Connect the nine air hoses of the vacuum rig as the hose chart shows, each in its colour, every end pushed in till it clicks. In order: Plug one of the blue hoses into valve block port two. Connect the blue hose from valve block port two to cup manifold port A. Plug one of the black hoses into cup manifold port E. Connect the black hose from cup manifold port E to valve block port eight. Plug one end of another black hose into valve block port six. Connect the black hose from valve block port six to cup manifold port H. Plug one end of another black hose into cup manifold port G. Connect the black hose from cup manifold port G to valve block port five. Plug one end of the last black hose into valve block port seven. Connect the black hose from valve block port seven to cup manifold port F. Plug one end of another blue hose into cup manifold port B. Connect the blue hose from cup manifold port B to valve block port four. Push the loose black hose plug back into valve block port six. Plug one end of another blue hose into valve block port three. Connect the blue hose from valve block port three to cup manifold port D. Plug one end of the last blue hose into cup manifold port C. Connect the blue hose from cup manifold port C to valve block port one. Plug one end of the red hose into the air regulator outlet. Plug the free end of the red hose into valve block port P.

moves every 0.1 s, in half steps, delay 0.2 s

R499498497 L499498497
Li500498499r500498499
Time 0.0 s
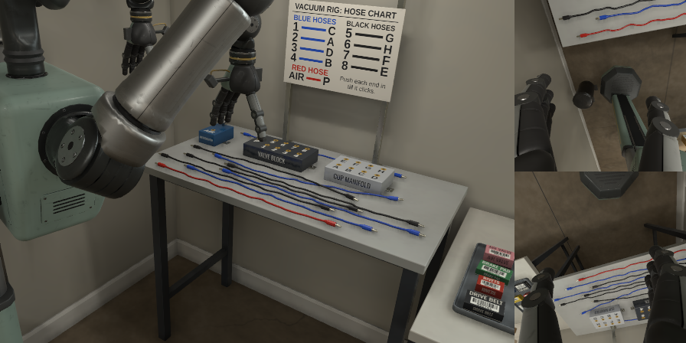C524 R494587508499600500432499573126t500425645i523574647m500574647r477574647e496505431 L421576584500600499568499427126t500576645i523426647m500426647r477426647e351501553

Li500490495r500490495
Li500486493r500486493
Li500480489r500480489
Li500485491r500485491
Li500487491r500487491
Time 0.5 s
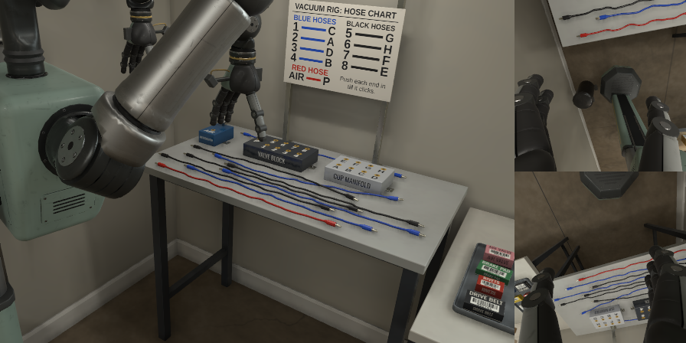C524 R494587508499600500432499573126t500425645i523574647m500574647r477574647e496505431 L421576584500600499568499427126t500576645i523415641m500426647r477415641e351501553

Li500491493r500491493
hold
hold
Ri500503499r500503499
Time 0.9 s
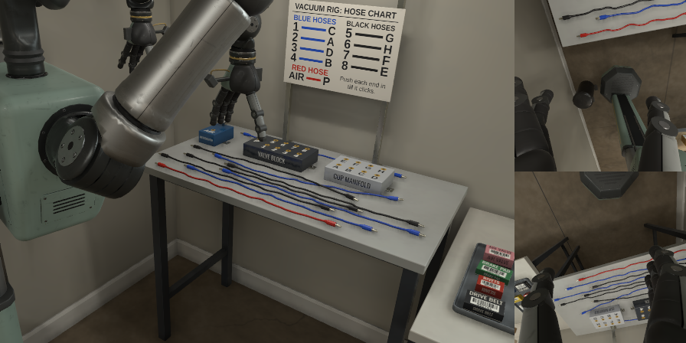C524 R494587508499600500432499573126t500425645i523574647m500574647r477574647e496505431 L421576584500600499568499427126t500576645i523399630m500426647r477399630e351501553

Ri500511495r500511495
Ri500517491r500517491
Ri500519489r500519489
Ri500516489r500516489
Ri500512491r500512491
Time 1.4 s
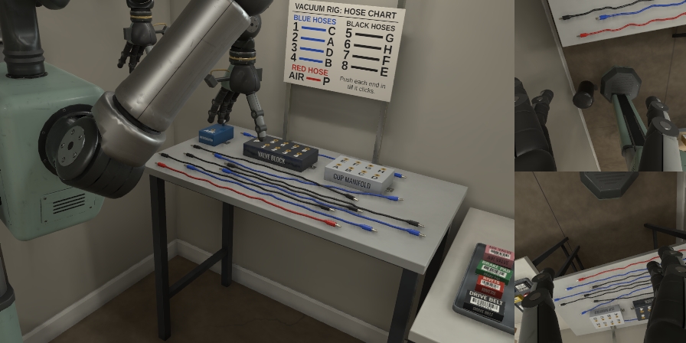C524 R494587508499600500432499573126t500425645i523586641m500574647r477586641e496505431 L421576584500600499568499427126t500576645i523398630m500426647r477398630e351501553

Ri500508493r500508493
Ri500505496r500505496
hold
R499496497 L499494497
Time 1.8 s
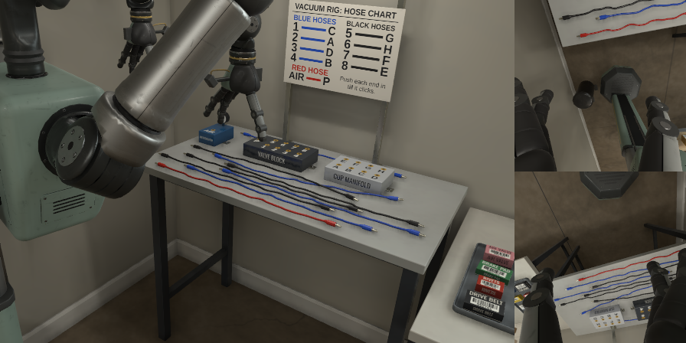C524 R494587508499600500432499573126t500424645i523601630m500574647r477601630e496505431 L421576584500600499568499427126t500576645i523398630m500426647r477398630e351501553

R499486497e501488503 L499486497e504488502
R499474497e501474503 L499474497e504474502
R499462497e501464503 L500462496e505462502
R500452496e498458504 L500450496e507456499
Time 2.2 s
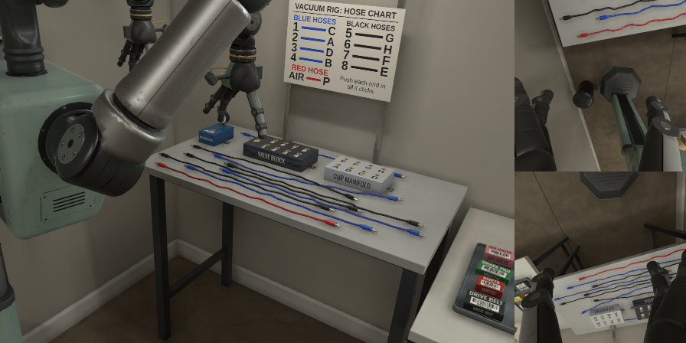C524 R494585508499600500432499573126t500424645i523603629m500574647r477603629e496504431 L421574584500600499568499427126t500576645i523398630m500426647r477398630e351500553

R499444497e497454503 L499444497e507452494
R499452497e498456504 L499450497e505456498
R497456497e498460504 L499456497e506458501
R499460497e501462503 L499460497e505460502
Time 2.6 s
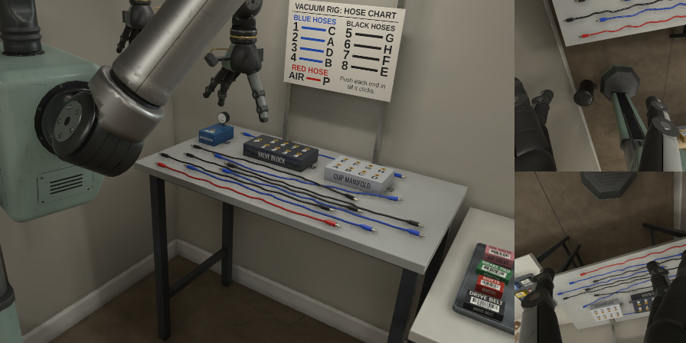C524 R494574508499600500432499573126t500424645i523603629m500574647r477603629e495495431 L421564584500600499568499427126t500576645i523398630m500426647r477398630e351491552

R499460497e501462503 L499460497e504460502
R499460497e501460503 L499458497e504460502
R499456497e500458504 L499456497e505458502
R499454497e500458504 L499454497e506456501
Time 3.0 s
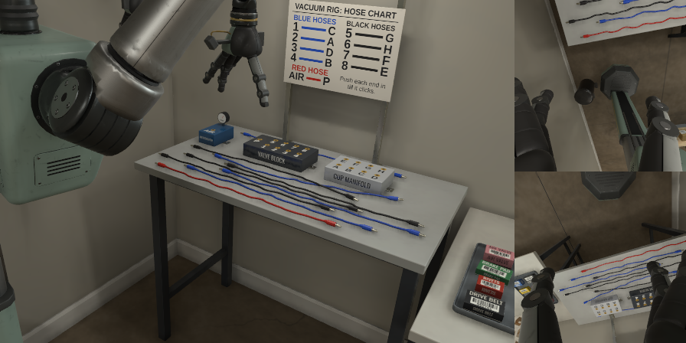C524 R494566508499600500432499573126t500424645i523603629m500574647r477603629e495486431 L421555584500600499568499427126t500576645i523398630m500426647r477398630e351482552

R499458497e501460503 L499458497e505458502
R499460497e501460503 L500458496e504460502
R499458497e501460503 L500458496e504460502
R499456497e501460503 L499458497e504460500
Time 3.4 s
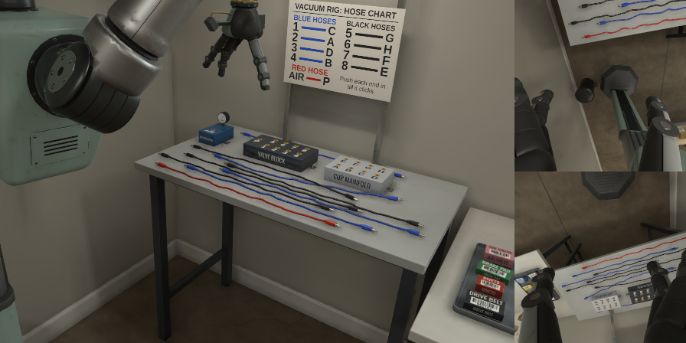C524 R494556508499600500432499573126t500424645i523603629m500574647r477603629e495476431 L421546584500600499568499427126t500576645i523398630m500426647r477398630e351473552

R498462495e503462503 L499462497e505462504
R497472497e506464505 L499470497e502466510
R499486497e505480504 L497484497e503480508
hold
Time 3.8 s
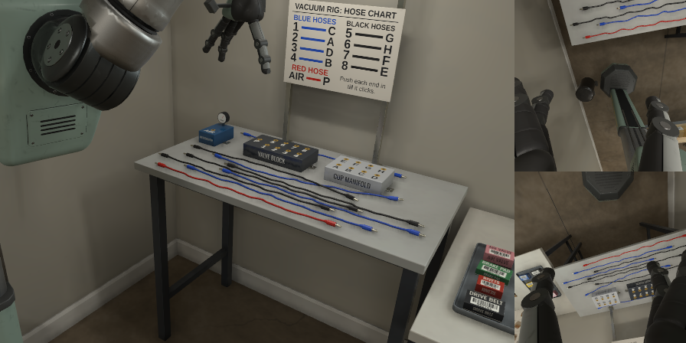C524 R494548508499600500432499573126t500424645i523603629m500574647r477603629e495467431 L421537584500600499568499427126t500576645i523398630m500426647r477398630e351464552

hold
hold
hold
R498500495502498501500
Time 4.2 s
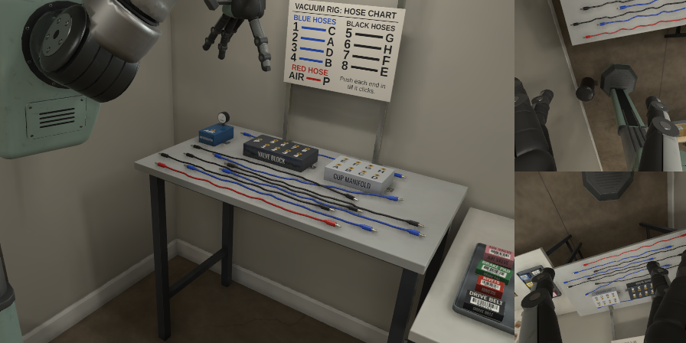C524 R494547508499600500432499573126t500424645i523603629m500574647r477603629e496465431 L421537584500600499568499427126t500576645i523398630m500426647r477398630e351462553

R495518491504486500500t500504500m500496500 Lt500496500m500504500
R491536485510472498500t500507500m500493500 Lt500493500m500508500
R491546481513466500500t500510500m500491500 Lt500490500m500510500
R491546481513466500500t500510500m500490500 Lt500490500m500510500
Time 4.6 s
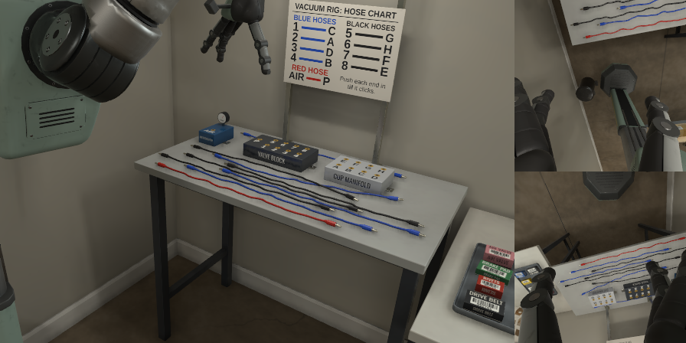C524 R493550507499600502427498568126t500427645i523603629m500571647r477603629e497466430 L421537584500600499568499427126t500573645i523398630m500429647r477398630e350461553

R491546481513466500500t500509500m500490500 Lt500491500m500510500
R489546482513466500500t500508499m500489499 Lt500492500m500510500
R489546482513466500500t500506499m500489499e526526468 Lt500494500m500511500
R490546482513466500500t500506500m500489500e522526471 Lt500494499m500511500
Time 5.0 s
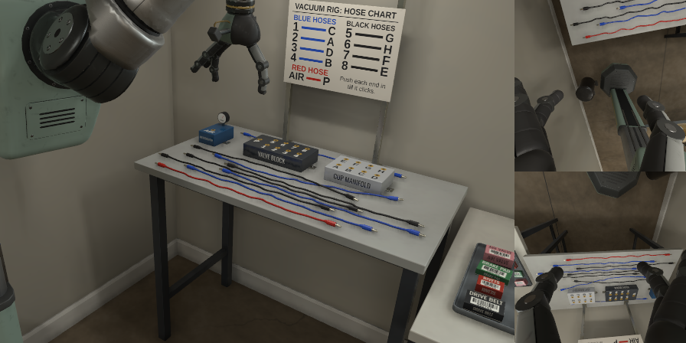C524 R491560504498599512412493547102t500438646i523603629m500558647r477603629e504471422 L421536584500600499568499427102t500562646i523398630m500442647r477398630e350461553

R490544484513466500500t500507500m500490498 Lt500493499m500511497
R490544484513468500500t500508500m500489494 Lt500493500m500511493
R489544482513468500500t500509500m500489489 Lt500492500m500511489
R489546482513466500500t500509498m500490486 Lt500491499m500510487
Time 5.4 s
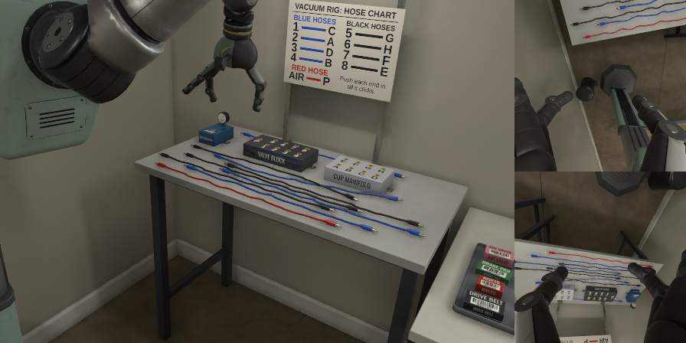C524 R489570501494598521403490522082t500445645i523603629m500545645r477603629e510477415 L421536584500600499568499427081t500554645i523398630m500456645r477398630e350462553

R490546482513466500500t500509495m500490490 Lt500491495m500510490
R490546482513466500500t500509492m500495495 Lt500491492m500510495
R490546484512466499500t500509490m500496499e531554477 Lt500491489m500510498
R490546484512466499500t500509488m500496500e528558478 Lt500491487m500510499
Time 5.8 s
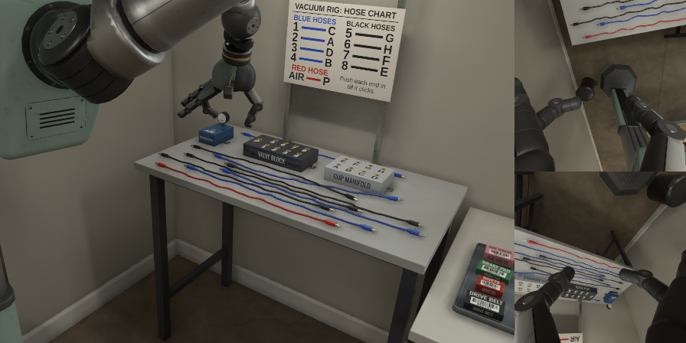C524 R487579498489596528401489499060t500454644i523603629m500532632r477603629e515485409 L421536584500600499568499427060t500546644i523398630m500469632r477398630e350462553

R490546484513466500500t500509491e525562474 Lt500490491m500505500
R490544484513466500500t500508495e523562473 Lt500491495m500505500
R490546482513466500500t500502503i500498502m500491497r500498502e518558475 Lt500493498m500505500
R490546484513466500500t500495503i500500501m500499500r500500501e513554475 Lt500494500
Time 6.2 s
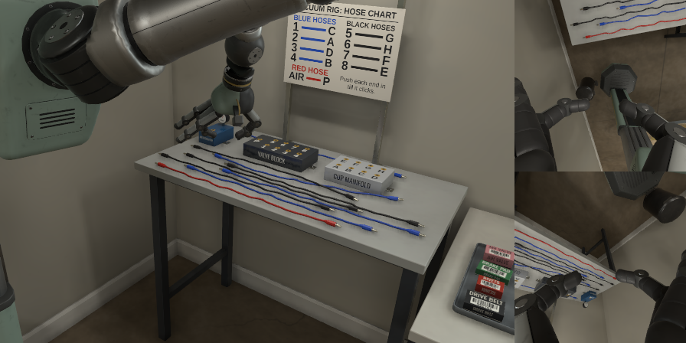C524 R485590495482593533404491473042t500467631i523603629m500527631r477603629e521497404 L421537584500600499568499427037t500533630i523398630m500479630r477398630e351462553

R490544484513468500500t500498499m500501500e510558478 Lt500494501
R490544484512468499500t500502497m500504501e510550478 Lt500494501
R490546484513466500500t500503498 Lt500495500
R491544487512468499500i500501499r500501499 Lt500495500
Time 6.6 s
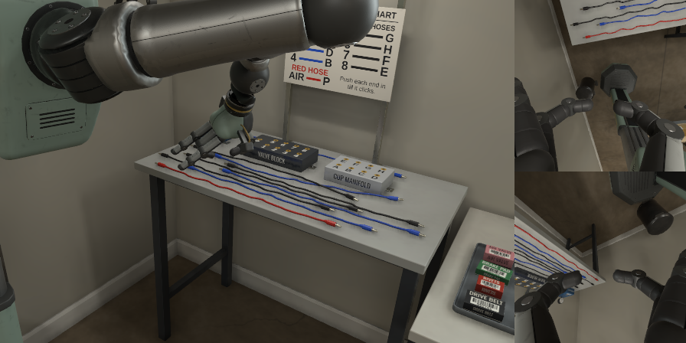C524 R483601491473589537415496447039t500467630i523602630m500524630r477602630e524510398 L421536584500600499568499427023t500525629i523398630m500484630r477398630e350462553

R493524492507480499500t500504499m500498499e504526495 Lt500495499
R495506496t500503500m500500501 Lt500499499i500499499m500503499r500499499
Ri500502498r500502498 Lt500496498i500502501m500508497r500502501
R498498499m500501500 Lt500498500i500499499m500499500r500499499
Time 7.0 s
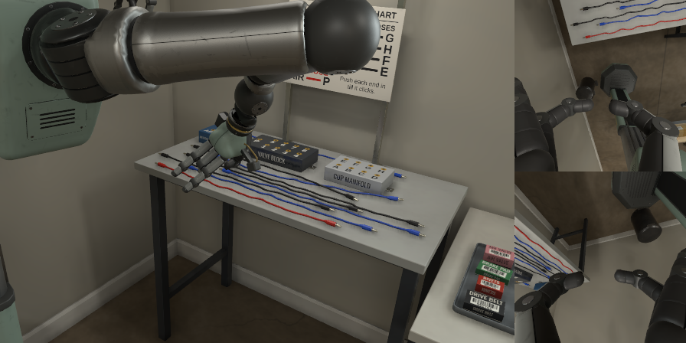C524 R482608489466587537427501432036t500471629i523601631m500525630r477601631e525518396 L421536584500600499568499427018t500520629i523398630m500484630r477398630e351462553

Li500497497m500497501r500497497
Li500497498r500497498
Li500496496m500498501r500496496
R496498498 L497498497i500497497r500497497
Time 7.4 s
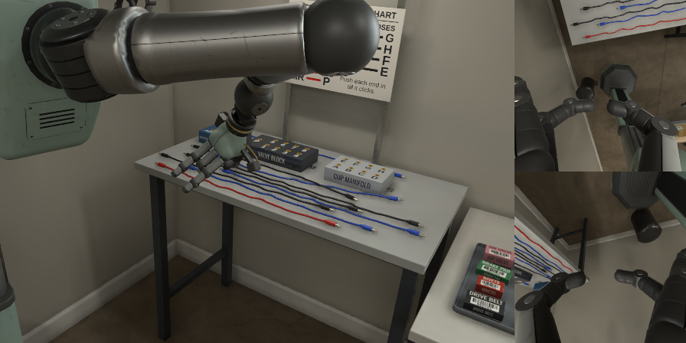C524 R482608489466587537427501432036t500472629i523601631m500526630r477601631e525518395 L421536584500600499568499427015t500518629i523400632m500485630r477400632e351462553

Li500498498r500498498
hold
hold
hold
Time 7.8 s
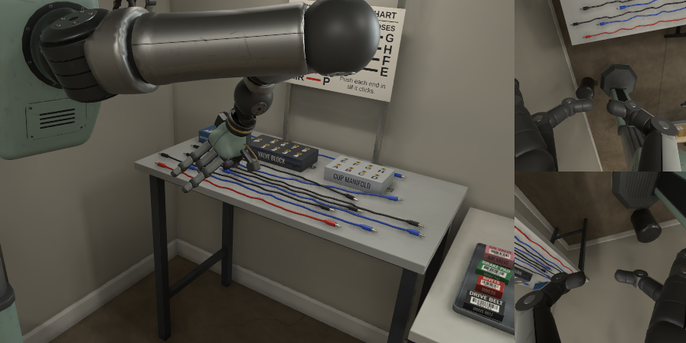C524 R481608489466587537427501432036t500472629i523601631m500526630r477601631e525518395 L421536584500600499568499427016t500517629i523397629m500484630r477397629e350462553

L496498500
L490498502501496498500
L484496506501492498500
L478494510501490498500
L472492513502486496500e481498493
L465492515502482496500e476498491
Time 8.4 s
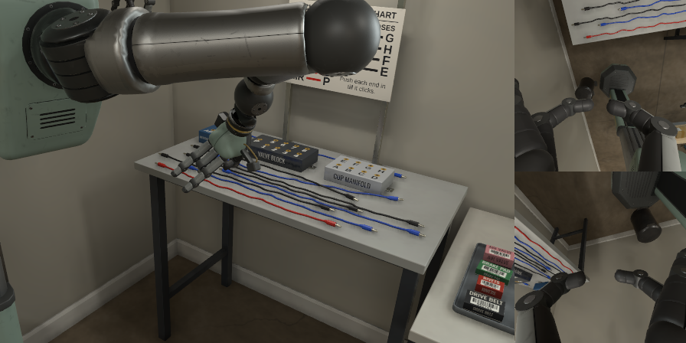C524 R481608489466587537427501432036t500472629i523601631m500526630r477601631e525518395 L419536584501600499570499429016t500517629i523397629m500484630r477397629e349462553

L458490516502478496500e469500490
L451492520500474496500e464504492
L449494521501472494500e459506492
L443496520499470493500e453510492
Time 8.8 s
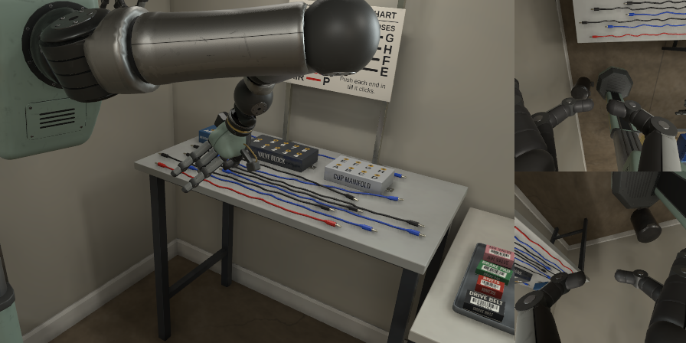C524 R481608489466587537427501432036t500472629i523601631m500526630r477601631e525518395 L413535588503600501579498439016t500517629i523397629m500484630r477397629e342462551

R498498499 L438498520499468493500e450514490
L434502518497464492500e446518488
L432506513495462491500e443522489
L433512511493462490500e441526489
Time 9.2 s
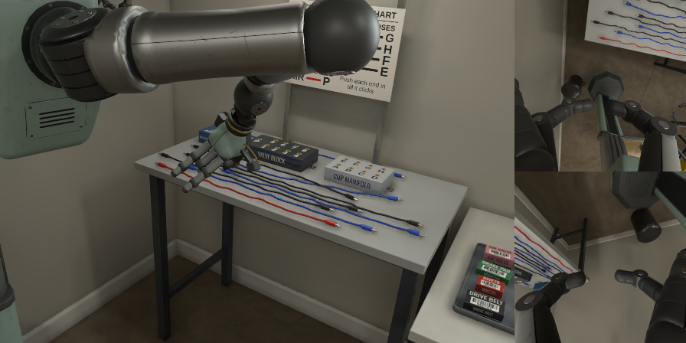C524 R481608489466587537427501432036t500472629i523601631m500526630r477601631e525518395 L401534593509600501590493458016t500517629i523397629m500484630r477397629e331464549

L435518508492462490500e441532490
L437524504490460489500e440538492
L443530500486460487500e442542493
L447538496483462488500e444548497
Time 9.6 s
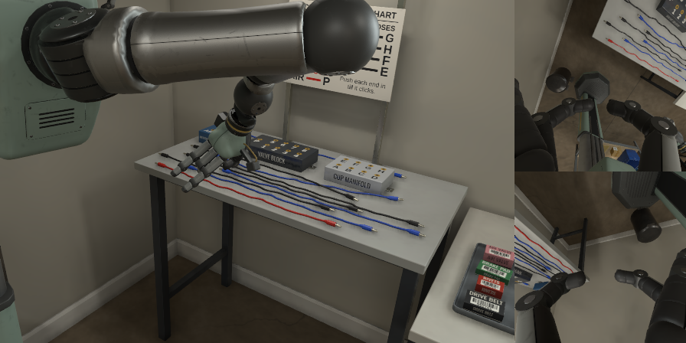C524 R481608489466587537427501432036t500472629i523601631m500526630r477601631e525518395 L387537595516599499598484486016t500517629i523397629m500484630r477397629e317471546

L456544491483464490500e448554498
L465550486481464489500e451560502
L475554482479466488500e455564506
L488558479476468489500e462568511
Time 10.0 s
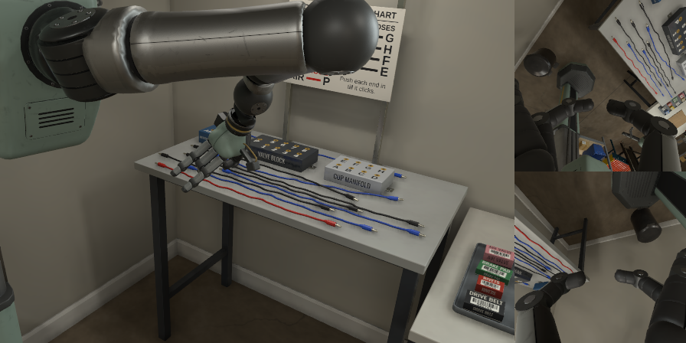C524 R481608489466587537427501432036t500472629i523601631m500526630r477601631e525518395 L376545595526596494595475517016t500517629i523397629m500484630r477397629e304482545

L497564477474470490500e470572517
L508572477474472495500e478574523
L520578476473474496500e488578532
L530584474474474499500e497580536
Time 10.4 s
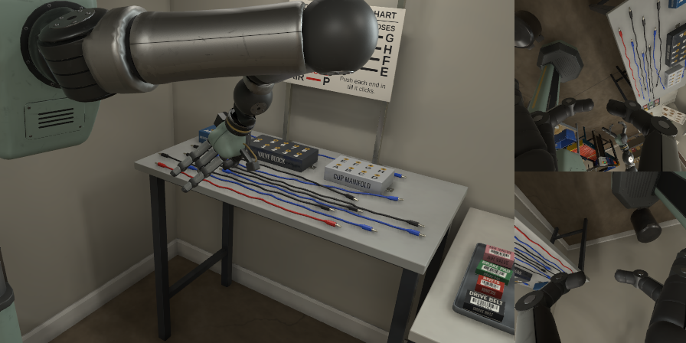C524 R481608489466587537427501432036t500472629i523601631m500526630r477601631e525518395 L373558591537591485585473544016t500517629i523397629m500484630r477397629e294497547

L537584471474478504500e507578543
L545586468477480507500e519572546
L551582466480482511500e529566548
L554578463481486513500e535562553
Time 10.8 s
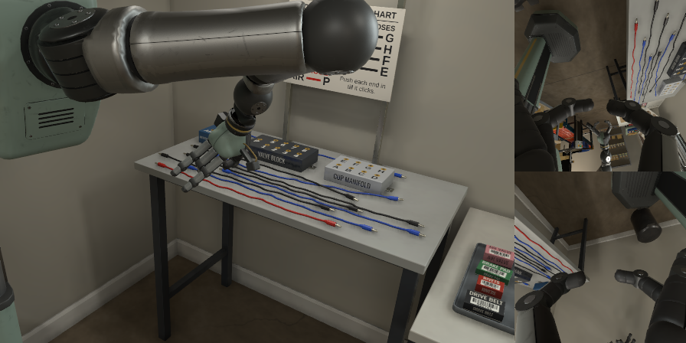C524 R481608490466587537427501432036t500472629i523601631m500526630r477601631e525518395 L379576585542587474575483564016t500517629i523397629m500484630r477397629e293514554

L555570461485488513500e541550550
L553564461489490515500e545540547
L550558459492490518500
L543554458495492520500
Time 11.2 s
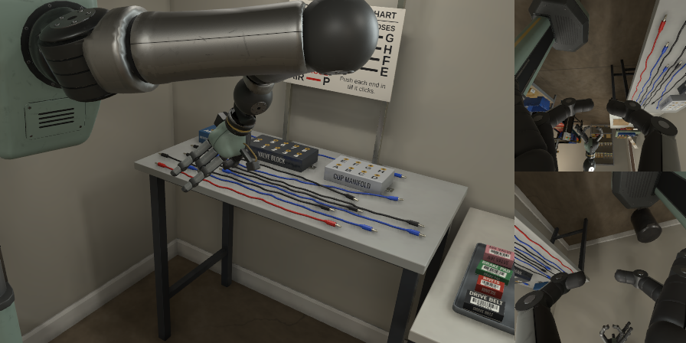C524 R481608490466587537427501432036t500472629i523601631m500526630r477601631e525518395 L391594578537586466568500574016t500517629i523397629m500484630r477397629e300527564

L539546463498494519500e553518542
Re499496502 L533542467502494519500e555504538
L525536474504494520500e556494532
L520536476508492521500e557490535
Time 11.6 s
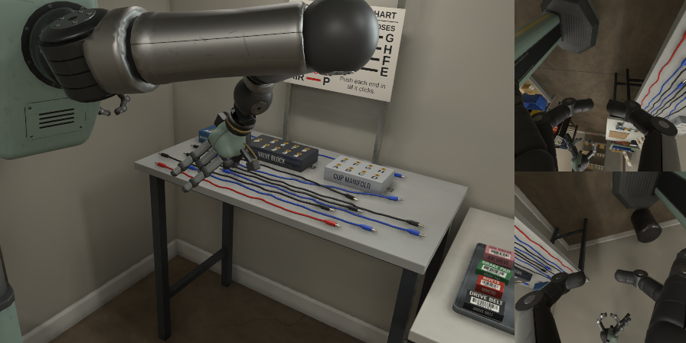C524 R481608489466587537427501432036t500472629i523601631m500526630r477601631e525518395 L401606570527589463562513577016t500517629i523397629m500484630r477397629e311533574

L515530482511492520500e555486529
L508526486511494518500e550484525
L503522493512494517500e547478522
L498518499513494515500e543478516
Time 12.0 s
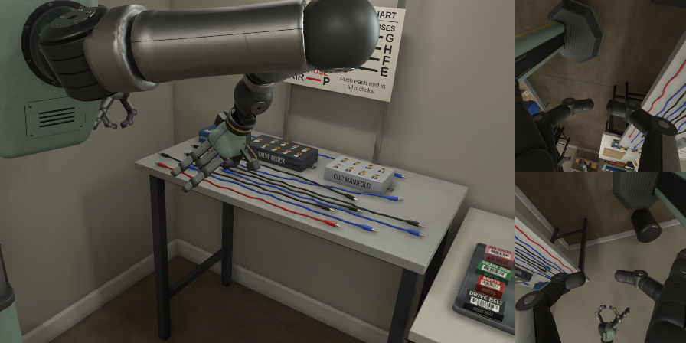C524 R481608489466587537427501432036t500472629i523601631m500526630r477601631e525517396 L405614566515594469556518581016t500517629i523397629m500484630r477397629e322531580

L495514502513494515500e542476515
L493512506514492513500e542478510
L492508507515494511500e538476509
L491506509513494510500e534478507
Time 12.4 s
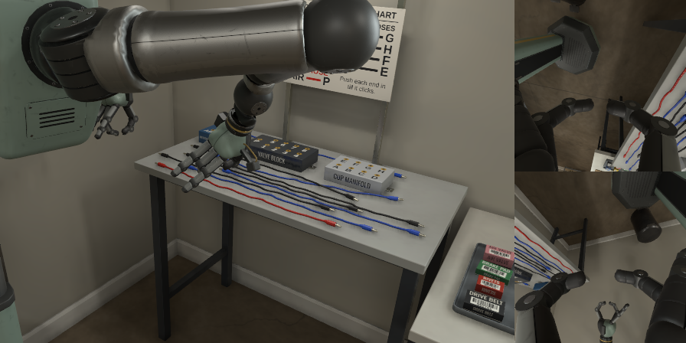C524 R481608489466587537427501432036t500472629i523601631m500526630r477601631e525517396 L405619566504598478550517585016t500517629i523397629m500484630r477397629e331527584

L490504508511494509500e526482505
L490502508510496507500e525482503
L491502509510498507500e520482505
L492500507509498504500e519486502
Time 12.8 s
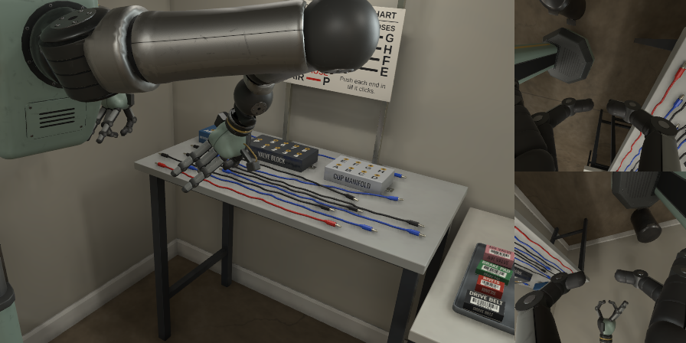C524 R481608489466587537427501432036t500472629i523601631m500526630r477601631e525517396 L403620568497599488544512589016t500517629i523397629m500484630r477397629e337522586

L494500504505498502500e508490502
L497498503502498501500
hold
hold
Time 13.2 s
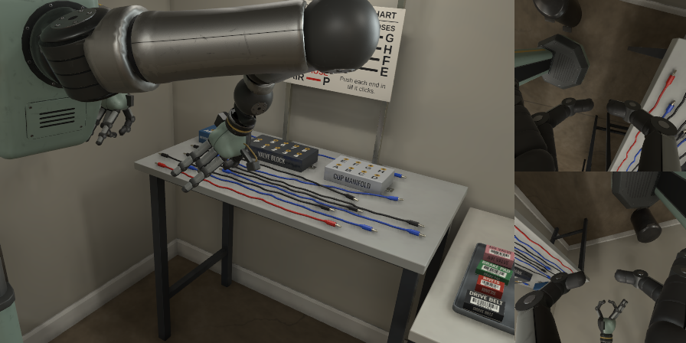C524 R481608489466587537427501432036t500472629i523601631m500526630r477601631e525517396 L402621570494600494543508590016t500517629i523397629m500484630r477397629e340519586

hold
B501500500
B505499501
B511498504
B518497506
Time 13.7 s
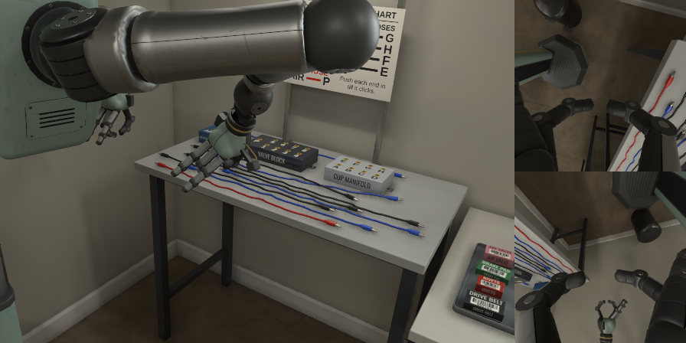C524 R481608489466587537427501432036t500472629i523601631m500526630r477601631e525517396 L402621571494600494542508590016t500517629i523397629m500484630r477397629e340519586

R504502502499500502500 B524497508
B531496509
B536495511
B541494513
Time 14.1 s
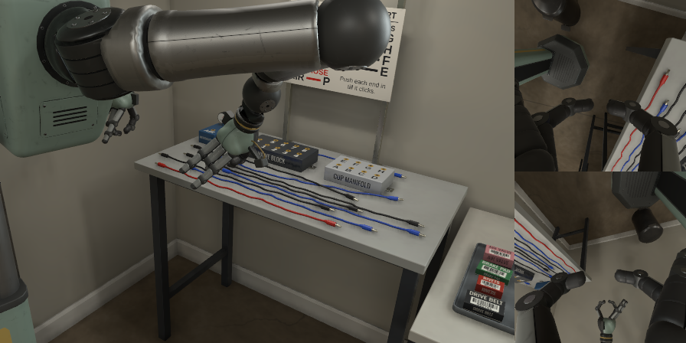C524 R486608495466587536428500431036t500472629i523601631m500526630r477601631e532517402 L405621575494600494541508591016t500517629i523397629m500484630r477397629e344519589

B546494514
B550494515
B553493517
R500498500 L500500500 B556492518
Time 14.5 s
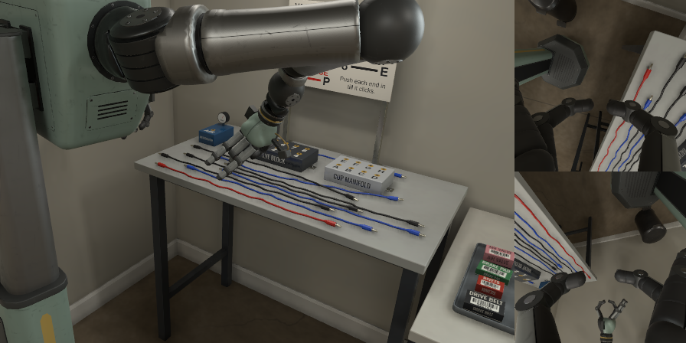C524 R499608509464587535431500428036t500472629i523601631m500526630r477601631e548517418 L415621586494600493537508592016t500517629i523397629m500484630r477397629e353519598

B558492518
B560493518
B559493518
B559492519
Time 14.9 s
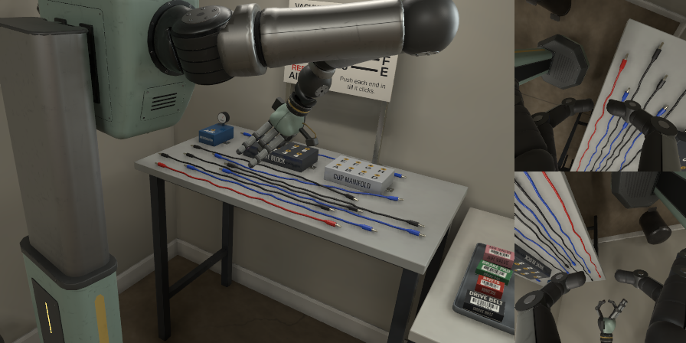C524 R515608529462587533435500424036t500472629i523601631m500526630r477601631e569517440 L428621601495600493532508594016t500517629i523397629m500484630r477397629e365519610

B558492518
B556493517
B553493517
B549493516
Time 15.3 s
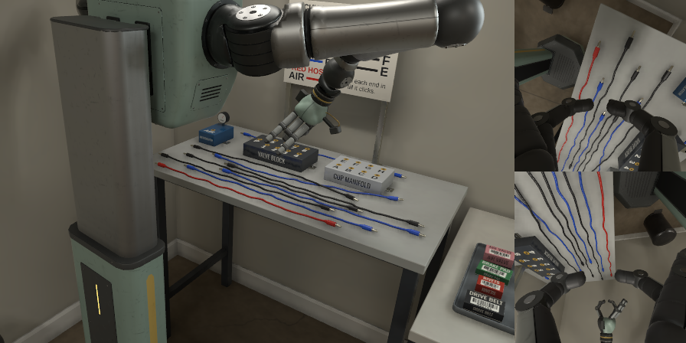C524 R532608551460587531439500421036t500472629i523601631m500526630r477601631e590517466 L440621619495600493527508596016t500517629i523397629m500484630r477397629e376519624

B547493515
B542494513
B536495511
B531496509
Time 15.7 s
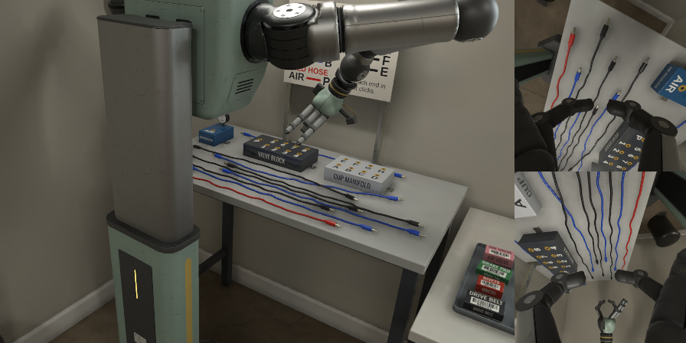C524 R544608571459587529443500418036t500472629i523601631m500526630r477601631e607517488 L449621634495600492522508597016t500517629i523397629m500484630r477397629e386519636

B525497508
B518498506
B511498504
B506499502
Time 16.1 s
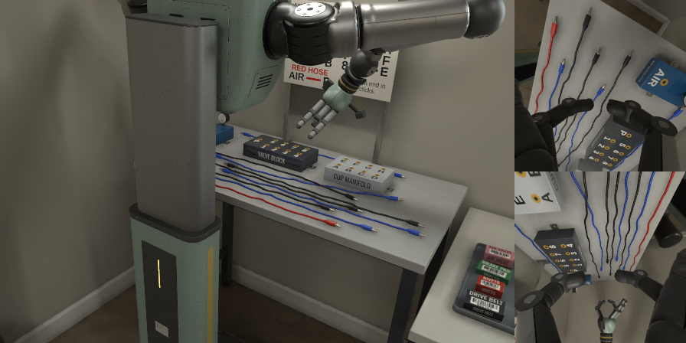C524 R552608584458587527445500416036t500472629i523601631m500526630r477601631e617517503 L456621644495600492519509598016t500517629i523397629m500484630r477397629e391519644

L498498495502500501500
hold
hold
hold
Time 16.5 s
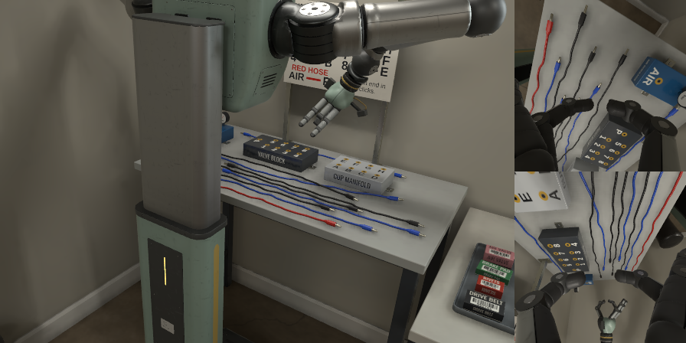C524 R554608587458587527446500416036t500472629i523601631m500526630r477601631e619517506 L456621646495600493519508598016t500517629i523397629m500484630r477397629e393519646

L524500535
L545498569
L556498585
L557498583e574488525
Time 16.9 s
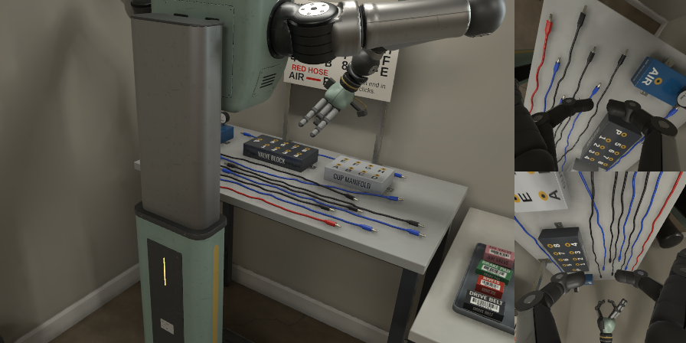C524 R553608587458587527446500416036t500472629i523601631m500526630r477601631e619517506 L458621648495600493519508598016t500517629i523397629m500484630r477397629e395518647

L555496582e578486522
L554496584
L553498581
L553502581
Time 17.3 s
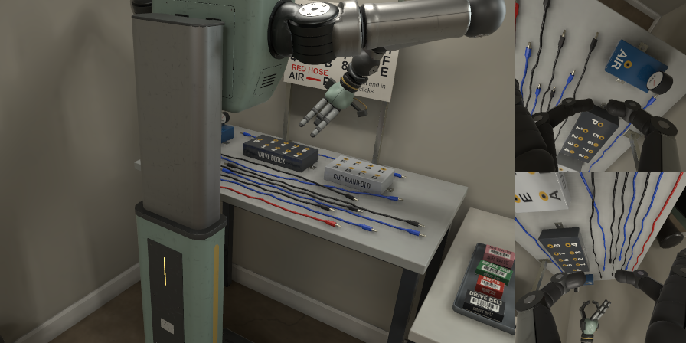C524 R554608587458587527446500416036t500472629i523601631m500526630r477601631e619517506 L470621667495600492519509598016t500517629i523397629m500484630r477397629e410516652

L551514581500498500500
L550528578
L544548568
L534566555503500499500
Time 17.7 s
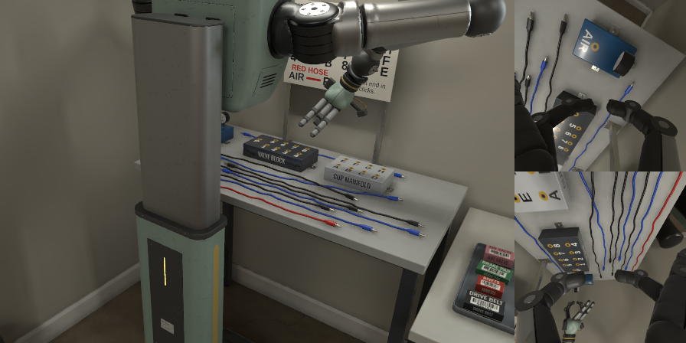C524 R554608587458587527446500416036t500472629i523601631m500526630r477601631e619517506 L482622686495600492518509598016t500517629i523397629m500484630r477397629e428518656

L527582543
L520582533e570584490
L510554518
hold
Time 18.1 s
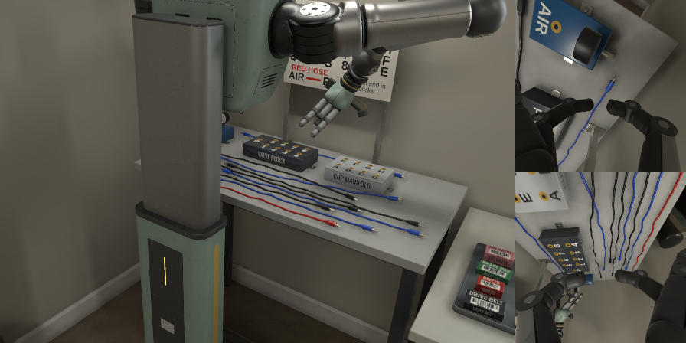C524 R554608587458587527446500416036t500472629i523601631m500526630r477601631e619517506 L491636699495600492518509598016t500517629i523397629m500484630r477397629e447529656

hold
L496496498
hold
hold
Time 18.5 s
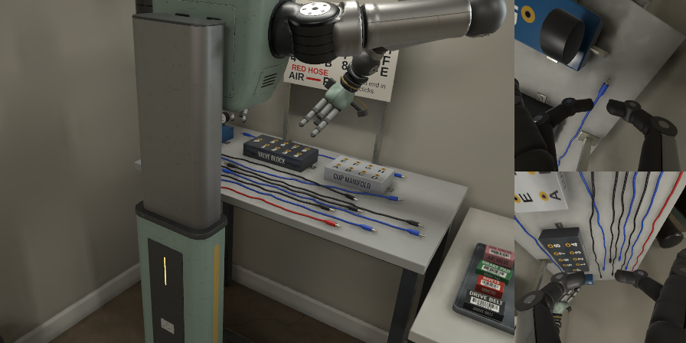C524 R554608587458587527446500416036t500472629i523601631m500526630r477601631e619517506 L492643701495600492518508598016t500517629i523397629m500484630r477397629e451536655

L498534504497500503500
L496566509491502505500
L498574508491502505500
L505556504497502503500e579590448
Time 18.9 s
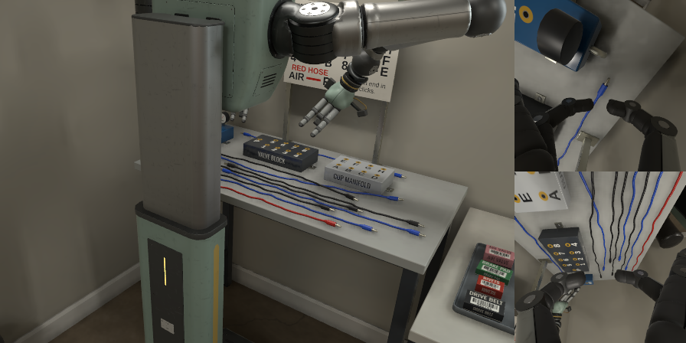C524 R554608587458587527446500416036t500472629i523601631m500526630r477601631e619517506 L492645702495599492518509598016t500517629i523397629m500484630r477397629e455539654

L503530499499502502500
hold
hold
L495498496
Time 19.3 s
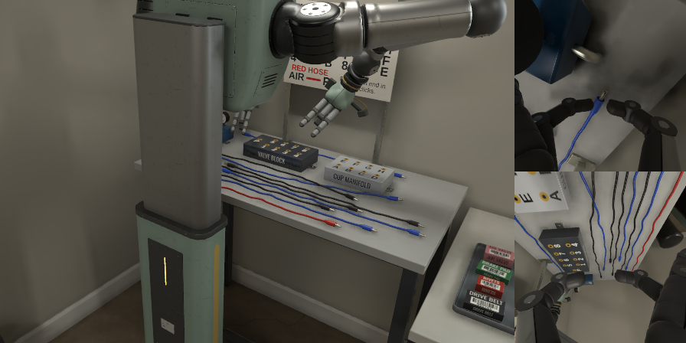C524 R554608587458587527446500416036t500472629i523601631m500526630r477601631e619517506 L493658703491599486520515597016t500517629i523397629m500484630r477397629e471556645

L497498497
hold
hold
R498498495 L495496491 B501501499
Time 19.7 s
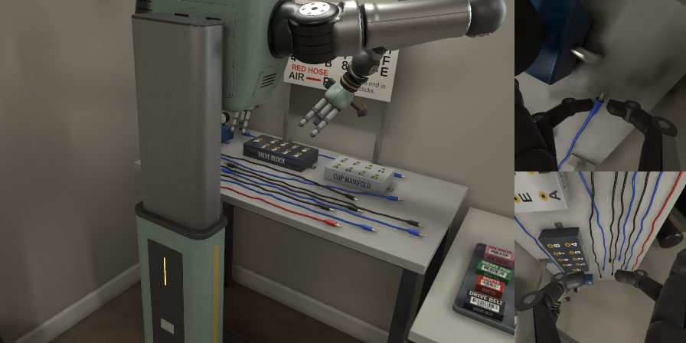C524 R554608587458587527446500416036t500472629i523601631m500526630r477601631e619517506 L493658703492599487520515597016t500517629i523397629m500484630r477397629e471556645

R499498493 L492496488 B502504498
R500498491500498500500 L490498484500498500500 B503506496
R500498491500496500500 L487500481500496500500 B505508494
R501498489 L487498476 B506510493
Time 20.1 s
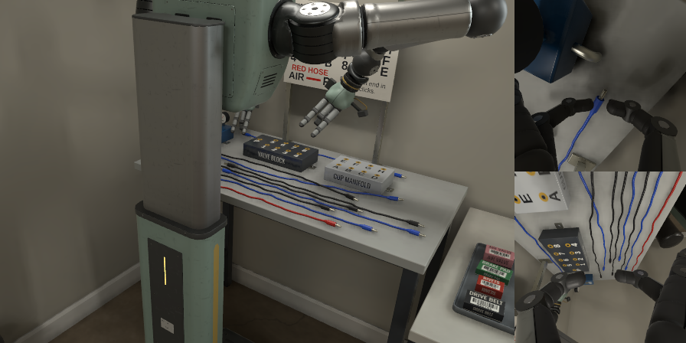C524 R554608586458586527446500416036t500472629i523601631m500526630r477601631e619517506 L493658703491599487520514597016t500517629i523397629m500484630r477397629e470555646

R502500486500498500500 L487496476500498500500 B507512492
R501498483500496500500 L486496474500496500500 B507513492
R501498483500496500500 L487496472 B508513492
R500498485500496500500 L487496474498496499500 B507512492
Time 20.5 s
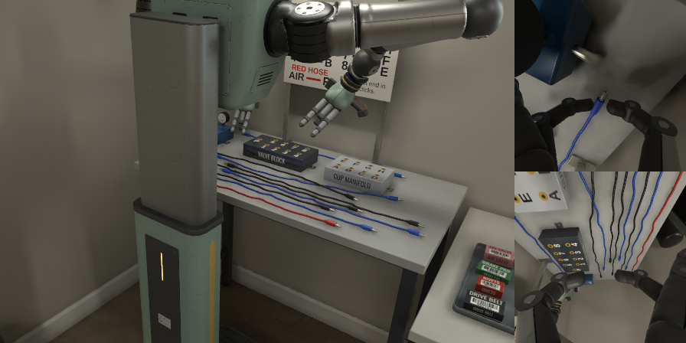C524 R554608587458586527446500416036t500472629i523601631m500526630r477601631e616518504 L492658703491599487520514597016t500517629i523397629m500484630r477397629e463551655

R502498486500496500500 L491498476 B507511492
R504498486 L491498476500498500500 B506510493
R503500488501498498500 L493498481500498500500 B505508494
R502500490 L492498488 B504506495
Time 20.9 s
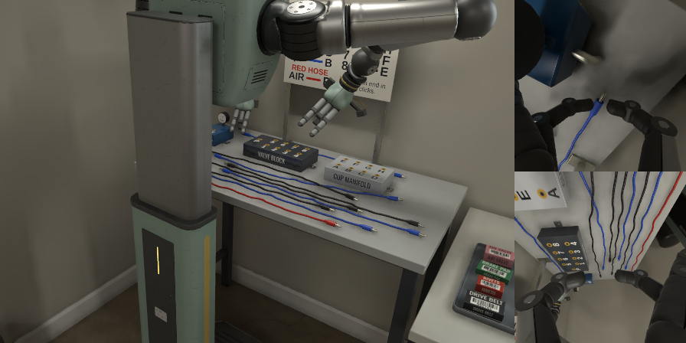C524 R553608587457586527446500416036t500472629i523601631m500526630r477601631e613519503 L492658703492599487519515597016t500517629i523397629m500484630r477397629e454548665

R501498494500498500500 L495498491500498500500 B502504497
R500498496
hold
L498496495
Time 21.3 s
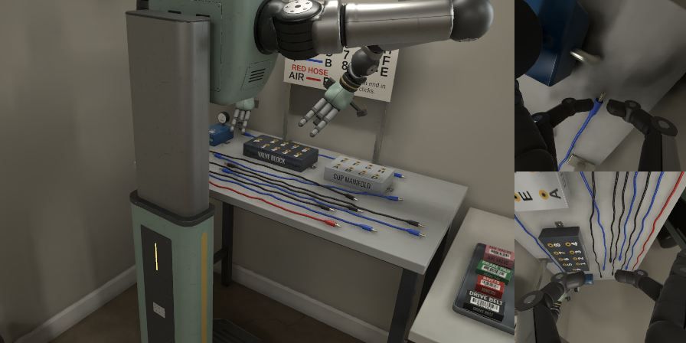C524 R553608587458586527446500416036t500472629i523601631m500526630r477601631e611519502 L492658704491599487519515597016t500517629i523397629m500484630r477397629e451547669

hold
L498498499
hold
hold
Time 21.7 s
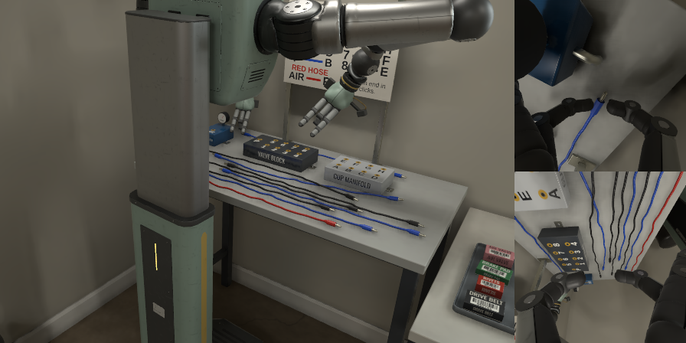C524 R553608587458586527446500416036t500472629i523601631m500526630r477601631e611519502 L492658703491599487519515597016t500517629i523397629m500484630r477397629e451547669

hold
L509492491499514497500t500503500m500497500
L518486484497530497500t500504500m500496500
L521490483497534497500m500497500
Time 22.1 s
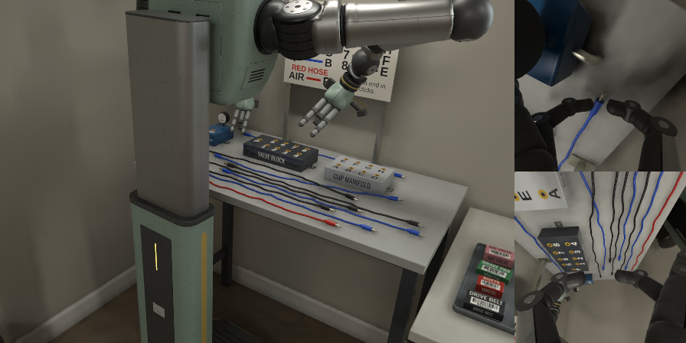C524 R553608587458586527446500416036t500472629i523601631m500526630r477601631e611519502 L492658703491599487520515597016t500517629i523397629m500484630r477397629e451547669

L517500486499528497500
L509516491499516497500
L502528495
L499528497
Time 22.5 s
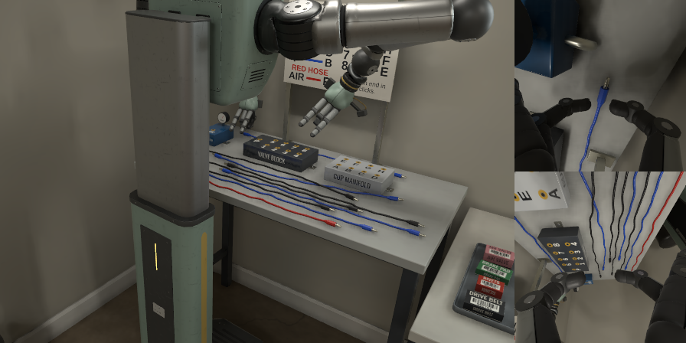C524 R554608587458586527446500416036t500472629i523601631m500526630r477601631e611519502 L497657700491599487541515590023t500521629i523397629m500481630r477397629e454545669

L498518499
L496508498
hold
hold
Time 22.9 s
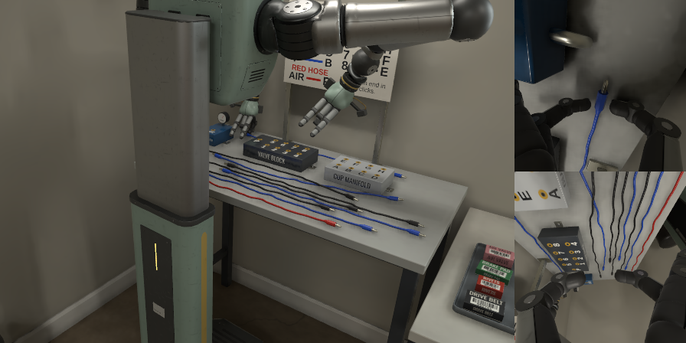C524 R553608587458586527446500416036t500472629i523601631m500526630r477601631e611519502 L497663700491599487542516589023t500521629i523397629m500481630r477397629e456549667

Lt500496500m500503500
Lt500494500m500505500
hold
Lm500505500
Lt500497500m500505500
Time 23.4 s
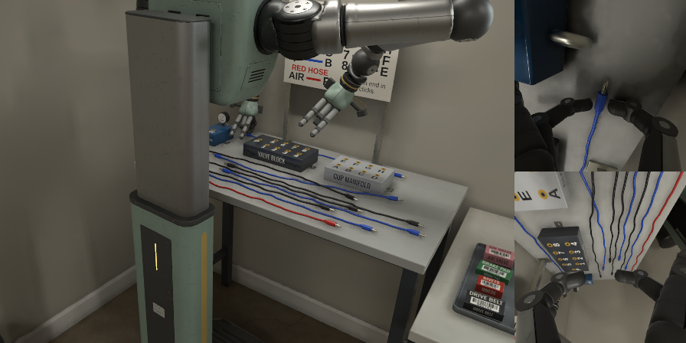C524 R553608587458586527446500416036t500472629i523601631m500526630r477601631e611519502 L497663700491599487542515589016t500518629i523397629m500484631r477397629e456549667

hold
Lt500499500m500501500
Lt500496497i500503502m500509495r500503502
Lt500491494i500506505m500517489r500506505
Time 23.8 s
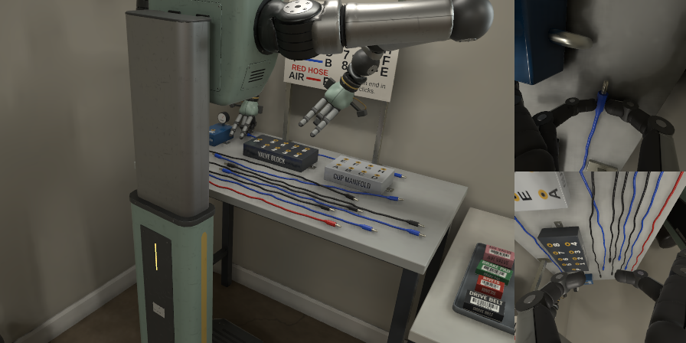C524 R553608587458586527446500416036t500472629i523601631m500526630r477601631e611519502 L497663700491599487542515589009t500515629i523397629m500488631r477397629e456549667

Lt500489492i500506505m500519487r500506505
L499492497t500490493i500506505m500516489r500506505
L499482497t500490494i500506505m500516491r500506505
L504478495t500491495i500507505m500514492r500507505
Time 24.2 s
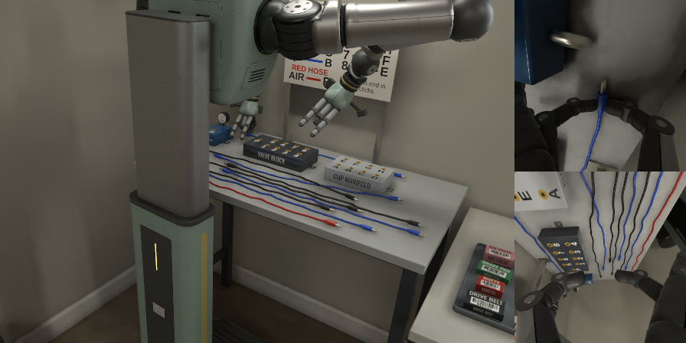C524 R553608587458586527446500416036t500472629i523601631m500526630r477601631e611519502 L497663700491599487542516589007t500514629i523403634m500489630r477403634e456549667

L517482492t500492495i500507504m500513493r500507504
L529488489t500493496i500507504m500511494r500507504
L536494488t500494496i500507504m500509495r500507504
L534500487t500495497i500507504m500508496r500507504
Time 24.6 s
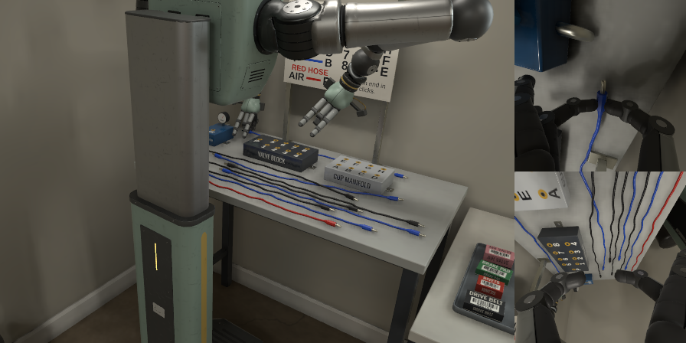C524 R553608587458586527446500416036t500472629i523601631m500526630r477601631e611519502 L500659700491599487542515589007t500514629i523411639m500490630r477411639e457547668

L527508490i500507504m500507496r500507504
L516514494t500496497i500506503r500506503
L504518495t500496498m500506497
L497514497t500498499i500501500m500503498r500501500
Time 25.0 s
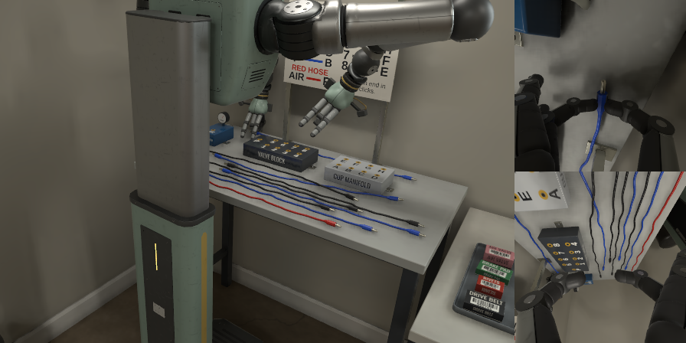C524 R554608587458586527446500416036t500472629i523601631m500526630r477601631e611519502 L507660698491599487542516589007t500514629i523419644m500489631r477419644e464549665

Lt500500501i500497499m500501500r500497499
Lt500501500m500499500
hold
Lt500502500m500498500
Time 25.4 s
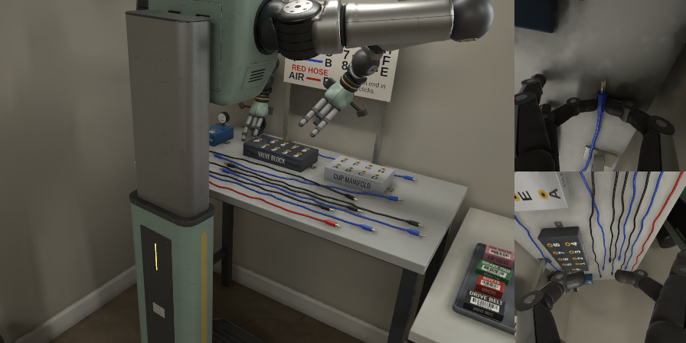C524 R554608587458586527446500416036t500472629i523601631m500526630r477601631e611519502 L507662698491599487542515589008t500515629i523419644m500489631r477419644e466551663

Lt500502500m500498500
Lt500505500i500499499m500494500r500499499
Li500490494m500494500r500490494
Li500485490r500485490
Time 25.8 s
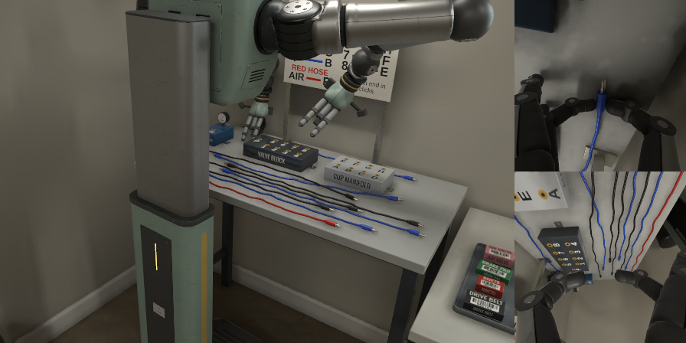C524 R554608587458586527446500416036t500472629i523601631m500526630r477601631e611519502 L507663698491599487542515589012t500516629i523418644m500487631r477418644e466551663

Li500487491r500487491
Li500489492r500489492
Li500492494r500492494
L496488498
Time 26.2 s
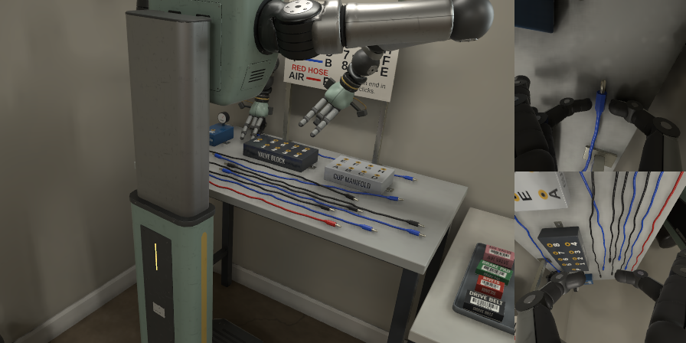C524 R554608587458586527446500416036t500472629i523601631m500526630r477601631e611519502 L507663698491599487542515589021t500520629i523404635m500482631r477404635e466551663

L496466498i500498498r500498498
L496452500503504497500t500499500m500501500
L493448501507510494500t500496498i500501500m500505497r500501500
L488450501513514491500t500498500i500498498m500501500r500498498
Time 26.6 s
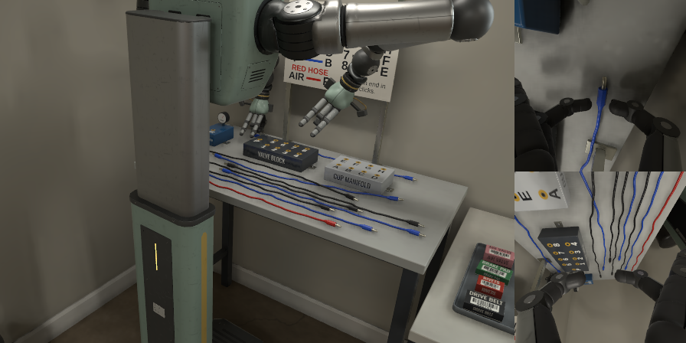C524 R554608587458586527446500416036t500472629i523601631m500526630r477601631e611519502 L507658698492599488543515589021t500521629i523398630m500482631r477398630e464549664

L486450502517520486500t500498499i500498498m500503499r500498498
L488462501515516487500t500495498i500499499m500508497r500499499
L496480500507508494500t500501500i500497497m500500501r500497497
L501494498t500500501i500497498r500497498
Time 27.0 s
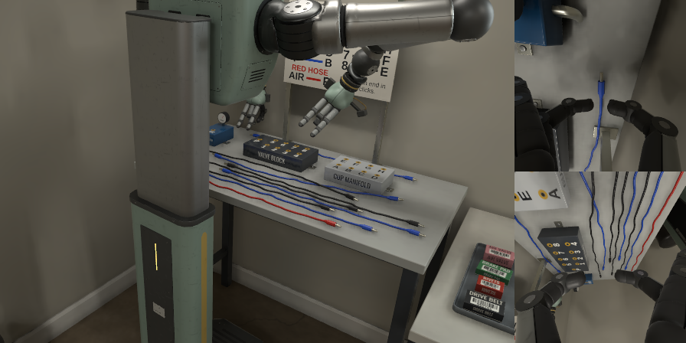C524 R553608587458586527446500416036t500472629i523601631m500526630r477601631e611519502 L505648699499600498554502584016t500518628i523401632m500485630r477401632e450539670

Li500497498r500497498
Li500496496r500496496
L493512501495496502500
L485536504485488509500i500497497r500497497
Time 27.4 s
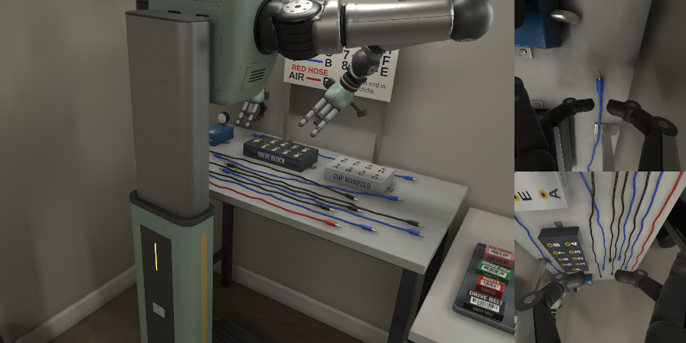C524 R554608587458586527446500416036t500472629i523601631m500526630r477601631e611519502 L506647699500600500555500583015t500517629i523400631m500485631r477399631e447537671

L482552505480484511500
L487552505483486508500
L492544503490492507500
L496536498i500496496r500496496
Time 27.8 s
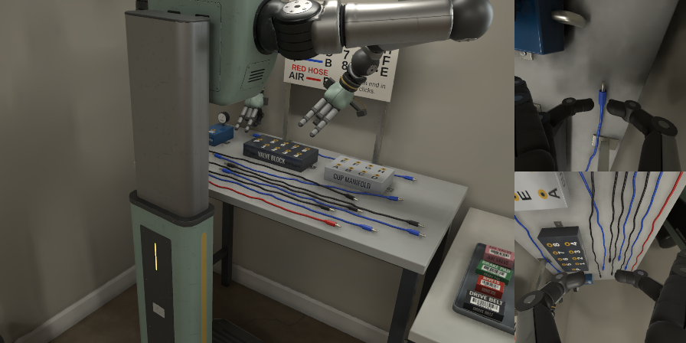C524 R553608587458586527446500416036t500472629i523601631m500526630r477601631e611519502 L503655700495599489548512587015t500517629i523400632m500485631r477400632e454543669

L497528497
L495520498501500498500
L496512498
hold
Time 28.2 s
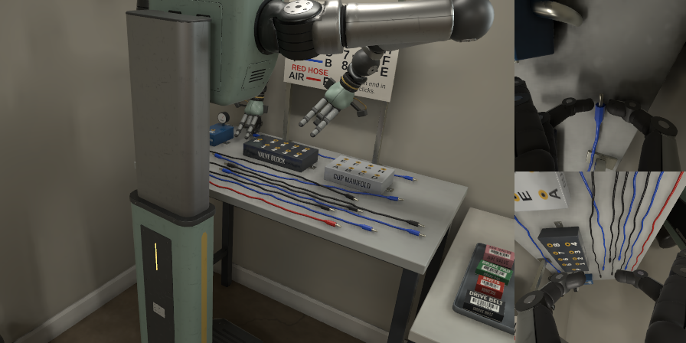C524 R554608587458586527446500416036t500472629i523601631m500526630r477601631e611519502 L503663700493599486545516588015t500517629i523400632m500484631r477400632e462551665

Lt500501501
Lt500500501i500497497m500502500r500497497
Lt500496501m500505500
Lm500505500
Li500497497m500505500r500497497
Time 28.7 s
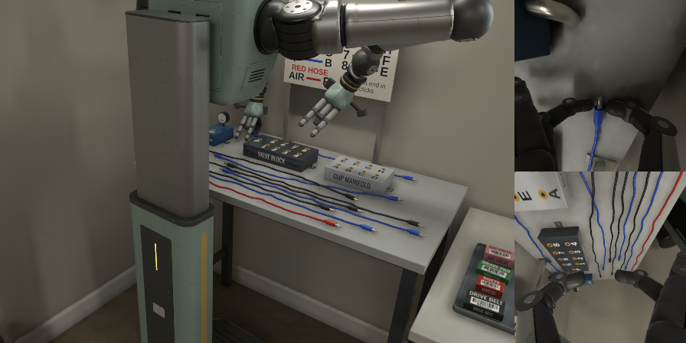C524 R554608587458586527446500416036t500472629i523601631m500526630r477601631e611519502 L503663700493599486545515588014t500516628i523400632m500485631r477400632e462552665

Lt500497501m500505500
Lt500497501m500505500
Lt500502501m500505500
Lt500495497i500498498m500512492r500498498
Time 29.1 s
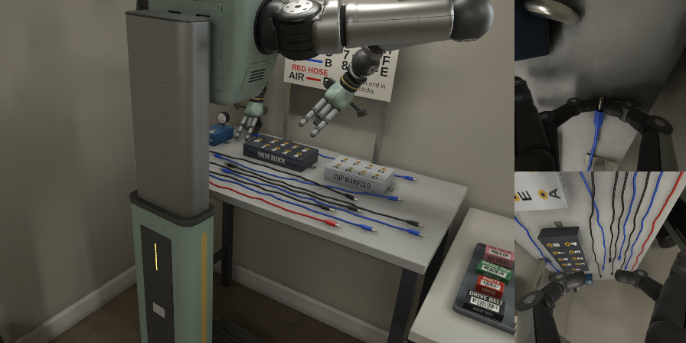C524 R553608587458586527446500416036t500472629i523601631m500526630r477601631e611519502 L503664700493599486545515588004t500512628i523401632m500490631r477401632e462552665

Lt500488491i500501500m500522481r500501500
Lt500481486i500504503m500528473r500504503
Lt500482487i500505504m500525478r500505504
Lt500481487i500503503m500527477r500504503
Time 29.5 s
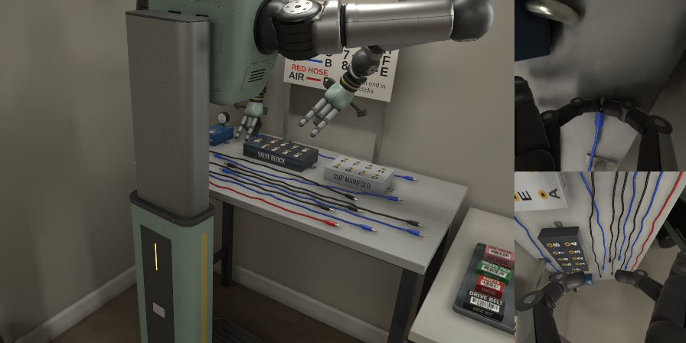C524 R553608587458586527446500416036t500472629i523601631m500526630r477601631e611519502 L503664700493599486545515588000t500511628i523403634m500495629r477403634e462552665

Li500502501
Lt500482487i500502501r500502501
Lt500484489i500504502m500526480
Lt500486491i500505503m500523483r500501501
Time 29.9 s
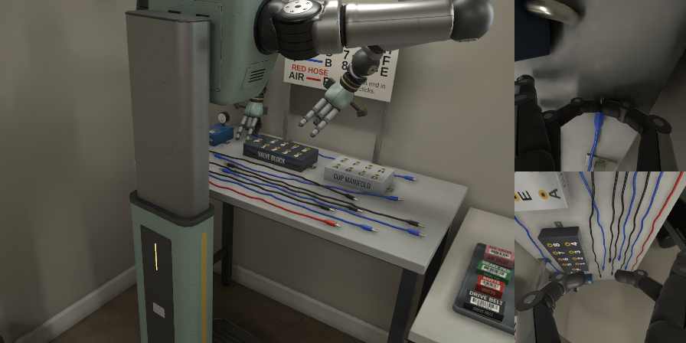C524 R554608587458586527446500416036t500472629i523601631m500526630r477601631e611519502 L503664700493599486545515588000t500510627i523410639m500494629r477409639e462552665

L495498496t500488492m500520486r500502501
L495488496t500489493m500518488r500501501
L496470498i500501500r500499499
L498442499t500491494m500515490r500499499
L497418497t500492495i500502501m500513492r500499499
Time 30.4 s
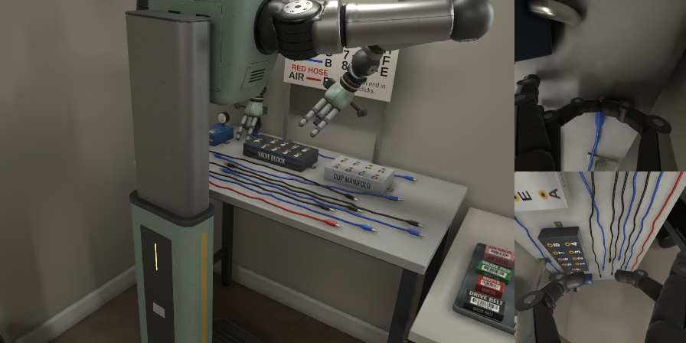C524 R554608587458586527446500416036t500472629i523601631m500526630r477601631e611519502 L503663700493599486545516588000t500510627i523415642m500494629r477412640e461551665

L495408496i500504502r500497498
R496498505500502500500 L498406495i500505502m500514491
R490494537497508507500 L507412484497500497500t500491494m500515490e481446509
R482488573493514515500 L517424468495500491500t500490494i500501500m500516490e473450510
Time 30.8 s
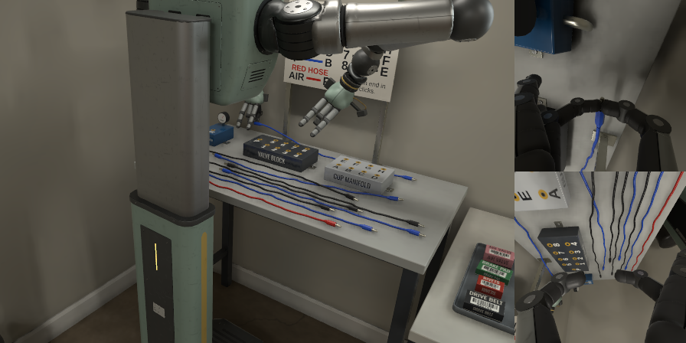C524 R553608587458586527446500416036t500472629i523601631m500526630r477601631e611519502 L502648700493599486545515588000t500510628i523417643m500494630r477414642e455540669

R476486590490516517500 L529446452493500481500t500490493m500516489e454472510
R475486594490518517500 L538466436490500473500t500489493m500517488
R474486589492518518500 L540478428487500470500t500489492i500498500
R474484589493518516500 L543480425488500468500i500498499m500518487r500497498
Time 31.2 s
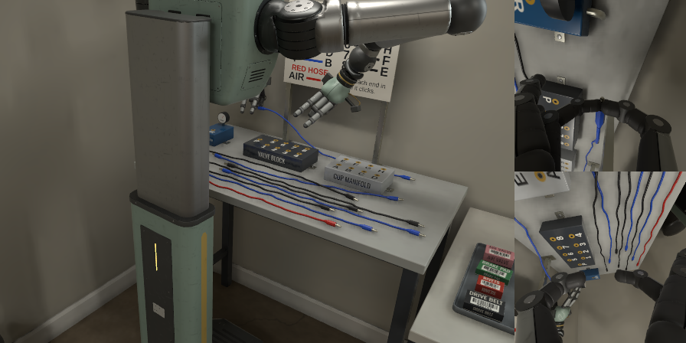C524 R550606600452584527440491421036t500472629i523601631m500526630r477601631e611517516 L507632694501599484546514587000t500510628i523420644m500494630r477412641e446530672

R475484588493518516500 L545484421490500469500t500488491i500497499m500519486r500496497
R477484588492518518500 L545486421490500469500
R479486589492518518500e485512572 L541490424488500468500t500487491m500520485
R476488590492518518500e479512574 L533494427488500468500
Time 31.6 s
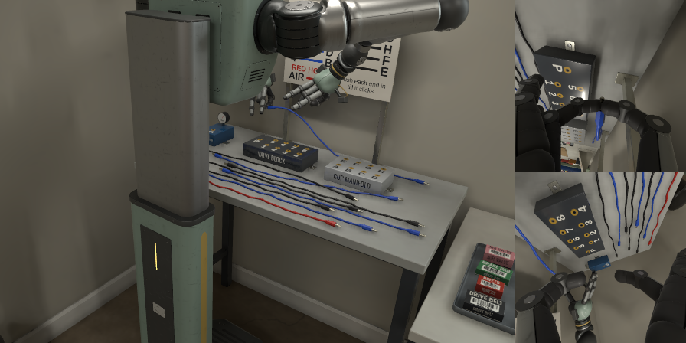C524 R545603620445579528432477430036t500472629i523601631m500526630r477601631e610518533 L517628678522595477549510587000t500510628i523418643m500494630r477411640e433533673

R475490588492518518500 L522498433489502466500t500486490m500521484
R477496584492520518500 L514500436488502464500m500522483
R478514567495518515500 L509504438488500464500
R483534543497512512500 L504504443489500466500t500485489i500501500m500523482r500497498
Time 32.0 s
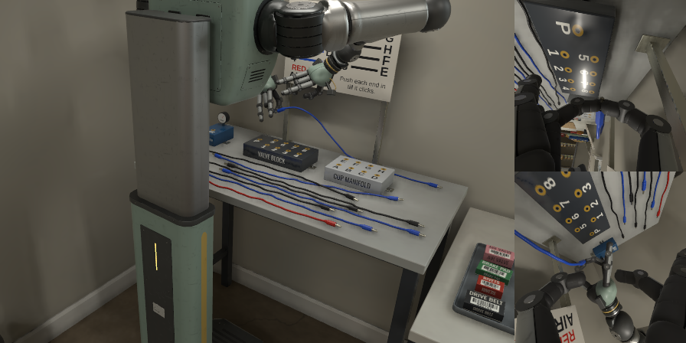C524 R540601640439573529428463442036t500472629i523601631m500526630r477601631e606521548 L525626662543585469551505586000t500510628i523416642m500494630r477412640e423540672

R486548520497508507500 L504502462492500479500
R490550507498508505500 L502500486497500492500t500484488i500502501m500524481
R496534500 L502500496499500497500i500502501r500499499
R501510498 Lt500487490i500505502m500521485r500501501
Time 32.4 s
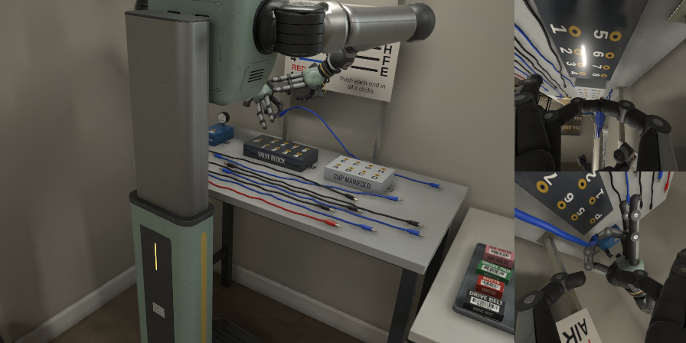C524 R536607651435569532426453451036t500472629i523601631m500526630r477601631e602529557 L527626651560571463552500586000t500510628i523417643m500494630r477411640e412548670

Lt500490493i500507503m500516490r500502501
Lt500492494i500505502m500513492
Li500502501
Lr500502501
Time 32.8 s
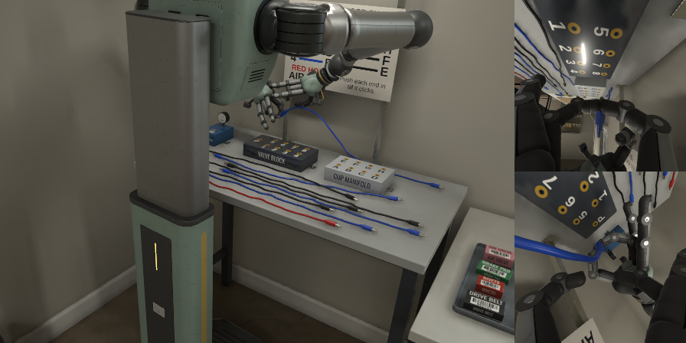C524 R535612652435568533426452453036t500472629i523601631m500526630r477601631e602533558 L527627651561570463552500586000t500510628i523422645m500494630r477412641e412548669

R502498496
Li500499500r500503502
hold
hold
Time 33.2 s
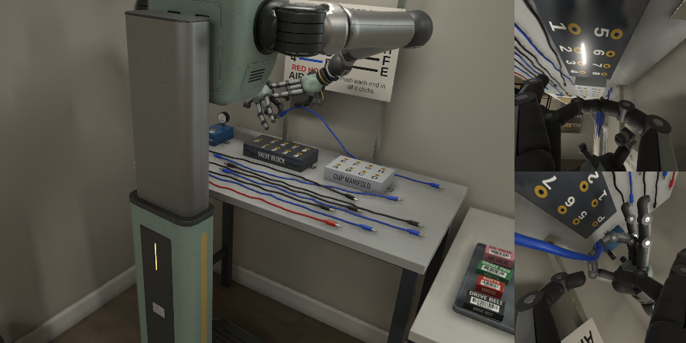C524 R535611652435568534426452453036t500472629i523601631m500526630r477601631e602533557 L527627651561570463552500586000t500510628i523424645m500494630r477414642e412548669

R491516487498496508500t500503500i500502498m500497501r500502498
R481534480498492514500t500503499i500501499m500496499r500501499 Lr500499499
R479538484499494511500t500510496i500499501m500485494r500499501
R480528495t500502500i500502498m500498500r500502498
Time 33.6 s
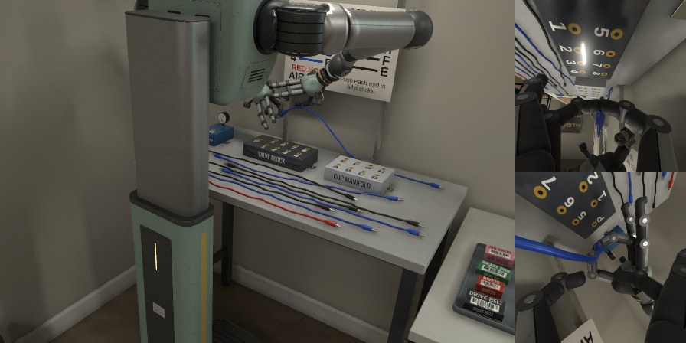C524 R534613651433567532428450452035t500473629i523601631m500525630r477601631e602534557 L527627651561570463552500586000t500510628i523423645m500494630r477416643e412548669

R481520502501498503500t500502501m500499502 Lr500502501
R482516505t500501502
R487512505500500500500t500503498i500501499m500491496r500501499e489504519
R491510505t500511494i500498501m500480489r500498501
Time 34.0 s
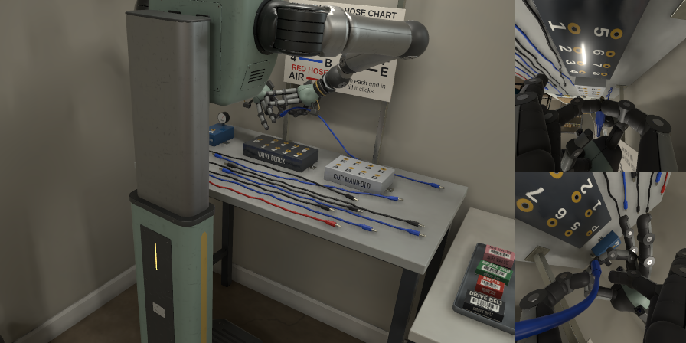C524 R531619649429563530432446450022t500478628i523600631m500518629r477600631e601540559 L527627651561570463552500586000t500510628i523423645m500494630r477415642e412548669

Rt500502499i500503497m500499500r500503497
Rt500498502i500504496m500509505r500504496 Lr500502501
R499498497t500500501m500500503 Lt500490493m500514491
Rt500509496i500502498m500484492r500502498 Lt500491493m500513492
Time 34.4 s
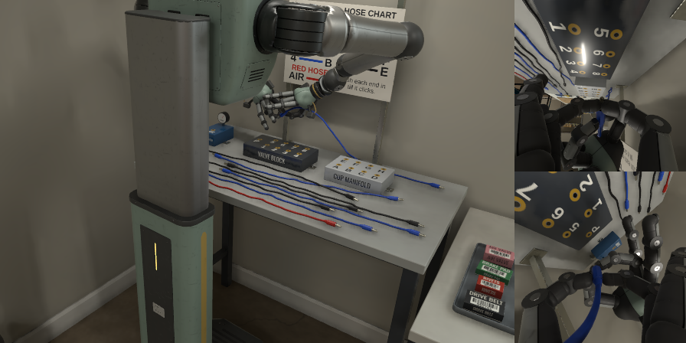C524 R528622651428563530432446450010t500482627i523597634m500510626r477597634e599541561 L527627651561570463552500586000t500510628i523423645m500494630r477417643e412548669

Rt500518489i500499501m500471480r500499501
Rt500520488i500496503m500472479r500496503 Lr500501500
Rt500521487i500495503r500495503
Ri500495503r500495504 Lt500489492m500516490r500501500
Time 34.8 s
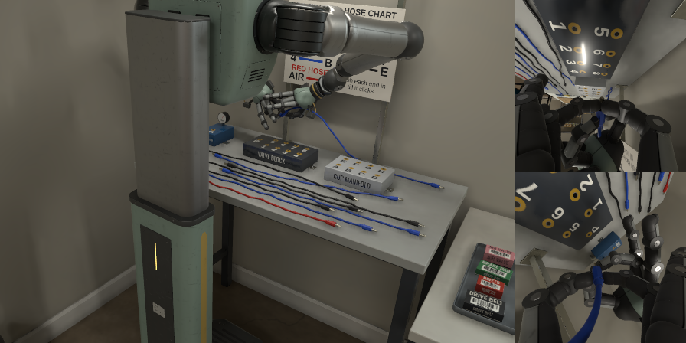C524 R528622651428563530432446450008t500483627i523596635m500509628r477596635e599541561 L527627651561570463552500586000t500510628i523423645m500494630r477419644e412548669

Ri500493504m500472478r500493504 Lt500487490m500519487r500502501
Ri500493504r500493504 Lm500518487r500503501
Rt500520485i500493504m500472477 Lm500519487
Ri500493504r500493504 Lt500486488m500522484
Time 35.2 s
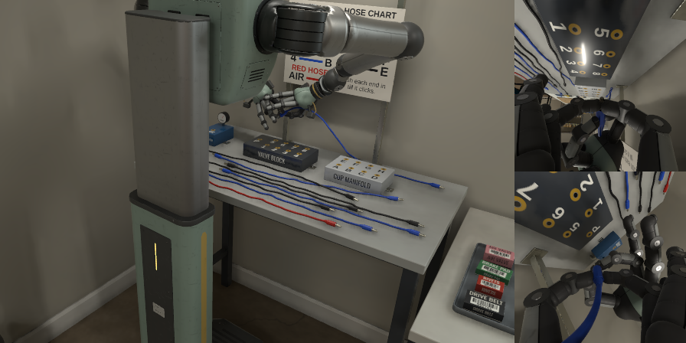C524 R528622651428563530432446450008t500484629i523590639m500509629r477590639e599541561 L527627651561570463552500586000t500510628i523423645m500494630r477420644e412548669

Ri500493503 Lt500488491m500518488
Lt500496497m500507496
Lt500501500m500501500
Lm500499500r500498499
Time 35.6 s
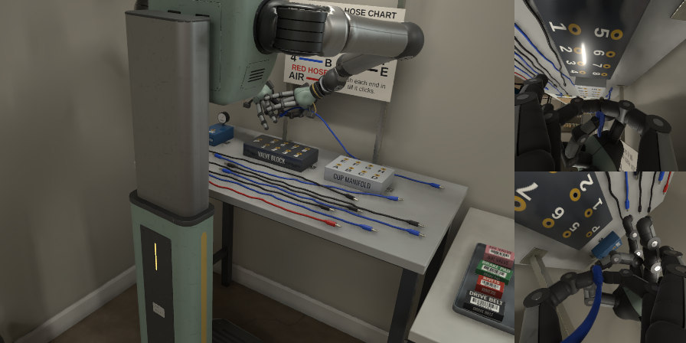C524 R528622651428563530432446450008t500484629i523582643m500509629r477587640e599541561 L527627651561570463552500586000t500510628i523423645m500494630r477424646e412548669

Lt500502500
Lm500499500
Lt500504500m500498500r500497499
Lt500507501i500492496m500493501r500494497
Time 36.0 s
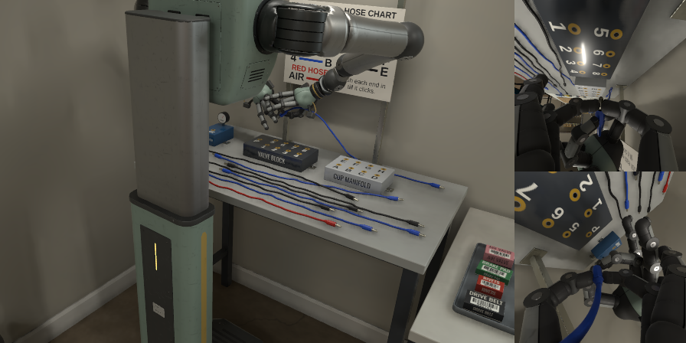C524 R528622651428563530432446450008t500484629i523581643m500509629r477587641e599541561 L527627651561570463552500586001t500511628i523423645m500492630r477425646e412548669

Li500486492m500493501r500486493
Lt500503501i500486492m500494501r500481489
L497498497t500500501i500487491m500499500r500473481
L486496502i500489492r500476481
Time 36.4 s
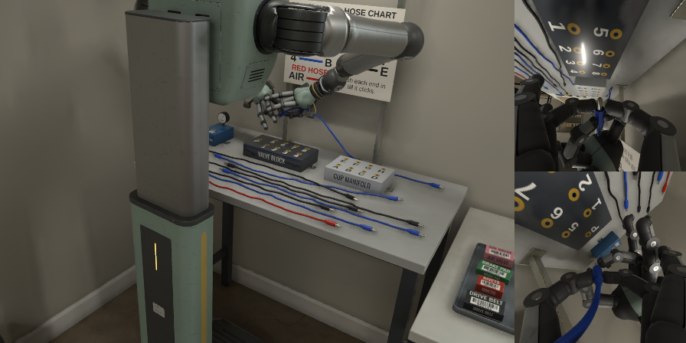C524 R528622651428563530432446450007t500484629i523581643m500509629r477586641e599541561 L527627651561570463552500586012t500516628i523416642m500487631r477421644e412548669

L473496510i500491493r500480482
Ri500494503r500495503 L466494513t500499500i500494495r500484484
R504504495500500496500i500494503m500472477 L460492510501502503500t500501500i500496497m500498500r500486486e477480498
R495506487496496485500i500496502 L443490509508502512500t500505500m500495500r500492490
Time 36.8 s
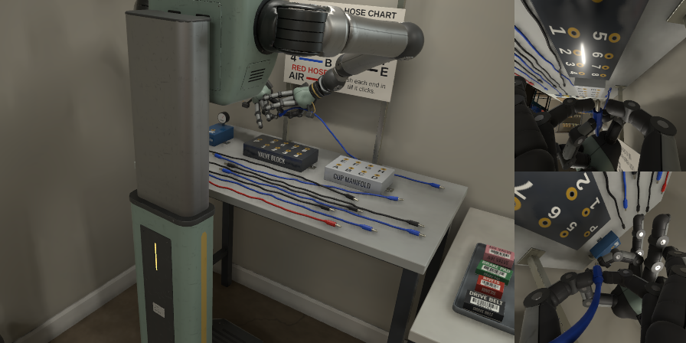C524 R527621651428562530433446450007t500484629i523587640m500509629r477586641e599541561 L525627653561570464551500586014t500516629i523401632m500485631r477399631e410548669

R488508477492492474500i500497502 L423488504514504522500t500509500m500492500r500503503
R486508474488490468500 L407488501519504526500t500510500m500490500r500506507
R484510473486488467500 L402488497520504529500r500508508
R484512473486488467500 L404488498519504531500
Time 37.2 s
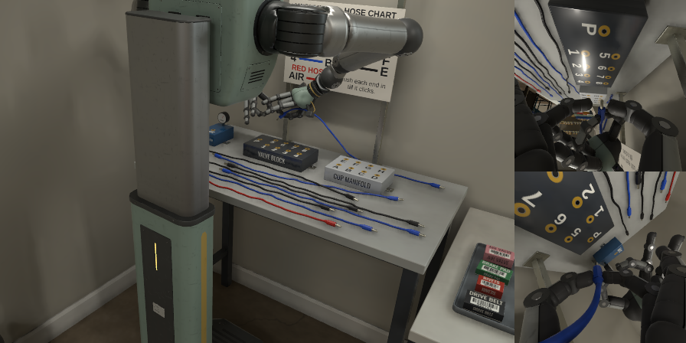C524 R527623649434570526429451450007t500484629i523580644m500509629r477581644e598537564 L513625655555577467553500585021t500520629i523397629m500481631r477389621e403542668

R487512472488490468500 L408490500519504531500
R488512473489490466500 L408490500519504531500
R489512475487490466500e444460556 L407488497520504529500
R486510478486490467500 L404488498520504529500
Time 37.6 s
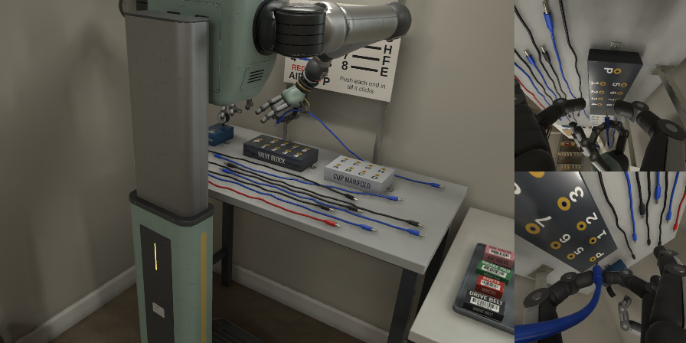C524 R523627643451586513423464448007t500484629i523578645m500509629r477581644e591529573 L491623655536591478555499583035t500527629i523397629m500474631r477397629e394536665

R488510479488490468500 L404490498519504531500
R490512482488490468500 L407490497519502531500
R497512488488490468500 L415490498518502528500
R505524494489490471500e457494531 L446494497511502518500e500486500
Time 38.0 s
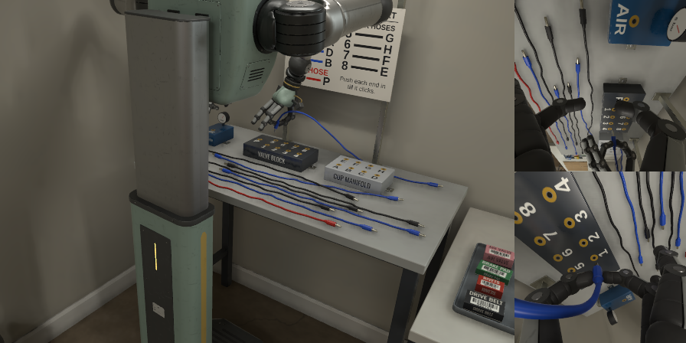C524 R521630638472596502420478444007t500484629i523578645m500509629r477581644e580522583 L470621656516598490558499582036t500528629i523397629m500474631r477397629e388532662

R515534500491492476500e437506537 L481496498
R521530507494496484500
R518514513
R514504504
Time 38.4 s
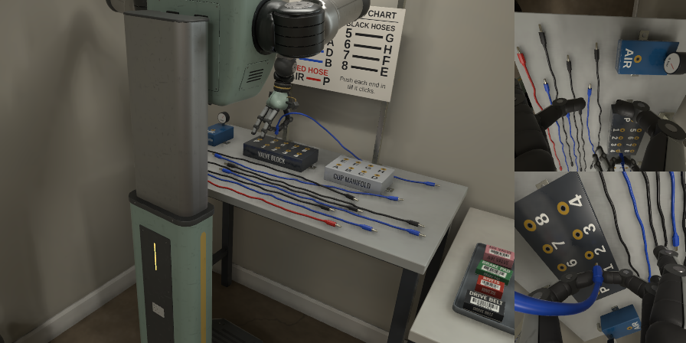C524 R522636636493599493421490440007t500484629i523578645m500509629r477581644e566521592 L458620656503600499559499581036t500528629i523397629m500474631r477397629e386530661

hold
hold
hold
hold
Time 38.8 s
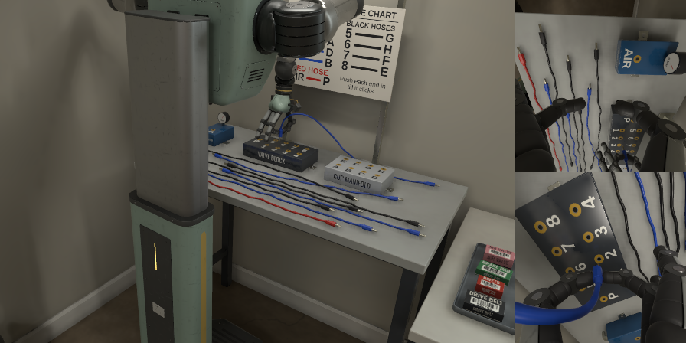C524 R525638639496600492421492439007t500484629i523578645m500509629r477581644e564521593 L458620656503600498559500581036t500528629i523397629m500474631r477397629e386529661

hold
L502500496
hold
L502498495
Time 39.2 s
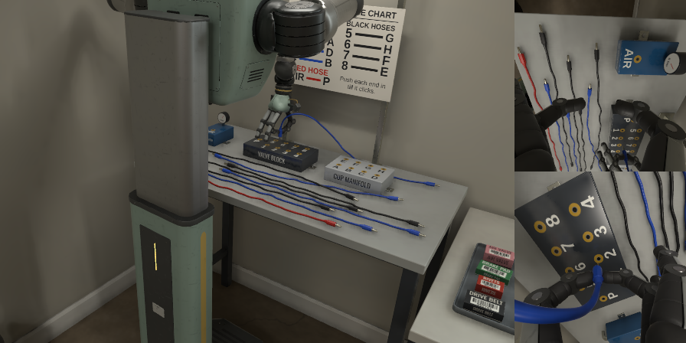C524 R525638639496600493421492439007t500484629i523578645m500509629r477581644e564521593 L458620656503600498559500581036t500528629i523397629m500474631r477397629e386529661

hold
hold
L501498498
hold
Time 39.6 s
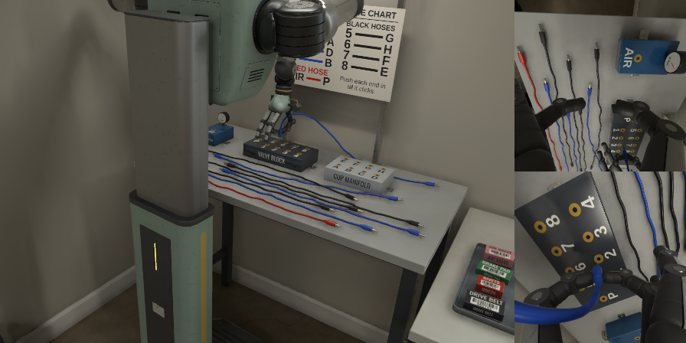C524 R525638639496600493421492439007t500484629i523578645m500509629r477581644e564521593 L459620656503600498559500581036t500528629i523397629m500474631r477397629e387529661

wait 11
Rt500520484i500499500m500472478
hold
hold
hold
hold
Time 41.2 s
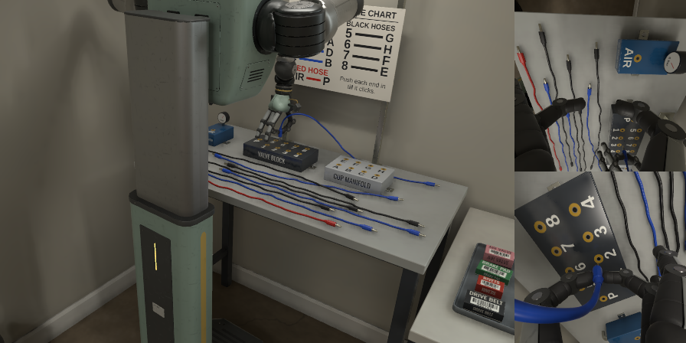C524 R525638639496600493421492439007t500484629i523577645m500509629r477581644e564521593 L459620656503600498559500581036t500528629i523397629m500474631r477397629e387529661

hold
hold
hold
hold
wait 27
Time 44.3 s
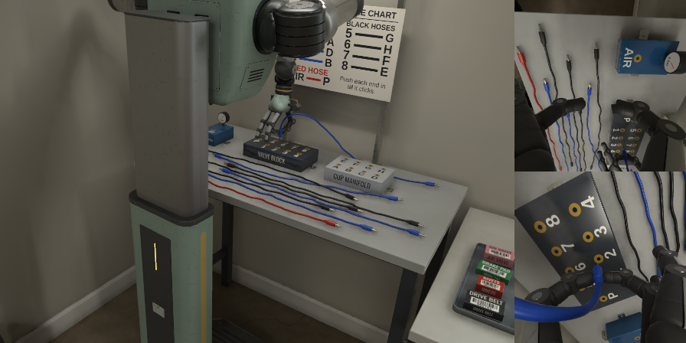C524 R525638639496600493421492439007t500484629i523577645m500509629r477581644e564521593 L459620656503600498559500581036t500528629i523397629m500474631r477397629e387529661

hold
R499500497
R497508497
R496516494498500499500
R496518494
R496516494497500501500
R495512496
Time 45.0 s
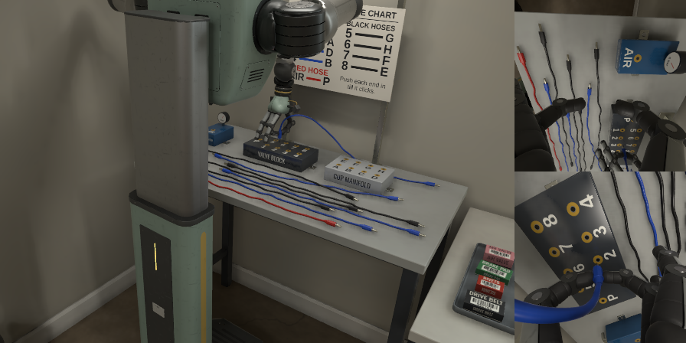C524 R525639638496600492421492439007t500484629i523577645m500509629r477581644e563523594 L459620656503600498559500581036t500528629i523397629m500474631r477397629e387529661

R496508498
R498506499
R498506499
R498506499
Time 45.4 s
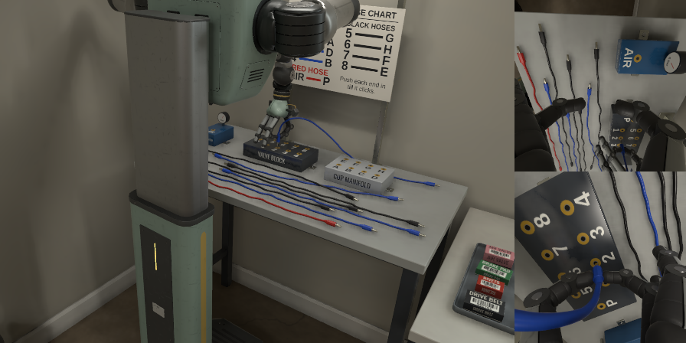C524 R524643638495599491421491440007t500484629i523577645m500509629r477581644e562525595 L459620656503600498559500581036t500528629i523397629m500474631r477397629e387529661

R500506500e495516502
R500502500e499512502
R501500498e497508501
R500504496e500512500
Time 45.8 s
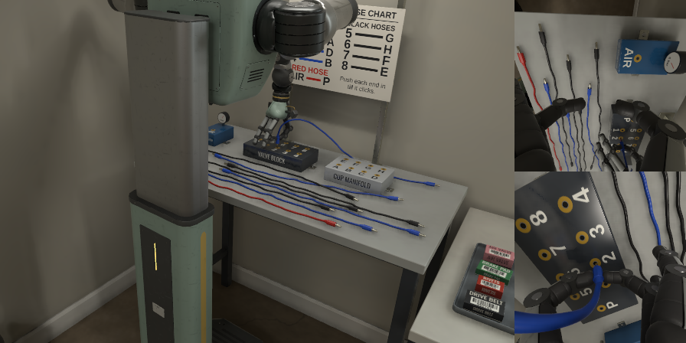C524 R523644639495599491421491439007t500484629i523577645m500509629r477581644e561527595 L459620656503600498559500581036t500528629i523397629m500474631r477397629e387529661

R500508496e502518501
R500506496e500514500
Re497504503
hold
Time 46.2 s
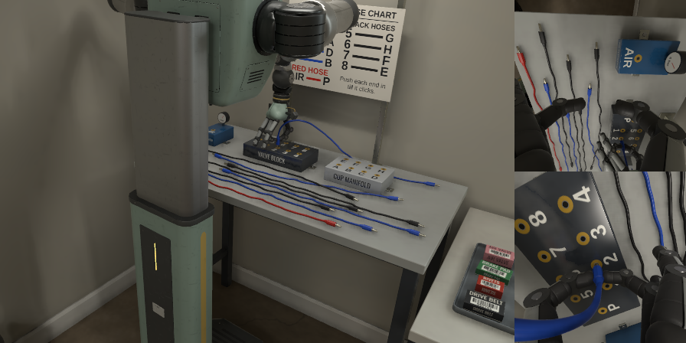C524 R524645639496599491421491440007t500484628i523577645m500509630r477581644e562530595 L459620656503600498559500581036t500528629i523397629m500474631r477397629e387530661

hold
hold
hold
R499508497
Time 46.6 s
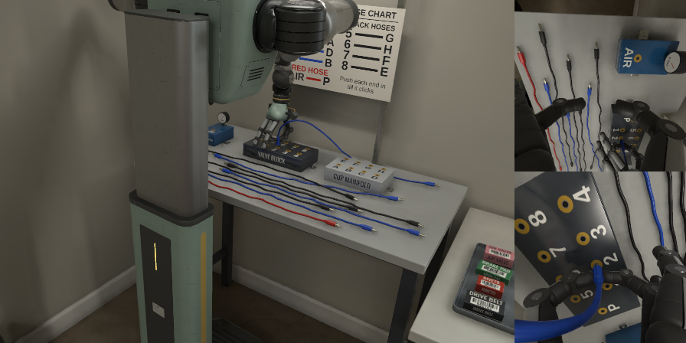C524 R524646639496599491421491440007t500484628i523577645m500509629r477581644e562530595 L459620656503600498559500581036t500528629i523397629m500474631r477397629e387529661

R499516497
R497520497
R497520497
R497524497
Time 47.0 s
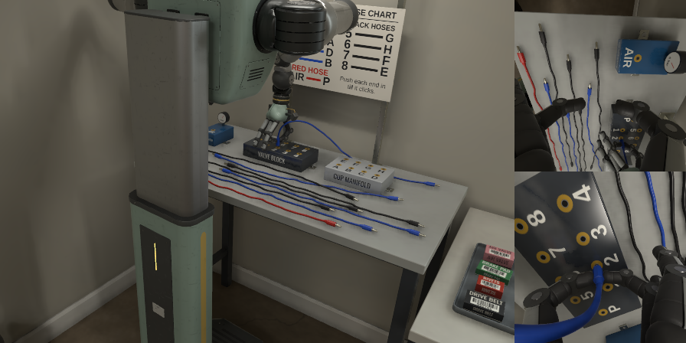C524 R524647639496599491421491440007t500484628i523577645m500509630r477581644e562531595 L459620656503600498559500581036t500528629i523397629m500474631r477397629e387529661

R497528497t500519487m500471476e497536503
R498526495
hold
R496508494
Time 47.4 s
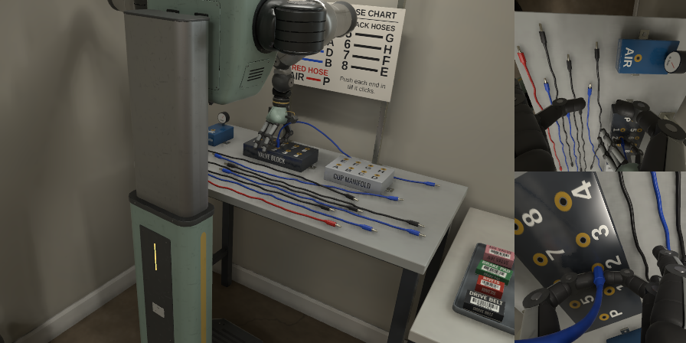C524 R524650639496600491421491440008t500485626i523577645m500510629r477581644e561534595 L459620656503600499559499581036t500528629i523397629m500474631r477397629e387529661

R496502494e502514501
R496496494e503508499
R496492494
R498490495
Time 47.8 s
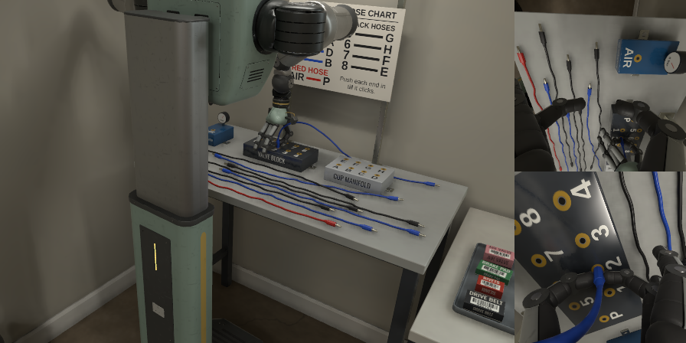C524 R524650639496600491421491440008t500485627i523577645m500510629r477581644e562535595 L459620656503600498559500581036t500528629i523397629m500474631r477397629e387530661

R497492497
hold
hold
hold
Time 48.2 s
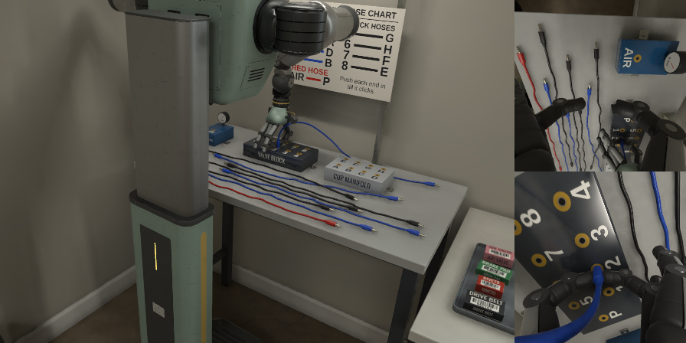C524 R524649639496599491421491440007t500484628i523577645m500509630r477581644e563535595 L459620656503600498559500581036t500528629i523397629m500474631r477397629e387529661

Rt500511494m500484489
Rt500499500m500499500
Rm500501500
hold
Rt500500499m500501499
Rt500499499i500502499m500501499r500501499
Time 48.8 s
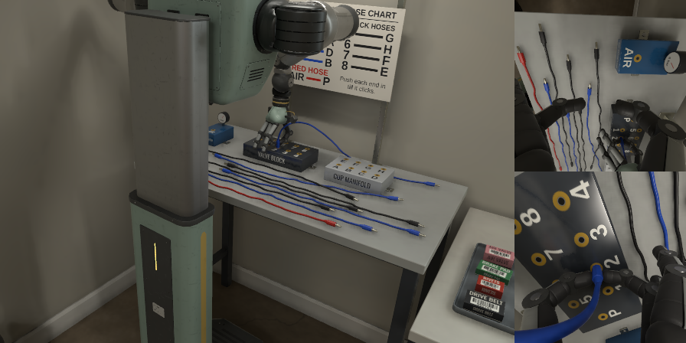C524 R523649639495599491421491440010t500482629i523577645m500510631r477581644e563535595 L459620656503600498559500581036t500528629i523397629m500474631r477397629e387529661

Rt500496499i500503499m500505500r500503499
Rt500492500i500514493m500510500r500512493
Ri500517491r500512493
Rt500497501i500516490r500508494
Rt500501501i500511492m500503500r500510492
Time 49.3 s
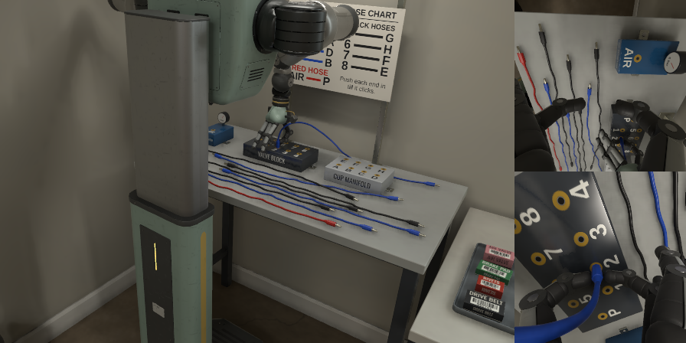C524 R523649639495599491421491440018t500478628i523582643m500515630r477586642e563535595 L459620656503600498559500581036t500528629i523397629m500474631r477397629e387529661

Ri500505496r500510492
R497492501i500504497
R489482510i500504496
R475470506
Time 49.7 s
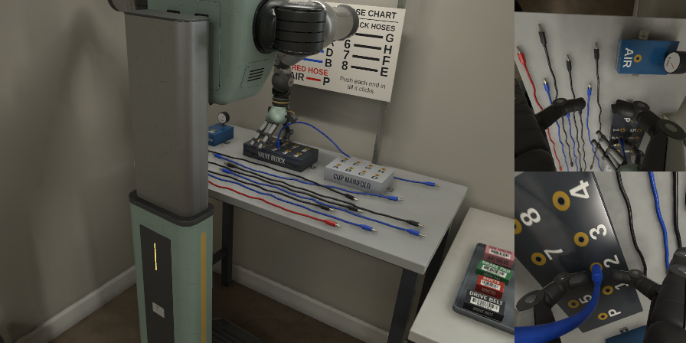C524 R523649639495599491421491440027t500476629i523599633m500521630r477599633e563535595 L459620656503600498559500581036t500528629i523397629m500474631r477397629e387529661

R463464490i500504496r500501499 L499498497
R452462471i500504496
R441462455
R438462443t500504500i500503497m500497500 L520492485495500496500
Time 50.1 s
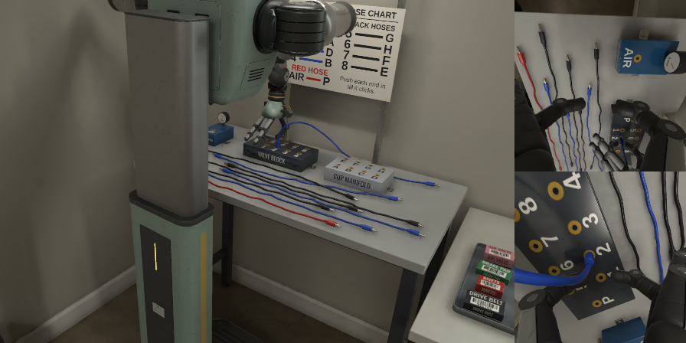C524 R518643640495599491421491440026t500477629i523599632m500521630r477602630e561532596 L459620656503600498559500581036t500528629i523397629m500474631r477397629e387529661

R443462432500498500500t500505500m500495500 L556480464488500483500
R475468425500494500500t500502500m500498500 L582472452482500476500
R529476423499488502500t500505497i500503498m500492496r500500499e550478472 L588472448481502474500
R567482425498486504500t500499500i500504496m500499500r500501499e573474456 L590472447481500474500
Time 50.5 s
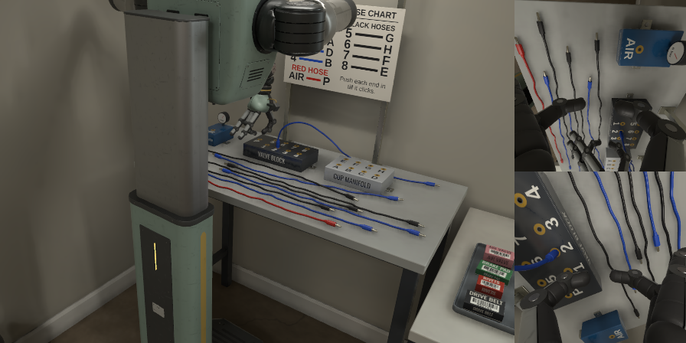C524 R505635628496600491421491439022t500479629i523599633m500519631r477601631e561528595 L464618653508599494559500581036t500528629i523397629m500474631r477397629e388529662

R583484428498486505500t500499500m500499500r500502498e580474446 L591472445479500473500
R583484430497486503500t500505498i500499500m500492497r500501499e577478443 L589472446479500473500
R581484429497484503500t500501500i500502499m500501501r500503497e576480436 L588470448480500471500
R580486431498484504500t500502500i500501500m500498500r500503497e567480431 L566478457484500477500
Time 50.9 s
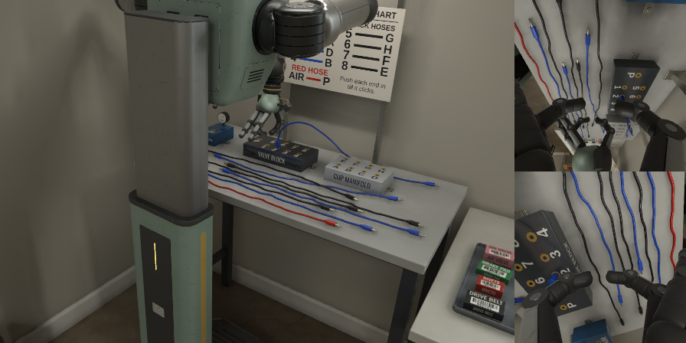C524 R516631613495599491427490432017t500481629i523601630m500515630r477599632e575523587 L484613642526594480559500581036t500528629i523397629m500474631r477397629e393530664

R583484430499486502500t500499501i500502499m500505502 L532488477492500488500
R580484431499486502500 L508496493498500495500
R580484431497486503500m500503501
R580486431497486503500
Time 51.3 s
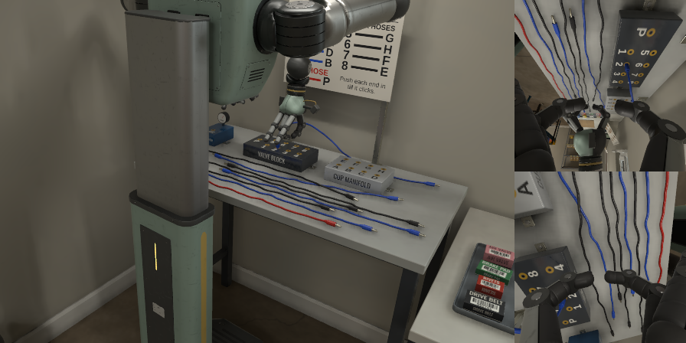C524 R534627599494599489436488424013t500483628i523603629m500513629r477599633e591518571 L498608633540587471559500581036t500528629i523397629m500474631r477397629e396531666

R582486432499486502500
R583486430499486502500e540482397
R580484431498486504500e529482399
R578484430498486504500
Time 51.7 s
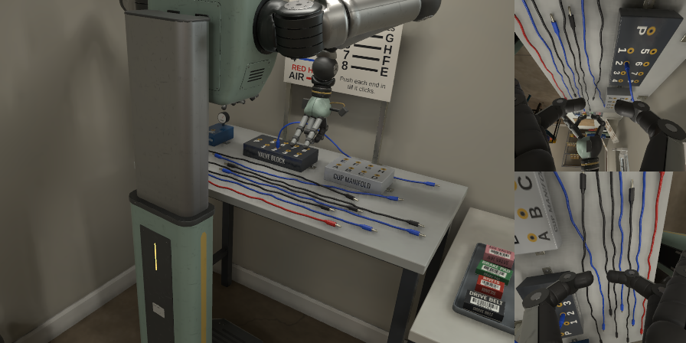C524 R552624584493599488445486418016t500482629i523603629m500516630r477599633e604515550 L498608633541586470559500581036t500528629i523397629m500474631r477397629e396531666

R580484431499486502500
R560488446497488501500
R528494473
hold
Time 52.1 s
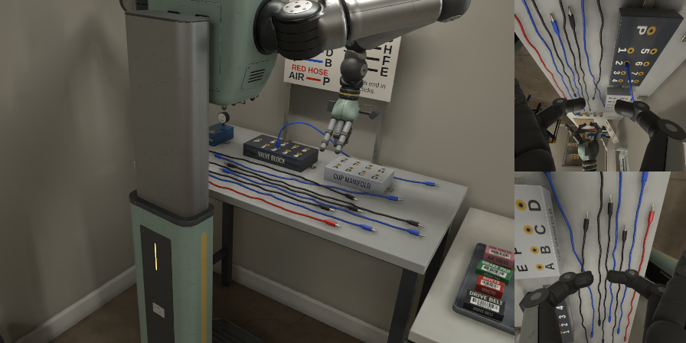C524 R570621570492599487454485412016t500482629i523603629m500516630r477599633e610512526 L498608633541586470559500581036t500528629i523397629m500474631r477397629e395531666

hold
hold
hold
hold
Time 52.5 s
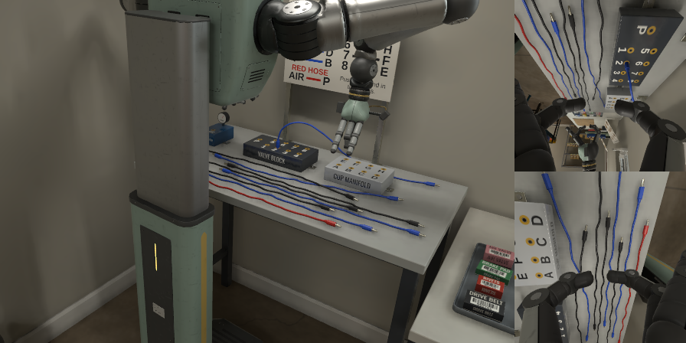C524 R574621566492599486456484411016t500482629i523603629m500516630r477599633e610512521 L498608633541586470559500581036t500528629i523397629m500474631r477397629e396531666

hold
hold
hold
B500499500
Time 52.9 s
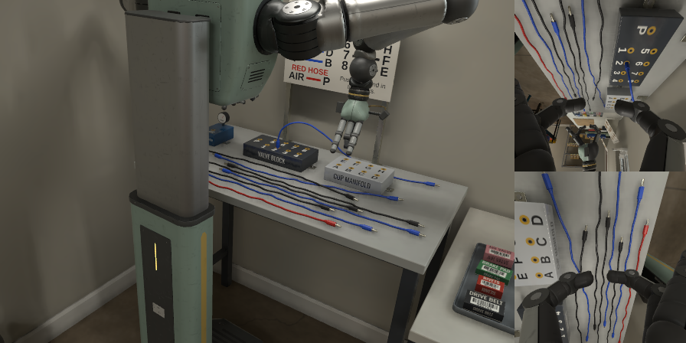C524 R574621566493599486456484412016t500482629i523603629m500516630r477599633e610512521 L498608633541586470559500581036t500528629i523397629m500474631r477397629e396531666

B501493501
B502481503
L502498495 B503468505
R510502492502500501500 B504457507
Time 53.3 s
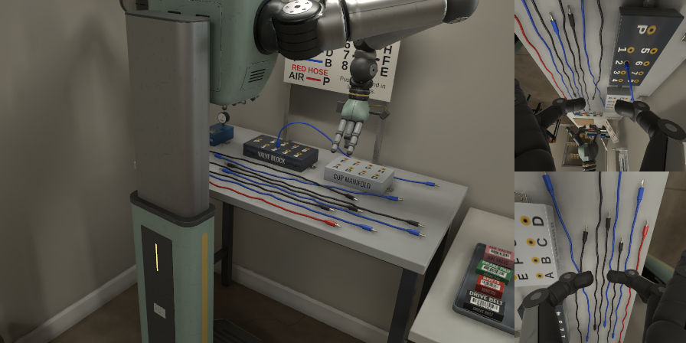C524 R574620566493599485456484411016t500482629i523603629m500516630r477599633e611512521 L498608633541586470559500581036t500528629i523397629m500474631r477397629e396531665

B505447508
B505440509
R499500497 B506437510
B506439510
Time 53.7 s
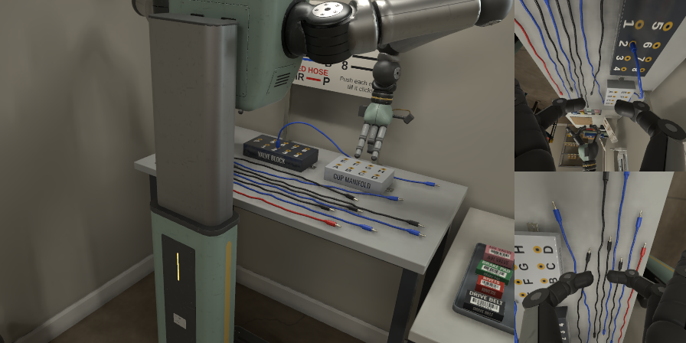C524 R592621558493599486458484410016t500482629i523603629m500516630r477599633e627513514 L514608623541586471557500582036t500528629i523397629m500474631r477397629e409531655

B506443509
B505449508
B504458507
B502471505
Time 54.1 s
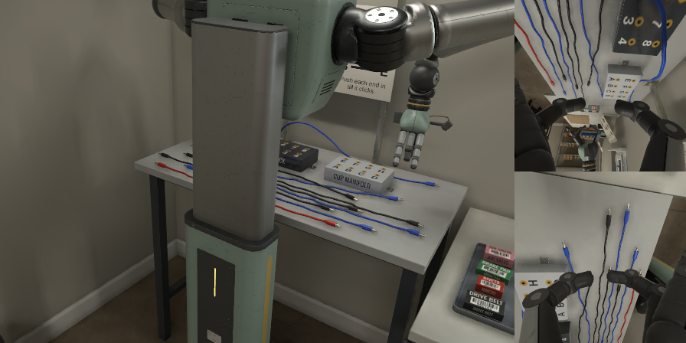C524 R614621548493599486461484409016t500482629i523603629m500516630r477599633e650512506 L535608611542586473555500584036t500528629i523397629m500474631r477397629e428531639

B501483502
hold
hold
hold
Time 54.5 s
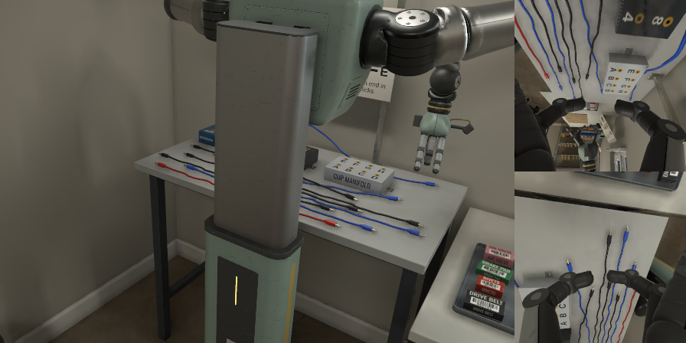C524 R624621543493599486462484409016t500482629i523603629m500516630r477599633e662512502 L544608605542587473554500584036t500528629i523397629m500474631r477397629e438531631

hold
hold
hold
hold
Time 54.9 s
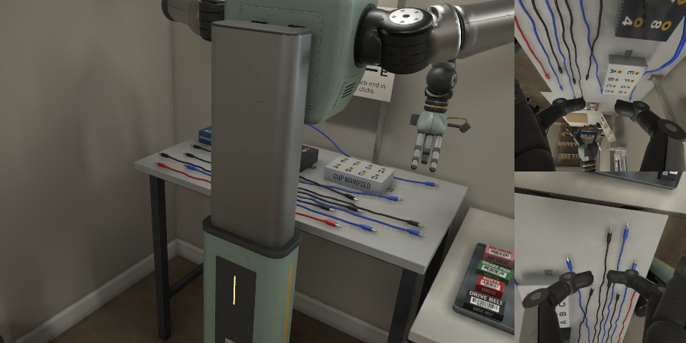C524 R622621544494599485462484409016t500482629i523603629m500516630r477599633e662512501 L542608606543586473554500584036t500528629i523397629m500474631r477397629e439531631

hold
hold
hold
R522498534
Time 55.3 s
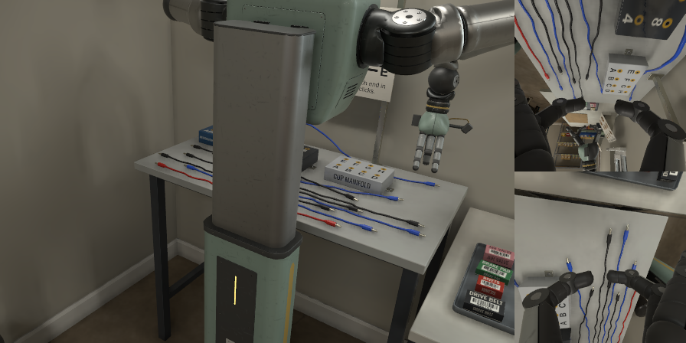C524 R623621544494599485462484409016t500482629i523603629m500516630r477599633e662512501 L543608606542586473554500584036t500528629i523397629m500474631r477397629e439531631

R545498569
R552500583
R552500583e487496558
R552498583e483494561
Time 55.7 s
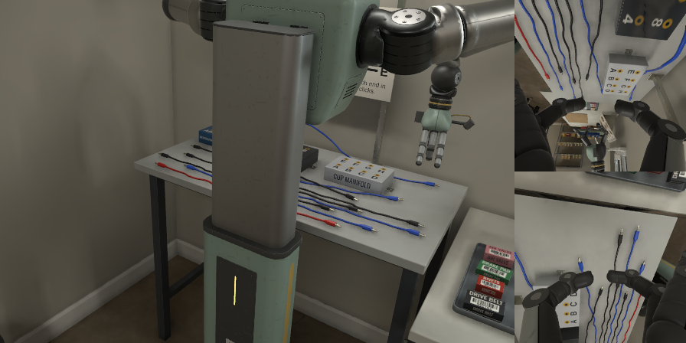C524 R629621554494599485462484409016t500482629i523603629m500516630r477599633e662512506 L543608606543586473554500584036t500528629i523397629m500474631r477397629e439531631

R550496582e480496563
R551498581e476502566
R551502581e473504569
R551512581e471518573
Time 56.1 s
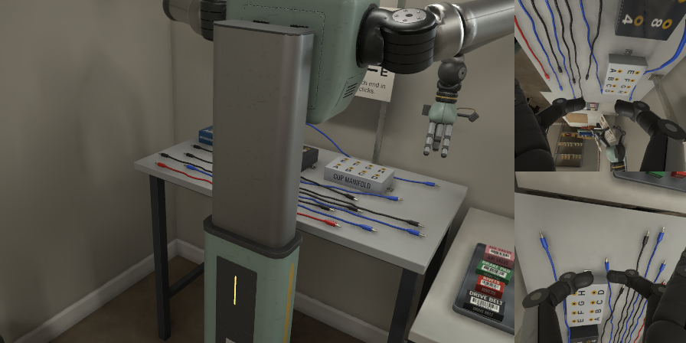C524 R640621572493599485462484409016t500482629i523603629m500516630r477599633e658511518 L543608606543586473554500584036t500528629i523397629m500474631r477397629e439531631

R548526577e474546572
R541548565
R535568553
R528580544e471580559
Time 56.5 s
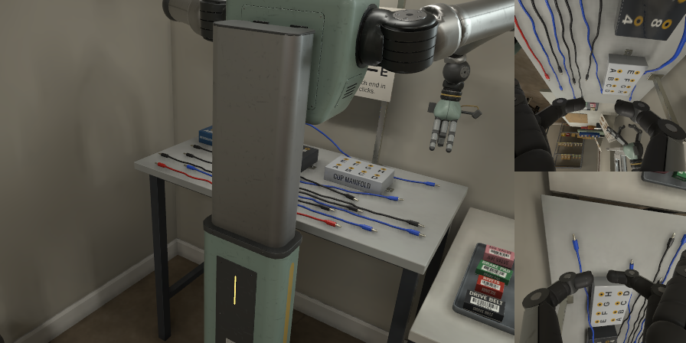C524 R651625590493599485462483409016t500482629i523603629m500516630r477599633e652516533 L543608606543586473554500584036t500528629i523397629m500474631r477397629e439531631

R521580532
R511552514
hold
hold
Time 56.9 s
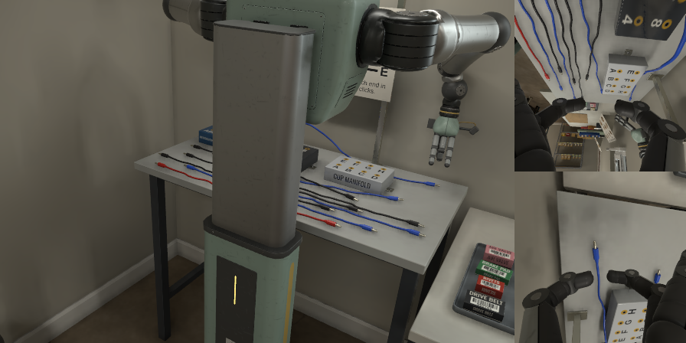C524 R656642599493599485462483409016t500482629i523603629m500516630r477599633e646531545 L543608606543586473554500584036t500528629i523397629m500474631r477397629e439531631

R500498496
hold
hold
hold
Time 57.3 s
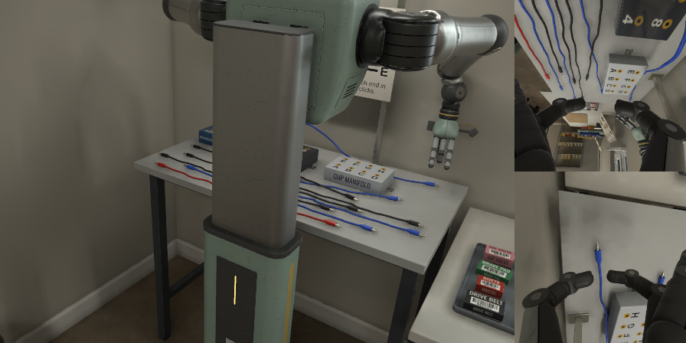C524 R657642599494599485462484409016t500482629i523603629m500516630r477599633e645533546 L543608606543586473554500584036t500528629i523397629m500474631r477397629e439531631

hold
R501530489501498498500
R504560482e497552503
R504572482500498500500e489564504
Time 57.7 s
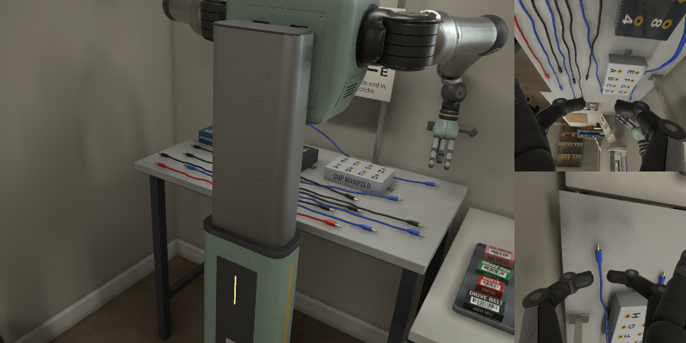C524 R657643599494599486462484409016t500482629i523603629m500516630r477599633e645533546 L543608606543586473554500584036t500528629i523397629m500474631r477397629e439531631

R506564487
R502552492
R500540496
R499528497
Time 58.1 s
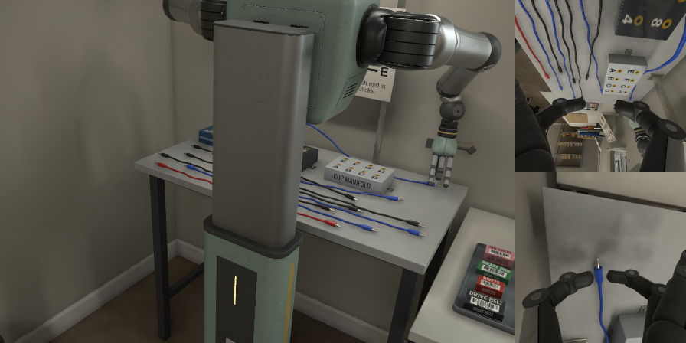C524 R658658596494599485463484408016t500482629i523603629m500516630r477599633e644543547 L543608606543586473554500584036t500528629i523397629m500474631r477397629e439531631

R497520497
hold
R500502496
hold
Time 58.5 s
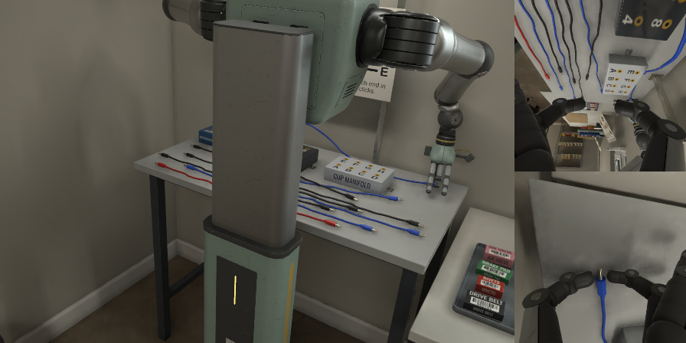C524 R658664596495599486463485408015t500483628i523603629m500516630r477599633e641548548 L543608606543586473554500584036t500528629i523397629m500474631r477397629e439531631

Rt500501501m500499500
Rt500504501m500496500
hold
Rt500504501m500496500
Rt500503501m500496500
Rm500500501
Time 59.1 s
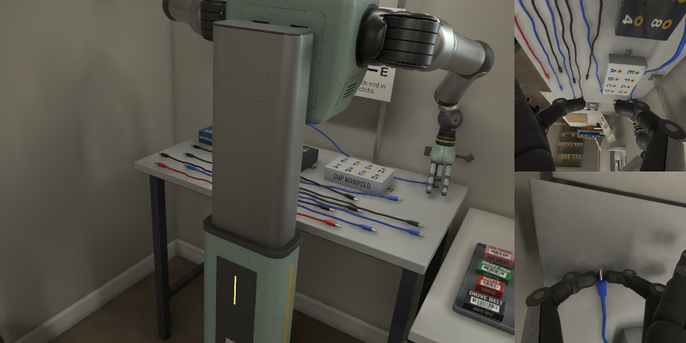C524 R658664596495599486463485408009t500486628i523603629m500513630r477599633e641549548 L543608606543586473554500584036t500528629i523397629m500474631r477397629e439531631

Rt500502499i500499500m500494497
Rt500510494i500497503m500481488r500501499
Rt500516488i500494505m500472477r500498502
Rt500518487i500494505m500474478r500495504
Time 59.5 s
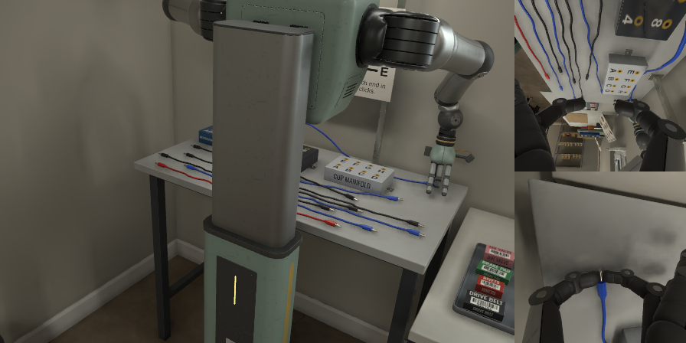C524 R658664596495599486463485408002t500489628i523601630m500509629r477599633e641549548 L543608606543586473554500584036t500528629i523397629m500474631r477397629e439531631

Ri500492506m500474480r500494504
Rt500517489i500494504r500495504
Rt500514491i500497502m500477483r500495504
Rt500512492i500501499m500479486r500495503
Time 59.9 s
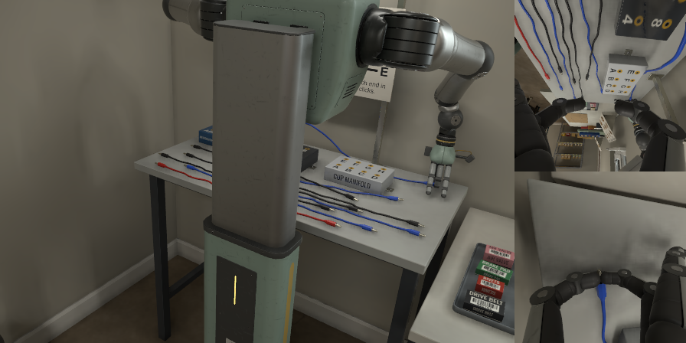C524 R658664596494599486463485408000t500491627i523591639m500507629r477592637e641549548 L543608606543586473554500584036t500528629i523397629m500474631r477397629e439531631

Rt500510494i500504497m500482489r500499500
Rt500508495i500506496m500486491r500503497
Rt500506497i500507495m500489494r500508495
R498488495t500504498i500508494m500492496r500509494
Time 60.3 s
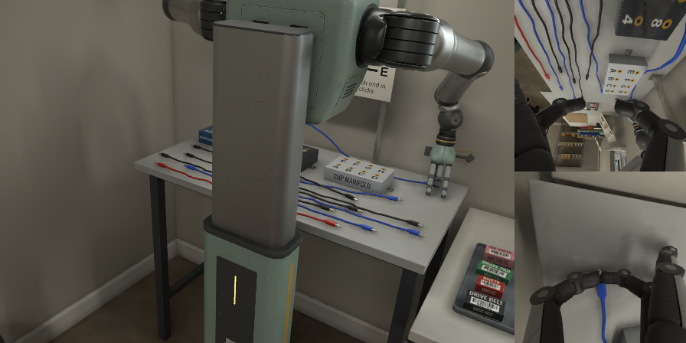C524 R658664596494599486463485408000t500491627i523586642m500507629r477586642e641549548 L543608606543586473554500584036t500528629i523397629m500474631r477397629e439531631

R498472495 L507498494500498500500
R499444497t500505497i500506495m500491495r500506496 L537494482494490499500
R499422497t500507496i500505496m500489494r500502498 L570490468487482499500
R500410496t500508496i500503497r500499500 L586488462486478498500
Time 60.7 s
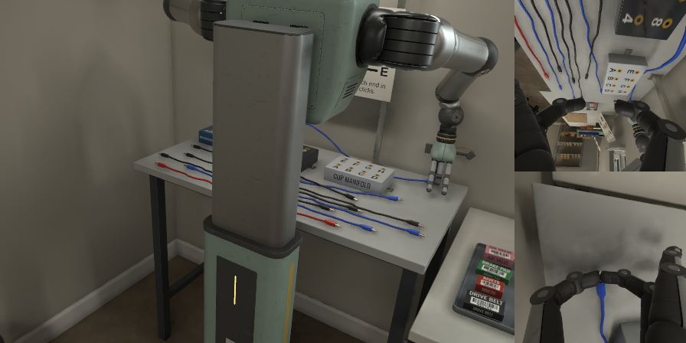C524 R658660596495599485463484408000t500490628i523590639m500507630r477593637e643546547 L544608605543586473552501585036t500528629i523397629m500474631r477397629e439531632

R499410493t500508495i500502499m500487493r500498501 L591488460484476497500
R491412485501500503500t500509495m500486492 L589488459484474497500e586512524
R482418472504498506500t500509494m500485491 L589488459484476497500e586506519
R470434451507498514500t500510493m500485490 L587488459485476495500
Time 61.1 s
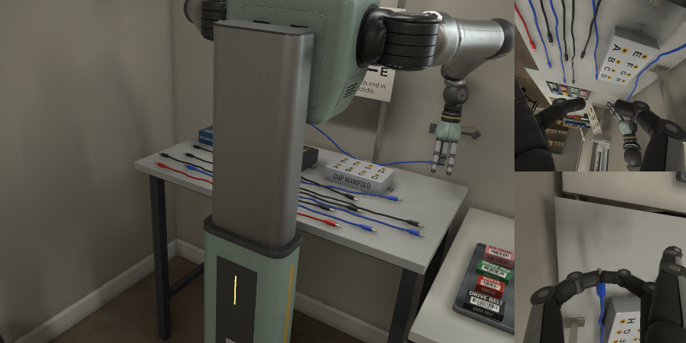C524 R658641595495599486463485408000t500491628i523590639m500507630r477588640e648534542 L563606598549582471537510592036t500528629i523397629m500474631r477397629e454534638

R458454437511498525500i500501499m500484489r500506496 L586488460486476496500
R451468434513496530500t500511493i500502499e545490402 L586488460486476498500
R449480439514496531500t500511492m500483488r500506496e533500409 L588488461484476497500
R456490456516496532500t500512492m500482488 L587488463485476495500
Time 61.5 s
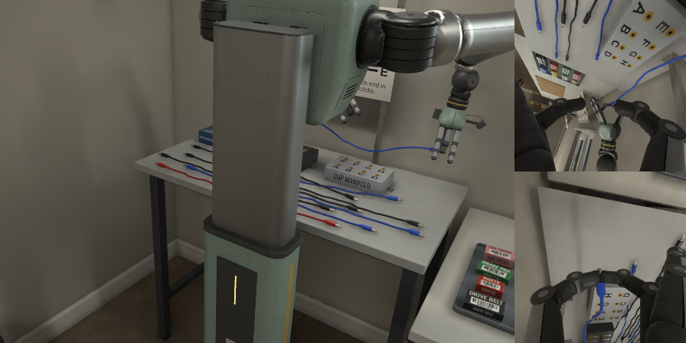C524 R650628585483598493467487407000t500491628i523592638m500507630r477589640e657526526 L582604590555578471521521596036t500528629i523397629m500474631r477397629e472536641

R465498471515496533500m500481487 L585490464485476495500
R467500481515496533500 L583488463486476498500
R466502482515496533500t500513491i500501499m500480486r500499500 L585490464484476497500
R466502482518496532500t500510493i500499501m500484490r500497502 L584494466484476497500e575516480
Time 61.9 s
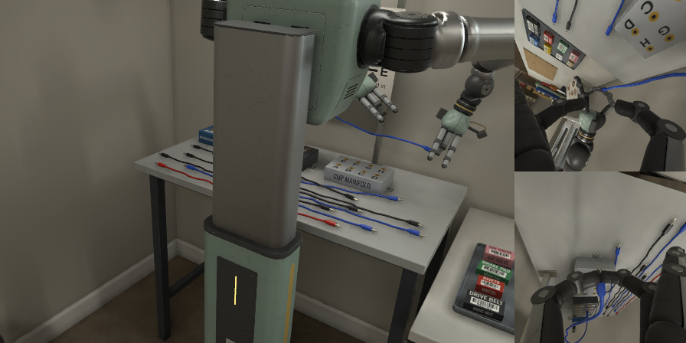C524 R643626577464593502471491405000t500491628i523592638m500507630r477593637e663527508 L600602582561574472506531595036t500528629i523397629m500474631r477397629e491540640

R465502484518496532500t500511492i500499501m500482488r500497502 L577502471484474497500
R465502484518496532500t500509493i500499501m500485490r500494504 L560518488486478496500
R469502486515496529500 L539536507491486496500
R477500492509498519500t500511493m500484489 L521548521493488497500
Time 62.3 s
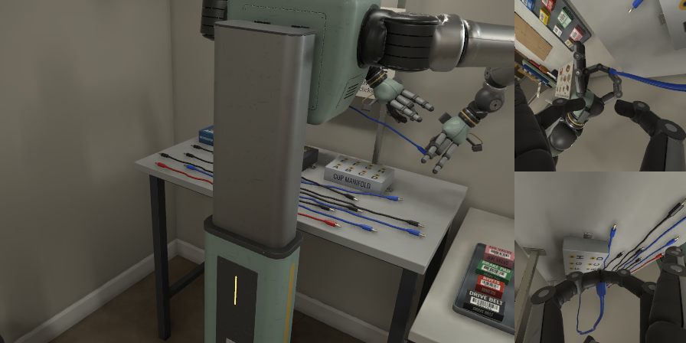C524 R635627574440579512476497403000t500491628i523590639m500507631r477590639e665533498 L620601575567570476487543589036t500528629i523397629m500474631r477397629e508543635

Rt500510493m500485490 L512546523495490498500
L504530515496494498500
L500508504
Rr500499500
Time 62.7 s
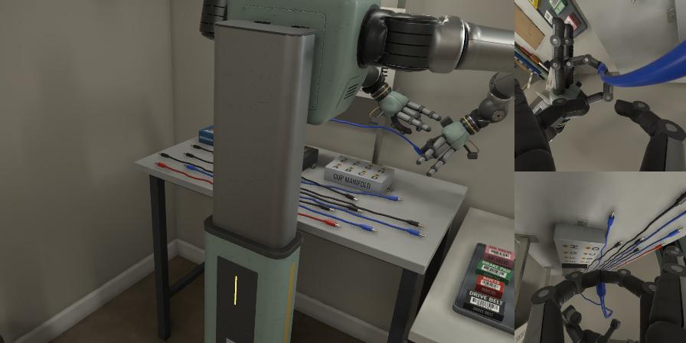C524 R631627572431571516478500402000t500491629i523589640m500507631r477586642e665536494 L626611579570568478480548585036t500528629i523397629m500474631r477397629e510552633

hold
Rr500498501
Rr500496502
R495498502 L495498502
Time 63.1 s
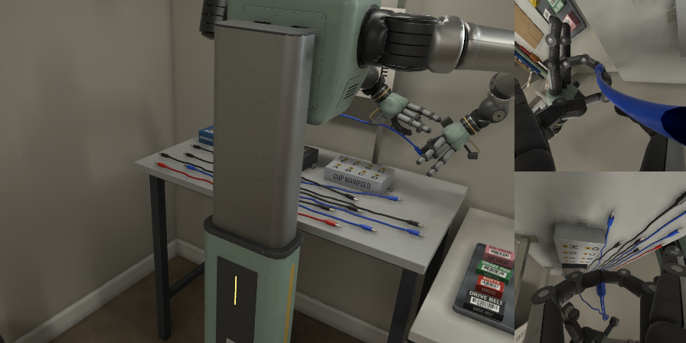C524 R631627572431571516478500402000t500491629i523589640m500507631r477585642e665536494 L626611579570567478480548585036t500528629i523397629m500474631r477397629e509553633

R492498503 L495498502
hold
Rr500498501
hold
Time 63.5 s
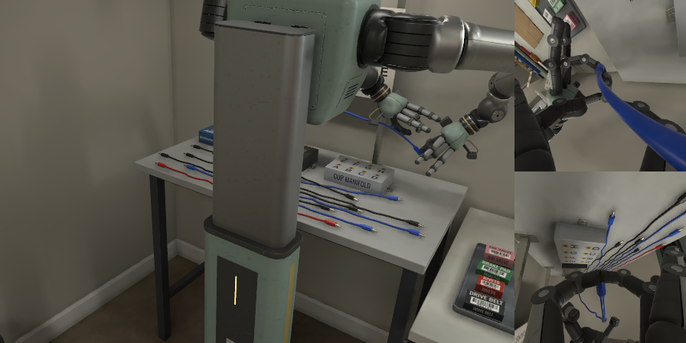C524 R631627573431571516478500402000t500491629i523589640m500507631r477581644e665537495 L626611579571567478480548585036t500528629i523397629m500474631r477397629e509553633

hold
R498498499
hold
hold
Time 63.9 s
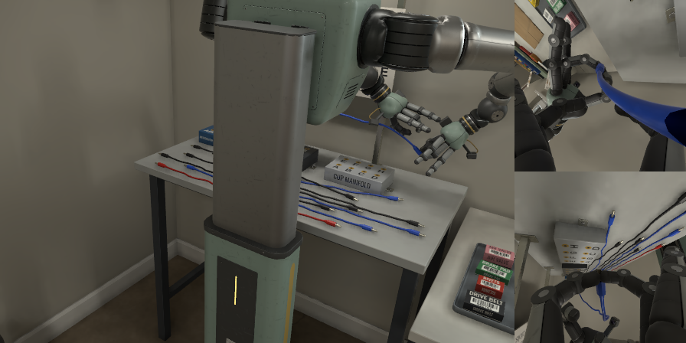C524 R631627573431571516478500402000t500491629i523589640m500507631r477580645e665537495 L626611579570567478480548585036t500528629i523397629m500474631r477397629e509553633

hold
L492516483497502497500t500496500m500504500
L491534467494504493500t500496499m500505498r500501501
L495538467494504493500t500489496i500503502m500516493r500503503
L502534477495504496500t500498500i500500499m500502500r500500501e502526490
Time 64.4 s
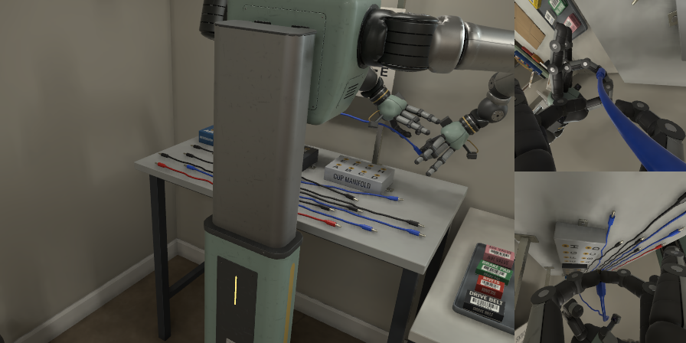C524 R631627573431571516478500402000t500491629i523589640m500507631r477580645e665537495 L625614577571566476482550585033t500526629i523397629m500475631r477397629e509555633

L509528484t500498501i500499499m500501502e511516490
L515522491t500502501m500500502e517514488
L513514495498500499500t500494497i500502502m500515494r500502502e514512489
L510510498t500500501i500500501m500499501r500499499e510506493
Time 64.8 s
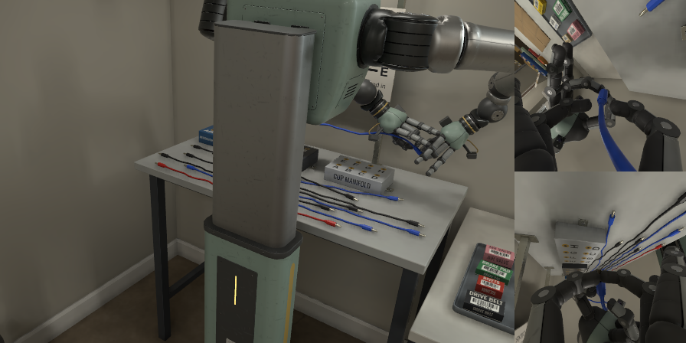C524 R631627573431571516478500402000t500491629i523589640m500507631r477580645e665536495 L627621572572564473485553584022t500521629i523398629m500481630r477398630e509561631

L503504497t500500501r500498498
Li500499499m500491504
Lm500496501
Lt500496500m500504500
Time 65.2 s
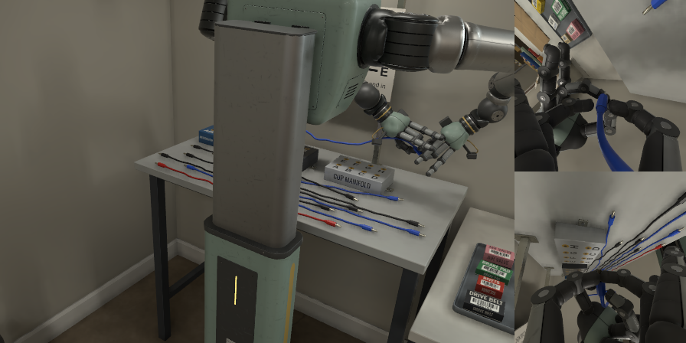C524 R631627573431571515478500402000t500491629i523589640m500507631r477580645e665537495 L629623572572563472485553583020t500520629i523398630m500483630r477399631e511563629

Lt500493500
Lt500494500m500505500
Lt500496500m500505500
Lt500502500m500505500
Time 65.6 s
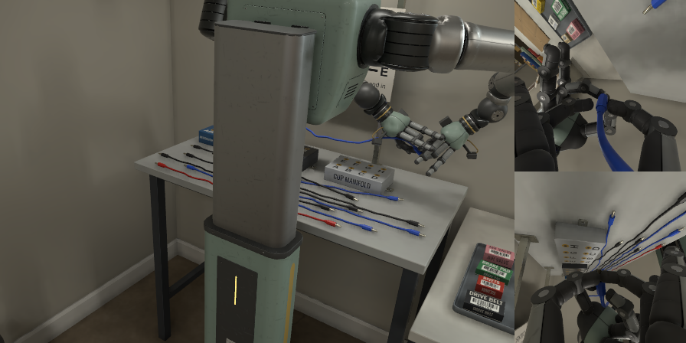C524 R631627573431571516478500402000t500491629i523589640m500507631r477580645e665536495 L629623572572563472485553583015t500517629i523400631m500485631r477399631e511562629

Lm500505500
Lt500497497i500498498m500506496r500499499
Lt500487492i500501500m500517488r500501501
Lt500480486i500503503m500526478r500504503
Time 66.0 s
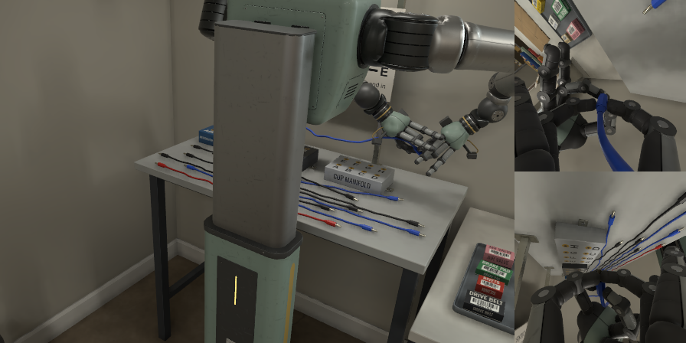C524 R631627573431571516478500402000t500491629i523589640m500507631r477580645e665536495 L629623572572563472485553583011t500517629i523400632m500489631r477399631e511562629

Lt500479486i500505504m500527477r500506505
Lt500478485i500505504m500529476r500507505
Li500505504r500506505
Li500505503r500506504
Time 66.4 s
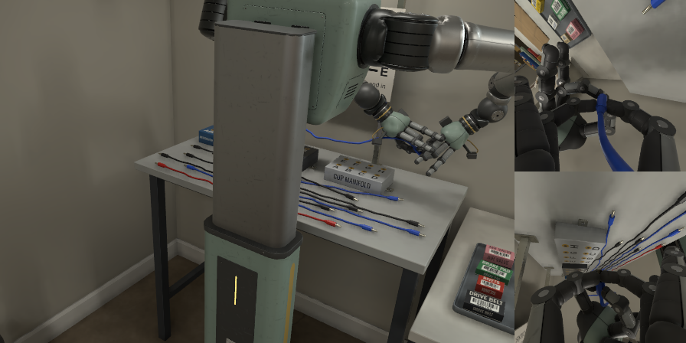C524 R631627573431571516478500402000t500491629i523589640m500507631r477580645e665536495 L629623572572563473485553583008t500515629i523405636m500490630r477404635e511562629

Rt500512491m500482488r500499500 Lr500506504
Rt500514489m500479485 Li500503502m500530475
Rt500516488m500477482r500499500 Li500506503r500505503
Rt500517486m500474479
Rt500509494m500485491
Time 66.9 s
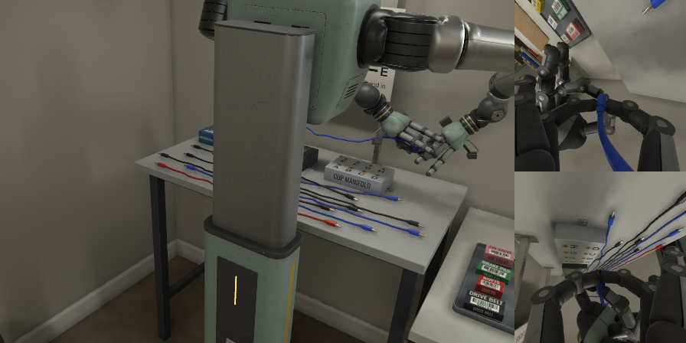C524 R631627572431571516478500402000t500491628i523589640m500507631r477578645e665536495 L629623572572563473485553583008t500515629i523411640m500490630r477410639e511562629

Rt500499500m500499500 Li500505502r500505503
Rm500500501 Li500506503
Rt500499500m500501500
Rt500498500
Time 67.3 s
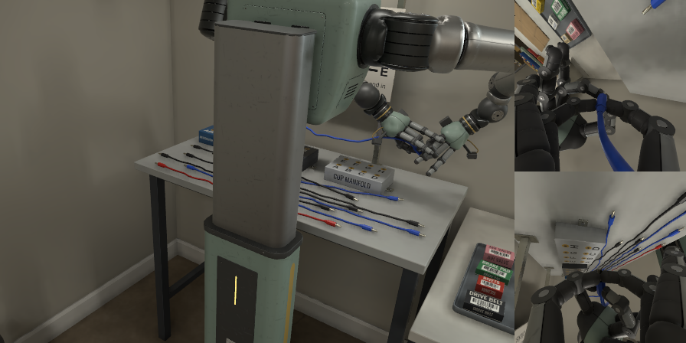C524 R631627573431571516478500402000t500491628i523589640m500508631r477576646e665536495 L629623572572563473485553583008t500515629i523417642m500490630r477411640e511562629

Rm500501500
Rt500494500i500501499m500505500r500504498
Rt500494500i500507495m500506500r500512494
Rt500496500i500510492m500506500r500516491
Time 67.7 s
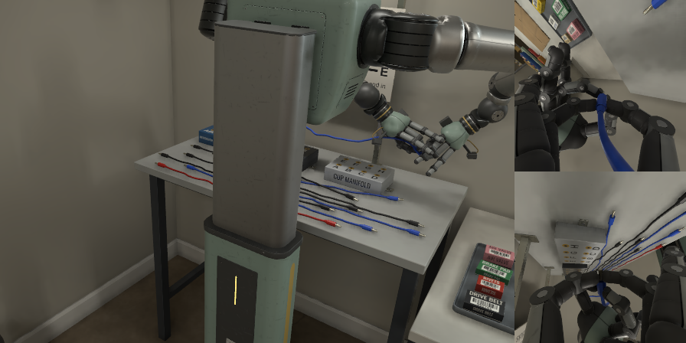C524 R631627573431571516478500402003t500489628i523589640m500510631r477576646e665536495 L629623572572563472485553583007t500515629i523418643m500490630r477412640e511562629

Rm500503500r500525484
R504498495i500507494m500499500
R519496491r500517486
R528494487501500498500t500498501m500501500r500514487 Lr500503502
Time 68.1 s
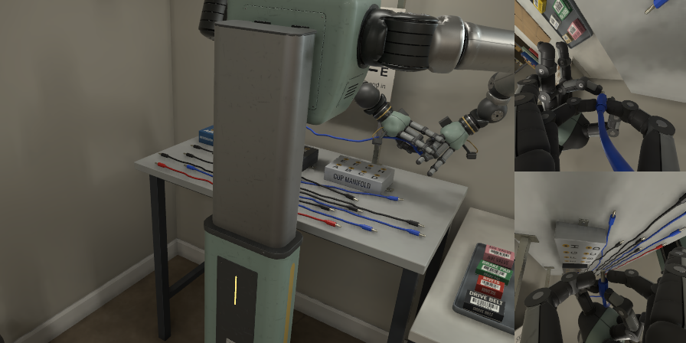C524 R631627573431571516478500402013t500485628i523595635m500516631r477593637e665537495 L629623571573563472486554583007t500515629i523416642m500490630r477413641e511563629

R530492483499502497500r500513487
R521490474496504489500i500503497r500513486 L489500506506502507500
R505490465490508478500 L477496507511508520500i500505502r500501500
R495488458487512470500t500499500i500503497r500498502 L469490510513510528500
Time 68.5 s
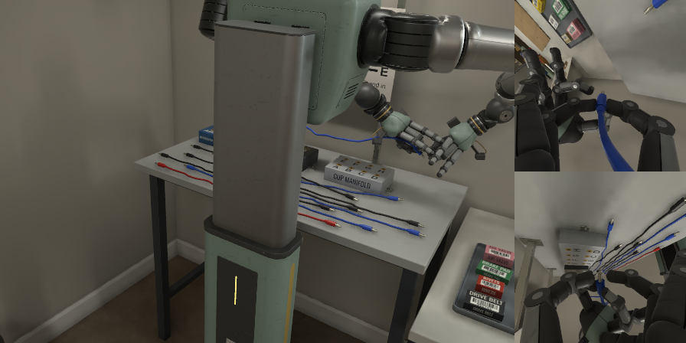C524 R637627570433572516476500403015t500483629i523600631m500516631r477607625e665536494 L629623572572564472485553583007t500515629i523419644m500490630r477415642e511563629

R490488454486514467500r500494506 L466490513514510533500r500501500
R489488453486514467500 L466492511513512534500r500503501
R489488453486514469500r500499501 L466492513515512535500r500504502
R490490454486514469500 L466492513515512533500r500504502
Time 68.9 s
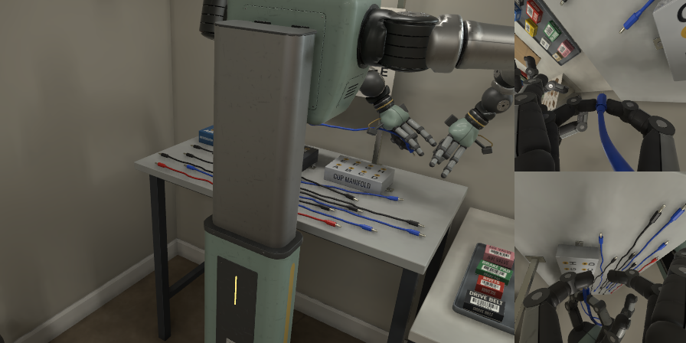C524 R637625561452586515467498405016t500483629i523600632m500516631r477603629e665532483 L623622574555579474482542589007t500515629i523423645m500490630r477416643e517553630

R490490456487514470500 L466494511514510533500r500504502
R488488455487514470500r500502498e498486490 L467494509514510533500
R488488455486514467500r500501499e498484504 L467494509515512535500
R490490456486514467500 L467496509515512535500
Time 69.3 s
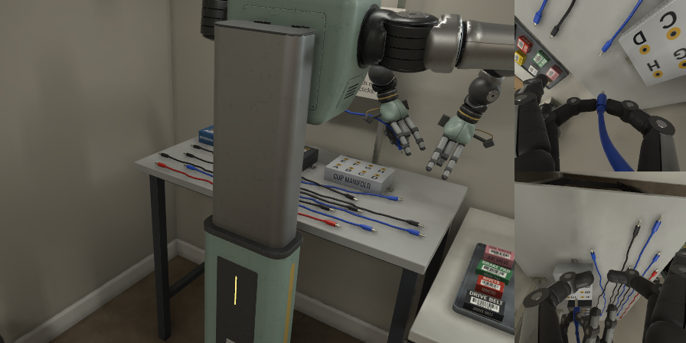C524 R636623551474596510457497410016t500483629i523600632m500516631r477602630e664530475 L615622577532593480481527594007t500515629i523423645m500490630r477421645e526542627

R490492456486514469500 L467500509514512533500
R491490467489510475500 L463498514512510527500e542422462
L445504519510506522500e518428480
L428508528509504515500e487466509
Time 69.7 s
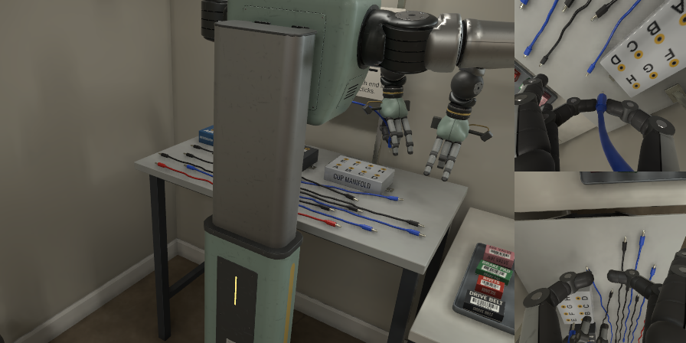C524 R635621541497600502447500415016t500483629i523600632m500516631r477602630e664528476 L608622579507599487485513598007t500515629i523423645m500490630r477422645e537533619

L410520534
L407524539
R496498500 L405532544
L425532545
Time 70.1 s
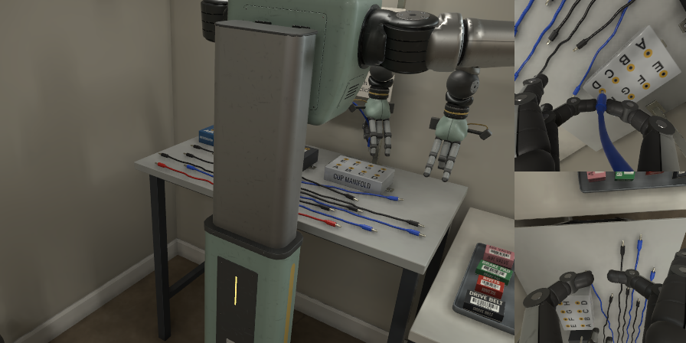C524 R635621540500600501446501416016t500483629i523600632m500516631r477602630e664527478 L592625586498600492486507599007t500515629i523423645m500490630r477422645e534524621

L451532546
L471534548
L485534552499500502500
L488528550
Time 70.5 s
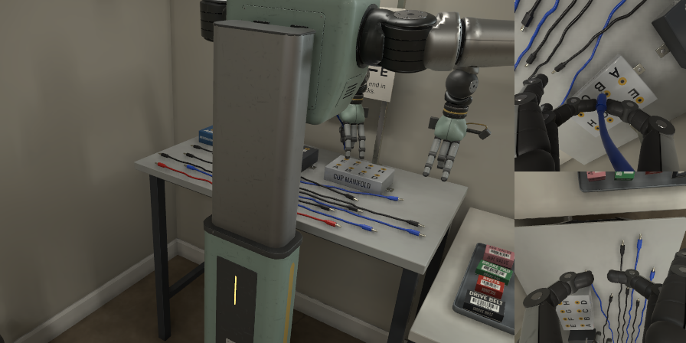C524 R634621540500600501446501416016t500483629i523600632m500516631r477602630e664527478 L578632596498600492486508599007t500515629i523423645m500490630r477422645e520528631

L491518540
L494508523
L494500508501500498500
hold
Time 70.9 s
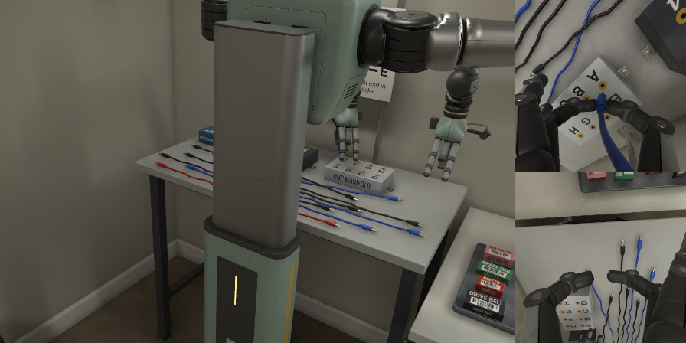C524 R634621541500600500446500416016t500483629i523600632m500516631r477602630e664527478 L577638606497600491486508599007t500515629i523423645m500490630r477422645e516531633

L499498497
Le506496496
hold
hold
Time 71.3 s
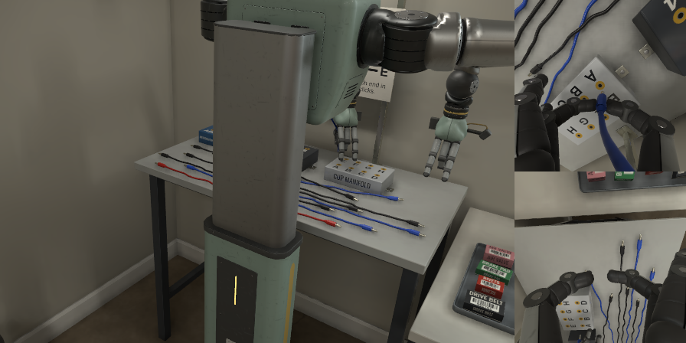C524 R634621540500600501446501416016t500483629i523600632m500516631r477602630e664527478 L577638606498600492486508599007t500515629i523423645m500490630r477422645e516531633

hold
hold
hold
L497506497
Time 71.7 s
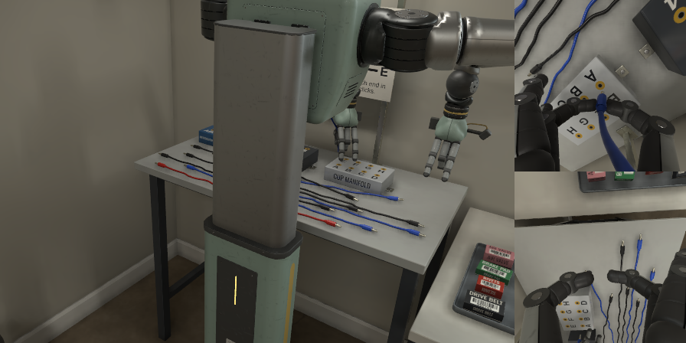C524 R634621540500600500446500416016t500483629i523600632m500516631r477602630e664527478 L576638606497600492486508599007t500515629i523423645m500490630r477422645e516531633

L496516494
L495520491
L497518492
L498514495
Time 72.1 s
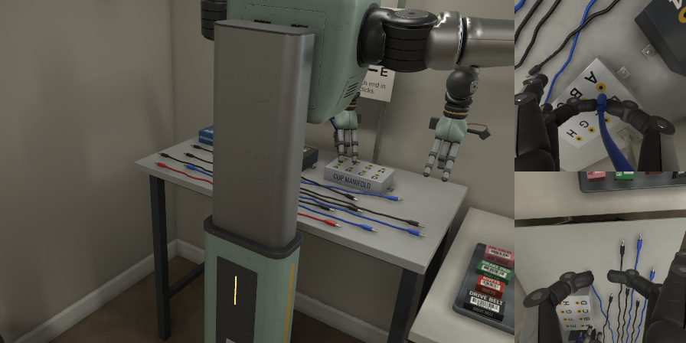C524 R634621540500600501446500416016t500483629i523600632m500516631r477602630e664527478 L576640605497600492486508599007t500515629i523423645m500490630r477422645e516532633

L499510497
L500506500
L500506500
L500506500
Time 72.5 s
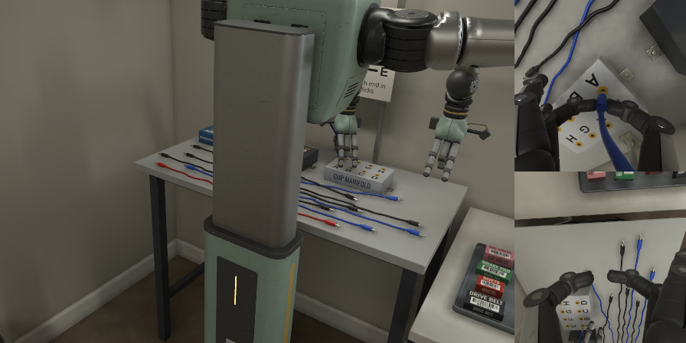C524 R634621540500600501446501416016t500483629i523600632m500516631r477602630e664527478 L577643604497600492486508599007t500515629i523423645m500490630r477422645e517534632

L502506501
L500502500
hold
L496504498
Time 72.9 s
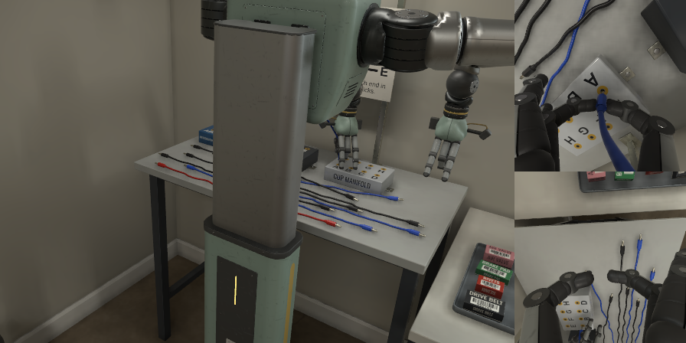C524 R634621540500600501446500416016t500483629i523600632m500516631r477602630e664527478 L578645605497600492487508599007t500515629i523423645m500490630r477422645e518535632

L496508500
L496506500
hold
hold
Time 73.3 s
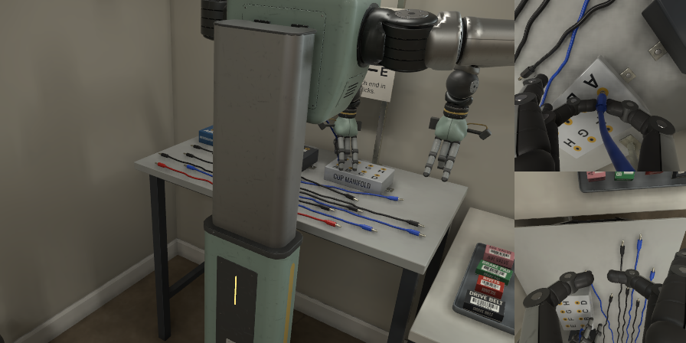C524 R634621540500600501446501416016t500483629i523600632m500516631r477602630e664527478 L577646605497600492487508599007t500515629i523423645m500490630r477422645e518536632

hold
hold
hold
hold
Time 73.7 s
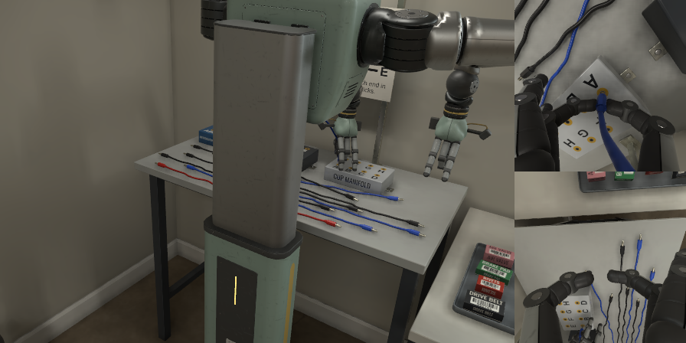C524 R634621540500600501446500416016t500483629i523600632m500516631r477602630e664527478 L577646605497600492487508599007t500515629i523423645m500490630r477422645e518536632

L498508499
L497516501498500499500
L497520501
L497522501
L496524498
L496526498
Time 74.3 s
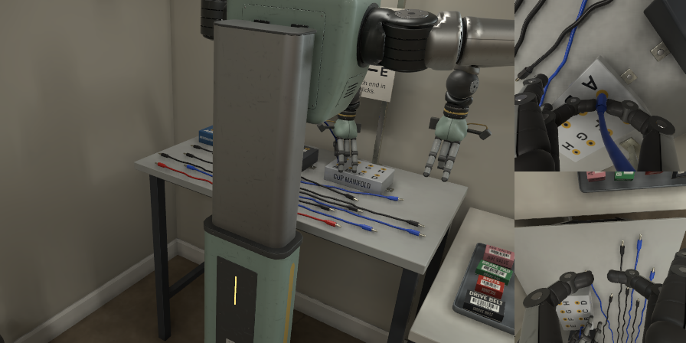C524 R634621540500600501446501416016t500483629i523600632m500516631r477602630e664527478 L577648605498600491486509599008t500514629i523423645m500489630r477422645e518538632

L496524498
hold
L496510498
L496504498
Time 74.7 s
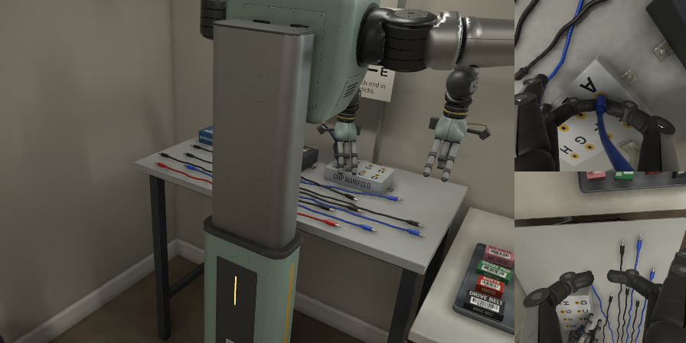C524 R634621540500600501446501416016t500483629i523600632m500516631r477602630e664527478 L577650605498600491487509599008t500514628i523423645m500489630r477421645e518539631

L496498498
L496492498
L496492498
Lm500531473
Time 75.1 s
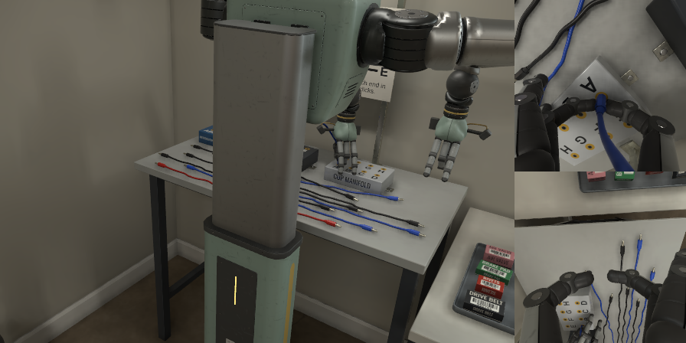C524 R635621540500600500446500416016t500483629i523600632m500516631r477602630e664527478 L577650605498600491487509599007t500514629i523423645m500489631r477421645e518539632

hold
hold
hold
hold
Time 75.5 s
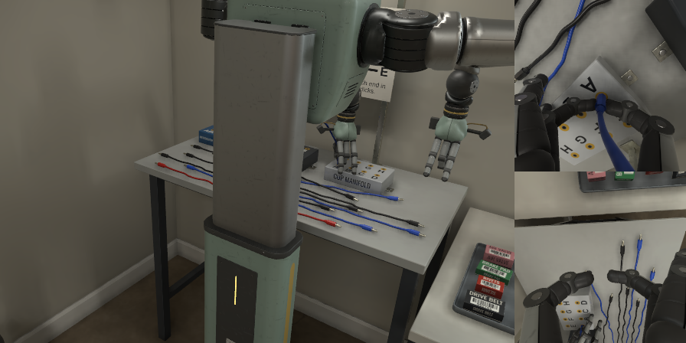C524 R634621540500600501446500416016t500483629i523600632m500516631r477602630e664527478 L577649605498600491486509599007t500514629i523423645m500489631r477422645e518539632

hold
hold
hold
hold
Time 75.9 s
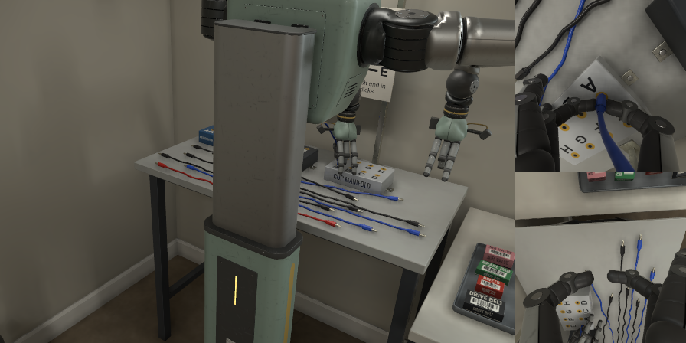C524 R634621540500600501446500416016t500483629i523600632m500516631r477602630e664527478 L577649605498600491486509599007t500514629i523423645m500490631r477422645e518539632

hold
Lt500481486m500529475
Lt500490494m500516490
Lt500500499m500501500
Lt500501500m500500501
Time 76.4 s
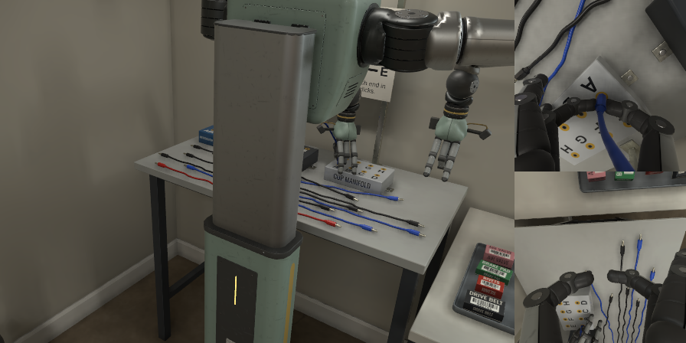C524 R634621540500600501446500416016t500483629i523600632m500516631r477602630e664527478 L577649605498600491487509599007t500514629i523423645m500490631r477422645e518539632

Lm500499500
Lt500500499
Lt500501499m500499499
Lt500505499i500497499m500495498r500497498
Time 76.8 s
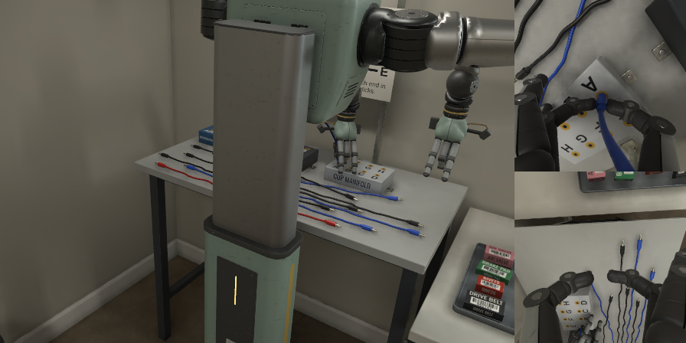C524 R634621540500600501446501416016t500483629i523600632m500516631r477602630e664527478 L577649605498600491487509599011t500516630i523423645m500488632r477422645e518538632

Lt500509499i500487493m500490498r500486492
Li500486492
Lt500503500i500486492m500495500r500486492
Li500488492r500488492
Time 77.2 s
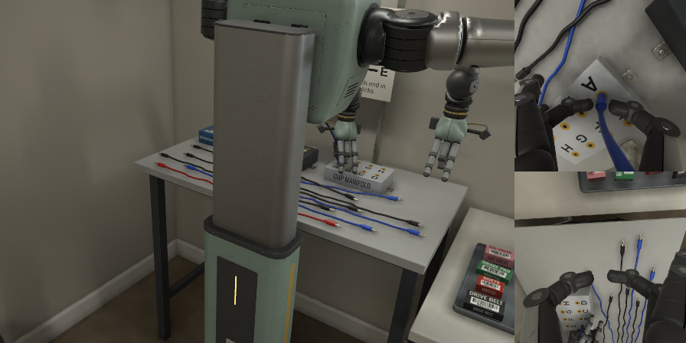C524 R634621540500600501446500416016t500483629i523600632m500516631r477602630e664527478 L577649605498600491487509599022t500521628i523416642m500482630r477414641e518538632

Lt500499501i500490493r500490492
L504492500i500493494
L517480501
L521468488i500498498r500496496
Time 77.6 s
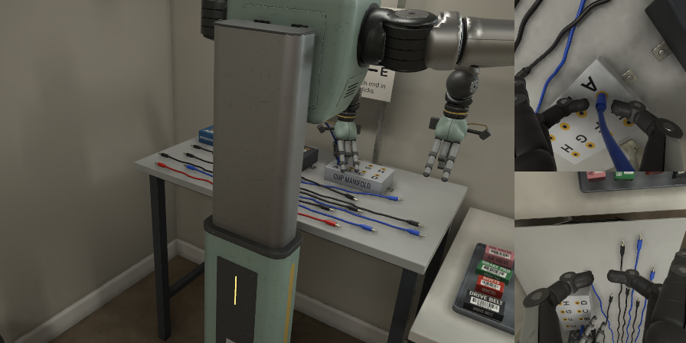C524 R634621540500600501446500416016t500483629i523600632m500516631r477602630e664527478 L577649605497600491487509599027t500523629i523401632m500478630r477401632e518538632

L517464468i500496496e520478489
L512462446i500496496e526480487
L510460430e529486485
L509458414i500496496e532486479
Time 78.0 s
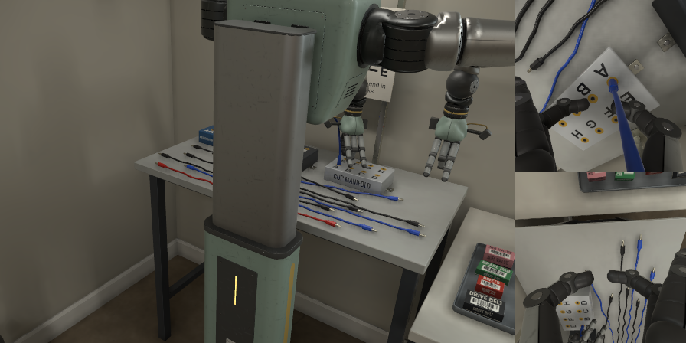C524 R634621540500600501446500416016t500483629i523600632m500516631r477602630e664527478 L582642600498600491487509599027t500523629i523400632m500478630r477401632e522535630

L506458410i500496496e537484477
L500444423497500492500
L488422444490500482500t500501500
R470498513497504501500 L472416474486500474500t500504500m500496500
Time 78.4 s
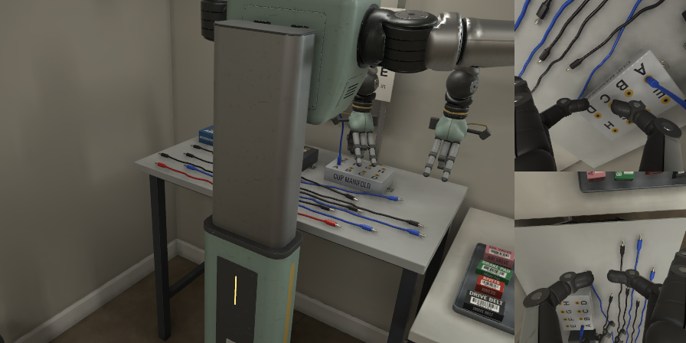C524 R634621540500600501446500416016t500483629i523600632m500516631r477602630e664527478 L584633582498600491487509599027t500523629i523401632m500478630r477401632e528531626

R430500534495508502500e507474591 L456426500483500470500t500505500
R406502547494508504500e498470624 L447442520483498470500m500496500
R402502550494508504500 L445454530482498468500
R402504545493510506500 L444460531482500468500
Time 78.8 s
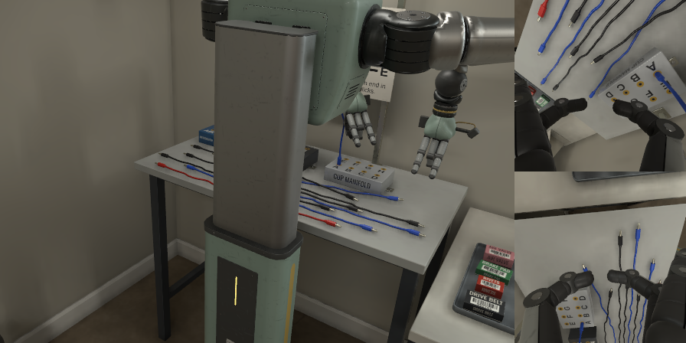C524 R625621545499600498443498418016t500483629i523600632m500516631r477602630e665525488 L578616578518597481489521597033t500526629i523401632m500475630r477401632e513526634

R404502542493510506500 L444460531482500468500
R405512540492510507500 L441462532482500468500e321522497
R406522543492510507500 L438464535482498468500i500496496
R415542540496510505500 L439464536482498468500
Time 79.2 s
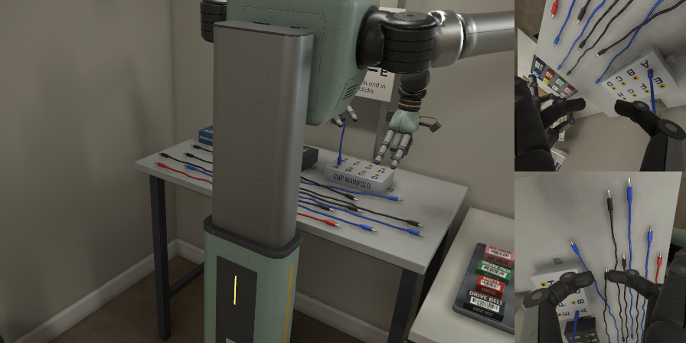C524 R604623555495600493438491422016t500483629i523600632m500516631r477602630e661523514 L567608585540586469495536593036t500527629i523401632m500474630r477401632e478530641

R429564536498506504500 L439466536482500468500
R446580526499502502500 L457472527487500474500
R461592517499502502500e464562550 L482486510i500496496
R476572509
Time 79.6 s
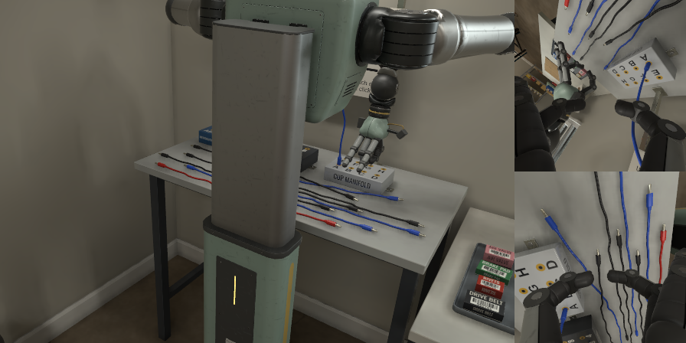C524 R587633563491599489434486426016t500483629i523600632m500516631r477602630e652531536 L554600593560570460504547588036t500528629i523401633m500474630r477401632e441534633

R495530502
R501504498 Li500496496
hold
hold
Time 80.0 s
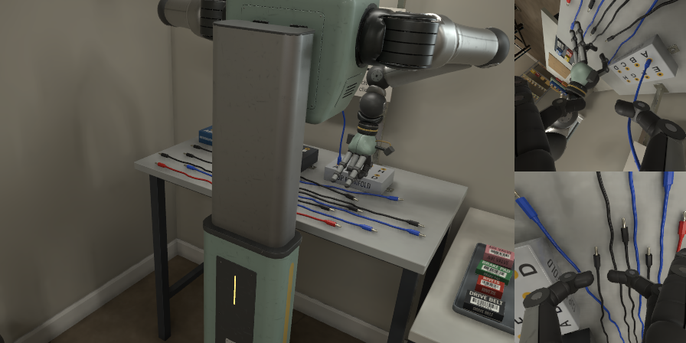C524 R582646566490599488433485427016t500483629i523600631m500516631r477602630e647540543 L554599594561568459505548587036t500528629i523402633m500474630r477401632e435535629

Li500496496
L501500498
R505500498 L504502495
R506500496
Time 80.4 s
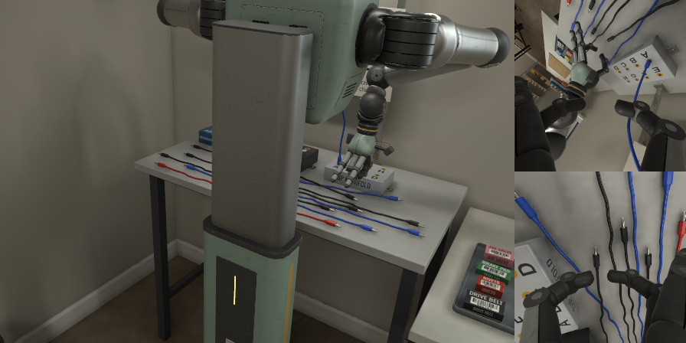C524 R582645565490599489433485427016t500483629i523600631m500516631r477602630e647540543 L553599594561568459505548587036t500528629i523402633m500474630r477401632e435535629

Li500496496
L501498498
hold
R499504497
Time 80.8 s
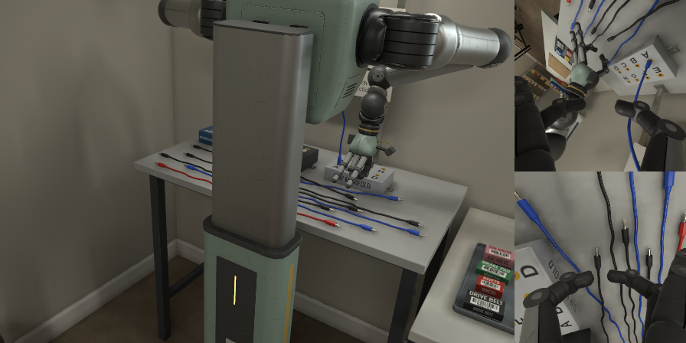C524 R583646565490599489433485427016t500483629i523600631m500516631r477602630e647540543 L554599593561568459505548587036t500528629i523402633m500474630r477401632e435535630

R499528493499502502500 Li500496496
R499552488499504502500
R498556490
R499548493502502501500
R500538496 Li500496496
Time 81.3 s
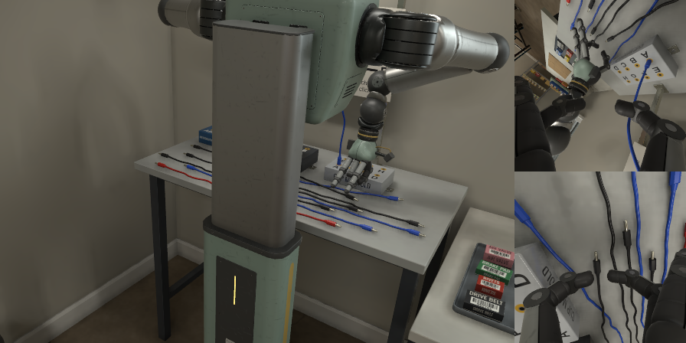C524 R583650565489599488433484428016t500483629i523600631m500516631r477602630e647544542 L554599593561568459505548587036t500528629i523402633m500474630r477401632e436535630

R502532496
R499524497
R499516497
R501508498 Li500496497
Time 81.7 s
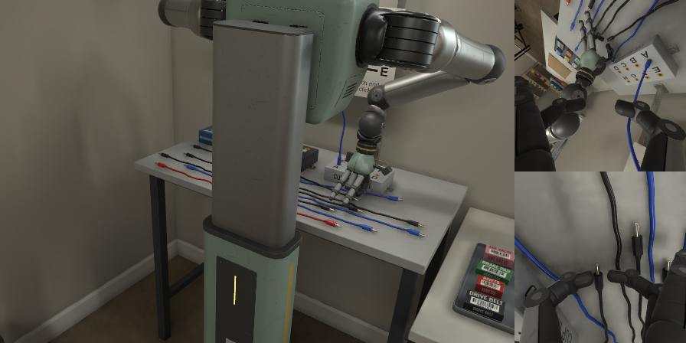C524 R582661564489599489432484429016t500483629i523600631m500516631r477602630e646551542 L554599593561568459505548587036t500528629i523403634m500474630r477401632e436535630

hold
hold
Rt500501501i500503498m500498500r500501499 Li500496496
Rt500504501m500495500
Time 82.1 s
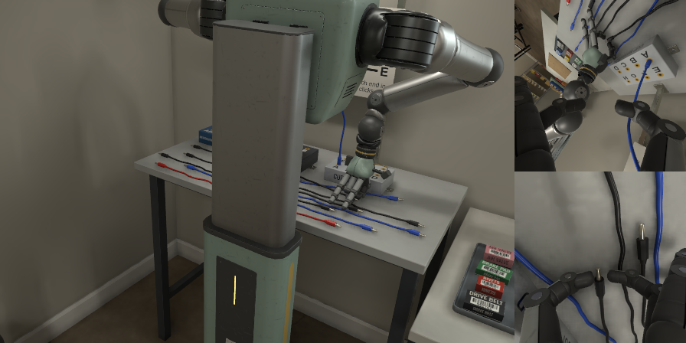C524 R582663564489599489432484429015t500483628i523600631m500516631r477602630e645552542 L554599593561568459505548587036t500528629i523401633m500474630r477401632e436535630

Li500496497
Rt500504501m500495500 Li500497498
Rt500503501m500495500 Li500497497
Rt500503501m500495500
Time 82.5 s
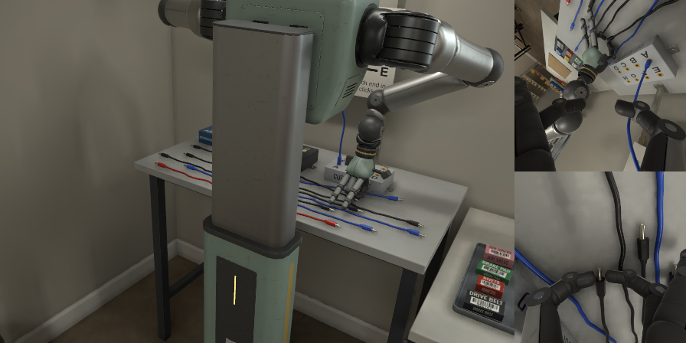C524 R582663564489599489432485429009t500486628i523602630m500513631r477601631e645552542 L554599593561568459505548587036t500528629i523400632m500474630r477401632e436535630

Rt500503501m500495500 Li500498498
Rt500502498i500499501m500494496
Rt500509493i500495504m500482487r500499501
Rt500516487i500494505m500473476r500496503
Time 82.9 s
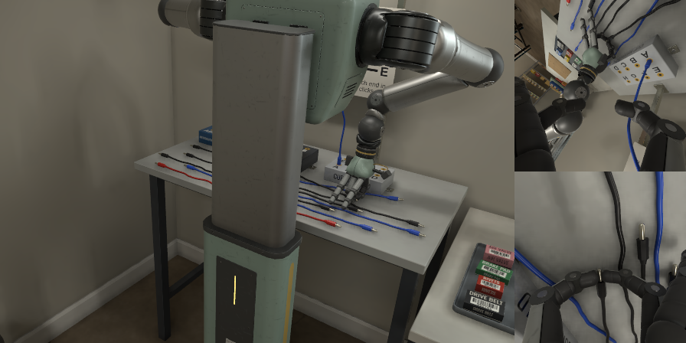C524 R582663564489599489432484429002t500489629i523602629m500509631r477601631e645552542 L554599593561568459505548587036t500528629i523400631m500474630r477401632e436535630

Rt500518486i500494505m500473476r500493506
Rt500519486i500494505m500472476r500493505
Rt500516490i500494505m500475481r500494505
Rt500512493i500493505m500479486r500493505
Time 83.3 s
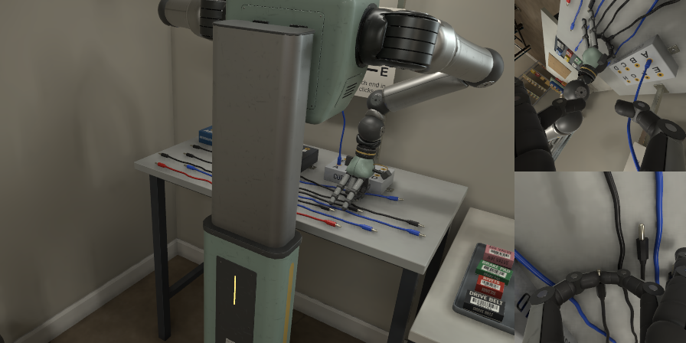C524 R582663564489599489432484429000t500490627i523597634m500506629r477597634e645552542 L554599593561568459505548587036t500528629i523399631m500474630r477401632e436535630

Rt500510494i500493504m500482488r500493504
Ri500497502r500497502
R499498497i500497502r500499500
R499488497t500508495i500498501m500485491r500499500
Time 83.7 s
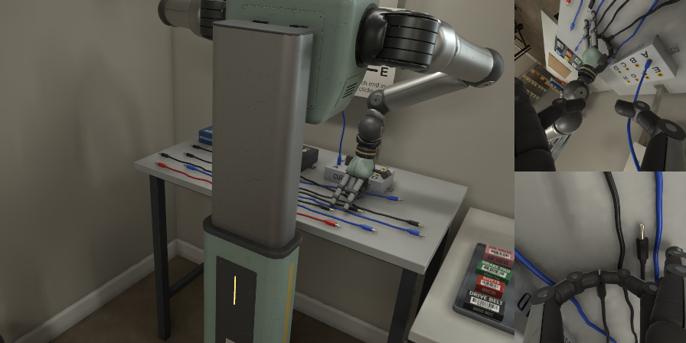C524 R582663564489599489432484429000t500491628i523589640m500507630r477589640e645552542 L554599593561568459505548587036t500528629i523399631m500474630r477401632e436535630

R501472498t500508496i500501499m500486492r500501499
R501446498t500508495i500501499m500485491r500499500
R501428498t500509495i500498501m500485490r500496502e511452501
R497424501501500503500t500509494i500495503r500494503e512450497
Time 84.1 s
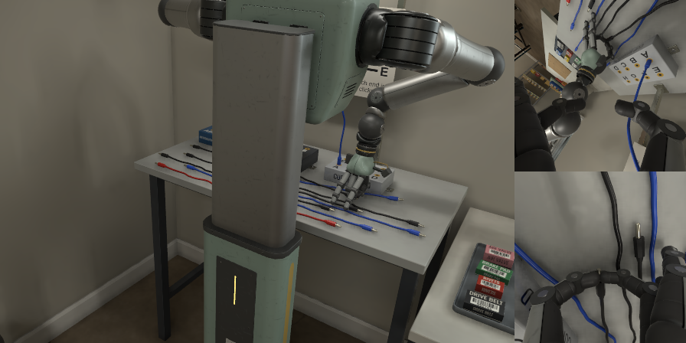C524 R582660564489599489432484429000t500490628i523587641m500506630r477587640e646551542 L554599594561568459505548587036t500528629i523399631m500474630r477401632e436535630

R496432505506498507500t500510493i500495503m500483488r500494503e515456487
R495448506514496513500t500509494i500496502m500485489e528472462
R496466505519492520500i500497501r500497502
R497474501524492524500t500510493i500497501m500483488r500497501
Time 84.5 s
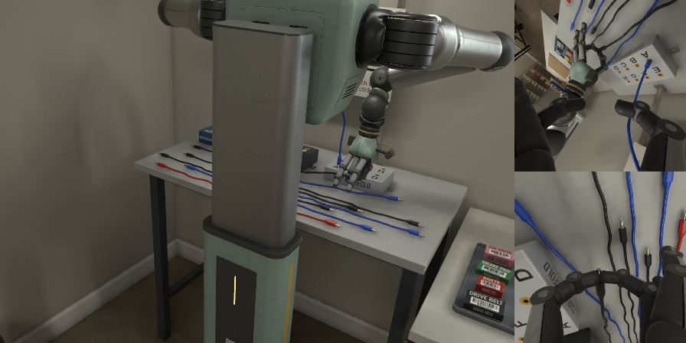C524 R582645565487599491432484428000t500490628i523584643m500506630r477582643e649540540 L554599593561568459505548587036t500528629i523399631m500474630r477401632e435535630

R498476504526492525500i500497501r500498501
R498476505525492522500i500497501
R494474508525494522500t500512492m500480486 L505500494
R493474510526494525500t500509495i500498501m500485490r500498501 L531500477e539500520
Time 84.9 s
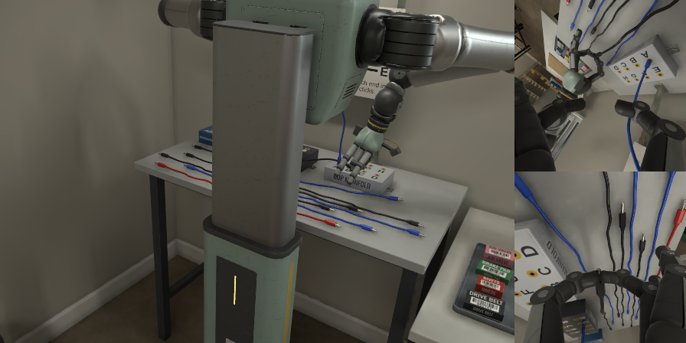C524 R581638566471596506439487422000t500490628i523580644m500506630r477578645e658540524 L554599593561568459505548587036t500528629i523399631m500474630r477401632e435535630

R494476508526492525500t500510493m500483488r500499501 L560500459e576500537
R497476507527492523500 L576504449
R497476507524492524500t500512492m500480485 L577510452
R496474509524492524500t500509494m500485489r500499500 L557522462
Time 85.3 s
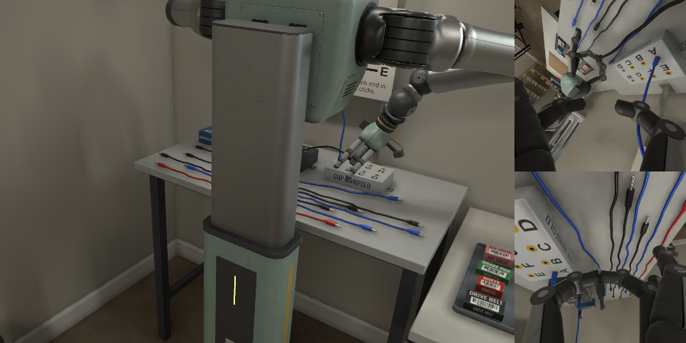C524 R579633569455587522445492417000t500490628i523577645m500506631r477578645e663541506 L561599589561567459505548587036t500528629i523399630m500474630r477401632e444536634

R493476510525494522500t500511493m500482487 L535538472
R493484506516496514500t500509494m500485489 L516548483
Rt500510493m500483488 L509550491
R497498501502500501500t500509494m500485489 L503532499
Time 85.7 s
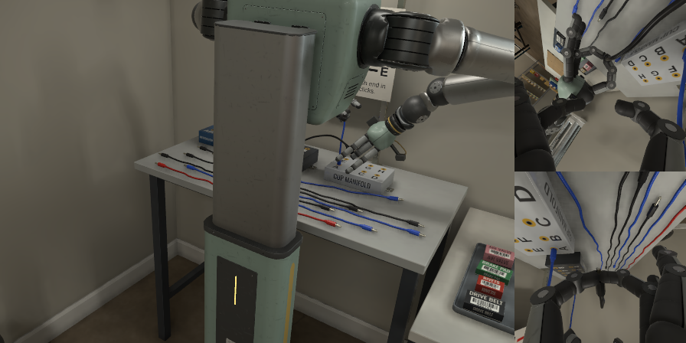C524 R579627572440573533450499413000t500490628i523577645m500506631r477577646e664544493 L574605581561568459505548588036t500528629i523399630m500474630r477401632e461540639

Rr500501500 L500510500
hold
L497498497
R497498497
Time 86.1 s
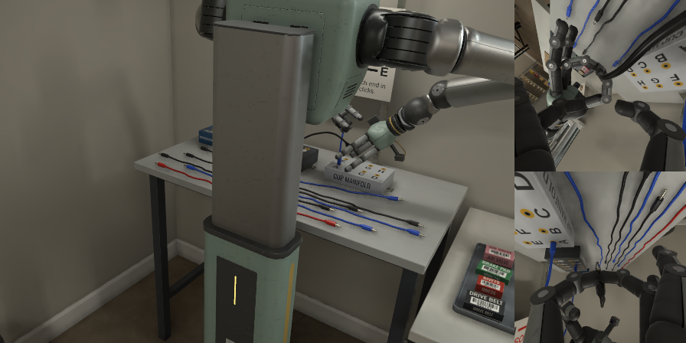C524 R578627572438570535451500413000t500490628i523577645m500506631r477577645e664545491 L576612580561568459505548587036t500528629i523399630m500474630r477401632e464545639

hold
L497498501
hold
L497498501
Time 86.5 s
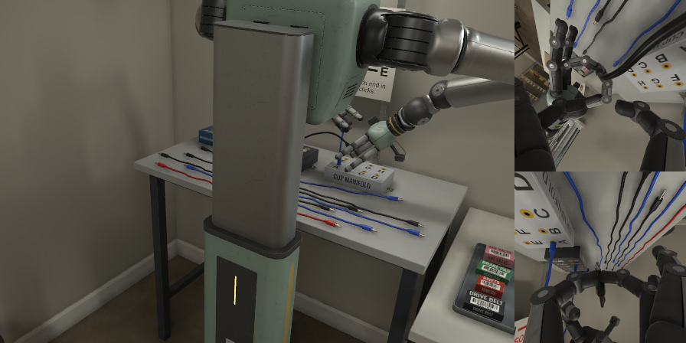C524 R578627572438570535451500413000t500490628i523577645m500506631r477578645e664545491 L575612580561568459505548588036t500528629i523399630m500474630r477401632e463545639

hold
hold
hold
L490516482495502498500t500496500i500499499m500503500r500497497
L486534469491504496500t500497499m500504499e492526494
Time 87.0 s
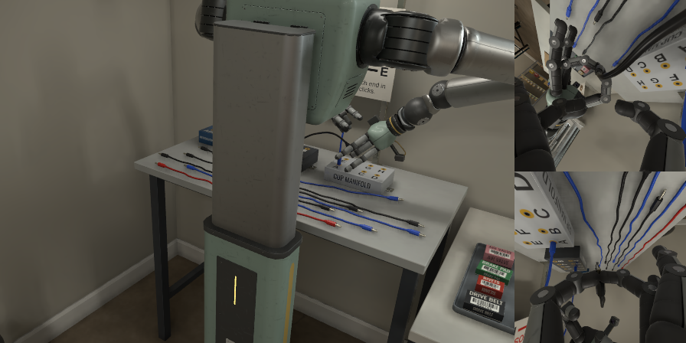C524 R578627572438570535451500413000t500490628i523577645m500506631r477578645e664545491 L575611580561568459505548588036t500528629i523399630m500474630r477401632e463545639

L489538466491504496500t500491496i500501501m500515493r500499499
L499534473495504496500t500499500i500498498m500502500r500496497
L507528479497502497500t500498501m500501502
L513520486t500499502
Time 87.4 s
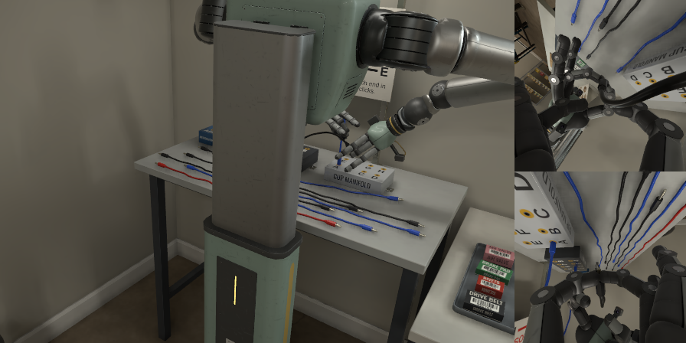C524 R578627572438570535451500413000t500490628i523577645m500506631r477578645e664545491 L574617575562564455508552585027t500524628i523400632m500480629r477401633e462550638

L514514489500500500500t500498499i500498498m500505499r500499499
L510512493t500490495i500501500m500518491r500503503
L504506495t500499500i500497497m500501500r500500499
Li500497498m500494503r500499499
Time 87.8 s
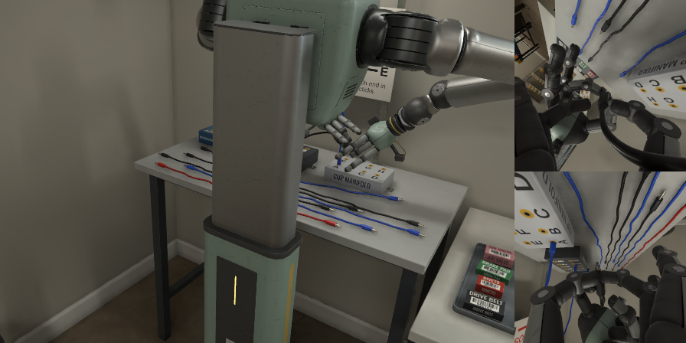C524 R578627572438570535451500413000t500490628i523577645m500506631r477578645e664545491 L576622572562563453510553584023t500522629i523400632m500481630r477398630e465554637

Li500495495m500490505
Lt500500501m500499502
Lt500496500m500504500
Lt500493500m500505500
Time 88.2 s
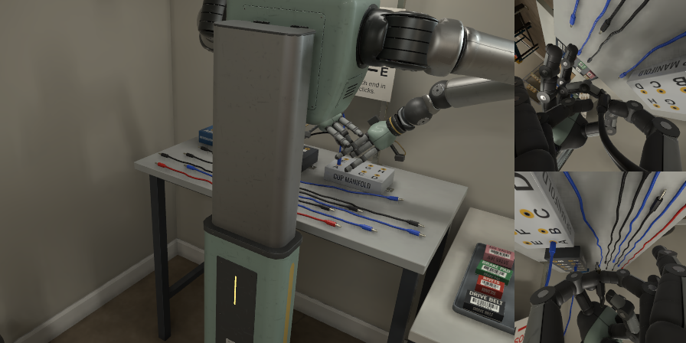C524 R578627572438570535451500413000t500490628i523577645m500506631r477578645e664545491 L577623572562563453509553584020t500520629i523400631m500482630r477398629e467555637

Lm500505500
Lt500501500m500505500
Lm500505500
Ri500501500 Lt500500499m500501499
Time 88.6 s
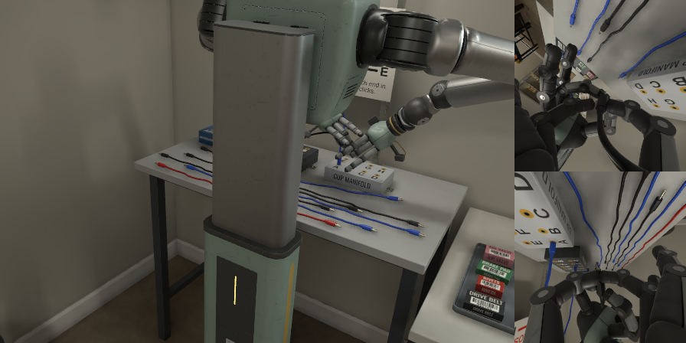C524 R578627572438570535451500413000t500490628i523577645m500506631r477578645e664545491 L577623572562563453509553584012t500516629i523398629m500486631r477397629e467555637

Lt500490495i500501501m500511493r500503503
Lt500482489i500503503m500522483r500506505
Lt500479485i500505505m500528476r500506505
Rt500510494m500483488 Li500506505r500506505
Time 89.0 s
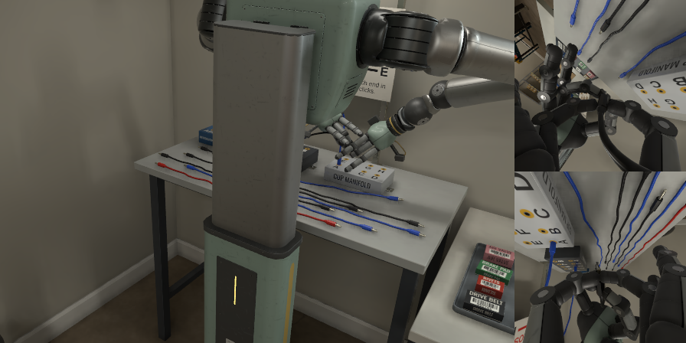C524 R578627572438570535451500413000t500490628i523578645m500506631r477578645e664545491 L577623572562563453509553584010t500517629i523398629m500490630r477398630e467555637

Rt500512492m500480485 Lt500478485i500506505m500529477r500506505
Rt500514491m500477482 Li500506505r500506505
Rt500516489m500475479 Li500507505m500529476r500506504
Rt500517487m500473475
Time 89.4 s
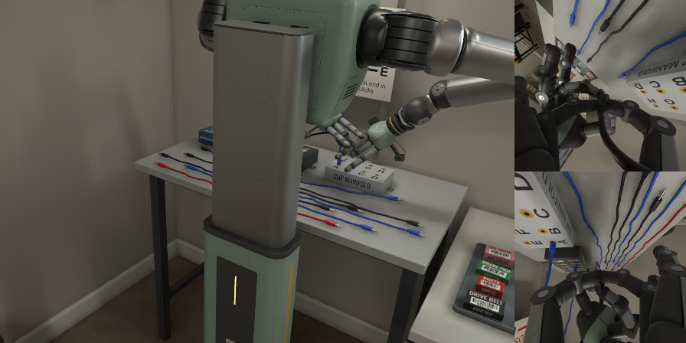C524 R578627572438571535451500413000t500490628i523578645m500506631r477578645e664545491 L577623572562563454509553584008t500515629i523404634m500490630r477405636e467555637

Rt500514490m500477481 Lt500479484i500506504r500503502
Rt500505497m500491495 Li500506504r500505503
Rt500499500m500499500
Rm500501500
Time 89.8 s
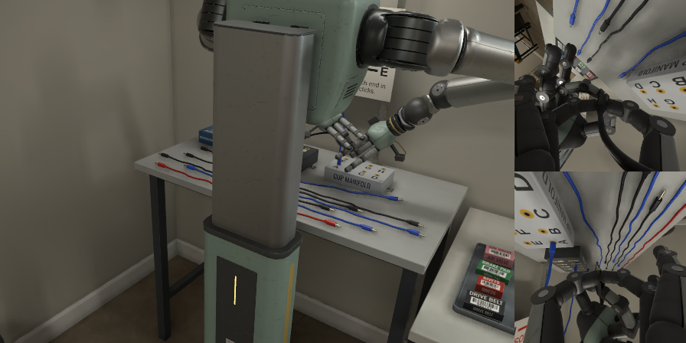C524 R578627572438571535451500413000t500491628i523578645m500506631r477578646e664545491 L577623572562563454509553584008t500515629i523411640m500490630r477410639e467555637

Rt500498500 Li500501500
Rt500498500m500501500
Rt500496500m500502500 Lr500505503
Rt500493500i500508496m500507500r500509496 Li500503501
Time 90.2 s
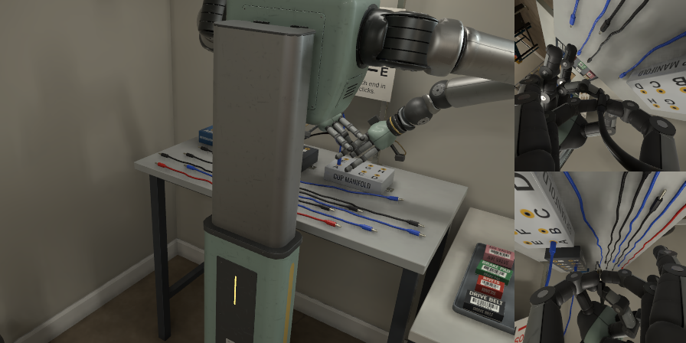C524 R578626572438570535451500413001t500490628i523578645m500508631r477577646e664545491 L577623572562563453509553584007t500515629i523415643m500490630r477411640e467555637

Rt500495500i500514492m500507500r500512493 Li500504502
Rt500498500i500518488m500506500r500522485
R499498497i500513491m500501500r500520486 Li500505502
R509498489i500511492m500499500 Li500505502
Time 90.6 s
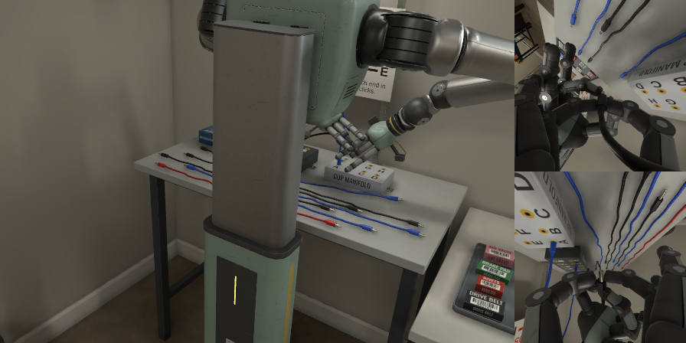C524 R578627572438570535451500413011t500485628i523585642m500514630r477583643e664545491 L577623571562563453510553584007t500515629i523417643m500490630r477413641e467555637

R523496480t500498501m500501500r500514488
R529494476t500494501i500505496m500505500r500514487
R534492474496500498500t500491501m500508500r500514486 L499504506503500503500
R552488469491502487500t500489501m500509500r500510489e501468474 L509508515508498512500i500506503
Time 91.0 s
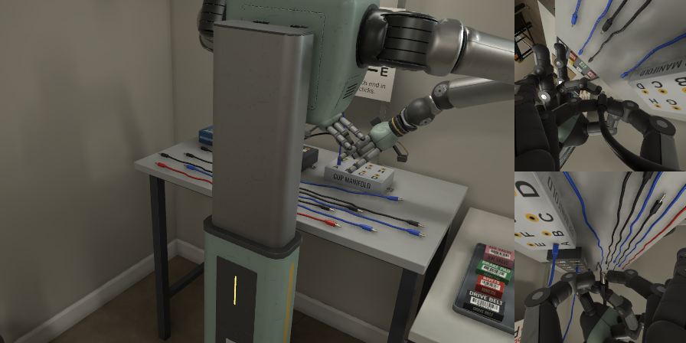C524 R581627571439571535451500413013t500484628i523600631m500515630r477598633e664544489 L577623571562563453510554584007t500515629i523414641m500490630r477414641e467555637

R568486461486502474500m500507500r500498503 L521510525513496524500
R576484458482502468500t500495500r500493508 L527512532516494532500
R577484456479502468500r500492508 L527514532515494533500
R577484456479504468500 L525514531516494532500
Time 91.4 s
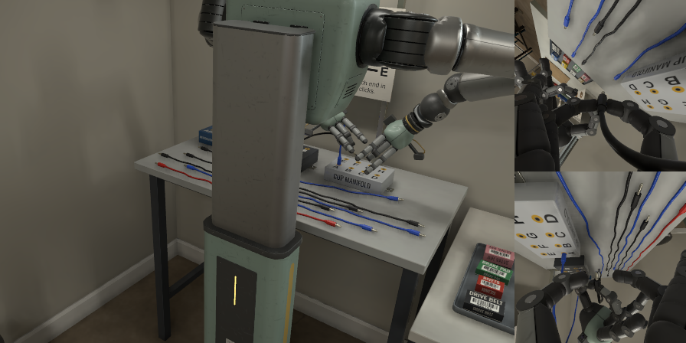C524 R592625564446578531450500414032t500474629i523602629m500524631r477610621e664538481 L579625575557570457504550587007t500515629i523422645m500490630r477416643e473552639

R575484457480504467500 L523514531516492532500
R575482455478502466500 L523512532518492532500e602456488
R575484455478502466500 L523514532516494532500
R575484455480502467500e501474512 L523514532516494532500
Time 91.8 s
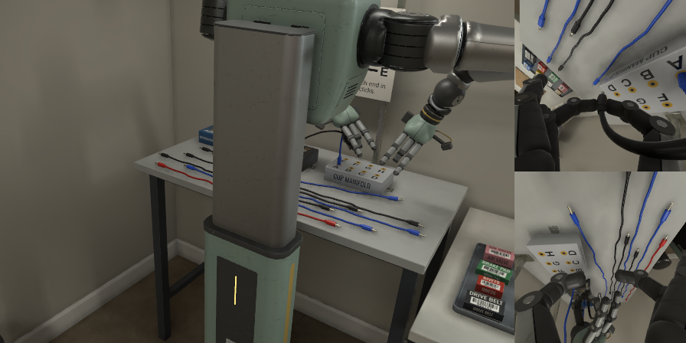C524 R610622555466592520448500415036t500472629i523602629m500526631r477603629e664532477 L585629582539586468488539591007t500515629i523422645m500490630r477416643e493545639

R569484459481502469500 L520514533515494533500
R542490475488502479500 L515512535516494532500
L509514539514494526500
R498498499 L500512548511496518500
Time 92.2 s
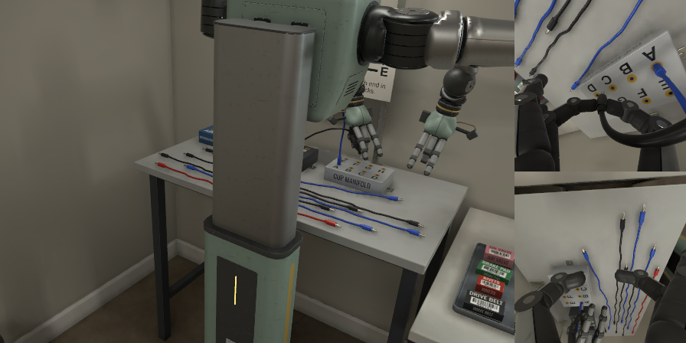C524 R626619545488599507447500415036t500472629i523602629m500526631r477603629e664528477 L590632590518596481477523594007t500515629i523422645m500490630r477416643e513537634

L494514557506498511500
L486512560504498506500
L480512559504498506500
R498498499 L478512558504498506500
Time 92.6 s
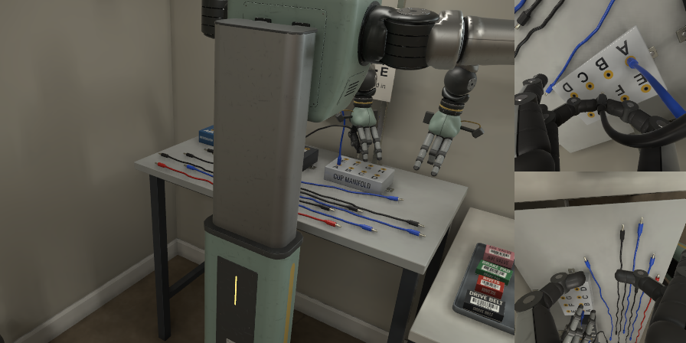C524 R628619544492600505446500416036t500472629i523602629m500526631r477603629e664527478 L591636600504599488471512595007t500515629i523422645m500490630r477416643e522535630

L479510554504500506500
L483510543503500503500
L489508528
L492504514
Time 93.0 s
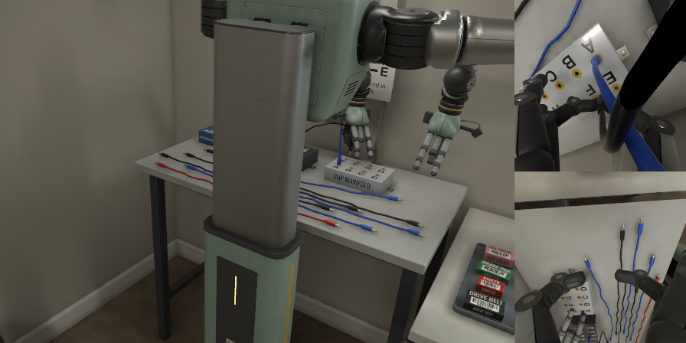C524 R628619544492600505446500416036t500472629i523602629m500526631r477603629e664527478 L586639613499600491470509595007t500515629i523422645m500490630r477416643e520535631

hold
hold
L498498499
hold
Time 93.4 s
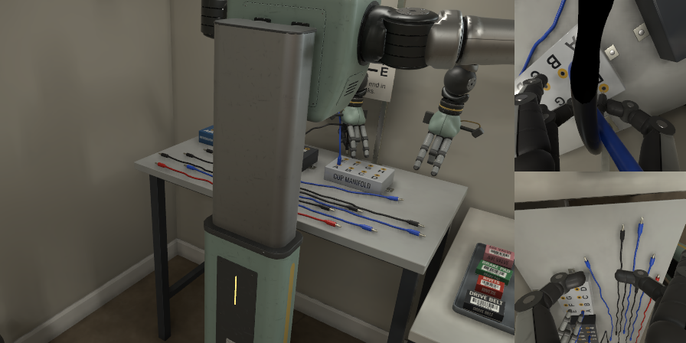C524 R628619544492600505446500416036t500472629i523602629m500526631r477603629e664527478 L585640617499600491470508595007t500515629i523422645m500490630r477416643e519535631

hold
R496498500
R494498499
R494498499
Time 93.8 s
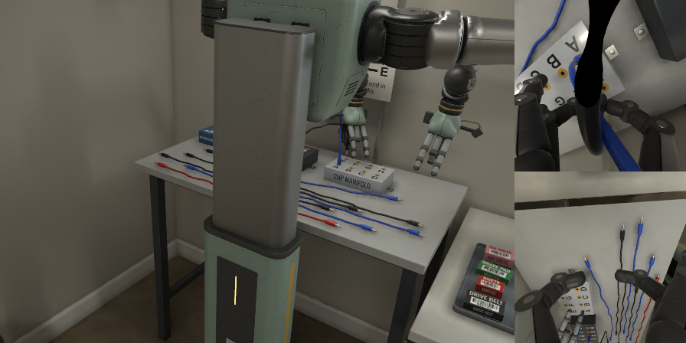C524 R629619544492600505446500416036t500472629i523602629m500526631r477603629e664527478 L585640617499600491470508595007t500515629i523422645m500490630r477416643e519535631

hold
hold
hold
hold
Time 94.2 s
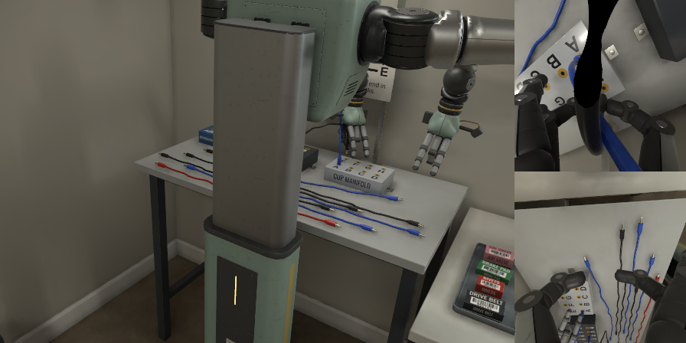C524 R628619544492600505446500416036t500472629i523602629m500526631r477603629e664527478 L585640617499600491470508595007t500515629i523422645m500490630r477416643e519535631

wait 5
Re498510504 L496504498499500502500
L496508498
L498510499498500504500
L498510499
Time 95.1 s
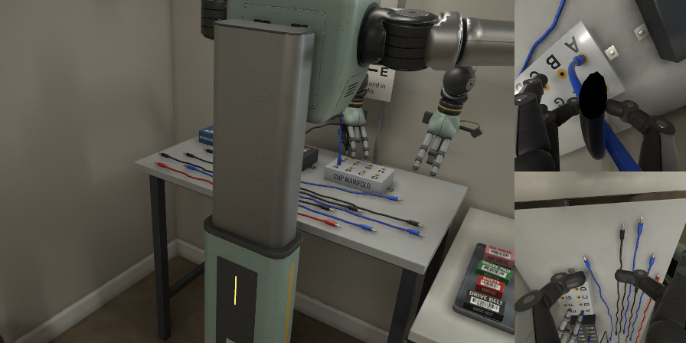C524 R628619544492600505446500416036t500472629i523602629m500526631r477603629e664528478 L585640617498600491470508595007t500515629i523422645m500490630r477416643e520536631

L499512497
L500508500
L500506500
L500504500
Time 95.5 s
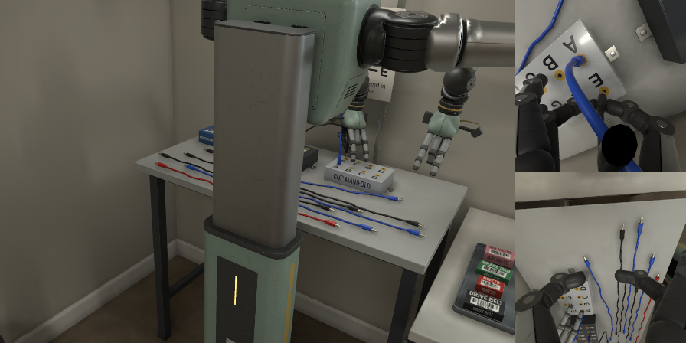C524 R628619544492600505446500416036t500472629i523602629m500526631r477603629e664528478 L586643617497599490469508595007t500515629i523422645m500490630r477416643e521538630

L500506500
L500506500
hold
L498500499
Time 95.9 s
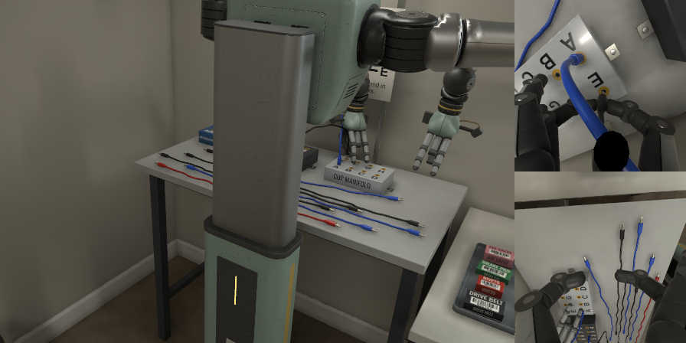C524 R628619544492600505446500416036t500472629i523602629m500526631r477603629e664528478 L586645617497599490469508595007t500515629i523422645m500490630r477416643e522539629

L496504498
L496508498
L496508498
hold
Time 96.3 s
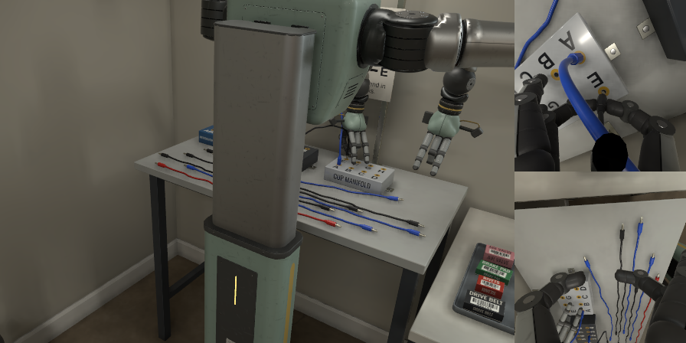C524 R628619544492600505446500416036t500472629i523602629m500526631r477603629e664528478 L586645618497600491469508595007t500515629i523422645m500490630r477416643e522539629

hold
hold
hold
L496508498
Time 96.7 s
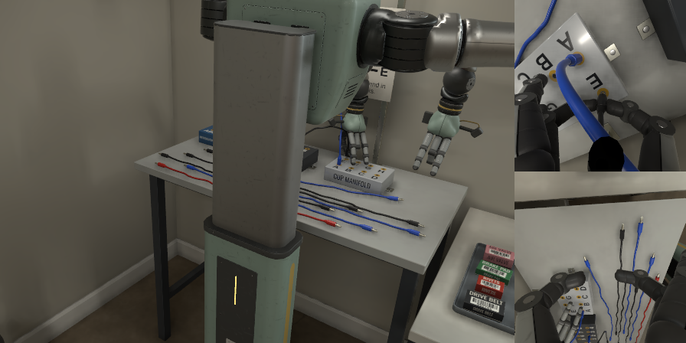C524 R628619544492600505446500416036t500472629i523602629m500526631r477603629e664528478 L586646618497599491469508595007t500515629i523422645m500490630r477416643e523540629

L498516499498500499500
L498522499
L498522499
L497526497
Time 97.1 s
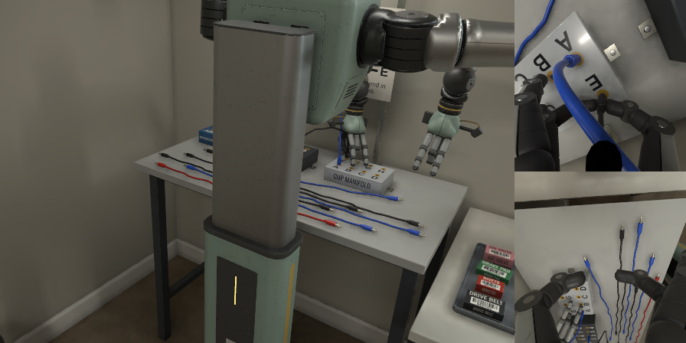C524 R628619544492600505446500416036t500472629i523602629m500526631r477603629e664528478 L586648618497599490469508595008t500515629i523422645m500490630r477416643e523541629

L497530497
L497528497
hold
L497512497
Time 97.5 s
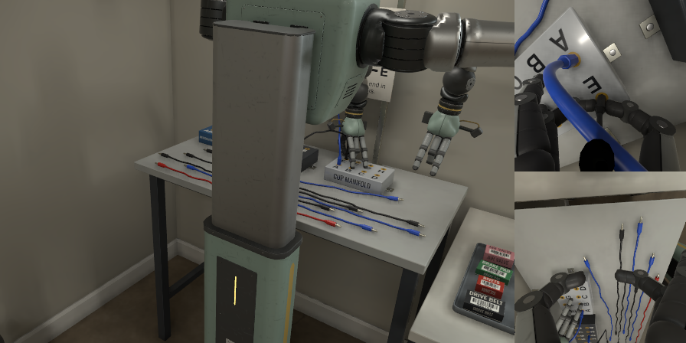C524 R628619544492600505446500416036t500472629i523602629m500526631r477603629e664528478 L586650618497599490469508595008t500514628i523422645m500489630r477416643e523542628

L497506497
L497500497
L497494497
Lt500480486m500531474r500501501
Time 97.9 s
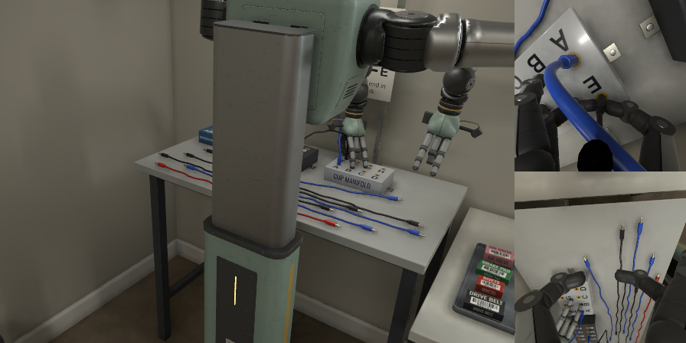C524 R628619544492600505446500416036t500472629i523602629m500526631r477603629e664529478 L586650618497599490469509595008t500514628i523422645m500489630r477416643e523542629

hold
Lr500500499
Lt500479485r500497498
Lr500498499
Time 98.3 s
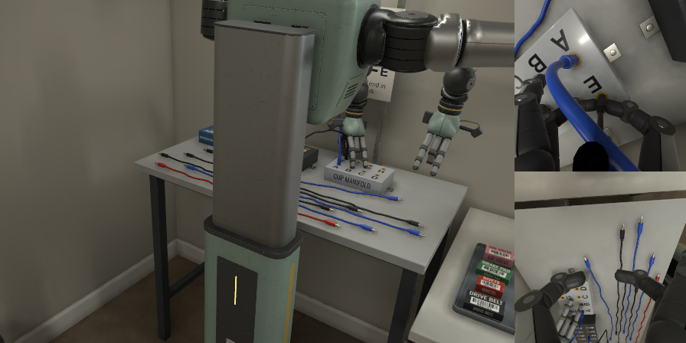C524 R628619545492600505446500416036t500472629i523602629m500526631r477603629e664529478 L586650618497599490469509595007t500515629i523422645m500490631r477416643e523542629

Lr500502501
Lr500501501
Lt500484489m500525481r500499499
Lt500494497m500510495
Lt500501500m500501500
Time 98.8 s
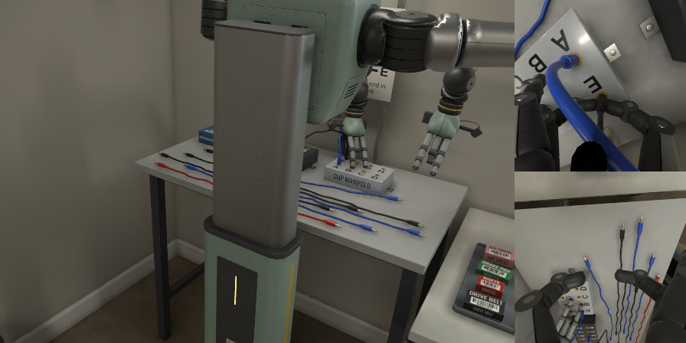C524 R628619544492600505446500416036t500472629i523602629m500526631r477603629e664528478 L586649618497599490469509595007t500515629i523422645m500490631r477415643e523542629

Lm500499500r500496498
Lt500501500r500495497
Lm500499499
Lt500503499m500497499
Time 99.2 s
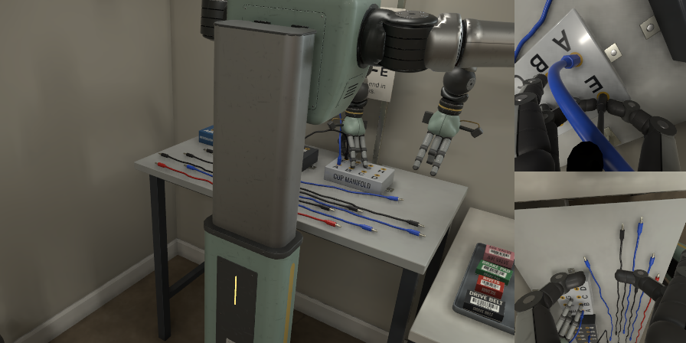C524 R628619544492600505446500416036t500472629i523602629m500526631r477603629e664528478 L586649617497599490469509595010t500517629i523422645m500489631r477417644e523542629

Lt500506499i500492496m500492499r500496497
Lt500510500i500484491m500490500r500489492
Lt500505500i500483490m500493500
Lt500501500i500485490r500484488
Li500490492
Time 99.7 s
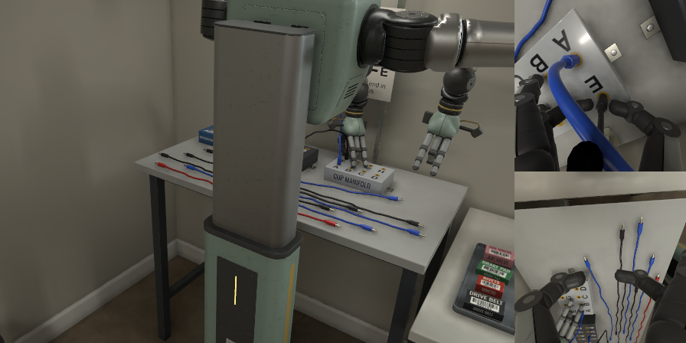C524 R628619544492600505446500416036t500472629i523602629m500526631r477603629e664528478 L586649617497599490469509595019t500520629i523418643m500484630r477415643e523542629

L500496500i500493494
L510486502r500493494
L522476501r500496496
L525466485r500497497
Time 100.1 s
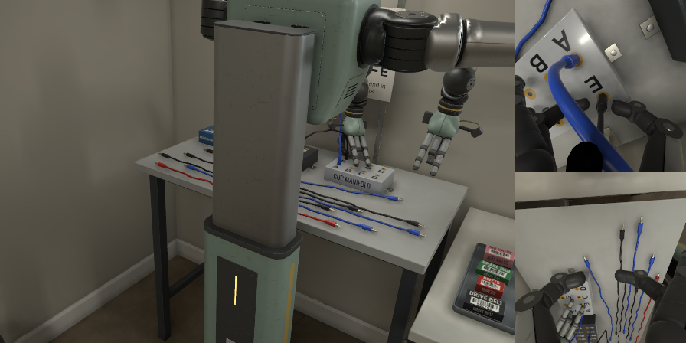C524 R628619544492600505446500416036t500472629i523602629m500526631r477603629e664528478 L586649617497599490469509595027t500523628i523400631m500479630r477402633e523542629

L522460462
L521460439
L522462424
L520460412e533472476
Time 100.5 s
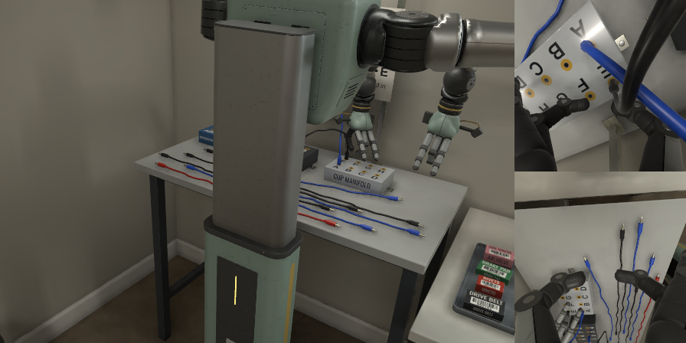C524 R628619544492600505446500416036t500472629i523602629m500526631r477603629e664528478 L592643614497599490469509595027t500523629i523398630m500479630r477398630e527539627

L514458407500502500500e538460475
L492454413498508499500e517462488
L470446416498514499500i500499500e503454497
L453442426498518499500e496444500
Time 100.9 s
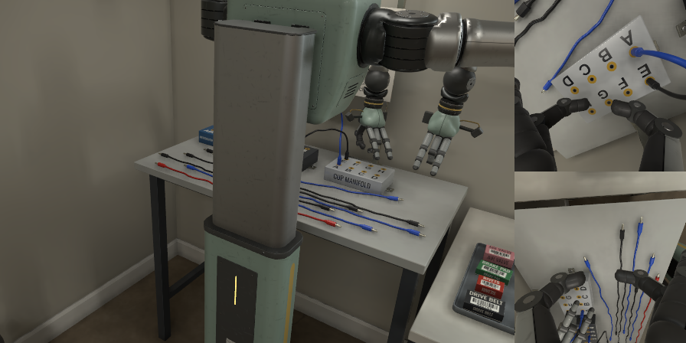C524 R628619544492600505446500416036t500472629i523602629m500526631r477603629e664528478 L596634596497599490470508595027t500523629i523398629m500479630r477398629e533533623

R491496505499500502500 L440444435496520498500t500498500m500502500e482452510
R469488525507500510500 L423456462496520498500t500495500m500505500
R443480549513500519500 L408468493496524498500
R429476558515500525500 L402484526496524500500t500499500m500503499
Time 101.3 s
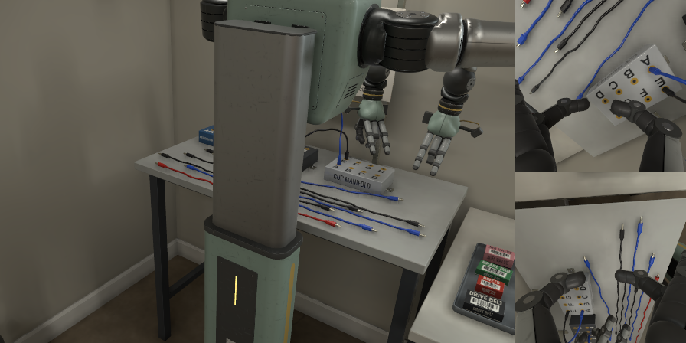C524 R628619545492600505446500416036t500472629i523602629m500526631r477603629e664528479 L588623579497599489482510598026t500523629i523397629m500479630r477398629e531522623

R430474561515500525500 L402494545497524501500t500493497i500503502m500511494r500504504
R431476559515500525500e502500521 L403502553498522499500t500499500i500500499m500501500r500499500e412490539
R429476558517500525500e502500521 L405502553498522499500t500498499i500501500m500504499r500501501e405488535
R429474558517500525500 L406502552498522499500t500501501i500498498m500496503r500499499e400492531
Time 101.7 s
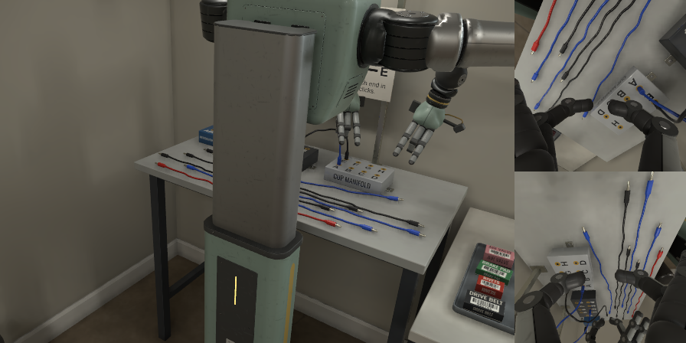C524 R614614556476596515446500416036t500472629i523602629m500526631r477603629e665529483 L568618583496599488499512599015t500518628i523398630m500485629r477398630e516519632

R434476553516500523500 L406502552498522499500t500501501i500499500r500498498e399496524
R458484534511500514500 L405502553498522499500e395496518
L405504553497522501500e399496509
L408504552497520501500
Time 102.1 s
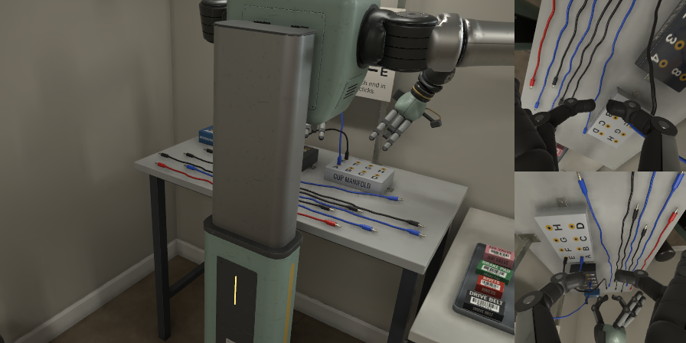C524 R600609569460588525446500416036t500472629i523602629m500526631r477603629e665529488 L548619594495599487516513598014t500517628i523398629m500486630r477399631e494517639

L408502552498520499500
L406502552498522499500
L409502551498522499500i500500499
L406502552498522499500e402502475
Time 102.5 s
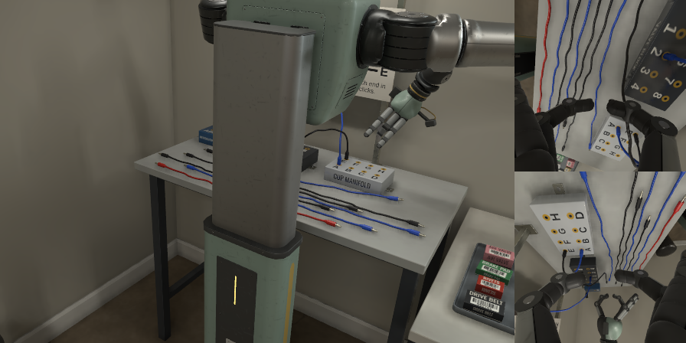C524 R598608571458587527446500416036t500472629i523602629m500526631r477603629e665530488 L528620606494599486531515594015t500517629i523398630m500485630r477399631e469517639

L414502549500520500500i500499499
L445500528500512500500
L481500507
hold
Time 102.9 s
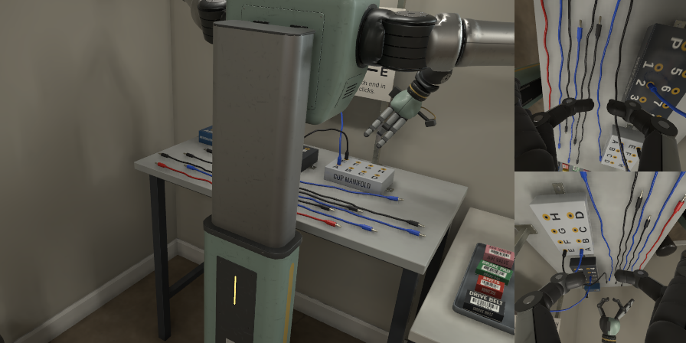C524 R598608571458587527446500416036t500472629i523602629m500526631r477603629e665529488 L508620618493599486546516587016t500518629i523398629m500485630r477399631e447518634

L503498499
hold
hold
hold
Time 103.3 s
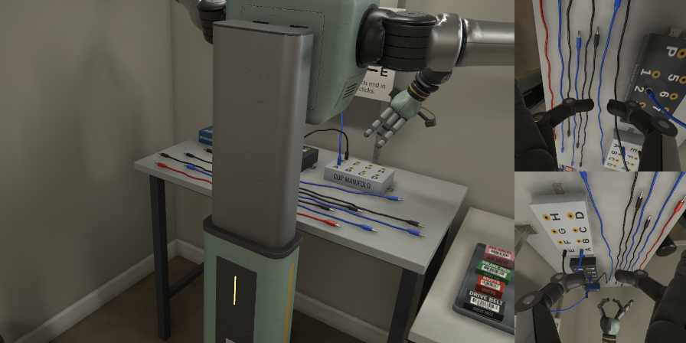C524 R598608571458587527446500416036t500472629i523602629m500526631r477603629e665530488 L506621619493599486547516586016t500518629i523397629m500485630r477399631e445518633

hold
hold
B500501501
B497508510
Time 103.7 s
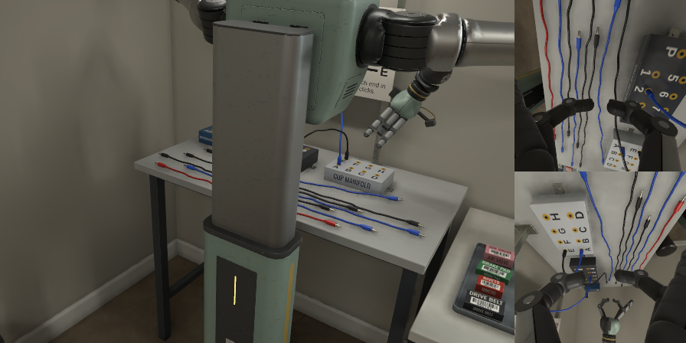C524 R598608571458587527446500416036t500472629i523602629m500526631r477603629e665529488 L506620619493599486547516587016t500518629i523397629m500485630r477399631e445518633

B491520526
R489496499500500500500 B485533543
R482494501 B480543556
B477549562
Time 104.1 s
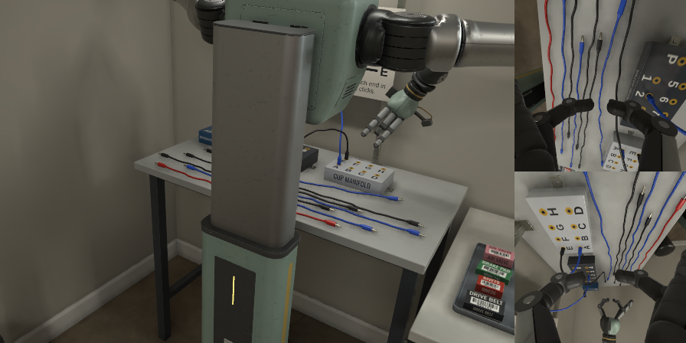C524 R594609574456586526449500414036t500472629i523602629m500526631r477603629e662530494 L500620619492599486544516588016t500518629i523397629m500485630r477399631e437518631

B478547560
R504500495 B481541552
B486529539
B493515521
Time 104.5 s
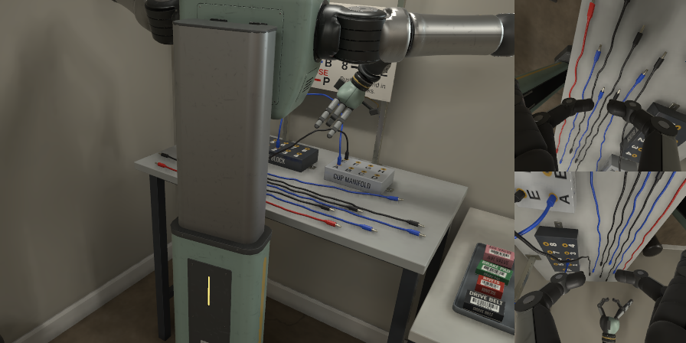C524 R556608588453587517465500406036t500472629i523602629m500526631r477603629e640530521 L456621616496599484528516595016t500518629i523397629m500485630r477399631e394518617

hold
hold
hold
hold
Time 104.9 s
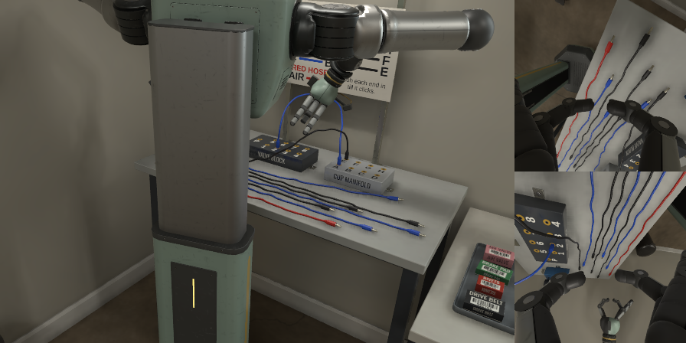C524 R542608591452587514472500404036t500472629i523602629m500526631r477603629e630530531 L440620612497599484521516596016t500518629i523397629m500485630r477399631e379518609

hold
hold
hold
hold
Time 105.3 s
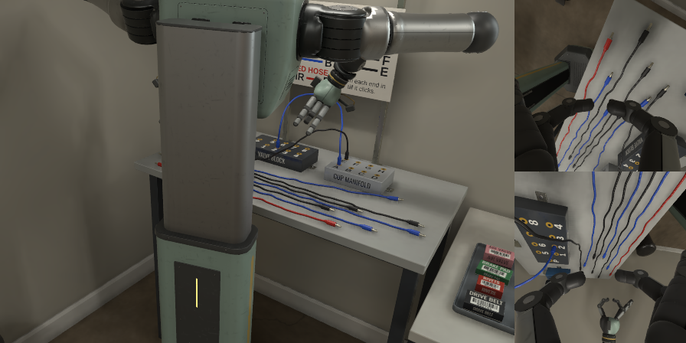C524 R543608592452586514472500404036t500472629i523602629m500526631r477603629e630530531 L441621612497599484521516596016t500518629i523397629m500485630r477399631e378518609

L506498505
L514498537
L524498573
L529500590
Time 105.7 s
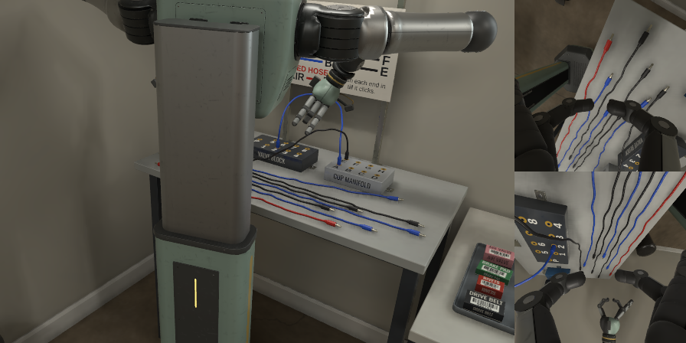C524 R543608592452586514472500404036t500472629i523602629m500526631r477603629e630530531 L441620613497599484521516596016t500518629i523397629m500485630r477399631e378518609

L530502593e558490536
L531506591
L529516586
L524542573502500501500
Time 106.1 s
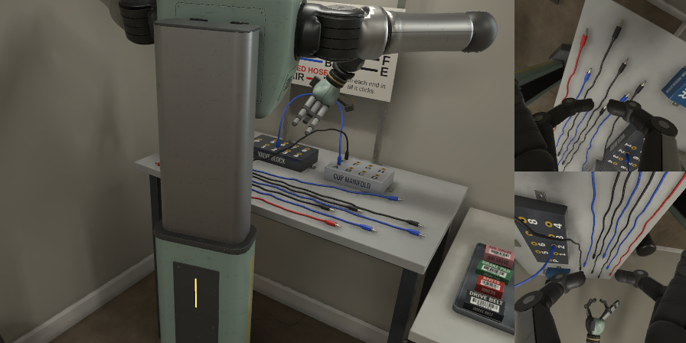C524 R543608592452586514472500404036t500472629i523602629m500526631r477603629e630530531 L447621631497599484521517596016t500518629i523397629m500485630r477399631e389517616

L517560558
L510542531
hold
L499498497
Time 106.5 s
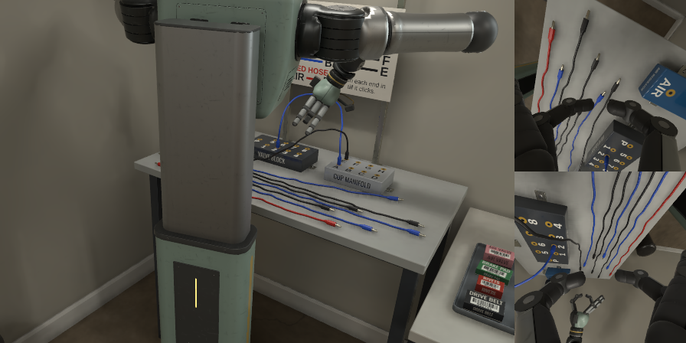C524 R543608592452586514472500404036t500472629i523602629m500526631r477603629e630530531 L453629648496599484521517596016t500518629i523397629m500485630r477399631e401521623

hold
hold
L498500499
hold
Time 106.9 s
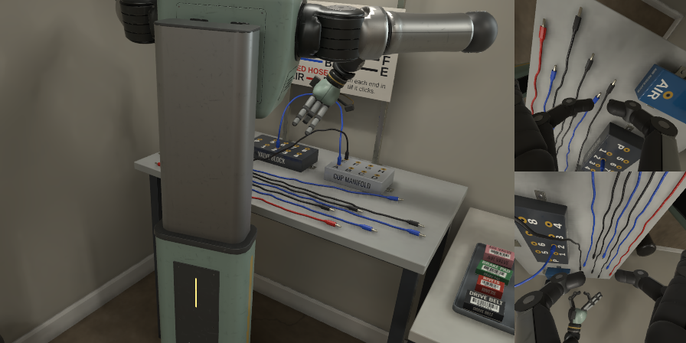C524 R543608591452586514472500404036t500472629i523602629m500526631r477603629e630530531 L453631649496599484521516596016t500518629i523397629m500485630r477399631e402522624

L498500499
hold
hold
hold
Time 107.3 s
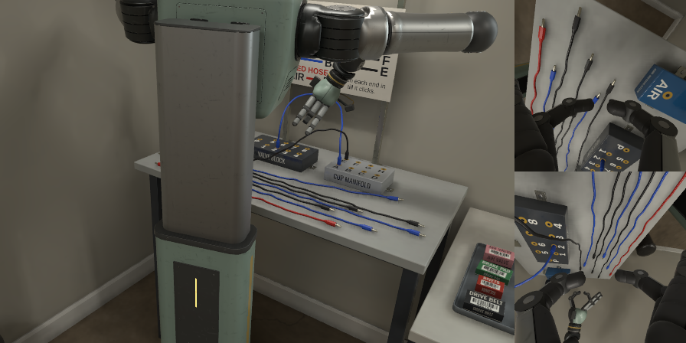C524 R543608592452586514472500404036t500472629i523602629m500526631r477603629e630530531 L453631649496599485521516596016t500518629i523397629m500485630r477399631e402522624

L499500497
L503512499500508500500
L506532501501522498500
L509546504499532497500
L513548506499536497500e531532514
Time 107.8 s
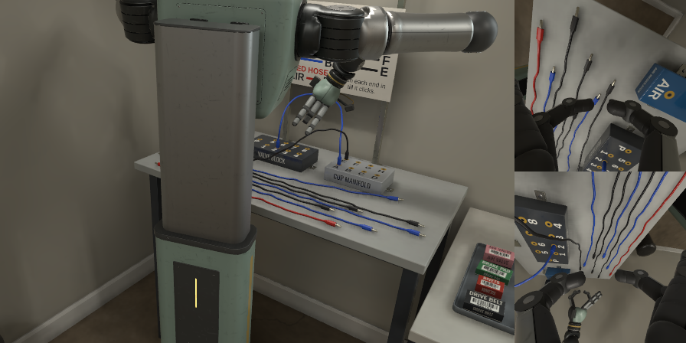C524 R543608592452586514472500404036t500472629i523602629m500526631r477603629e630530531 L453633649496599485526516595016t500518629i523397629m500485630r477399631e403523624

L514548504499536497500e532536512
L513550501499534497500
L512550503501534498500
L511546505502534496500
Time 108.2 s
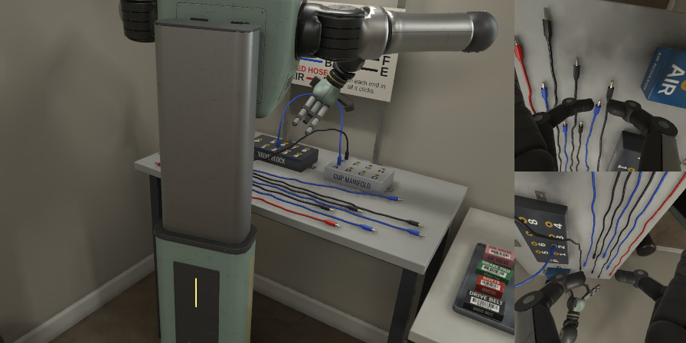C524 R543608592452586514472500404036t500472629i523602629m500526631r477603629e630530531 L456645651494599485550516585016t500518629i523397629m500485630r477399631e409529626

L510548502501532498500
L508544502501526498500e523538502
L504542500501518498500e517542501
L500538500e515534500
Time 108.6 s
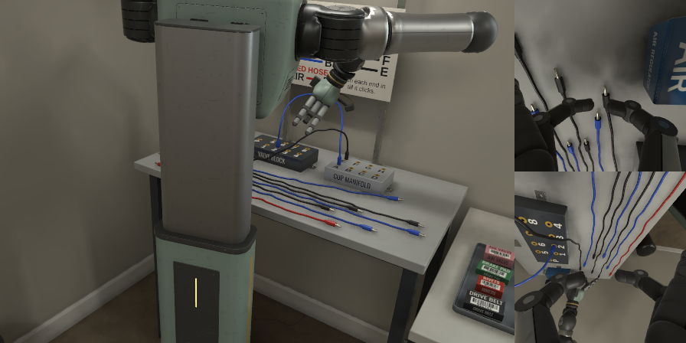C524 R543608592452586514472500404036t500472629i523602629m500526631r477603629e630530531 L459655652491599487570516570016t500518629i523397629m500485630r477399631e417535628

L499532497
L499522497
L498512499
L498506499
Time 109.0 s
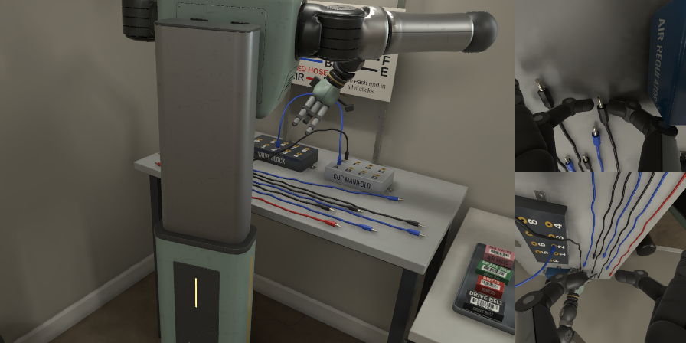C524 R543608592452586514472500404036t500472629i523602629m500526631r477603629e630530531 L459663652492599487574515566015t500518629i523397629m500485630r477399631e419542628

hold
Lt500502502
Lt500499502m500503500r500498498
Lt500497502m500505500
hold
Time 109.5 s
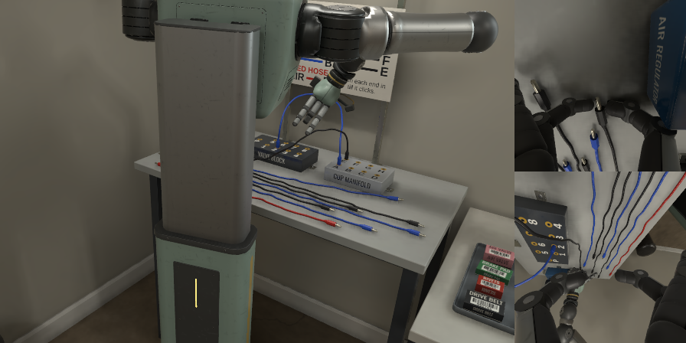C524 R543608592452586514472500404036t500472629i523602629m500526631r477603629e630530531 L459664652492599488574514566013t500516627i523397629m500485630r477399631e420542628

Lt500497502m500505500
Lt500499500i500501501m500505497r500498498
Lt500492495i500505504m500517488r500501500
Lt500486490i500506505m500525479r500503503
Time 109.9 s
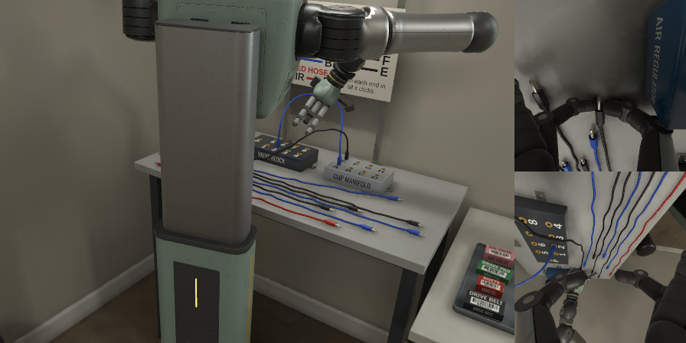C524 R543608592452586514472500404036t500472629i523602629m500526631r477603629e630530531 L460664653492599488574514566005t500512627i523397629m500489631r477400631e420542628

L495502496t500484489i500506505m500525480r500505504
Lt500483489i500506505m500524483r500505504
Lt500486492i500506505m500521487r500505504
Lt500488494i500507505m500519489
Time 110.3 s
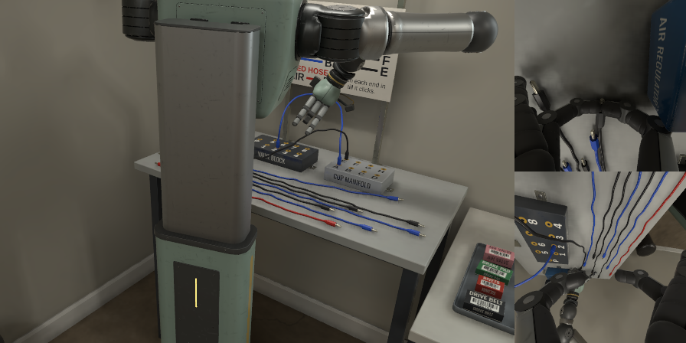C524 R543608592452586514472500404036t500472629i523602629m500526631r477603629e630530531 L459664652492599488574514566000t500510625i523403634m500494627r477405635e420543628

Lt500490495i500504503m500516491r500501501
Lt500492496i500501500m500512493r500499499
Lt500495498i500499499m500509496r500498498
L497496497t500497499i500498498m500506498r500497497
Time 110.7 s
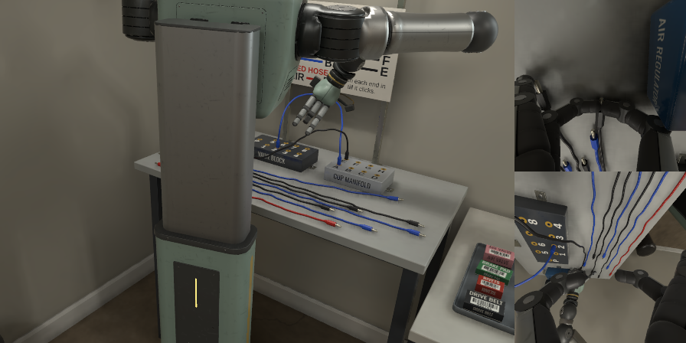C524 R543608592452586514472500404036t500472629i523602629m500526631r477603629e630530531 L459664652492599487574514566000t500510626i523409638m500494628r477408638e420542628

L498482495t500496498i500501500r500495496
R476496504498504504500 L498458495t500493497i500501500m500509496
R439490518494514508500 L499430497t500492496m500510495
R411488527491520511500 L498420490497498497500
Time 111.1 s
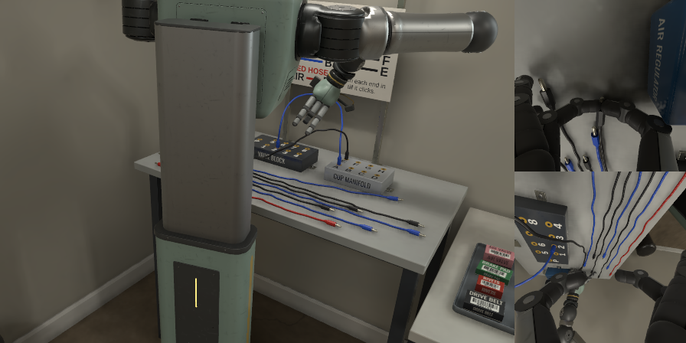C524 R543608592451586514472500404036t500472629i523602629m500526631r477603629e630530531 L459662652492599487574515566000t500510627i523409638m500494629r477410639e419542628

R401488529490522513500 L498426479495496491500t500491495m500512494r500495496
R403488530489520515500e463506580 L495444472491492485500t500491494m500513493
R403486528489520515500 L497458468488486479500i500501501m500513492
R406486527492522514500 L496468465486482474500t500490493m500514491r500496497
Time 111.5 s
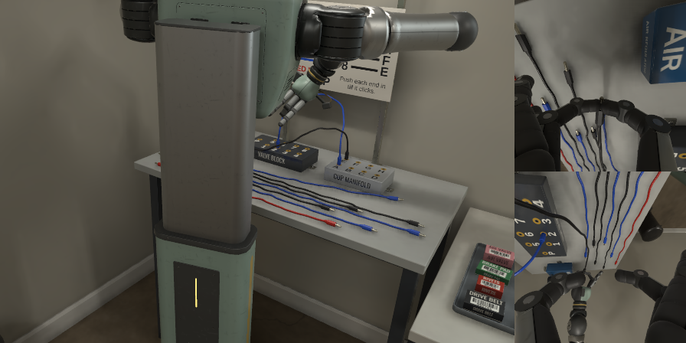C524 R524606598446583515459489410036t500472629i523602629m500526631r477603629e625531545 L459646649496599485573513568000t500510628i523409638m500494630r477409638e411533627

R404488527492522514500 L498472462487482472500
R403488528491522516500e446514570 L498472457487484472500t500489492i500501501m500515490
R405488529491520516500 L499472458485484471500
R407488530489522515500 L498472455486482469500t500488491i500502501m500517489r500498498
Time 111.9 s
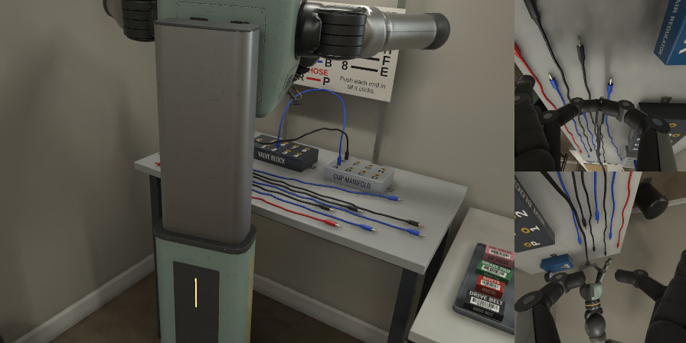C524 R503603605440578518446477419036t500472629i523602629m500526631r477603629e615534562 L459639641517596477565506575000t500510628i523410639m500494630r477408638e396531621

R406486527489522515500 L498472455486482469500
R408490528492522514500 L498474455487482472500i500502501m500518488r500498499
R412496530491522516500 L500474456487482472500t500487490m500519487
R430508534491520516500e446532532 L501474454485484471500
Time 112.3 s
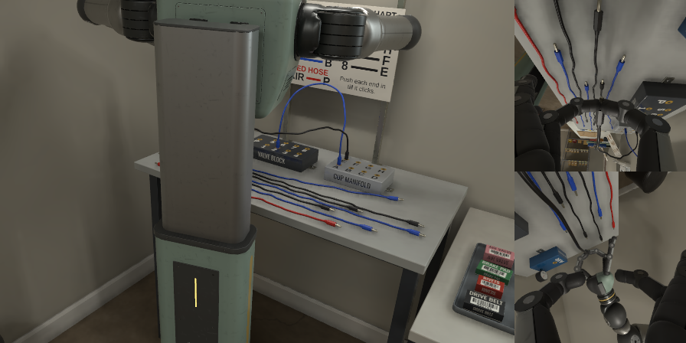C524 R482601612435573521437464431036t500472629i523602629m500526631r477603629e602537576 L459633632541586471556501583000t500510628i523412640m500494630r477409639e380534611

R459528536493516510500e463534518 L501474454485484471500t500486489i500502501m500520486r500499499
R486542535497512507500e480540504 L501478465490486478500r500501501
R500550533497510507500e493542497 L502488481494492489500i500502501m500521485r500502501
R507540523498506505500 Lt500485488i500502501m500522484r500503502
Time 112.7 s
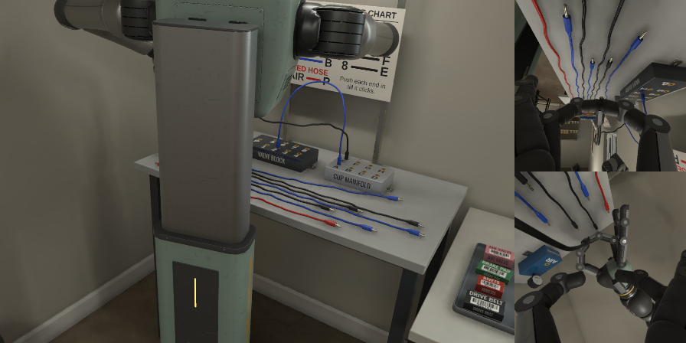C524 R468605620432569525432455442036t500472629i523602629m500526631r477603629e590544583 L460628623561573469545500590000t500509628i523413640m500494630r477407637e368536600

R507520510
Lt500484487i500502501m500523483r500503502
hold
R500498496 L498498495t500484486i500502501m500524482r500503502
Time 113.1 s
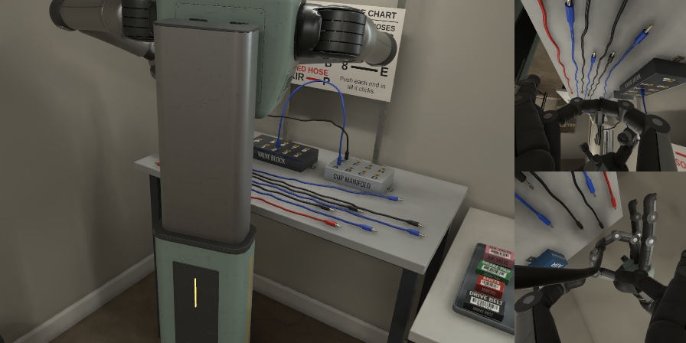C524 R469612624431568526431451446036t500472629i523602629m500526631r477603629e589550582 L460627622564571470543500590000t500509628i523415641m500493630r477409639e365537597

hold
Lt500483486i500502501m500525481r500502501
hold
Lt500482484i500502501m500526479r500502501
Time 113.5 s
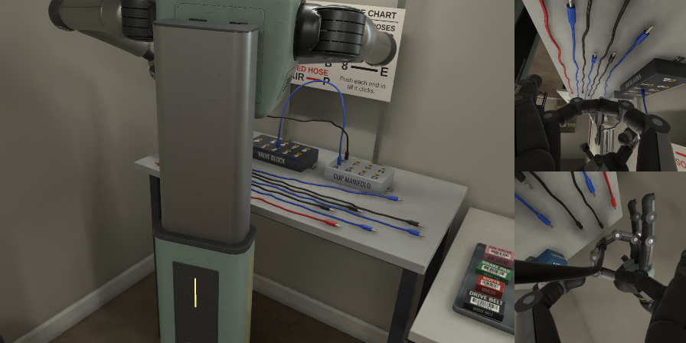C524 R468612624431568527431452446036t500472629i523602629m500526631r477603629e589550583 L460627622564571469543500590000t500509628i523417642m500493630r477412641e365537596

Li500502501m500527479r500503501
Rt500502500
R494508489500498504500t500504500m500496500 Lt500481483i500502501m500528477r500504502
R485524475500494509500t500504499i500499500m500496499r500499501 Li500502501r500505502
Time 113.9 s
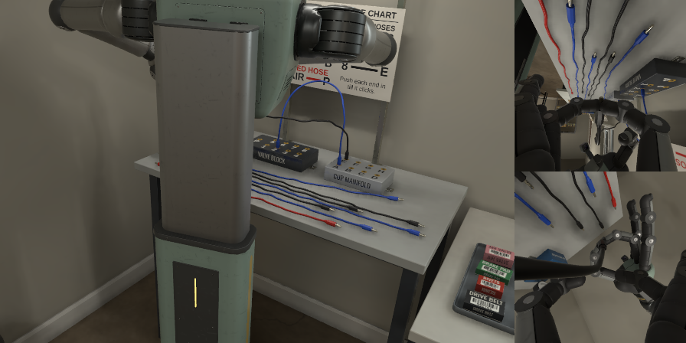C524 R469612624431568527431452446036t500472629i523602629m500526631r477603629e589550583 L460627622564571469543500590000t500509628i523419643m500493630r477416642e365537596

R479532473499494511500t500509497i500497503m500487495r500496504
R478532481498496508500t500502500i500501499m500498500r500501500
R479526493500498504500t500502501m500498502r500501499 Li500502501r500502501
R481520502t500499501i500501499m500502502
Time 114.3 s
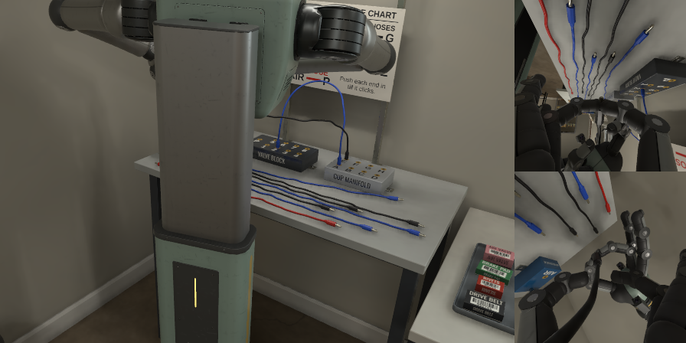C524 R465617620427564524436447444022t500478628i523601630m500518628r477601630e589556581 L460627622564571469543500590000t500509628i523421644m500493631r477421644e365537596

R485516504t500505497i500499500m500488495r500499501
R489512504t500501500i500502498m500499500r500502498
R496506500i500504497m500502501r500503497
Ri500503498
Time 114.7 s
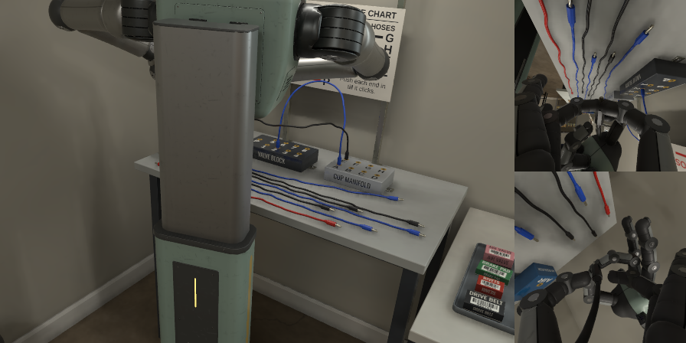C524 R461621621426563524437447444016t500480628i523599632m500514628r477600632e586560581 L459627622564571469543500590000t500509628i523422645m500493631r477422645e365537596

Ri500503497r500503497
R501498498t500502500i500501499m500498501r500502498
Rt500506500m500496501
Rm500495500
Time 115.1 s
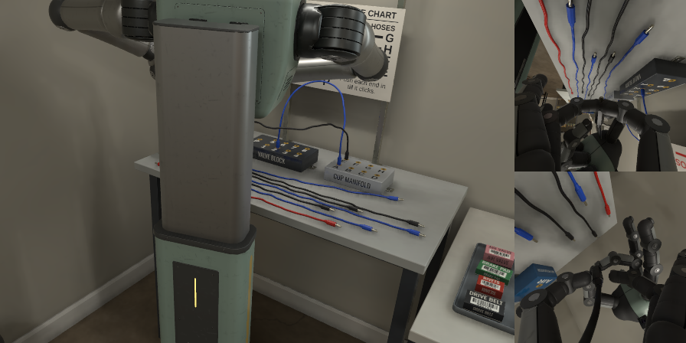C524 R461622621426563524437447444021t500479629i523601631m500518630r477600631e585561582 L460627622564571469543500590000t500509628i523422645m500493631r477422645e365537596

Rm500495500r500503497
Rt500498500m500495500
Rm500495500
Rm500495500
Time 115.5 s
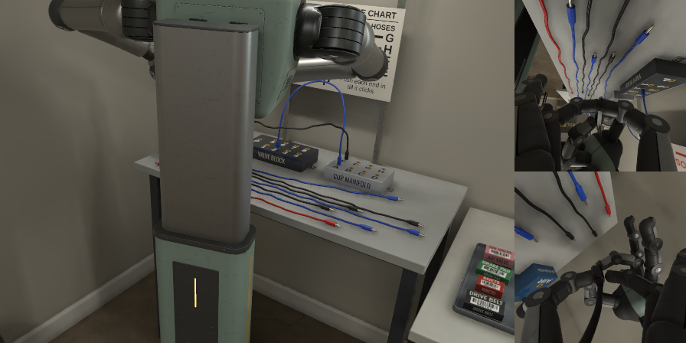C524 R461622622426563524437447444012t500483630i523601631m500513631r477599632e585561582 L459627622564570469543500590000t500509628i523422645m500493630r477422645e365537596

Rt500501499m500499499
Rt500511494i500499500m500487491r500502499
Rt500519489i500497503m500477481r500499501
Rt500522485i500494505m500472475r500495504
Rt500520486i500494504m500472476r500494505
Rt500522485i500494505m500470475r500493505 Lt500481482m500528478
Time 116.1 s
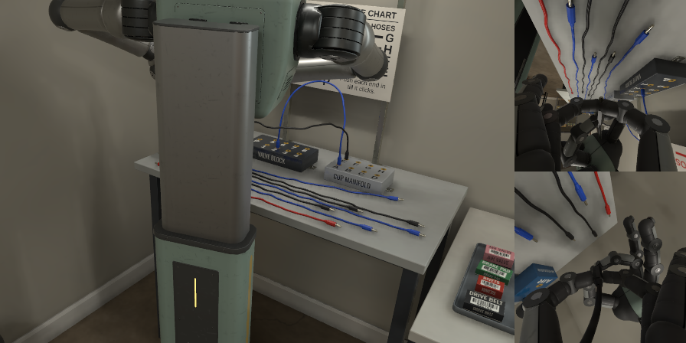C524 R461622622426563524437447444008t500483628i523598633m500509630r477599632e585561582 L460627622564571469543500590000t500509628i523422645m500493630r477422645e365537596

Rt500521485i500495504r500494504
Ri500493504r500495503
Ri500496502r500494504
Ri500499500m500470474r500494504
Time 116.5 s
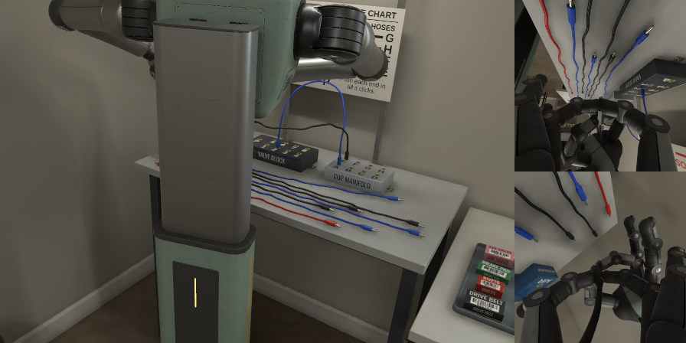C524 R461622622426563524437447444007t500484629i523592638m500509630r477591638e585561582 L459627622564571470543500590000t500509628i523422645m500493630r477422645e365537596

Lt500485488m500521486
Rr500497502 Lt500495497m500507497
Lt500501500m500501500
Lm500499500
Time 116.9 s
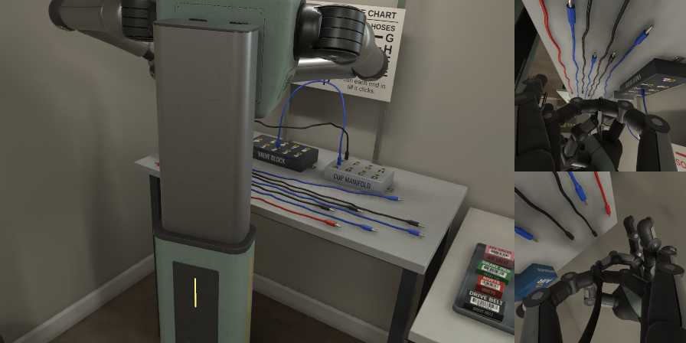C524 R461622622426563524437447444007t500484629i523586642m500509631r477588640e585561582 L459627622564571469543500590000t500509628i523422645m500493631r477424646e365537596

Ri500503498r500498501 Lt500501500
Lt500502500
Lt500504500m500498500
Rr500496502 Lt500508500i500491495m500493500r500491495
Li500484491m500493500r500487493
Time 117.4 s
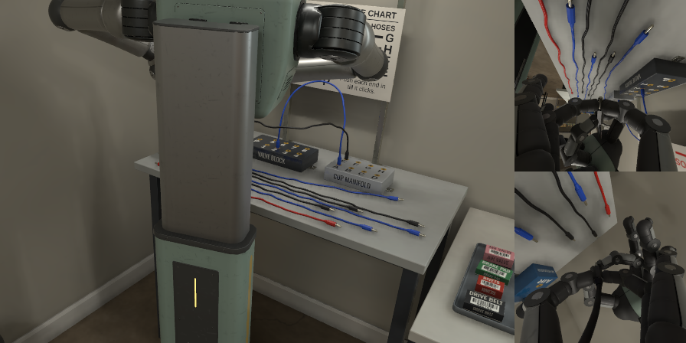C524 R461622621426563524437447444007t500484629i523586642m500509630r477588640e585561582 L459627622564571470543500590001t500510628i523422645m500491631r477424646e365537596

Rr500495503 Lt500503501i500483490m500494500r500477486
L499498497i500488492m500499500r500479486
L488496503i500491493r500479483
L474496508i500493494r500485485
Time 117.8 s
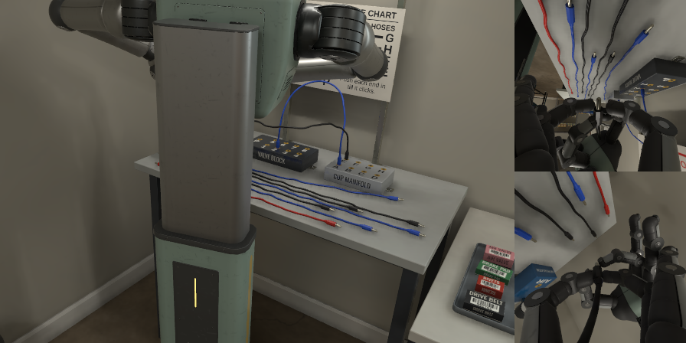C524 R460622621426562524437447443007t500484629i523587641m500509630r477587641e585561582 L460627622564570470543500590014t500517628i523409637m500485630r477412640e365537597

L468494512i500495496m500501500r500488487
R509502500500500496500 L468492512501500503500t500501500m500499500r500491491
R527498504492500483500 L476490513507498514500i500498499r500493492
R547492508487502472500e488436527 L481490513510496527500r500501500
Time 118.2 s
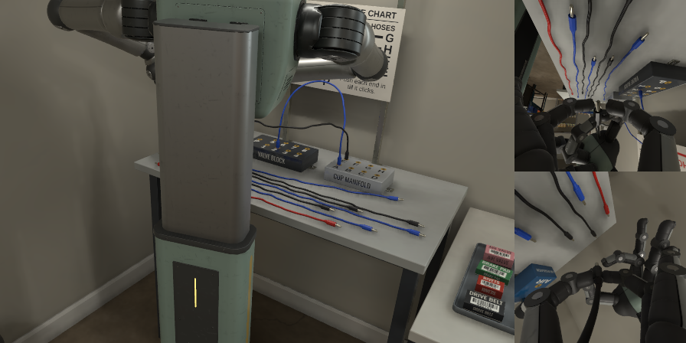C524 R460622621426563524437446444007t500484629i523588641m500509630r477586642e585561582 L455627624564571470543500590013t500516629i523399630m500485630r477395626e364537595

R557490511485504467500 L483488514512494532500t500501500r500506507
R559492511484506464500 L482488516513494534500
R554492512483504466500 L482488516513494534500r500503503e514480522
R554492512483504466500 L482488516513494534500e521476525
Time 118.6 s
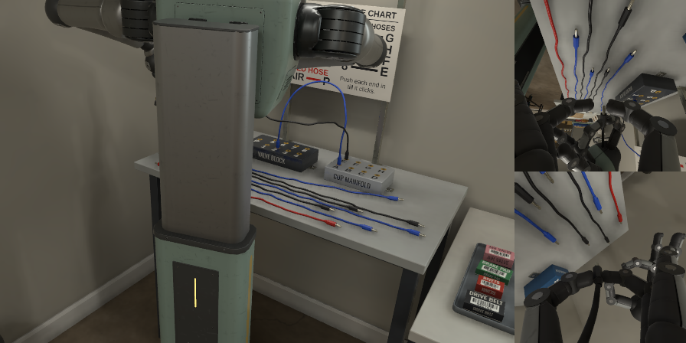C524 R467622623435574520430452447007t500484629i523586642m500509630r477583643e583550586 L450625627555579475541501591015t500517629i523397629m500484630r477393624e363534595

R554494512484504464500 L483488514514492533500
R555494510484504464500 L483488514514492533500
R555494510484504464500 L483488514513494534500
R555498510483504466500 L484490515513494534500
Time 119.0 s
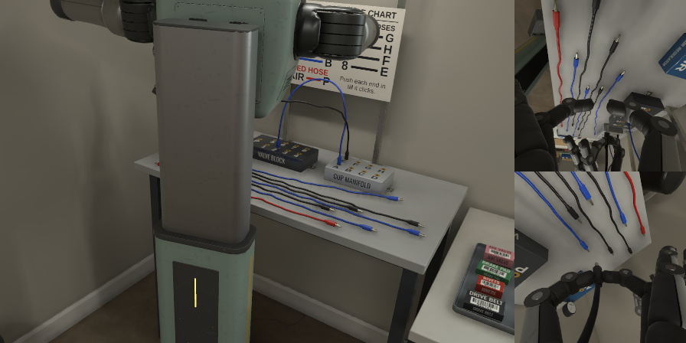C524 R481621626460591510416468456007t500484629i523586642m500509630r477583643e576538591 L445623632532594487535501594016t500517629i523397629m500484630r477397629e366530599

R555500510483504466500e438456516 L484490515513494534500
R558502507486504469500e441450513 L485490513511494529500e543480535
R574508505492502479500e487468500 L492492507507496519500e526482525
R593516503496500489500
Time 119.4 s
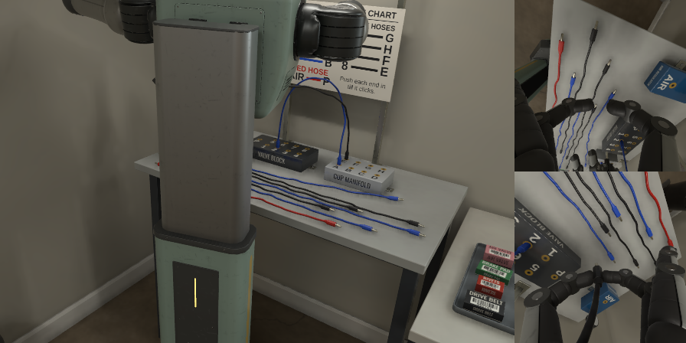C524 R493621628484599498409485461007t500484629i523586642m500509630r477583643e565529594 L441622636508600497530500595016t500517629i523397629m500484630r477397629e373527606

R605526497 L502500495
R606528500
R600530502
R592530505
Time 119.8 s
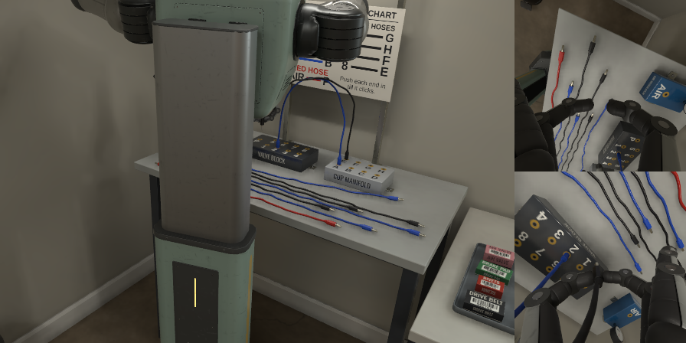C524 R511625630494600494408493462007t500484629i523586642m500509630r477583643e571526593 L439621637500600500528500596016t500517629i523397629m500484630r477397629e377525609

R579526510
R566520515
R562520518e519504493
R559520520e511506496
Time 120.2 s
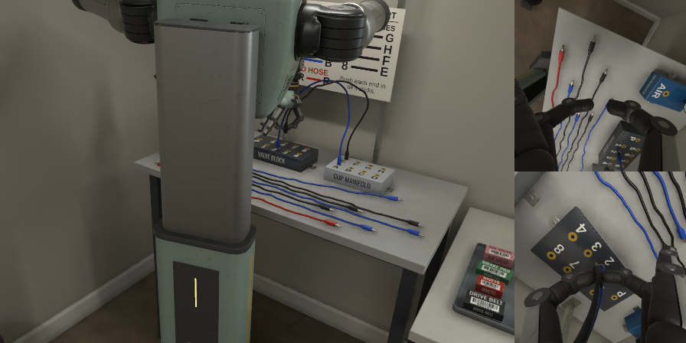C524 R531632631494600494408492462007t500484629i523586642m500509630r477583643e583528588 L439621637500600500529500596016t500517629i523397629m500484630r477397629e376525608

R561520521e512518497
R557520520
R546514515
R531508510
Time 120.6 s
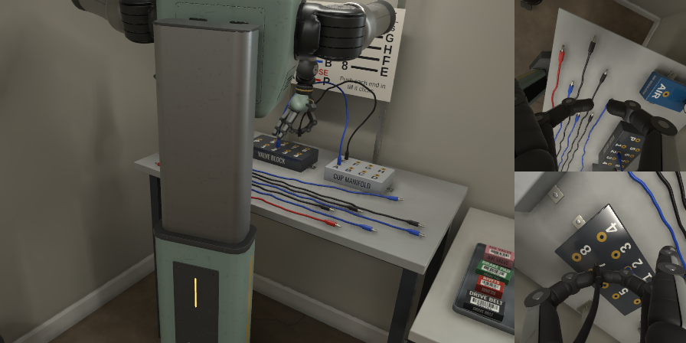C524 R544636636494600494408493462007t500485629i523586642m500509630r477583643e587531586 L439621637500600500529500596016t500517629i523397629m500484630r477397629e376525608

R514504502
hold
hold
hold
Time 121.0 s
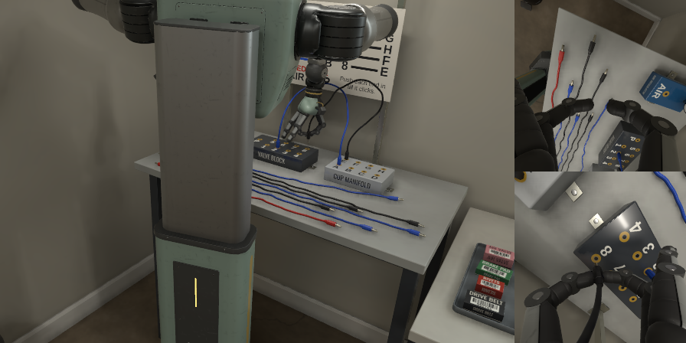C524 R551639639494600494408493462006t500485629i523586642m500509630r477583643e588532586 L439621637500600500529500596016t500517629i523397629m500484630r477397629e376525608

hold
L503496497
L504496495
hold
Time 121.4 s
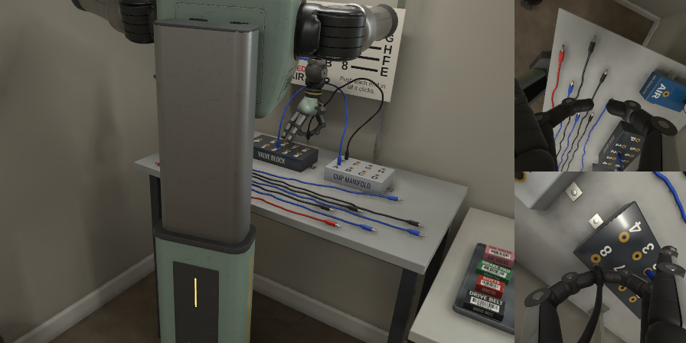C524 R551639639495600494408493462006t500485628i523586642m500509630r477583643e588532586 L439621637500600500529500596016t500517629i523397629m500484630r477397629e376525608

hold
hold
hold
hold
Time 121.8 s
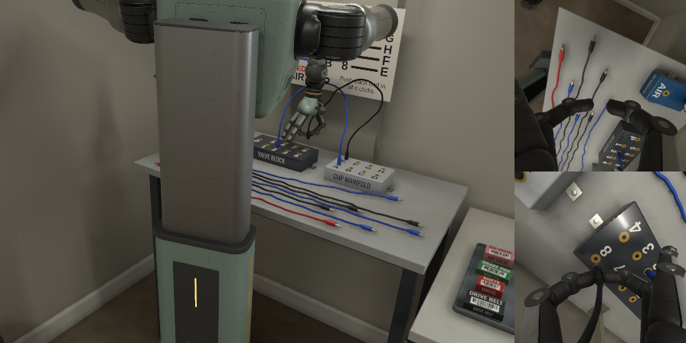C524 R551639639495600494408493462006t500485628i523586642m500509630r477583643e588532586 L440621637500600500529500596016t500517629i523397629m500484630r477397629e377525608

hold
hold
hold
hold
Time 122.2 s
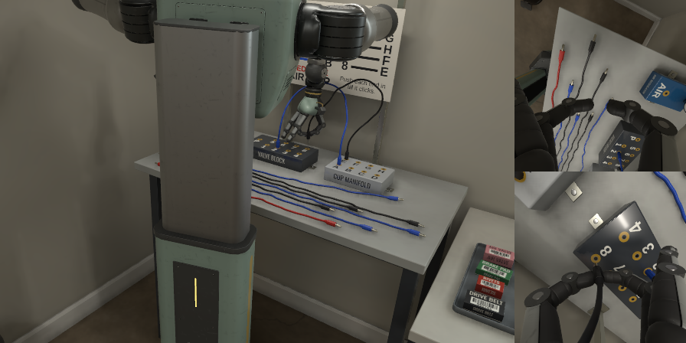C524 R551639639495600494408493462006t500485628i523586642m500509630r477583643e588532586 L440621637500600500529500596016t500517629i523397629m500484630r477397629e377525608

hold
hold
hold
hold
hold
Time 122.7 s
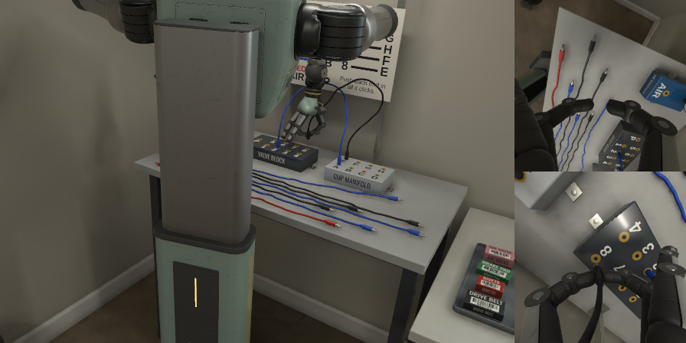C524 R551639639495600494408493462006t500485628i523586642m500509630r477583643e588532586 L440621637500600500529500596016t500517629i523397629m500484630r477397629e377525608

hold
hold
hold
hold
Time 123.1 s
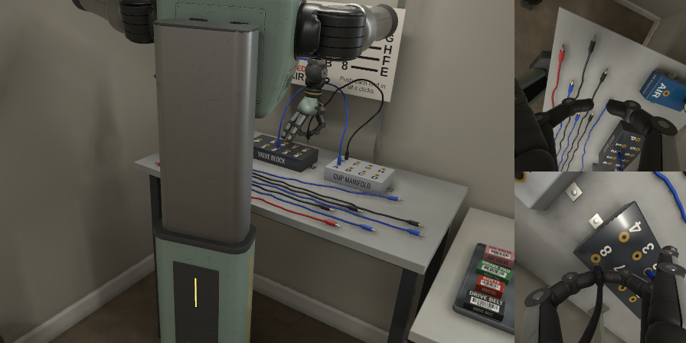C524 R551639639495600494408493462006t500485628i523586642m500509630r477583643e588532586 L440621637500600500529500596016t500517629i523397629m500484630r477397629e377525608

Rt500519487m500470473
R503502497500500504500
R504508495500500509500
R505512494499500513500
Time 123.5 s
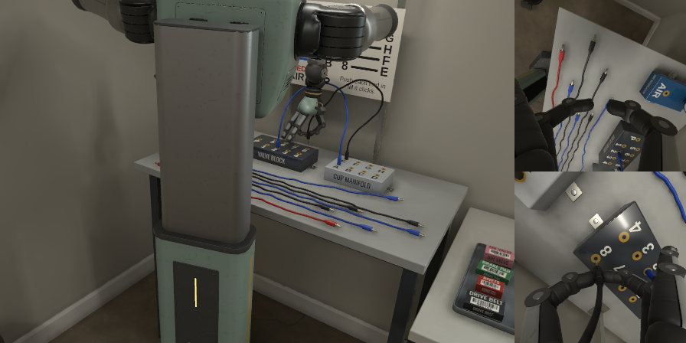C524 R551639639495600494408493462006t500485628i523586642m500509630r477583643e588532586 L440621637500600500529500596016t500517629i523397629m500484630r477397629e377525608

R505514494498500514500
R504512495499500511500
R501510498
R497508501
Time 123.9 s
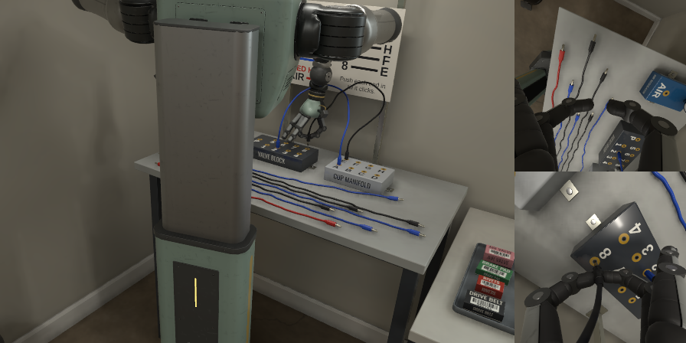C524 R552642639487599493409485462006t500485628i523586642m500509630r477583643e591535584 L440621637500600500529500596016t500517629i523397629m500484630r477397629e377525608

R497506501
R499506502
R500506500
R501504498
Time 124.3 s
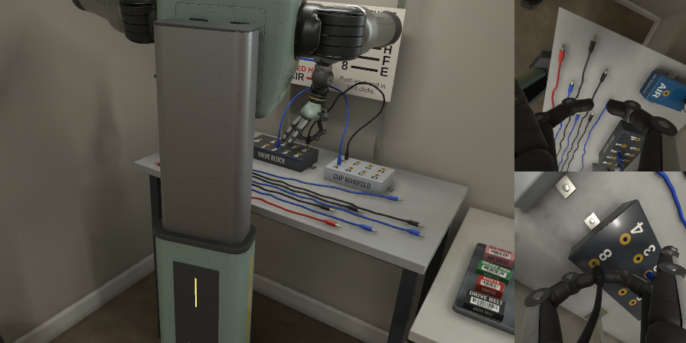C524 R551644639484599493409483462006t500485628i523586642m500509630r477583643e591537584 L440621637500600500529500596016t500517629i523397629m500484630r477397629e377525608

R501500498
R501502498
R502508496
R501508494
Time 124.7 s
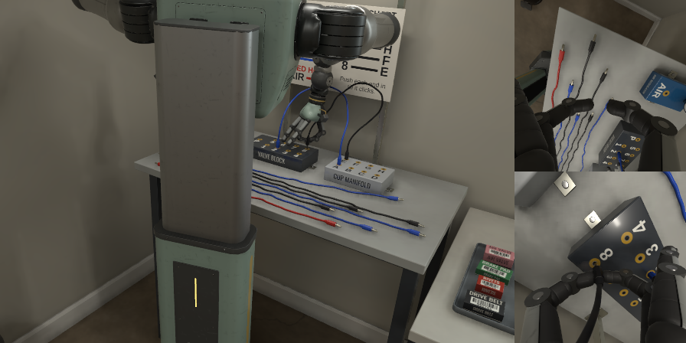C524 R551645640485599493409483462007t500485628i523587642m500509630r477583643e590537584 L440621637500600500529500596016t500517629i523397629m500484630r477397629e377525608

R500508496
hold
hold
hold
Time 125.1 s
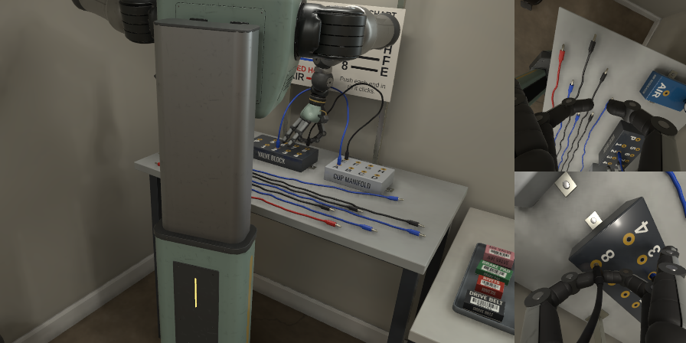C524 R552646640485599494409483462007t500485628i523587642m500509630r477583643e590538584 L440621637500600500529500596016t500517629i523397629m500484630r477397629e377525609

hold
R499508497
R499516497
R500522496
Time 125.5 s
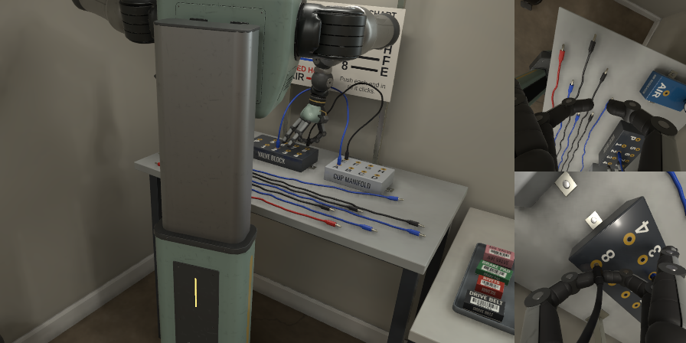C524 R552646640485599494409484462007t500485628i523587642m500509630r477583643e590538584 L440621637500600500529500596016t500517629i523397629m500484630r477397629e377525609

R499522497
R500526496
R500530496
R500528496
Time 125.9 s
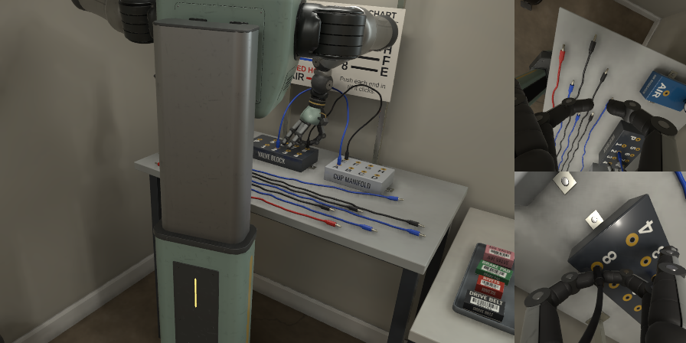C524 R552648640485599494409484462007t500485628i523587642m500510630r477583643e589539585 L439620637500600500529500596016t500517629i523397629m500484630r477397629e377524609

hold
R500512496
R500506496
R500500496
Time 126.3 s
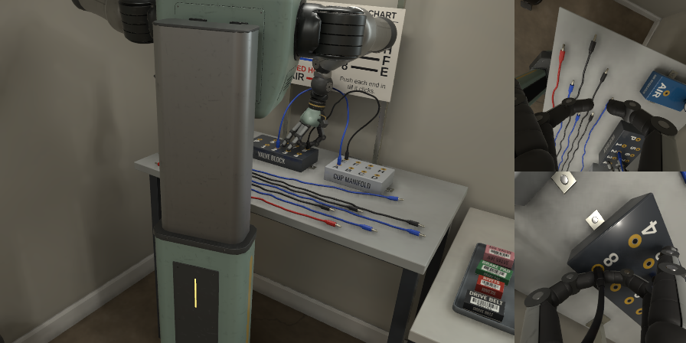C524 R552650640485599494409484462007t500485627i523587642m500510630r477583643e588541585 L440621637500600500529500596016t500517629i523397629m500484630r477397629e377525609

R500494496
R500494496
Rt500520486m500469474
hold
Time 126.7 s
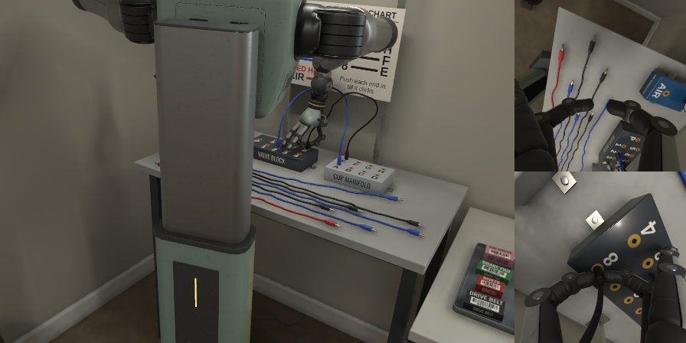C524 R552649640485599493409484462007t500485628i523587642m500510630r477583643e589540585 L440621637500600500529500596016t500517629i523397629m500484630r477397629e377525609

hold
hold
hold
hold
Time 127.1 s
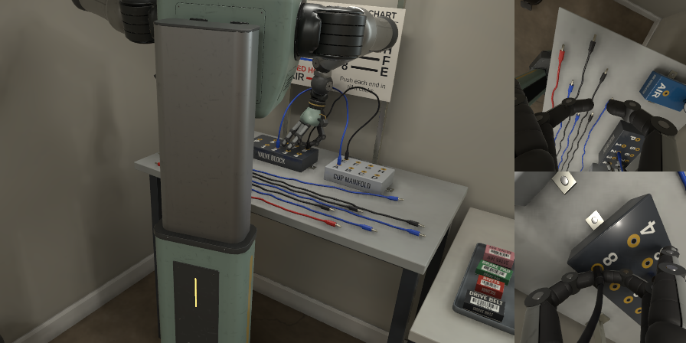C524 R552649640485599494409484462007t500485629i523587642m500510631r477583643e589540585 L440621637500600500529500596016t500517629i523397629m500484630r477397629e376525608

hold
hold
hold
hold
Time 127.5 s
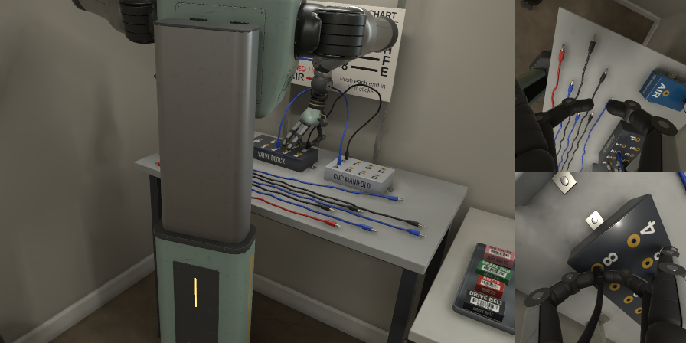C524 R552649640485599493409483462007t500485629i523587642m500510631r477583643e589540585 L440621637500600500529500596016t500517629i523397629m500484630r477397629e376525608

Rt500511493i500501499m500482488
Rt500500499i500501500m500499500
Rt500499500m500500501
Ri500501499m500501500
Rt500499500
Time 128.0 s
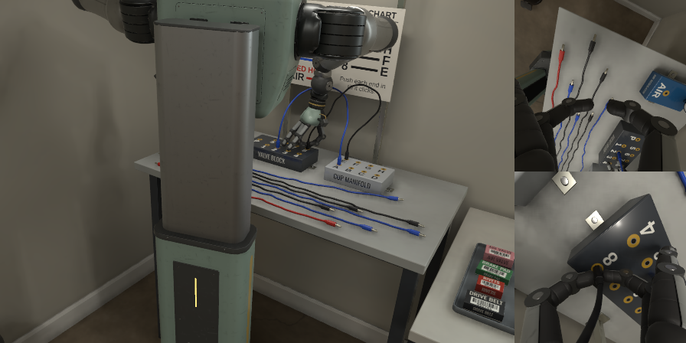C524 R552649640485599493409483462008t500484629i523585642m500510631r477583643e589540585 L440621637500600500529500596016t500517629i523397629m500484630r477397629e376525608

Ri500499501m500501499
Rt500496499m500505499r500501499
Rt500492500i500508494m500510499r500510494
Rt500492500i500511492m500510499r500515490
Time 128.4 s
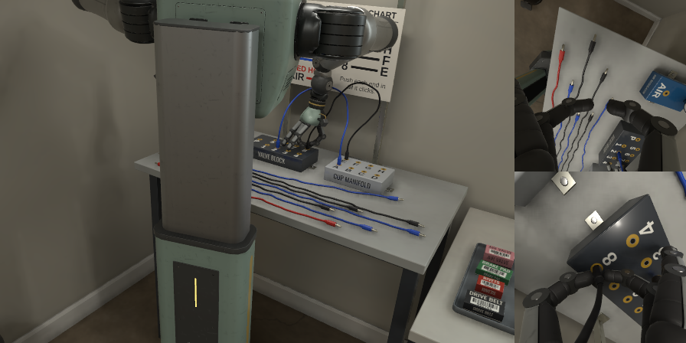C524 R551649640485599493409483462011t500482629i523586641m500511632r477583643e589540585 L440621637500600500529500596016t500517629i523397629m500484630r477397629e377525608

Rt500496500i500509493m500506500r500514490
Rt500500501m500502500r500509493
Rt500502500i500510491r500507494
R498492504r500504497
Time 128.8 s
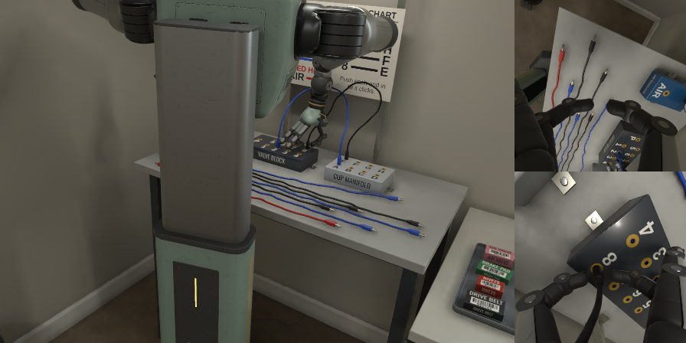C524 R551649640485599493409483462028t500476629i523592638m500521631r477595636e589540585 L440621637500600500529500596016t500517629i523397629m500484630r477397629e377525608

R493482515t500501500i500510492r500504497
R483472514
R467464500i500504496
R448456489i500503497r500505495
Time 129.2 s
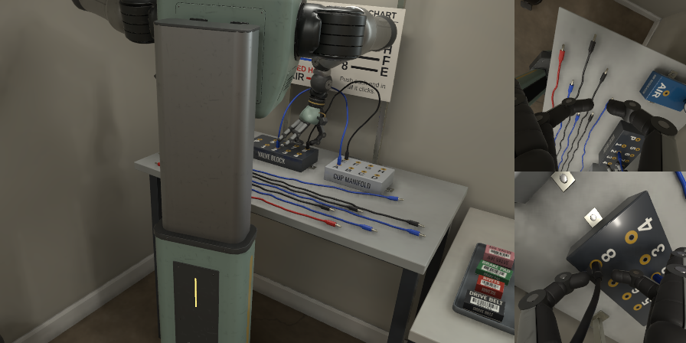C524 R551647641485599493409483462026t500477629i523598633m500521631r477600631e588539585 L440621637500600500529500596016t500517629i523397629m500484630r477397629e377525608

R433454478r500505495
R425460468r500506494e488480508
R417462460i500504496r500504496
R422458453502496501500r500503498
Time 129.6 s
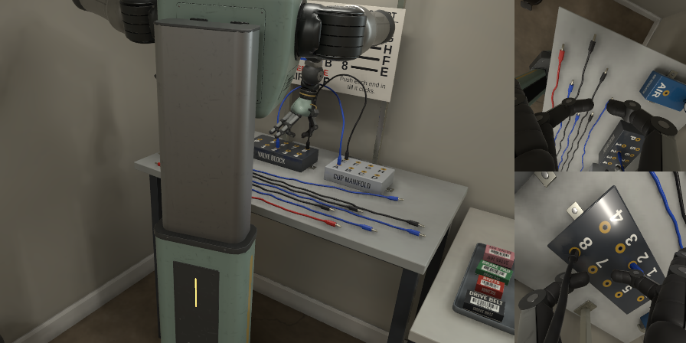C524 R541640640485599494409483462026t500477629i523600632m500521631r477598633e586536586 L440621637500600500529500596016t500517629i523397629m500484630r477397629e377524608

R436448442505490504500
R453440434510484507500r500504496 L523498488498504499500e524488515
R467438428512480508500 L556500473495510502500e553478538
R486442430513476510500t500496500m500504500r500502498 L580500464494516504500e578482551
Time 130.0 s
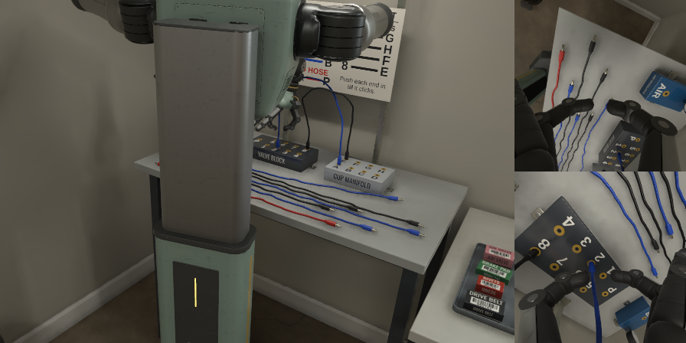C524 R524630630484599495411483459026t500477629i523600632m500521631r477600632e586531587 L439621637500600500529500596016t500517629i523397629m500484630r477397629e377525608

R507456442513474510500t500495500m500505500 L588502461491518505500e586480553
R521468450515472511500 L588506461491516505500e592478549
R529476456517470512500 L583508463491516505500e593486542
R537482458517470512500 L579516461492518503500e593504536
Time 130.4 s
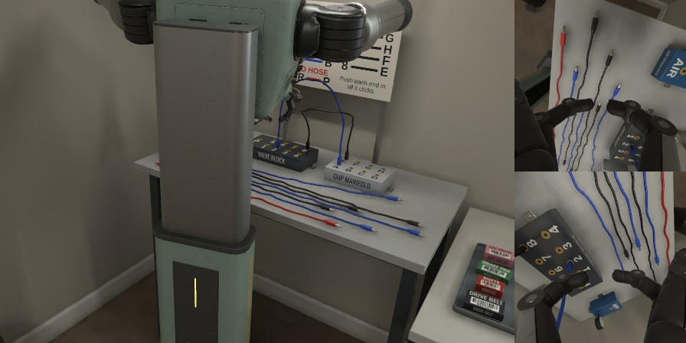C524 R520618616478598502420483442031t500475629i523600632m500524631r477602629e597525580 L454621631498600495538506592016t500517629i523397629m500484630r477397629e391520618

R542484460517470510500 L577526462492516503500e593518532
R544484461517470510500 L568542467492512503500e582530527
R547484460517470512500 L554562474496508500500e570544519
R547484460517470512500 L540578481498504499500e560552512
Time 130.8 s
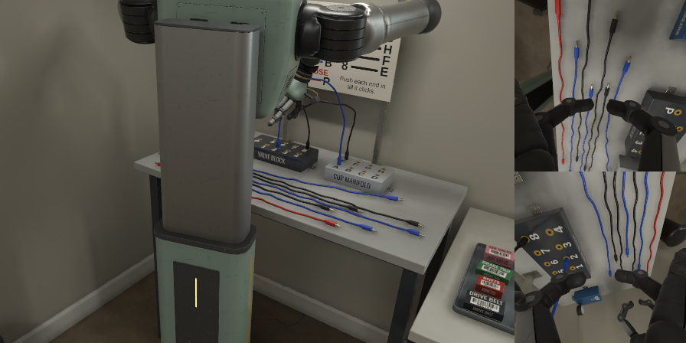C524 R528614608469595509436486424036t500473629i523600632m500526631r477603629e612524566 L471625623493599489549513586016t500517629i523397629m500484630r477397629e411520626

R544484461517470510500 L528584487500504500500e548564511
R542484460517470510500 L518566490
R544484461517470510500 L505532494
R533488471514476508500 L499504497500500500500
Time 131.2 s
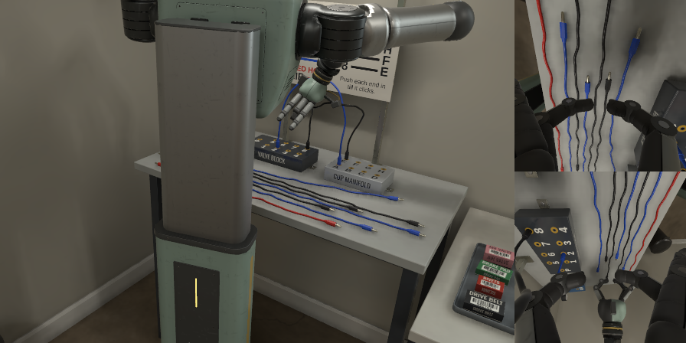C524 R538610600459590513456493411036t500472629i523600632m500526631r477603629e625526547 L481641619492599487553516584016t500517629i523397629m500484630r477397629e424531629

R514494484
hold
hold
hold
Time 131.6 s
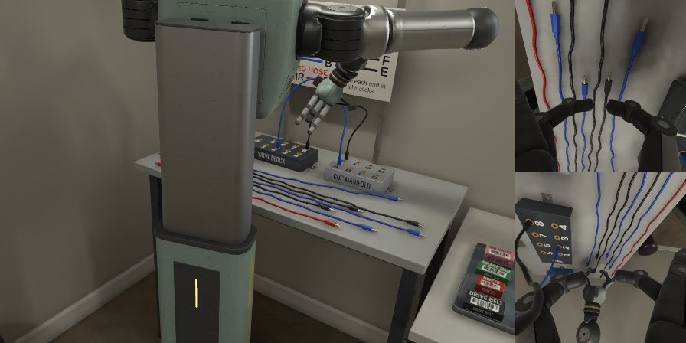C524 R545608594452586515471500404036t500472629i523600632m500526631r477603629e630528531 L482645618491599487553516583016t500517629i523397629m500484630r477397629e426534629

L498498499
hold
L496498498
hold
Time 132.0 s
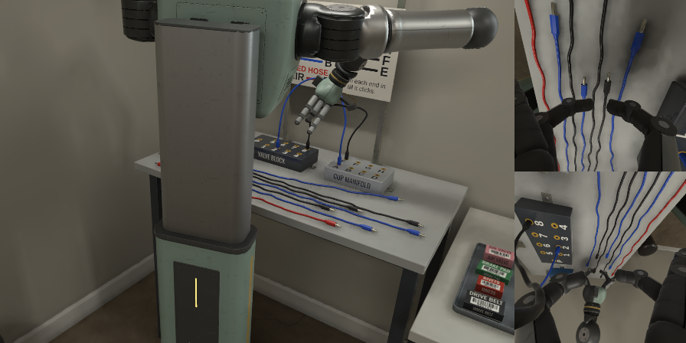C524 R545608594452586514471500404036t500472629i523600632m500526631r477603629e630528532 L482645618491599487553516583016t500517629i523397629m500484630r477397629e426534629

hold
hold
L494528504501502498500
L490556508
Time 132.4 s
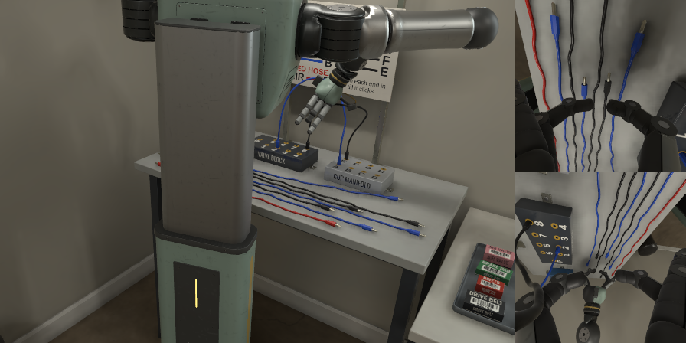C524 R545608594452586514471500404036t500472629i523600632m500526631r477603629e630528532 L482645618491599487553516583016t500517629i523397629m500484630r477397629e426534629

L490562508500502500500
L495552506
L495544502
L496534498
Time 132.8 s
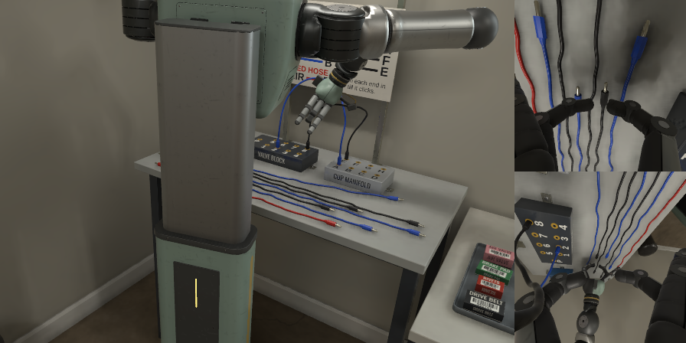C524 R545608594452586514471500404036t500472629i523600632m500526631r477603629e630528532 L481653620492599487554515583016t500517629i523397629m500484630r477397629e426540629

L499524497
L498516499
L498510499
hold
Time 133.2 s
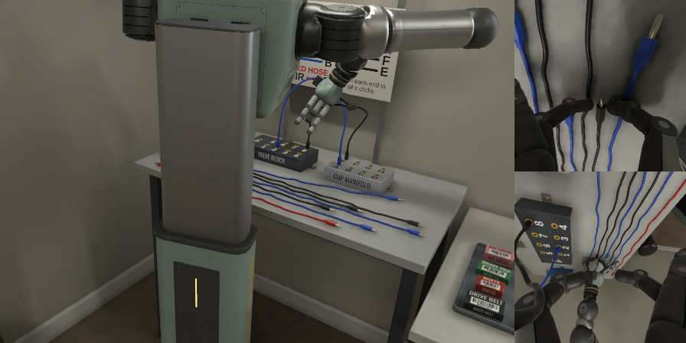C524 R545608594452586514471500404036t500472629i523600632m500526631r477603629e630527532 L480662620491599487554515583015t500517629i523397629m500484630r477397629e428545629

L497506497t500498501m500503500
Lt500496501m500505500
Lt500497502
Lt500497502m500505500
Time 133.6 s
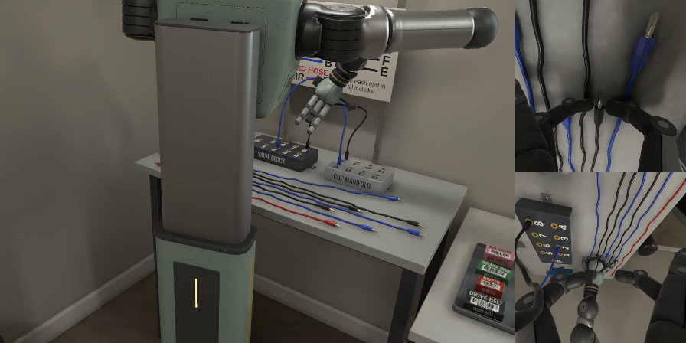C524 R545608594452586514471500404036t500472629i523600632m500526631r477603629e630528532 L481663621492599488554514583013t500515627i523397629m500485630r477397629e428545628

Lt500497501m500505500
Lt500497501m500505500
Lt500497501m500499500
Lt500498499m500505497
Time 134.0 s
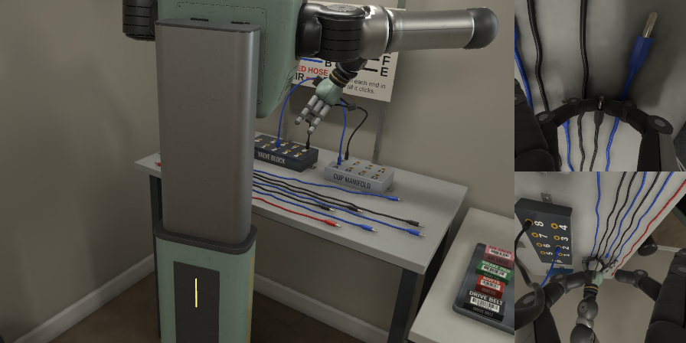C524 R545608594452586514471500404036t500472629i523600632m500526631r477603629e630528532 L481663621492599488554514583004t500512628i523397629m500490631r477397629e428545628

Li500502501m500506497r500502502
Li500503502
Li500503502r500503502
Li500503503
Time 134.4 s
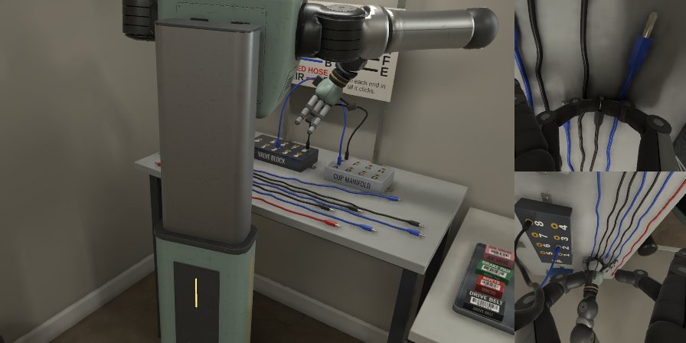C524 R545608594452586514471500404036t500472629i523600632m500526631r477603629e630528532 L481663621492599488554514583001t500511627i523398630m500492630r477397629e428545628

Lr500501501
Lr500502502
L495496496
L495484496i500499499r500501501
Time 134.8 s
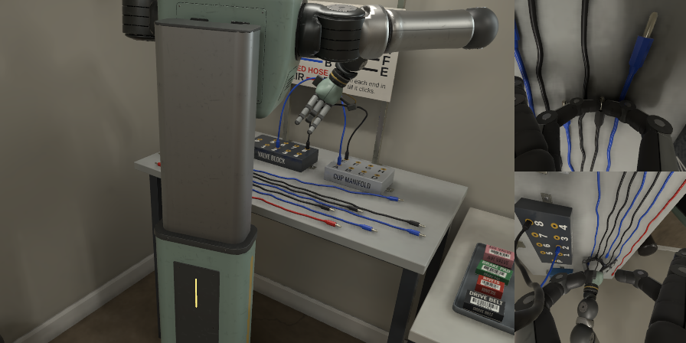C524 R545608594452586514471500404036t500472629i523600632m500526631r477603629e630528532 L481663621492599488554514583000t500511627i523401633m500493630r477400632e428545628

R486496507498506504500 L495462496
R467490520495520511500 L499436497t500496499i500500499m500505497
R454488529493530515500 L502424501499500497500i500503502m500506496r500501501
R447488533493534516500e489502534 L507424503495502496500t500495498i500506504m500507496r500502502
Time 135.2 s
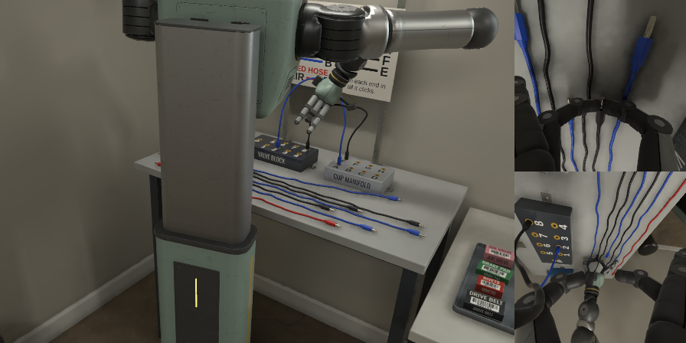C524 R544608595451586515470499405036t500472629i523600632m500526631r477603629e630528532 L480659620492599487554515583000t500512628i523402633m500494630r477401633e427543629

R447488533493534516500 L511438505492504490500m500508495r500503502
R448488536493534516500 L511456505488506479500t500494497i500505504m500509495r500503502
R449488534493534516500 L507472503484508473500i500505503m500510494r500503502
R447486533493534515500 L508474506483508470500t500493496i500505504m500511493r500505504
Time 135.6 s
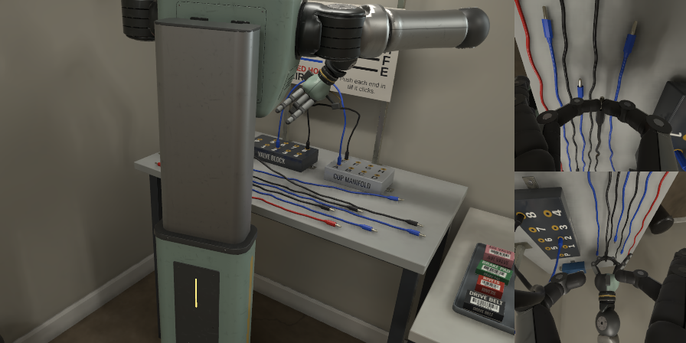C524 R534605602446581522448489415036t500472629i523600632m500526631r477603629e628528539 L482644621496599485556515581000t500511628i523407636m500494630r477404635e422534629

R447486533493532515500 L512472508483508470500i500505503m500512493r500506504
R447488533493534516500 L515472507481508469500t500492496i500505503m500513492
R450488532493534516500 L515474507482508472500t500492495i500503502m500514491r500502501
R450488532494534517500e476506544 L515474507483510470500t500491494i500504502r500504502
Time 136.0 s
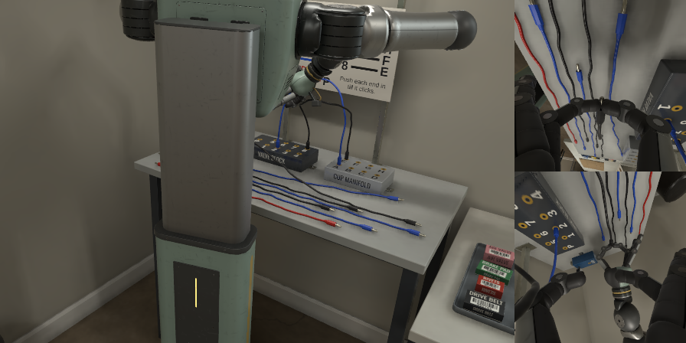C524 R522603610443576531431477432036t500472629i523600632m500526631r477603629e624531547 L485638623515595473564512576000t500511629i523412640m500494630r477408638e410534627

R451490530494534517500e473508545 L516472507483508470500m500515490r500505503e483504494
R454492528493532515500 L516472507483508470500t500490494m500516489r500505503
R458504525493530515500 L517472510483508470500i500504502r500505503
R461520524494528513500 L516476507483508470500r500504502
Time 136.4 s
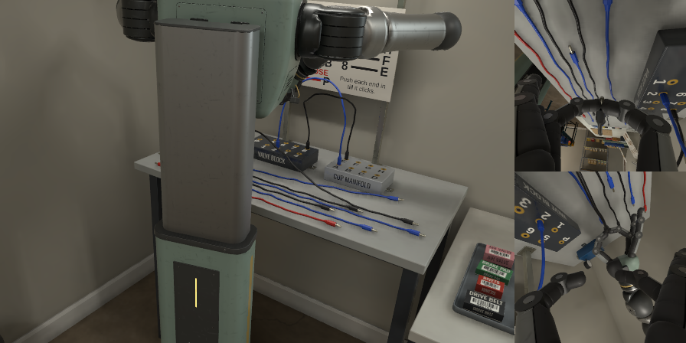C524 R512601618444571542420464453036t500472629i523600632m500526631r477603629e619533557 L489632624533585459571507570000t500511629i523417643m500494631r477414641e404535625

R468538518495524511500 L515480507487506476500i500504502
R480552511498518510500 L506490501r500502501
R490548502499512506500 L502496496497502497500r500502501
R497522497501506503500
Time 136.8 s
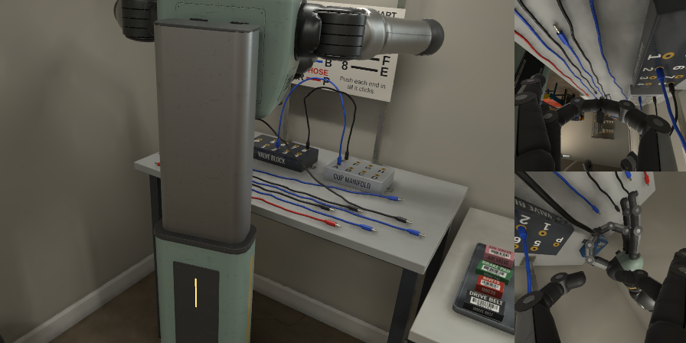C524 R503605624446569549416454472036t500472629i523600632m500526631r477603629e613539565 L493627626546572448575500566000t500511629i523421644m500494631r477419644e403537624

R500504496 L502498496500500500500
R501498498500500500500
L499498497
hold
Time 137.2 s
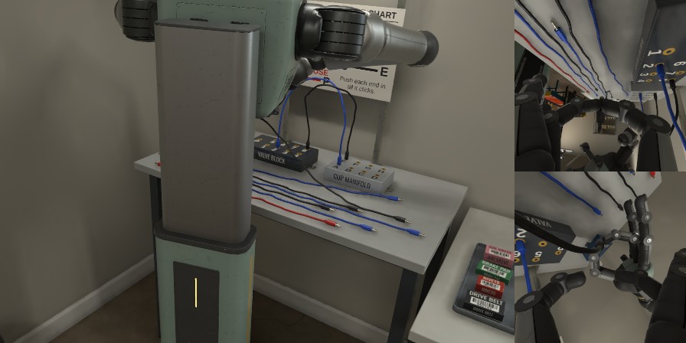C524 R502611624447567552416451478036t500472629i523600632m500526631r477603629e612546565 L493627626547570446576500565000t500511629i523422645m500494631r477420645e403537624

hold
R488516488503496508500t500503500i500503497m500498500
R477534478505492513500t500506500m500495500e505544480
R477538483503492512500m500495500e500540487
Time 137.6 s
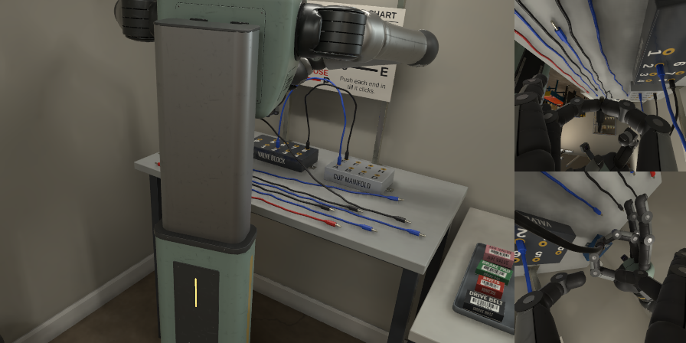C524 R502611625447567552416451478036t500472629i523600632m500526631r477603629e612546565 L493627626547570447576500565000t500511629i523422645m500494631r477420645e403537624

R480530495503494508500i500503497m500495500
R482524505
R484520510t500497500m500499500
R487512509t500502498i500503498m500493497r500498502
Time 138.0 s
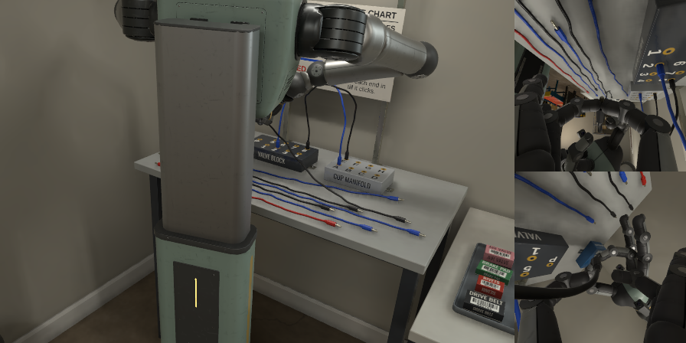C524 R497618622440562550421445472026t500478629i523599632m500521631r477603629e611554562 L493626626547571447576500566000t500511629i523422645m500494631r477420645e403537624

R491510505t500500499i500504496m500499500r500501500
R495504502t500501500i500503497m500498500r500501500
Rt500501501i500502498m500502501
hold
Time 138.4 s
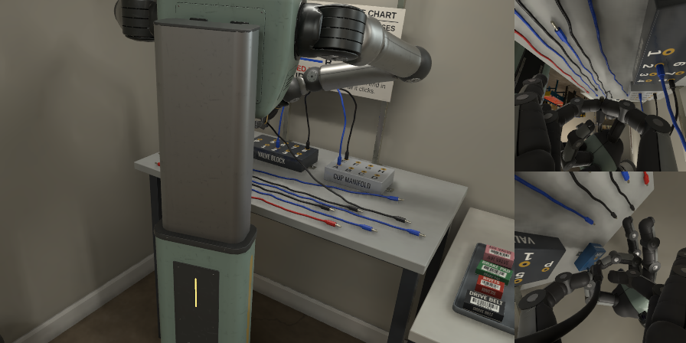C524 R494622625439562550421445472021t500478628i523600631m500517629r477602629e609556564 L493627626547570447576500565000t500511629i523422645m500494631r477420645e403537624

Rt500502500m500499500
Rt500505500m500496500
Rt500505500
Rt500505500m500496500
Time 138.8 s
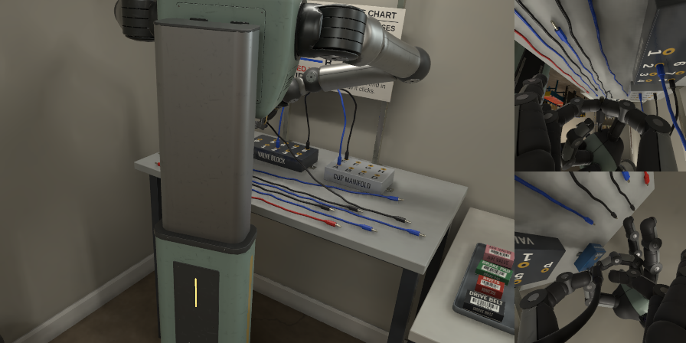C524 R494622625439562550421445472020t500479629i523602629m500517630r477603629e608557565 L493627626547570447576500565000t500511629i523422645m500494631r477420645e403537624

Rt500499500m500496500
Rm500496501
Rm500496501
Rm500495500
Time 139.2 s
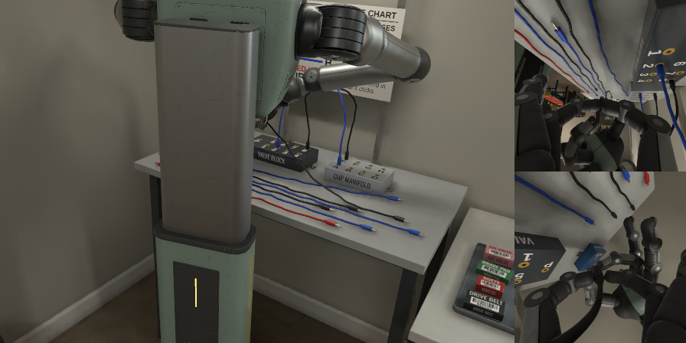C524 R494622625439562550421445472012t500482629i523602629m500512630r477603629e608557565 L493627626547570447576500565000t500511629i523422645m500494631r477420645e403537624

Rm500497500
Rt500509496i500498502m500488492r500497502
Rt500517490i500494505m500478482r500494505
Rt500522485m500472473r500494505
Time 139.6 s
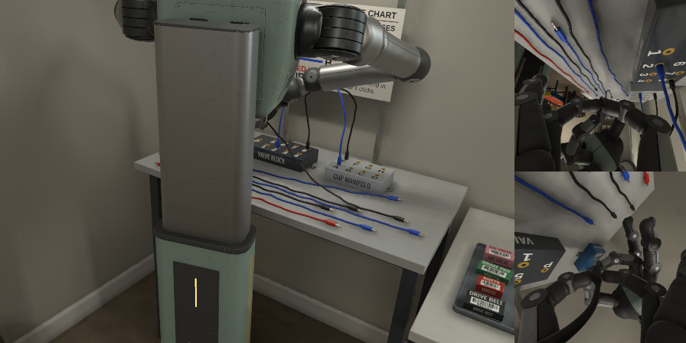C524 R494622625439562550421445472011t500481629i523602629m500509631r477603629e608557565 L493627626547570447576500566000t500511629i523422645m500494631r477420645e403537624

Rt500521486i500494505m500472475r500494505
Rt500522486i500494505m500470475r500494505
Ri500493505r500493505
Ri500493505m500470474r500493504
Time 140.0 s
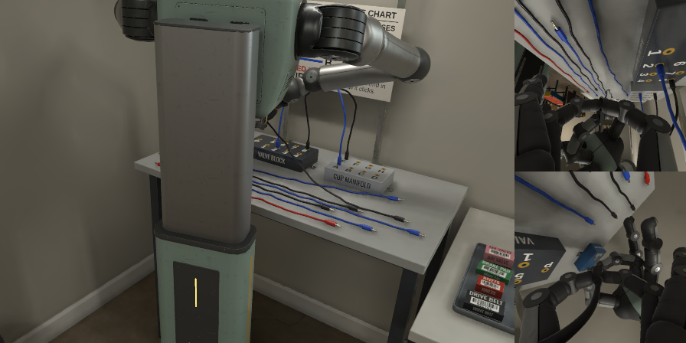C524 R494622625440562551421445472007t500483628i523596635m500509630r477595635e608557565 L493627626547571447576500566000t500511629i523422645m500494631r477420645e403537624

Rt500521485m500469473r500493504
Ri500495503r500493504 Lt500493495m500513491r500501500
Rr500493504 Lt500498499m500505498
Lt500501500m500500501r500499500
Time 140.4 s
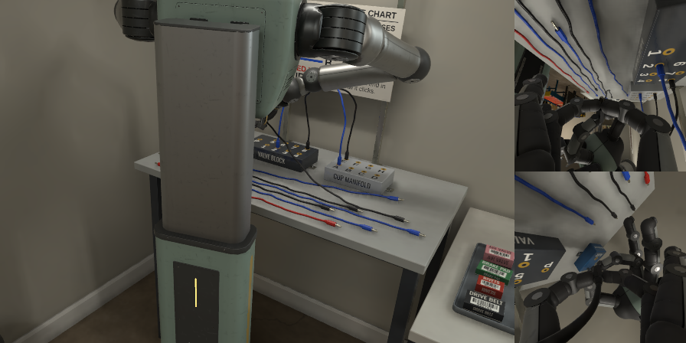C524 R494622625440562551421445472007t500484629i523588640m500509631r477588640e608557565 L493627626547570447576500566000t500511629i523422645m500493631r477421645e403537624

Ri500497502r500493504 Lm500499500r500499500
Lt500502500m500499500r500499500
Lm500499500
Ri500500499r500493504 Lt500504500m500497500r500499499
Lt500505500i500492496m500492500r500491495
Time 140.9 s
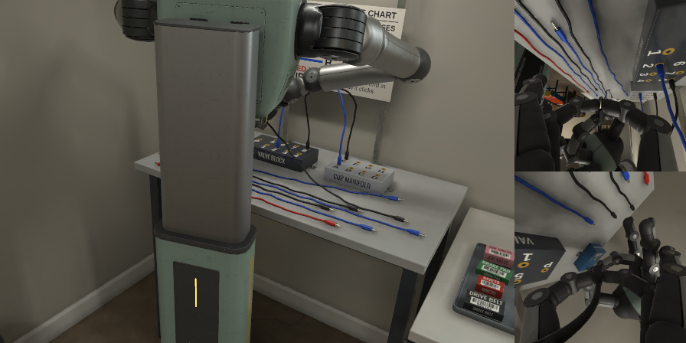C524 R494622625439561550421445472007t500484629i523584643m500509631r477586641e608557565 L493627626547570446576500565002t500512629i523422645m500492631r477421645e403537624

Ri500500499 Lt500503500i500486492m500492500r500489494
Ri500496502 Li500482488m500495500r500480487
Ri500494503 L498498499i500487491m500499500r500483488
L490496508i500490493m500501500r500484487
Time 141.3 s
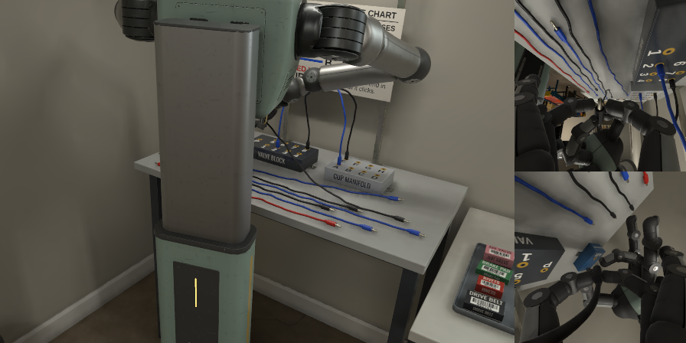C524 R494622625439561550421445472007t500484629i523584642m500509631r477586641e608557565 L493627626547570446576500565013t500516629i523412640m500485631r477414641e403537624

L481496518t500502500i500494496m500499500r500488489
L474494523t500505500i500496496m500496500r500489490
R504504500499500497500 L470492522501498503500t500509500m500492500r500491491
R509506513490498489500 L460492515506490511500t500510500i500498498m500490500r500490490
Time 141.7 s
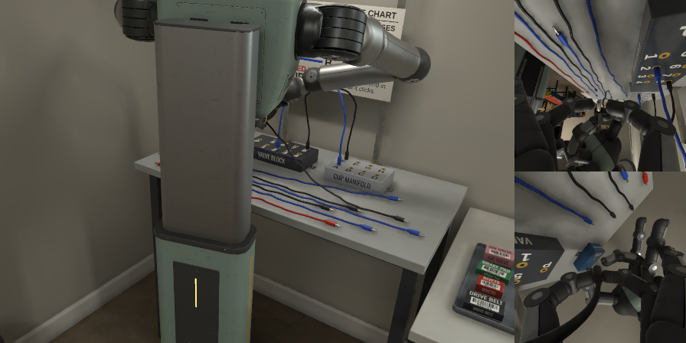C524 R494622625439561551421445472007t500484629i523583643m500509631r477583643e608557565 L491627629547570447576500566014t500516629i523399631m500484631r477400632e403537624

R516510527481498480500 L446492508513484519500t500508500i500498498r500499499
R520512538477498474500 L438488505516480523500r500502502
R520514538475498473500 L437488502517480525500r500505505
R521514536475498473500e442448559 L441490504517480525500
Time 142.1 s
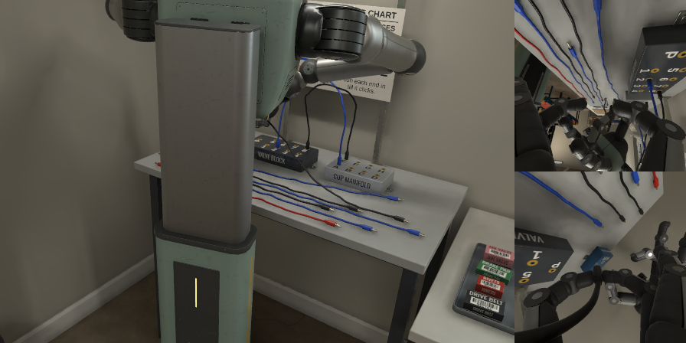C524 R497624629445571544417450476007t500484629i523578645m500509631r477580644e606553569 L481625633544578455570502572033t500526629i523401632m500475631r477393625e397534622

R523514537473498472500e430452561 L441490504515480525500i500497498
R523514537473498472500 L442490502515480525500
R524512535475500473500 L442488502515480525500i500496496e473476481
R524512533476498471500 L442488502514480526500
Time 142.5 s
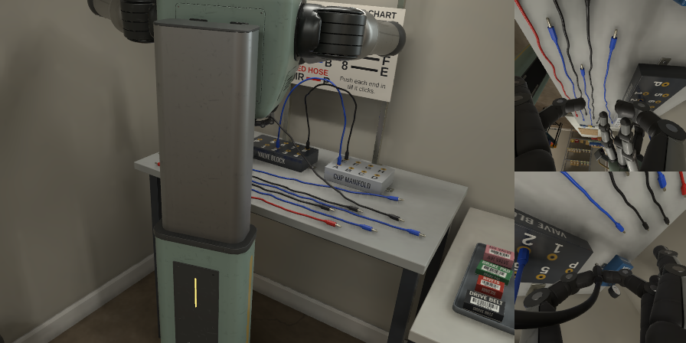C524 R501629637460588527408464482007t500484629i523578645m500509631r477580645e594543581 L468624634534589471557505582036t500528629i523401632m500474631r477397629e386529616

R525512531475498473500 L442490502516480527500
R527514528477498474500 L442490502517480525500
R534512527480498477500 L442490502515480525500
R543512522485500484500 L442490502515480525500
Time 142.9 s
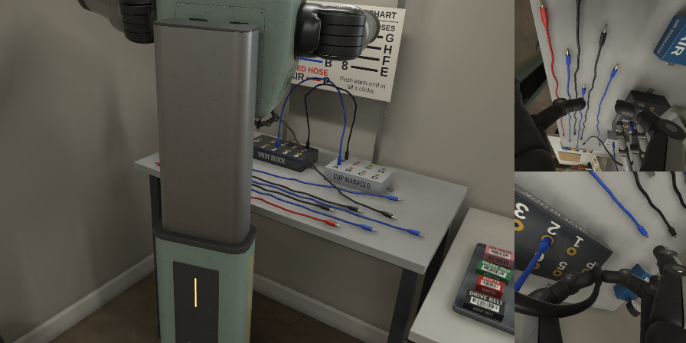C524 R507632644478597509403479486007t500484629i523578645m500509631r477580645e577537590 L454622636520597486543504590037t500528629i523398629m500474631r477397629e380525611

R555512519492500490500 L448490503515480525500
R563514511494500493500 L471492500510488516500
R563512507496500494500 L493496497
R564512505496500494500
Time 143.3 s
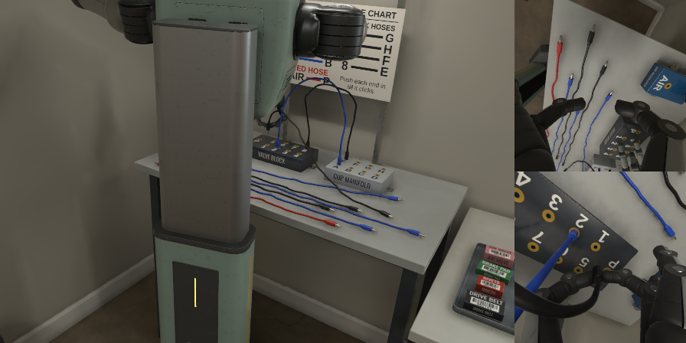C524 R516636649489599499402489487007t500484629i523578645m500509631r477580645e566536594 L442620637504600499529500596037t500528629i523398629m500474631r477397629e376523608

R559510505496500494500
R547508504 L501498498
R530506501
R517504497
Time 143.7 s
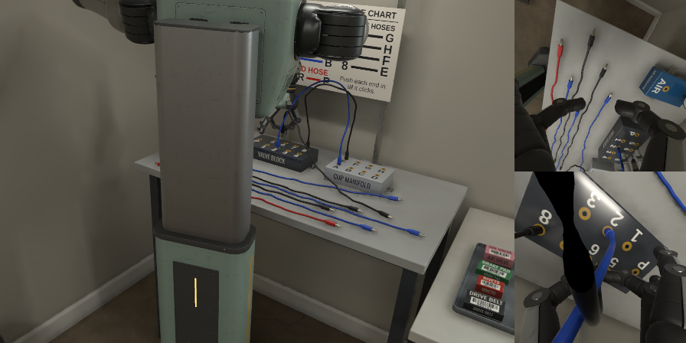C524 R530638651493600496401492487007t500484629i523578645m500509631r477580645e567536594 L441620637503600500529499596037t500528629i523398629m500474631r477397629e376523608

hold
R502498496
hold
hold
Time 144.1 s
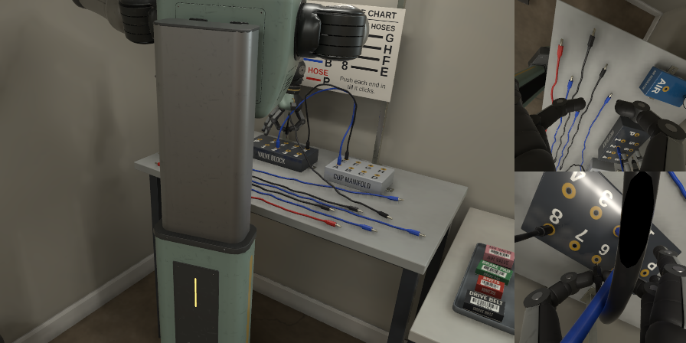C524 R533639651493600496401492487007t500484629i523578645m500509631r477580645e569537593 L441620637503600500529500596037t500528629i523398629m500474631r477397629e376523608

hold
L502498495
R502498496499500502500 L504500495
hold
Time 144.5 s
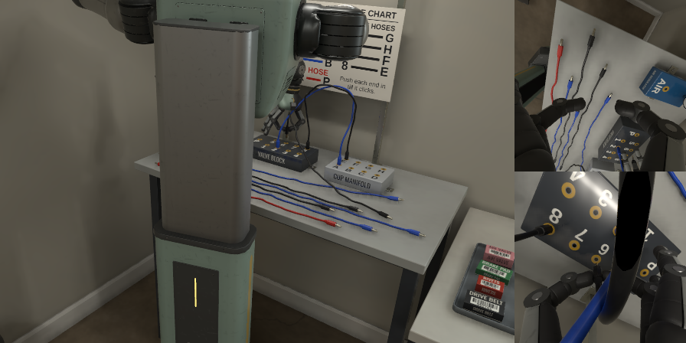C524 R532639651493600496401492487007t500484629i523578645m500509631r477580645e569537593 L441620637503600499529500596037t500528629i523398629m500474631r477397629e376523608

hold
hold
hold
hold
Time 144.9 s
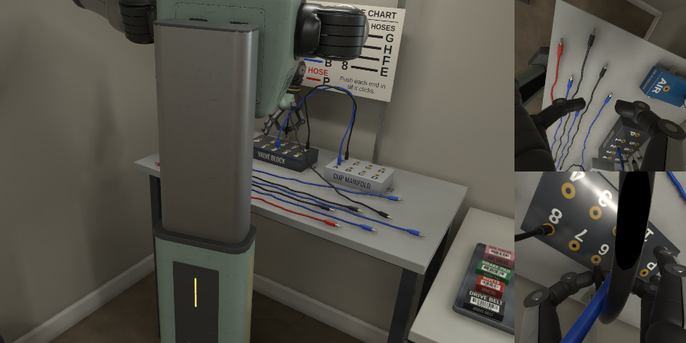C524 R532639651492600496401492487007t500484629i523578645m500509631r477580645e569537593 L442620637503600499529500596037t500528629i523398629m500474631r477397629e377523608

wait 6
R501504494
R501508494
R501510494498498499500
R502510495
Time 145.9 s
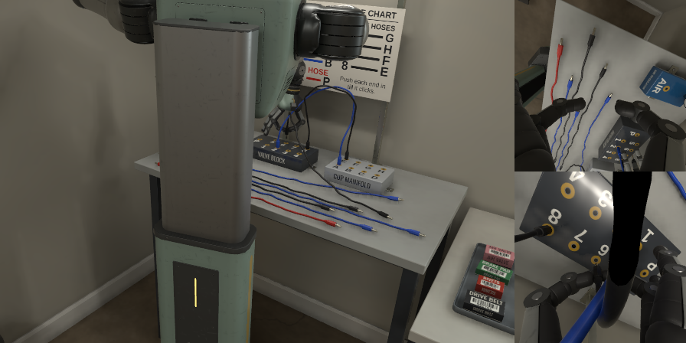C524 R532640651492600496401492487007t500484629i523578645m500509631r477580645e569537593 L442620637503600500529500596037t500528629i523398629m500474631r477397629e377523608

R502510496
R503506499
R500504500
R500506500
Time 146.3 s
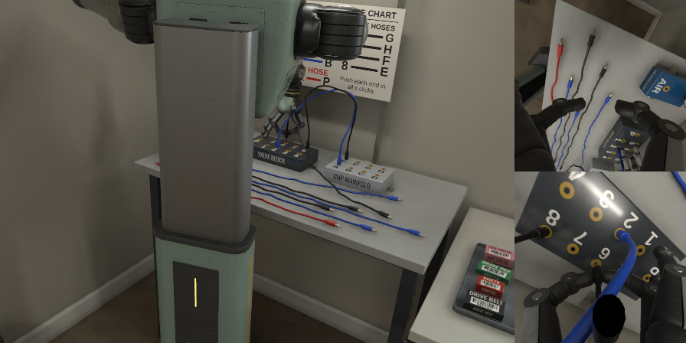C524 R532643651493600495401492487007t500484629i523578645m500509631r477580645e567539593 L442620637503600499529500596037t500528629i523398629m500474631r477397629e377523608

R500506500
R500506500
hold
R502500496
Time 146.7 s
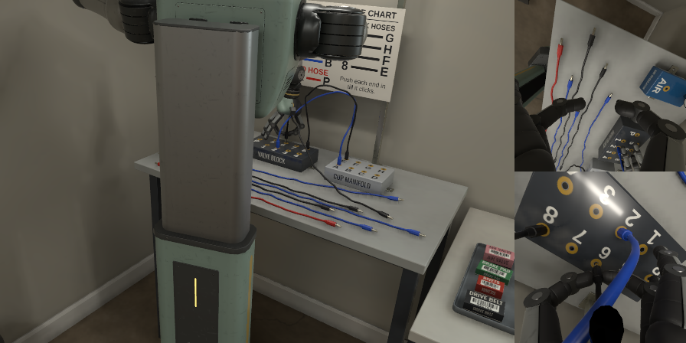C524 R532644652493600495401492487007t500484629i523578645m500509631r477580645e566540594 L442620637503600500529500596037t500528629i523398629m500474631r477397629e377523608

R502502495
R502508495
hold
hold
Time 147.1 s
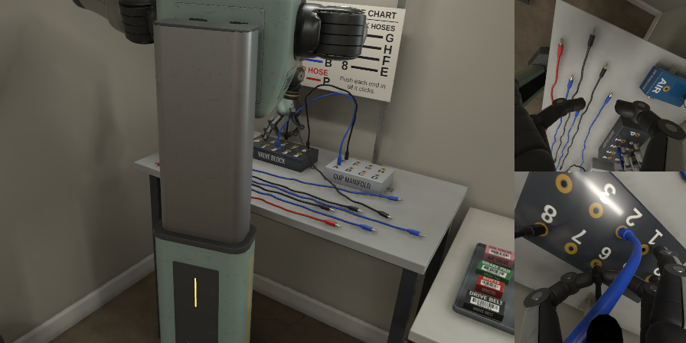C524 R532645652493600495401492487007t500484629i523578645m500509631r477580645e565541594 L442620637503600500529500596037t500528629i523398629m500474631r477397629e377523608

hold
hold
hold
R502508496
R502516496
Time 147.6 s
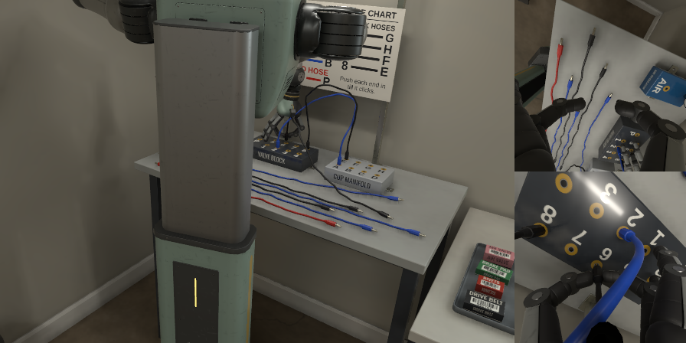C524 R532646652493600495401492487007t500484629i523578645m500509631r477580645e565541594 L442620637503600500529500596037t500528629i523398629m500474631r477397629e377523608

R502520496t500521484m500470474r500499500
R502522496
R500524496r500498500
R501528494499500502500
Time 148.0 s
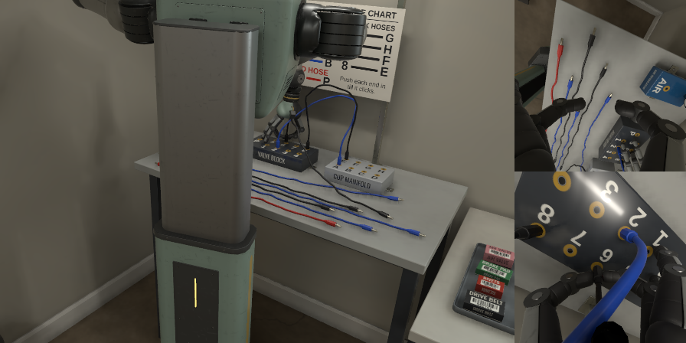C524 R533647652493600495401492487007t500484629i523578645m500509631r477579645e564543594 L442620637503600500529499596037t500528629i523398629m500474631r477397629e377523608

R501526494t500520486m500469473
hold
R500512496
R500506496
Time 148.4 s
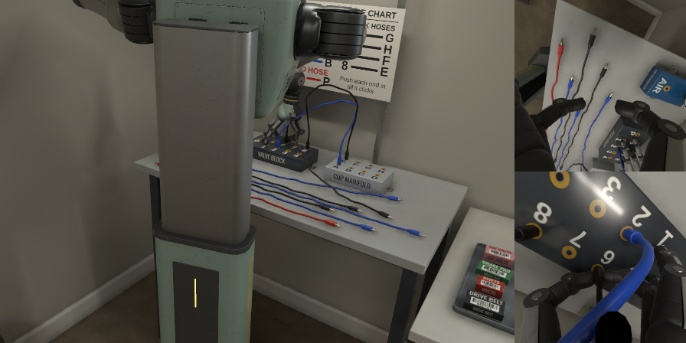C524 R533649652492600495401492487007t500485627i523578645m500510630r477578644e563544594 L442620637503600500529499596037t500528629i523398629m500474631r477397629e377523608

R498498495
R498494495
R500494496
hold
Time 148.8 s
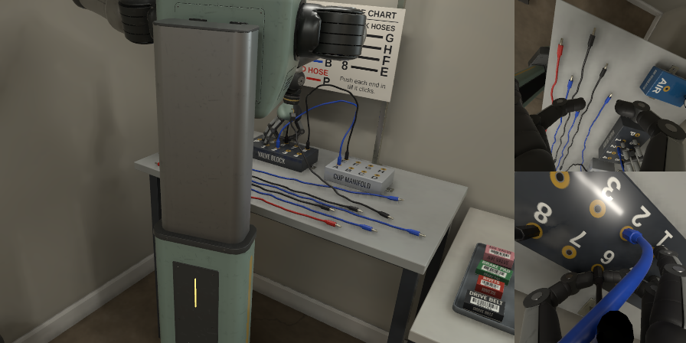C524 R533649652492600495401492487007t500484628i523578645m500509631r477578644e564544594 L442620637503600499529500596037t500528629i523398629m500474631r477397629e377523608

R500494496
hold
hold
Rt500511493m500482488
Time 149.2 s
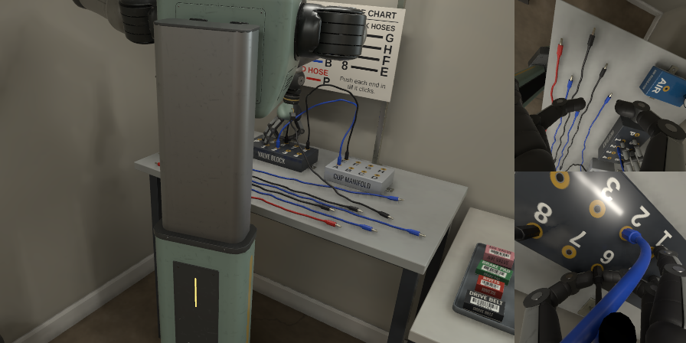C524 R533649652492600494401491487007t500484629i523578645m500509631r477578645e564544594 L442620637503600500529500596037t500528629i523398629m500474631r477397629e376523608

Rt500500499m500499500
Rt500499500m500500501
Rm500501500
Rt500500499
Rt500500499i500502499m500501499r500502499
Rt500496499i500504498m500506499r500505498
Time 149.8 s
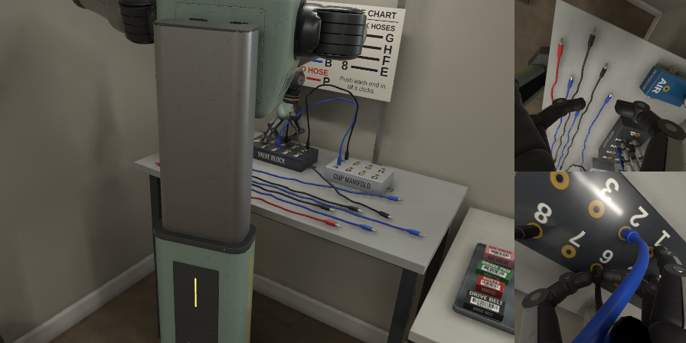C524 R532649652492600495401491487010t500482629i523578645m500510632r477578645e564543594 L442620637503600500529499596037t500528629i523398629m500474631r477397629e376523608

Rt500493500i500513493m500511499r500514493
Rt500492500i500516491r500514492
Rt500496500i500515490r500513491
Rt500500501i500511492m500502500r500511492
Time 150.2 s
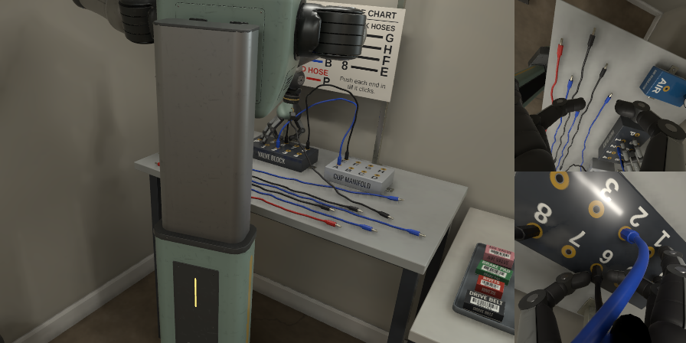C524 R532649652492600495401491487022t500477629i523586641m500517631r477587640e564543594 L442620637503600499529500596037t500528629i523398629m500474631r477397629e377523608

Rt500502500i500508494r500509493
R499492502r500506495
R498480514i500502498r500504497
R485470518i500502498
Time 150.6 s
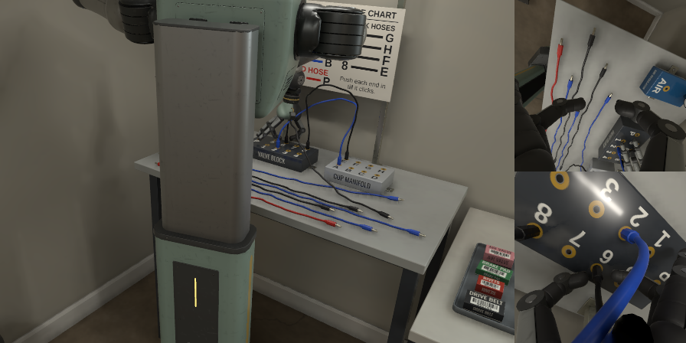C524 R532649652492600494401491487027t500476629i523601631m500521631r477600631e564543594 L442620637503600499529500596037t500528629i523398629m500474631r477397629e377523608

R465464508i500503497
R446460497
R430460490e459476508
R418462482
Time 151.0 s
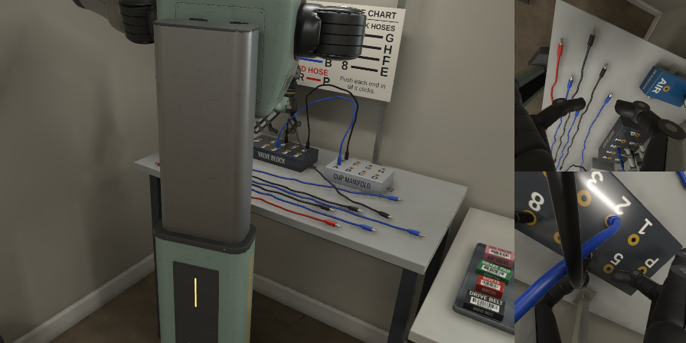C524 R527642655492600494401491487027t500477628i523600631m500521631r477603629e559541595 L442620637503600499529500596037t500528629i523398629m500474631r477397629e377523608

R409460478
R416458464500496500500
R429452443500488500500
R448446430499482502500e516454499
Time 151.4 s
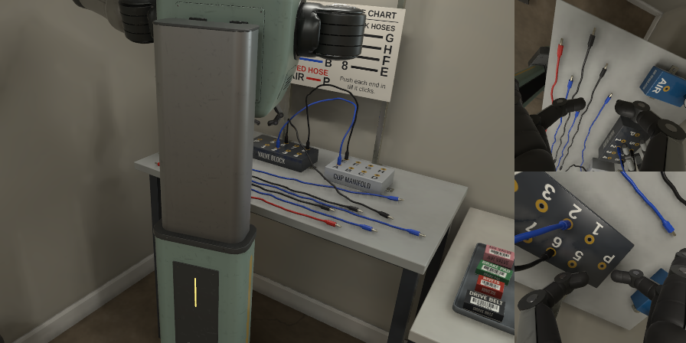C524 R511635653492600495401491487027t500477629i523600631m500521631r477603629e552536596 L442620637503600499529500596037t500528629i523398629m500474631r477397629e377523608

R458444419499478502500e523446497
R479452416499476502500t500503500i500502498m500496500e536456494 L519490487498500495500e505494502
R508464416498472504500t500505500m500495500e551470490 L546484472496500485500
R540478417498468504500 L567478460493500477500
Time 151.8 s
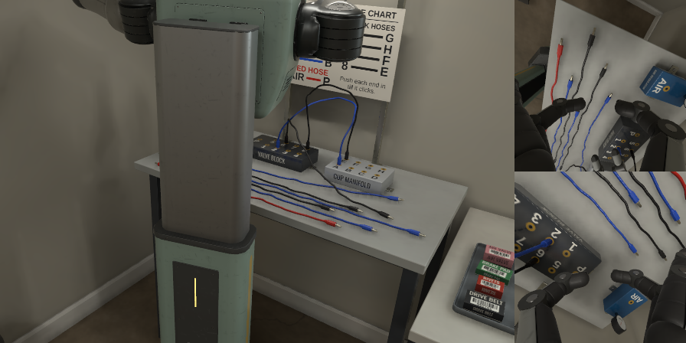C524 R497623637492600494404491473026t500477629i523600631m500521631r477603629e555527596 L442620637504600499529500596037t500528629i523398629m500474631r477397629e377523608

R565492424498466504500t500499500i500503497m500499500 L573478456492500474500
R581500429498464504500t500502499i500502498m500494497r500498502 L572478458492500474500
R584504433497464503500t500499500i500503497m500499500r500499500 L572476458494500475500
R584504433497466503500m500499500 L572476458492500474500
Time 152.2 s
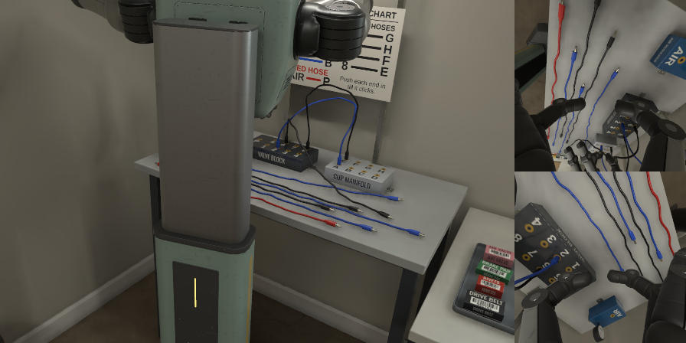C524 R507619620492599492414489450019t500480629i523599632m500517631r477603629e571521592 L456616629520598494529500596037t500528629i523398629m500474631r477397629e376523608

R583502430497466503500t500505499i500502498m500494498r500498501e581490458 L570478457492500474500
R583502430498466504500t500502501i500504496m500501501r500502498e572486454 L569478459492500474500
R582502432498466504500i500504496r500502498 L570478457492500474500e505506504
R582504432498466504500i500504496r500502498 L557482467494500480500
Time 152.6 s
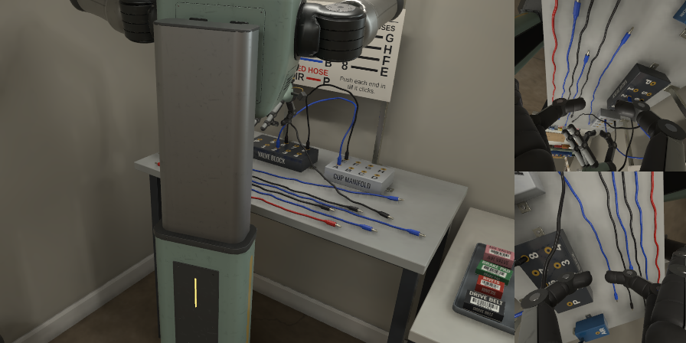C524 R525620606492599489430486430013t500482628i523598633m500512629r477598634e589519584 L472611620538592489528500596037t500528629i523398629m500474631r477397629e376525608

R584504431499466502500 L528490482
R564502446499474502500m500501500 L507496494500500496500
R530500474t500500499
R505500494498496499500
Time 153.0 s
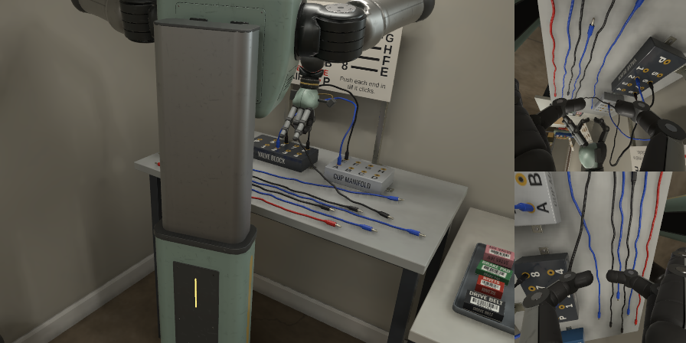C524 R543620591492599487450485415015t500482630i523598633m500515631r477596635e605517571 L482608615548587486528500596037t500528629i523398629m500474631r477397629e376526608

Ri500504496
hold
hold
R502498496
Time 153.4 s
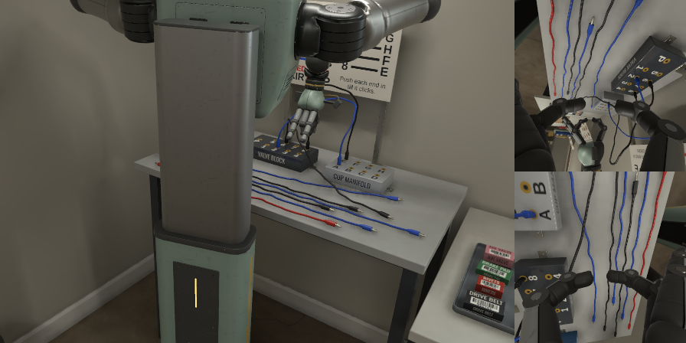C524 R544621590493599486453485413016t500482629i523597634m500516631r477595635e608517568 L482608615549586486528500596037t500528629i523398629m500474631r477397629e376526608

R503498497
Ri500504496
hold
hold
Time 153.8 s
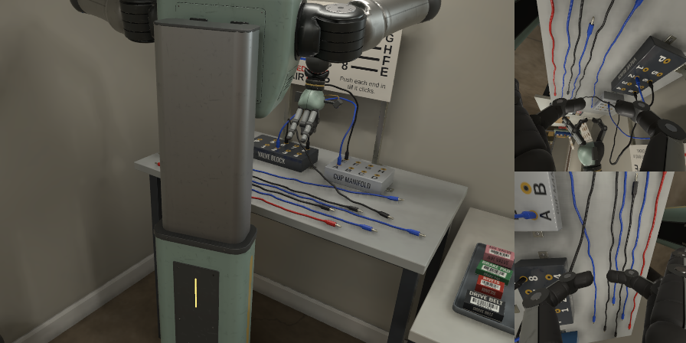C524 R545621590493599486453485413016t500482629i523597634m500516631r477595635e608517568 L482608615549586486528500596037t500528629i523398629m500474631r477397629e376526608

B500498496
Ri500504497 B499491485
B498480469
B497471455
Ri500504496 B495463442
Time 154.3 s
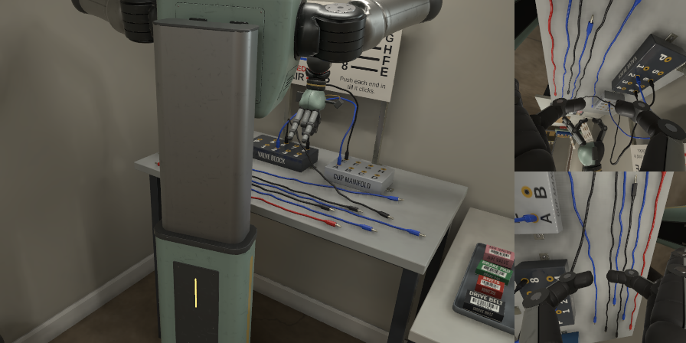C524 R547620589493599486452485414016t500482629i523597634m500516631r477595635e611517565 L484608615549586485530500595037t500528629i523398629m500474631r477397629e379526609

B494458434
Ri500504497 B494457432
Ri500502498 B494458432
Ri500503497 B495461437
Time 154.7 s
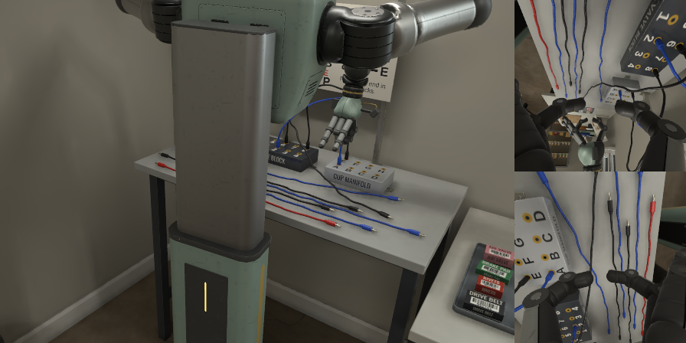C524 R574621571490599488438484423016t500482629i523599632m500516631r477595635e633517537 L517608606545586477545500589037t500528629i523398629m500474631r477397629e411526619

B496467448
B497475460
B498485475
hold
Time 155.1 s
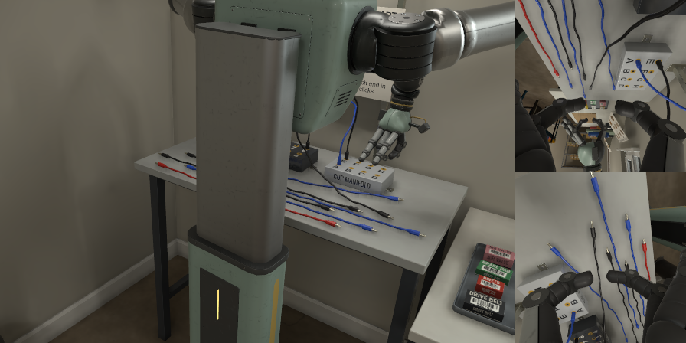C524 R599621545488599490425484436016t500482629i523602630m500516631r477595635e650517502 L549608591540586470561500579037t500528629i523398629m500474631r477397629e447526623

hold
R491498505
hold
hold
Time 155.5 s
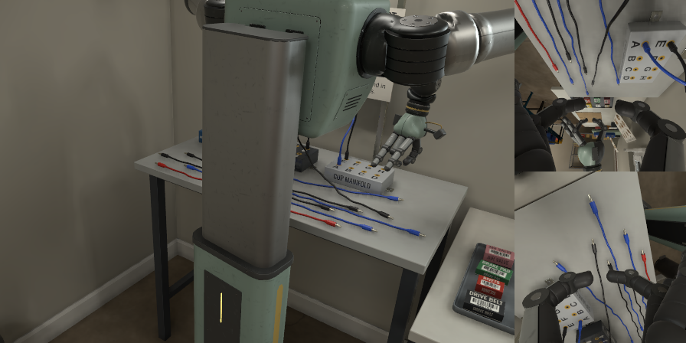C524 R604621539488599491422484439016t500482629i523602629m500516631r477595635e653517494 L556608587539586468564500577037t500528629i523398629m500474631r477397629e456526623

hold
hold
hold
hold
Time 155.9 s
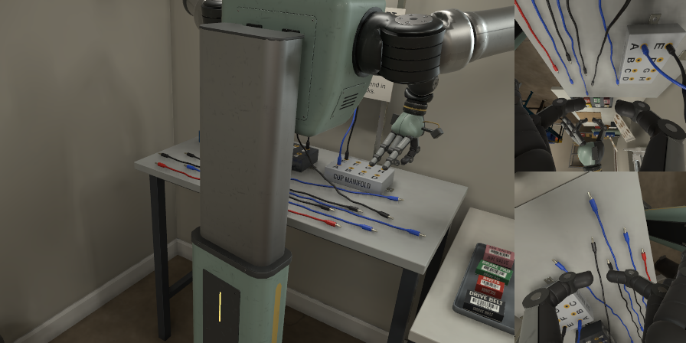C524 R604621539488599490422484439016t500482629i523602629m500516631r477595635e653518494 L556608587539586468564500577037t500528629i523398629m500474631r477397629e456526623

hold
R498530499
R499562497
R499574497
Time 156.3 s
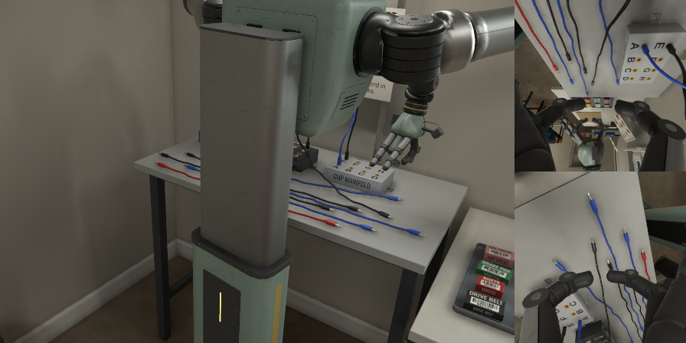C524 R603621539488599490422485439016t500482629i523602629m500516631r477595635e653517494 L555608587539586468564500577037t500528629i523398629m500474631r477397629e456526623

R498574499
R496574498500502500500
R496566498e493540519
R499540497r500505496
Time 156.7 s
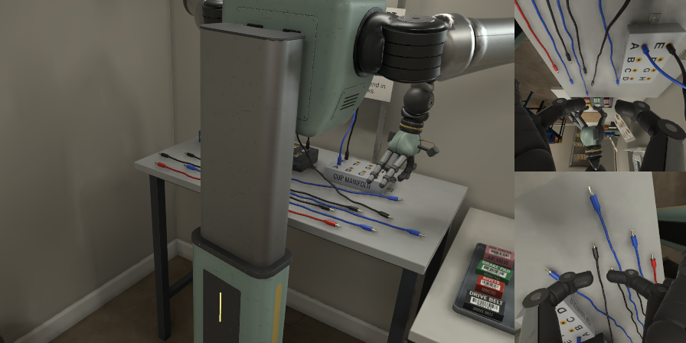C524 R603636539488599490422484439016t500482629i523602629m500516631r477595635e653527498 L556608587539586468564500577037t500528629i523398629m500474631r477397629e456526623

R499512497
hold
Rr500504496
R501502498r500503497
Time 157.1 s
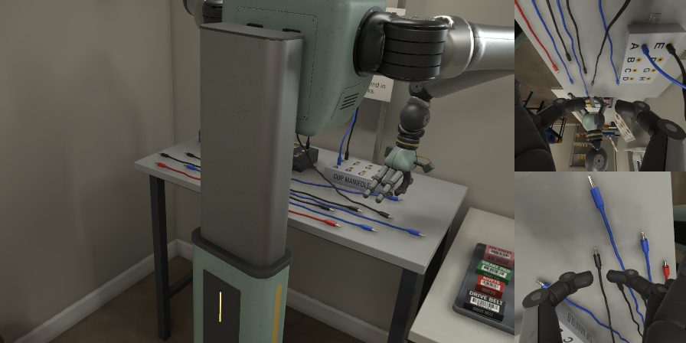C524 R603645539488599490422484440016t500482629i523602629m500516631r477598633e652533500 L556608587539586468564500577037t500528629i523398629m500474631r477397629e456526623

R500528496502492501500r500503497
R500554491502486501500
R500558491501488498500
R501550494501492498500
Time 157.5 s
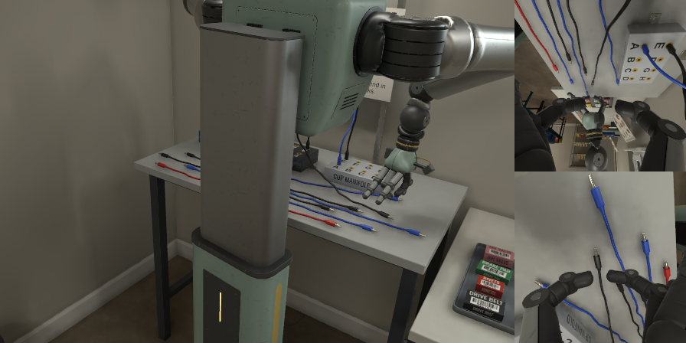C524 R603648539488599490423484438016t500482629i523602629m500516631r477599632e652535500 L556608587539586468564500577037t500528629i523398629m500474631r477397629e456526623

R500540496
R499534497
R501524498502500501500
R499516497
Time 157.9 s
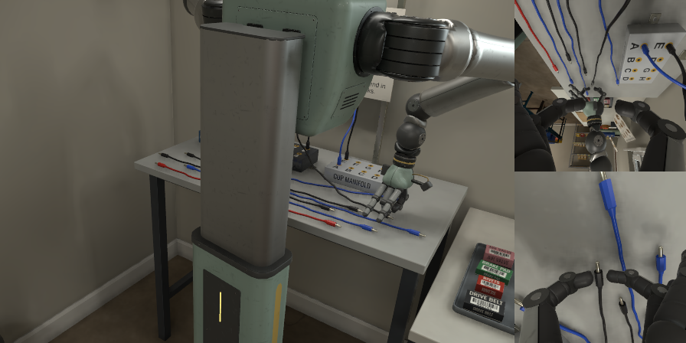C524 R603659538489599489427485433016t500482629i523602629m500516631r477599632e650542502 L556608587539586468564500577037t500528629i523398629m500474631r477397629e456526623

R501508498
hold
Rt500500501
Rt500501501m500498500
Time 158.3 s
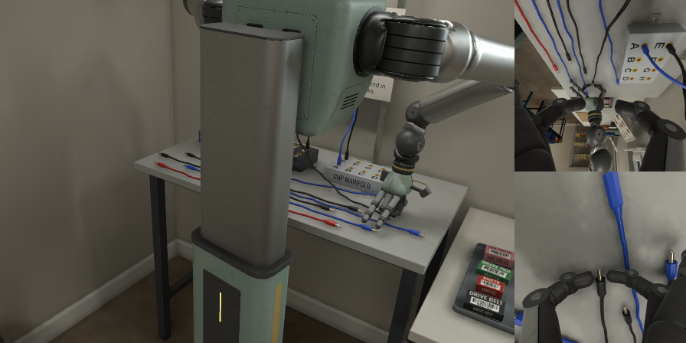C524 R603663538489599490427485433015t500483628i523602629m500516631r477599632e650545502 L556608587539586468564500577037t500528629i523398629m500474631r477397629e456526623

Rt500504501m500495500
hold
Rt500503501m500495500
Rt500503501m500495500
Rt500503501m500495500
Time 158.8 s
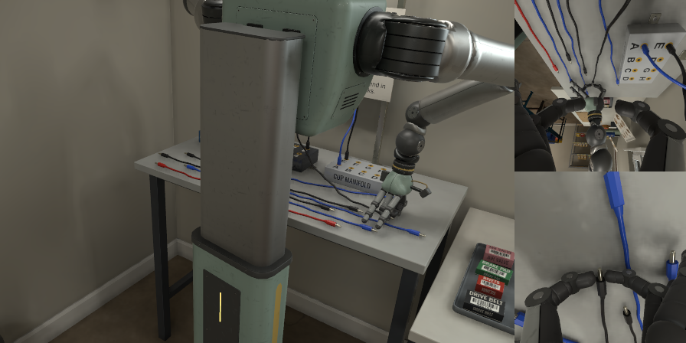C524 R603663538489599490427485433009t500486628i523602629m500512631r477599632e650545502 L556608587539586468564500577037t500528629i523398629m500474631r477397629e456526623

Rt500503501m500495500
Rt500502499i500499501m500494496r500503498
Rt500509493i500495504m500482486r500500499
Rt500516487i500494505m500473475r500497503
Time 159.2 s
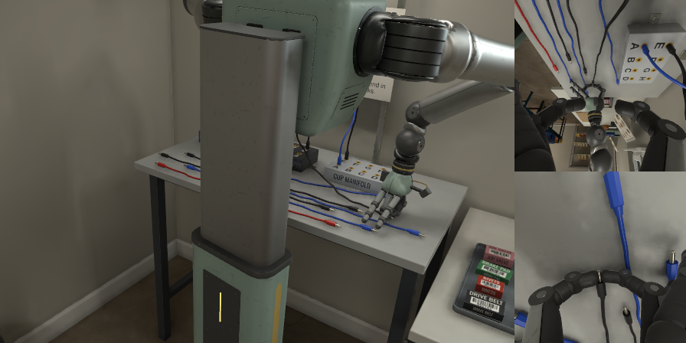C524 R603663538489599490427485433002t500488629i523602629m500508631r477599632e650545502 L556608587539586468564500577037t500528629i523398629m500474631r477397629e456526623

Rt500518486i500494505m500472475r500494505
Ri500494505m500472477r500494505
Rt500516490i500494505m500474480r500494505
R499500497t500514491i500493505m500477483r500493505
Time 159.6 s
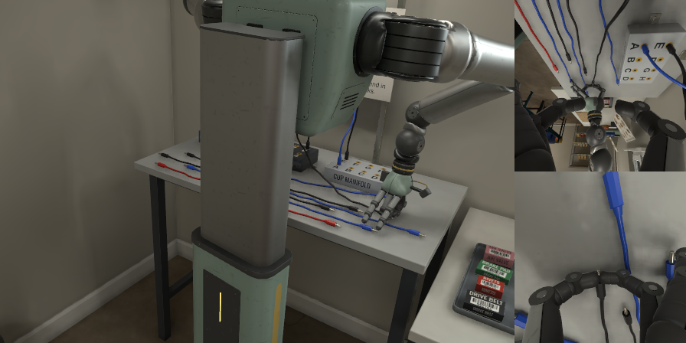C524 R603663538488599490427485433000t500490627i523597634m500506629r477598633e650545502 L556608587539586468564500577037t500528629i523398629m500474631r477397629e456526623

Rt500512493i500494504m500480486r500496503
Rt500510494i500497502m500483489r500499500
R499498497t500508496m500486492r500502498
R499488497t500506497m500490494r500503498
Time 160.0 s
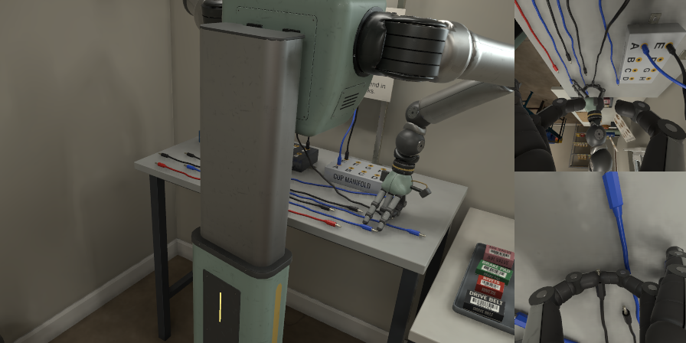C524 R603663538488599490427485433000t500490627i523590639m500506629r477590639e650545502 L556608587539586468564500577037t500528629i523398629m500474631r477397629e456526623

R499474497t500505498i500502498m500492496r500499500
R499448497t500505497i500503498m500491495r500499500e504464500
R497428497t500506496i500502498m500490494r500501499e507452494
R492422498502500501500t500508496m500488493r500501499e510452487
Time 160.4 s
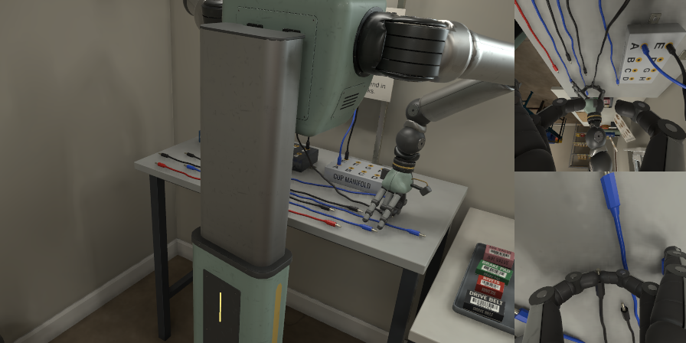C524 R603660538488599490427485433000t500489628i523589640m500506630r477592638e650543502 L556608587539586468564500577037t500528629i523398629m500474631r477397629e456526623

R487432500506500505500t500508495e512460479 L502498492498498499500
R486448498515498511500t500509495m500487492 L518492464490490502500
R487464499523496517500 L536484435481480502500
R486476496526494521500t500510494i500499501m500485490r500499501 L545486417476476504500
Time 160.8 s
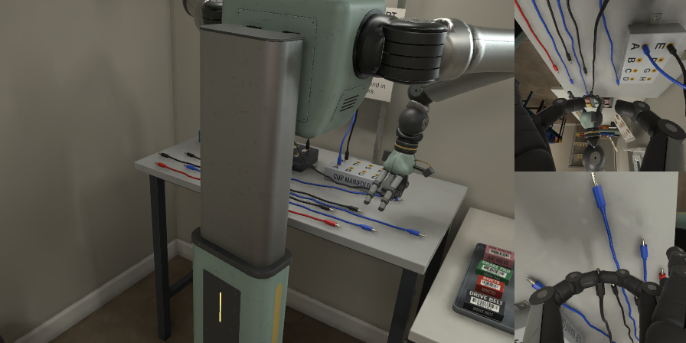C524 R601646538487599492428485433000t500490628i523591638m500506630r477591638e653533498 L556608587539586467564500577037t500528629i523398629m500474631r477397629e456527623

R486474496528494521500 L546482418474476504500
R484474497528496521500t500510493i500498502m500484489r500498501 L544482419474476504500e553510509
R480474500528496521500t500511493i500496502m500483489r500497502 L543482421475474502500e554510507
R478474501528496521500t500510494i500495503m500485490r500494503 L540482422475474502500e554510507
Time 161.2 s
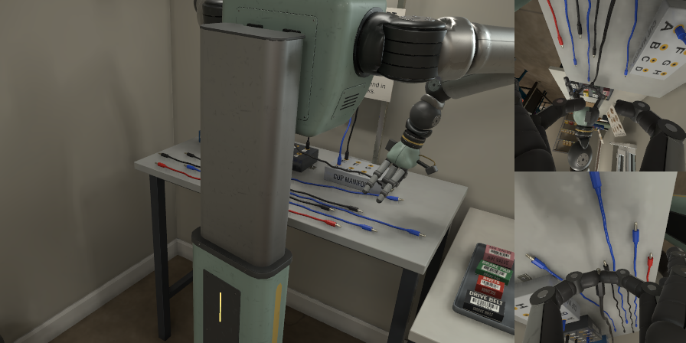C524 R598639539476597507431488428000t500490628i523591638m500506631r477591638e658532481 L563605574542582461552513584037t500528629i523398629m500474631r477397629e465528626

R479474502528496521500t500510493i500495503m500483489r500493504 L540484422475476502500
R480474500528496521500t500511492i500493503m500482487r500493504 L541490431475476502500
R480476500528494521500t500512491i500494503m500480486r500494503 L539500443477476503500
R479474502528494521500i500495502 L537516467481482502500
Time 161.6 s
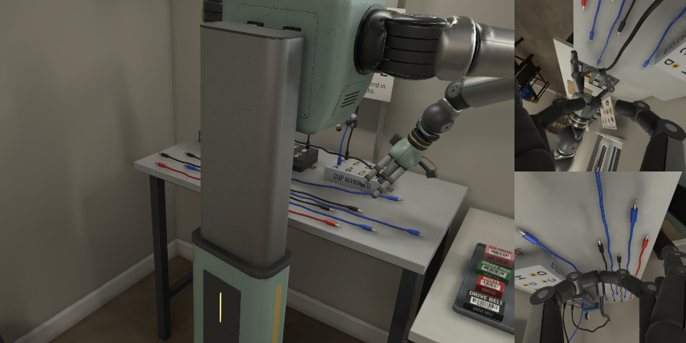C524 R594633539459587527435493424000t500490629i523586641m500506631r477585641e659534464 L574601554549575454533533589037t500528629i523398629m500474631r477397629e477530627

R479476502527496519500t500513490m500479484 L536534488487488500500
R487484500517498512500t500513491i500498501m500480486r500498501 L531546505491492500500
R494494499506500505500t500513490m500479484 L525548513494494499500
Ri500499501 L512532512
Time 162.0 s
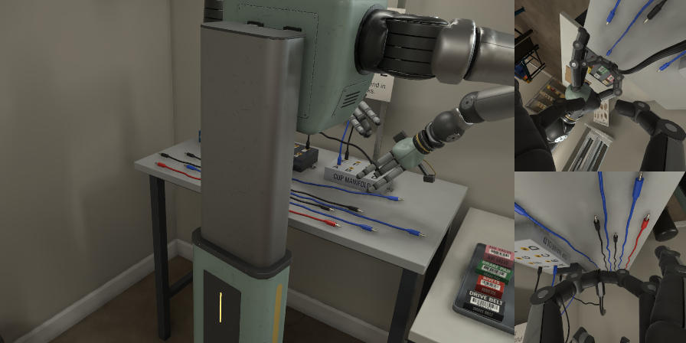C524 R590627540446573542439500421000t500490629i523579644m500506631r477579644e658538450 L583605546554569451520546587037t500528629i523397629m500474631r477397629e486538627

Rt500512491i500498501m500481486r500498501
Rt500509493m500485490
R496498498
hold
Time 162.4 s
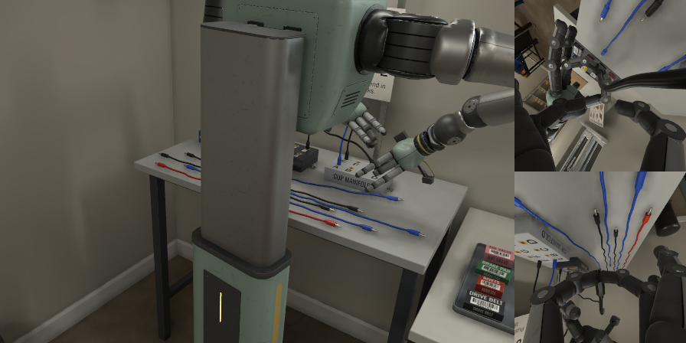C524 R589627540444570544439501421000t500490629i523578645m500506631r477578645e657539448 L587612548555567451517548586037t500528629i523397629m500474631r477397629e487544626

Rr500501500
R497498501
L497498501
hold
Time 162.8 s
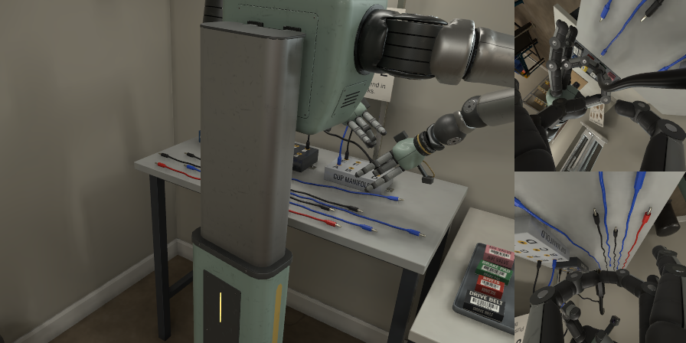C524 R589626540444570544439500421000t500490629i523577645m500505631r477577646e657539448 L587612548555568451517548586037t500528629i523397629m500474631r477397629e487544626

L498498499
hold
hold
L489518486495502498500t500496500m500504499
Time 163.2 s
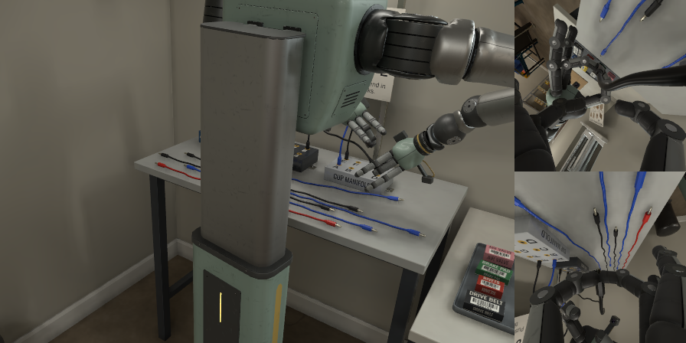C524 R589626540444570544439500421000t500490629i523577645m500505631r477578645e657539448 L587611548555568451517548586037t500528629i523397629m500474631r477397629e487544626

L481536474490506498500t500497499i500501501m500505498
L485538471490506498500t500491496i500503503m500515493r500503503
L496532476493504497500t500499500i500499500m500502500r500501500
L505526480t500498501i500499499m500501502
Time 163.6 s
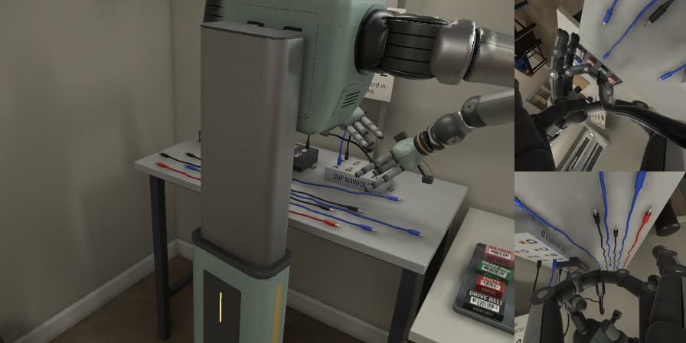C524 R589626540444570544439500421000t500490629i523577645m500506631r477578645e657539448 L585615546555565447520551584032t500526629i523398629m500477630r477397629e486547626

L511520485t500499502i500499499r500498498
L511516490t500498499i500501500m500506498r500499500
L509510491t500490495i500502501m500518491r500503502
L504504495t500498500i500498498m500502500r500500501
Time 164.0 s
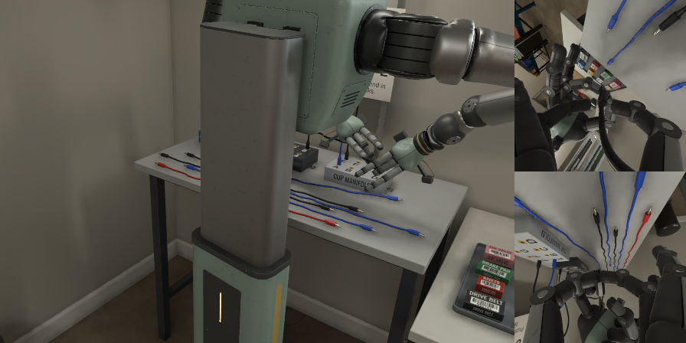C524 R589626540444570544439500421000t500490629i523577645m500506631r477578645e657539448 L586621541554563444522553582024t500523629i523399631m500481630r477398629e488553624

Lt500501502m500493504r500499499
Li500492493m500489505
Rt500511492i500501500m500484489 Lt500495498i500497497m500510496r500501501
Lt500485491i500501501m500526484r500505504
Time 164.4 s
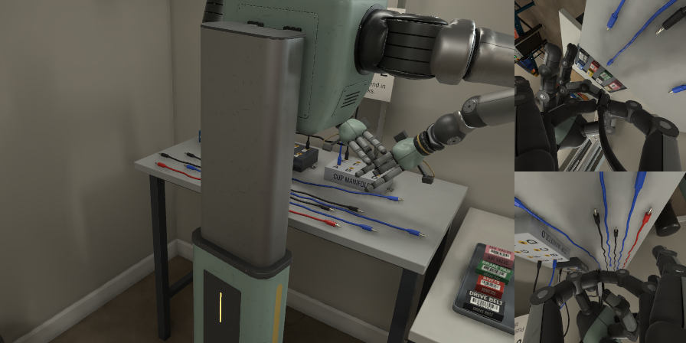C524 R589626540444570544439500421000t500490629i523577645m500505631r477578645e657539448 L588623540554563444522553582015t500519628i523402634m500486629r477399630e490555624

Lt500496500i500499499m500501501r500499500
Lt500498500m500501501
Rt500512491m500482488 Lt500490495i500501500m500513493r500502502
Lt500483490i500504503m500526481r500506505
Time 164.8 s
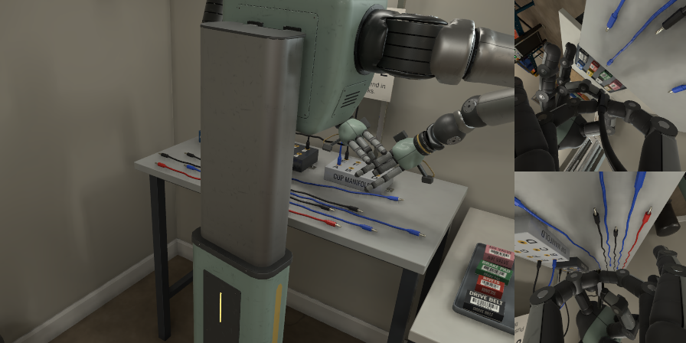C524 R589626540444571544439500421000t500490629i523578645m500506631r477578645e657539448 L588623540555563445522553582009t500516627i523399631m500490628r477400631e490555624

Lt500481487i500506505m500528477
Rt500513490m500481486 Lt500479486i500505504m500529477r500506505
R497498501t500515488m500478483 Li500504503r500506505
Rt500517487m500475480 Lt500482488i500504503m500526481r500507505
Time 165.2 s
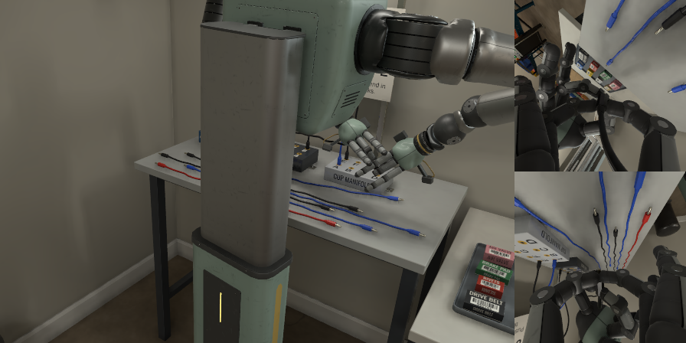C524 R589626540444571544439500421000t500490629i523578645m500506631r477578645e657539448 L588623540555563445522553582008t500516628i523406636m500490629r477403634e490555624

Rt500518485m500473477 Lt500483489m500525482
Rt500520483m500471474 Lt500481487m500527478
Rt500511492m500483488 Lt500479485m500529475r500504503
Rt500499500m500499500 Lr500505503
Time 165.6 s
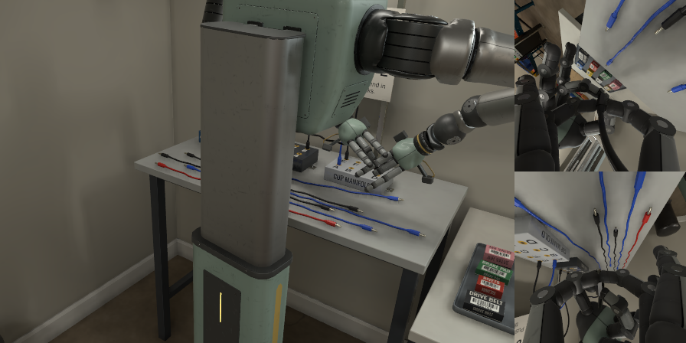C524 R589626540444571544439500421000t500490629i523578645m500506631r477578645e657539448 L588623540555563445522553582008t500515629i523410639m500490630r477410639e490554624

Rm500500501 Lr500504502
Rt500499500m500501500 Lr500502501
Rt500498500 Lr500505503
Rm500501500 Lr500506504
Rt500494500i500502499m500505500r500502499
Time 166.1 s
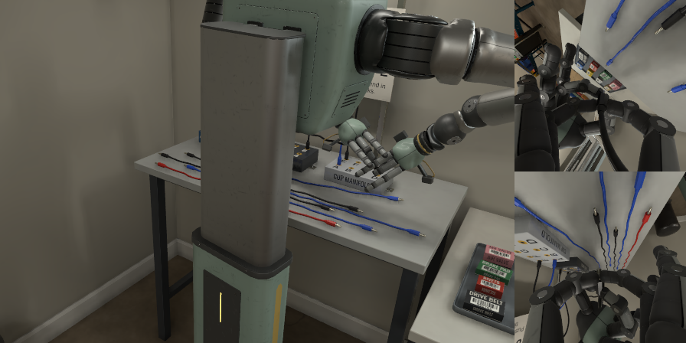C524 R589626540444570544439500421000t500489628i523578645m500507631r477577646e657538448 L588623541555563445522553582008t500515629i523411640m500490629r477410639e490554624

Rt500492500i500513493m500508500r500506497
Ri500514492m500508499r500516491 Lr500503502
Rt500498501i500514492m500504500r500518489
R502498495t500502500i500512492m500501500r500523482
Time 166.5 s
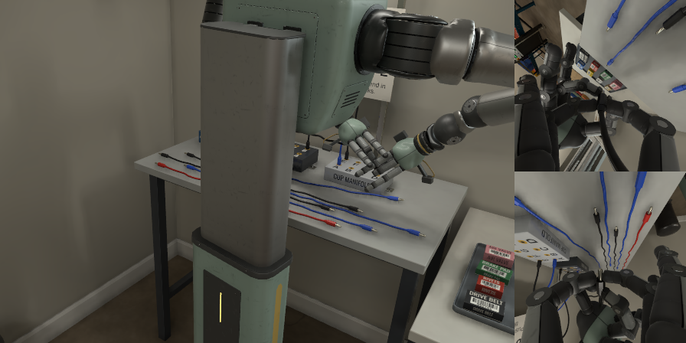C524 R589626540444570544439501421009t500485628i523582644m500511631r477579645e657539448 L588623540555563444522554582008t500515629i523411640m500490630r477412640e490555624

R513498486i500510492m500499500r500518484 Lr500502501
R523496480t500502500i500507494r500517484
R526496477m500499500r500513487
R537494477495500496500t500498500m500501500r500509490 L501498507506498507500r500504503
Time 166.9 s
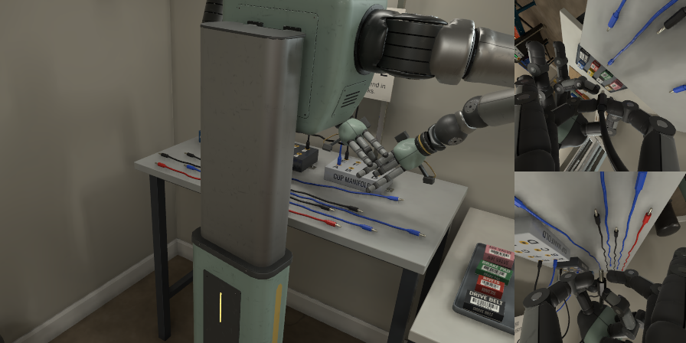C524 R591627539444570544439501421014t500483629i523598633m500515630r477600631e657538447 L588623540555562444522554581008t500515629i523408638m500490630r477410639e490555624

R555492477487502485500i500503497r500497503 L508494521513496519500r500504503
R569488479480502476500r500493508 L516492532521496527500r500503501e569442503
R575488480479502473500i500503497 L517494534522494530500r500498499e581436495
R579488481478502472500r500496504 L516494536523494532500
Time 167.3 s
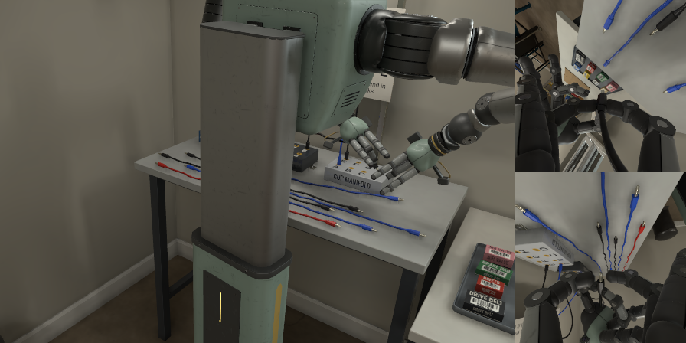C524 R599625534448575541438500421014t500483629i523601631m500515630r477611620e656536440 L589623542551568448517551584008t500515629i523411640m500490630r477413641e494551624

R577488480477502474500 L515492533523494532500
R575486481478502472500 L515490533523494531500
R575486480478502472500r500499501e508466530 L515492533523496531500
R577486480478502472500 L516494532522496530500
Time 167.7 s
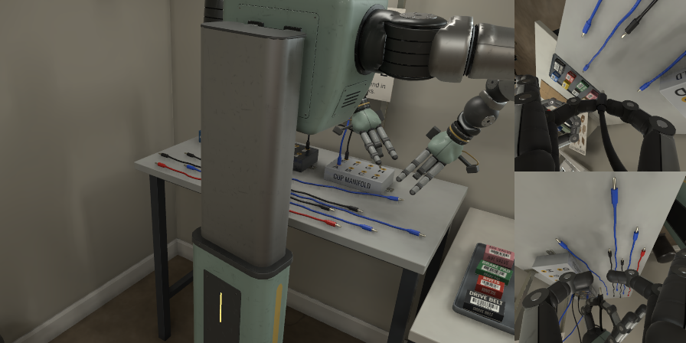C524 R617624530464589529437500422016t500482628i523600631m500516630r477604628e656530441 L593622551535586462503539592008t500515629i523411640m500490630r477413642e511538622

R576486482478502472500 L519498531522494530500
R576488482476502471500 L520500529523494532500
R576488482478502472500 L521500527523496532500
R558490485484502477500 L532508532518496524500
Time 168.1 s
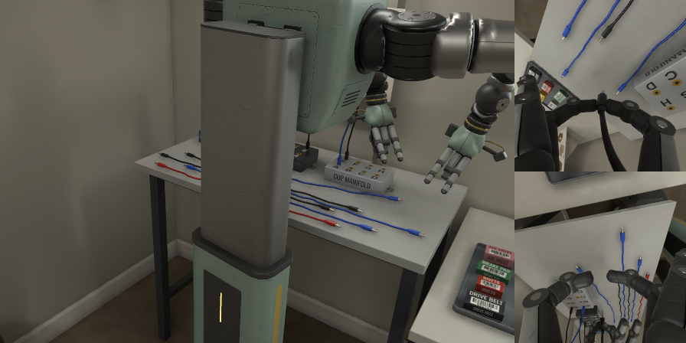C524 R634621525483597514436500423016t500482628i523600631m500516630r477603629e657524447 L596622558515596478492523597008t500515629i523411640m500490630r477412641e528528615

R526494492491502487500 L550518545511498514500
L560530556
L566540559
L553542562
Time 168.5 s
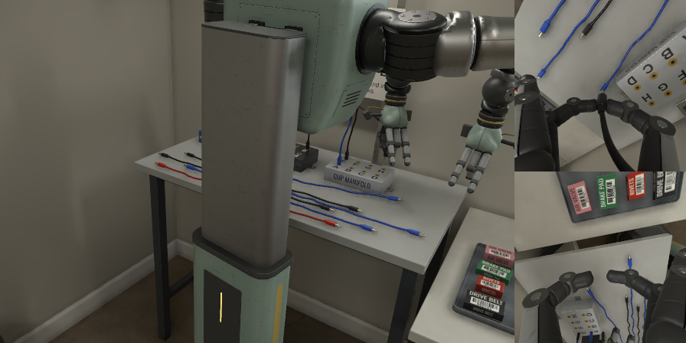C524 R647620522498600503435501424016t500482628i523600631m500516630r477603629e658521453 L604624566498600491487509599008t500515629i523411640m500490630r477412641e543525603

L530534560
L507528561
L495524564501498498500
L489520563
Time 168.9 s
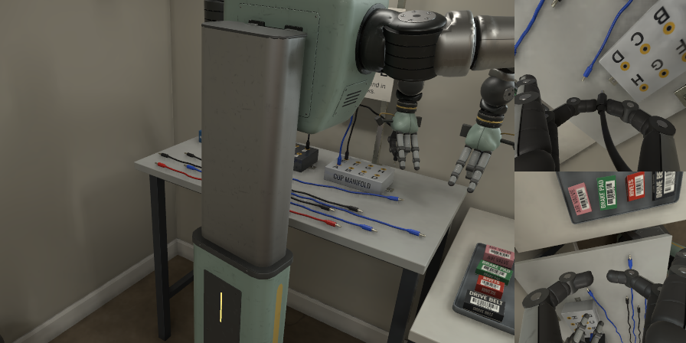C524 R647620522498600502435500424016t500482628i523600631m500516630r477603629e658521453 L616632579497600491487509599008t500515629i523411640m500490630r477412641e549531596

L486522564e498512504
L488518554e500510500
L492510541e502508496
L494506523
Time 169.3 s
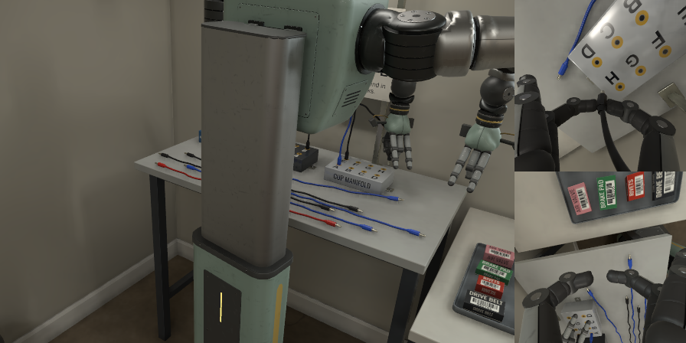C524 R647620522498600502435501424016t500482628i523600631m500516630r477603629e658521453 L615638593497600491486509599008t500515629i523411640m500490630r477412641e548534597

L494502508
hold
hold
hold
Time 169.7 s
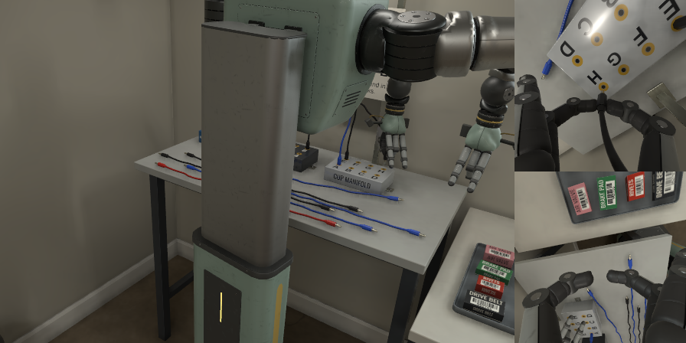C524 R647620522498600502435501424016t500482628i523600631m500516630r477603629e658521453 L614640599498600491486508599008t500515629i523411640m500490630r477412641e548534597

hold
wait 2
L494498499
hold
hold
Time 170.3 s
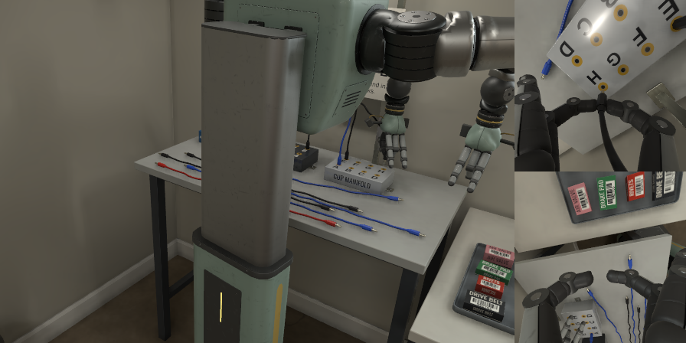C524 R647620522498600502435501424016t500482628i523600631m500516630r477603629e658521453 L614640599498600491486508599008t500515629i523411640m500490630r477412641e548534598

hold
Re500508500 L496502498
L497508497503502499500
L495510496503502497500
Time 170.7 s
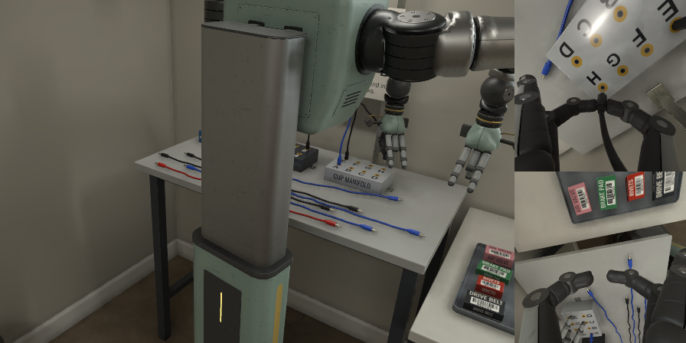C524 R647620522498600502435501424016t500482628i523600631m500516630r477603629e658521453 L614640599498600491486508599008t500515629i523411640m500490630r477412641e548534598

L495508496503500497500
L497510497
L501508498501500498500
R498498499 L500506500
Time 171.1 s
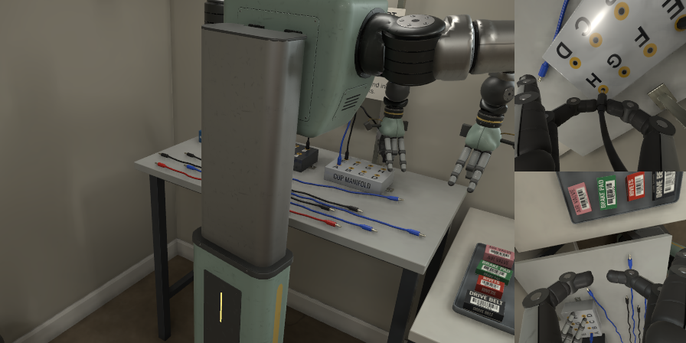C524 R647620522498600502435501424016t500482628i523600631m500516630r477603629e658522453 L614643599499600494487506599008t500515629i523411640m500490630r477412641e547536599

L500506500
L500506500
L500506500
hold
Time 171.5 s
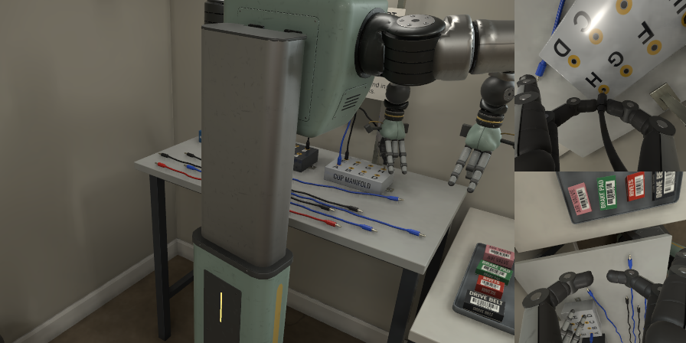C524 R647620522498600502435501424016t500482628i523600631m500516630r477603629e658522453 L615644599499600494487506599008t500515629i523411640m500490630r477412641e548537598

L496502498
L496506498
L494512499
hold
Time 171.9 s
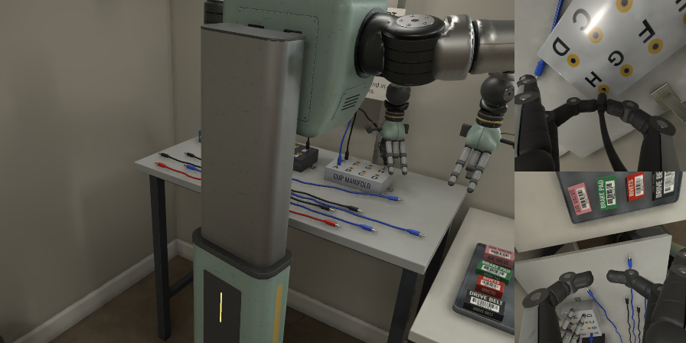C524 R647620522498600502435501424016t500482628i523600631m500516630r477603629e658522453 L615645599499600494487506599008t500515629i523411640m500490629r477412641e548538597

hold
L499504497
hold
hold
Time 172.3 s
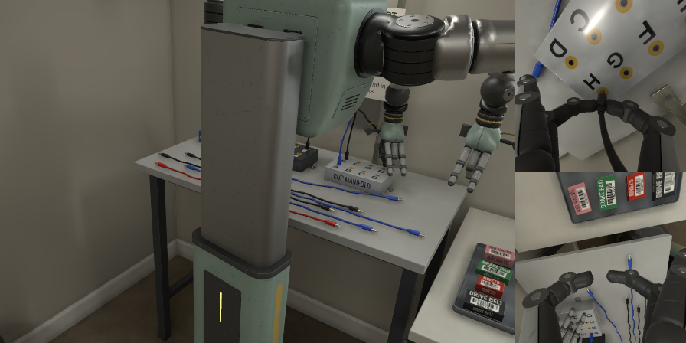C524 R647620522498600502435501424016t500482628i523600631m500516630r477603629e658522453 L614646599499600494487506599008t500515629i523411640m500490629r477412641e548539597

L496508498498500499500
L496516498494500499500
L496522498
L499520497
L497528497
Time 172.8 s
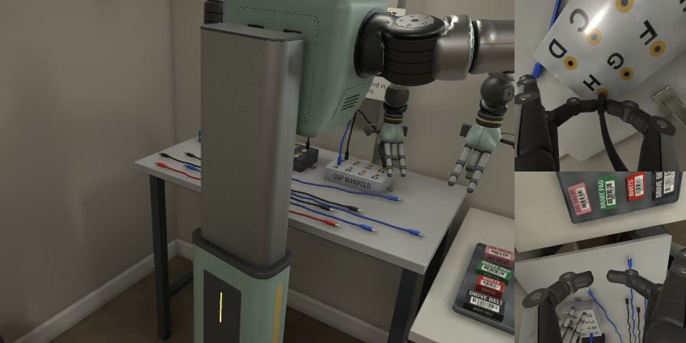C524 R647620522498600502435501424016t500482628i523600631m500516630r477603629e658522453 L614647599499600492487508599008t500515629i523411640m500490629r477412641e548540597

L497532497
hold
hold
L495510496
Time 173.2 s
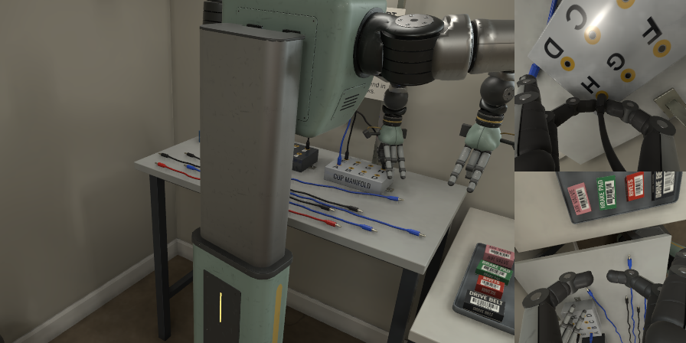C524 R647620522498600502435501424016t500482628i523600631m500516630r477603629e658522453 L614650599499600492487508599008t500515628i523411640m500489629r477412641e549542595

L495504496
L497496497
L497492497
L497492497
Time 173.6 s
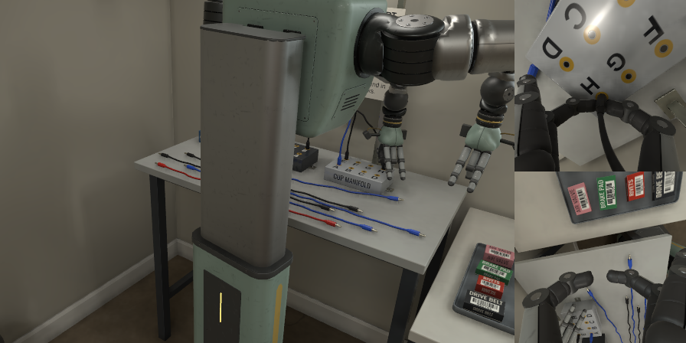C524 R647620522498600502435501424016t500482628i523600631m500516630r477603629e658522453 L614650599499600492487508599008t500515628i523411640m500489629r477412641e549542596

L497492497
hold
hold
Lt500489493m500517489r500499500
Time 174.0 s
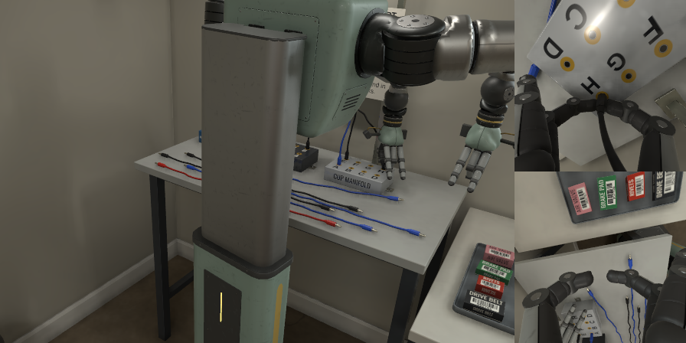C524 R647620522498600502435501424016t500482628i523600631m500516630r477603629e658522453 L614650599499600491487508599007t500515629i523411640m500490630r477412641e548542596

Lt500500499m500501500
Lt500501500m500499500
Lr500500501
Lt500501499m500499499r500502501
Lt500501499m500498499r500501500
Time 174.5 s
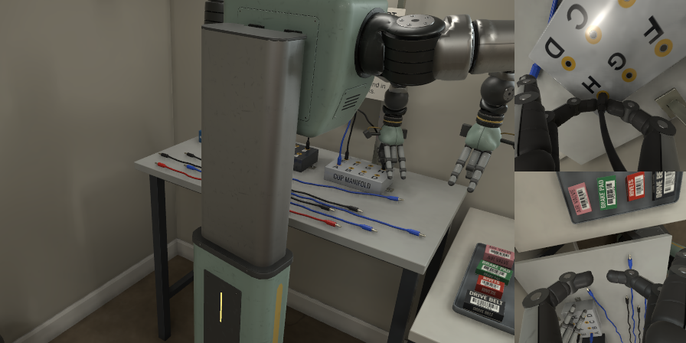C524 R647620522498600502435501424016t500482628i523600631m500516630r477603629e658522453 L615649599499600491487509599009t500516629i523411640m500490631r477412641e548541596

Lt500504499i500499499m500495500r500499499
Lt500508500i500493495m500491501r500494496
Lt500507500i500494496r500488492
Lt500503500i500489491r500482487
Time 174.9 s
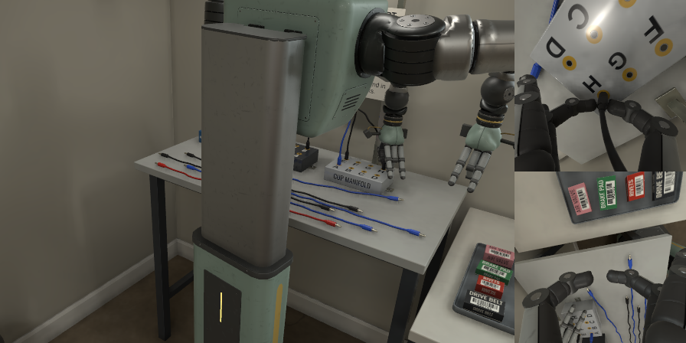C524 R647620522498600502435501424016t500482628i523600631m500516630r477603629e658522453 L615649599499600491487509599013t500518629i523411640m500487630r477417644e548541596

Lm500497500r500486489
Lt500499500i500493494r500492494
Li500495496r500496497
Lr500496496
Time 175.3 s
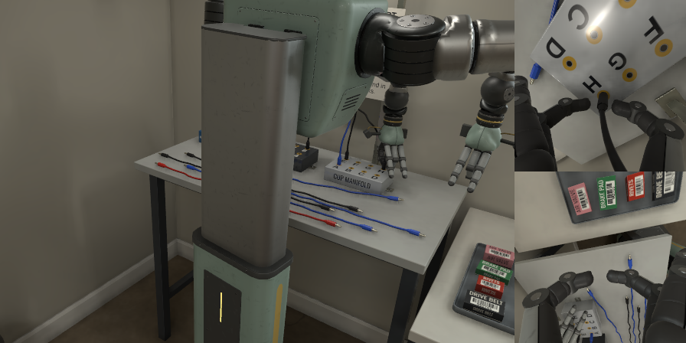C524 R647620522498600502435501424016t500482628i523600631m500516630r477603629e658522453 L615649599499600491487509599026t500524629i523404635m500480631r477405636e548541596

L503492499r500497497
L513482500r500496496
L519470491r500496496
L515464472
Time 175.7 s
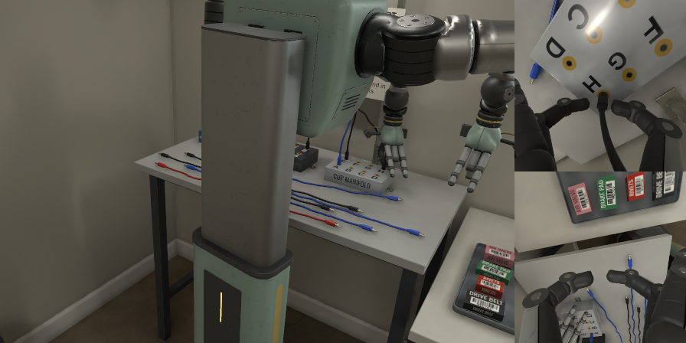C524 R647620522498600502435501424016t500482628i523600631m500516630r477603629e658522453 L615649599499600491487509599027t500523629i523397629m500479631r477401633e549541596

L510462450
L508462435
L505462421
L505464412r500496496
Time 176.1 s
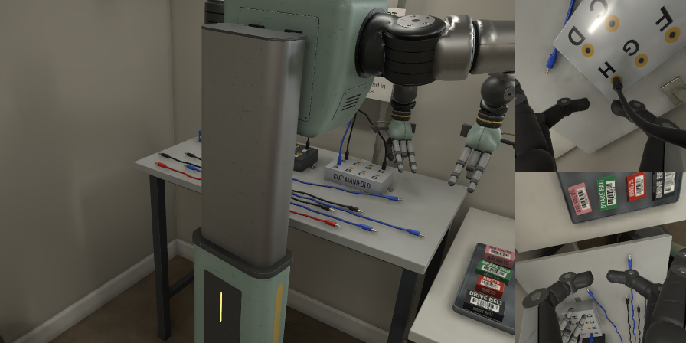C524 R647620522498600502435501424016t500482628i523600631m500516630r477603629e658522453 L619642593499600491487508599026t500523629i523397629m500479631r477402633e551538593

L495458410501504498500
L480450414500510496500e494462508
L464442424500516496500
L451438434498520495500r500496496
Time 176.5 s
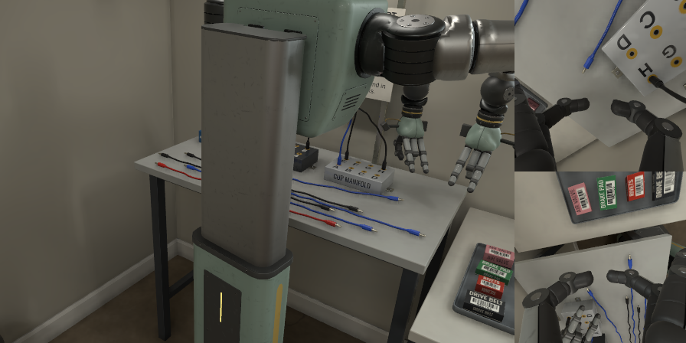C524 R647620522498600502435501424016t500482628i523600631m500516630r477603629e658522453 L621634575500600492488508599026t500523629i523397629m500479631r477402633e552533592

R473500505499498502500 L435446455499522493500t500503500m500497499
R434500518497496501500 L419454485500524491500t500505500m500495499r500494494
R408500528496496500500 L408468513500526491500m500496500
R400500531495496502500 L408484537499524493500
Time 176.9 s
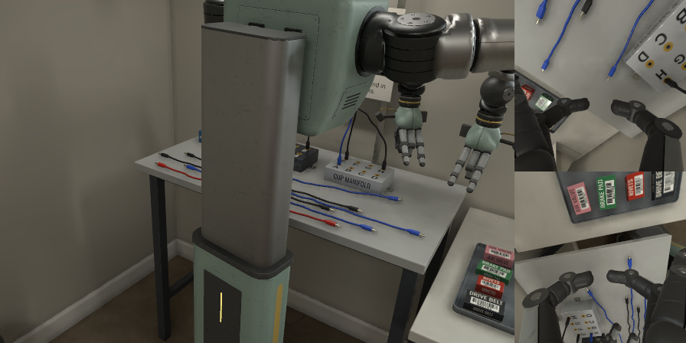C524 R645620522497600502435500424016t500482628i523600631m500516630r477603629e658521454 L611622561503600492502508600027t500523629i523397629m500478631r477402633e546524599

R398502530495496502500 L405492549499522493500r500496496
R402502528495494502500 L409494551501522494500e409488555
R401502525496494505500e487496591 L411496550501522494500e407484545
R401500525496496505500e477482599 L409496549501522494500
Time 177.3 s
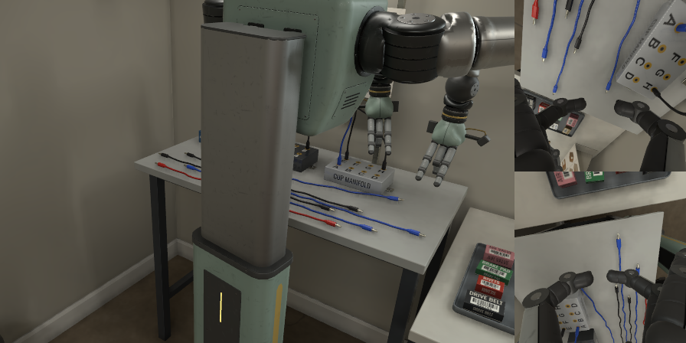C524 R625620529497600498438497422016t500482628i523600631m500516630r477603629e659521471 L592617567509599491520508598035t500527628i523397629m500475631r477401632e528520614

R402500526495496502500e470476605 L409494549499522493500
R401500529495494502500e462488606 L409494551499522493500r500496496
R399502529497494503500e460502598 L410496553501522494500
R402506528497496503500e455512594 L410496551501522494500
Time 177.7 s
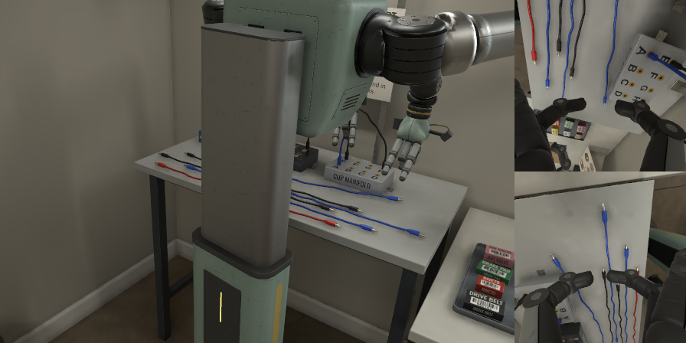C524 R604621534495600494441492420016t500482628i523600631m500516630r477603629e654518492 L573616578512599489537506593036t500528629i523397629m500475631r477401633e505517623

R404516527497496503500e446522594 L411496550501522494500
R407526526496496505500e443530586 L410496547501522494500r500496496
R417544523497496503500 L412496548501522494500
R427562519497496501500 L412494548501522494500
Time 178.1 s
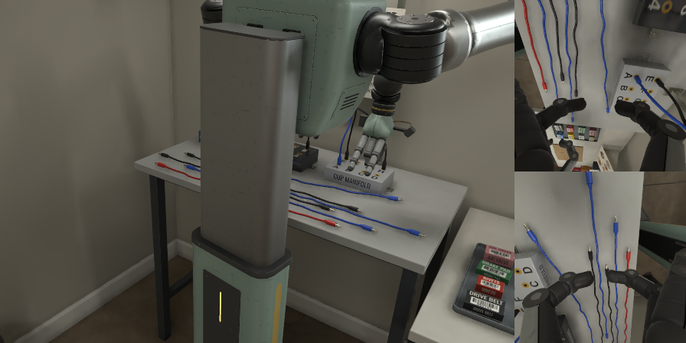C524 R582623541493599490444488418016t500482628i523600631m500516630r477603629e643520514 L553615590516598487552503585036t500528629i523397629m500475631r477402633e478518626

R440574516499498502500 L432496537500516496500
R448580513 L469498514r500496496
R465566508e469562523
R486532502502498501500e485540509 Lr500494494
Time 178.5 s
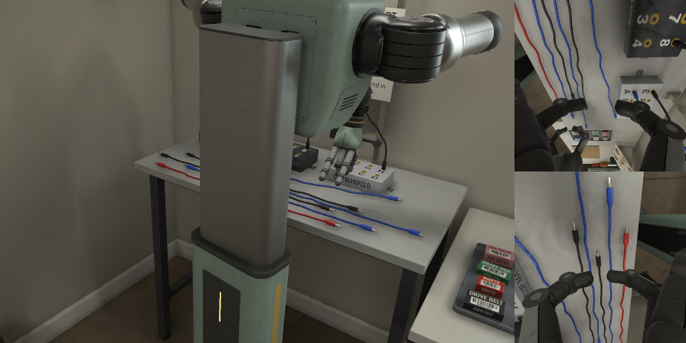C524 R565636546492599487446485417016t500482628i523600631m500516630r477603629e631531529 L535615600519597484564500577036t500528629i523397629m500475631r477402633e452522622

R499506497e497510501
R500498496500500500500
Lr500496496
hold
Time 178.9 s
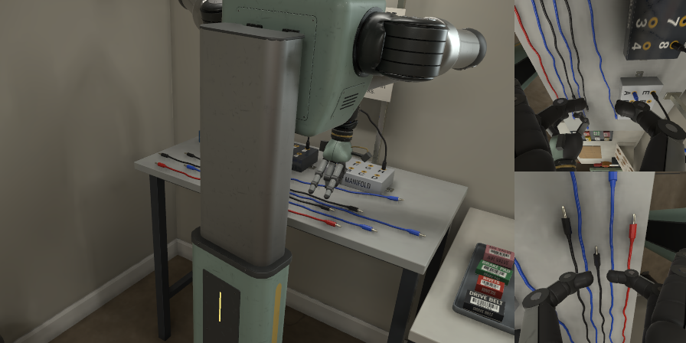C524 R561644547492599487447485417016t500482628i523600631m500516630r477603629e627540532 L535615600519597484565500576036t500528629i523397629m500475631r477401633e452521621

hold
hold
R504500495 L506498496
Lr500496496
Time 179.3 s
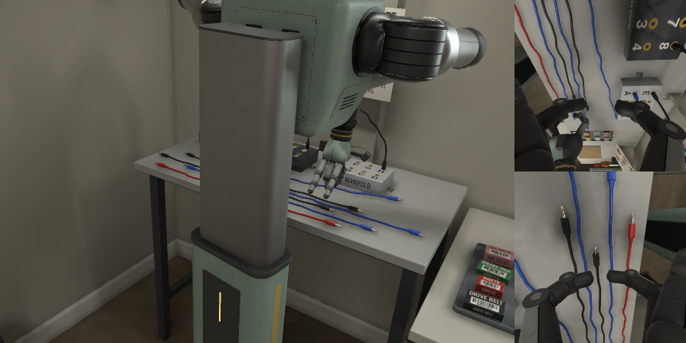C524 R560644547492599487447485417016t500482628i523600631m500516630r477603629e627540532 L535615600519597484565500576036t500528629i523397629m500475631r477401633e452521621

hold
hold
R499528493 Lr500496496
R500556491499502502500
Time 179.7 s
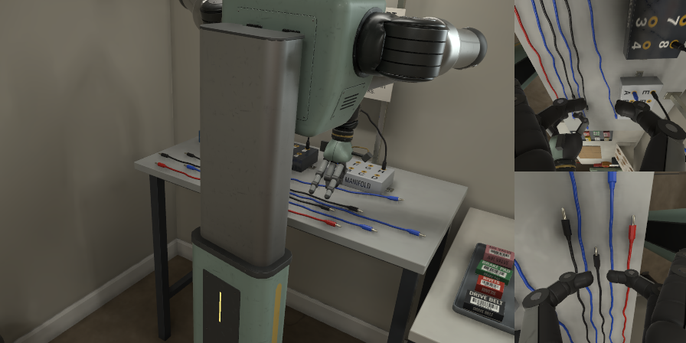C524 R561644547492599487447485417016t500482628i523600631m500516630r477603629e627540532 L535615600519597484565500576036t500528629i523397629m500475631r477402633e452521622

R501562489
R503554493
R500544496 Lr500496496
R501534498
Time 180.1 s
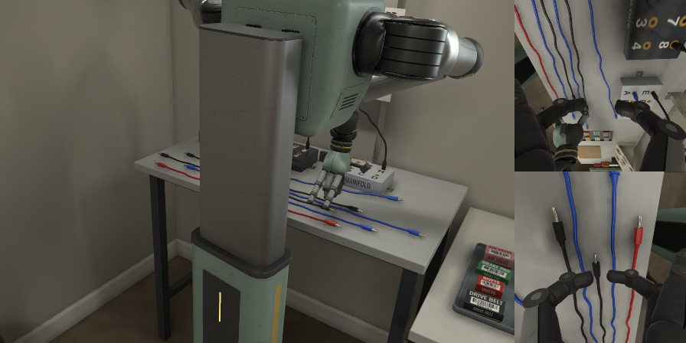C524 R561654546491599486446484417016t500482628i523600631m500516630r477603629e626546531 L535615600519597484565500576036t500528629i523397629m500475631r477402633e452521622

R499524497
R500518496
Rt500500501 Lr500496496
R500506496
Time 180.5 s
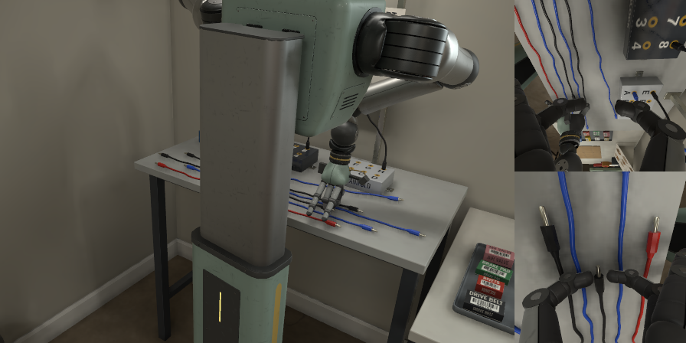C524 R561662546491599487446484417016t500482628i523600631m500516630r477603629e625552531 L535615600519597484565500576036t500528629i523397629m500475631r477402633e452521622

Rt500502502i500502498m500497500
Rt500504502m500495500
Lr500496496
Rt500503501m500495500
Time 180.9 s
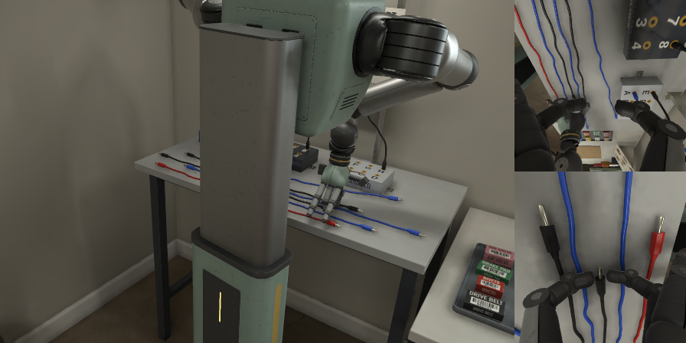C524 R561663546492599488446485417013t500484627i523600632m500515630r477603629e625552531 L535615600519597484565500576036t500528629i523397629m500475631r477402634e452521622

Rt500503501m500495500
Rt500502499m500493496
Rt500511494i500500499m500481487r500497503
Rt500518488i500497502m500472476r500494505 Lr500496497
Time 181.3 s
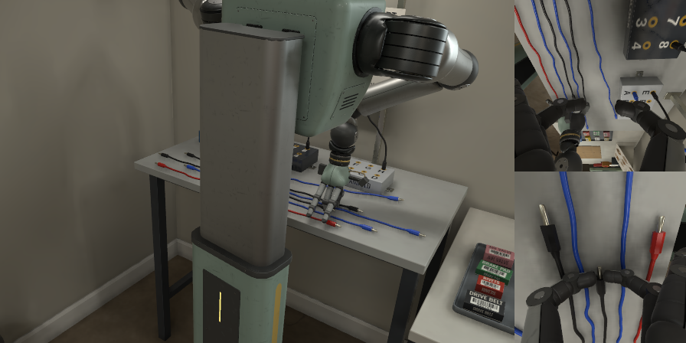C524 R561662546492599488446485417006t500486628i523600632m500511631r477603629e625552531 L535615600519597484565500576036t500528629i523397629m500475631r477403634e452521622

Rt500519487i500495504m500472476r500492506
Ri500495503r500494505
Rt500519487i500497502r500494505 Lr500496496
Ri500498501m500472477r500493505
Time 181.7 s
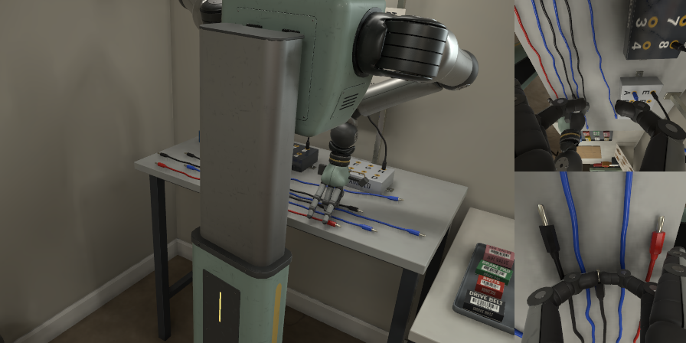C524 R561663546491599487446485417000t500488627i523593637m500506628r477596635e625552531 L535615600519597484565500576036t500528629i523397629m500475631r477401632e452521622

Rt500520487r500495504 Lr500496497
Lr500497498
R501496494t500520486i500503498m500471475r500497502 Lr500497497
R501484494
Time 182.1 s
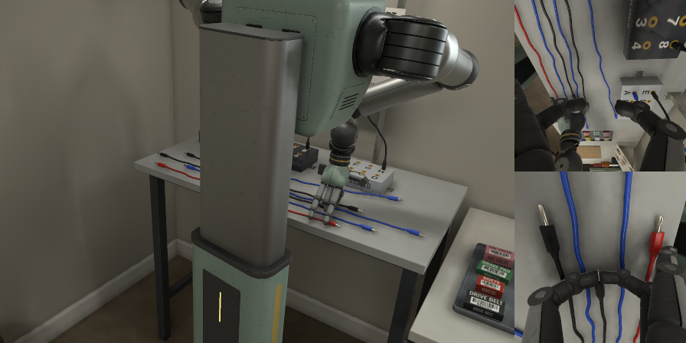C524 R561662546491599487446485417000t500489628i523586642m500507629r477590639e625552531 L535615600519597484565500576036t500528629i523397629m500475631r477399631e452521622

R500458496 Lr500498498
R502426496t500518487i500503498m500473478
R513416501503500503500t500515490i500501500m500477483r500497502 L516494483500504496500
R526428505508500510500t500512492m500482488 L547484460500508487500
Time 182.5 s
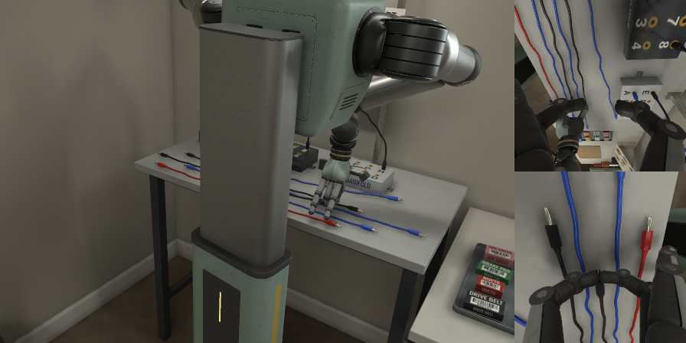C524 R561656546491599487446484417000t500489629i523586642m500506630r477587641e626550531 L535615600519597484565500576036t500528629i523397629m500475631r477400631e452521622

R542444510514498517500t500514490i500502499m500480485r500499500e569460437 L570478444499510482500
R551458514519496526500t500516488i500501499m500477481r500502499e580468411 L576476440500510480500
R556466517523494531500t500514490m500480485e585484387 L577476438498510479500
R559470516523494531500t500512492i500499500m500483488e574494382 L573476441498510479500
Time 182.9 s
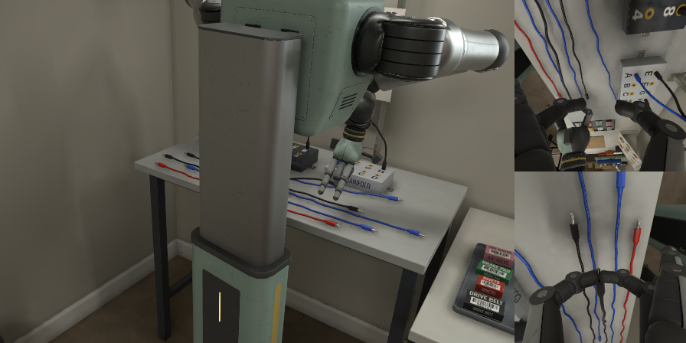C524 R567642548482598495448486415000t500489630i523587642m500506631r477584643e636539523 L546611592527595482569494573036t500528629i523397629m500475631r477399631e457521623

R558470518523494531500i500498501 L571476440499512478500e549496509
R559470520525494531500i500496502 L571476440497512477500e554496507
R561472521523494531500i500496502 L571474442497510479500
R562474519523496531500r500502499 L571478440498510479500
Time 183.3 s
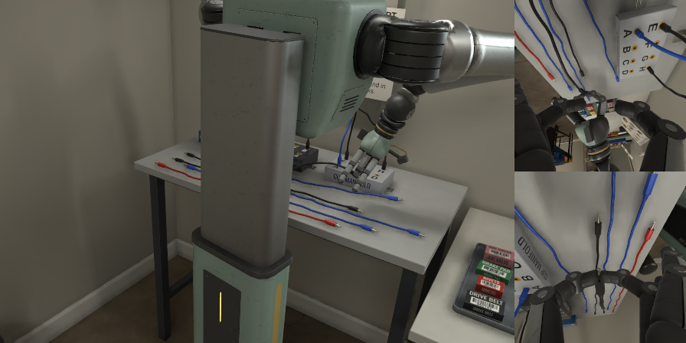C524 R580635553460591510455490411000t500489630i523585642m500506631r477586642e652536499 L563606579540589479573484567036t500528629i523397629m500475631r477399631e468520625

R561472521525496531500i500497501 L575478442499512478500
R559472520523494531500t500511493m500484489 L572482443497512477500
R547478517520496523500i500497501 L564494448497510479500e555522499
R521488507510498511500 L550516459498508481500
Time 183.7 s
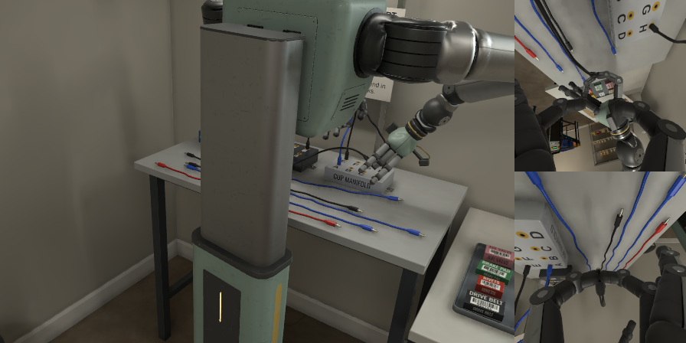C524 R593629558441577523460497408000t500489630i523580644m500506631r477588641e658538479 L579602567551582474575473561036t500528629i523397629m500475631r477399631e481521627

L532538473498508486500
L515552487499506488500
L504546495
hold
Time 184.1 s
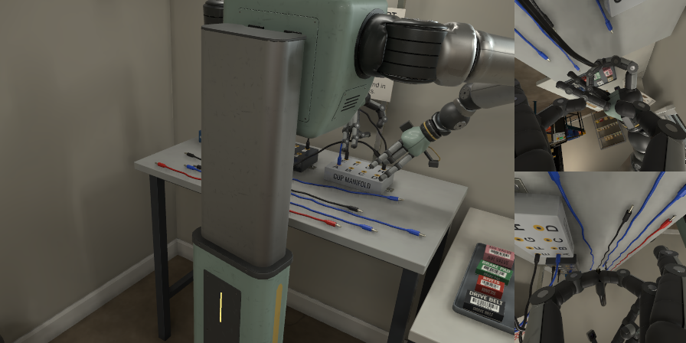C524 R598627560434570527462500408000t500489630i523578645m500506631r477588641e659539473 L590607559558575469575465557036t500528629i523397629m500475631r477399631e491528627

L496504498501500498500
hold
hold
hold
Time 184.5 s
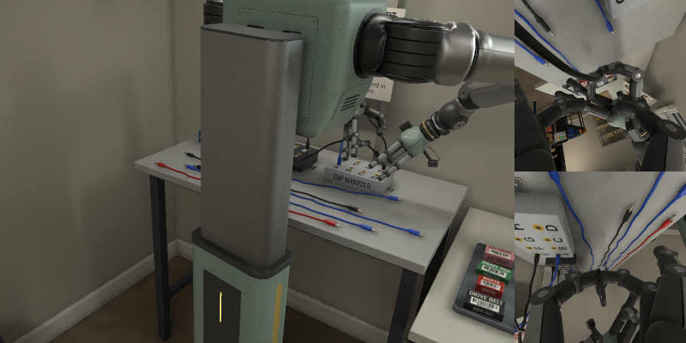C524 R597627560435571527462500408000t500489630i523578645m500506631r477588641e659539473 L590611559560574469574463556036t500528629i523397629m500475631r477399631e491534627

hold
R496500500 L496498500
hold
R496498500
hold
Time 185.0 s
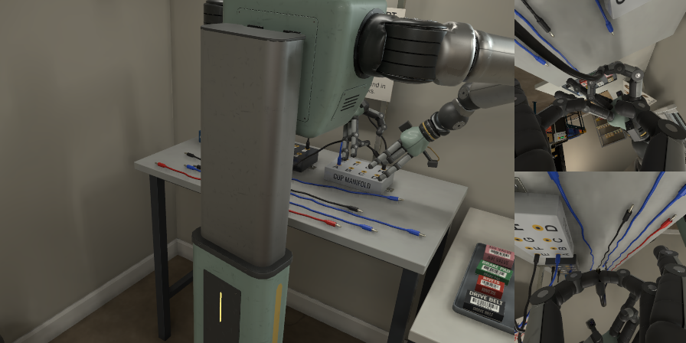C524 R597627560435571527462500408000t500489630i523578645m500506631r477588641e659539473 L590611559560574469574463556036t500528629i523397629m500475631r477399631e490534627

hold
hold
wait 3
L497522507497504503500t500497500m500502500r500499499
L498544514496506505500m500504499
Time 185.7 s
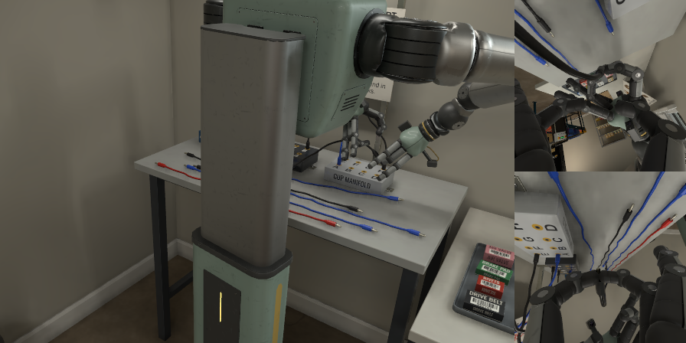C524 R597627560435571527462500408000t500489630i523578645m500506631r477588641e659539473 L590611559560574469574463556036t500528629i523397629m500475631r477399631e490534627

L503546512497504503500t500491497i500502502m500515494r500501501e505522498
L508536506497504501500t500498500i500500499m500502500r500498498
L512528497499502502500t500497501m500501502
L515520491i500499499
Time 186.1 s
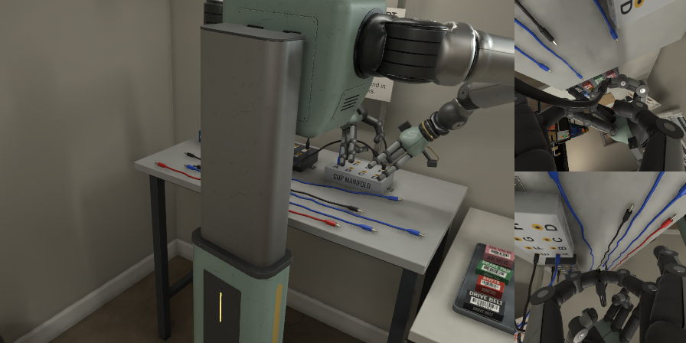C524 R597627560435571527461500408000t500489630i523578645m500506631r477588641e659539473 L590618561558574465576466555027t500524628i523398630m500480629r477400632e490537627

L515514491t500498499i500498498m500507498r500498498
L511510496t500490494i500501500m500519490r500501501
L503504497t500498499i500497497m500502499r500497497
Lt500501501i500495496m500493503
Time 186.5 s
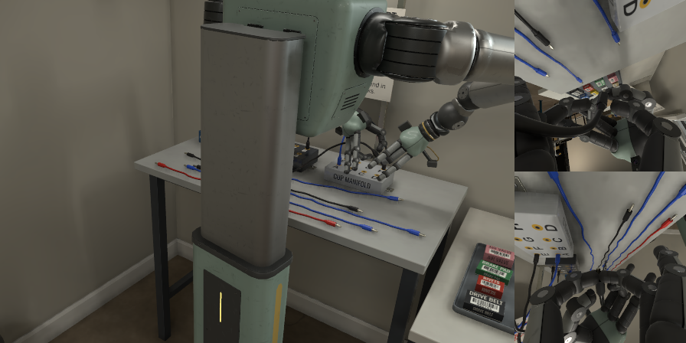C524 R597627560435571527461500408000t500489630i523578645m500506631r477588641e659539474 L593624560556574464577467554022t500522629i523401632m500482630r477400632e495540626

Rt500513491m500481486 Lt500503503i500492492m500489505
Rt500511492i500499501m500484488 Lt500501502i500495495m500498503
R498498499 Lt500496501i500498498m500504501r500497497
Ri500499500 Lt500493500
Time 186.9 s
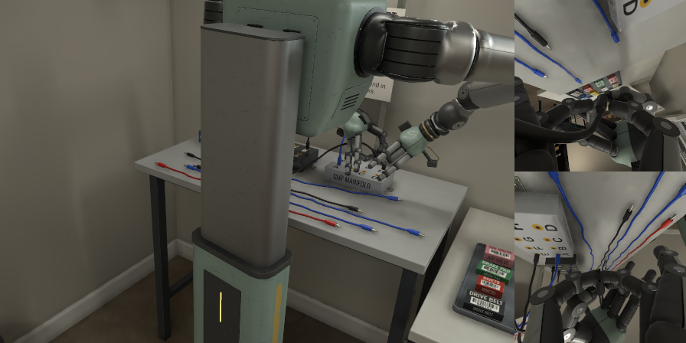C524 R597627560435571527461500408000t500489630i523578645m500506631r477588641e659539474 L594624560557574465577467554020t500520628i523399631m500483630r477401632e495541626

Lm500506499
Lt500498500i500501501m500506500
Lt500502500m500505500
Lt500493495i500503503m500513492r500498498
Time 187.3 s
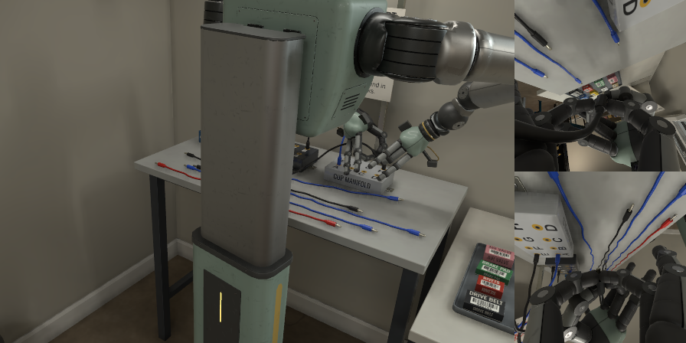C524 R597627560435571527462500408000t500489630i523577645m500506631r477588641e659539474 L594624560557574465577467555012t500516629i523397628m500487631r477401632e495541626

Lt500484489i500506505m500524482r500501500
Lt500477484i500506505m500530473r500503503
Rt500512492m500482487 Li500506505r500505504
Rt500514490m500479484 Li500506505m500530474r500504503
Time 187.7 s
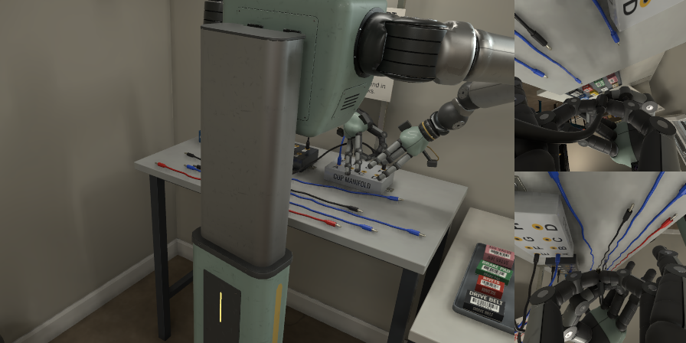C524 R597627560435571527461500408000t500489630i523577645m500506631r477588641e659539474 L594624560557574465577467555008t500516629i523401632m500490630r477404635e495541626

Rt500516488m500476480 Lt500478484i500506505m500531474r500505503
Rt500517486m500474477 Li500507505
Rt500519485m500472474 Lt500478484m500531473r500503502
Rt500521483m500470471 Lr500506503
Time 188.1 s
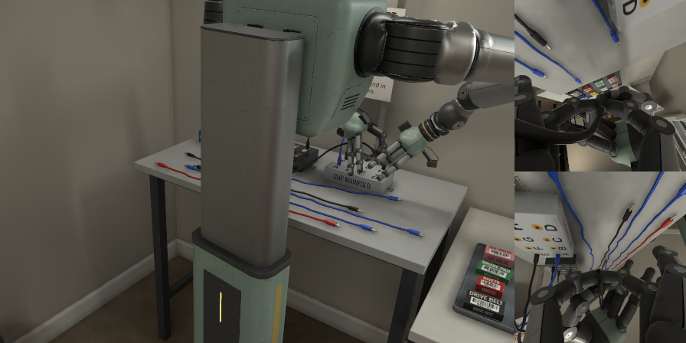C524 R597627560434571527461500408000t500489630i523577645m500507631r477588641e659539474 L594624560557574465577467555008t500515629i523407638m500490631r477410639e495541626

Rt500516487m500475479
Rt500506496m500490494 Li500502501
Rt500499500m500499500 Lr500505502
Rm500501500 Li500502501r500505502
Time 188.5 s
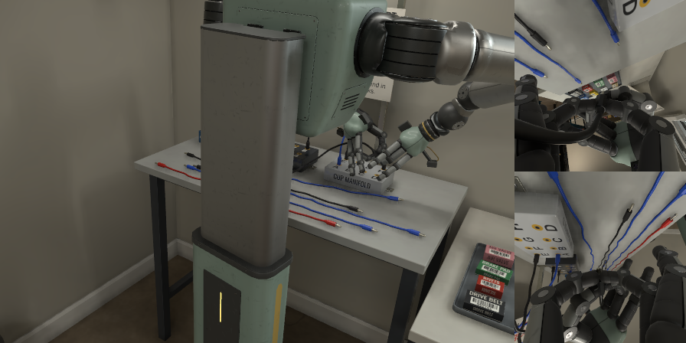C524 R597627560434571527461500408000t500490630i523577645m500507631r477588641e659539474 L594624560557574465577467555007t500515629i523411640m500490631r477416642e495541626

Rt500498500 Li500503502r500505502
Rm500501499
Rt500496500i500502499m500503499r500501499
Rt500494500i500510495m500507499r500505496
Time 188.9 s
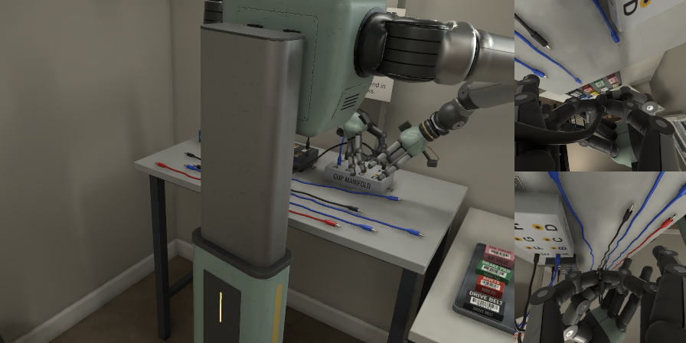C524 R597627560435571527461500408001t500489630i523577645m500508632r477588641e659539473 L594624560557574465577467555007t500515629i523414642m500490631r477421644e495541626

Rt500496499i500514493r500508494 Lt500477483i500499499m500532473
Rt500498499i500517490m500504499r500510492
R499498497i500515490m500501500r500509493
R512498492i500511492r500507494 Li500502501m500532472
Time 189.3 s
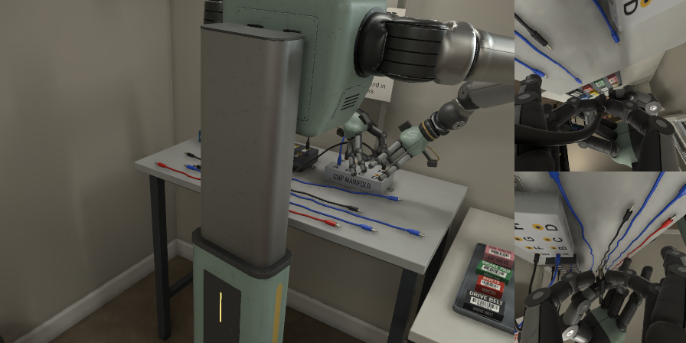C524 R597627560435571527461500408012t500484629i523588640m500514631r477593637e659539474 L594624560557574464577467554007t500514630i523416643m500490631r477422645e495541626

R526498487t500499500i500506495m500501500
R532496484t500495500i500503497m500505500
R534494478497502497500t500492500m500508500 L497500501499498502500i500502501
R544490465491508485500t500489500i500504497m500510500r500501499 L497504512501492512500
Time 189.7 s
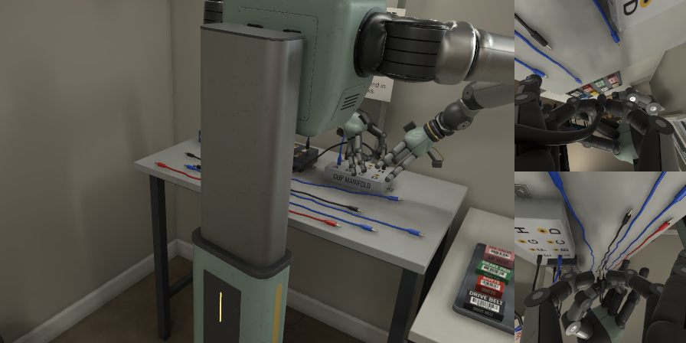C524 R601626559435571527462500408014t500484629i523601631m500515631r477601630e659539472 L594624560557574464577467554007t500514630i523417643m500489631r477422645e495541626

R554484454485514475500t500492500i500504496 L498508523505486522500
R559480448482514472500i500503497 L498508528507482527500
R560482446481514469500 L498510528506480529500i500502501
R559482448481516469500e497462477 L497510530506480529500
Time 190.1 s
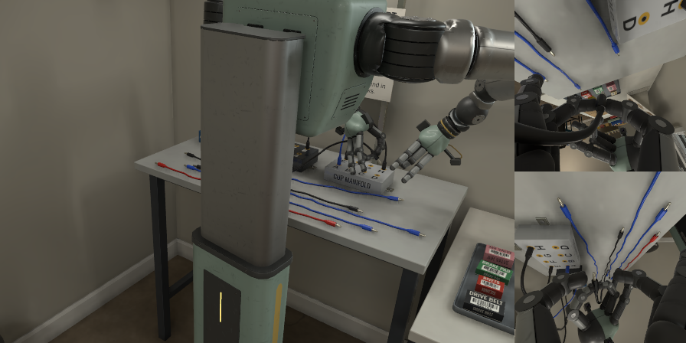C524 R612624551446580526455498411033t500474628i523602630m500525631r477602629e659534464 L594626564550581470576475560007t500514630i523418644m500489631r477422645e499539626

R559480448481516469500e496466480 L497510531506480529500
R559480448481514469500e497472483 L497510531507480527500e556472484
R558482450480514471500e498474490 L497512530507482527500e557476482
R558482450480516471500e499474493 L497510530506482529500
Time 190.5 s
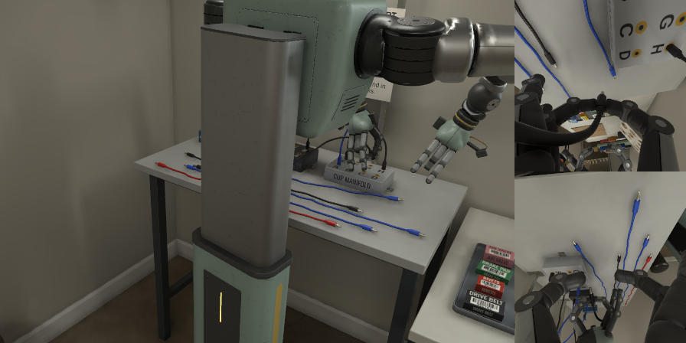C524 R626621539468593519444498417036t500472629i523603629m500526631r477602629e659527457 L593629570535591480571488570007t500514630i523419644m500489631r477422645e509534623

R555484452482514472500e498478499 L497512530506480529500
R533490471489508482500 L501510531506480529500
R509494489 L501510531506480529500
L505510533506482525500
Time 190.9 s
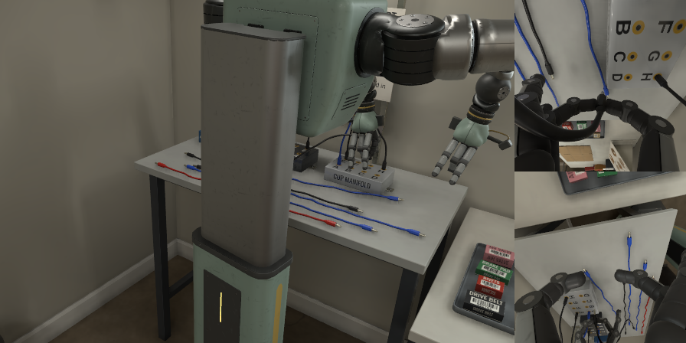C524 R639618529488599510436500423036t500472629i523603629m500526631r477602629e658522454 L593632577517598488561499579007t500514630i523420644m500489631r477422645e520529619

L507512538505486522500
L512512545504490515500
L516512551504494511500
L522512554503496508500
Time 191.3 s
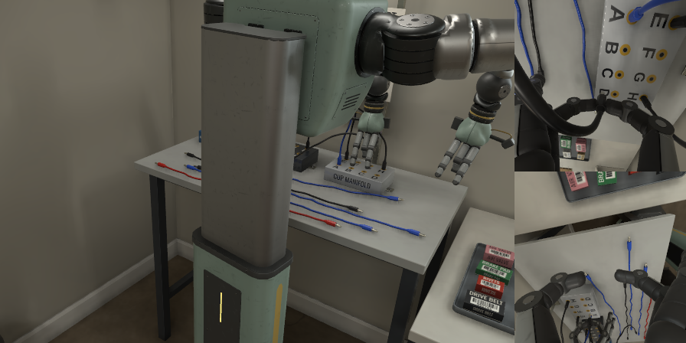C524 R640618528489599509436500424036t500472629i523603629m500526631r477602629e658521454 L595635585500600493551506586007t500514630i523420644m500489631r477422645e530529613

L524510553502496505500
L526510554502496505500
L523510550502496505500
L517510539
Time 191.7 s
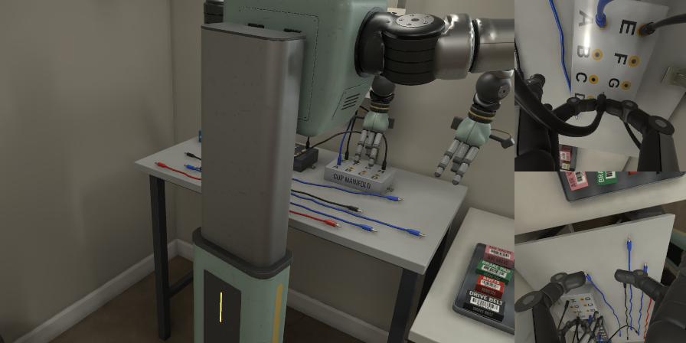C524 R640618528489599508436500424036t500472629i523603629m500526631r477602629e658521454 L600637597495600494548507588007t500514630i523420644m500489631r477422645e536531609

L510508527
R496498500 L504502515
L498498504
hold
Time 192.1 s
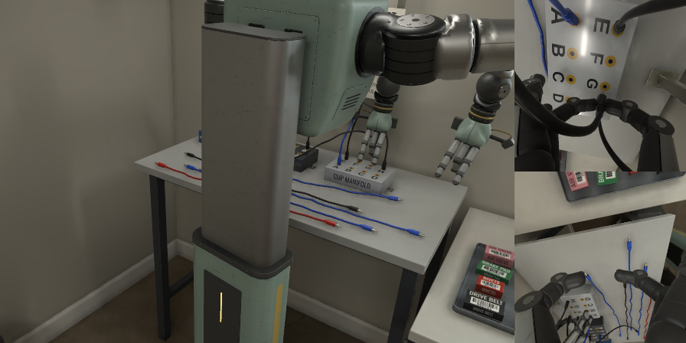C524 R640618528489599508436500424036t500472629i523603629m500526631r477602629e658521454 L604640605493600495546508588007t500514630i523420644m500489631r477422645e542533604

hold
hold
hold
L496504500
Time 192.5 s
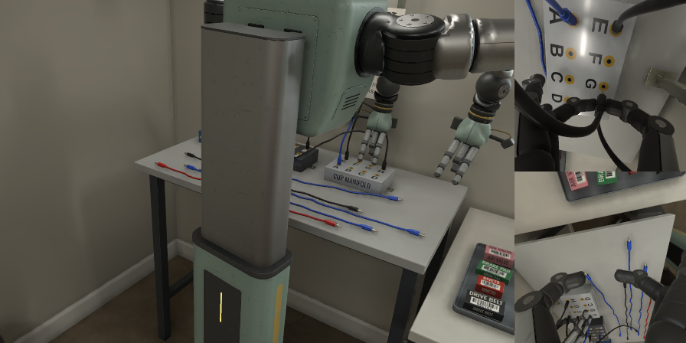C524 R639618528489599509436500423036t500472629i523603629m500526631r477602629e658521454 L604640605493600495546508588007t500514630i523420644m500489631r477422645e542534604

L495512502499500502500
L493514501
L494514499499498502500
L496512500
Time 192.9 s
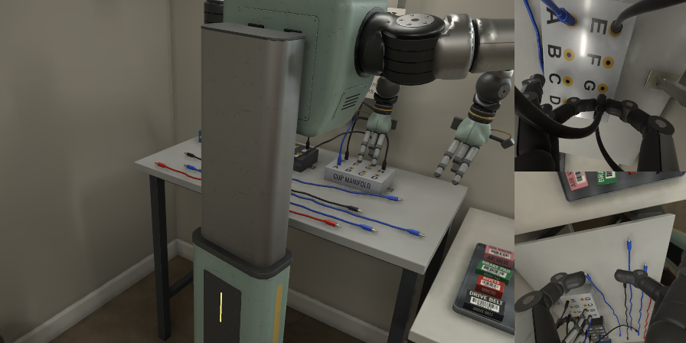C524 R639618528489599509436500424036t500472629i523603629m500526631r477602629e658521454 L604641605493600495546508588007t500514630i523420644m500489631r477422645e542534603

L499508497
L500506496
L499506497
L499506497
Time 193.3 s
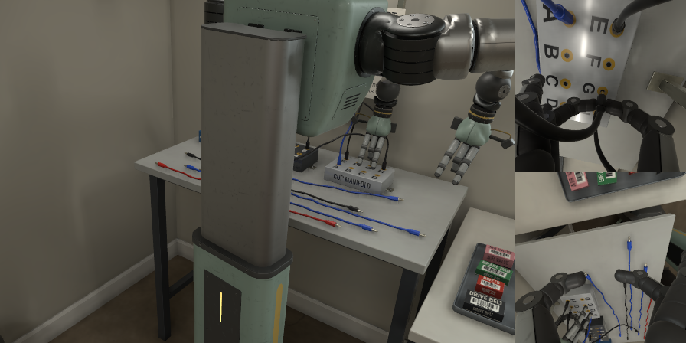C524 R639618528489599509436500424036t500472629i523603629m500526631r477602629e658521454 L604644605492600494545509589007t500514630i523420644m500489631r477422645e543537602

L499506497
hold
L498502499
L496506498
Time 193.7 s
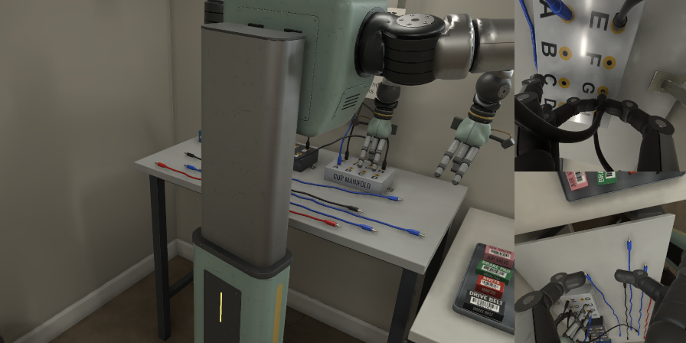C524 R639618528489599509436500424036t500472629i523603629m500526631r477602629e658521454 L605645605492600494545509589007t500514630i523420644m500489631r477422645e544538601

L496510500
L496510500
hold
hold
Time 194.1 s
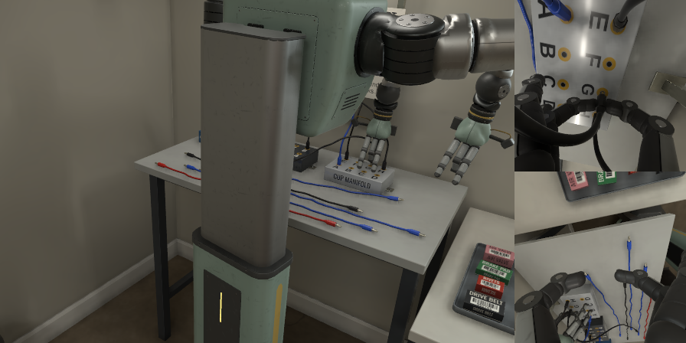C524 R639618528489599509436500423036t500472629i523603629m500526631r477602629e658521454 L604646605492600494545509589007t500514630i523420644m500489631r477422645e544538601

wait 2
L498510499
L498516499
L496520498
L496520498
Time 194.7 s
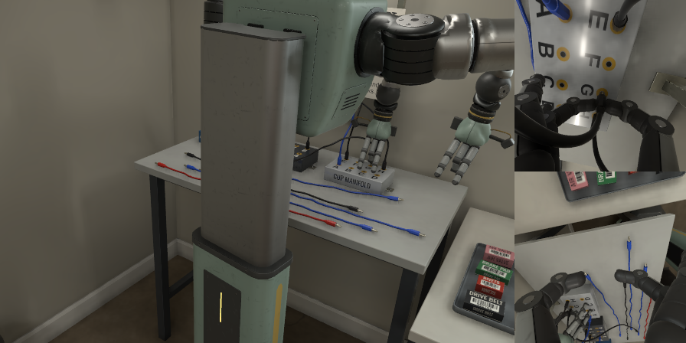C524 R639618528489599509436500423036t500472629i523603629m500526631r477602629e658521454 L605647605492600494545508589007t500514629i523420644m500489631r477422645e544539601

L496526498
L496530498
L496528498
L496518498
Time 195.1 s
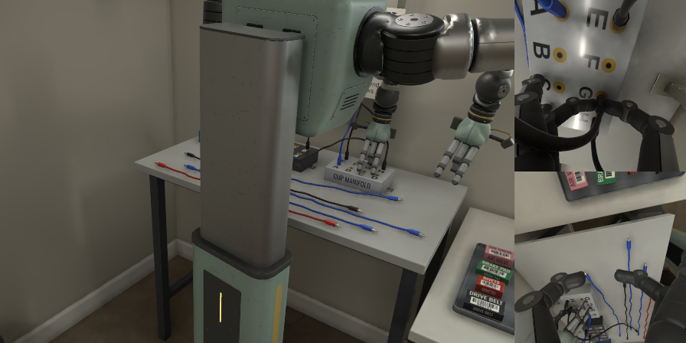C524 R639617528490599509436500423036t500472629i523603629m500526631r477602629e658521454 L604649605493600495545508589008t500514629i523420644m500489631r477422645e545540600

L497512497
L497506497
L497500497
L497494497
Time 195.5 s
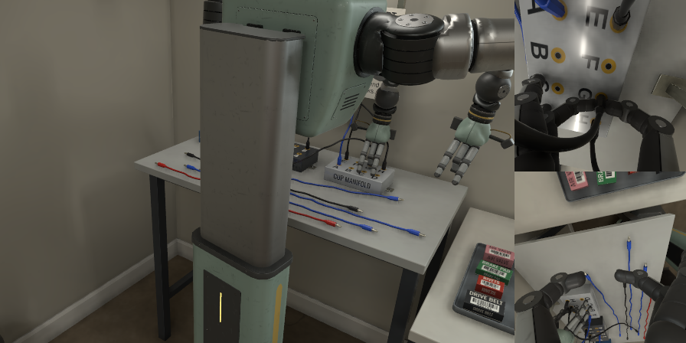C524 R639618528489599509436500423036t500472629i523603629m500526631r477602629e658521454 L604650605492600494545509589008t500514629i523420644m500489631r477421644e545541600

hold
L497494497
hold
hold
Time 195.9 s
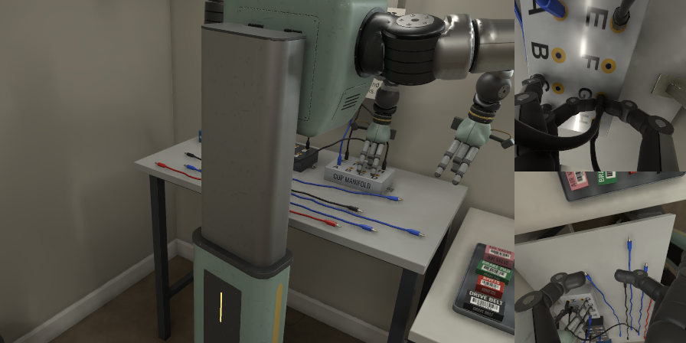C524 R640618529489599508436500424036t500472629i523603629m500526631r477602629e658521454 L604649605492600494545509589007t500513629i523420644m500489631r477422644e545541600

hold
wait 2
R466490513507500508500 Lt500480486i500499499m500530475r500499500
R433482526515500516500 L499494497t500491492i500490494m500516487r500490496
R418478531516500518500 L508484493t500504499i500486492m500498497r500485492
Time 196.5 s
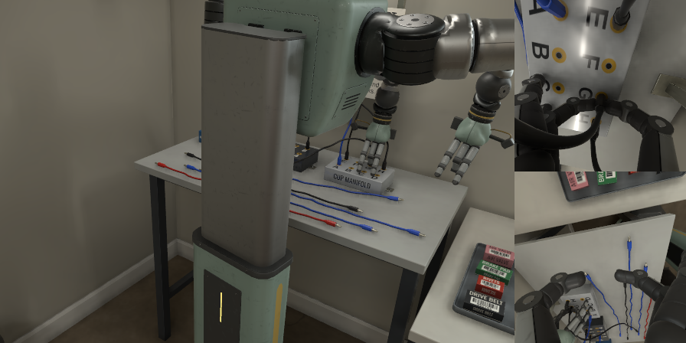C524 R640618528489599509436500424036t500472629i523603629m500526631r477602629e658521454 L604649605492600494545509589007t500514629i523420644m500489631r477422645e544541601

R420478531517500521500 L516474483t500509501i500484490m500490499r500482488
R420478531519500522500e499504497 L507462470t500510501i500488491m500488500r500485489
R422480530517500521500e500506500 L489462457t500507500i500491493m500491501r500489492
R419476533517500521500e501510503 L474460446i500496497e482466520
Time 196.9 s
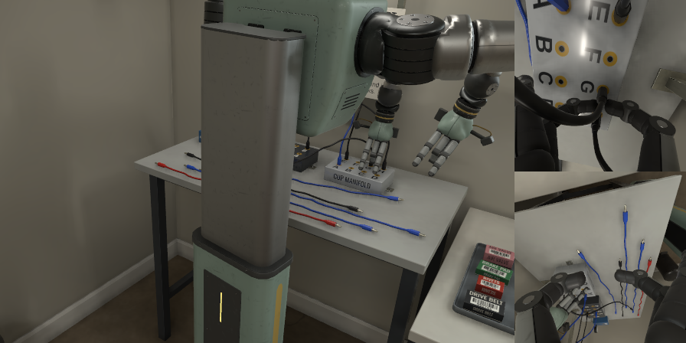C524 R624613535477595519436500424036t500472629i523603629m500526631r477602629e658523452 L607647604493600494545509589011t500516629i523406636m500488629r477408638e546539599

R424480531516500518500 L462464434i500496496m500499500
R453486520510500511500 L458460424i500498498
R482496505505500504500 L453460419499502502500i500497498
L458446424498510499500
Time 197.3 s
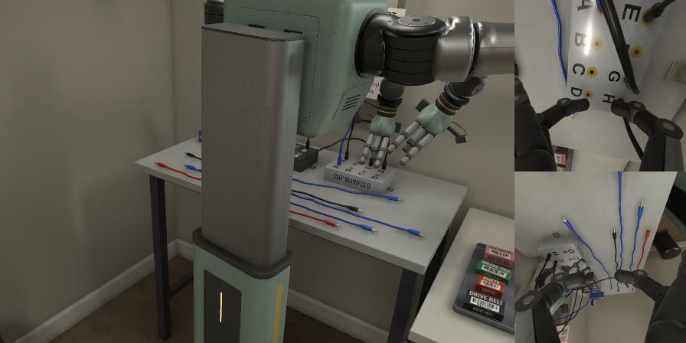C524 R607609542463588531435500424036t500472629i523603629m500526631r477602629e658524452 L603639592493600495545508589026t500523628i523399631m500479630r477398630e542532604

L459434435498518499500t500498501i500498498m500501501e485440509
L446432454497524501500t500495500m500504500e481430507
L433440474497528501500t500495500m500505500
L418460497498530499500t500498499i500501501m500503498r500499499
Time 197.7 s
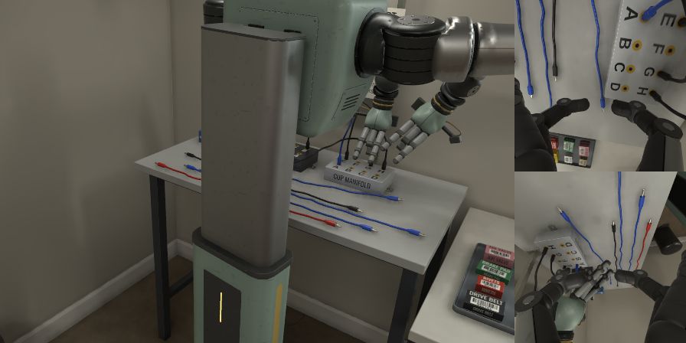C524 R606608543462587532435500424036t500472629i523603629m500526631r477602629e658525452 L594627576493600495552508585027t500523629i523398629m500479630r477398630e537524607

L405484520496532498500t500493497i500505504m500512494r500501501
L400498531496534500500t500499500i500501500m500501500r500499499
L399502533497532501500t500499500i500499500m500503500r500499499
L401502534498530499500t500493497i500503503m500510496r500502501e420486531
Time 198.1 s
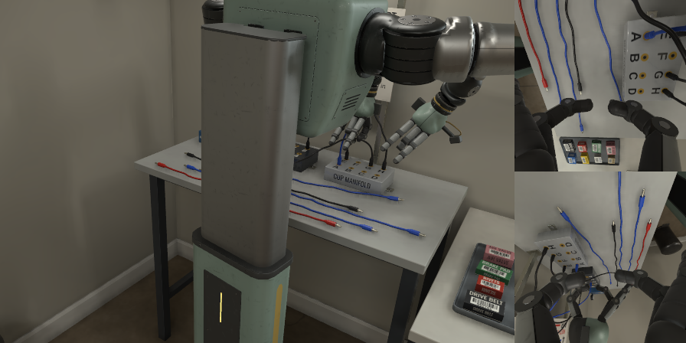C524 R606608543462586532435500424036t500472629i523603629m500526631r477602629e658525452 L577619574493600495569509572016t500518628i523399630m500485628r477399631e526515614

L402502532498530499500t500501501i500498499m500497502r500498498
L402502532498530499500r500496496
L403504535498530499500r500496496
L400504536498530499500t500502501r500496496
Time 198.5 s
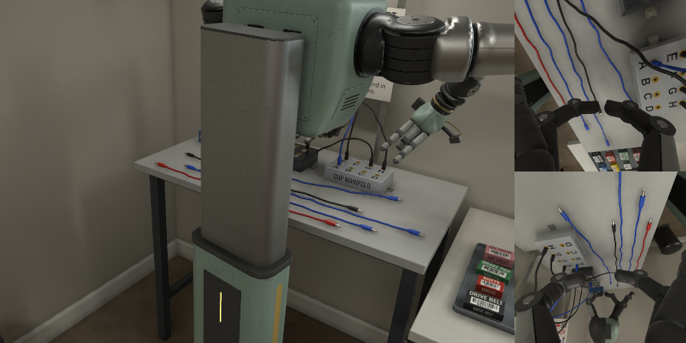C524 R606608543462586532435500424036t500472629i523603629m500526631r477602629e658525452 L556619582492600495584509553005t500514627i523400631m500492627r477402633e507513622

L406504532500528500500
L442502517500518500500r500496496
L480500504
hold
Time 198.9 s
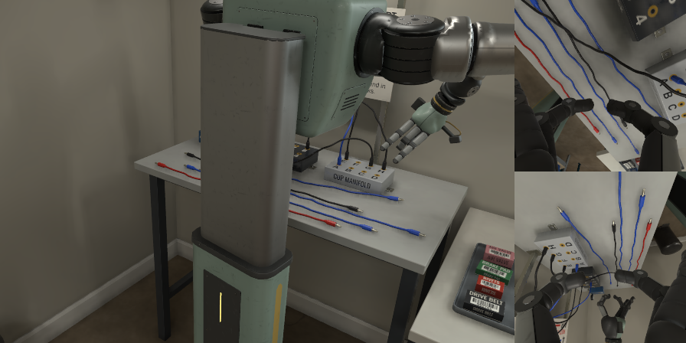C524 R605608543462587532435500424036t500472629i523603629m500526631r477602629e658525452 L535620589492600496594509533016t500517629i523397629m500484630r477401633e485513626

hold
Lr500496496
hold
hold
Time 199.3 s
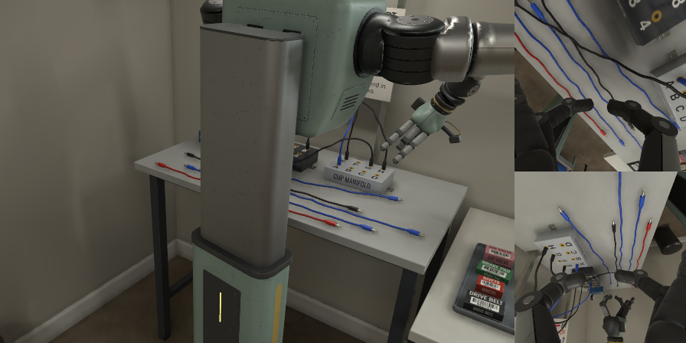C524 R606608543462587532435500424036t500472629i523603629m500526631r477602629e658525452 L533620590492600496595509531016t500518629i523397629m500484630r477402633e483514626

R496496498
R496498498 Lr500496496
hold
hold
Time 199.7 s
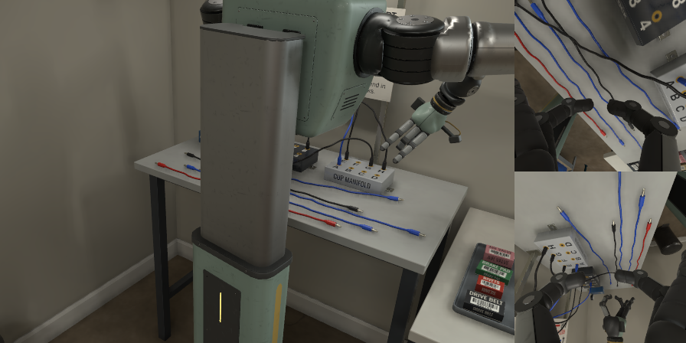C524 R605608543462587532435500424036t500472629i523603629m500526631r477602629e658525452 L533620590492600496595509531016t500518629i523397629m500484630r477402633e483514626

hold
Lr500496496 B500501503
B501505513
B502510527
B502516541
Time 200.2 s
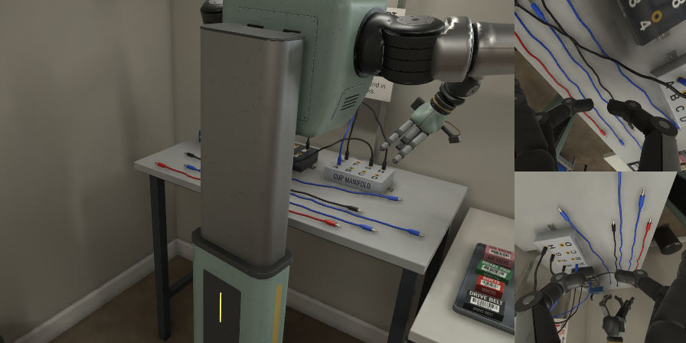C524 R605608543462587532436500424036t500472629i523603629m500526631r477602629e658525453 L533620590492600496595509531016t500518629i523397629m500484630r477402633e482514626

Lr500496496 B502521552
B502525561
B503528570
B503529573
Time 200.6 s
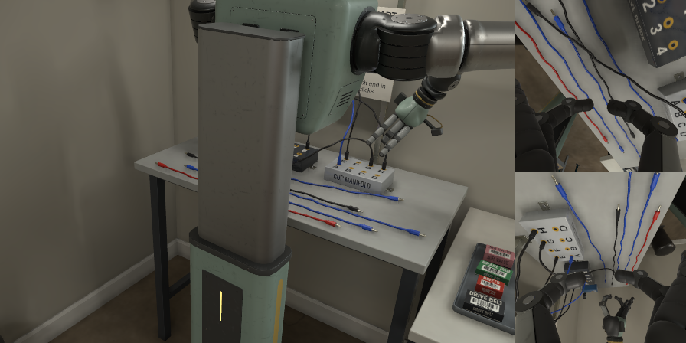C524 R594608557458586528445500417036t500472629i523603629m500526631r477602629e657525474 L517620596492600495591509541016t500518629i523397629m500484630r477403634e463514625

Lr500496497 B502529574
B502527571
B502526568
Lr500496496 B502523560
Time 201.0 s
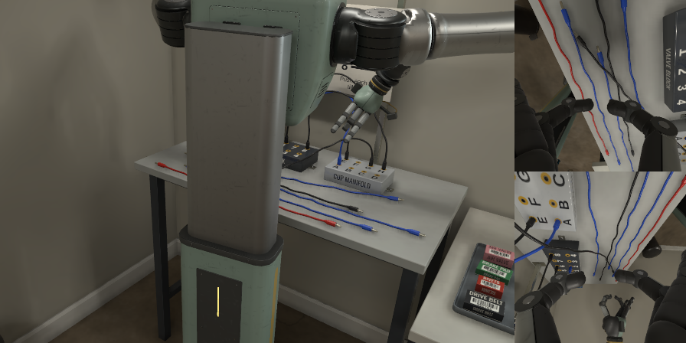C524 R568608581453587518464500407036t500472629i523603629m500526631r477602629e648525512 L485621602494600493580509560016t500518629i523397629m500484630r477403634e426514619

B502519548
Lr500496497 B502514537
Lr500497498 B501508522
Lr500497497 B501503509
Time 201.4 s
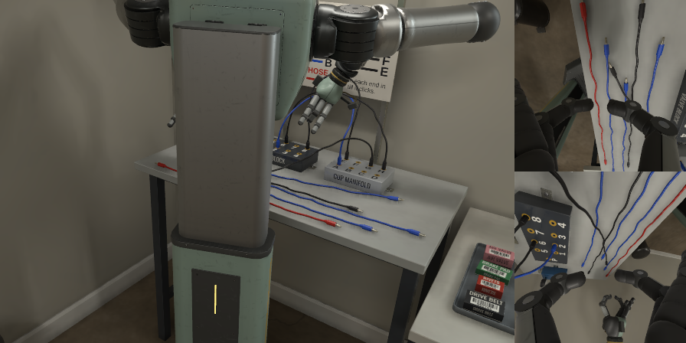C524 R543608596451587509481500402036t500472629i523603629m500526631r477602629e634525543 L457621602495600492568509573016t500518629i523397629m500484630r477401632e396514608

hold
Lr500498498
hold
hold
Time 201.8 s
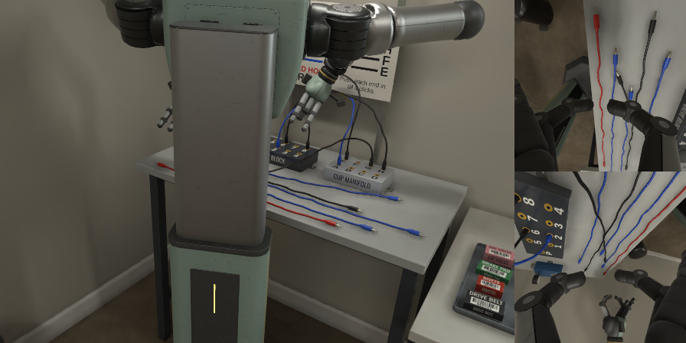C524 R538608599451587507485500401036t500472629i523603629m500526631r477602629e631525549 L452620601496600492564509576016t500518629i523397629m500484630r477400631e390514605

hold
hold
hold
hold
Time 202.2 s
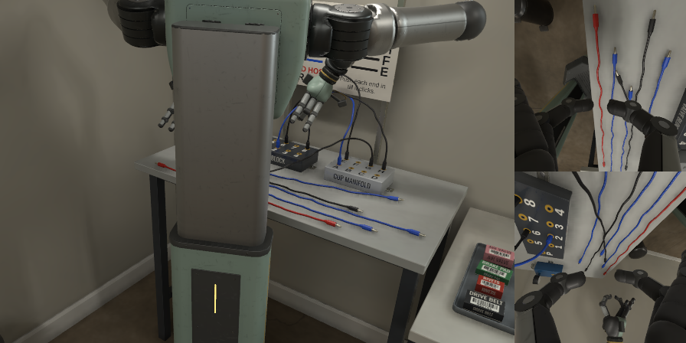C524 R538608599450587507485500401036t500472629i523603629m500526631r477602629e631525549 L452620601495600492564509576016t500518629i523397629m500484630r477399631e390514605

L498530490
L496562480
L495576478
L494574480
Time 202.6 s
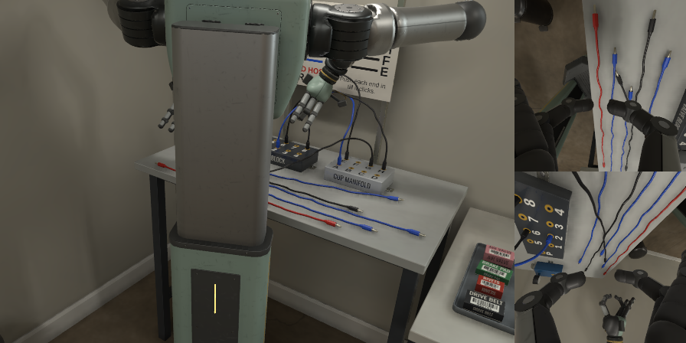C524 R538608599450587507485500401036t500472629i523603629m500526631r477602629e631525549 L452623600495600492564509576016t500518629i523397629m500484630r477399630e391515605

Re499500502 L495572478e499570506
L495566478
L495540487
L498512495
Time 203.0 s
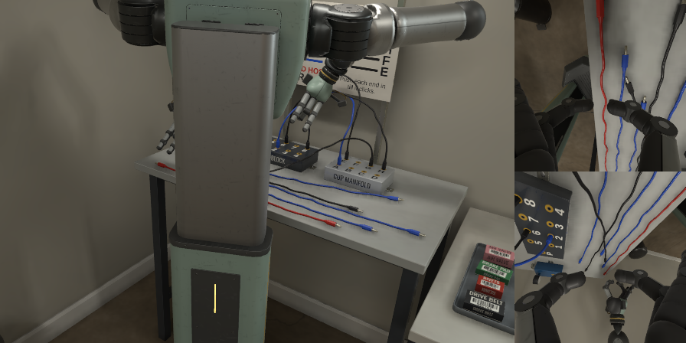C524 R538608599450587507485500401036t500472629i523603629m500526631r477602629e631525549 L451639596495600492565509576016t500518629i523397629m500484630r477399630e392528608

hold
hold
L516510509499486502500t500502500m500498500
L532520521497470503500t500503500m500497500
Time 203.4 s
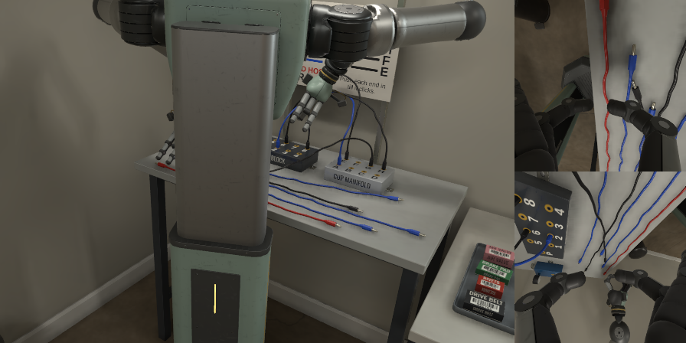C524 R538608599450587507485500401036t500472629i523603629m500526631r477602629e631525549 L450645594495600492565509576016t500518629i523397629m500484630r477399630e392533608

L539524525497464503500m500497500
L539524525497464503500
L538522524497464503500
L534522522497464503500
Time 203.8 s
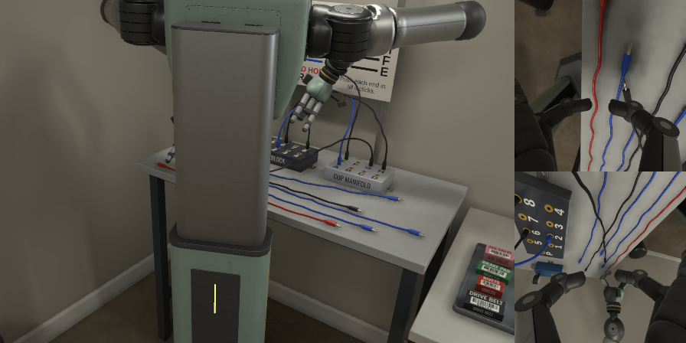C524 R538608599451587507485500401036t500472629i523603629m500526631r477602629e631525549 L456649598495599490550511586021t500520629i523397629m500482630r477399630e398536611

L530526520497468501500
L524530515497474501500
L514534508
L505534502500496500500
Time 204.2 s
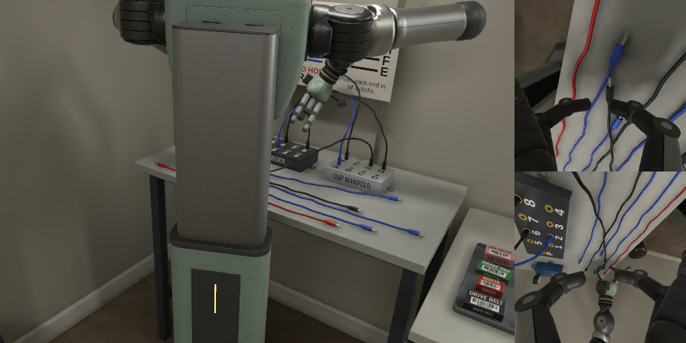C524 R538608599450587507485500401036t500472629i523603629m500526631r477602629e631525549 L464654603496599486526515595022t500521629i523397629m500481631r477399630e405541613

L500526500
L496518498
L496508498
hold
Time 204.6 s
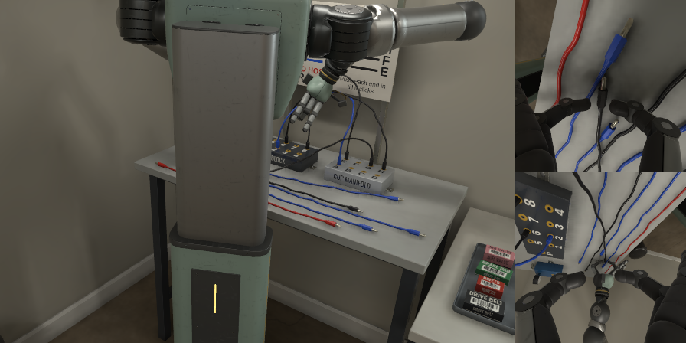C524 R538608599450587507485500401036t500472629i523603629m500526631r477602629e631525549 L466661605496599484520516597022t500521629i523397629m500481631r477399630e408547614

L499500497
Lt500497500m500502500r500499499
Lt500494500m500505500
hold
Lm500505500r500498498
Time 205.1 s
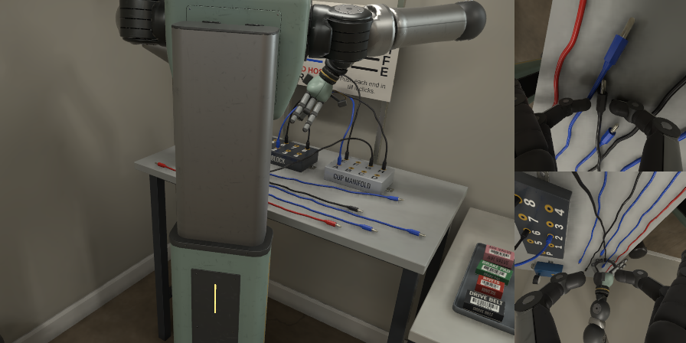C524 R538608599450587507485500401036t500472629i523603629m500526631r477602629e631525549 L466663605497599485520516597022t500520629i523397629m500481630r477399631e408547614

Lt500497500m500505500
Lt500497500
Lt500501500m500501500
Lt500496496i500502501m500509494r500499499
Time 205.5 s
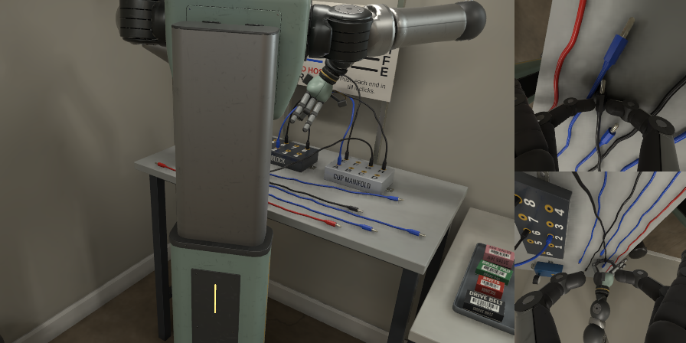C524 R538608599450587507485500401036t500472629i523603629m500526631r477602629e631525549 L466662605497599485520516597011t500515629i523397629m500487631r477400631e408547614

L498496499t500491493i500505504m500517489r500502502
L498488499t500489493i500506505m500517489r500505504
L500480500i500506505r500507505
L502480510i500506505m500517490r500507505
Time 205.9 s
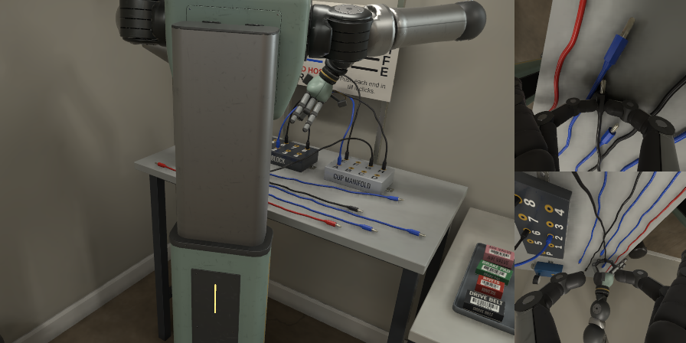C524 R538608599450587507485500401036t500472629i523603629m500526631r477602629e631525549 L466662605497599485520516597008t500514628i523400631m500489630r477401633e408547614

L502486519t500490494i500507505m500515492r500507505e511486505
L504498520t500491495i500507504m500514493r500507504
L502510514t500492495i500507504m500512493r500506504
L499518506t500493496i500507504m500510494
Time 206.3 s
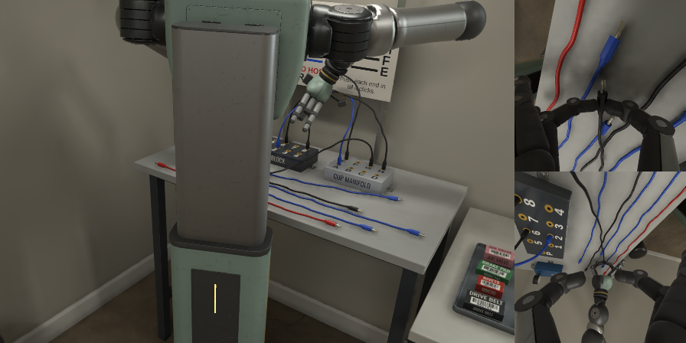C524 R538608599450587507485500401036t500472629i523603629m500526631r477602629e631525549 L466659607497599485520516597007t500515629i523407637m500490630r477409638e408545614

L498516499t500495497m500507496r500503501
L499510497t500498499i500499500m500503499r500500499
Lt500501500i500496498m500500501r500498499
Lm500499500
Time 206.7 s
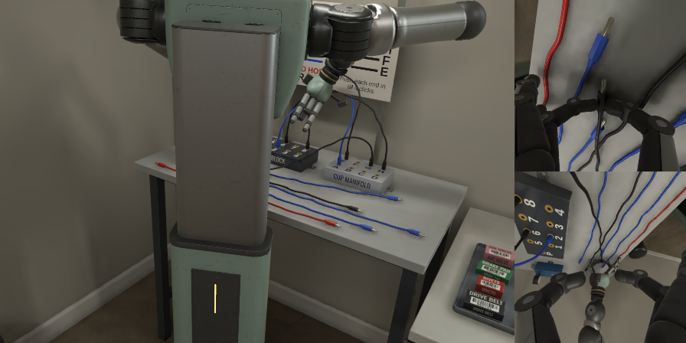C524 R538608599450587507485500401036t500472629i523603629m500526631r477602629e631525549 L467662609496599484520516597007t500515629i523415642m500490630r477415642e410546614

L498500499t500502500
Lt500502500i500499499m500499499
Lt500504500m500497499
Lt500507500i500495496m500492500r500495496
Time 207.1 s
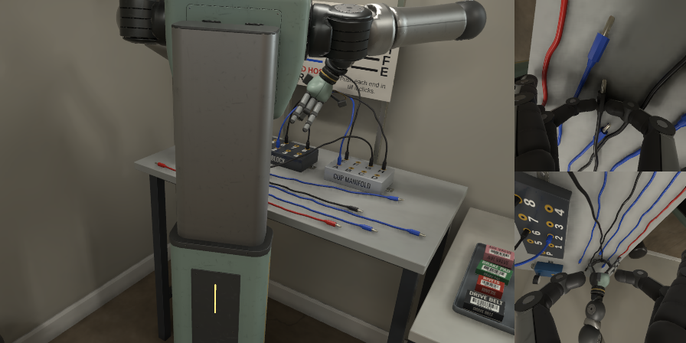C524 R538608599450587507485500401036t500472629i523603629m500526631r477602629e631525549 L467662609497599485520516597010t500516629i523412640m500488631r477413641e410546614

Lt500505500i500491493m500493500r500492494
Lt500502500i500489492m500496500r500491493
L499496497m500499500r500489492
L499480497t500499500i500494496r500492493
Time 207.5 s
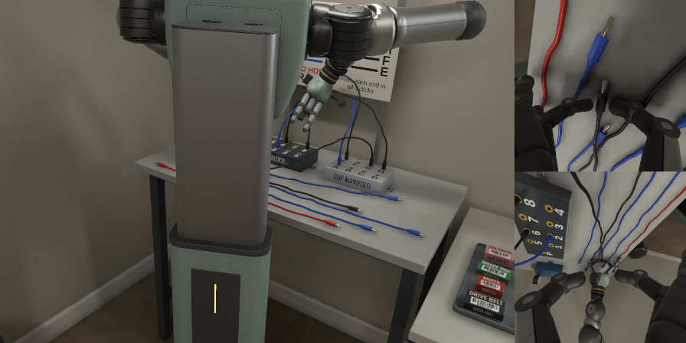C524 R538608599450587507485500401036t500472629i523603629m500526631r477602629e631525549 L467662609497599485520516597021t500521629i523408637m500482630r477410639e410546614

L498464499503500499500t500497500i500496497m500501500r500494495
L496454500505500498500m500502500
L492450498510500498500t500494498i500502501m500508497r500499499
L490446498520500496500t500498500i500500499m500502500r500497497
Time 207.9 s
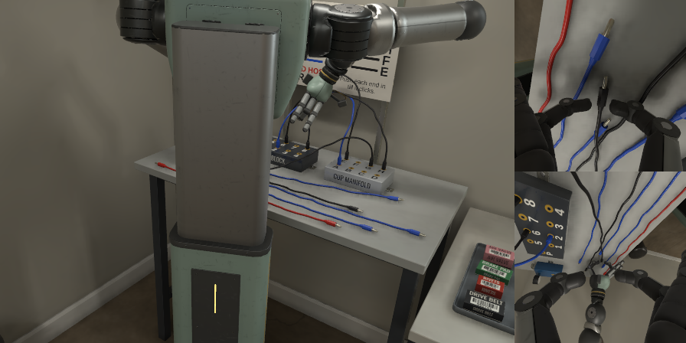C524 R538608599450587507485500401036t500472629i523603629m500526631r477602629e631525549 L467659609497599485520515597021t500520629i523398630m500482630r477400632e409544614

L487448499524500496500t500496498i500501501m500506497r500498499
L490466498517500497500t500501501i500498498m500498502r500496496
Lr500497497
hold
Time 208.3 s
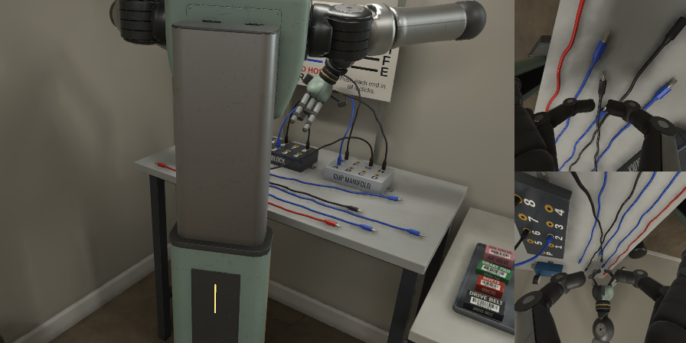C524 R538608599450587507485500401036t500472629i523603629m500526631r477602629e631525549 L465647610500600498520502598013t500517628i523398630m500486629r477400632e402537612

Li500496497
Li500496496
hold
L494514499495502496500i500499499
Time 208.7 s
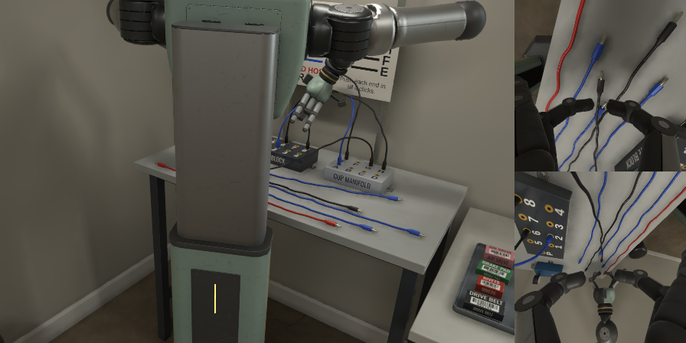C524 R538608599450587507485500401036t500472629i523603629m500526631r477602629e631525549 L465646610500600501520499598015t500517629i523400632m500485631r477398629e401537612

L486540502485506484500e464520482
L480554504482508481500
L482554505486506483500
L488548501490504489500
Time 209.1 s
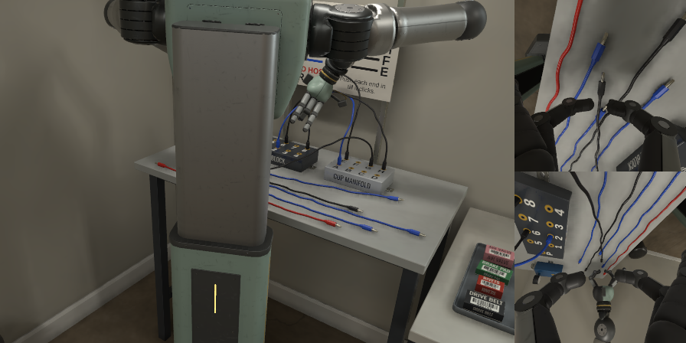C524 R538608599450586508485500401036t500472629i523603629m500526631r477602629e631525549 L464650610504600495522504597016t500518629i523397629m500484631r477398629e397539610

L496538500
L501528498
L502520496
L499512497
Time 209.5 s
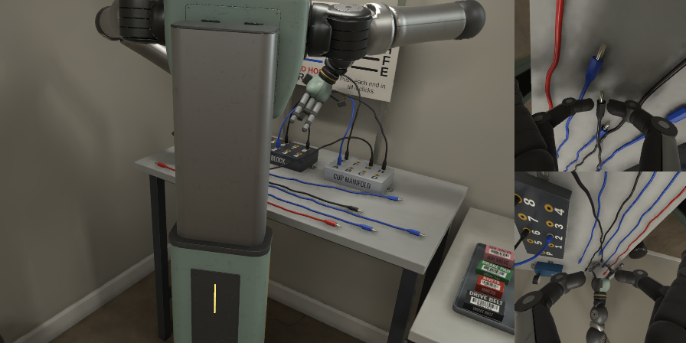C524 R538608599451587507485500401036t500472629i523603629m500526631r477602629e631525549 L461661611513598487526509596016t500518629i523397629m500484631r477398629e394545608

hold
L497504497
Lt500499501m500502500
Lt500496501m500505500
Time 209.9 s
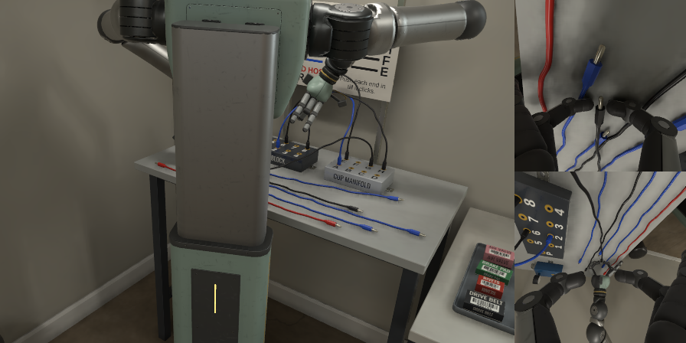C524 R538608599450587508485500401036t500472629i523603629m500526631r477602629e631525549 L462664611513598488526509596015t500517628i523397629m500484631r477398629e394546608

hold
Lm500505500
Lt500497501m500505500
Lm500505500
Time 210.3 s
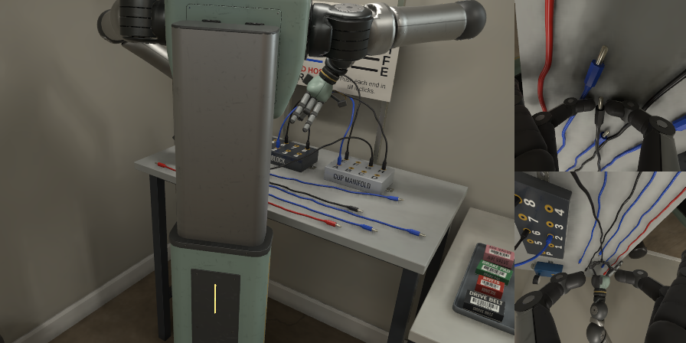C524 R538608599450587507485500401036t500472629i523603629m500526631r477602629e631525549 L462664611513598488526509596010t500514628i523397629m500487631r477398629e394546608

Lt500497501m500505500
Lt500497501m500505500
Lt500501500m500501499
Lt500494496i500503503m500514492r500503502
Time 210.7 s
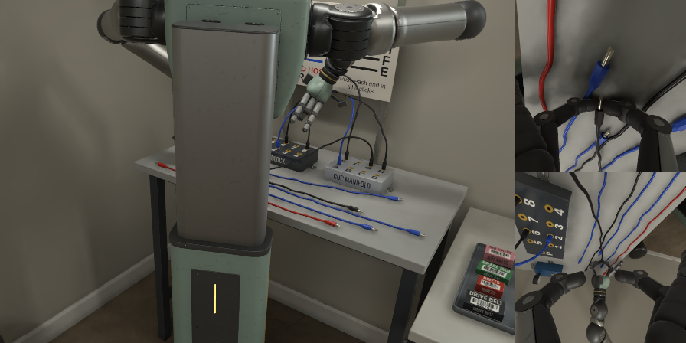C524 R538608599450587507485500401036t500472629i523603629m500526631r477602629e631525549 L462664610513598487526509596004t500511628i523397629m500490631r477398629e394546608

Lt500486490i500506505m500525481r500506505
Lt500481486i500506505m500530474r500506505
Lt500483488i500506505m500527478r500506505
Lt500483488i500506505m500528477r500506505
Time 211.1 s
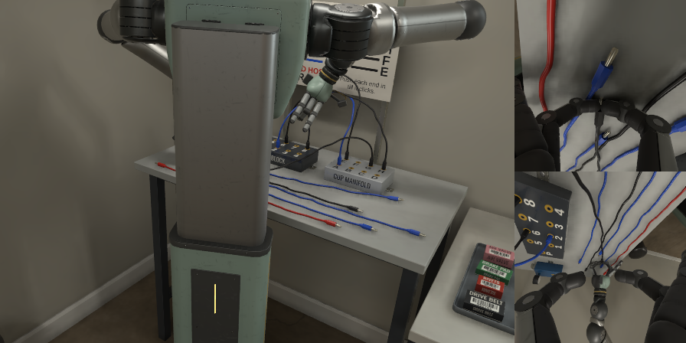C524 R538608599450587507485500401036t500472629i523603629m500526631r477602629e631525549 L462664610513598487526509596000t500510627i523400631m500493629r477400631e394547608

Lt500483487i500506505r500507505
Lt500482487i500506504m500529475r500507504
Lr500507504
Lr500507504
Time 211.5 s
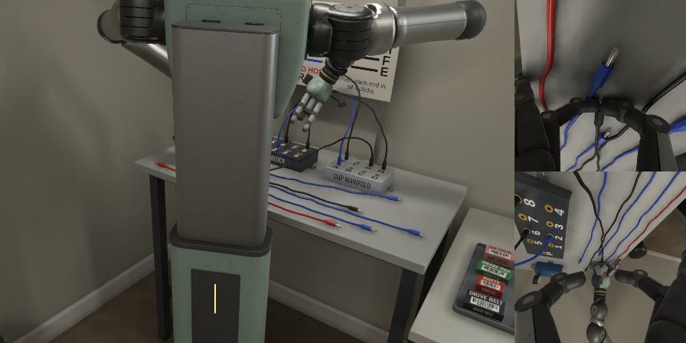C524 R538608599450587507485500401036t500472629i523603629m500526631r477602629e631525549 L462664610513598487526509596000t500509627i523406636m500493629r477408637e394547608

R496498500500502500500 L498500499i500507504r500507504
R475494511498514505500 L498490499
R452490522492526512500 L498474499t500482486i500507504m500530474r500507504
R444490527492532514500 L498448499i500507504r500505503
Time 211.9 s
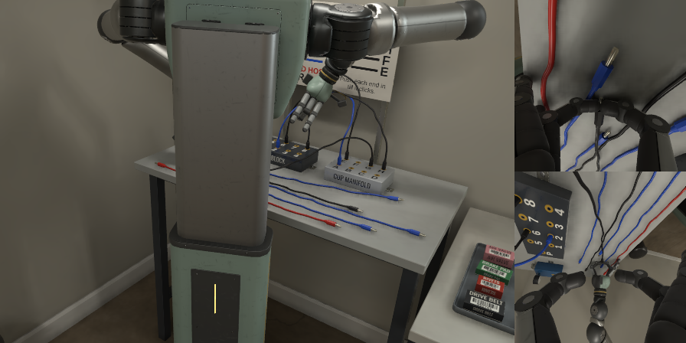C524 R538608599450587508484500401036t500472629i523603629m500526631r477602629e631525550 L462663610513598487526510596000t500509627i523408638m500493629r477414641e394546608

R441488528493534515500 L502426501t500481486i500507504r500504502
R442488526493534515500 L508424506500504496500e491454500
R442488526493534515500 L515432516497508492500
R444490527493534515500 L519450522493514486500
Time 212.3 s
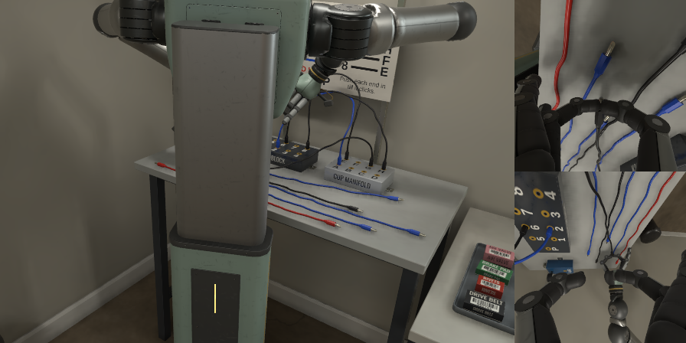C524 R527606605445582514463492407036t500472629i523603629m500526631r477602629e628527556 L462653611513598487526509596000t500509628i523417643m500493630r477421645e391541607

R443488529493534515500 L520464524489518480500
R442488526493534515500e468508545 L521470527487522476500
R442488526493534515500e466502546 L524472529489522475500
R444490527493534515500e465508543 L526474530489522475500
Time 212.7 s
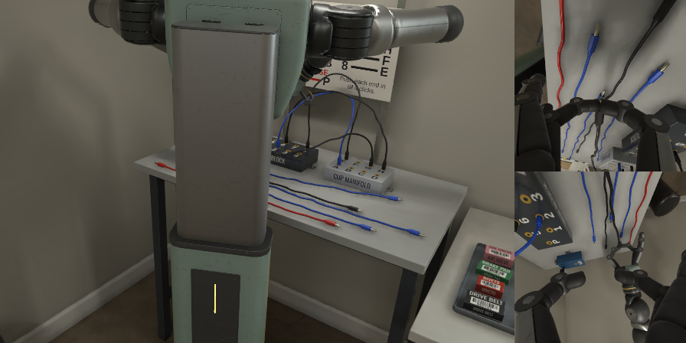C524 R516604611442578523445483419036t500472629i523603629m500526631r477603629e623529564 L465643614519597483534510594000t500509628i523420644m500493630r477422645e389535606

R444488527493532515500 L527472532489522475500
R444488525493532515500 L529470533489522475500
R444490525493534515500 L530472531489522475500
R451494526492534514500 L529474533489522475500
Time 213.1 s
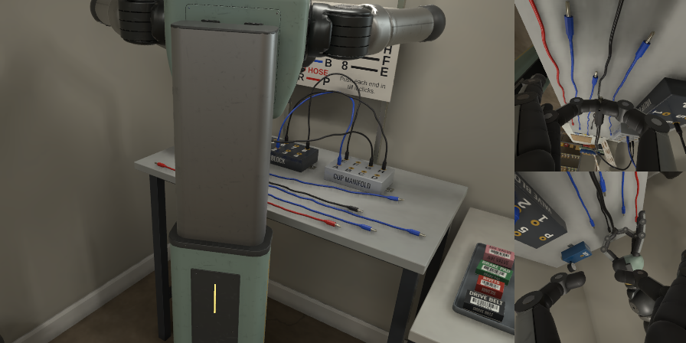C524 R501602618441573535427470439036t500472629i523603629m500526631r477603629e615530574 L471636622534589469552509585000t500509628i523420645m500493630r477422646e391534608

R458500525493532515500 L529474533489522475500
R470516528494528513500 L530474531487522474500
R486534531496524509500e472528518 L527474528489520475500
R502546529497520507500 L518482517495512487500
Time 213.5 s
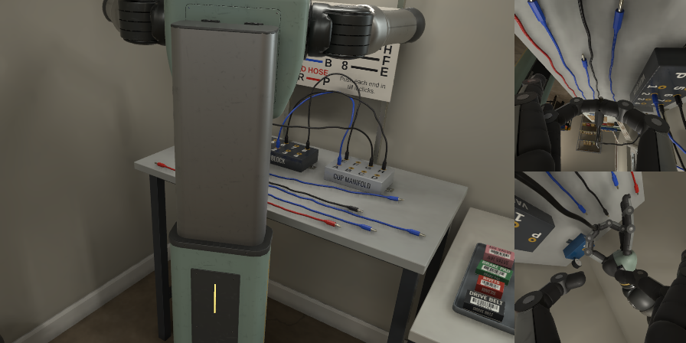C524 R490601624443569545418458461036t500472629i523603629m500526631r477603629e605534583 L478630629543578455567505574000t500509628i523420645m500493630r477422646e400534612

R511548525497516507500 L507492503498504495500
R510532511
R504510502
hold
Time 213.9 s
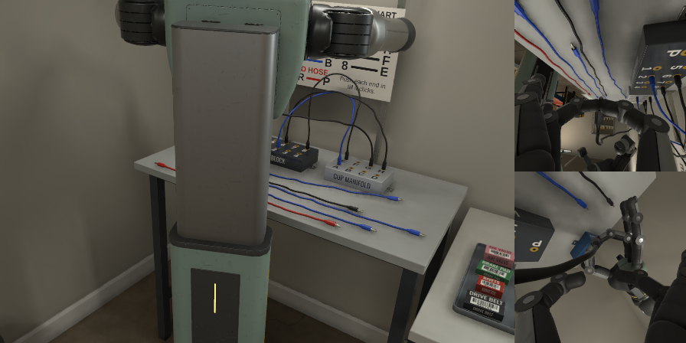C524 R489609631447568550416453474036t500472629i523603629m500526631r477603629e602541585 L482627634547571447575500567000t500509628i523420645m500493630r477422646e408534615

hold
hold
hold
L501498498
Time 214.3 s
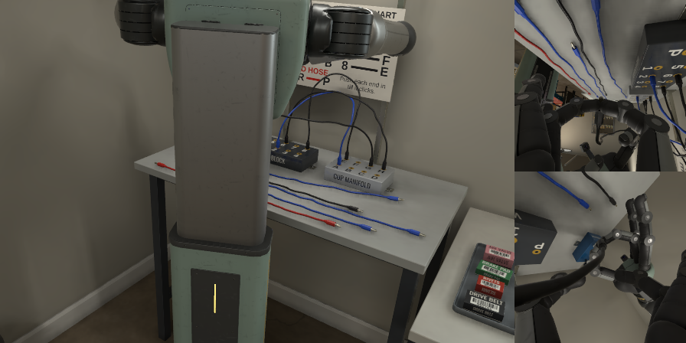C524 R490611632447568551416452476036t500472629i523603629m500526631r477603629e602542584 L481627633547570447574500567000t500509628i523420645m500493630r477422646e407534615

R501498498
hold
hold
hold
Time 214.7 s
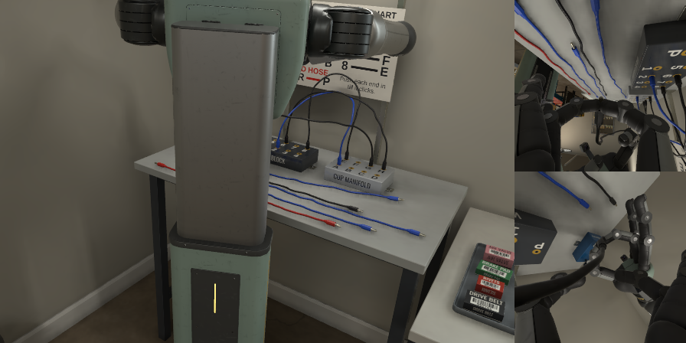C524 R490611632447568551416452476036t500472629i523603629m500526631r477603629e602542584 L481627634547570447574500567000t500509628i523420645m500493630r477422646e408534615

R486514487501498507500t500504500m500496500
R472530479501496512500t500504499i500499501m500495498r500499501
R473536483502496510500t500511496i500495504m500485493r500497503
R477528496503496508500t500502500i500501500m500498500r500501500
R482524505t500502501m500500502
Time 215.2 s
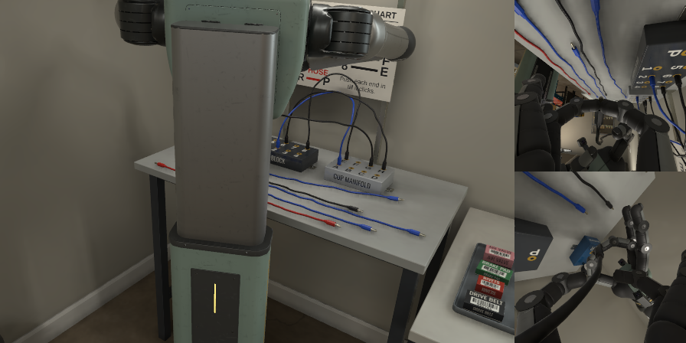C524 R487615630443565550418448475031t500475628i523602629m500523630r477602629e602547584 L481627634547570447574500567000t500509628i523420645m500493630r477422646e408534615

R485520509t500497502i500502498m500501503r500501499
R489514510t500506498i500497503m500487495r500498502
R492510507t500500501i500501500m500500501r500501499e487498509
R495504502t500501501e490498507
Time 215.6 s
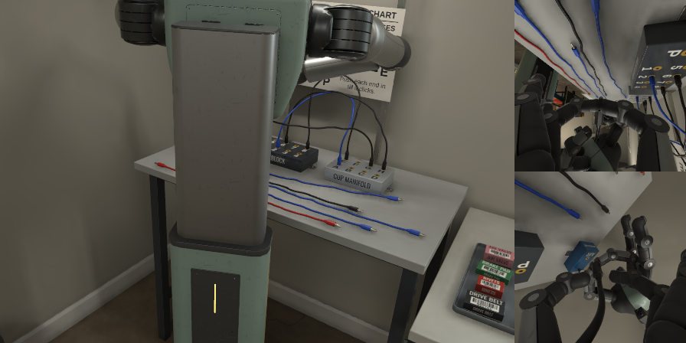C524 R483620631440563550420446473023t500478629i523602629m500519630r477602630e600553584 L481627634547570447574500567000t500509628i523420645m500493630r477422646e408534615

Rt500499501m500508503
R501500498m500504501
Rt500502500m500498500
Rt500506500m500495500
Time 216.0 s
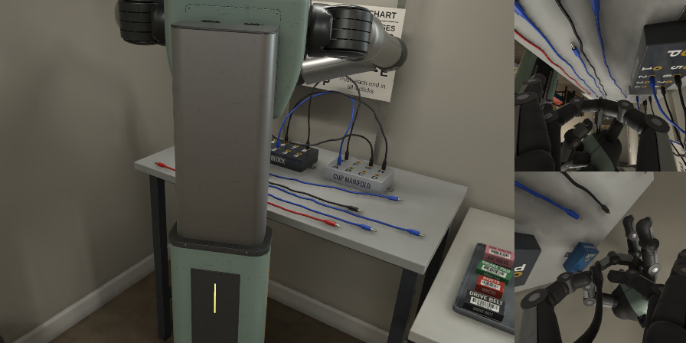C524 R481622632440562550421446473020t500480629i523601630m500518630r477601631e598553585 L481627634547570447574500567000t500509628i523420645m500493630r477422646e408534615

hold
Rt500502500m500495500
Rt500498500m500495500
Rm500495500
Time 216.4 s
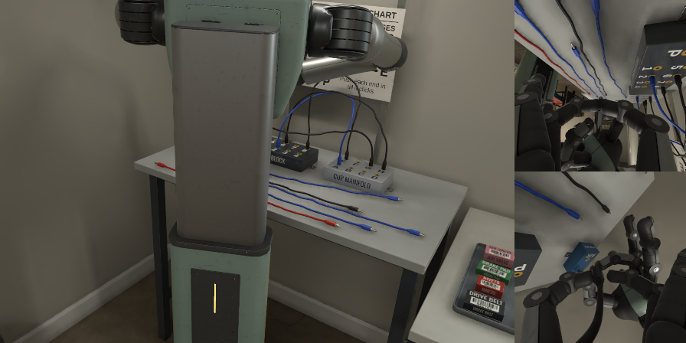C524 R482622632440563550420446473015t500483629i523601630m500515631r477601631e598553585 L481627634547570447574500567000t500509628i523420645m500493630r477422646e408534615

Rm500495500
Rt500501499m500499499
Rt500510495i500499500m500488492r500499500
Rt500517490i500497503m500478483r500497503
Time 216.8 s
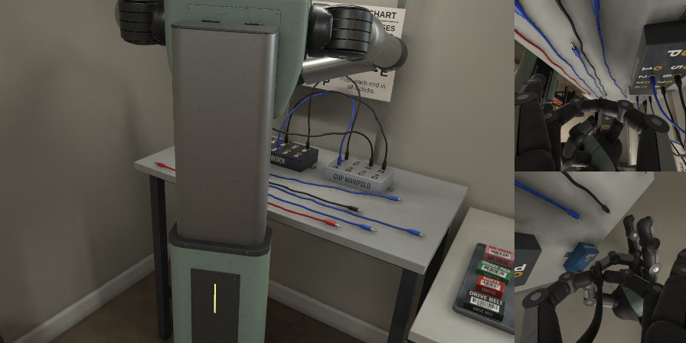C524 R482622632440563550421446473012t500481629i523601630m500510631r477601631e598553585 L481627634547570447574500567000t500509628i523420645m500493630r477422646e408534615

Rt500521485i500494505m500472475r500494505
Rt500520486i500494505m500472476r500494505
Rt500522485i500494505m500470475r500494505
Ri500495504r500495504
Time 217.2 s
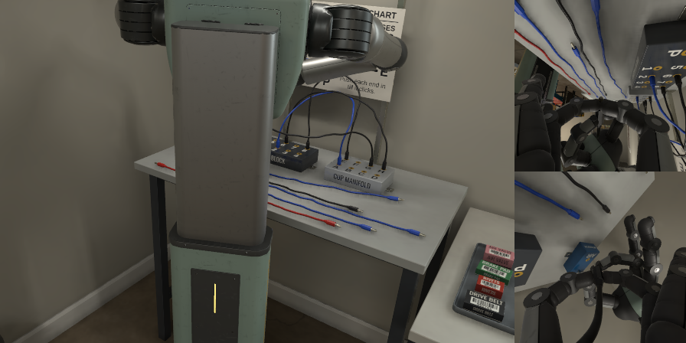C524 R482622632440563550420446473008t500483629i523597634m500509630r477597634e598553585 L481627634547570447574500567000t500509628i523420645m500493630r477422646e408534615

Ri500496503r500496503
hold
hold
Lt500485489i500501500m500524481
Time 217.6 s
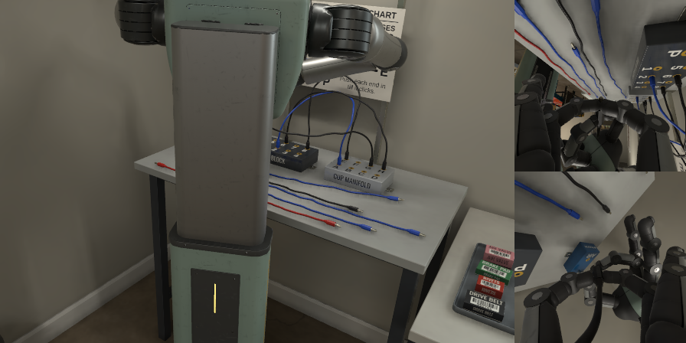C524 R482622632440563550420446473007t500484629i523591639m500509630r477591639e598553585 L481627634547571447574500567000t500509628i523420645m500493630r477422646e407534615

Lt500495497m500510495
Lt500501500i500499500m500501500
Li500499500m500499500
Lt500501500
Lt500501500m500499500
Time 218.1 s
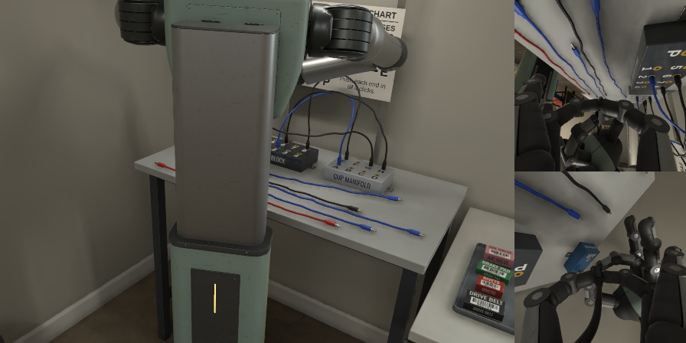C524 R482622632440563550420446473007t500484629i523590640m500509630r477590639e598553585 L481627634547571447574500567000t500509629i523420644m500493631r477422646e407534615

Lt500504500m500498500
Lt500508500i500493496m500494500r500492496
Li500488493m500493500r500486492
Lt500503501i500484489r500485491
L498498499i500486490m500499500r500487491
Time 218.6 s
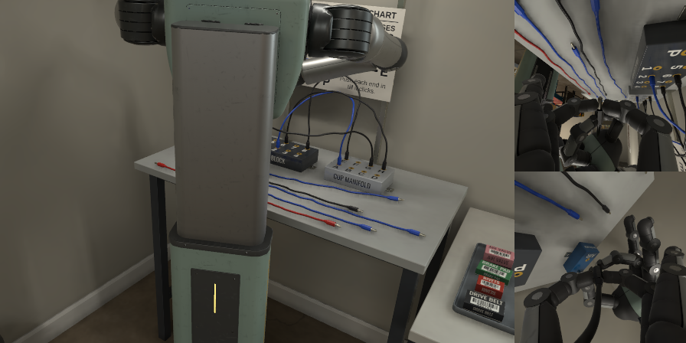C524 R482622632440563550421446473007t500484629i523590640m500509630r477590640e598553585 L481627634547570447574500567006t500513628i523419644m500489631r477421645e408534615

L490498508t500499500i500489492r500494496
L481496518502500501500t500501500m500499500r500493495
L473494521501498503500i500497497m500499500r500492493
R501498498499498497500 L467494515504496506500t500502500r500489491
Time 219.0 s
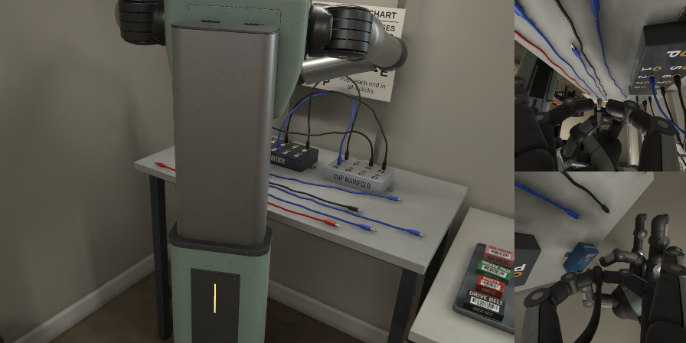C524 R482622632440562550421446473007t500484629i523590639m500509630r477590640e598553585 L481627635547570447574500567013t500516629i523401632m500485631r477406636e408534615

R506496501491496487500 L455494502507488514500i500497497r500495495
R514494504481494478500 L444490488512480521500r500499499
R516492507479492473500 L437488480515476525500i500496496
R517494506478492472500 L436488477514476526500i500496496
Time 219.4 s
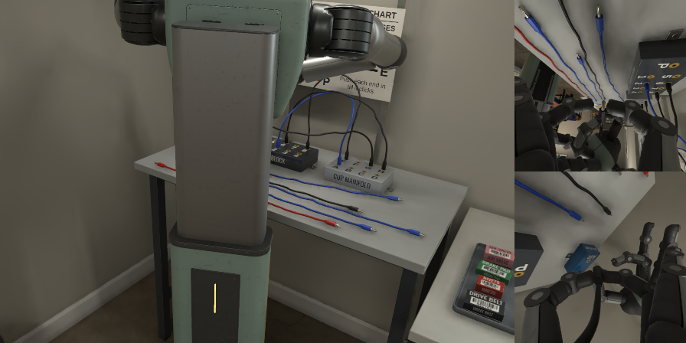C524 R482622633442566547419448473007t500484629i523590640m500509630r477589640e597551586 L473626638546574451571502570016t500517629i523401632m500484631r477396628e404531614

R517492506476492471500 L438490481514476526500
R519494507476492471500 L442490482514476526500
R521494507476492471500 L440490481514476526500e456476467
R519494507476492471500 L441490480514476526500
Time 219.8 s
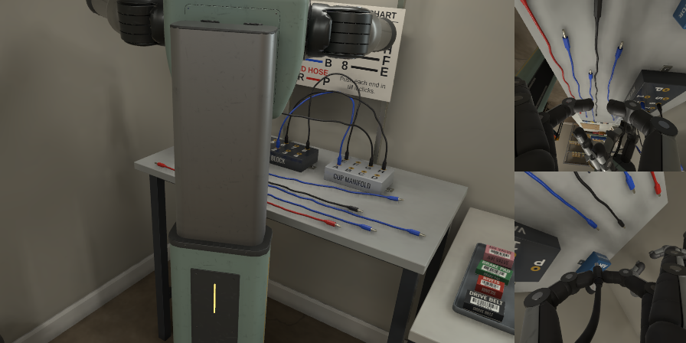C524 R486621634454583532412461475007t500484629i523590640m500509630r477589640e589540593 L459624635538587468557506582016t500518629i523400632m500484631r477397629e387527605

R516496507478492470500 L441490480513476526500
R516498507478490470500 L439490479512476527500
R516498509476490471500e414468520 L440490481513476528500
R517502512478492472500e409472516 L443490480514476526500
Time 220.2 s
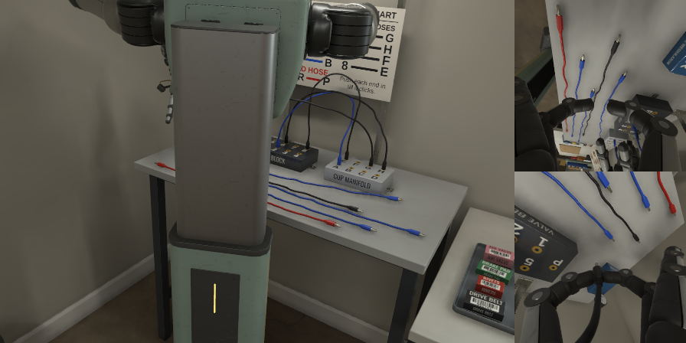C524 R490621635472595514406476475007t500484629i523590640m500509630r477589640e576531598 L446623631525595483539506592016t500518629i523400632m500484631r477398629e377523597

R523510526483494479500 L441490480514476526500
R533522539489496486500 L447490482513478526500
R545536551494498493500 L470494488508486517500
R551546556499500497500 L492498494
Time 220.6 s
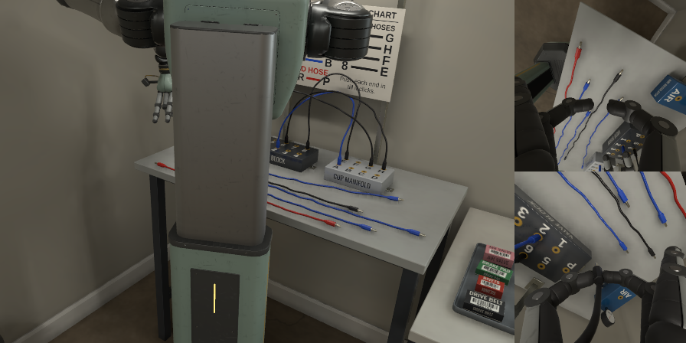C524 R494623639490599497405489471007t500484629i523590640m500509630r477589640e559526601 L432621628507600496521502598016t500518629i523400632m500484631r477398629e371521591

R554540546
R556532532
R556522521
R560520514
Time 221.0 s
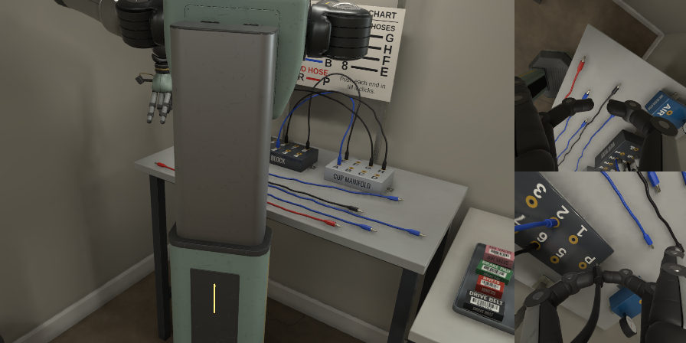C524 R504632650493600494405492471007t500485629i523590640m500509630r477589640e554531602 L427621627500600500514500599016t500518629i523400632m500484631r477398629e370520590

R562520513
R560518514
R547514513
R532510506 L501498498
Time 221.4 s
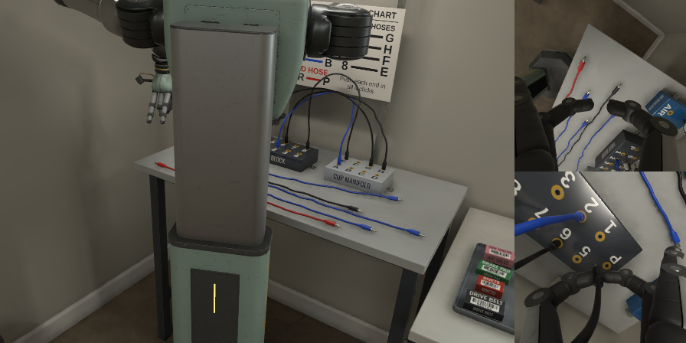C524 R516637655493600494405492471007t500485629i523590640m500509630r477589640e559534601 L427621627500600500515500599016t500518629i523400632m500484631r477398629e370521590

R517504501
hold
hold
hold
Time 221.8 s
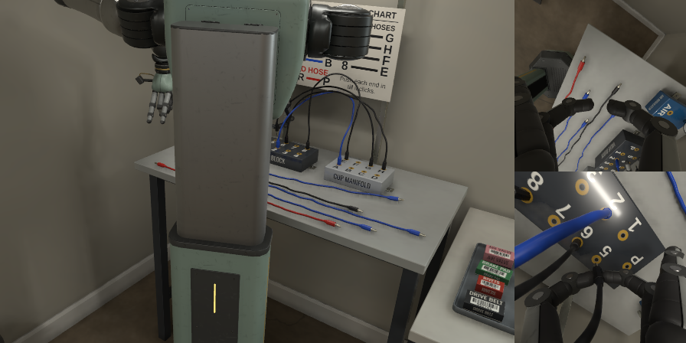C524 R523639657493600495405492471006t500485629i523590640m500509630r477589640e562536601 L427621627500600500515500599016t500518629i523400632m500484631r477398629e370521589

hold
hold
R504498495 L503498497
hold
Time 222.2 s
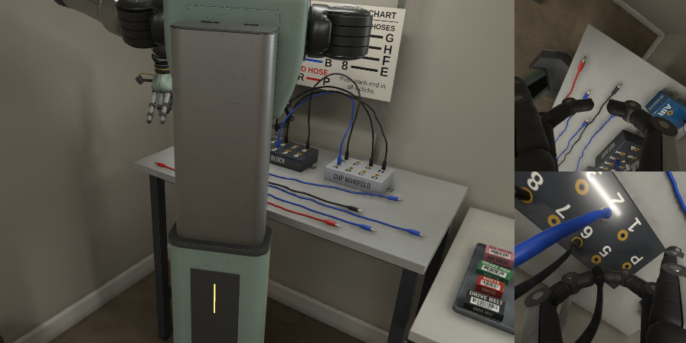C524 R523639657493600495405492471006t500485629i523590640m500509630r477589640e562536601 L427621627500600500515500599016t500518629i523400632m500484631r477398629e370521589

hold
L503498497
hold
hold
R500506496500500504500
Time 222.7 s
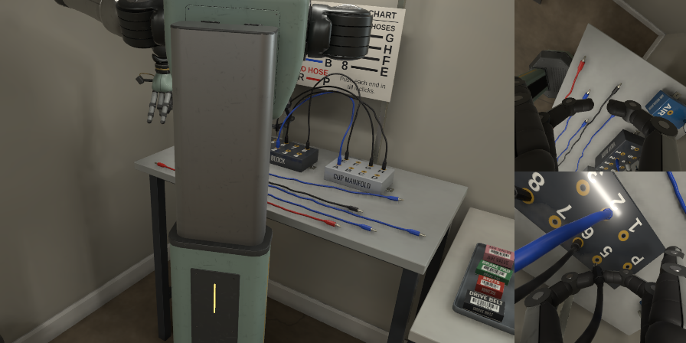C524 R524639657493600495405492471006t500485628i523590640m500509630r477589640e562536601 L428621627500600500515500599016t500518629i523400632m500484631r477398629e370521590

R501512494498500508500
R502516495499500511500
R502514496500500509500
R502510496499498506500
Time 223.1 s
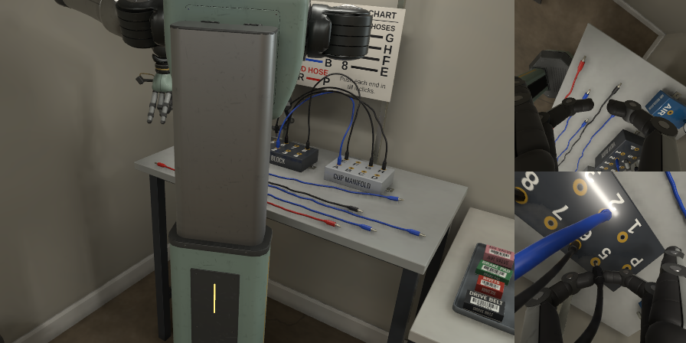C524 R523641657489599494405488471006t500485628i523590640m500509630r477589640e563537601 L428621627500600500515500599016t500518629i523400632m500484631r477398629e370521590

R500506500
R499506502
R500506500
R500506500
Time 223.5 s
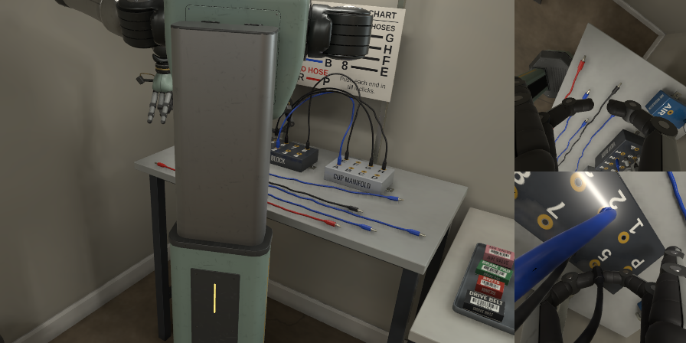C524 R523644657486599494406484470006t500485628i523590640m500509630r477589640e564539600 L428621627500600500515500599016t500518629i523400632m500484631r477398629e370521590

R502504501
R501502498
R502502496
R502506496
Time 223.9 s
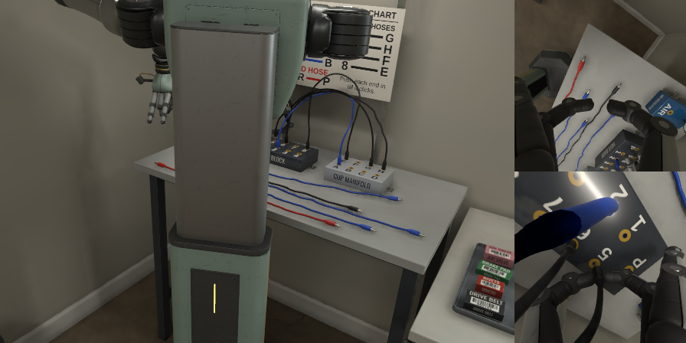C524 R523645658486599494406484470006t500485628i523590640m500509630r477589640e562541601 L428621627500600500515500599016t500518629i523400632m500484631r477398629e370521590

R502510495
R500508496 L501498498
hold
hold
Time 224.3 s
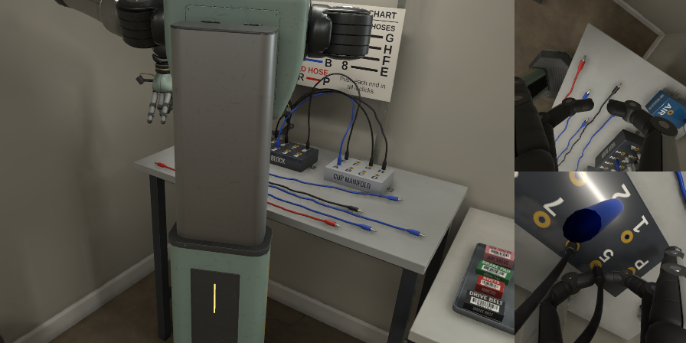C524 R523646658486599494406485470007t500485628i523590640m500509630r477589640e562541601 L428621627500600500515500599016t500518629i523400632m500484631r477398629e370521590

hold
R500510496
R500516496
R500522496
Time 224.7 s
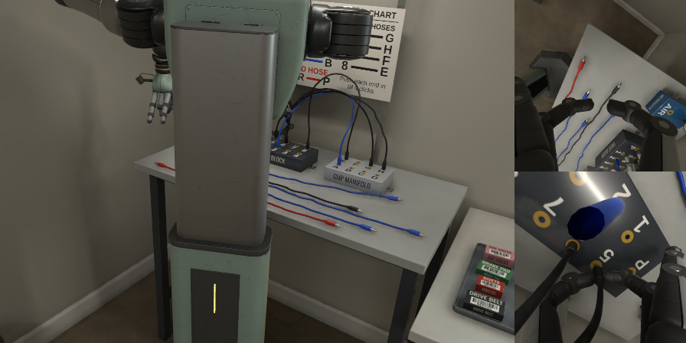C524 R523646658486599494406485470007t500485628i523590640m500509630r477589640e562541601 L428621627500600500515500599016t500518629i523400632m500484631r477398629e370521590

R500520496
R500526496
R498530495
R498528495500500500500
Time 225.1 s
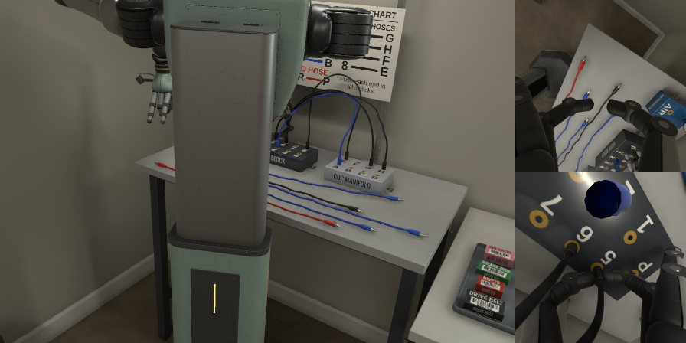C524 R523649658486599494406485470007t500485628i523590640m500510630r477589640e561543601 L428620626500600500515500599016t500518629i523400632m500484631r477398629e370520590

hold
R498514495
R498508495
R498502495
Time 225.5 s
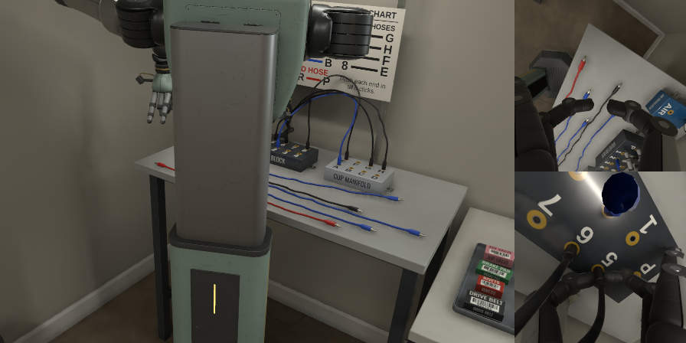C524 R523650658486599495406485470007t500486627i523590640m500510630r477589640e560544600 L428620626500600500515500599016t500518629i523400632m500484631r477398629e371521590

R498498495
R498496495
hold
hold
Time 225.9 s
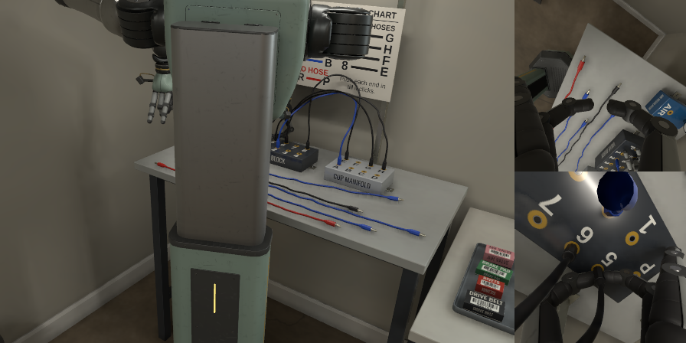C524 R523650658487599494406485470007t500485628i523590640m500510630r477589640e561544600 L428621627500600500515500599016t500518629i523400632m500484631r477398629e370521590

R498498495t500516490m500475482
Rt500506497m500490495
Rt500500499m500499500
Rt500499499m500501500
hold
Rt500500499m500501500
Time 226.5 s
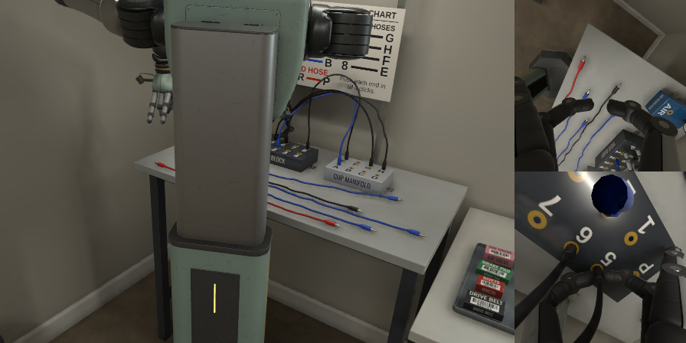C524 R523649658486599494406485470009t500484628i523590640m500510631r477589640e561543600 L428620627500600500515500599016t500518629i523400632m500484631r477398629e370520590

Rt500498500m500503500
Rt500494500i500504497m500509500r500504497
Rt500491501i500506496m500510500r500509494
Rm500507500
Rt500498501i500509493r500505496
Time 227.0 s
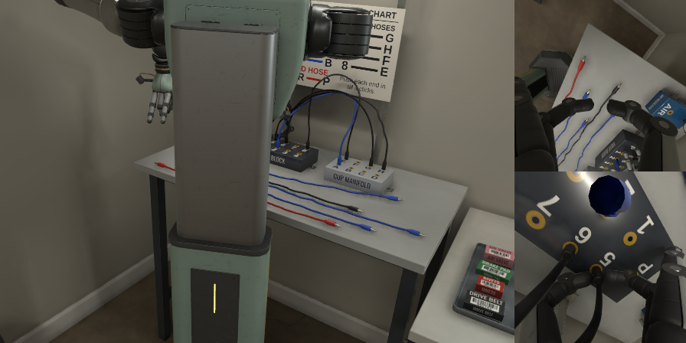C524 R523649658486599494406485470019t500479628i523591639m500516631r477590639e561543600 L428621627500600500515500599016t500518629i523400632m500484631r477398629e370521590

Rt500502500i500508493r500507494
R503498499i500506495r500506495
R498488508i500504496
R490476517
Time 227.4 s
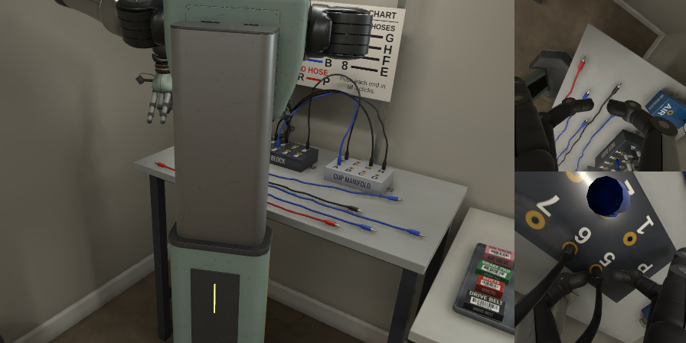C524 R523649658486599494406485470027t500476629i523599632m500521631r477599632e561543600 L428621627500600500515500599016t500518629i523400632m500484631r477398629e370520590

R473464510
R457460493i500503498
R438458481e473474505
R425462472i500503497e468476503
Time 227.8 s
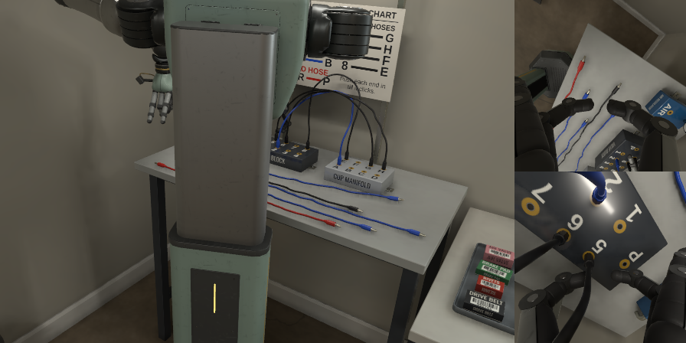C524 R519644660486599494406485470026t500477629i523599632m500521631r477602630e557542601 L428621627500600500515500599016t500518629i523400632m500484631r477398629e370521590

R417460466e466478502
R415460459502498501500e475482502
R427450447508490502500e507470499
R442442434516480503500e539460500
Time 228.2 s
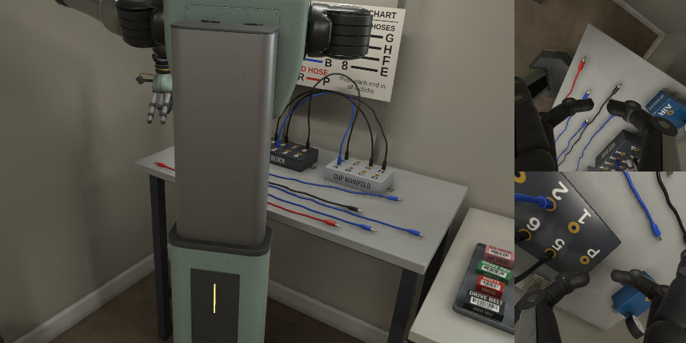C524 R502636655486599494406485470026t500477629i523602629m500521631r477602630e552536602 L428621627500600500515500599016t500518629i523400632m500484631r477398629e370520590

R459434426520474505500e554454496
R468434426520474505500t500498500m500502499
R481444441522474506500t500495500m500505499
R491460456522472506500m500505500
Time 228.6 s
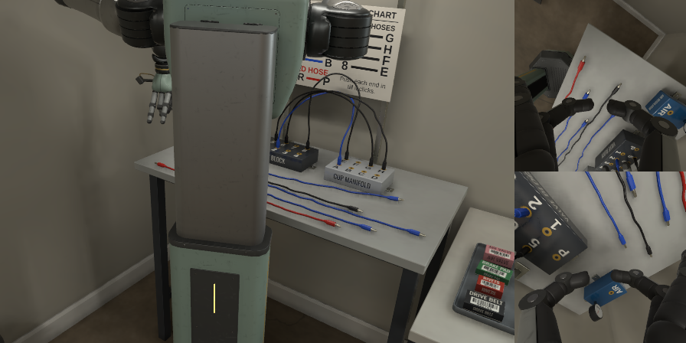C524 R489623641484599504412488455026t500477629i523603629m500521631r477602630e559528601 L428621627500600500515500599016t500518629i523400632m500484631r477398629e370520590

R500474471522470506500
R503478475522470506500
R506478477523470504500
R508476477523470504500 L505500498500502500500
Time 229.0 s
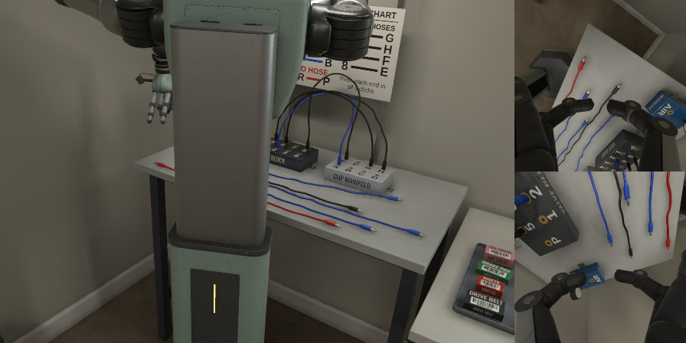C524 R487615633478596517424494436035t500473629i523603629m500526631r477602630e569521599 L428621627500600500515500599016t500518629i523400632m500484631r477398629e370520590

R508478477522470506500 L516520507497512503500
R507478479523472506500 L529542518492522503500
R511478481524472505500e541490483 L538552524489526504500e565510560
R511478481523470504500e544490481 L538554524491528505500e568512558
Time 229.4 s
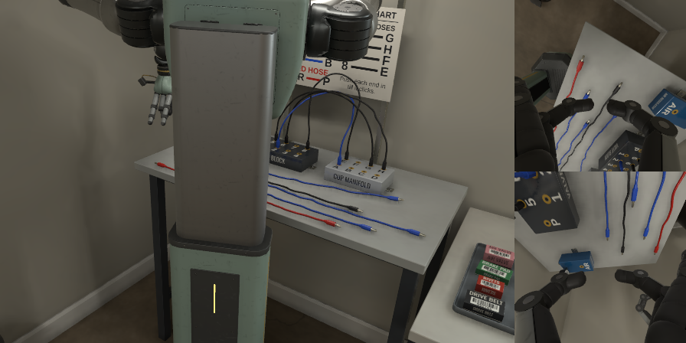C524 R488610629470591528440504420036t500473629i523603629m500526631r477602630e578518596 L430624628499600498521502598016t500518629i523400632m500484631r477398629e373521592

R510478478522470506500e548494478 L536552523491528505500
R511478476523472506500e548500476 L535552520492526503500
R511476476524472505500e551508475 L535550520492526503500
R510476478524470505500e555514472 L533548519492526503500
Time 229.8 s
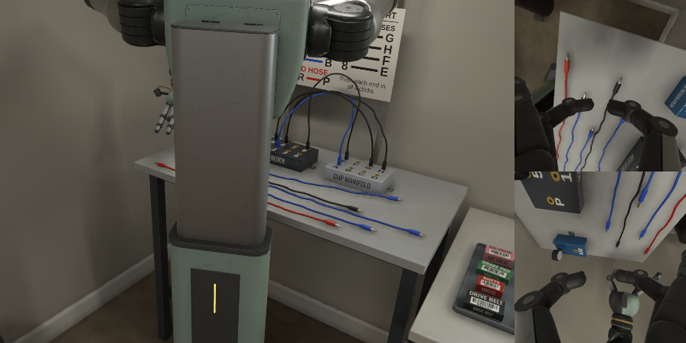C524 R490605625460584536458518411036t500473629i523603629m500526631r477602630e587516592 L437636634495599490540511591016t500518629i523400632m500484631r477398629e387524604

R509478480523470506500e554514470 L523530513495516502500
R511480481522472506500e550512468
R507486485514482502500e534512478
hold
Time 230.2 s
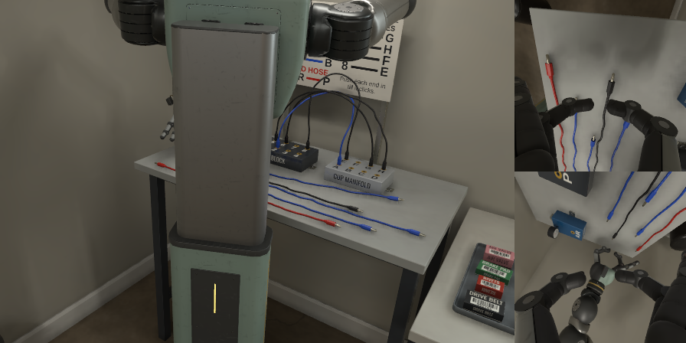C524 R492600622448576540477533408036t500473629i523603629m500526631r477602630e598518587 L443645638491599486553516583016t500518629i523400632m500484631r477398629e400529612

hold
hold
hold
hold
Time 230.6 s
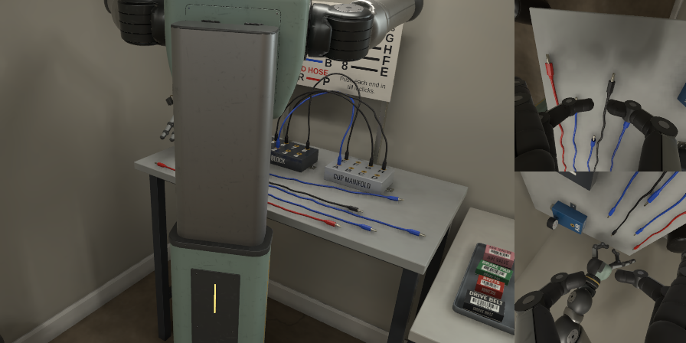C524 R492599620446574541482537409036t500473629i523603629m500526631r477602630e603519584 L443644637492599486553516584016t500518629i523400632m500484631r477398629e400529612

L501528507502506501500
L500556515502512501500
L498564514500512500500
L499554513500510500500
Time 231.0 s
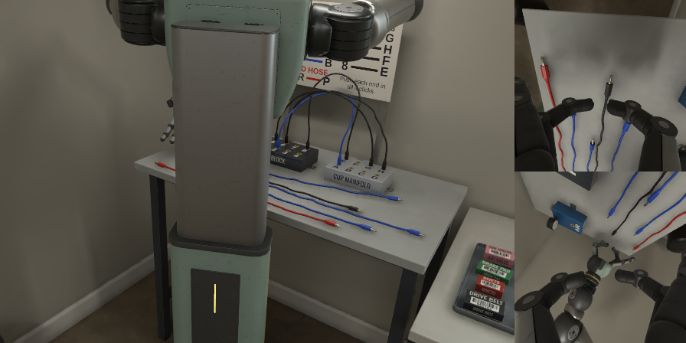C524 R493599620446574541481537409036t500473629i523603629m500526631r477602630e602519584 L443649639491599487555516582016t500518629i523400632m500484631r477398629e401530612

L499546506
L500536500e509540500
L500526496e502534496
L500516496
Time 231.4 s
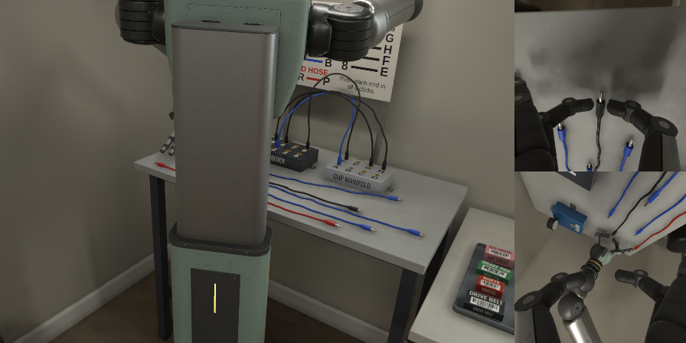C524 R493599621446574541481537409036t500473629i523603629m500526631r477602630e602519584 L443661641490599487560516578016t500518629i523400632m500484631r477398629e407538614

L500506500
hold
Lt500501502
Lt500500502i500497497m500502500
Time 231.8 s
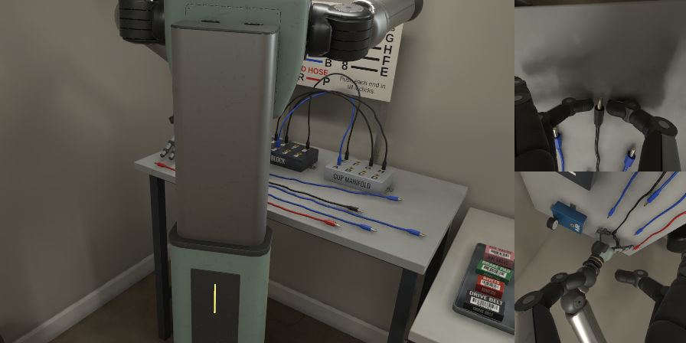C524 R492599620446574541481537409036t500473629i523603629m500526631r477602630e602519584 L443664641490599488560516579015t500517627i523400632m500484631r477398629e407543614

Lt500497502m500505500
Lt500497501m500505500
Lt500497501m500505500
Lt500497501m500505500
Lm500505500
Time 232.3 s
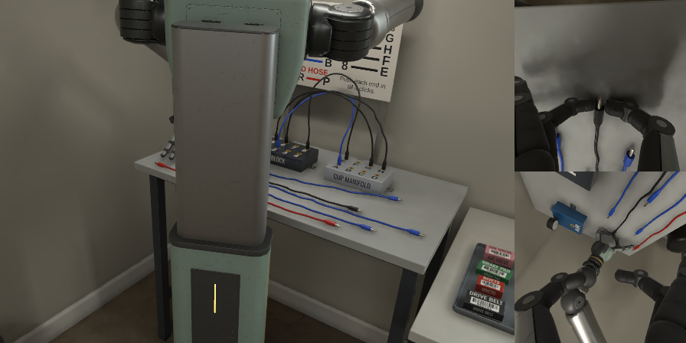C524 R493599621446574541481537409036t500473629i523603629m500526631r477602630e602519584 L443664641491599488560515579009t500514628i523401632m500488631r477398629e407543614

Lt500500501m500505500
Lt500498499i500497497m500507496r500501501
Lt500490494i500499500m500518486r500503503
Lt500483488i500502502m500527476r500505504
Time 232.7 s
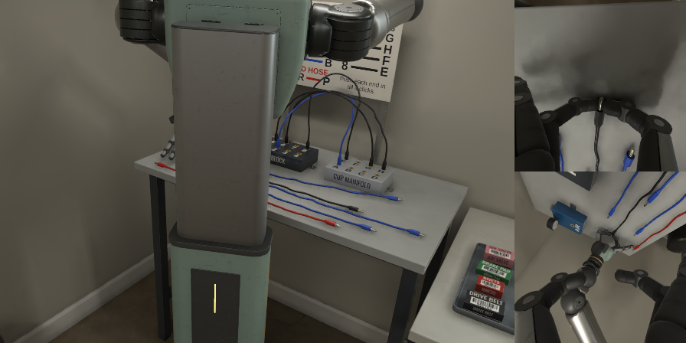C524 R493599621446574541481537409036t500473629i523603629m500526631r477602630e602519584 L443664641491599488560515579003t500512628i523401632m500492632r477398629e407543614

Lt500482487i500505504m500527475r500506505
Lt500482487i500506505m500527478r500506505
Lt500485490i500506505m500524482r500506505
Lt500487492m500522485r500507505
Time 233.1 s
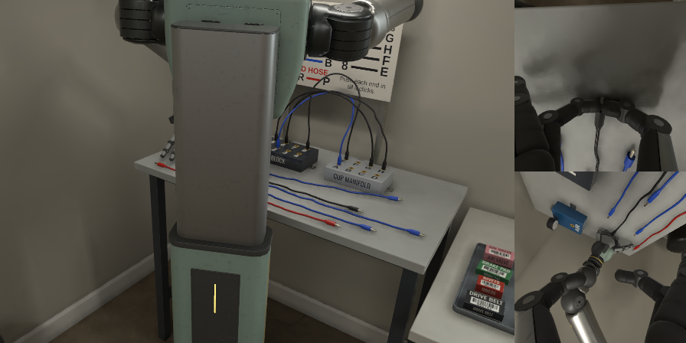C524 R492599621446574541481537409036t500473629i523603629m500526631r477602630e602519584 L442664641490599488560516579000t500510627i523403634m500494629r477402633e407543614

Lt500489494i500502501m500519488r500507504
Lt500491495i500500499m500515491r500506504
L500500496t500493496i500499499m500512493
L500488496t500495497i500501501m500509495r500500501
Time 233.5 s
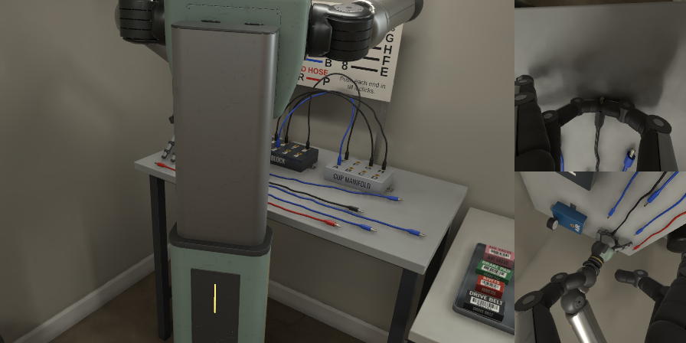C524 R493599621446574541481537409036t500473629i523603629m500526631r477602630e602519584 L442664641490599488560516579000t500510627i523409639m500494629r477410639e407543614

L500470496t500496498i500501501m500508497r500498499
L503438497i500501500m500506497r500497497
L506416496501500498500i500499499m500507496r500495496
L521416492497500492500t500494496i500501500m500509495r500499499
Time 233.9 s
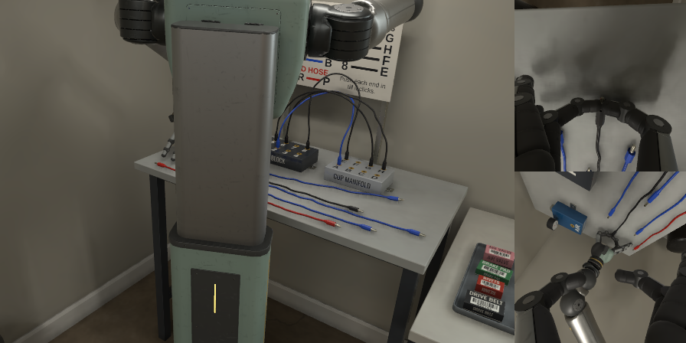C524 R493599621446574541481537409036t500473629i523603629m500526631r477602630e602519584 L442661641490599487560516579000t500510628i523409639m500494630r477411640e405541614

L539434487491500485500t500493496i500502501m500510495r500502501
L553450485485500475500i500503502m500510494r500504503
L563462483481502469500t500492495i500503502m500511493r500504503
L567468482482502468500i500504502m500512493r500504502
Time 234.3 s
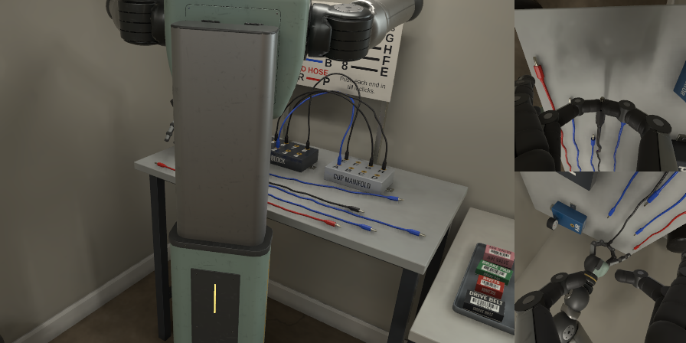C524 R492599620446574541481537409036t500473629i523603629m500526631r477602630e602519584 L447645640496599485561514578000t500510628i523411639m500494630r477409638e400532612

L571468480482500468500t500491494i500504502m500513492
L574468479480500467500i500504502r500503501
L573470481481500465500t500490493m500514491r500503502
L575470480481500465500m500515491
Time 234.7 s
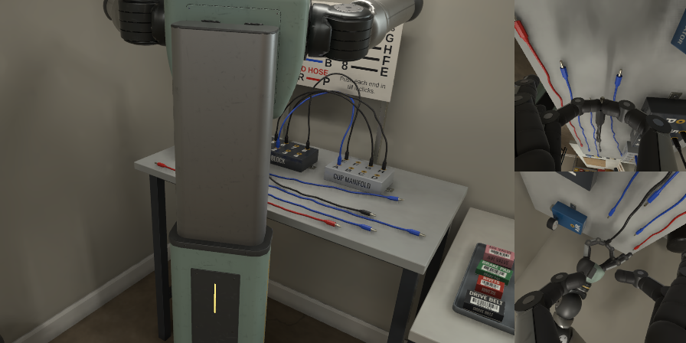C524 R492599621446574541481537409036t500473629i523603629m500526631r477602630e602519584 L462637636519594472564510576000t500510628i523415641m500495630r477415641e399533611

R499502497 L574470479481500465500t500489493i500502501m500515490r500503501
R496522500 L574470479483502466500i500502501r500502501e515522507
R492544503 L568472481484502468500t500488492i500502501m500517489r500502501e517522506
R491556505 L542482486489500480500t500489493i500502501m500516490e510516502
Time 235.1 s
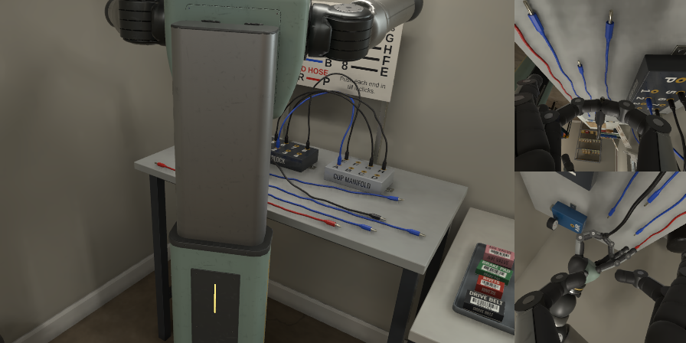C524 R492599621446574541481537409036t500473629i523603629m500526631r477602630e602519584 L479630632541582459566504575000t500510628i523417643m500495630r477418643e400538612

R492552503 L514494493i500503502m500515490r500503501
R496532500 Lt500490493i500503502m500514491r500503501
hold
L499498497
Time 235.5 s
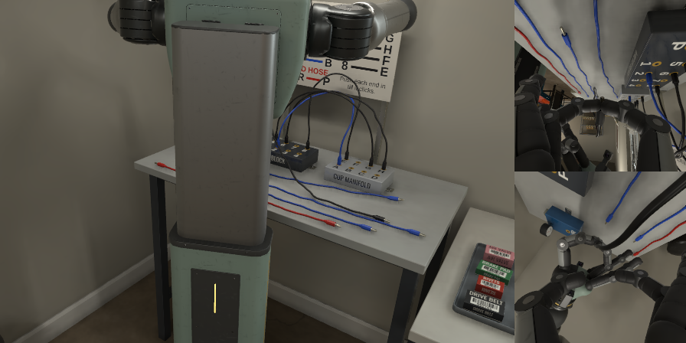C524 R491610622446574540481536409036t500473629i523603629m500526631r477602630e600527587 L488627629552571453567500575000t500510628i523420644m500494631r477420644e401540612

Li500501500
R501500498
hold
hold
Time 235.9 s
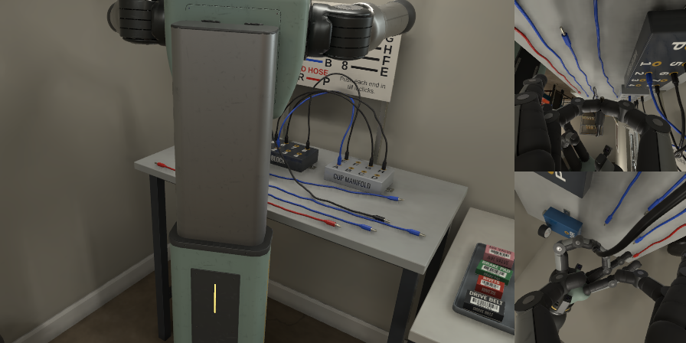C524 R490611622446574541481537409036t500473629i523603629m500526631r477602630e600528587 L488627629553571453566500575000t500510628i523422645m500494631r477422645e401540612

hold
hold
R507518503497496503500t500504500m500496500
R512536512494494504500t500505499i500499501m500495498
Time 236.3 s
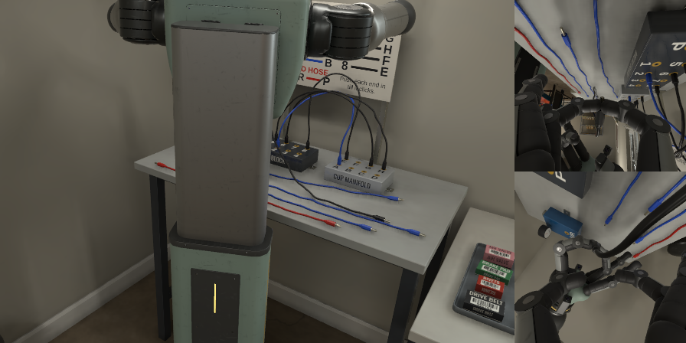C524 R490611622446574541481537409036t500473629i523603629m500526631r477602630e600529587 L488627629553571453566500575000t500510628i523422645m500494631r477422645e401540612

R507538514495496502500t500511496i500495504m500485493r500497503 L501500498
R498530514497498501500t500502500i500501500m500498500r500500499
R491522511t500501501m500499502r500501499
R487516509t500498501i500502498m500499502r500501499
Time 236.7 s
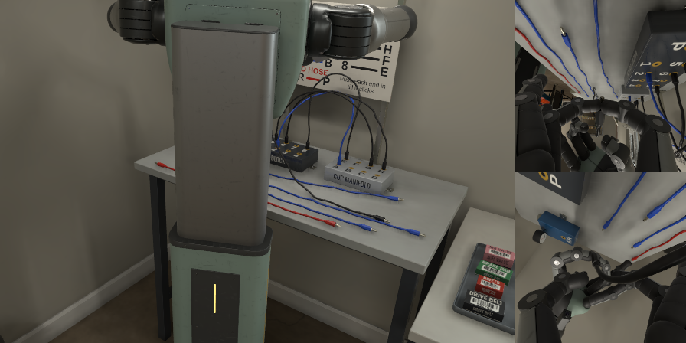C524 R492617624444574537483533407024t500478627i523601630m500520628r477602630e601533586 L488627629553571453566500575000t500510628i523422645m500494631r477422645e401540612

R489510506t500507497i500496503m500485494r500497503
R493508506t500501501i500501500m500501501r500501500
R497504503
Rm500509504
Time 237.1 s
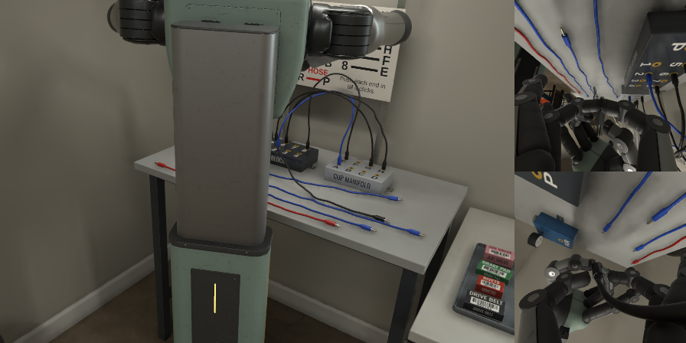C524 R489622627444574536484533407017t500480628i523601630m500514628r477601630e599536588 L488627629553571453566500575000t500510628i523422645m500494631r477422645e401540612

hold
Rt500501500m500498500
Rt500505500m500495500
Rt500506500m500495500
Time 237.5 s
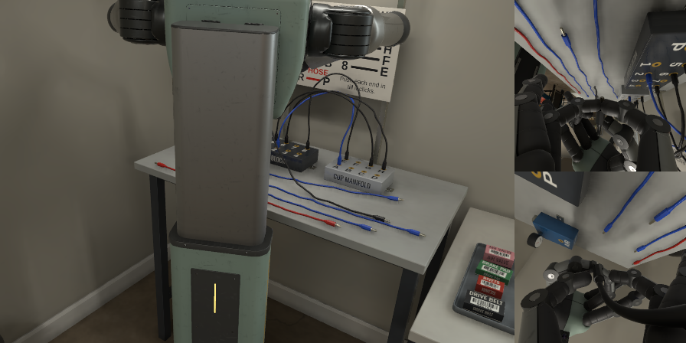C524 R489622628443574536484533407021t500480629i523603629m500519631r477602630e598537588 L488627629553571453566500575000t500510628i523422645m500494631r477422645e401540612

Rm500495500
Rt500499500m500495500
Rm500495500
Rt500499499m500499500
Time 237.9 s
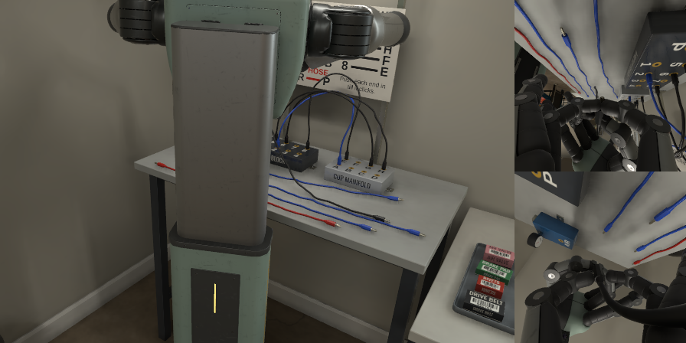C524 R489622628444574536484533407012t500484629i523603629m500514631r477602630e598537588 L488627629553571453566500575000t500510628i523422645m500494631r477422645e401541612

Rt500509495i500497503m500489493r500499500
Rt500514492i500494505m500481487r500496504
Rt500511494i500494505m500485490r500493506
Rt500511494i500494505m500485491r500493505 Lt500490492m500514492
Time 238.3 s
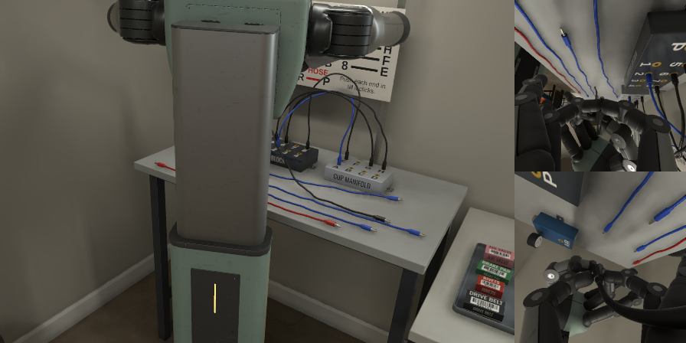C524 R489622627444574536484533407009t500483629i523603629m500510630r477601631e598537588 L488627629553571453566500575000t500510628i523422645m500494631r477422645e401540612

Ri500494505r500493505 Lt500488490m500517489
Ri500494505r500495504 Lt500486489m500520487
Rt500511494i500493505r500494504 Lt500484487m500523484
Lt500482485m500525480
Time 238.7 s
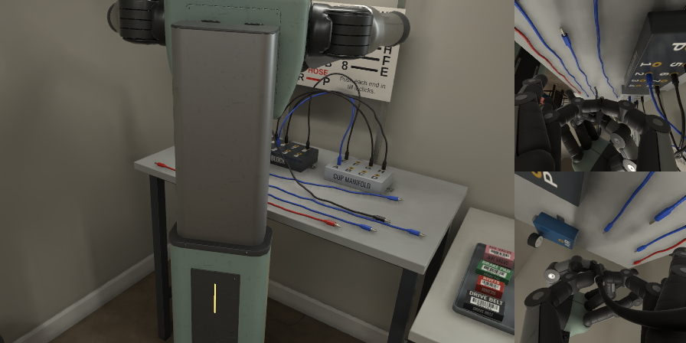C524 R489622628444574536484533407008t500484629i523595635m500510630r477592638e598537588 L488627629553571453566500575000t500510628i523422645m500494631r477422645e401541612

Lt500485489m500521485
Lt500495497m500508496
Rt500512494i500498501m500484490r500498501 Lt500501500m500501500
Lm500499500
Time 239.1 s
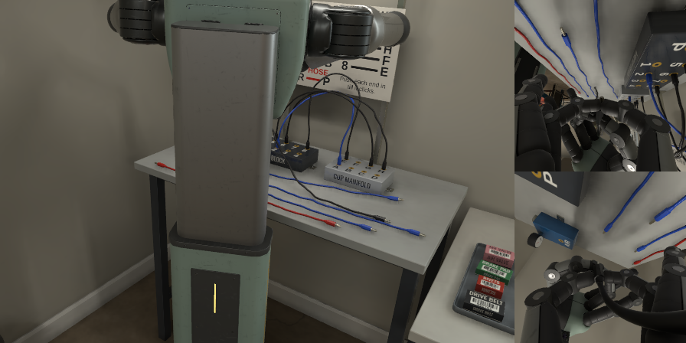C524 R489622628444574536484533407008t500485629i523589640m500510630r477587641e598537588 L488627629553571453566500575000t500510629i523422645m500494631r477422645e401541612

Rt500513493i500498501m500482489 Lt500501499
Rt500514492i500497501m500480487r500498501 Lt500502499m500499499
Ri500497502 Lt500504500m500498499
Ri500496502r500498501 Lt500507500i500492496m500493499r500492496
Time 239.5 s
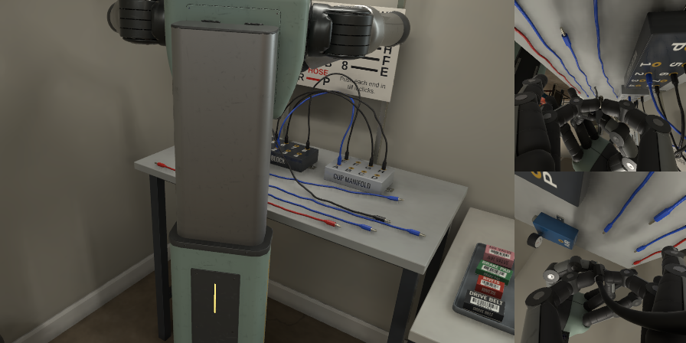C524 R489623627444574536484533407007t500485629i523586641m500510630r477585642e598537588 L488627629553571453566500575001t500511629i523422645m500492632r477422645e401540612

Ri500496502r500498501 Lt500505500i500484491m500492499r500484491
Ri500498501 Lt500502500i500483490m500494499r500483490
Ri500498501 L498498499i500485490m500499500r500485490
L490498507i500490492
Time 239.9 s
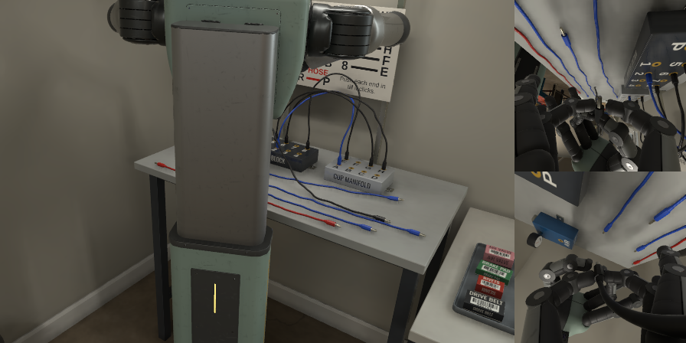C524 R489622627443574536484533407007t500485629i523581644m500510630r477582643e598537588 L488627629553571453566500575013t500516628i523412640m500486630r477412639e401540612

L481496513i500493495r500494495
L475496517r500496497
R505500498498502499500 L471496515t500502500i500498498m500498500
R524504496488508492500e496480505 L460492506505492509500t500506500i500499499m500494500
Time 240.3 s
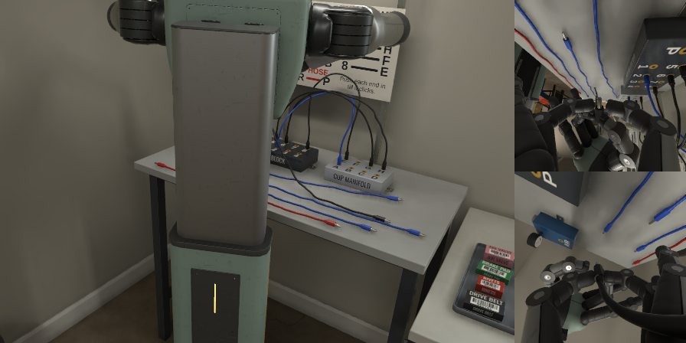C524 R489622627443574536484533407007t500485629i523580644m500510630r477582644e598537588 L485627632553571453566500575013t500516628i523399630m500486630r477400631e401540612

R546508495481516485500e492466507 L447488496509484519500t500509500m500491500
R555512495476522480500 L438486487511480525500t500510501m500490500
R555514495474522479500t500516490m500477484r500499500 L437486484513478526500
R557514495474522479500t500518488m500474481 L437488484513478526500
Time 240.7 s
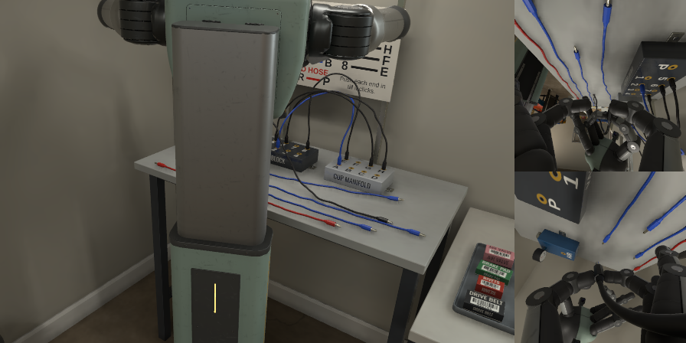C524 R496624627452581533478525406007t500485629i523580644m500510630r477582644e597533588 L476625633549577460560503580025t500522628i523398629m500479630r477398629e395537609

R558514498473522481500t500519486m500472478r500498500 L440488486511480525500t500502500
R559516496473522481500t500521484m500469474r500497501 L440488486511480525500
R559514496474522479500t500522483m500469473 L440486486513480526500
R557514495474522479500t500520485i500499500m500470476r500498501 L439486485513480526500
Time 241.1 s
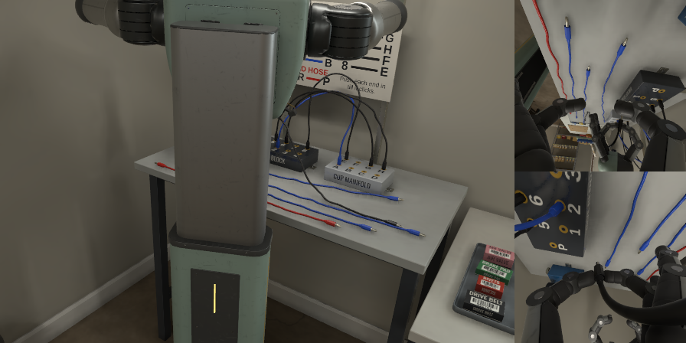C524 R508628626469592522465510407007t500486629i523580644m500511631r477580644e595528590 L462623630539589475546505589036t500527629i523397629m500474630r477398629e382533602

R554514496474520479500t500517488i500498501m500474481r500496502e476488513 L439488485511480525500
R554514503474520479500t500514491i500497501m500478486r500495502e468490516 L439488485511478525500
R552514511475520482500t500511493i500497501m500483490e464500516 L440488486511478525500
R552514521482516487500r500499500e474504513 L440488486513480526500e482482481
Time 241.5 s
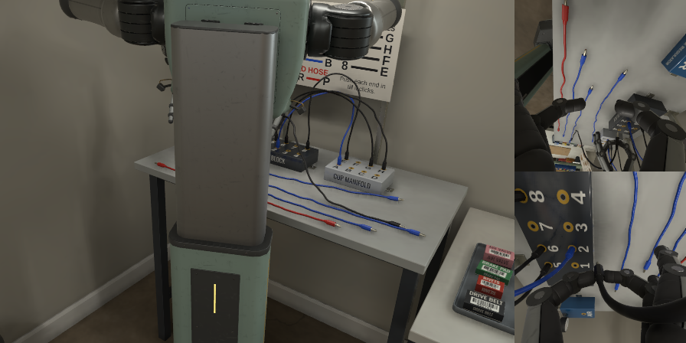C524 R520632626485599507452499412007t500486630i523579645m500510631r477577646e591526592 L448621628525596488531504595036t500528629i523397629m500474630r477398629e374529595

R551514532489510491500t500512493r500502499 L447488487512482523500
R552514541493506492500 L469492490506488516500
R547514546494506495500t500512492i500501499m500482488r500503499
R543512550495506496500t500513492m500481488 L501498498
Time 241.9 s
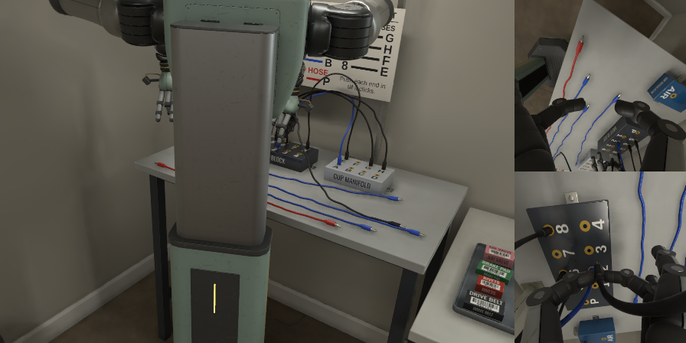C524 R532636631495600495442493418007t500486630i523576646m500510631r477575646e587526594 L435619626509600499516500599036t500528629i523397629m500474630r477398629e369526589

R539512549495504496500m500480487
R531510538t500514491
R522506523m500479486
R513502510
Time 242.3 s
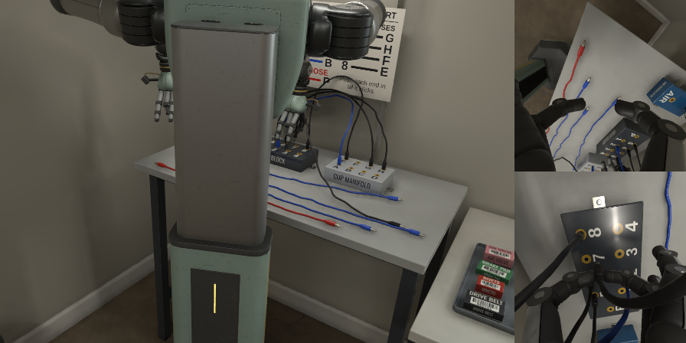C524 R540639642497600491439491421007t500486630i523577645m500510631r477577645e582529596 L434619626508600499515500599036t500528629i523397629m500474630r477398629e369526589

hold
hold
hold
hold
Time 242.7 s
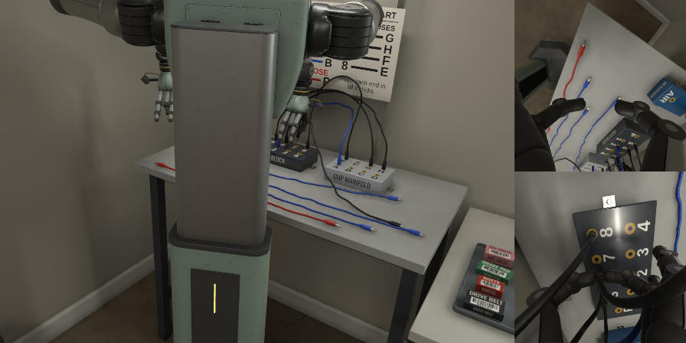C524 R542640645498600491440492421007t500486630i523577645m500510631r477577645e580530597 L434619626508600499515500599036t500528629i523397629m500474630r477398629e369526589

hold
hold
hold
hold
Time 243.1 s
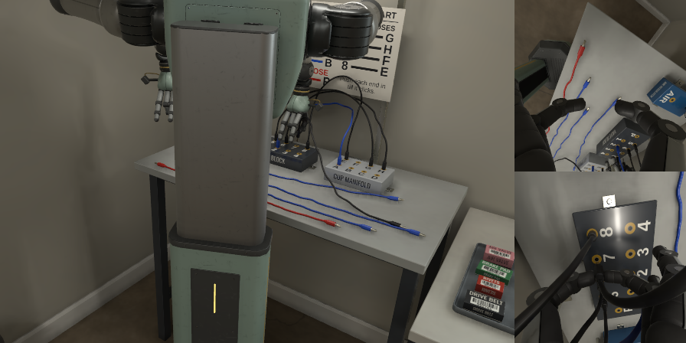C524 R542640645498600492440492421007t500486630i523577645m500510631r477577645e580530597 L434619626508600499515500599036t500528629i523397629m500474630r477398629e369526589

hold
R501504498498502499500
R501510498
R501512498496500498500
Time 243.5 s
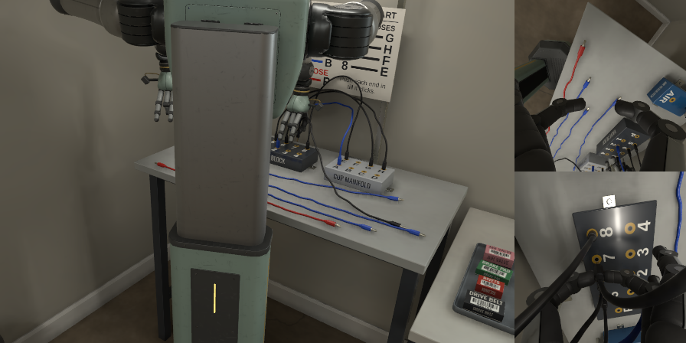C524 R542640645498600492439492421007t500486630i523577645m500510631r477577645e580530597 L434619626508600499515500599036t500528629i523397629m500474630r477398629e369526589

R503512499497500497500
R500510500
R500508500
R499506497
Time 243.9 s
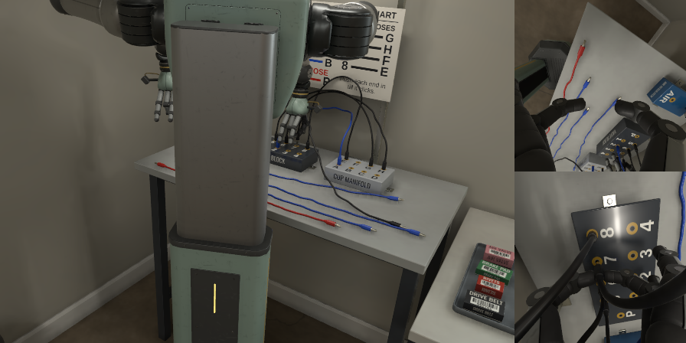C524 R542642645500599490439492421007t500486630i523577645m500510631r477577645e577532598 L434619626508600499515500599036t500528629i523397629m500474630r477398629e369526589

R499506497
R498506499
R498506499
hold
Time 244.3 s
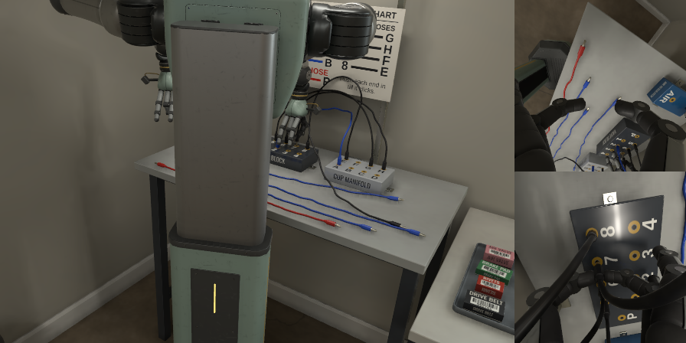C524 R542644646500599490439492421007t500486630i523577645m500510631r477577645e576533598 L434619626508600499515500599036t500528629i523397629m500474630r477398629e369526589

R501502498
R502506496t500516489m500476483
R502510496t500518487m500474480
Rt500520486m500471477
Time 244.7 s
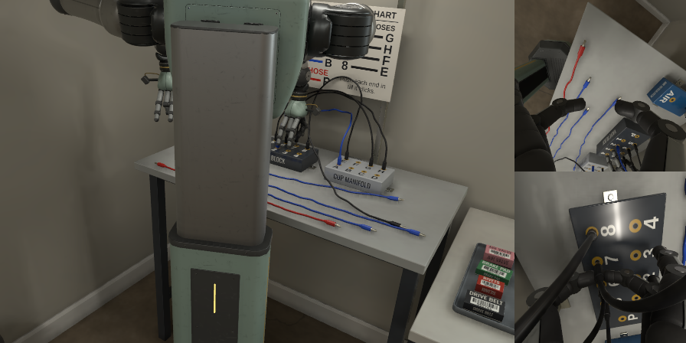C524 R542645646500599490439492421007t500486630i523577645m500511631r477577645e575534598 L434619626508600499515500599036t500528629i523397629m500474630r477398629e369526589

R501504498t500521484m500469474
Rt500522483m500468473
hold
hold
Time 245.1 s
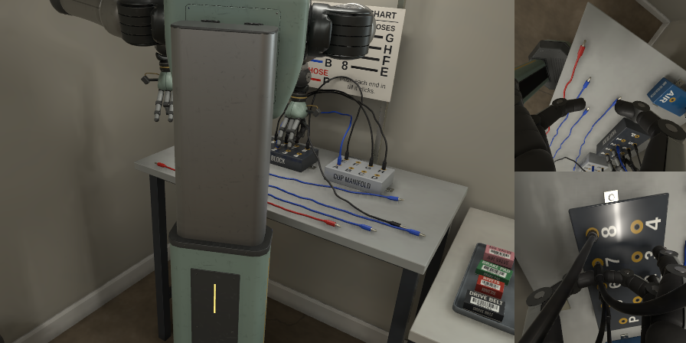C524 R542646646500599490439492421007t500486630i523577645m500511631r477577645e575534598 L434619626508600499515500599036t500528629i523397629m500474630r477398629e369526589

hold
hold
R501510498
R501516498
R502522496
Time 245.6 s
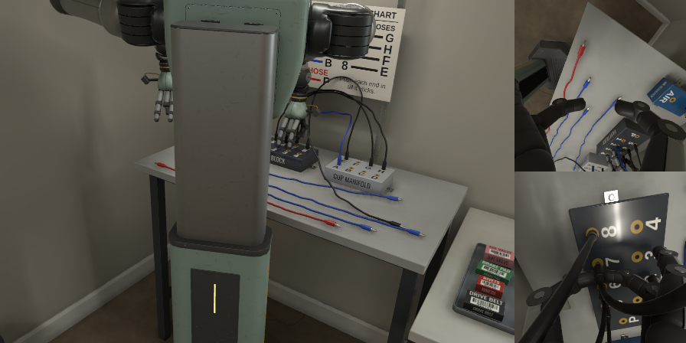C524 R542646646500599490439492421007t500486629i523577645m500511631r477577645e575534598 L434619626508600499515500599036t500528629i523397629m500474630r477398629e369526589

R501522498
R501530498
R499532497
R500528496
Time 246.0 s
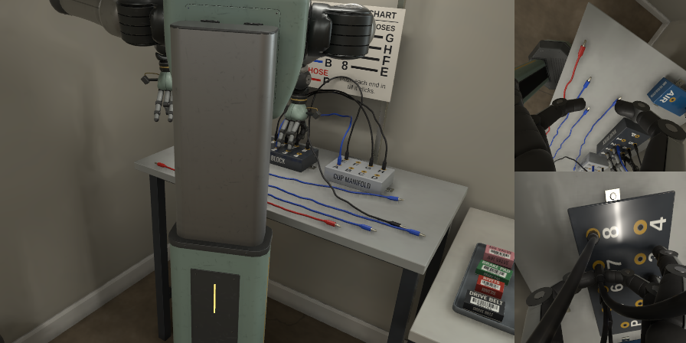C524 R542648646500599490439492422007t500486629i523577645m500511631r477578645e574536598 L434619626508600499515500599036t500528629i523397629m500474630r477398629e369526589

hold
R500514496
R500508496
R500502496
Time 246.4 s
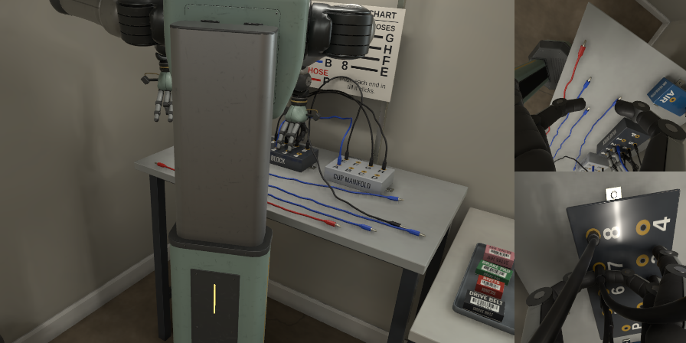C524 R542649646499599490439491422007t500487628i523577645m500512631r477579645e574537599 L434619626508600499515500599036t500528629i523397629m500474630r477398629e369526590

R500496496500500500500
hold
R500496496
Rt500520486m500469475
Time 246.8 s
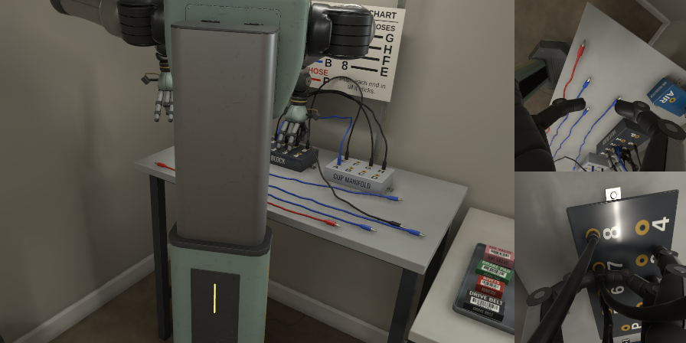C524 R542649646499599489439491421007t500486629i523577645m500511631r477578645e574537598 L435619626508600499515500599036t500528629i523397629m500474630r477398629e369526589

Rr500499501
Rm500469474r500499500
Rt500522483m500467470
Ri500501500m500467471r500500499 L507498494501500498500
Rt500516489i500507497m500475480r500507497 L537488482499500488500
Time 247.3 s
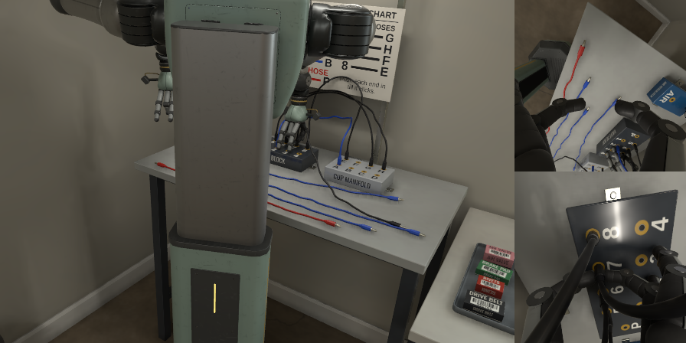C524 R542649646499599490439491421007t500486629i523577645m500511632r477577645e575537598 L434619626508600499515500599036t500528629i523397629m500474630r477398629e369526589

R498496499t500502497i500516491m500494493r500510495 L569480470497500477500
R489486504t500493499i500519489m500509498r500519489 L583476463495500472500
R479476508t500491500i500516489m500511499 L586476460495500472500
R471466496t500491501i500511491m500513501r500517487 L586476462496500470500
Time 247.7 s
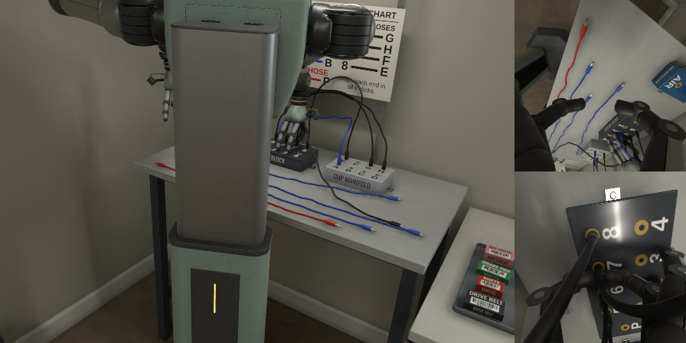C524 R542649646499599489439491422007t500485629i523588640m500511631r477584642e575536598 L445616622519598497515500599036t500528629i523397629m500474630r477398629e369526589

R467462476t500495500m500506501r500515487 L586476462494500469500
R463462457t500498500i500504496r500513488e505470498 L586476460494500469500e504508502
R456462442i500506494m500499500r500504497 L581476462495500472500
R450464431r500497503 L551484475498500481500
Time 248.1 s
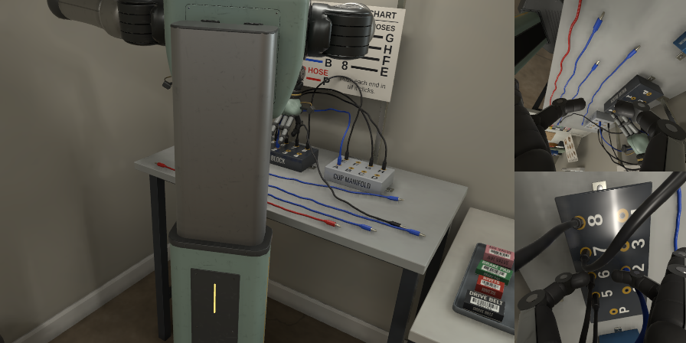C524 R535642644499599490439492421027t500477629i523598633m500522630r477605627e574533599 L463611614540592494515500599036t500528629i523397629m500474630r477398629e368529588

R447462428r500495505 L518494489
R450450431500494500500i500504496
R457436434499486502500t500502500m500498500r500498502
R473428435499480502500t500505500m500495500
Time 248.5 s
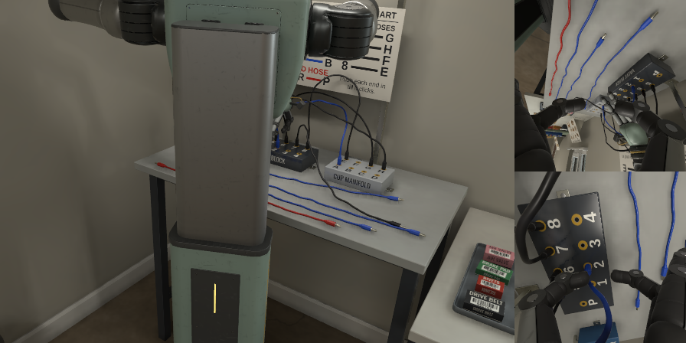C524 R524634629499599489439491421026t500477629i523599632m500521630r477604628e577527598 L473608610549587493515500599036t500528629i523397629m500474630r477398629e368530589

R489420433502476501500
R520432428507472499500t500505498i500503497m500493497r500498502e541448477
R556474425504470500500t500499500i500504496m500499500r500499500e561470468
R579496433499472502500t500499500
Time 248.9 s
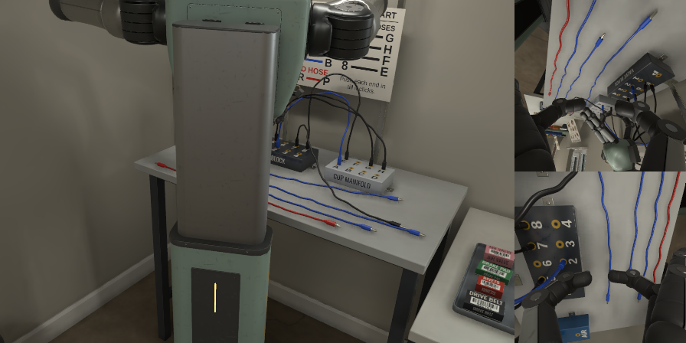C524 R520620616498599486451487414018t500481629i523598633m500517630r477603629e581520596 L473608611550587493515500599036t500528629i523397629m500474630r477398629e368530588

R586504442497474503500t500504498i500503498m500492497r500499501
R586508442497474503500t500501500i500505496m500501501r500503498
R581504438497474503500m500502501
R578502435499476502500
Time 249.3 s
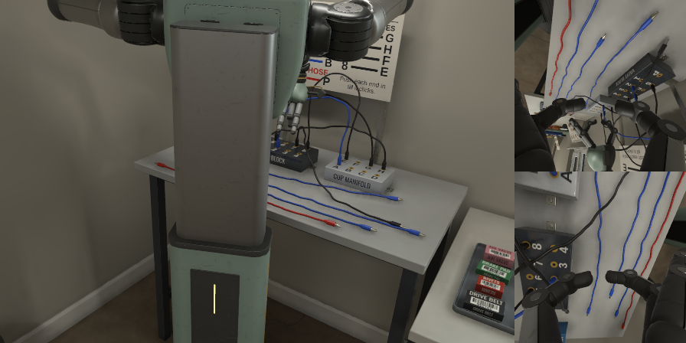C524 R537619602499599486471486405012t500482628i523599632m500512629r477599632e597516587 L472608610549587493515500599036t500528629i523397629m500474630r477398629e368530589

R578502435499476502500t500500501e566496438
R580502435497474503500
R575502442497476503500
R546504466497486501500
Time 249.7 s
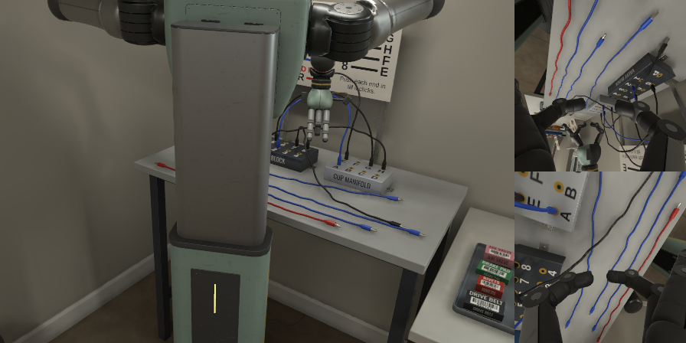C524 R554620588499599486489486402016t500482629i523602630m500516630r477601631e613516574 L472608610550587493515500599036t500528629i523397629m500474630r477398629e368530588

R517500488
hold
hold
hold
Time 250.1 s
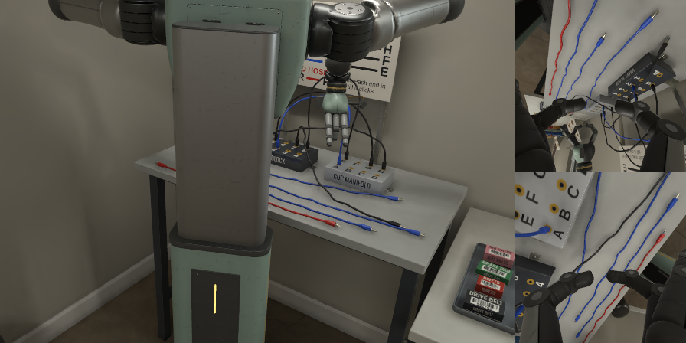C524 R563620582500599484498484401015t500483629i523602630m500516630r477601631e621516564 L473608610549587493515500599036t500528629i523397629m500474630r477398629e368530589

hold
hold
hold
L499498497
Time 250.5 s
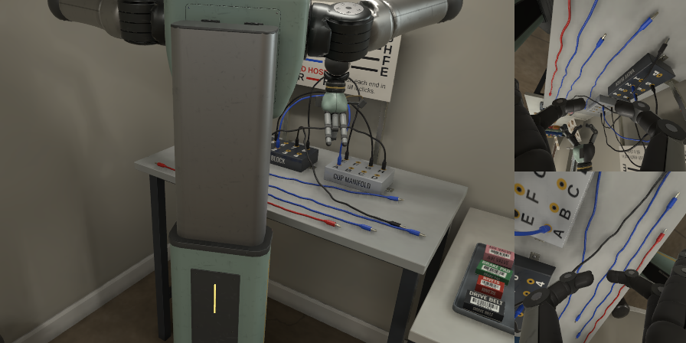C524 R562620583500599484498484401015t500483629i523602630m500516630r477601631e621516564 L472608610549587493515500599036t500528629i523397629m500474630r477398629e368530589

L499498497
R499500497
hold
B500499497
B500498487
B499495473
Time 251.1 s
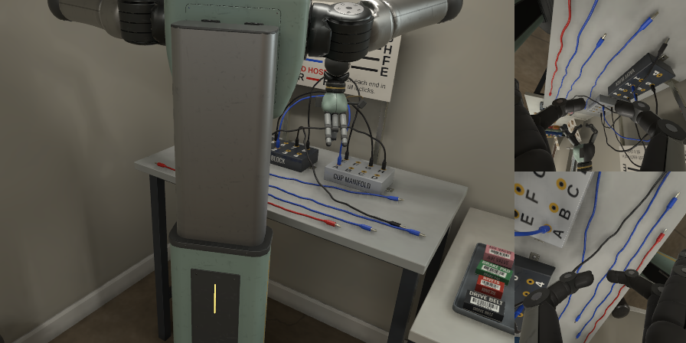C524 R562620583500599484498484401015t500483629i523602630m500516630r477601631e621516565 L472608610549587493515500599036t500528629i523397629m500474630r477398629e368530588

B498492459
B497490448
B497488438
B497486432
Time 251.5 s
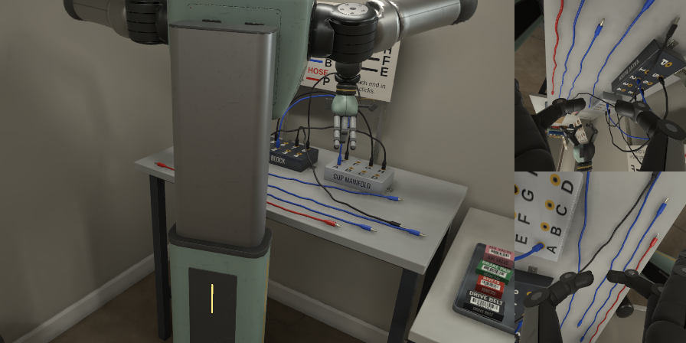C524 R571620575499599484489484402015t500483629i523602630m500516630r477601631e627516554 L484608611549586488524500597036t500528629i523397629m500474630r477398629e376530596

B497486428
B497486426
B496486427
B496487433
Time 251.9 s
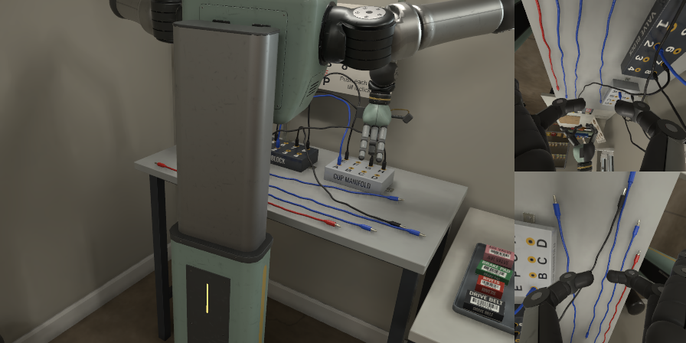C524 R590621554495599485469484406015t500483629i523602630m500516630r477601631e639516524 L512608607545587478544500590036t500528629i523397629m500474630r477398629e402530615

B497489442
B498491450
B499493463
B499496478
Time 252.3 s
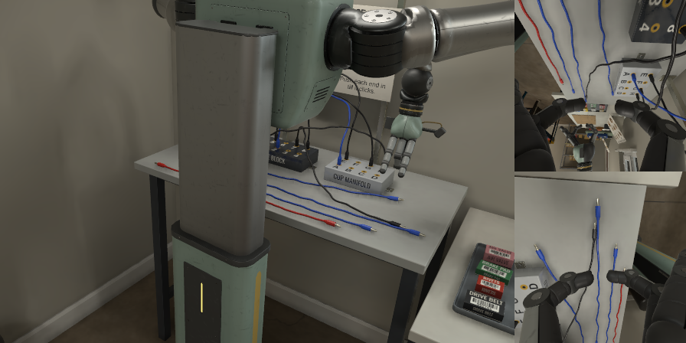C524 R602620531492599486452484414015t500483629i523602630m500516630r477601631e645516491 L536608598540587470560500580036t500528629i523397629m500474630r477398629e431530628

B500498491
hold
hold
hold
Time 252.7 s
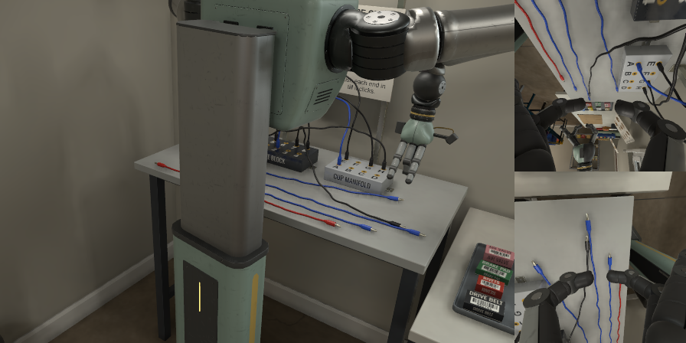C524 R605621524491599487447484417015t500483629i523602630m500516630r477601631e645516478 L543608595538587468565500576036t500528629i523397629m500474630r477398629e443530632

hold
hold
R504530500
R507560503
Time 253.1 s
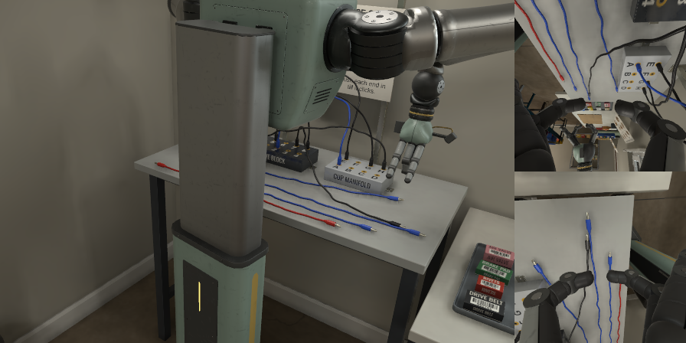C524 R605620525491599486447484417015t500483629i523602630m500516630r477601631e645516479 L542608595538587468565500576036t500528629i523397629m500474630r477398629e443530632

R510572507
R509572509
R509572504503498499500
R509566504e502550510
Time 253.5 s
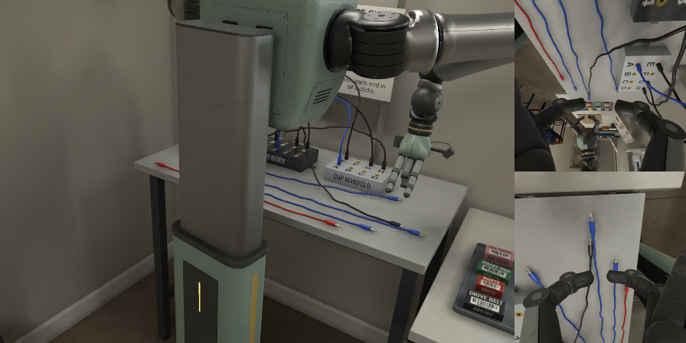C524 R607633526491599486447483417015t500483629i523602630m500516630r477601631e646523482 L542608595538587468565500576036t500528629i523397629m500474630r477398629e443530632

R505540502e501542503
Re500514500
hold
R498498499
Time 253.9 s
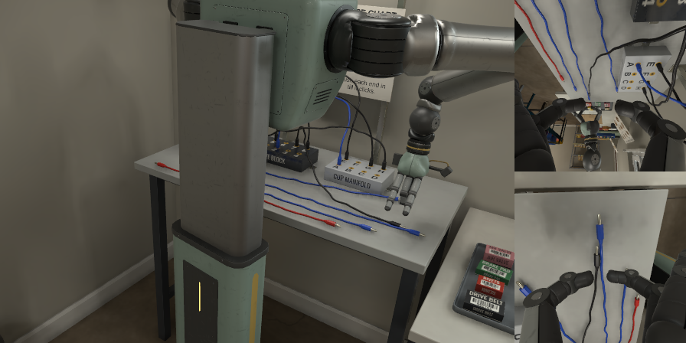C524 R608645527492599487447484416015t500483629i523602630m500516630r477601631e646532484 L543608595538587468565500576036t500528629i523397629m500474630r477398629e443530631

hold
hold
hold
R500498500
hold
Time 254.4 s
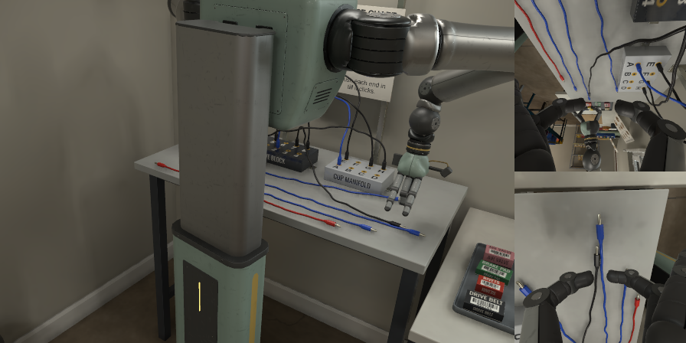C524 R608644527492599487447485416015t500483629i523602630m500516630r477601631e646532484 L542608595538587468565500576036t500528629i523397629m500474630r477398629e443530631

R498498499
hold
hold
R487526500500508500500t500497500m500503500
R477554503500514500500t500496500m500504500
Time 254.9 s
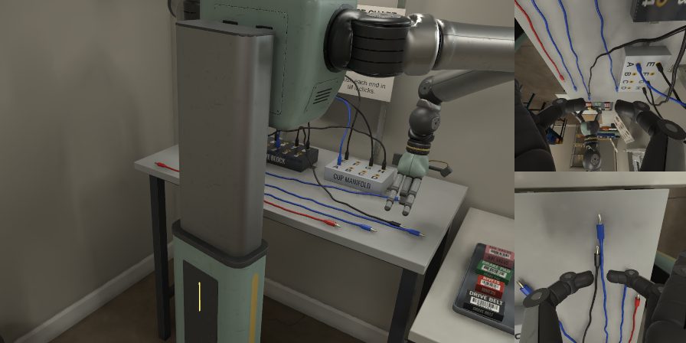C524 R608644527492599487447485416015t500483629i523602630m500516630r477601631e646532484 L542608595538587468565500576036t500528629i523397629m500474630r477398629e443530632

R479560503500514500500
R483552503500510500500
R491544500
R496536498
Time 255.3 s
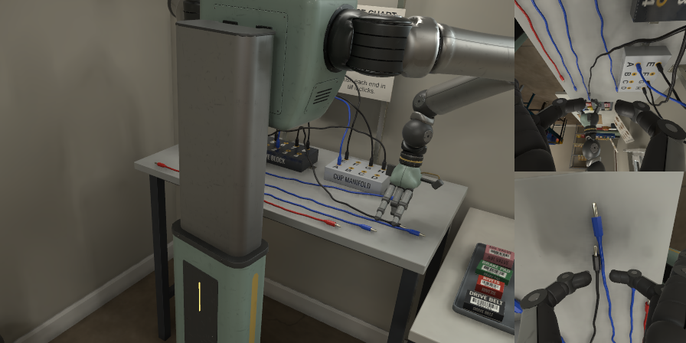C524 R604655528491599487440484421022t500479629i523602630m500519630r477601631e645538488 L542608595538587468565500576036t500528629i523397629m500474630r477398629e443530632

R499524497
R499516497
R499508497
hold
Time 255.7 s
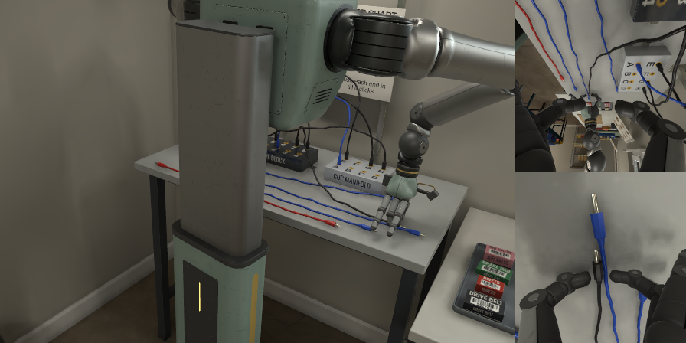C524 R604662528490599487440484422023t500479629i523602630m500520630r477601631e644544490 L542608595538587468565500576036t500528629i523397629m500474630r477398629e443530632

hold
Rt500503500m500498500
Rt500506500m500495500
hold
Rm500495500
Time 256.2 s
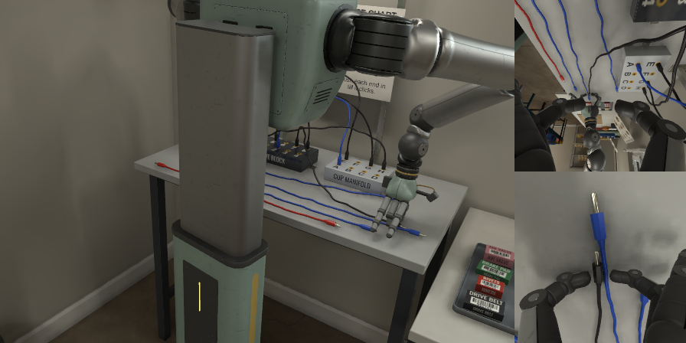C524 R604663528490599487440484422022t500479629i523602630m500519630r477601631e644545490 L542608595538587468565500576036t500528629i523397629m500474630r477398629e443530631

Rt500503500m500495500
Rt500503500
Rt500503500m500497500
Rt500502498i500500499m500494497r500501499
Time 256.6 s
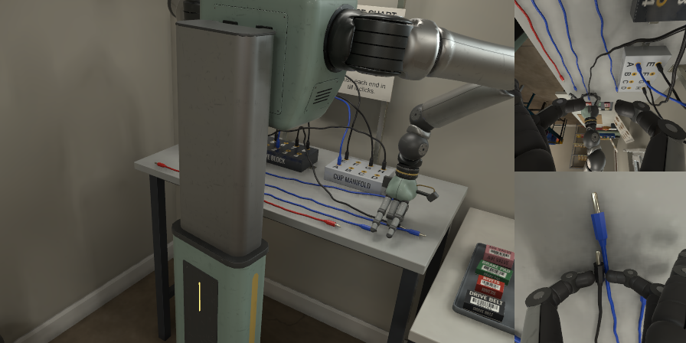C524 R604663528490599488440484422011t500484629i523602630m500514631r477601631e644545490 L542608595538587468565500576036t500528629i523397629m500474630r477398629e443530631

Rt500502498i500499501r500499500
R498490499t500503498i500498501m500494497r500499501
R500482500i500499500
R507480508i500499501m500494497r500500499
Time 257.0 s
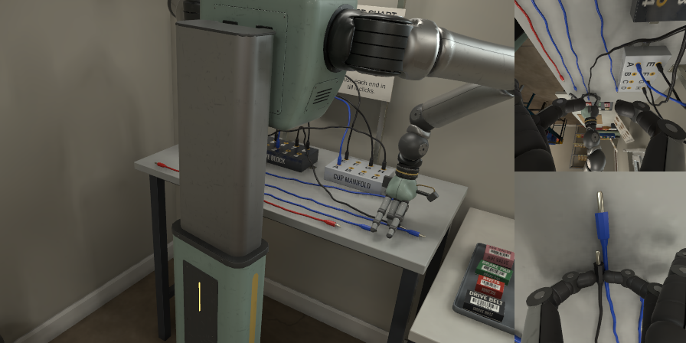C524 R604662528490599488440484422007t500486629i523600632m500511630r477600632e644544490 L542608595538587468565500576036t500528629i523397629m500474630r477398629e443530631

R511486514t500504498i500495504m500493497r500499501
R512496517t500505497i500494505m500492496r500497502
R509510513m500491496r500494505
R504516506t500506497i500495503m500490495r500495504
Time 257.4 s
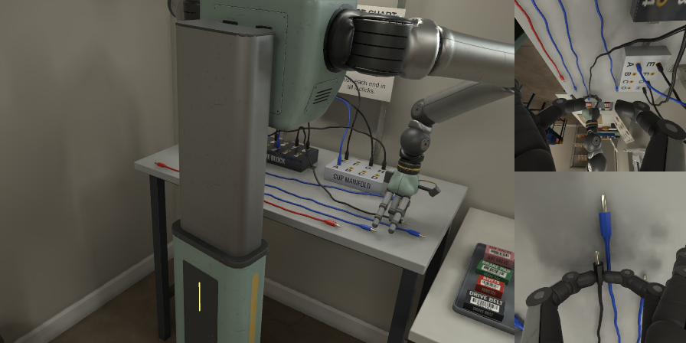C524 R605659530490599488440484422007t500486629i523598633m500511630r477598633e644542490 L542608595538587468565500576036t500528629i523397629m500474630r477398629e443530631

R502516501t500505497i500497502m500492496
R499510497t500502499i500501499m500497498r500501499
Rt500499500i500503498m500501500r500503497
Rr500504497
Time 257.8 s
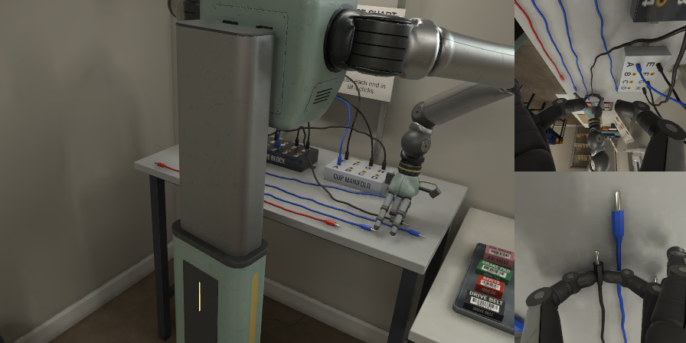C524 R606662532490599487440484422007t500486629i523591638m500510631r477593637e644544492 L542608595538587468565500576036t500528629i523397629m500474630r477398629e443530632

Rt500498500m500502500
hold
Rt500496500m500504500
Rt500494500i500503498m500507500r500502498
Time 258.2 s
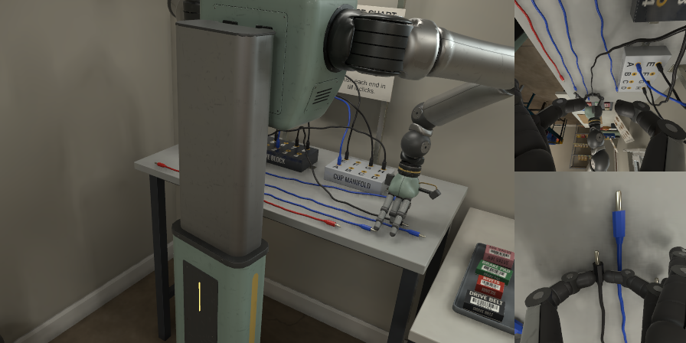C524 R606662532490599488440484422009t500485629i523594636m500512631r477595636e643544492 L542608595538587468565500576036t500528629i523397629m500474630r477398629e443530632

Rt500496500i500506495m500506500r500504497
Rt500498500i500506495m500503500
Ri500505495m500501500
Ri500504497r500504496
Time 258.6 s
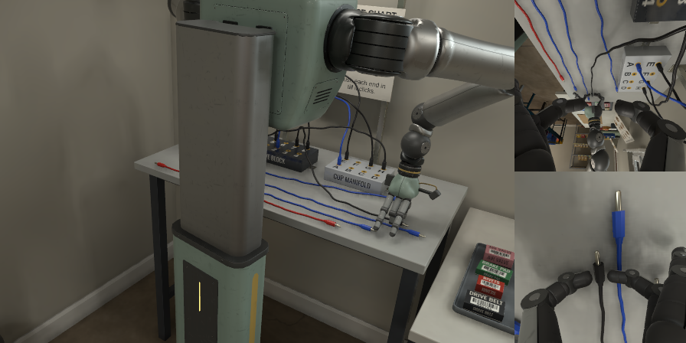C524 R606663532490599487440484422020t500480629i523596634m500517630r477596635e643544492 L542608595538587468565500576036t500528629i523397629m500474630r477398629e443530631

R500496500r500504496
R500480500
R499462497t500502500m500498500e505474494
R500454496503500497500m500497499e507470484
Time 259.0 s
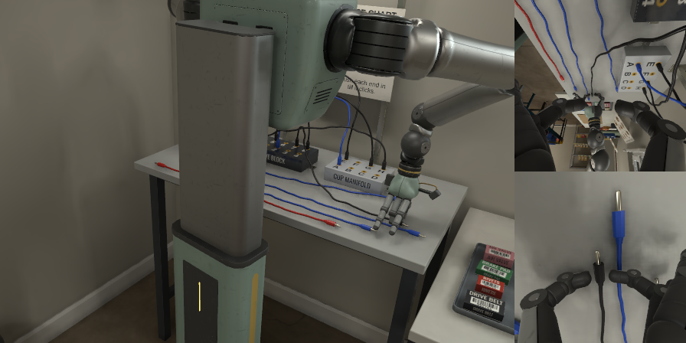C524 R606662532490599487440484422021t500480629i523603629m500518631r477598633e643544492 L542608595538587468565500576036t500528629i523397629m500474630r477398629e443530631

R503452493510500493500t500506498i500498502m500492496r500502498e506470477
R506448492515500487500t500499500i500500499m500499500r500505496
R507448490518500484500t500503498i500499501m500495498r500503497
R503468493513500491500t500500501i500502498m500503502
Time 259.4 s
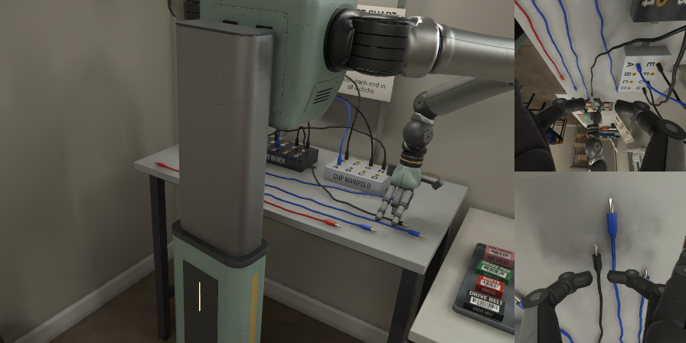C524 R607655532492599490439487422017t500481629i523602630m500516630r477598633e645538488 L542608595538587468565500576036t500528629i523397629m500474630r477398629e443530631

R502488496t500500501r500504496
hold
R500500500
R499504497
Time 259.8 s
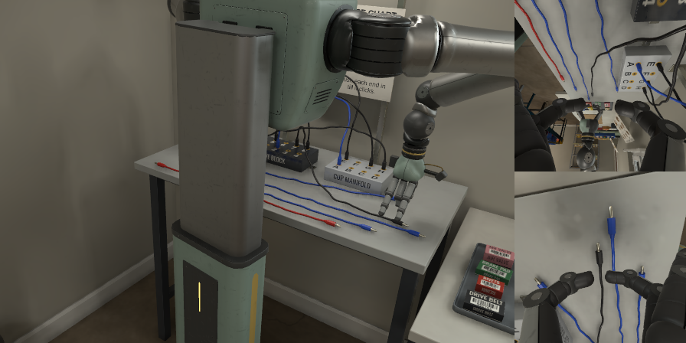C524 R608646530500600500439500421014t500483628i523600631m500515630r477597634e646534481 L542608595538587468565500576036t500528629i523397629m500474630r477398629e443530631

R506526492490500507500r500502498
R514548489483500514500
R513554491483500514500
R510548493489500510500r500502498
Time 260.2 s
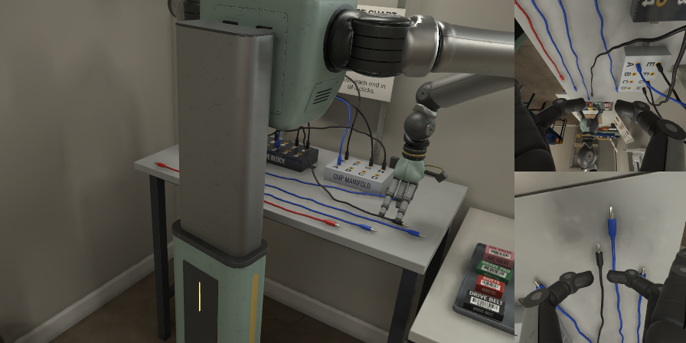C524 R609649530498600497439496421016t500482629i523601631m500516630r477598633e646536482 L542608595538587468565500576036t500528629i523397629m500474630r477398629e443530632

R504538495
R500530496
R497522497r500504496e496524505
R499516497e496524500
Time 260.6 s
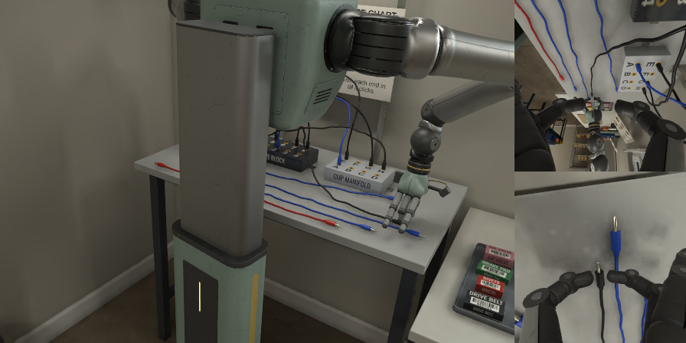C524 R611660529490599488440484422016t500482629i523601631m500516630r477595635e645542486 L543608595538587468565500576036t500528629i523397629m500474630r477398629e443530632

R501508498500500500500r500505496e497514501
Re498508504
R499502497r500504497
Rt500500501i500502498m500499500r500505495
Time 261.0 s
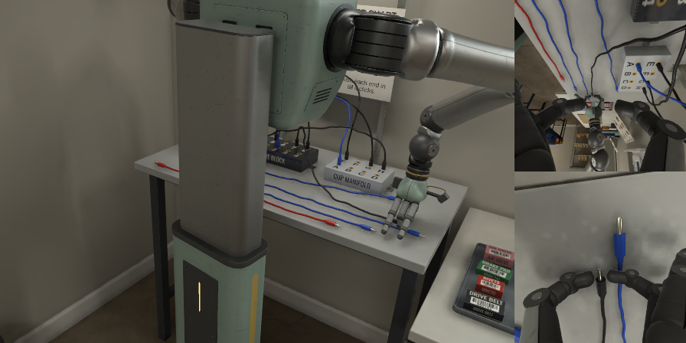C524 R611663528490599488440484422015t500483628i523601631m500516630r477596635e644545486 L542608595538587468565500576036t500528629i523397629m500474630r477398629e443530632

Rt500503501m500495500
Rr500503497
Rt500503501m500495500
Rt500503501m500495500
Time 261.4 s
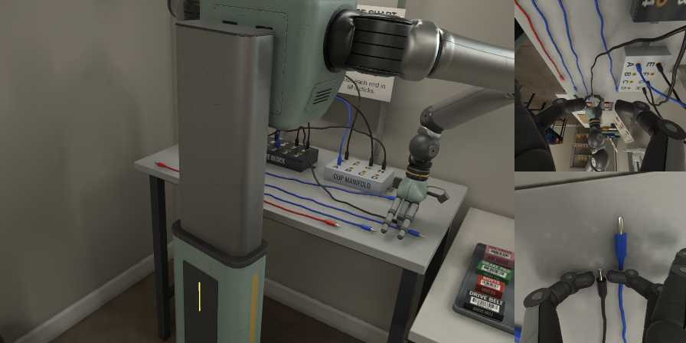C524 R611663529490599488440485422013t500484628i523600631m500515630r477601631e644545486 L542608595538587468565500576036t500528629i523397629m500474630r477398629e443530632

Rm500495500
Rt500503501m500495500
Rt500501499m500495497r500499501
Rt500509494i500499500m500483488r500496504
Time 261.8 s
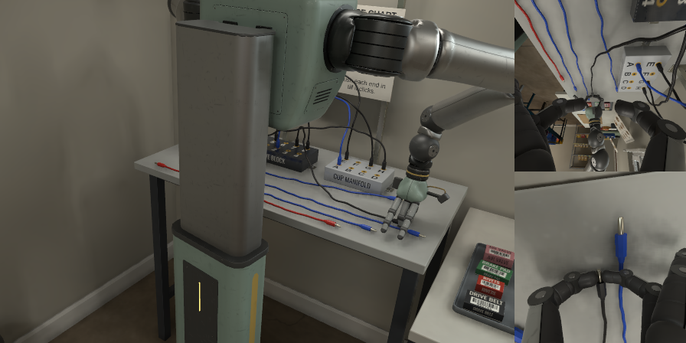C524 R611663529490599488440485422003t500488628i523600632m500509631r477603629e644545486 L542608595538587468565500576036t500528629i523397629m500474630r477398629e443530632

Rt500515488i500497503m500474477r500494505
Rt500518487i500495504m500473476r500494505
Rt500518488i500495504m500473478r500494505
Rt500516490i500495504m500475481r500494505
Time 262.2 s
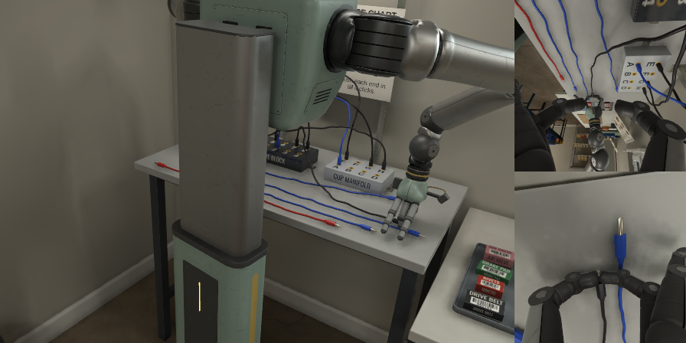C524 R611663528490599488440484422000t500489627i523597634m500506628r477600632e644545486 L542608595538587468565500576036t500528629i523397629m500474630r477398629e443530631

Rt500514492m500478484r500493505
Rt500512493m500480487r500496502
Rt500509495i500500499m500484490r500499500
R498500499t500507496i500502499m500487492r500499500
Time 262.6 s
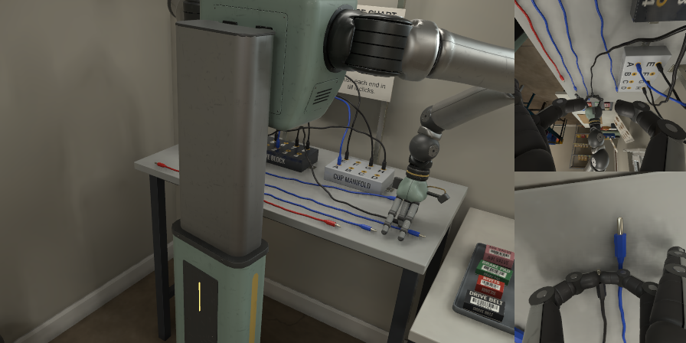C524 R611663528490599488440484422000t500490627i523592638m500506629r477592638e644545486 L542608595538587468565500576036t500528629i523397629m500474630r477398629e443530631

R498488499t500505497m500490495r500498501
R499472497t500505498i500499500m500492496r500499500 L503498493500498500500
R499448497t500505497i500501499m500491495r500501499 L529494469494490499500
R498428499t500506496i500501499m500490494r500502499 L557490443485480500500
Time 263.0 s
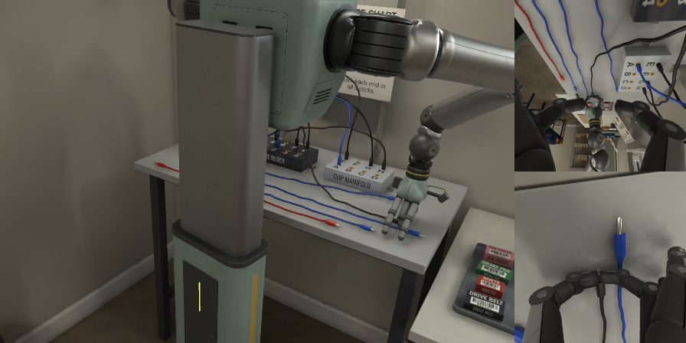C524 R611662528490599488440484422000t500490628i523593637m500506630r477589639e645545486 L542608595538587468565500576036t500528629i523397629m500474630r477398629e443530631

R498422504502498501500t500508496i500499500m500488493r500502499 L572486430482474501500
R498428510504498506500i500498501 L573486428482474501500
R498448510510496516500t500509495m500487492 L572488430483474499500e579510510
R497466507518494524500 L570488429481474498500e581508506
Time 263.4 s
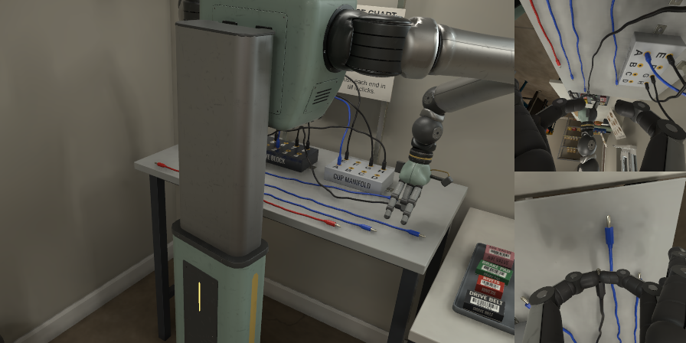C524 R611649529490599489440485421000t500490628i523592637m500506630r477591638e646538482 L553607585542584465554507584036t500528629i523397629m500474630r477398629e453531634

R497474507523492526500t500509494i500499501m500485490r500499501 L571486427481474498500
R497476507523492526500i500498502m500484490r500497502 L570486429483474499500
R499472513523492526500t500510493i500495503m500484489r500495503 L572486430483472499500
R496474514523492526500t500509494i500494504m500485490r500493504 L568490432483474499500
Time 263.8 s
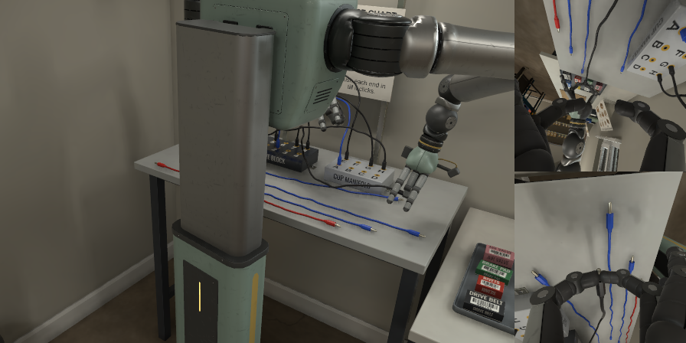C524 R610640531476597499446486417000t500490628i523590638m500506630r477591638e646535470 L569604570549579463537519591036t500528629i523397629m500474630r477398629e470534636

R495474515523492526500i500495503r500493504 L569488431481474498500
R496474514521492525500i500495503r500493503 L567488431481474498500e586516476
R496474514521492527500r500495503 L568490434481474498500
R495474515523492526500 L563498445483474499500
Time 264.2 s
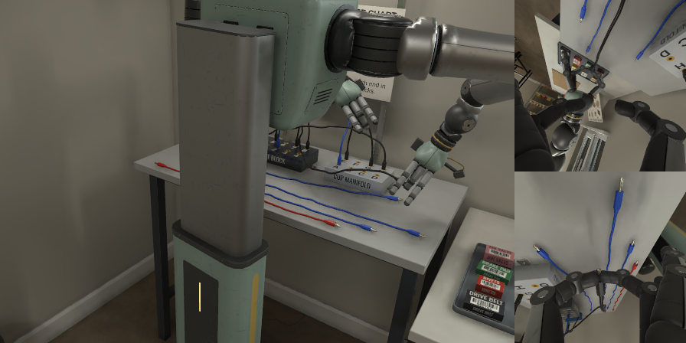C524 R610634535458590513453491412000t500490628i523585642m500506630r477584642e645535459 L585602555556574464518532593036t500528629i523397629m500474630r477398629e490539633

R495474515523494526500 L553518465485478500500
R493476515520494524500e499502497 L541536492487482499500
R495484511513496515500 L527548512491486500500
L519548522494490499500
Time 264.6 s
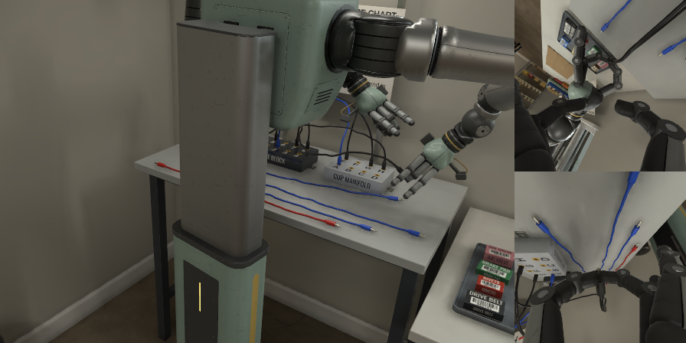C524 R609629538440577524460497409000t500490628i523582644m500506630r477580645e644536454 L600602543563570466501543590036t500528629i523397629m500474630r477398629e506544627

L509530515
hold
R497498497 L496500498
hold
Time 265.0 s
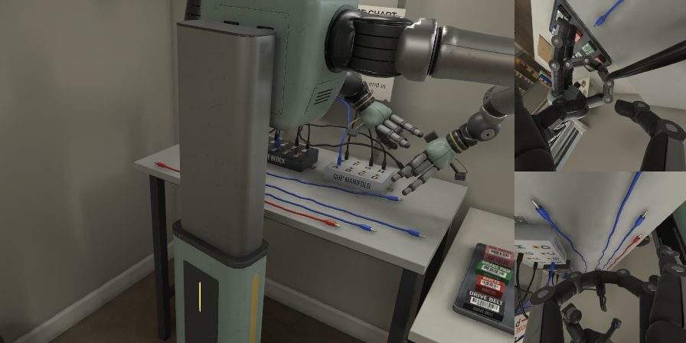C524 R609627540435571527461500408000t500490628i523582644m500506630r477579645e644536454 L605611546565568467494548588036t500528629i523397629m500474630r477398629e505552625

hold
hold
R495498502 L497498503
L497496503
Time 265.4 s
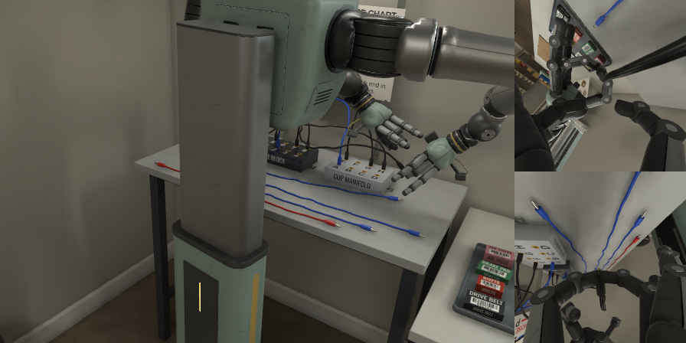C524 R609627539435571527461500408000t500490628i523582644m500506630r477579645e644536453 L605612546565568467495548588036t500528629i523397629m500474630r477398629e505552625

hold
L496498500
hold
hold
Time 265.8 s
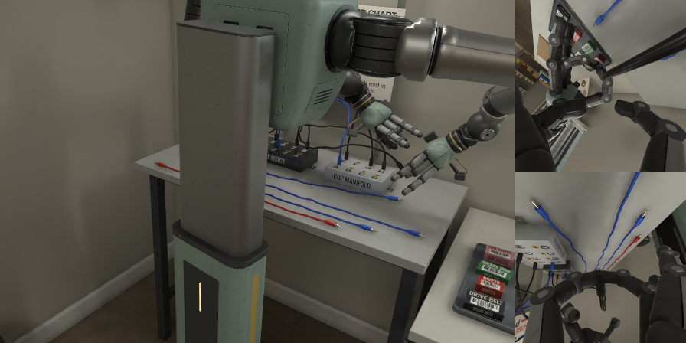C524 R608627540435571527461500408000t500490628i523582644m500506630r477579645e644536454 L605611547566568467495548588036t500528629i523397629m500474630r477398629e505552625

L490518484494502495500t500496500m500503500
L485536471488504492500t500496499i500501501m500504499e479540497
L487540472490504493500t500490496i500504504m500515494r500502502e486540492
L497534479494504495500t500498500i500499500m500502500r500500499e494536489
L507528484t500498501i500499499m500501502
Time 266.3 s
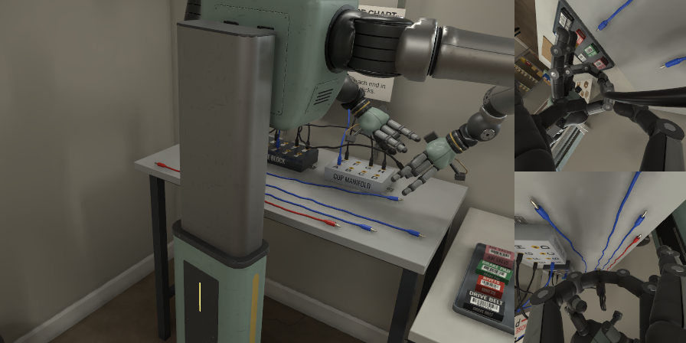C524 R609627540435571527461500408000t500490628i523582644m500506630r477579645e644536454 L603615543567565463497552586032t500525629i523397629m500476630r477398629e502557625

L514520489t500500502m500498503
L512514492t500497498i500501500m500510496r500499499
L509510495t500500501i500498498m500501500r500496497
R496496500 L503506497t500499500i500496496m500498501r500498498
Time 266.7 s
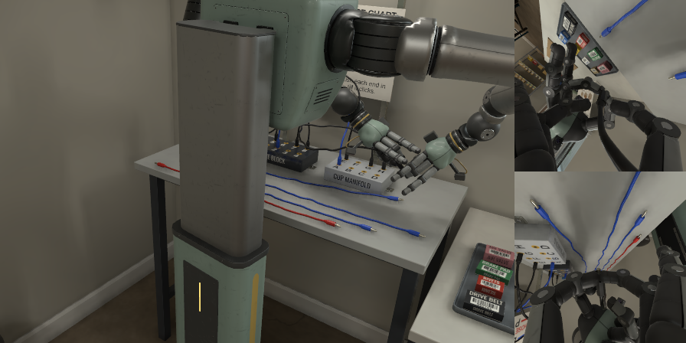C524 R609627540435571527461500408000t500490628i523582644m500506631r477579645e644536454 L605622540567562460500554584024t500522629i523399631m500480630r477401632e503563623

Lt500500501i500496496r500496496
Rt500509493i500499500m500486491 Li500496496
Lt500498500i500497497m500501500r500498498
Ri500498500 Lt500495500m500505500
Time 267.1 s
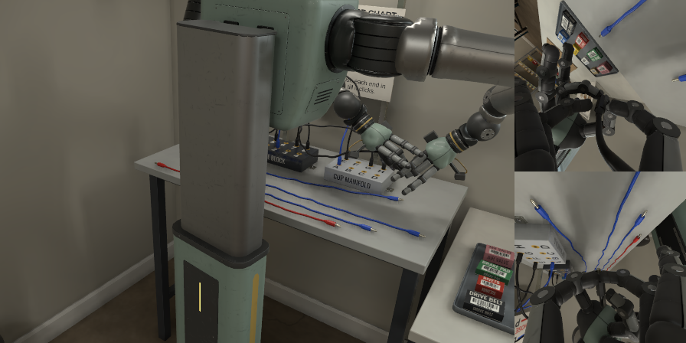C524 R608627540435571527461500408000t500490628i523582644m500506631r477579645e644536454 L607623539567562460500554584021t500521629i523401632m500482630r477400631e504564622

Ri500497501 Lt500495500
Lt500495500m500505500
Lm500505500
Lt500502500m500505500
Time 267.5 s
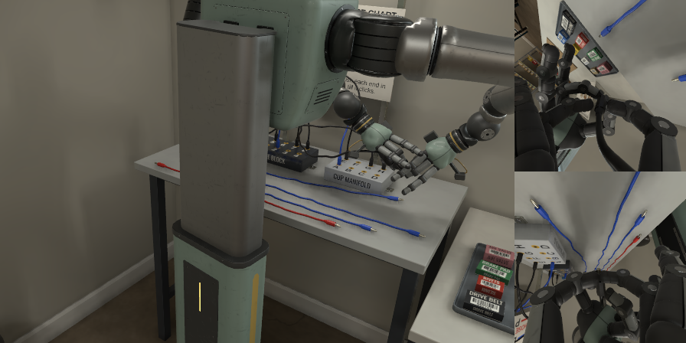C524 R608627540435571527461500408000t500490628i523579644m500506631r477579645e644536454 L607623539567562460500554584015t500517629i523401632m500485630r477398629e504564622

Lt500498498i500497497m500506497r500501501
Lt500489493i500499499m500517488r500504503
Lt500481487i500502502m500526478r500506505
Lt500480486i500504504m500527477r500506505
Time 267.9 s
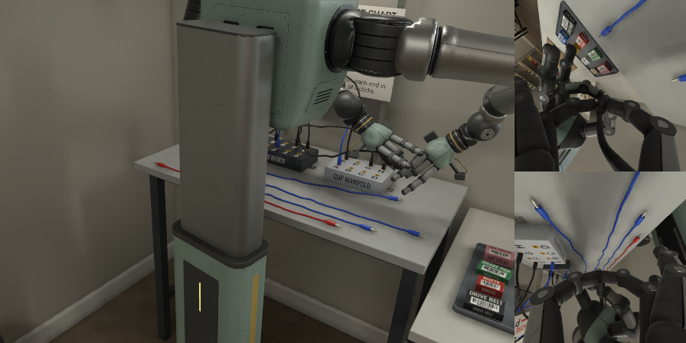C524 R608627540435571527461500408000t500490628i523578645m500506631r477579645e644536454 L607623539567562460500554584010t500516629i523402633m500489630r477398629e504564622

Lt500479486i500505504m500529477r500506505
Rt500512491m500483488 Li500505504r500507505
Rt500514490m500480486 Li500504503m500530476r500507504
Rt500511492i500498501m500484490r500499500 Lt500480485i500503502r500507504
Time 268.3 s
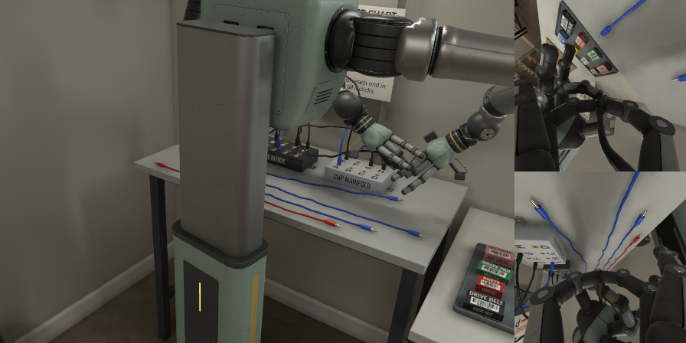C524 R608627539435571527461500408000t500490628i523578645m500506630r477579645e644536453 L607624539567562460500554584008t500514629i523407637m500489630r477405635e504564622

Rt500509493i500499501m500486491 Lr500507504
Rt500507495m500489494
Rt500503498i500501500m500496498r500501500 Li500501501r500507504
Rt500499500i500501499m500499500r500501500
Rm500501500r500501500
Rt500499500
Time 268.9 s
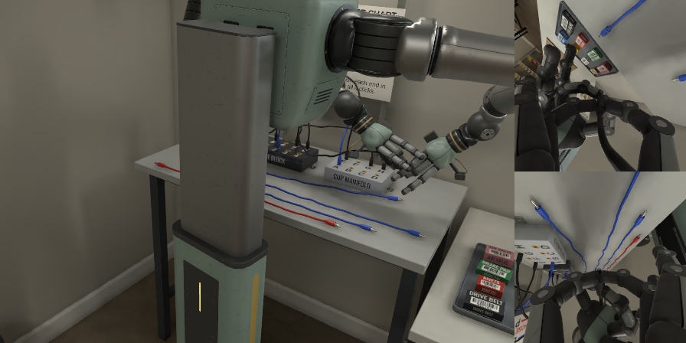C524 R609627540435571527461500408000t500490628i523578646m500506631r477578645e644536453 L607623539567562460500554584008t500515629i523411640m500489630r477410638e504564622

Rt500498500m500501500
Rt500496500m500503500r500501499
Rt500493500i500508496m500507500r500509495
Rt500494501i500513493m500507500r500517489
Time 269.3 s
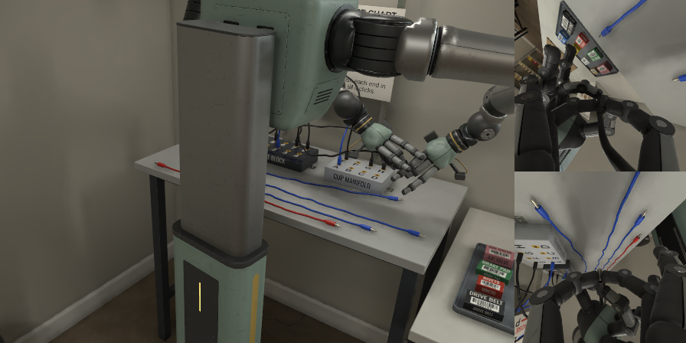C524 R609627540435571527461500408001t500490628i523578645m500508631r477578646e644536453 L607623539567562460500554584008t500515629i523413641m500489630r477411639e504564622

R497498501500500500500t500497501i500514492r500517489
R499498497t500500501i500513492m500501500r500515490
R510496492i500511492r500517487 L497500503
R524494487t500499500i500509493m500501500r500515487 Lt500479484r500506503
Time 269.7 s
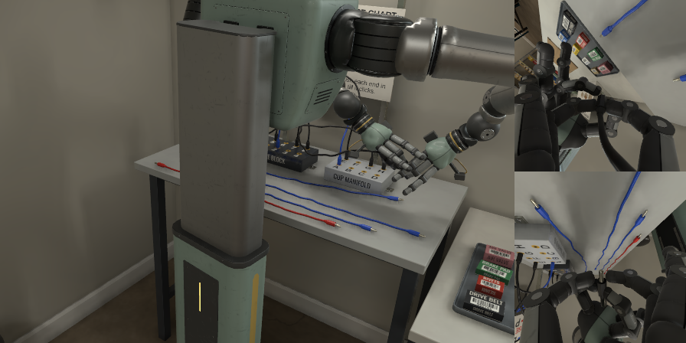C524 R608627540435571527461500408014t500483629i523589639m500515630r477589639e644536454 L607623539568562460500554584008t500514629i523411640m500489630r477412639e504564622

R532494484r500512489
R532494484497502497500r500509490 L496502505502500501500
R528490487491506487500r500506493 L495498515508502512500
R525488489485510475500i500501499r500498502 L492492532513504524500r500503502
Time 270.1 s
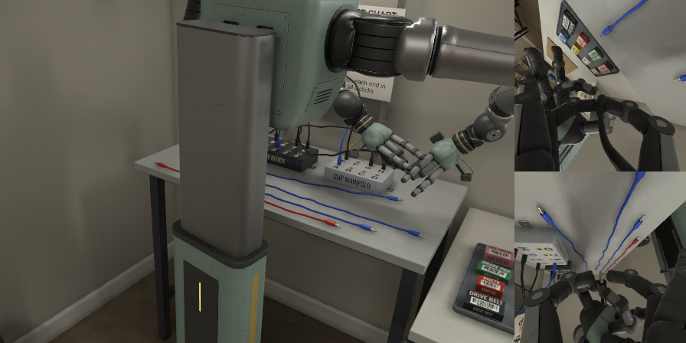C524 R613627538435571527461500408015t500483629i523601630m500516631r477605627e644536453 L607623539568562460500554584008t500514629i523411640m500489630r477415641e504564622

R525488489483512470500r500495505 L493490539515506529500
R525490489481512469500 L493492539516506532500i500499499r500503502
R525488489481512469500 L493490539518504532500
R524488491482512472500 L493492539518504532500
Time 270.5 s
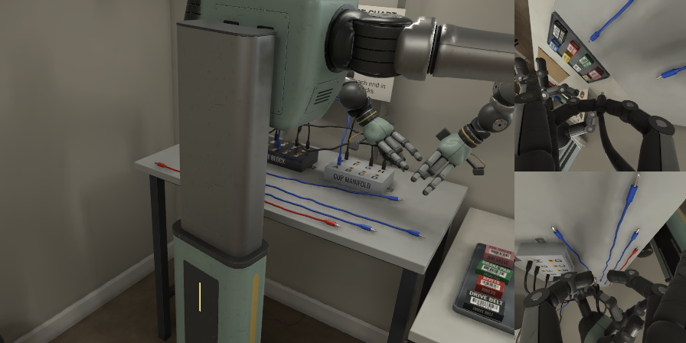C524 R620625535448582524455498411016t500483629i523602629m500516631r477605627e644533450 L606623545557574464495547588008t500514629i523413641m500489630r477419643e510555622

R524488491482512472500 L493492539518504532500
R524488491481512469500 L493492539516504532500e557442467
R525488489482514468500e505478533 L493494539516506532500
R523488488481514469500 L493496539518506532500
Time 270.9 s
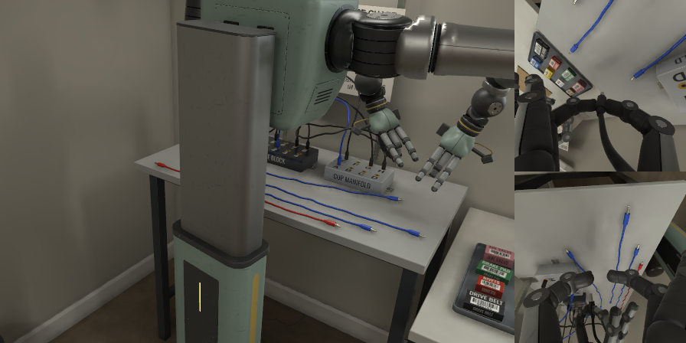C524 R626623533469594516447497416016t500483629i523603629m500516631r477601631e644530452 L604622553536589473489533594008t500514629i523416643m500489630r477421644e520543618

R525488489481512469500 L493498534518504532500
R522490490482512472500 L493500534516504532500e556458444
R513492495489508482500 L491504544514504526500e542458456
L488510556511502518500e525464470
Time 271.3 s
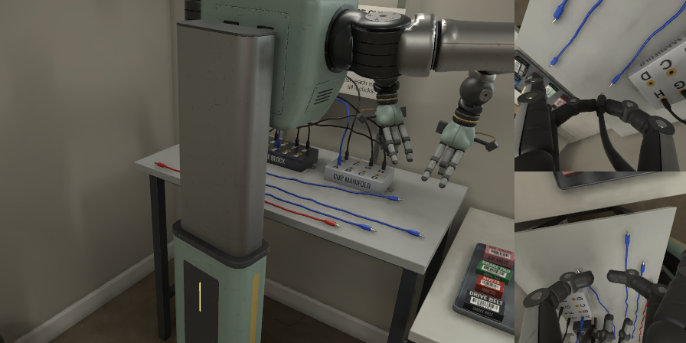C524 R633621530492600505438499422016t500483629i523603629m500516631r477600631e645526458 L603622562513598483486518597008t500514629i523416643m500489630r477421645e531533610

L481524570507502510500e502478495
L478534582503502503500e485500518
L477536584e479516526
L481534579
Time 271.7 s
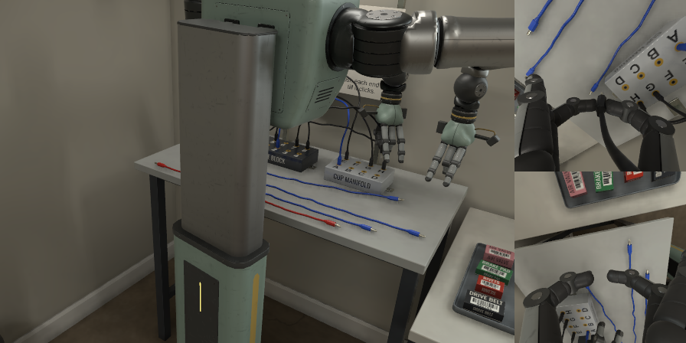C524 R635621529500600500435500424016t500483629i523603629m500516631r477600631e646524462 L601625574498600491486508599008t500514629i523416643m500489630r477421645e536525604

L484530568
L489524559
L489522559t500478484m500531474r500501501
L489520559
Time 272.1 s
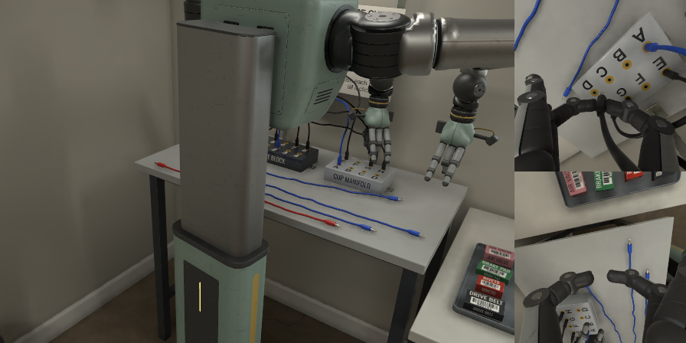C524 R635621530500600500435500424016t500483629i523603629m500516631r477600631e646524462 L597633591498600491487508599008t500514629i523416643m500489630r477421645e532528609

L489518559
L487518558
L488514545
L491510533
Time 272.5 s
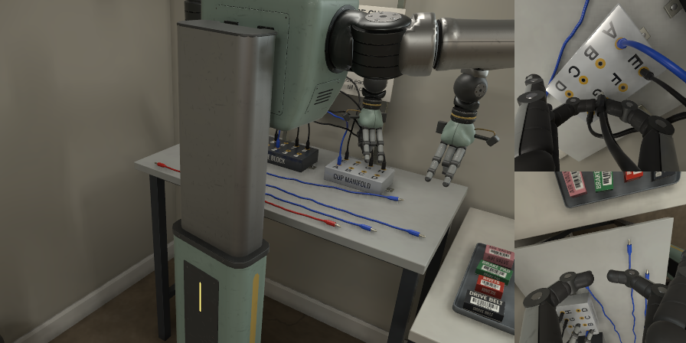C524 R635621530500600500435500424016t500483629i523603629m500516631r477600631e646524462 L596637604498600492487508599007t500514629i523416643m500489630r477422645e530531611

L493504519
hold
hold
hold
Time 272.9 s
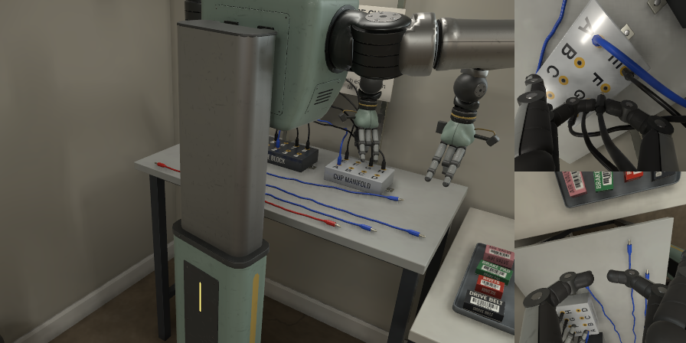C524 R635621530500600500435500424016t500483629i523603629m500516631r477600631e646524462 L595640611498600492487508599007t500514630i523416643m500489631r477422645e529533612

hold
hold
hold
hold
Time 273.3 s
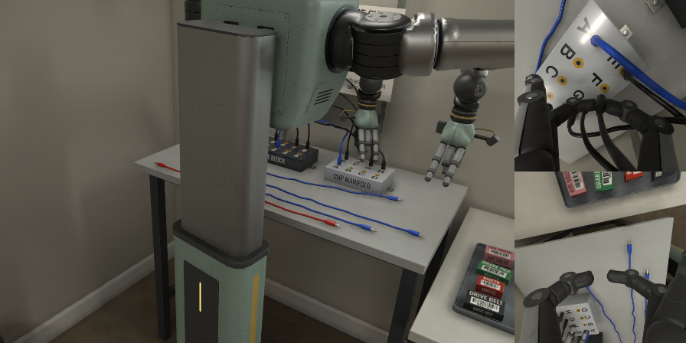C524 R635621530500600500435500424016t500483629i523603629m500516631r477600631e646524462 L595640611498600492487508599007t500514630i523416643m500489631r477422645e529533612

hold
hold
hold
hold
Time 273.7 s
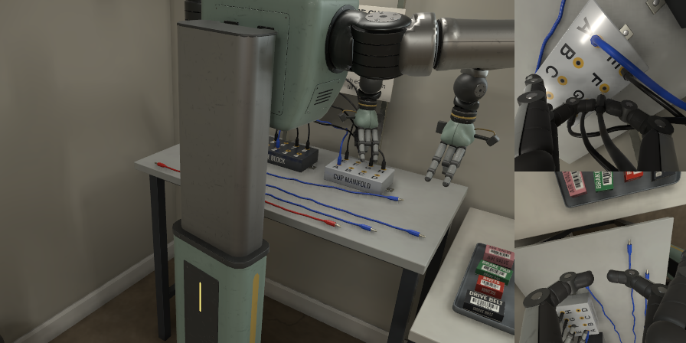C524 R635621530500600500435500424016t500483629i523603629m500516631r477600631e646524462 L595640611498600492487508599007t500514630i523416643m500489631r477422645e529533612

hold
hold
hold
hold
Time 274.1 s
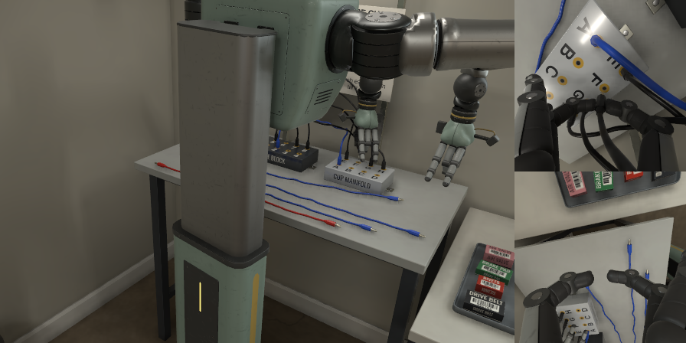C524 R635621530500600500435500424016t500483629i523603629m500516631r477600631e646524462 L595640611498600492487508599007t500514630i523416643m500489631r477422645e529533612

hold
hold
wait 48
L494504504
L494510504501498498500
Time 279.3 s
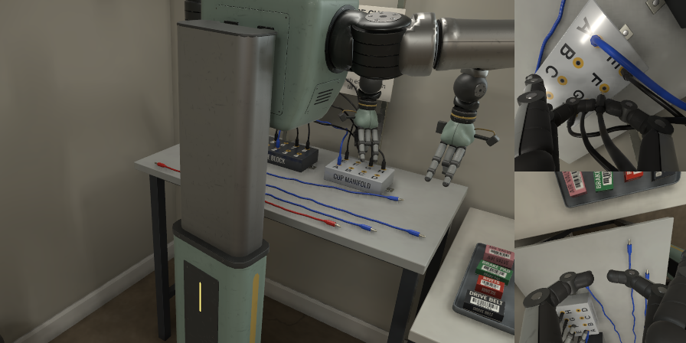C524 R635621530500600500435500424016t500483629i523603629m500516631r477600631e646524462 L595640611498600492487508599007t500514629i523416643m500489631r477422645e529533612

L493514506
L493514506501498498500
L494512504
L495508502500498500500
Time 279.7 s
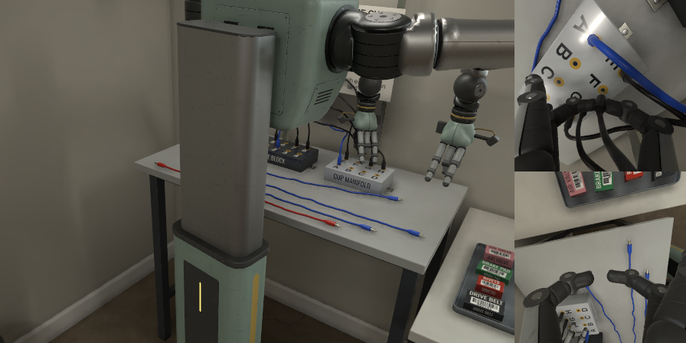C524 R635621530500600500435500424016t500483629i523603629m500516631r477600631e646524462 L594642612498600493487507599007t500514629i523416643m500489631r477422645e529534612

L497508501
L499508502
L499508502
L497506501
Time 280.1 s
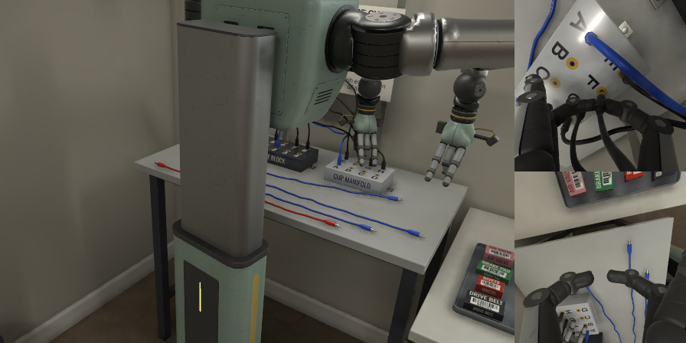C524 R635621530500600500435500424016t500483629i523603629m500516631r477600631e646524462 L595644612498600494487506599007t500514629i523416643m500489631r477422645e529535612

L497504501
hold
L496508500
L494512499
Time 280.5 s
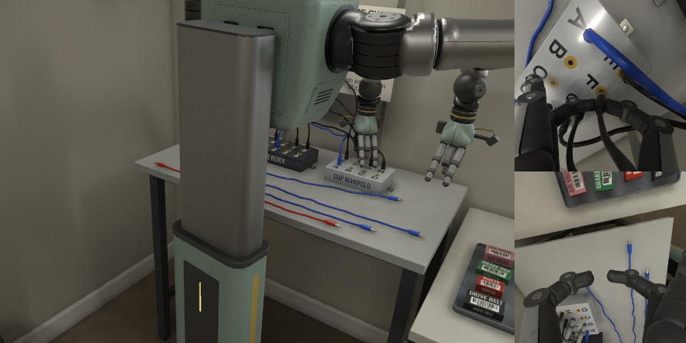C524 R635621530500600500435500424016t500483629i523603629m500516631r477600631e646524462 L595645612498600493487506599007t500514629i523416643m500489631r477422645e530536611

hold
hold
hold
hold
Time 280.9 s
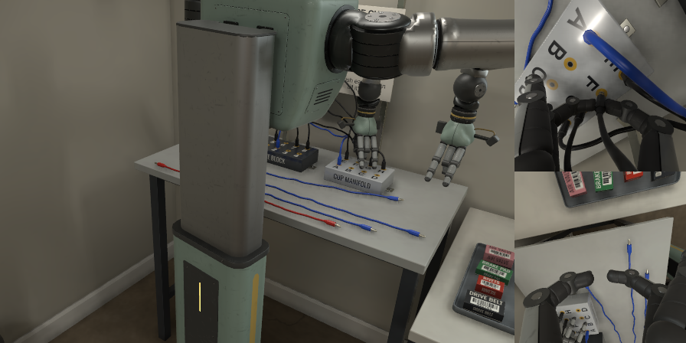C524 R635621530500600500435500424016t500483629i523603629m500516631r477600631e646524462 L595646612498600493486506599007t500513629i523416643m500489631r477422645e530537611

hold
L495510502496498498500
L495518502494498499500
L495522502
L495524502
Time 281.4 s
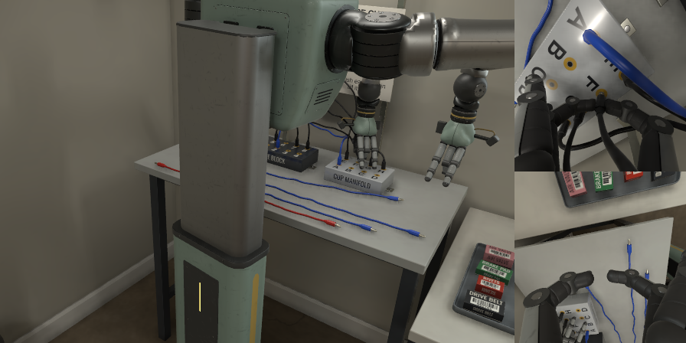C524 R635621529500600500435500424016t500483629i523603629m500516631r477600631e646524462 L595647612499600492486508599007t500513629i523416643m500489631r477422645e530537611

L495528502
L495532502
L493530501
hold
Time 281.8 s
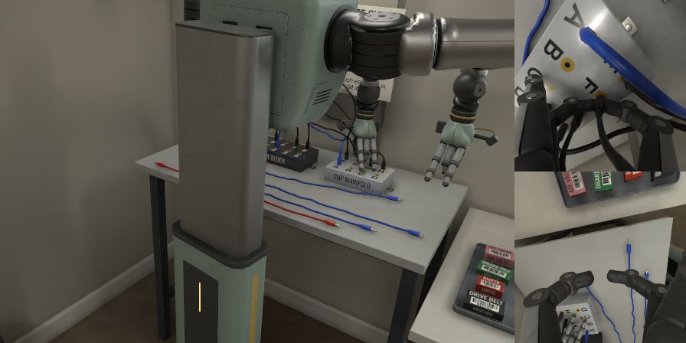C524 R634620529500600500435500424016t500483629i523603629m500516631r477600631e646524462 L595649612499600491486508599008t500513628i523416643m500488630r477422646e530540610

L494514499
L494508499
L494502499
L494496499m500534472r500501500
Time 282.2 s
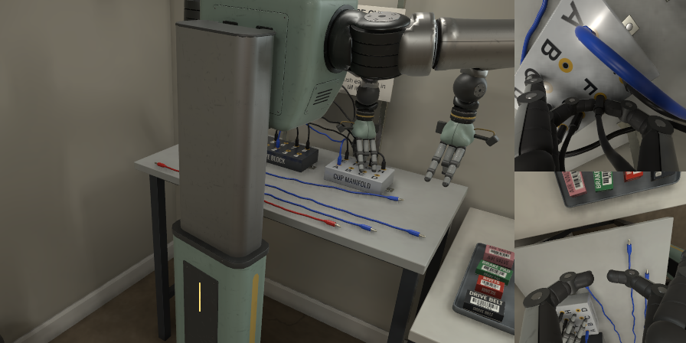C524 R635621530500600500435500424016t500483629i523603629m500516631r477600631e646524462 L595650612499600491486509599008t500513628i523416643m500488631r477421645e530540610

L494496499
hold
hold
hold
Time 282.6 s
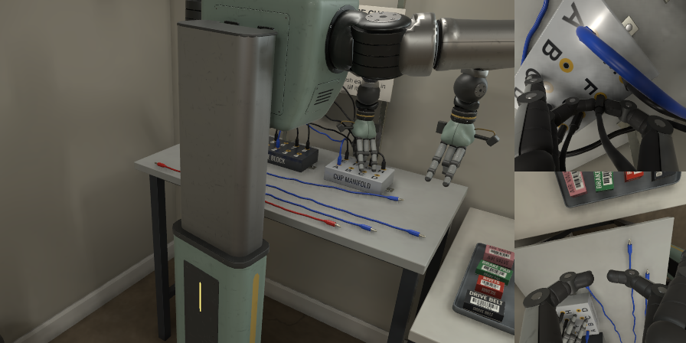C524 R635621530500600500435500424016t500483629i523603629m500516631r477600631e646524462 L595649612499600491486509599007t500513629i523415643m500488631r477422645e530540611

hold
Lt500481486i500497498m500531475r500498499
Lt500492494i500489493m500517487r500495498
Lt500505499i500483488m500498497r500486492
Lt500510500i500486489m500491499r500482489
Lt500511501m500489500r500484490
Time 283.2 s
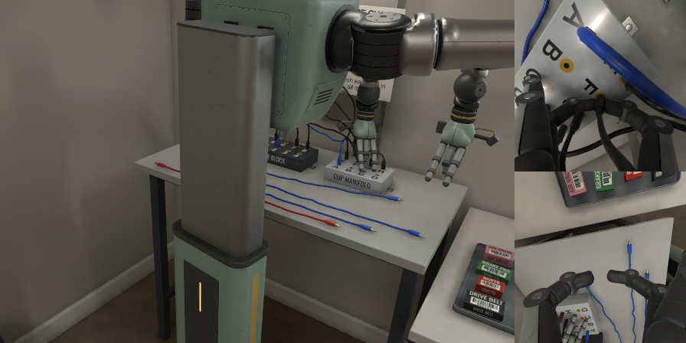C524 R635621530500600500435500424016t500483629i523603629m500516631r477600631e646524462 L595649612499600491486509599008t500513629i523412640m500488631r477418643e530540611

L495498502t500510501r500488491
Lt500509500i500496497m500497500
Lt500507500
Lm500501500
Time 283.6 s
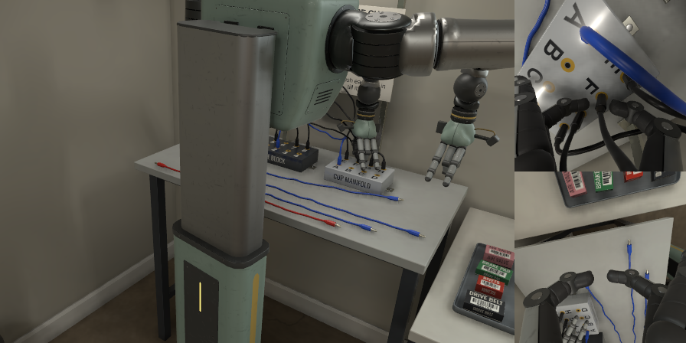C524 R635621530500600500435500424016t500483629i523603629m500516631r477600631e646524462 L595649612499600491486508599024t500521629i523404635m500479631r477400632e530540610

Li500496496
L499494502t500503501i500496496
L512484503
L519472493t500502502i500497498
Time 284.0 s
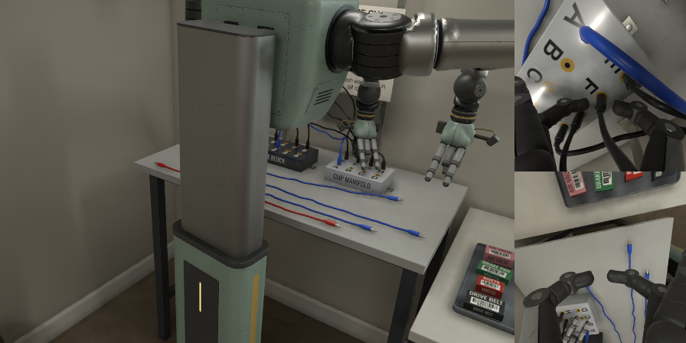C524 R635621530500600500435500424016t500483629i523603629m500516631r477600631e646524462 L595649612498600491486508599029t500525628i523401632m500479631r477398630e530540610

L516464474
L514460449498500499500t500500501i500496497
L510460430
L509460414t500498500
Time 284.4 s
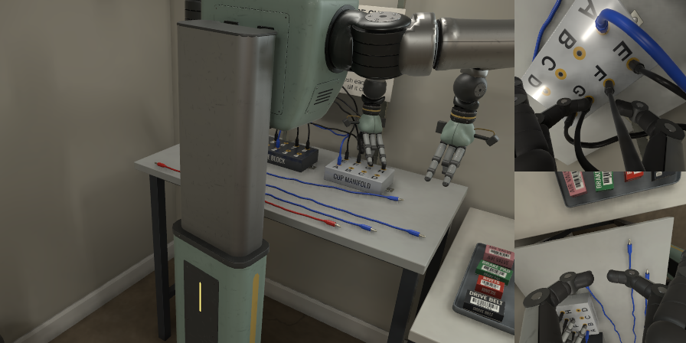C524 R635621530500600500435500424016t500483629i523603629m500516631r477600631e646524462 L599643609499600491486508599030t500526630i523399631m500479631r477398630e532537608

L505462408t500497500
L496456408497500497500
L477446415495498491500t500498499
R486498522497494501500 L460440429493496486500
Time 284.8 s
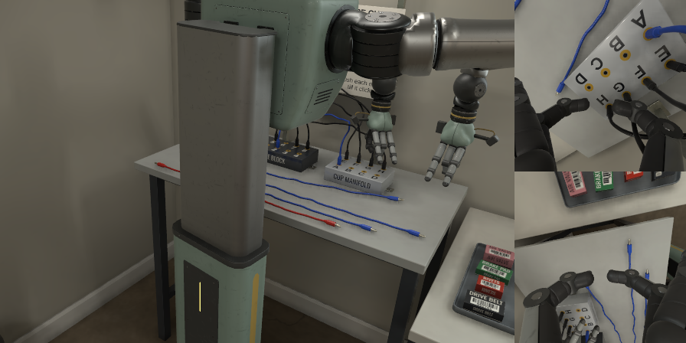C524 R635621530500600500435500424016t500483629i523603629m500516631r477600631e646524462 L601635590499600491486509599028t500524630i523399630m500479631r477398629e534533607

R467500562494482504500e503476594 L450434437493496481500e443472549
R457502590489474504500e498468629 L446436455490494478500t500504500m500496500
R455502598489472504500e488480637 L446444478487494476500m500495500
R456510596489470506500e474478638 L450452495487492472500t500504500
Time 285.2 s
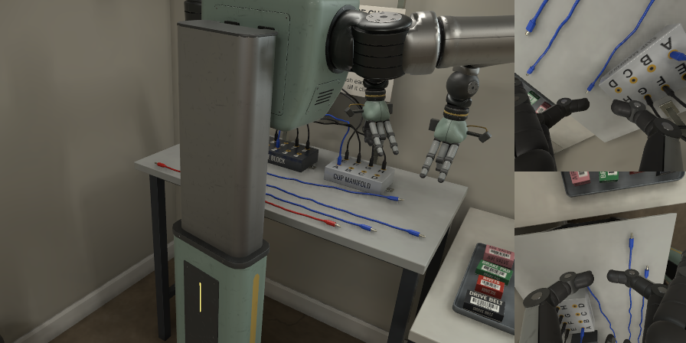C524 R631621538498600497442496418016t500483629i523603629m500516631r477600631e646522471 L594621575511599487485515598027t500523629i523399630m500479631r477398629e525527616

R459518589489468506500e466488632 L452458504486492469500
R463534576491474505500e463512615 L450464512486492467500
R466558564497486503500 L451462521485492467500
R476580548499492502500 L449464525485492467500
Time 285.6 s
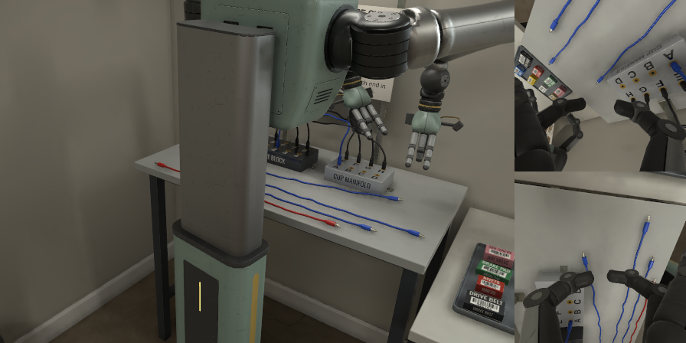C524 R622624558496599487462487408016t500483629i523603629m500516631r477600631e641518500 L584611574533592479483528595035t500527629i523399630m500474631r477398629e504526629

R482590534500494500500 L453464527486492467500
R489576519500496500500 L452466524486492467500
R495536506 L452464524486492467500
R500506500 L463472518490492473500
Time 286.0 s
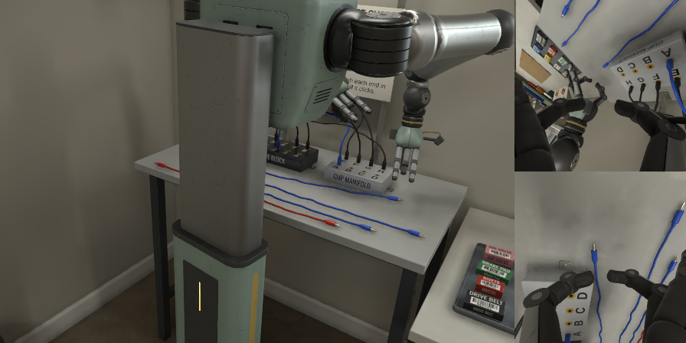C524 R617642568495599485469484406016t500483629i523603629m500516631r477600631e634528517 L574603580556578473486541590036t500527629i523399630m500474631r477398629e473532636

L482486505495496487500
hold
R503500497
hold
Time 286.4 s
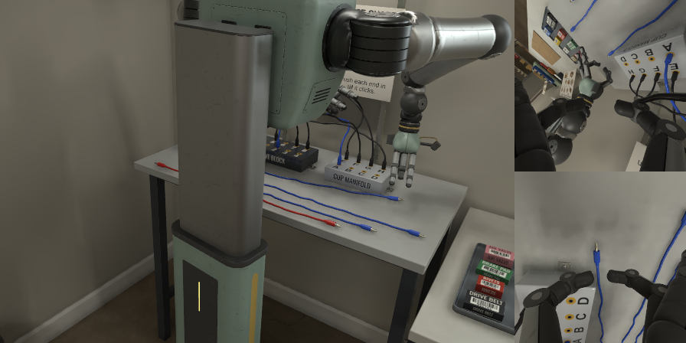C524 R616644569495599485469484406016t500483629i523603629m500516631r477600631e633531519 L567598583568567471489549587036t500527629i523399630m500474631r477398629e450537633

hold
hold
R498496495 L498500495
R501498494
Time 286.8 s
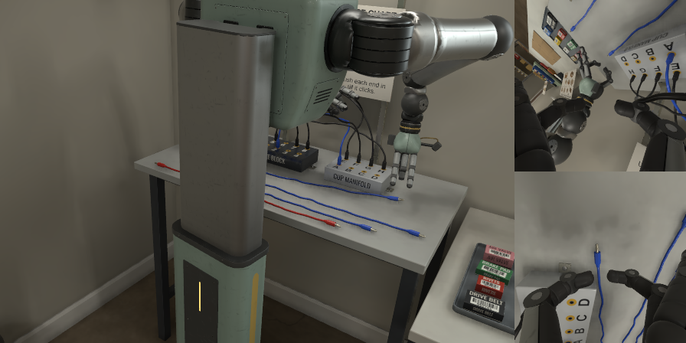C524 R617645569495599485469484406016t500483629i523603629m500516631r477600631e633531519 L568599583568567471489549586036t500527629i523399630m500474631r477398629e450537633

hold
L502500496
hold
hold
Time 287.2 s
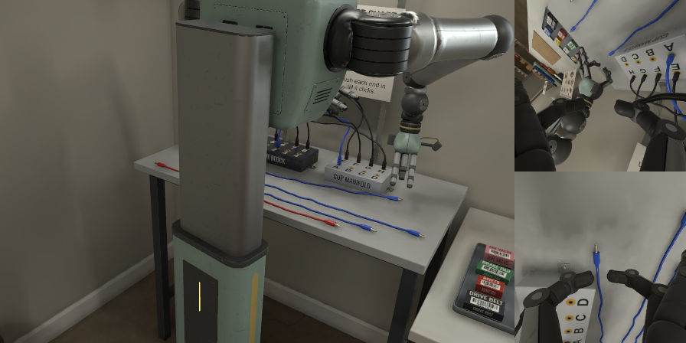C524 R617644568495599485469484406016t500483629i523603629m500516631r477600631e633531519 L568599583568567471489549587036t500527629i523399630m500474631r477398629e451537633

R503528493500504500500
R506556487500506500500
R506564487500506500500
R506554492
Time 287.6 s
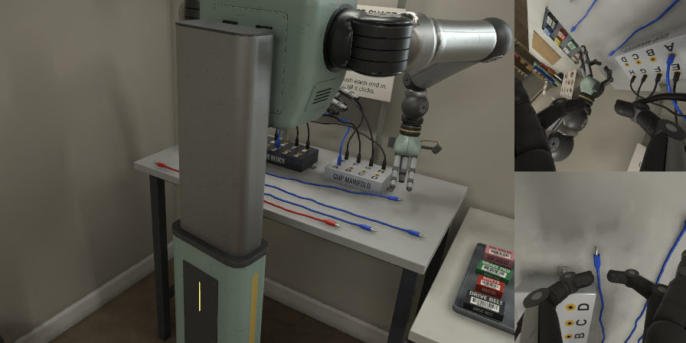C524 R617649567495599485467484407016t500483629i523603629m500516631r477600631e633532519 L568599583568567471489549587036t500527629i523399630m500474631r477398629e451537634

R502544495
R499536497
R498526499
R499516497
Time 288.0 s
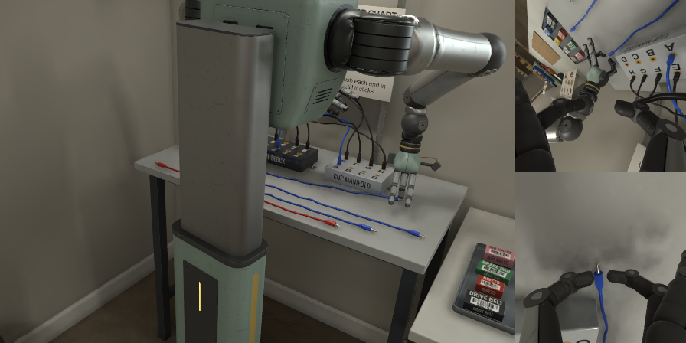C524 R618660566494599485465484408016t500483629i523603629m500516631r477600631e632541520 L568599583568567471488549587036t500527629i523399630m500474631r477398629e451537634

R499508497 L499498497
hold
hold
Rt500500501m500498500r500502498
Rt500504501m500495500
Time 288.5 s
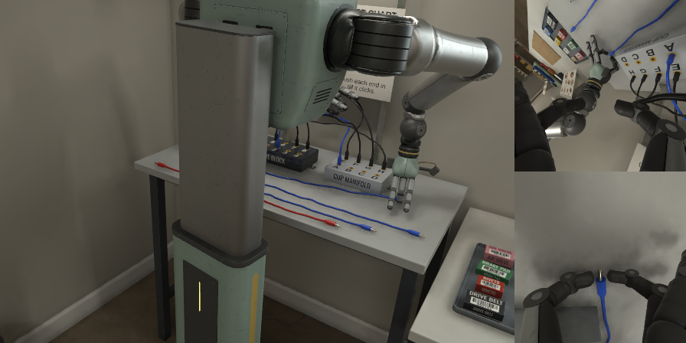C524 R618663566495599485465484408015t500483628i523603629m500516631r477600631e631543521 L568599583568567471489549587036t500527629i523399630m500474631r477398629e451537634

hold
Rm500495500
Rt500503501m500495500
Rt500503501m500495500
Rt500503501m500495500
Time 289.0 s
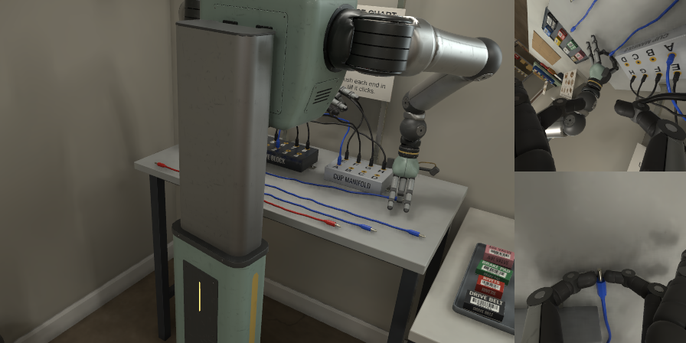C524 R618663567495599485465485408008t500486628i523603629m500512631r477600632e631544521 L568599583568567471489549586036t500527629i523399630m500474631r477398629e451537634

Rt500502498i500499501m500494496
Rt500509493i500495504m500482486r500500499
Rt500516487i500494505m500473475r500497502
Rt500518486i500494505m500472475r500495504
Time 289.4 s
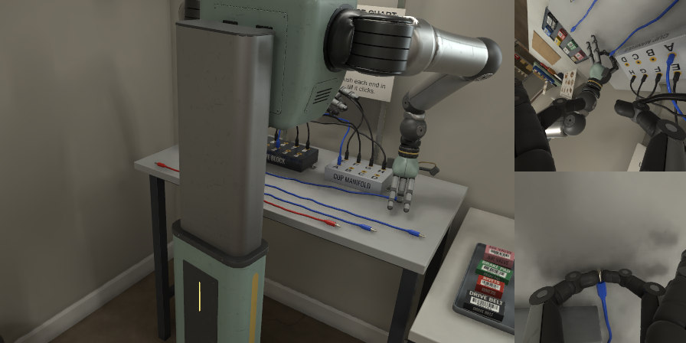C524 R618663567495599485465485408002t500489629i523603629m500508632r477600632e631543521 L568599583568567471489549587036t500527629i523399630m500474631r477398629e451537634

R499498497t500518488i500494505m500473478r500495504
Rt500516490i500494505m500475481r500497502
Rt500513492i500493505m500478484r500498501
Rt500511493m500480486
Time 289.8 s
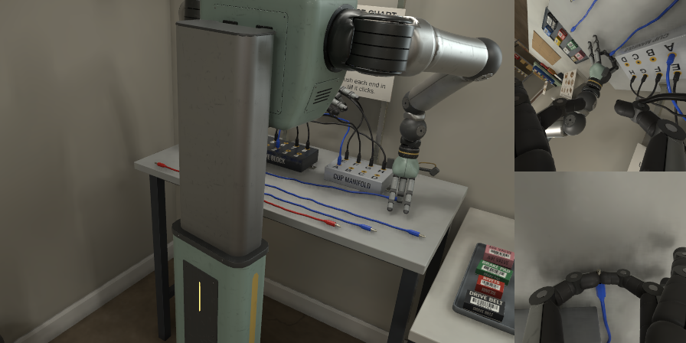C524 R618664566495599485465484408000t500491627i523596635m500506629r477592638e631544521 L568599583568567471489549587036t500527629i523399630m500474631r477398629e451537634

Rt500509494i500499501m500483489r500499500
R499498497t500507496i500500499m500487492r500499501
R499486497t500505498i500502499m500490495
R499468497t500502499i500502498m500494498r500500499
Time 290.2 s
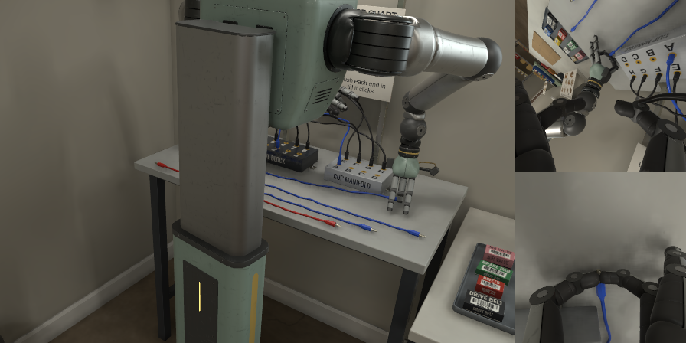C524 R618663566495599485465484408000t500490627i523590639m500506629r477589639e631543521 L568599583568567471489549587036t500527629i523399630m500474631r477398629e451537634

R499438497i500501499m500495497r500505497
R494418499502502501500t500504497i500503498m500494496r500504497
R478420501505502509500t500506497i500505497m500492496r500499500
R463436503508500517500m500491495r500498501
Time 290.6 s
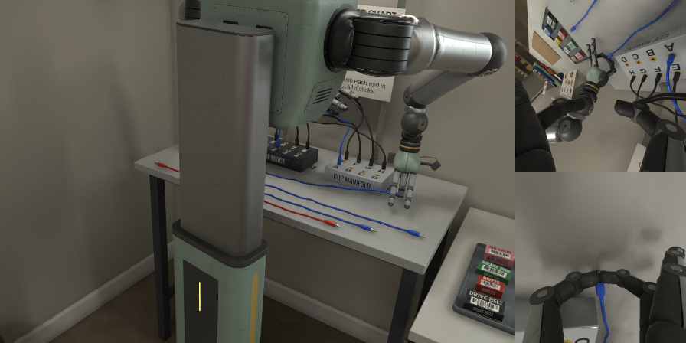C524 R618656566495599485465484408000t500490628i523590639m500506630r477590639e633539519 L568599583568567471489549586036t500527629i523399630m500474631r477398629e451537634

R450450508513500524500t500507496m500490494r500497502
R441462508517502530500i500500499m500489494
R435470508520502533500t500508495i500498501m500488493r500497502
R430472508520502533500i500495503r500496502
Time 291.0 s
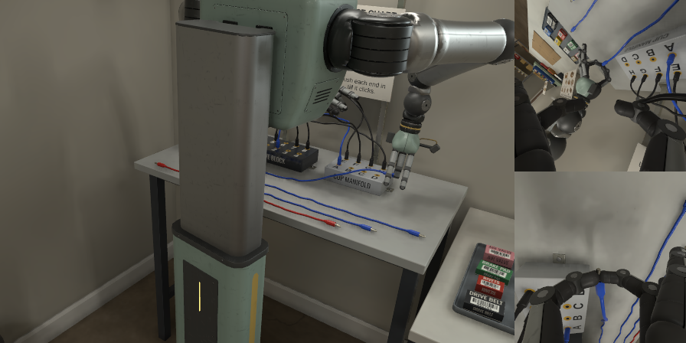C524 R611642568484598492466487407000t500490628i523594636m500506630r477590639e637532512 L568599583568567471489549586036t500527629i523399630m500474631r477398629e451537634

R428470509519502535500t500509495i500493504m500487492
R429470511519502535500t500509494m500486491
R429470511522500534500
R430472510522500534500t500510493i500500501m500485490r500501499 L499502497
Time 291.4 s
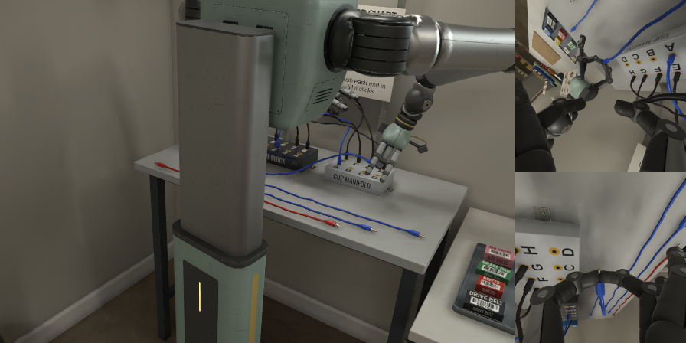C524 R596635570461592506467492406000t500490629i523589639m500506631r477586641e642535501 L568599582568567471489549587036t500527629i523399630m500474631r477398629e451537634

R430472510520502533500i500501500m500484489r500502499 L502522495
R434474509518502532500t500511493m500483489 L507546494e517520501
R458484505512502521500t500511492m500483488r500502499 L510556493
R487494500t500512492m500482487 L508552493
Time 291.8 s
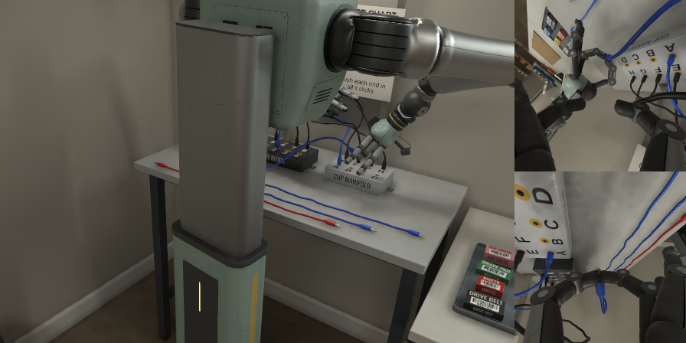C524 R580629573440578519467498406000t500490629i523588640m500506631r477586641e644542492 L569601582568567471489549587036t500527629i523399630m500474631r477398629e451538634

Rr500499500 L502532495
Ri500498501r500497502 L499510497
Rt500510493i500496502m500485490r500494503
Ri500495503r500494503
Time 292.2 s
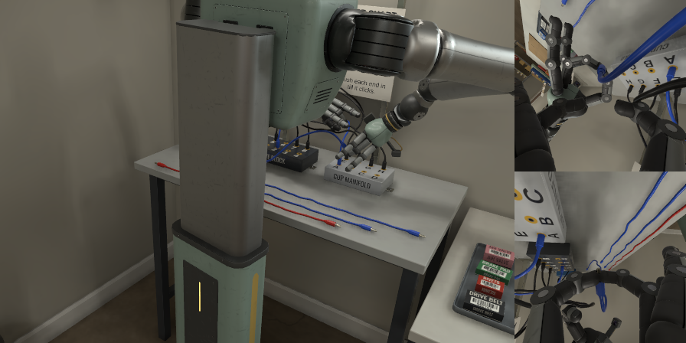C524 R575627574433571523467500406000t500490629i523587641m500506631r477587640e644545490 L570611581568567471488549586036t500527629i523399630m500474631r477398629e454544634

Ri500495503r500494503
Ri500495502r500496502
L500498500
R498500499 L502498501
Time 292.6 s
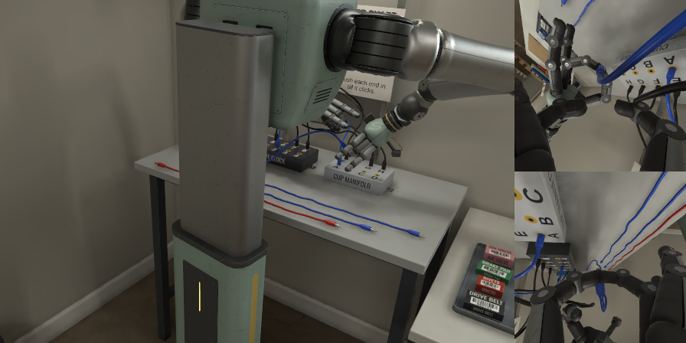C524 R575627574433571523467500406000t500490629i523583643m500506631r477581643e644545490 L570611581568567471488549587036t500527629i523399630m500474631r477398629e454544634

Ri500498501r500499501
L499498497
hold
hold
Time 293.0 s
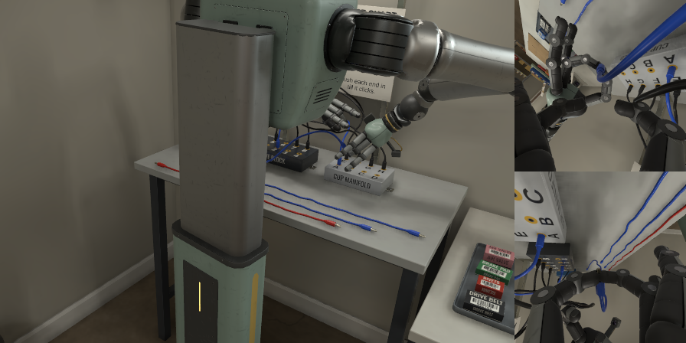C524 R575627574433571523467500406000t500490629i523578645m500506631r477579645e644545490 L571611582568567471488549587036t500527629i523399630m500474631r477398629e455544634

L494518484495506496500t500496500m500504500
L490536469492508494500t500496499i500499499m500505498
L495542467492508494500t500489496i500501501m500515493r500502502
L505534476496506494500t500498500i500499499m500502500r500500499
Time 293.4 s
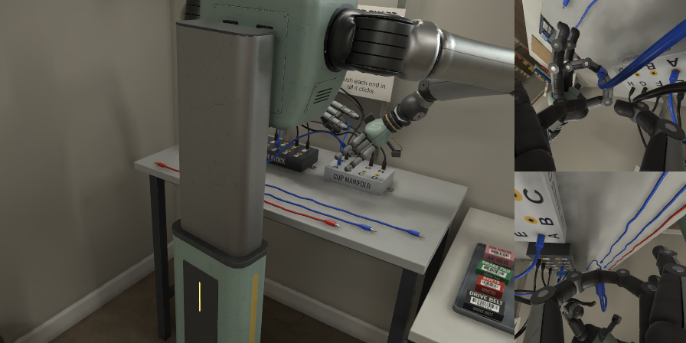C524 R575627574433571523467500406000t500490629i523577645m500506631r477578645e644545490 L570614579568566468492551586033t500526629i523399630m500476631r477398629e454545633

L512528483497502497500t500498501i500498498m500501502
L517522488t500502501i500498498m500500502r500499499
L515516491t500494497i500501500m500514494r500500499
L510510493t500500501i500498498m500499501r500496497
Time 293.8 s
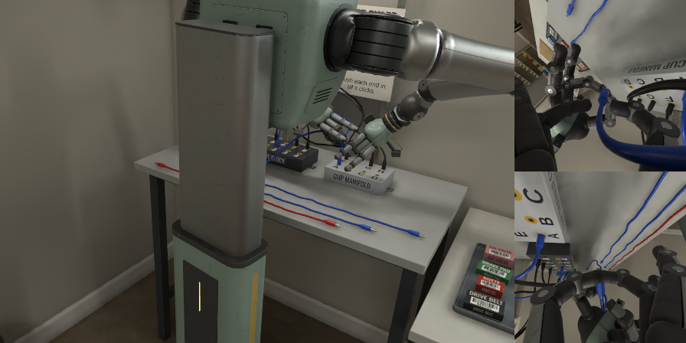C524 R575627574433571523467500406000t500490629i523577645m500506631r477578645e644545490 L572621575569562464496554584023t500521628i523399631m500481630r477401632e455552632

L503506497t500500501i500496496
Li500497498m500492504r500497498
L499498497i500497498r500496496
Lt500498500i500497497m500502500r500498498
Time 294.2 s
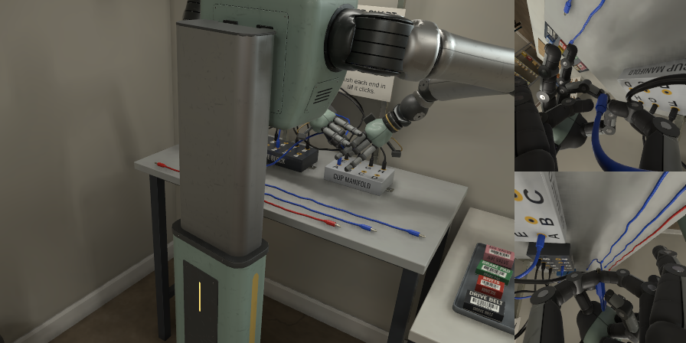C524 R575627574433571523467500406000t500490629i523577645m500506631r477578645e644545490 L574624574569562464496554584020t500520629i523401632m500483630r477400632e458554632

Lt500494500m500505500
Lm500505500
Lm500505500
Lt500502500m500505500
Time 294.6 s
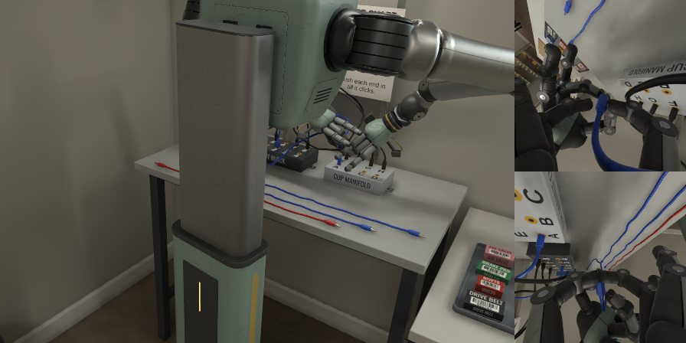C524 R575627574433571523467500406000t500490629i523577645m500506631r477578645e644545490 L574623574569562464496554584016t500518629i523401632m500484631r477398629e458554632

Lm500505500
Lm500502500
Lt500492496i500498498m500511493r500502502
Lt500485492i500502501m500519487r500506505
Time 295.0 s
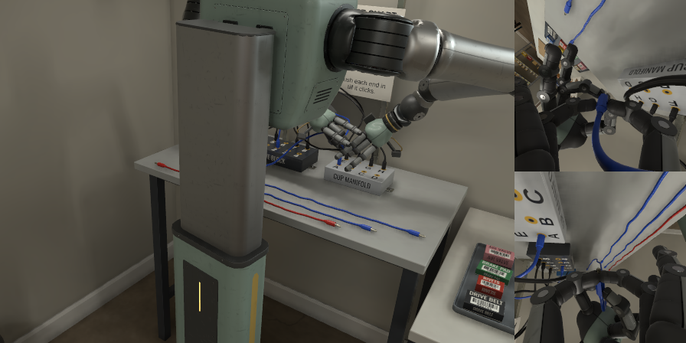C524 R575627574433571523467500406000t500490629i523577645m500506631r477578645e644545490 L574623574569562464496554584012t500518629i523401632m500489631r477398629e458554632

Lt500488494i500505504m500515490
Lt500488494i500505504m500515490r500506505
Rt500512491m500482488 Li500504503r500506505
Rt500514490m500479485 Lr500507505
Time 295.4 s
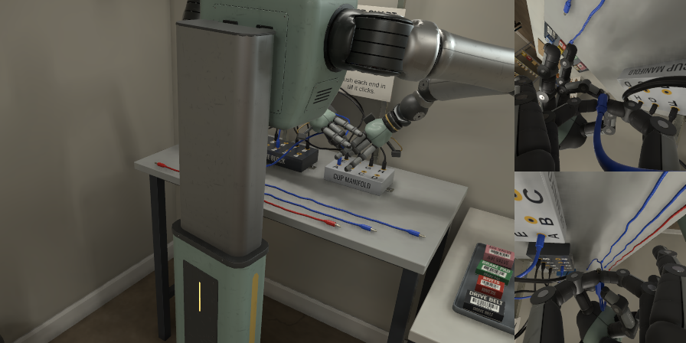C524 R575627574433571523467500406000t500490629i523577645m500506631r477578645e644545490 L574623574569562464495554584008t500516629i523407637m500490630r477403634e458554632

Rt500516488m500476482 Li500502502m500516490r500507505
Rt500517486m500474479
Rt500514489m500478484 Lr500505503
Rt500505497m500491496 Lt500486492m500519487r500503502
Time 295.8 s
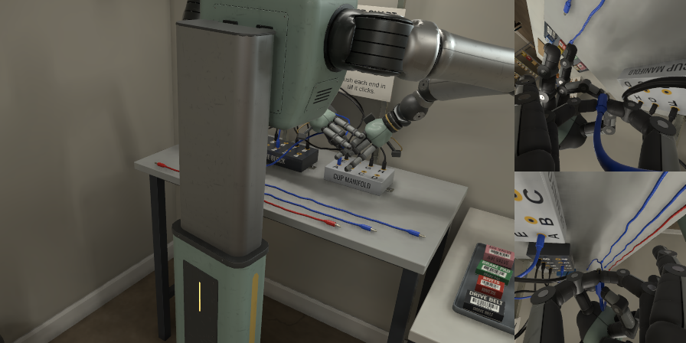C524 R575627574433571523466500406000t500491629i523577645m500506631r477578645e644545490 L574623574569562464495554584008t500516629i523410640m500490630r477410639e458554632

Rt500499500m500499500 Lt500484490m500522484r500503502
Rm500501500 Lt500483490i500499499m500523484r500504502
Rt500499500 Lt500481488m500526481r500503502
Rt500498500m500501500 Lt500479485i500499499m500528477r500503502
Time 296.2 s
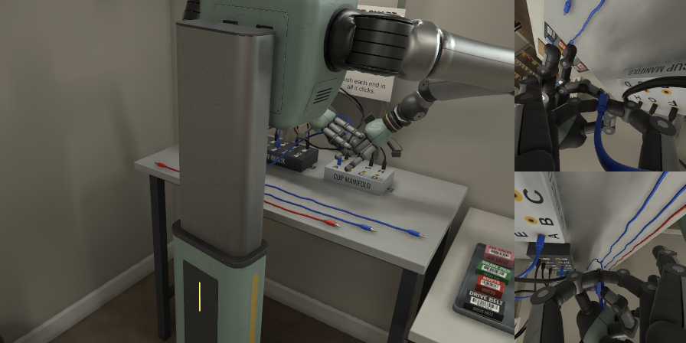C524 R575627574433571523467500406000t500490629i523577645m500507631r477578645e644545490 L574623574569562464495554584008t500516629i523412641m500491630r477410639e458554632

Rt500496500m500503500 Lt500480487m500527479r500505503
Rt500492500i500508496m500508500r500508496 Lt500482489m500524483r500503502
Ri500516491m500508500r500512493
Rt500497500i500519488r500523485 Lt500481488m500525481r500502501
R502498496t500501500i500515490m500501500r500521485 Lr500501501
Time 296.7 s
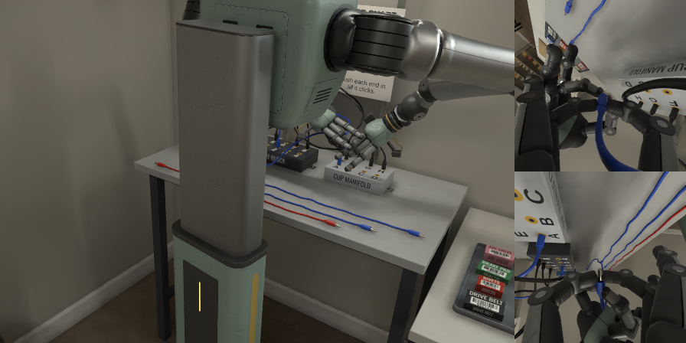C524 R575627574433571523467500406007t500486629i523579645m500511631r477579645e644545490 L574623574569562463496554584007t500516630i523415642m500491631r477412641e458554632

R512498492i500510493m500499500r500517487 Lt500480486m500528478
R524496487t500499500i500506495m500501500r500513488 Lt500478483m500530474r500502501
R532494484t500494500i500503497m500505500r500513487 Lt500477483m500532473r500501500
R536494479499500497500t500491501m500508500r500513487e506484483 L499502502503500503500
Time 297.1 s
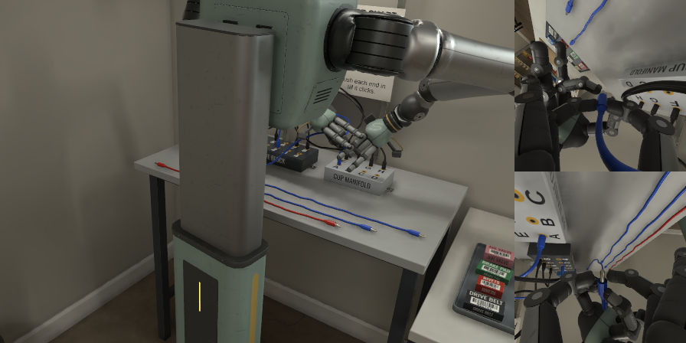C524 R576627574433571524467500406014t500484629i523599632m500515631r477598633e644545489 L574623573569562463496555584007t500515630i523412640m500490631r477412640e459554632

R551492466492506488500t500490501m500509500r500507492e508468473 L509506504507502514500t500478484m500530475r500503502e542480510
R563488450486512478500i500502498r500498502 L520510509511504525500t500481487i500498499m500527480r500507504
R573486441484516473500i500505496m500504500r500493507 L527512512514504531500t500484490i500499499m500522485
R573486437485516471500r500494506 L527512512516504532500t500487492i500498499m500518489r500504502
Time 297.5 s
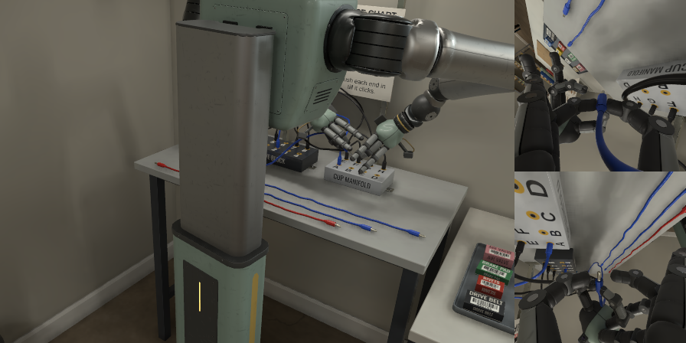C524 R585626570437574523465499406027t500477629i523598633m500522631r477610621e645541484 L574624574566566464494553585007t500515630i523415643m500490631r477413641e462552633

R570486438484514473500 L527512512516504532500t500486491i500498499m500519487
R570484439482514472500t500499500 L525512512515502533500t500485491i500500499m500521486
R571486442483516470500 L525512513515502533500i500498499
R571488442483516470500e497472477 L522512514514504531500
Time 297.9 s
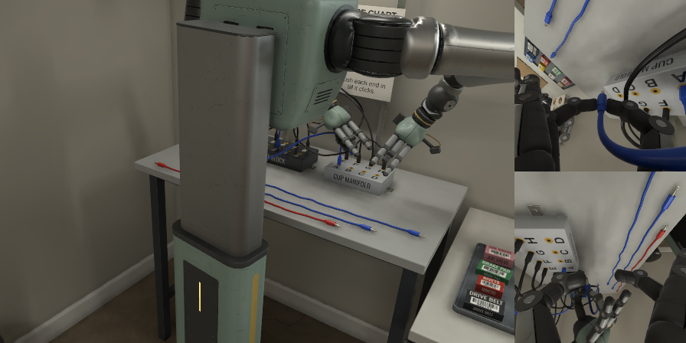C524 R601624557455587520454497411035t500473629i523601631m500526631r477600631e647534473 L580628577549582470486541590007t500515630i523413642m500490631r477419644e482545634

R569488441482514472500e501470478 L520512514514504531500t500484490m500522485
R569486441482514472500 L518510513516504532500
R570486439483516470500 L517510512516504532500
R565488444484514473500 L514512517514502531500t500483489m500524483
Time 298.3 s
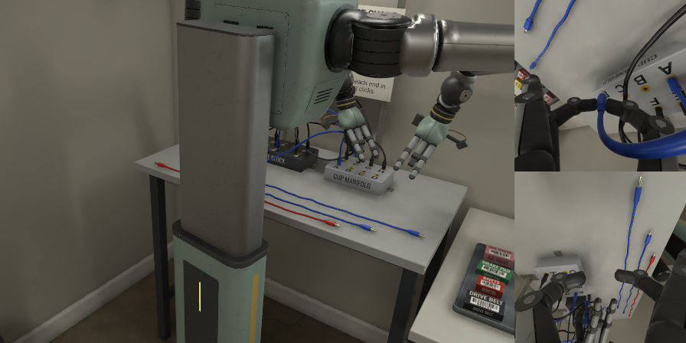C524 R617621544477596513443497418036t500472629i523602630m500526631r477600631e646528466 L585631581527594479481527594007t500515630i523413642m500490631r477419644e503539629

R537492467490508482500 L510516531512502523500t500482488m500525481
R511494490 L506522545508502517500
L496524553506500511500
R494498504498500499500 L488520554505500509500
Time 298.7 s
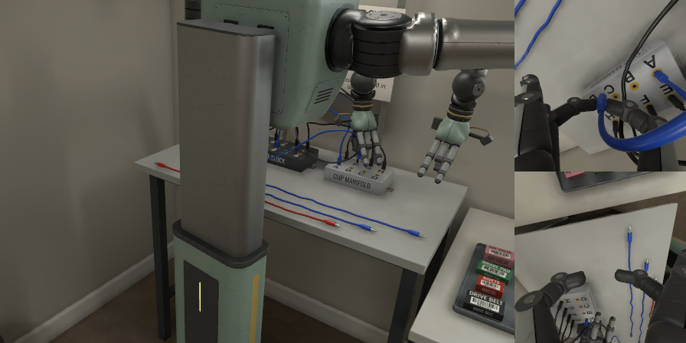C524 R631620533495600505436500424036t500472629i523602630m500526631r477600631e646525461 L588634585506599488479513597007t500515630i523413641m500490631r477419644e520535620

L487514543
L492508527
L494504513
hold
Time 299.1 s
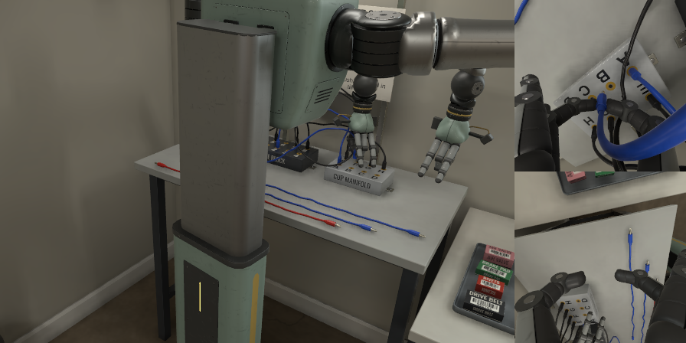C524 R631619533496600504435500424036t500472629i523602630m500526631r477600631e646525462 L587639596499600491478508597007t500515630i523413641m500490631r477419644e522536618

hold
hold
hold
hold
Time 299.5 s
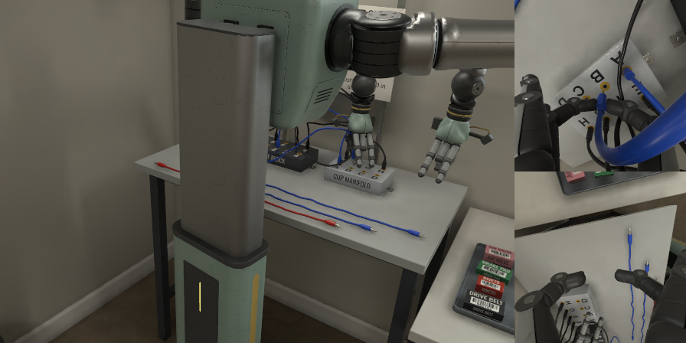C524 R631619533496600504435500424036t500472629i523602630m500526631r477600631e646525462 L587640598499600491478508597007t500515630i523413641m500490631r477419644e521536618

L496498500
R496496500 L495498502
hold
hold
hold
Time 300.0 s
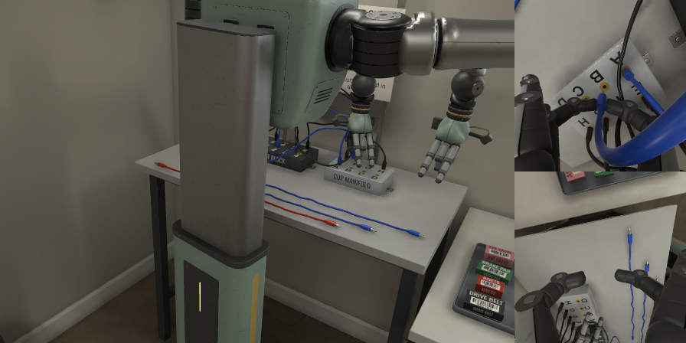C524 R631619533496600504435500424036t500472629i523602630m500526631r477600631e646525462 L587640598499600491478508597007t500515630i523413641m500490631r477419644e521536618

L496504498
L495510498
L494512499502502501500e510502493
L496512500
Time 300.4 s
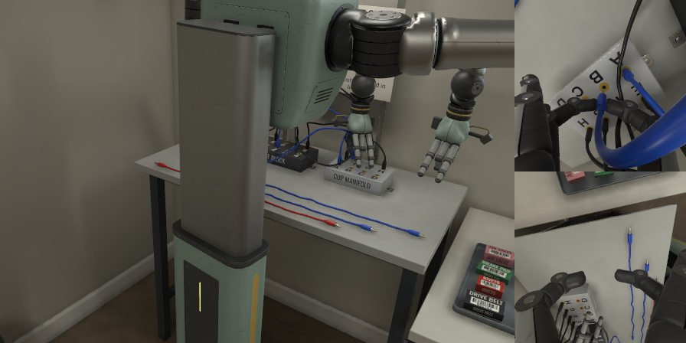C524 R631619533496600504435500424036t500472629i523602630m500526631r477600631e646525462 L586640598499600491478508597007t500515630i523413641m500490631r477419644e521537618

L497510501
L498508499
L500506500
L500506500
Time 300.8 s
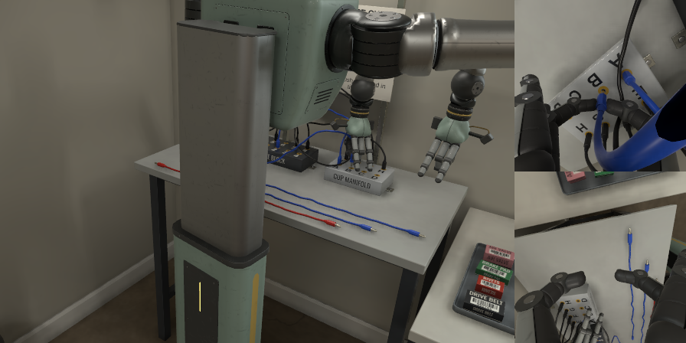C524 R631619533496600504435500424036t500472629i523602630m500526631r477600631e646525462 L586643598498600492479507598007t500515630i523413641m500490631r477419644e522537618

L500506500
L500506500
L500502500
L498500499t500482487m500527480
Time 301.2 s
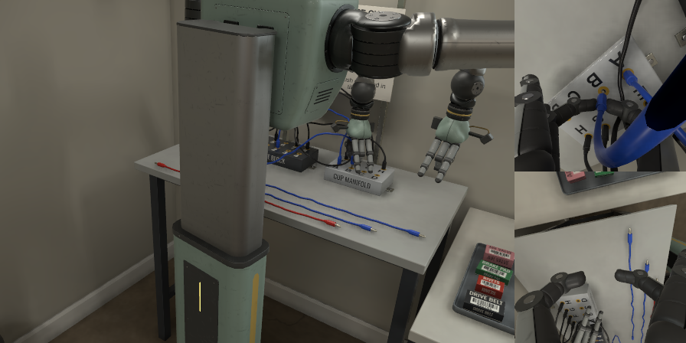C524 R631619533496600504435500424036t500472629i523602630m500526631r477600631e646525462 L587645598498600492479507598007t500515630i523413641m500490631r477419644e523538617

L496506498t500480485m500529476
L496510498t500478483m500531473
L496510498t500477483m500532472
hold
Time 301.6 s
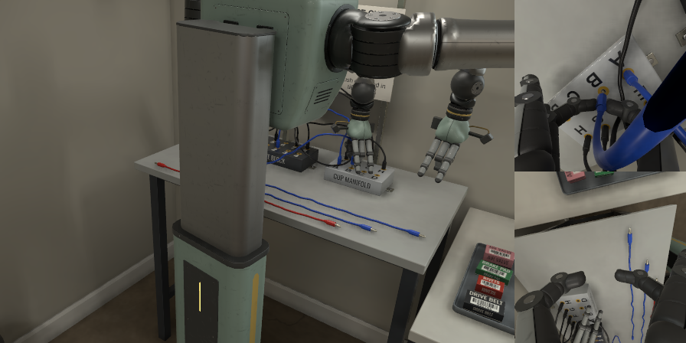C524 R631619533496600504435500424036t500472629i523602630m500526631r477600631e646525462 L587645598498600492479507598007t500515630i523413641m500490631r477419644e523539617

hold
L496510498497500501500
L496518498
L496522498498500499500
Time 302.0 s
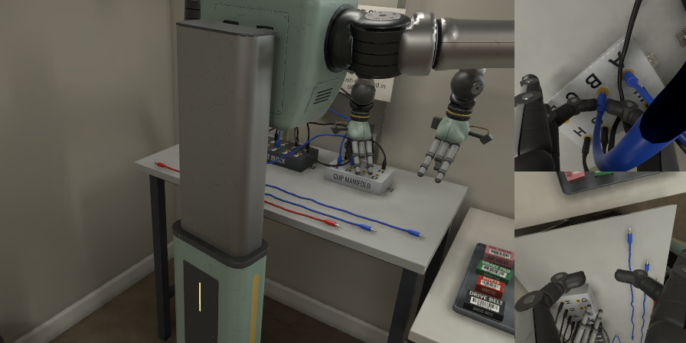C524 R631619533496600504435500424036t500472629i523602630m500526631r477600631e646525462 L587646598498600492479507597007t500515630i523413641m500490631r477419644e523539617

R497498501 L496522498
L496528498498500499500
L496532498
hold
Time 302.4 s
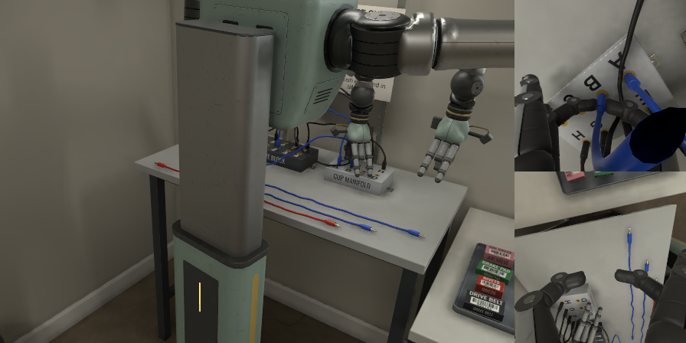C524 R631619533496600504435500424036t500472629i523602630m500526631r477600631e646525462 L587648599499600492479508597007t500514629i523413641m500489631r477419644e523541616

hold
L497516497
L497510497
L497504497
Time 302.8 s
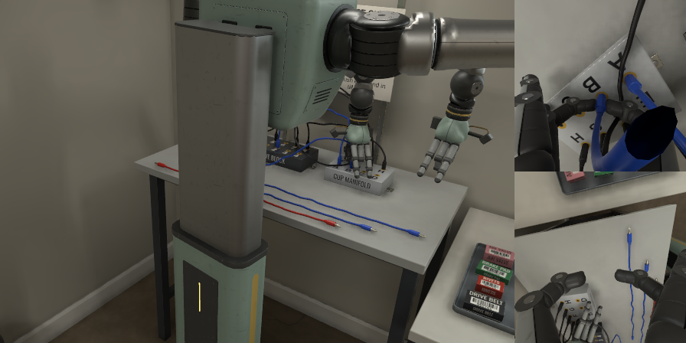C524 R631619533496600504435500424036t500472629i523602630m500526631r477600631e646525463 L587649599499600492479508597008t500514629i523413641m500489630r477419644e523542616

L497498497
hold
L497498497
hold
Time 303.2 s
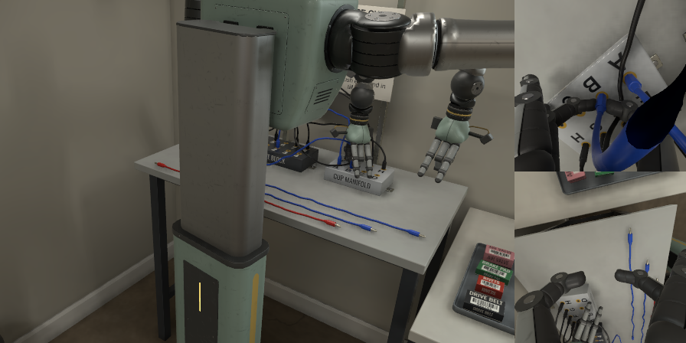C524 R631619533496600504435500424036t500472629i523602630m500526631r477600631e646525462 L587649599498600491479508597007t500514630i523413641m500489631r477419644e523542616

hold
Lt500478483i500498499
Lt500484489i500496497m500524481r500494497
Lt500497496i500489492m500506494r500488493
Lt500507500i500491493m500491499r500482487
Lt500509501i500492494m500488500r500486489
Lt500509501i500493494m500487501
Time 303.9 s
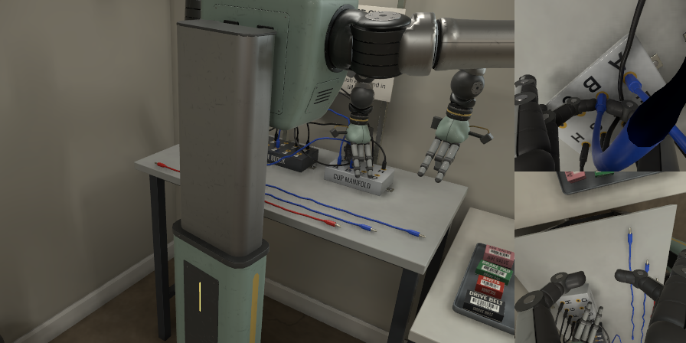C524 R631619533496600504435500424036t500472629i523602630m500526631r477600631e646525462 L587649598498600491479508597008t500515630i523409638m500490631r477413641e523542617

Lt500507499m500494500r500493494
Lt500505499i500497497m500499500
L499498502r500494495
L507488503t500502500i500497497
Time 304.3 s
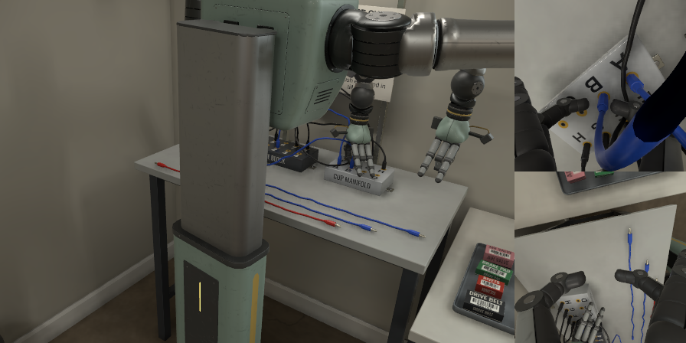C524 R631619533496600504435500424036t500472629i523602630m500526631r477600631e646525462 L587649598498600491479509597028t500523629i523399631m500478631r477403634e523542616

L520476500r500496496
L523468484r500498498
L518462464t500500501
L515462443t500499501r500497497
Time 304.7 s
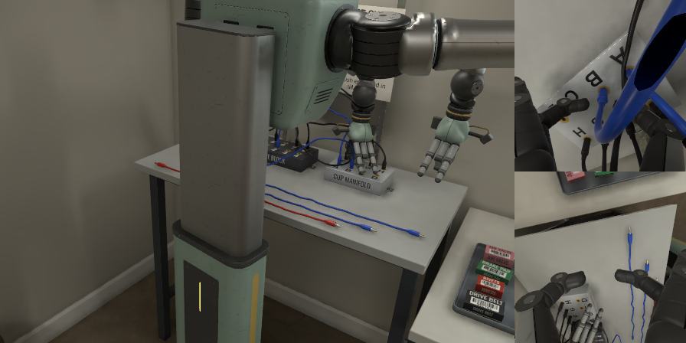C524 R631619533496600504435500424036t500472629i523602630m500526631r477600631e646525462 L589647598498600491479509597029t500525628i523400631m500479630r477398630e524541615

L514462427t500498501r500497497
L514462416e529480471
L512458415500502500500t500498500e532474468
L503440427498510499500e525450474
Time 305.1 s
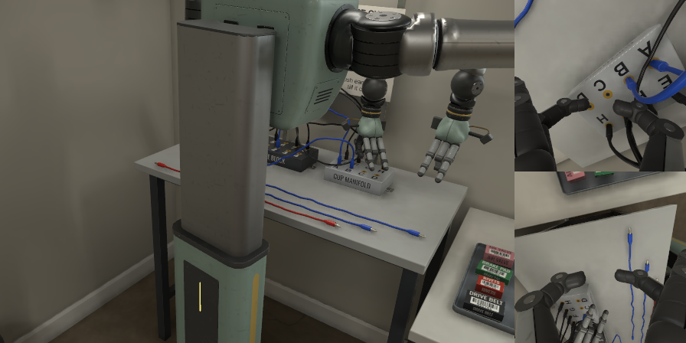C524 R631619533496600504435500424036t500472629i523602630m500526631r477600631e646525462 L594639587499600491479509597029t500525629i523400631m500479630r477399631e529537612

R492498503502500501500 L486426443498518499500t500498500i500498498m500502500r500498498e509438491
R466488526509500509500 L459428475498526499500t500495500m500505500
R436478548516500518500 L429442505496528500500
R425470563520500523500 L417460532496526500500t500496499
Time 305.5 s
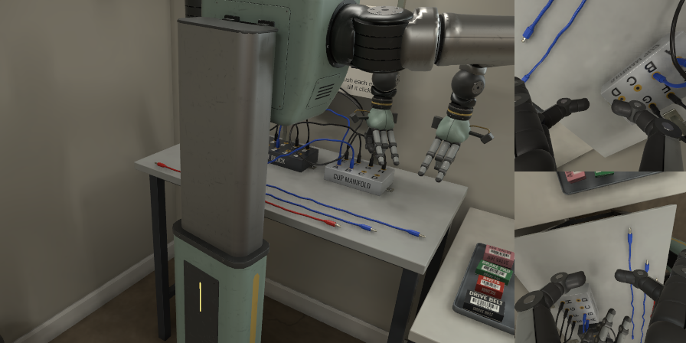C524 R631619534495600504435500424036t500472629i523602630m500526631r477600631e646524463 L595626571499600491486509599027t500523629i523400631m500479630r477399631e533527608

R423474562520500524500e499504511 L410488547497522501500t500499499m500503499r500498498
R424474560520500524500e501502512 L408500552497520501500t500495497i500500499m500510495r500500499e427486550
R427474559520500524500e501508512 L410500551497520501500t500499500i500497497m500501500r500497497e423488548
R425474558521500525500e503512512 L411500550497520501500t500498499i500497497m500504499r500497497e421492543
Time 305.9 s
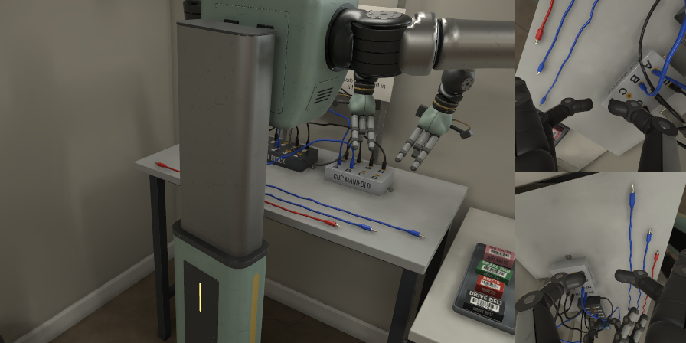C524 R616614546480597517435500424036t500472629i523602630m500526631r477600631e646525464 L578619576497599489505511599018t500519629i523400632m500484630r477400632e520521619

R430478552520500523500 L411502550497518501500t500501501i500494494m500495503e418496540
R456484533514500513500 L410500551498518499500i500496496e414492533
R483494512 L408502552498518499500
L409502551497520501500
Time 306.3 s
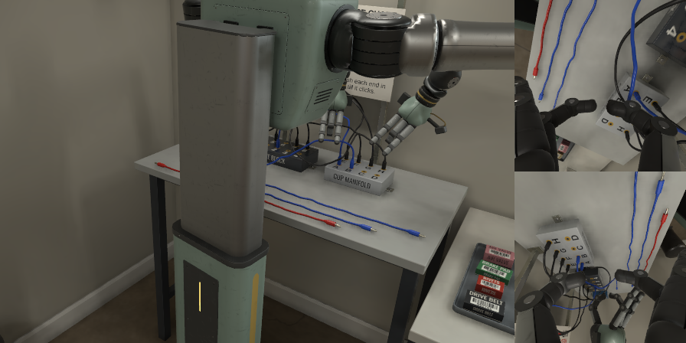C524 R601609558464588530435500424036t500472629i523602630m500526631r477600631e646527467 L560619587495599488519513597012t500517628i523402633m500488629r477402633e502518628

L413500550499520502500
R498500499 L410502551499518502500i500493494
L410502551498518499500e406498508
L410502551498520499500i500496496e409494502
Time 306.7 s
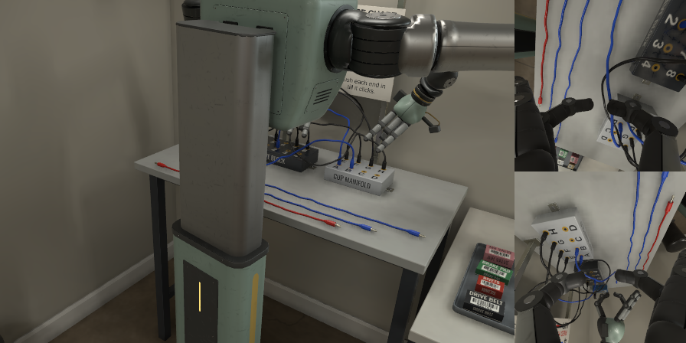C524 R598608560462587532435500424036t500472629i523602630m500526631r477600631e646528467 L540619599494599487533514593016t500518629i523402633m500484631r477402633e482517634

L410500551498520499500i500499499
L411502550499518502500
L417502546499518502500i500497497
L450500528i500497498
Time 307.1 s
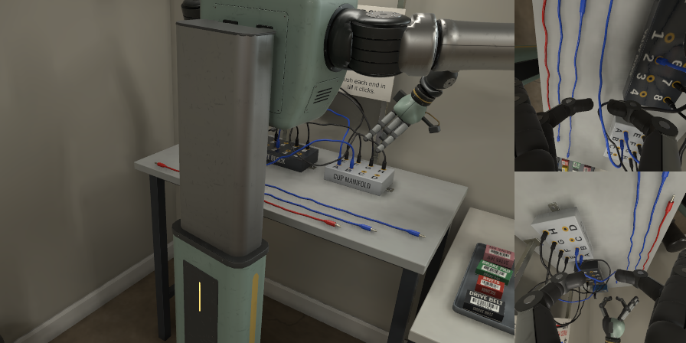C524 R598608560462587532435500424036t500472629i523602630m500526631r477600631e646528467 L521620610493599487546515587017t500518629i523399631m500484631r477402633e461517634

L481498509
Li500499499
hold
hold
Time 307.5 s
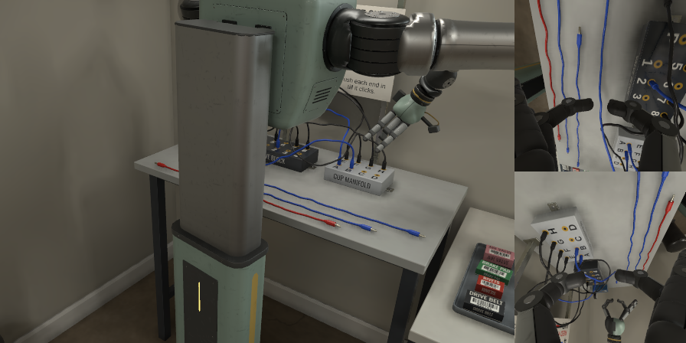C524 R598608560462587532435500424036t500472629i523602630m500526631r477600631e646528467 L509620617491599487553516583017t500518629i523398630m500484631r477402633e449518632

hold
R497498497 L499500497
R500498496 L502500496
hold
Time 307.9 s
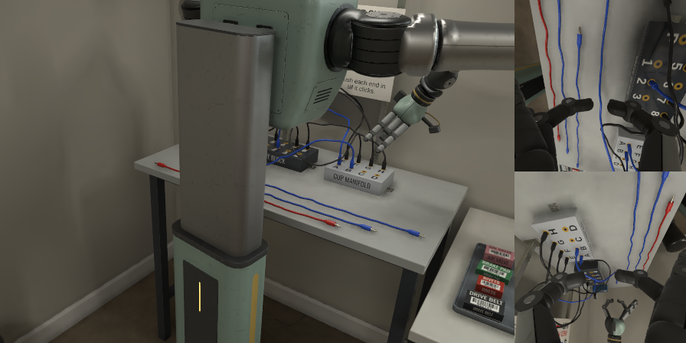C524 R598608560462587532435500424036t500472629i523602630m500526631r477600631e646528467 L510620617491599487553516583017t500518629i523397629m500484631r477402633e449518632

L499498497
hold
hold
B499503504
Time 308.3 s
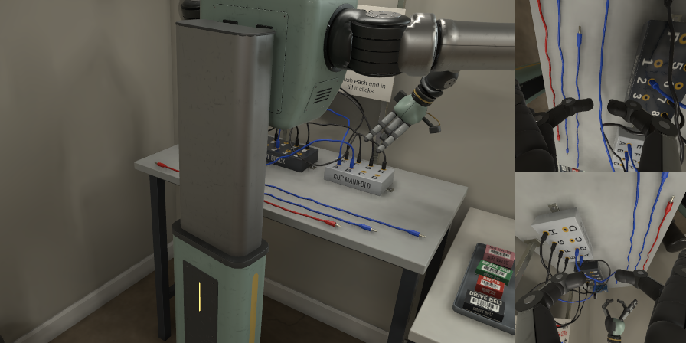C524 R599608560462587532435500424036t500472629i523602630m500526631r477600631e646528467 L510620616491599487553516583017t500518629i523397629m500484631r477402633e450518633

B496512517
B491525535
B486536550
B484543559
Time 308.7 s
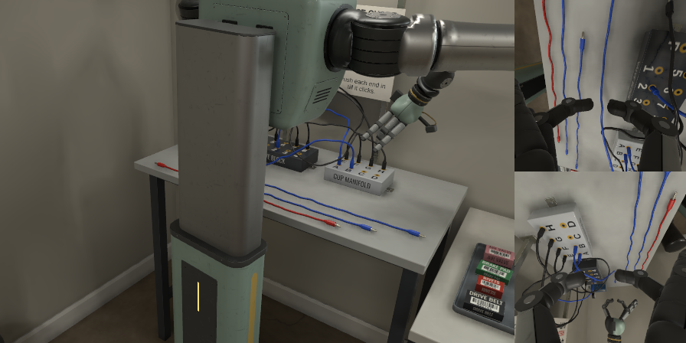C524 R595609564461586531438500422036t500472629i523602630m500526631r477600631e645528470 L504620617491599487550516585017t500518629i523397629m500484631r477402633e445518632

B483544562
B484541559
B487533547
B492522531
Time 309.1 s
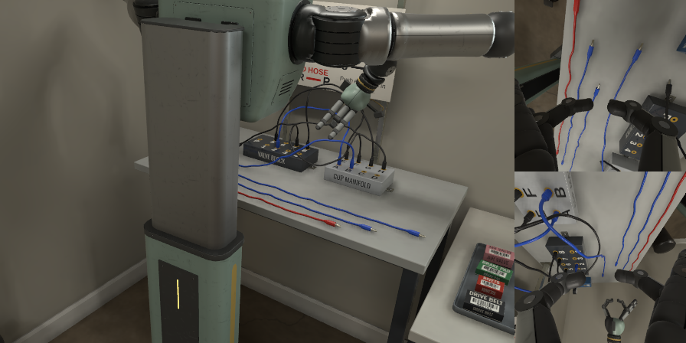C524 R560608586457587523453500412036t500472629i523602630m500526631r477600631e630528500 L461621622494599485534516593017t500518629i523397629m500484631r477402633e405519626

B496509514
hold
hold
hold
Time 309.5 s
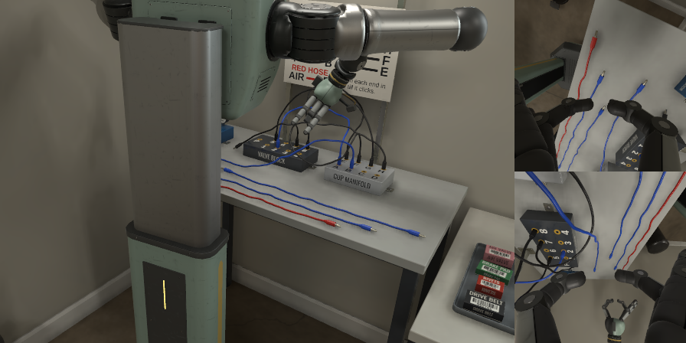C524 R546608592455587520460500409036t500472629i523602630m500526631r477600631e619528515 L444620621496599485527516595017t500518629i523397629m500484631r477402633e383518619

hold
hold
R495496498500500500500
hold
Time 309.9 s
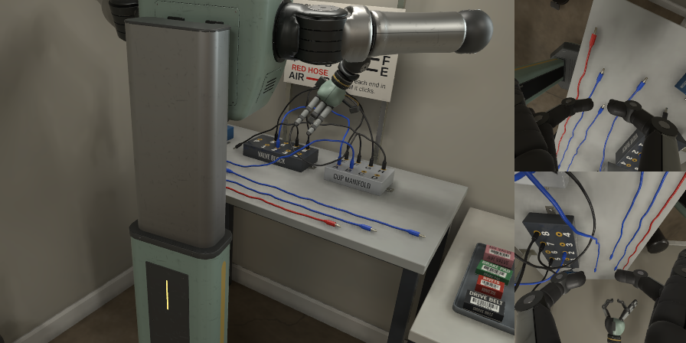C524 R547608592455587520460500409036t500472629i523602630m500526631r477600631e619528516 L446620621495599485527516595017t500518629i523397629m500484631r477402633e383518619

R503500497
hold
L503498503
L515498529
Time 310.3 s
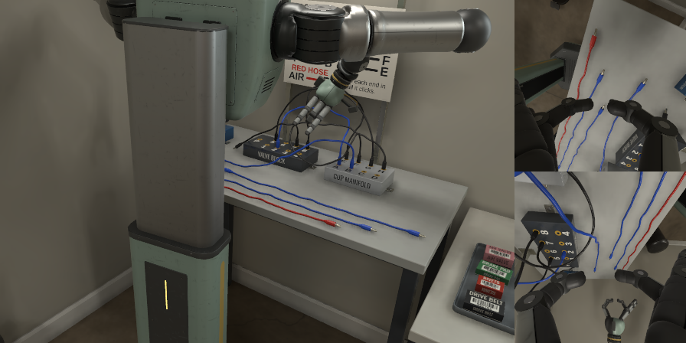C524 R547608592454587520460500409036t500472629i523602630m500526631r477600631e619528516 L445620621495599485527516595017t500518629i523397629m500484631r477402633e383518619

L529500557
L538508570501502498500
L540522567
L529546548
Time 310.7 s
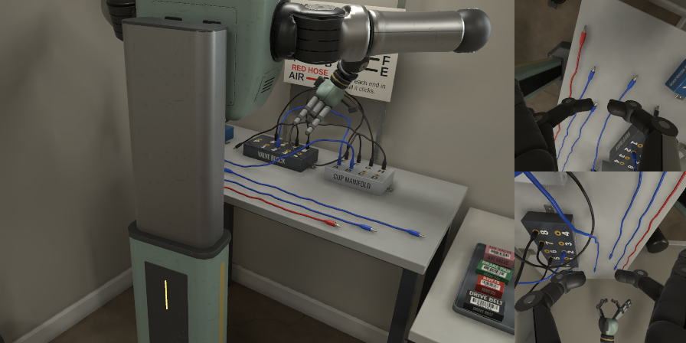C524 R546608591455587520460500409036t500472629i523602630m500526631r477600631e619528516 L450621629495599485527516595017t500518629i523397629m500484631r477402633e388518621

L517560530e546524519
L505542513e528516511
hold
hold
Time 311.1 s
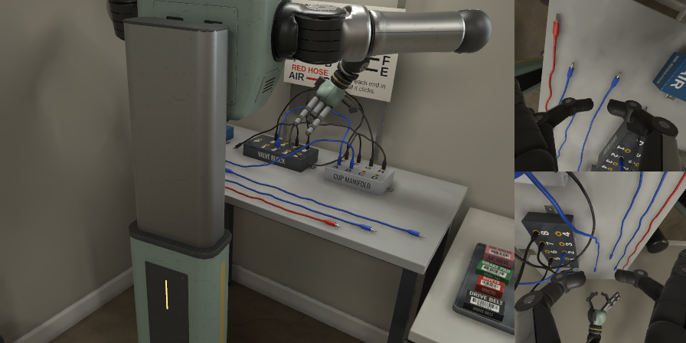C524 R547608592454587520460500409036t500472629i523602630m500526631r477600631e619528516 L456631639495599484528516595017t500518629i523397629m500484631r477402633e398522626

L499498497
L500504500500502500500
L502528505500512500500
L505552509500522500500
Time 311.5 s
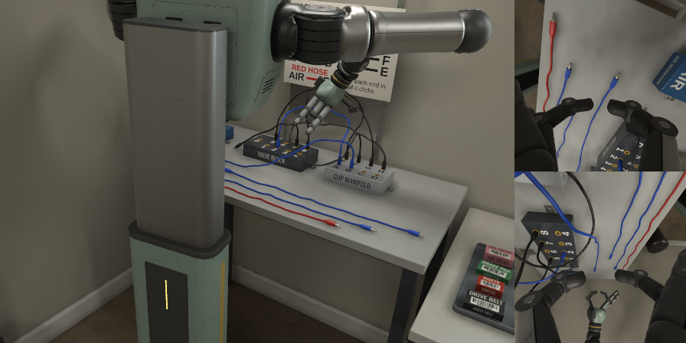C524 R547608591454587520460500409036t500472629i523602630m500526631r477600631e619528516 L456631639496599485528516595017t500518629i523397629m500484631r477402633e399522626

L506564511500526500500
L507566514502524501500
L507566514503524499500
L506564511503526499500
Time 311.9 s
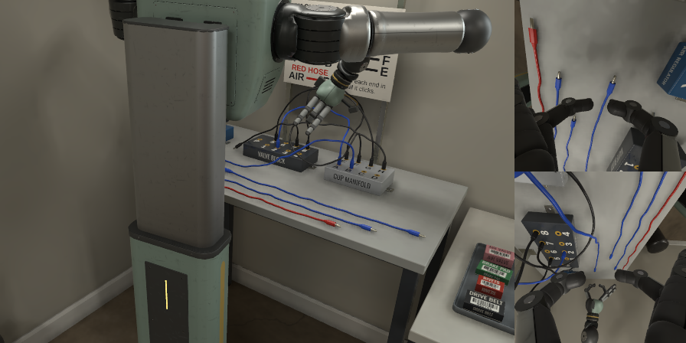C524 R547608592454587520460500409036t500472629i523602630m500526631r477600631e619528516 L457643642493599485543516589017t500518629i523397629m500484631r477402633e404527628

L503556508500520500500e528544502
L502548505500512500500e523544502
L499540502
L498534499503502499500
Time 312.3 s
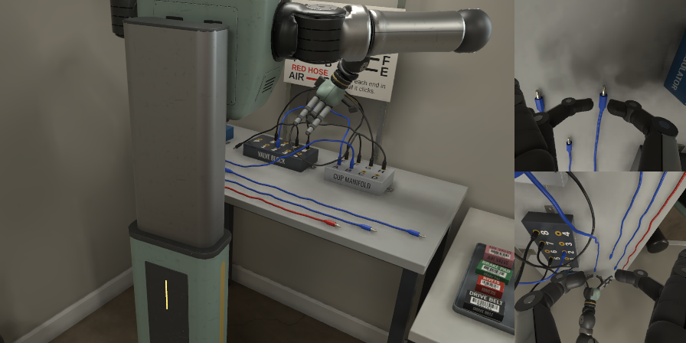C524 R547608592454587520460500409036t500472629i523602630m500526631r477600631e619528516 L458656645491599487556516581017t500518629i523397629m500484631r477402633e412536630

L499522497
L499516497
L498508499500500500500
Lt500500501
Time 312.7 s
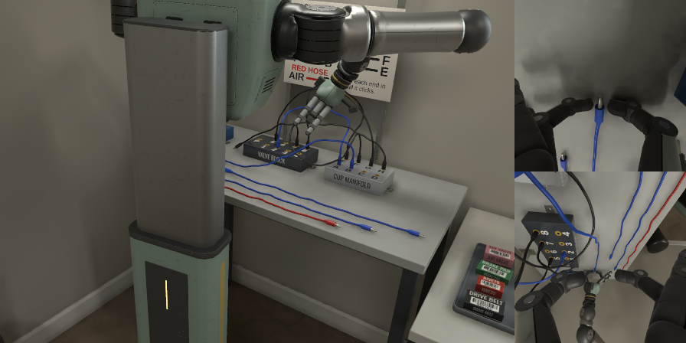C524 R547608592454587520460500409036t500472629i523602630m500526631r477600631e619528516 L458663645491599488558515580017t500518629i523397629m500484631r477402633e414541630

hold
R498498499 L497502497m500502500r500495496
Lt500497502m500505500
Lm500505500
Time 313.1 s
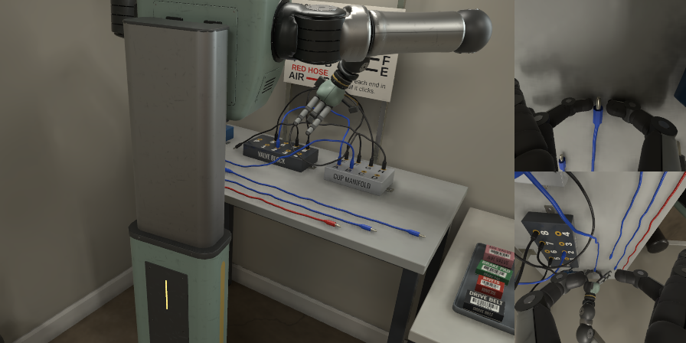C524 R547608592454587520460500409036t500472629i523602630m500526631r477600631e619528516 L458664645491599488558515580015t500517628i523397629m500484631r477402633e414542630

Lt500497501m500505500
Lt500497501m500505500
Lt500497501m500505500
Lt500497501m500506500
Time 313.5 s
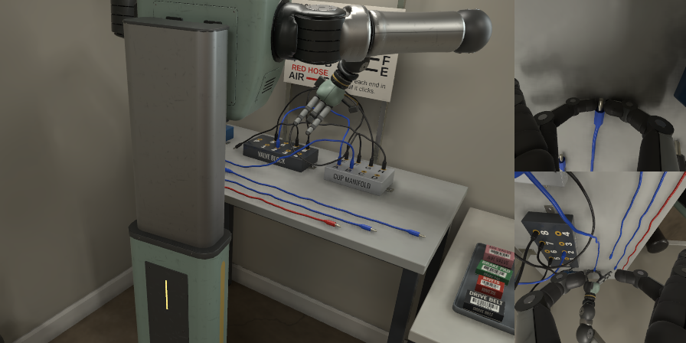C524 R547608592454587520460500409036t500472629i523602630m500526631r477600631e619528516 L458664645491599488558515580007t500513628i523397629m500489631r477399630e414542630

Lt500499499i500501501m500507496r500499499
Lt500491494i500504503m500518486r500502501
Lt500484488i500506505m500527475r500505504
Lt500482487i500506505m500528474r500507505
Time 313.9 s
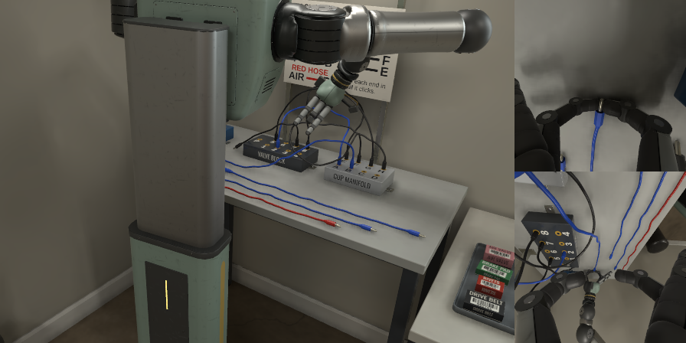C524 R547608592454587520460500409036t500472629i523602630m500526631r477600631e619528516 L458664645491599488558515580002t500512628i523398629m500492631r477399631e414542630

Lt500482488i500506505m500529475r500505504
Li500506505r500503502
Lt500483490i500507505r500501501
Li500506504r500501501
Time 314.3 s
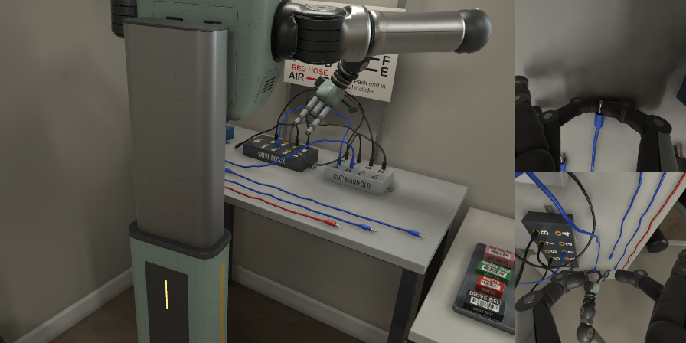C524 R547608592454587520460500409036t500472629i523602630m500526631r477600631e619528516 L458664645491599488558515580000t500509626i523405636m500493630r477409639e414542630

Lm500530474r500502501
R491498500500502500500 L498496499i500504502r500502501
R458494509498510505500 L498484499t500484489i500504502m500530473
R420490521494516513500 L499466497i500504502
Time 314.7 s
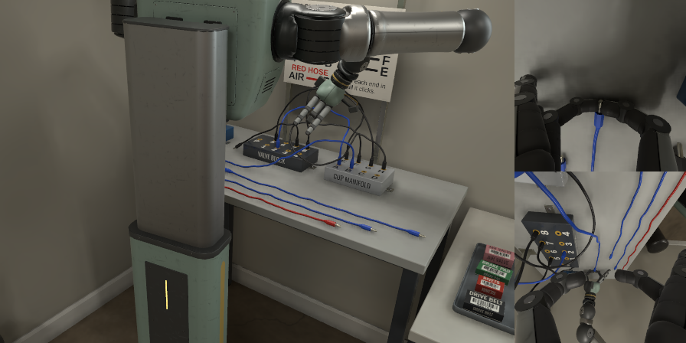C524 R547608592454587520459500409036t500472629i523602630m500526631r477600631e619528516 L458664645491599488558515580000t500509626i523412640m500493630r477412641e414542630

R402488526491520516500 L499438497i500505502
R402488528491522516500 L500418496499500497500
R402488526493522515500e475508568 L502420486497500492500i500505502
R401486525493522515500 L502434472491498485500
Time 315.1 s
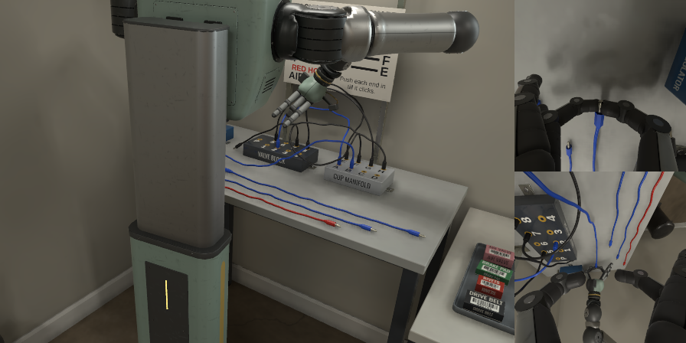C524 R530606596449584521449491415036t500472629i523602630m500526631r477600631e616530525 L458654645491599488558515580000t500509626i523418643m500493630r477416643e412537630

R401486523493522516500 L502450468487496474500
R403488524493522516500 L502464468486496469500
R404488527493522516500 L502468466485498467500
R402488526493522516500e449516569 L504470462484496464500
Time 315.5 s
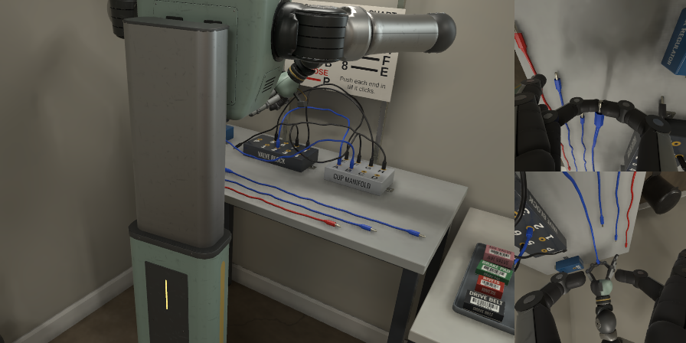C524 R509604602444579525437479425036t500472629i523602630m500526631r477600631e610532540 L459641639506598482558512581000t500509626i523421644m500493630r477416643e399530627

R403488524493520516500 L506470459484496464500
R405488525493520515500 L504470458484496464500
R407492526493522516500 L506468459484496464500
R414498529493524516500 L507470457483496466500
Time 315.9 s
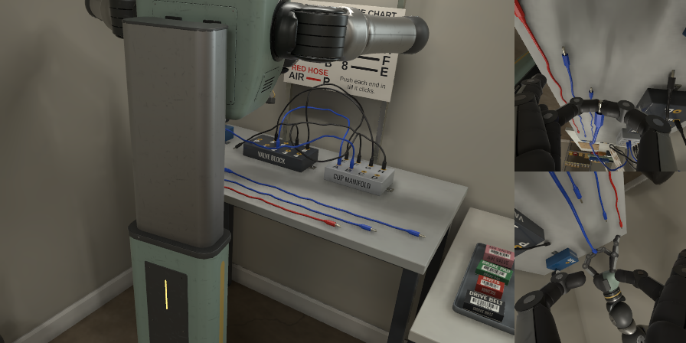C524 R487601609439574529429467438036t500472629i523602630m500526631r477600631e599536554 L461635631531591471558506581000t500509626i523421644m500493630r477416643e383532620

R440516530493520515500e456534533 L508470458483496466500
R470536532495514511500e473536516 L507472461485496467500
R495548531497510507500e486542502 L505482476492498479500
R507548527499508506500e494540495 L503492488
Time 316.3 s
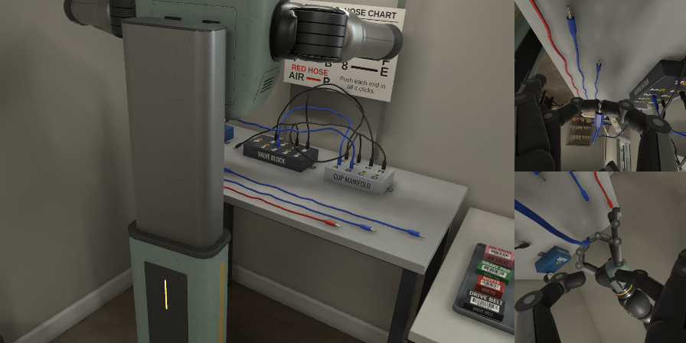C524 R471603616437569534425455452036t500472629i523602630m500526631r477600631e587543565 L462628622554575462557501582000t500509626i523421644m500493630r477416643e370535611

R510532516500506504500
hold
hold
hold
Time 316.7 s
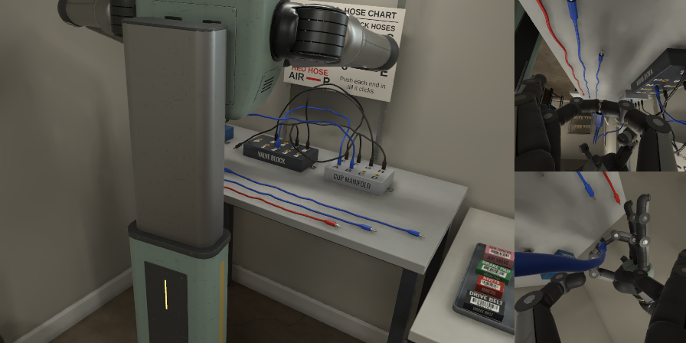C524 R471612621436568537424452457036t500472629i523602630m500526631r477600631e586550564 L463627620558571461556500583000t500509626i523421644m500493630r477416643e367536608

R499498497
hold
hold
hold
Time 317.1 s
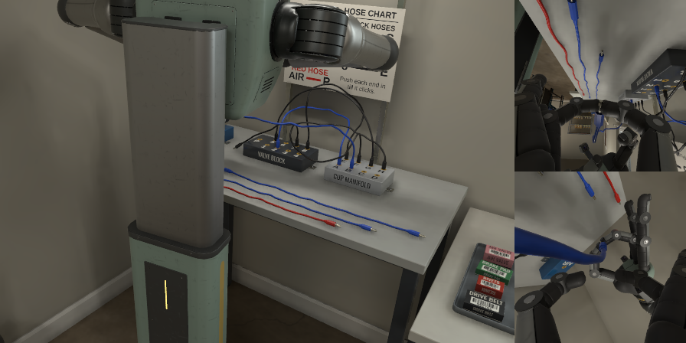C524 R471612621436568537424452457036t500472629i523602630m500526631r477600631e586550564 L462627620559571461556500583000t500509626i523421644m500493630r477416643e366536608

R490514484499496506500t500504500m500496500
R477528474500492513500t500505498i500500499m500493497r500502498
R474532479501494512500t500501500i500501499m500499500
R477528492501496507500t500503500m500498500r500503497
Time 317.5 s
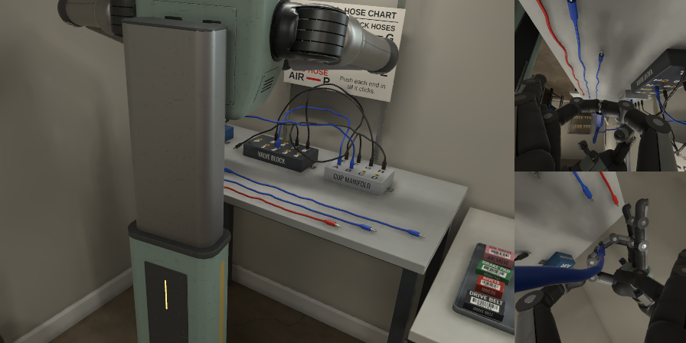C524 R469614619433566535426449455033t500474629i523602630m500524631r477600632e586552564 L463627620558571461556500583000t500509626i523421644m500493630r477416643e367536608

R481522502m500498501r500503497 L501498498
R484518506t500503500
R487512505t500504498i500501499m500493497r500503498 Lt500484490i500501501m500530472
R492508503t500511495i500499501m500482491r500500499
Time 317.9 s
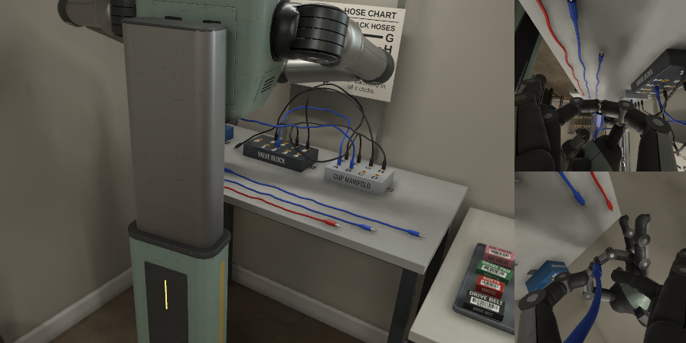C524 R465620619430562534430446453026t500477629i523601631m500521630r477599632e584559563 L463627621558571461556500583000t500509626i523421644m500493630r477416643e367536608

R497504501t500501500i500502498m500500501r500503497
Rt500503499i500501499m500497500r500501499
Rt500496503i500503497m500510505r500503498
Rt500499502m500501503
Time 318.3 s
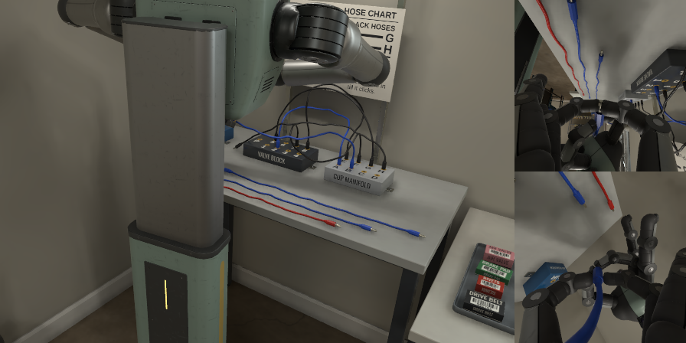C524 R463621620430562534430446453013t500482627i523600632m500513628r477600631e581560564 L463627621558571461556500583000t500509626i523422645m500493630r477416643e367536608

Rt500502501i500503497m500497502r500501499
Rt500506500m500495500
Rt500506500m500495500
Rt500501500m500495500
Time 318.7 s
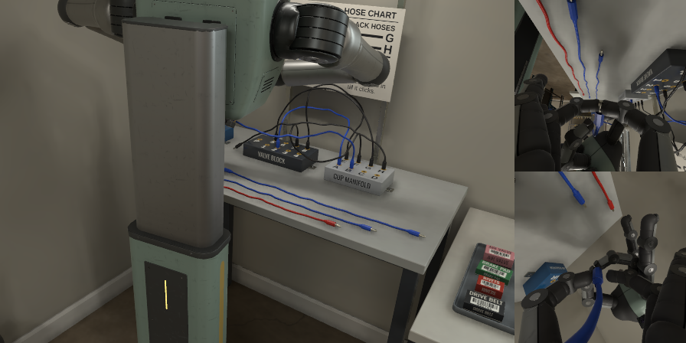C524 R463621620430562534430446453014t500481629i523599632m500514631r477602630e581560564 L463627621558571461556500583000t500509626i523422645m500493630r477416643e367536608

Rt500503498i500503497m500494497r500502498
Rt500511493i500501499m500482488r500499500
Rt500519487i500498502m500474478r500497502
Rt500521485i500495504m500472475r500495504
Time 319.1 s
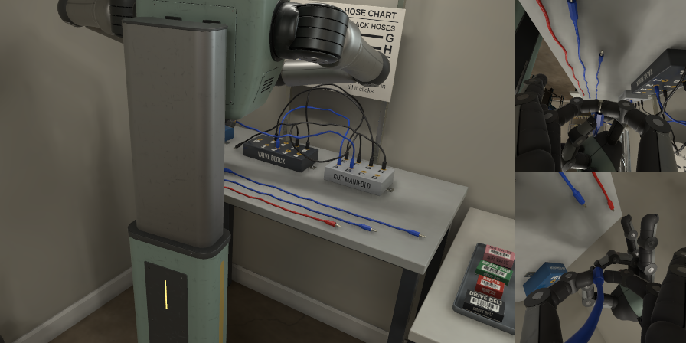C524 R463621620430562534430446453009t500483629i523599633m500510631r477599632e581560564 L463627620559571461556499583000t500509626i523422645m500493630r477416643e367536608

Rt500522485i500494504m500470475r500496503
Ri500494504r500497502
Ri500494504r500498501
Ri500493504m500470474r500499500
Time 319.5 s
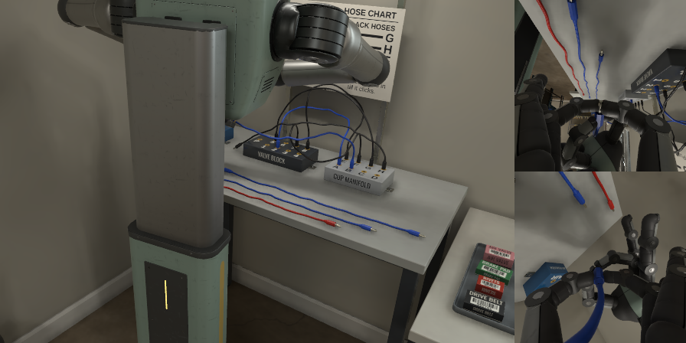C524 R463622620430562534430446453007t500485629i523592637m500510630r477591639e581560564 L463627620558571461556500583000t500509626i523422645m500493630r477416643e367536608

hold
Ri500495503
Ri500495503 Lt500488494m500525480r500495497
Lt500496498m500510494r500499499
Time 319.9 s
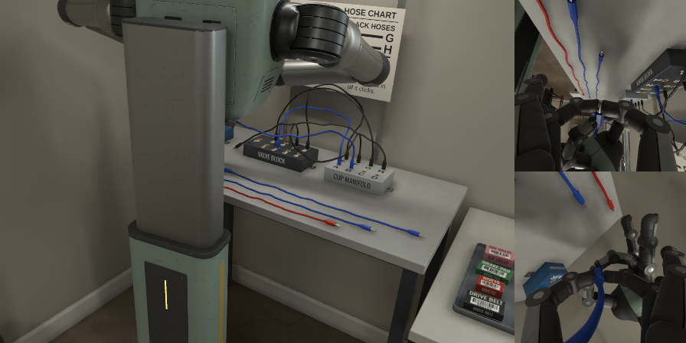C524 R463621620430562534430446453007t500485629i523585642m500510631r477586642e581560564 L463627620559571461556499583000t500509626i523422645m500493630r477416643e366536608

Lt500501500m500501500r500501500
Lm500501500r500499500
Lt500501500m500501500r500495497
Lt500501500m500501499r500493496
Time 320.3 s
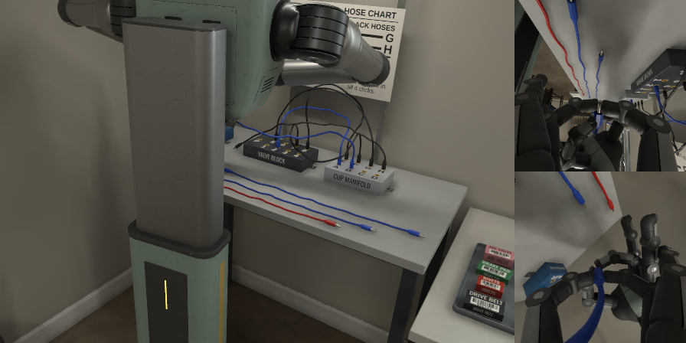C524 R463621620430562534430446453007t500485629i523582644m500510631r477587641e581560564 L463627621559571461556499583001t500510626i523422645m500491631r477417644e367536608

Lt500504501i500495498m500498499r500496498
Lt500506501m500496498r500497498
Lt500504500i500497498m500496498r500499500
Lt500501500r500501501
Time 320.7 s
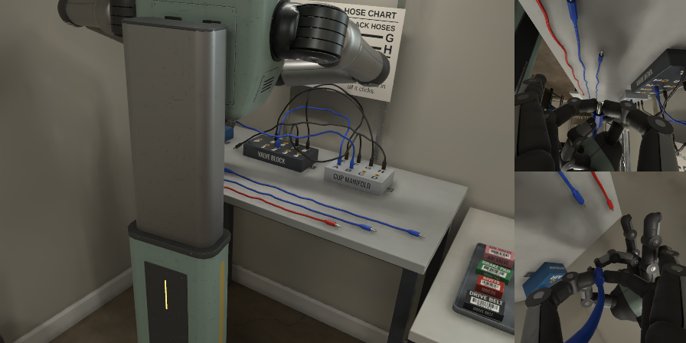C524 R463621620430562534430446453007t500485629i523582644m500510631r477586642e581560564 L463627621559571461556500583005t500512627i523419644m500490631r477411640e367536608

L499498497500500500500t500499500m500499501
L489498504t500498500m500500501r500502501
L477496512m500501501
L472494518r500502501
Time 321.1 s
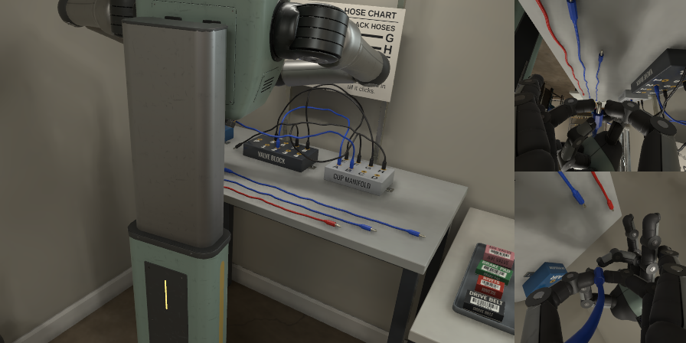C524 R463621620430562534430446453007t500485629i523581644m500510631r477586642e581560564 L462627621559571460556500583010t500514627i523418643m500486630r477413641e367536608

R503498497499500497500 L473494516501500503500t500501501i500495498m500498500r500496498
R520496500492500488500 L477492516508498512500t500503501i500487493m500497500r500487491
R539494502485500475500 L480490515513494524500t500504502i500485490r500489492
R548492505481500469500 L483488514517492530500i500490493r500491494e504474506
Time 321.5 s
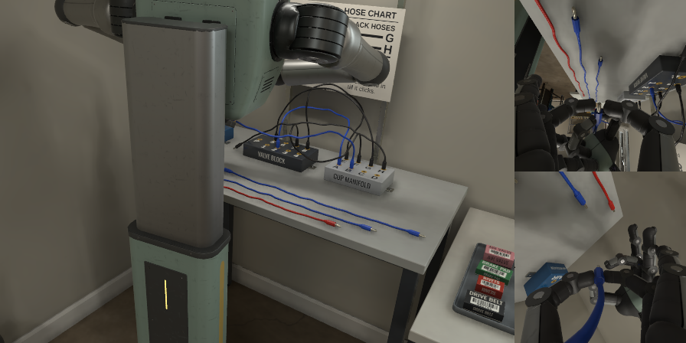C524 R463622620431564533429447454007t500485629i523581644m500510631r477585643e581560564 L456626625557572461556500583010t500514627i523414642m500486631r477413642e365535607

R548494505479502468500 L483488512516492532500i500492494r500492493e508478510
R548494505479502468500 L484488515516492532500r500493494e513480515
R548496505479500468500e463440533 L483490514516492532500i500496497
R548492506480500467500 L484486517518492532500i500496497
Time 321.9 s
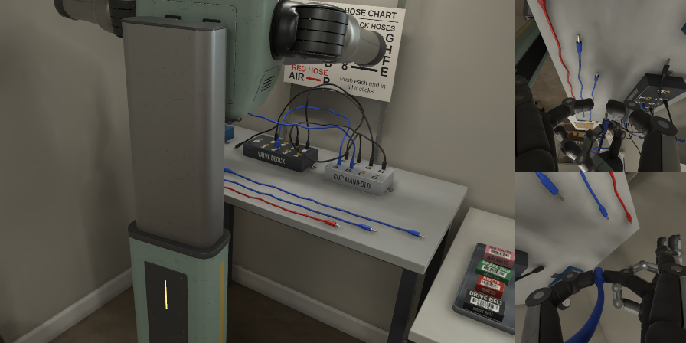C524 R473621621447581523418458461007t500485629i523581644m500510631r477584643e578548570 L452624629542587474551501586015t500517629i523402633m500484631r477401632e365531607

R547496504480502467500 L483488514516492532500
R545496503479502468500 L484488515517492530500
R546498501479500468500 L484490515517492530500
R544502500482500468500 L484488515518494532500
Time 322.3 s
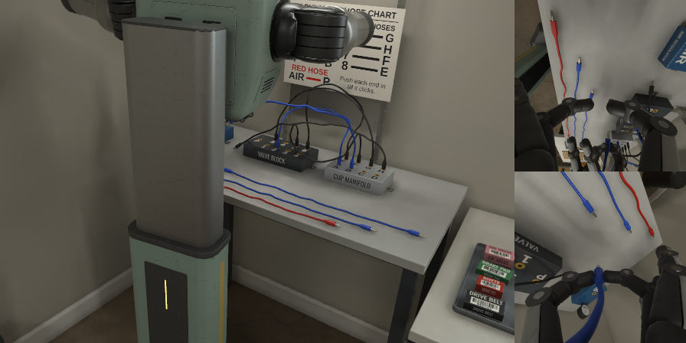C524 R484621622468594510410473467007t500485629i523581644m500510631r477584643e570536576 L447622633522597487545502589015t500517629i523399630m500484631r477398630e369527610

R545506498483500470500e438460520 L485490513517494530500i500498498
R558516494486502478500e463464509 L492492507511496518500
R572526487491502485500
R578540479
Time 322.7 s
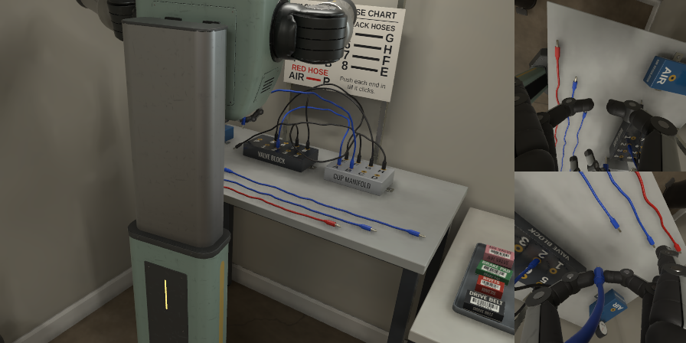C524 R494623622489599497406489469007t500485629i523581644m500510631r477584643e558528581 L444621637501600500541500591015t500517629i523399631m500484631r477398630e376523615

R584550475
R583546483
R578534494
R570520506
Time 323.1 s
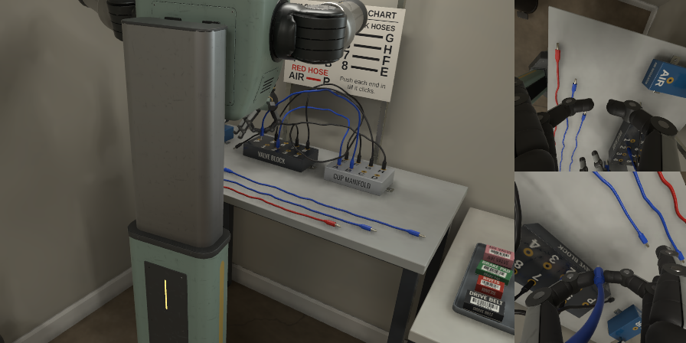C524 R511632619494600494405492470007t500485629i523581644m500510631r477584643e565529578 L443621637500600501540499591015t500517629i523399631m500484631r477398630e378523616

R567512513
R569508518t500522484m500468473r500504497
R569508518
R568508516
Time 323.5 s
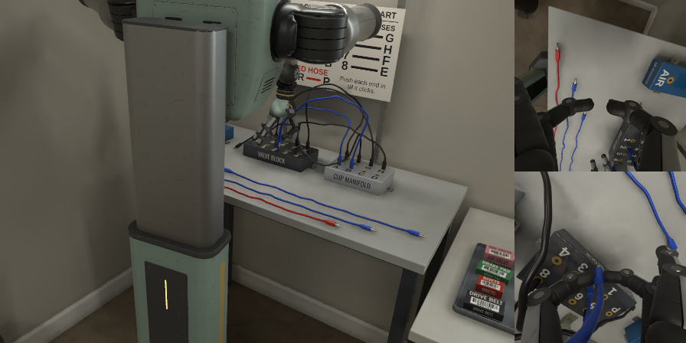C524 R527637621494600494405492470007t500485629i523581644m500510631r477584643e574531575 L443621637500600501541499591015t500517629i523399631m500484631r477398630e378523616

R565506517
R550506512
R532506506
R515504500500500500500
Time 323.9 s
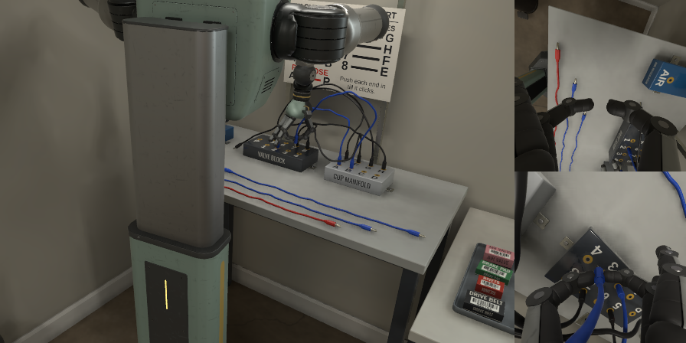C524 R541639625493600494405492470007t500486629i523581644m500510631r477584643e578532572 L443621637500600501541499591015t500517629i523399631m500484631r477398630e378523616

hold
R502498496
hold
hold
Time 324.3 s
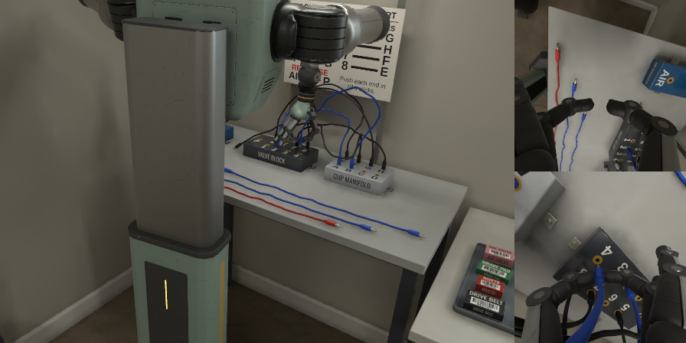C524 R543640626494600494405492470007t500486629i523581644m500511631r477584643e579533572 L443621637500600501541499591015t500517629i523399631m500484631r477398630e377523616

hold
hold
R503498499 L502498496
hold
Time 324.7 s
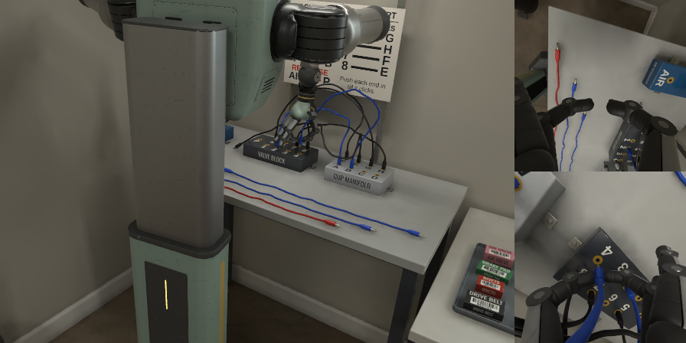C524 R543640626494600494405492470007t500486629i523581644m500511631r477584643e579532572 L443621637500600501541499591015t500517629i523399631m500484631r477398630e378523616

R502498496
hold
hold
hold
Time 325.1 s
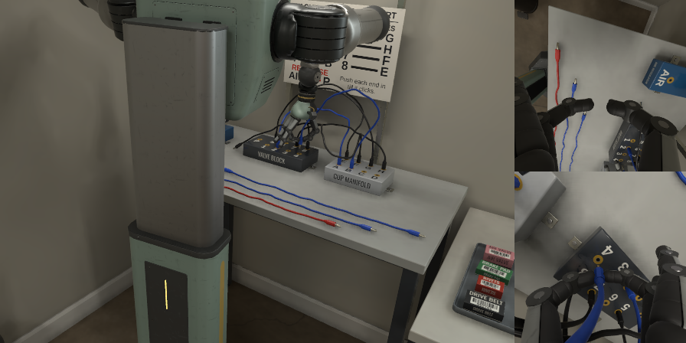C524 R544640626494600494405492470007t500486629i523581644m500511631r477584643e579532572 L443621637500600501541499591015t500517629i523399631m500484631r477398630e378523616

hold
hold
hold
hold
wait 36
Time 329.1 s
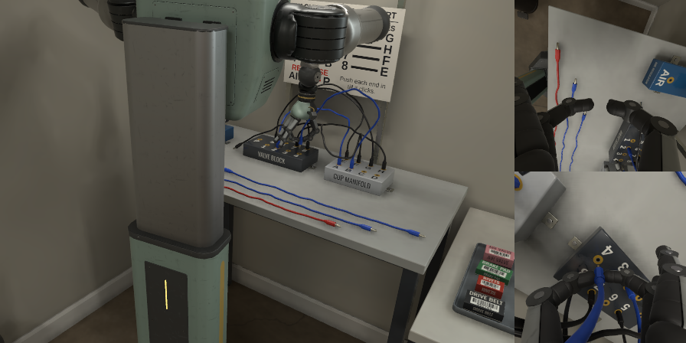C524 R544640626494600494405492470007t500486629i523581644m500511631r477584643e579532572 L443621637500600501541499591015t500517629i523399631m500484631r477398630e378523616

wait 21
R502504496496500498500
R502512496493500497500
R500514496491500496500
R500514496491500496500
R499512497
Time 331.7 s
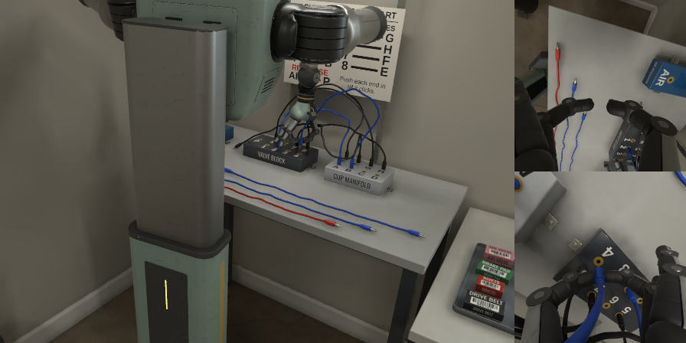C524 R544641626495599491405493470007t500486629i523581644m500511631r477584643e576533573 L444621637500600501541499591015t500517629i523399631m500484631r477398630e378523616

R500508500
R500506500
R501504498
R501504498
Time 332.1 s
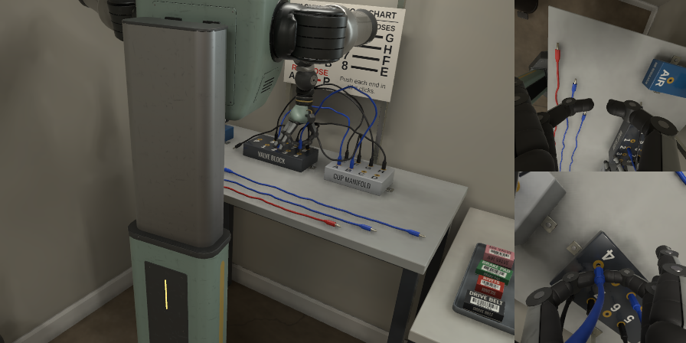C524 R543644626497599487405493470007t500486629i523581644m500511631r477584643e572536575 L443621637500600500540499591015t500517629i523399631m500484631r477398630e378523616

R500506500
hold
hold
R501506498
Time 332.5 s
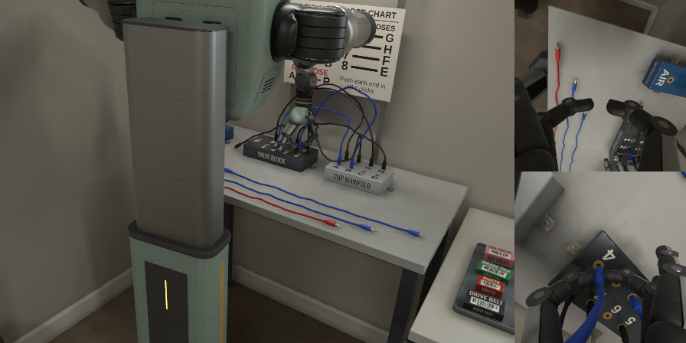C524 R543645627497599487405493470007t500486629i523581644m500511631r477584643e571537576 L444621637500600501541499591015t500517629i523399631m500484631r477398630e378523616

R501510498
hold
hold
hold
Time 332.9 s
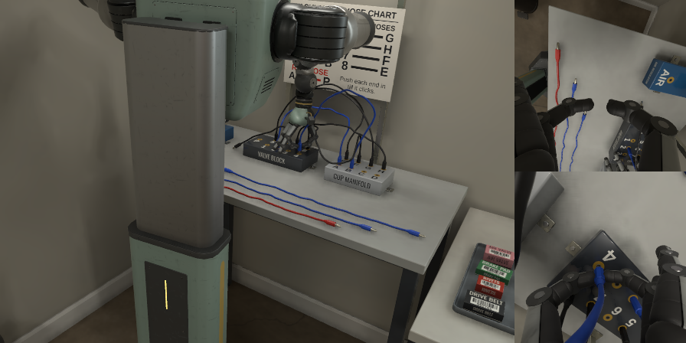C524 R543646627497599487405493470007t500486629i523581644m500511631r477584643e570537576 L443621637500600501541499591015t500517629i523399631m500484631r477398630e378523616

hold
hold
R502510496498500504500
R502516496
R501522498
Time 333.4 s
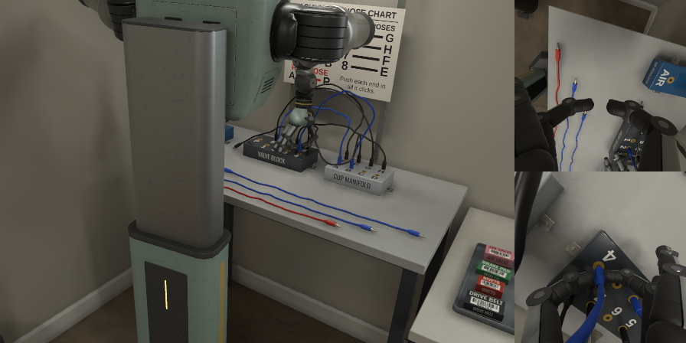C524 R543646627497599487405493470007t500486629i523581644m500511631r477584643e570537576 L443621637500600501541499591015t500517629i523399631m500484631r477398630e378523616

R501522498499500502500
R501526498
R499532497
R499530497
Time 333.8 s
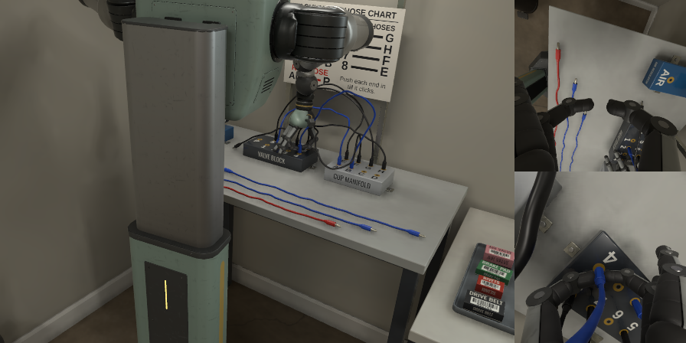C524 R543648627495599486405492471007t500486629i523581644m500511631r477584643e570539576 L443620637500600501541499591015t500517629i523399631m500484631r477398630e378523616

hold
R499514497
R499508497
R499502497
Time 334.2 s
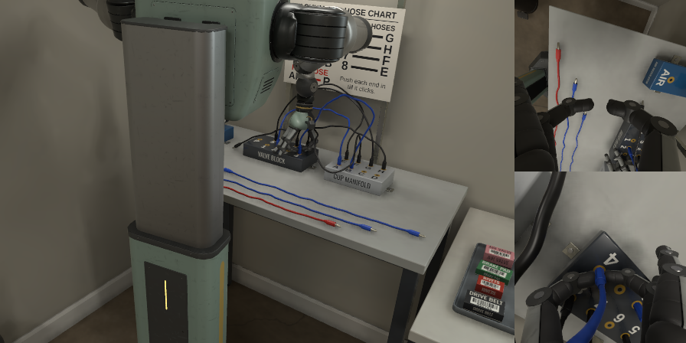C524 R544650626495599486405492471008t500486628i523581644m500512630r477584643e569540576 L443621637500600501541499591015t500517629i523399631m500484631r477398630e378523616

R499498497
R499496497
hold
hold
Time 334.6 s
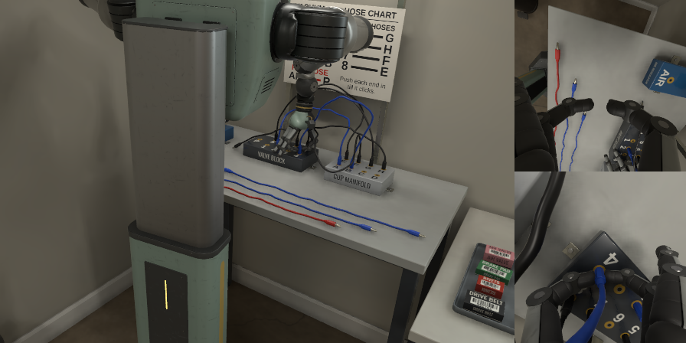C524 R544649626495599486405491471007t500486629i523581644m500511631r477584643e570540576 L444621637500600500541499591015t500517629i523399631m500484631r477398630e378523616

hold
hold
hold
hold
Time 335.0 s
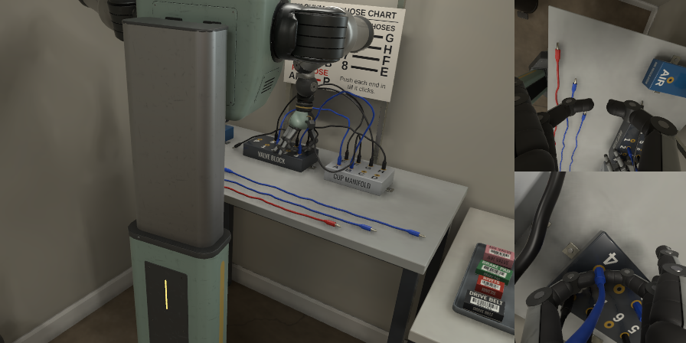C524 R543649626495599486405491471007t500486629i523581644m500511631r477584643e570540576 L443621637500600501541499591015t500517629i523399631m500484631r477398630e378523616

Rt500522484m500467471
Rt500519487i500503498m500471476
Rt500508494i500510494m500486489r500511492
Rt500496499i500514492m500504497r500517487
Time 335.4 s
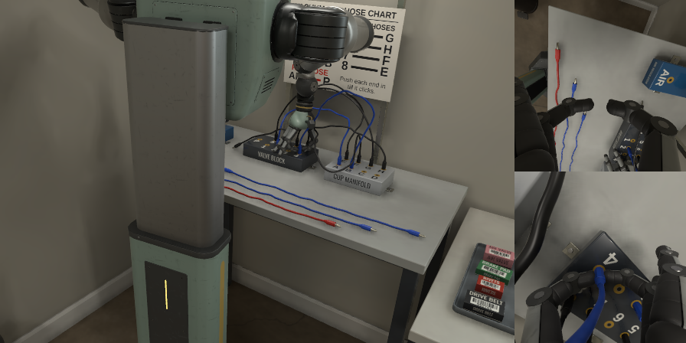C524 R543649626495599486405491471007t500486629i523581644m500511631r477584643e570540576 L444621637500600501541499591015t500517629i523399631m500484631r477398630e378523616

Rt500491501i500517488m500510499r500515489
Rt500490501m500512500
Rt500492500i500508493m500509501r500506495
Rt500494500m500503501r500503497
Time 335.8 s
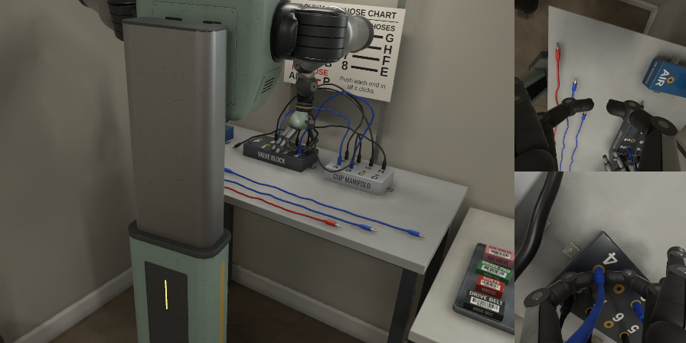C524 R543649627495599486405491471014t500483629i523594636m500514629r477593637e570540576 L443621637500600501541499591015t500517629i523399631m500484631r477398630e378523616

Rr500504497
R500494504m500499500
R495482515t500499500
R483472514r500504497
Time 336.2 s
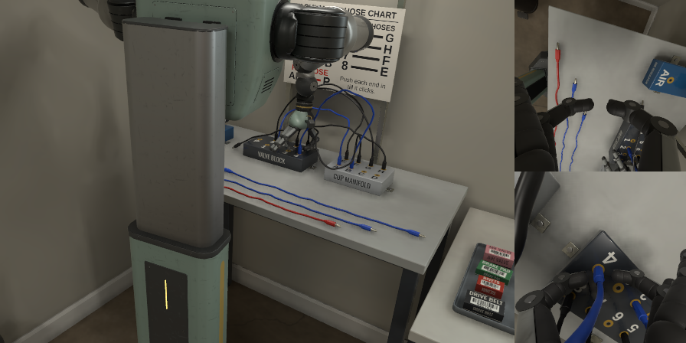C524 R543649627495599486405491471029t500475629i523602630m500522631r477595635e570540576 L443621637500600501540499591015t500517629i523399631m500484631r477398630e378523616

R468464503t500501500r500504496
R450462488t500502500
R437462480
R428464474t500502500
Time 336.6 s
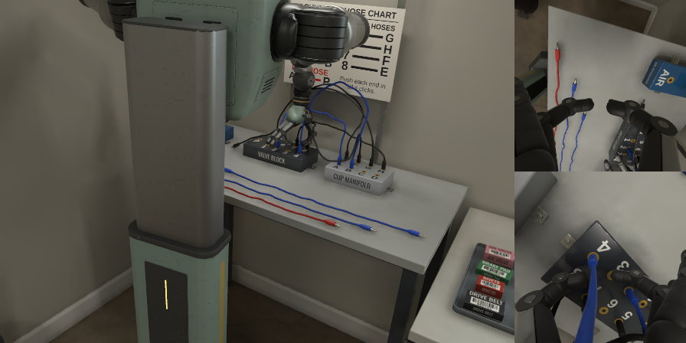C524 R540644629495599486405491471029t500474629i523602629m500521631r477600632e567537577 L443621637500600500541499591015t500517629i523399631m500484631r477398630e378523616

R418462471t500502500
R426452469504494502500
R442436467510486507500t500499500m500501500e521460492
R474426462515478511500t500496500m500504500e550450477
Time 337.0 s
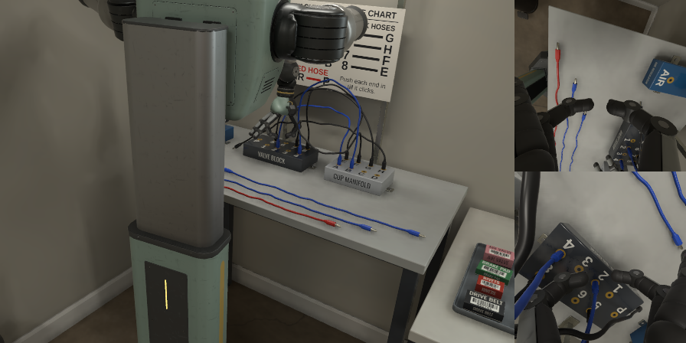C524 R524636625495599486405491471027t500476629i523602629m500521631r477602629e565533579 L443621637500600501541499591015t500517629i523399631m500484631r477398630e378523616

R502426457517474512500m500505500
R522442457518474515500
R530464459518472515500t500498500
R535476461516472514500
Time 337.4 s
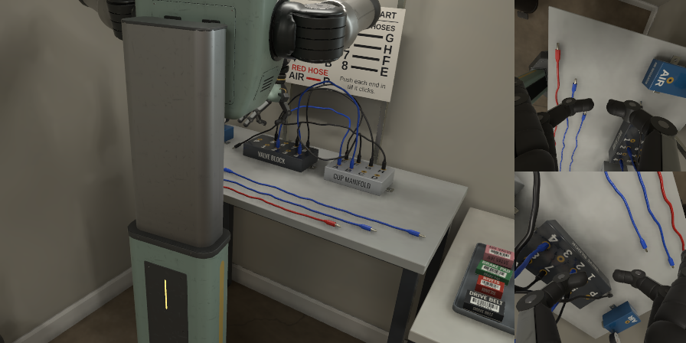C524 R517621618491599495411490456032t500474629i523602629m500524631r477602629e575523574 L443620637500600501541499591015t500517629i523399631m500484631r477398630e378522616

R540482461517472512500
R545484459518472513500
R549484456518474515500
R552484453518474515500
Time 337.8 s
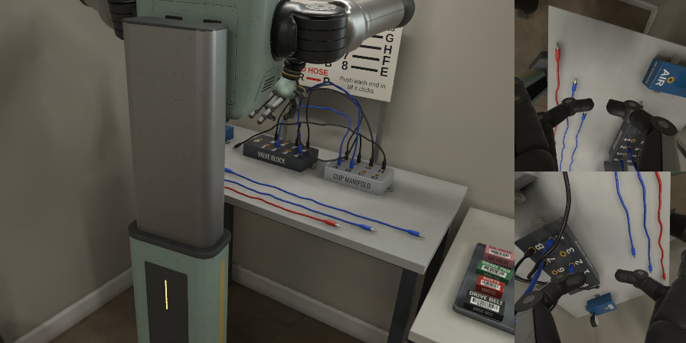C524 R524615610481598506423488437036t500473629i523602629m500526631r477602629e592521561 L444621637500600500541499591015t500517629i523399631m500484631r477398630e378522616

R551486455518472513500
R549486454518472513500
R549486456518472513500e547506403
R549486456518472515500
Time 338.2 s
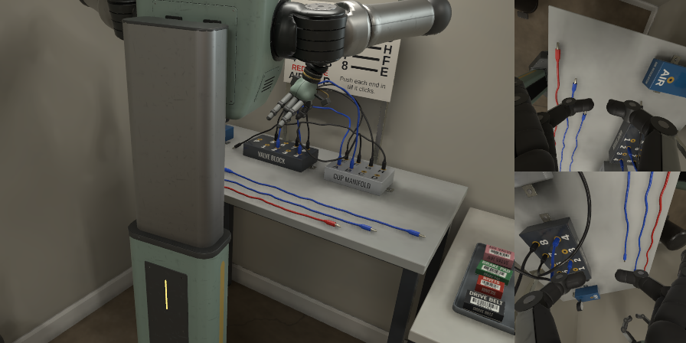C524 R535612601469594514439492422036t500472629i523602629m500526631r477602629e608523541 L444621637500600501541499591015t500517629i523399631m500484631r477398630e378522616

R548486458518474515500
R535490467513480510500
R515496482
R502498496502498501500
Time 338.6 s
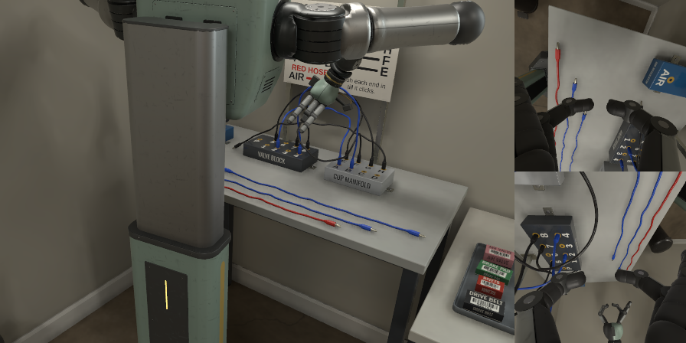C524 R545609592456588520456498410036t500472629i523602629m500526631r477602629e618525519 L444621637500600500541499591015t500517629i523399631m500484631r477398630e378523616

hold
hold
hold
B500500502
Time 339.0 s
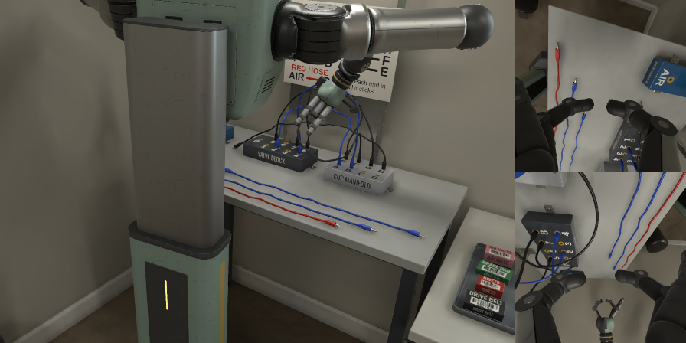C524 R547608591454586520460500408036t500472629i523602629m500526631r477602629e619525515 L444621637500600501541499591015t500517629i523399631m500484631r477398630e378523616

B500501513
B501501529
B502501541
L496500500 B502501540
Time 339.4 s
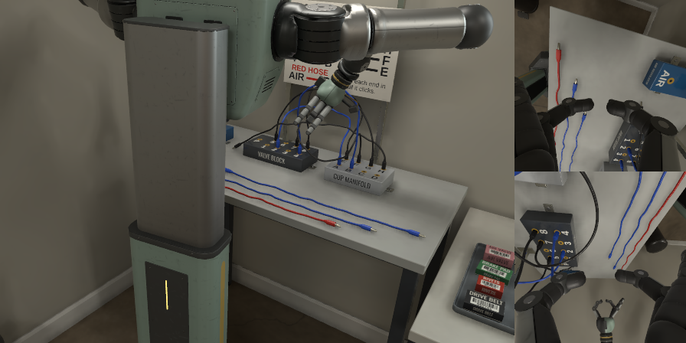C524 R546608592453586520461500408036t500472629i523602629m500526631r477602629e619525517 L442620636500600501539499592015t500517629i523399631m500484631r477398630e376523615

B501501528
hold
hold
hold
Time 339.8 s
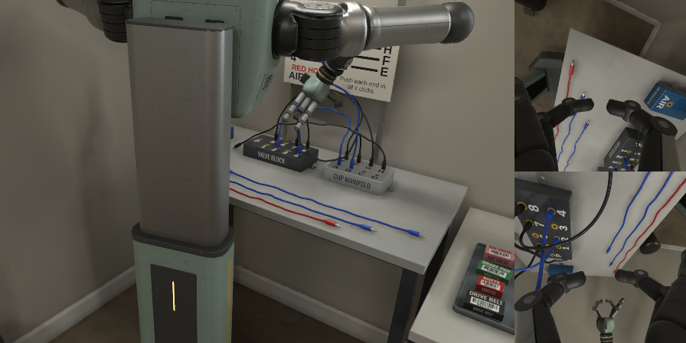C524 R535608600452586514471500404036t500472629i523602629m500526631r477602629e616525533 L427621634500600500529500596015t500517629i523399631m500484631r477398630e365523605

hold
hold
hold
hold
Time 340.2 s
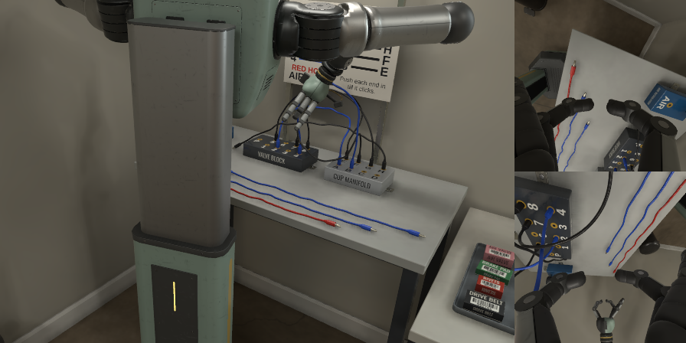C524 R536608600452586515472500404036t500472629i523602629m500526631r477602629e616525534 L428620633500600501529499596015t500517629i523399631m500484631r477398630e364523604

hold
hold
hold
L537498515494504493500
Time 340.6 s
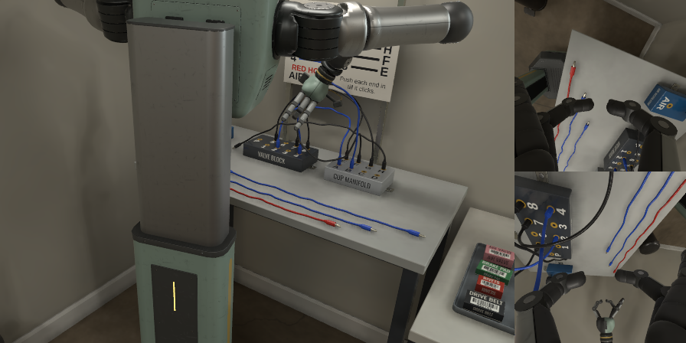C524 R535608600452586514472500404036t500472629i523602629m500526631r477602629e616525534 L427621633500600501529499596015t500517629i523399631m500484631r477398630e364523604

L574498531488510488500
L588498538485512484500
L591500537485510484500
L591498537486510483500
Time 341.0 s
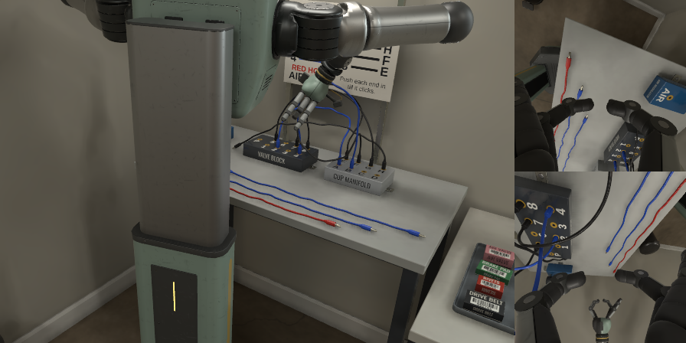C524 R535608600452586515472500404036t500472629i523602629m500526631r477602629e616525534 L435620636505600496532502595015t500517629i523399631m500484631r477398629e370522609

L587498535486510483500
L585498535486512483500
L587502535486512483500e588508534
L586510537486512483500
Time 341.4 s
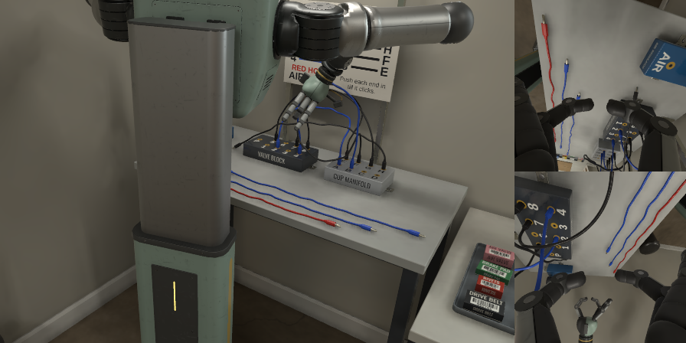C524 R536608600452586514472500404036t500472629i523602629m500526631r477602629e616525534 L455621645516597484540509591015t500517629i523399631m500484631r477398629e385524618

L583522536486510483500
L574542531489508486500
L563560526494504493500
L550574521497502497500
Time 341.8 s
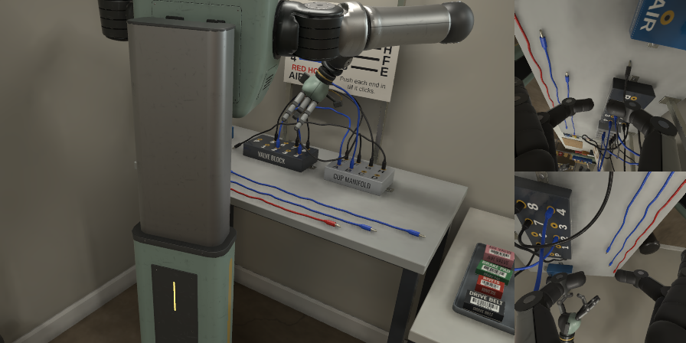C524 R536608600452586514472500404036t500472629i523602629m500526631r477602629e616525534 L474623653526592471550513586015t500517629i523399631m500484631r477398629e404528624

L537576515498502495500
L519548507
L504516500
L496498498
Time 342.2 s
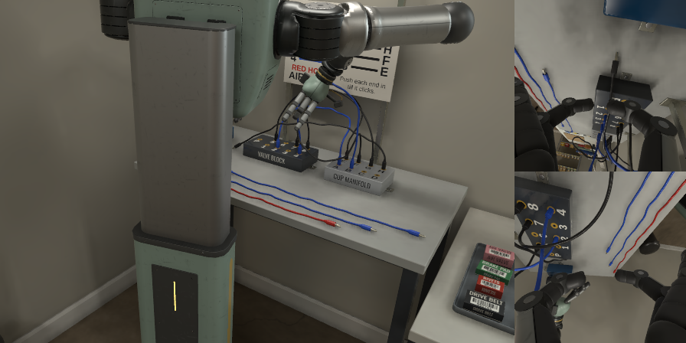C524 R536608600452586514472500404036t500472629i523602629m500526631r477602629e616525533 L486638658529590466553515584015t500517629i523399631m500484631r477398629e424539626

hold
hold
hold
L498500499
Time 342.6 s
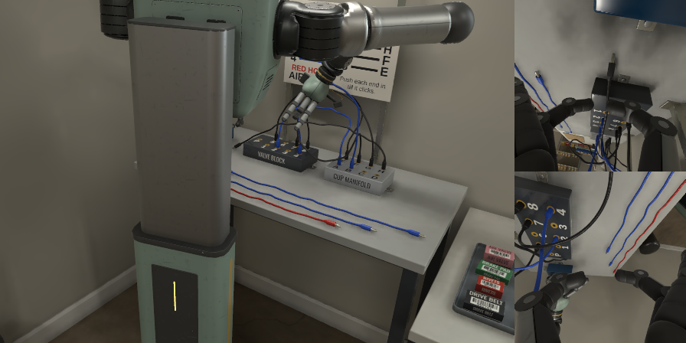C524 R535608600452586514472500404036t500472629i523602629m500526631r477602629e616525533 L487640658530589466553514584015t500517629i523399631m500484631r477398629e425540625

L496500498
L495498498
hold
hold
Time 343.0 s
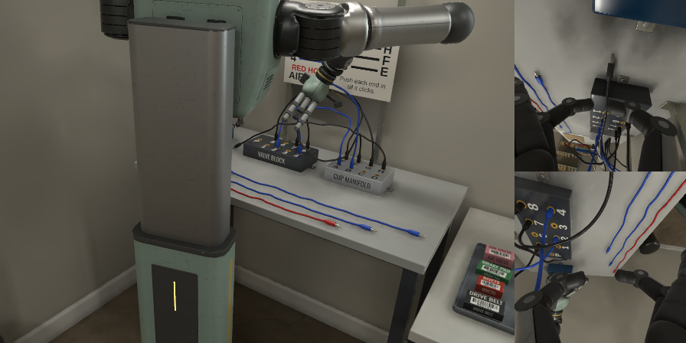C524 R536608600452586514472500404036t500472629i523602629m500526631r477602629e616525533 L487641659529589466553514584015t500517629i523399631m500484631r477398629e426540625

hold
L497526501498490504500
L496552505498478505500
L493564506497474507500
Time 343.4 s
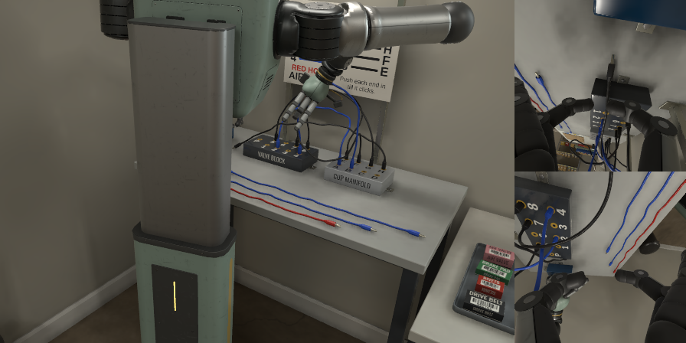C524 R536608600452586514472500404036t500472629i523602629m500526631r477602629e616525533 L486641659530590467552514584015t500517629i523399631m500484631r477398629e425540625

L492560507498474505500
L497552503498482504500
L497542501501490503500
L498532499
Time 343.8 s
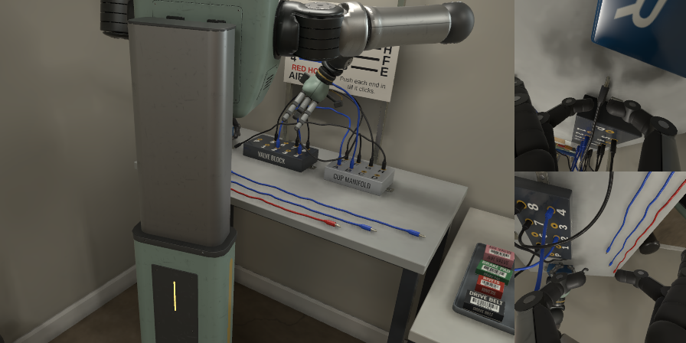C524 R536608600452586514472500404036t500472629i523602629m500526631r477602629e616525533 L485655661531590470535519592015t500517629i523399631m500484631r477398629e429549624

L497528497
L497520497
L497514497
L496506498
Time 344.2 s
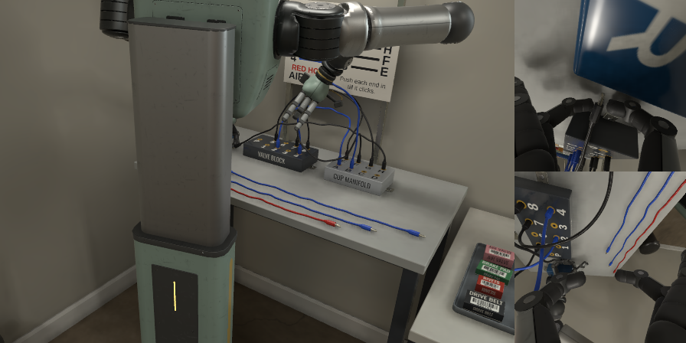C524 R536608600452586514472500404036t500472629i523602629m500526631r477602629e616525533 L486662661531590471533519593015t500517629i523399631m500484631r477398629e433555622

Lt500501501
L495502496t500502502
Lt500500502i500498498m500502500
Lt500497501m500505500
Lt500497501m500505500
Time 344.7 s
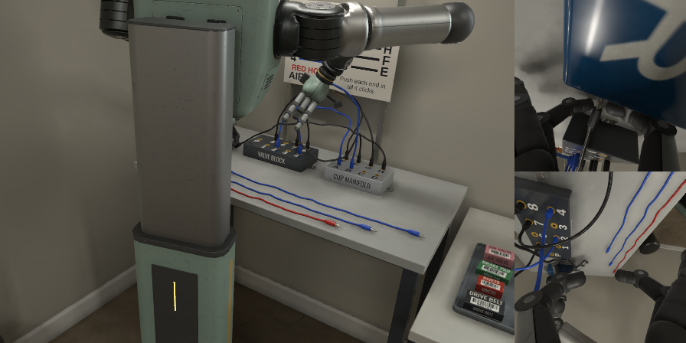C524 R536608600452586515472500404036t500472629i523602629m500526631r477602629e616525533 L486663661531591471533518593014t500516628i523399631m500484631r477398629e435557621

Lt500497501m500505500
Lt500497501m500505500
Lm500505500
Lt500497501m500505500
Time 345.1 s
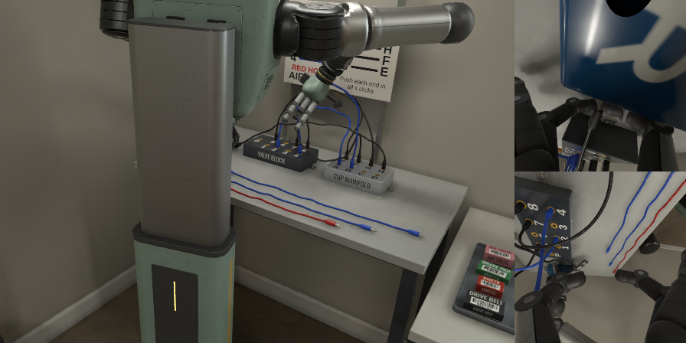C524 R536608600452586514472500404036t500472629i523602629m500526631r477602629e616525533 L486663662531591471533518593006t500513628i523400631m500489631r477398629e435557621

Lt500499499i500498498m500506496
Lt500491493i500501501m500518486r500504504
Lt500484487i500504503m500526476r500506505
Lt500482486i500506505m500528474r500506505
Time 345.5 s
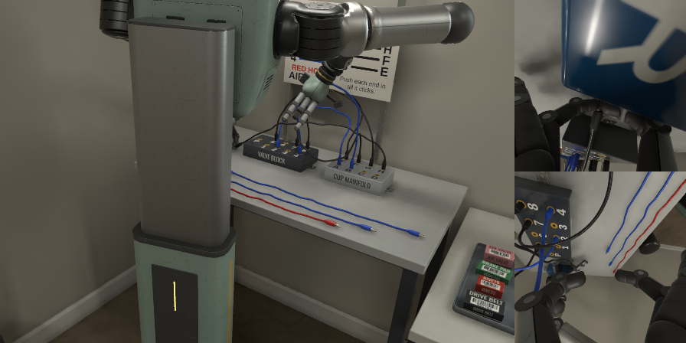C524 R536608600452586514472500404036t500472629i523602629m500526631r477602629e616525533 L486663661531591471533518593001t500511628i523400631m500493631r477398629e435557621

Lt500481486i500507505m500530474r500506505
Li500506505r500506505
Lt500481486i500506504r500507505
Li500506504m500530473
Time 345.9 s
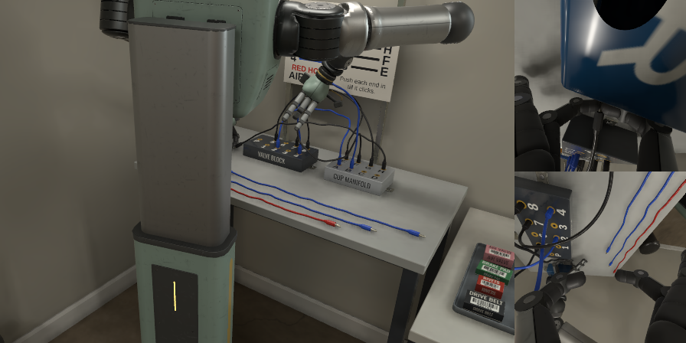C524 R536608600452586514472500404036t500472629i523602629m500526631r477602629e616525533 L486663661531591471533518593000t500511628i523405636m500493630r477404635e435557621

hold
R493498501499502502500 L498500495i500504502r500504502
R474494513495512506500 L498488495
R454488523492524514500 L498472495i500503501r500505503
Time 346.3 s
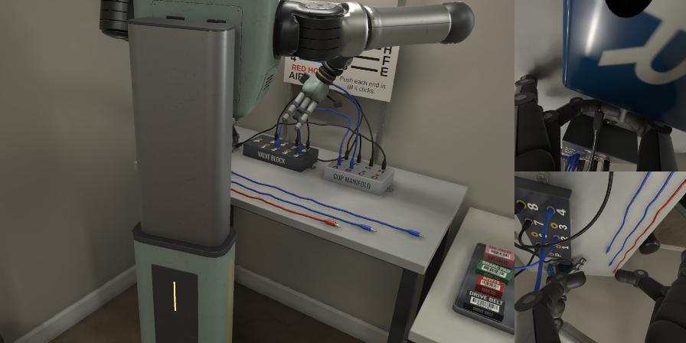C524 R536608600452586514472500404036t500472629i523602629m500526631r477602629e616525533 L486663661531591471533518593000t500511628i523412641m500493631r477411640e435557621

R441484528490532517500 L497448497i500504502m500528475r500505503
R439486527490532517500 L496432494498500499500t500485489i500506503m500524480r500506503
R442486526490530517500 L499424482499500497500t500488492i500507503m500520485r500506503
R444486527490532517500 L502426468499504493500t500491494i500506503m500515489
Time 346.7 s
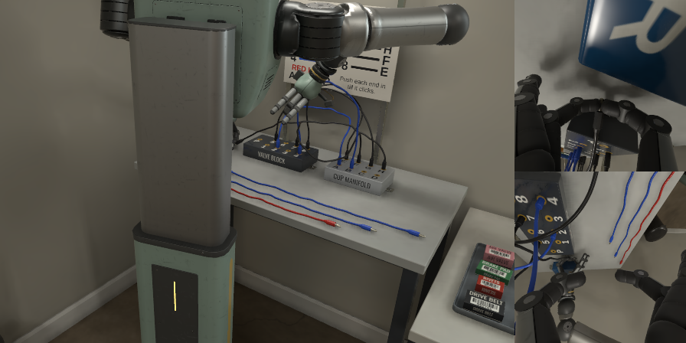C524 R528606605447583517457491410036t500472629i523602629m500526631r477602629e615527538 L486658661531591471533518593000t500511628i523417643m500493631r477416643e431553623

R443484529490532517500 L504436453499510484500
R442486526490530517500 L505450441497514477500t500488492m500518486
R443486529490530517500e482510536 L507456433499516473500t500486490i500500499m500521483r500499499
R445488528490532517500e481508537 L508458429499516473500t500485489i500499499m500524481
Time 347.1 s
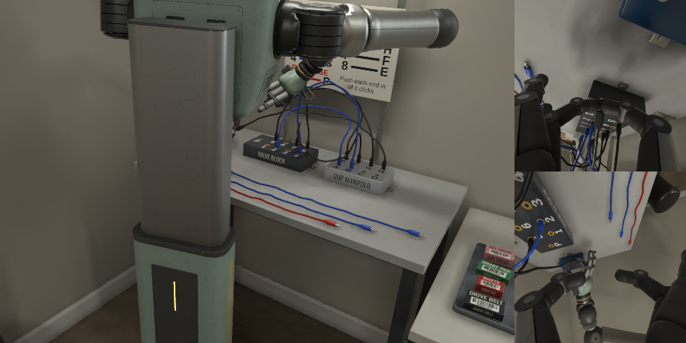C524 R515603611441577524440478424036t500472629i523602629m500526631r477602629e612530545 L487643655535589470537517591000t500511629i523423646m500493631r477422645e416544625

R451492526490532517500 L509462427499514473500t500483487m500526478r500499499
R457500527490530517500 L510462425497514472500t500481485m500528474r500501500
R471516531492524514500 L510462425497516472500t500480484m500530472
R482532534495518511500 L511464432498516475500t500479484m500531472e461502484
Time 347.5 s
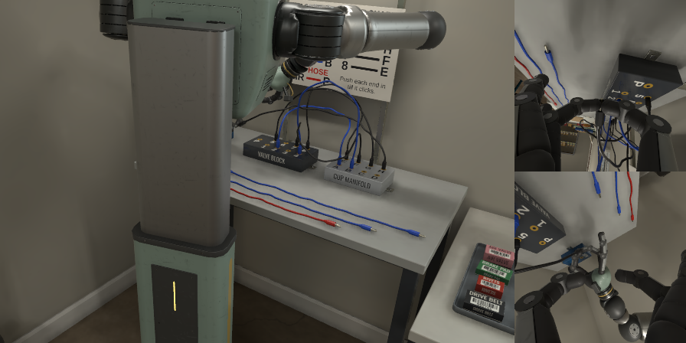C524 R503601618438572532427463442036t500472629i523602629m500526631r477602629e608533552 L489634641548580465549508587000t500511628i523423645m500493631r477421645e398545622

R495546535496514509500 L507478457499510484500t500480485m500530474
R506550529497510507500 L502492486t500482487m500528477r500501500
R508534517498506504500 Lt500484488i500501500m500525480
L501498498t500487490i500503501m500521484r500503501
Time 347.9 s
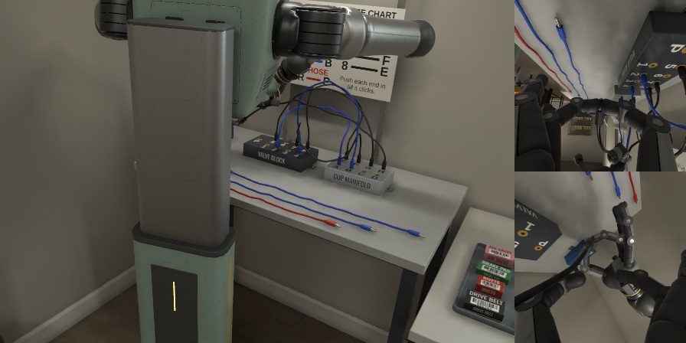C524 R499607625437568537423453456036t500472629i523602629m500526631r477602629e604539556 L491627627557571459558500581000t500510629i523423645m500493632r477423645e389545619

R501498498 Lt500490492i500502501m500517488r500502501
Li500499500r500500501
R499498497 Lr500499500
hold
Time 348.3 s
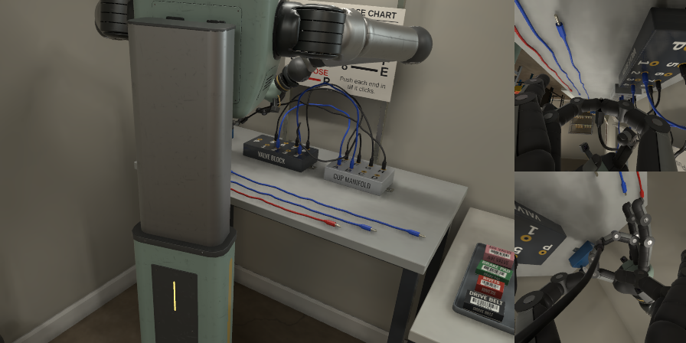C524 R500612628437568538423452458036t500472629i523602629m500526631r477602629e604542557 L491627627557571459558500581000t500510629i523425646m500493632r477425646e389545618

hold
Li500499500r500499499
hold
hold
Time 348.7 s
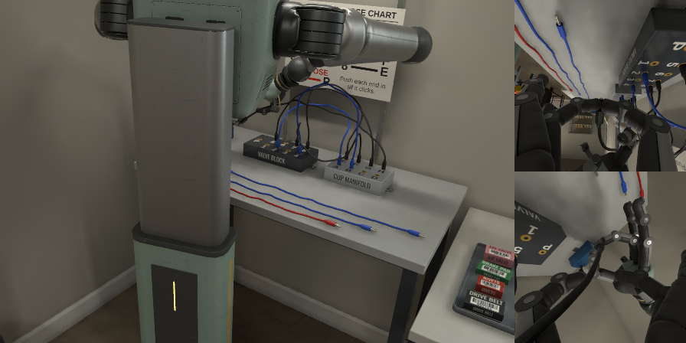C524 R500612628437568538423452458036t500472629i523602629m500526631r477602629e604543557 L491627627557571459558500581000t500510629i523423646m500493632r477424646e389546618

hold
hold
R491516487501498507500t500502500m500499500
R480532476500494513500t500505500m500496500
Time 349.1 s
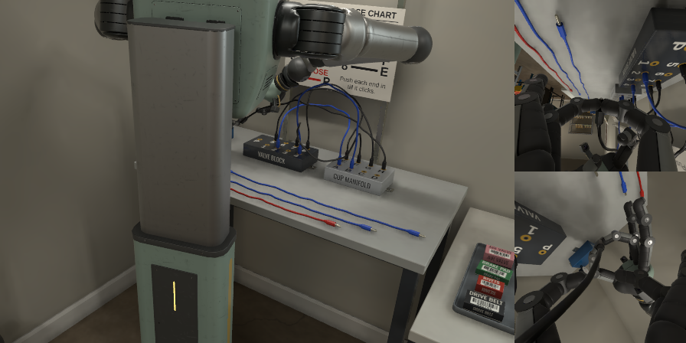C524 R500612628437568538423452458036t500472629i523602629m500526631r477602629e604543557 L491627627557571459558500581000t500510629i523422646m500493632r477423645e389545618

R479536479501494512500t500506500m500495500
R479530493501498507500t500504500m500495500
R479524502m500496500
R482520505t500502500m500497500
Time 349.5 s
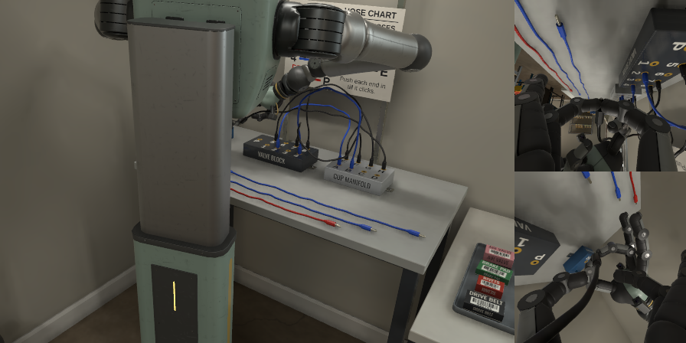C524 R496617625432563536428447456030t500476629i523602629m500523631r477602629e604548555 L491627627557571459558500581000t500510629i523422646m500493632r477423645e389546618

R486514507t500499499m500497499
R491508505t500504497i500497503m500490495r500497503
R495504502t500501500i500501500m500499500r500501500 Lt500488491m500518487r500499500
Rt500503499i500499501m500496499r500499501 Lt500486490m500521484
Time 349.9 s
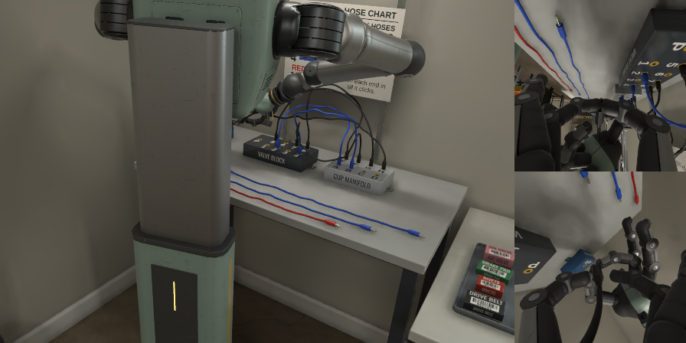C524 R493621626431562536428446456023t500478629i523602629m500519630r477602629e601552557 L491627627557571459558500581000t500510629i523422646m500493632r477423645e389545618

Rt500500501i500501499m500505502r500501499 Lt500485488m500524481
Rt500500501m500500502 Lt500483486m500527478
Rt500504501m500497502 Lt500481484m500529474
Rt500505501m500496501 Lt500479482m500531471
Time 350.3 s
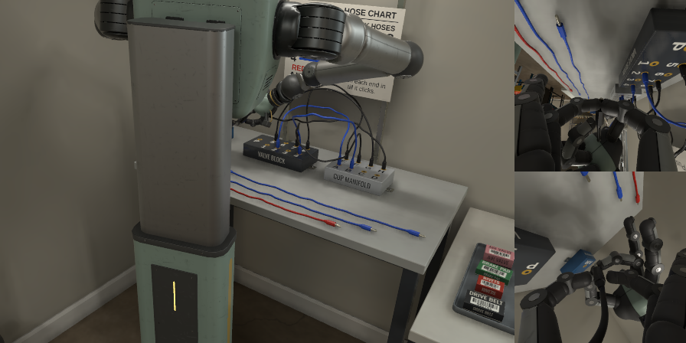C524 R492622627431562536428446456017t500480628i523600632m500515629r477600631e600552558 L491627627557571459558500581000t500510629i523422646m500493632r477422645e389546618

Rt500505500m500495500
Rt500505500m500495500
Rt500499500m500497500
Rt500506495i500501499m500488492r500501499
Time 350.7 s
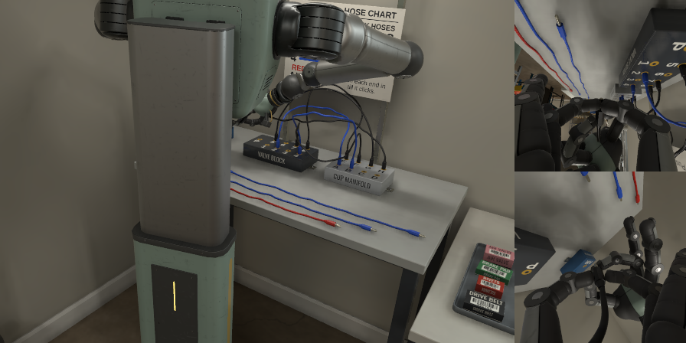C524 R492622627431562536428446456012t500483629i523600631m500513631r477600631e600552558 L491627627557571458558500581000t500510629i523422646m500493632r477422645e389546618

Rt500514490i500498502m500477482r500498502
Rt500520485i500495504m500471474r500495504
Ri500493505m500472476r500493505 Lt500481484m500529475r500501500
Rt500521486i500493505m500470476r500493505 Lt500480482m500531472
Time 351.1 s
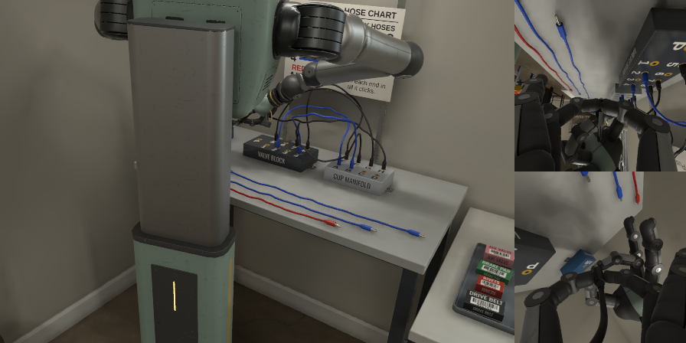C524 R492622627431562536428446456009t500484629i523600632m500511630r477600632e600552558 L491627627557571458558500581000t500510629i523422646m500493632r477422645e389546618

Ri500493505r500493505
Rt500521485i500493504r500493504
Ri500493504m500470475r500493504 Lr500499500
Lt500484487m500526480
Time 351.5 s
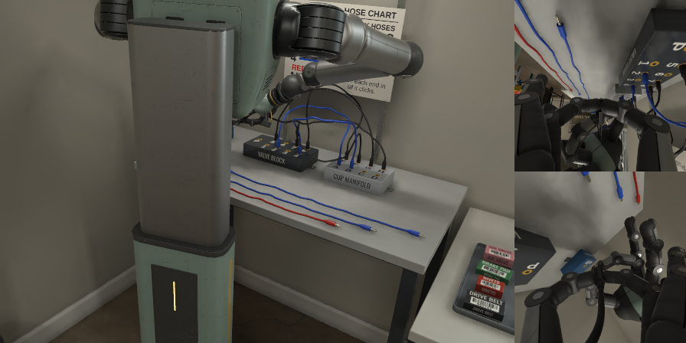C524 R492622627431563537428447456007t500485629i523591638m500510630r477591638e600552558 L491627627557571459558501581000t500510629i523422646m500493632r477423645e389545618

Ri500494503r500493504 Lt500494496m500510494r500499500
Lt500501500m500501500r500501500
Lm500499500r500500499
Ri500495502r500493504 Lt500502500r500499499
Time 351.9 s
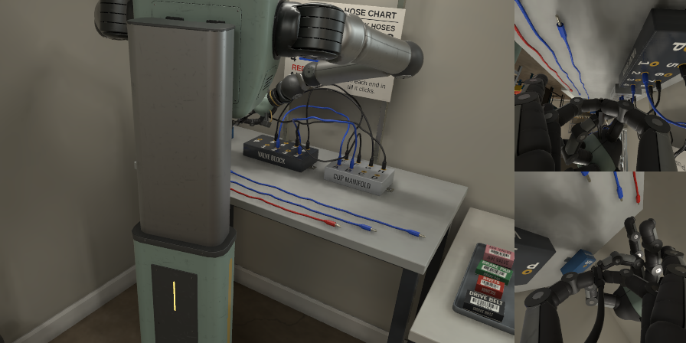C524 R492622627431563537428447456007t500485629i523584642m500510630r477589640e600552558 L491627627557571458558501581000t500510629i523422646m500493632r477423646e389545618

Lm500499500
Lt500504500i500498499m500497500r500496498
Lt500506500i500491495m500493500r500488494
Lt500504500i500486492m500493500r500479489
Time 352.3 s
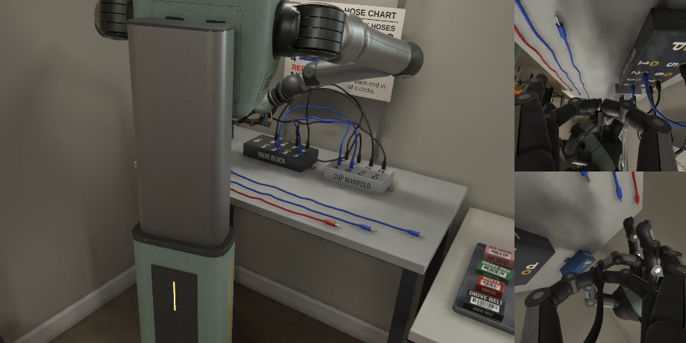C524 R492622627431562536428446456007t500485629i523582643m500510630r477588640e600552558 L491627627557571458558500581003t500511629i523422646m500491631r477426646e389545618

R501500498500500500500 Li500486492m500494500r500474484
R503502499i500495503r500494503 L496498498i500487491m500499500r500481487
Re498494505 L485498504i500489491m500501500r500485489
L472496513t500502500i500492493m500500499r500485486
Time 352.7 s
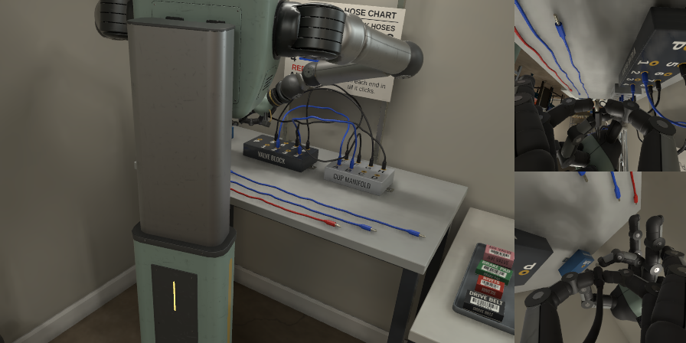C524 R491622626430562536429446455007t500485629i523584642m500510630r477586641e600552558 L491627628557571459558500581014t500516629i523408638m500484631r477408637e389546619

Rt500521484i500493504r500494503 L461492517501498503500i500494495r500484485
R509504500500500496500 L454490514502498505500r500485485
R510498502493500486500i500496502r500494503 L439486507508492517500r500489488
R512494503485500475500 L425484501513486526500r500504504
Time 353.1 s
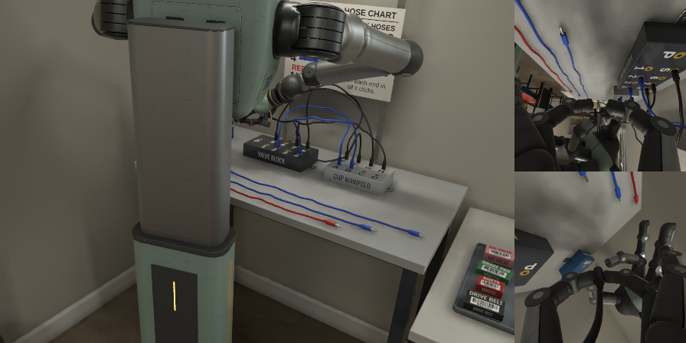C524 R492622627430562536429446456007t500485629i523581644m500510630r477582643e600552558 L485626631557572460557500582015t500517629i523398630m500484630r477392624e387545618

R514492504481500469500 L415480498514484531500r500508508
R515492505479500468500 L414482496516484532500r500508508
R517492506479500468500i500499500 L418482496516484532500
R517492506479500468500 L418484496515484533500
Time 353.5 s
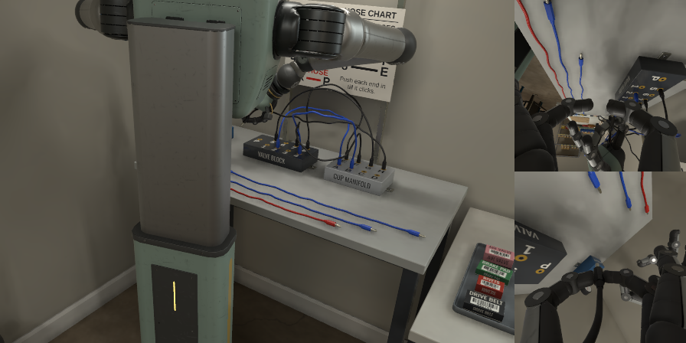C524 R495622627443577528420455461007t500485629i523579645m500510630r477579645e596545565 L469623632546584472549503587016t500517629i523397629m500484630r477394626e377538613

R517494506479500468500 L420482496514484533500e477468487
R517494506479500468500 L418482496514484533500e481470485
R515496507479500468500 L417482495515484533500e484474486
R515498507479500468500 L425484496514486531500e491476491
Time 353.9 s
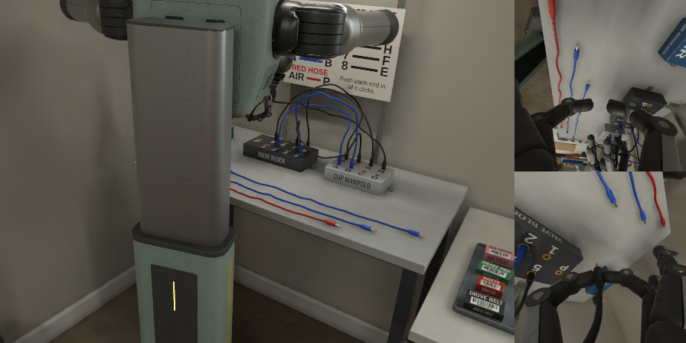C524 R499621629462591515411468466007t500485629i523578645m500510630r477578645e586535575 L451620632527595487537502593016t500517629i523397629m500484630r477397629e368532608

R513498510482500468500 L454488499509492519500e495480498
R514502513483500470500 L486496498
R521512525486500478500
R531524543491500485500
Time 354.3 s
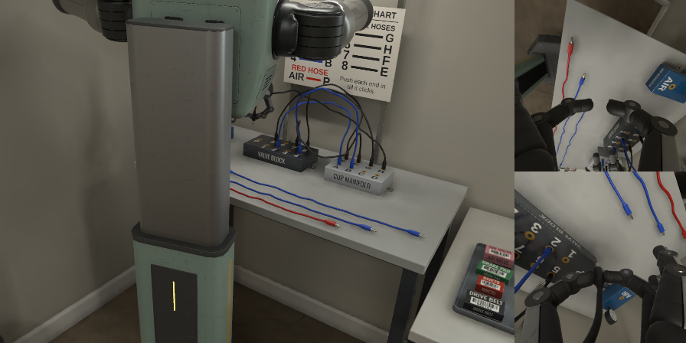C524 R501622631484599501406485470007t500485629i523578645m500510630r477578645e570527585 L437618632511599497529500596016t500517629i523397629m500484630r477398629e364527605

R542538552495500491500e448516518
R549544556e457522513
R553538544
R554528527502500501500
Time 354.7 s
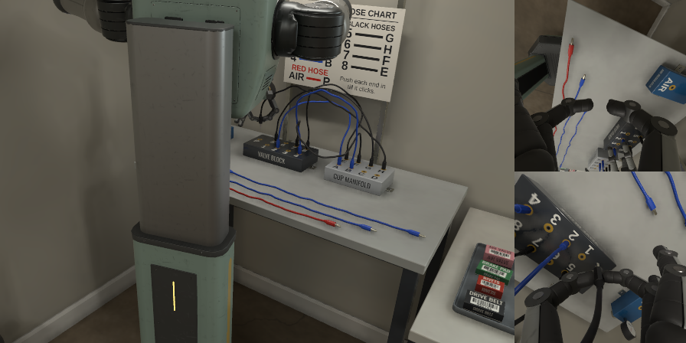C524 R509628641494600494405492470007t500485629i523578645m500510630r477578645e556527590 L437618632511599496529500596016t500517629i523397629m500484630r477398629e365527605

R555522519
R559520516
R560518514t500523484m500469473r500499500
R557518515
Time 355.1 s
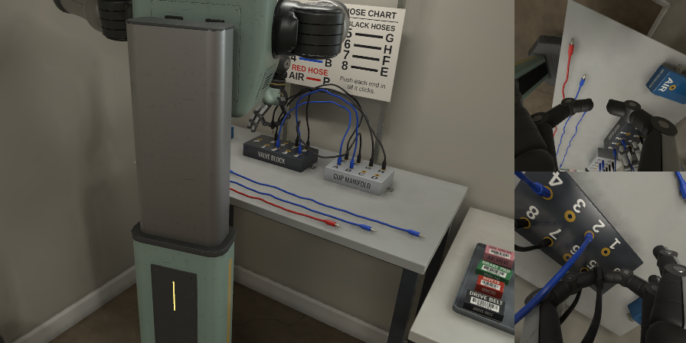C524 R520635648493600494405492470007t500485629i523578645m500510630r477578645e555532590 L437618632511599496529501596016t500517629i523397629m500484630r477398629e365526605

R543514511
R531508505
R518502499 L502498496
hold
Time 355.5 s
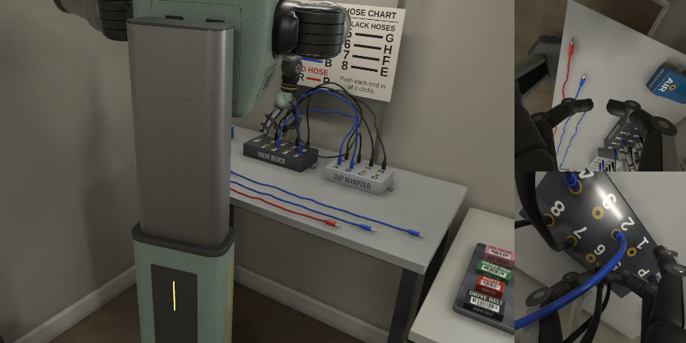C524 R531639651493600494405492470007t500485630i523578645m500510631r477577645e556535590 L437618632511599496529501596016t500517629i523397629m500484630r477398629e365526605

hold
hold
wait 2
L504498495
R502498496
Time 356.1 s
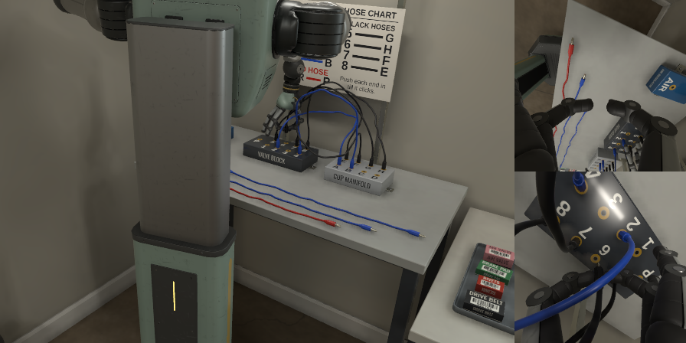C524 R532639651494600495405492470007t500485630i523578645m500510631r477577645e556535590 L437618632511599496529501596016t500517629i523397629m500484630r477398629e365526605

hold
hold
R505508494504500502500
R506516492507500503500
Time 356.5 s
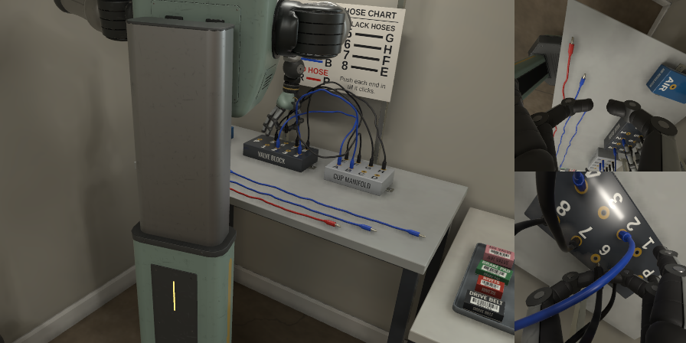C524 R532639651494600495405492470007t500485630i523578645m500510631r477577645e556535590 L438618632511599496529501596016t500517629i523397629m500484630r477398629e365526606

R506518492509500504500
R505518494507500503500
R502514496
R498510499
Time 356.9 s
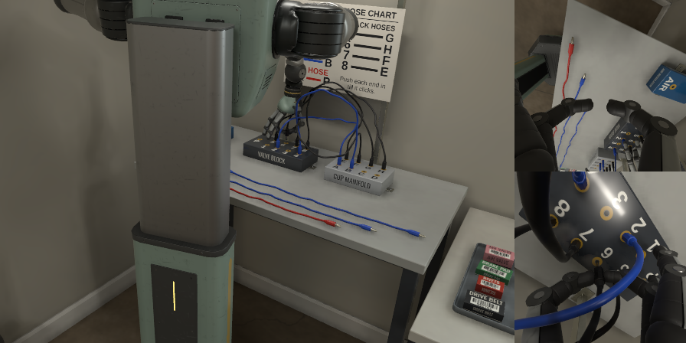C524 R533642651492600499405492470007t500485630i523578645m500510631r477577645e561536588 L438618631511599496529501596016t500517629i523397629m500484630r477398629e365526606

R497506501
R500506500
R502506501
R502506501
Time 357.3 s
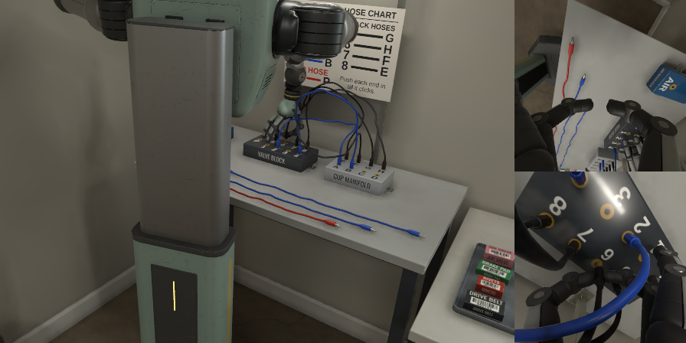C524 R533645651492600500405492470007t500485630i523578645m500510631r477577645e561538588 L437618632511599496529501596016t500517629i523397629m500484630r477398629e365526605

hold
R502502496
R502506496
R502510496
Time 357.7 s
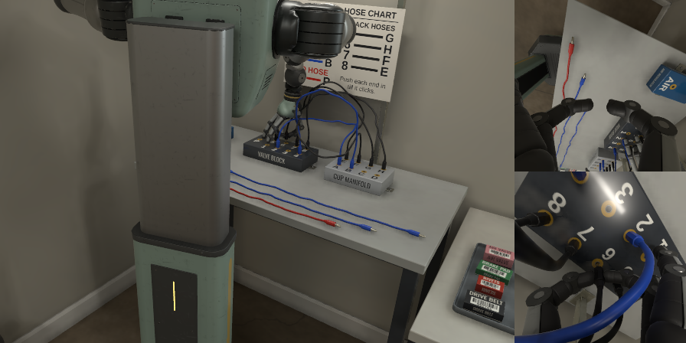C524 R533646652492600500405492470007t500486630i523578645m500510631r477577645e560539588 L438618631511599496529501596016t500517629i523397629m500484630r477398629e365526606

hold
hold
hold
R500504496
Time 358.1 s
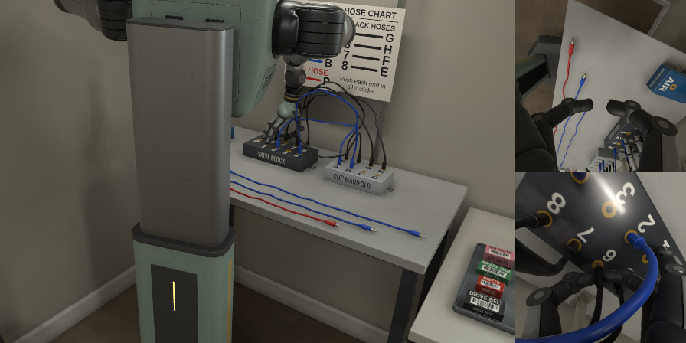C524 R533647652492600500405492470007t500486630i523578645m500510631r477577645e560540588 L437618631511599496529501596016t500517629i523397629m500484630r477398629e365526606

R502508496
R502514496501500503500
R502520496
R502520496
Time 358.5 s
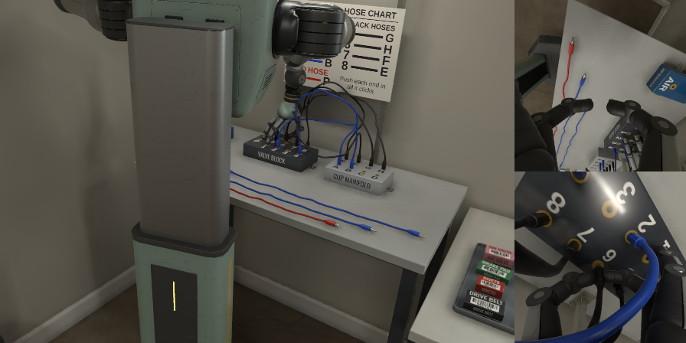C524 R533647652492600500405492470007t500486630i523578645m500510631r477577645e560540588 L437618631511599496529501596016t500517629i523397629m500484630r477398629e365526606

R502524496499500502500
R500530496
R500530496
R500524496
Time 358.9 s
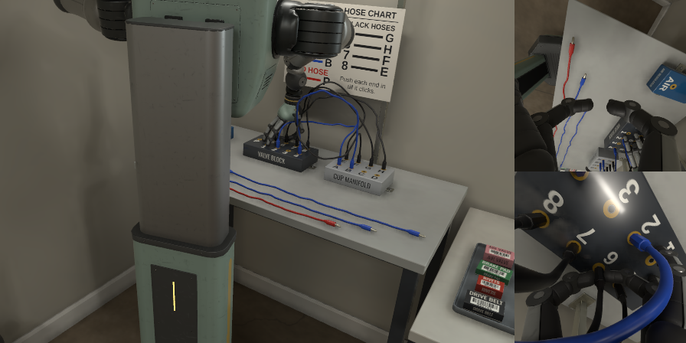C524 R533649652491600501405491470007t500486629i523578645m500511631r477577645e559541588 L437617631511599496529500596016t500517629i523397629m500484630r477398629e365526606

R500518496
R500512496
R500506496
R500500496
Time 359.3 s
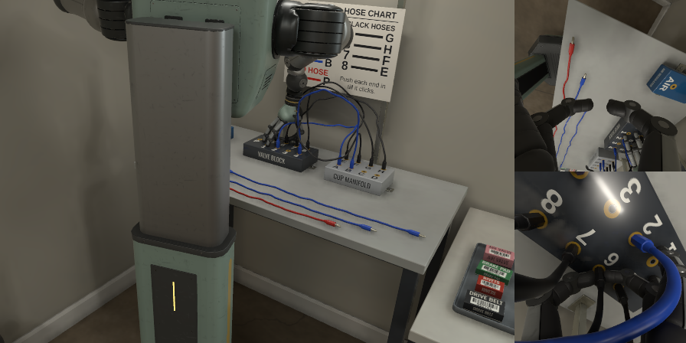C524 R533650652490599500405490470007t500486629i523579644m500511631r477578645e558543588 L438618631511599496529500596016t500517629i523397629m500484630r477398629e365526606

R500498496
R500498496
hold
hold
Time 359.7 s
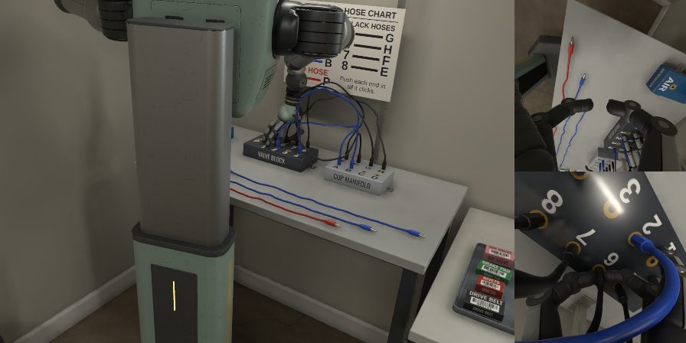C524 R533650652490600500405490470007t500486629i523579644m500511631r477578645e559542588 L438618632511599496529501596016t500517629i523397629m500484630r477398629e365526606

hold
Rt500520485i500501500m500470475r500502499
Rt500509493i500508496m500484488r500508496
Rt500496500i500518489m500503498r500519490
Rt500492500i500520487m500510500r500518489
Rt500491500i500515489m500512500r500513491
Rt500492500i500508493r500504496
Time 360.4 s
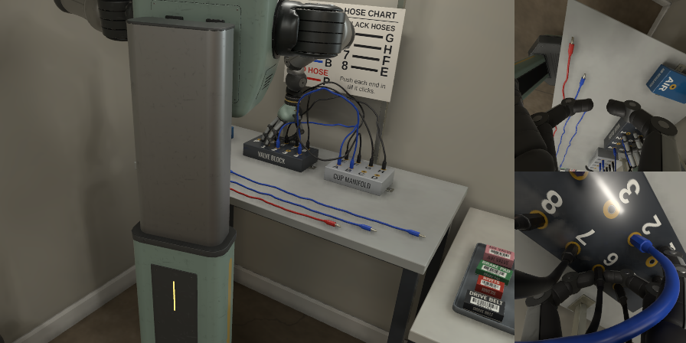C524 R533650652490600500405491470008t500485629i523586641m500511630r477587641e559542588 L438618632511599496529501596016t500517629i523397629m500484630r477398629e365526605

Rm500504500r500505496
Ri500502498m500500501
R499492502m500499500
R493482515r500504496
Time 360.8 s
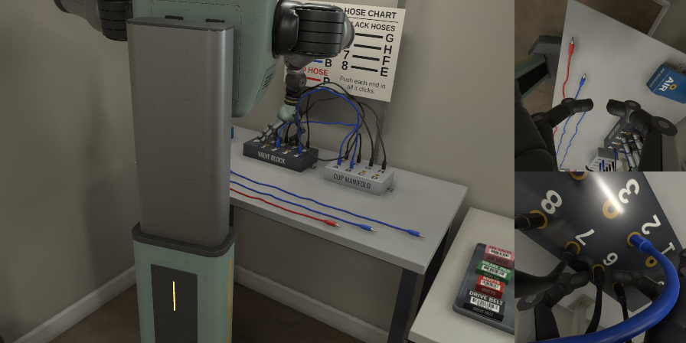C524 R533650652490600500405491470028t500476629i523601630m500522630r477597634e559542588 L437618632511599496529501596016t500517629i523397629m500484630r477398629e365526605

R482472516t500501500
R468462503r500503497
R450458488t500502500
R434460476t500502500
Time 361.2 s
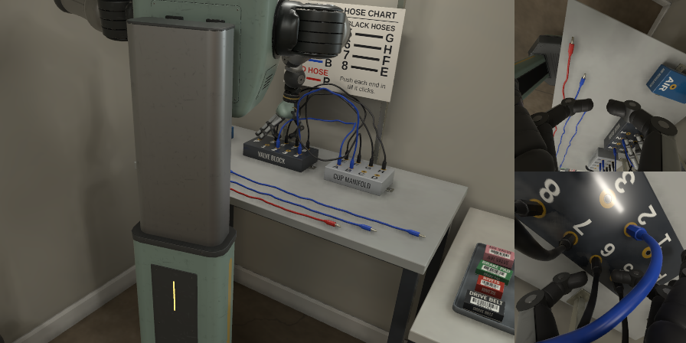C524 R531647654490600500405491470029t500475629i523602629m500521630r477599632e556541589 L438618632511599496529501596016t500517629i523397629m500484630r477398629e365526605

R421462470e481476507
R415460465r500504496e479472508
R420454454502496501500
R432442442504486502500
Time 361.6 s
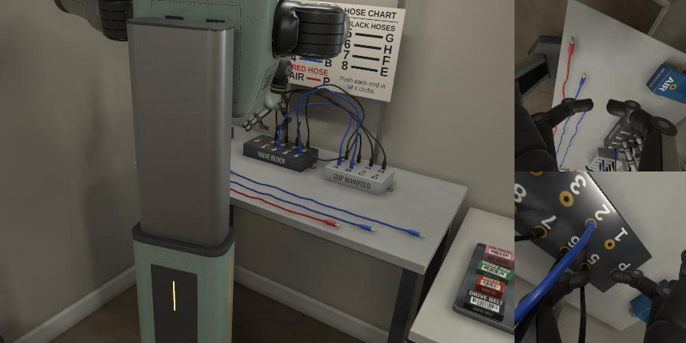C524 R519639652490600500405491470027t500477629i523602629m500521630r477600632e555535590 L438618631511599496529501596016t500517629i523397629m500484630r477398629e365526605

R448430432507480503500 L522500486501504503500e520490518
R463430422508476502500 L555504466498510505500e558476542
R490444421507474503500t500496500m500504500 L580508455496514509500e592474558
R521460426508470506500t500495500m500505500 L588508452495516511500e608474558
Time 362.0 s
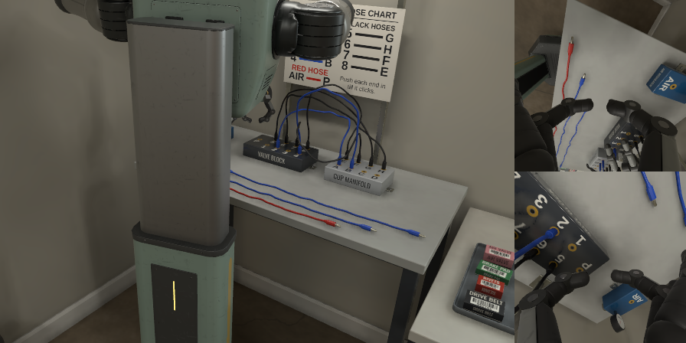C524 R502627640488599502408490462026t500477629i523602629m500521630r477600632e559527589 L439618631510599496530501595016t500517629i523397629m500484630r477398629e367526607

R551474431508466506500 L589510455495518511500e613472552
R573484432508464506500 L585512453493518510500
R582488432510466507500 L579518453493518510500
R583490435510466507500 L574530453493516510500
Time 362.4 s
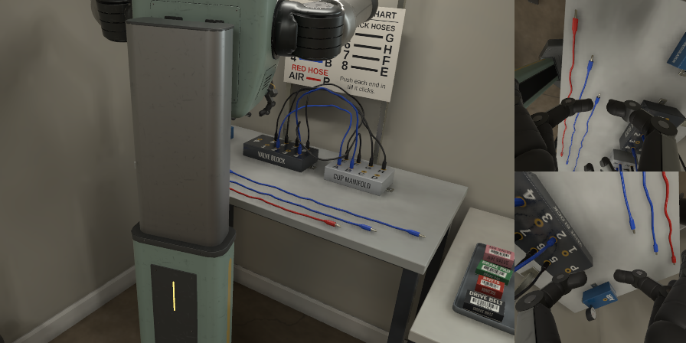C524 R504617624484599506419491442034t500473629i523602629m500525631r477600632e574521582 L456620621502600492541507591016t500517629i523397629m500484630r477398629e388519619

R585492434508464506500 L567548458496514509500
R585490435508466506500e584494409 L554566468498508504500
R584492437508466506500e579494400 L539578476499504502500
R582492436510466507500 L528586482499504502500
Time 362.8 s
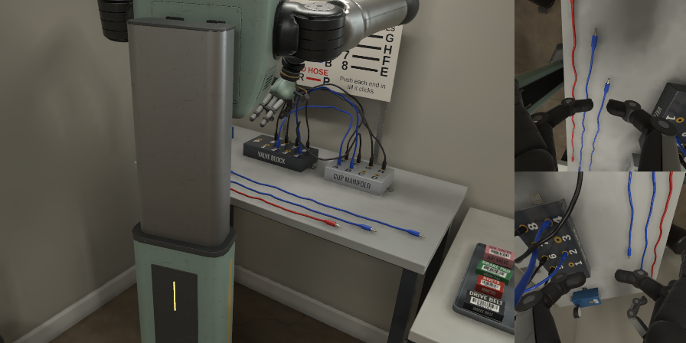C524 R523615610478597509438493422036t500472629i523602629m500526631r477600632e597520565 L473627612493599487551515585016t500517629i523397629m500484630r477398629e412523625

R582492436510466507500 L517566488
R585490435510464507500 L505532494
R565492449507472503500
R527496475
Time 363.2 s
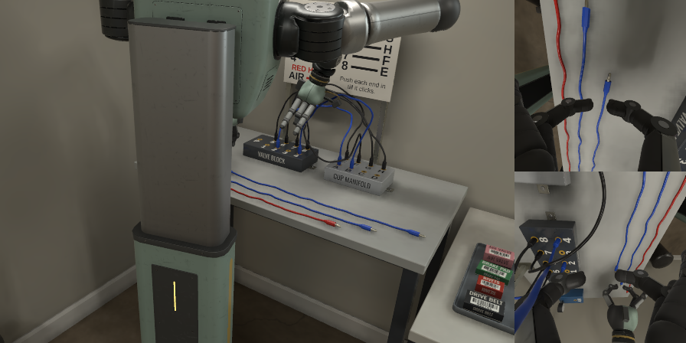C524 R541614597470595510460497409036t500472629i523602629m500526631r477600632e613520541 L480644608490599486553517583016t500517629i523397629m500484630r477398629e423535626

R502498496500498500500
L497500503
hold
R499498497
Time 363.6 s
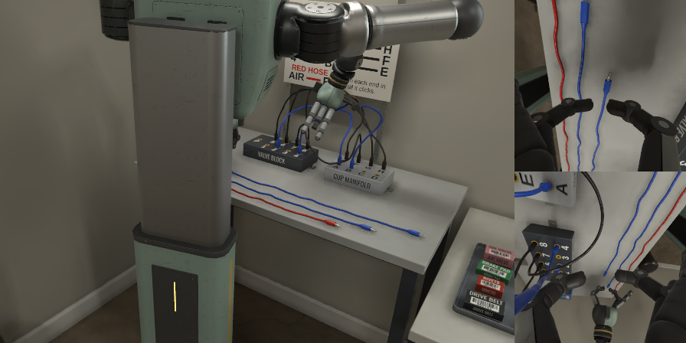C524 R550613590467594510471500404036t500472629i523602629m500526631r477600632e618522528 L480645607491599487553516583016t500517629i523397629m500484630r477398629e423535626

hold
L495498496
L495498498
hold
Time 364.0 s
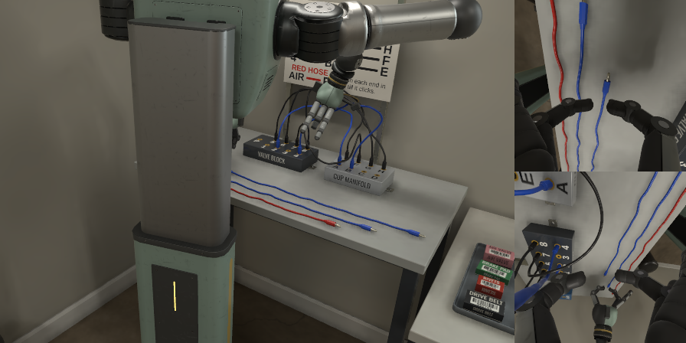C524 R550613591467594510471500404036t500472629i523602629m500526631r477600632e618522528 L480645608491599487553516583016t500517629i523397629m500484630r477398629e424535626

hold
hold
L495528502500506500500
L492556507501510498500e514528498
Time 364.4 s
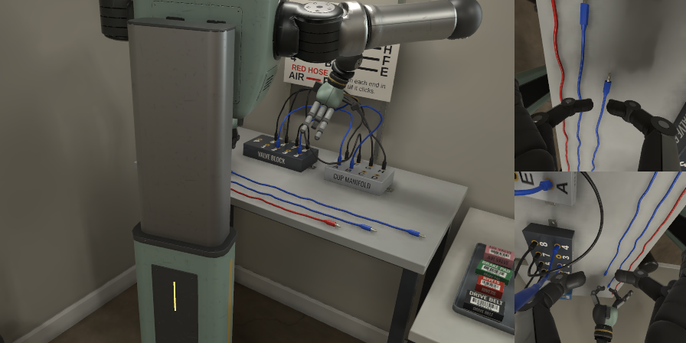C524 R550613591467594510471500404036t500472629i523602629m500526631r477600632e618522528 L480645608491599487553516583016t500517629i523397629m500484630r477398629e423535626

L490564508501510498500
L492556507501508498500
L495546502
L498536499500502500500
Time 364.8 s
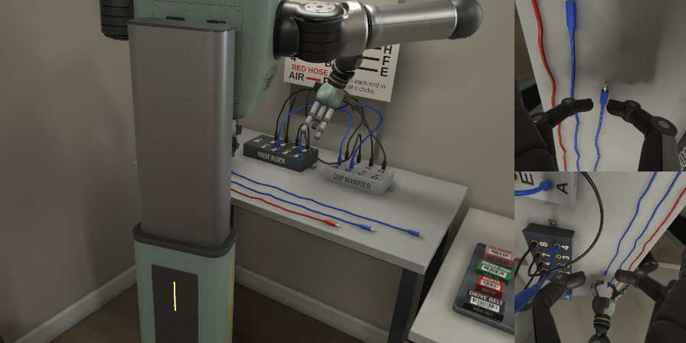C524 R550613591467594510471500404036t500472629i523602629m500526631r477600632e618522528 L479654609491599487558516580016t500517629i523397629m500484630r477398629e425540625

L498526499
L498518499
hold
hold
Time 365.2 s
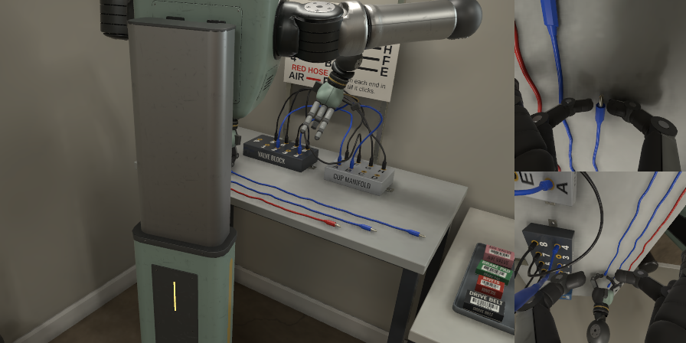C524 R550613591467594510471500404036t500472629i523602629m500526631r477600632e618522528 L478663610490599487559516579016t500517629i523397629m500484630r477398629e427545625

Lt500502502
Lt500498502m500503501
Lt500497501m500504500
Lt500497501m500505500
Lt500497501m500505500
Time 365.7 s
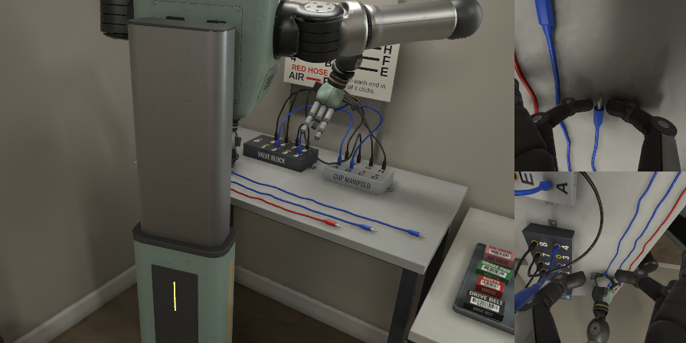C524 R550613591467594510471500404036t500472629i523602629m500526631r477600632e618522528 L479663610491599488559515579014t500516628i523397629m500484630r477398629e427546624

L495502496m500505500
Lt500498501m500505500
Lt500497501m500505500
Lt500499499i500501501m500506496r500501501
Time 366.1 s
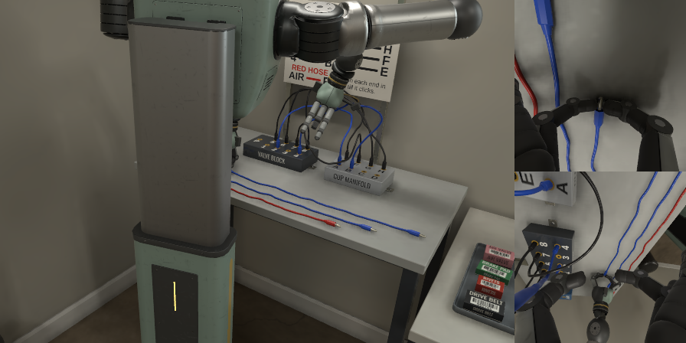C524 R550613591467594510471500404036t500472629i523602629m500526631r477600632e618522528 L479664610491599488559515579005t500512628i523397629m500490631r477398629e427546624

Lt500491494i500505504m500518487r500504504
Lt500485488i500506505m500527476r500506505
Lt500483487i500506505m500527475r500506505
Lt500482488i500506505m500527478r500506505
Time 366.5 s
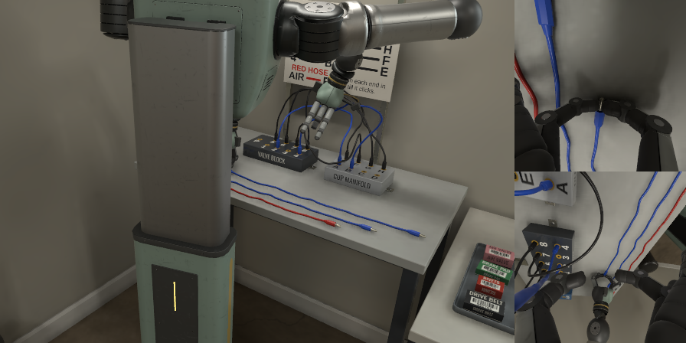C524 R550613591467594510471500404036t500472629i523602629m500526631r477600632e618522528 L478664610491599488559515579000t500511627i523399630m500493630r477398630e427546624

Lt500484490i500506505m500524482r500506505
Lt500487492i500507505m500522485r500507505
Lt500489494i500507504m500519488r500503502
Lt500491495i500503502m500516490
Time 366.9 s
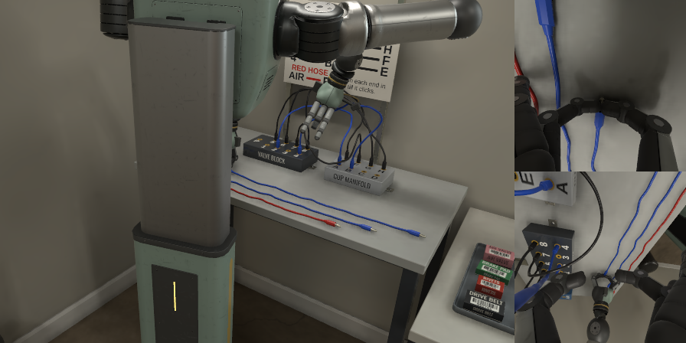C524 R550613591467594510471500404036t500472629i523602629m500526631r477600632e618522528 L478664610491599488559516579000t500510626i523406636m500494629r477405636e427546624

R489496504498506504500 L497494497t500493496i500502501m500512493r500500499
R473490516498520510500 L497482497t500495498m500509496
R462484525497530516500 L499460497t500497498i500499499m500506497
R457482527498534519500 L498434499t500496498i500497498m500507497
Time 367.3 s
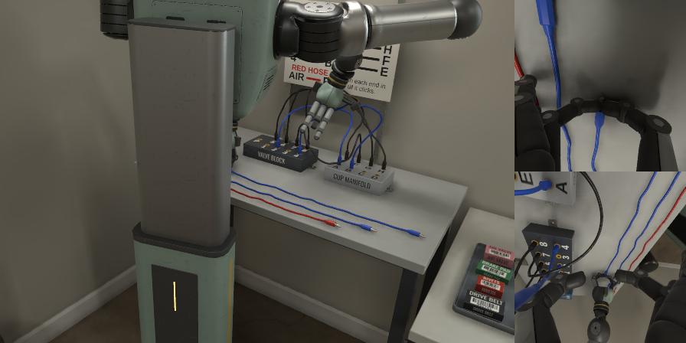C524 R549612591466594510470499405036t500472629i523602629m500526631r477600632e618522528 L478663610491599488559516579000t500510627i523412640m500494629r477409638e427546624

R460484526499534517500e498500508 L504424502499500497500t500495497i500499499m500508496r500501501
R458484525499532517500 L514426504496502494500t500493497i500502501m500510495r500503502
R458484525498532519500 L521440507491504487500t500493496i500503502m500510494r500504503
R458486525500532520500 L520458509485508480500t500492495i500504502m500511493r500505503
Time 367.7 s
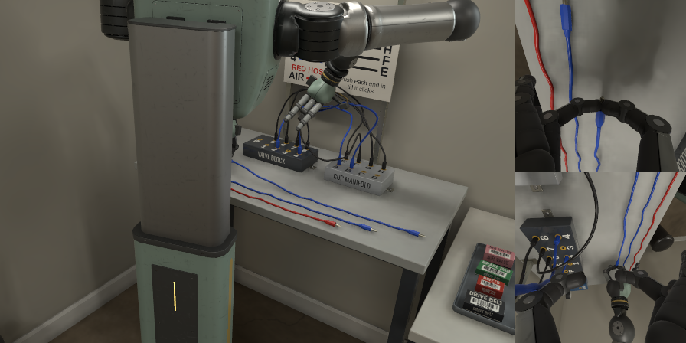C524 R541609597458589517448492415036t500472629i523602629m500526631r477600632e617523530 L479651610491599487559515579000t500510628i523411639m500494630r477410638e424538626

R457484527500532520500 L521468512480508476500t500491495i500504502m500513493r500505503
R457484527498532519500 L525472513479508473500i500505502m500513492r500505502
R457484527498534519500 L528472515480510471500
R458486525499534517500 L531472514480510471500t500490493i500504502m500515490r500504502e478500499
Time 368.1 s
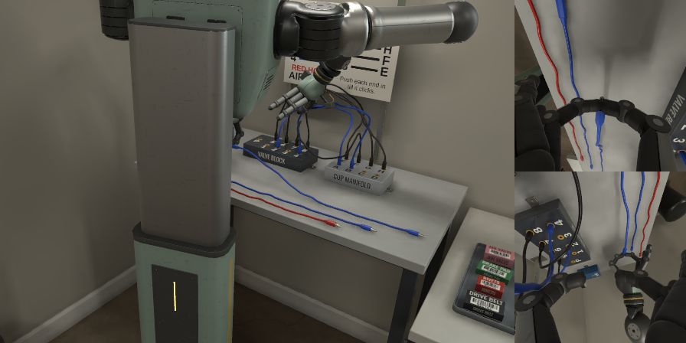C524 R533606603452583527431483430036t500472629i523602629m500526631r477600632e617525531 L484641612503597478565515575000t500510628i523415641m500494630r477415642e417534626

R461484524499532517500 L533472515482508472500
R461486524498532519500 L533472515482508472500i500503502r500503502
R461488522498532519500 L531474514480510471500
R464492521499532517500e490510526 L533474515480510471500
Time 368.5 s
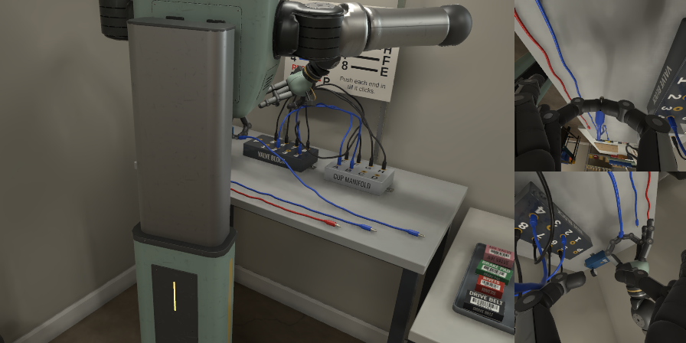C524 R524603609449577538419471450036t500472629i523602629m500526631r477600632e616527535 L492635615521591463573510568000t500510628i523420643m500494631r477420644e411534625

R465502519499530517500e490516526 L533474515480508471500
R465516519499528517500e488524530 L534474513480508471500
R471536515500524513500 L525478512486508478500
R480554511499520511500 L512490503494504489500
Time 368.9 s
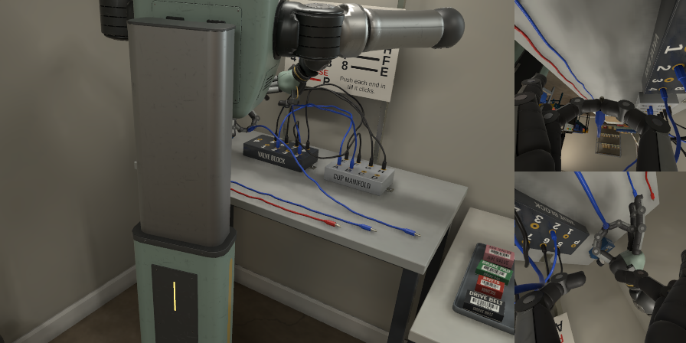C524 R516601615450571549414459471036t500472629i523602629m500526631r477600632e614530540 L499629618536578449579504562000t500510628i523421645m500494631r477422645e410537625

R489546504500514509500
R495524498 L497498497
R497502497502502501500
R499498497
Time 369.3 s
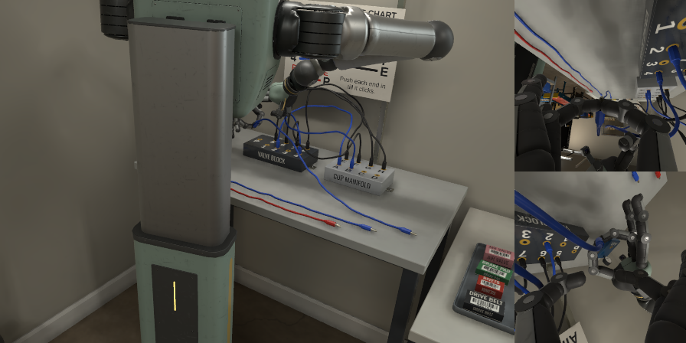C524 R511611618452568555414451485036t500472629i523602629m500526631r477600632e612538545 L503627620542571443581500559000t500510628i523421645m500494631r477422645e412539625

hold
hold
hold
R496498498 L498500499
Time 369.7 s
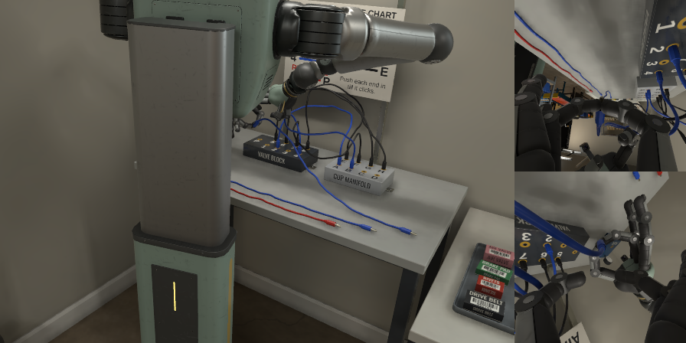C524 R511611618452567556414451485036t500472629i523602629m500526631r477600632e612539544 L503627620542571443581499559000t500510628i523421645m500494631r477422645e412539625

R496498500
hold
hold
hold
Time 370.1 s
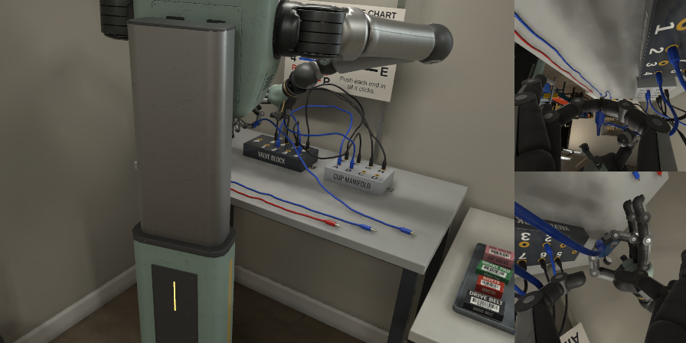C524 R511611618452567556414451485036t500472629i523602629m500526631r477600632e611539545 L503627620542571443581500559000t500510628i523421645m500494631r477422645e412539625

R485516489503496503500t500504500m500497500r500503497 Li500501500m500514491r500501500
R473534483505494509500t500504499i500500501m500496499r500502498
R472538489505494509500t500511496i500498502m500485493r500500499
R478530501t500502500i500500501m500498500r500503497
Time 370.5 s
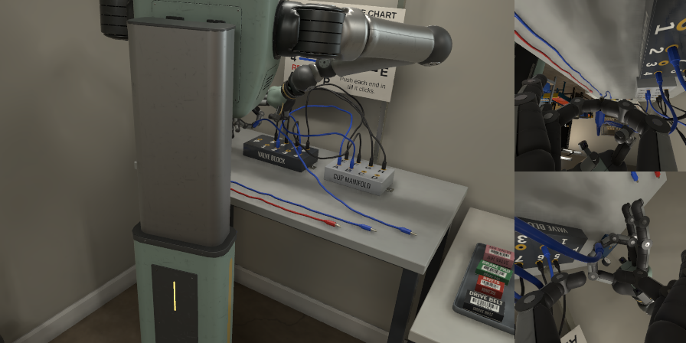C524 R509614617450566556415450483033t500474629i523602629m500525630r477600632e611541545 L503627620542571443581500559000t500510628i523422645m500494631r477422645e412539625

R481524507501498503500t500502501m500499502e486514520 L499498497498500499500
R484518510t500497502m500501503
R491514511t500505497i500497503m500486494r500503498
R492510507t500500501i500500499m500500501r500504496
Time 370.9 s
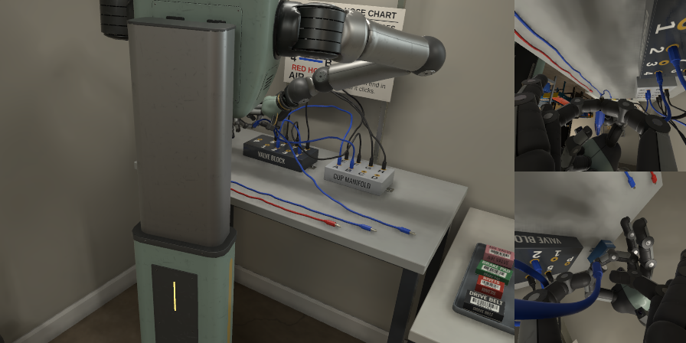C524 R505620617446563556417447481023t500479628i523602629m500519630r477598633e609547546 L503627620542570443581500559000t500510628i523423645m500494631r477423645e412539625

Rt500501501m500503502 L499498497
R498500499t500499502m500508504r500503497
Rt500501501m500499501
Rt500505500m500495500
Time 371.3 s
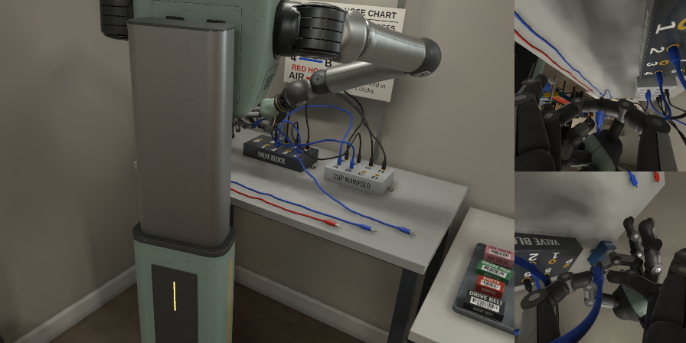C524 R503622619446563556418447480020t500480629i523599632m500517630r477601630e608549548 L503627620542570443581500559000t500510628i523423645m500494631r477423645e412539625

Rt500506500
Rt500505500m500495500
Rt500499500m500495500
Rm500495500
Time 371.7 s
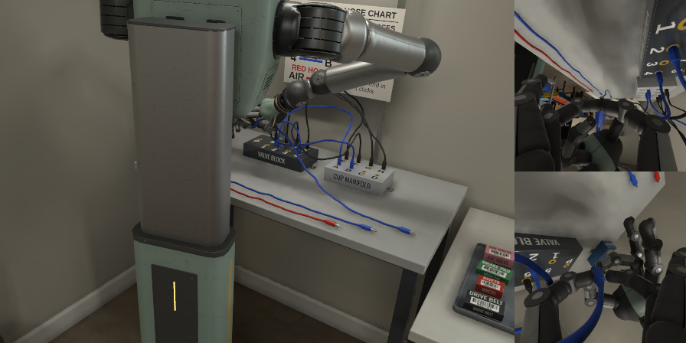C524 R503622619446563556418447480012t500483629i523598633m500514631r477602629e608549548 L503627620542570443581500559000t500510628i523423645m500494631r477423645e412539625

Rt500508495i500503498m500488493r500498502
Rt500517490i500500499m500477483r500495504
Rt500523484i500496503m500470473r500494505
Ri500494505m500471474r500494505
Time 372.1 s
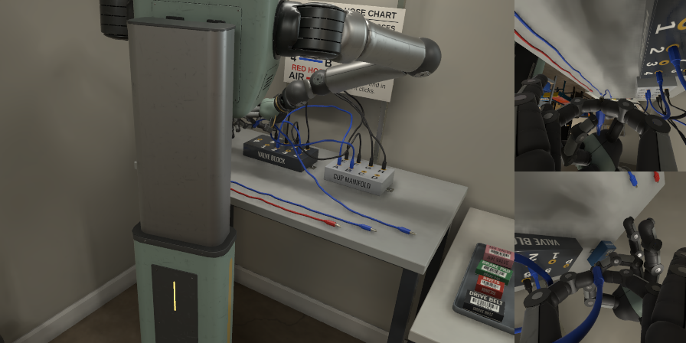C524 R503622619446563556418447480008t500484629i523599632m500510630r477602630e608549548 L503627620542570443581500559000t500510628i523423645m500494631r477423645e412539625

Rt500522484i500494505m500470474r500494505
Rt500522484i500493505r500493505
Rr500493505 Lt500488490m500517489
Rt500522484i500495503m500469474r500493504 Lt500486488m500520486
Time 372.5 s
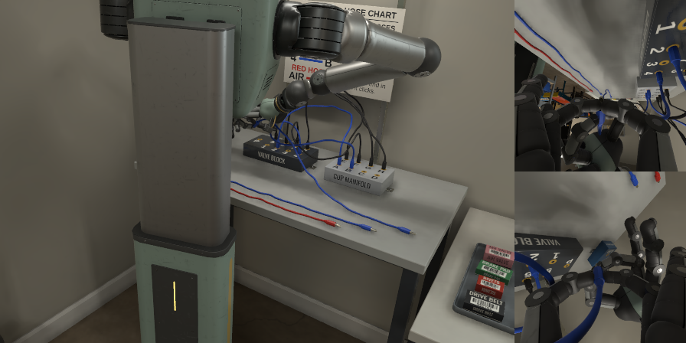C524 R504623619446563556417447481007t500485629i523593637m500510630r477594636e608549549 L503627620542570443581500559000t500510628i523423645m500494631r477423645e412539625

Ri500495503r500493504 Lt500488491m500517489
Rt500523484i500495503r500493504 Lt500496497m500506497
Lt500501500m500500501
Rt500523483i500496502m500469473r500493504 Lm500499500
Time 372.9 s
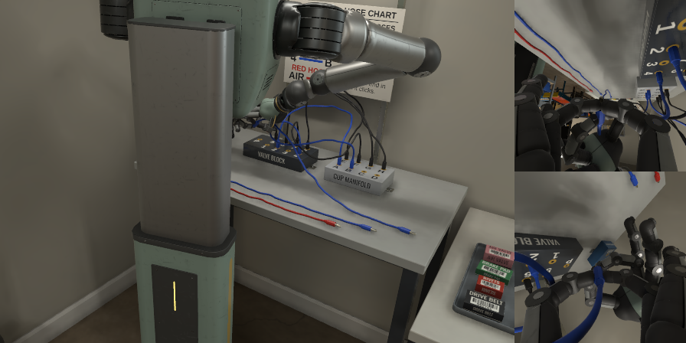C524 R503622619446563556417447480007t500485629i523587641m500510631r477589639e608549549 L503627620542570443581500559000t500509628i523423645m500494631r477423645e412539625

Lt500502500
R498498499 Lm500499500
Ri500497501r500493504 Lt500504500i500498499m500497500r500497499
Lt500507500i500491496m500493500r500488494
Ri500496502r500493504 Lt500505501i500487493m500493500r500487493
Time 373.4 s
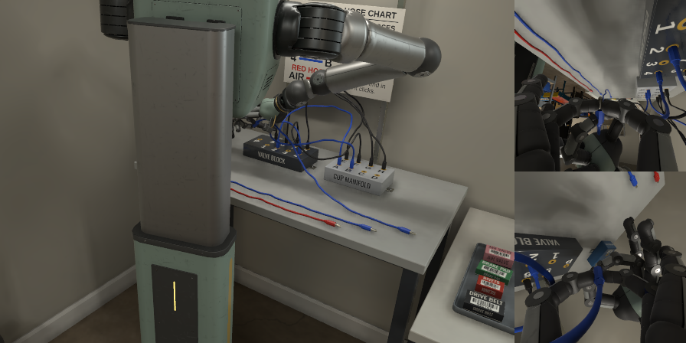C524 R503622619446563556418447480007t500485630i523583643m500510631r477588640e608549548 L503627620542570443581500559002t500511628i523423645m500492630r477424646e412539625

Ri500495502 Lt500502501i500483490m500494500r500477485
L496498500i500485490m500499500r500479485
L487496509i500489492m500501500r500482486
L478496519t500502500i500493495m500499500r500485487
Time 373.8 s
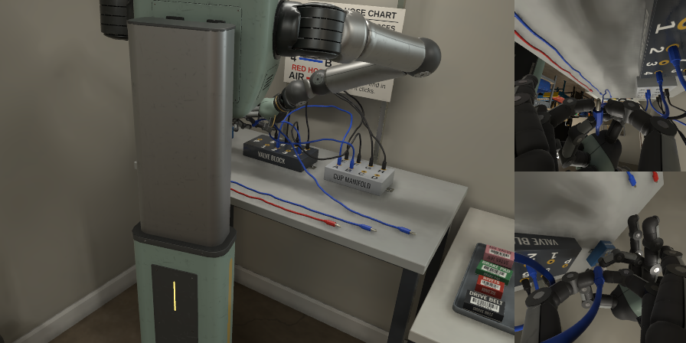C524 R503622619446563556418447480007t500485630i523583643m500510631r477586641e608549549 L503627620542570442581500559014t500516629i523410638m500485630r477413640e412539625

L470494526502498501500t500506500m500495500r500485486
R507506499497500497500i500493504 L465490524501496503500t500509500m500492500r500485485
R511510505490496489500 L451486515507488510500t500511501i500499499m500491500r500490488
R518510513481492480500i500498501r500497501 L435484508510478516500r500501502
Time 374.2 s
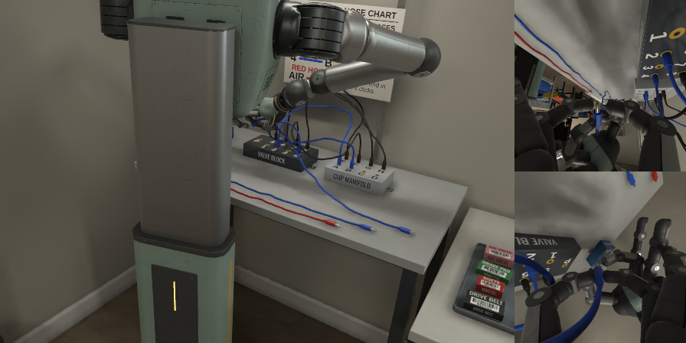C524 R503622619446563556418446480007t500485630i523583642m500510631r477585642e608549549 L500627624542571443580499559017t500517629i523398630m500483630r477396628e411538625

R524512515477490474500 L424480503513474519500t500505500r500507508
R522514514475490473500 L421480499513472519500r500508508
R524514515475492473500r500498501 L426478499513472519500r500505505
R526514516474492475500 L428480498513472519500r500503503
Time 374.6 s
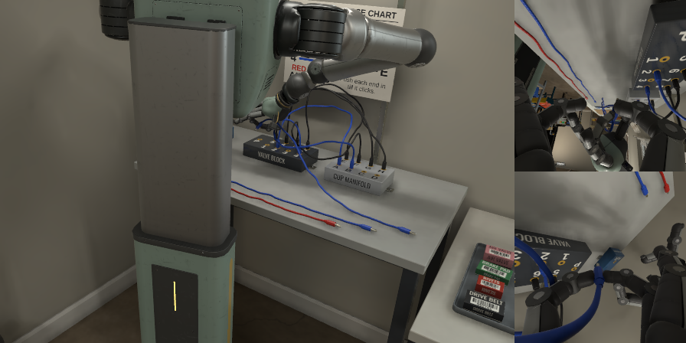C524 R507625621452575546413454482007t500485630i523578645m500510631r477579645e605543555 L487624627542578454571503570035t500527629i523399631m500475631r477392623e397534622

R526514514474492475500 L430478499513472519500
R526514514474492475500e445464558 L428480498513474519500e445476471
R525514513477492474500 L428480500513474519500e450474470
R524512515477490474500 L428480500513472519500e457478469
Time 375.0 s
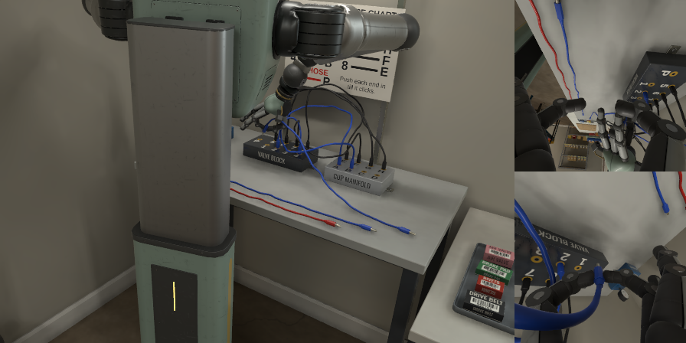C524 R512629624464589527407468483007t500485630i523578645m500510631r477578645e596535567 L471620627538588471554504584036t500528629i523399631m500474631r477397628e380529616

R523512513474490475500 L428480498513472519500
R524512511476492476500 L435482497511476518500
R534514511484494482500 L461488498508486512500
R551520514488496488500
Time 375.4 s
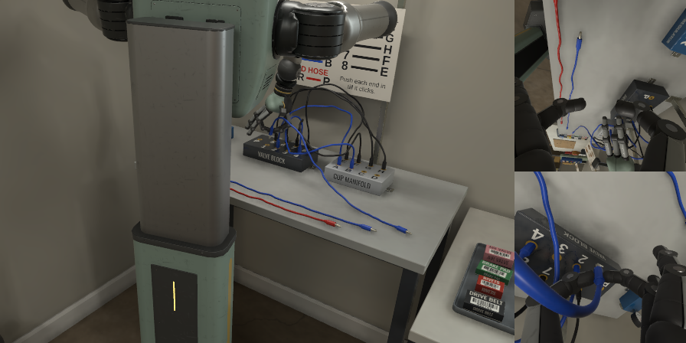C524 R518632627481598508403482481007t500485630i523578645m500510631r477577645e582529578 L455616628530595488535501594036t500528629i523399631m500474631r477397629e368525608

R560524514491498491500
R559522511493498492500
R545514507
R529508504
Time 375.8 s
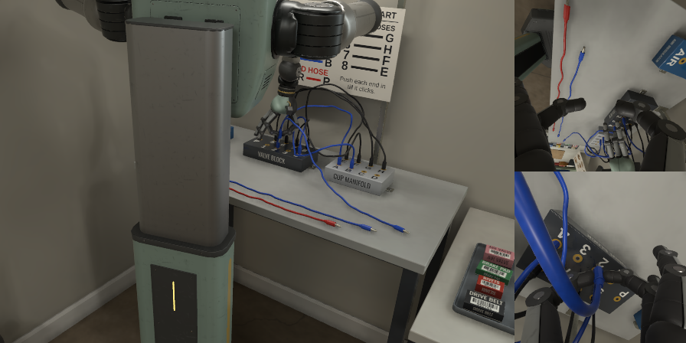C524 R527637631491600497403491479007t500485630i523578645m500510631r477577645e576529582 L450615628525596493529500596036t500528629i523399631m500474631r477397629e366524606

R517502501
hold
R503498497
hold
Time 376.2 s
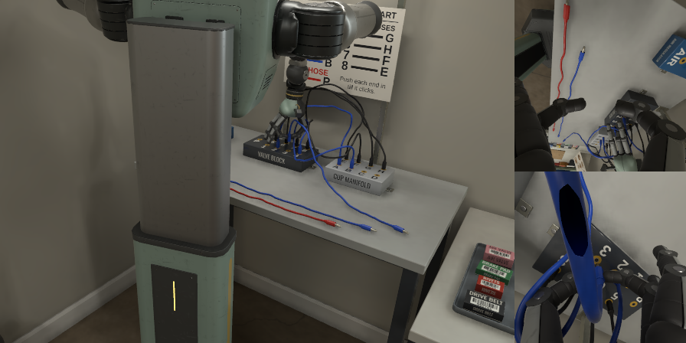C524 R534639632493600495403492478007t500485630i523578645m500510631r477577645e576530582 L450615628525596493529500596036t500528629i523399631m500474631r477397629e366524606

hold
hold
L502498496
L504498495
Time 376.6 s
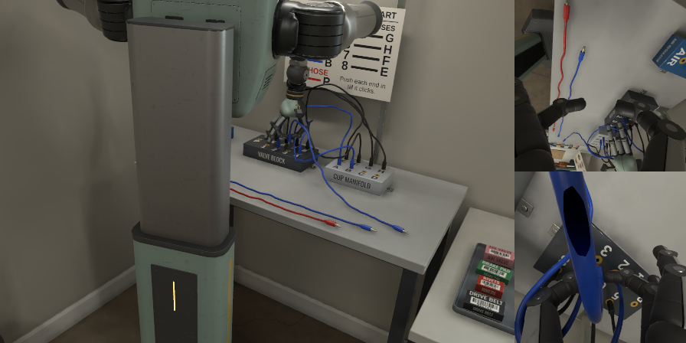C524 R534640632493600495403492478007t500485630i523578645m500510631r477577645e576530582 L450615628525596493529500596036t500528629i523399631m500474631r477397629e366524606

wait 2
L501498498
hold
R501498498500504500500
R501498498500512500500
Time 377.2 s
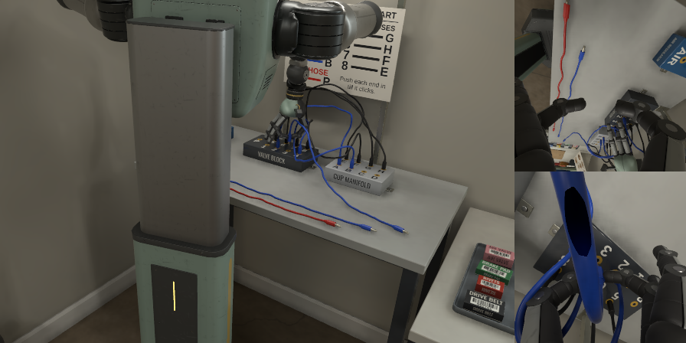C524 R534639632493600495403492478007t500485630i523578645m500510631r477577645e576530582 L450615628525596493529500596036t500528629i523399631m500474631r477397629e366524606

R502498496500518500500
R503500497500522500500
R502500496500516500500
R502500496500508500500
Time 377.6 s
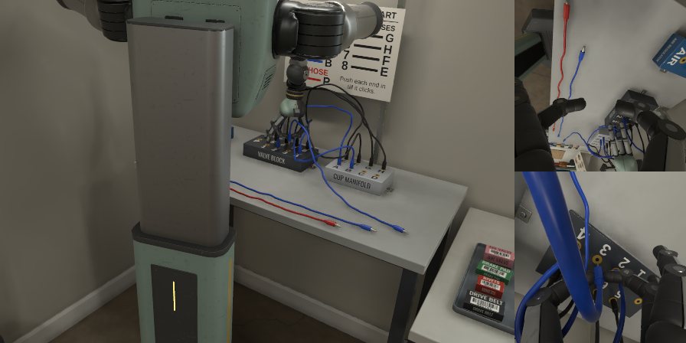C524 R534639632493600496401493488007t500485630i523578645m500510631r477577645e576531582 L450615628525596493529500596036t500528629i523399631m500474631r477397629e366524606

hold
hold
hold
hold
hold
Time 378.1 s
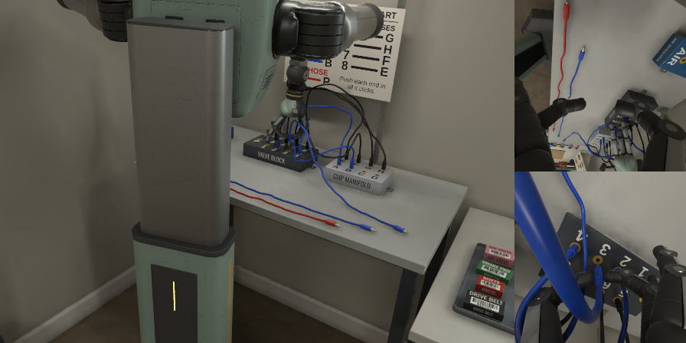C524 R534640632493600496400493494007t500485630i523578645m500510631r477577645e577532581 L450615628525596493529500596036t500528629i523399631m500474631r477397629e366524606

R502498495
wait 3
R502506496501500503500
R502512496
R502516496501500503500
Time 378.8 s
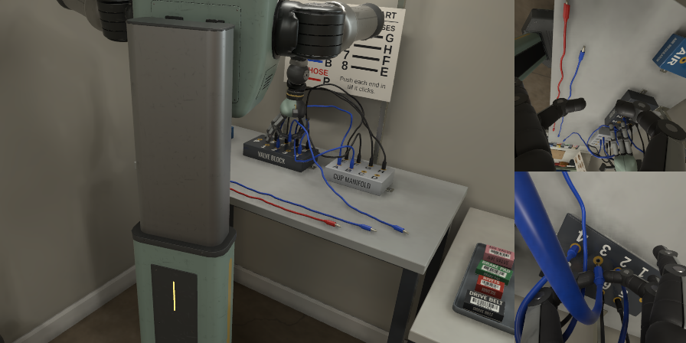C524 R534640632493600496400493494007t500485630i523578645m500510631r477577645e577532581 L450615628525596493529500596036t500528629i523399631m500474631r477397629e366524606

R499514497503500503500
R501512498
R500508500
R501506503
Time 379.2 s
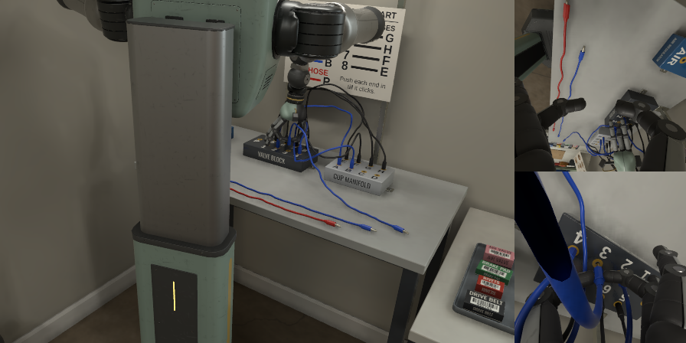C524 R534643632491600497401491494007t500485630i523578645m500510631r477577645e578534581 L450615628525596493529500596036t500528629i523399631m500474631r477397629e366524606

R501506503
R502506501
R502506501
hold
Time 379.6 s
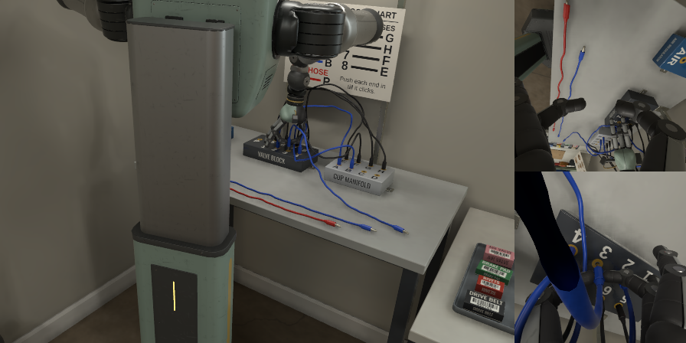C524 R534645633491600497401491494007t500485630i523578645m500510631r477577645e577535581 L450615628525596493529500596036t500528629i523399631m500474631r477397629e366524606

R501502498
R501506498
R501510498
R501508498
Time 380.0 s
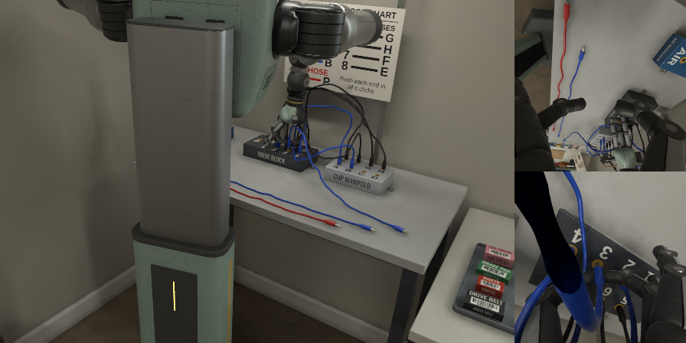C524 R534645633491600497401491494007t500485630i523578645m500510631r477577645e577536581 L450615628525596493529500596036t500528629i523399631m500474631r477397629e366524606

hold
hold
R502512496
R502518496
R502522496e491510505
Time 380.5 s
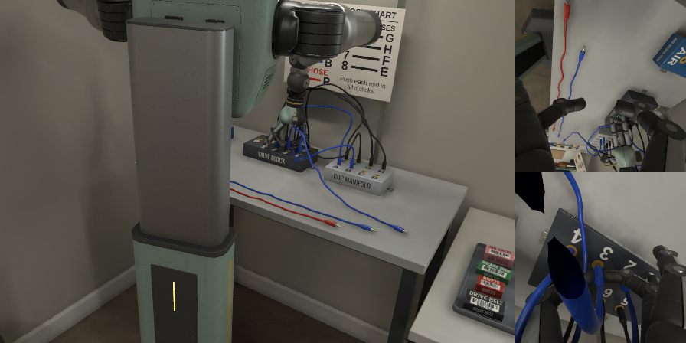C524 R534646633491600497401491494007t500485629i523578645m500510631r477577645e576536581 L450615628525596493529500596036t500528629i523399631m500474631r477397629e366524606

R501522498
R501530498
R501534498
R501530498
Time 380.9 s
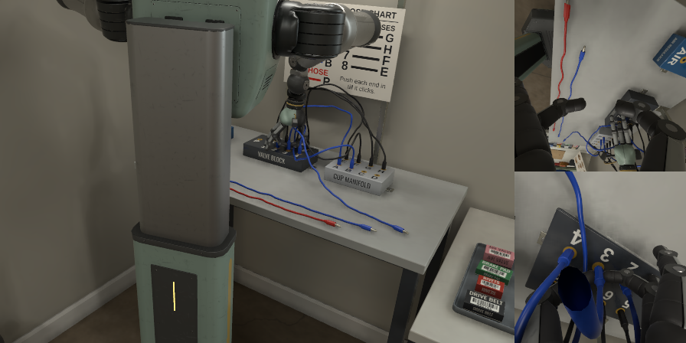C524 R534648633492600498401491494007t500486629i523578645m500511631r477577645e575537582 L450614628525596493529500596036t500528629i523399631m500474631r477397629e366524606

hold
R499516497
R499510497
R499502497
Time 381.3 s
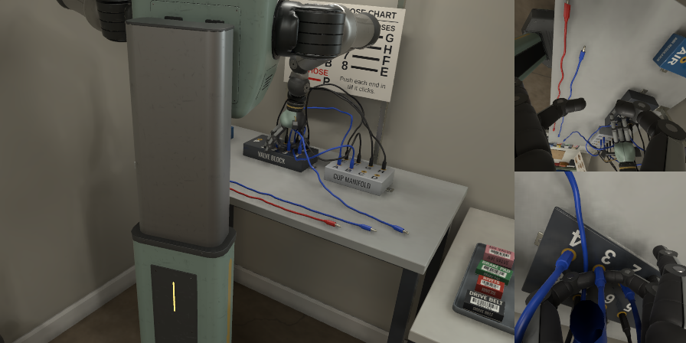C524 R534650633491600498401491494008t500486628i523578645m500511630r477578645e575538582 L450614628525596493529500596036t500528629i523399631m500474631r477397629e366524606

R499498497
R499496497
hold
hold
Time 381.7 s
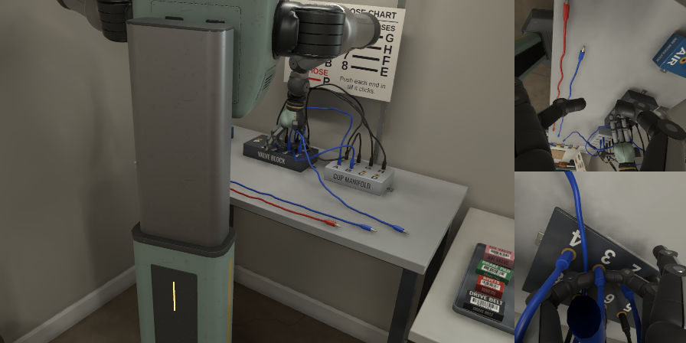C524 R534649633491600497401491494007t500486629i523578645m500511631r477578645e576538582 L450615628525596492529500596036t500528629i523399631m500474631r477397629e366524606

hold
hold
Rt500520486i500502499m500470476r500502499 L528490487498500490500
R500496500499496502500t500509494i500512494m500484488r500505498 L557484477495500482500
R498486510499484502500t500497498i500517490m500503497r500515492 L567482474492500479500
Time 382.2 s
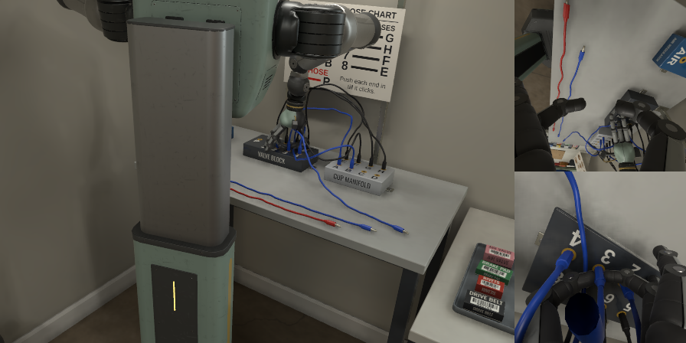C524 R534649633491600498401491494007t500486629i523578645m500511631r477578645e576538582 L450614628525596493529500596036t500528629i523399631m500474631r477397629e366524606

R491476520500472500500t500492500i500520487m500511500r500517490 L568480476493500477500
R474462519502478501500t500491500i500513491m500512500r500513491 L566480475493500477500e512506508
R457460502500488500500t500491501i500509493m500509501r500509493 L559482476494500480500
R440456492t500493501 L539488483498500486500
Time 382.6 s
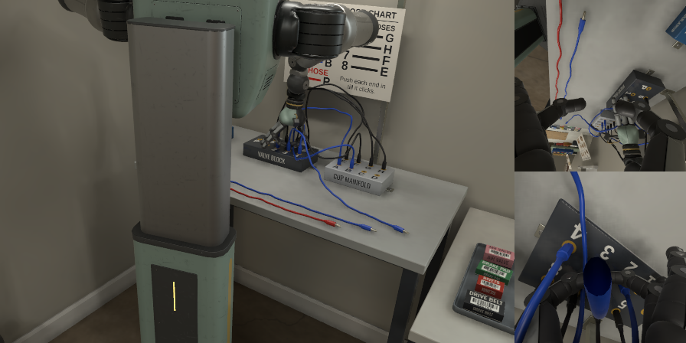C524 R533647635491600496402490483012t500484628i523594636m500513629r477591639e573536583 L464611623539591488529500596036t500528629i523399631m500474631r477397629e367526607

R426456484t500495500m500501500
R413452478m500499500e459476518 L502498496
R412450471499496497500r500504497e459472518
R433434465498484499500t500500501e476460509
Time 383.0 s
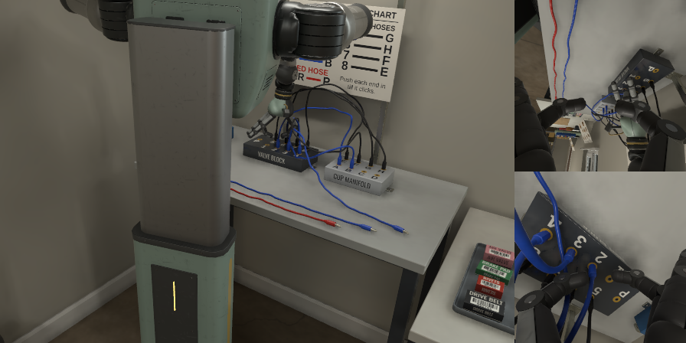C524 R521639634490599497403490478029t500475629i523602630m500522630r477597634e569532585 L473608620548587486529500596036t500528629i523399631m500474631r477397629e368527608

R462420458497472501500t500503501r500505496e496448498 L501498498
R503430451498464504500t500506500m500496500e522446486
R537454444498462504500t500506500m500495500e544460476
R563476439497462503500
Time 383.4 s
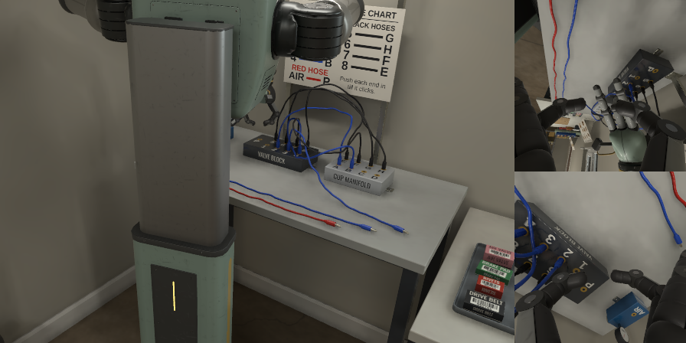C524 R506625628491599495406490467028t500475629i523602629m500521630r477601631e564523587 L472608621548586486529500596036t500528629i523399631m500474631r477397629e368527608

R577492436497462503500t500503500
R584502437497462503500t500501500m500500501
R586502438498462504500t500502498i500499501m500495498r500500499
R587504434498464504500t500501500i500500499m500499500r500501499
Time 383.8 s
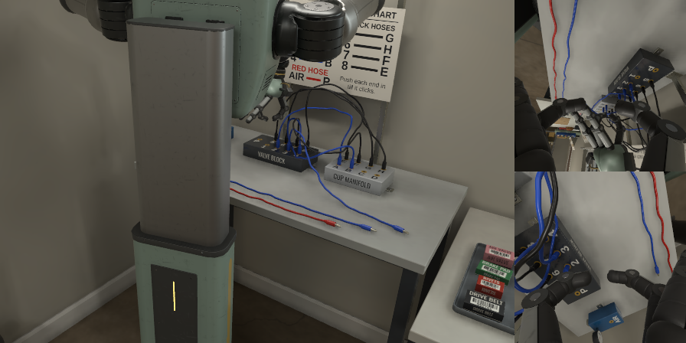C524 R517619615491599492419488442019t500480629i523602629m500516630r477601630e577516580 L473608620548586486529500596036t500528629i523399631m500474631r477397629e368527608

R588504433497464501500t500501499m500498499e560490446
R587504434497462501500t500501501m500502501e557486443
R586504436499462502500i500502498r500504496e552490440
R587504434498462504500i500502498r500503497e552494434
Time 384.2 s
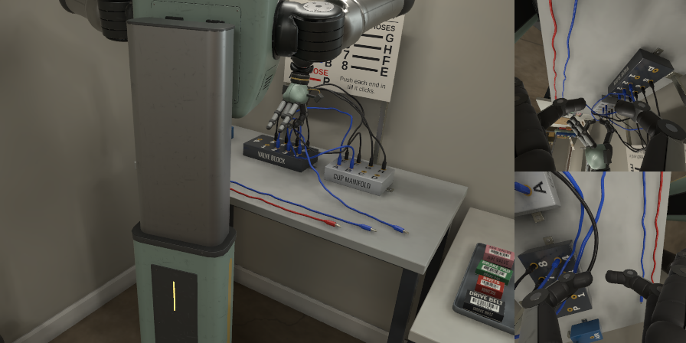C524 R536620602492599488439486422015t500481629i523600631m500514630r477600632e593514568 L472608620548586486529500596036t500528629i523399631m500474631r477397629e368527608

R581502438497466503500r500503497
R549502461497478501500r500504497
R515500487i500502498
Ri500505496r500502498
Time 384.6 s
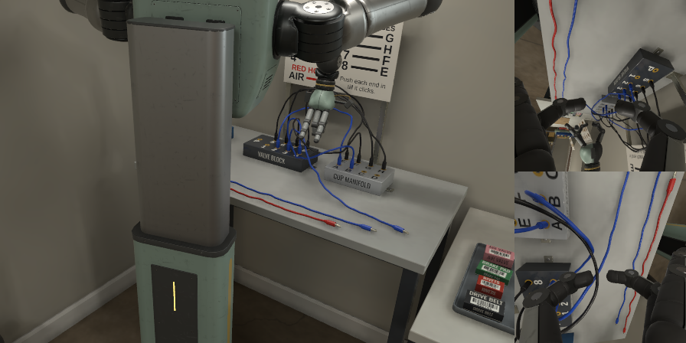C524 R555621588493599486463484409016t500482629i523598633m500516630r477600631e605512553 L473608620548586486529500596036t500528629i523399631m500474631r477397629e368527608

hold
hold
R500498496
Ri500502498 B500499497
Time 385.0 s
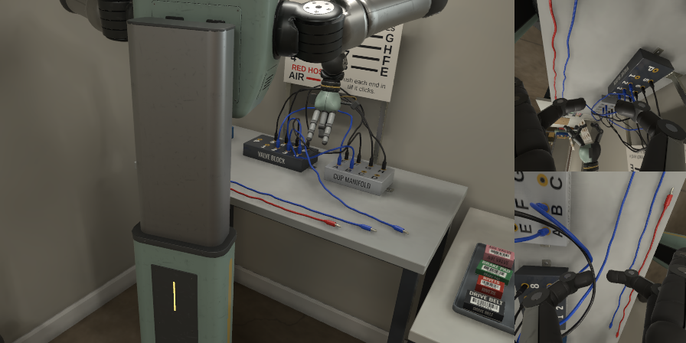C524 R557621587494599485466484407016t500482629i523599632m500516630r477603629e606512551 L472608621548586486529500596036t500528629i523399631m500474631r477397629e368527608

B500496487
B499492473
Ri500503498 B499488459
L507498494499500502500 B498484447
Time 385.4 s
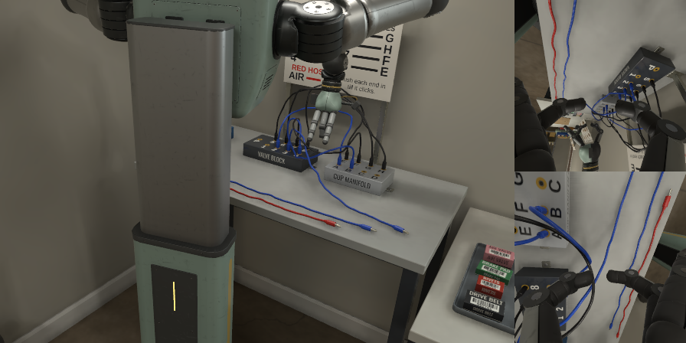C524 R558620585494599485465484408016t500482629i523601631m500516630r477603629e607512549 L474608620548586485530499595036t500528629i523399631m500474631r477397629e370527609

Ri500502498 B498481439
B498479431
B498478426
B497478426
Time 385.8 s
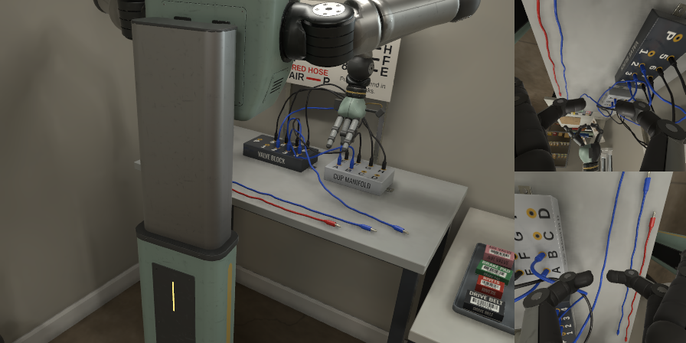C524 R575621569491599486451483414016t500482629i523603629m500516630r477603629e618512526 L498608616545587478544500590036t500528629i523399631m500474631r477397629e393527621

B497479428
B497480432
B498483441
B498485451
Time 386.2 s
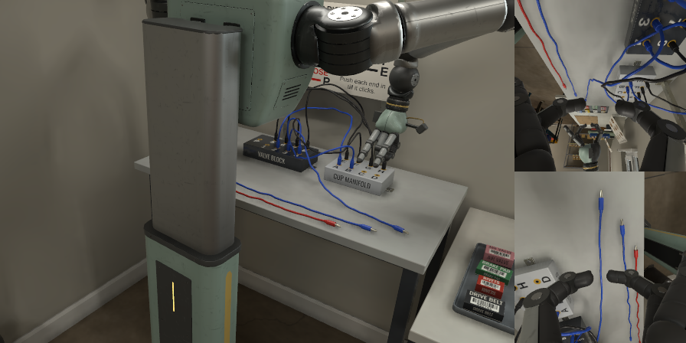C524 R596621541488599488434483427016t500482629i523603629m500516630r477603629e628512489 L530608603539587468563500578036t500528629i523399631m500474631r477397629e429527631

B499489463
B500493476
B500498490
hold
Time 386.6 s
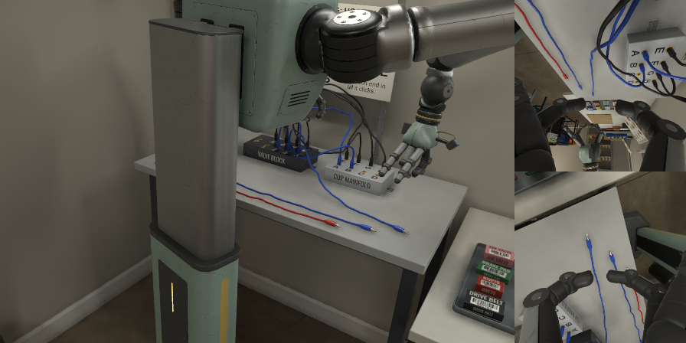C524 R606621518487599490423484438016t500482629i523603629m500516630r477603629e629512463 L551608590533587463574500567036t500528629i523399631m500474631r477397629e455526634

hold
hold
hold
hold
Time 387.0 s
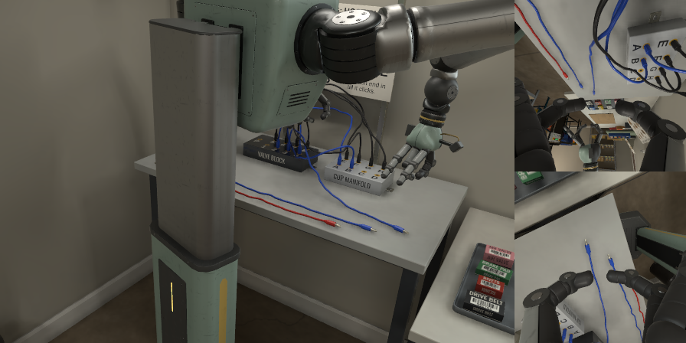C524 R606621517487599490422484439016t500482629i523603629m500516630r477603629e629512460 L552608589533587462575500566036t500528629i523399631m500474631r477397629e458527634

hold
hold
hold
R500528504
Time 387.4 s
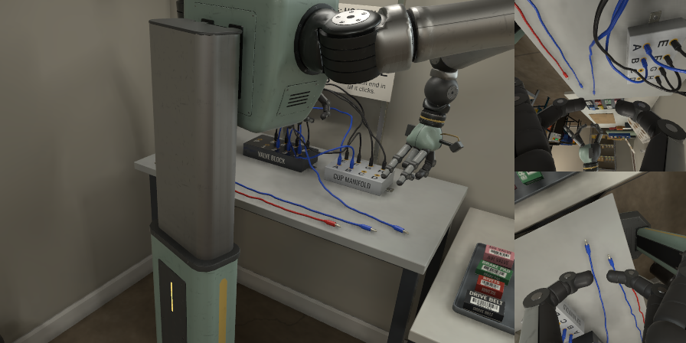C524 R606621516487599490422484439016t500482629i523603629m500516630r477603629e629512460 L553608589533587462575500566036t500528629i523399631m500474631r477397629e458527634

R503560508
R504572511e508556526
R504572511501500498500e506560525
R505572509
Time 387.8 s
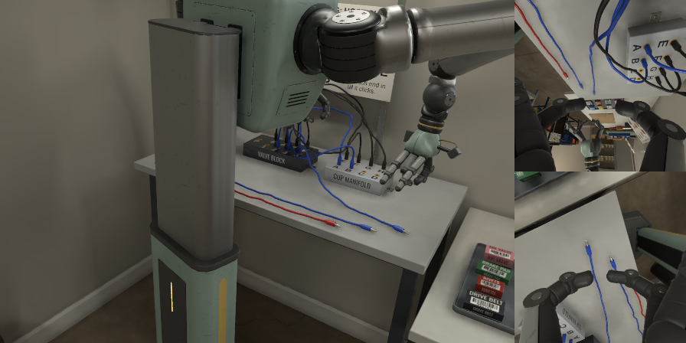C524 R607627517487599490422483439016t500482629i523603629m500516630r477603629e630516463 L552608589533587462575500566036t500528629i523399631m500474631r477397629e457527634

R502566510
R499540506501500498500
hold
hold
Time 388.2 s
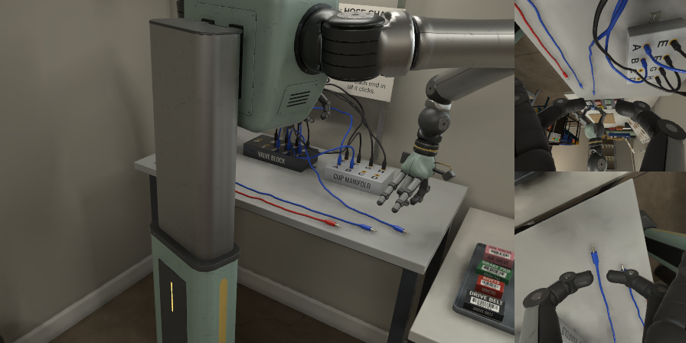C524 R608643520487599490422484440016t500482629i523603629m500516630r477603629e630528469 L552608589533587462575500566036t500528629i523399631m500474631r477397629e457527634

hold
R502528492501492498500
R503556488501486498500e498542508
R501564489500486500500e498554505
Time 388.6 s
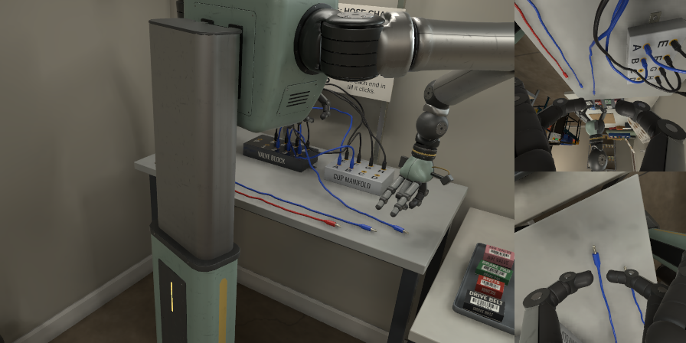C524 R608645521488599490422484440016t500482629i523603629m500516630r477603629e630529470 L552608589533587462575500566036t500528629i523399631m500474631r477397629e457527634

R501554494502488501500e497546507
R500544496e496542505
R499536497e496542500
R499524497e496530498
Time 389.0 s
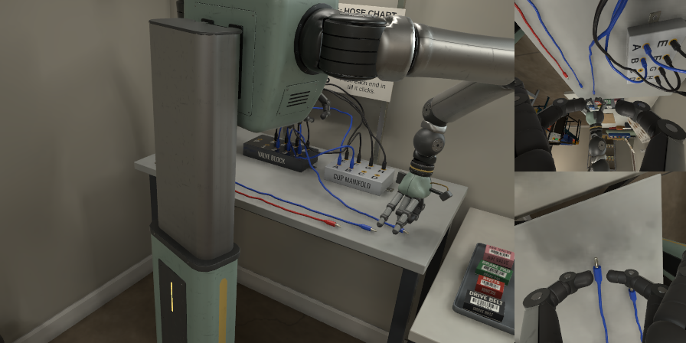C524 R608657519489599489428484432016t500482629i523603629m500516630r477603629e630538471 L553608589533587462575500566036t500528629i523399631m500474631r477397629e457526634

R499516497
hold
R498502499
Rt500501500m500498500
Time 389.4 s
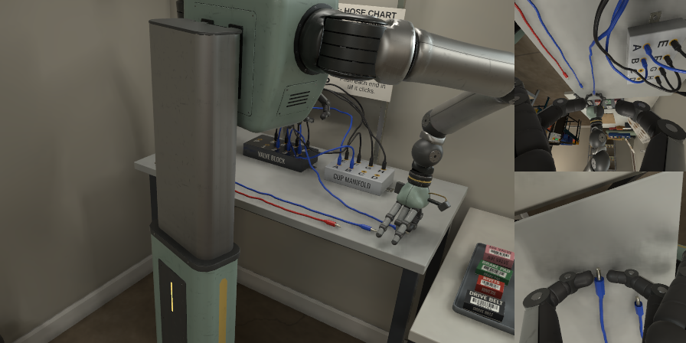C524 R608663519489599490429485432015t500483629i523603629m500516630r477603629e629544471 L552608589533587462575500566036t500528629i523399631m500474631r477397629e457527634

Rt500504500m500495500
Rt500504501
Rm500495500
Rt500503501m500495500
Rt500503501m500495500
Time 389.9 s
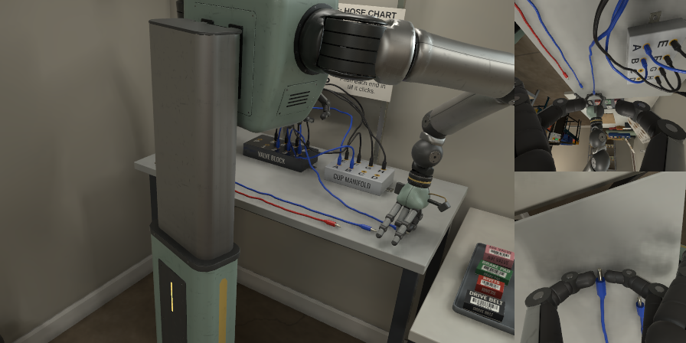C524 R609663519489599490429485432009t500486628i523603629m500512631r477603629e629544471 L552608589533587462575500566036t500528629i523399631m500474631r477397629e457527634

Rt500503501m500495500
Rt500502498i500499501m500494496r500499501
Rt500509493i500495505m500482487r500495504
Rt500516487i500494505m500473476r500494505
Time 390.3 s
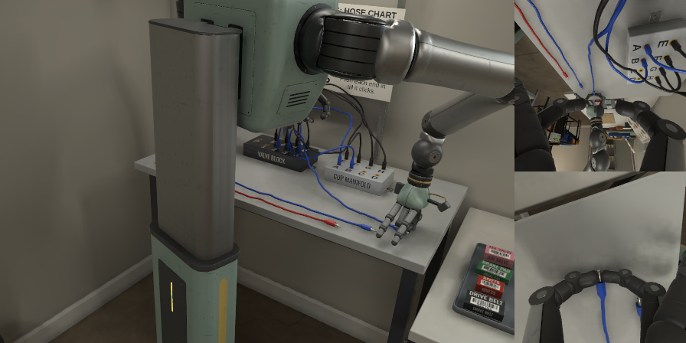C524 R608663519489599490429485432002t500489629i523603629m500508631r477603629e629544471 L552608589533587462575500566036t500528629i523399631m500474631r477397629e457527634

Rt500518486i500494505m500472475r500494505
Rt500518487i500494505r500494505
Rt500516490i500494505m500475481r500494505
Rt500512493i500493505m500479486r500493505
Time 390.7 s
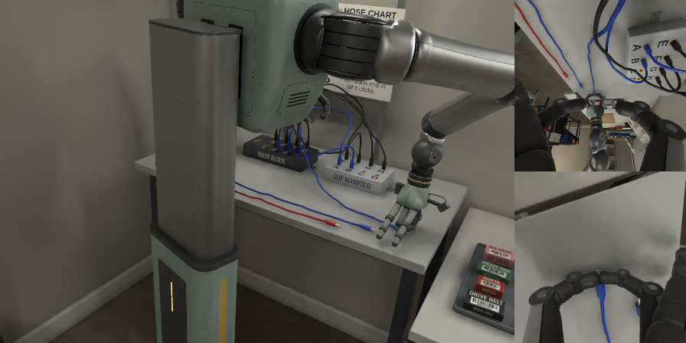C524 R608663519489599490429485432000t500490627i523598633m500506629r477597633e629544471 L552608589533587462575500566036t500528629i523399631m500474631r477397629e457527634

Rt500510494i500494504m500483489r500493504
Rt500508496i500498501m500486492r500497502
R499500497t500506497i500499500m500489494r500498501
R499488497
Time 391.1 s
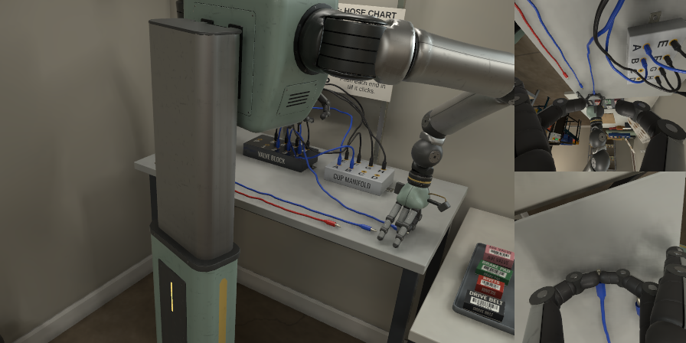C524 R608663519489599490429485432000t500490627i523590639m500506629r477589640e629544471 L552608589533587462575500566036t500528629i523399631m500474631r477397629e457527634

R499472497r500501499 L503498493500498500500
R498444499t500507496m500488493 L522494466493488501500
R498424499i500499500m500488492r500500499 L544488439484476501500
R498422504503498503500t500508495i500496502m500487491r500497502 L554486426482470501500
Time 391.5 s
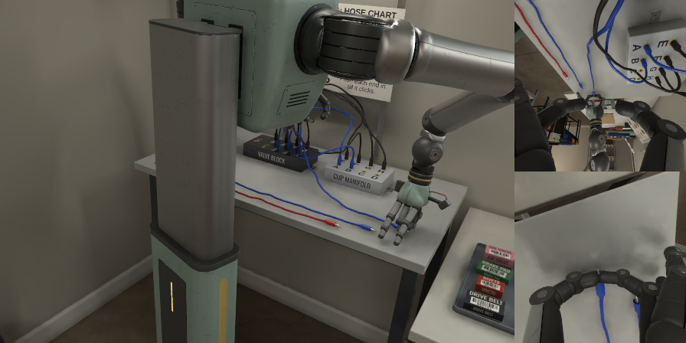C524 R608660519489599490429485432000t500490628i523589639m500506630r477588640e630542470 L553608589533587462575500567036t500528629i523399631m500474631r477397629e458527634

R497432507507496508500i500496503m500486491r500495503 L555488424482470501500
R495450511513492515500t500509494i500497502m500486490 L553488423482470501500
R496468509519490522500i500496502r500496502 L555486424482470501500e565512497
R497474507524488524500i500496502r500496502 L555486422482470501500e570508492
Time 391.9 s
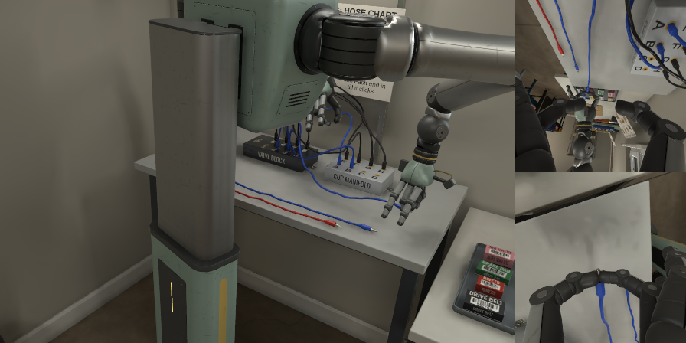C524 R608645520487599492430485430000t500490628i523586641m500506630r477586641e631534464 L564606575540582459560510579036t500528629i523399631m500474631r477397629e468530634

R497474507525488522500i500495502r500496502 L555486424482470501500
R498474510524488524500i500496502r500496502e498496462 L553486423480470500500
R496474514524488524500 L552486425480470500500
R495474515524486524500 L551488427482470501500
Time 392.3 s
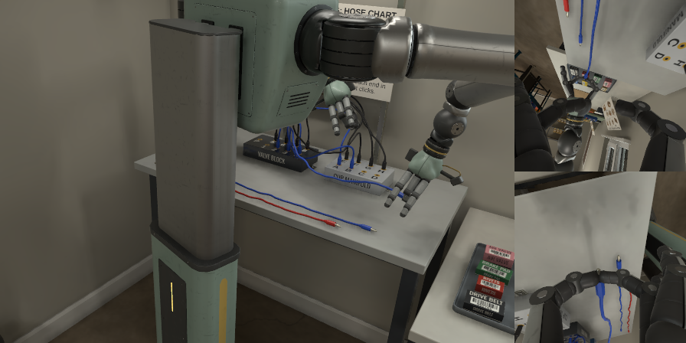C524 R607638522471596506439487422000t500490628i523581643m500506630r477582643e631533452 L576603558548577459540522589036t500528629i523399631m500474631r477397629e483532633

R494474513525488522500 L551488427482470501500
R495474515527488523500 L551492433482470501500
R494474513524488524500 L547500445482470501500e560526470
R493474515524488524500 L541518468485476500500e540530474
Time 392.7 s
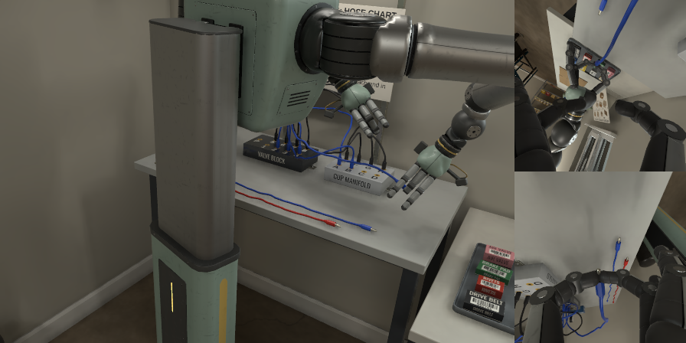C524 R606633526454587519449491415000t500490628i523579645m500506630r477579645e630533446 L588601542556572460519535592036t500528629i523399631m500474631r477397629e499537628

R495474515523488522500 L533536491489482499500
R495482511516492514500 L525548512491486500500
L518548519494488499500
L509530515
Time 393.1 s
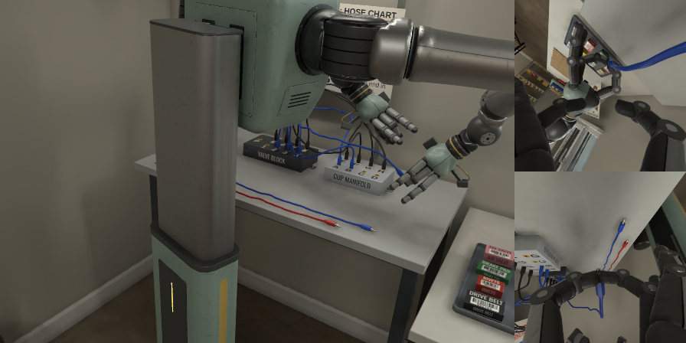C524 R606627529438573529458499409000t500490628i523579645m500506630r477579645e630535444 L599605534563569464502545589036t500528629i523399631m500474631r477397629e509543622

L500508504
hold
hold
hold
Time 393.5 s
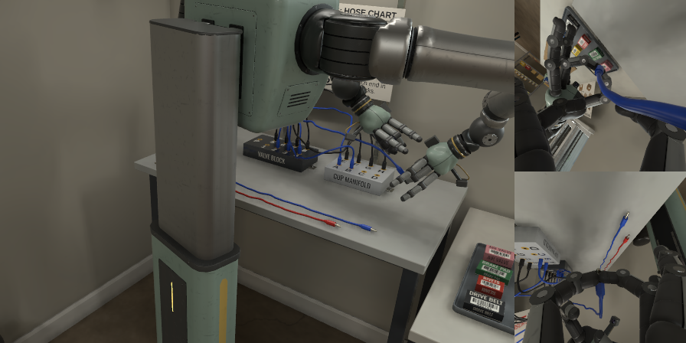C524 R605626530436571530459501409000t500490628i523579645m500506630r477579645e629536444 L602611537565568465497548588036t500528629i523399631m500474631r477397629e508549622

hold
R497500503 L495498502
R494500504 L493498501
L495498502
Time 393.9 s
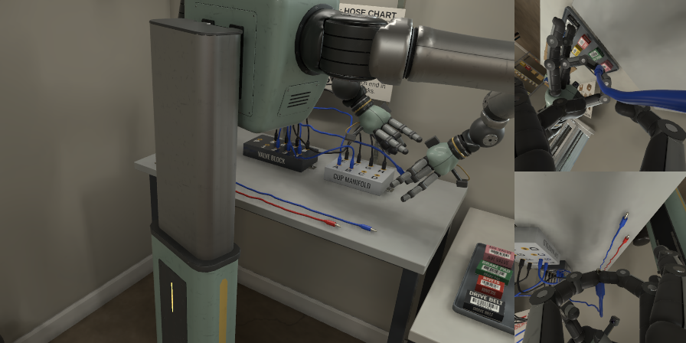C524 R606626529436571530458501409000t500490628i523579645m500506630r477579645e630536444 L602611537565568465497548588036t500528629i523399631m500474631r477397629e507549622

hold
hold
L491516485495502498500t500499500m500501500
L487534472489506495500t500495500m500504500
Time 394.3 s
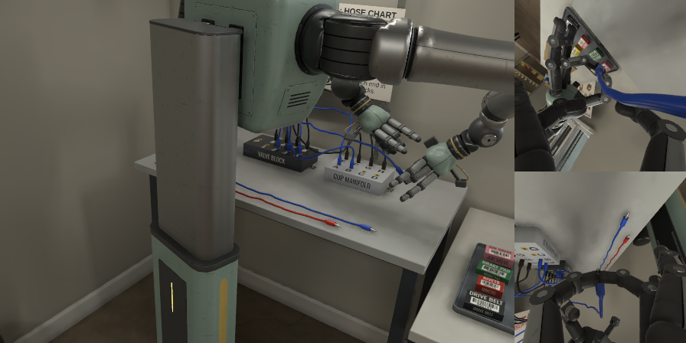C524 R605627530436571530458501409000t500490628i523579645m500506630r477579645e630536444 L601611537565568465497548588036t500528629i523399631m500474631r477397629e507549622

L489538471490506493500t500494500m500505500
L500532476494504495500m500505500
L508526482m500504500e510520487
L514520489t500498500e515510487
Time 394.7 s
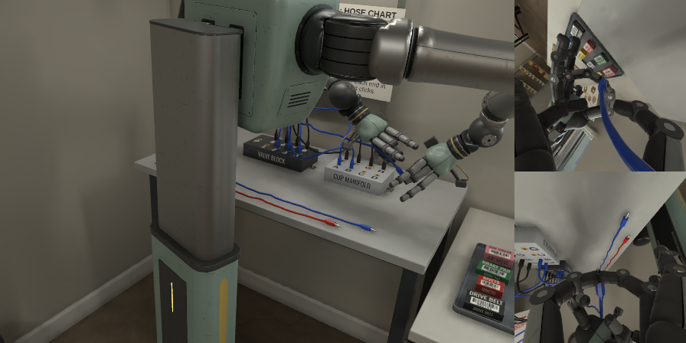C524 R605627530436571530458501409000t500490628i523579645m500506630r477579645e630536444 L600617533565564459501553585030t500525629i523399631m500477631r477397629e505556621

L512514492t500502500m500501500e510508492
L509510495t500498498i500500499m500506497r500502502e507508494
L503506499t500499500i500498498m500501500r500501500e506502496
Lt500498499i500498498m500502499
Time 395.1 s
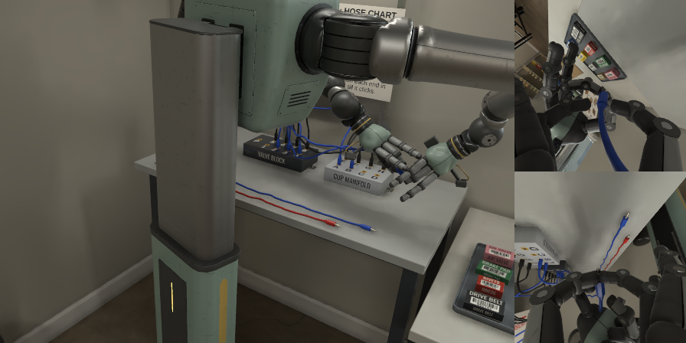C524 R605627530436571530458501409000t500490628i523579645m500506630r477579645e630536444 L603622530566563458502554584024t500523629i523399631m500481630r477397629e507559618

Lt500499500i500497498m500497501r500499499
L496498498t500499500i500497497m500500501
Lt500495500m500504501
hold
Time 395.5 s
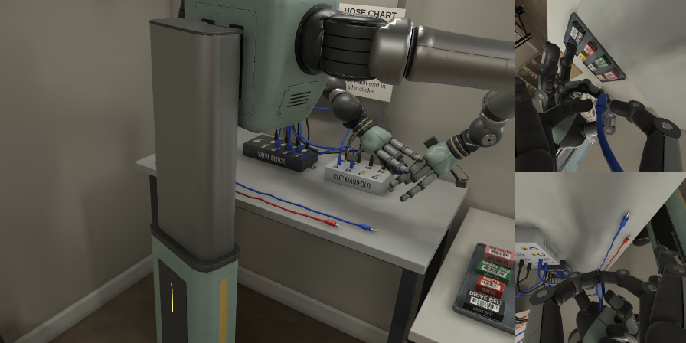C524 R605627530436571530458501409000t500490628i523579645m500506630r477579645e630536444 L604623530566563458502554584021t500521629i523400631m500483630r477401632e508560618

Lt500495500m500505500r500498498
Lt500496500m500505500
Lt500499500m500505500
Lt500501500m500501500
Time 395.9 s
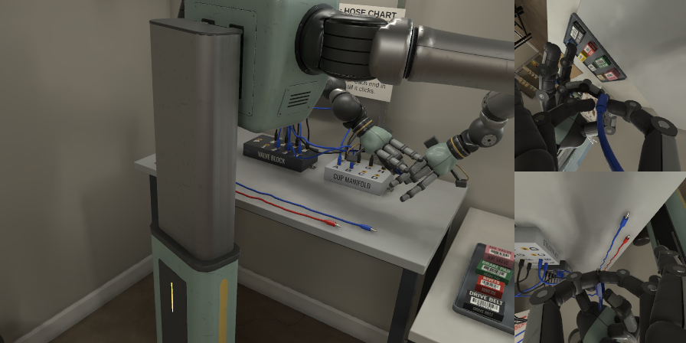C524 R605627530436571530458501409000t500490628i523579645m500506630r477579645e630536444 L604623529566563458502554584013t500517629i523398629m500487631r477399631e508560618

Lt500493495i500503503m500512492r500500499
Lt500485490i500506505m500523482r500502502
Lt500480486i500506505m500529475r500505504
Li500506505m500527477r500506504
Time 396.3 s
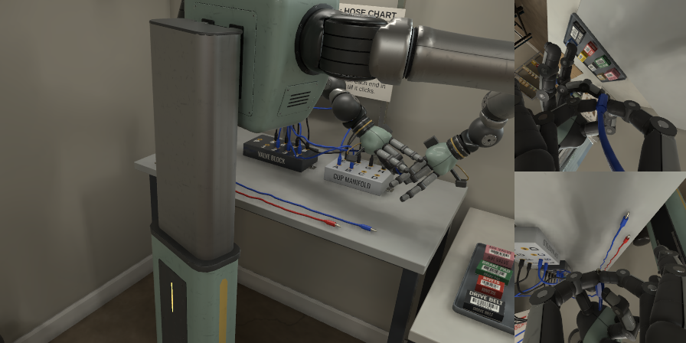C524 R605627530436571530458501409000t500490628i523579645m500506630r477579645e630536444 L603623529566563458502554584009t500516628i523399630m500490630r477401633e508560618

Lt500479486i500506505m500529477r500506504
Li500507505m500529476r500507504
Li500507505r500507504
Lt500479485i500506504r500507504
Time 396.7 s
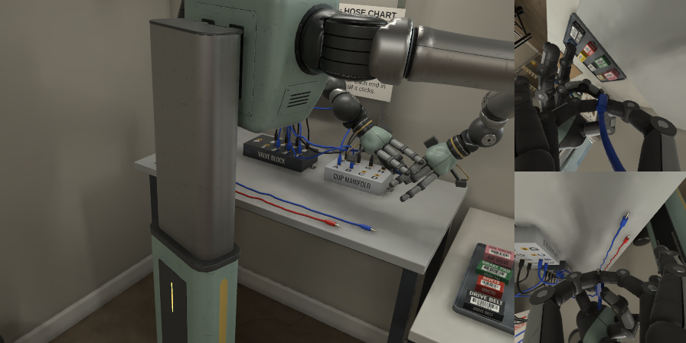C524 R605627530436571530458501409000t500490628i523579645m500506630r477579645e630536444 L603623530566563458502553584008t500516629i523406636m500490630r477408638e508560618

Li500506503r500507504
hold
Rt500506496i500499500m500489493r500499500 Li500503502r500507504
Rt500502499m500496498r500500499 Li500505503
Rt500499500i500501500m500499500r500501500
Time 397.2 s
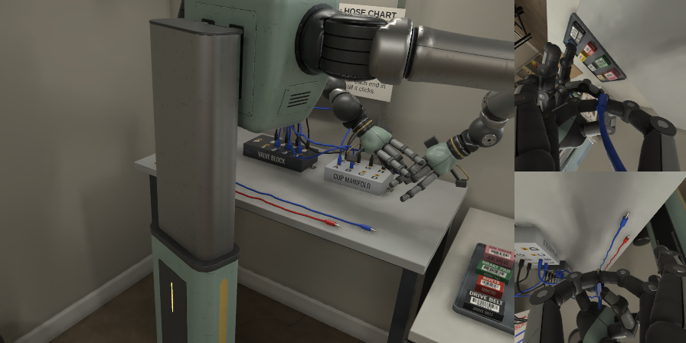C524 R605627530436571530459501409000t500490628i523578645m500506630r477577645e630536444 L603623529566563458502553584008t500516629i523415642m500490630r477411639e508560618

Ri500501500m500501500r500501500 Li500502501
Rt500498500
Rm500501500r500502499 Li500502501r500507504
Rt500496500m500503500
Rt500493500i500508496m500507500r500506497
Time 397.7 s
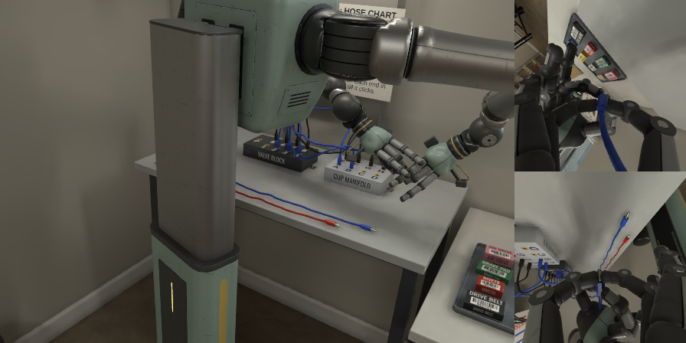C524 R605627530436571530459501409001t500489628i523579645m500508630r477577646e630536444 L603623529566563458503554584008t500516629i523416643m500490630r477412640e508560618

Rt500495501i500514492m500507501r500518490
Rt500498501i500515491r500518489 Li500502501r500507504
R498496499i500513491m500501500r500517488
R510496493i500511492r500520482
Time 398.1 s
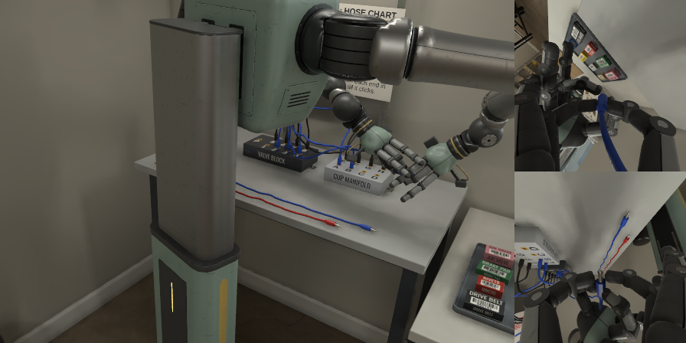C524 R605627530436571530459501409013t500484628i523588640m500514630r477587641e630536444 L603623529566562458503554584008t500515629i523416643m500490630r477414641e508560618

R524494487t500499500m500501500
R531494481498502499500i500505496r500516484
R531492477495504496500r500511488 L497502507503500503500
R526490472489508486500 L499498517507502514500
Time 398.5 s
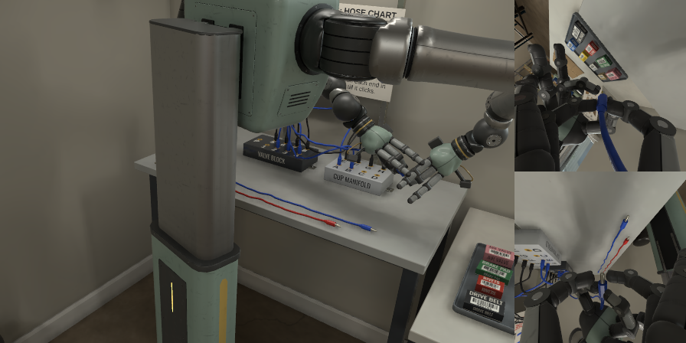C524 R609627528436571530458501409014t500483629i523601631m500515631r477604628e630535444 L604622529566562458503554584008t500515629i523414641m500490630r477414642e508560618

R520488470482514476500r500499501 L501492527513504524500
R517488468480516471500r500495505 L502490534519504531500
R517488468480516471500r500495505 L502490534520504533500
R518488466479518473500r500498502e495474482 L504492535519504535500
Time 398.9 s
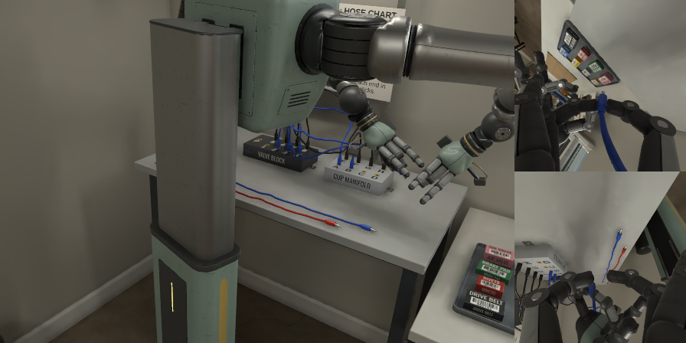C524 R615625522447581527451498413015t500483628i523603629m500516631r477607625e629532439 L604623534557573461498548588007t500515629i523418644m500490630r477420644e512555617

R519488467478518472500 L504494535519504535500
R517488468478518472500 L502492534518504532500
R516488470479516473500 L502494534518502532500
R517488468480516471500r500501499 L502496534520504533500
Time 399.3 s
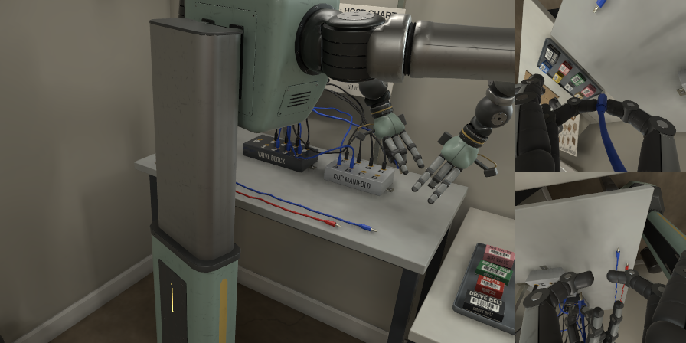C524 R619623516466592521441496419015t500483628i523603629m500516631r477602630e627527434 L605622540538588470491536593007t500515629i523419644m500490630r477420644e523542612

R517488468480518471500 L501498531518504532500
R517490468479518473500 L502500529518504532500e556458425
R508490473479514475500 L503502532519504531500e556452416
R467496500482500485500 L504510553512502521500e534470441
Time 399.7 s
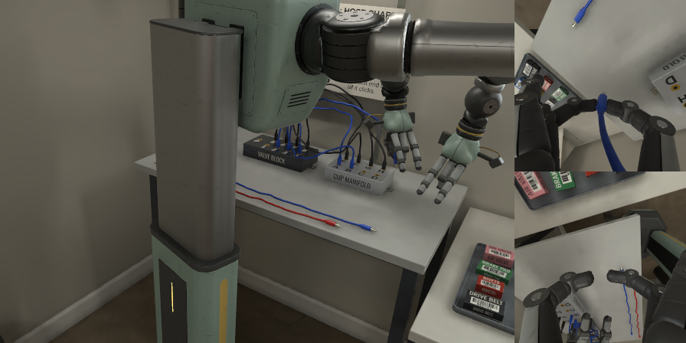C524 R625621508491599508429499430015t500483628i523603629m500516631r477601630e627524433 L605622549511598483487519597007t500515629i523419644m500490630r477420644e534533601

R423500529487488499500e516490576 L505524575506500511500e515500476
R401502543490482507500e514478590 L503538589503500503500
R397502547490478508500e510472603 L500546590
R400514540490476508500e505490605 L496546575
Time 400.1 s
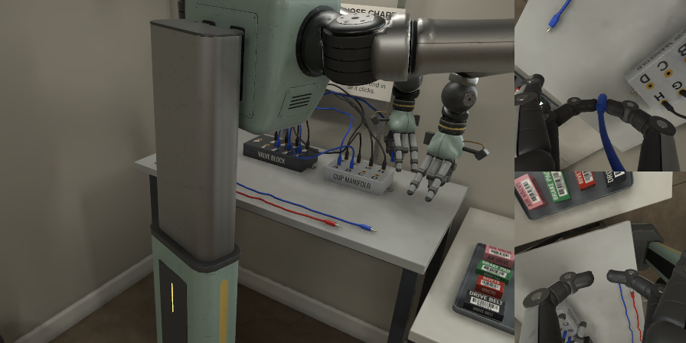C524 R616621509498600497430496429015t500483628i523603629m500516631r477601630e629522443 L607626561497600491486509599007t500515629i523419644m500490630r477420644e541527590

R405526535490478508500 L494536561
R416550530492484507500 L491534553
R431570526498492505500 L492532551
R451586520499496502500 L492524542
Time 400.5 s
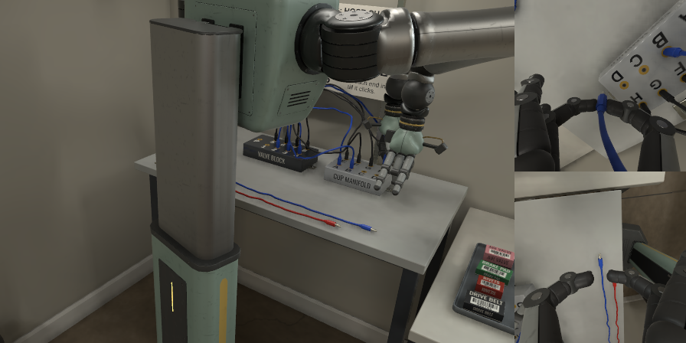C524 R595626518493599489443487419015t500483628i523603629m500516631r477601630e630519466 L606635578497600491487509599007t500515629i523419644m500490630r477420644e540532593

R467590514499496502500 L492512532
R481558507 L495502515
hold
R496498498 L495498498
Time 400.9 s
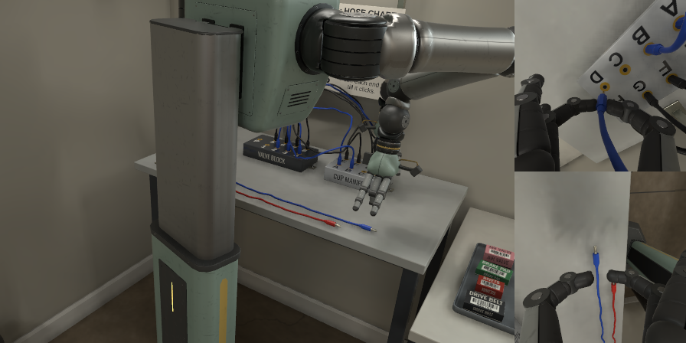C524 R586644521491599486447484417015t500483628i523603629m500516631r477601630e628532480 L606640586498600491487508599007t500515629i523419644m500490630r477420644e539536595

hold
hold
hold
R499498502
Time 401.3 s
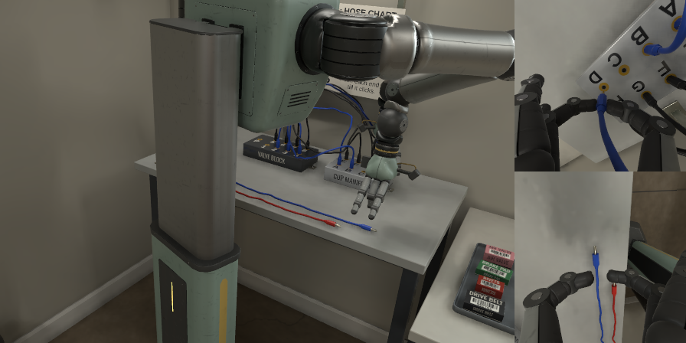C524 R585645521492599487447484417015t500483628i523603629m500516631r477601630e628534481 L605640586498600491487508599007t500515629i523419644m500490630r477420644e538536595

R500498500
hold
hold
hold
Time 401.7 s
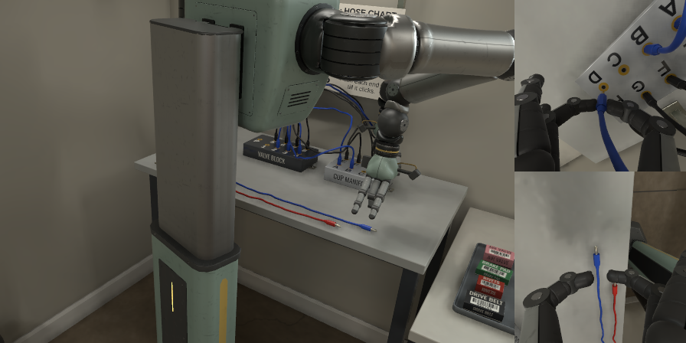C524 R586645521491599487447484417015t500483628i523603629m500516631r477601630e628534481 L605640586498600491487508599007t500515629i523419644m500490630r477420644e538536595

L496502500
L494508499
L494512499
L494510499
L496508498
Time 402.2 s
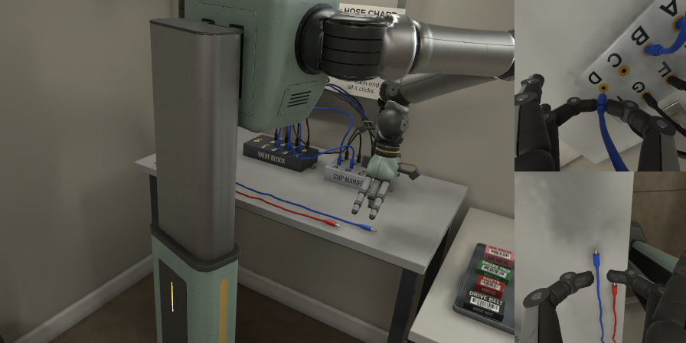C524 R586645521491599487447484417015t500483628i523603629m500516631r477601630e628534481 L605641586498600491487508599007t500515629i523419644m500490630r477420644e538537595

L498506499500500500500
L500506500
L500506500
L500506500
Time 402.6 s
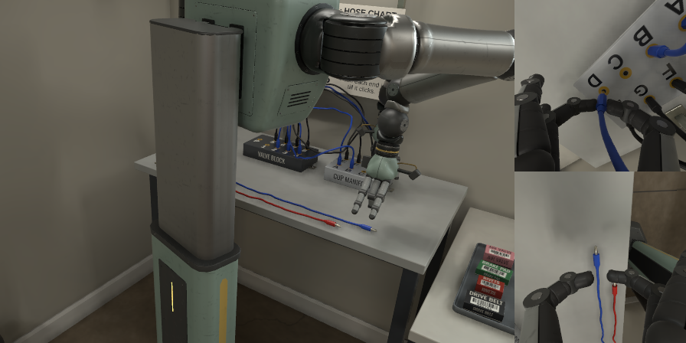C524 R586645521492599487447484417015t500483628i523603629m500516631r477601630e628534481 L605643586497600491487508599007t500515629i523419644m500490630r477420644e539538594

L500504500
L498502499
hold
L496506500
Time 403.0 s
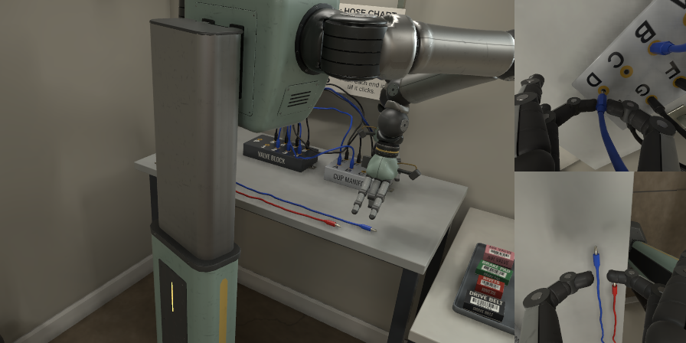C524 R586645521491599487447484417015t500483628i523603629m500516631r477601630e628534481 L606645586497600491487508599007t500515629i523419644m500490630r477420644e540539592

L496510500
L496510500
hold
hold
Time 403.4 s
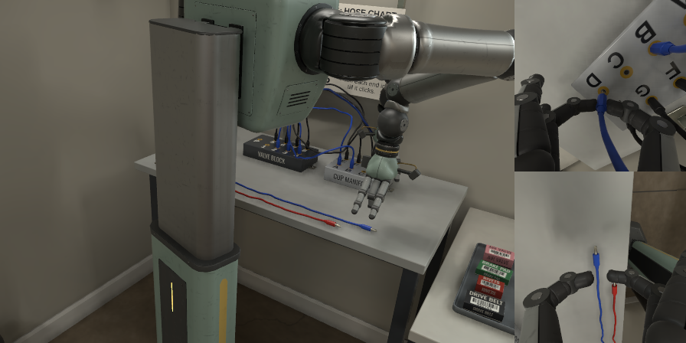C524 R585644521492599487447485417015t500483628i523603629m500516631r477601630e628534481 L606646586497600491487508599007t500515629i523419644m500490630r477420644e540540592

L496502498
hold
hold
L498508499
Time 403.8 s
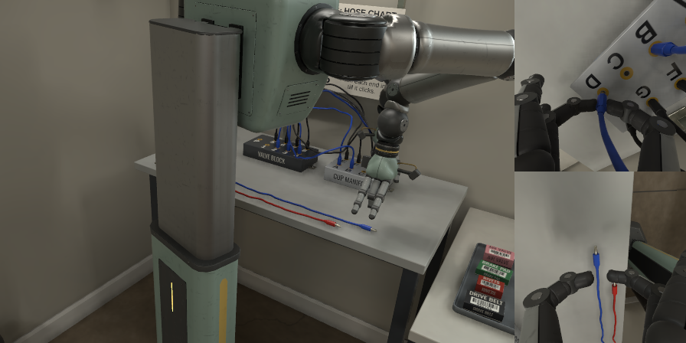C524 R585645521492599487447484417015t500483628i523603629m500516631r477601630e628534481 L606646586497600491487508599007t500515629i523419644m500490630r477420644e540540592

L497516501498500499500
L496520500
L496522498
L496526498
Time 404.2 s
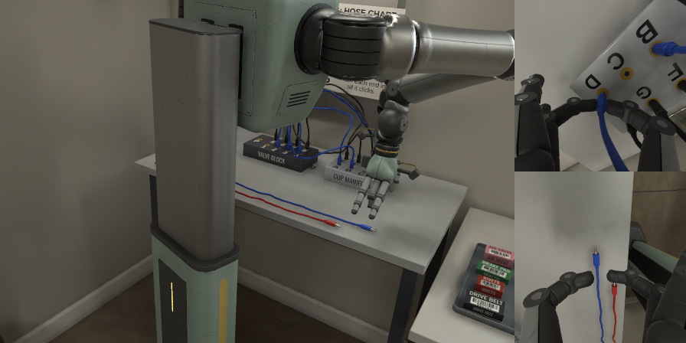C524 R585644521492599487447485417015t500483628i523603629m500516631r477601630e628534481 L606647586497600491487509599007t500515629i523419644m500490630r477420644e540541591

L498530499
L498528499
hold
L497510497
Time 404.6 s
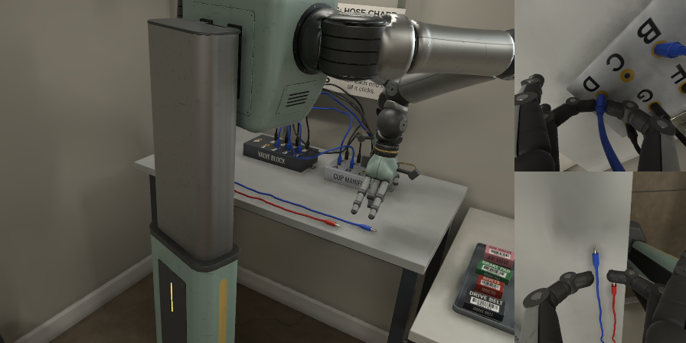C524 R585644521492599487447485417015t500483628i523603629m500516631r477601630e628534481 L606649586498600491487509599008t500514627i523419644m500489630r477420644e540543590

L497502497
L497496497
L497492497i500502500m500531474r500502500
hold
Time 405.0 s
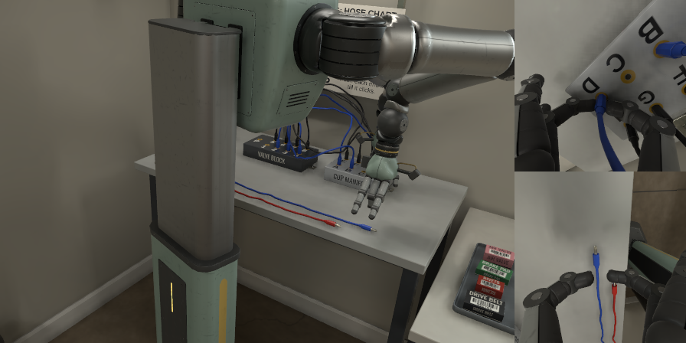C524 R585645521492599487447484417015t500483628i523603629m500516631r477601630e628534481 L606650586497600491487509599008t500514628i523419644m500489630r477420644e540543590

L498492499i500502501r500502500
hold
hold
hold
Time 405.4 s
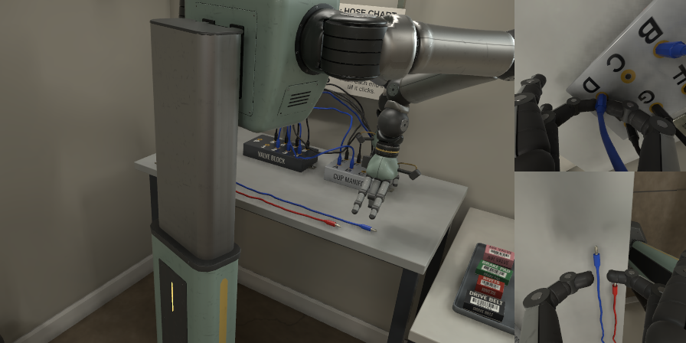C524 R586645521491599487447484417015t500483628i523603629m500516631r477601630e628534481 L606649586497600491487509599007t500515628i523421644m500490631r477422645e540543591

hold
hold
Lt500489493m500518488
Lt500499500m500501500
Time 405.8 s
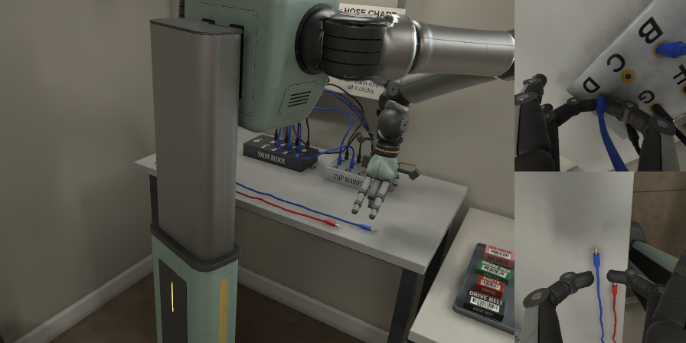C524 R586644521492599487447484417015t500483628i523603629m500516631r477601630e628534481 L606649586497600491487509599007t500515629i523421645m500490631r477423645e540543591

Lt500501500m500500501
Lm500499500
Lt500501499m500499499
L494498499t500501499i500498499m500498499r500498499
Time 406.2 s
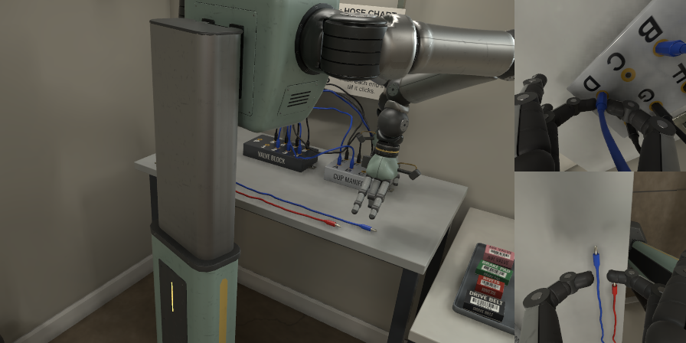C524 R586645521491599487447484417015t500483628i523603629m500516631r477601630e628534481 L606649586498600491487509599009t500516629i523421645m500489632r477423645e540543591

Lt500505499i500496498m500494499r500495498
Lt500509500i500487492m500491499r500486493
Li500486492m500492500r500486492
Lt500503500i500487491m500495500r500484490
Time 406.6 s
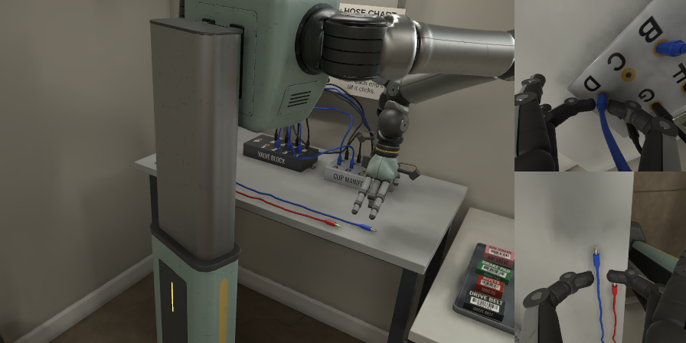C524 R586645521491599487447484417015t500483628i523603629m500516631r477601630e628534481 L606649586497600491487509599016t500519628i523419644m500485631r477420643e540542591

Li500488491r500487491
Li500491493
L503492499t500499501r500496496
L515480500
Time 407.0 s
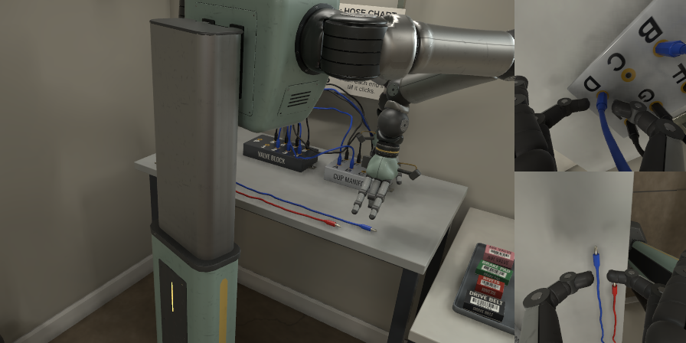C524 R586645521491599487447484417015t500483628i523603629m500516631r477601630e628534481 L606649586497600491487509599027t500524628i523402633m500479631r477400632e540542591

L520468489i500499499
L517462468r500498499
L511460443
L507460426
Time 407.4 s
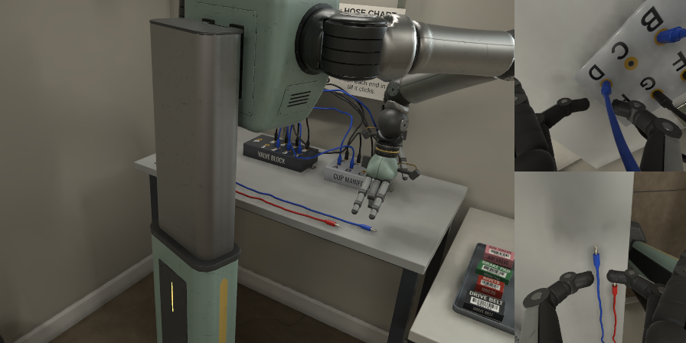C524 R586645521491599487447484417015t500483628i523603629m500516631r477601630e628534481 L610644585498600491487509599026t500523629i523398630m500479631r477398630e542541588

L503460418t500503500m500496500
L498456413501504498500t500505500i500498498m500495500
L488458435502510492500
L476462465503520484500
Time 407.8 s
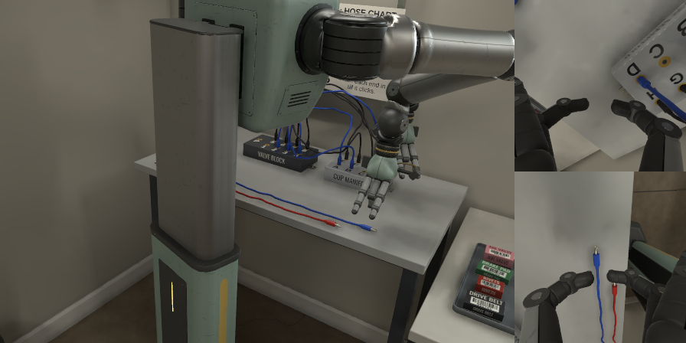C524 R586645521491599487447484417015t500483628i523603629m500516631r477601630e628534481 L612636569498600491487509599029t500524629i523399631m500477631r477397629e544536585

L466466493504526477500
L459464503505528476500
L457464507505530476500
L458462505505530476500
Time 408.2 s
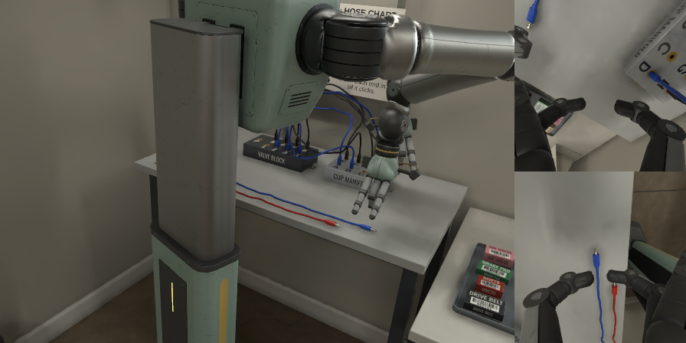C524 R586645521491599487447484417015t500483628i523603629m500516631r477601630e628534481 L607628562509599493503506600036t500527629i523399631m500474631r477397629e539530594

L458462505505528476500
L457462507505528476500
L457464507505530476500
L457466507505530476500
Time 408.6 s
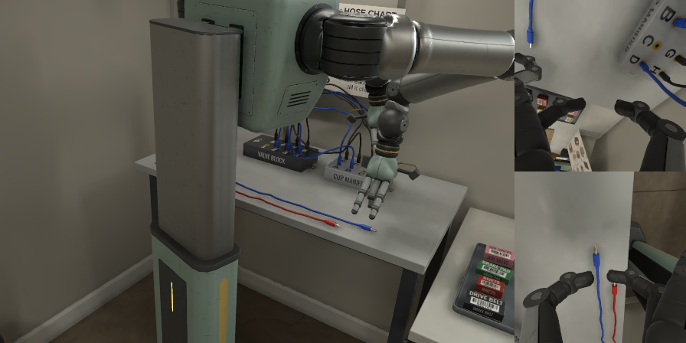C524 R586645521491599487447484417015t500483628i523603629m500516631r477601630e628534481 L599620563526596494526499597036t500527629i523399631m500474631r477397629e527524609

L456466509505528476500
L456464509506528477500
L457464507506530477500
L460466506505530476500e421496539
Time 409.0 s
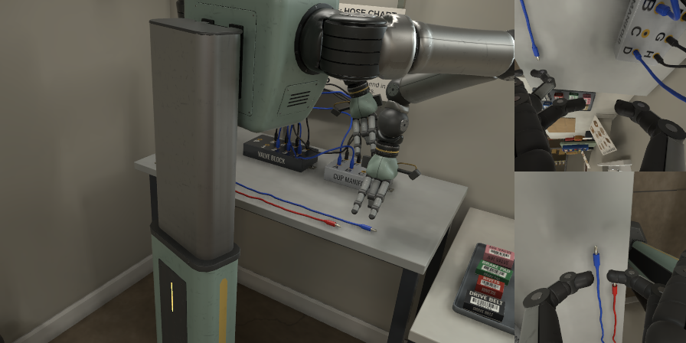C524 R586645521491599487447484417015t500483628i523603629m500516631r477601630e628534481 L590613565542590490545489589036t500527629i523399631m500474631r477397629e512520620

R498498499 L459466508505528476500
L459464508505528476500
L457466507505530476500
L459466508505530476500
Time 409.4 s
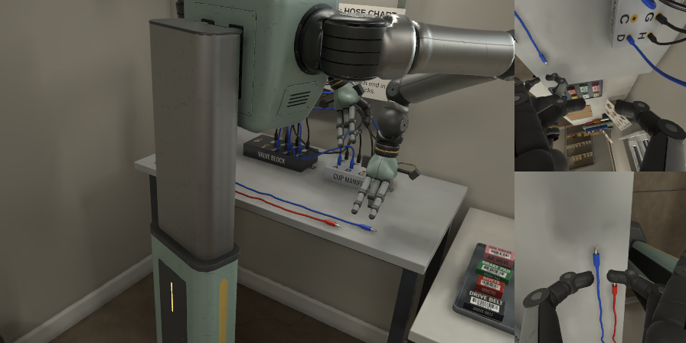C524 R585644521491599487447484417015t500483628i523603629m500516631r477601630e628534481 L582605566555582483560476576036t500527629i523399631m500474631r477397629e495519628

L469474506505522480500
L484486501
hold
hold
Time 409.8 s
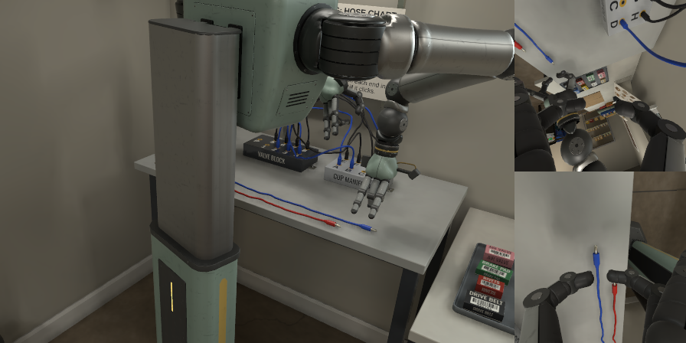C524 R585644521492599487447484417015t500483628i523603629m500516631r477601630e628534481 L575599568563574475568463564036t500527629i523399631m500474631r477397629e476522633

L502500496
hold
hold
L497500497
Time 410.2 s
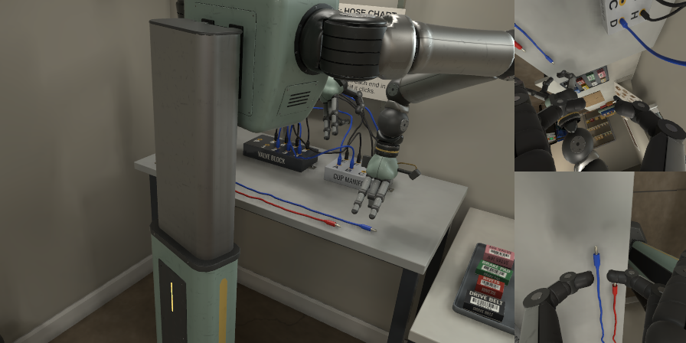C524 R586645521491599487447484417015t500483628i523603629m500516631r477601630e628534481 L575599568563574475568464564036t500527629i523399631m500474631r477397629e475522634

L500500496
hold
hold
hold
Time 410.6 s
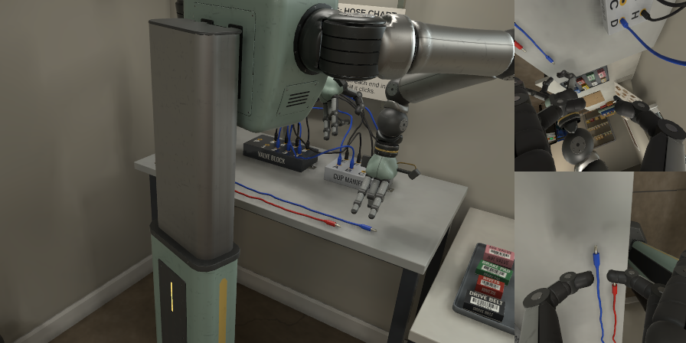C524 R585644521492599487447484417015t500483628i523603629m500516631r477601630e628534481 L575599567563574475568464564036t500527629i523399631m500474631r477397629e475522633

R501528494500502500500
R501556489500504500500
R501564487
R502556492501502498500
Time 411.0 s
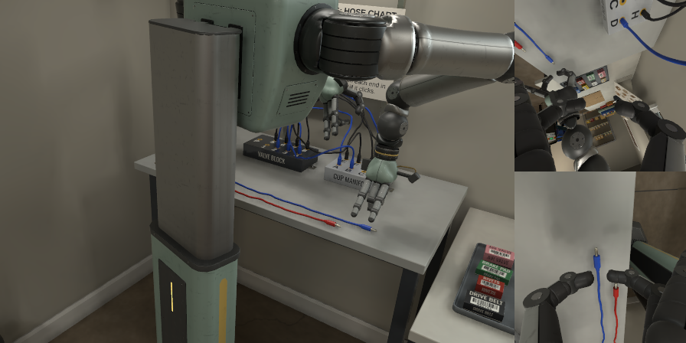C524 R586649521491599487446484418015t500483628i523603629m500516631r477601630e628535481 L575599567563574475568464564036t500527629i523399631m500474631r477397629e475522633

R502546496
R499536497
R498524499502500501500
R498516499
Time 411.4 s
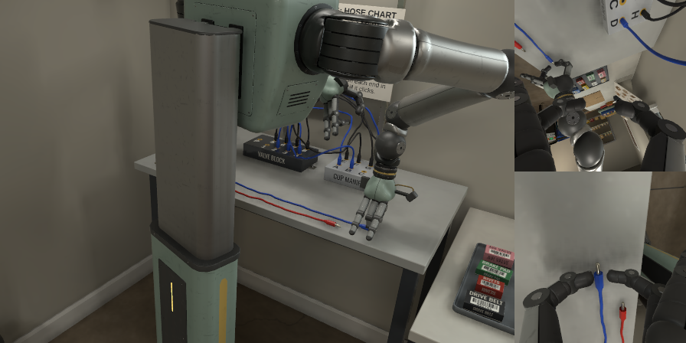C524 R586660520492599487444484418015t500483628i523603629m500516631r477601630e627544481 L575599567563574475568464564036t500527629i523399631m500474631r477397629e475522633

hold
R499502497
Rt500500501m500498500
Rt500504501m500495500
Rm500495500
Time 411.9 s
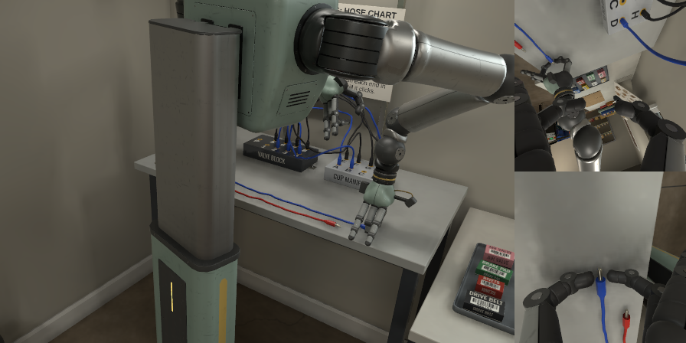C524 R586663520491599488445485418015t500483628i523603629m500516631r477601630e627546481 L575599568563574475568464564036t500527629i523399631m500474631r477397629e475522633

Rm500495500
Rt500503501m500495500
Rm500495500
Rt500503501m500499500
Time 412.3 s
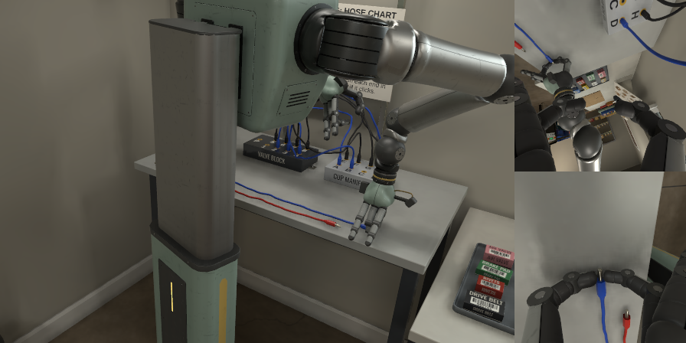C524 R586663520491599488444485418006t500487628i523603629m500511631r477601630e627546481 L575599568563574475568464564036t500527629i523399631m500474631r477397629e475522633

Rt500505497i500499501m500488492r500499500
Rt500512491i500496504m500477482r500497502
Rt500517486i500493506m500471473r500495504
Ri500493506m500473476r500495504
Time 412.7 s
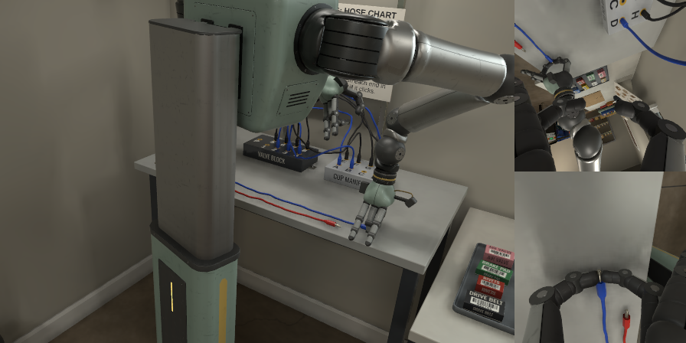C524 R586663520491599488444485418000t500489628i523602630m500507630r477599632e627546481 L575599568563574475568464564036t500527629i523399631m500474631r477397629e475522633

Rt500516489i500493505m500474479r500496503
Rt500514491i500494504m500476483
Rt500512493i500496503m500479486
Rt500510494i500495503m500482489r500502499
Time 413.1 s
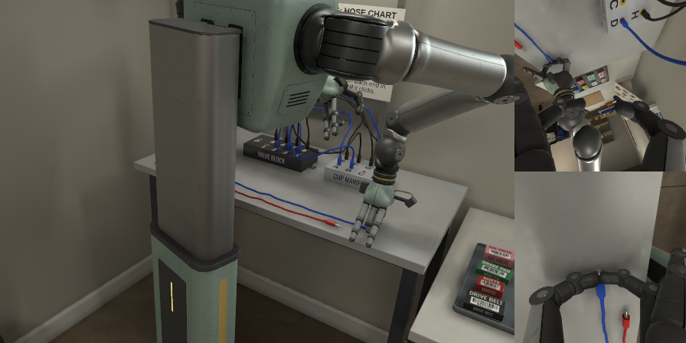C524 R586663520491599488445485418000t500491627i523593637m500506629r477591639e627546481 L575599568563574475568464564036t500527629i523399631m500474631r477397629e475522633

Rt500508496i500497502m500486492r500503498
R498500499t500506497i500501499m500489494r500504497
R498488499t500503499i500502499m500493497r500504497
R498472499t500501499i500502498m500497499r500504497
R499448497t500502499i500503498m500496498r500505496
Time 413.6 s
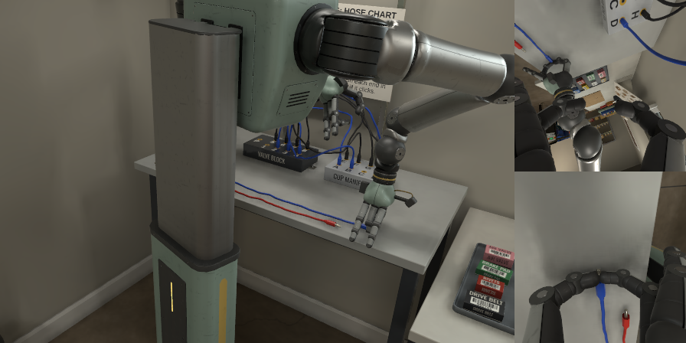C524 R586663520491599488445485418000t500490627i523589640m500506629r477592638e627546481 L575599567563574475568464564036t500527629i523399631m500474631r477397629e475522633

R498428499t500503498m500495498
R499424513503500503500t500505498i500500499m500494497r500501499
R497434530505498509500t500505497i500499500m500493496
R499450541510494516500t500506497i500499501m500492496
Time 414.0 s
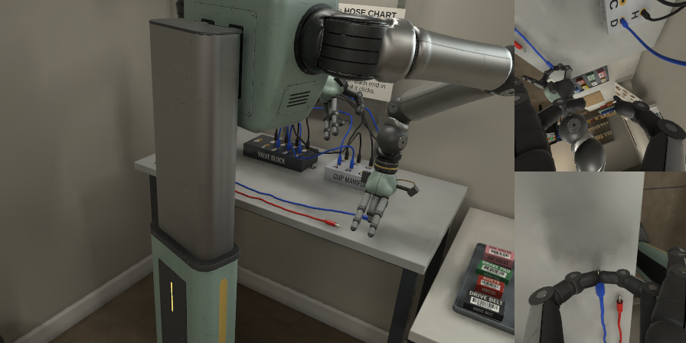C524 R586653520491599488445485418000t500489628i523593637m500506630r477595636e628540479 L575599568563574475568464564036t500527629i523399631m500474631r477397629e475522633

R499462550516492523500t500506496i500498502m500491495r500501499
R499470559521490527500t500507496i500495503m500490495r500501499
R499472565521490527500i500498501m500489494r500501499e501496487
R498474567521490527500t500508495i500498501r500501499e500496500
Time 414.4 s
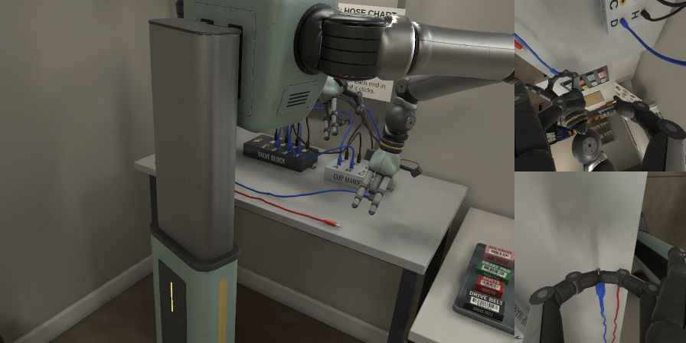C524 R586641529481598495449486415000t500490628i523592638m500506630r477592638e629535475 L575599568563573475568464564036t500527629i523399631m500474631r477397629e475522633

R498474567521492527500i500496502m500488493e499502502
R497474569521492527500t500509494m500487492r500502499e498512508
R499474570521490527500i500495503
R500474568521490527500t500510493i500495503m500486491r500501499
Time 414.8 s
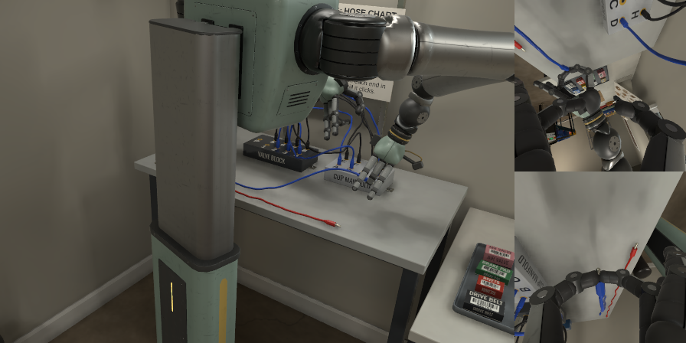C524 R585636544461592507458490410000t500490628i523587640m500506631r477589640e630534474 L575599567563574475568464564036t500527629i523399631m500474631r477397629e475522633

R499474565521490527500i500495502 L499504497
R498472567521492527500r500498501 L502522496
R498476563519492526500i500497501r500496502 L505544494
R498486539512494517500r500495503 L508556493e521532498
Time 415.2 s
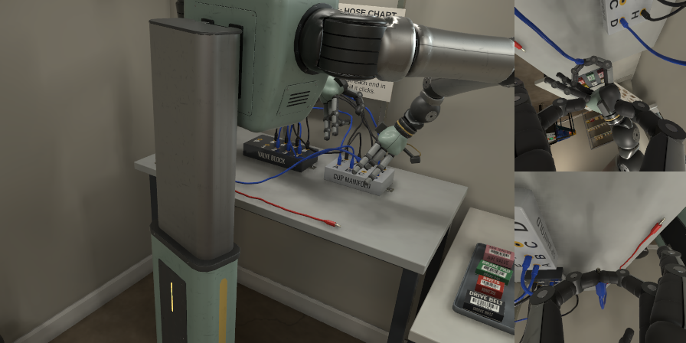C524 R585630559443580516467496406000t500490628i523581644m500506631r477590639e629537478 L575599567563574475568464564036t500527629i523399631m500474631r477397629e476522634

Rr500495503 L508554493
Rr500495502 L504532495
R498498495
L497498497
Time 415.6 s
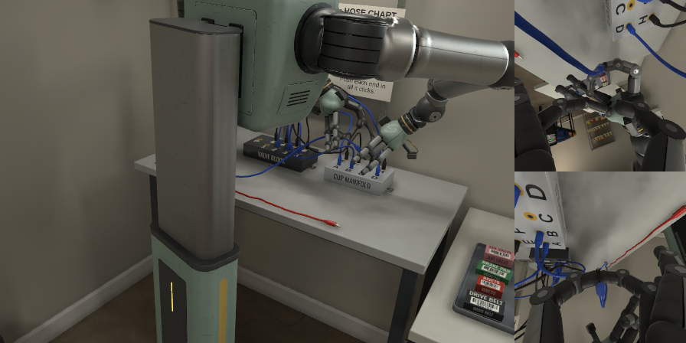C524 R585626568432571520471500404000t500490628i523578645m500506631r477585642e627540483 L577610567563574475568464564036t500527629i523399631m500474631r477397629e480529633

Rr500496502
hold
hold
R499500497 L500498500
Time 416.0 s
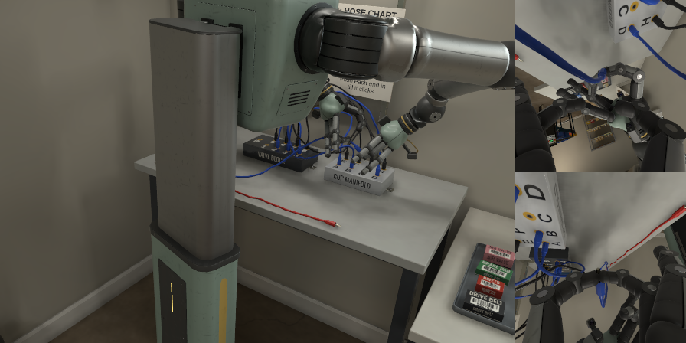C524 R585626568433571521471500404000t500490628i523578645m500506631r477580644e627540483 L577611566563573475568464564036t500527629i523399631m500474631r477397629e480530633

hold
R497500497 L501496498
hold
hold
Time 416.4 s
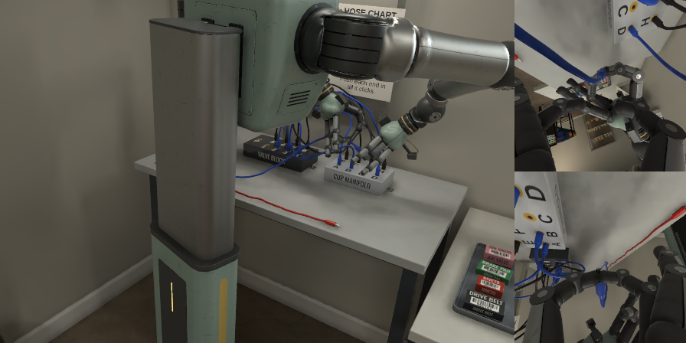C524 R585627568433571521471500404000t500490628i523578645m500506631r477577645e627540483 L577611566563574475568464564036t500527629i523399631m500474631r477397629e480530633

R499498497 L498500499
L498512504499502502500t500496500i500498498m500504500
L497532512497506503500t500496499i500499499m500504499r500501501
L499544511497508503500t500491497i500501501m500512495r500503503
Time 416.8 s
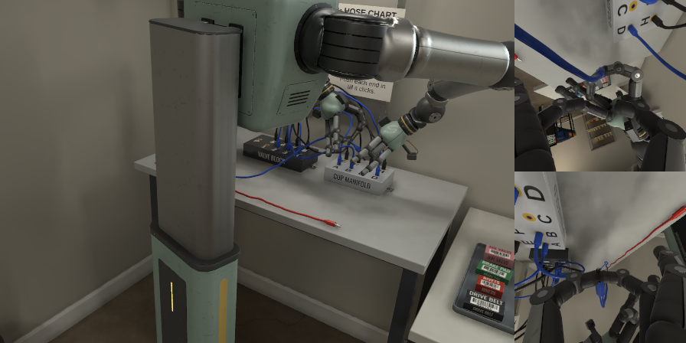C524 R585627568433571521471500404000t500490628i523578645m500506631r477577645e627540483 L578611566563573475568464564036t500527629i523399631m500474631r477397629e480530633

L506542507497504503500t500498500i500498498m500502500r500500499
L513532501497502501500t500498501m500502501r500499499
L516522494t500502501
L515516491t500494497i500500499m500513494r500500499
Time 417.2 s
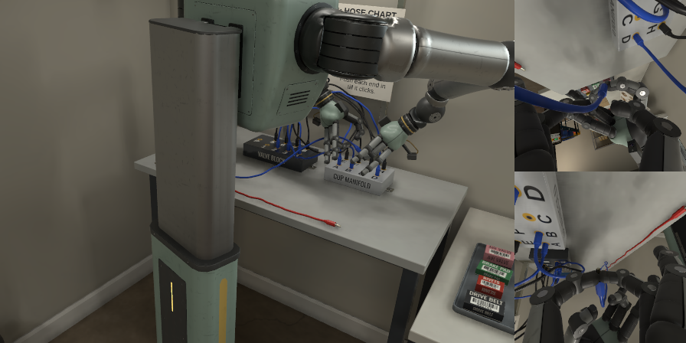C524 R585627568433571521471500404000t500490628i523578645m500506631r477577645e627540483 L578619568560574471571467562022t500522628i523400632m500482628r477399630e480534633

L511510494t500499500i500497497m500500501r500498498
L506506496r500497497
L503502499i500496496r500497498
Li500496496m500497501
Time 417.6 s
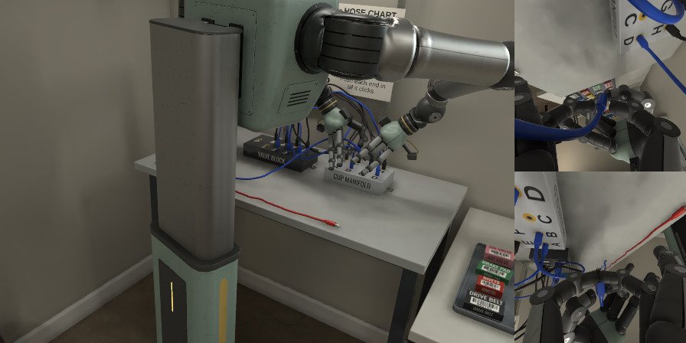C524 R585627568433571521471500404000t500490628i523578645m500506631r477577645e627540483 L582623567560574470572467562015t500520627i523402633m500487628r477401633e483537632

Lr500497497
Lt500496500i500496496m500504500r500498498
Lt500494500m500505500
Lm500505500
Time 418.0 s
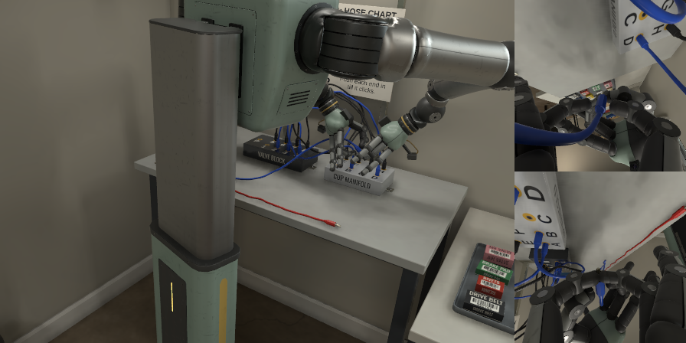C524 R585627568433571521471500404000t500490628i523578645m500506631r477577645e627540483 L582624568560574470571467562022t500521629i523402633m500481631r477399630e484538632

Lt500496500m500505500
Lt500499500m500505500
Lt500502500m500505500
Lt500493496i500497497m500513493r500502502
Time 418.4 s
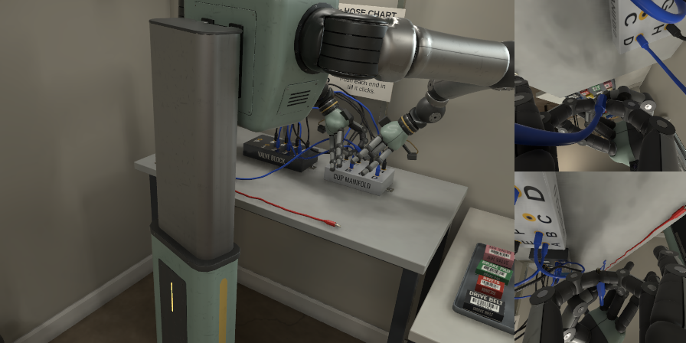C524 R585627568433571521471500404000t500490628i523578645m500506631r477577645e627540483 L582624568560574470571467562012t500516629i523402633m500486631r477398629e484538632

Rt500511492m500486492 Lt500484490i500499500m500524482r500506505
Lt500478485i500503502m500531473
Rt500512491m500485491 Li500505504r500506505
Rt500514489m500481487 Lt500478485i500506505r500506505
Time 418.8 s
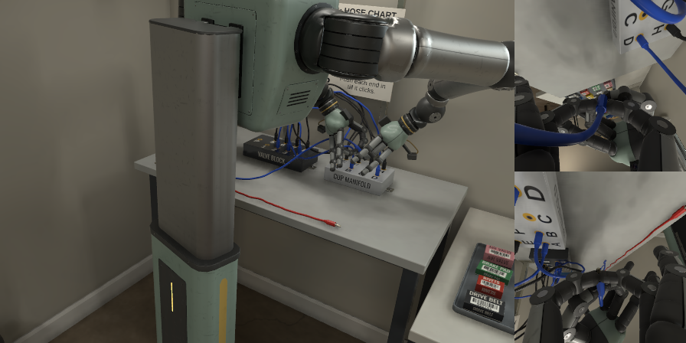C524 R585627568433571521471500404000t500490629i523578645m500506631r477577645e627540483 L582624568560574470571467562008t500515629i523402634m500490630r477399631e484538632

Rt500515488m500478485 Li500507505r500507505
Rt500517486m500476482 Lt500478484i500505503m500531473r500507505
Rt500519484m500473479
Rt500520482m500471475 Li500504502m500532473r500505503
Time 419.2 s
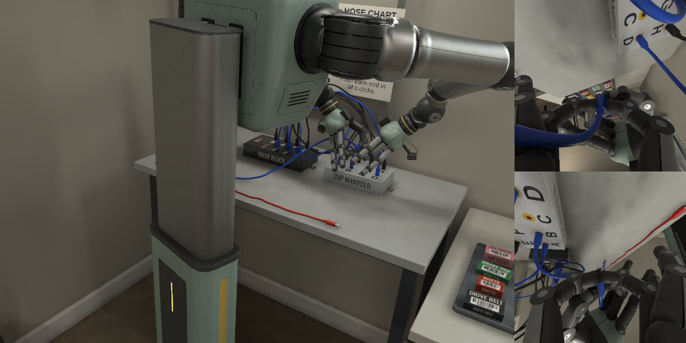C524 R585627568433571521471500404000t500490629i523578645m500506631r477577645e627540483 L582624568560574470571467562007t500514629i523408638m500489631r477407637e484538632

Li500506503
hold
L497500497i500506503m500532472r500503502
Li500505503
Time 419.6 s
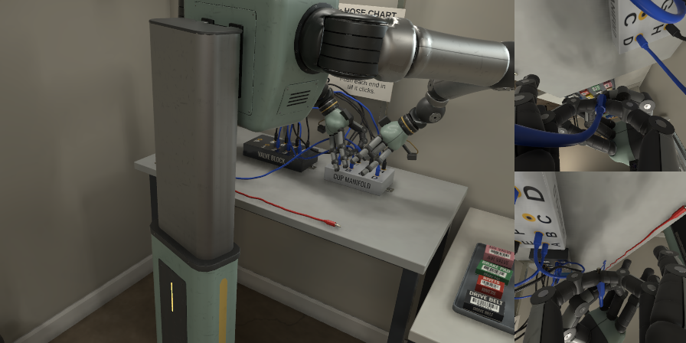C524 R585627568433571521471500404000t500491629i523578645m500506631r477577645e627540483 L582624568560574470571467562007t500514629i523415642m500489631r477414642e484538632

hold
Li500503501r500500499
hold
Rt500516487m500476482 Lr500500499
Rt500506496m500491495 Lr500504502
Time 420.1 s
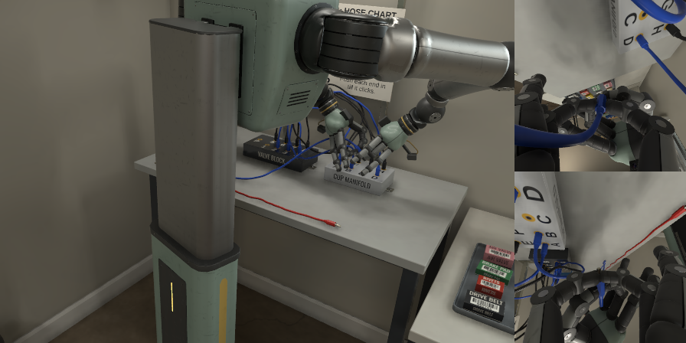C524 R585627568433571521471500404000t500491629i523578645m500506631r477577645e627540483 L582624568560574470571467562007t500514629i523421645m500489631r477417643e484538632

Rt500499500m500499500 Lr500506503
Rm500501500
Rt500499500
Rt500498500m500500499
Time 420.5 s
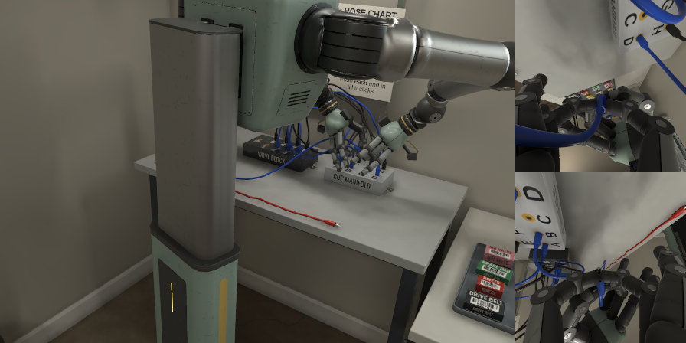C524 R585627568433571521471500404000t500490629i523578645m500506631r477577645e627540482 L582624568560574470571467562007t500514629i523422645m500489631r477419644e484538632

Rt500496500m500502499 L499498497
Rt500492500i500508496m500507499r500508496
Rt500494500i500514493m500508499r500514492
Rt500498500i500514492m500505499r500514492
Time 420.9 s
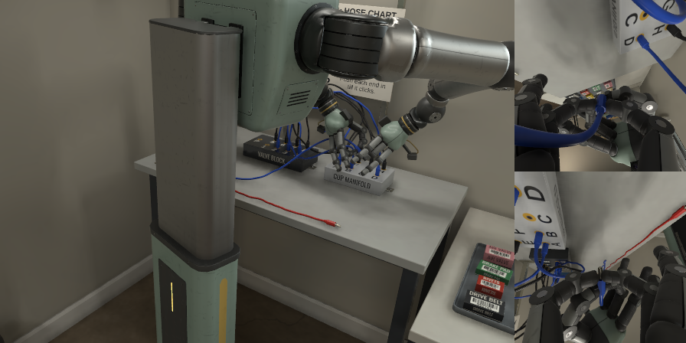C524 R585627568433571521471500404003t500488629i523578645m500509632r477577645e627540483 L582624567560574470571467562007t500514629i523422645m500489631r477422645e484538632

R501498498i500513491m500501500r500513491
R511498494i500511491r500512492
R523498488t500498500i500509493m500501500r500509493
R531496486t500495500m500505500r500506495
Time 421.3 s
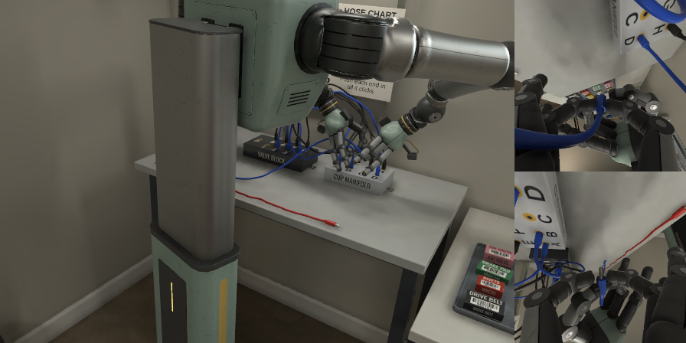C524 R585627568433571521471500404014t500484629i523593636m500515630r477592637e627540483 L582624567560574470571467562007t500514629i523422645m500489631r477422645e484538632

R532494479499502497500t500491500m500508500r500503497 L500500500501498503500
R532490460493512490500t500490500m500510500 L503504503500492513500e532484493
R533484438489520482500t500492501 L508508506501484522500
R535482424488522479500t500495500 L512508508503480528500
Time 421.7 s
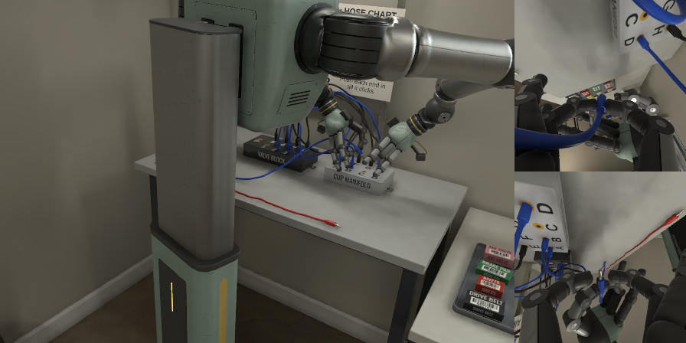C524 R591626565433572521470500405021t500480629i523602629m500519631r477601630e628538480 L582624568560575470571467562007t500514629i523422645m500489631r477422645e484538632

R536480422488522479500 L513508510503478528500
R533482423486522478500t500499500e505466432 L513510510503478528500
R531482426484524477500 L512512512503480528500
R531484428484524477500 L511510514503480528500
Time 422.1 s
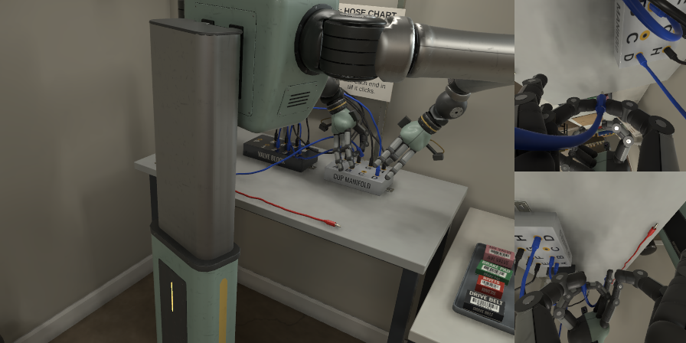C524 R599623550448582524455497411035t500473629i523602629m500526631r477602629e631533463 L584627570549585478567480571007t500514629i523422645m500489631r477422645e496533629

R531484426484522477500 L509510513503480528500
R532482425484522477500 L510510511502478529500
R532482425486522478500 L510510511502478529500
R532482425486524478500 L509510513503480528500
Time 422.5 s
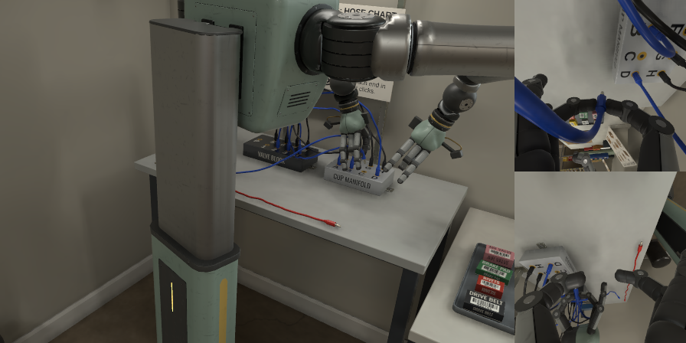C524 R607620534467592522440497420036t500472629i523602629m500526631r477602629e630527448 L587630573533593486558492581007t500514629i523422645m500489631r477422645e508530623

R530482430486522478500 L509510513503480528500
R516488459491512487500 L509510515503478528500
R503496488495504496500 L510510518503480528500
L512516532503484521500
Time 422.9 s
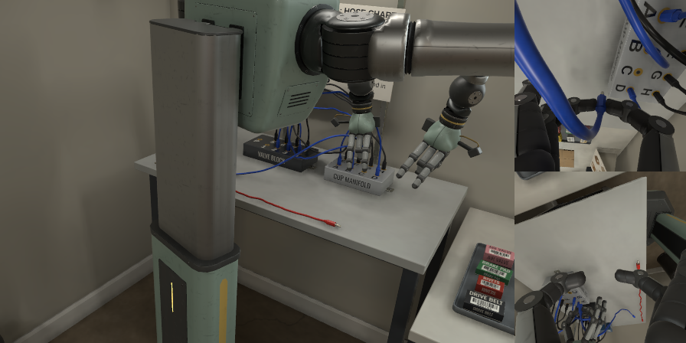C524 R615617518486598516426501432036t500472629i523602629m500526631r477602629e628524436 L589632576514599491546502589007t500514629i523422645m500489631r477422645e520530616

L517522545502490514500
L516524551501492512500
L515518549500492509500
L510512540
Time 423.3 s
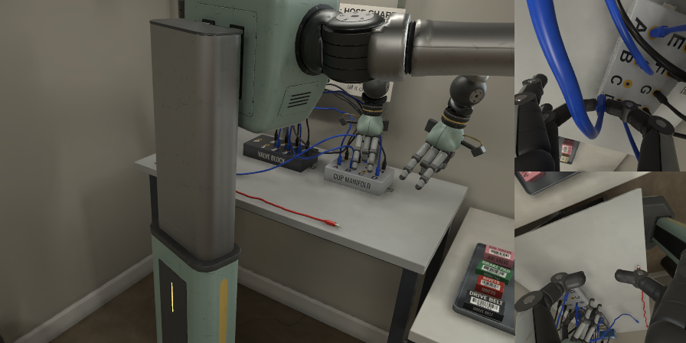C524 R616616517488598514425501434036t500472629i523602629m500526631r477602629e628524436 L592636582499600493534507594007t500514629i523422645m500489631r477422645e529532607

L505508528
L500504515
hold
L497498501
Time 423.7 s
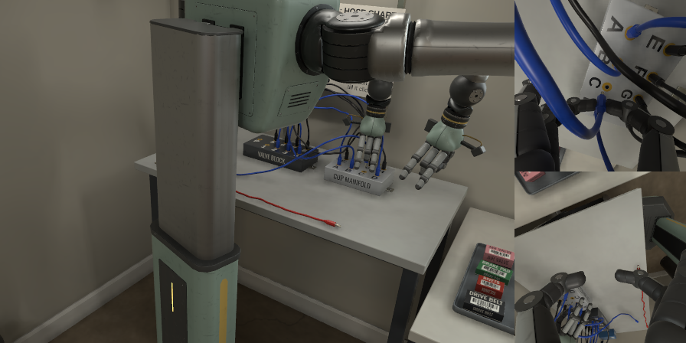C524 R616616517488598514425500434036t500472629i523602629m500526631r477602629e628524436 L595640591495600493530508595007t500514629i523422645m500489631r477422645e532535604

hold
hold
hold
R496496500
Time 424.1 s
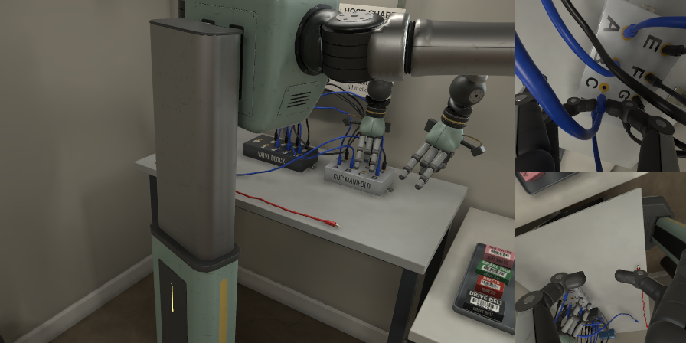C524 R616616517488598514425500434036t500472629i523602629m500526631r477602629e628524436 L595640592495600493530508595007t500514629i523422645m500489631r477422645e532535604

L495498502
L495498502499500502500
R496498500 L497498501
hold
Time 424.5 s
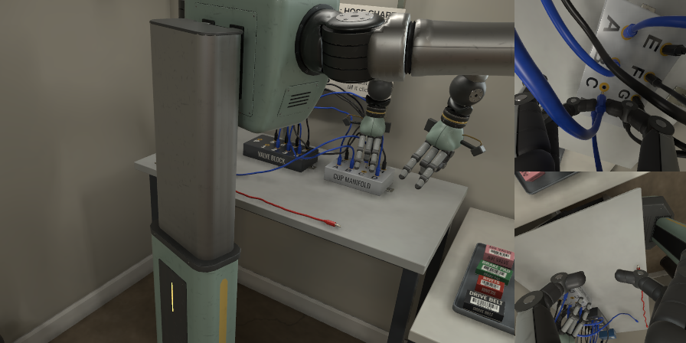C524 R616616517488598514425500433036t500472629i523602629m500526631r477602629e628524436 L595640592495600494530508595007t500514629i523422645m500489631r477422645e532535604

hold
hold
hold
L493502501501500498500
R497498501 L493508501500498496500
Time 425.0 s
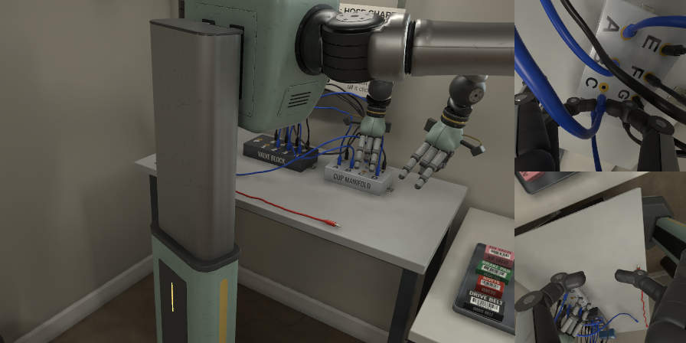C524 R616616517488598514425500433036t500472629i523602629m500526631r477602629e628524436 L596640592494600493530508595007t500514629i523422645m500489631r477422645e532535603

Re501492507 L493512501
L493510501499500497500
L496508500501500498500
L498506499
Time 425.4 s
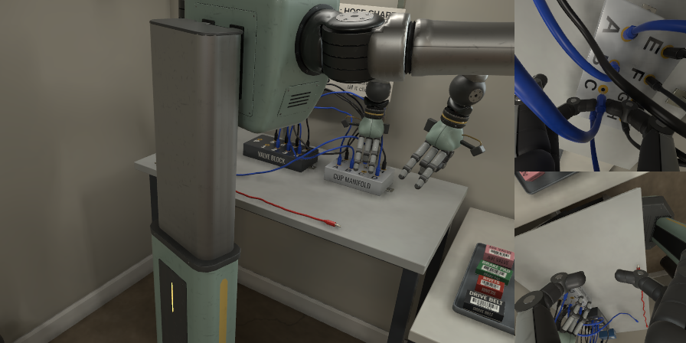C524 R616616517488598514425500434036t500472629i523602629m500526631r477602629e628523436 L595642592496600493530508595007t500514629i523422645m500489631r477422645e531536605

L501506498
L501506498
L501506498
L500506500
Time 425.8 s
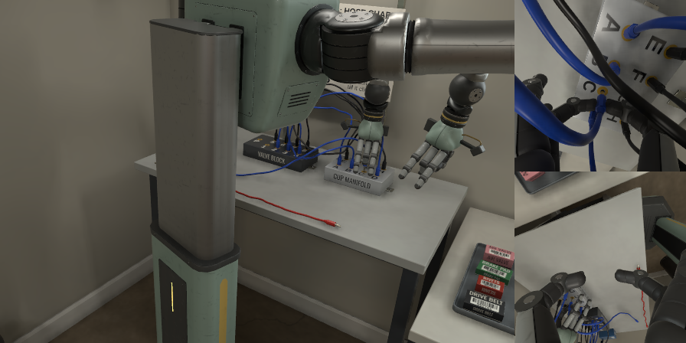C524 R616616517488598514425500433036t500472629i523602629m500526631r477602629e628523436 L595644592497600494530507595007t500514629i523422645m500489631r477422645e531537605

hold
L496500498
L496506498
L496510500
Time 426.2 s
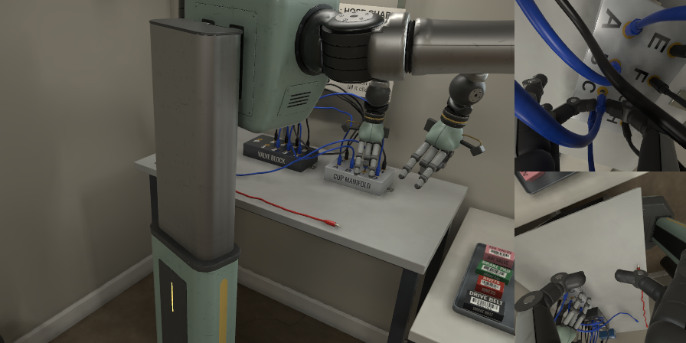C524 R616616517488598514425500433036t500472629i523602629m500526631r477602629e628523436 L596645592497600494530507595007t500514629i523422645m500489631r477422645e532538604

hold
hold
hold
hold
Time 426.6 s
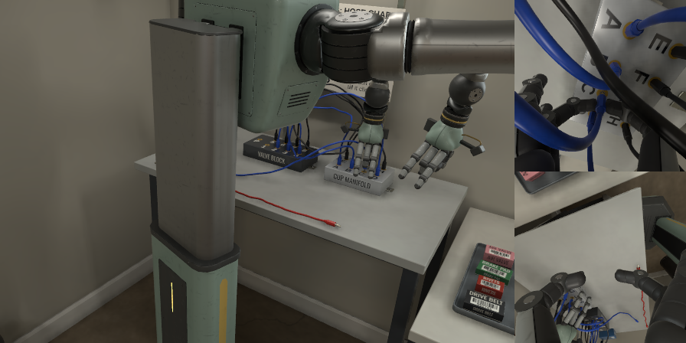C524 R616616517488598514425501433036t500472629i523602629m500526631r477602629e628523436 L595646592497600494530507595007t500514629i523422645m500489631r477422645e532538604

L496510498498500499500
L496516498496500500500
L496522498
L496522498
L496526498
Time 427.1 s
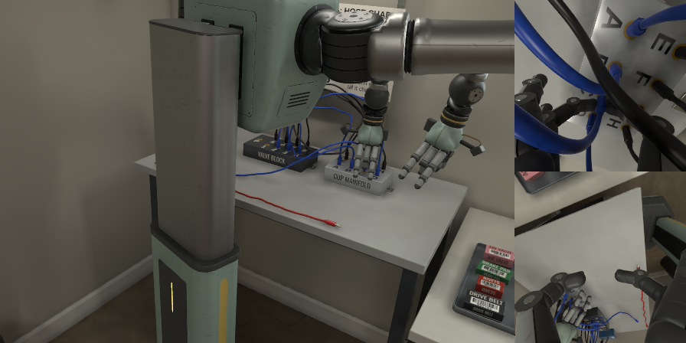C524 R616616517488598514425501433036t500472629i523602629m500526631r477602629e628523436 L595647592497600493530508595007t500514629i523422645m500489631r477422645e532540604

L496530498
L495528498
Le509506491
L495514496
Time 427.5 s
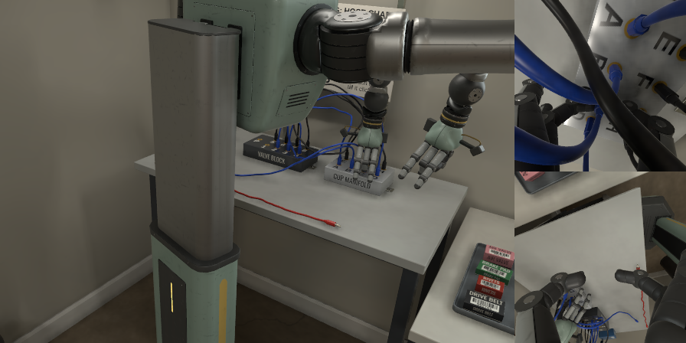C524 R616616517488598515425501434036t500472629i523602629m500526631r477602629e628523436 L596649592497600492530508595008t500514628i523422645m500488630r477422645e532541602

L495506496
L495500496
L495496496
L497494497
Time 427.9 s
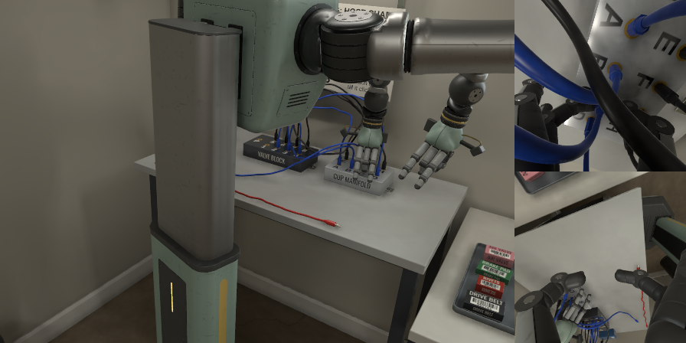C524 R616616517488598514425500433036t500472629i523602629m500526631r477602629e628523436 L595649592497600492530508595008t500514628i523422645m500489630r477422645e532540603

hold
hold
L496496498
hold
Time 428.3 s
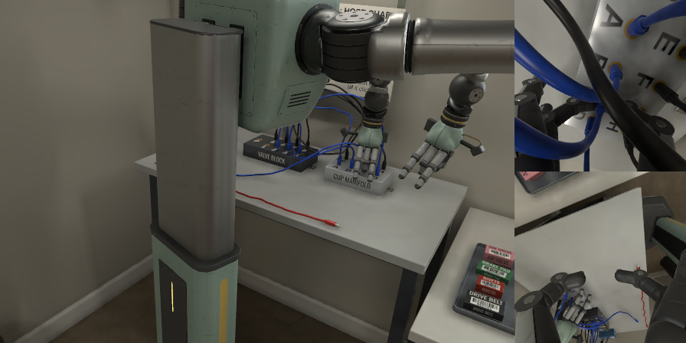C524 R616616517488598514425500433036t500472629i523602629m500526631r477602629e628523436 L595649592497600492530508595007t500514629i523422645m500489631r477422645e532540603

hold
R491500485498500499500 Lt500488493m500519488
R486502474497500497500 L499494497t500499500m500501500
R489502480 L508486493t500501500m500500501
R494500493498500499500 L517478488m500499500
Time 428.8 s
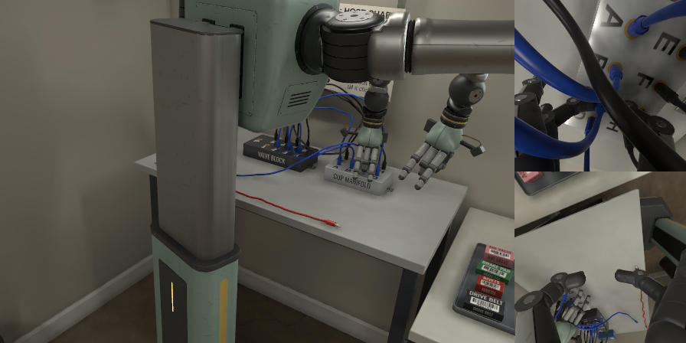C524 R615616515488598514425500434036t500472629i523602629m500526631r477602629e627523435 L595649592497600492530509595007t500514629i523422645m500489631r477422645e532540603

L513468475t500501499
L500462461m500499499
L487460448t500505499i500494497m500494499r500494497
L477464435t500508500i500485492m500492500r500486492
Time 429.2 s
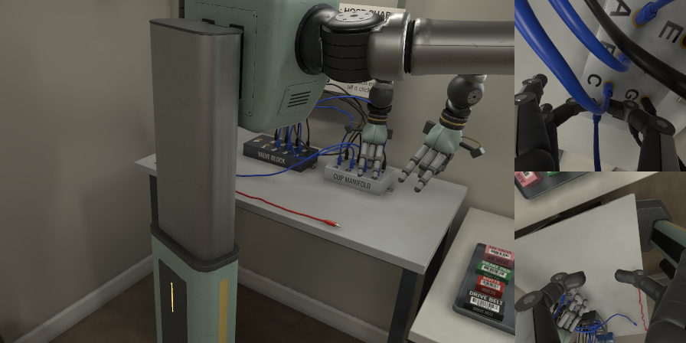C524 R615617513489599513425500434036t500472629i523602629m500526631r477602629e627523434 L598644588497600492529509595010t500516629i523422645m500488632r477422645e534538601

L473466424i500483490m500492500r500481489
L469466418500502500500t500499500i500485490m500500499r500485490
L467470428499510502500i500489492m500502500r500489492
L466472445499518502500t500496500i500493494m500503500r500496496
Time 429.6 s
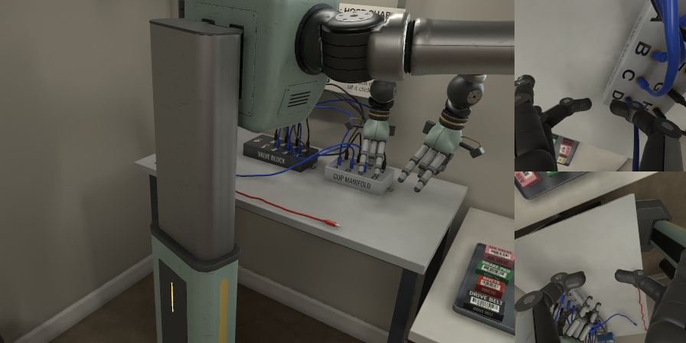C524 R615617513489599513425500434036t500472629i523602629m500526631r477602629e627523434 L594636573497600492530508595024t500522629i523408637m500481631r477406636e533533603

L467474456497526501500i500496496
L466476464497532501500r500496496
L464478468497536503500i500498498r500493494
L464478468497536503500i500498498
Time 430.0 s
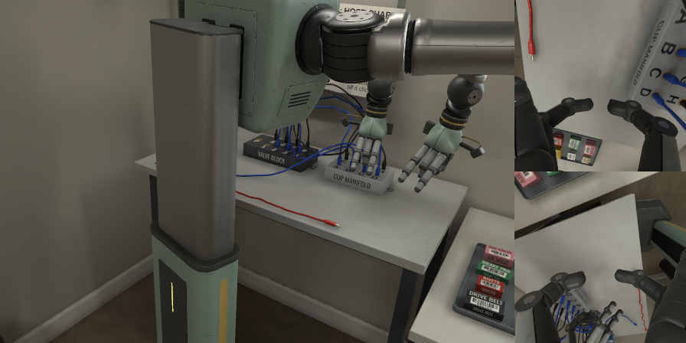C524 R615617513489599513425500433036t500472629i523602629m500526631r477602629e627523434 L587631562495600492544510589017t500518629i523401632m500484631r477403634e532530603

L464476468497536503500r500496496e503474493
L466478469497534503500
L466478469497534503500i500495495
L465476471497534501500
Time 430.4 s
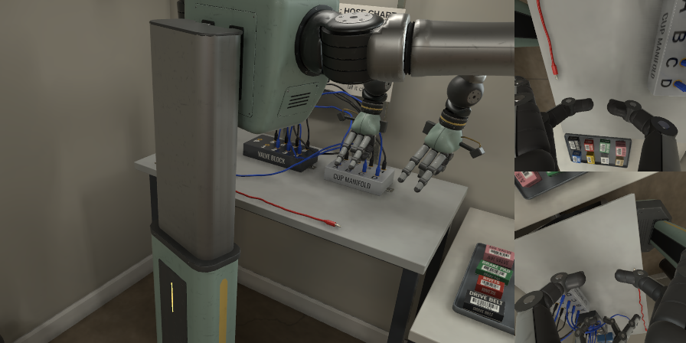C524 R615617513489599513425500434036t500472629i523602629m500526631r477602629e627524434 L580626555491599491566512574017t500518629i523403634m500484631r477398629e532525603

L463478470497534501500
L467480472497532503500
L480486482499520502500
hold
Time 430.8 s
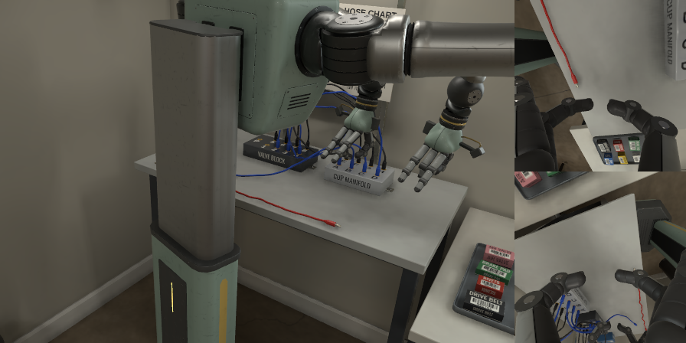C524 R615617513489599513425500434036t500472629i523602629m500526631r477602629e627524434 L573622548488599492582515555017t500518629i523402634m500484631r477398629e533521602

hold
hold
hold
L496498500
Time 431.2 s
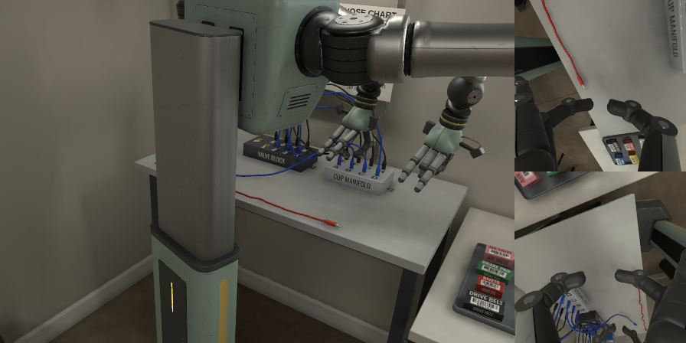C524 R615617513489599513425500433036t500472629i523602629m500526631r477602629e627524434 L572621547487599493585515550017t500518629i523402634m500484631r477398629e533519601

hold
B500501501
B500506508
B499515520
L493500506498500499500 B498524533
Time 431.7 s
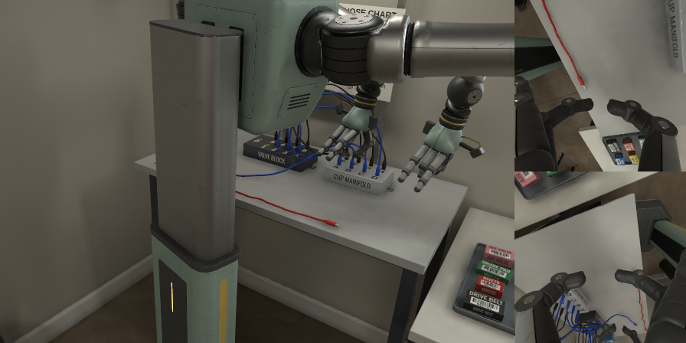C524 R615617513489599513425500433036t500472629i523602629m500526631r477602629e627524434 L571620547487599493585515550017t500518629i523402634m500484631r477398629e533519601

B497533544
L490498507 B496540554
R493496501 B495546562
B494551569
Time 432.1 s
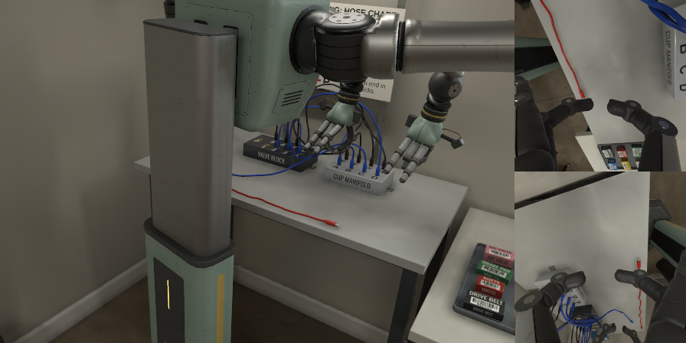C524 R606617531488599512432500427036t500472629i523602629m500526631r477602629e625524454 L559621560487599491580515558017t500518629i523402634m500484631r477398629e515520612

B493554573
B493556576
L495498498 B493555575
B493554574
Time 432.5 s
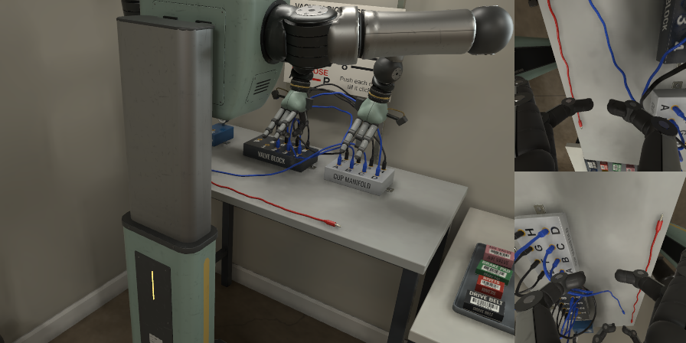C524 R578617567486599509448500415036t500472629i523602629m500526631r477602629e613524495 L527621587489599489567516573017t500518629i523402634m500484631r477398629e474520628

B493552571
B495546563
B496540555
B497534546
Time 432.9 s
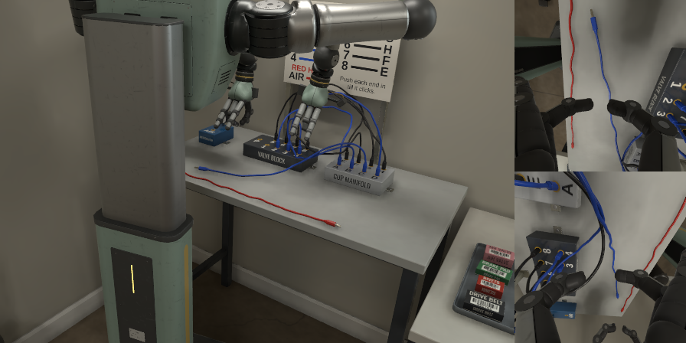C524 R540617599484599505468500405036t500472629i523602629m500526631r477602629e590524537 L486621607493599486549515586017t500518629i523402634m500484631r477398629e426520635

B497525535
B498516523
B500507510
hold
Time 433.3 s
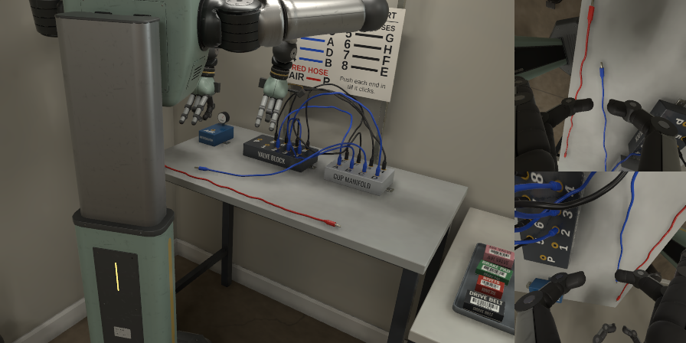C524 R513616615484599503482500402036t500472629i523602629m500526631r477602629e572524560 L458620615495599486537515592017t500518629i523402634m500484631r477398629e395520634

hold
hold
hold
hold
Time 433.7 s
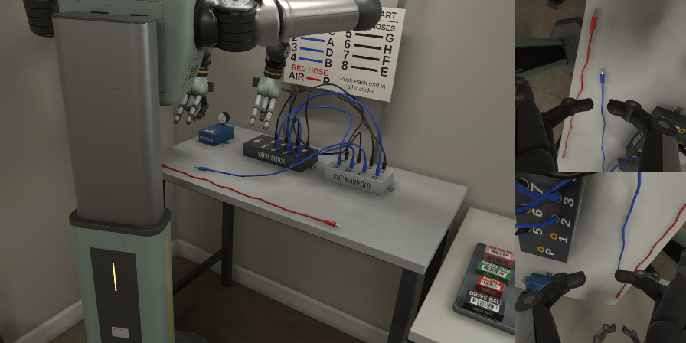C524 R510617617484599503484500401036t500472629i523602629m500526631r477602629e569524563 L455621615495599486535515592017t500518629i523402634m500484631r477398629e391520634

hold
hold
hold
L499530497
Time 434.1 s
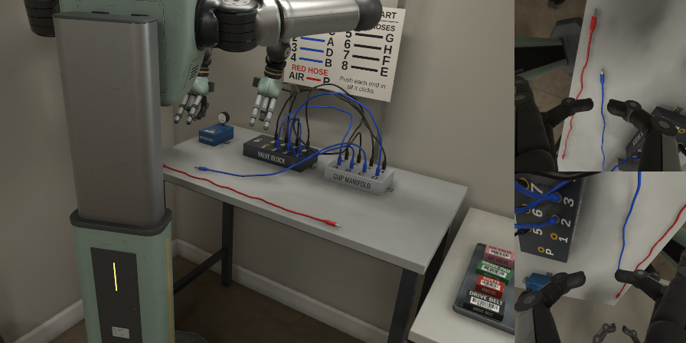C524 R510617617484599503484500401036t500472629i523602629m500526631r477602629e569524563 L455621615495599486535515592017t500518629i523402634m500484631r477398629e391520634

L497562497
L495574496500498500500
L495574498
L495574496
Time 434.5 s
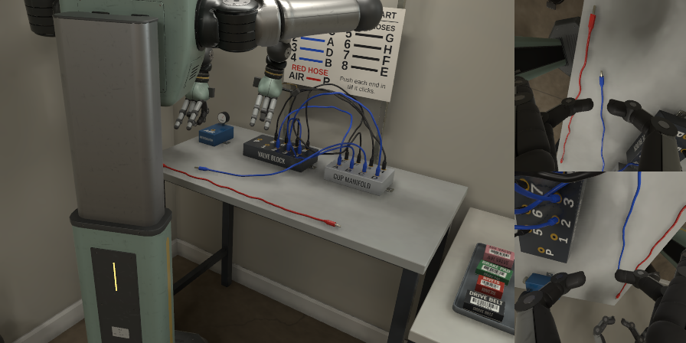C524 R510617616483599503484500401036t500472629i523602629m500526631r477602629e569524563 L455627615494599485535516592017t500518629i523402634m500484631r477398629e392524634

L498568495
L498540495
L497512497
hold
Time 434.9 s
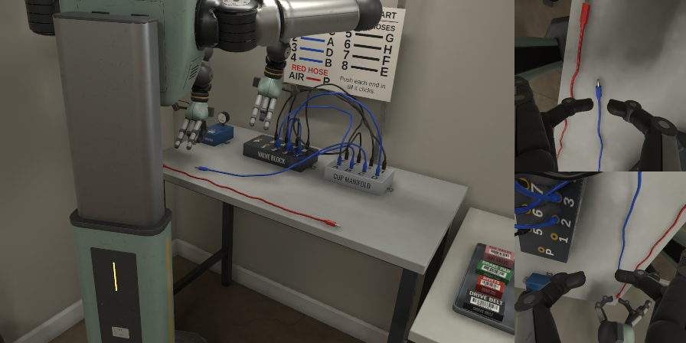C524 R510617617484599503484500401036t500472629i523602629m500526631r477602629e569524563 L455643615494599485534516593017t500518629i523402634m500484631r477398629e395535634

hold
R496498498 L501526487500492500500
L505554476500484500500
L504562473500484500500
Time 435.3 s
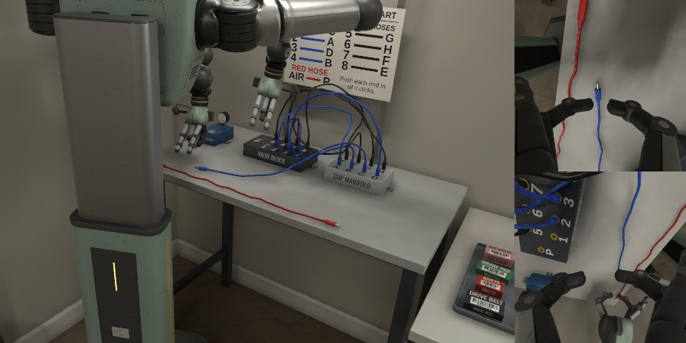C524 R510617616484599503484500401036t500472629i523602629m500526631r477602629e569524563 L455645614495599486533515593017t500518629i523402634m500484631r477398629e395536633

L501554478501490498500
L500546487501494498500
L498536495e510520493
L496526498500500500500
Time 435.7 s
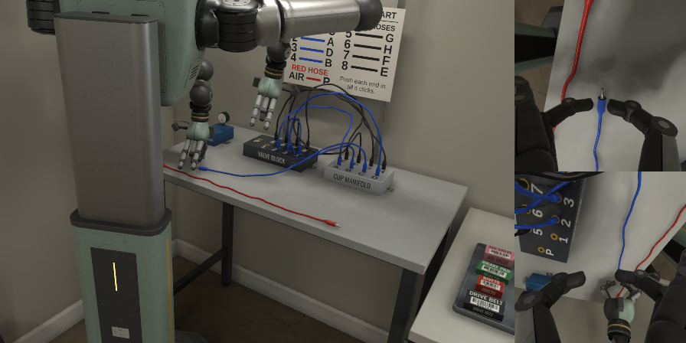C524 R510617617483599503484500401036t500472629i523602629m500526631r477602629e569524563 L456658609496599485524516596017t500518629i523402634m500484631r477398629e397546632

L499516497
L498508499
hold
hold
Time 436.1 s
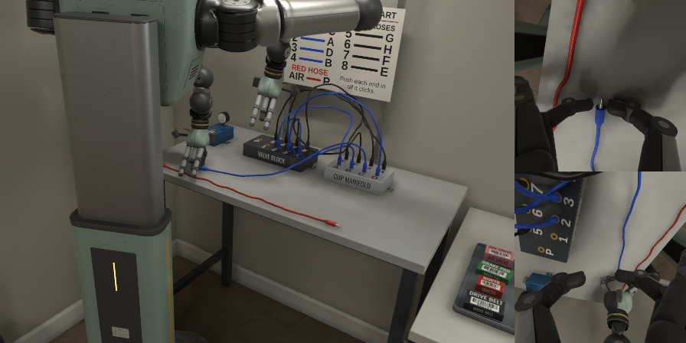C524 R510617616484599503484500401036t500472629i523602629m500526631r477602629e569524563 L456663609496599485524516596016t500517628i523402634m500484631r477398629e399549631

Lt500500502m500502500
Lt500497502m500505500
Lm500505500
Lt500497501m500505500
Lt500497501m500505500
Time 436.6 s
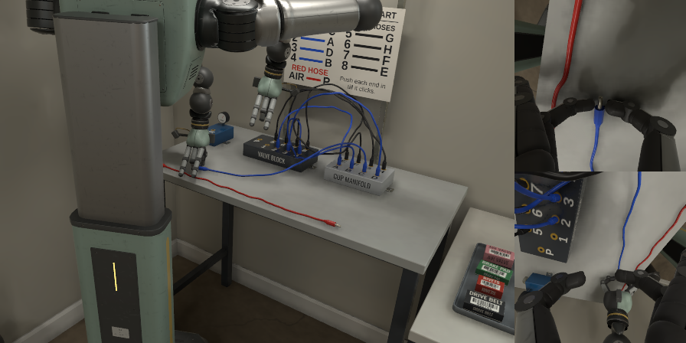C524 R510617617483599503484500401036t500472629i523602629m500526631r477602629e569524563 L456663610496599485524515596011t500515628i523402634m500487631r477398629e399549631

Lm500505500
Lt500497501m500506500
Lt500499499m500506496r500501501
Lt500491494i500498498m500518486r500503503
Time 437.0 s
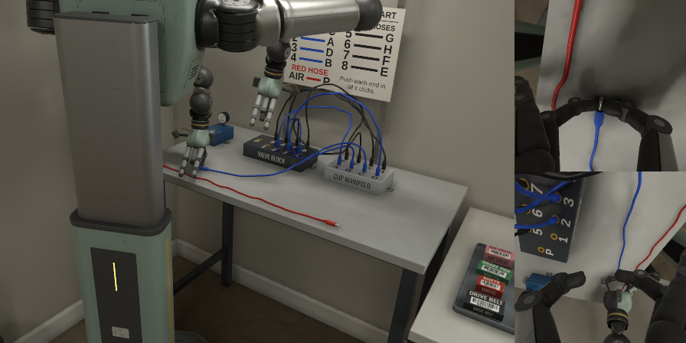C524 R510617616484599503484500401036t500472629i523602629m500526631r477602629e569524563 L456663610496599485524515596003t500512628i523402634m500491631r477398629e399549631

Lt500484488i500501501m500527475r500506505
Lt500483487i500504503m500528475r500506505
Lt500482488i500505503m500527479r500506505
Lt500485490i500504503m500524482r500506505
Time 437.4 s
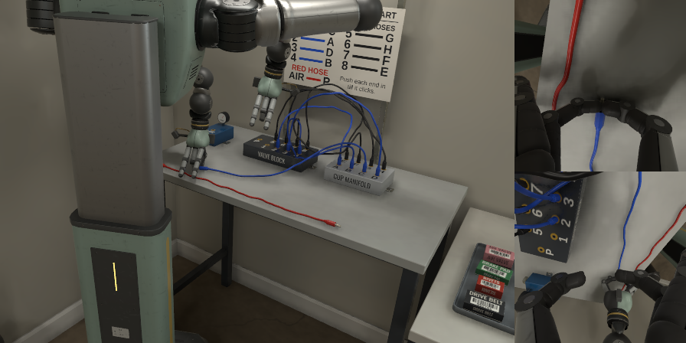C524 R510617616484599503484500401036t500472629i523602629m500526631r477602629e569524563 L456664609496599485524516596000t500510626i523404635m500494628r477402632e399549631

Lt500487492i500505504m500522485r500507505
Lt500489494i500505503m500519488r500506504
Lt500491495i500500499m500515491r500503502
R496496498500502500500 L497500497t500493496i500498498m500512493r500502501
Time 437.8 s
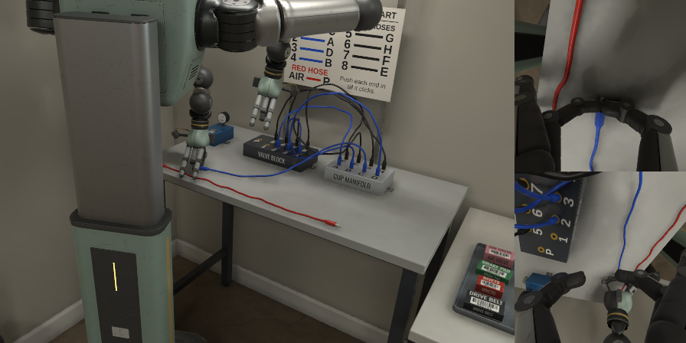C524 R510617616484599503484500401036t500472629i523602629m500526631r477602629e569524563 L456663609496599485524516596000t500510627i523410639m500494629r477409638e399549631

R488490503500514509500 L497488497t500495498i500500499m500508496r500501500
R477484507501526516500 L498472499i500499500r500499499
R472482509501532518500 L498446499t500495497i500499499m500507496r500497498
R470482508500532520500 L500424500i500498499m500508496
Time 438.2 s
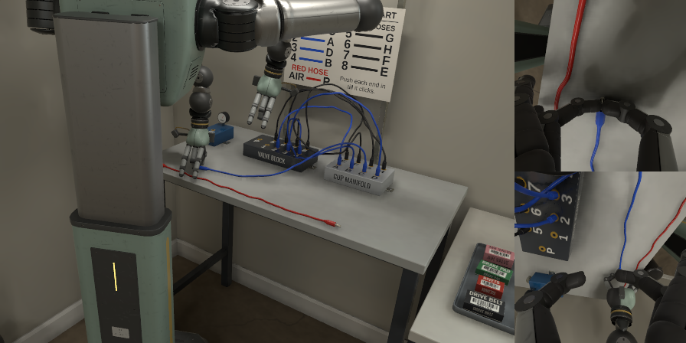C524 R508615617480598504477499403036t500472629i523602629m500526631r477602629e570524562 L456662609496599485524516596000t500511628i523411639m500495630r477412640e398549631

R470482508500532520500 L505424509498502495500t500493496m500510495
R473482507500532520500 L512434517496506489500m500511494
R472482509500532520500 L514452522494512484500t500492495m500512493
R472482509502532521500 L515466525490518478500t500491495i500502501r500502501
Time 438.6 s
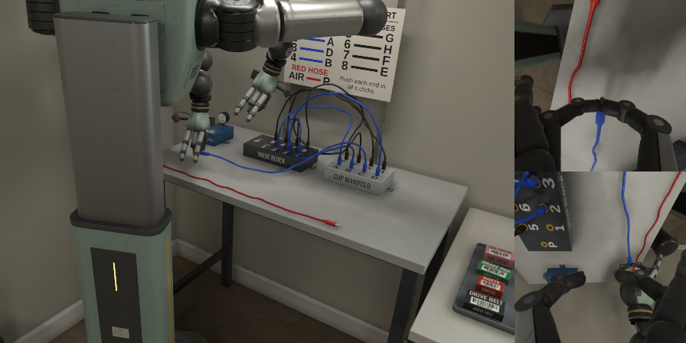C524 R502612620468594510454494411036t500472629i523602629m500526631r477602629e571526558 L457647611499599484525516595000t500510628i523408638m500495630r477409638e395540633

R472482509502532521500 L518474528488520473500i500505503m500513492r500505503
R472482509500532520500 L520476529488520473500t500491494i500506504r500507504
R470482508500532520500 L522476530488520473500t500490494i500507504m500514491r500507504
R472482509502532521500 L523476532489520471500i500506503r500507504
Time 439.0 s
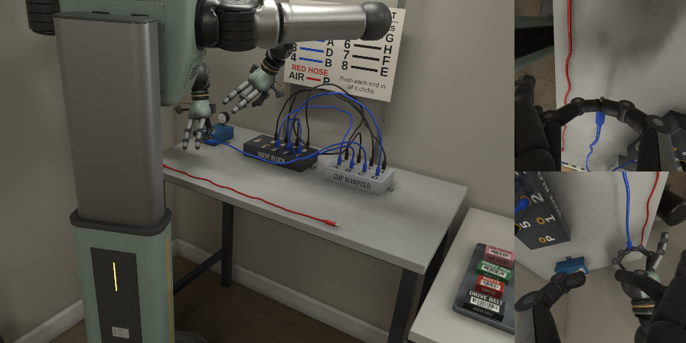C524 R497608622458588520436486425036t500472629i523602629m500526631r477602629e573528552 L462640616513596476540517590000t500510628i523411640m500494630r477412640e387536635

R473482507502532521500 L523476532489520471500
R473484507500532520500 L523476532488520473500t500491493i500505502r500504502
R472484509501532518500 L523476532490520473500
R474488508502532521500 L524478535490520473500
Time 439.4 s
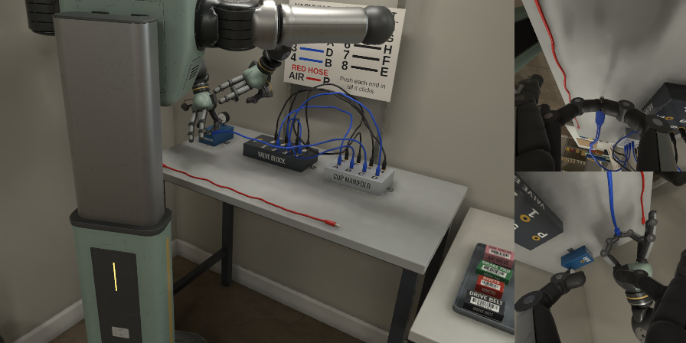C524 R491604625451582531422475442036t500472629i523602629m500526631r477602629e574530548 L468635624527590466557514581000t500510628i523418643m500494631r477419644e380537636

R479490508502532521500 L524478533488518473500
R481496507501530518500e503504493 L523478532488518473500
R483508514501528518500e499506502 L523476532488520473500
R488524525501528518500 L522478530490518473500
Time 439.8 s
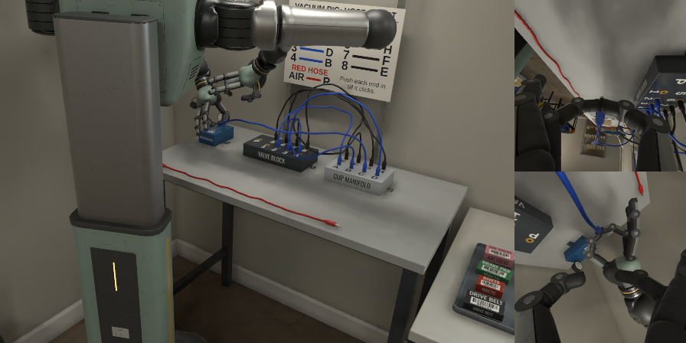C524 R486602627449574543415463463036t500472629i523602629m500526631r477602629e575532544 L474630631539580454570507571000t500510628i523421644m500494631r477421645e380538636

R501542527500524513500 L513486519495510482500
R509550524502518510500
R508534512502510505500
hold
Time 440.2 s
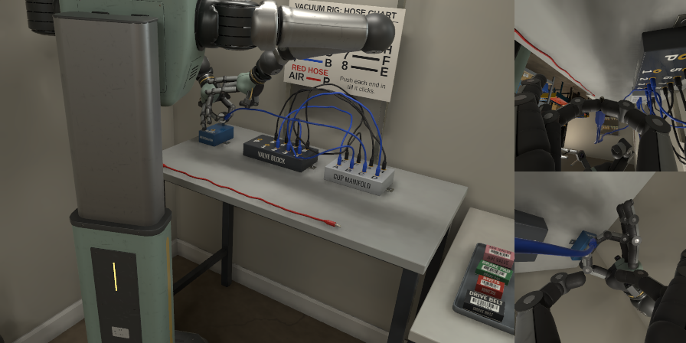C524 R485609633450569553414453479036t500472629i523602629m500526631r477602629e575535546 L478627637545571445578500563000t500510628i523421644m500494631r477421645e385539635

hold
R496498498500500500500
hold
R498498499
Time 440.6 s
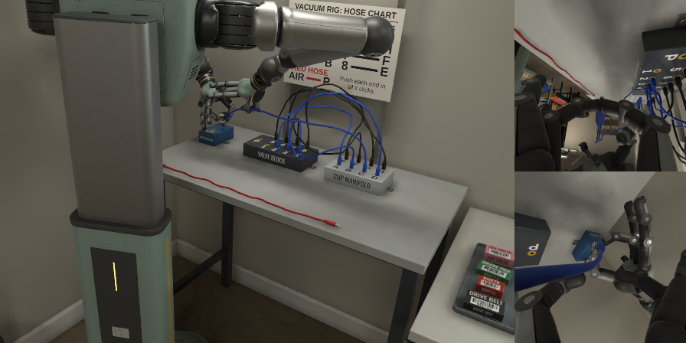C524 R486612634450568554414452481036t500472629i523602629m500526631r477602629e574537546 L478627636545571445578500563000t500510628i523421644m500494631r477421645e385540635

hold
hold
hold
hold
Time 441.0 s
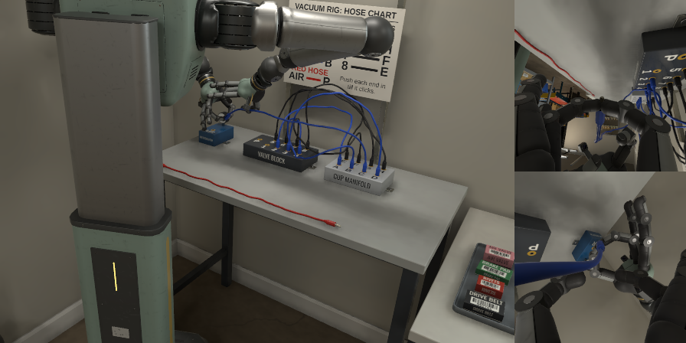C524 R486612634450568554414452481036t500472629i523602629m500526631r477602629e574537546 L478627636545571445578500563000t500510628i523421644m500494631r477421645e385540635

hold
R484516493501496507500t500503500m500498500
R473534488504492515500t500506500m500495500
R472536489503492512500
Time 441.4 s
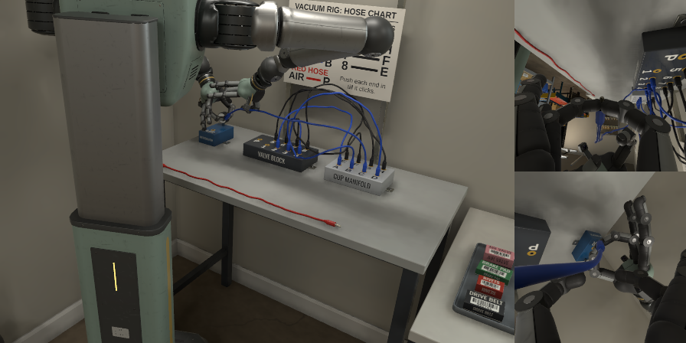C524 R486612634450567554415451481036t500472629i523602629m500526631r477602629e574537546 L478627636545571445578500563000t500510628i523421644m500494631r477421645e385540635

R478528501502496505500m500495500
R481520509
R484518510502500501500t500502500
R487512509t500501499i500499501m500494498r500499501
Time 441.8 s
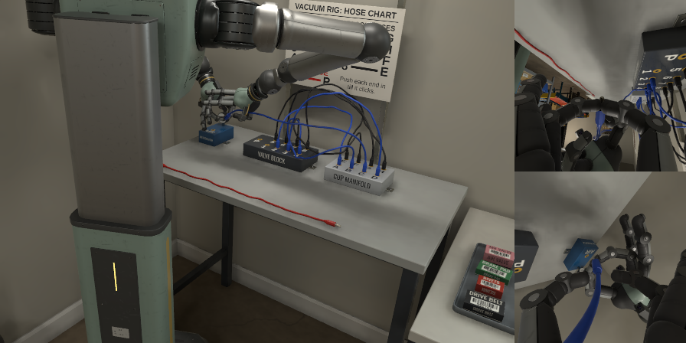C524 R480619633443563553419446477025t500477629i523602629m500521631r477602629e574541549 L478627636545571445578500563000t500510628i523421644m500494631r477421645e385540635

R490510507t500499500i500500499m500499500r500501500
Rt500501499i500500499m500498499
Rt500501500i500501499m500502501
Rm500499501
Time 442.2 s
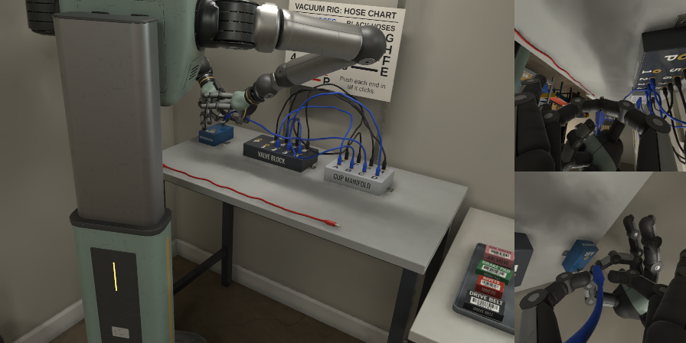C524 R478622636442562553420446476021t500478629i523601630m500517630r477603629e572543553 L478627636545571445578500563000t500510628i523421644m500494631r477421645e385540635

Rt500504500m500496501 Lt500490492i500501501m500514492r500501500
Rt500505500
Rt500505500m500495500
Rt500504500m500495500
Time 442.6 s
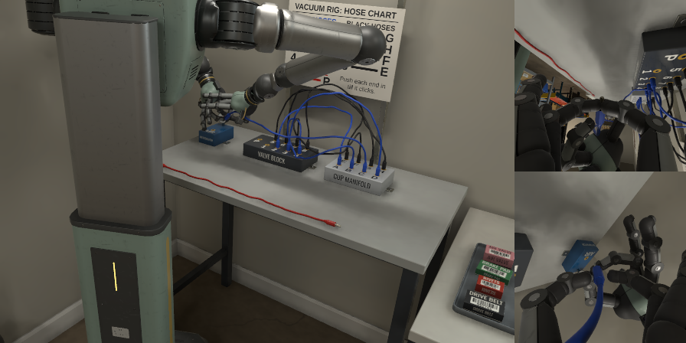C524 R478622635442562553420446476017t500480629i523603629m500516631r477603629e572543553 L478627636545571445578500563000t500510628i523421645m500494631r477422645e385540635

Rt500499500m500495500
Rt500499500m500499500
Rt500507495i500497503m500488492r500498502
Rt500516490i500494505m500477482r500495504
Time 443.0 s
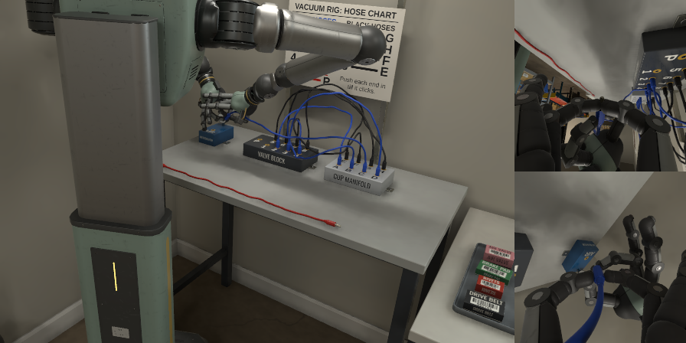C524 R478622635442562553420446476011t500483629i523603629m500511631r477603629e572543553 L478627636545571445578500563000t500510628i523422645m500494631r477422645e385540635

Rt500521485i500494505m500471474r500494505
Rt500520486i500494505m500472476r500494505
Rt500522485i500494505m500471476r500494505 Lt500488490m500517489
Ri500493505r500494505 Lt500486489m500520487
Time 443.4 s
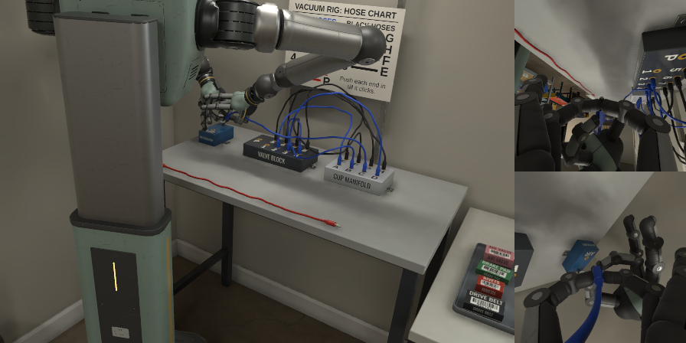C524 R479622636443562553419446476008t500484628i523597634m500509629r477598633e572543553 L478627636545571445578500563000t500510628i523422645m500494631r477422645e385540635

Ri500493505r500493505 Lt500484487m500523484
Lt500487489i500502501m500518488r500503501
Ri500495503m500470475 Lt500490492m500514493r500502501
Ri500497502r500497502 Lt500492494i500501500m500512494r500501501
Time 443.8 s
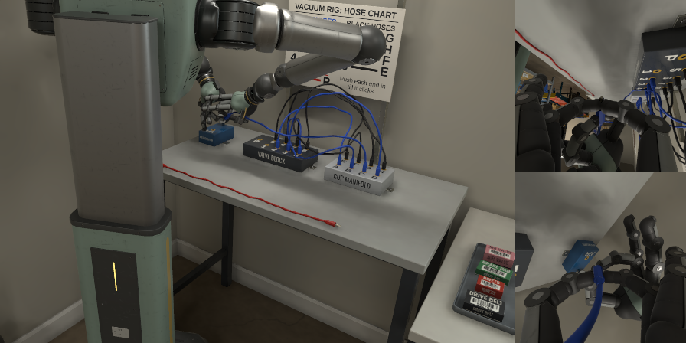C524 R479622636443562553419446476007t500485629i523590639m500510630r477591639e572543553 L477627636545571445578500563000t500510628i523422645m500494631r477422645e385539635

Lt500497498i500499500m500505498r500499500
Ri500498501r500497502 Lt500501500m500501500r500498499
Ri500499500 Lm500499500
Lt500501500r500499499
Ri500498501 Lt500502500m500499500
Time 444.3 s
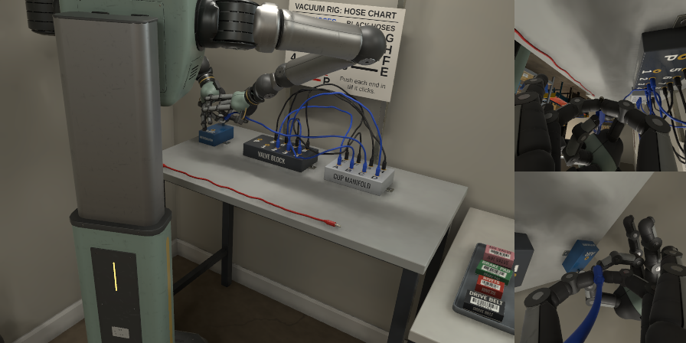C524 R479622635443562553419446476007t500485629i523586642m500510630r477590639e572543553 L477627636545571445578500563000t500510629i523422646m500494631r477423646e385539635

Ri500496502 Lt500504500m500497500
Lt500508500i500492495m500492500r500491496
Lt500506501i500488493m500492500r500485493
Ri500496502 Lt500503501i500486492r500483490
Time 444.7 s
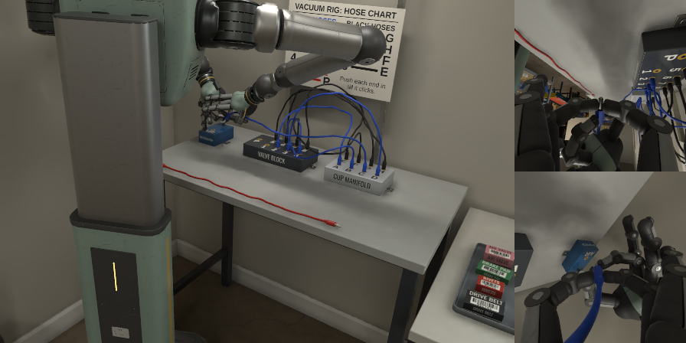C524 R478622635442562553420445476007t500485629i523584642m500510630r477589640e572543553 L478627636545571445578500563005t500513628i523422646m500491631r477423645e385540635

L496498500t500499500i500487491m500499500r500478483
L487496509t500499500i500488491m500501500r500480484
L478496519i500490492m500502500r500481483
Ri500493504 L473494525r500484485
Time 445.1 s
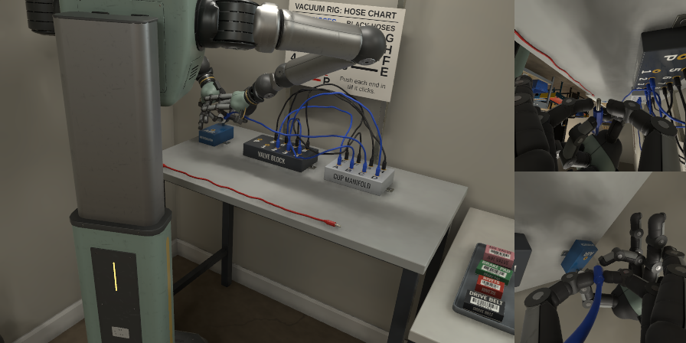C524 R478622635442562553420445476007t500485629i523587641m500510630r477588640e572543553 L478627637545571445578500563014t500516629i523406636m500484631r477406636e385540635

R503502499497498497500 L468492521499500502500t500502500m500499500
R504498500490494489500e495480526 L454494499506496511500r500498498
R512494503483492479500 L440496473514494522500r500505505e451464506
R514492504479490473500 L431496459516492527500r500507508e448456503
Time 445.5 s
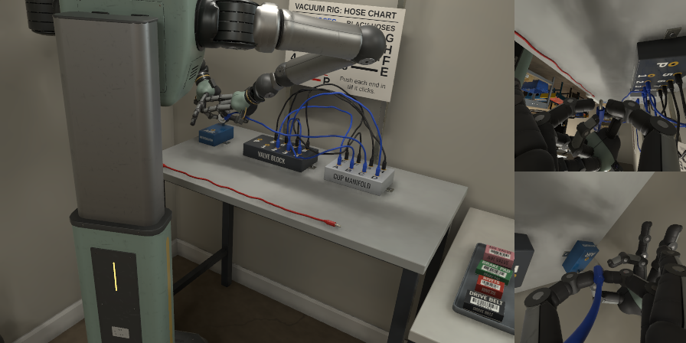C524 R479622635443564551419446476007t500485629i523581644m500510630r477588641e572543553 L472626641544572446577501564014t500517629i523398630m500485631r477389620e383538636

R514494504478490472500 L429496459516490527500
R517494506478490472500 L431496459516490527500
R518494504476490471500 L431496459518490528500r500501501
R518494504476490471500 L431498458518490528500
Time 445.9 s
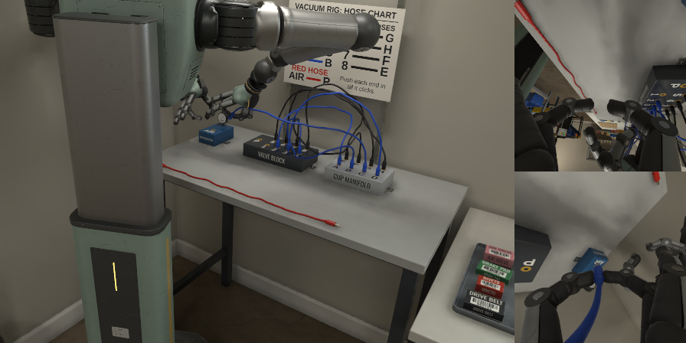C524 R482622636453580537412458477007t500485629i523581644m500510630r477587641e570537562 L457626634532585458572507569016t500518629i523398630m500484631r477397628e371530636

R515494505477490474500 L433498458516490527500
R513496506477490474500 L434500461515490529500
R512498503478490472500 L440504464515492529500
R512498503478488472500 L445510466516492527500
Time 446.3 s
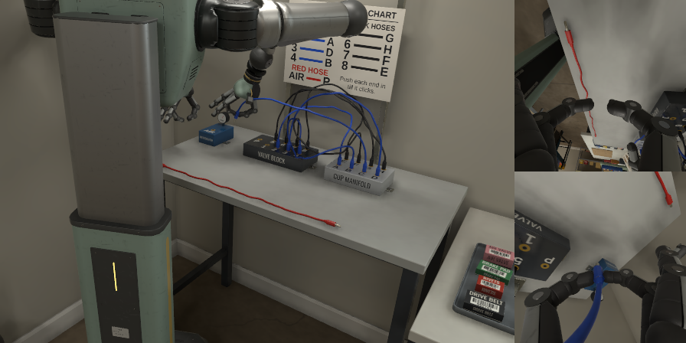C524 R487621637467593519407472476007t500485629i523581644m500510630r477587641e563529575 L443626625516594471564512576016t500518629i523398630m500484631r477397629e364523636

R514500504478490472500 L449518468514490526500
R519504507480492476500 L447536467511492520500
R530514507483492479500e452486546 L444554468508496512500e504524502
R546536510489496486500e478504523 L450572470505498509500
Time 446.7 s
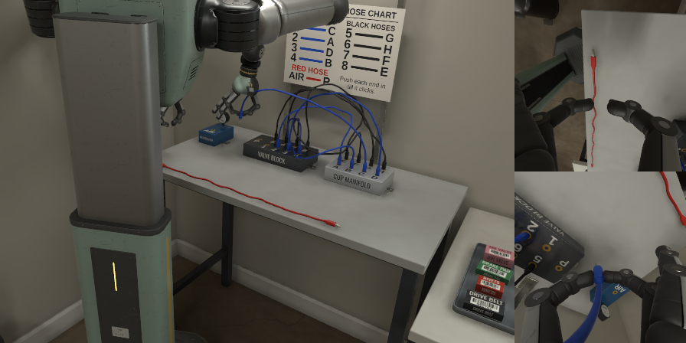C524 R490622638483599503405485472007t500485629i523581644m500510630r477587641e552524589 L432629620501598482556515581016t500518629i523398630m500484631r477397629e367520635

R559552511e498520505 L461574475505498509500
R561554510500500500500 L480548486504498506500
R556542512
R551536513 L499500497
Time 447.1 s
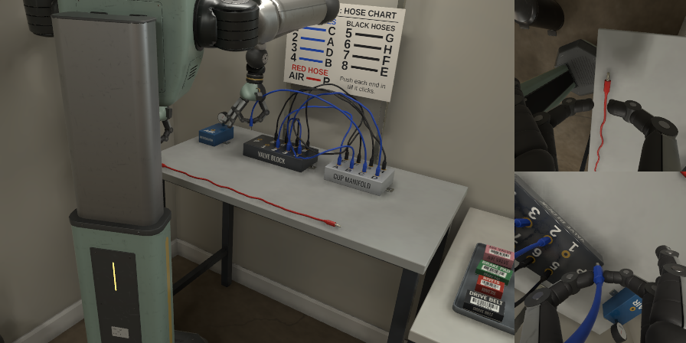C524 R501631641493600494405492470007t500485629i523581644m500510630r477587641e548524594 L420644613492599486553516583016t500518629i523398630m500484631r477397629e368528636

R544530514
R536520512
R525510507
R513502501
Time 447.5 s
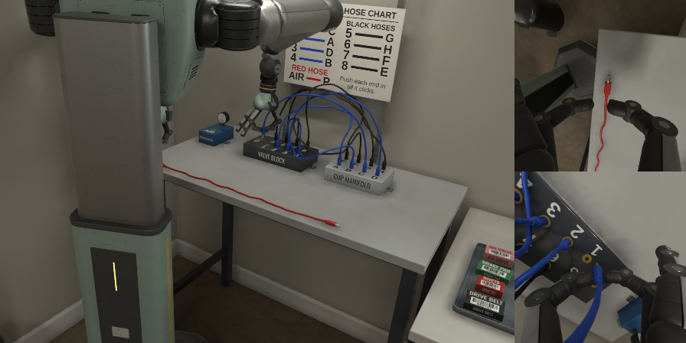C524 R512638644493600494405491470007t500485629i523581644m500510630r477587641e550529593 L421645613492599487553515584016t500518629i523398630m500484631r477397629e368529636

hold
L499498497
R498498499
hold
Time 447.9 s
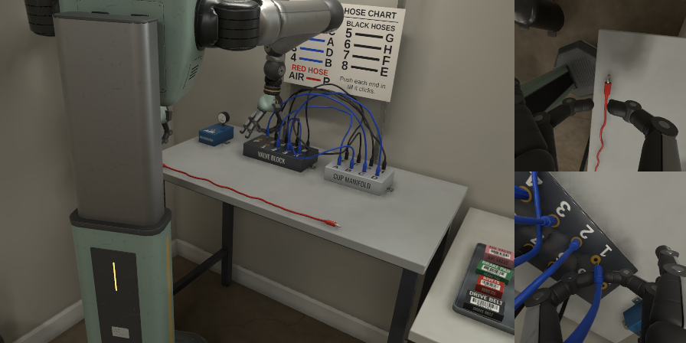C524 R515640645493600494405492470007t500485629i523581644m500510630r477587641e550530592 L421645613492599487553516584016t500518629i523398630m500484631r477397629e368529636

R499504497
R499510497
R499512497
R499512497
R499510497
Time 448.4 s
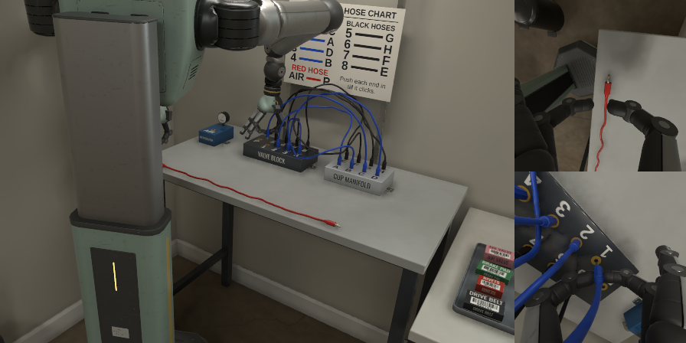C524 R515641645493600494405492470007t500485629i523581644m500510630r477587641e550530592 L421645613492599487553516584016t500518629i523398630m500484631r477397629e368529636

R498506499
R497506501
R497506501
R497504503
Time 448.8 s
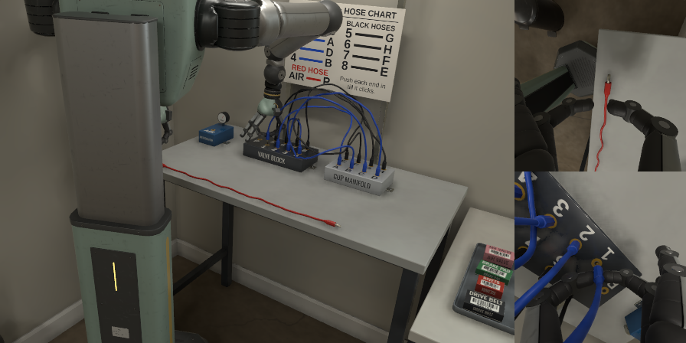C524 R515643645493600494405492470007t500485629i523581644m500510630r477587641e550532593 L421645613492599487553516584016t500518629i523398630m500484631r477397629e368529636

R497504503
hold
R499502497t500521483i500499500m500470476
R499506497
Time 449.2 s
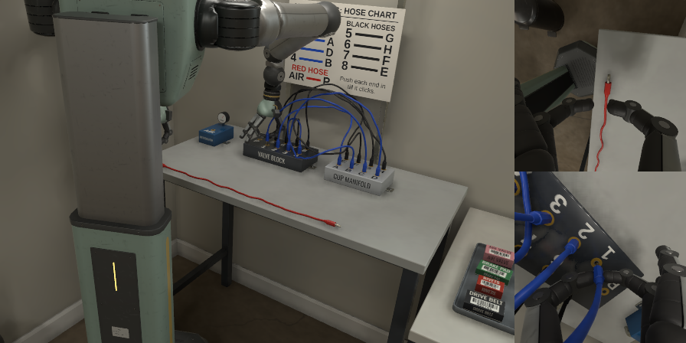C524 R515645646493600494405492470007t500485629i523581644m500510630r477587641e549533594 L421645613492599487553516584016t500518629i523398630m500484631r477397629e368529636

R499510497
R497508497i500498501
hold
hold
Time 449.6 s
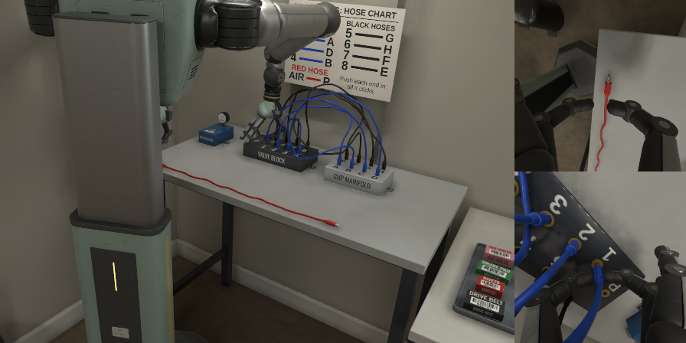C524 R515646645493600494405492470007t500485629i523580644m500510630r477587641e549533594 L421645613492599487553515584016t500518629i523398630m500484631r477397629e368529636

R496510498
R498516499
R497522497
R497522497
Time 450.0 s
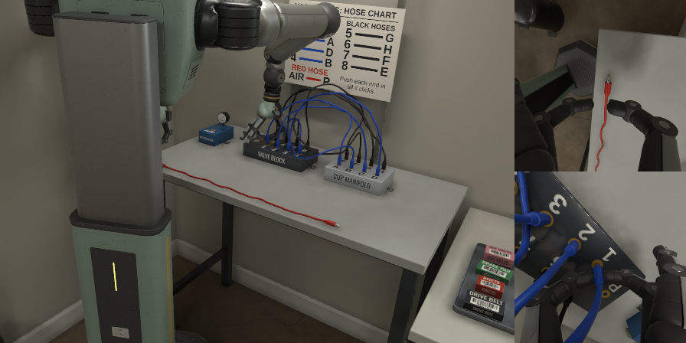C524 R515646645493600495405492470007t500485629i523578645m500510630r477587641e549534594 L421645613492599487553515584016t500518629i523398630m500484631r477397629e368529636

R497526497
R497530497t500520486m500469474
R496526498
hold
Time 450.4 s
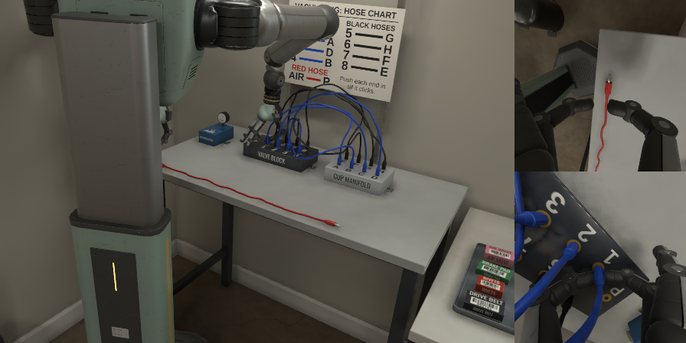C524 R515649645493600495405492470007t500485627i523578645m500511630r477587641e548535594 L421645613492599487553515584016t500518629i523398630m500484631r477397629e368529636

R495514498
R495508496
R495502496
R495496496
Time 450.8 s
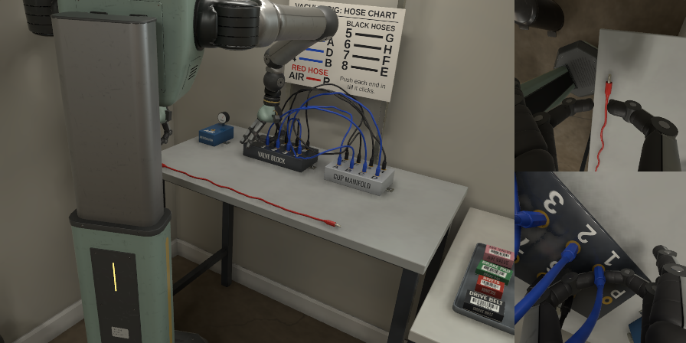C524 R515650645493600495405492470008t500485627i523578645m500511630r477587641e548536594 L421645613492599487553515584016t500518629i523398630m500484631r477397629e368529636

R495496498
R496496498
hold
hold
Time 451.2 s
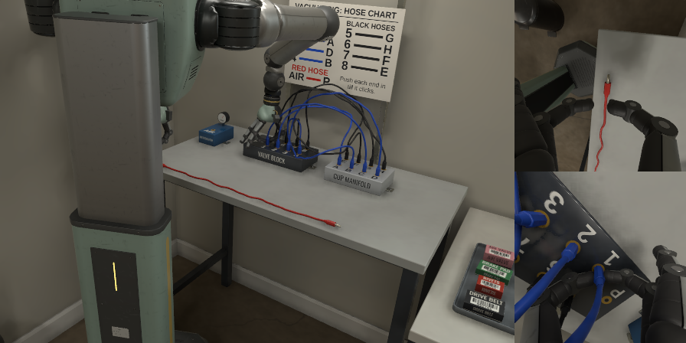C524 R515649645493600494405492470007t500485628i523578645m500510631r477587641e548536594 L421645614492599487553516584016t500518629i523398630m500484631r477397629e368529636

hold
Rt500516490m500475481
Rt500506497m500490495
Rt500499500m500499500
Rm500501500
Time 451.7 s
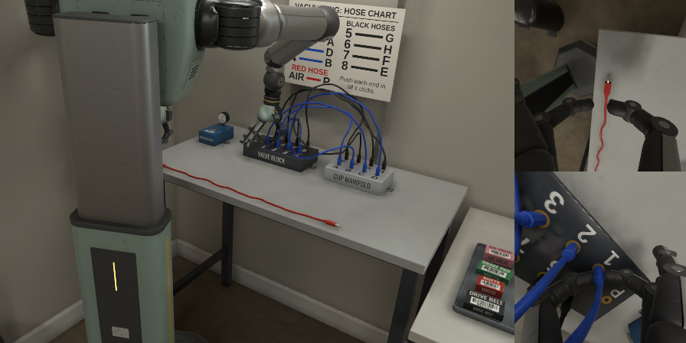C524 R515649645493600494405492470007t500485628i523578645m500510631r477587641e548536594 L421645613492599487553516584016t500518629i523398630m500484631r477397629e368529636

Rt500499500
Rm500501500
Rt500497500m500503500
Rt500494499i500508496m500509499r500505497
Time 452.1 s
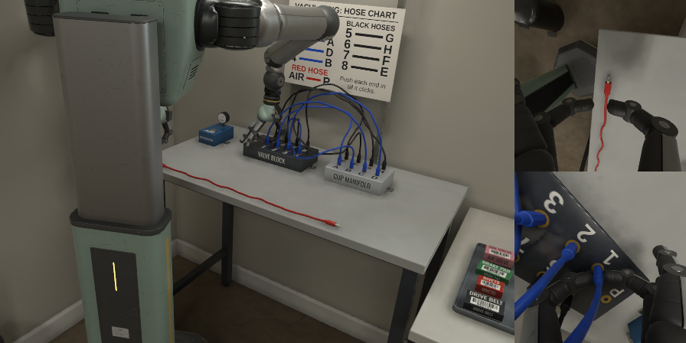C524 R515649645493600495405492470010t500483629i523578645m500511631r477587641e548535594 L421645613492599487553516584016t500518629i523398630m500484631r477397629e368529636

Rt500490500i500514492m500510499r500508494
Rt500494500i500517489m500507499r500508494
Rt500499501i500513491m500503500r500508494
Ri500511492r500508493
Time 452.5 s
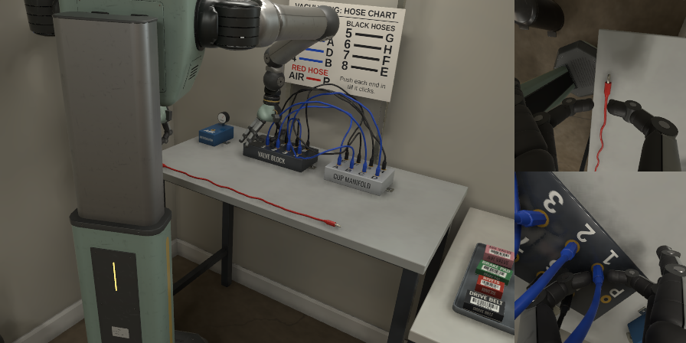C524 R515649645493600494405492470022t500478628i523584642m500518631r477591639e548535594 L421645613492599487553516584016t500518629i523398630m500484631r477397629e368529636

R498496499r500506495 L498504499
R494488508i500505496r500503497e487490514 L497530503
R487476518i500503497r500504496 L495554506
R472466513 L493562506500498500500
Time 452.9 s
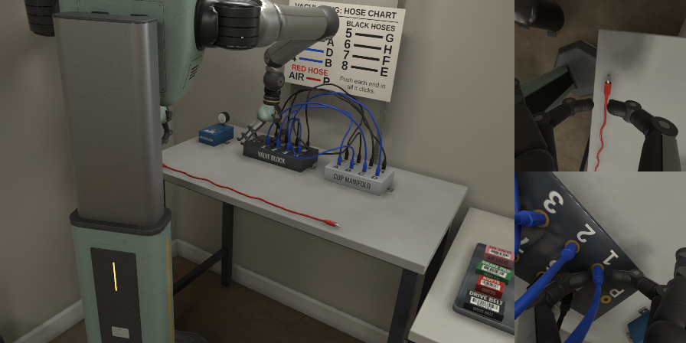C524 R515649645493600494405492470027t500477629i523599632m500521630r477599632e548535594 L421645613492599487553515584016t500518629i523398630m500484631r477397629e368529636

R454462499 L496554505e503550497
R439462485 L496544500e494554495
R425460477 L496536498e494544495
R417460471 L499526497
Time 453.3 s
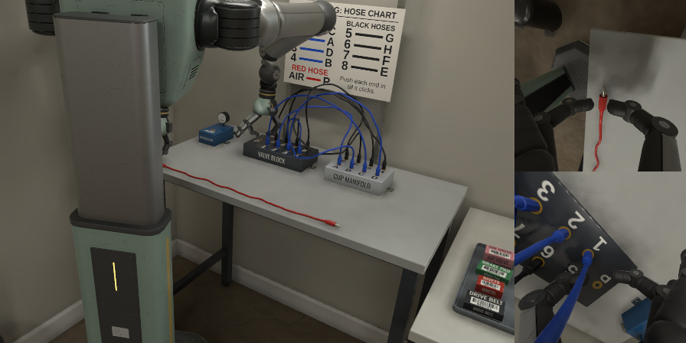C524 R509643648493600494405492470026t500477629i523602629m500521630r477599632e546532596 L420657615492599486552516584016t500518629i523398630m500484631r477397629e370539636

R417456469502500501500 L501516498t500498500m500502500
R434438467507506508500 L498508499t500495500m500505500
R454422466516512514500t500498500m500502500 Lt500496501m500505500
R469420471520516518500t500495500m500505500 Lm500505500
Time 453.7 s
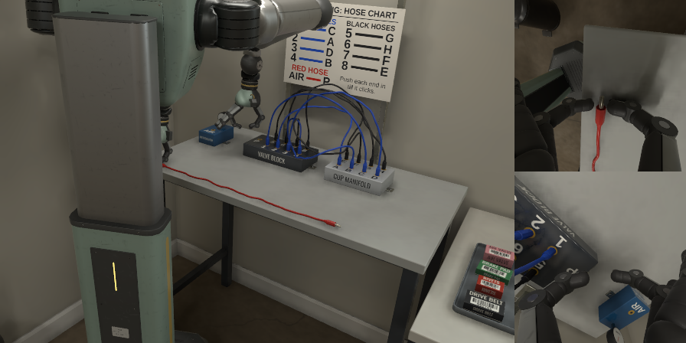C524 R492634642493600495405492470026t500477629i523602629m500521630r477599632e543528598 L420663615492599487552515584015t500517628i523398630m500485631r477397629e369545635

R476428480522516519500e552480445 Lt500498502m500505500
R480448491523516522500t500497500 Lt500498502m500505500
R484464497523518522500 Lt500502501m500501499
R486468498524518520500 Lt500495497i500502502m500512492r500502501
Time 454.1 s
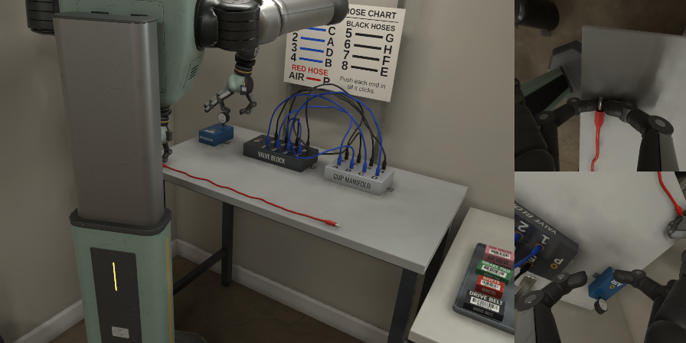C524 R484618637482598511404484479033t500474629i523602629m500525631r477599632e554523588 L420664615492599487552515584005t500513628i523398630m500490631r477397629e369545635

R483468499524518520500 L497500497t500488491i500506505m500523481r500504504
R481468498523518522500 L497486497t500482487m500528474r500506505
R480468500525518522500 L499468497i500506505m500526478r500506505
R482468501526518521500 L500442500t500483489i500506505m500526480r500506505
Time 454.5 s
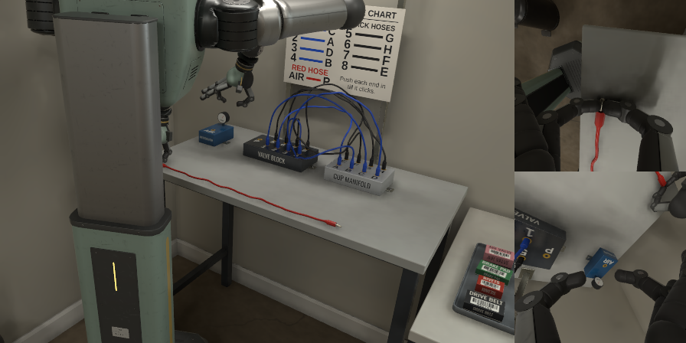C524 R481610638470590531405473488035t500473629i523602629m500526631r477599632e563525576 L420664615492599487552515584000t500511627i523400631m500494629r477400631e369545635

R482468501526518521500 L502420501t500485491i500507505m500523483r500506505
R480468500526518521500 L512422512495504496500t500487492i500504503m500521485r500506504
R480470500524516520500 L524436524490508489500t500489493m500518488r500502501
R487480499515510511500 L534452536485514480500t500491494m500514490
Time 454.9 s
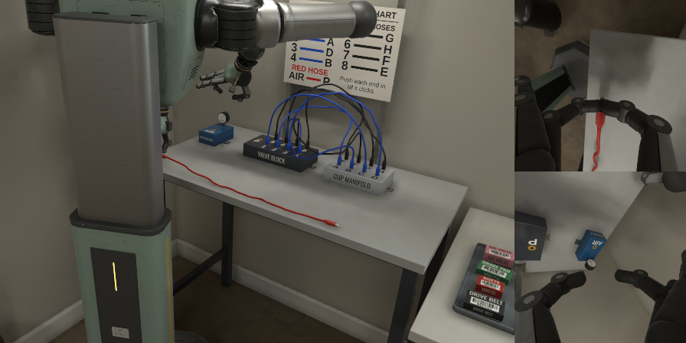C524 R478603639463577551409459495035t500473629i523602629m500526631r477599632e568530566 L420652615492599487552515584000t500510627i523407638m500495630r477406637e367538636

L538464542482516476500i500498498m500515490r500501500e481480498
L544472544481518474500
L547474546479518473500t500490493i500499499m500516489r500504502
L549472547479518473500t500491494i500505503m500514491r500507504
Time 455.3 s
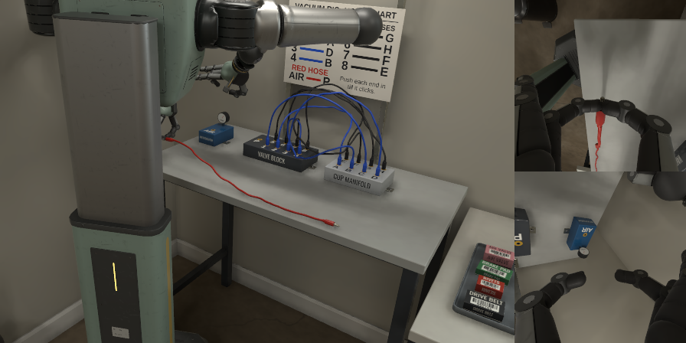C524 R475599639461568562412452498035t500473629i523602629m500526631r477599632e570533561 L428641622503597477561516577000t500510628i523409638m500495630r477409638e362531636

L551472547482518472500t500492494i500507504m500513491r500507504
L549474547482516472500i500507504r500507504
R496502500 L549474547479518473500i500507504r500506503
R483514508 L549476547479518473500i500507504
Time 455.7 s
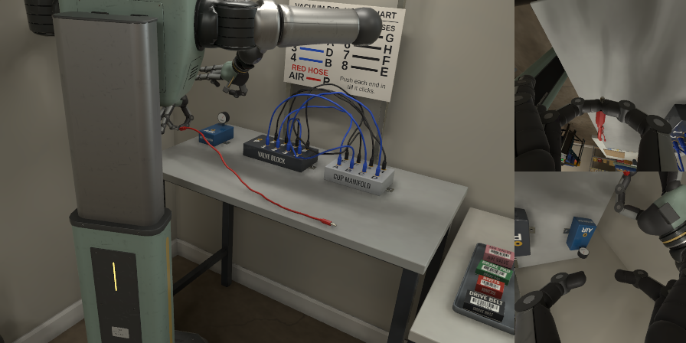C524 R475599639461568562412452497035t500473629i523602629m500526631r477599632e570533561 L439635632518591462574513566000t500511628i523412640m500495630r477416642e364531636

R473530516 L549476547481516474500
R468536518e478516547 L551476547481516474500
R466536517e477516546 L548476544483516475500
R466536517e475520546 L529482524490510484500t500490493m500514490
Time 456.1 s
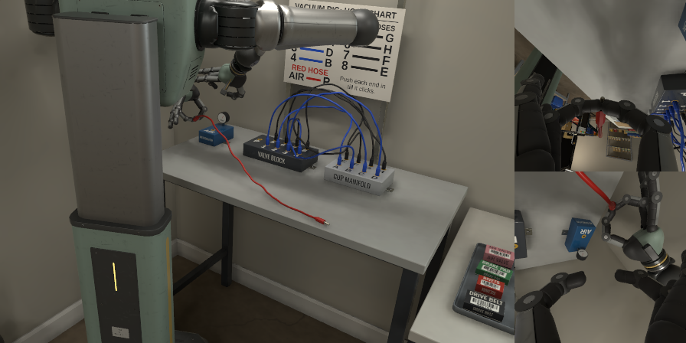C524 R473602641461568562412452497035t500473629i523602629m500526631r477599632e569535565 L450630643529579446584506554000t500511628i523419644m500495630r477421645e377534636

R468534516 L506492505496504494500t500488492m500517488
R476520509 Lt500487491m500519487
hold
L497498497t500491493i500502500m500514490r500502501
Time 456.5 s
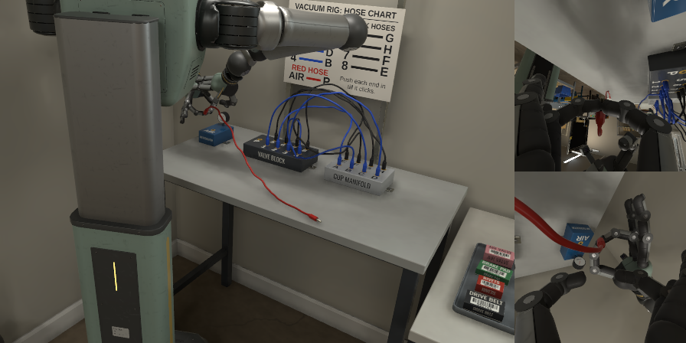C524 R466611645461568562412452498035t500473629i523602629m500526631r477599632e563539575 L458627649532571437589500546000t500511628i523420645m500495630r477422645e391536635

Lt500492494i500501500m500513492
Li500502500
hold
hold
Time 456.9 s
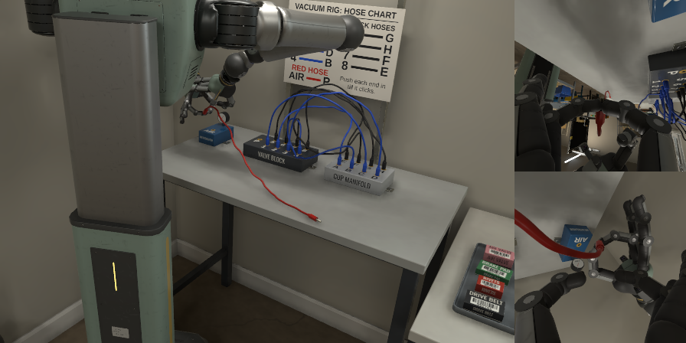C524 R465611646461568562412452497035t500473629i523602629m500526631r477599632e563539576 L457627649533571437589500546000t500511628i523422645m500495630r477423645e391536635

hold
hold
R484516491504496506500t500503500m500499500r500504497
R472534485506494511500t500505500m500496500
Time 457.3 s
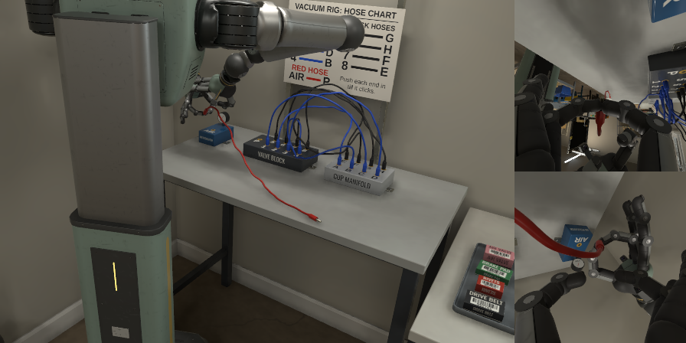C524 R465612646461568562412452497035t500473629i523602629m500526631r477599632e563539576 L457627649533571437589500546000t500511628i523423645m500495630r477423646e391536635

R473536492507496510500t500506500m500495500
R479528503505496504500m500495500
R484522510m500496500
R488518512t500499499m500497499 Lt500491493i500499500m500512492r500499499
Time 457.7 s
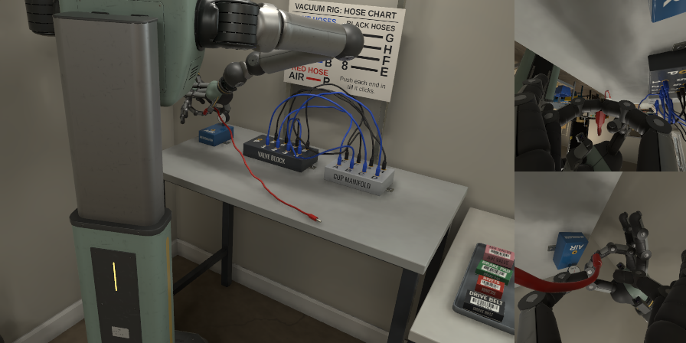C524 R461617644456564563415447494029t500476629i523602629m500523631r477602630e563546574 L458627649533571437589500546000t500511628i523423645m500495630r477423646e391536635

R491512511t500504497i500498502m500489495r500497503
R492508507t500501500i500501500m500499500r500500499
R497504503t500503499i500499501m500496499r500499501
Rt500499501i500501500m500505502r500501499
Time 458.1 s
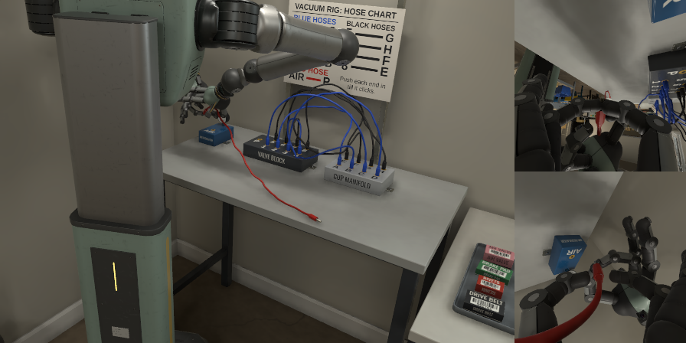C524 R458621647455563563416447492021t500479628i523602629m500517629r477602630e560549577 L457627649533571437589500546000t500511628i523422645m500495630r477423645e391536635

Rm500504502r500503497
R496498498t500501501m500500502r500502498
Rt500505501m500496501
Rt500506500m500495500
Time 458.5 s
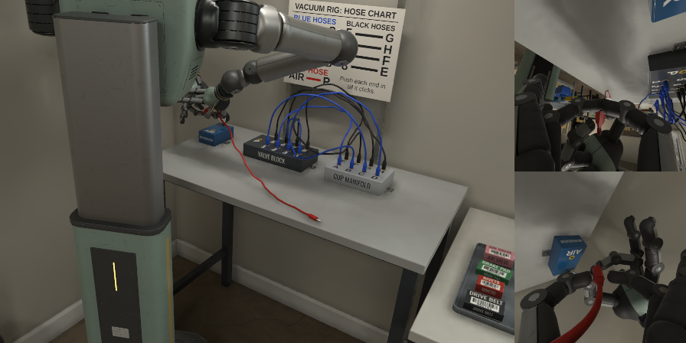C524 R458622648455563563416447492020t500480628i523602629m500518630r477601631e560550577 L458627649533571437589500546000t500511628i523422645m500495630r477422645e391536635

Rt500505500m500495500
Rt500499500m500495500
Rm500495500
Rt500503498i500499501m500494497
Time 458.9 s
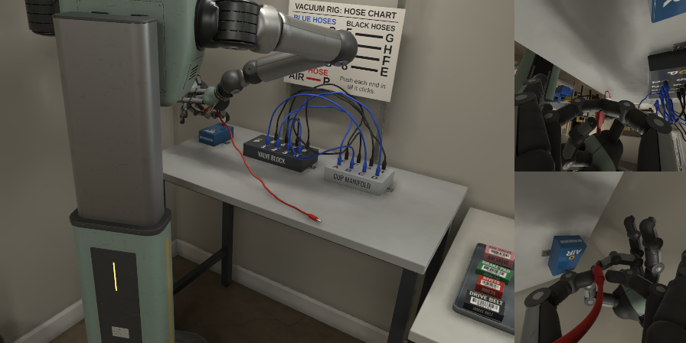C524 R458622648455563563416447492012t500484629i523603629m500513631r477600632e560550577 L457627649533571437589500546000t500510628i523422645m500494630r477422645e391536635

Rt500513492i500495504m500483488r500499500
Rt500520487i500494505m500474478r500497503
Rt500521485i500494505m500472476r500495504
Rt500522485i500494505m500471476r500495504
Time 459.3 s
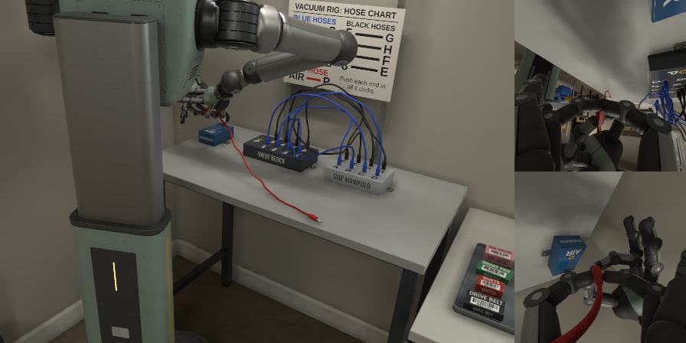C524 R458622648455563563416447492009t500483629i523601630m500510630r477599632e560550577 L458627649533571437589500546000t500511628i523422645m500494630r477422645e391536635

Ri500494505r500495504
Ri500493505r500495503 Lt500490492m500514492
Ri500493504 Lt500488491m500517490
Ri500496503r500497502 Lt500486489m500520487
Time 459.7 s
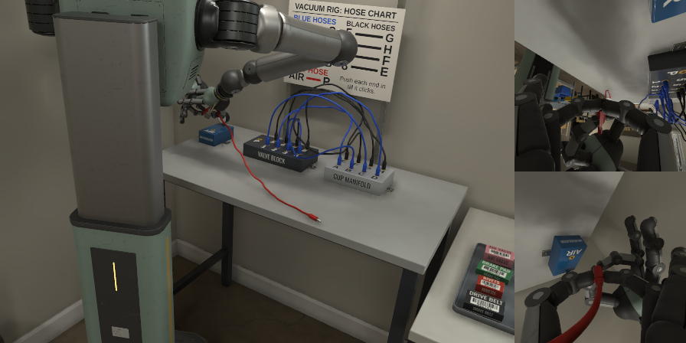C524 R458622648455563563416447492007t500485629i523594636m500510630r477593637e560550577 L457627649533571437589500546000t500510628i523422645m500494630r477422645e390536635

Ri500495503r500494504 Lt500489491m500517489
Lt500496497m500506497
Ri500498501r500496502 Lt500501500m500501500
Ri500498501r500497502 Lm500499500
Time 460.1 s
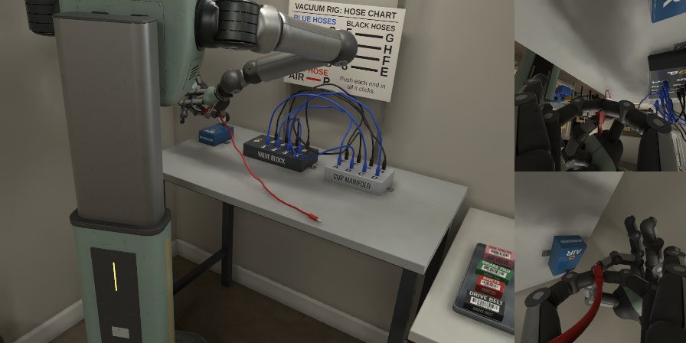C524 R458622648455563563416447492007t500485629i523588641m500510630r477590639e560550577 L457627649533571437589500546000t500510628i523422645m500494630r477422645e391536635

Lt500502500
Ri500497501r500495503 Lt500502500m500499500
Ri500497501r500497501 Lt500504500i500498499m500497500r500497499
Lt500506500i500491495m500493500r500491496
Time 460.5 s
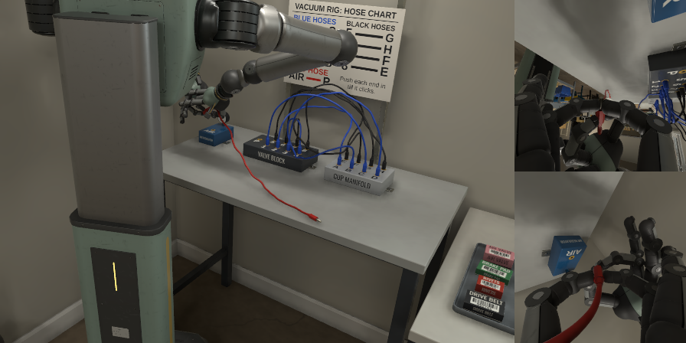C524 R458622648455563563416447492007t500485629i523585642m500510630r477589640e560550577 L457627649533571437589500546001t500511628i523422645m500492630r477423645e391536635

Ri500495502r500496502 Lt500504501i500486492m500493501r500482490
Rt500521484i500495503r500493504 Lt500501501i500486492m500494501
L494498499t500500501i500488493m500498500r500485490
L489496510i500491493m500501500r500481484
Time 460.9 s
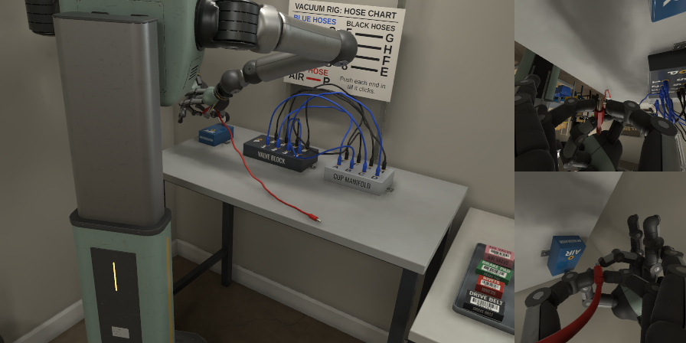C524 R458622648454563563416447492007t500485629i523584642m500510630r477587641e560550577 L458627649533571437589500546013t500516628i523412640m500486630r477413641e391536634

Ri500496502 L481494522t500502501i500492494m500499500r500481483
L471494529502498501500t500505500m500496500r500482483
R502506501499500497500i500495503 L461492524503494503500t500509500i500496497m500492500
R492508518489496491500i500496502e477478540 L439490507507484510500t500511501m500490500
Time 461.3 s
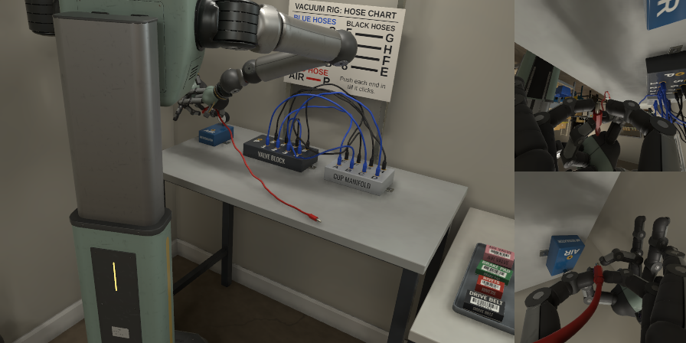C524 R458621648454562563416446492007t500485629i523586642m500510630r477585642e560550578 L456627652533571437588500547014t500517629i523400631m500485631r477397629e392536634

R483510536479494484500e454462571 L419490489510476516500t500508501r500505505
R478510547472494479500e437458585 L404486485514472517500t500505500r500508508
R478512547471492478500e429462582 L403486482514472517500
R483510547472492479500i500499500r500499500e424464575 L410486481513472519500r500501501
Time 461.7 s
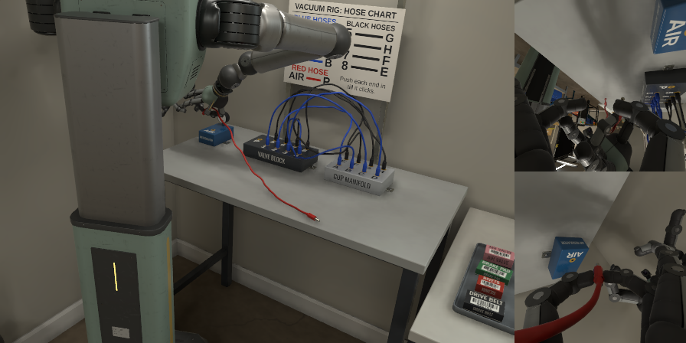C524 R456624653457572555412452495007t500485629i523580645m500510630r477581644e555546585 L442625653534577446581504558034t500526629i523398629m500475631r477392624e377532636

R485510546472494479500 L415486479513472519500
R491512549472496479500 L412488475512472521500t500499500e405474472
R498516556472500479500i500498501m500470474r500493505 L410490472512474521500r500498498
R506516564471504478500r500494506 L405492467513472519500t500491499
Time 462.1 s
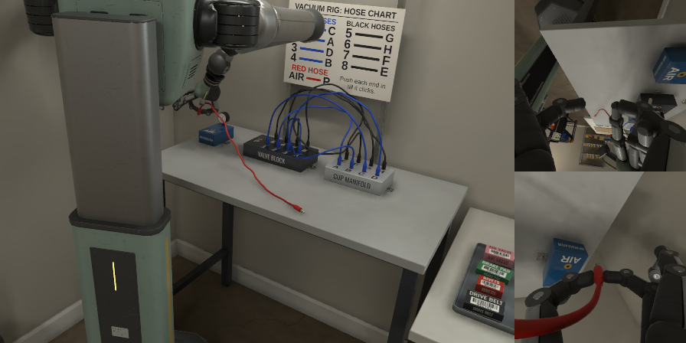C524 R450627661465587535407465494007t500485629i523579645m500510630r477602630e539538601 L423623652533587463565507575042t500533630i523398629m500474631r477399630e348528633

R517520569470512475500r500490510 L398492462514472517500t500485498
R529526571466520473500 L398488458517472516500t500480497
R492518536465508480500r500494505 L409484478521472516500t500493499
R511514529475504482500r500494505 L412490477517472516500t500499500
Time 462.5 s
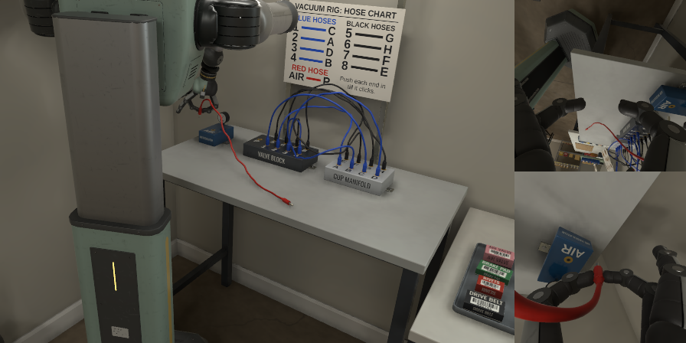C524 R450631673478596517402479493007t500485629i523577645m500510630r477603629e520534611 L404621648525594476547510588038t500530629i523398629m500474631r477399631e331524626

R530518525482500485500 L415490479516472518500t500503501
R548520515487500490500r500494505 L417490480515472520500e452490456
R557518506492500494500r500494505 L422490482513474519500t500502500
R548512500495500496500r500493505 L455492488508484512500
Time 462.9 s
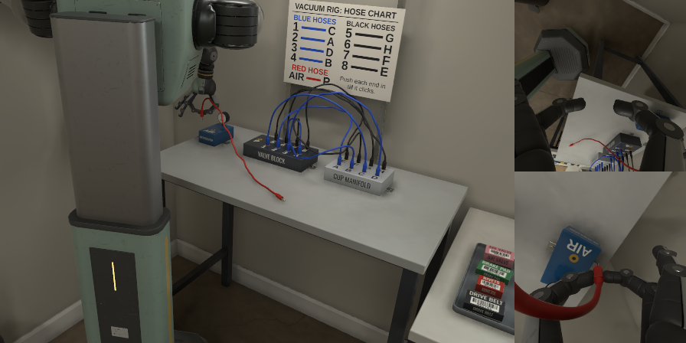C524 R452636678490599499401490496007t500485629i523577645m500510630r477597633e495536617 L383619644516598493526503597035t500526629i523398629m500474631r477399631e315522614

R535510496r500493504
R517504497r500493504
Rr500493504 L501500498
Rr500493504
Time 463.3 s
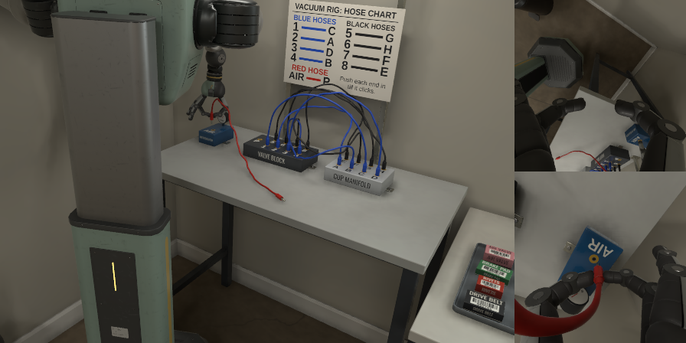C524 R461638679492600496400492496007t500485629i523577645m500510630r477589639e492538617 L375618642510600499516500599036t500528629i523398629m500474631r477399631e308521607

Rr500493504
Rr500494503
hold
R504498495 L505498498
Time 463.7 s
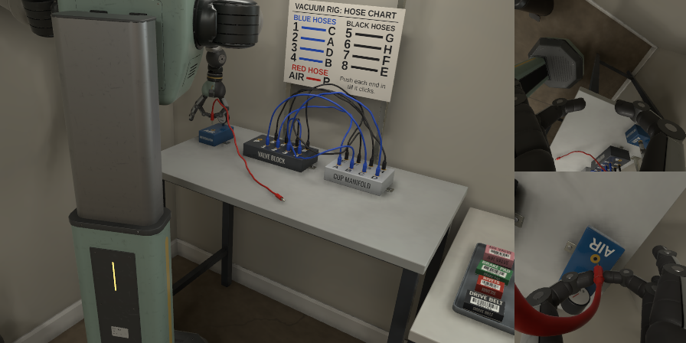C524 R461639679493600496400493496007t500485629i523577645m500510630r477581644e493538617 L375619642510600498516500599036t500528629i523398629m500474631r477399631e308521607

R507498494 L505498498
L505498498
hold
hold
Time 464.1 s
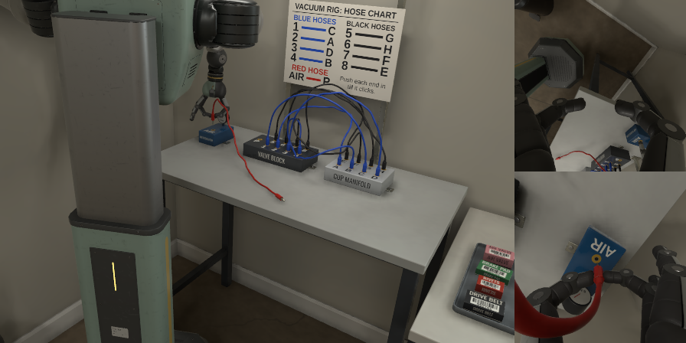C524 R462639679493600496400493496007t500485629i523577645m500510630r477578645e493538617 L375619642510600498516500599036t500528629i523398629m500474631r477399631e309521608

R501506494
R501514494500498500500
R502518492
R502514495
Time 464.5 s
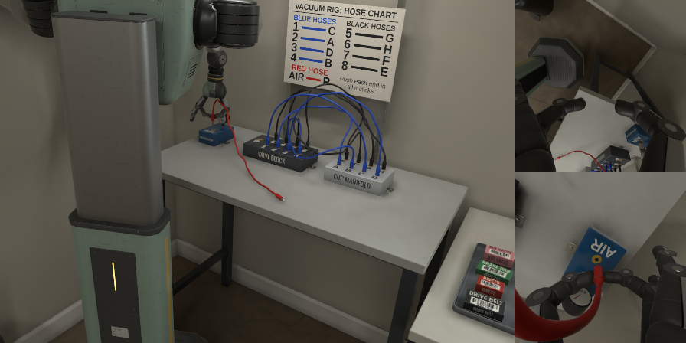C524 R462640679493600496400493496007t500485629i523577645m500510630r477578645e493538617 L375619642510600498516500599036t500528629i523398629m500474631r477399631e309521608

R502512496
R501508498
R503506499
R503504499
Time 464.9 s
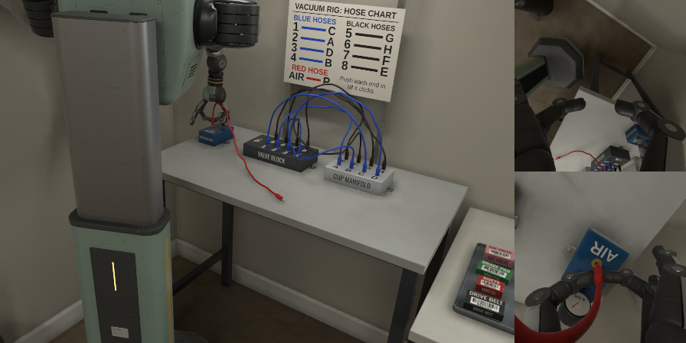C524 R461643679493600496400492495007t500485629i523577645m500510630r477578645e492541617 L375619642510600498516500599036t500528629i523398629m500474631r477399631e309521608

R503506499
R503504499
R502502496
hold
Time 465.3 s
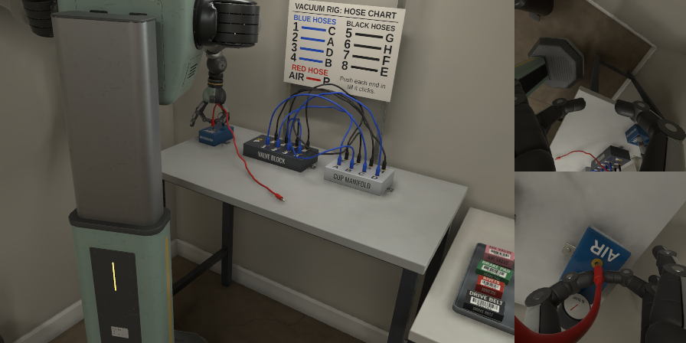C524 R462645680493600496400493495007t500485629i523577645m500510630r477578645e490542617 L375619642510600498516500599036t500528629i523398629m500474631r477399631e309521608

R502504495
R501508494
R501508494
L501498498
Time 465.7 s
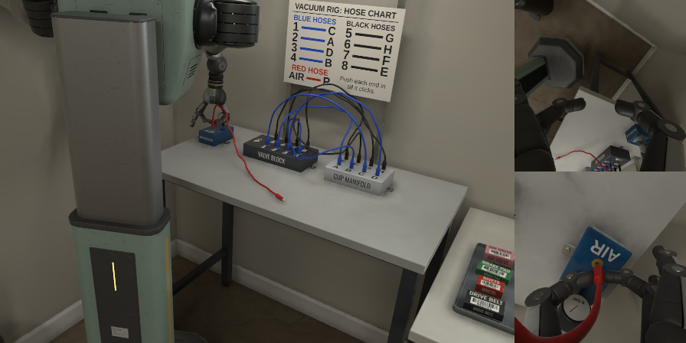C524 R462646680493600496400493495007t500485629i523577645m500510630r477578645e489543617 L375618642510600498516500599036t500528629i523398629m500474631r477399631e309521608

hold
hold
hold
R501508494501500503500
R501516494
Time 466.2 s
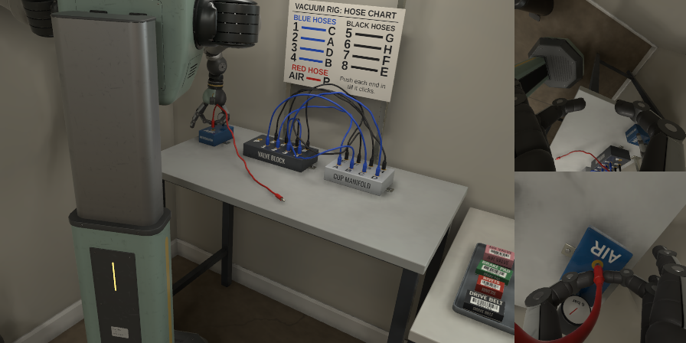C524 R462646680493600496400493496007t500485629i523577645m500510630r477578645e488544616 L375618642510600498516500599036t500528629i523398629m500474631r477399631e309521608

R501522494
R500520496
R501526494
R501530494499498502500
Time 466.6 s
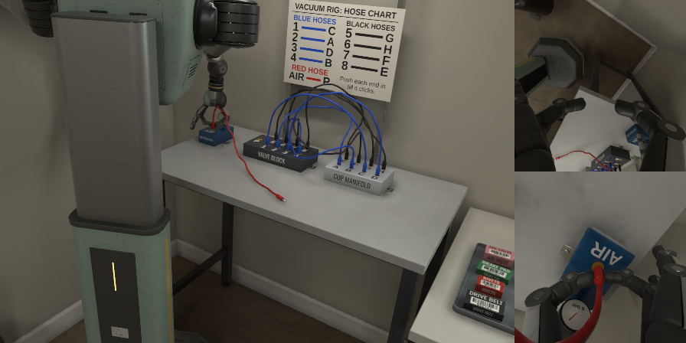C524 R462648680492600497400492496007t500485629i523577645m500510630r477578645e488545616 L375618642510600499516500599036t500528629i523398629m500474631r477399631e309521608

hold
hold
R500512496
R500506496
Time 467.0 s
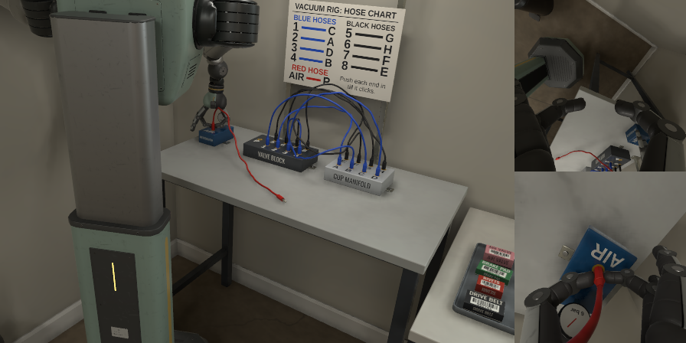C524 R462650680492600497400491495008t500485628i523577645m500511629r477578645e486547616 L375618642510600499516500599036t500528629i523398629m500474631r477399631e309521608

R500500496
R500494496
hold
hold
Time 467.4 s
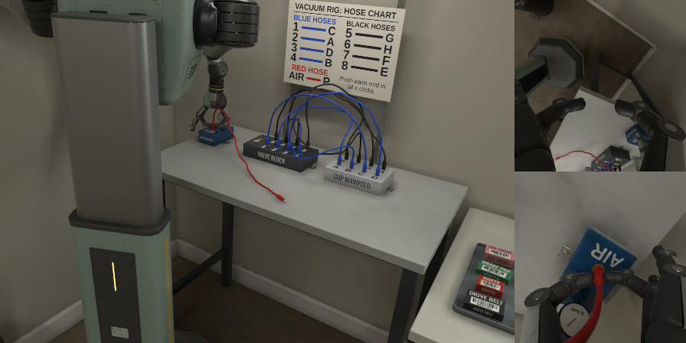C524 R462649680492600496400491495007t500485628i523577645m500510630r477578645e487547616 L375619642510600498516500599036t500528629i523398629m500474631r477399631e309521608

hold
hold
hold
Rt500511493m500482489
Rt500499500m500499500
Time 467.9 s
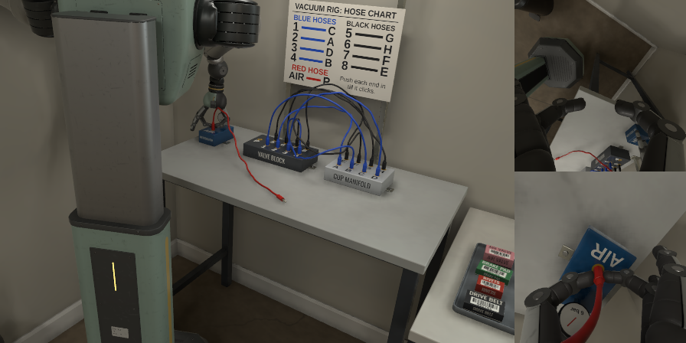C524 R462649680491600496401491495007t500485629i523577645m500510630r477578645e488546616 L375618642510600498516500599036t500528629i523398629m500474631r477399631e309521608

Rm500500501
Rm500501500
R501498494t500500499
Rt500499499m500501499
Rt500496499i500502499m500505499r500502499
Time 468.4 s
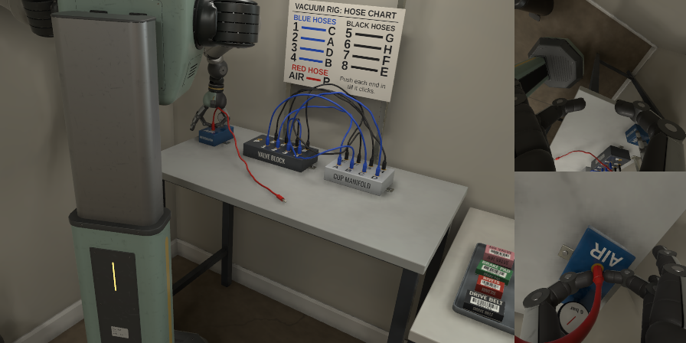C524 R462649680491600496401491495010t500483629i523577645m500511631r477578645e488546616 L375618642510600498516500599036t500528629i523398629m500474631r477399631e309521608

Rt500492500i500513493m500511500r500512493
Rt500492500i500519489m500509500r500514492
Rt500497501i500518488r500514492
Ri500513491r500511492
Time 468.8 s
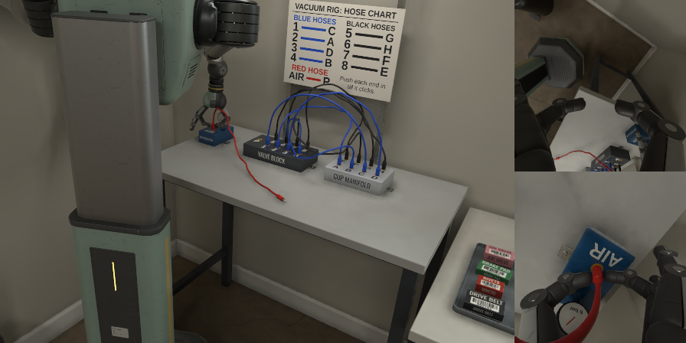C524 R461649680491600496401491495019t500479628i523581644m500516630r477581643e488546616 L375618642510600498516500599036t500528629i523398629m500474631r477399631e309521608

Rt500502500i500508494r500510492
R504492502
R500482513t500501500i500502498r500505496e461504500
R488470517e448500498
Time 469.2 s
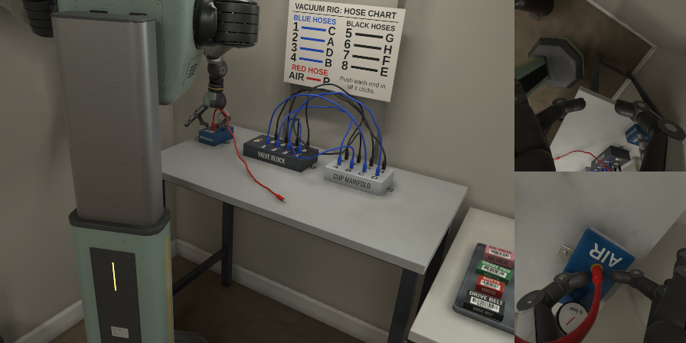C524 R461649680491600496401491495027t500476629i523601631m500521630r477597633e488546616 L375618642510600498516500599036t500528629i523398629m500474631r477399631e309521608

R469460510e446494497
R449456501i500503497
R433462493
R421462490e440486492
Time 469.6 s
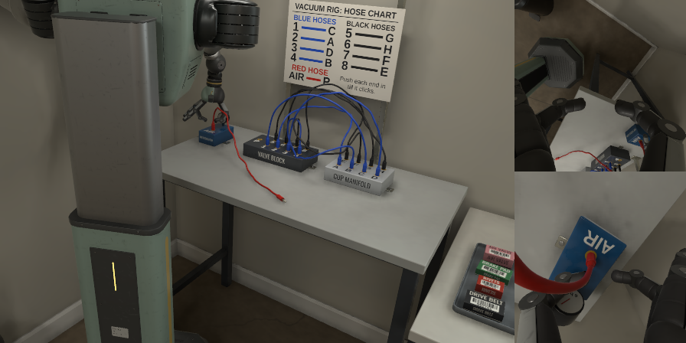C524 R458644684491600496401491495027t500477629i523600632m500521630r477602629e480545616 L375618642510600498516500599036t500528629i523398629m500474631r477399631e309521608

R410458485e446476488
R422448473500496500500e473458496
R440436457501486503500
R468432439501478503500t500503500i500502498m500497500
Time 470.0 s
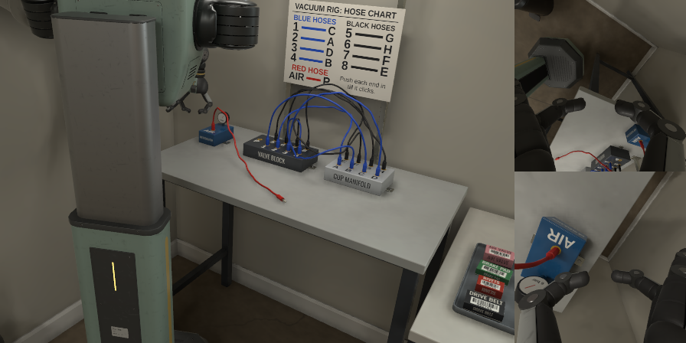C524 R441635683491600496401491495027t500477629i523600631m500521630r477602629e469540615 L375619642510600498516500599036t500528629i523398629m500474631r477399631e309521608

R487434422498472504500t500505500m500496500
R509454409498472504500m500496500
R527476402498472504500t500501499m500497499
R540494399498474504500t500507496i500500499m500488494r500496504 L519494493499500493500
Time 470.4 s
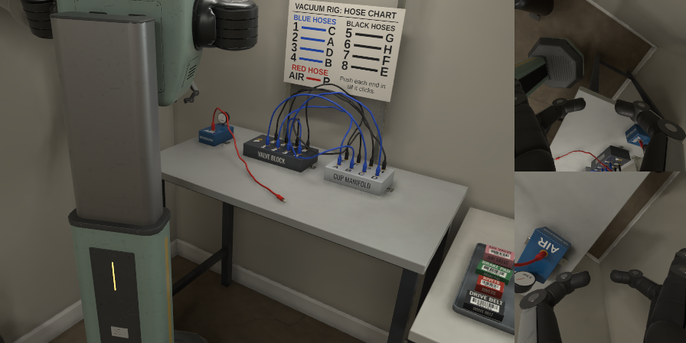C524 R431622671491599495403490480023t500479629i523600632m500519630r477602629e481525617 L375618642510600498516500599036t500528629i523398629m500474631r477399631e309521608

R544502399499476502500t500501500i500503497m500499500r500501500 L553484489497500483500
R546504400497476501500t500502499i500503497m500496499r500499501 L580476484496500476500e505498509
R548504401497476503500t500499502i500502498m500504504r500501499 L589474484495500472500e509498509
R548504401497476503500i500502498m500503502r500502498 L587476483495500472500
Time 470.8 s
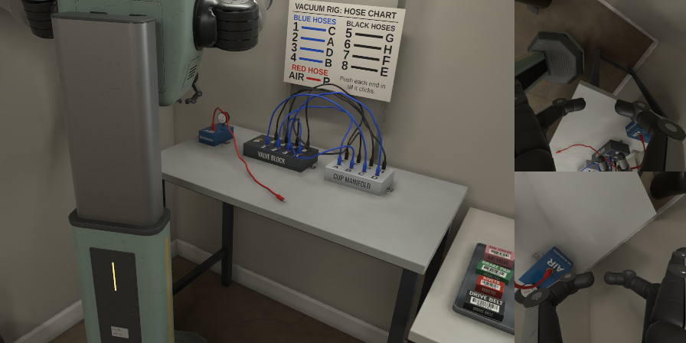C524 R438618651490599494408488462010t500484627i523598634m500512627r477601630e503521615 L380617641515599497516500599036t500528629i523398629m500474631r477399631e309522608

R545504402499476502500t500499501m500503502 L584476484495500472500
R542502403499476502500i500503497 L586474485496500470500
R542502403497476501500 L584476484495500472500
R544502404497476501500 L568482487497500479500
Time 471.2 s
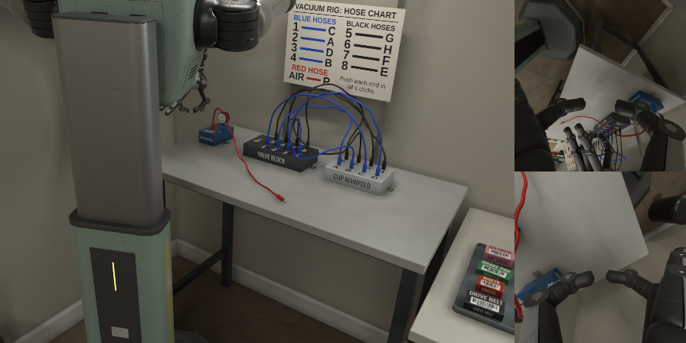C524 R448619630489599492417487446014t500483629i523596635m500515630r477601631e520520611 L400612638535593494516500599036t500528629i523398629m500474631r477399631e310522610

R544504404498476504500e550498472 L534490493499500488500
R544504404498476504500i500505496
R544502404499476502500
R533502423499482502500i500504497
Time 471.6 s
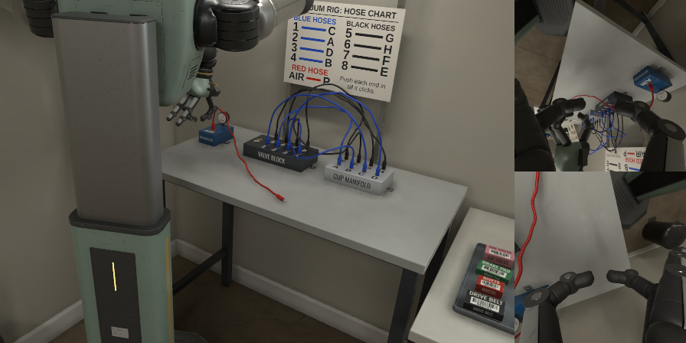C524 R457620609489599490429485432015t500483629i523595636m500516631r477601631e532520605 L414608636549587492516500599036t500528629i523398629m500474631r477399631e312525612

R517500462i500504496
R505500489498498499500i500504497 L501498498
hold
hold
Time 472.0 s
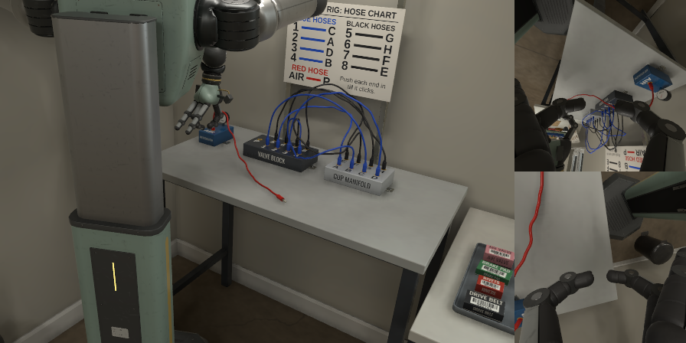C524 R464620594489599489438484423015t500483629i523599632m500516631r477601631e539521600 L413608636549587492516500599036t500528629i523398629m500474631r477399631e312525611

hold
R501498498
R500500500 L500498496
hold
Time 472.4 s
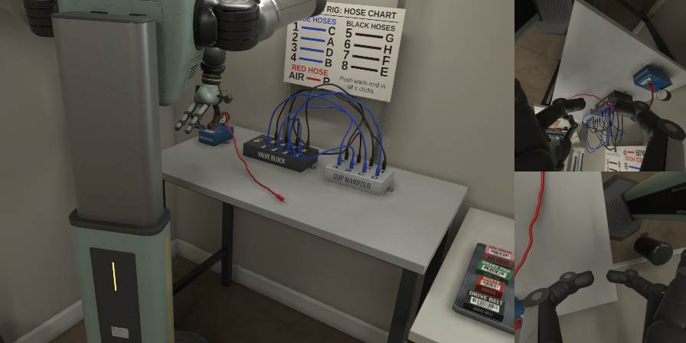C524 R464621594490599488438484423015t500483629i523602629m500516631r477601631e539521601 L413608636549587492516500599036t500528629i523398629m500474631r477399631e312525611

hold
L501500498
hold
B500499499
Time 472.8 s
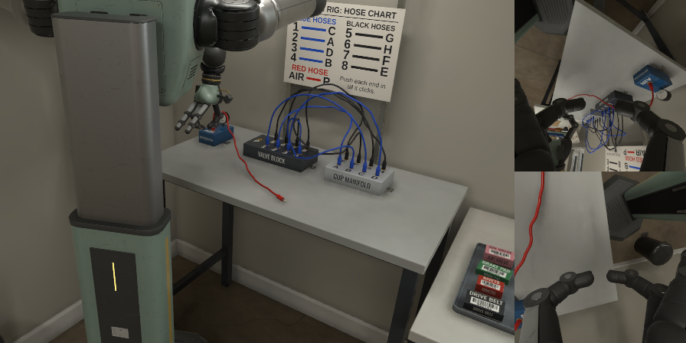C524 R464621595490599488438484423015t500483629i523602629m500516631r477601631e539521601 L413608636549587492516500599036t500528629i523398629m500474631r477399631e312525611

B500494492
B500484477
B500473461
B500464448
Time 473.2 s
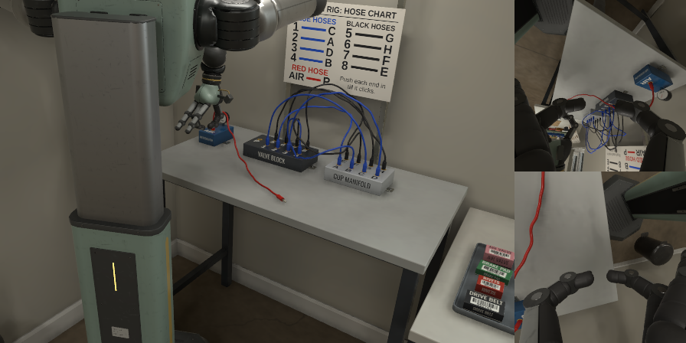C524 R465621594490599488437484424015t500483629i523602629m500516631r477601631e540521600 L415608636550586491517500599036t500528629i523398629m500474631r477399631e313525612

R513500495 B499457439
B499453432
B499452431
B499455434
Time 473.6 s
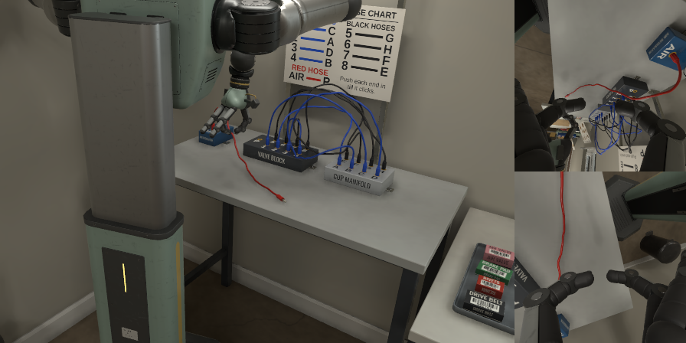C524 R490621585488599489427484434015t500483629i523602629m500516631r477601631e565521579 L447608634547587484531500595036t500528629i523398629m500474631r477399631e343525626

B498460441
B499469454
B500478468
B500489484
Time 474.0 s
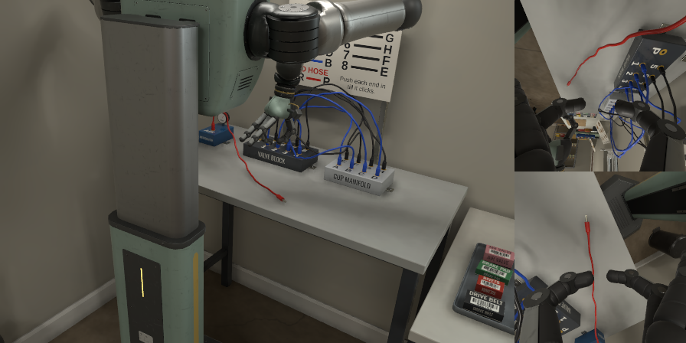C524 R520621567486599492415484450015t500483629i523602629m500516631r477601631e592521547 L487608623543587475549500587036t500528629i523398629m500474631r477399631e382525635

hold
hold
hold
hold
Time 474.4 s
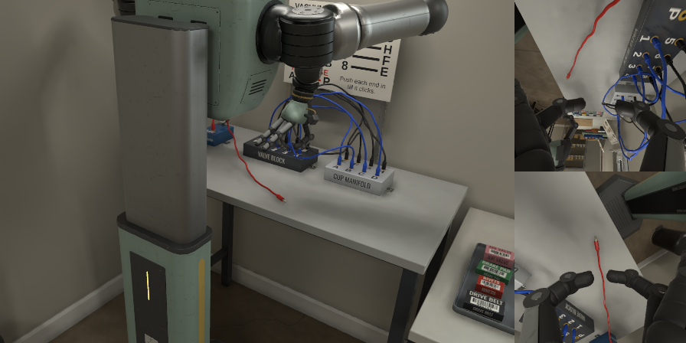C524 R529621560485599493412484455015t500483629i523602629m500516631r477601631e599521536 L499608618541587473555500584036t500528629i523398629m500474631r477399631e395525637

hold
hold
hold
hold
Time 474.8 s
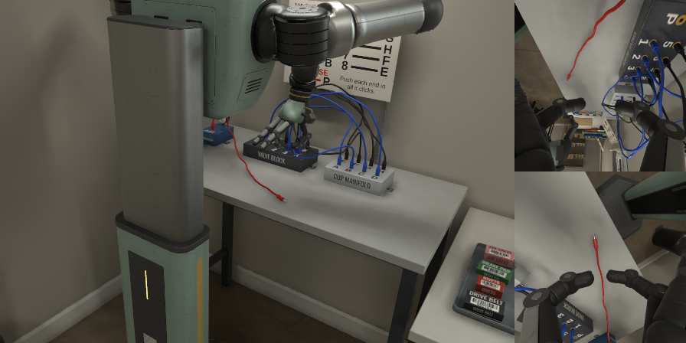C524 R528621561486599493412484455015t500483629i523602629m500516631r477601631e599521536 L498608619542587473554500584036t500528629i523398629m500474631r477399631e395525637

R495530498
R493560497
R492574494
R494572493
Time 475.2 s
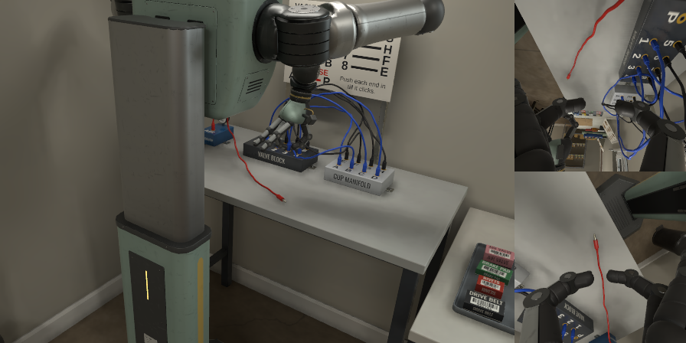C524 R528623561486599493412484455015t500483629i523602629m500516631r477601631e599523537 L498608619542587473554500584036t500528629i523398629m500474631r477399631e395525637

R492570494501498498500
R492566494e488544517
R494542495
hold
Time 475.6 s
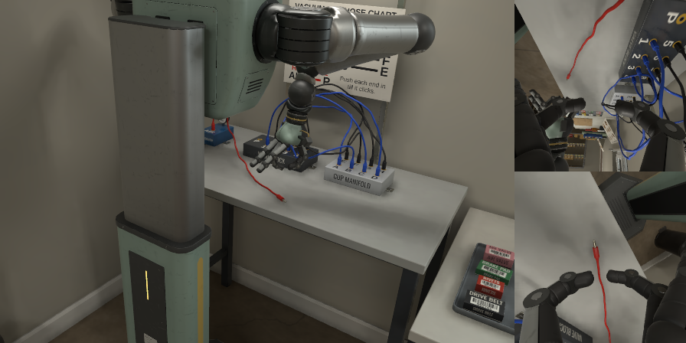C524 R526639560486599492412484454015t500483629i523602629m500516631r477601631e597535541 L499608619542587473554500584036t500528629i523398629m500474631r477399631e395525637

hold
hold
hold
R504528491502496501500
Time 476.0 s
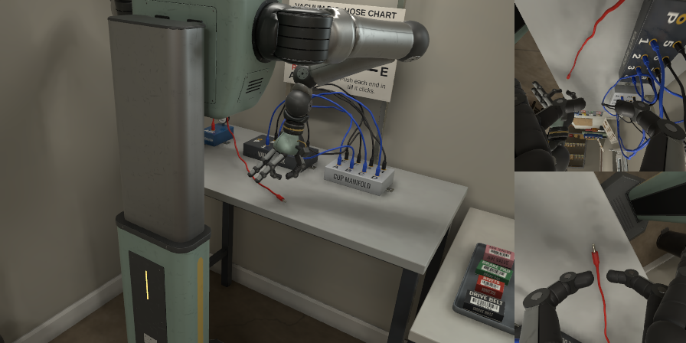C524 R525645559487599492413485454015t500483629i523602629m500516631r477601631e596538542 L498608619542587473554500584036t500528629i523398629m500474631r477399631e395525637

R507556485502492501500
R505564485499492502500
R504554491500494500500
R503544493502496501500
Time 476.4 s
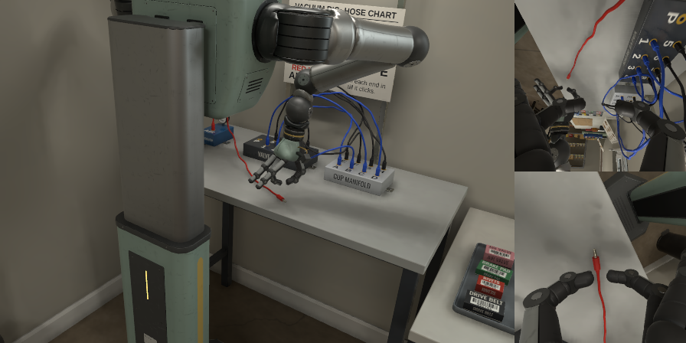C524 R526651558487599493414485451015t500483629i523602629m500516631r477601631e596543541 L498608619542587473554500584036t500528629i523398629m500474631r477399631e395525637

R500534496502498501500
R499524497e494514504
R498516499e495506506
R501508498
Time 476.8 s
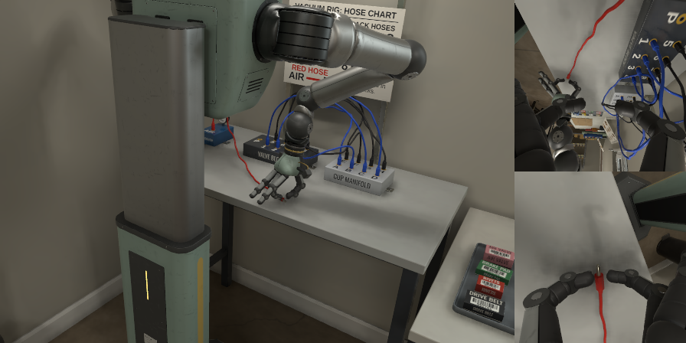C524 R527661557486599492416484449015t500483629i523602629m500516631r477601631e595550540 L498608619542587473554500584036t500528629i523398629m500474631r477399631e395525637

hold
hold
Rt500500501m500498500r500502498
Rt500504501m500495500
hold
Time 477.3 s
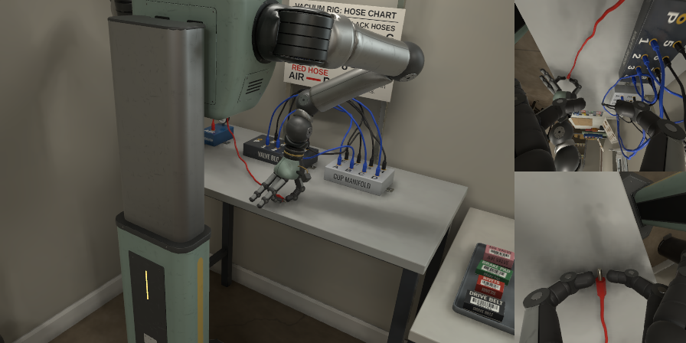C524 R527663557486599493416485449014t500483628i523602629m500516631r477601631e595550541 L498608619542587473554500584036t500528629i523398629m500474631r477399631e395525637

Rm500495500
Rt500503501m500495500
Rm500495500
Rt500500501m500495500
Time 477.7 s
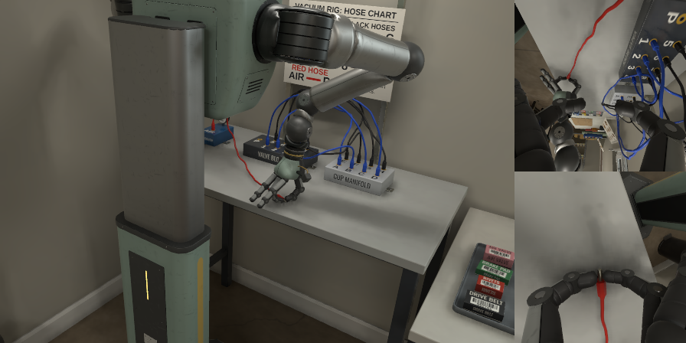C524 R527663557486599493416485449005t500487628i523602629m500510631r477600631e595550541 L498608619542587473554500584036t500528629i523398629m500474631r477399631e395525637

Rt500505497i500498502m500488492r500501499
Rt500512491i500494505m500478482r500498502
Rt500518486m500472473r500495504
R499500497i500494505m500474477r500493505
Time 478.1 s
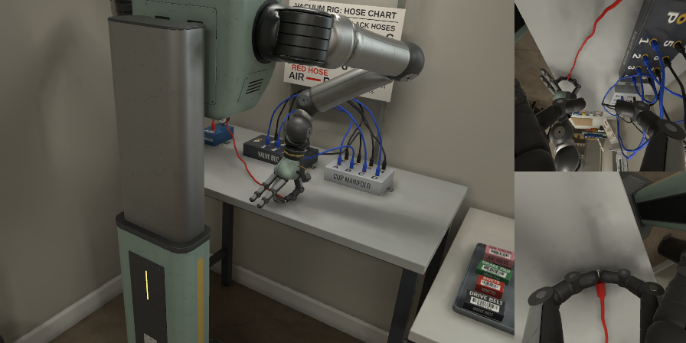C524 R527663557486599493416484449000t500489628i523602630m500506630r477600632e595550541 L498608619542587473554500584036t500528629i523398629m500474631r477399631e395525637

Rt500518488i500494505m500474479r500493505
Rt500516490i500493505m500476482r500493505
Rt500513492m500479485r500493504
Rt500511494i500498501m500482488r500496503
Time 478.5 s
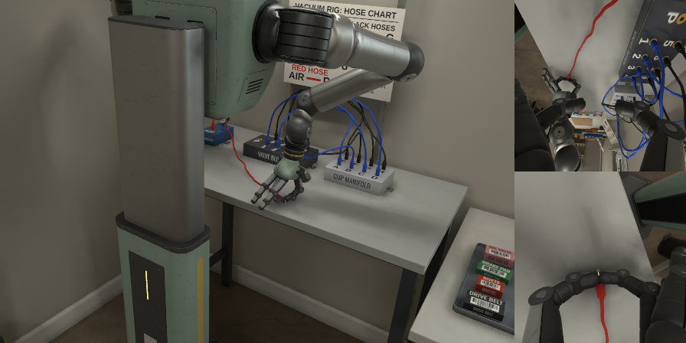C524 R527663557486599493416484449000t500490627i523594636m500506629r477592637e595551541 L498608619542587473554500584036t500528629i523398629m500474631r477399631e395525637

Rt500509495i500498501m500485491r500498501
R499500497t500507497m500488494
R499488497t500506497m500491495r500503498
R499470497i500500499r500503498
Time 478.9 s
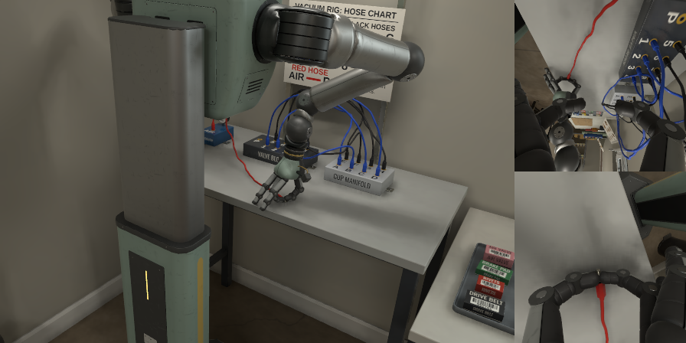C524 R527663557486599493416484449000t500490627i523589639m500506629r477587641e595550541 L498608619542587473554500584036t500528629i523398629m500474631r477399631e395525637

R501440498i500501499m500490494
R502418501t500507495m500489493
R505422509505496504500t500508495i500499501m500488493r500499501
R506436516511492509500t500509495i500497502m500486492r500498501 L503498493498498499500
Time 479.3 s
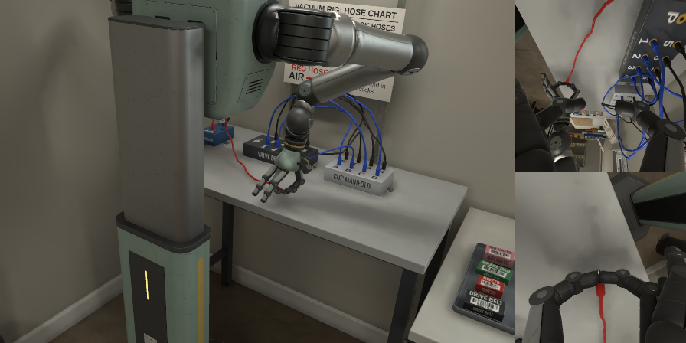C524 R527654557486599493416484449000t500490628i523589639m500506630r477589639e596546540 L498608619542587473554500584036t500528629i523398629m500474631r477399631e395525637

R506456516518486513500t500510494e534470450 L519492467489488499500
R509468515525482518500i500496502m500485491e537482429 L536486440480478500500
R509474515526480521500i500494503m500486491r500496502 L542482427478474501500
R510474518526480521500t500510493i500494503m500484490r500494503 L543482425476472500500
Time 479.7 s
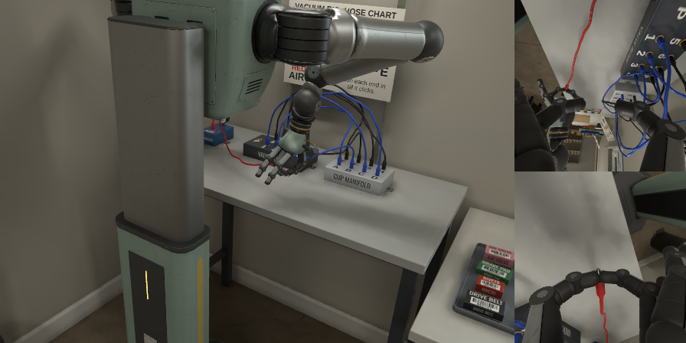C524 R528642561479598501421484440000t500490628i523587640m500506630r477587640e601537533 L501607615544585470549505587036t500528629i523398629m500474631r477399631e396526637

R510474522528480520500i500495503r500494503 L543482425475472497500
R508476521527482519500i500496502m500485490r500494503 L542484427475474497500
R507476523526482521500i500497502m500486491r500495502 L542484427477474498500e536514512
R509476524526480521500 L541484429477472498500e540514509
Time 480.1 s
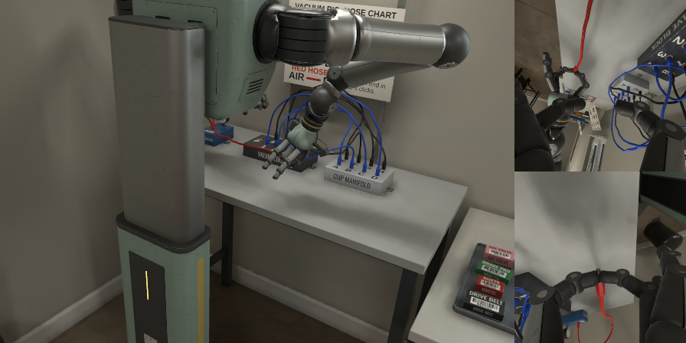C524 R530636566464592516433487427000t500490628i523581644m500505630r477582643e609536516 L511603599551579465530521593036t500528629i523398629m500474631r477399631e401528639

R511474525528480521500 L540490432474472499500e540518509
R509476524528480521500 L537498444477474498500
R509476524526482521500 L536516466481478498500
R507476523525482518500 L534532487486484498500
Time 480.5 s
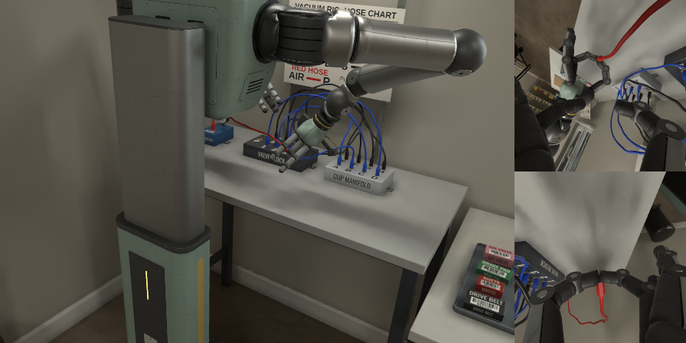C524 R532630572447581527446493416000t500490628i523578645m500506630r477577645e612537501 L520601584558572463511538592036t500528629i523398629m500474631r477399631e410532641

R504486515515488511500 L528546506489490499500
L521550516492492498500
R496498500502500501500 L511532514
hold
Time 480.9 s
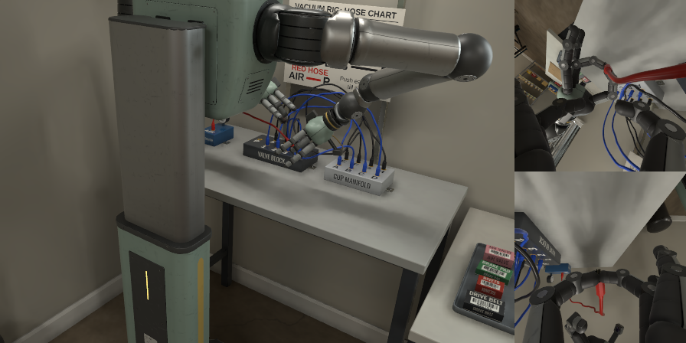C524 R533627576436571531456500410000t500490628i523578645m500506631r477577645e612539495 L528609582563568462501547588036t500528629i523398629m500474631r477399631e416540642

hold
hold
hold
hold
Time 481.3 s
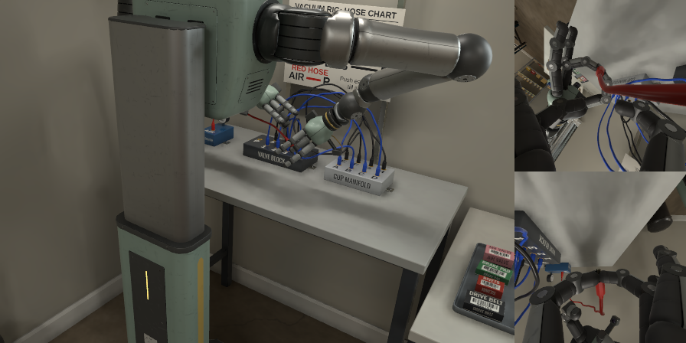C524 R533627576436570532456500410000t500490628i523578645m500506631r477577645e612539495 L529611583564567463500548588036t500528629i523398629m500474631r477399631e416543642

hold
L492518483495502498500t500497500m500503500r500498498
L490534469491504496500t500494500m500505500
L493540468493504497500m500505500
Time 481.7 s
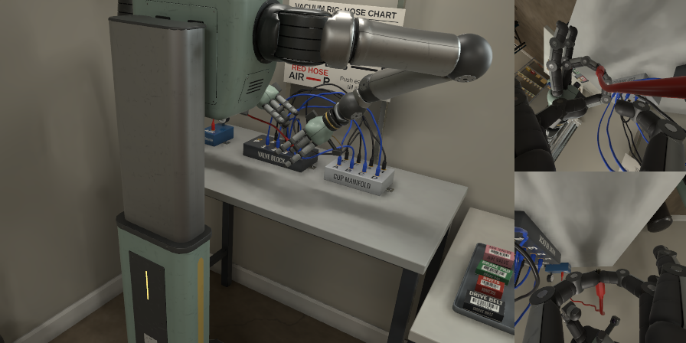C524 R533627576436570532456500410000t500490628i523578645m500506631r477577645e612539495 L529612583564567462501548588036t500528629i523398629m500474631r477399631e416543642

L503532475495504498500m500505500
L510526483
L515520487t500498500e524512500
L513516491t500499498i500501501m500506497r500498498e524506500
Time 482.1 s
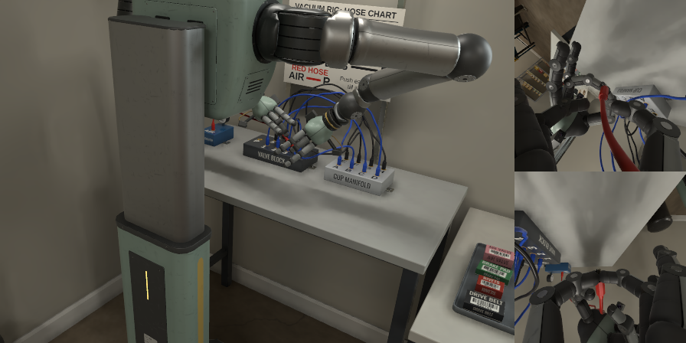C524 R533627576436570532456500410000t500490628i523578645m500506631r477577645e612539495 L529620577564564457504553585025t500523629i523398629m500480631r477400631e417550640

L510510493t500500499i500500499m500501500
Lt500500499m500501499
Lt500499500m500497501r500496496
L498500499t500499501m500501501r500497497
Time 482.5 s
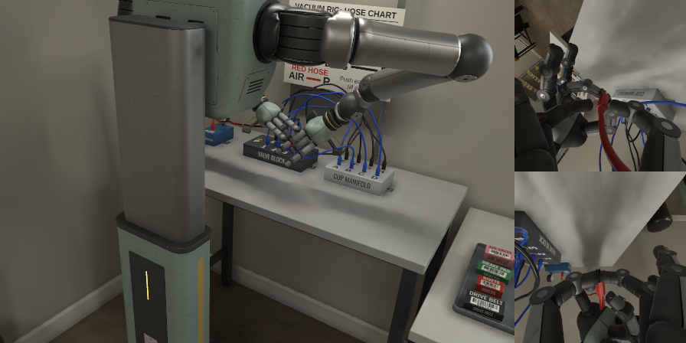C524 R533627576436570532456500410000t500490628i523578645m500506631r477577645e612539495 L532623576564564457504553585021t500522628i523399631m500483630r477401632e421552640

L498500499t500496501m500504501
Lt500495500r500497497
L498498499t500495500i500496496m500505500
Lt500496500m500505500
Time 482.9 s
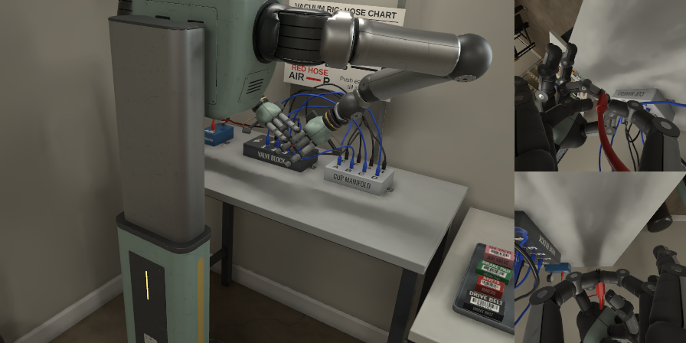C524 R533627576436570532456500410000t500490628i523578645m500506631r477577645e612539495 L532623576564564457504553585018t500520629i523402633m500484631r477401633e421552640

Lt500501500m500505500
Lm500502500
Lt500493495i500497497m500512492r500498498
Lt500484490i500499500m500522483r500501500
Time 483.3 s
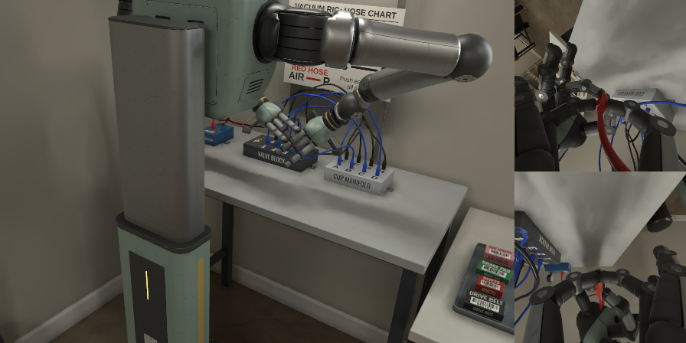C524 R533627576436570532456500410000t500490628i523578645m500506631r477577645e612539495 L532623576564564457504553585011t500517629i523402633m500489631r477401633e421552640

Lt500479485i500503502m500528475r500503503
Li500505504m500527477r500504503
Lt500479486i500506505m500528478r500504503
Rt500512491m500483489 Lt500483489i500507505m500524483r500506504
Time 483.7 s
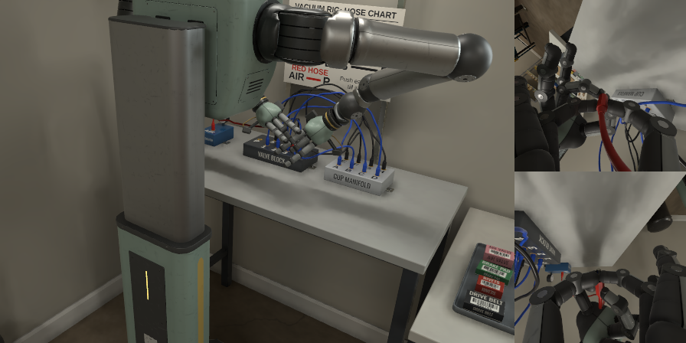C524 R533627576436570532456500410000t500490628i523578645m500506631r477577645e612539495 L532623576564564457504553585008t500516628i523404635m500491629r477405636e421552640

Rt500510493m500487492 Lt500486492i500507504m500519488r500507504
Lt500489494i500506504m500515491r500506504
Lt500487492i500505503m500518488r500506504
Lt500485491i500505503m500521486
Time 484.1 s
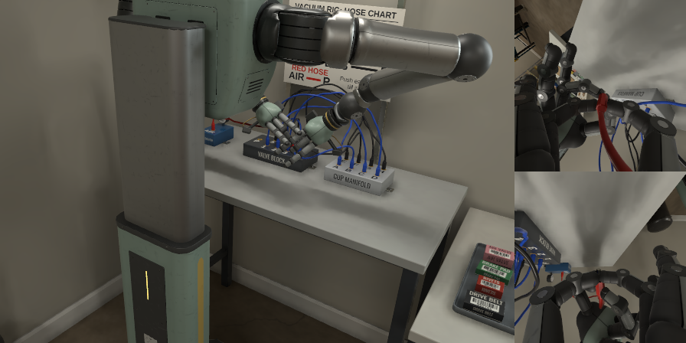C524 R533627576436570532456500410000t500490628i523578645m500506631r477577645e612539495 L532623576564564457504553585008t500516629i523412640m500490630r477410639e421552640

Lt500484490i500502501m500522484r500503502
Rt500511492m500485491 L498500499r500501501
Rt500510493m500486492 Li500501501
Li500502501
Li500501500
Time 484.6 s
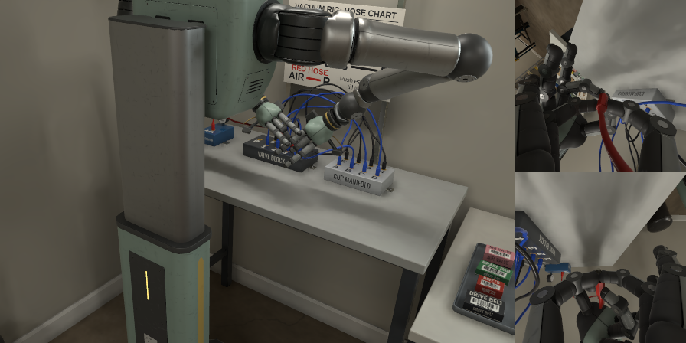C524 R533627576436570532456500410000t500490628i523578645m500506631r477577645e612539495 L532623576564563457505553585008t500516629i523415642m500491630r477410640e421552640

Rt500511492m500485491 Li500499499
Rt500506496m500492496 Li500502501
Rt500500499m500499500r500500501 Li500504502
Rt500499500m500501500r500499500 L498498499
Rt500499500r500500499 L498498499
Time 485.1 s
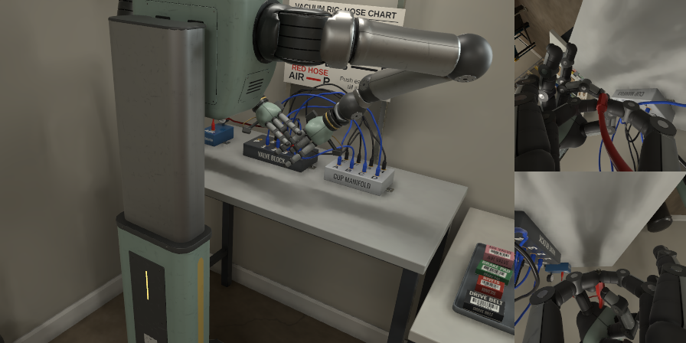C524 R533627576436570532456500410000t500490628i523578645m500506631r477577645e612539495 L532623576564563457504553585008t500516629i523414642m500491630r477410639e421552640

Rt500499500m500501500r500501499 Li500503502
Rt500498500i500502499m500501500r500504498
Rt500494500i500503499m500506500r500506498
Rt500492501i500513493m500508500r500510495 Li500501501
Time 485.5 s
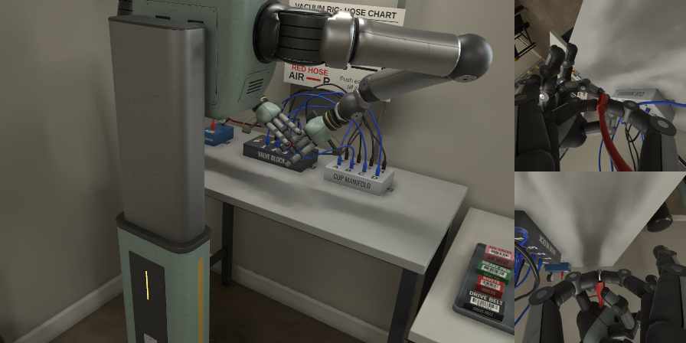C524 R533627576436570532456500410001t500489628i523578645m500508631r477575646e612539495 L532623576564563457505553584008t500516629i523416643m500491630r477410639e421552640

Rt500496501i500514492m500508500r500518490
Rt500499501i500511493m500503500r500525484 Lt500482487i500500499m500525481
R505498494t500501500i500508494m500499500r500520487 Lt500480486i500499499m500527478
R517496486r500517485 Lt500478484i500501500m500529475
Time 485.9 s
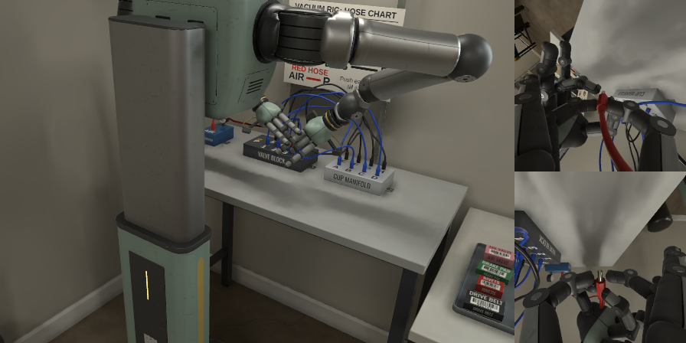C524 R533627576436570532456500410015t500483629i523591639m500515631r477587641e612539495 L532623576564563456505553584008t500516629i523413641m500491630r477411640e421552640

R528496482t500497500i500505496m500503500r500512488 Li500506503
R532494482498500499500t500493500m500507500r500514486 Li500507504
R546492481495502491500t500490501m500510500 L492498507506504507500t500480485i500507504m500528477
R566488482488504479500t500491501i500504497m500509500r500500501e500464485 L483494523514508517500t500483488i500507504m500524482r500501501
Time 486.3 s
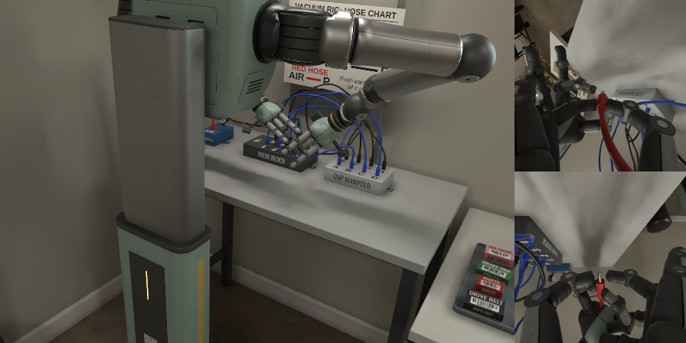C524 R537626574436570532456500410015t500483629i523595636m500516631r477606626e612538491 L532623576564563457504553585008t500515629i523414641m500490630r477412640e421552640

R579484481483506470500i500504497r500494506 L477490536520512524500t500486491i500507503m500519487r500502501
R583482481482506468500t500496500i500504497 L475490539521512527500t500488492m500516489r500501500
R583482481482506468500i500504496 L475488539522512530500t500486491i500502501m500519487
R583482481480506467500r500501499 L474488537522512530500t500484489i500501500m500522484r500501501
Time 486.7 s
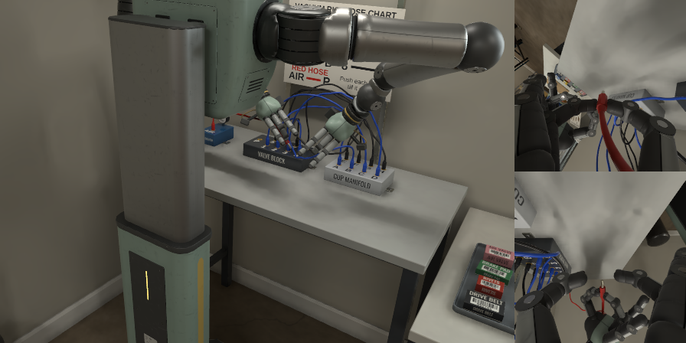C524 R553624570449582527453500412034t500474629i523599633m500525631r477604628e612532487 L528622582552575460504545589008t500515629i523422645m500490630r477414642e425545642

R582484480480508467500 L476490538522512530500t500482487i500500499m500525481r500504502
R583482481480508467500e498466523 L475490539522512530500t500481486m500527478r500502501
R583482481480506467500e497464530 L474490538522512528500t500479484m500530475r500499499e557444491
R582482480480506467500e497468536 L474492537522514528500i500499500r500501500
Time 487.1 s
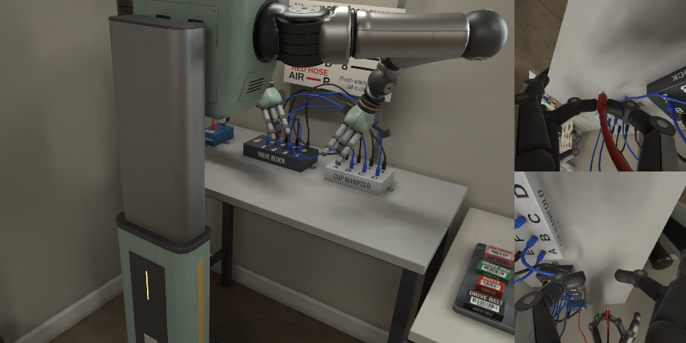C524 R571621565471594517448499414036t500472629i523602629m500526631r477601631e612526487 L523620591531590470504531595008t500515629i523424645m500490630r477417643e434533643

R561486486486504474500 L478492538522512528500i500499500
R529494494493502486500 L478496538522512530500r500503501
R508498497 L478498543519512526500r500503501
L476502553515510520500t500480485m500528477r500504502
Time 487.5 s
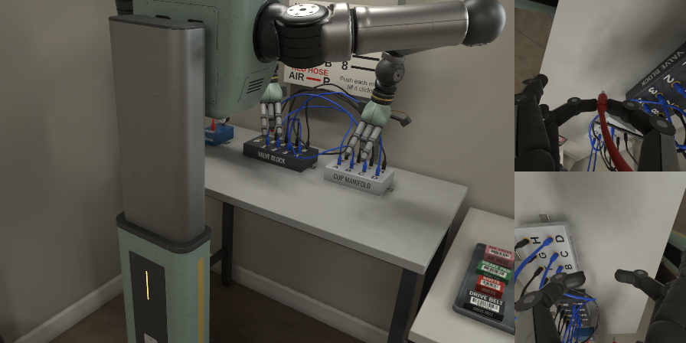C524 R587618562490599506445500416036t500472629i523602629m500526631r477601630e612520491 L517619600510598483508516598007t500515629i523423645m500490630r477418643e446522640

L475510570511506514500t500482487i500501501m500526480r500504502
L473520587t500485490i500504502m500521485r500506502
L476528597t500488492m500517489
L476530597t500490493i500502501m500515491r500502501e477508507
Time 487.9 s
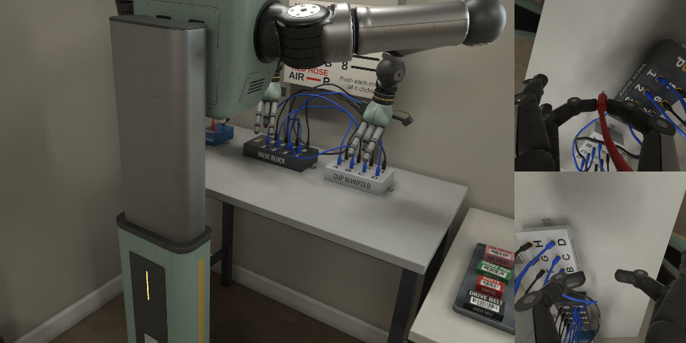C524 R588619562491599506445500416036t500472629i523602629m500526631r477601630e611520491 L513621613495600492513508599007t500515629i523423645m500490630r477422645e452517638

L478532596i500499499r500498500
L484532594
L489532583t500488492i500497499m500516489r500498499
L493532569
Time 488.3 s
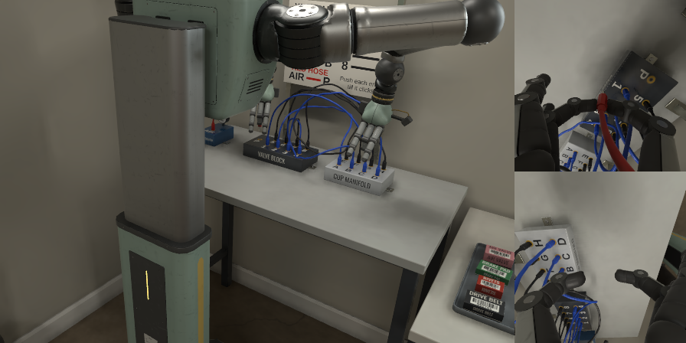C524 R587618562492599506445500416036t500472629i523602629m500526631r477601630e611520491 L508628634495600492513508599008t500515629i523425646m500490631r477424646e446519640

L499532559m500516490
L502534554
L503528547
L503516537
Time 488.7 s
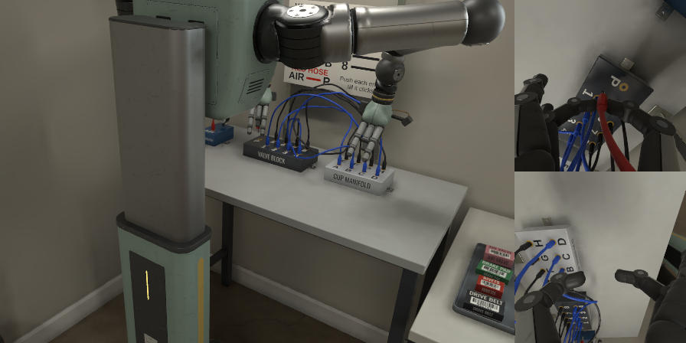C524 R587618562492599506445500416036t500472629i523602629m500526631r477601630e611520491 L508636649495600492513508599007t500515629i523422645m500490630r477423645e447524640

L502506521
R496498498 Lt500488492m500517489
Lt500487492m500518488
Lm500519488
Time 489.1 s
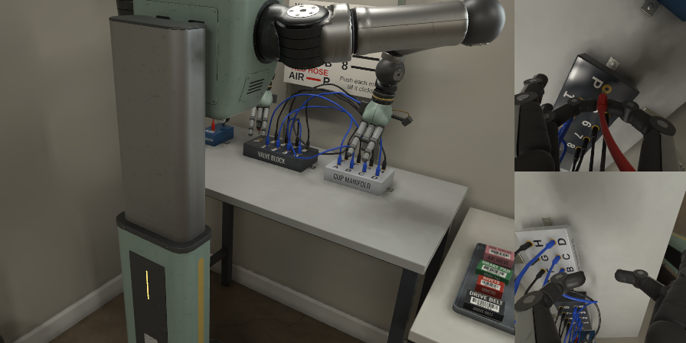C524 R587619562492599506445500416036t500472629i523602629m500526631r477601630e611520491 L509639656495600493513508599007t500515629i523422645m500490630r477423645e451528639

L497498501t500486491m500519487
hold
Lm500520487
hold
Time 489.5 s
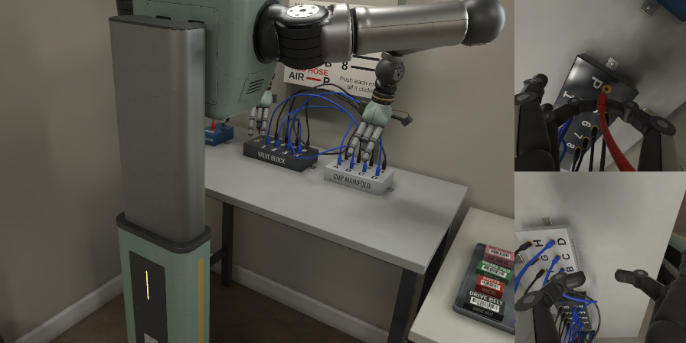C524 R587618562492599506445500416036t500472629i523602629m500526631r477601630e611520491 L509639657495600493513508599007t500515629i523422645m500490630r477423645e451528639

hold
R496498500
hold
hold
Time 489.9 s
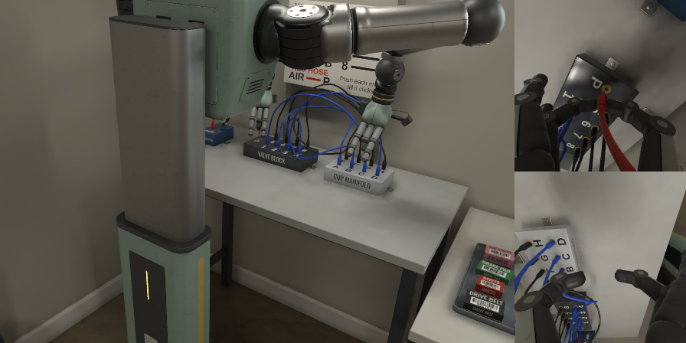C524 R587619562492599506445500416036t500472629i523602629m500526631r477601630e611520491 L509639657495600493513508599007t500515629i523422645m500490630r477423645e451528639

hold
hold
hold
hold
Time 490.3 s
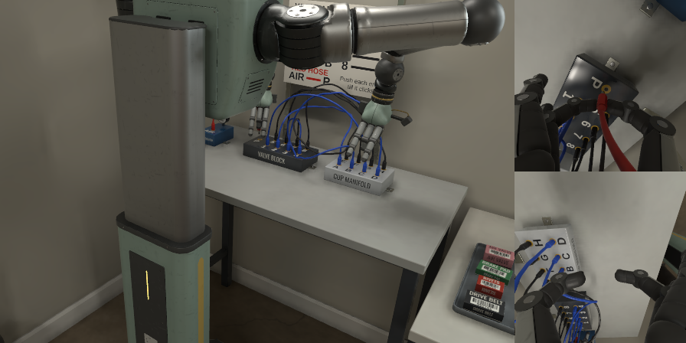C524 R587619562492599506445500416036t500472629i523602629m500526631r477601630e611520492 L509639657495600493513508599008t500515629i523422645m500490630r477423645e451528639

hold
L500506500499500502500
L501512503
L501516503501500503500
L503514503
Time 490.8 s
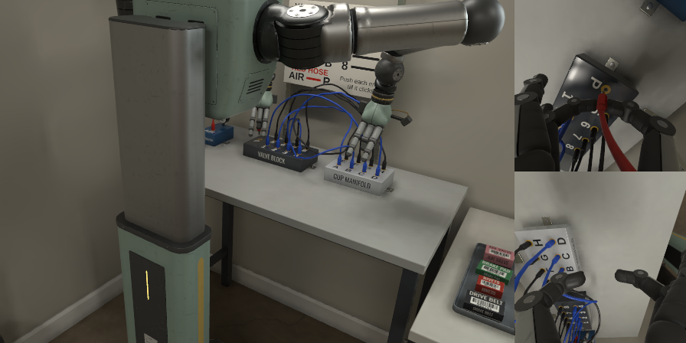C524 R587619562492599506445500416036t500472629i523602629m500526631r477601630e611520492 L509640657495600493513508599008t500515629i523422645m500490630r477423645e452528639

L502510501501500503500
L501508498
L500506496
L498506499t500485491m500522485
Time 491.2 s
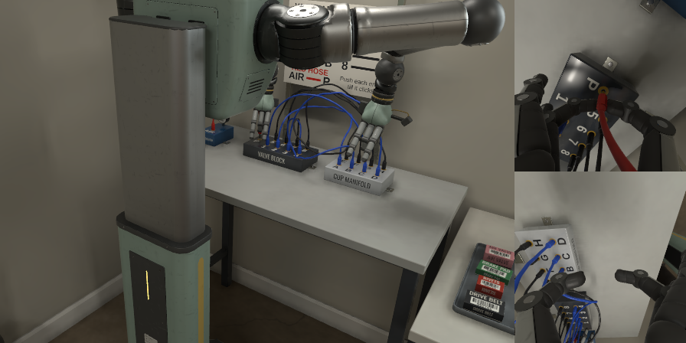C524 R587619562492599506445500416036t500472629i523602629m500526631r477601630e611520492 L510643658493599493513508599008t500515629i523422645m500490630r477423645e455531638

L500506500
L501506498
hold
hold
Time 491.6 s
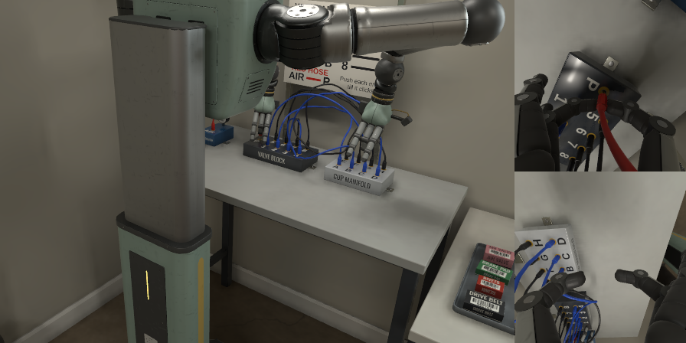C524 R587619562492599506445500416036t500472629i523602629m500526631r477601630e611520492 L510645657493599493513508599007t500515629i523422645m500490631r477423645e457532638

L496506498t500484490m500523484
L496510498t500483489m500525482
Lt500481487m500527479
L497504497t500479486m500529476
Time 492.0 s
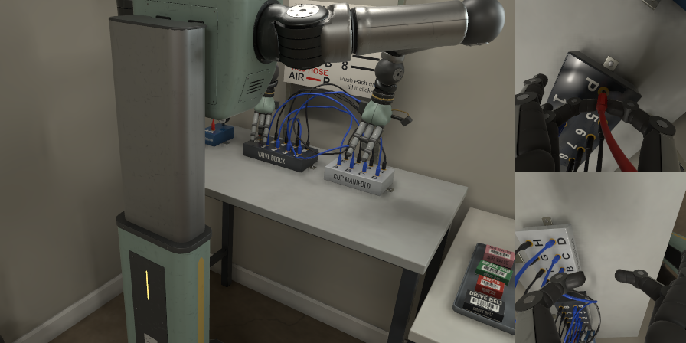C524 R587619562492599506445500416036t500472629i523602629m500526631r477601630e611520492 L510646658493600493512507599008t500515629i523422645m500490631r477423645e457532637

Lt500478484m500531473
hold
hold
hold
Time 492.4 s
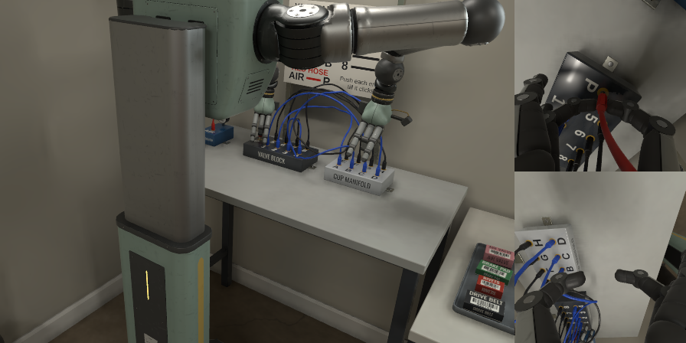C524 R587619562492599506445500416036t500472629i523602629m500526631r477601630e611520492 L510646658493600494512507599008t500515629i523422645m500490630r477423645e457533637

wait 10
L497510497498500499500
L496516498
L496522498497500501500
L499522497e510532493
L497526497e507532494
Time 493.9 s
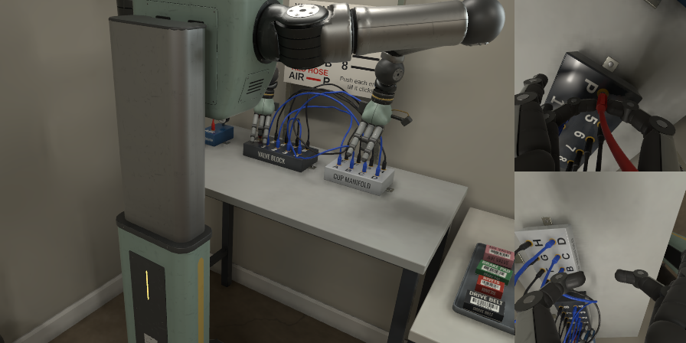C524 R587618562492599506445501416036t500472629i523602629m500526631r477601630e611520492 L510647658493600493512508599007t500515629i523422645m500490630r477423645e457534637

L497530497
L495528496498500499500
hold
L497512497
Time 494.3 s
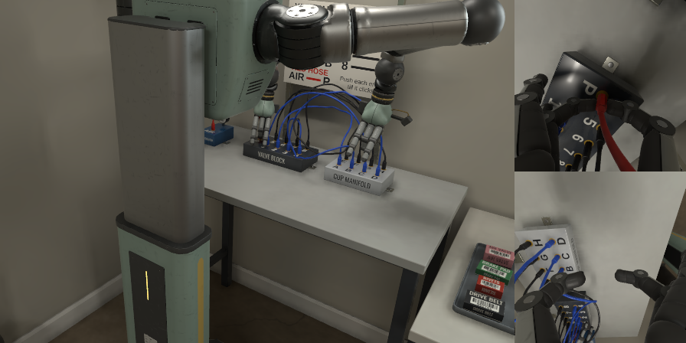C524 R587618562492599506445501416036t500472629i523602629m500526631r477601630e611520492 L510649658493599493512508599008t500515629i523422645m500490630r477422645e458537637

L497506497
L497500497
L497494497
L497494497
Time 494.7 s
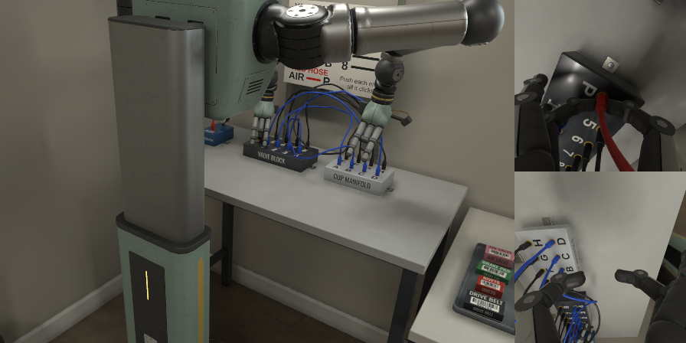C524 R587619562492599506445500416036t500472629i523602629m500526631r477601630e611520492 L510649658493599492512509599008t500515629i523422645m500490630r477422645e457537637

L497494497
hold
hold
Lt500477484m500532472
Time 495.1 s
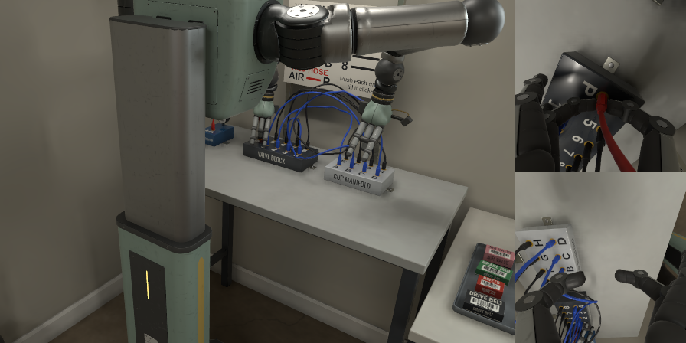C524 R587619562492599506445500416036t500472629i523602629m500526631r477601630e611520492 L510649658493599492512509599007t500515629i523422645m500490631r477422645e457537637

hold
Lt500478484
Lt500484489i500493497m500524481r500493497
Lt500497497i500486492m500505493r500484491
Lt500506499i500477485m500491499r500484491
Lt500508499i500483488m500488499r500485490
Lt500508500i500489491m500487501r500484487
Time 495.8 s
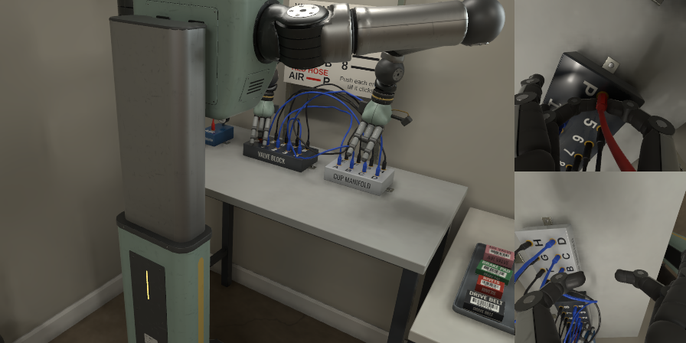C524 R587618562492599506445500416036t500472629i523602629m500526631r477601630e611520492 L510649658493599492512509599007t500515630i523416643m500490631r477416642e457536637

Lt500505500i500495496m500494501r500486487
Lt500502500r500489490
L498498499m500501500
L508488497
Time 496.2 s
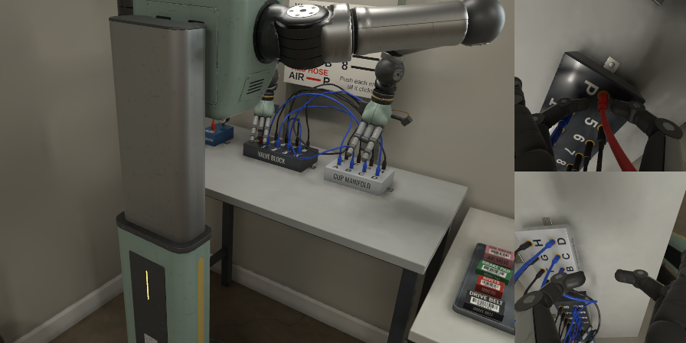C524 R587618562492599506445500416036t500472629i523602629m500526631r477601630e611520492 L510649657493599492512509599027t500523629i523399630m500478631r477397628e457536637

L519476491r500499499
L516466474t500499500r500501501
L505464456r500502502
L495462443r500503503
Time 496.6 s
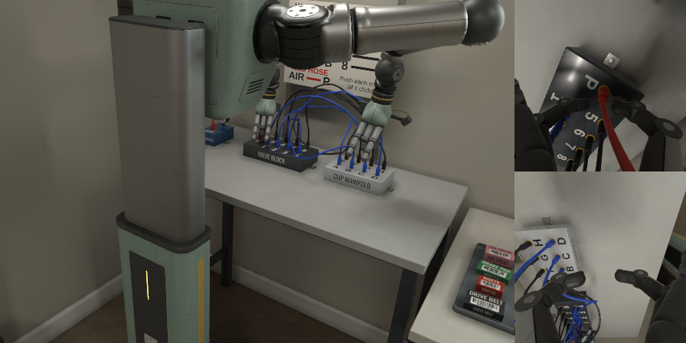C524 R587619562492599506445500416036t500472629i523602629m500526631r477601630e611520492 L513646657493599492512509599027t500523629i523397629m500479631r477392624e458535637

L489462427r500503503
L485462416r500503503
L483460413
L479446420498504495500r500502502e463466509
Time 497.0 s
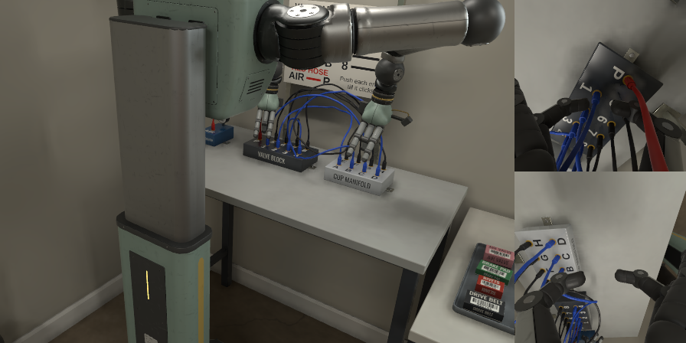C524 R587619562491599506445500416036t500472629i523602629m500526631r477601630e611520492 L513639645493599492512509599026t500523629i523397629m500479631r477395626e454530639

L475430436497510488500t500502500m500498500
L468426450495514482500t500505500m500495500
L467432463495516478500
L473448477492518474500
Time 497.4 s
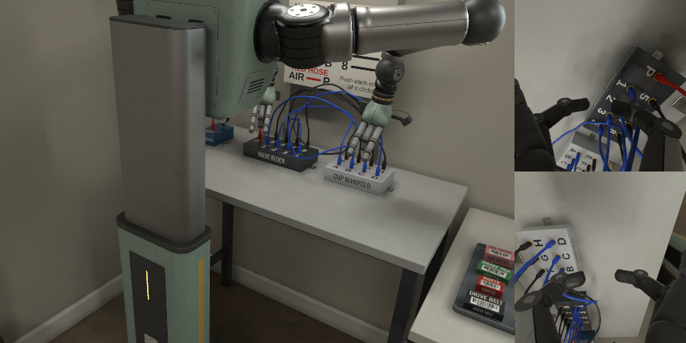C524 R587619562491599506445500416036t500472629i523602629m500526631r477601630e612520492 L509627628497600492516508598027t500523629i523397629m500479631r477397629e444523641

L478464486493520473500
L483474490494522471500
L484476491494522471500
L482478492493520473500
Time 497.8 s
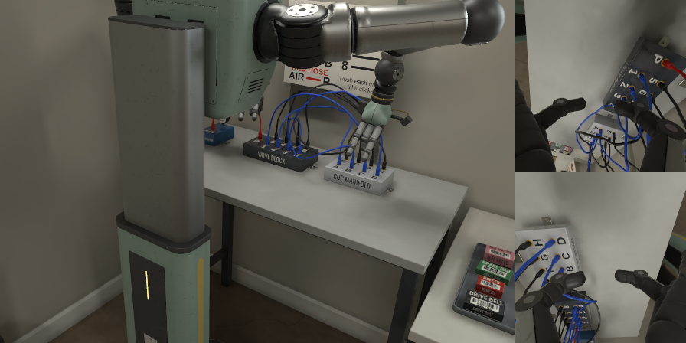C524 R587618562492599506445500416036t500472629i523602629m500526631r477601630e611520492 L504616622514598487530508595035t500527629i523397629m500474631r477397629e425519642

L480478491492520470500
L482480492492520470500
L483482494495520473500
L488488497497512483500
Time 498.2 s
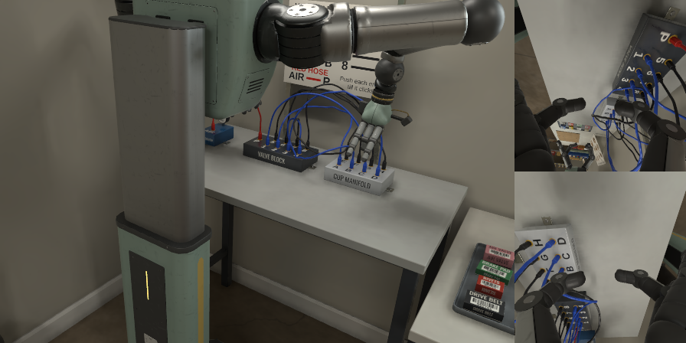C524 R587619562491599506445500416036t500472629i523602629m500526631r477601630e611520492 L501611620532592479546504589036t500527629i523397629m500474631r477397629e406523640

hold
hold
L501498498500500500500
L499498497
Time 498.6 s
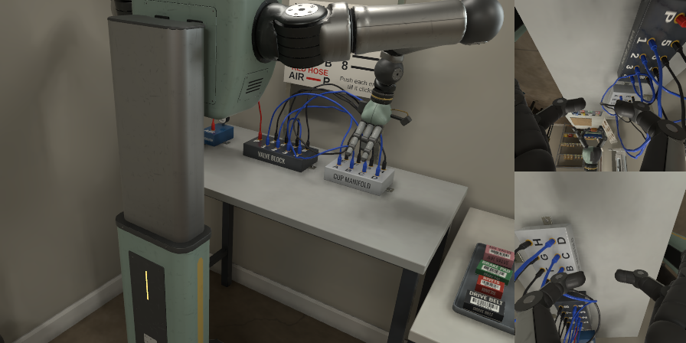C524 R587618562492599506445500416036t500472629i523602629m500526631r477601630e611520492 L499608620542587473554500584036t500527629i523397629m500474631r477397629e396525637

hold
hold
hold
hold
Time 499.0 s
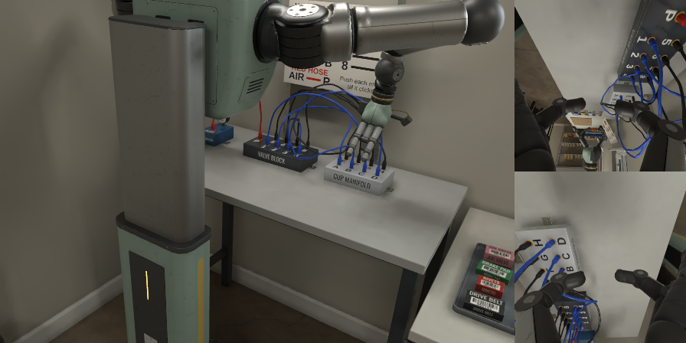C524 R587619562492599506445500416036t500472629i523602629m500526631r477601630e611520492 L500608619542587473554500584036t500527629i523397629m500474631r477397629e396525637

hold
hold
hold
hold
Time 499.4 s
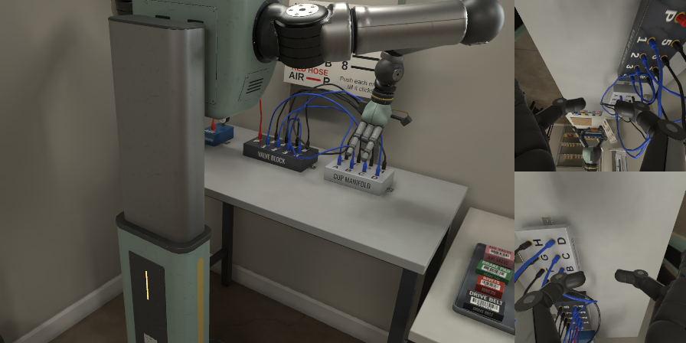C524 R587619562492599506445500416036t500472629i523602629m500526631r477601630e611520492 L500608620542587473554500584036t500527629i523397629m500474631r477397629e396525637

hold
hold
hold
hold
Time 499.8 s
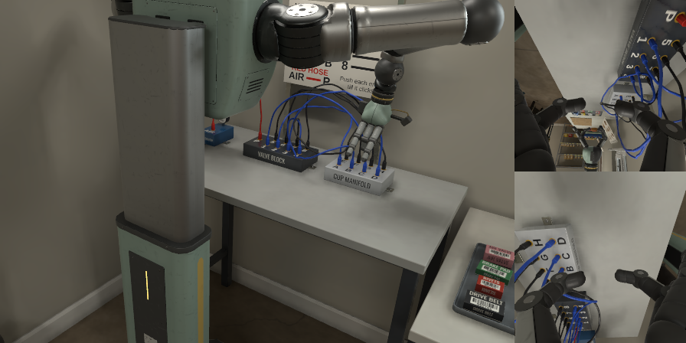C524 R587618562492599506445500416036t500472629i523602629m500526631r477601630e611520492 L500608620542587473554500584036t500527629i523397629m500474631r477397629e396525637

hold
hold
hold
hold
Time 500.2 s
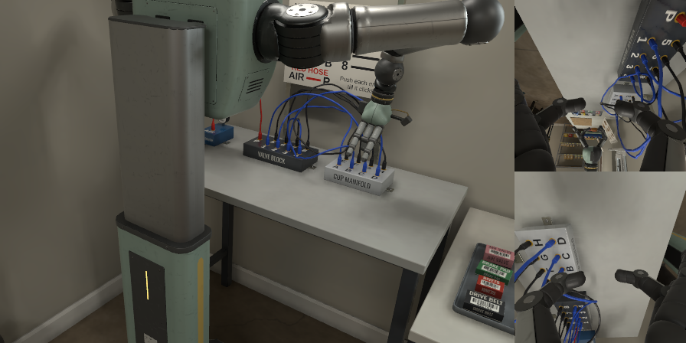C524 R587619562492599506445500416036t500472629i523602629m500526631r477601630e611520492 L500608620542587473554500584036t500527629i523397629m500474631r477397629e396525637

done
